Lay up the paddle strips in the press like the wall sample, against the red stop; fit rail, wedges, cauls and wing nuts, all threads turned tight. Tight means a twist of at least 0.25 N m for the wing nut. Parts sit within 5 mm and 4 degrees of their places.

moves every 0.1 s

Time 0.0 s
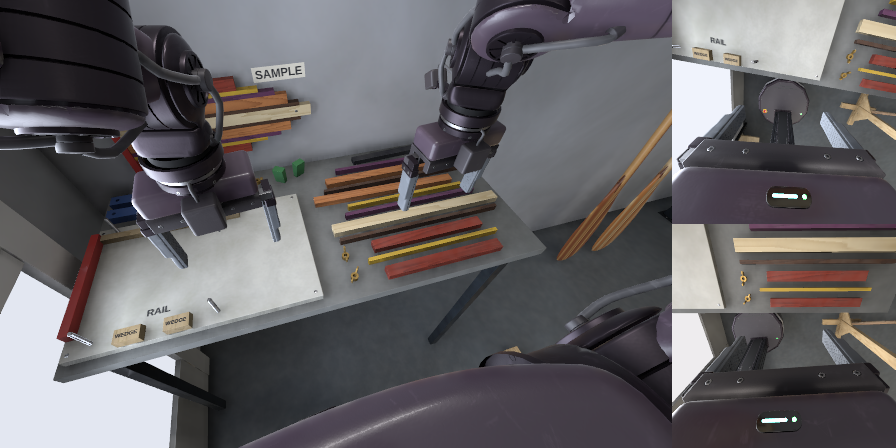C551 R540586335500600500594500534110e596501285 L464580306500600500594500534110e427483238 E479551

R499499498 L499499498
R499496498 L499497498
R500489499e498490501 L499490499e501491502
R500482499e499482502 L500482499e501482502
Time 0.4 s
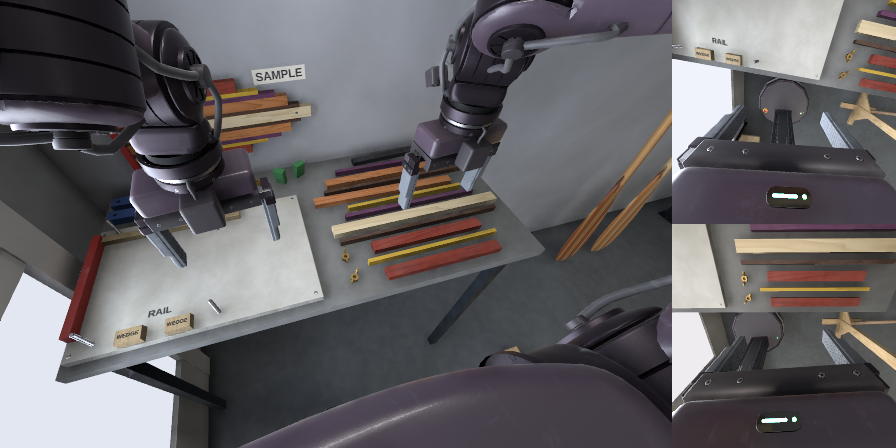C551 R540585335500600500594500534110e596502284 L464580306500600500594500534110e427484237 E479551

R499479498e499479502 L500479498e500479503
R499482497e499481503 L499482498e500481503
R499489498e499487502 L499489498e500488503
hold
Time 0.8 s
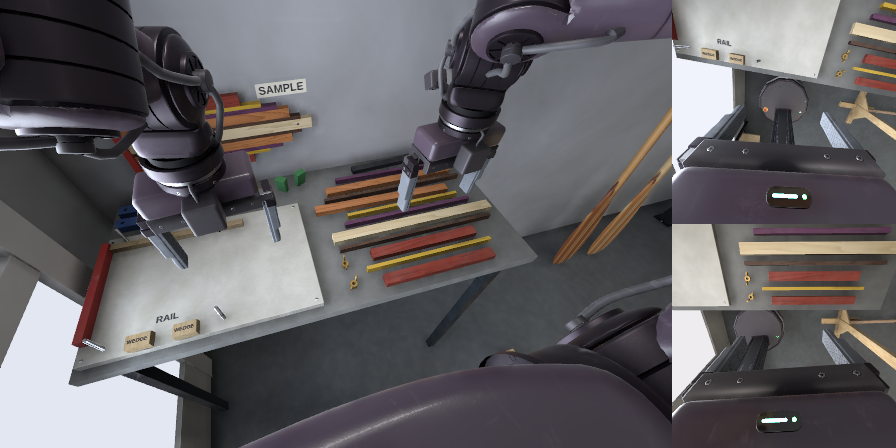C550 R540586335500600500594500534110e596502285 L464580306500600500594500534110e427483238 E479551

hold
hold
hold
hold
hold
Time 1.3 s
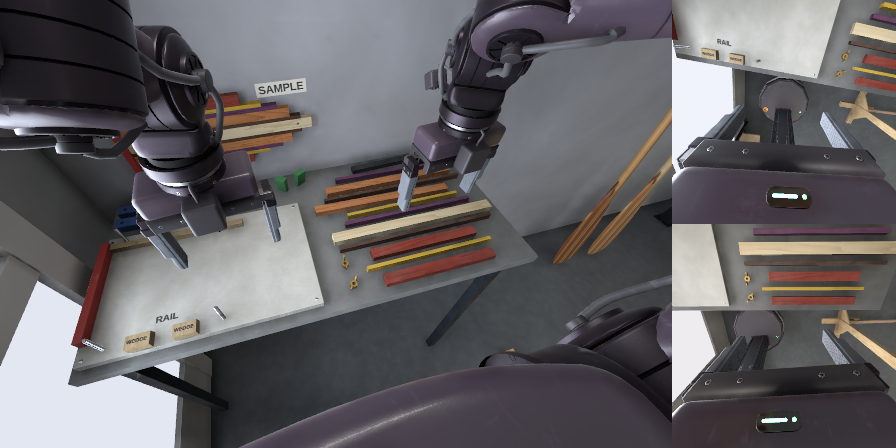C551 R540586335500600500594500534110e596501285 L464580306500600500594500534110e427483238 E479551

R499500499500499501500
R497503499500498502500
R494506499499498504500
R492508498499497506500
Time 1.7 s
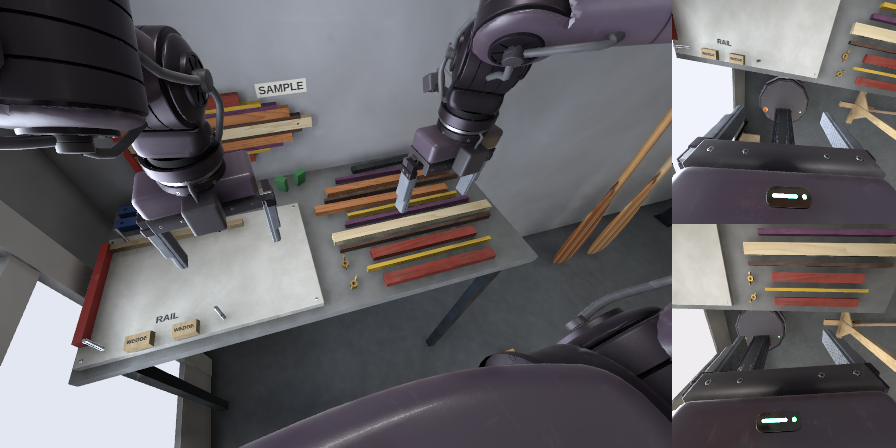C551 R539587335496600499593504537110e597503286 L464580306500600500594500534110e427483238 E479551

R490510498499496507500
R487512498499495509500e511518509
R485514498498494511500e514523510
R483515497499494513500
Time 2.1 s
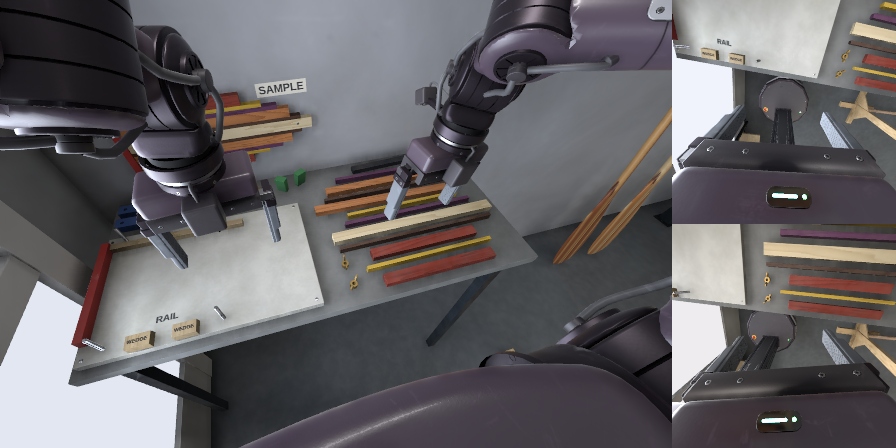C550 R533593335483598496588517543110e603511289 L464580306500600500594500534110e427483238 E479551

R480515496499494515500
R477515496499494516500
R475514495500494517500e516535506
R474513495501495519500
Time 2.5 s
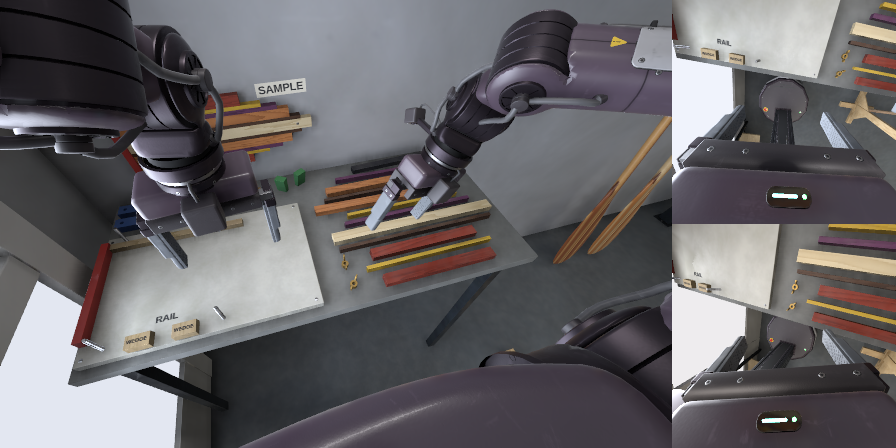C551 R524600334460591492577538551110e610524291 L464580306500600500594500534110e426483238 E479551

R472511496501497521500
R471508496502498521500
R471505496503499522500
R472502497503501523500
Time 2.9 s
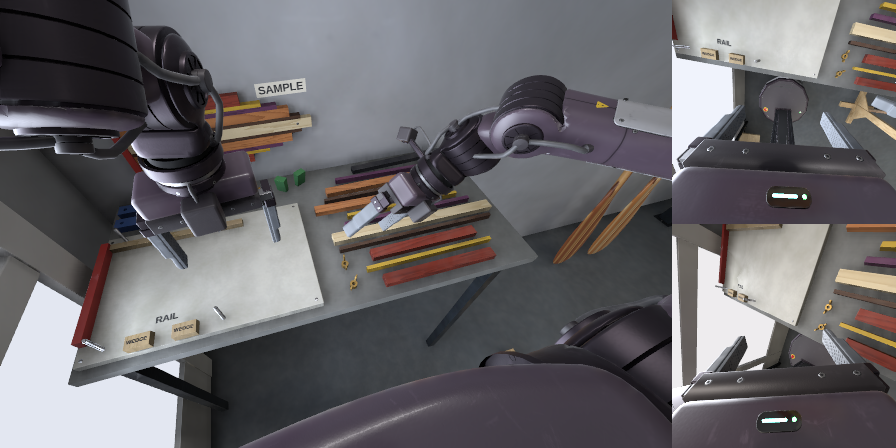C551 R511604332433574492559559555110e616544289 L464580306500600500594500534110e426483238 E479551

R473499499503503523500
R475497501504506522500e505548484
R479494503504508522500
R483492506504510522500
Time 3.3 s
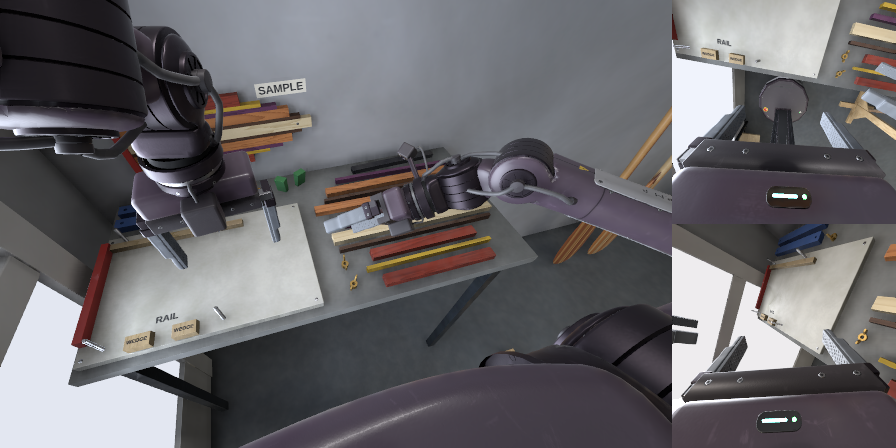C551 R500603334412547502540573555110e619567281 L464580306500600500594500534110e426483238 E479551

R486490508504512521500
R490490510503514519500
R495490513503515518500
R501491515503517517500
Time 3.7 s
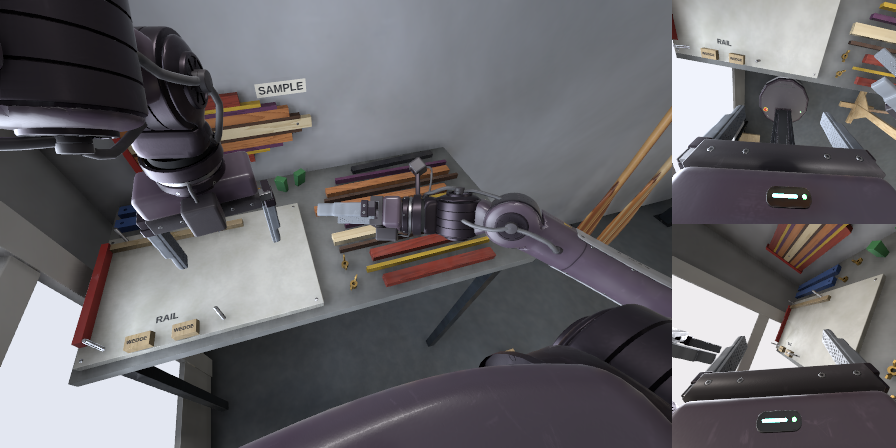C550 R496599339404518523528581552110e616586268 L464580306500600500594500534110e426483238 E479551

R506492515502518515500e485535465
R510493515501518513500e482532465
R513496515500519512500e480528466
R516499514499519511500e479524467
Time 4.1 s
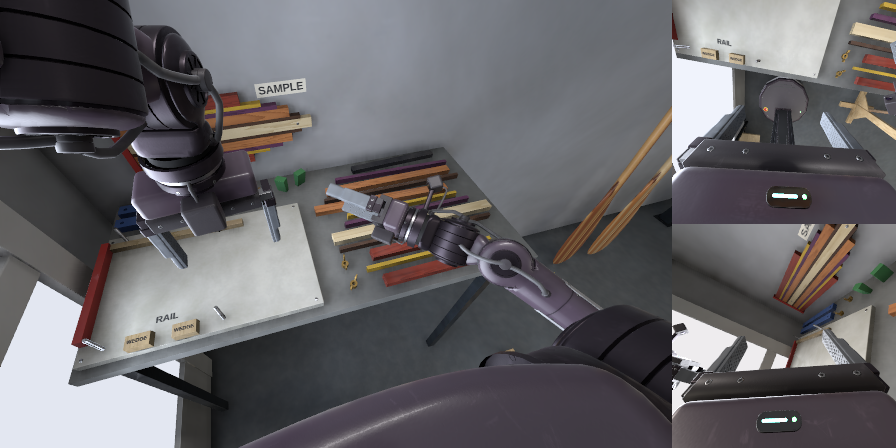C550 R500597347413498550524585546110e608599253 L464580306500600500594500534110e426483238 E479551

R519501513498519509500e479520468
R520502512498518508500e478516470
R521504510497517507500e478514472
R521506508497516505500e479511474
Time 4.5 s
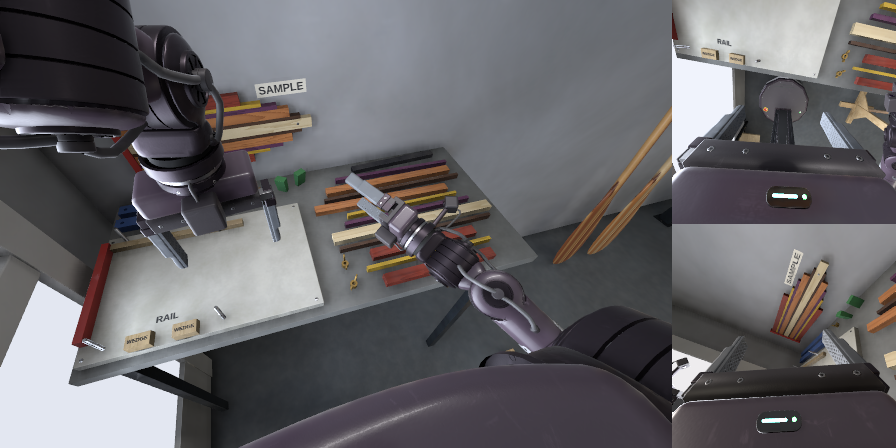C550 R510598353431490572524590536110e599607239 L464580306500600500594500534110e427483238 E479551

R520506506497514504500e480509477
R519507504497513504500
R517507503497511503500
R514506501497509503500
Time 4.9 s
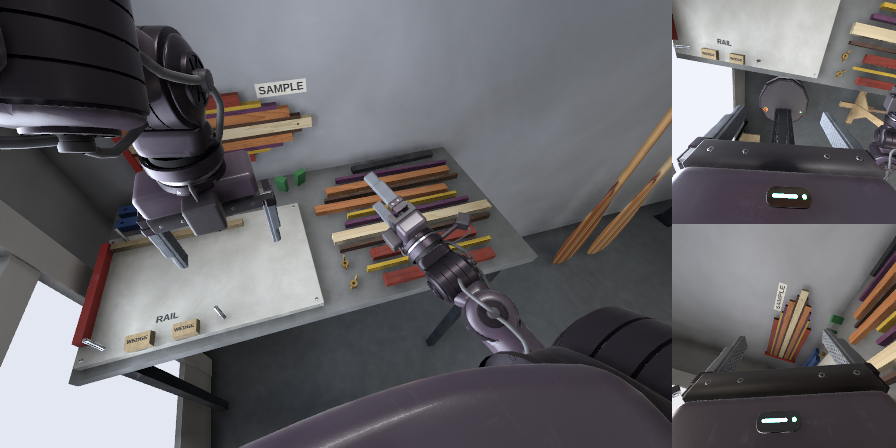C550 R518602355447490585526593527110e591609230 L464580306500600500594500534110e427483238 E479551

R511505500498508502500
R508503500498506501500
R505502500499503501500e492503495
R503501499e494502497
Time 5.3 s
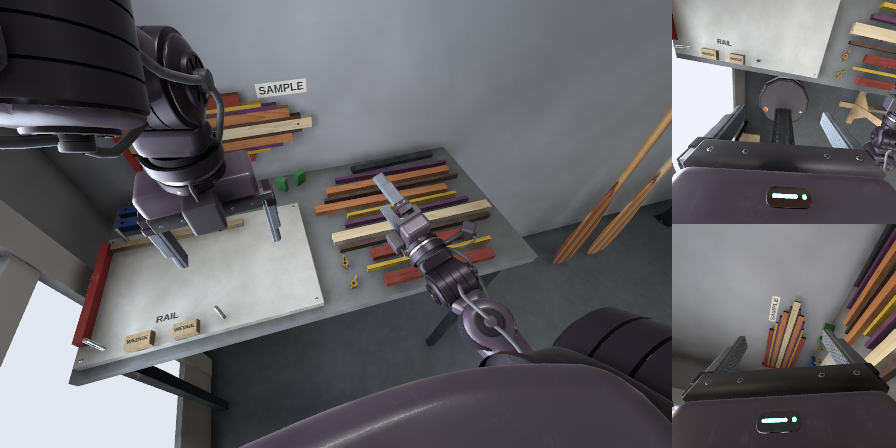C550 R523604356455492589525594522110e587610226 L464580306500600500594500534110e427483238 E479551

R501499499500501500500e498501500
hold
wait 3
R499499498
R499498497
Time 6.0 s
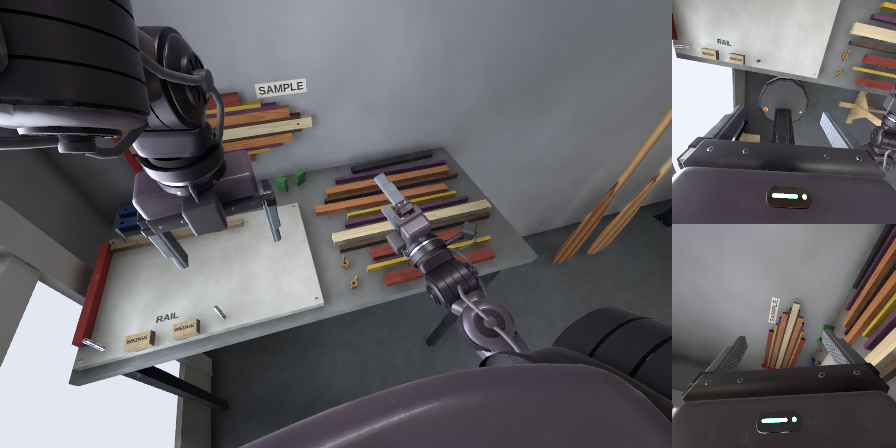C550 R523604356456492589525594521110e587610225 L464580306500600500594500534110e427483238 E479551

hold
hold
hold
E506501
E528502
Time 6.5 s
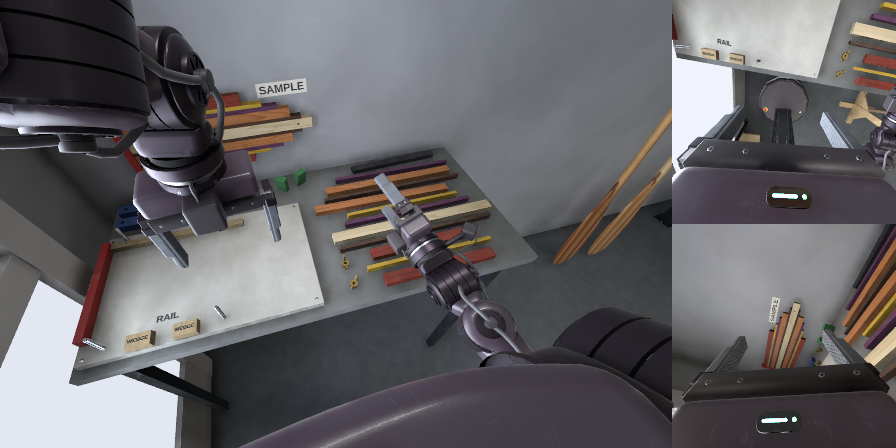C551 R523603356457492590525594521110e587610225 L464580307500600500594500534110e427483239 E480551

E560505
E593507
E616509
E624510
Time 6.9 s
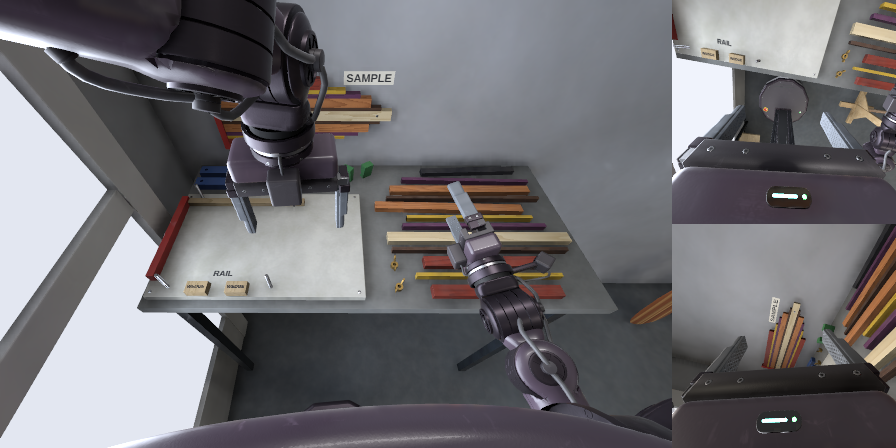C552 R563603340489492599531594511110e579610196 L490580314500600500600500501110e433482263 E499552

E615510
E590508
E555505
hold
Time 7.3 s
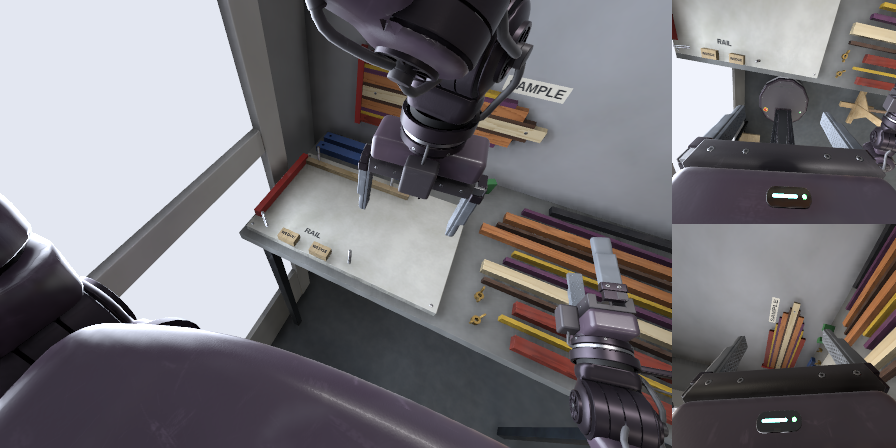C554 R601602304531492595533594497110e556609166 L525579311500600500591500459110e451482288 E524554

hold
hold
hold
hold
hold
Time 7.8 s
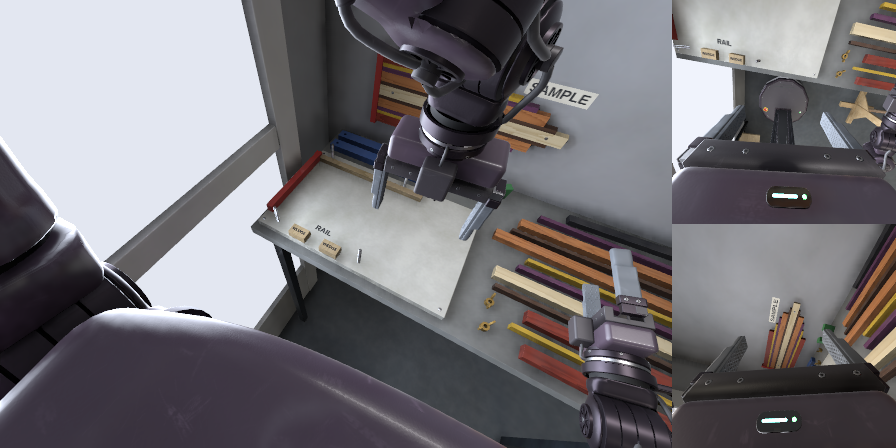C554 R604602301534492594533594496110e553609165 L527579310500600500590500456110e453482289 E526554

L501506497500494500460e503504510
L504513494500488500460e507509520
L506517492500485500460e509512524
L507519491500484499460e511513523
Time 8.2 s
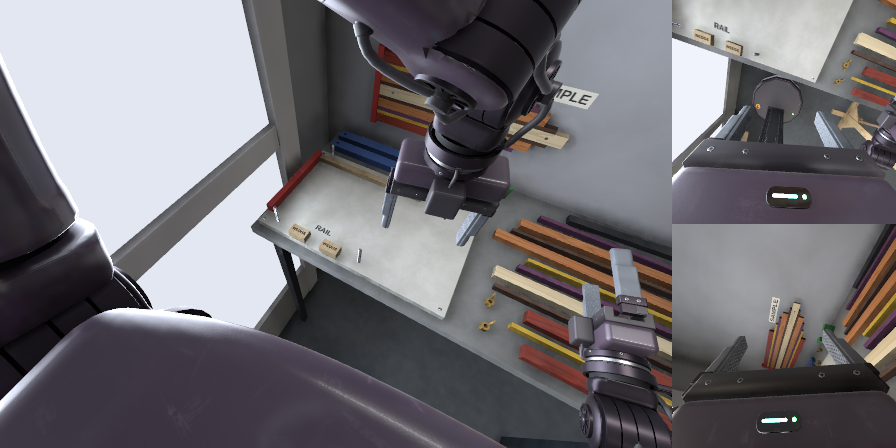C554 R604602301534492594533594496110e553609165 L530585307500600500596500473085e455485296 E526554

L507520490500483499460e513512519
L507519489501483500462e515510514
L507519489501483500500e516510512
L507519490500482500500e516510511
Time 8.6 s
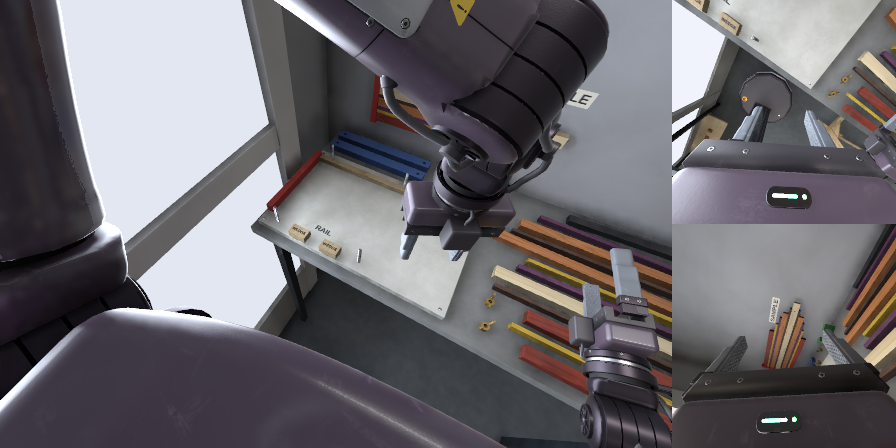C554 R604602301534492594533594496110e553609165 L533594303500600500600500500054e461490303 E526554

L507519491500482500500
L506520491500483500500
L506520490500483499500
L507519490500483499500
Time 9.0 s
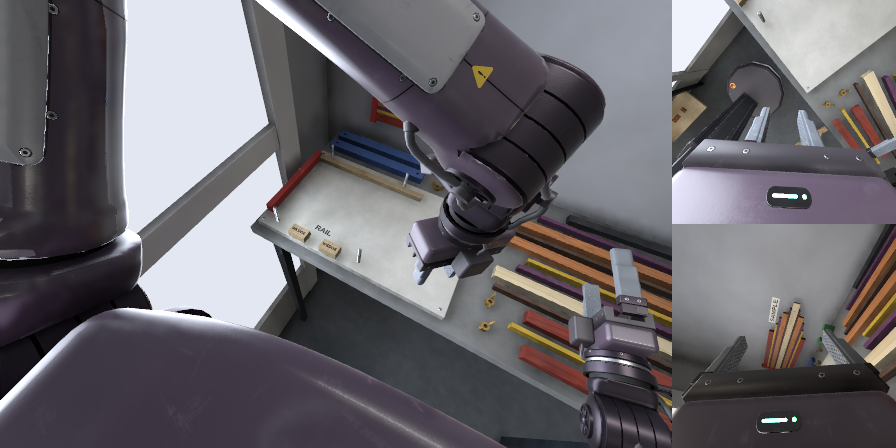C554 R604602301534492594533594496110e553609164 L537603299500600500596500527040e469495307 E526554

L507519491500483500500
L507519491500483500500
L506519490500483499500
L506519490500483499500
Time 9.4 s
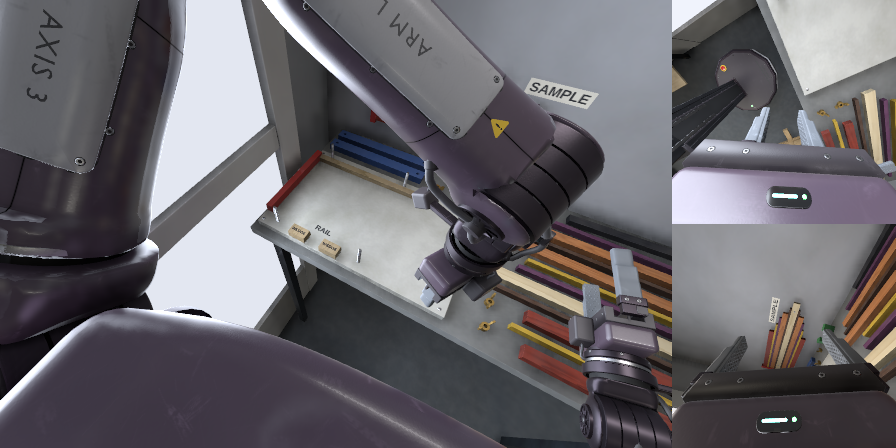C554 R603602301534492594533594496110e553609165 L540612295500600500586500551040e476501311 E526554

L506519491500483500500
L507520491500482500500
L507520490500482500500
L507519490500483500500
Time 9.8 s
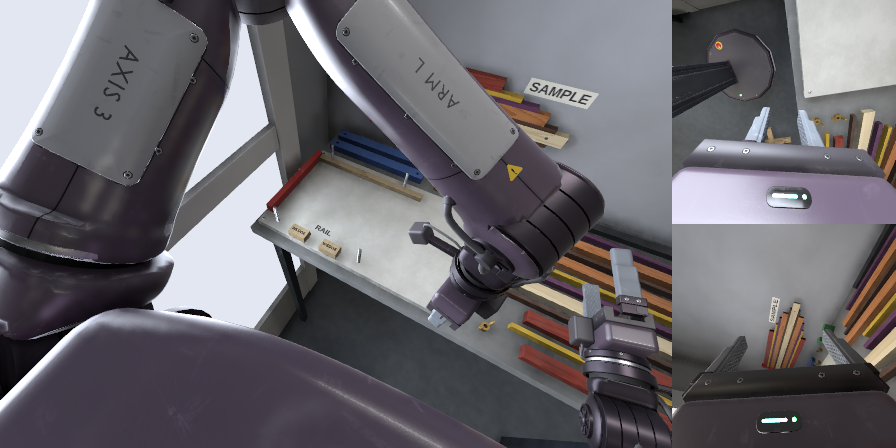C554 R603602301534492594533594496110e553609164 L544621291499600500569501573040e484508313 E526554

L507519490501483499500
L506519491501483499500
L506519490500483500500
L506519491500483500500
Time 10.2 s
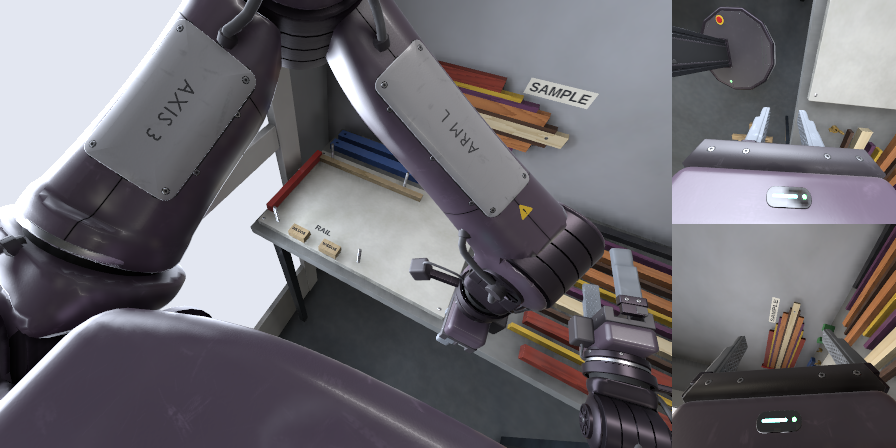C554 R603602301534492594533594496110e553609165 L548630286499600500547500588040e492516314 E526554

L506517492500485499500
L504513493500488499500e510511498
L502507496
L499501498500498500500
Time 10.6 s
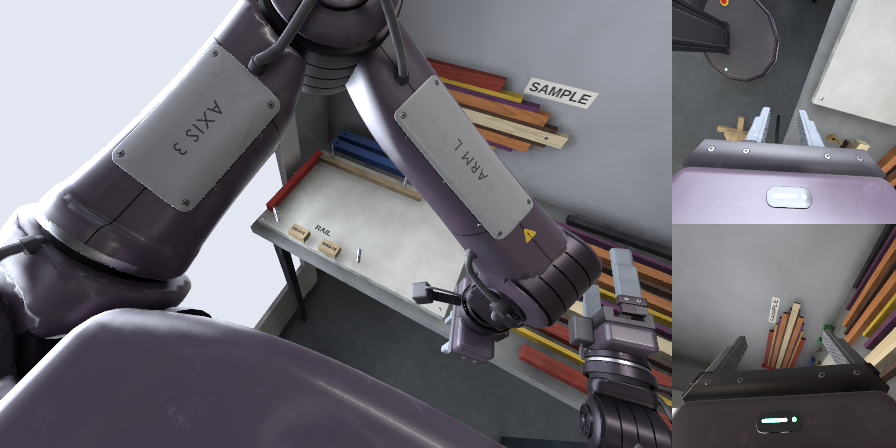C554 R603602301534492594533594496110e553609165 L549635284500600500534500594040e496521313 E526554

L498499500
hold
hold
hold
L498499499
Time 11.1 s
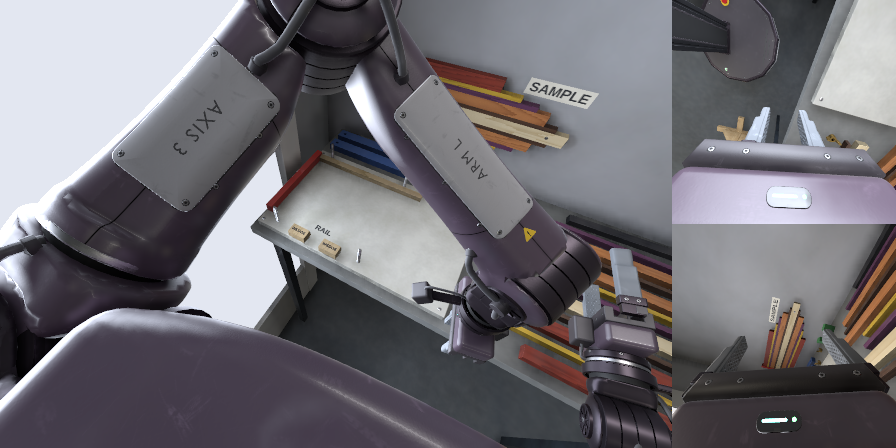C554 R603602301534492594533594496110e553609165 L549635284500600500533500594040e496521313 E526554

hold
L498498499
hold
hold
hold
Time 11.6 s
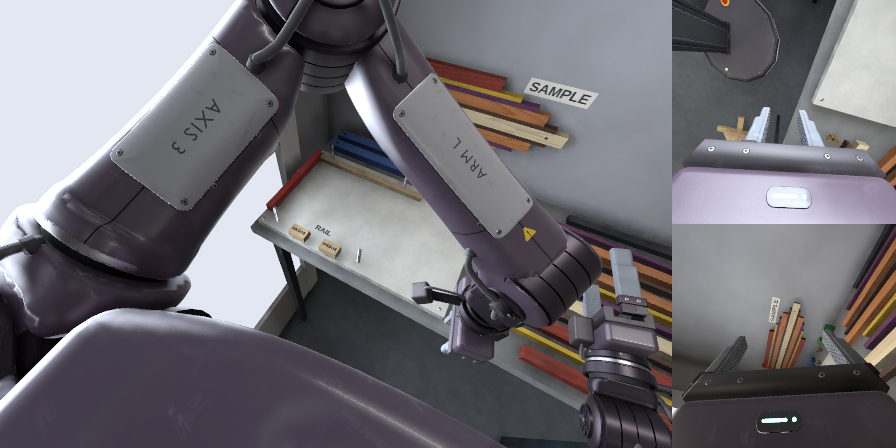C554 R603602301534492594533594496110e553609165 L549635284500600500533500594040e496521313 E526554

B501497498
B506489494
B512478487
B517466481
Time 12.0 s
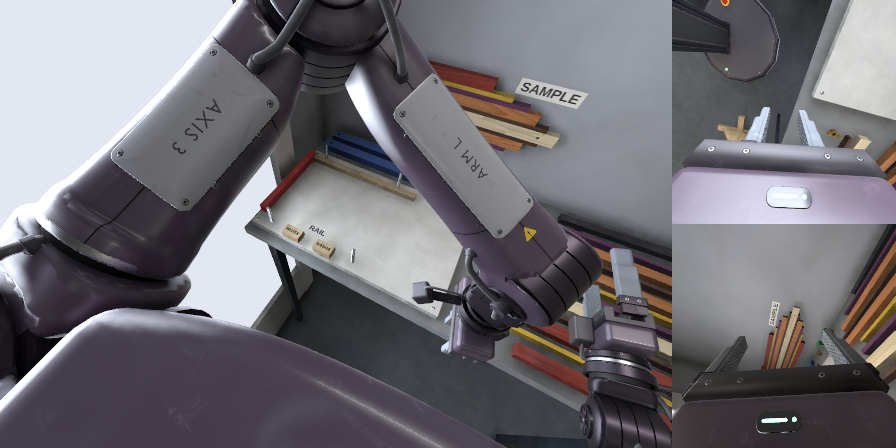C554 R604602301535491593533594496110e556609165 L550634284500600500534500594040e498521313 E526554

B521457475
B524451472
L501500498 B525448470
B524448471
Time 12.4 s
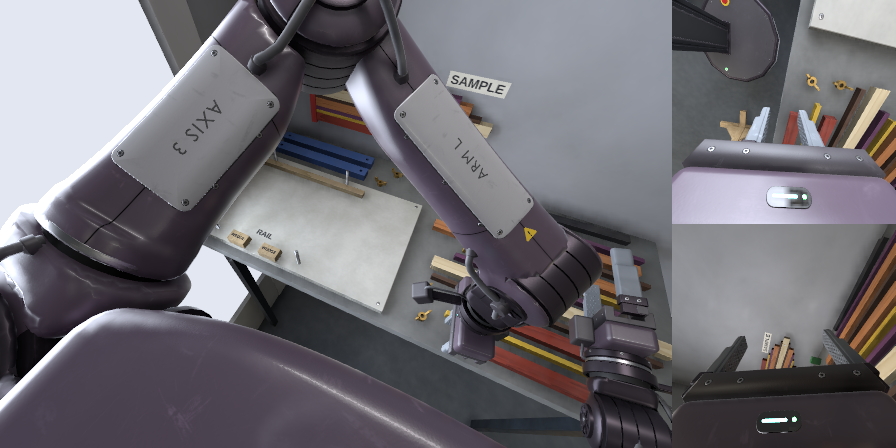C554 R603602301534492594533594496110e553609164 L549635284500600500533500594040e495521313 E526554

B523451472
B521457475
B517466480
B512476486
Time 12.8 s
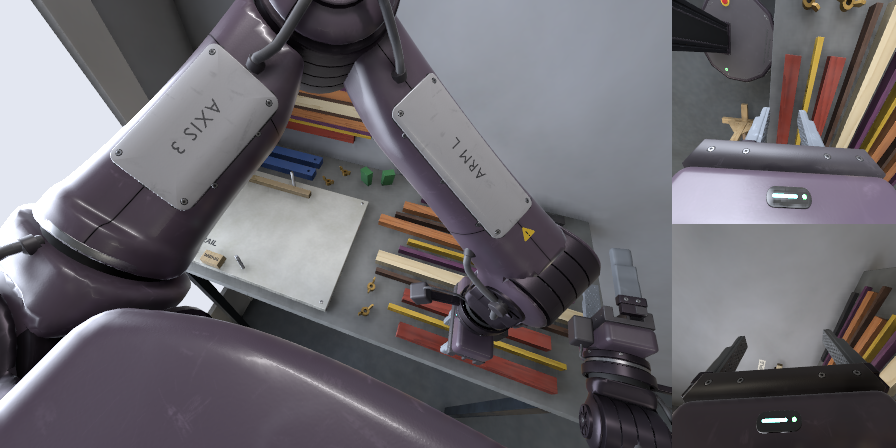C554 R602602301534492594533594496110e551609165 L548635284499600500533500594040e494521313 E526554

B506488493
hold
hold
hold
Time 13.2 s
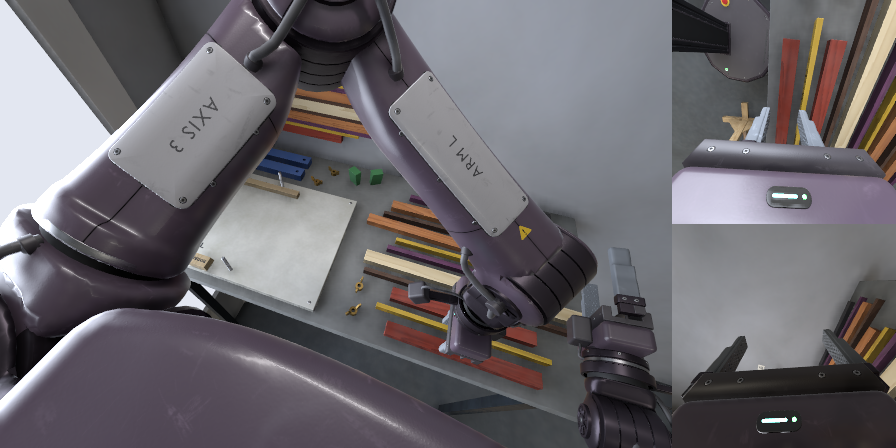C554 R602602301534492594533594496110e553609164 L548635284500600500533500594040e495521314 E526554

hold
hold
hold
hold
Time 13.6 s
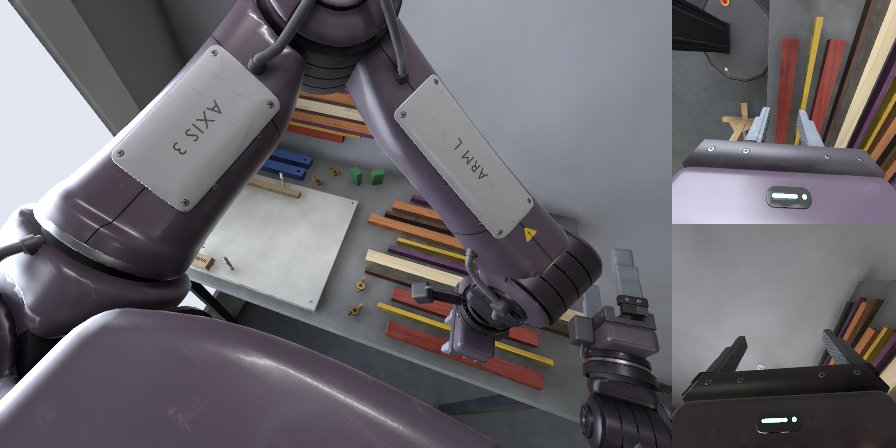C554 R603602301534492594533594496110e553609165 L549635284500600500533500594040e495521313 E526554

hold
hold
hold
L487500504
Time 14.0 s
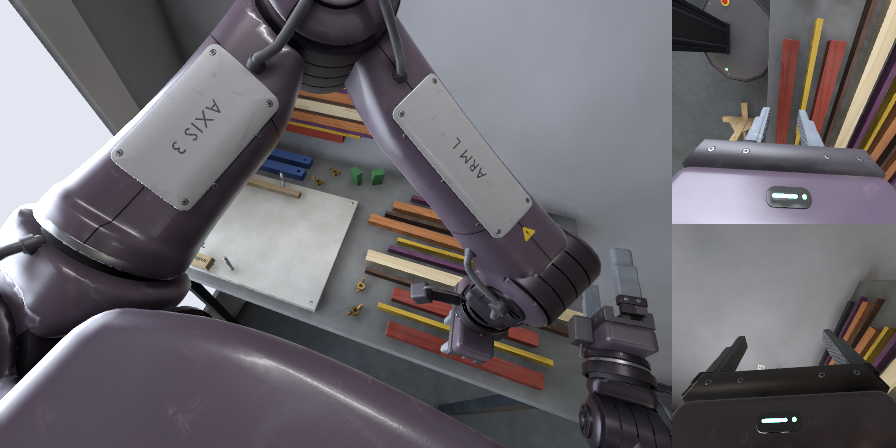C554 R603602301534492594533594496110e553609165 L549635284500600500533500594040e496521313 E526554

L474500508
L466499512
L462499513500501500500
L466500511
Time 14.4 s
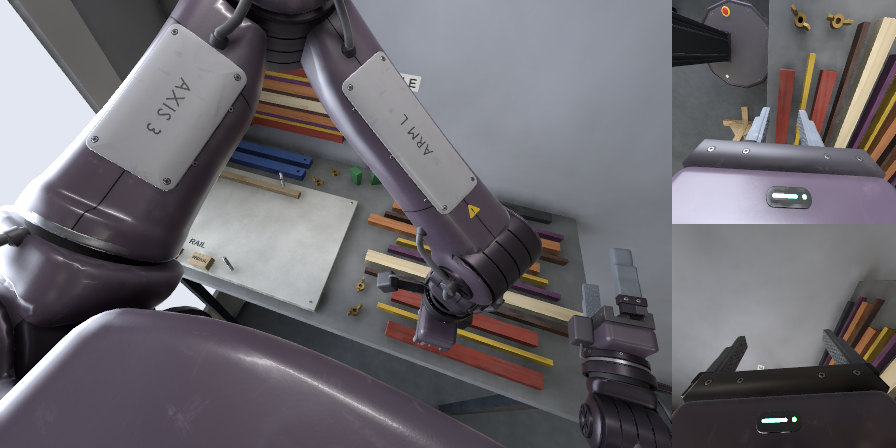C554 R603602301534492594533594496110e553609164 L536635289500600500534500594040e485518319 E526554

L474500508
L485500504
hold
hold
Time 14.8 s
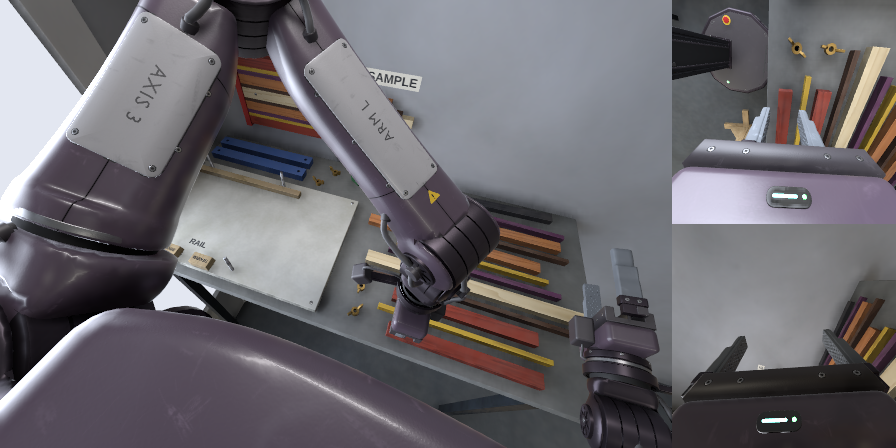C554 R604602301534492594533594496110e553609164 L529635292500600500534500594040e480517322 E526554

hold
L499499499 B500499500
B501491500
B503478500
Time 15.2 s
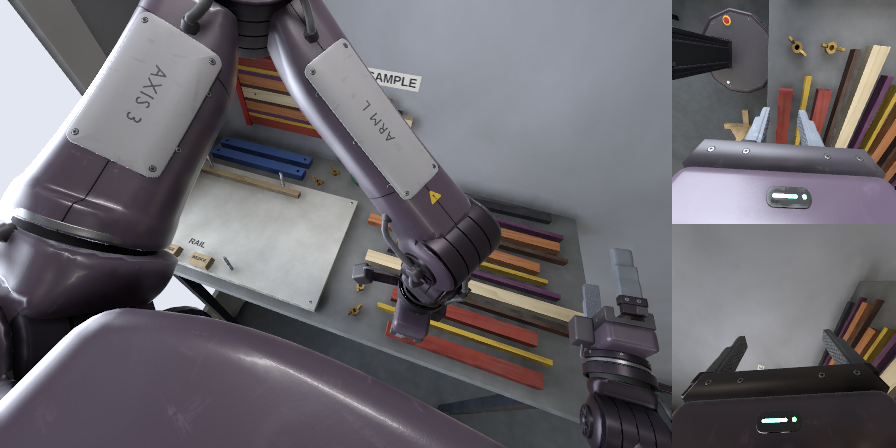C554 R604602301534492594533594496110e554609164 L529635291500600500534500594040e482517321 E526554

B504466500
B505460500
B505462500
B504471500
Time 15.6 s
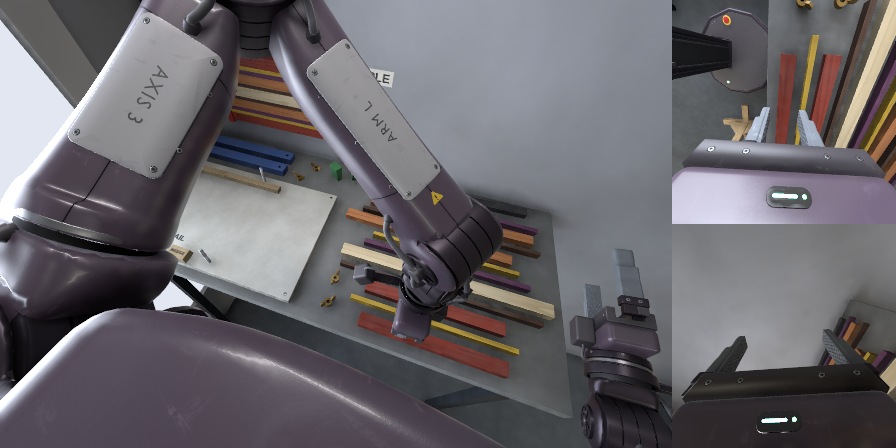C554 R603603301535492593532595496110e552609165 L529635292499600500534500594040e479517322 E526554

B502485500
hold
hold
hold
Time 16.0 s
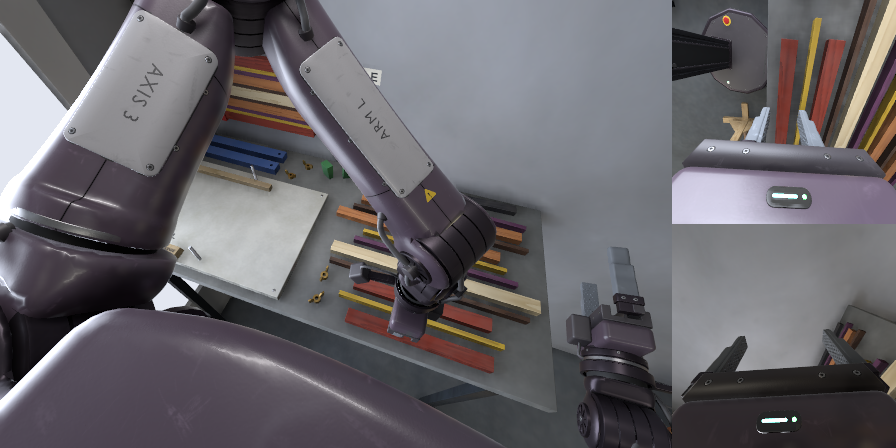C554 R602602301534492594533594496110e553609165 L528635292500600500534500594040e479517322 E526554

hold
hold
hold
hold
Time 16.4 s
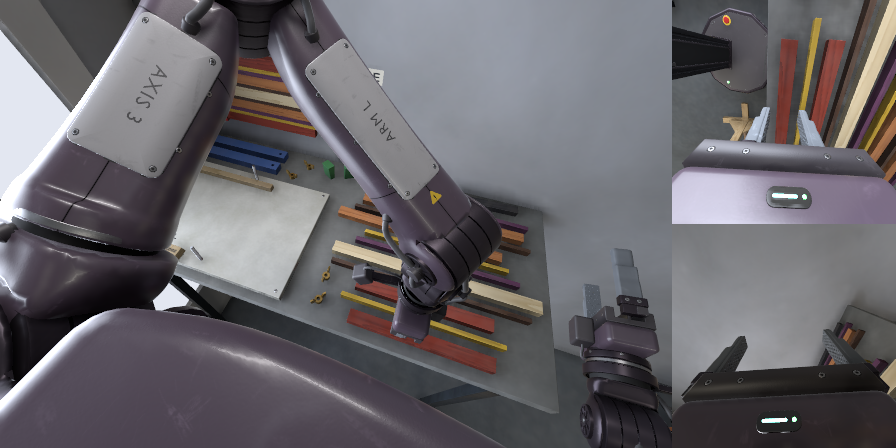C554 R603602301534492593533594496110e553609165 L529635292499600500534500594040e480517322 E526554

hold
hold
L508511497
L518523493
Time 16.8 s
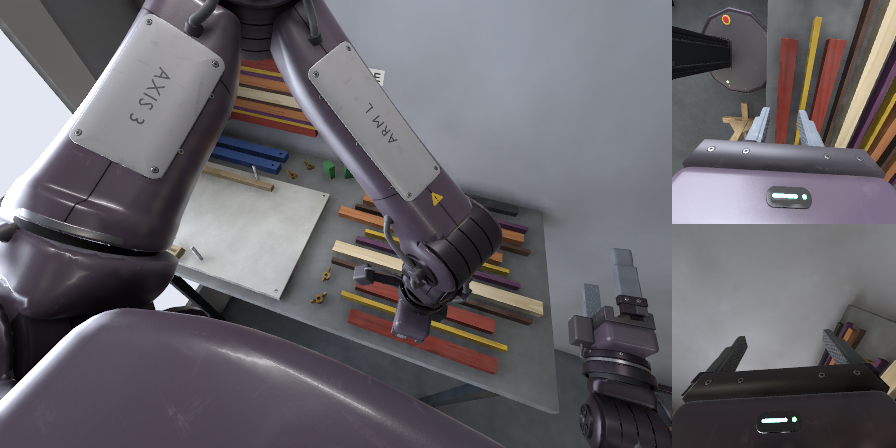C554 R604602301534492594533594496110e554609164 L531637291500600500534500594040e483519322 E526554

L521528492
L519528493
L512526495500500499500
L506522497
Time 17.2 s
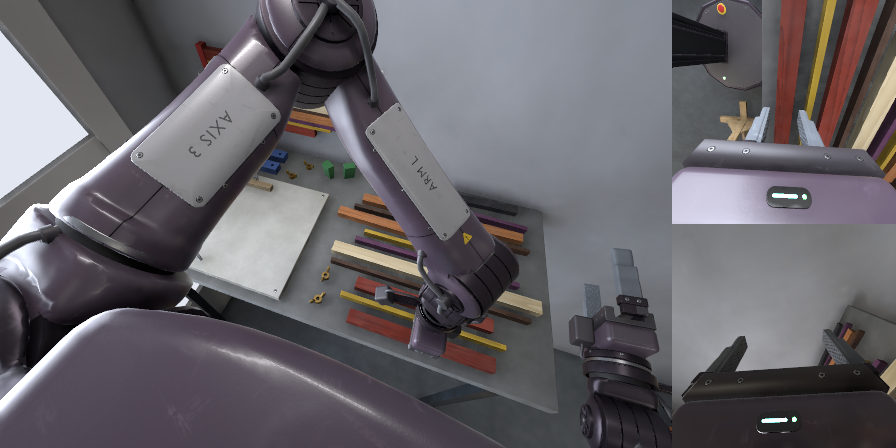C554 R603602301534492594533594496110e553609165 L538650288499600500534500594040e493529319 E526554

L503518498e507519501
L501515499e503520504
L500509499e500513504
Le500505502
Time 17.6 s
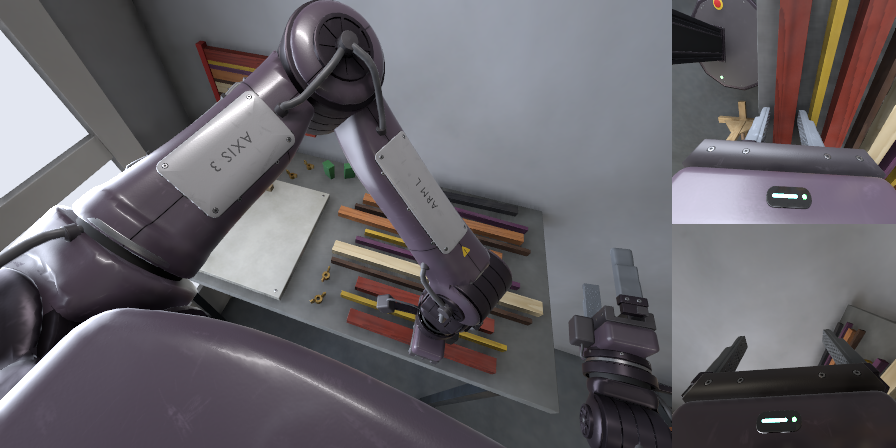C554 R603602301534492594533594496110e553609164 L540656288500600500534500594040e495536320 E526554

hold
L499499500
L499499500500500500474
hold
hold
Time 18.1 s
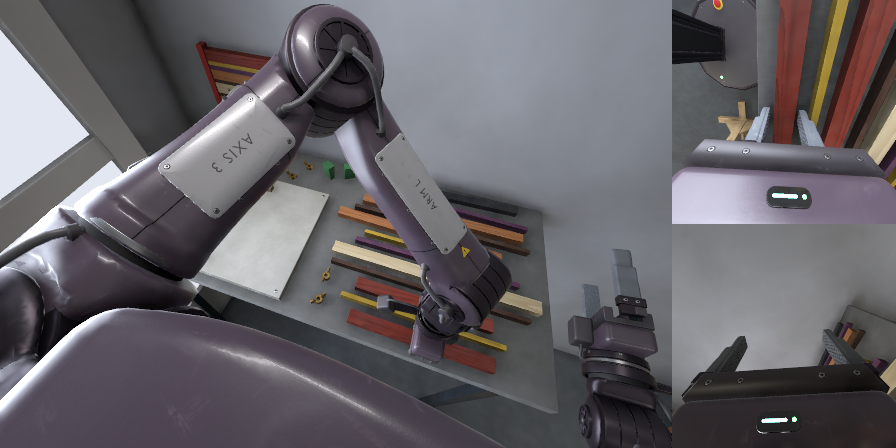C554 R603603301534492594533594496110e553609164 L540656288500600500534500594040e495537320 E526554

hold
hold
hold
L498497499
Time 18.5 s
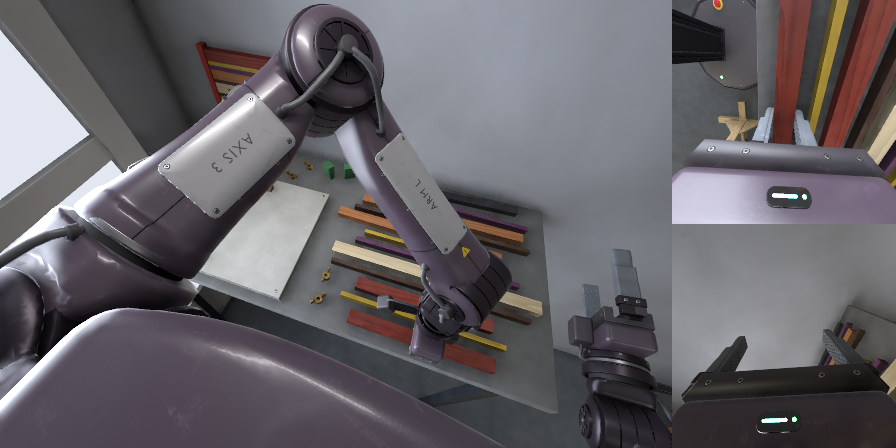C554 R603603301534492594533594496110e553609164 L540656288500600500534500594028e495537320 E526554

L498482499
L498465500
L495455503500497500500
L489455508500493500500
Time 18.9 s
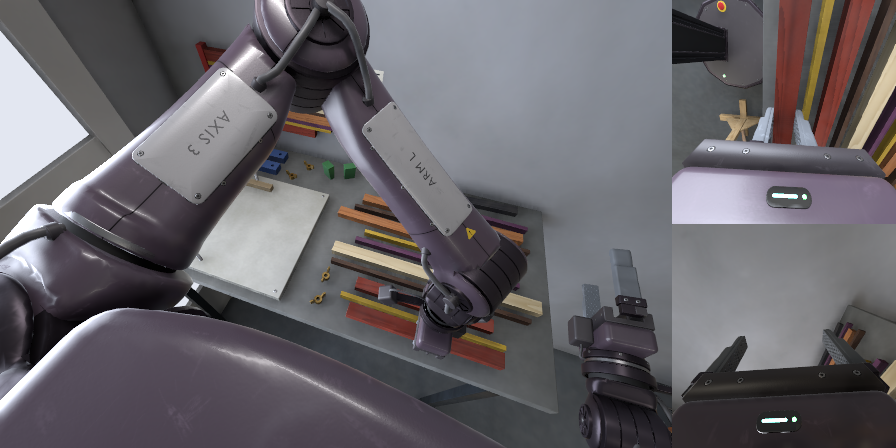C554 R603603301534492594533594496110e553609164 L539643288500600500532500595028e490528321 E526554

L481468514500489500500
L475484519500484500500
L473494521500482500500
L473498522500482500500
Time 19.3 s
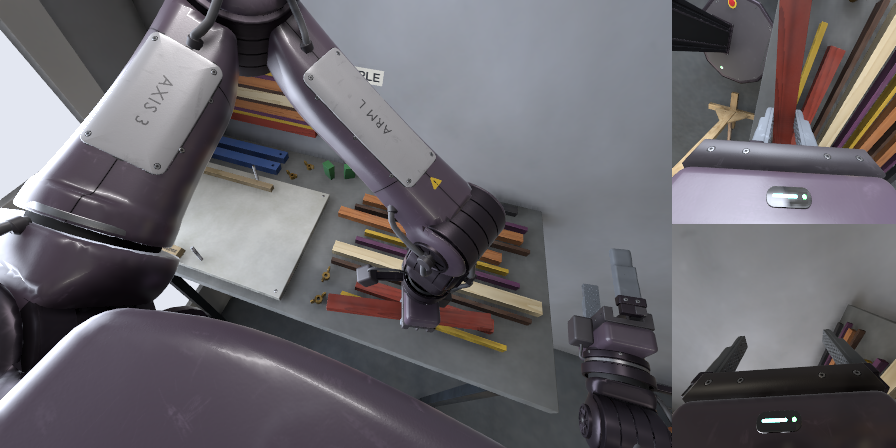C554 R603603301534492594533594496110e553609164 L530634296500600500511500599028e476523327 E526554

L473499521500482500500
L472500521500482500500e470499507
L472500521500482500500
L473499521501483501500
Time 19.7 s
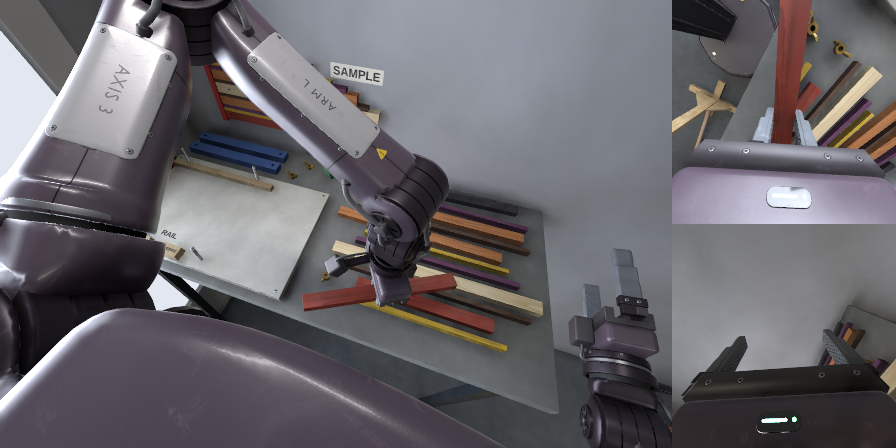C554 R604602301534492594533594496110e553609164 L518634306501600500483500598028e462523331 E526554

L473499521501483501500
L473499521500482500500
L472499521500482500500
L473499521500482500500
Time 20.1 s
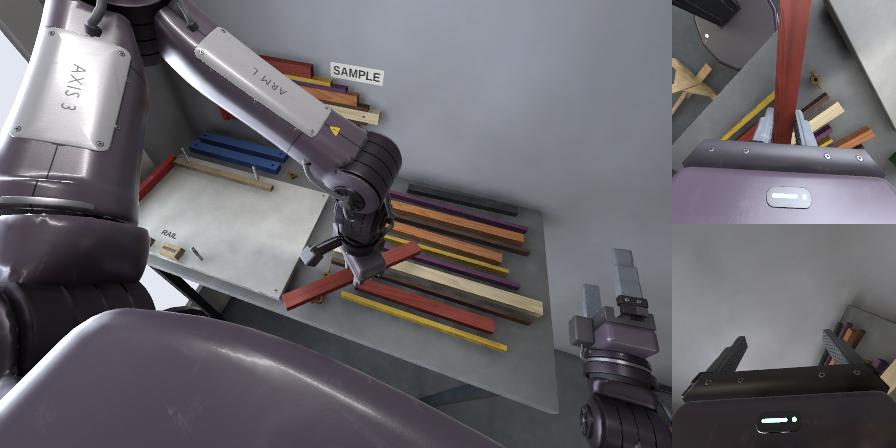C554 R604602301534492594533594496110e553609164 L507634316500600500456500590028e447524332 E526554

L473499521500482500500
L474499521501482500500e465512499
L473500521501483500500e464517498
L473500521500483500500e464519496
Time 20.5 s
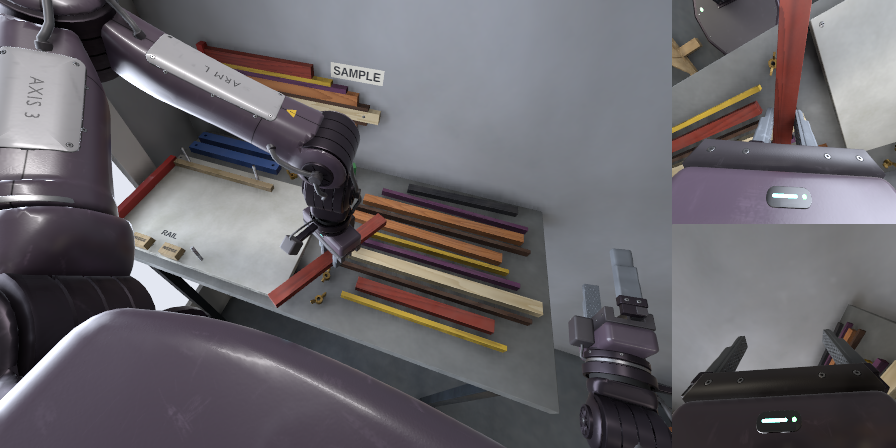C554 R604602301534492594533594496110e553609164 L495634326500600500433500575028e431529332 E526554

L473499521500482500500e468515493
L473499520500482501500
L474499520500482501500
L474499521501482500500
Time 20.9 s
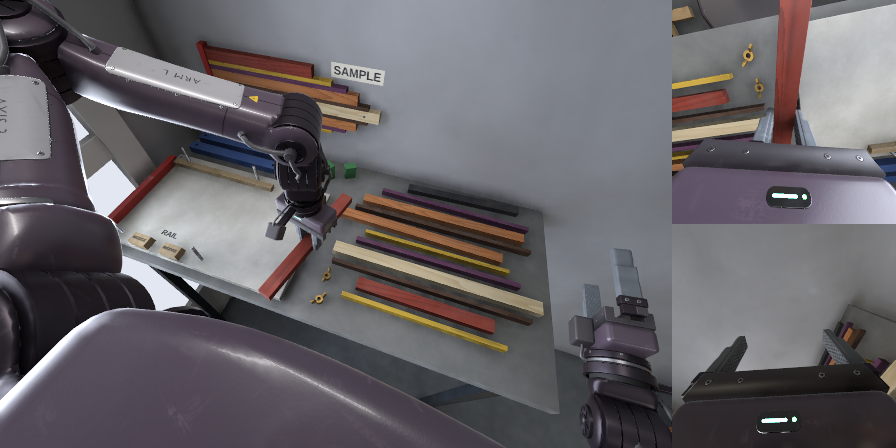C554 R604602301534492594533594496110e554609164 L483634335500600500415500553028e417534328 E526554

L474499521501482500500
L473499521500482500500
L474499520500482500500
L474499520500482500500
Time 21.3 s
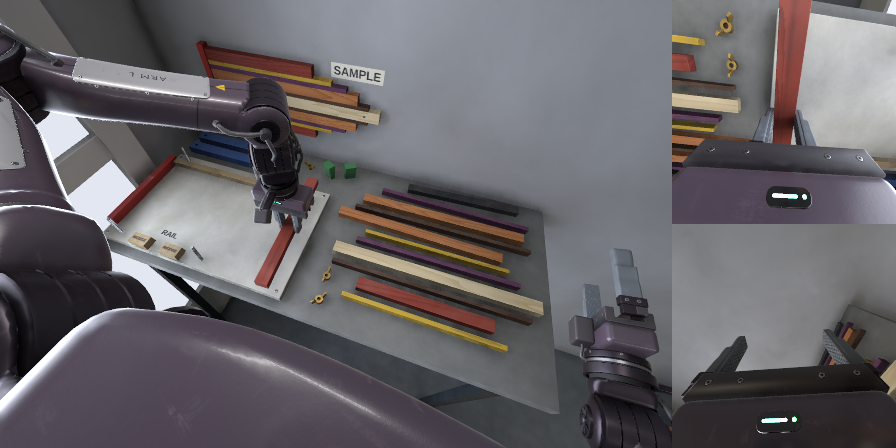C554 R604602301534492594533594496110e554609164 L472634345500600500404500527028e407538323 E526554

L474498521501483501500e489503492
L474499521501483501500e489502492
L475499520500482500500e491503493
L474499520500482500500
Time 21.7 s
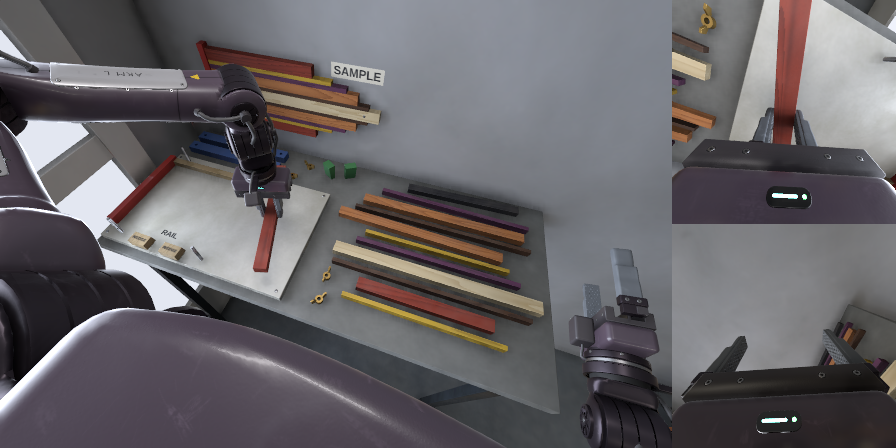C554 R604602301534492594533594496110e554609164 L460634355500600500400500500028e402539319 E526554

L474498521501482500500
L474498521501482500500
L474499520500482500500
L475499520500482501500
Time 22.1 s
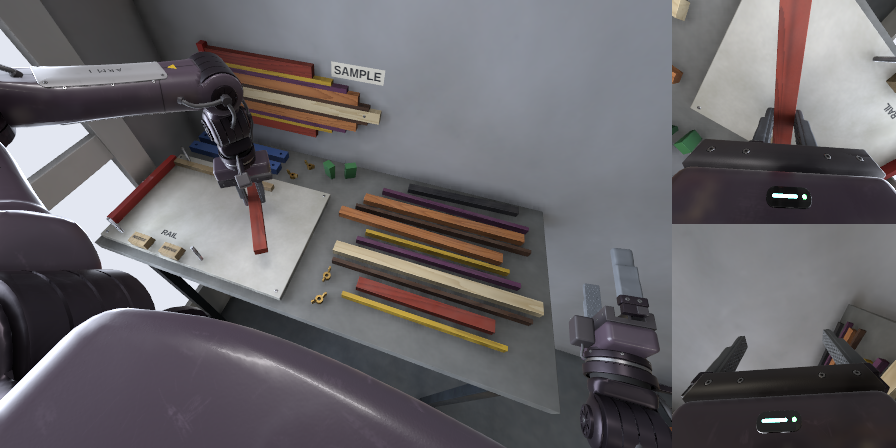C554 R604602301534492594533594496110e554609164 L448634365500600500404500472028e398542316 E526554

L475499520500483501500
L474498520501483500500
L474498520501482500500
L474499520500482500500e506496505
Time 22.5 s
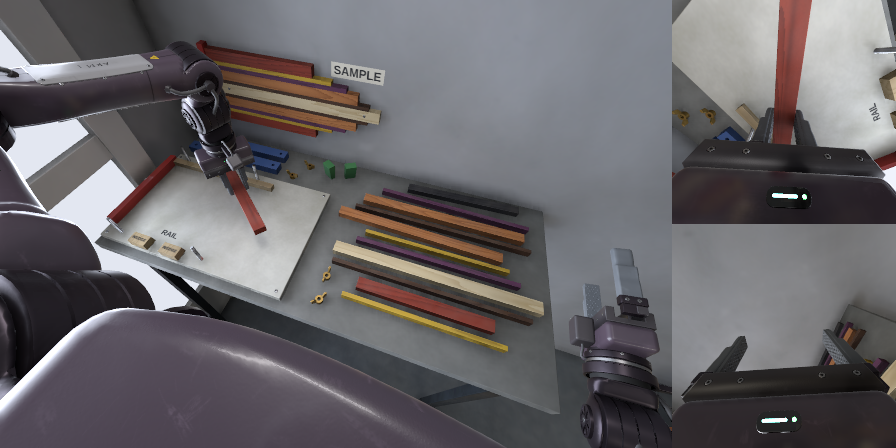C554 R604602301534492594533594496110e554609164 L437634374500600500415500447028e398543316 E526554

L475499521500482501500
L475497521501482501500
L475498520501482500500e505507506
L474499520501482500500e508505508
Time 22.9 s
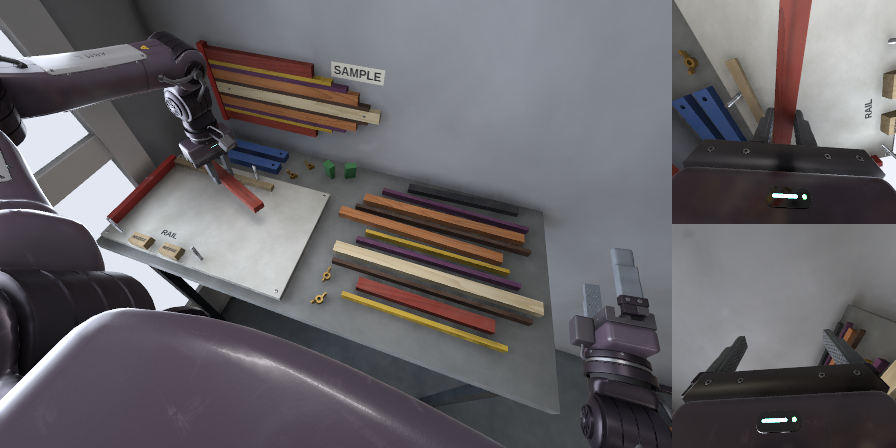C554 R604602301534492594533594496110e554609164 L425634384500600500433500426028e400543318 E526554

L473500519500482501500e512503511
L475499520500483500500e516501513
L476505519500484500500
L479510518501485501500
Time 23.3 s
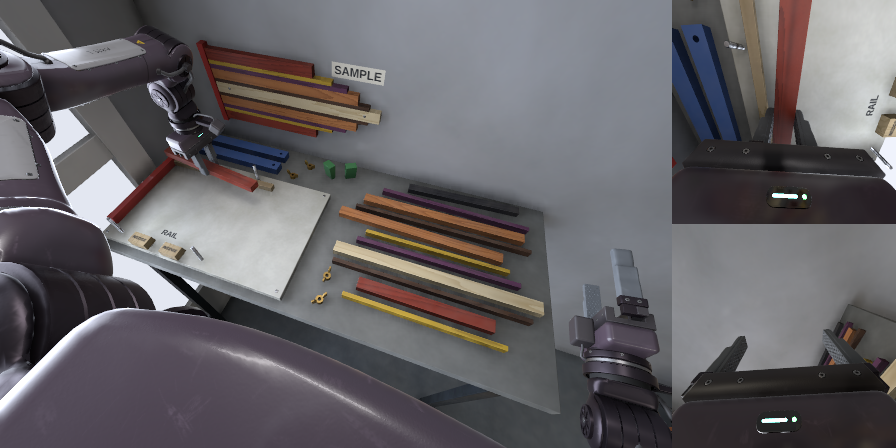C554 R604602301534492594533594496110e554609164 L414636394500600499455499410028e407544323 E526554

L486519511501489501500
L493524504501495500500
L497515500
hold
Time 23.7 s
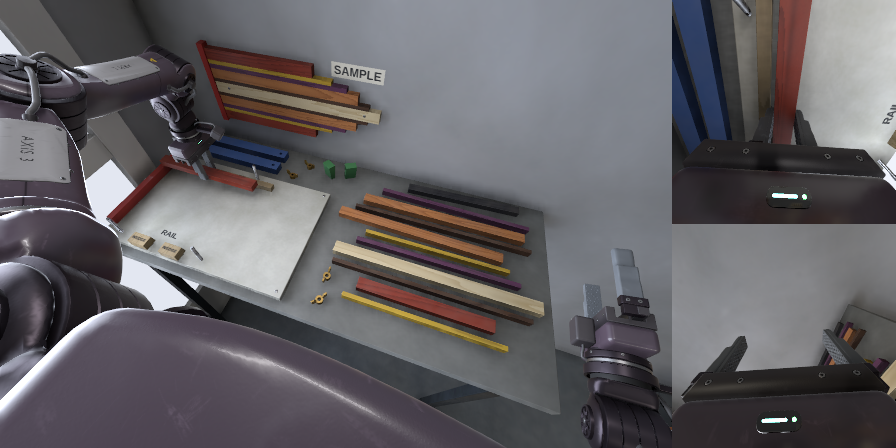C554 R604602301534492594533594496110e554609164 L409644397500600500465500406028e411549326 E526554

L501498498
hold
hold
hold
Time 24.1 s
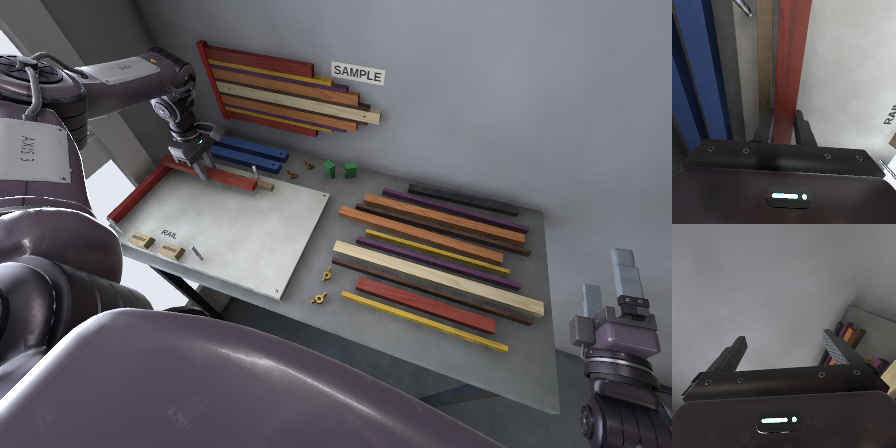C554 R604602301534492594533594496110e554609164 L409644397500600500465500406028e411549327 E526554

L501498498
L502498497
L502498497500499500500
hold
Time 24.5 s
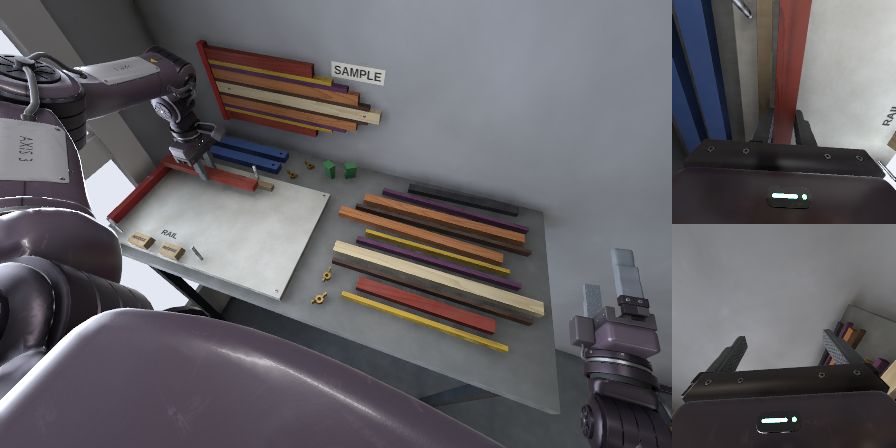C554 R604602301534492594533594496110e554609164 L410644397500600500466500406028e411549326 E526554

L501498499500500500500
hold
L501501497
L501507494
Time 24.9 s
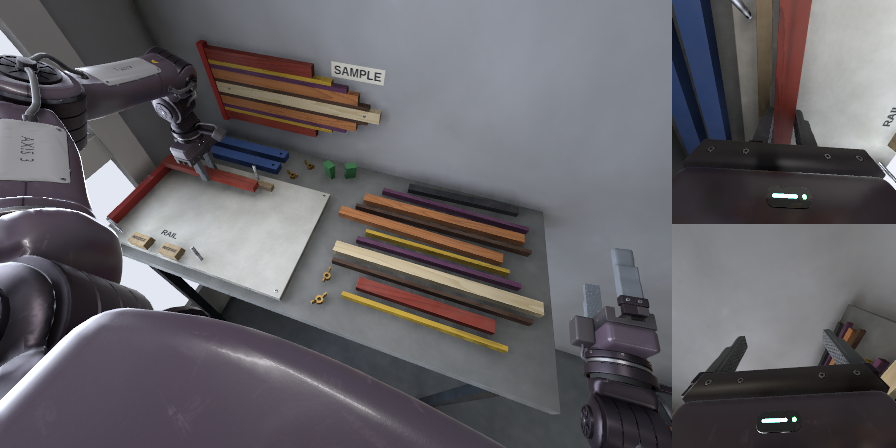C554 R604602301534492594533594496110e554609164 L410645397500600500465500406028e411549326 E526554

L501512494
L500513496e501513501
L500511499
L497507499
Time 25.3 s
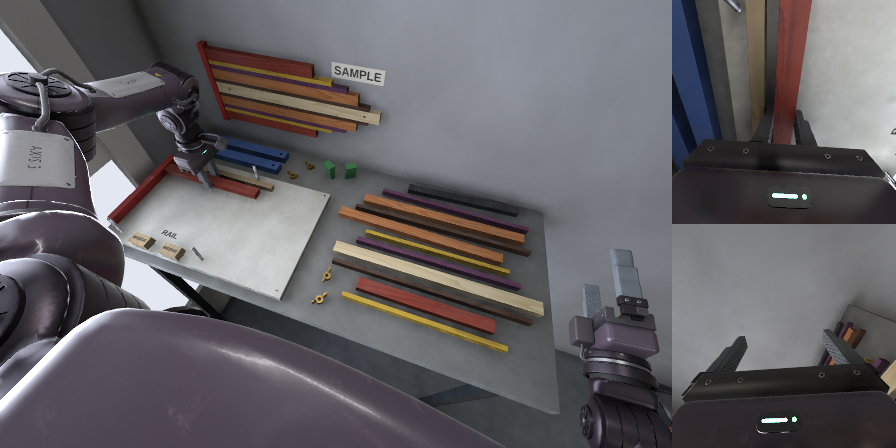C554 R604602301534492594533594496110e554609164 L410651396500600500465500406028e411553326 E526554

L498503500
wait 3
L500499499500500500500
hold
hold
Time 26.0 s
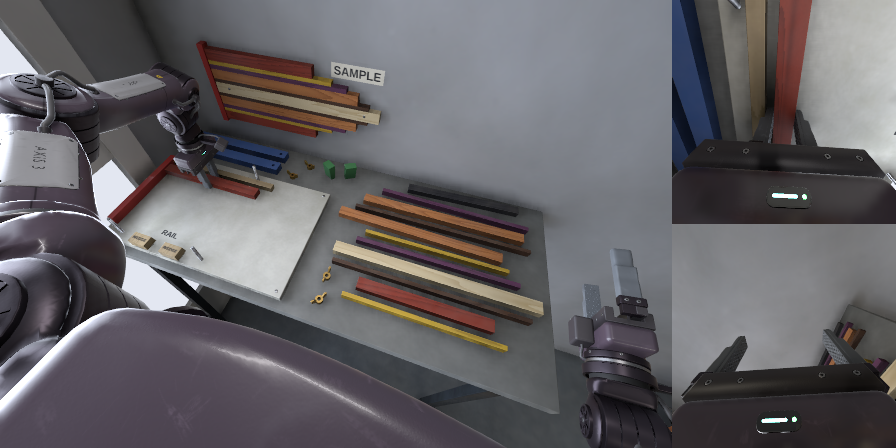C554 R604602301534492594533594496110e554609164 L409652396500600500465500406028e411554327 E526554

hold
L500499499500500500510
L500499499500500500506
hold
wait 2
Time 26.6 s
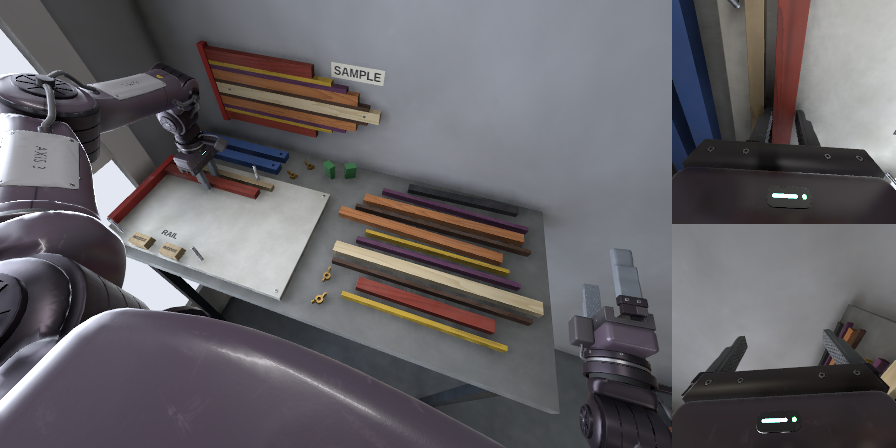C554 R604602301534492594533594496110e554609164 L409652396500600500465500406033e411554327 E526554

L500498498
L499496497
L500489497
L501479497
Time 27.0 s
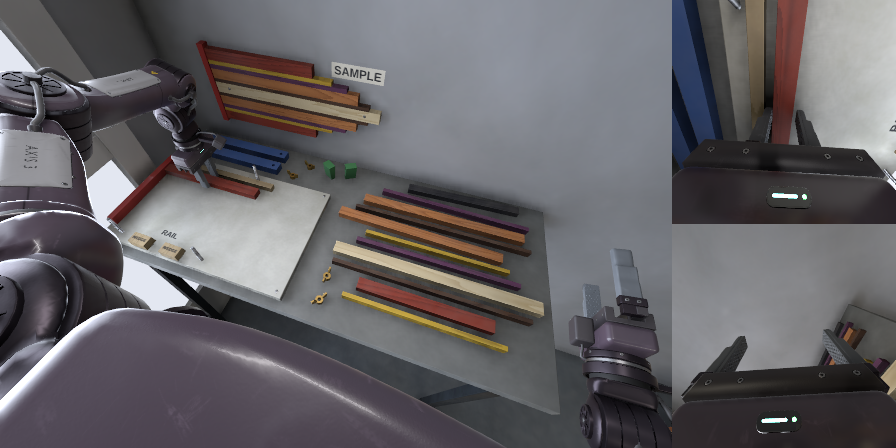C554 R604602301534492594533594496110e554609164 L409649396500600500465500406034e410553326 E526554

L507468495
L515461492
L529469488
L542485483
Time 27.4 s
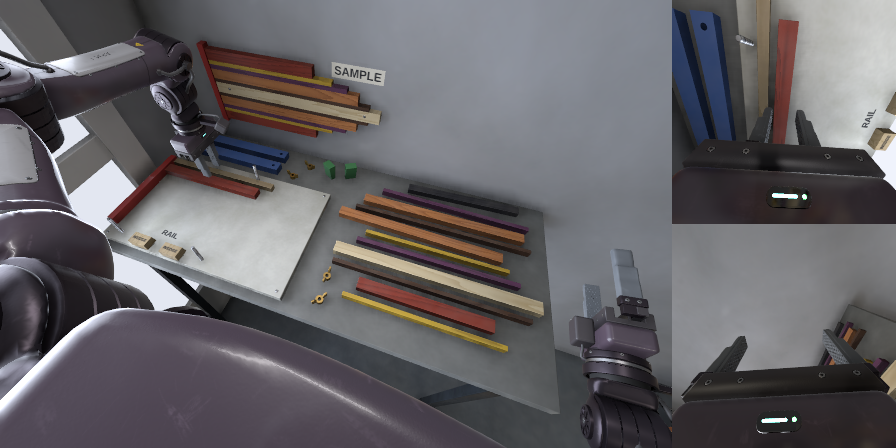C554 R604602301534492594533594496110e554609164 L418635392500600500465500406034e405547323 E526554

L549495481
L550498481
L549499481e507497505
L550499480e510495507
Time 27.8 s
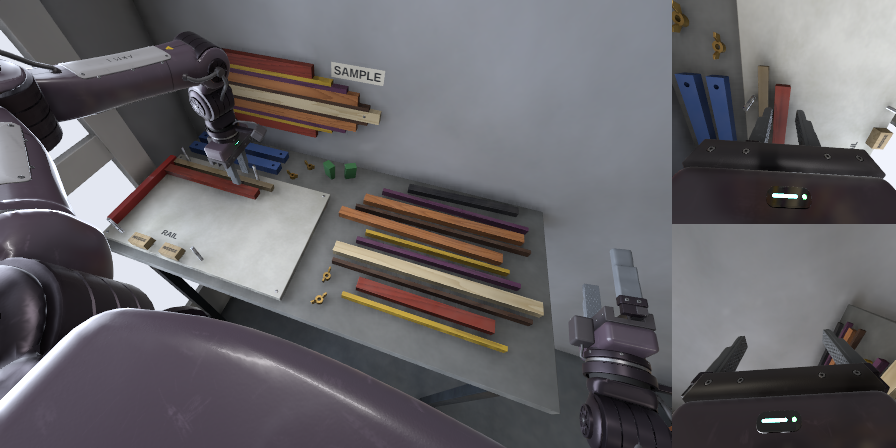C554 R604602301534492594533594496110e554609164 L440635384500600500466500406034e405546322 E526554

L550499480
L550499480500500500500
L551499480e519494512
L550500481e523490513
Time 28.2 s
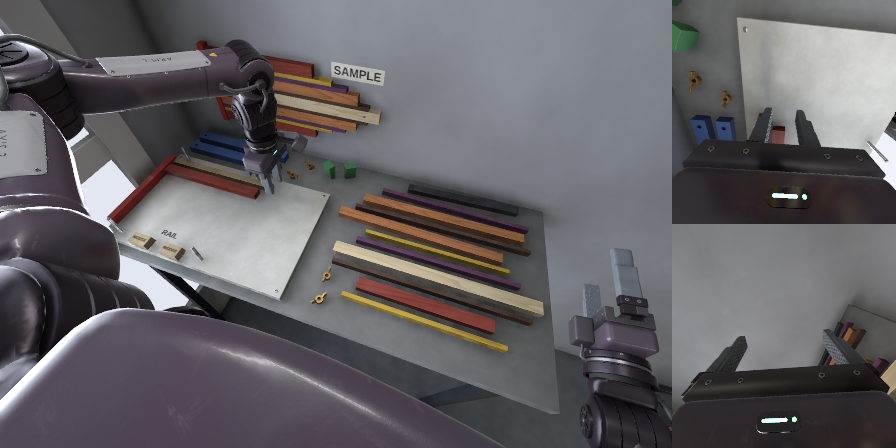C554 R604602301534492594533594496110e554609164 L462635376500600500465500406034e411545326 E526554

L549499481
L550499480
L550499480e530496513
L550499481e534490512
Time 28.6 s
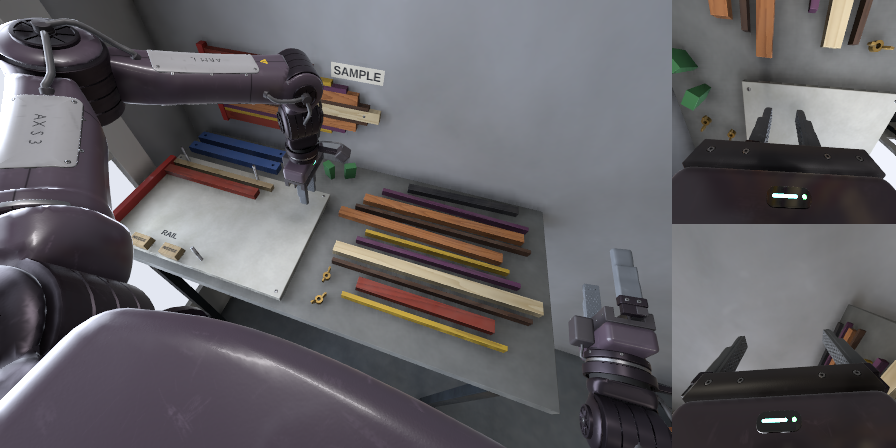C554 R604602301534492594533594496110e554609164 L485635367500600500466500406034e423542332 E526554

L549499481e537493511
L549499481e538499510
L549499480e539501508
L549499481e541501506
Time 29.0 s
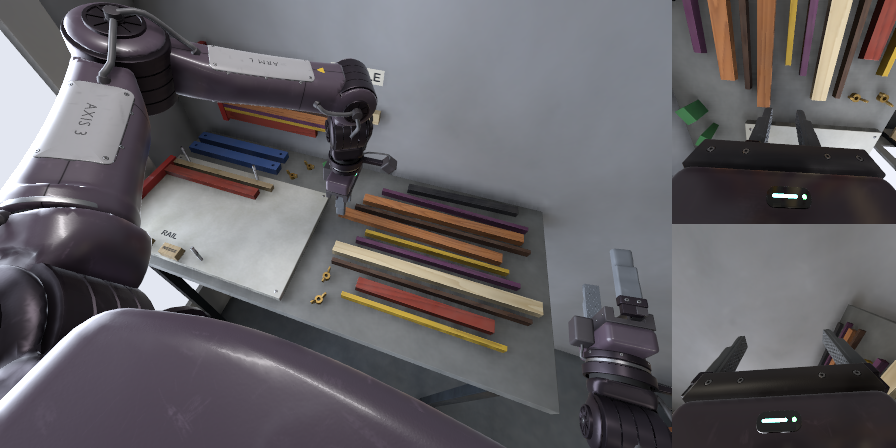C554 R604602301535492593533594496110e553609164 L506635359499600500465500406034e439540336 E526554

L548499481e544497503
L549499481e547492499
L549499481
L548499481
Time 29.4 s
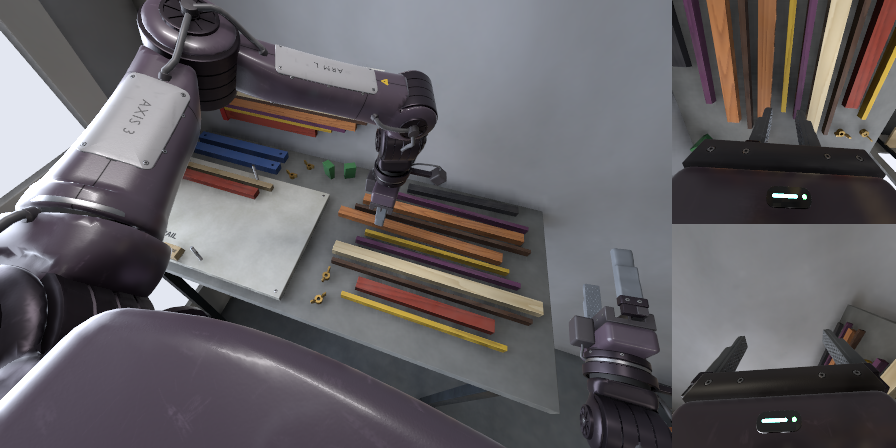C554 R603602301535492593533594496110e553609164 L528635351499600500465500406034e459539336 E526554

L544499483
L537499486
L522500490
L507499496
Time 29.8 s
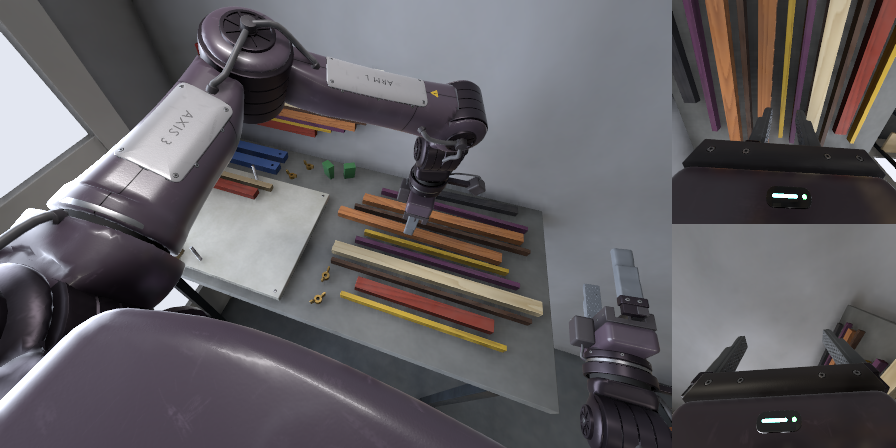C554 R603602301534492593533594496110e553609164 L542635345499600500466499406034e473541333 E526554

hold
L498499500
hold
hold
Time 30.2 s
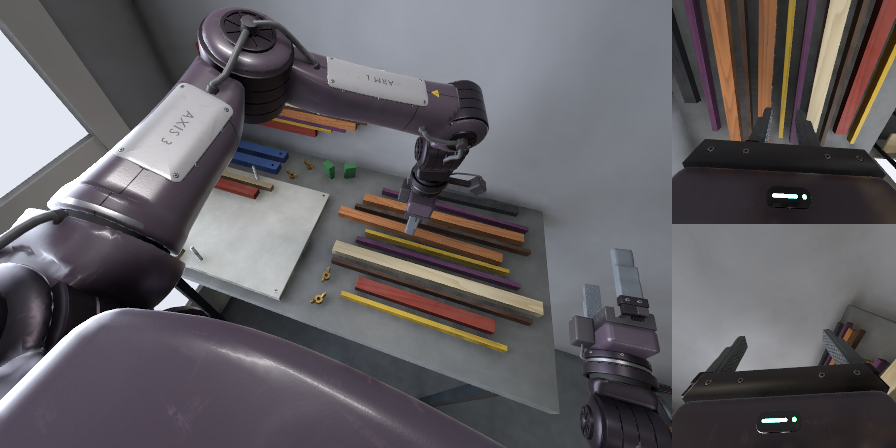C554 R603602301534492594533594496110e553609164 L542635346500600500465500406034e474541333 E526554

hold
L497500500
hold
hold
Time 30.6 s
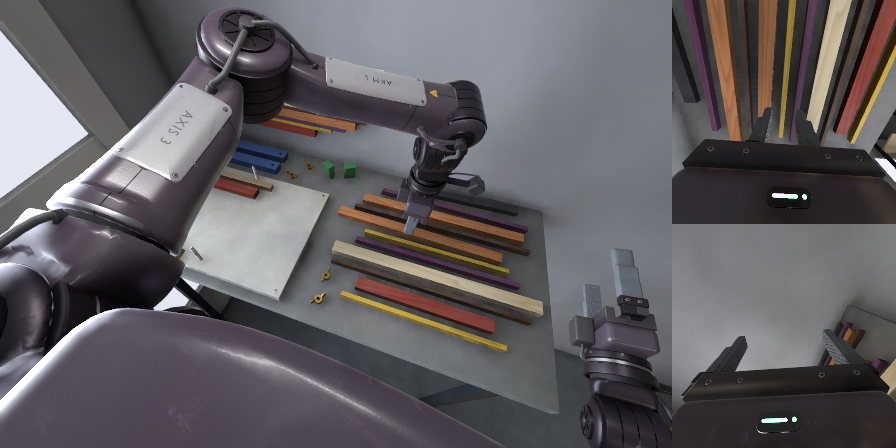C554 R603602301534492594533594496110e553609164 L542635346500600500465500406034e473541333 E526554

hold
hold
L509507496500500500485
L519515492
L524520490
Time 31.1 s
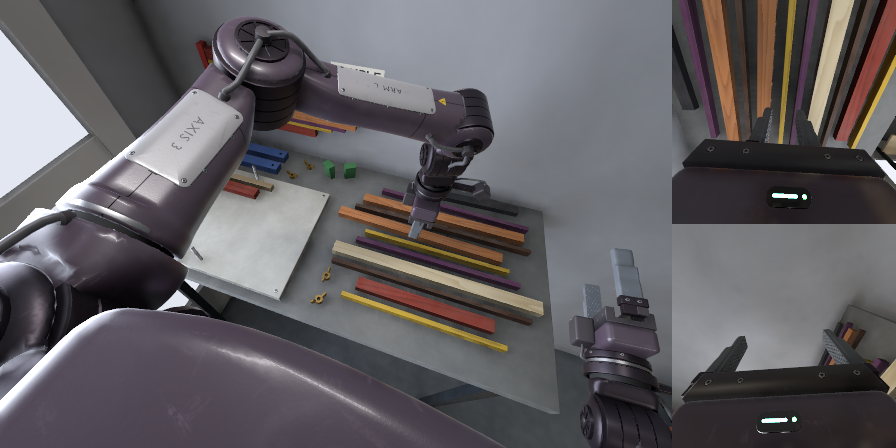C554 R604602301534492594533594496110e553609164 L546638344500600499465499406034e478543332 E526554

L524520490
L521521491
L517521493501499499500e522512489
L511519495
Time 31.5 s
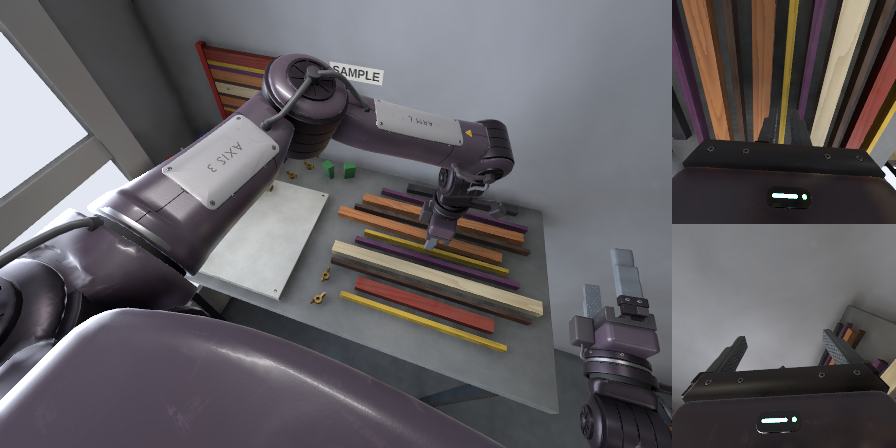C554 R603602301534492594533594496110e553609164 L556648341500600500466500406019e489550327 E526554

L506517496
L504516497
L503514498
L501508499
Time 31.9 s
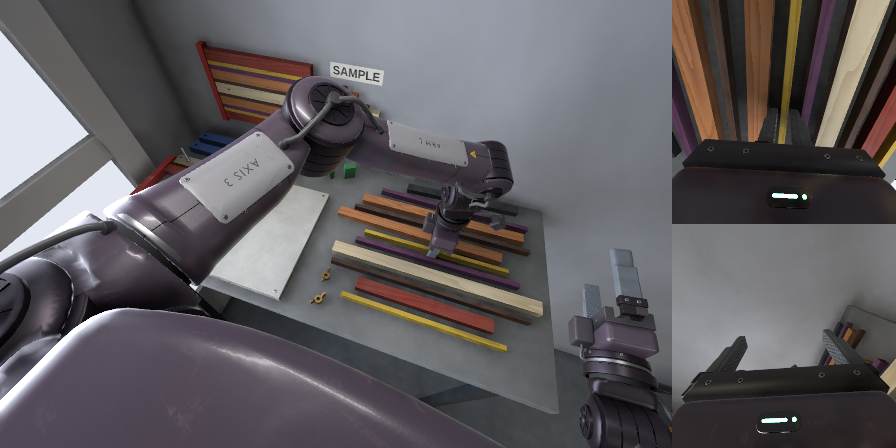C554 R603602301534492594533594496110e553609164 L559656339500600500466500406019e493555324 E526554

hold
hold
hold
hold
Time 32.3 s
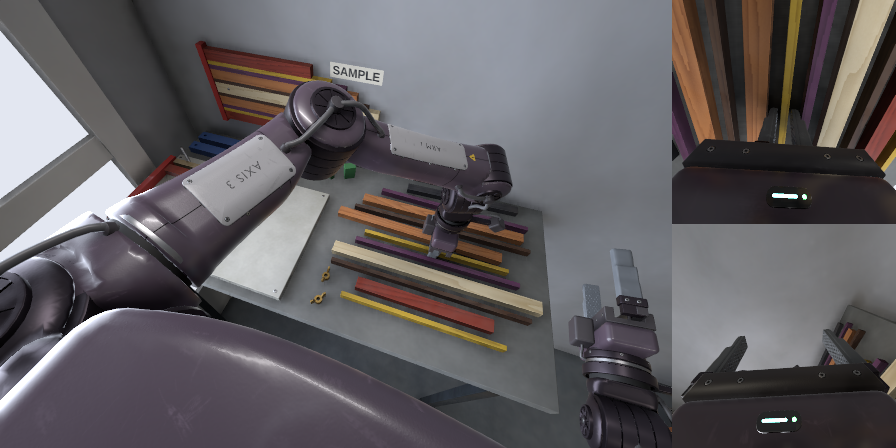C554 R603602301534492594533594496110e553609164 L559656339500600500466500406019e493555324 E526554

hold
hold
hold
hold
L498499499500500500482
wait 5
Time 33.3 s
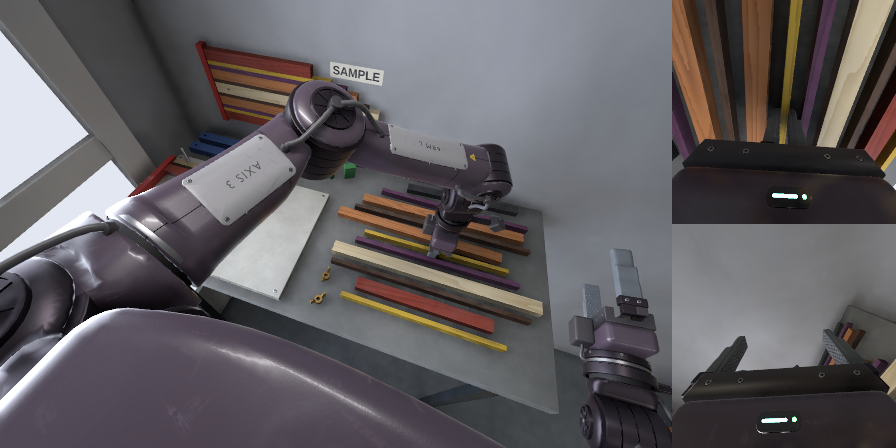C554 R603602301534492594533594496110e553609164 L559656339500600500466500406009e493555324 E526554

hold
hold
L499489500
L499473500
L496459500
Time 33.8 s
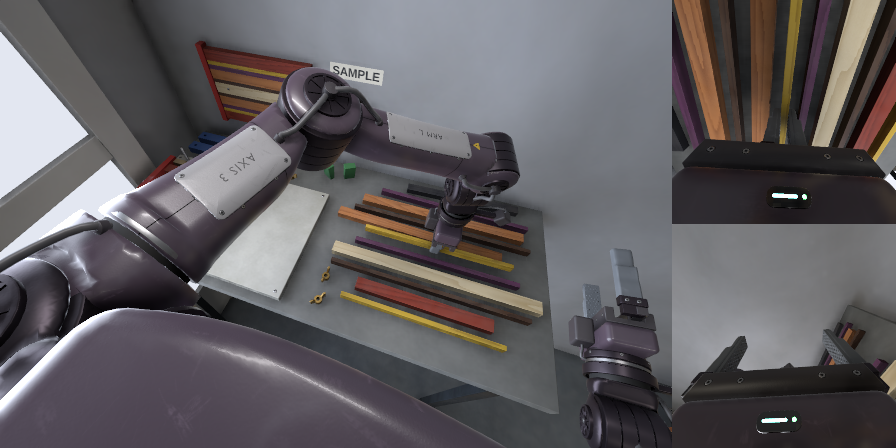C554 R603602301534492594533594496110e553609164 L559649340500600500466500406009e492552325 E526554

L490453501
L478460506
L462476511
L452489515e457487517
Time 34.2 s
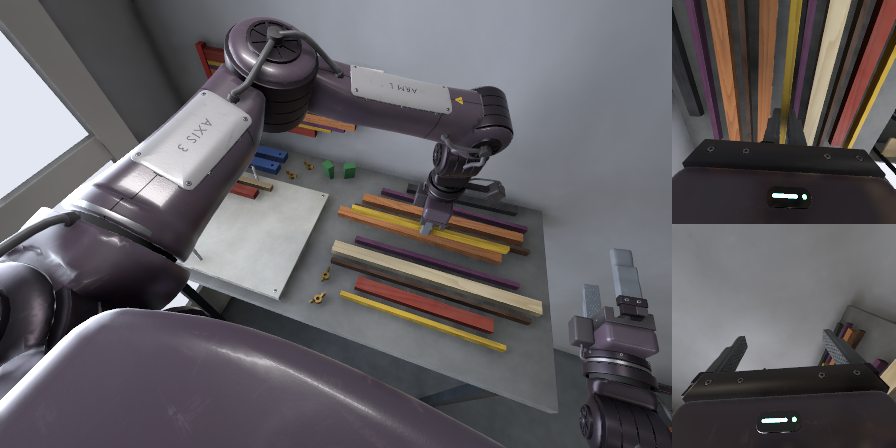C554 R603602301534492594533594496110e553609164 L547634343500600501466501406009e480542331 E526554

L448496516e457490514
L448499515
L449500515
L449500515
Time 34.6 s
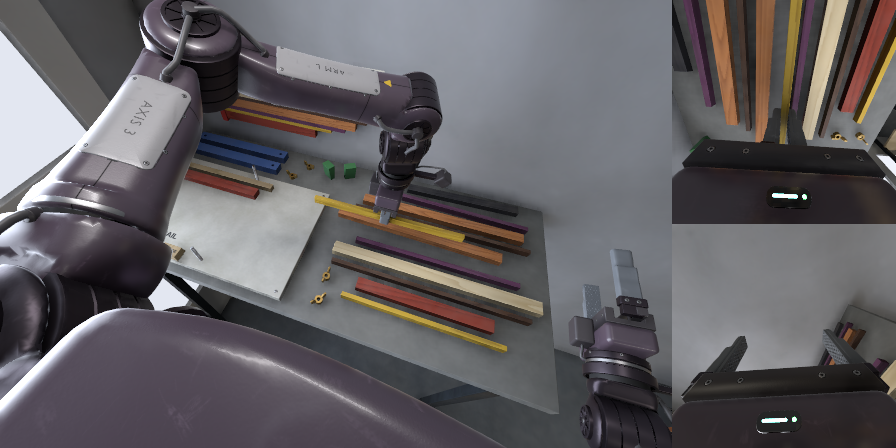C554 R603602301534492594533594496110e553609164 L525634351500600500466500406009e459539336 E526554

L449499515
L449499515e459497499
L450500515e461496496
L449500515e462499494
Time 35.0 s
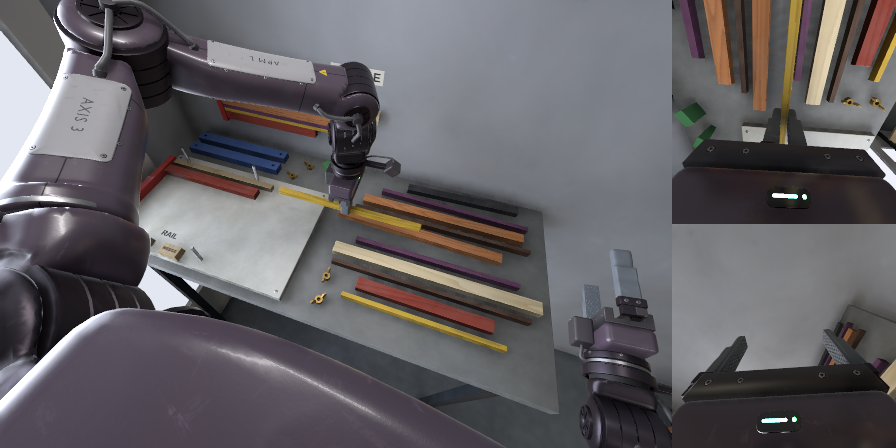C554 R604602301534492594533594496110e553609164 L502634358500600500466500406009e439538336 E526554

L450499515e463500492
L450499515500501500500e465500490
L450499515e467501489
L450499515e469502488
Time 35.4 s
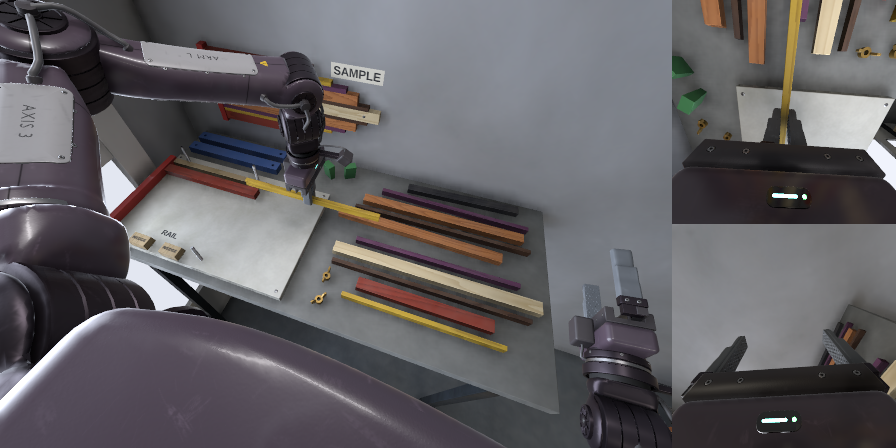C554 R604602301534492594533594496110e554609164 L480634365501600500465500406009e422538331 E526554

L450499515
L450499515
L450499515
L450499515
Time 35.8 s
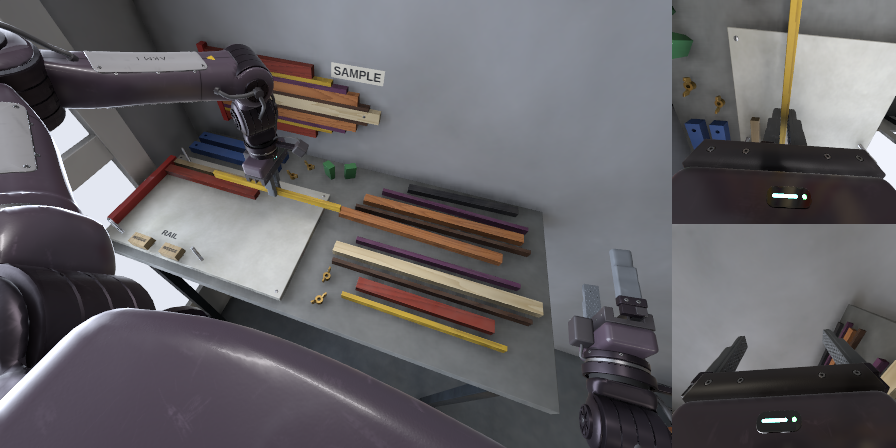C554 R604602301534492594533594496110e554609164 L458634373501600500465500406009e409540325 E526554

L450499515
L450499515e487501490
L451499515
L451498515
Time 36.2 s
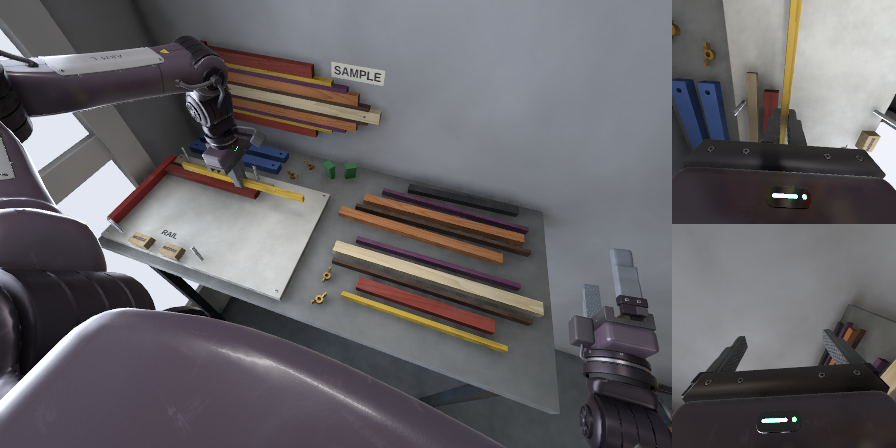C554 R604602301534492594533594496110e554609164 L436634380501600500465500406009e402542319 E526554

L451499514
L453502514
L457509513500500501500
L468516509e505510506
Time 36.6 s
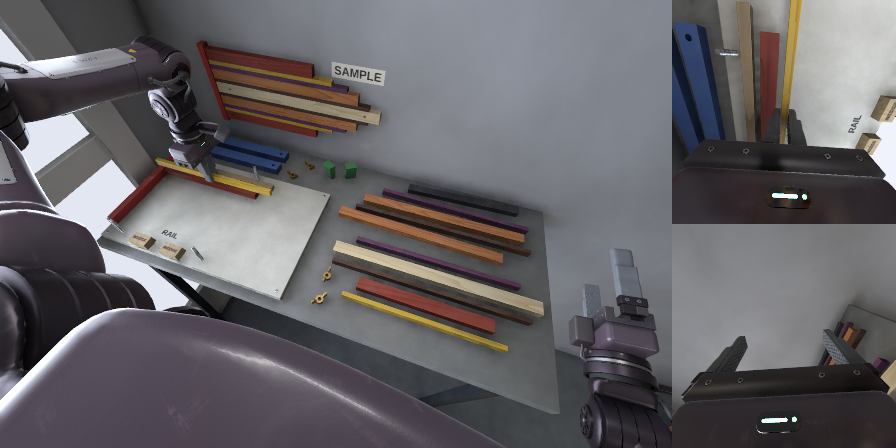C554 R604602301534492594533594496110e554609164 L416637387500600499465500406009e400544318 E526554

L483523504e505514506
L494520500
L500509499
L501500499
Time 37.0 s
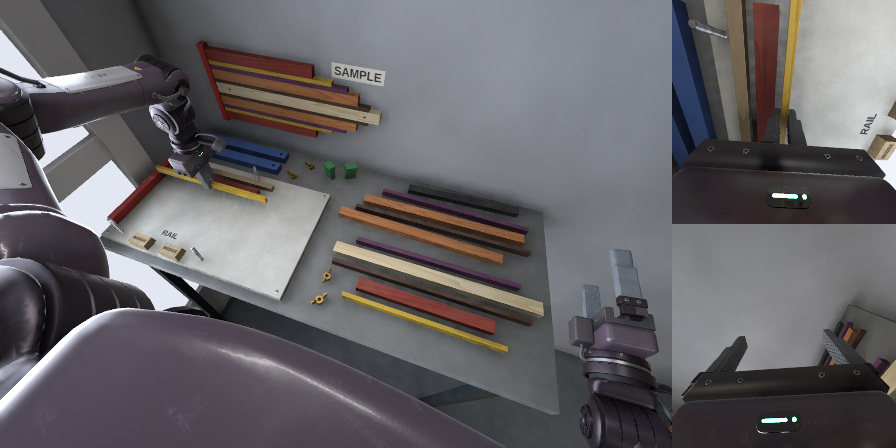C554 R604602301534492594533594496110e554609164 L413645387500600500465500406009e401548319 E526554

hold
hold
hold
hold
L502498498
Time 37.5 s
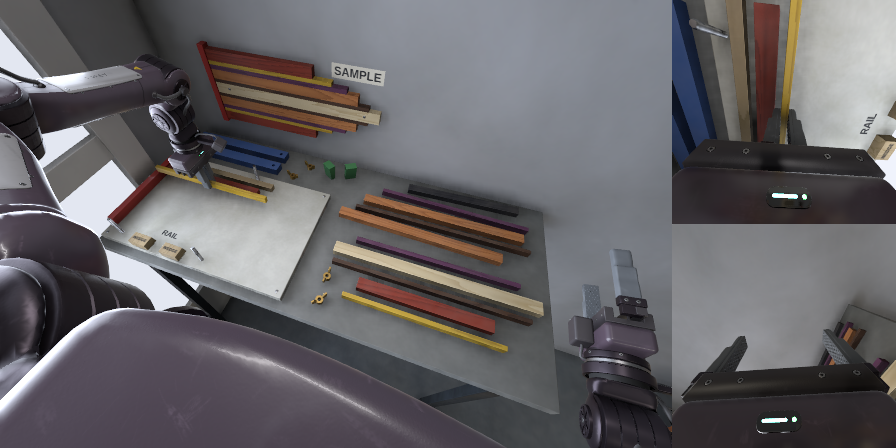C554 R604602301534492594533594496110e554609164 L413645387500600500465500406009e401548319 E526554

L503498498
hold
hold
hold
L501506497
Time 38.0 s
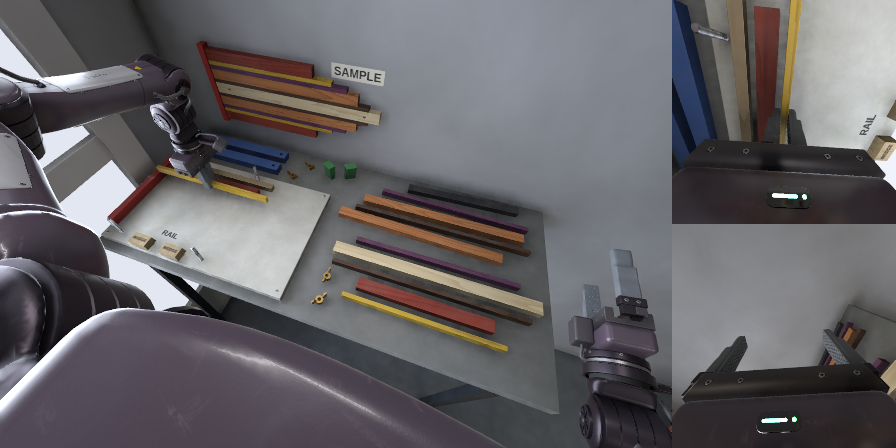C554 R604602301534492594533594496110e554609164 L413644387500600500465500406009e401548319 E526554

L501513495
L500515496e501509502
L500513499
L501508502
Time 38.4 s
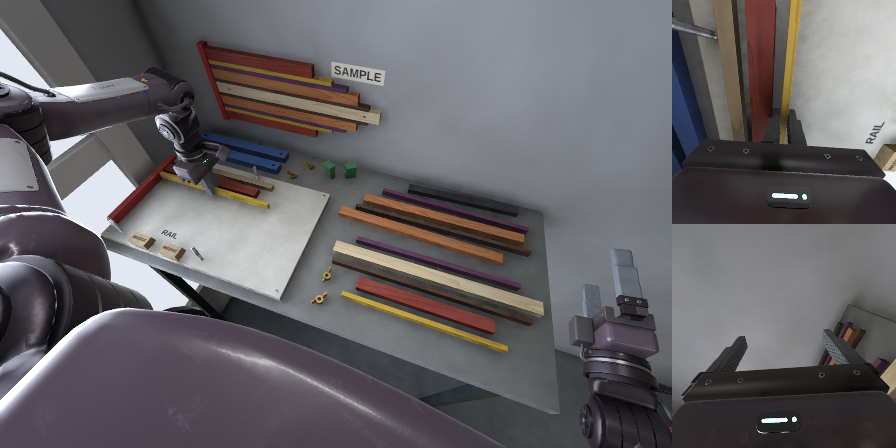C554 R604602301534492594533594496110e554609164 L413651387500600500465500406009e402551320 E526554

L502502505
L500500505
L499500505
hold
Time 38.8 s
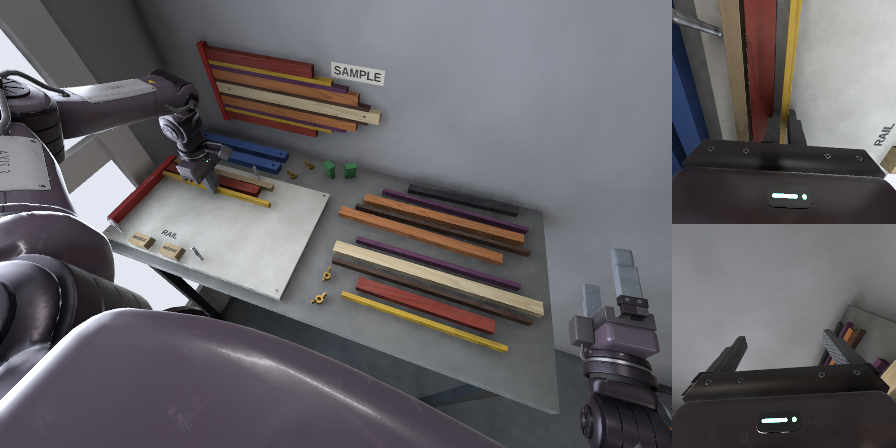C554 R604602301534492594533594496110e554609164 L413652389500600500465500406009e404551322 E526554

hold
hold
L500500499500499500510
L500500499500500500506
L500500499500500500500
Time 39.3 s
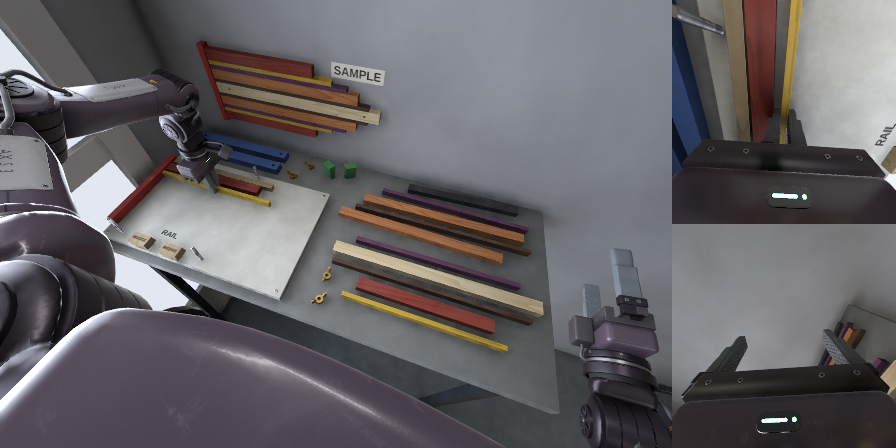C554 R604602301534492594533594496110e554609164 L413652390500600500466500406013e404551322 E526554

hold
L501498499
L500496499
L500490498
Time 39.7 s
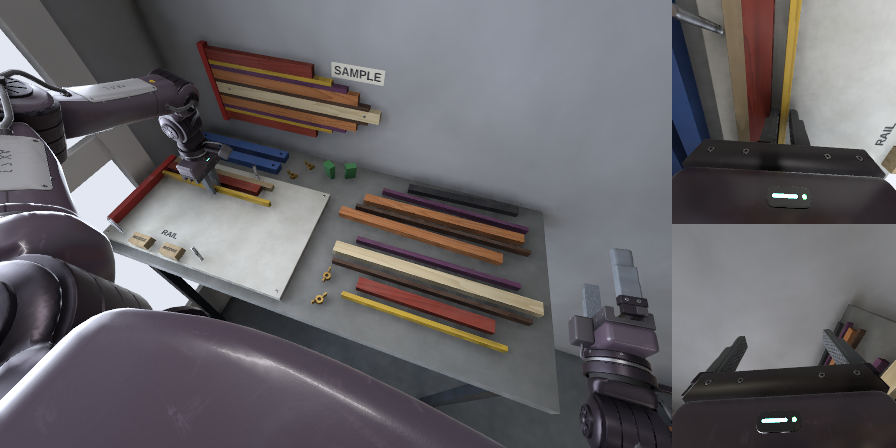C554 R604602301534492594533594496110e554609164 L413652389500600500466500406015e404551322 E526554

L501481498
L505471497
L512463496
L524467494
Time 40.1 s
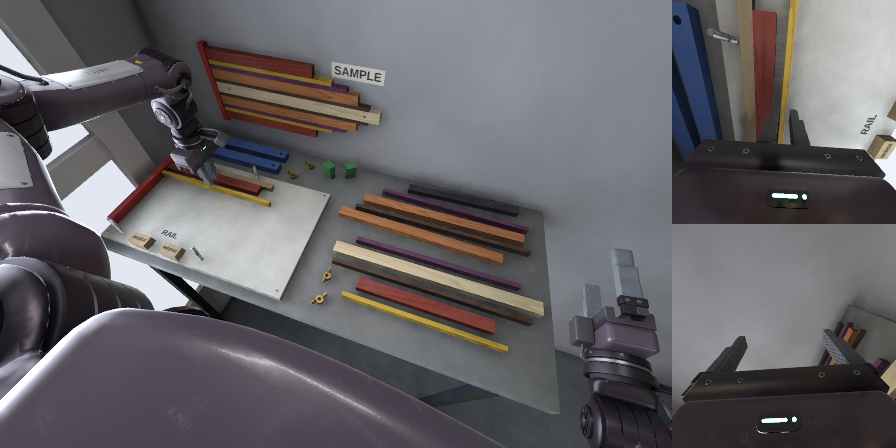C554 R604602301534492594533594496110e554609164 L416640389500600500466500406015e402548320 E526554

L539480491500499500500
L548492490500498500500
L551497489
L550499488500499500500e513496510
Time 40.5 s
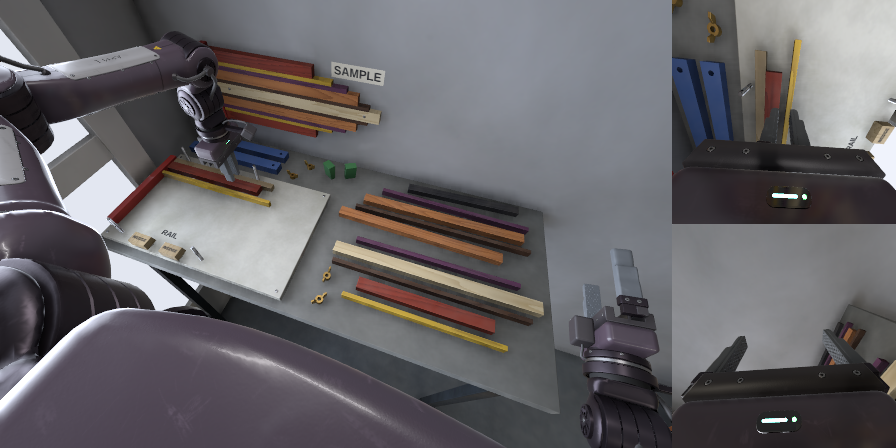C554 R604602301534492594533594496110e554609164 L435635385500600500468500405015e403546321 E526554

L550499489500499500500e518495513
L550499489e520497514
L550499488500499500500e522498514
L551499488500498499500e524498514
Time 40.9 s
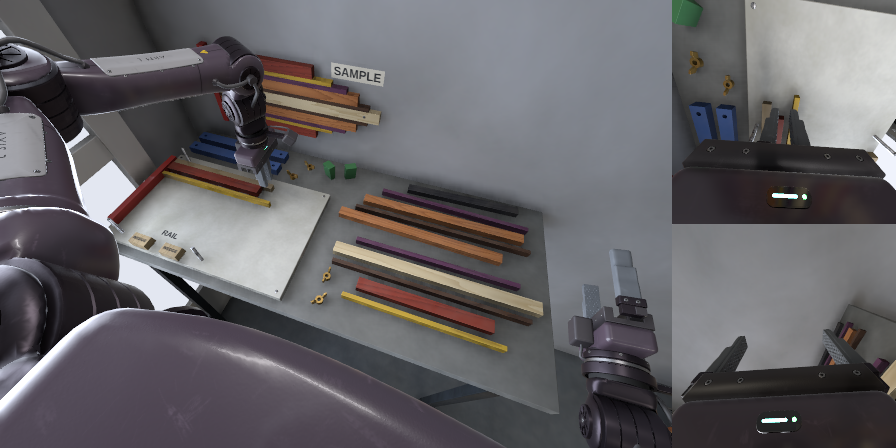C554 R604602301534492594533594496110e554609164 L457635380499600500469500405015e411545327 E526554

L551499489e530492515
L550499489500499500500e533493515
L550498489500499500500e534498514
L550499489e533500512
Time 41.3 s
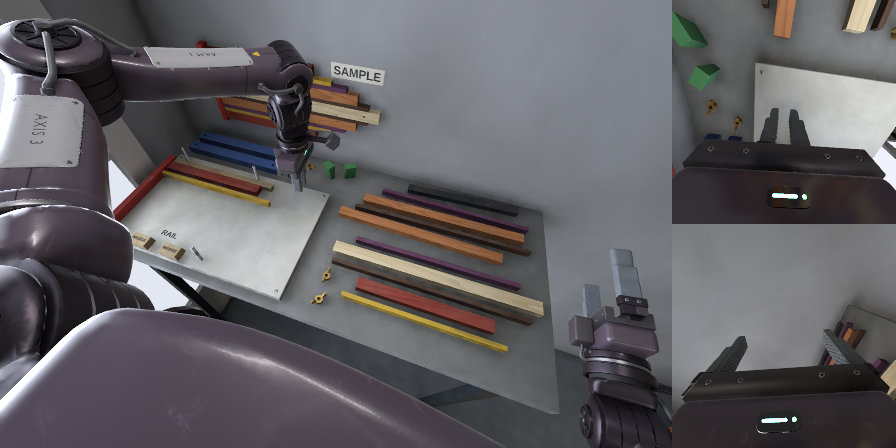C554 R604602301534492594533594496110e554609164 L479635376500600500471500404015e424542333 E526554

L550499489500499499500e537499511
L549499489500498500500e541495509
L549499489e544495507
L546499490e539497504
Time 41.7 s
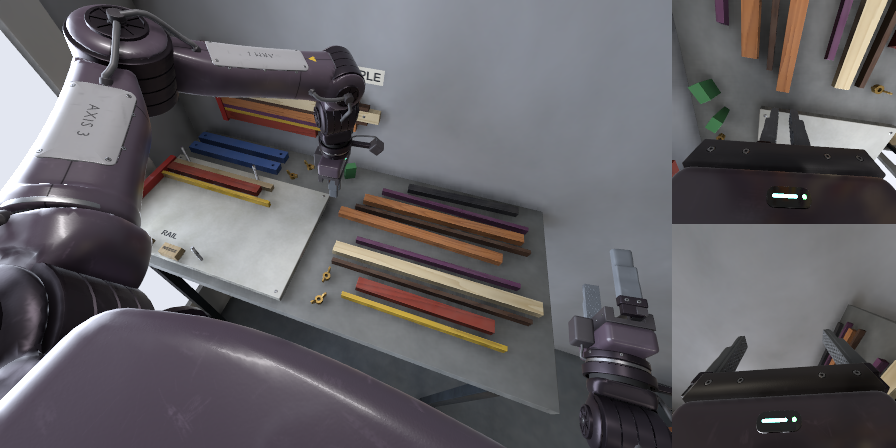C554 R604602301534492593533594496110e553609164 L501635371499600500473500404015e441541336 E526554

L539499491500499499500
L526499493
L511499496
hold
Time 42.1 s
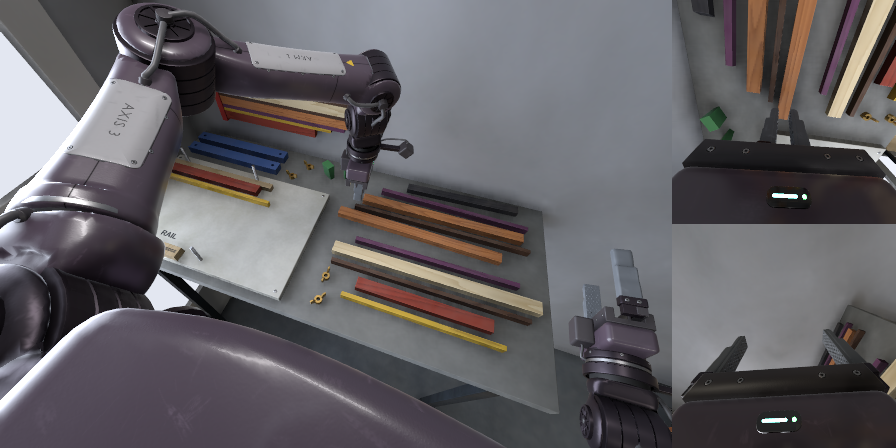C554 R603602301534492594533594496110e553609164 L513635369500600500474500403015e451541337 E526554

hold
L498500500
B503498497
B513492489
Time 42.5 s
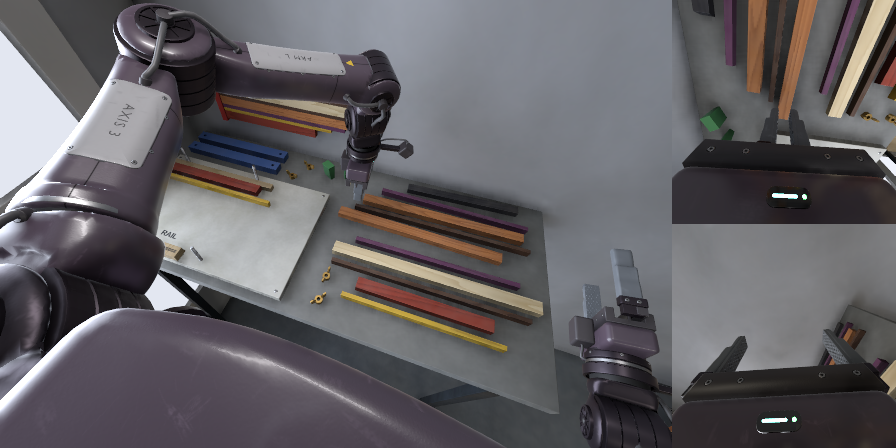C554 R604602301534492594533594496110e554609164 L514635369500600500474500403015e451541337 E526554

B525484479
L504501501500500501500 B534478472
B537476470
B533479474
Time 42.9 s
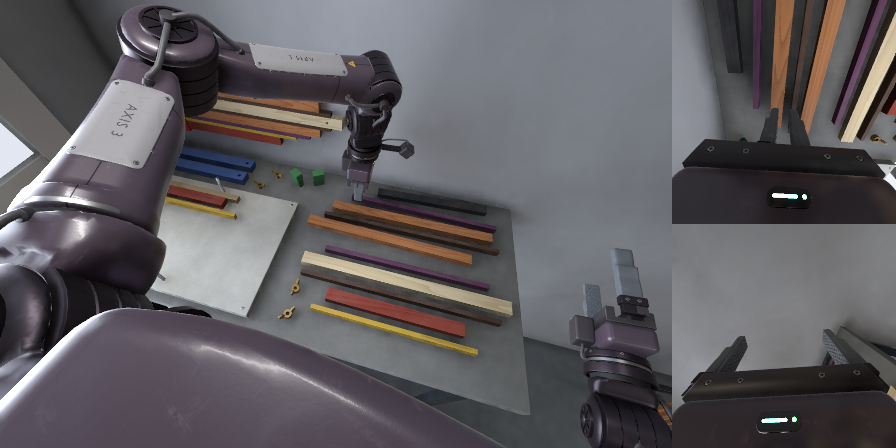C554 R604603301535492593533594496110e554609164 L514635369500600500474500404015e452541337 E526554

B522485482
B508494492
hold
hold
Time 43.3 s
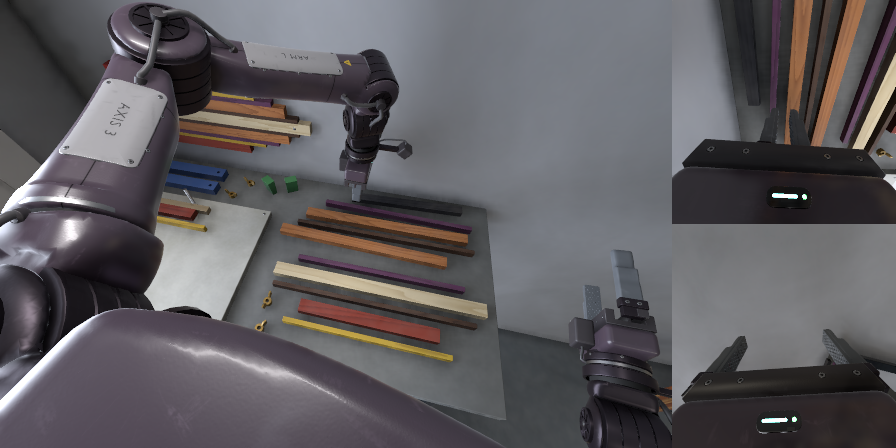C554 R602602300534492594533594497110e551608163 L512635368500600500474500403015e448541336 E526554

hold
hold
hold
hold
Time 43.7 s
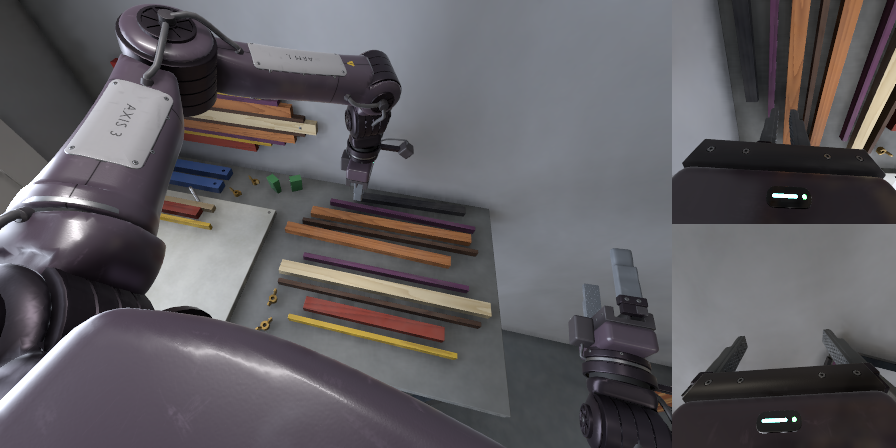C554 R604603301535492594533594496110e553609164 L513635369500600500474500403015e451541337 E526554

hold
hold
hold
L514507499500500500508
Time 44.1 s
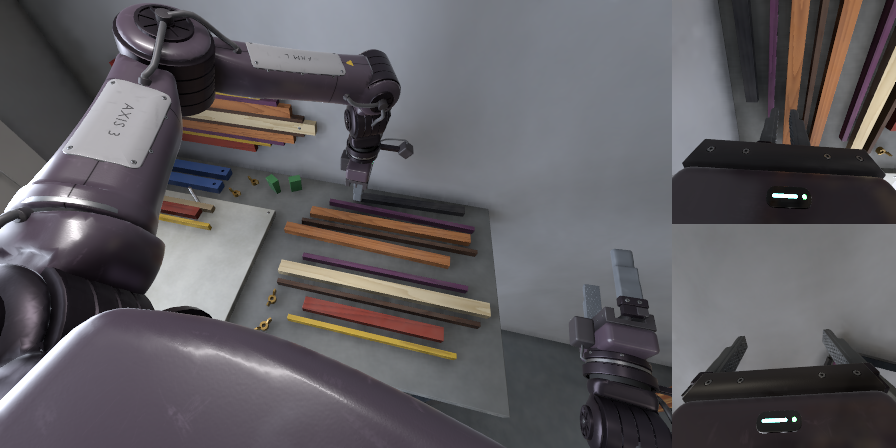C554 R604602301534492594533594496110e554609164 L513635369500600500474500403015e451541337 E526554

L530515499
L538518499
L539519499
L536520497
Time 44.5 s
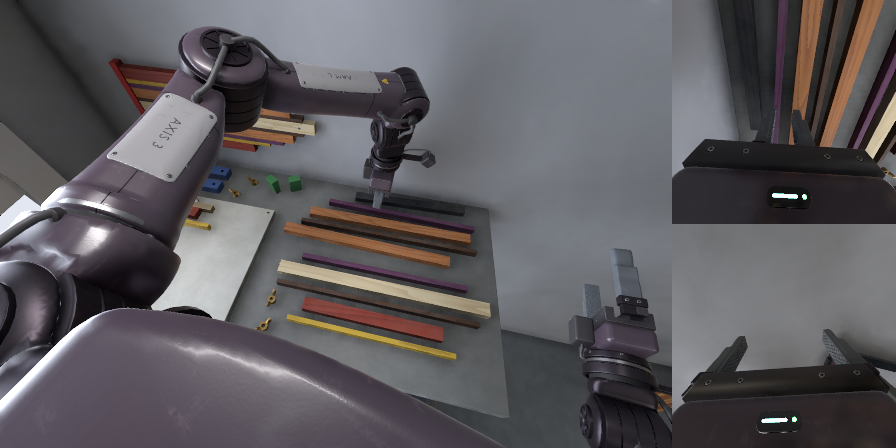C554 R603602301534492594533594496110e553609164 L528643368500600499474499403023e467547335 E526554

L532520497
L523520497
L514519498
L508518498
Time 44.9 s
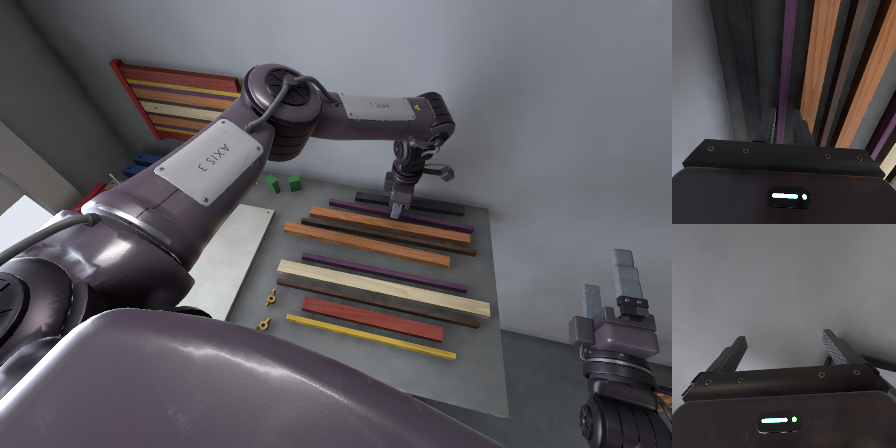C554 R603602301534492593533594496110e553609164 L539652368500600500474499403023e481555331 E526554

L506515498
L503508498
hold
hold
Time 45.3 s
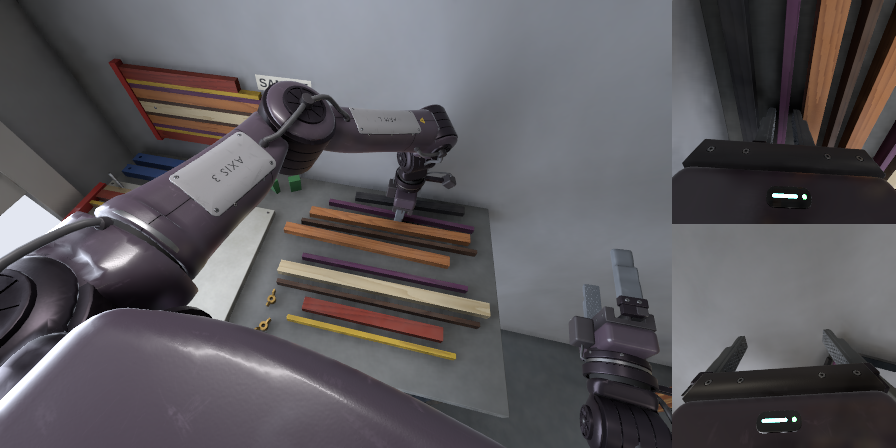C554 R603602301534492594533594496110e553609164 L541656367500600500474500403023e484558329 E526554

hold
hold
hold
L497500499
L496500499
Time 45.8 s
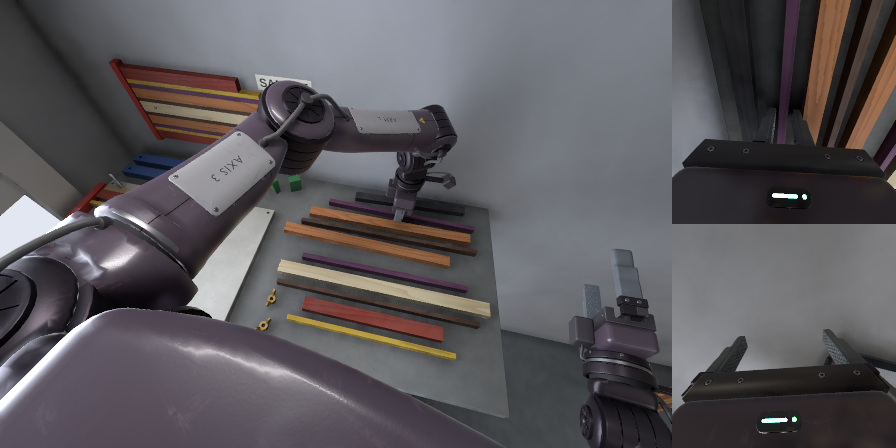C554 R603602301534492594533594496110e553609164 L541656367500600500474500403023e483558329 E526554

hold
hold
hold
L498499499500499500477
hold
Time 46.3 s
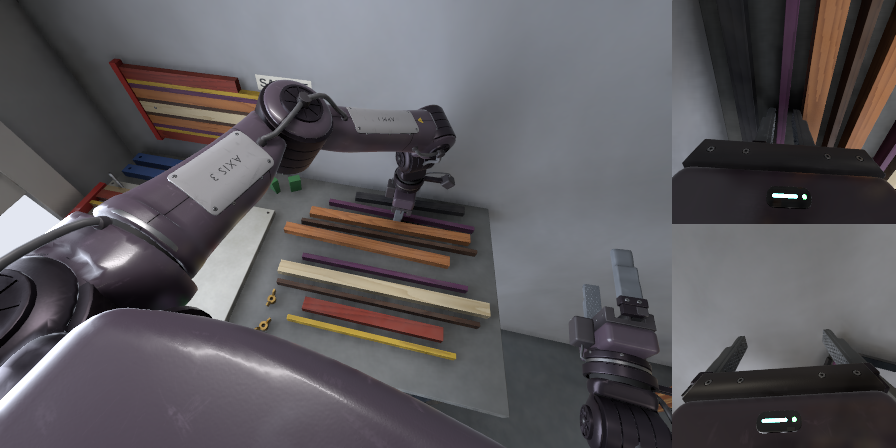C554 R603602301534492594533594496110e553609164 L541656367500600500474500403023e483558329 E526554

hold
hold
L499499499
hold
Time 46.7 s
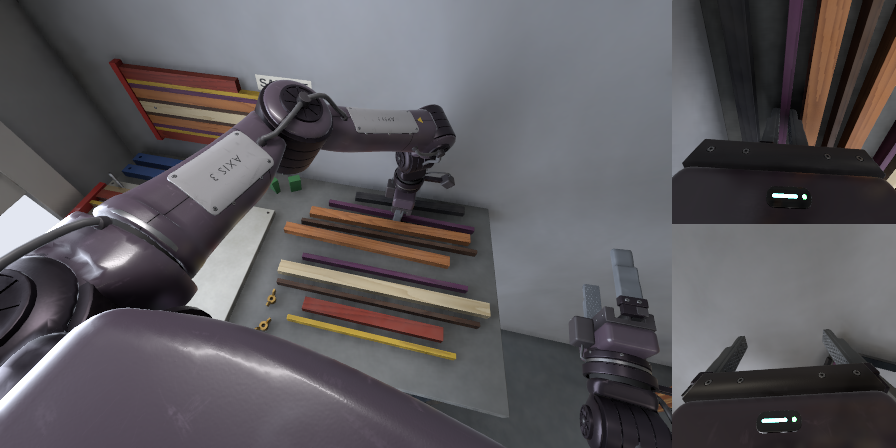C554 R603602301534492594533594496110e553609164 L541656367500600500475500403011e483558329 E526554

L499492499
L498476499
L496461500500501499500e490473506
L491453500e486470505
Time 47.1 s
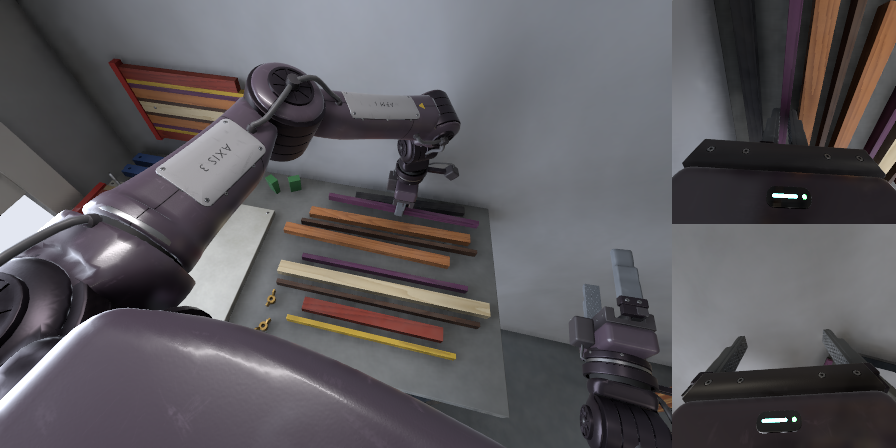C554 R603602301534492594533594496110e553609164 L540647367500600500474500403011e480551331 E526554

L480458501500501500500
L464474504
L453488507499502500500
L448496508499502500500
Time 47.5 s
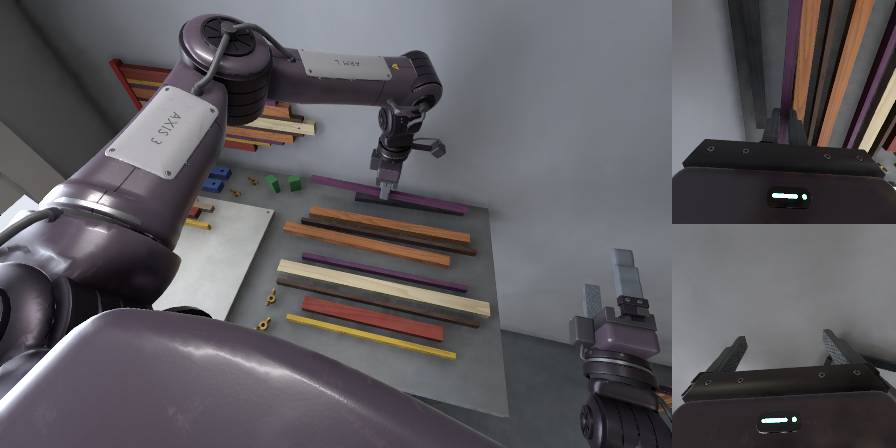C554 R603602301534492594533594496110e553609164 L527634370500600500472500404011e464543336 E526554

L448498507500502500500
L449499506500502500500e458493501
L449499506500502500500
L449499506500502501500
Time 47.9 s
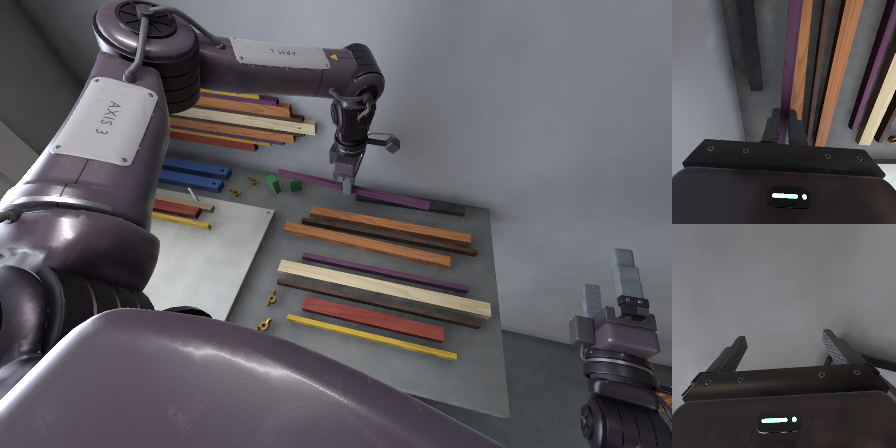C554 R603602301534492594533594496110e553609164 L504634373501600500469500405011e444540336 E526554

L449499507500502501500
L449499507500502500500
L449500507500502500500
L449500507500502500500e470498490
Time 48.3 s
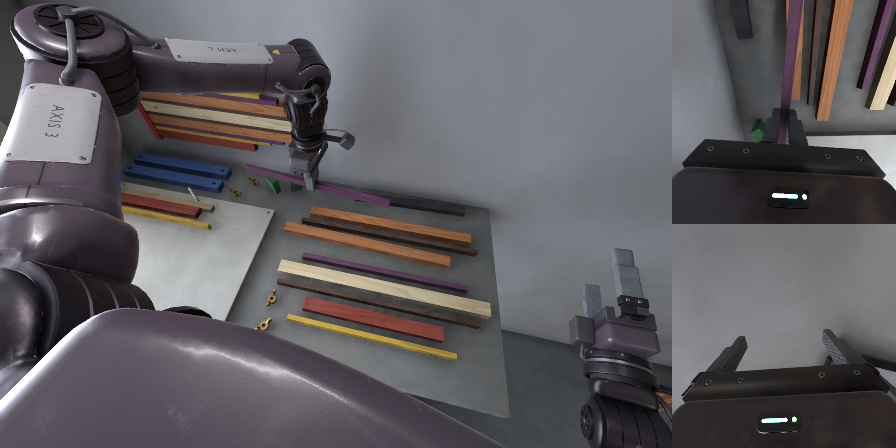C554 R604602301534492594533594496110e554609164 L482634377500600500466500406011e427540333 E526554

L449499507500502500500
L450498506500502500500
L450499506500502501500
L450499507500502501500
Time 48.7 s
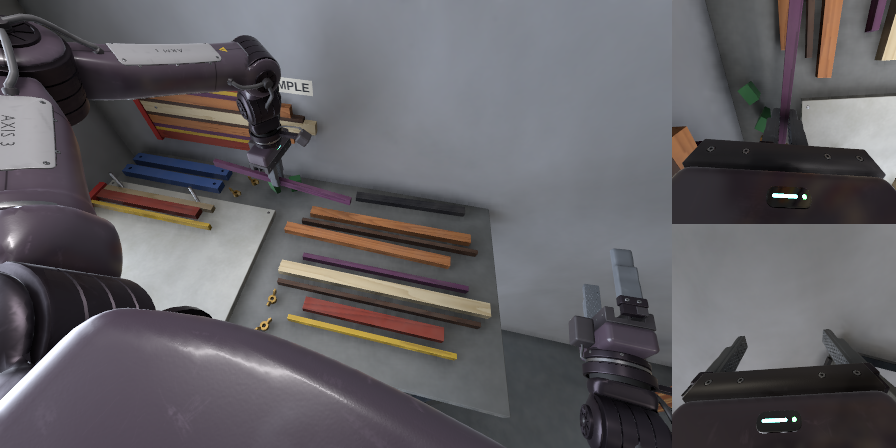C554 R604602301534492594533594496110e554609164 L459634380500600499463500407011e414540327 E526554

L450499507501502500500
L450498507501502500500
L449499506500502501500e485500489
L450499506500502501500e489499491
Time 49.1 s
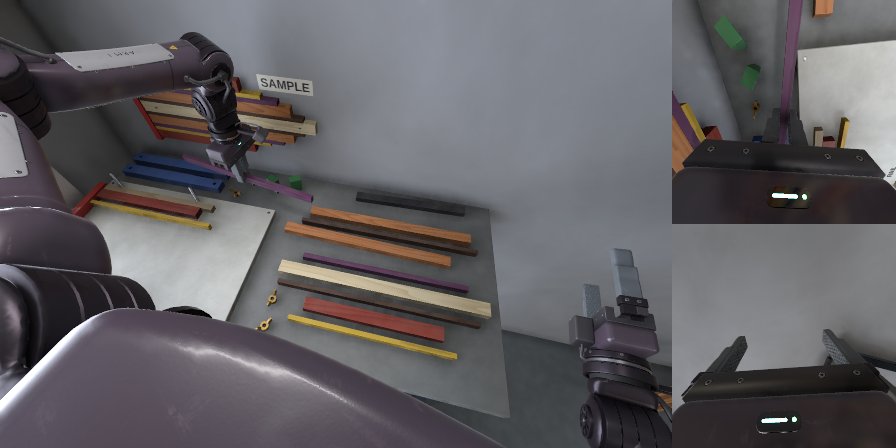C554 R604602301534492594533594496110e554609164 L437635384500600500460500409011e405542321 E526554

L451498507500502500500
L451498507500502500500
L455498506
L463499504501501501500
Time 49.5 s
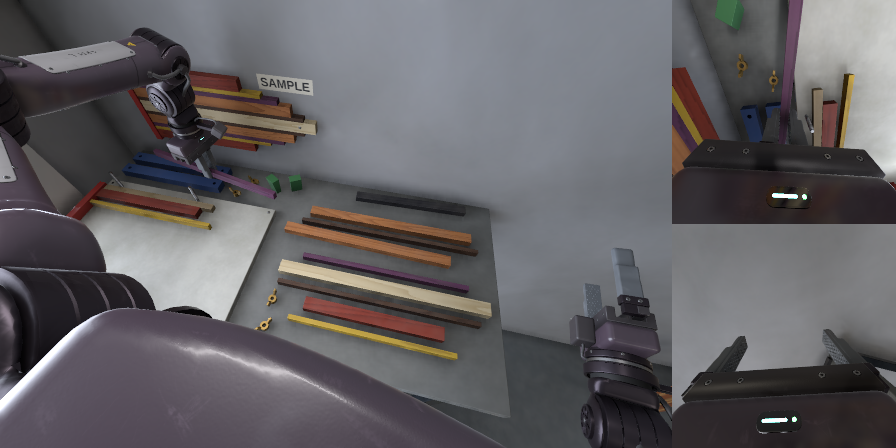C554 R604602301534492594533594496110e554609164 L415634388501600500457500410011e401543318 E526554

L474499502500501501500
L489498500
L499498499
hold
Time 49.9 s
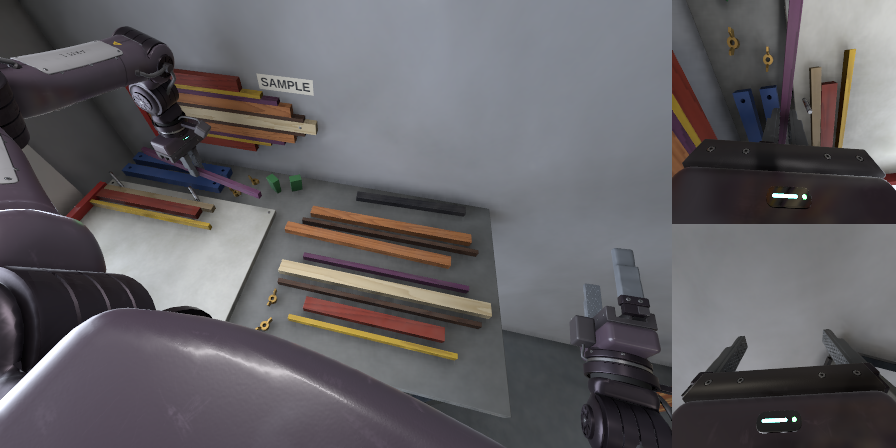C554 R604602301534492594533594496110e554609164 L408634389500600499456499410011e401543318 E526554

hold
hold
hold
L502499498
hold
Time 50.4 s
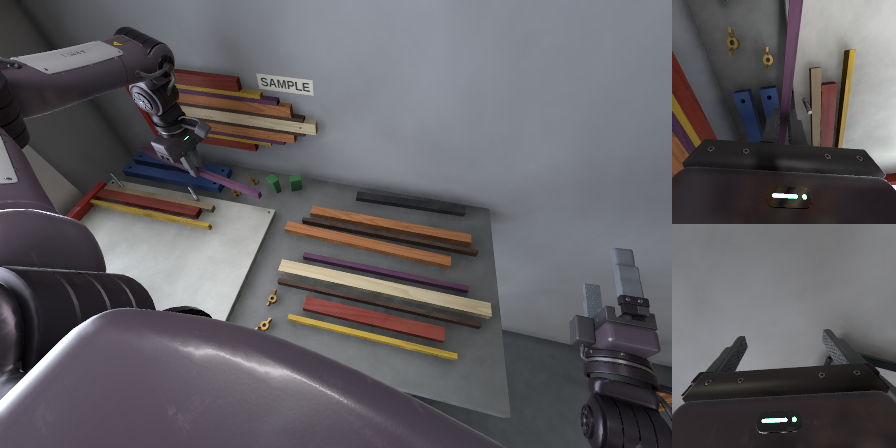C554 R604602301534492594533594496110e554609164 L408634388500600499456499410011e401543318 E526554

L502498498
hold
hold
hold
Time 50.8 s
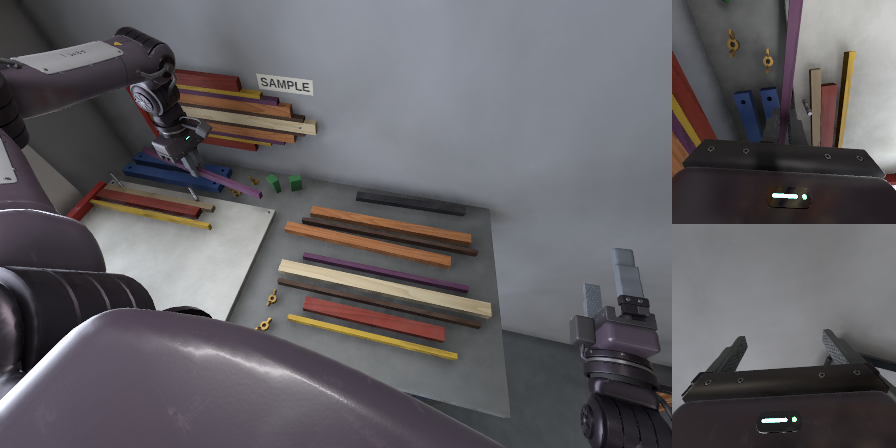C554 R604602301534492594533594496110e554609164 L409634388500600499456499410011e400543318 E526554

B499498508
B497494524
B495490542
L500498496501500499500 B493488553
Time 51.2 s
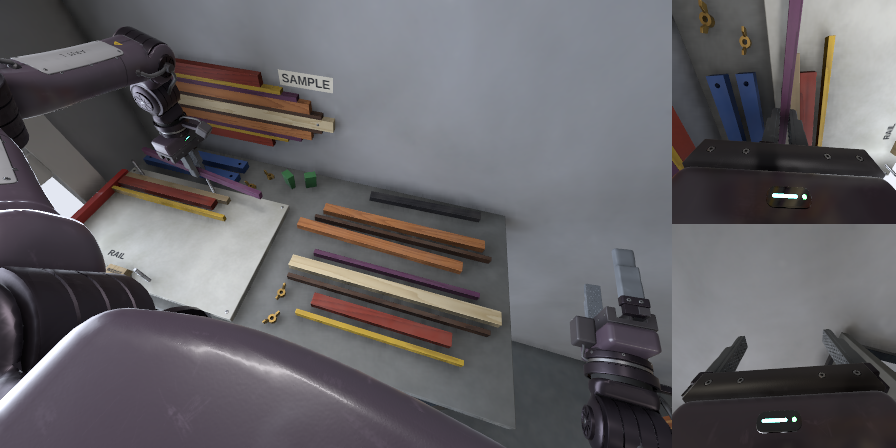C554 R604602300534492594533594496110e552609162 L409634388500600499456499410011e402543320 E526554

B493487555
B493488549
B495491535
L502499501 B498496516
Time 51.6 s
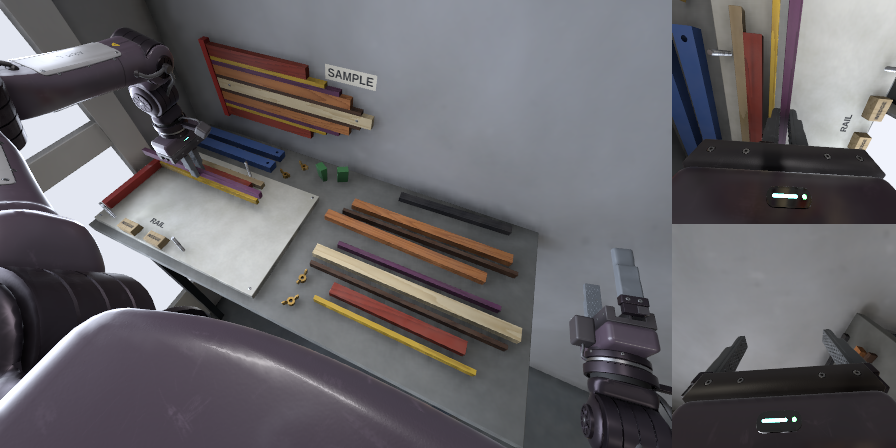C554 R604602301534492593533594496110e554609165 L409634389501600500456501410011e400544319 E526554

hold
hold
hold
hold
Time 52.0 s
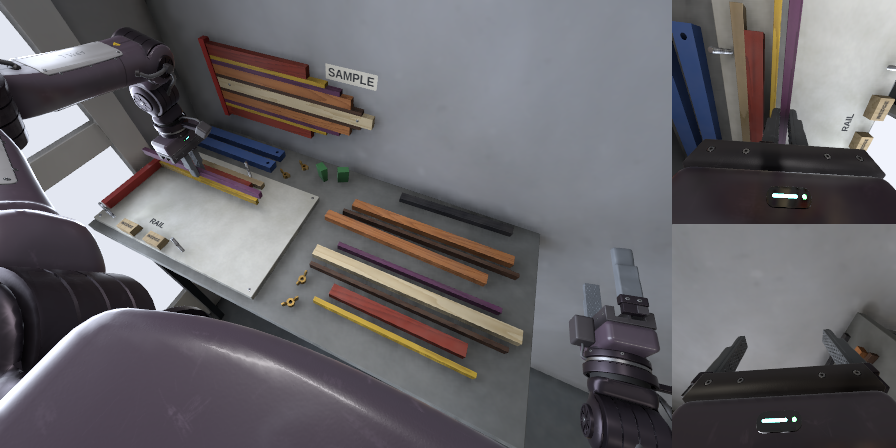C554 R604602301534492594533594496110e554609164 L409634388501600500456500410011e400543317 E526554

hold
hold
hold
hold
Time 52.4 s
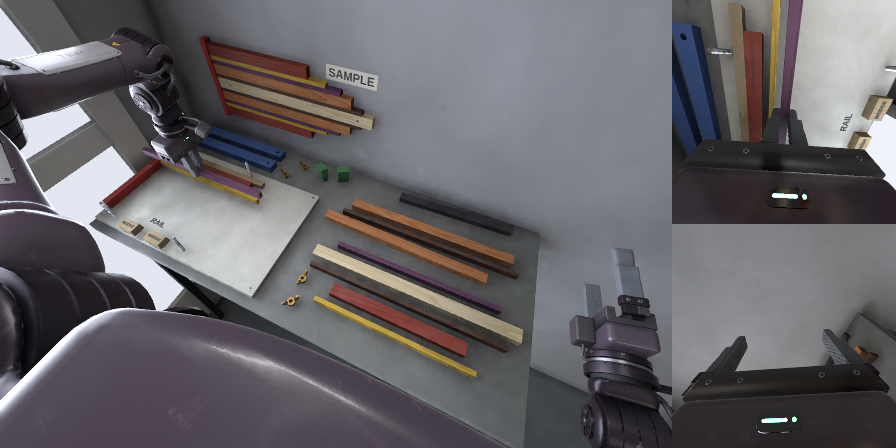C554 R604602301534492594533594496110e554609164 L409634388501600500456500410011e400543318 E526554

hold
L501510498
L502522497e503511504
L502527497e504516505
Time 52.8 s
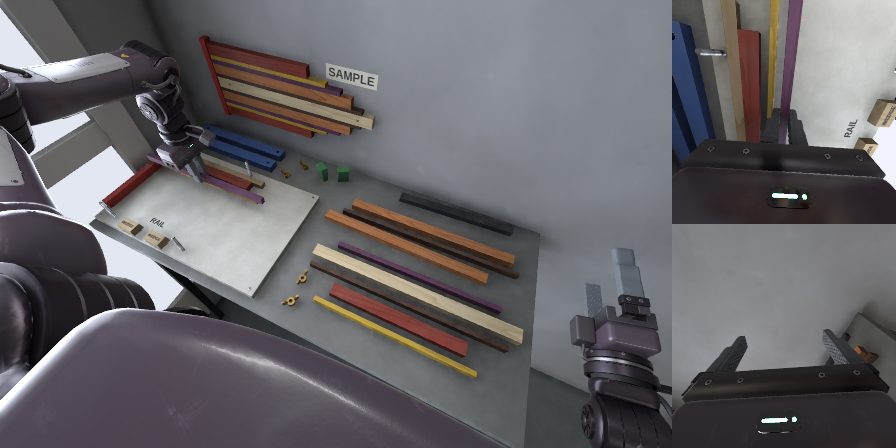C554 R604601301534492594533594496110e554609164 L409641388501600500456500410011e401545319 E526554

L501527498501500501500e504515504
L500524498
L500518500
L501509503
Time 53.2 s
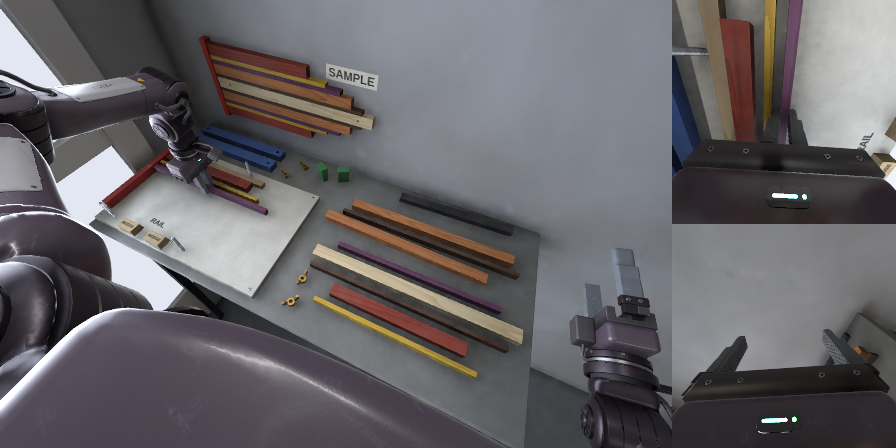C554 R604602301534492594533594496110e554609164 L409651388500600500456500410011e402550320 E526554

L503502505
L502500506e509505507
L501500506e508506507
hold
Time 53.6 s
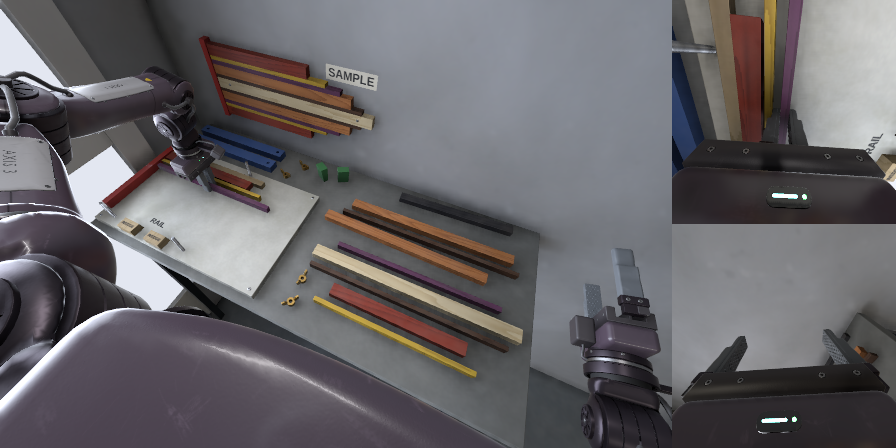C554 R604602301534492594533594496110e554609164 L410651391500600500456500410011e405552323 E526554

hold
hold
L499500499500500500510
L499500499500500500506
hold
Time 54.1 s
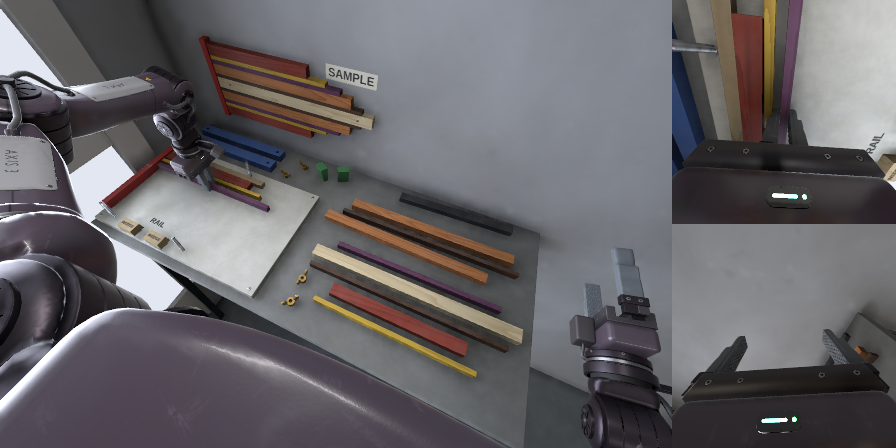C554 R604602301534492594533594496110e554609164 L409651392500600500456500410011e405552323 E526554

hold
hold
L501499500
L501498499
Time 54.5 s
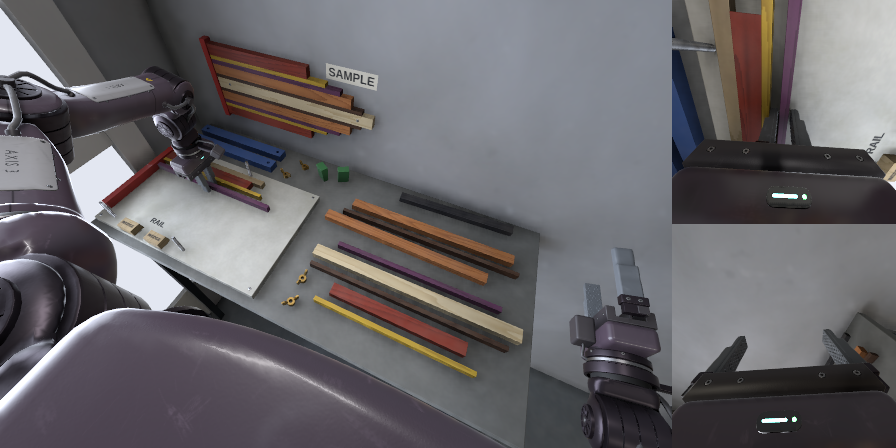C554 R604602301534492594533594496110e554609164 L409652392500600500456500410017e406552323 E526554

L501495498
L500489498
L500481498
L505471497
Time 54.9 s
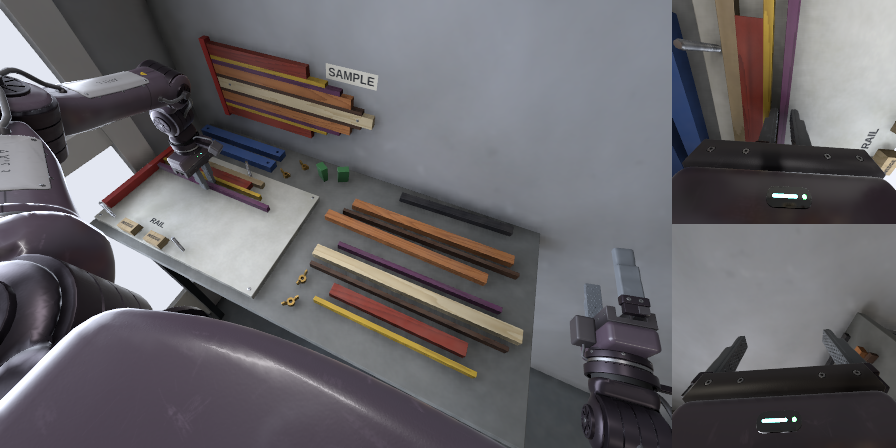C554 R604602301534492594533594496110e554609164 L409647391500600500456500410017e404551322 E526554

L513463496
L525466494
L539480491
L548492490
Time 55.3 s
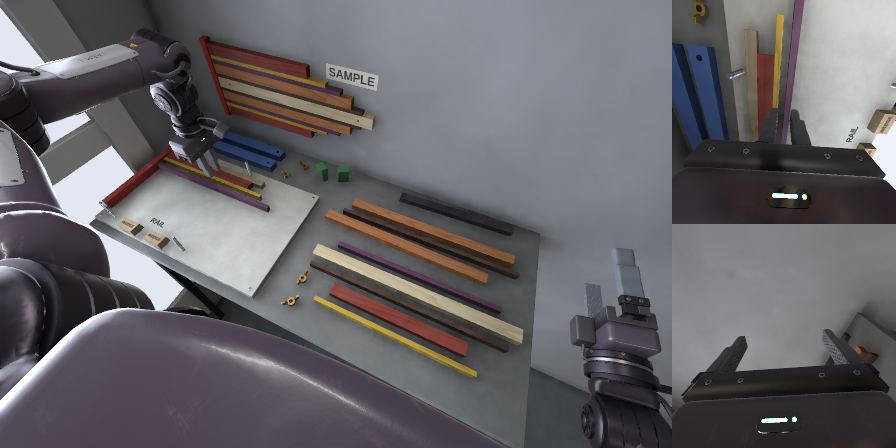C554 R604602301534492594533594496110e554609164 L420635389500600500456500410017e402547320 E526554

L552497490
L552499489e513496510
L551500488e515496511
L551499489e519497513
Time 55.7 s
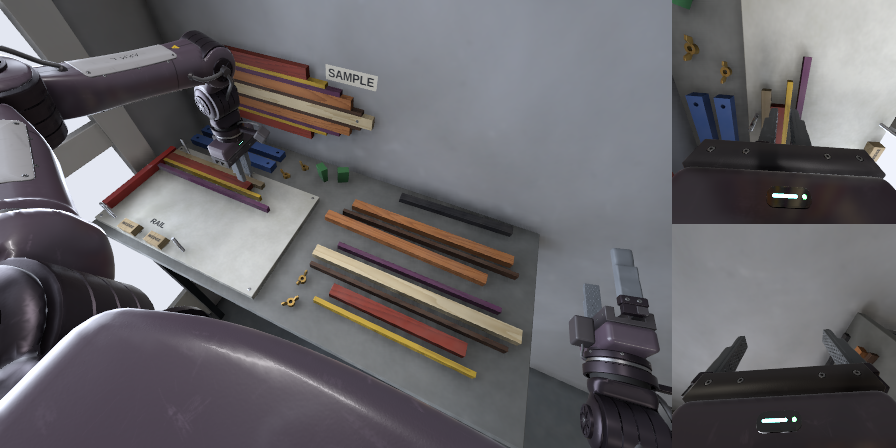C554 R604602301534492594533594496110e554609164 L443635385500600500456500410017e407546324 E526554

L551499489e523493514
L552499489e525492514
L551499489e527495514
L551499489e529498514
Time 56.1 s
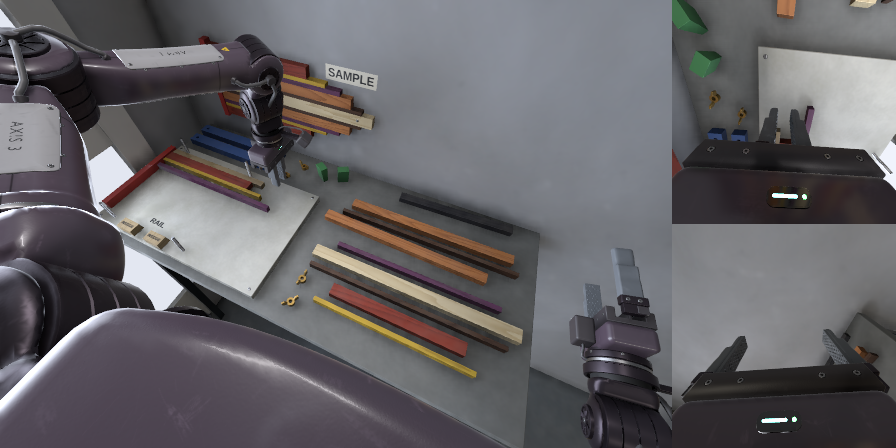C554 R604602301534492594533594496110e554609164 L465635380500600500456500410017e417543330 E526554

L551499489e533499514
L551499489e537496513
L551499489e539493511
L551498490e540495509
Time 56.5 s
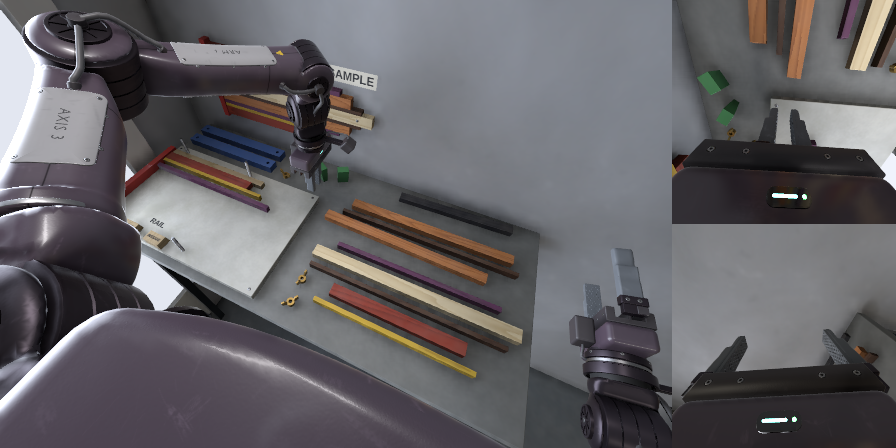C554 R604602301534492594533594496110e554609164 L488635376500600500456500410017e432541335 E526554

L551499490
L551499489
L550499489
L550499489
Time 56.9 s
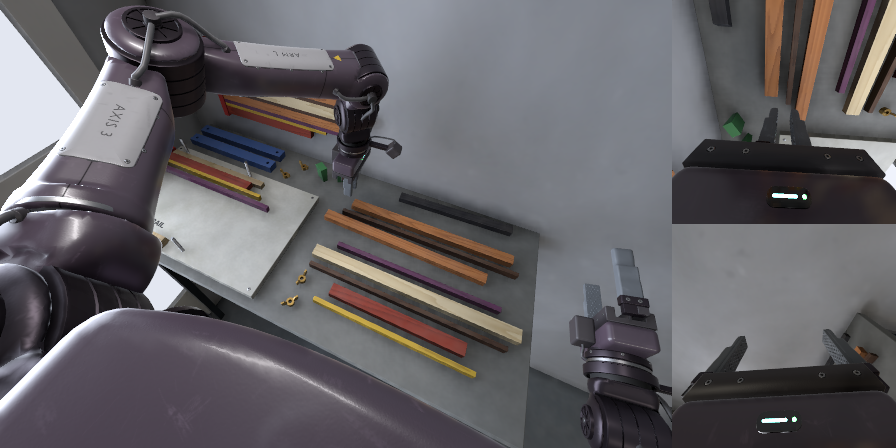C554 R604602301534492593533594496110e553609164 L511634372500600500456500410017e450542337 E526554

L550499490
L546499491
L539500491
L526499494
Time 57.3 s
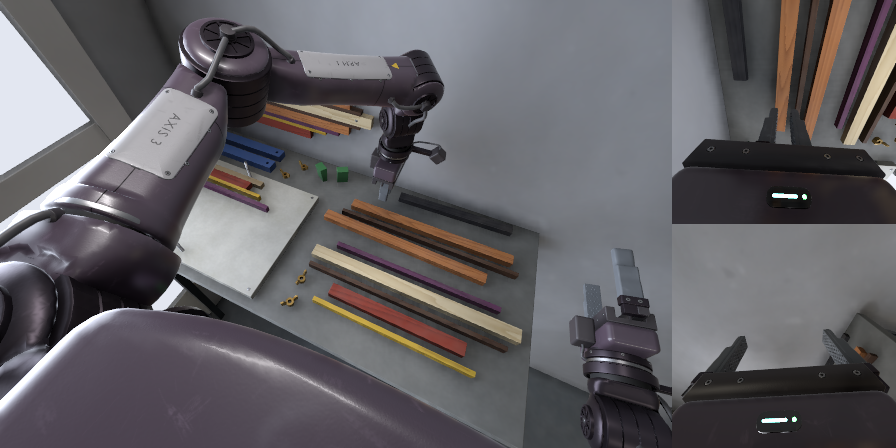C554 R603602301535492593533594496110e553609164 L531634368499600500456500410017e468544335 E526554

L511499497
hold
hold
hold
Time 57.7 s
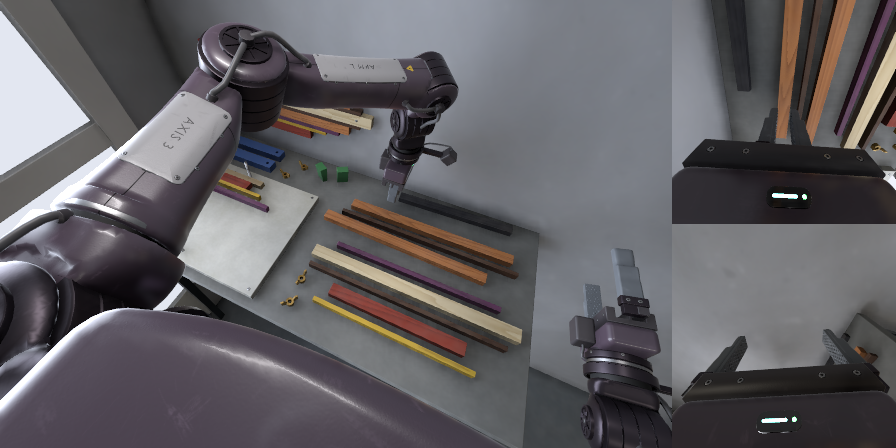C554 R603602301534492594533594496110e553609164 L534634367500600500456500410017e471545334 E526554

hold
hold
L497499500
hold
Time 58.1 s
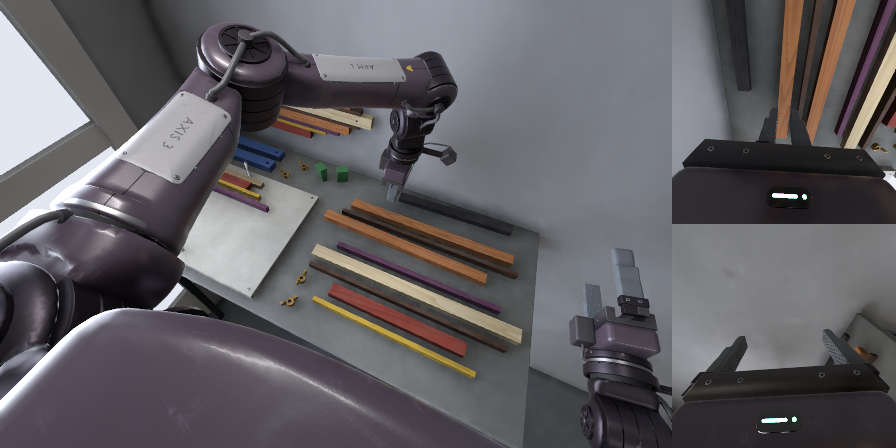C554 R603602301534492594533594496110e553609164 L534634367500600500456500410017e471545334 E526554

hold
hold
hold
L512507493500500500517e516502495
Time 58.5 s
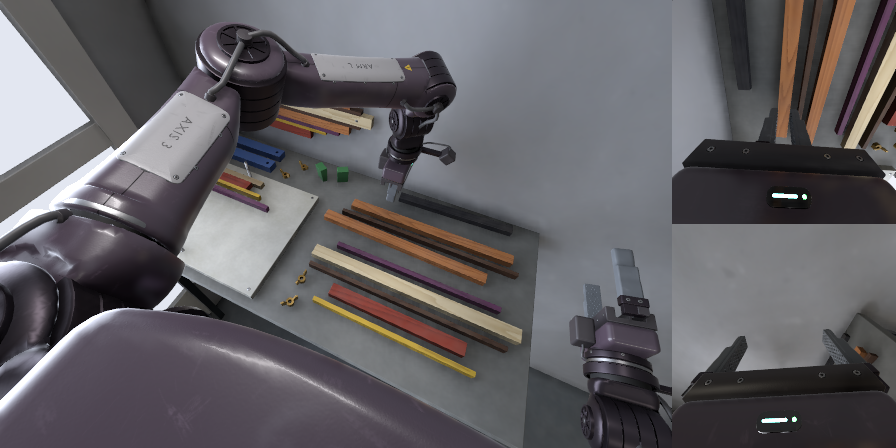C554 R603602301534492594533594496110e553609164 L535635367500600500456500410017e471545334 E526554

L524514486
L531518482
L533519482
L531521483
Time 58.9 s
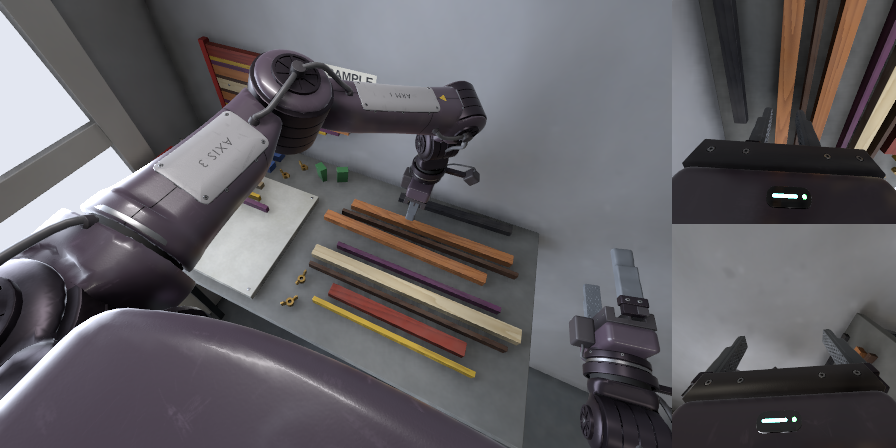C554 R603602301534492593533594496110e553609164 L549643360499600500456500410034e483550329 E526554

L527521484
L519520488
L511519493
L506517496
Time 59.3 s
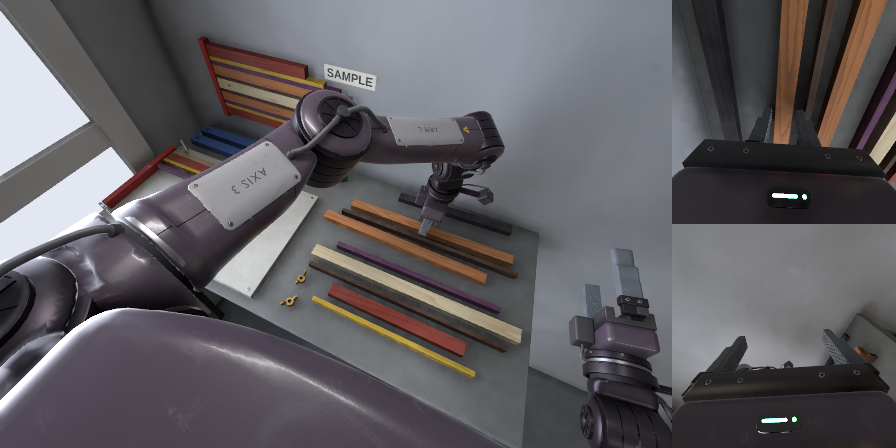C554 R603602301534492594533594496110e553609164 L557653356499600500456500410034e495557322 E526554

L504515497
L502508497
hold
hold
L498499499
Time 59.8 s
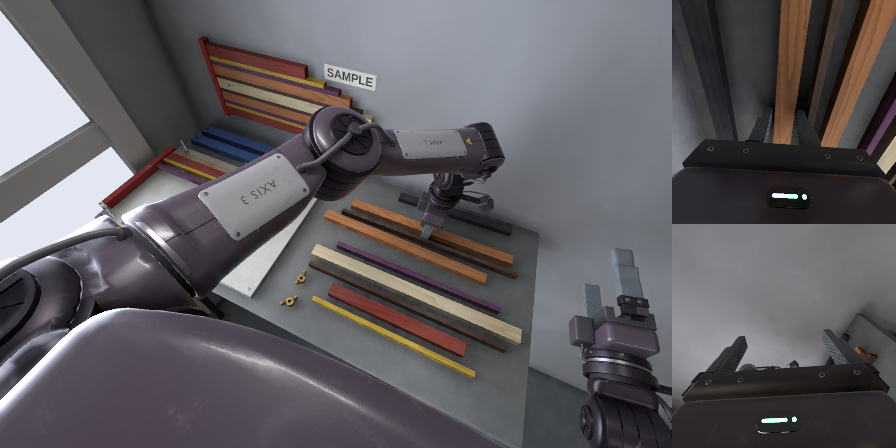C554 R603602301534492594533594496110e553609164 L558656355500600500456500410034e497560320 E526554

hold
hold
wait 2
L497499499
L496499499
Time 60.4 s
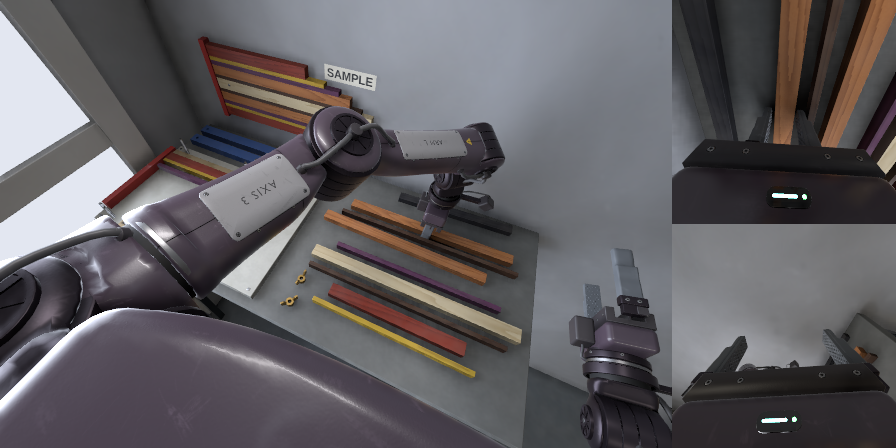C554 R603602301534492594533594496110e553609164 L558656355500600500456500410034e497561320 E526554

hold
hold
hold
L498499499500500500478
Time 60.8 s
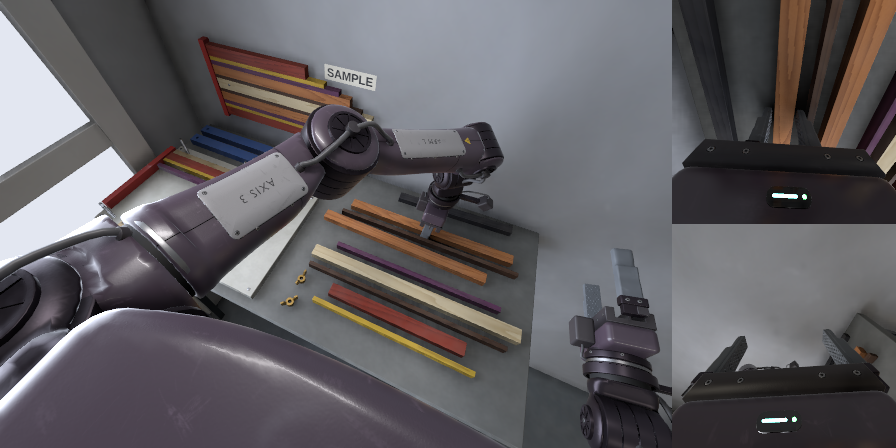C554 R603602301534492594533594496110e553609164 L558656355500600500456500410034e497560320 E526554

hold
hold
hold
hold
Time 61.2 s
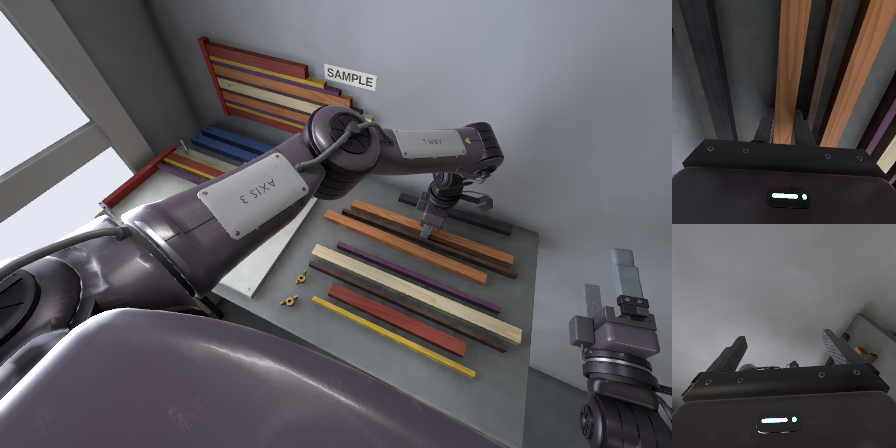C554 R603602301534492594533594496110e553609164 L558656355500600500456500410026e497560320 E526554

hold
L498490498
L498474498
L495460500
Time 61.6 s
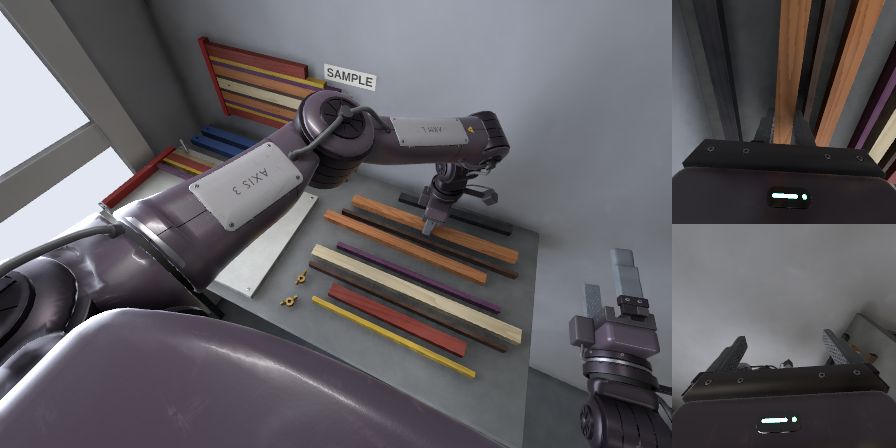C554 R603602301534492594533594496110e553609164 L558649355500600500456500410025e495557321 E526554

L490453501
L478459503500501500500e474466516
L462474505e461471520
L451489507e452484521
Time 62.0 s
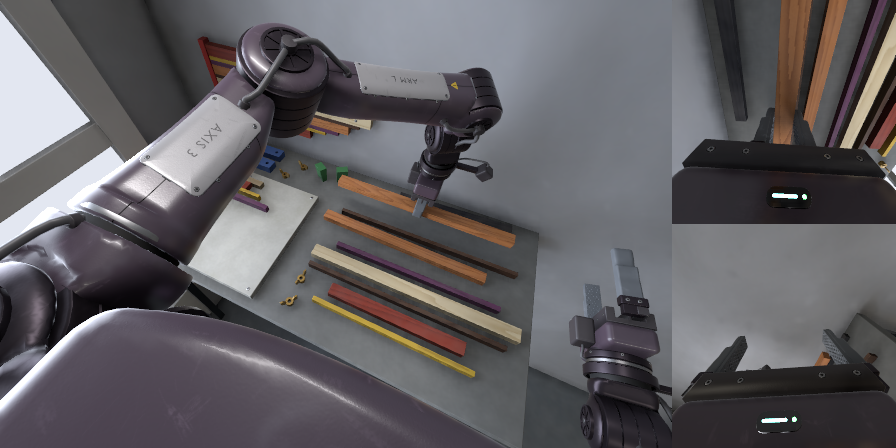C554 R603602301534492594533594496110e553609164 L546634357500600501455501411025e482543330 E526554

L448496508e453491517
L448499508
L448499508
L449499508
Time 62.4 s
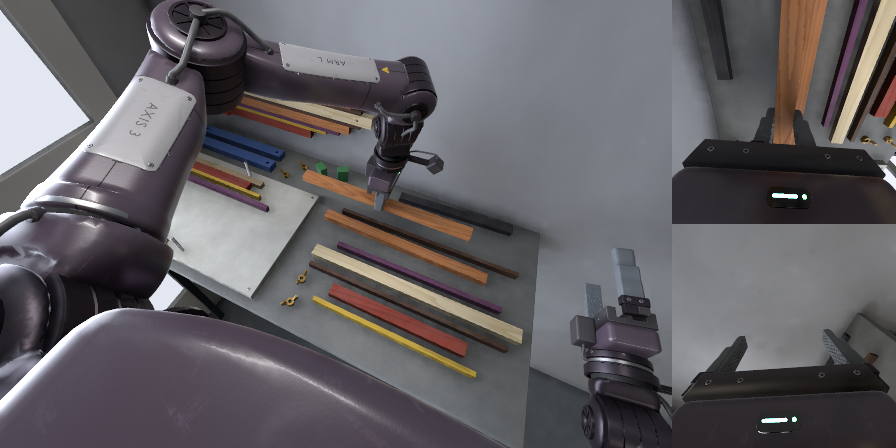C554 R603602301534492594533594496110e553609164 L523633361500600500455500411025e460540336 E526554

L449499508
L448499508
L448499508e460497497
L448500508e461496494
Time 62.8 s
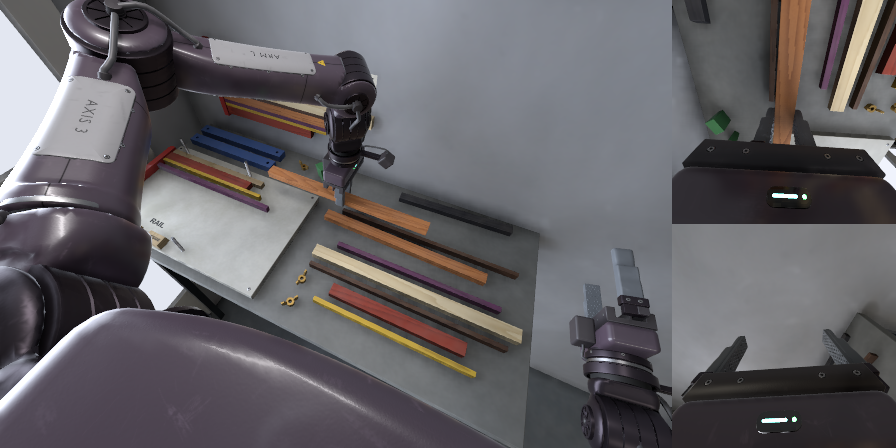C554 R604602301534492594533594496110e554609164 L501634365500600500455500411025e440539336 E526554

L449499509e462498492
L449499508e463500490
L449499508e464501488
L449499508e467502487
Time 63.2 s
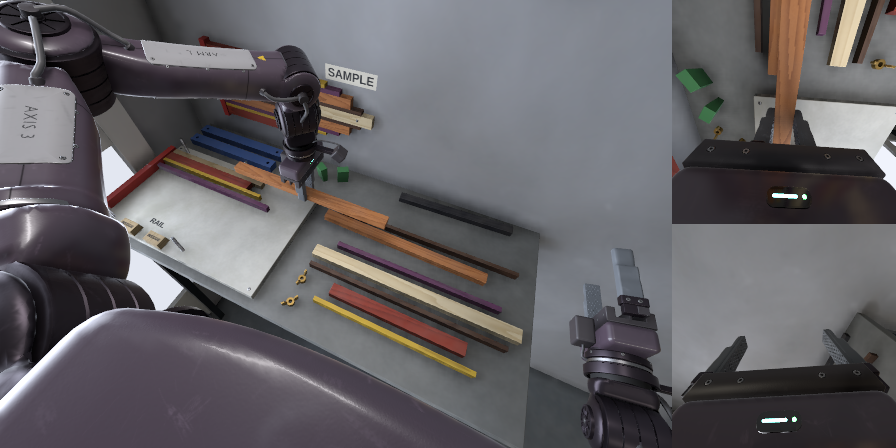C554 R604602301534492594533594496110e554609164 L478634369500600500455500411025e422539331 E526554

L449499508e469503486
L449499508
L450499508
L449499508
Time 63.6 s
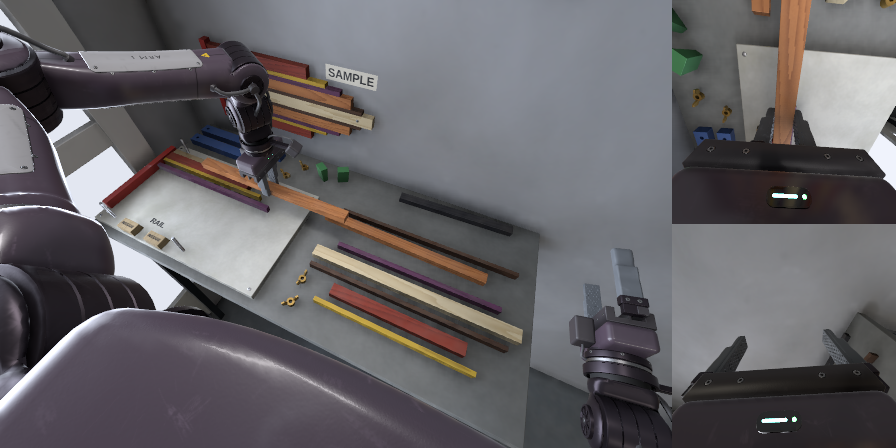C554 R604602301534492594533594496110e554609164 L455634374500600500455500411025e408541324 E526554

L450499508
L450499508
L449499508
L450498508
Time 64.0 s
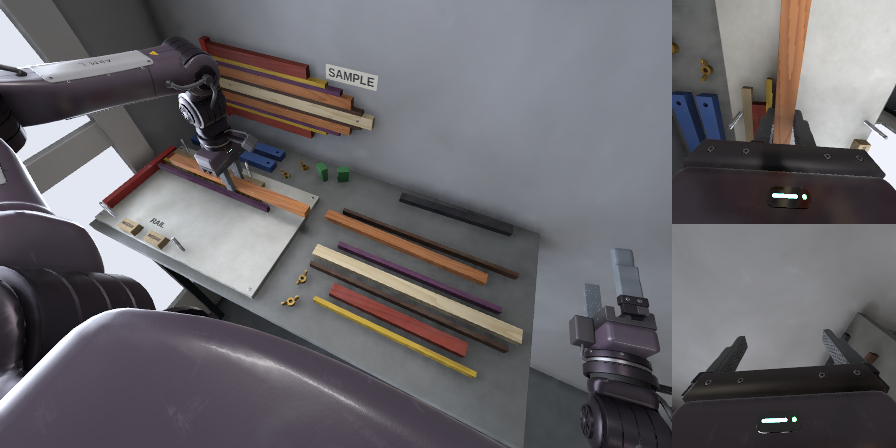C554 R604602301534492594533594496110e554609164 L433634378500600500455500411025e399544317 E526554

L450498508
L452502507
L457509506
L468517505
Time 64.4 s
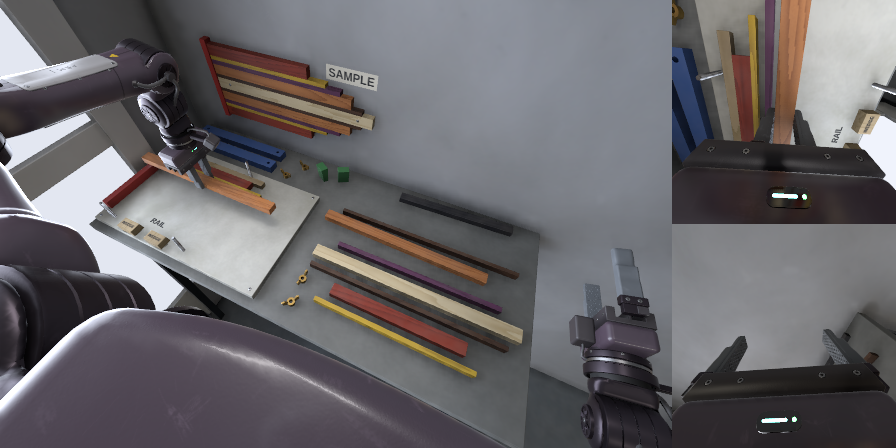C554 R604602301534492594533594496110e554609164 L413637382500600500455500411025e395547313 E526554

L483523502
L495520500
L500508499
hold
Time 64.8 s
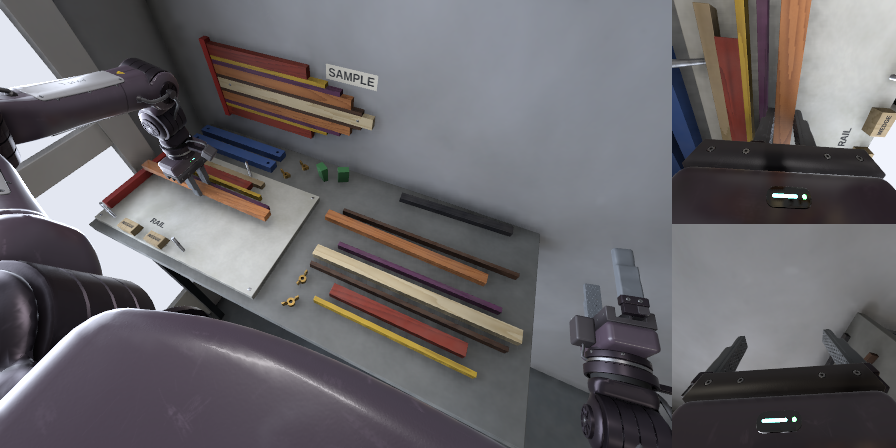C554 R604602301534492594533594496110e554609164 L410644382500600500455500411025e396548314 E526554

L500498498
hold
hold
L501499499
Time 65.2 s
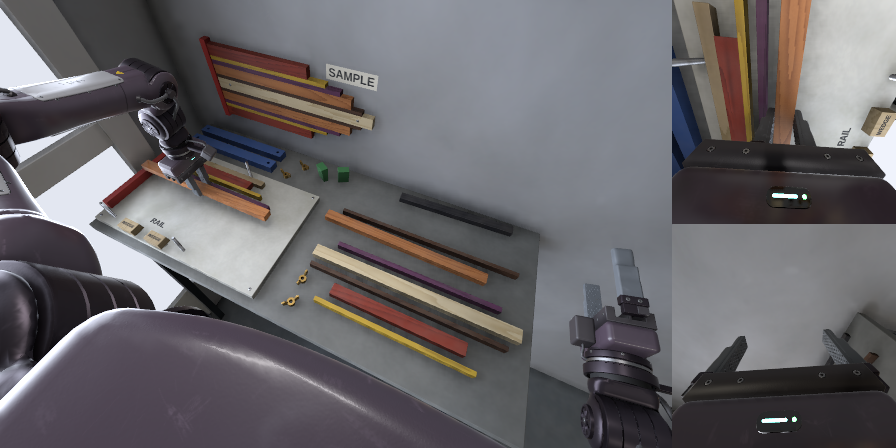C554 R604602301534492594533594496110e554609164 L409644382500600500455500411025e396548314 E526554

L503498499
L504498499
hold
hold
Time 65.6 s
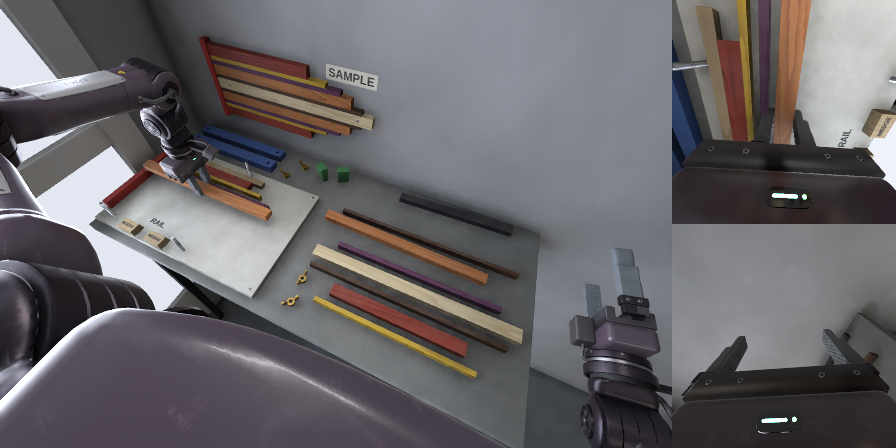C554 R604602301534492594533594496110e554609164 L410644382500600500455500411025e396548314 E526554

L500500498
L501506496
L501512495
L501514497
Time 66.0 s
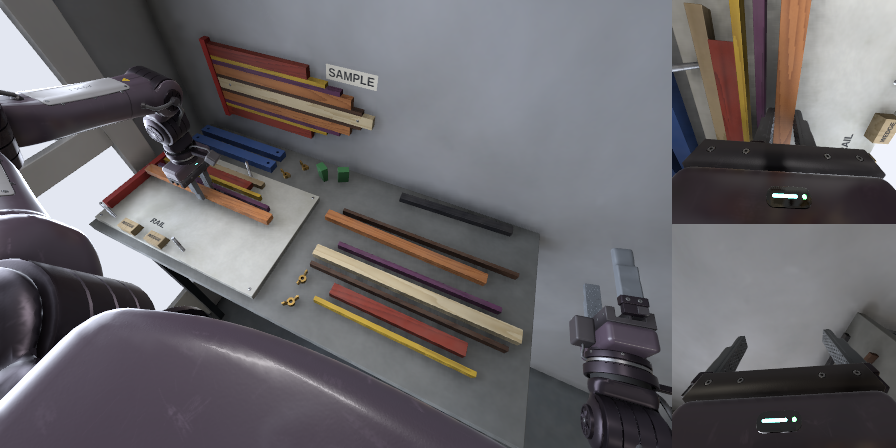C554 R604602301534492594533594496110e554609164 L411648381500600500455500411025e396549315 E526554

L501512499e503507504
L502507503
L503502506
L503500508
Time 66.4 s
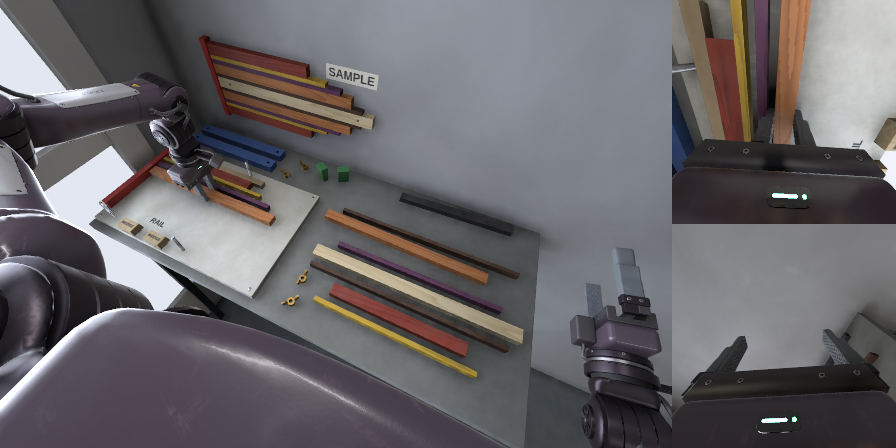C554 R604601301534492594533594496110e554609164 L411651384500600500455500411025e398551317 E526554

L501500507
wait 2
L500499499
hold
L500499499500500500510
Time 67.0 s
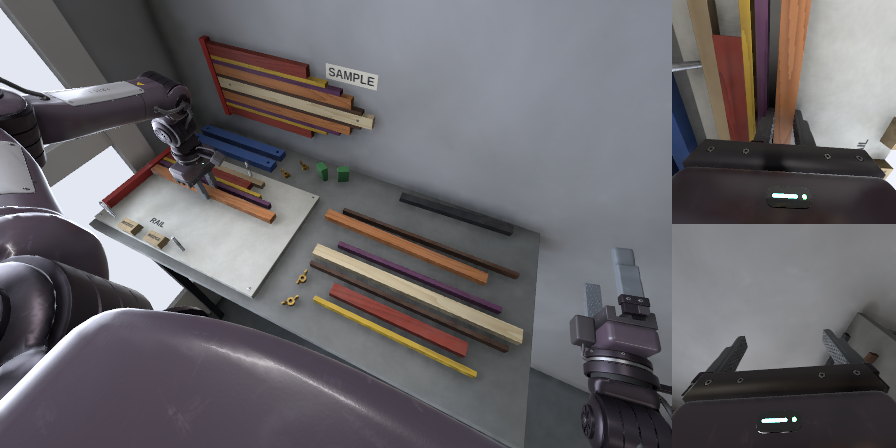C554 R604602301534492594533594496110e554609164 L411651385500600500455500411025e400551319 E526554

L500499499500500500506
hold
hold
hold
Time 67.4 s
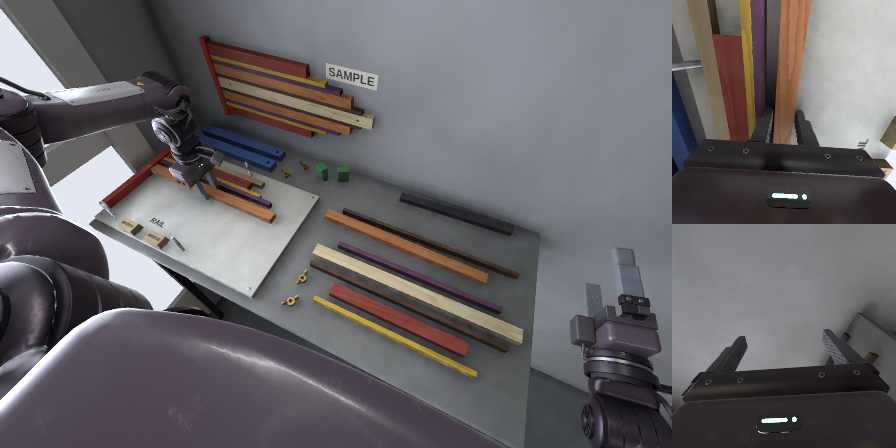C554 R604601301534492594533594496110e554609164 L411651385500600500455500411031e400551319 E526554

L501497498
L500494498
L500485498
L502476498
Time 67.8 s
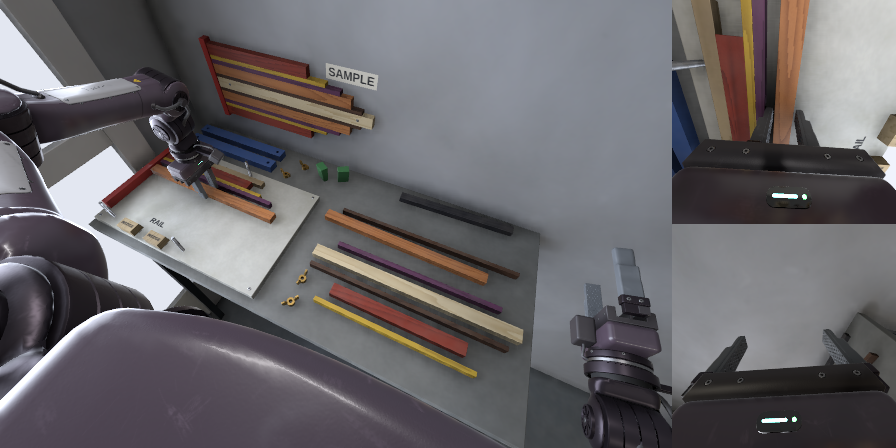C554 R604602301534492594533594496110e554609164 L411648385500600500455500411031e399550317 E526554

L510467497
L520463495
L534473491
L546487489
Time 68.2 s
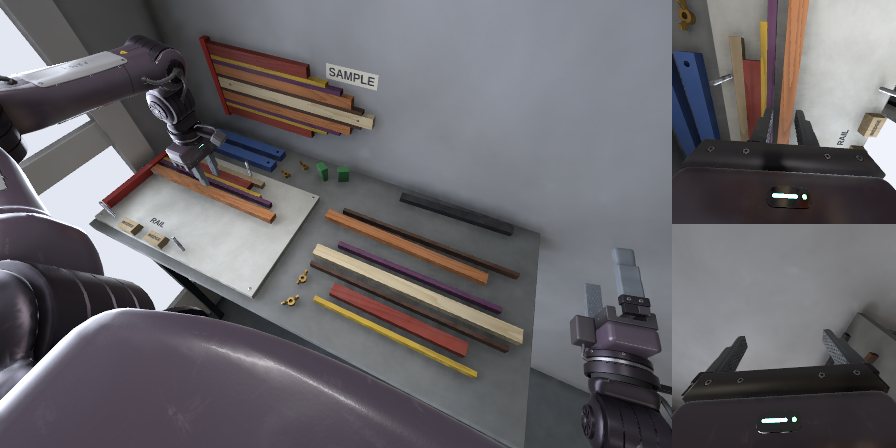C554 R604601301534492594533594496110e554609164 L420635383500600500455500411031e397547316 E526554

L552496488
L553499488e515494513
L552500488
L551499488
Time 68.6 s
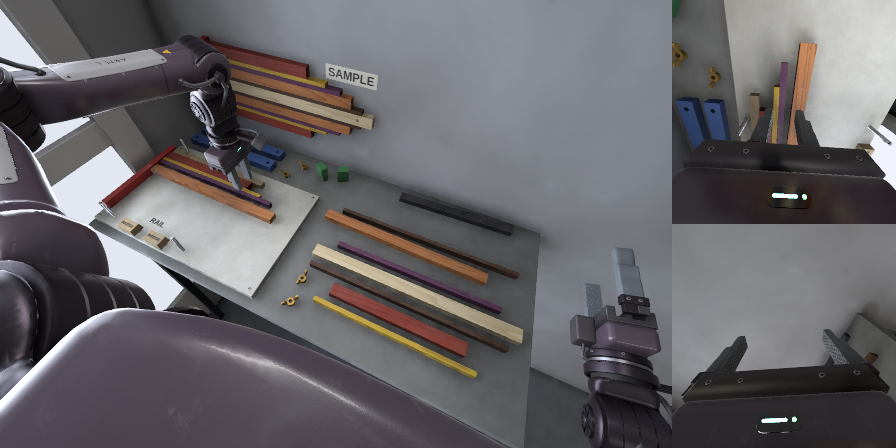C554 R604602301534492594533594496110e554609164 L443634379499600500455500411031e403545320 E526554

L552499487
L552499488
L552499488e527496517
L552499488e532490517
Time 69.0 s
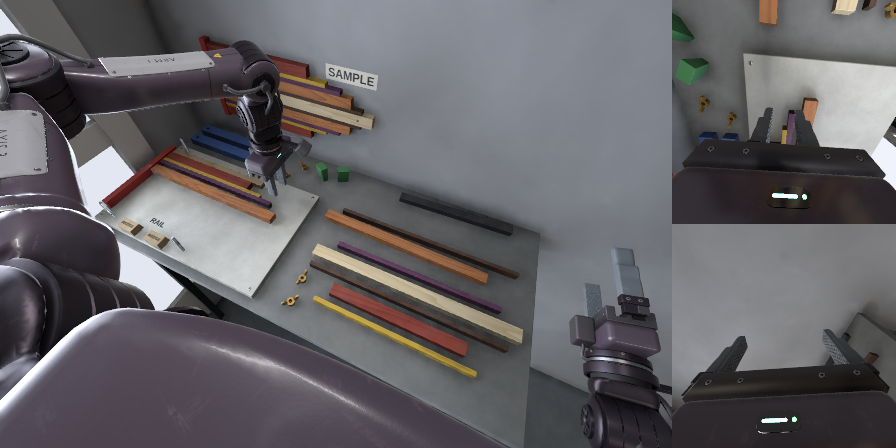C554 R604602301534492594533594496110e554609164 L466635374500600500455500411031e413544327 E526554

L552499487e535489516
L552499488e537495515
L551499488e536499513
L551499488e540501512
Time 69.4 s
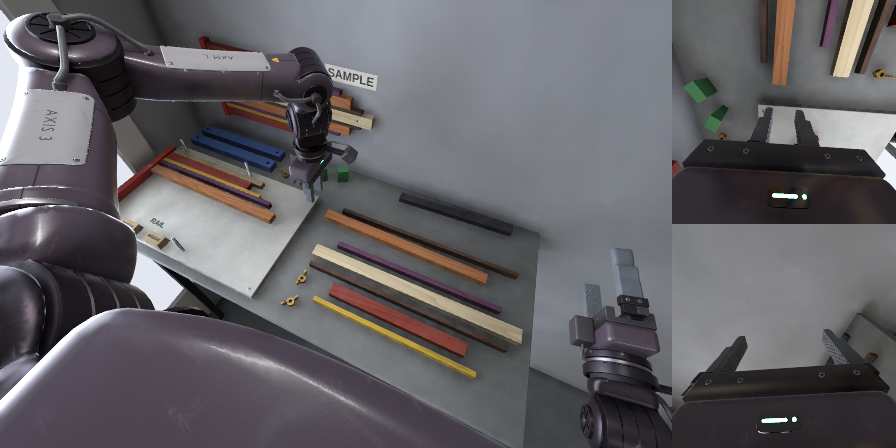C554 R604602301534492593533594496110e554609164 L488635368499600500455500411031e428541334 E526554

L552499488e543495509
L552499488e546492506
L551498488e546498504
L549499488e544501501
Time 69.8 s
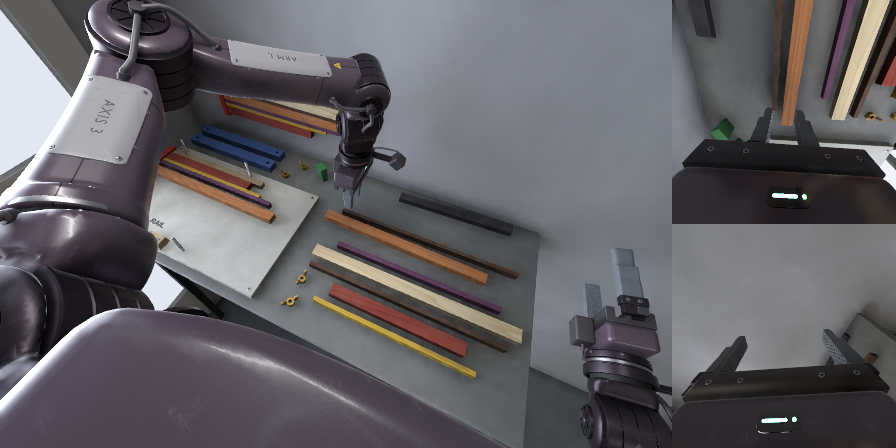C554 R604602301534492593533594496110e553609164 L512634363499600500455500411031e448540337 E526554

L544500490500500499500
L535499492
L519499495
hold
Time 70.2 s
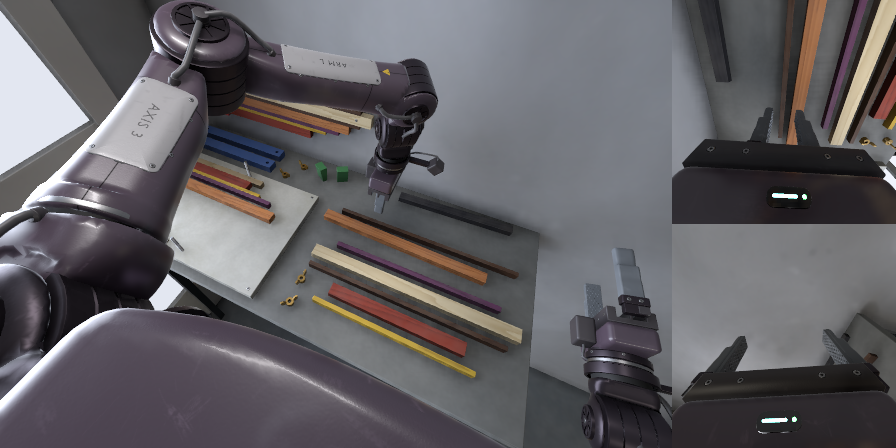C554 R603602301534492593533594496110e553609164 L527634360500600500455500410031e461540336 E526554

hold
hold
L499499499
hold
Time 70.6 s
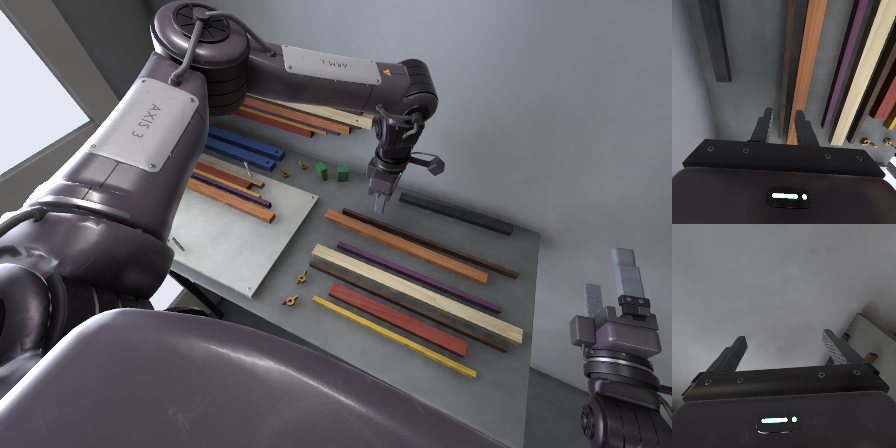C554 R604602301534492594533594496110e553609164 L527634360500600500455500410031e461540336 E526554

L507503496500500500487
L520510489
L531515484
L537518481
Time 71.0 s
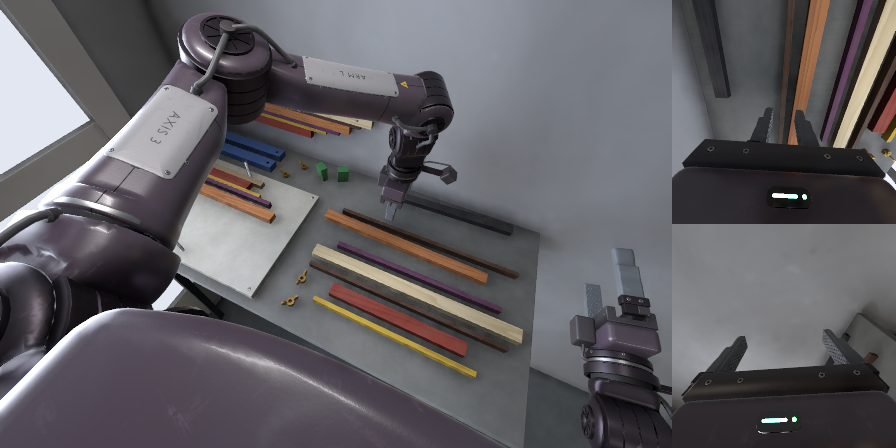C554 R604602301534492594533594496110e554609164 L535638356500600500455500410031e469544335 E526554

L537519481
L534520481
L528520485
L519520490
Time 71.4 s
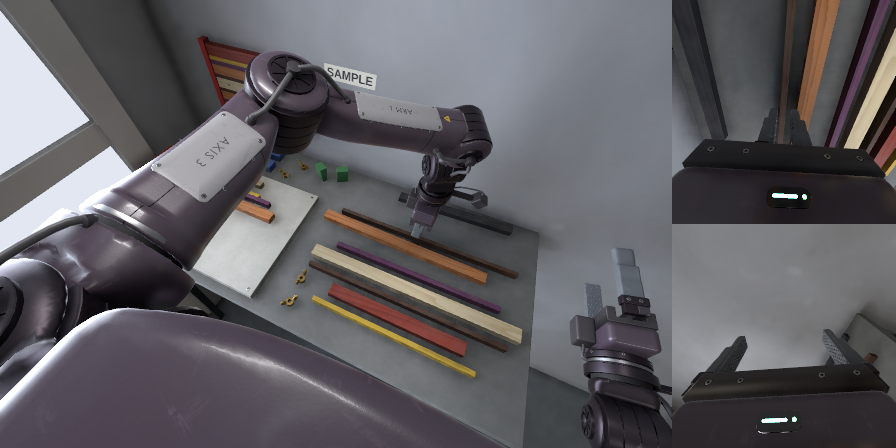C554 R603602301534492593533594496110e553609164 L550647348500600500455499410018e484551329 E526554

L512519493
L507518495
L504513497
hold
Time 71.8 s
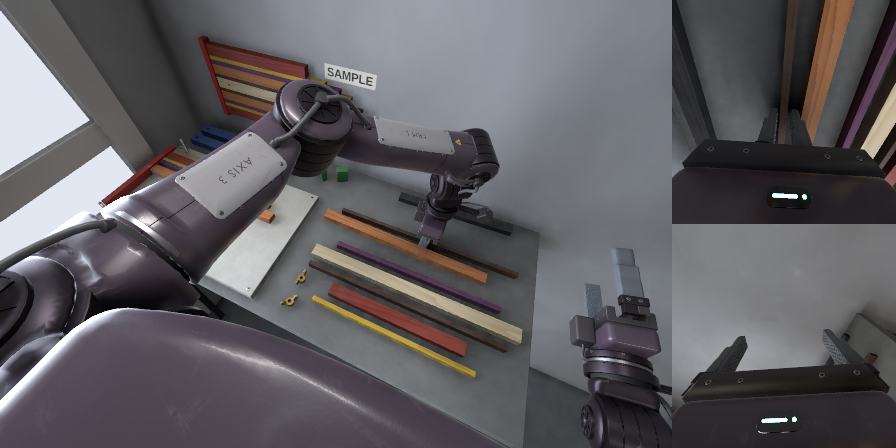C554 R603602301534492594533594496110e553609164 L555655346500600500455500410018e489556326 E526554

hold
hold
hold
hold
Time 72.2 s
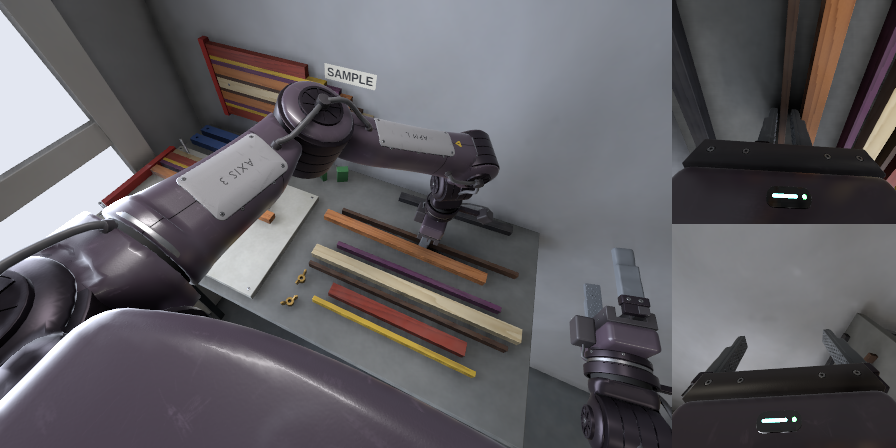C554 R603602301534492594533594496110e553609164 L555655346500600500455500411018e490557326 E526554

L497499500e501497499
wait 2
L498500499
L498500499
L498500499500500500482
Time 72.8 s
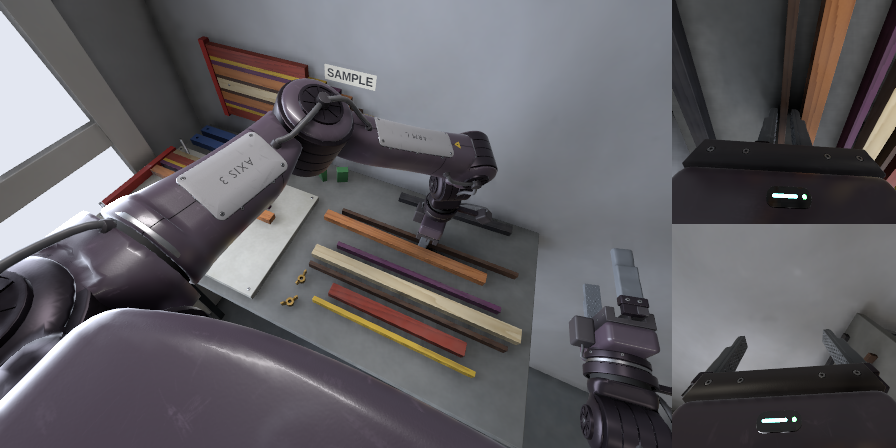C554 R603602301534492594533594496110e553609164 L554656346500600500455500411018e489556326 E526554

hold
hold
hold
hold
hold
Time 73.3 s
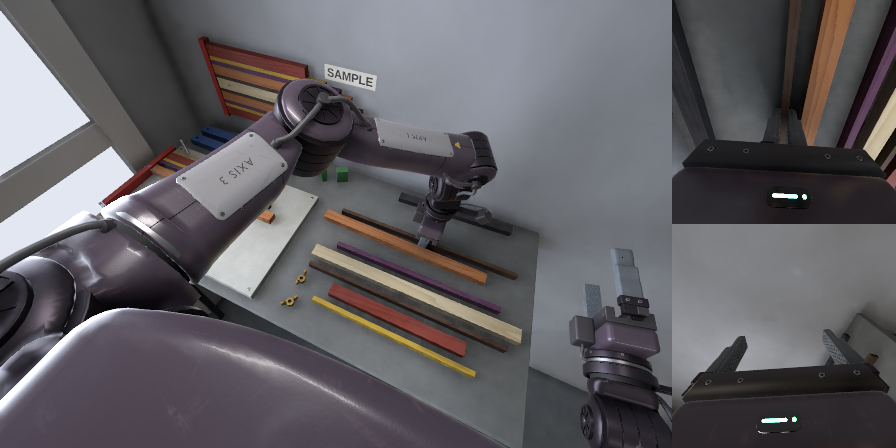C554 R603602301534492594533594496110e553609164 L554656346500600500455500411009e489556326 E526554

L499497499
L499483499
L498467500
L494456502
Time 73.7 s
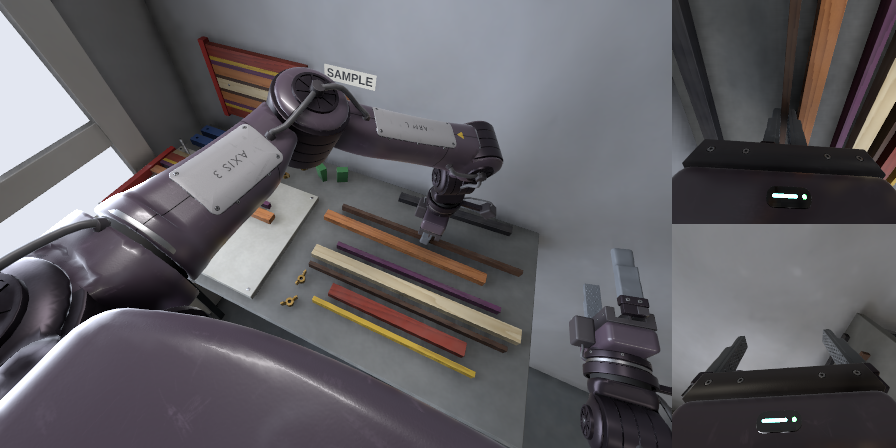C554 R603602301534492594533594496110e553609164 L554649346500600500455500410009e488552327 E526554

L488454503
L474465510500501500500
L461481517500502500500e466484513
L454492521499503500500e461490513
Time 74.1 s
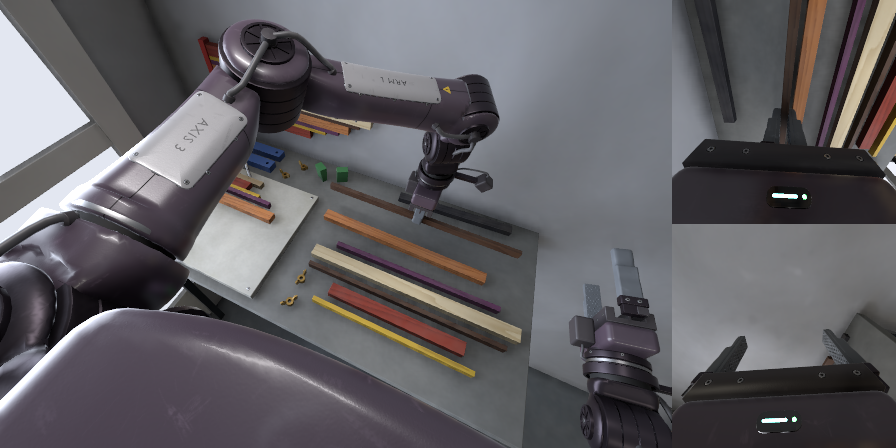C554 R603602301534492594533594496110e553609164 L544634351500600500454500411009e476542332 E526554

L452497522499503500500e461495511
L452500521500502500500e462495508
L452500521500502500500
L452499521500502500500
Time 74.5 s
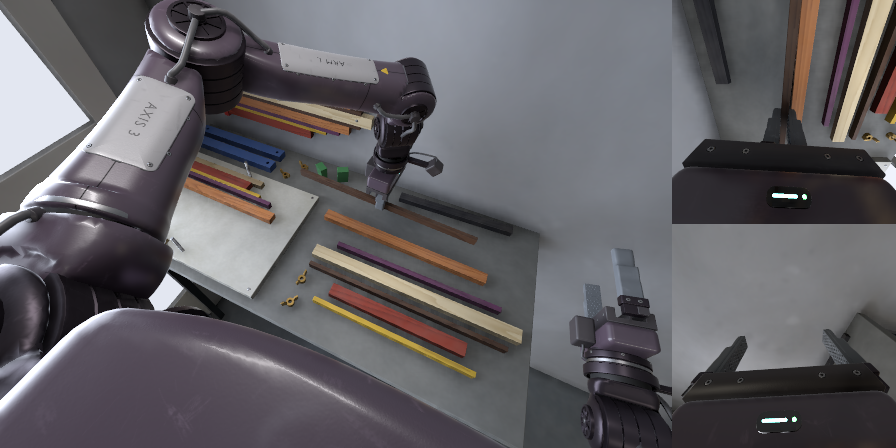C554 R603602301534492594533594496110e553609164 L524634361501600500450500413009e458540336 E526554

L452499521500502501500
L453499521500503501500
L453499521
L452500520500502500500e470496496
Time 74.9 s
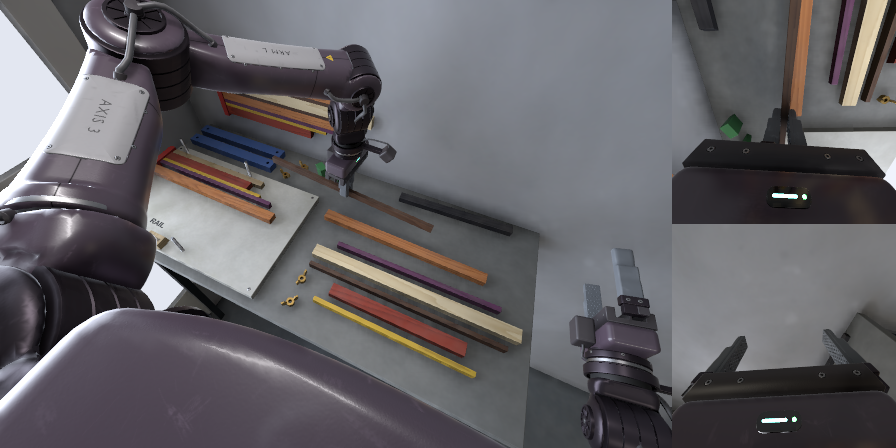C554 R604602301534492594533594496110e553609164 L503634371500600499447499415009e442539336 E526554

L453499521501503500500
L453498521
L453499521500502500500
L453500521500502500500
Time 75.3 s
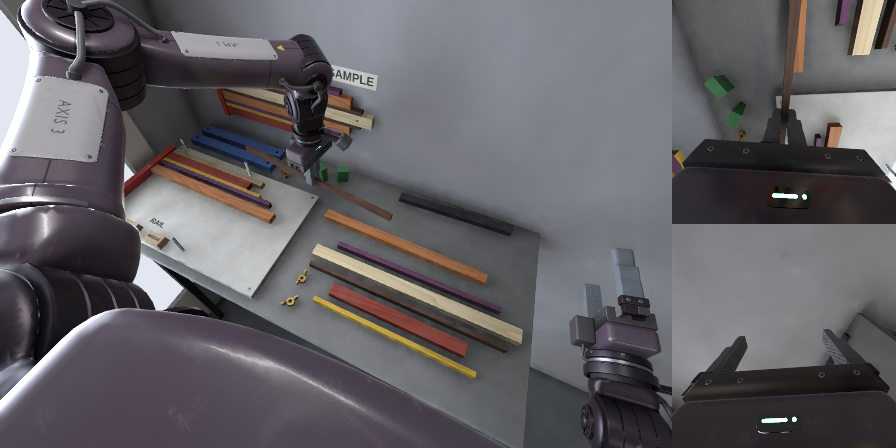C554 R604602301534492594533594496110e554609164 L482633381500600500444500417009e430538334 E526554

L453499521500502500500
L453499521500502501500e489499496
L454499521501502501500e492499497
L455498520501503500500
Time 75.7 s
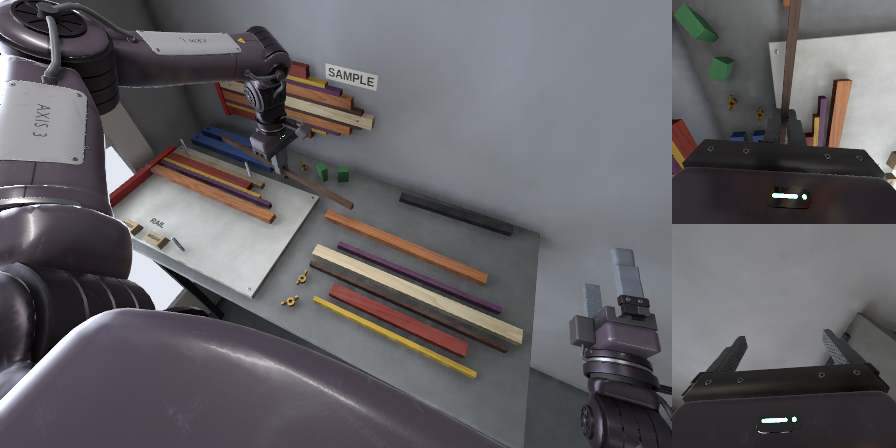C554 R604602301534492594533594496110e554609164 L461634391500600500441500419009e424539332 E526554

L455498519500503500500
L461499517e499509501
L470499513500501500500
L483499506
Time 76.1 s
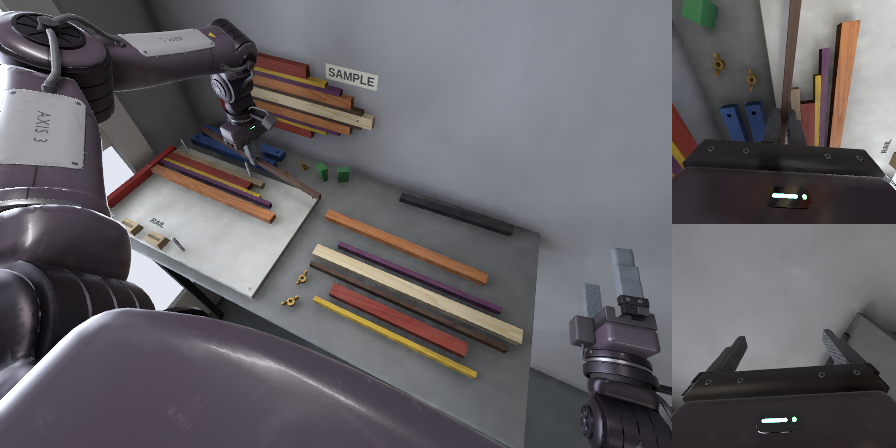C554 R604602301534492594533594496110e554609164 L444634399501600499439500421009e422541331 E526554

hold
L501498498501500501500
hold
hold
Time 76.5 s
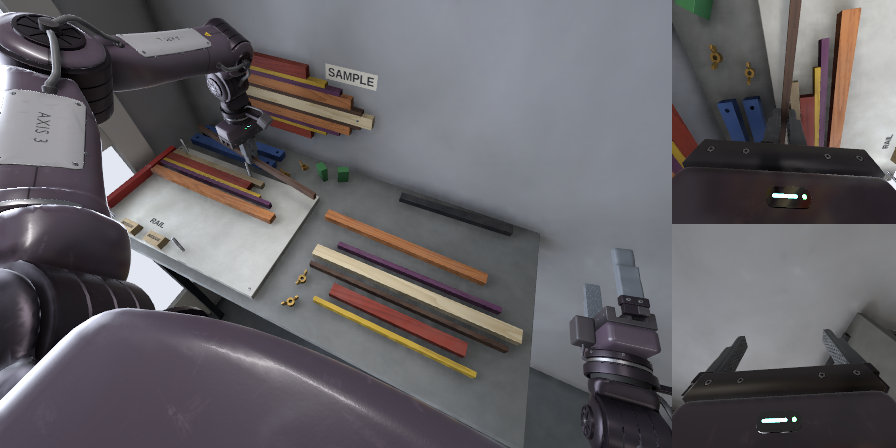C554 R604602301534492594533594496110e554609164 L442634399500600500438500421009e422541331 E526554

hold
hold
L501499498
L503499498
hold
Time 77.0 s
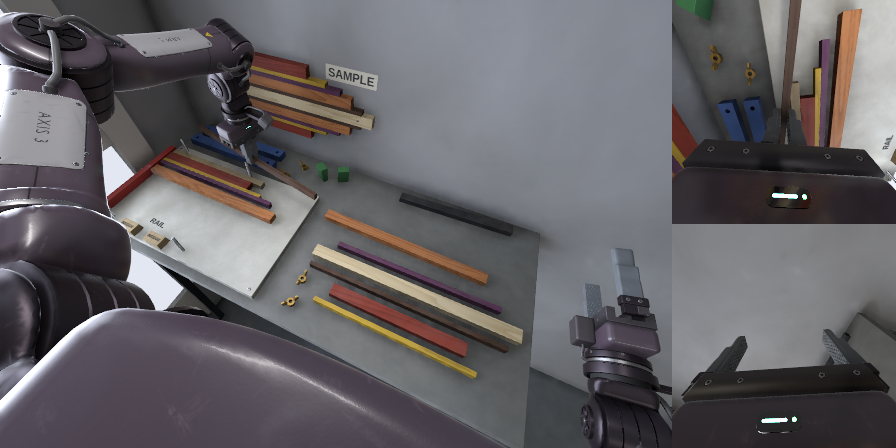C554 R604602301534492594533594496110e554609164 L443634399500600500439500421009e422541331 E526554

hold
hold
B499499503
B496496516
B492492534
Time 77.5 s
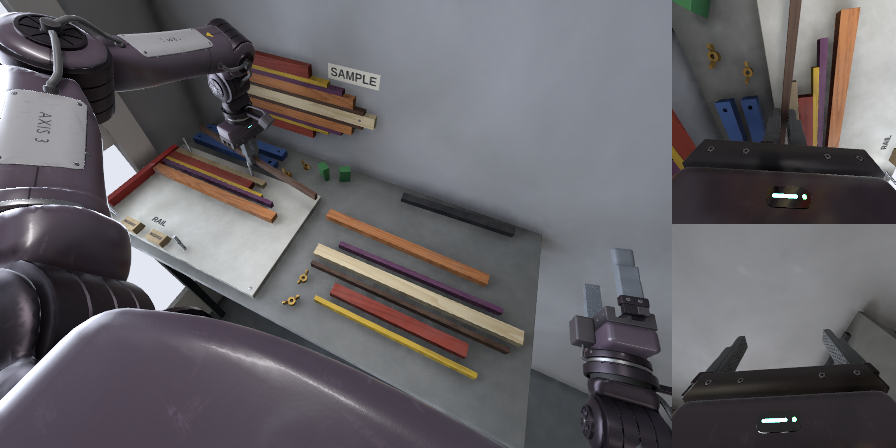C554 R604602300534492594533594496110e554609163 L443634399500600500438500421009e422541331 E526554

B489488548
B487486553
B487486550
B490490538
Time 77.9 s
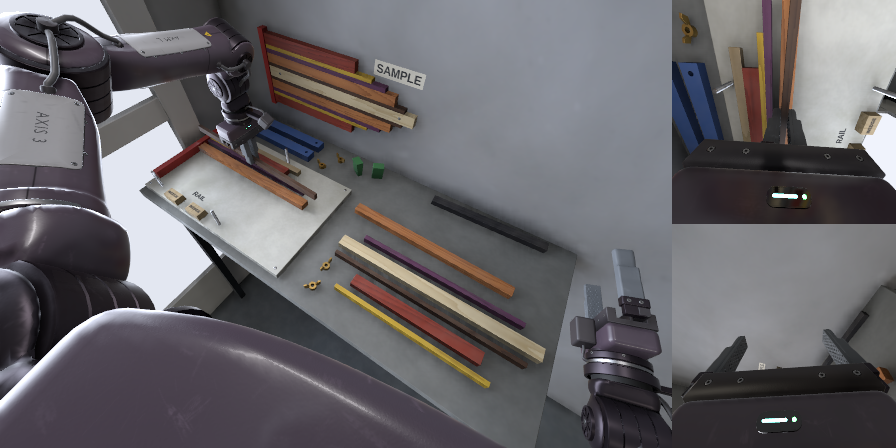C554 R604601300534491593533594496110e554609164 L443633399500600500439500421009e422541331 E526554

B496495519
hold
hold
hold
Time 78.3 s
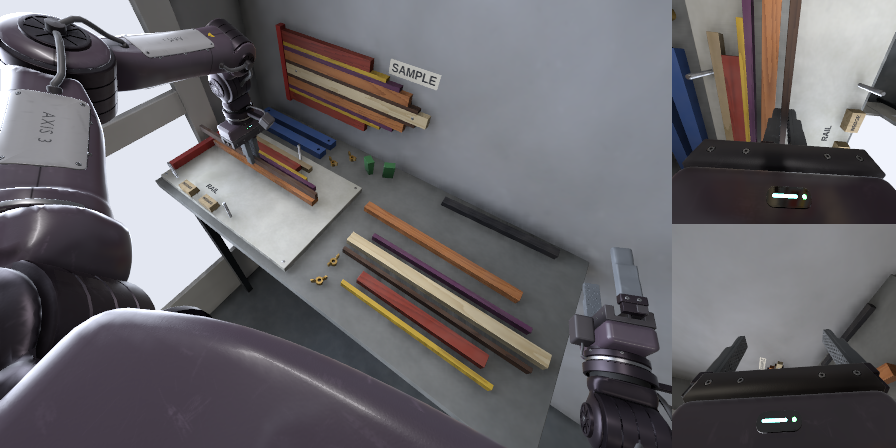C554 R604602301534492594533594496110e554609164 L443634400500600500438500421009e422541332 E526554

hold
hold
hold
hold
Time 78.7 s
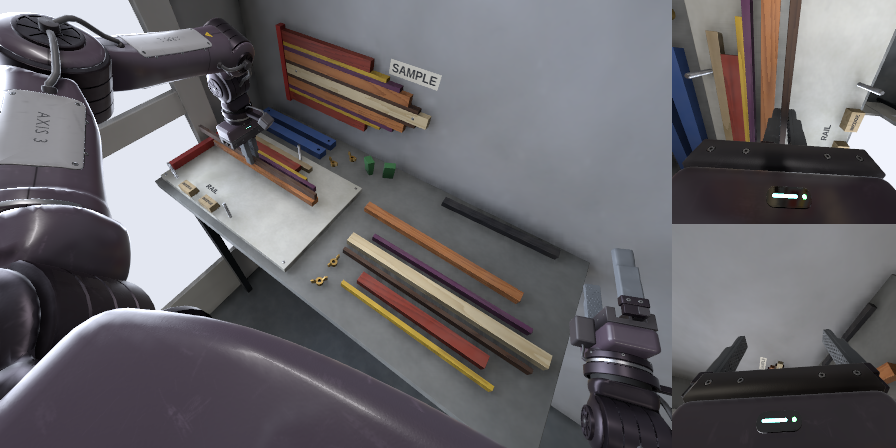C554 R604602301534492594533594496110e554609164 L443634399500600500439500421009e422541332 E526554

hold
hold
L500510498
L500522498
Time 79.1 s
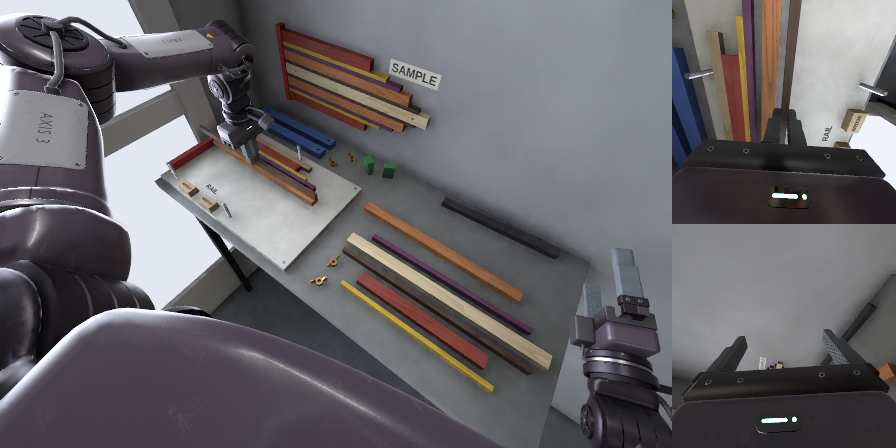C554 R604602301534492594533594496110e554609164 L443636399500600500439500421009e422542332 E526554

L501527498e505519504
L501527499
L500524499
L500518499
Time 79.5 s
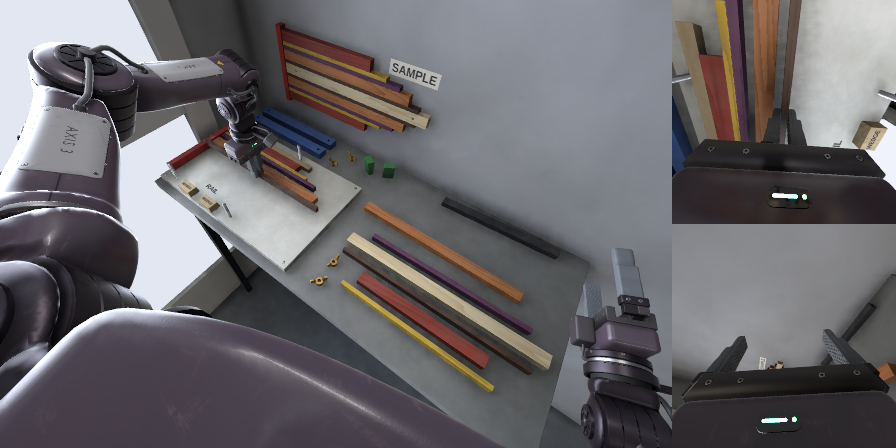C554 R604602301534492594533594496110e554609164 L443648399500600500439500421009e424549333 E526554

L502509502
L504502504
L503500506
L501500505
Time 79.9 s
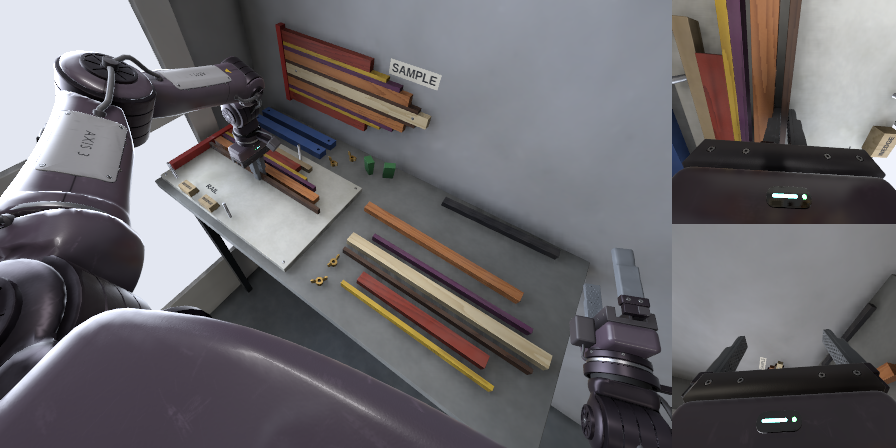C554 R604602301534492594533594496110e554609164 L444651402500600500438500421009e428552334 E526554

L501500503
hold
hold
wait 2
L500499499500500500500
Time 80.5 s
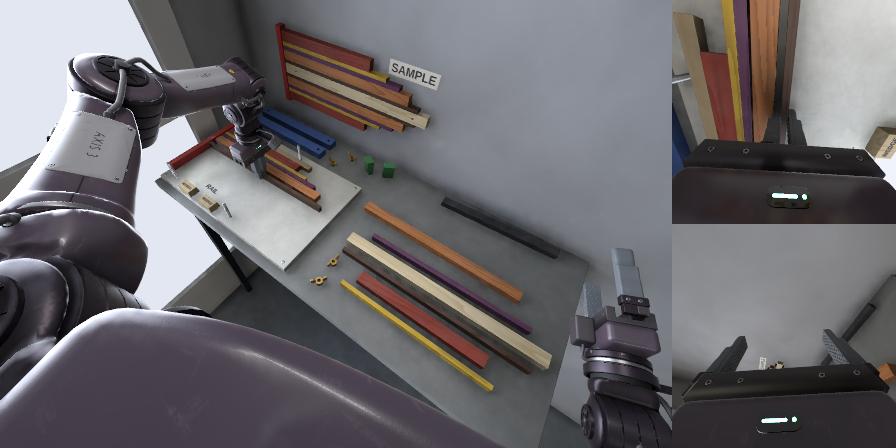C554 R604602301534492594533594496110e554609164 L444651403500600500439500421009e429553335 E526554

hold
hold
hold
L500499498
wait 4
L500499499500500500510
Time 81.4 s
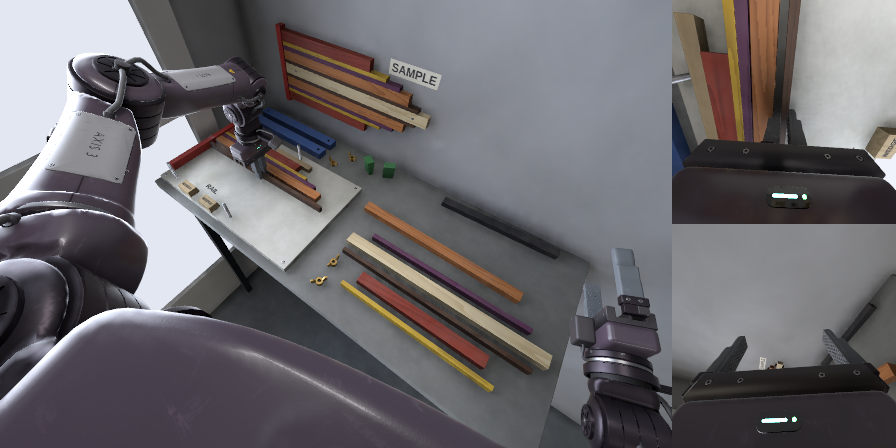C554 R604602301534492594533594496110e554609164 L445651403500600500439500421009e429552335 E526554

L500499499500500500506
hold
hold
hold
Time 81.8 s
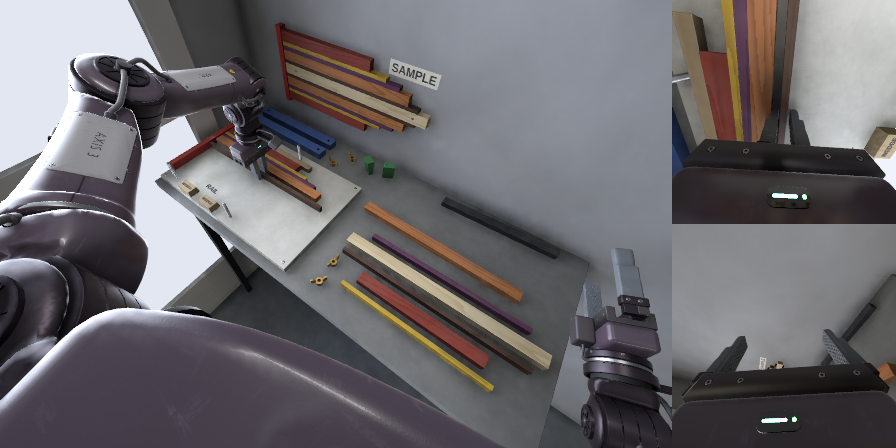C554 R604602301534492594533594496110e554609164 L444651403500600500439500420015e430553335 E526554

L501499499
L500498499
L499496499501501500500
L498489498
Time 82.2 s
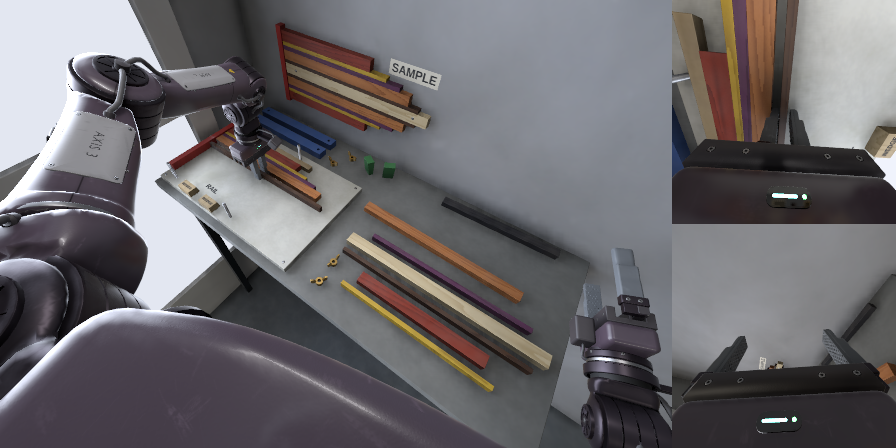C554 R604602301534492594533594496110e554609164 L444651403500600500439500421015e429552335 E526554

L499479498
L504470495
L512463489
L522468480
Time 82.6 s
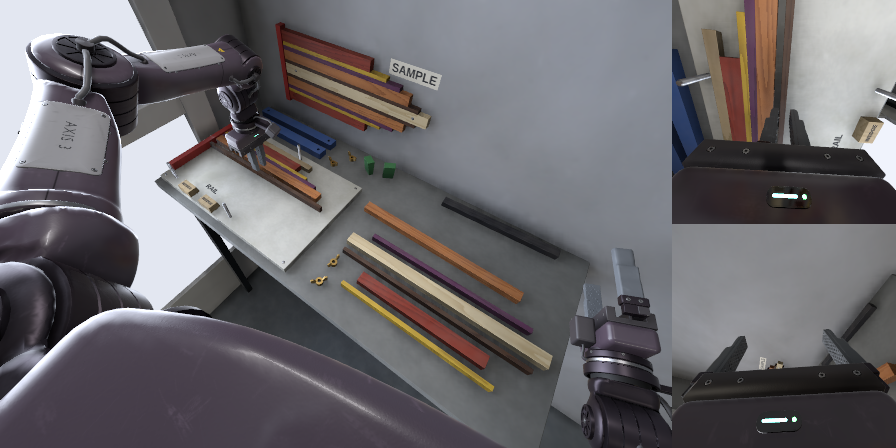C554 R604602301534492594533594496110e554609164 L446639401500600500439500421015e424546333 E526554

L533482471
L540493466
L542498465e499496499
L542499466e504495501
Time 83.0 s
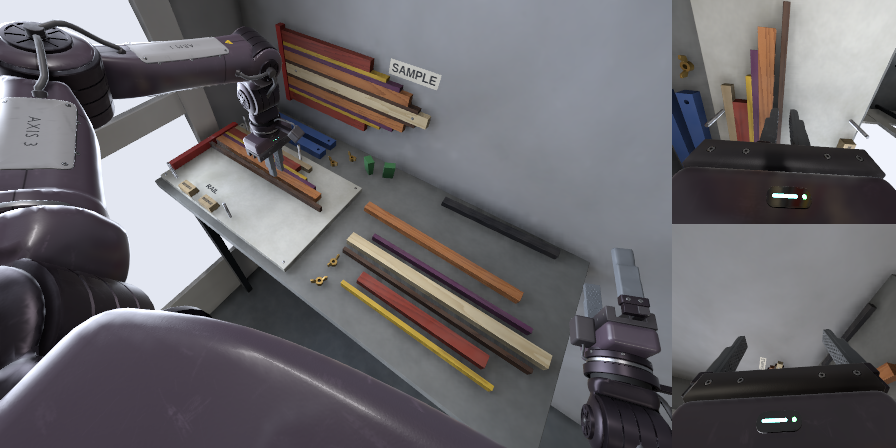C554 R604602301534492594533594496110e554609164 L462634387500600501439500421015e420542331 E526554

L542499466
L542500465
L542500465
L542499465
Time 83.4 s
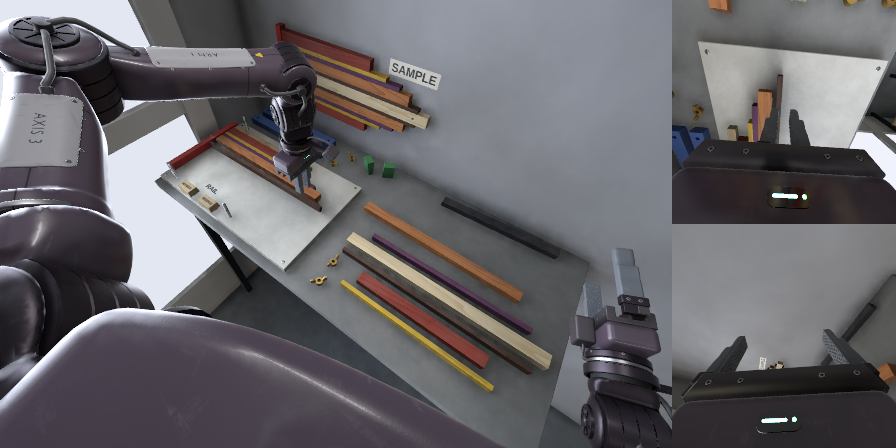C554 R604602301534492594533594496110e554609164 L481634372500600501439500421015e423542332 E526554

L542499465e523495507
L541499466e528490507
L541499466e528492506
L541499465
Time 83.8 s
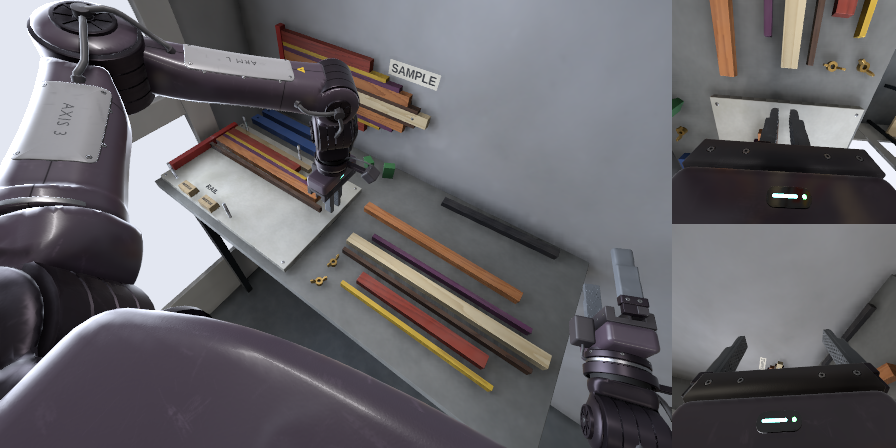C554 R604602301534492594533594496110e554609164 L499634357500600500439500421015e434539335 E526554

L541499466
L541499466e536500504
L541500466e540492501
L538500468e539493499
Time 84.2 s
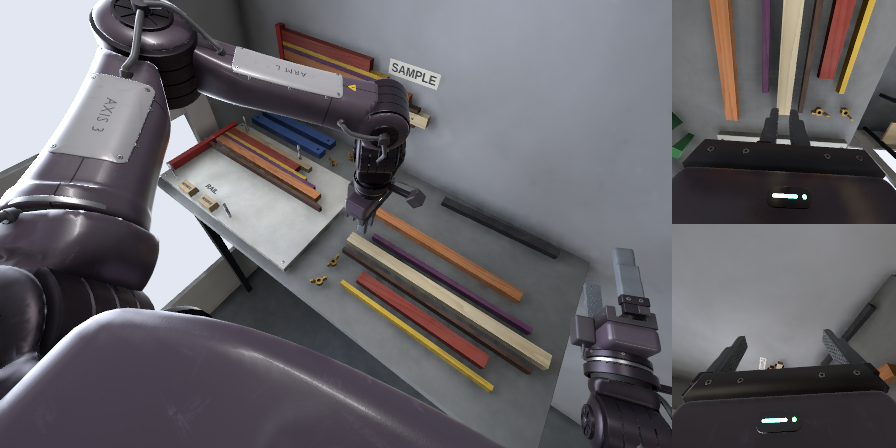C554 R604602301534492594533594496110e554609164 L518634342500600500439500421015e450538336 E526554

L532499472e533499498
L522499481e523501498
L509499492
hold
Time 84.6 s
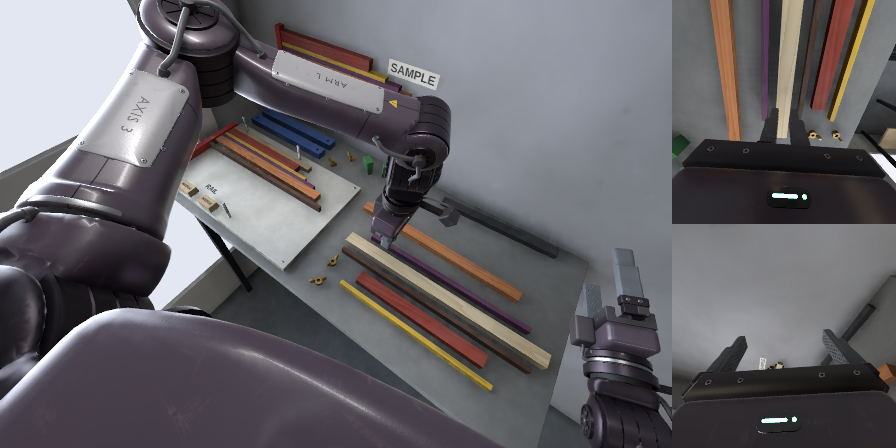C554 R603602301534492593533594496110e553609164 L528634334499600500439500421015e459537336 E526554

hold
hold
hold
hold
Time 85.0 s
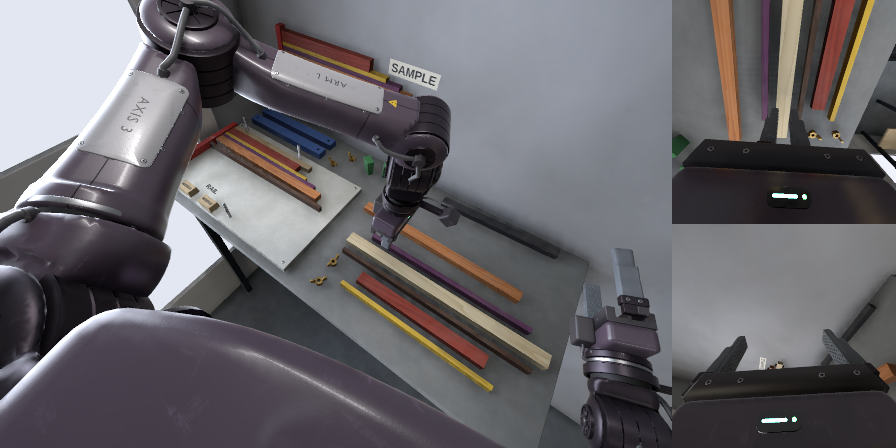C554 R604602301534492594533594496110e553609164 L528634334500600500439500421015e460537336 E526554

L498500500
hold
hold
hold
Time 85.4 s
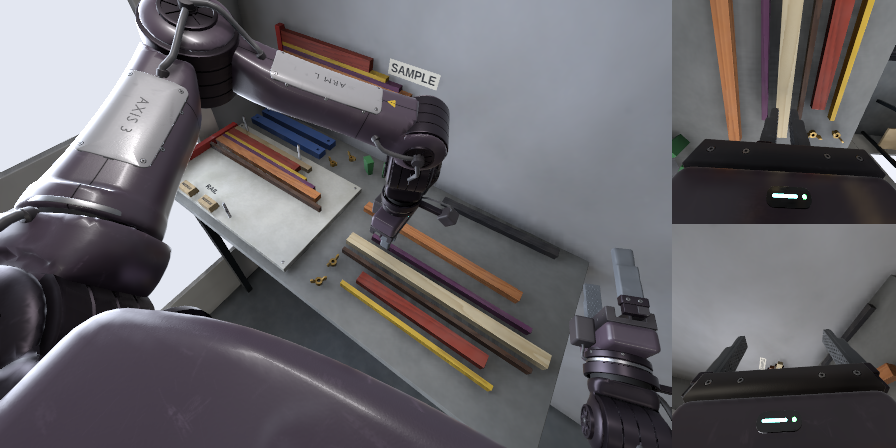C554 R604602301534492594533594496110e553609164 L528635334500600500439500421015e459538336 E526554

L510505491500500500523
L521511482
L527514478
L530514477
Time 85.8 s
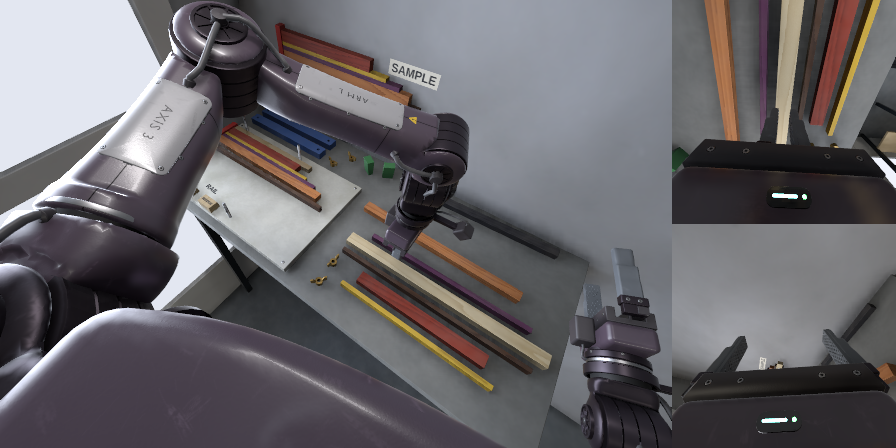C554 R604602301534492594533594496110e553609164 L535639328500600500439500421015e468541335 E526554

L530514475
L529515476
L525517479
L520518483e525511489
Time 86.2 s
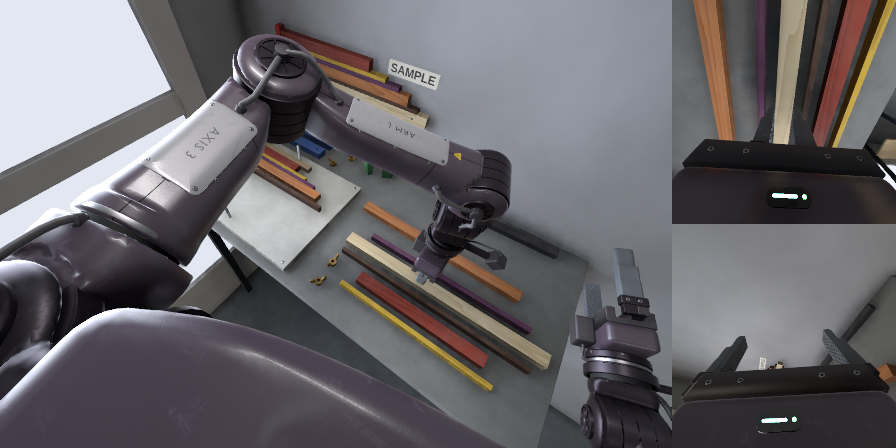C554 R603602301534492593533594496110e553609164 L548646318499600500439500421033e482547330 E526554

L514518488
L509516491
L506515493
L504513496
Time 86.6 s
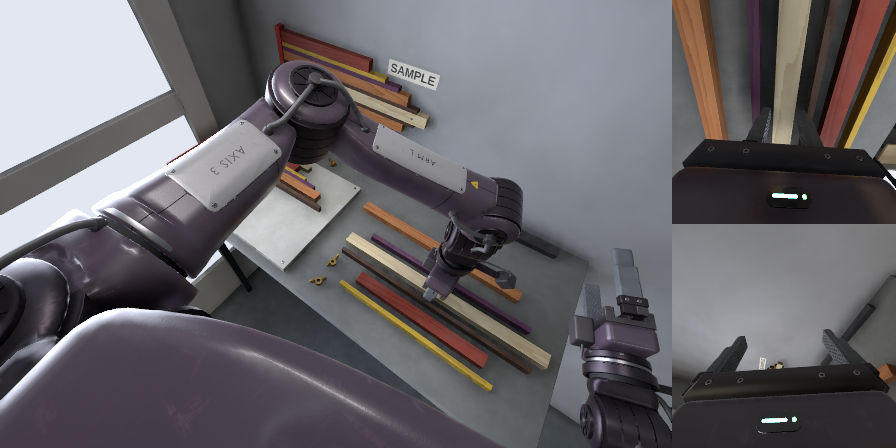C554 R603602301534492594533594496110e553609164 L554654314499600500439500421038e489552327 E526554

L502507497
hold
L499499499
hold
L499499499500500500478
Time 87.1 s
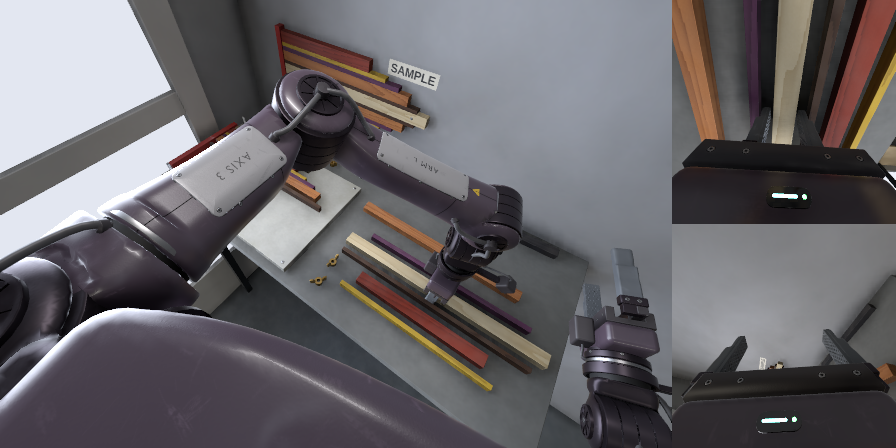C554 R603602301534492594533594496110e553609164 L555656313500600500439500421038e490553326 E526554

hold
hold
hold
hold
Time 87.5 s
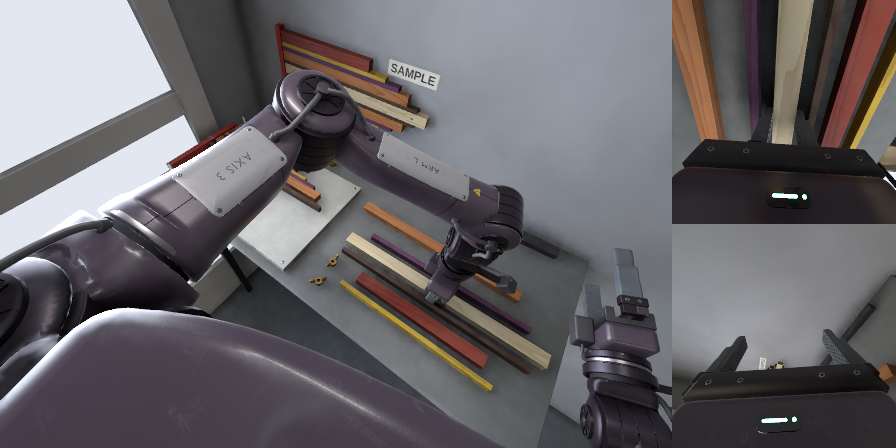C554 R603602301534492594533594496110e553609164 L555656313499600500439500421030e490553326 E526554

hold
L498497500
L498483500
L498466500
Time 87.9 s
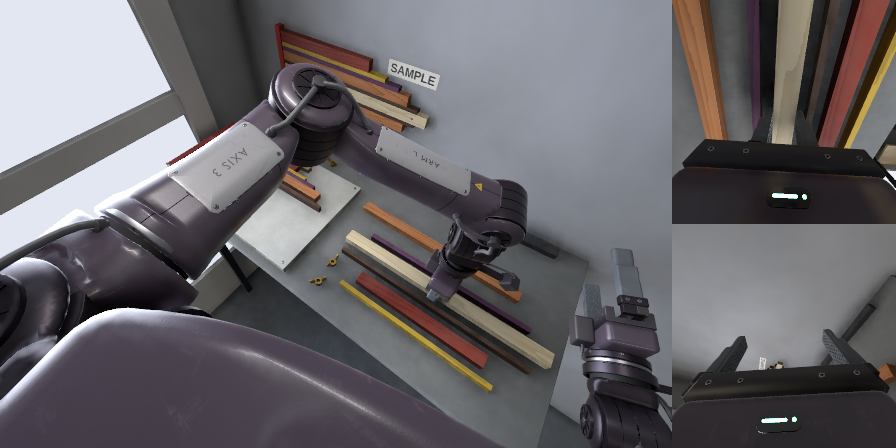C554 R603602301534492594533594496110e553609164 L555651313500600500439500421030e489552326 E526554

L495455502e492472503
L489454506e487462503
L476466515e476470508
L464482524e465483513
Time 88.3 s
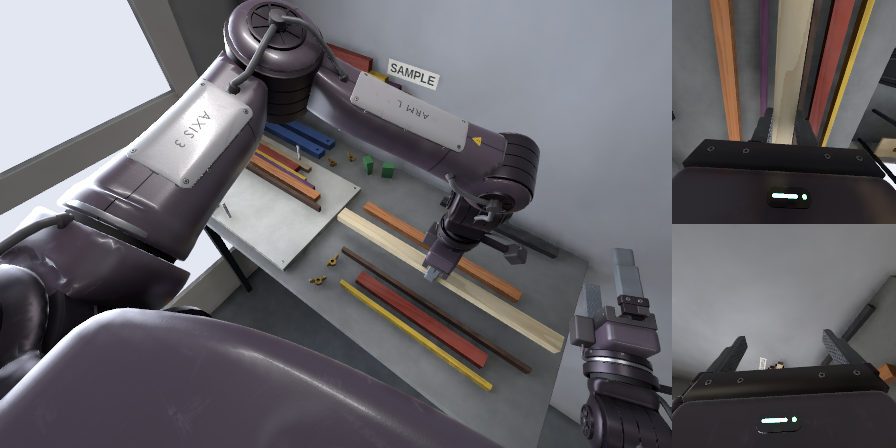C554 R603602301534492594533594496110e553609165 L547634318500600500438500421030e482538329 E526554

L458493529e460491514
L457497530e459494512
L457499530e461496509
L457500529e460497507
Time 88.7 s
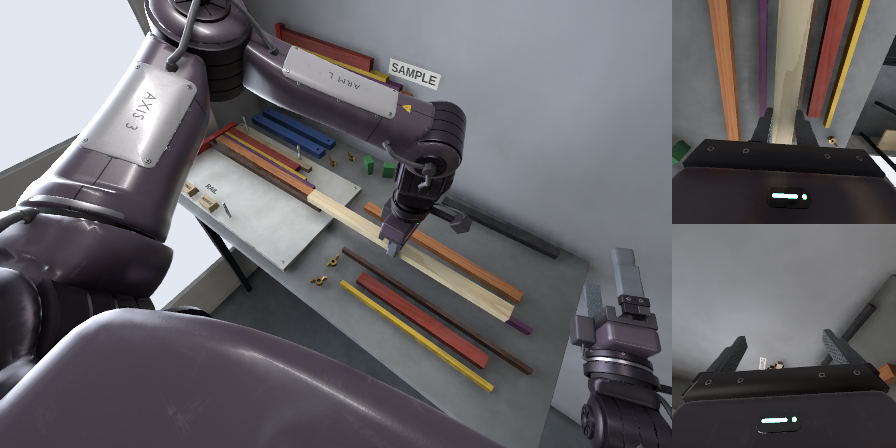C554 R604602301534492594533594496110e553609164 L529634332500600500438500421030e464535334 E526554

L457499528e460497504
L457499528e462496501
L457499529e462500500
L458498529e462505499
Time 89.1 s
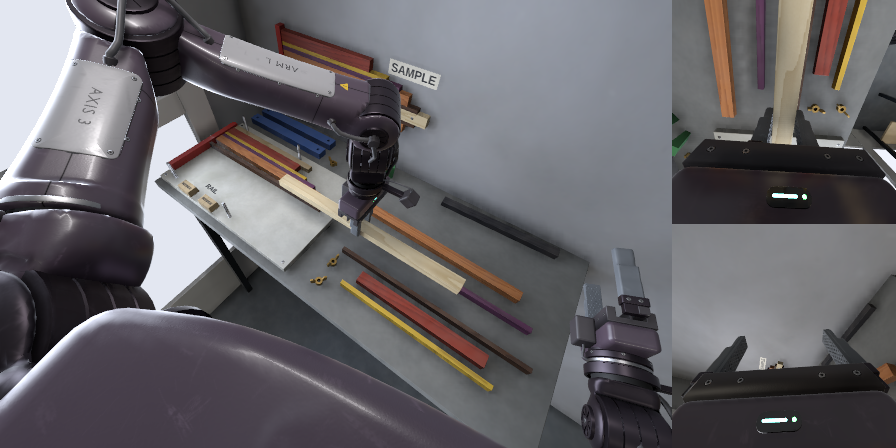C554 R604602301534492594533594496110e553609164 L510634345500600500438500421030e446534335 E526554

L457499529e465504497
L458499529e469502495
L458499529e470500493
L457499529e472500492
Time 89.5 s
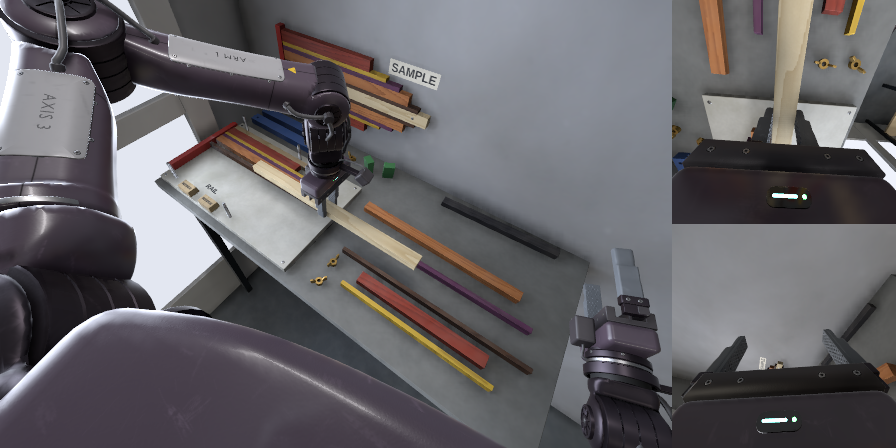C554 R604602301534492594533594496110e554609164 L492634358500600500438500421030e430535333 E526554

L458498529e477502493
L458499529e480502493
L459499528e483500493
L459499528
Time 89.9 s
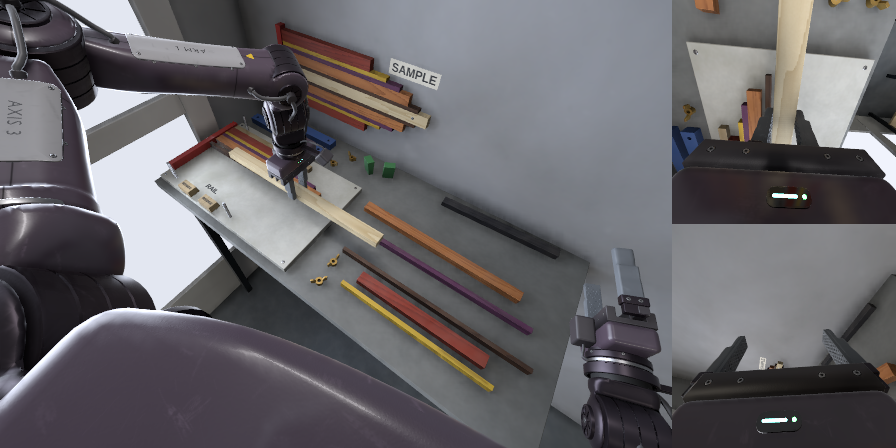C554 R604602301534492594533594496110e554609164 L473634372500600500438500421030e420536330 E526554

L458498529
L458498529
L458498528501500500500
L459500528e496509500
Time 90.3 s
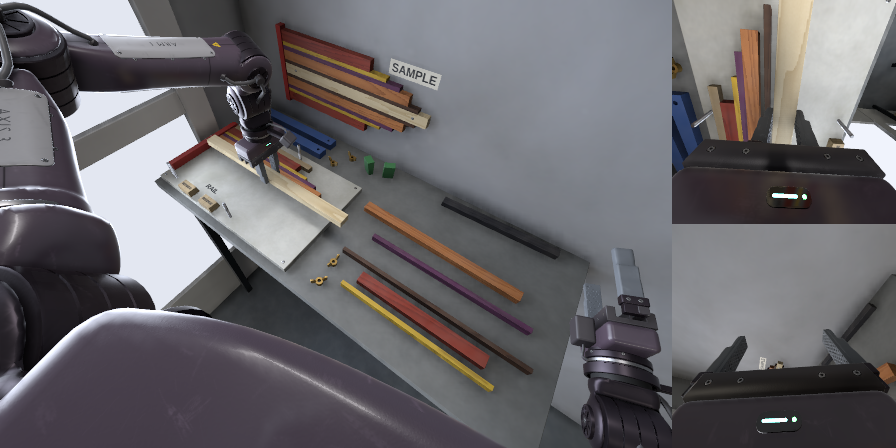C554 R604602301534492594533594496110e554609164 L454634385500600500438500421030e415537328 E526554

L462506526e501512503
L468513522e507512506
L481520513e507516506
L492522504e506517505
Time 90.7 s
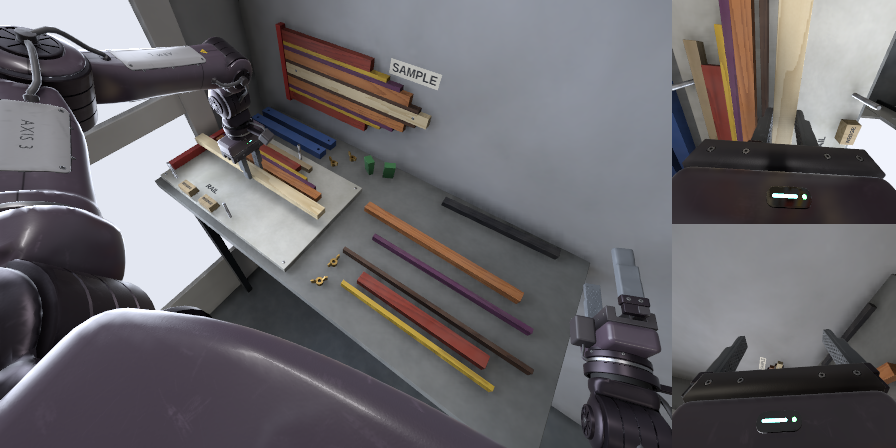C554 R604601301534492594533594496110e554609164 L443641393500600500438500421030e416543329 E526554

L498514500e503511503
hold
L501498498500500500500
hold
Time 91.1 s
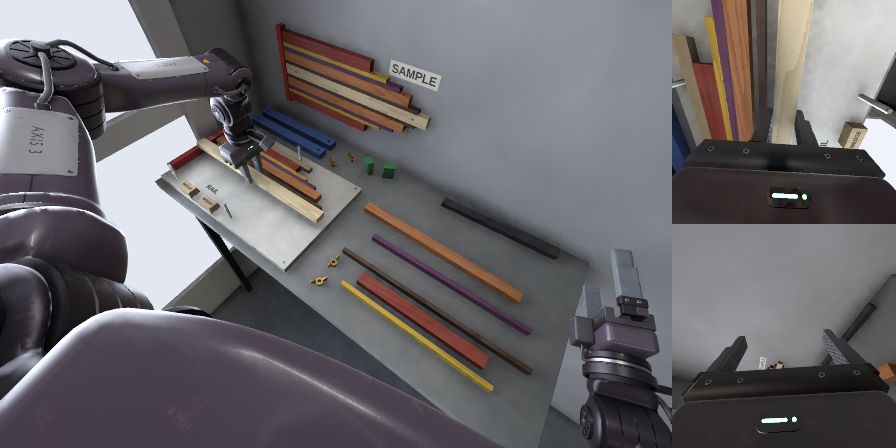C554 R604602301534492594533594496110e554609164 L442644394500600500438500421030e417546330 E526554

hold
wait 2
L501498498
L502497497
hold
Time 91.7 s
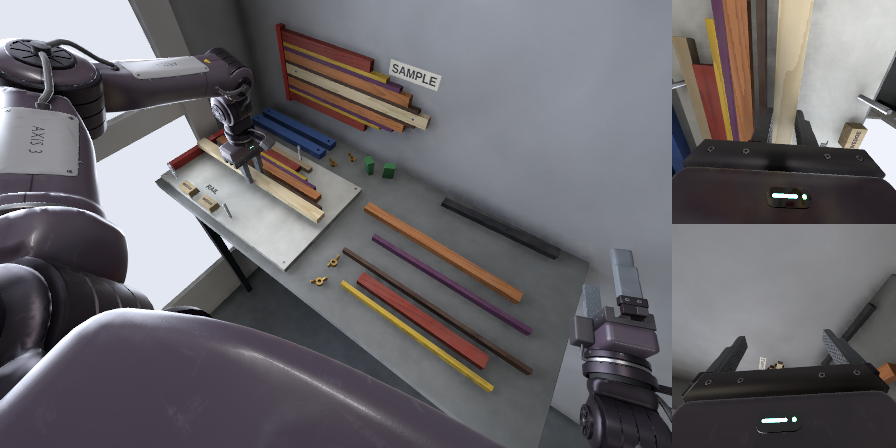C554 R604602301534492594533594496110e554609164 L443644394500600500438500421030e417546329 E526554

hold
hold
L501506499
L501514499
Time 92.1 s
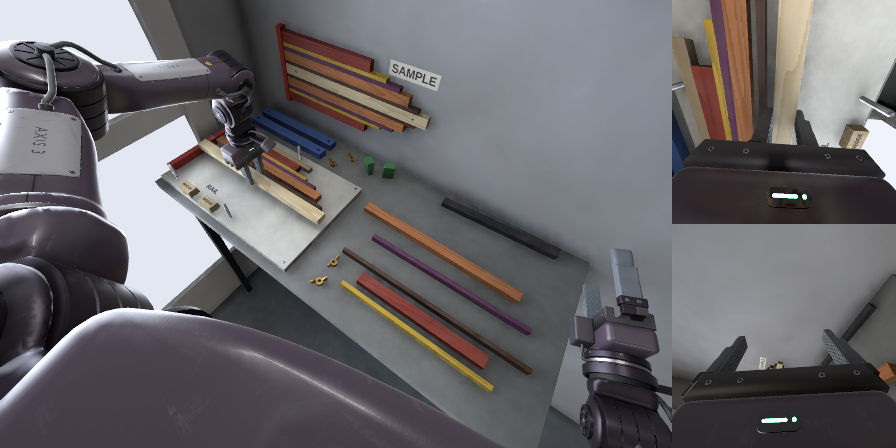C554 R604602301534492594533594496110e554609164 L443646394500600500438500421030e417547330 E526554

L501515499
L501512500e503513503
L502507502e505511504
L502502503e508506504
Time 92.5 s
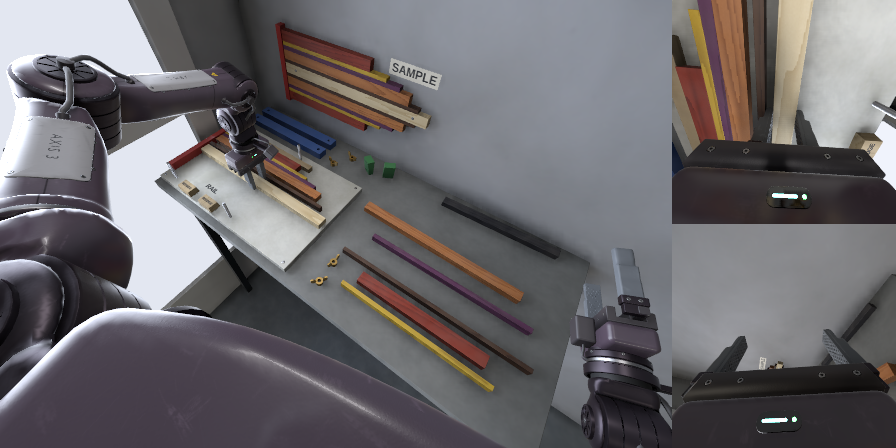C554 R604601301534492594533594496110e554609164 L443651395500600500438500421030e419551331 E526554

L503499505e510500506
L502500505e511501505
L501499503
hold
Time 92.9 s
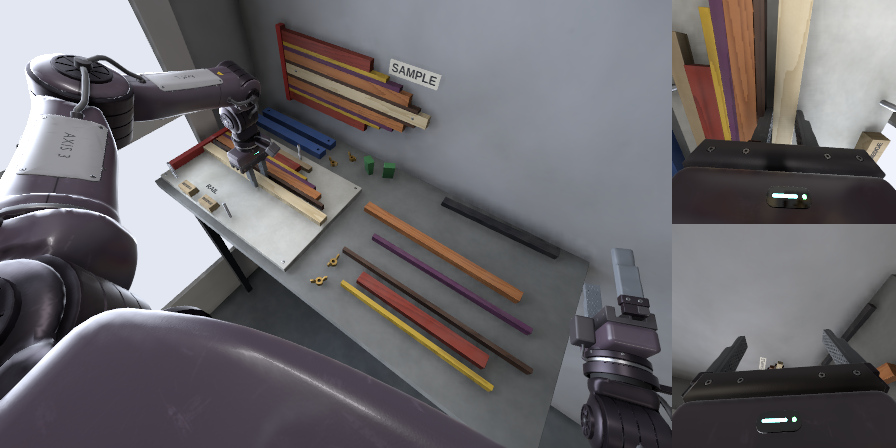C554 R604602301534492594533594496110e554609164 L444651397500600500438500421030e422551332 E526554

hold
hold
L499500499501500500510
L499500499501500500505
hold
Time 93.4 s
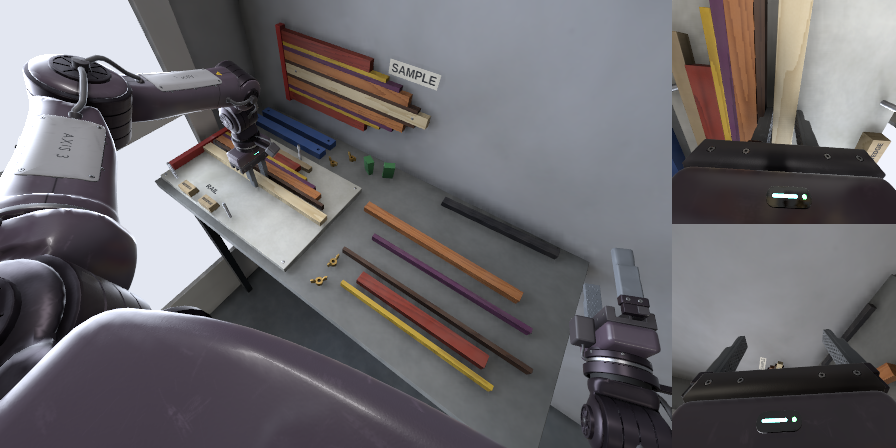C554 R604602301534492594533594496110e554609164 L444651397500600500438501421030e421551332 E526554

hold
hold
hold
L501498499
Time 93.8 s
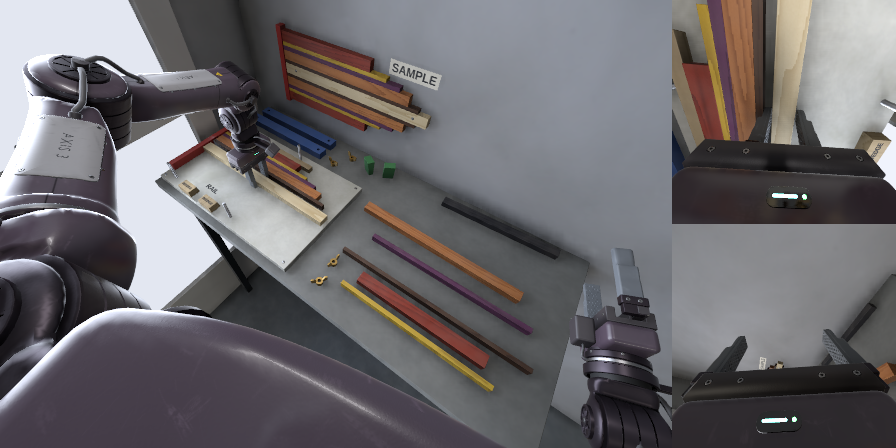C554 R604602301534492594533594496110e554609164 L444651397500600501438501421035e421551332 E526554

L500496498
L500489497
L500480497
L504471495
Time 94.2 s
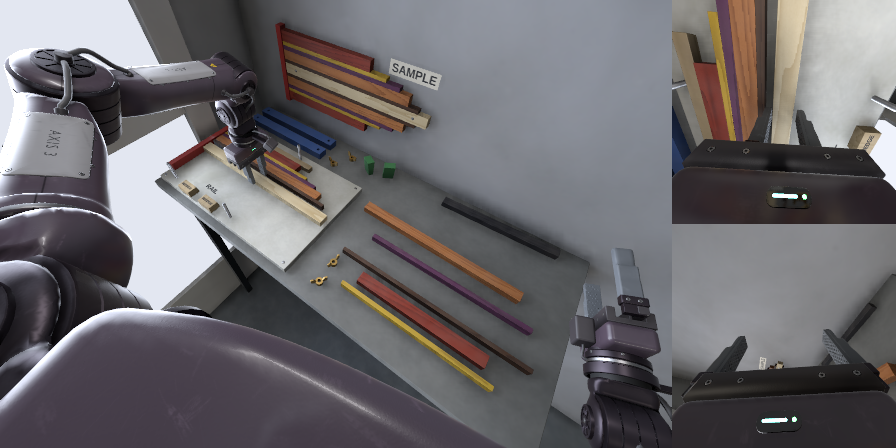C554 R604602301534492594533594496110e554609164 L444645396500600501438501421035e419549331 E526554

L511463489
L521467481
L531481471
L538493466
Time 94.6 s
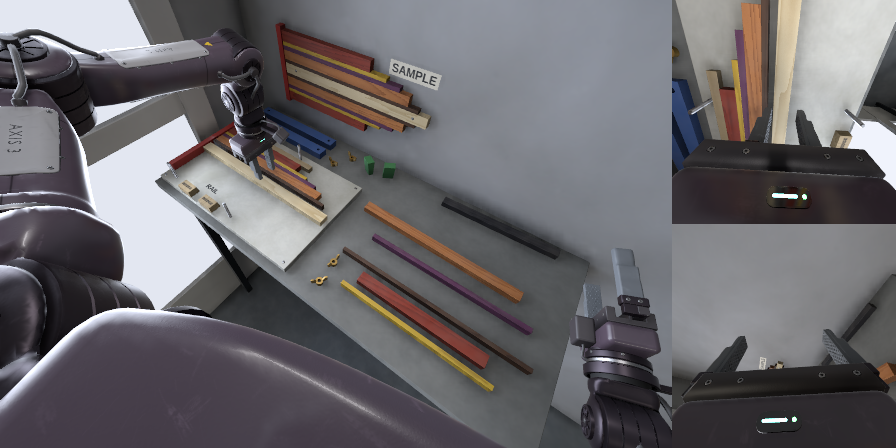C554 R604602301534492594533594496110e554609164 L454635387500600501438501421035e414544328 E526554

L540498464e503496501
L541500464
L541499464
L540499464
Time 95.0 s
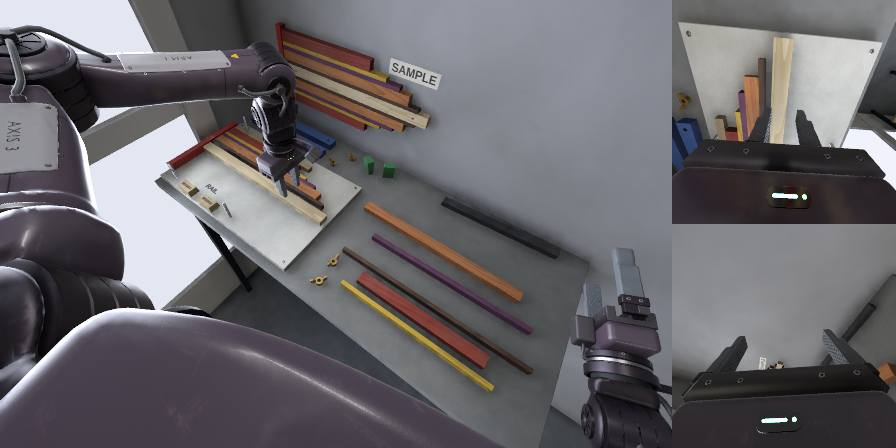C554 R604601301534492594533594496110e554609164 L472634371500600501438501421035e415543329 E526554

L540499464e516493507
L540499464e520490508
L539499464e523495509
L539500464e524498509
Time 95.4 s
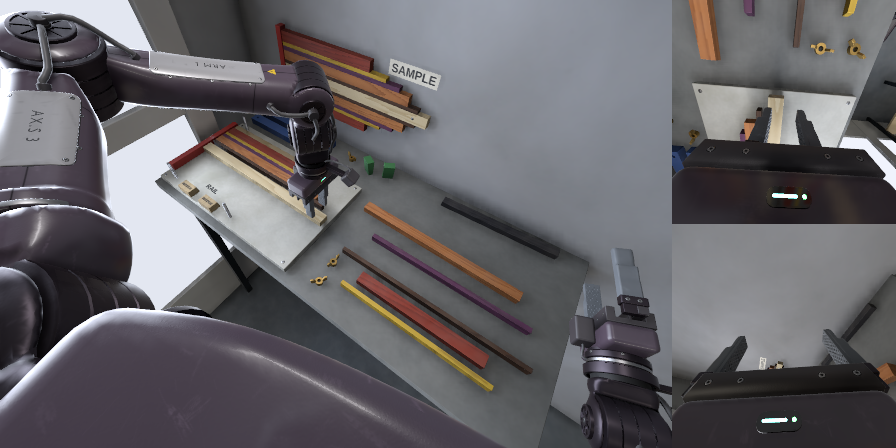C554 R604602301534492594533594496110e554609164 L490635356500600501438501421035e423541332 E526554

L540500465e528497509
L540499465e534492508
L539499464e537492507
L539499464e538497506
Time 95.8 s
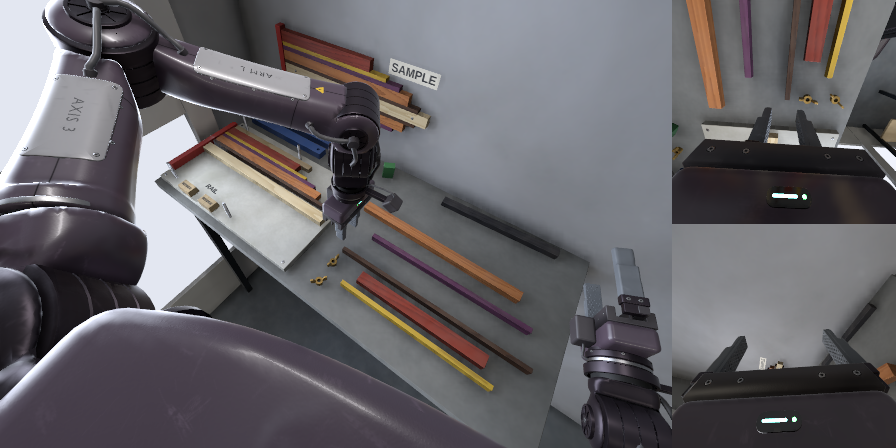C554 R604602301534492594533594496110e554609164 L507634340500600501438500421035e437538335 E526554

L539499465e540500504
L536500467
L531499472
L521499481e523497499
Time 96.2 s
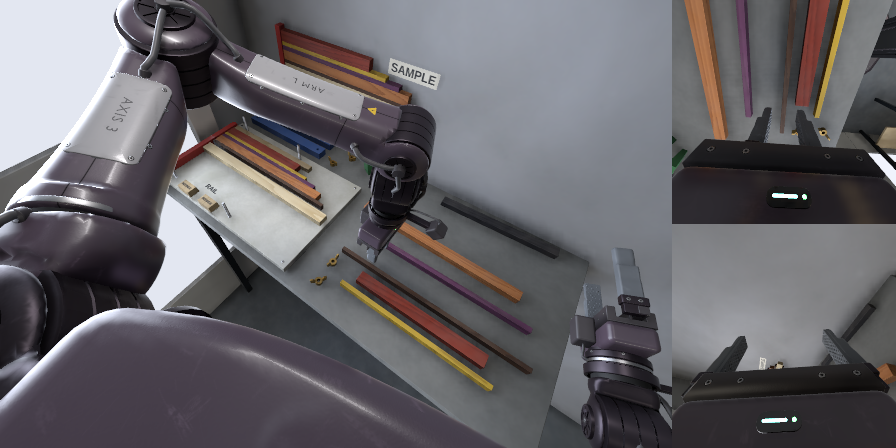C554 R603602301534492593533594496110e553609164 L522634327500600501438500421035e453538337 E526554

L508500491e513495498
hold
L498499500
hold
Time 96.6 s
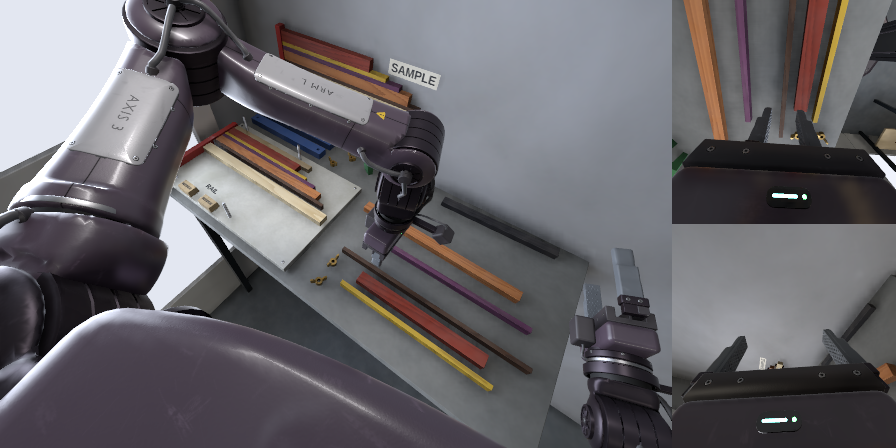C554 R604602301534492594533594496110e553609164 L524634326500600501438500421035e457537336 E526554

hold
hold
L499500500500499500500
L498500501
hold
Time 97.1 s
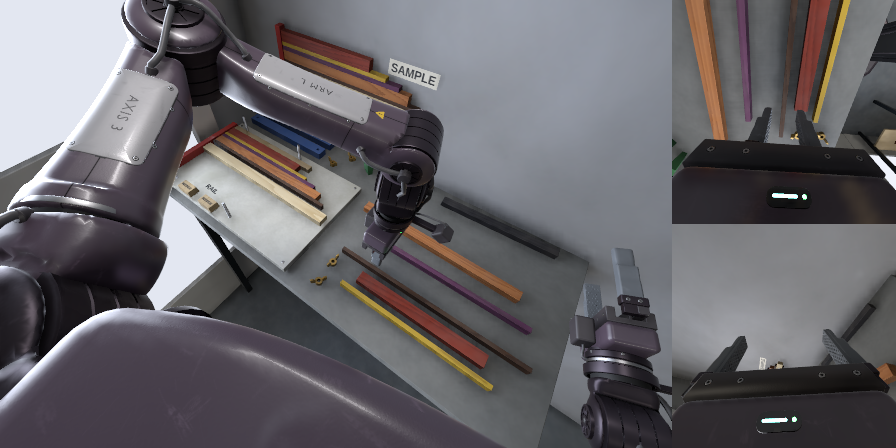C554 R604602301534492594533594496110e553609164 L523635326500600500439500421035e456537336 E526554

hold
hold
L511506489500500500483
L524514479
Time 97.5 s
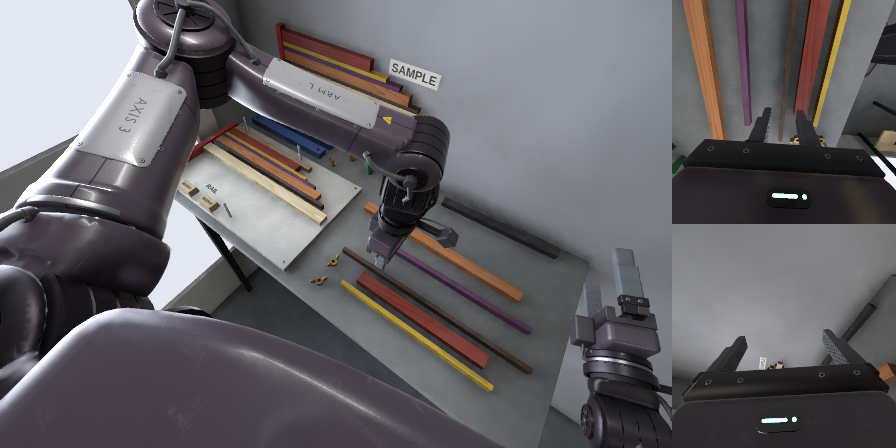C554 R604602301534492594533594496110e554609164 L527637323500600500439500421035e459538336 E526554

L531518474500501500500
L533518473
L531519474
L527520476e534513489
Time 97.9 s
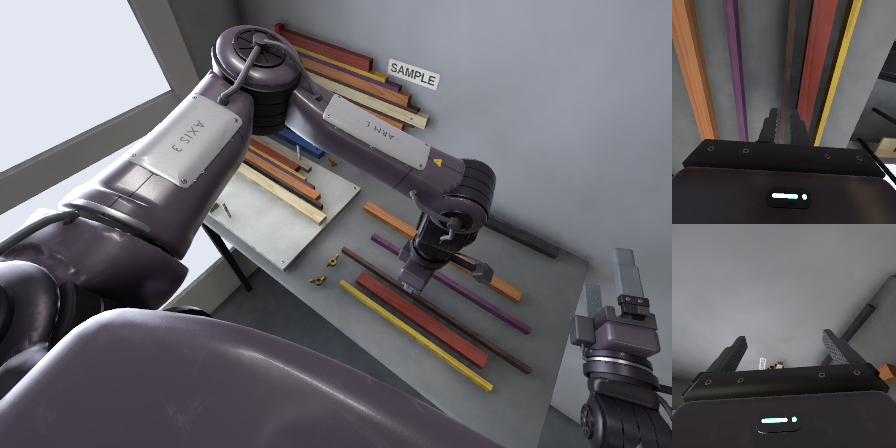C554 R603602301534492593533594496110e553609164 L541645312499600500438500421018e475545333 E526554

L520521482
L513520489
L508518493
L505516495
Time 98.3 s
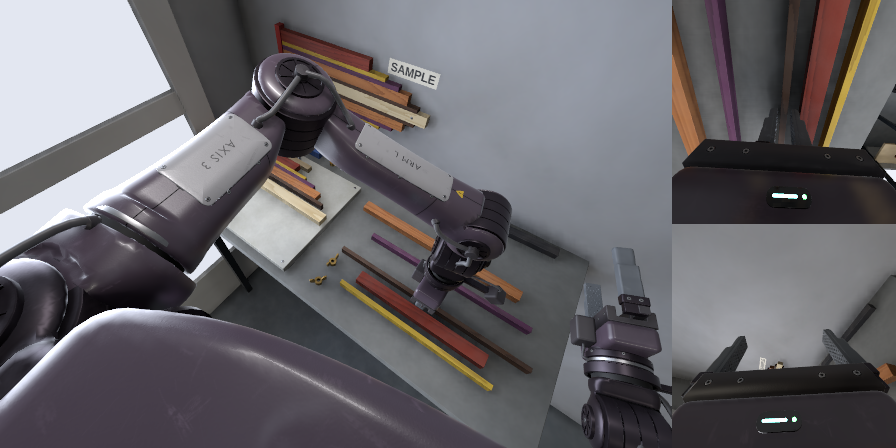C554 R603601301534492594533594496110e553609164 L547654307499600500438500421018e485550329 E526554

L502509497
hold
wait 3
L499499499500500500482
hold
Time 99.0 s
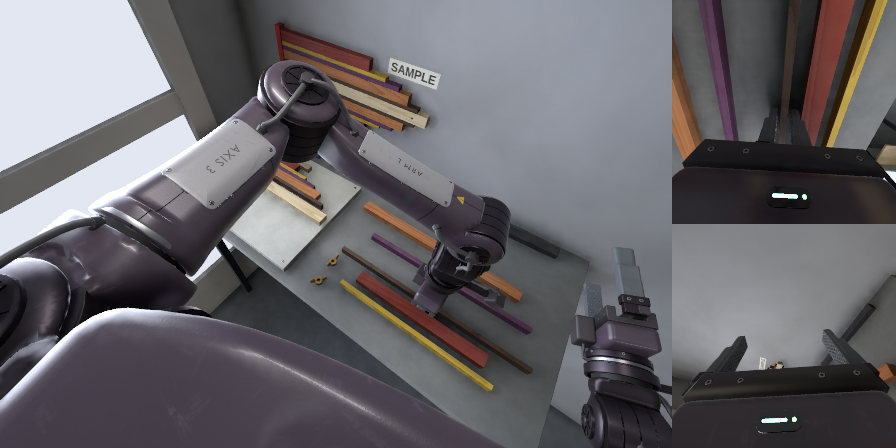C554 R603601301534492594533594496110e553609164 L547655307500600500438500421018e486552328 E526554

hold
hold
hold
hold
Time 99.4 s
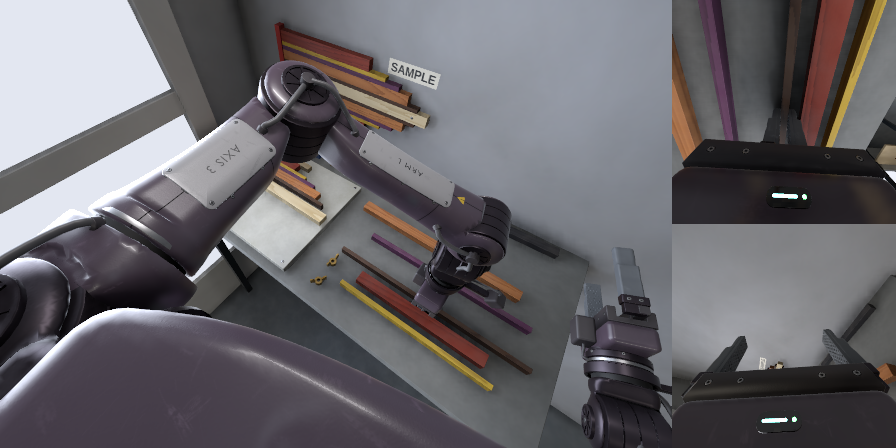C554 R603601301534492594533594496110e553609164 L547655307500600500438500421009e486552328 E526554

L499490500
L499474500
L496461501
L492454504e487471504
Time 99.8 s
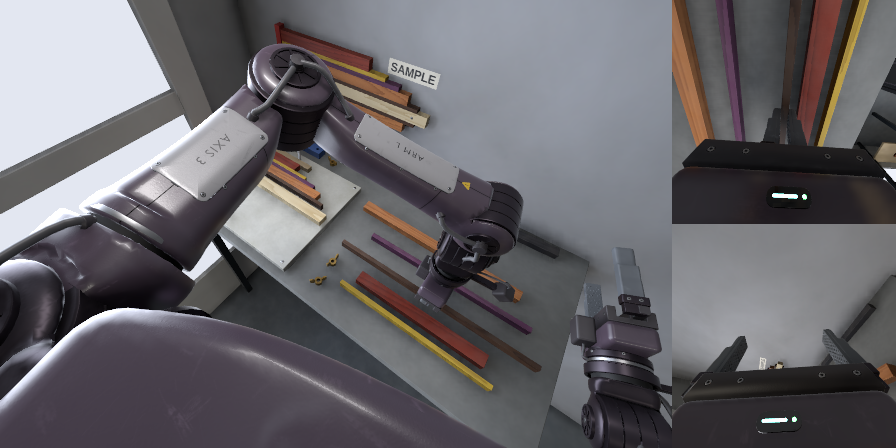C554 R603601301534492594533594496110e553609164 L547646307500600500438500421009e483547329 E526554

L482460512e480463504
L469476522e468471508
L461489528e460485511
L458496531e457494511
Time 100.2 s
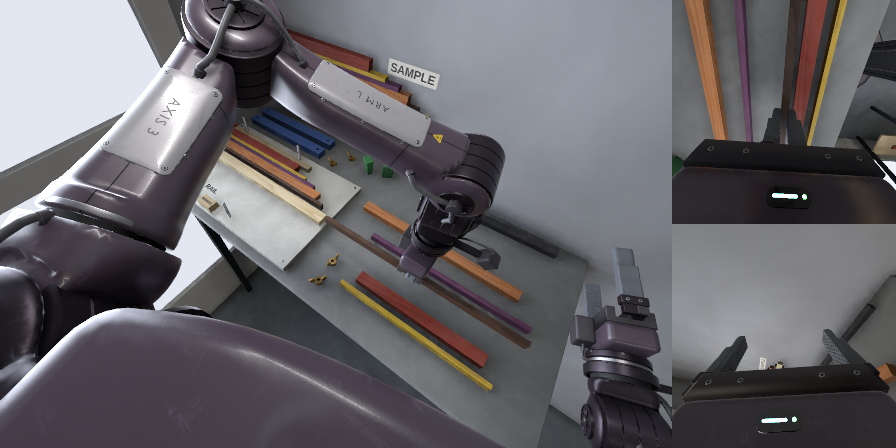C554 R603602301534492594533594496110e553609165 L536634316500600500438500421009e470535333 E526554

L457499531e455497509
L458500530e458497505
L458500530e458497502
L457499530e457499500
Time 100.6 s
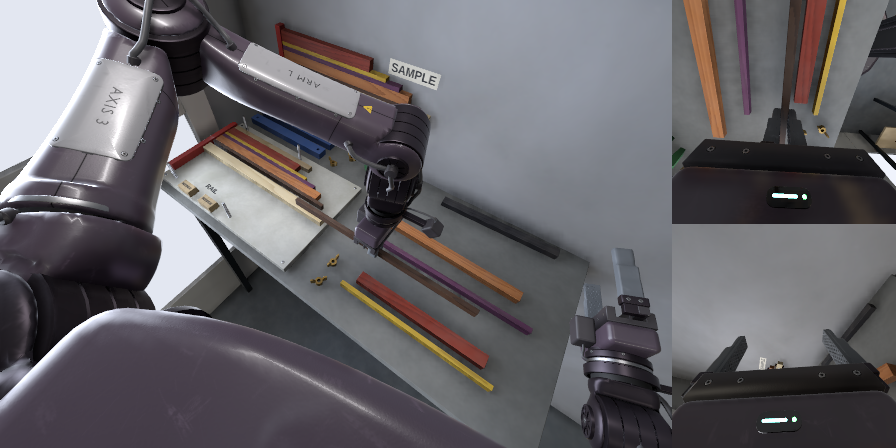C554 R604602301534492594533594496110e553609164 L517634330500600500438500421009e450533335 E526554

L458499531500500500500e458503498
L458500531
L457500531
L458499531
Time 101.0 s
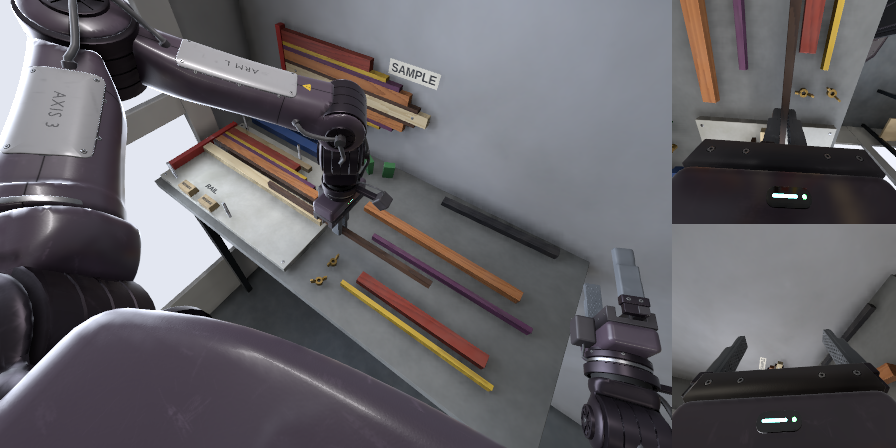C554 R604602301534492594533594496110e554609164 L499634344500600500438500421009e432535334 E526554

L459499530
L459499530
L459499531e476499490
L459499531
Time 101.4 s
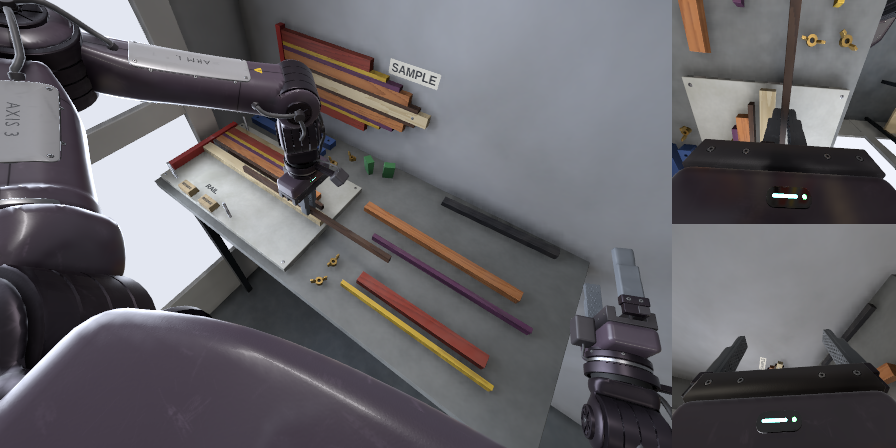C554 R604602301534492594533594496110e554609164 L481634358501600500438500421009e419536329 E526554

L459499530
L458499530
L458499530
L459499530
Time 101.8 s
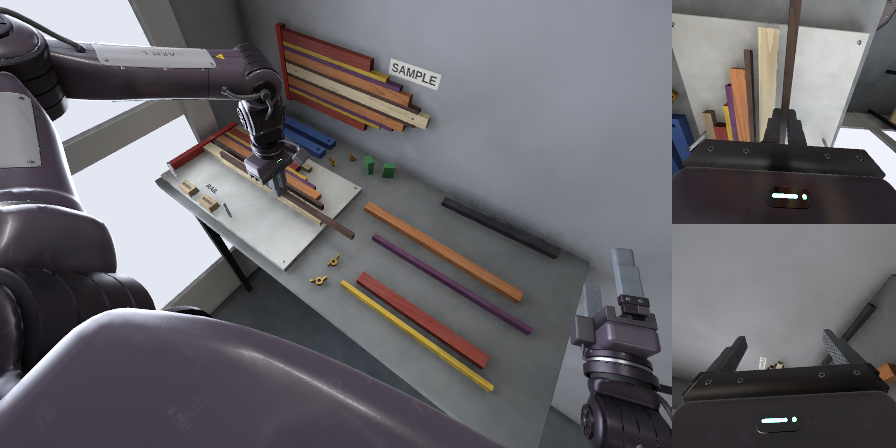C554 R604602301534492594533594496110e554609164 L462634372501600500438500421009e411538326 E526554

L459499530
L460499530
L461503528
L464509526e505510505
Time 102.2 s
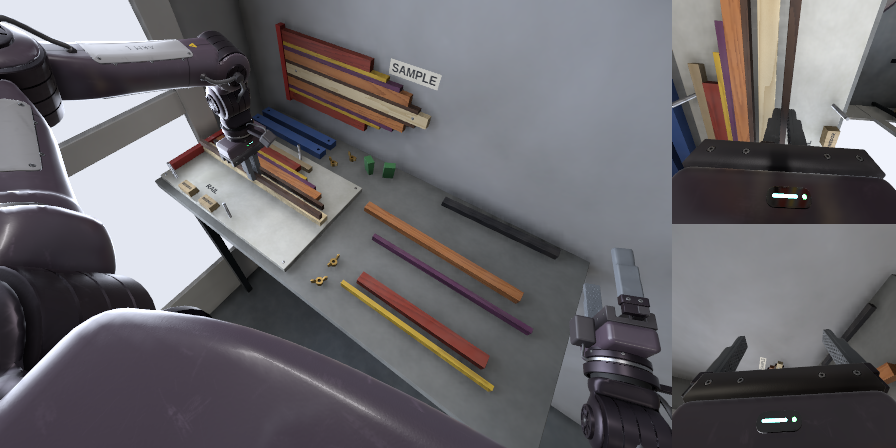C554 R604602301534492594533594496110e554609164 L444635386501600499438500421009e410540325 E526554

L474516519e507515507
L487523509e506517506
L496520503
L500508499
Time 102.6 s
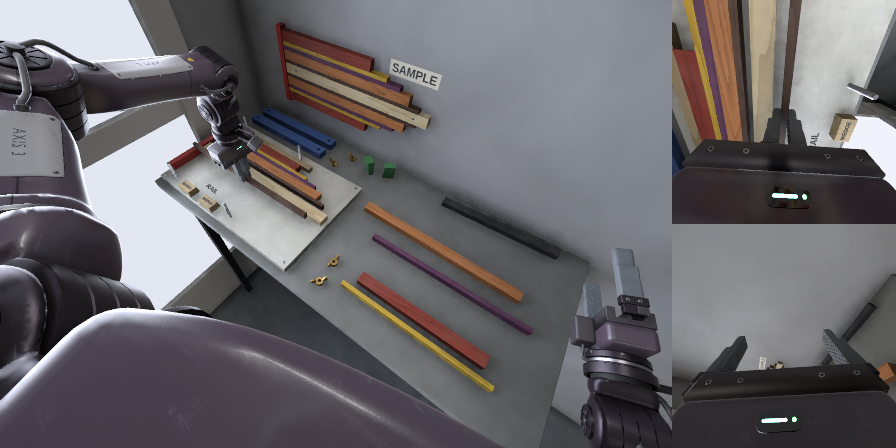C554 R604602301534492594533594496110e554609164 L436644392500600500438500421009e413546327 E526554

hold
L501498498
L500499499
hold
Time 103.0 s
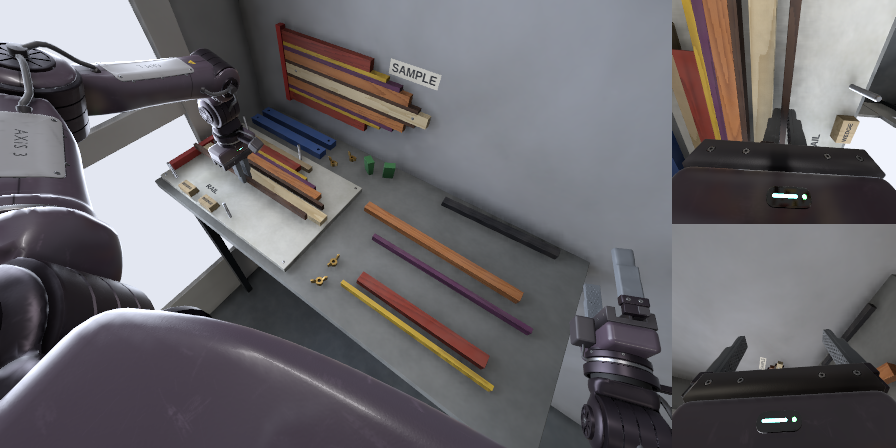C554 R604602301534492594533594496110e554609164 L436644392500600500438500421009e412546327 E526554

L501503499
L502509498
L502513498e504510503
L500514499e503511503
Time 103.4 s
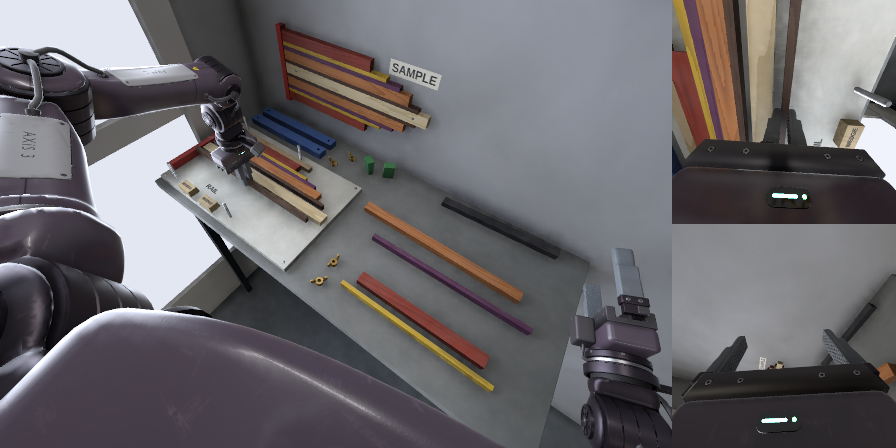C554 R604602301534492594533594496110e554609164 L437648392500600500438500421009e413548328 E526554

L500511501e505508504
L503505503e507506505
L504500505
L503500505
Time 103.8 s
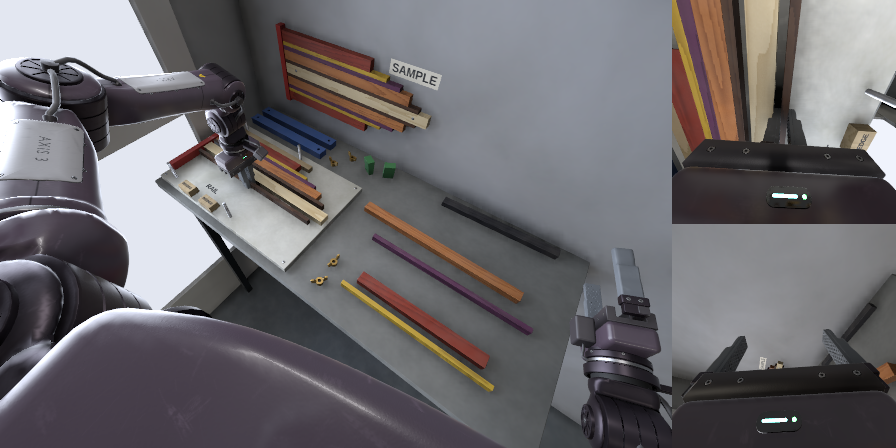C554 R604602301534492594533594496110e554609164 L438651394500600500438500421009e416551330 E526554

L502501505
hold
hold
hold
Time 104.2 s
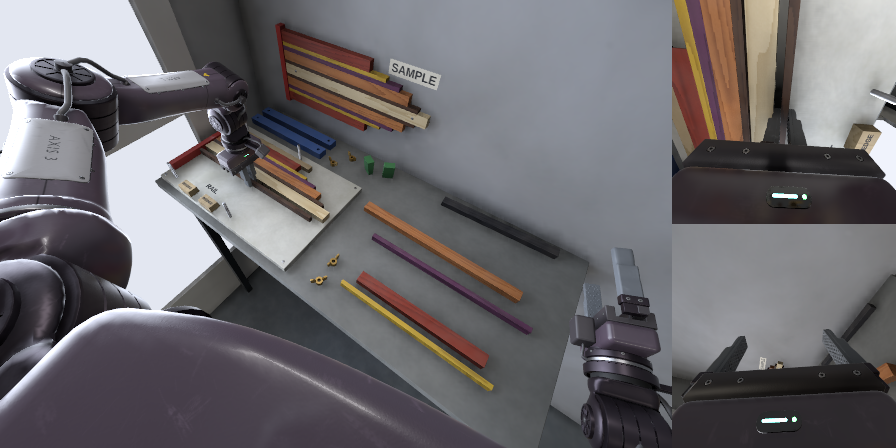C554 R604602301534492594533594496110e554609164 L438651395500600500439500421009e417551331 E526554

L500499499500500500500
hold
hold
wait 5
L500499499500500500510
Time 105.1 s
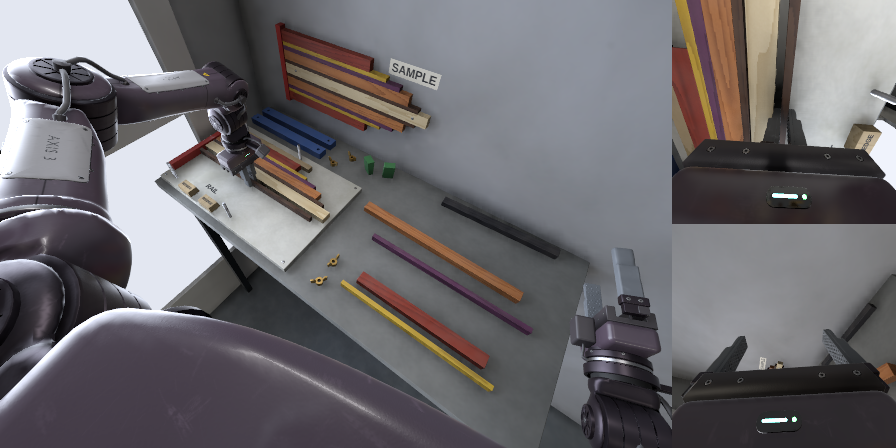C554 R604602301534492594533594496110e554609164 L438651395500600500439500421009e417551330 E526554

L500499499500500500506
hold
hold
hold
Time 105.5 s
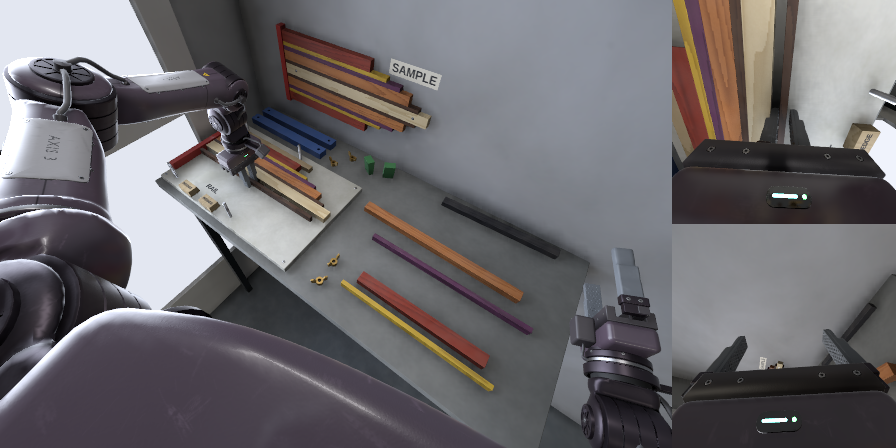C554 R604602301534492594533594496110e554609164 L438651395500600500439500421015e418551331 E526554

L501498500
L499497499501501500500
L499490499
L500480499
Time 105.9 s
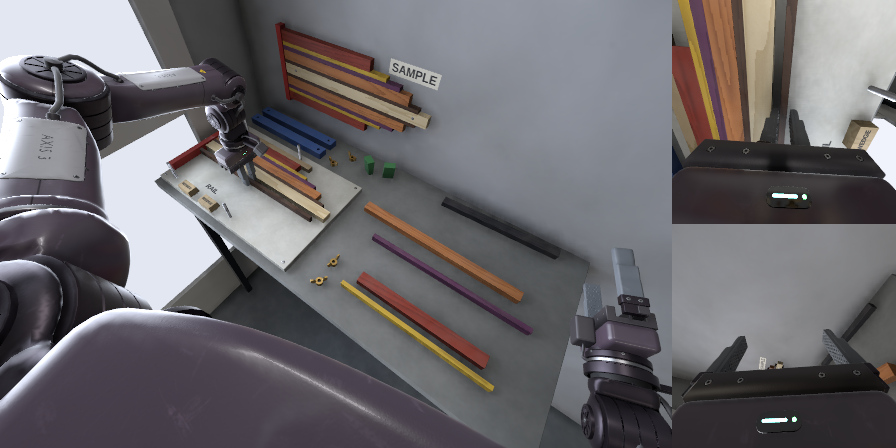C554 R604602301534492594533594496110e554609164 L438648395500600500438500421015e416550330 E526554

L506469497
L515461494
L528468489
L542483484
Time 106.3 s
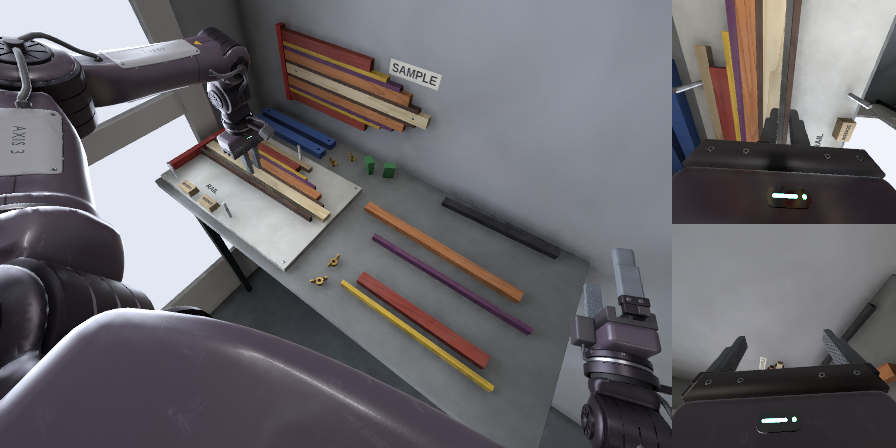C554 R604602301534492594533594496110e554609164 L447635392500600501438501421015e414545328 E526554

L550494482
L551499481500501500500e517496508
L551500481
L550499481
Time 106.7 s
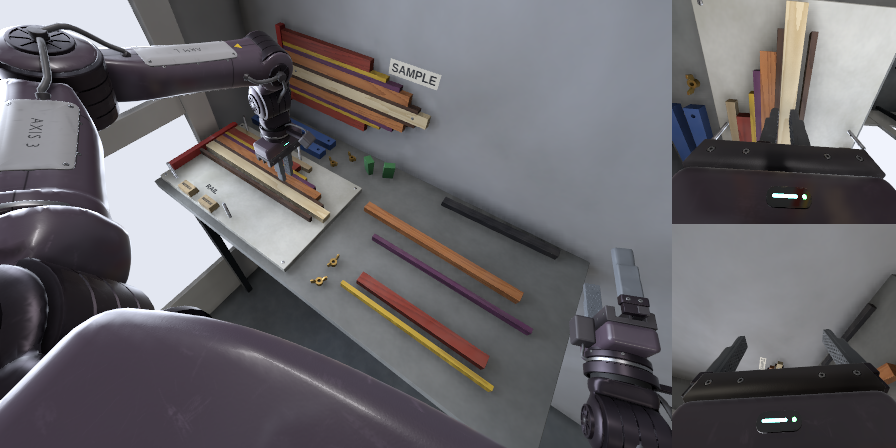C554 R604602301534492594533594496110e554609164 L469635384500600501438500422015e420544331 E526554

L550499481e529494510
L551499482e533492510
L551498482500501500500
L550499481
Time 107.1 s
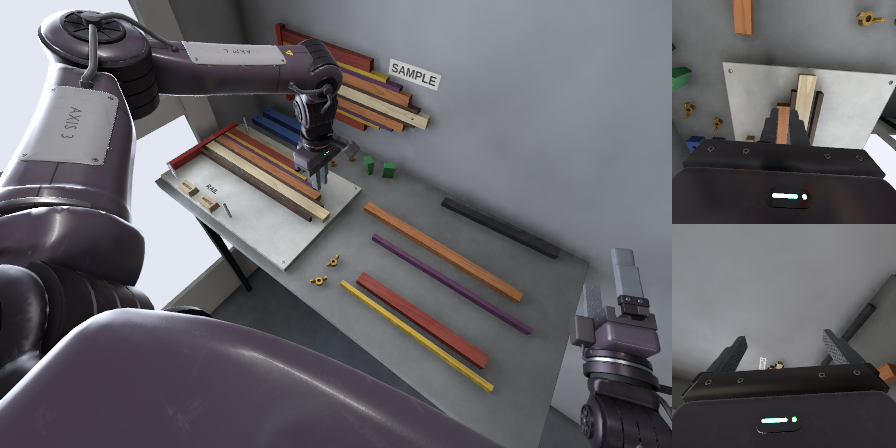C554 R604602301534492594533594496110e554609164 L492635376500600500437500422015e433542335 E526554

L549500481
L550499482
L550499482e541498502
L550499482e545493499
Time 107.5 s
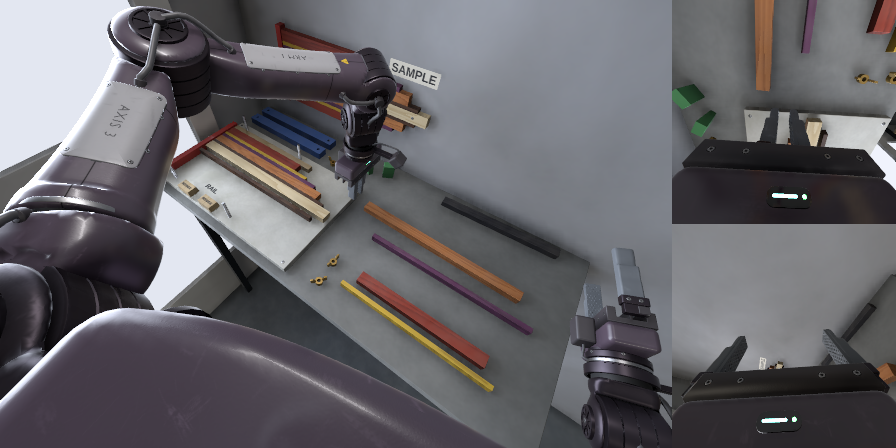C554 R604601301535492593533594496110e553609164 L514634368500600500437500422015e449542337 E526554

L550499482500501500500e546495496
L550499482
L546499483
L538499486500500499500
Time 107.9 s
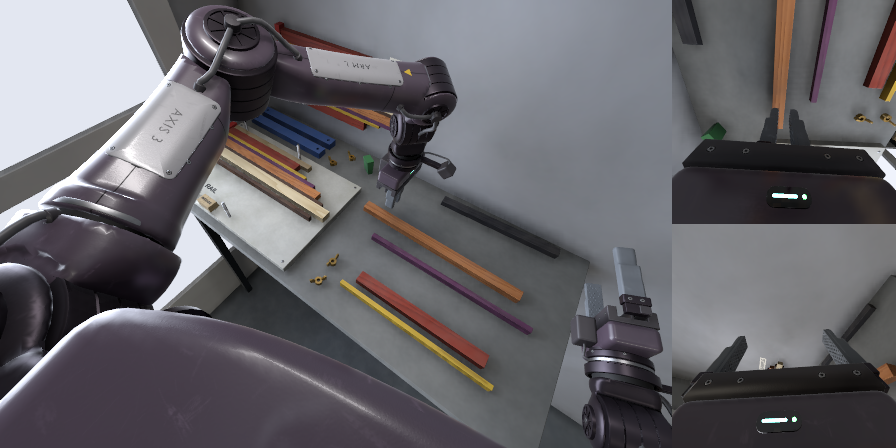C554 R603601301534492593533594496110e553609164 L535634361499600500436500423015e468541334 E526554

L524500491
L509499495
hold
L497499500
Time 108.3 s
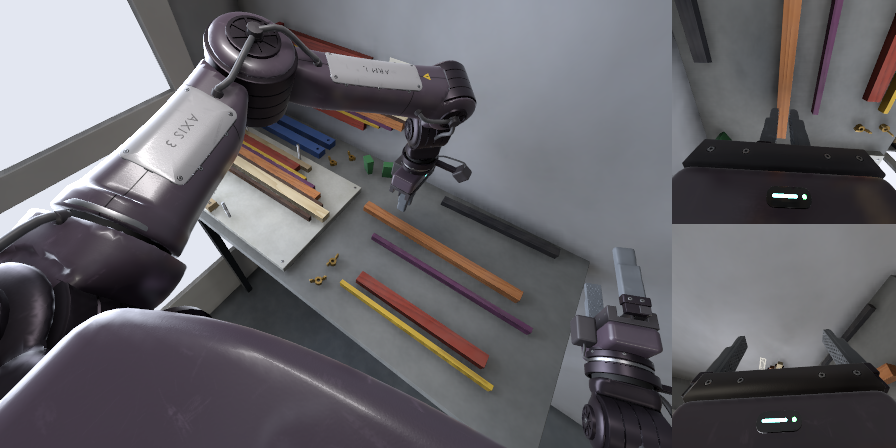C554 R603601301534492594533594496110e553609164 L540634359500600500436500423015e474542333 E526554

hold
hold
L510507491500500500525
L520514482
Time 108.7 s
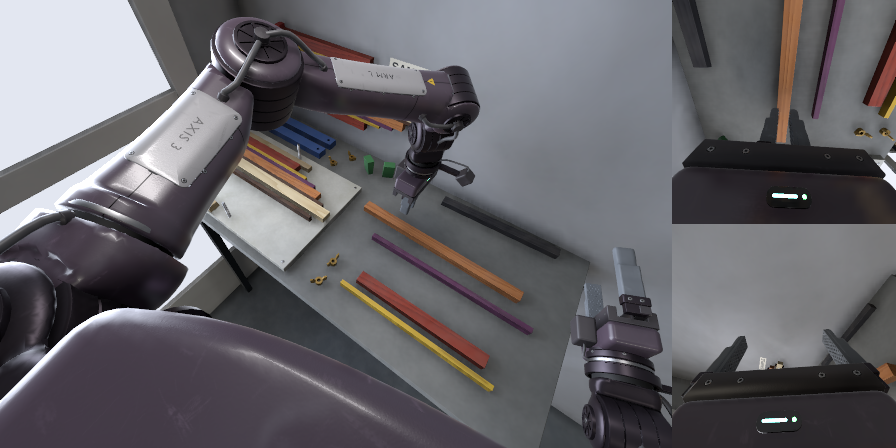C554 R604601301534492594533594496110e554609164 L543636357500600500436500423016e476543332 E526554

L526518476
L528519475
L527521477
L523521480
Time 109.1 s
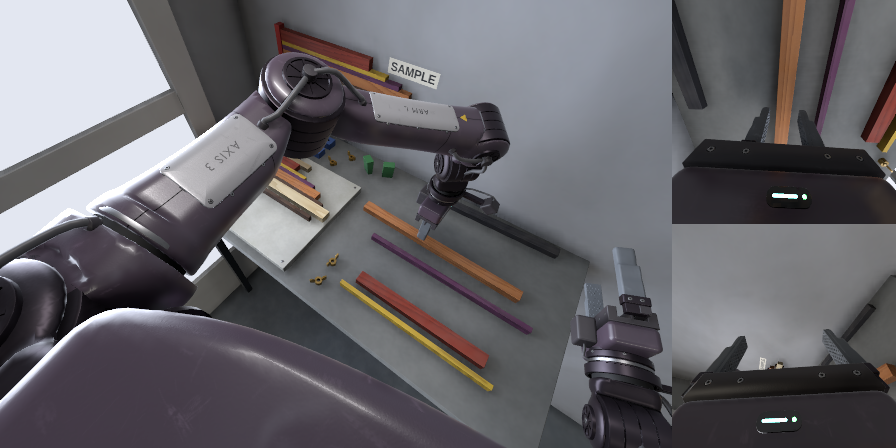C554 R603601301534492593533594496110e553609164 L555645347500600500436500423040e487550328 E526554

L516520485
L509519490
L505517494
L504515495
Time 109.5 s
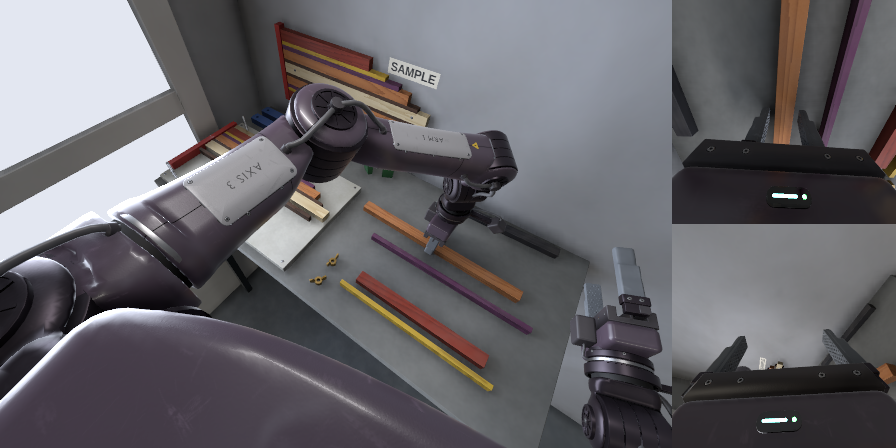C554 R603601301534492594533594496110e553609164 L560654343500600500436500423040e493556323 E526554

L501508497
hold
hold
hold
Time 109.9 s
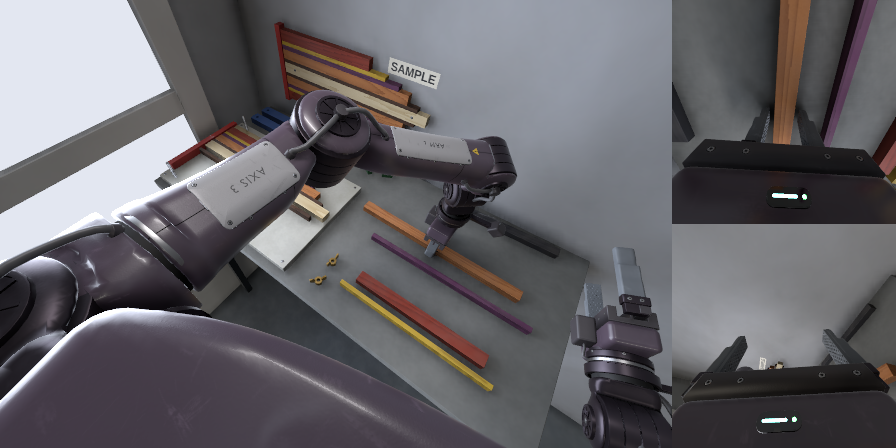C554 R603601301534492594533594496110e553609164 L560655343500600500436500423040e494557322 E526554

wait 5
L498499499500500500472
hold
hold
hold
hold
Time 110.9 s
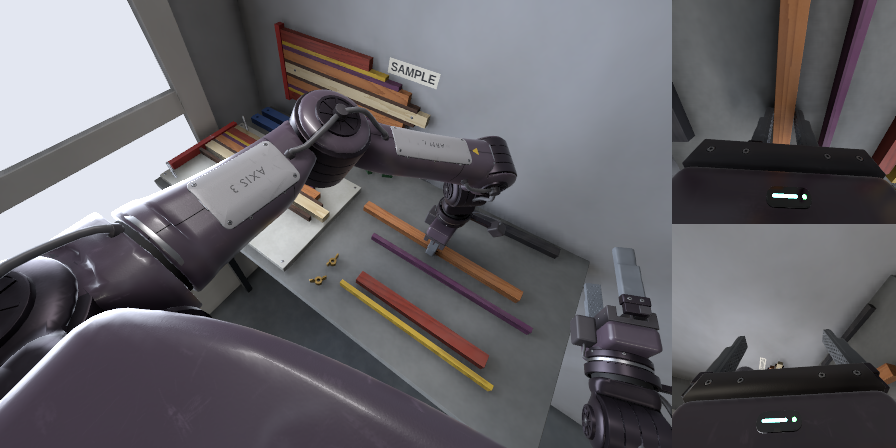C554 R603601301534492594533594496110e553609164 L560655342500600500436500423026e494557323 E526554

hold
hold
hold
L498490499
L498474499e497481502
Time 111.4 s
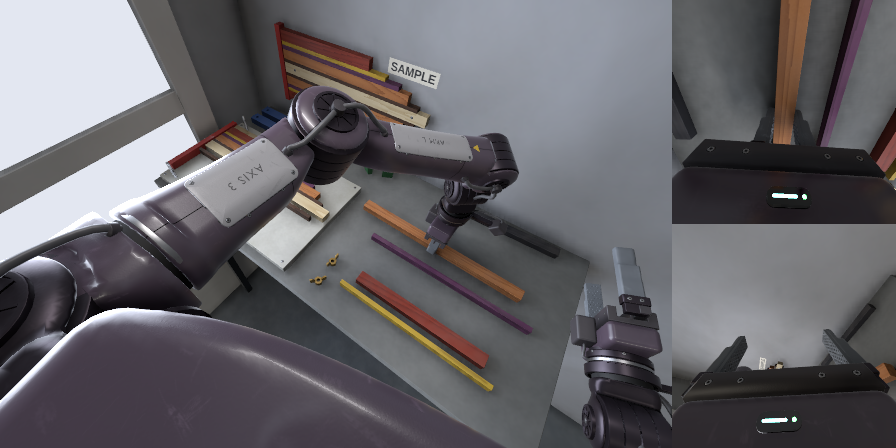C554 R603601301534492594533594496110e553609164 L560652342500600500436500423025e494556323 E526554

L496460501e494475505
L491453502e488473508
L480460506e478469511
L464475512e468474515
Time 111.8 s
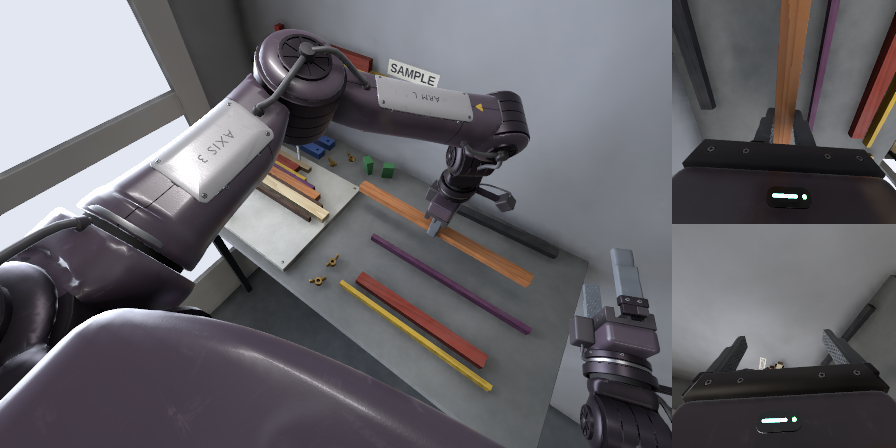C554 R603602301534492594533594496110e553609164 L554635345500600501436501423025e487544327 E526554

L453489515e459487518
L451496517e457492516
L451499518
L451499517
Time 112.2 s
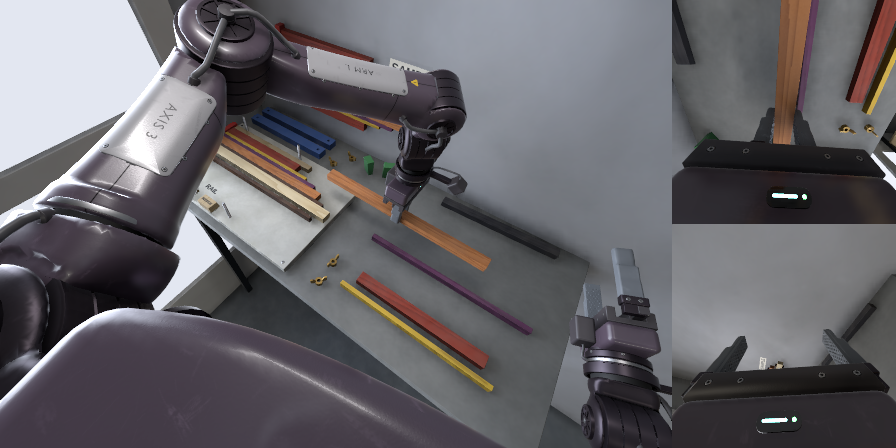C554 R603602301534492594533594496110e553609164 L533634353500600500436500423025e468539334 E526554

L450499516
L450499517
L450499517500499500500e461496501
L451499517e462495498
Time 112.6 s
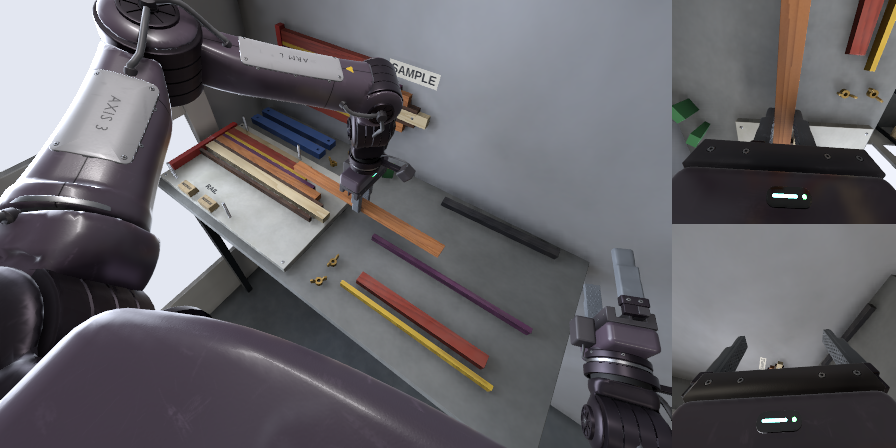C554 R604602301534492594533594496110e553609164 L511634361500600500437500422025e449537336 E526554

L452499517e465499497
L451500517
L451499517
L451499516
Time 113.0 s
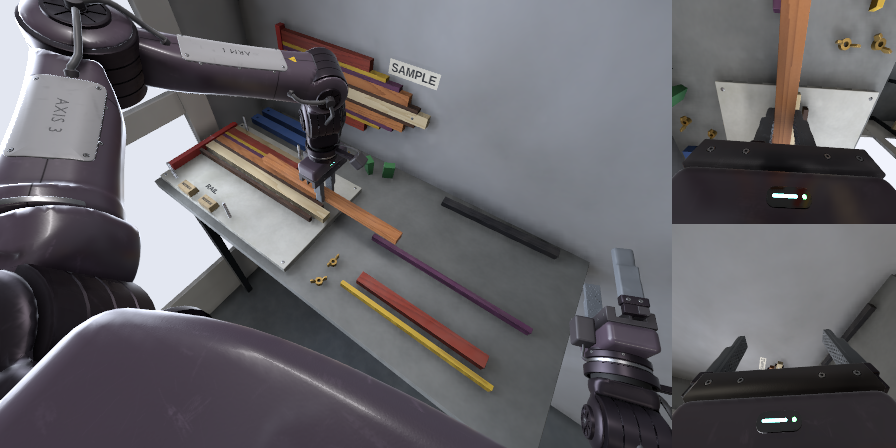C554 R604602301534492594533594496110e554609164 L490634369500600500437500422025e432537334 E526554

L452499517
L452499517
L451499516500499501500
L451499517
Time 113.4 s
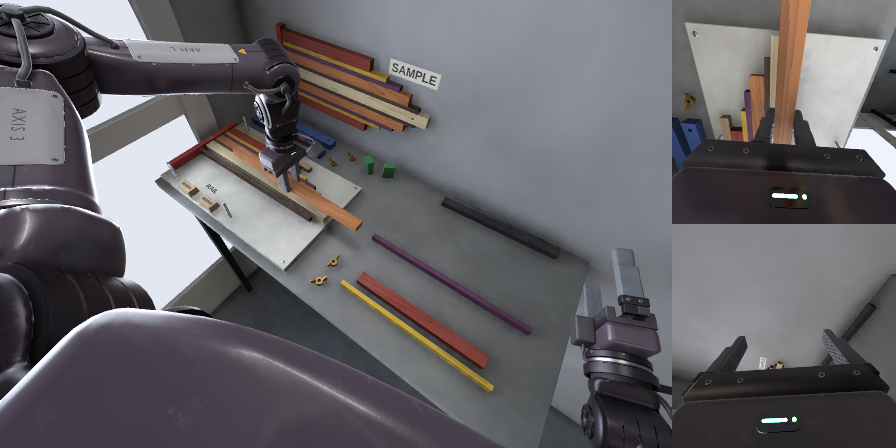C554 R604602301534492594533594496110e554609164 L468634377500600500437500422025e419539330 E526554

L452499517
L453499517e484500491
L452499516e487499492
L452498517500499500500
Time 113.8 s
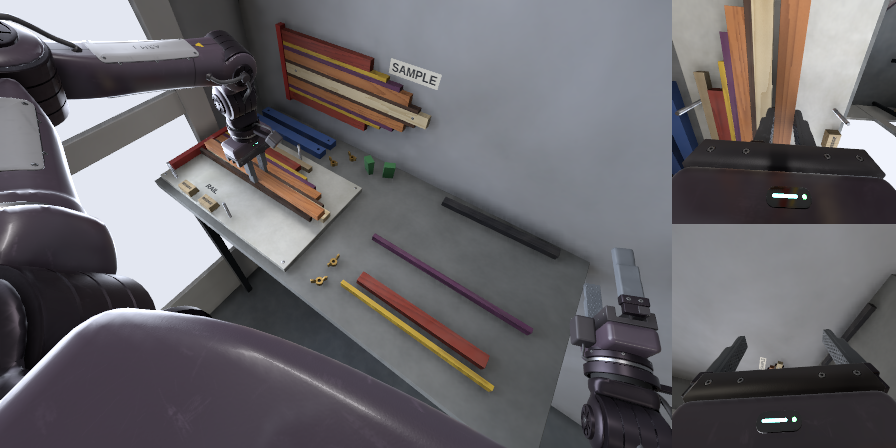C554 R604601301534492594533594496110e554609164 L447634385500600500438500422025e411539326 E526554

L454502516
L459509514
L469517510e498515501
L484523505
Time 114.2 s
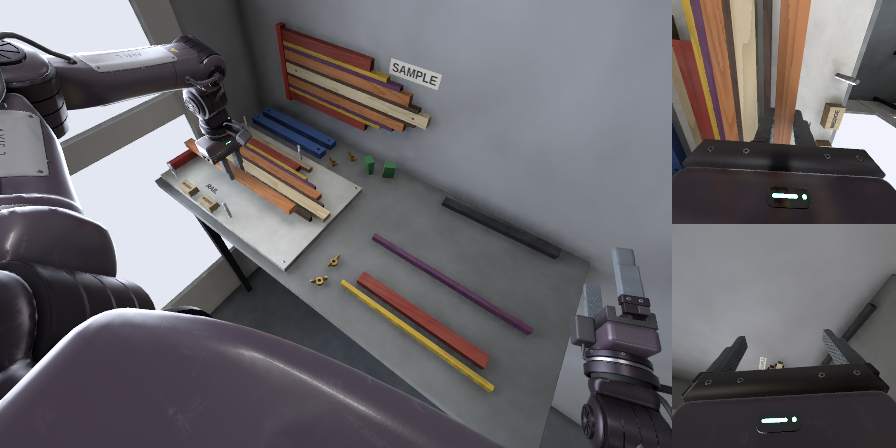C554 R604601301534492594533594496110e554609164 L431640391500600499438500421025e409543325 E526554

L495520500
L500508499
hold
L501498498
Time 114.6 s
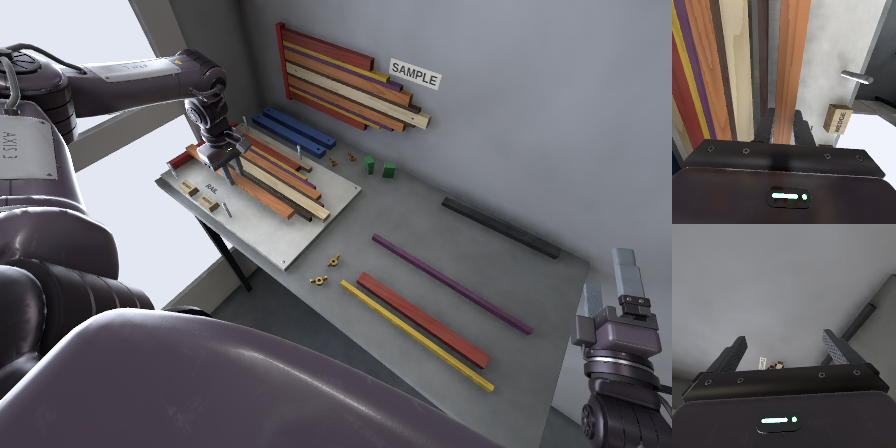C554 R604601301534492594533594496110e554609164 L430644391500600500438500421025e410546326 E526554

hold
hold
hold
L502499498
L503498498
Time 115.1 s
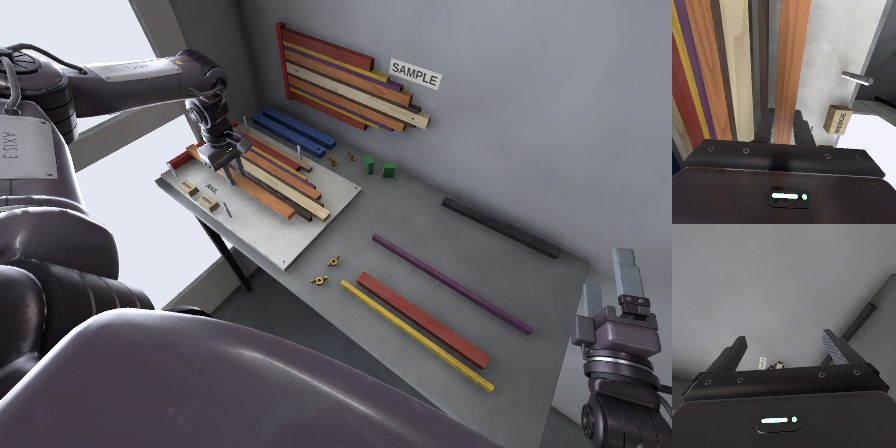C554 R604601301534492594533594496110e554609164 L431644391500600499438500421025e410546326 E526554

L502498498
hold
hold
L501506498
L502513497e500511502
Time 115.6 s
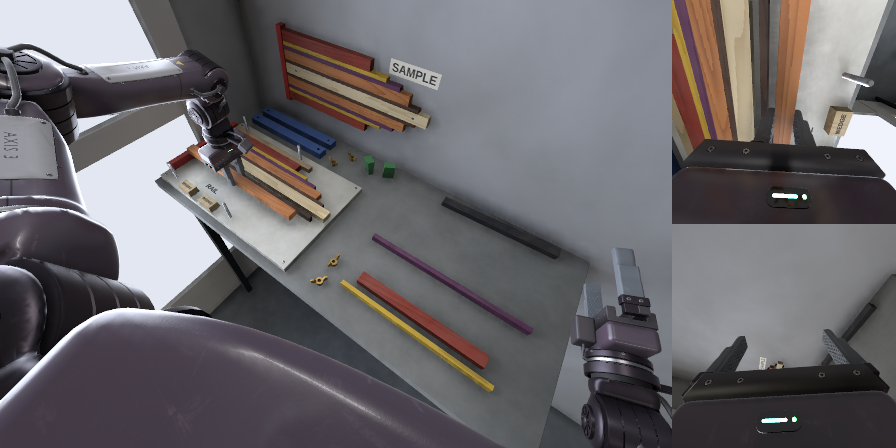C554 R604601301534492594533594496110e554609164 L431645391500600500438500421025e410546326 E526554

L502515498501500500500
L500513499
L502507502
L504502505
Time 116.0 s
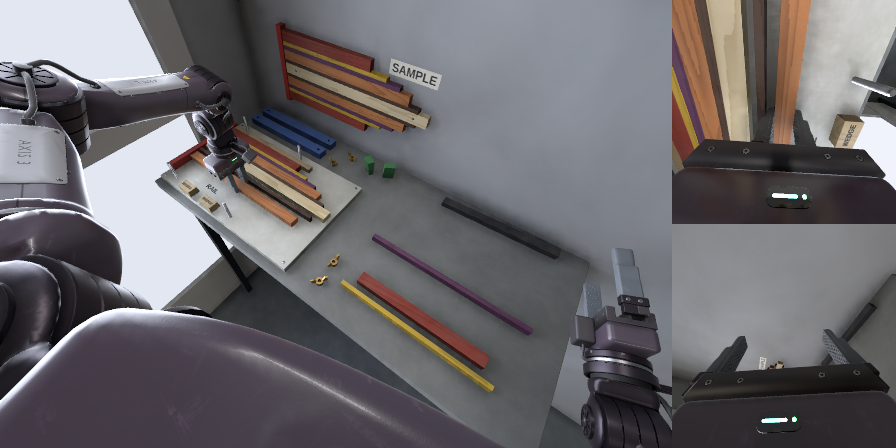C554 R604602301534492594533594496110e554609164 L431651391500600500438500421025e411550326 E526554

L503499505
L501500504
L500500502
hold
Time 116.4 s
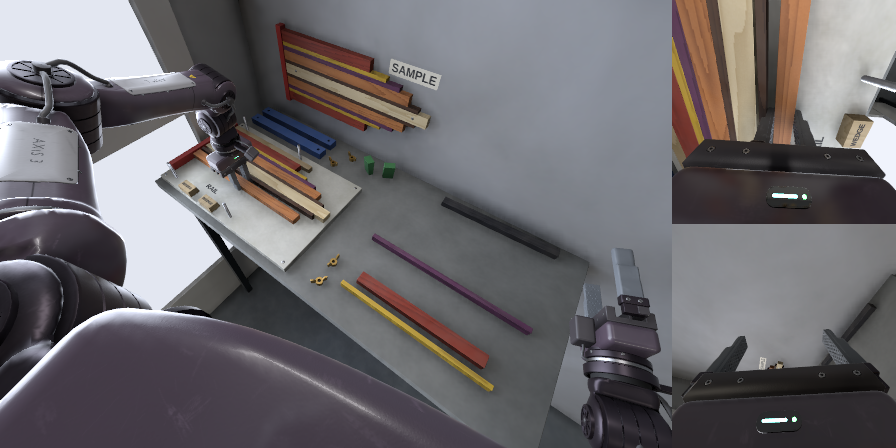C554 R604602301534492594533594496110e554609164 L432651394500600500438500421025e413551328 E526554

hold
L500499499
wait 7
L500499499500500500510
L500499499500500500506
hold
hold
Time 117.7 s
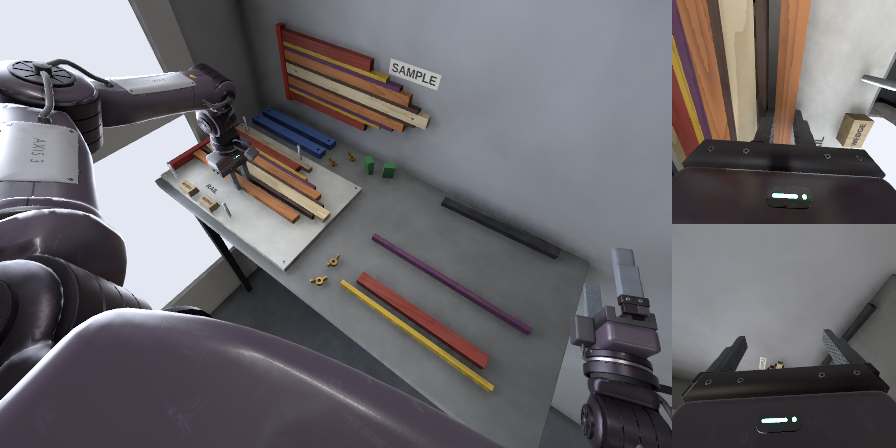C554 R604602301534492594533594496110e554609164 L432651394500600500438500421025e413551328 E526554

hold
hold
L501498498
hold
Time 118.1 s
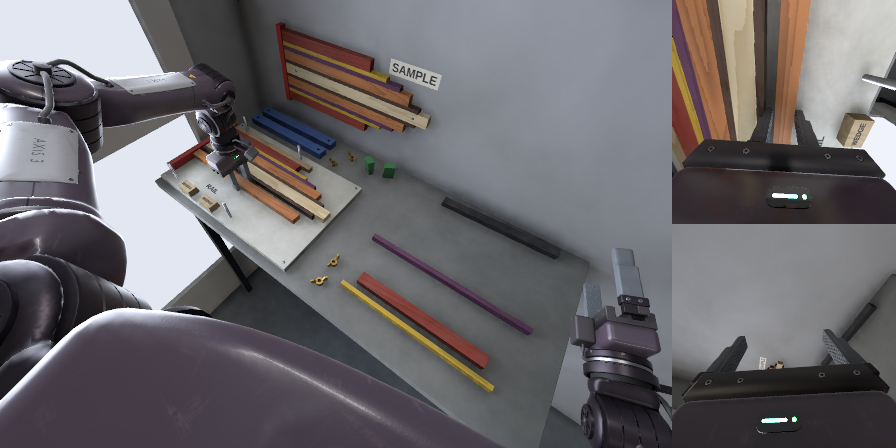C554 R604602301534492594533594496110e554609164 L432651394500600500438500421031e413551328 E526554

L500496498
L500490498
L500481499
L505471497
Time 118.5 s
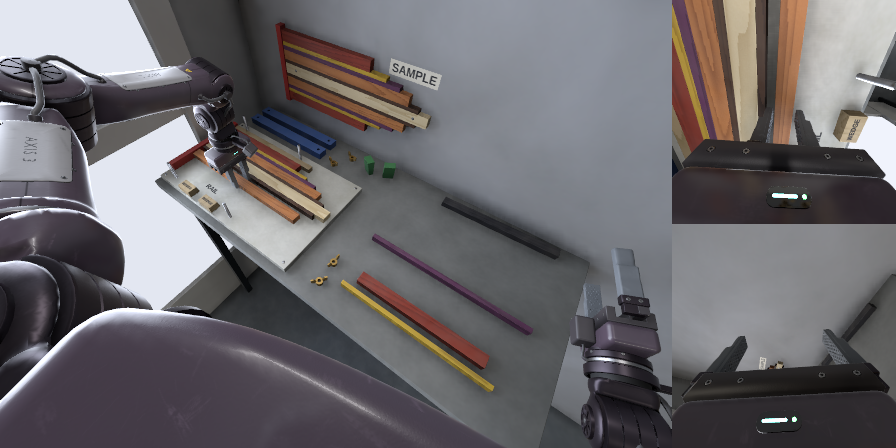C554 R604602301534492594533594496110e554609164 L432647394500600500438500421031e412549327 E526554

L512463493
L523468486
L536481480
L544493476
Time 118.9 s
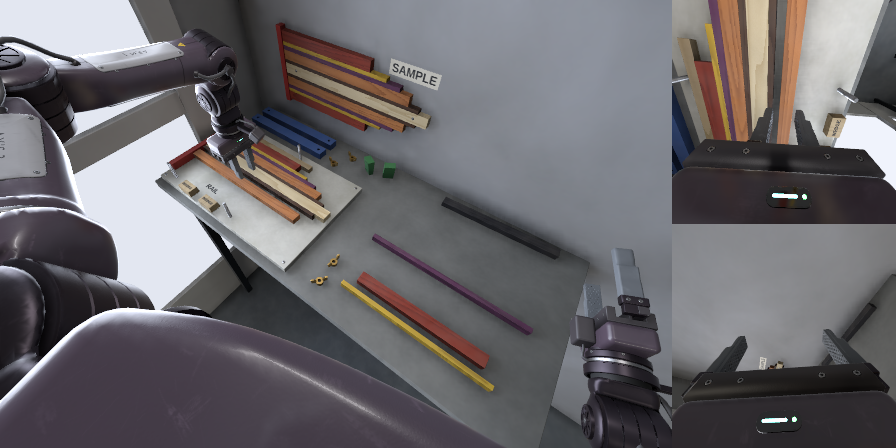C554 R604602301534492594533594496110e554609164 L442635389500600500438500421031e409545325 E526554

L546498476e507496504
L546499475
L546499475
L546499475
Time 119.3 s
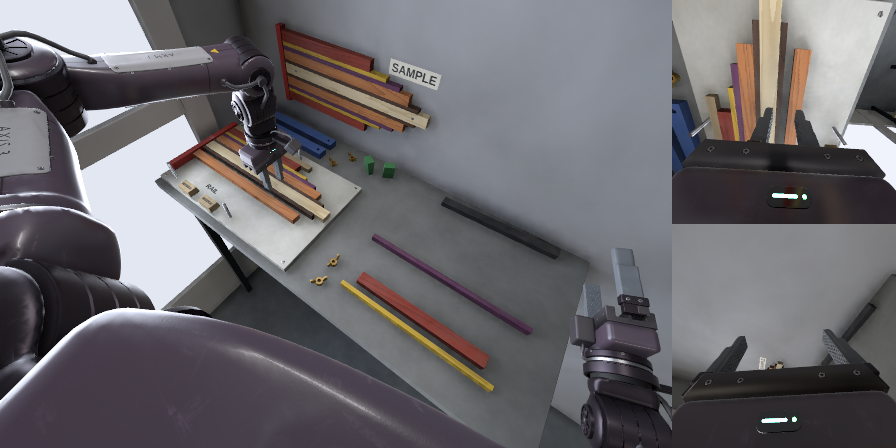C554 R604602301534492594533594496110e554609164 L462635378500600500438500421031e413544327 E526554

L546499475e520495510
L546499475e523489510
L545499475e525492510
L545499475e529498511
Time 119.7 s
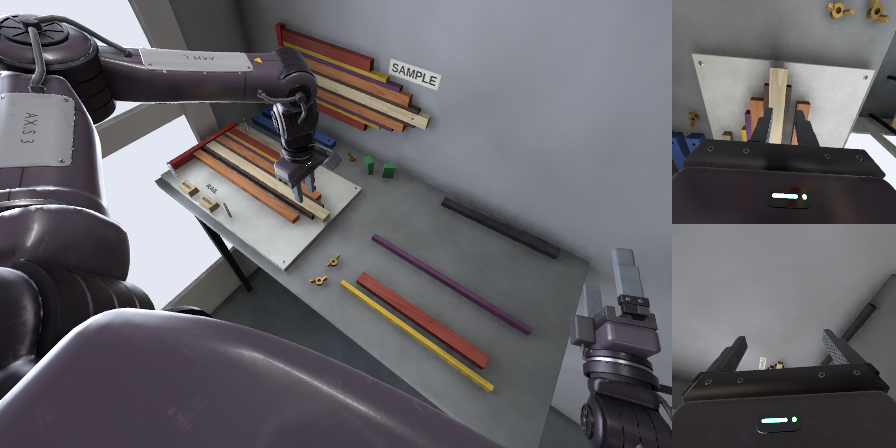C554 R604602301534492594533594496110e554609164 L482634367500600500438500421031e422541332 E526554

L546499476e529499510
L545500476e531499509
L545499475e537496508
L545499475e540492506
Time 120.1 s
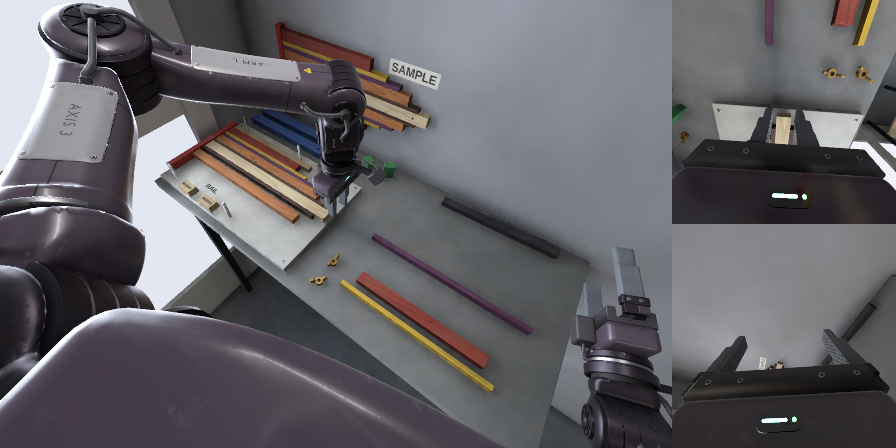C554 R604602301534492594533594496110e554609164 L503634356500600500438500421031e437540336 E526554

L545499476e540495504
L545499476e541500502
L544499476
L544500476
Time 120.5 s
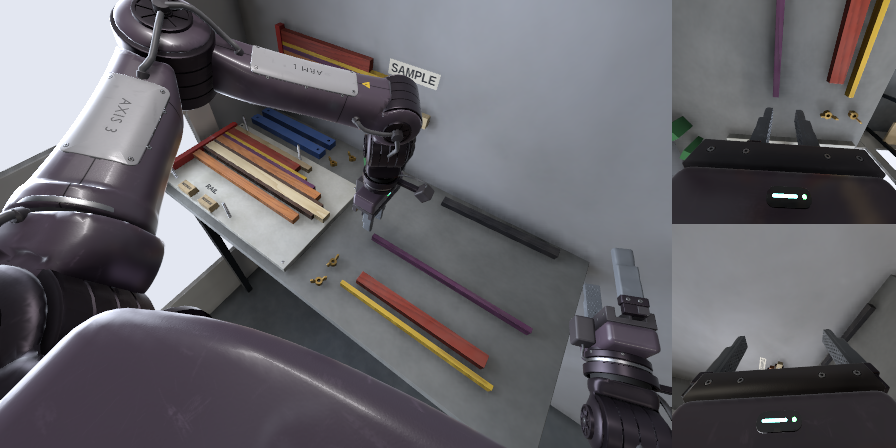C554 R604602301535492593533594496110e553609164 L522634346500600500438500421031e454539337 E526554

L545500476e542502495
L541499478e541494491
L534499481e535494490
L521499487e523499493
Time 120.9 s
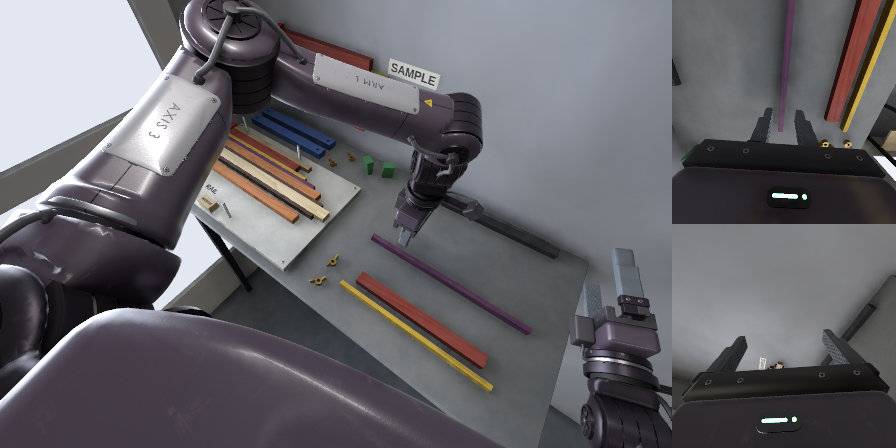C554 R603602301534492593533594496110e553609164 L541635336500600500438500421031e472538333 E526554

L507499495
hold
hold
hold
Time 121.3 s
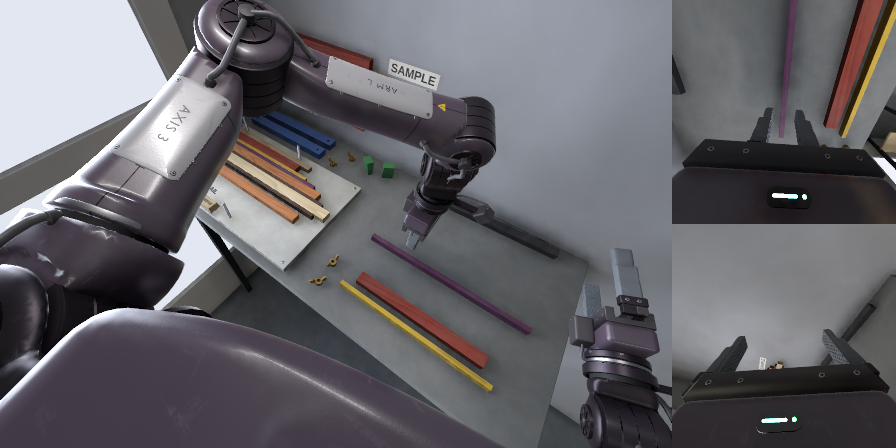C554 R603602301534492594533594496110e553609164 L543635335500600500438500421031e474538332 E526554

hold
hold
L498500499
hold
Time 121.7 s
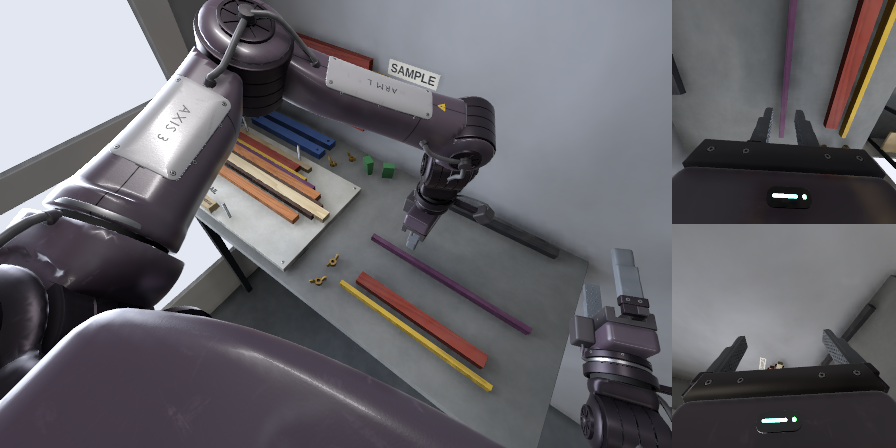C554 R603602301534492594533594496110e553609164 L543635335500600500438500421031e474538332 E526554

L498499500500499500500
L498499500
hold
L501501498500500500495
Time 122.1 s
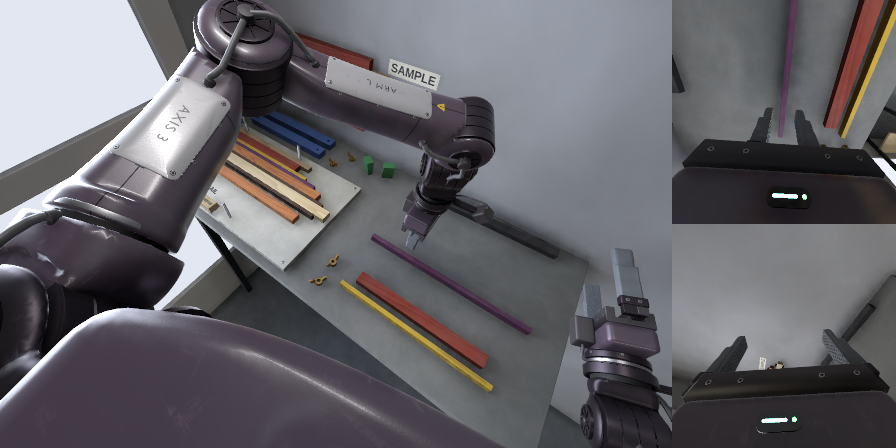C554 R603602301534492594533594496110e553609164 L543635335500600500439500421031e474538332 E526554

L509508491
L518515484
L525518479
L526520478
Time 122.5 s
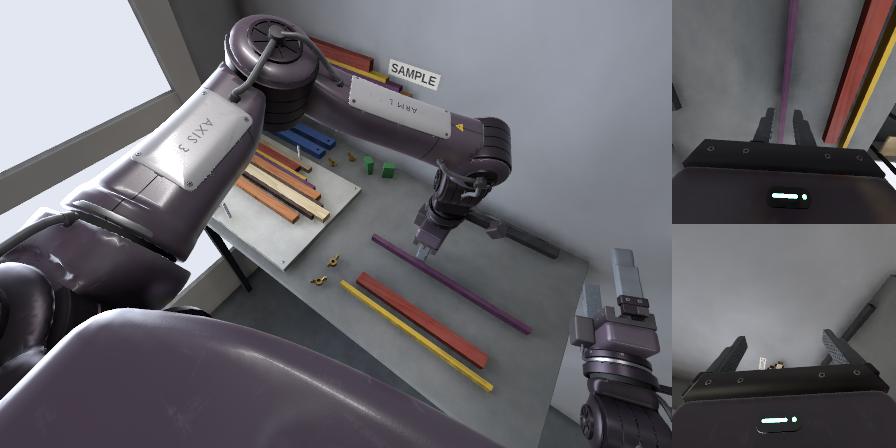C554 R603602301534492594533594496110e553609164 L550640329500600500439500421026e482543330 E526554

L523521480
L519521484
L513520489
L507519492
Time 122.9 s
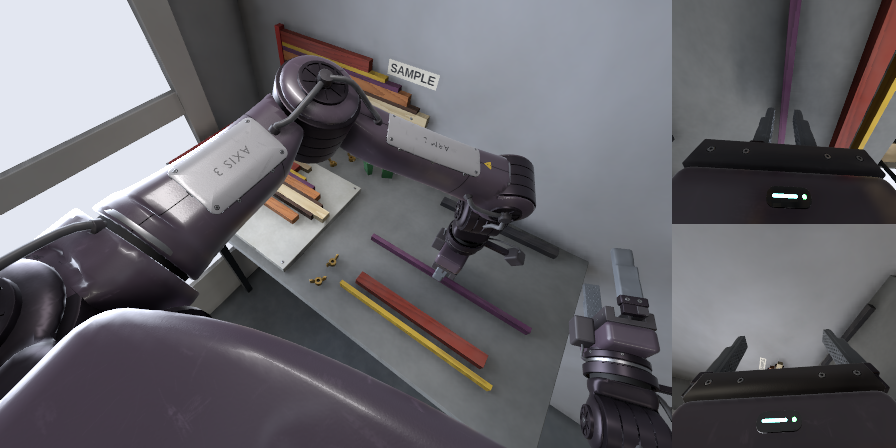C554 R603602301534492594533594496110e553609164 L559650323499600500439500421026e492550325 E526554

L504516495
L503513496500500499500
L501507498
hold
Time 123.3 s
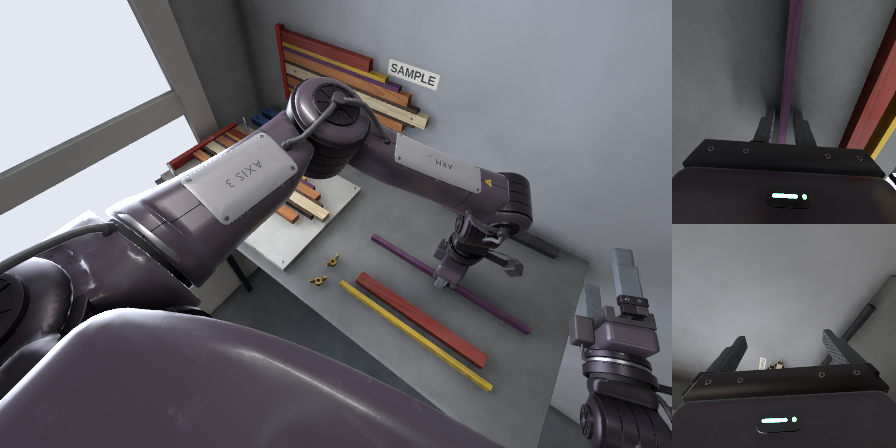C554 R603602301534492594533594496110e553609164 L561656321500600500439500421026e494554323 E526554

hold
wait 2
L499499500500500500474
hold
hold
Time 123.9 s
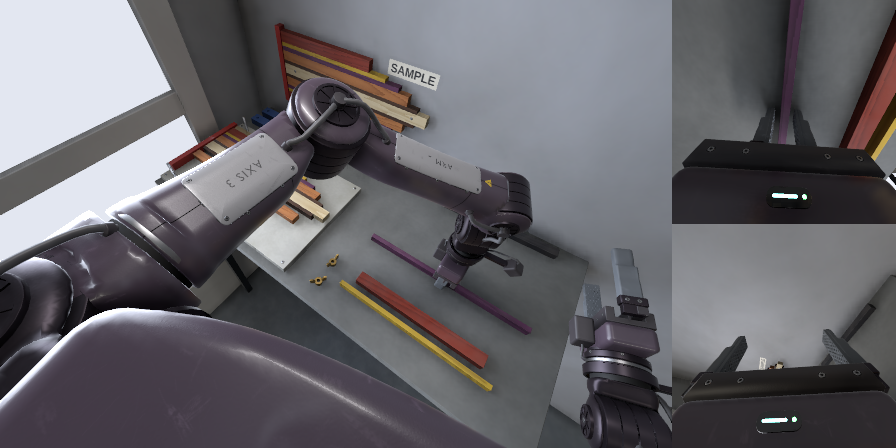C554 R603602301534492594533594496110e553609164 L561656321500600500439500421021e494554323 E526554

hold
hold
hold
L499495499
L499480499e499487502
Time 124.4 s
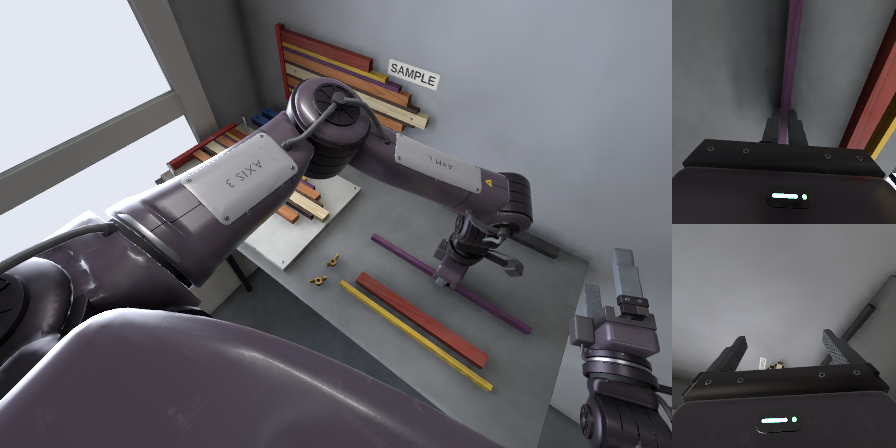C554 R603602301534492594533594496110e553609164 L561655321500600500439500421011e494554323 E526554

L497464500e495475503
L493455502
L485456505
L471469513
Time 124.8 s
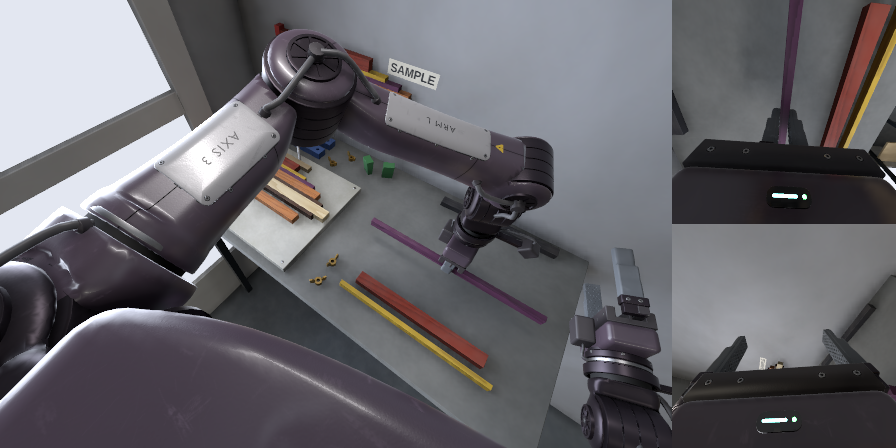C554 R603602301534492594533594496110e553609164 L558638322500600500439500421011e488542326 E526554

L458484520
L452494523
L452498522
L452500522e459494510
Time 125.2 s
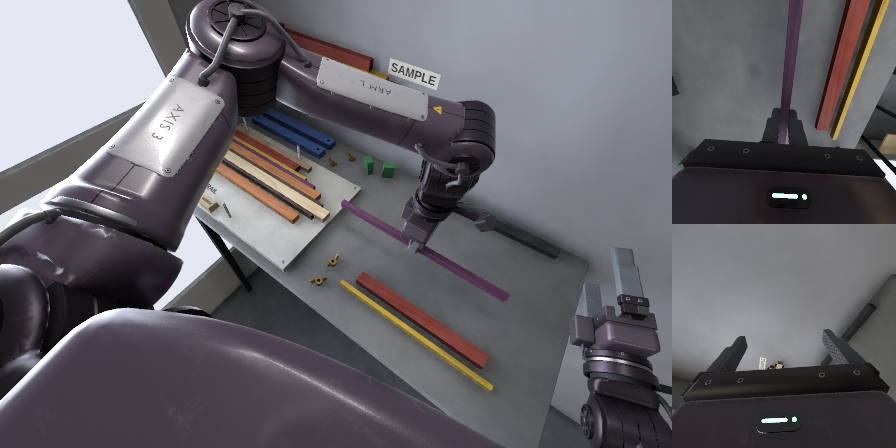C554 R603602301534492594533594496110e553609164 L539634332500600500439500421011e469539334 E526554

L453500522e458493507
L453499522e457496505
L452499522e458497502
L452499523
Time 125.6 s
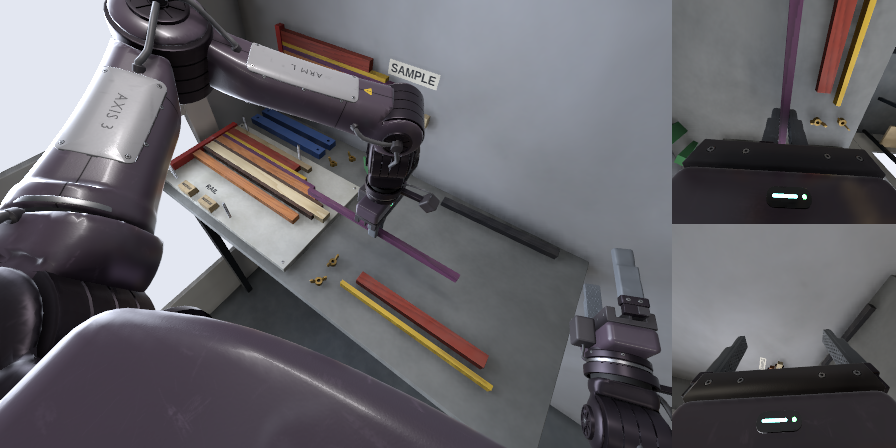C554 R603602301534492594533594496110e553609164 L518634342500600500439500421011e450536336 E526554

L452500522
L452499522
L452499522
L453499522e466499491
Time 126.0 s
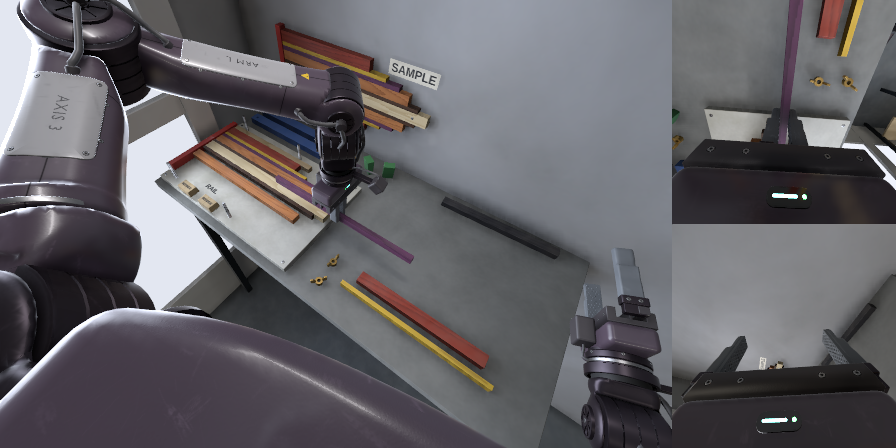C554 R604602301534492594533594496110e554609164 L497634352500600500439500421011e431537334 E526554

L453499522e467498489
L453499522e471501489
L453500522e472502488
L453499523
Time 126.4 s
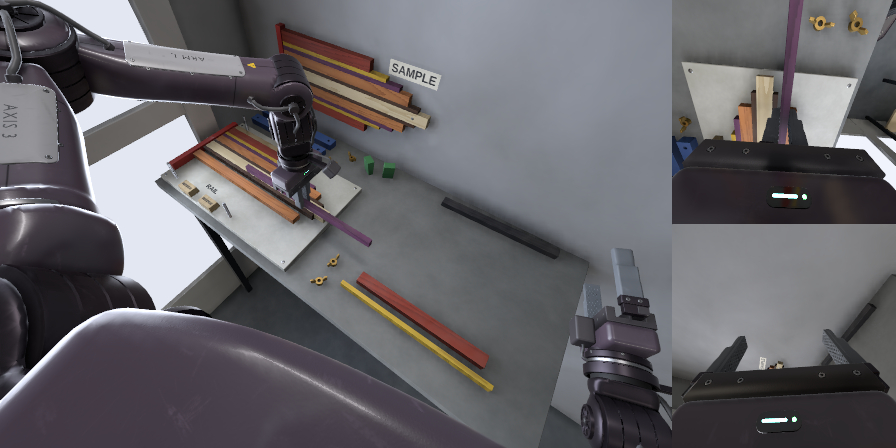C554 R604602301534492594533594496110e554609164 L477634363501600500439500421011e417537329 E526554

L453499522
L454499522
L453499522
L454499522
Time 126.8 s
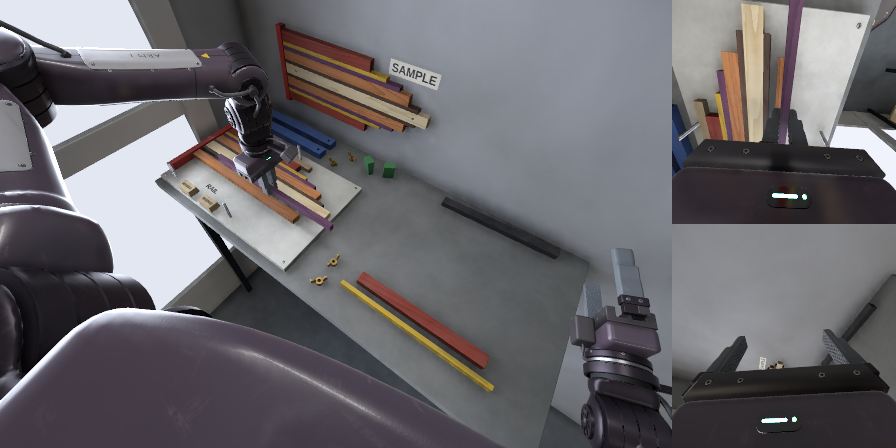C554 R604602301534492594533594496110e554609164 L456634374501600500439500421011e408539323 E526554

L454499522501501500500
L454498522
L455500521
L458506519
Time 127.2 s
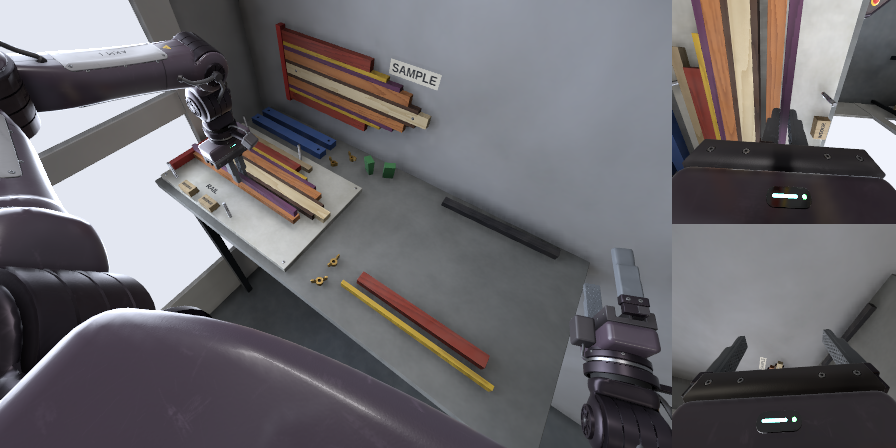C554 R604602301534492594533594496110e554609164 L435634384501600500438501421011e404541321 E526554

L465513516e504511505
L478521510500500501500e505514506
L491523503e506513506
L499513500
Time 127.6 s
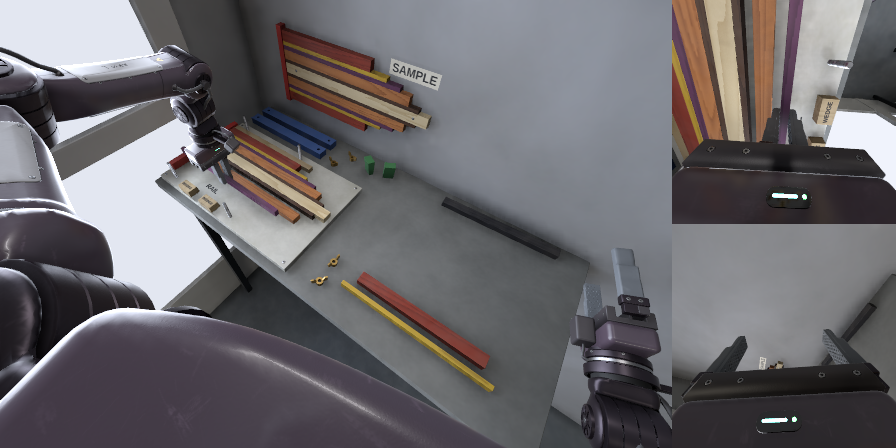C554 R604602301534492594533594496110e554609164 L424643389500600499438500422011e406546322 E526554

hold
L501498498
hold
hold
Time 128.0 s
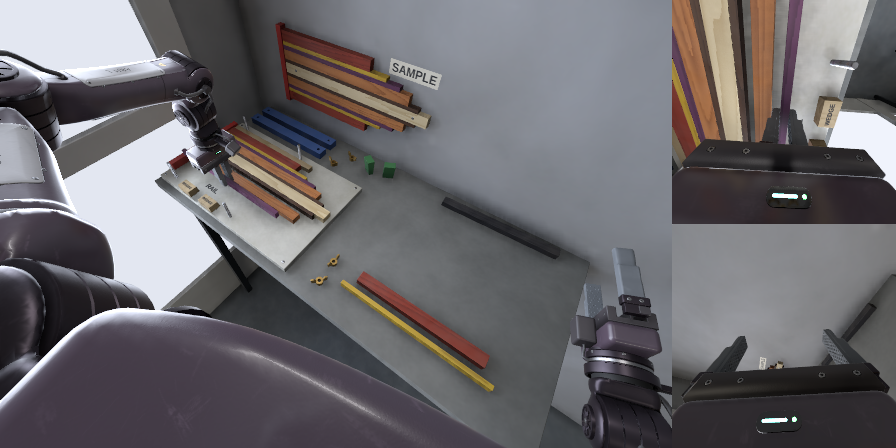C554 R604601301534492594533594496110e554609164 L424644389500600500438500421011e405547323 E526554

hold
L502498499
L502498498
hold
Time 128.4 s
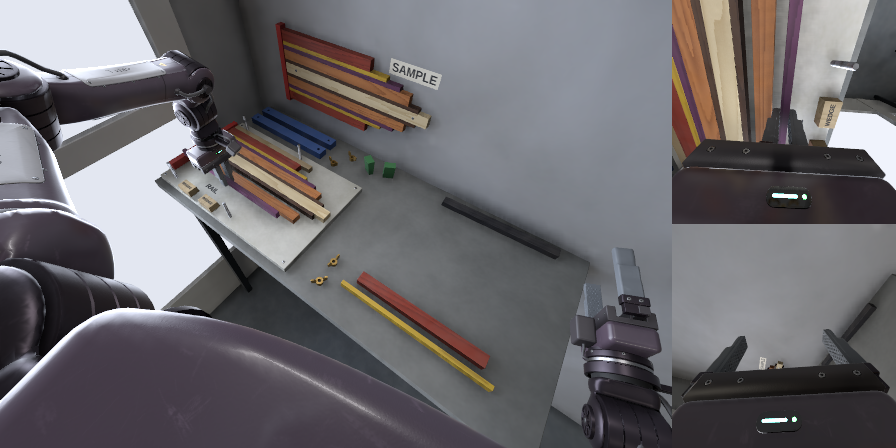C554 R604601301534492594533594496110e554609164 L425644389500600500438500421011e405547323 E526554

hold
L501500499
L502506498
L503512497500499500500
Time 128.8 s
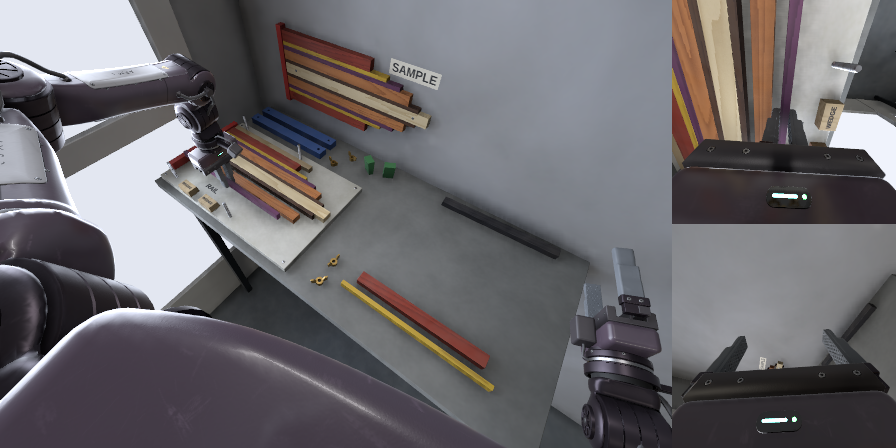C554 R604601301534492594533594496110e554609164 L425646389500600500438500421011e406547323 E526554

L502514498
L501512500e504509504
L502508502e504509505
L503503504
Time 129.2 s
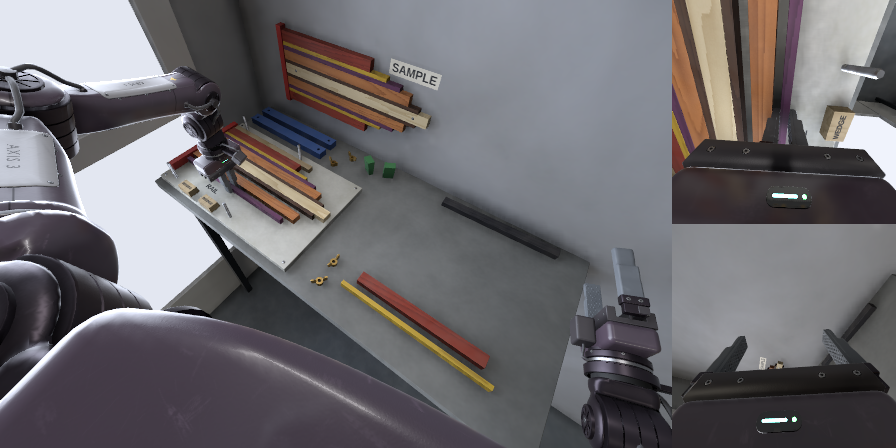C554 R604602301534492594533594496110e554609164 L426651390500600500439500421011e407551324 E526554

L503500506
L502500505
L501500503
hold
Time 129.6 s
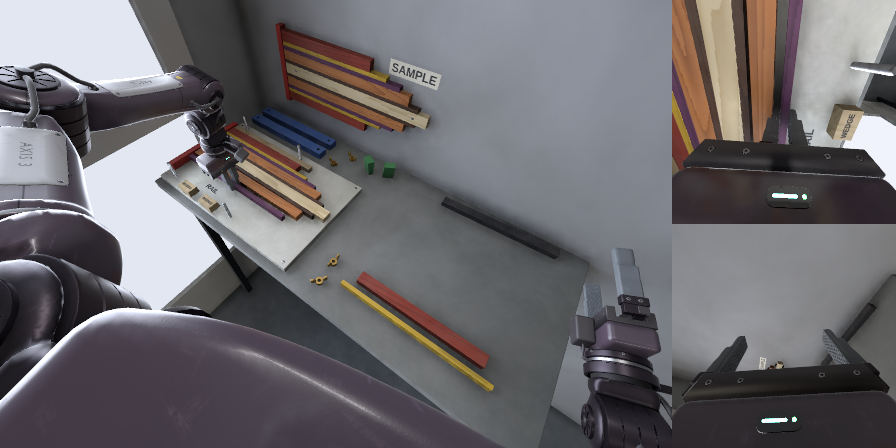C554 R604602301534492594533594496110e554609164 L426651392500600500439500421011e410551326 E526554

hold
hold
L500500499500500500510
L500500499500500500506
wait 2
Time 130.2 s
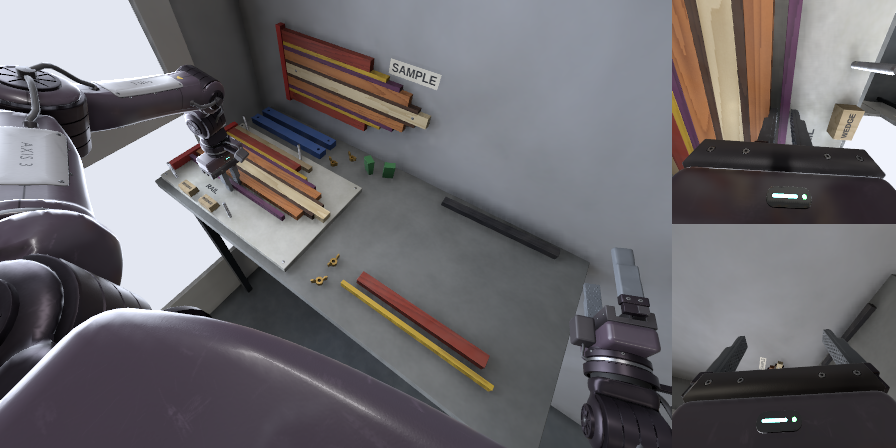C554 R604602301534492594533594496110e554609164 L426651392500600499439500421021e410551326 E526554

L501499499
hold
L501498498
L500495498
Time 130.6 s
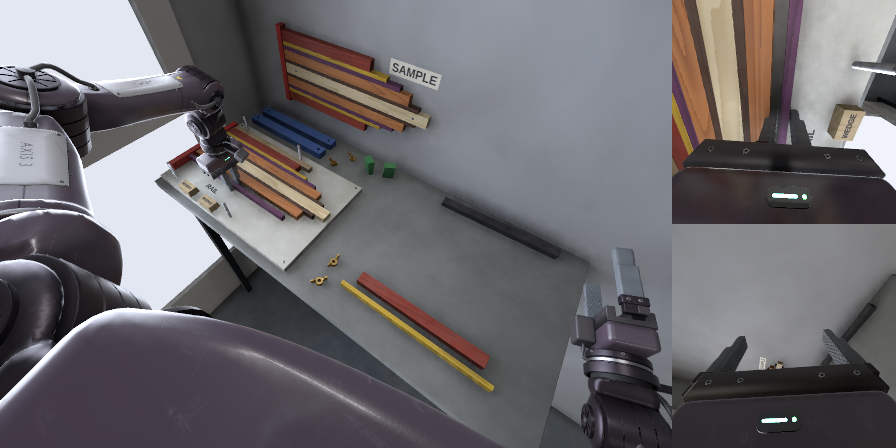C554 R604602301534492594533594496110e554609164 L426652392500600500439500421017e410551326 E526554

L500489498
L500481498
L503471495
L510462490
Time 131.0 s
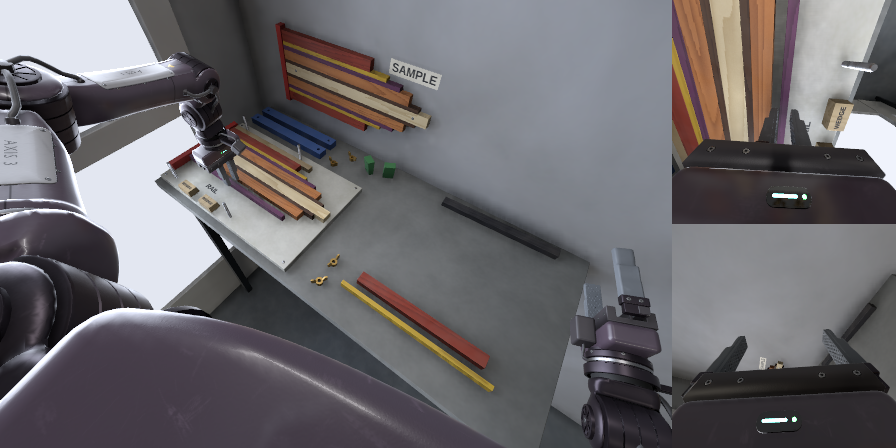C554 R604602301534492594533594496110e554609164 L427644391500600500439500421017e408548324 E526554

L520466481
L531481470
L538493464
L540498463e494499495
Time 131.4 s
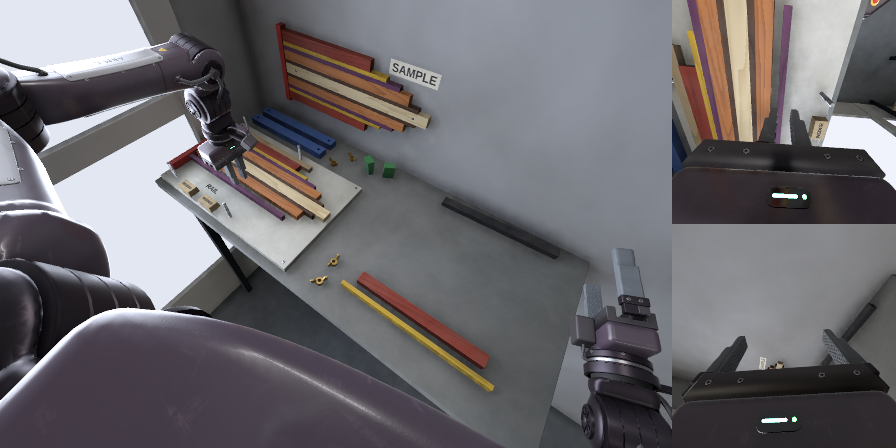C554 R604601301534492594533594496110e554609164 L439634380500600500439500421017e402546320 E526554

L539500463e499498499
L539499464500500500500e501499501
L539499463e505499504
L540499463e509497507
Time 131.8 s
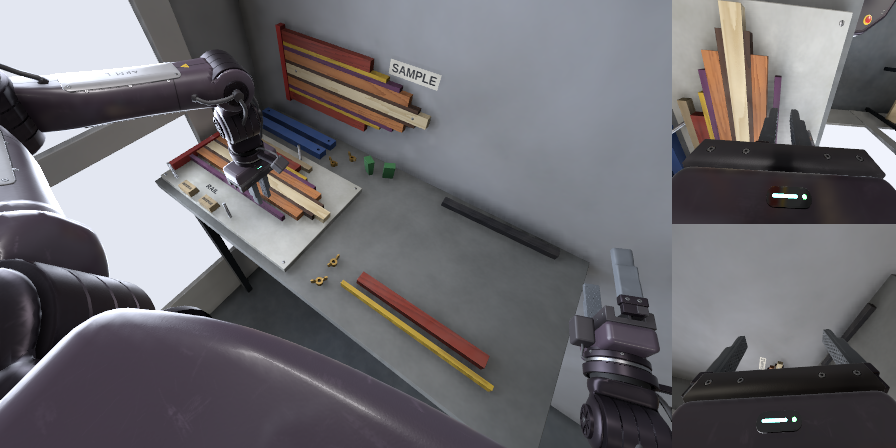C554 R604602301534492594533594496110e554609164 L456635364500600500439500421017e401546320 E526554

L540499464
L540499464
L539499463e521494514
L539500463e524488515
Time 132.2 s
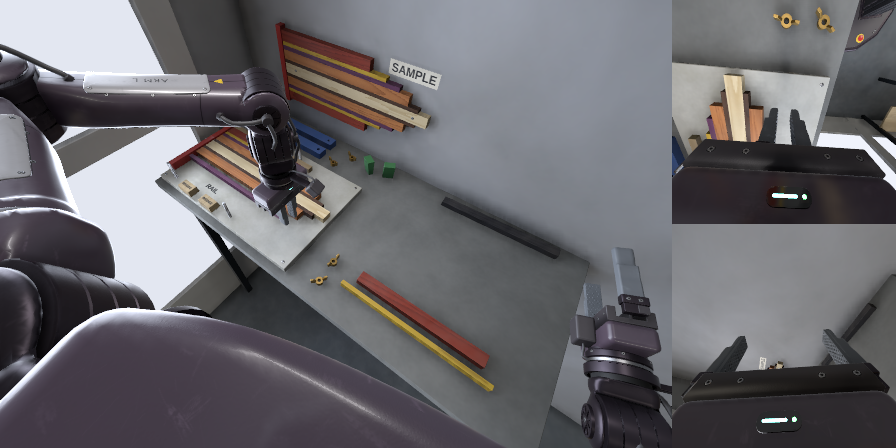C554 R604602301534492594533594496110e554609164 L474634348500600500439500421017e408544325 E526554

L539500463e529490516
L539499463e531494516
L539499464e536494516
L539499464e543489515
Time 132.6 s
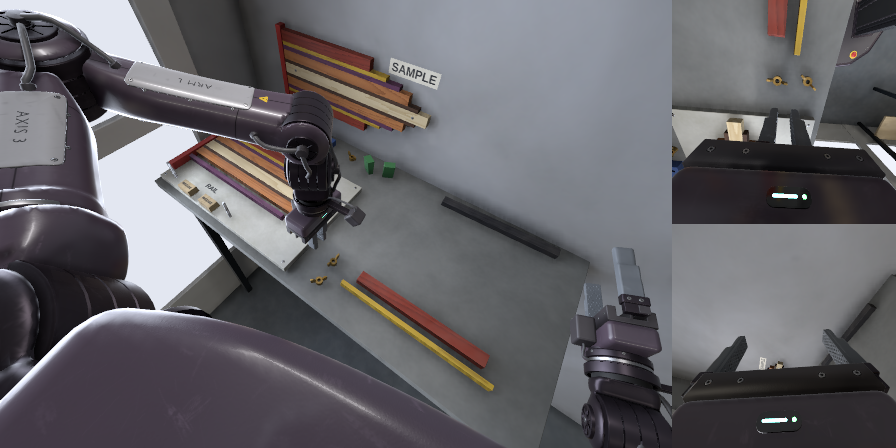C554 R604601301534492593533594496110e554609164 L491634332500600500439500421017e422540332 E526554

L539499464e545490513
L539500463e549494510
L539500463
L538499464
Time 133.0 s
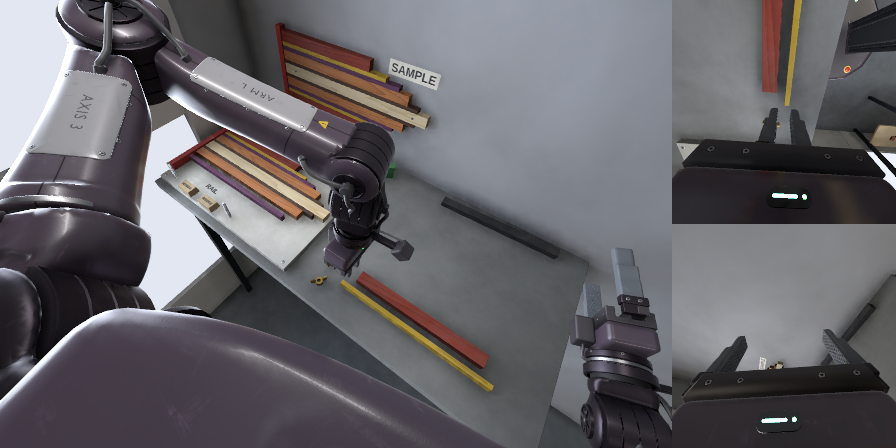C554 R604602301535492593533594496110e553609164 L508634316500600500439500421017e444537336 E526554

L535499467e547498500
L530499471e544490495
L521499481e531491494
L508500491
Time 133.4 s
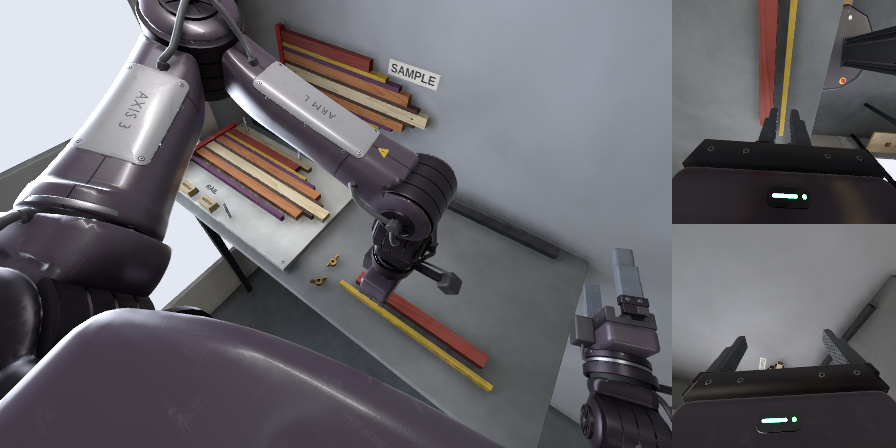C554 R603602301535492593533594496110e553609164 L521634304500600500439500421017e462535335 E526554

hold
hold
hold
hold
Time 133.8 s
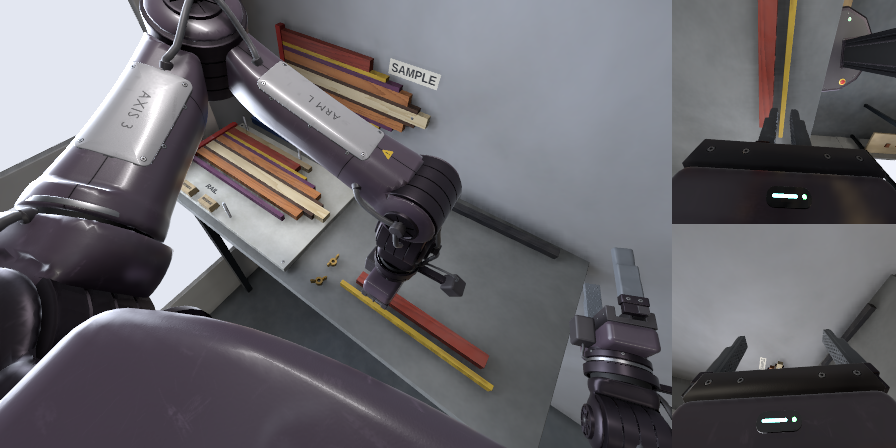C554 R604602301534492594533594496110e554609164 L522634304500600500439500421017e463534335 E526554

hold
hold
L498500500
hold
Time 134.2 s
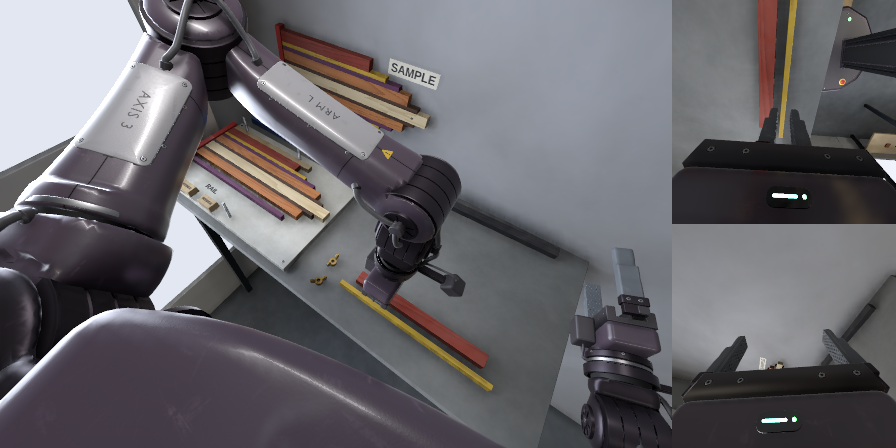C554 R604602301534492594533594496110e553609164 L522634304500600500439500421017e463535335 E526554

hold
hold
L510509491
L521520483
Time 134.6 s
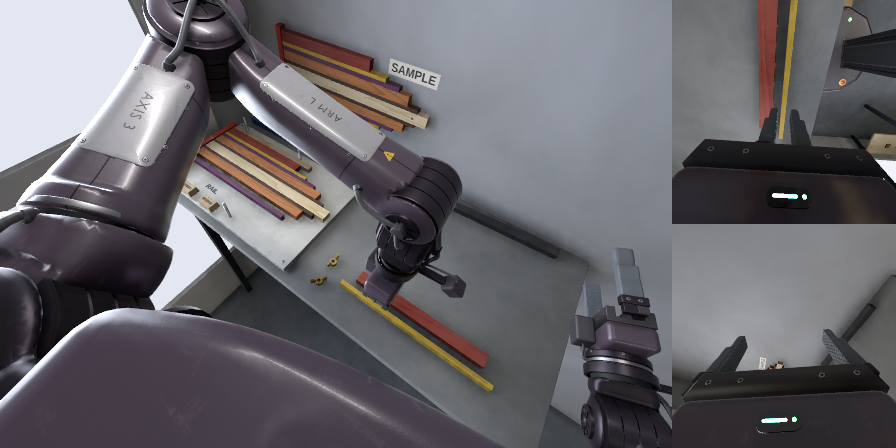C554 R604602301534492594533594496110e554609164 L524636303500600500439500421017e466536334 E526554

L525526478
L525527479
L518526483
L511524489
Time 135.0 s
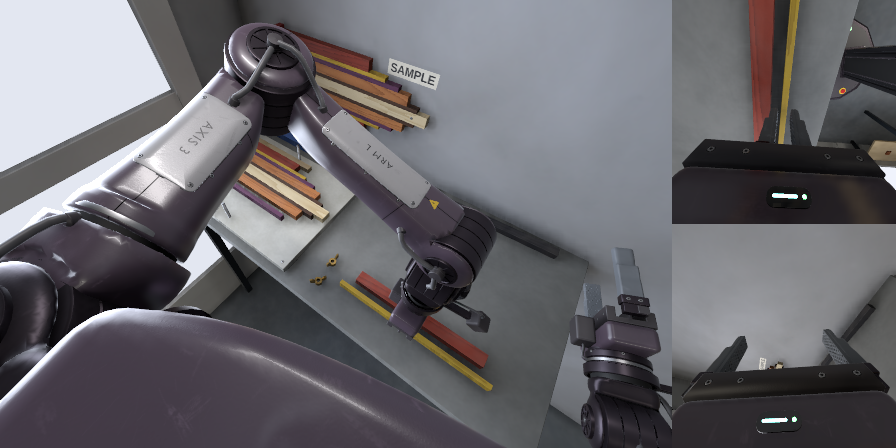C554 R603602301534492593533594496110e553609164 L534648294499600500439500421017e480545331 E526554

L505521494
L503517496e508508497
L501509498
L500502499
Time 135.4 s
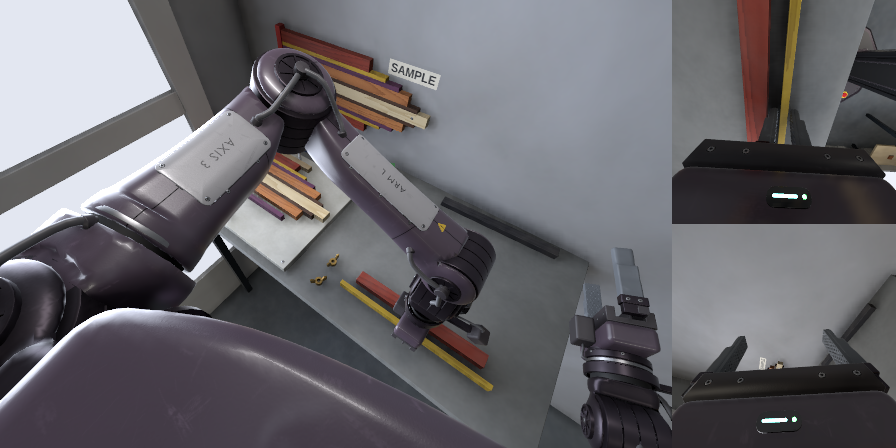C554 R603602301534492594533594496110e553609164 L536656292500600500439500421017e484549329 E526554

hold
hold
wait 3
L498499500
hold
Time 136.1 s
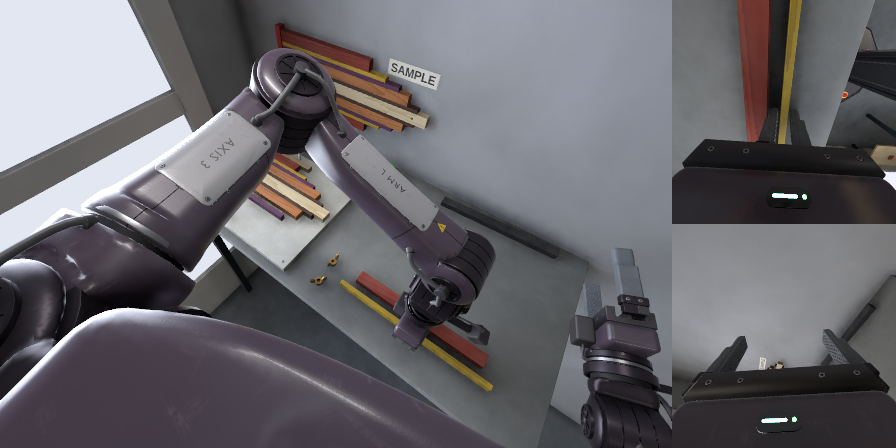C554 R603602301534492594533594496110e553609164 L536656292500600500439500421017e484549329 E526554

hold
hold
L499500499500500500483
hold
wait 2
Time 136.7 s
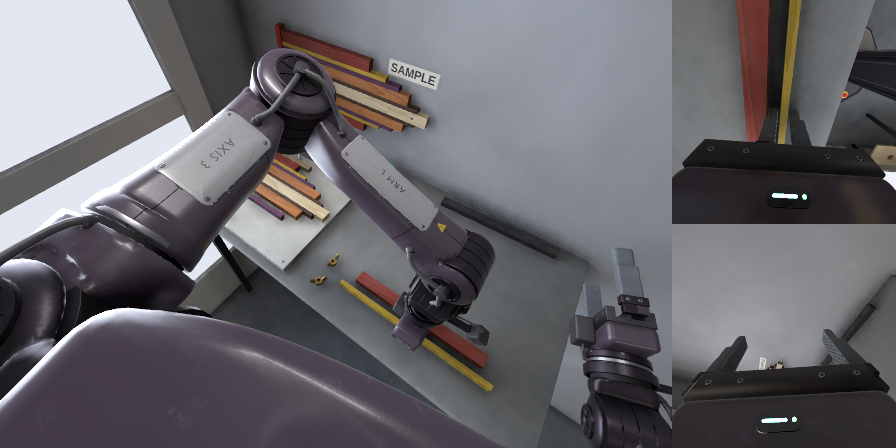C554 R603602301534492594533594496110e553609164 L536656292500600500439500421014e484549329 E526554

hold
hold
L498490500
L498473500
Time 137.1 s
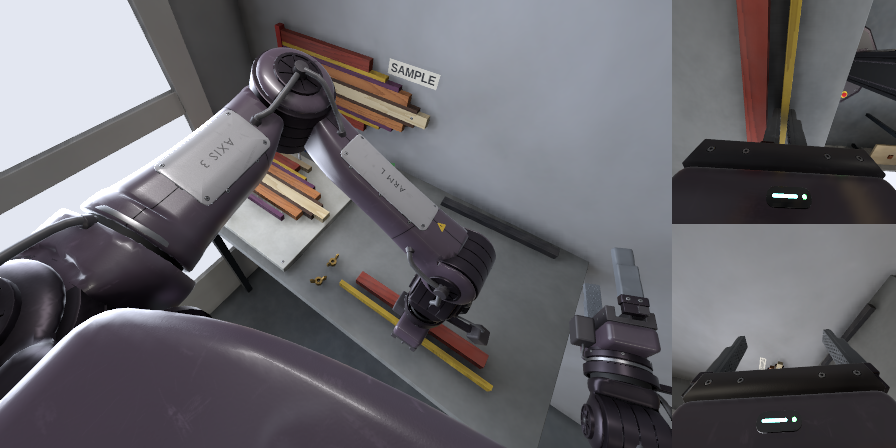C554 R603602301534492594533594496110e553609164 L536654292500600500439500421009e484548329 E526554

L497460501
L493454504
L483460512
L470475523e461480510
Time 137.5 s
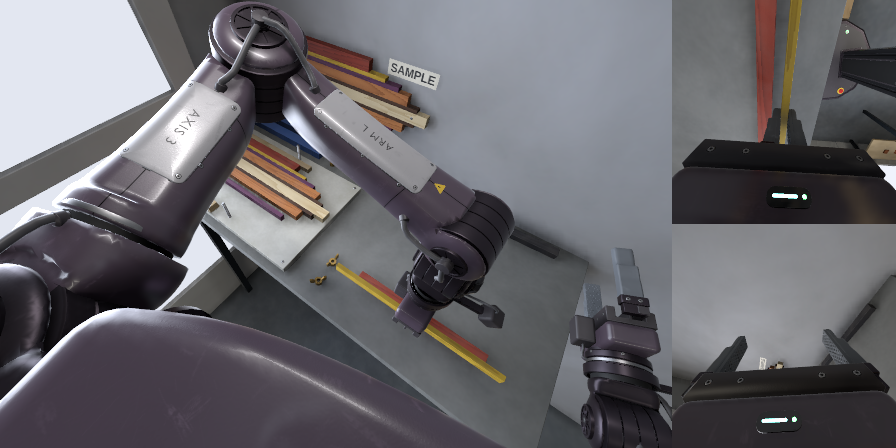C554 R603602301534492594533594496110e553609165 L532636295500600500439500421009e475538332 E526554

L462489530e453487511
L459496533e450494509
L458499533e448497506
L459500533e449498502
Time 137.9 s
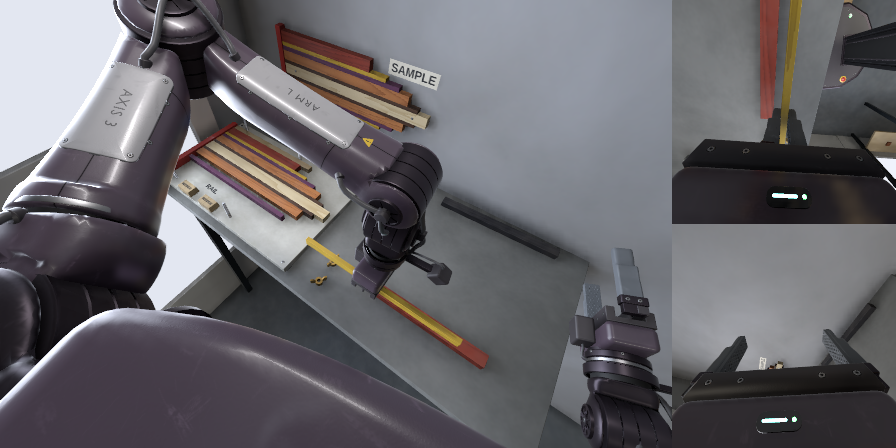C554 R604602301534492594533594496110e554609164 L516633309500600500439500421009e454534336 E526554

L459500533e450499498
L459500532e452499494
L459499532
L459499532
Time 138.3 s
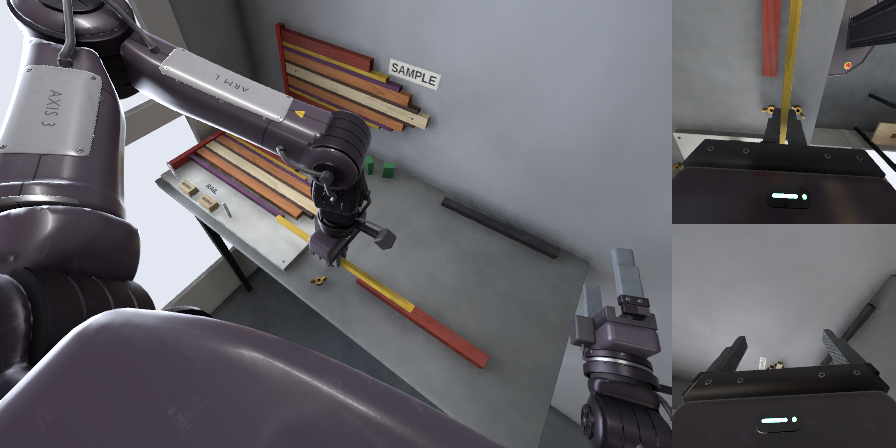C554 R604602301534492594533594496110e554609164 L498633324500600500439500421009e431534333 E526554

L459500532
L459500533
L460499533501501500500e465504483
L460499532e470503483
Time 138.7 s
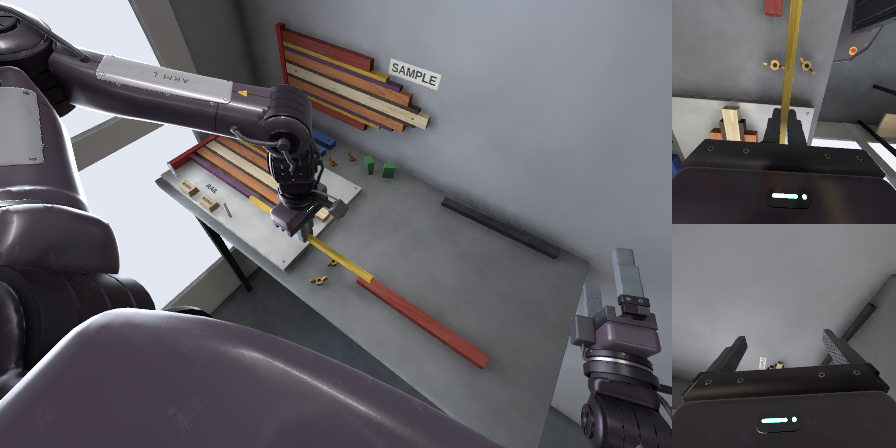C554 R604602301534492594533594496110e554609164 L480633339501600500438500421009e413537326 E526554

L460499532
L460499532
L459499532
L460499532
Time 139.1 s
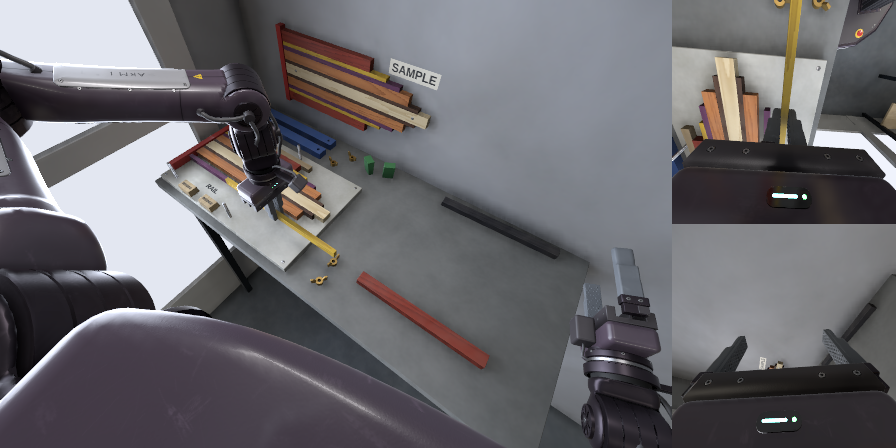C554 R604602301534492594533594496110e554609164 L462633354501600500438500422009e402540319 E526554

L460499533e492502493
L460499533
L461498532
L460499531
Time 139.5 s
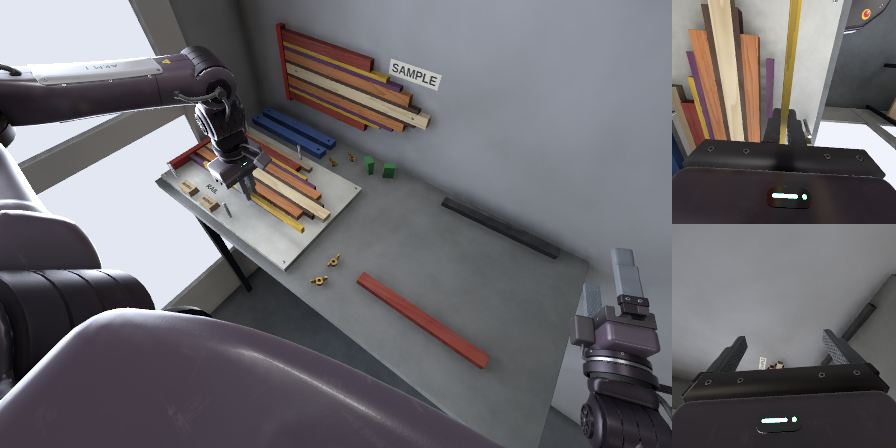C554 R604602301534492594533594496110e554609164 L444634369501600500438500422009e398542316 E526554

L460499532
L461499532
L463502530
L466508528e514505513
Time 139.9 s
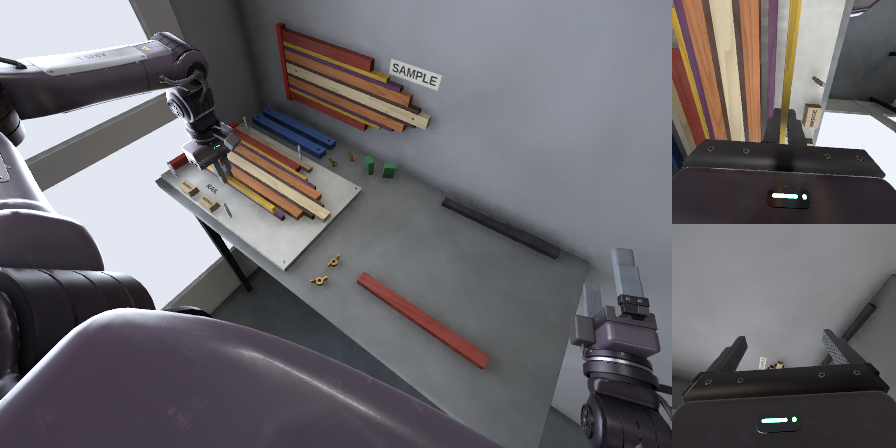C554 R604602301534492594533594496110e554609164 L427634384501600500438500422009e401542318 E526554

L474516521e513512513
L486523510
L495521502
L500509499
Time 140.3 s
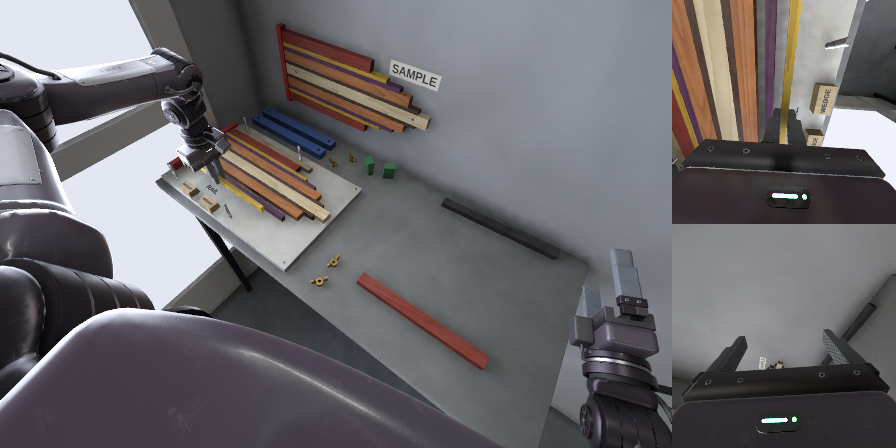C554 R604602301534492594533594496110e554609164 L419644390500600500438500422009e405547322 E526554

hold
hold
hold
hold
hold
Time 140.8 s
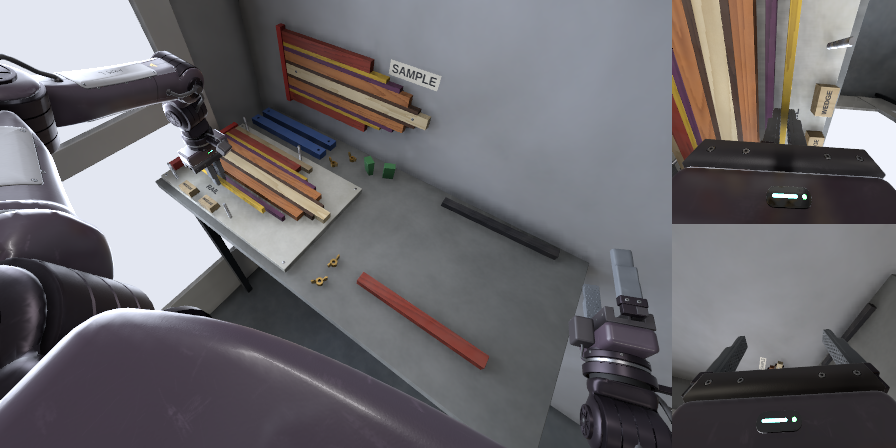C554 R604602301534492594533594496110e554609164 L419644390500600501438501422009e404547322 E526554

L502498498
hold
hold
hold
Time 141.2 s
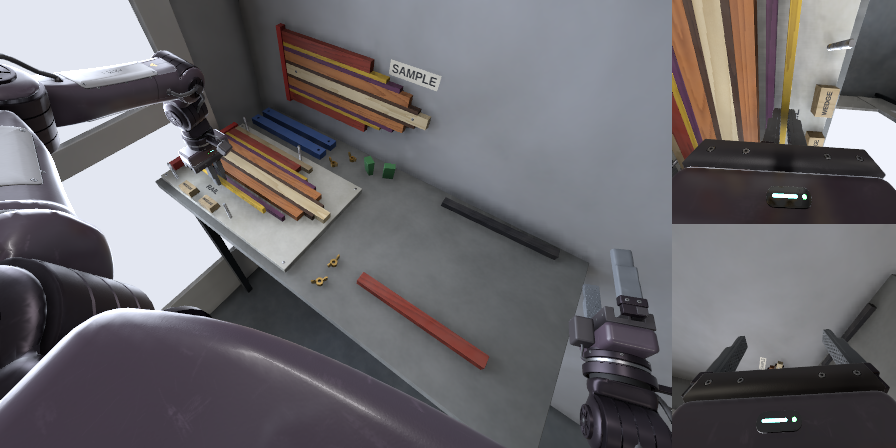C554 R604602301534492594533594496110e554609164 L419644390500600500438501422009e404547322 E526554

L501506498
L502513497
L501515497
L501513499e505510503
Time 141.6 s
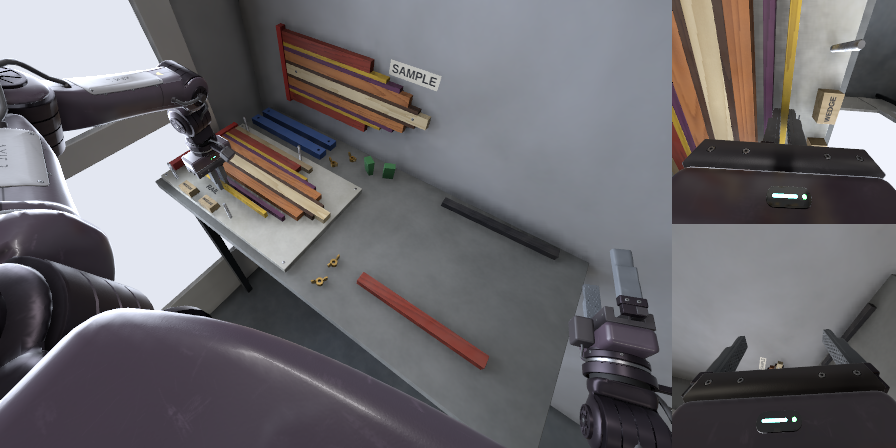C554 R604602301534492594533594496110e554609164 L420649390500600500438500422009e405549323 E526554

L502507502500500500500e506510505
L503502504
L503500506
L502500506
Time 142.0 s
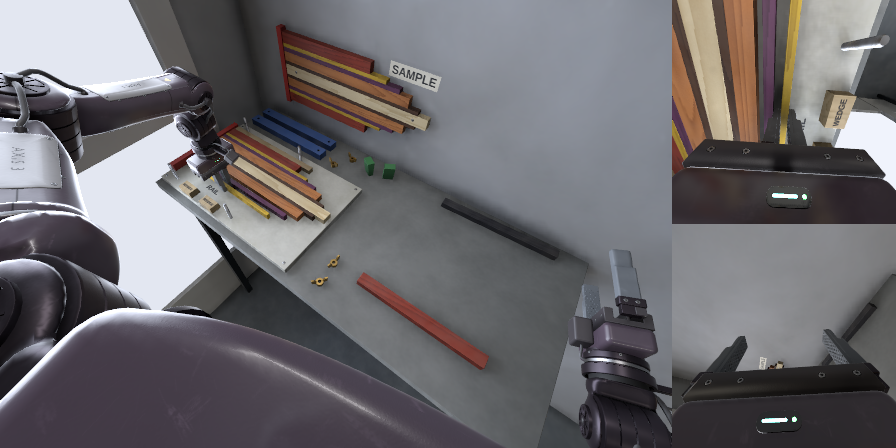C554 R604603301534492594533594496110e554609164 L421652392500600500438500422009e408552325 E526554

hold
L501499500
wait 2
L500499498500500500510
L500499498500500500506
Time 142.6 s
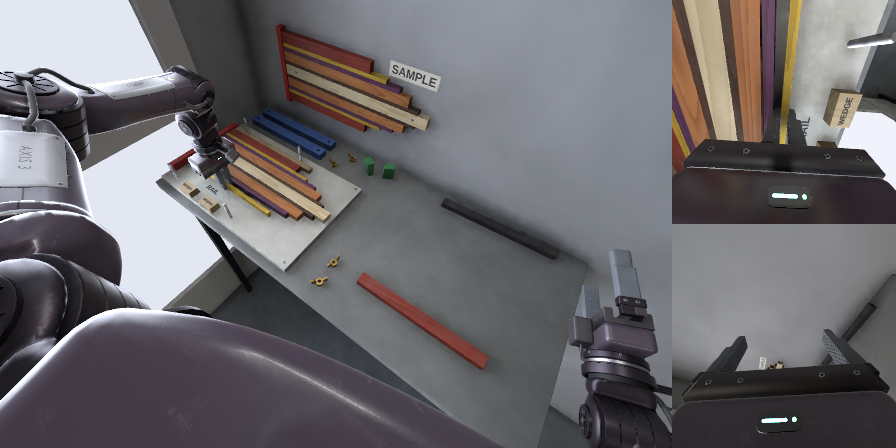C554 R604603301534492594533594496110e554609164 L421652393500600500438500422009e409552326 E526554

hold
hold
hold
L501497499
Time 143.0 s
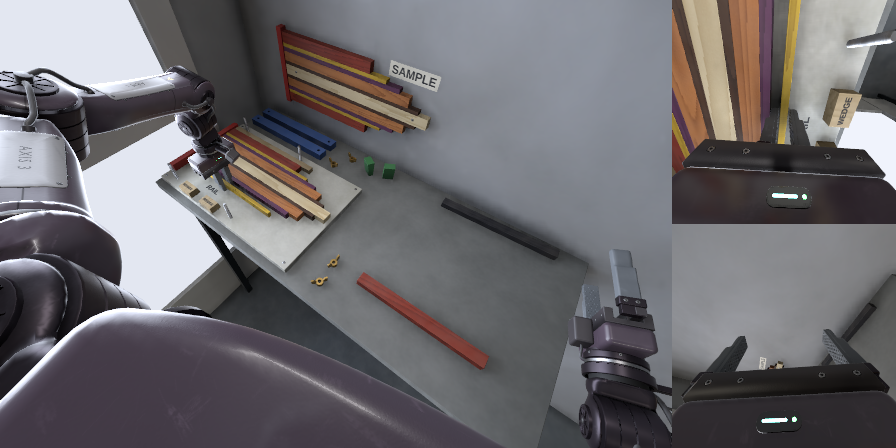C554 R604603301534492594533594496110e554609164 L421652393500600500438500422015e409552325 E526554

L500494498
L500485498
L501476497
L508467492
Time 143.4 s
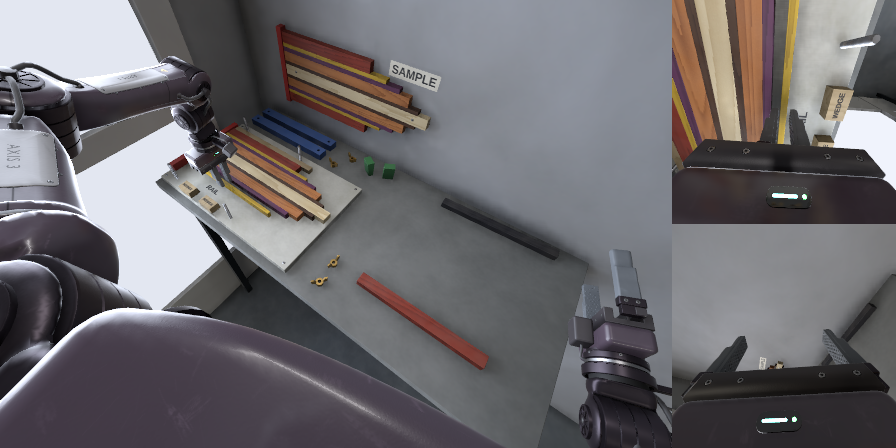C554 R604603301534492594533594496110e554609164 L421646393500600500438500422015e407550324 E526554

L516463486
L528473478
L538488470
L542497467
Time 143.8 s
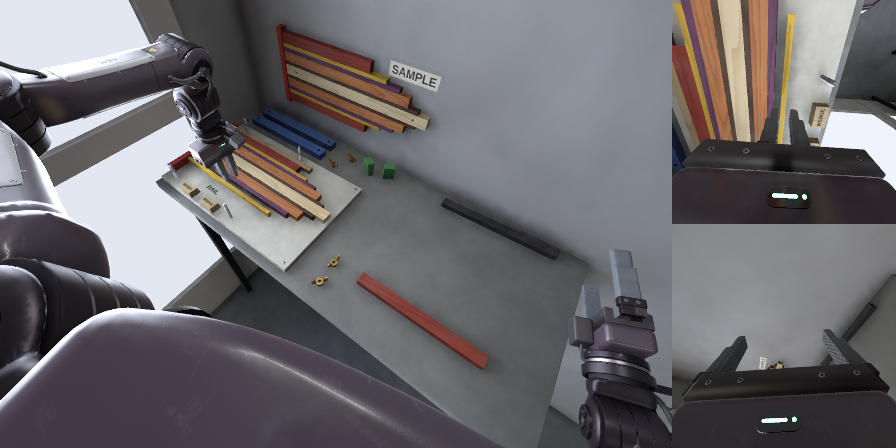C554 R604603301534492594533594496110e554609164 L432635384500600500438500422015e401547320 E526554

L542499468e500498499
L542499467e502497501
L543499467e505498504
L542499467
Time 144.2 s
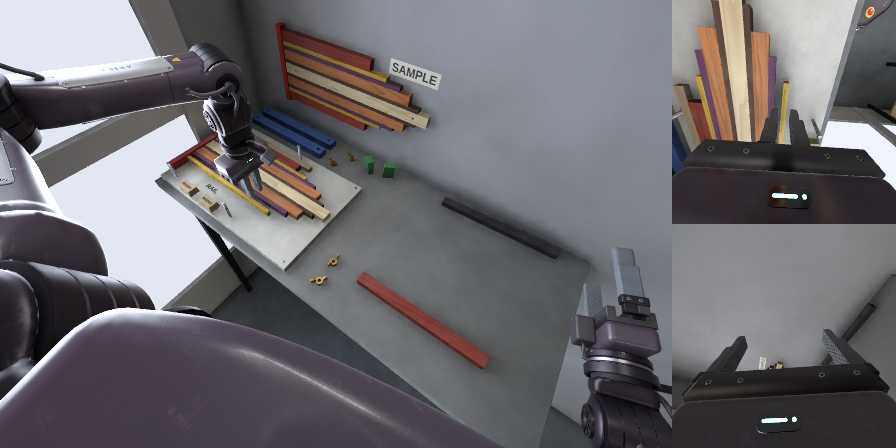C554 R604602301534492594533594496110e554609164 L451634370500600500438500422015e401546319 E526554

L542499467
L542499467
L542500467e518495513
L543500467e524489515
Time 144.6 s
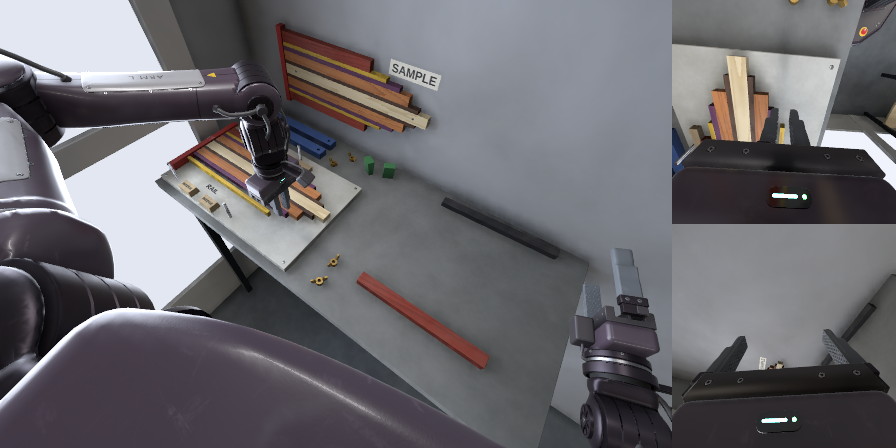C554 R604602301534492594533594496110e554609164 L469635355500600500438500422015e407545324 E526554

L543499468e528489516
L542498467e530493516
L541499467e534497516
L541500468e538493515
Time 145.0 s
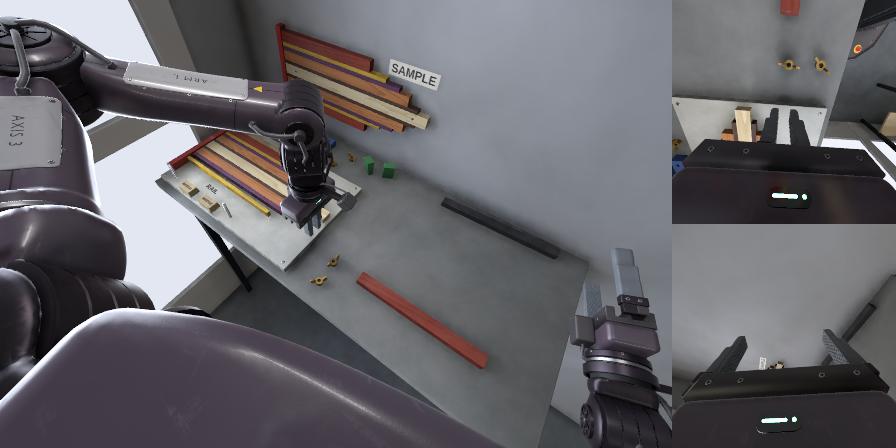C554 R604602301534492594533594496110e554609164 L488635341500600500438500422015e420541331 E526554

L542499468e543488513
L542499467e545492511
L542499467e545498509
L541499467e548501506
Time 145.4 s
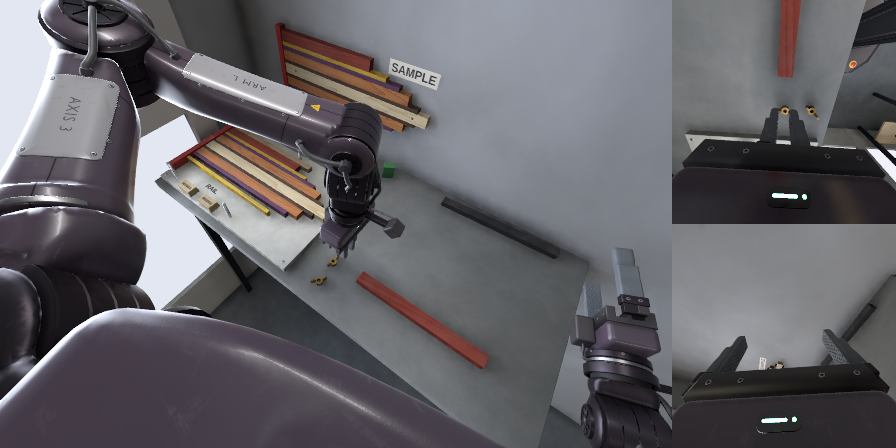C554 R604602301535492593533594496110e553609164 L507634327500600500438500422015e439537336 E526554

L541499468e549500503
L541500468e551492498
L540500469e550493494
L535499472e542499493
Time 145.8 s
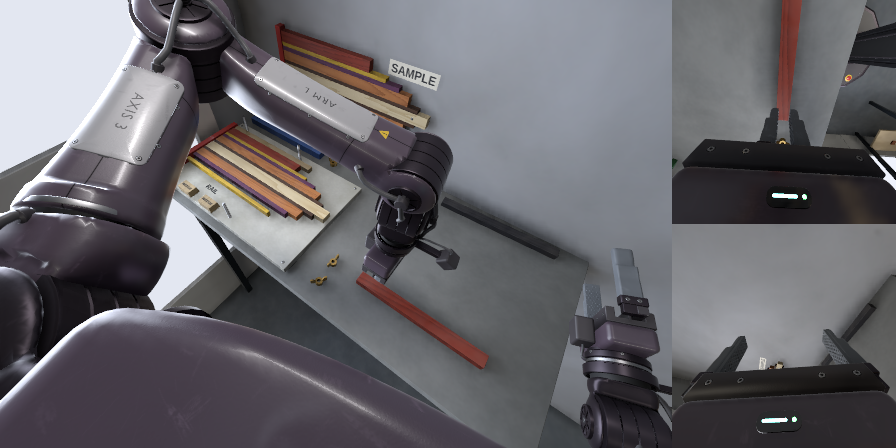C554 R604602301534492593533594496110e553609164 L525635313500600500438500422015e462536335 E526554

L528499477e533502493
L515499488
hold
hold
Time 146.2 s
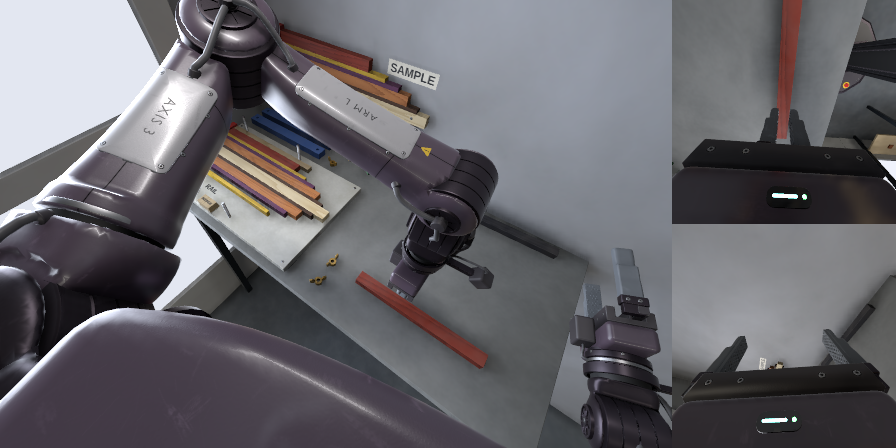C554 R603602301534492594533594496110e553609164 L533634307500600500438500422015e470536333 E526554

hold
L499500499
hold
L502504497500499500527
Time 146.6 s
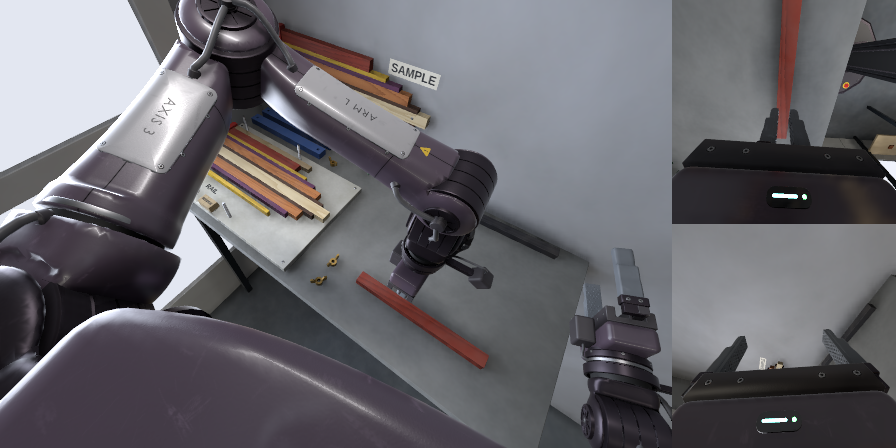C554 R604602301534492594533594496110e553609164 L533635307500600500438500422015e471536333 E526554

L507512493
L511517490
L512519489
L511519490
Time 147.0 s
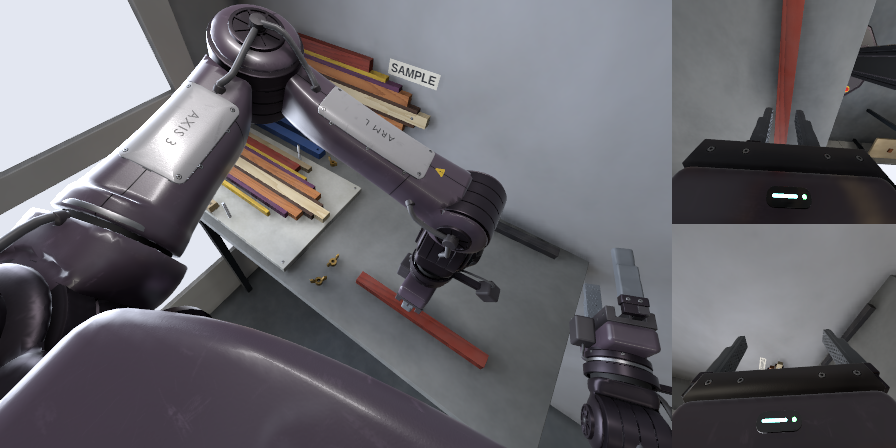C554 R603602301534492594533594496110e553609164 L537641303500600500439500421039e477541332 E526554

L509519492
L506519493
L505519495
L503518496
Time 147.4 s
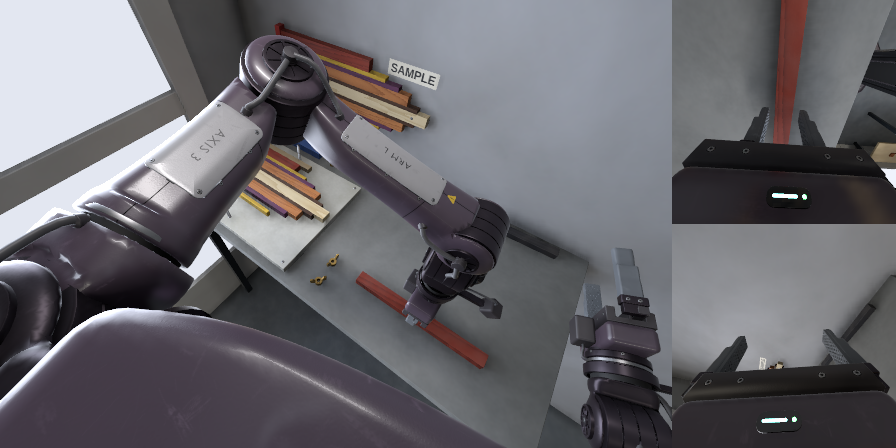C554 R603602301534492594533594496110e553609164 L541650300500600500439500421042e483547330 E526554

L502517497
L501512498
hold
hold
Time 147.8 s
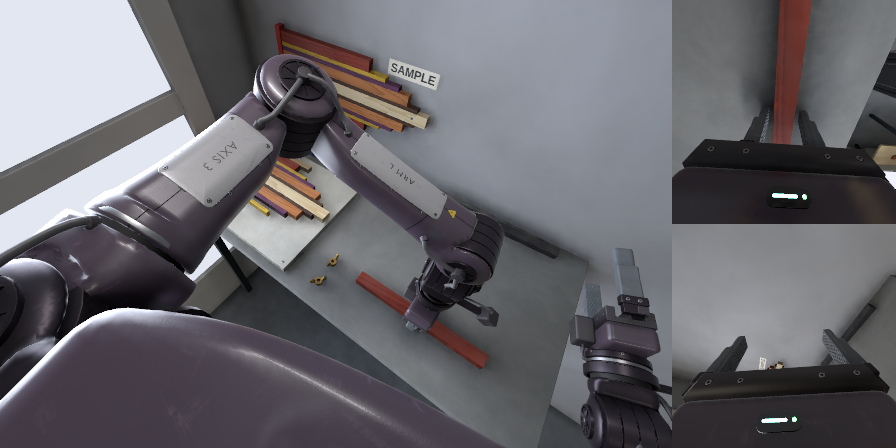C554 R603602301534492594533594496110e553609164 L542656299500600500439500421042e485551329 E526554

hold
L499500500
L499500500500500500472
hold
hold
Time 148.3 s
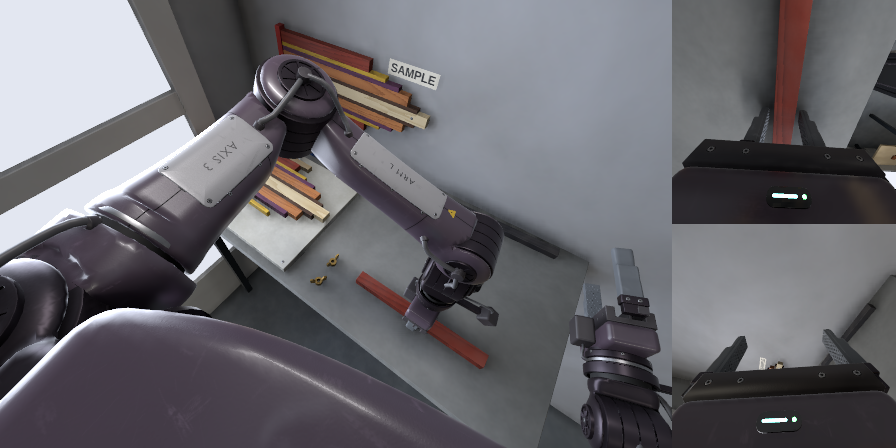C554 R603602301534492594533594496110e553609164 L542656299500600500439500421042e485551329 E526554

hold
hold
hold
L499496499e500495500
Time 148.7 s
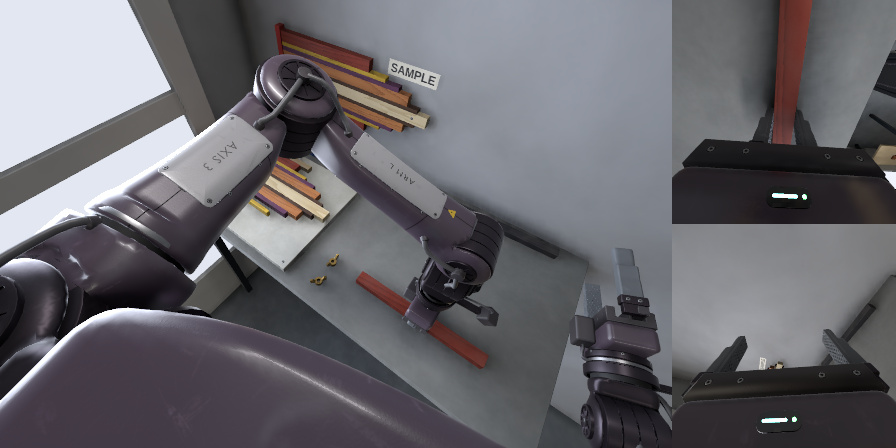C554 R603602301534492594533594496110e553609164 L542656299500600500439500421028e485551329 E526554

Re501501501 L499481499e498486500
L498464500e492478503
L493454503e486473504
L486454507e478472506
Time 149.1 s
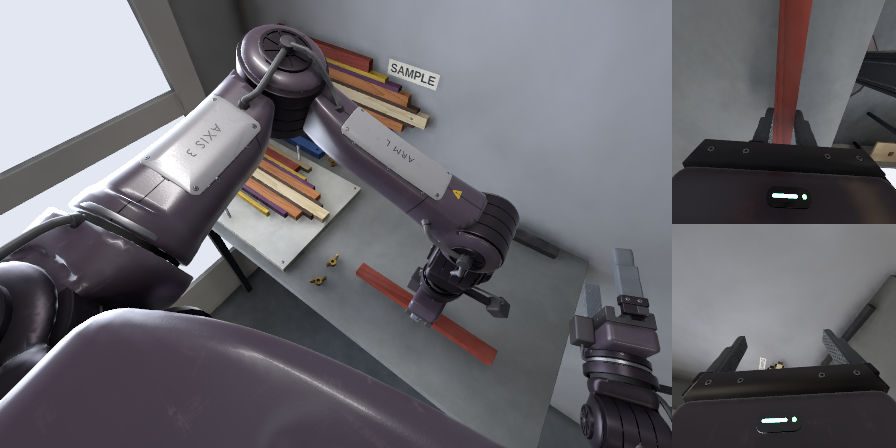C554 R603602301534492594533594496110e553609164 L541643300500600500439500421028e481542330 E526554

L473467517
L461485526
L455495530
L454499531
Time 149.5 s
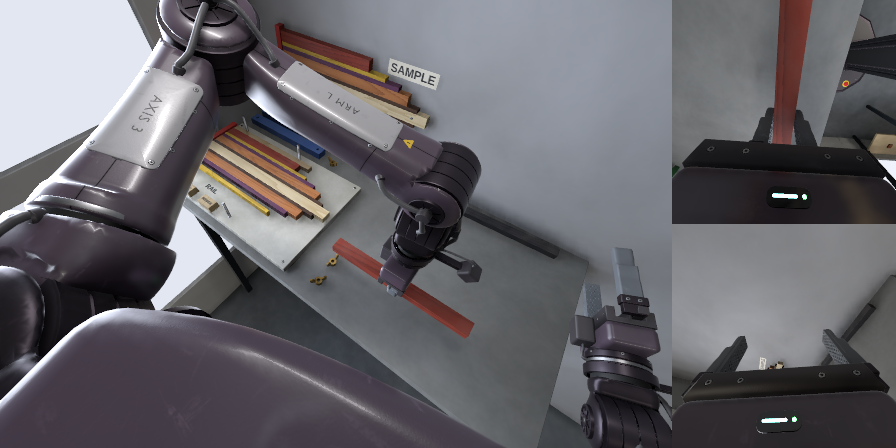C554 R603602301534492594533594496110e553609164 L526633310500600500439500421028e463536335 E526554

L454499530e449495504
L454499529e452495499
L455499529e452497496
L455500529
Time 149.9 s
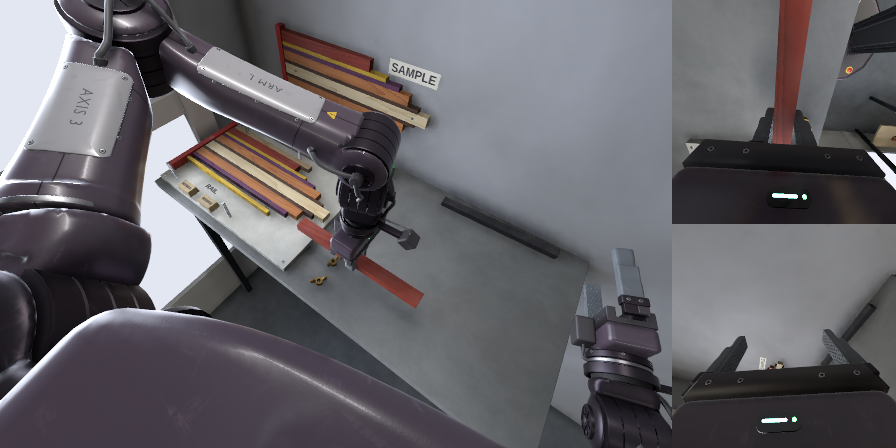C554 R604602301534492594533594496110e554609164 L507633324500600500439500421028e440534335 E526554

L455499530
L455499530
L455499530
L455499530e464504484
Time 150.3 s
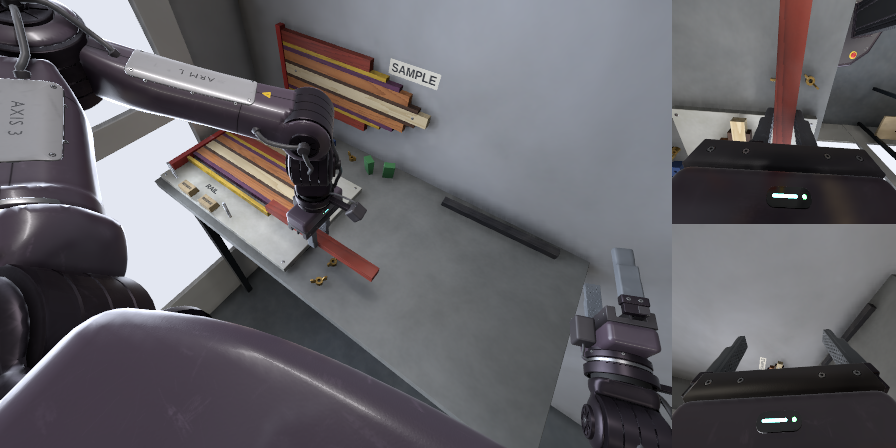C554 R604602301534492594533594496110e554609164 L487634338500600499439500421028e419536330 E526554

L455499530e468503483
L455499529e469505482
L455499529e473508483
L456499530e479506485
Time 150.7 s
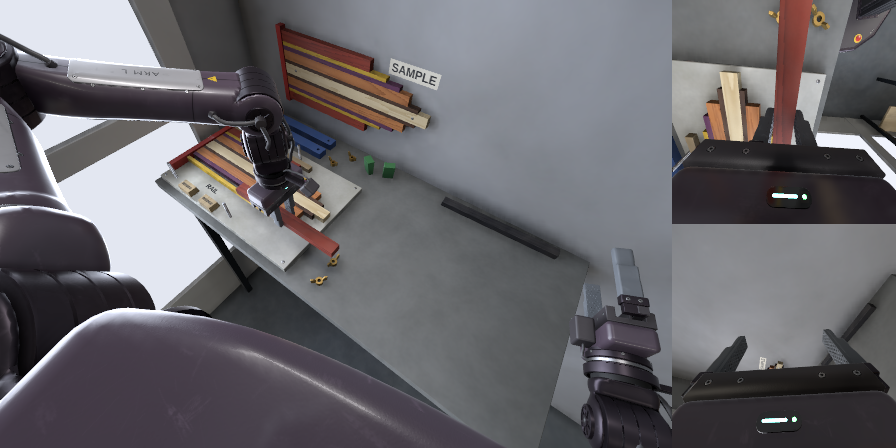C554 R604602301534492594533594496110e554609164 L467634351500600499439500421028e405539321 E526554

L456499530
L456499529
L456498529
L456498529
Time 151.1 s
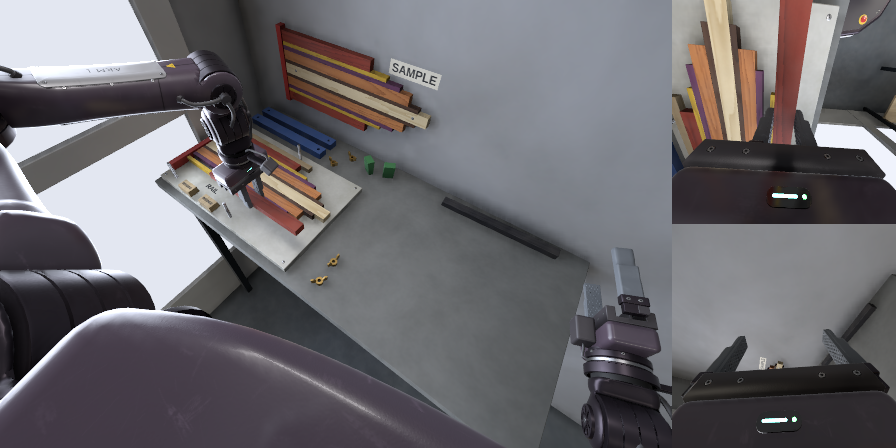C554 R604602301534492594533594496110e554609164 L447634365500600499439500421028e398542316 E526554

L456499529
L456499529
L457498529
L458499529
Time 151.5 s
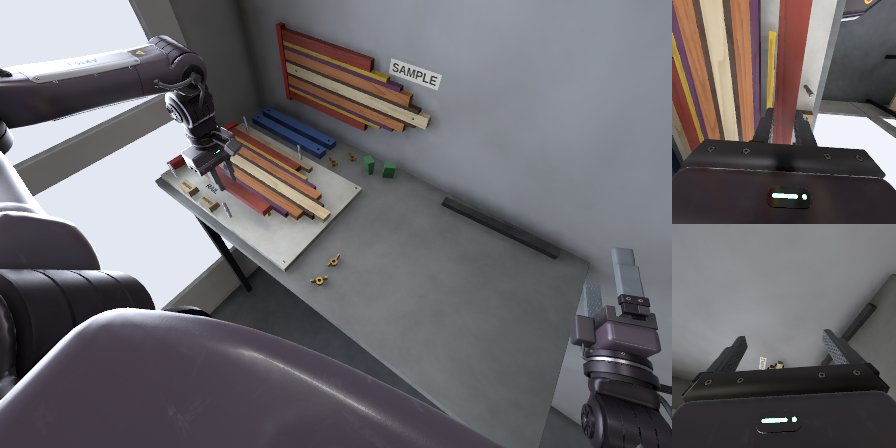C554 R604601301534492594533594496110e554609164 L428634379501600499439500421028e397543315 E526554

L460505527
L465511524
L477519515
L490524506e509514509
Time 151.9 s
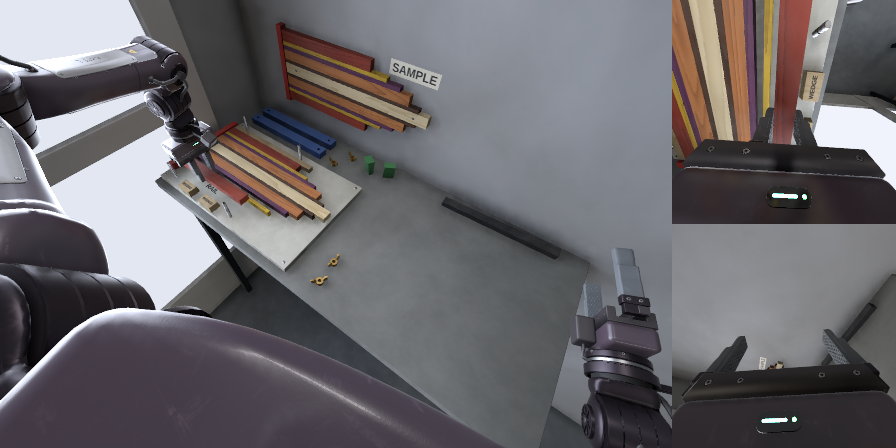C554 R604602301534492594533594496110e554609164 L413639389500600499439500421028e403545320 E526554

L498516501
L500504498
hold
hold
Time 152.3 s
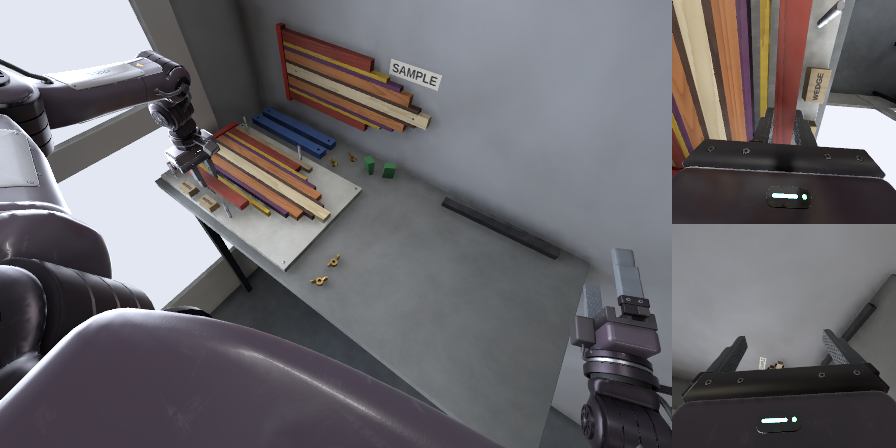C554 R604602301534492594533594496110e554609164 L412644390500600500439500421028e403548321 E526554

hold
hold
L502506498500499500500
L502513497
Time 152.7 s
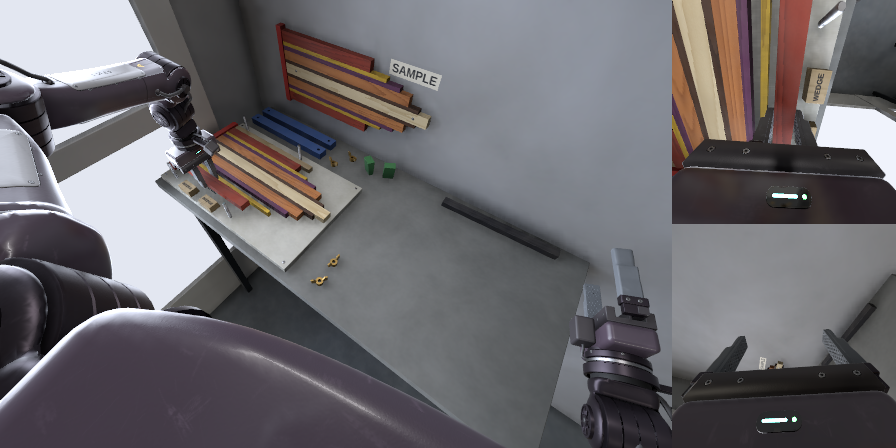C554 R604602301534492594533594496110e554609164 L412645390500600500439500421028e403548321 E526554

L501514498e503511503
L501512499
L502507502
L504501506
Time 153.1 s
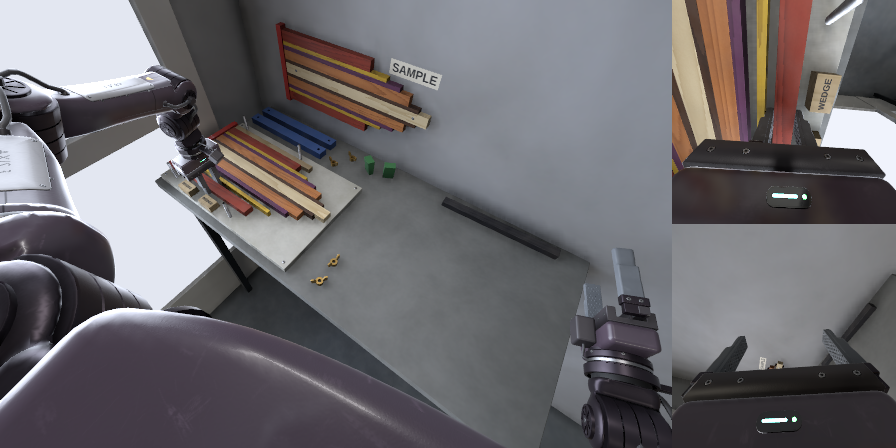C554 R604601301534492594533594496110e554609164 L412651390500600500439500420028e405551322 E526554

L504500506
L502500505
L501499503
hold
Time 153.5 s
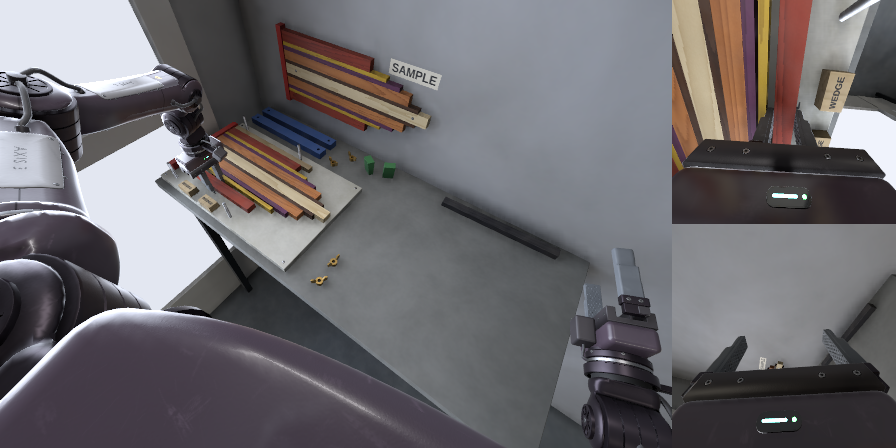C554 R604602301534492594533594496110e554609164 L413651393500600500439500420028e408552325 E526554

L500499499
hold
L500499499500500500510
L500499499500500500506
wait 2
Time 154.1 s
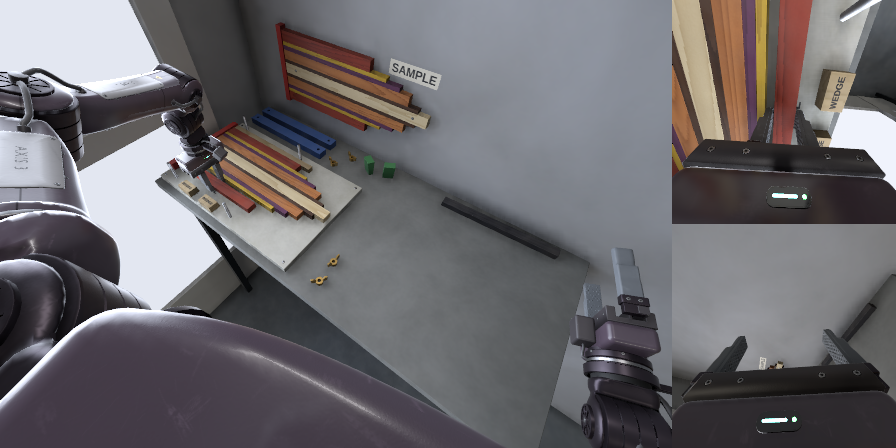C554 R604602301534492594533594496110e554609164 L413651393500600500440500420033e408552325 E526554

hold
hold
hold
L501497498
L500494498
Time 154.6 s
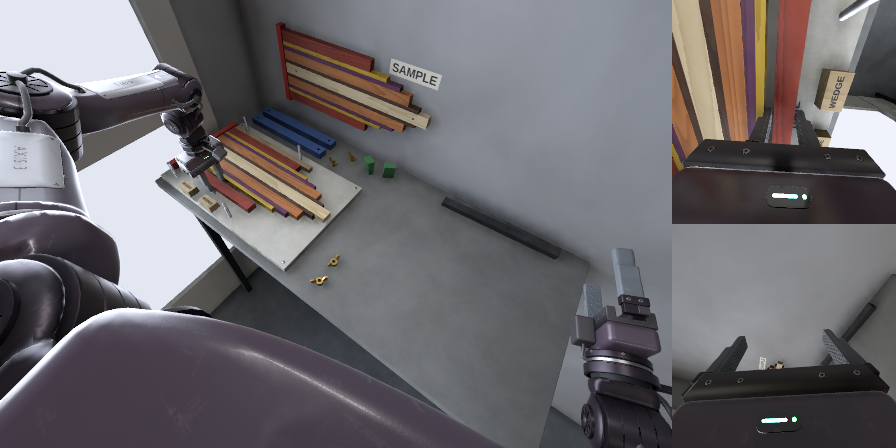C554 R604602301534492594533594496110e554609164 L413651393500600500439500420033e408552325 E526554

L500487498
L498482496
L492485488
L485492480
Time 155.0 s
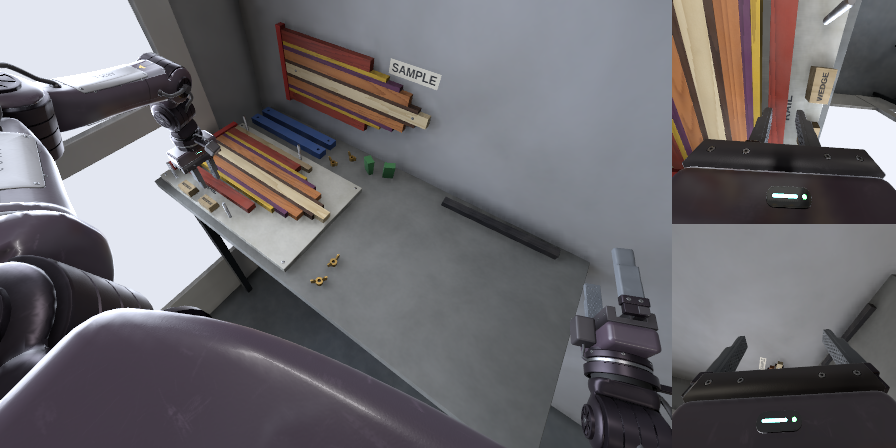C554 R604602301534492594533594496110e554609164 L410645390500600500439500420034e404550322 E526554

L484501479
L488508484
L494513491
L499515497
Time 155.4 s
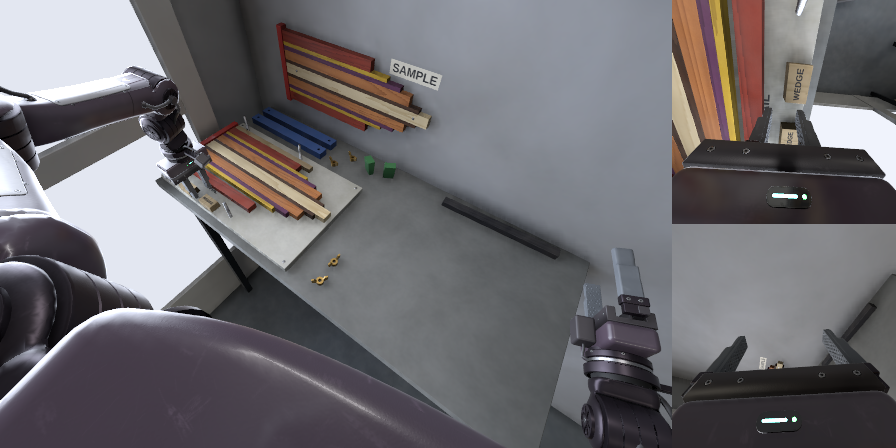C554 R604602301534492594533594496110e555609164 L406650385500600500439500420034e398551317 E526554

L504509503
L506502506
L507498507
L507498506
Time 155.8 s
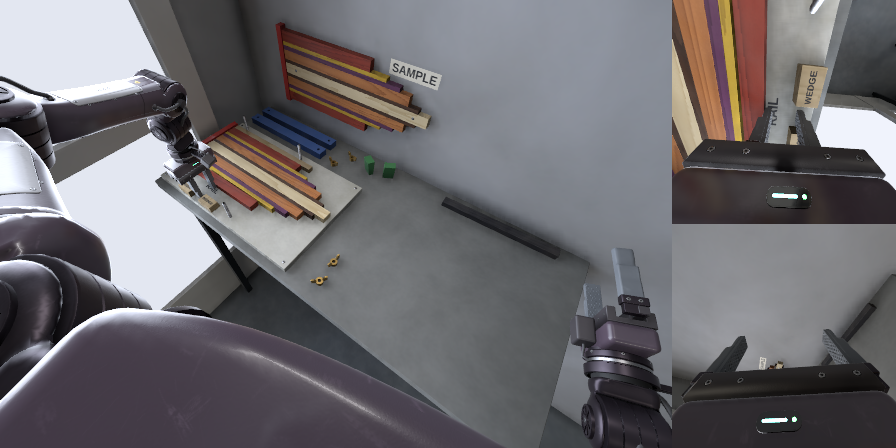C554 R604602301534492594533594496110e554609164 L408651388500600500439500420033e401552320 E526554

L505499504
L502499502
L500498499
L498496496
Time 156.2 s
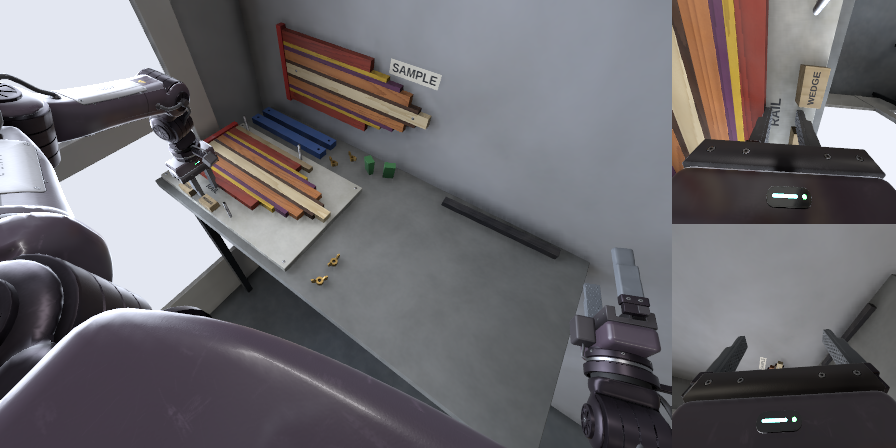C554 R604602301534492594533594496110e554609164 L409651388500600500439500421034e402552321 E526554

L497487495
L499476496
L508466497501499500500
L518462497501498500500
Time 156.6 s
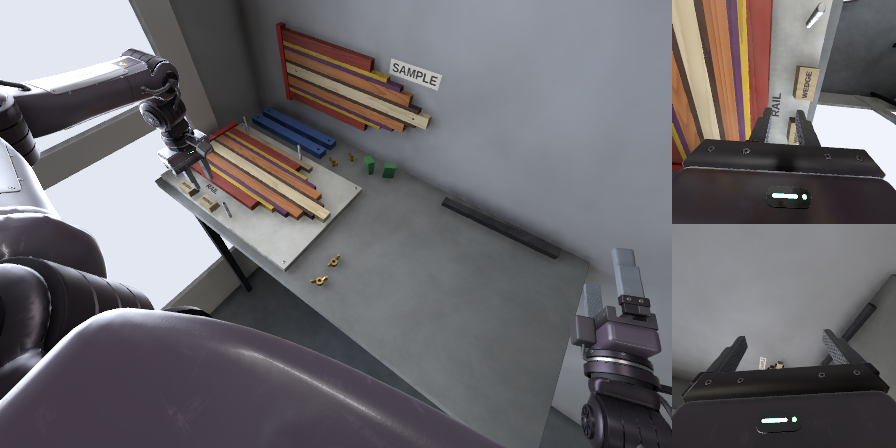C554 R604601301534492594533594496110e554609164 L410640387500600501440501420034e399549317 E526554

L533473497502497499500e499490498
L546487496503495499500
L552495496503495499500
L552499496503495499500
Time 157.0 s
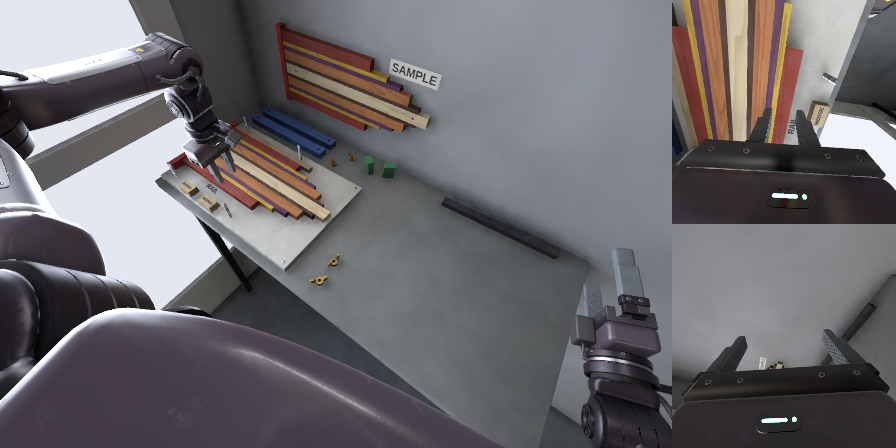C554 R604602301534492594533594496110e554609164 L430634386501600505446505416034e399547317 E526554

L552500496503495499500
L552499496503495499500
L552499495503495499500
L553498495503495498500e521494515
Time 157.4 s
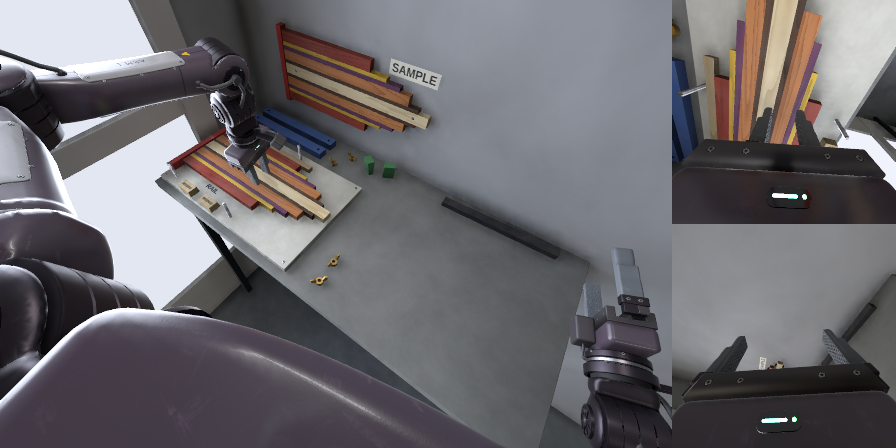C554 R604602301534492594533594496110e554609164 L453635384502599510453510412034e405546322 E526554

L553499496503495498500e524495516
L552499496503495498500
L552499496503495498500
L552498496503495498500
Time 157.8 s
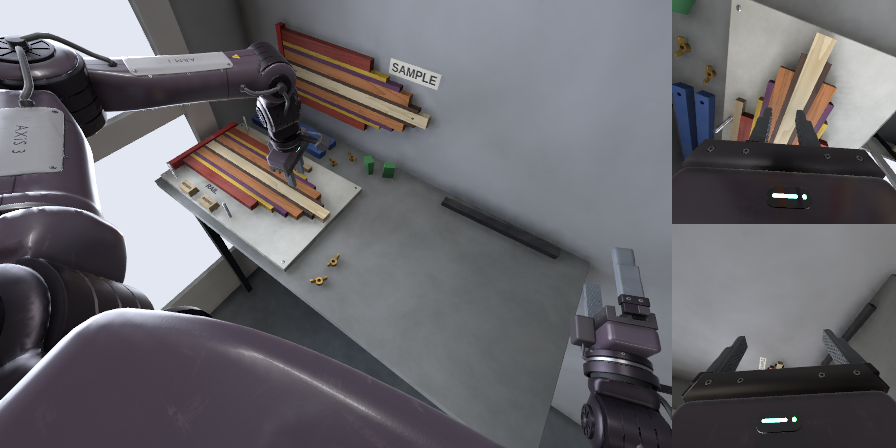C554 R604601301534492594533594496110e554609164 L477634383504599515460515409034e416545329 E526554

L551499495503495499500
L552499496503495498500
L552499496503495498500e539499512
L551499496503495498500e540499510
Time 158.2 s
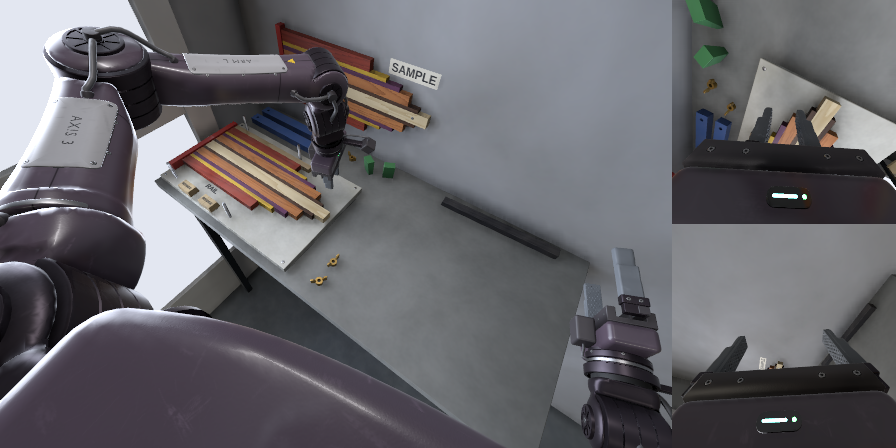C554 R604602301534492593533594496110e554609164 L500634381505598519468520407034e431545335 E526554

L551498496503495498500e542502508
L551499496503495498500e545504506
L551499496504495498500e546504503
L550498496503495498500e546505500
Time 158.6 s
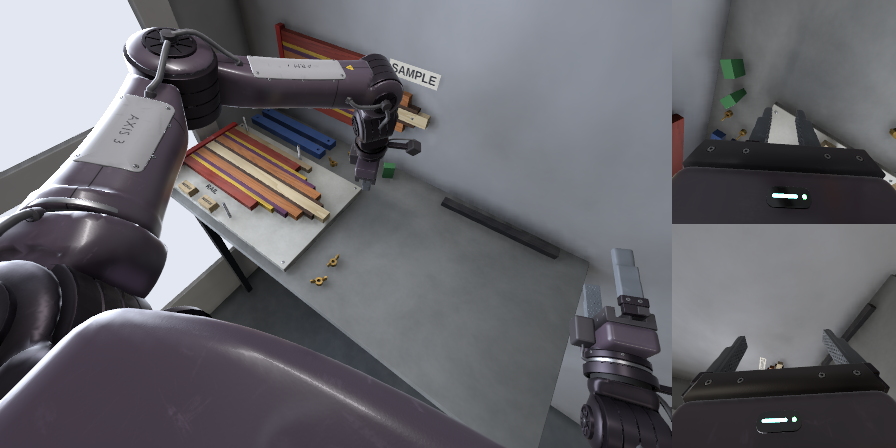C554 R603602301534492593533594496110e553609164 L523634380506597524476525406034e450546337 E526554

L544499496503496498500e540503497
L535499497503497498500
L519498498
L505498499
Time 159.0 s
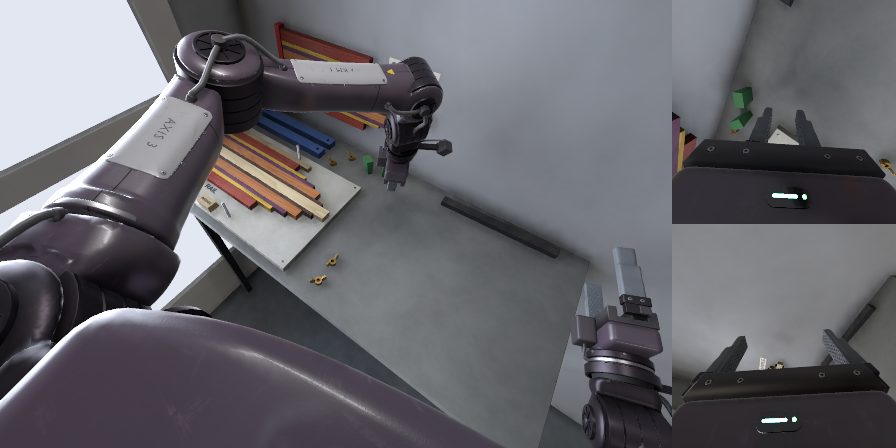C554 R603601301534492593533594496110e553609164 L535634379506596527480528406034e463547336 E526554

L498500499500500499500
hold
L498499500
hold
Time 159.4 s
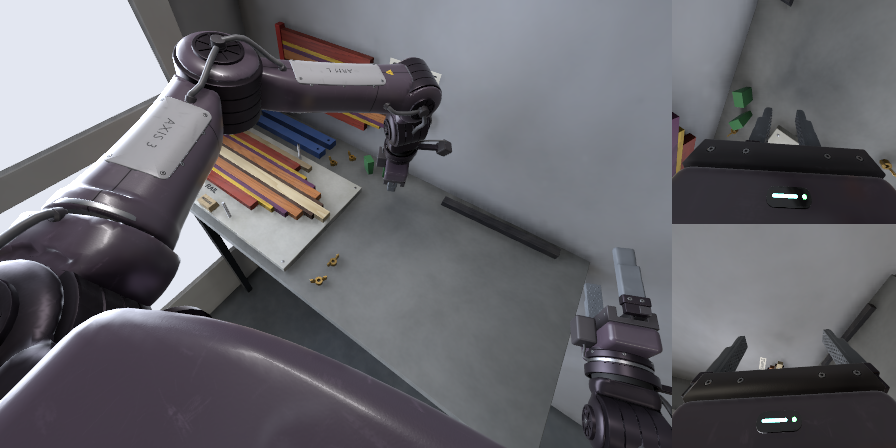C554 R603601301534492594533594496110e553609164 L535634379507596527480528406034e464547336 E526554

hold
hold
L497499500
hold
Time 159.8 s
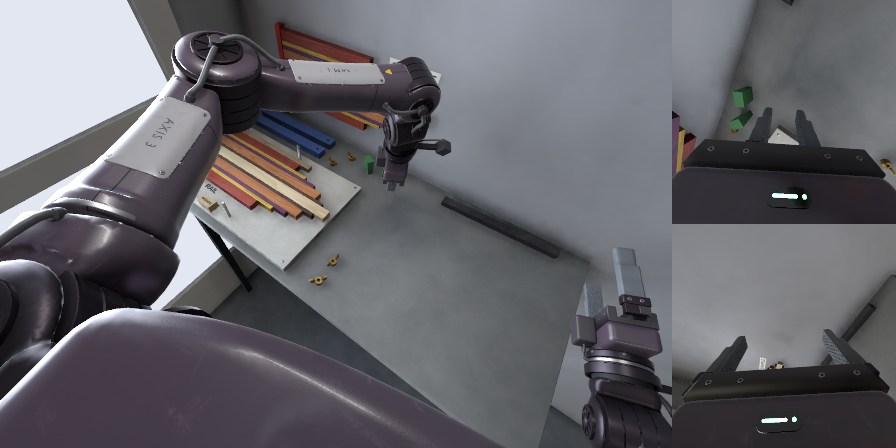C554 R603601301534492594533594496110e553609164 L535634379507596527480528406034e463547336 E526554

hold
hold
B500500499
B501501491
B503502477
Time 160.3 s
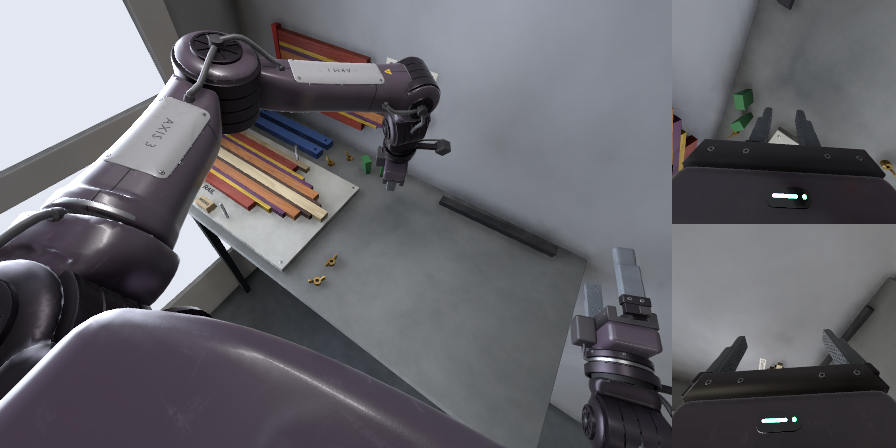C554 R603601301534492594533594496110e554609164 L535634379507596527480528406034e462547336 E526554

B506504461
B508505448
B509506439
B510506434
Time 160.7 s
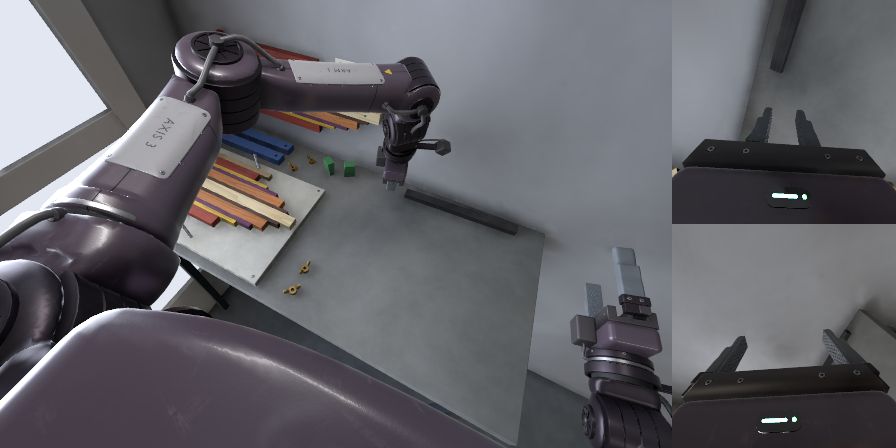C554 R604601301534492594533594496110e555609165 L535634379507596527480527406034e460547335 E526554

B510506433
B509506437
B508505445
B507504455
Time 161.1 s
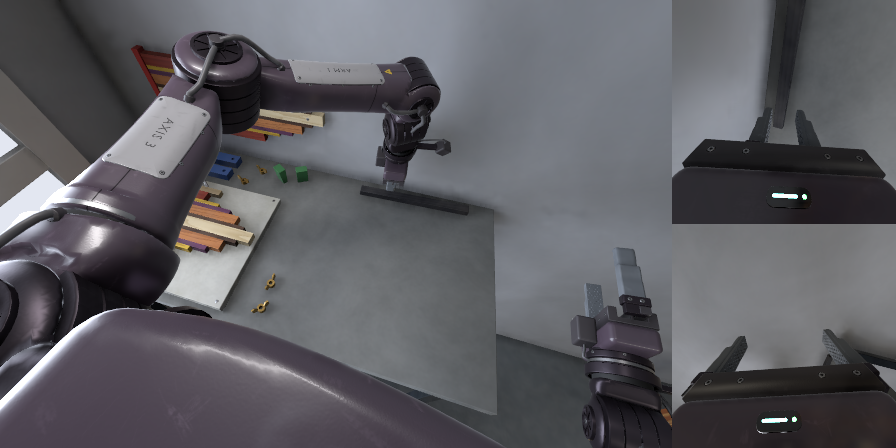C554 R603601301534492594533594496110e554609164 L535634379507596527480528406034e461547335 E526554

B505503469
B502502485
hold
hold
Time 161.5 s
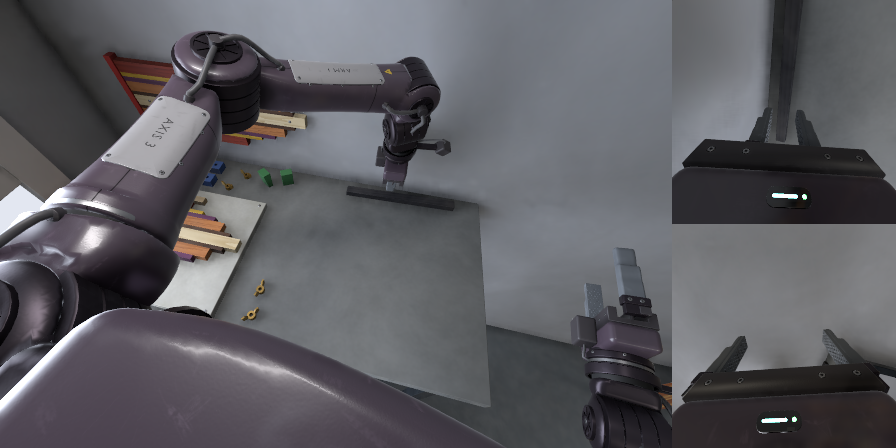C554 R603601300534492594533594496110e553609163 L534634379507596527480528406034e463547336 E526554

hold
hold
hold
hold
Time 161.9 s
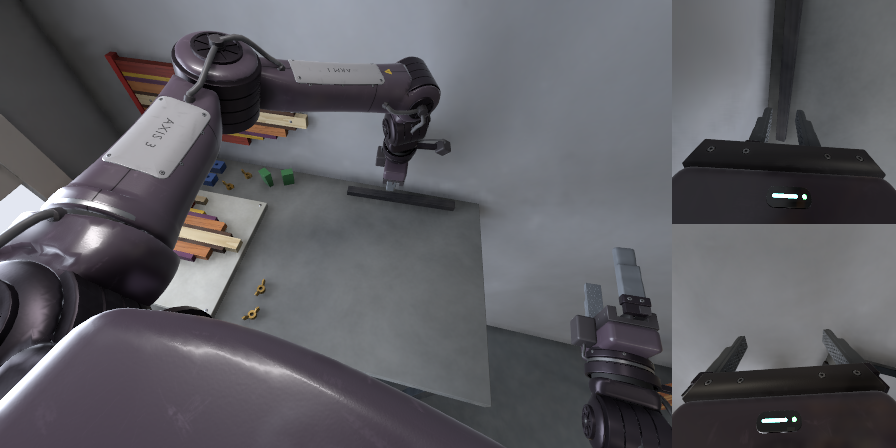C554 R603601301534492594533594496110e553609164 L535634379507596527480528406034e463547336 E526554

hold
hold
L507510503500500500497
L515521507
L518528507
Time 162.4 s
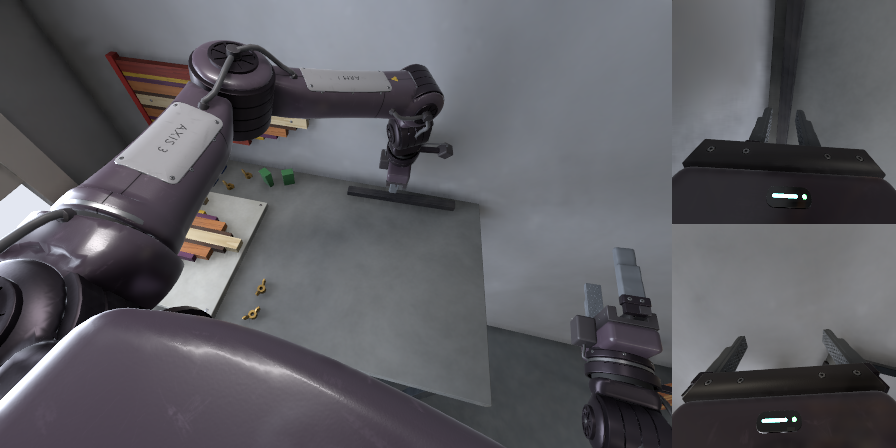C554 R604601301534492594533594496110e554609164 L538639381507596526480527406032e469550335 E526554

L517528506
L512525503
L506521501
L502517499
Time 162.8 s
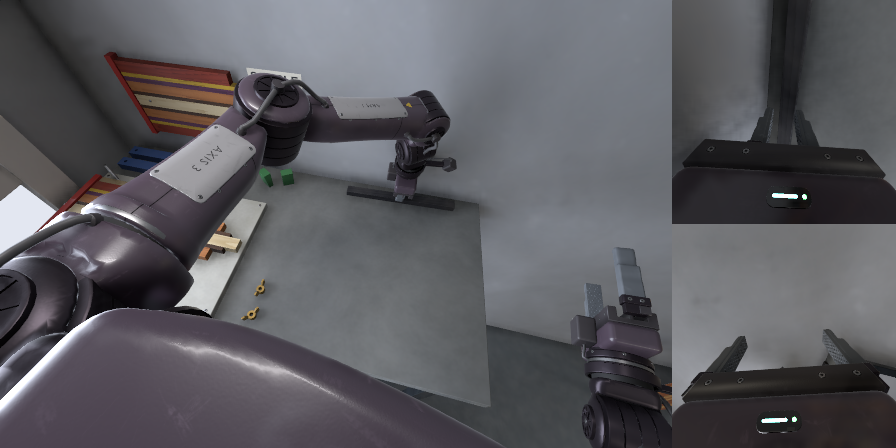C554 R603601301534492594533594496110e553609164 L544650383507596526480527406031e477558332 E526554

L500514499
L500508499
hold
hold
L499500499500500500480
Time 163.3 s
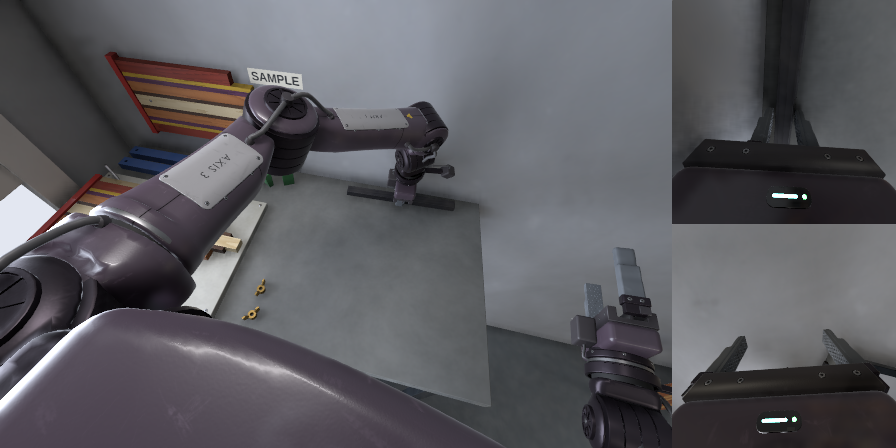C554 R603601301534492594533594496110e553609164 L544654383507596527480527406030e479560331 E526554

hold
hold
hold
hold
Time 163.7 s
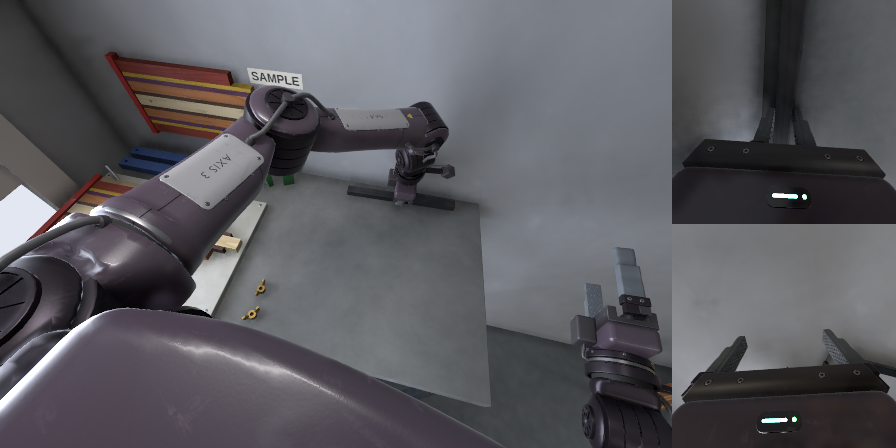C554 R603601301534492594533594496110e553609164 L544654383506596527480527406026e479560331 E526554

hold
L499491499
L498475499
L495460498
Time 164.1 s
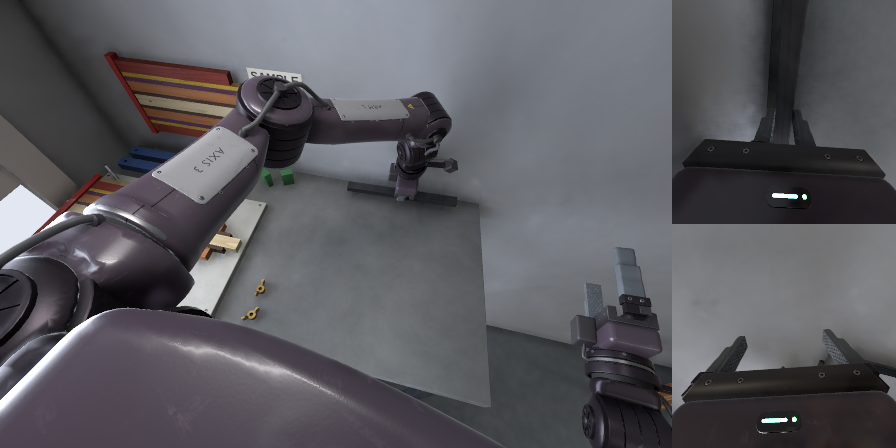C554 R603601301534492594533594496110e553609164 L544647383507596527480528406025e477558332 E526554

Re502501502 L491452496500501500500e485471506
L479458497499502500500
L462474499498502501500
L451489502497503501500
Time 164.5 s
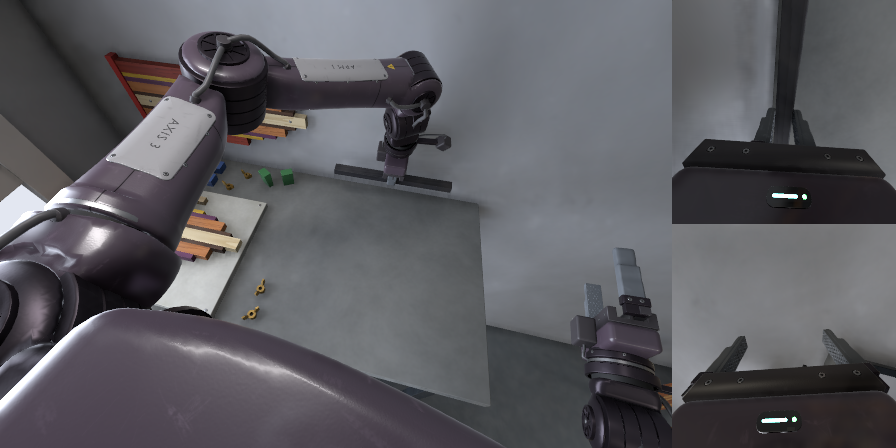C554 R603601301534492594533594496110e553609164 L532633382506597525477526406025e465547336 E526554

L447496503497504501500
L447499503498504501500
L448499502498504501500e458495499
L448499502498504502500
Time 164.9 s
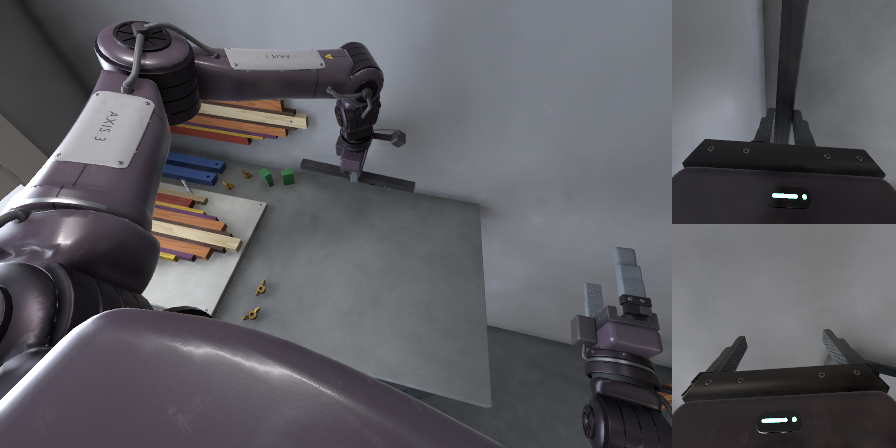C554 R604601301534492594533594496110e554609164 L510632384507597521471522407025e444545337 E526554

L448499502498504502500
L447499502497503501500
L447499502497503501500
L448500502498504501500
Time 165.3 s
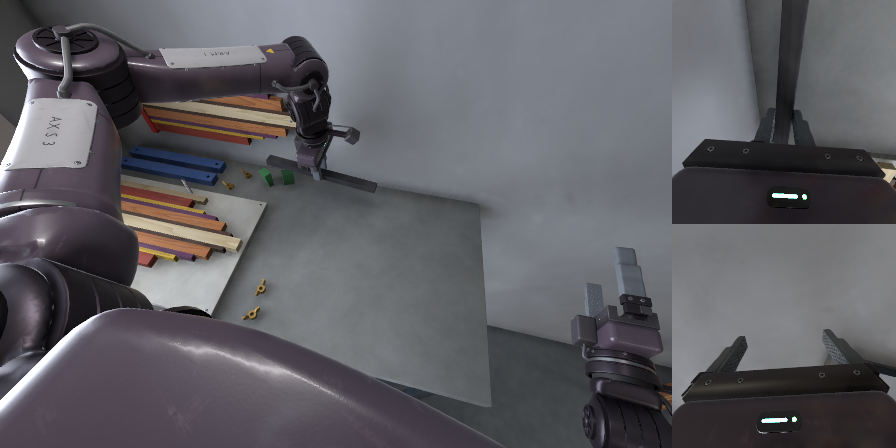C554 R604601301534492594533594496110e554609164 L486632385506598517465518408025e426544333 E526554

L449499502498504501500e469497487
L448499503498504501500
L448499502498504501500
L448499502498503502500
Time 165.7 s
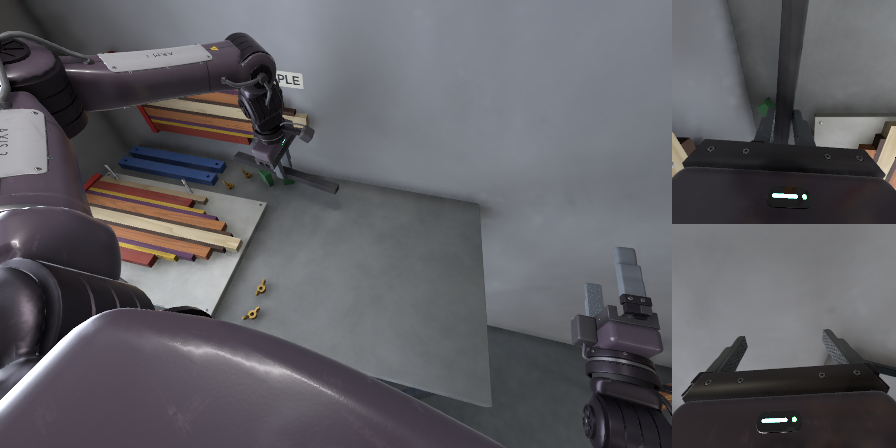C554 R604601301534492594533594496110e554609164 L463632387506599514459515410025e412544327 E526554

L449498502498503501500
L449499502498504501500
L449499502498504501500
L449499502498503501500
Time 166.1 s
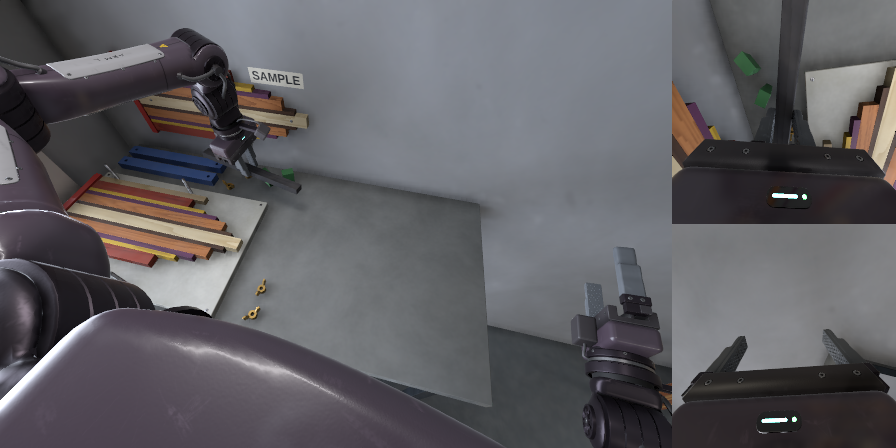C554 R604601301534492594533594496110e554609164 L440632389505599510454511412025e402546320 E526554

L449499502497503501500e491499492
L449498502498504501500e494497494
L450498502498504501500
L454499501498503501500
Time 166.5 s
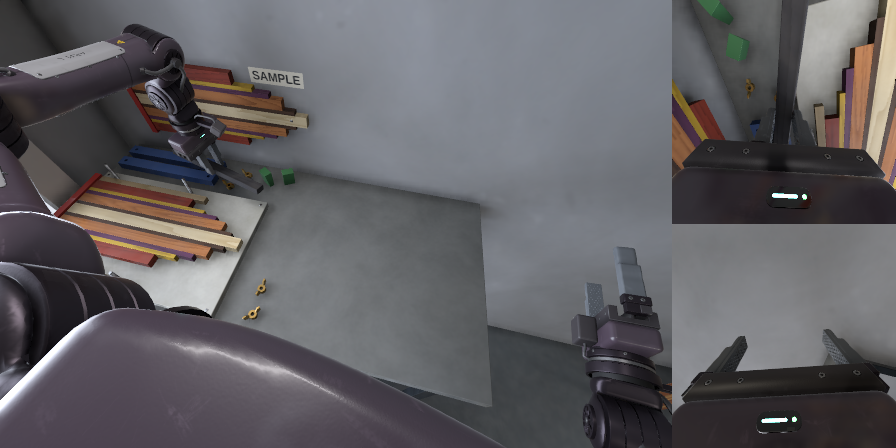C554 R604601301534492594533594496110e555609164 L418632390505600506449507414025e398546317 E526554

L463498501499503501500
L476498500499502501500
L490498499
hold
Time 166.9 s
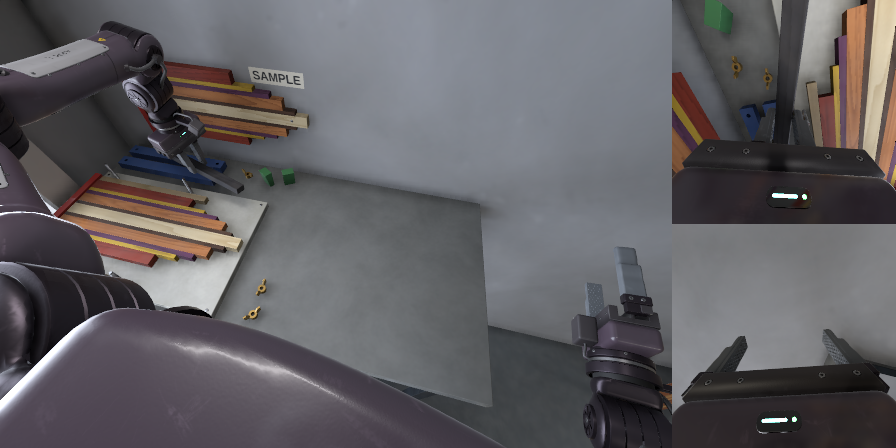C554 R604601301534492594533594496110e555609164 L409632391504600504447506415025e398546316 E526554

hold
hold
hold
hold
L501499497
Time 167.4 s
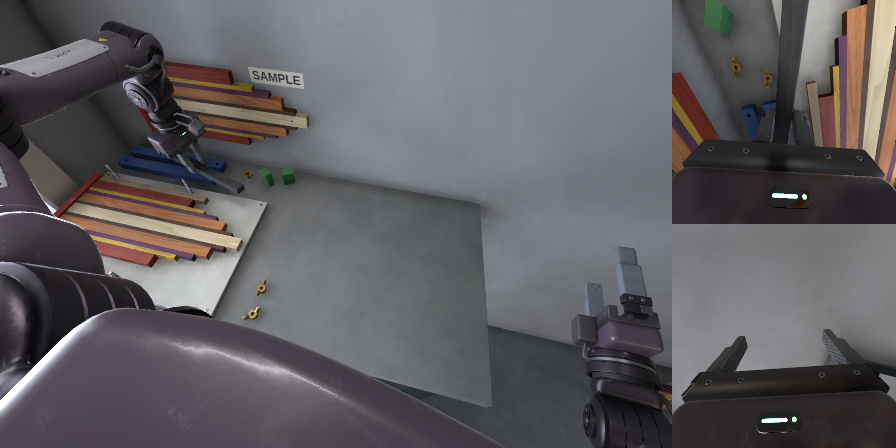C554 R604601301534492594533594496110e555609164 L409632391504600504447506415025e398546316 E526554

L502499497
hold
hold
hold
B497500504
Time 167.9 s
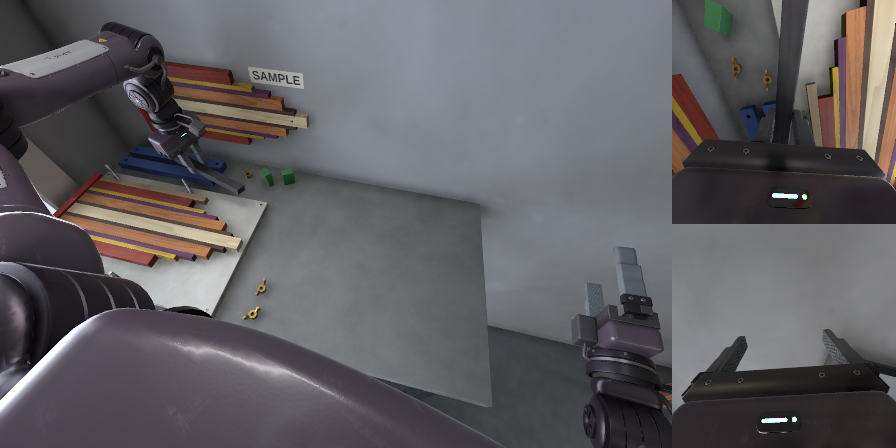C554 R604601301534492594533594496110e555609164 L409632391504600504447506415025e398546316 E526554

B490499517
B480499534
B471498550
B465497559
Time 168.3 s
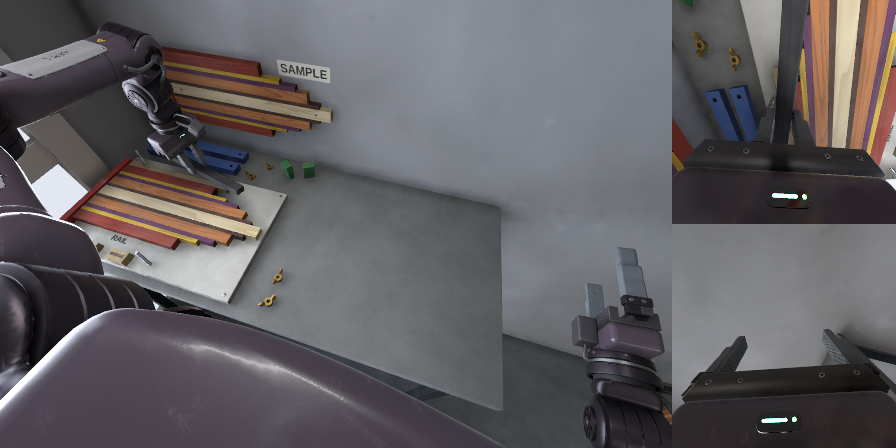C555 R603601300534492594533594496110e553608162 L408632389504600504447505415025e396546314 E526554

B463497563
B465497560
B470497552
B478498539
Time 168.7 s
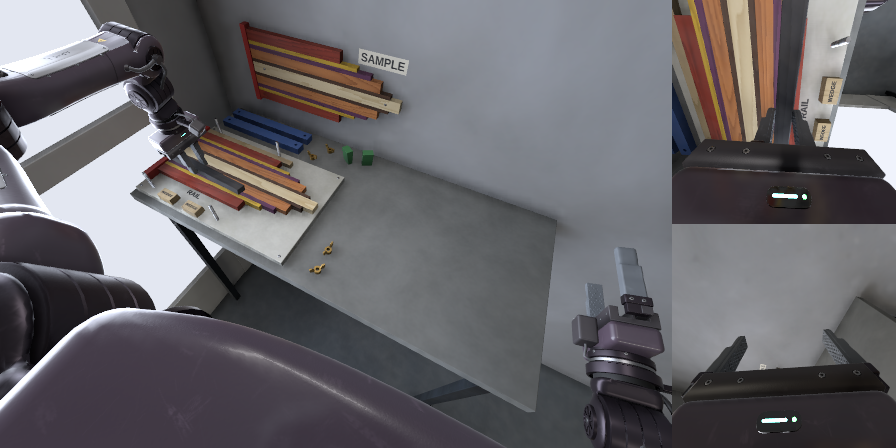C554 R605600301535491593533594496110e556609165 L410632391505600504447506415025e399546317 E526554

B488499522
hold
hold
hold
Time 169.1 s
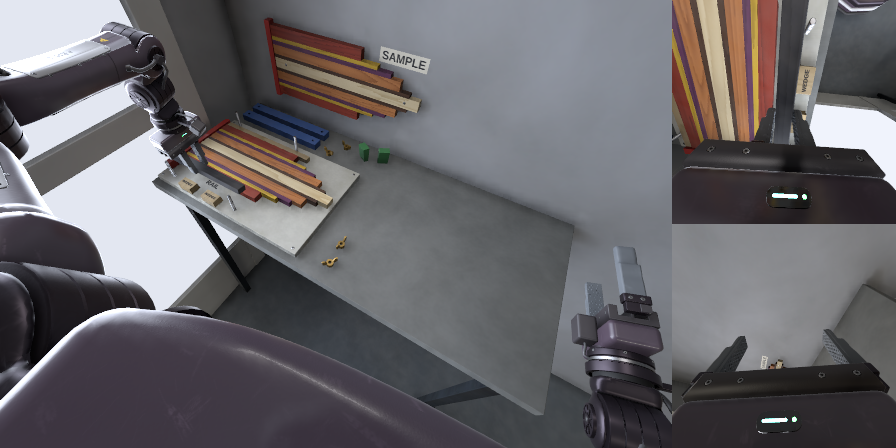C554 R604601301534492593533594496110e555609165 L410632391504600504447506415025e398546317 E526554

hold
hold
hold
hold
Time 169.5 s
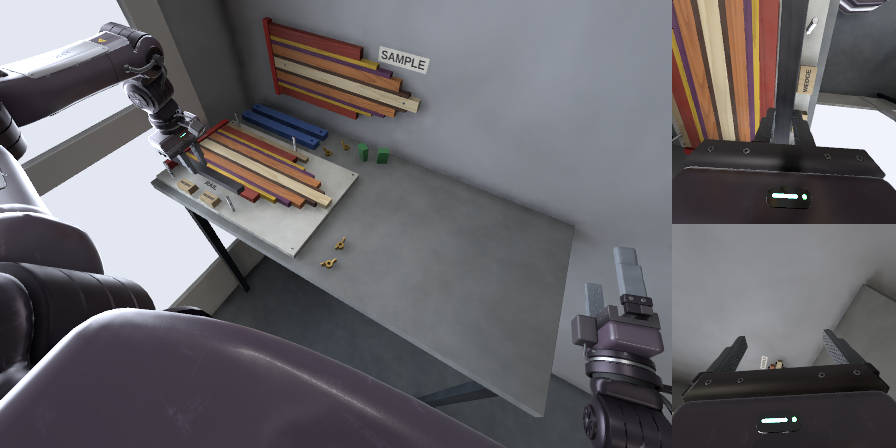C554 R604601301534492594533594496110e555609164 L409632390504600504447506415025e398546316 E526554

hold
hold
hold
L500509498
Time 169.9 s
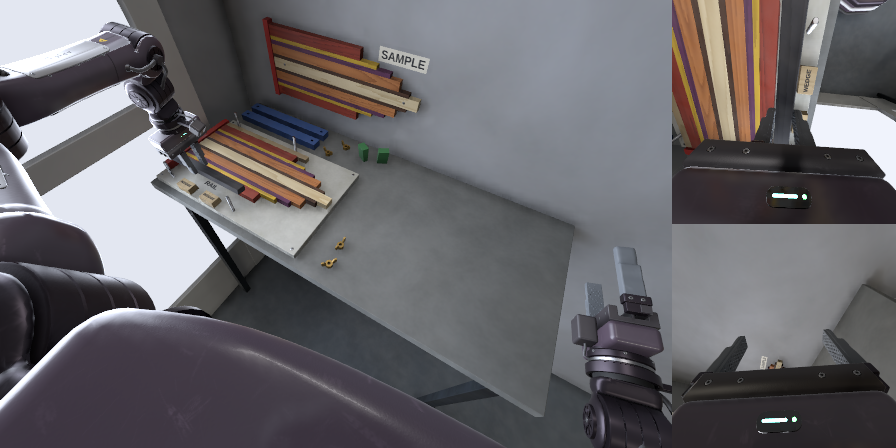C554 R604601301534492594533594496110e555609164 L409632391504600504447506415025e398546316 E526554

L500520498
L500526499
L500527500
L501524500
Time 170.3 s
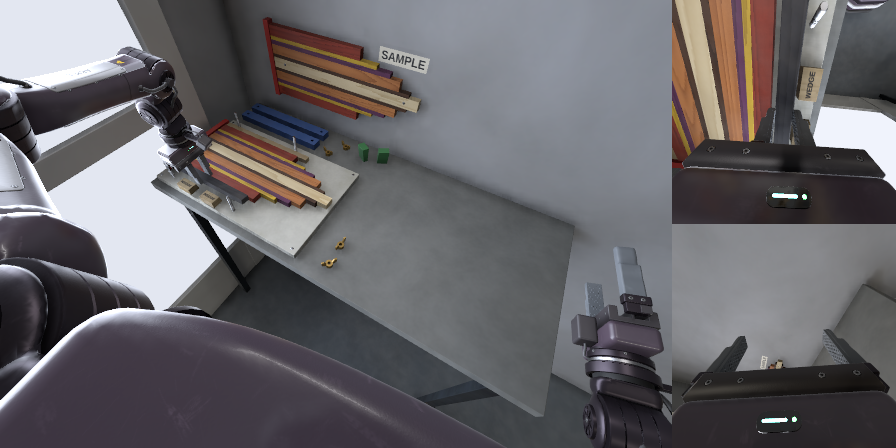C554 R604601301534492594533594496110e555609164 L409643391504600504447505415025e400549318 E526554

L500519499
L498513500501500500500
L496512500
L495512500
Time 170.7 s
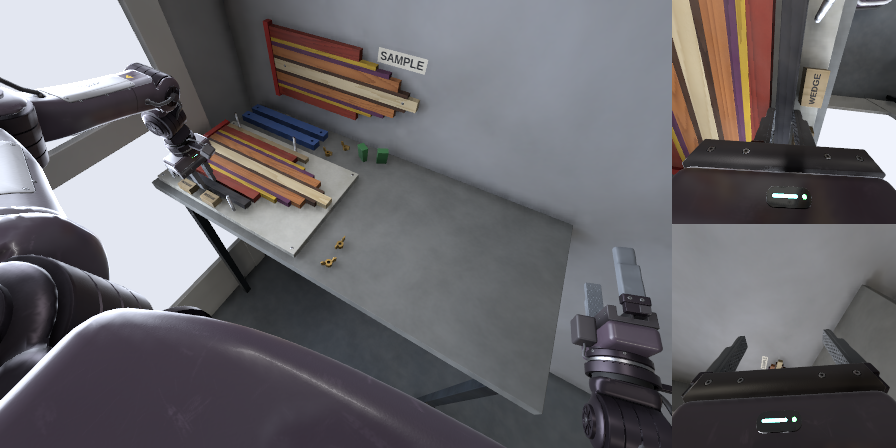C554 R604601302534491593533594497110e554609166 L409647393505600507447509416025e399551321 E526554

hold
hold
hold
L496507500
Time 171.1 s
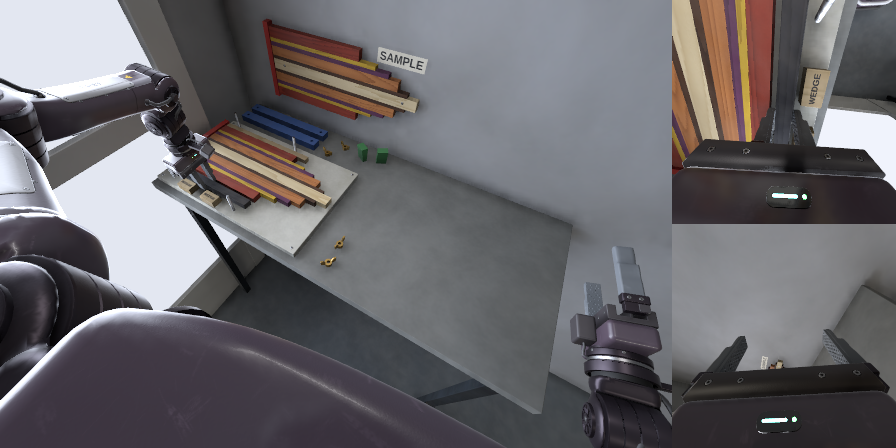C554 R604601302534491593533594497110e554609166 L408647393505600507447509416025e399551320 E526554

L496502499
L497498498
L499495496
L500495496
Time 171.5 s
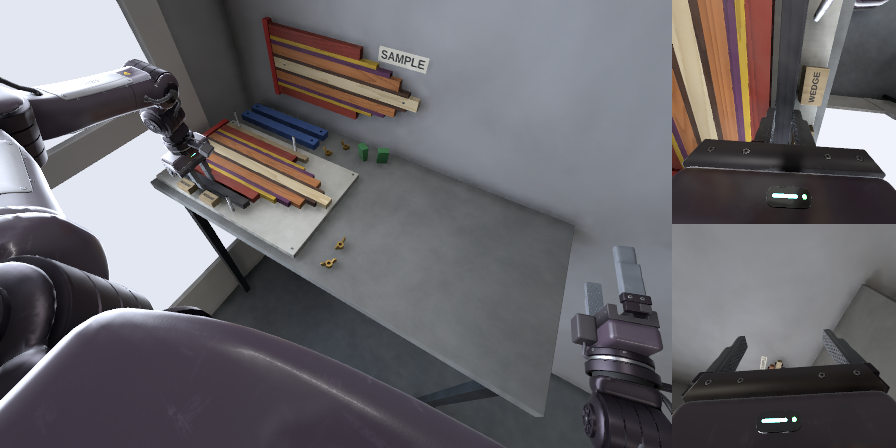C554 R604601301534492594533594496110e555609164 L409647391504600504447506416025e400550318 E526554

hold
hold
hold
hold
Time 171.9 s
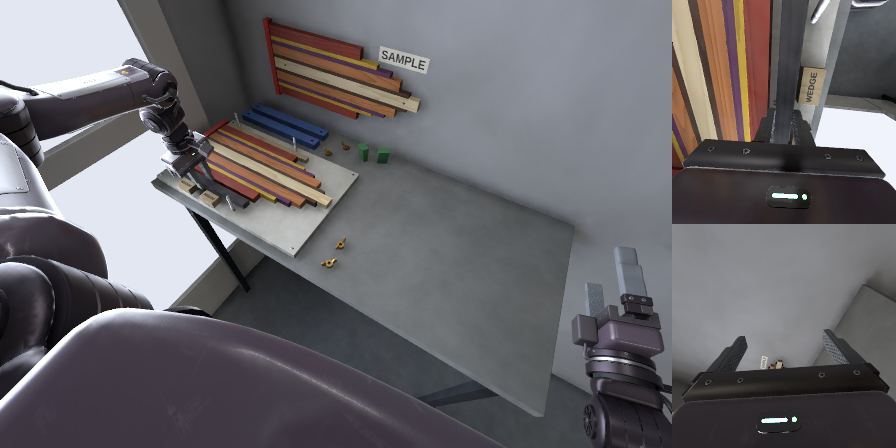C554 R604601301534492594533594496110e555609164 L409646391504600505447506415025e399550318 E526554

hold
L500504499
L500509498
L499509500
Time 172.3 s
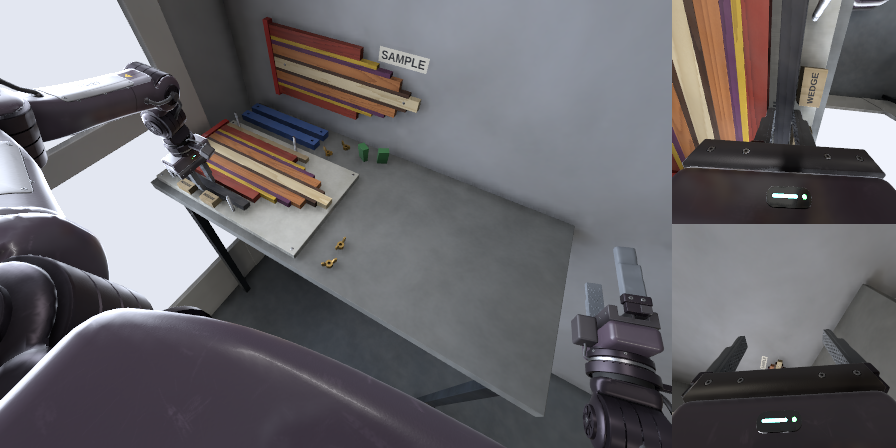C554 R604601301534492594533594496110e555609164 L409648391504600504447506415025e400551318 E526554

L497506501
L498504501
hold
hold
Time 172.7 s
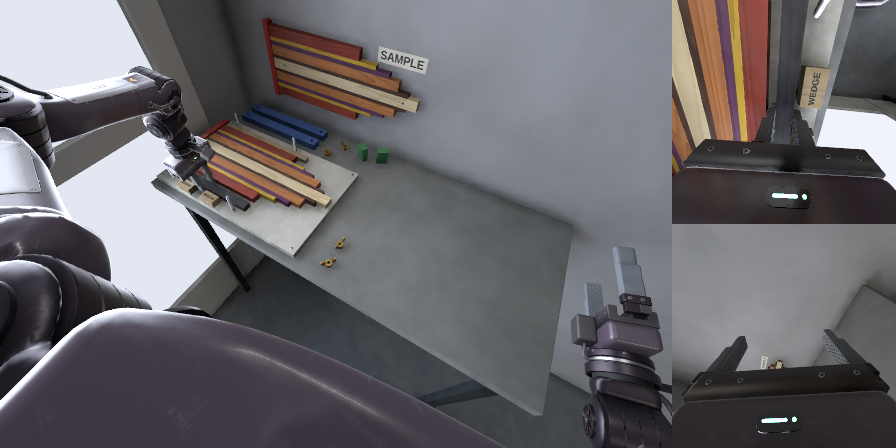C554 R604601301534492594533594496110e554609165 L408650392504600504447506416024e401552320 E526554

L499500500500500500500
hold
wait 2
L499500500501500500510
L499500500501500500505
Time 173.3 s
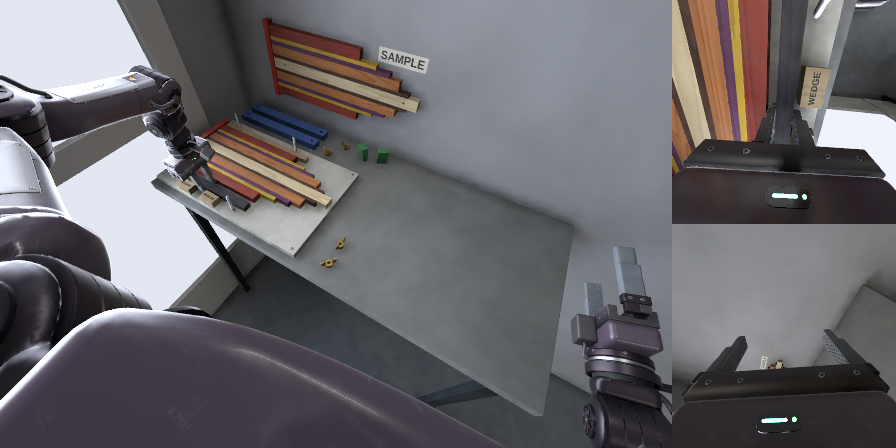C554 R604601301534492594533594496110e554609164 L408650391505600504447506415024e401552320 E526554

hold
hold
hold
hold
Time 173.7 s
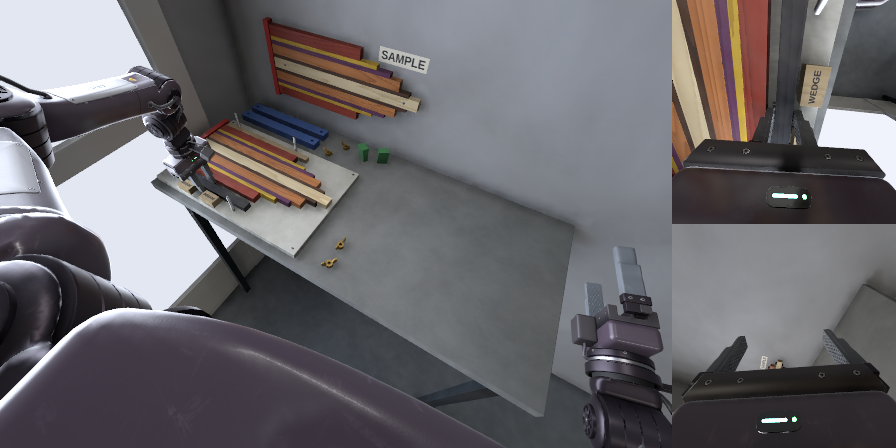C554 R604601301534492594533594496110e555609164 L408650391505600504447506416028e401552319 E526554

hold
L500498499
L499497498
L499491498
L500485497
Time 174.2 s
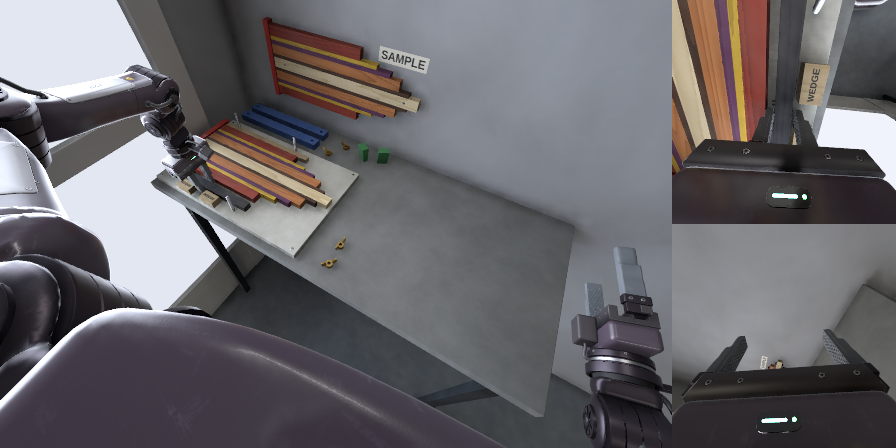C554 R604601301534492594533594496110e555609164 L408648391505600504447506416029e400551319 E526554

L496485489499500502500
L491491480498500503500
L491499478497500503500
L492506482497499502500
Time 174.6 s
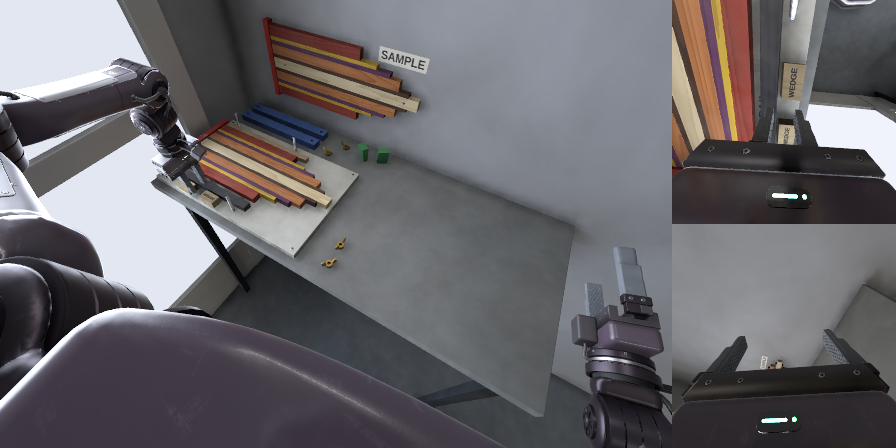C554 R604601301534492594533594496110e555609164 L405645385501600502447502415029e396550314 E526554

L496512489
L499514495
L503510501
L505503506
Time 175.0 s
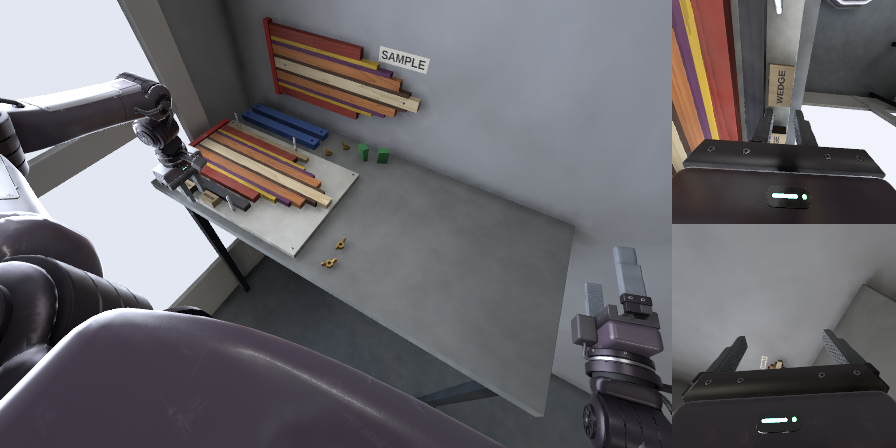C554 R604601301534492594533594496110e555609164 L404650383500600500447500415029e396552315 E526554

L506499508
L506498508
L505498505
L503499502
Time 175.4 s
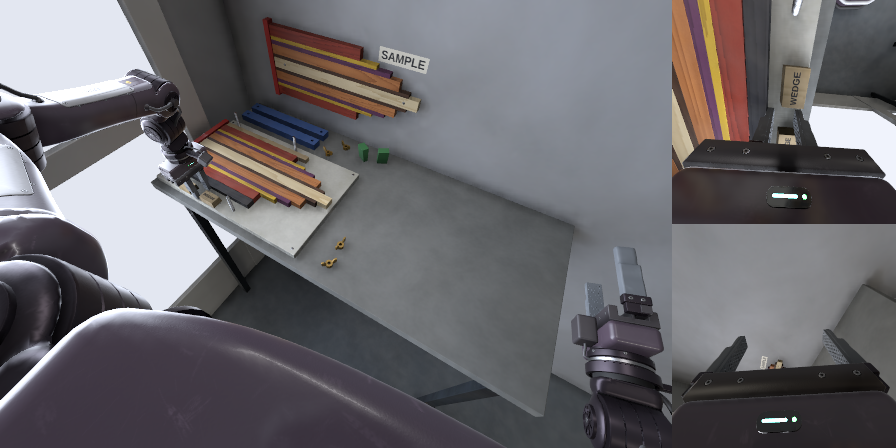C554 R604601301534492594533594496110e555609164 L406650386500600500447500415028e399552318 E526554

L501498499
L498497495
L498488495
L499478496
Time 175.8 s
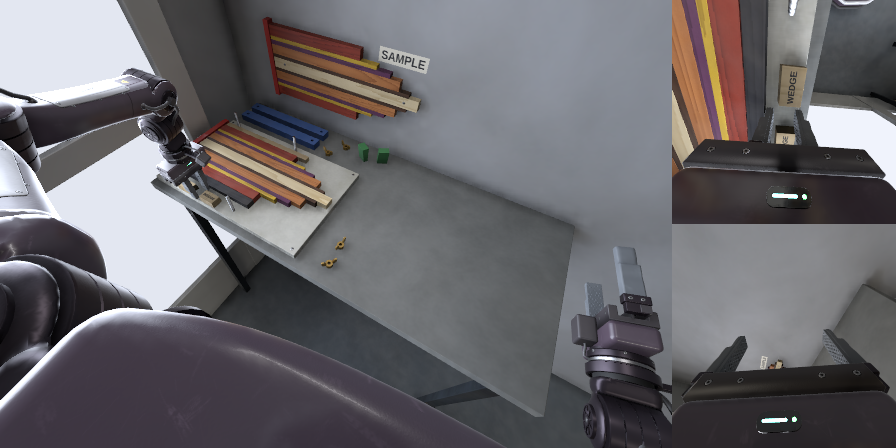C554 R604601301534492594533594496110e555609164 L405648385500600500447500415029e398551316 E526554

L501469498500496501500
L503465501501490501500
L505473503501485500500
L505484504501483499500
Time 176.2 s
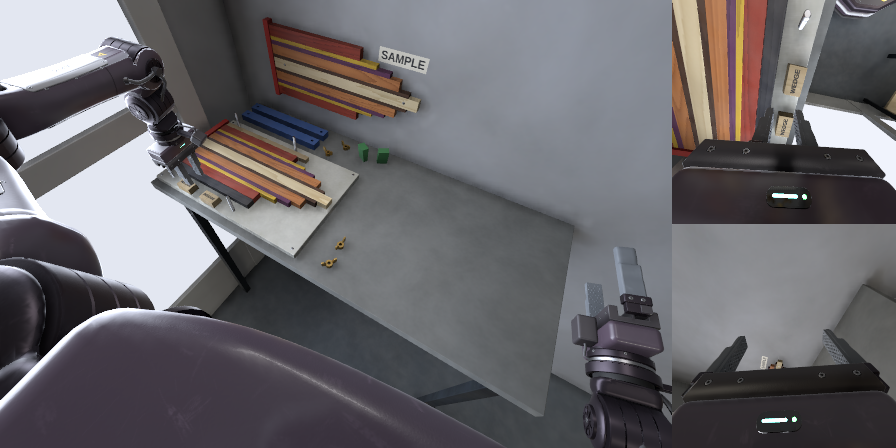C554 R604601301534492594533594496110e555609164 L406636386500600501459501409029e396549315 E526554

L505492505501482500500
L506496505502481500500e505496504
L506498504502482500500
L505498504502482499500
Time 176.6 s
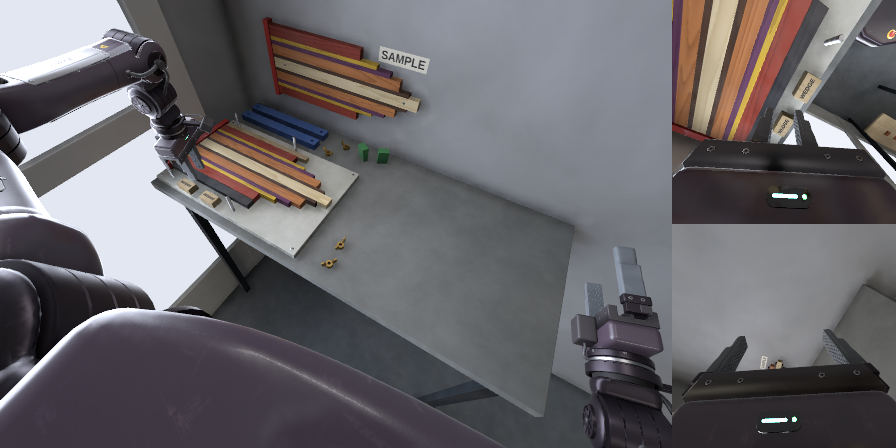C554 R604601301534492594533594496110e555609164 L408634388500600504487503401029e397548315 E526554

L505499504501482499500
L506499504501482499500
L506499504502482499500
L506498504502482499500
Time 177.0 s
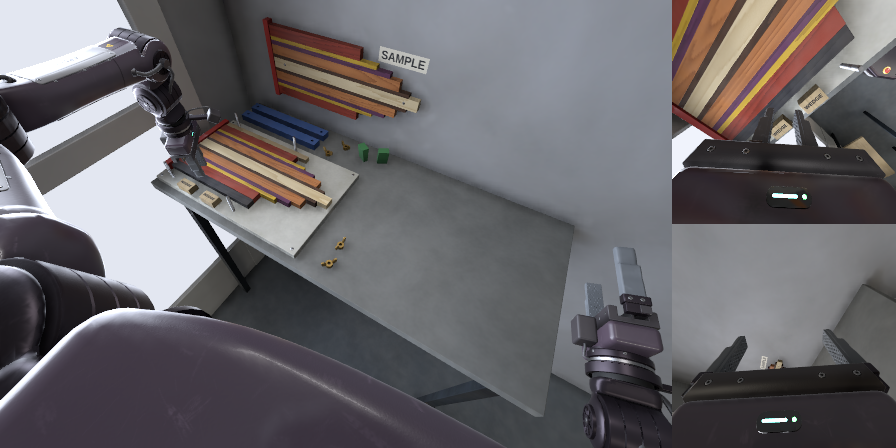C554 R604601301534492594533594496110e555609164 L411634391500600506515506401029e398548316 E526554

L505499504502481499500
L506499504502481499500
L506499504501482498500
L505499504501482498500
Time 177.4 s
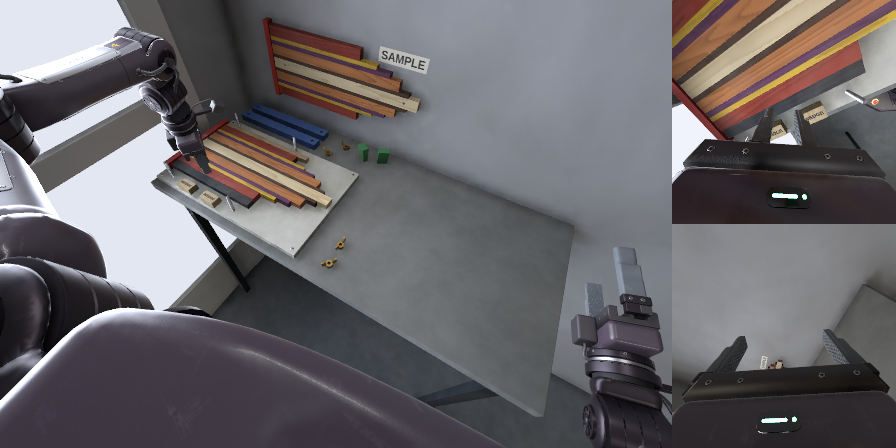C554 R604601301534492594533594496110e555609164 L413634393500600508543507410029e399549318 E526554

L505499504502482499500
L506498504502482499500
L506498504501482498500
L506499505501482498500
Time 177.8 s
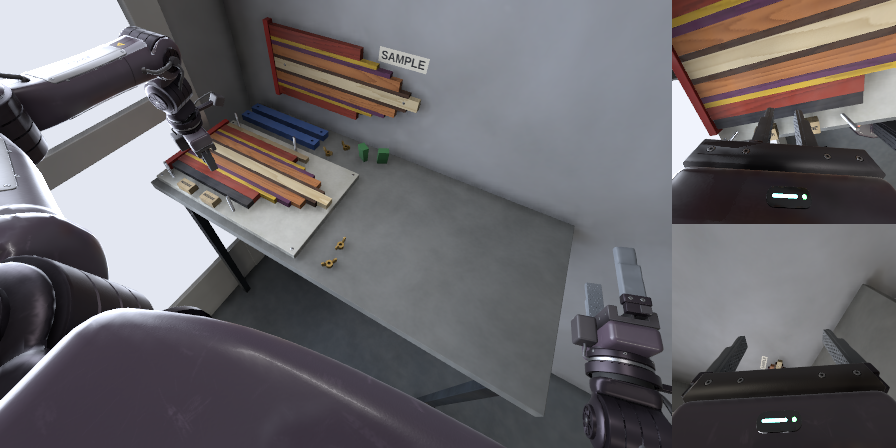C554 R604601301534492594533594496110e555609164 L415634396500600510566507425029e400549319 E526554

L505499505502482498500
L506498504502482498500
Re501501500 L505499503502482498500e504498503
L505499504502482498500
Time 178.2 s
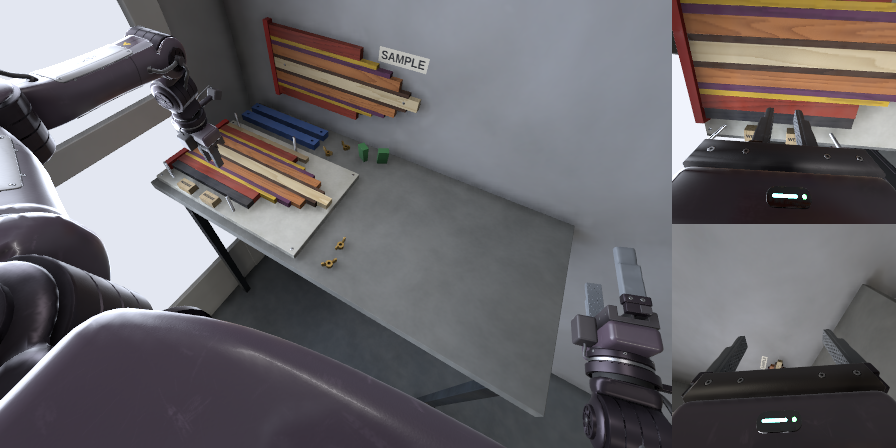C554 R604601301534492594533594496110e555609164 L417634398500599512585506447029e401549319 E526554

L506498504501482497500
L506499504501482497500
L506499504502482497500
L505499504502482498500
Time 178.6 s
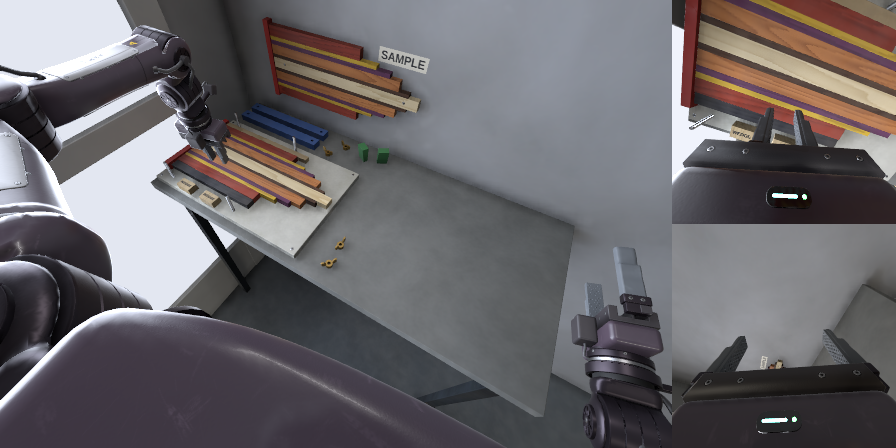C554 R604601301534492594533594496110e555609164 L420634401501599514596503473029e402550321 E526554

L505498504501482498500
L506498504501482497500
L506499504502482497500
L505499505502482497500
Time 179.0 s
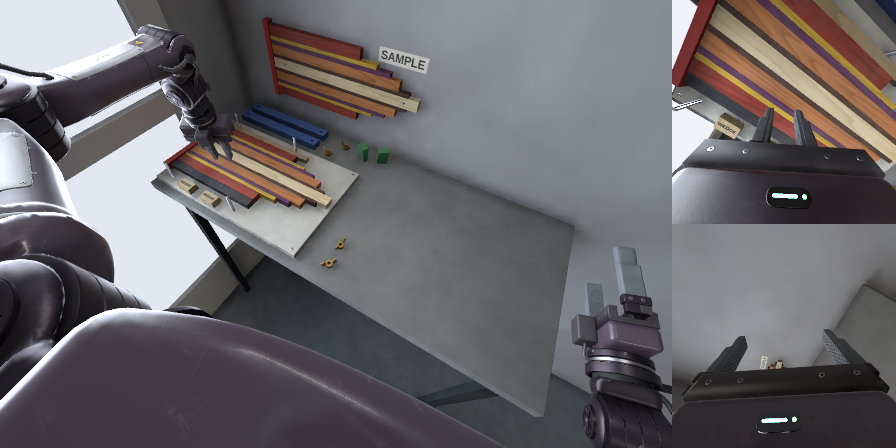C554 R604601301534492594533594496110e555609164 L422634403500599517600499501029e404551322 E526554

L505499504502482497500
L506498504502482496500
L506498504501482496500
L506499504501483497500
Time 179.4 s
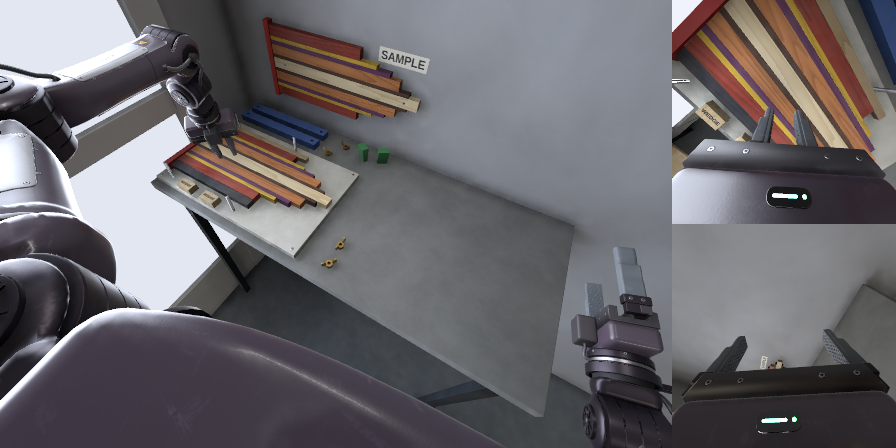C554 R604601301534492594533594496110e555609164 L424633406501598519596494529029e405552323 E526554

L505499504502484497500
L504498503502487497500
L502499501501492498500
hold
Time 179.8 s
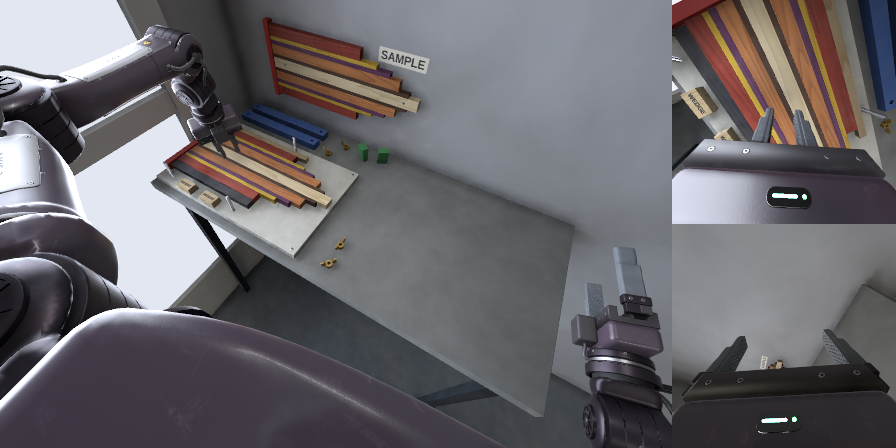C554 R604601301534492594533594496110e555609164 L426634408501598521588489547029e406553323 E526554

hold
hold
L501498498 B500499494
B500498482
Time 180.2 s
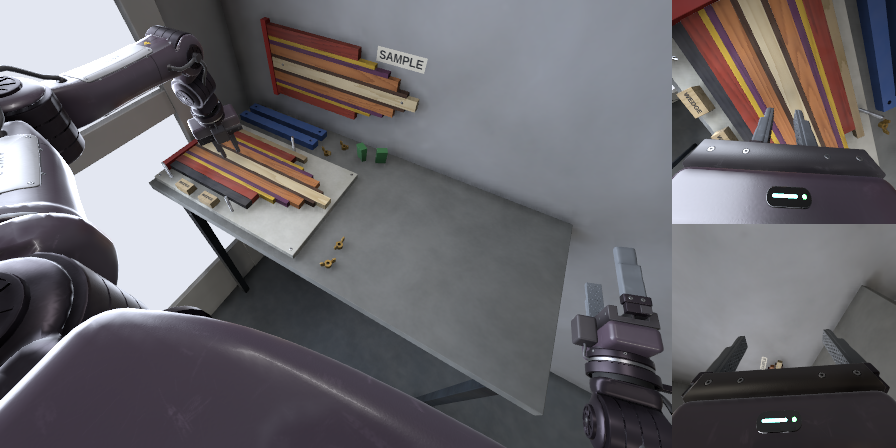C554 R604601301534492594533594496110e555609164 L426634408501598521588489547029e406553323 E526554

B501496467
B501495454
B501494444
B501493436
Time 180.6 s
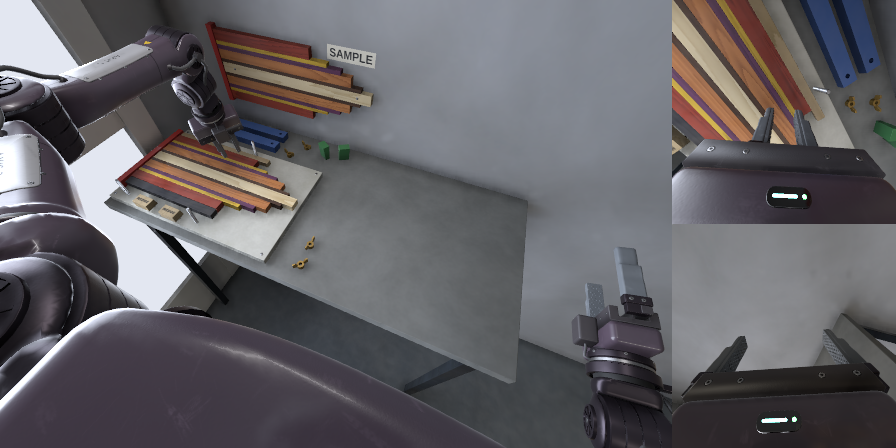C554 R604601301534492593533594496110e556609165 L426634408501598521588489547029e403553321 E526554

B501492431
B501492429
B501492431
B501493435
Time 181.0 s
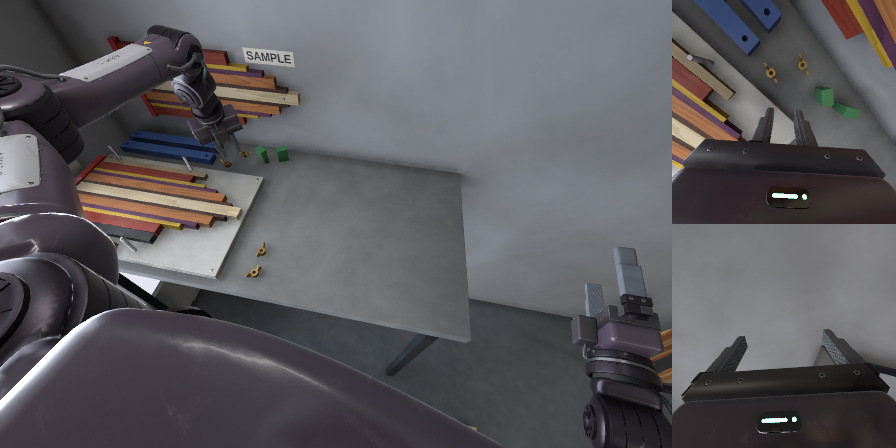C554 R604601301534492594533594496110e555609165 L426633408501598521588489547029e403553321 E526554

B501494443
B501495453
B500496465
B500497479
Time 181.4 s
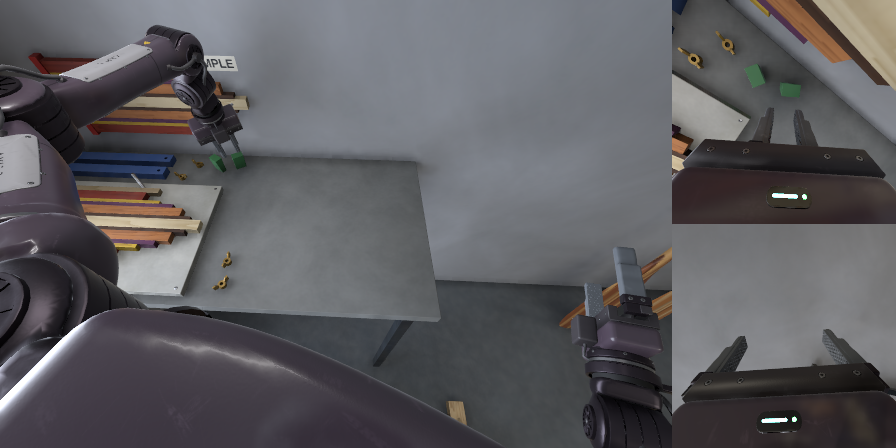C554 R603601301534492594533594496110e554609164 L426634408501598521588489547029e405553323 E526554

hold
hold
hold
hold
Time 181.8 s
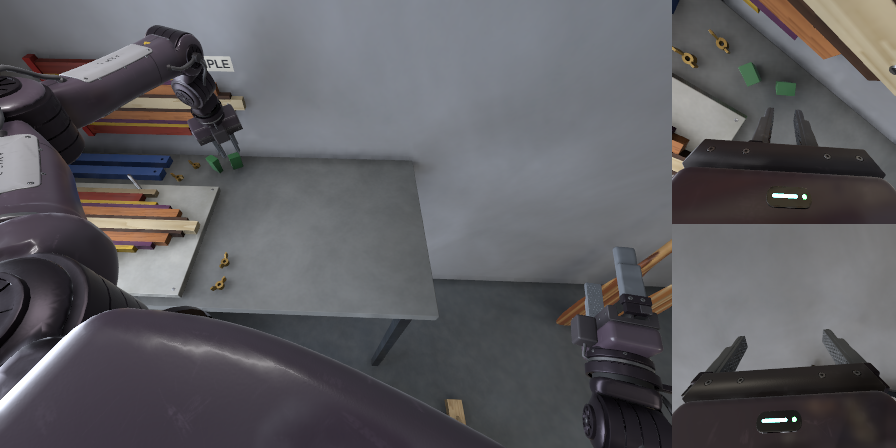C554 R604601301534492594533594496110e555609164 L426634408501598521588489547029e406553323 E526554

hold
hold
L499501504500500500513
L496505511
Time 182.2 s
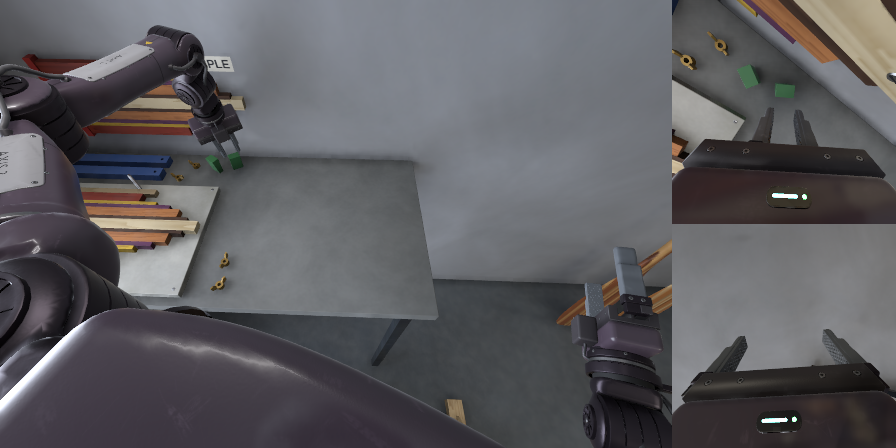C554 R604601301534492594533594496110e555609164 L425634410501598521588489547029e407553324 E526554

L496507514
L497507513
L497509510
L497512507
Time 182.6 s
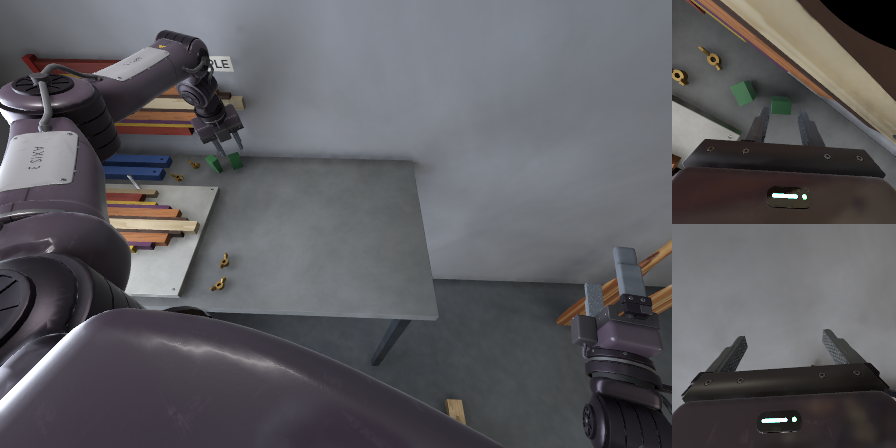C554 R604601301534492594533594496110e554609164 L424639415501598520588489547042e415555329 E526554

L498514503
L500516501
L501515500
L501513498
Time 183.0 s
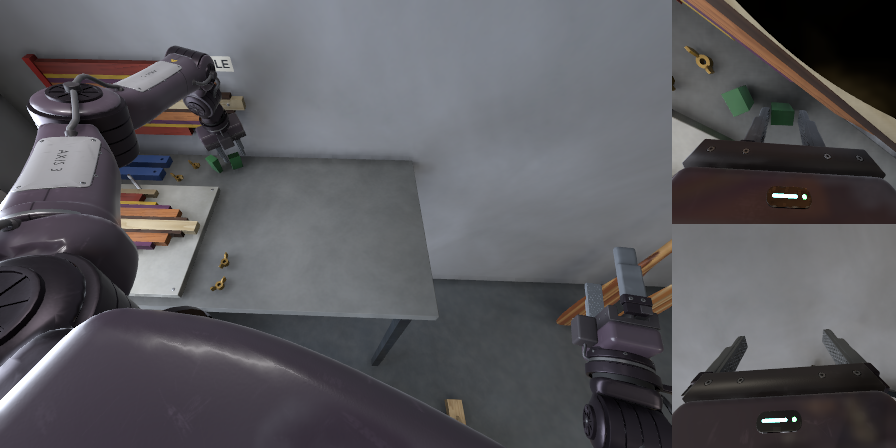C554 R604601301534492594533594496110e554609164 L424646417501598520588489547042e419558330 E526554

L500507498
hold
hold
hold
L501499498
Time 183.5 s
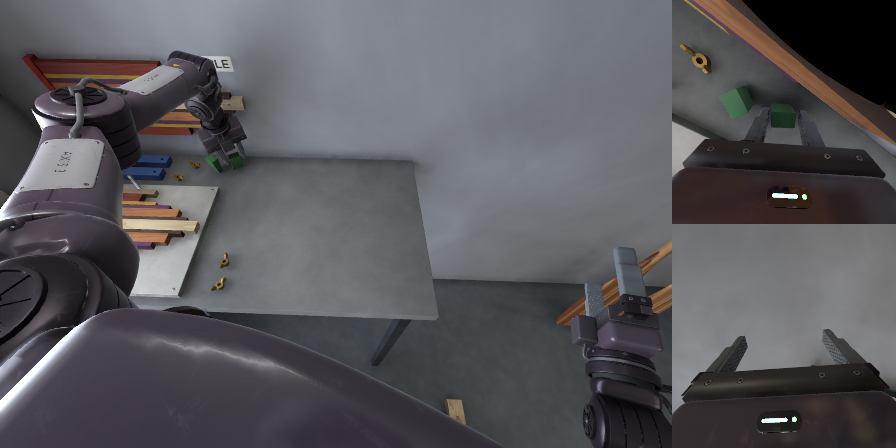C554 R604601301534492594533594496110e554609164 L423648417501598521588489547042e419559331 E526554

L501499498501500500477
hold
hold
hold
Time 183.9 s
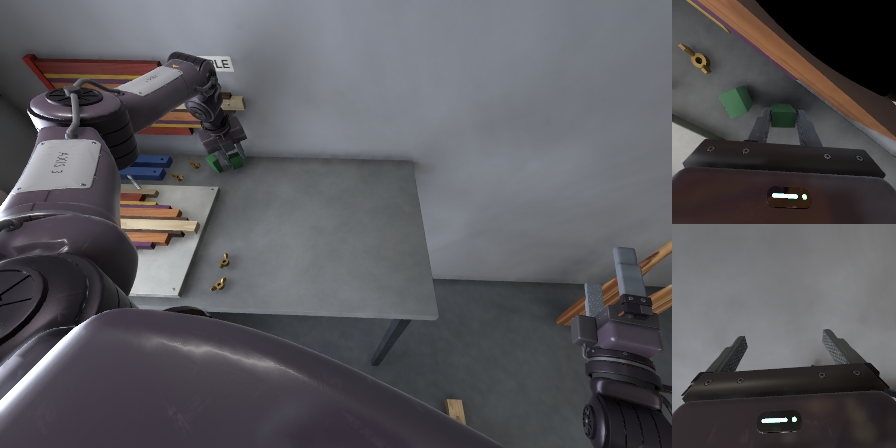C554 R604601301534492594533594496110e555609164 L424648416501598521588489547034e418559330 E526554

hold
hold
L500497499
L501484499
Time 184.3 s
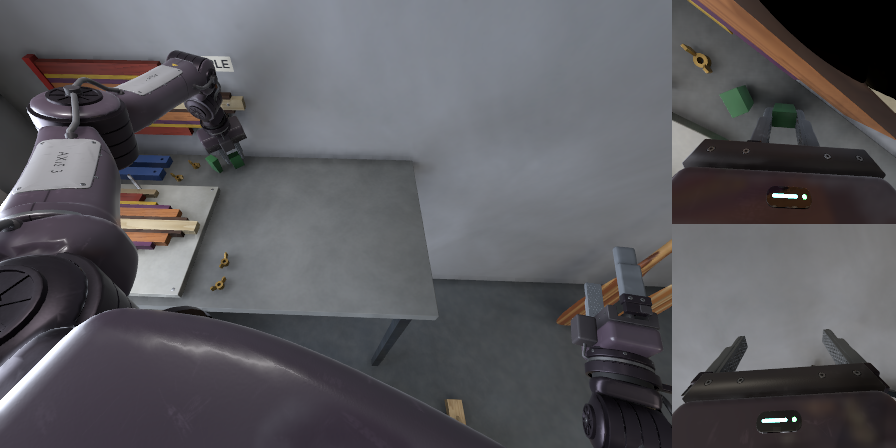C554 R604601301534492594533594496110e554609164 L423646416501598521588489547031e418559330 E526554

L501468497500501500500
L502456491499502500500
L505454485499504501500
L510465476500509501500
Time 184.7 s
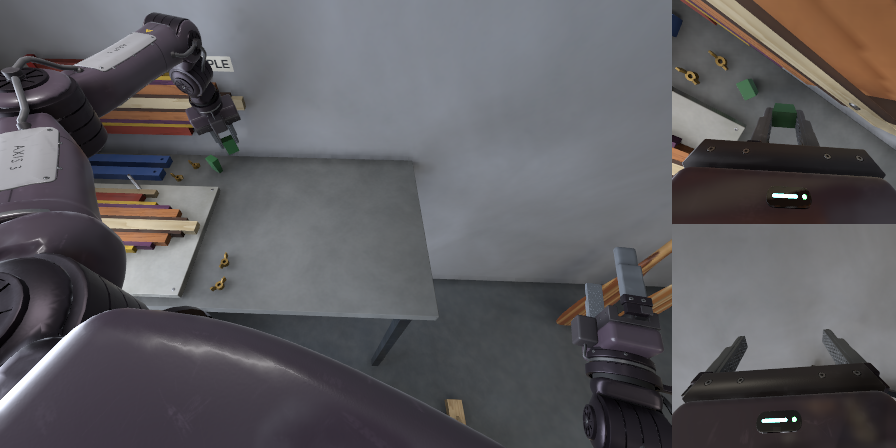C554 R604601301534492594533594496110e554609164 L425629412501598521590490542031e412552327 E526554

L515480469499514501500e475491483
L516491467499517502500e479495484
L517497467499517502500e482498485
L517500466499517501500
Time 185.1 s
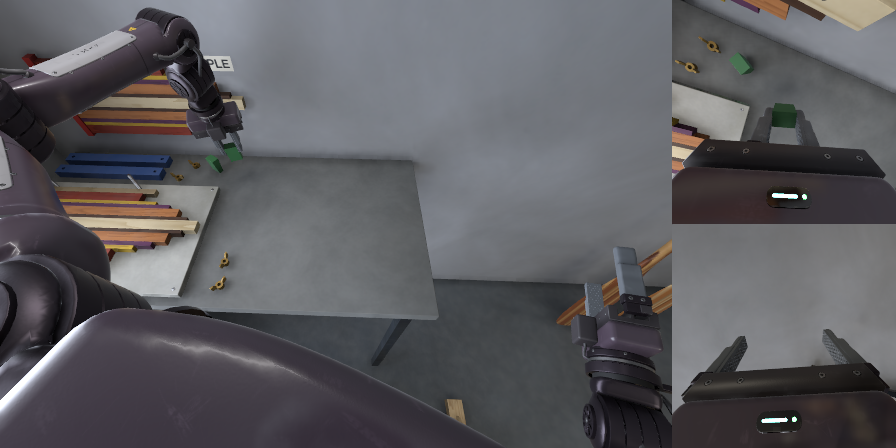C554 R604601301534492594533594496110e555609164 L432625398504598519598493518031e401550319 E526554

L518499466499517501500
L517499466499517501500
L517499467500517501500
L517499467500517501500
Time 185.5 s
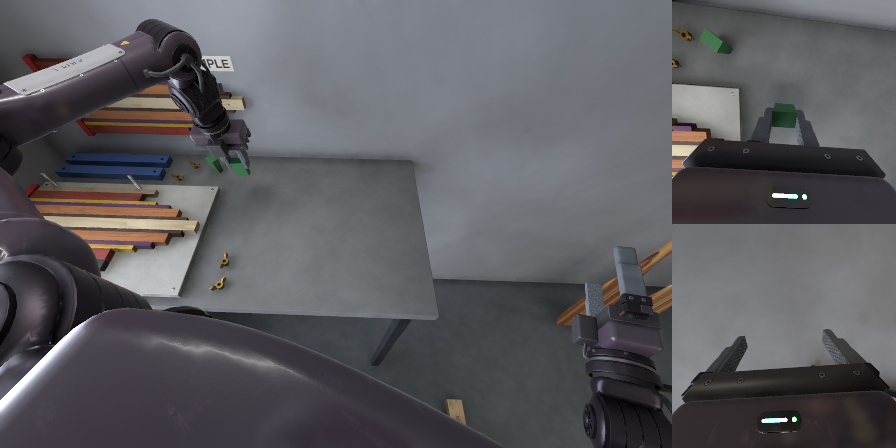C554 R604601301534492594533594496110e555609164 L440625384507598518600495492031e394551313 E526554

L517499467499517501500
L517500467499517501500
L517500467500517501500
L517499467501517501500
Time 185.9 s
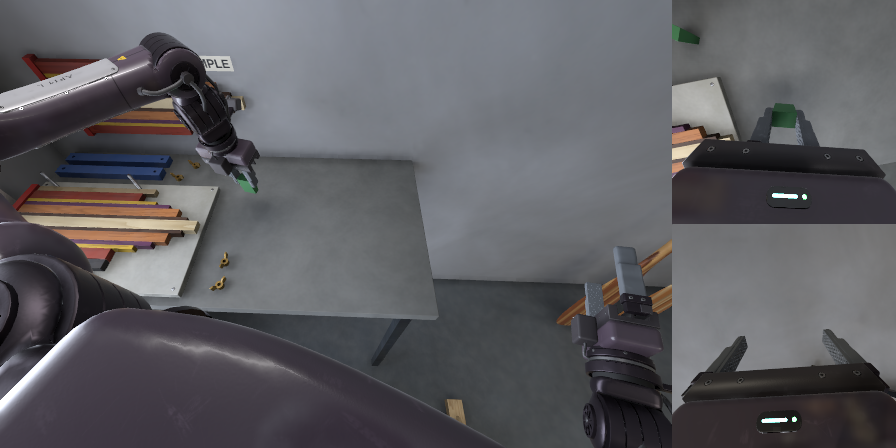C554 R604601301534492594533594496110e555609164 L447626370509598515594497466031e390551308 E526554

L517498467501517500500
L517499467500516500500
L516499468500516501500
L514499474500514501500
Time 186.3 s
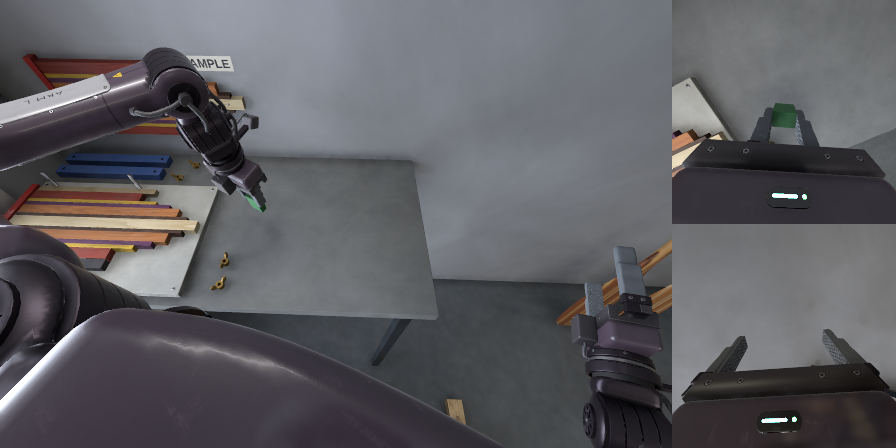C554 R604601301534492594533594496110e555609164 L454625356512598514583498444031e387552304 E526554

L511499480500510500500
L506499488500505500500
L501499495500502500500
hold
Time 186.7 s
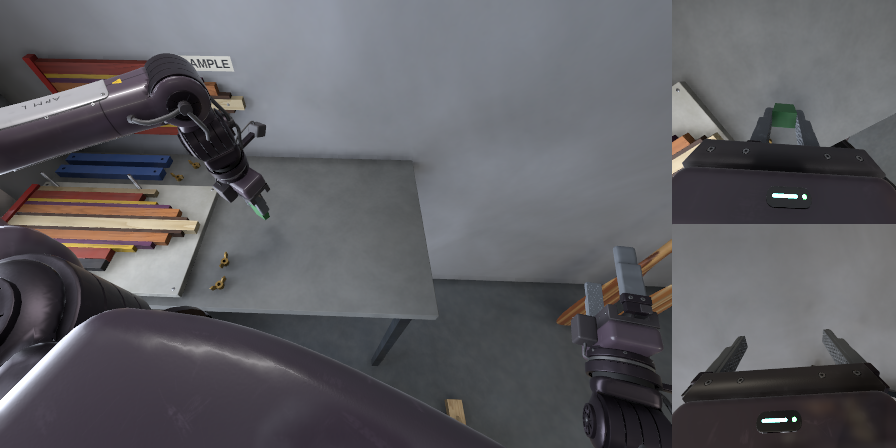C554 R604601301534492594533594496110e555609164 L456625352513598513578498438031e387552303 E526554

hold
hold
hold
L501499499 B500502503
B502507512
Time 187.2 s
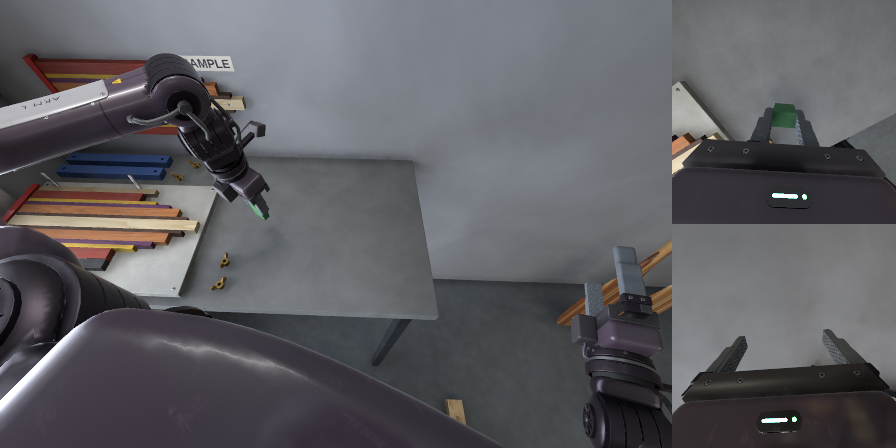C554 R604601301534492594533594496110e554609164 L456625352513598513578498438031e386552303 E526554

B504514525
B505521538
B506528549
B507533559
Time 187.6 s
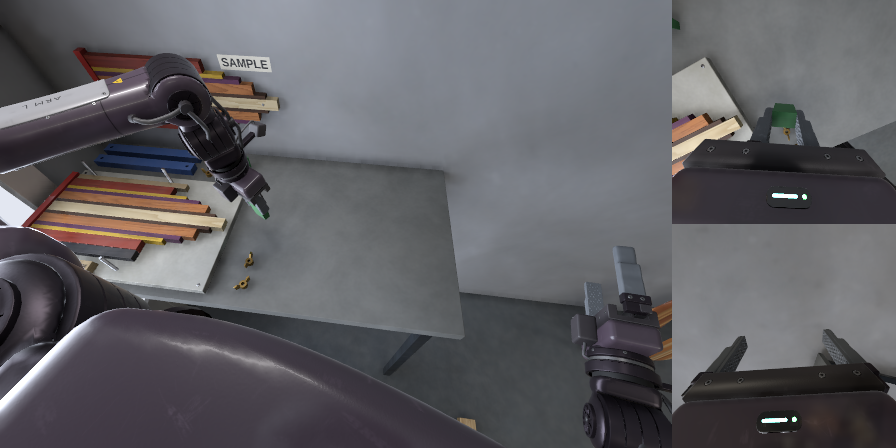C554 R603601301534492594533594496110e554609165 L455625352512598513578498438031e386552304 E526554

B508537566
B508539570
B509541573
B509541573
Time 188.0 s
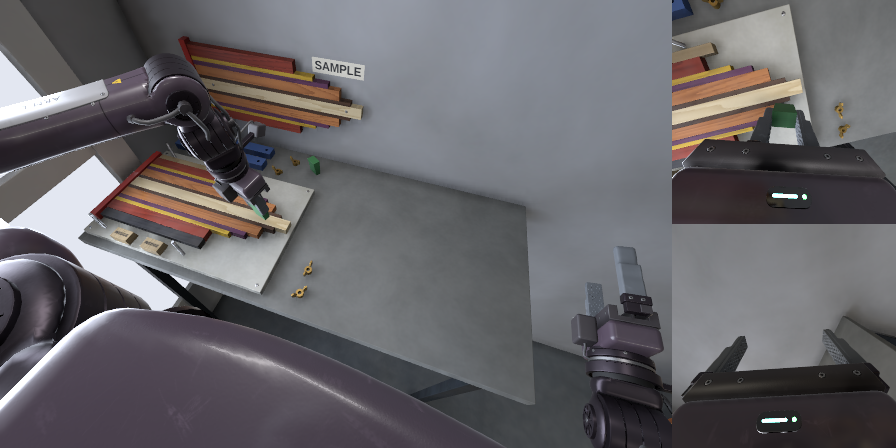C554 R604601301534492594533594496110e554609164 L456625352513598513578498438031e386552303 E526554

B508540571
B507537566
B507533559
B506528550
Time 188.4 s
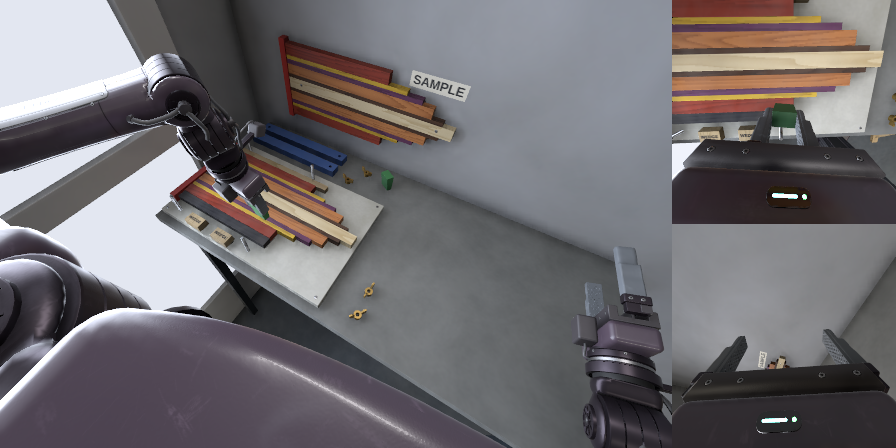C554 R604600301534492594533594496110e555609163 L456625352513598512578497438031e387552302 E526554

B505522539
B504515528
B502507514
hold
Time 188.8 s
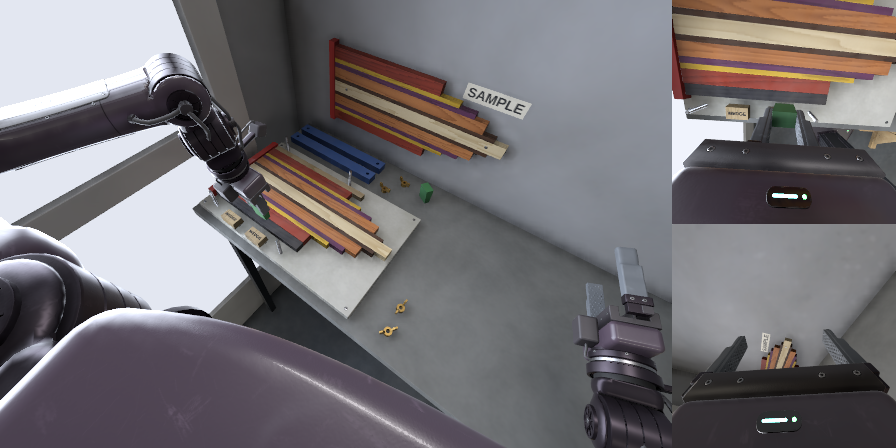C554 R605601300535492593533594496110e556609163 L457625352513598512578497438031e388552302 E526554

hold
hold
hold
hold
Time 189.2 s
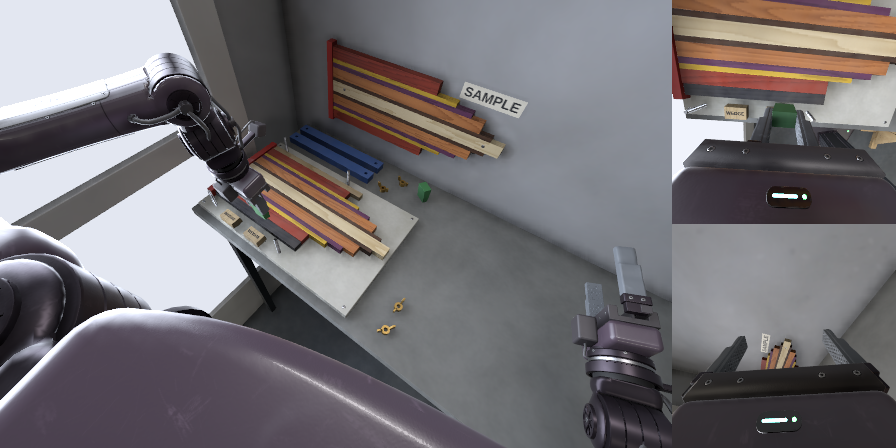C554 R604601301534492594533594496110e554609165 L456625352513598513578498438031e386552304 E526554

hold
hold
L501499498
hold
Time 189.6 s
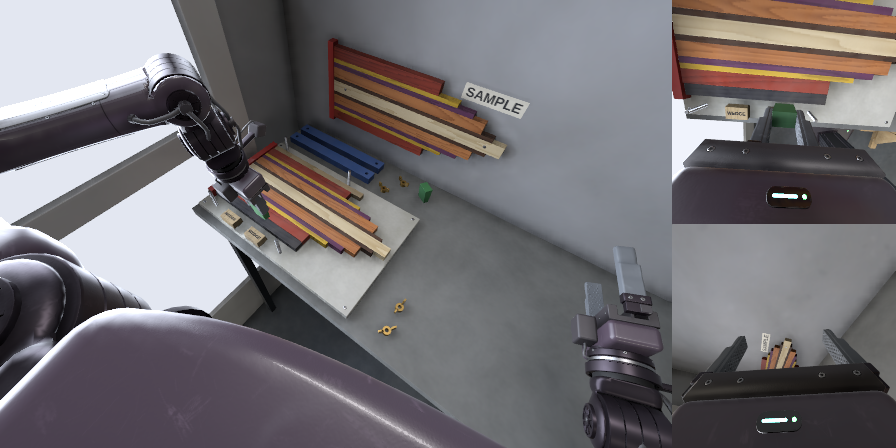C554 R604601301534492594533594496110e555609164 L456625352513598513578498438031e387552303 E526554

hold
L494507497502500501500
L488515495503501503500
L491521496
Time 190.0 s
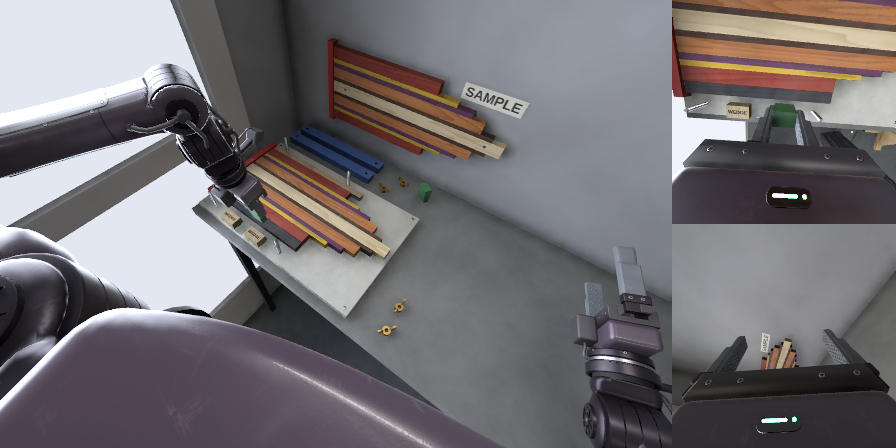C554 R604601301534492594533594496110e555609164 L453629351511598515578501437031e385552301 E526554

L497525497
L501522499
L501516500
L501512499
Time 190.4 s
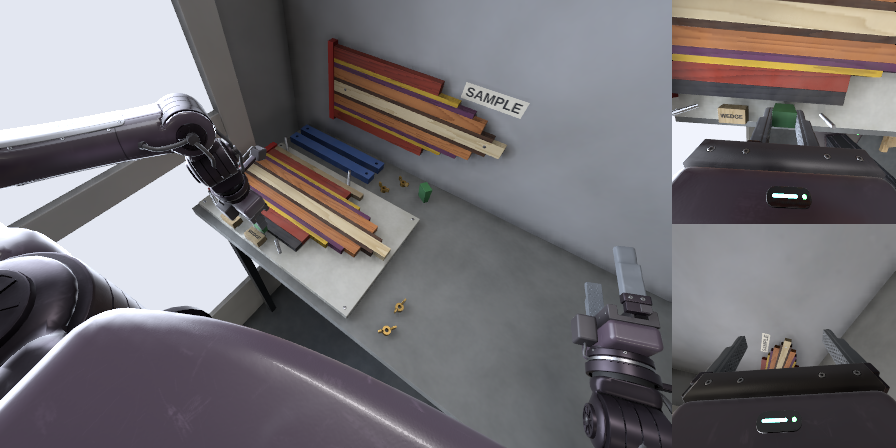C554 R604601301534492594533594496110e555609164 L452639351510598515578501437031e386553302 E526554

L501509498
L501508498
L501507499
L500504500
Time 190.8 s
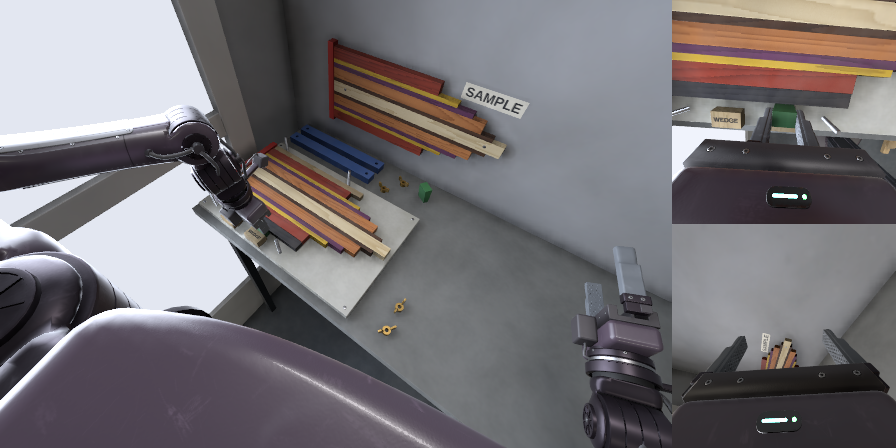C554 R604601301534492594533594496110e555609164 L453643351510598515578501437031e386554303 E526554

L500501499
hold
hold
L500500499500500500515
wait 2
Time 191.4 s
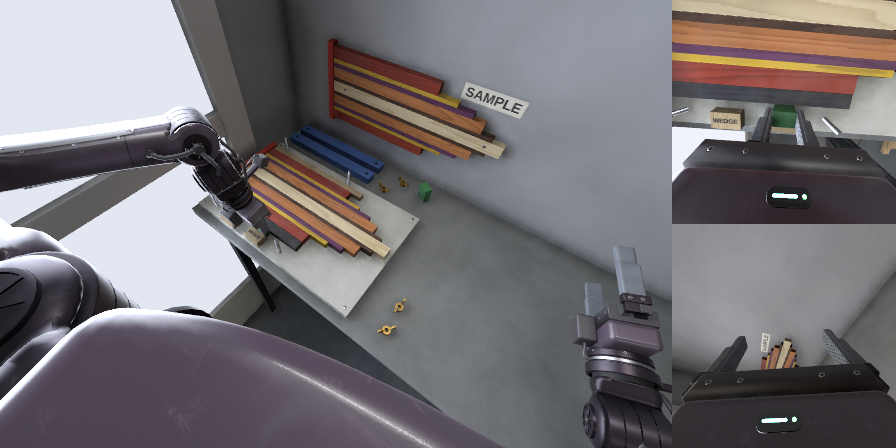C554 R604601301534492594533594496110e555609164 L453643351510598515578501437031e386554303 E526554

hold
hold
hold
L501491499
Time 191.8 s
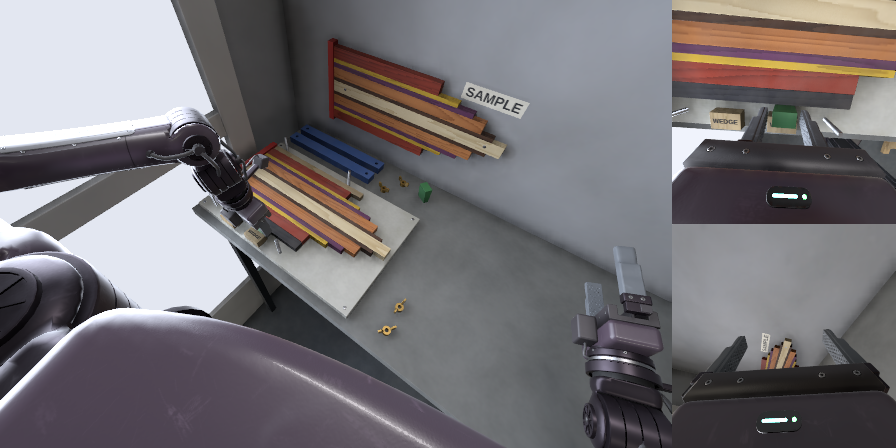C554 R604601301534492594533594496110e555609164 L453643351510598515578501437046e386554303 E526554

L502478499
L514474501500502501500
L532480506499504502500
L546489511498505503500
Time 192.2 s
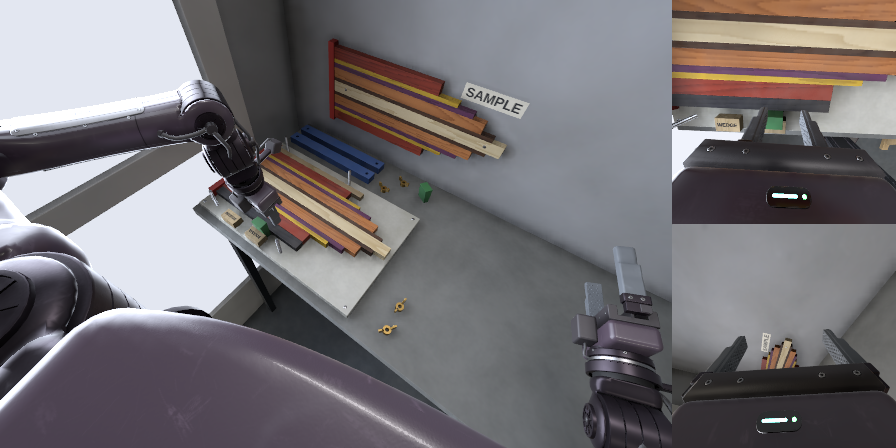C554 R604601301534492593533594496110e555609165 L462634354509599514575502434046e391553309 E526554

L551495513498506503500e543497547
L552498513498507503500e546495542
Re500501500 L552499511498507502500e551489537
L551499510498506502500e555482532
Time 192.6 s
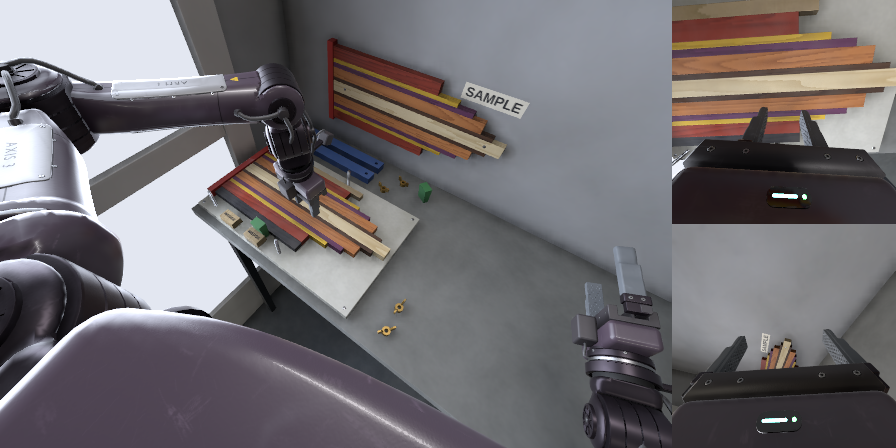C554 R604601301534492594533594496110e554609164 L485634359506599509568502427046e411550327 E526554

L551498511498506502500e557476526
L551499512498506502500e560477520
L551499513498507502500e562487515
L551499513498507502500e561497510
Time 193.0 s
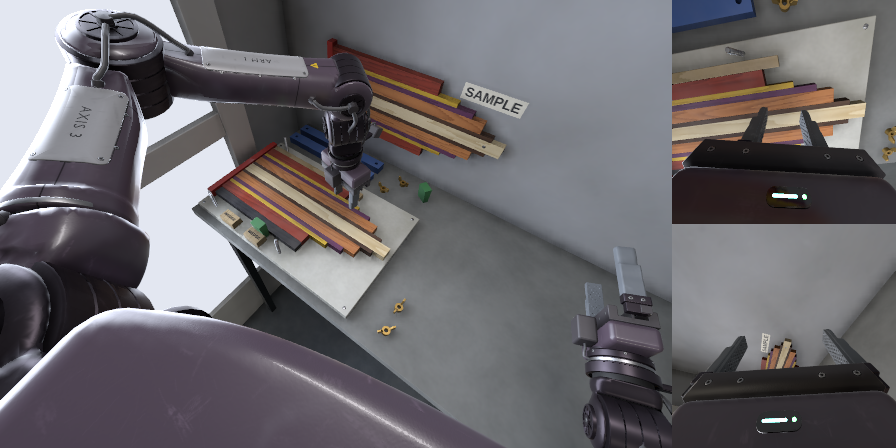C554 R604601301535492593533594496110e554609164 L508634365503600505560502420046e437542336 E526554

L551500512498506502500e562502505
L547500510498506501500e558504500
L541499509498505501500e553502495
L527499506499504501500e540502494
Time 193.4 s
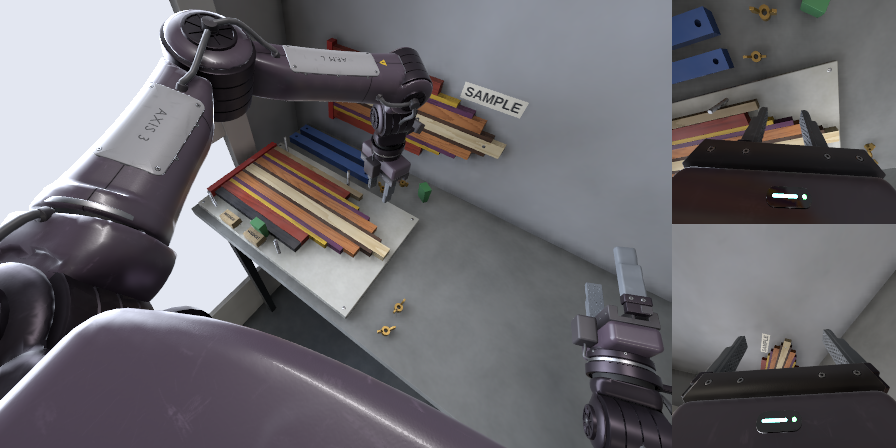C554 R603601301535492593533594496110e553609164 L527634370501600501553501415046e462542336 E526554

L511498502e517503497
hold
hold
hold
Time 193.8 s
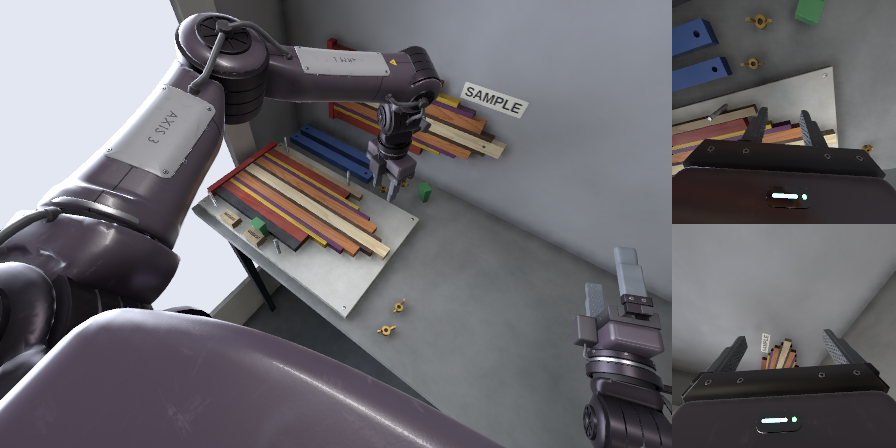C554 R603601301534492594533594496110e554609164 L529633370501600501553501415046e466543335 E526554

hold
hold
L499500501
L498500501
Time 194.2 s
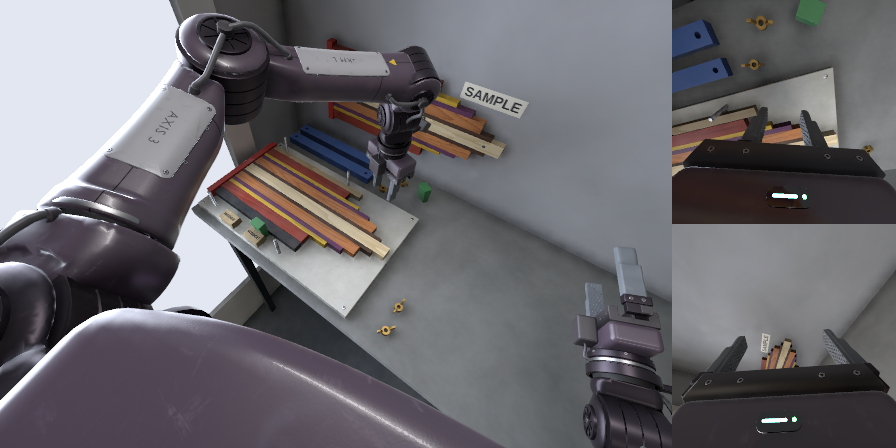C554 R603601301534492594533594496110e554609164 L529634371501600501553501415046e466543335 E526554

hold
hold
hold
B502502495
B509508481
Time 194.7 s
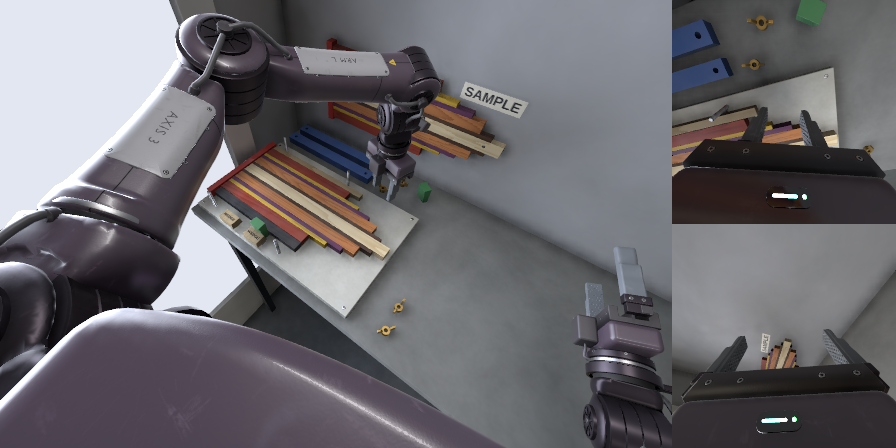C554 R603601301534492594533594496110e554609164 L529633371501600502553501415046e466543336 E526554

B518515463
B524519450
B526521446
B524519452
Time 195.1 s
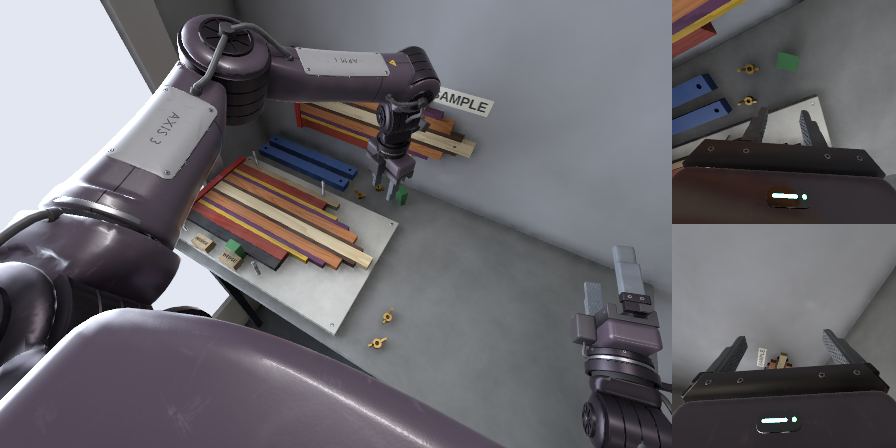C554 R604601301534492594533594496110e554609164 L529634371501600501553501415046e467543335 E526554

B517514465
B508506483
hold
hold
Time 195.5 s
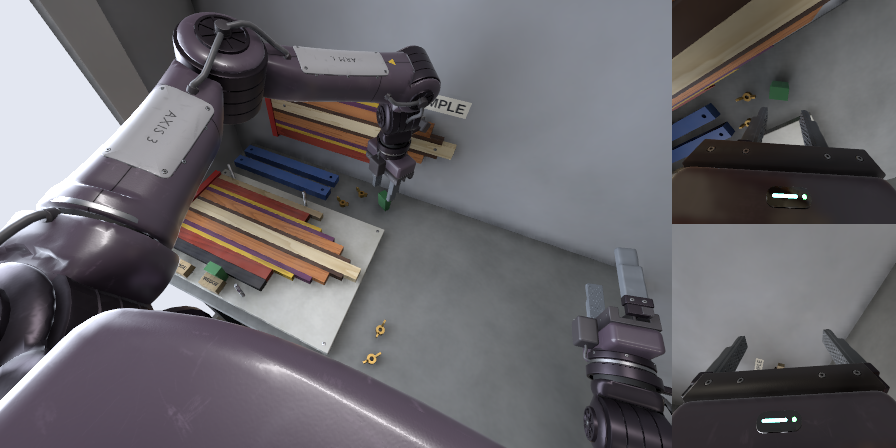C555 R603601300534492594533594496110e553608162 L529634370501600501553501415046e465543334 E526554

hold
hold
L499502502
hold
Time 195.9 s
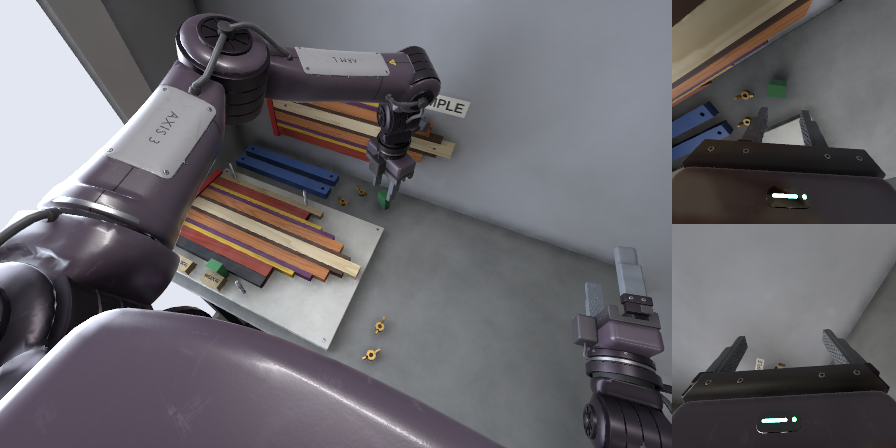C554 R604601301534492594533594496110e554609164 L529634371501600501553501415046e466543335 E526554

hold
hold
hold
Re500496502 L504508509501501499500
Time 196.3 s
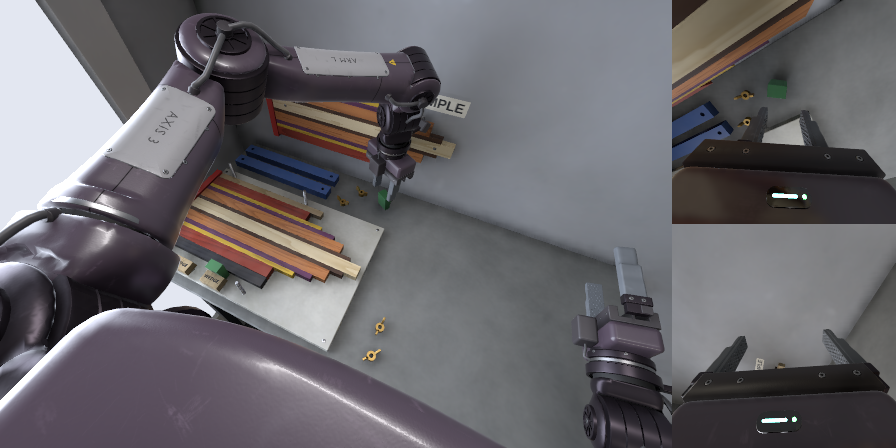C554 R603601301534492594533594496110e554609164 L529634371501600502553501415046e466543335 E526554

L509518518502503499500
L508523513
L503523505
L500519502
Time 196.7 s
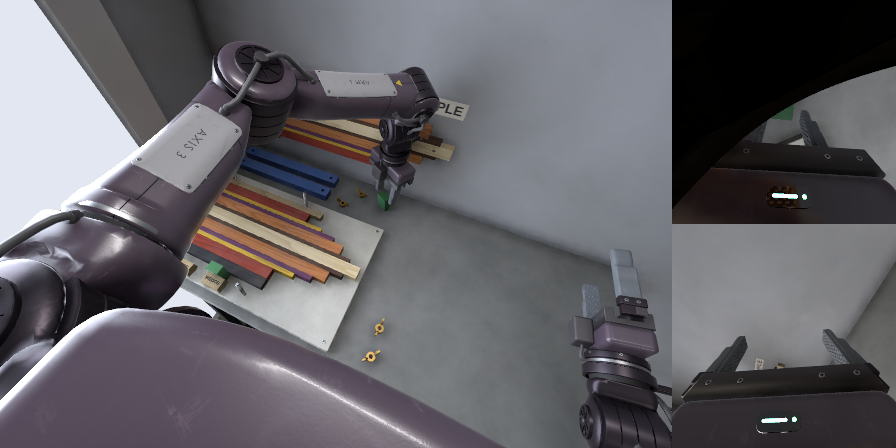C554 R603602301534492594533594496110e553609164 L532644376501600503550502414046e473550334 E526554

L498516499
L498509499
L499502499
hold
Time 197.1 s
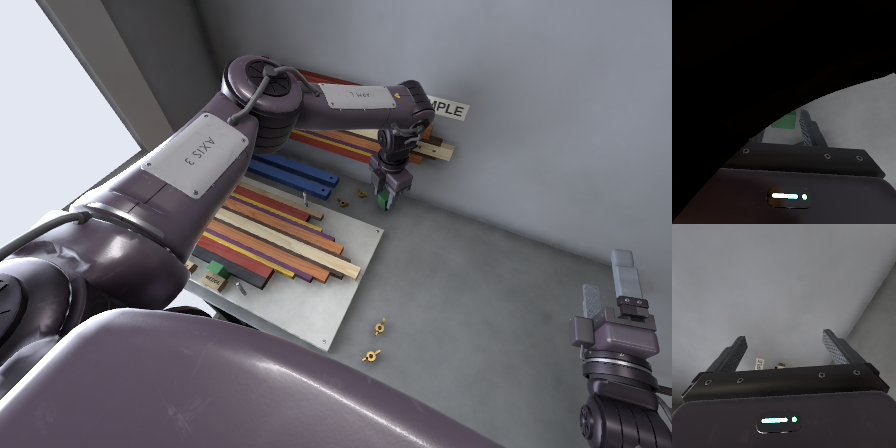C554 R603602301534492594533594496110e553609164 L532649377502600503550502414046e474553333 E526554

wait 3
L498499499
hold
L498499499
hold
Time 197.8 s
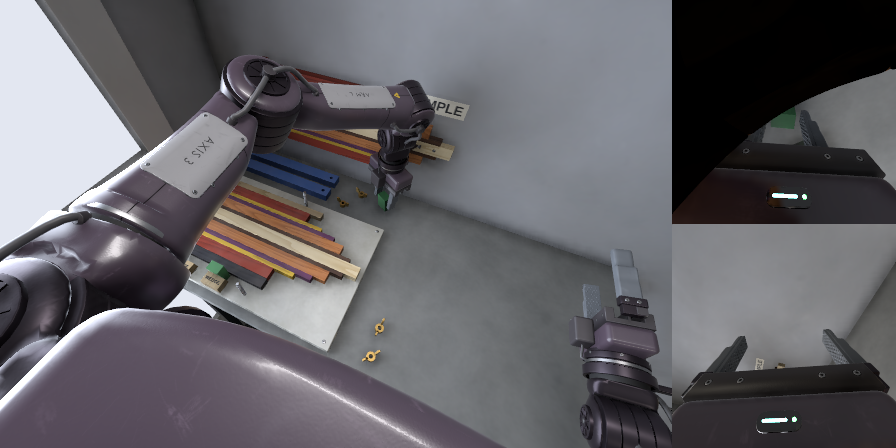C554 R603602301534492594533594496110e553609164 L532649376501600503550502414046e474553334 E526554

hold
hold
L499499499500500500472
hold
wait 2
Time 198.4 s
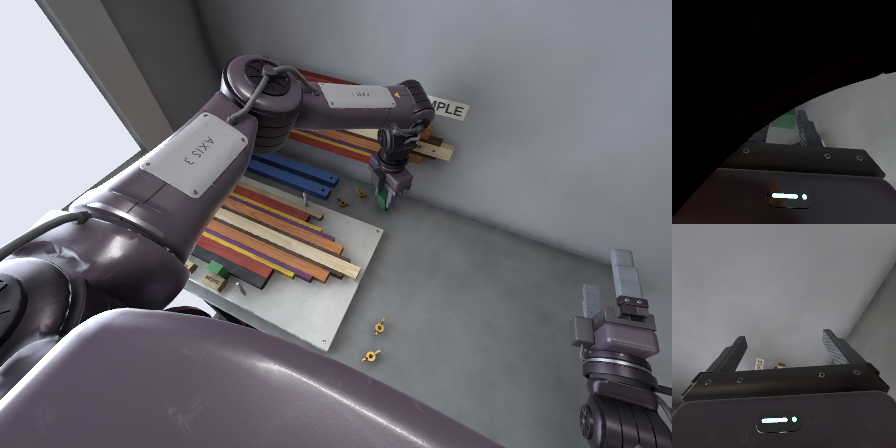C554 R603602301534492594533594496110e553609164 L532649376501600503550502414032e474553334 E526554

hold
hold
L498491498
L498476498
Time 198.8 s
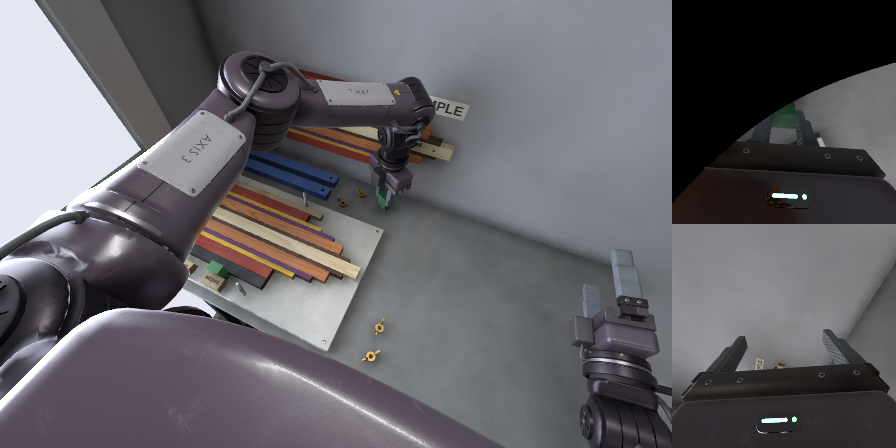C554 R603602301534492594533594496110e553609164 L532646376501600503550502414031e473552334 E526554

L497462497
L493455494
L481460491500498500500e476473503
L467472488500496500500e463472503
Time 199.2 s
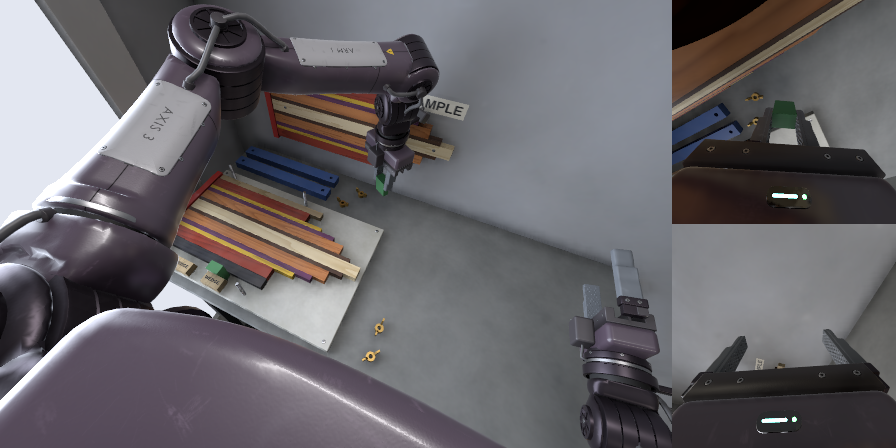C554 R603602301534492594533594496110e553609164 L526629374501600504552503415031e465541335 E526554

L456486486499495500500e454483503
L452495485499494500500e451492501
L451499485499493500500
L452500485499493500500
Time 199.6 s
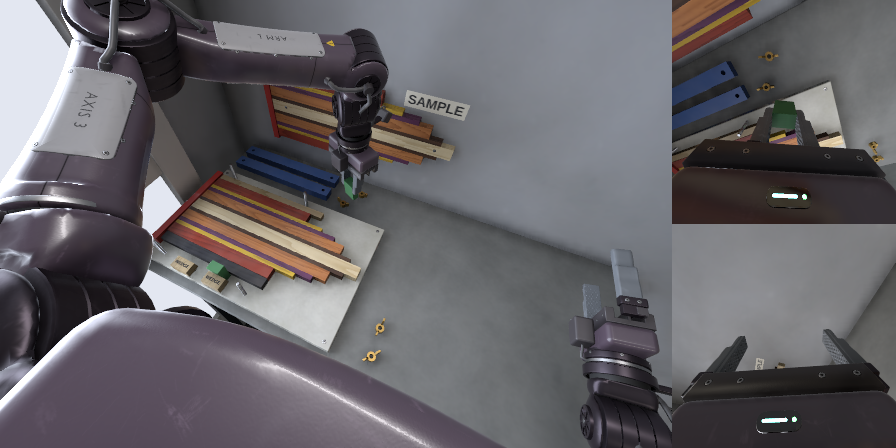C554 R604602301534492594533594496110e554609164 L506627367502600503560502420031e443536336 E526554

L452499485500494500500
L452499485500494500500
L452499485499493500500
L452500485499493500500
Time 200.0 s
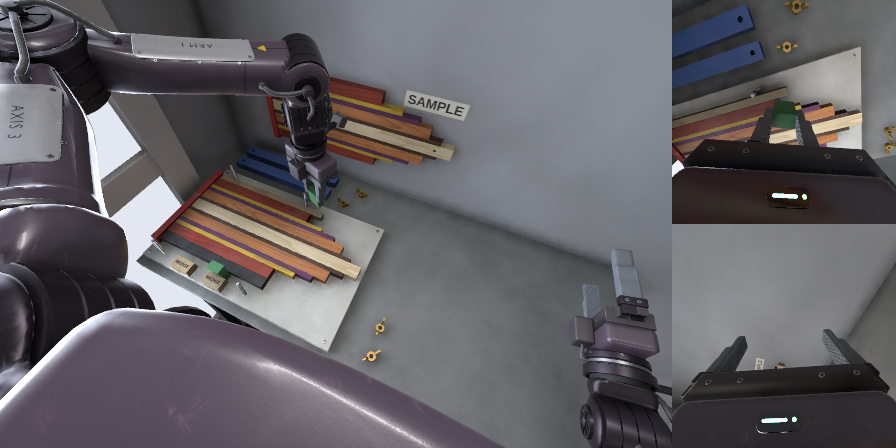C554 R604602301534492594533594496110e554609164 L484627361502600503568501427031e421538331 E526554

L453500485500494500500e458504479
L453499485500494500500
L452499485500494500500
L453499485499494500500
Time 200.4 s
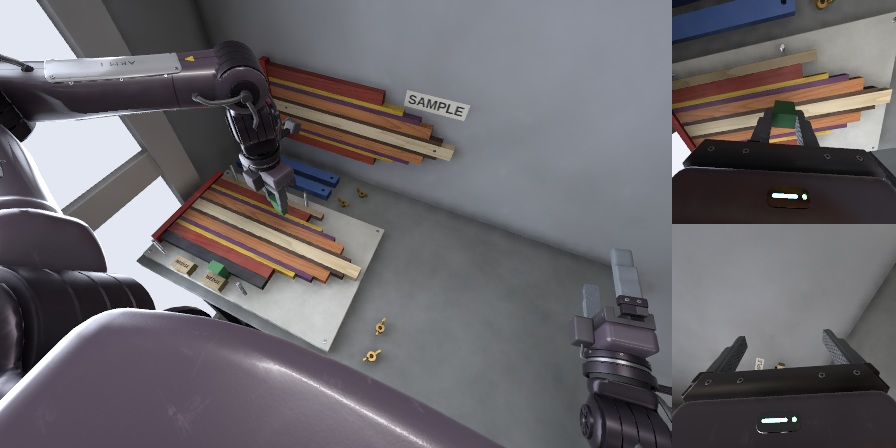C554 R604602301534492594533594496110e554609164 L463627355502600503575500433031e402542319 E526554

L458499486499494501500
L466500489500495501500
L478500493500497501500
L491499496
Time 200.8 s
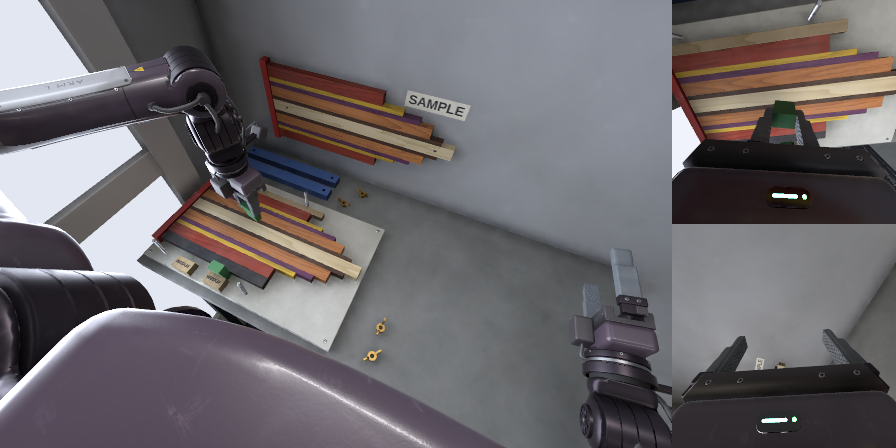C554 R604602301534492594533594496110e555609164 L451627352502600502579500438031e391547309 E526554

hold
hold
hold
hold
hold
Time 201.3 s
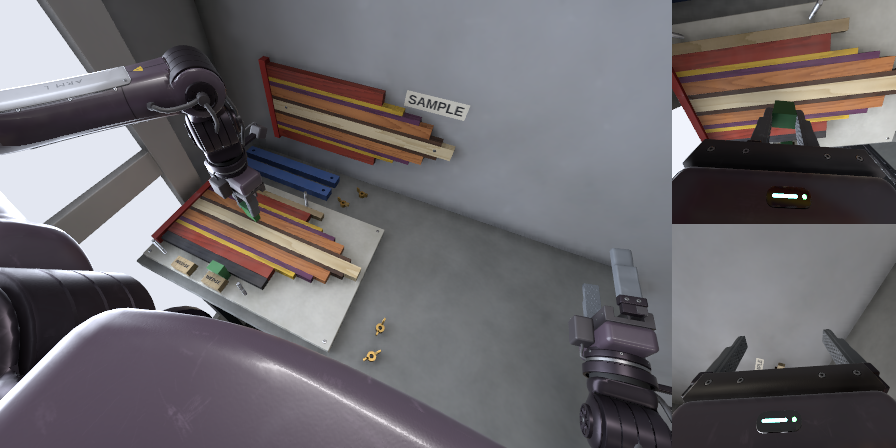C554 R604602301534492594533594496110e554609164 L450627352501600502579500438031e391547309 E526554

L502499498
hold
hold
hold
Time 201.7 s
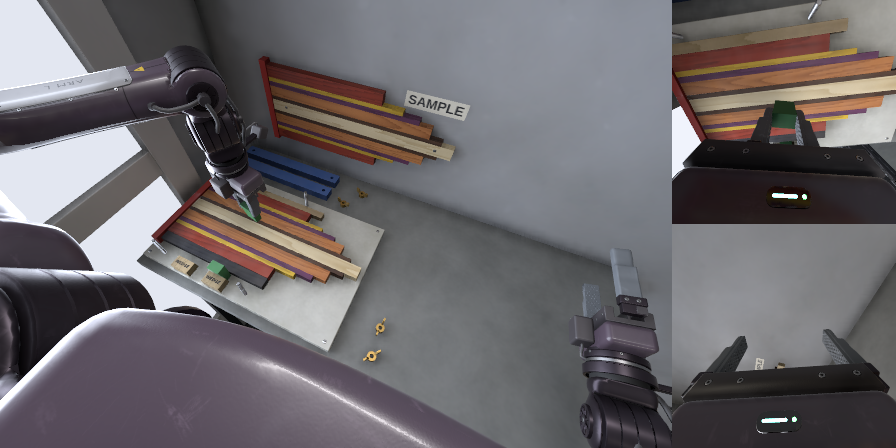C554 R604602301534492594533594496110e554609164 L451627351501600502579500438031e391547309 E526554

B500500501
B496503511
B488509528
B481514544
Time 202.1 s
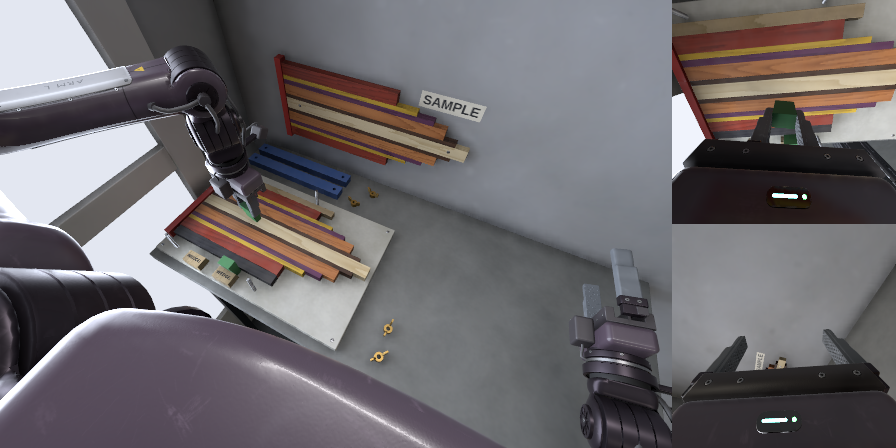C554 R603603300534492594532595496110e552609163 L450627351500600502578501438031e391547310 E526554

B478517553
B479517552
B483514542
L504500501500500500500 B490508524
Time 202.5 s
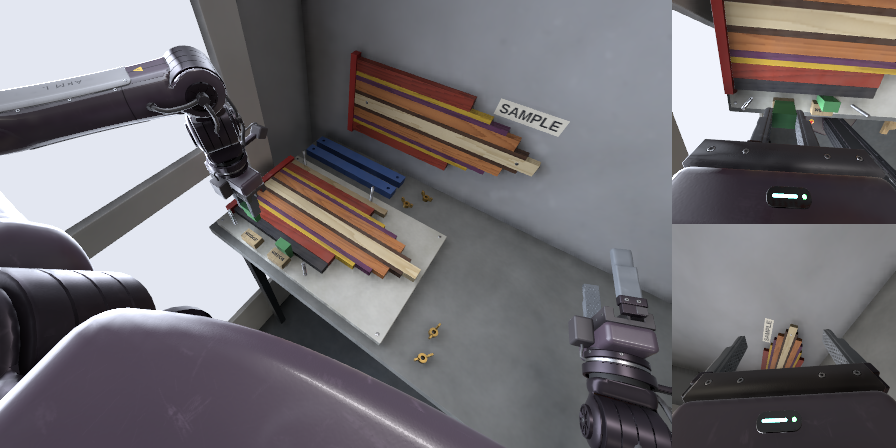C554 R605601301534491593533594496110e557609164 L452627352502600503579500438031e395547311 E526554

hold
hold
hold
hold
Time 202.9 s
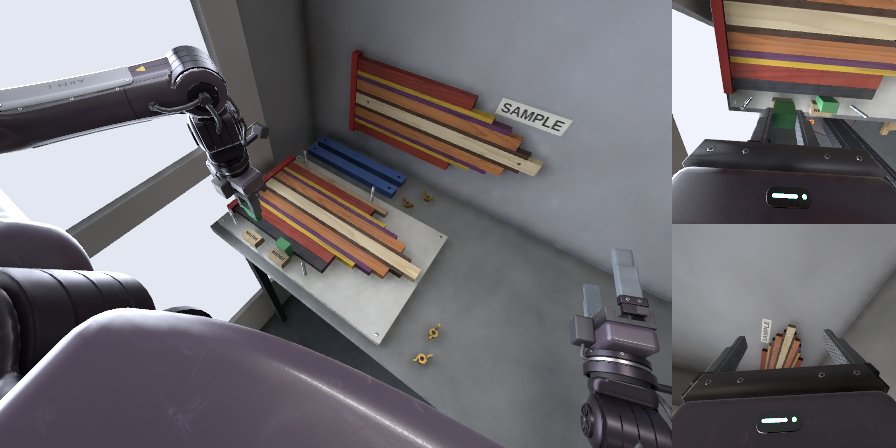C554 R604603301534492594533594496110e553609164 L451627352501600502578501438031e390547309 E526554

hold
hold
hold
hold
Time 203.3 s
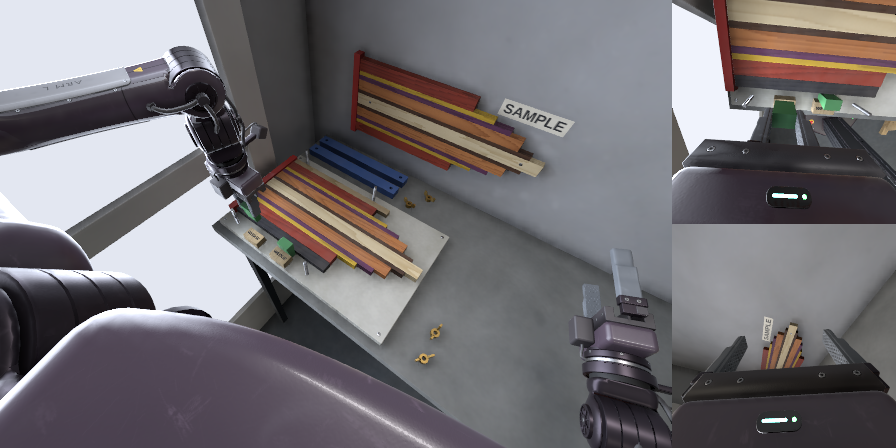C554 R604602301534492594533594496110e555609164 L451627352502600503579500438031e391547309 E526554

hold
hold
L501509498
L501520498
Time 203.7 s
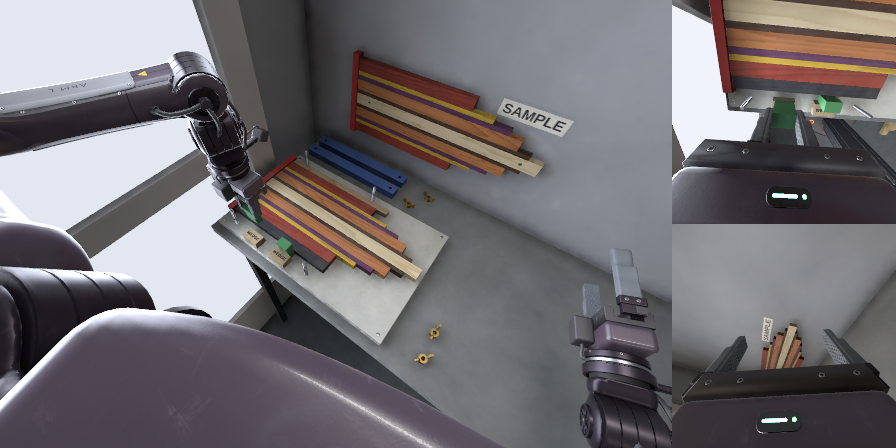C554 R604602301534492594533594496110e554609164 L451630351502600502579500438031e391548309 E526554

L502524498
L502523499
L502519499
L501514498
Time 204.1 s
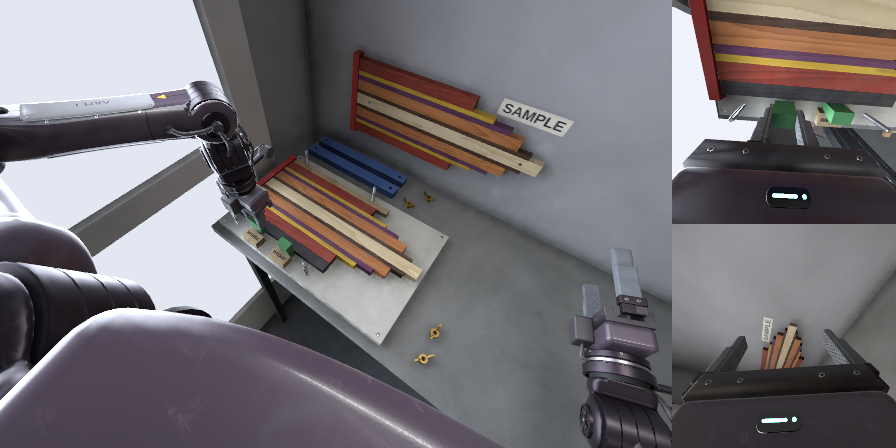C554 R604602301534492594533594496110e554609164 L452640351502600502579500438031e392549311 E526554

L501510499
L501509499
L501508500
L500507500
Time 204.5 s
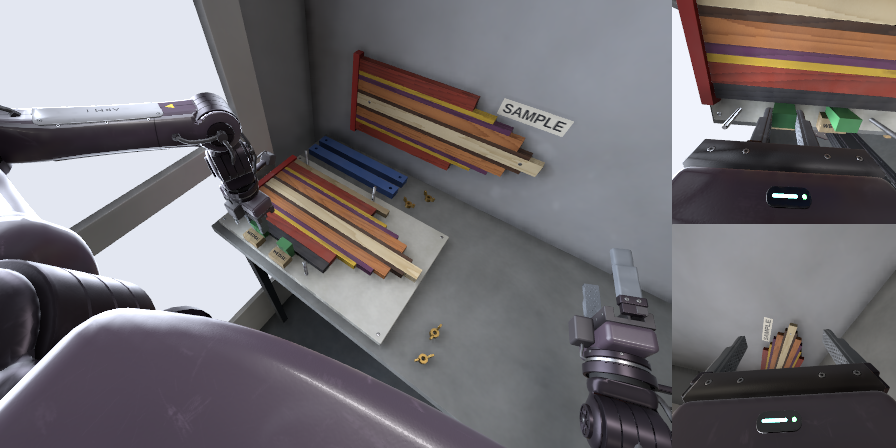C554 R604602301534492594533594496110e554609164 L452644352502600502579500438031e393549312 E526554

L500504499
L501501499
hold
hold
L500499499
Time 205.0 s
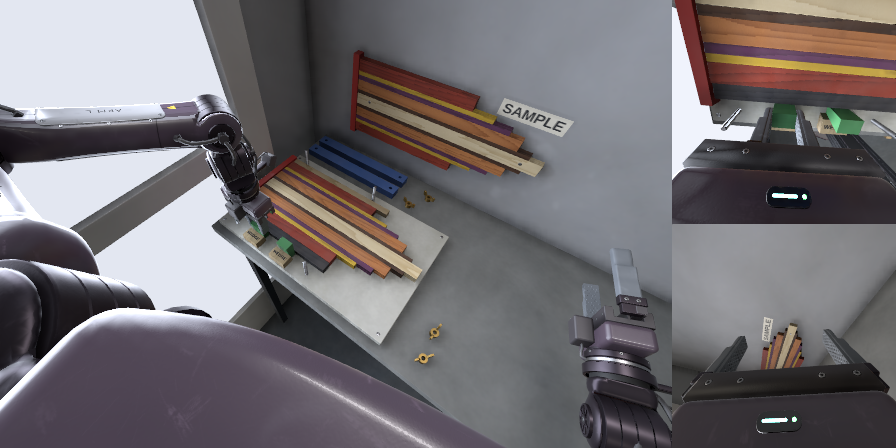C554 R604602301534492594533594496110e554609165 L452644352501600502579500438031e394549313 E526554

hold
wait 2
L501499499500500500515
hold
hold
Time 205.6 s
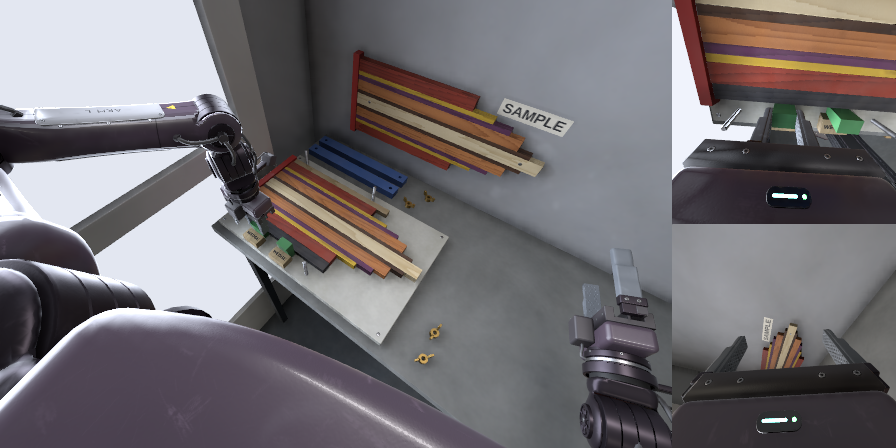C554 R604602301534492594533594496110e554609164 L452644352501600502579500438031e394549312 E526554

hold
hold
L500500499
L500495499
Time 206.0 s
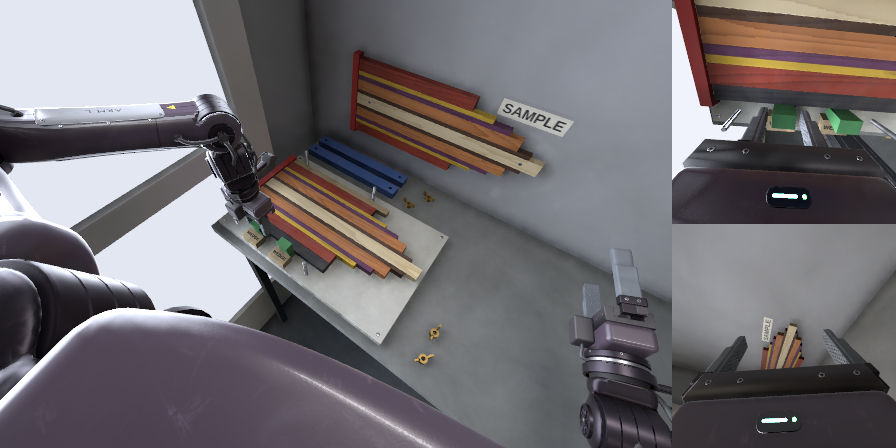C554 R604602301534492594533594496110e554609164 L452645352502600502579500438046e394549312 E526554

L500483499501501500500
L503475502501504500500
L507479508500511501500
L511487514500516501500
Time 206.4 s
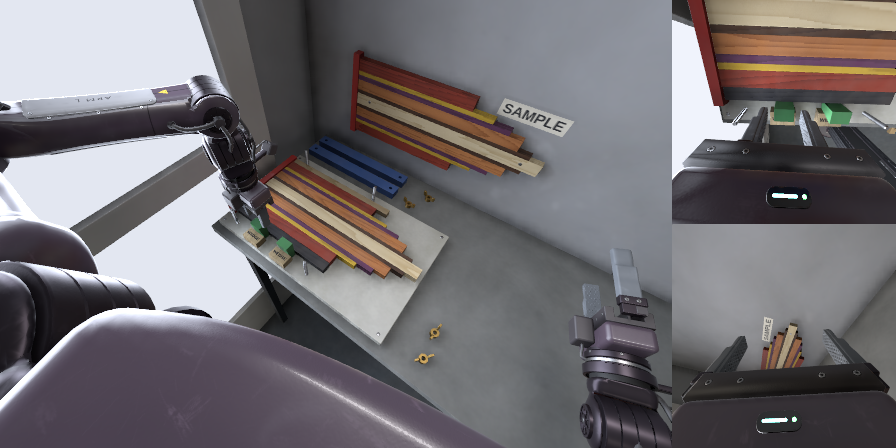C554 R604602301534492594533594496110e554609164 L454636354502600503573501432046e394548313 E526554

L512494517499517501500
L511497517499518501500
L511499516500518500500
L511499515501518500500
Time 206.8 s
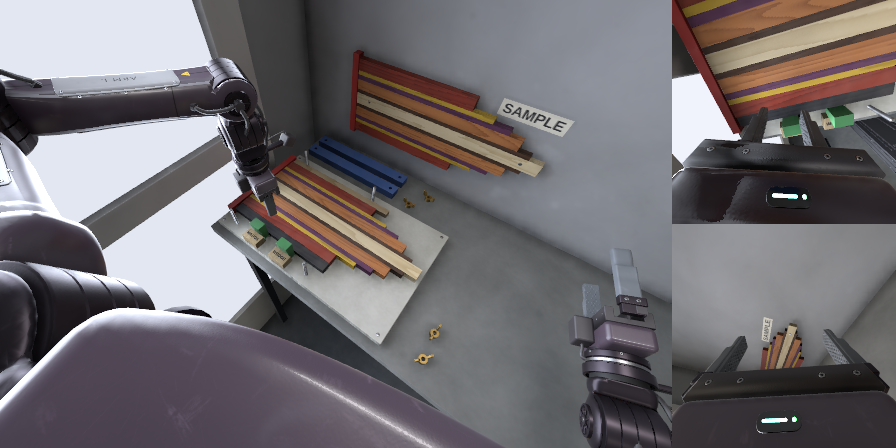C554 R604602301534492594533594496110e554609164 L458635361501600501552501414046e400545319 E526554

L510499515501518501500e517492513
L510499516500518501500
L511498516500518500500
L511499516500517500500
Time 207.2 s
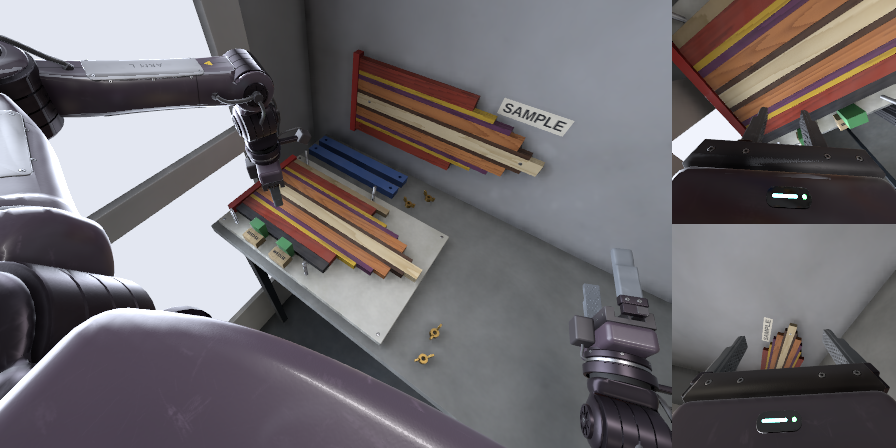C554 R604602301534492594533594496110e554609164 L463635369501600501526501403046e408543324 E526554

L511499516500517501500
L511499515500518501500
L511499515500518500500
L511499516500518500500
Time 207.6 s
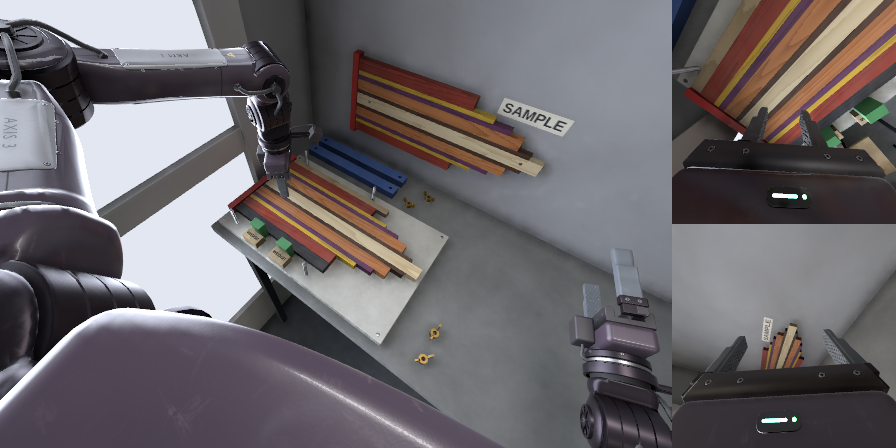C554 R604602301534492594533594496110e554609164 L468635377501600500499500400046e416541329 E526554

L510499516500518500500
L511499516500518500500e523495509
L511499516501518500500
L510499515501517500500
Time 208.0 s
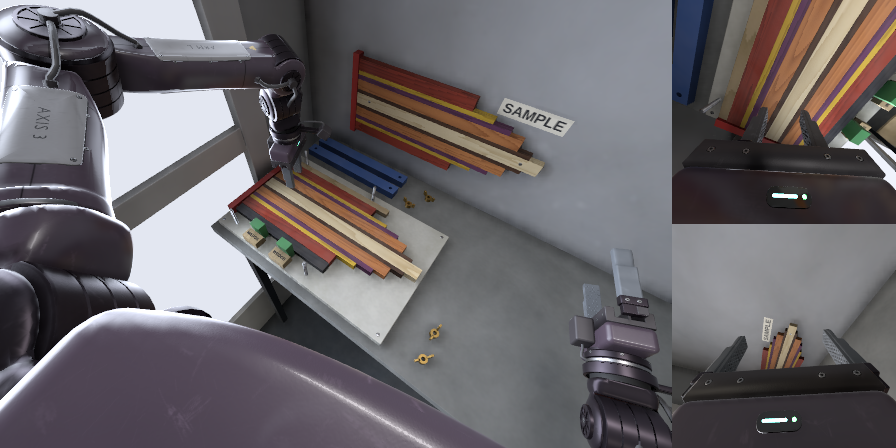C554 R604602301534492594533594496110e554609164 L473635384501600500471500404046e425540332 E526554

L509500512500514501500
L507499509500511500500
hold
L500499500500501500500
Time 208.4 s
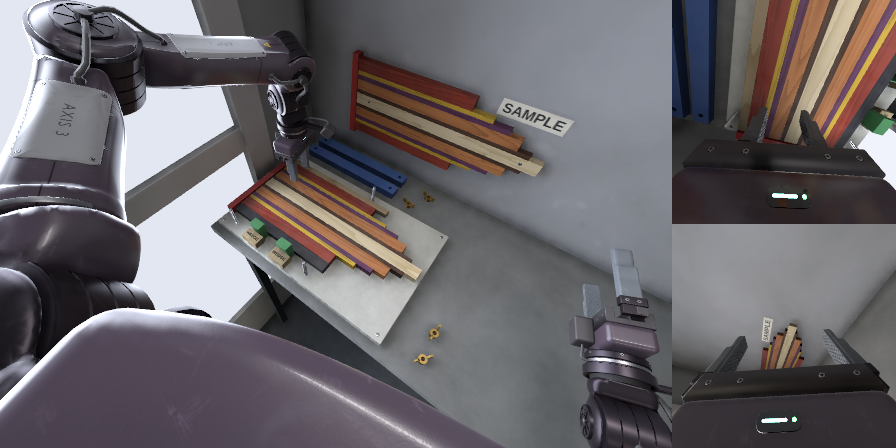C554 R604602301534492594533594496110e554609164 L475635388501600500455500410046e431540334 E526554

hold
hold
B501501497
B507503484
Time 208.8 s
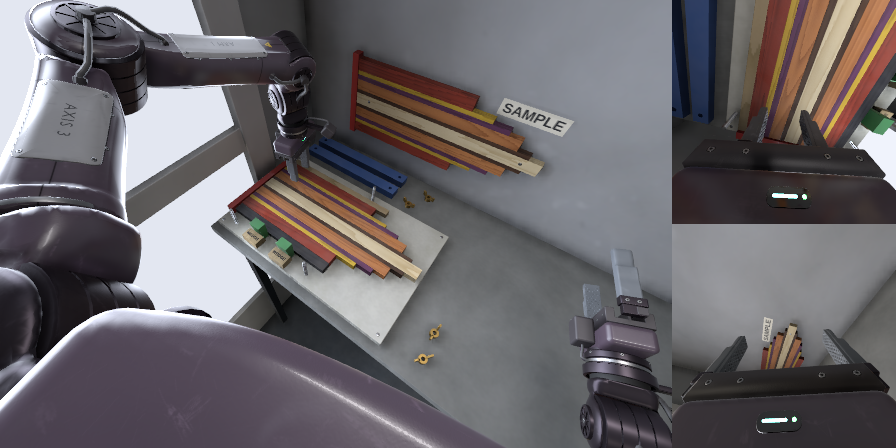C554 R604602301534492594533594496110e554609164 L476635389500600500456500410046e431540334 E526554

L500499499 B516505466
B524507452
B526508447
B524508450
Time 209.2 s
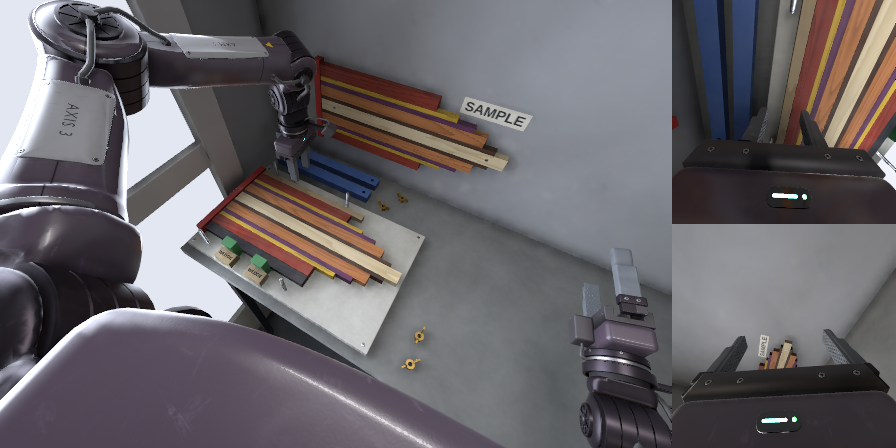C554 R604602301534492594533594496110e554609164 L476635389500600500456500410046e432540335 E526554

B518506462
B509503481
hold
hold
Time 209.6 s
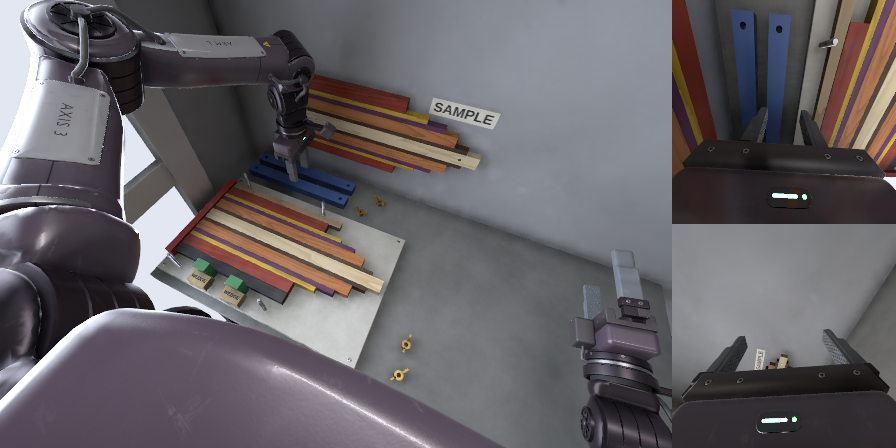C555 R603602300534492594533594496110e553608162 L475635388500600500456500410046e430539333 E526554

hold
hold
hold
hold
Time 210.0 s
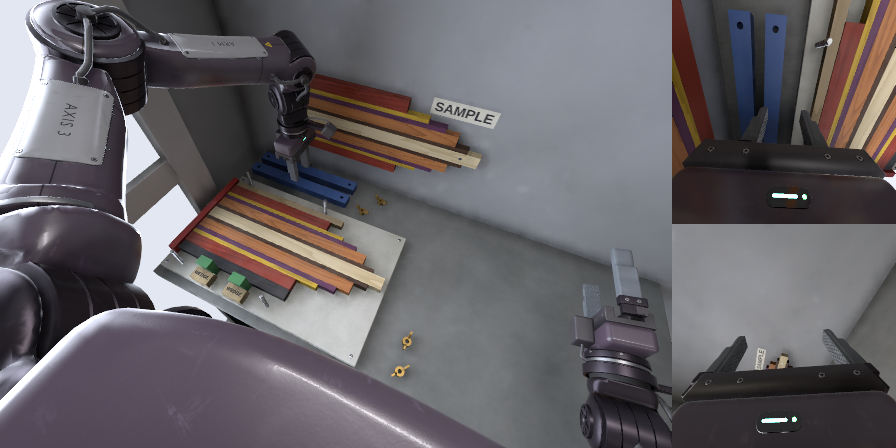C554 R604602301534492594533594496110e554609164 L476635389500600500456500410046e432540334 E526554

hold
hold
L489508508500500500496
R500500499 L480518520
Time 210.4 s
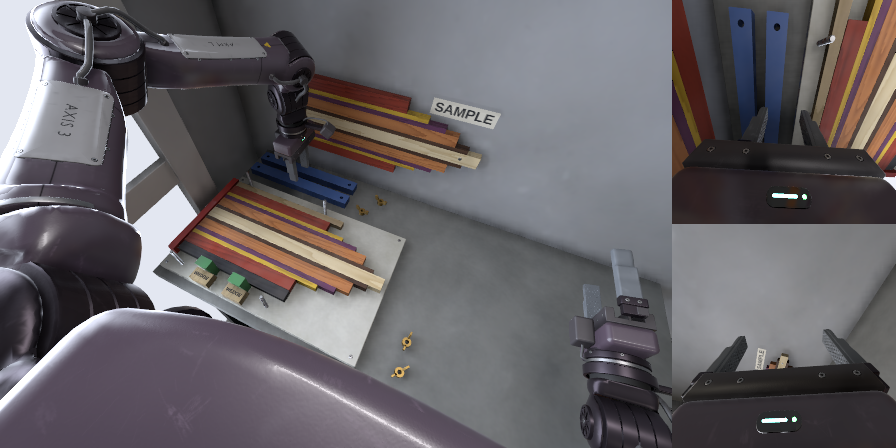C554 R604602301534492594533594496110e554609164 L474636391500600500456500410046e432541335 E526554

L475524525500501500500
L475525524501501500500e510523505
L480524516
L486523508
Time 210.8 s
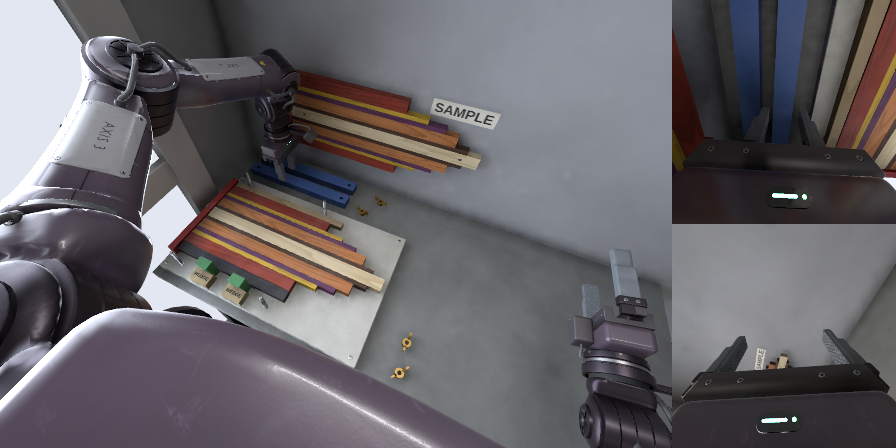C554 R604602301534492594533594496110e554609163 L464648400500600500455500411042e436550336 E526554

L492519504e509519502
L495516502e508517501
L497509500
L499502499
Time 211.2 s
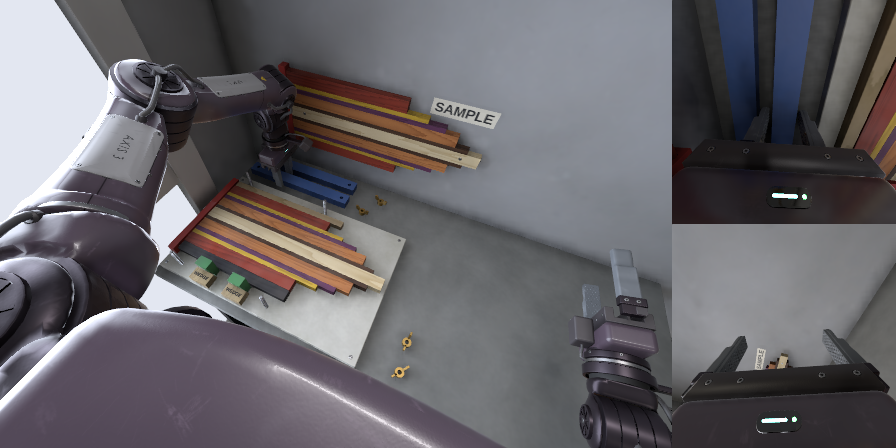C554 R604602301534492594533594496110e554609164 L461655402500600500455500411042e438555337 E526554

hold
hold
hold
L500499499500500500476
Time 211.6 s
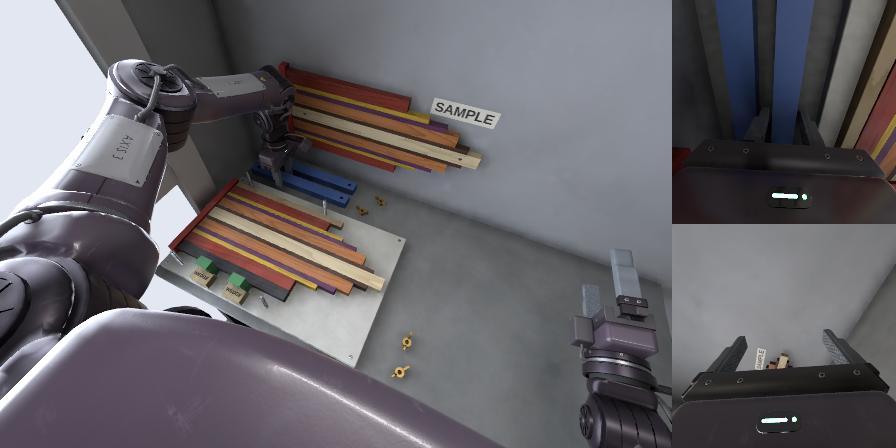C554 R604602301534492594533594496110e554609164 L461655402500600500455500411042e438555337 E526554

hold
hold
hold
hold
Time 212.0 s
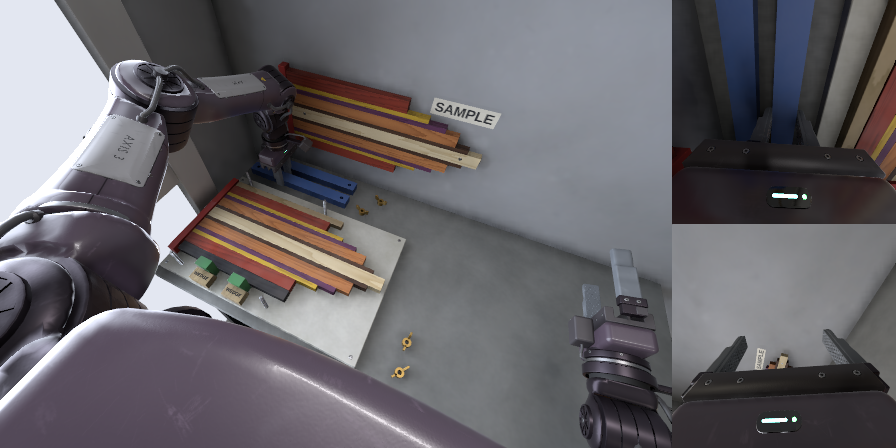C554 R604602301534492594533594496110e554609164 L461655402500600500455500411032e439555337 E526554

hold
L501496498
L500481498
L500464497500501500500
L502454493500504500500
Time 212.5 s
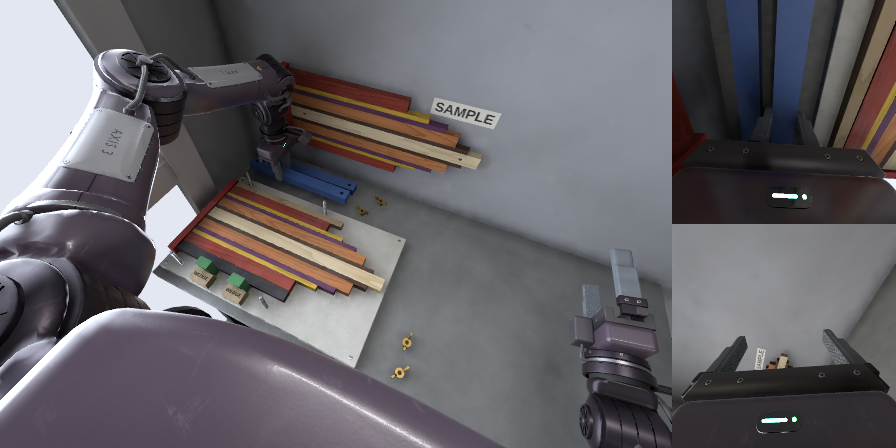C554 R603602301534492594533594496110e554609163 L461647402500600500454500411032e436551336 E526554

L504454487500508500500
L505467481500512500500
L508483478499516499500
L509493477499518500500
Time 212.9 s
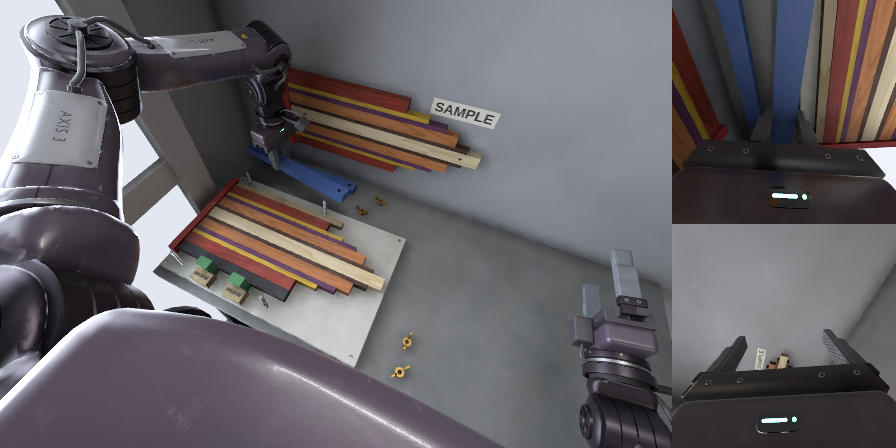C554 R604602301534492594533594496110e554609164 L463633395500600500439500421032e427542334 E526554

L509497476500518500500
L509498476500518500500
L509498476500518499500
L509499476499518499500
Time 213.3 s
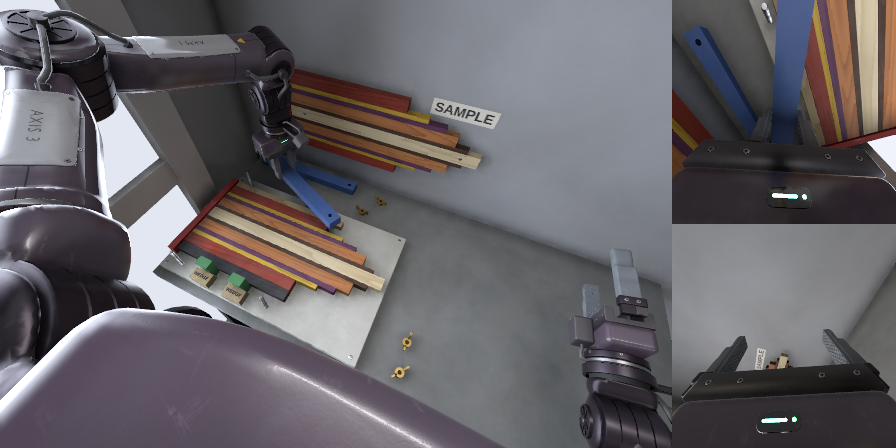C554 R604602301534492594533594496110e554609164 L467633385500600501419500441032e421540331 E526554

L508499476499518500500e495495497
L508499476500518500500e496494497
L509498476500518500500
L509499476499518500500
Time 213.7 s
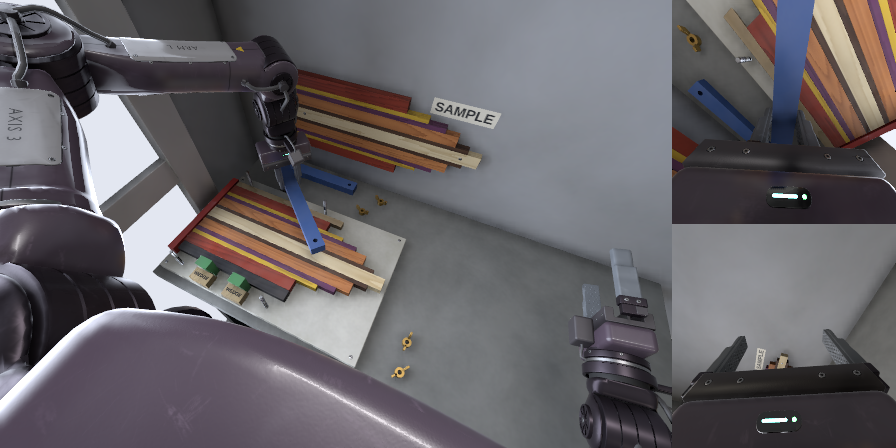C554 R604602301534492594533594496110e554609164 L471633375500600500406500466032e418538329 E526554

L509499476499518500500
L509499476500518500500
L509498476500518499500
L508498476499518499500
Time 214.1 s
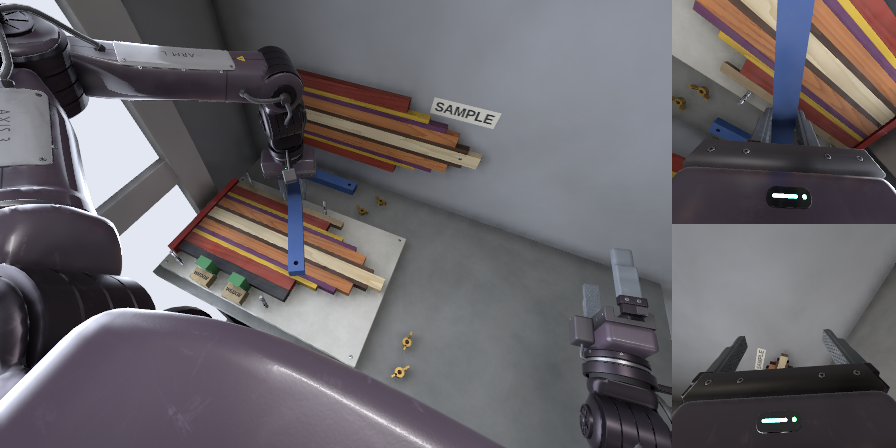C554 R604602301534492594533594496110e554609164 L475633365500600500400500494032e416538328 E526554

L508499476499518500500
L509499476500518500500
L509499477500517500500
L508499477500517500500
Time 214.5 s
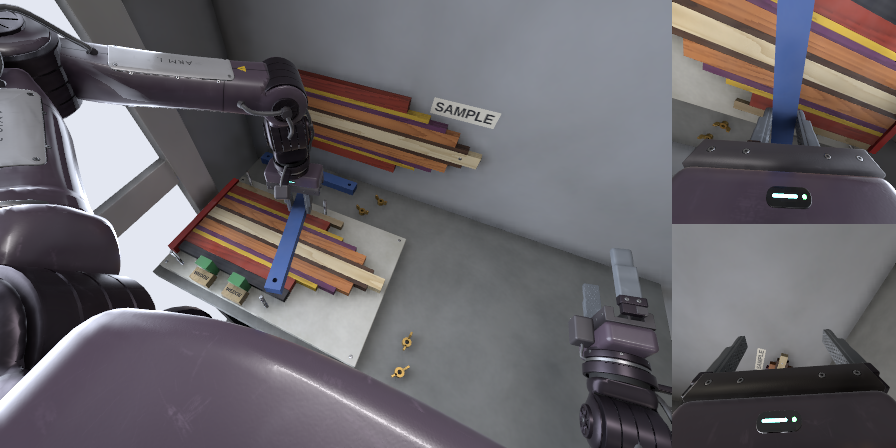C554 R604602301534492594533594496110e554609164 L478633355500600500402500522032e415537328 E526554

L508499478499517500500e504495501
L507501481499514500500
L505502485500511500500
L503501491500506500500
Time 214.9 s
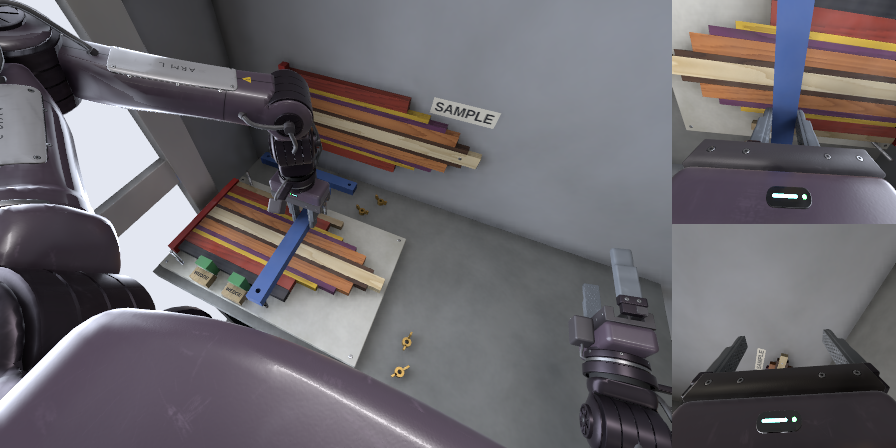C554 R604602301534492594533594496110e554609164 L481634347500600500410500543032e416536328 E526554

hold
hold
L499499499
hold
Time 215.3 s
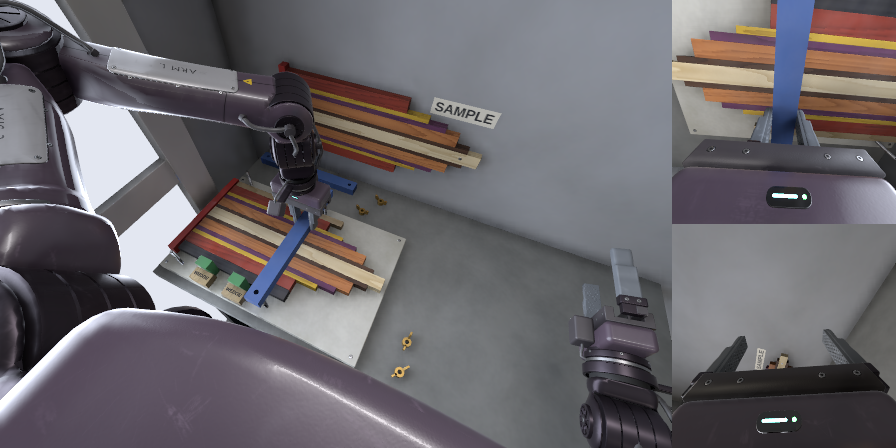C554 R604602301534492594533594496110e554609164 L482634346500600499410501544032e416536328 E526554

L501502500
L502504501
L501505500
L500505499
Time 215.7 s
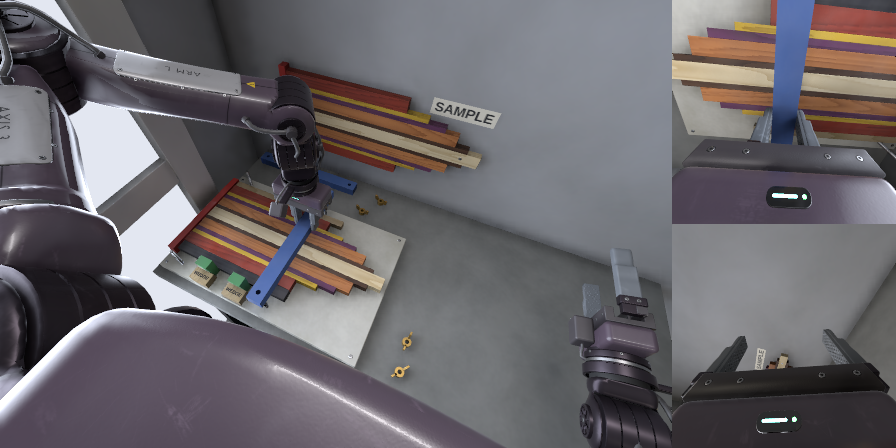C554 R604602301534492594533594496110e554609164 L482636347500600499410501544032e417537328 E526554

L500504499
L500504499
hold
hold
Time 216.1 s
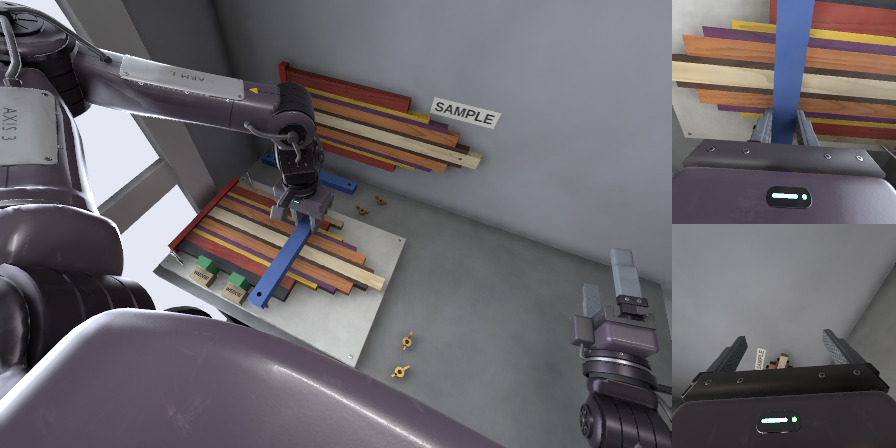C554 R604602301534492594533594496110e554609164 L482638347500600499410500544032e417538329 E526554

hold
L500505499
L500512499
L499515498
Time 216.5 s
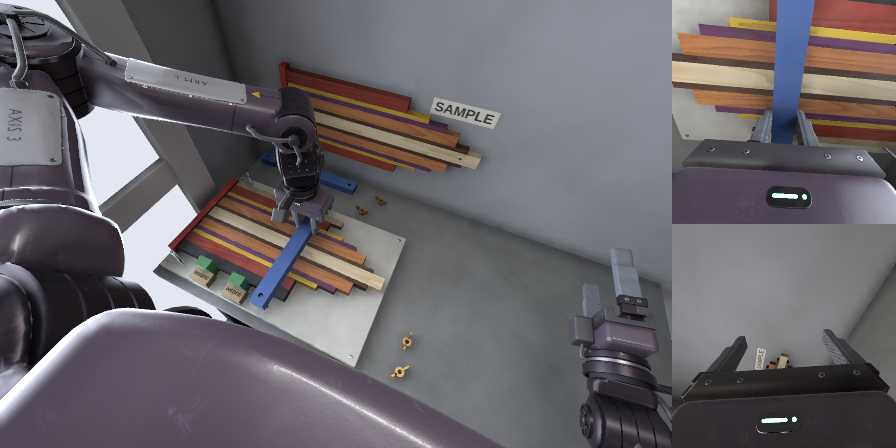C554 R604602301534492594533594496110e554609164 L482640347500600500410500544032e418539330 E526554

L499514498
L500511499501501500500e503511503
L500507499e502509502
L499504498500500500500e501505501
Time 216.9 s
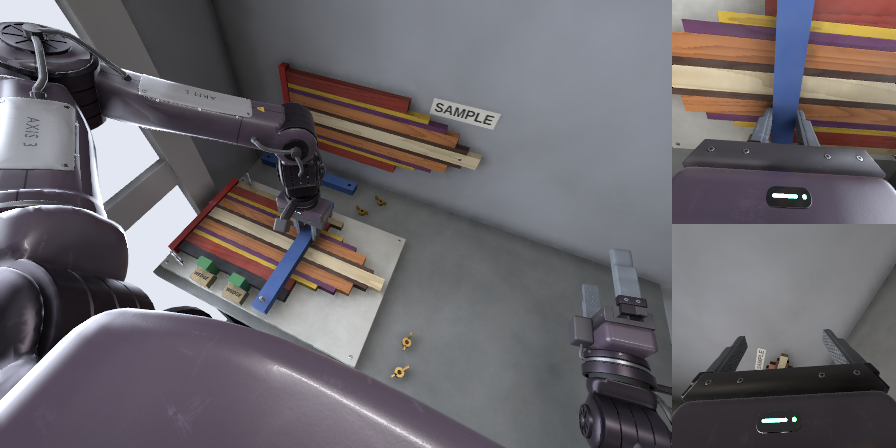C554 R604602301534492594533594496110e554609164 L482646347500600500411500545032e419543330 E526554

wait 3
L500499499
hold
R500499499
hold
L500499499500500500513
hold
hold
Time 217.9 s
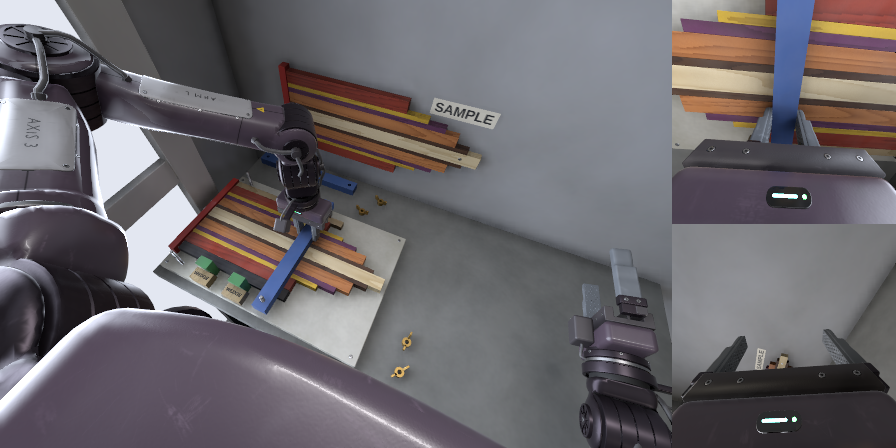C554 R604602301534492594533594496110e554609164 L482646347500600500410500545032e419543330 E526554

hold
hold
hold
hold
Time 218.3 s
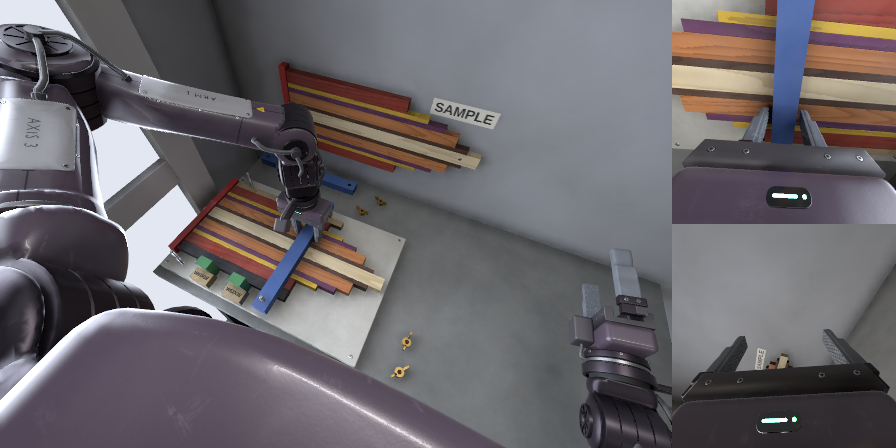C554 R604602301534492594533594496110e554609164 L482646347500600500410500545045e419543330 E526554

L499490499
L499477500501499500500
L500474506503494499500
L499478514504489497500
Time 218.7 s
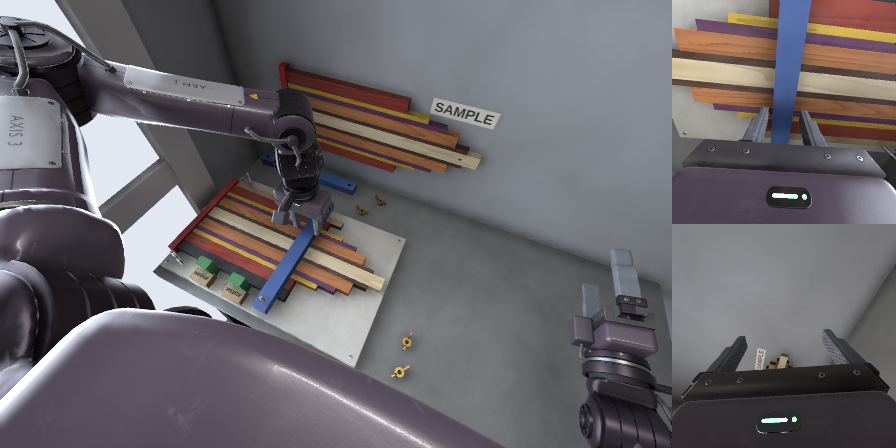C554 R604602301534492594533594496110e554609164 L482639348501600502409500541045e416541329 E526554

L498486519505485496500
L498493522506484496500
L498498521506484496500
L498499520506484495500
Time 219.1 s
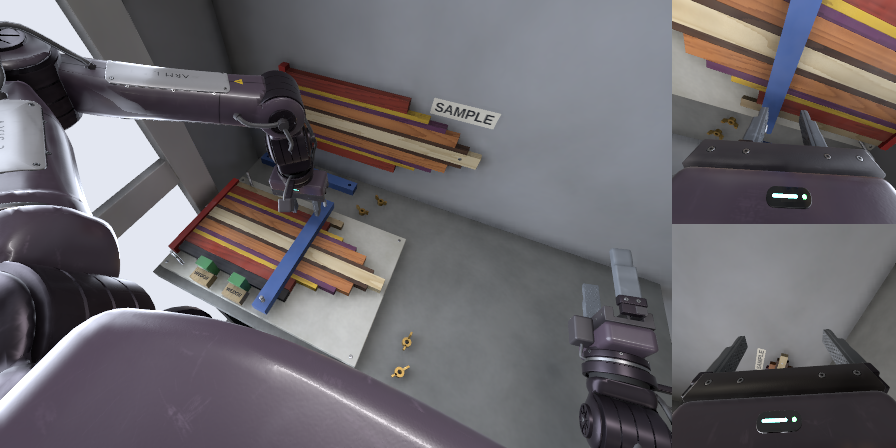C554 R604602301534492594533594496110e554609164 L481635358506599511402503519045e412541327 E526554

L498499520505484495500
L499498521505485494500
L499499521505485494500
L498499520505484494500e497500498
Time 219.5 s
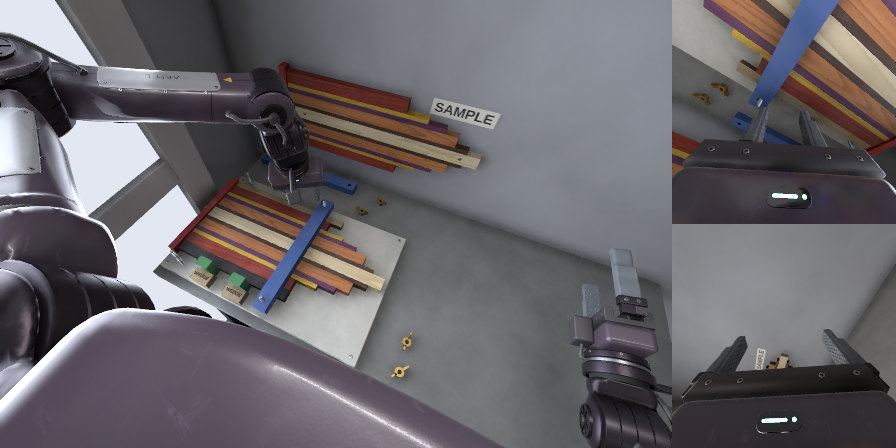C554 R604602301534492594533594496110e554609164 L481635367510597520401512495045e410543326 E526554

L498499520505484493500
L498498520505485492500
L498498520505485492500
L498498520504485492500
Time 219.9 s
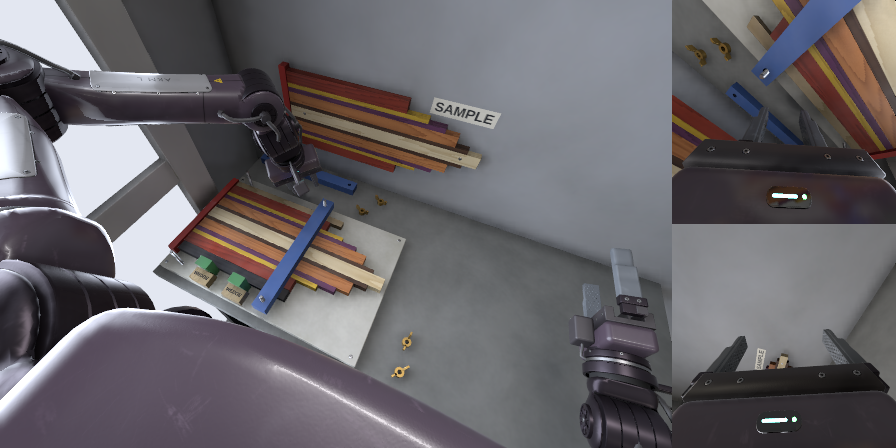C554 R604602301534492594533594496110e554609164 L480634377515594530407524473045e407544324 E526554

L498499521504485492500
L499499520504486492500
L499498520504486491500
L499497520504486490500
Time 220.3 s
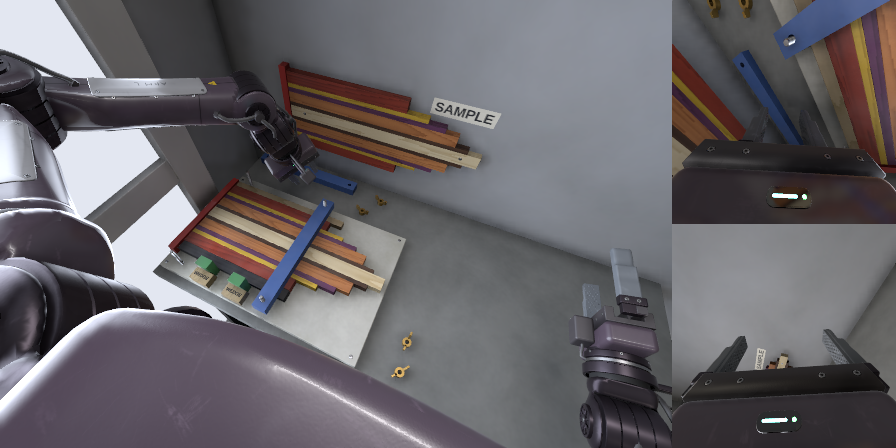C554 R604602301534492594533594496110e554609164 L479634387519590539419537455045e405547323 E526554

L498498520503486490500
L498498520503486490500
L499498520503486490500
L499498520503487489500
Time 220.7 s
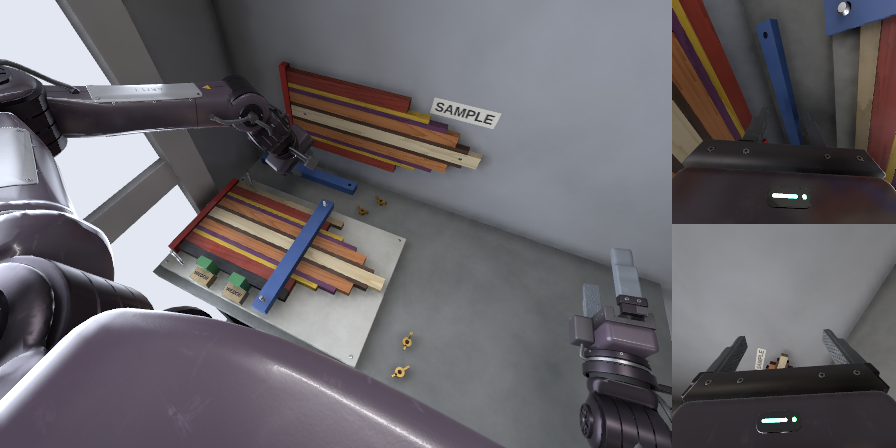C554 R604602301534492594533594496110e554609164 L479634396523585548438551441045e405549322 E526554

L498498520503487489500
L498498519503487489500
L499498517502489490500e503501503
L499498514502491491500
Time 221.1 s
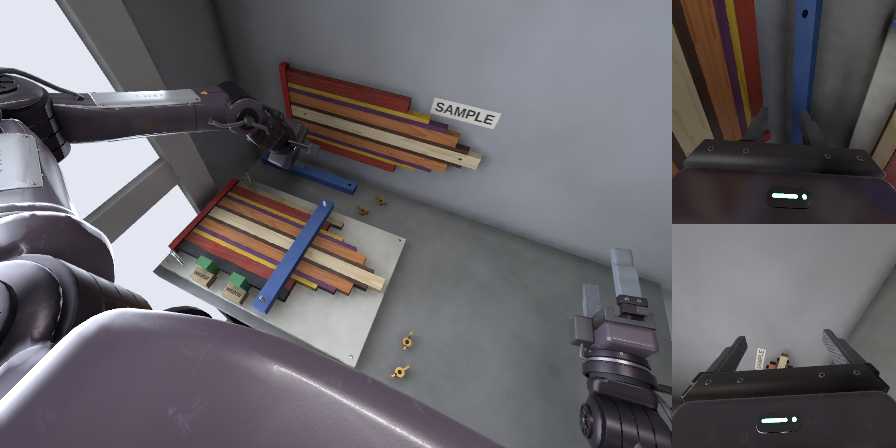C554 R604602301534492594533594496110e554609164 L478634405527579555459561432045e405551322 E526554

L500497508502494494500
L499499502
L500499499500500500500
hold
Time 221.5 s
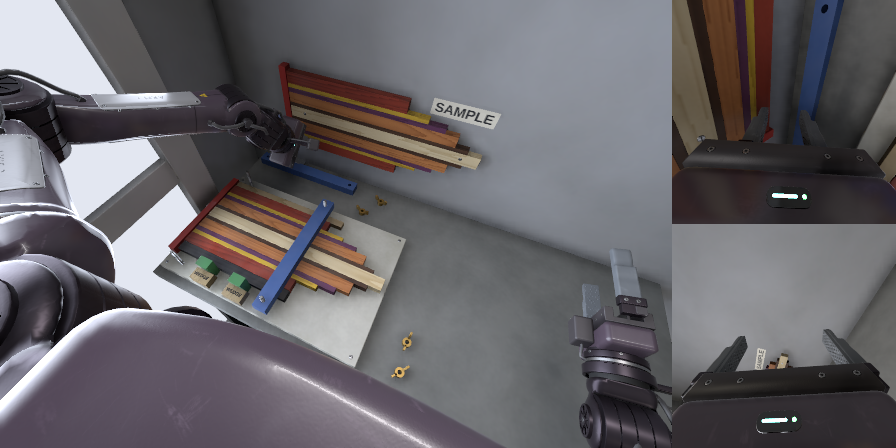C554 R604602301534492594533594496110e554609164 L478633408528577558466564431045e404551322 E526554

L501499499500500500460
L502508501500500500460
L504521504500500500460
L505527506500501500461
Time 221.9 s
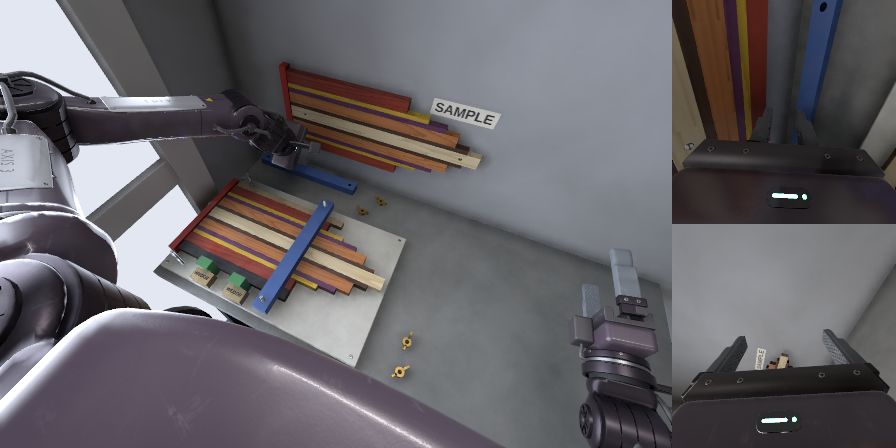C554 R604602301534492594533594496110e554609164 L479638409528577557466564431025e407553324 E526554

L505525508
L505520508
L505515508
L504512508
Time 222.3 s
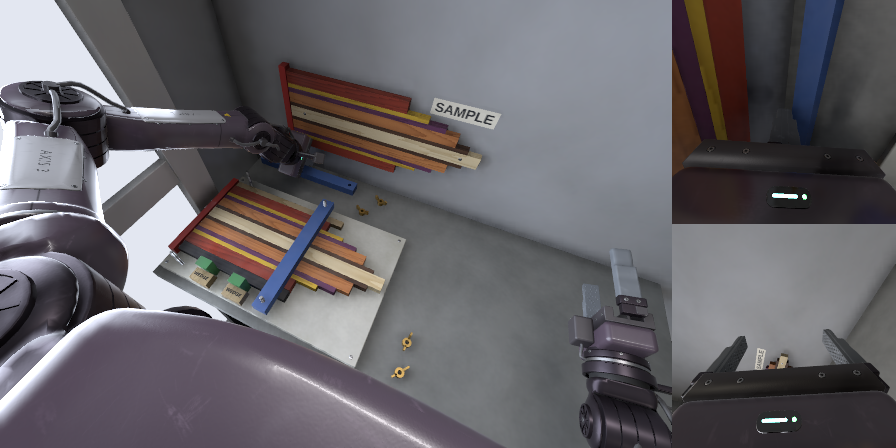C554 R604602301534492594533594496110e554609164 L481648413529577557466564431000e413557328 E526554

L505511507
L502507502
L498502495
L495499491
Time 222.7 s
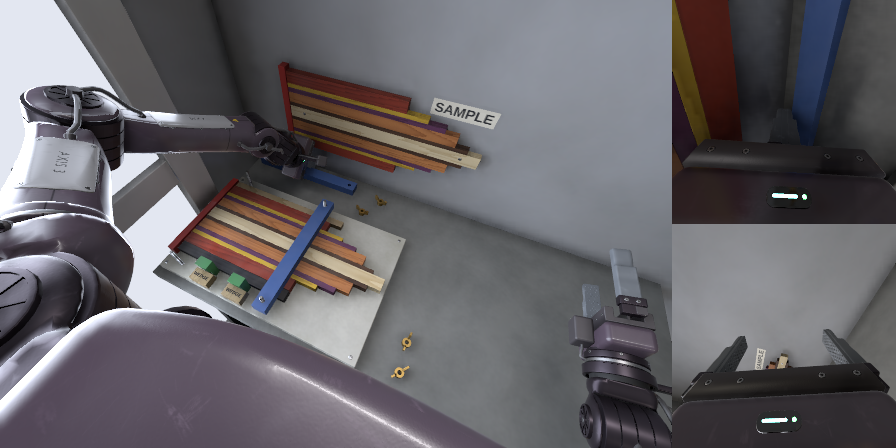C554 R604602301534492594533594496110e554609164 L481652414529577557466564431000e415558329 E526554

L495498490
L496499490
L497499491
L496494491e494493497
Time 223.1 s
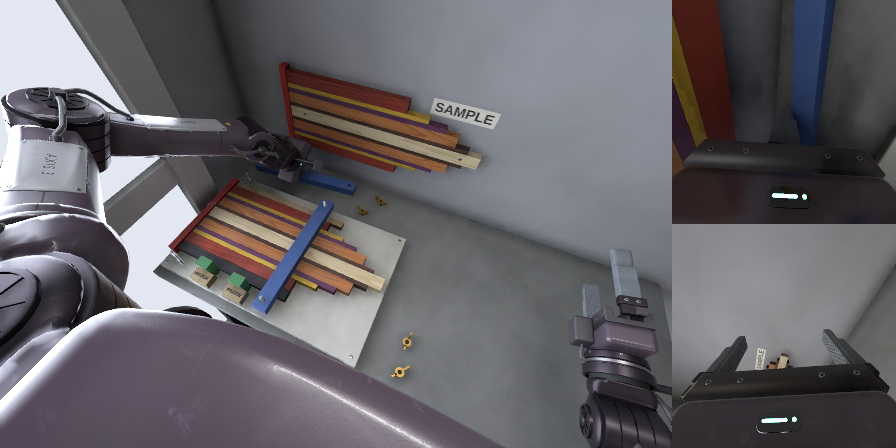C554 R604602301534492594533594496110e554609164 L480651411529577557466564431000e412558327 E526554

L496487490
L494482491498500501500
L492483492495500503500
L491487496492500504500
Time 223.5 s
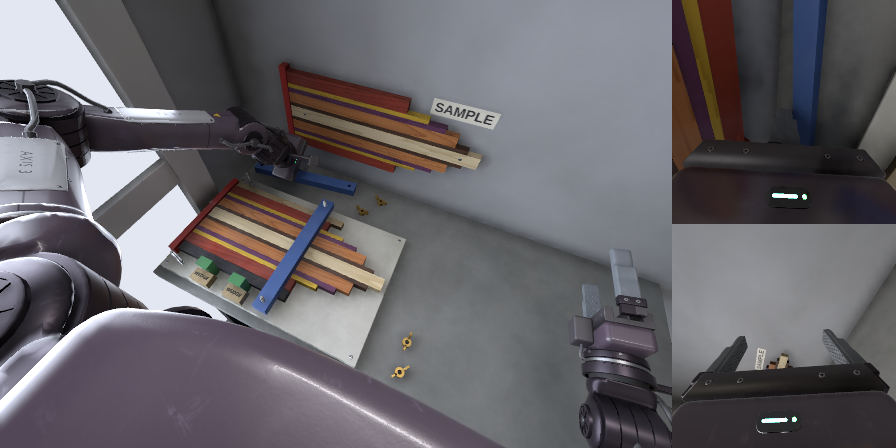C554 R604602301534492594533594496110e554609164 L477645407527579555464561429000e408554325 E526554

L490493500489500505500
L490495501488500506500
L490495501488500506500
L489494500488500506500
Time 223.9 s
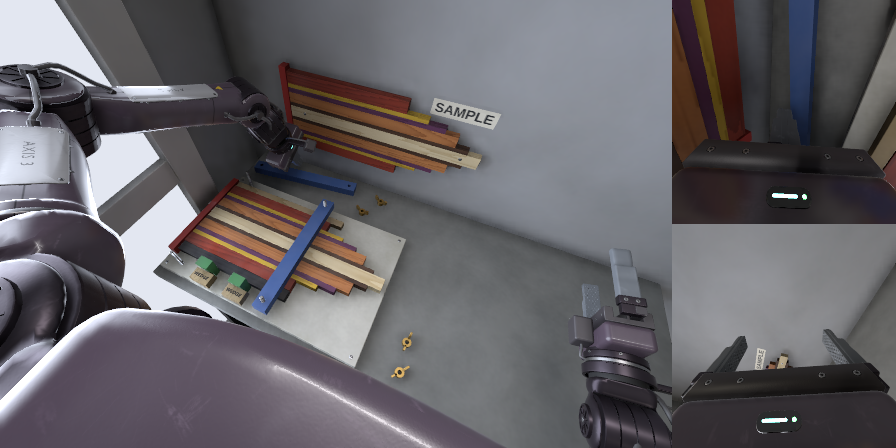C554 R604602301534492594533594496110e554609164 L472643408520589540460545420000e412551328 E526554

L488494500488500507500
L489495500488500506500
L490495500488500506500
L490495500490500506500
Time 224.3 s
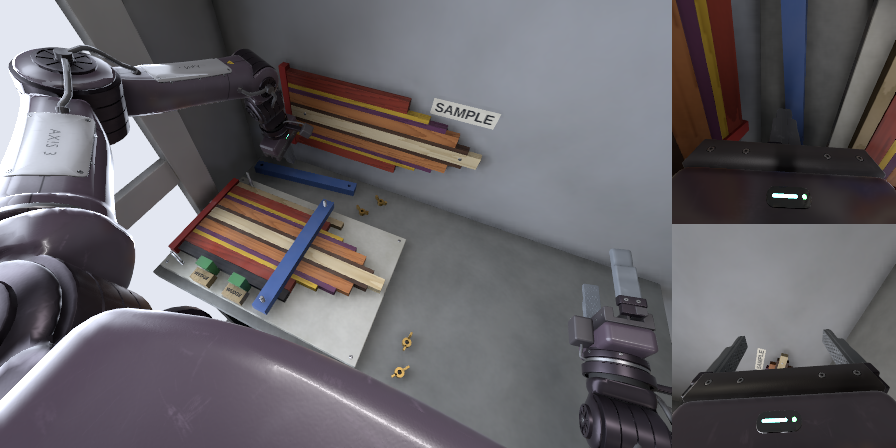C554 R604602301534492594533594496110e554609164 L467641408512597522457525413000e422549332 E526554

L492495500492500505500
L495496499495500503500
L498498498498500501500
hold
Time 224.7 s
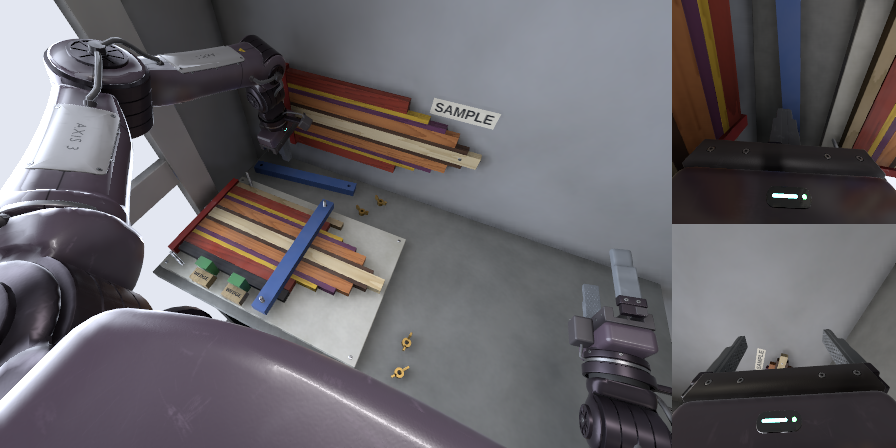C554 R604602301534492594533594496110e554609164 L464640409507599514456516412000e428548334 E526554

hold
L500501498500498500540
L500504498499496500540
L500505498499496500540
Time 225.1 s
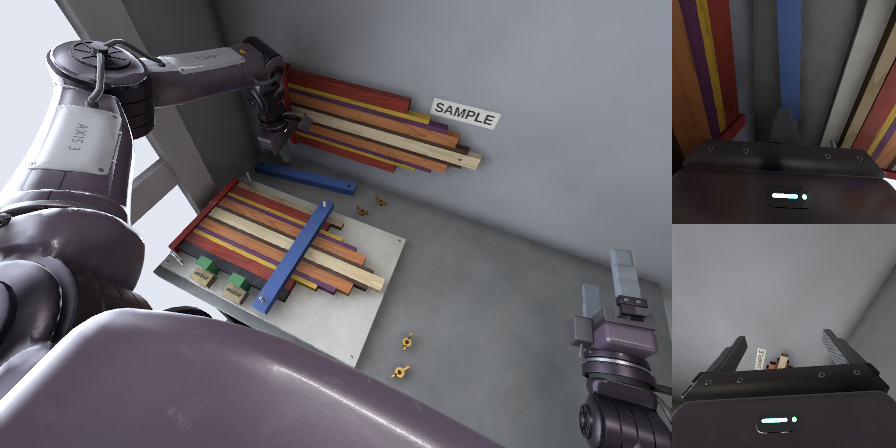C554 R604602301534492594533594496110e554609164 L464641408507599513458515410000e429549335 E526554

L500505497499497500540
L499506497499496500540
L499507497499496500535
L500510497499496500500
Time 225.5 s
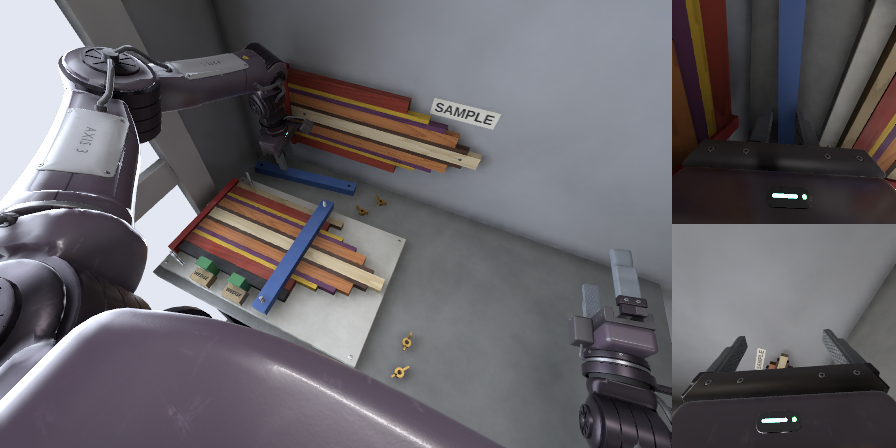C554 R604602301534492594533594496110e554609164 L464644408506599512464513408039e430551335 E526554

L500512497499496500500
L500515498499497500500
L500516498500498500500
L500516499500499500500
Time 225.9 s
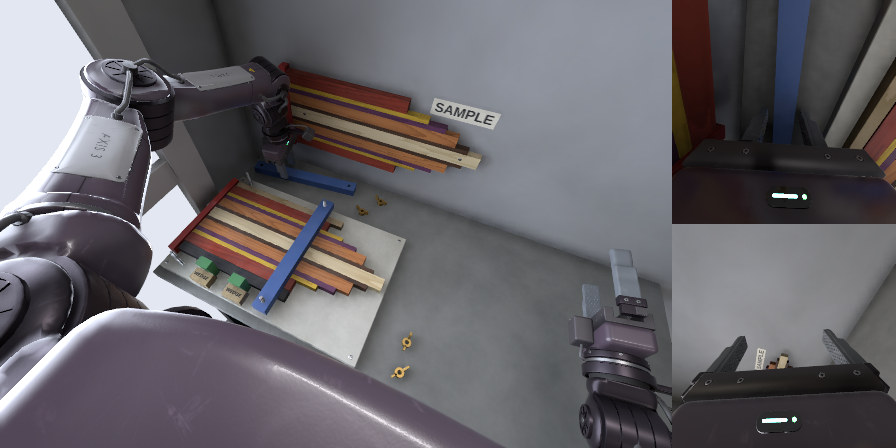C554 R604602301534492594533594496110e554609164 L464651407505599511468512406045e433555335 E526554

L499514498
L500508498
hold
L500499499
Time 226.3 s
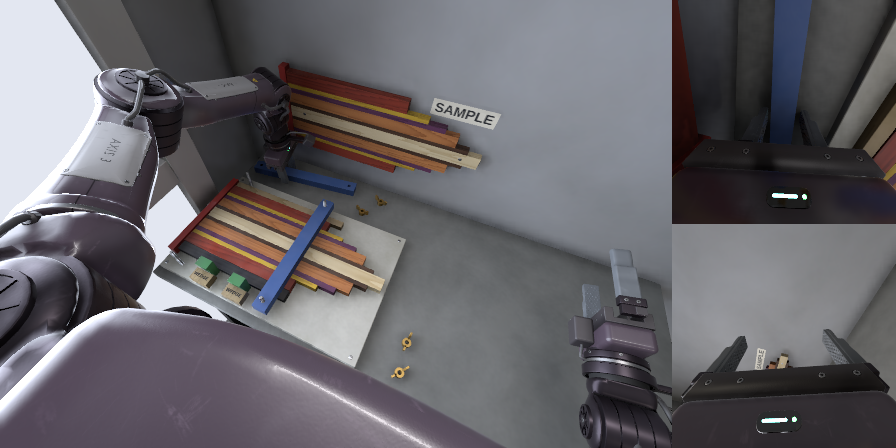C554 R604602301534492594533594496110e554609164 L464655407505599511468512406045e434557336 E526554

hold
hold
L500499498500500500473
hold
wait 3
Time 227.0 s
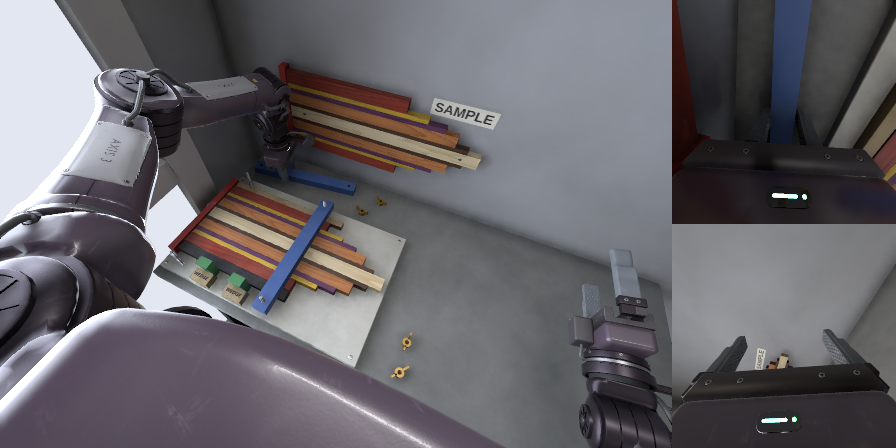C554 R604602301534492594533594496110e554609164 L464655407505599510468512406034e434557336 E526554

hold
L500496499
L500482498
L500466497e492480499
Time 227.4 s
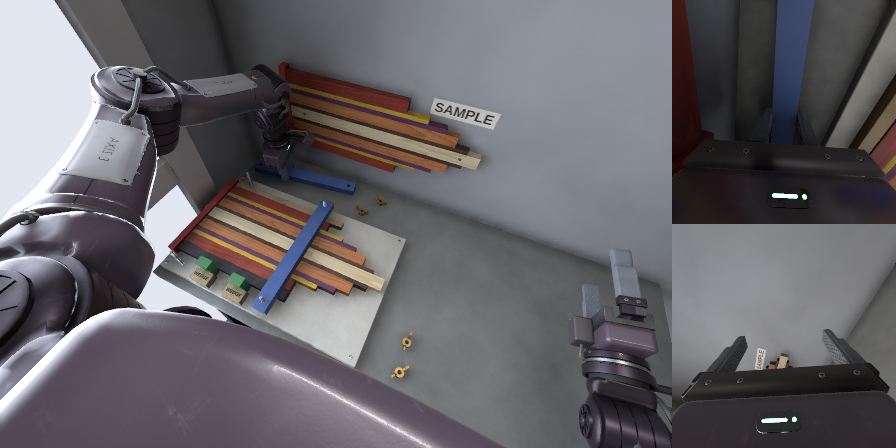C554 R604602301534492594533594496110e554609164 L463652407505599510468511406032e433555335 E526554

L501455492500498499500e487473496
L502453483499495499500e482478494
L505465468499490500500e474485490
L508481456499485499500
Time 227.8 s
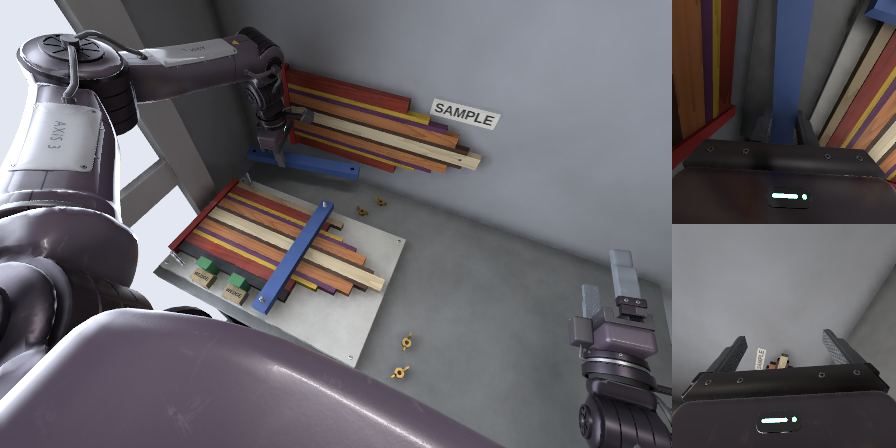C554 R604602301534492594533594496110e554609164 L465635400505599511476511404032e423546332 E526554

L510493450498483499500
L512497450497483499500
L512500449497483499500
L512500449498482499500
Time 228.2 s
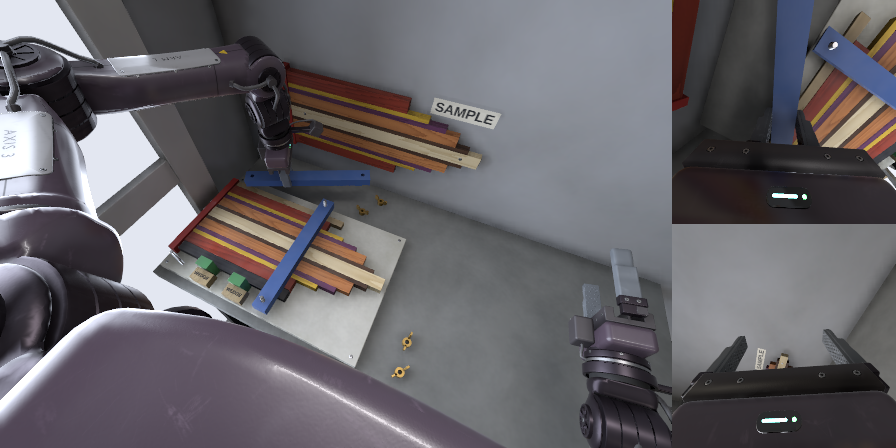C554 R604602301534492594533594496110e554609164 L469633378503600509503509400032e412546327 E526554

L511499449498482499500
L511499451498483499500e490500494
L509499458498485499500e496498497
L507499468498489499500e500495499
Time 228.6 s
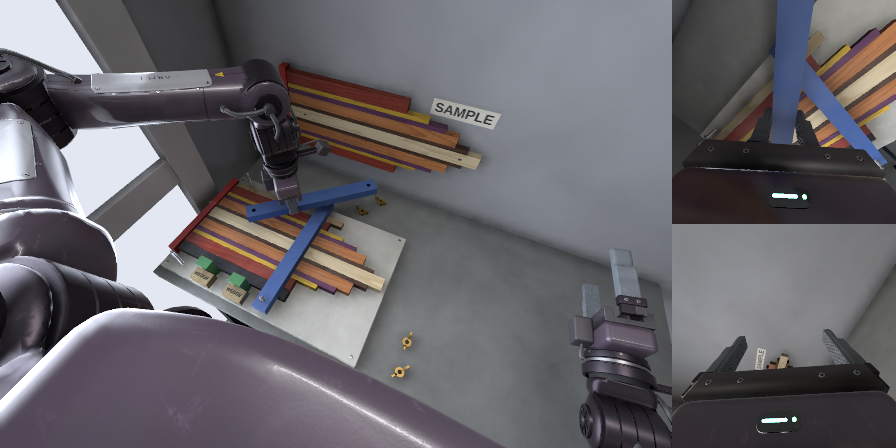C554 R604602301534492594533594496110e554609164 L474633358502600507528507404032e407547324 E526554

L504499482499494500500e500495500
Le502497501
hold
L500499499500500499500
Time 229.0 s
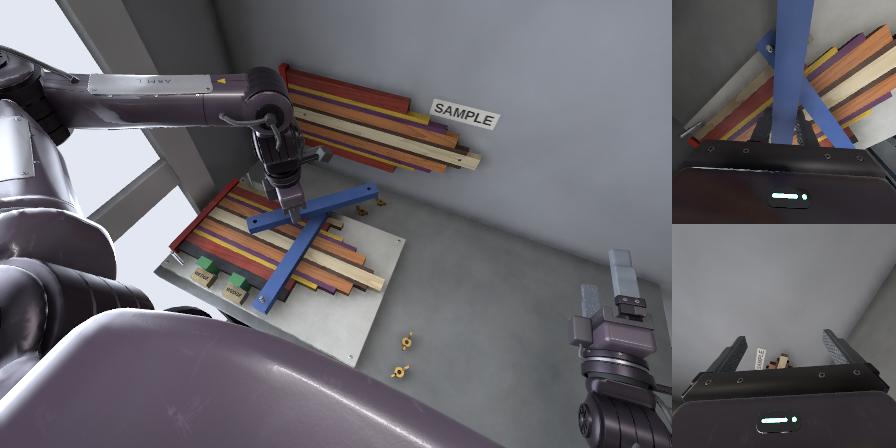C554 R604603301534492594533594496110e554609164 L475634353501600507533506406032e407546324 E526554

hold
hold
B499500501
B491498507
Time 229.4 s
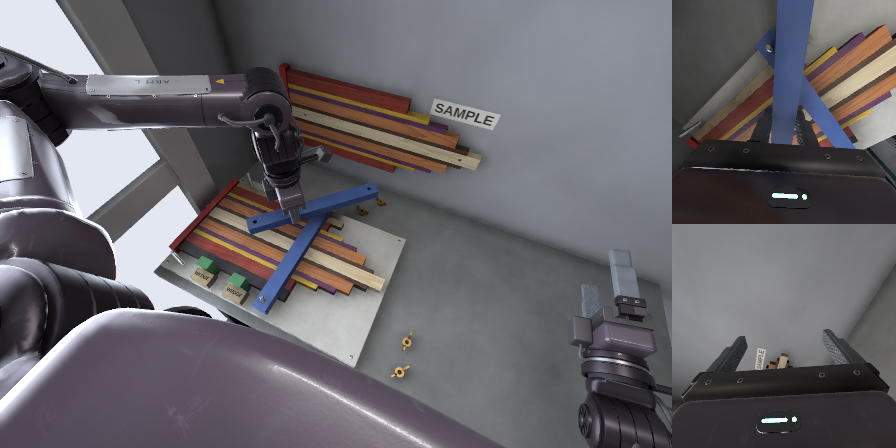C554 R604603301534492594533594496110e554609164 L475634353502600506533505406032e407546324 E526554

L500499499 B476494517
B463490526
B458488530
B462489527
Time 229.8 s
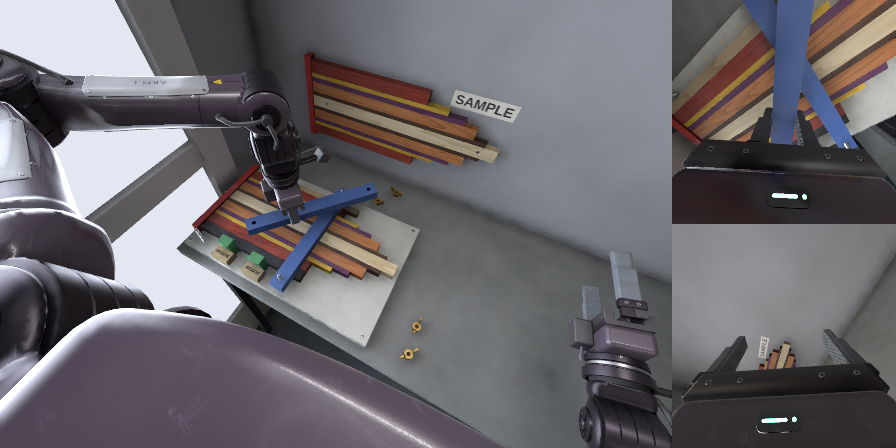C554 R603602300534491594533594496110e554608162 L474634352502600506533505406032e406546323 E526554

B475493518
hold
hold
hold
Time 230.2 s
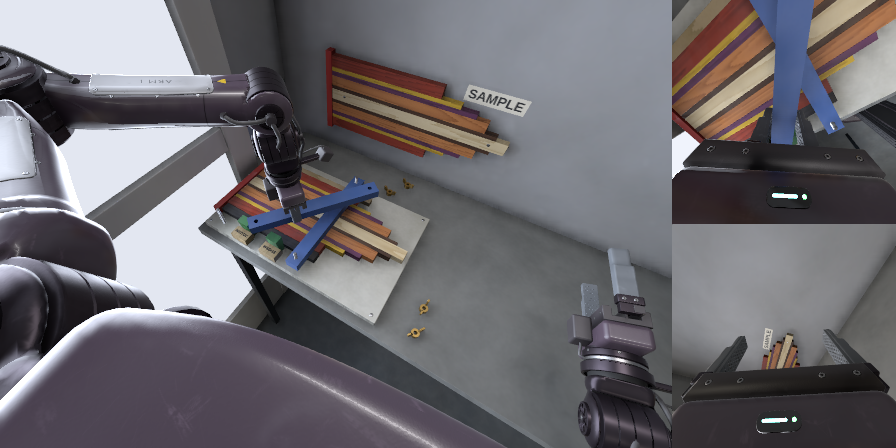C554 R604603302535492593533594496110e555610166 L475634355502600507533506406032e408546326 E526554

hold
hold
hold
hold
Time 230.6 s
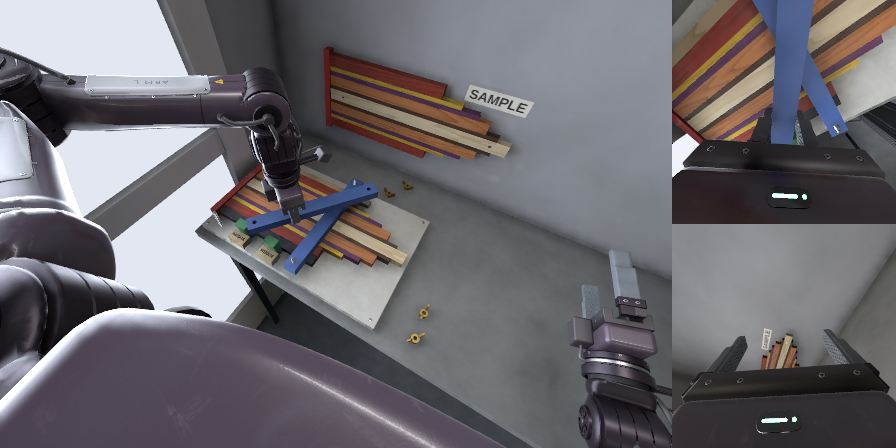C554 R604602301534491594533594497110e554609164 L474633353502600507533505406032e407546324 E526554

hold
hold
hold
L489498505500495500500
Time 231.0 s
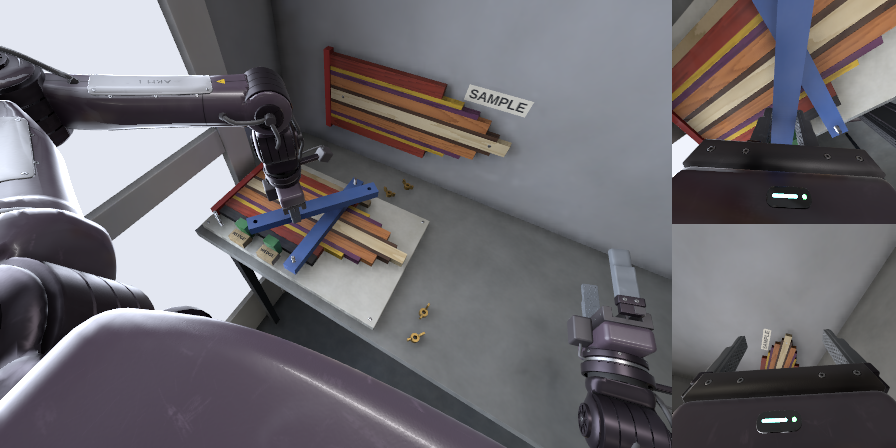C554 R604603301534492594533594496110e554609164 L475634353502600506533505406032e407546324 E526554

L478498511500489499500
L472498516499486499500
L469499520499484500500
L468499522499484500500
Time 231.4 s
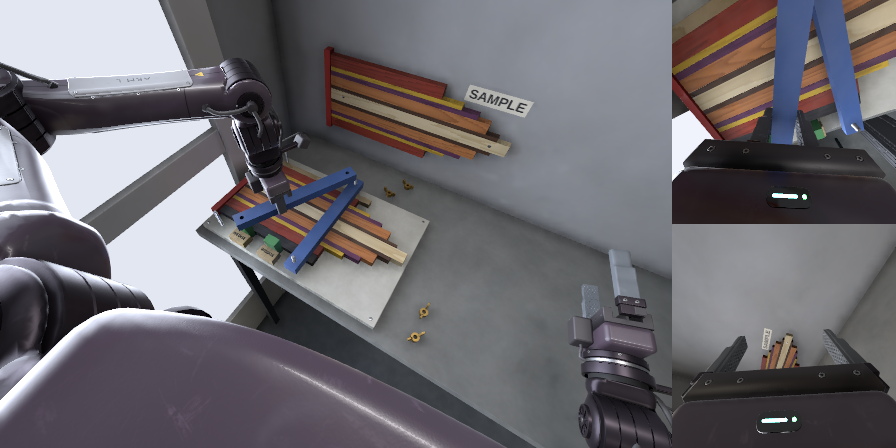C554 R604603301534492594533594496110e554609164 L463634361501600505552504415032e402547321 E526554

L468499521500484500500
L468499520500484500500
L468499519500484500500
L469499519499484500500e498498498
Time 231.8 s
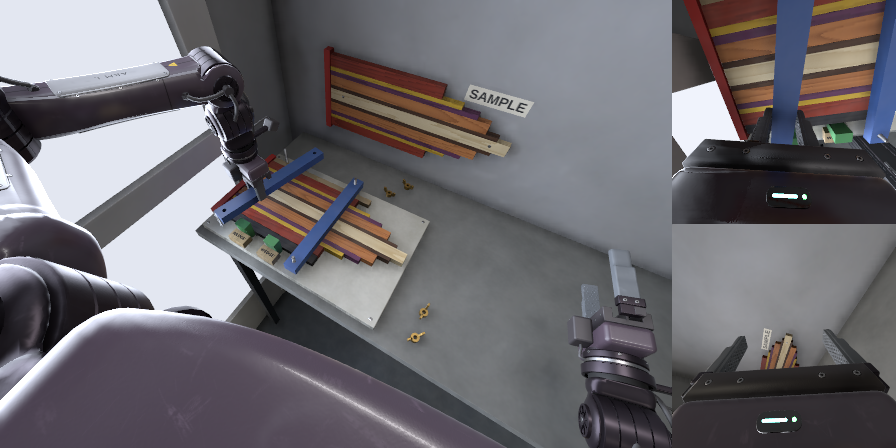C554 R604603301534492594533594496110e554609164 L449634371500600504571503430032e398549317 E526554

L471499519499484501500
L475500517500487501500
L481502512500490500500
L490500506501495500500
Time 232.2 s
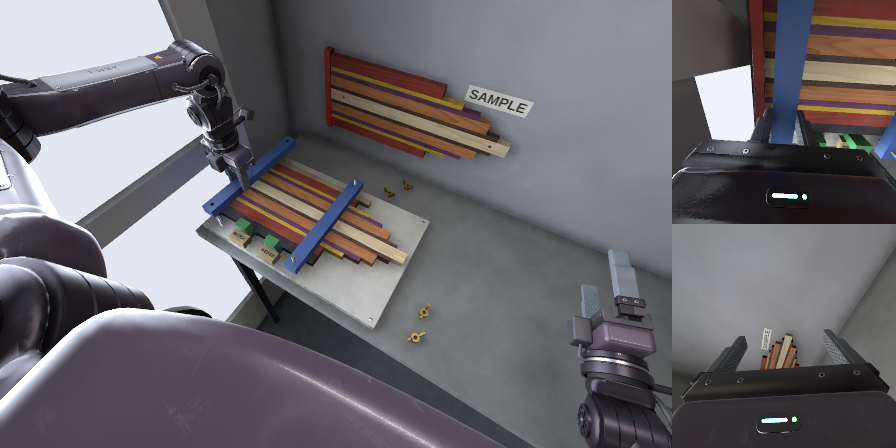C554 R604603301534492594533594496110e554609164 L437635378499600502584502446032e399548317 E526554

hold
hold
hold
hold
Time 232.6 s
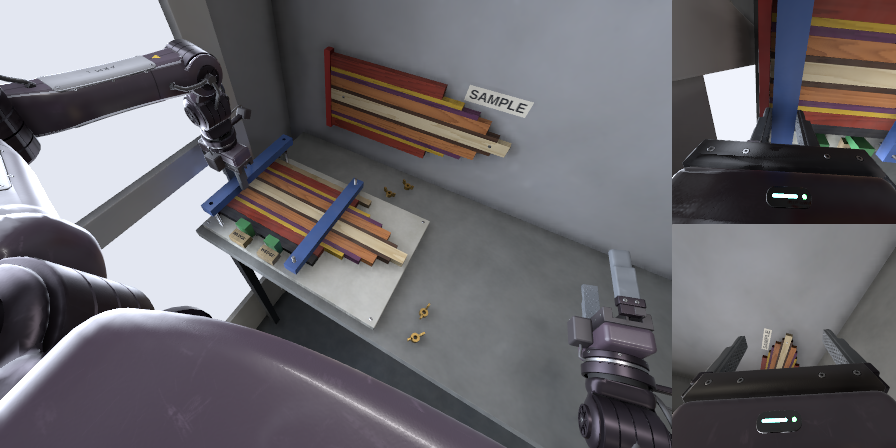C554 R604603301534492594533594496110e554609164 L437635379499600503585503447032e399548317 E526554

hold
L500501497500500499500
L500503496499500498500
L500504497
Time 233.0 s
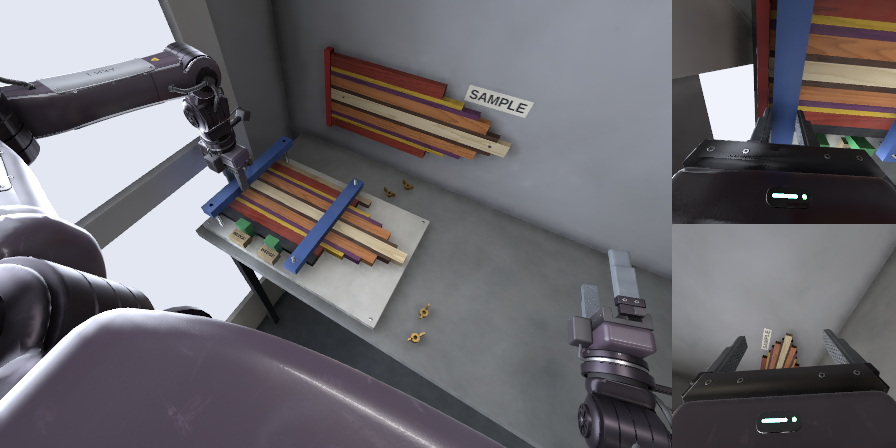C554 R604603301534492594533594496110e554609164 L437636378500600502585501447032e398549317 E526554

L500504498
L501504499
L501503499
L501501499
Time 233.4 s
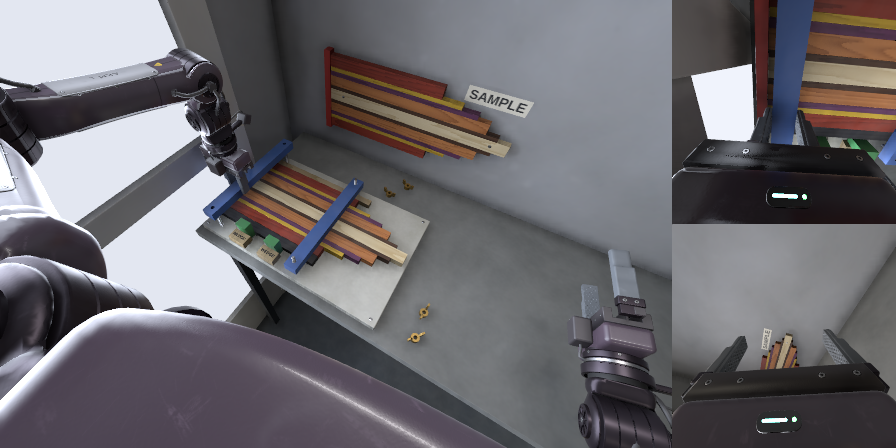C554 R604603301534492594533594496110e554609164 L437639378500600502585500447032e399549317 E526554

hold
hold
L501505498
L501512498
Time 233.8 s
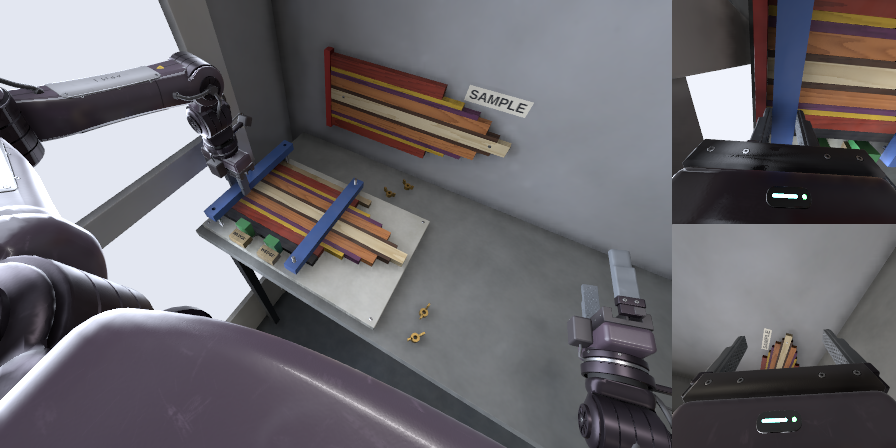C554 R604603301534492594533594496110e554609164 L437641378500600502585500447032e399550318 E526554

L500514499
L500513499
L501511499
L501507499
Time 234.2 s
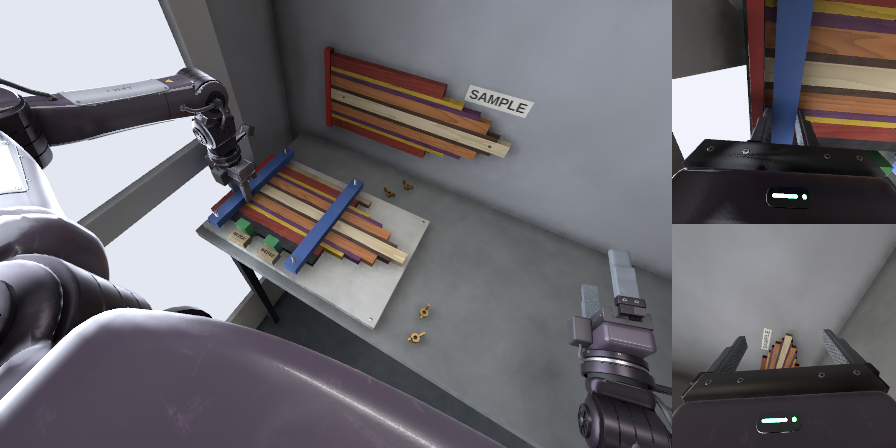C554 R604603301534492594533594496110e554609164 L437647378500600502585500447032e400551318 E526554

L500503498
L500501498
hold
hold
L500499499
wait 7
L500499499500500500513
hold
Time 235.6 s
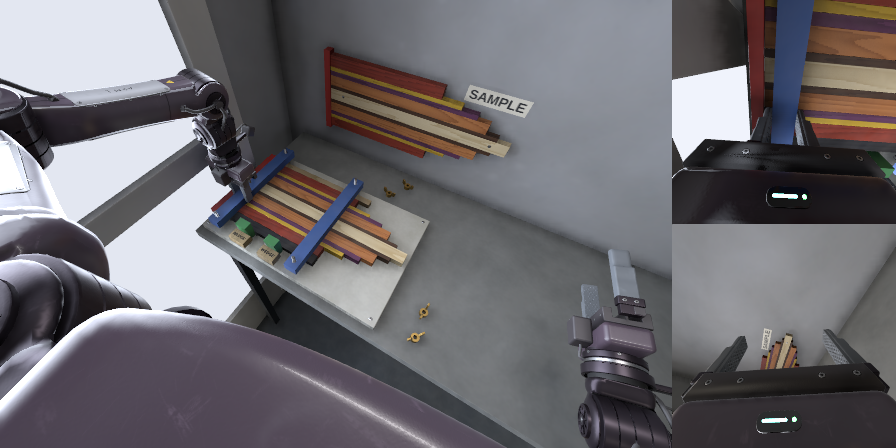C554 R604603301534492594533594496110e554609164 L437647379500600501585500447032e400551319 E526554

hold
hold
hold
hold
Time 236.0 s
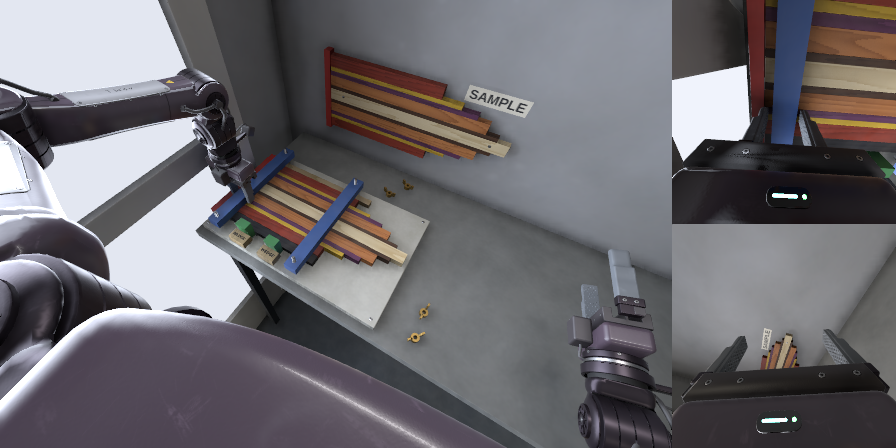C554 R604603301534492594533594496110e554609164 L437647379500600502585500447045e400551319 E526554

L501496498
L501485498
L505475496
L516474485500503500500
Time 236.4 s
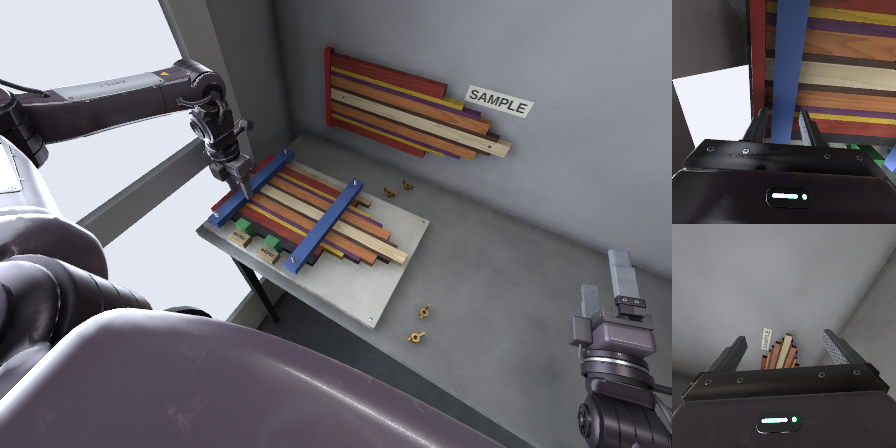C554 R604603301534492594533594496110e554609164 L437641378501600502585500447045e399550318 E526554

L528479474500505500500
L536488468500506501500
L540496465500508501500
L541500464499508500500
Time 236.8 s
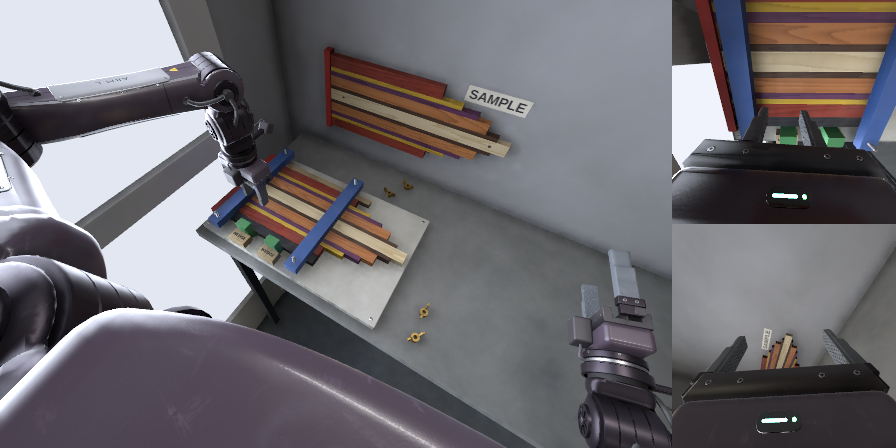C554 R604603301534492594533594496110e554609164 L452636365500600502579501438045e399550318 E526554

L541499464499507500500e511496510
L541499464500507500500e516491513
L540499464500508500500e520490515
L541500464499508500500e523488517
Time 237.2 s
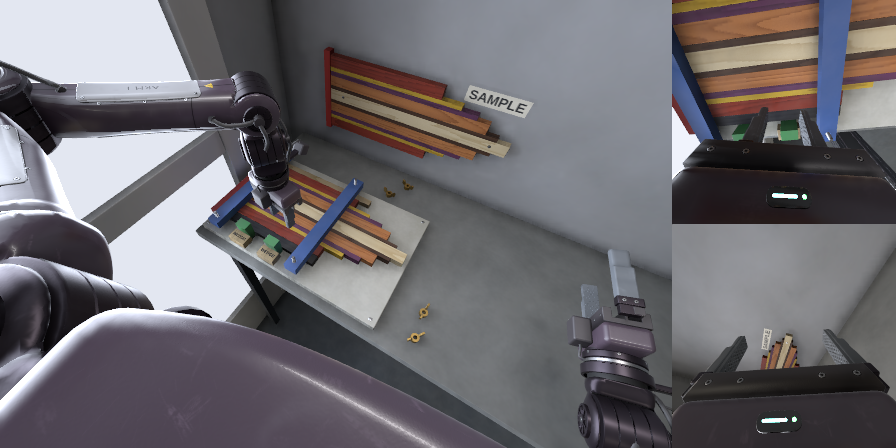C554 R604603301534492594533594496110e554609164 L470636350500600502571501430045e405547323 E526554

L541500464499507500500e527487518
L540499465500507500500e530491518
L540499464500508500500e534495518
L541499464499508499500e540495517
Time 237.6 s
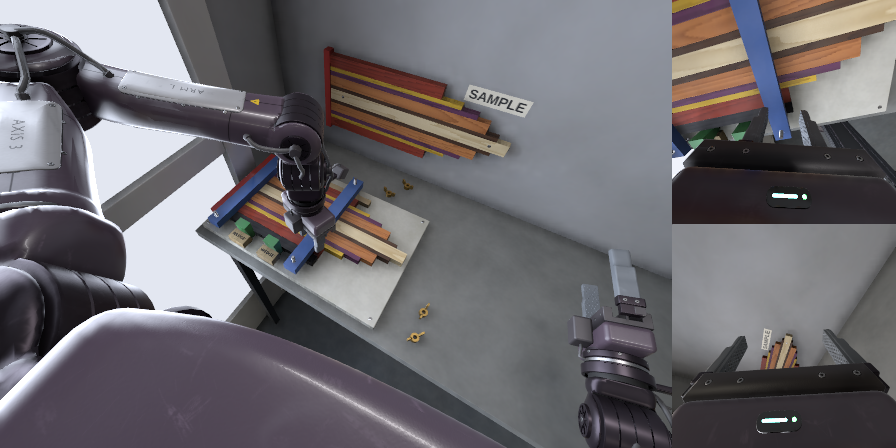C554 R604603301534492594533594496110e554609164 L488636334500600501563501422045e419542331 E526554

L541499465499507499500e545490515
L540499464500507500500e549489513
L539500464500508500500e552493509
L540499464499508500500
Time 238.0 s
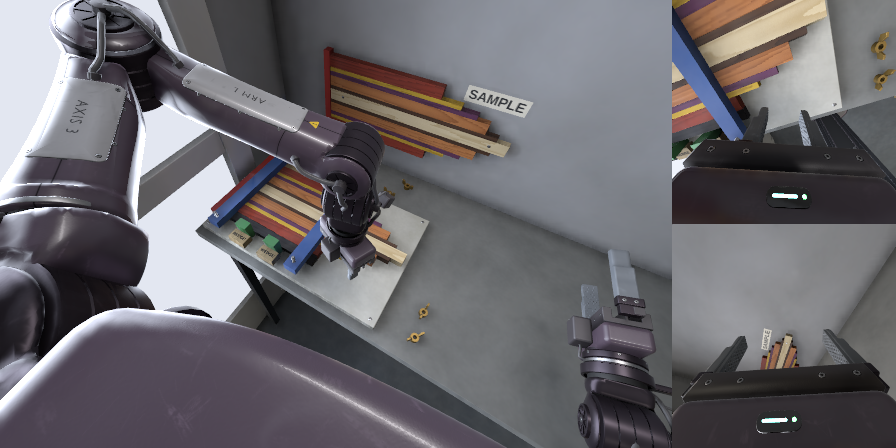C554 R604603301534492593533594496110e554609164 L506636318500600501553501415045e441539336 E526554

L540499465499507500500
L540500465500507499500
L540500465500508499500
L539499465500508500500e555493487
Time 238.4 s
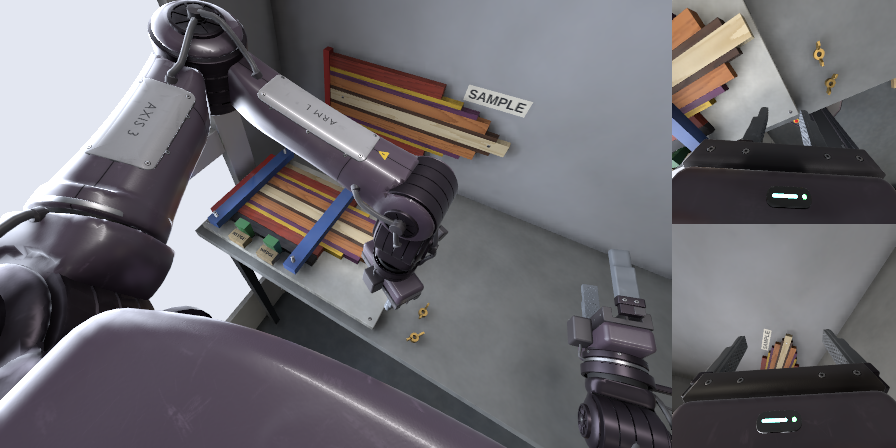C554 R604603301535492593533594496110e553609164 L524636303500600501543501410045e464540335 E526554

L538499466500507500500e553488482
L533499470500506499500e541492483
L526499476499505499500
L513499487
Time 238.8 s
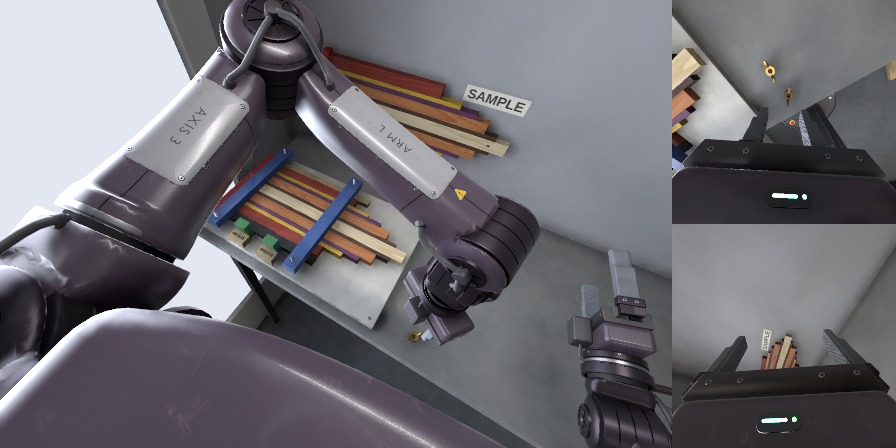C554 R603603301535492593533594496110e553609165 L538635290500600500534500406045e483537328 E526554

hold
hold
hold
hold
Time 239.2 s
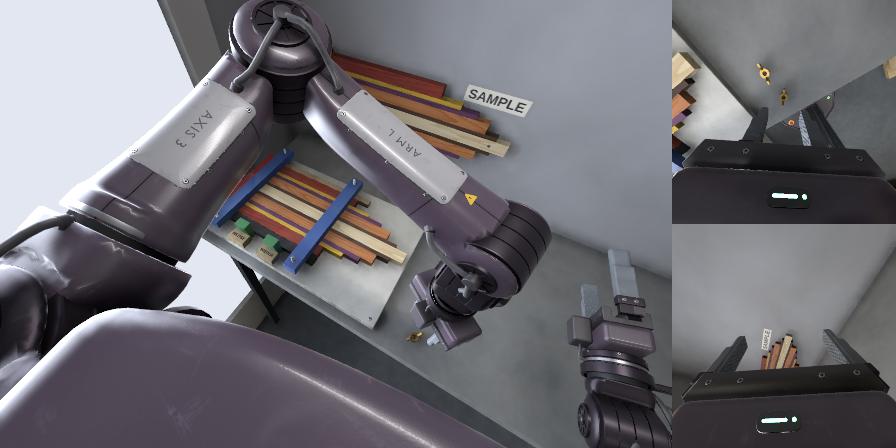C554 R603603301534492594533594496110e553609164 L540635289500600500534500406045e484537328 E526554

hold
L499500500
hold
L498500501
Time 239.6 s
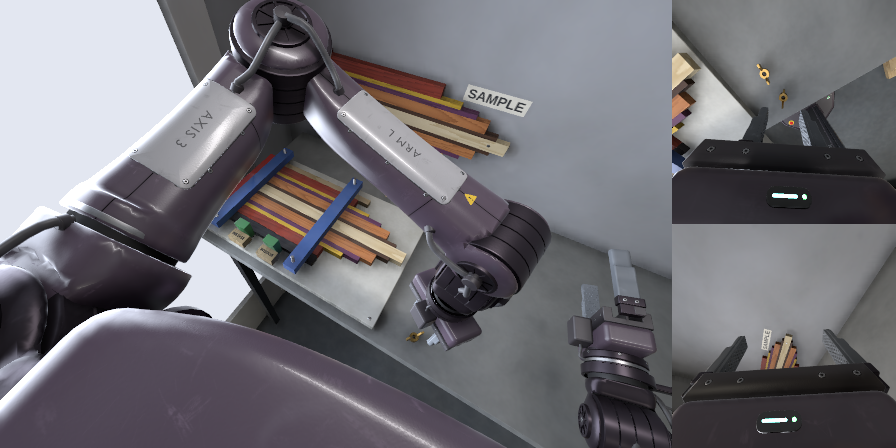C554 R603603301534492594533594496110e553609164 L540636289500600500534500406045e484537328 E526554

hold
hold
L499501499500500500488
L498513499
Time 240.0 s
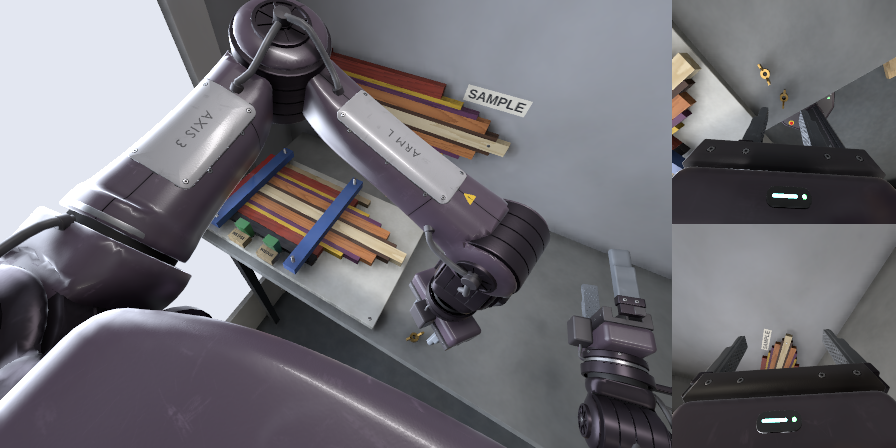C554 R603603301534492594533594496110e553609164 L540636289500600500534500406045e484537328 E526554

L498526499
L499530500
L499528500
L498524499
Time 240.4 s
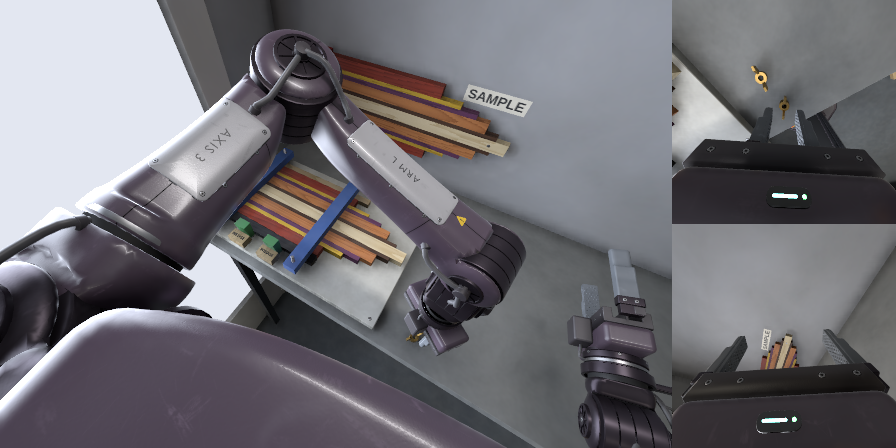C554 R603603301534492594533594496110e553609164 L539648289500600500534500406033e487545328 E526554

L498520499e506510497
L499517500
L499514500
L499508499
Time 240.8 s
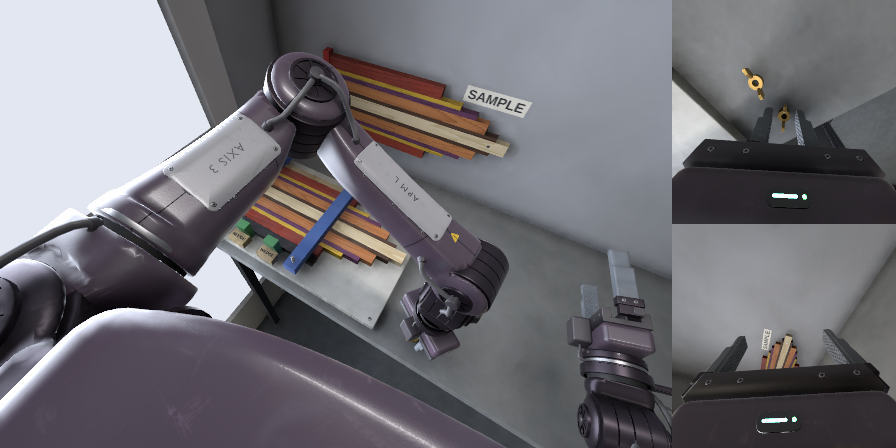C554 R603603301534492594533594496110e553609165 L539657289500600500534500406033e488550327 E526554

hold
hold
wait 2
L499499500500501500474
hold
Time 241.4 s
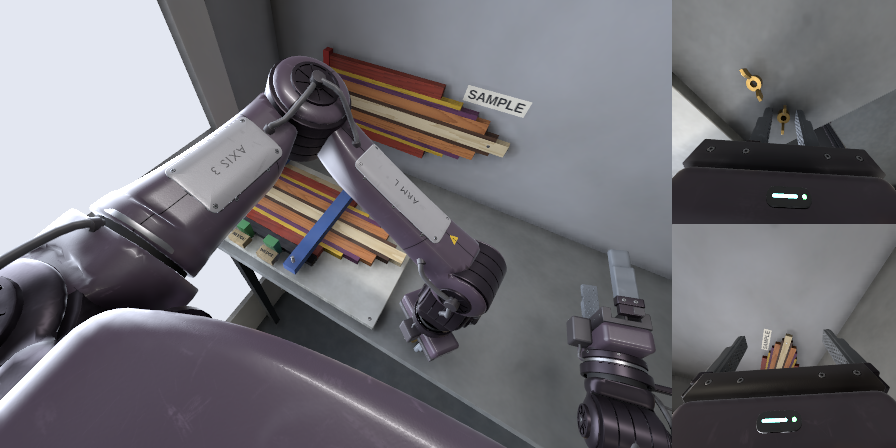C554 R603603301534492594533594496110e553609164 L539657289500600500533500406033e489550327 E526554

hold
hold
hold
hold
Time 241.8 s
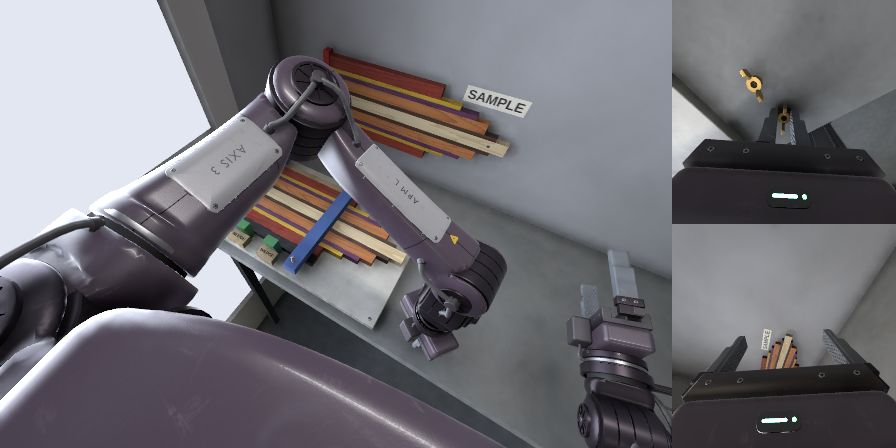C554 R603603301534492594533594496110e553609164 L539657289500600500533500406017e489550327 E526554

L498490499
L498473499
L499459501
L498451503e489470502
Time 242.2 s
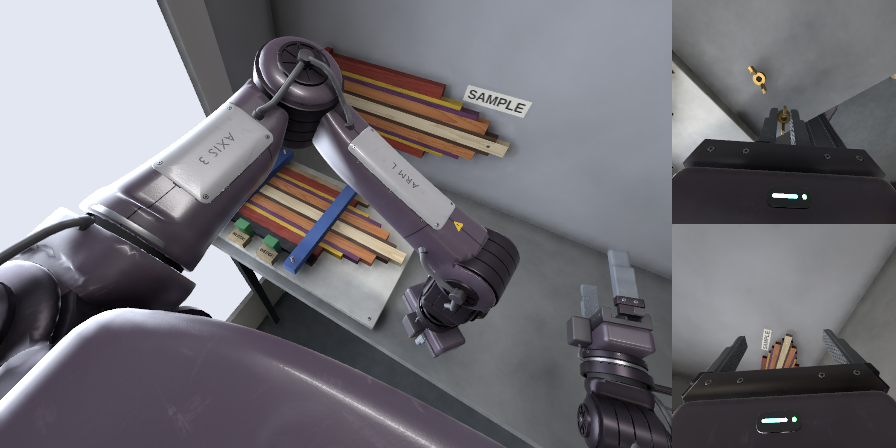C554 R603603301534492594533594496110e553609164 L539647289500600500533500406017e486544328 E526554

L495455513e482470504
L490468529
L486482542
L484493550
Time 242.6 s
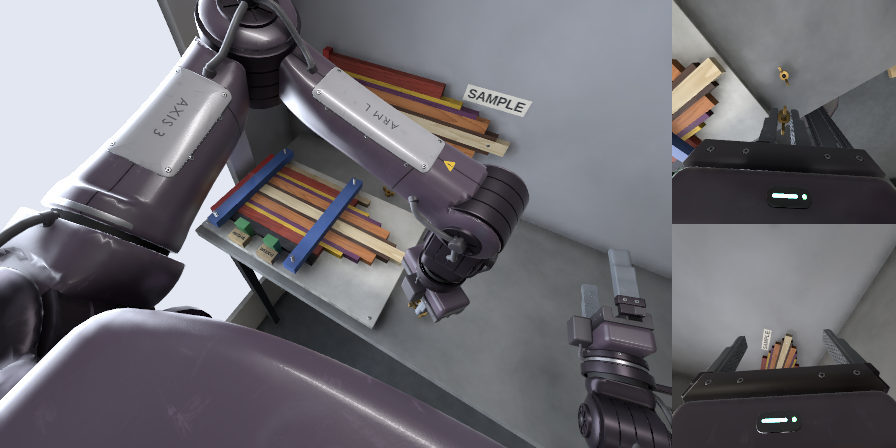C554 R603603301534492594533594496110e553609165 L536632301500600500533500406017e475534332 E526554

L484499552
L484500551e476496505
L485499550e477495504
L485499550e480498503
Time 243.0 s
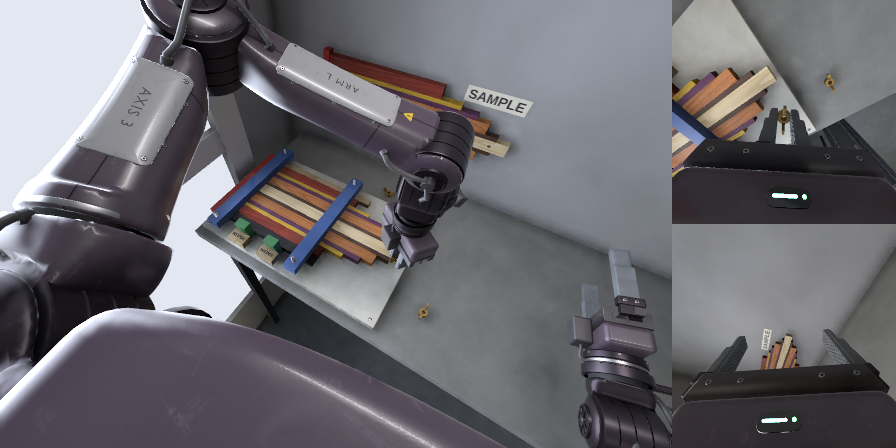C554 R604603301534492594533594496110e553609164 L530632324500600499533499406017e463533334 E526554

L484500551e483498502
L484500551
L484499551
L484499550
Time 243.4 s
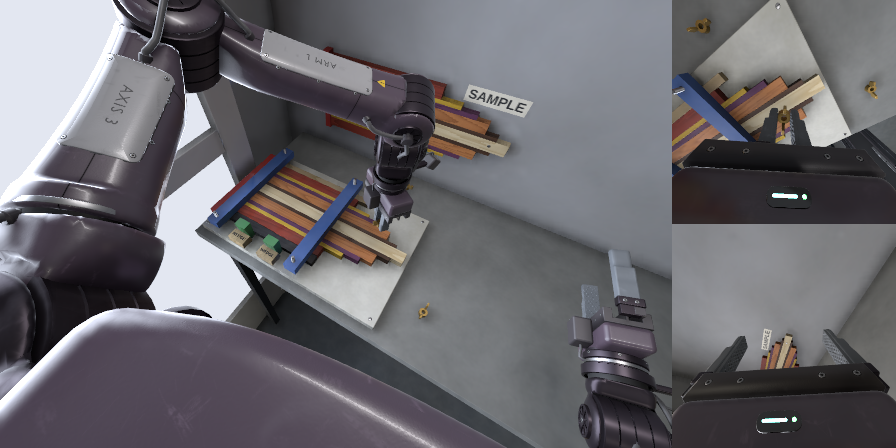C554 R604603301534492594533594496110e554609164 L523632347500600499533499406017e456532335 E526554

L485499550
L485500550
L485499550
L485499550
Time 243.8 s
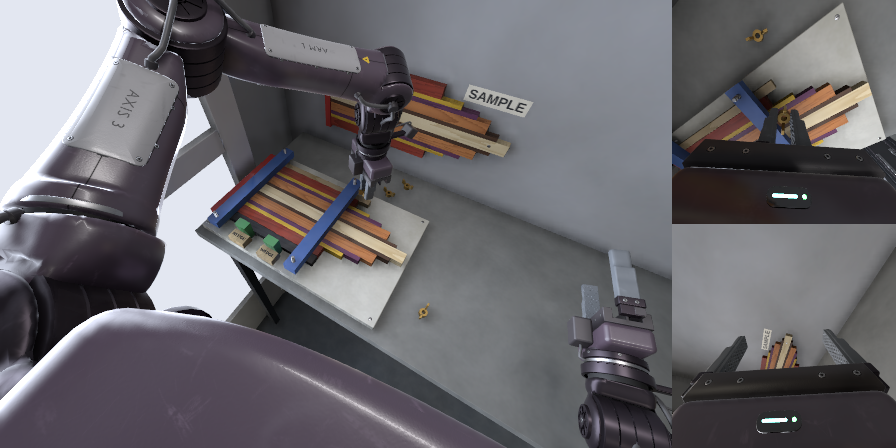C554 R604603301534492594533594496110e554609164 L517632370500600499533499406017e457534335 E526554

L487499545
L489499537
L492499524
L496499509
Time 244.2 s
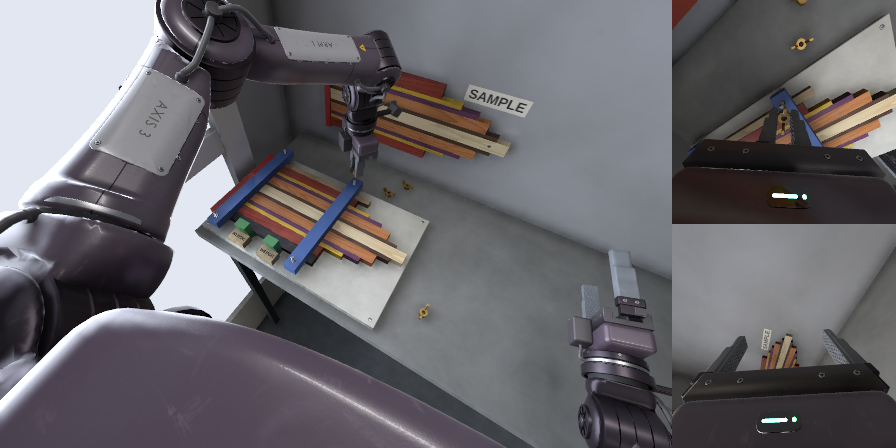C554 R603603301534492594533594496110e553609164 L512632386500600499533499406017e463538335 E526554

hold
hold
hold
L500506499
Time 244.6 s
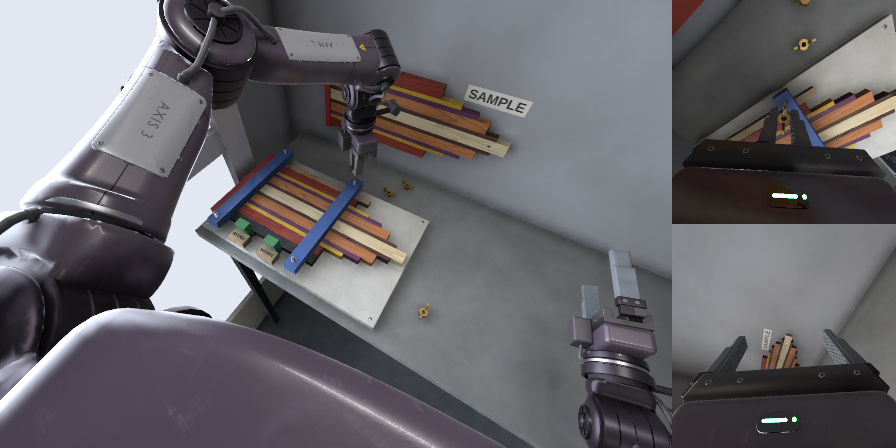C554 R603603301534492594533594496110e553609164 L512632387500600500533500406017e463538335 E526554

L500512498501499499500
L500513498
L500510498
L500507498
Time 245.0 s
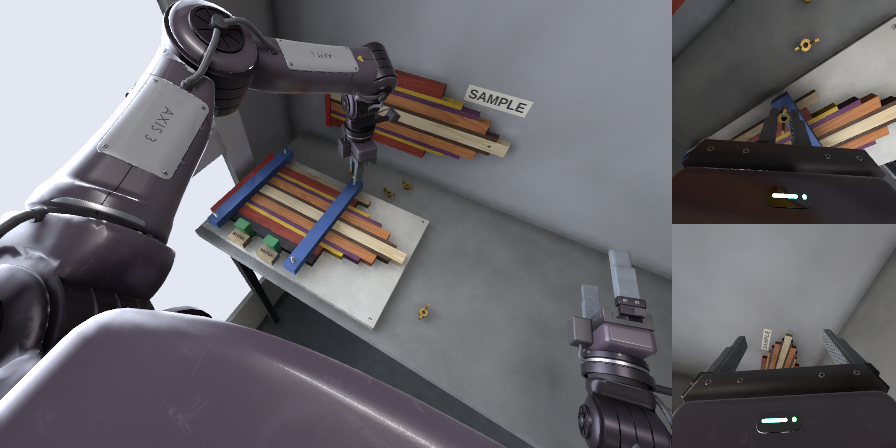C554 R603603301534492594533594496110e553609164 L513637387501600501534500406017e462541336 E526554

L500505498
L499504499
L499504499e501508501
hold
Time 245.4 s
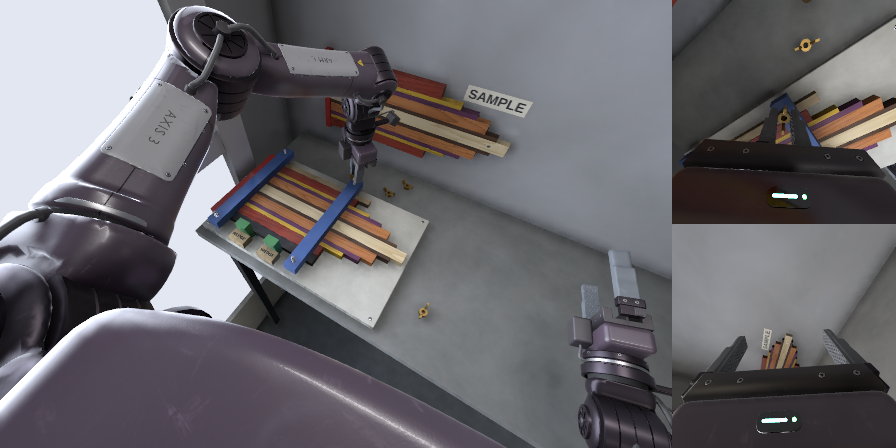C554 R604603301534492594533594496110e554609164 L513638387501600501534501406017e463542336 E526554

hold
hold
L498504499
L497504498
L498504498
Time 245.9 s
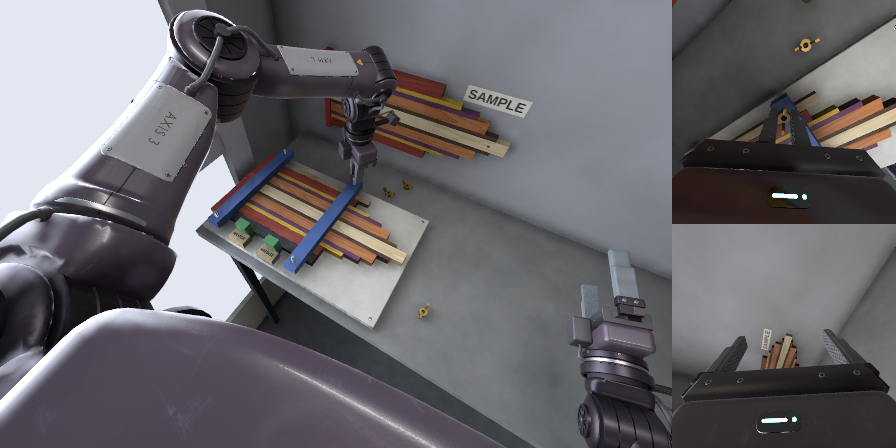C554 R604603301534492594533594496110e554609164 L513638387501600501534501406017e462543336 E526554

hold
L499504498
L500504499
hold
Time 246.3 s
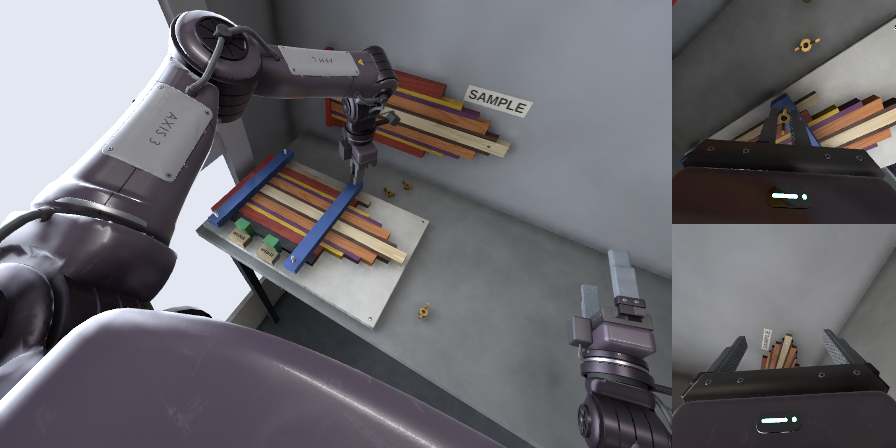C554 R604603301534492594533594496110e554609164 L513638387501600501534500406017e463543336 E526554

L499504500
L498504500
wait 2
L498504499
hold
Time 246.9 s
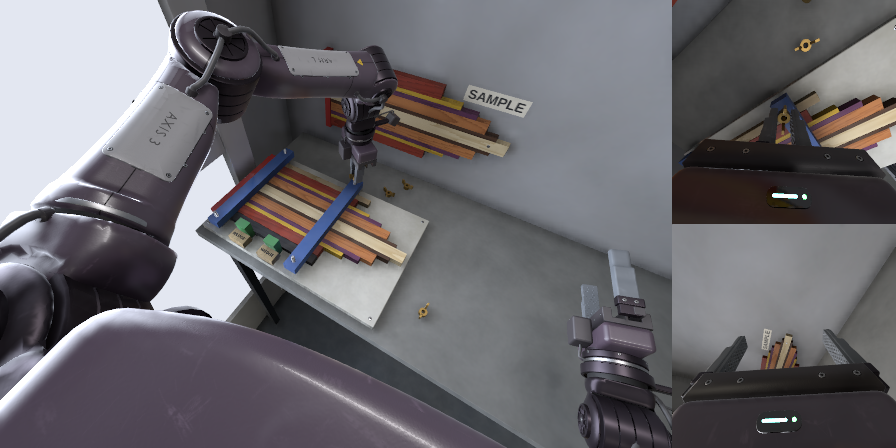C554 R604603301534492594533594496110e554609165 L513638387501600501534500406017e463543336 E526554

hold
L498504498
L497504497
L498504497
L499504497
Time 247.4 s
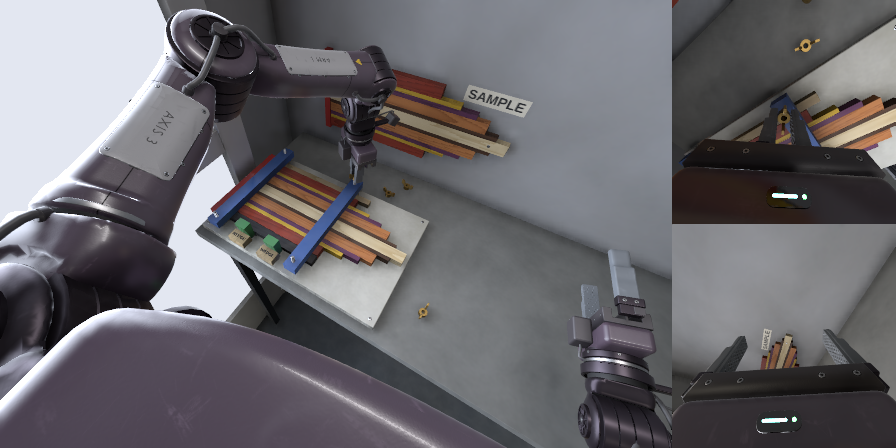C554 R604603301534492594533594496110e554609164 L513638387501600501534501406017e462543336 E526554

L499504498
L500504499
L499504499
L498504500
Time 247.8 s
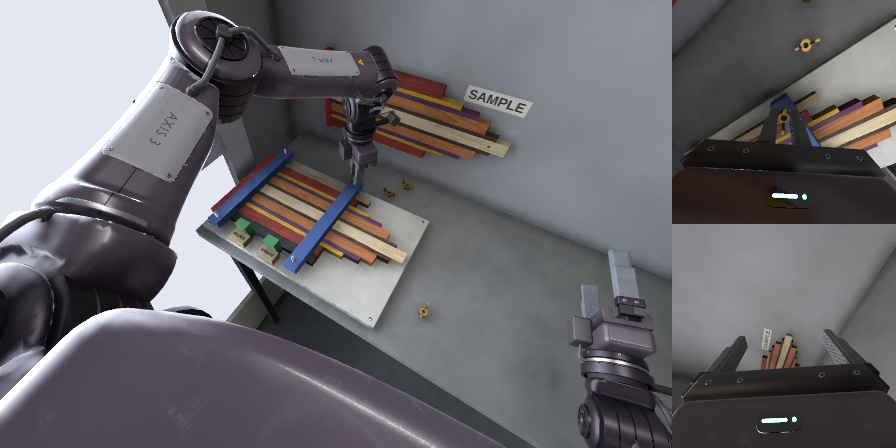C554 R604603301534492594533594496110e554609164 L513638387501600501534501406017e463543336 E526554

L497504500
hold
L497504499
L498504498
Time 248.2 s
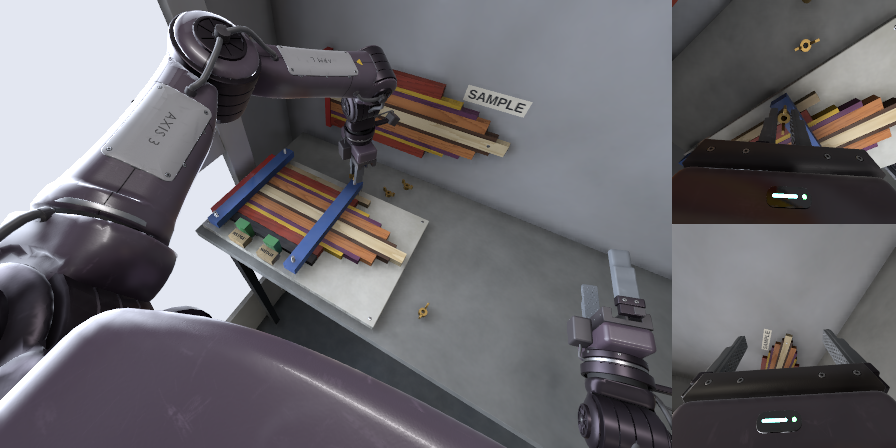C554 R604603301534492594533594496110e554609165 L513638387501600501534500406017e462543336 E526554

hold
hold
hold
L498497498
L498490499
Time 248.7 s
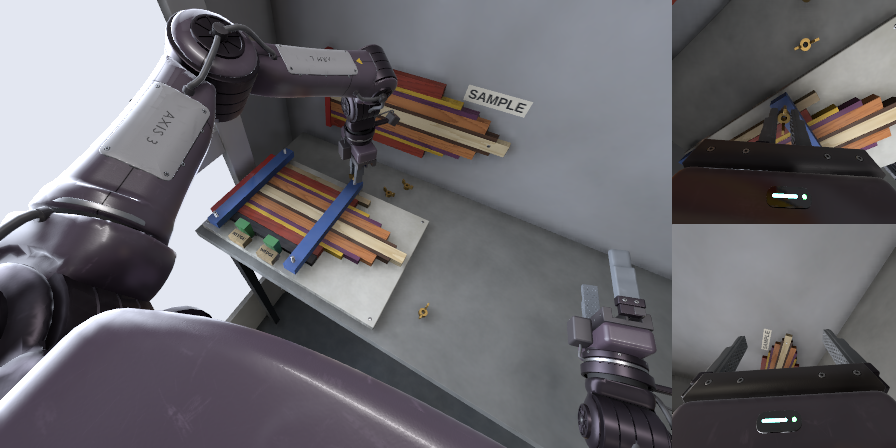C554 R604603301534492594533594496110e553609164 L512637387501600501534500406017e462542336 E526554

L499484500
L500484498
L500490498
L499496499
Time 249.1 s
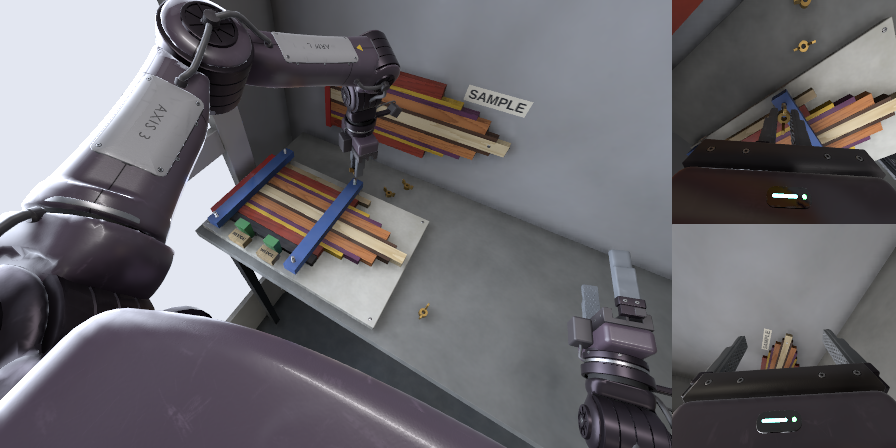C554 R603603301534492594533594496110e553609164 L513632387501600501534500406017e461540336 E526554

L499499499
hold
L499500499
L499504499
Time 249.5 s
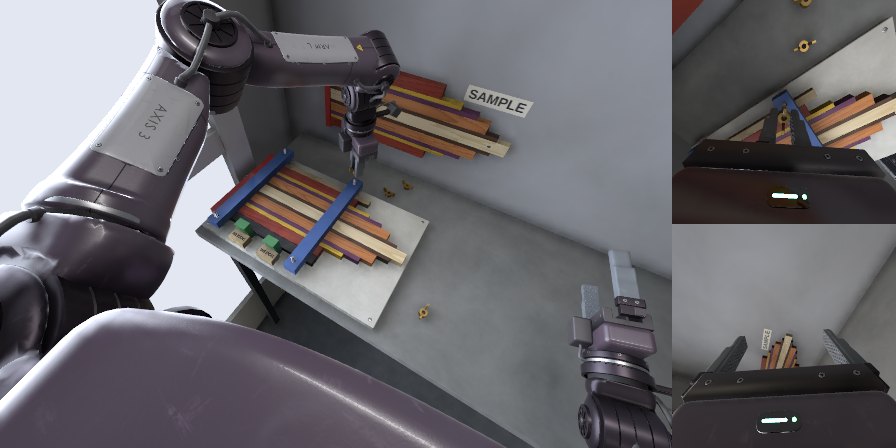C554 R603603301534492594533594496110e553609164 L513633387501600501534500406017e461540336 E526554

L499509498
L499511499500500499500
L499510499
L498507499
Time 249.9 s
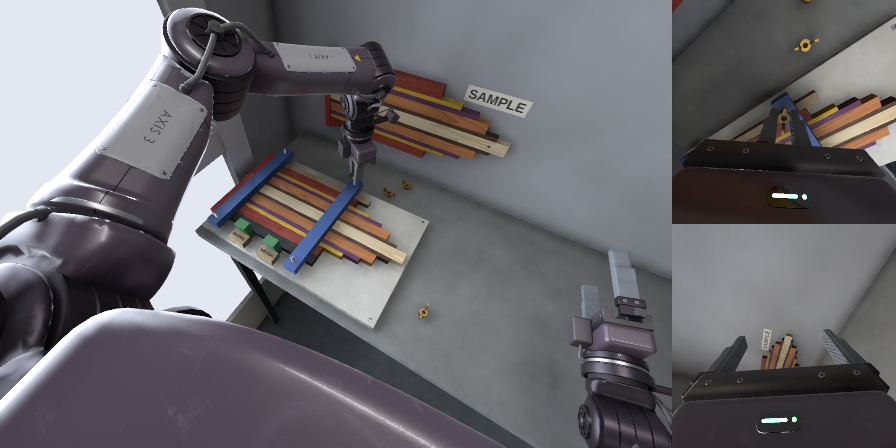C554 R603603301534492594533594496110e553609164 L512637387502600500534500406017e461542336 E526554

L499505499
L499504498
L499503498
L499502499
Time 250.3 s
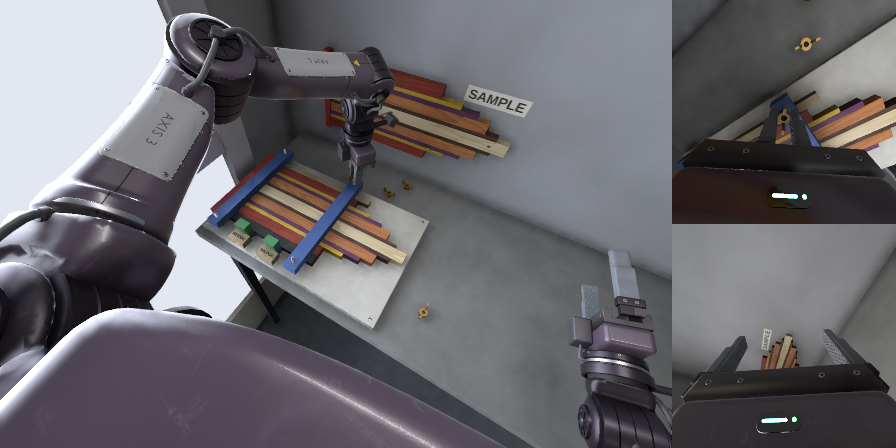C554 R603603301534492594533594496110e553609164 L512639387502600500534500406017e461543336 E526554

hold
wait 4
L499499498
hold
hold
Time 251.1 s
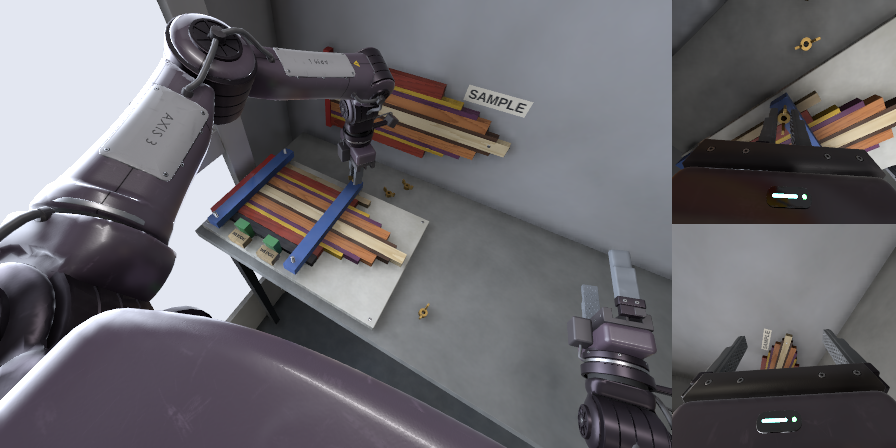C554 R603603301534492594533594496110e553609164 L512639387502600500534500406017e461544336 E526554

hold
L499501499
L499504499
L499506499
L500505499
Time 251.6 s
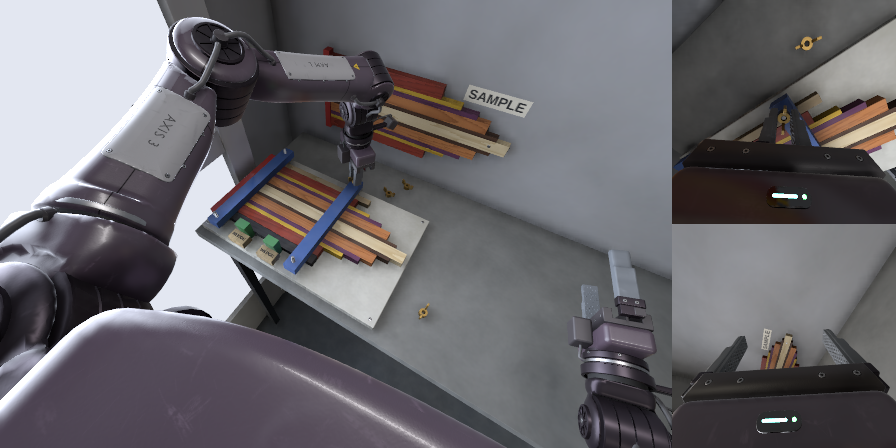C554 R603603301534492594533594496110e553609164 L512641387502600500534500406017e461545336 E526554

hold
hold
L499499499
hold
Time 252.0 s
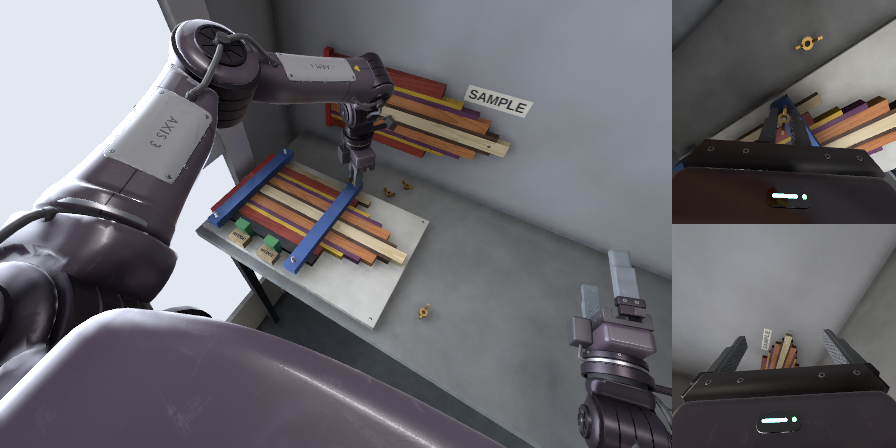C554 R603603301534492594533594496110e553609164 L512641387502600500534500406017e462545336 E526554

hold
hold
L499499499500500500539
hold
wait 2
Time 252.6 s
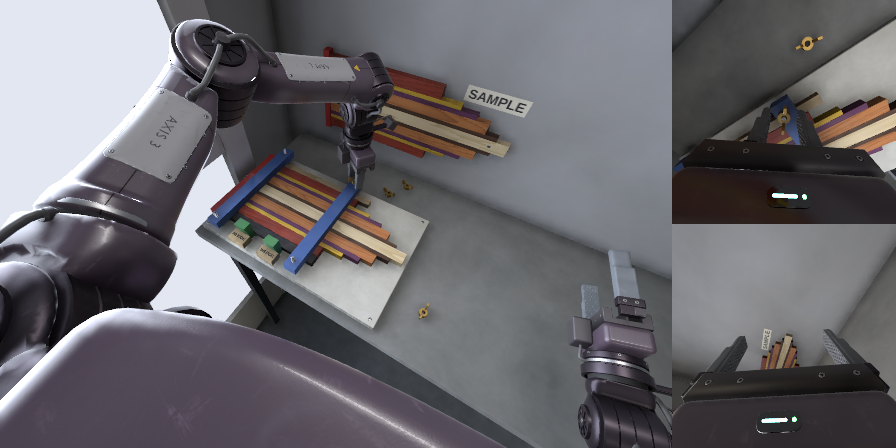C554 R603603301534492594533594496110e553609164 L512641387501600500534500406044e462545336 E526554

hold
hold
L500497496
L501492491500500501500
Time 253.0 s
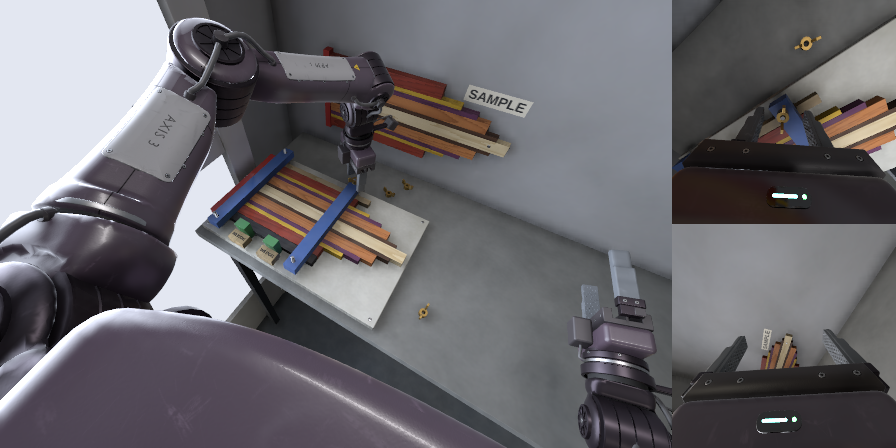C554 R603603301534492594533594496110e553609164 L512641386501600500534500406056e461545336 E526554

L506489489
L516493493
L521498492
L517500483
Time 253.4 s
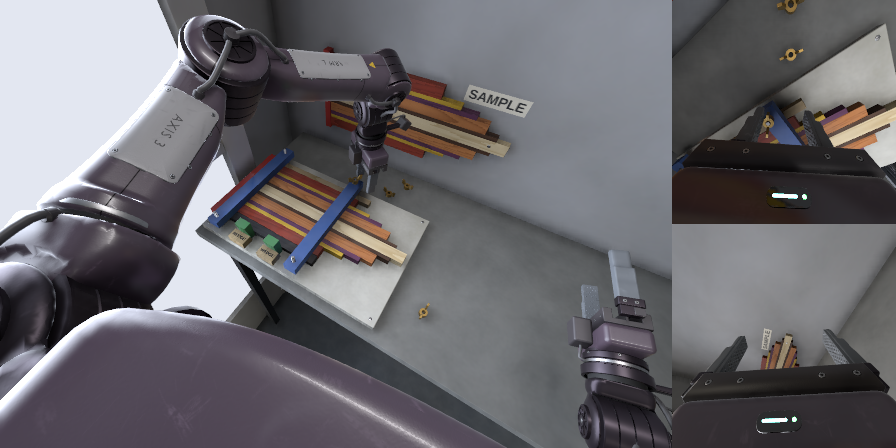C554 R603603301534492594533594496110e553609164 L519638382500600500534500406057e465544335 E526554

L506499477
L492499477500501500500
L481499482
L475500489
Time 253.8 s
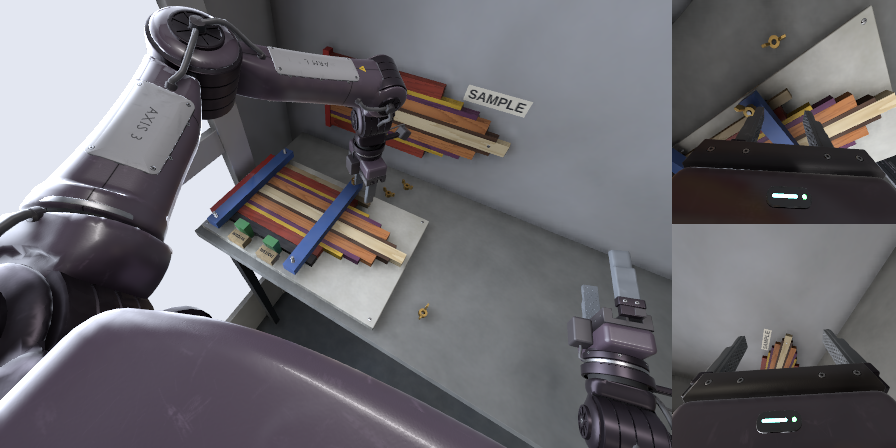C554 R603603301534492594533594496110e553609164 L515638374500600501533501405056e457542336 E526554

L475500499
L481499515
L491500524e511500499
L505500522
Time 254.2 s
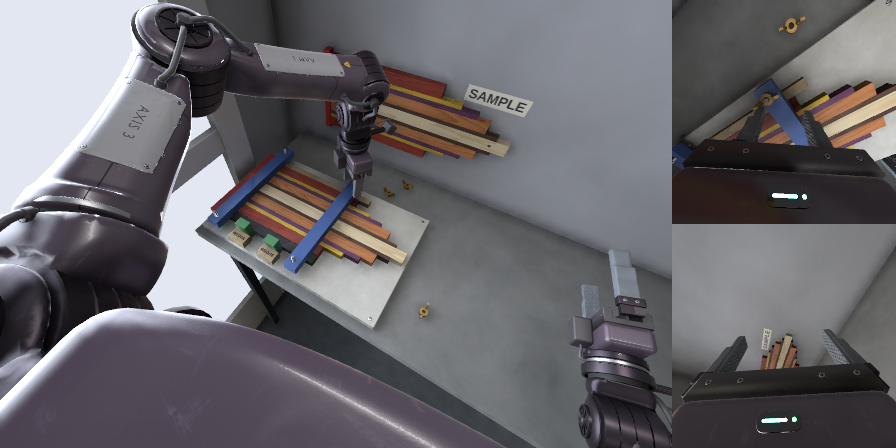C554 R604603301534492594533594496110e554609164 L510638381500600500533500406056e454541337 E526554

L517499516
L524499508
L525499498
L519499484
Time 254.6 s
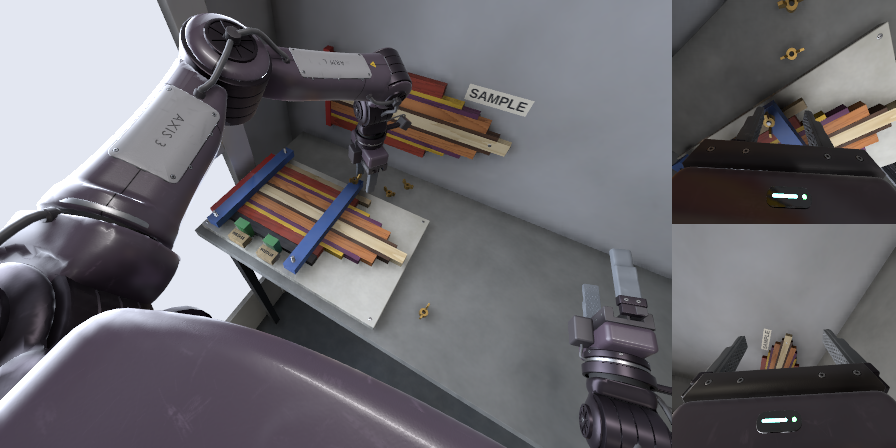C554 R603603301534492594533594496110e553609164 L519638382500600500533500406057e465543335 E526554

L507499476
L493499476
L480499482
L474499491
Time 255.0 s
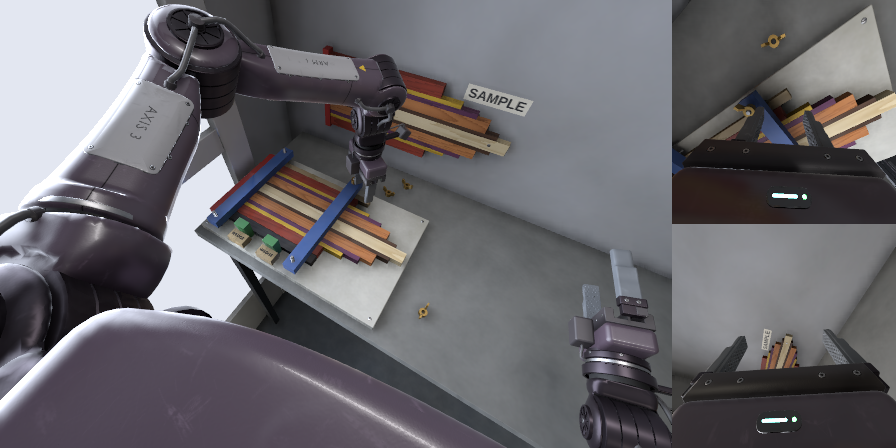C554 R603602301534492594533594496110e553609164 L515638374500600501533501405056e457542336 E526554

L475500500
L481500514
L492500523
L506500522
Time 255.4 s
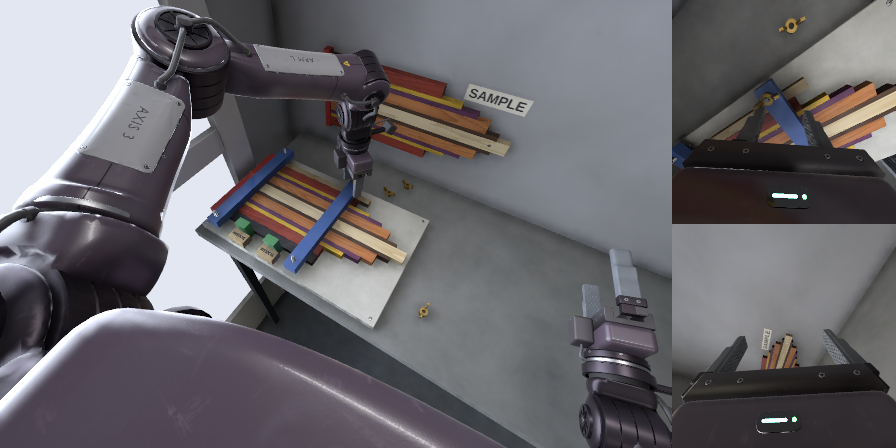C554 R604602301534492594533594496110e554609164 L510638381500600500533500406056e454542337 E526554

L517500515
L524500508
L525499499e526503496
L519499484e510497498
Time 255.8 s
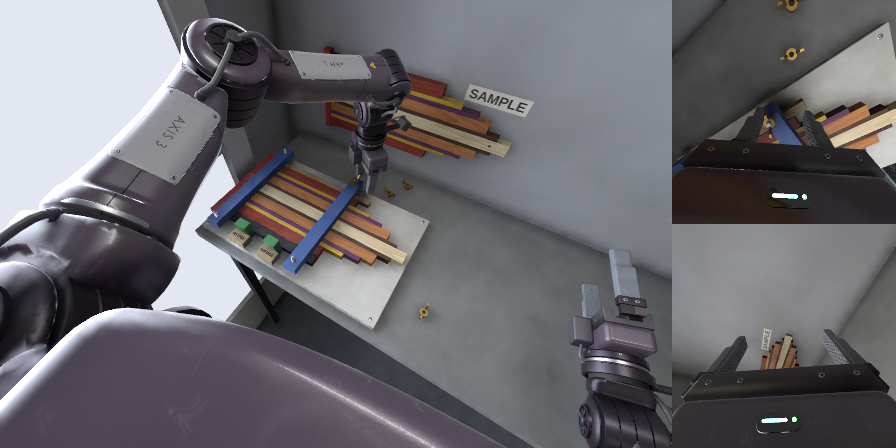C554 R603603301534492594533594496110e553609164 L519639382500600500533500406057e465545335 E526554

L507499475
L492499476
L481499483
L475499491
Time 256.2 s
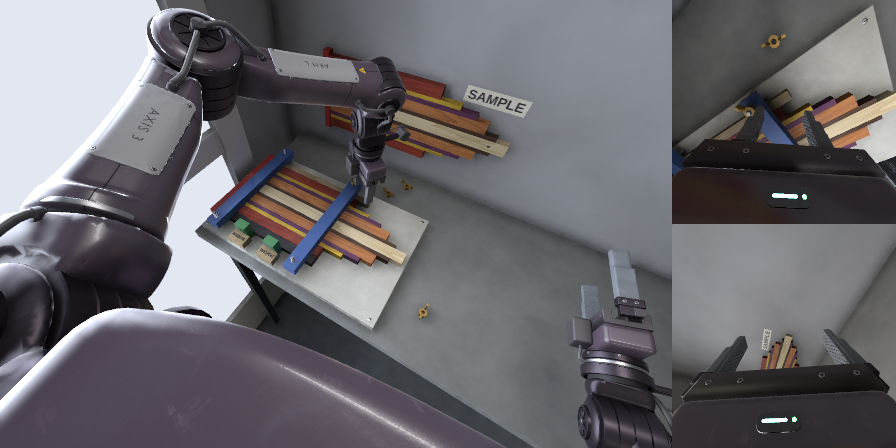C554 R603603301534492594533594496110e553609164 L515639374500600501533501405056e458542337 E526554

L475500499
L480500514
L491500523
L505500521
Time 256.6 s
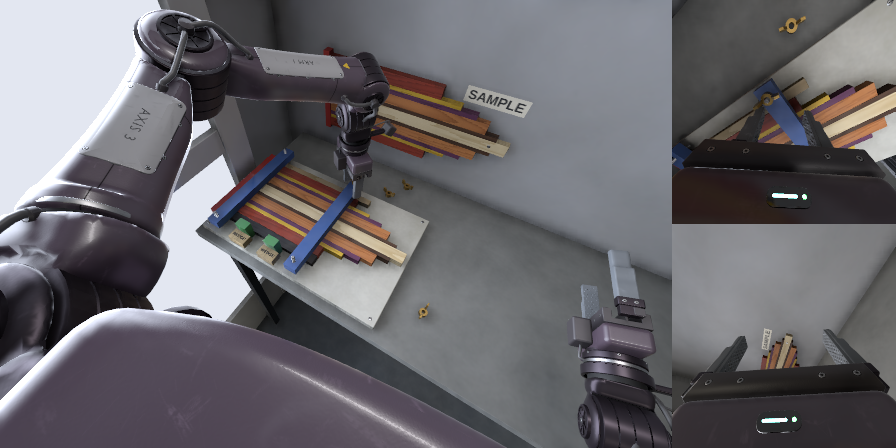C554 R604603301534492594533594496110e554609164 L510639381500600500533500406056e454543337 E526554

L517500515
L524499508
L525499499
L519499484
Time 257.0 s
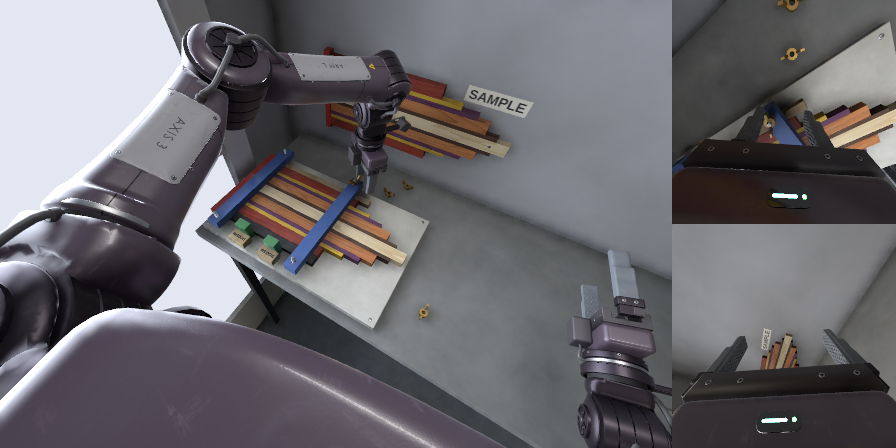C554 R603603301534492594533594496110e553609164 L519640382500600500533500406057e465545335 E526554

L507499475e493496501
L492499476e483492502
L480499482e475495503
L475499490e474499503
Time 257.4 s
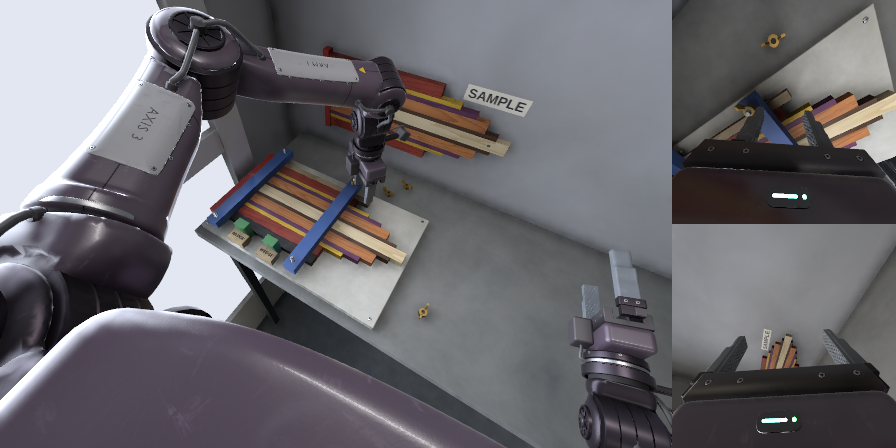C554 R603603301534492594533594496110e553609164 L515639374500600501533501406056e457542337 E526554

L475500500e482498501
L481500515
L492500523
L506499521
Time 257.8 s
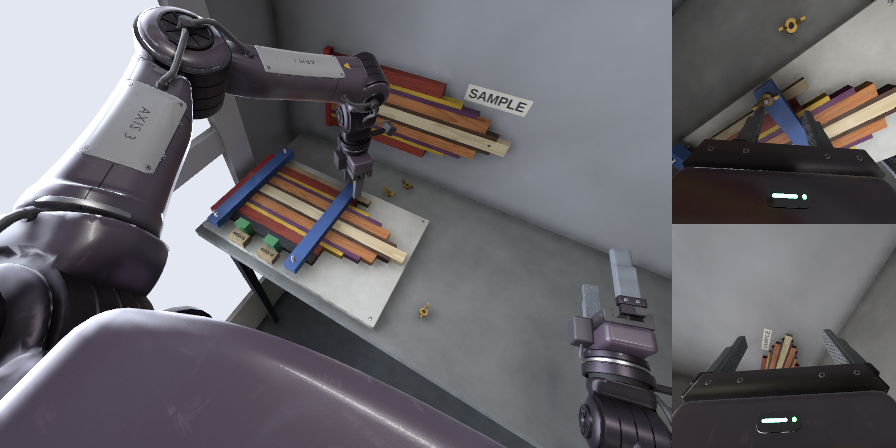C554 R604602301534492594533594496110e554609164 L510639381500600500533500406056e454542337 E526554

L515499515
L516499508
L511499505
L497499507
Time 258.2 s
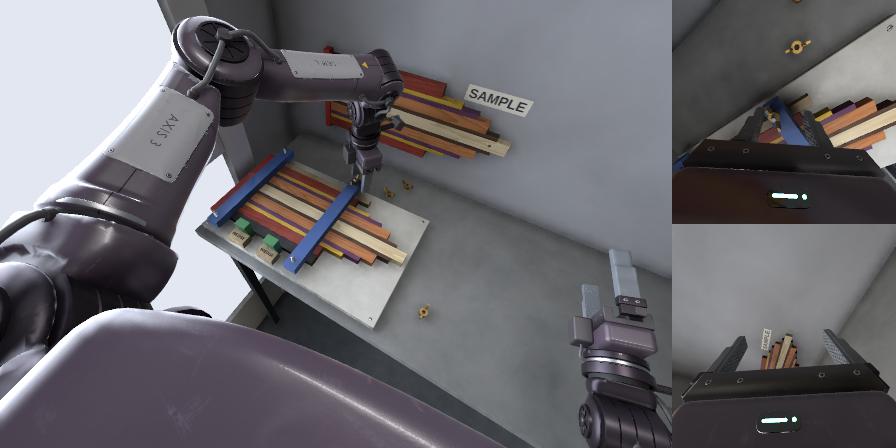C554 R603603301534492594533594496110e553609164 L515639384500600500533500406056e463544336 E526554

L488499508
L490499505
L496499501
hold
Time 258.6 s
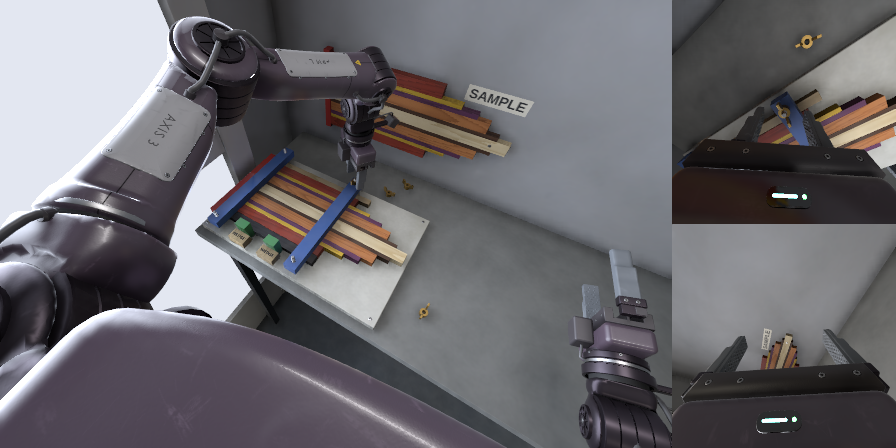C554 R604602301534492594533594496110e554609164 L512639387500600500533500406056e462544336 E526554

hold
hold
L502486493500502500497
L505475484500505500497
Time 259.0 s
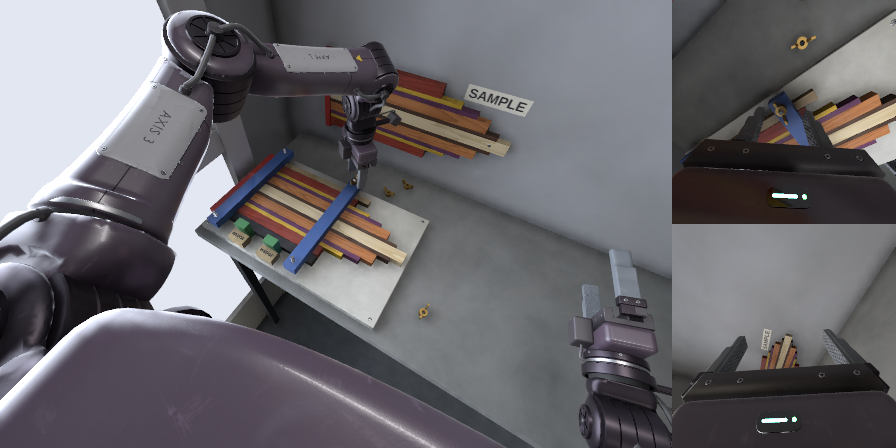C554 R603603301534492594533594496110e553609163 L513635385500600500531500405056e461543336 E526554

L511482470500510500500
L515495457500514500500
L519500451500516500500e497492499
L519501451500516500500e503494499
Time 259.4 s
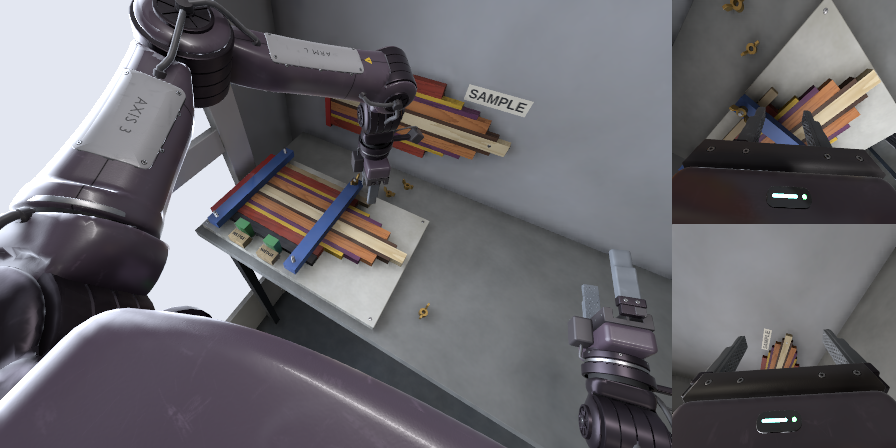C554 R603603301534492594533594496110e554609164 L520633366500600501510501400053e457538336 E526554

L519502451499516500500e506497499
L519502451499516500500e510496498
L518501452500517500500
L518501452500517500500
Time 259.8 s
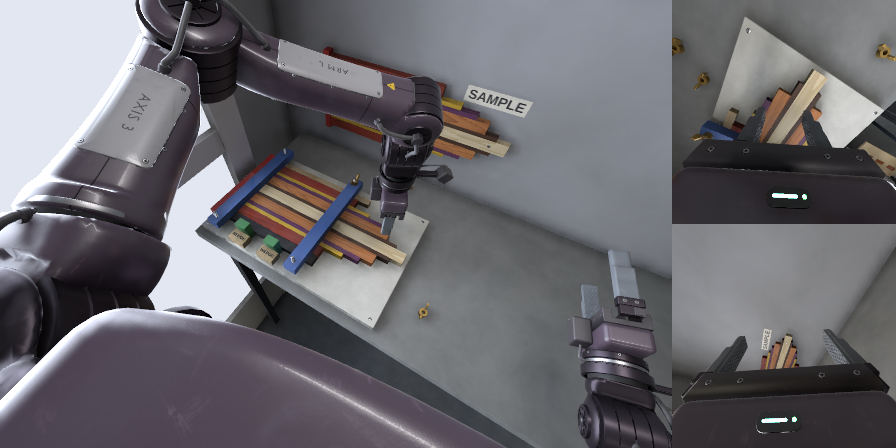C554 R603603301534492594533594496110e553609164 L529634345500600501484501401053e460536335 E526554

L519501451499516500500
L519501451499516500500
L519501452500516500500
L518501452500516500500
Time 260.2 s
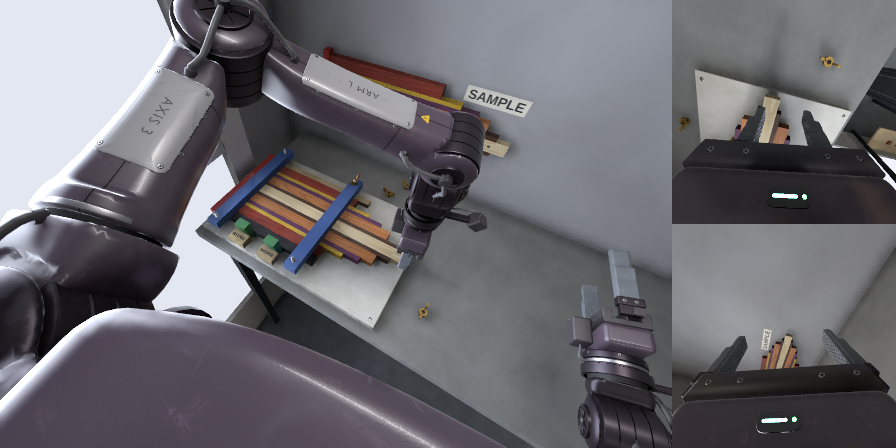C554 R603603301534492594533594496110e553609164 L537635324500600500460500408053e469536333 E526554

L518501452500517499500e526497491
L518501453500516499500
L515501459500514500500
L512501467499511500500
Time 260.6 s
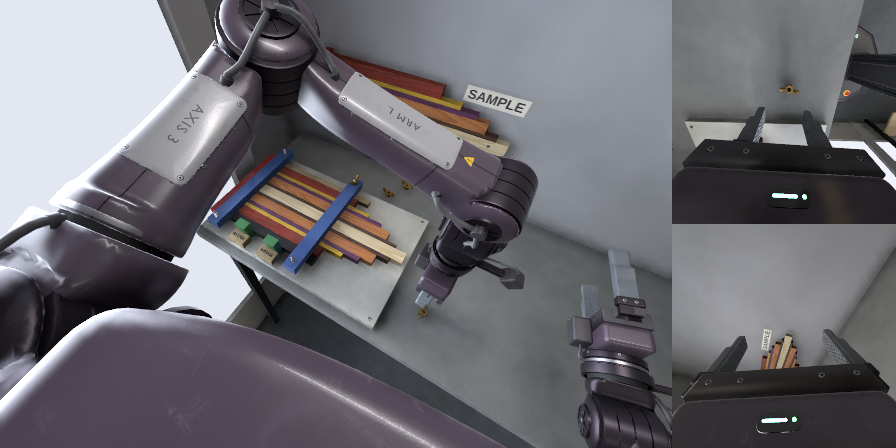C554 R603603301534492593533594496110e553609164 L545636305500600500440500420053e481535329 E526554

L506500482499506500500
hold
L498499500
hold
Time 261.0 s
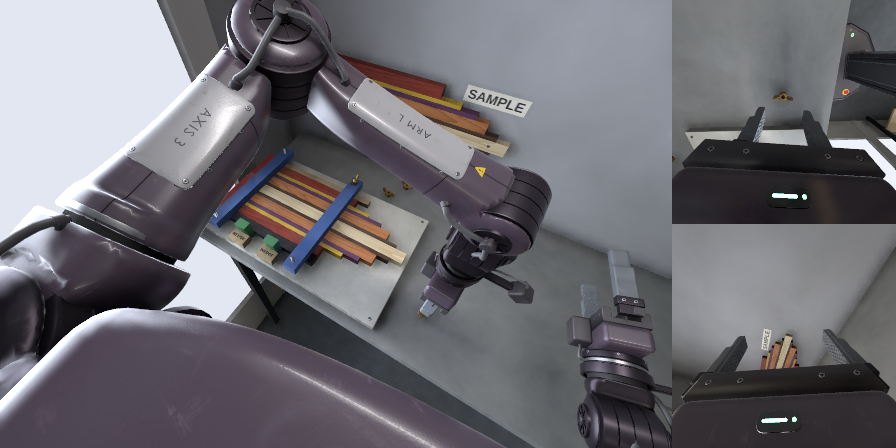C554 R603603301534492594533594496110e553609164 L546636302500600500438500422053e484536328 E526554

L499499499
hold
L499507499
L499520500
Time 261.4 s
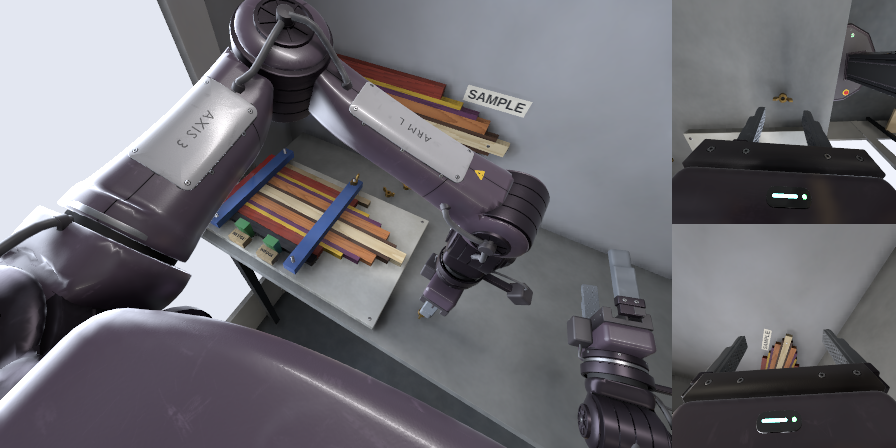C554 R603603301534492594533594496110e553609165 L546638302500600500438500422053e484537328 E526554

L499529500
L499530500
L499527500501501500500
L499522499e506510498
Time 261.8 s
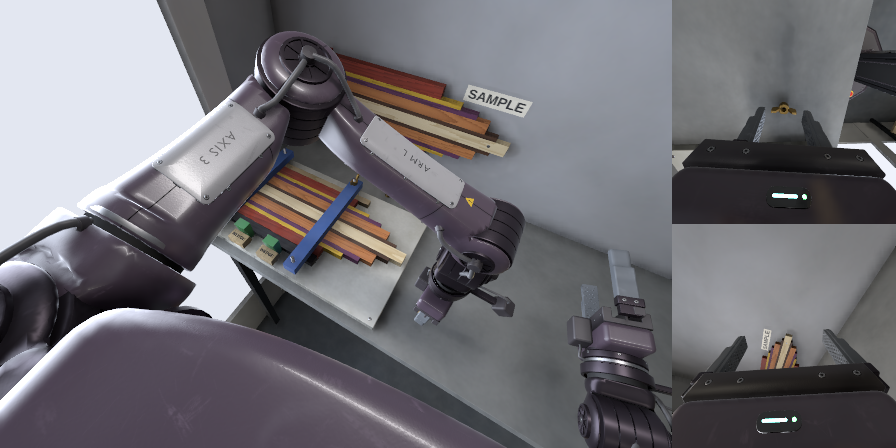C554 R603603301534492594533594496110e553609164 L546651302499600500437500422053e487544327 E526554

L498518499e505508498
L499516499500500499500
L499511500
L498505500
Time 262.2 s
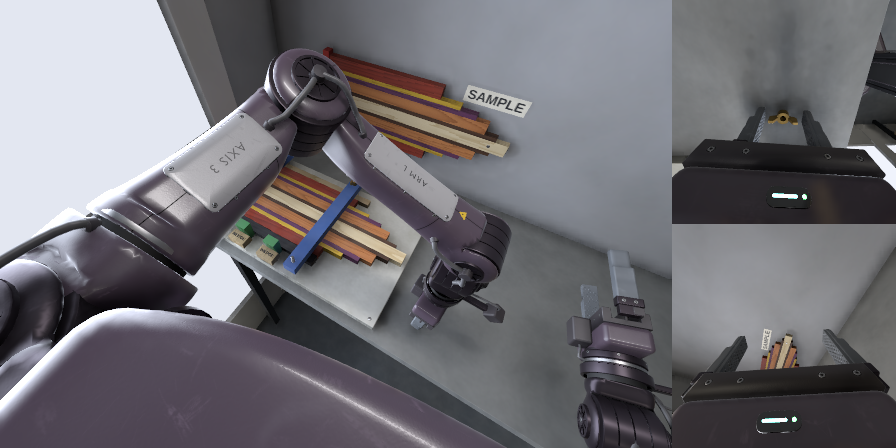C554 R603603301534492594533594496110e553609164 L546657302500600500437500422053e489548327 E526554

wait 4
L499499500
hold
L499499501
hold
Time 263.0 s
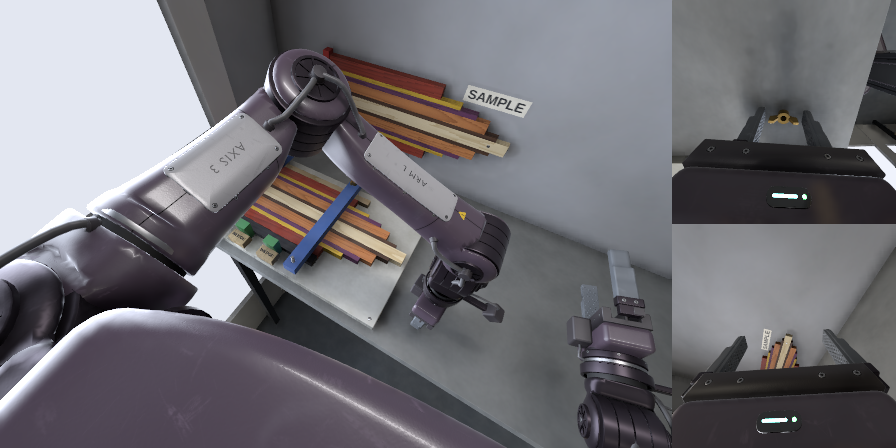C554 R603603301534492594533594496110e553609164 L546657302500600500437500422053e489548327 E526554

hold
hold
L498500499500500500473
hold
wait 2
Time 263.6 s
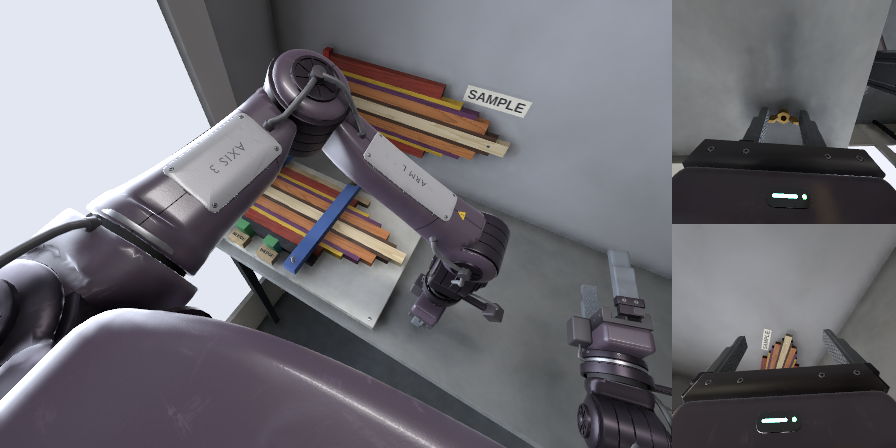C554 R603603301534492594533594496110e553609164 L546657302500600500437500422040e489548327 E526554

hold
hold
L499490500
L499473500
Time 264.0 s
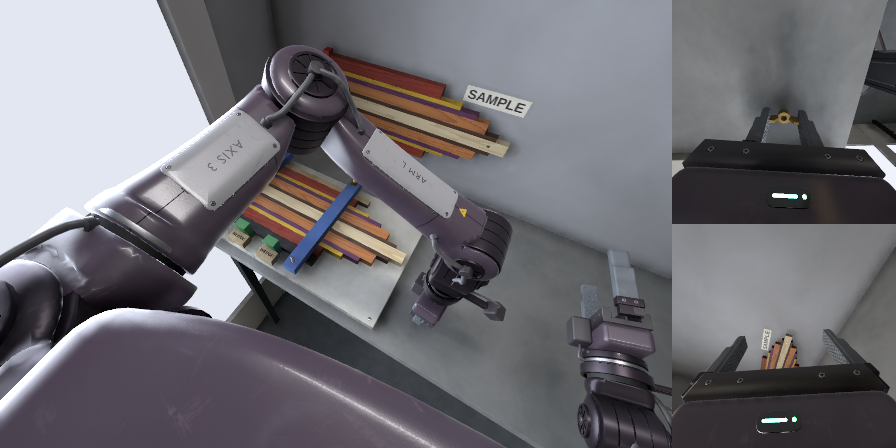C554 R603603301534492594533594496110e553609164 L546654302500600500437500422039e488548327 E526554

L498459499
L497451500e488470502
L487455504e481471504
L471467509e469478509
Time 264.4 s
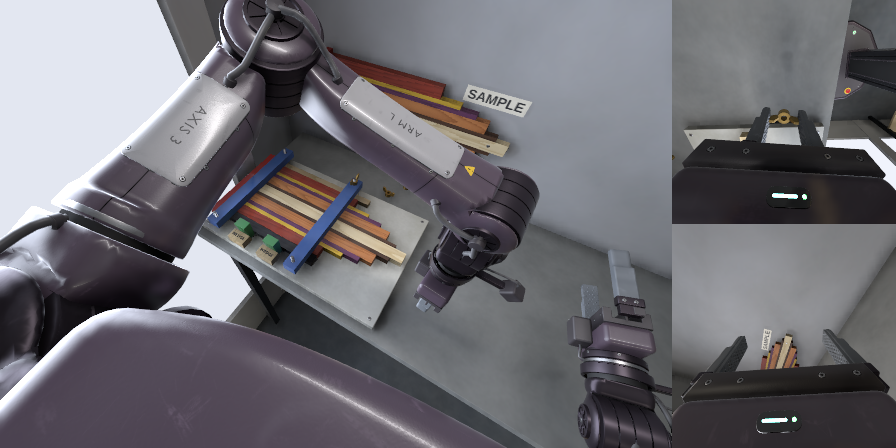C554 R603603301534492594533594496110e553609165 L542635304500600500437501422039e482536329 E526554

L458480514e458486513
L451492517e453492513
L449499517e453496510
L450500517e451497507
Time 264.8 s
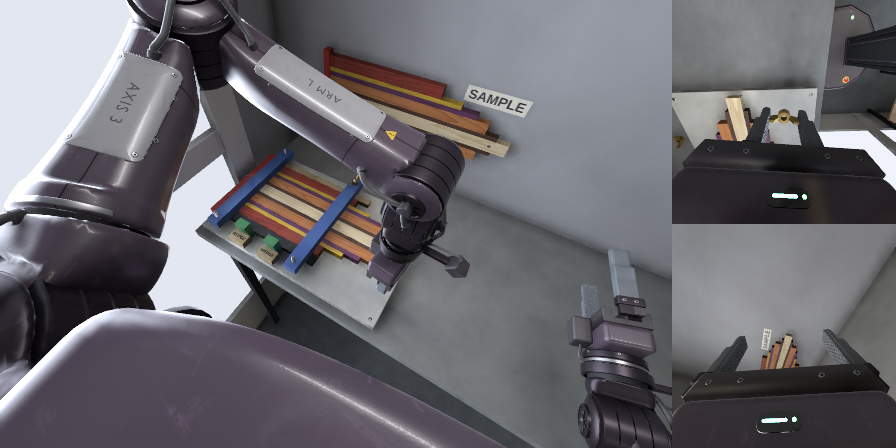C554 R604603301534492594533594496110e554609164 L522631311501600500437500422039e462531334 E526554

L450500516e450498503
L450500516
L450499517
L449499517
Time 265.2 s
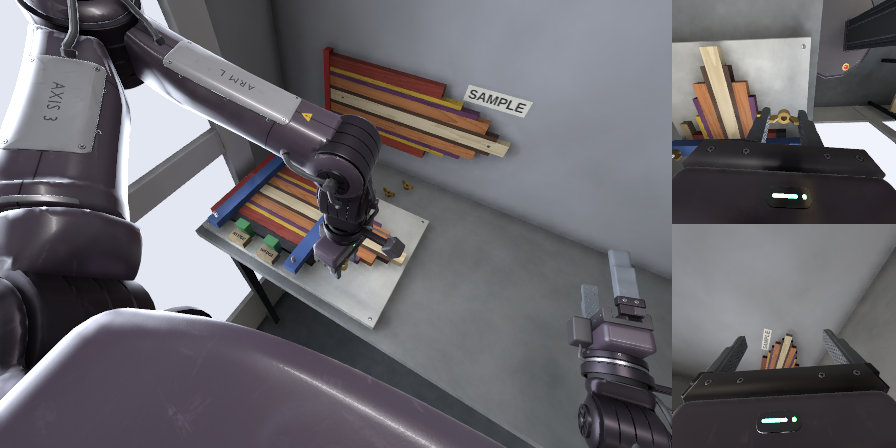C554 R604603301534492594533594496110e554609164 L500631319501600500437500422039e437531334 E526554

L449500517e445504486
L450500517e447505481
L456499515
L464499512
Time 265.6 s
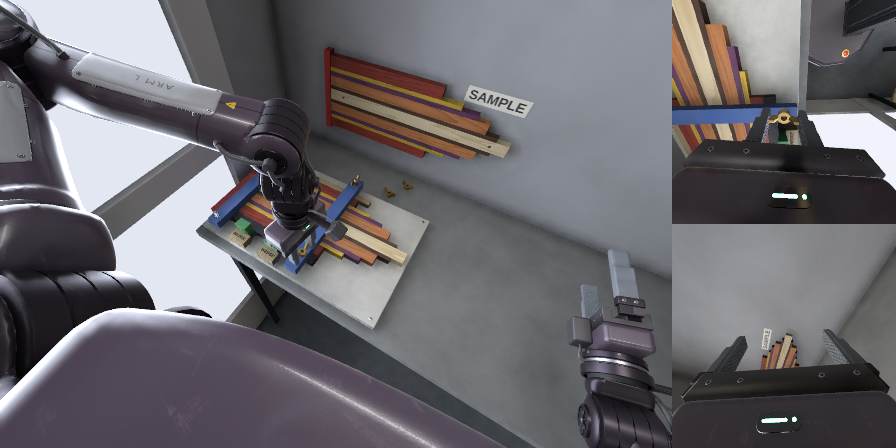C554 R604603301534492594533594496110e554609164 L480632326501600500437500422039e414534326 E526554

L476500507
L490500502
L499499500
hold
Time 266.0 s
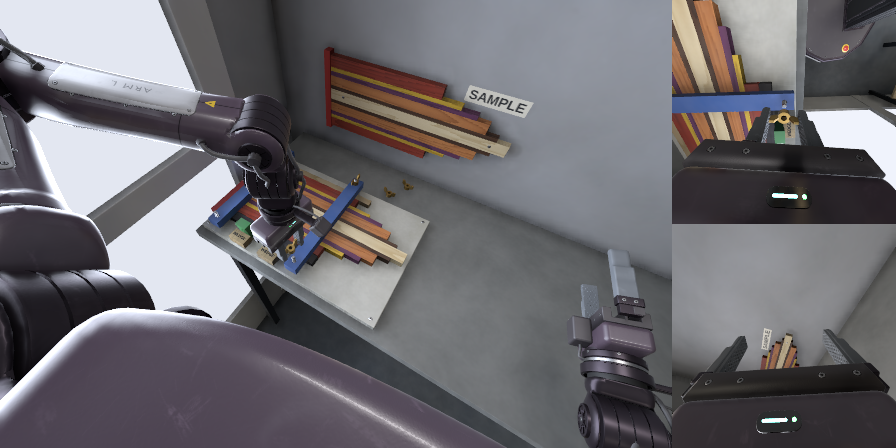C554 R604603301534492594533594496110e554609164 L475632328500600500437500422039e407536322 E526554

hold
hold
hold
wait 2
L500506498500499500500
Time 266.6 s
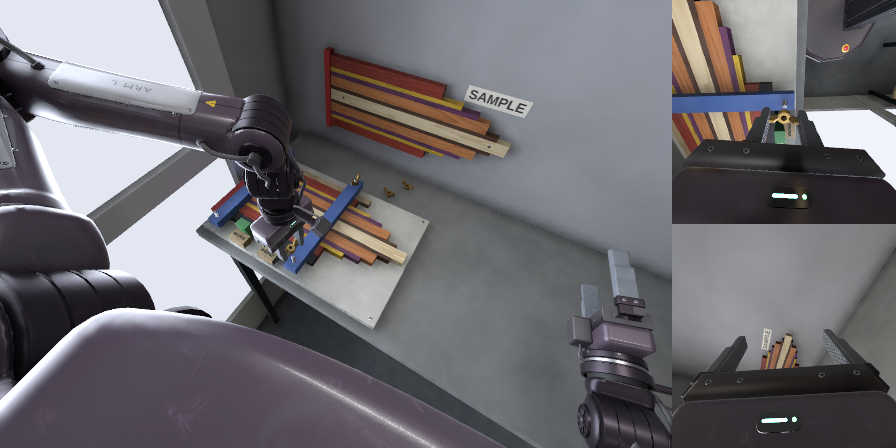C554 R604603301534492594533594496110e554609164 L475632328500600500437500422039e407536322 E526554

L500511497
L500512498
L499510499
L499507499
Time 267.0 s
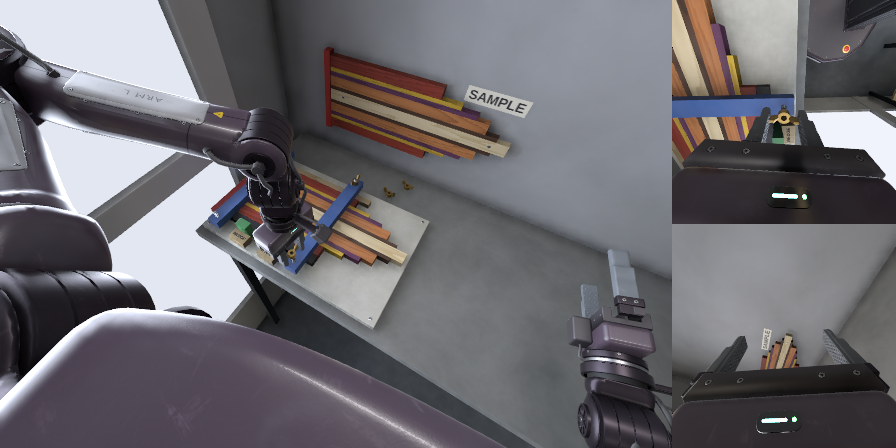C554 R604603301534492594533594496110e554609164 L475637327500600500438500422039e408538324 E526554

L500505498
L500504499e499506501
L500503499e499507501
L500502499
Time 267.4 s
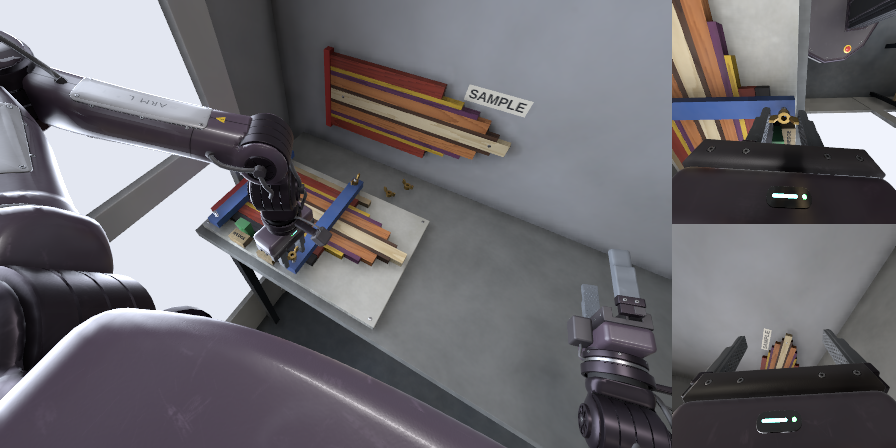C554 R604603301534492594533594496110e554609164 L475639327500600500438500422039e408540324 E526554

hold
hold
hold
L500502498
L500504499
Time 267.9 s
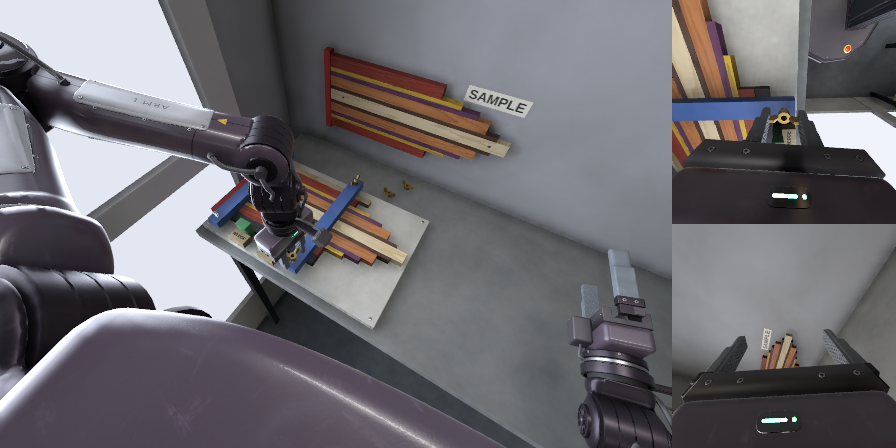C554 R604603301534492594533594496110e554609164 L475640327500600500438500422039e408541324 E526554

L499505499
L499505499
hold
hold
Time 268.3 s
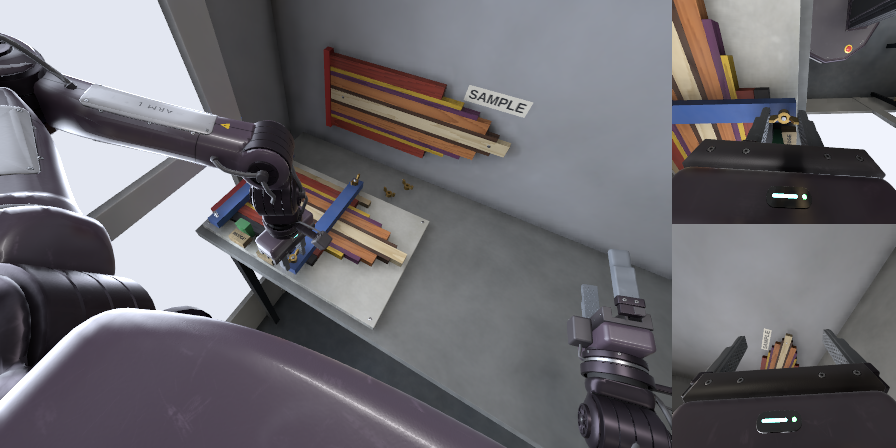C554 R604603301534492594533594496110e554609164 L475642327500600500438500422039e408541325 E526554

L499500498500500500517
hold
hold
hold
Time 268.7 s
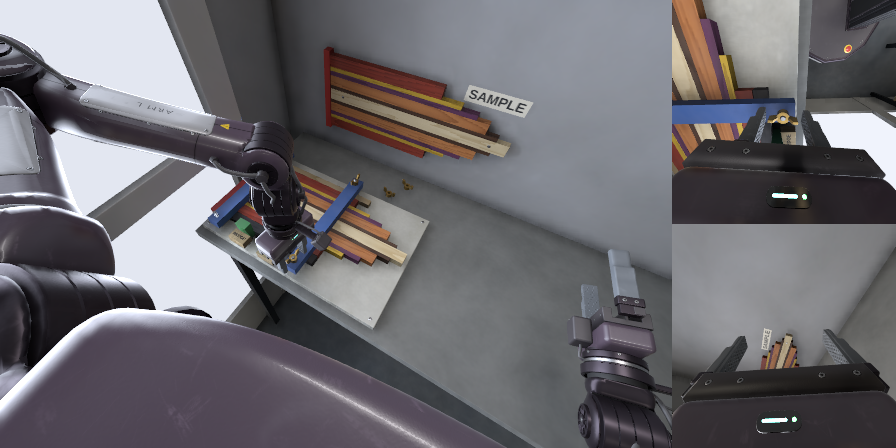C554 R604603301534492594533594496110e554609164 L475642327500600500438500422056e408541325 E526554

L500498499
L501493499
L501488499500504500500
L500491499500522500500
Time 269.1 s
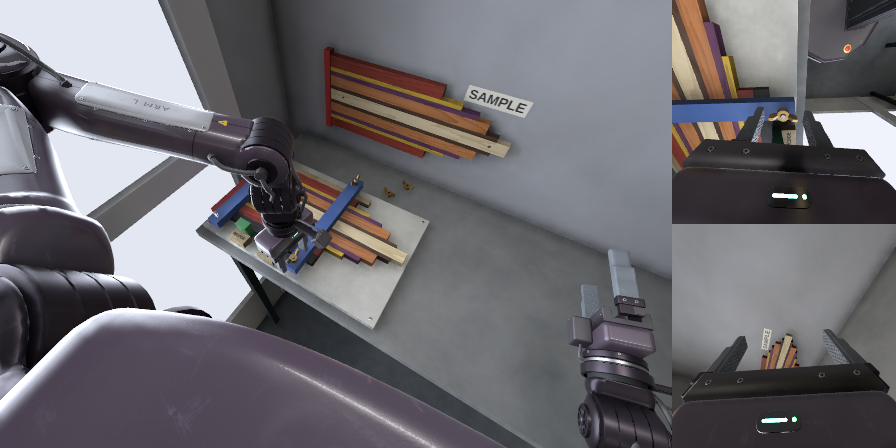C554 R604603301534492594533594496110e554609164 L475639327500600500436500423056e408541324 E526554

L500497499500541500500
L500499499500549500500e503495501
L500500499500550500500
L500499499501551500500
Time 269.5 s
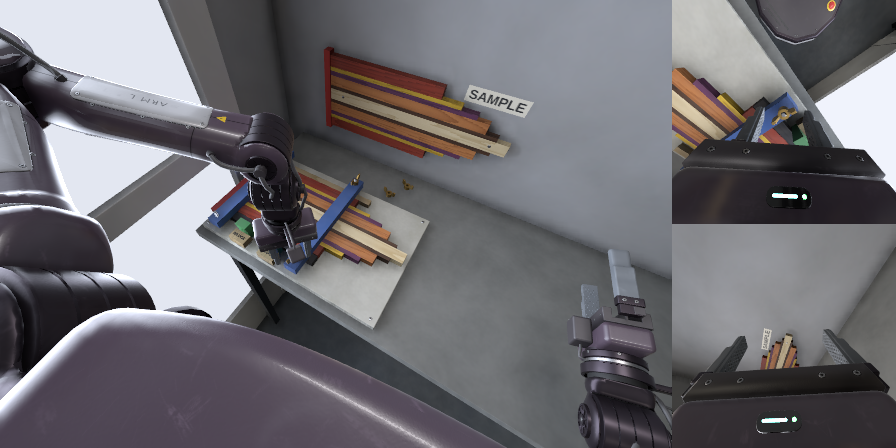C554 R604603301534492594533594496110e554609164 L475638327500600500402500482056e408539324 E526554

L500499499501551500500e498504500
L499499499500551500500
L499500499500547500500
L500500499500529500500
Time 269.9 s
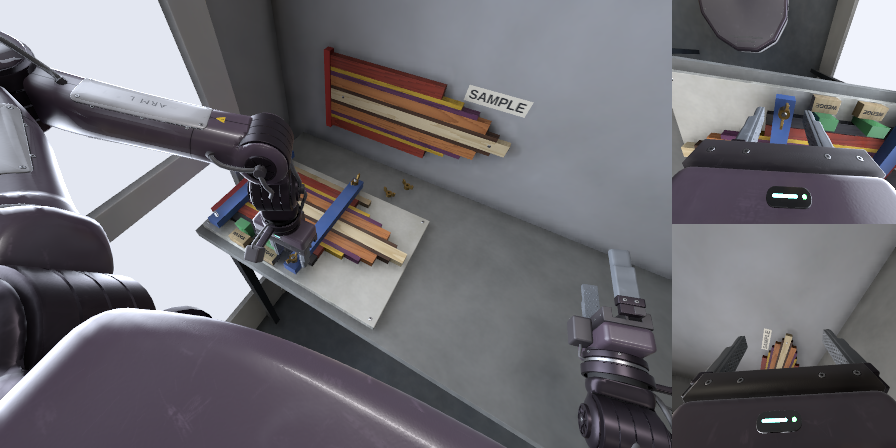C554 R604603301534492594533594496110e554609164 L475638327500600500416500555056e408540324 E526554

L500500499500510500500
L500499499
L500499499
L501499498
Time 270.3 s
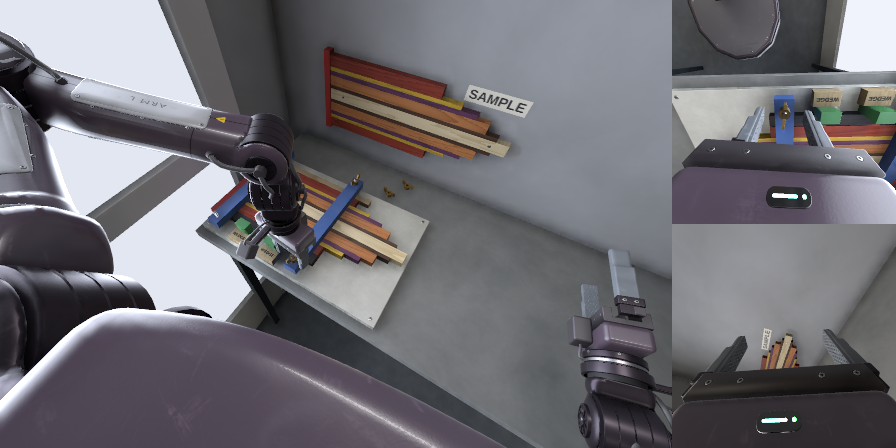C554 R604603301534492594533594496110e554609164 L475638327500600500422500562056e408540324 E526554

L505499496
L510499494
L515499500
L520500506
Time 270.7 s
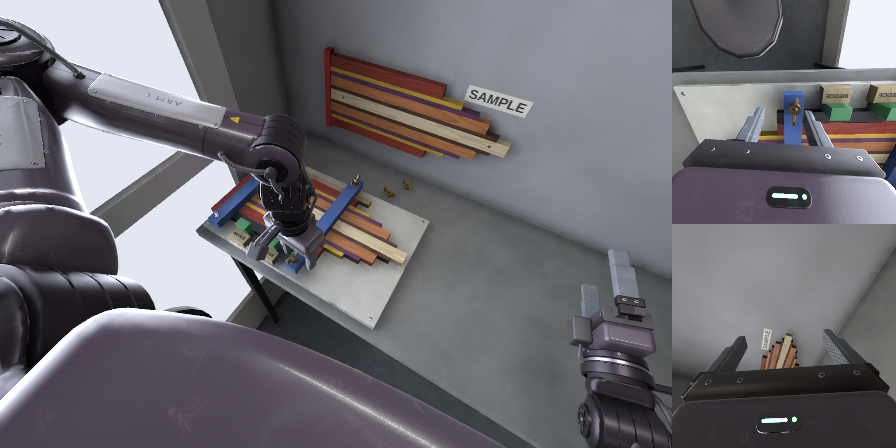C554 R604603301534492594533594496110e554609164 L480638327500600500421500562056e412539327 E526554

L523500499e527494513
L521499487e525494511
L510499478e512497505
L496499475
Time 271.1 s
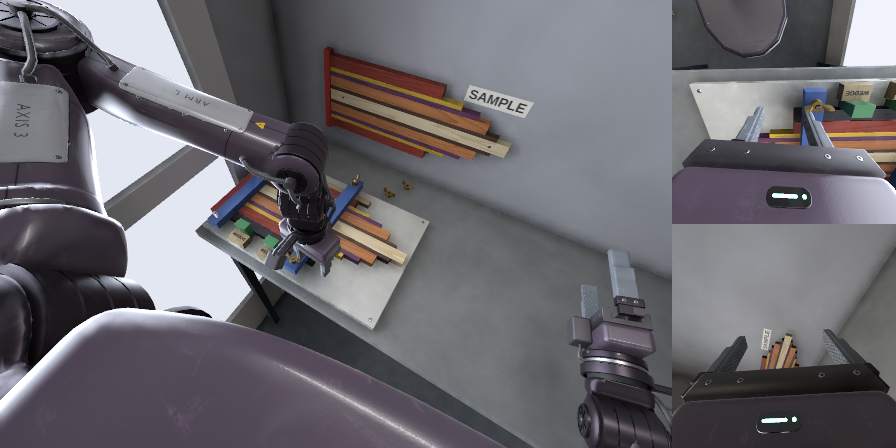C554 R604603301534492594533594496110e553609164 L486639321500600500422500562056e421537330 E526554

L486499477
L480499482
L476500497
L478500512
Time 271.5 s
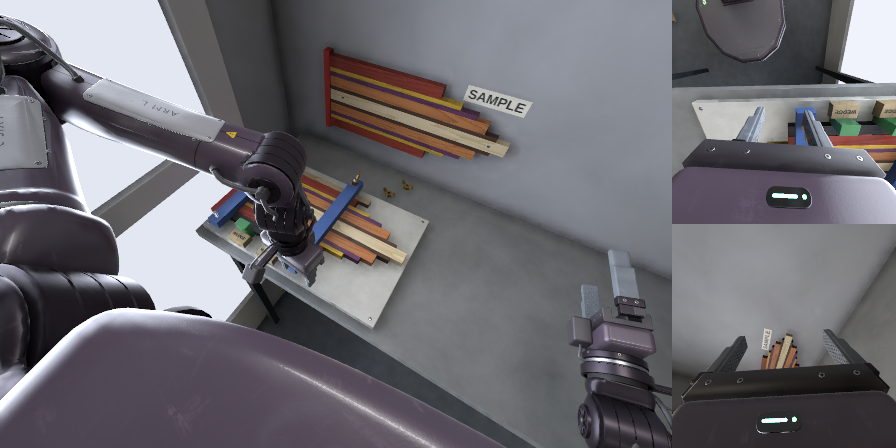C554 R604603301534492594533594496110e554609165 L478638318501600500422500562055e413539327 E526554

L489500521
L503500523
L514500521
L520500517
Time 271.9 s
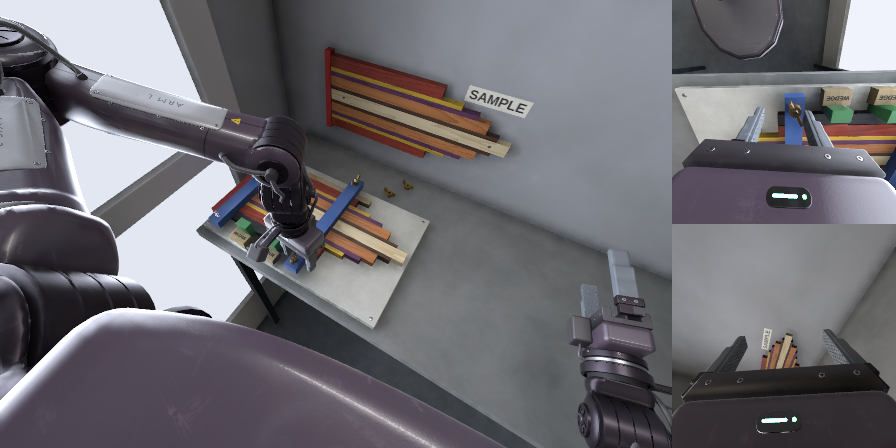C554 R604603301534492594533594496110e554609165 L481639327500600500421500562056e413540327 E526554

L523500502e526493512
L522499486
L511499477
L497499474
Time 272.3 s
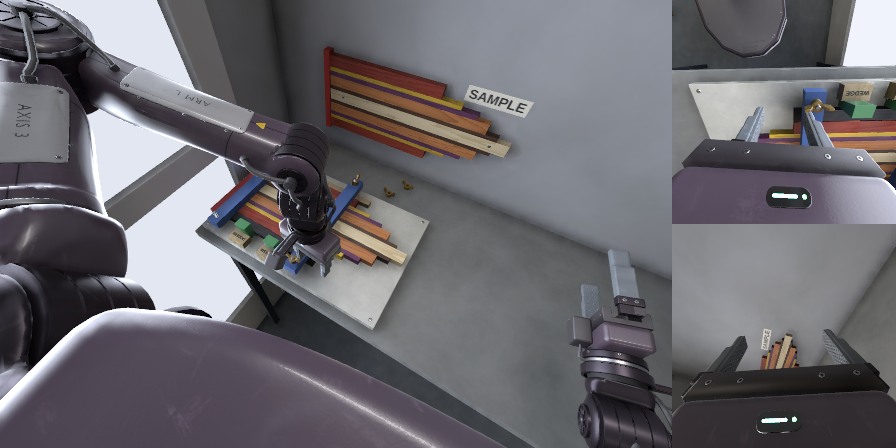C554 R604603301534492594533594496110e553609164 L486639321500600500421500562056e421537330 E526554

L486499477
L480500483
L476500497
L477500512
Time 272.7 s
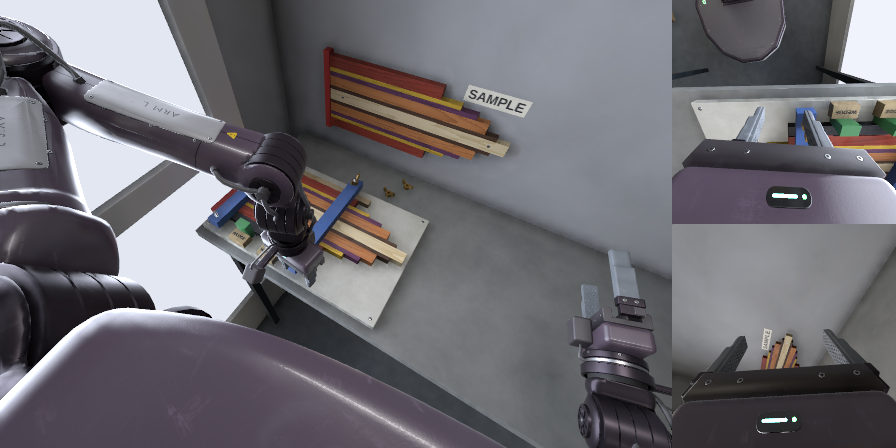C554 R604603301534492594533594496110e554609165 L478639318501600500422501562055e413540327 E526554

L489500520
L503500522
L514500521e519493510
L521499517
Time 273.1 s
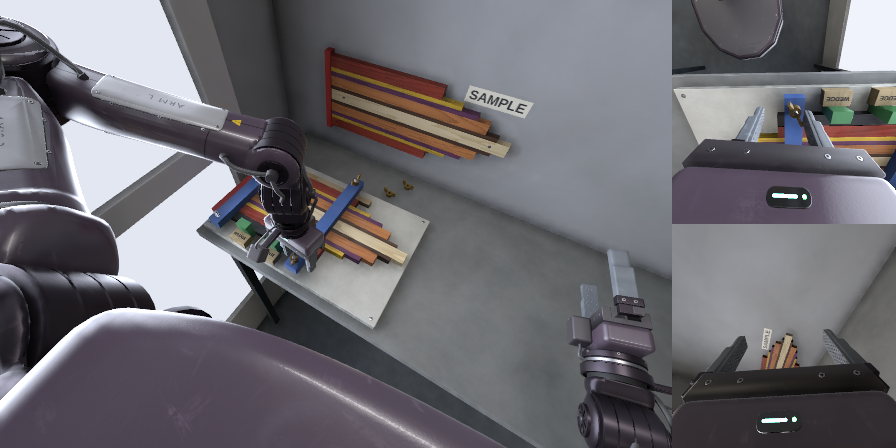C554 R604603301534492594533594496110e554609165 L481639327500600499421500562056e413540327 E526554

L524499502
L522499486
L510499477
L497499475
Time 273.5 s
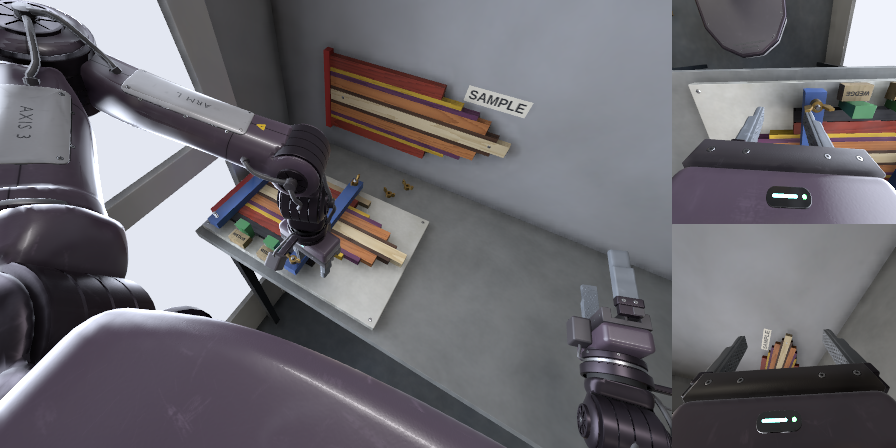C554 R604603301534492594533594496110e553609164 L486639321500600500422500562056e421538331 E526554

L486499477
L480500482
L476500497
L477500512
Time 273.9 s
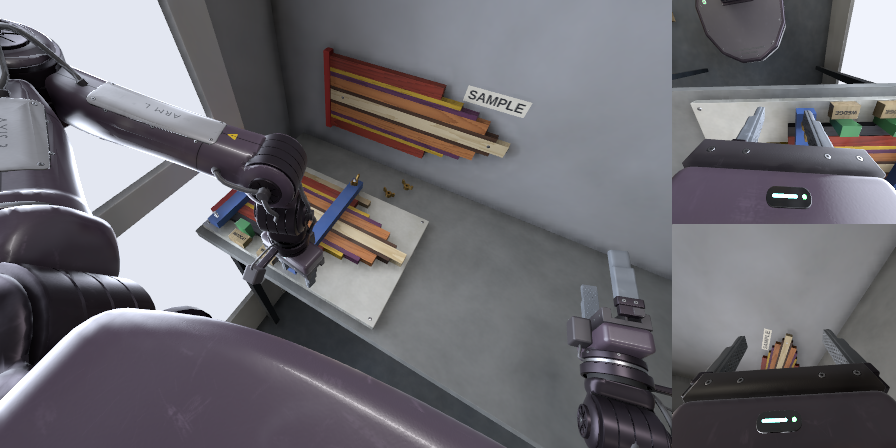C554 R604603301534492594533594496110e554609165 L478639318501600500422500562055e413540327 E526554

L489500520e489499493
L503500522e507494503
L514500521
L520499517
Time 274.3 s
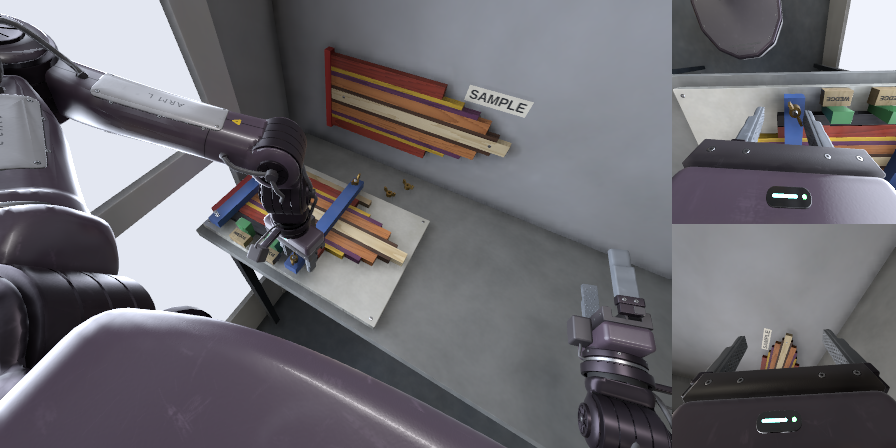C554 R604603301534492594533594496110e554609165 L480639327500600499421500562056e413539327 E526554

L524499502
L523499486
L510499477
L496499474
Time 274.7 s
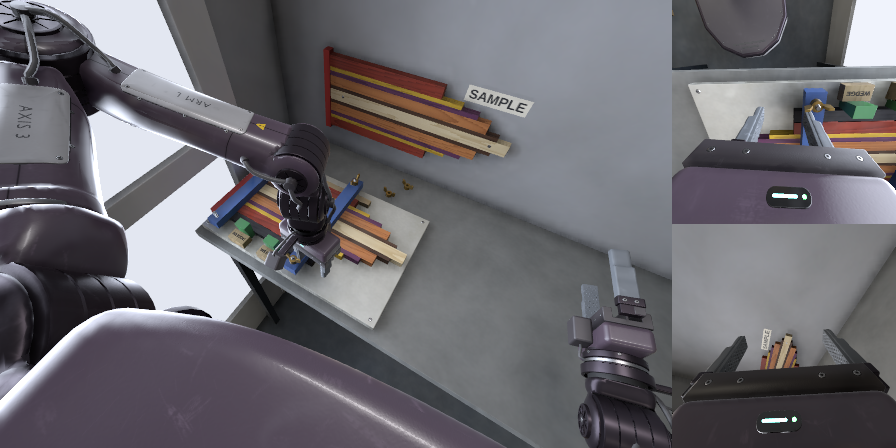C554 R604603301534492594533594496110e553609164 L486639321500600500421500562056e421538330 E526554

L486500477
L480500482
L476500497
L478500512e474502486
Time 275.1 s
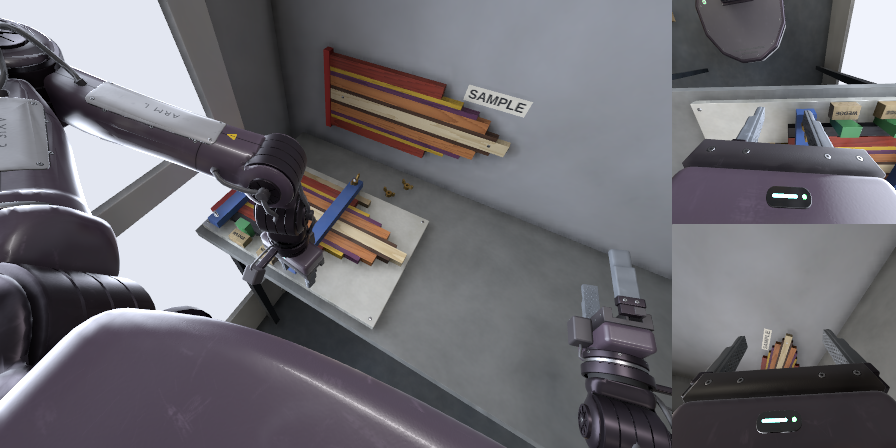C554 R604603301534492594533594496110e554609165 L478639318501600500422501562055e413540327 E526554

L490500521e490498494
L502500522
L509500518
L509500513
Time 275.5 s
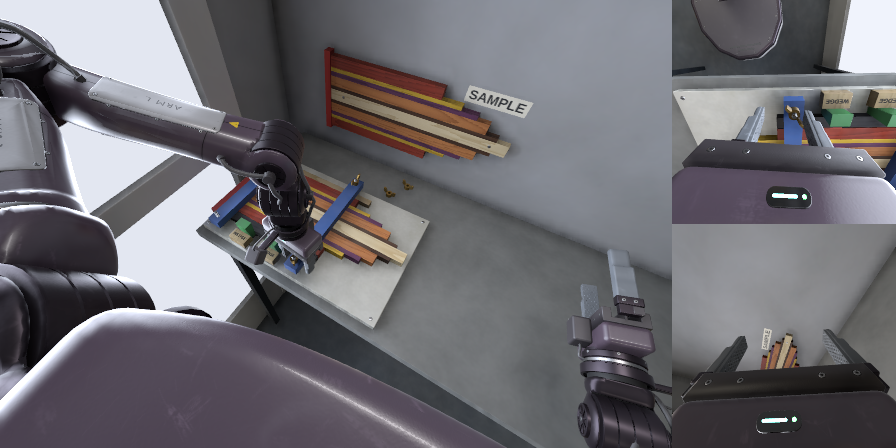C554 R604603301534492594533594496110e554609165 L479640326500600499421500562056e412540327 E526554

L498503507
L486506502
L487505499
hold
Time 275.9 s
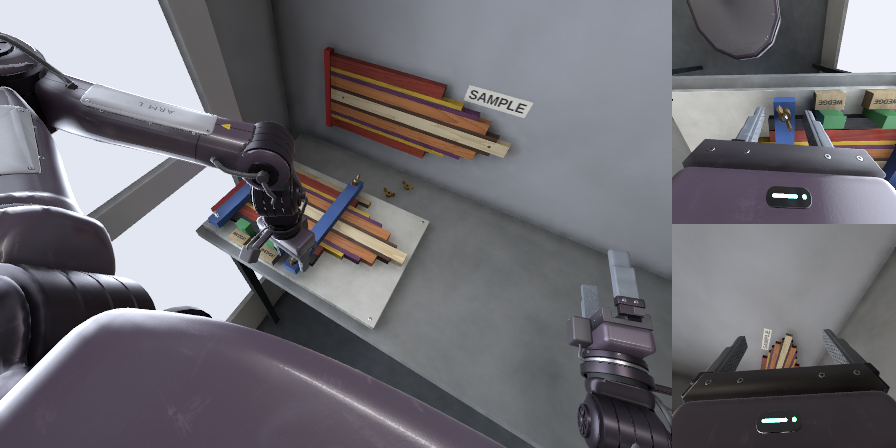C554 R604603301534492594533594496110e554609164 L475642327500600500421500562056e409541325 E526554

hold
hold
hold
hold
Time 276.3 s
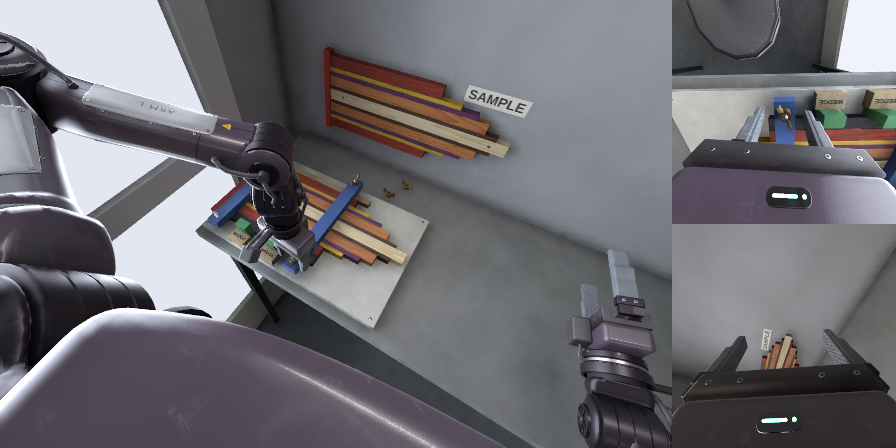C554 R604603301534492594533594496110e554609164 L475642327500600500421500562056e409541325 E526554

L499499498500500500460
L499499498500500500460
L500499499500500500460
hold
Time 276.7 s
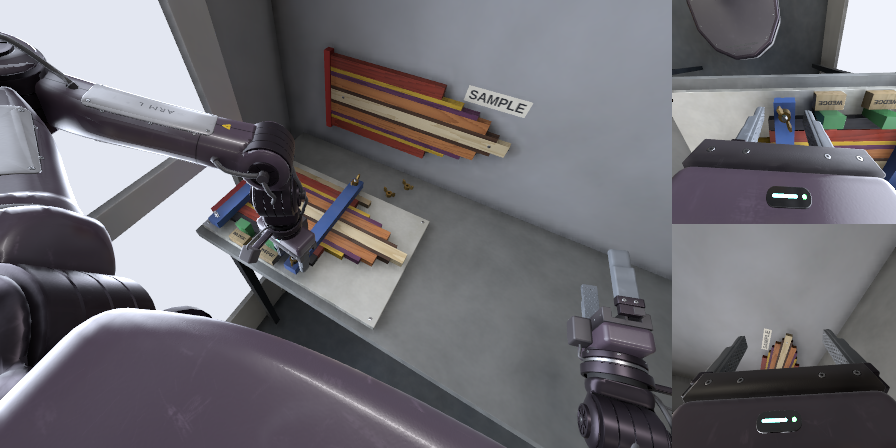C554 R604603301534492594533594496110e554609164 L475642327500600500421500562056e409541325 E526554

hold
L500500499500500500460
L500500499500500500472
hold
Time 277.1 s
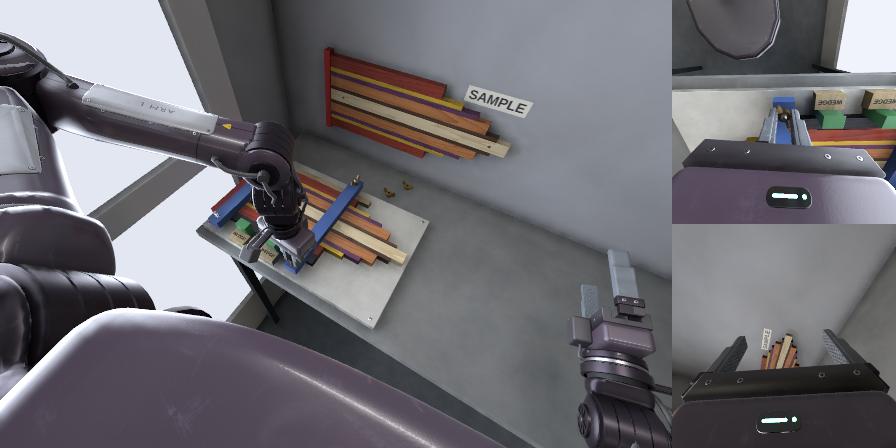C554 R604603301534492594533594496110e554609164 L475642327500600500421500562018e409541325 E526554

hold
hold
L500499498500506500500
L500499498500517500500
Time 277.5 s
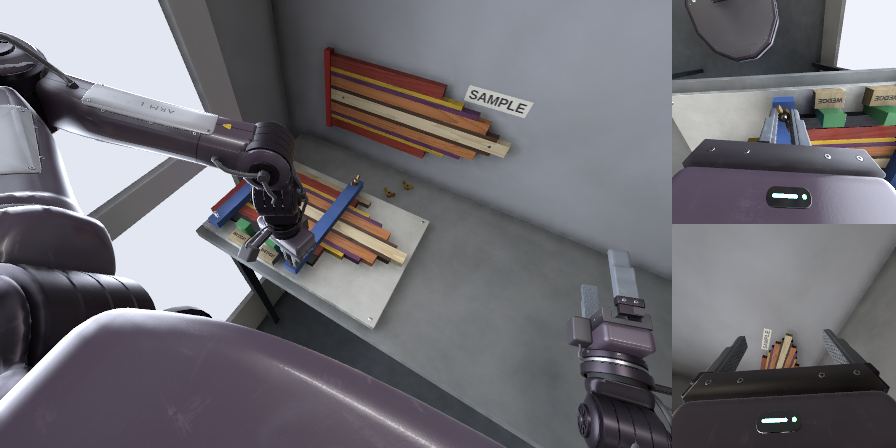C554 R604603301534492594533594496110e554609164 L475642327500600500426500567016e409541325 E526554

L500499498500524500500
L500499498500526500500
L500499498500526500500
L501499498500527500500
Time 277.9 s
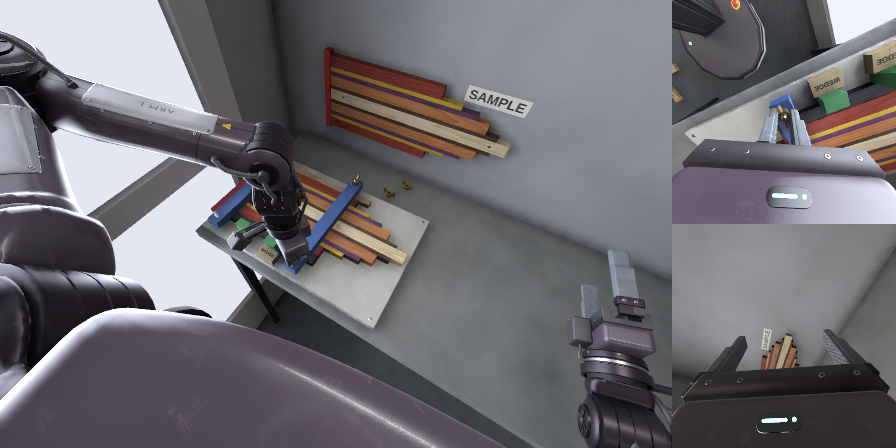C554 R604603301534492594533594496110e554609164 L475642327500600500457500590017e409541325 E526554

L501499498500527500500e497506500
L500499498500527499500
L500499498500527499500
L500499498500528500500
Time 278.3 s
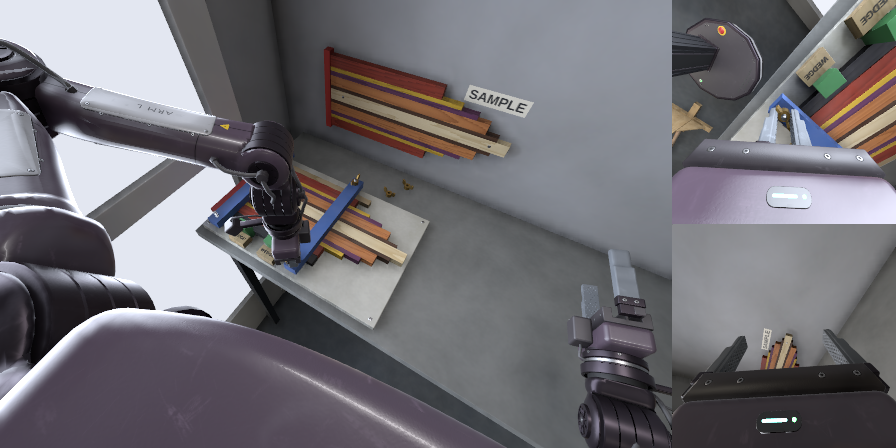C554 R604603301534492594533594496110e554609164 L475642327500600500494500600017e408543324 E526554

L500499498500524500500
L500499498500517500500
L500499499500497500500
hold
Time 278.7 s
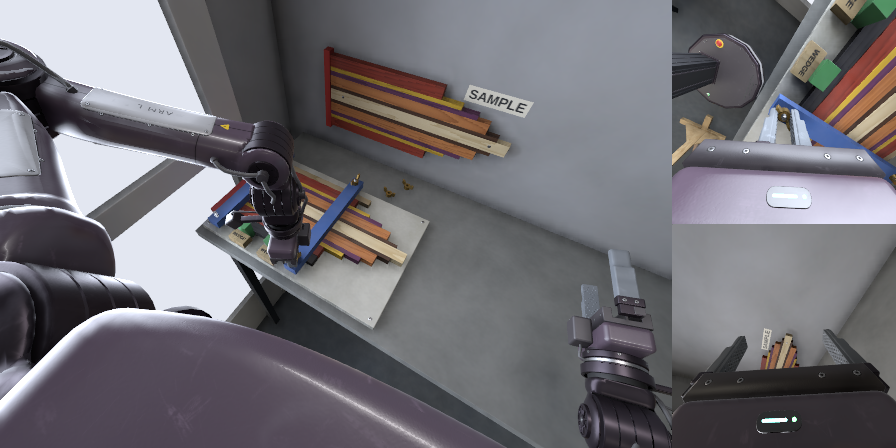C554 R604603301534492594533594496110e554609164 L475642327500600500504500600017e408543324 E526554

hold
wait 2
L500499499500499500516
hold
hold
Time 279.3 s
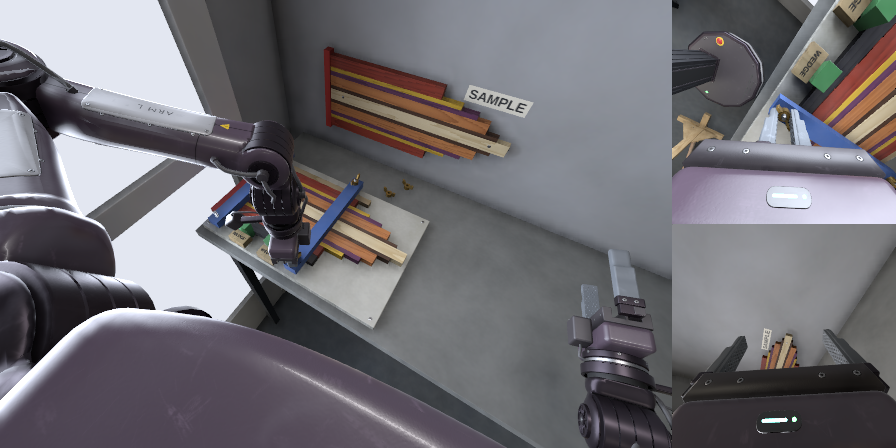C554 R604603301534492594533594496110e554609164 L475642328500600500503500600023e408543324 E526554

hold
hold
hold
L500497499
L500487499
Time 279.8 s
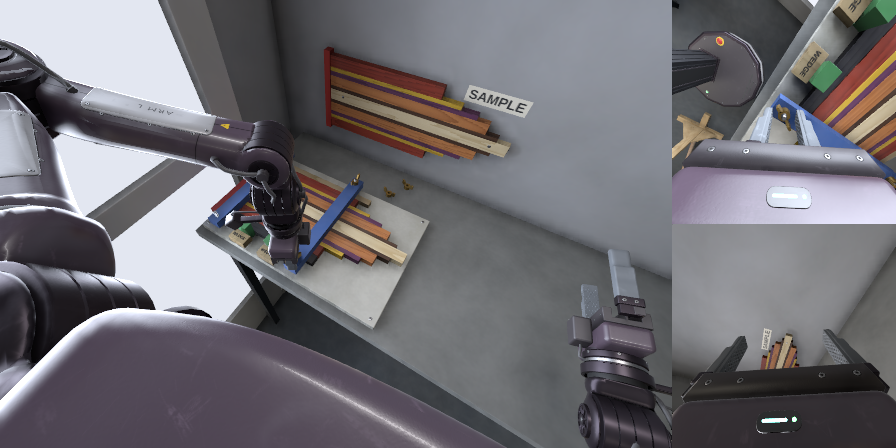C554 R604603301534492594533594496110e554609164 L475641328500600500503500600033e408543324 E526554

L500479501500499500500
L503479509501494500500
L508485517500489500500
L511492524500486500500
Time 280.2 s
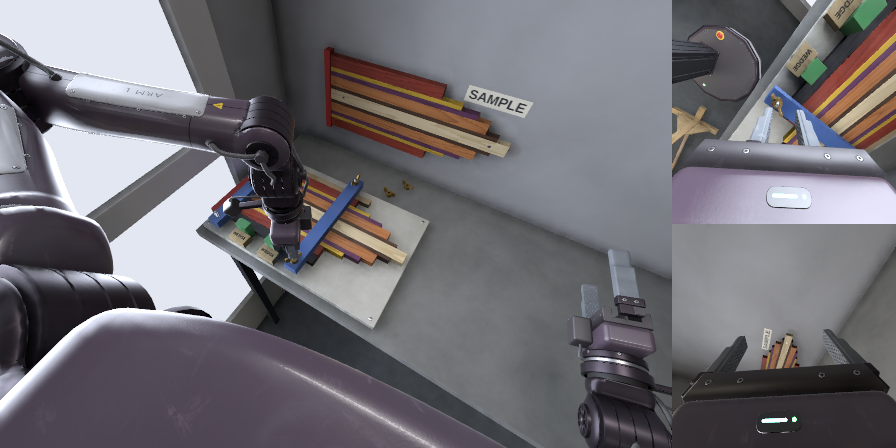C554 R604603301534492594533594496110e554609165 L477633332501600500494500600033e408540324 E526554

L512498527500484501500e516493510
L512500528500482500500e519494510
L512499528500482500500
L511499527500483500500
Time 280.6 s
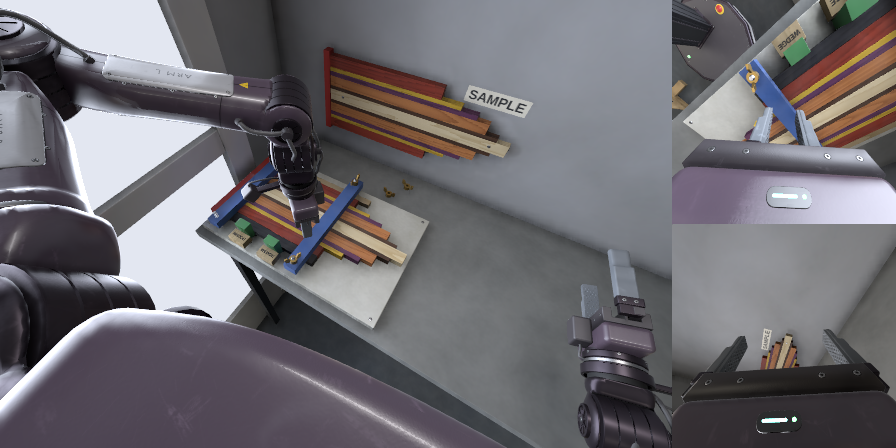C554 R604603301534492594533594496110e554609164 L482633344500600500468500595033e415538328 E526554

L511500527501483500500
L512500527501483500500
L512499528500483500500
L512500528500483500500
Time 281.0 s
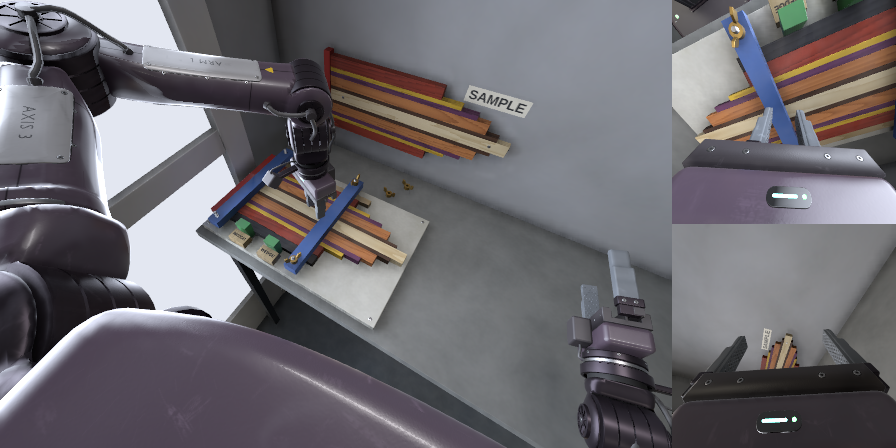C554 R604603301534492594533594496110e554609164 L488633357500600500444500583033e424539332 E526554

L511500527501483500500
L510499523501486500500
L508499518500489500500
L504499509500494500500
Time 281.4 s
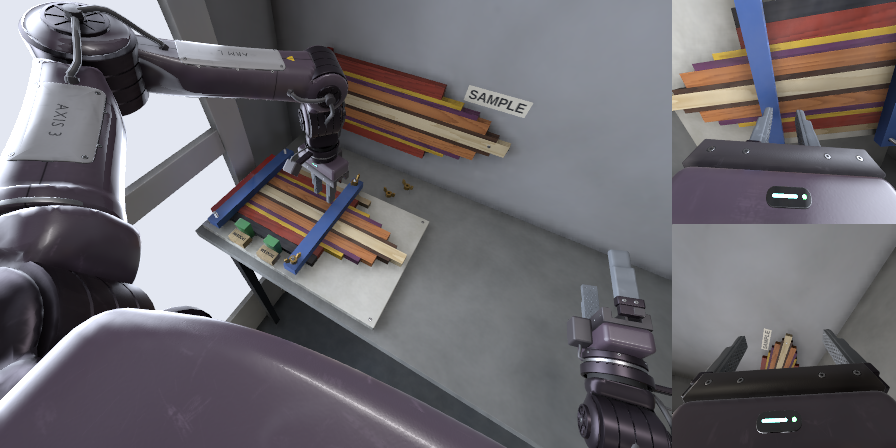C554 R604603301534492594533594496110e554609164 L492633368500600500427500569033e431540334 E526554

hold
hold
hold
B501501498
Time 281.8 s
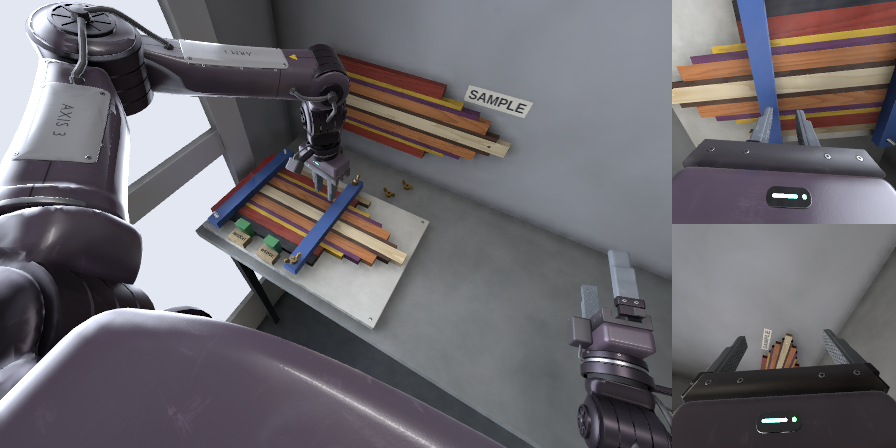C554 R604603301534492594533594496110e554609164 L493633369500600500427500568033e432540335 E526554

B509504489
B521509476
B529512466
B529512466
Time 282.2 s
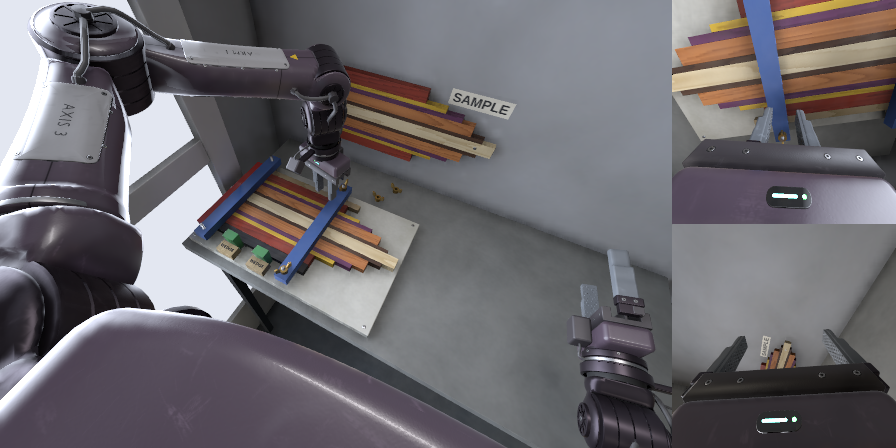C554 R604603302534491593533594497110e554609166 L493633370500600500427500568033e433540336 E526554

B521509476
hold
hold
hold
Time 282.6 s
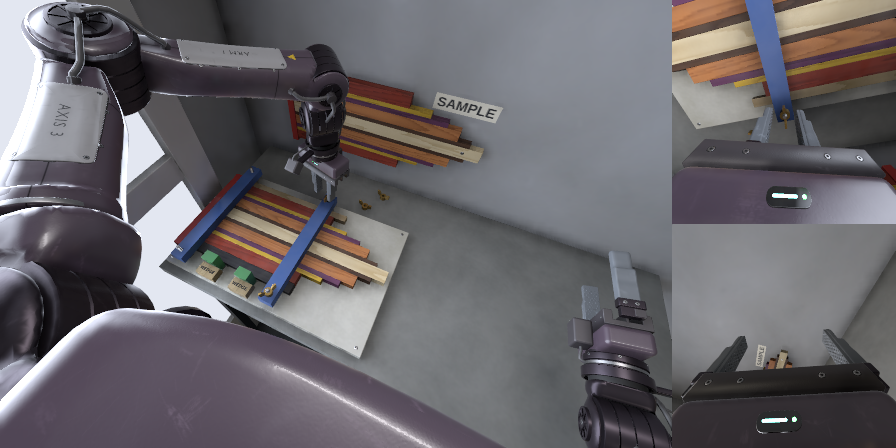C555 R603603299534492594533594496110e553608161 L492633367500600499427500568033e431540332 E526554

hold
hold
hold
hold
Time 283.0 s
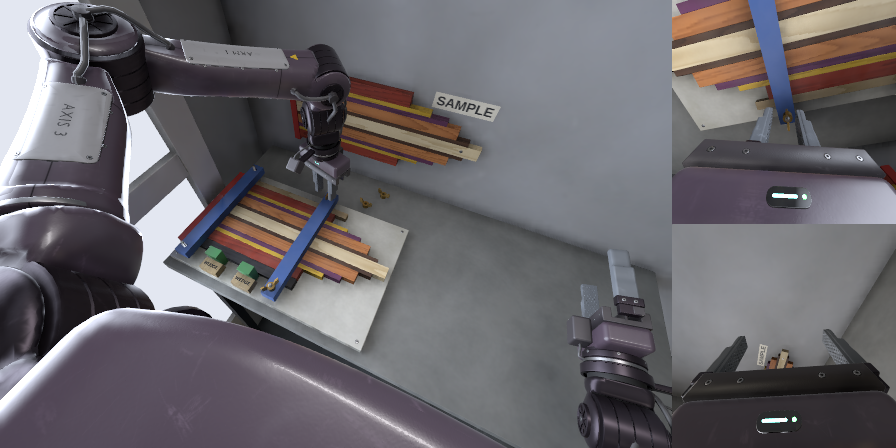C554 R604603301534492594533594496110e554609164 L493633369500600500427500568033e432540335 E526554

hold
hold
hold
L504503508
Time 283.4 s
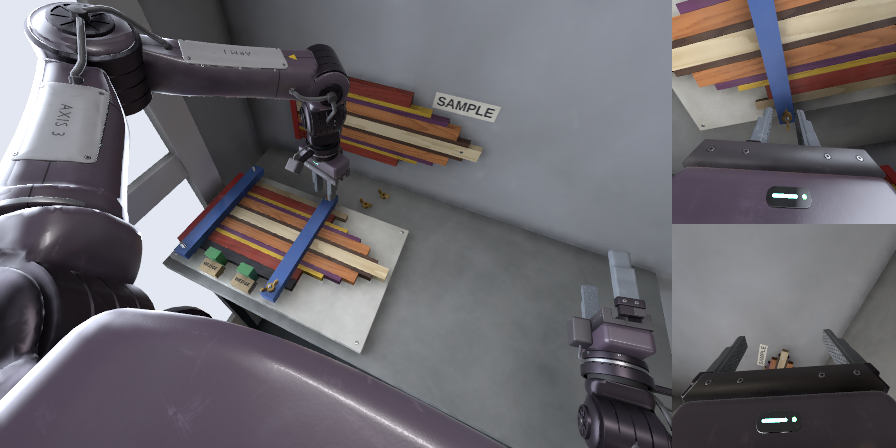C554 R604603301534491594533594496110e554609164 L493633369500600500427500568033e432540335 E526554

L507508516
L505512511
L501515503
L499514499
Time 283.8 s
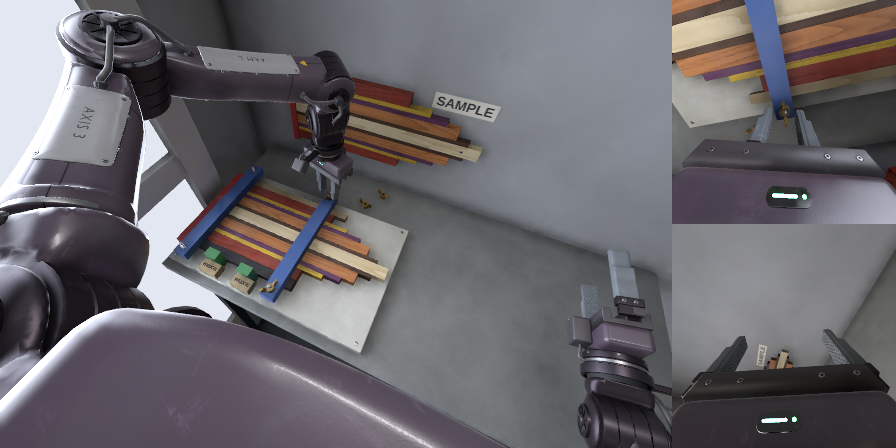C554 R603603301534492594533594496110e553609164 L494638373499600499427500568033e436542336 E526554

L499512498
L500507498
L500502499
hold
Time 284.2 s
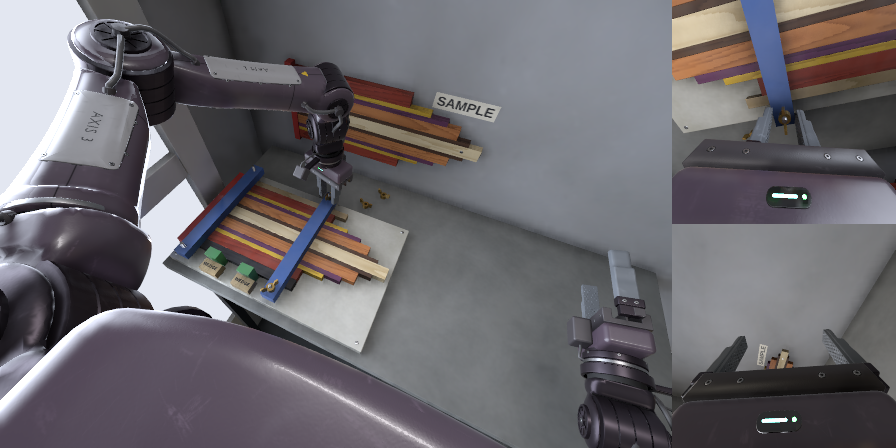C554 R604603301534492594533594496110e554609164 L495642373500600500427500568033e437544336 E526554

hold
L499499499500500500474
hold
hold
hold
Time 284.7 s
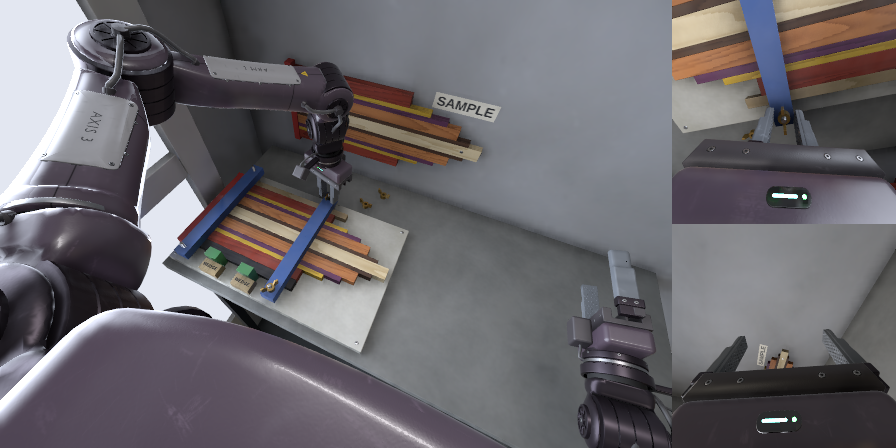C554 R604603301534492594533594496110e554609164 L494642373500600500427500568022e437544336 E526554

hold
hold
L500499499501502499500
L500499499500512499500
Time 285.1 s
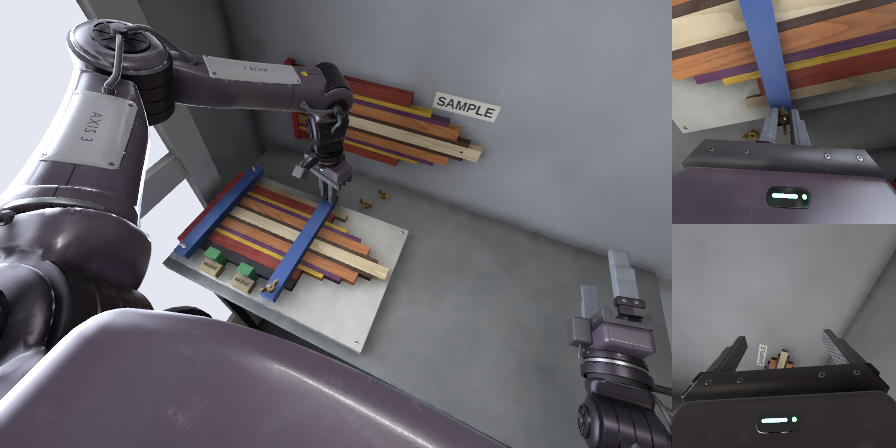C554 R604603301534492594533594496110e554609164 L494642373500600500427500569017e436544336 E526554

L500499499500523500500
L501499499500528500500
L501499498500529500500
L501499498500529500500
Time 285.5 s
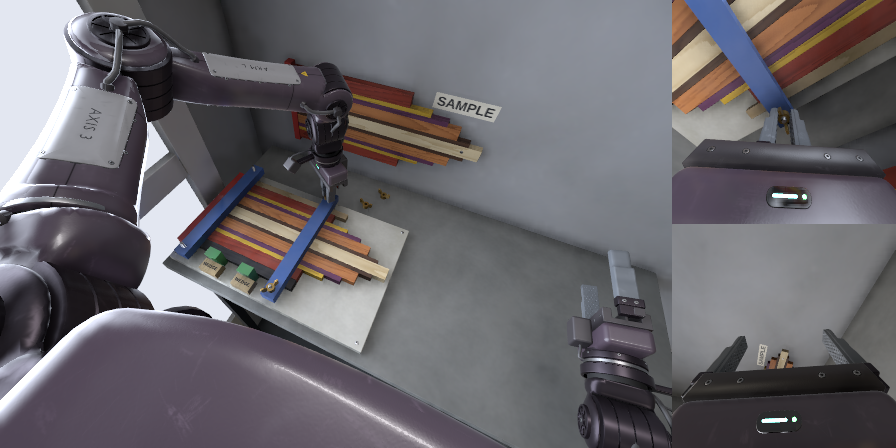C554 R604603301534492594533594496110e554609164 L494642373500600500459500591016e438542336 E526554

L501499497500529500500
L501499497500530500500e506493500
L501499497499530500500
L501499496499530500500e502500500
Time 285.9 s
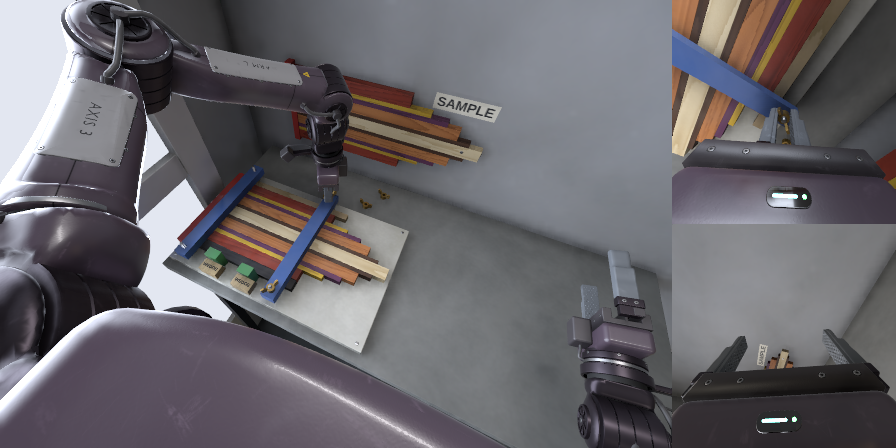C554 R604603301534492594533594496110e554609164 L494642374500600501501499600016e439540336 E526554

L502499496499530499500e501501500
L501499495499530499500e502498500
L501499495499529500500
L501499495499522500500
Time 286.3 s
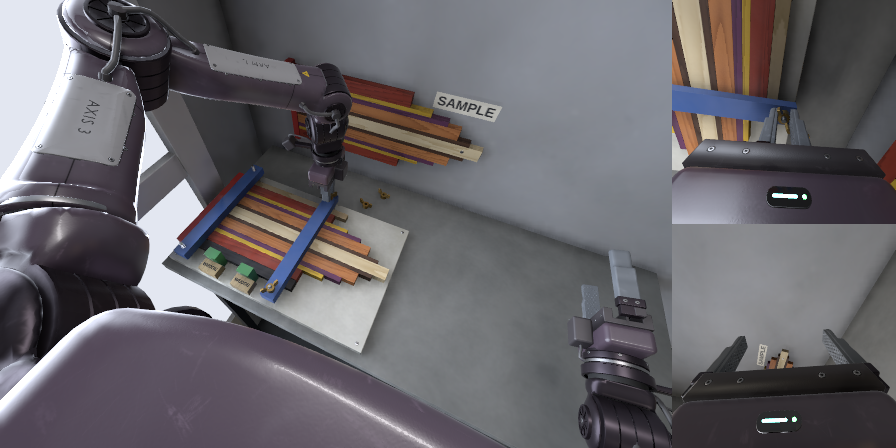C554 R604603301534492594533594496110e554609163 L494642374500600501542499591017e439539335 E526554

L501499494499515500500
L501499494498512500500
L501499494498511500500
L500499495499511500500
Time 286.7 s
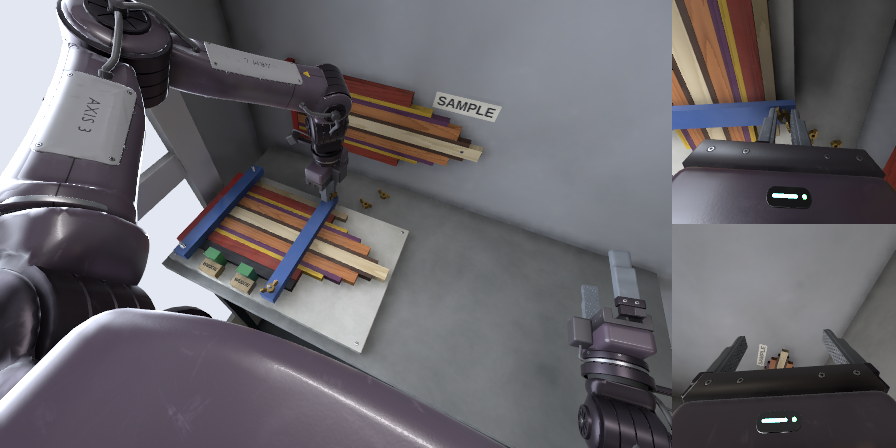C554 R603603300534492594533594496110e554609163 L494642374501600501558499582018e439538335 E526554

L500499495499513500500
L500499495499519501500
L500499495499524501500
L500499495498518501500
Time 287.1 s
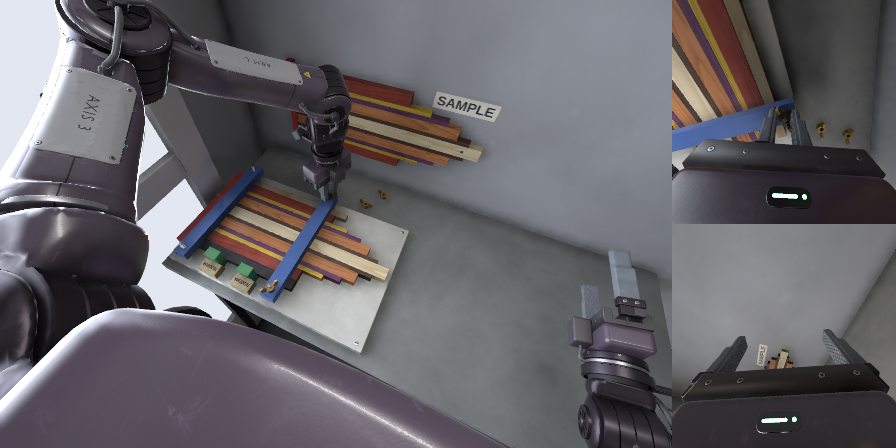C554 R603603300534492594533594496110e554609163 L495642374501600501576499565019e440536335 E526554

hold
hold
L500499498500500500500
hold
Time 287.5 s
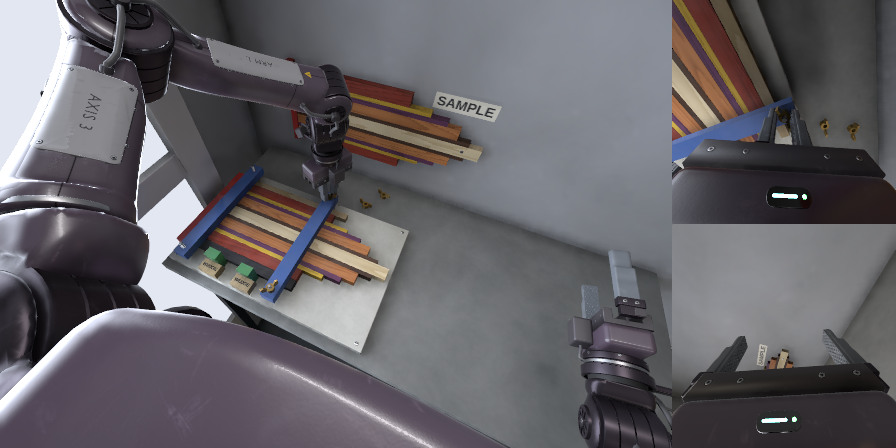C554 R603603300534492594533594496110e554609163 L495642374501600500579499561019e440536335 E526554

hold
hold
L500499499500500500500
hold
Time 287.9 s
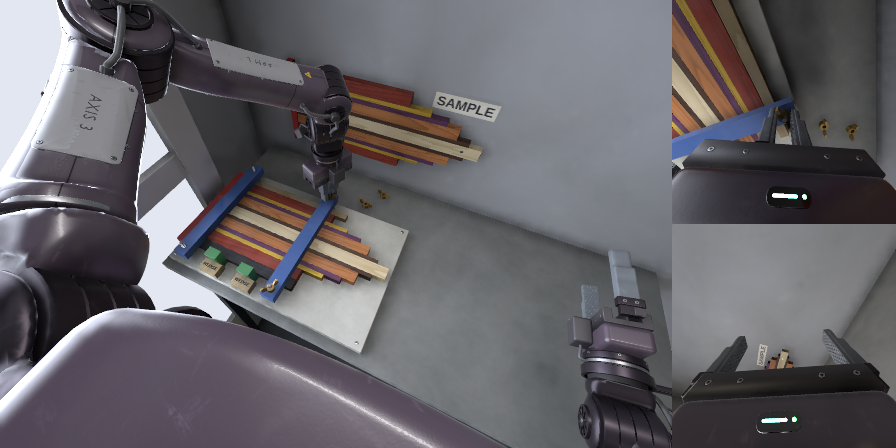C554 R604603301534492594533594496110e554609164 L495642374501600501578499562018e440536335 E526554

hold
hold
L500499499500501500534
hold
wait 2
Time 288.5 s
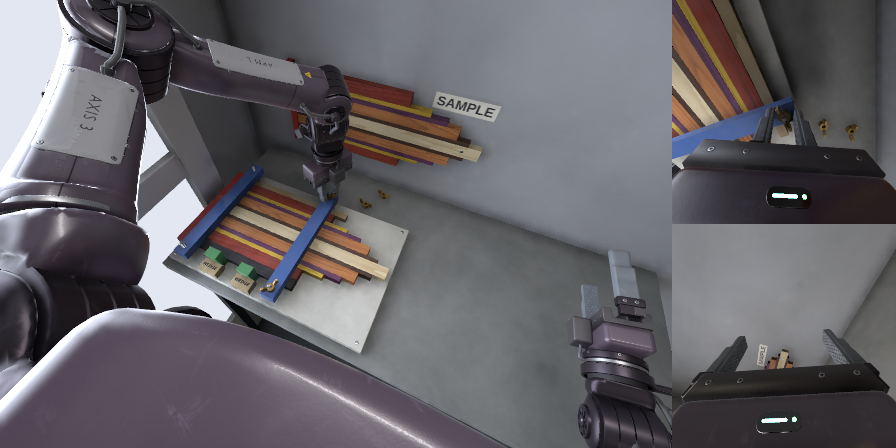C554 R604603301534492594533594496110e554609164 L495642374501600501578499562035e440536335 E526554

hold
hold
hold
L499499498499490501500
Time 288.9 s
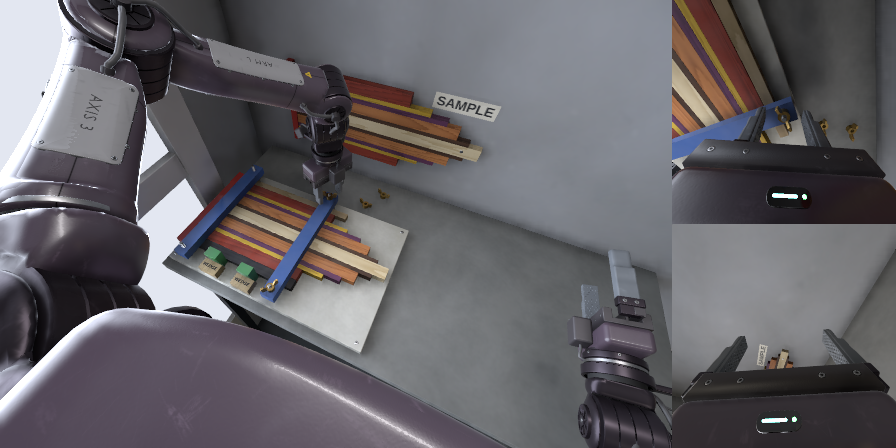C554 R604603301534492594533594496110e554609164 L495642374501600500577499563052e440536335 E526554

L499499496499469501500
L499499496500454500500
L499500497500450500500
L499499498500450500500
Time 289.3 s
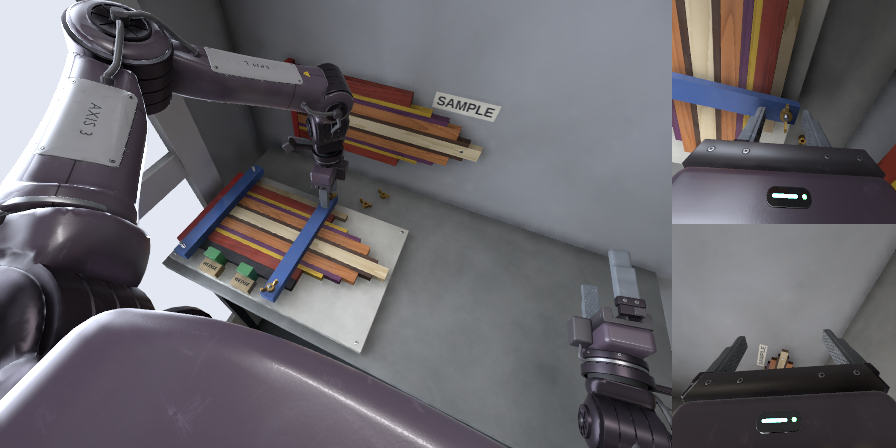C554 R604603301534492594533594496110e554609164 L495642373500600500520500598052e439540336 E526554

L499499499500450500500
L500499499500450500500
L500500499501450500500
L500499499501450500500e498507500
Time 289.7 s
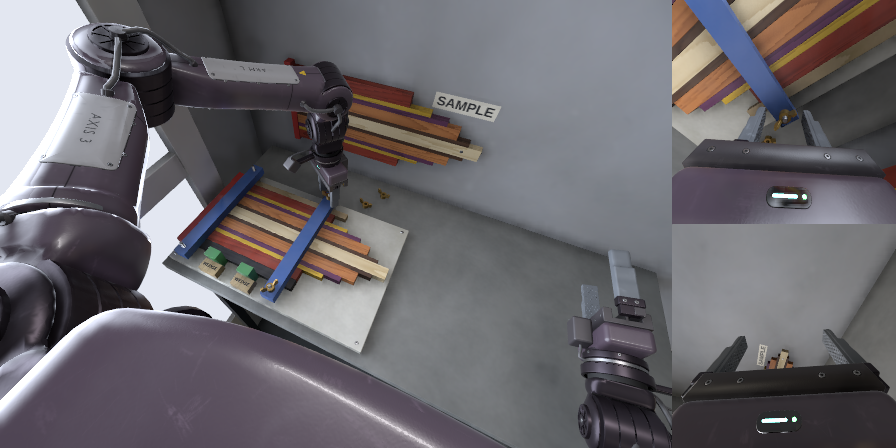C554 R604603301534492594533594496110e554609164 L494642373500600500446500584052e436545336 E526554

L500499499500449500500
L500499499500449500500
L499499499500450500500e502501501
Re501498502 L499500499500450500500
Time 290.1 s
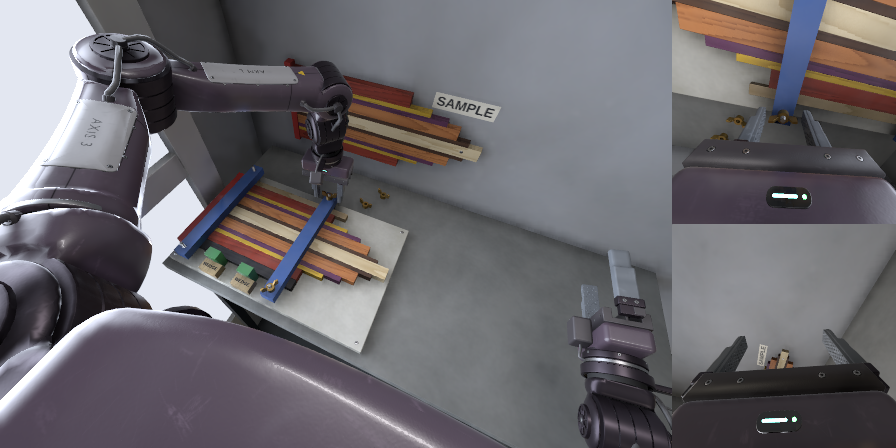C554 R604603301534491594533594496110e554610164 L494642373500600500403500523052e436548336 E526554

L500500499501450500500e503498500
Re501504502 L499501498500449501500
L501496499500449500500e505497501
L500499499500450500500e503499501
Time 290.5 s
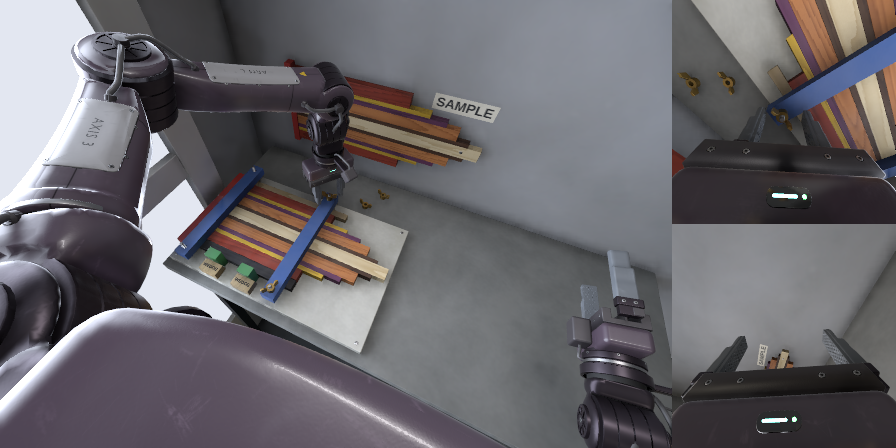C554 R603604301534492594533594496110e553609164 L494643373500600500415500448052e436548336 E526554

L499500499501450500500
L499500499500463500500e501501500
L499499499500484500500
R500499499 L500498499
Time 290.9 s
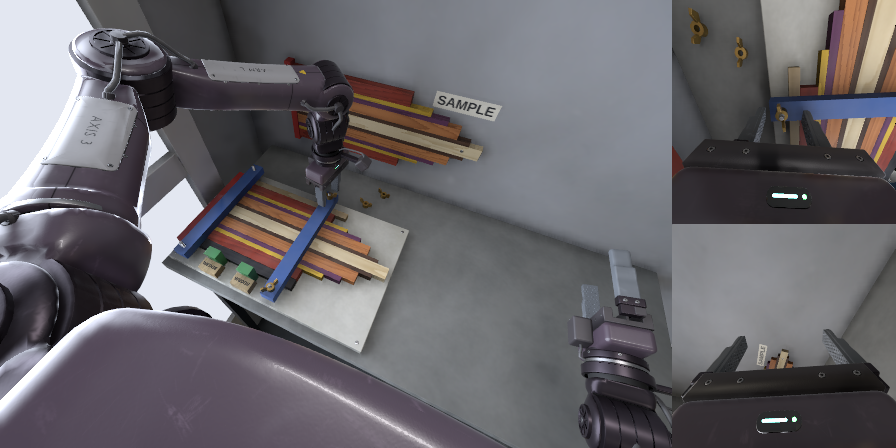C554 R604603301534492594533594496110e554609164 L494641373500600500445500417052e436546336 E526554

L500499499500500500500
hold
L500500499500500500460
L500499499500500500460
L500499499500500500460
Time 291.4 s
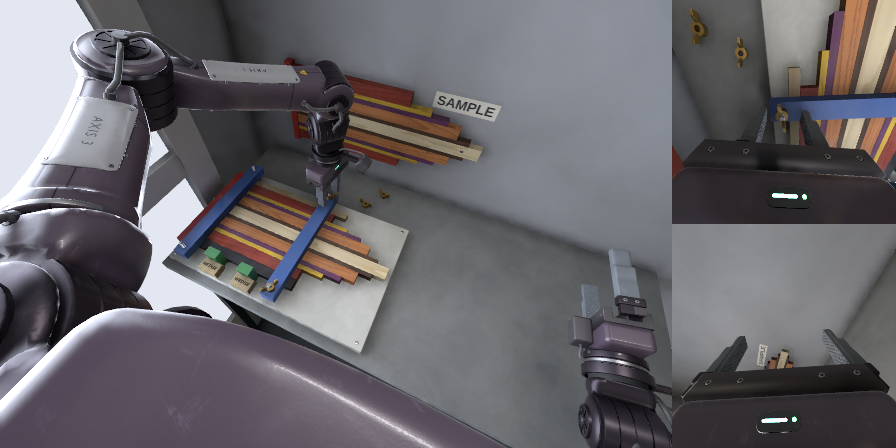C554 R604603301534492594533594496110e554609164 L495642373499600500445500417041e436547336 E526554

L499499499500500500460
L499499498500500500473
hold
L498499496
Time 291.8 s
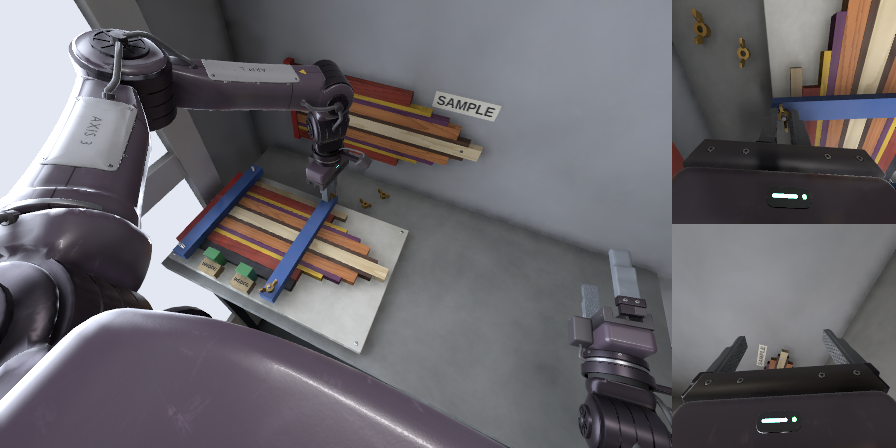C554 R603603301534492594533594496110e553609163 L495642373500600500445500417017e436546336 E526554

hold
hold
L498499496500508501500
L498499496500519501500
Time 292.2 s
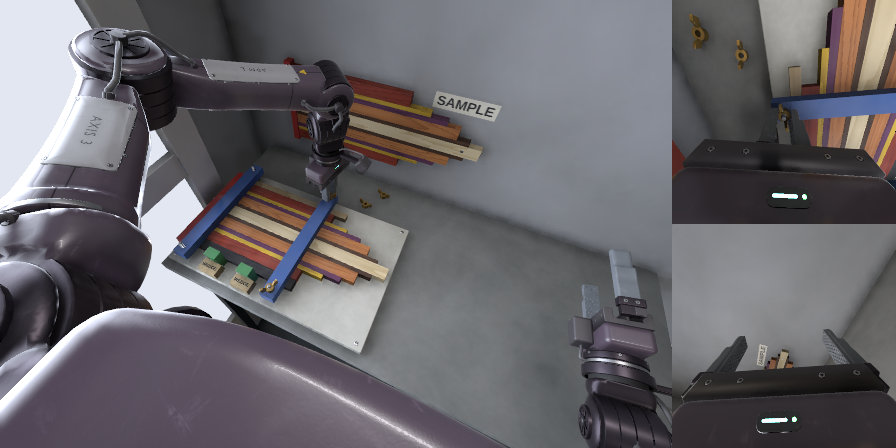C554 R603603301534492594533594496110e553609163 L495642373499600501438500422016e436546336 E526554

L498499496499526500500
L499499496499529500500
L498499496499530501500
L498499496499531501500
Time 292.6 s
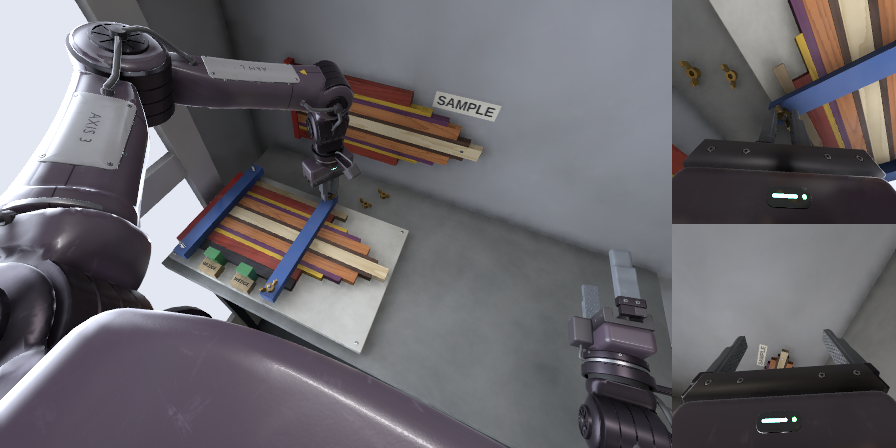C554 R603603301534492594533594496110e553609163 L495642374500600501412500453017e436545336 E526554

L498499496499526501500
L498499496500518501500
L498499496500514501500
L498499496499513501500
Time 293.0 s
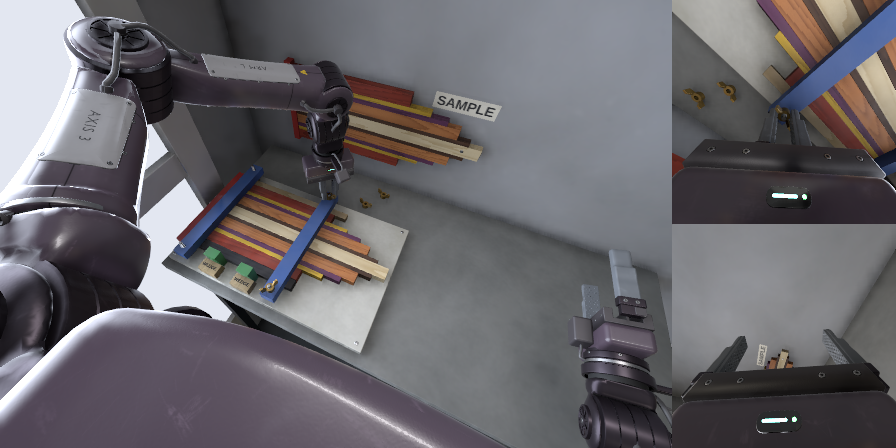C554 R603603301534492594533594496110e553609163 L495642374500600501403500475017e437544336 E526554

L498499496499512501500e505494500
L500499498500496500500e503502501
hold
hold
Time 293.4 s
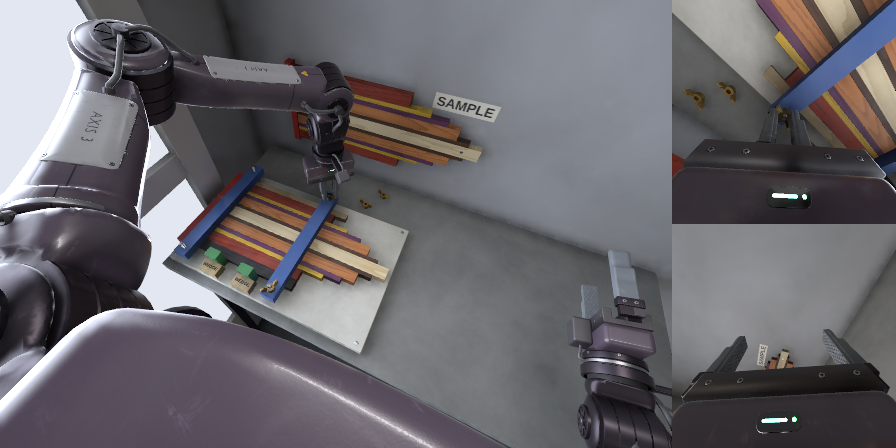C554 R603603301534492594533594496110e554609164 L495642374500600501404500473017e437544336 E526554

L499499499
hold
L499499499500500500513
hold
hold
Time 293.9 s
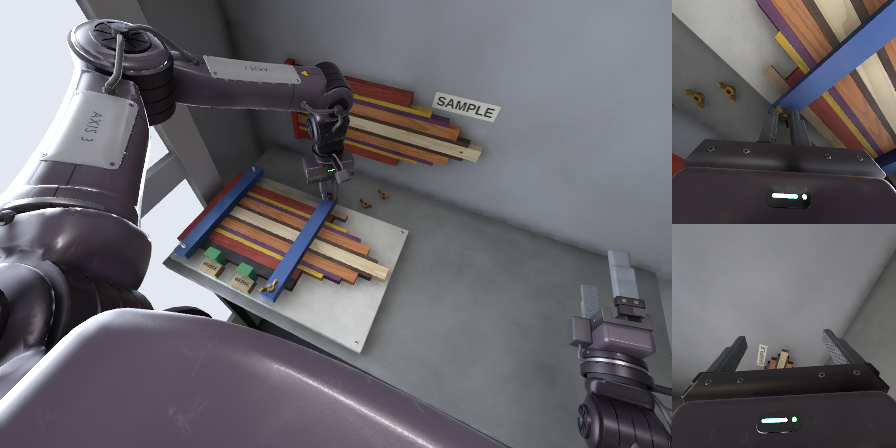C554 R604603301534492594533594496110e553609164 L495642374500600501404500473017e437544336 E526554

hold
hold
hold
hold
hold
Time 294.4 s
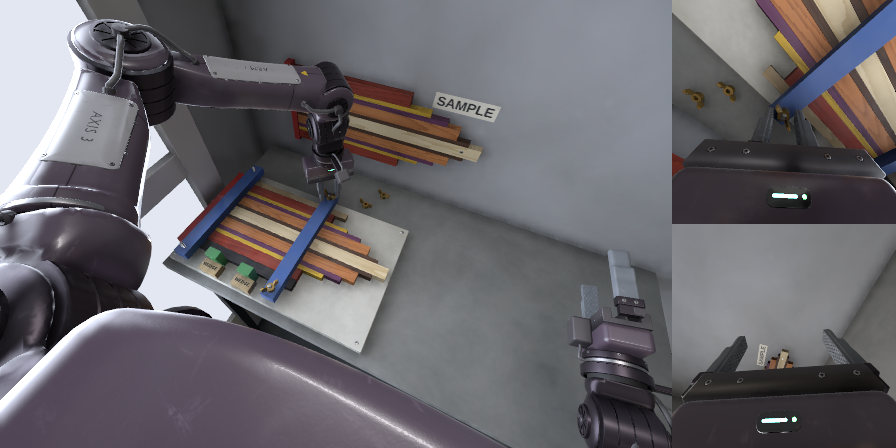C554 R604603301534492594533594496110e554609164 L495642374500600501404500473030e437544336 E526554

L500493499
L500482499
L504477500502503499500
L510481502504509498500
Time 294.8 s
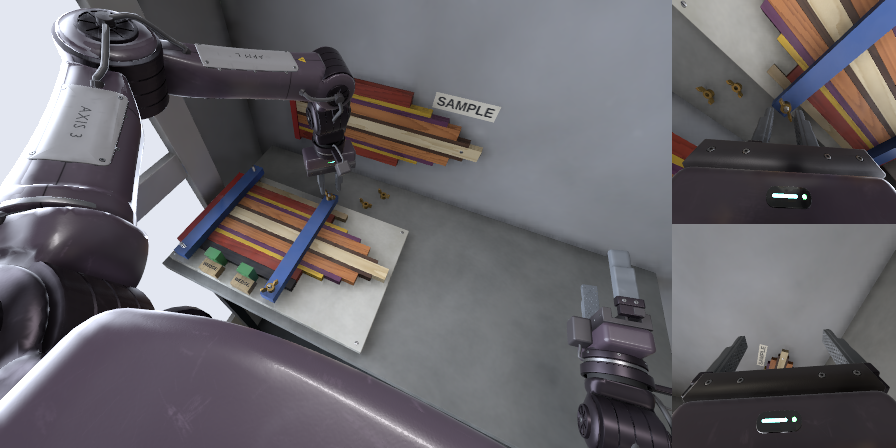C554 R604603301534492594533594496110e554609164 L496635374501600503403502477030e436542336 E526554

L516489504506513498500
L520496506507515498500
L520500506507516498500
L520501506508516498500
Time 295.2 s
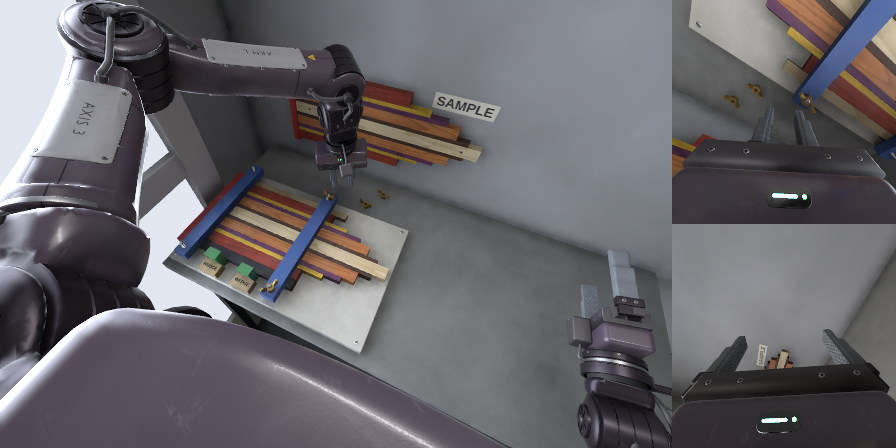C554 R604603301534492594533594496110e553609164 L505633377506599512400506500030e438540336 E526554

L520500506509516499500
L520500506509516499500
L520500506509516499500e512498501
L520501506509516500500e513495500
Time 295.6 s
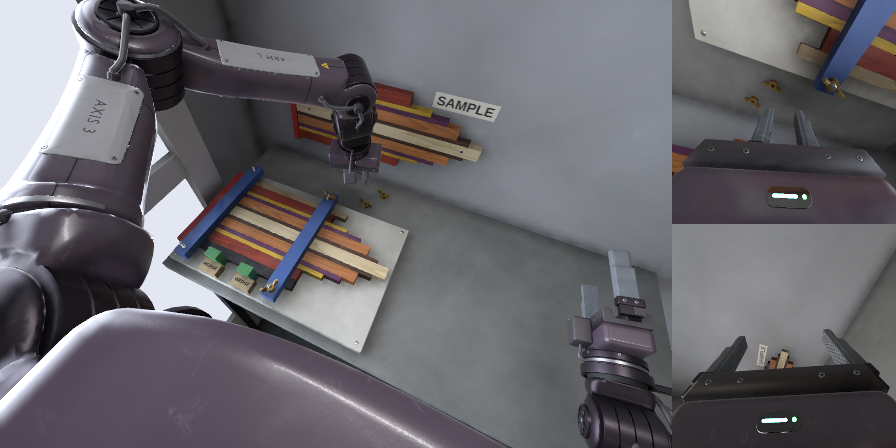C554 R604603301534492594533594496110e554609164 L514634380511597523404505526030e442539336 E526554

L520500506509515500500e513499501
L520499506509515501500e513500501
L520500506509515501500
L520500506510515501500
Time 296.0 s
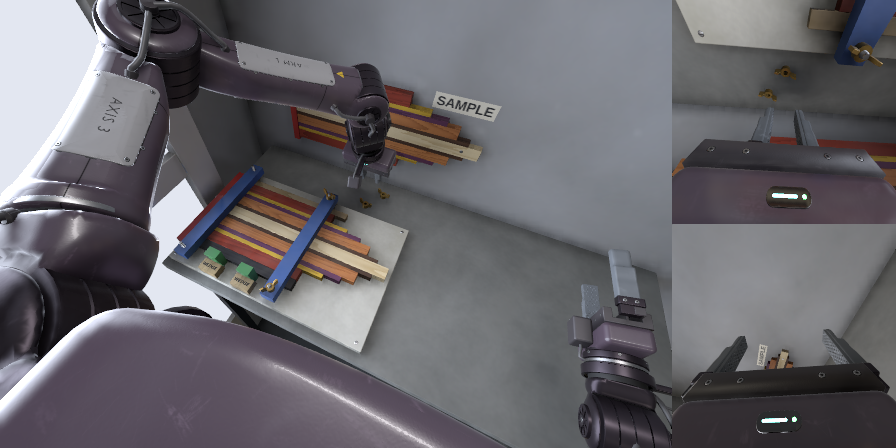C554 R604603301534492594533594496110e553609164 L523634383517593533412499548030e448538336 E526554

L520500506510515502500
L520500506510515503500
L518499506510513503500
L516499505509511502500e509508501
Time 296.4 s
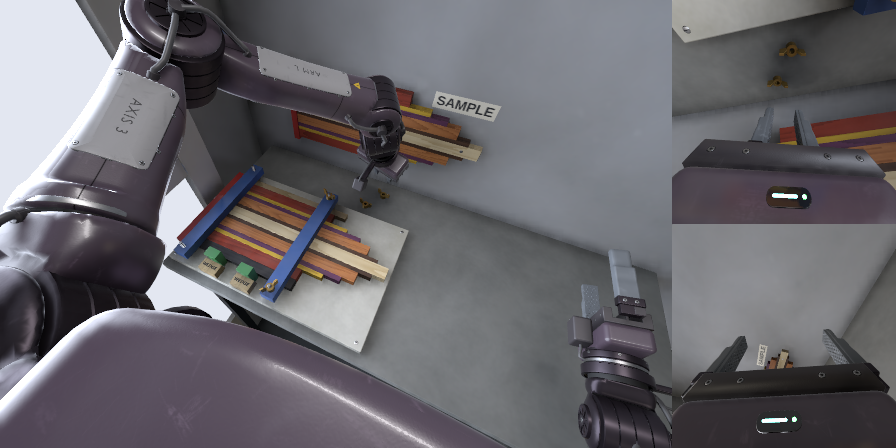C554 R603603301534492594533594496110e553609164 L532634387521588543425486564030e454538336 E526554

L510500503506508501500e503508501
L503500500e502505501
hold
L499499499500500500500
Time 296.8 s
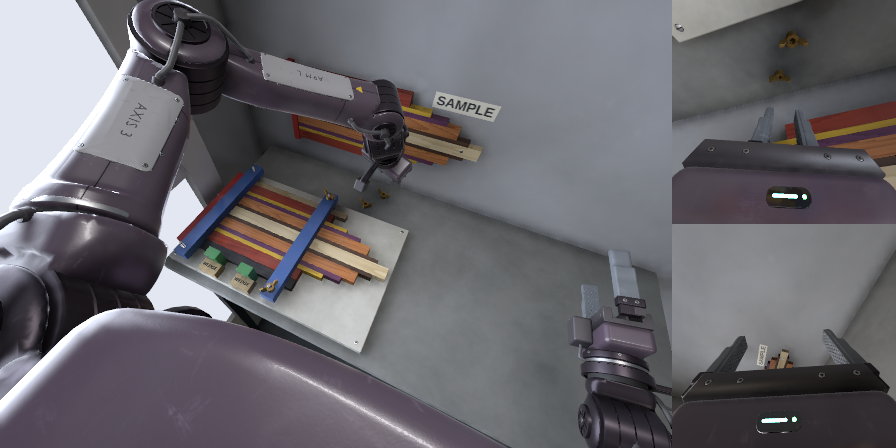C554 R603603301534492594533594496110e553609164 L534635387522587545428484568030e454540337 E526554

hold
L499504500500500500518
L499512501500499499500
L499518501500498499500
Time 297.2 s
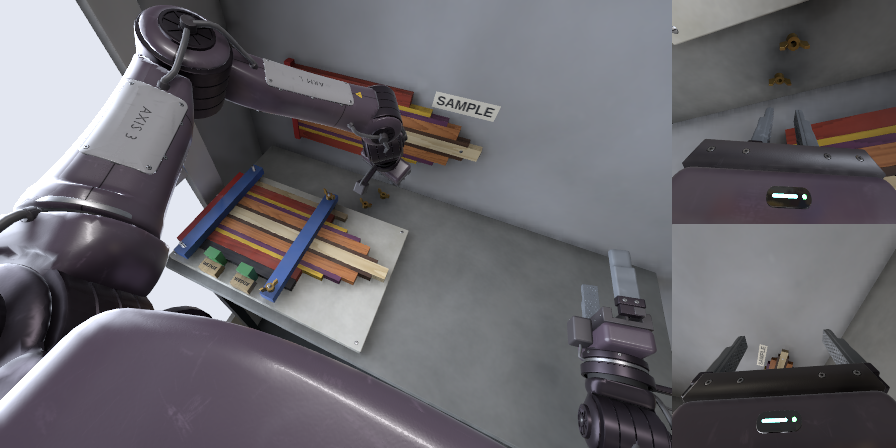C554 R603603301534492594533594496110e553609164 L534638388522587545428484567030e455542337 E526554

L499520501
L500519501500499499500
L500518501
L499517500500499500500
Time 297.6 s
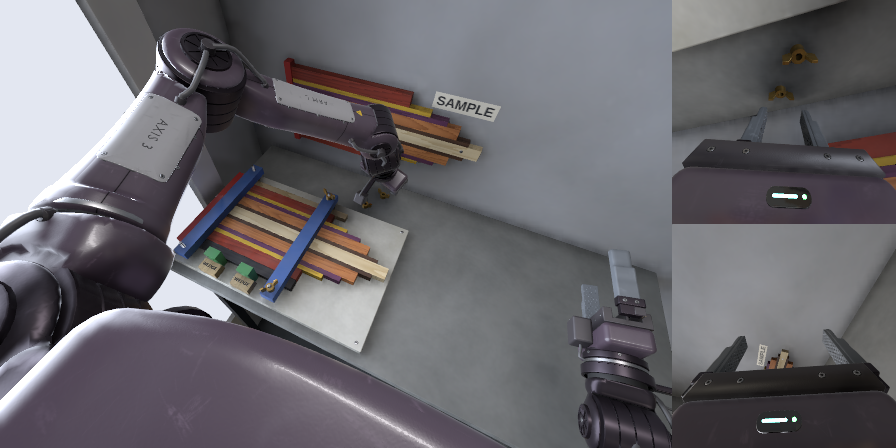C554 R603603301534492594533594496110e553609164 L534647388522586545426485566048e457547337 E526554

L499517499
L499517499
L499516499
L499511499
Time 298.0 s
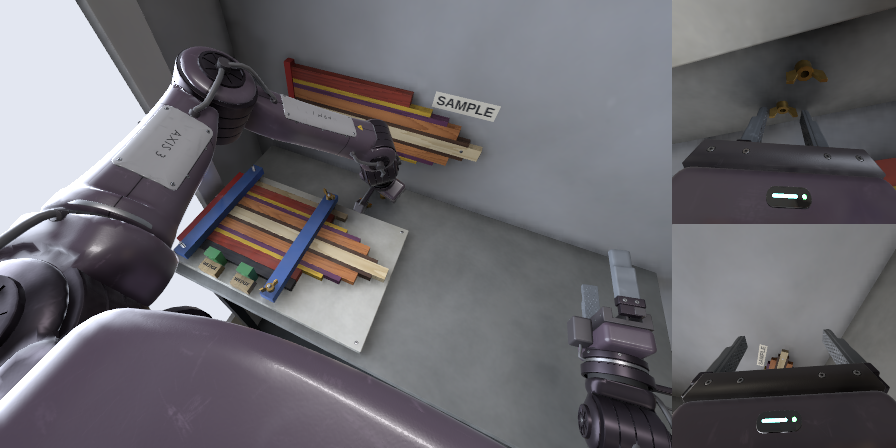C554 R603603301534492594533594496110e553609164 L534655388522587545426484566048e459552337 E526554

L499505499
hold
hold
hold
L499483499
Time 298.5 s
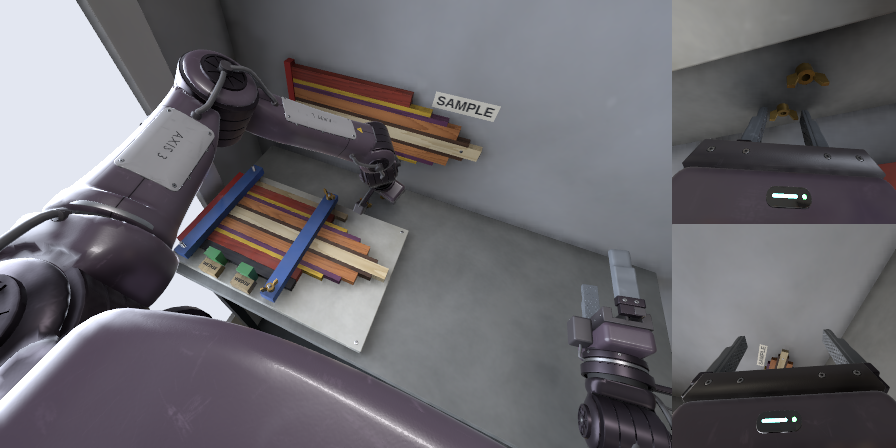C554 R604603301534492594533594496110e553609164 L534655389522586545426485566047e459553337 E526554

L499466498
L497453497e489472499
L492451496500501500500e485470498
L479459497500503500500
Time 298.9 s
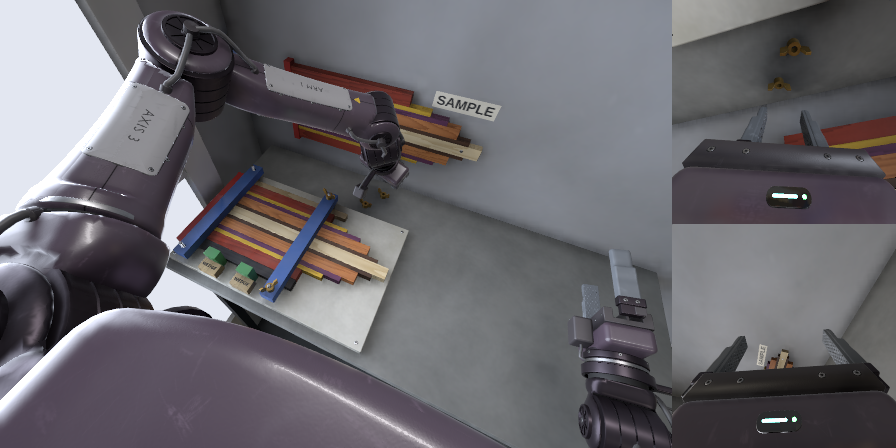C554 R603603301534492594533594496110e553609164 L532637387522586545427484566048e453541337 E526554

L465471498499504500500
L453485500498504500500
L449495500498505500500e448504492
L448500500499506500500e448510489
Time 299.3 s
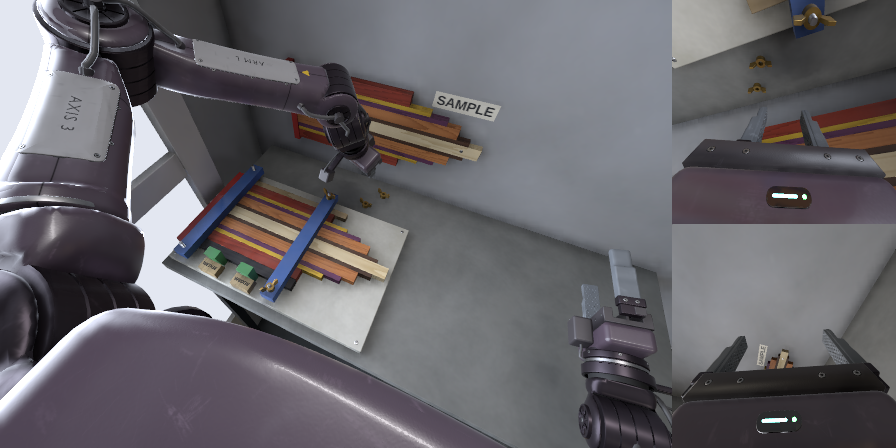C554 R604603301534492594533594496110e554609164 L514629387525587542431486571048e432538334 E526554

L448500501499506500500e451509485
L449500500499506500500e452512481
L449499500499506500500
L448500500498506500500
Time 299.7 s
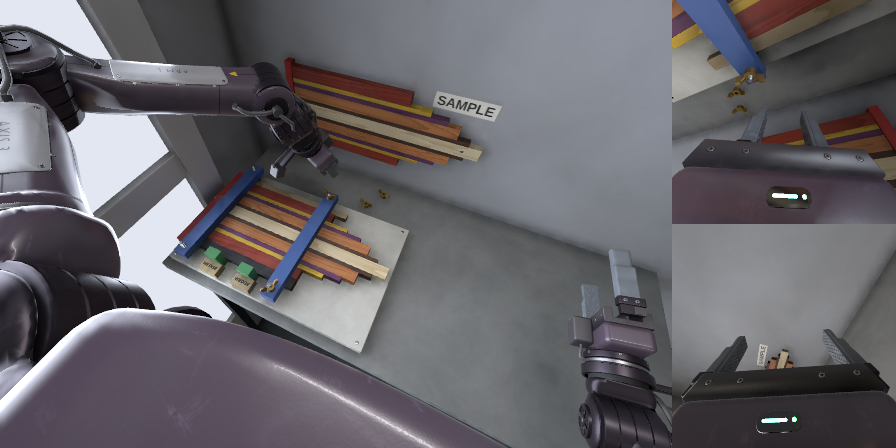C554 R604603301534492594533594496110e554609164 L491629388529588538438487578048e410542326 E526554

L449499500499505500500
L450500500499505500500
L451499500499506500500
L458499500499505500500
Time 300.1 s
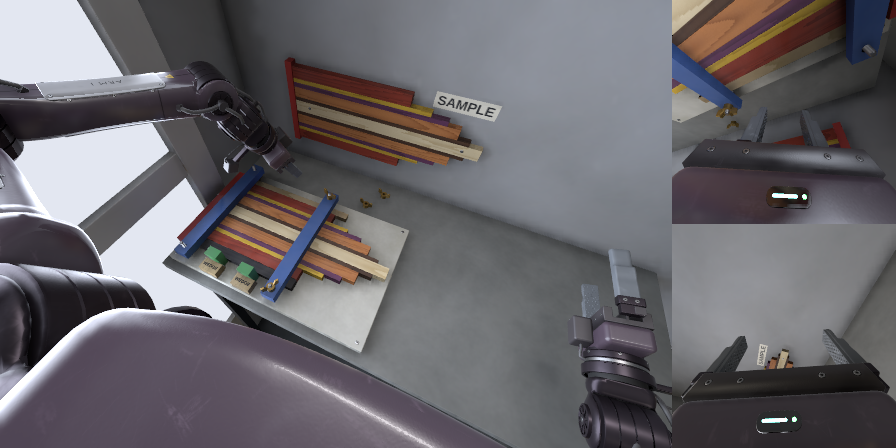C554 R604603301534492594533594496110e554609164 L469629389533588534445489583048e396547314 E526554

L468499499499503500500
L484499499
L496499499
hold
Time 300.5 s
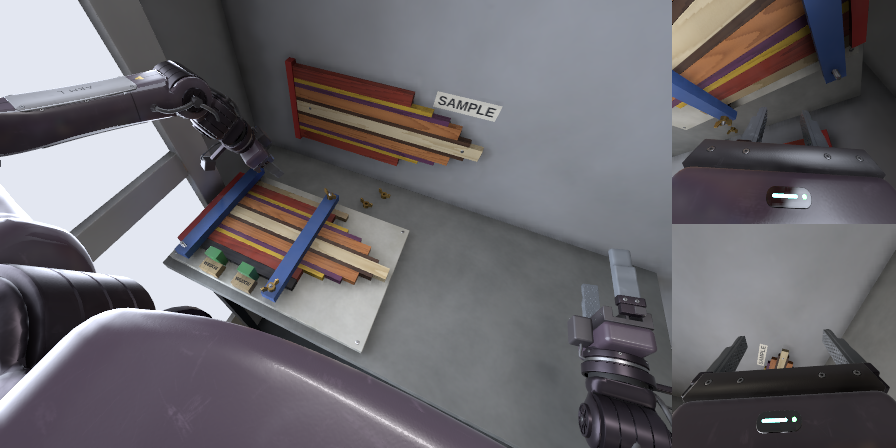C554 R604603301534492594533594496110e554609164 L460630389534588532448490585048e392548310 E526554

hold
hold
hold
B499500495
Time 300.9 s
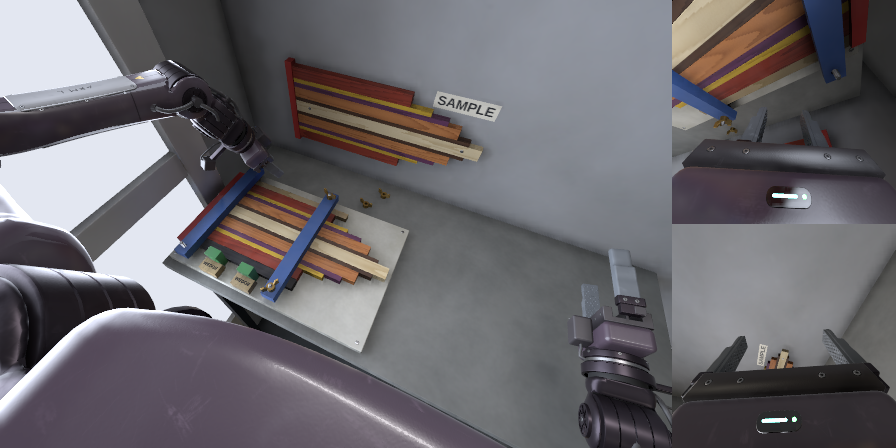C554 R604603301534492594533594496110e554609164 L460630389534589532448490584048e392548310 E526554

B496500481
B493500463
B491500450
B490500447
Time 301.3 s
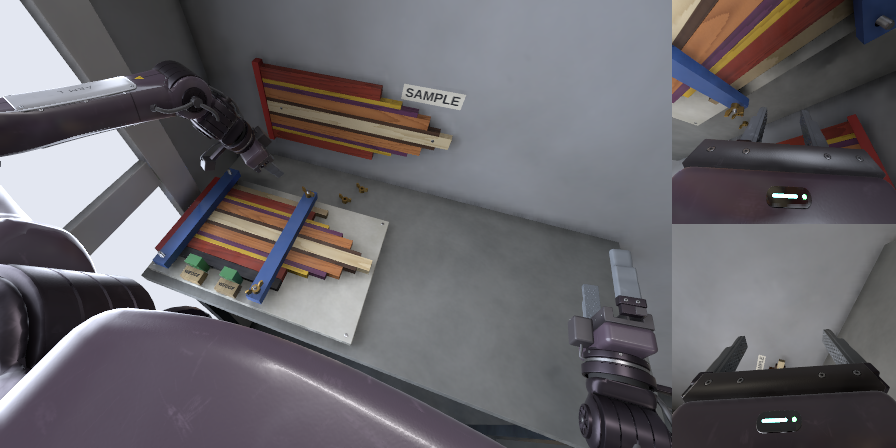C554 R604603301535492593533594496110e556609166 L460630389534588532448490584048e390548308 E526554

B491500452
B493500464
B497500483
hold
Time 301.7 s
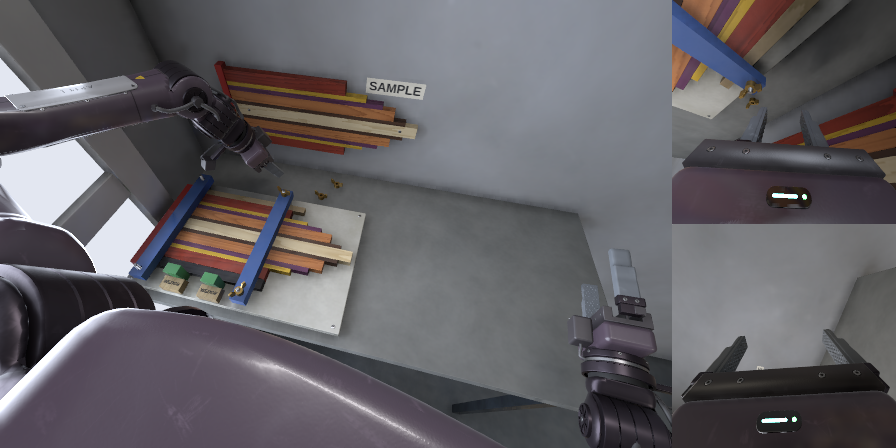C554 R604603301534492594533594496110e554609165 L460629389534589532447489584048e392548311 E526554

hold
hold
hold
hold
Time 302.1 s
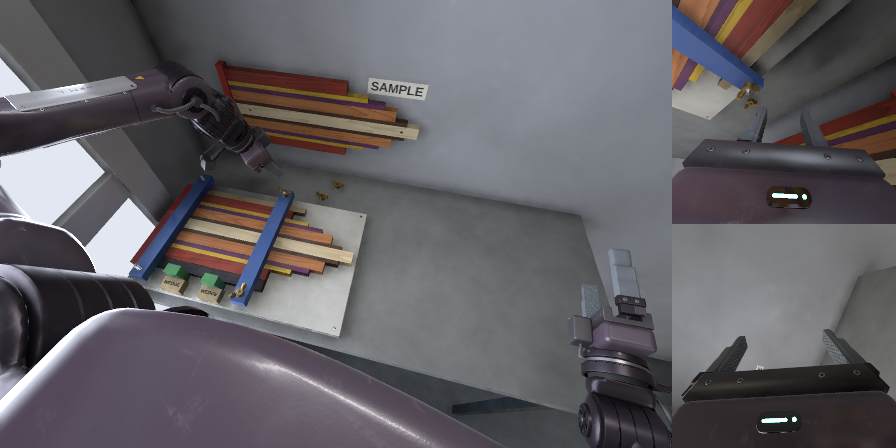C554 R604603301534492594533594496110e554609164 L460630389534589532448490584048e392548310 E526554

B501498503
B507493516
B516485534
B524478548
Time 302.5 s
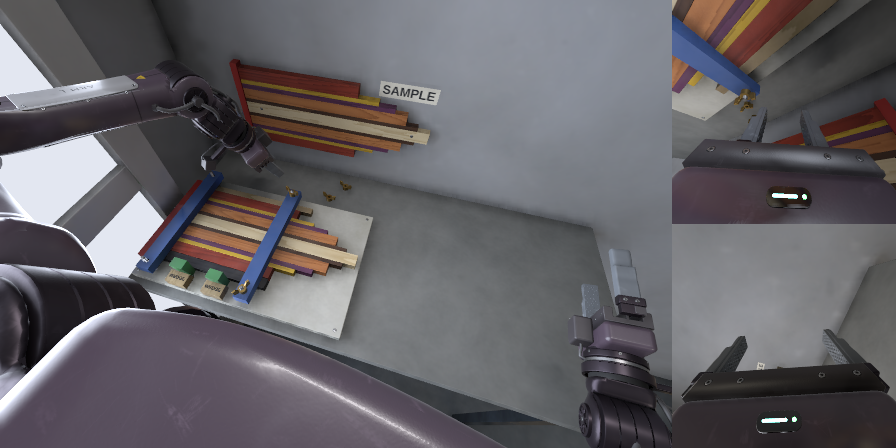C554 R605602301534491593533594496110e553609163 L461630389534588532447490584048e394548312 E526554

B527475553
B525476550
B518482538
B509491519
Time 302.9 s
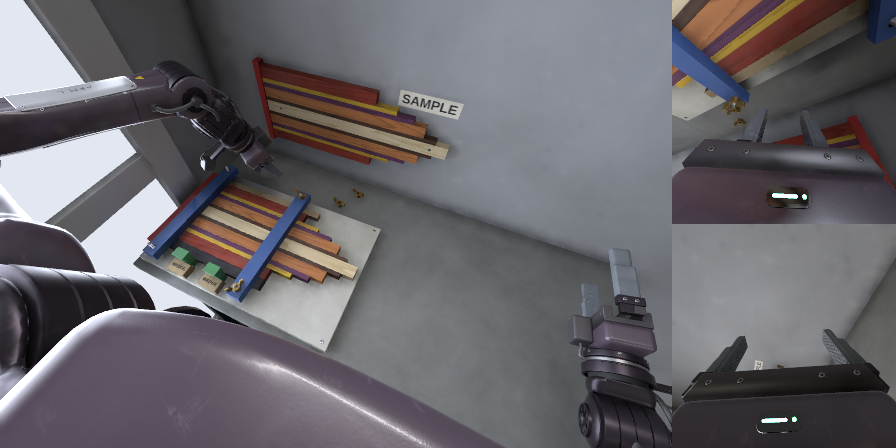C554 R603603301534492594532595496110e551609163 L459630388533589532448489585048e389548310 E526554

hold
hold
hold
hold
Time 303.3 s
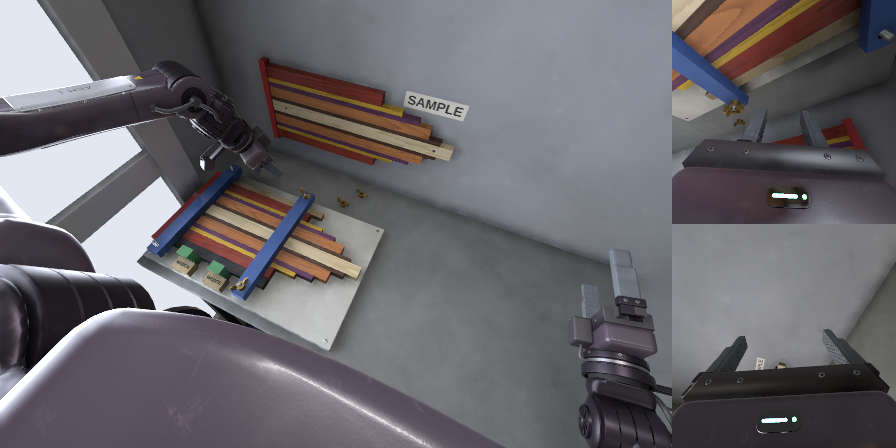C554 R604602301534491593533594496110e555609164 L460629389534588532447490584048e393549310 E526554

hold
hold
hold
hold
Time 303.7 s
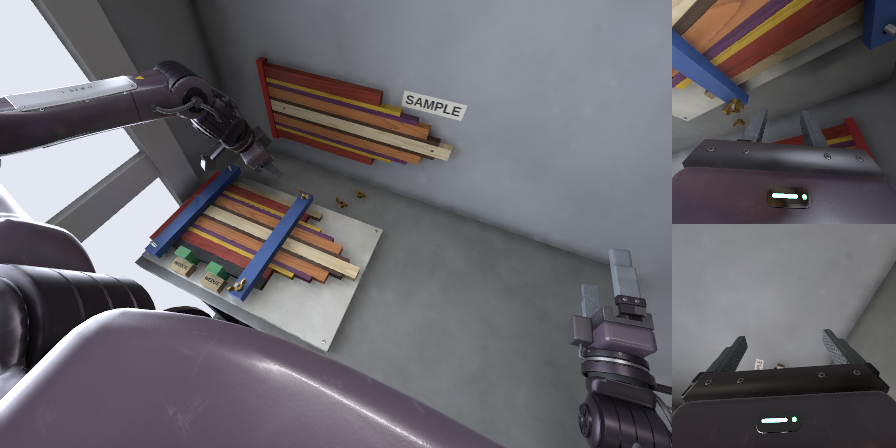C554 R604603301534492594533594496110e554609164 L460630389534589532448490584048e391548310 E526554

hold
L489499495
L479499491
L477499490
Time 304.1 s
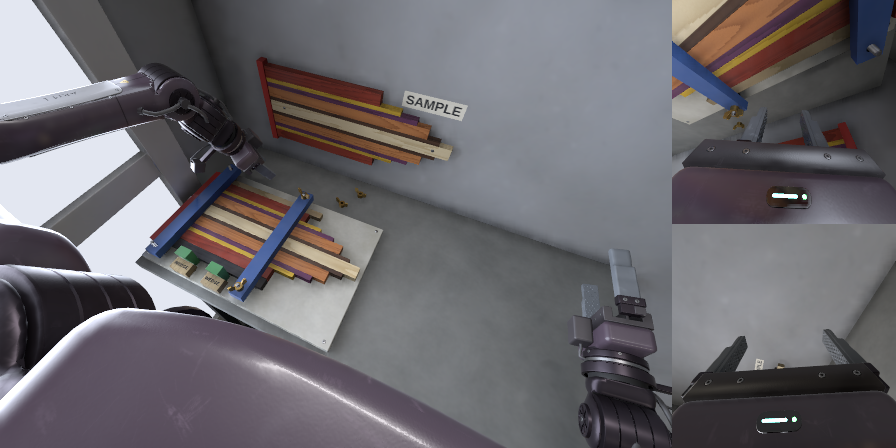C554 R604603301534492594533594496110e554609164 L454630387534588532447490584048e389550306 E526554

L480499491
L488499494
hold
hold
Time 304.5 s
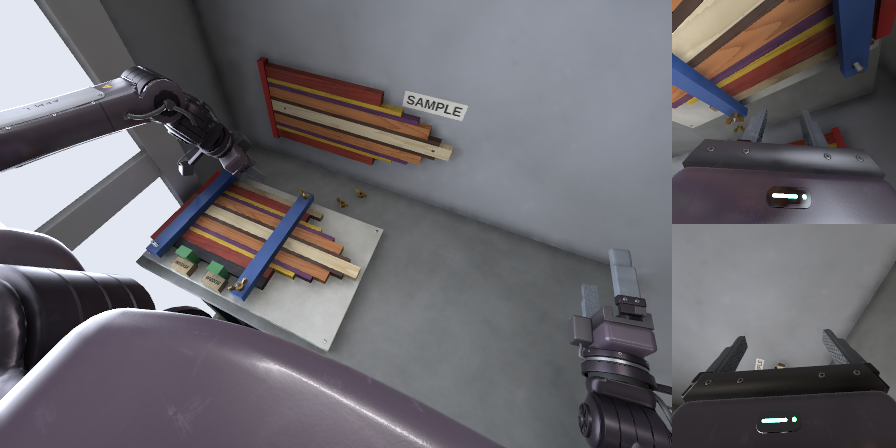C554 R604603301534492594533594496110e554609164 L450630385534588532447490584048e386552302 E526554

hold
hold
hold
B500502495
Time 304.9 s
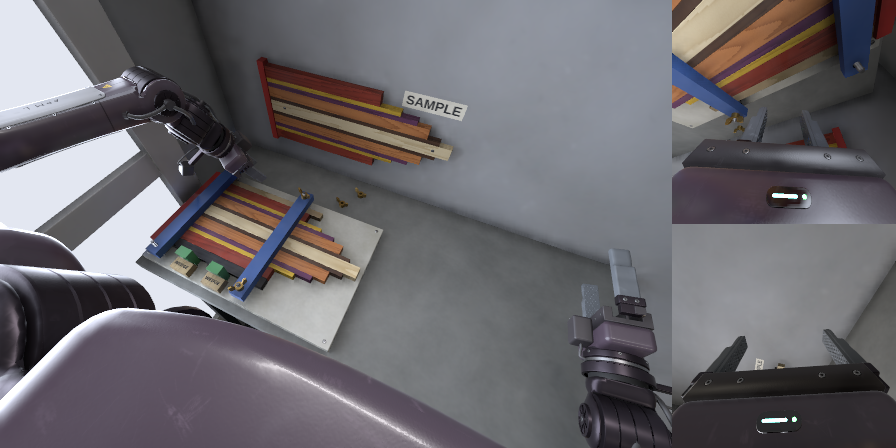C554 R604603301534492594533594496110e554609164 L450630385534588532447490584048e386552302 E526554

B499509481
B499518463
B499525450
B499528446
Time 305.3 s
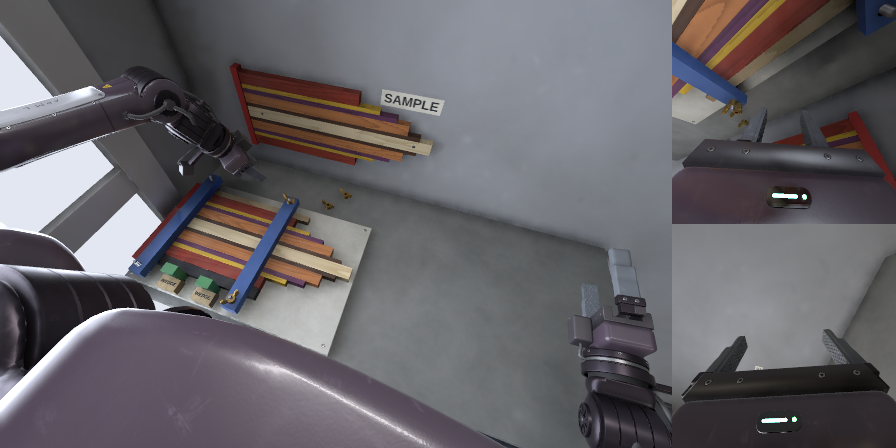C554 R604603301534492594533594496110e556609166 L449629385534588532448489584048e385552299 E526554

B499525451
B499518463
B499509481
hold
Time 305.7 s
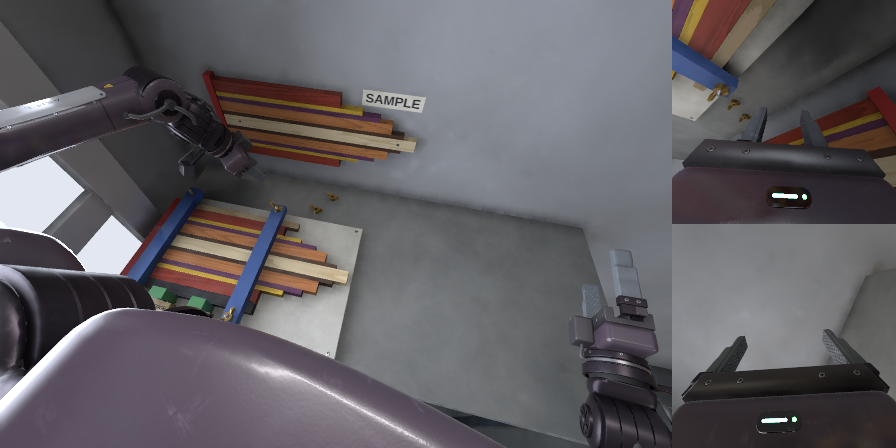C554 R605603301534492594533594496110e556609164 L450630385534589532448490585048e387552301 E526554

hold
hold
hold
hold
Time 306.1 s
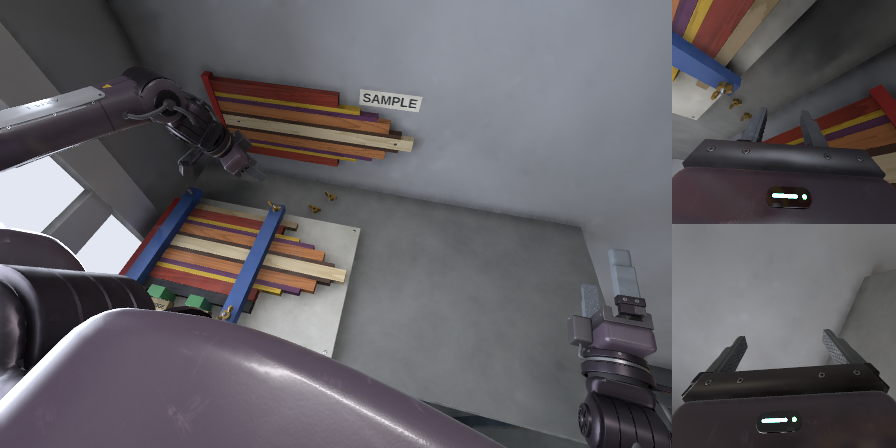C554 R604603301534492594533594496110e554609165 L449630385534589532447490584048e386552302 E526554

hold
hold
hold
L504499496497495499485
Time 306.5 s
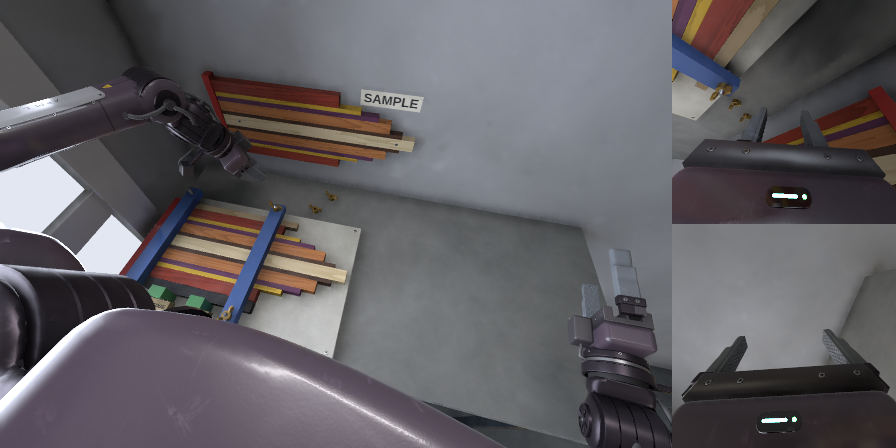C554 R604603301534492594533594496110e554609164 L450630385534589532447490584048e386552302 E526554

L507500494494489498500
L509501493493486498500
L509501492492485498500
L510500492492484498500
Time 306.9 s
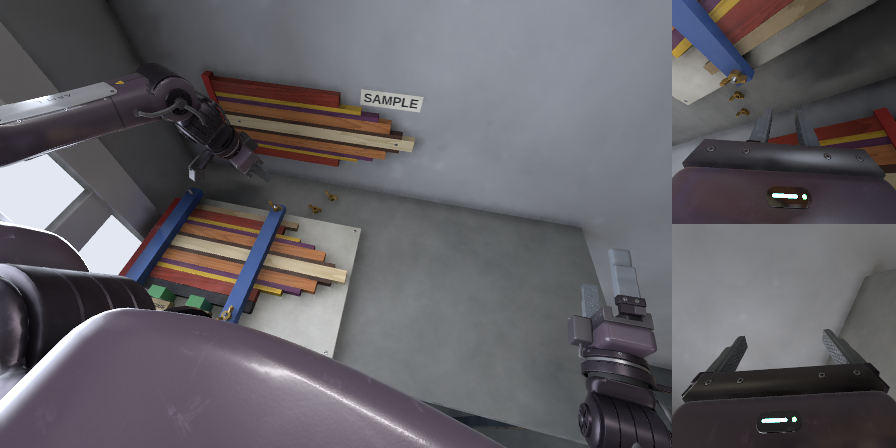C554 R604603301534492594533594496110e554609164 L453630382530591528429502571033e388551305 E526554

L510500492492483498500
L510501492492483498500
L510501493493484498500
L510500494493484499500
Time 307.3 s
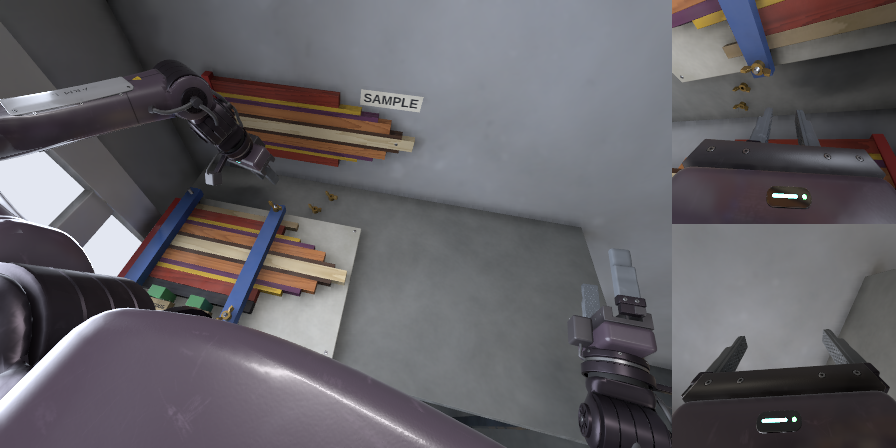C554 R604603301534492594533594496110e554609164 L458631380526593524414511550033e391549309 E526554

L510501494493483499500
L511501494493483499500
L510501493493483499500
L510500494493483499500
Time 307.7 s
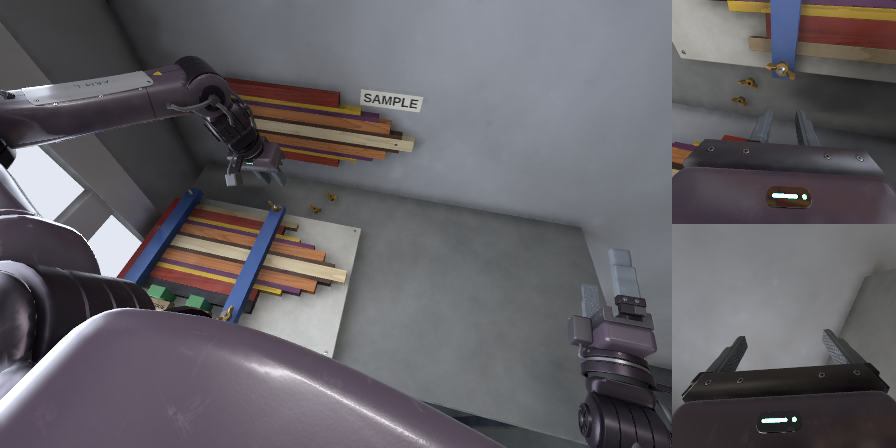C554 R604603301534492594533594496110e554609164 L462632377521596520404516524033e394548313 E526554

L511500495494483499500e511493511
L510500495494483500500
L510500495494483500500
L511501495494482500500
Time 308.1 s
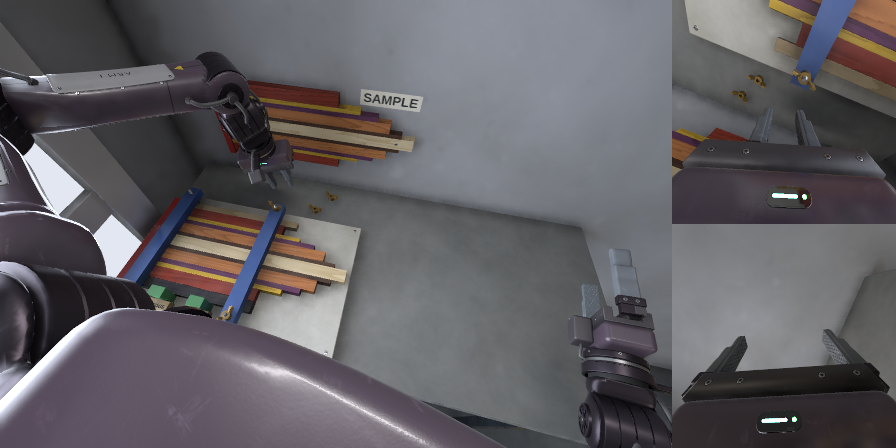C554 R604603301534492594533594496110e554609164 L467632376517597516402518496033e399545318 E526554

L511501496494482500500
L510501496495483500500
L510500496495483501500
L510500496495482501500
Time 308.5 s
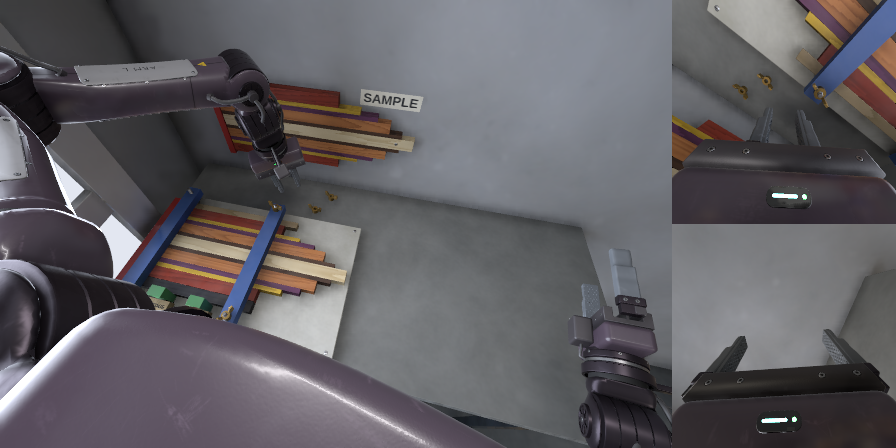C554 R604603301534492594533594496110e554609164 L471633374513599512407516468033e405545323 E526554

L511500497495482501500
L511501497495483501500
L511501497496483501500
L511500498496482502500e517497510
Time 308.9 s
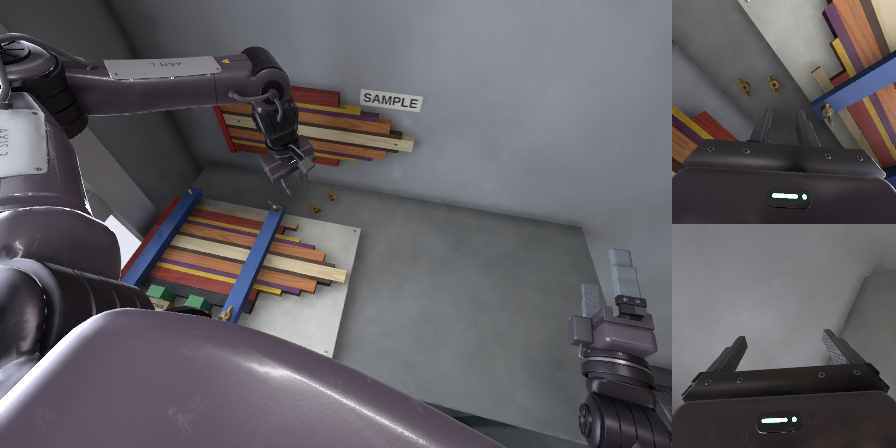C554 R604603301534492594533594496110e554609164 L476634374508599508419511443033e412544327 E526554

L511500498496482502500e518497510
L511501498496482502500e520499510
L511501498497482502500
L511500499497483502500
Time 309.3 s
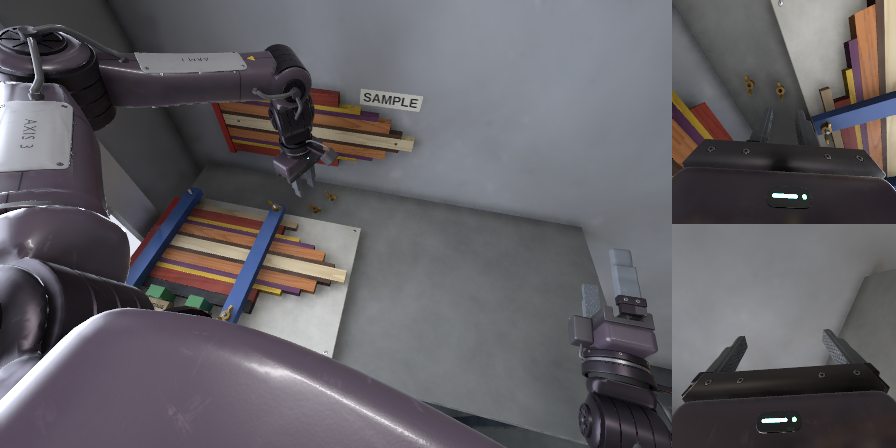C554 R604602301534492594533594496110e554609164 L481634373503600503437505422033e419544331 E526554

L510500499497483502500e520497508
L509501499497485502500e520493507
L508500500498488502500
L505499500499493501500
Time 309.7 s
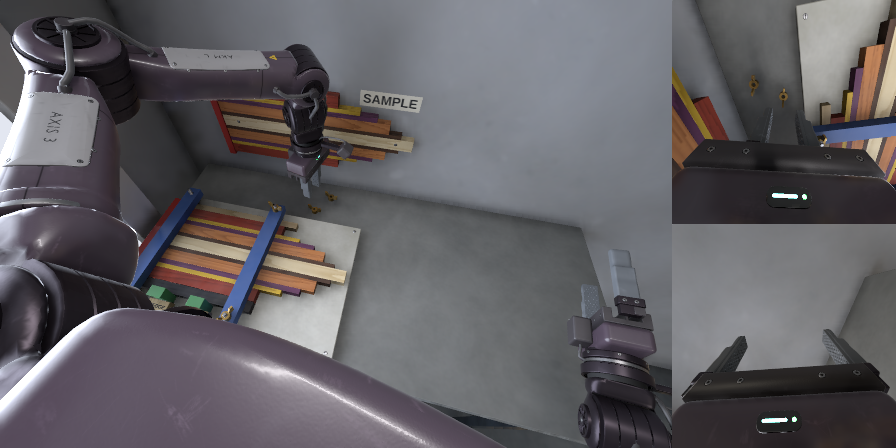C554 R604603301534492594533594496110e554609164 L484635374500600500455500411033e427543333 E526554

hold
hold
hold
L499513499501500500500
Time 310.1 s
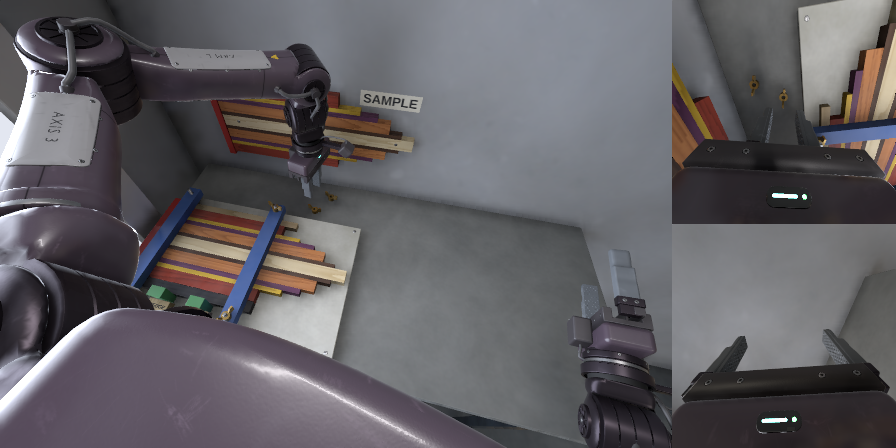C554 R604603301534492594533594496110e554609164 L485636374500600500455500410033e427543334 E526554

L500527499501499500500
L500532498
L500529499
L500524499
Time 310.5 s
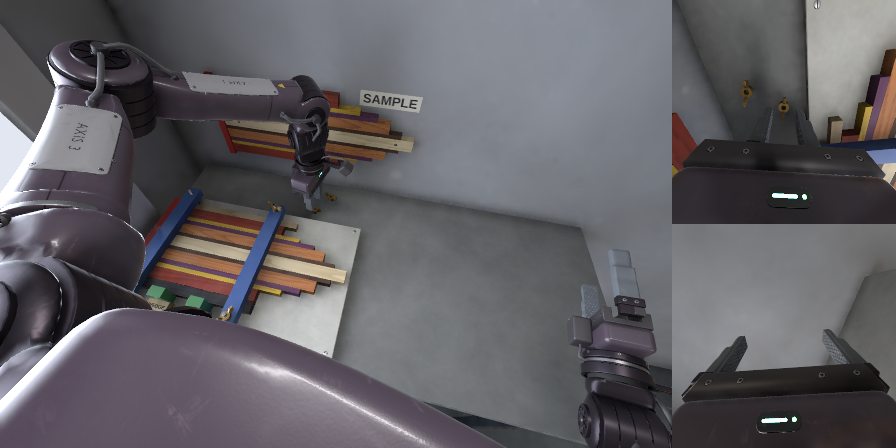C554 R604603301534492594533594496110e554609164 L485650374500600500456500410033e429549335 E526554

L500520499
L500517499
L500514498
L499507499
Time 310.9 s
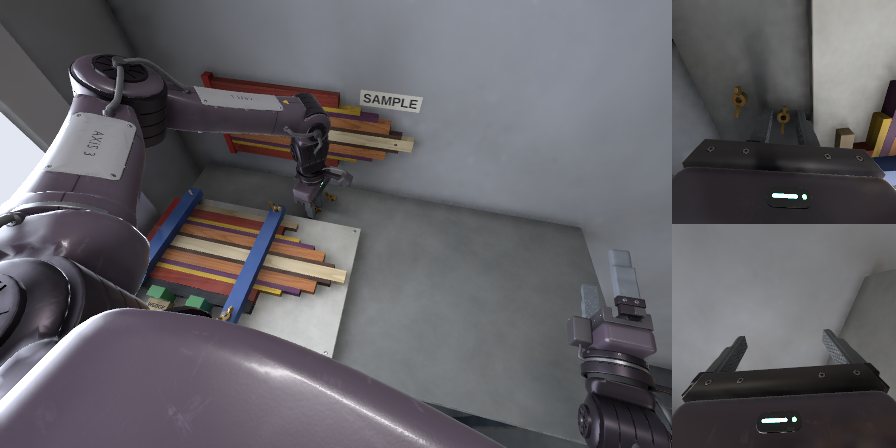C554 R604603301534492594533594496110e554609164 L485657373500600500456500410033e431553335 E526554

hold
L500499499
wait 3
L500499499500500500475
hold
hold
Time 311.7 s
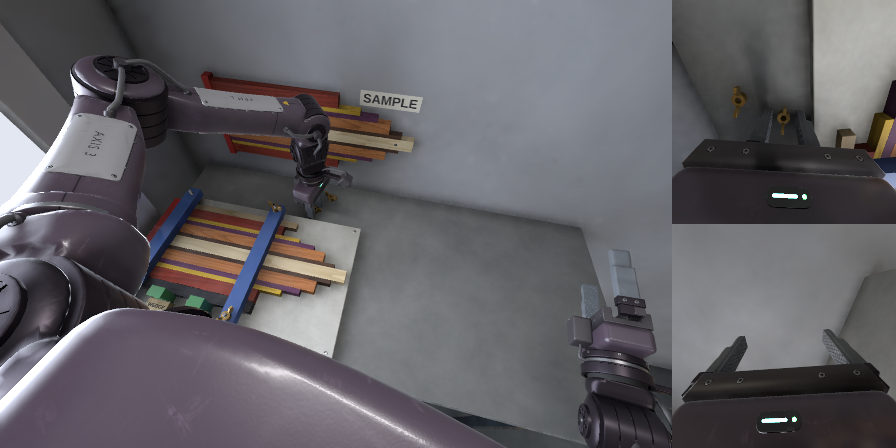C554 R604603301534492594533594496110e554609164 L485657374500600500456500410033e431553335 E526554

hold
hold
hold
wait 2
Re501502502 L500490499e502493501
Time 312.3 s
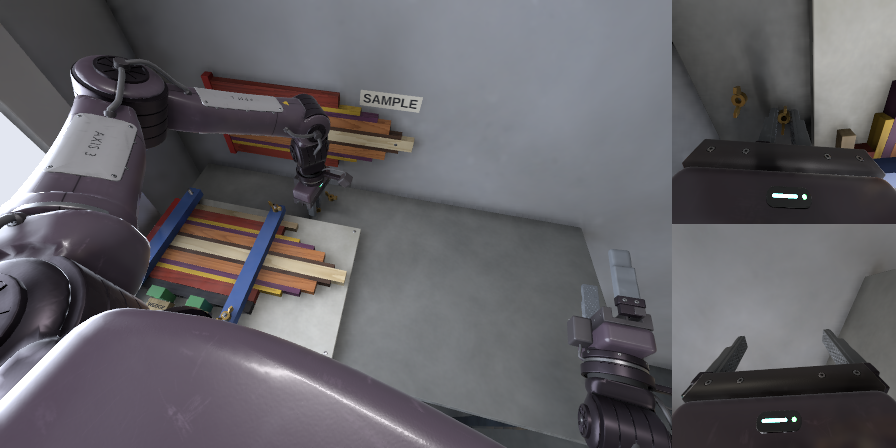C554 R604603301534492594533594496110e554609164 L485657374500600500456500410017e431553335 E526554

L500474499
L499460499
L497452498500501500500
L488455498500504501500
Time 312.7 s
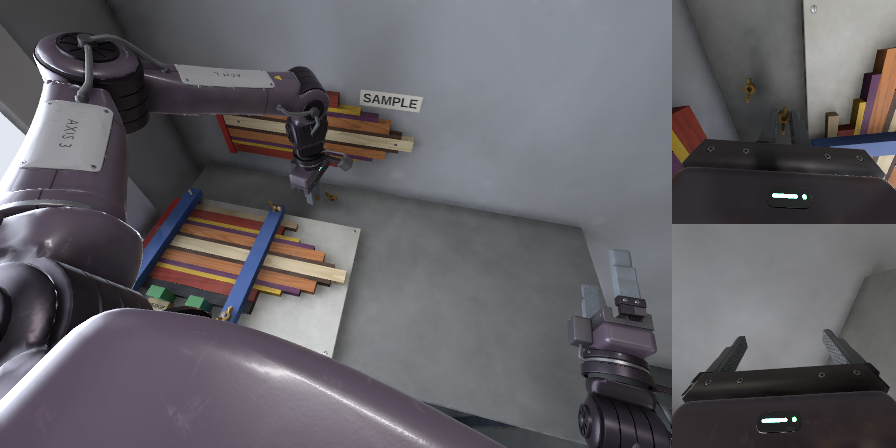C554 R604603301534492594533594496110e554609164 L484641374500600501456501410017e427545334 E526554

L473465500500509501500
L460479501499514500500
L453492501499516500500e470495485
L450498501500517500500e472496484
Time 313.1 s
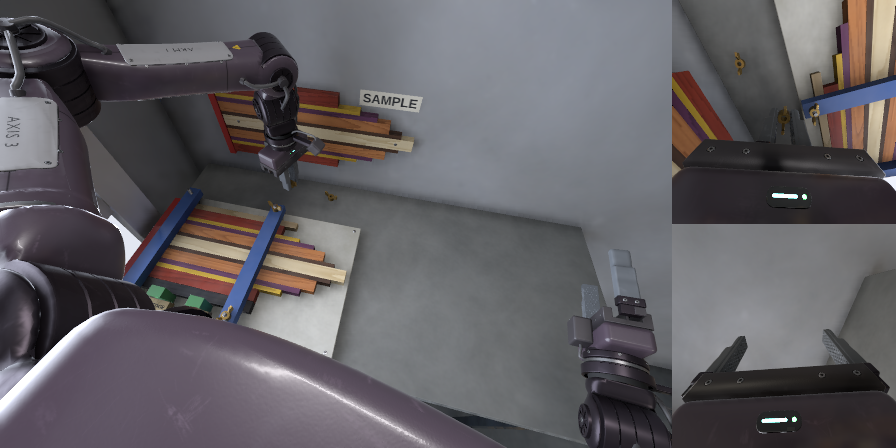C554 R604603301534492594533594496110e554609164 L468631374500600500440500420017e415541328 E526554

L451499502500518500500e472501483
L451499501500518500500e474505483
L451500501500517501500e475505482
L451499501500517501500e479504483
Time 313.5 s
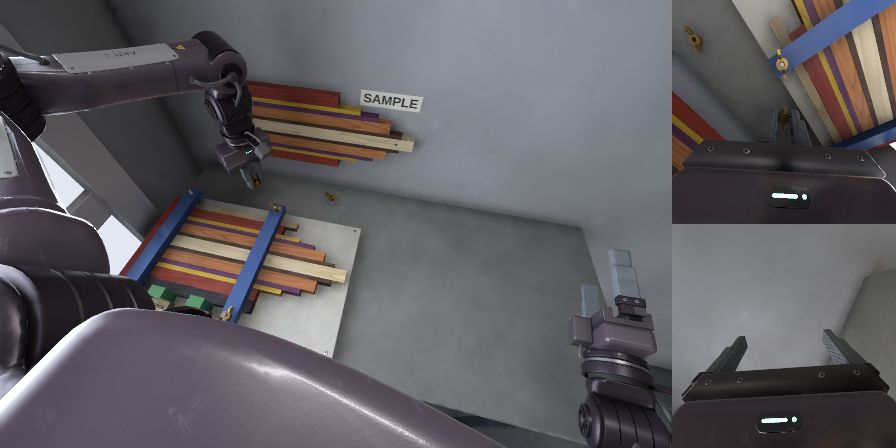C554 R604603301534492594533594496110e554609164 L447631376500600500421500439017e402542320 E526554

L451499502500518500500
L451499502500518500500
L451499501501517501500
L451499501501517501500
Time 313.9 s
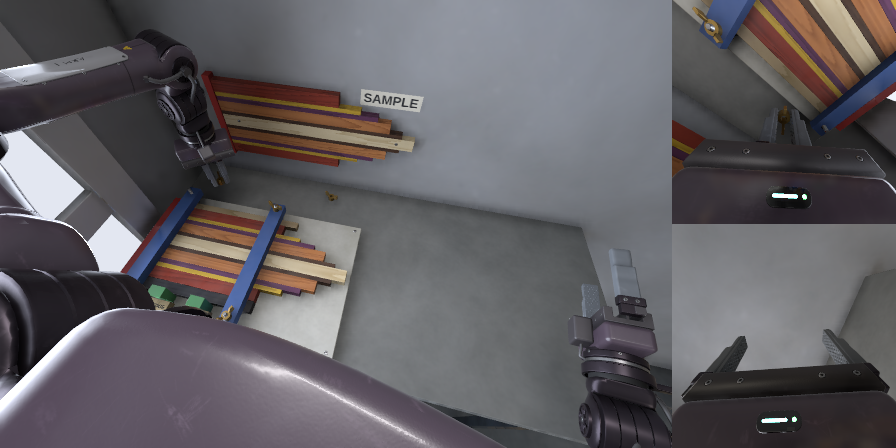C554 R604603301534492594533594496110e554609164 L424631377500600500407500463017e394545312 E526554

L452498501500517500500
L457499500500516500500
L465499500500513501500
L477498500500509501500
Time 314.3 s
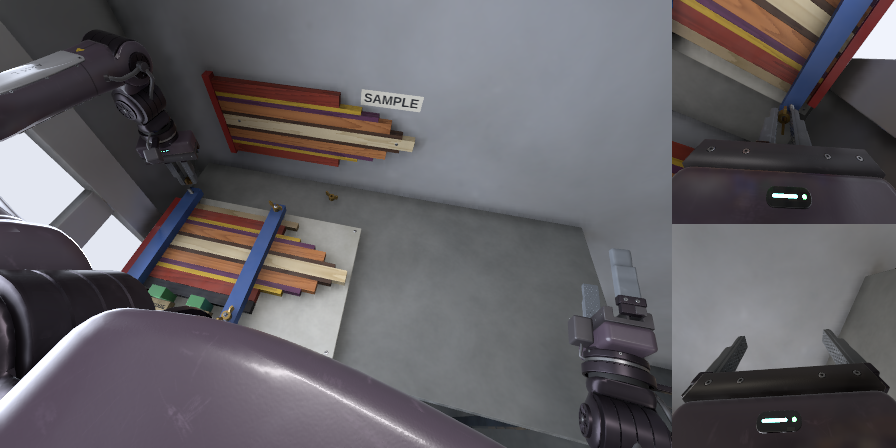C554 R604602301534492594533594496110e555609164 L405631378500600500401500485017e391548308 E526554

L491498500
L499499499
hold
hold
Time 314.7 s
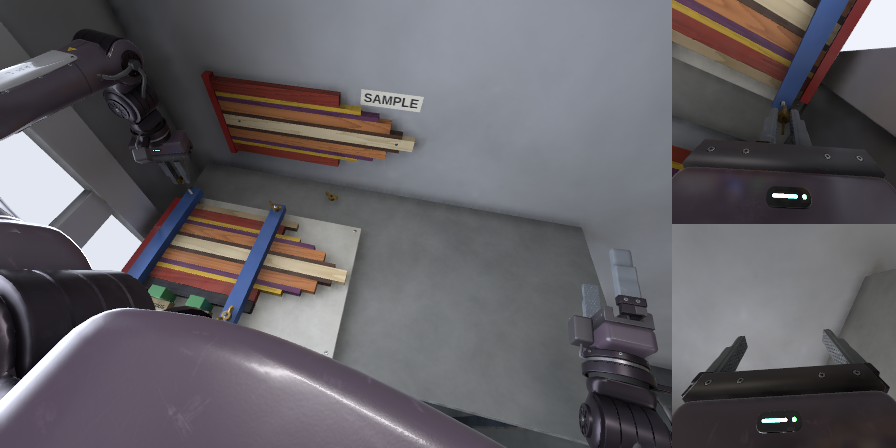C554 R604603301534492594533594496110e554609164 L403631378500600500401500488017e390548308 E526554

hold
hold
L501498498
L502498498
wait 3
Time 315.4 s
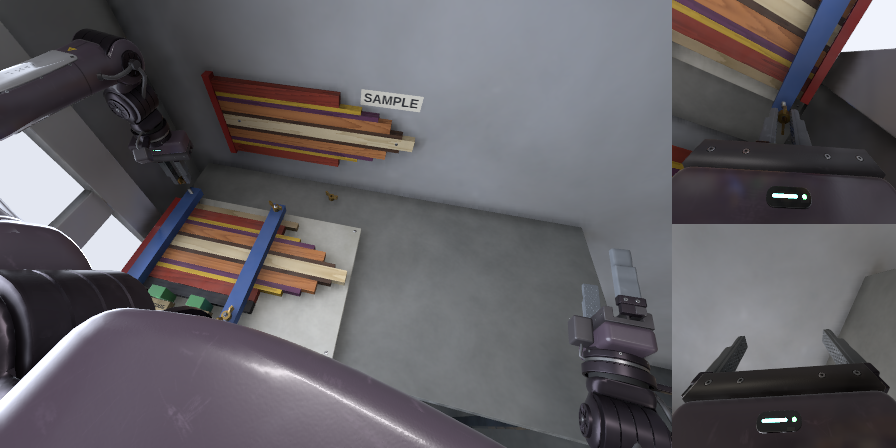C554 R604603301534492594533594496110e554609164 L403631378500600500401500488017e390548308 E526554

L501505499
L501511499501500501500
L500512499
L501510499
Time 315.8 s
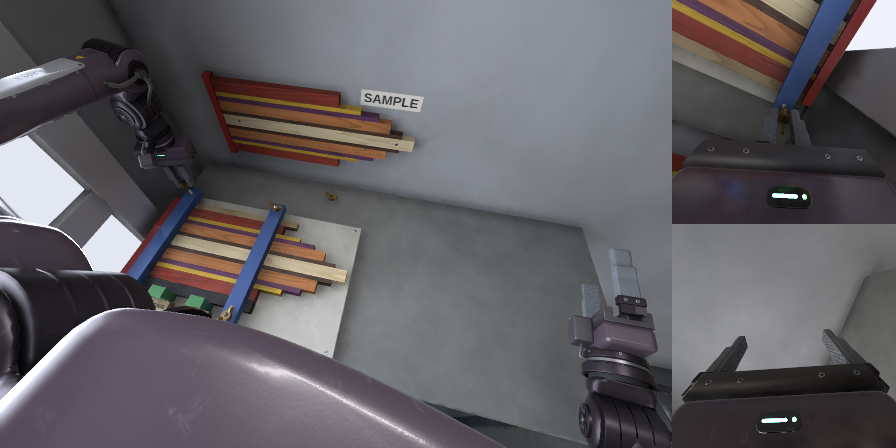C554 R604603301534492594533594496110e554609164 L403635378499600500401499488017e390549308 E526554

L501507499501500500500
L501504498
L500503498
L500503499
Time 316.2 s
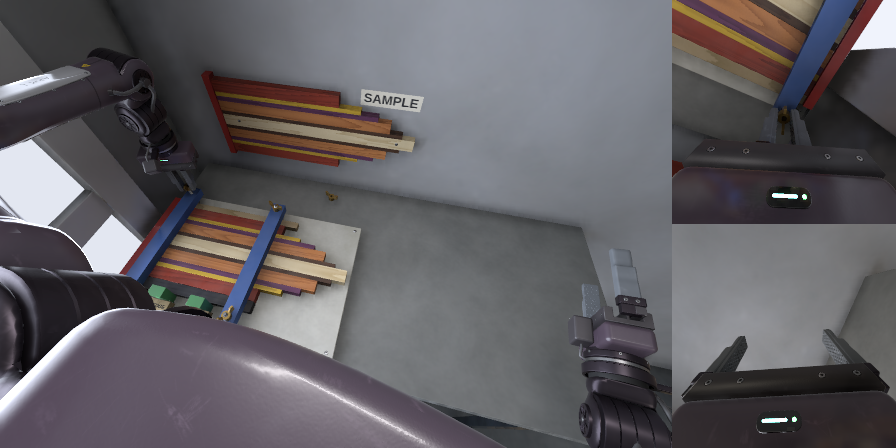C554 R604603301534492594533594496110e554609164 L403638378499600501401499488017e390549308 E526554

hold
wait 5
L501498499
hold
hold
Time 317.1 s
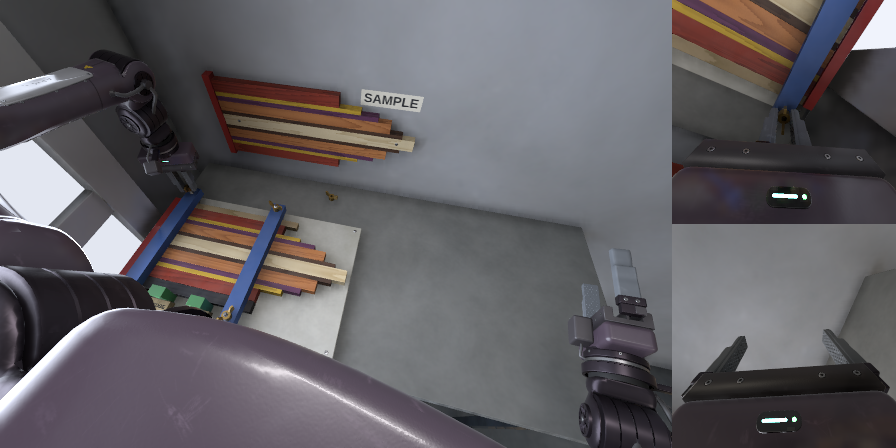C554 R604603301534492594533594496110e554609164 L403639378499600501401499488017e391549308 E526554

L501501499
L501504499
L501505499
L501504499
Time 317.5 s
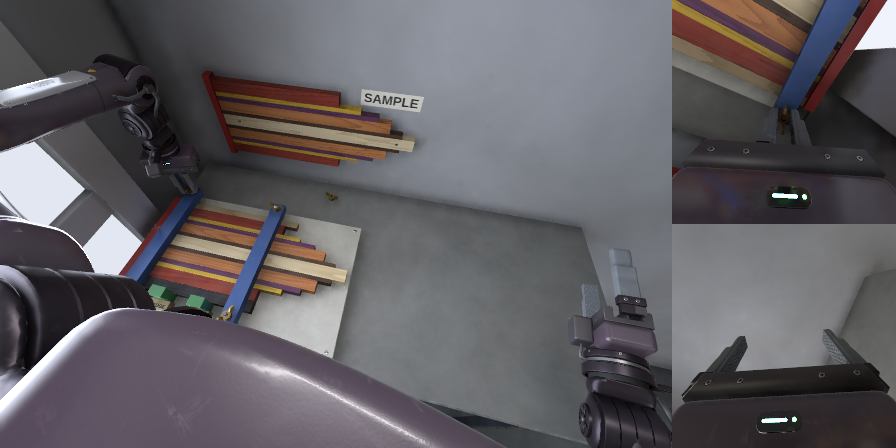C554 R604603301534492594533594496110e555609164 L403641378499600501401499488017e391549309 E526554

L501502499
hold
hold
L501499499500501500539
hold
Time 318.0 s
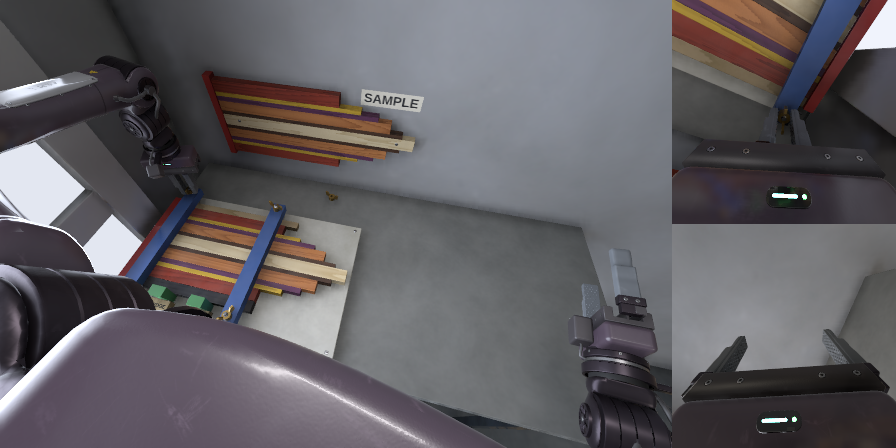C554 R604603301534492594533594496110e555609165 L403641378499600501401499489017e391549309 E526554

hold
hold
hold
hold
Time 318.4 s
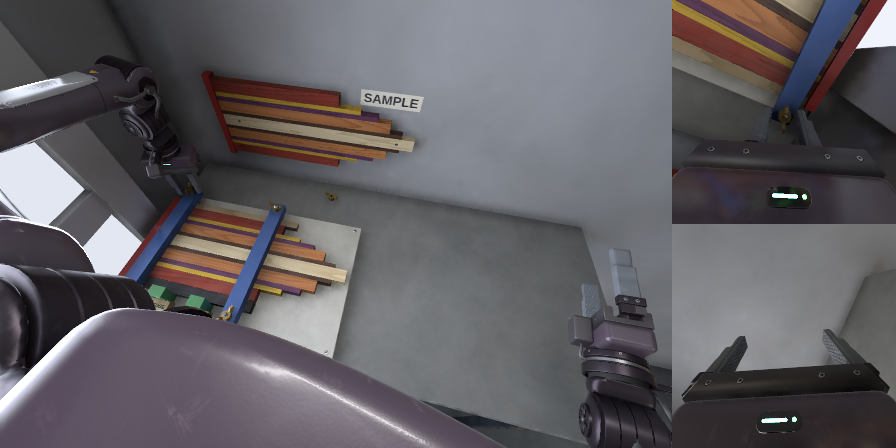C554 R604603301534492594533594496110e554609164 L403641378499600501401499489042e391549309 E526554

hold
L500499498
L504496499
L509490500
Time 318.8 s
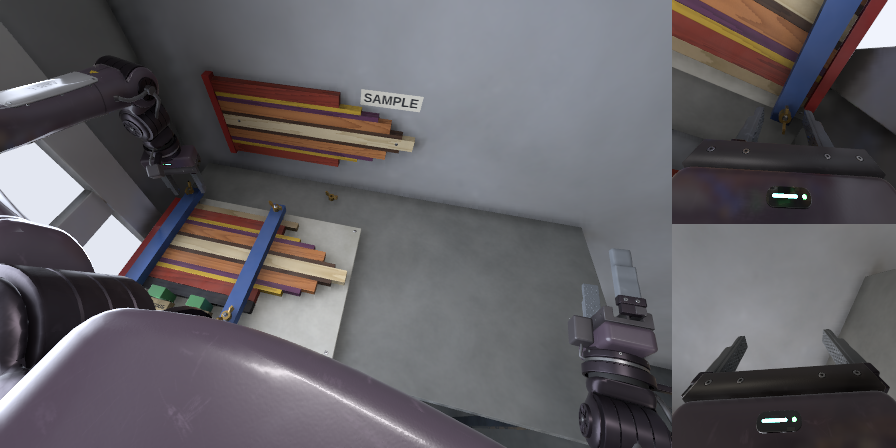C554 R604602301534492594533594496110e554609164 L404641378499600501401499489056e391549309 E526554

L511488507499500499500
L509493516
L513498517
L522499511
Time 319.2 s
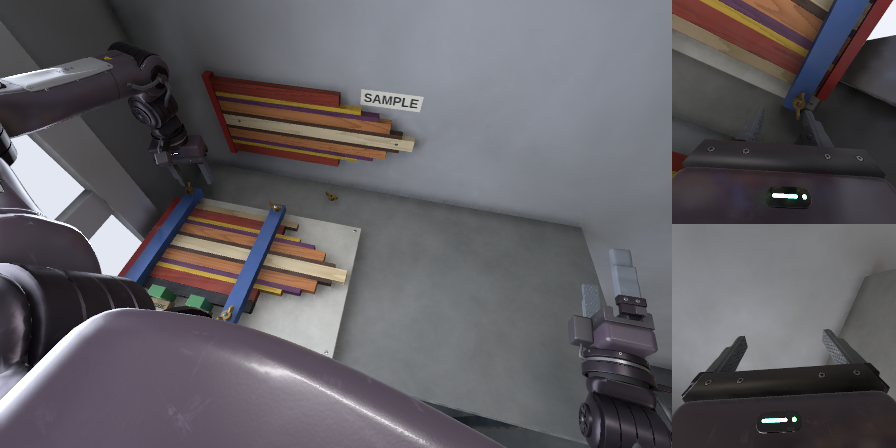C554 R604603301534492594533594496110e554609164 L409638384500600500401500489056e396547315 E526554

L524499498
L519498485
L509498475
L502498472
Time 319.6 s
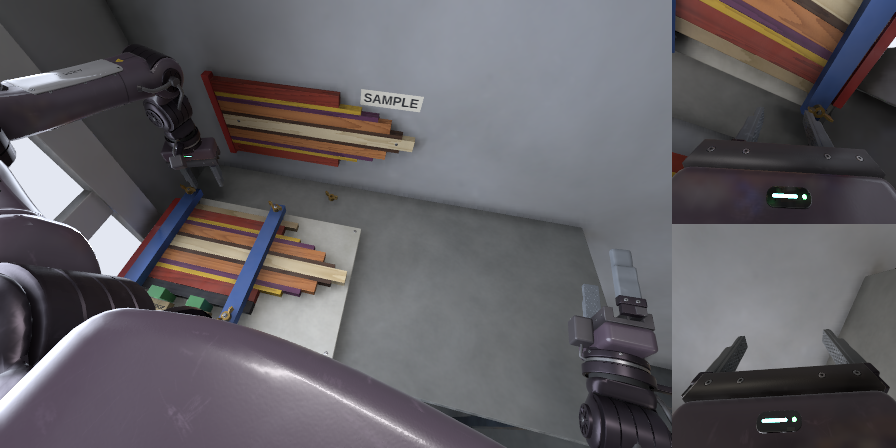C554 R604603301534492594533594496110e554609164 L416638380500600500401500489056e394548312 E526554

L492499476
L479499487
L476500500
L482500513
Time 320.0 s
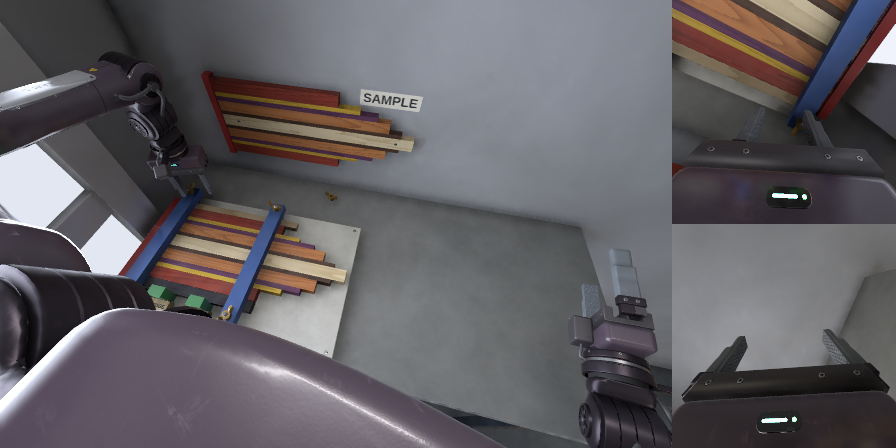C554 R604603301534492594533594496110e554609165 L409638375501600500401501489055e389550307 E526554

L490500521
L498499526
L509499522e519490520
L522499511e514492514
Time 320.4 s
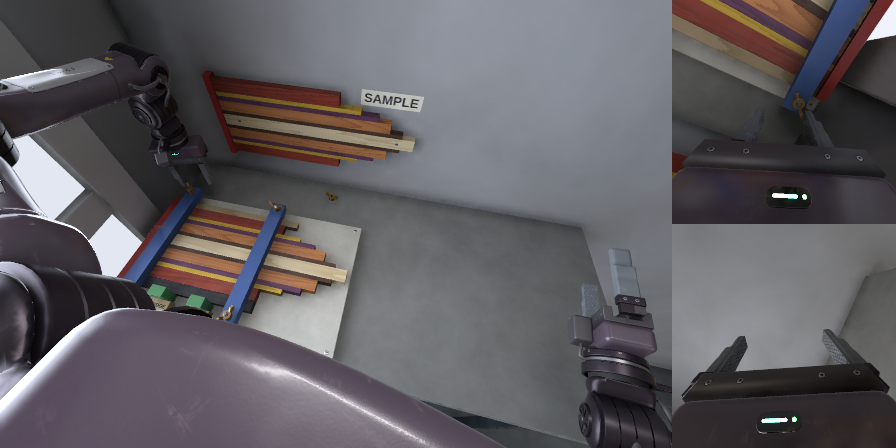C554 R604602301534492594533594496110e555609164 L409639384500600499401500489057e397547315 E526554

L525497498
L520497485501500500500
L510499476
L501499472
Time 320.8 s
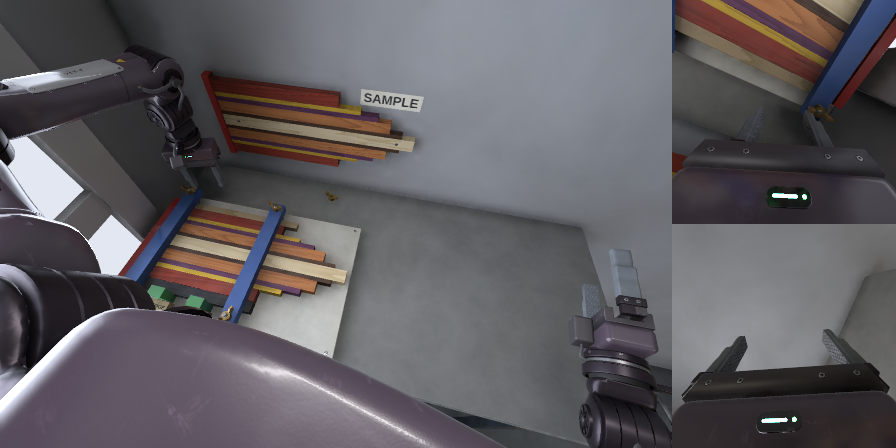C554 R604603301534492594533594496110e554609164 L416638380500600500401500489056e394547312 E526554

L491499477
L479499487
L477500500
L482500512
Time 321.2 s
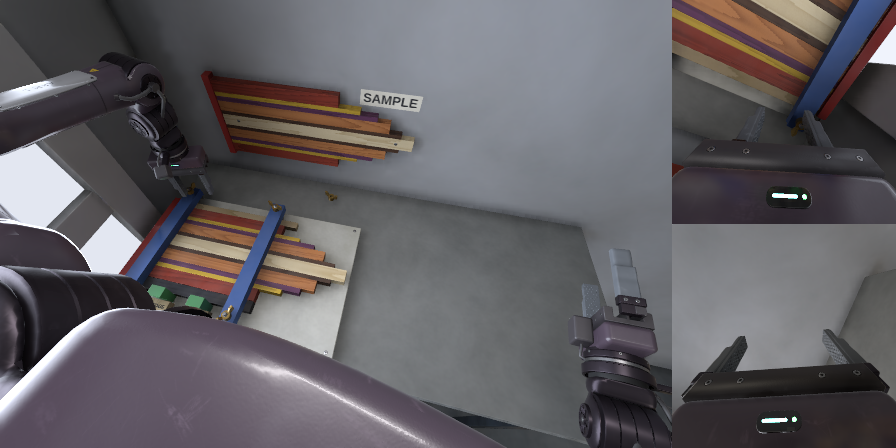C554 R604602301534492594533594496110e554609164 L409638375500600500401500489055e389550307 E526554

L490500521
L499499526
L509499522
L522499511
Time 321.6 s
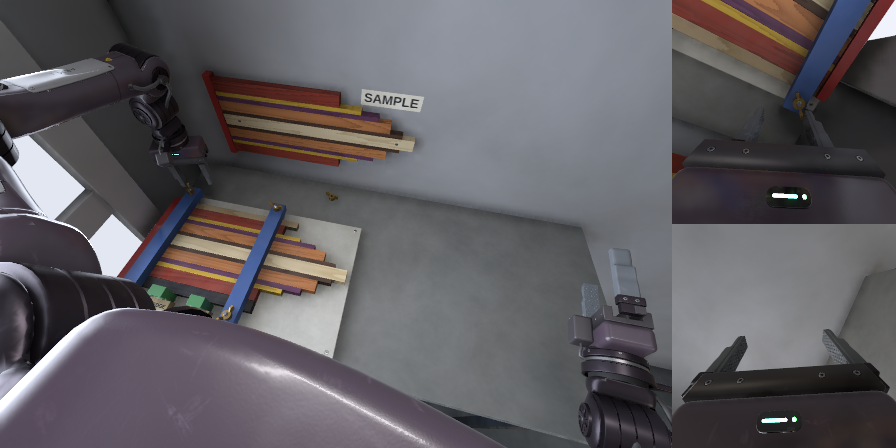C554 R604603301534492594533594496110e555609164 L409639384500600500401500489057e397547315 E526554

L525498498
L520498485
L510498475
L502499472
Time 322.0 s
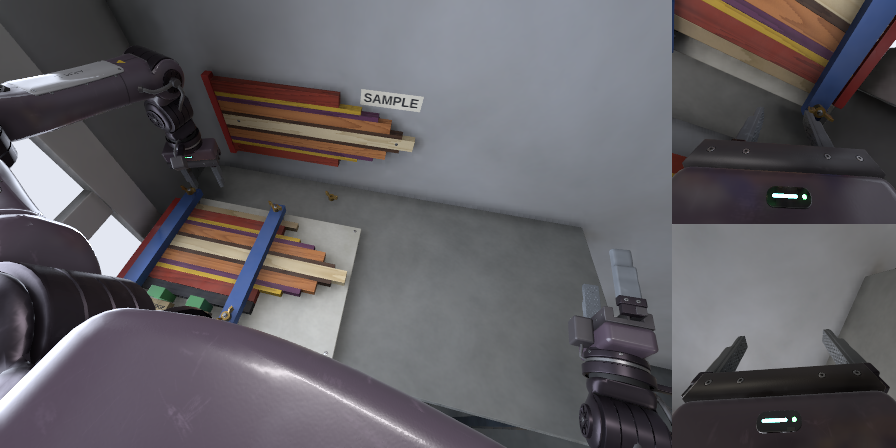C554 R604603301534492594533594496110e554609164 L416639380500600500401500489056e394548312 E526554

L491499477
L479499487
L476500499
L482500512
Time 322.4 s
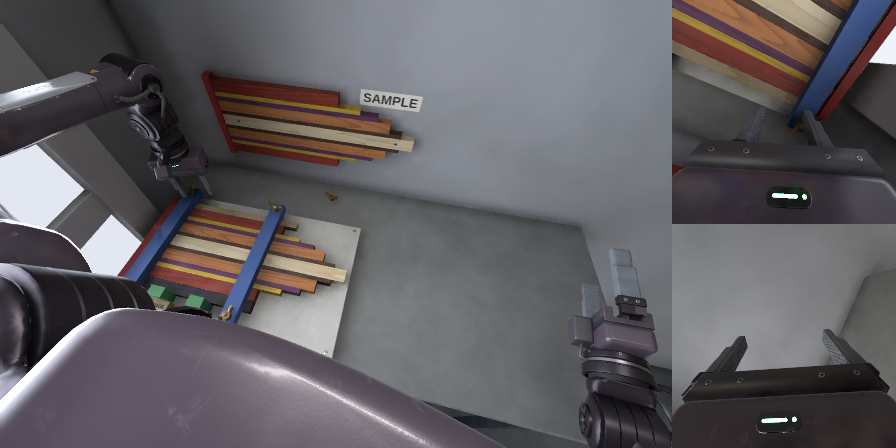C554 R604602301534492594533594496110e554609164 L409639375500600500401500489055e389550307 E526554

L490500521
L499499526e521490524
L510499522
L522498512
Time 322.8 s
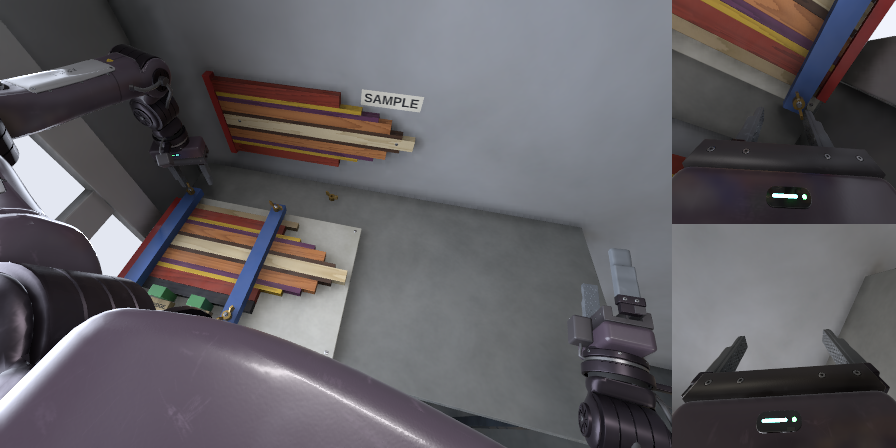C554 R604603301534492594533594496110e555609164 L409639384500600500401500489057e397547315 E526554

L524498498
L520498485
L510498475
L502498472
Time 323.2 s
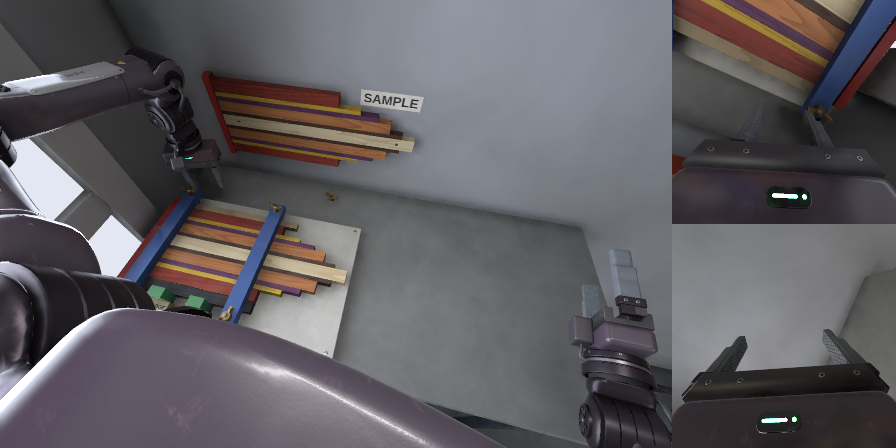C554 R604603301534492594533594496110e554609164 L416639380499600500401500489056e394548312 E526554

L492499477
L479500487
L476500500
L482500512
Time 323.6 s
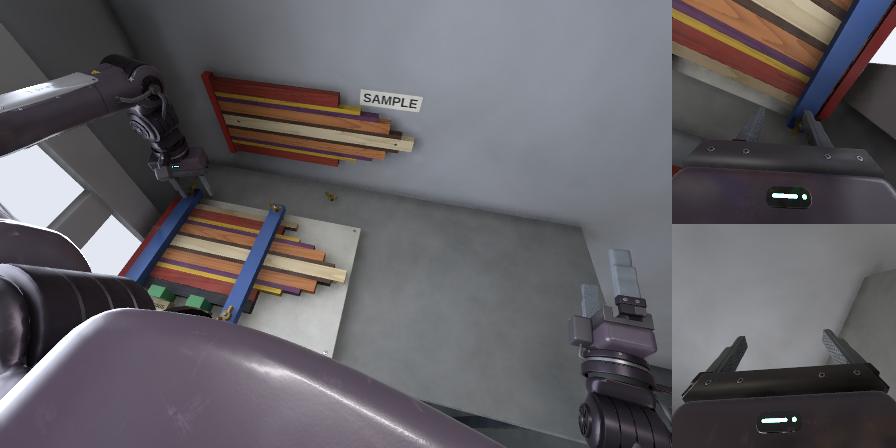C554 R604603301534492594533594496110e554609165 L409639375500600500401500489055e389550307 E526554

L490500518
L497499517
L497499509
L491499495
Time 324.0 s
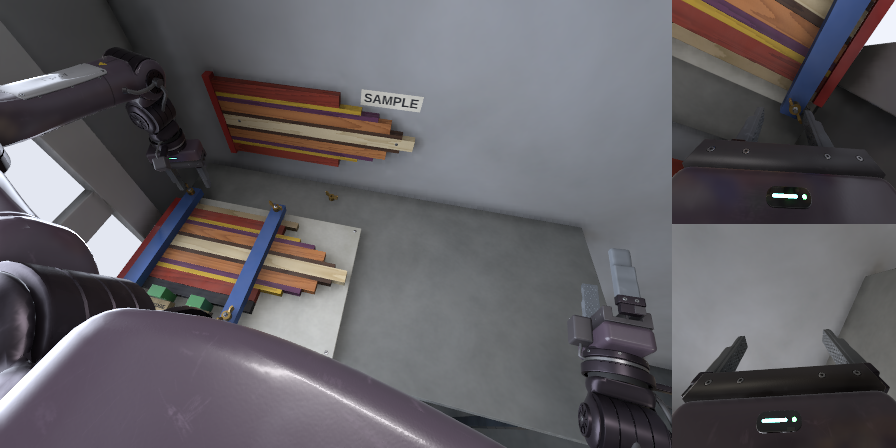C554 R604603301534492594533594496110e554609164 L406639381500600500401500489056e393549312 E526554

L489498489
L494498492
hold
hold
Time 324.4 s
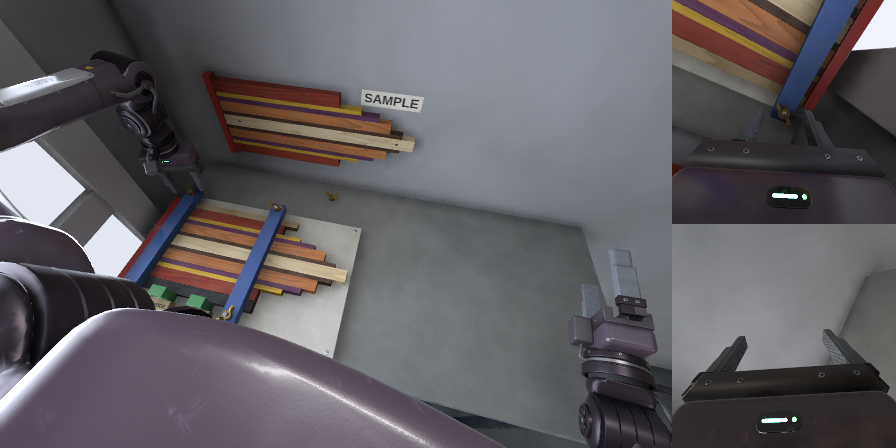C554 R604602301534492594533594496110e555609165 L404639379500600500401500489056e391550309 E526554

L501499500
hold
hold
L499498498
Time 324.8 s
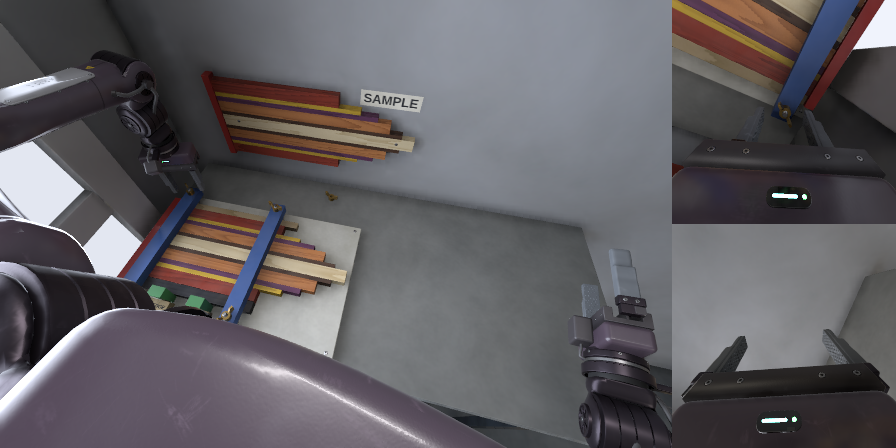C554 R604603301534492594533594496110e554609164 L403639378500600500401500489056e391550309 E526554

hold
hold
hold
L505486499500497500495
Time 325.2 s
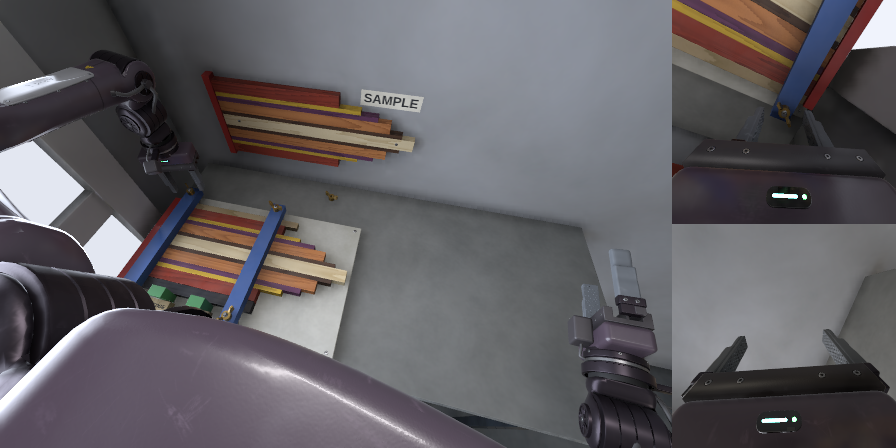C554 R604603301534492594533594496110e554609164 L403639378500600500401500488056e391550309 E526554

L510476499501493500500
L517482499501487500500
L522493499501483499500
L525499500501482499500
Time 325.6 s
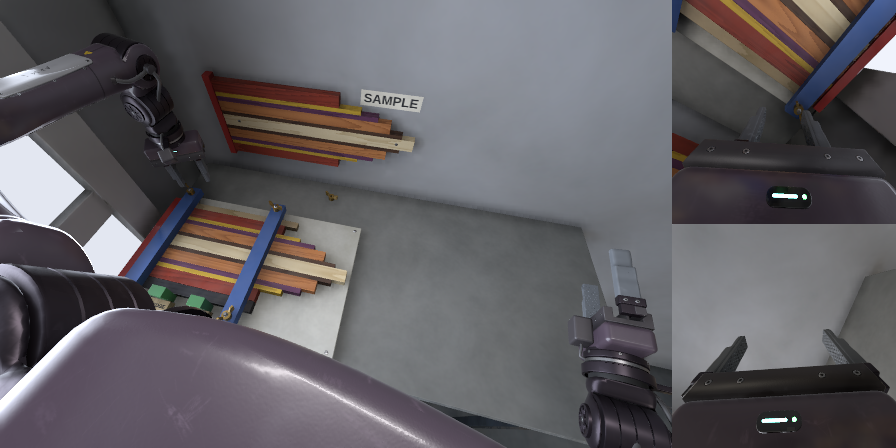C554 R604603301534492594533594496110e554609164 L411633379501600502405501467051e391549309 E526554

L525500501501481500500e505496506
L525500501501481500500e506494507
L525499500502481499500
L525499500502482499500
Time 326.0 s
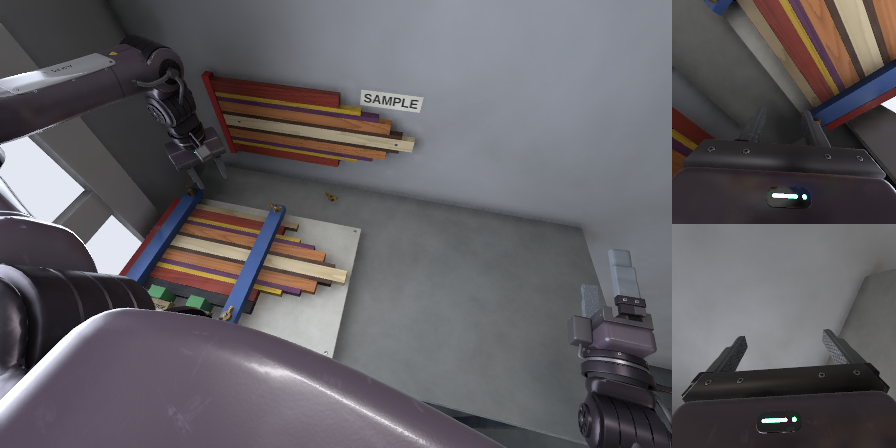C554 R604603301534492594533594496110e554609164 L422633380500600504419503442051e393547311 E526554

L524500499501482499500
L525500500501481498500
L525500501501481498500
L525500500501482499500
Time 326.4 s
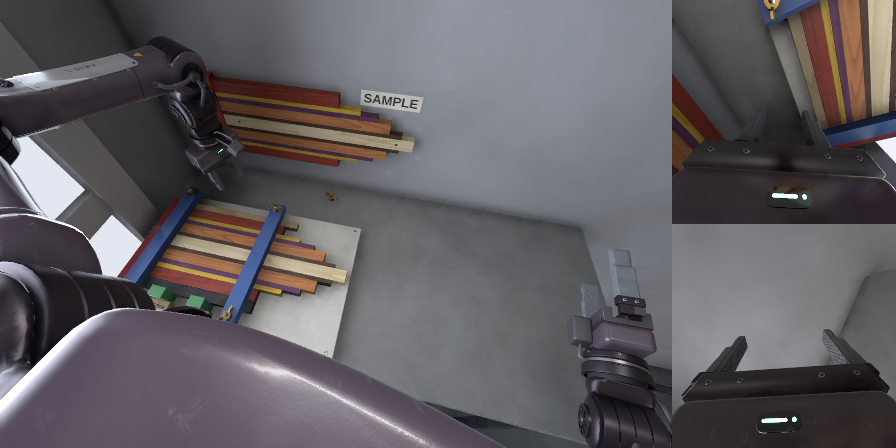C554 R604603301534492594533594496110e554609164 L433634380501600506439505421051e396547314 E526554

L525499500501482499500
L524499500501481498500
L525499500501481498500
L524500500501481498500e512495510
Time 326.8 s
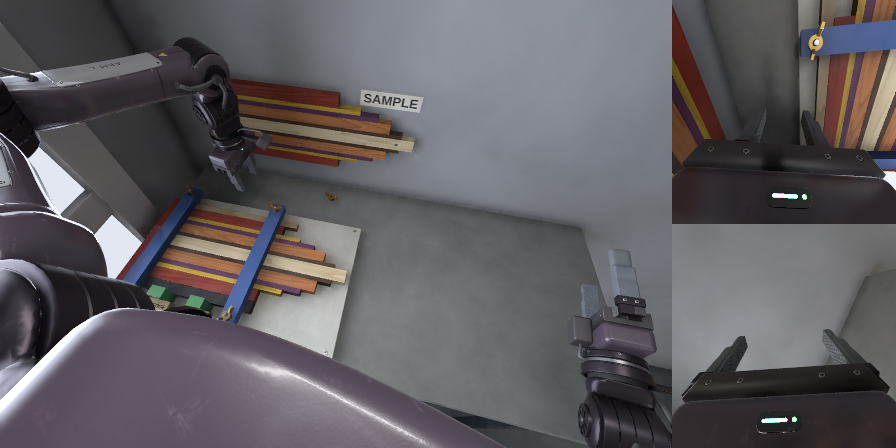C554 R604603301534492594533594496110e554609164 L444634381502600507464507407051e400546318 E526554

L525500501502482498500
L525499500501482498500
L525500500501481498500
L524500500501481498500
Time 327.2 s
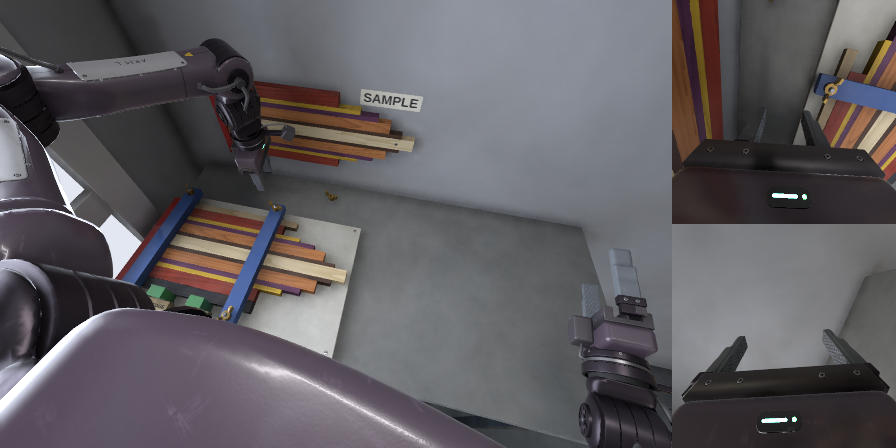C554 R604602301534492594533594496110e554609164 L455634382502600510492510401051e405545322 E526554

L524500500501482498500
L524499500501482498500
L525499501501481498500
L525500501501481497500
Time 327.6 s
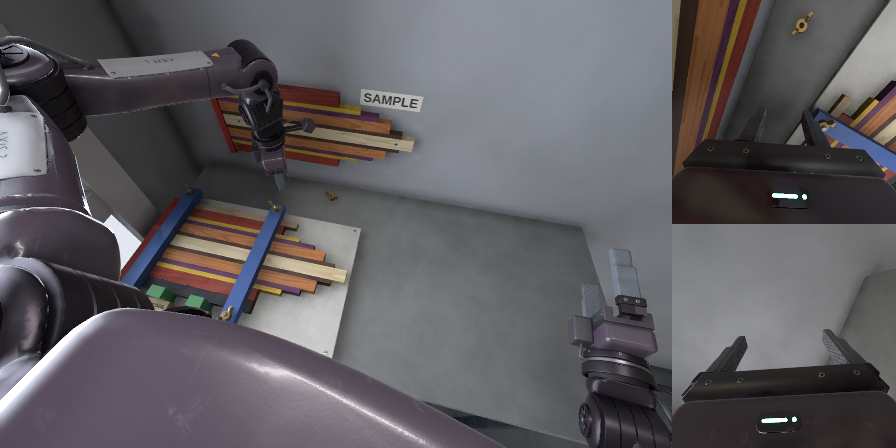C554 R604602301534492594533594496110e554609164 L466634382502599511521511403051e411545326 E526554

L524500500501482497500
L524499500501482497500
L525500500501482497500
L525500500501481497500
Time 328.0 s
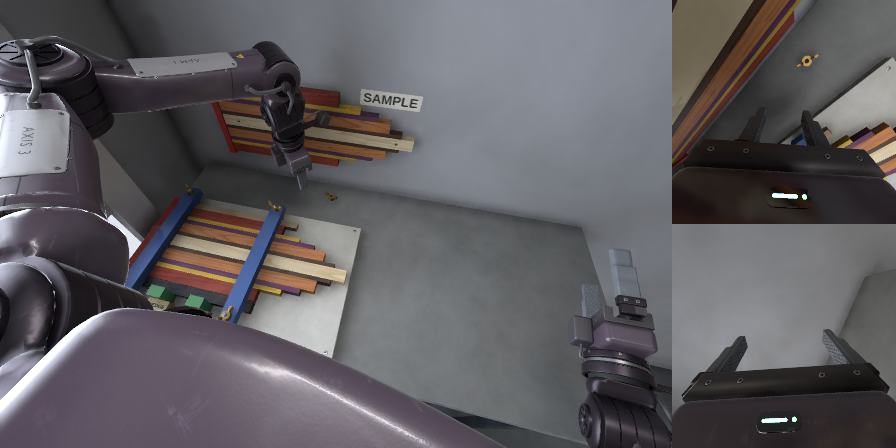C554 R604602301534492594533594496110e554609164 L477635383503599513548510413051e417546330 E526554

L524500500501481497500e520499509
L524499501501482497500
L525499501501482497500
L524500500500482497500
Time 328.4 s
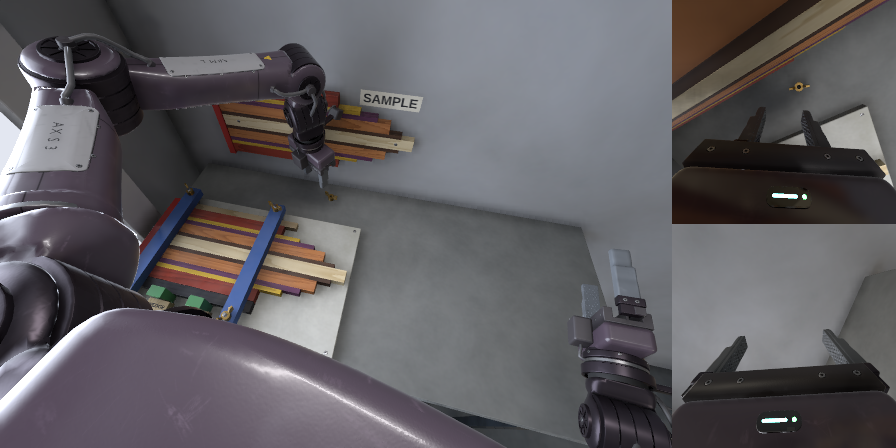C554 R604603301534492594533594496110e554609164 L488635383503599515571508430051e425547333 E526554

L524500500500482497500
L521500500501484497500
L517500499501487497500
L509499500501493498500
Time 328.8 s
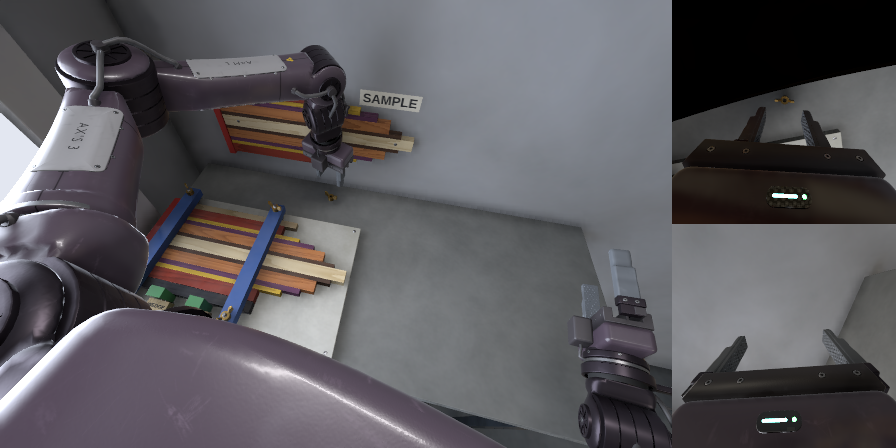C554 R604603301534492594533594496110e553609164 L496635384504599517585505447051e432549335 E526554

hold
R499499499 L499499499500500500500
hold
L500501499
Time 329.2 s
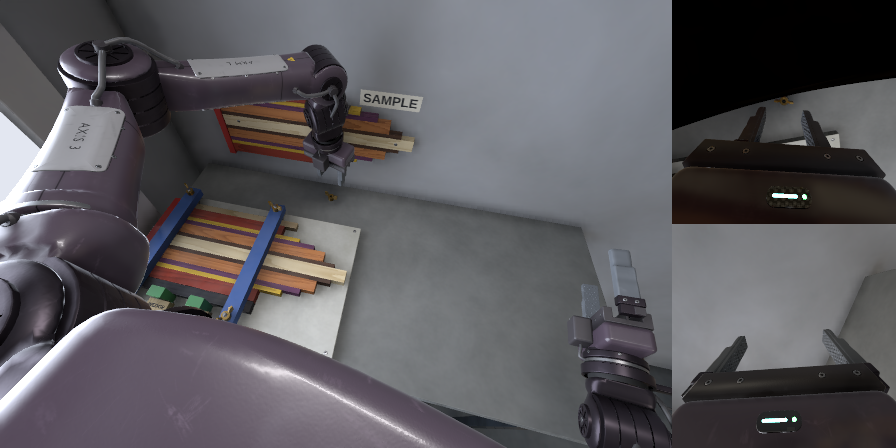C554 R604603301534492594533594496110e554609164 L496635384504598517585505448051e432549336 E526554

L500513501
L499525503501501500500
L499529503
L499528502501501499500
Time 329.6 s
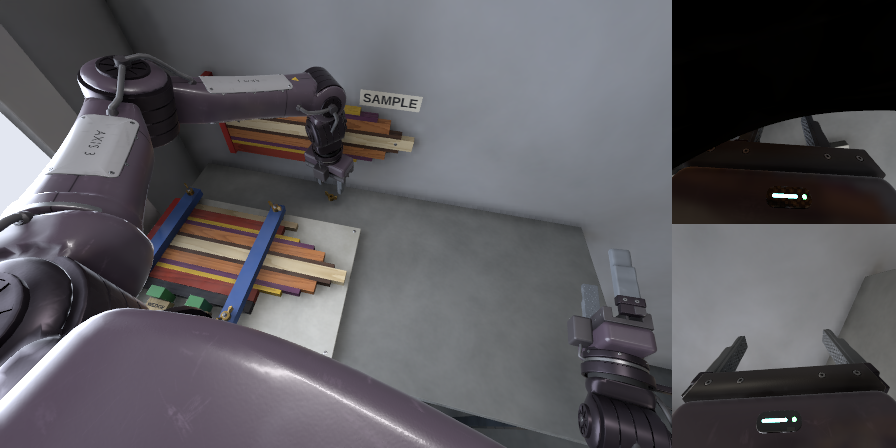C554 R604603301534492594533594496110e554609164 L496646385504598517585506447051e434553336 E526554

L500524501e506509501
L500520499501500500500
L500516499
L500514499
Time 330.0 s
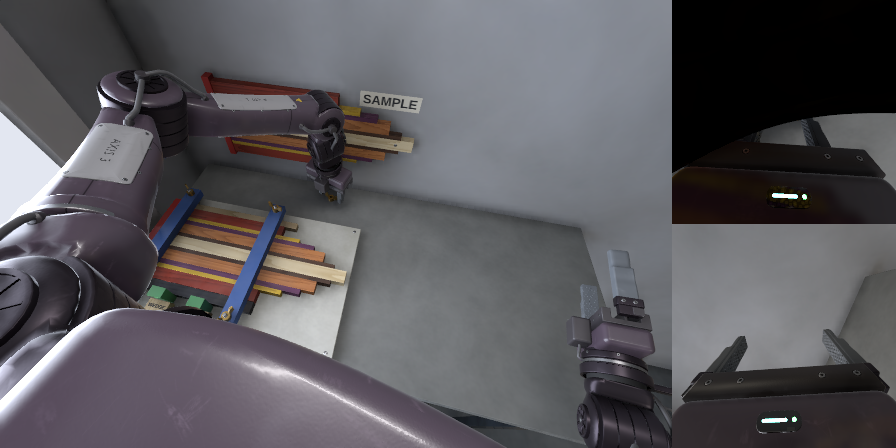C554 R603603301534492594533594496110e553609164 L496656386504598518585506447051e436557336 E526554

L500507499
hold
L499499499
hold
hold
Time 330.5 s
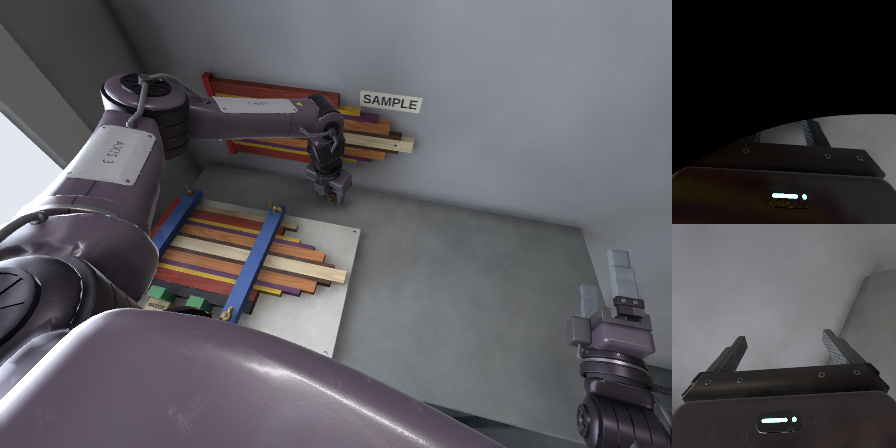C554 R603603301534492594533594496110e554609164 L496657386504598518585506447051e436559336 E526554

hold
L500500499
hold
hold
L500500499500500500475
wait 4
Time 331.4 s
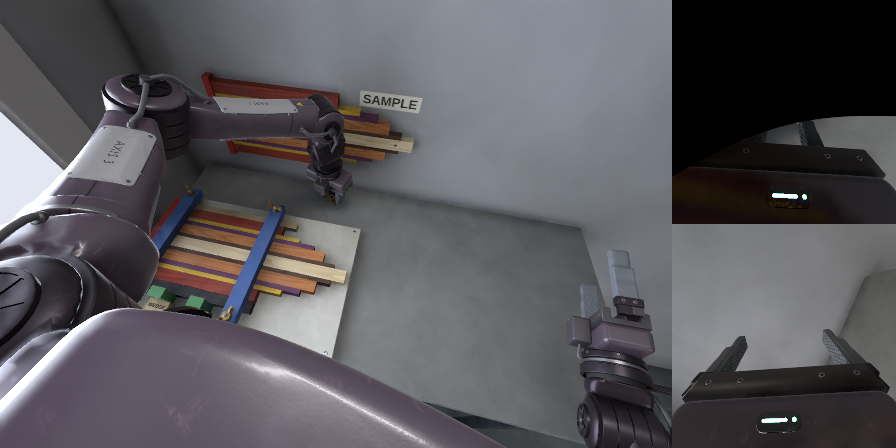C554 R604603301534492594533594496110e553609164 L496657386505598518585506447039e436559336 E526554

hold
L499490499
L500474499
L499458498
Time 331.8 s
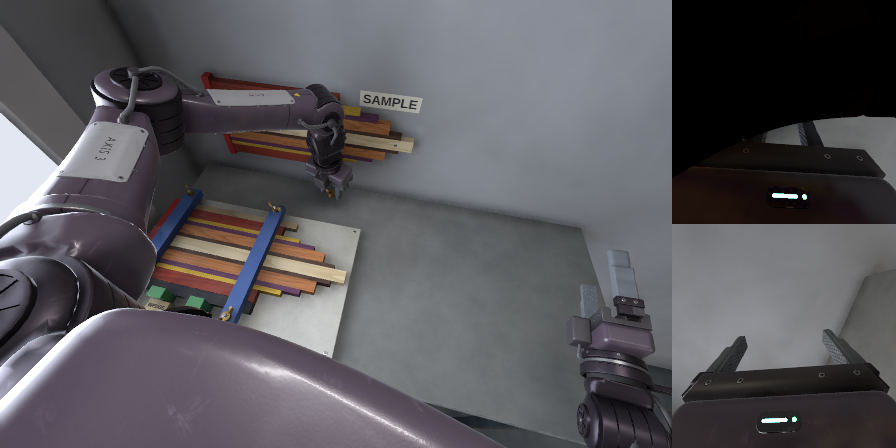C554 R603603301534492594533594496110e553609164 L496650386505598518585506447039e435556336 E526554

Re501502502 L497450495500501500500e490477498
L487454490499503500500
L471466485499506500500
L459481482499509500500
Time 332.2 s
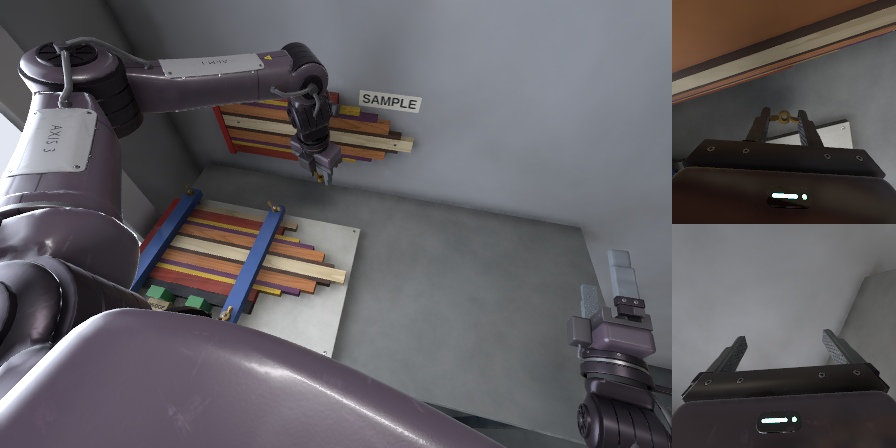C554 R603603301534492594533594496110e553609164 L487632381506598518581506441039e424548333 E526554

L452492481499510500500
L450498480499511499500
L450500480499511499500
L451500480499511500500
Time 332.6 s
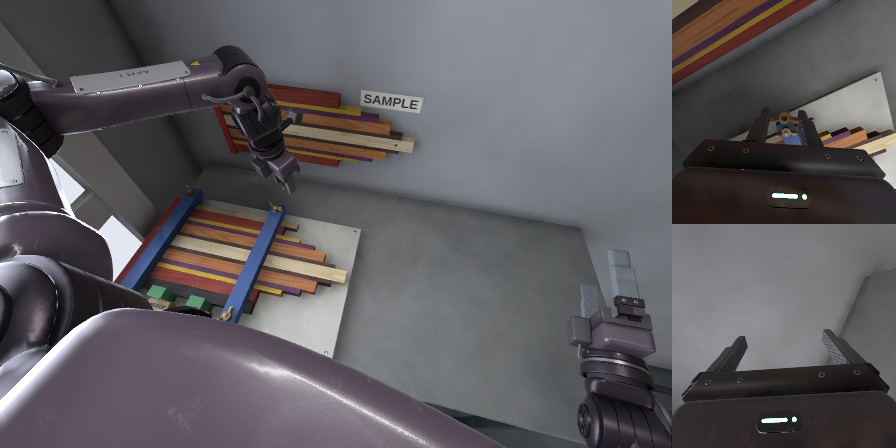C554 R604603301534492594533594496110e554609164 L465631373510598515570504429039e403549321 E526554

L452500480499511500500
L457499482500510499500
L464499485500508499500
L476499489500505500500
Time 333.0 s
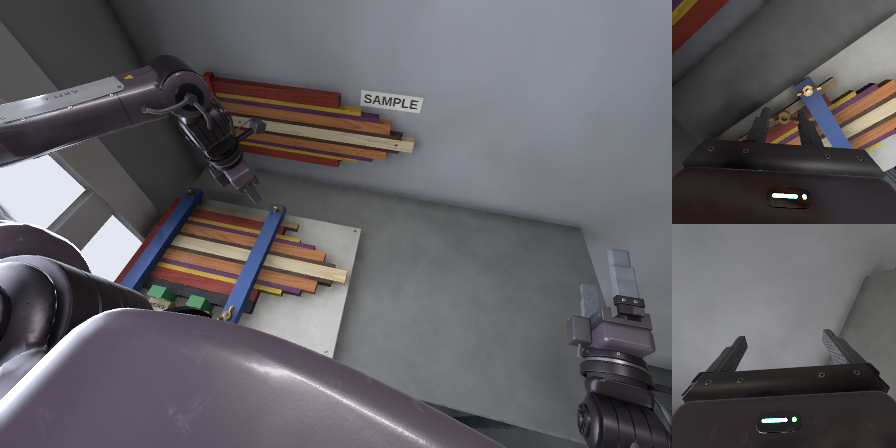C554 R604603301534492594533594496110e554609165 L448631366513598513559503420039e389551307 E526554

L490499495
hold
hold
hold
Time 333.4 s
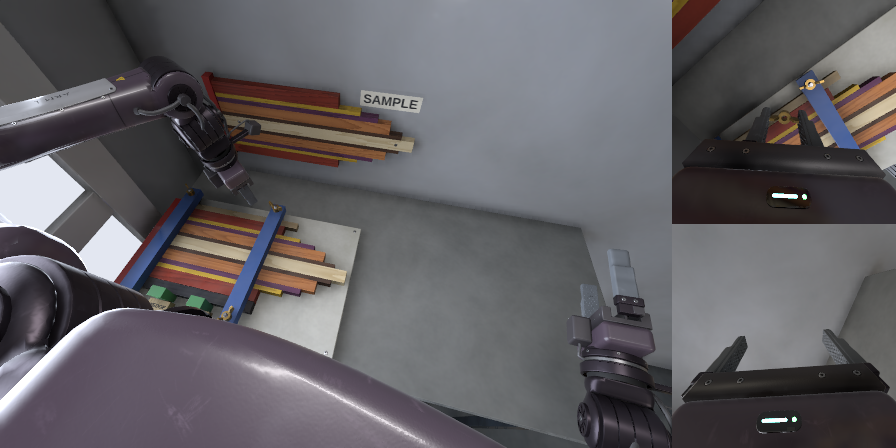C554 R604603301534492594533594496110e554609164 L446631366513598513559503419039e387552304 E526554

L500499498500500500500
hold
hold
L501499498
hold
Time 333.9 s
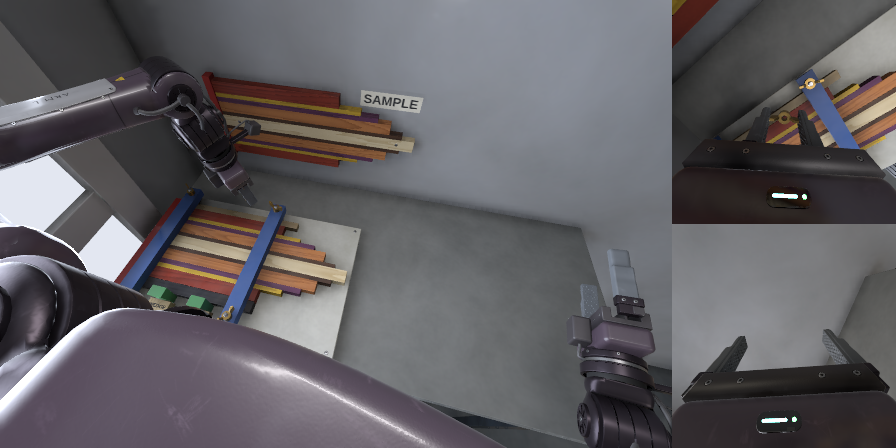C554 R604603301534492594533594496110e554609165 L446632366513598513559503419039e388552304 E526554

hold
hold
B498499504
B494498515
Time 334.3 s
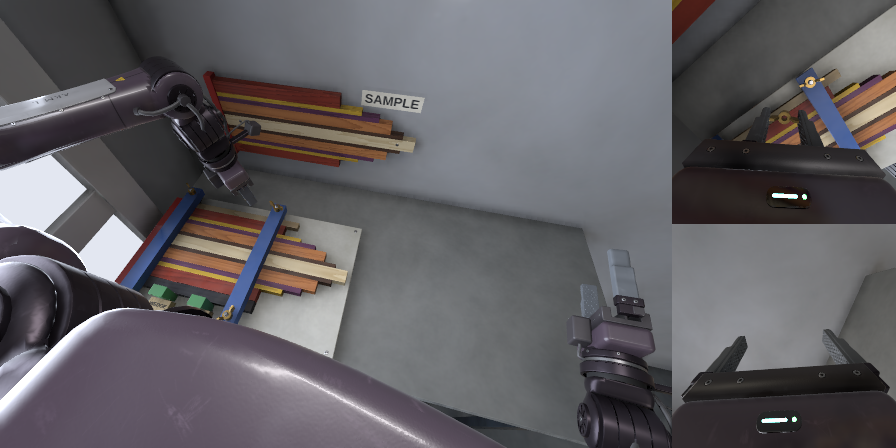C554 R604603301534492594533594496110e554609164 L446632365513598513559503419039e388552305 E526554

B488496530
B482494545
B476493557
B473492565
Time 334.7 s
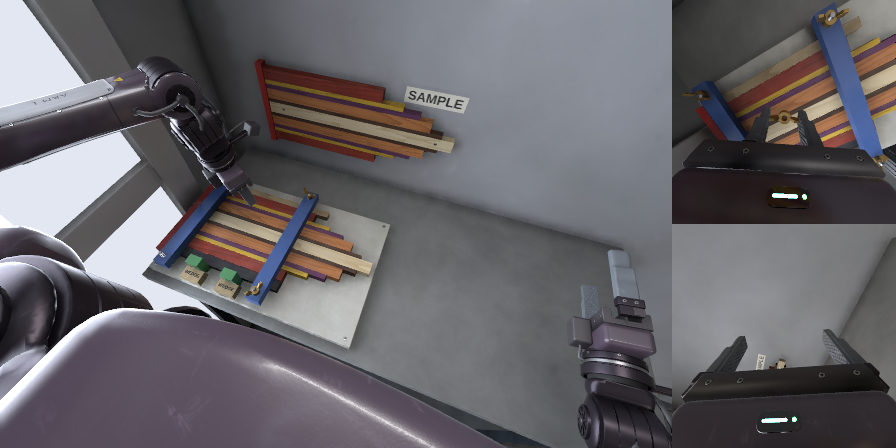C554 R603603301534492594533594496110e552609163 L446631365513598513559503419039e390552307 E526554

B472491568
B473490567
B475491561
B479492553
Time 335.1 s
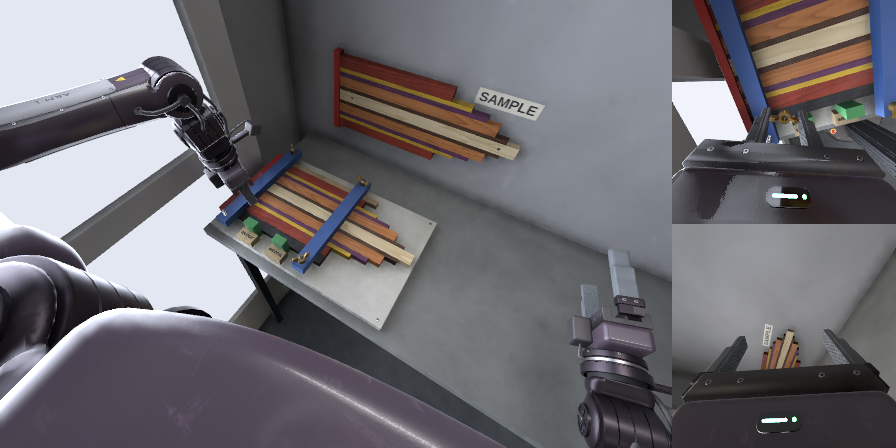C554 R604603301535492593533594496110e554609165 L447631366513598513559503419039e390552308 E526554

B483494542
B489497528
B496499512
hold
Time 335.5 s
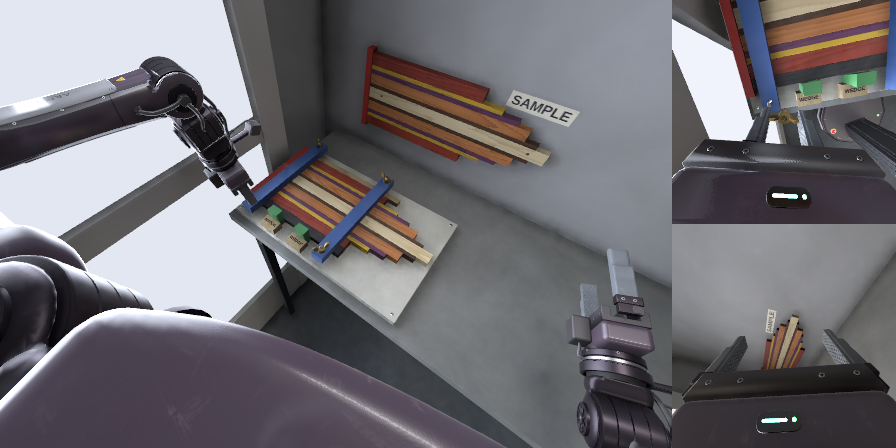C554 R604603302534491593533594496110e555610166 L447631366513598513559503419039e388552305 E526554

hold
hold
hold
hold
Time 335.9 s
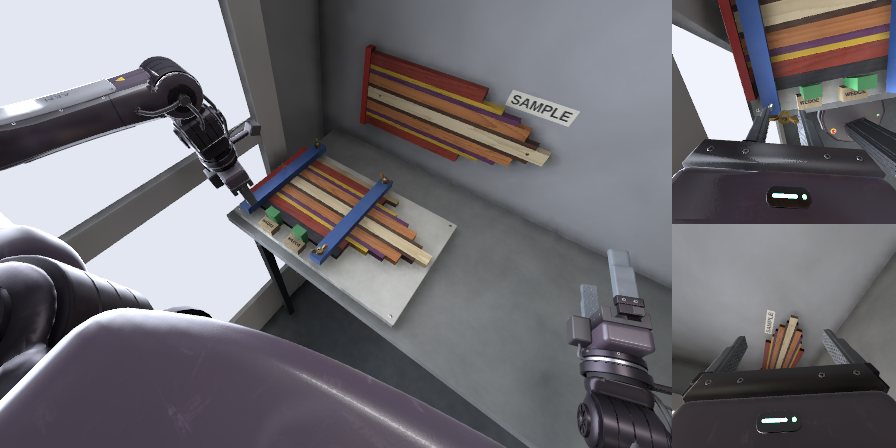C554 R604603301534492594533594496110e554609164 L446632365513598513559503419039e387552304 E526554

hold
hold
hold
hold
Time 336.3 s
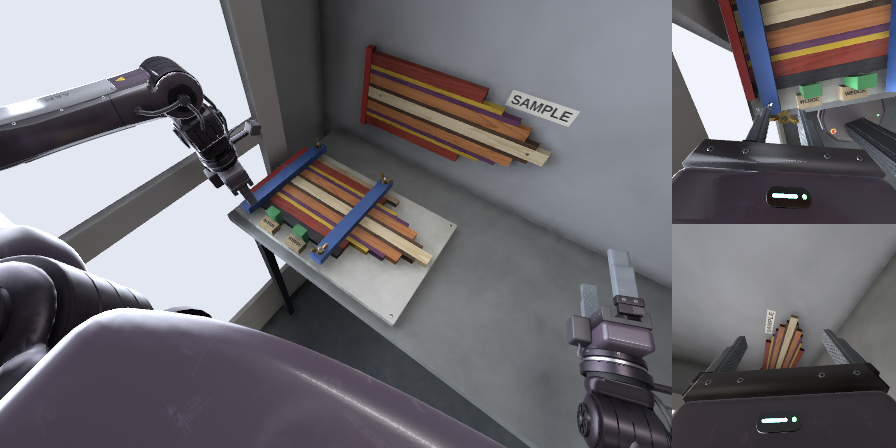C554 R604603301534492594533594496110e554609164 L446632366513598513559503419039e387552304 E526554

L498502502
L496506506501501500500
L495508508
L495508508
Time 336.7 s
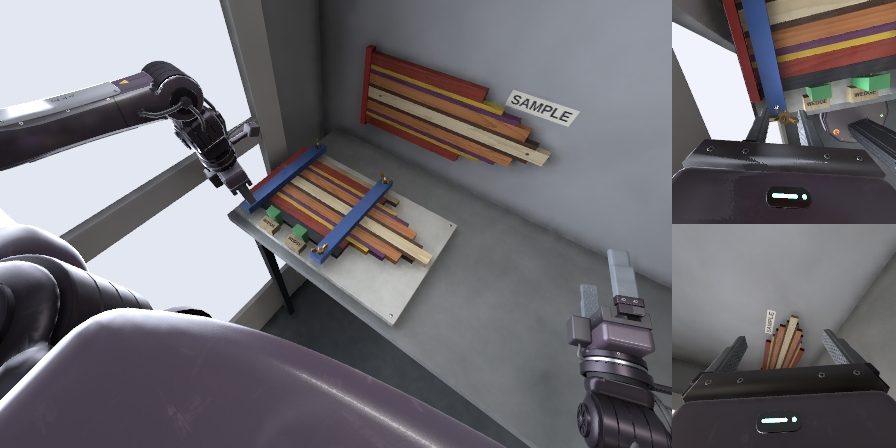C554 R604603301534492594533594496110e554609165 L444635369513598513558503419039e388552305 E526554

L496507507501501500500
L497506506
L499504503
L500503500
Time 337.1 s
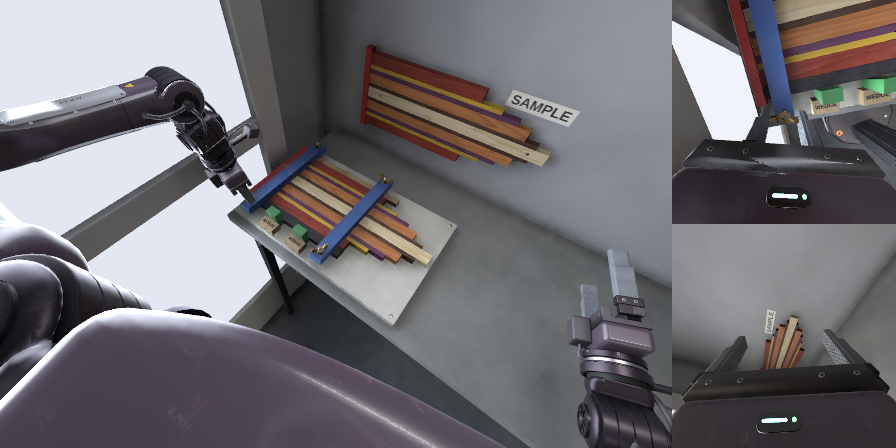C554 R604603301534492594533594496110e554609164 L443637371513598514557504418039e389552306 E526554

L500503498
L500503498
hold
L501500499
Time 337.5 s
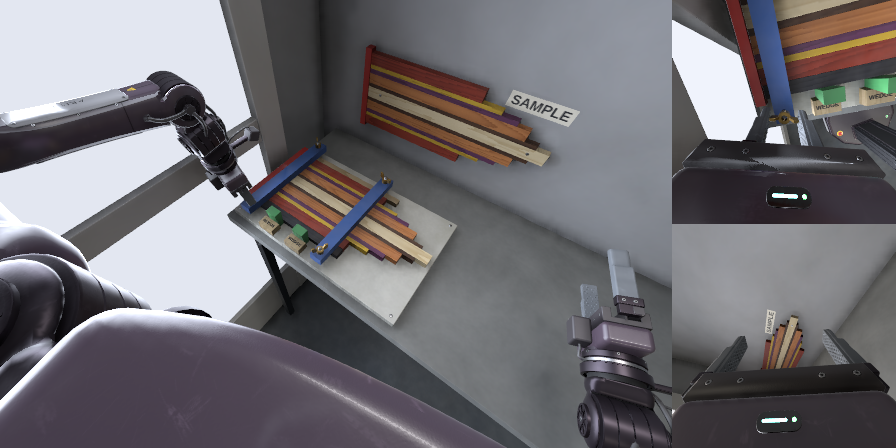C554 R604603301534492594533594496110e554609164 L443639371513598514557504418039e389552306 E526554

L501499499
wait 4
L501499499
hold
hold
L501501499
L501504499
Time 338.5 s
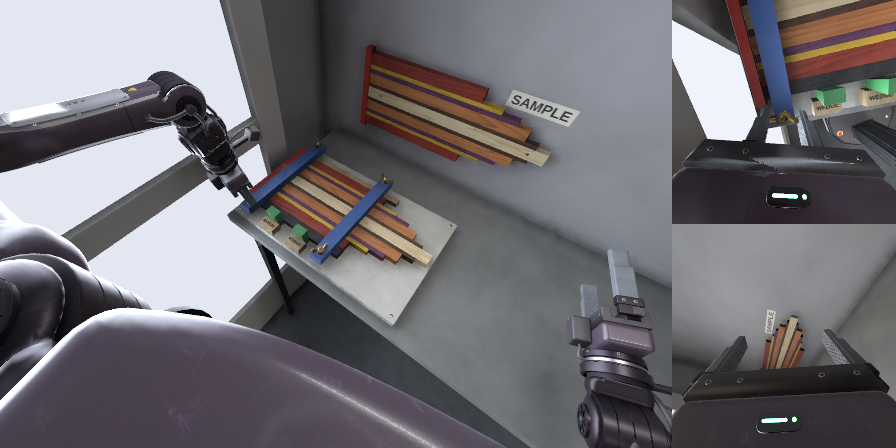C554 R604603301534492594533594496110e554609165 L443639371513598514557504418039e389552307 E526554

L501505499
L501504499
L501502499
hold
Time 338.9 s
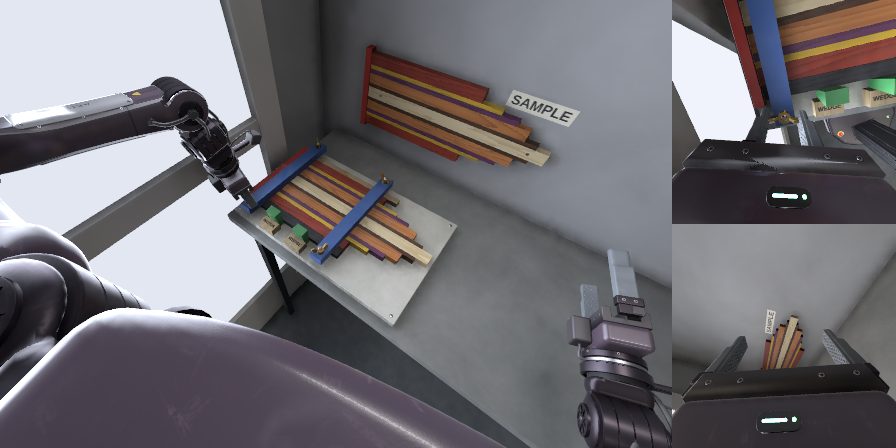C554 R604603301534492594533594496110e554609165 L443641371513598514557504418039e390553307 E526554

hold
L501499499500500500517
hold
hold
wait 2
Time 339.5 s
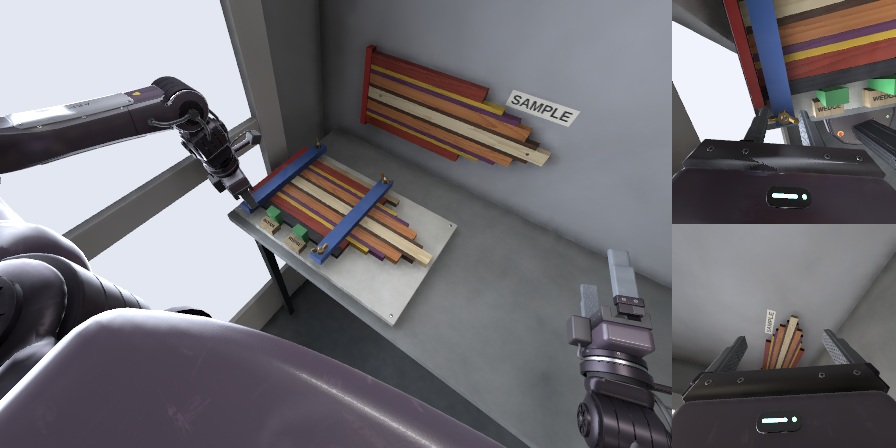C554 R604603301534492594533594496110e554609165 L444641371513598514557504418050e390553307 E526554

hold
hold
L499494498496500503500
L499489497492500507500
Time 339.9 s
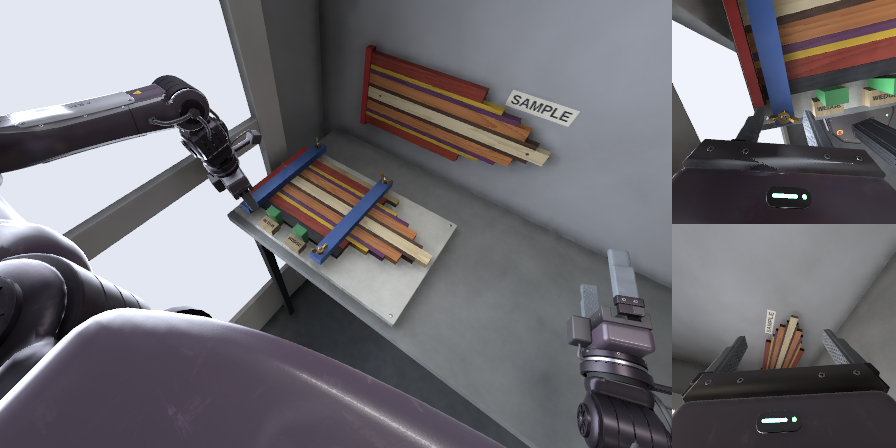C554 R604603301534492594533594496110e554609165 L443641371511599511557503418056e391552309 E526554

L501491498491500509500
L501497499492497508500
L500499499495481505500
L500499498498465502500
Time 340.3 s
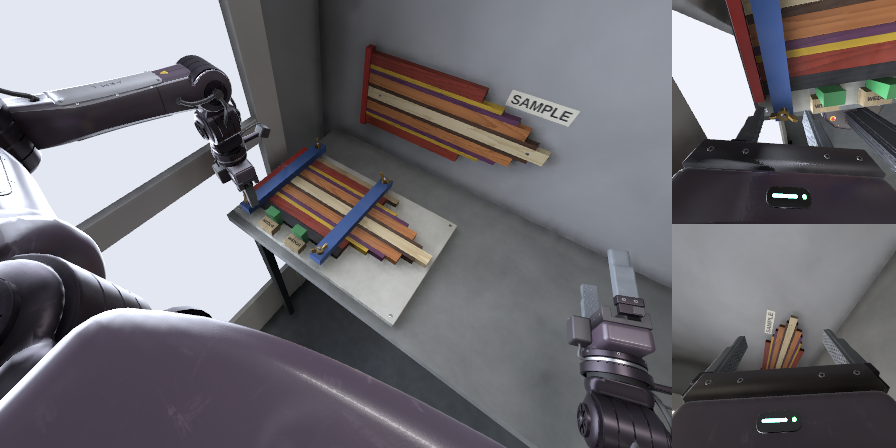C554 R604603301534492594533594496110e554609164 L443639371500600500567500426056e397551316 E526554

L499499497500458500500
L500499498500456500500e501499501
L500499499500456500500
L501499500500456500500
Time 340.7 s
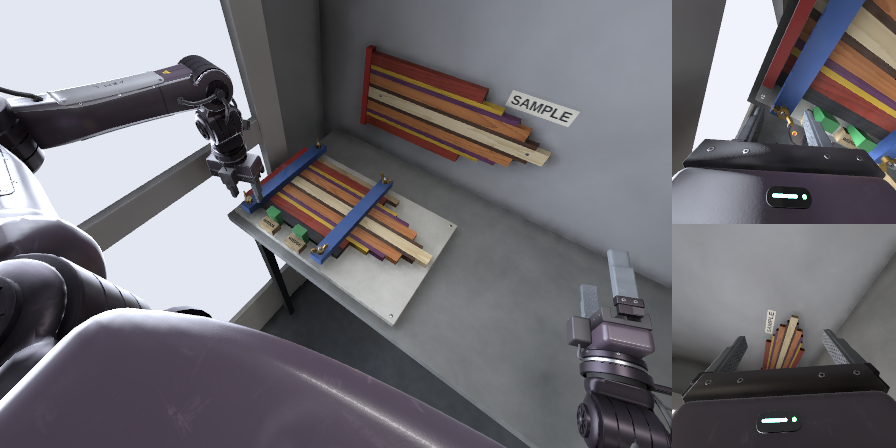C554 R604603301534492594533594496110e554609164 L443639371500600500598500483056e398552317 E526554

L501499499500456500500
L501499498500459500500
L500499498500475500500
L500499498500492500500
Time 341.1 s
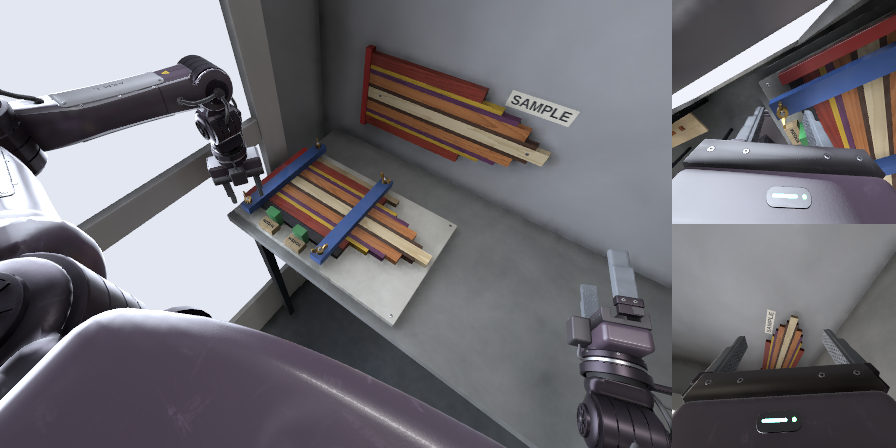C554 R604603301534492594533594496110e554609164 L443639371500600500593500537056e398553316 E526554

hold
hold
L506499501
L510499505501500500500
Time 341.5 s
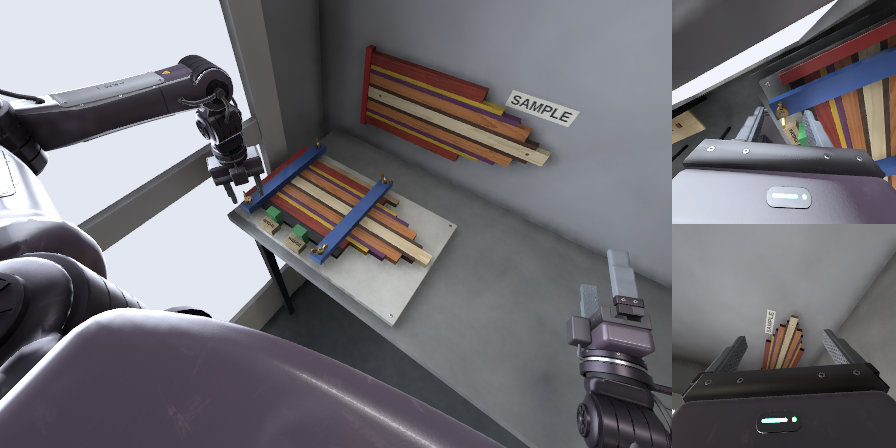C554 R604603301534492594533594496110e554609164 L444639371500600500593500538056e398553317 E526554

L507499513
L504499520e515497513
L512499518e519496515
L522499511e520495515
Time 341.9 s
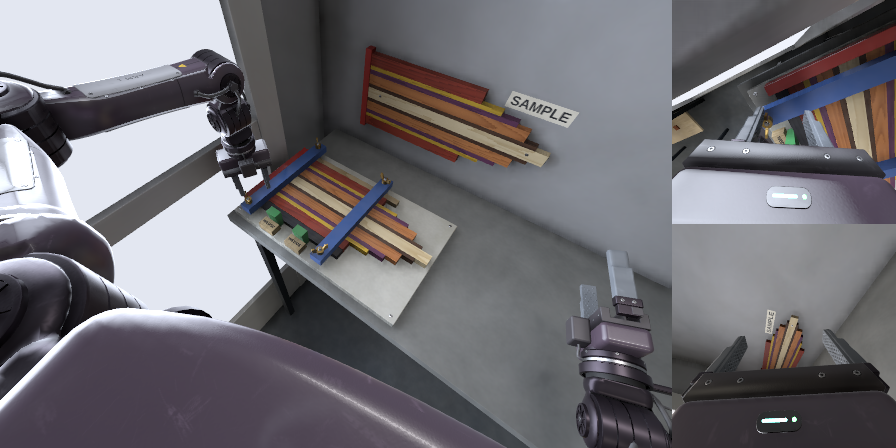C554 R604604301534492594533594496110e554609164 L448639378500600500592500538057e404552322 E526554

L524499498e512495509
L520498485e501496501
L512498476
L504499473500500500500
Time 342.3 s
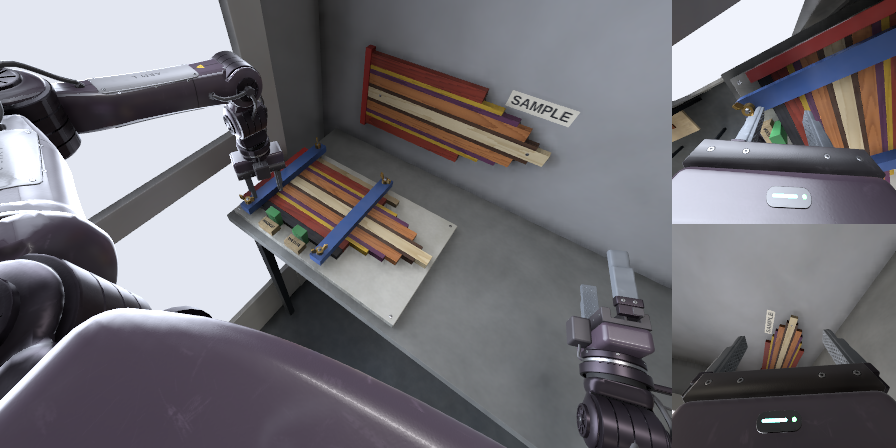C554 R604603301534492594533594496110e554609164 L455639374500600500593500538056e406551323 E526554

L490499477
L478499486
L477499501
L481500513
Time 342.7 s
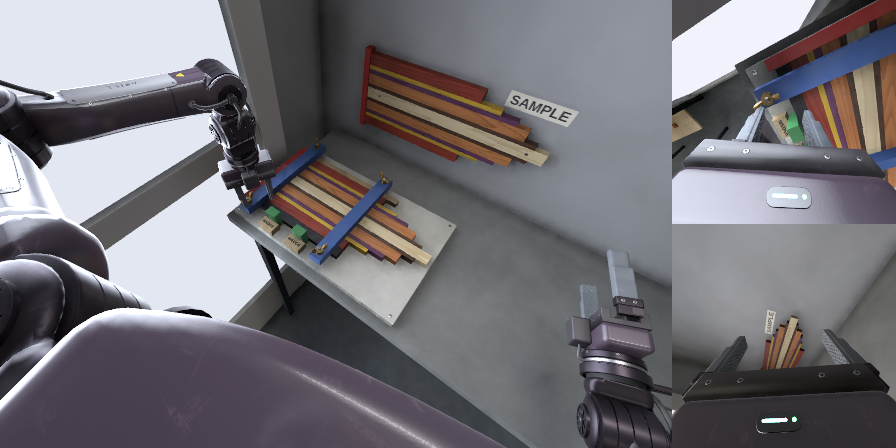C554 R604603301534492594533594496110e554609164 L449639369500600501593500538055e399551318 E526554

L487500521
L495499525
L510500521
L522500512
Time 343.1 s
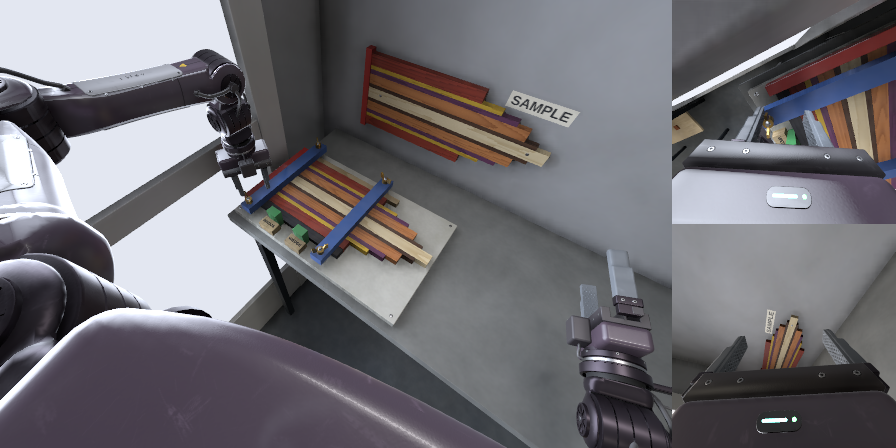C554 R604603301534492594533594496110e554609164 L448639378500600500593500538057e405551323 E526554

L524498498
L520498484
L512498475
L504499473
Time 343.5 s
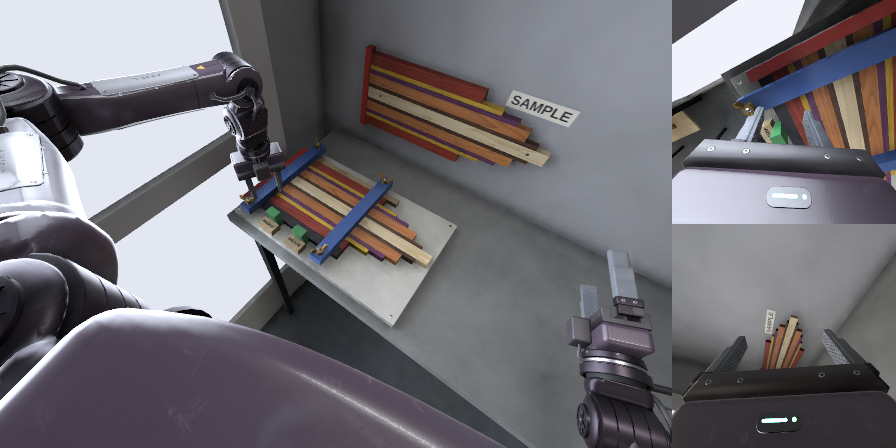C554 R604603301534492594533594496110e554609164 L455639374500600500593500538056e405552323 E526554

L490499478
L478500486
L477500501
L481500513e501497501
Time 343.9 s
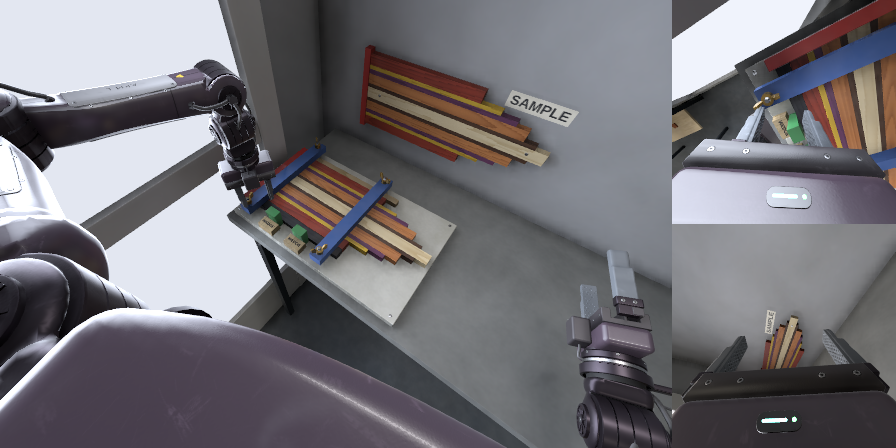C554 R604603301534492594533594496110e554609164 L449639369500600501593499538055e399552318 E526554

L487500521e509497508
L496499526e514497513
L510499521
L522499512
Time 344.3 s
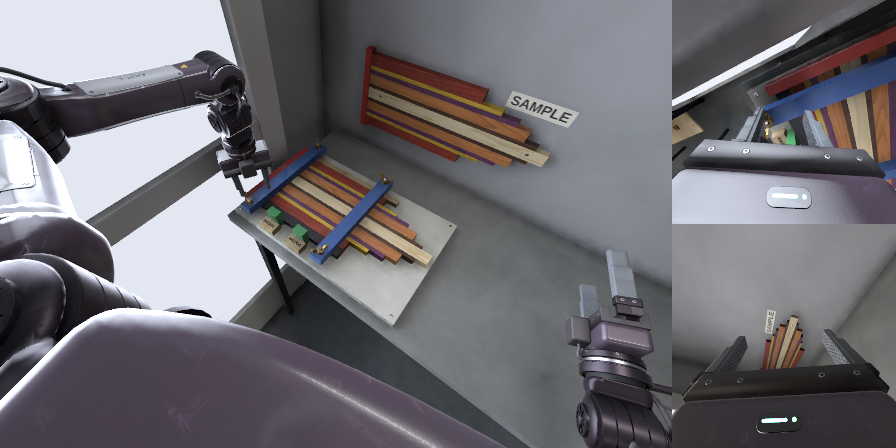C554 R604604301534492594533594496110e554609164 L448640378500600500593500538057e405551323 E526554

L524499498
L520498484
L512498475
L504498473
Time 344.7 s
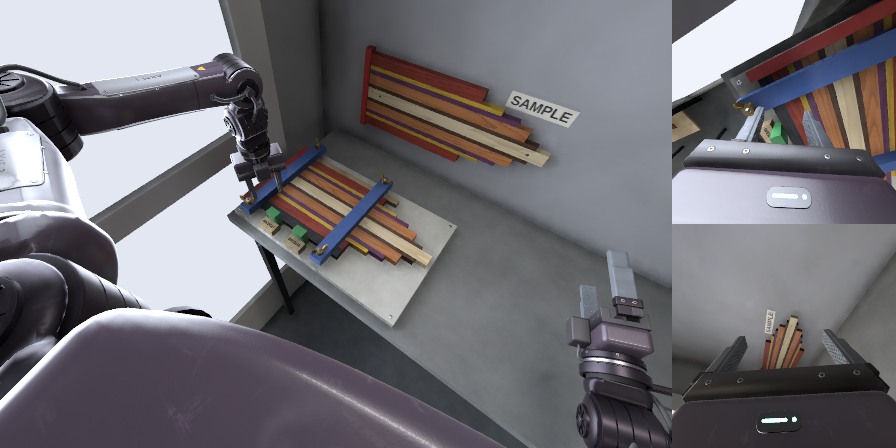C554 R604604301534492594533594496110e554609164 L455640374500600500593500538056e406551323 E526554

L490499478
L479500487
L477500501
L480500512
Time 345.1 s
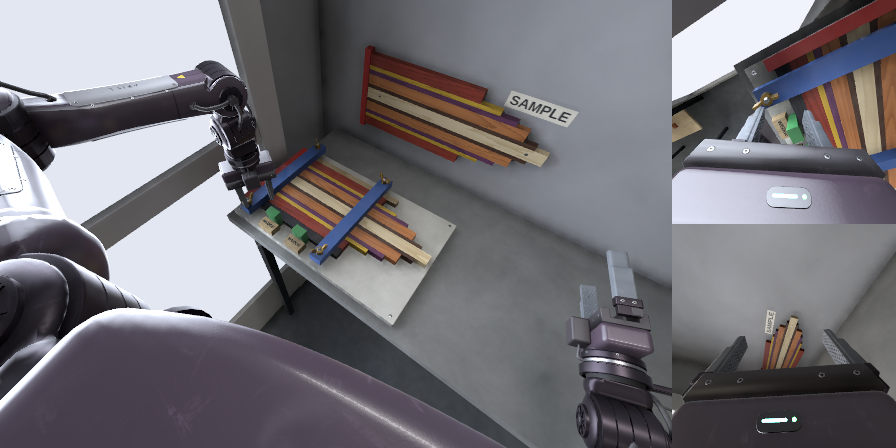C554 R604604301534492594533594496110e554609164 L449640369500600501593499538055e399552318 E526554

L487500521
L496500525
L510500521
Re501502501 L522499512e521497515
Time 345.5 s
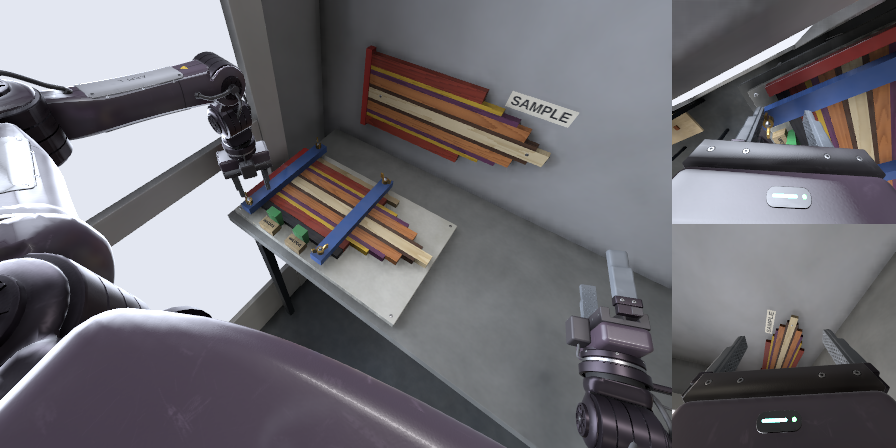C554 R604604301534492594533594496110e554609164 L448640378500600500593500538057e405552323 E526554

L524498498e511497509
L520498484e500500501
L512498475e493500495
L504498474
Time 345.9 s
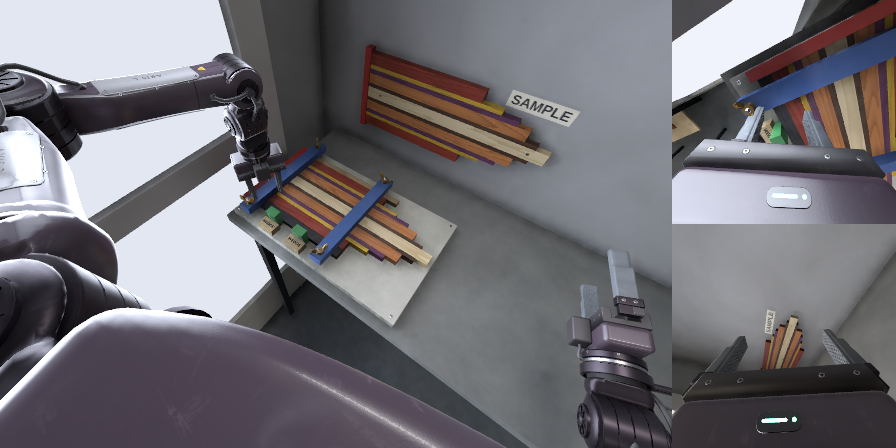C554 R604603301534492594533594496110e554609164 L455640374500600500593500538056e406551323 E526554

L490499478
L479500486
L477500500
L480500511
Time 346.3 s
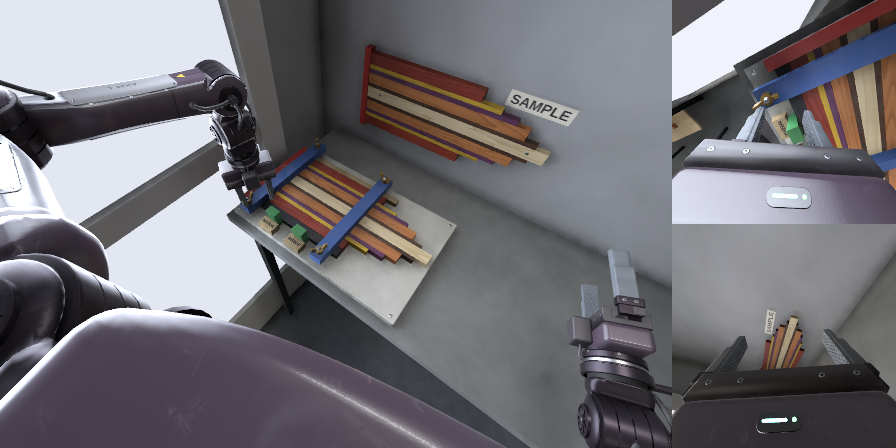C554 R604603301534492594533594496110e554609164 L449639369500600501593499537055e399551318 E526554

L487500515
L493501513
L493504501
L491507490
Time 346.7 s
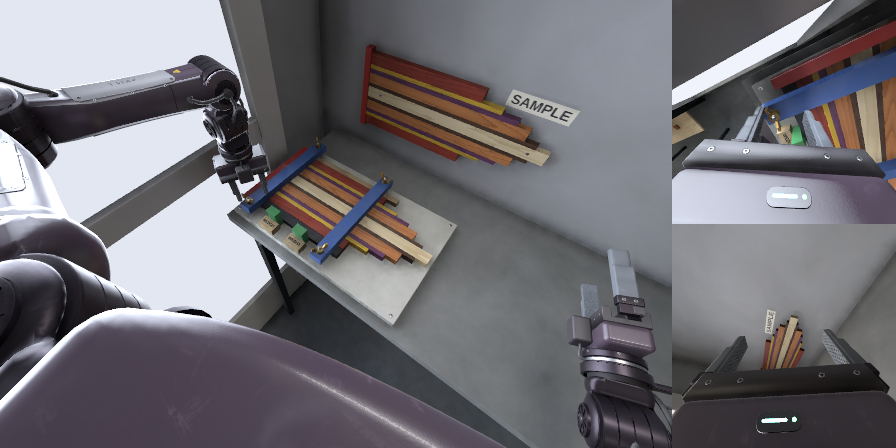C554 R604603301534492594533594496110e554609164 L445640373500600500593500538056e400552319 E526554

L493504489
L498500494
hold
hold
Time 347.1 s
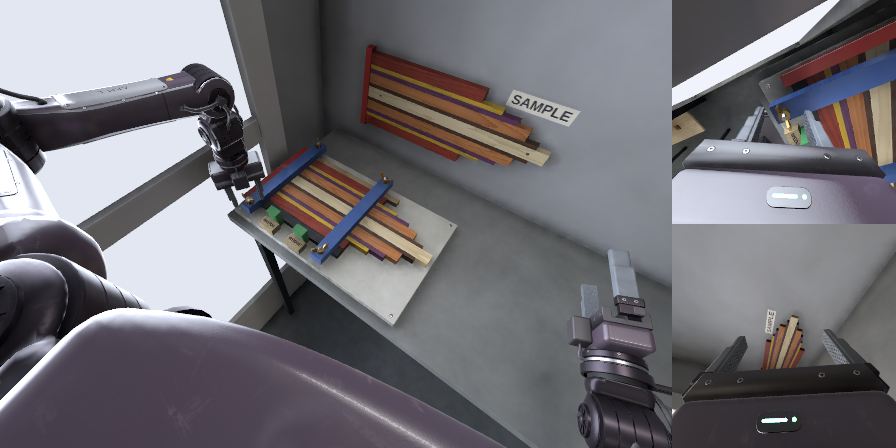C554 R604603301534492594533594496110e554609165 L443642371500600500593500538056e398552317 E526554

hold
hold
L500499499500500500460
L500499499500500500460
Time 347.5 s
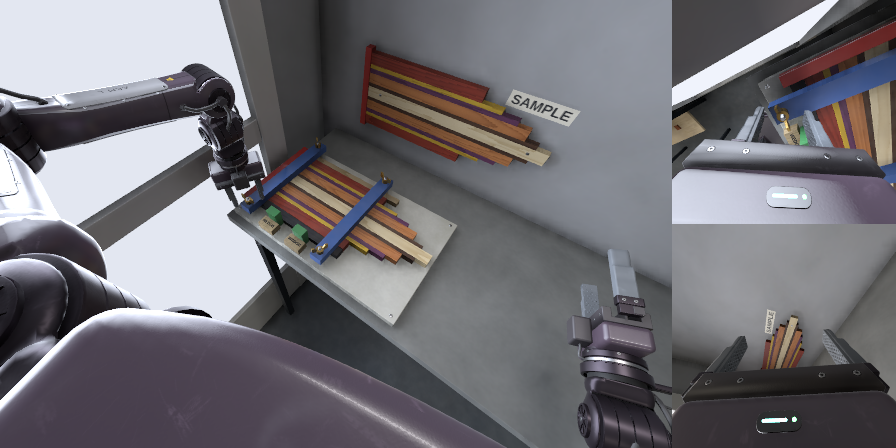C554 R604603301534492594533594496110e554609164 L443642371500600500593500538056e398552317 E526554

L501499498500500500460
L501499498500500500460
L501498499500500500471
hold
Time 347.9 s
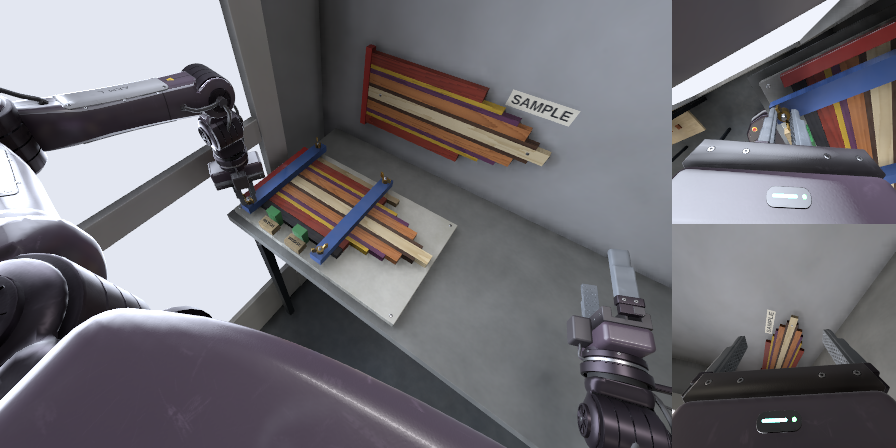C554 R604603301534492594533594496110e554609164 L443642371500600500593500538018e398552317 E526554

hold
hold
hold
hold
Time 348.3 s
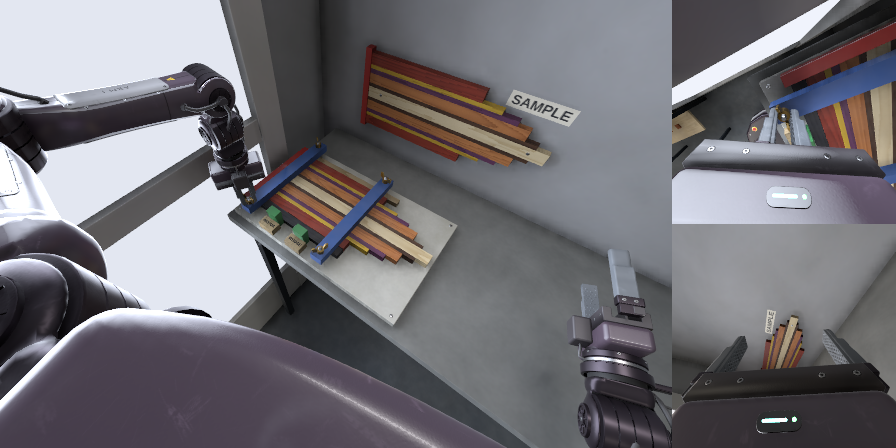C554 R604603301534492594533594496110e554609164 L443642371500600500592500538017e398552317 E526554

L502499500501506500500
L502499500501517500500
L502499500501525500500
L502499500501527500500
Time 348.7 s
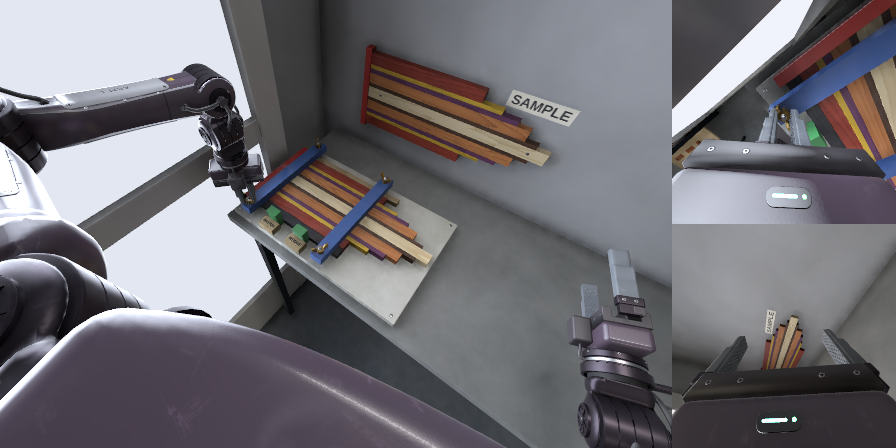C554 R604603301534492594533594496110e554609165 L443642371500600500599500513017e398552317 E526554

L502499500500527500500e501496502
L502499500500528500500
L502499500501525500500
L502499500501518499500
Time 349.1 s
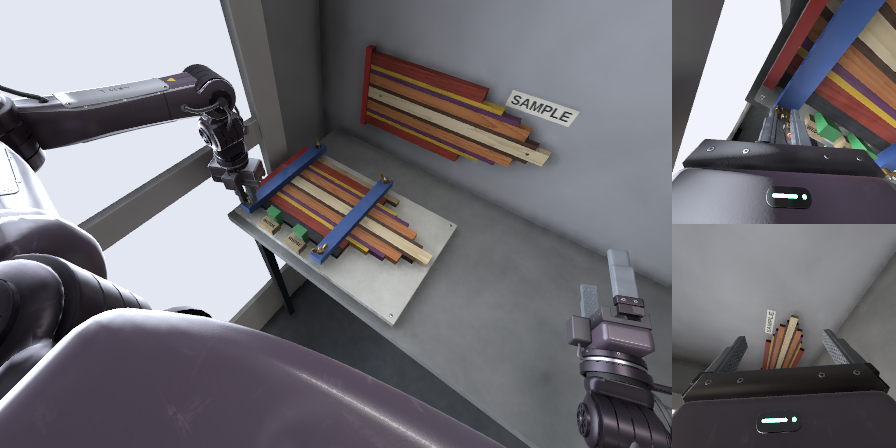C554 R604603301534492594533594496110e554609165 L443642371500600500598500480017e398551317 E526554

L502498500500513500500
L501499499500497500500
hold
hold
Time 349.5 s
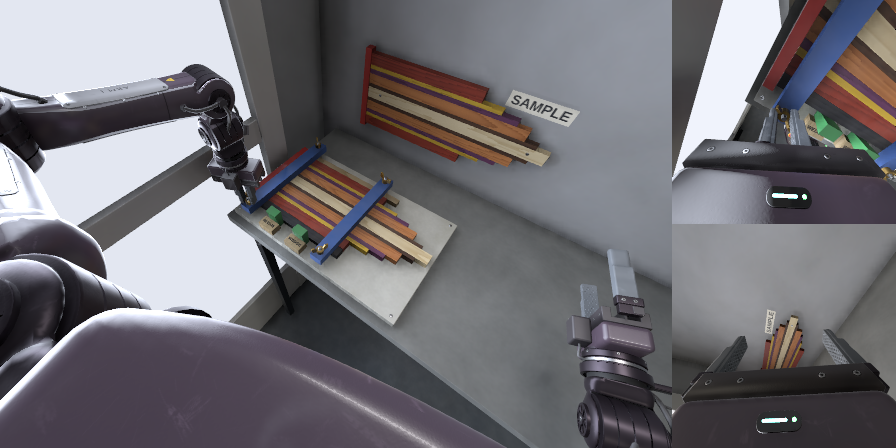C554 R604603301534492594533594496110e554609164 L443642371500600500598500481017e398552317 E526554

hold
hold
L501499499500500500515
hold
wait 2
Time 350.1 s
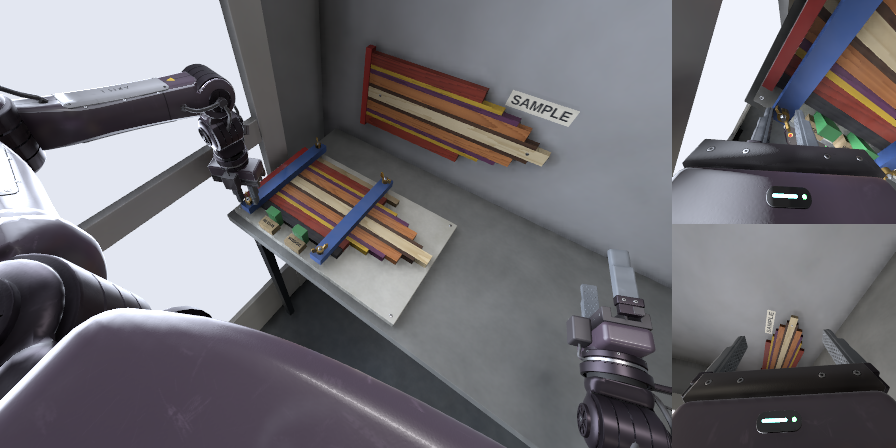C554 R604603301534492594533594496110e554609164 L443642371500600500598500481032e398552317 E526554

hold
hold
L500494498
L500483498
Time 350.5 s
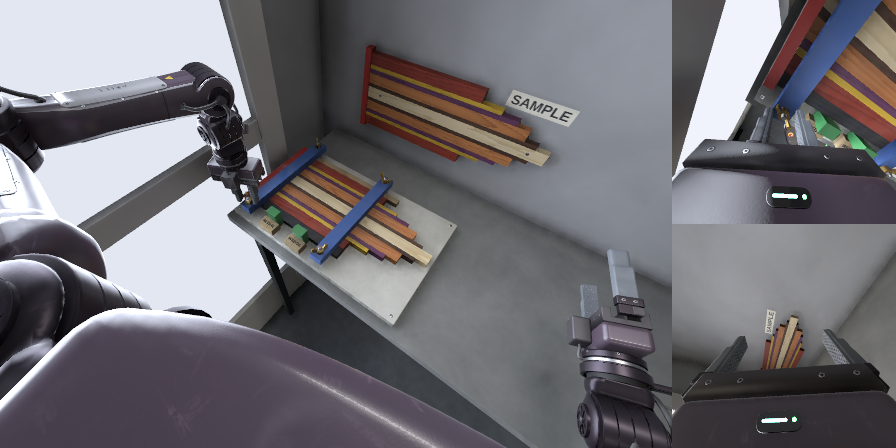C554 R604603301534492594533594496110e554609164 L443640371500600500598500481032e398551317 E526554

L506477501500498500500
L519480508500492500500e516488513
L532487516500487500500e528483523
L540493521500483501500e537482527
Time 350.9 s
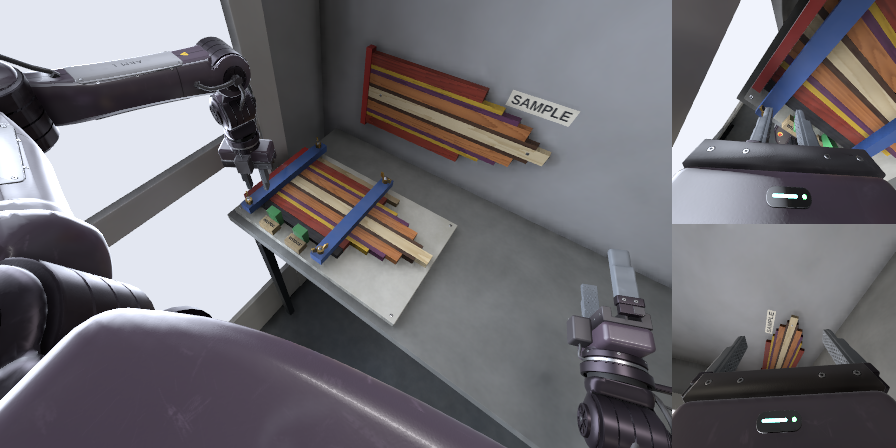C554 R604603301534492593533594496110e554609165 L453633376500600500600500495032e404547322 E526554

L540499520500483501500e539487525
L535500517501485500500
L525499512501488500500
L512499504
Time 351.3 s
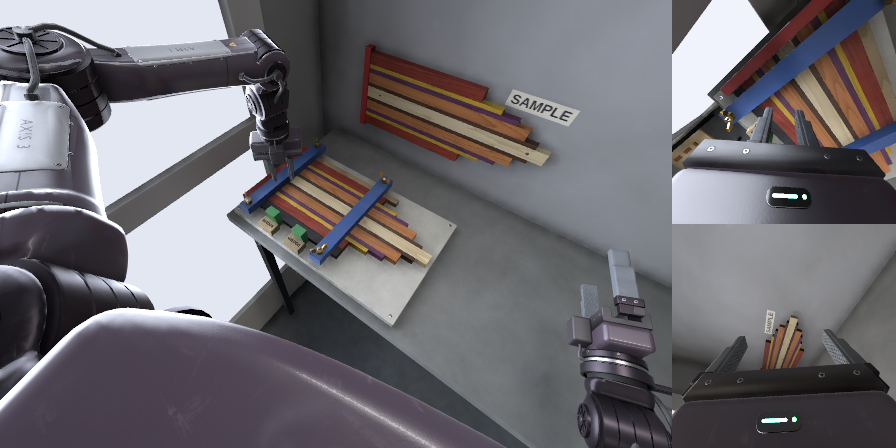C554 R603603301534492594533594496110e553609164 L466633383499600500599501516032e418543330 E526554

L503499500500499499500
hold
hold
hold
hold
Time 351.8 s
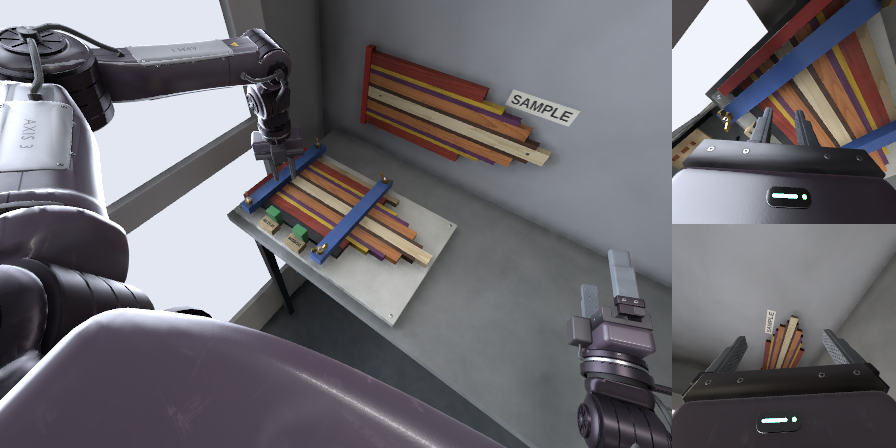C554 R604603301534492594533594496110e554609164 L466633383500600500599500516032e419544330 E526554

B505501492
B515503476
L501500500 B525506459
B532507448
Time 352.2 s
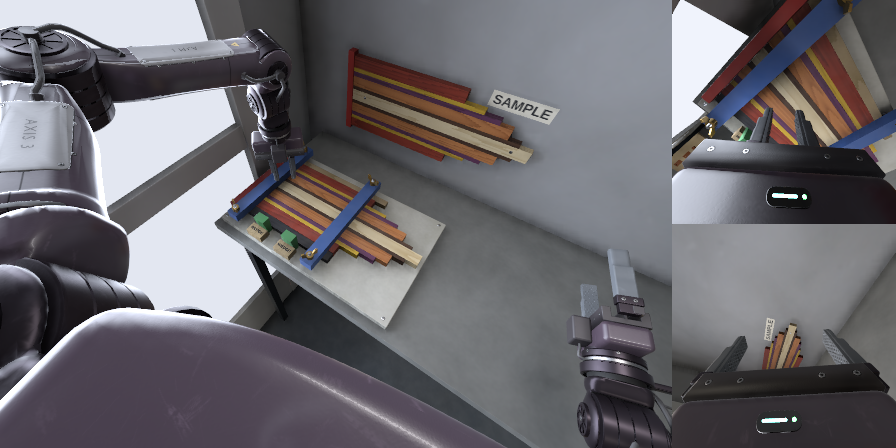C554 R604603302535491593533594497110e555610167 L467633384500600500599500516032e420544333 E526554

B534507445
B530506452
B521505467
B509502485
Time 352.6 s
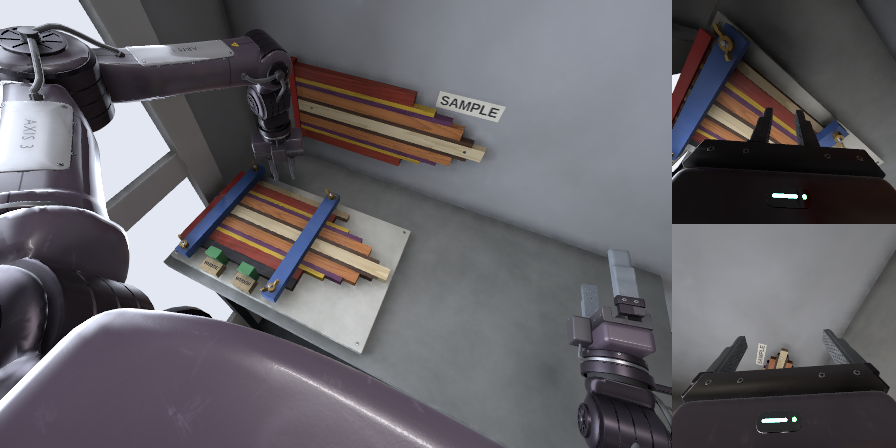C555 R603603300534492594533594496110e553609162 L466634382500600499599501516032e418543328 E526554

hold
hold
hold
hold
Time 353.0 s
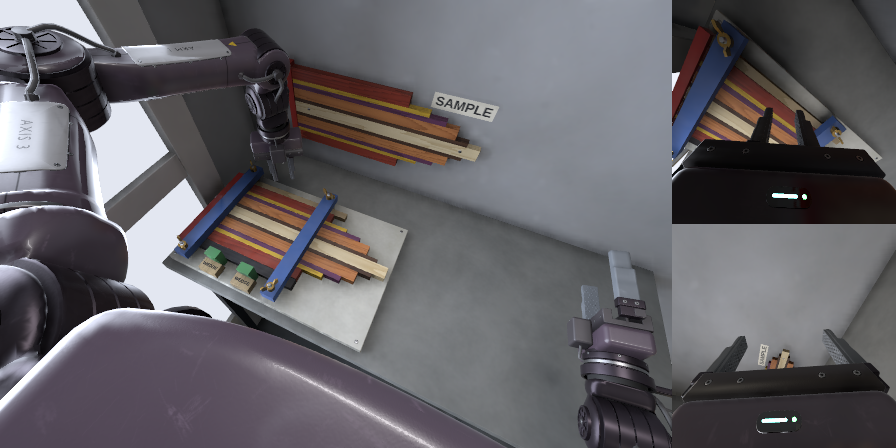C554 R604603301534491593533594497110e554609165 L466633383500600500599500516032e419544331 E526554

hold
hold
hold
hold
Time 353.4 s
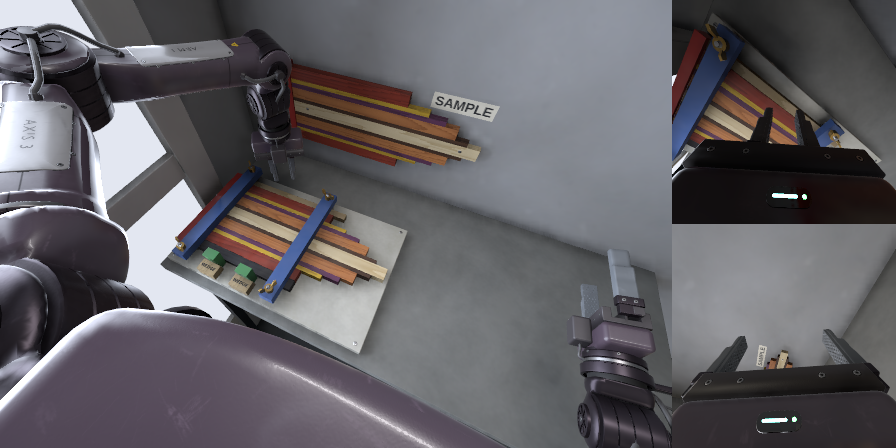C554 R603603301534492594533594496110e553609164 L466633383500600500599500516032e418544330 E526554

hold
L489499506500496500500
L478500514500491500500
L470500518500488500500
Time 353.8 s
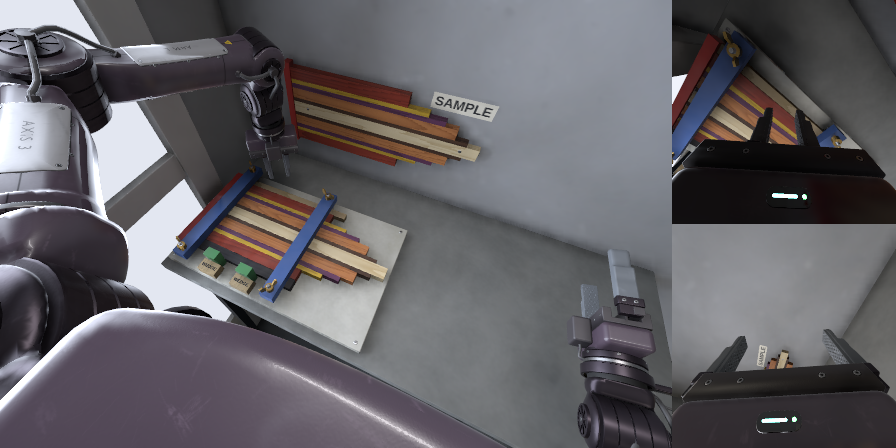C554 R604603301534492594533594496110e554609164 L461633386500600500597500523032e418544330 E526554

L466499520500486500500
L465499520500486500500
L466499519501486500500
L471499517501488500500
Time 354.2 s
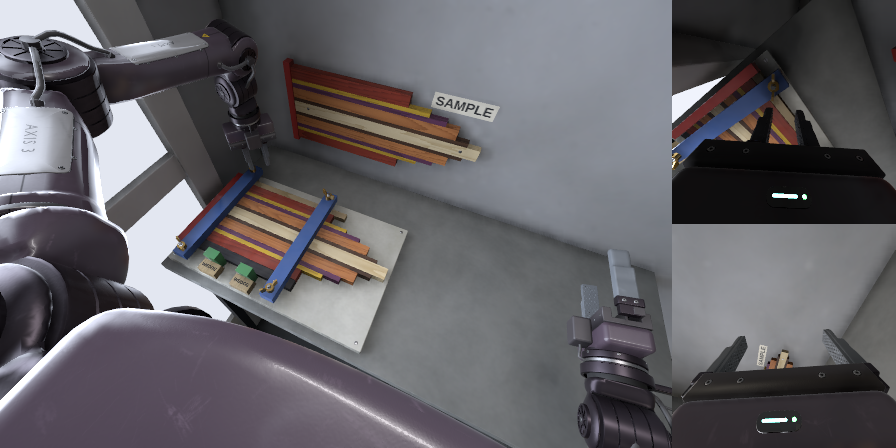C554 R604603301534492594533594496110e554609164 L446633395500600500590500543032e418546330 E526554

L478498513501491500500
L488499507500495501500
L497499501
hold
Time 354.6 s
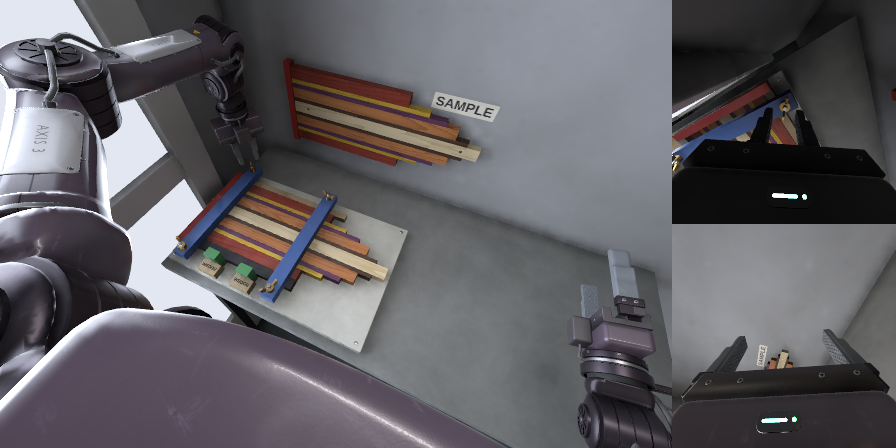C554 R604603301534492594533594496110e554609164 L440634400500600500586500551032e420547331 E526554

hold
L501508499e504501502
L502518499e505504503
L502519499
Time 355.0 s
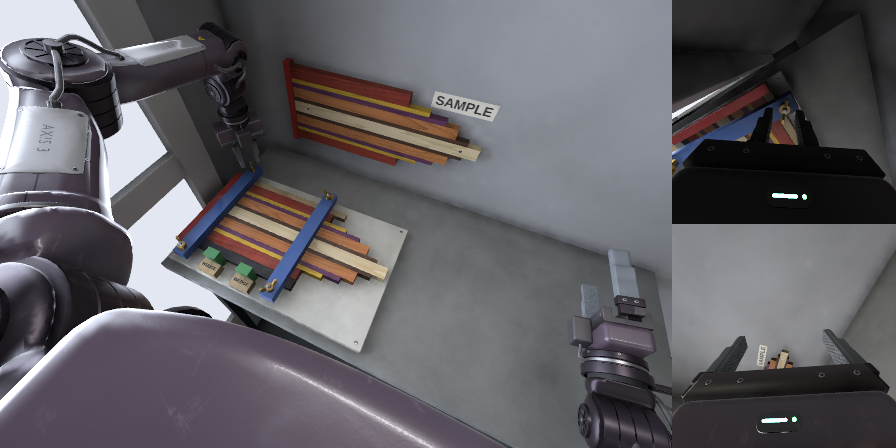C554 R604603301534492594533594496110e554609164 L440637400500600500586500551032e420547332 E526554

L501515499
L501508499
hold
hold
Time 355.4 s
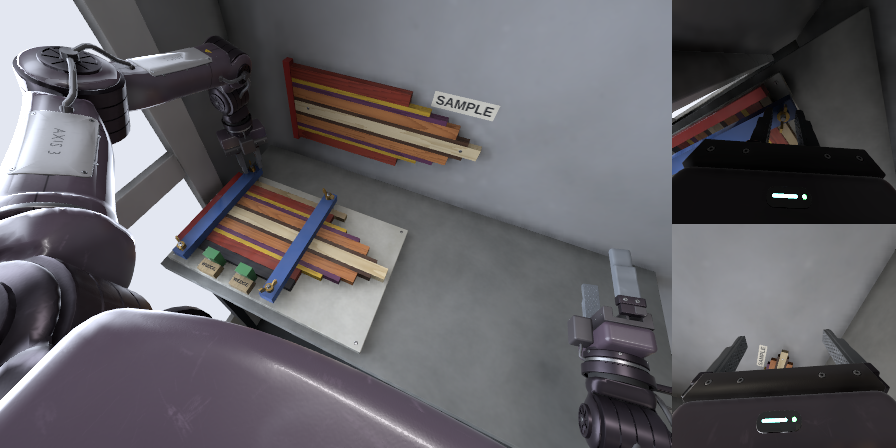C554 R604602301534492594533594496110e554609164 L440642400500600500586500550032e421549332 E526554

hold
L500499498501500500475
hold
hold
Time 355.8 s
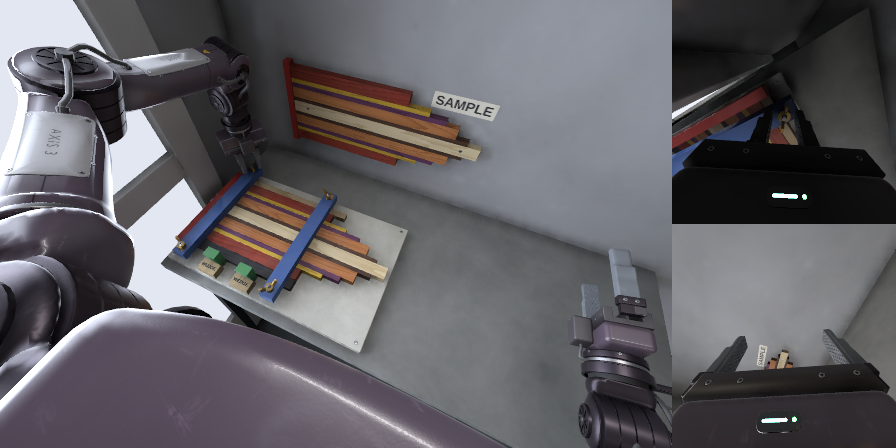C554 R604603301534492594533594496110e554609164 L440642400500600501586500551032e420549331 E526554

L501498499
hold
hold
L501498499500502500500
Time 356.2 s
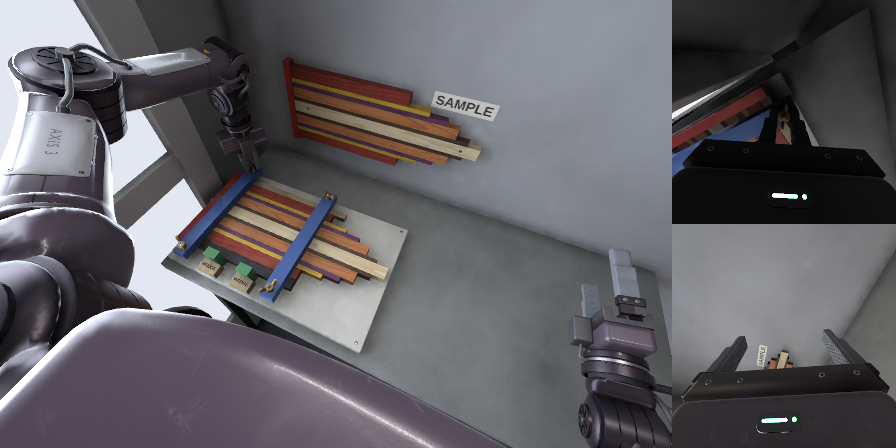C554 R604602301534492594533594496110e554609164 L440642400500600500586500551017e421549332 E526554

L501498499500512500500
L501499499500522500500
L501499498500527500500
L501499498500528500500
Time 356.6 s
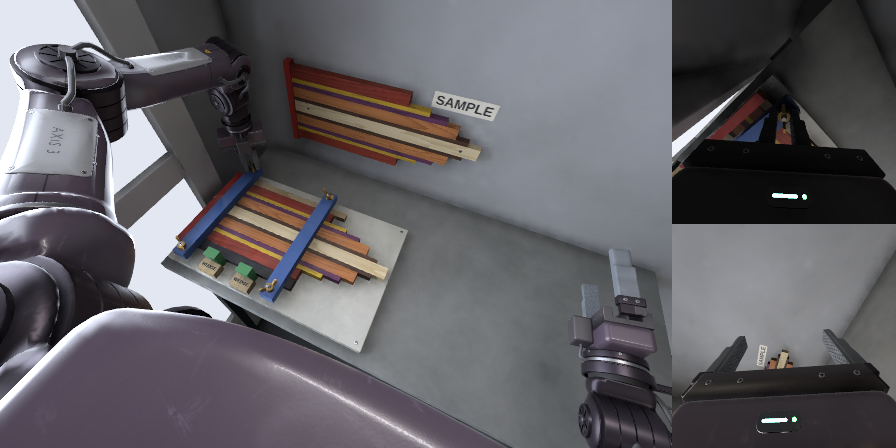C554 R604602301534492594533594496110e554609164 L440642400500600500597500525017e421548332 E526554

L501498499500528500500
L501498499500528500500
L501499499500528500500
L501499498500529500500
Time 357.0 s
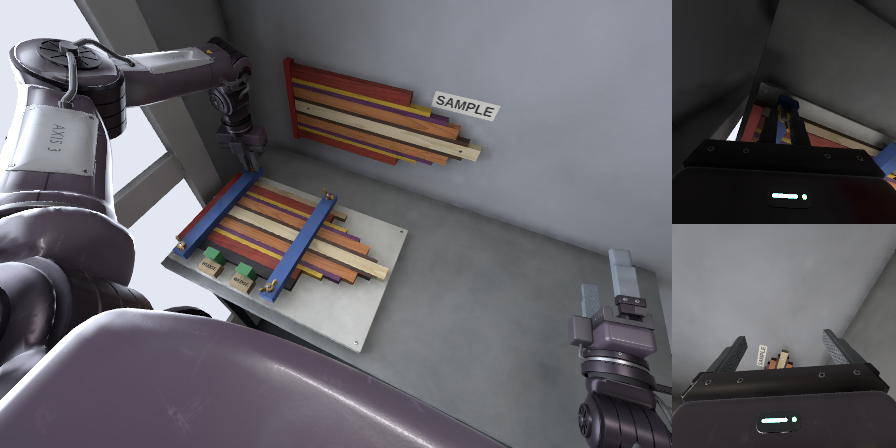C554 R604602301534492594533594496110e554609164 L440642400500600500598500482016e422547332 E526554

L501498498500529500500
L501498498500528500500
L501498498500528499500
L501498498500527499500e502502501
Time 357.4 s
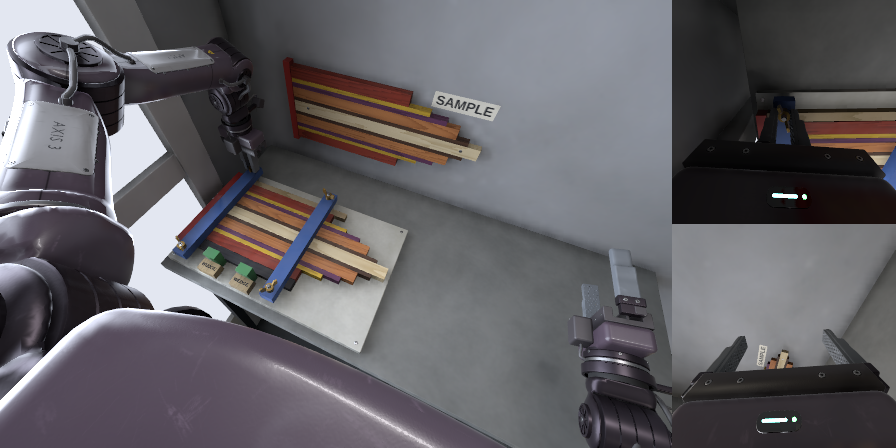C554 R604603301534492594533594496110e554609164 L440642400500600500582499443016e422546332 E526554

L501498498500521500500
L501499498500514500500
L501499498500510500500
L501499498500510500500
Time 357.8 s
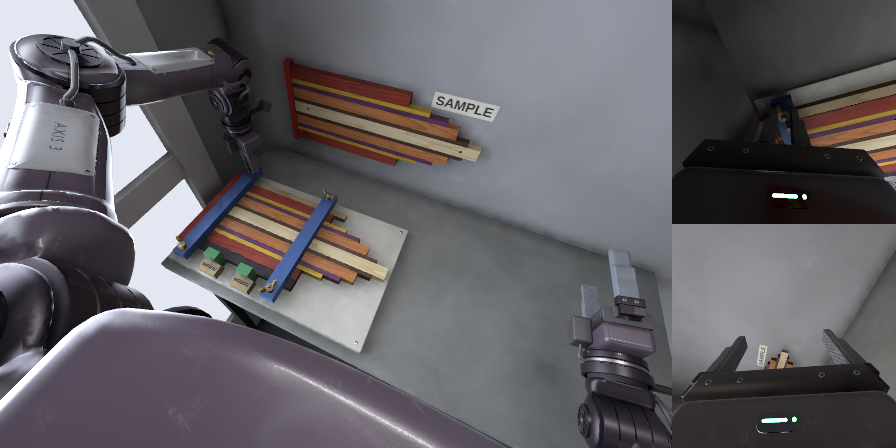C554 R604603301534492594533594496110e554609164 L440642400500600500567499426017e422546332 E526554

L501499498500510500500
L501498498500510500500
hold
hold
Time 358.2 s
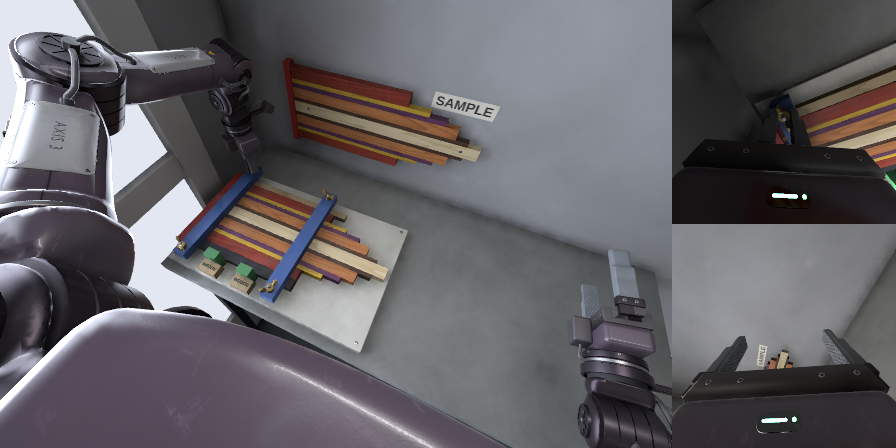C554 R604603301534492594533594496110e554609164 L440642400500600499558499418017e422546332 E526554

hold
L501498498500501500536
hold
hold
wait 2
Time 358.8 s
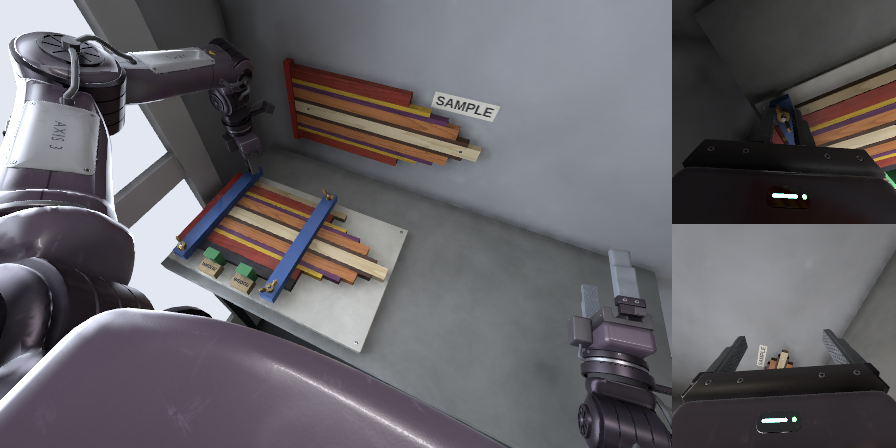C554 R604603301534492594533594496110e554609164 L441642400500600499557499418032e422546332 E526554

hold
hold
hold
L500499499501491500500
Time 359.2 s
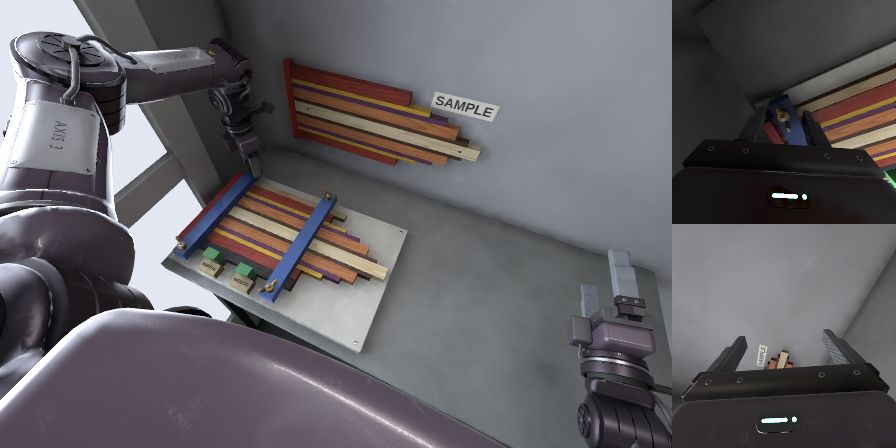C554 R604603301534492594533594496110e554609164 L441642400500600499557499418053e422546332 E526554

L500499499501474500500
L500499498500462500500
L500499498500458500500
L500499498500458500500
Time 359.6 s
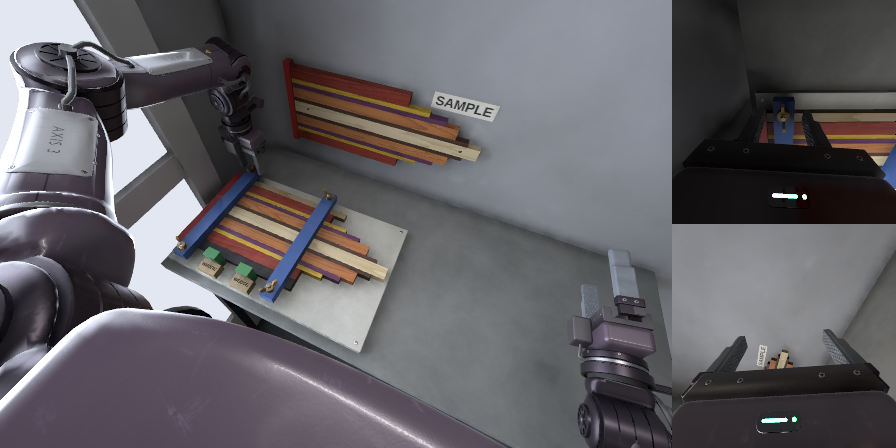C554 R604603301534492594533594496110e554609164 L441642400500600500590500456053e421548332 E526554

L500499498500458500500
L500499499500468500500
L500499498500486500500
L501499498500497500500
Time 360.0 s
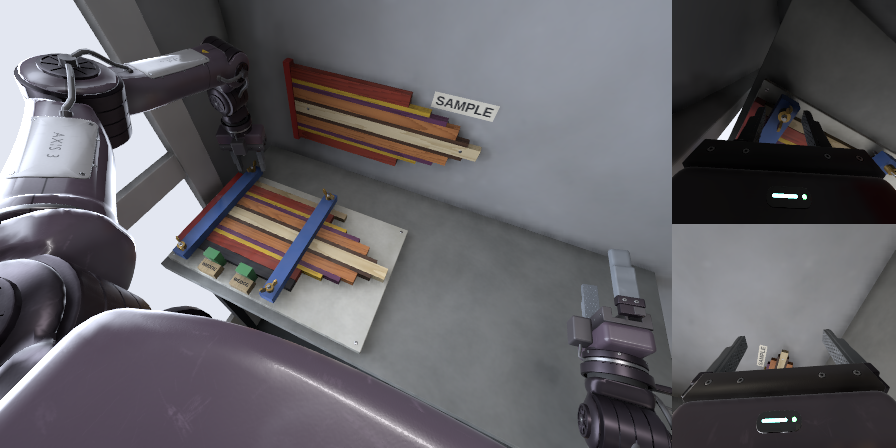C554 R604603301534492594533594496110e554609164 L440642400500600500600500499053e421551332 E526554

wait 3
L501499498500500500460
L501499498500500500460
L500498499500500500460
L500498499
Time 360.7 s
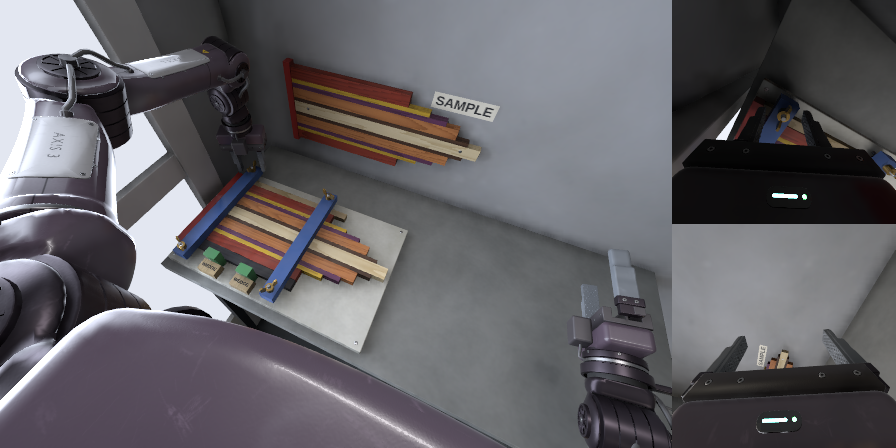C554 R604603301534492594533594496110e554609164 L440642400500600500600500500053e421551332 E526554

hold
L501499498501500500463
hold
hold
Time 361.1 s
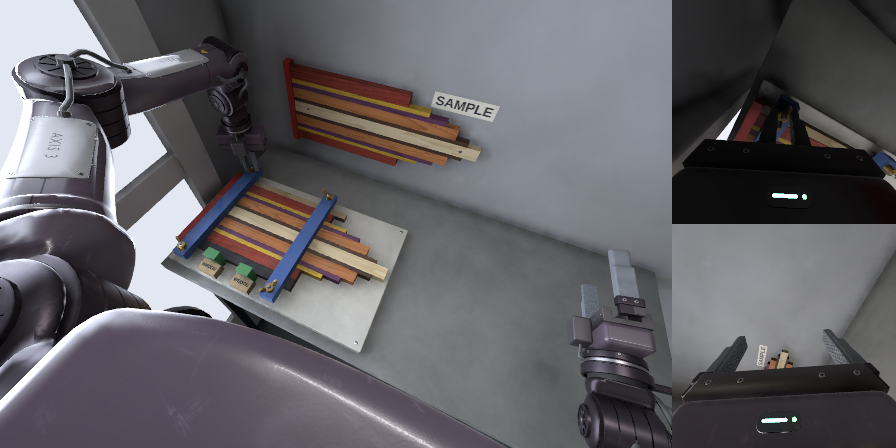C554 R604603301534492594533594496110e554609164 L440642400500600500600500500017e420551331 E526554

hold
hold
L501499498500502500500e504496502
L501499498500512500500
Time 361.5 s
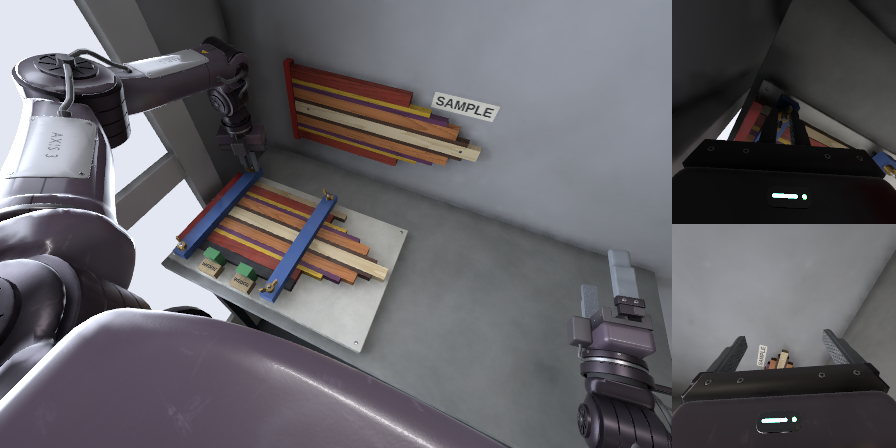C554 R604603301534492594533594496110e554609164 L440643400500600500600500499016e421550331 E526554

L501499498500522500500
L501499499500526500500
L501499499500527500500
L501499499500526500500
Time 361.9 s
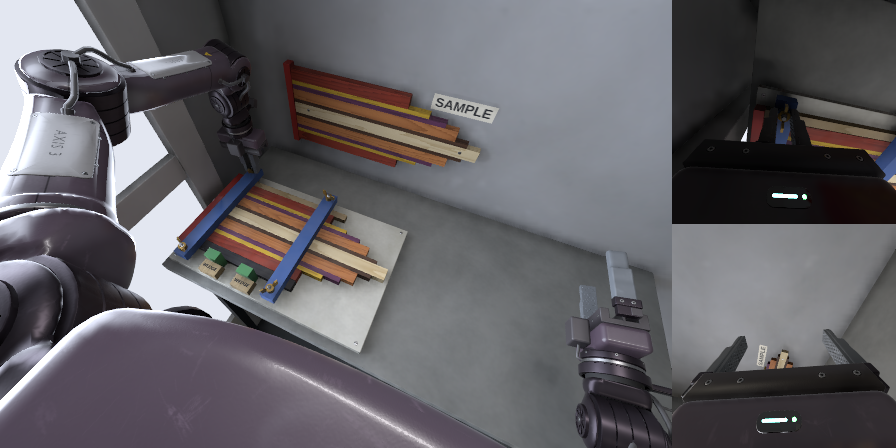C554 R604604301534492594533594496110e554609164 L440643400500600500593500464018e421550332 E526554

L501499499500526500500
L501498498500526500500
L501498498500526500500
L501498498501526500500
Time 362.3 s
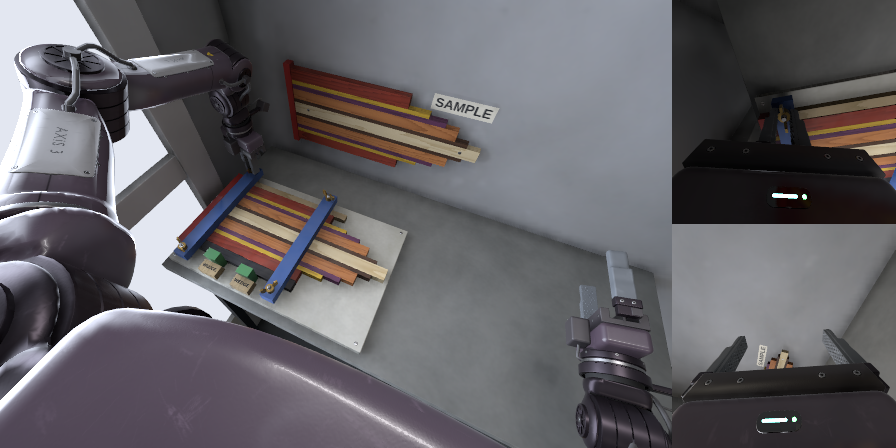C554 R604604301534492594533594496110e554609164 L441643400500600500572500430016e422548332 E526554

L501498498501524500500
L500499498500515500500
L500499498500506500500
Le505496501
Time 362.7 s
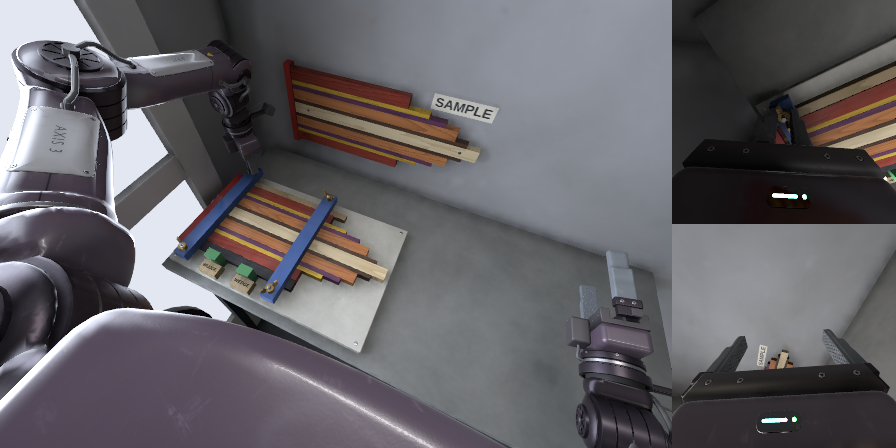C554 R604604301534492594533594496110e554609164 L441643400501600500554500416017e422548332 E526554

hold
hold
hold
L501499498500501500535
hold
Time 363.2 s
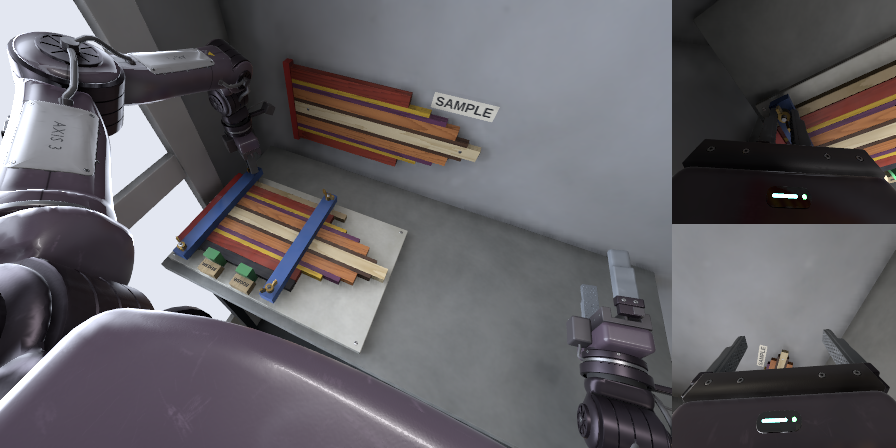C554 R604603301534492594533594496110e554609164 L440642400501600500554500416017e422546332 E526554

hold
hold
hold
hold
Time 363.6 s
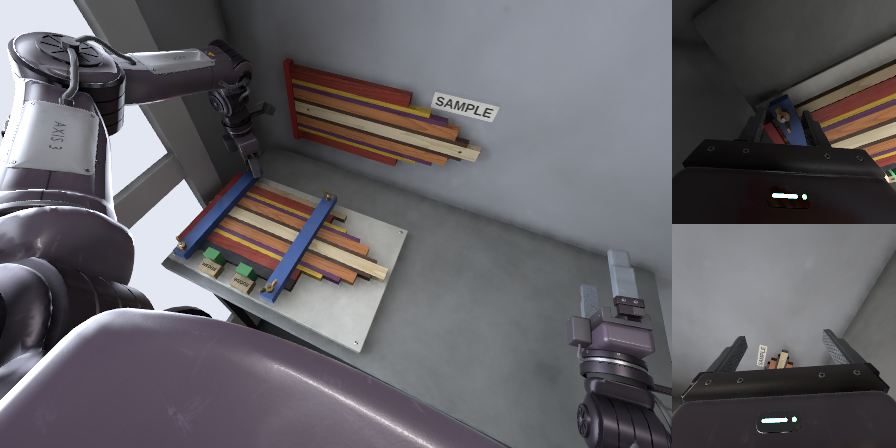C554 R604603301534492594533594496110e554609164 L441642400501600500553500415052e422546332 E526554

L500498499500497500500
L500498499500481500500
L500499498500465500500
L500499498500458500500
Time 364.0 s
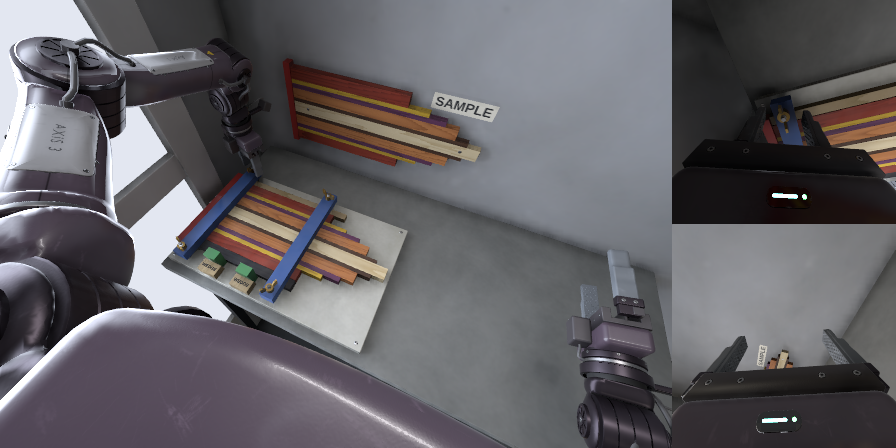C554 R604603301534492594533594496110e554609164 L441642400501600500575499434052e422547332 E526554

L500499498500457501500
L500499498500457501500
L500499499500460500500
L500499498500475500500
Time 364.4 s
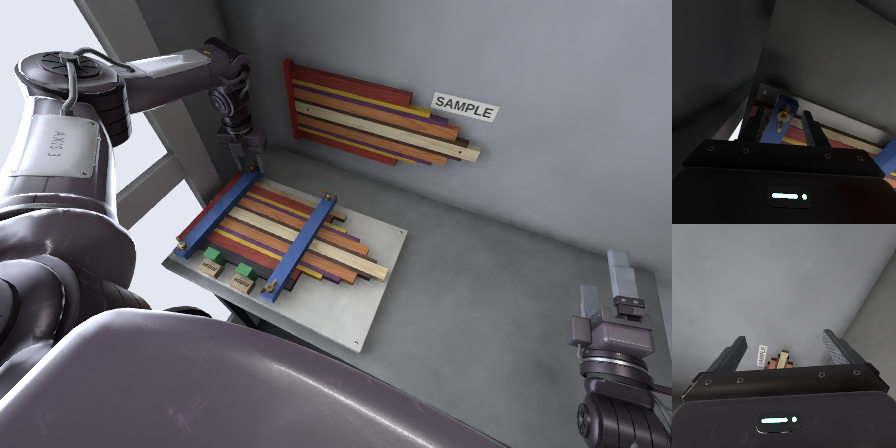C554 R604603301534492594533594496110e554609164 L440642400500600500600500492052e421551332 E526554

hold
hold
hold
L501498499
L501498499500500500460
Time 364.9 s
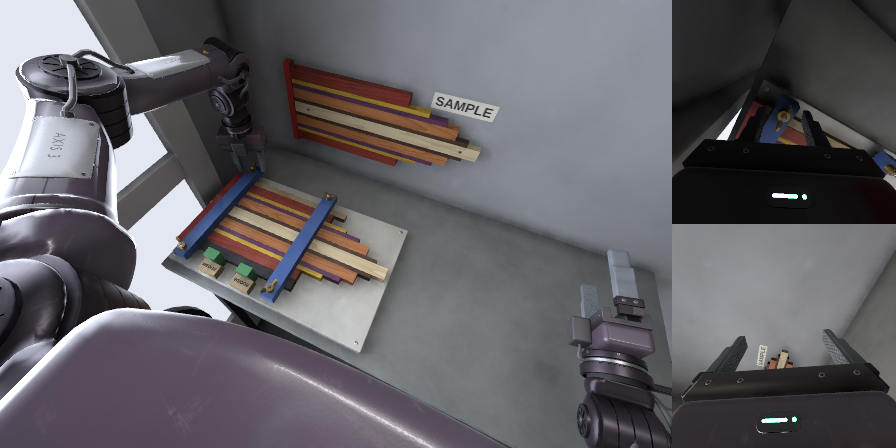C554 R604603301534492594533594496110e554609164 L440642400500600500600500499052e421551332 E526554

L501499498500500500460
L500499498501500500460
hold
L500498499500500500465
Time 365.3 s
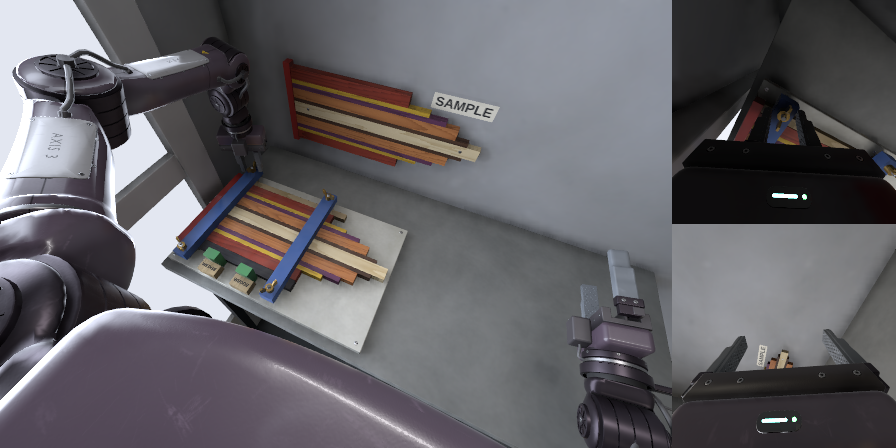C554 R604603301534492594533594496110e554609164 L440642400500600500600500499028e420551331 E526554

hold
hold
hold
hold
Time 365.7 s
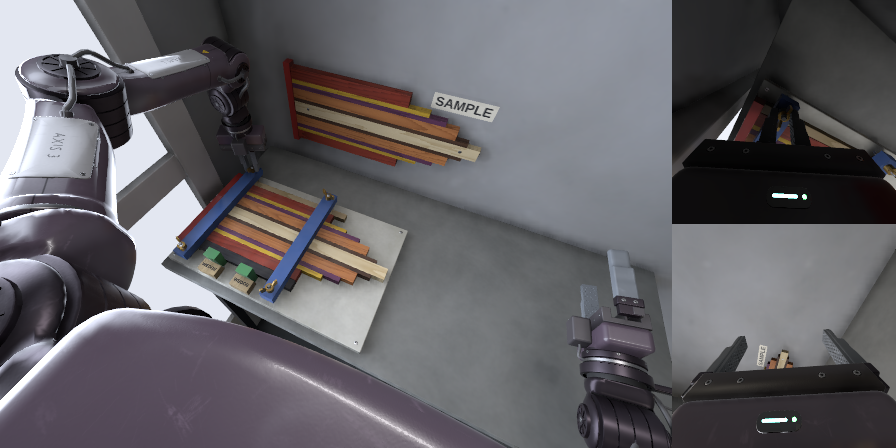C554 R604603301534492594533594496110e554609164 L440642400500600500600500499016e421551332 E526554

hold
L501499498500502500500
L501499498500511500500
L501499498500521500500e504496501
L501499499500526500500
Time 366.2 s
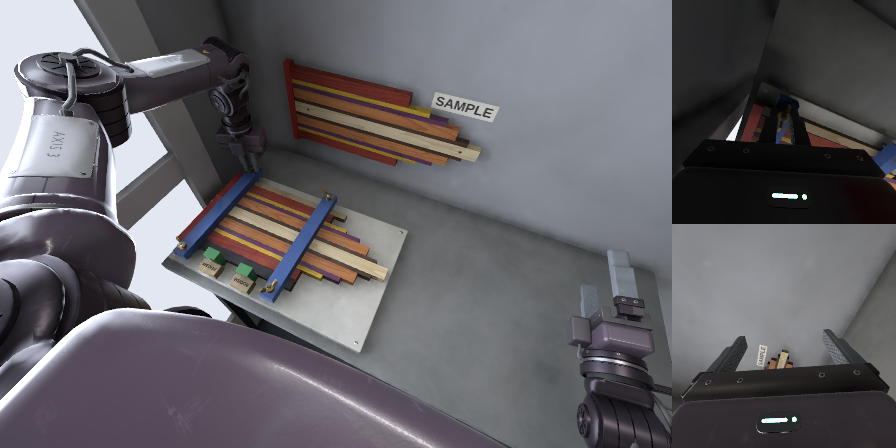C554 R604603301534492594533594496110e554609164 L440642400500600500599500484017e421550332 E526554

L501499499500527500500
L501499499500526500500
L501499498500526500500
L501499498500527499500
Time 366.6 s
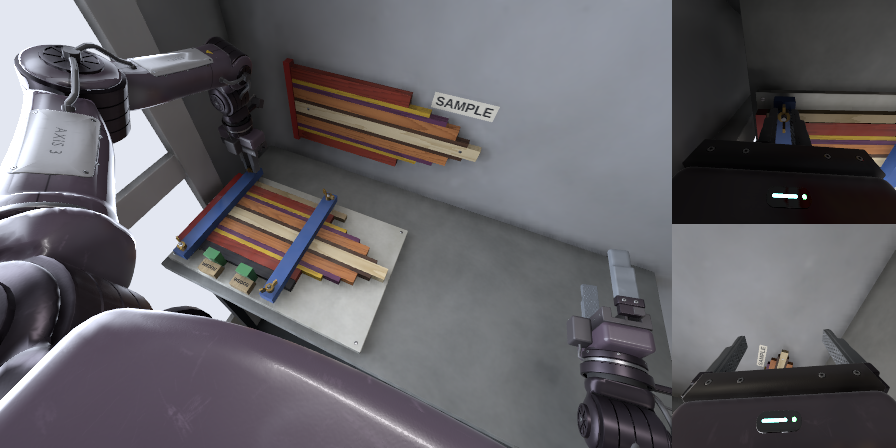C554 R604603301534492594533594496110e554609164 L440642400500600500584500446017e422549332 E526554

L501499498500526499500e502494501
L501499498501526500500
L500499498501524500500
L500499498500515500500
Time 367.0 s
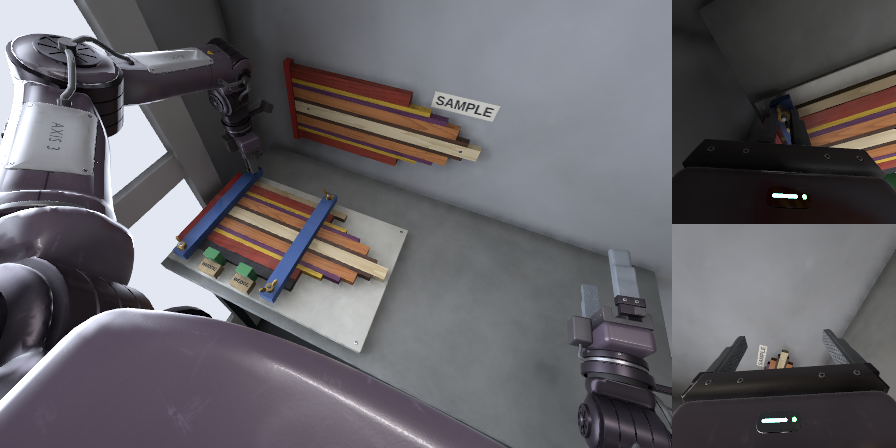C554 R604603301534492594533594496110e554609164 L440642400501600500558500418017e422546332 E526554

hold
hold
L501499498500501500535
hold
hold
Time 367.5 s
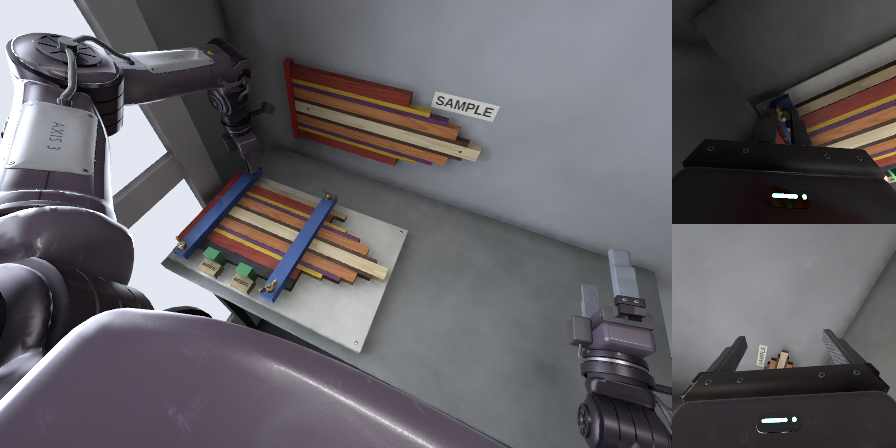C554 R604603301534492594533594496110e554609164 L440642400501600500554500416017e422546332 E526554

hold
hold
hold
hold
hold
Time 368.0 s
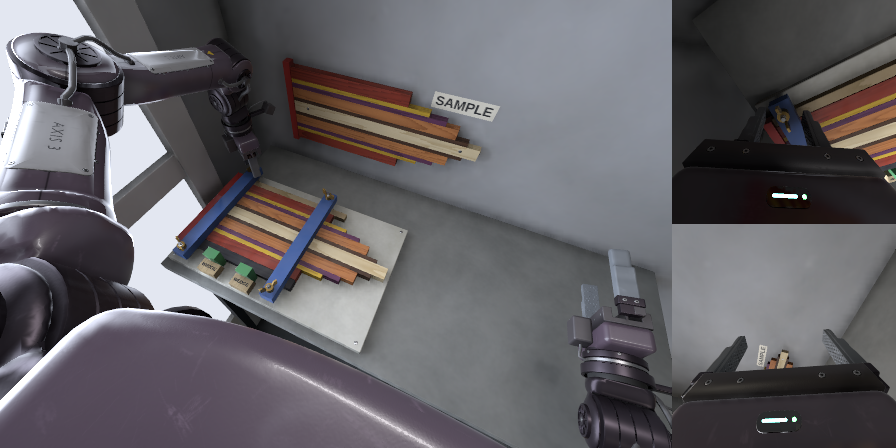C554 R604603301534492594533594496110e554609164 L441642400501600500554500416052e422546332 E526554

L500499499500497500500
L500498499500482500500
L500498499500466500500
L500499498500460500500
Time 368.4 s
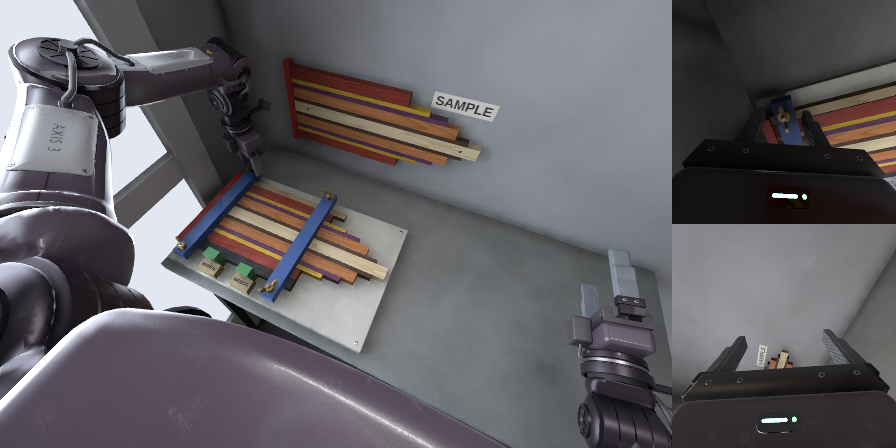C554 R604603301534492594533594496110e554609164 L440642400501600500574499433052e422547332 E526554

L500499498500459501500
L500499498500458501500e503505501
L501499499500461500500
L501499498500476500500
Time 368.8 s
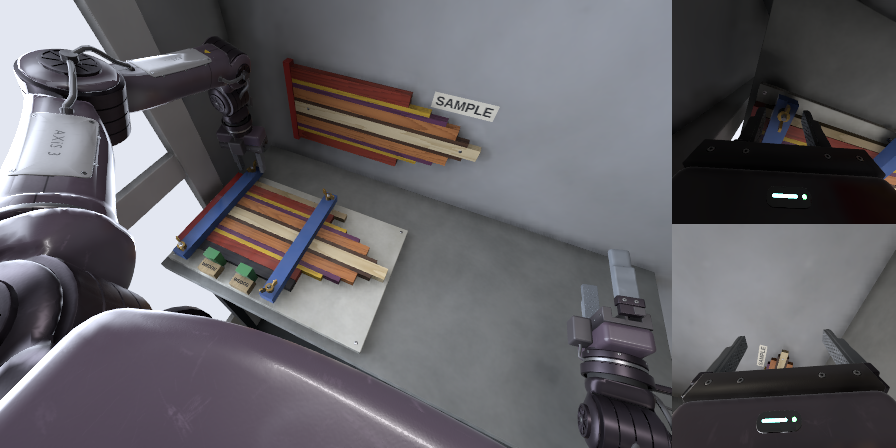C554 R604603301534492594533594496110e554609164 L440642400500600500599500489052e421550332 E526554

hold
hold
hold
L500499499501500500460
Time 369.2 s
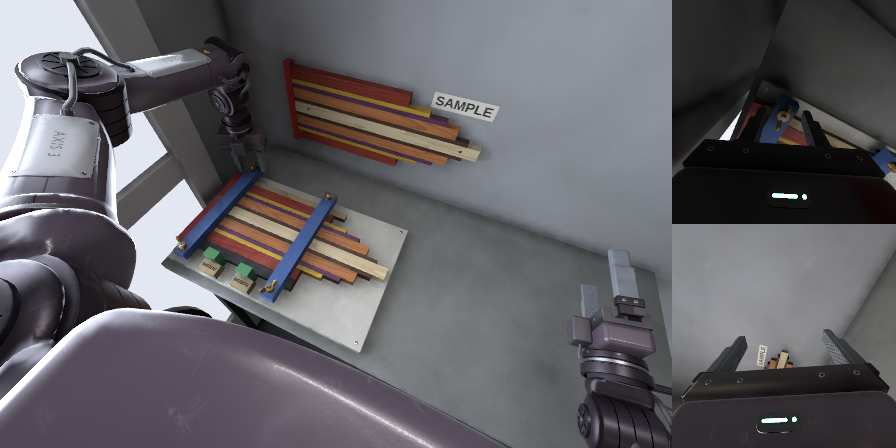C554 R604603301534492594533594496110e554609164 L440642400500600500600500496052e421550332 E526554

L500499499501500500460
L500498498500500500460
L501498498500500500460
L501499499500500500472
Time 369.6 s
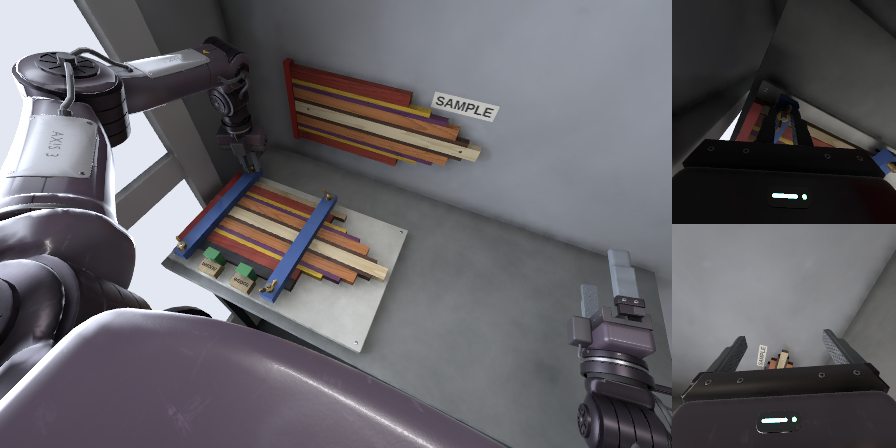C554 R604603301534492594533594496110e554609164 L440642400500600500600500496016e421550332 E526554

hold
hold
hold
L501499499500506500500
L501499499500516500500
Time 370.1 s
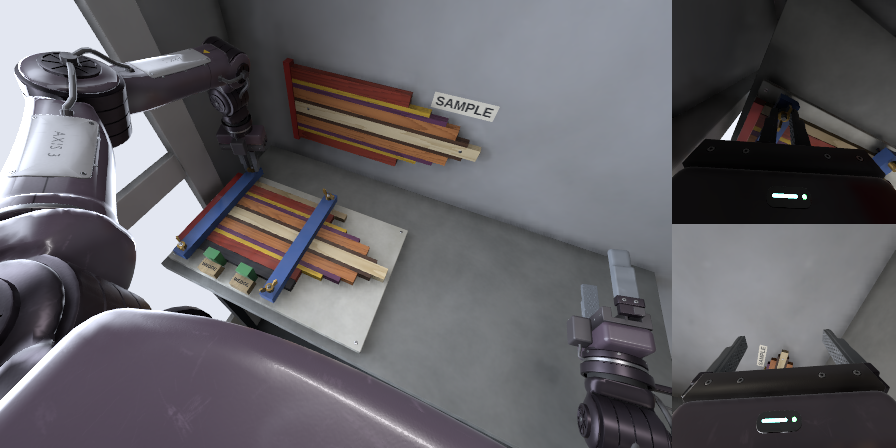C554 R604603301534492594533594496110e554609164 L440642400500600500600500493016e421550332 E526554

L501499498500523500500
L501499498500525500500
L501499498500525500500
L501499498500526500500e502494502
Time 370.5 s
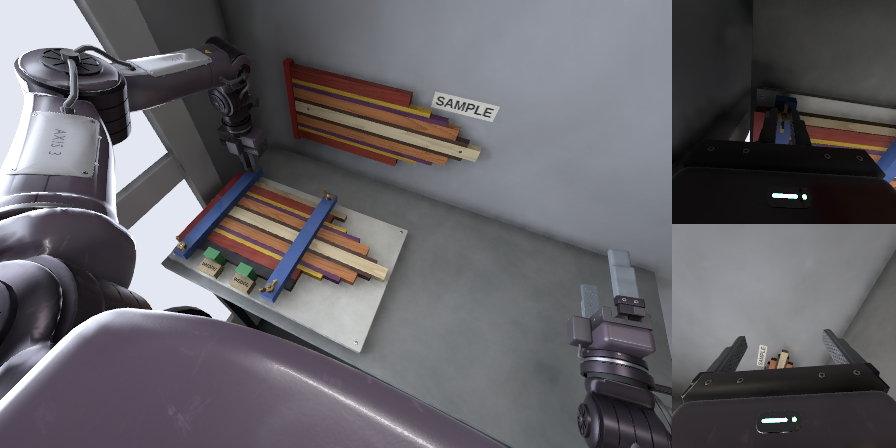C554 R604603301534492594533594496110e554609164 L440642400500600500591500458018e422549332 E526554

L501499498500525500500
L501499499500525499500
L501499498500525499500
L501499498501524500500
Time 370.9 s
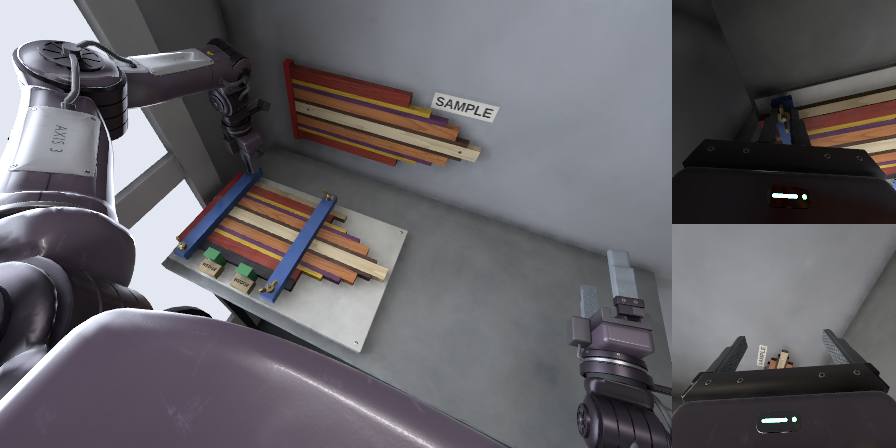C554 R604603301534492594533594496110e554609164 L440642400501600500568499427016e422548332 E526554

L500499498500519500500
hold
hold
hold
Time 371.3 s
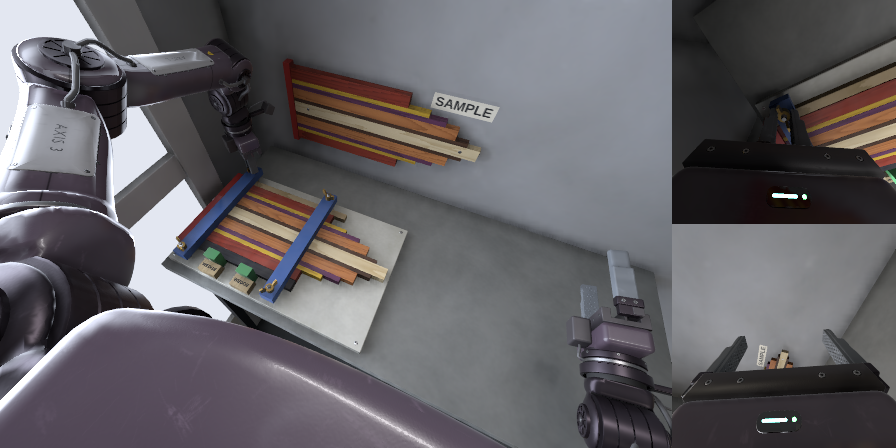C554 R604603301534492594533594496110e554609164 L440642400501600499555499417017e422547332 E526554

L501499498501501500536
hold
hold
hold
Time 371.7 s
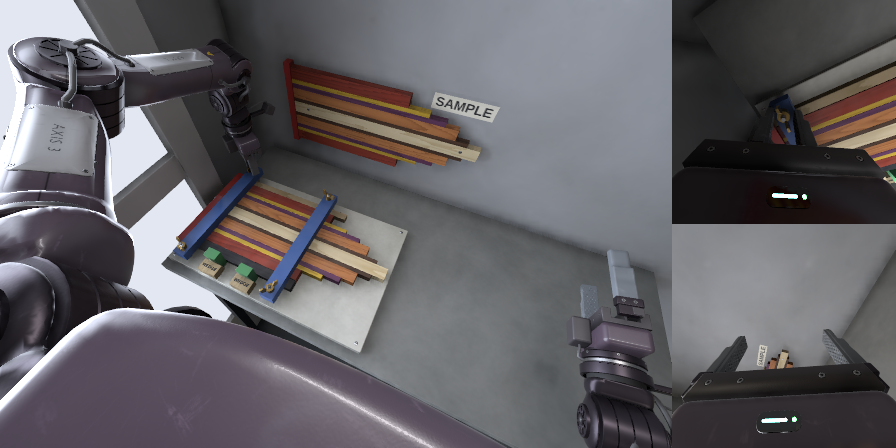C554 R604603301534492594533594496110e554609164 L441642400501600500555500416035e422547332 E526554

hold
hold
L500498499500497500500
L500498499500482500500
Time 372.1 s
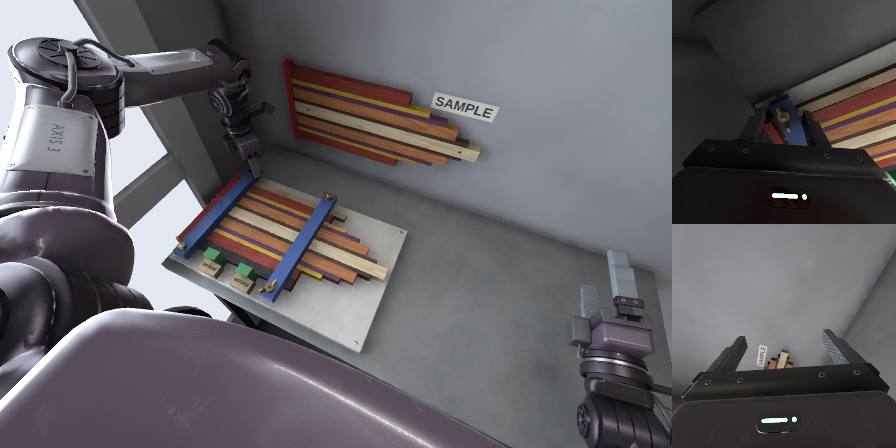C554 R604603301534492594533594496110e554609164 L441642400501600500559500420053e422547332 E526554

L500499499500466500500
L500499498500459501500e503505501
L500499498500458501500
L501498498500458500500
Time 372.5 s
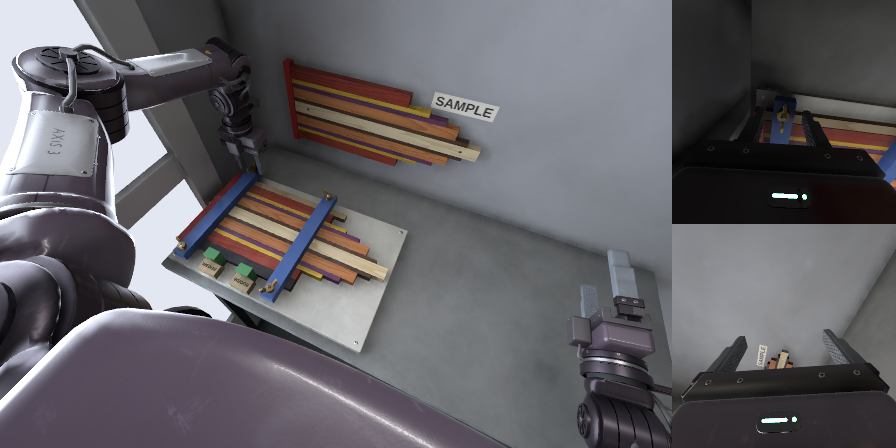C554 R604603301534492594533594496110e554609164 L440642400500600500595500469053e421549332 E526554

L500499498500461500500
L500499498500476500500
hold
hold
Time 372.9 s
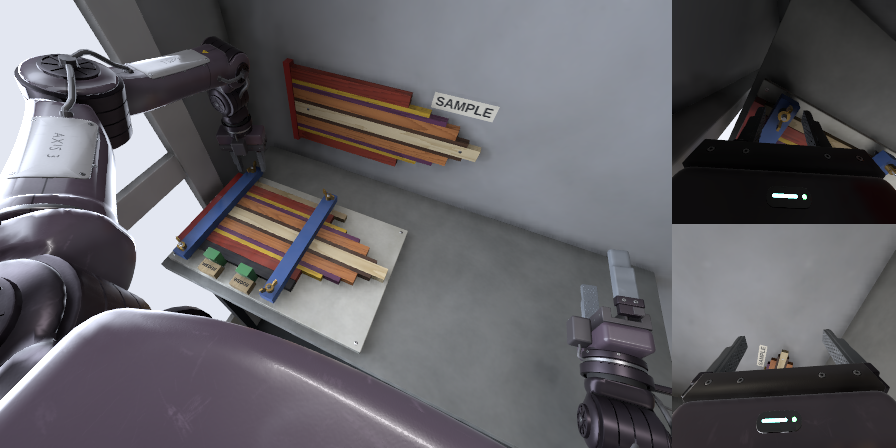C554 R604603301534492594533594496110e554609164 L440642400500600500600500498053e421551332 E526554

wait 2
L501499499500500500460
L501499499500500500460
L501499498500500500460
hold
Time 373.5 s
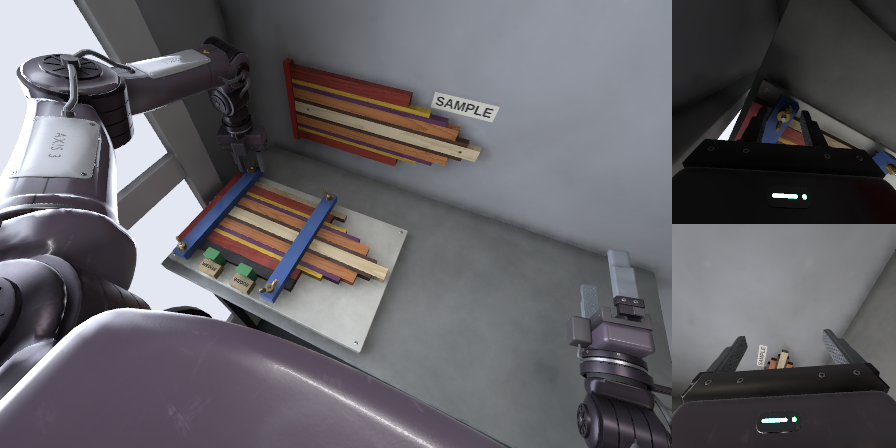C554 R604603301534492594533594496110e554609164 L440642400500600500600500498040e421551332 E526554

L500498498501500500467
hold
L501499499500500500500
hold
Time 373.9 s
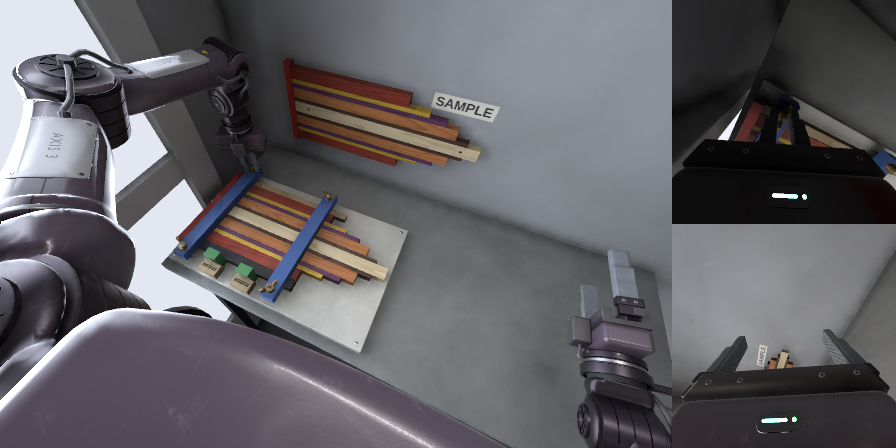C554 R604603301534492594533594496110e554609164 L441642400500600500600500498016e421551332 E526554

L501499499500502500500
L501499499500511500500
L501499498500520500500e504494501
L501499498500524500500
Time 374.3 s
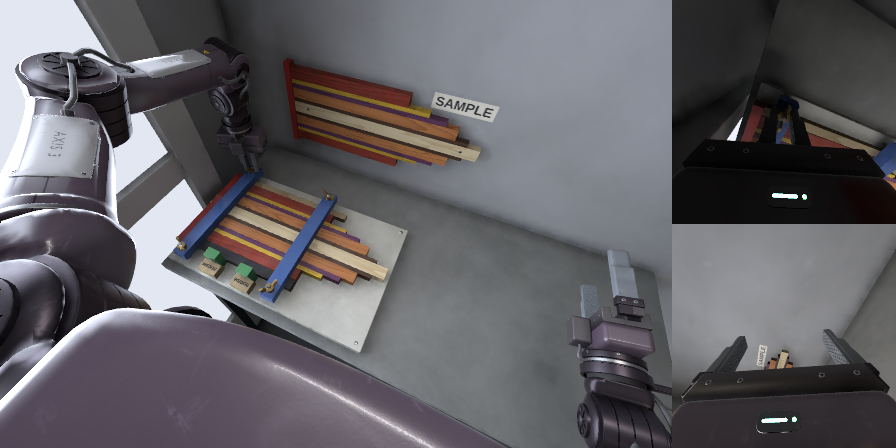C554 R604603301534492594533594496110e554609164 L440642400500600500599500483017e421550332 E526554

L501498498500526500500
L501498499500526500500
L501498499500525500500
L501499498500525500500
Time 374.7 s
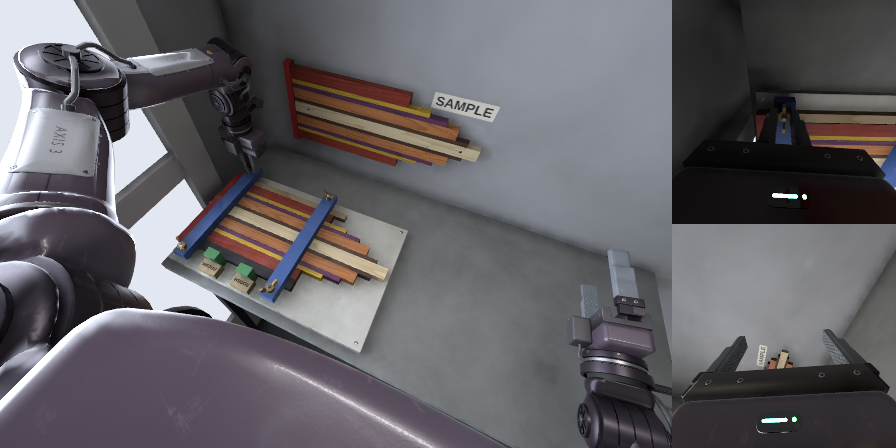C554 R604603301534492594533594496110e554609164 L441642400500600500585500447017e422548332 E526554

L501499498500525500500
L500499498500524500500
L500499498500522499500
L500498498501514500500
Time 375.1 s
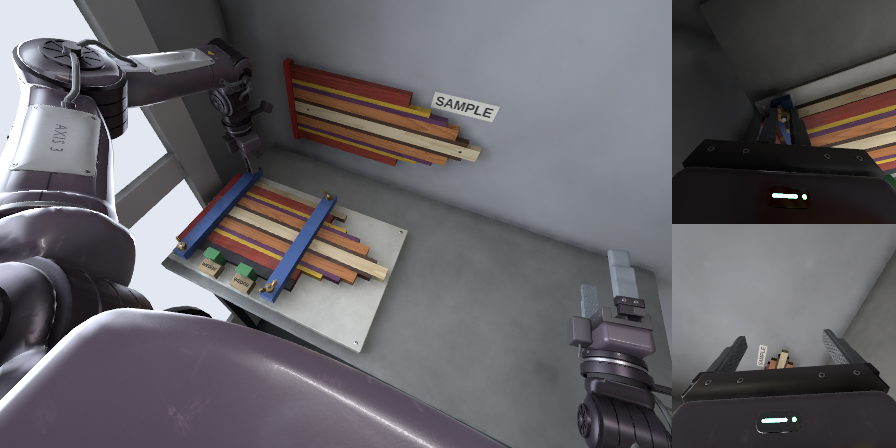C554 R604603301534492594533594496110e554609164 L440642400500600500561499420017e422547332 E526554

L501498498501506500500
hold
hold
L501499498500500500536
hold
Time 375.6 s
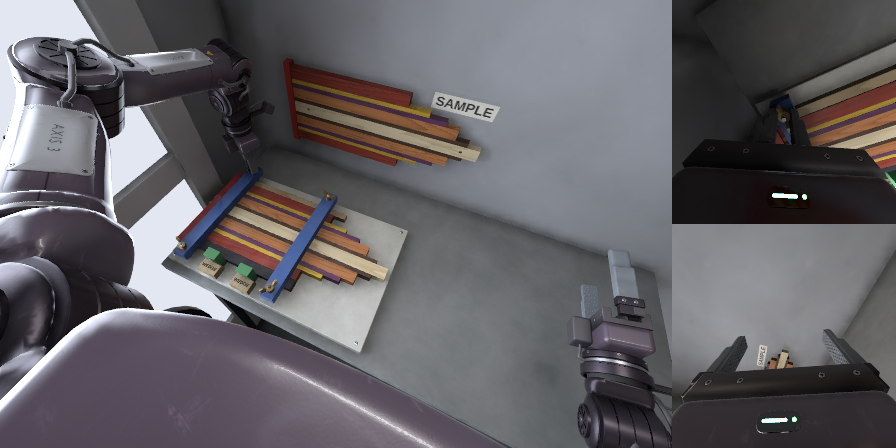C554 R604603301534492594533594496110e554609164 L441642400500600500557500418017e422547332 E526554

hold
hold
hold
hold
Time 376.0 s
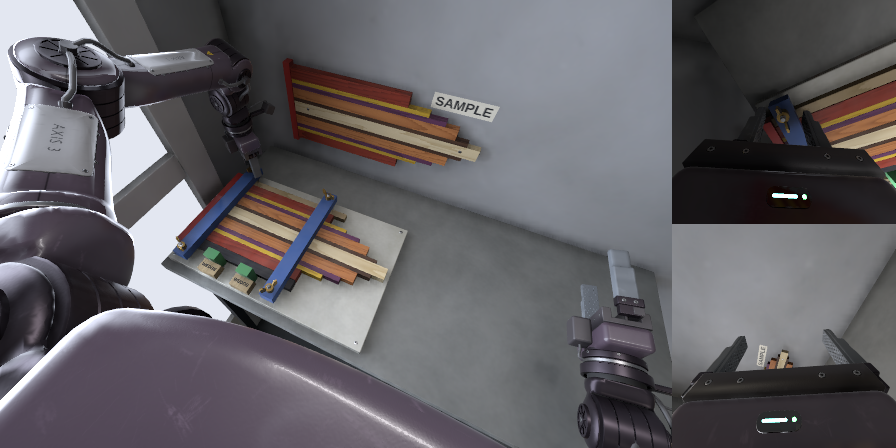C554 R604603301534492594533594496110e554609164 L441642400500600500557500418053e422547332 E526554

L499498499500497500500
L500498499500483500500
L500499498500467500500
L500499498500460500500e503504500
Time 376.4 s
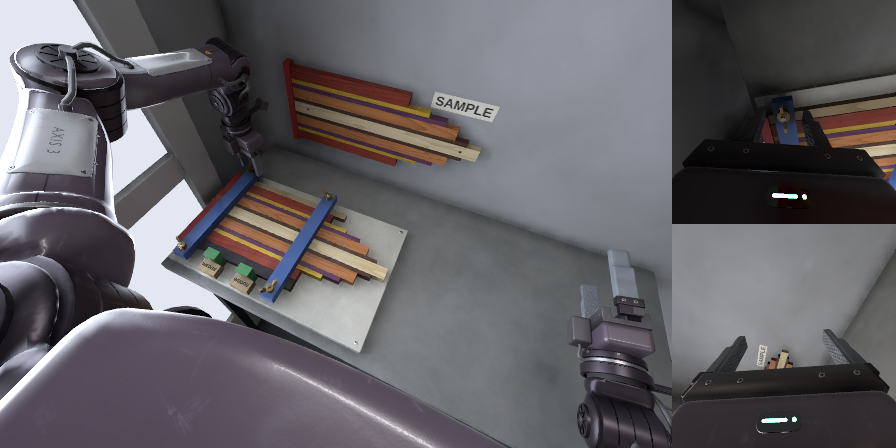C554 R604603301534492594533594496110e554609164 L440642400500600500581500441053e421548332 E526554

L500499498500459500500
L501498499500459500500
L500499498500462500500
L501499498500477500500
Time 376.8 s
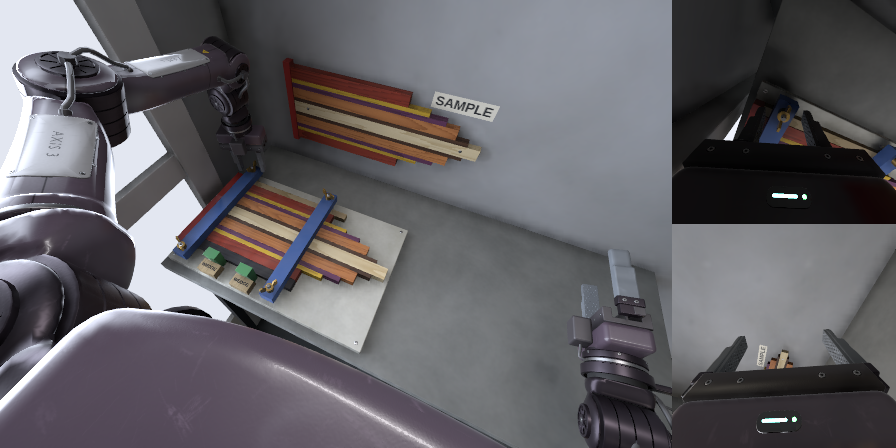C554 R604603301534492594533594496110e554609164 L440642400500600500600500495053e421550332 E526554

L500499498500492500500
hold
hold
L501499499500501500460
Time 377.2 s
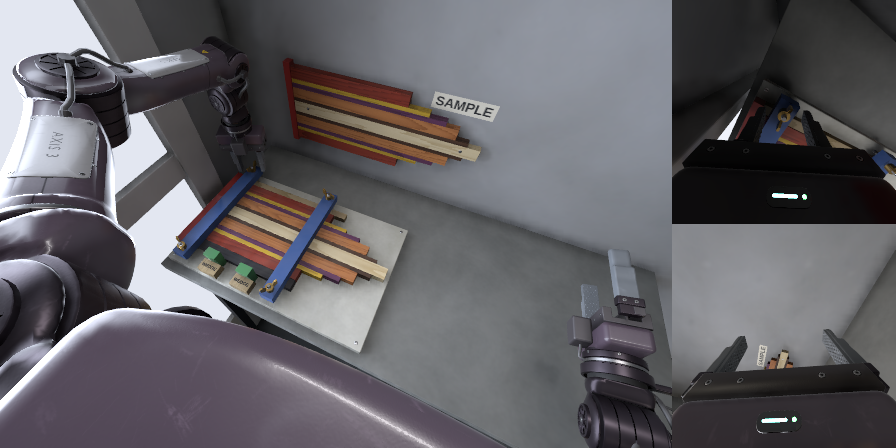C554 R604603301534492594533594496110e554609164 L440642400501600500600499498053e421550332 E526554

L501498499500501500460
L501499498500500501460
hold
hold
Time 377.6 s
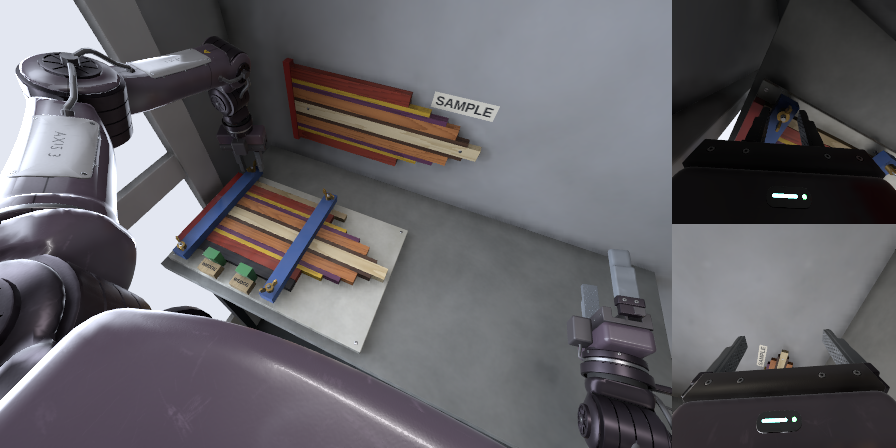C554 R604603301534492594533594496110e554609164 L440642400500600500600500498033e421550332 E526554

L500498498500500500467
hold
hold
hold
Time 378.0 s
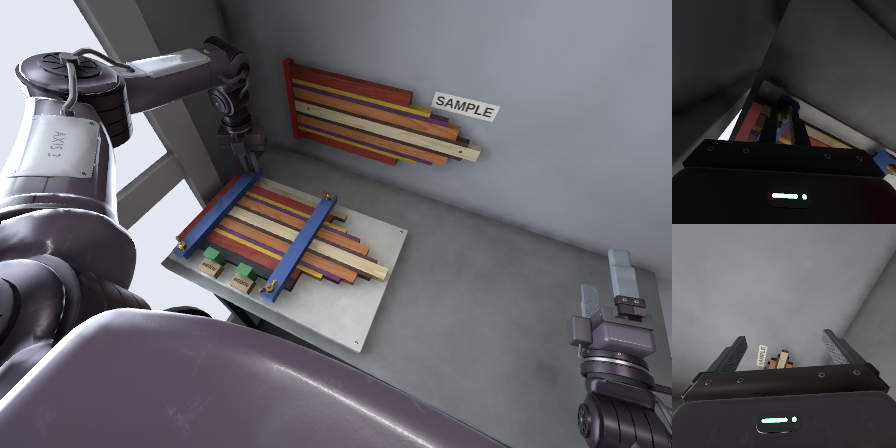C554 R604603301534492594533594496110e554609164 L440642400500600500600500498016e421550332 E526554

hold
L501498499501502500500
L501498499501511500500
L501498498500520499500
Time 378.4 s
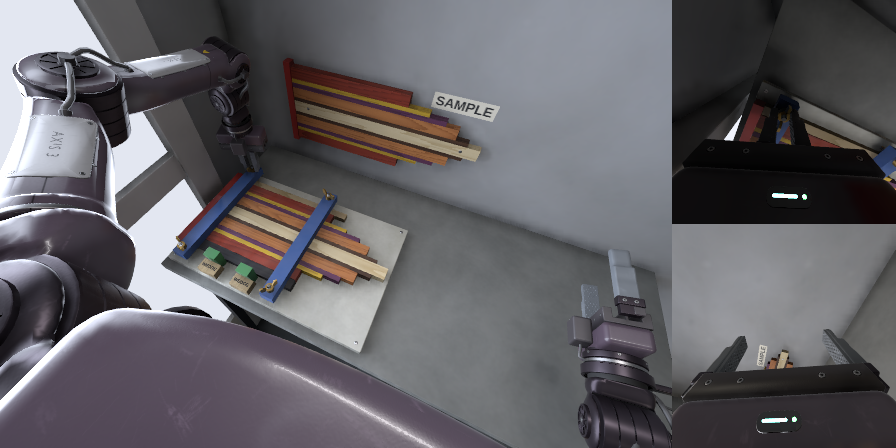C554 R604603301534492594533594496110e554609164 L440642400500600500599500487017e421550332 E526554

L501498498500525500500
L501498499500526500500e503494503
L501498499500525500500
L501499498500525500500
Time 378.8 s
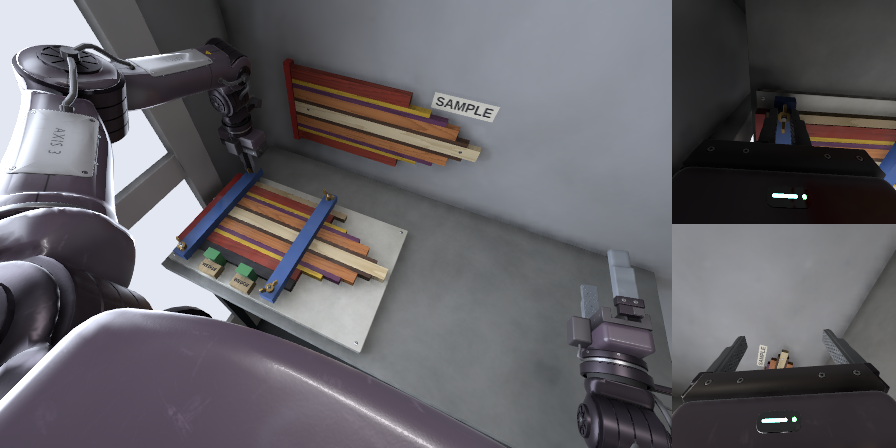C554 R604603301534492594533594496110e554609164 L440642400500600500587500451018e421549332 E526554

L501499498500525500500
L501499498500525500500
L501499498500525500500
L501499498501523500500
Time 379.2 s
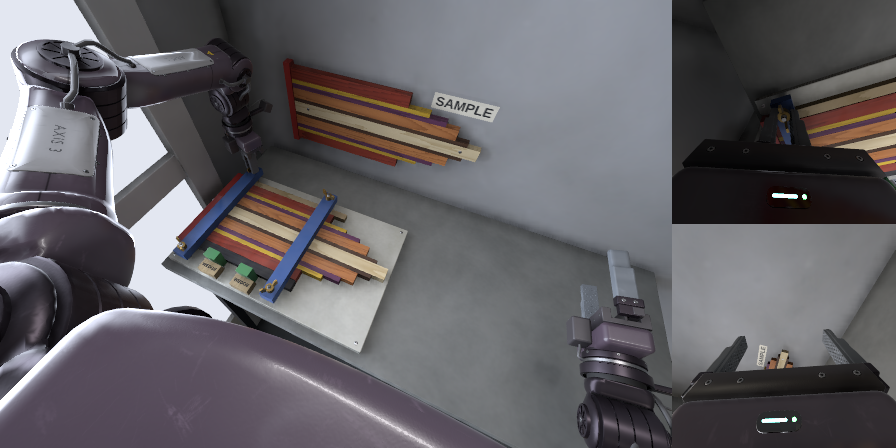C554 R604603301534492594533594496110e554609164 L441642400500600500563500422017e422548332 E526554

L501499498501514500500
hold
hold
L500498498500501500536
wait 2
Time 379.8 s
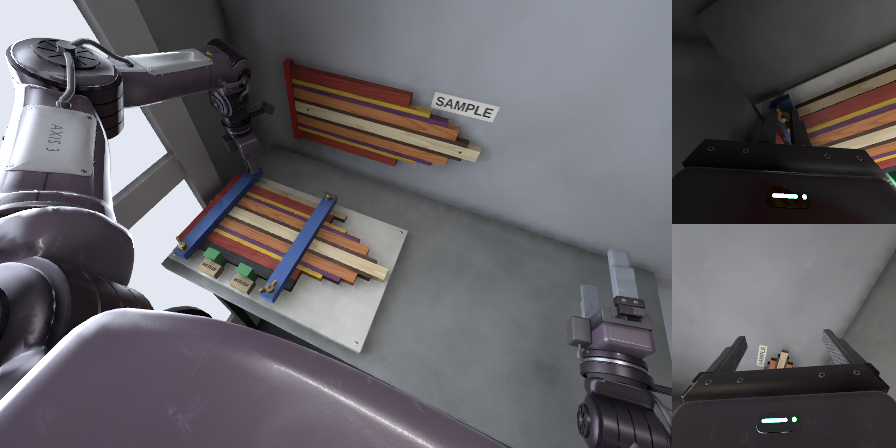C554 R604603301534492594533594496110e554609164 L440642400500600501557500418017e421547332 E526554

hold
hold
hold
hold
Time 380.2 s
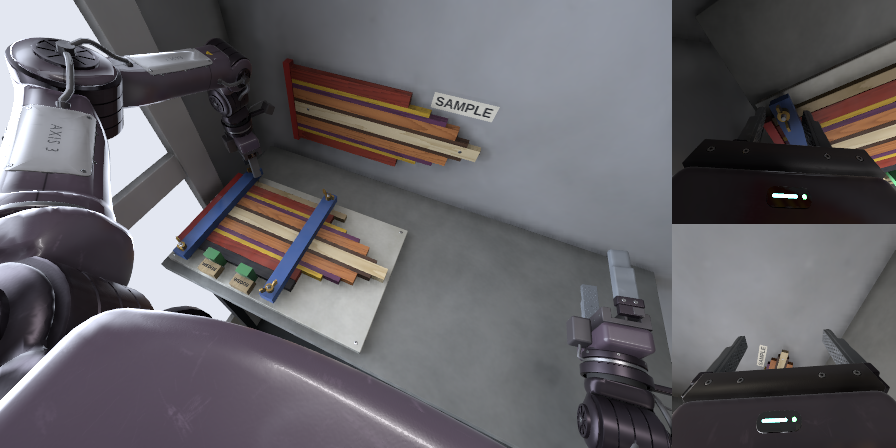C554 R604603301534492594533594496110e554609164 L440642400500600501556500417053e421547332 E526554

hold
L501499499500497500500
L501499498500482500500
L500499498500467500500e502502501
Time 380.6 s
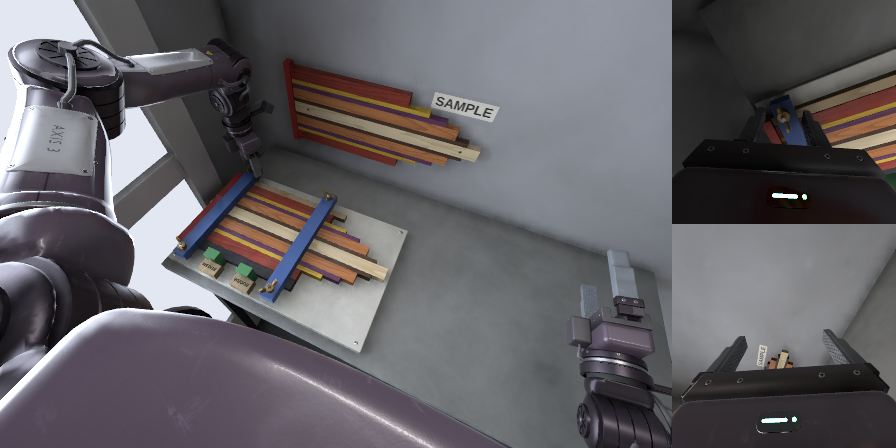C554 R604603301534492594533594496110e554609164 L441642400500600500565500424053e421548332 E526554

L499499499500460500500
L501498499500459500500
L500499498500459500500
L500499498500462500500
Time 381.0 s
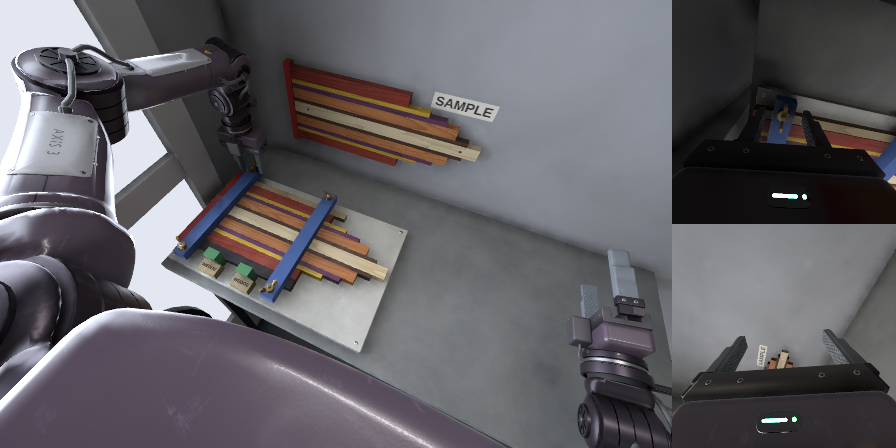C554 R604603301534492594533594496110e554609164 L440642400500600500597500477053e421549332 E526554

L500499498500477500500
hold
hold
L501499499500500500500
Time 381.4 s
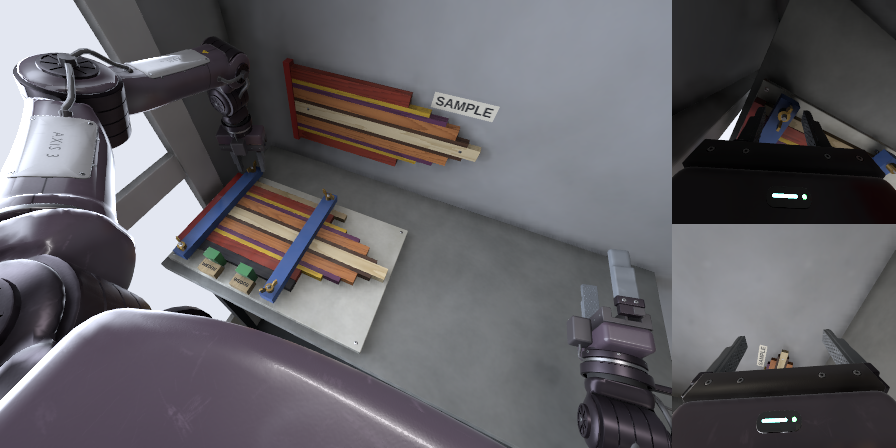C554 R604603301534492594533594496110e554609164 L440642400500600500600500497053e421551332 E526554

hold
hold
L501499498500500500460
L501498498500500500460
L500498498500500500460
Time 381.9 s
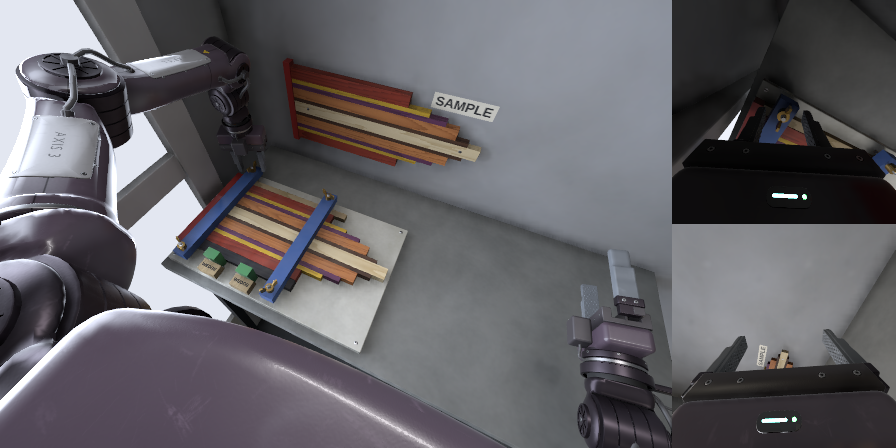C554 R604603301534492594533594496110e554609164 L440642400500600500600500498053e421551332 E526554

hold
L500499498501500500464
hold
hold
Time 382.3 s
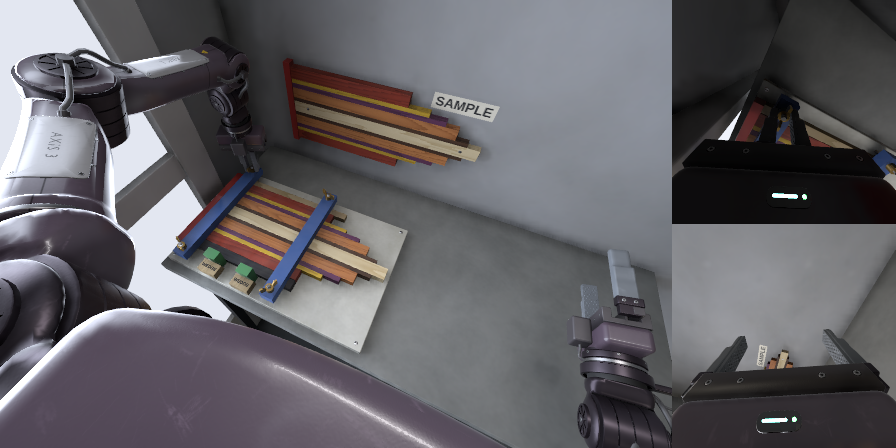C554 R604603301534492594533594496110e554609164 L440642400500600500600500497017e420550331 E526554

hold
hold
hold
L501499499500502500500
L501499499500511500500
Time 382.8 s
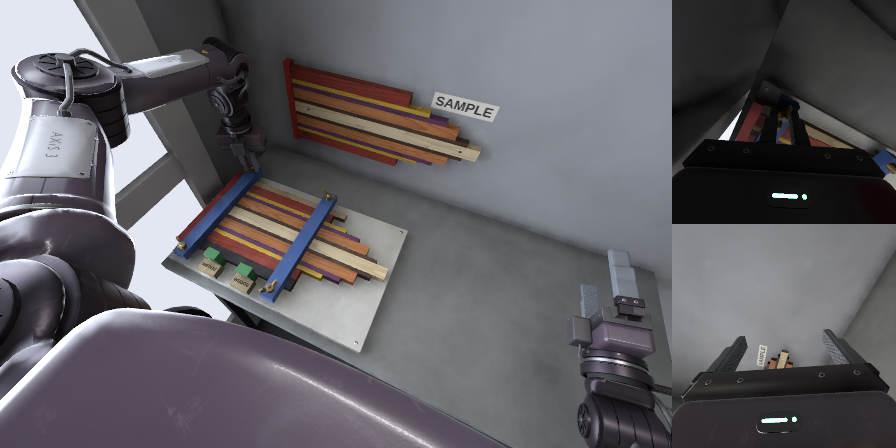C554 R604603301534492594533594496110e554609164 L440642400500600500600500496016e421551332 E526554

L501499499500520500500
L501499498500525500500
L501499498500526500500
L501499498500525500500e503493502
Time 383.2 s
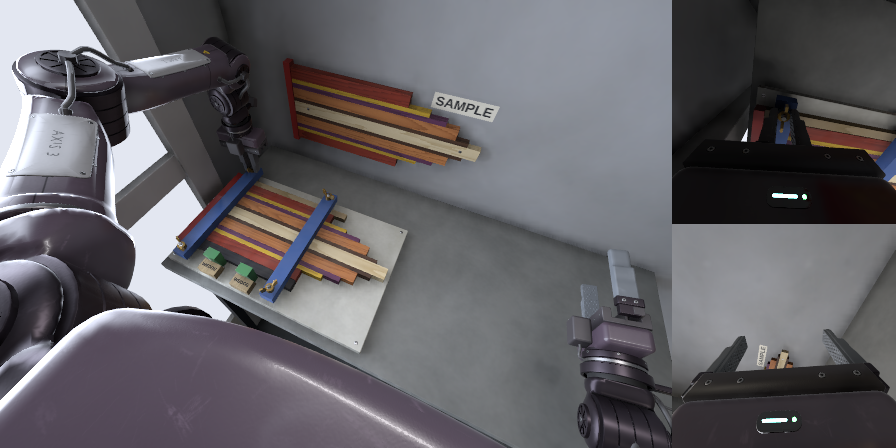C554 R604603301534492594533594496110e554609164 L440642400500600500593500463017e421550332 E526554

L501499499500525500500
L501499499500525500500
L501499498500525500500
L501499498501525500500
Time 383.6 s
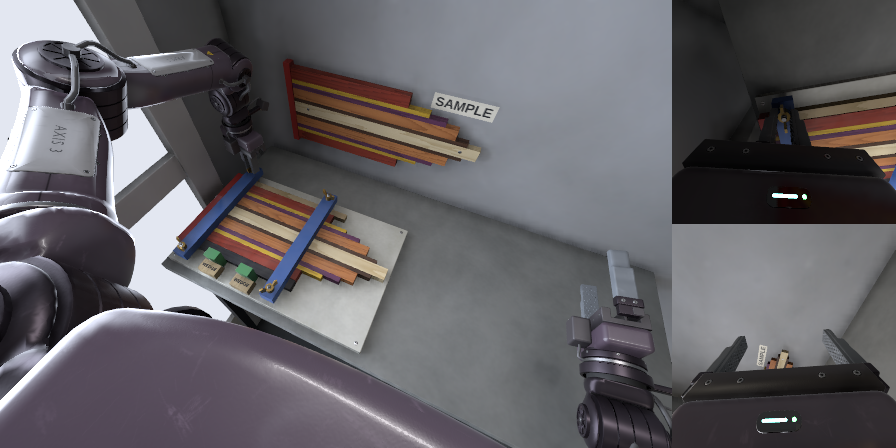C554 R604603301534492594533594496110e554609164 L440642400500600500573500431017e422548332 E526554

L501498498501523500500
L500498498500514500500
hold
hold
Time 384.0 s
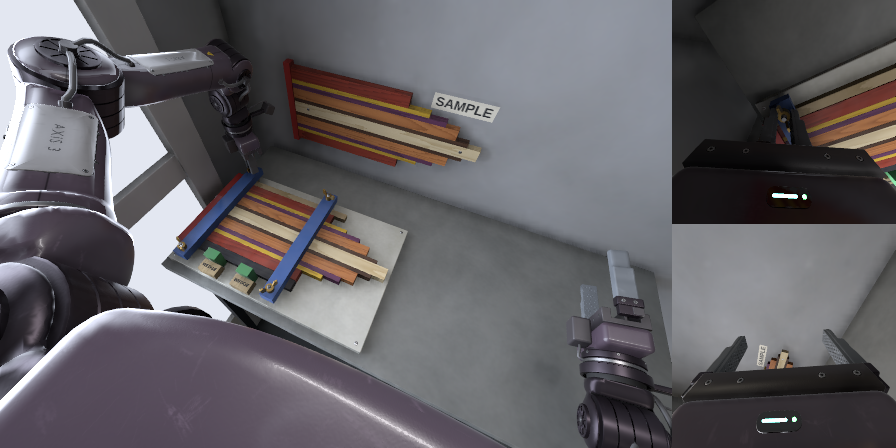C554 R604603301534492594533594496110e554609164 L440642400500600500556500417017e422547332 E526554

L501498498500501500536
hold
hold
hold
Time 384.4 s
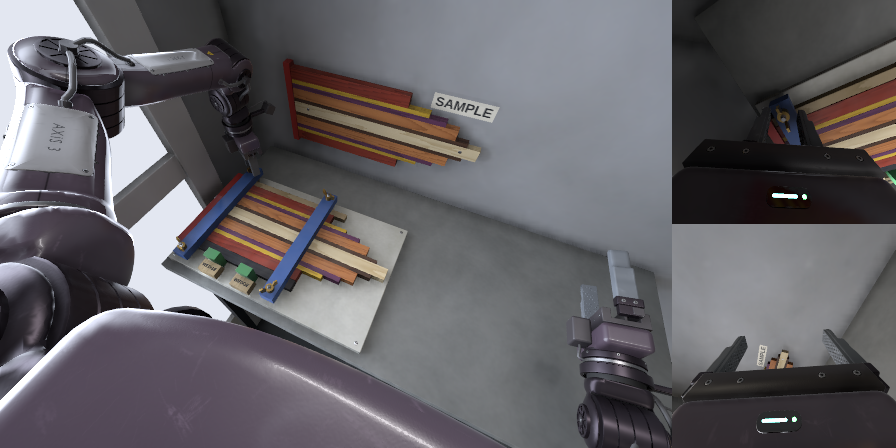C554 R604603301534492594533594496110e554609164 L441642400500600500556500417045e422547332 E526554

hold
hold
L499500499500497500500
L500499499500483500500
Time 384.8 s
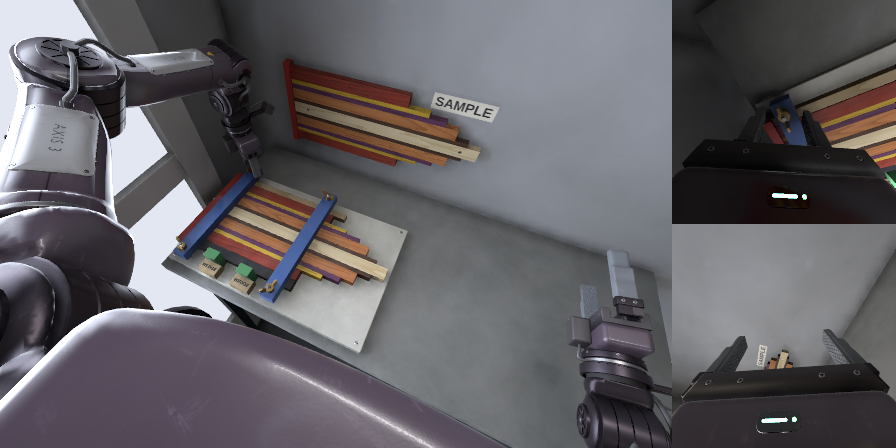C554 R604603301534492594533594496110e554609164 L440642400500600500560500420053e422547332 E526554

L501499498500468500500
L500499498500461500500
L500499498500461500500
L500498498500461500500e502503500
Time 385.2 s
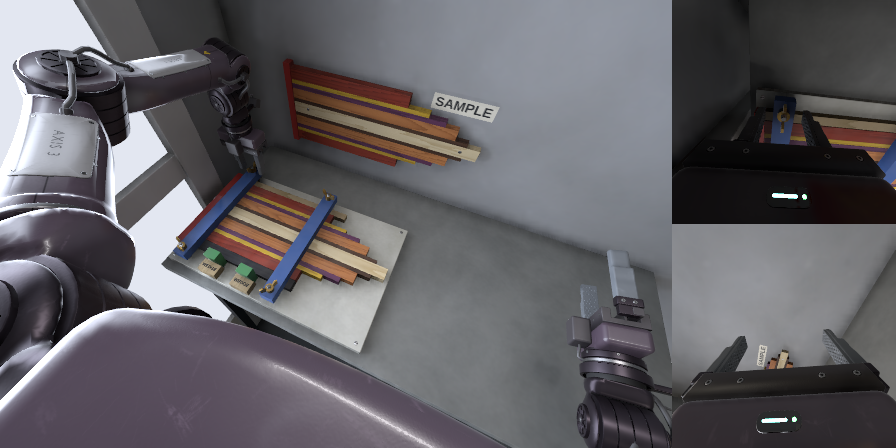C554 R604603301534492594533594496110e554609164 L440642400500600500594500466053e421550332 E526554

L500499499500463500500
L501498499500478500500
L501499498500493501500
hold
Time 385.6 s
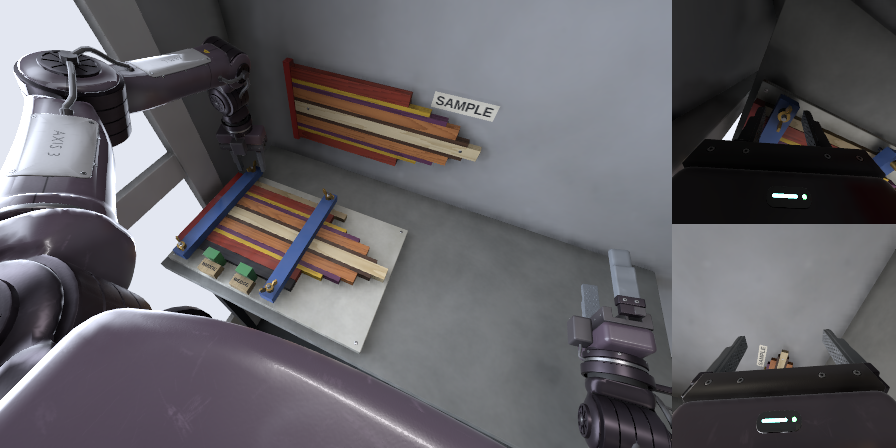C554 R604603301534492594533594496110e554609164 L440642400500600500600500493053e421550332 E526554

L501499498500500500500
L500498498500500500460
L500498499500500500460
L501499499501500500460
L501499498501500500460
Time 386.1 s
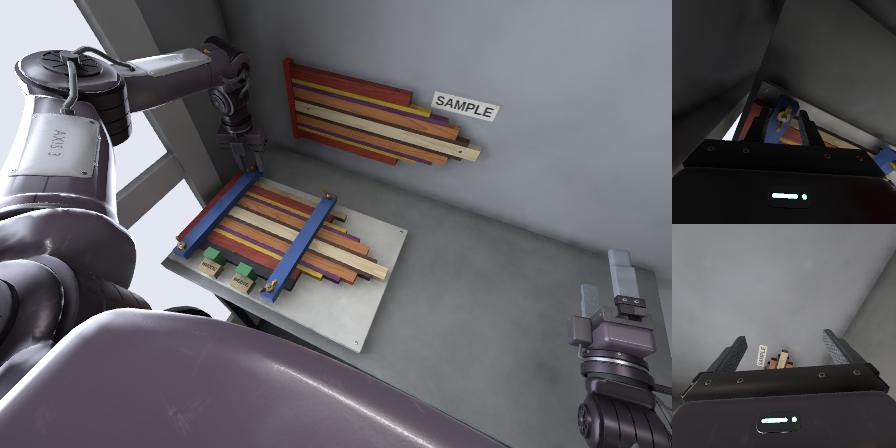C554 R604603301534492594533594496110e554609164 L440642400500600500600500494034e421550332 E526554

L500498498500500500473
hold
hold
hold
L501498499500502500500
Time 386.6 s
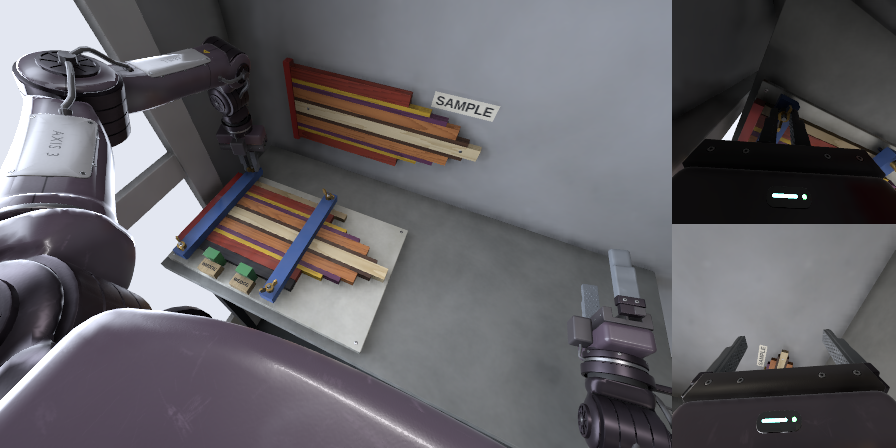C554 R604603301534492594533594496110e554609164 L440642400500600500600500494016e421550332 E526554

L501498499500510500500
L501498498500519500500
L501498498500524500500
L501498498500525500500
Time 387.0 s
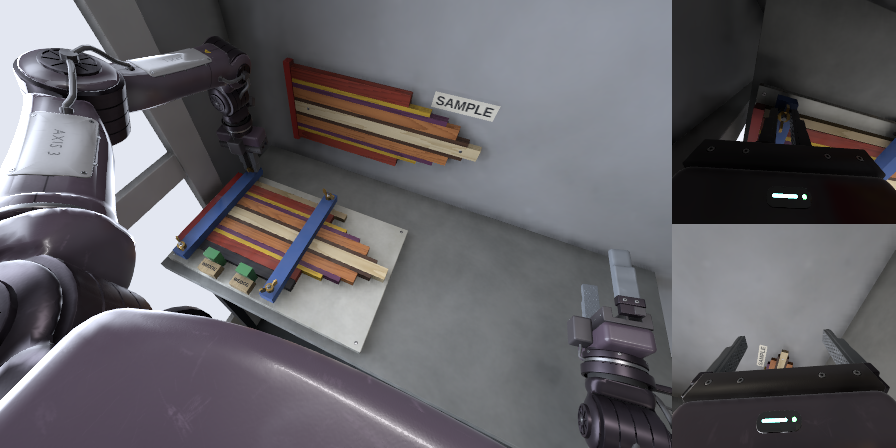C554 R604603301534492594533594496110e554609164 L440642400500600500596500470017e421549332 E526554

L501499498500524500500
L501499498500524500500
L501499498500524499500
L501499499500523499500e502494502
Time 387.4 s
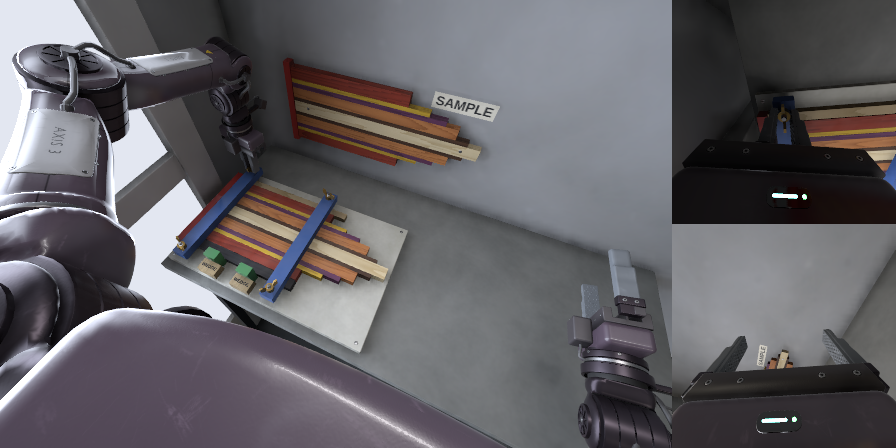C554 R604603301534492594533594496110e554609164 L440642400500600500578500438017e422548332 E526554

L501499498500523500500
L501499498500521500500
L500499498500513500500
hold
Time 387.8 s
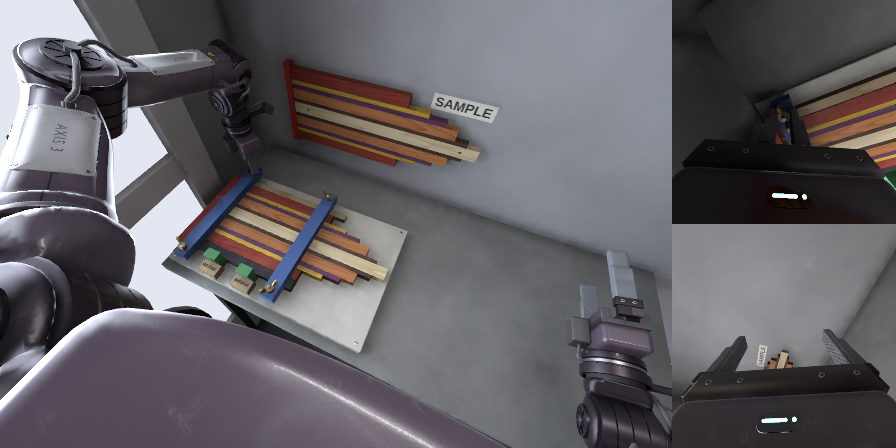C554 R604604301534492594533594496110e554609164 L440643400500600500558499419017e422547332 E526554

L500499498501502500500
hold
hold
L501498498500500500536
hold
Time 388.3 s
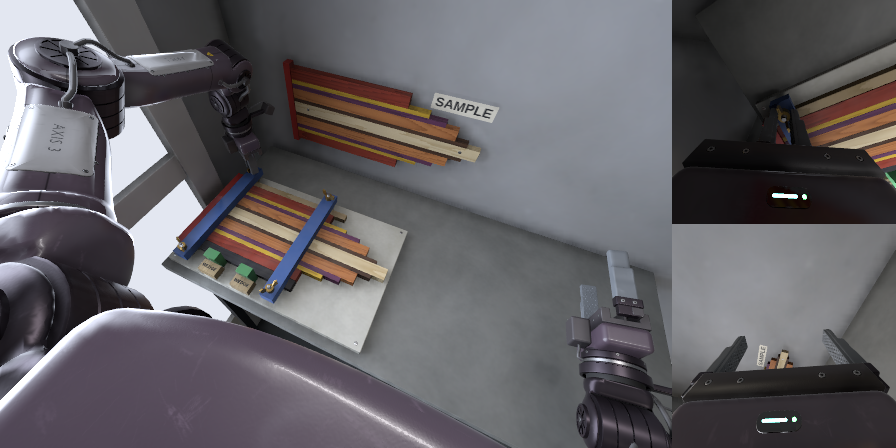C554 R604603301534492594533594496110e554609164 L440643400500600500557500418016e422547332 E526554

hold
hold
L500499498
hold
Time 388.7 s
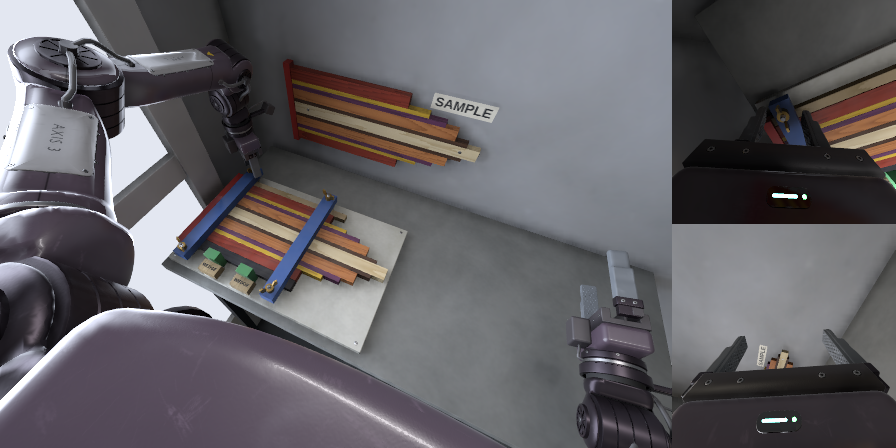C554 R604603301534492594533594496110e554609164 L441642400500600500557500418052e421547332 E526554

L500499499500497500500
L500499499500483500500
L500499499500467500500
L500499498500460500500
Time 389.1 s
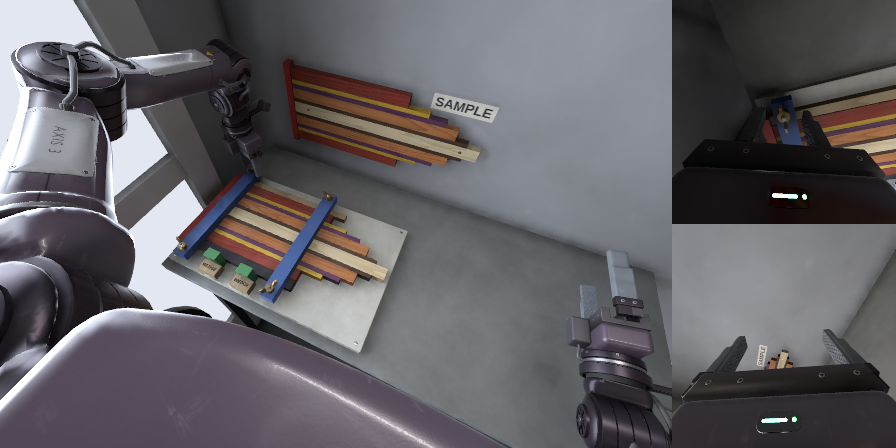C554 R604603301534492594533594496110e554609164 L440643400501600500576500435052e421548332 E526554

L500499498500459500500
L500498498500460500500
L501498498500463500500e502502501
L501499498500477501500
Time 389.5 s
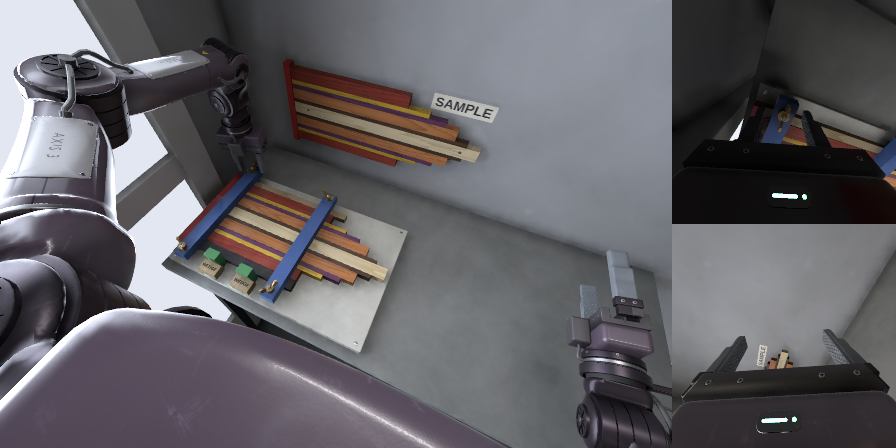C554 R604604301534492594533594496110e554609164 L440643400500600500600500491052e421551332 E526554

L501499499500492500500
hold
hold
L501499498500500500460
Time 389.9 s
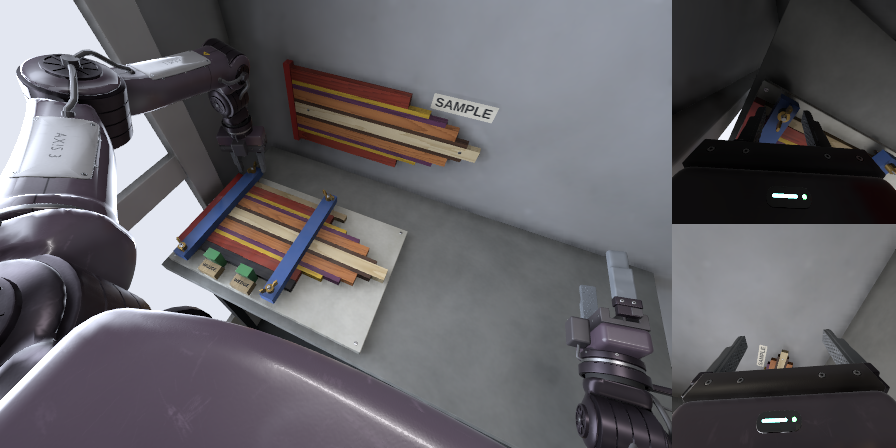C554 R604604301534492594533594496110e554609164 L440643400500600500600500498052e421551332 E526554

L501498498500500500460
L501498499501500500460
L500499499501500500461
L500499498
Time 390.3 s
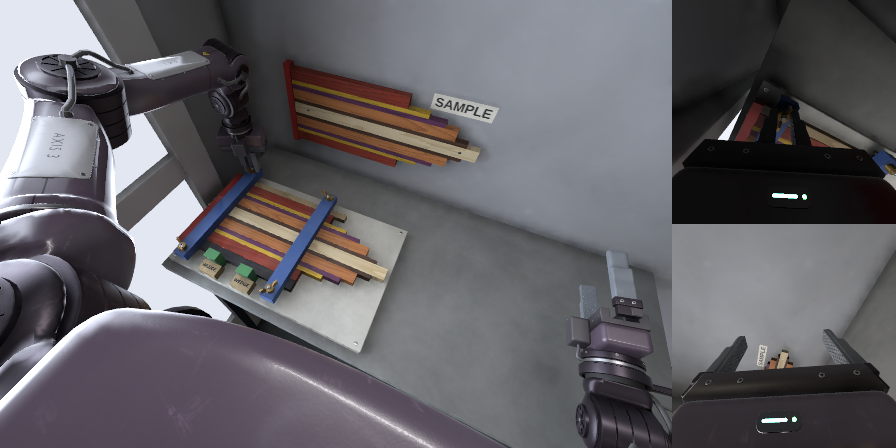C554 R604604301534492594533594496110e554609164 L440643400500600501600500498017e421551332 E526554

hold
hold
hold
L501499498500502500500
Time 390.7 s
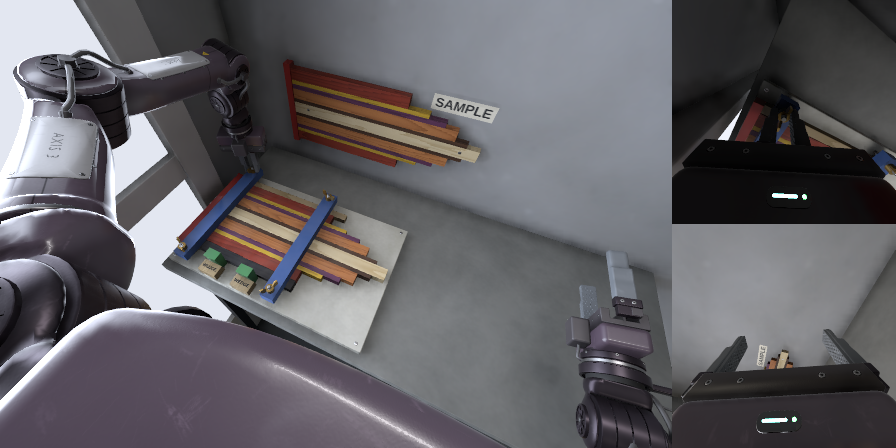C554 R604604301534492594533594496110e554609164 L440643400500600501600500498016e420551331 E526554

L501499498500511500500
L501499498500520500500
L501499498500525500500
L501499499500525500500
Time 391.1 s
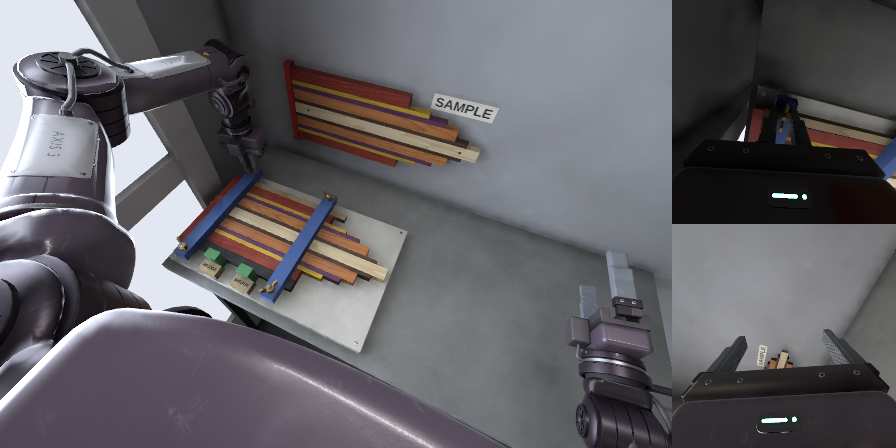C554 R604604301534492594533594496110e554609164 L440643400500600500595500469017e421550332 E526554

L501499499500518500500
L501499499500512500500
L501499499500509500500
L501499499501508500500
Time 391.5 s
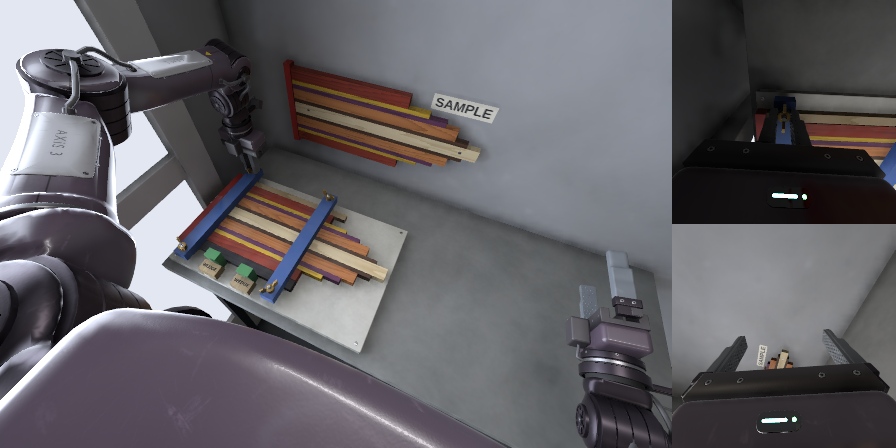C554 R604604301534492594533594496110e554609164 L440643400500600500588500452017e422550332 E526554

L501499498501508500500
L501499498500510500500
L501499498500516500500
L501499498500522500500
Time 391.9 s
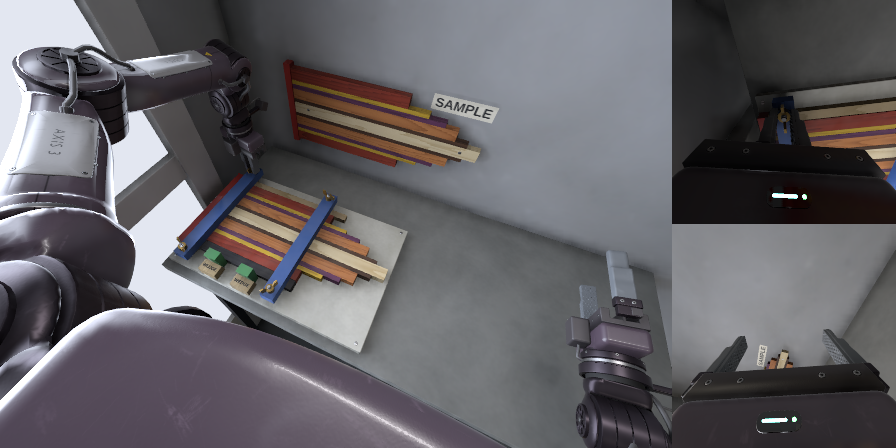C554 R604604301534492594533594496110e554609164 L440643400500600500576500435017e421549332 E526554

L501499498500524500500e504494501
L501498498500522500500
L500498498500514500500
hold
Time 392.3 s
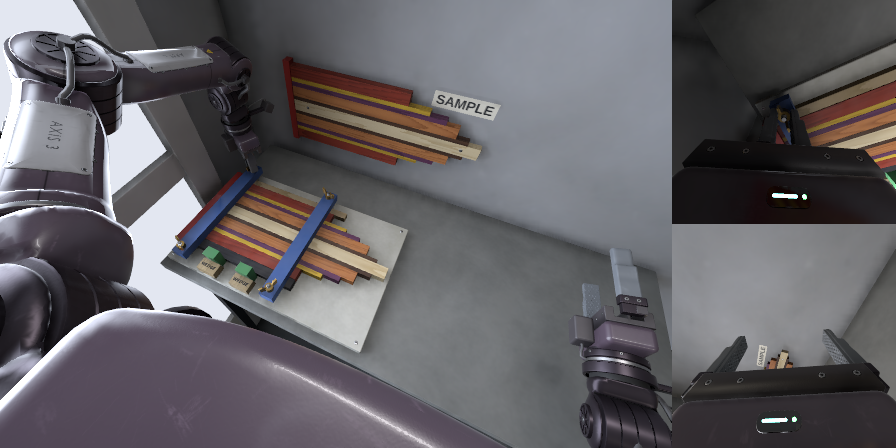C554 R604602301534492594533594496110e554609164 L440641400500600500557500418017e422546332 E526554

hold
hold
L501498498500501500536
hold
hold
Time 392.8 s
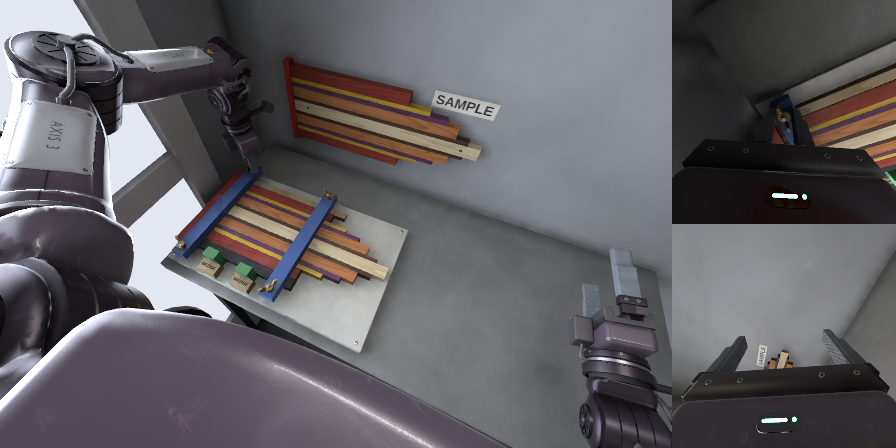C554 R604602301534492594533594496110e554609164 L441641400500600500556500417030e422546332 E526554

hold
hold
hold
L500500499500490500500
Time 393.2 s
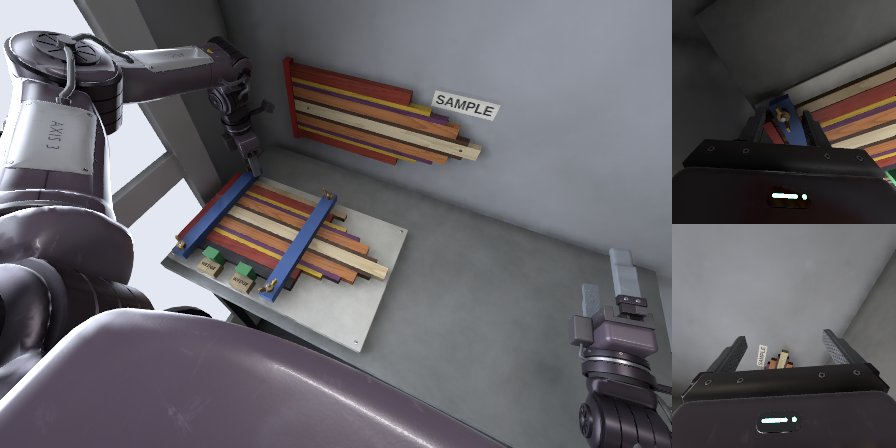C554 R604602301534492594533594496110e554609164 L441641400501600500558500418052e422545332 E526554

L500499499500474500500
L500499498500463500500
L500499498500460501500
L500499498500460500500
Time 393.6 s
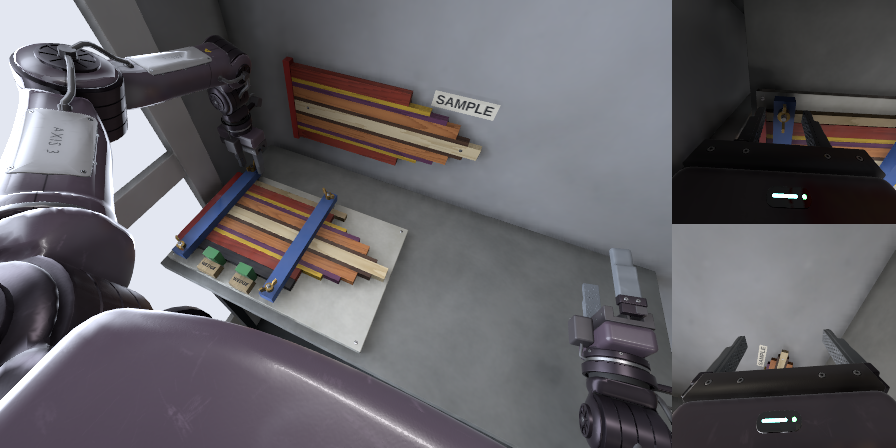C554 R604602301534492594533594496110e554609164 L441641400500600500592500461052e421548332 E526554

L501499498500460500500
L500498499500469500500e502503502
L500498499500485500500
hold
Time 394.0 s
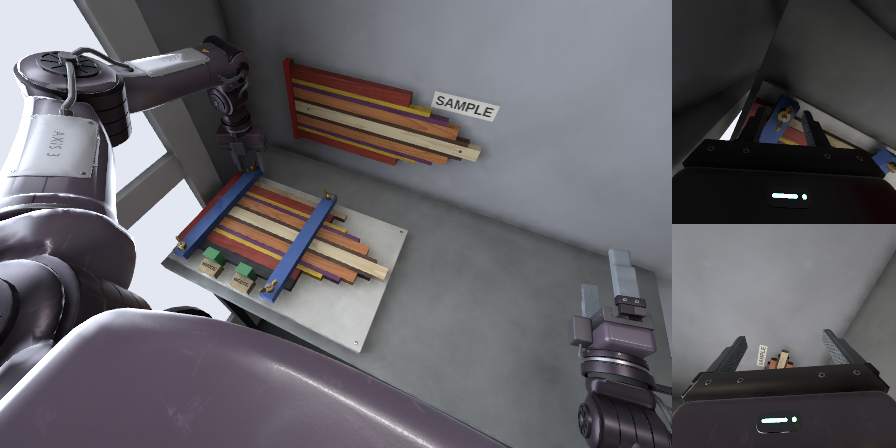C554 R604603301534492594533594496110e554609164 L440642400500600500600500497052e421550332 E526554

L501499498
hold
hold
L500499498501501500460
L500499498501500500460
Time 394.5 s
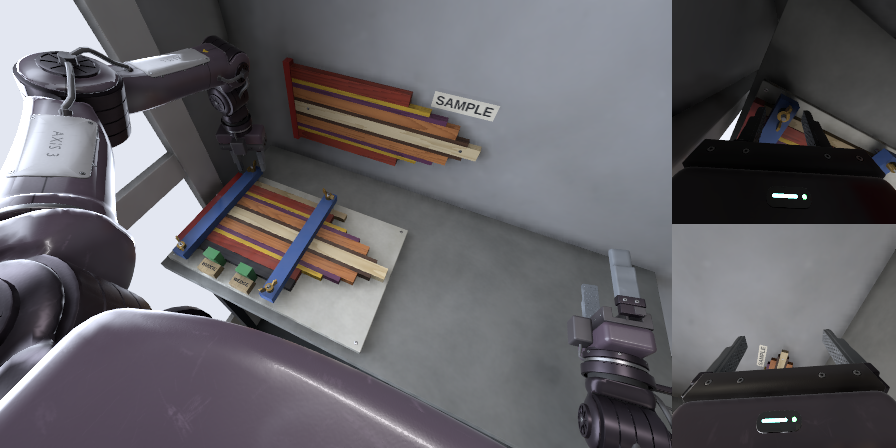C554 R604603301534492594533594496110e554609164 L440642400500600500600500496052e420550331 E526554

L501499499500500500460
L501499499
hold
L500499498500500500466
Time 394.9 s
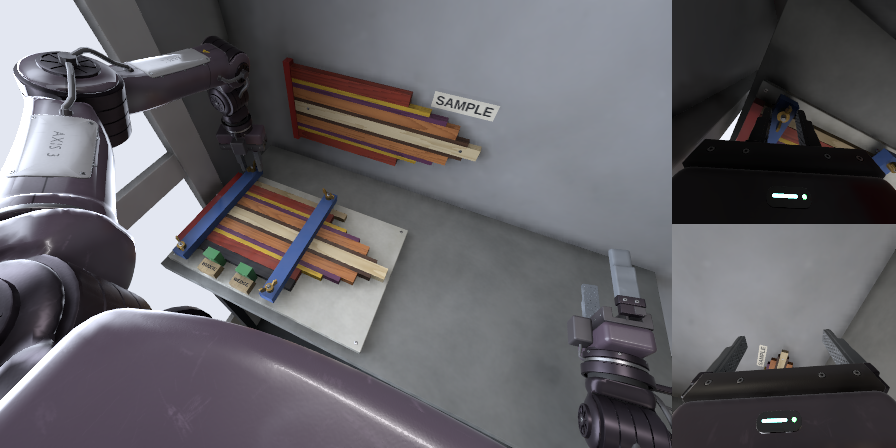C554 R604603301534492594533594496110e554609164 L440642400500600500600500496027e421550332 E526554

hold
hold
hold
hold
L501498498500502500500
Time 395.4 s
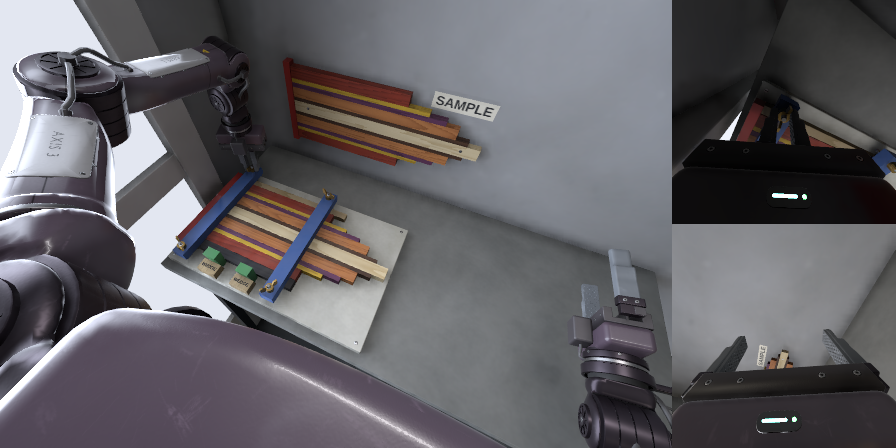C554 R604603301534492594533594496110e554609164 L440642400500600500600500496016e421550332 E526554

L501498498500510500500
L501498498500520500500
L501498498501525500500
L501498499501526500500
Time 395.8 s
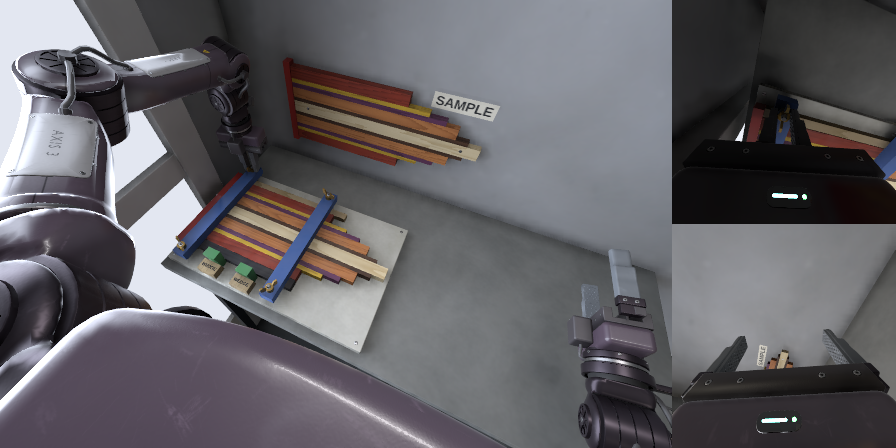C554 R604603301534492594533594496110e554609164 L440642400500600500596500472017e421550331 E526554

L501498499500525500500
L501499498500525500500e504493502
L501499498500525500500
L501499498500525500500
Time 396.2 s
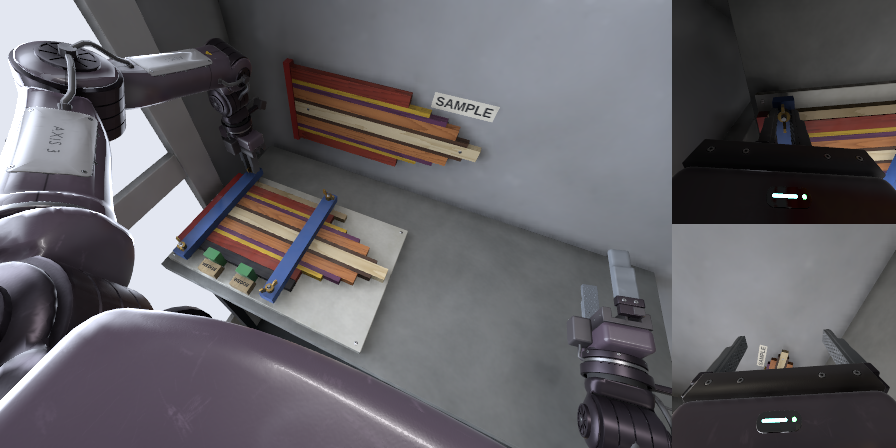C554 R604603301534492594533594496110e554609164 L440642400500600500578500437017e422548332 E526554

L501499498500525500500
L501499498500523500500
L501498498500514500500
hold
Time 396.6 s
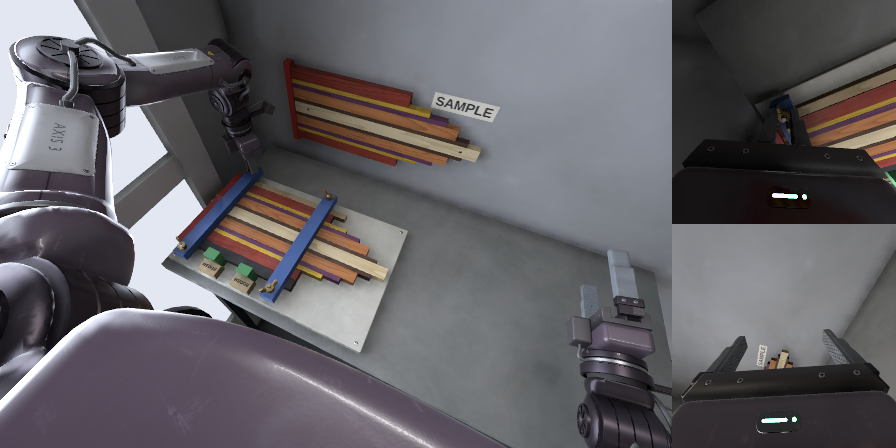C554 R604603301534492594533594496110e554609164 L441642400500600500556500417017e422547332 E526554

hold
L501498498501501500536
hold
hold
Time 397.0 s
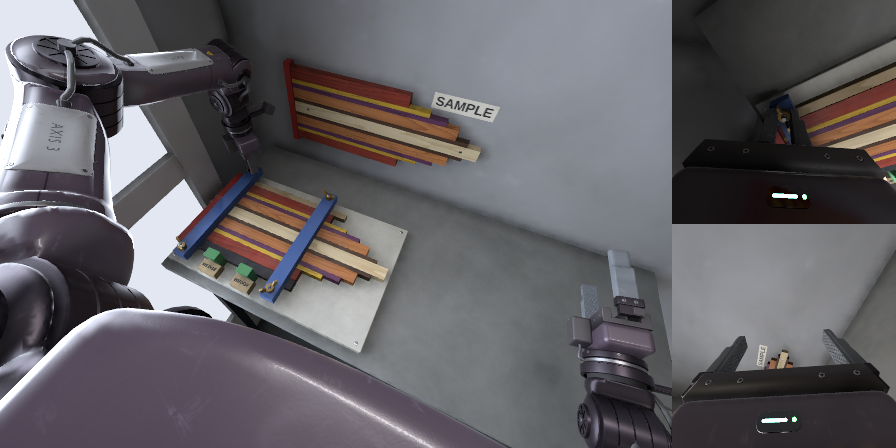C554 R604603301534492594533594496110e554609164 L441642400500600500555500416017e422546332 E526554

hold
L500499498500500500500
hold
hold
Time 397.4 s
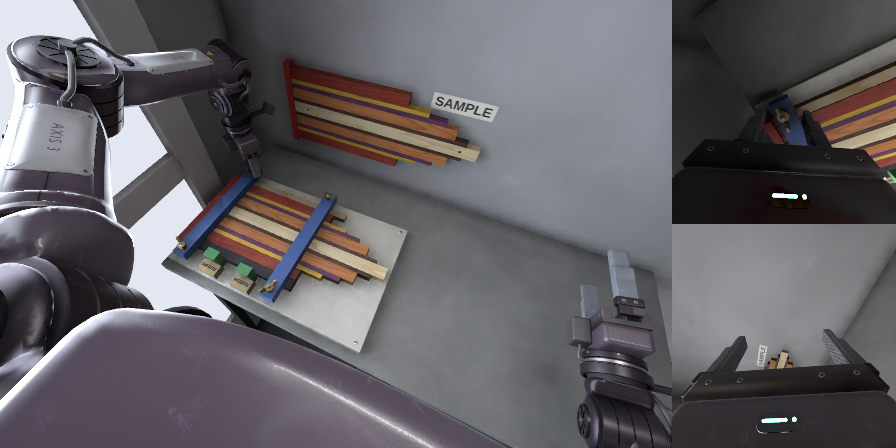C554 R604603301534492594533594496110e554609164 L441642400500600500555500416053e421547332 E526554

L500499499
L500499499500497500500
L500498498500483500500
L500498498500468500500
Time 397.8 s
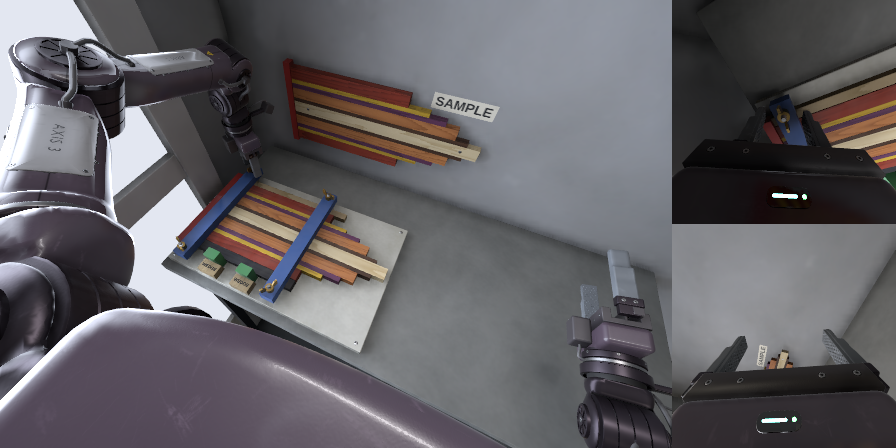C554 R604603301534492594533594496110e554609164 L441642400501600500564500423053e421547332 E526554

L500499499500461500500
L500499499500460500500
L501499498500461500500
L501499498500464500500e502502501
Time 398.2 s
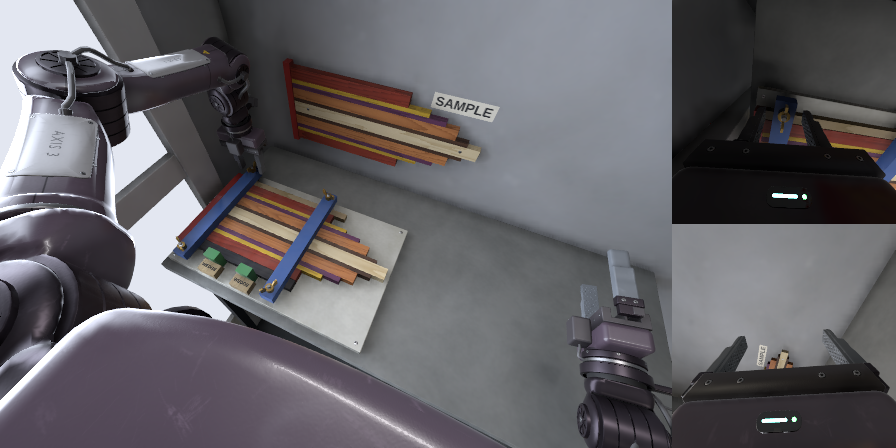C554 R604603301534492594533594496110e554609164 L440642400500600500596500473053e421550332 E526554

L500498498500477500500
hold
hold
hold
L501499499500500500460
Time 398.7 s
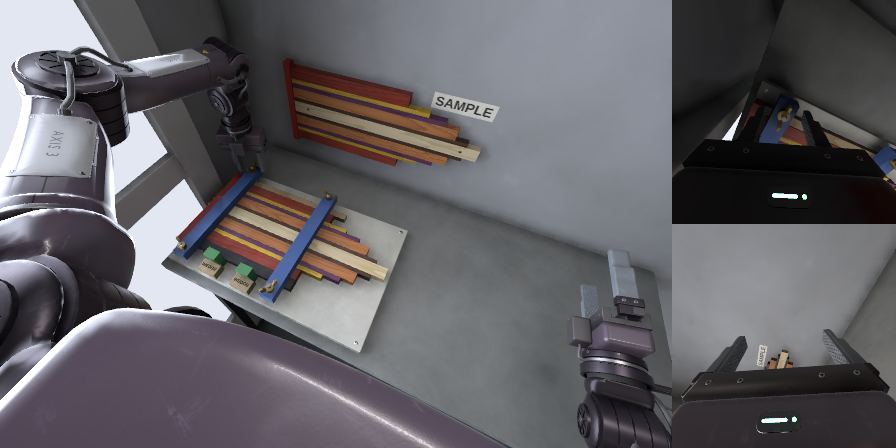C554 R604603301534492594533594496110e554609164 L440642400500600500600500493053e421550332 E526554

L501499499500500500460
L501499498500500501460
hold
hold
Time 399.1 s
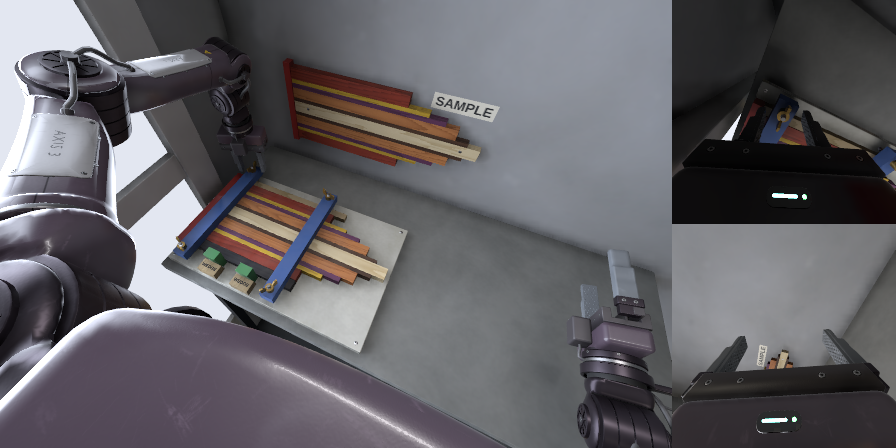C554 R604603301534492594533594496110e554609164 L441642400500600500600500493045e421550332 E526554

L500499499500500500463
hold
L501499498
hold
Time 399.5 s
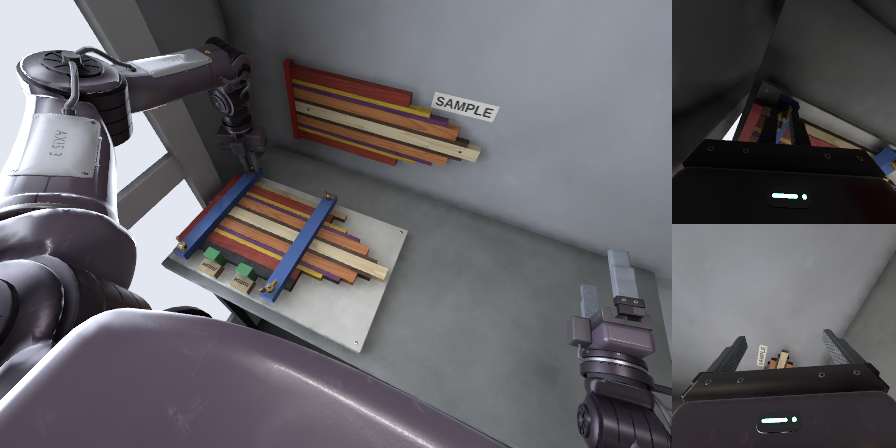C554 R604603301534492594533594496110e554609164 L440642400500600500600500493016e422550332 E526554

hold
L501499498501506499500
L501499498501515499500
L501499498500522500500
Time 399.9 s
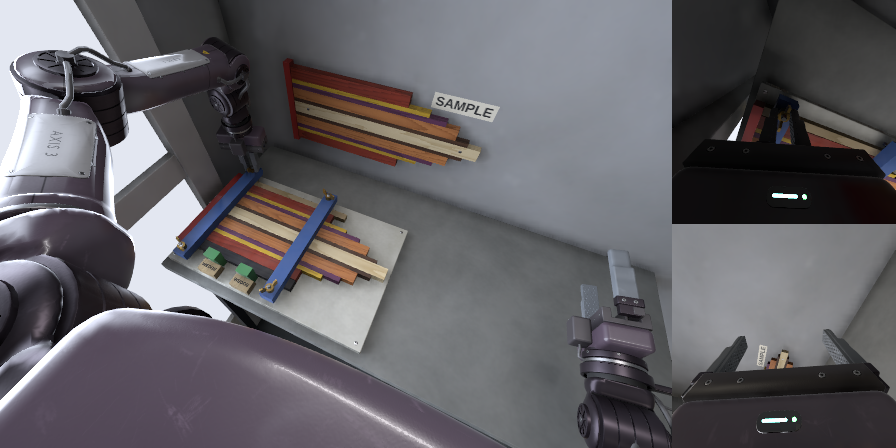C554 R604603301534492594533594496110e554609164 L440642400500600501599500483017e420550332 E526554

L501499499500524500500
L501499499500521500500
L501499499500514500500
L501499498500509500500
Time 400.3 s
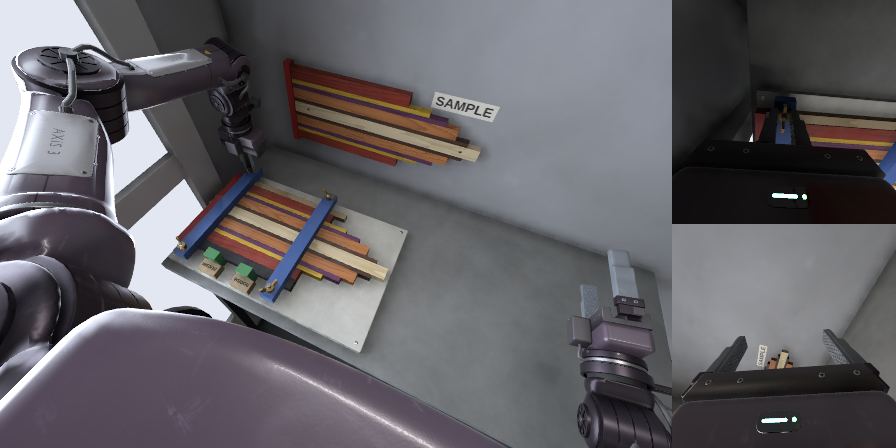C554 R604603301534492594533594496110e554609164 L440642400500600500589500455017e421549332 E526554

L501499498500508500500
L501499498500508500500
L501499498500508500500
L501499498501512500500
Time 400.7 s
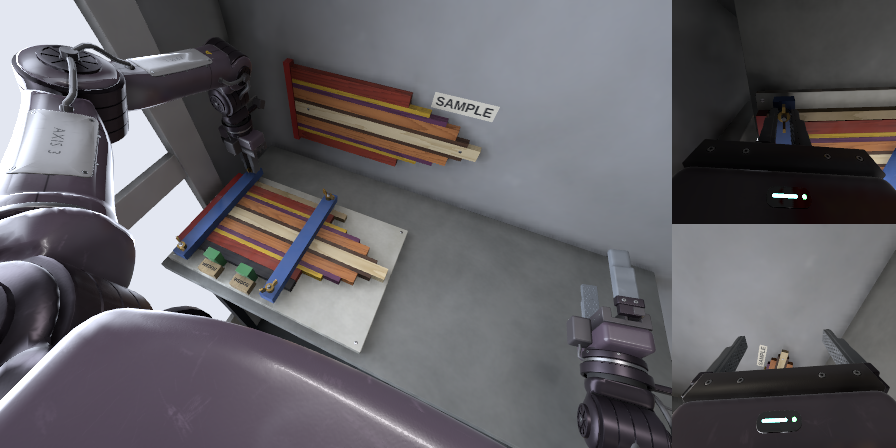C554 R604603301534492594533594496110e554609164 L440642400500600500583500445017e421549332 E526554

L501499499501518500500
L501499498500522500500
L501499498500523500500
L501498498500518500500
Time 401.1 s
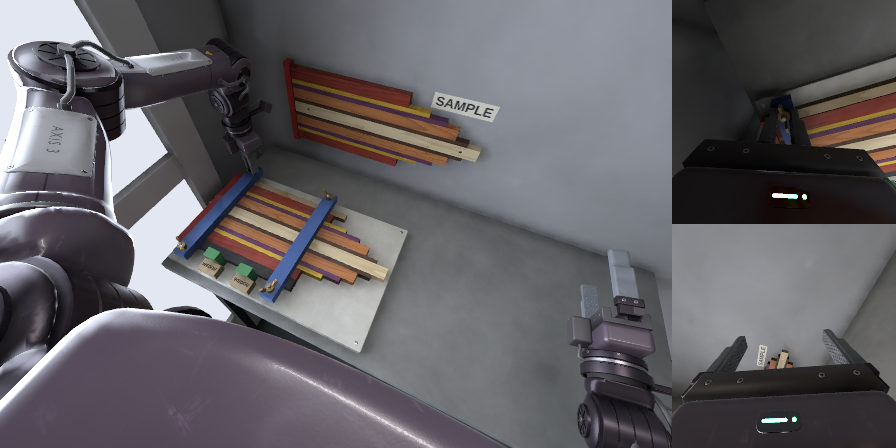C554 R604603301534492594533594496110e554609164 L440642400500600501563500422017e421548332 E526554

L501498498500509500500
hold
hold
L501498498500501500536
hold
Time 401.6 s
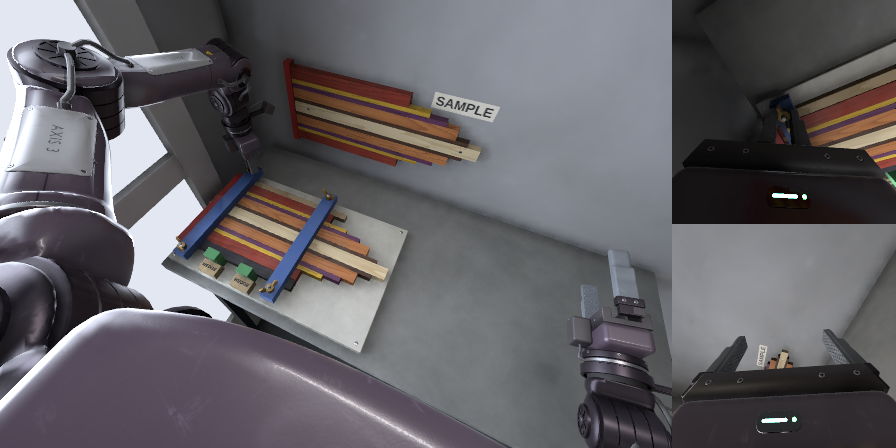C554 R604603301534492594533594496110e554609164 L441642400500600500557500418016e421547332 E526554

hold
hold
hold
L499500499
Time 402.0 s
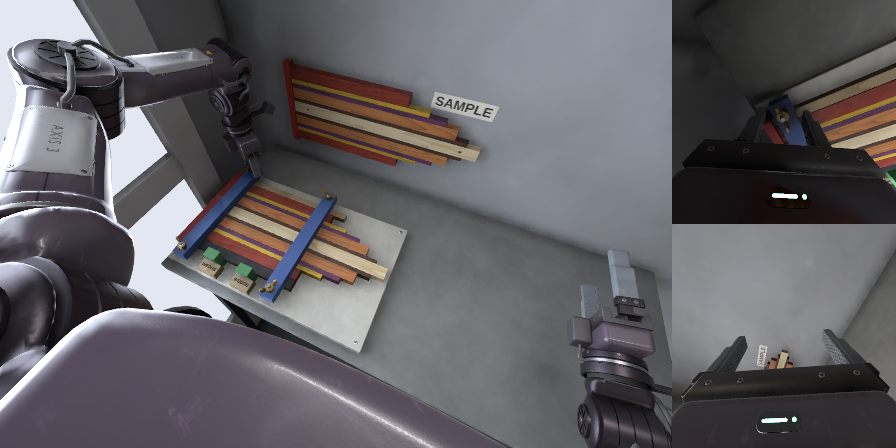C554 R604603301534492594533594496110e554609164 L441642400500600500556500417052e421547332 E526554

hold
hold
L500498498500490500500e503498501
L500498498500474500500
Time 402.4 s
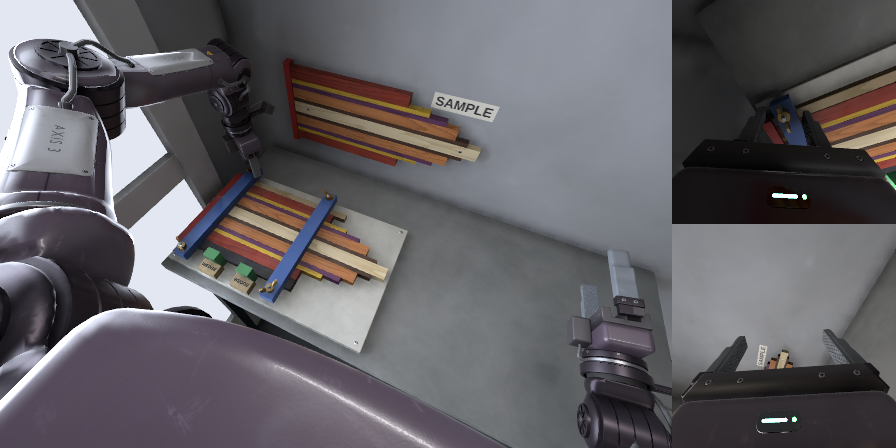C554 R604603301534492594533594496110e554609164 L440642400500600500561500421052e422547332 E526554

L501498499500464500500
L500499498500461500500
L500499498500461500500
L500499498500460500500
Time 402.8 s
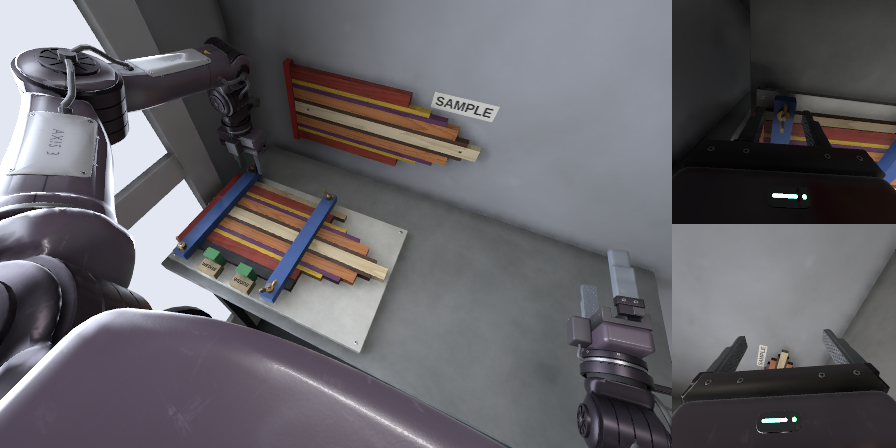C554 R604603301534492594533594496110e554609164 L440642400500600500594500467052e421550332 E526554

L501499498500469500500
L501499499500486500500
hold
hold
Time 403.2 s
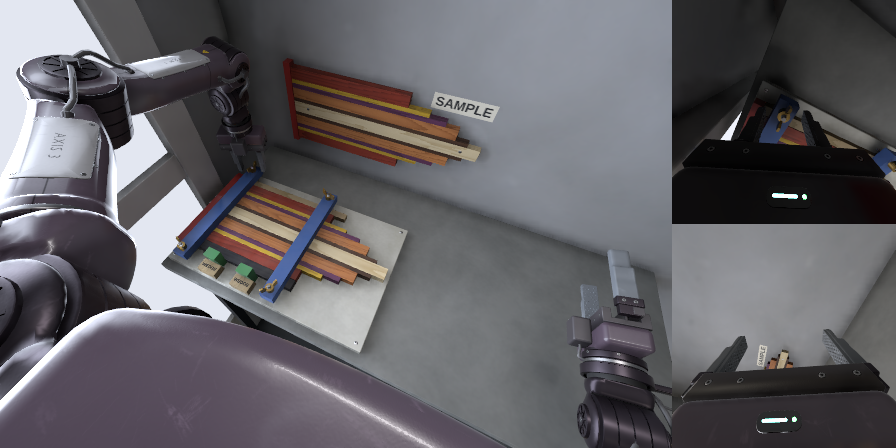C554 R604603301534492594533594496110e554609164 L440642400500600500600500495052e421551332 E526554

hold
L500498498501500500460
L500498498501500500460
L500499498500500500460
L500499499500500500461
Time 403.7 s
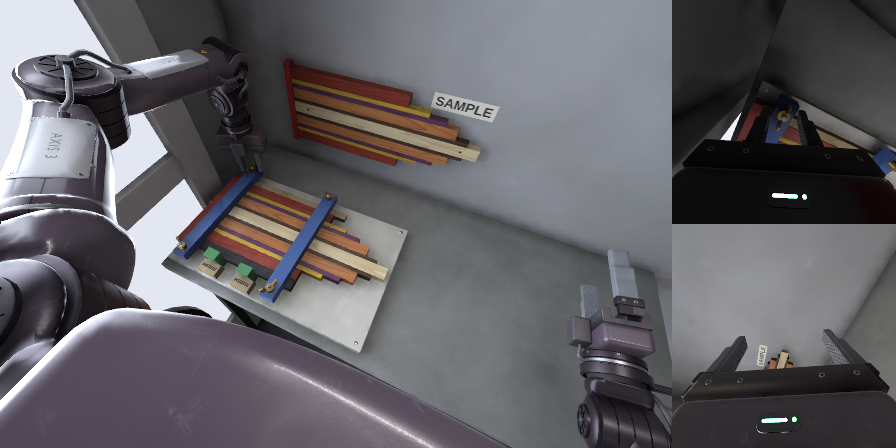C554 R604603301534492594533594496110e554609164 L440642400500600500600500495031e420551332 E526554

hold
hold
hold
hold
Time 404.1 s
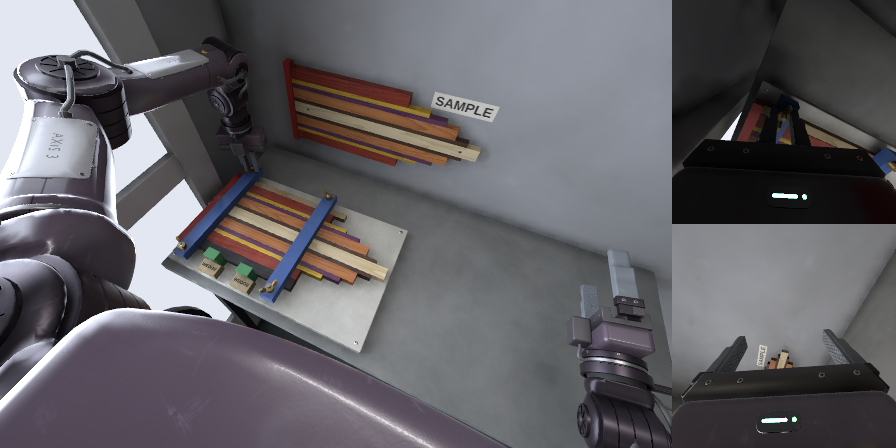C554 R604603301534492594533594496110e554609164 L440642400500600500600500495016e420551332 E526554

hold
hold
L501499498500506500500
L501499498500516500500
L501499498500523500500e505495501
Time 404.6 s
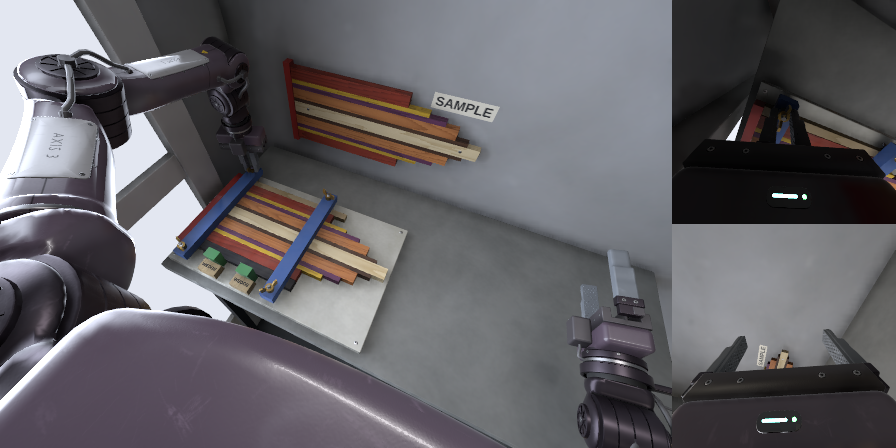C554 R604603301534492594533594496110e554609164 L440642400500600500599500484017e421551332 E526554

L501499499500525500500
L501499499500522500500
L501499499501515500500
L501499498501510500500
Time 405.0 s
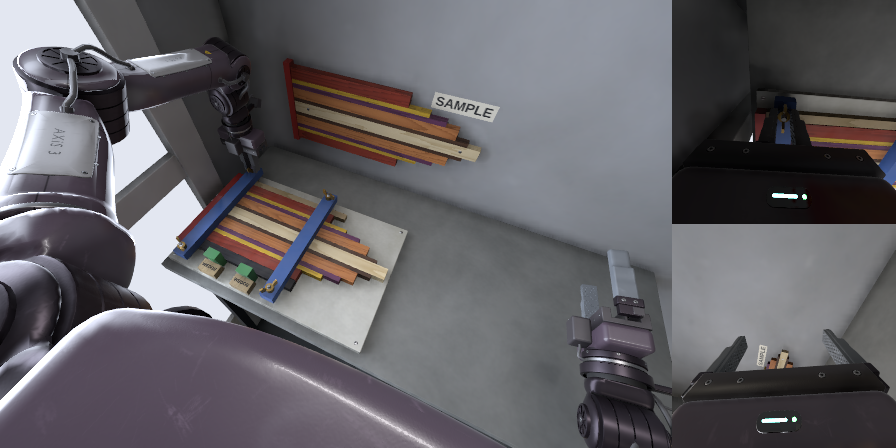C554 R604603301534492594533594496110e554609164 L440642400500600500589500455017e421549332 E526554

L500499498500509500500
L500499498500509500500
L501499498500508500500
L501499498500512500500
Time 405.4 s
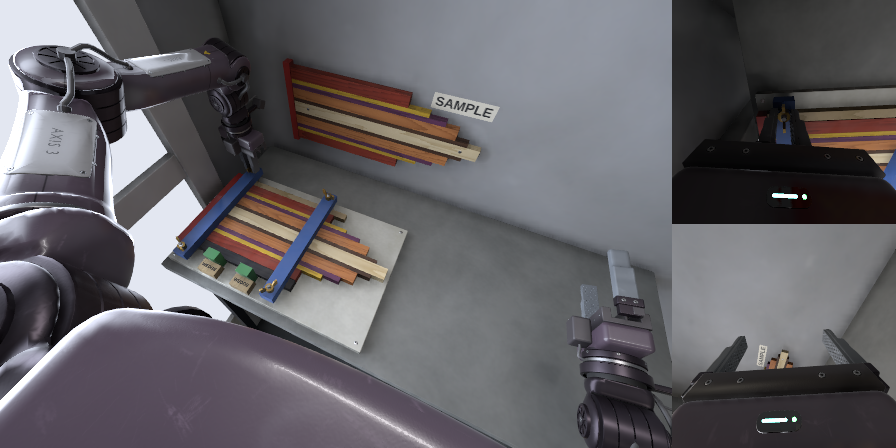C554 R604603301534492594533594496110e554609164 L440642400501600500583500444017e421549332 E526554

L501499498500519500500
L501499498500523500500
L501499499500524500500
L501499499500519500500e505495502
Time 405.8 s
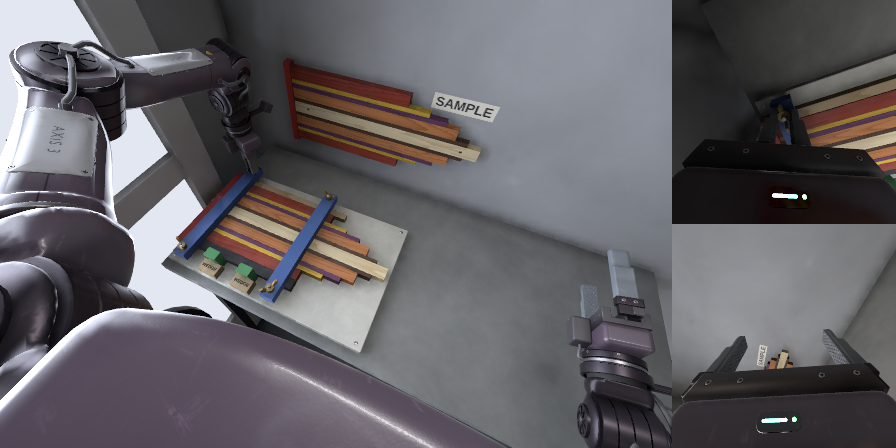C554 R604603301534492594533594496110e554609164 L441642400501600500560500420017e422548332 E526554

hold
hold
L500499498501501500500
hold
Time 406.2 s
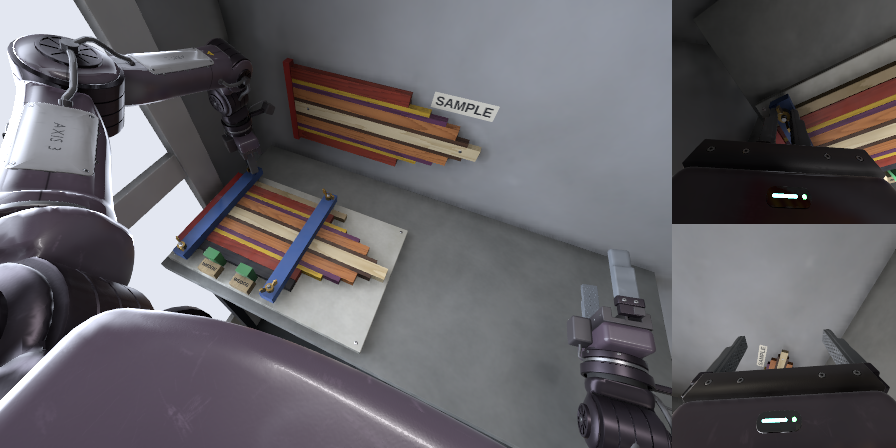C554 R604603301534492594533594496110e554609164 L440642400501600500554500416017e422546332 E526554

L500499498500501500500
hold
hold
L501499498500501500536
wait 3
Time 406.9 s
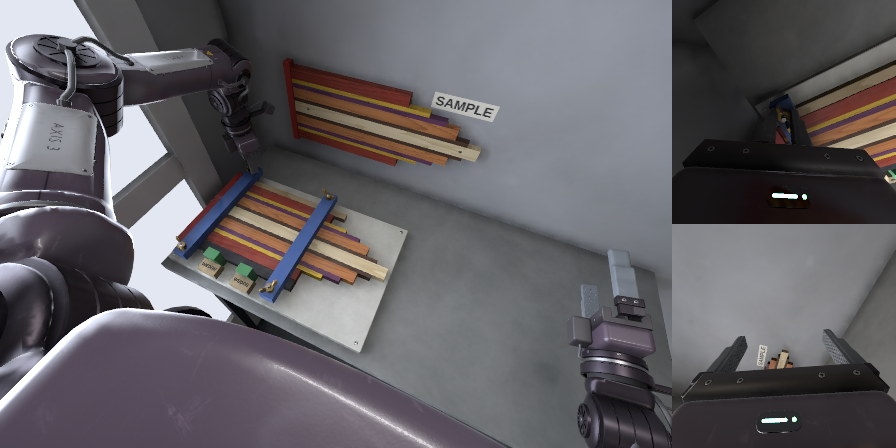C554 R604603301534492594533594496110e554609164 L441642400501600500554500416025e422546332 E526554

hold
hold
L500498499
hold
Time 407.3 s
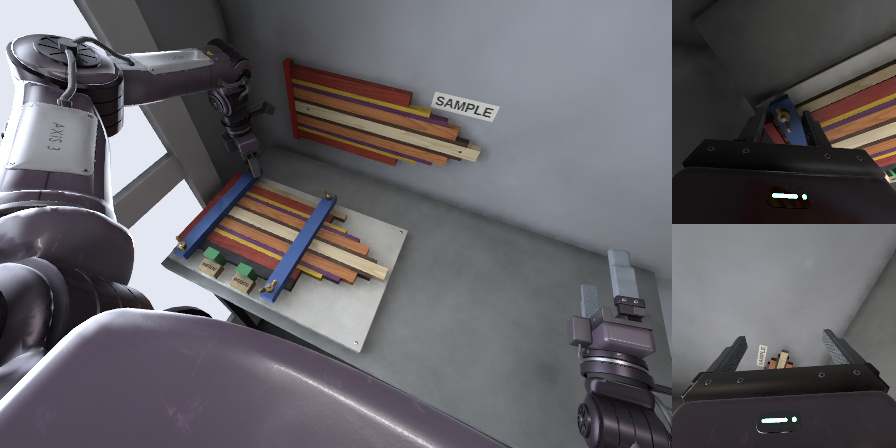C554 R604603301534492594533594496110e554609164 L440642400501600500553500415053e422546332 E526554

L500499498500490500500
L500499498500473501500
L500499499500462501500
L500499499500458500500
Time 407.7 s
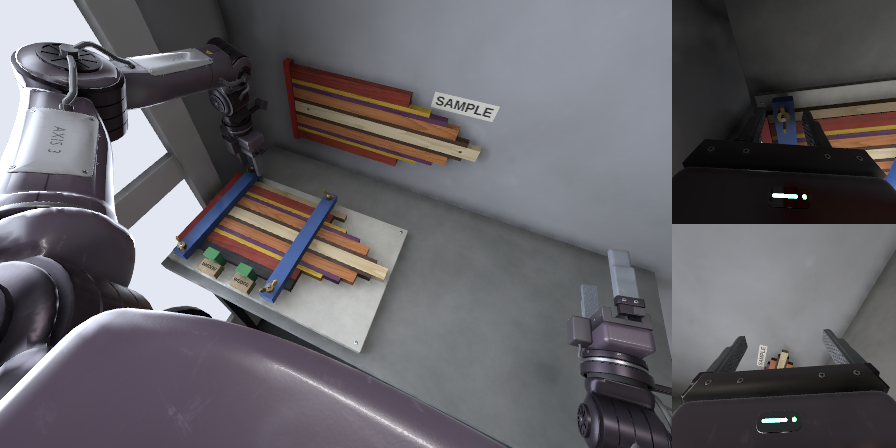C554 R604603301534492594533594496110e554609164 L440642400500600500584500446053e421548332 E526554

L500499498500458500500
L500498498500458500500
L500498498500468500500
L501499499500485500500
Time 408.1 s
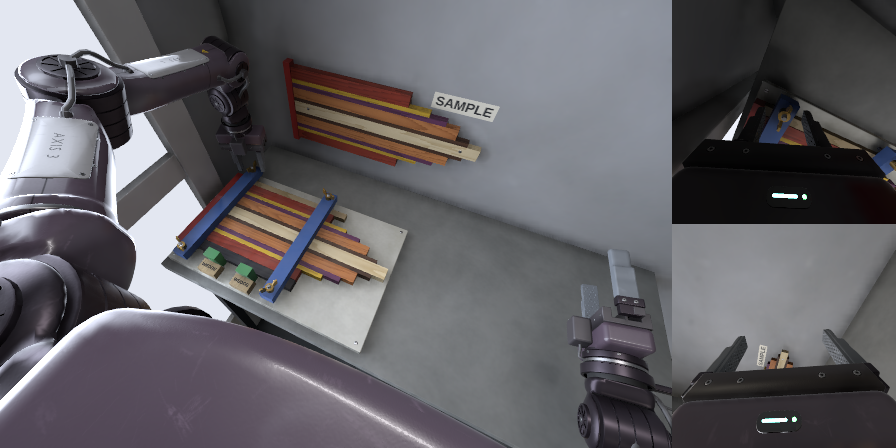C554 R604603301534492594533594496110e554609164 L440642400500600500600500496053e421551332 E526554

hold
hold
hold
L500498498501500500460
L500498498501500500460
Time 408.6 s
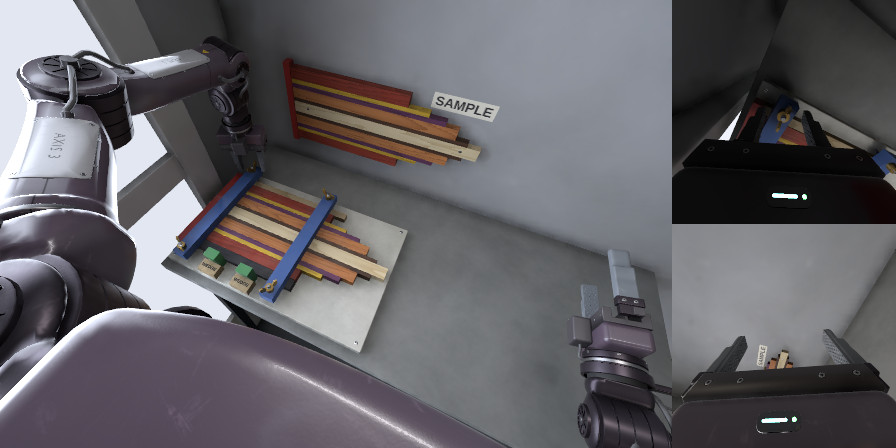C554 R604603301534492594533594496110e554609164 L440642400500600500600500497053e420551332 E526554

L500499498500500500460
L501499498500500500460
L501499498500500500471e503496502
Le504496501
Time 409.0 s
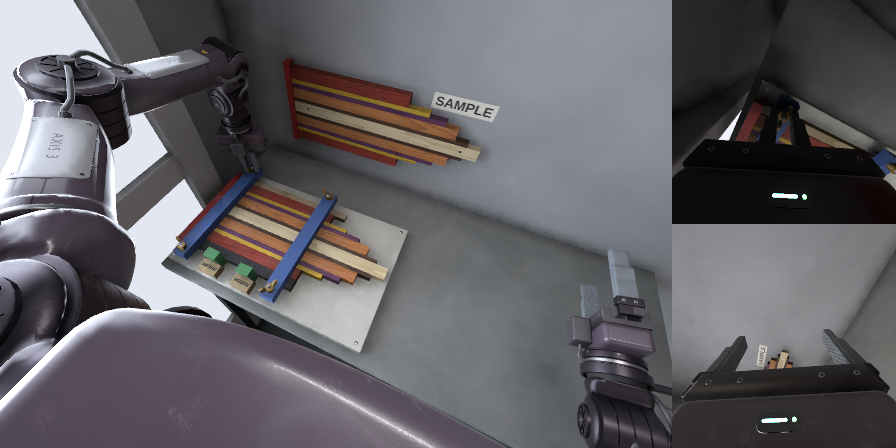C554 R604603301534492594533594496110e554609164 L440642400500600500600500497017e421551332 E526554

hold
hold
L501498499500506500500
L501498499500516500500
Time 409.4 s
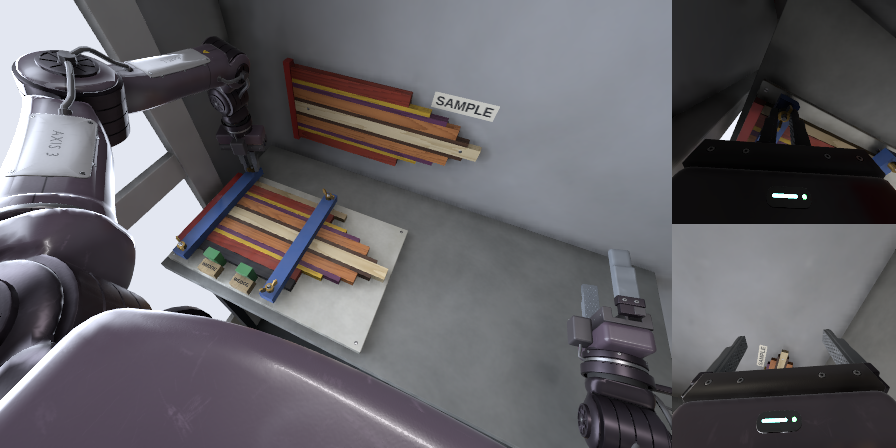C554 R604603301534492594533594496110e554609164 L440642400500600500600500493016e421550332 E526554

L501498499501523500500
L501498498501525500500
L501499498500522500500
L501499498500515500500
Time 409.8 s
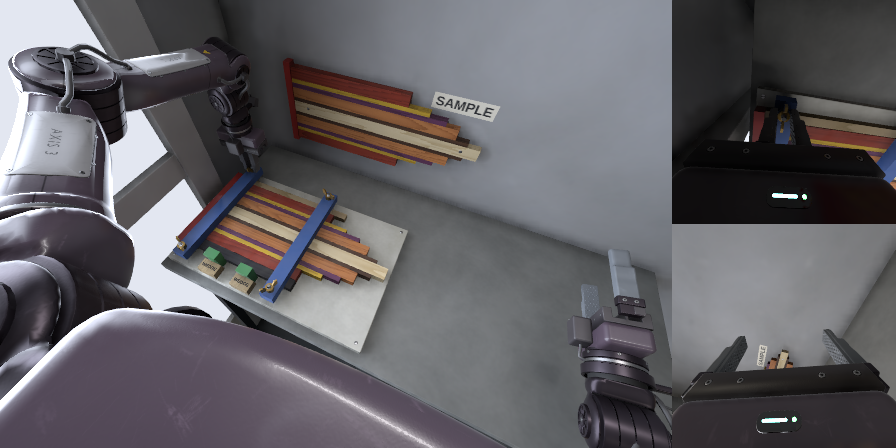C554 R604603301534492594533594496110e554609164 L440642400500600500592500461017e421549332 E526554

L501499499500510500500
L501499499500509500500
L501499498500509500500
L501499498500508500500
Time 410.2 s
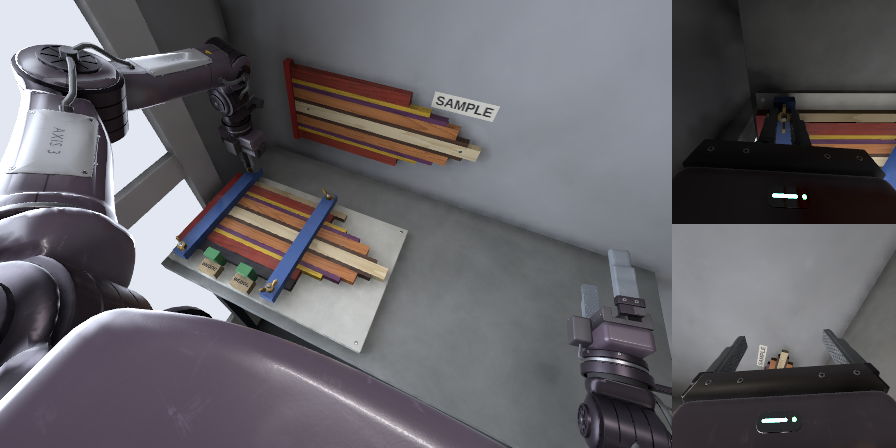C554 R604603301534492594533594496110e554609164 L440642400500600500585500448017e421549332 E526554

L501499498500512500500
L501499498500519500500
L501499498500523500500
L501499498500524500500
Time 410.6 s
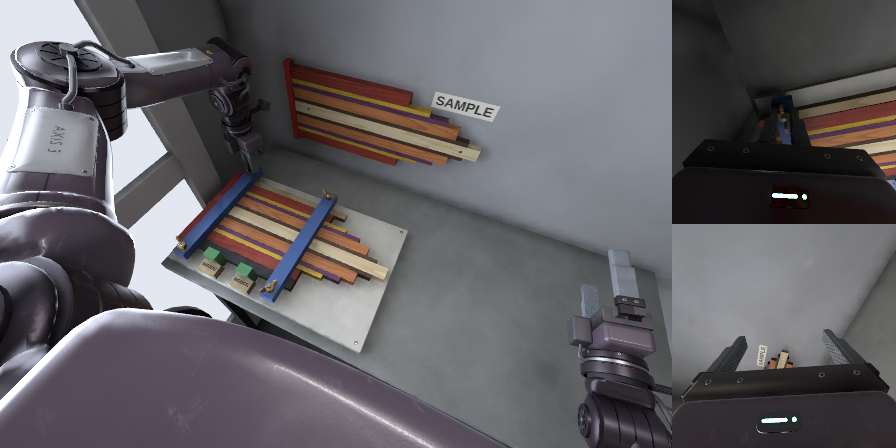C554 R604603301534492594533594496110e554609164 L441642400500600500569500427016e422548332 E526554

L501498498500519500500
hold
hold
hold
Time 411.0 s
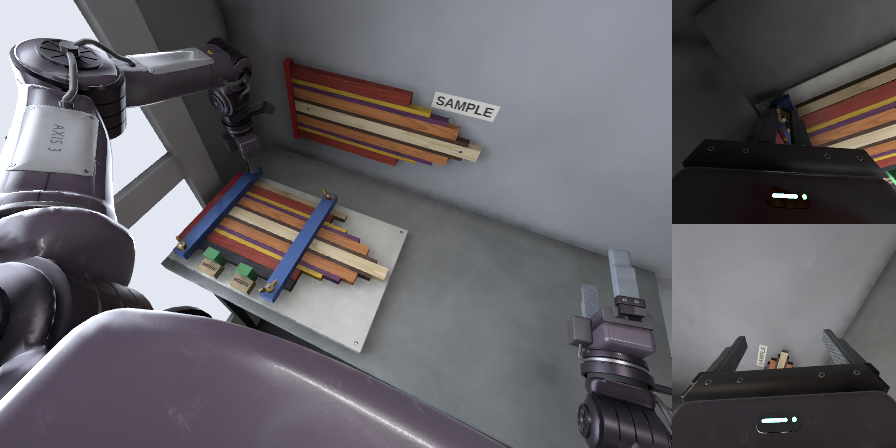C554 R604603301534492594533594496110e554609164 L441642400500600500556500417016e422547332 E526554

L501498498501501499536
hold
hold
hold
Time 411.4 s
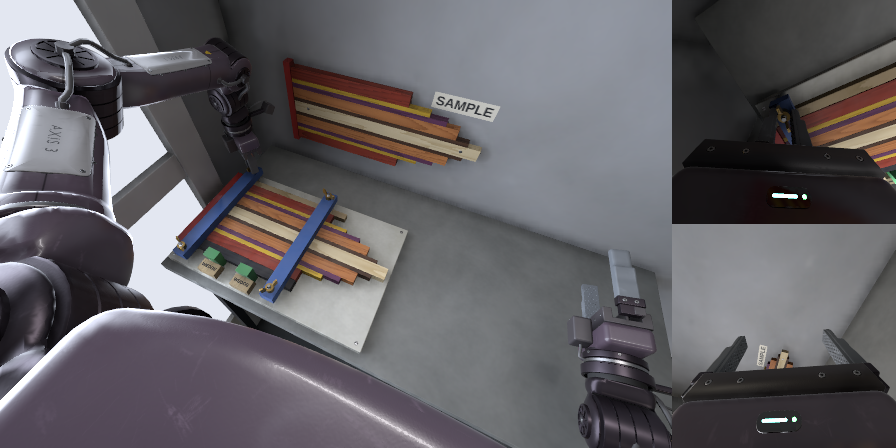C554 R604603301534492594533594496110e554609164 L441642400501600500555500417026e421547331 E526554

hold
hold
L499500499
hold
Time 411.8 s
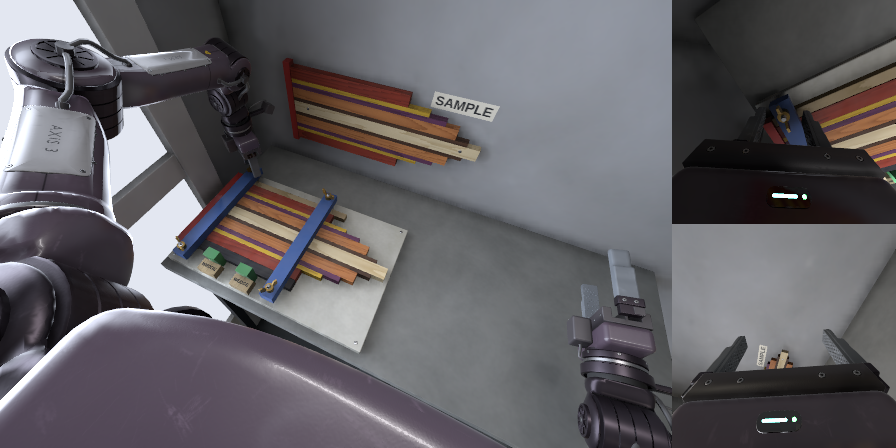C554 R604603301534492594533594496110e554609164 L440642400501600501555500417053e421547332 E526554

L500499498500491501500e504499502
L500498498500474501500
L501499499500463500500
L500500498500460500500
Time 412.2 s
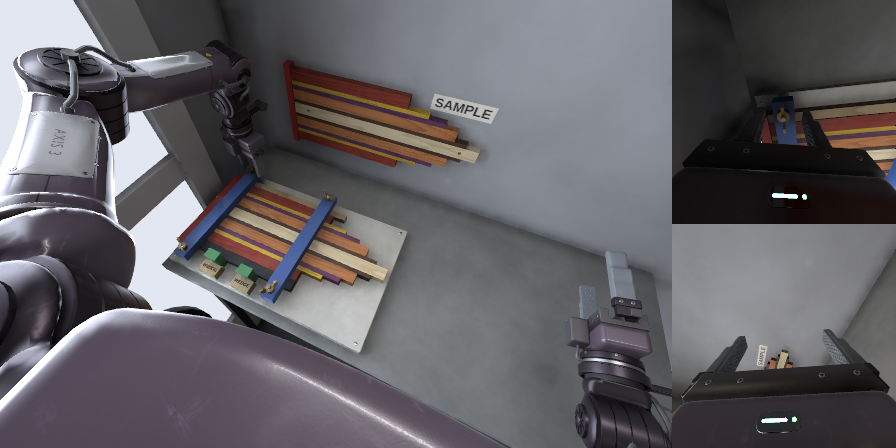C554 R604604301534492594533594496110e554609164 L441643400500600500584500446053e421549332 E526554

L500498498500460500500
L500498499500460500500
L500499499500469500500
L501499498500486500500
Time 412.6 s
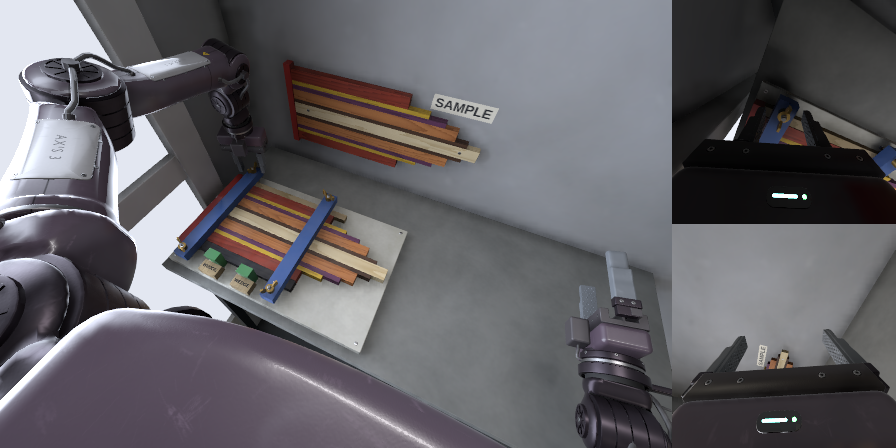C554 R604604301534492594533594496110e554609164 L440643400500600500600500494053e421552332 E526554

hold
hold
L500499498500500500460
L500499499500500500460
L501499499500500500460
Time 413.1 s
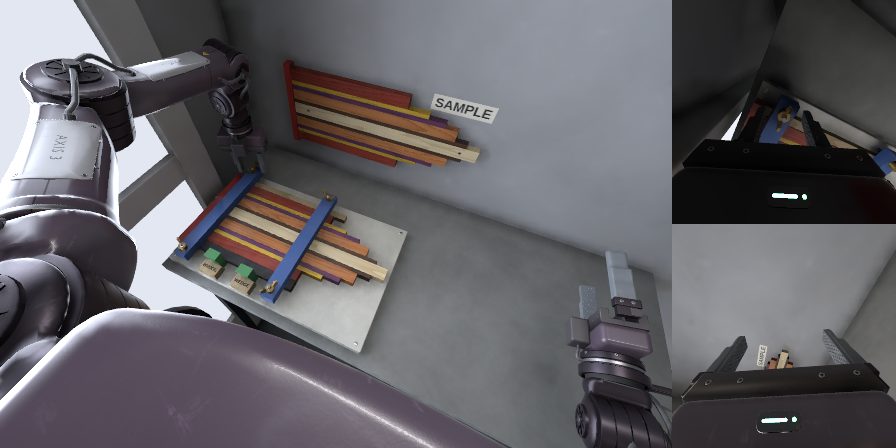C554 R604604301534492594533594496110e554609164 L440643400500600500600500495053e421552332 E526554

hold
hold
L500498498501501500467
hold
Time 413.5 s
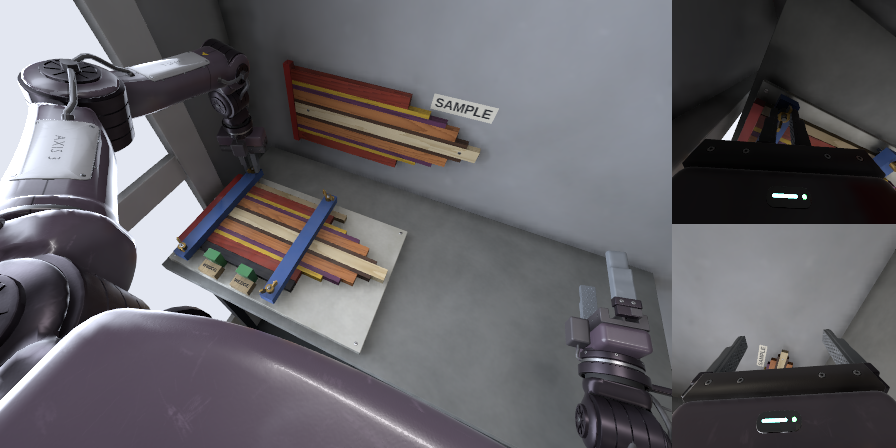C554 R604604301534492594533594496110e554609164 L440643400500600500600500494017e421552331 E526554

L501498498500500500500
hold
hold
L501498498500502500500
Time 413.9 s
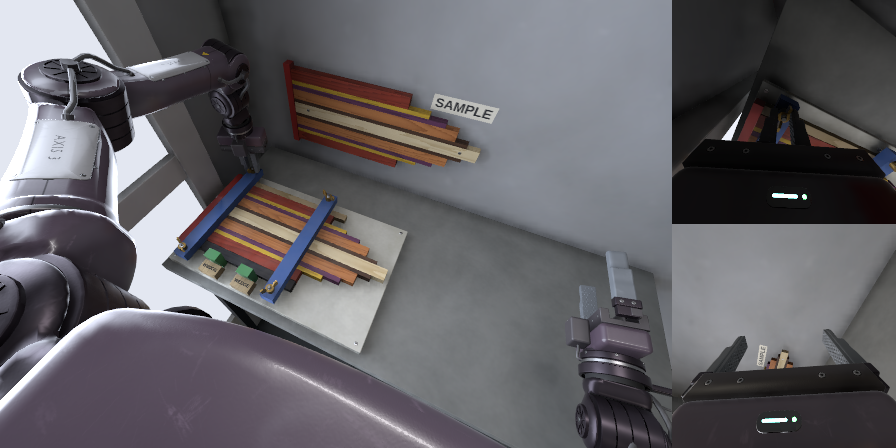C554 R604604301534492594533594496110e554609164 L440643400500600500600500494016e421552331 E526554

L501498498500510500500
L501498498500520500500
L501498498500525500500
L501498499500524500500
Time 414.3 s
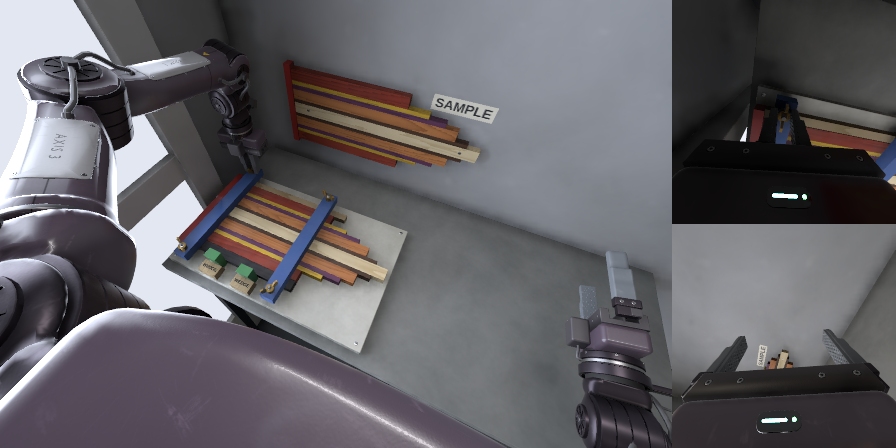C554 R604604301534492594533594496110e554609164 L440643400500600500594500466017e421551332 E526554

L501499499500518500500
L501499499501512500500
L501499498501509500500
L501499498500509500500
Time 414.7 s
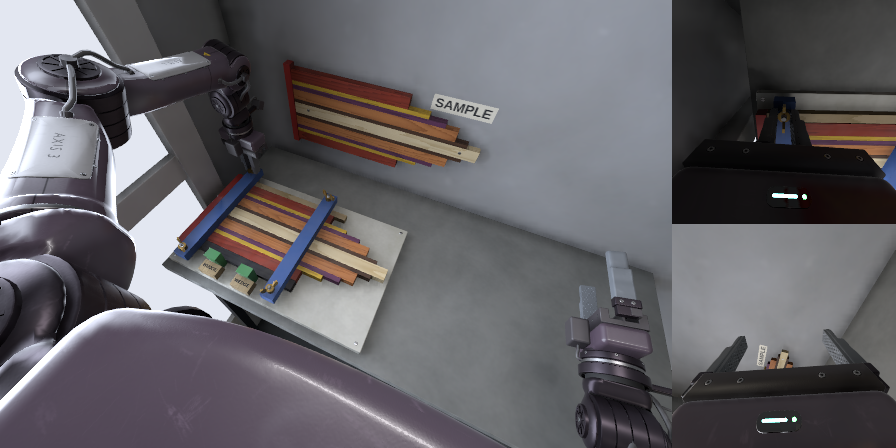C554 R604604301534492594533594496110e554609164 L440643400500600501586500449017e421551332 E526554

L501499498500509500500
L501499498500509500500
L501499498500515500500
L501499498500522500500
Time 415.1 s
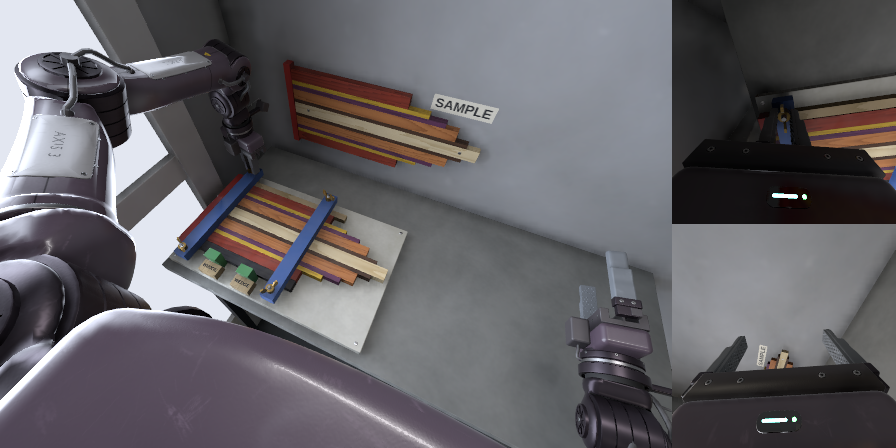C554 R604604301534492594533594496110e554609164 L440643400500600500574500432017e421550332 E526554

L501499498500524500500
L501498498500522500500e505494501
L501498499500514500500
L501498498500506500500
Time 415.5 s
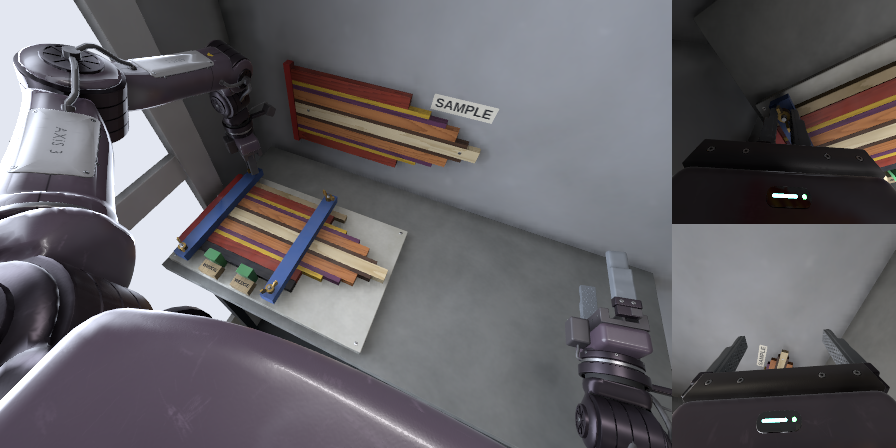C554 R604604301534492594533594496110e554609164 L440643400500600500554500416017e422548332 E526554

hold
hold
L501499498498500504500
L500499498495501508500
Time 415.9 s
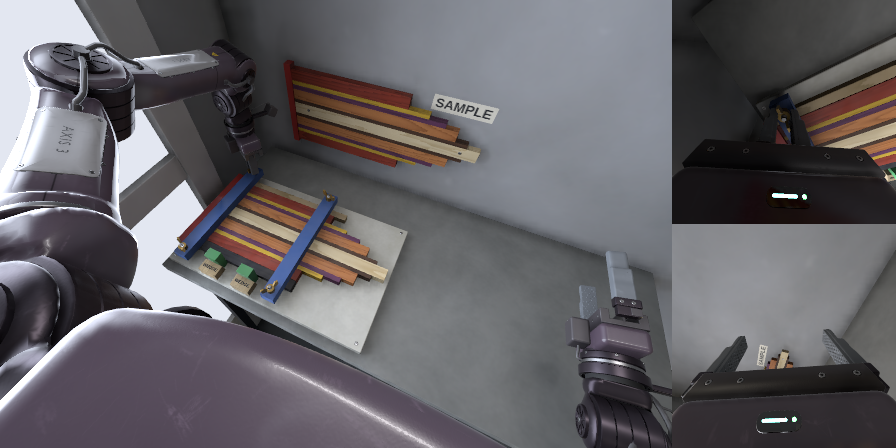C554 R604604301534492594533594496110e554609164 L441643400496600498554500416017e424549333 E526554

L500499498493502510500
L501499498494503510500
L501499499496507507500
L501499499498510504500
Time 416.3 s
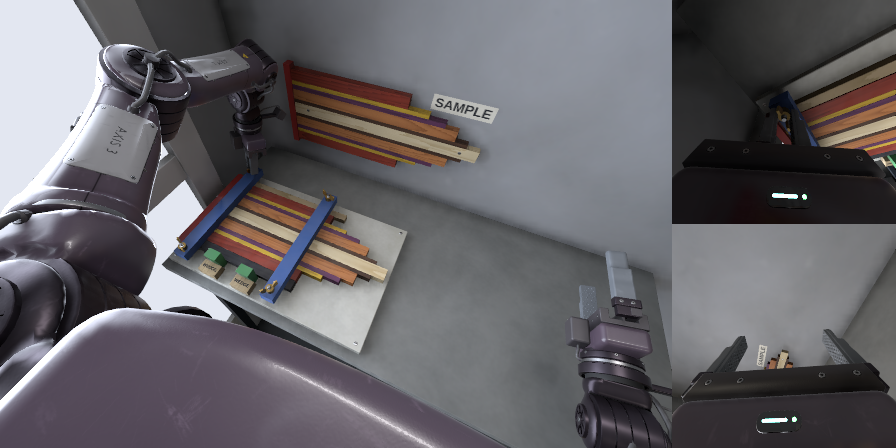C554 R604604301534492594533594496110e554609164 L440643400485598491548499413017e438551337 E526554

L501499499500511502500
L501499499501511501500
L502499499501509500500
L502499499501507500500
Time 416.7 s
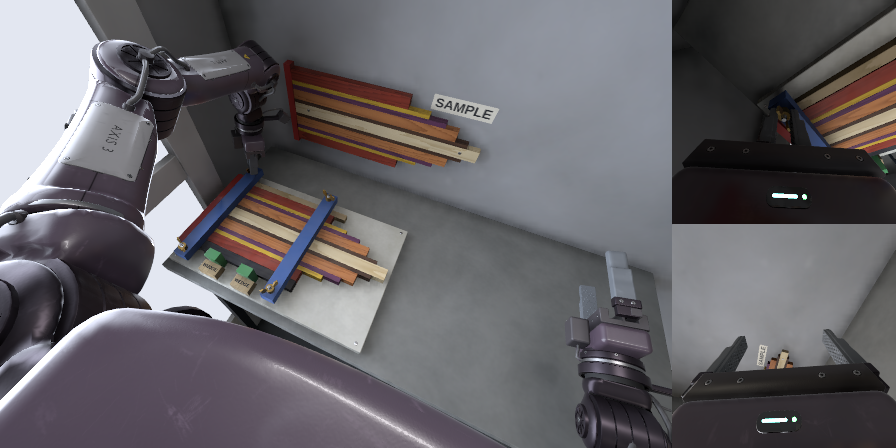C554 R604604301534492594533594496110e554609164 L440643400483598493537499407017e437550336 E526554

L502499499501506500500
L502499499501505500500
L502499499501505500500
L502499499501505500500
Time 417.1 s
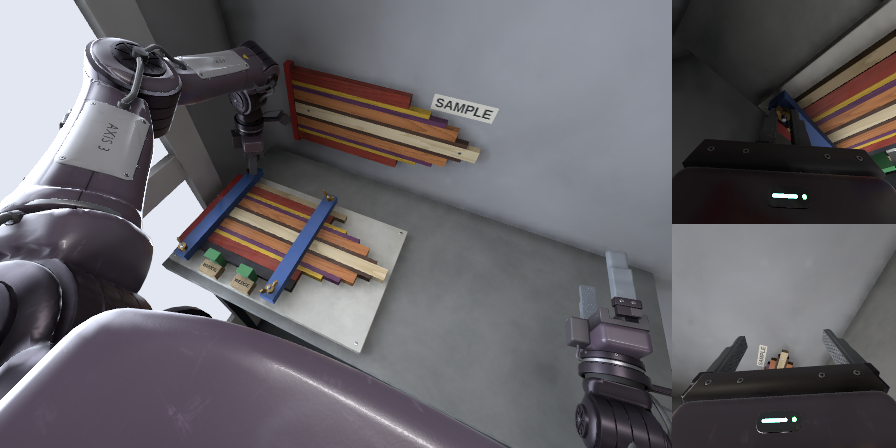C554 R604604301534492594533594496110e554609164 L440643400483598494532499405017e436549336 E526554

L502499499501507500500
L502499499501509500500
L502499499501507500500
hold
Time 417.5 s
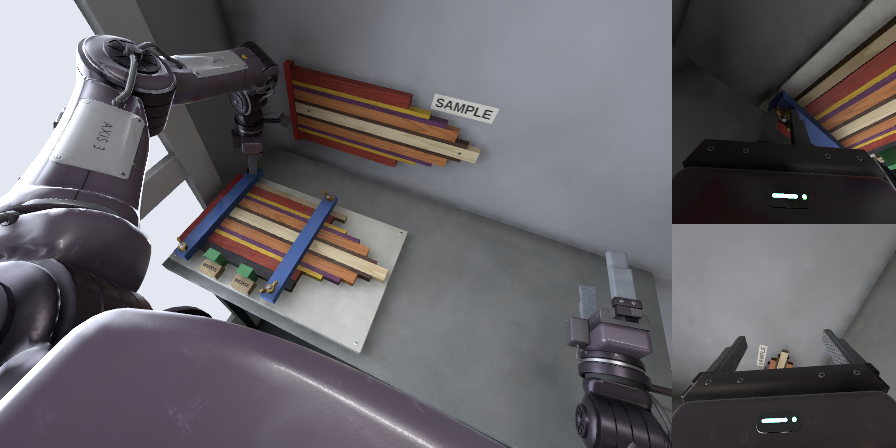C554 R604604301534492594533594496110e554609164 L440643400482598495525499403017e435548336 E526554

hold
L502499499500505503500
L502499499500509505500
L502499499500512505500
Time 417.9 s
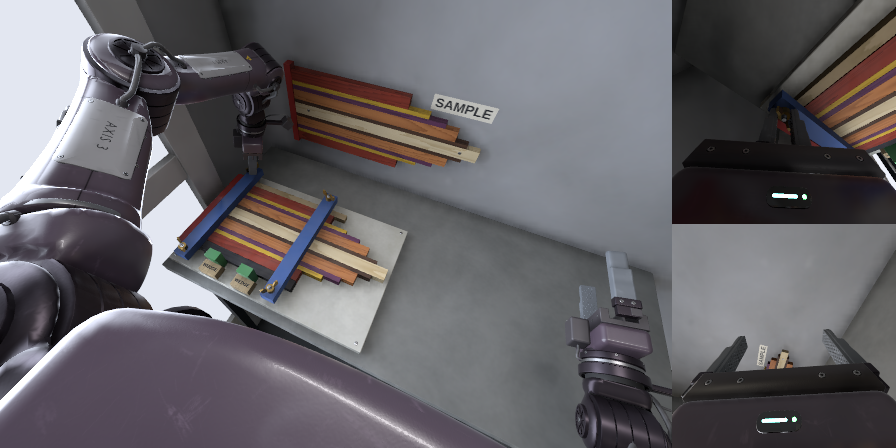C554 R604604301534492594533594496110e554609164 L440643400478597496517500402017e436548336 E526554

L502499499500514503500
L502499499500515502500
L502500498500514501500
L503500498500511501500
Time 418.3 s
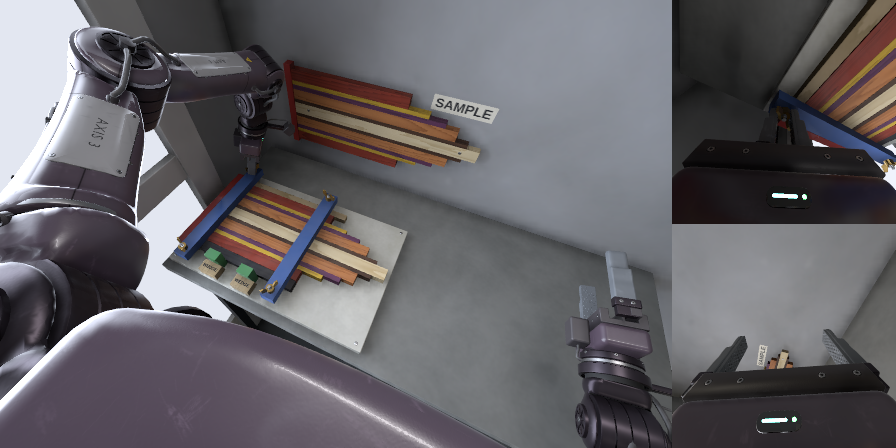C554 R604604301534492594533594496110e554609164 L440643400476597500500500400017e434546336 E526554

L503500498500508501500
L503500498500507500500
L503500498500507500500
L503500498501507500500
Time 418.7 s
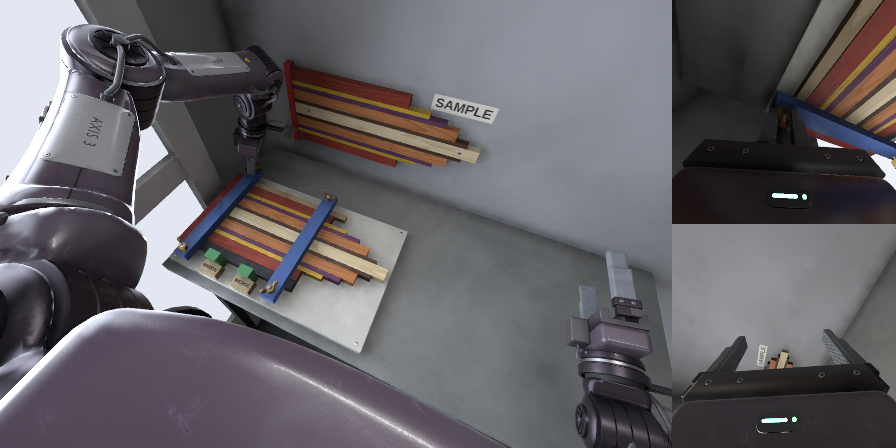C554 R604604301534492594533594496110e554609164 L440643400476597501492499400017e433546335 E526554

L503500498501507500500
L503500498500510500500
L503500498500514500500
L503500498501515500500
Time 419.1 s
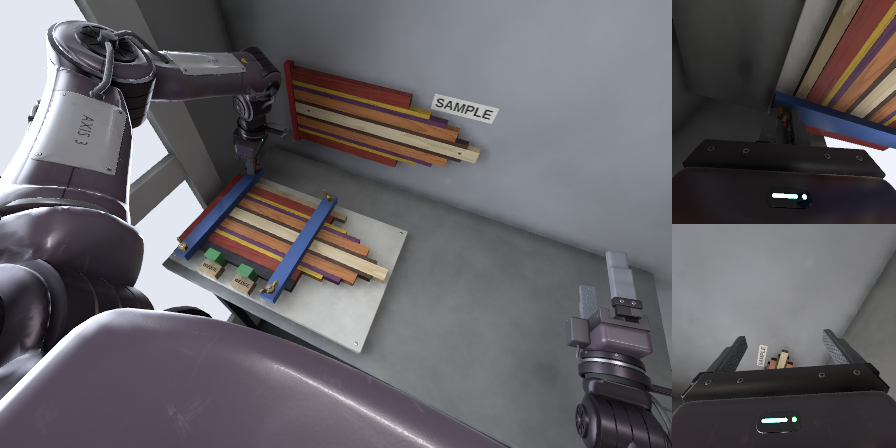C554 R604604301534492594533594496110e554609164 L440643400476597505479499402017e431544335 E526554

L503500498501515500500e489502497
L503500498501512500500
L503500498501508500500
L503500498500507500500
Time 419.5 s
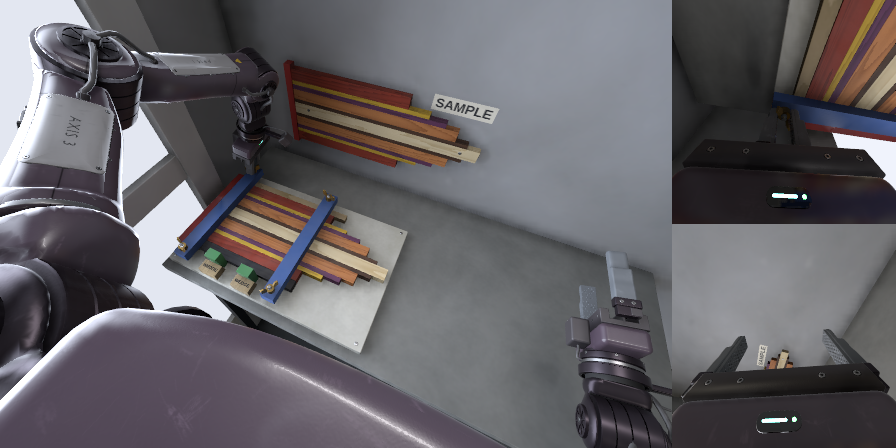C554 R604604301534492594533594496110e554609164 L440643400477597508467500406017e428545334 E526554

L503499498500507500500
L503499498501507500500
L503499498501507500500
L503499498501507500500
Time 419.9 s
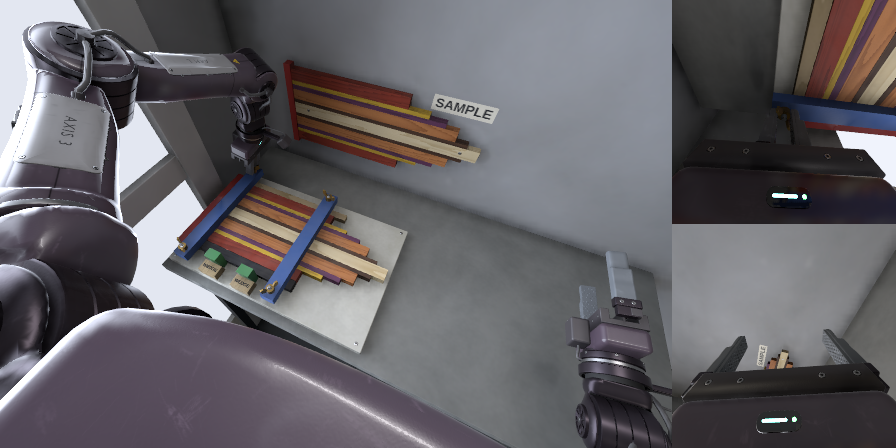C554 R604604301534492594533594496110e554609164 L440643400478597509460499408017e426544333 E526554

L503499498501507500500
L503499498501507500500
L503500498501507500500e496503499
L503500498501507500500
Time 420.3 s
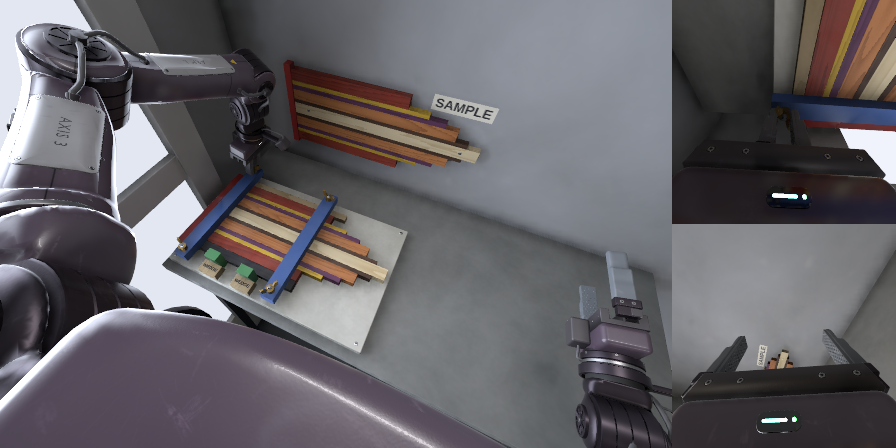C554 R604604301534492594533594496110e554609164 L440643400478597510455499411017e425544333 E526554

L503499498501507500500
L503500498501507500500e495502498
L503500498501507500500
L503499498501508500500
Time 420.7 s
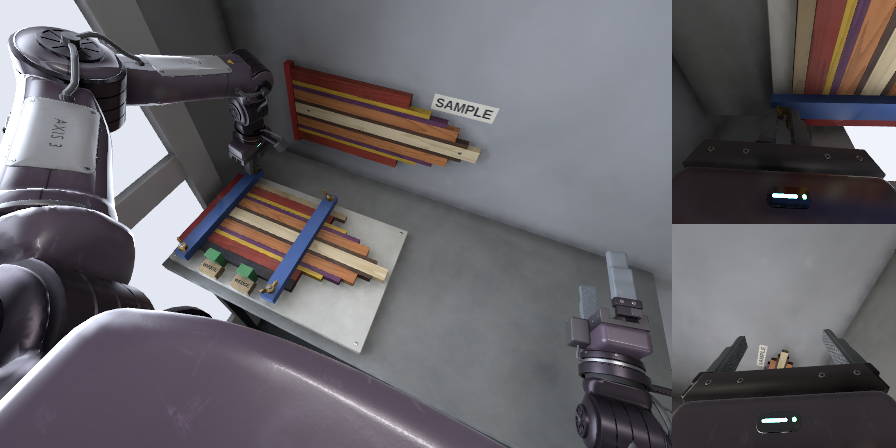C554 R604604301534492594533594496110e554609164 L440643400479597512449499414017e424545332 E526554

L503499498501507500500
L503499498501507500500
L503499498501507500500
L502499498501507500500
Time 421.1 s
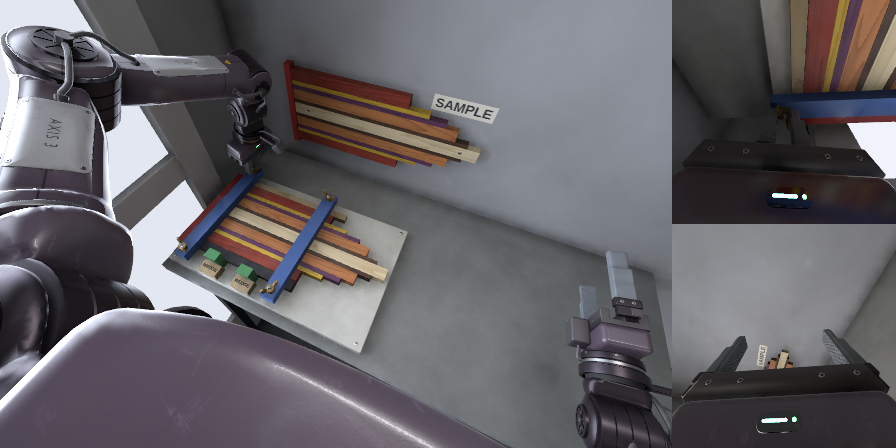C554 R604604301534492594533594496110e554609164 L440643400480597513443499418017e422544332 E526554

L502499498501508500500
L503499497501508500500
L503499497501507500500e493504497
L503499497501507500500
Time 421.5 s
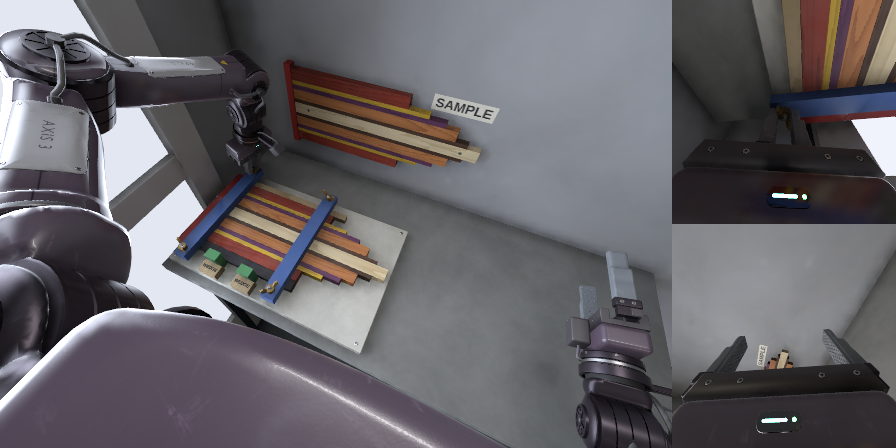C554 R604604301534492594533594496110e554609164 L440643400481597514438499422017e421545331 E526554

L502499497501507500500
hold
hold
hold
L501498498500500500500
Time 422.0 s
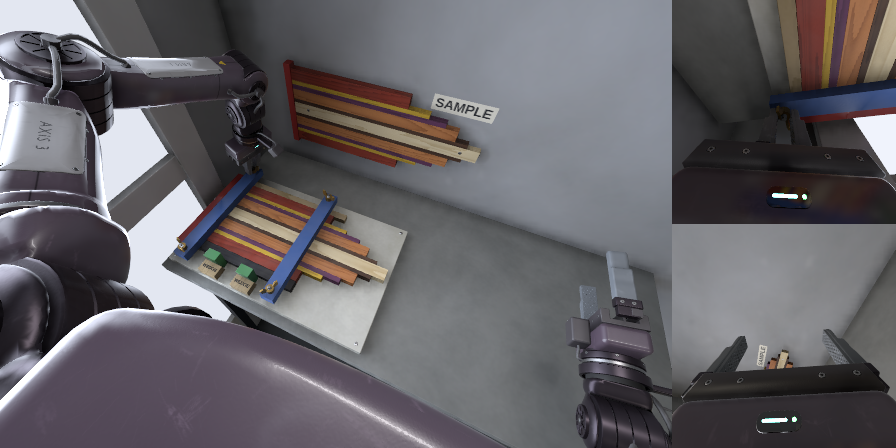C554 R604604301534492594533594496110e554609164 L440643400481597515436499423017e420545330 E526554

hold
hold
hold
L500498498500500500500
hold
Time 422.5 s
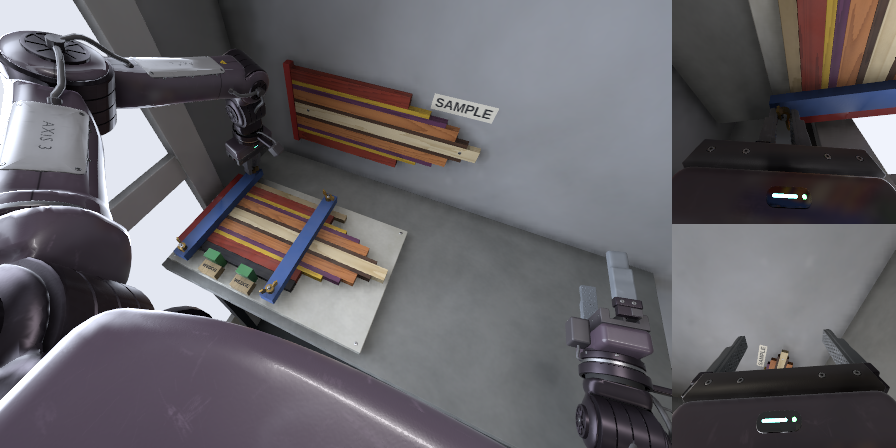C554 R604604301534492594533594496110e554609164 L440643400481597514437498423017e420545331 E526554

hold
hold
L500499498500500500500
hold
hold
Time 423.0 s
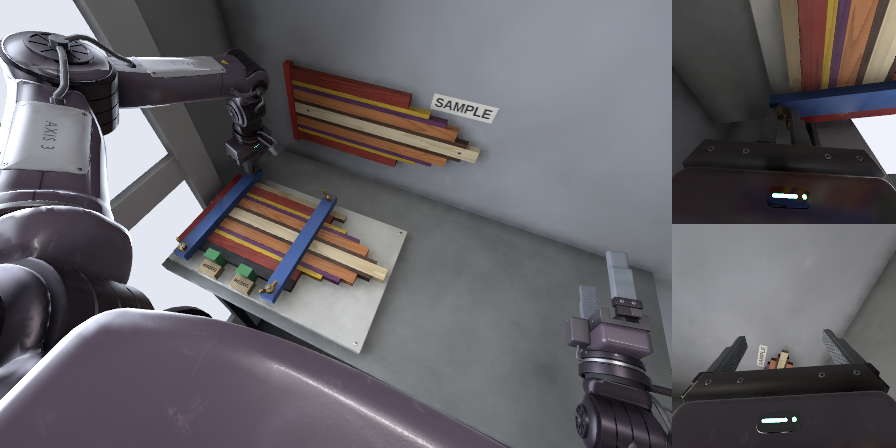C554 R604604301534492594533594496110e554609164 L440643400480597513437498422017e421545331 E526554

hold
L500499498500501500540
L500499498500501500540
L500499498501501500540
L500499498501501500540
L500498499500500500538
L501498499500500500500
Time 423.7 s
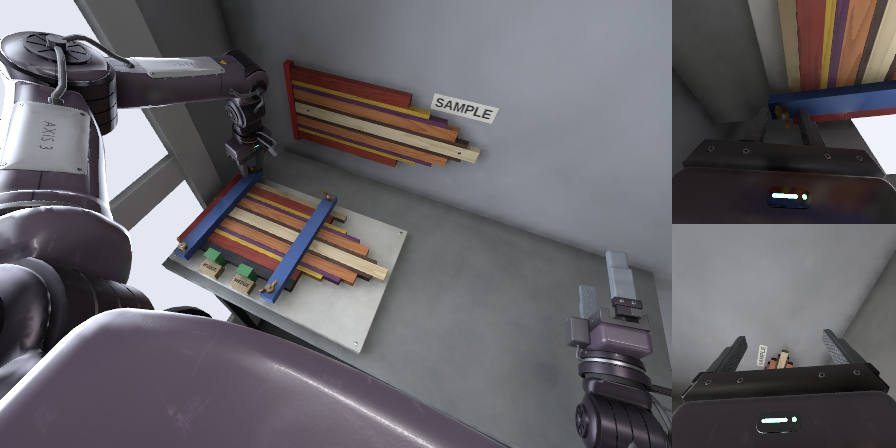C554 R604604301534492594533594496110e554609164 L440643400480597513437498422051e421545331 E526554

L501499499
hold
L501498499
L503490497502504500500
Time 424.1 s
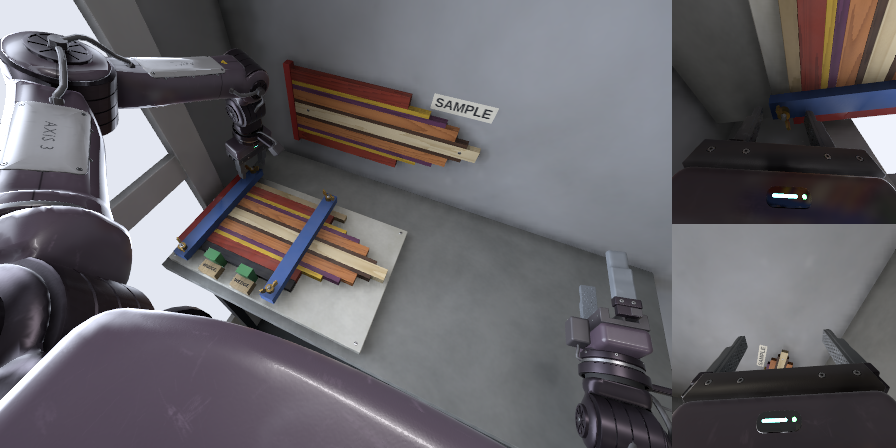C554 R604604301534492594533594496110e554609164 L440643400481597514437498422060e421545331 E526554

L506481494502505499500
L510474490
L513472486501501499500
L513472480502500498500
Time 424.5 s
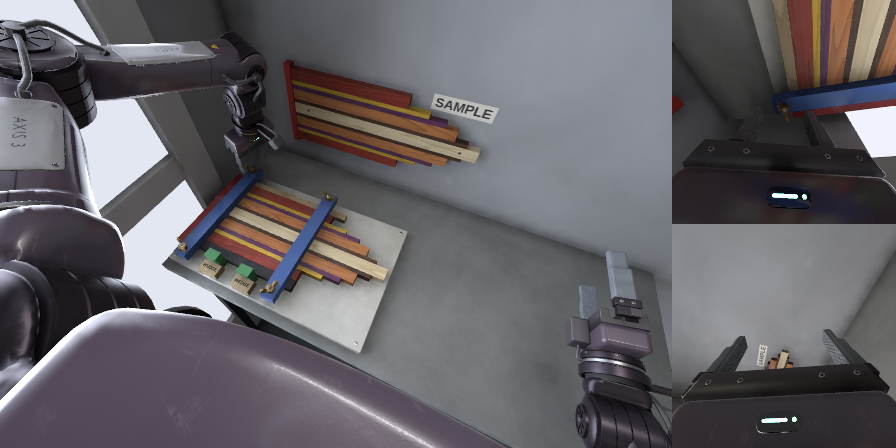C554 R604604301534492594533594496110e554609164 L444633397483597517433501426060e415541328 E526554

L511472474503500497500
L508473472503501497500
L508473472503501496500
L509473472503500496500
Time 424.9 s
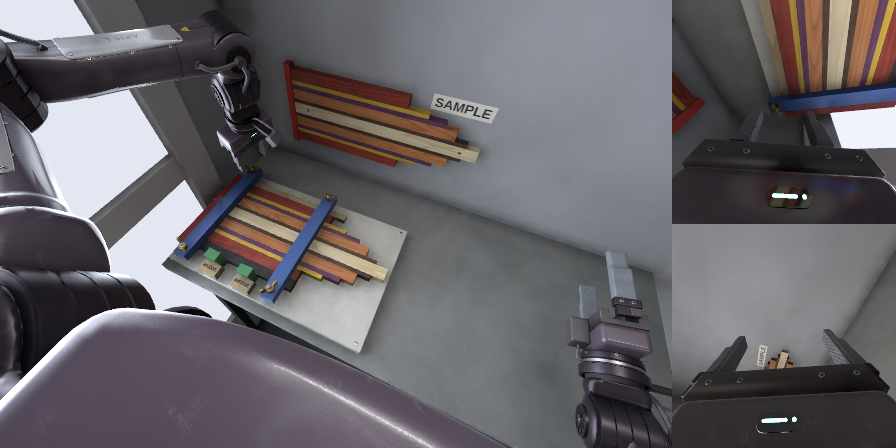C554 R604604301534492594533594496110e554609164 L448621385488597522433508426060e404539321 E526554

L509474473503500496500
L508478476502500497500e488496488
L506483481501500498500e493491491
L504490489e496493495
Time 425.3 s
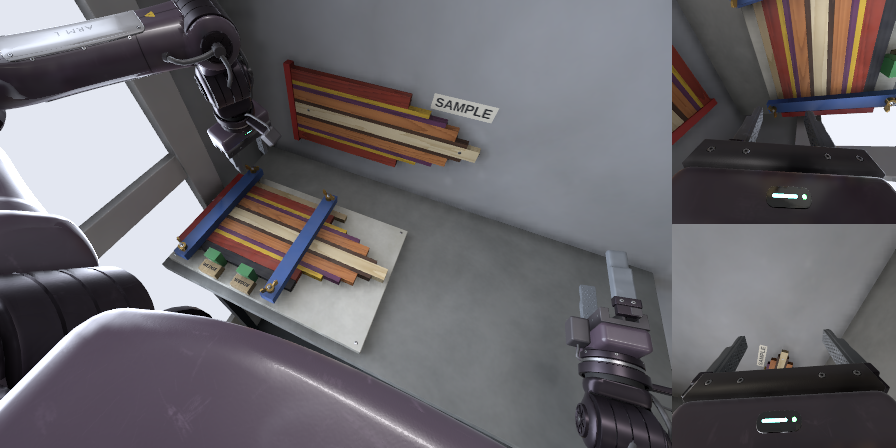C554 R604604301534492594533594496110e554609165 L451611375493596526433514427060e398538315 E526554

L502496496
L500499499500500500500
hold
hold
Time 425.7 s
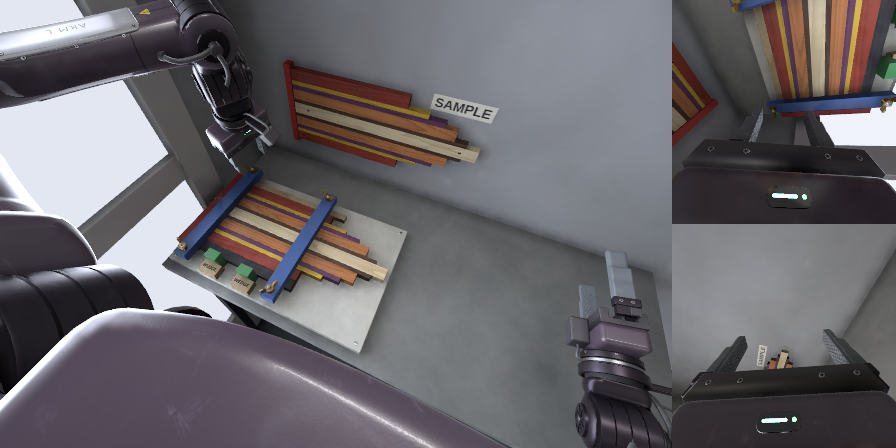C554 R604604301534492594533594496110e554609164 L452611374493596526433514427060e398538315 E526554

hold
L501499498
hold
hold
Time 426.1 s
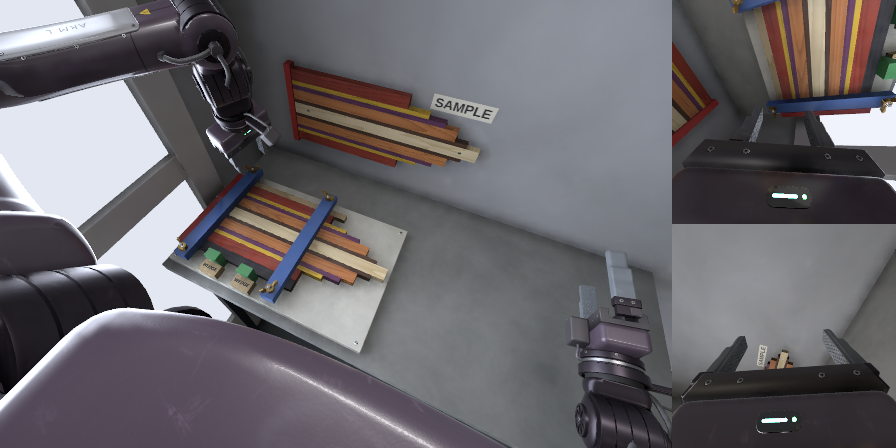C554 R604604301534492594533594496110e554609164 L452611374493596526433515427060e398538315 E526554

hold
hold
hold
hold
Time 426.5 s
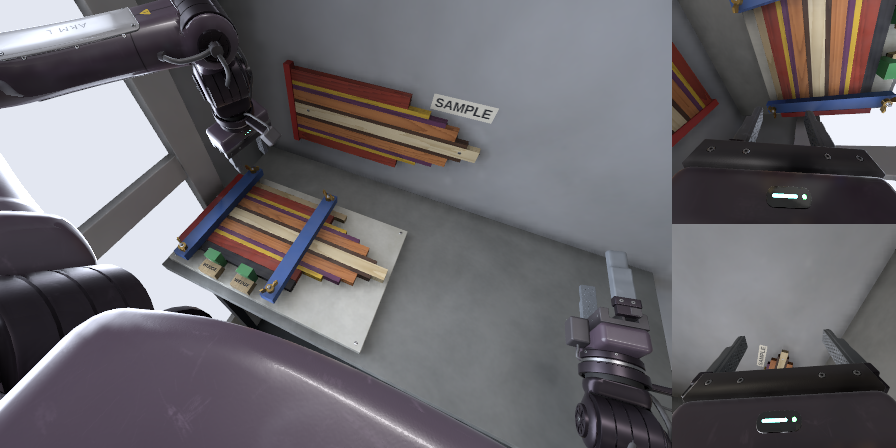C554 R604604301534492594533594496110e554609164 L452611374493596526433515427060e398538315 E526554

hold
hold
hold
hold
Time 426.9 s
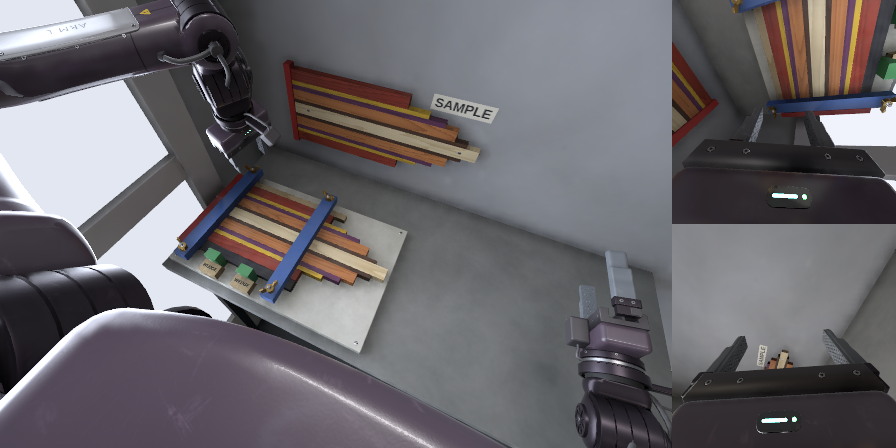C554 R604604301534492594533594496110e554609164 L452611374493596526433515427060e398538315 E526554

done
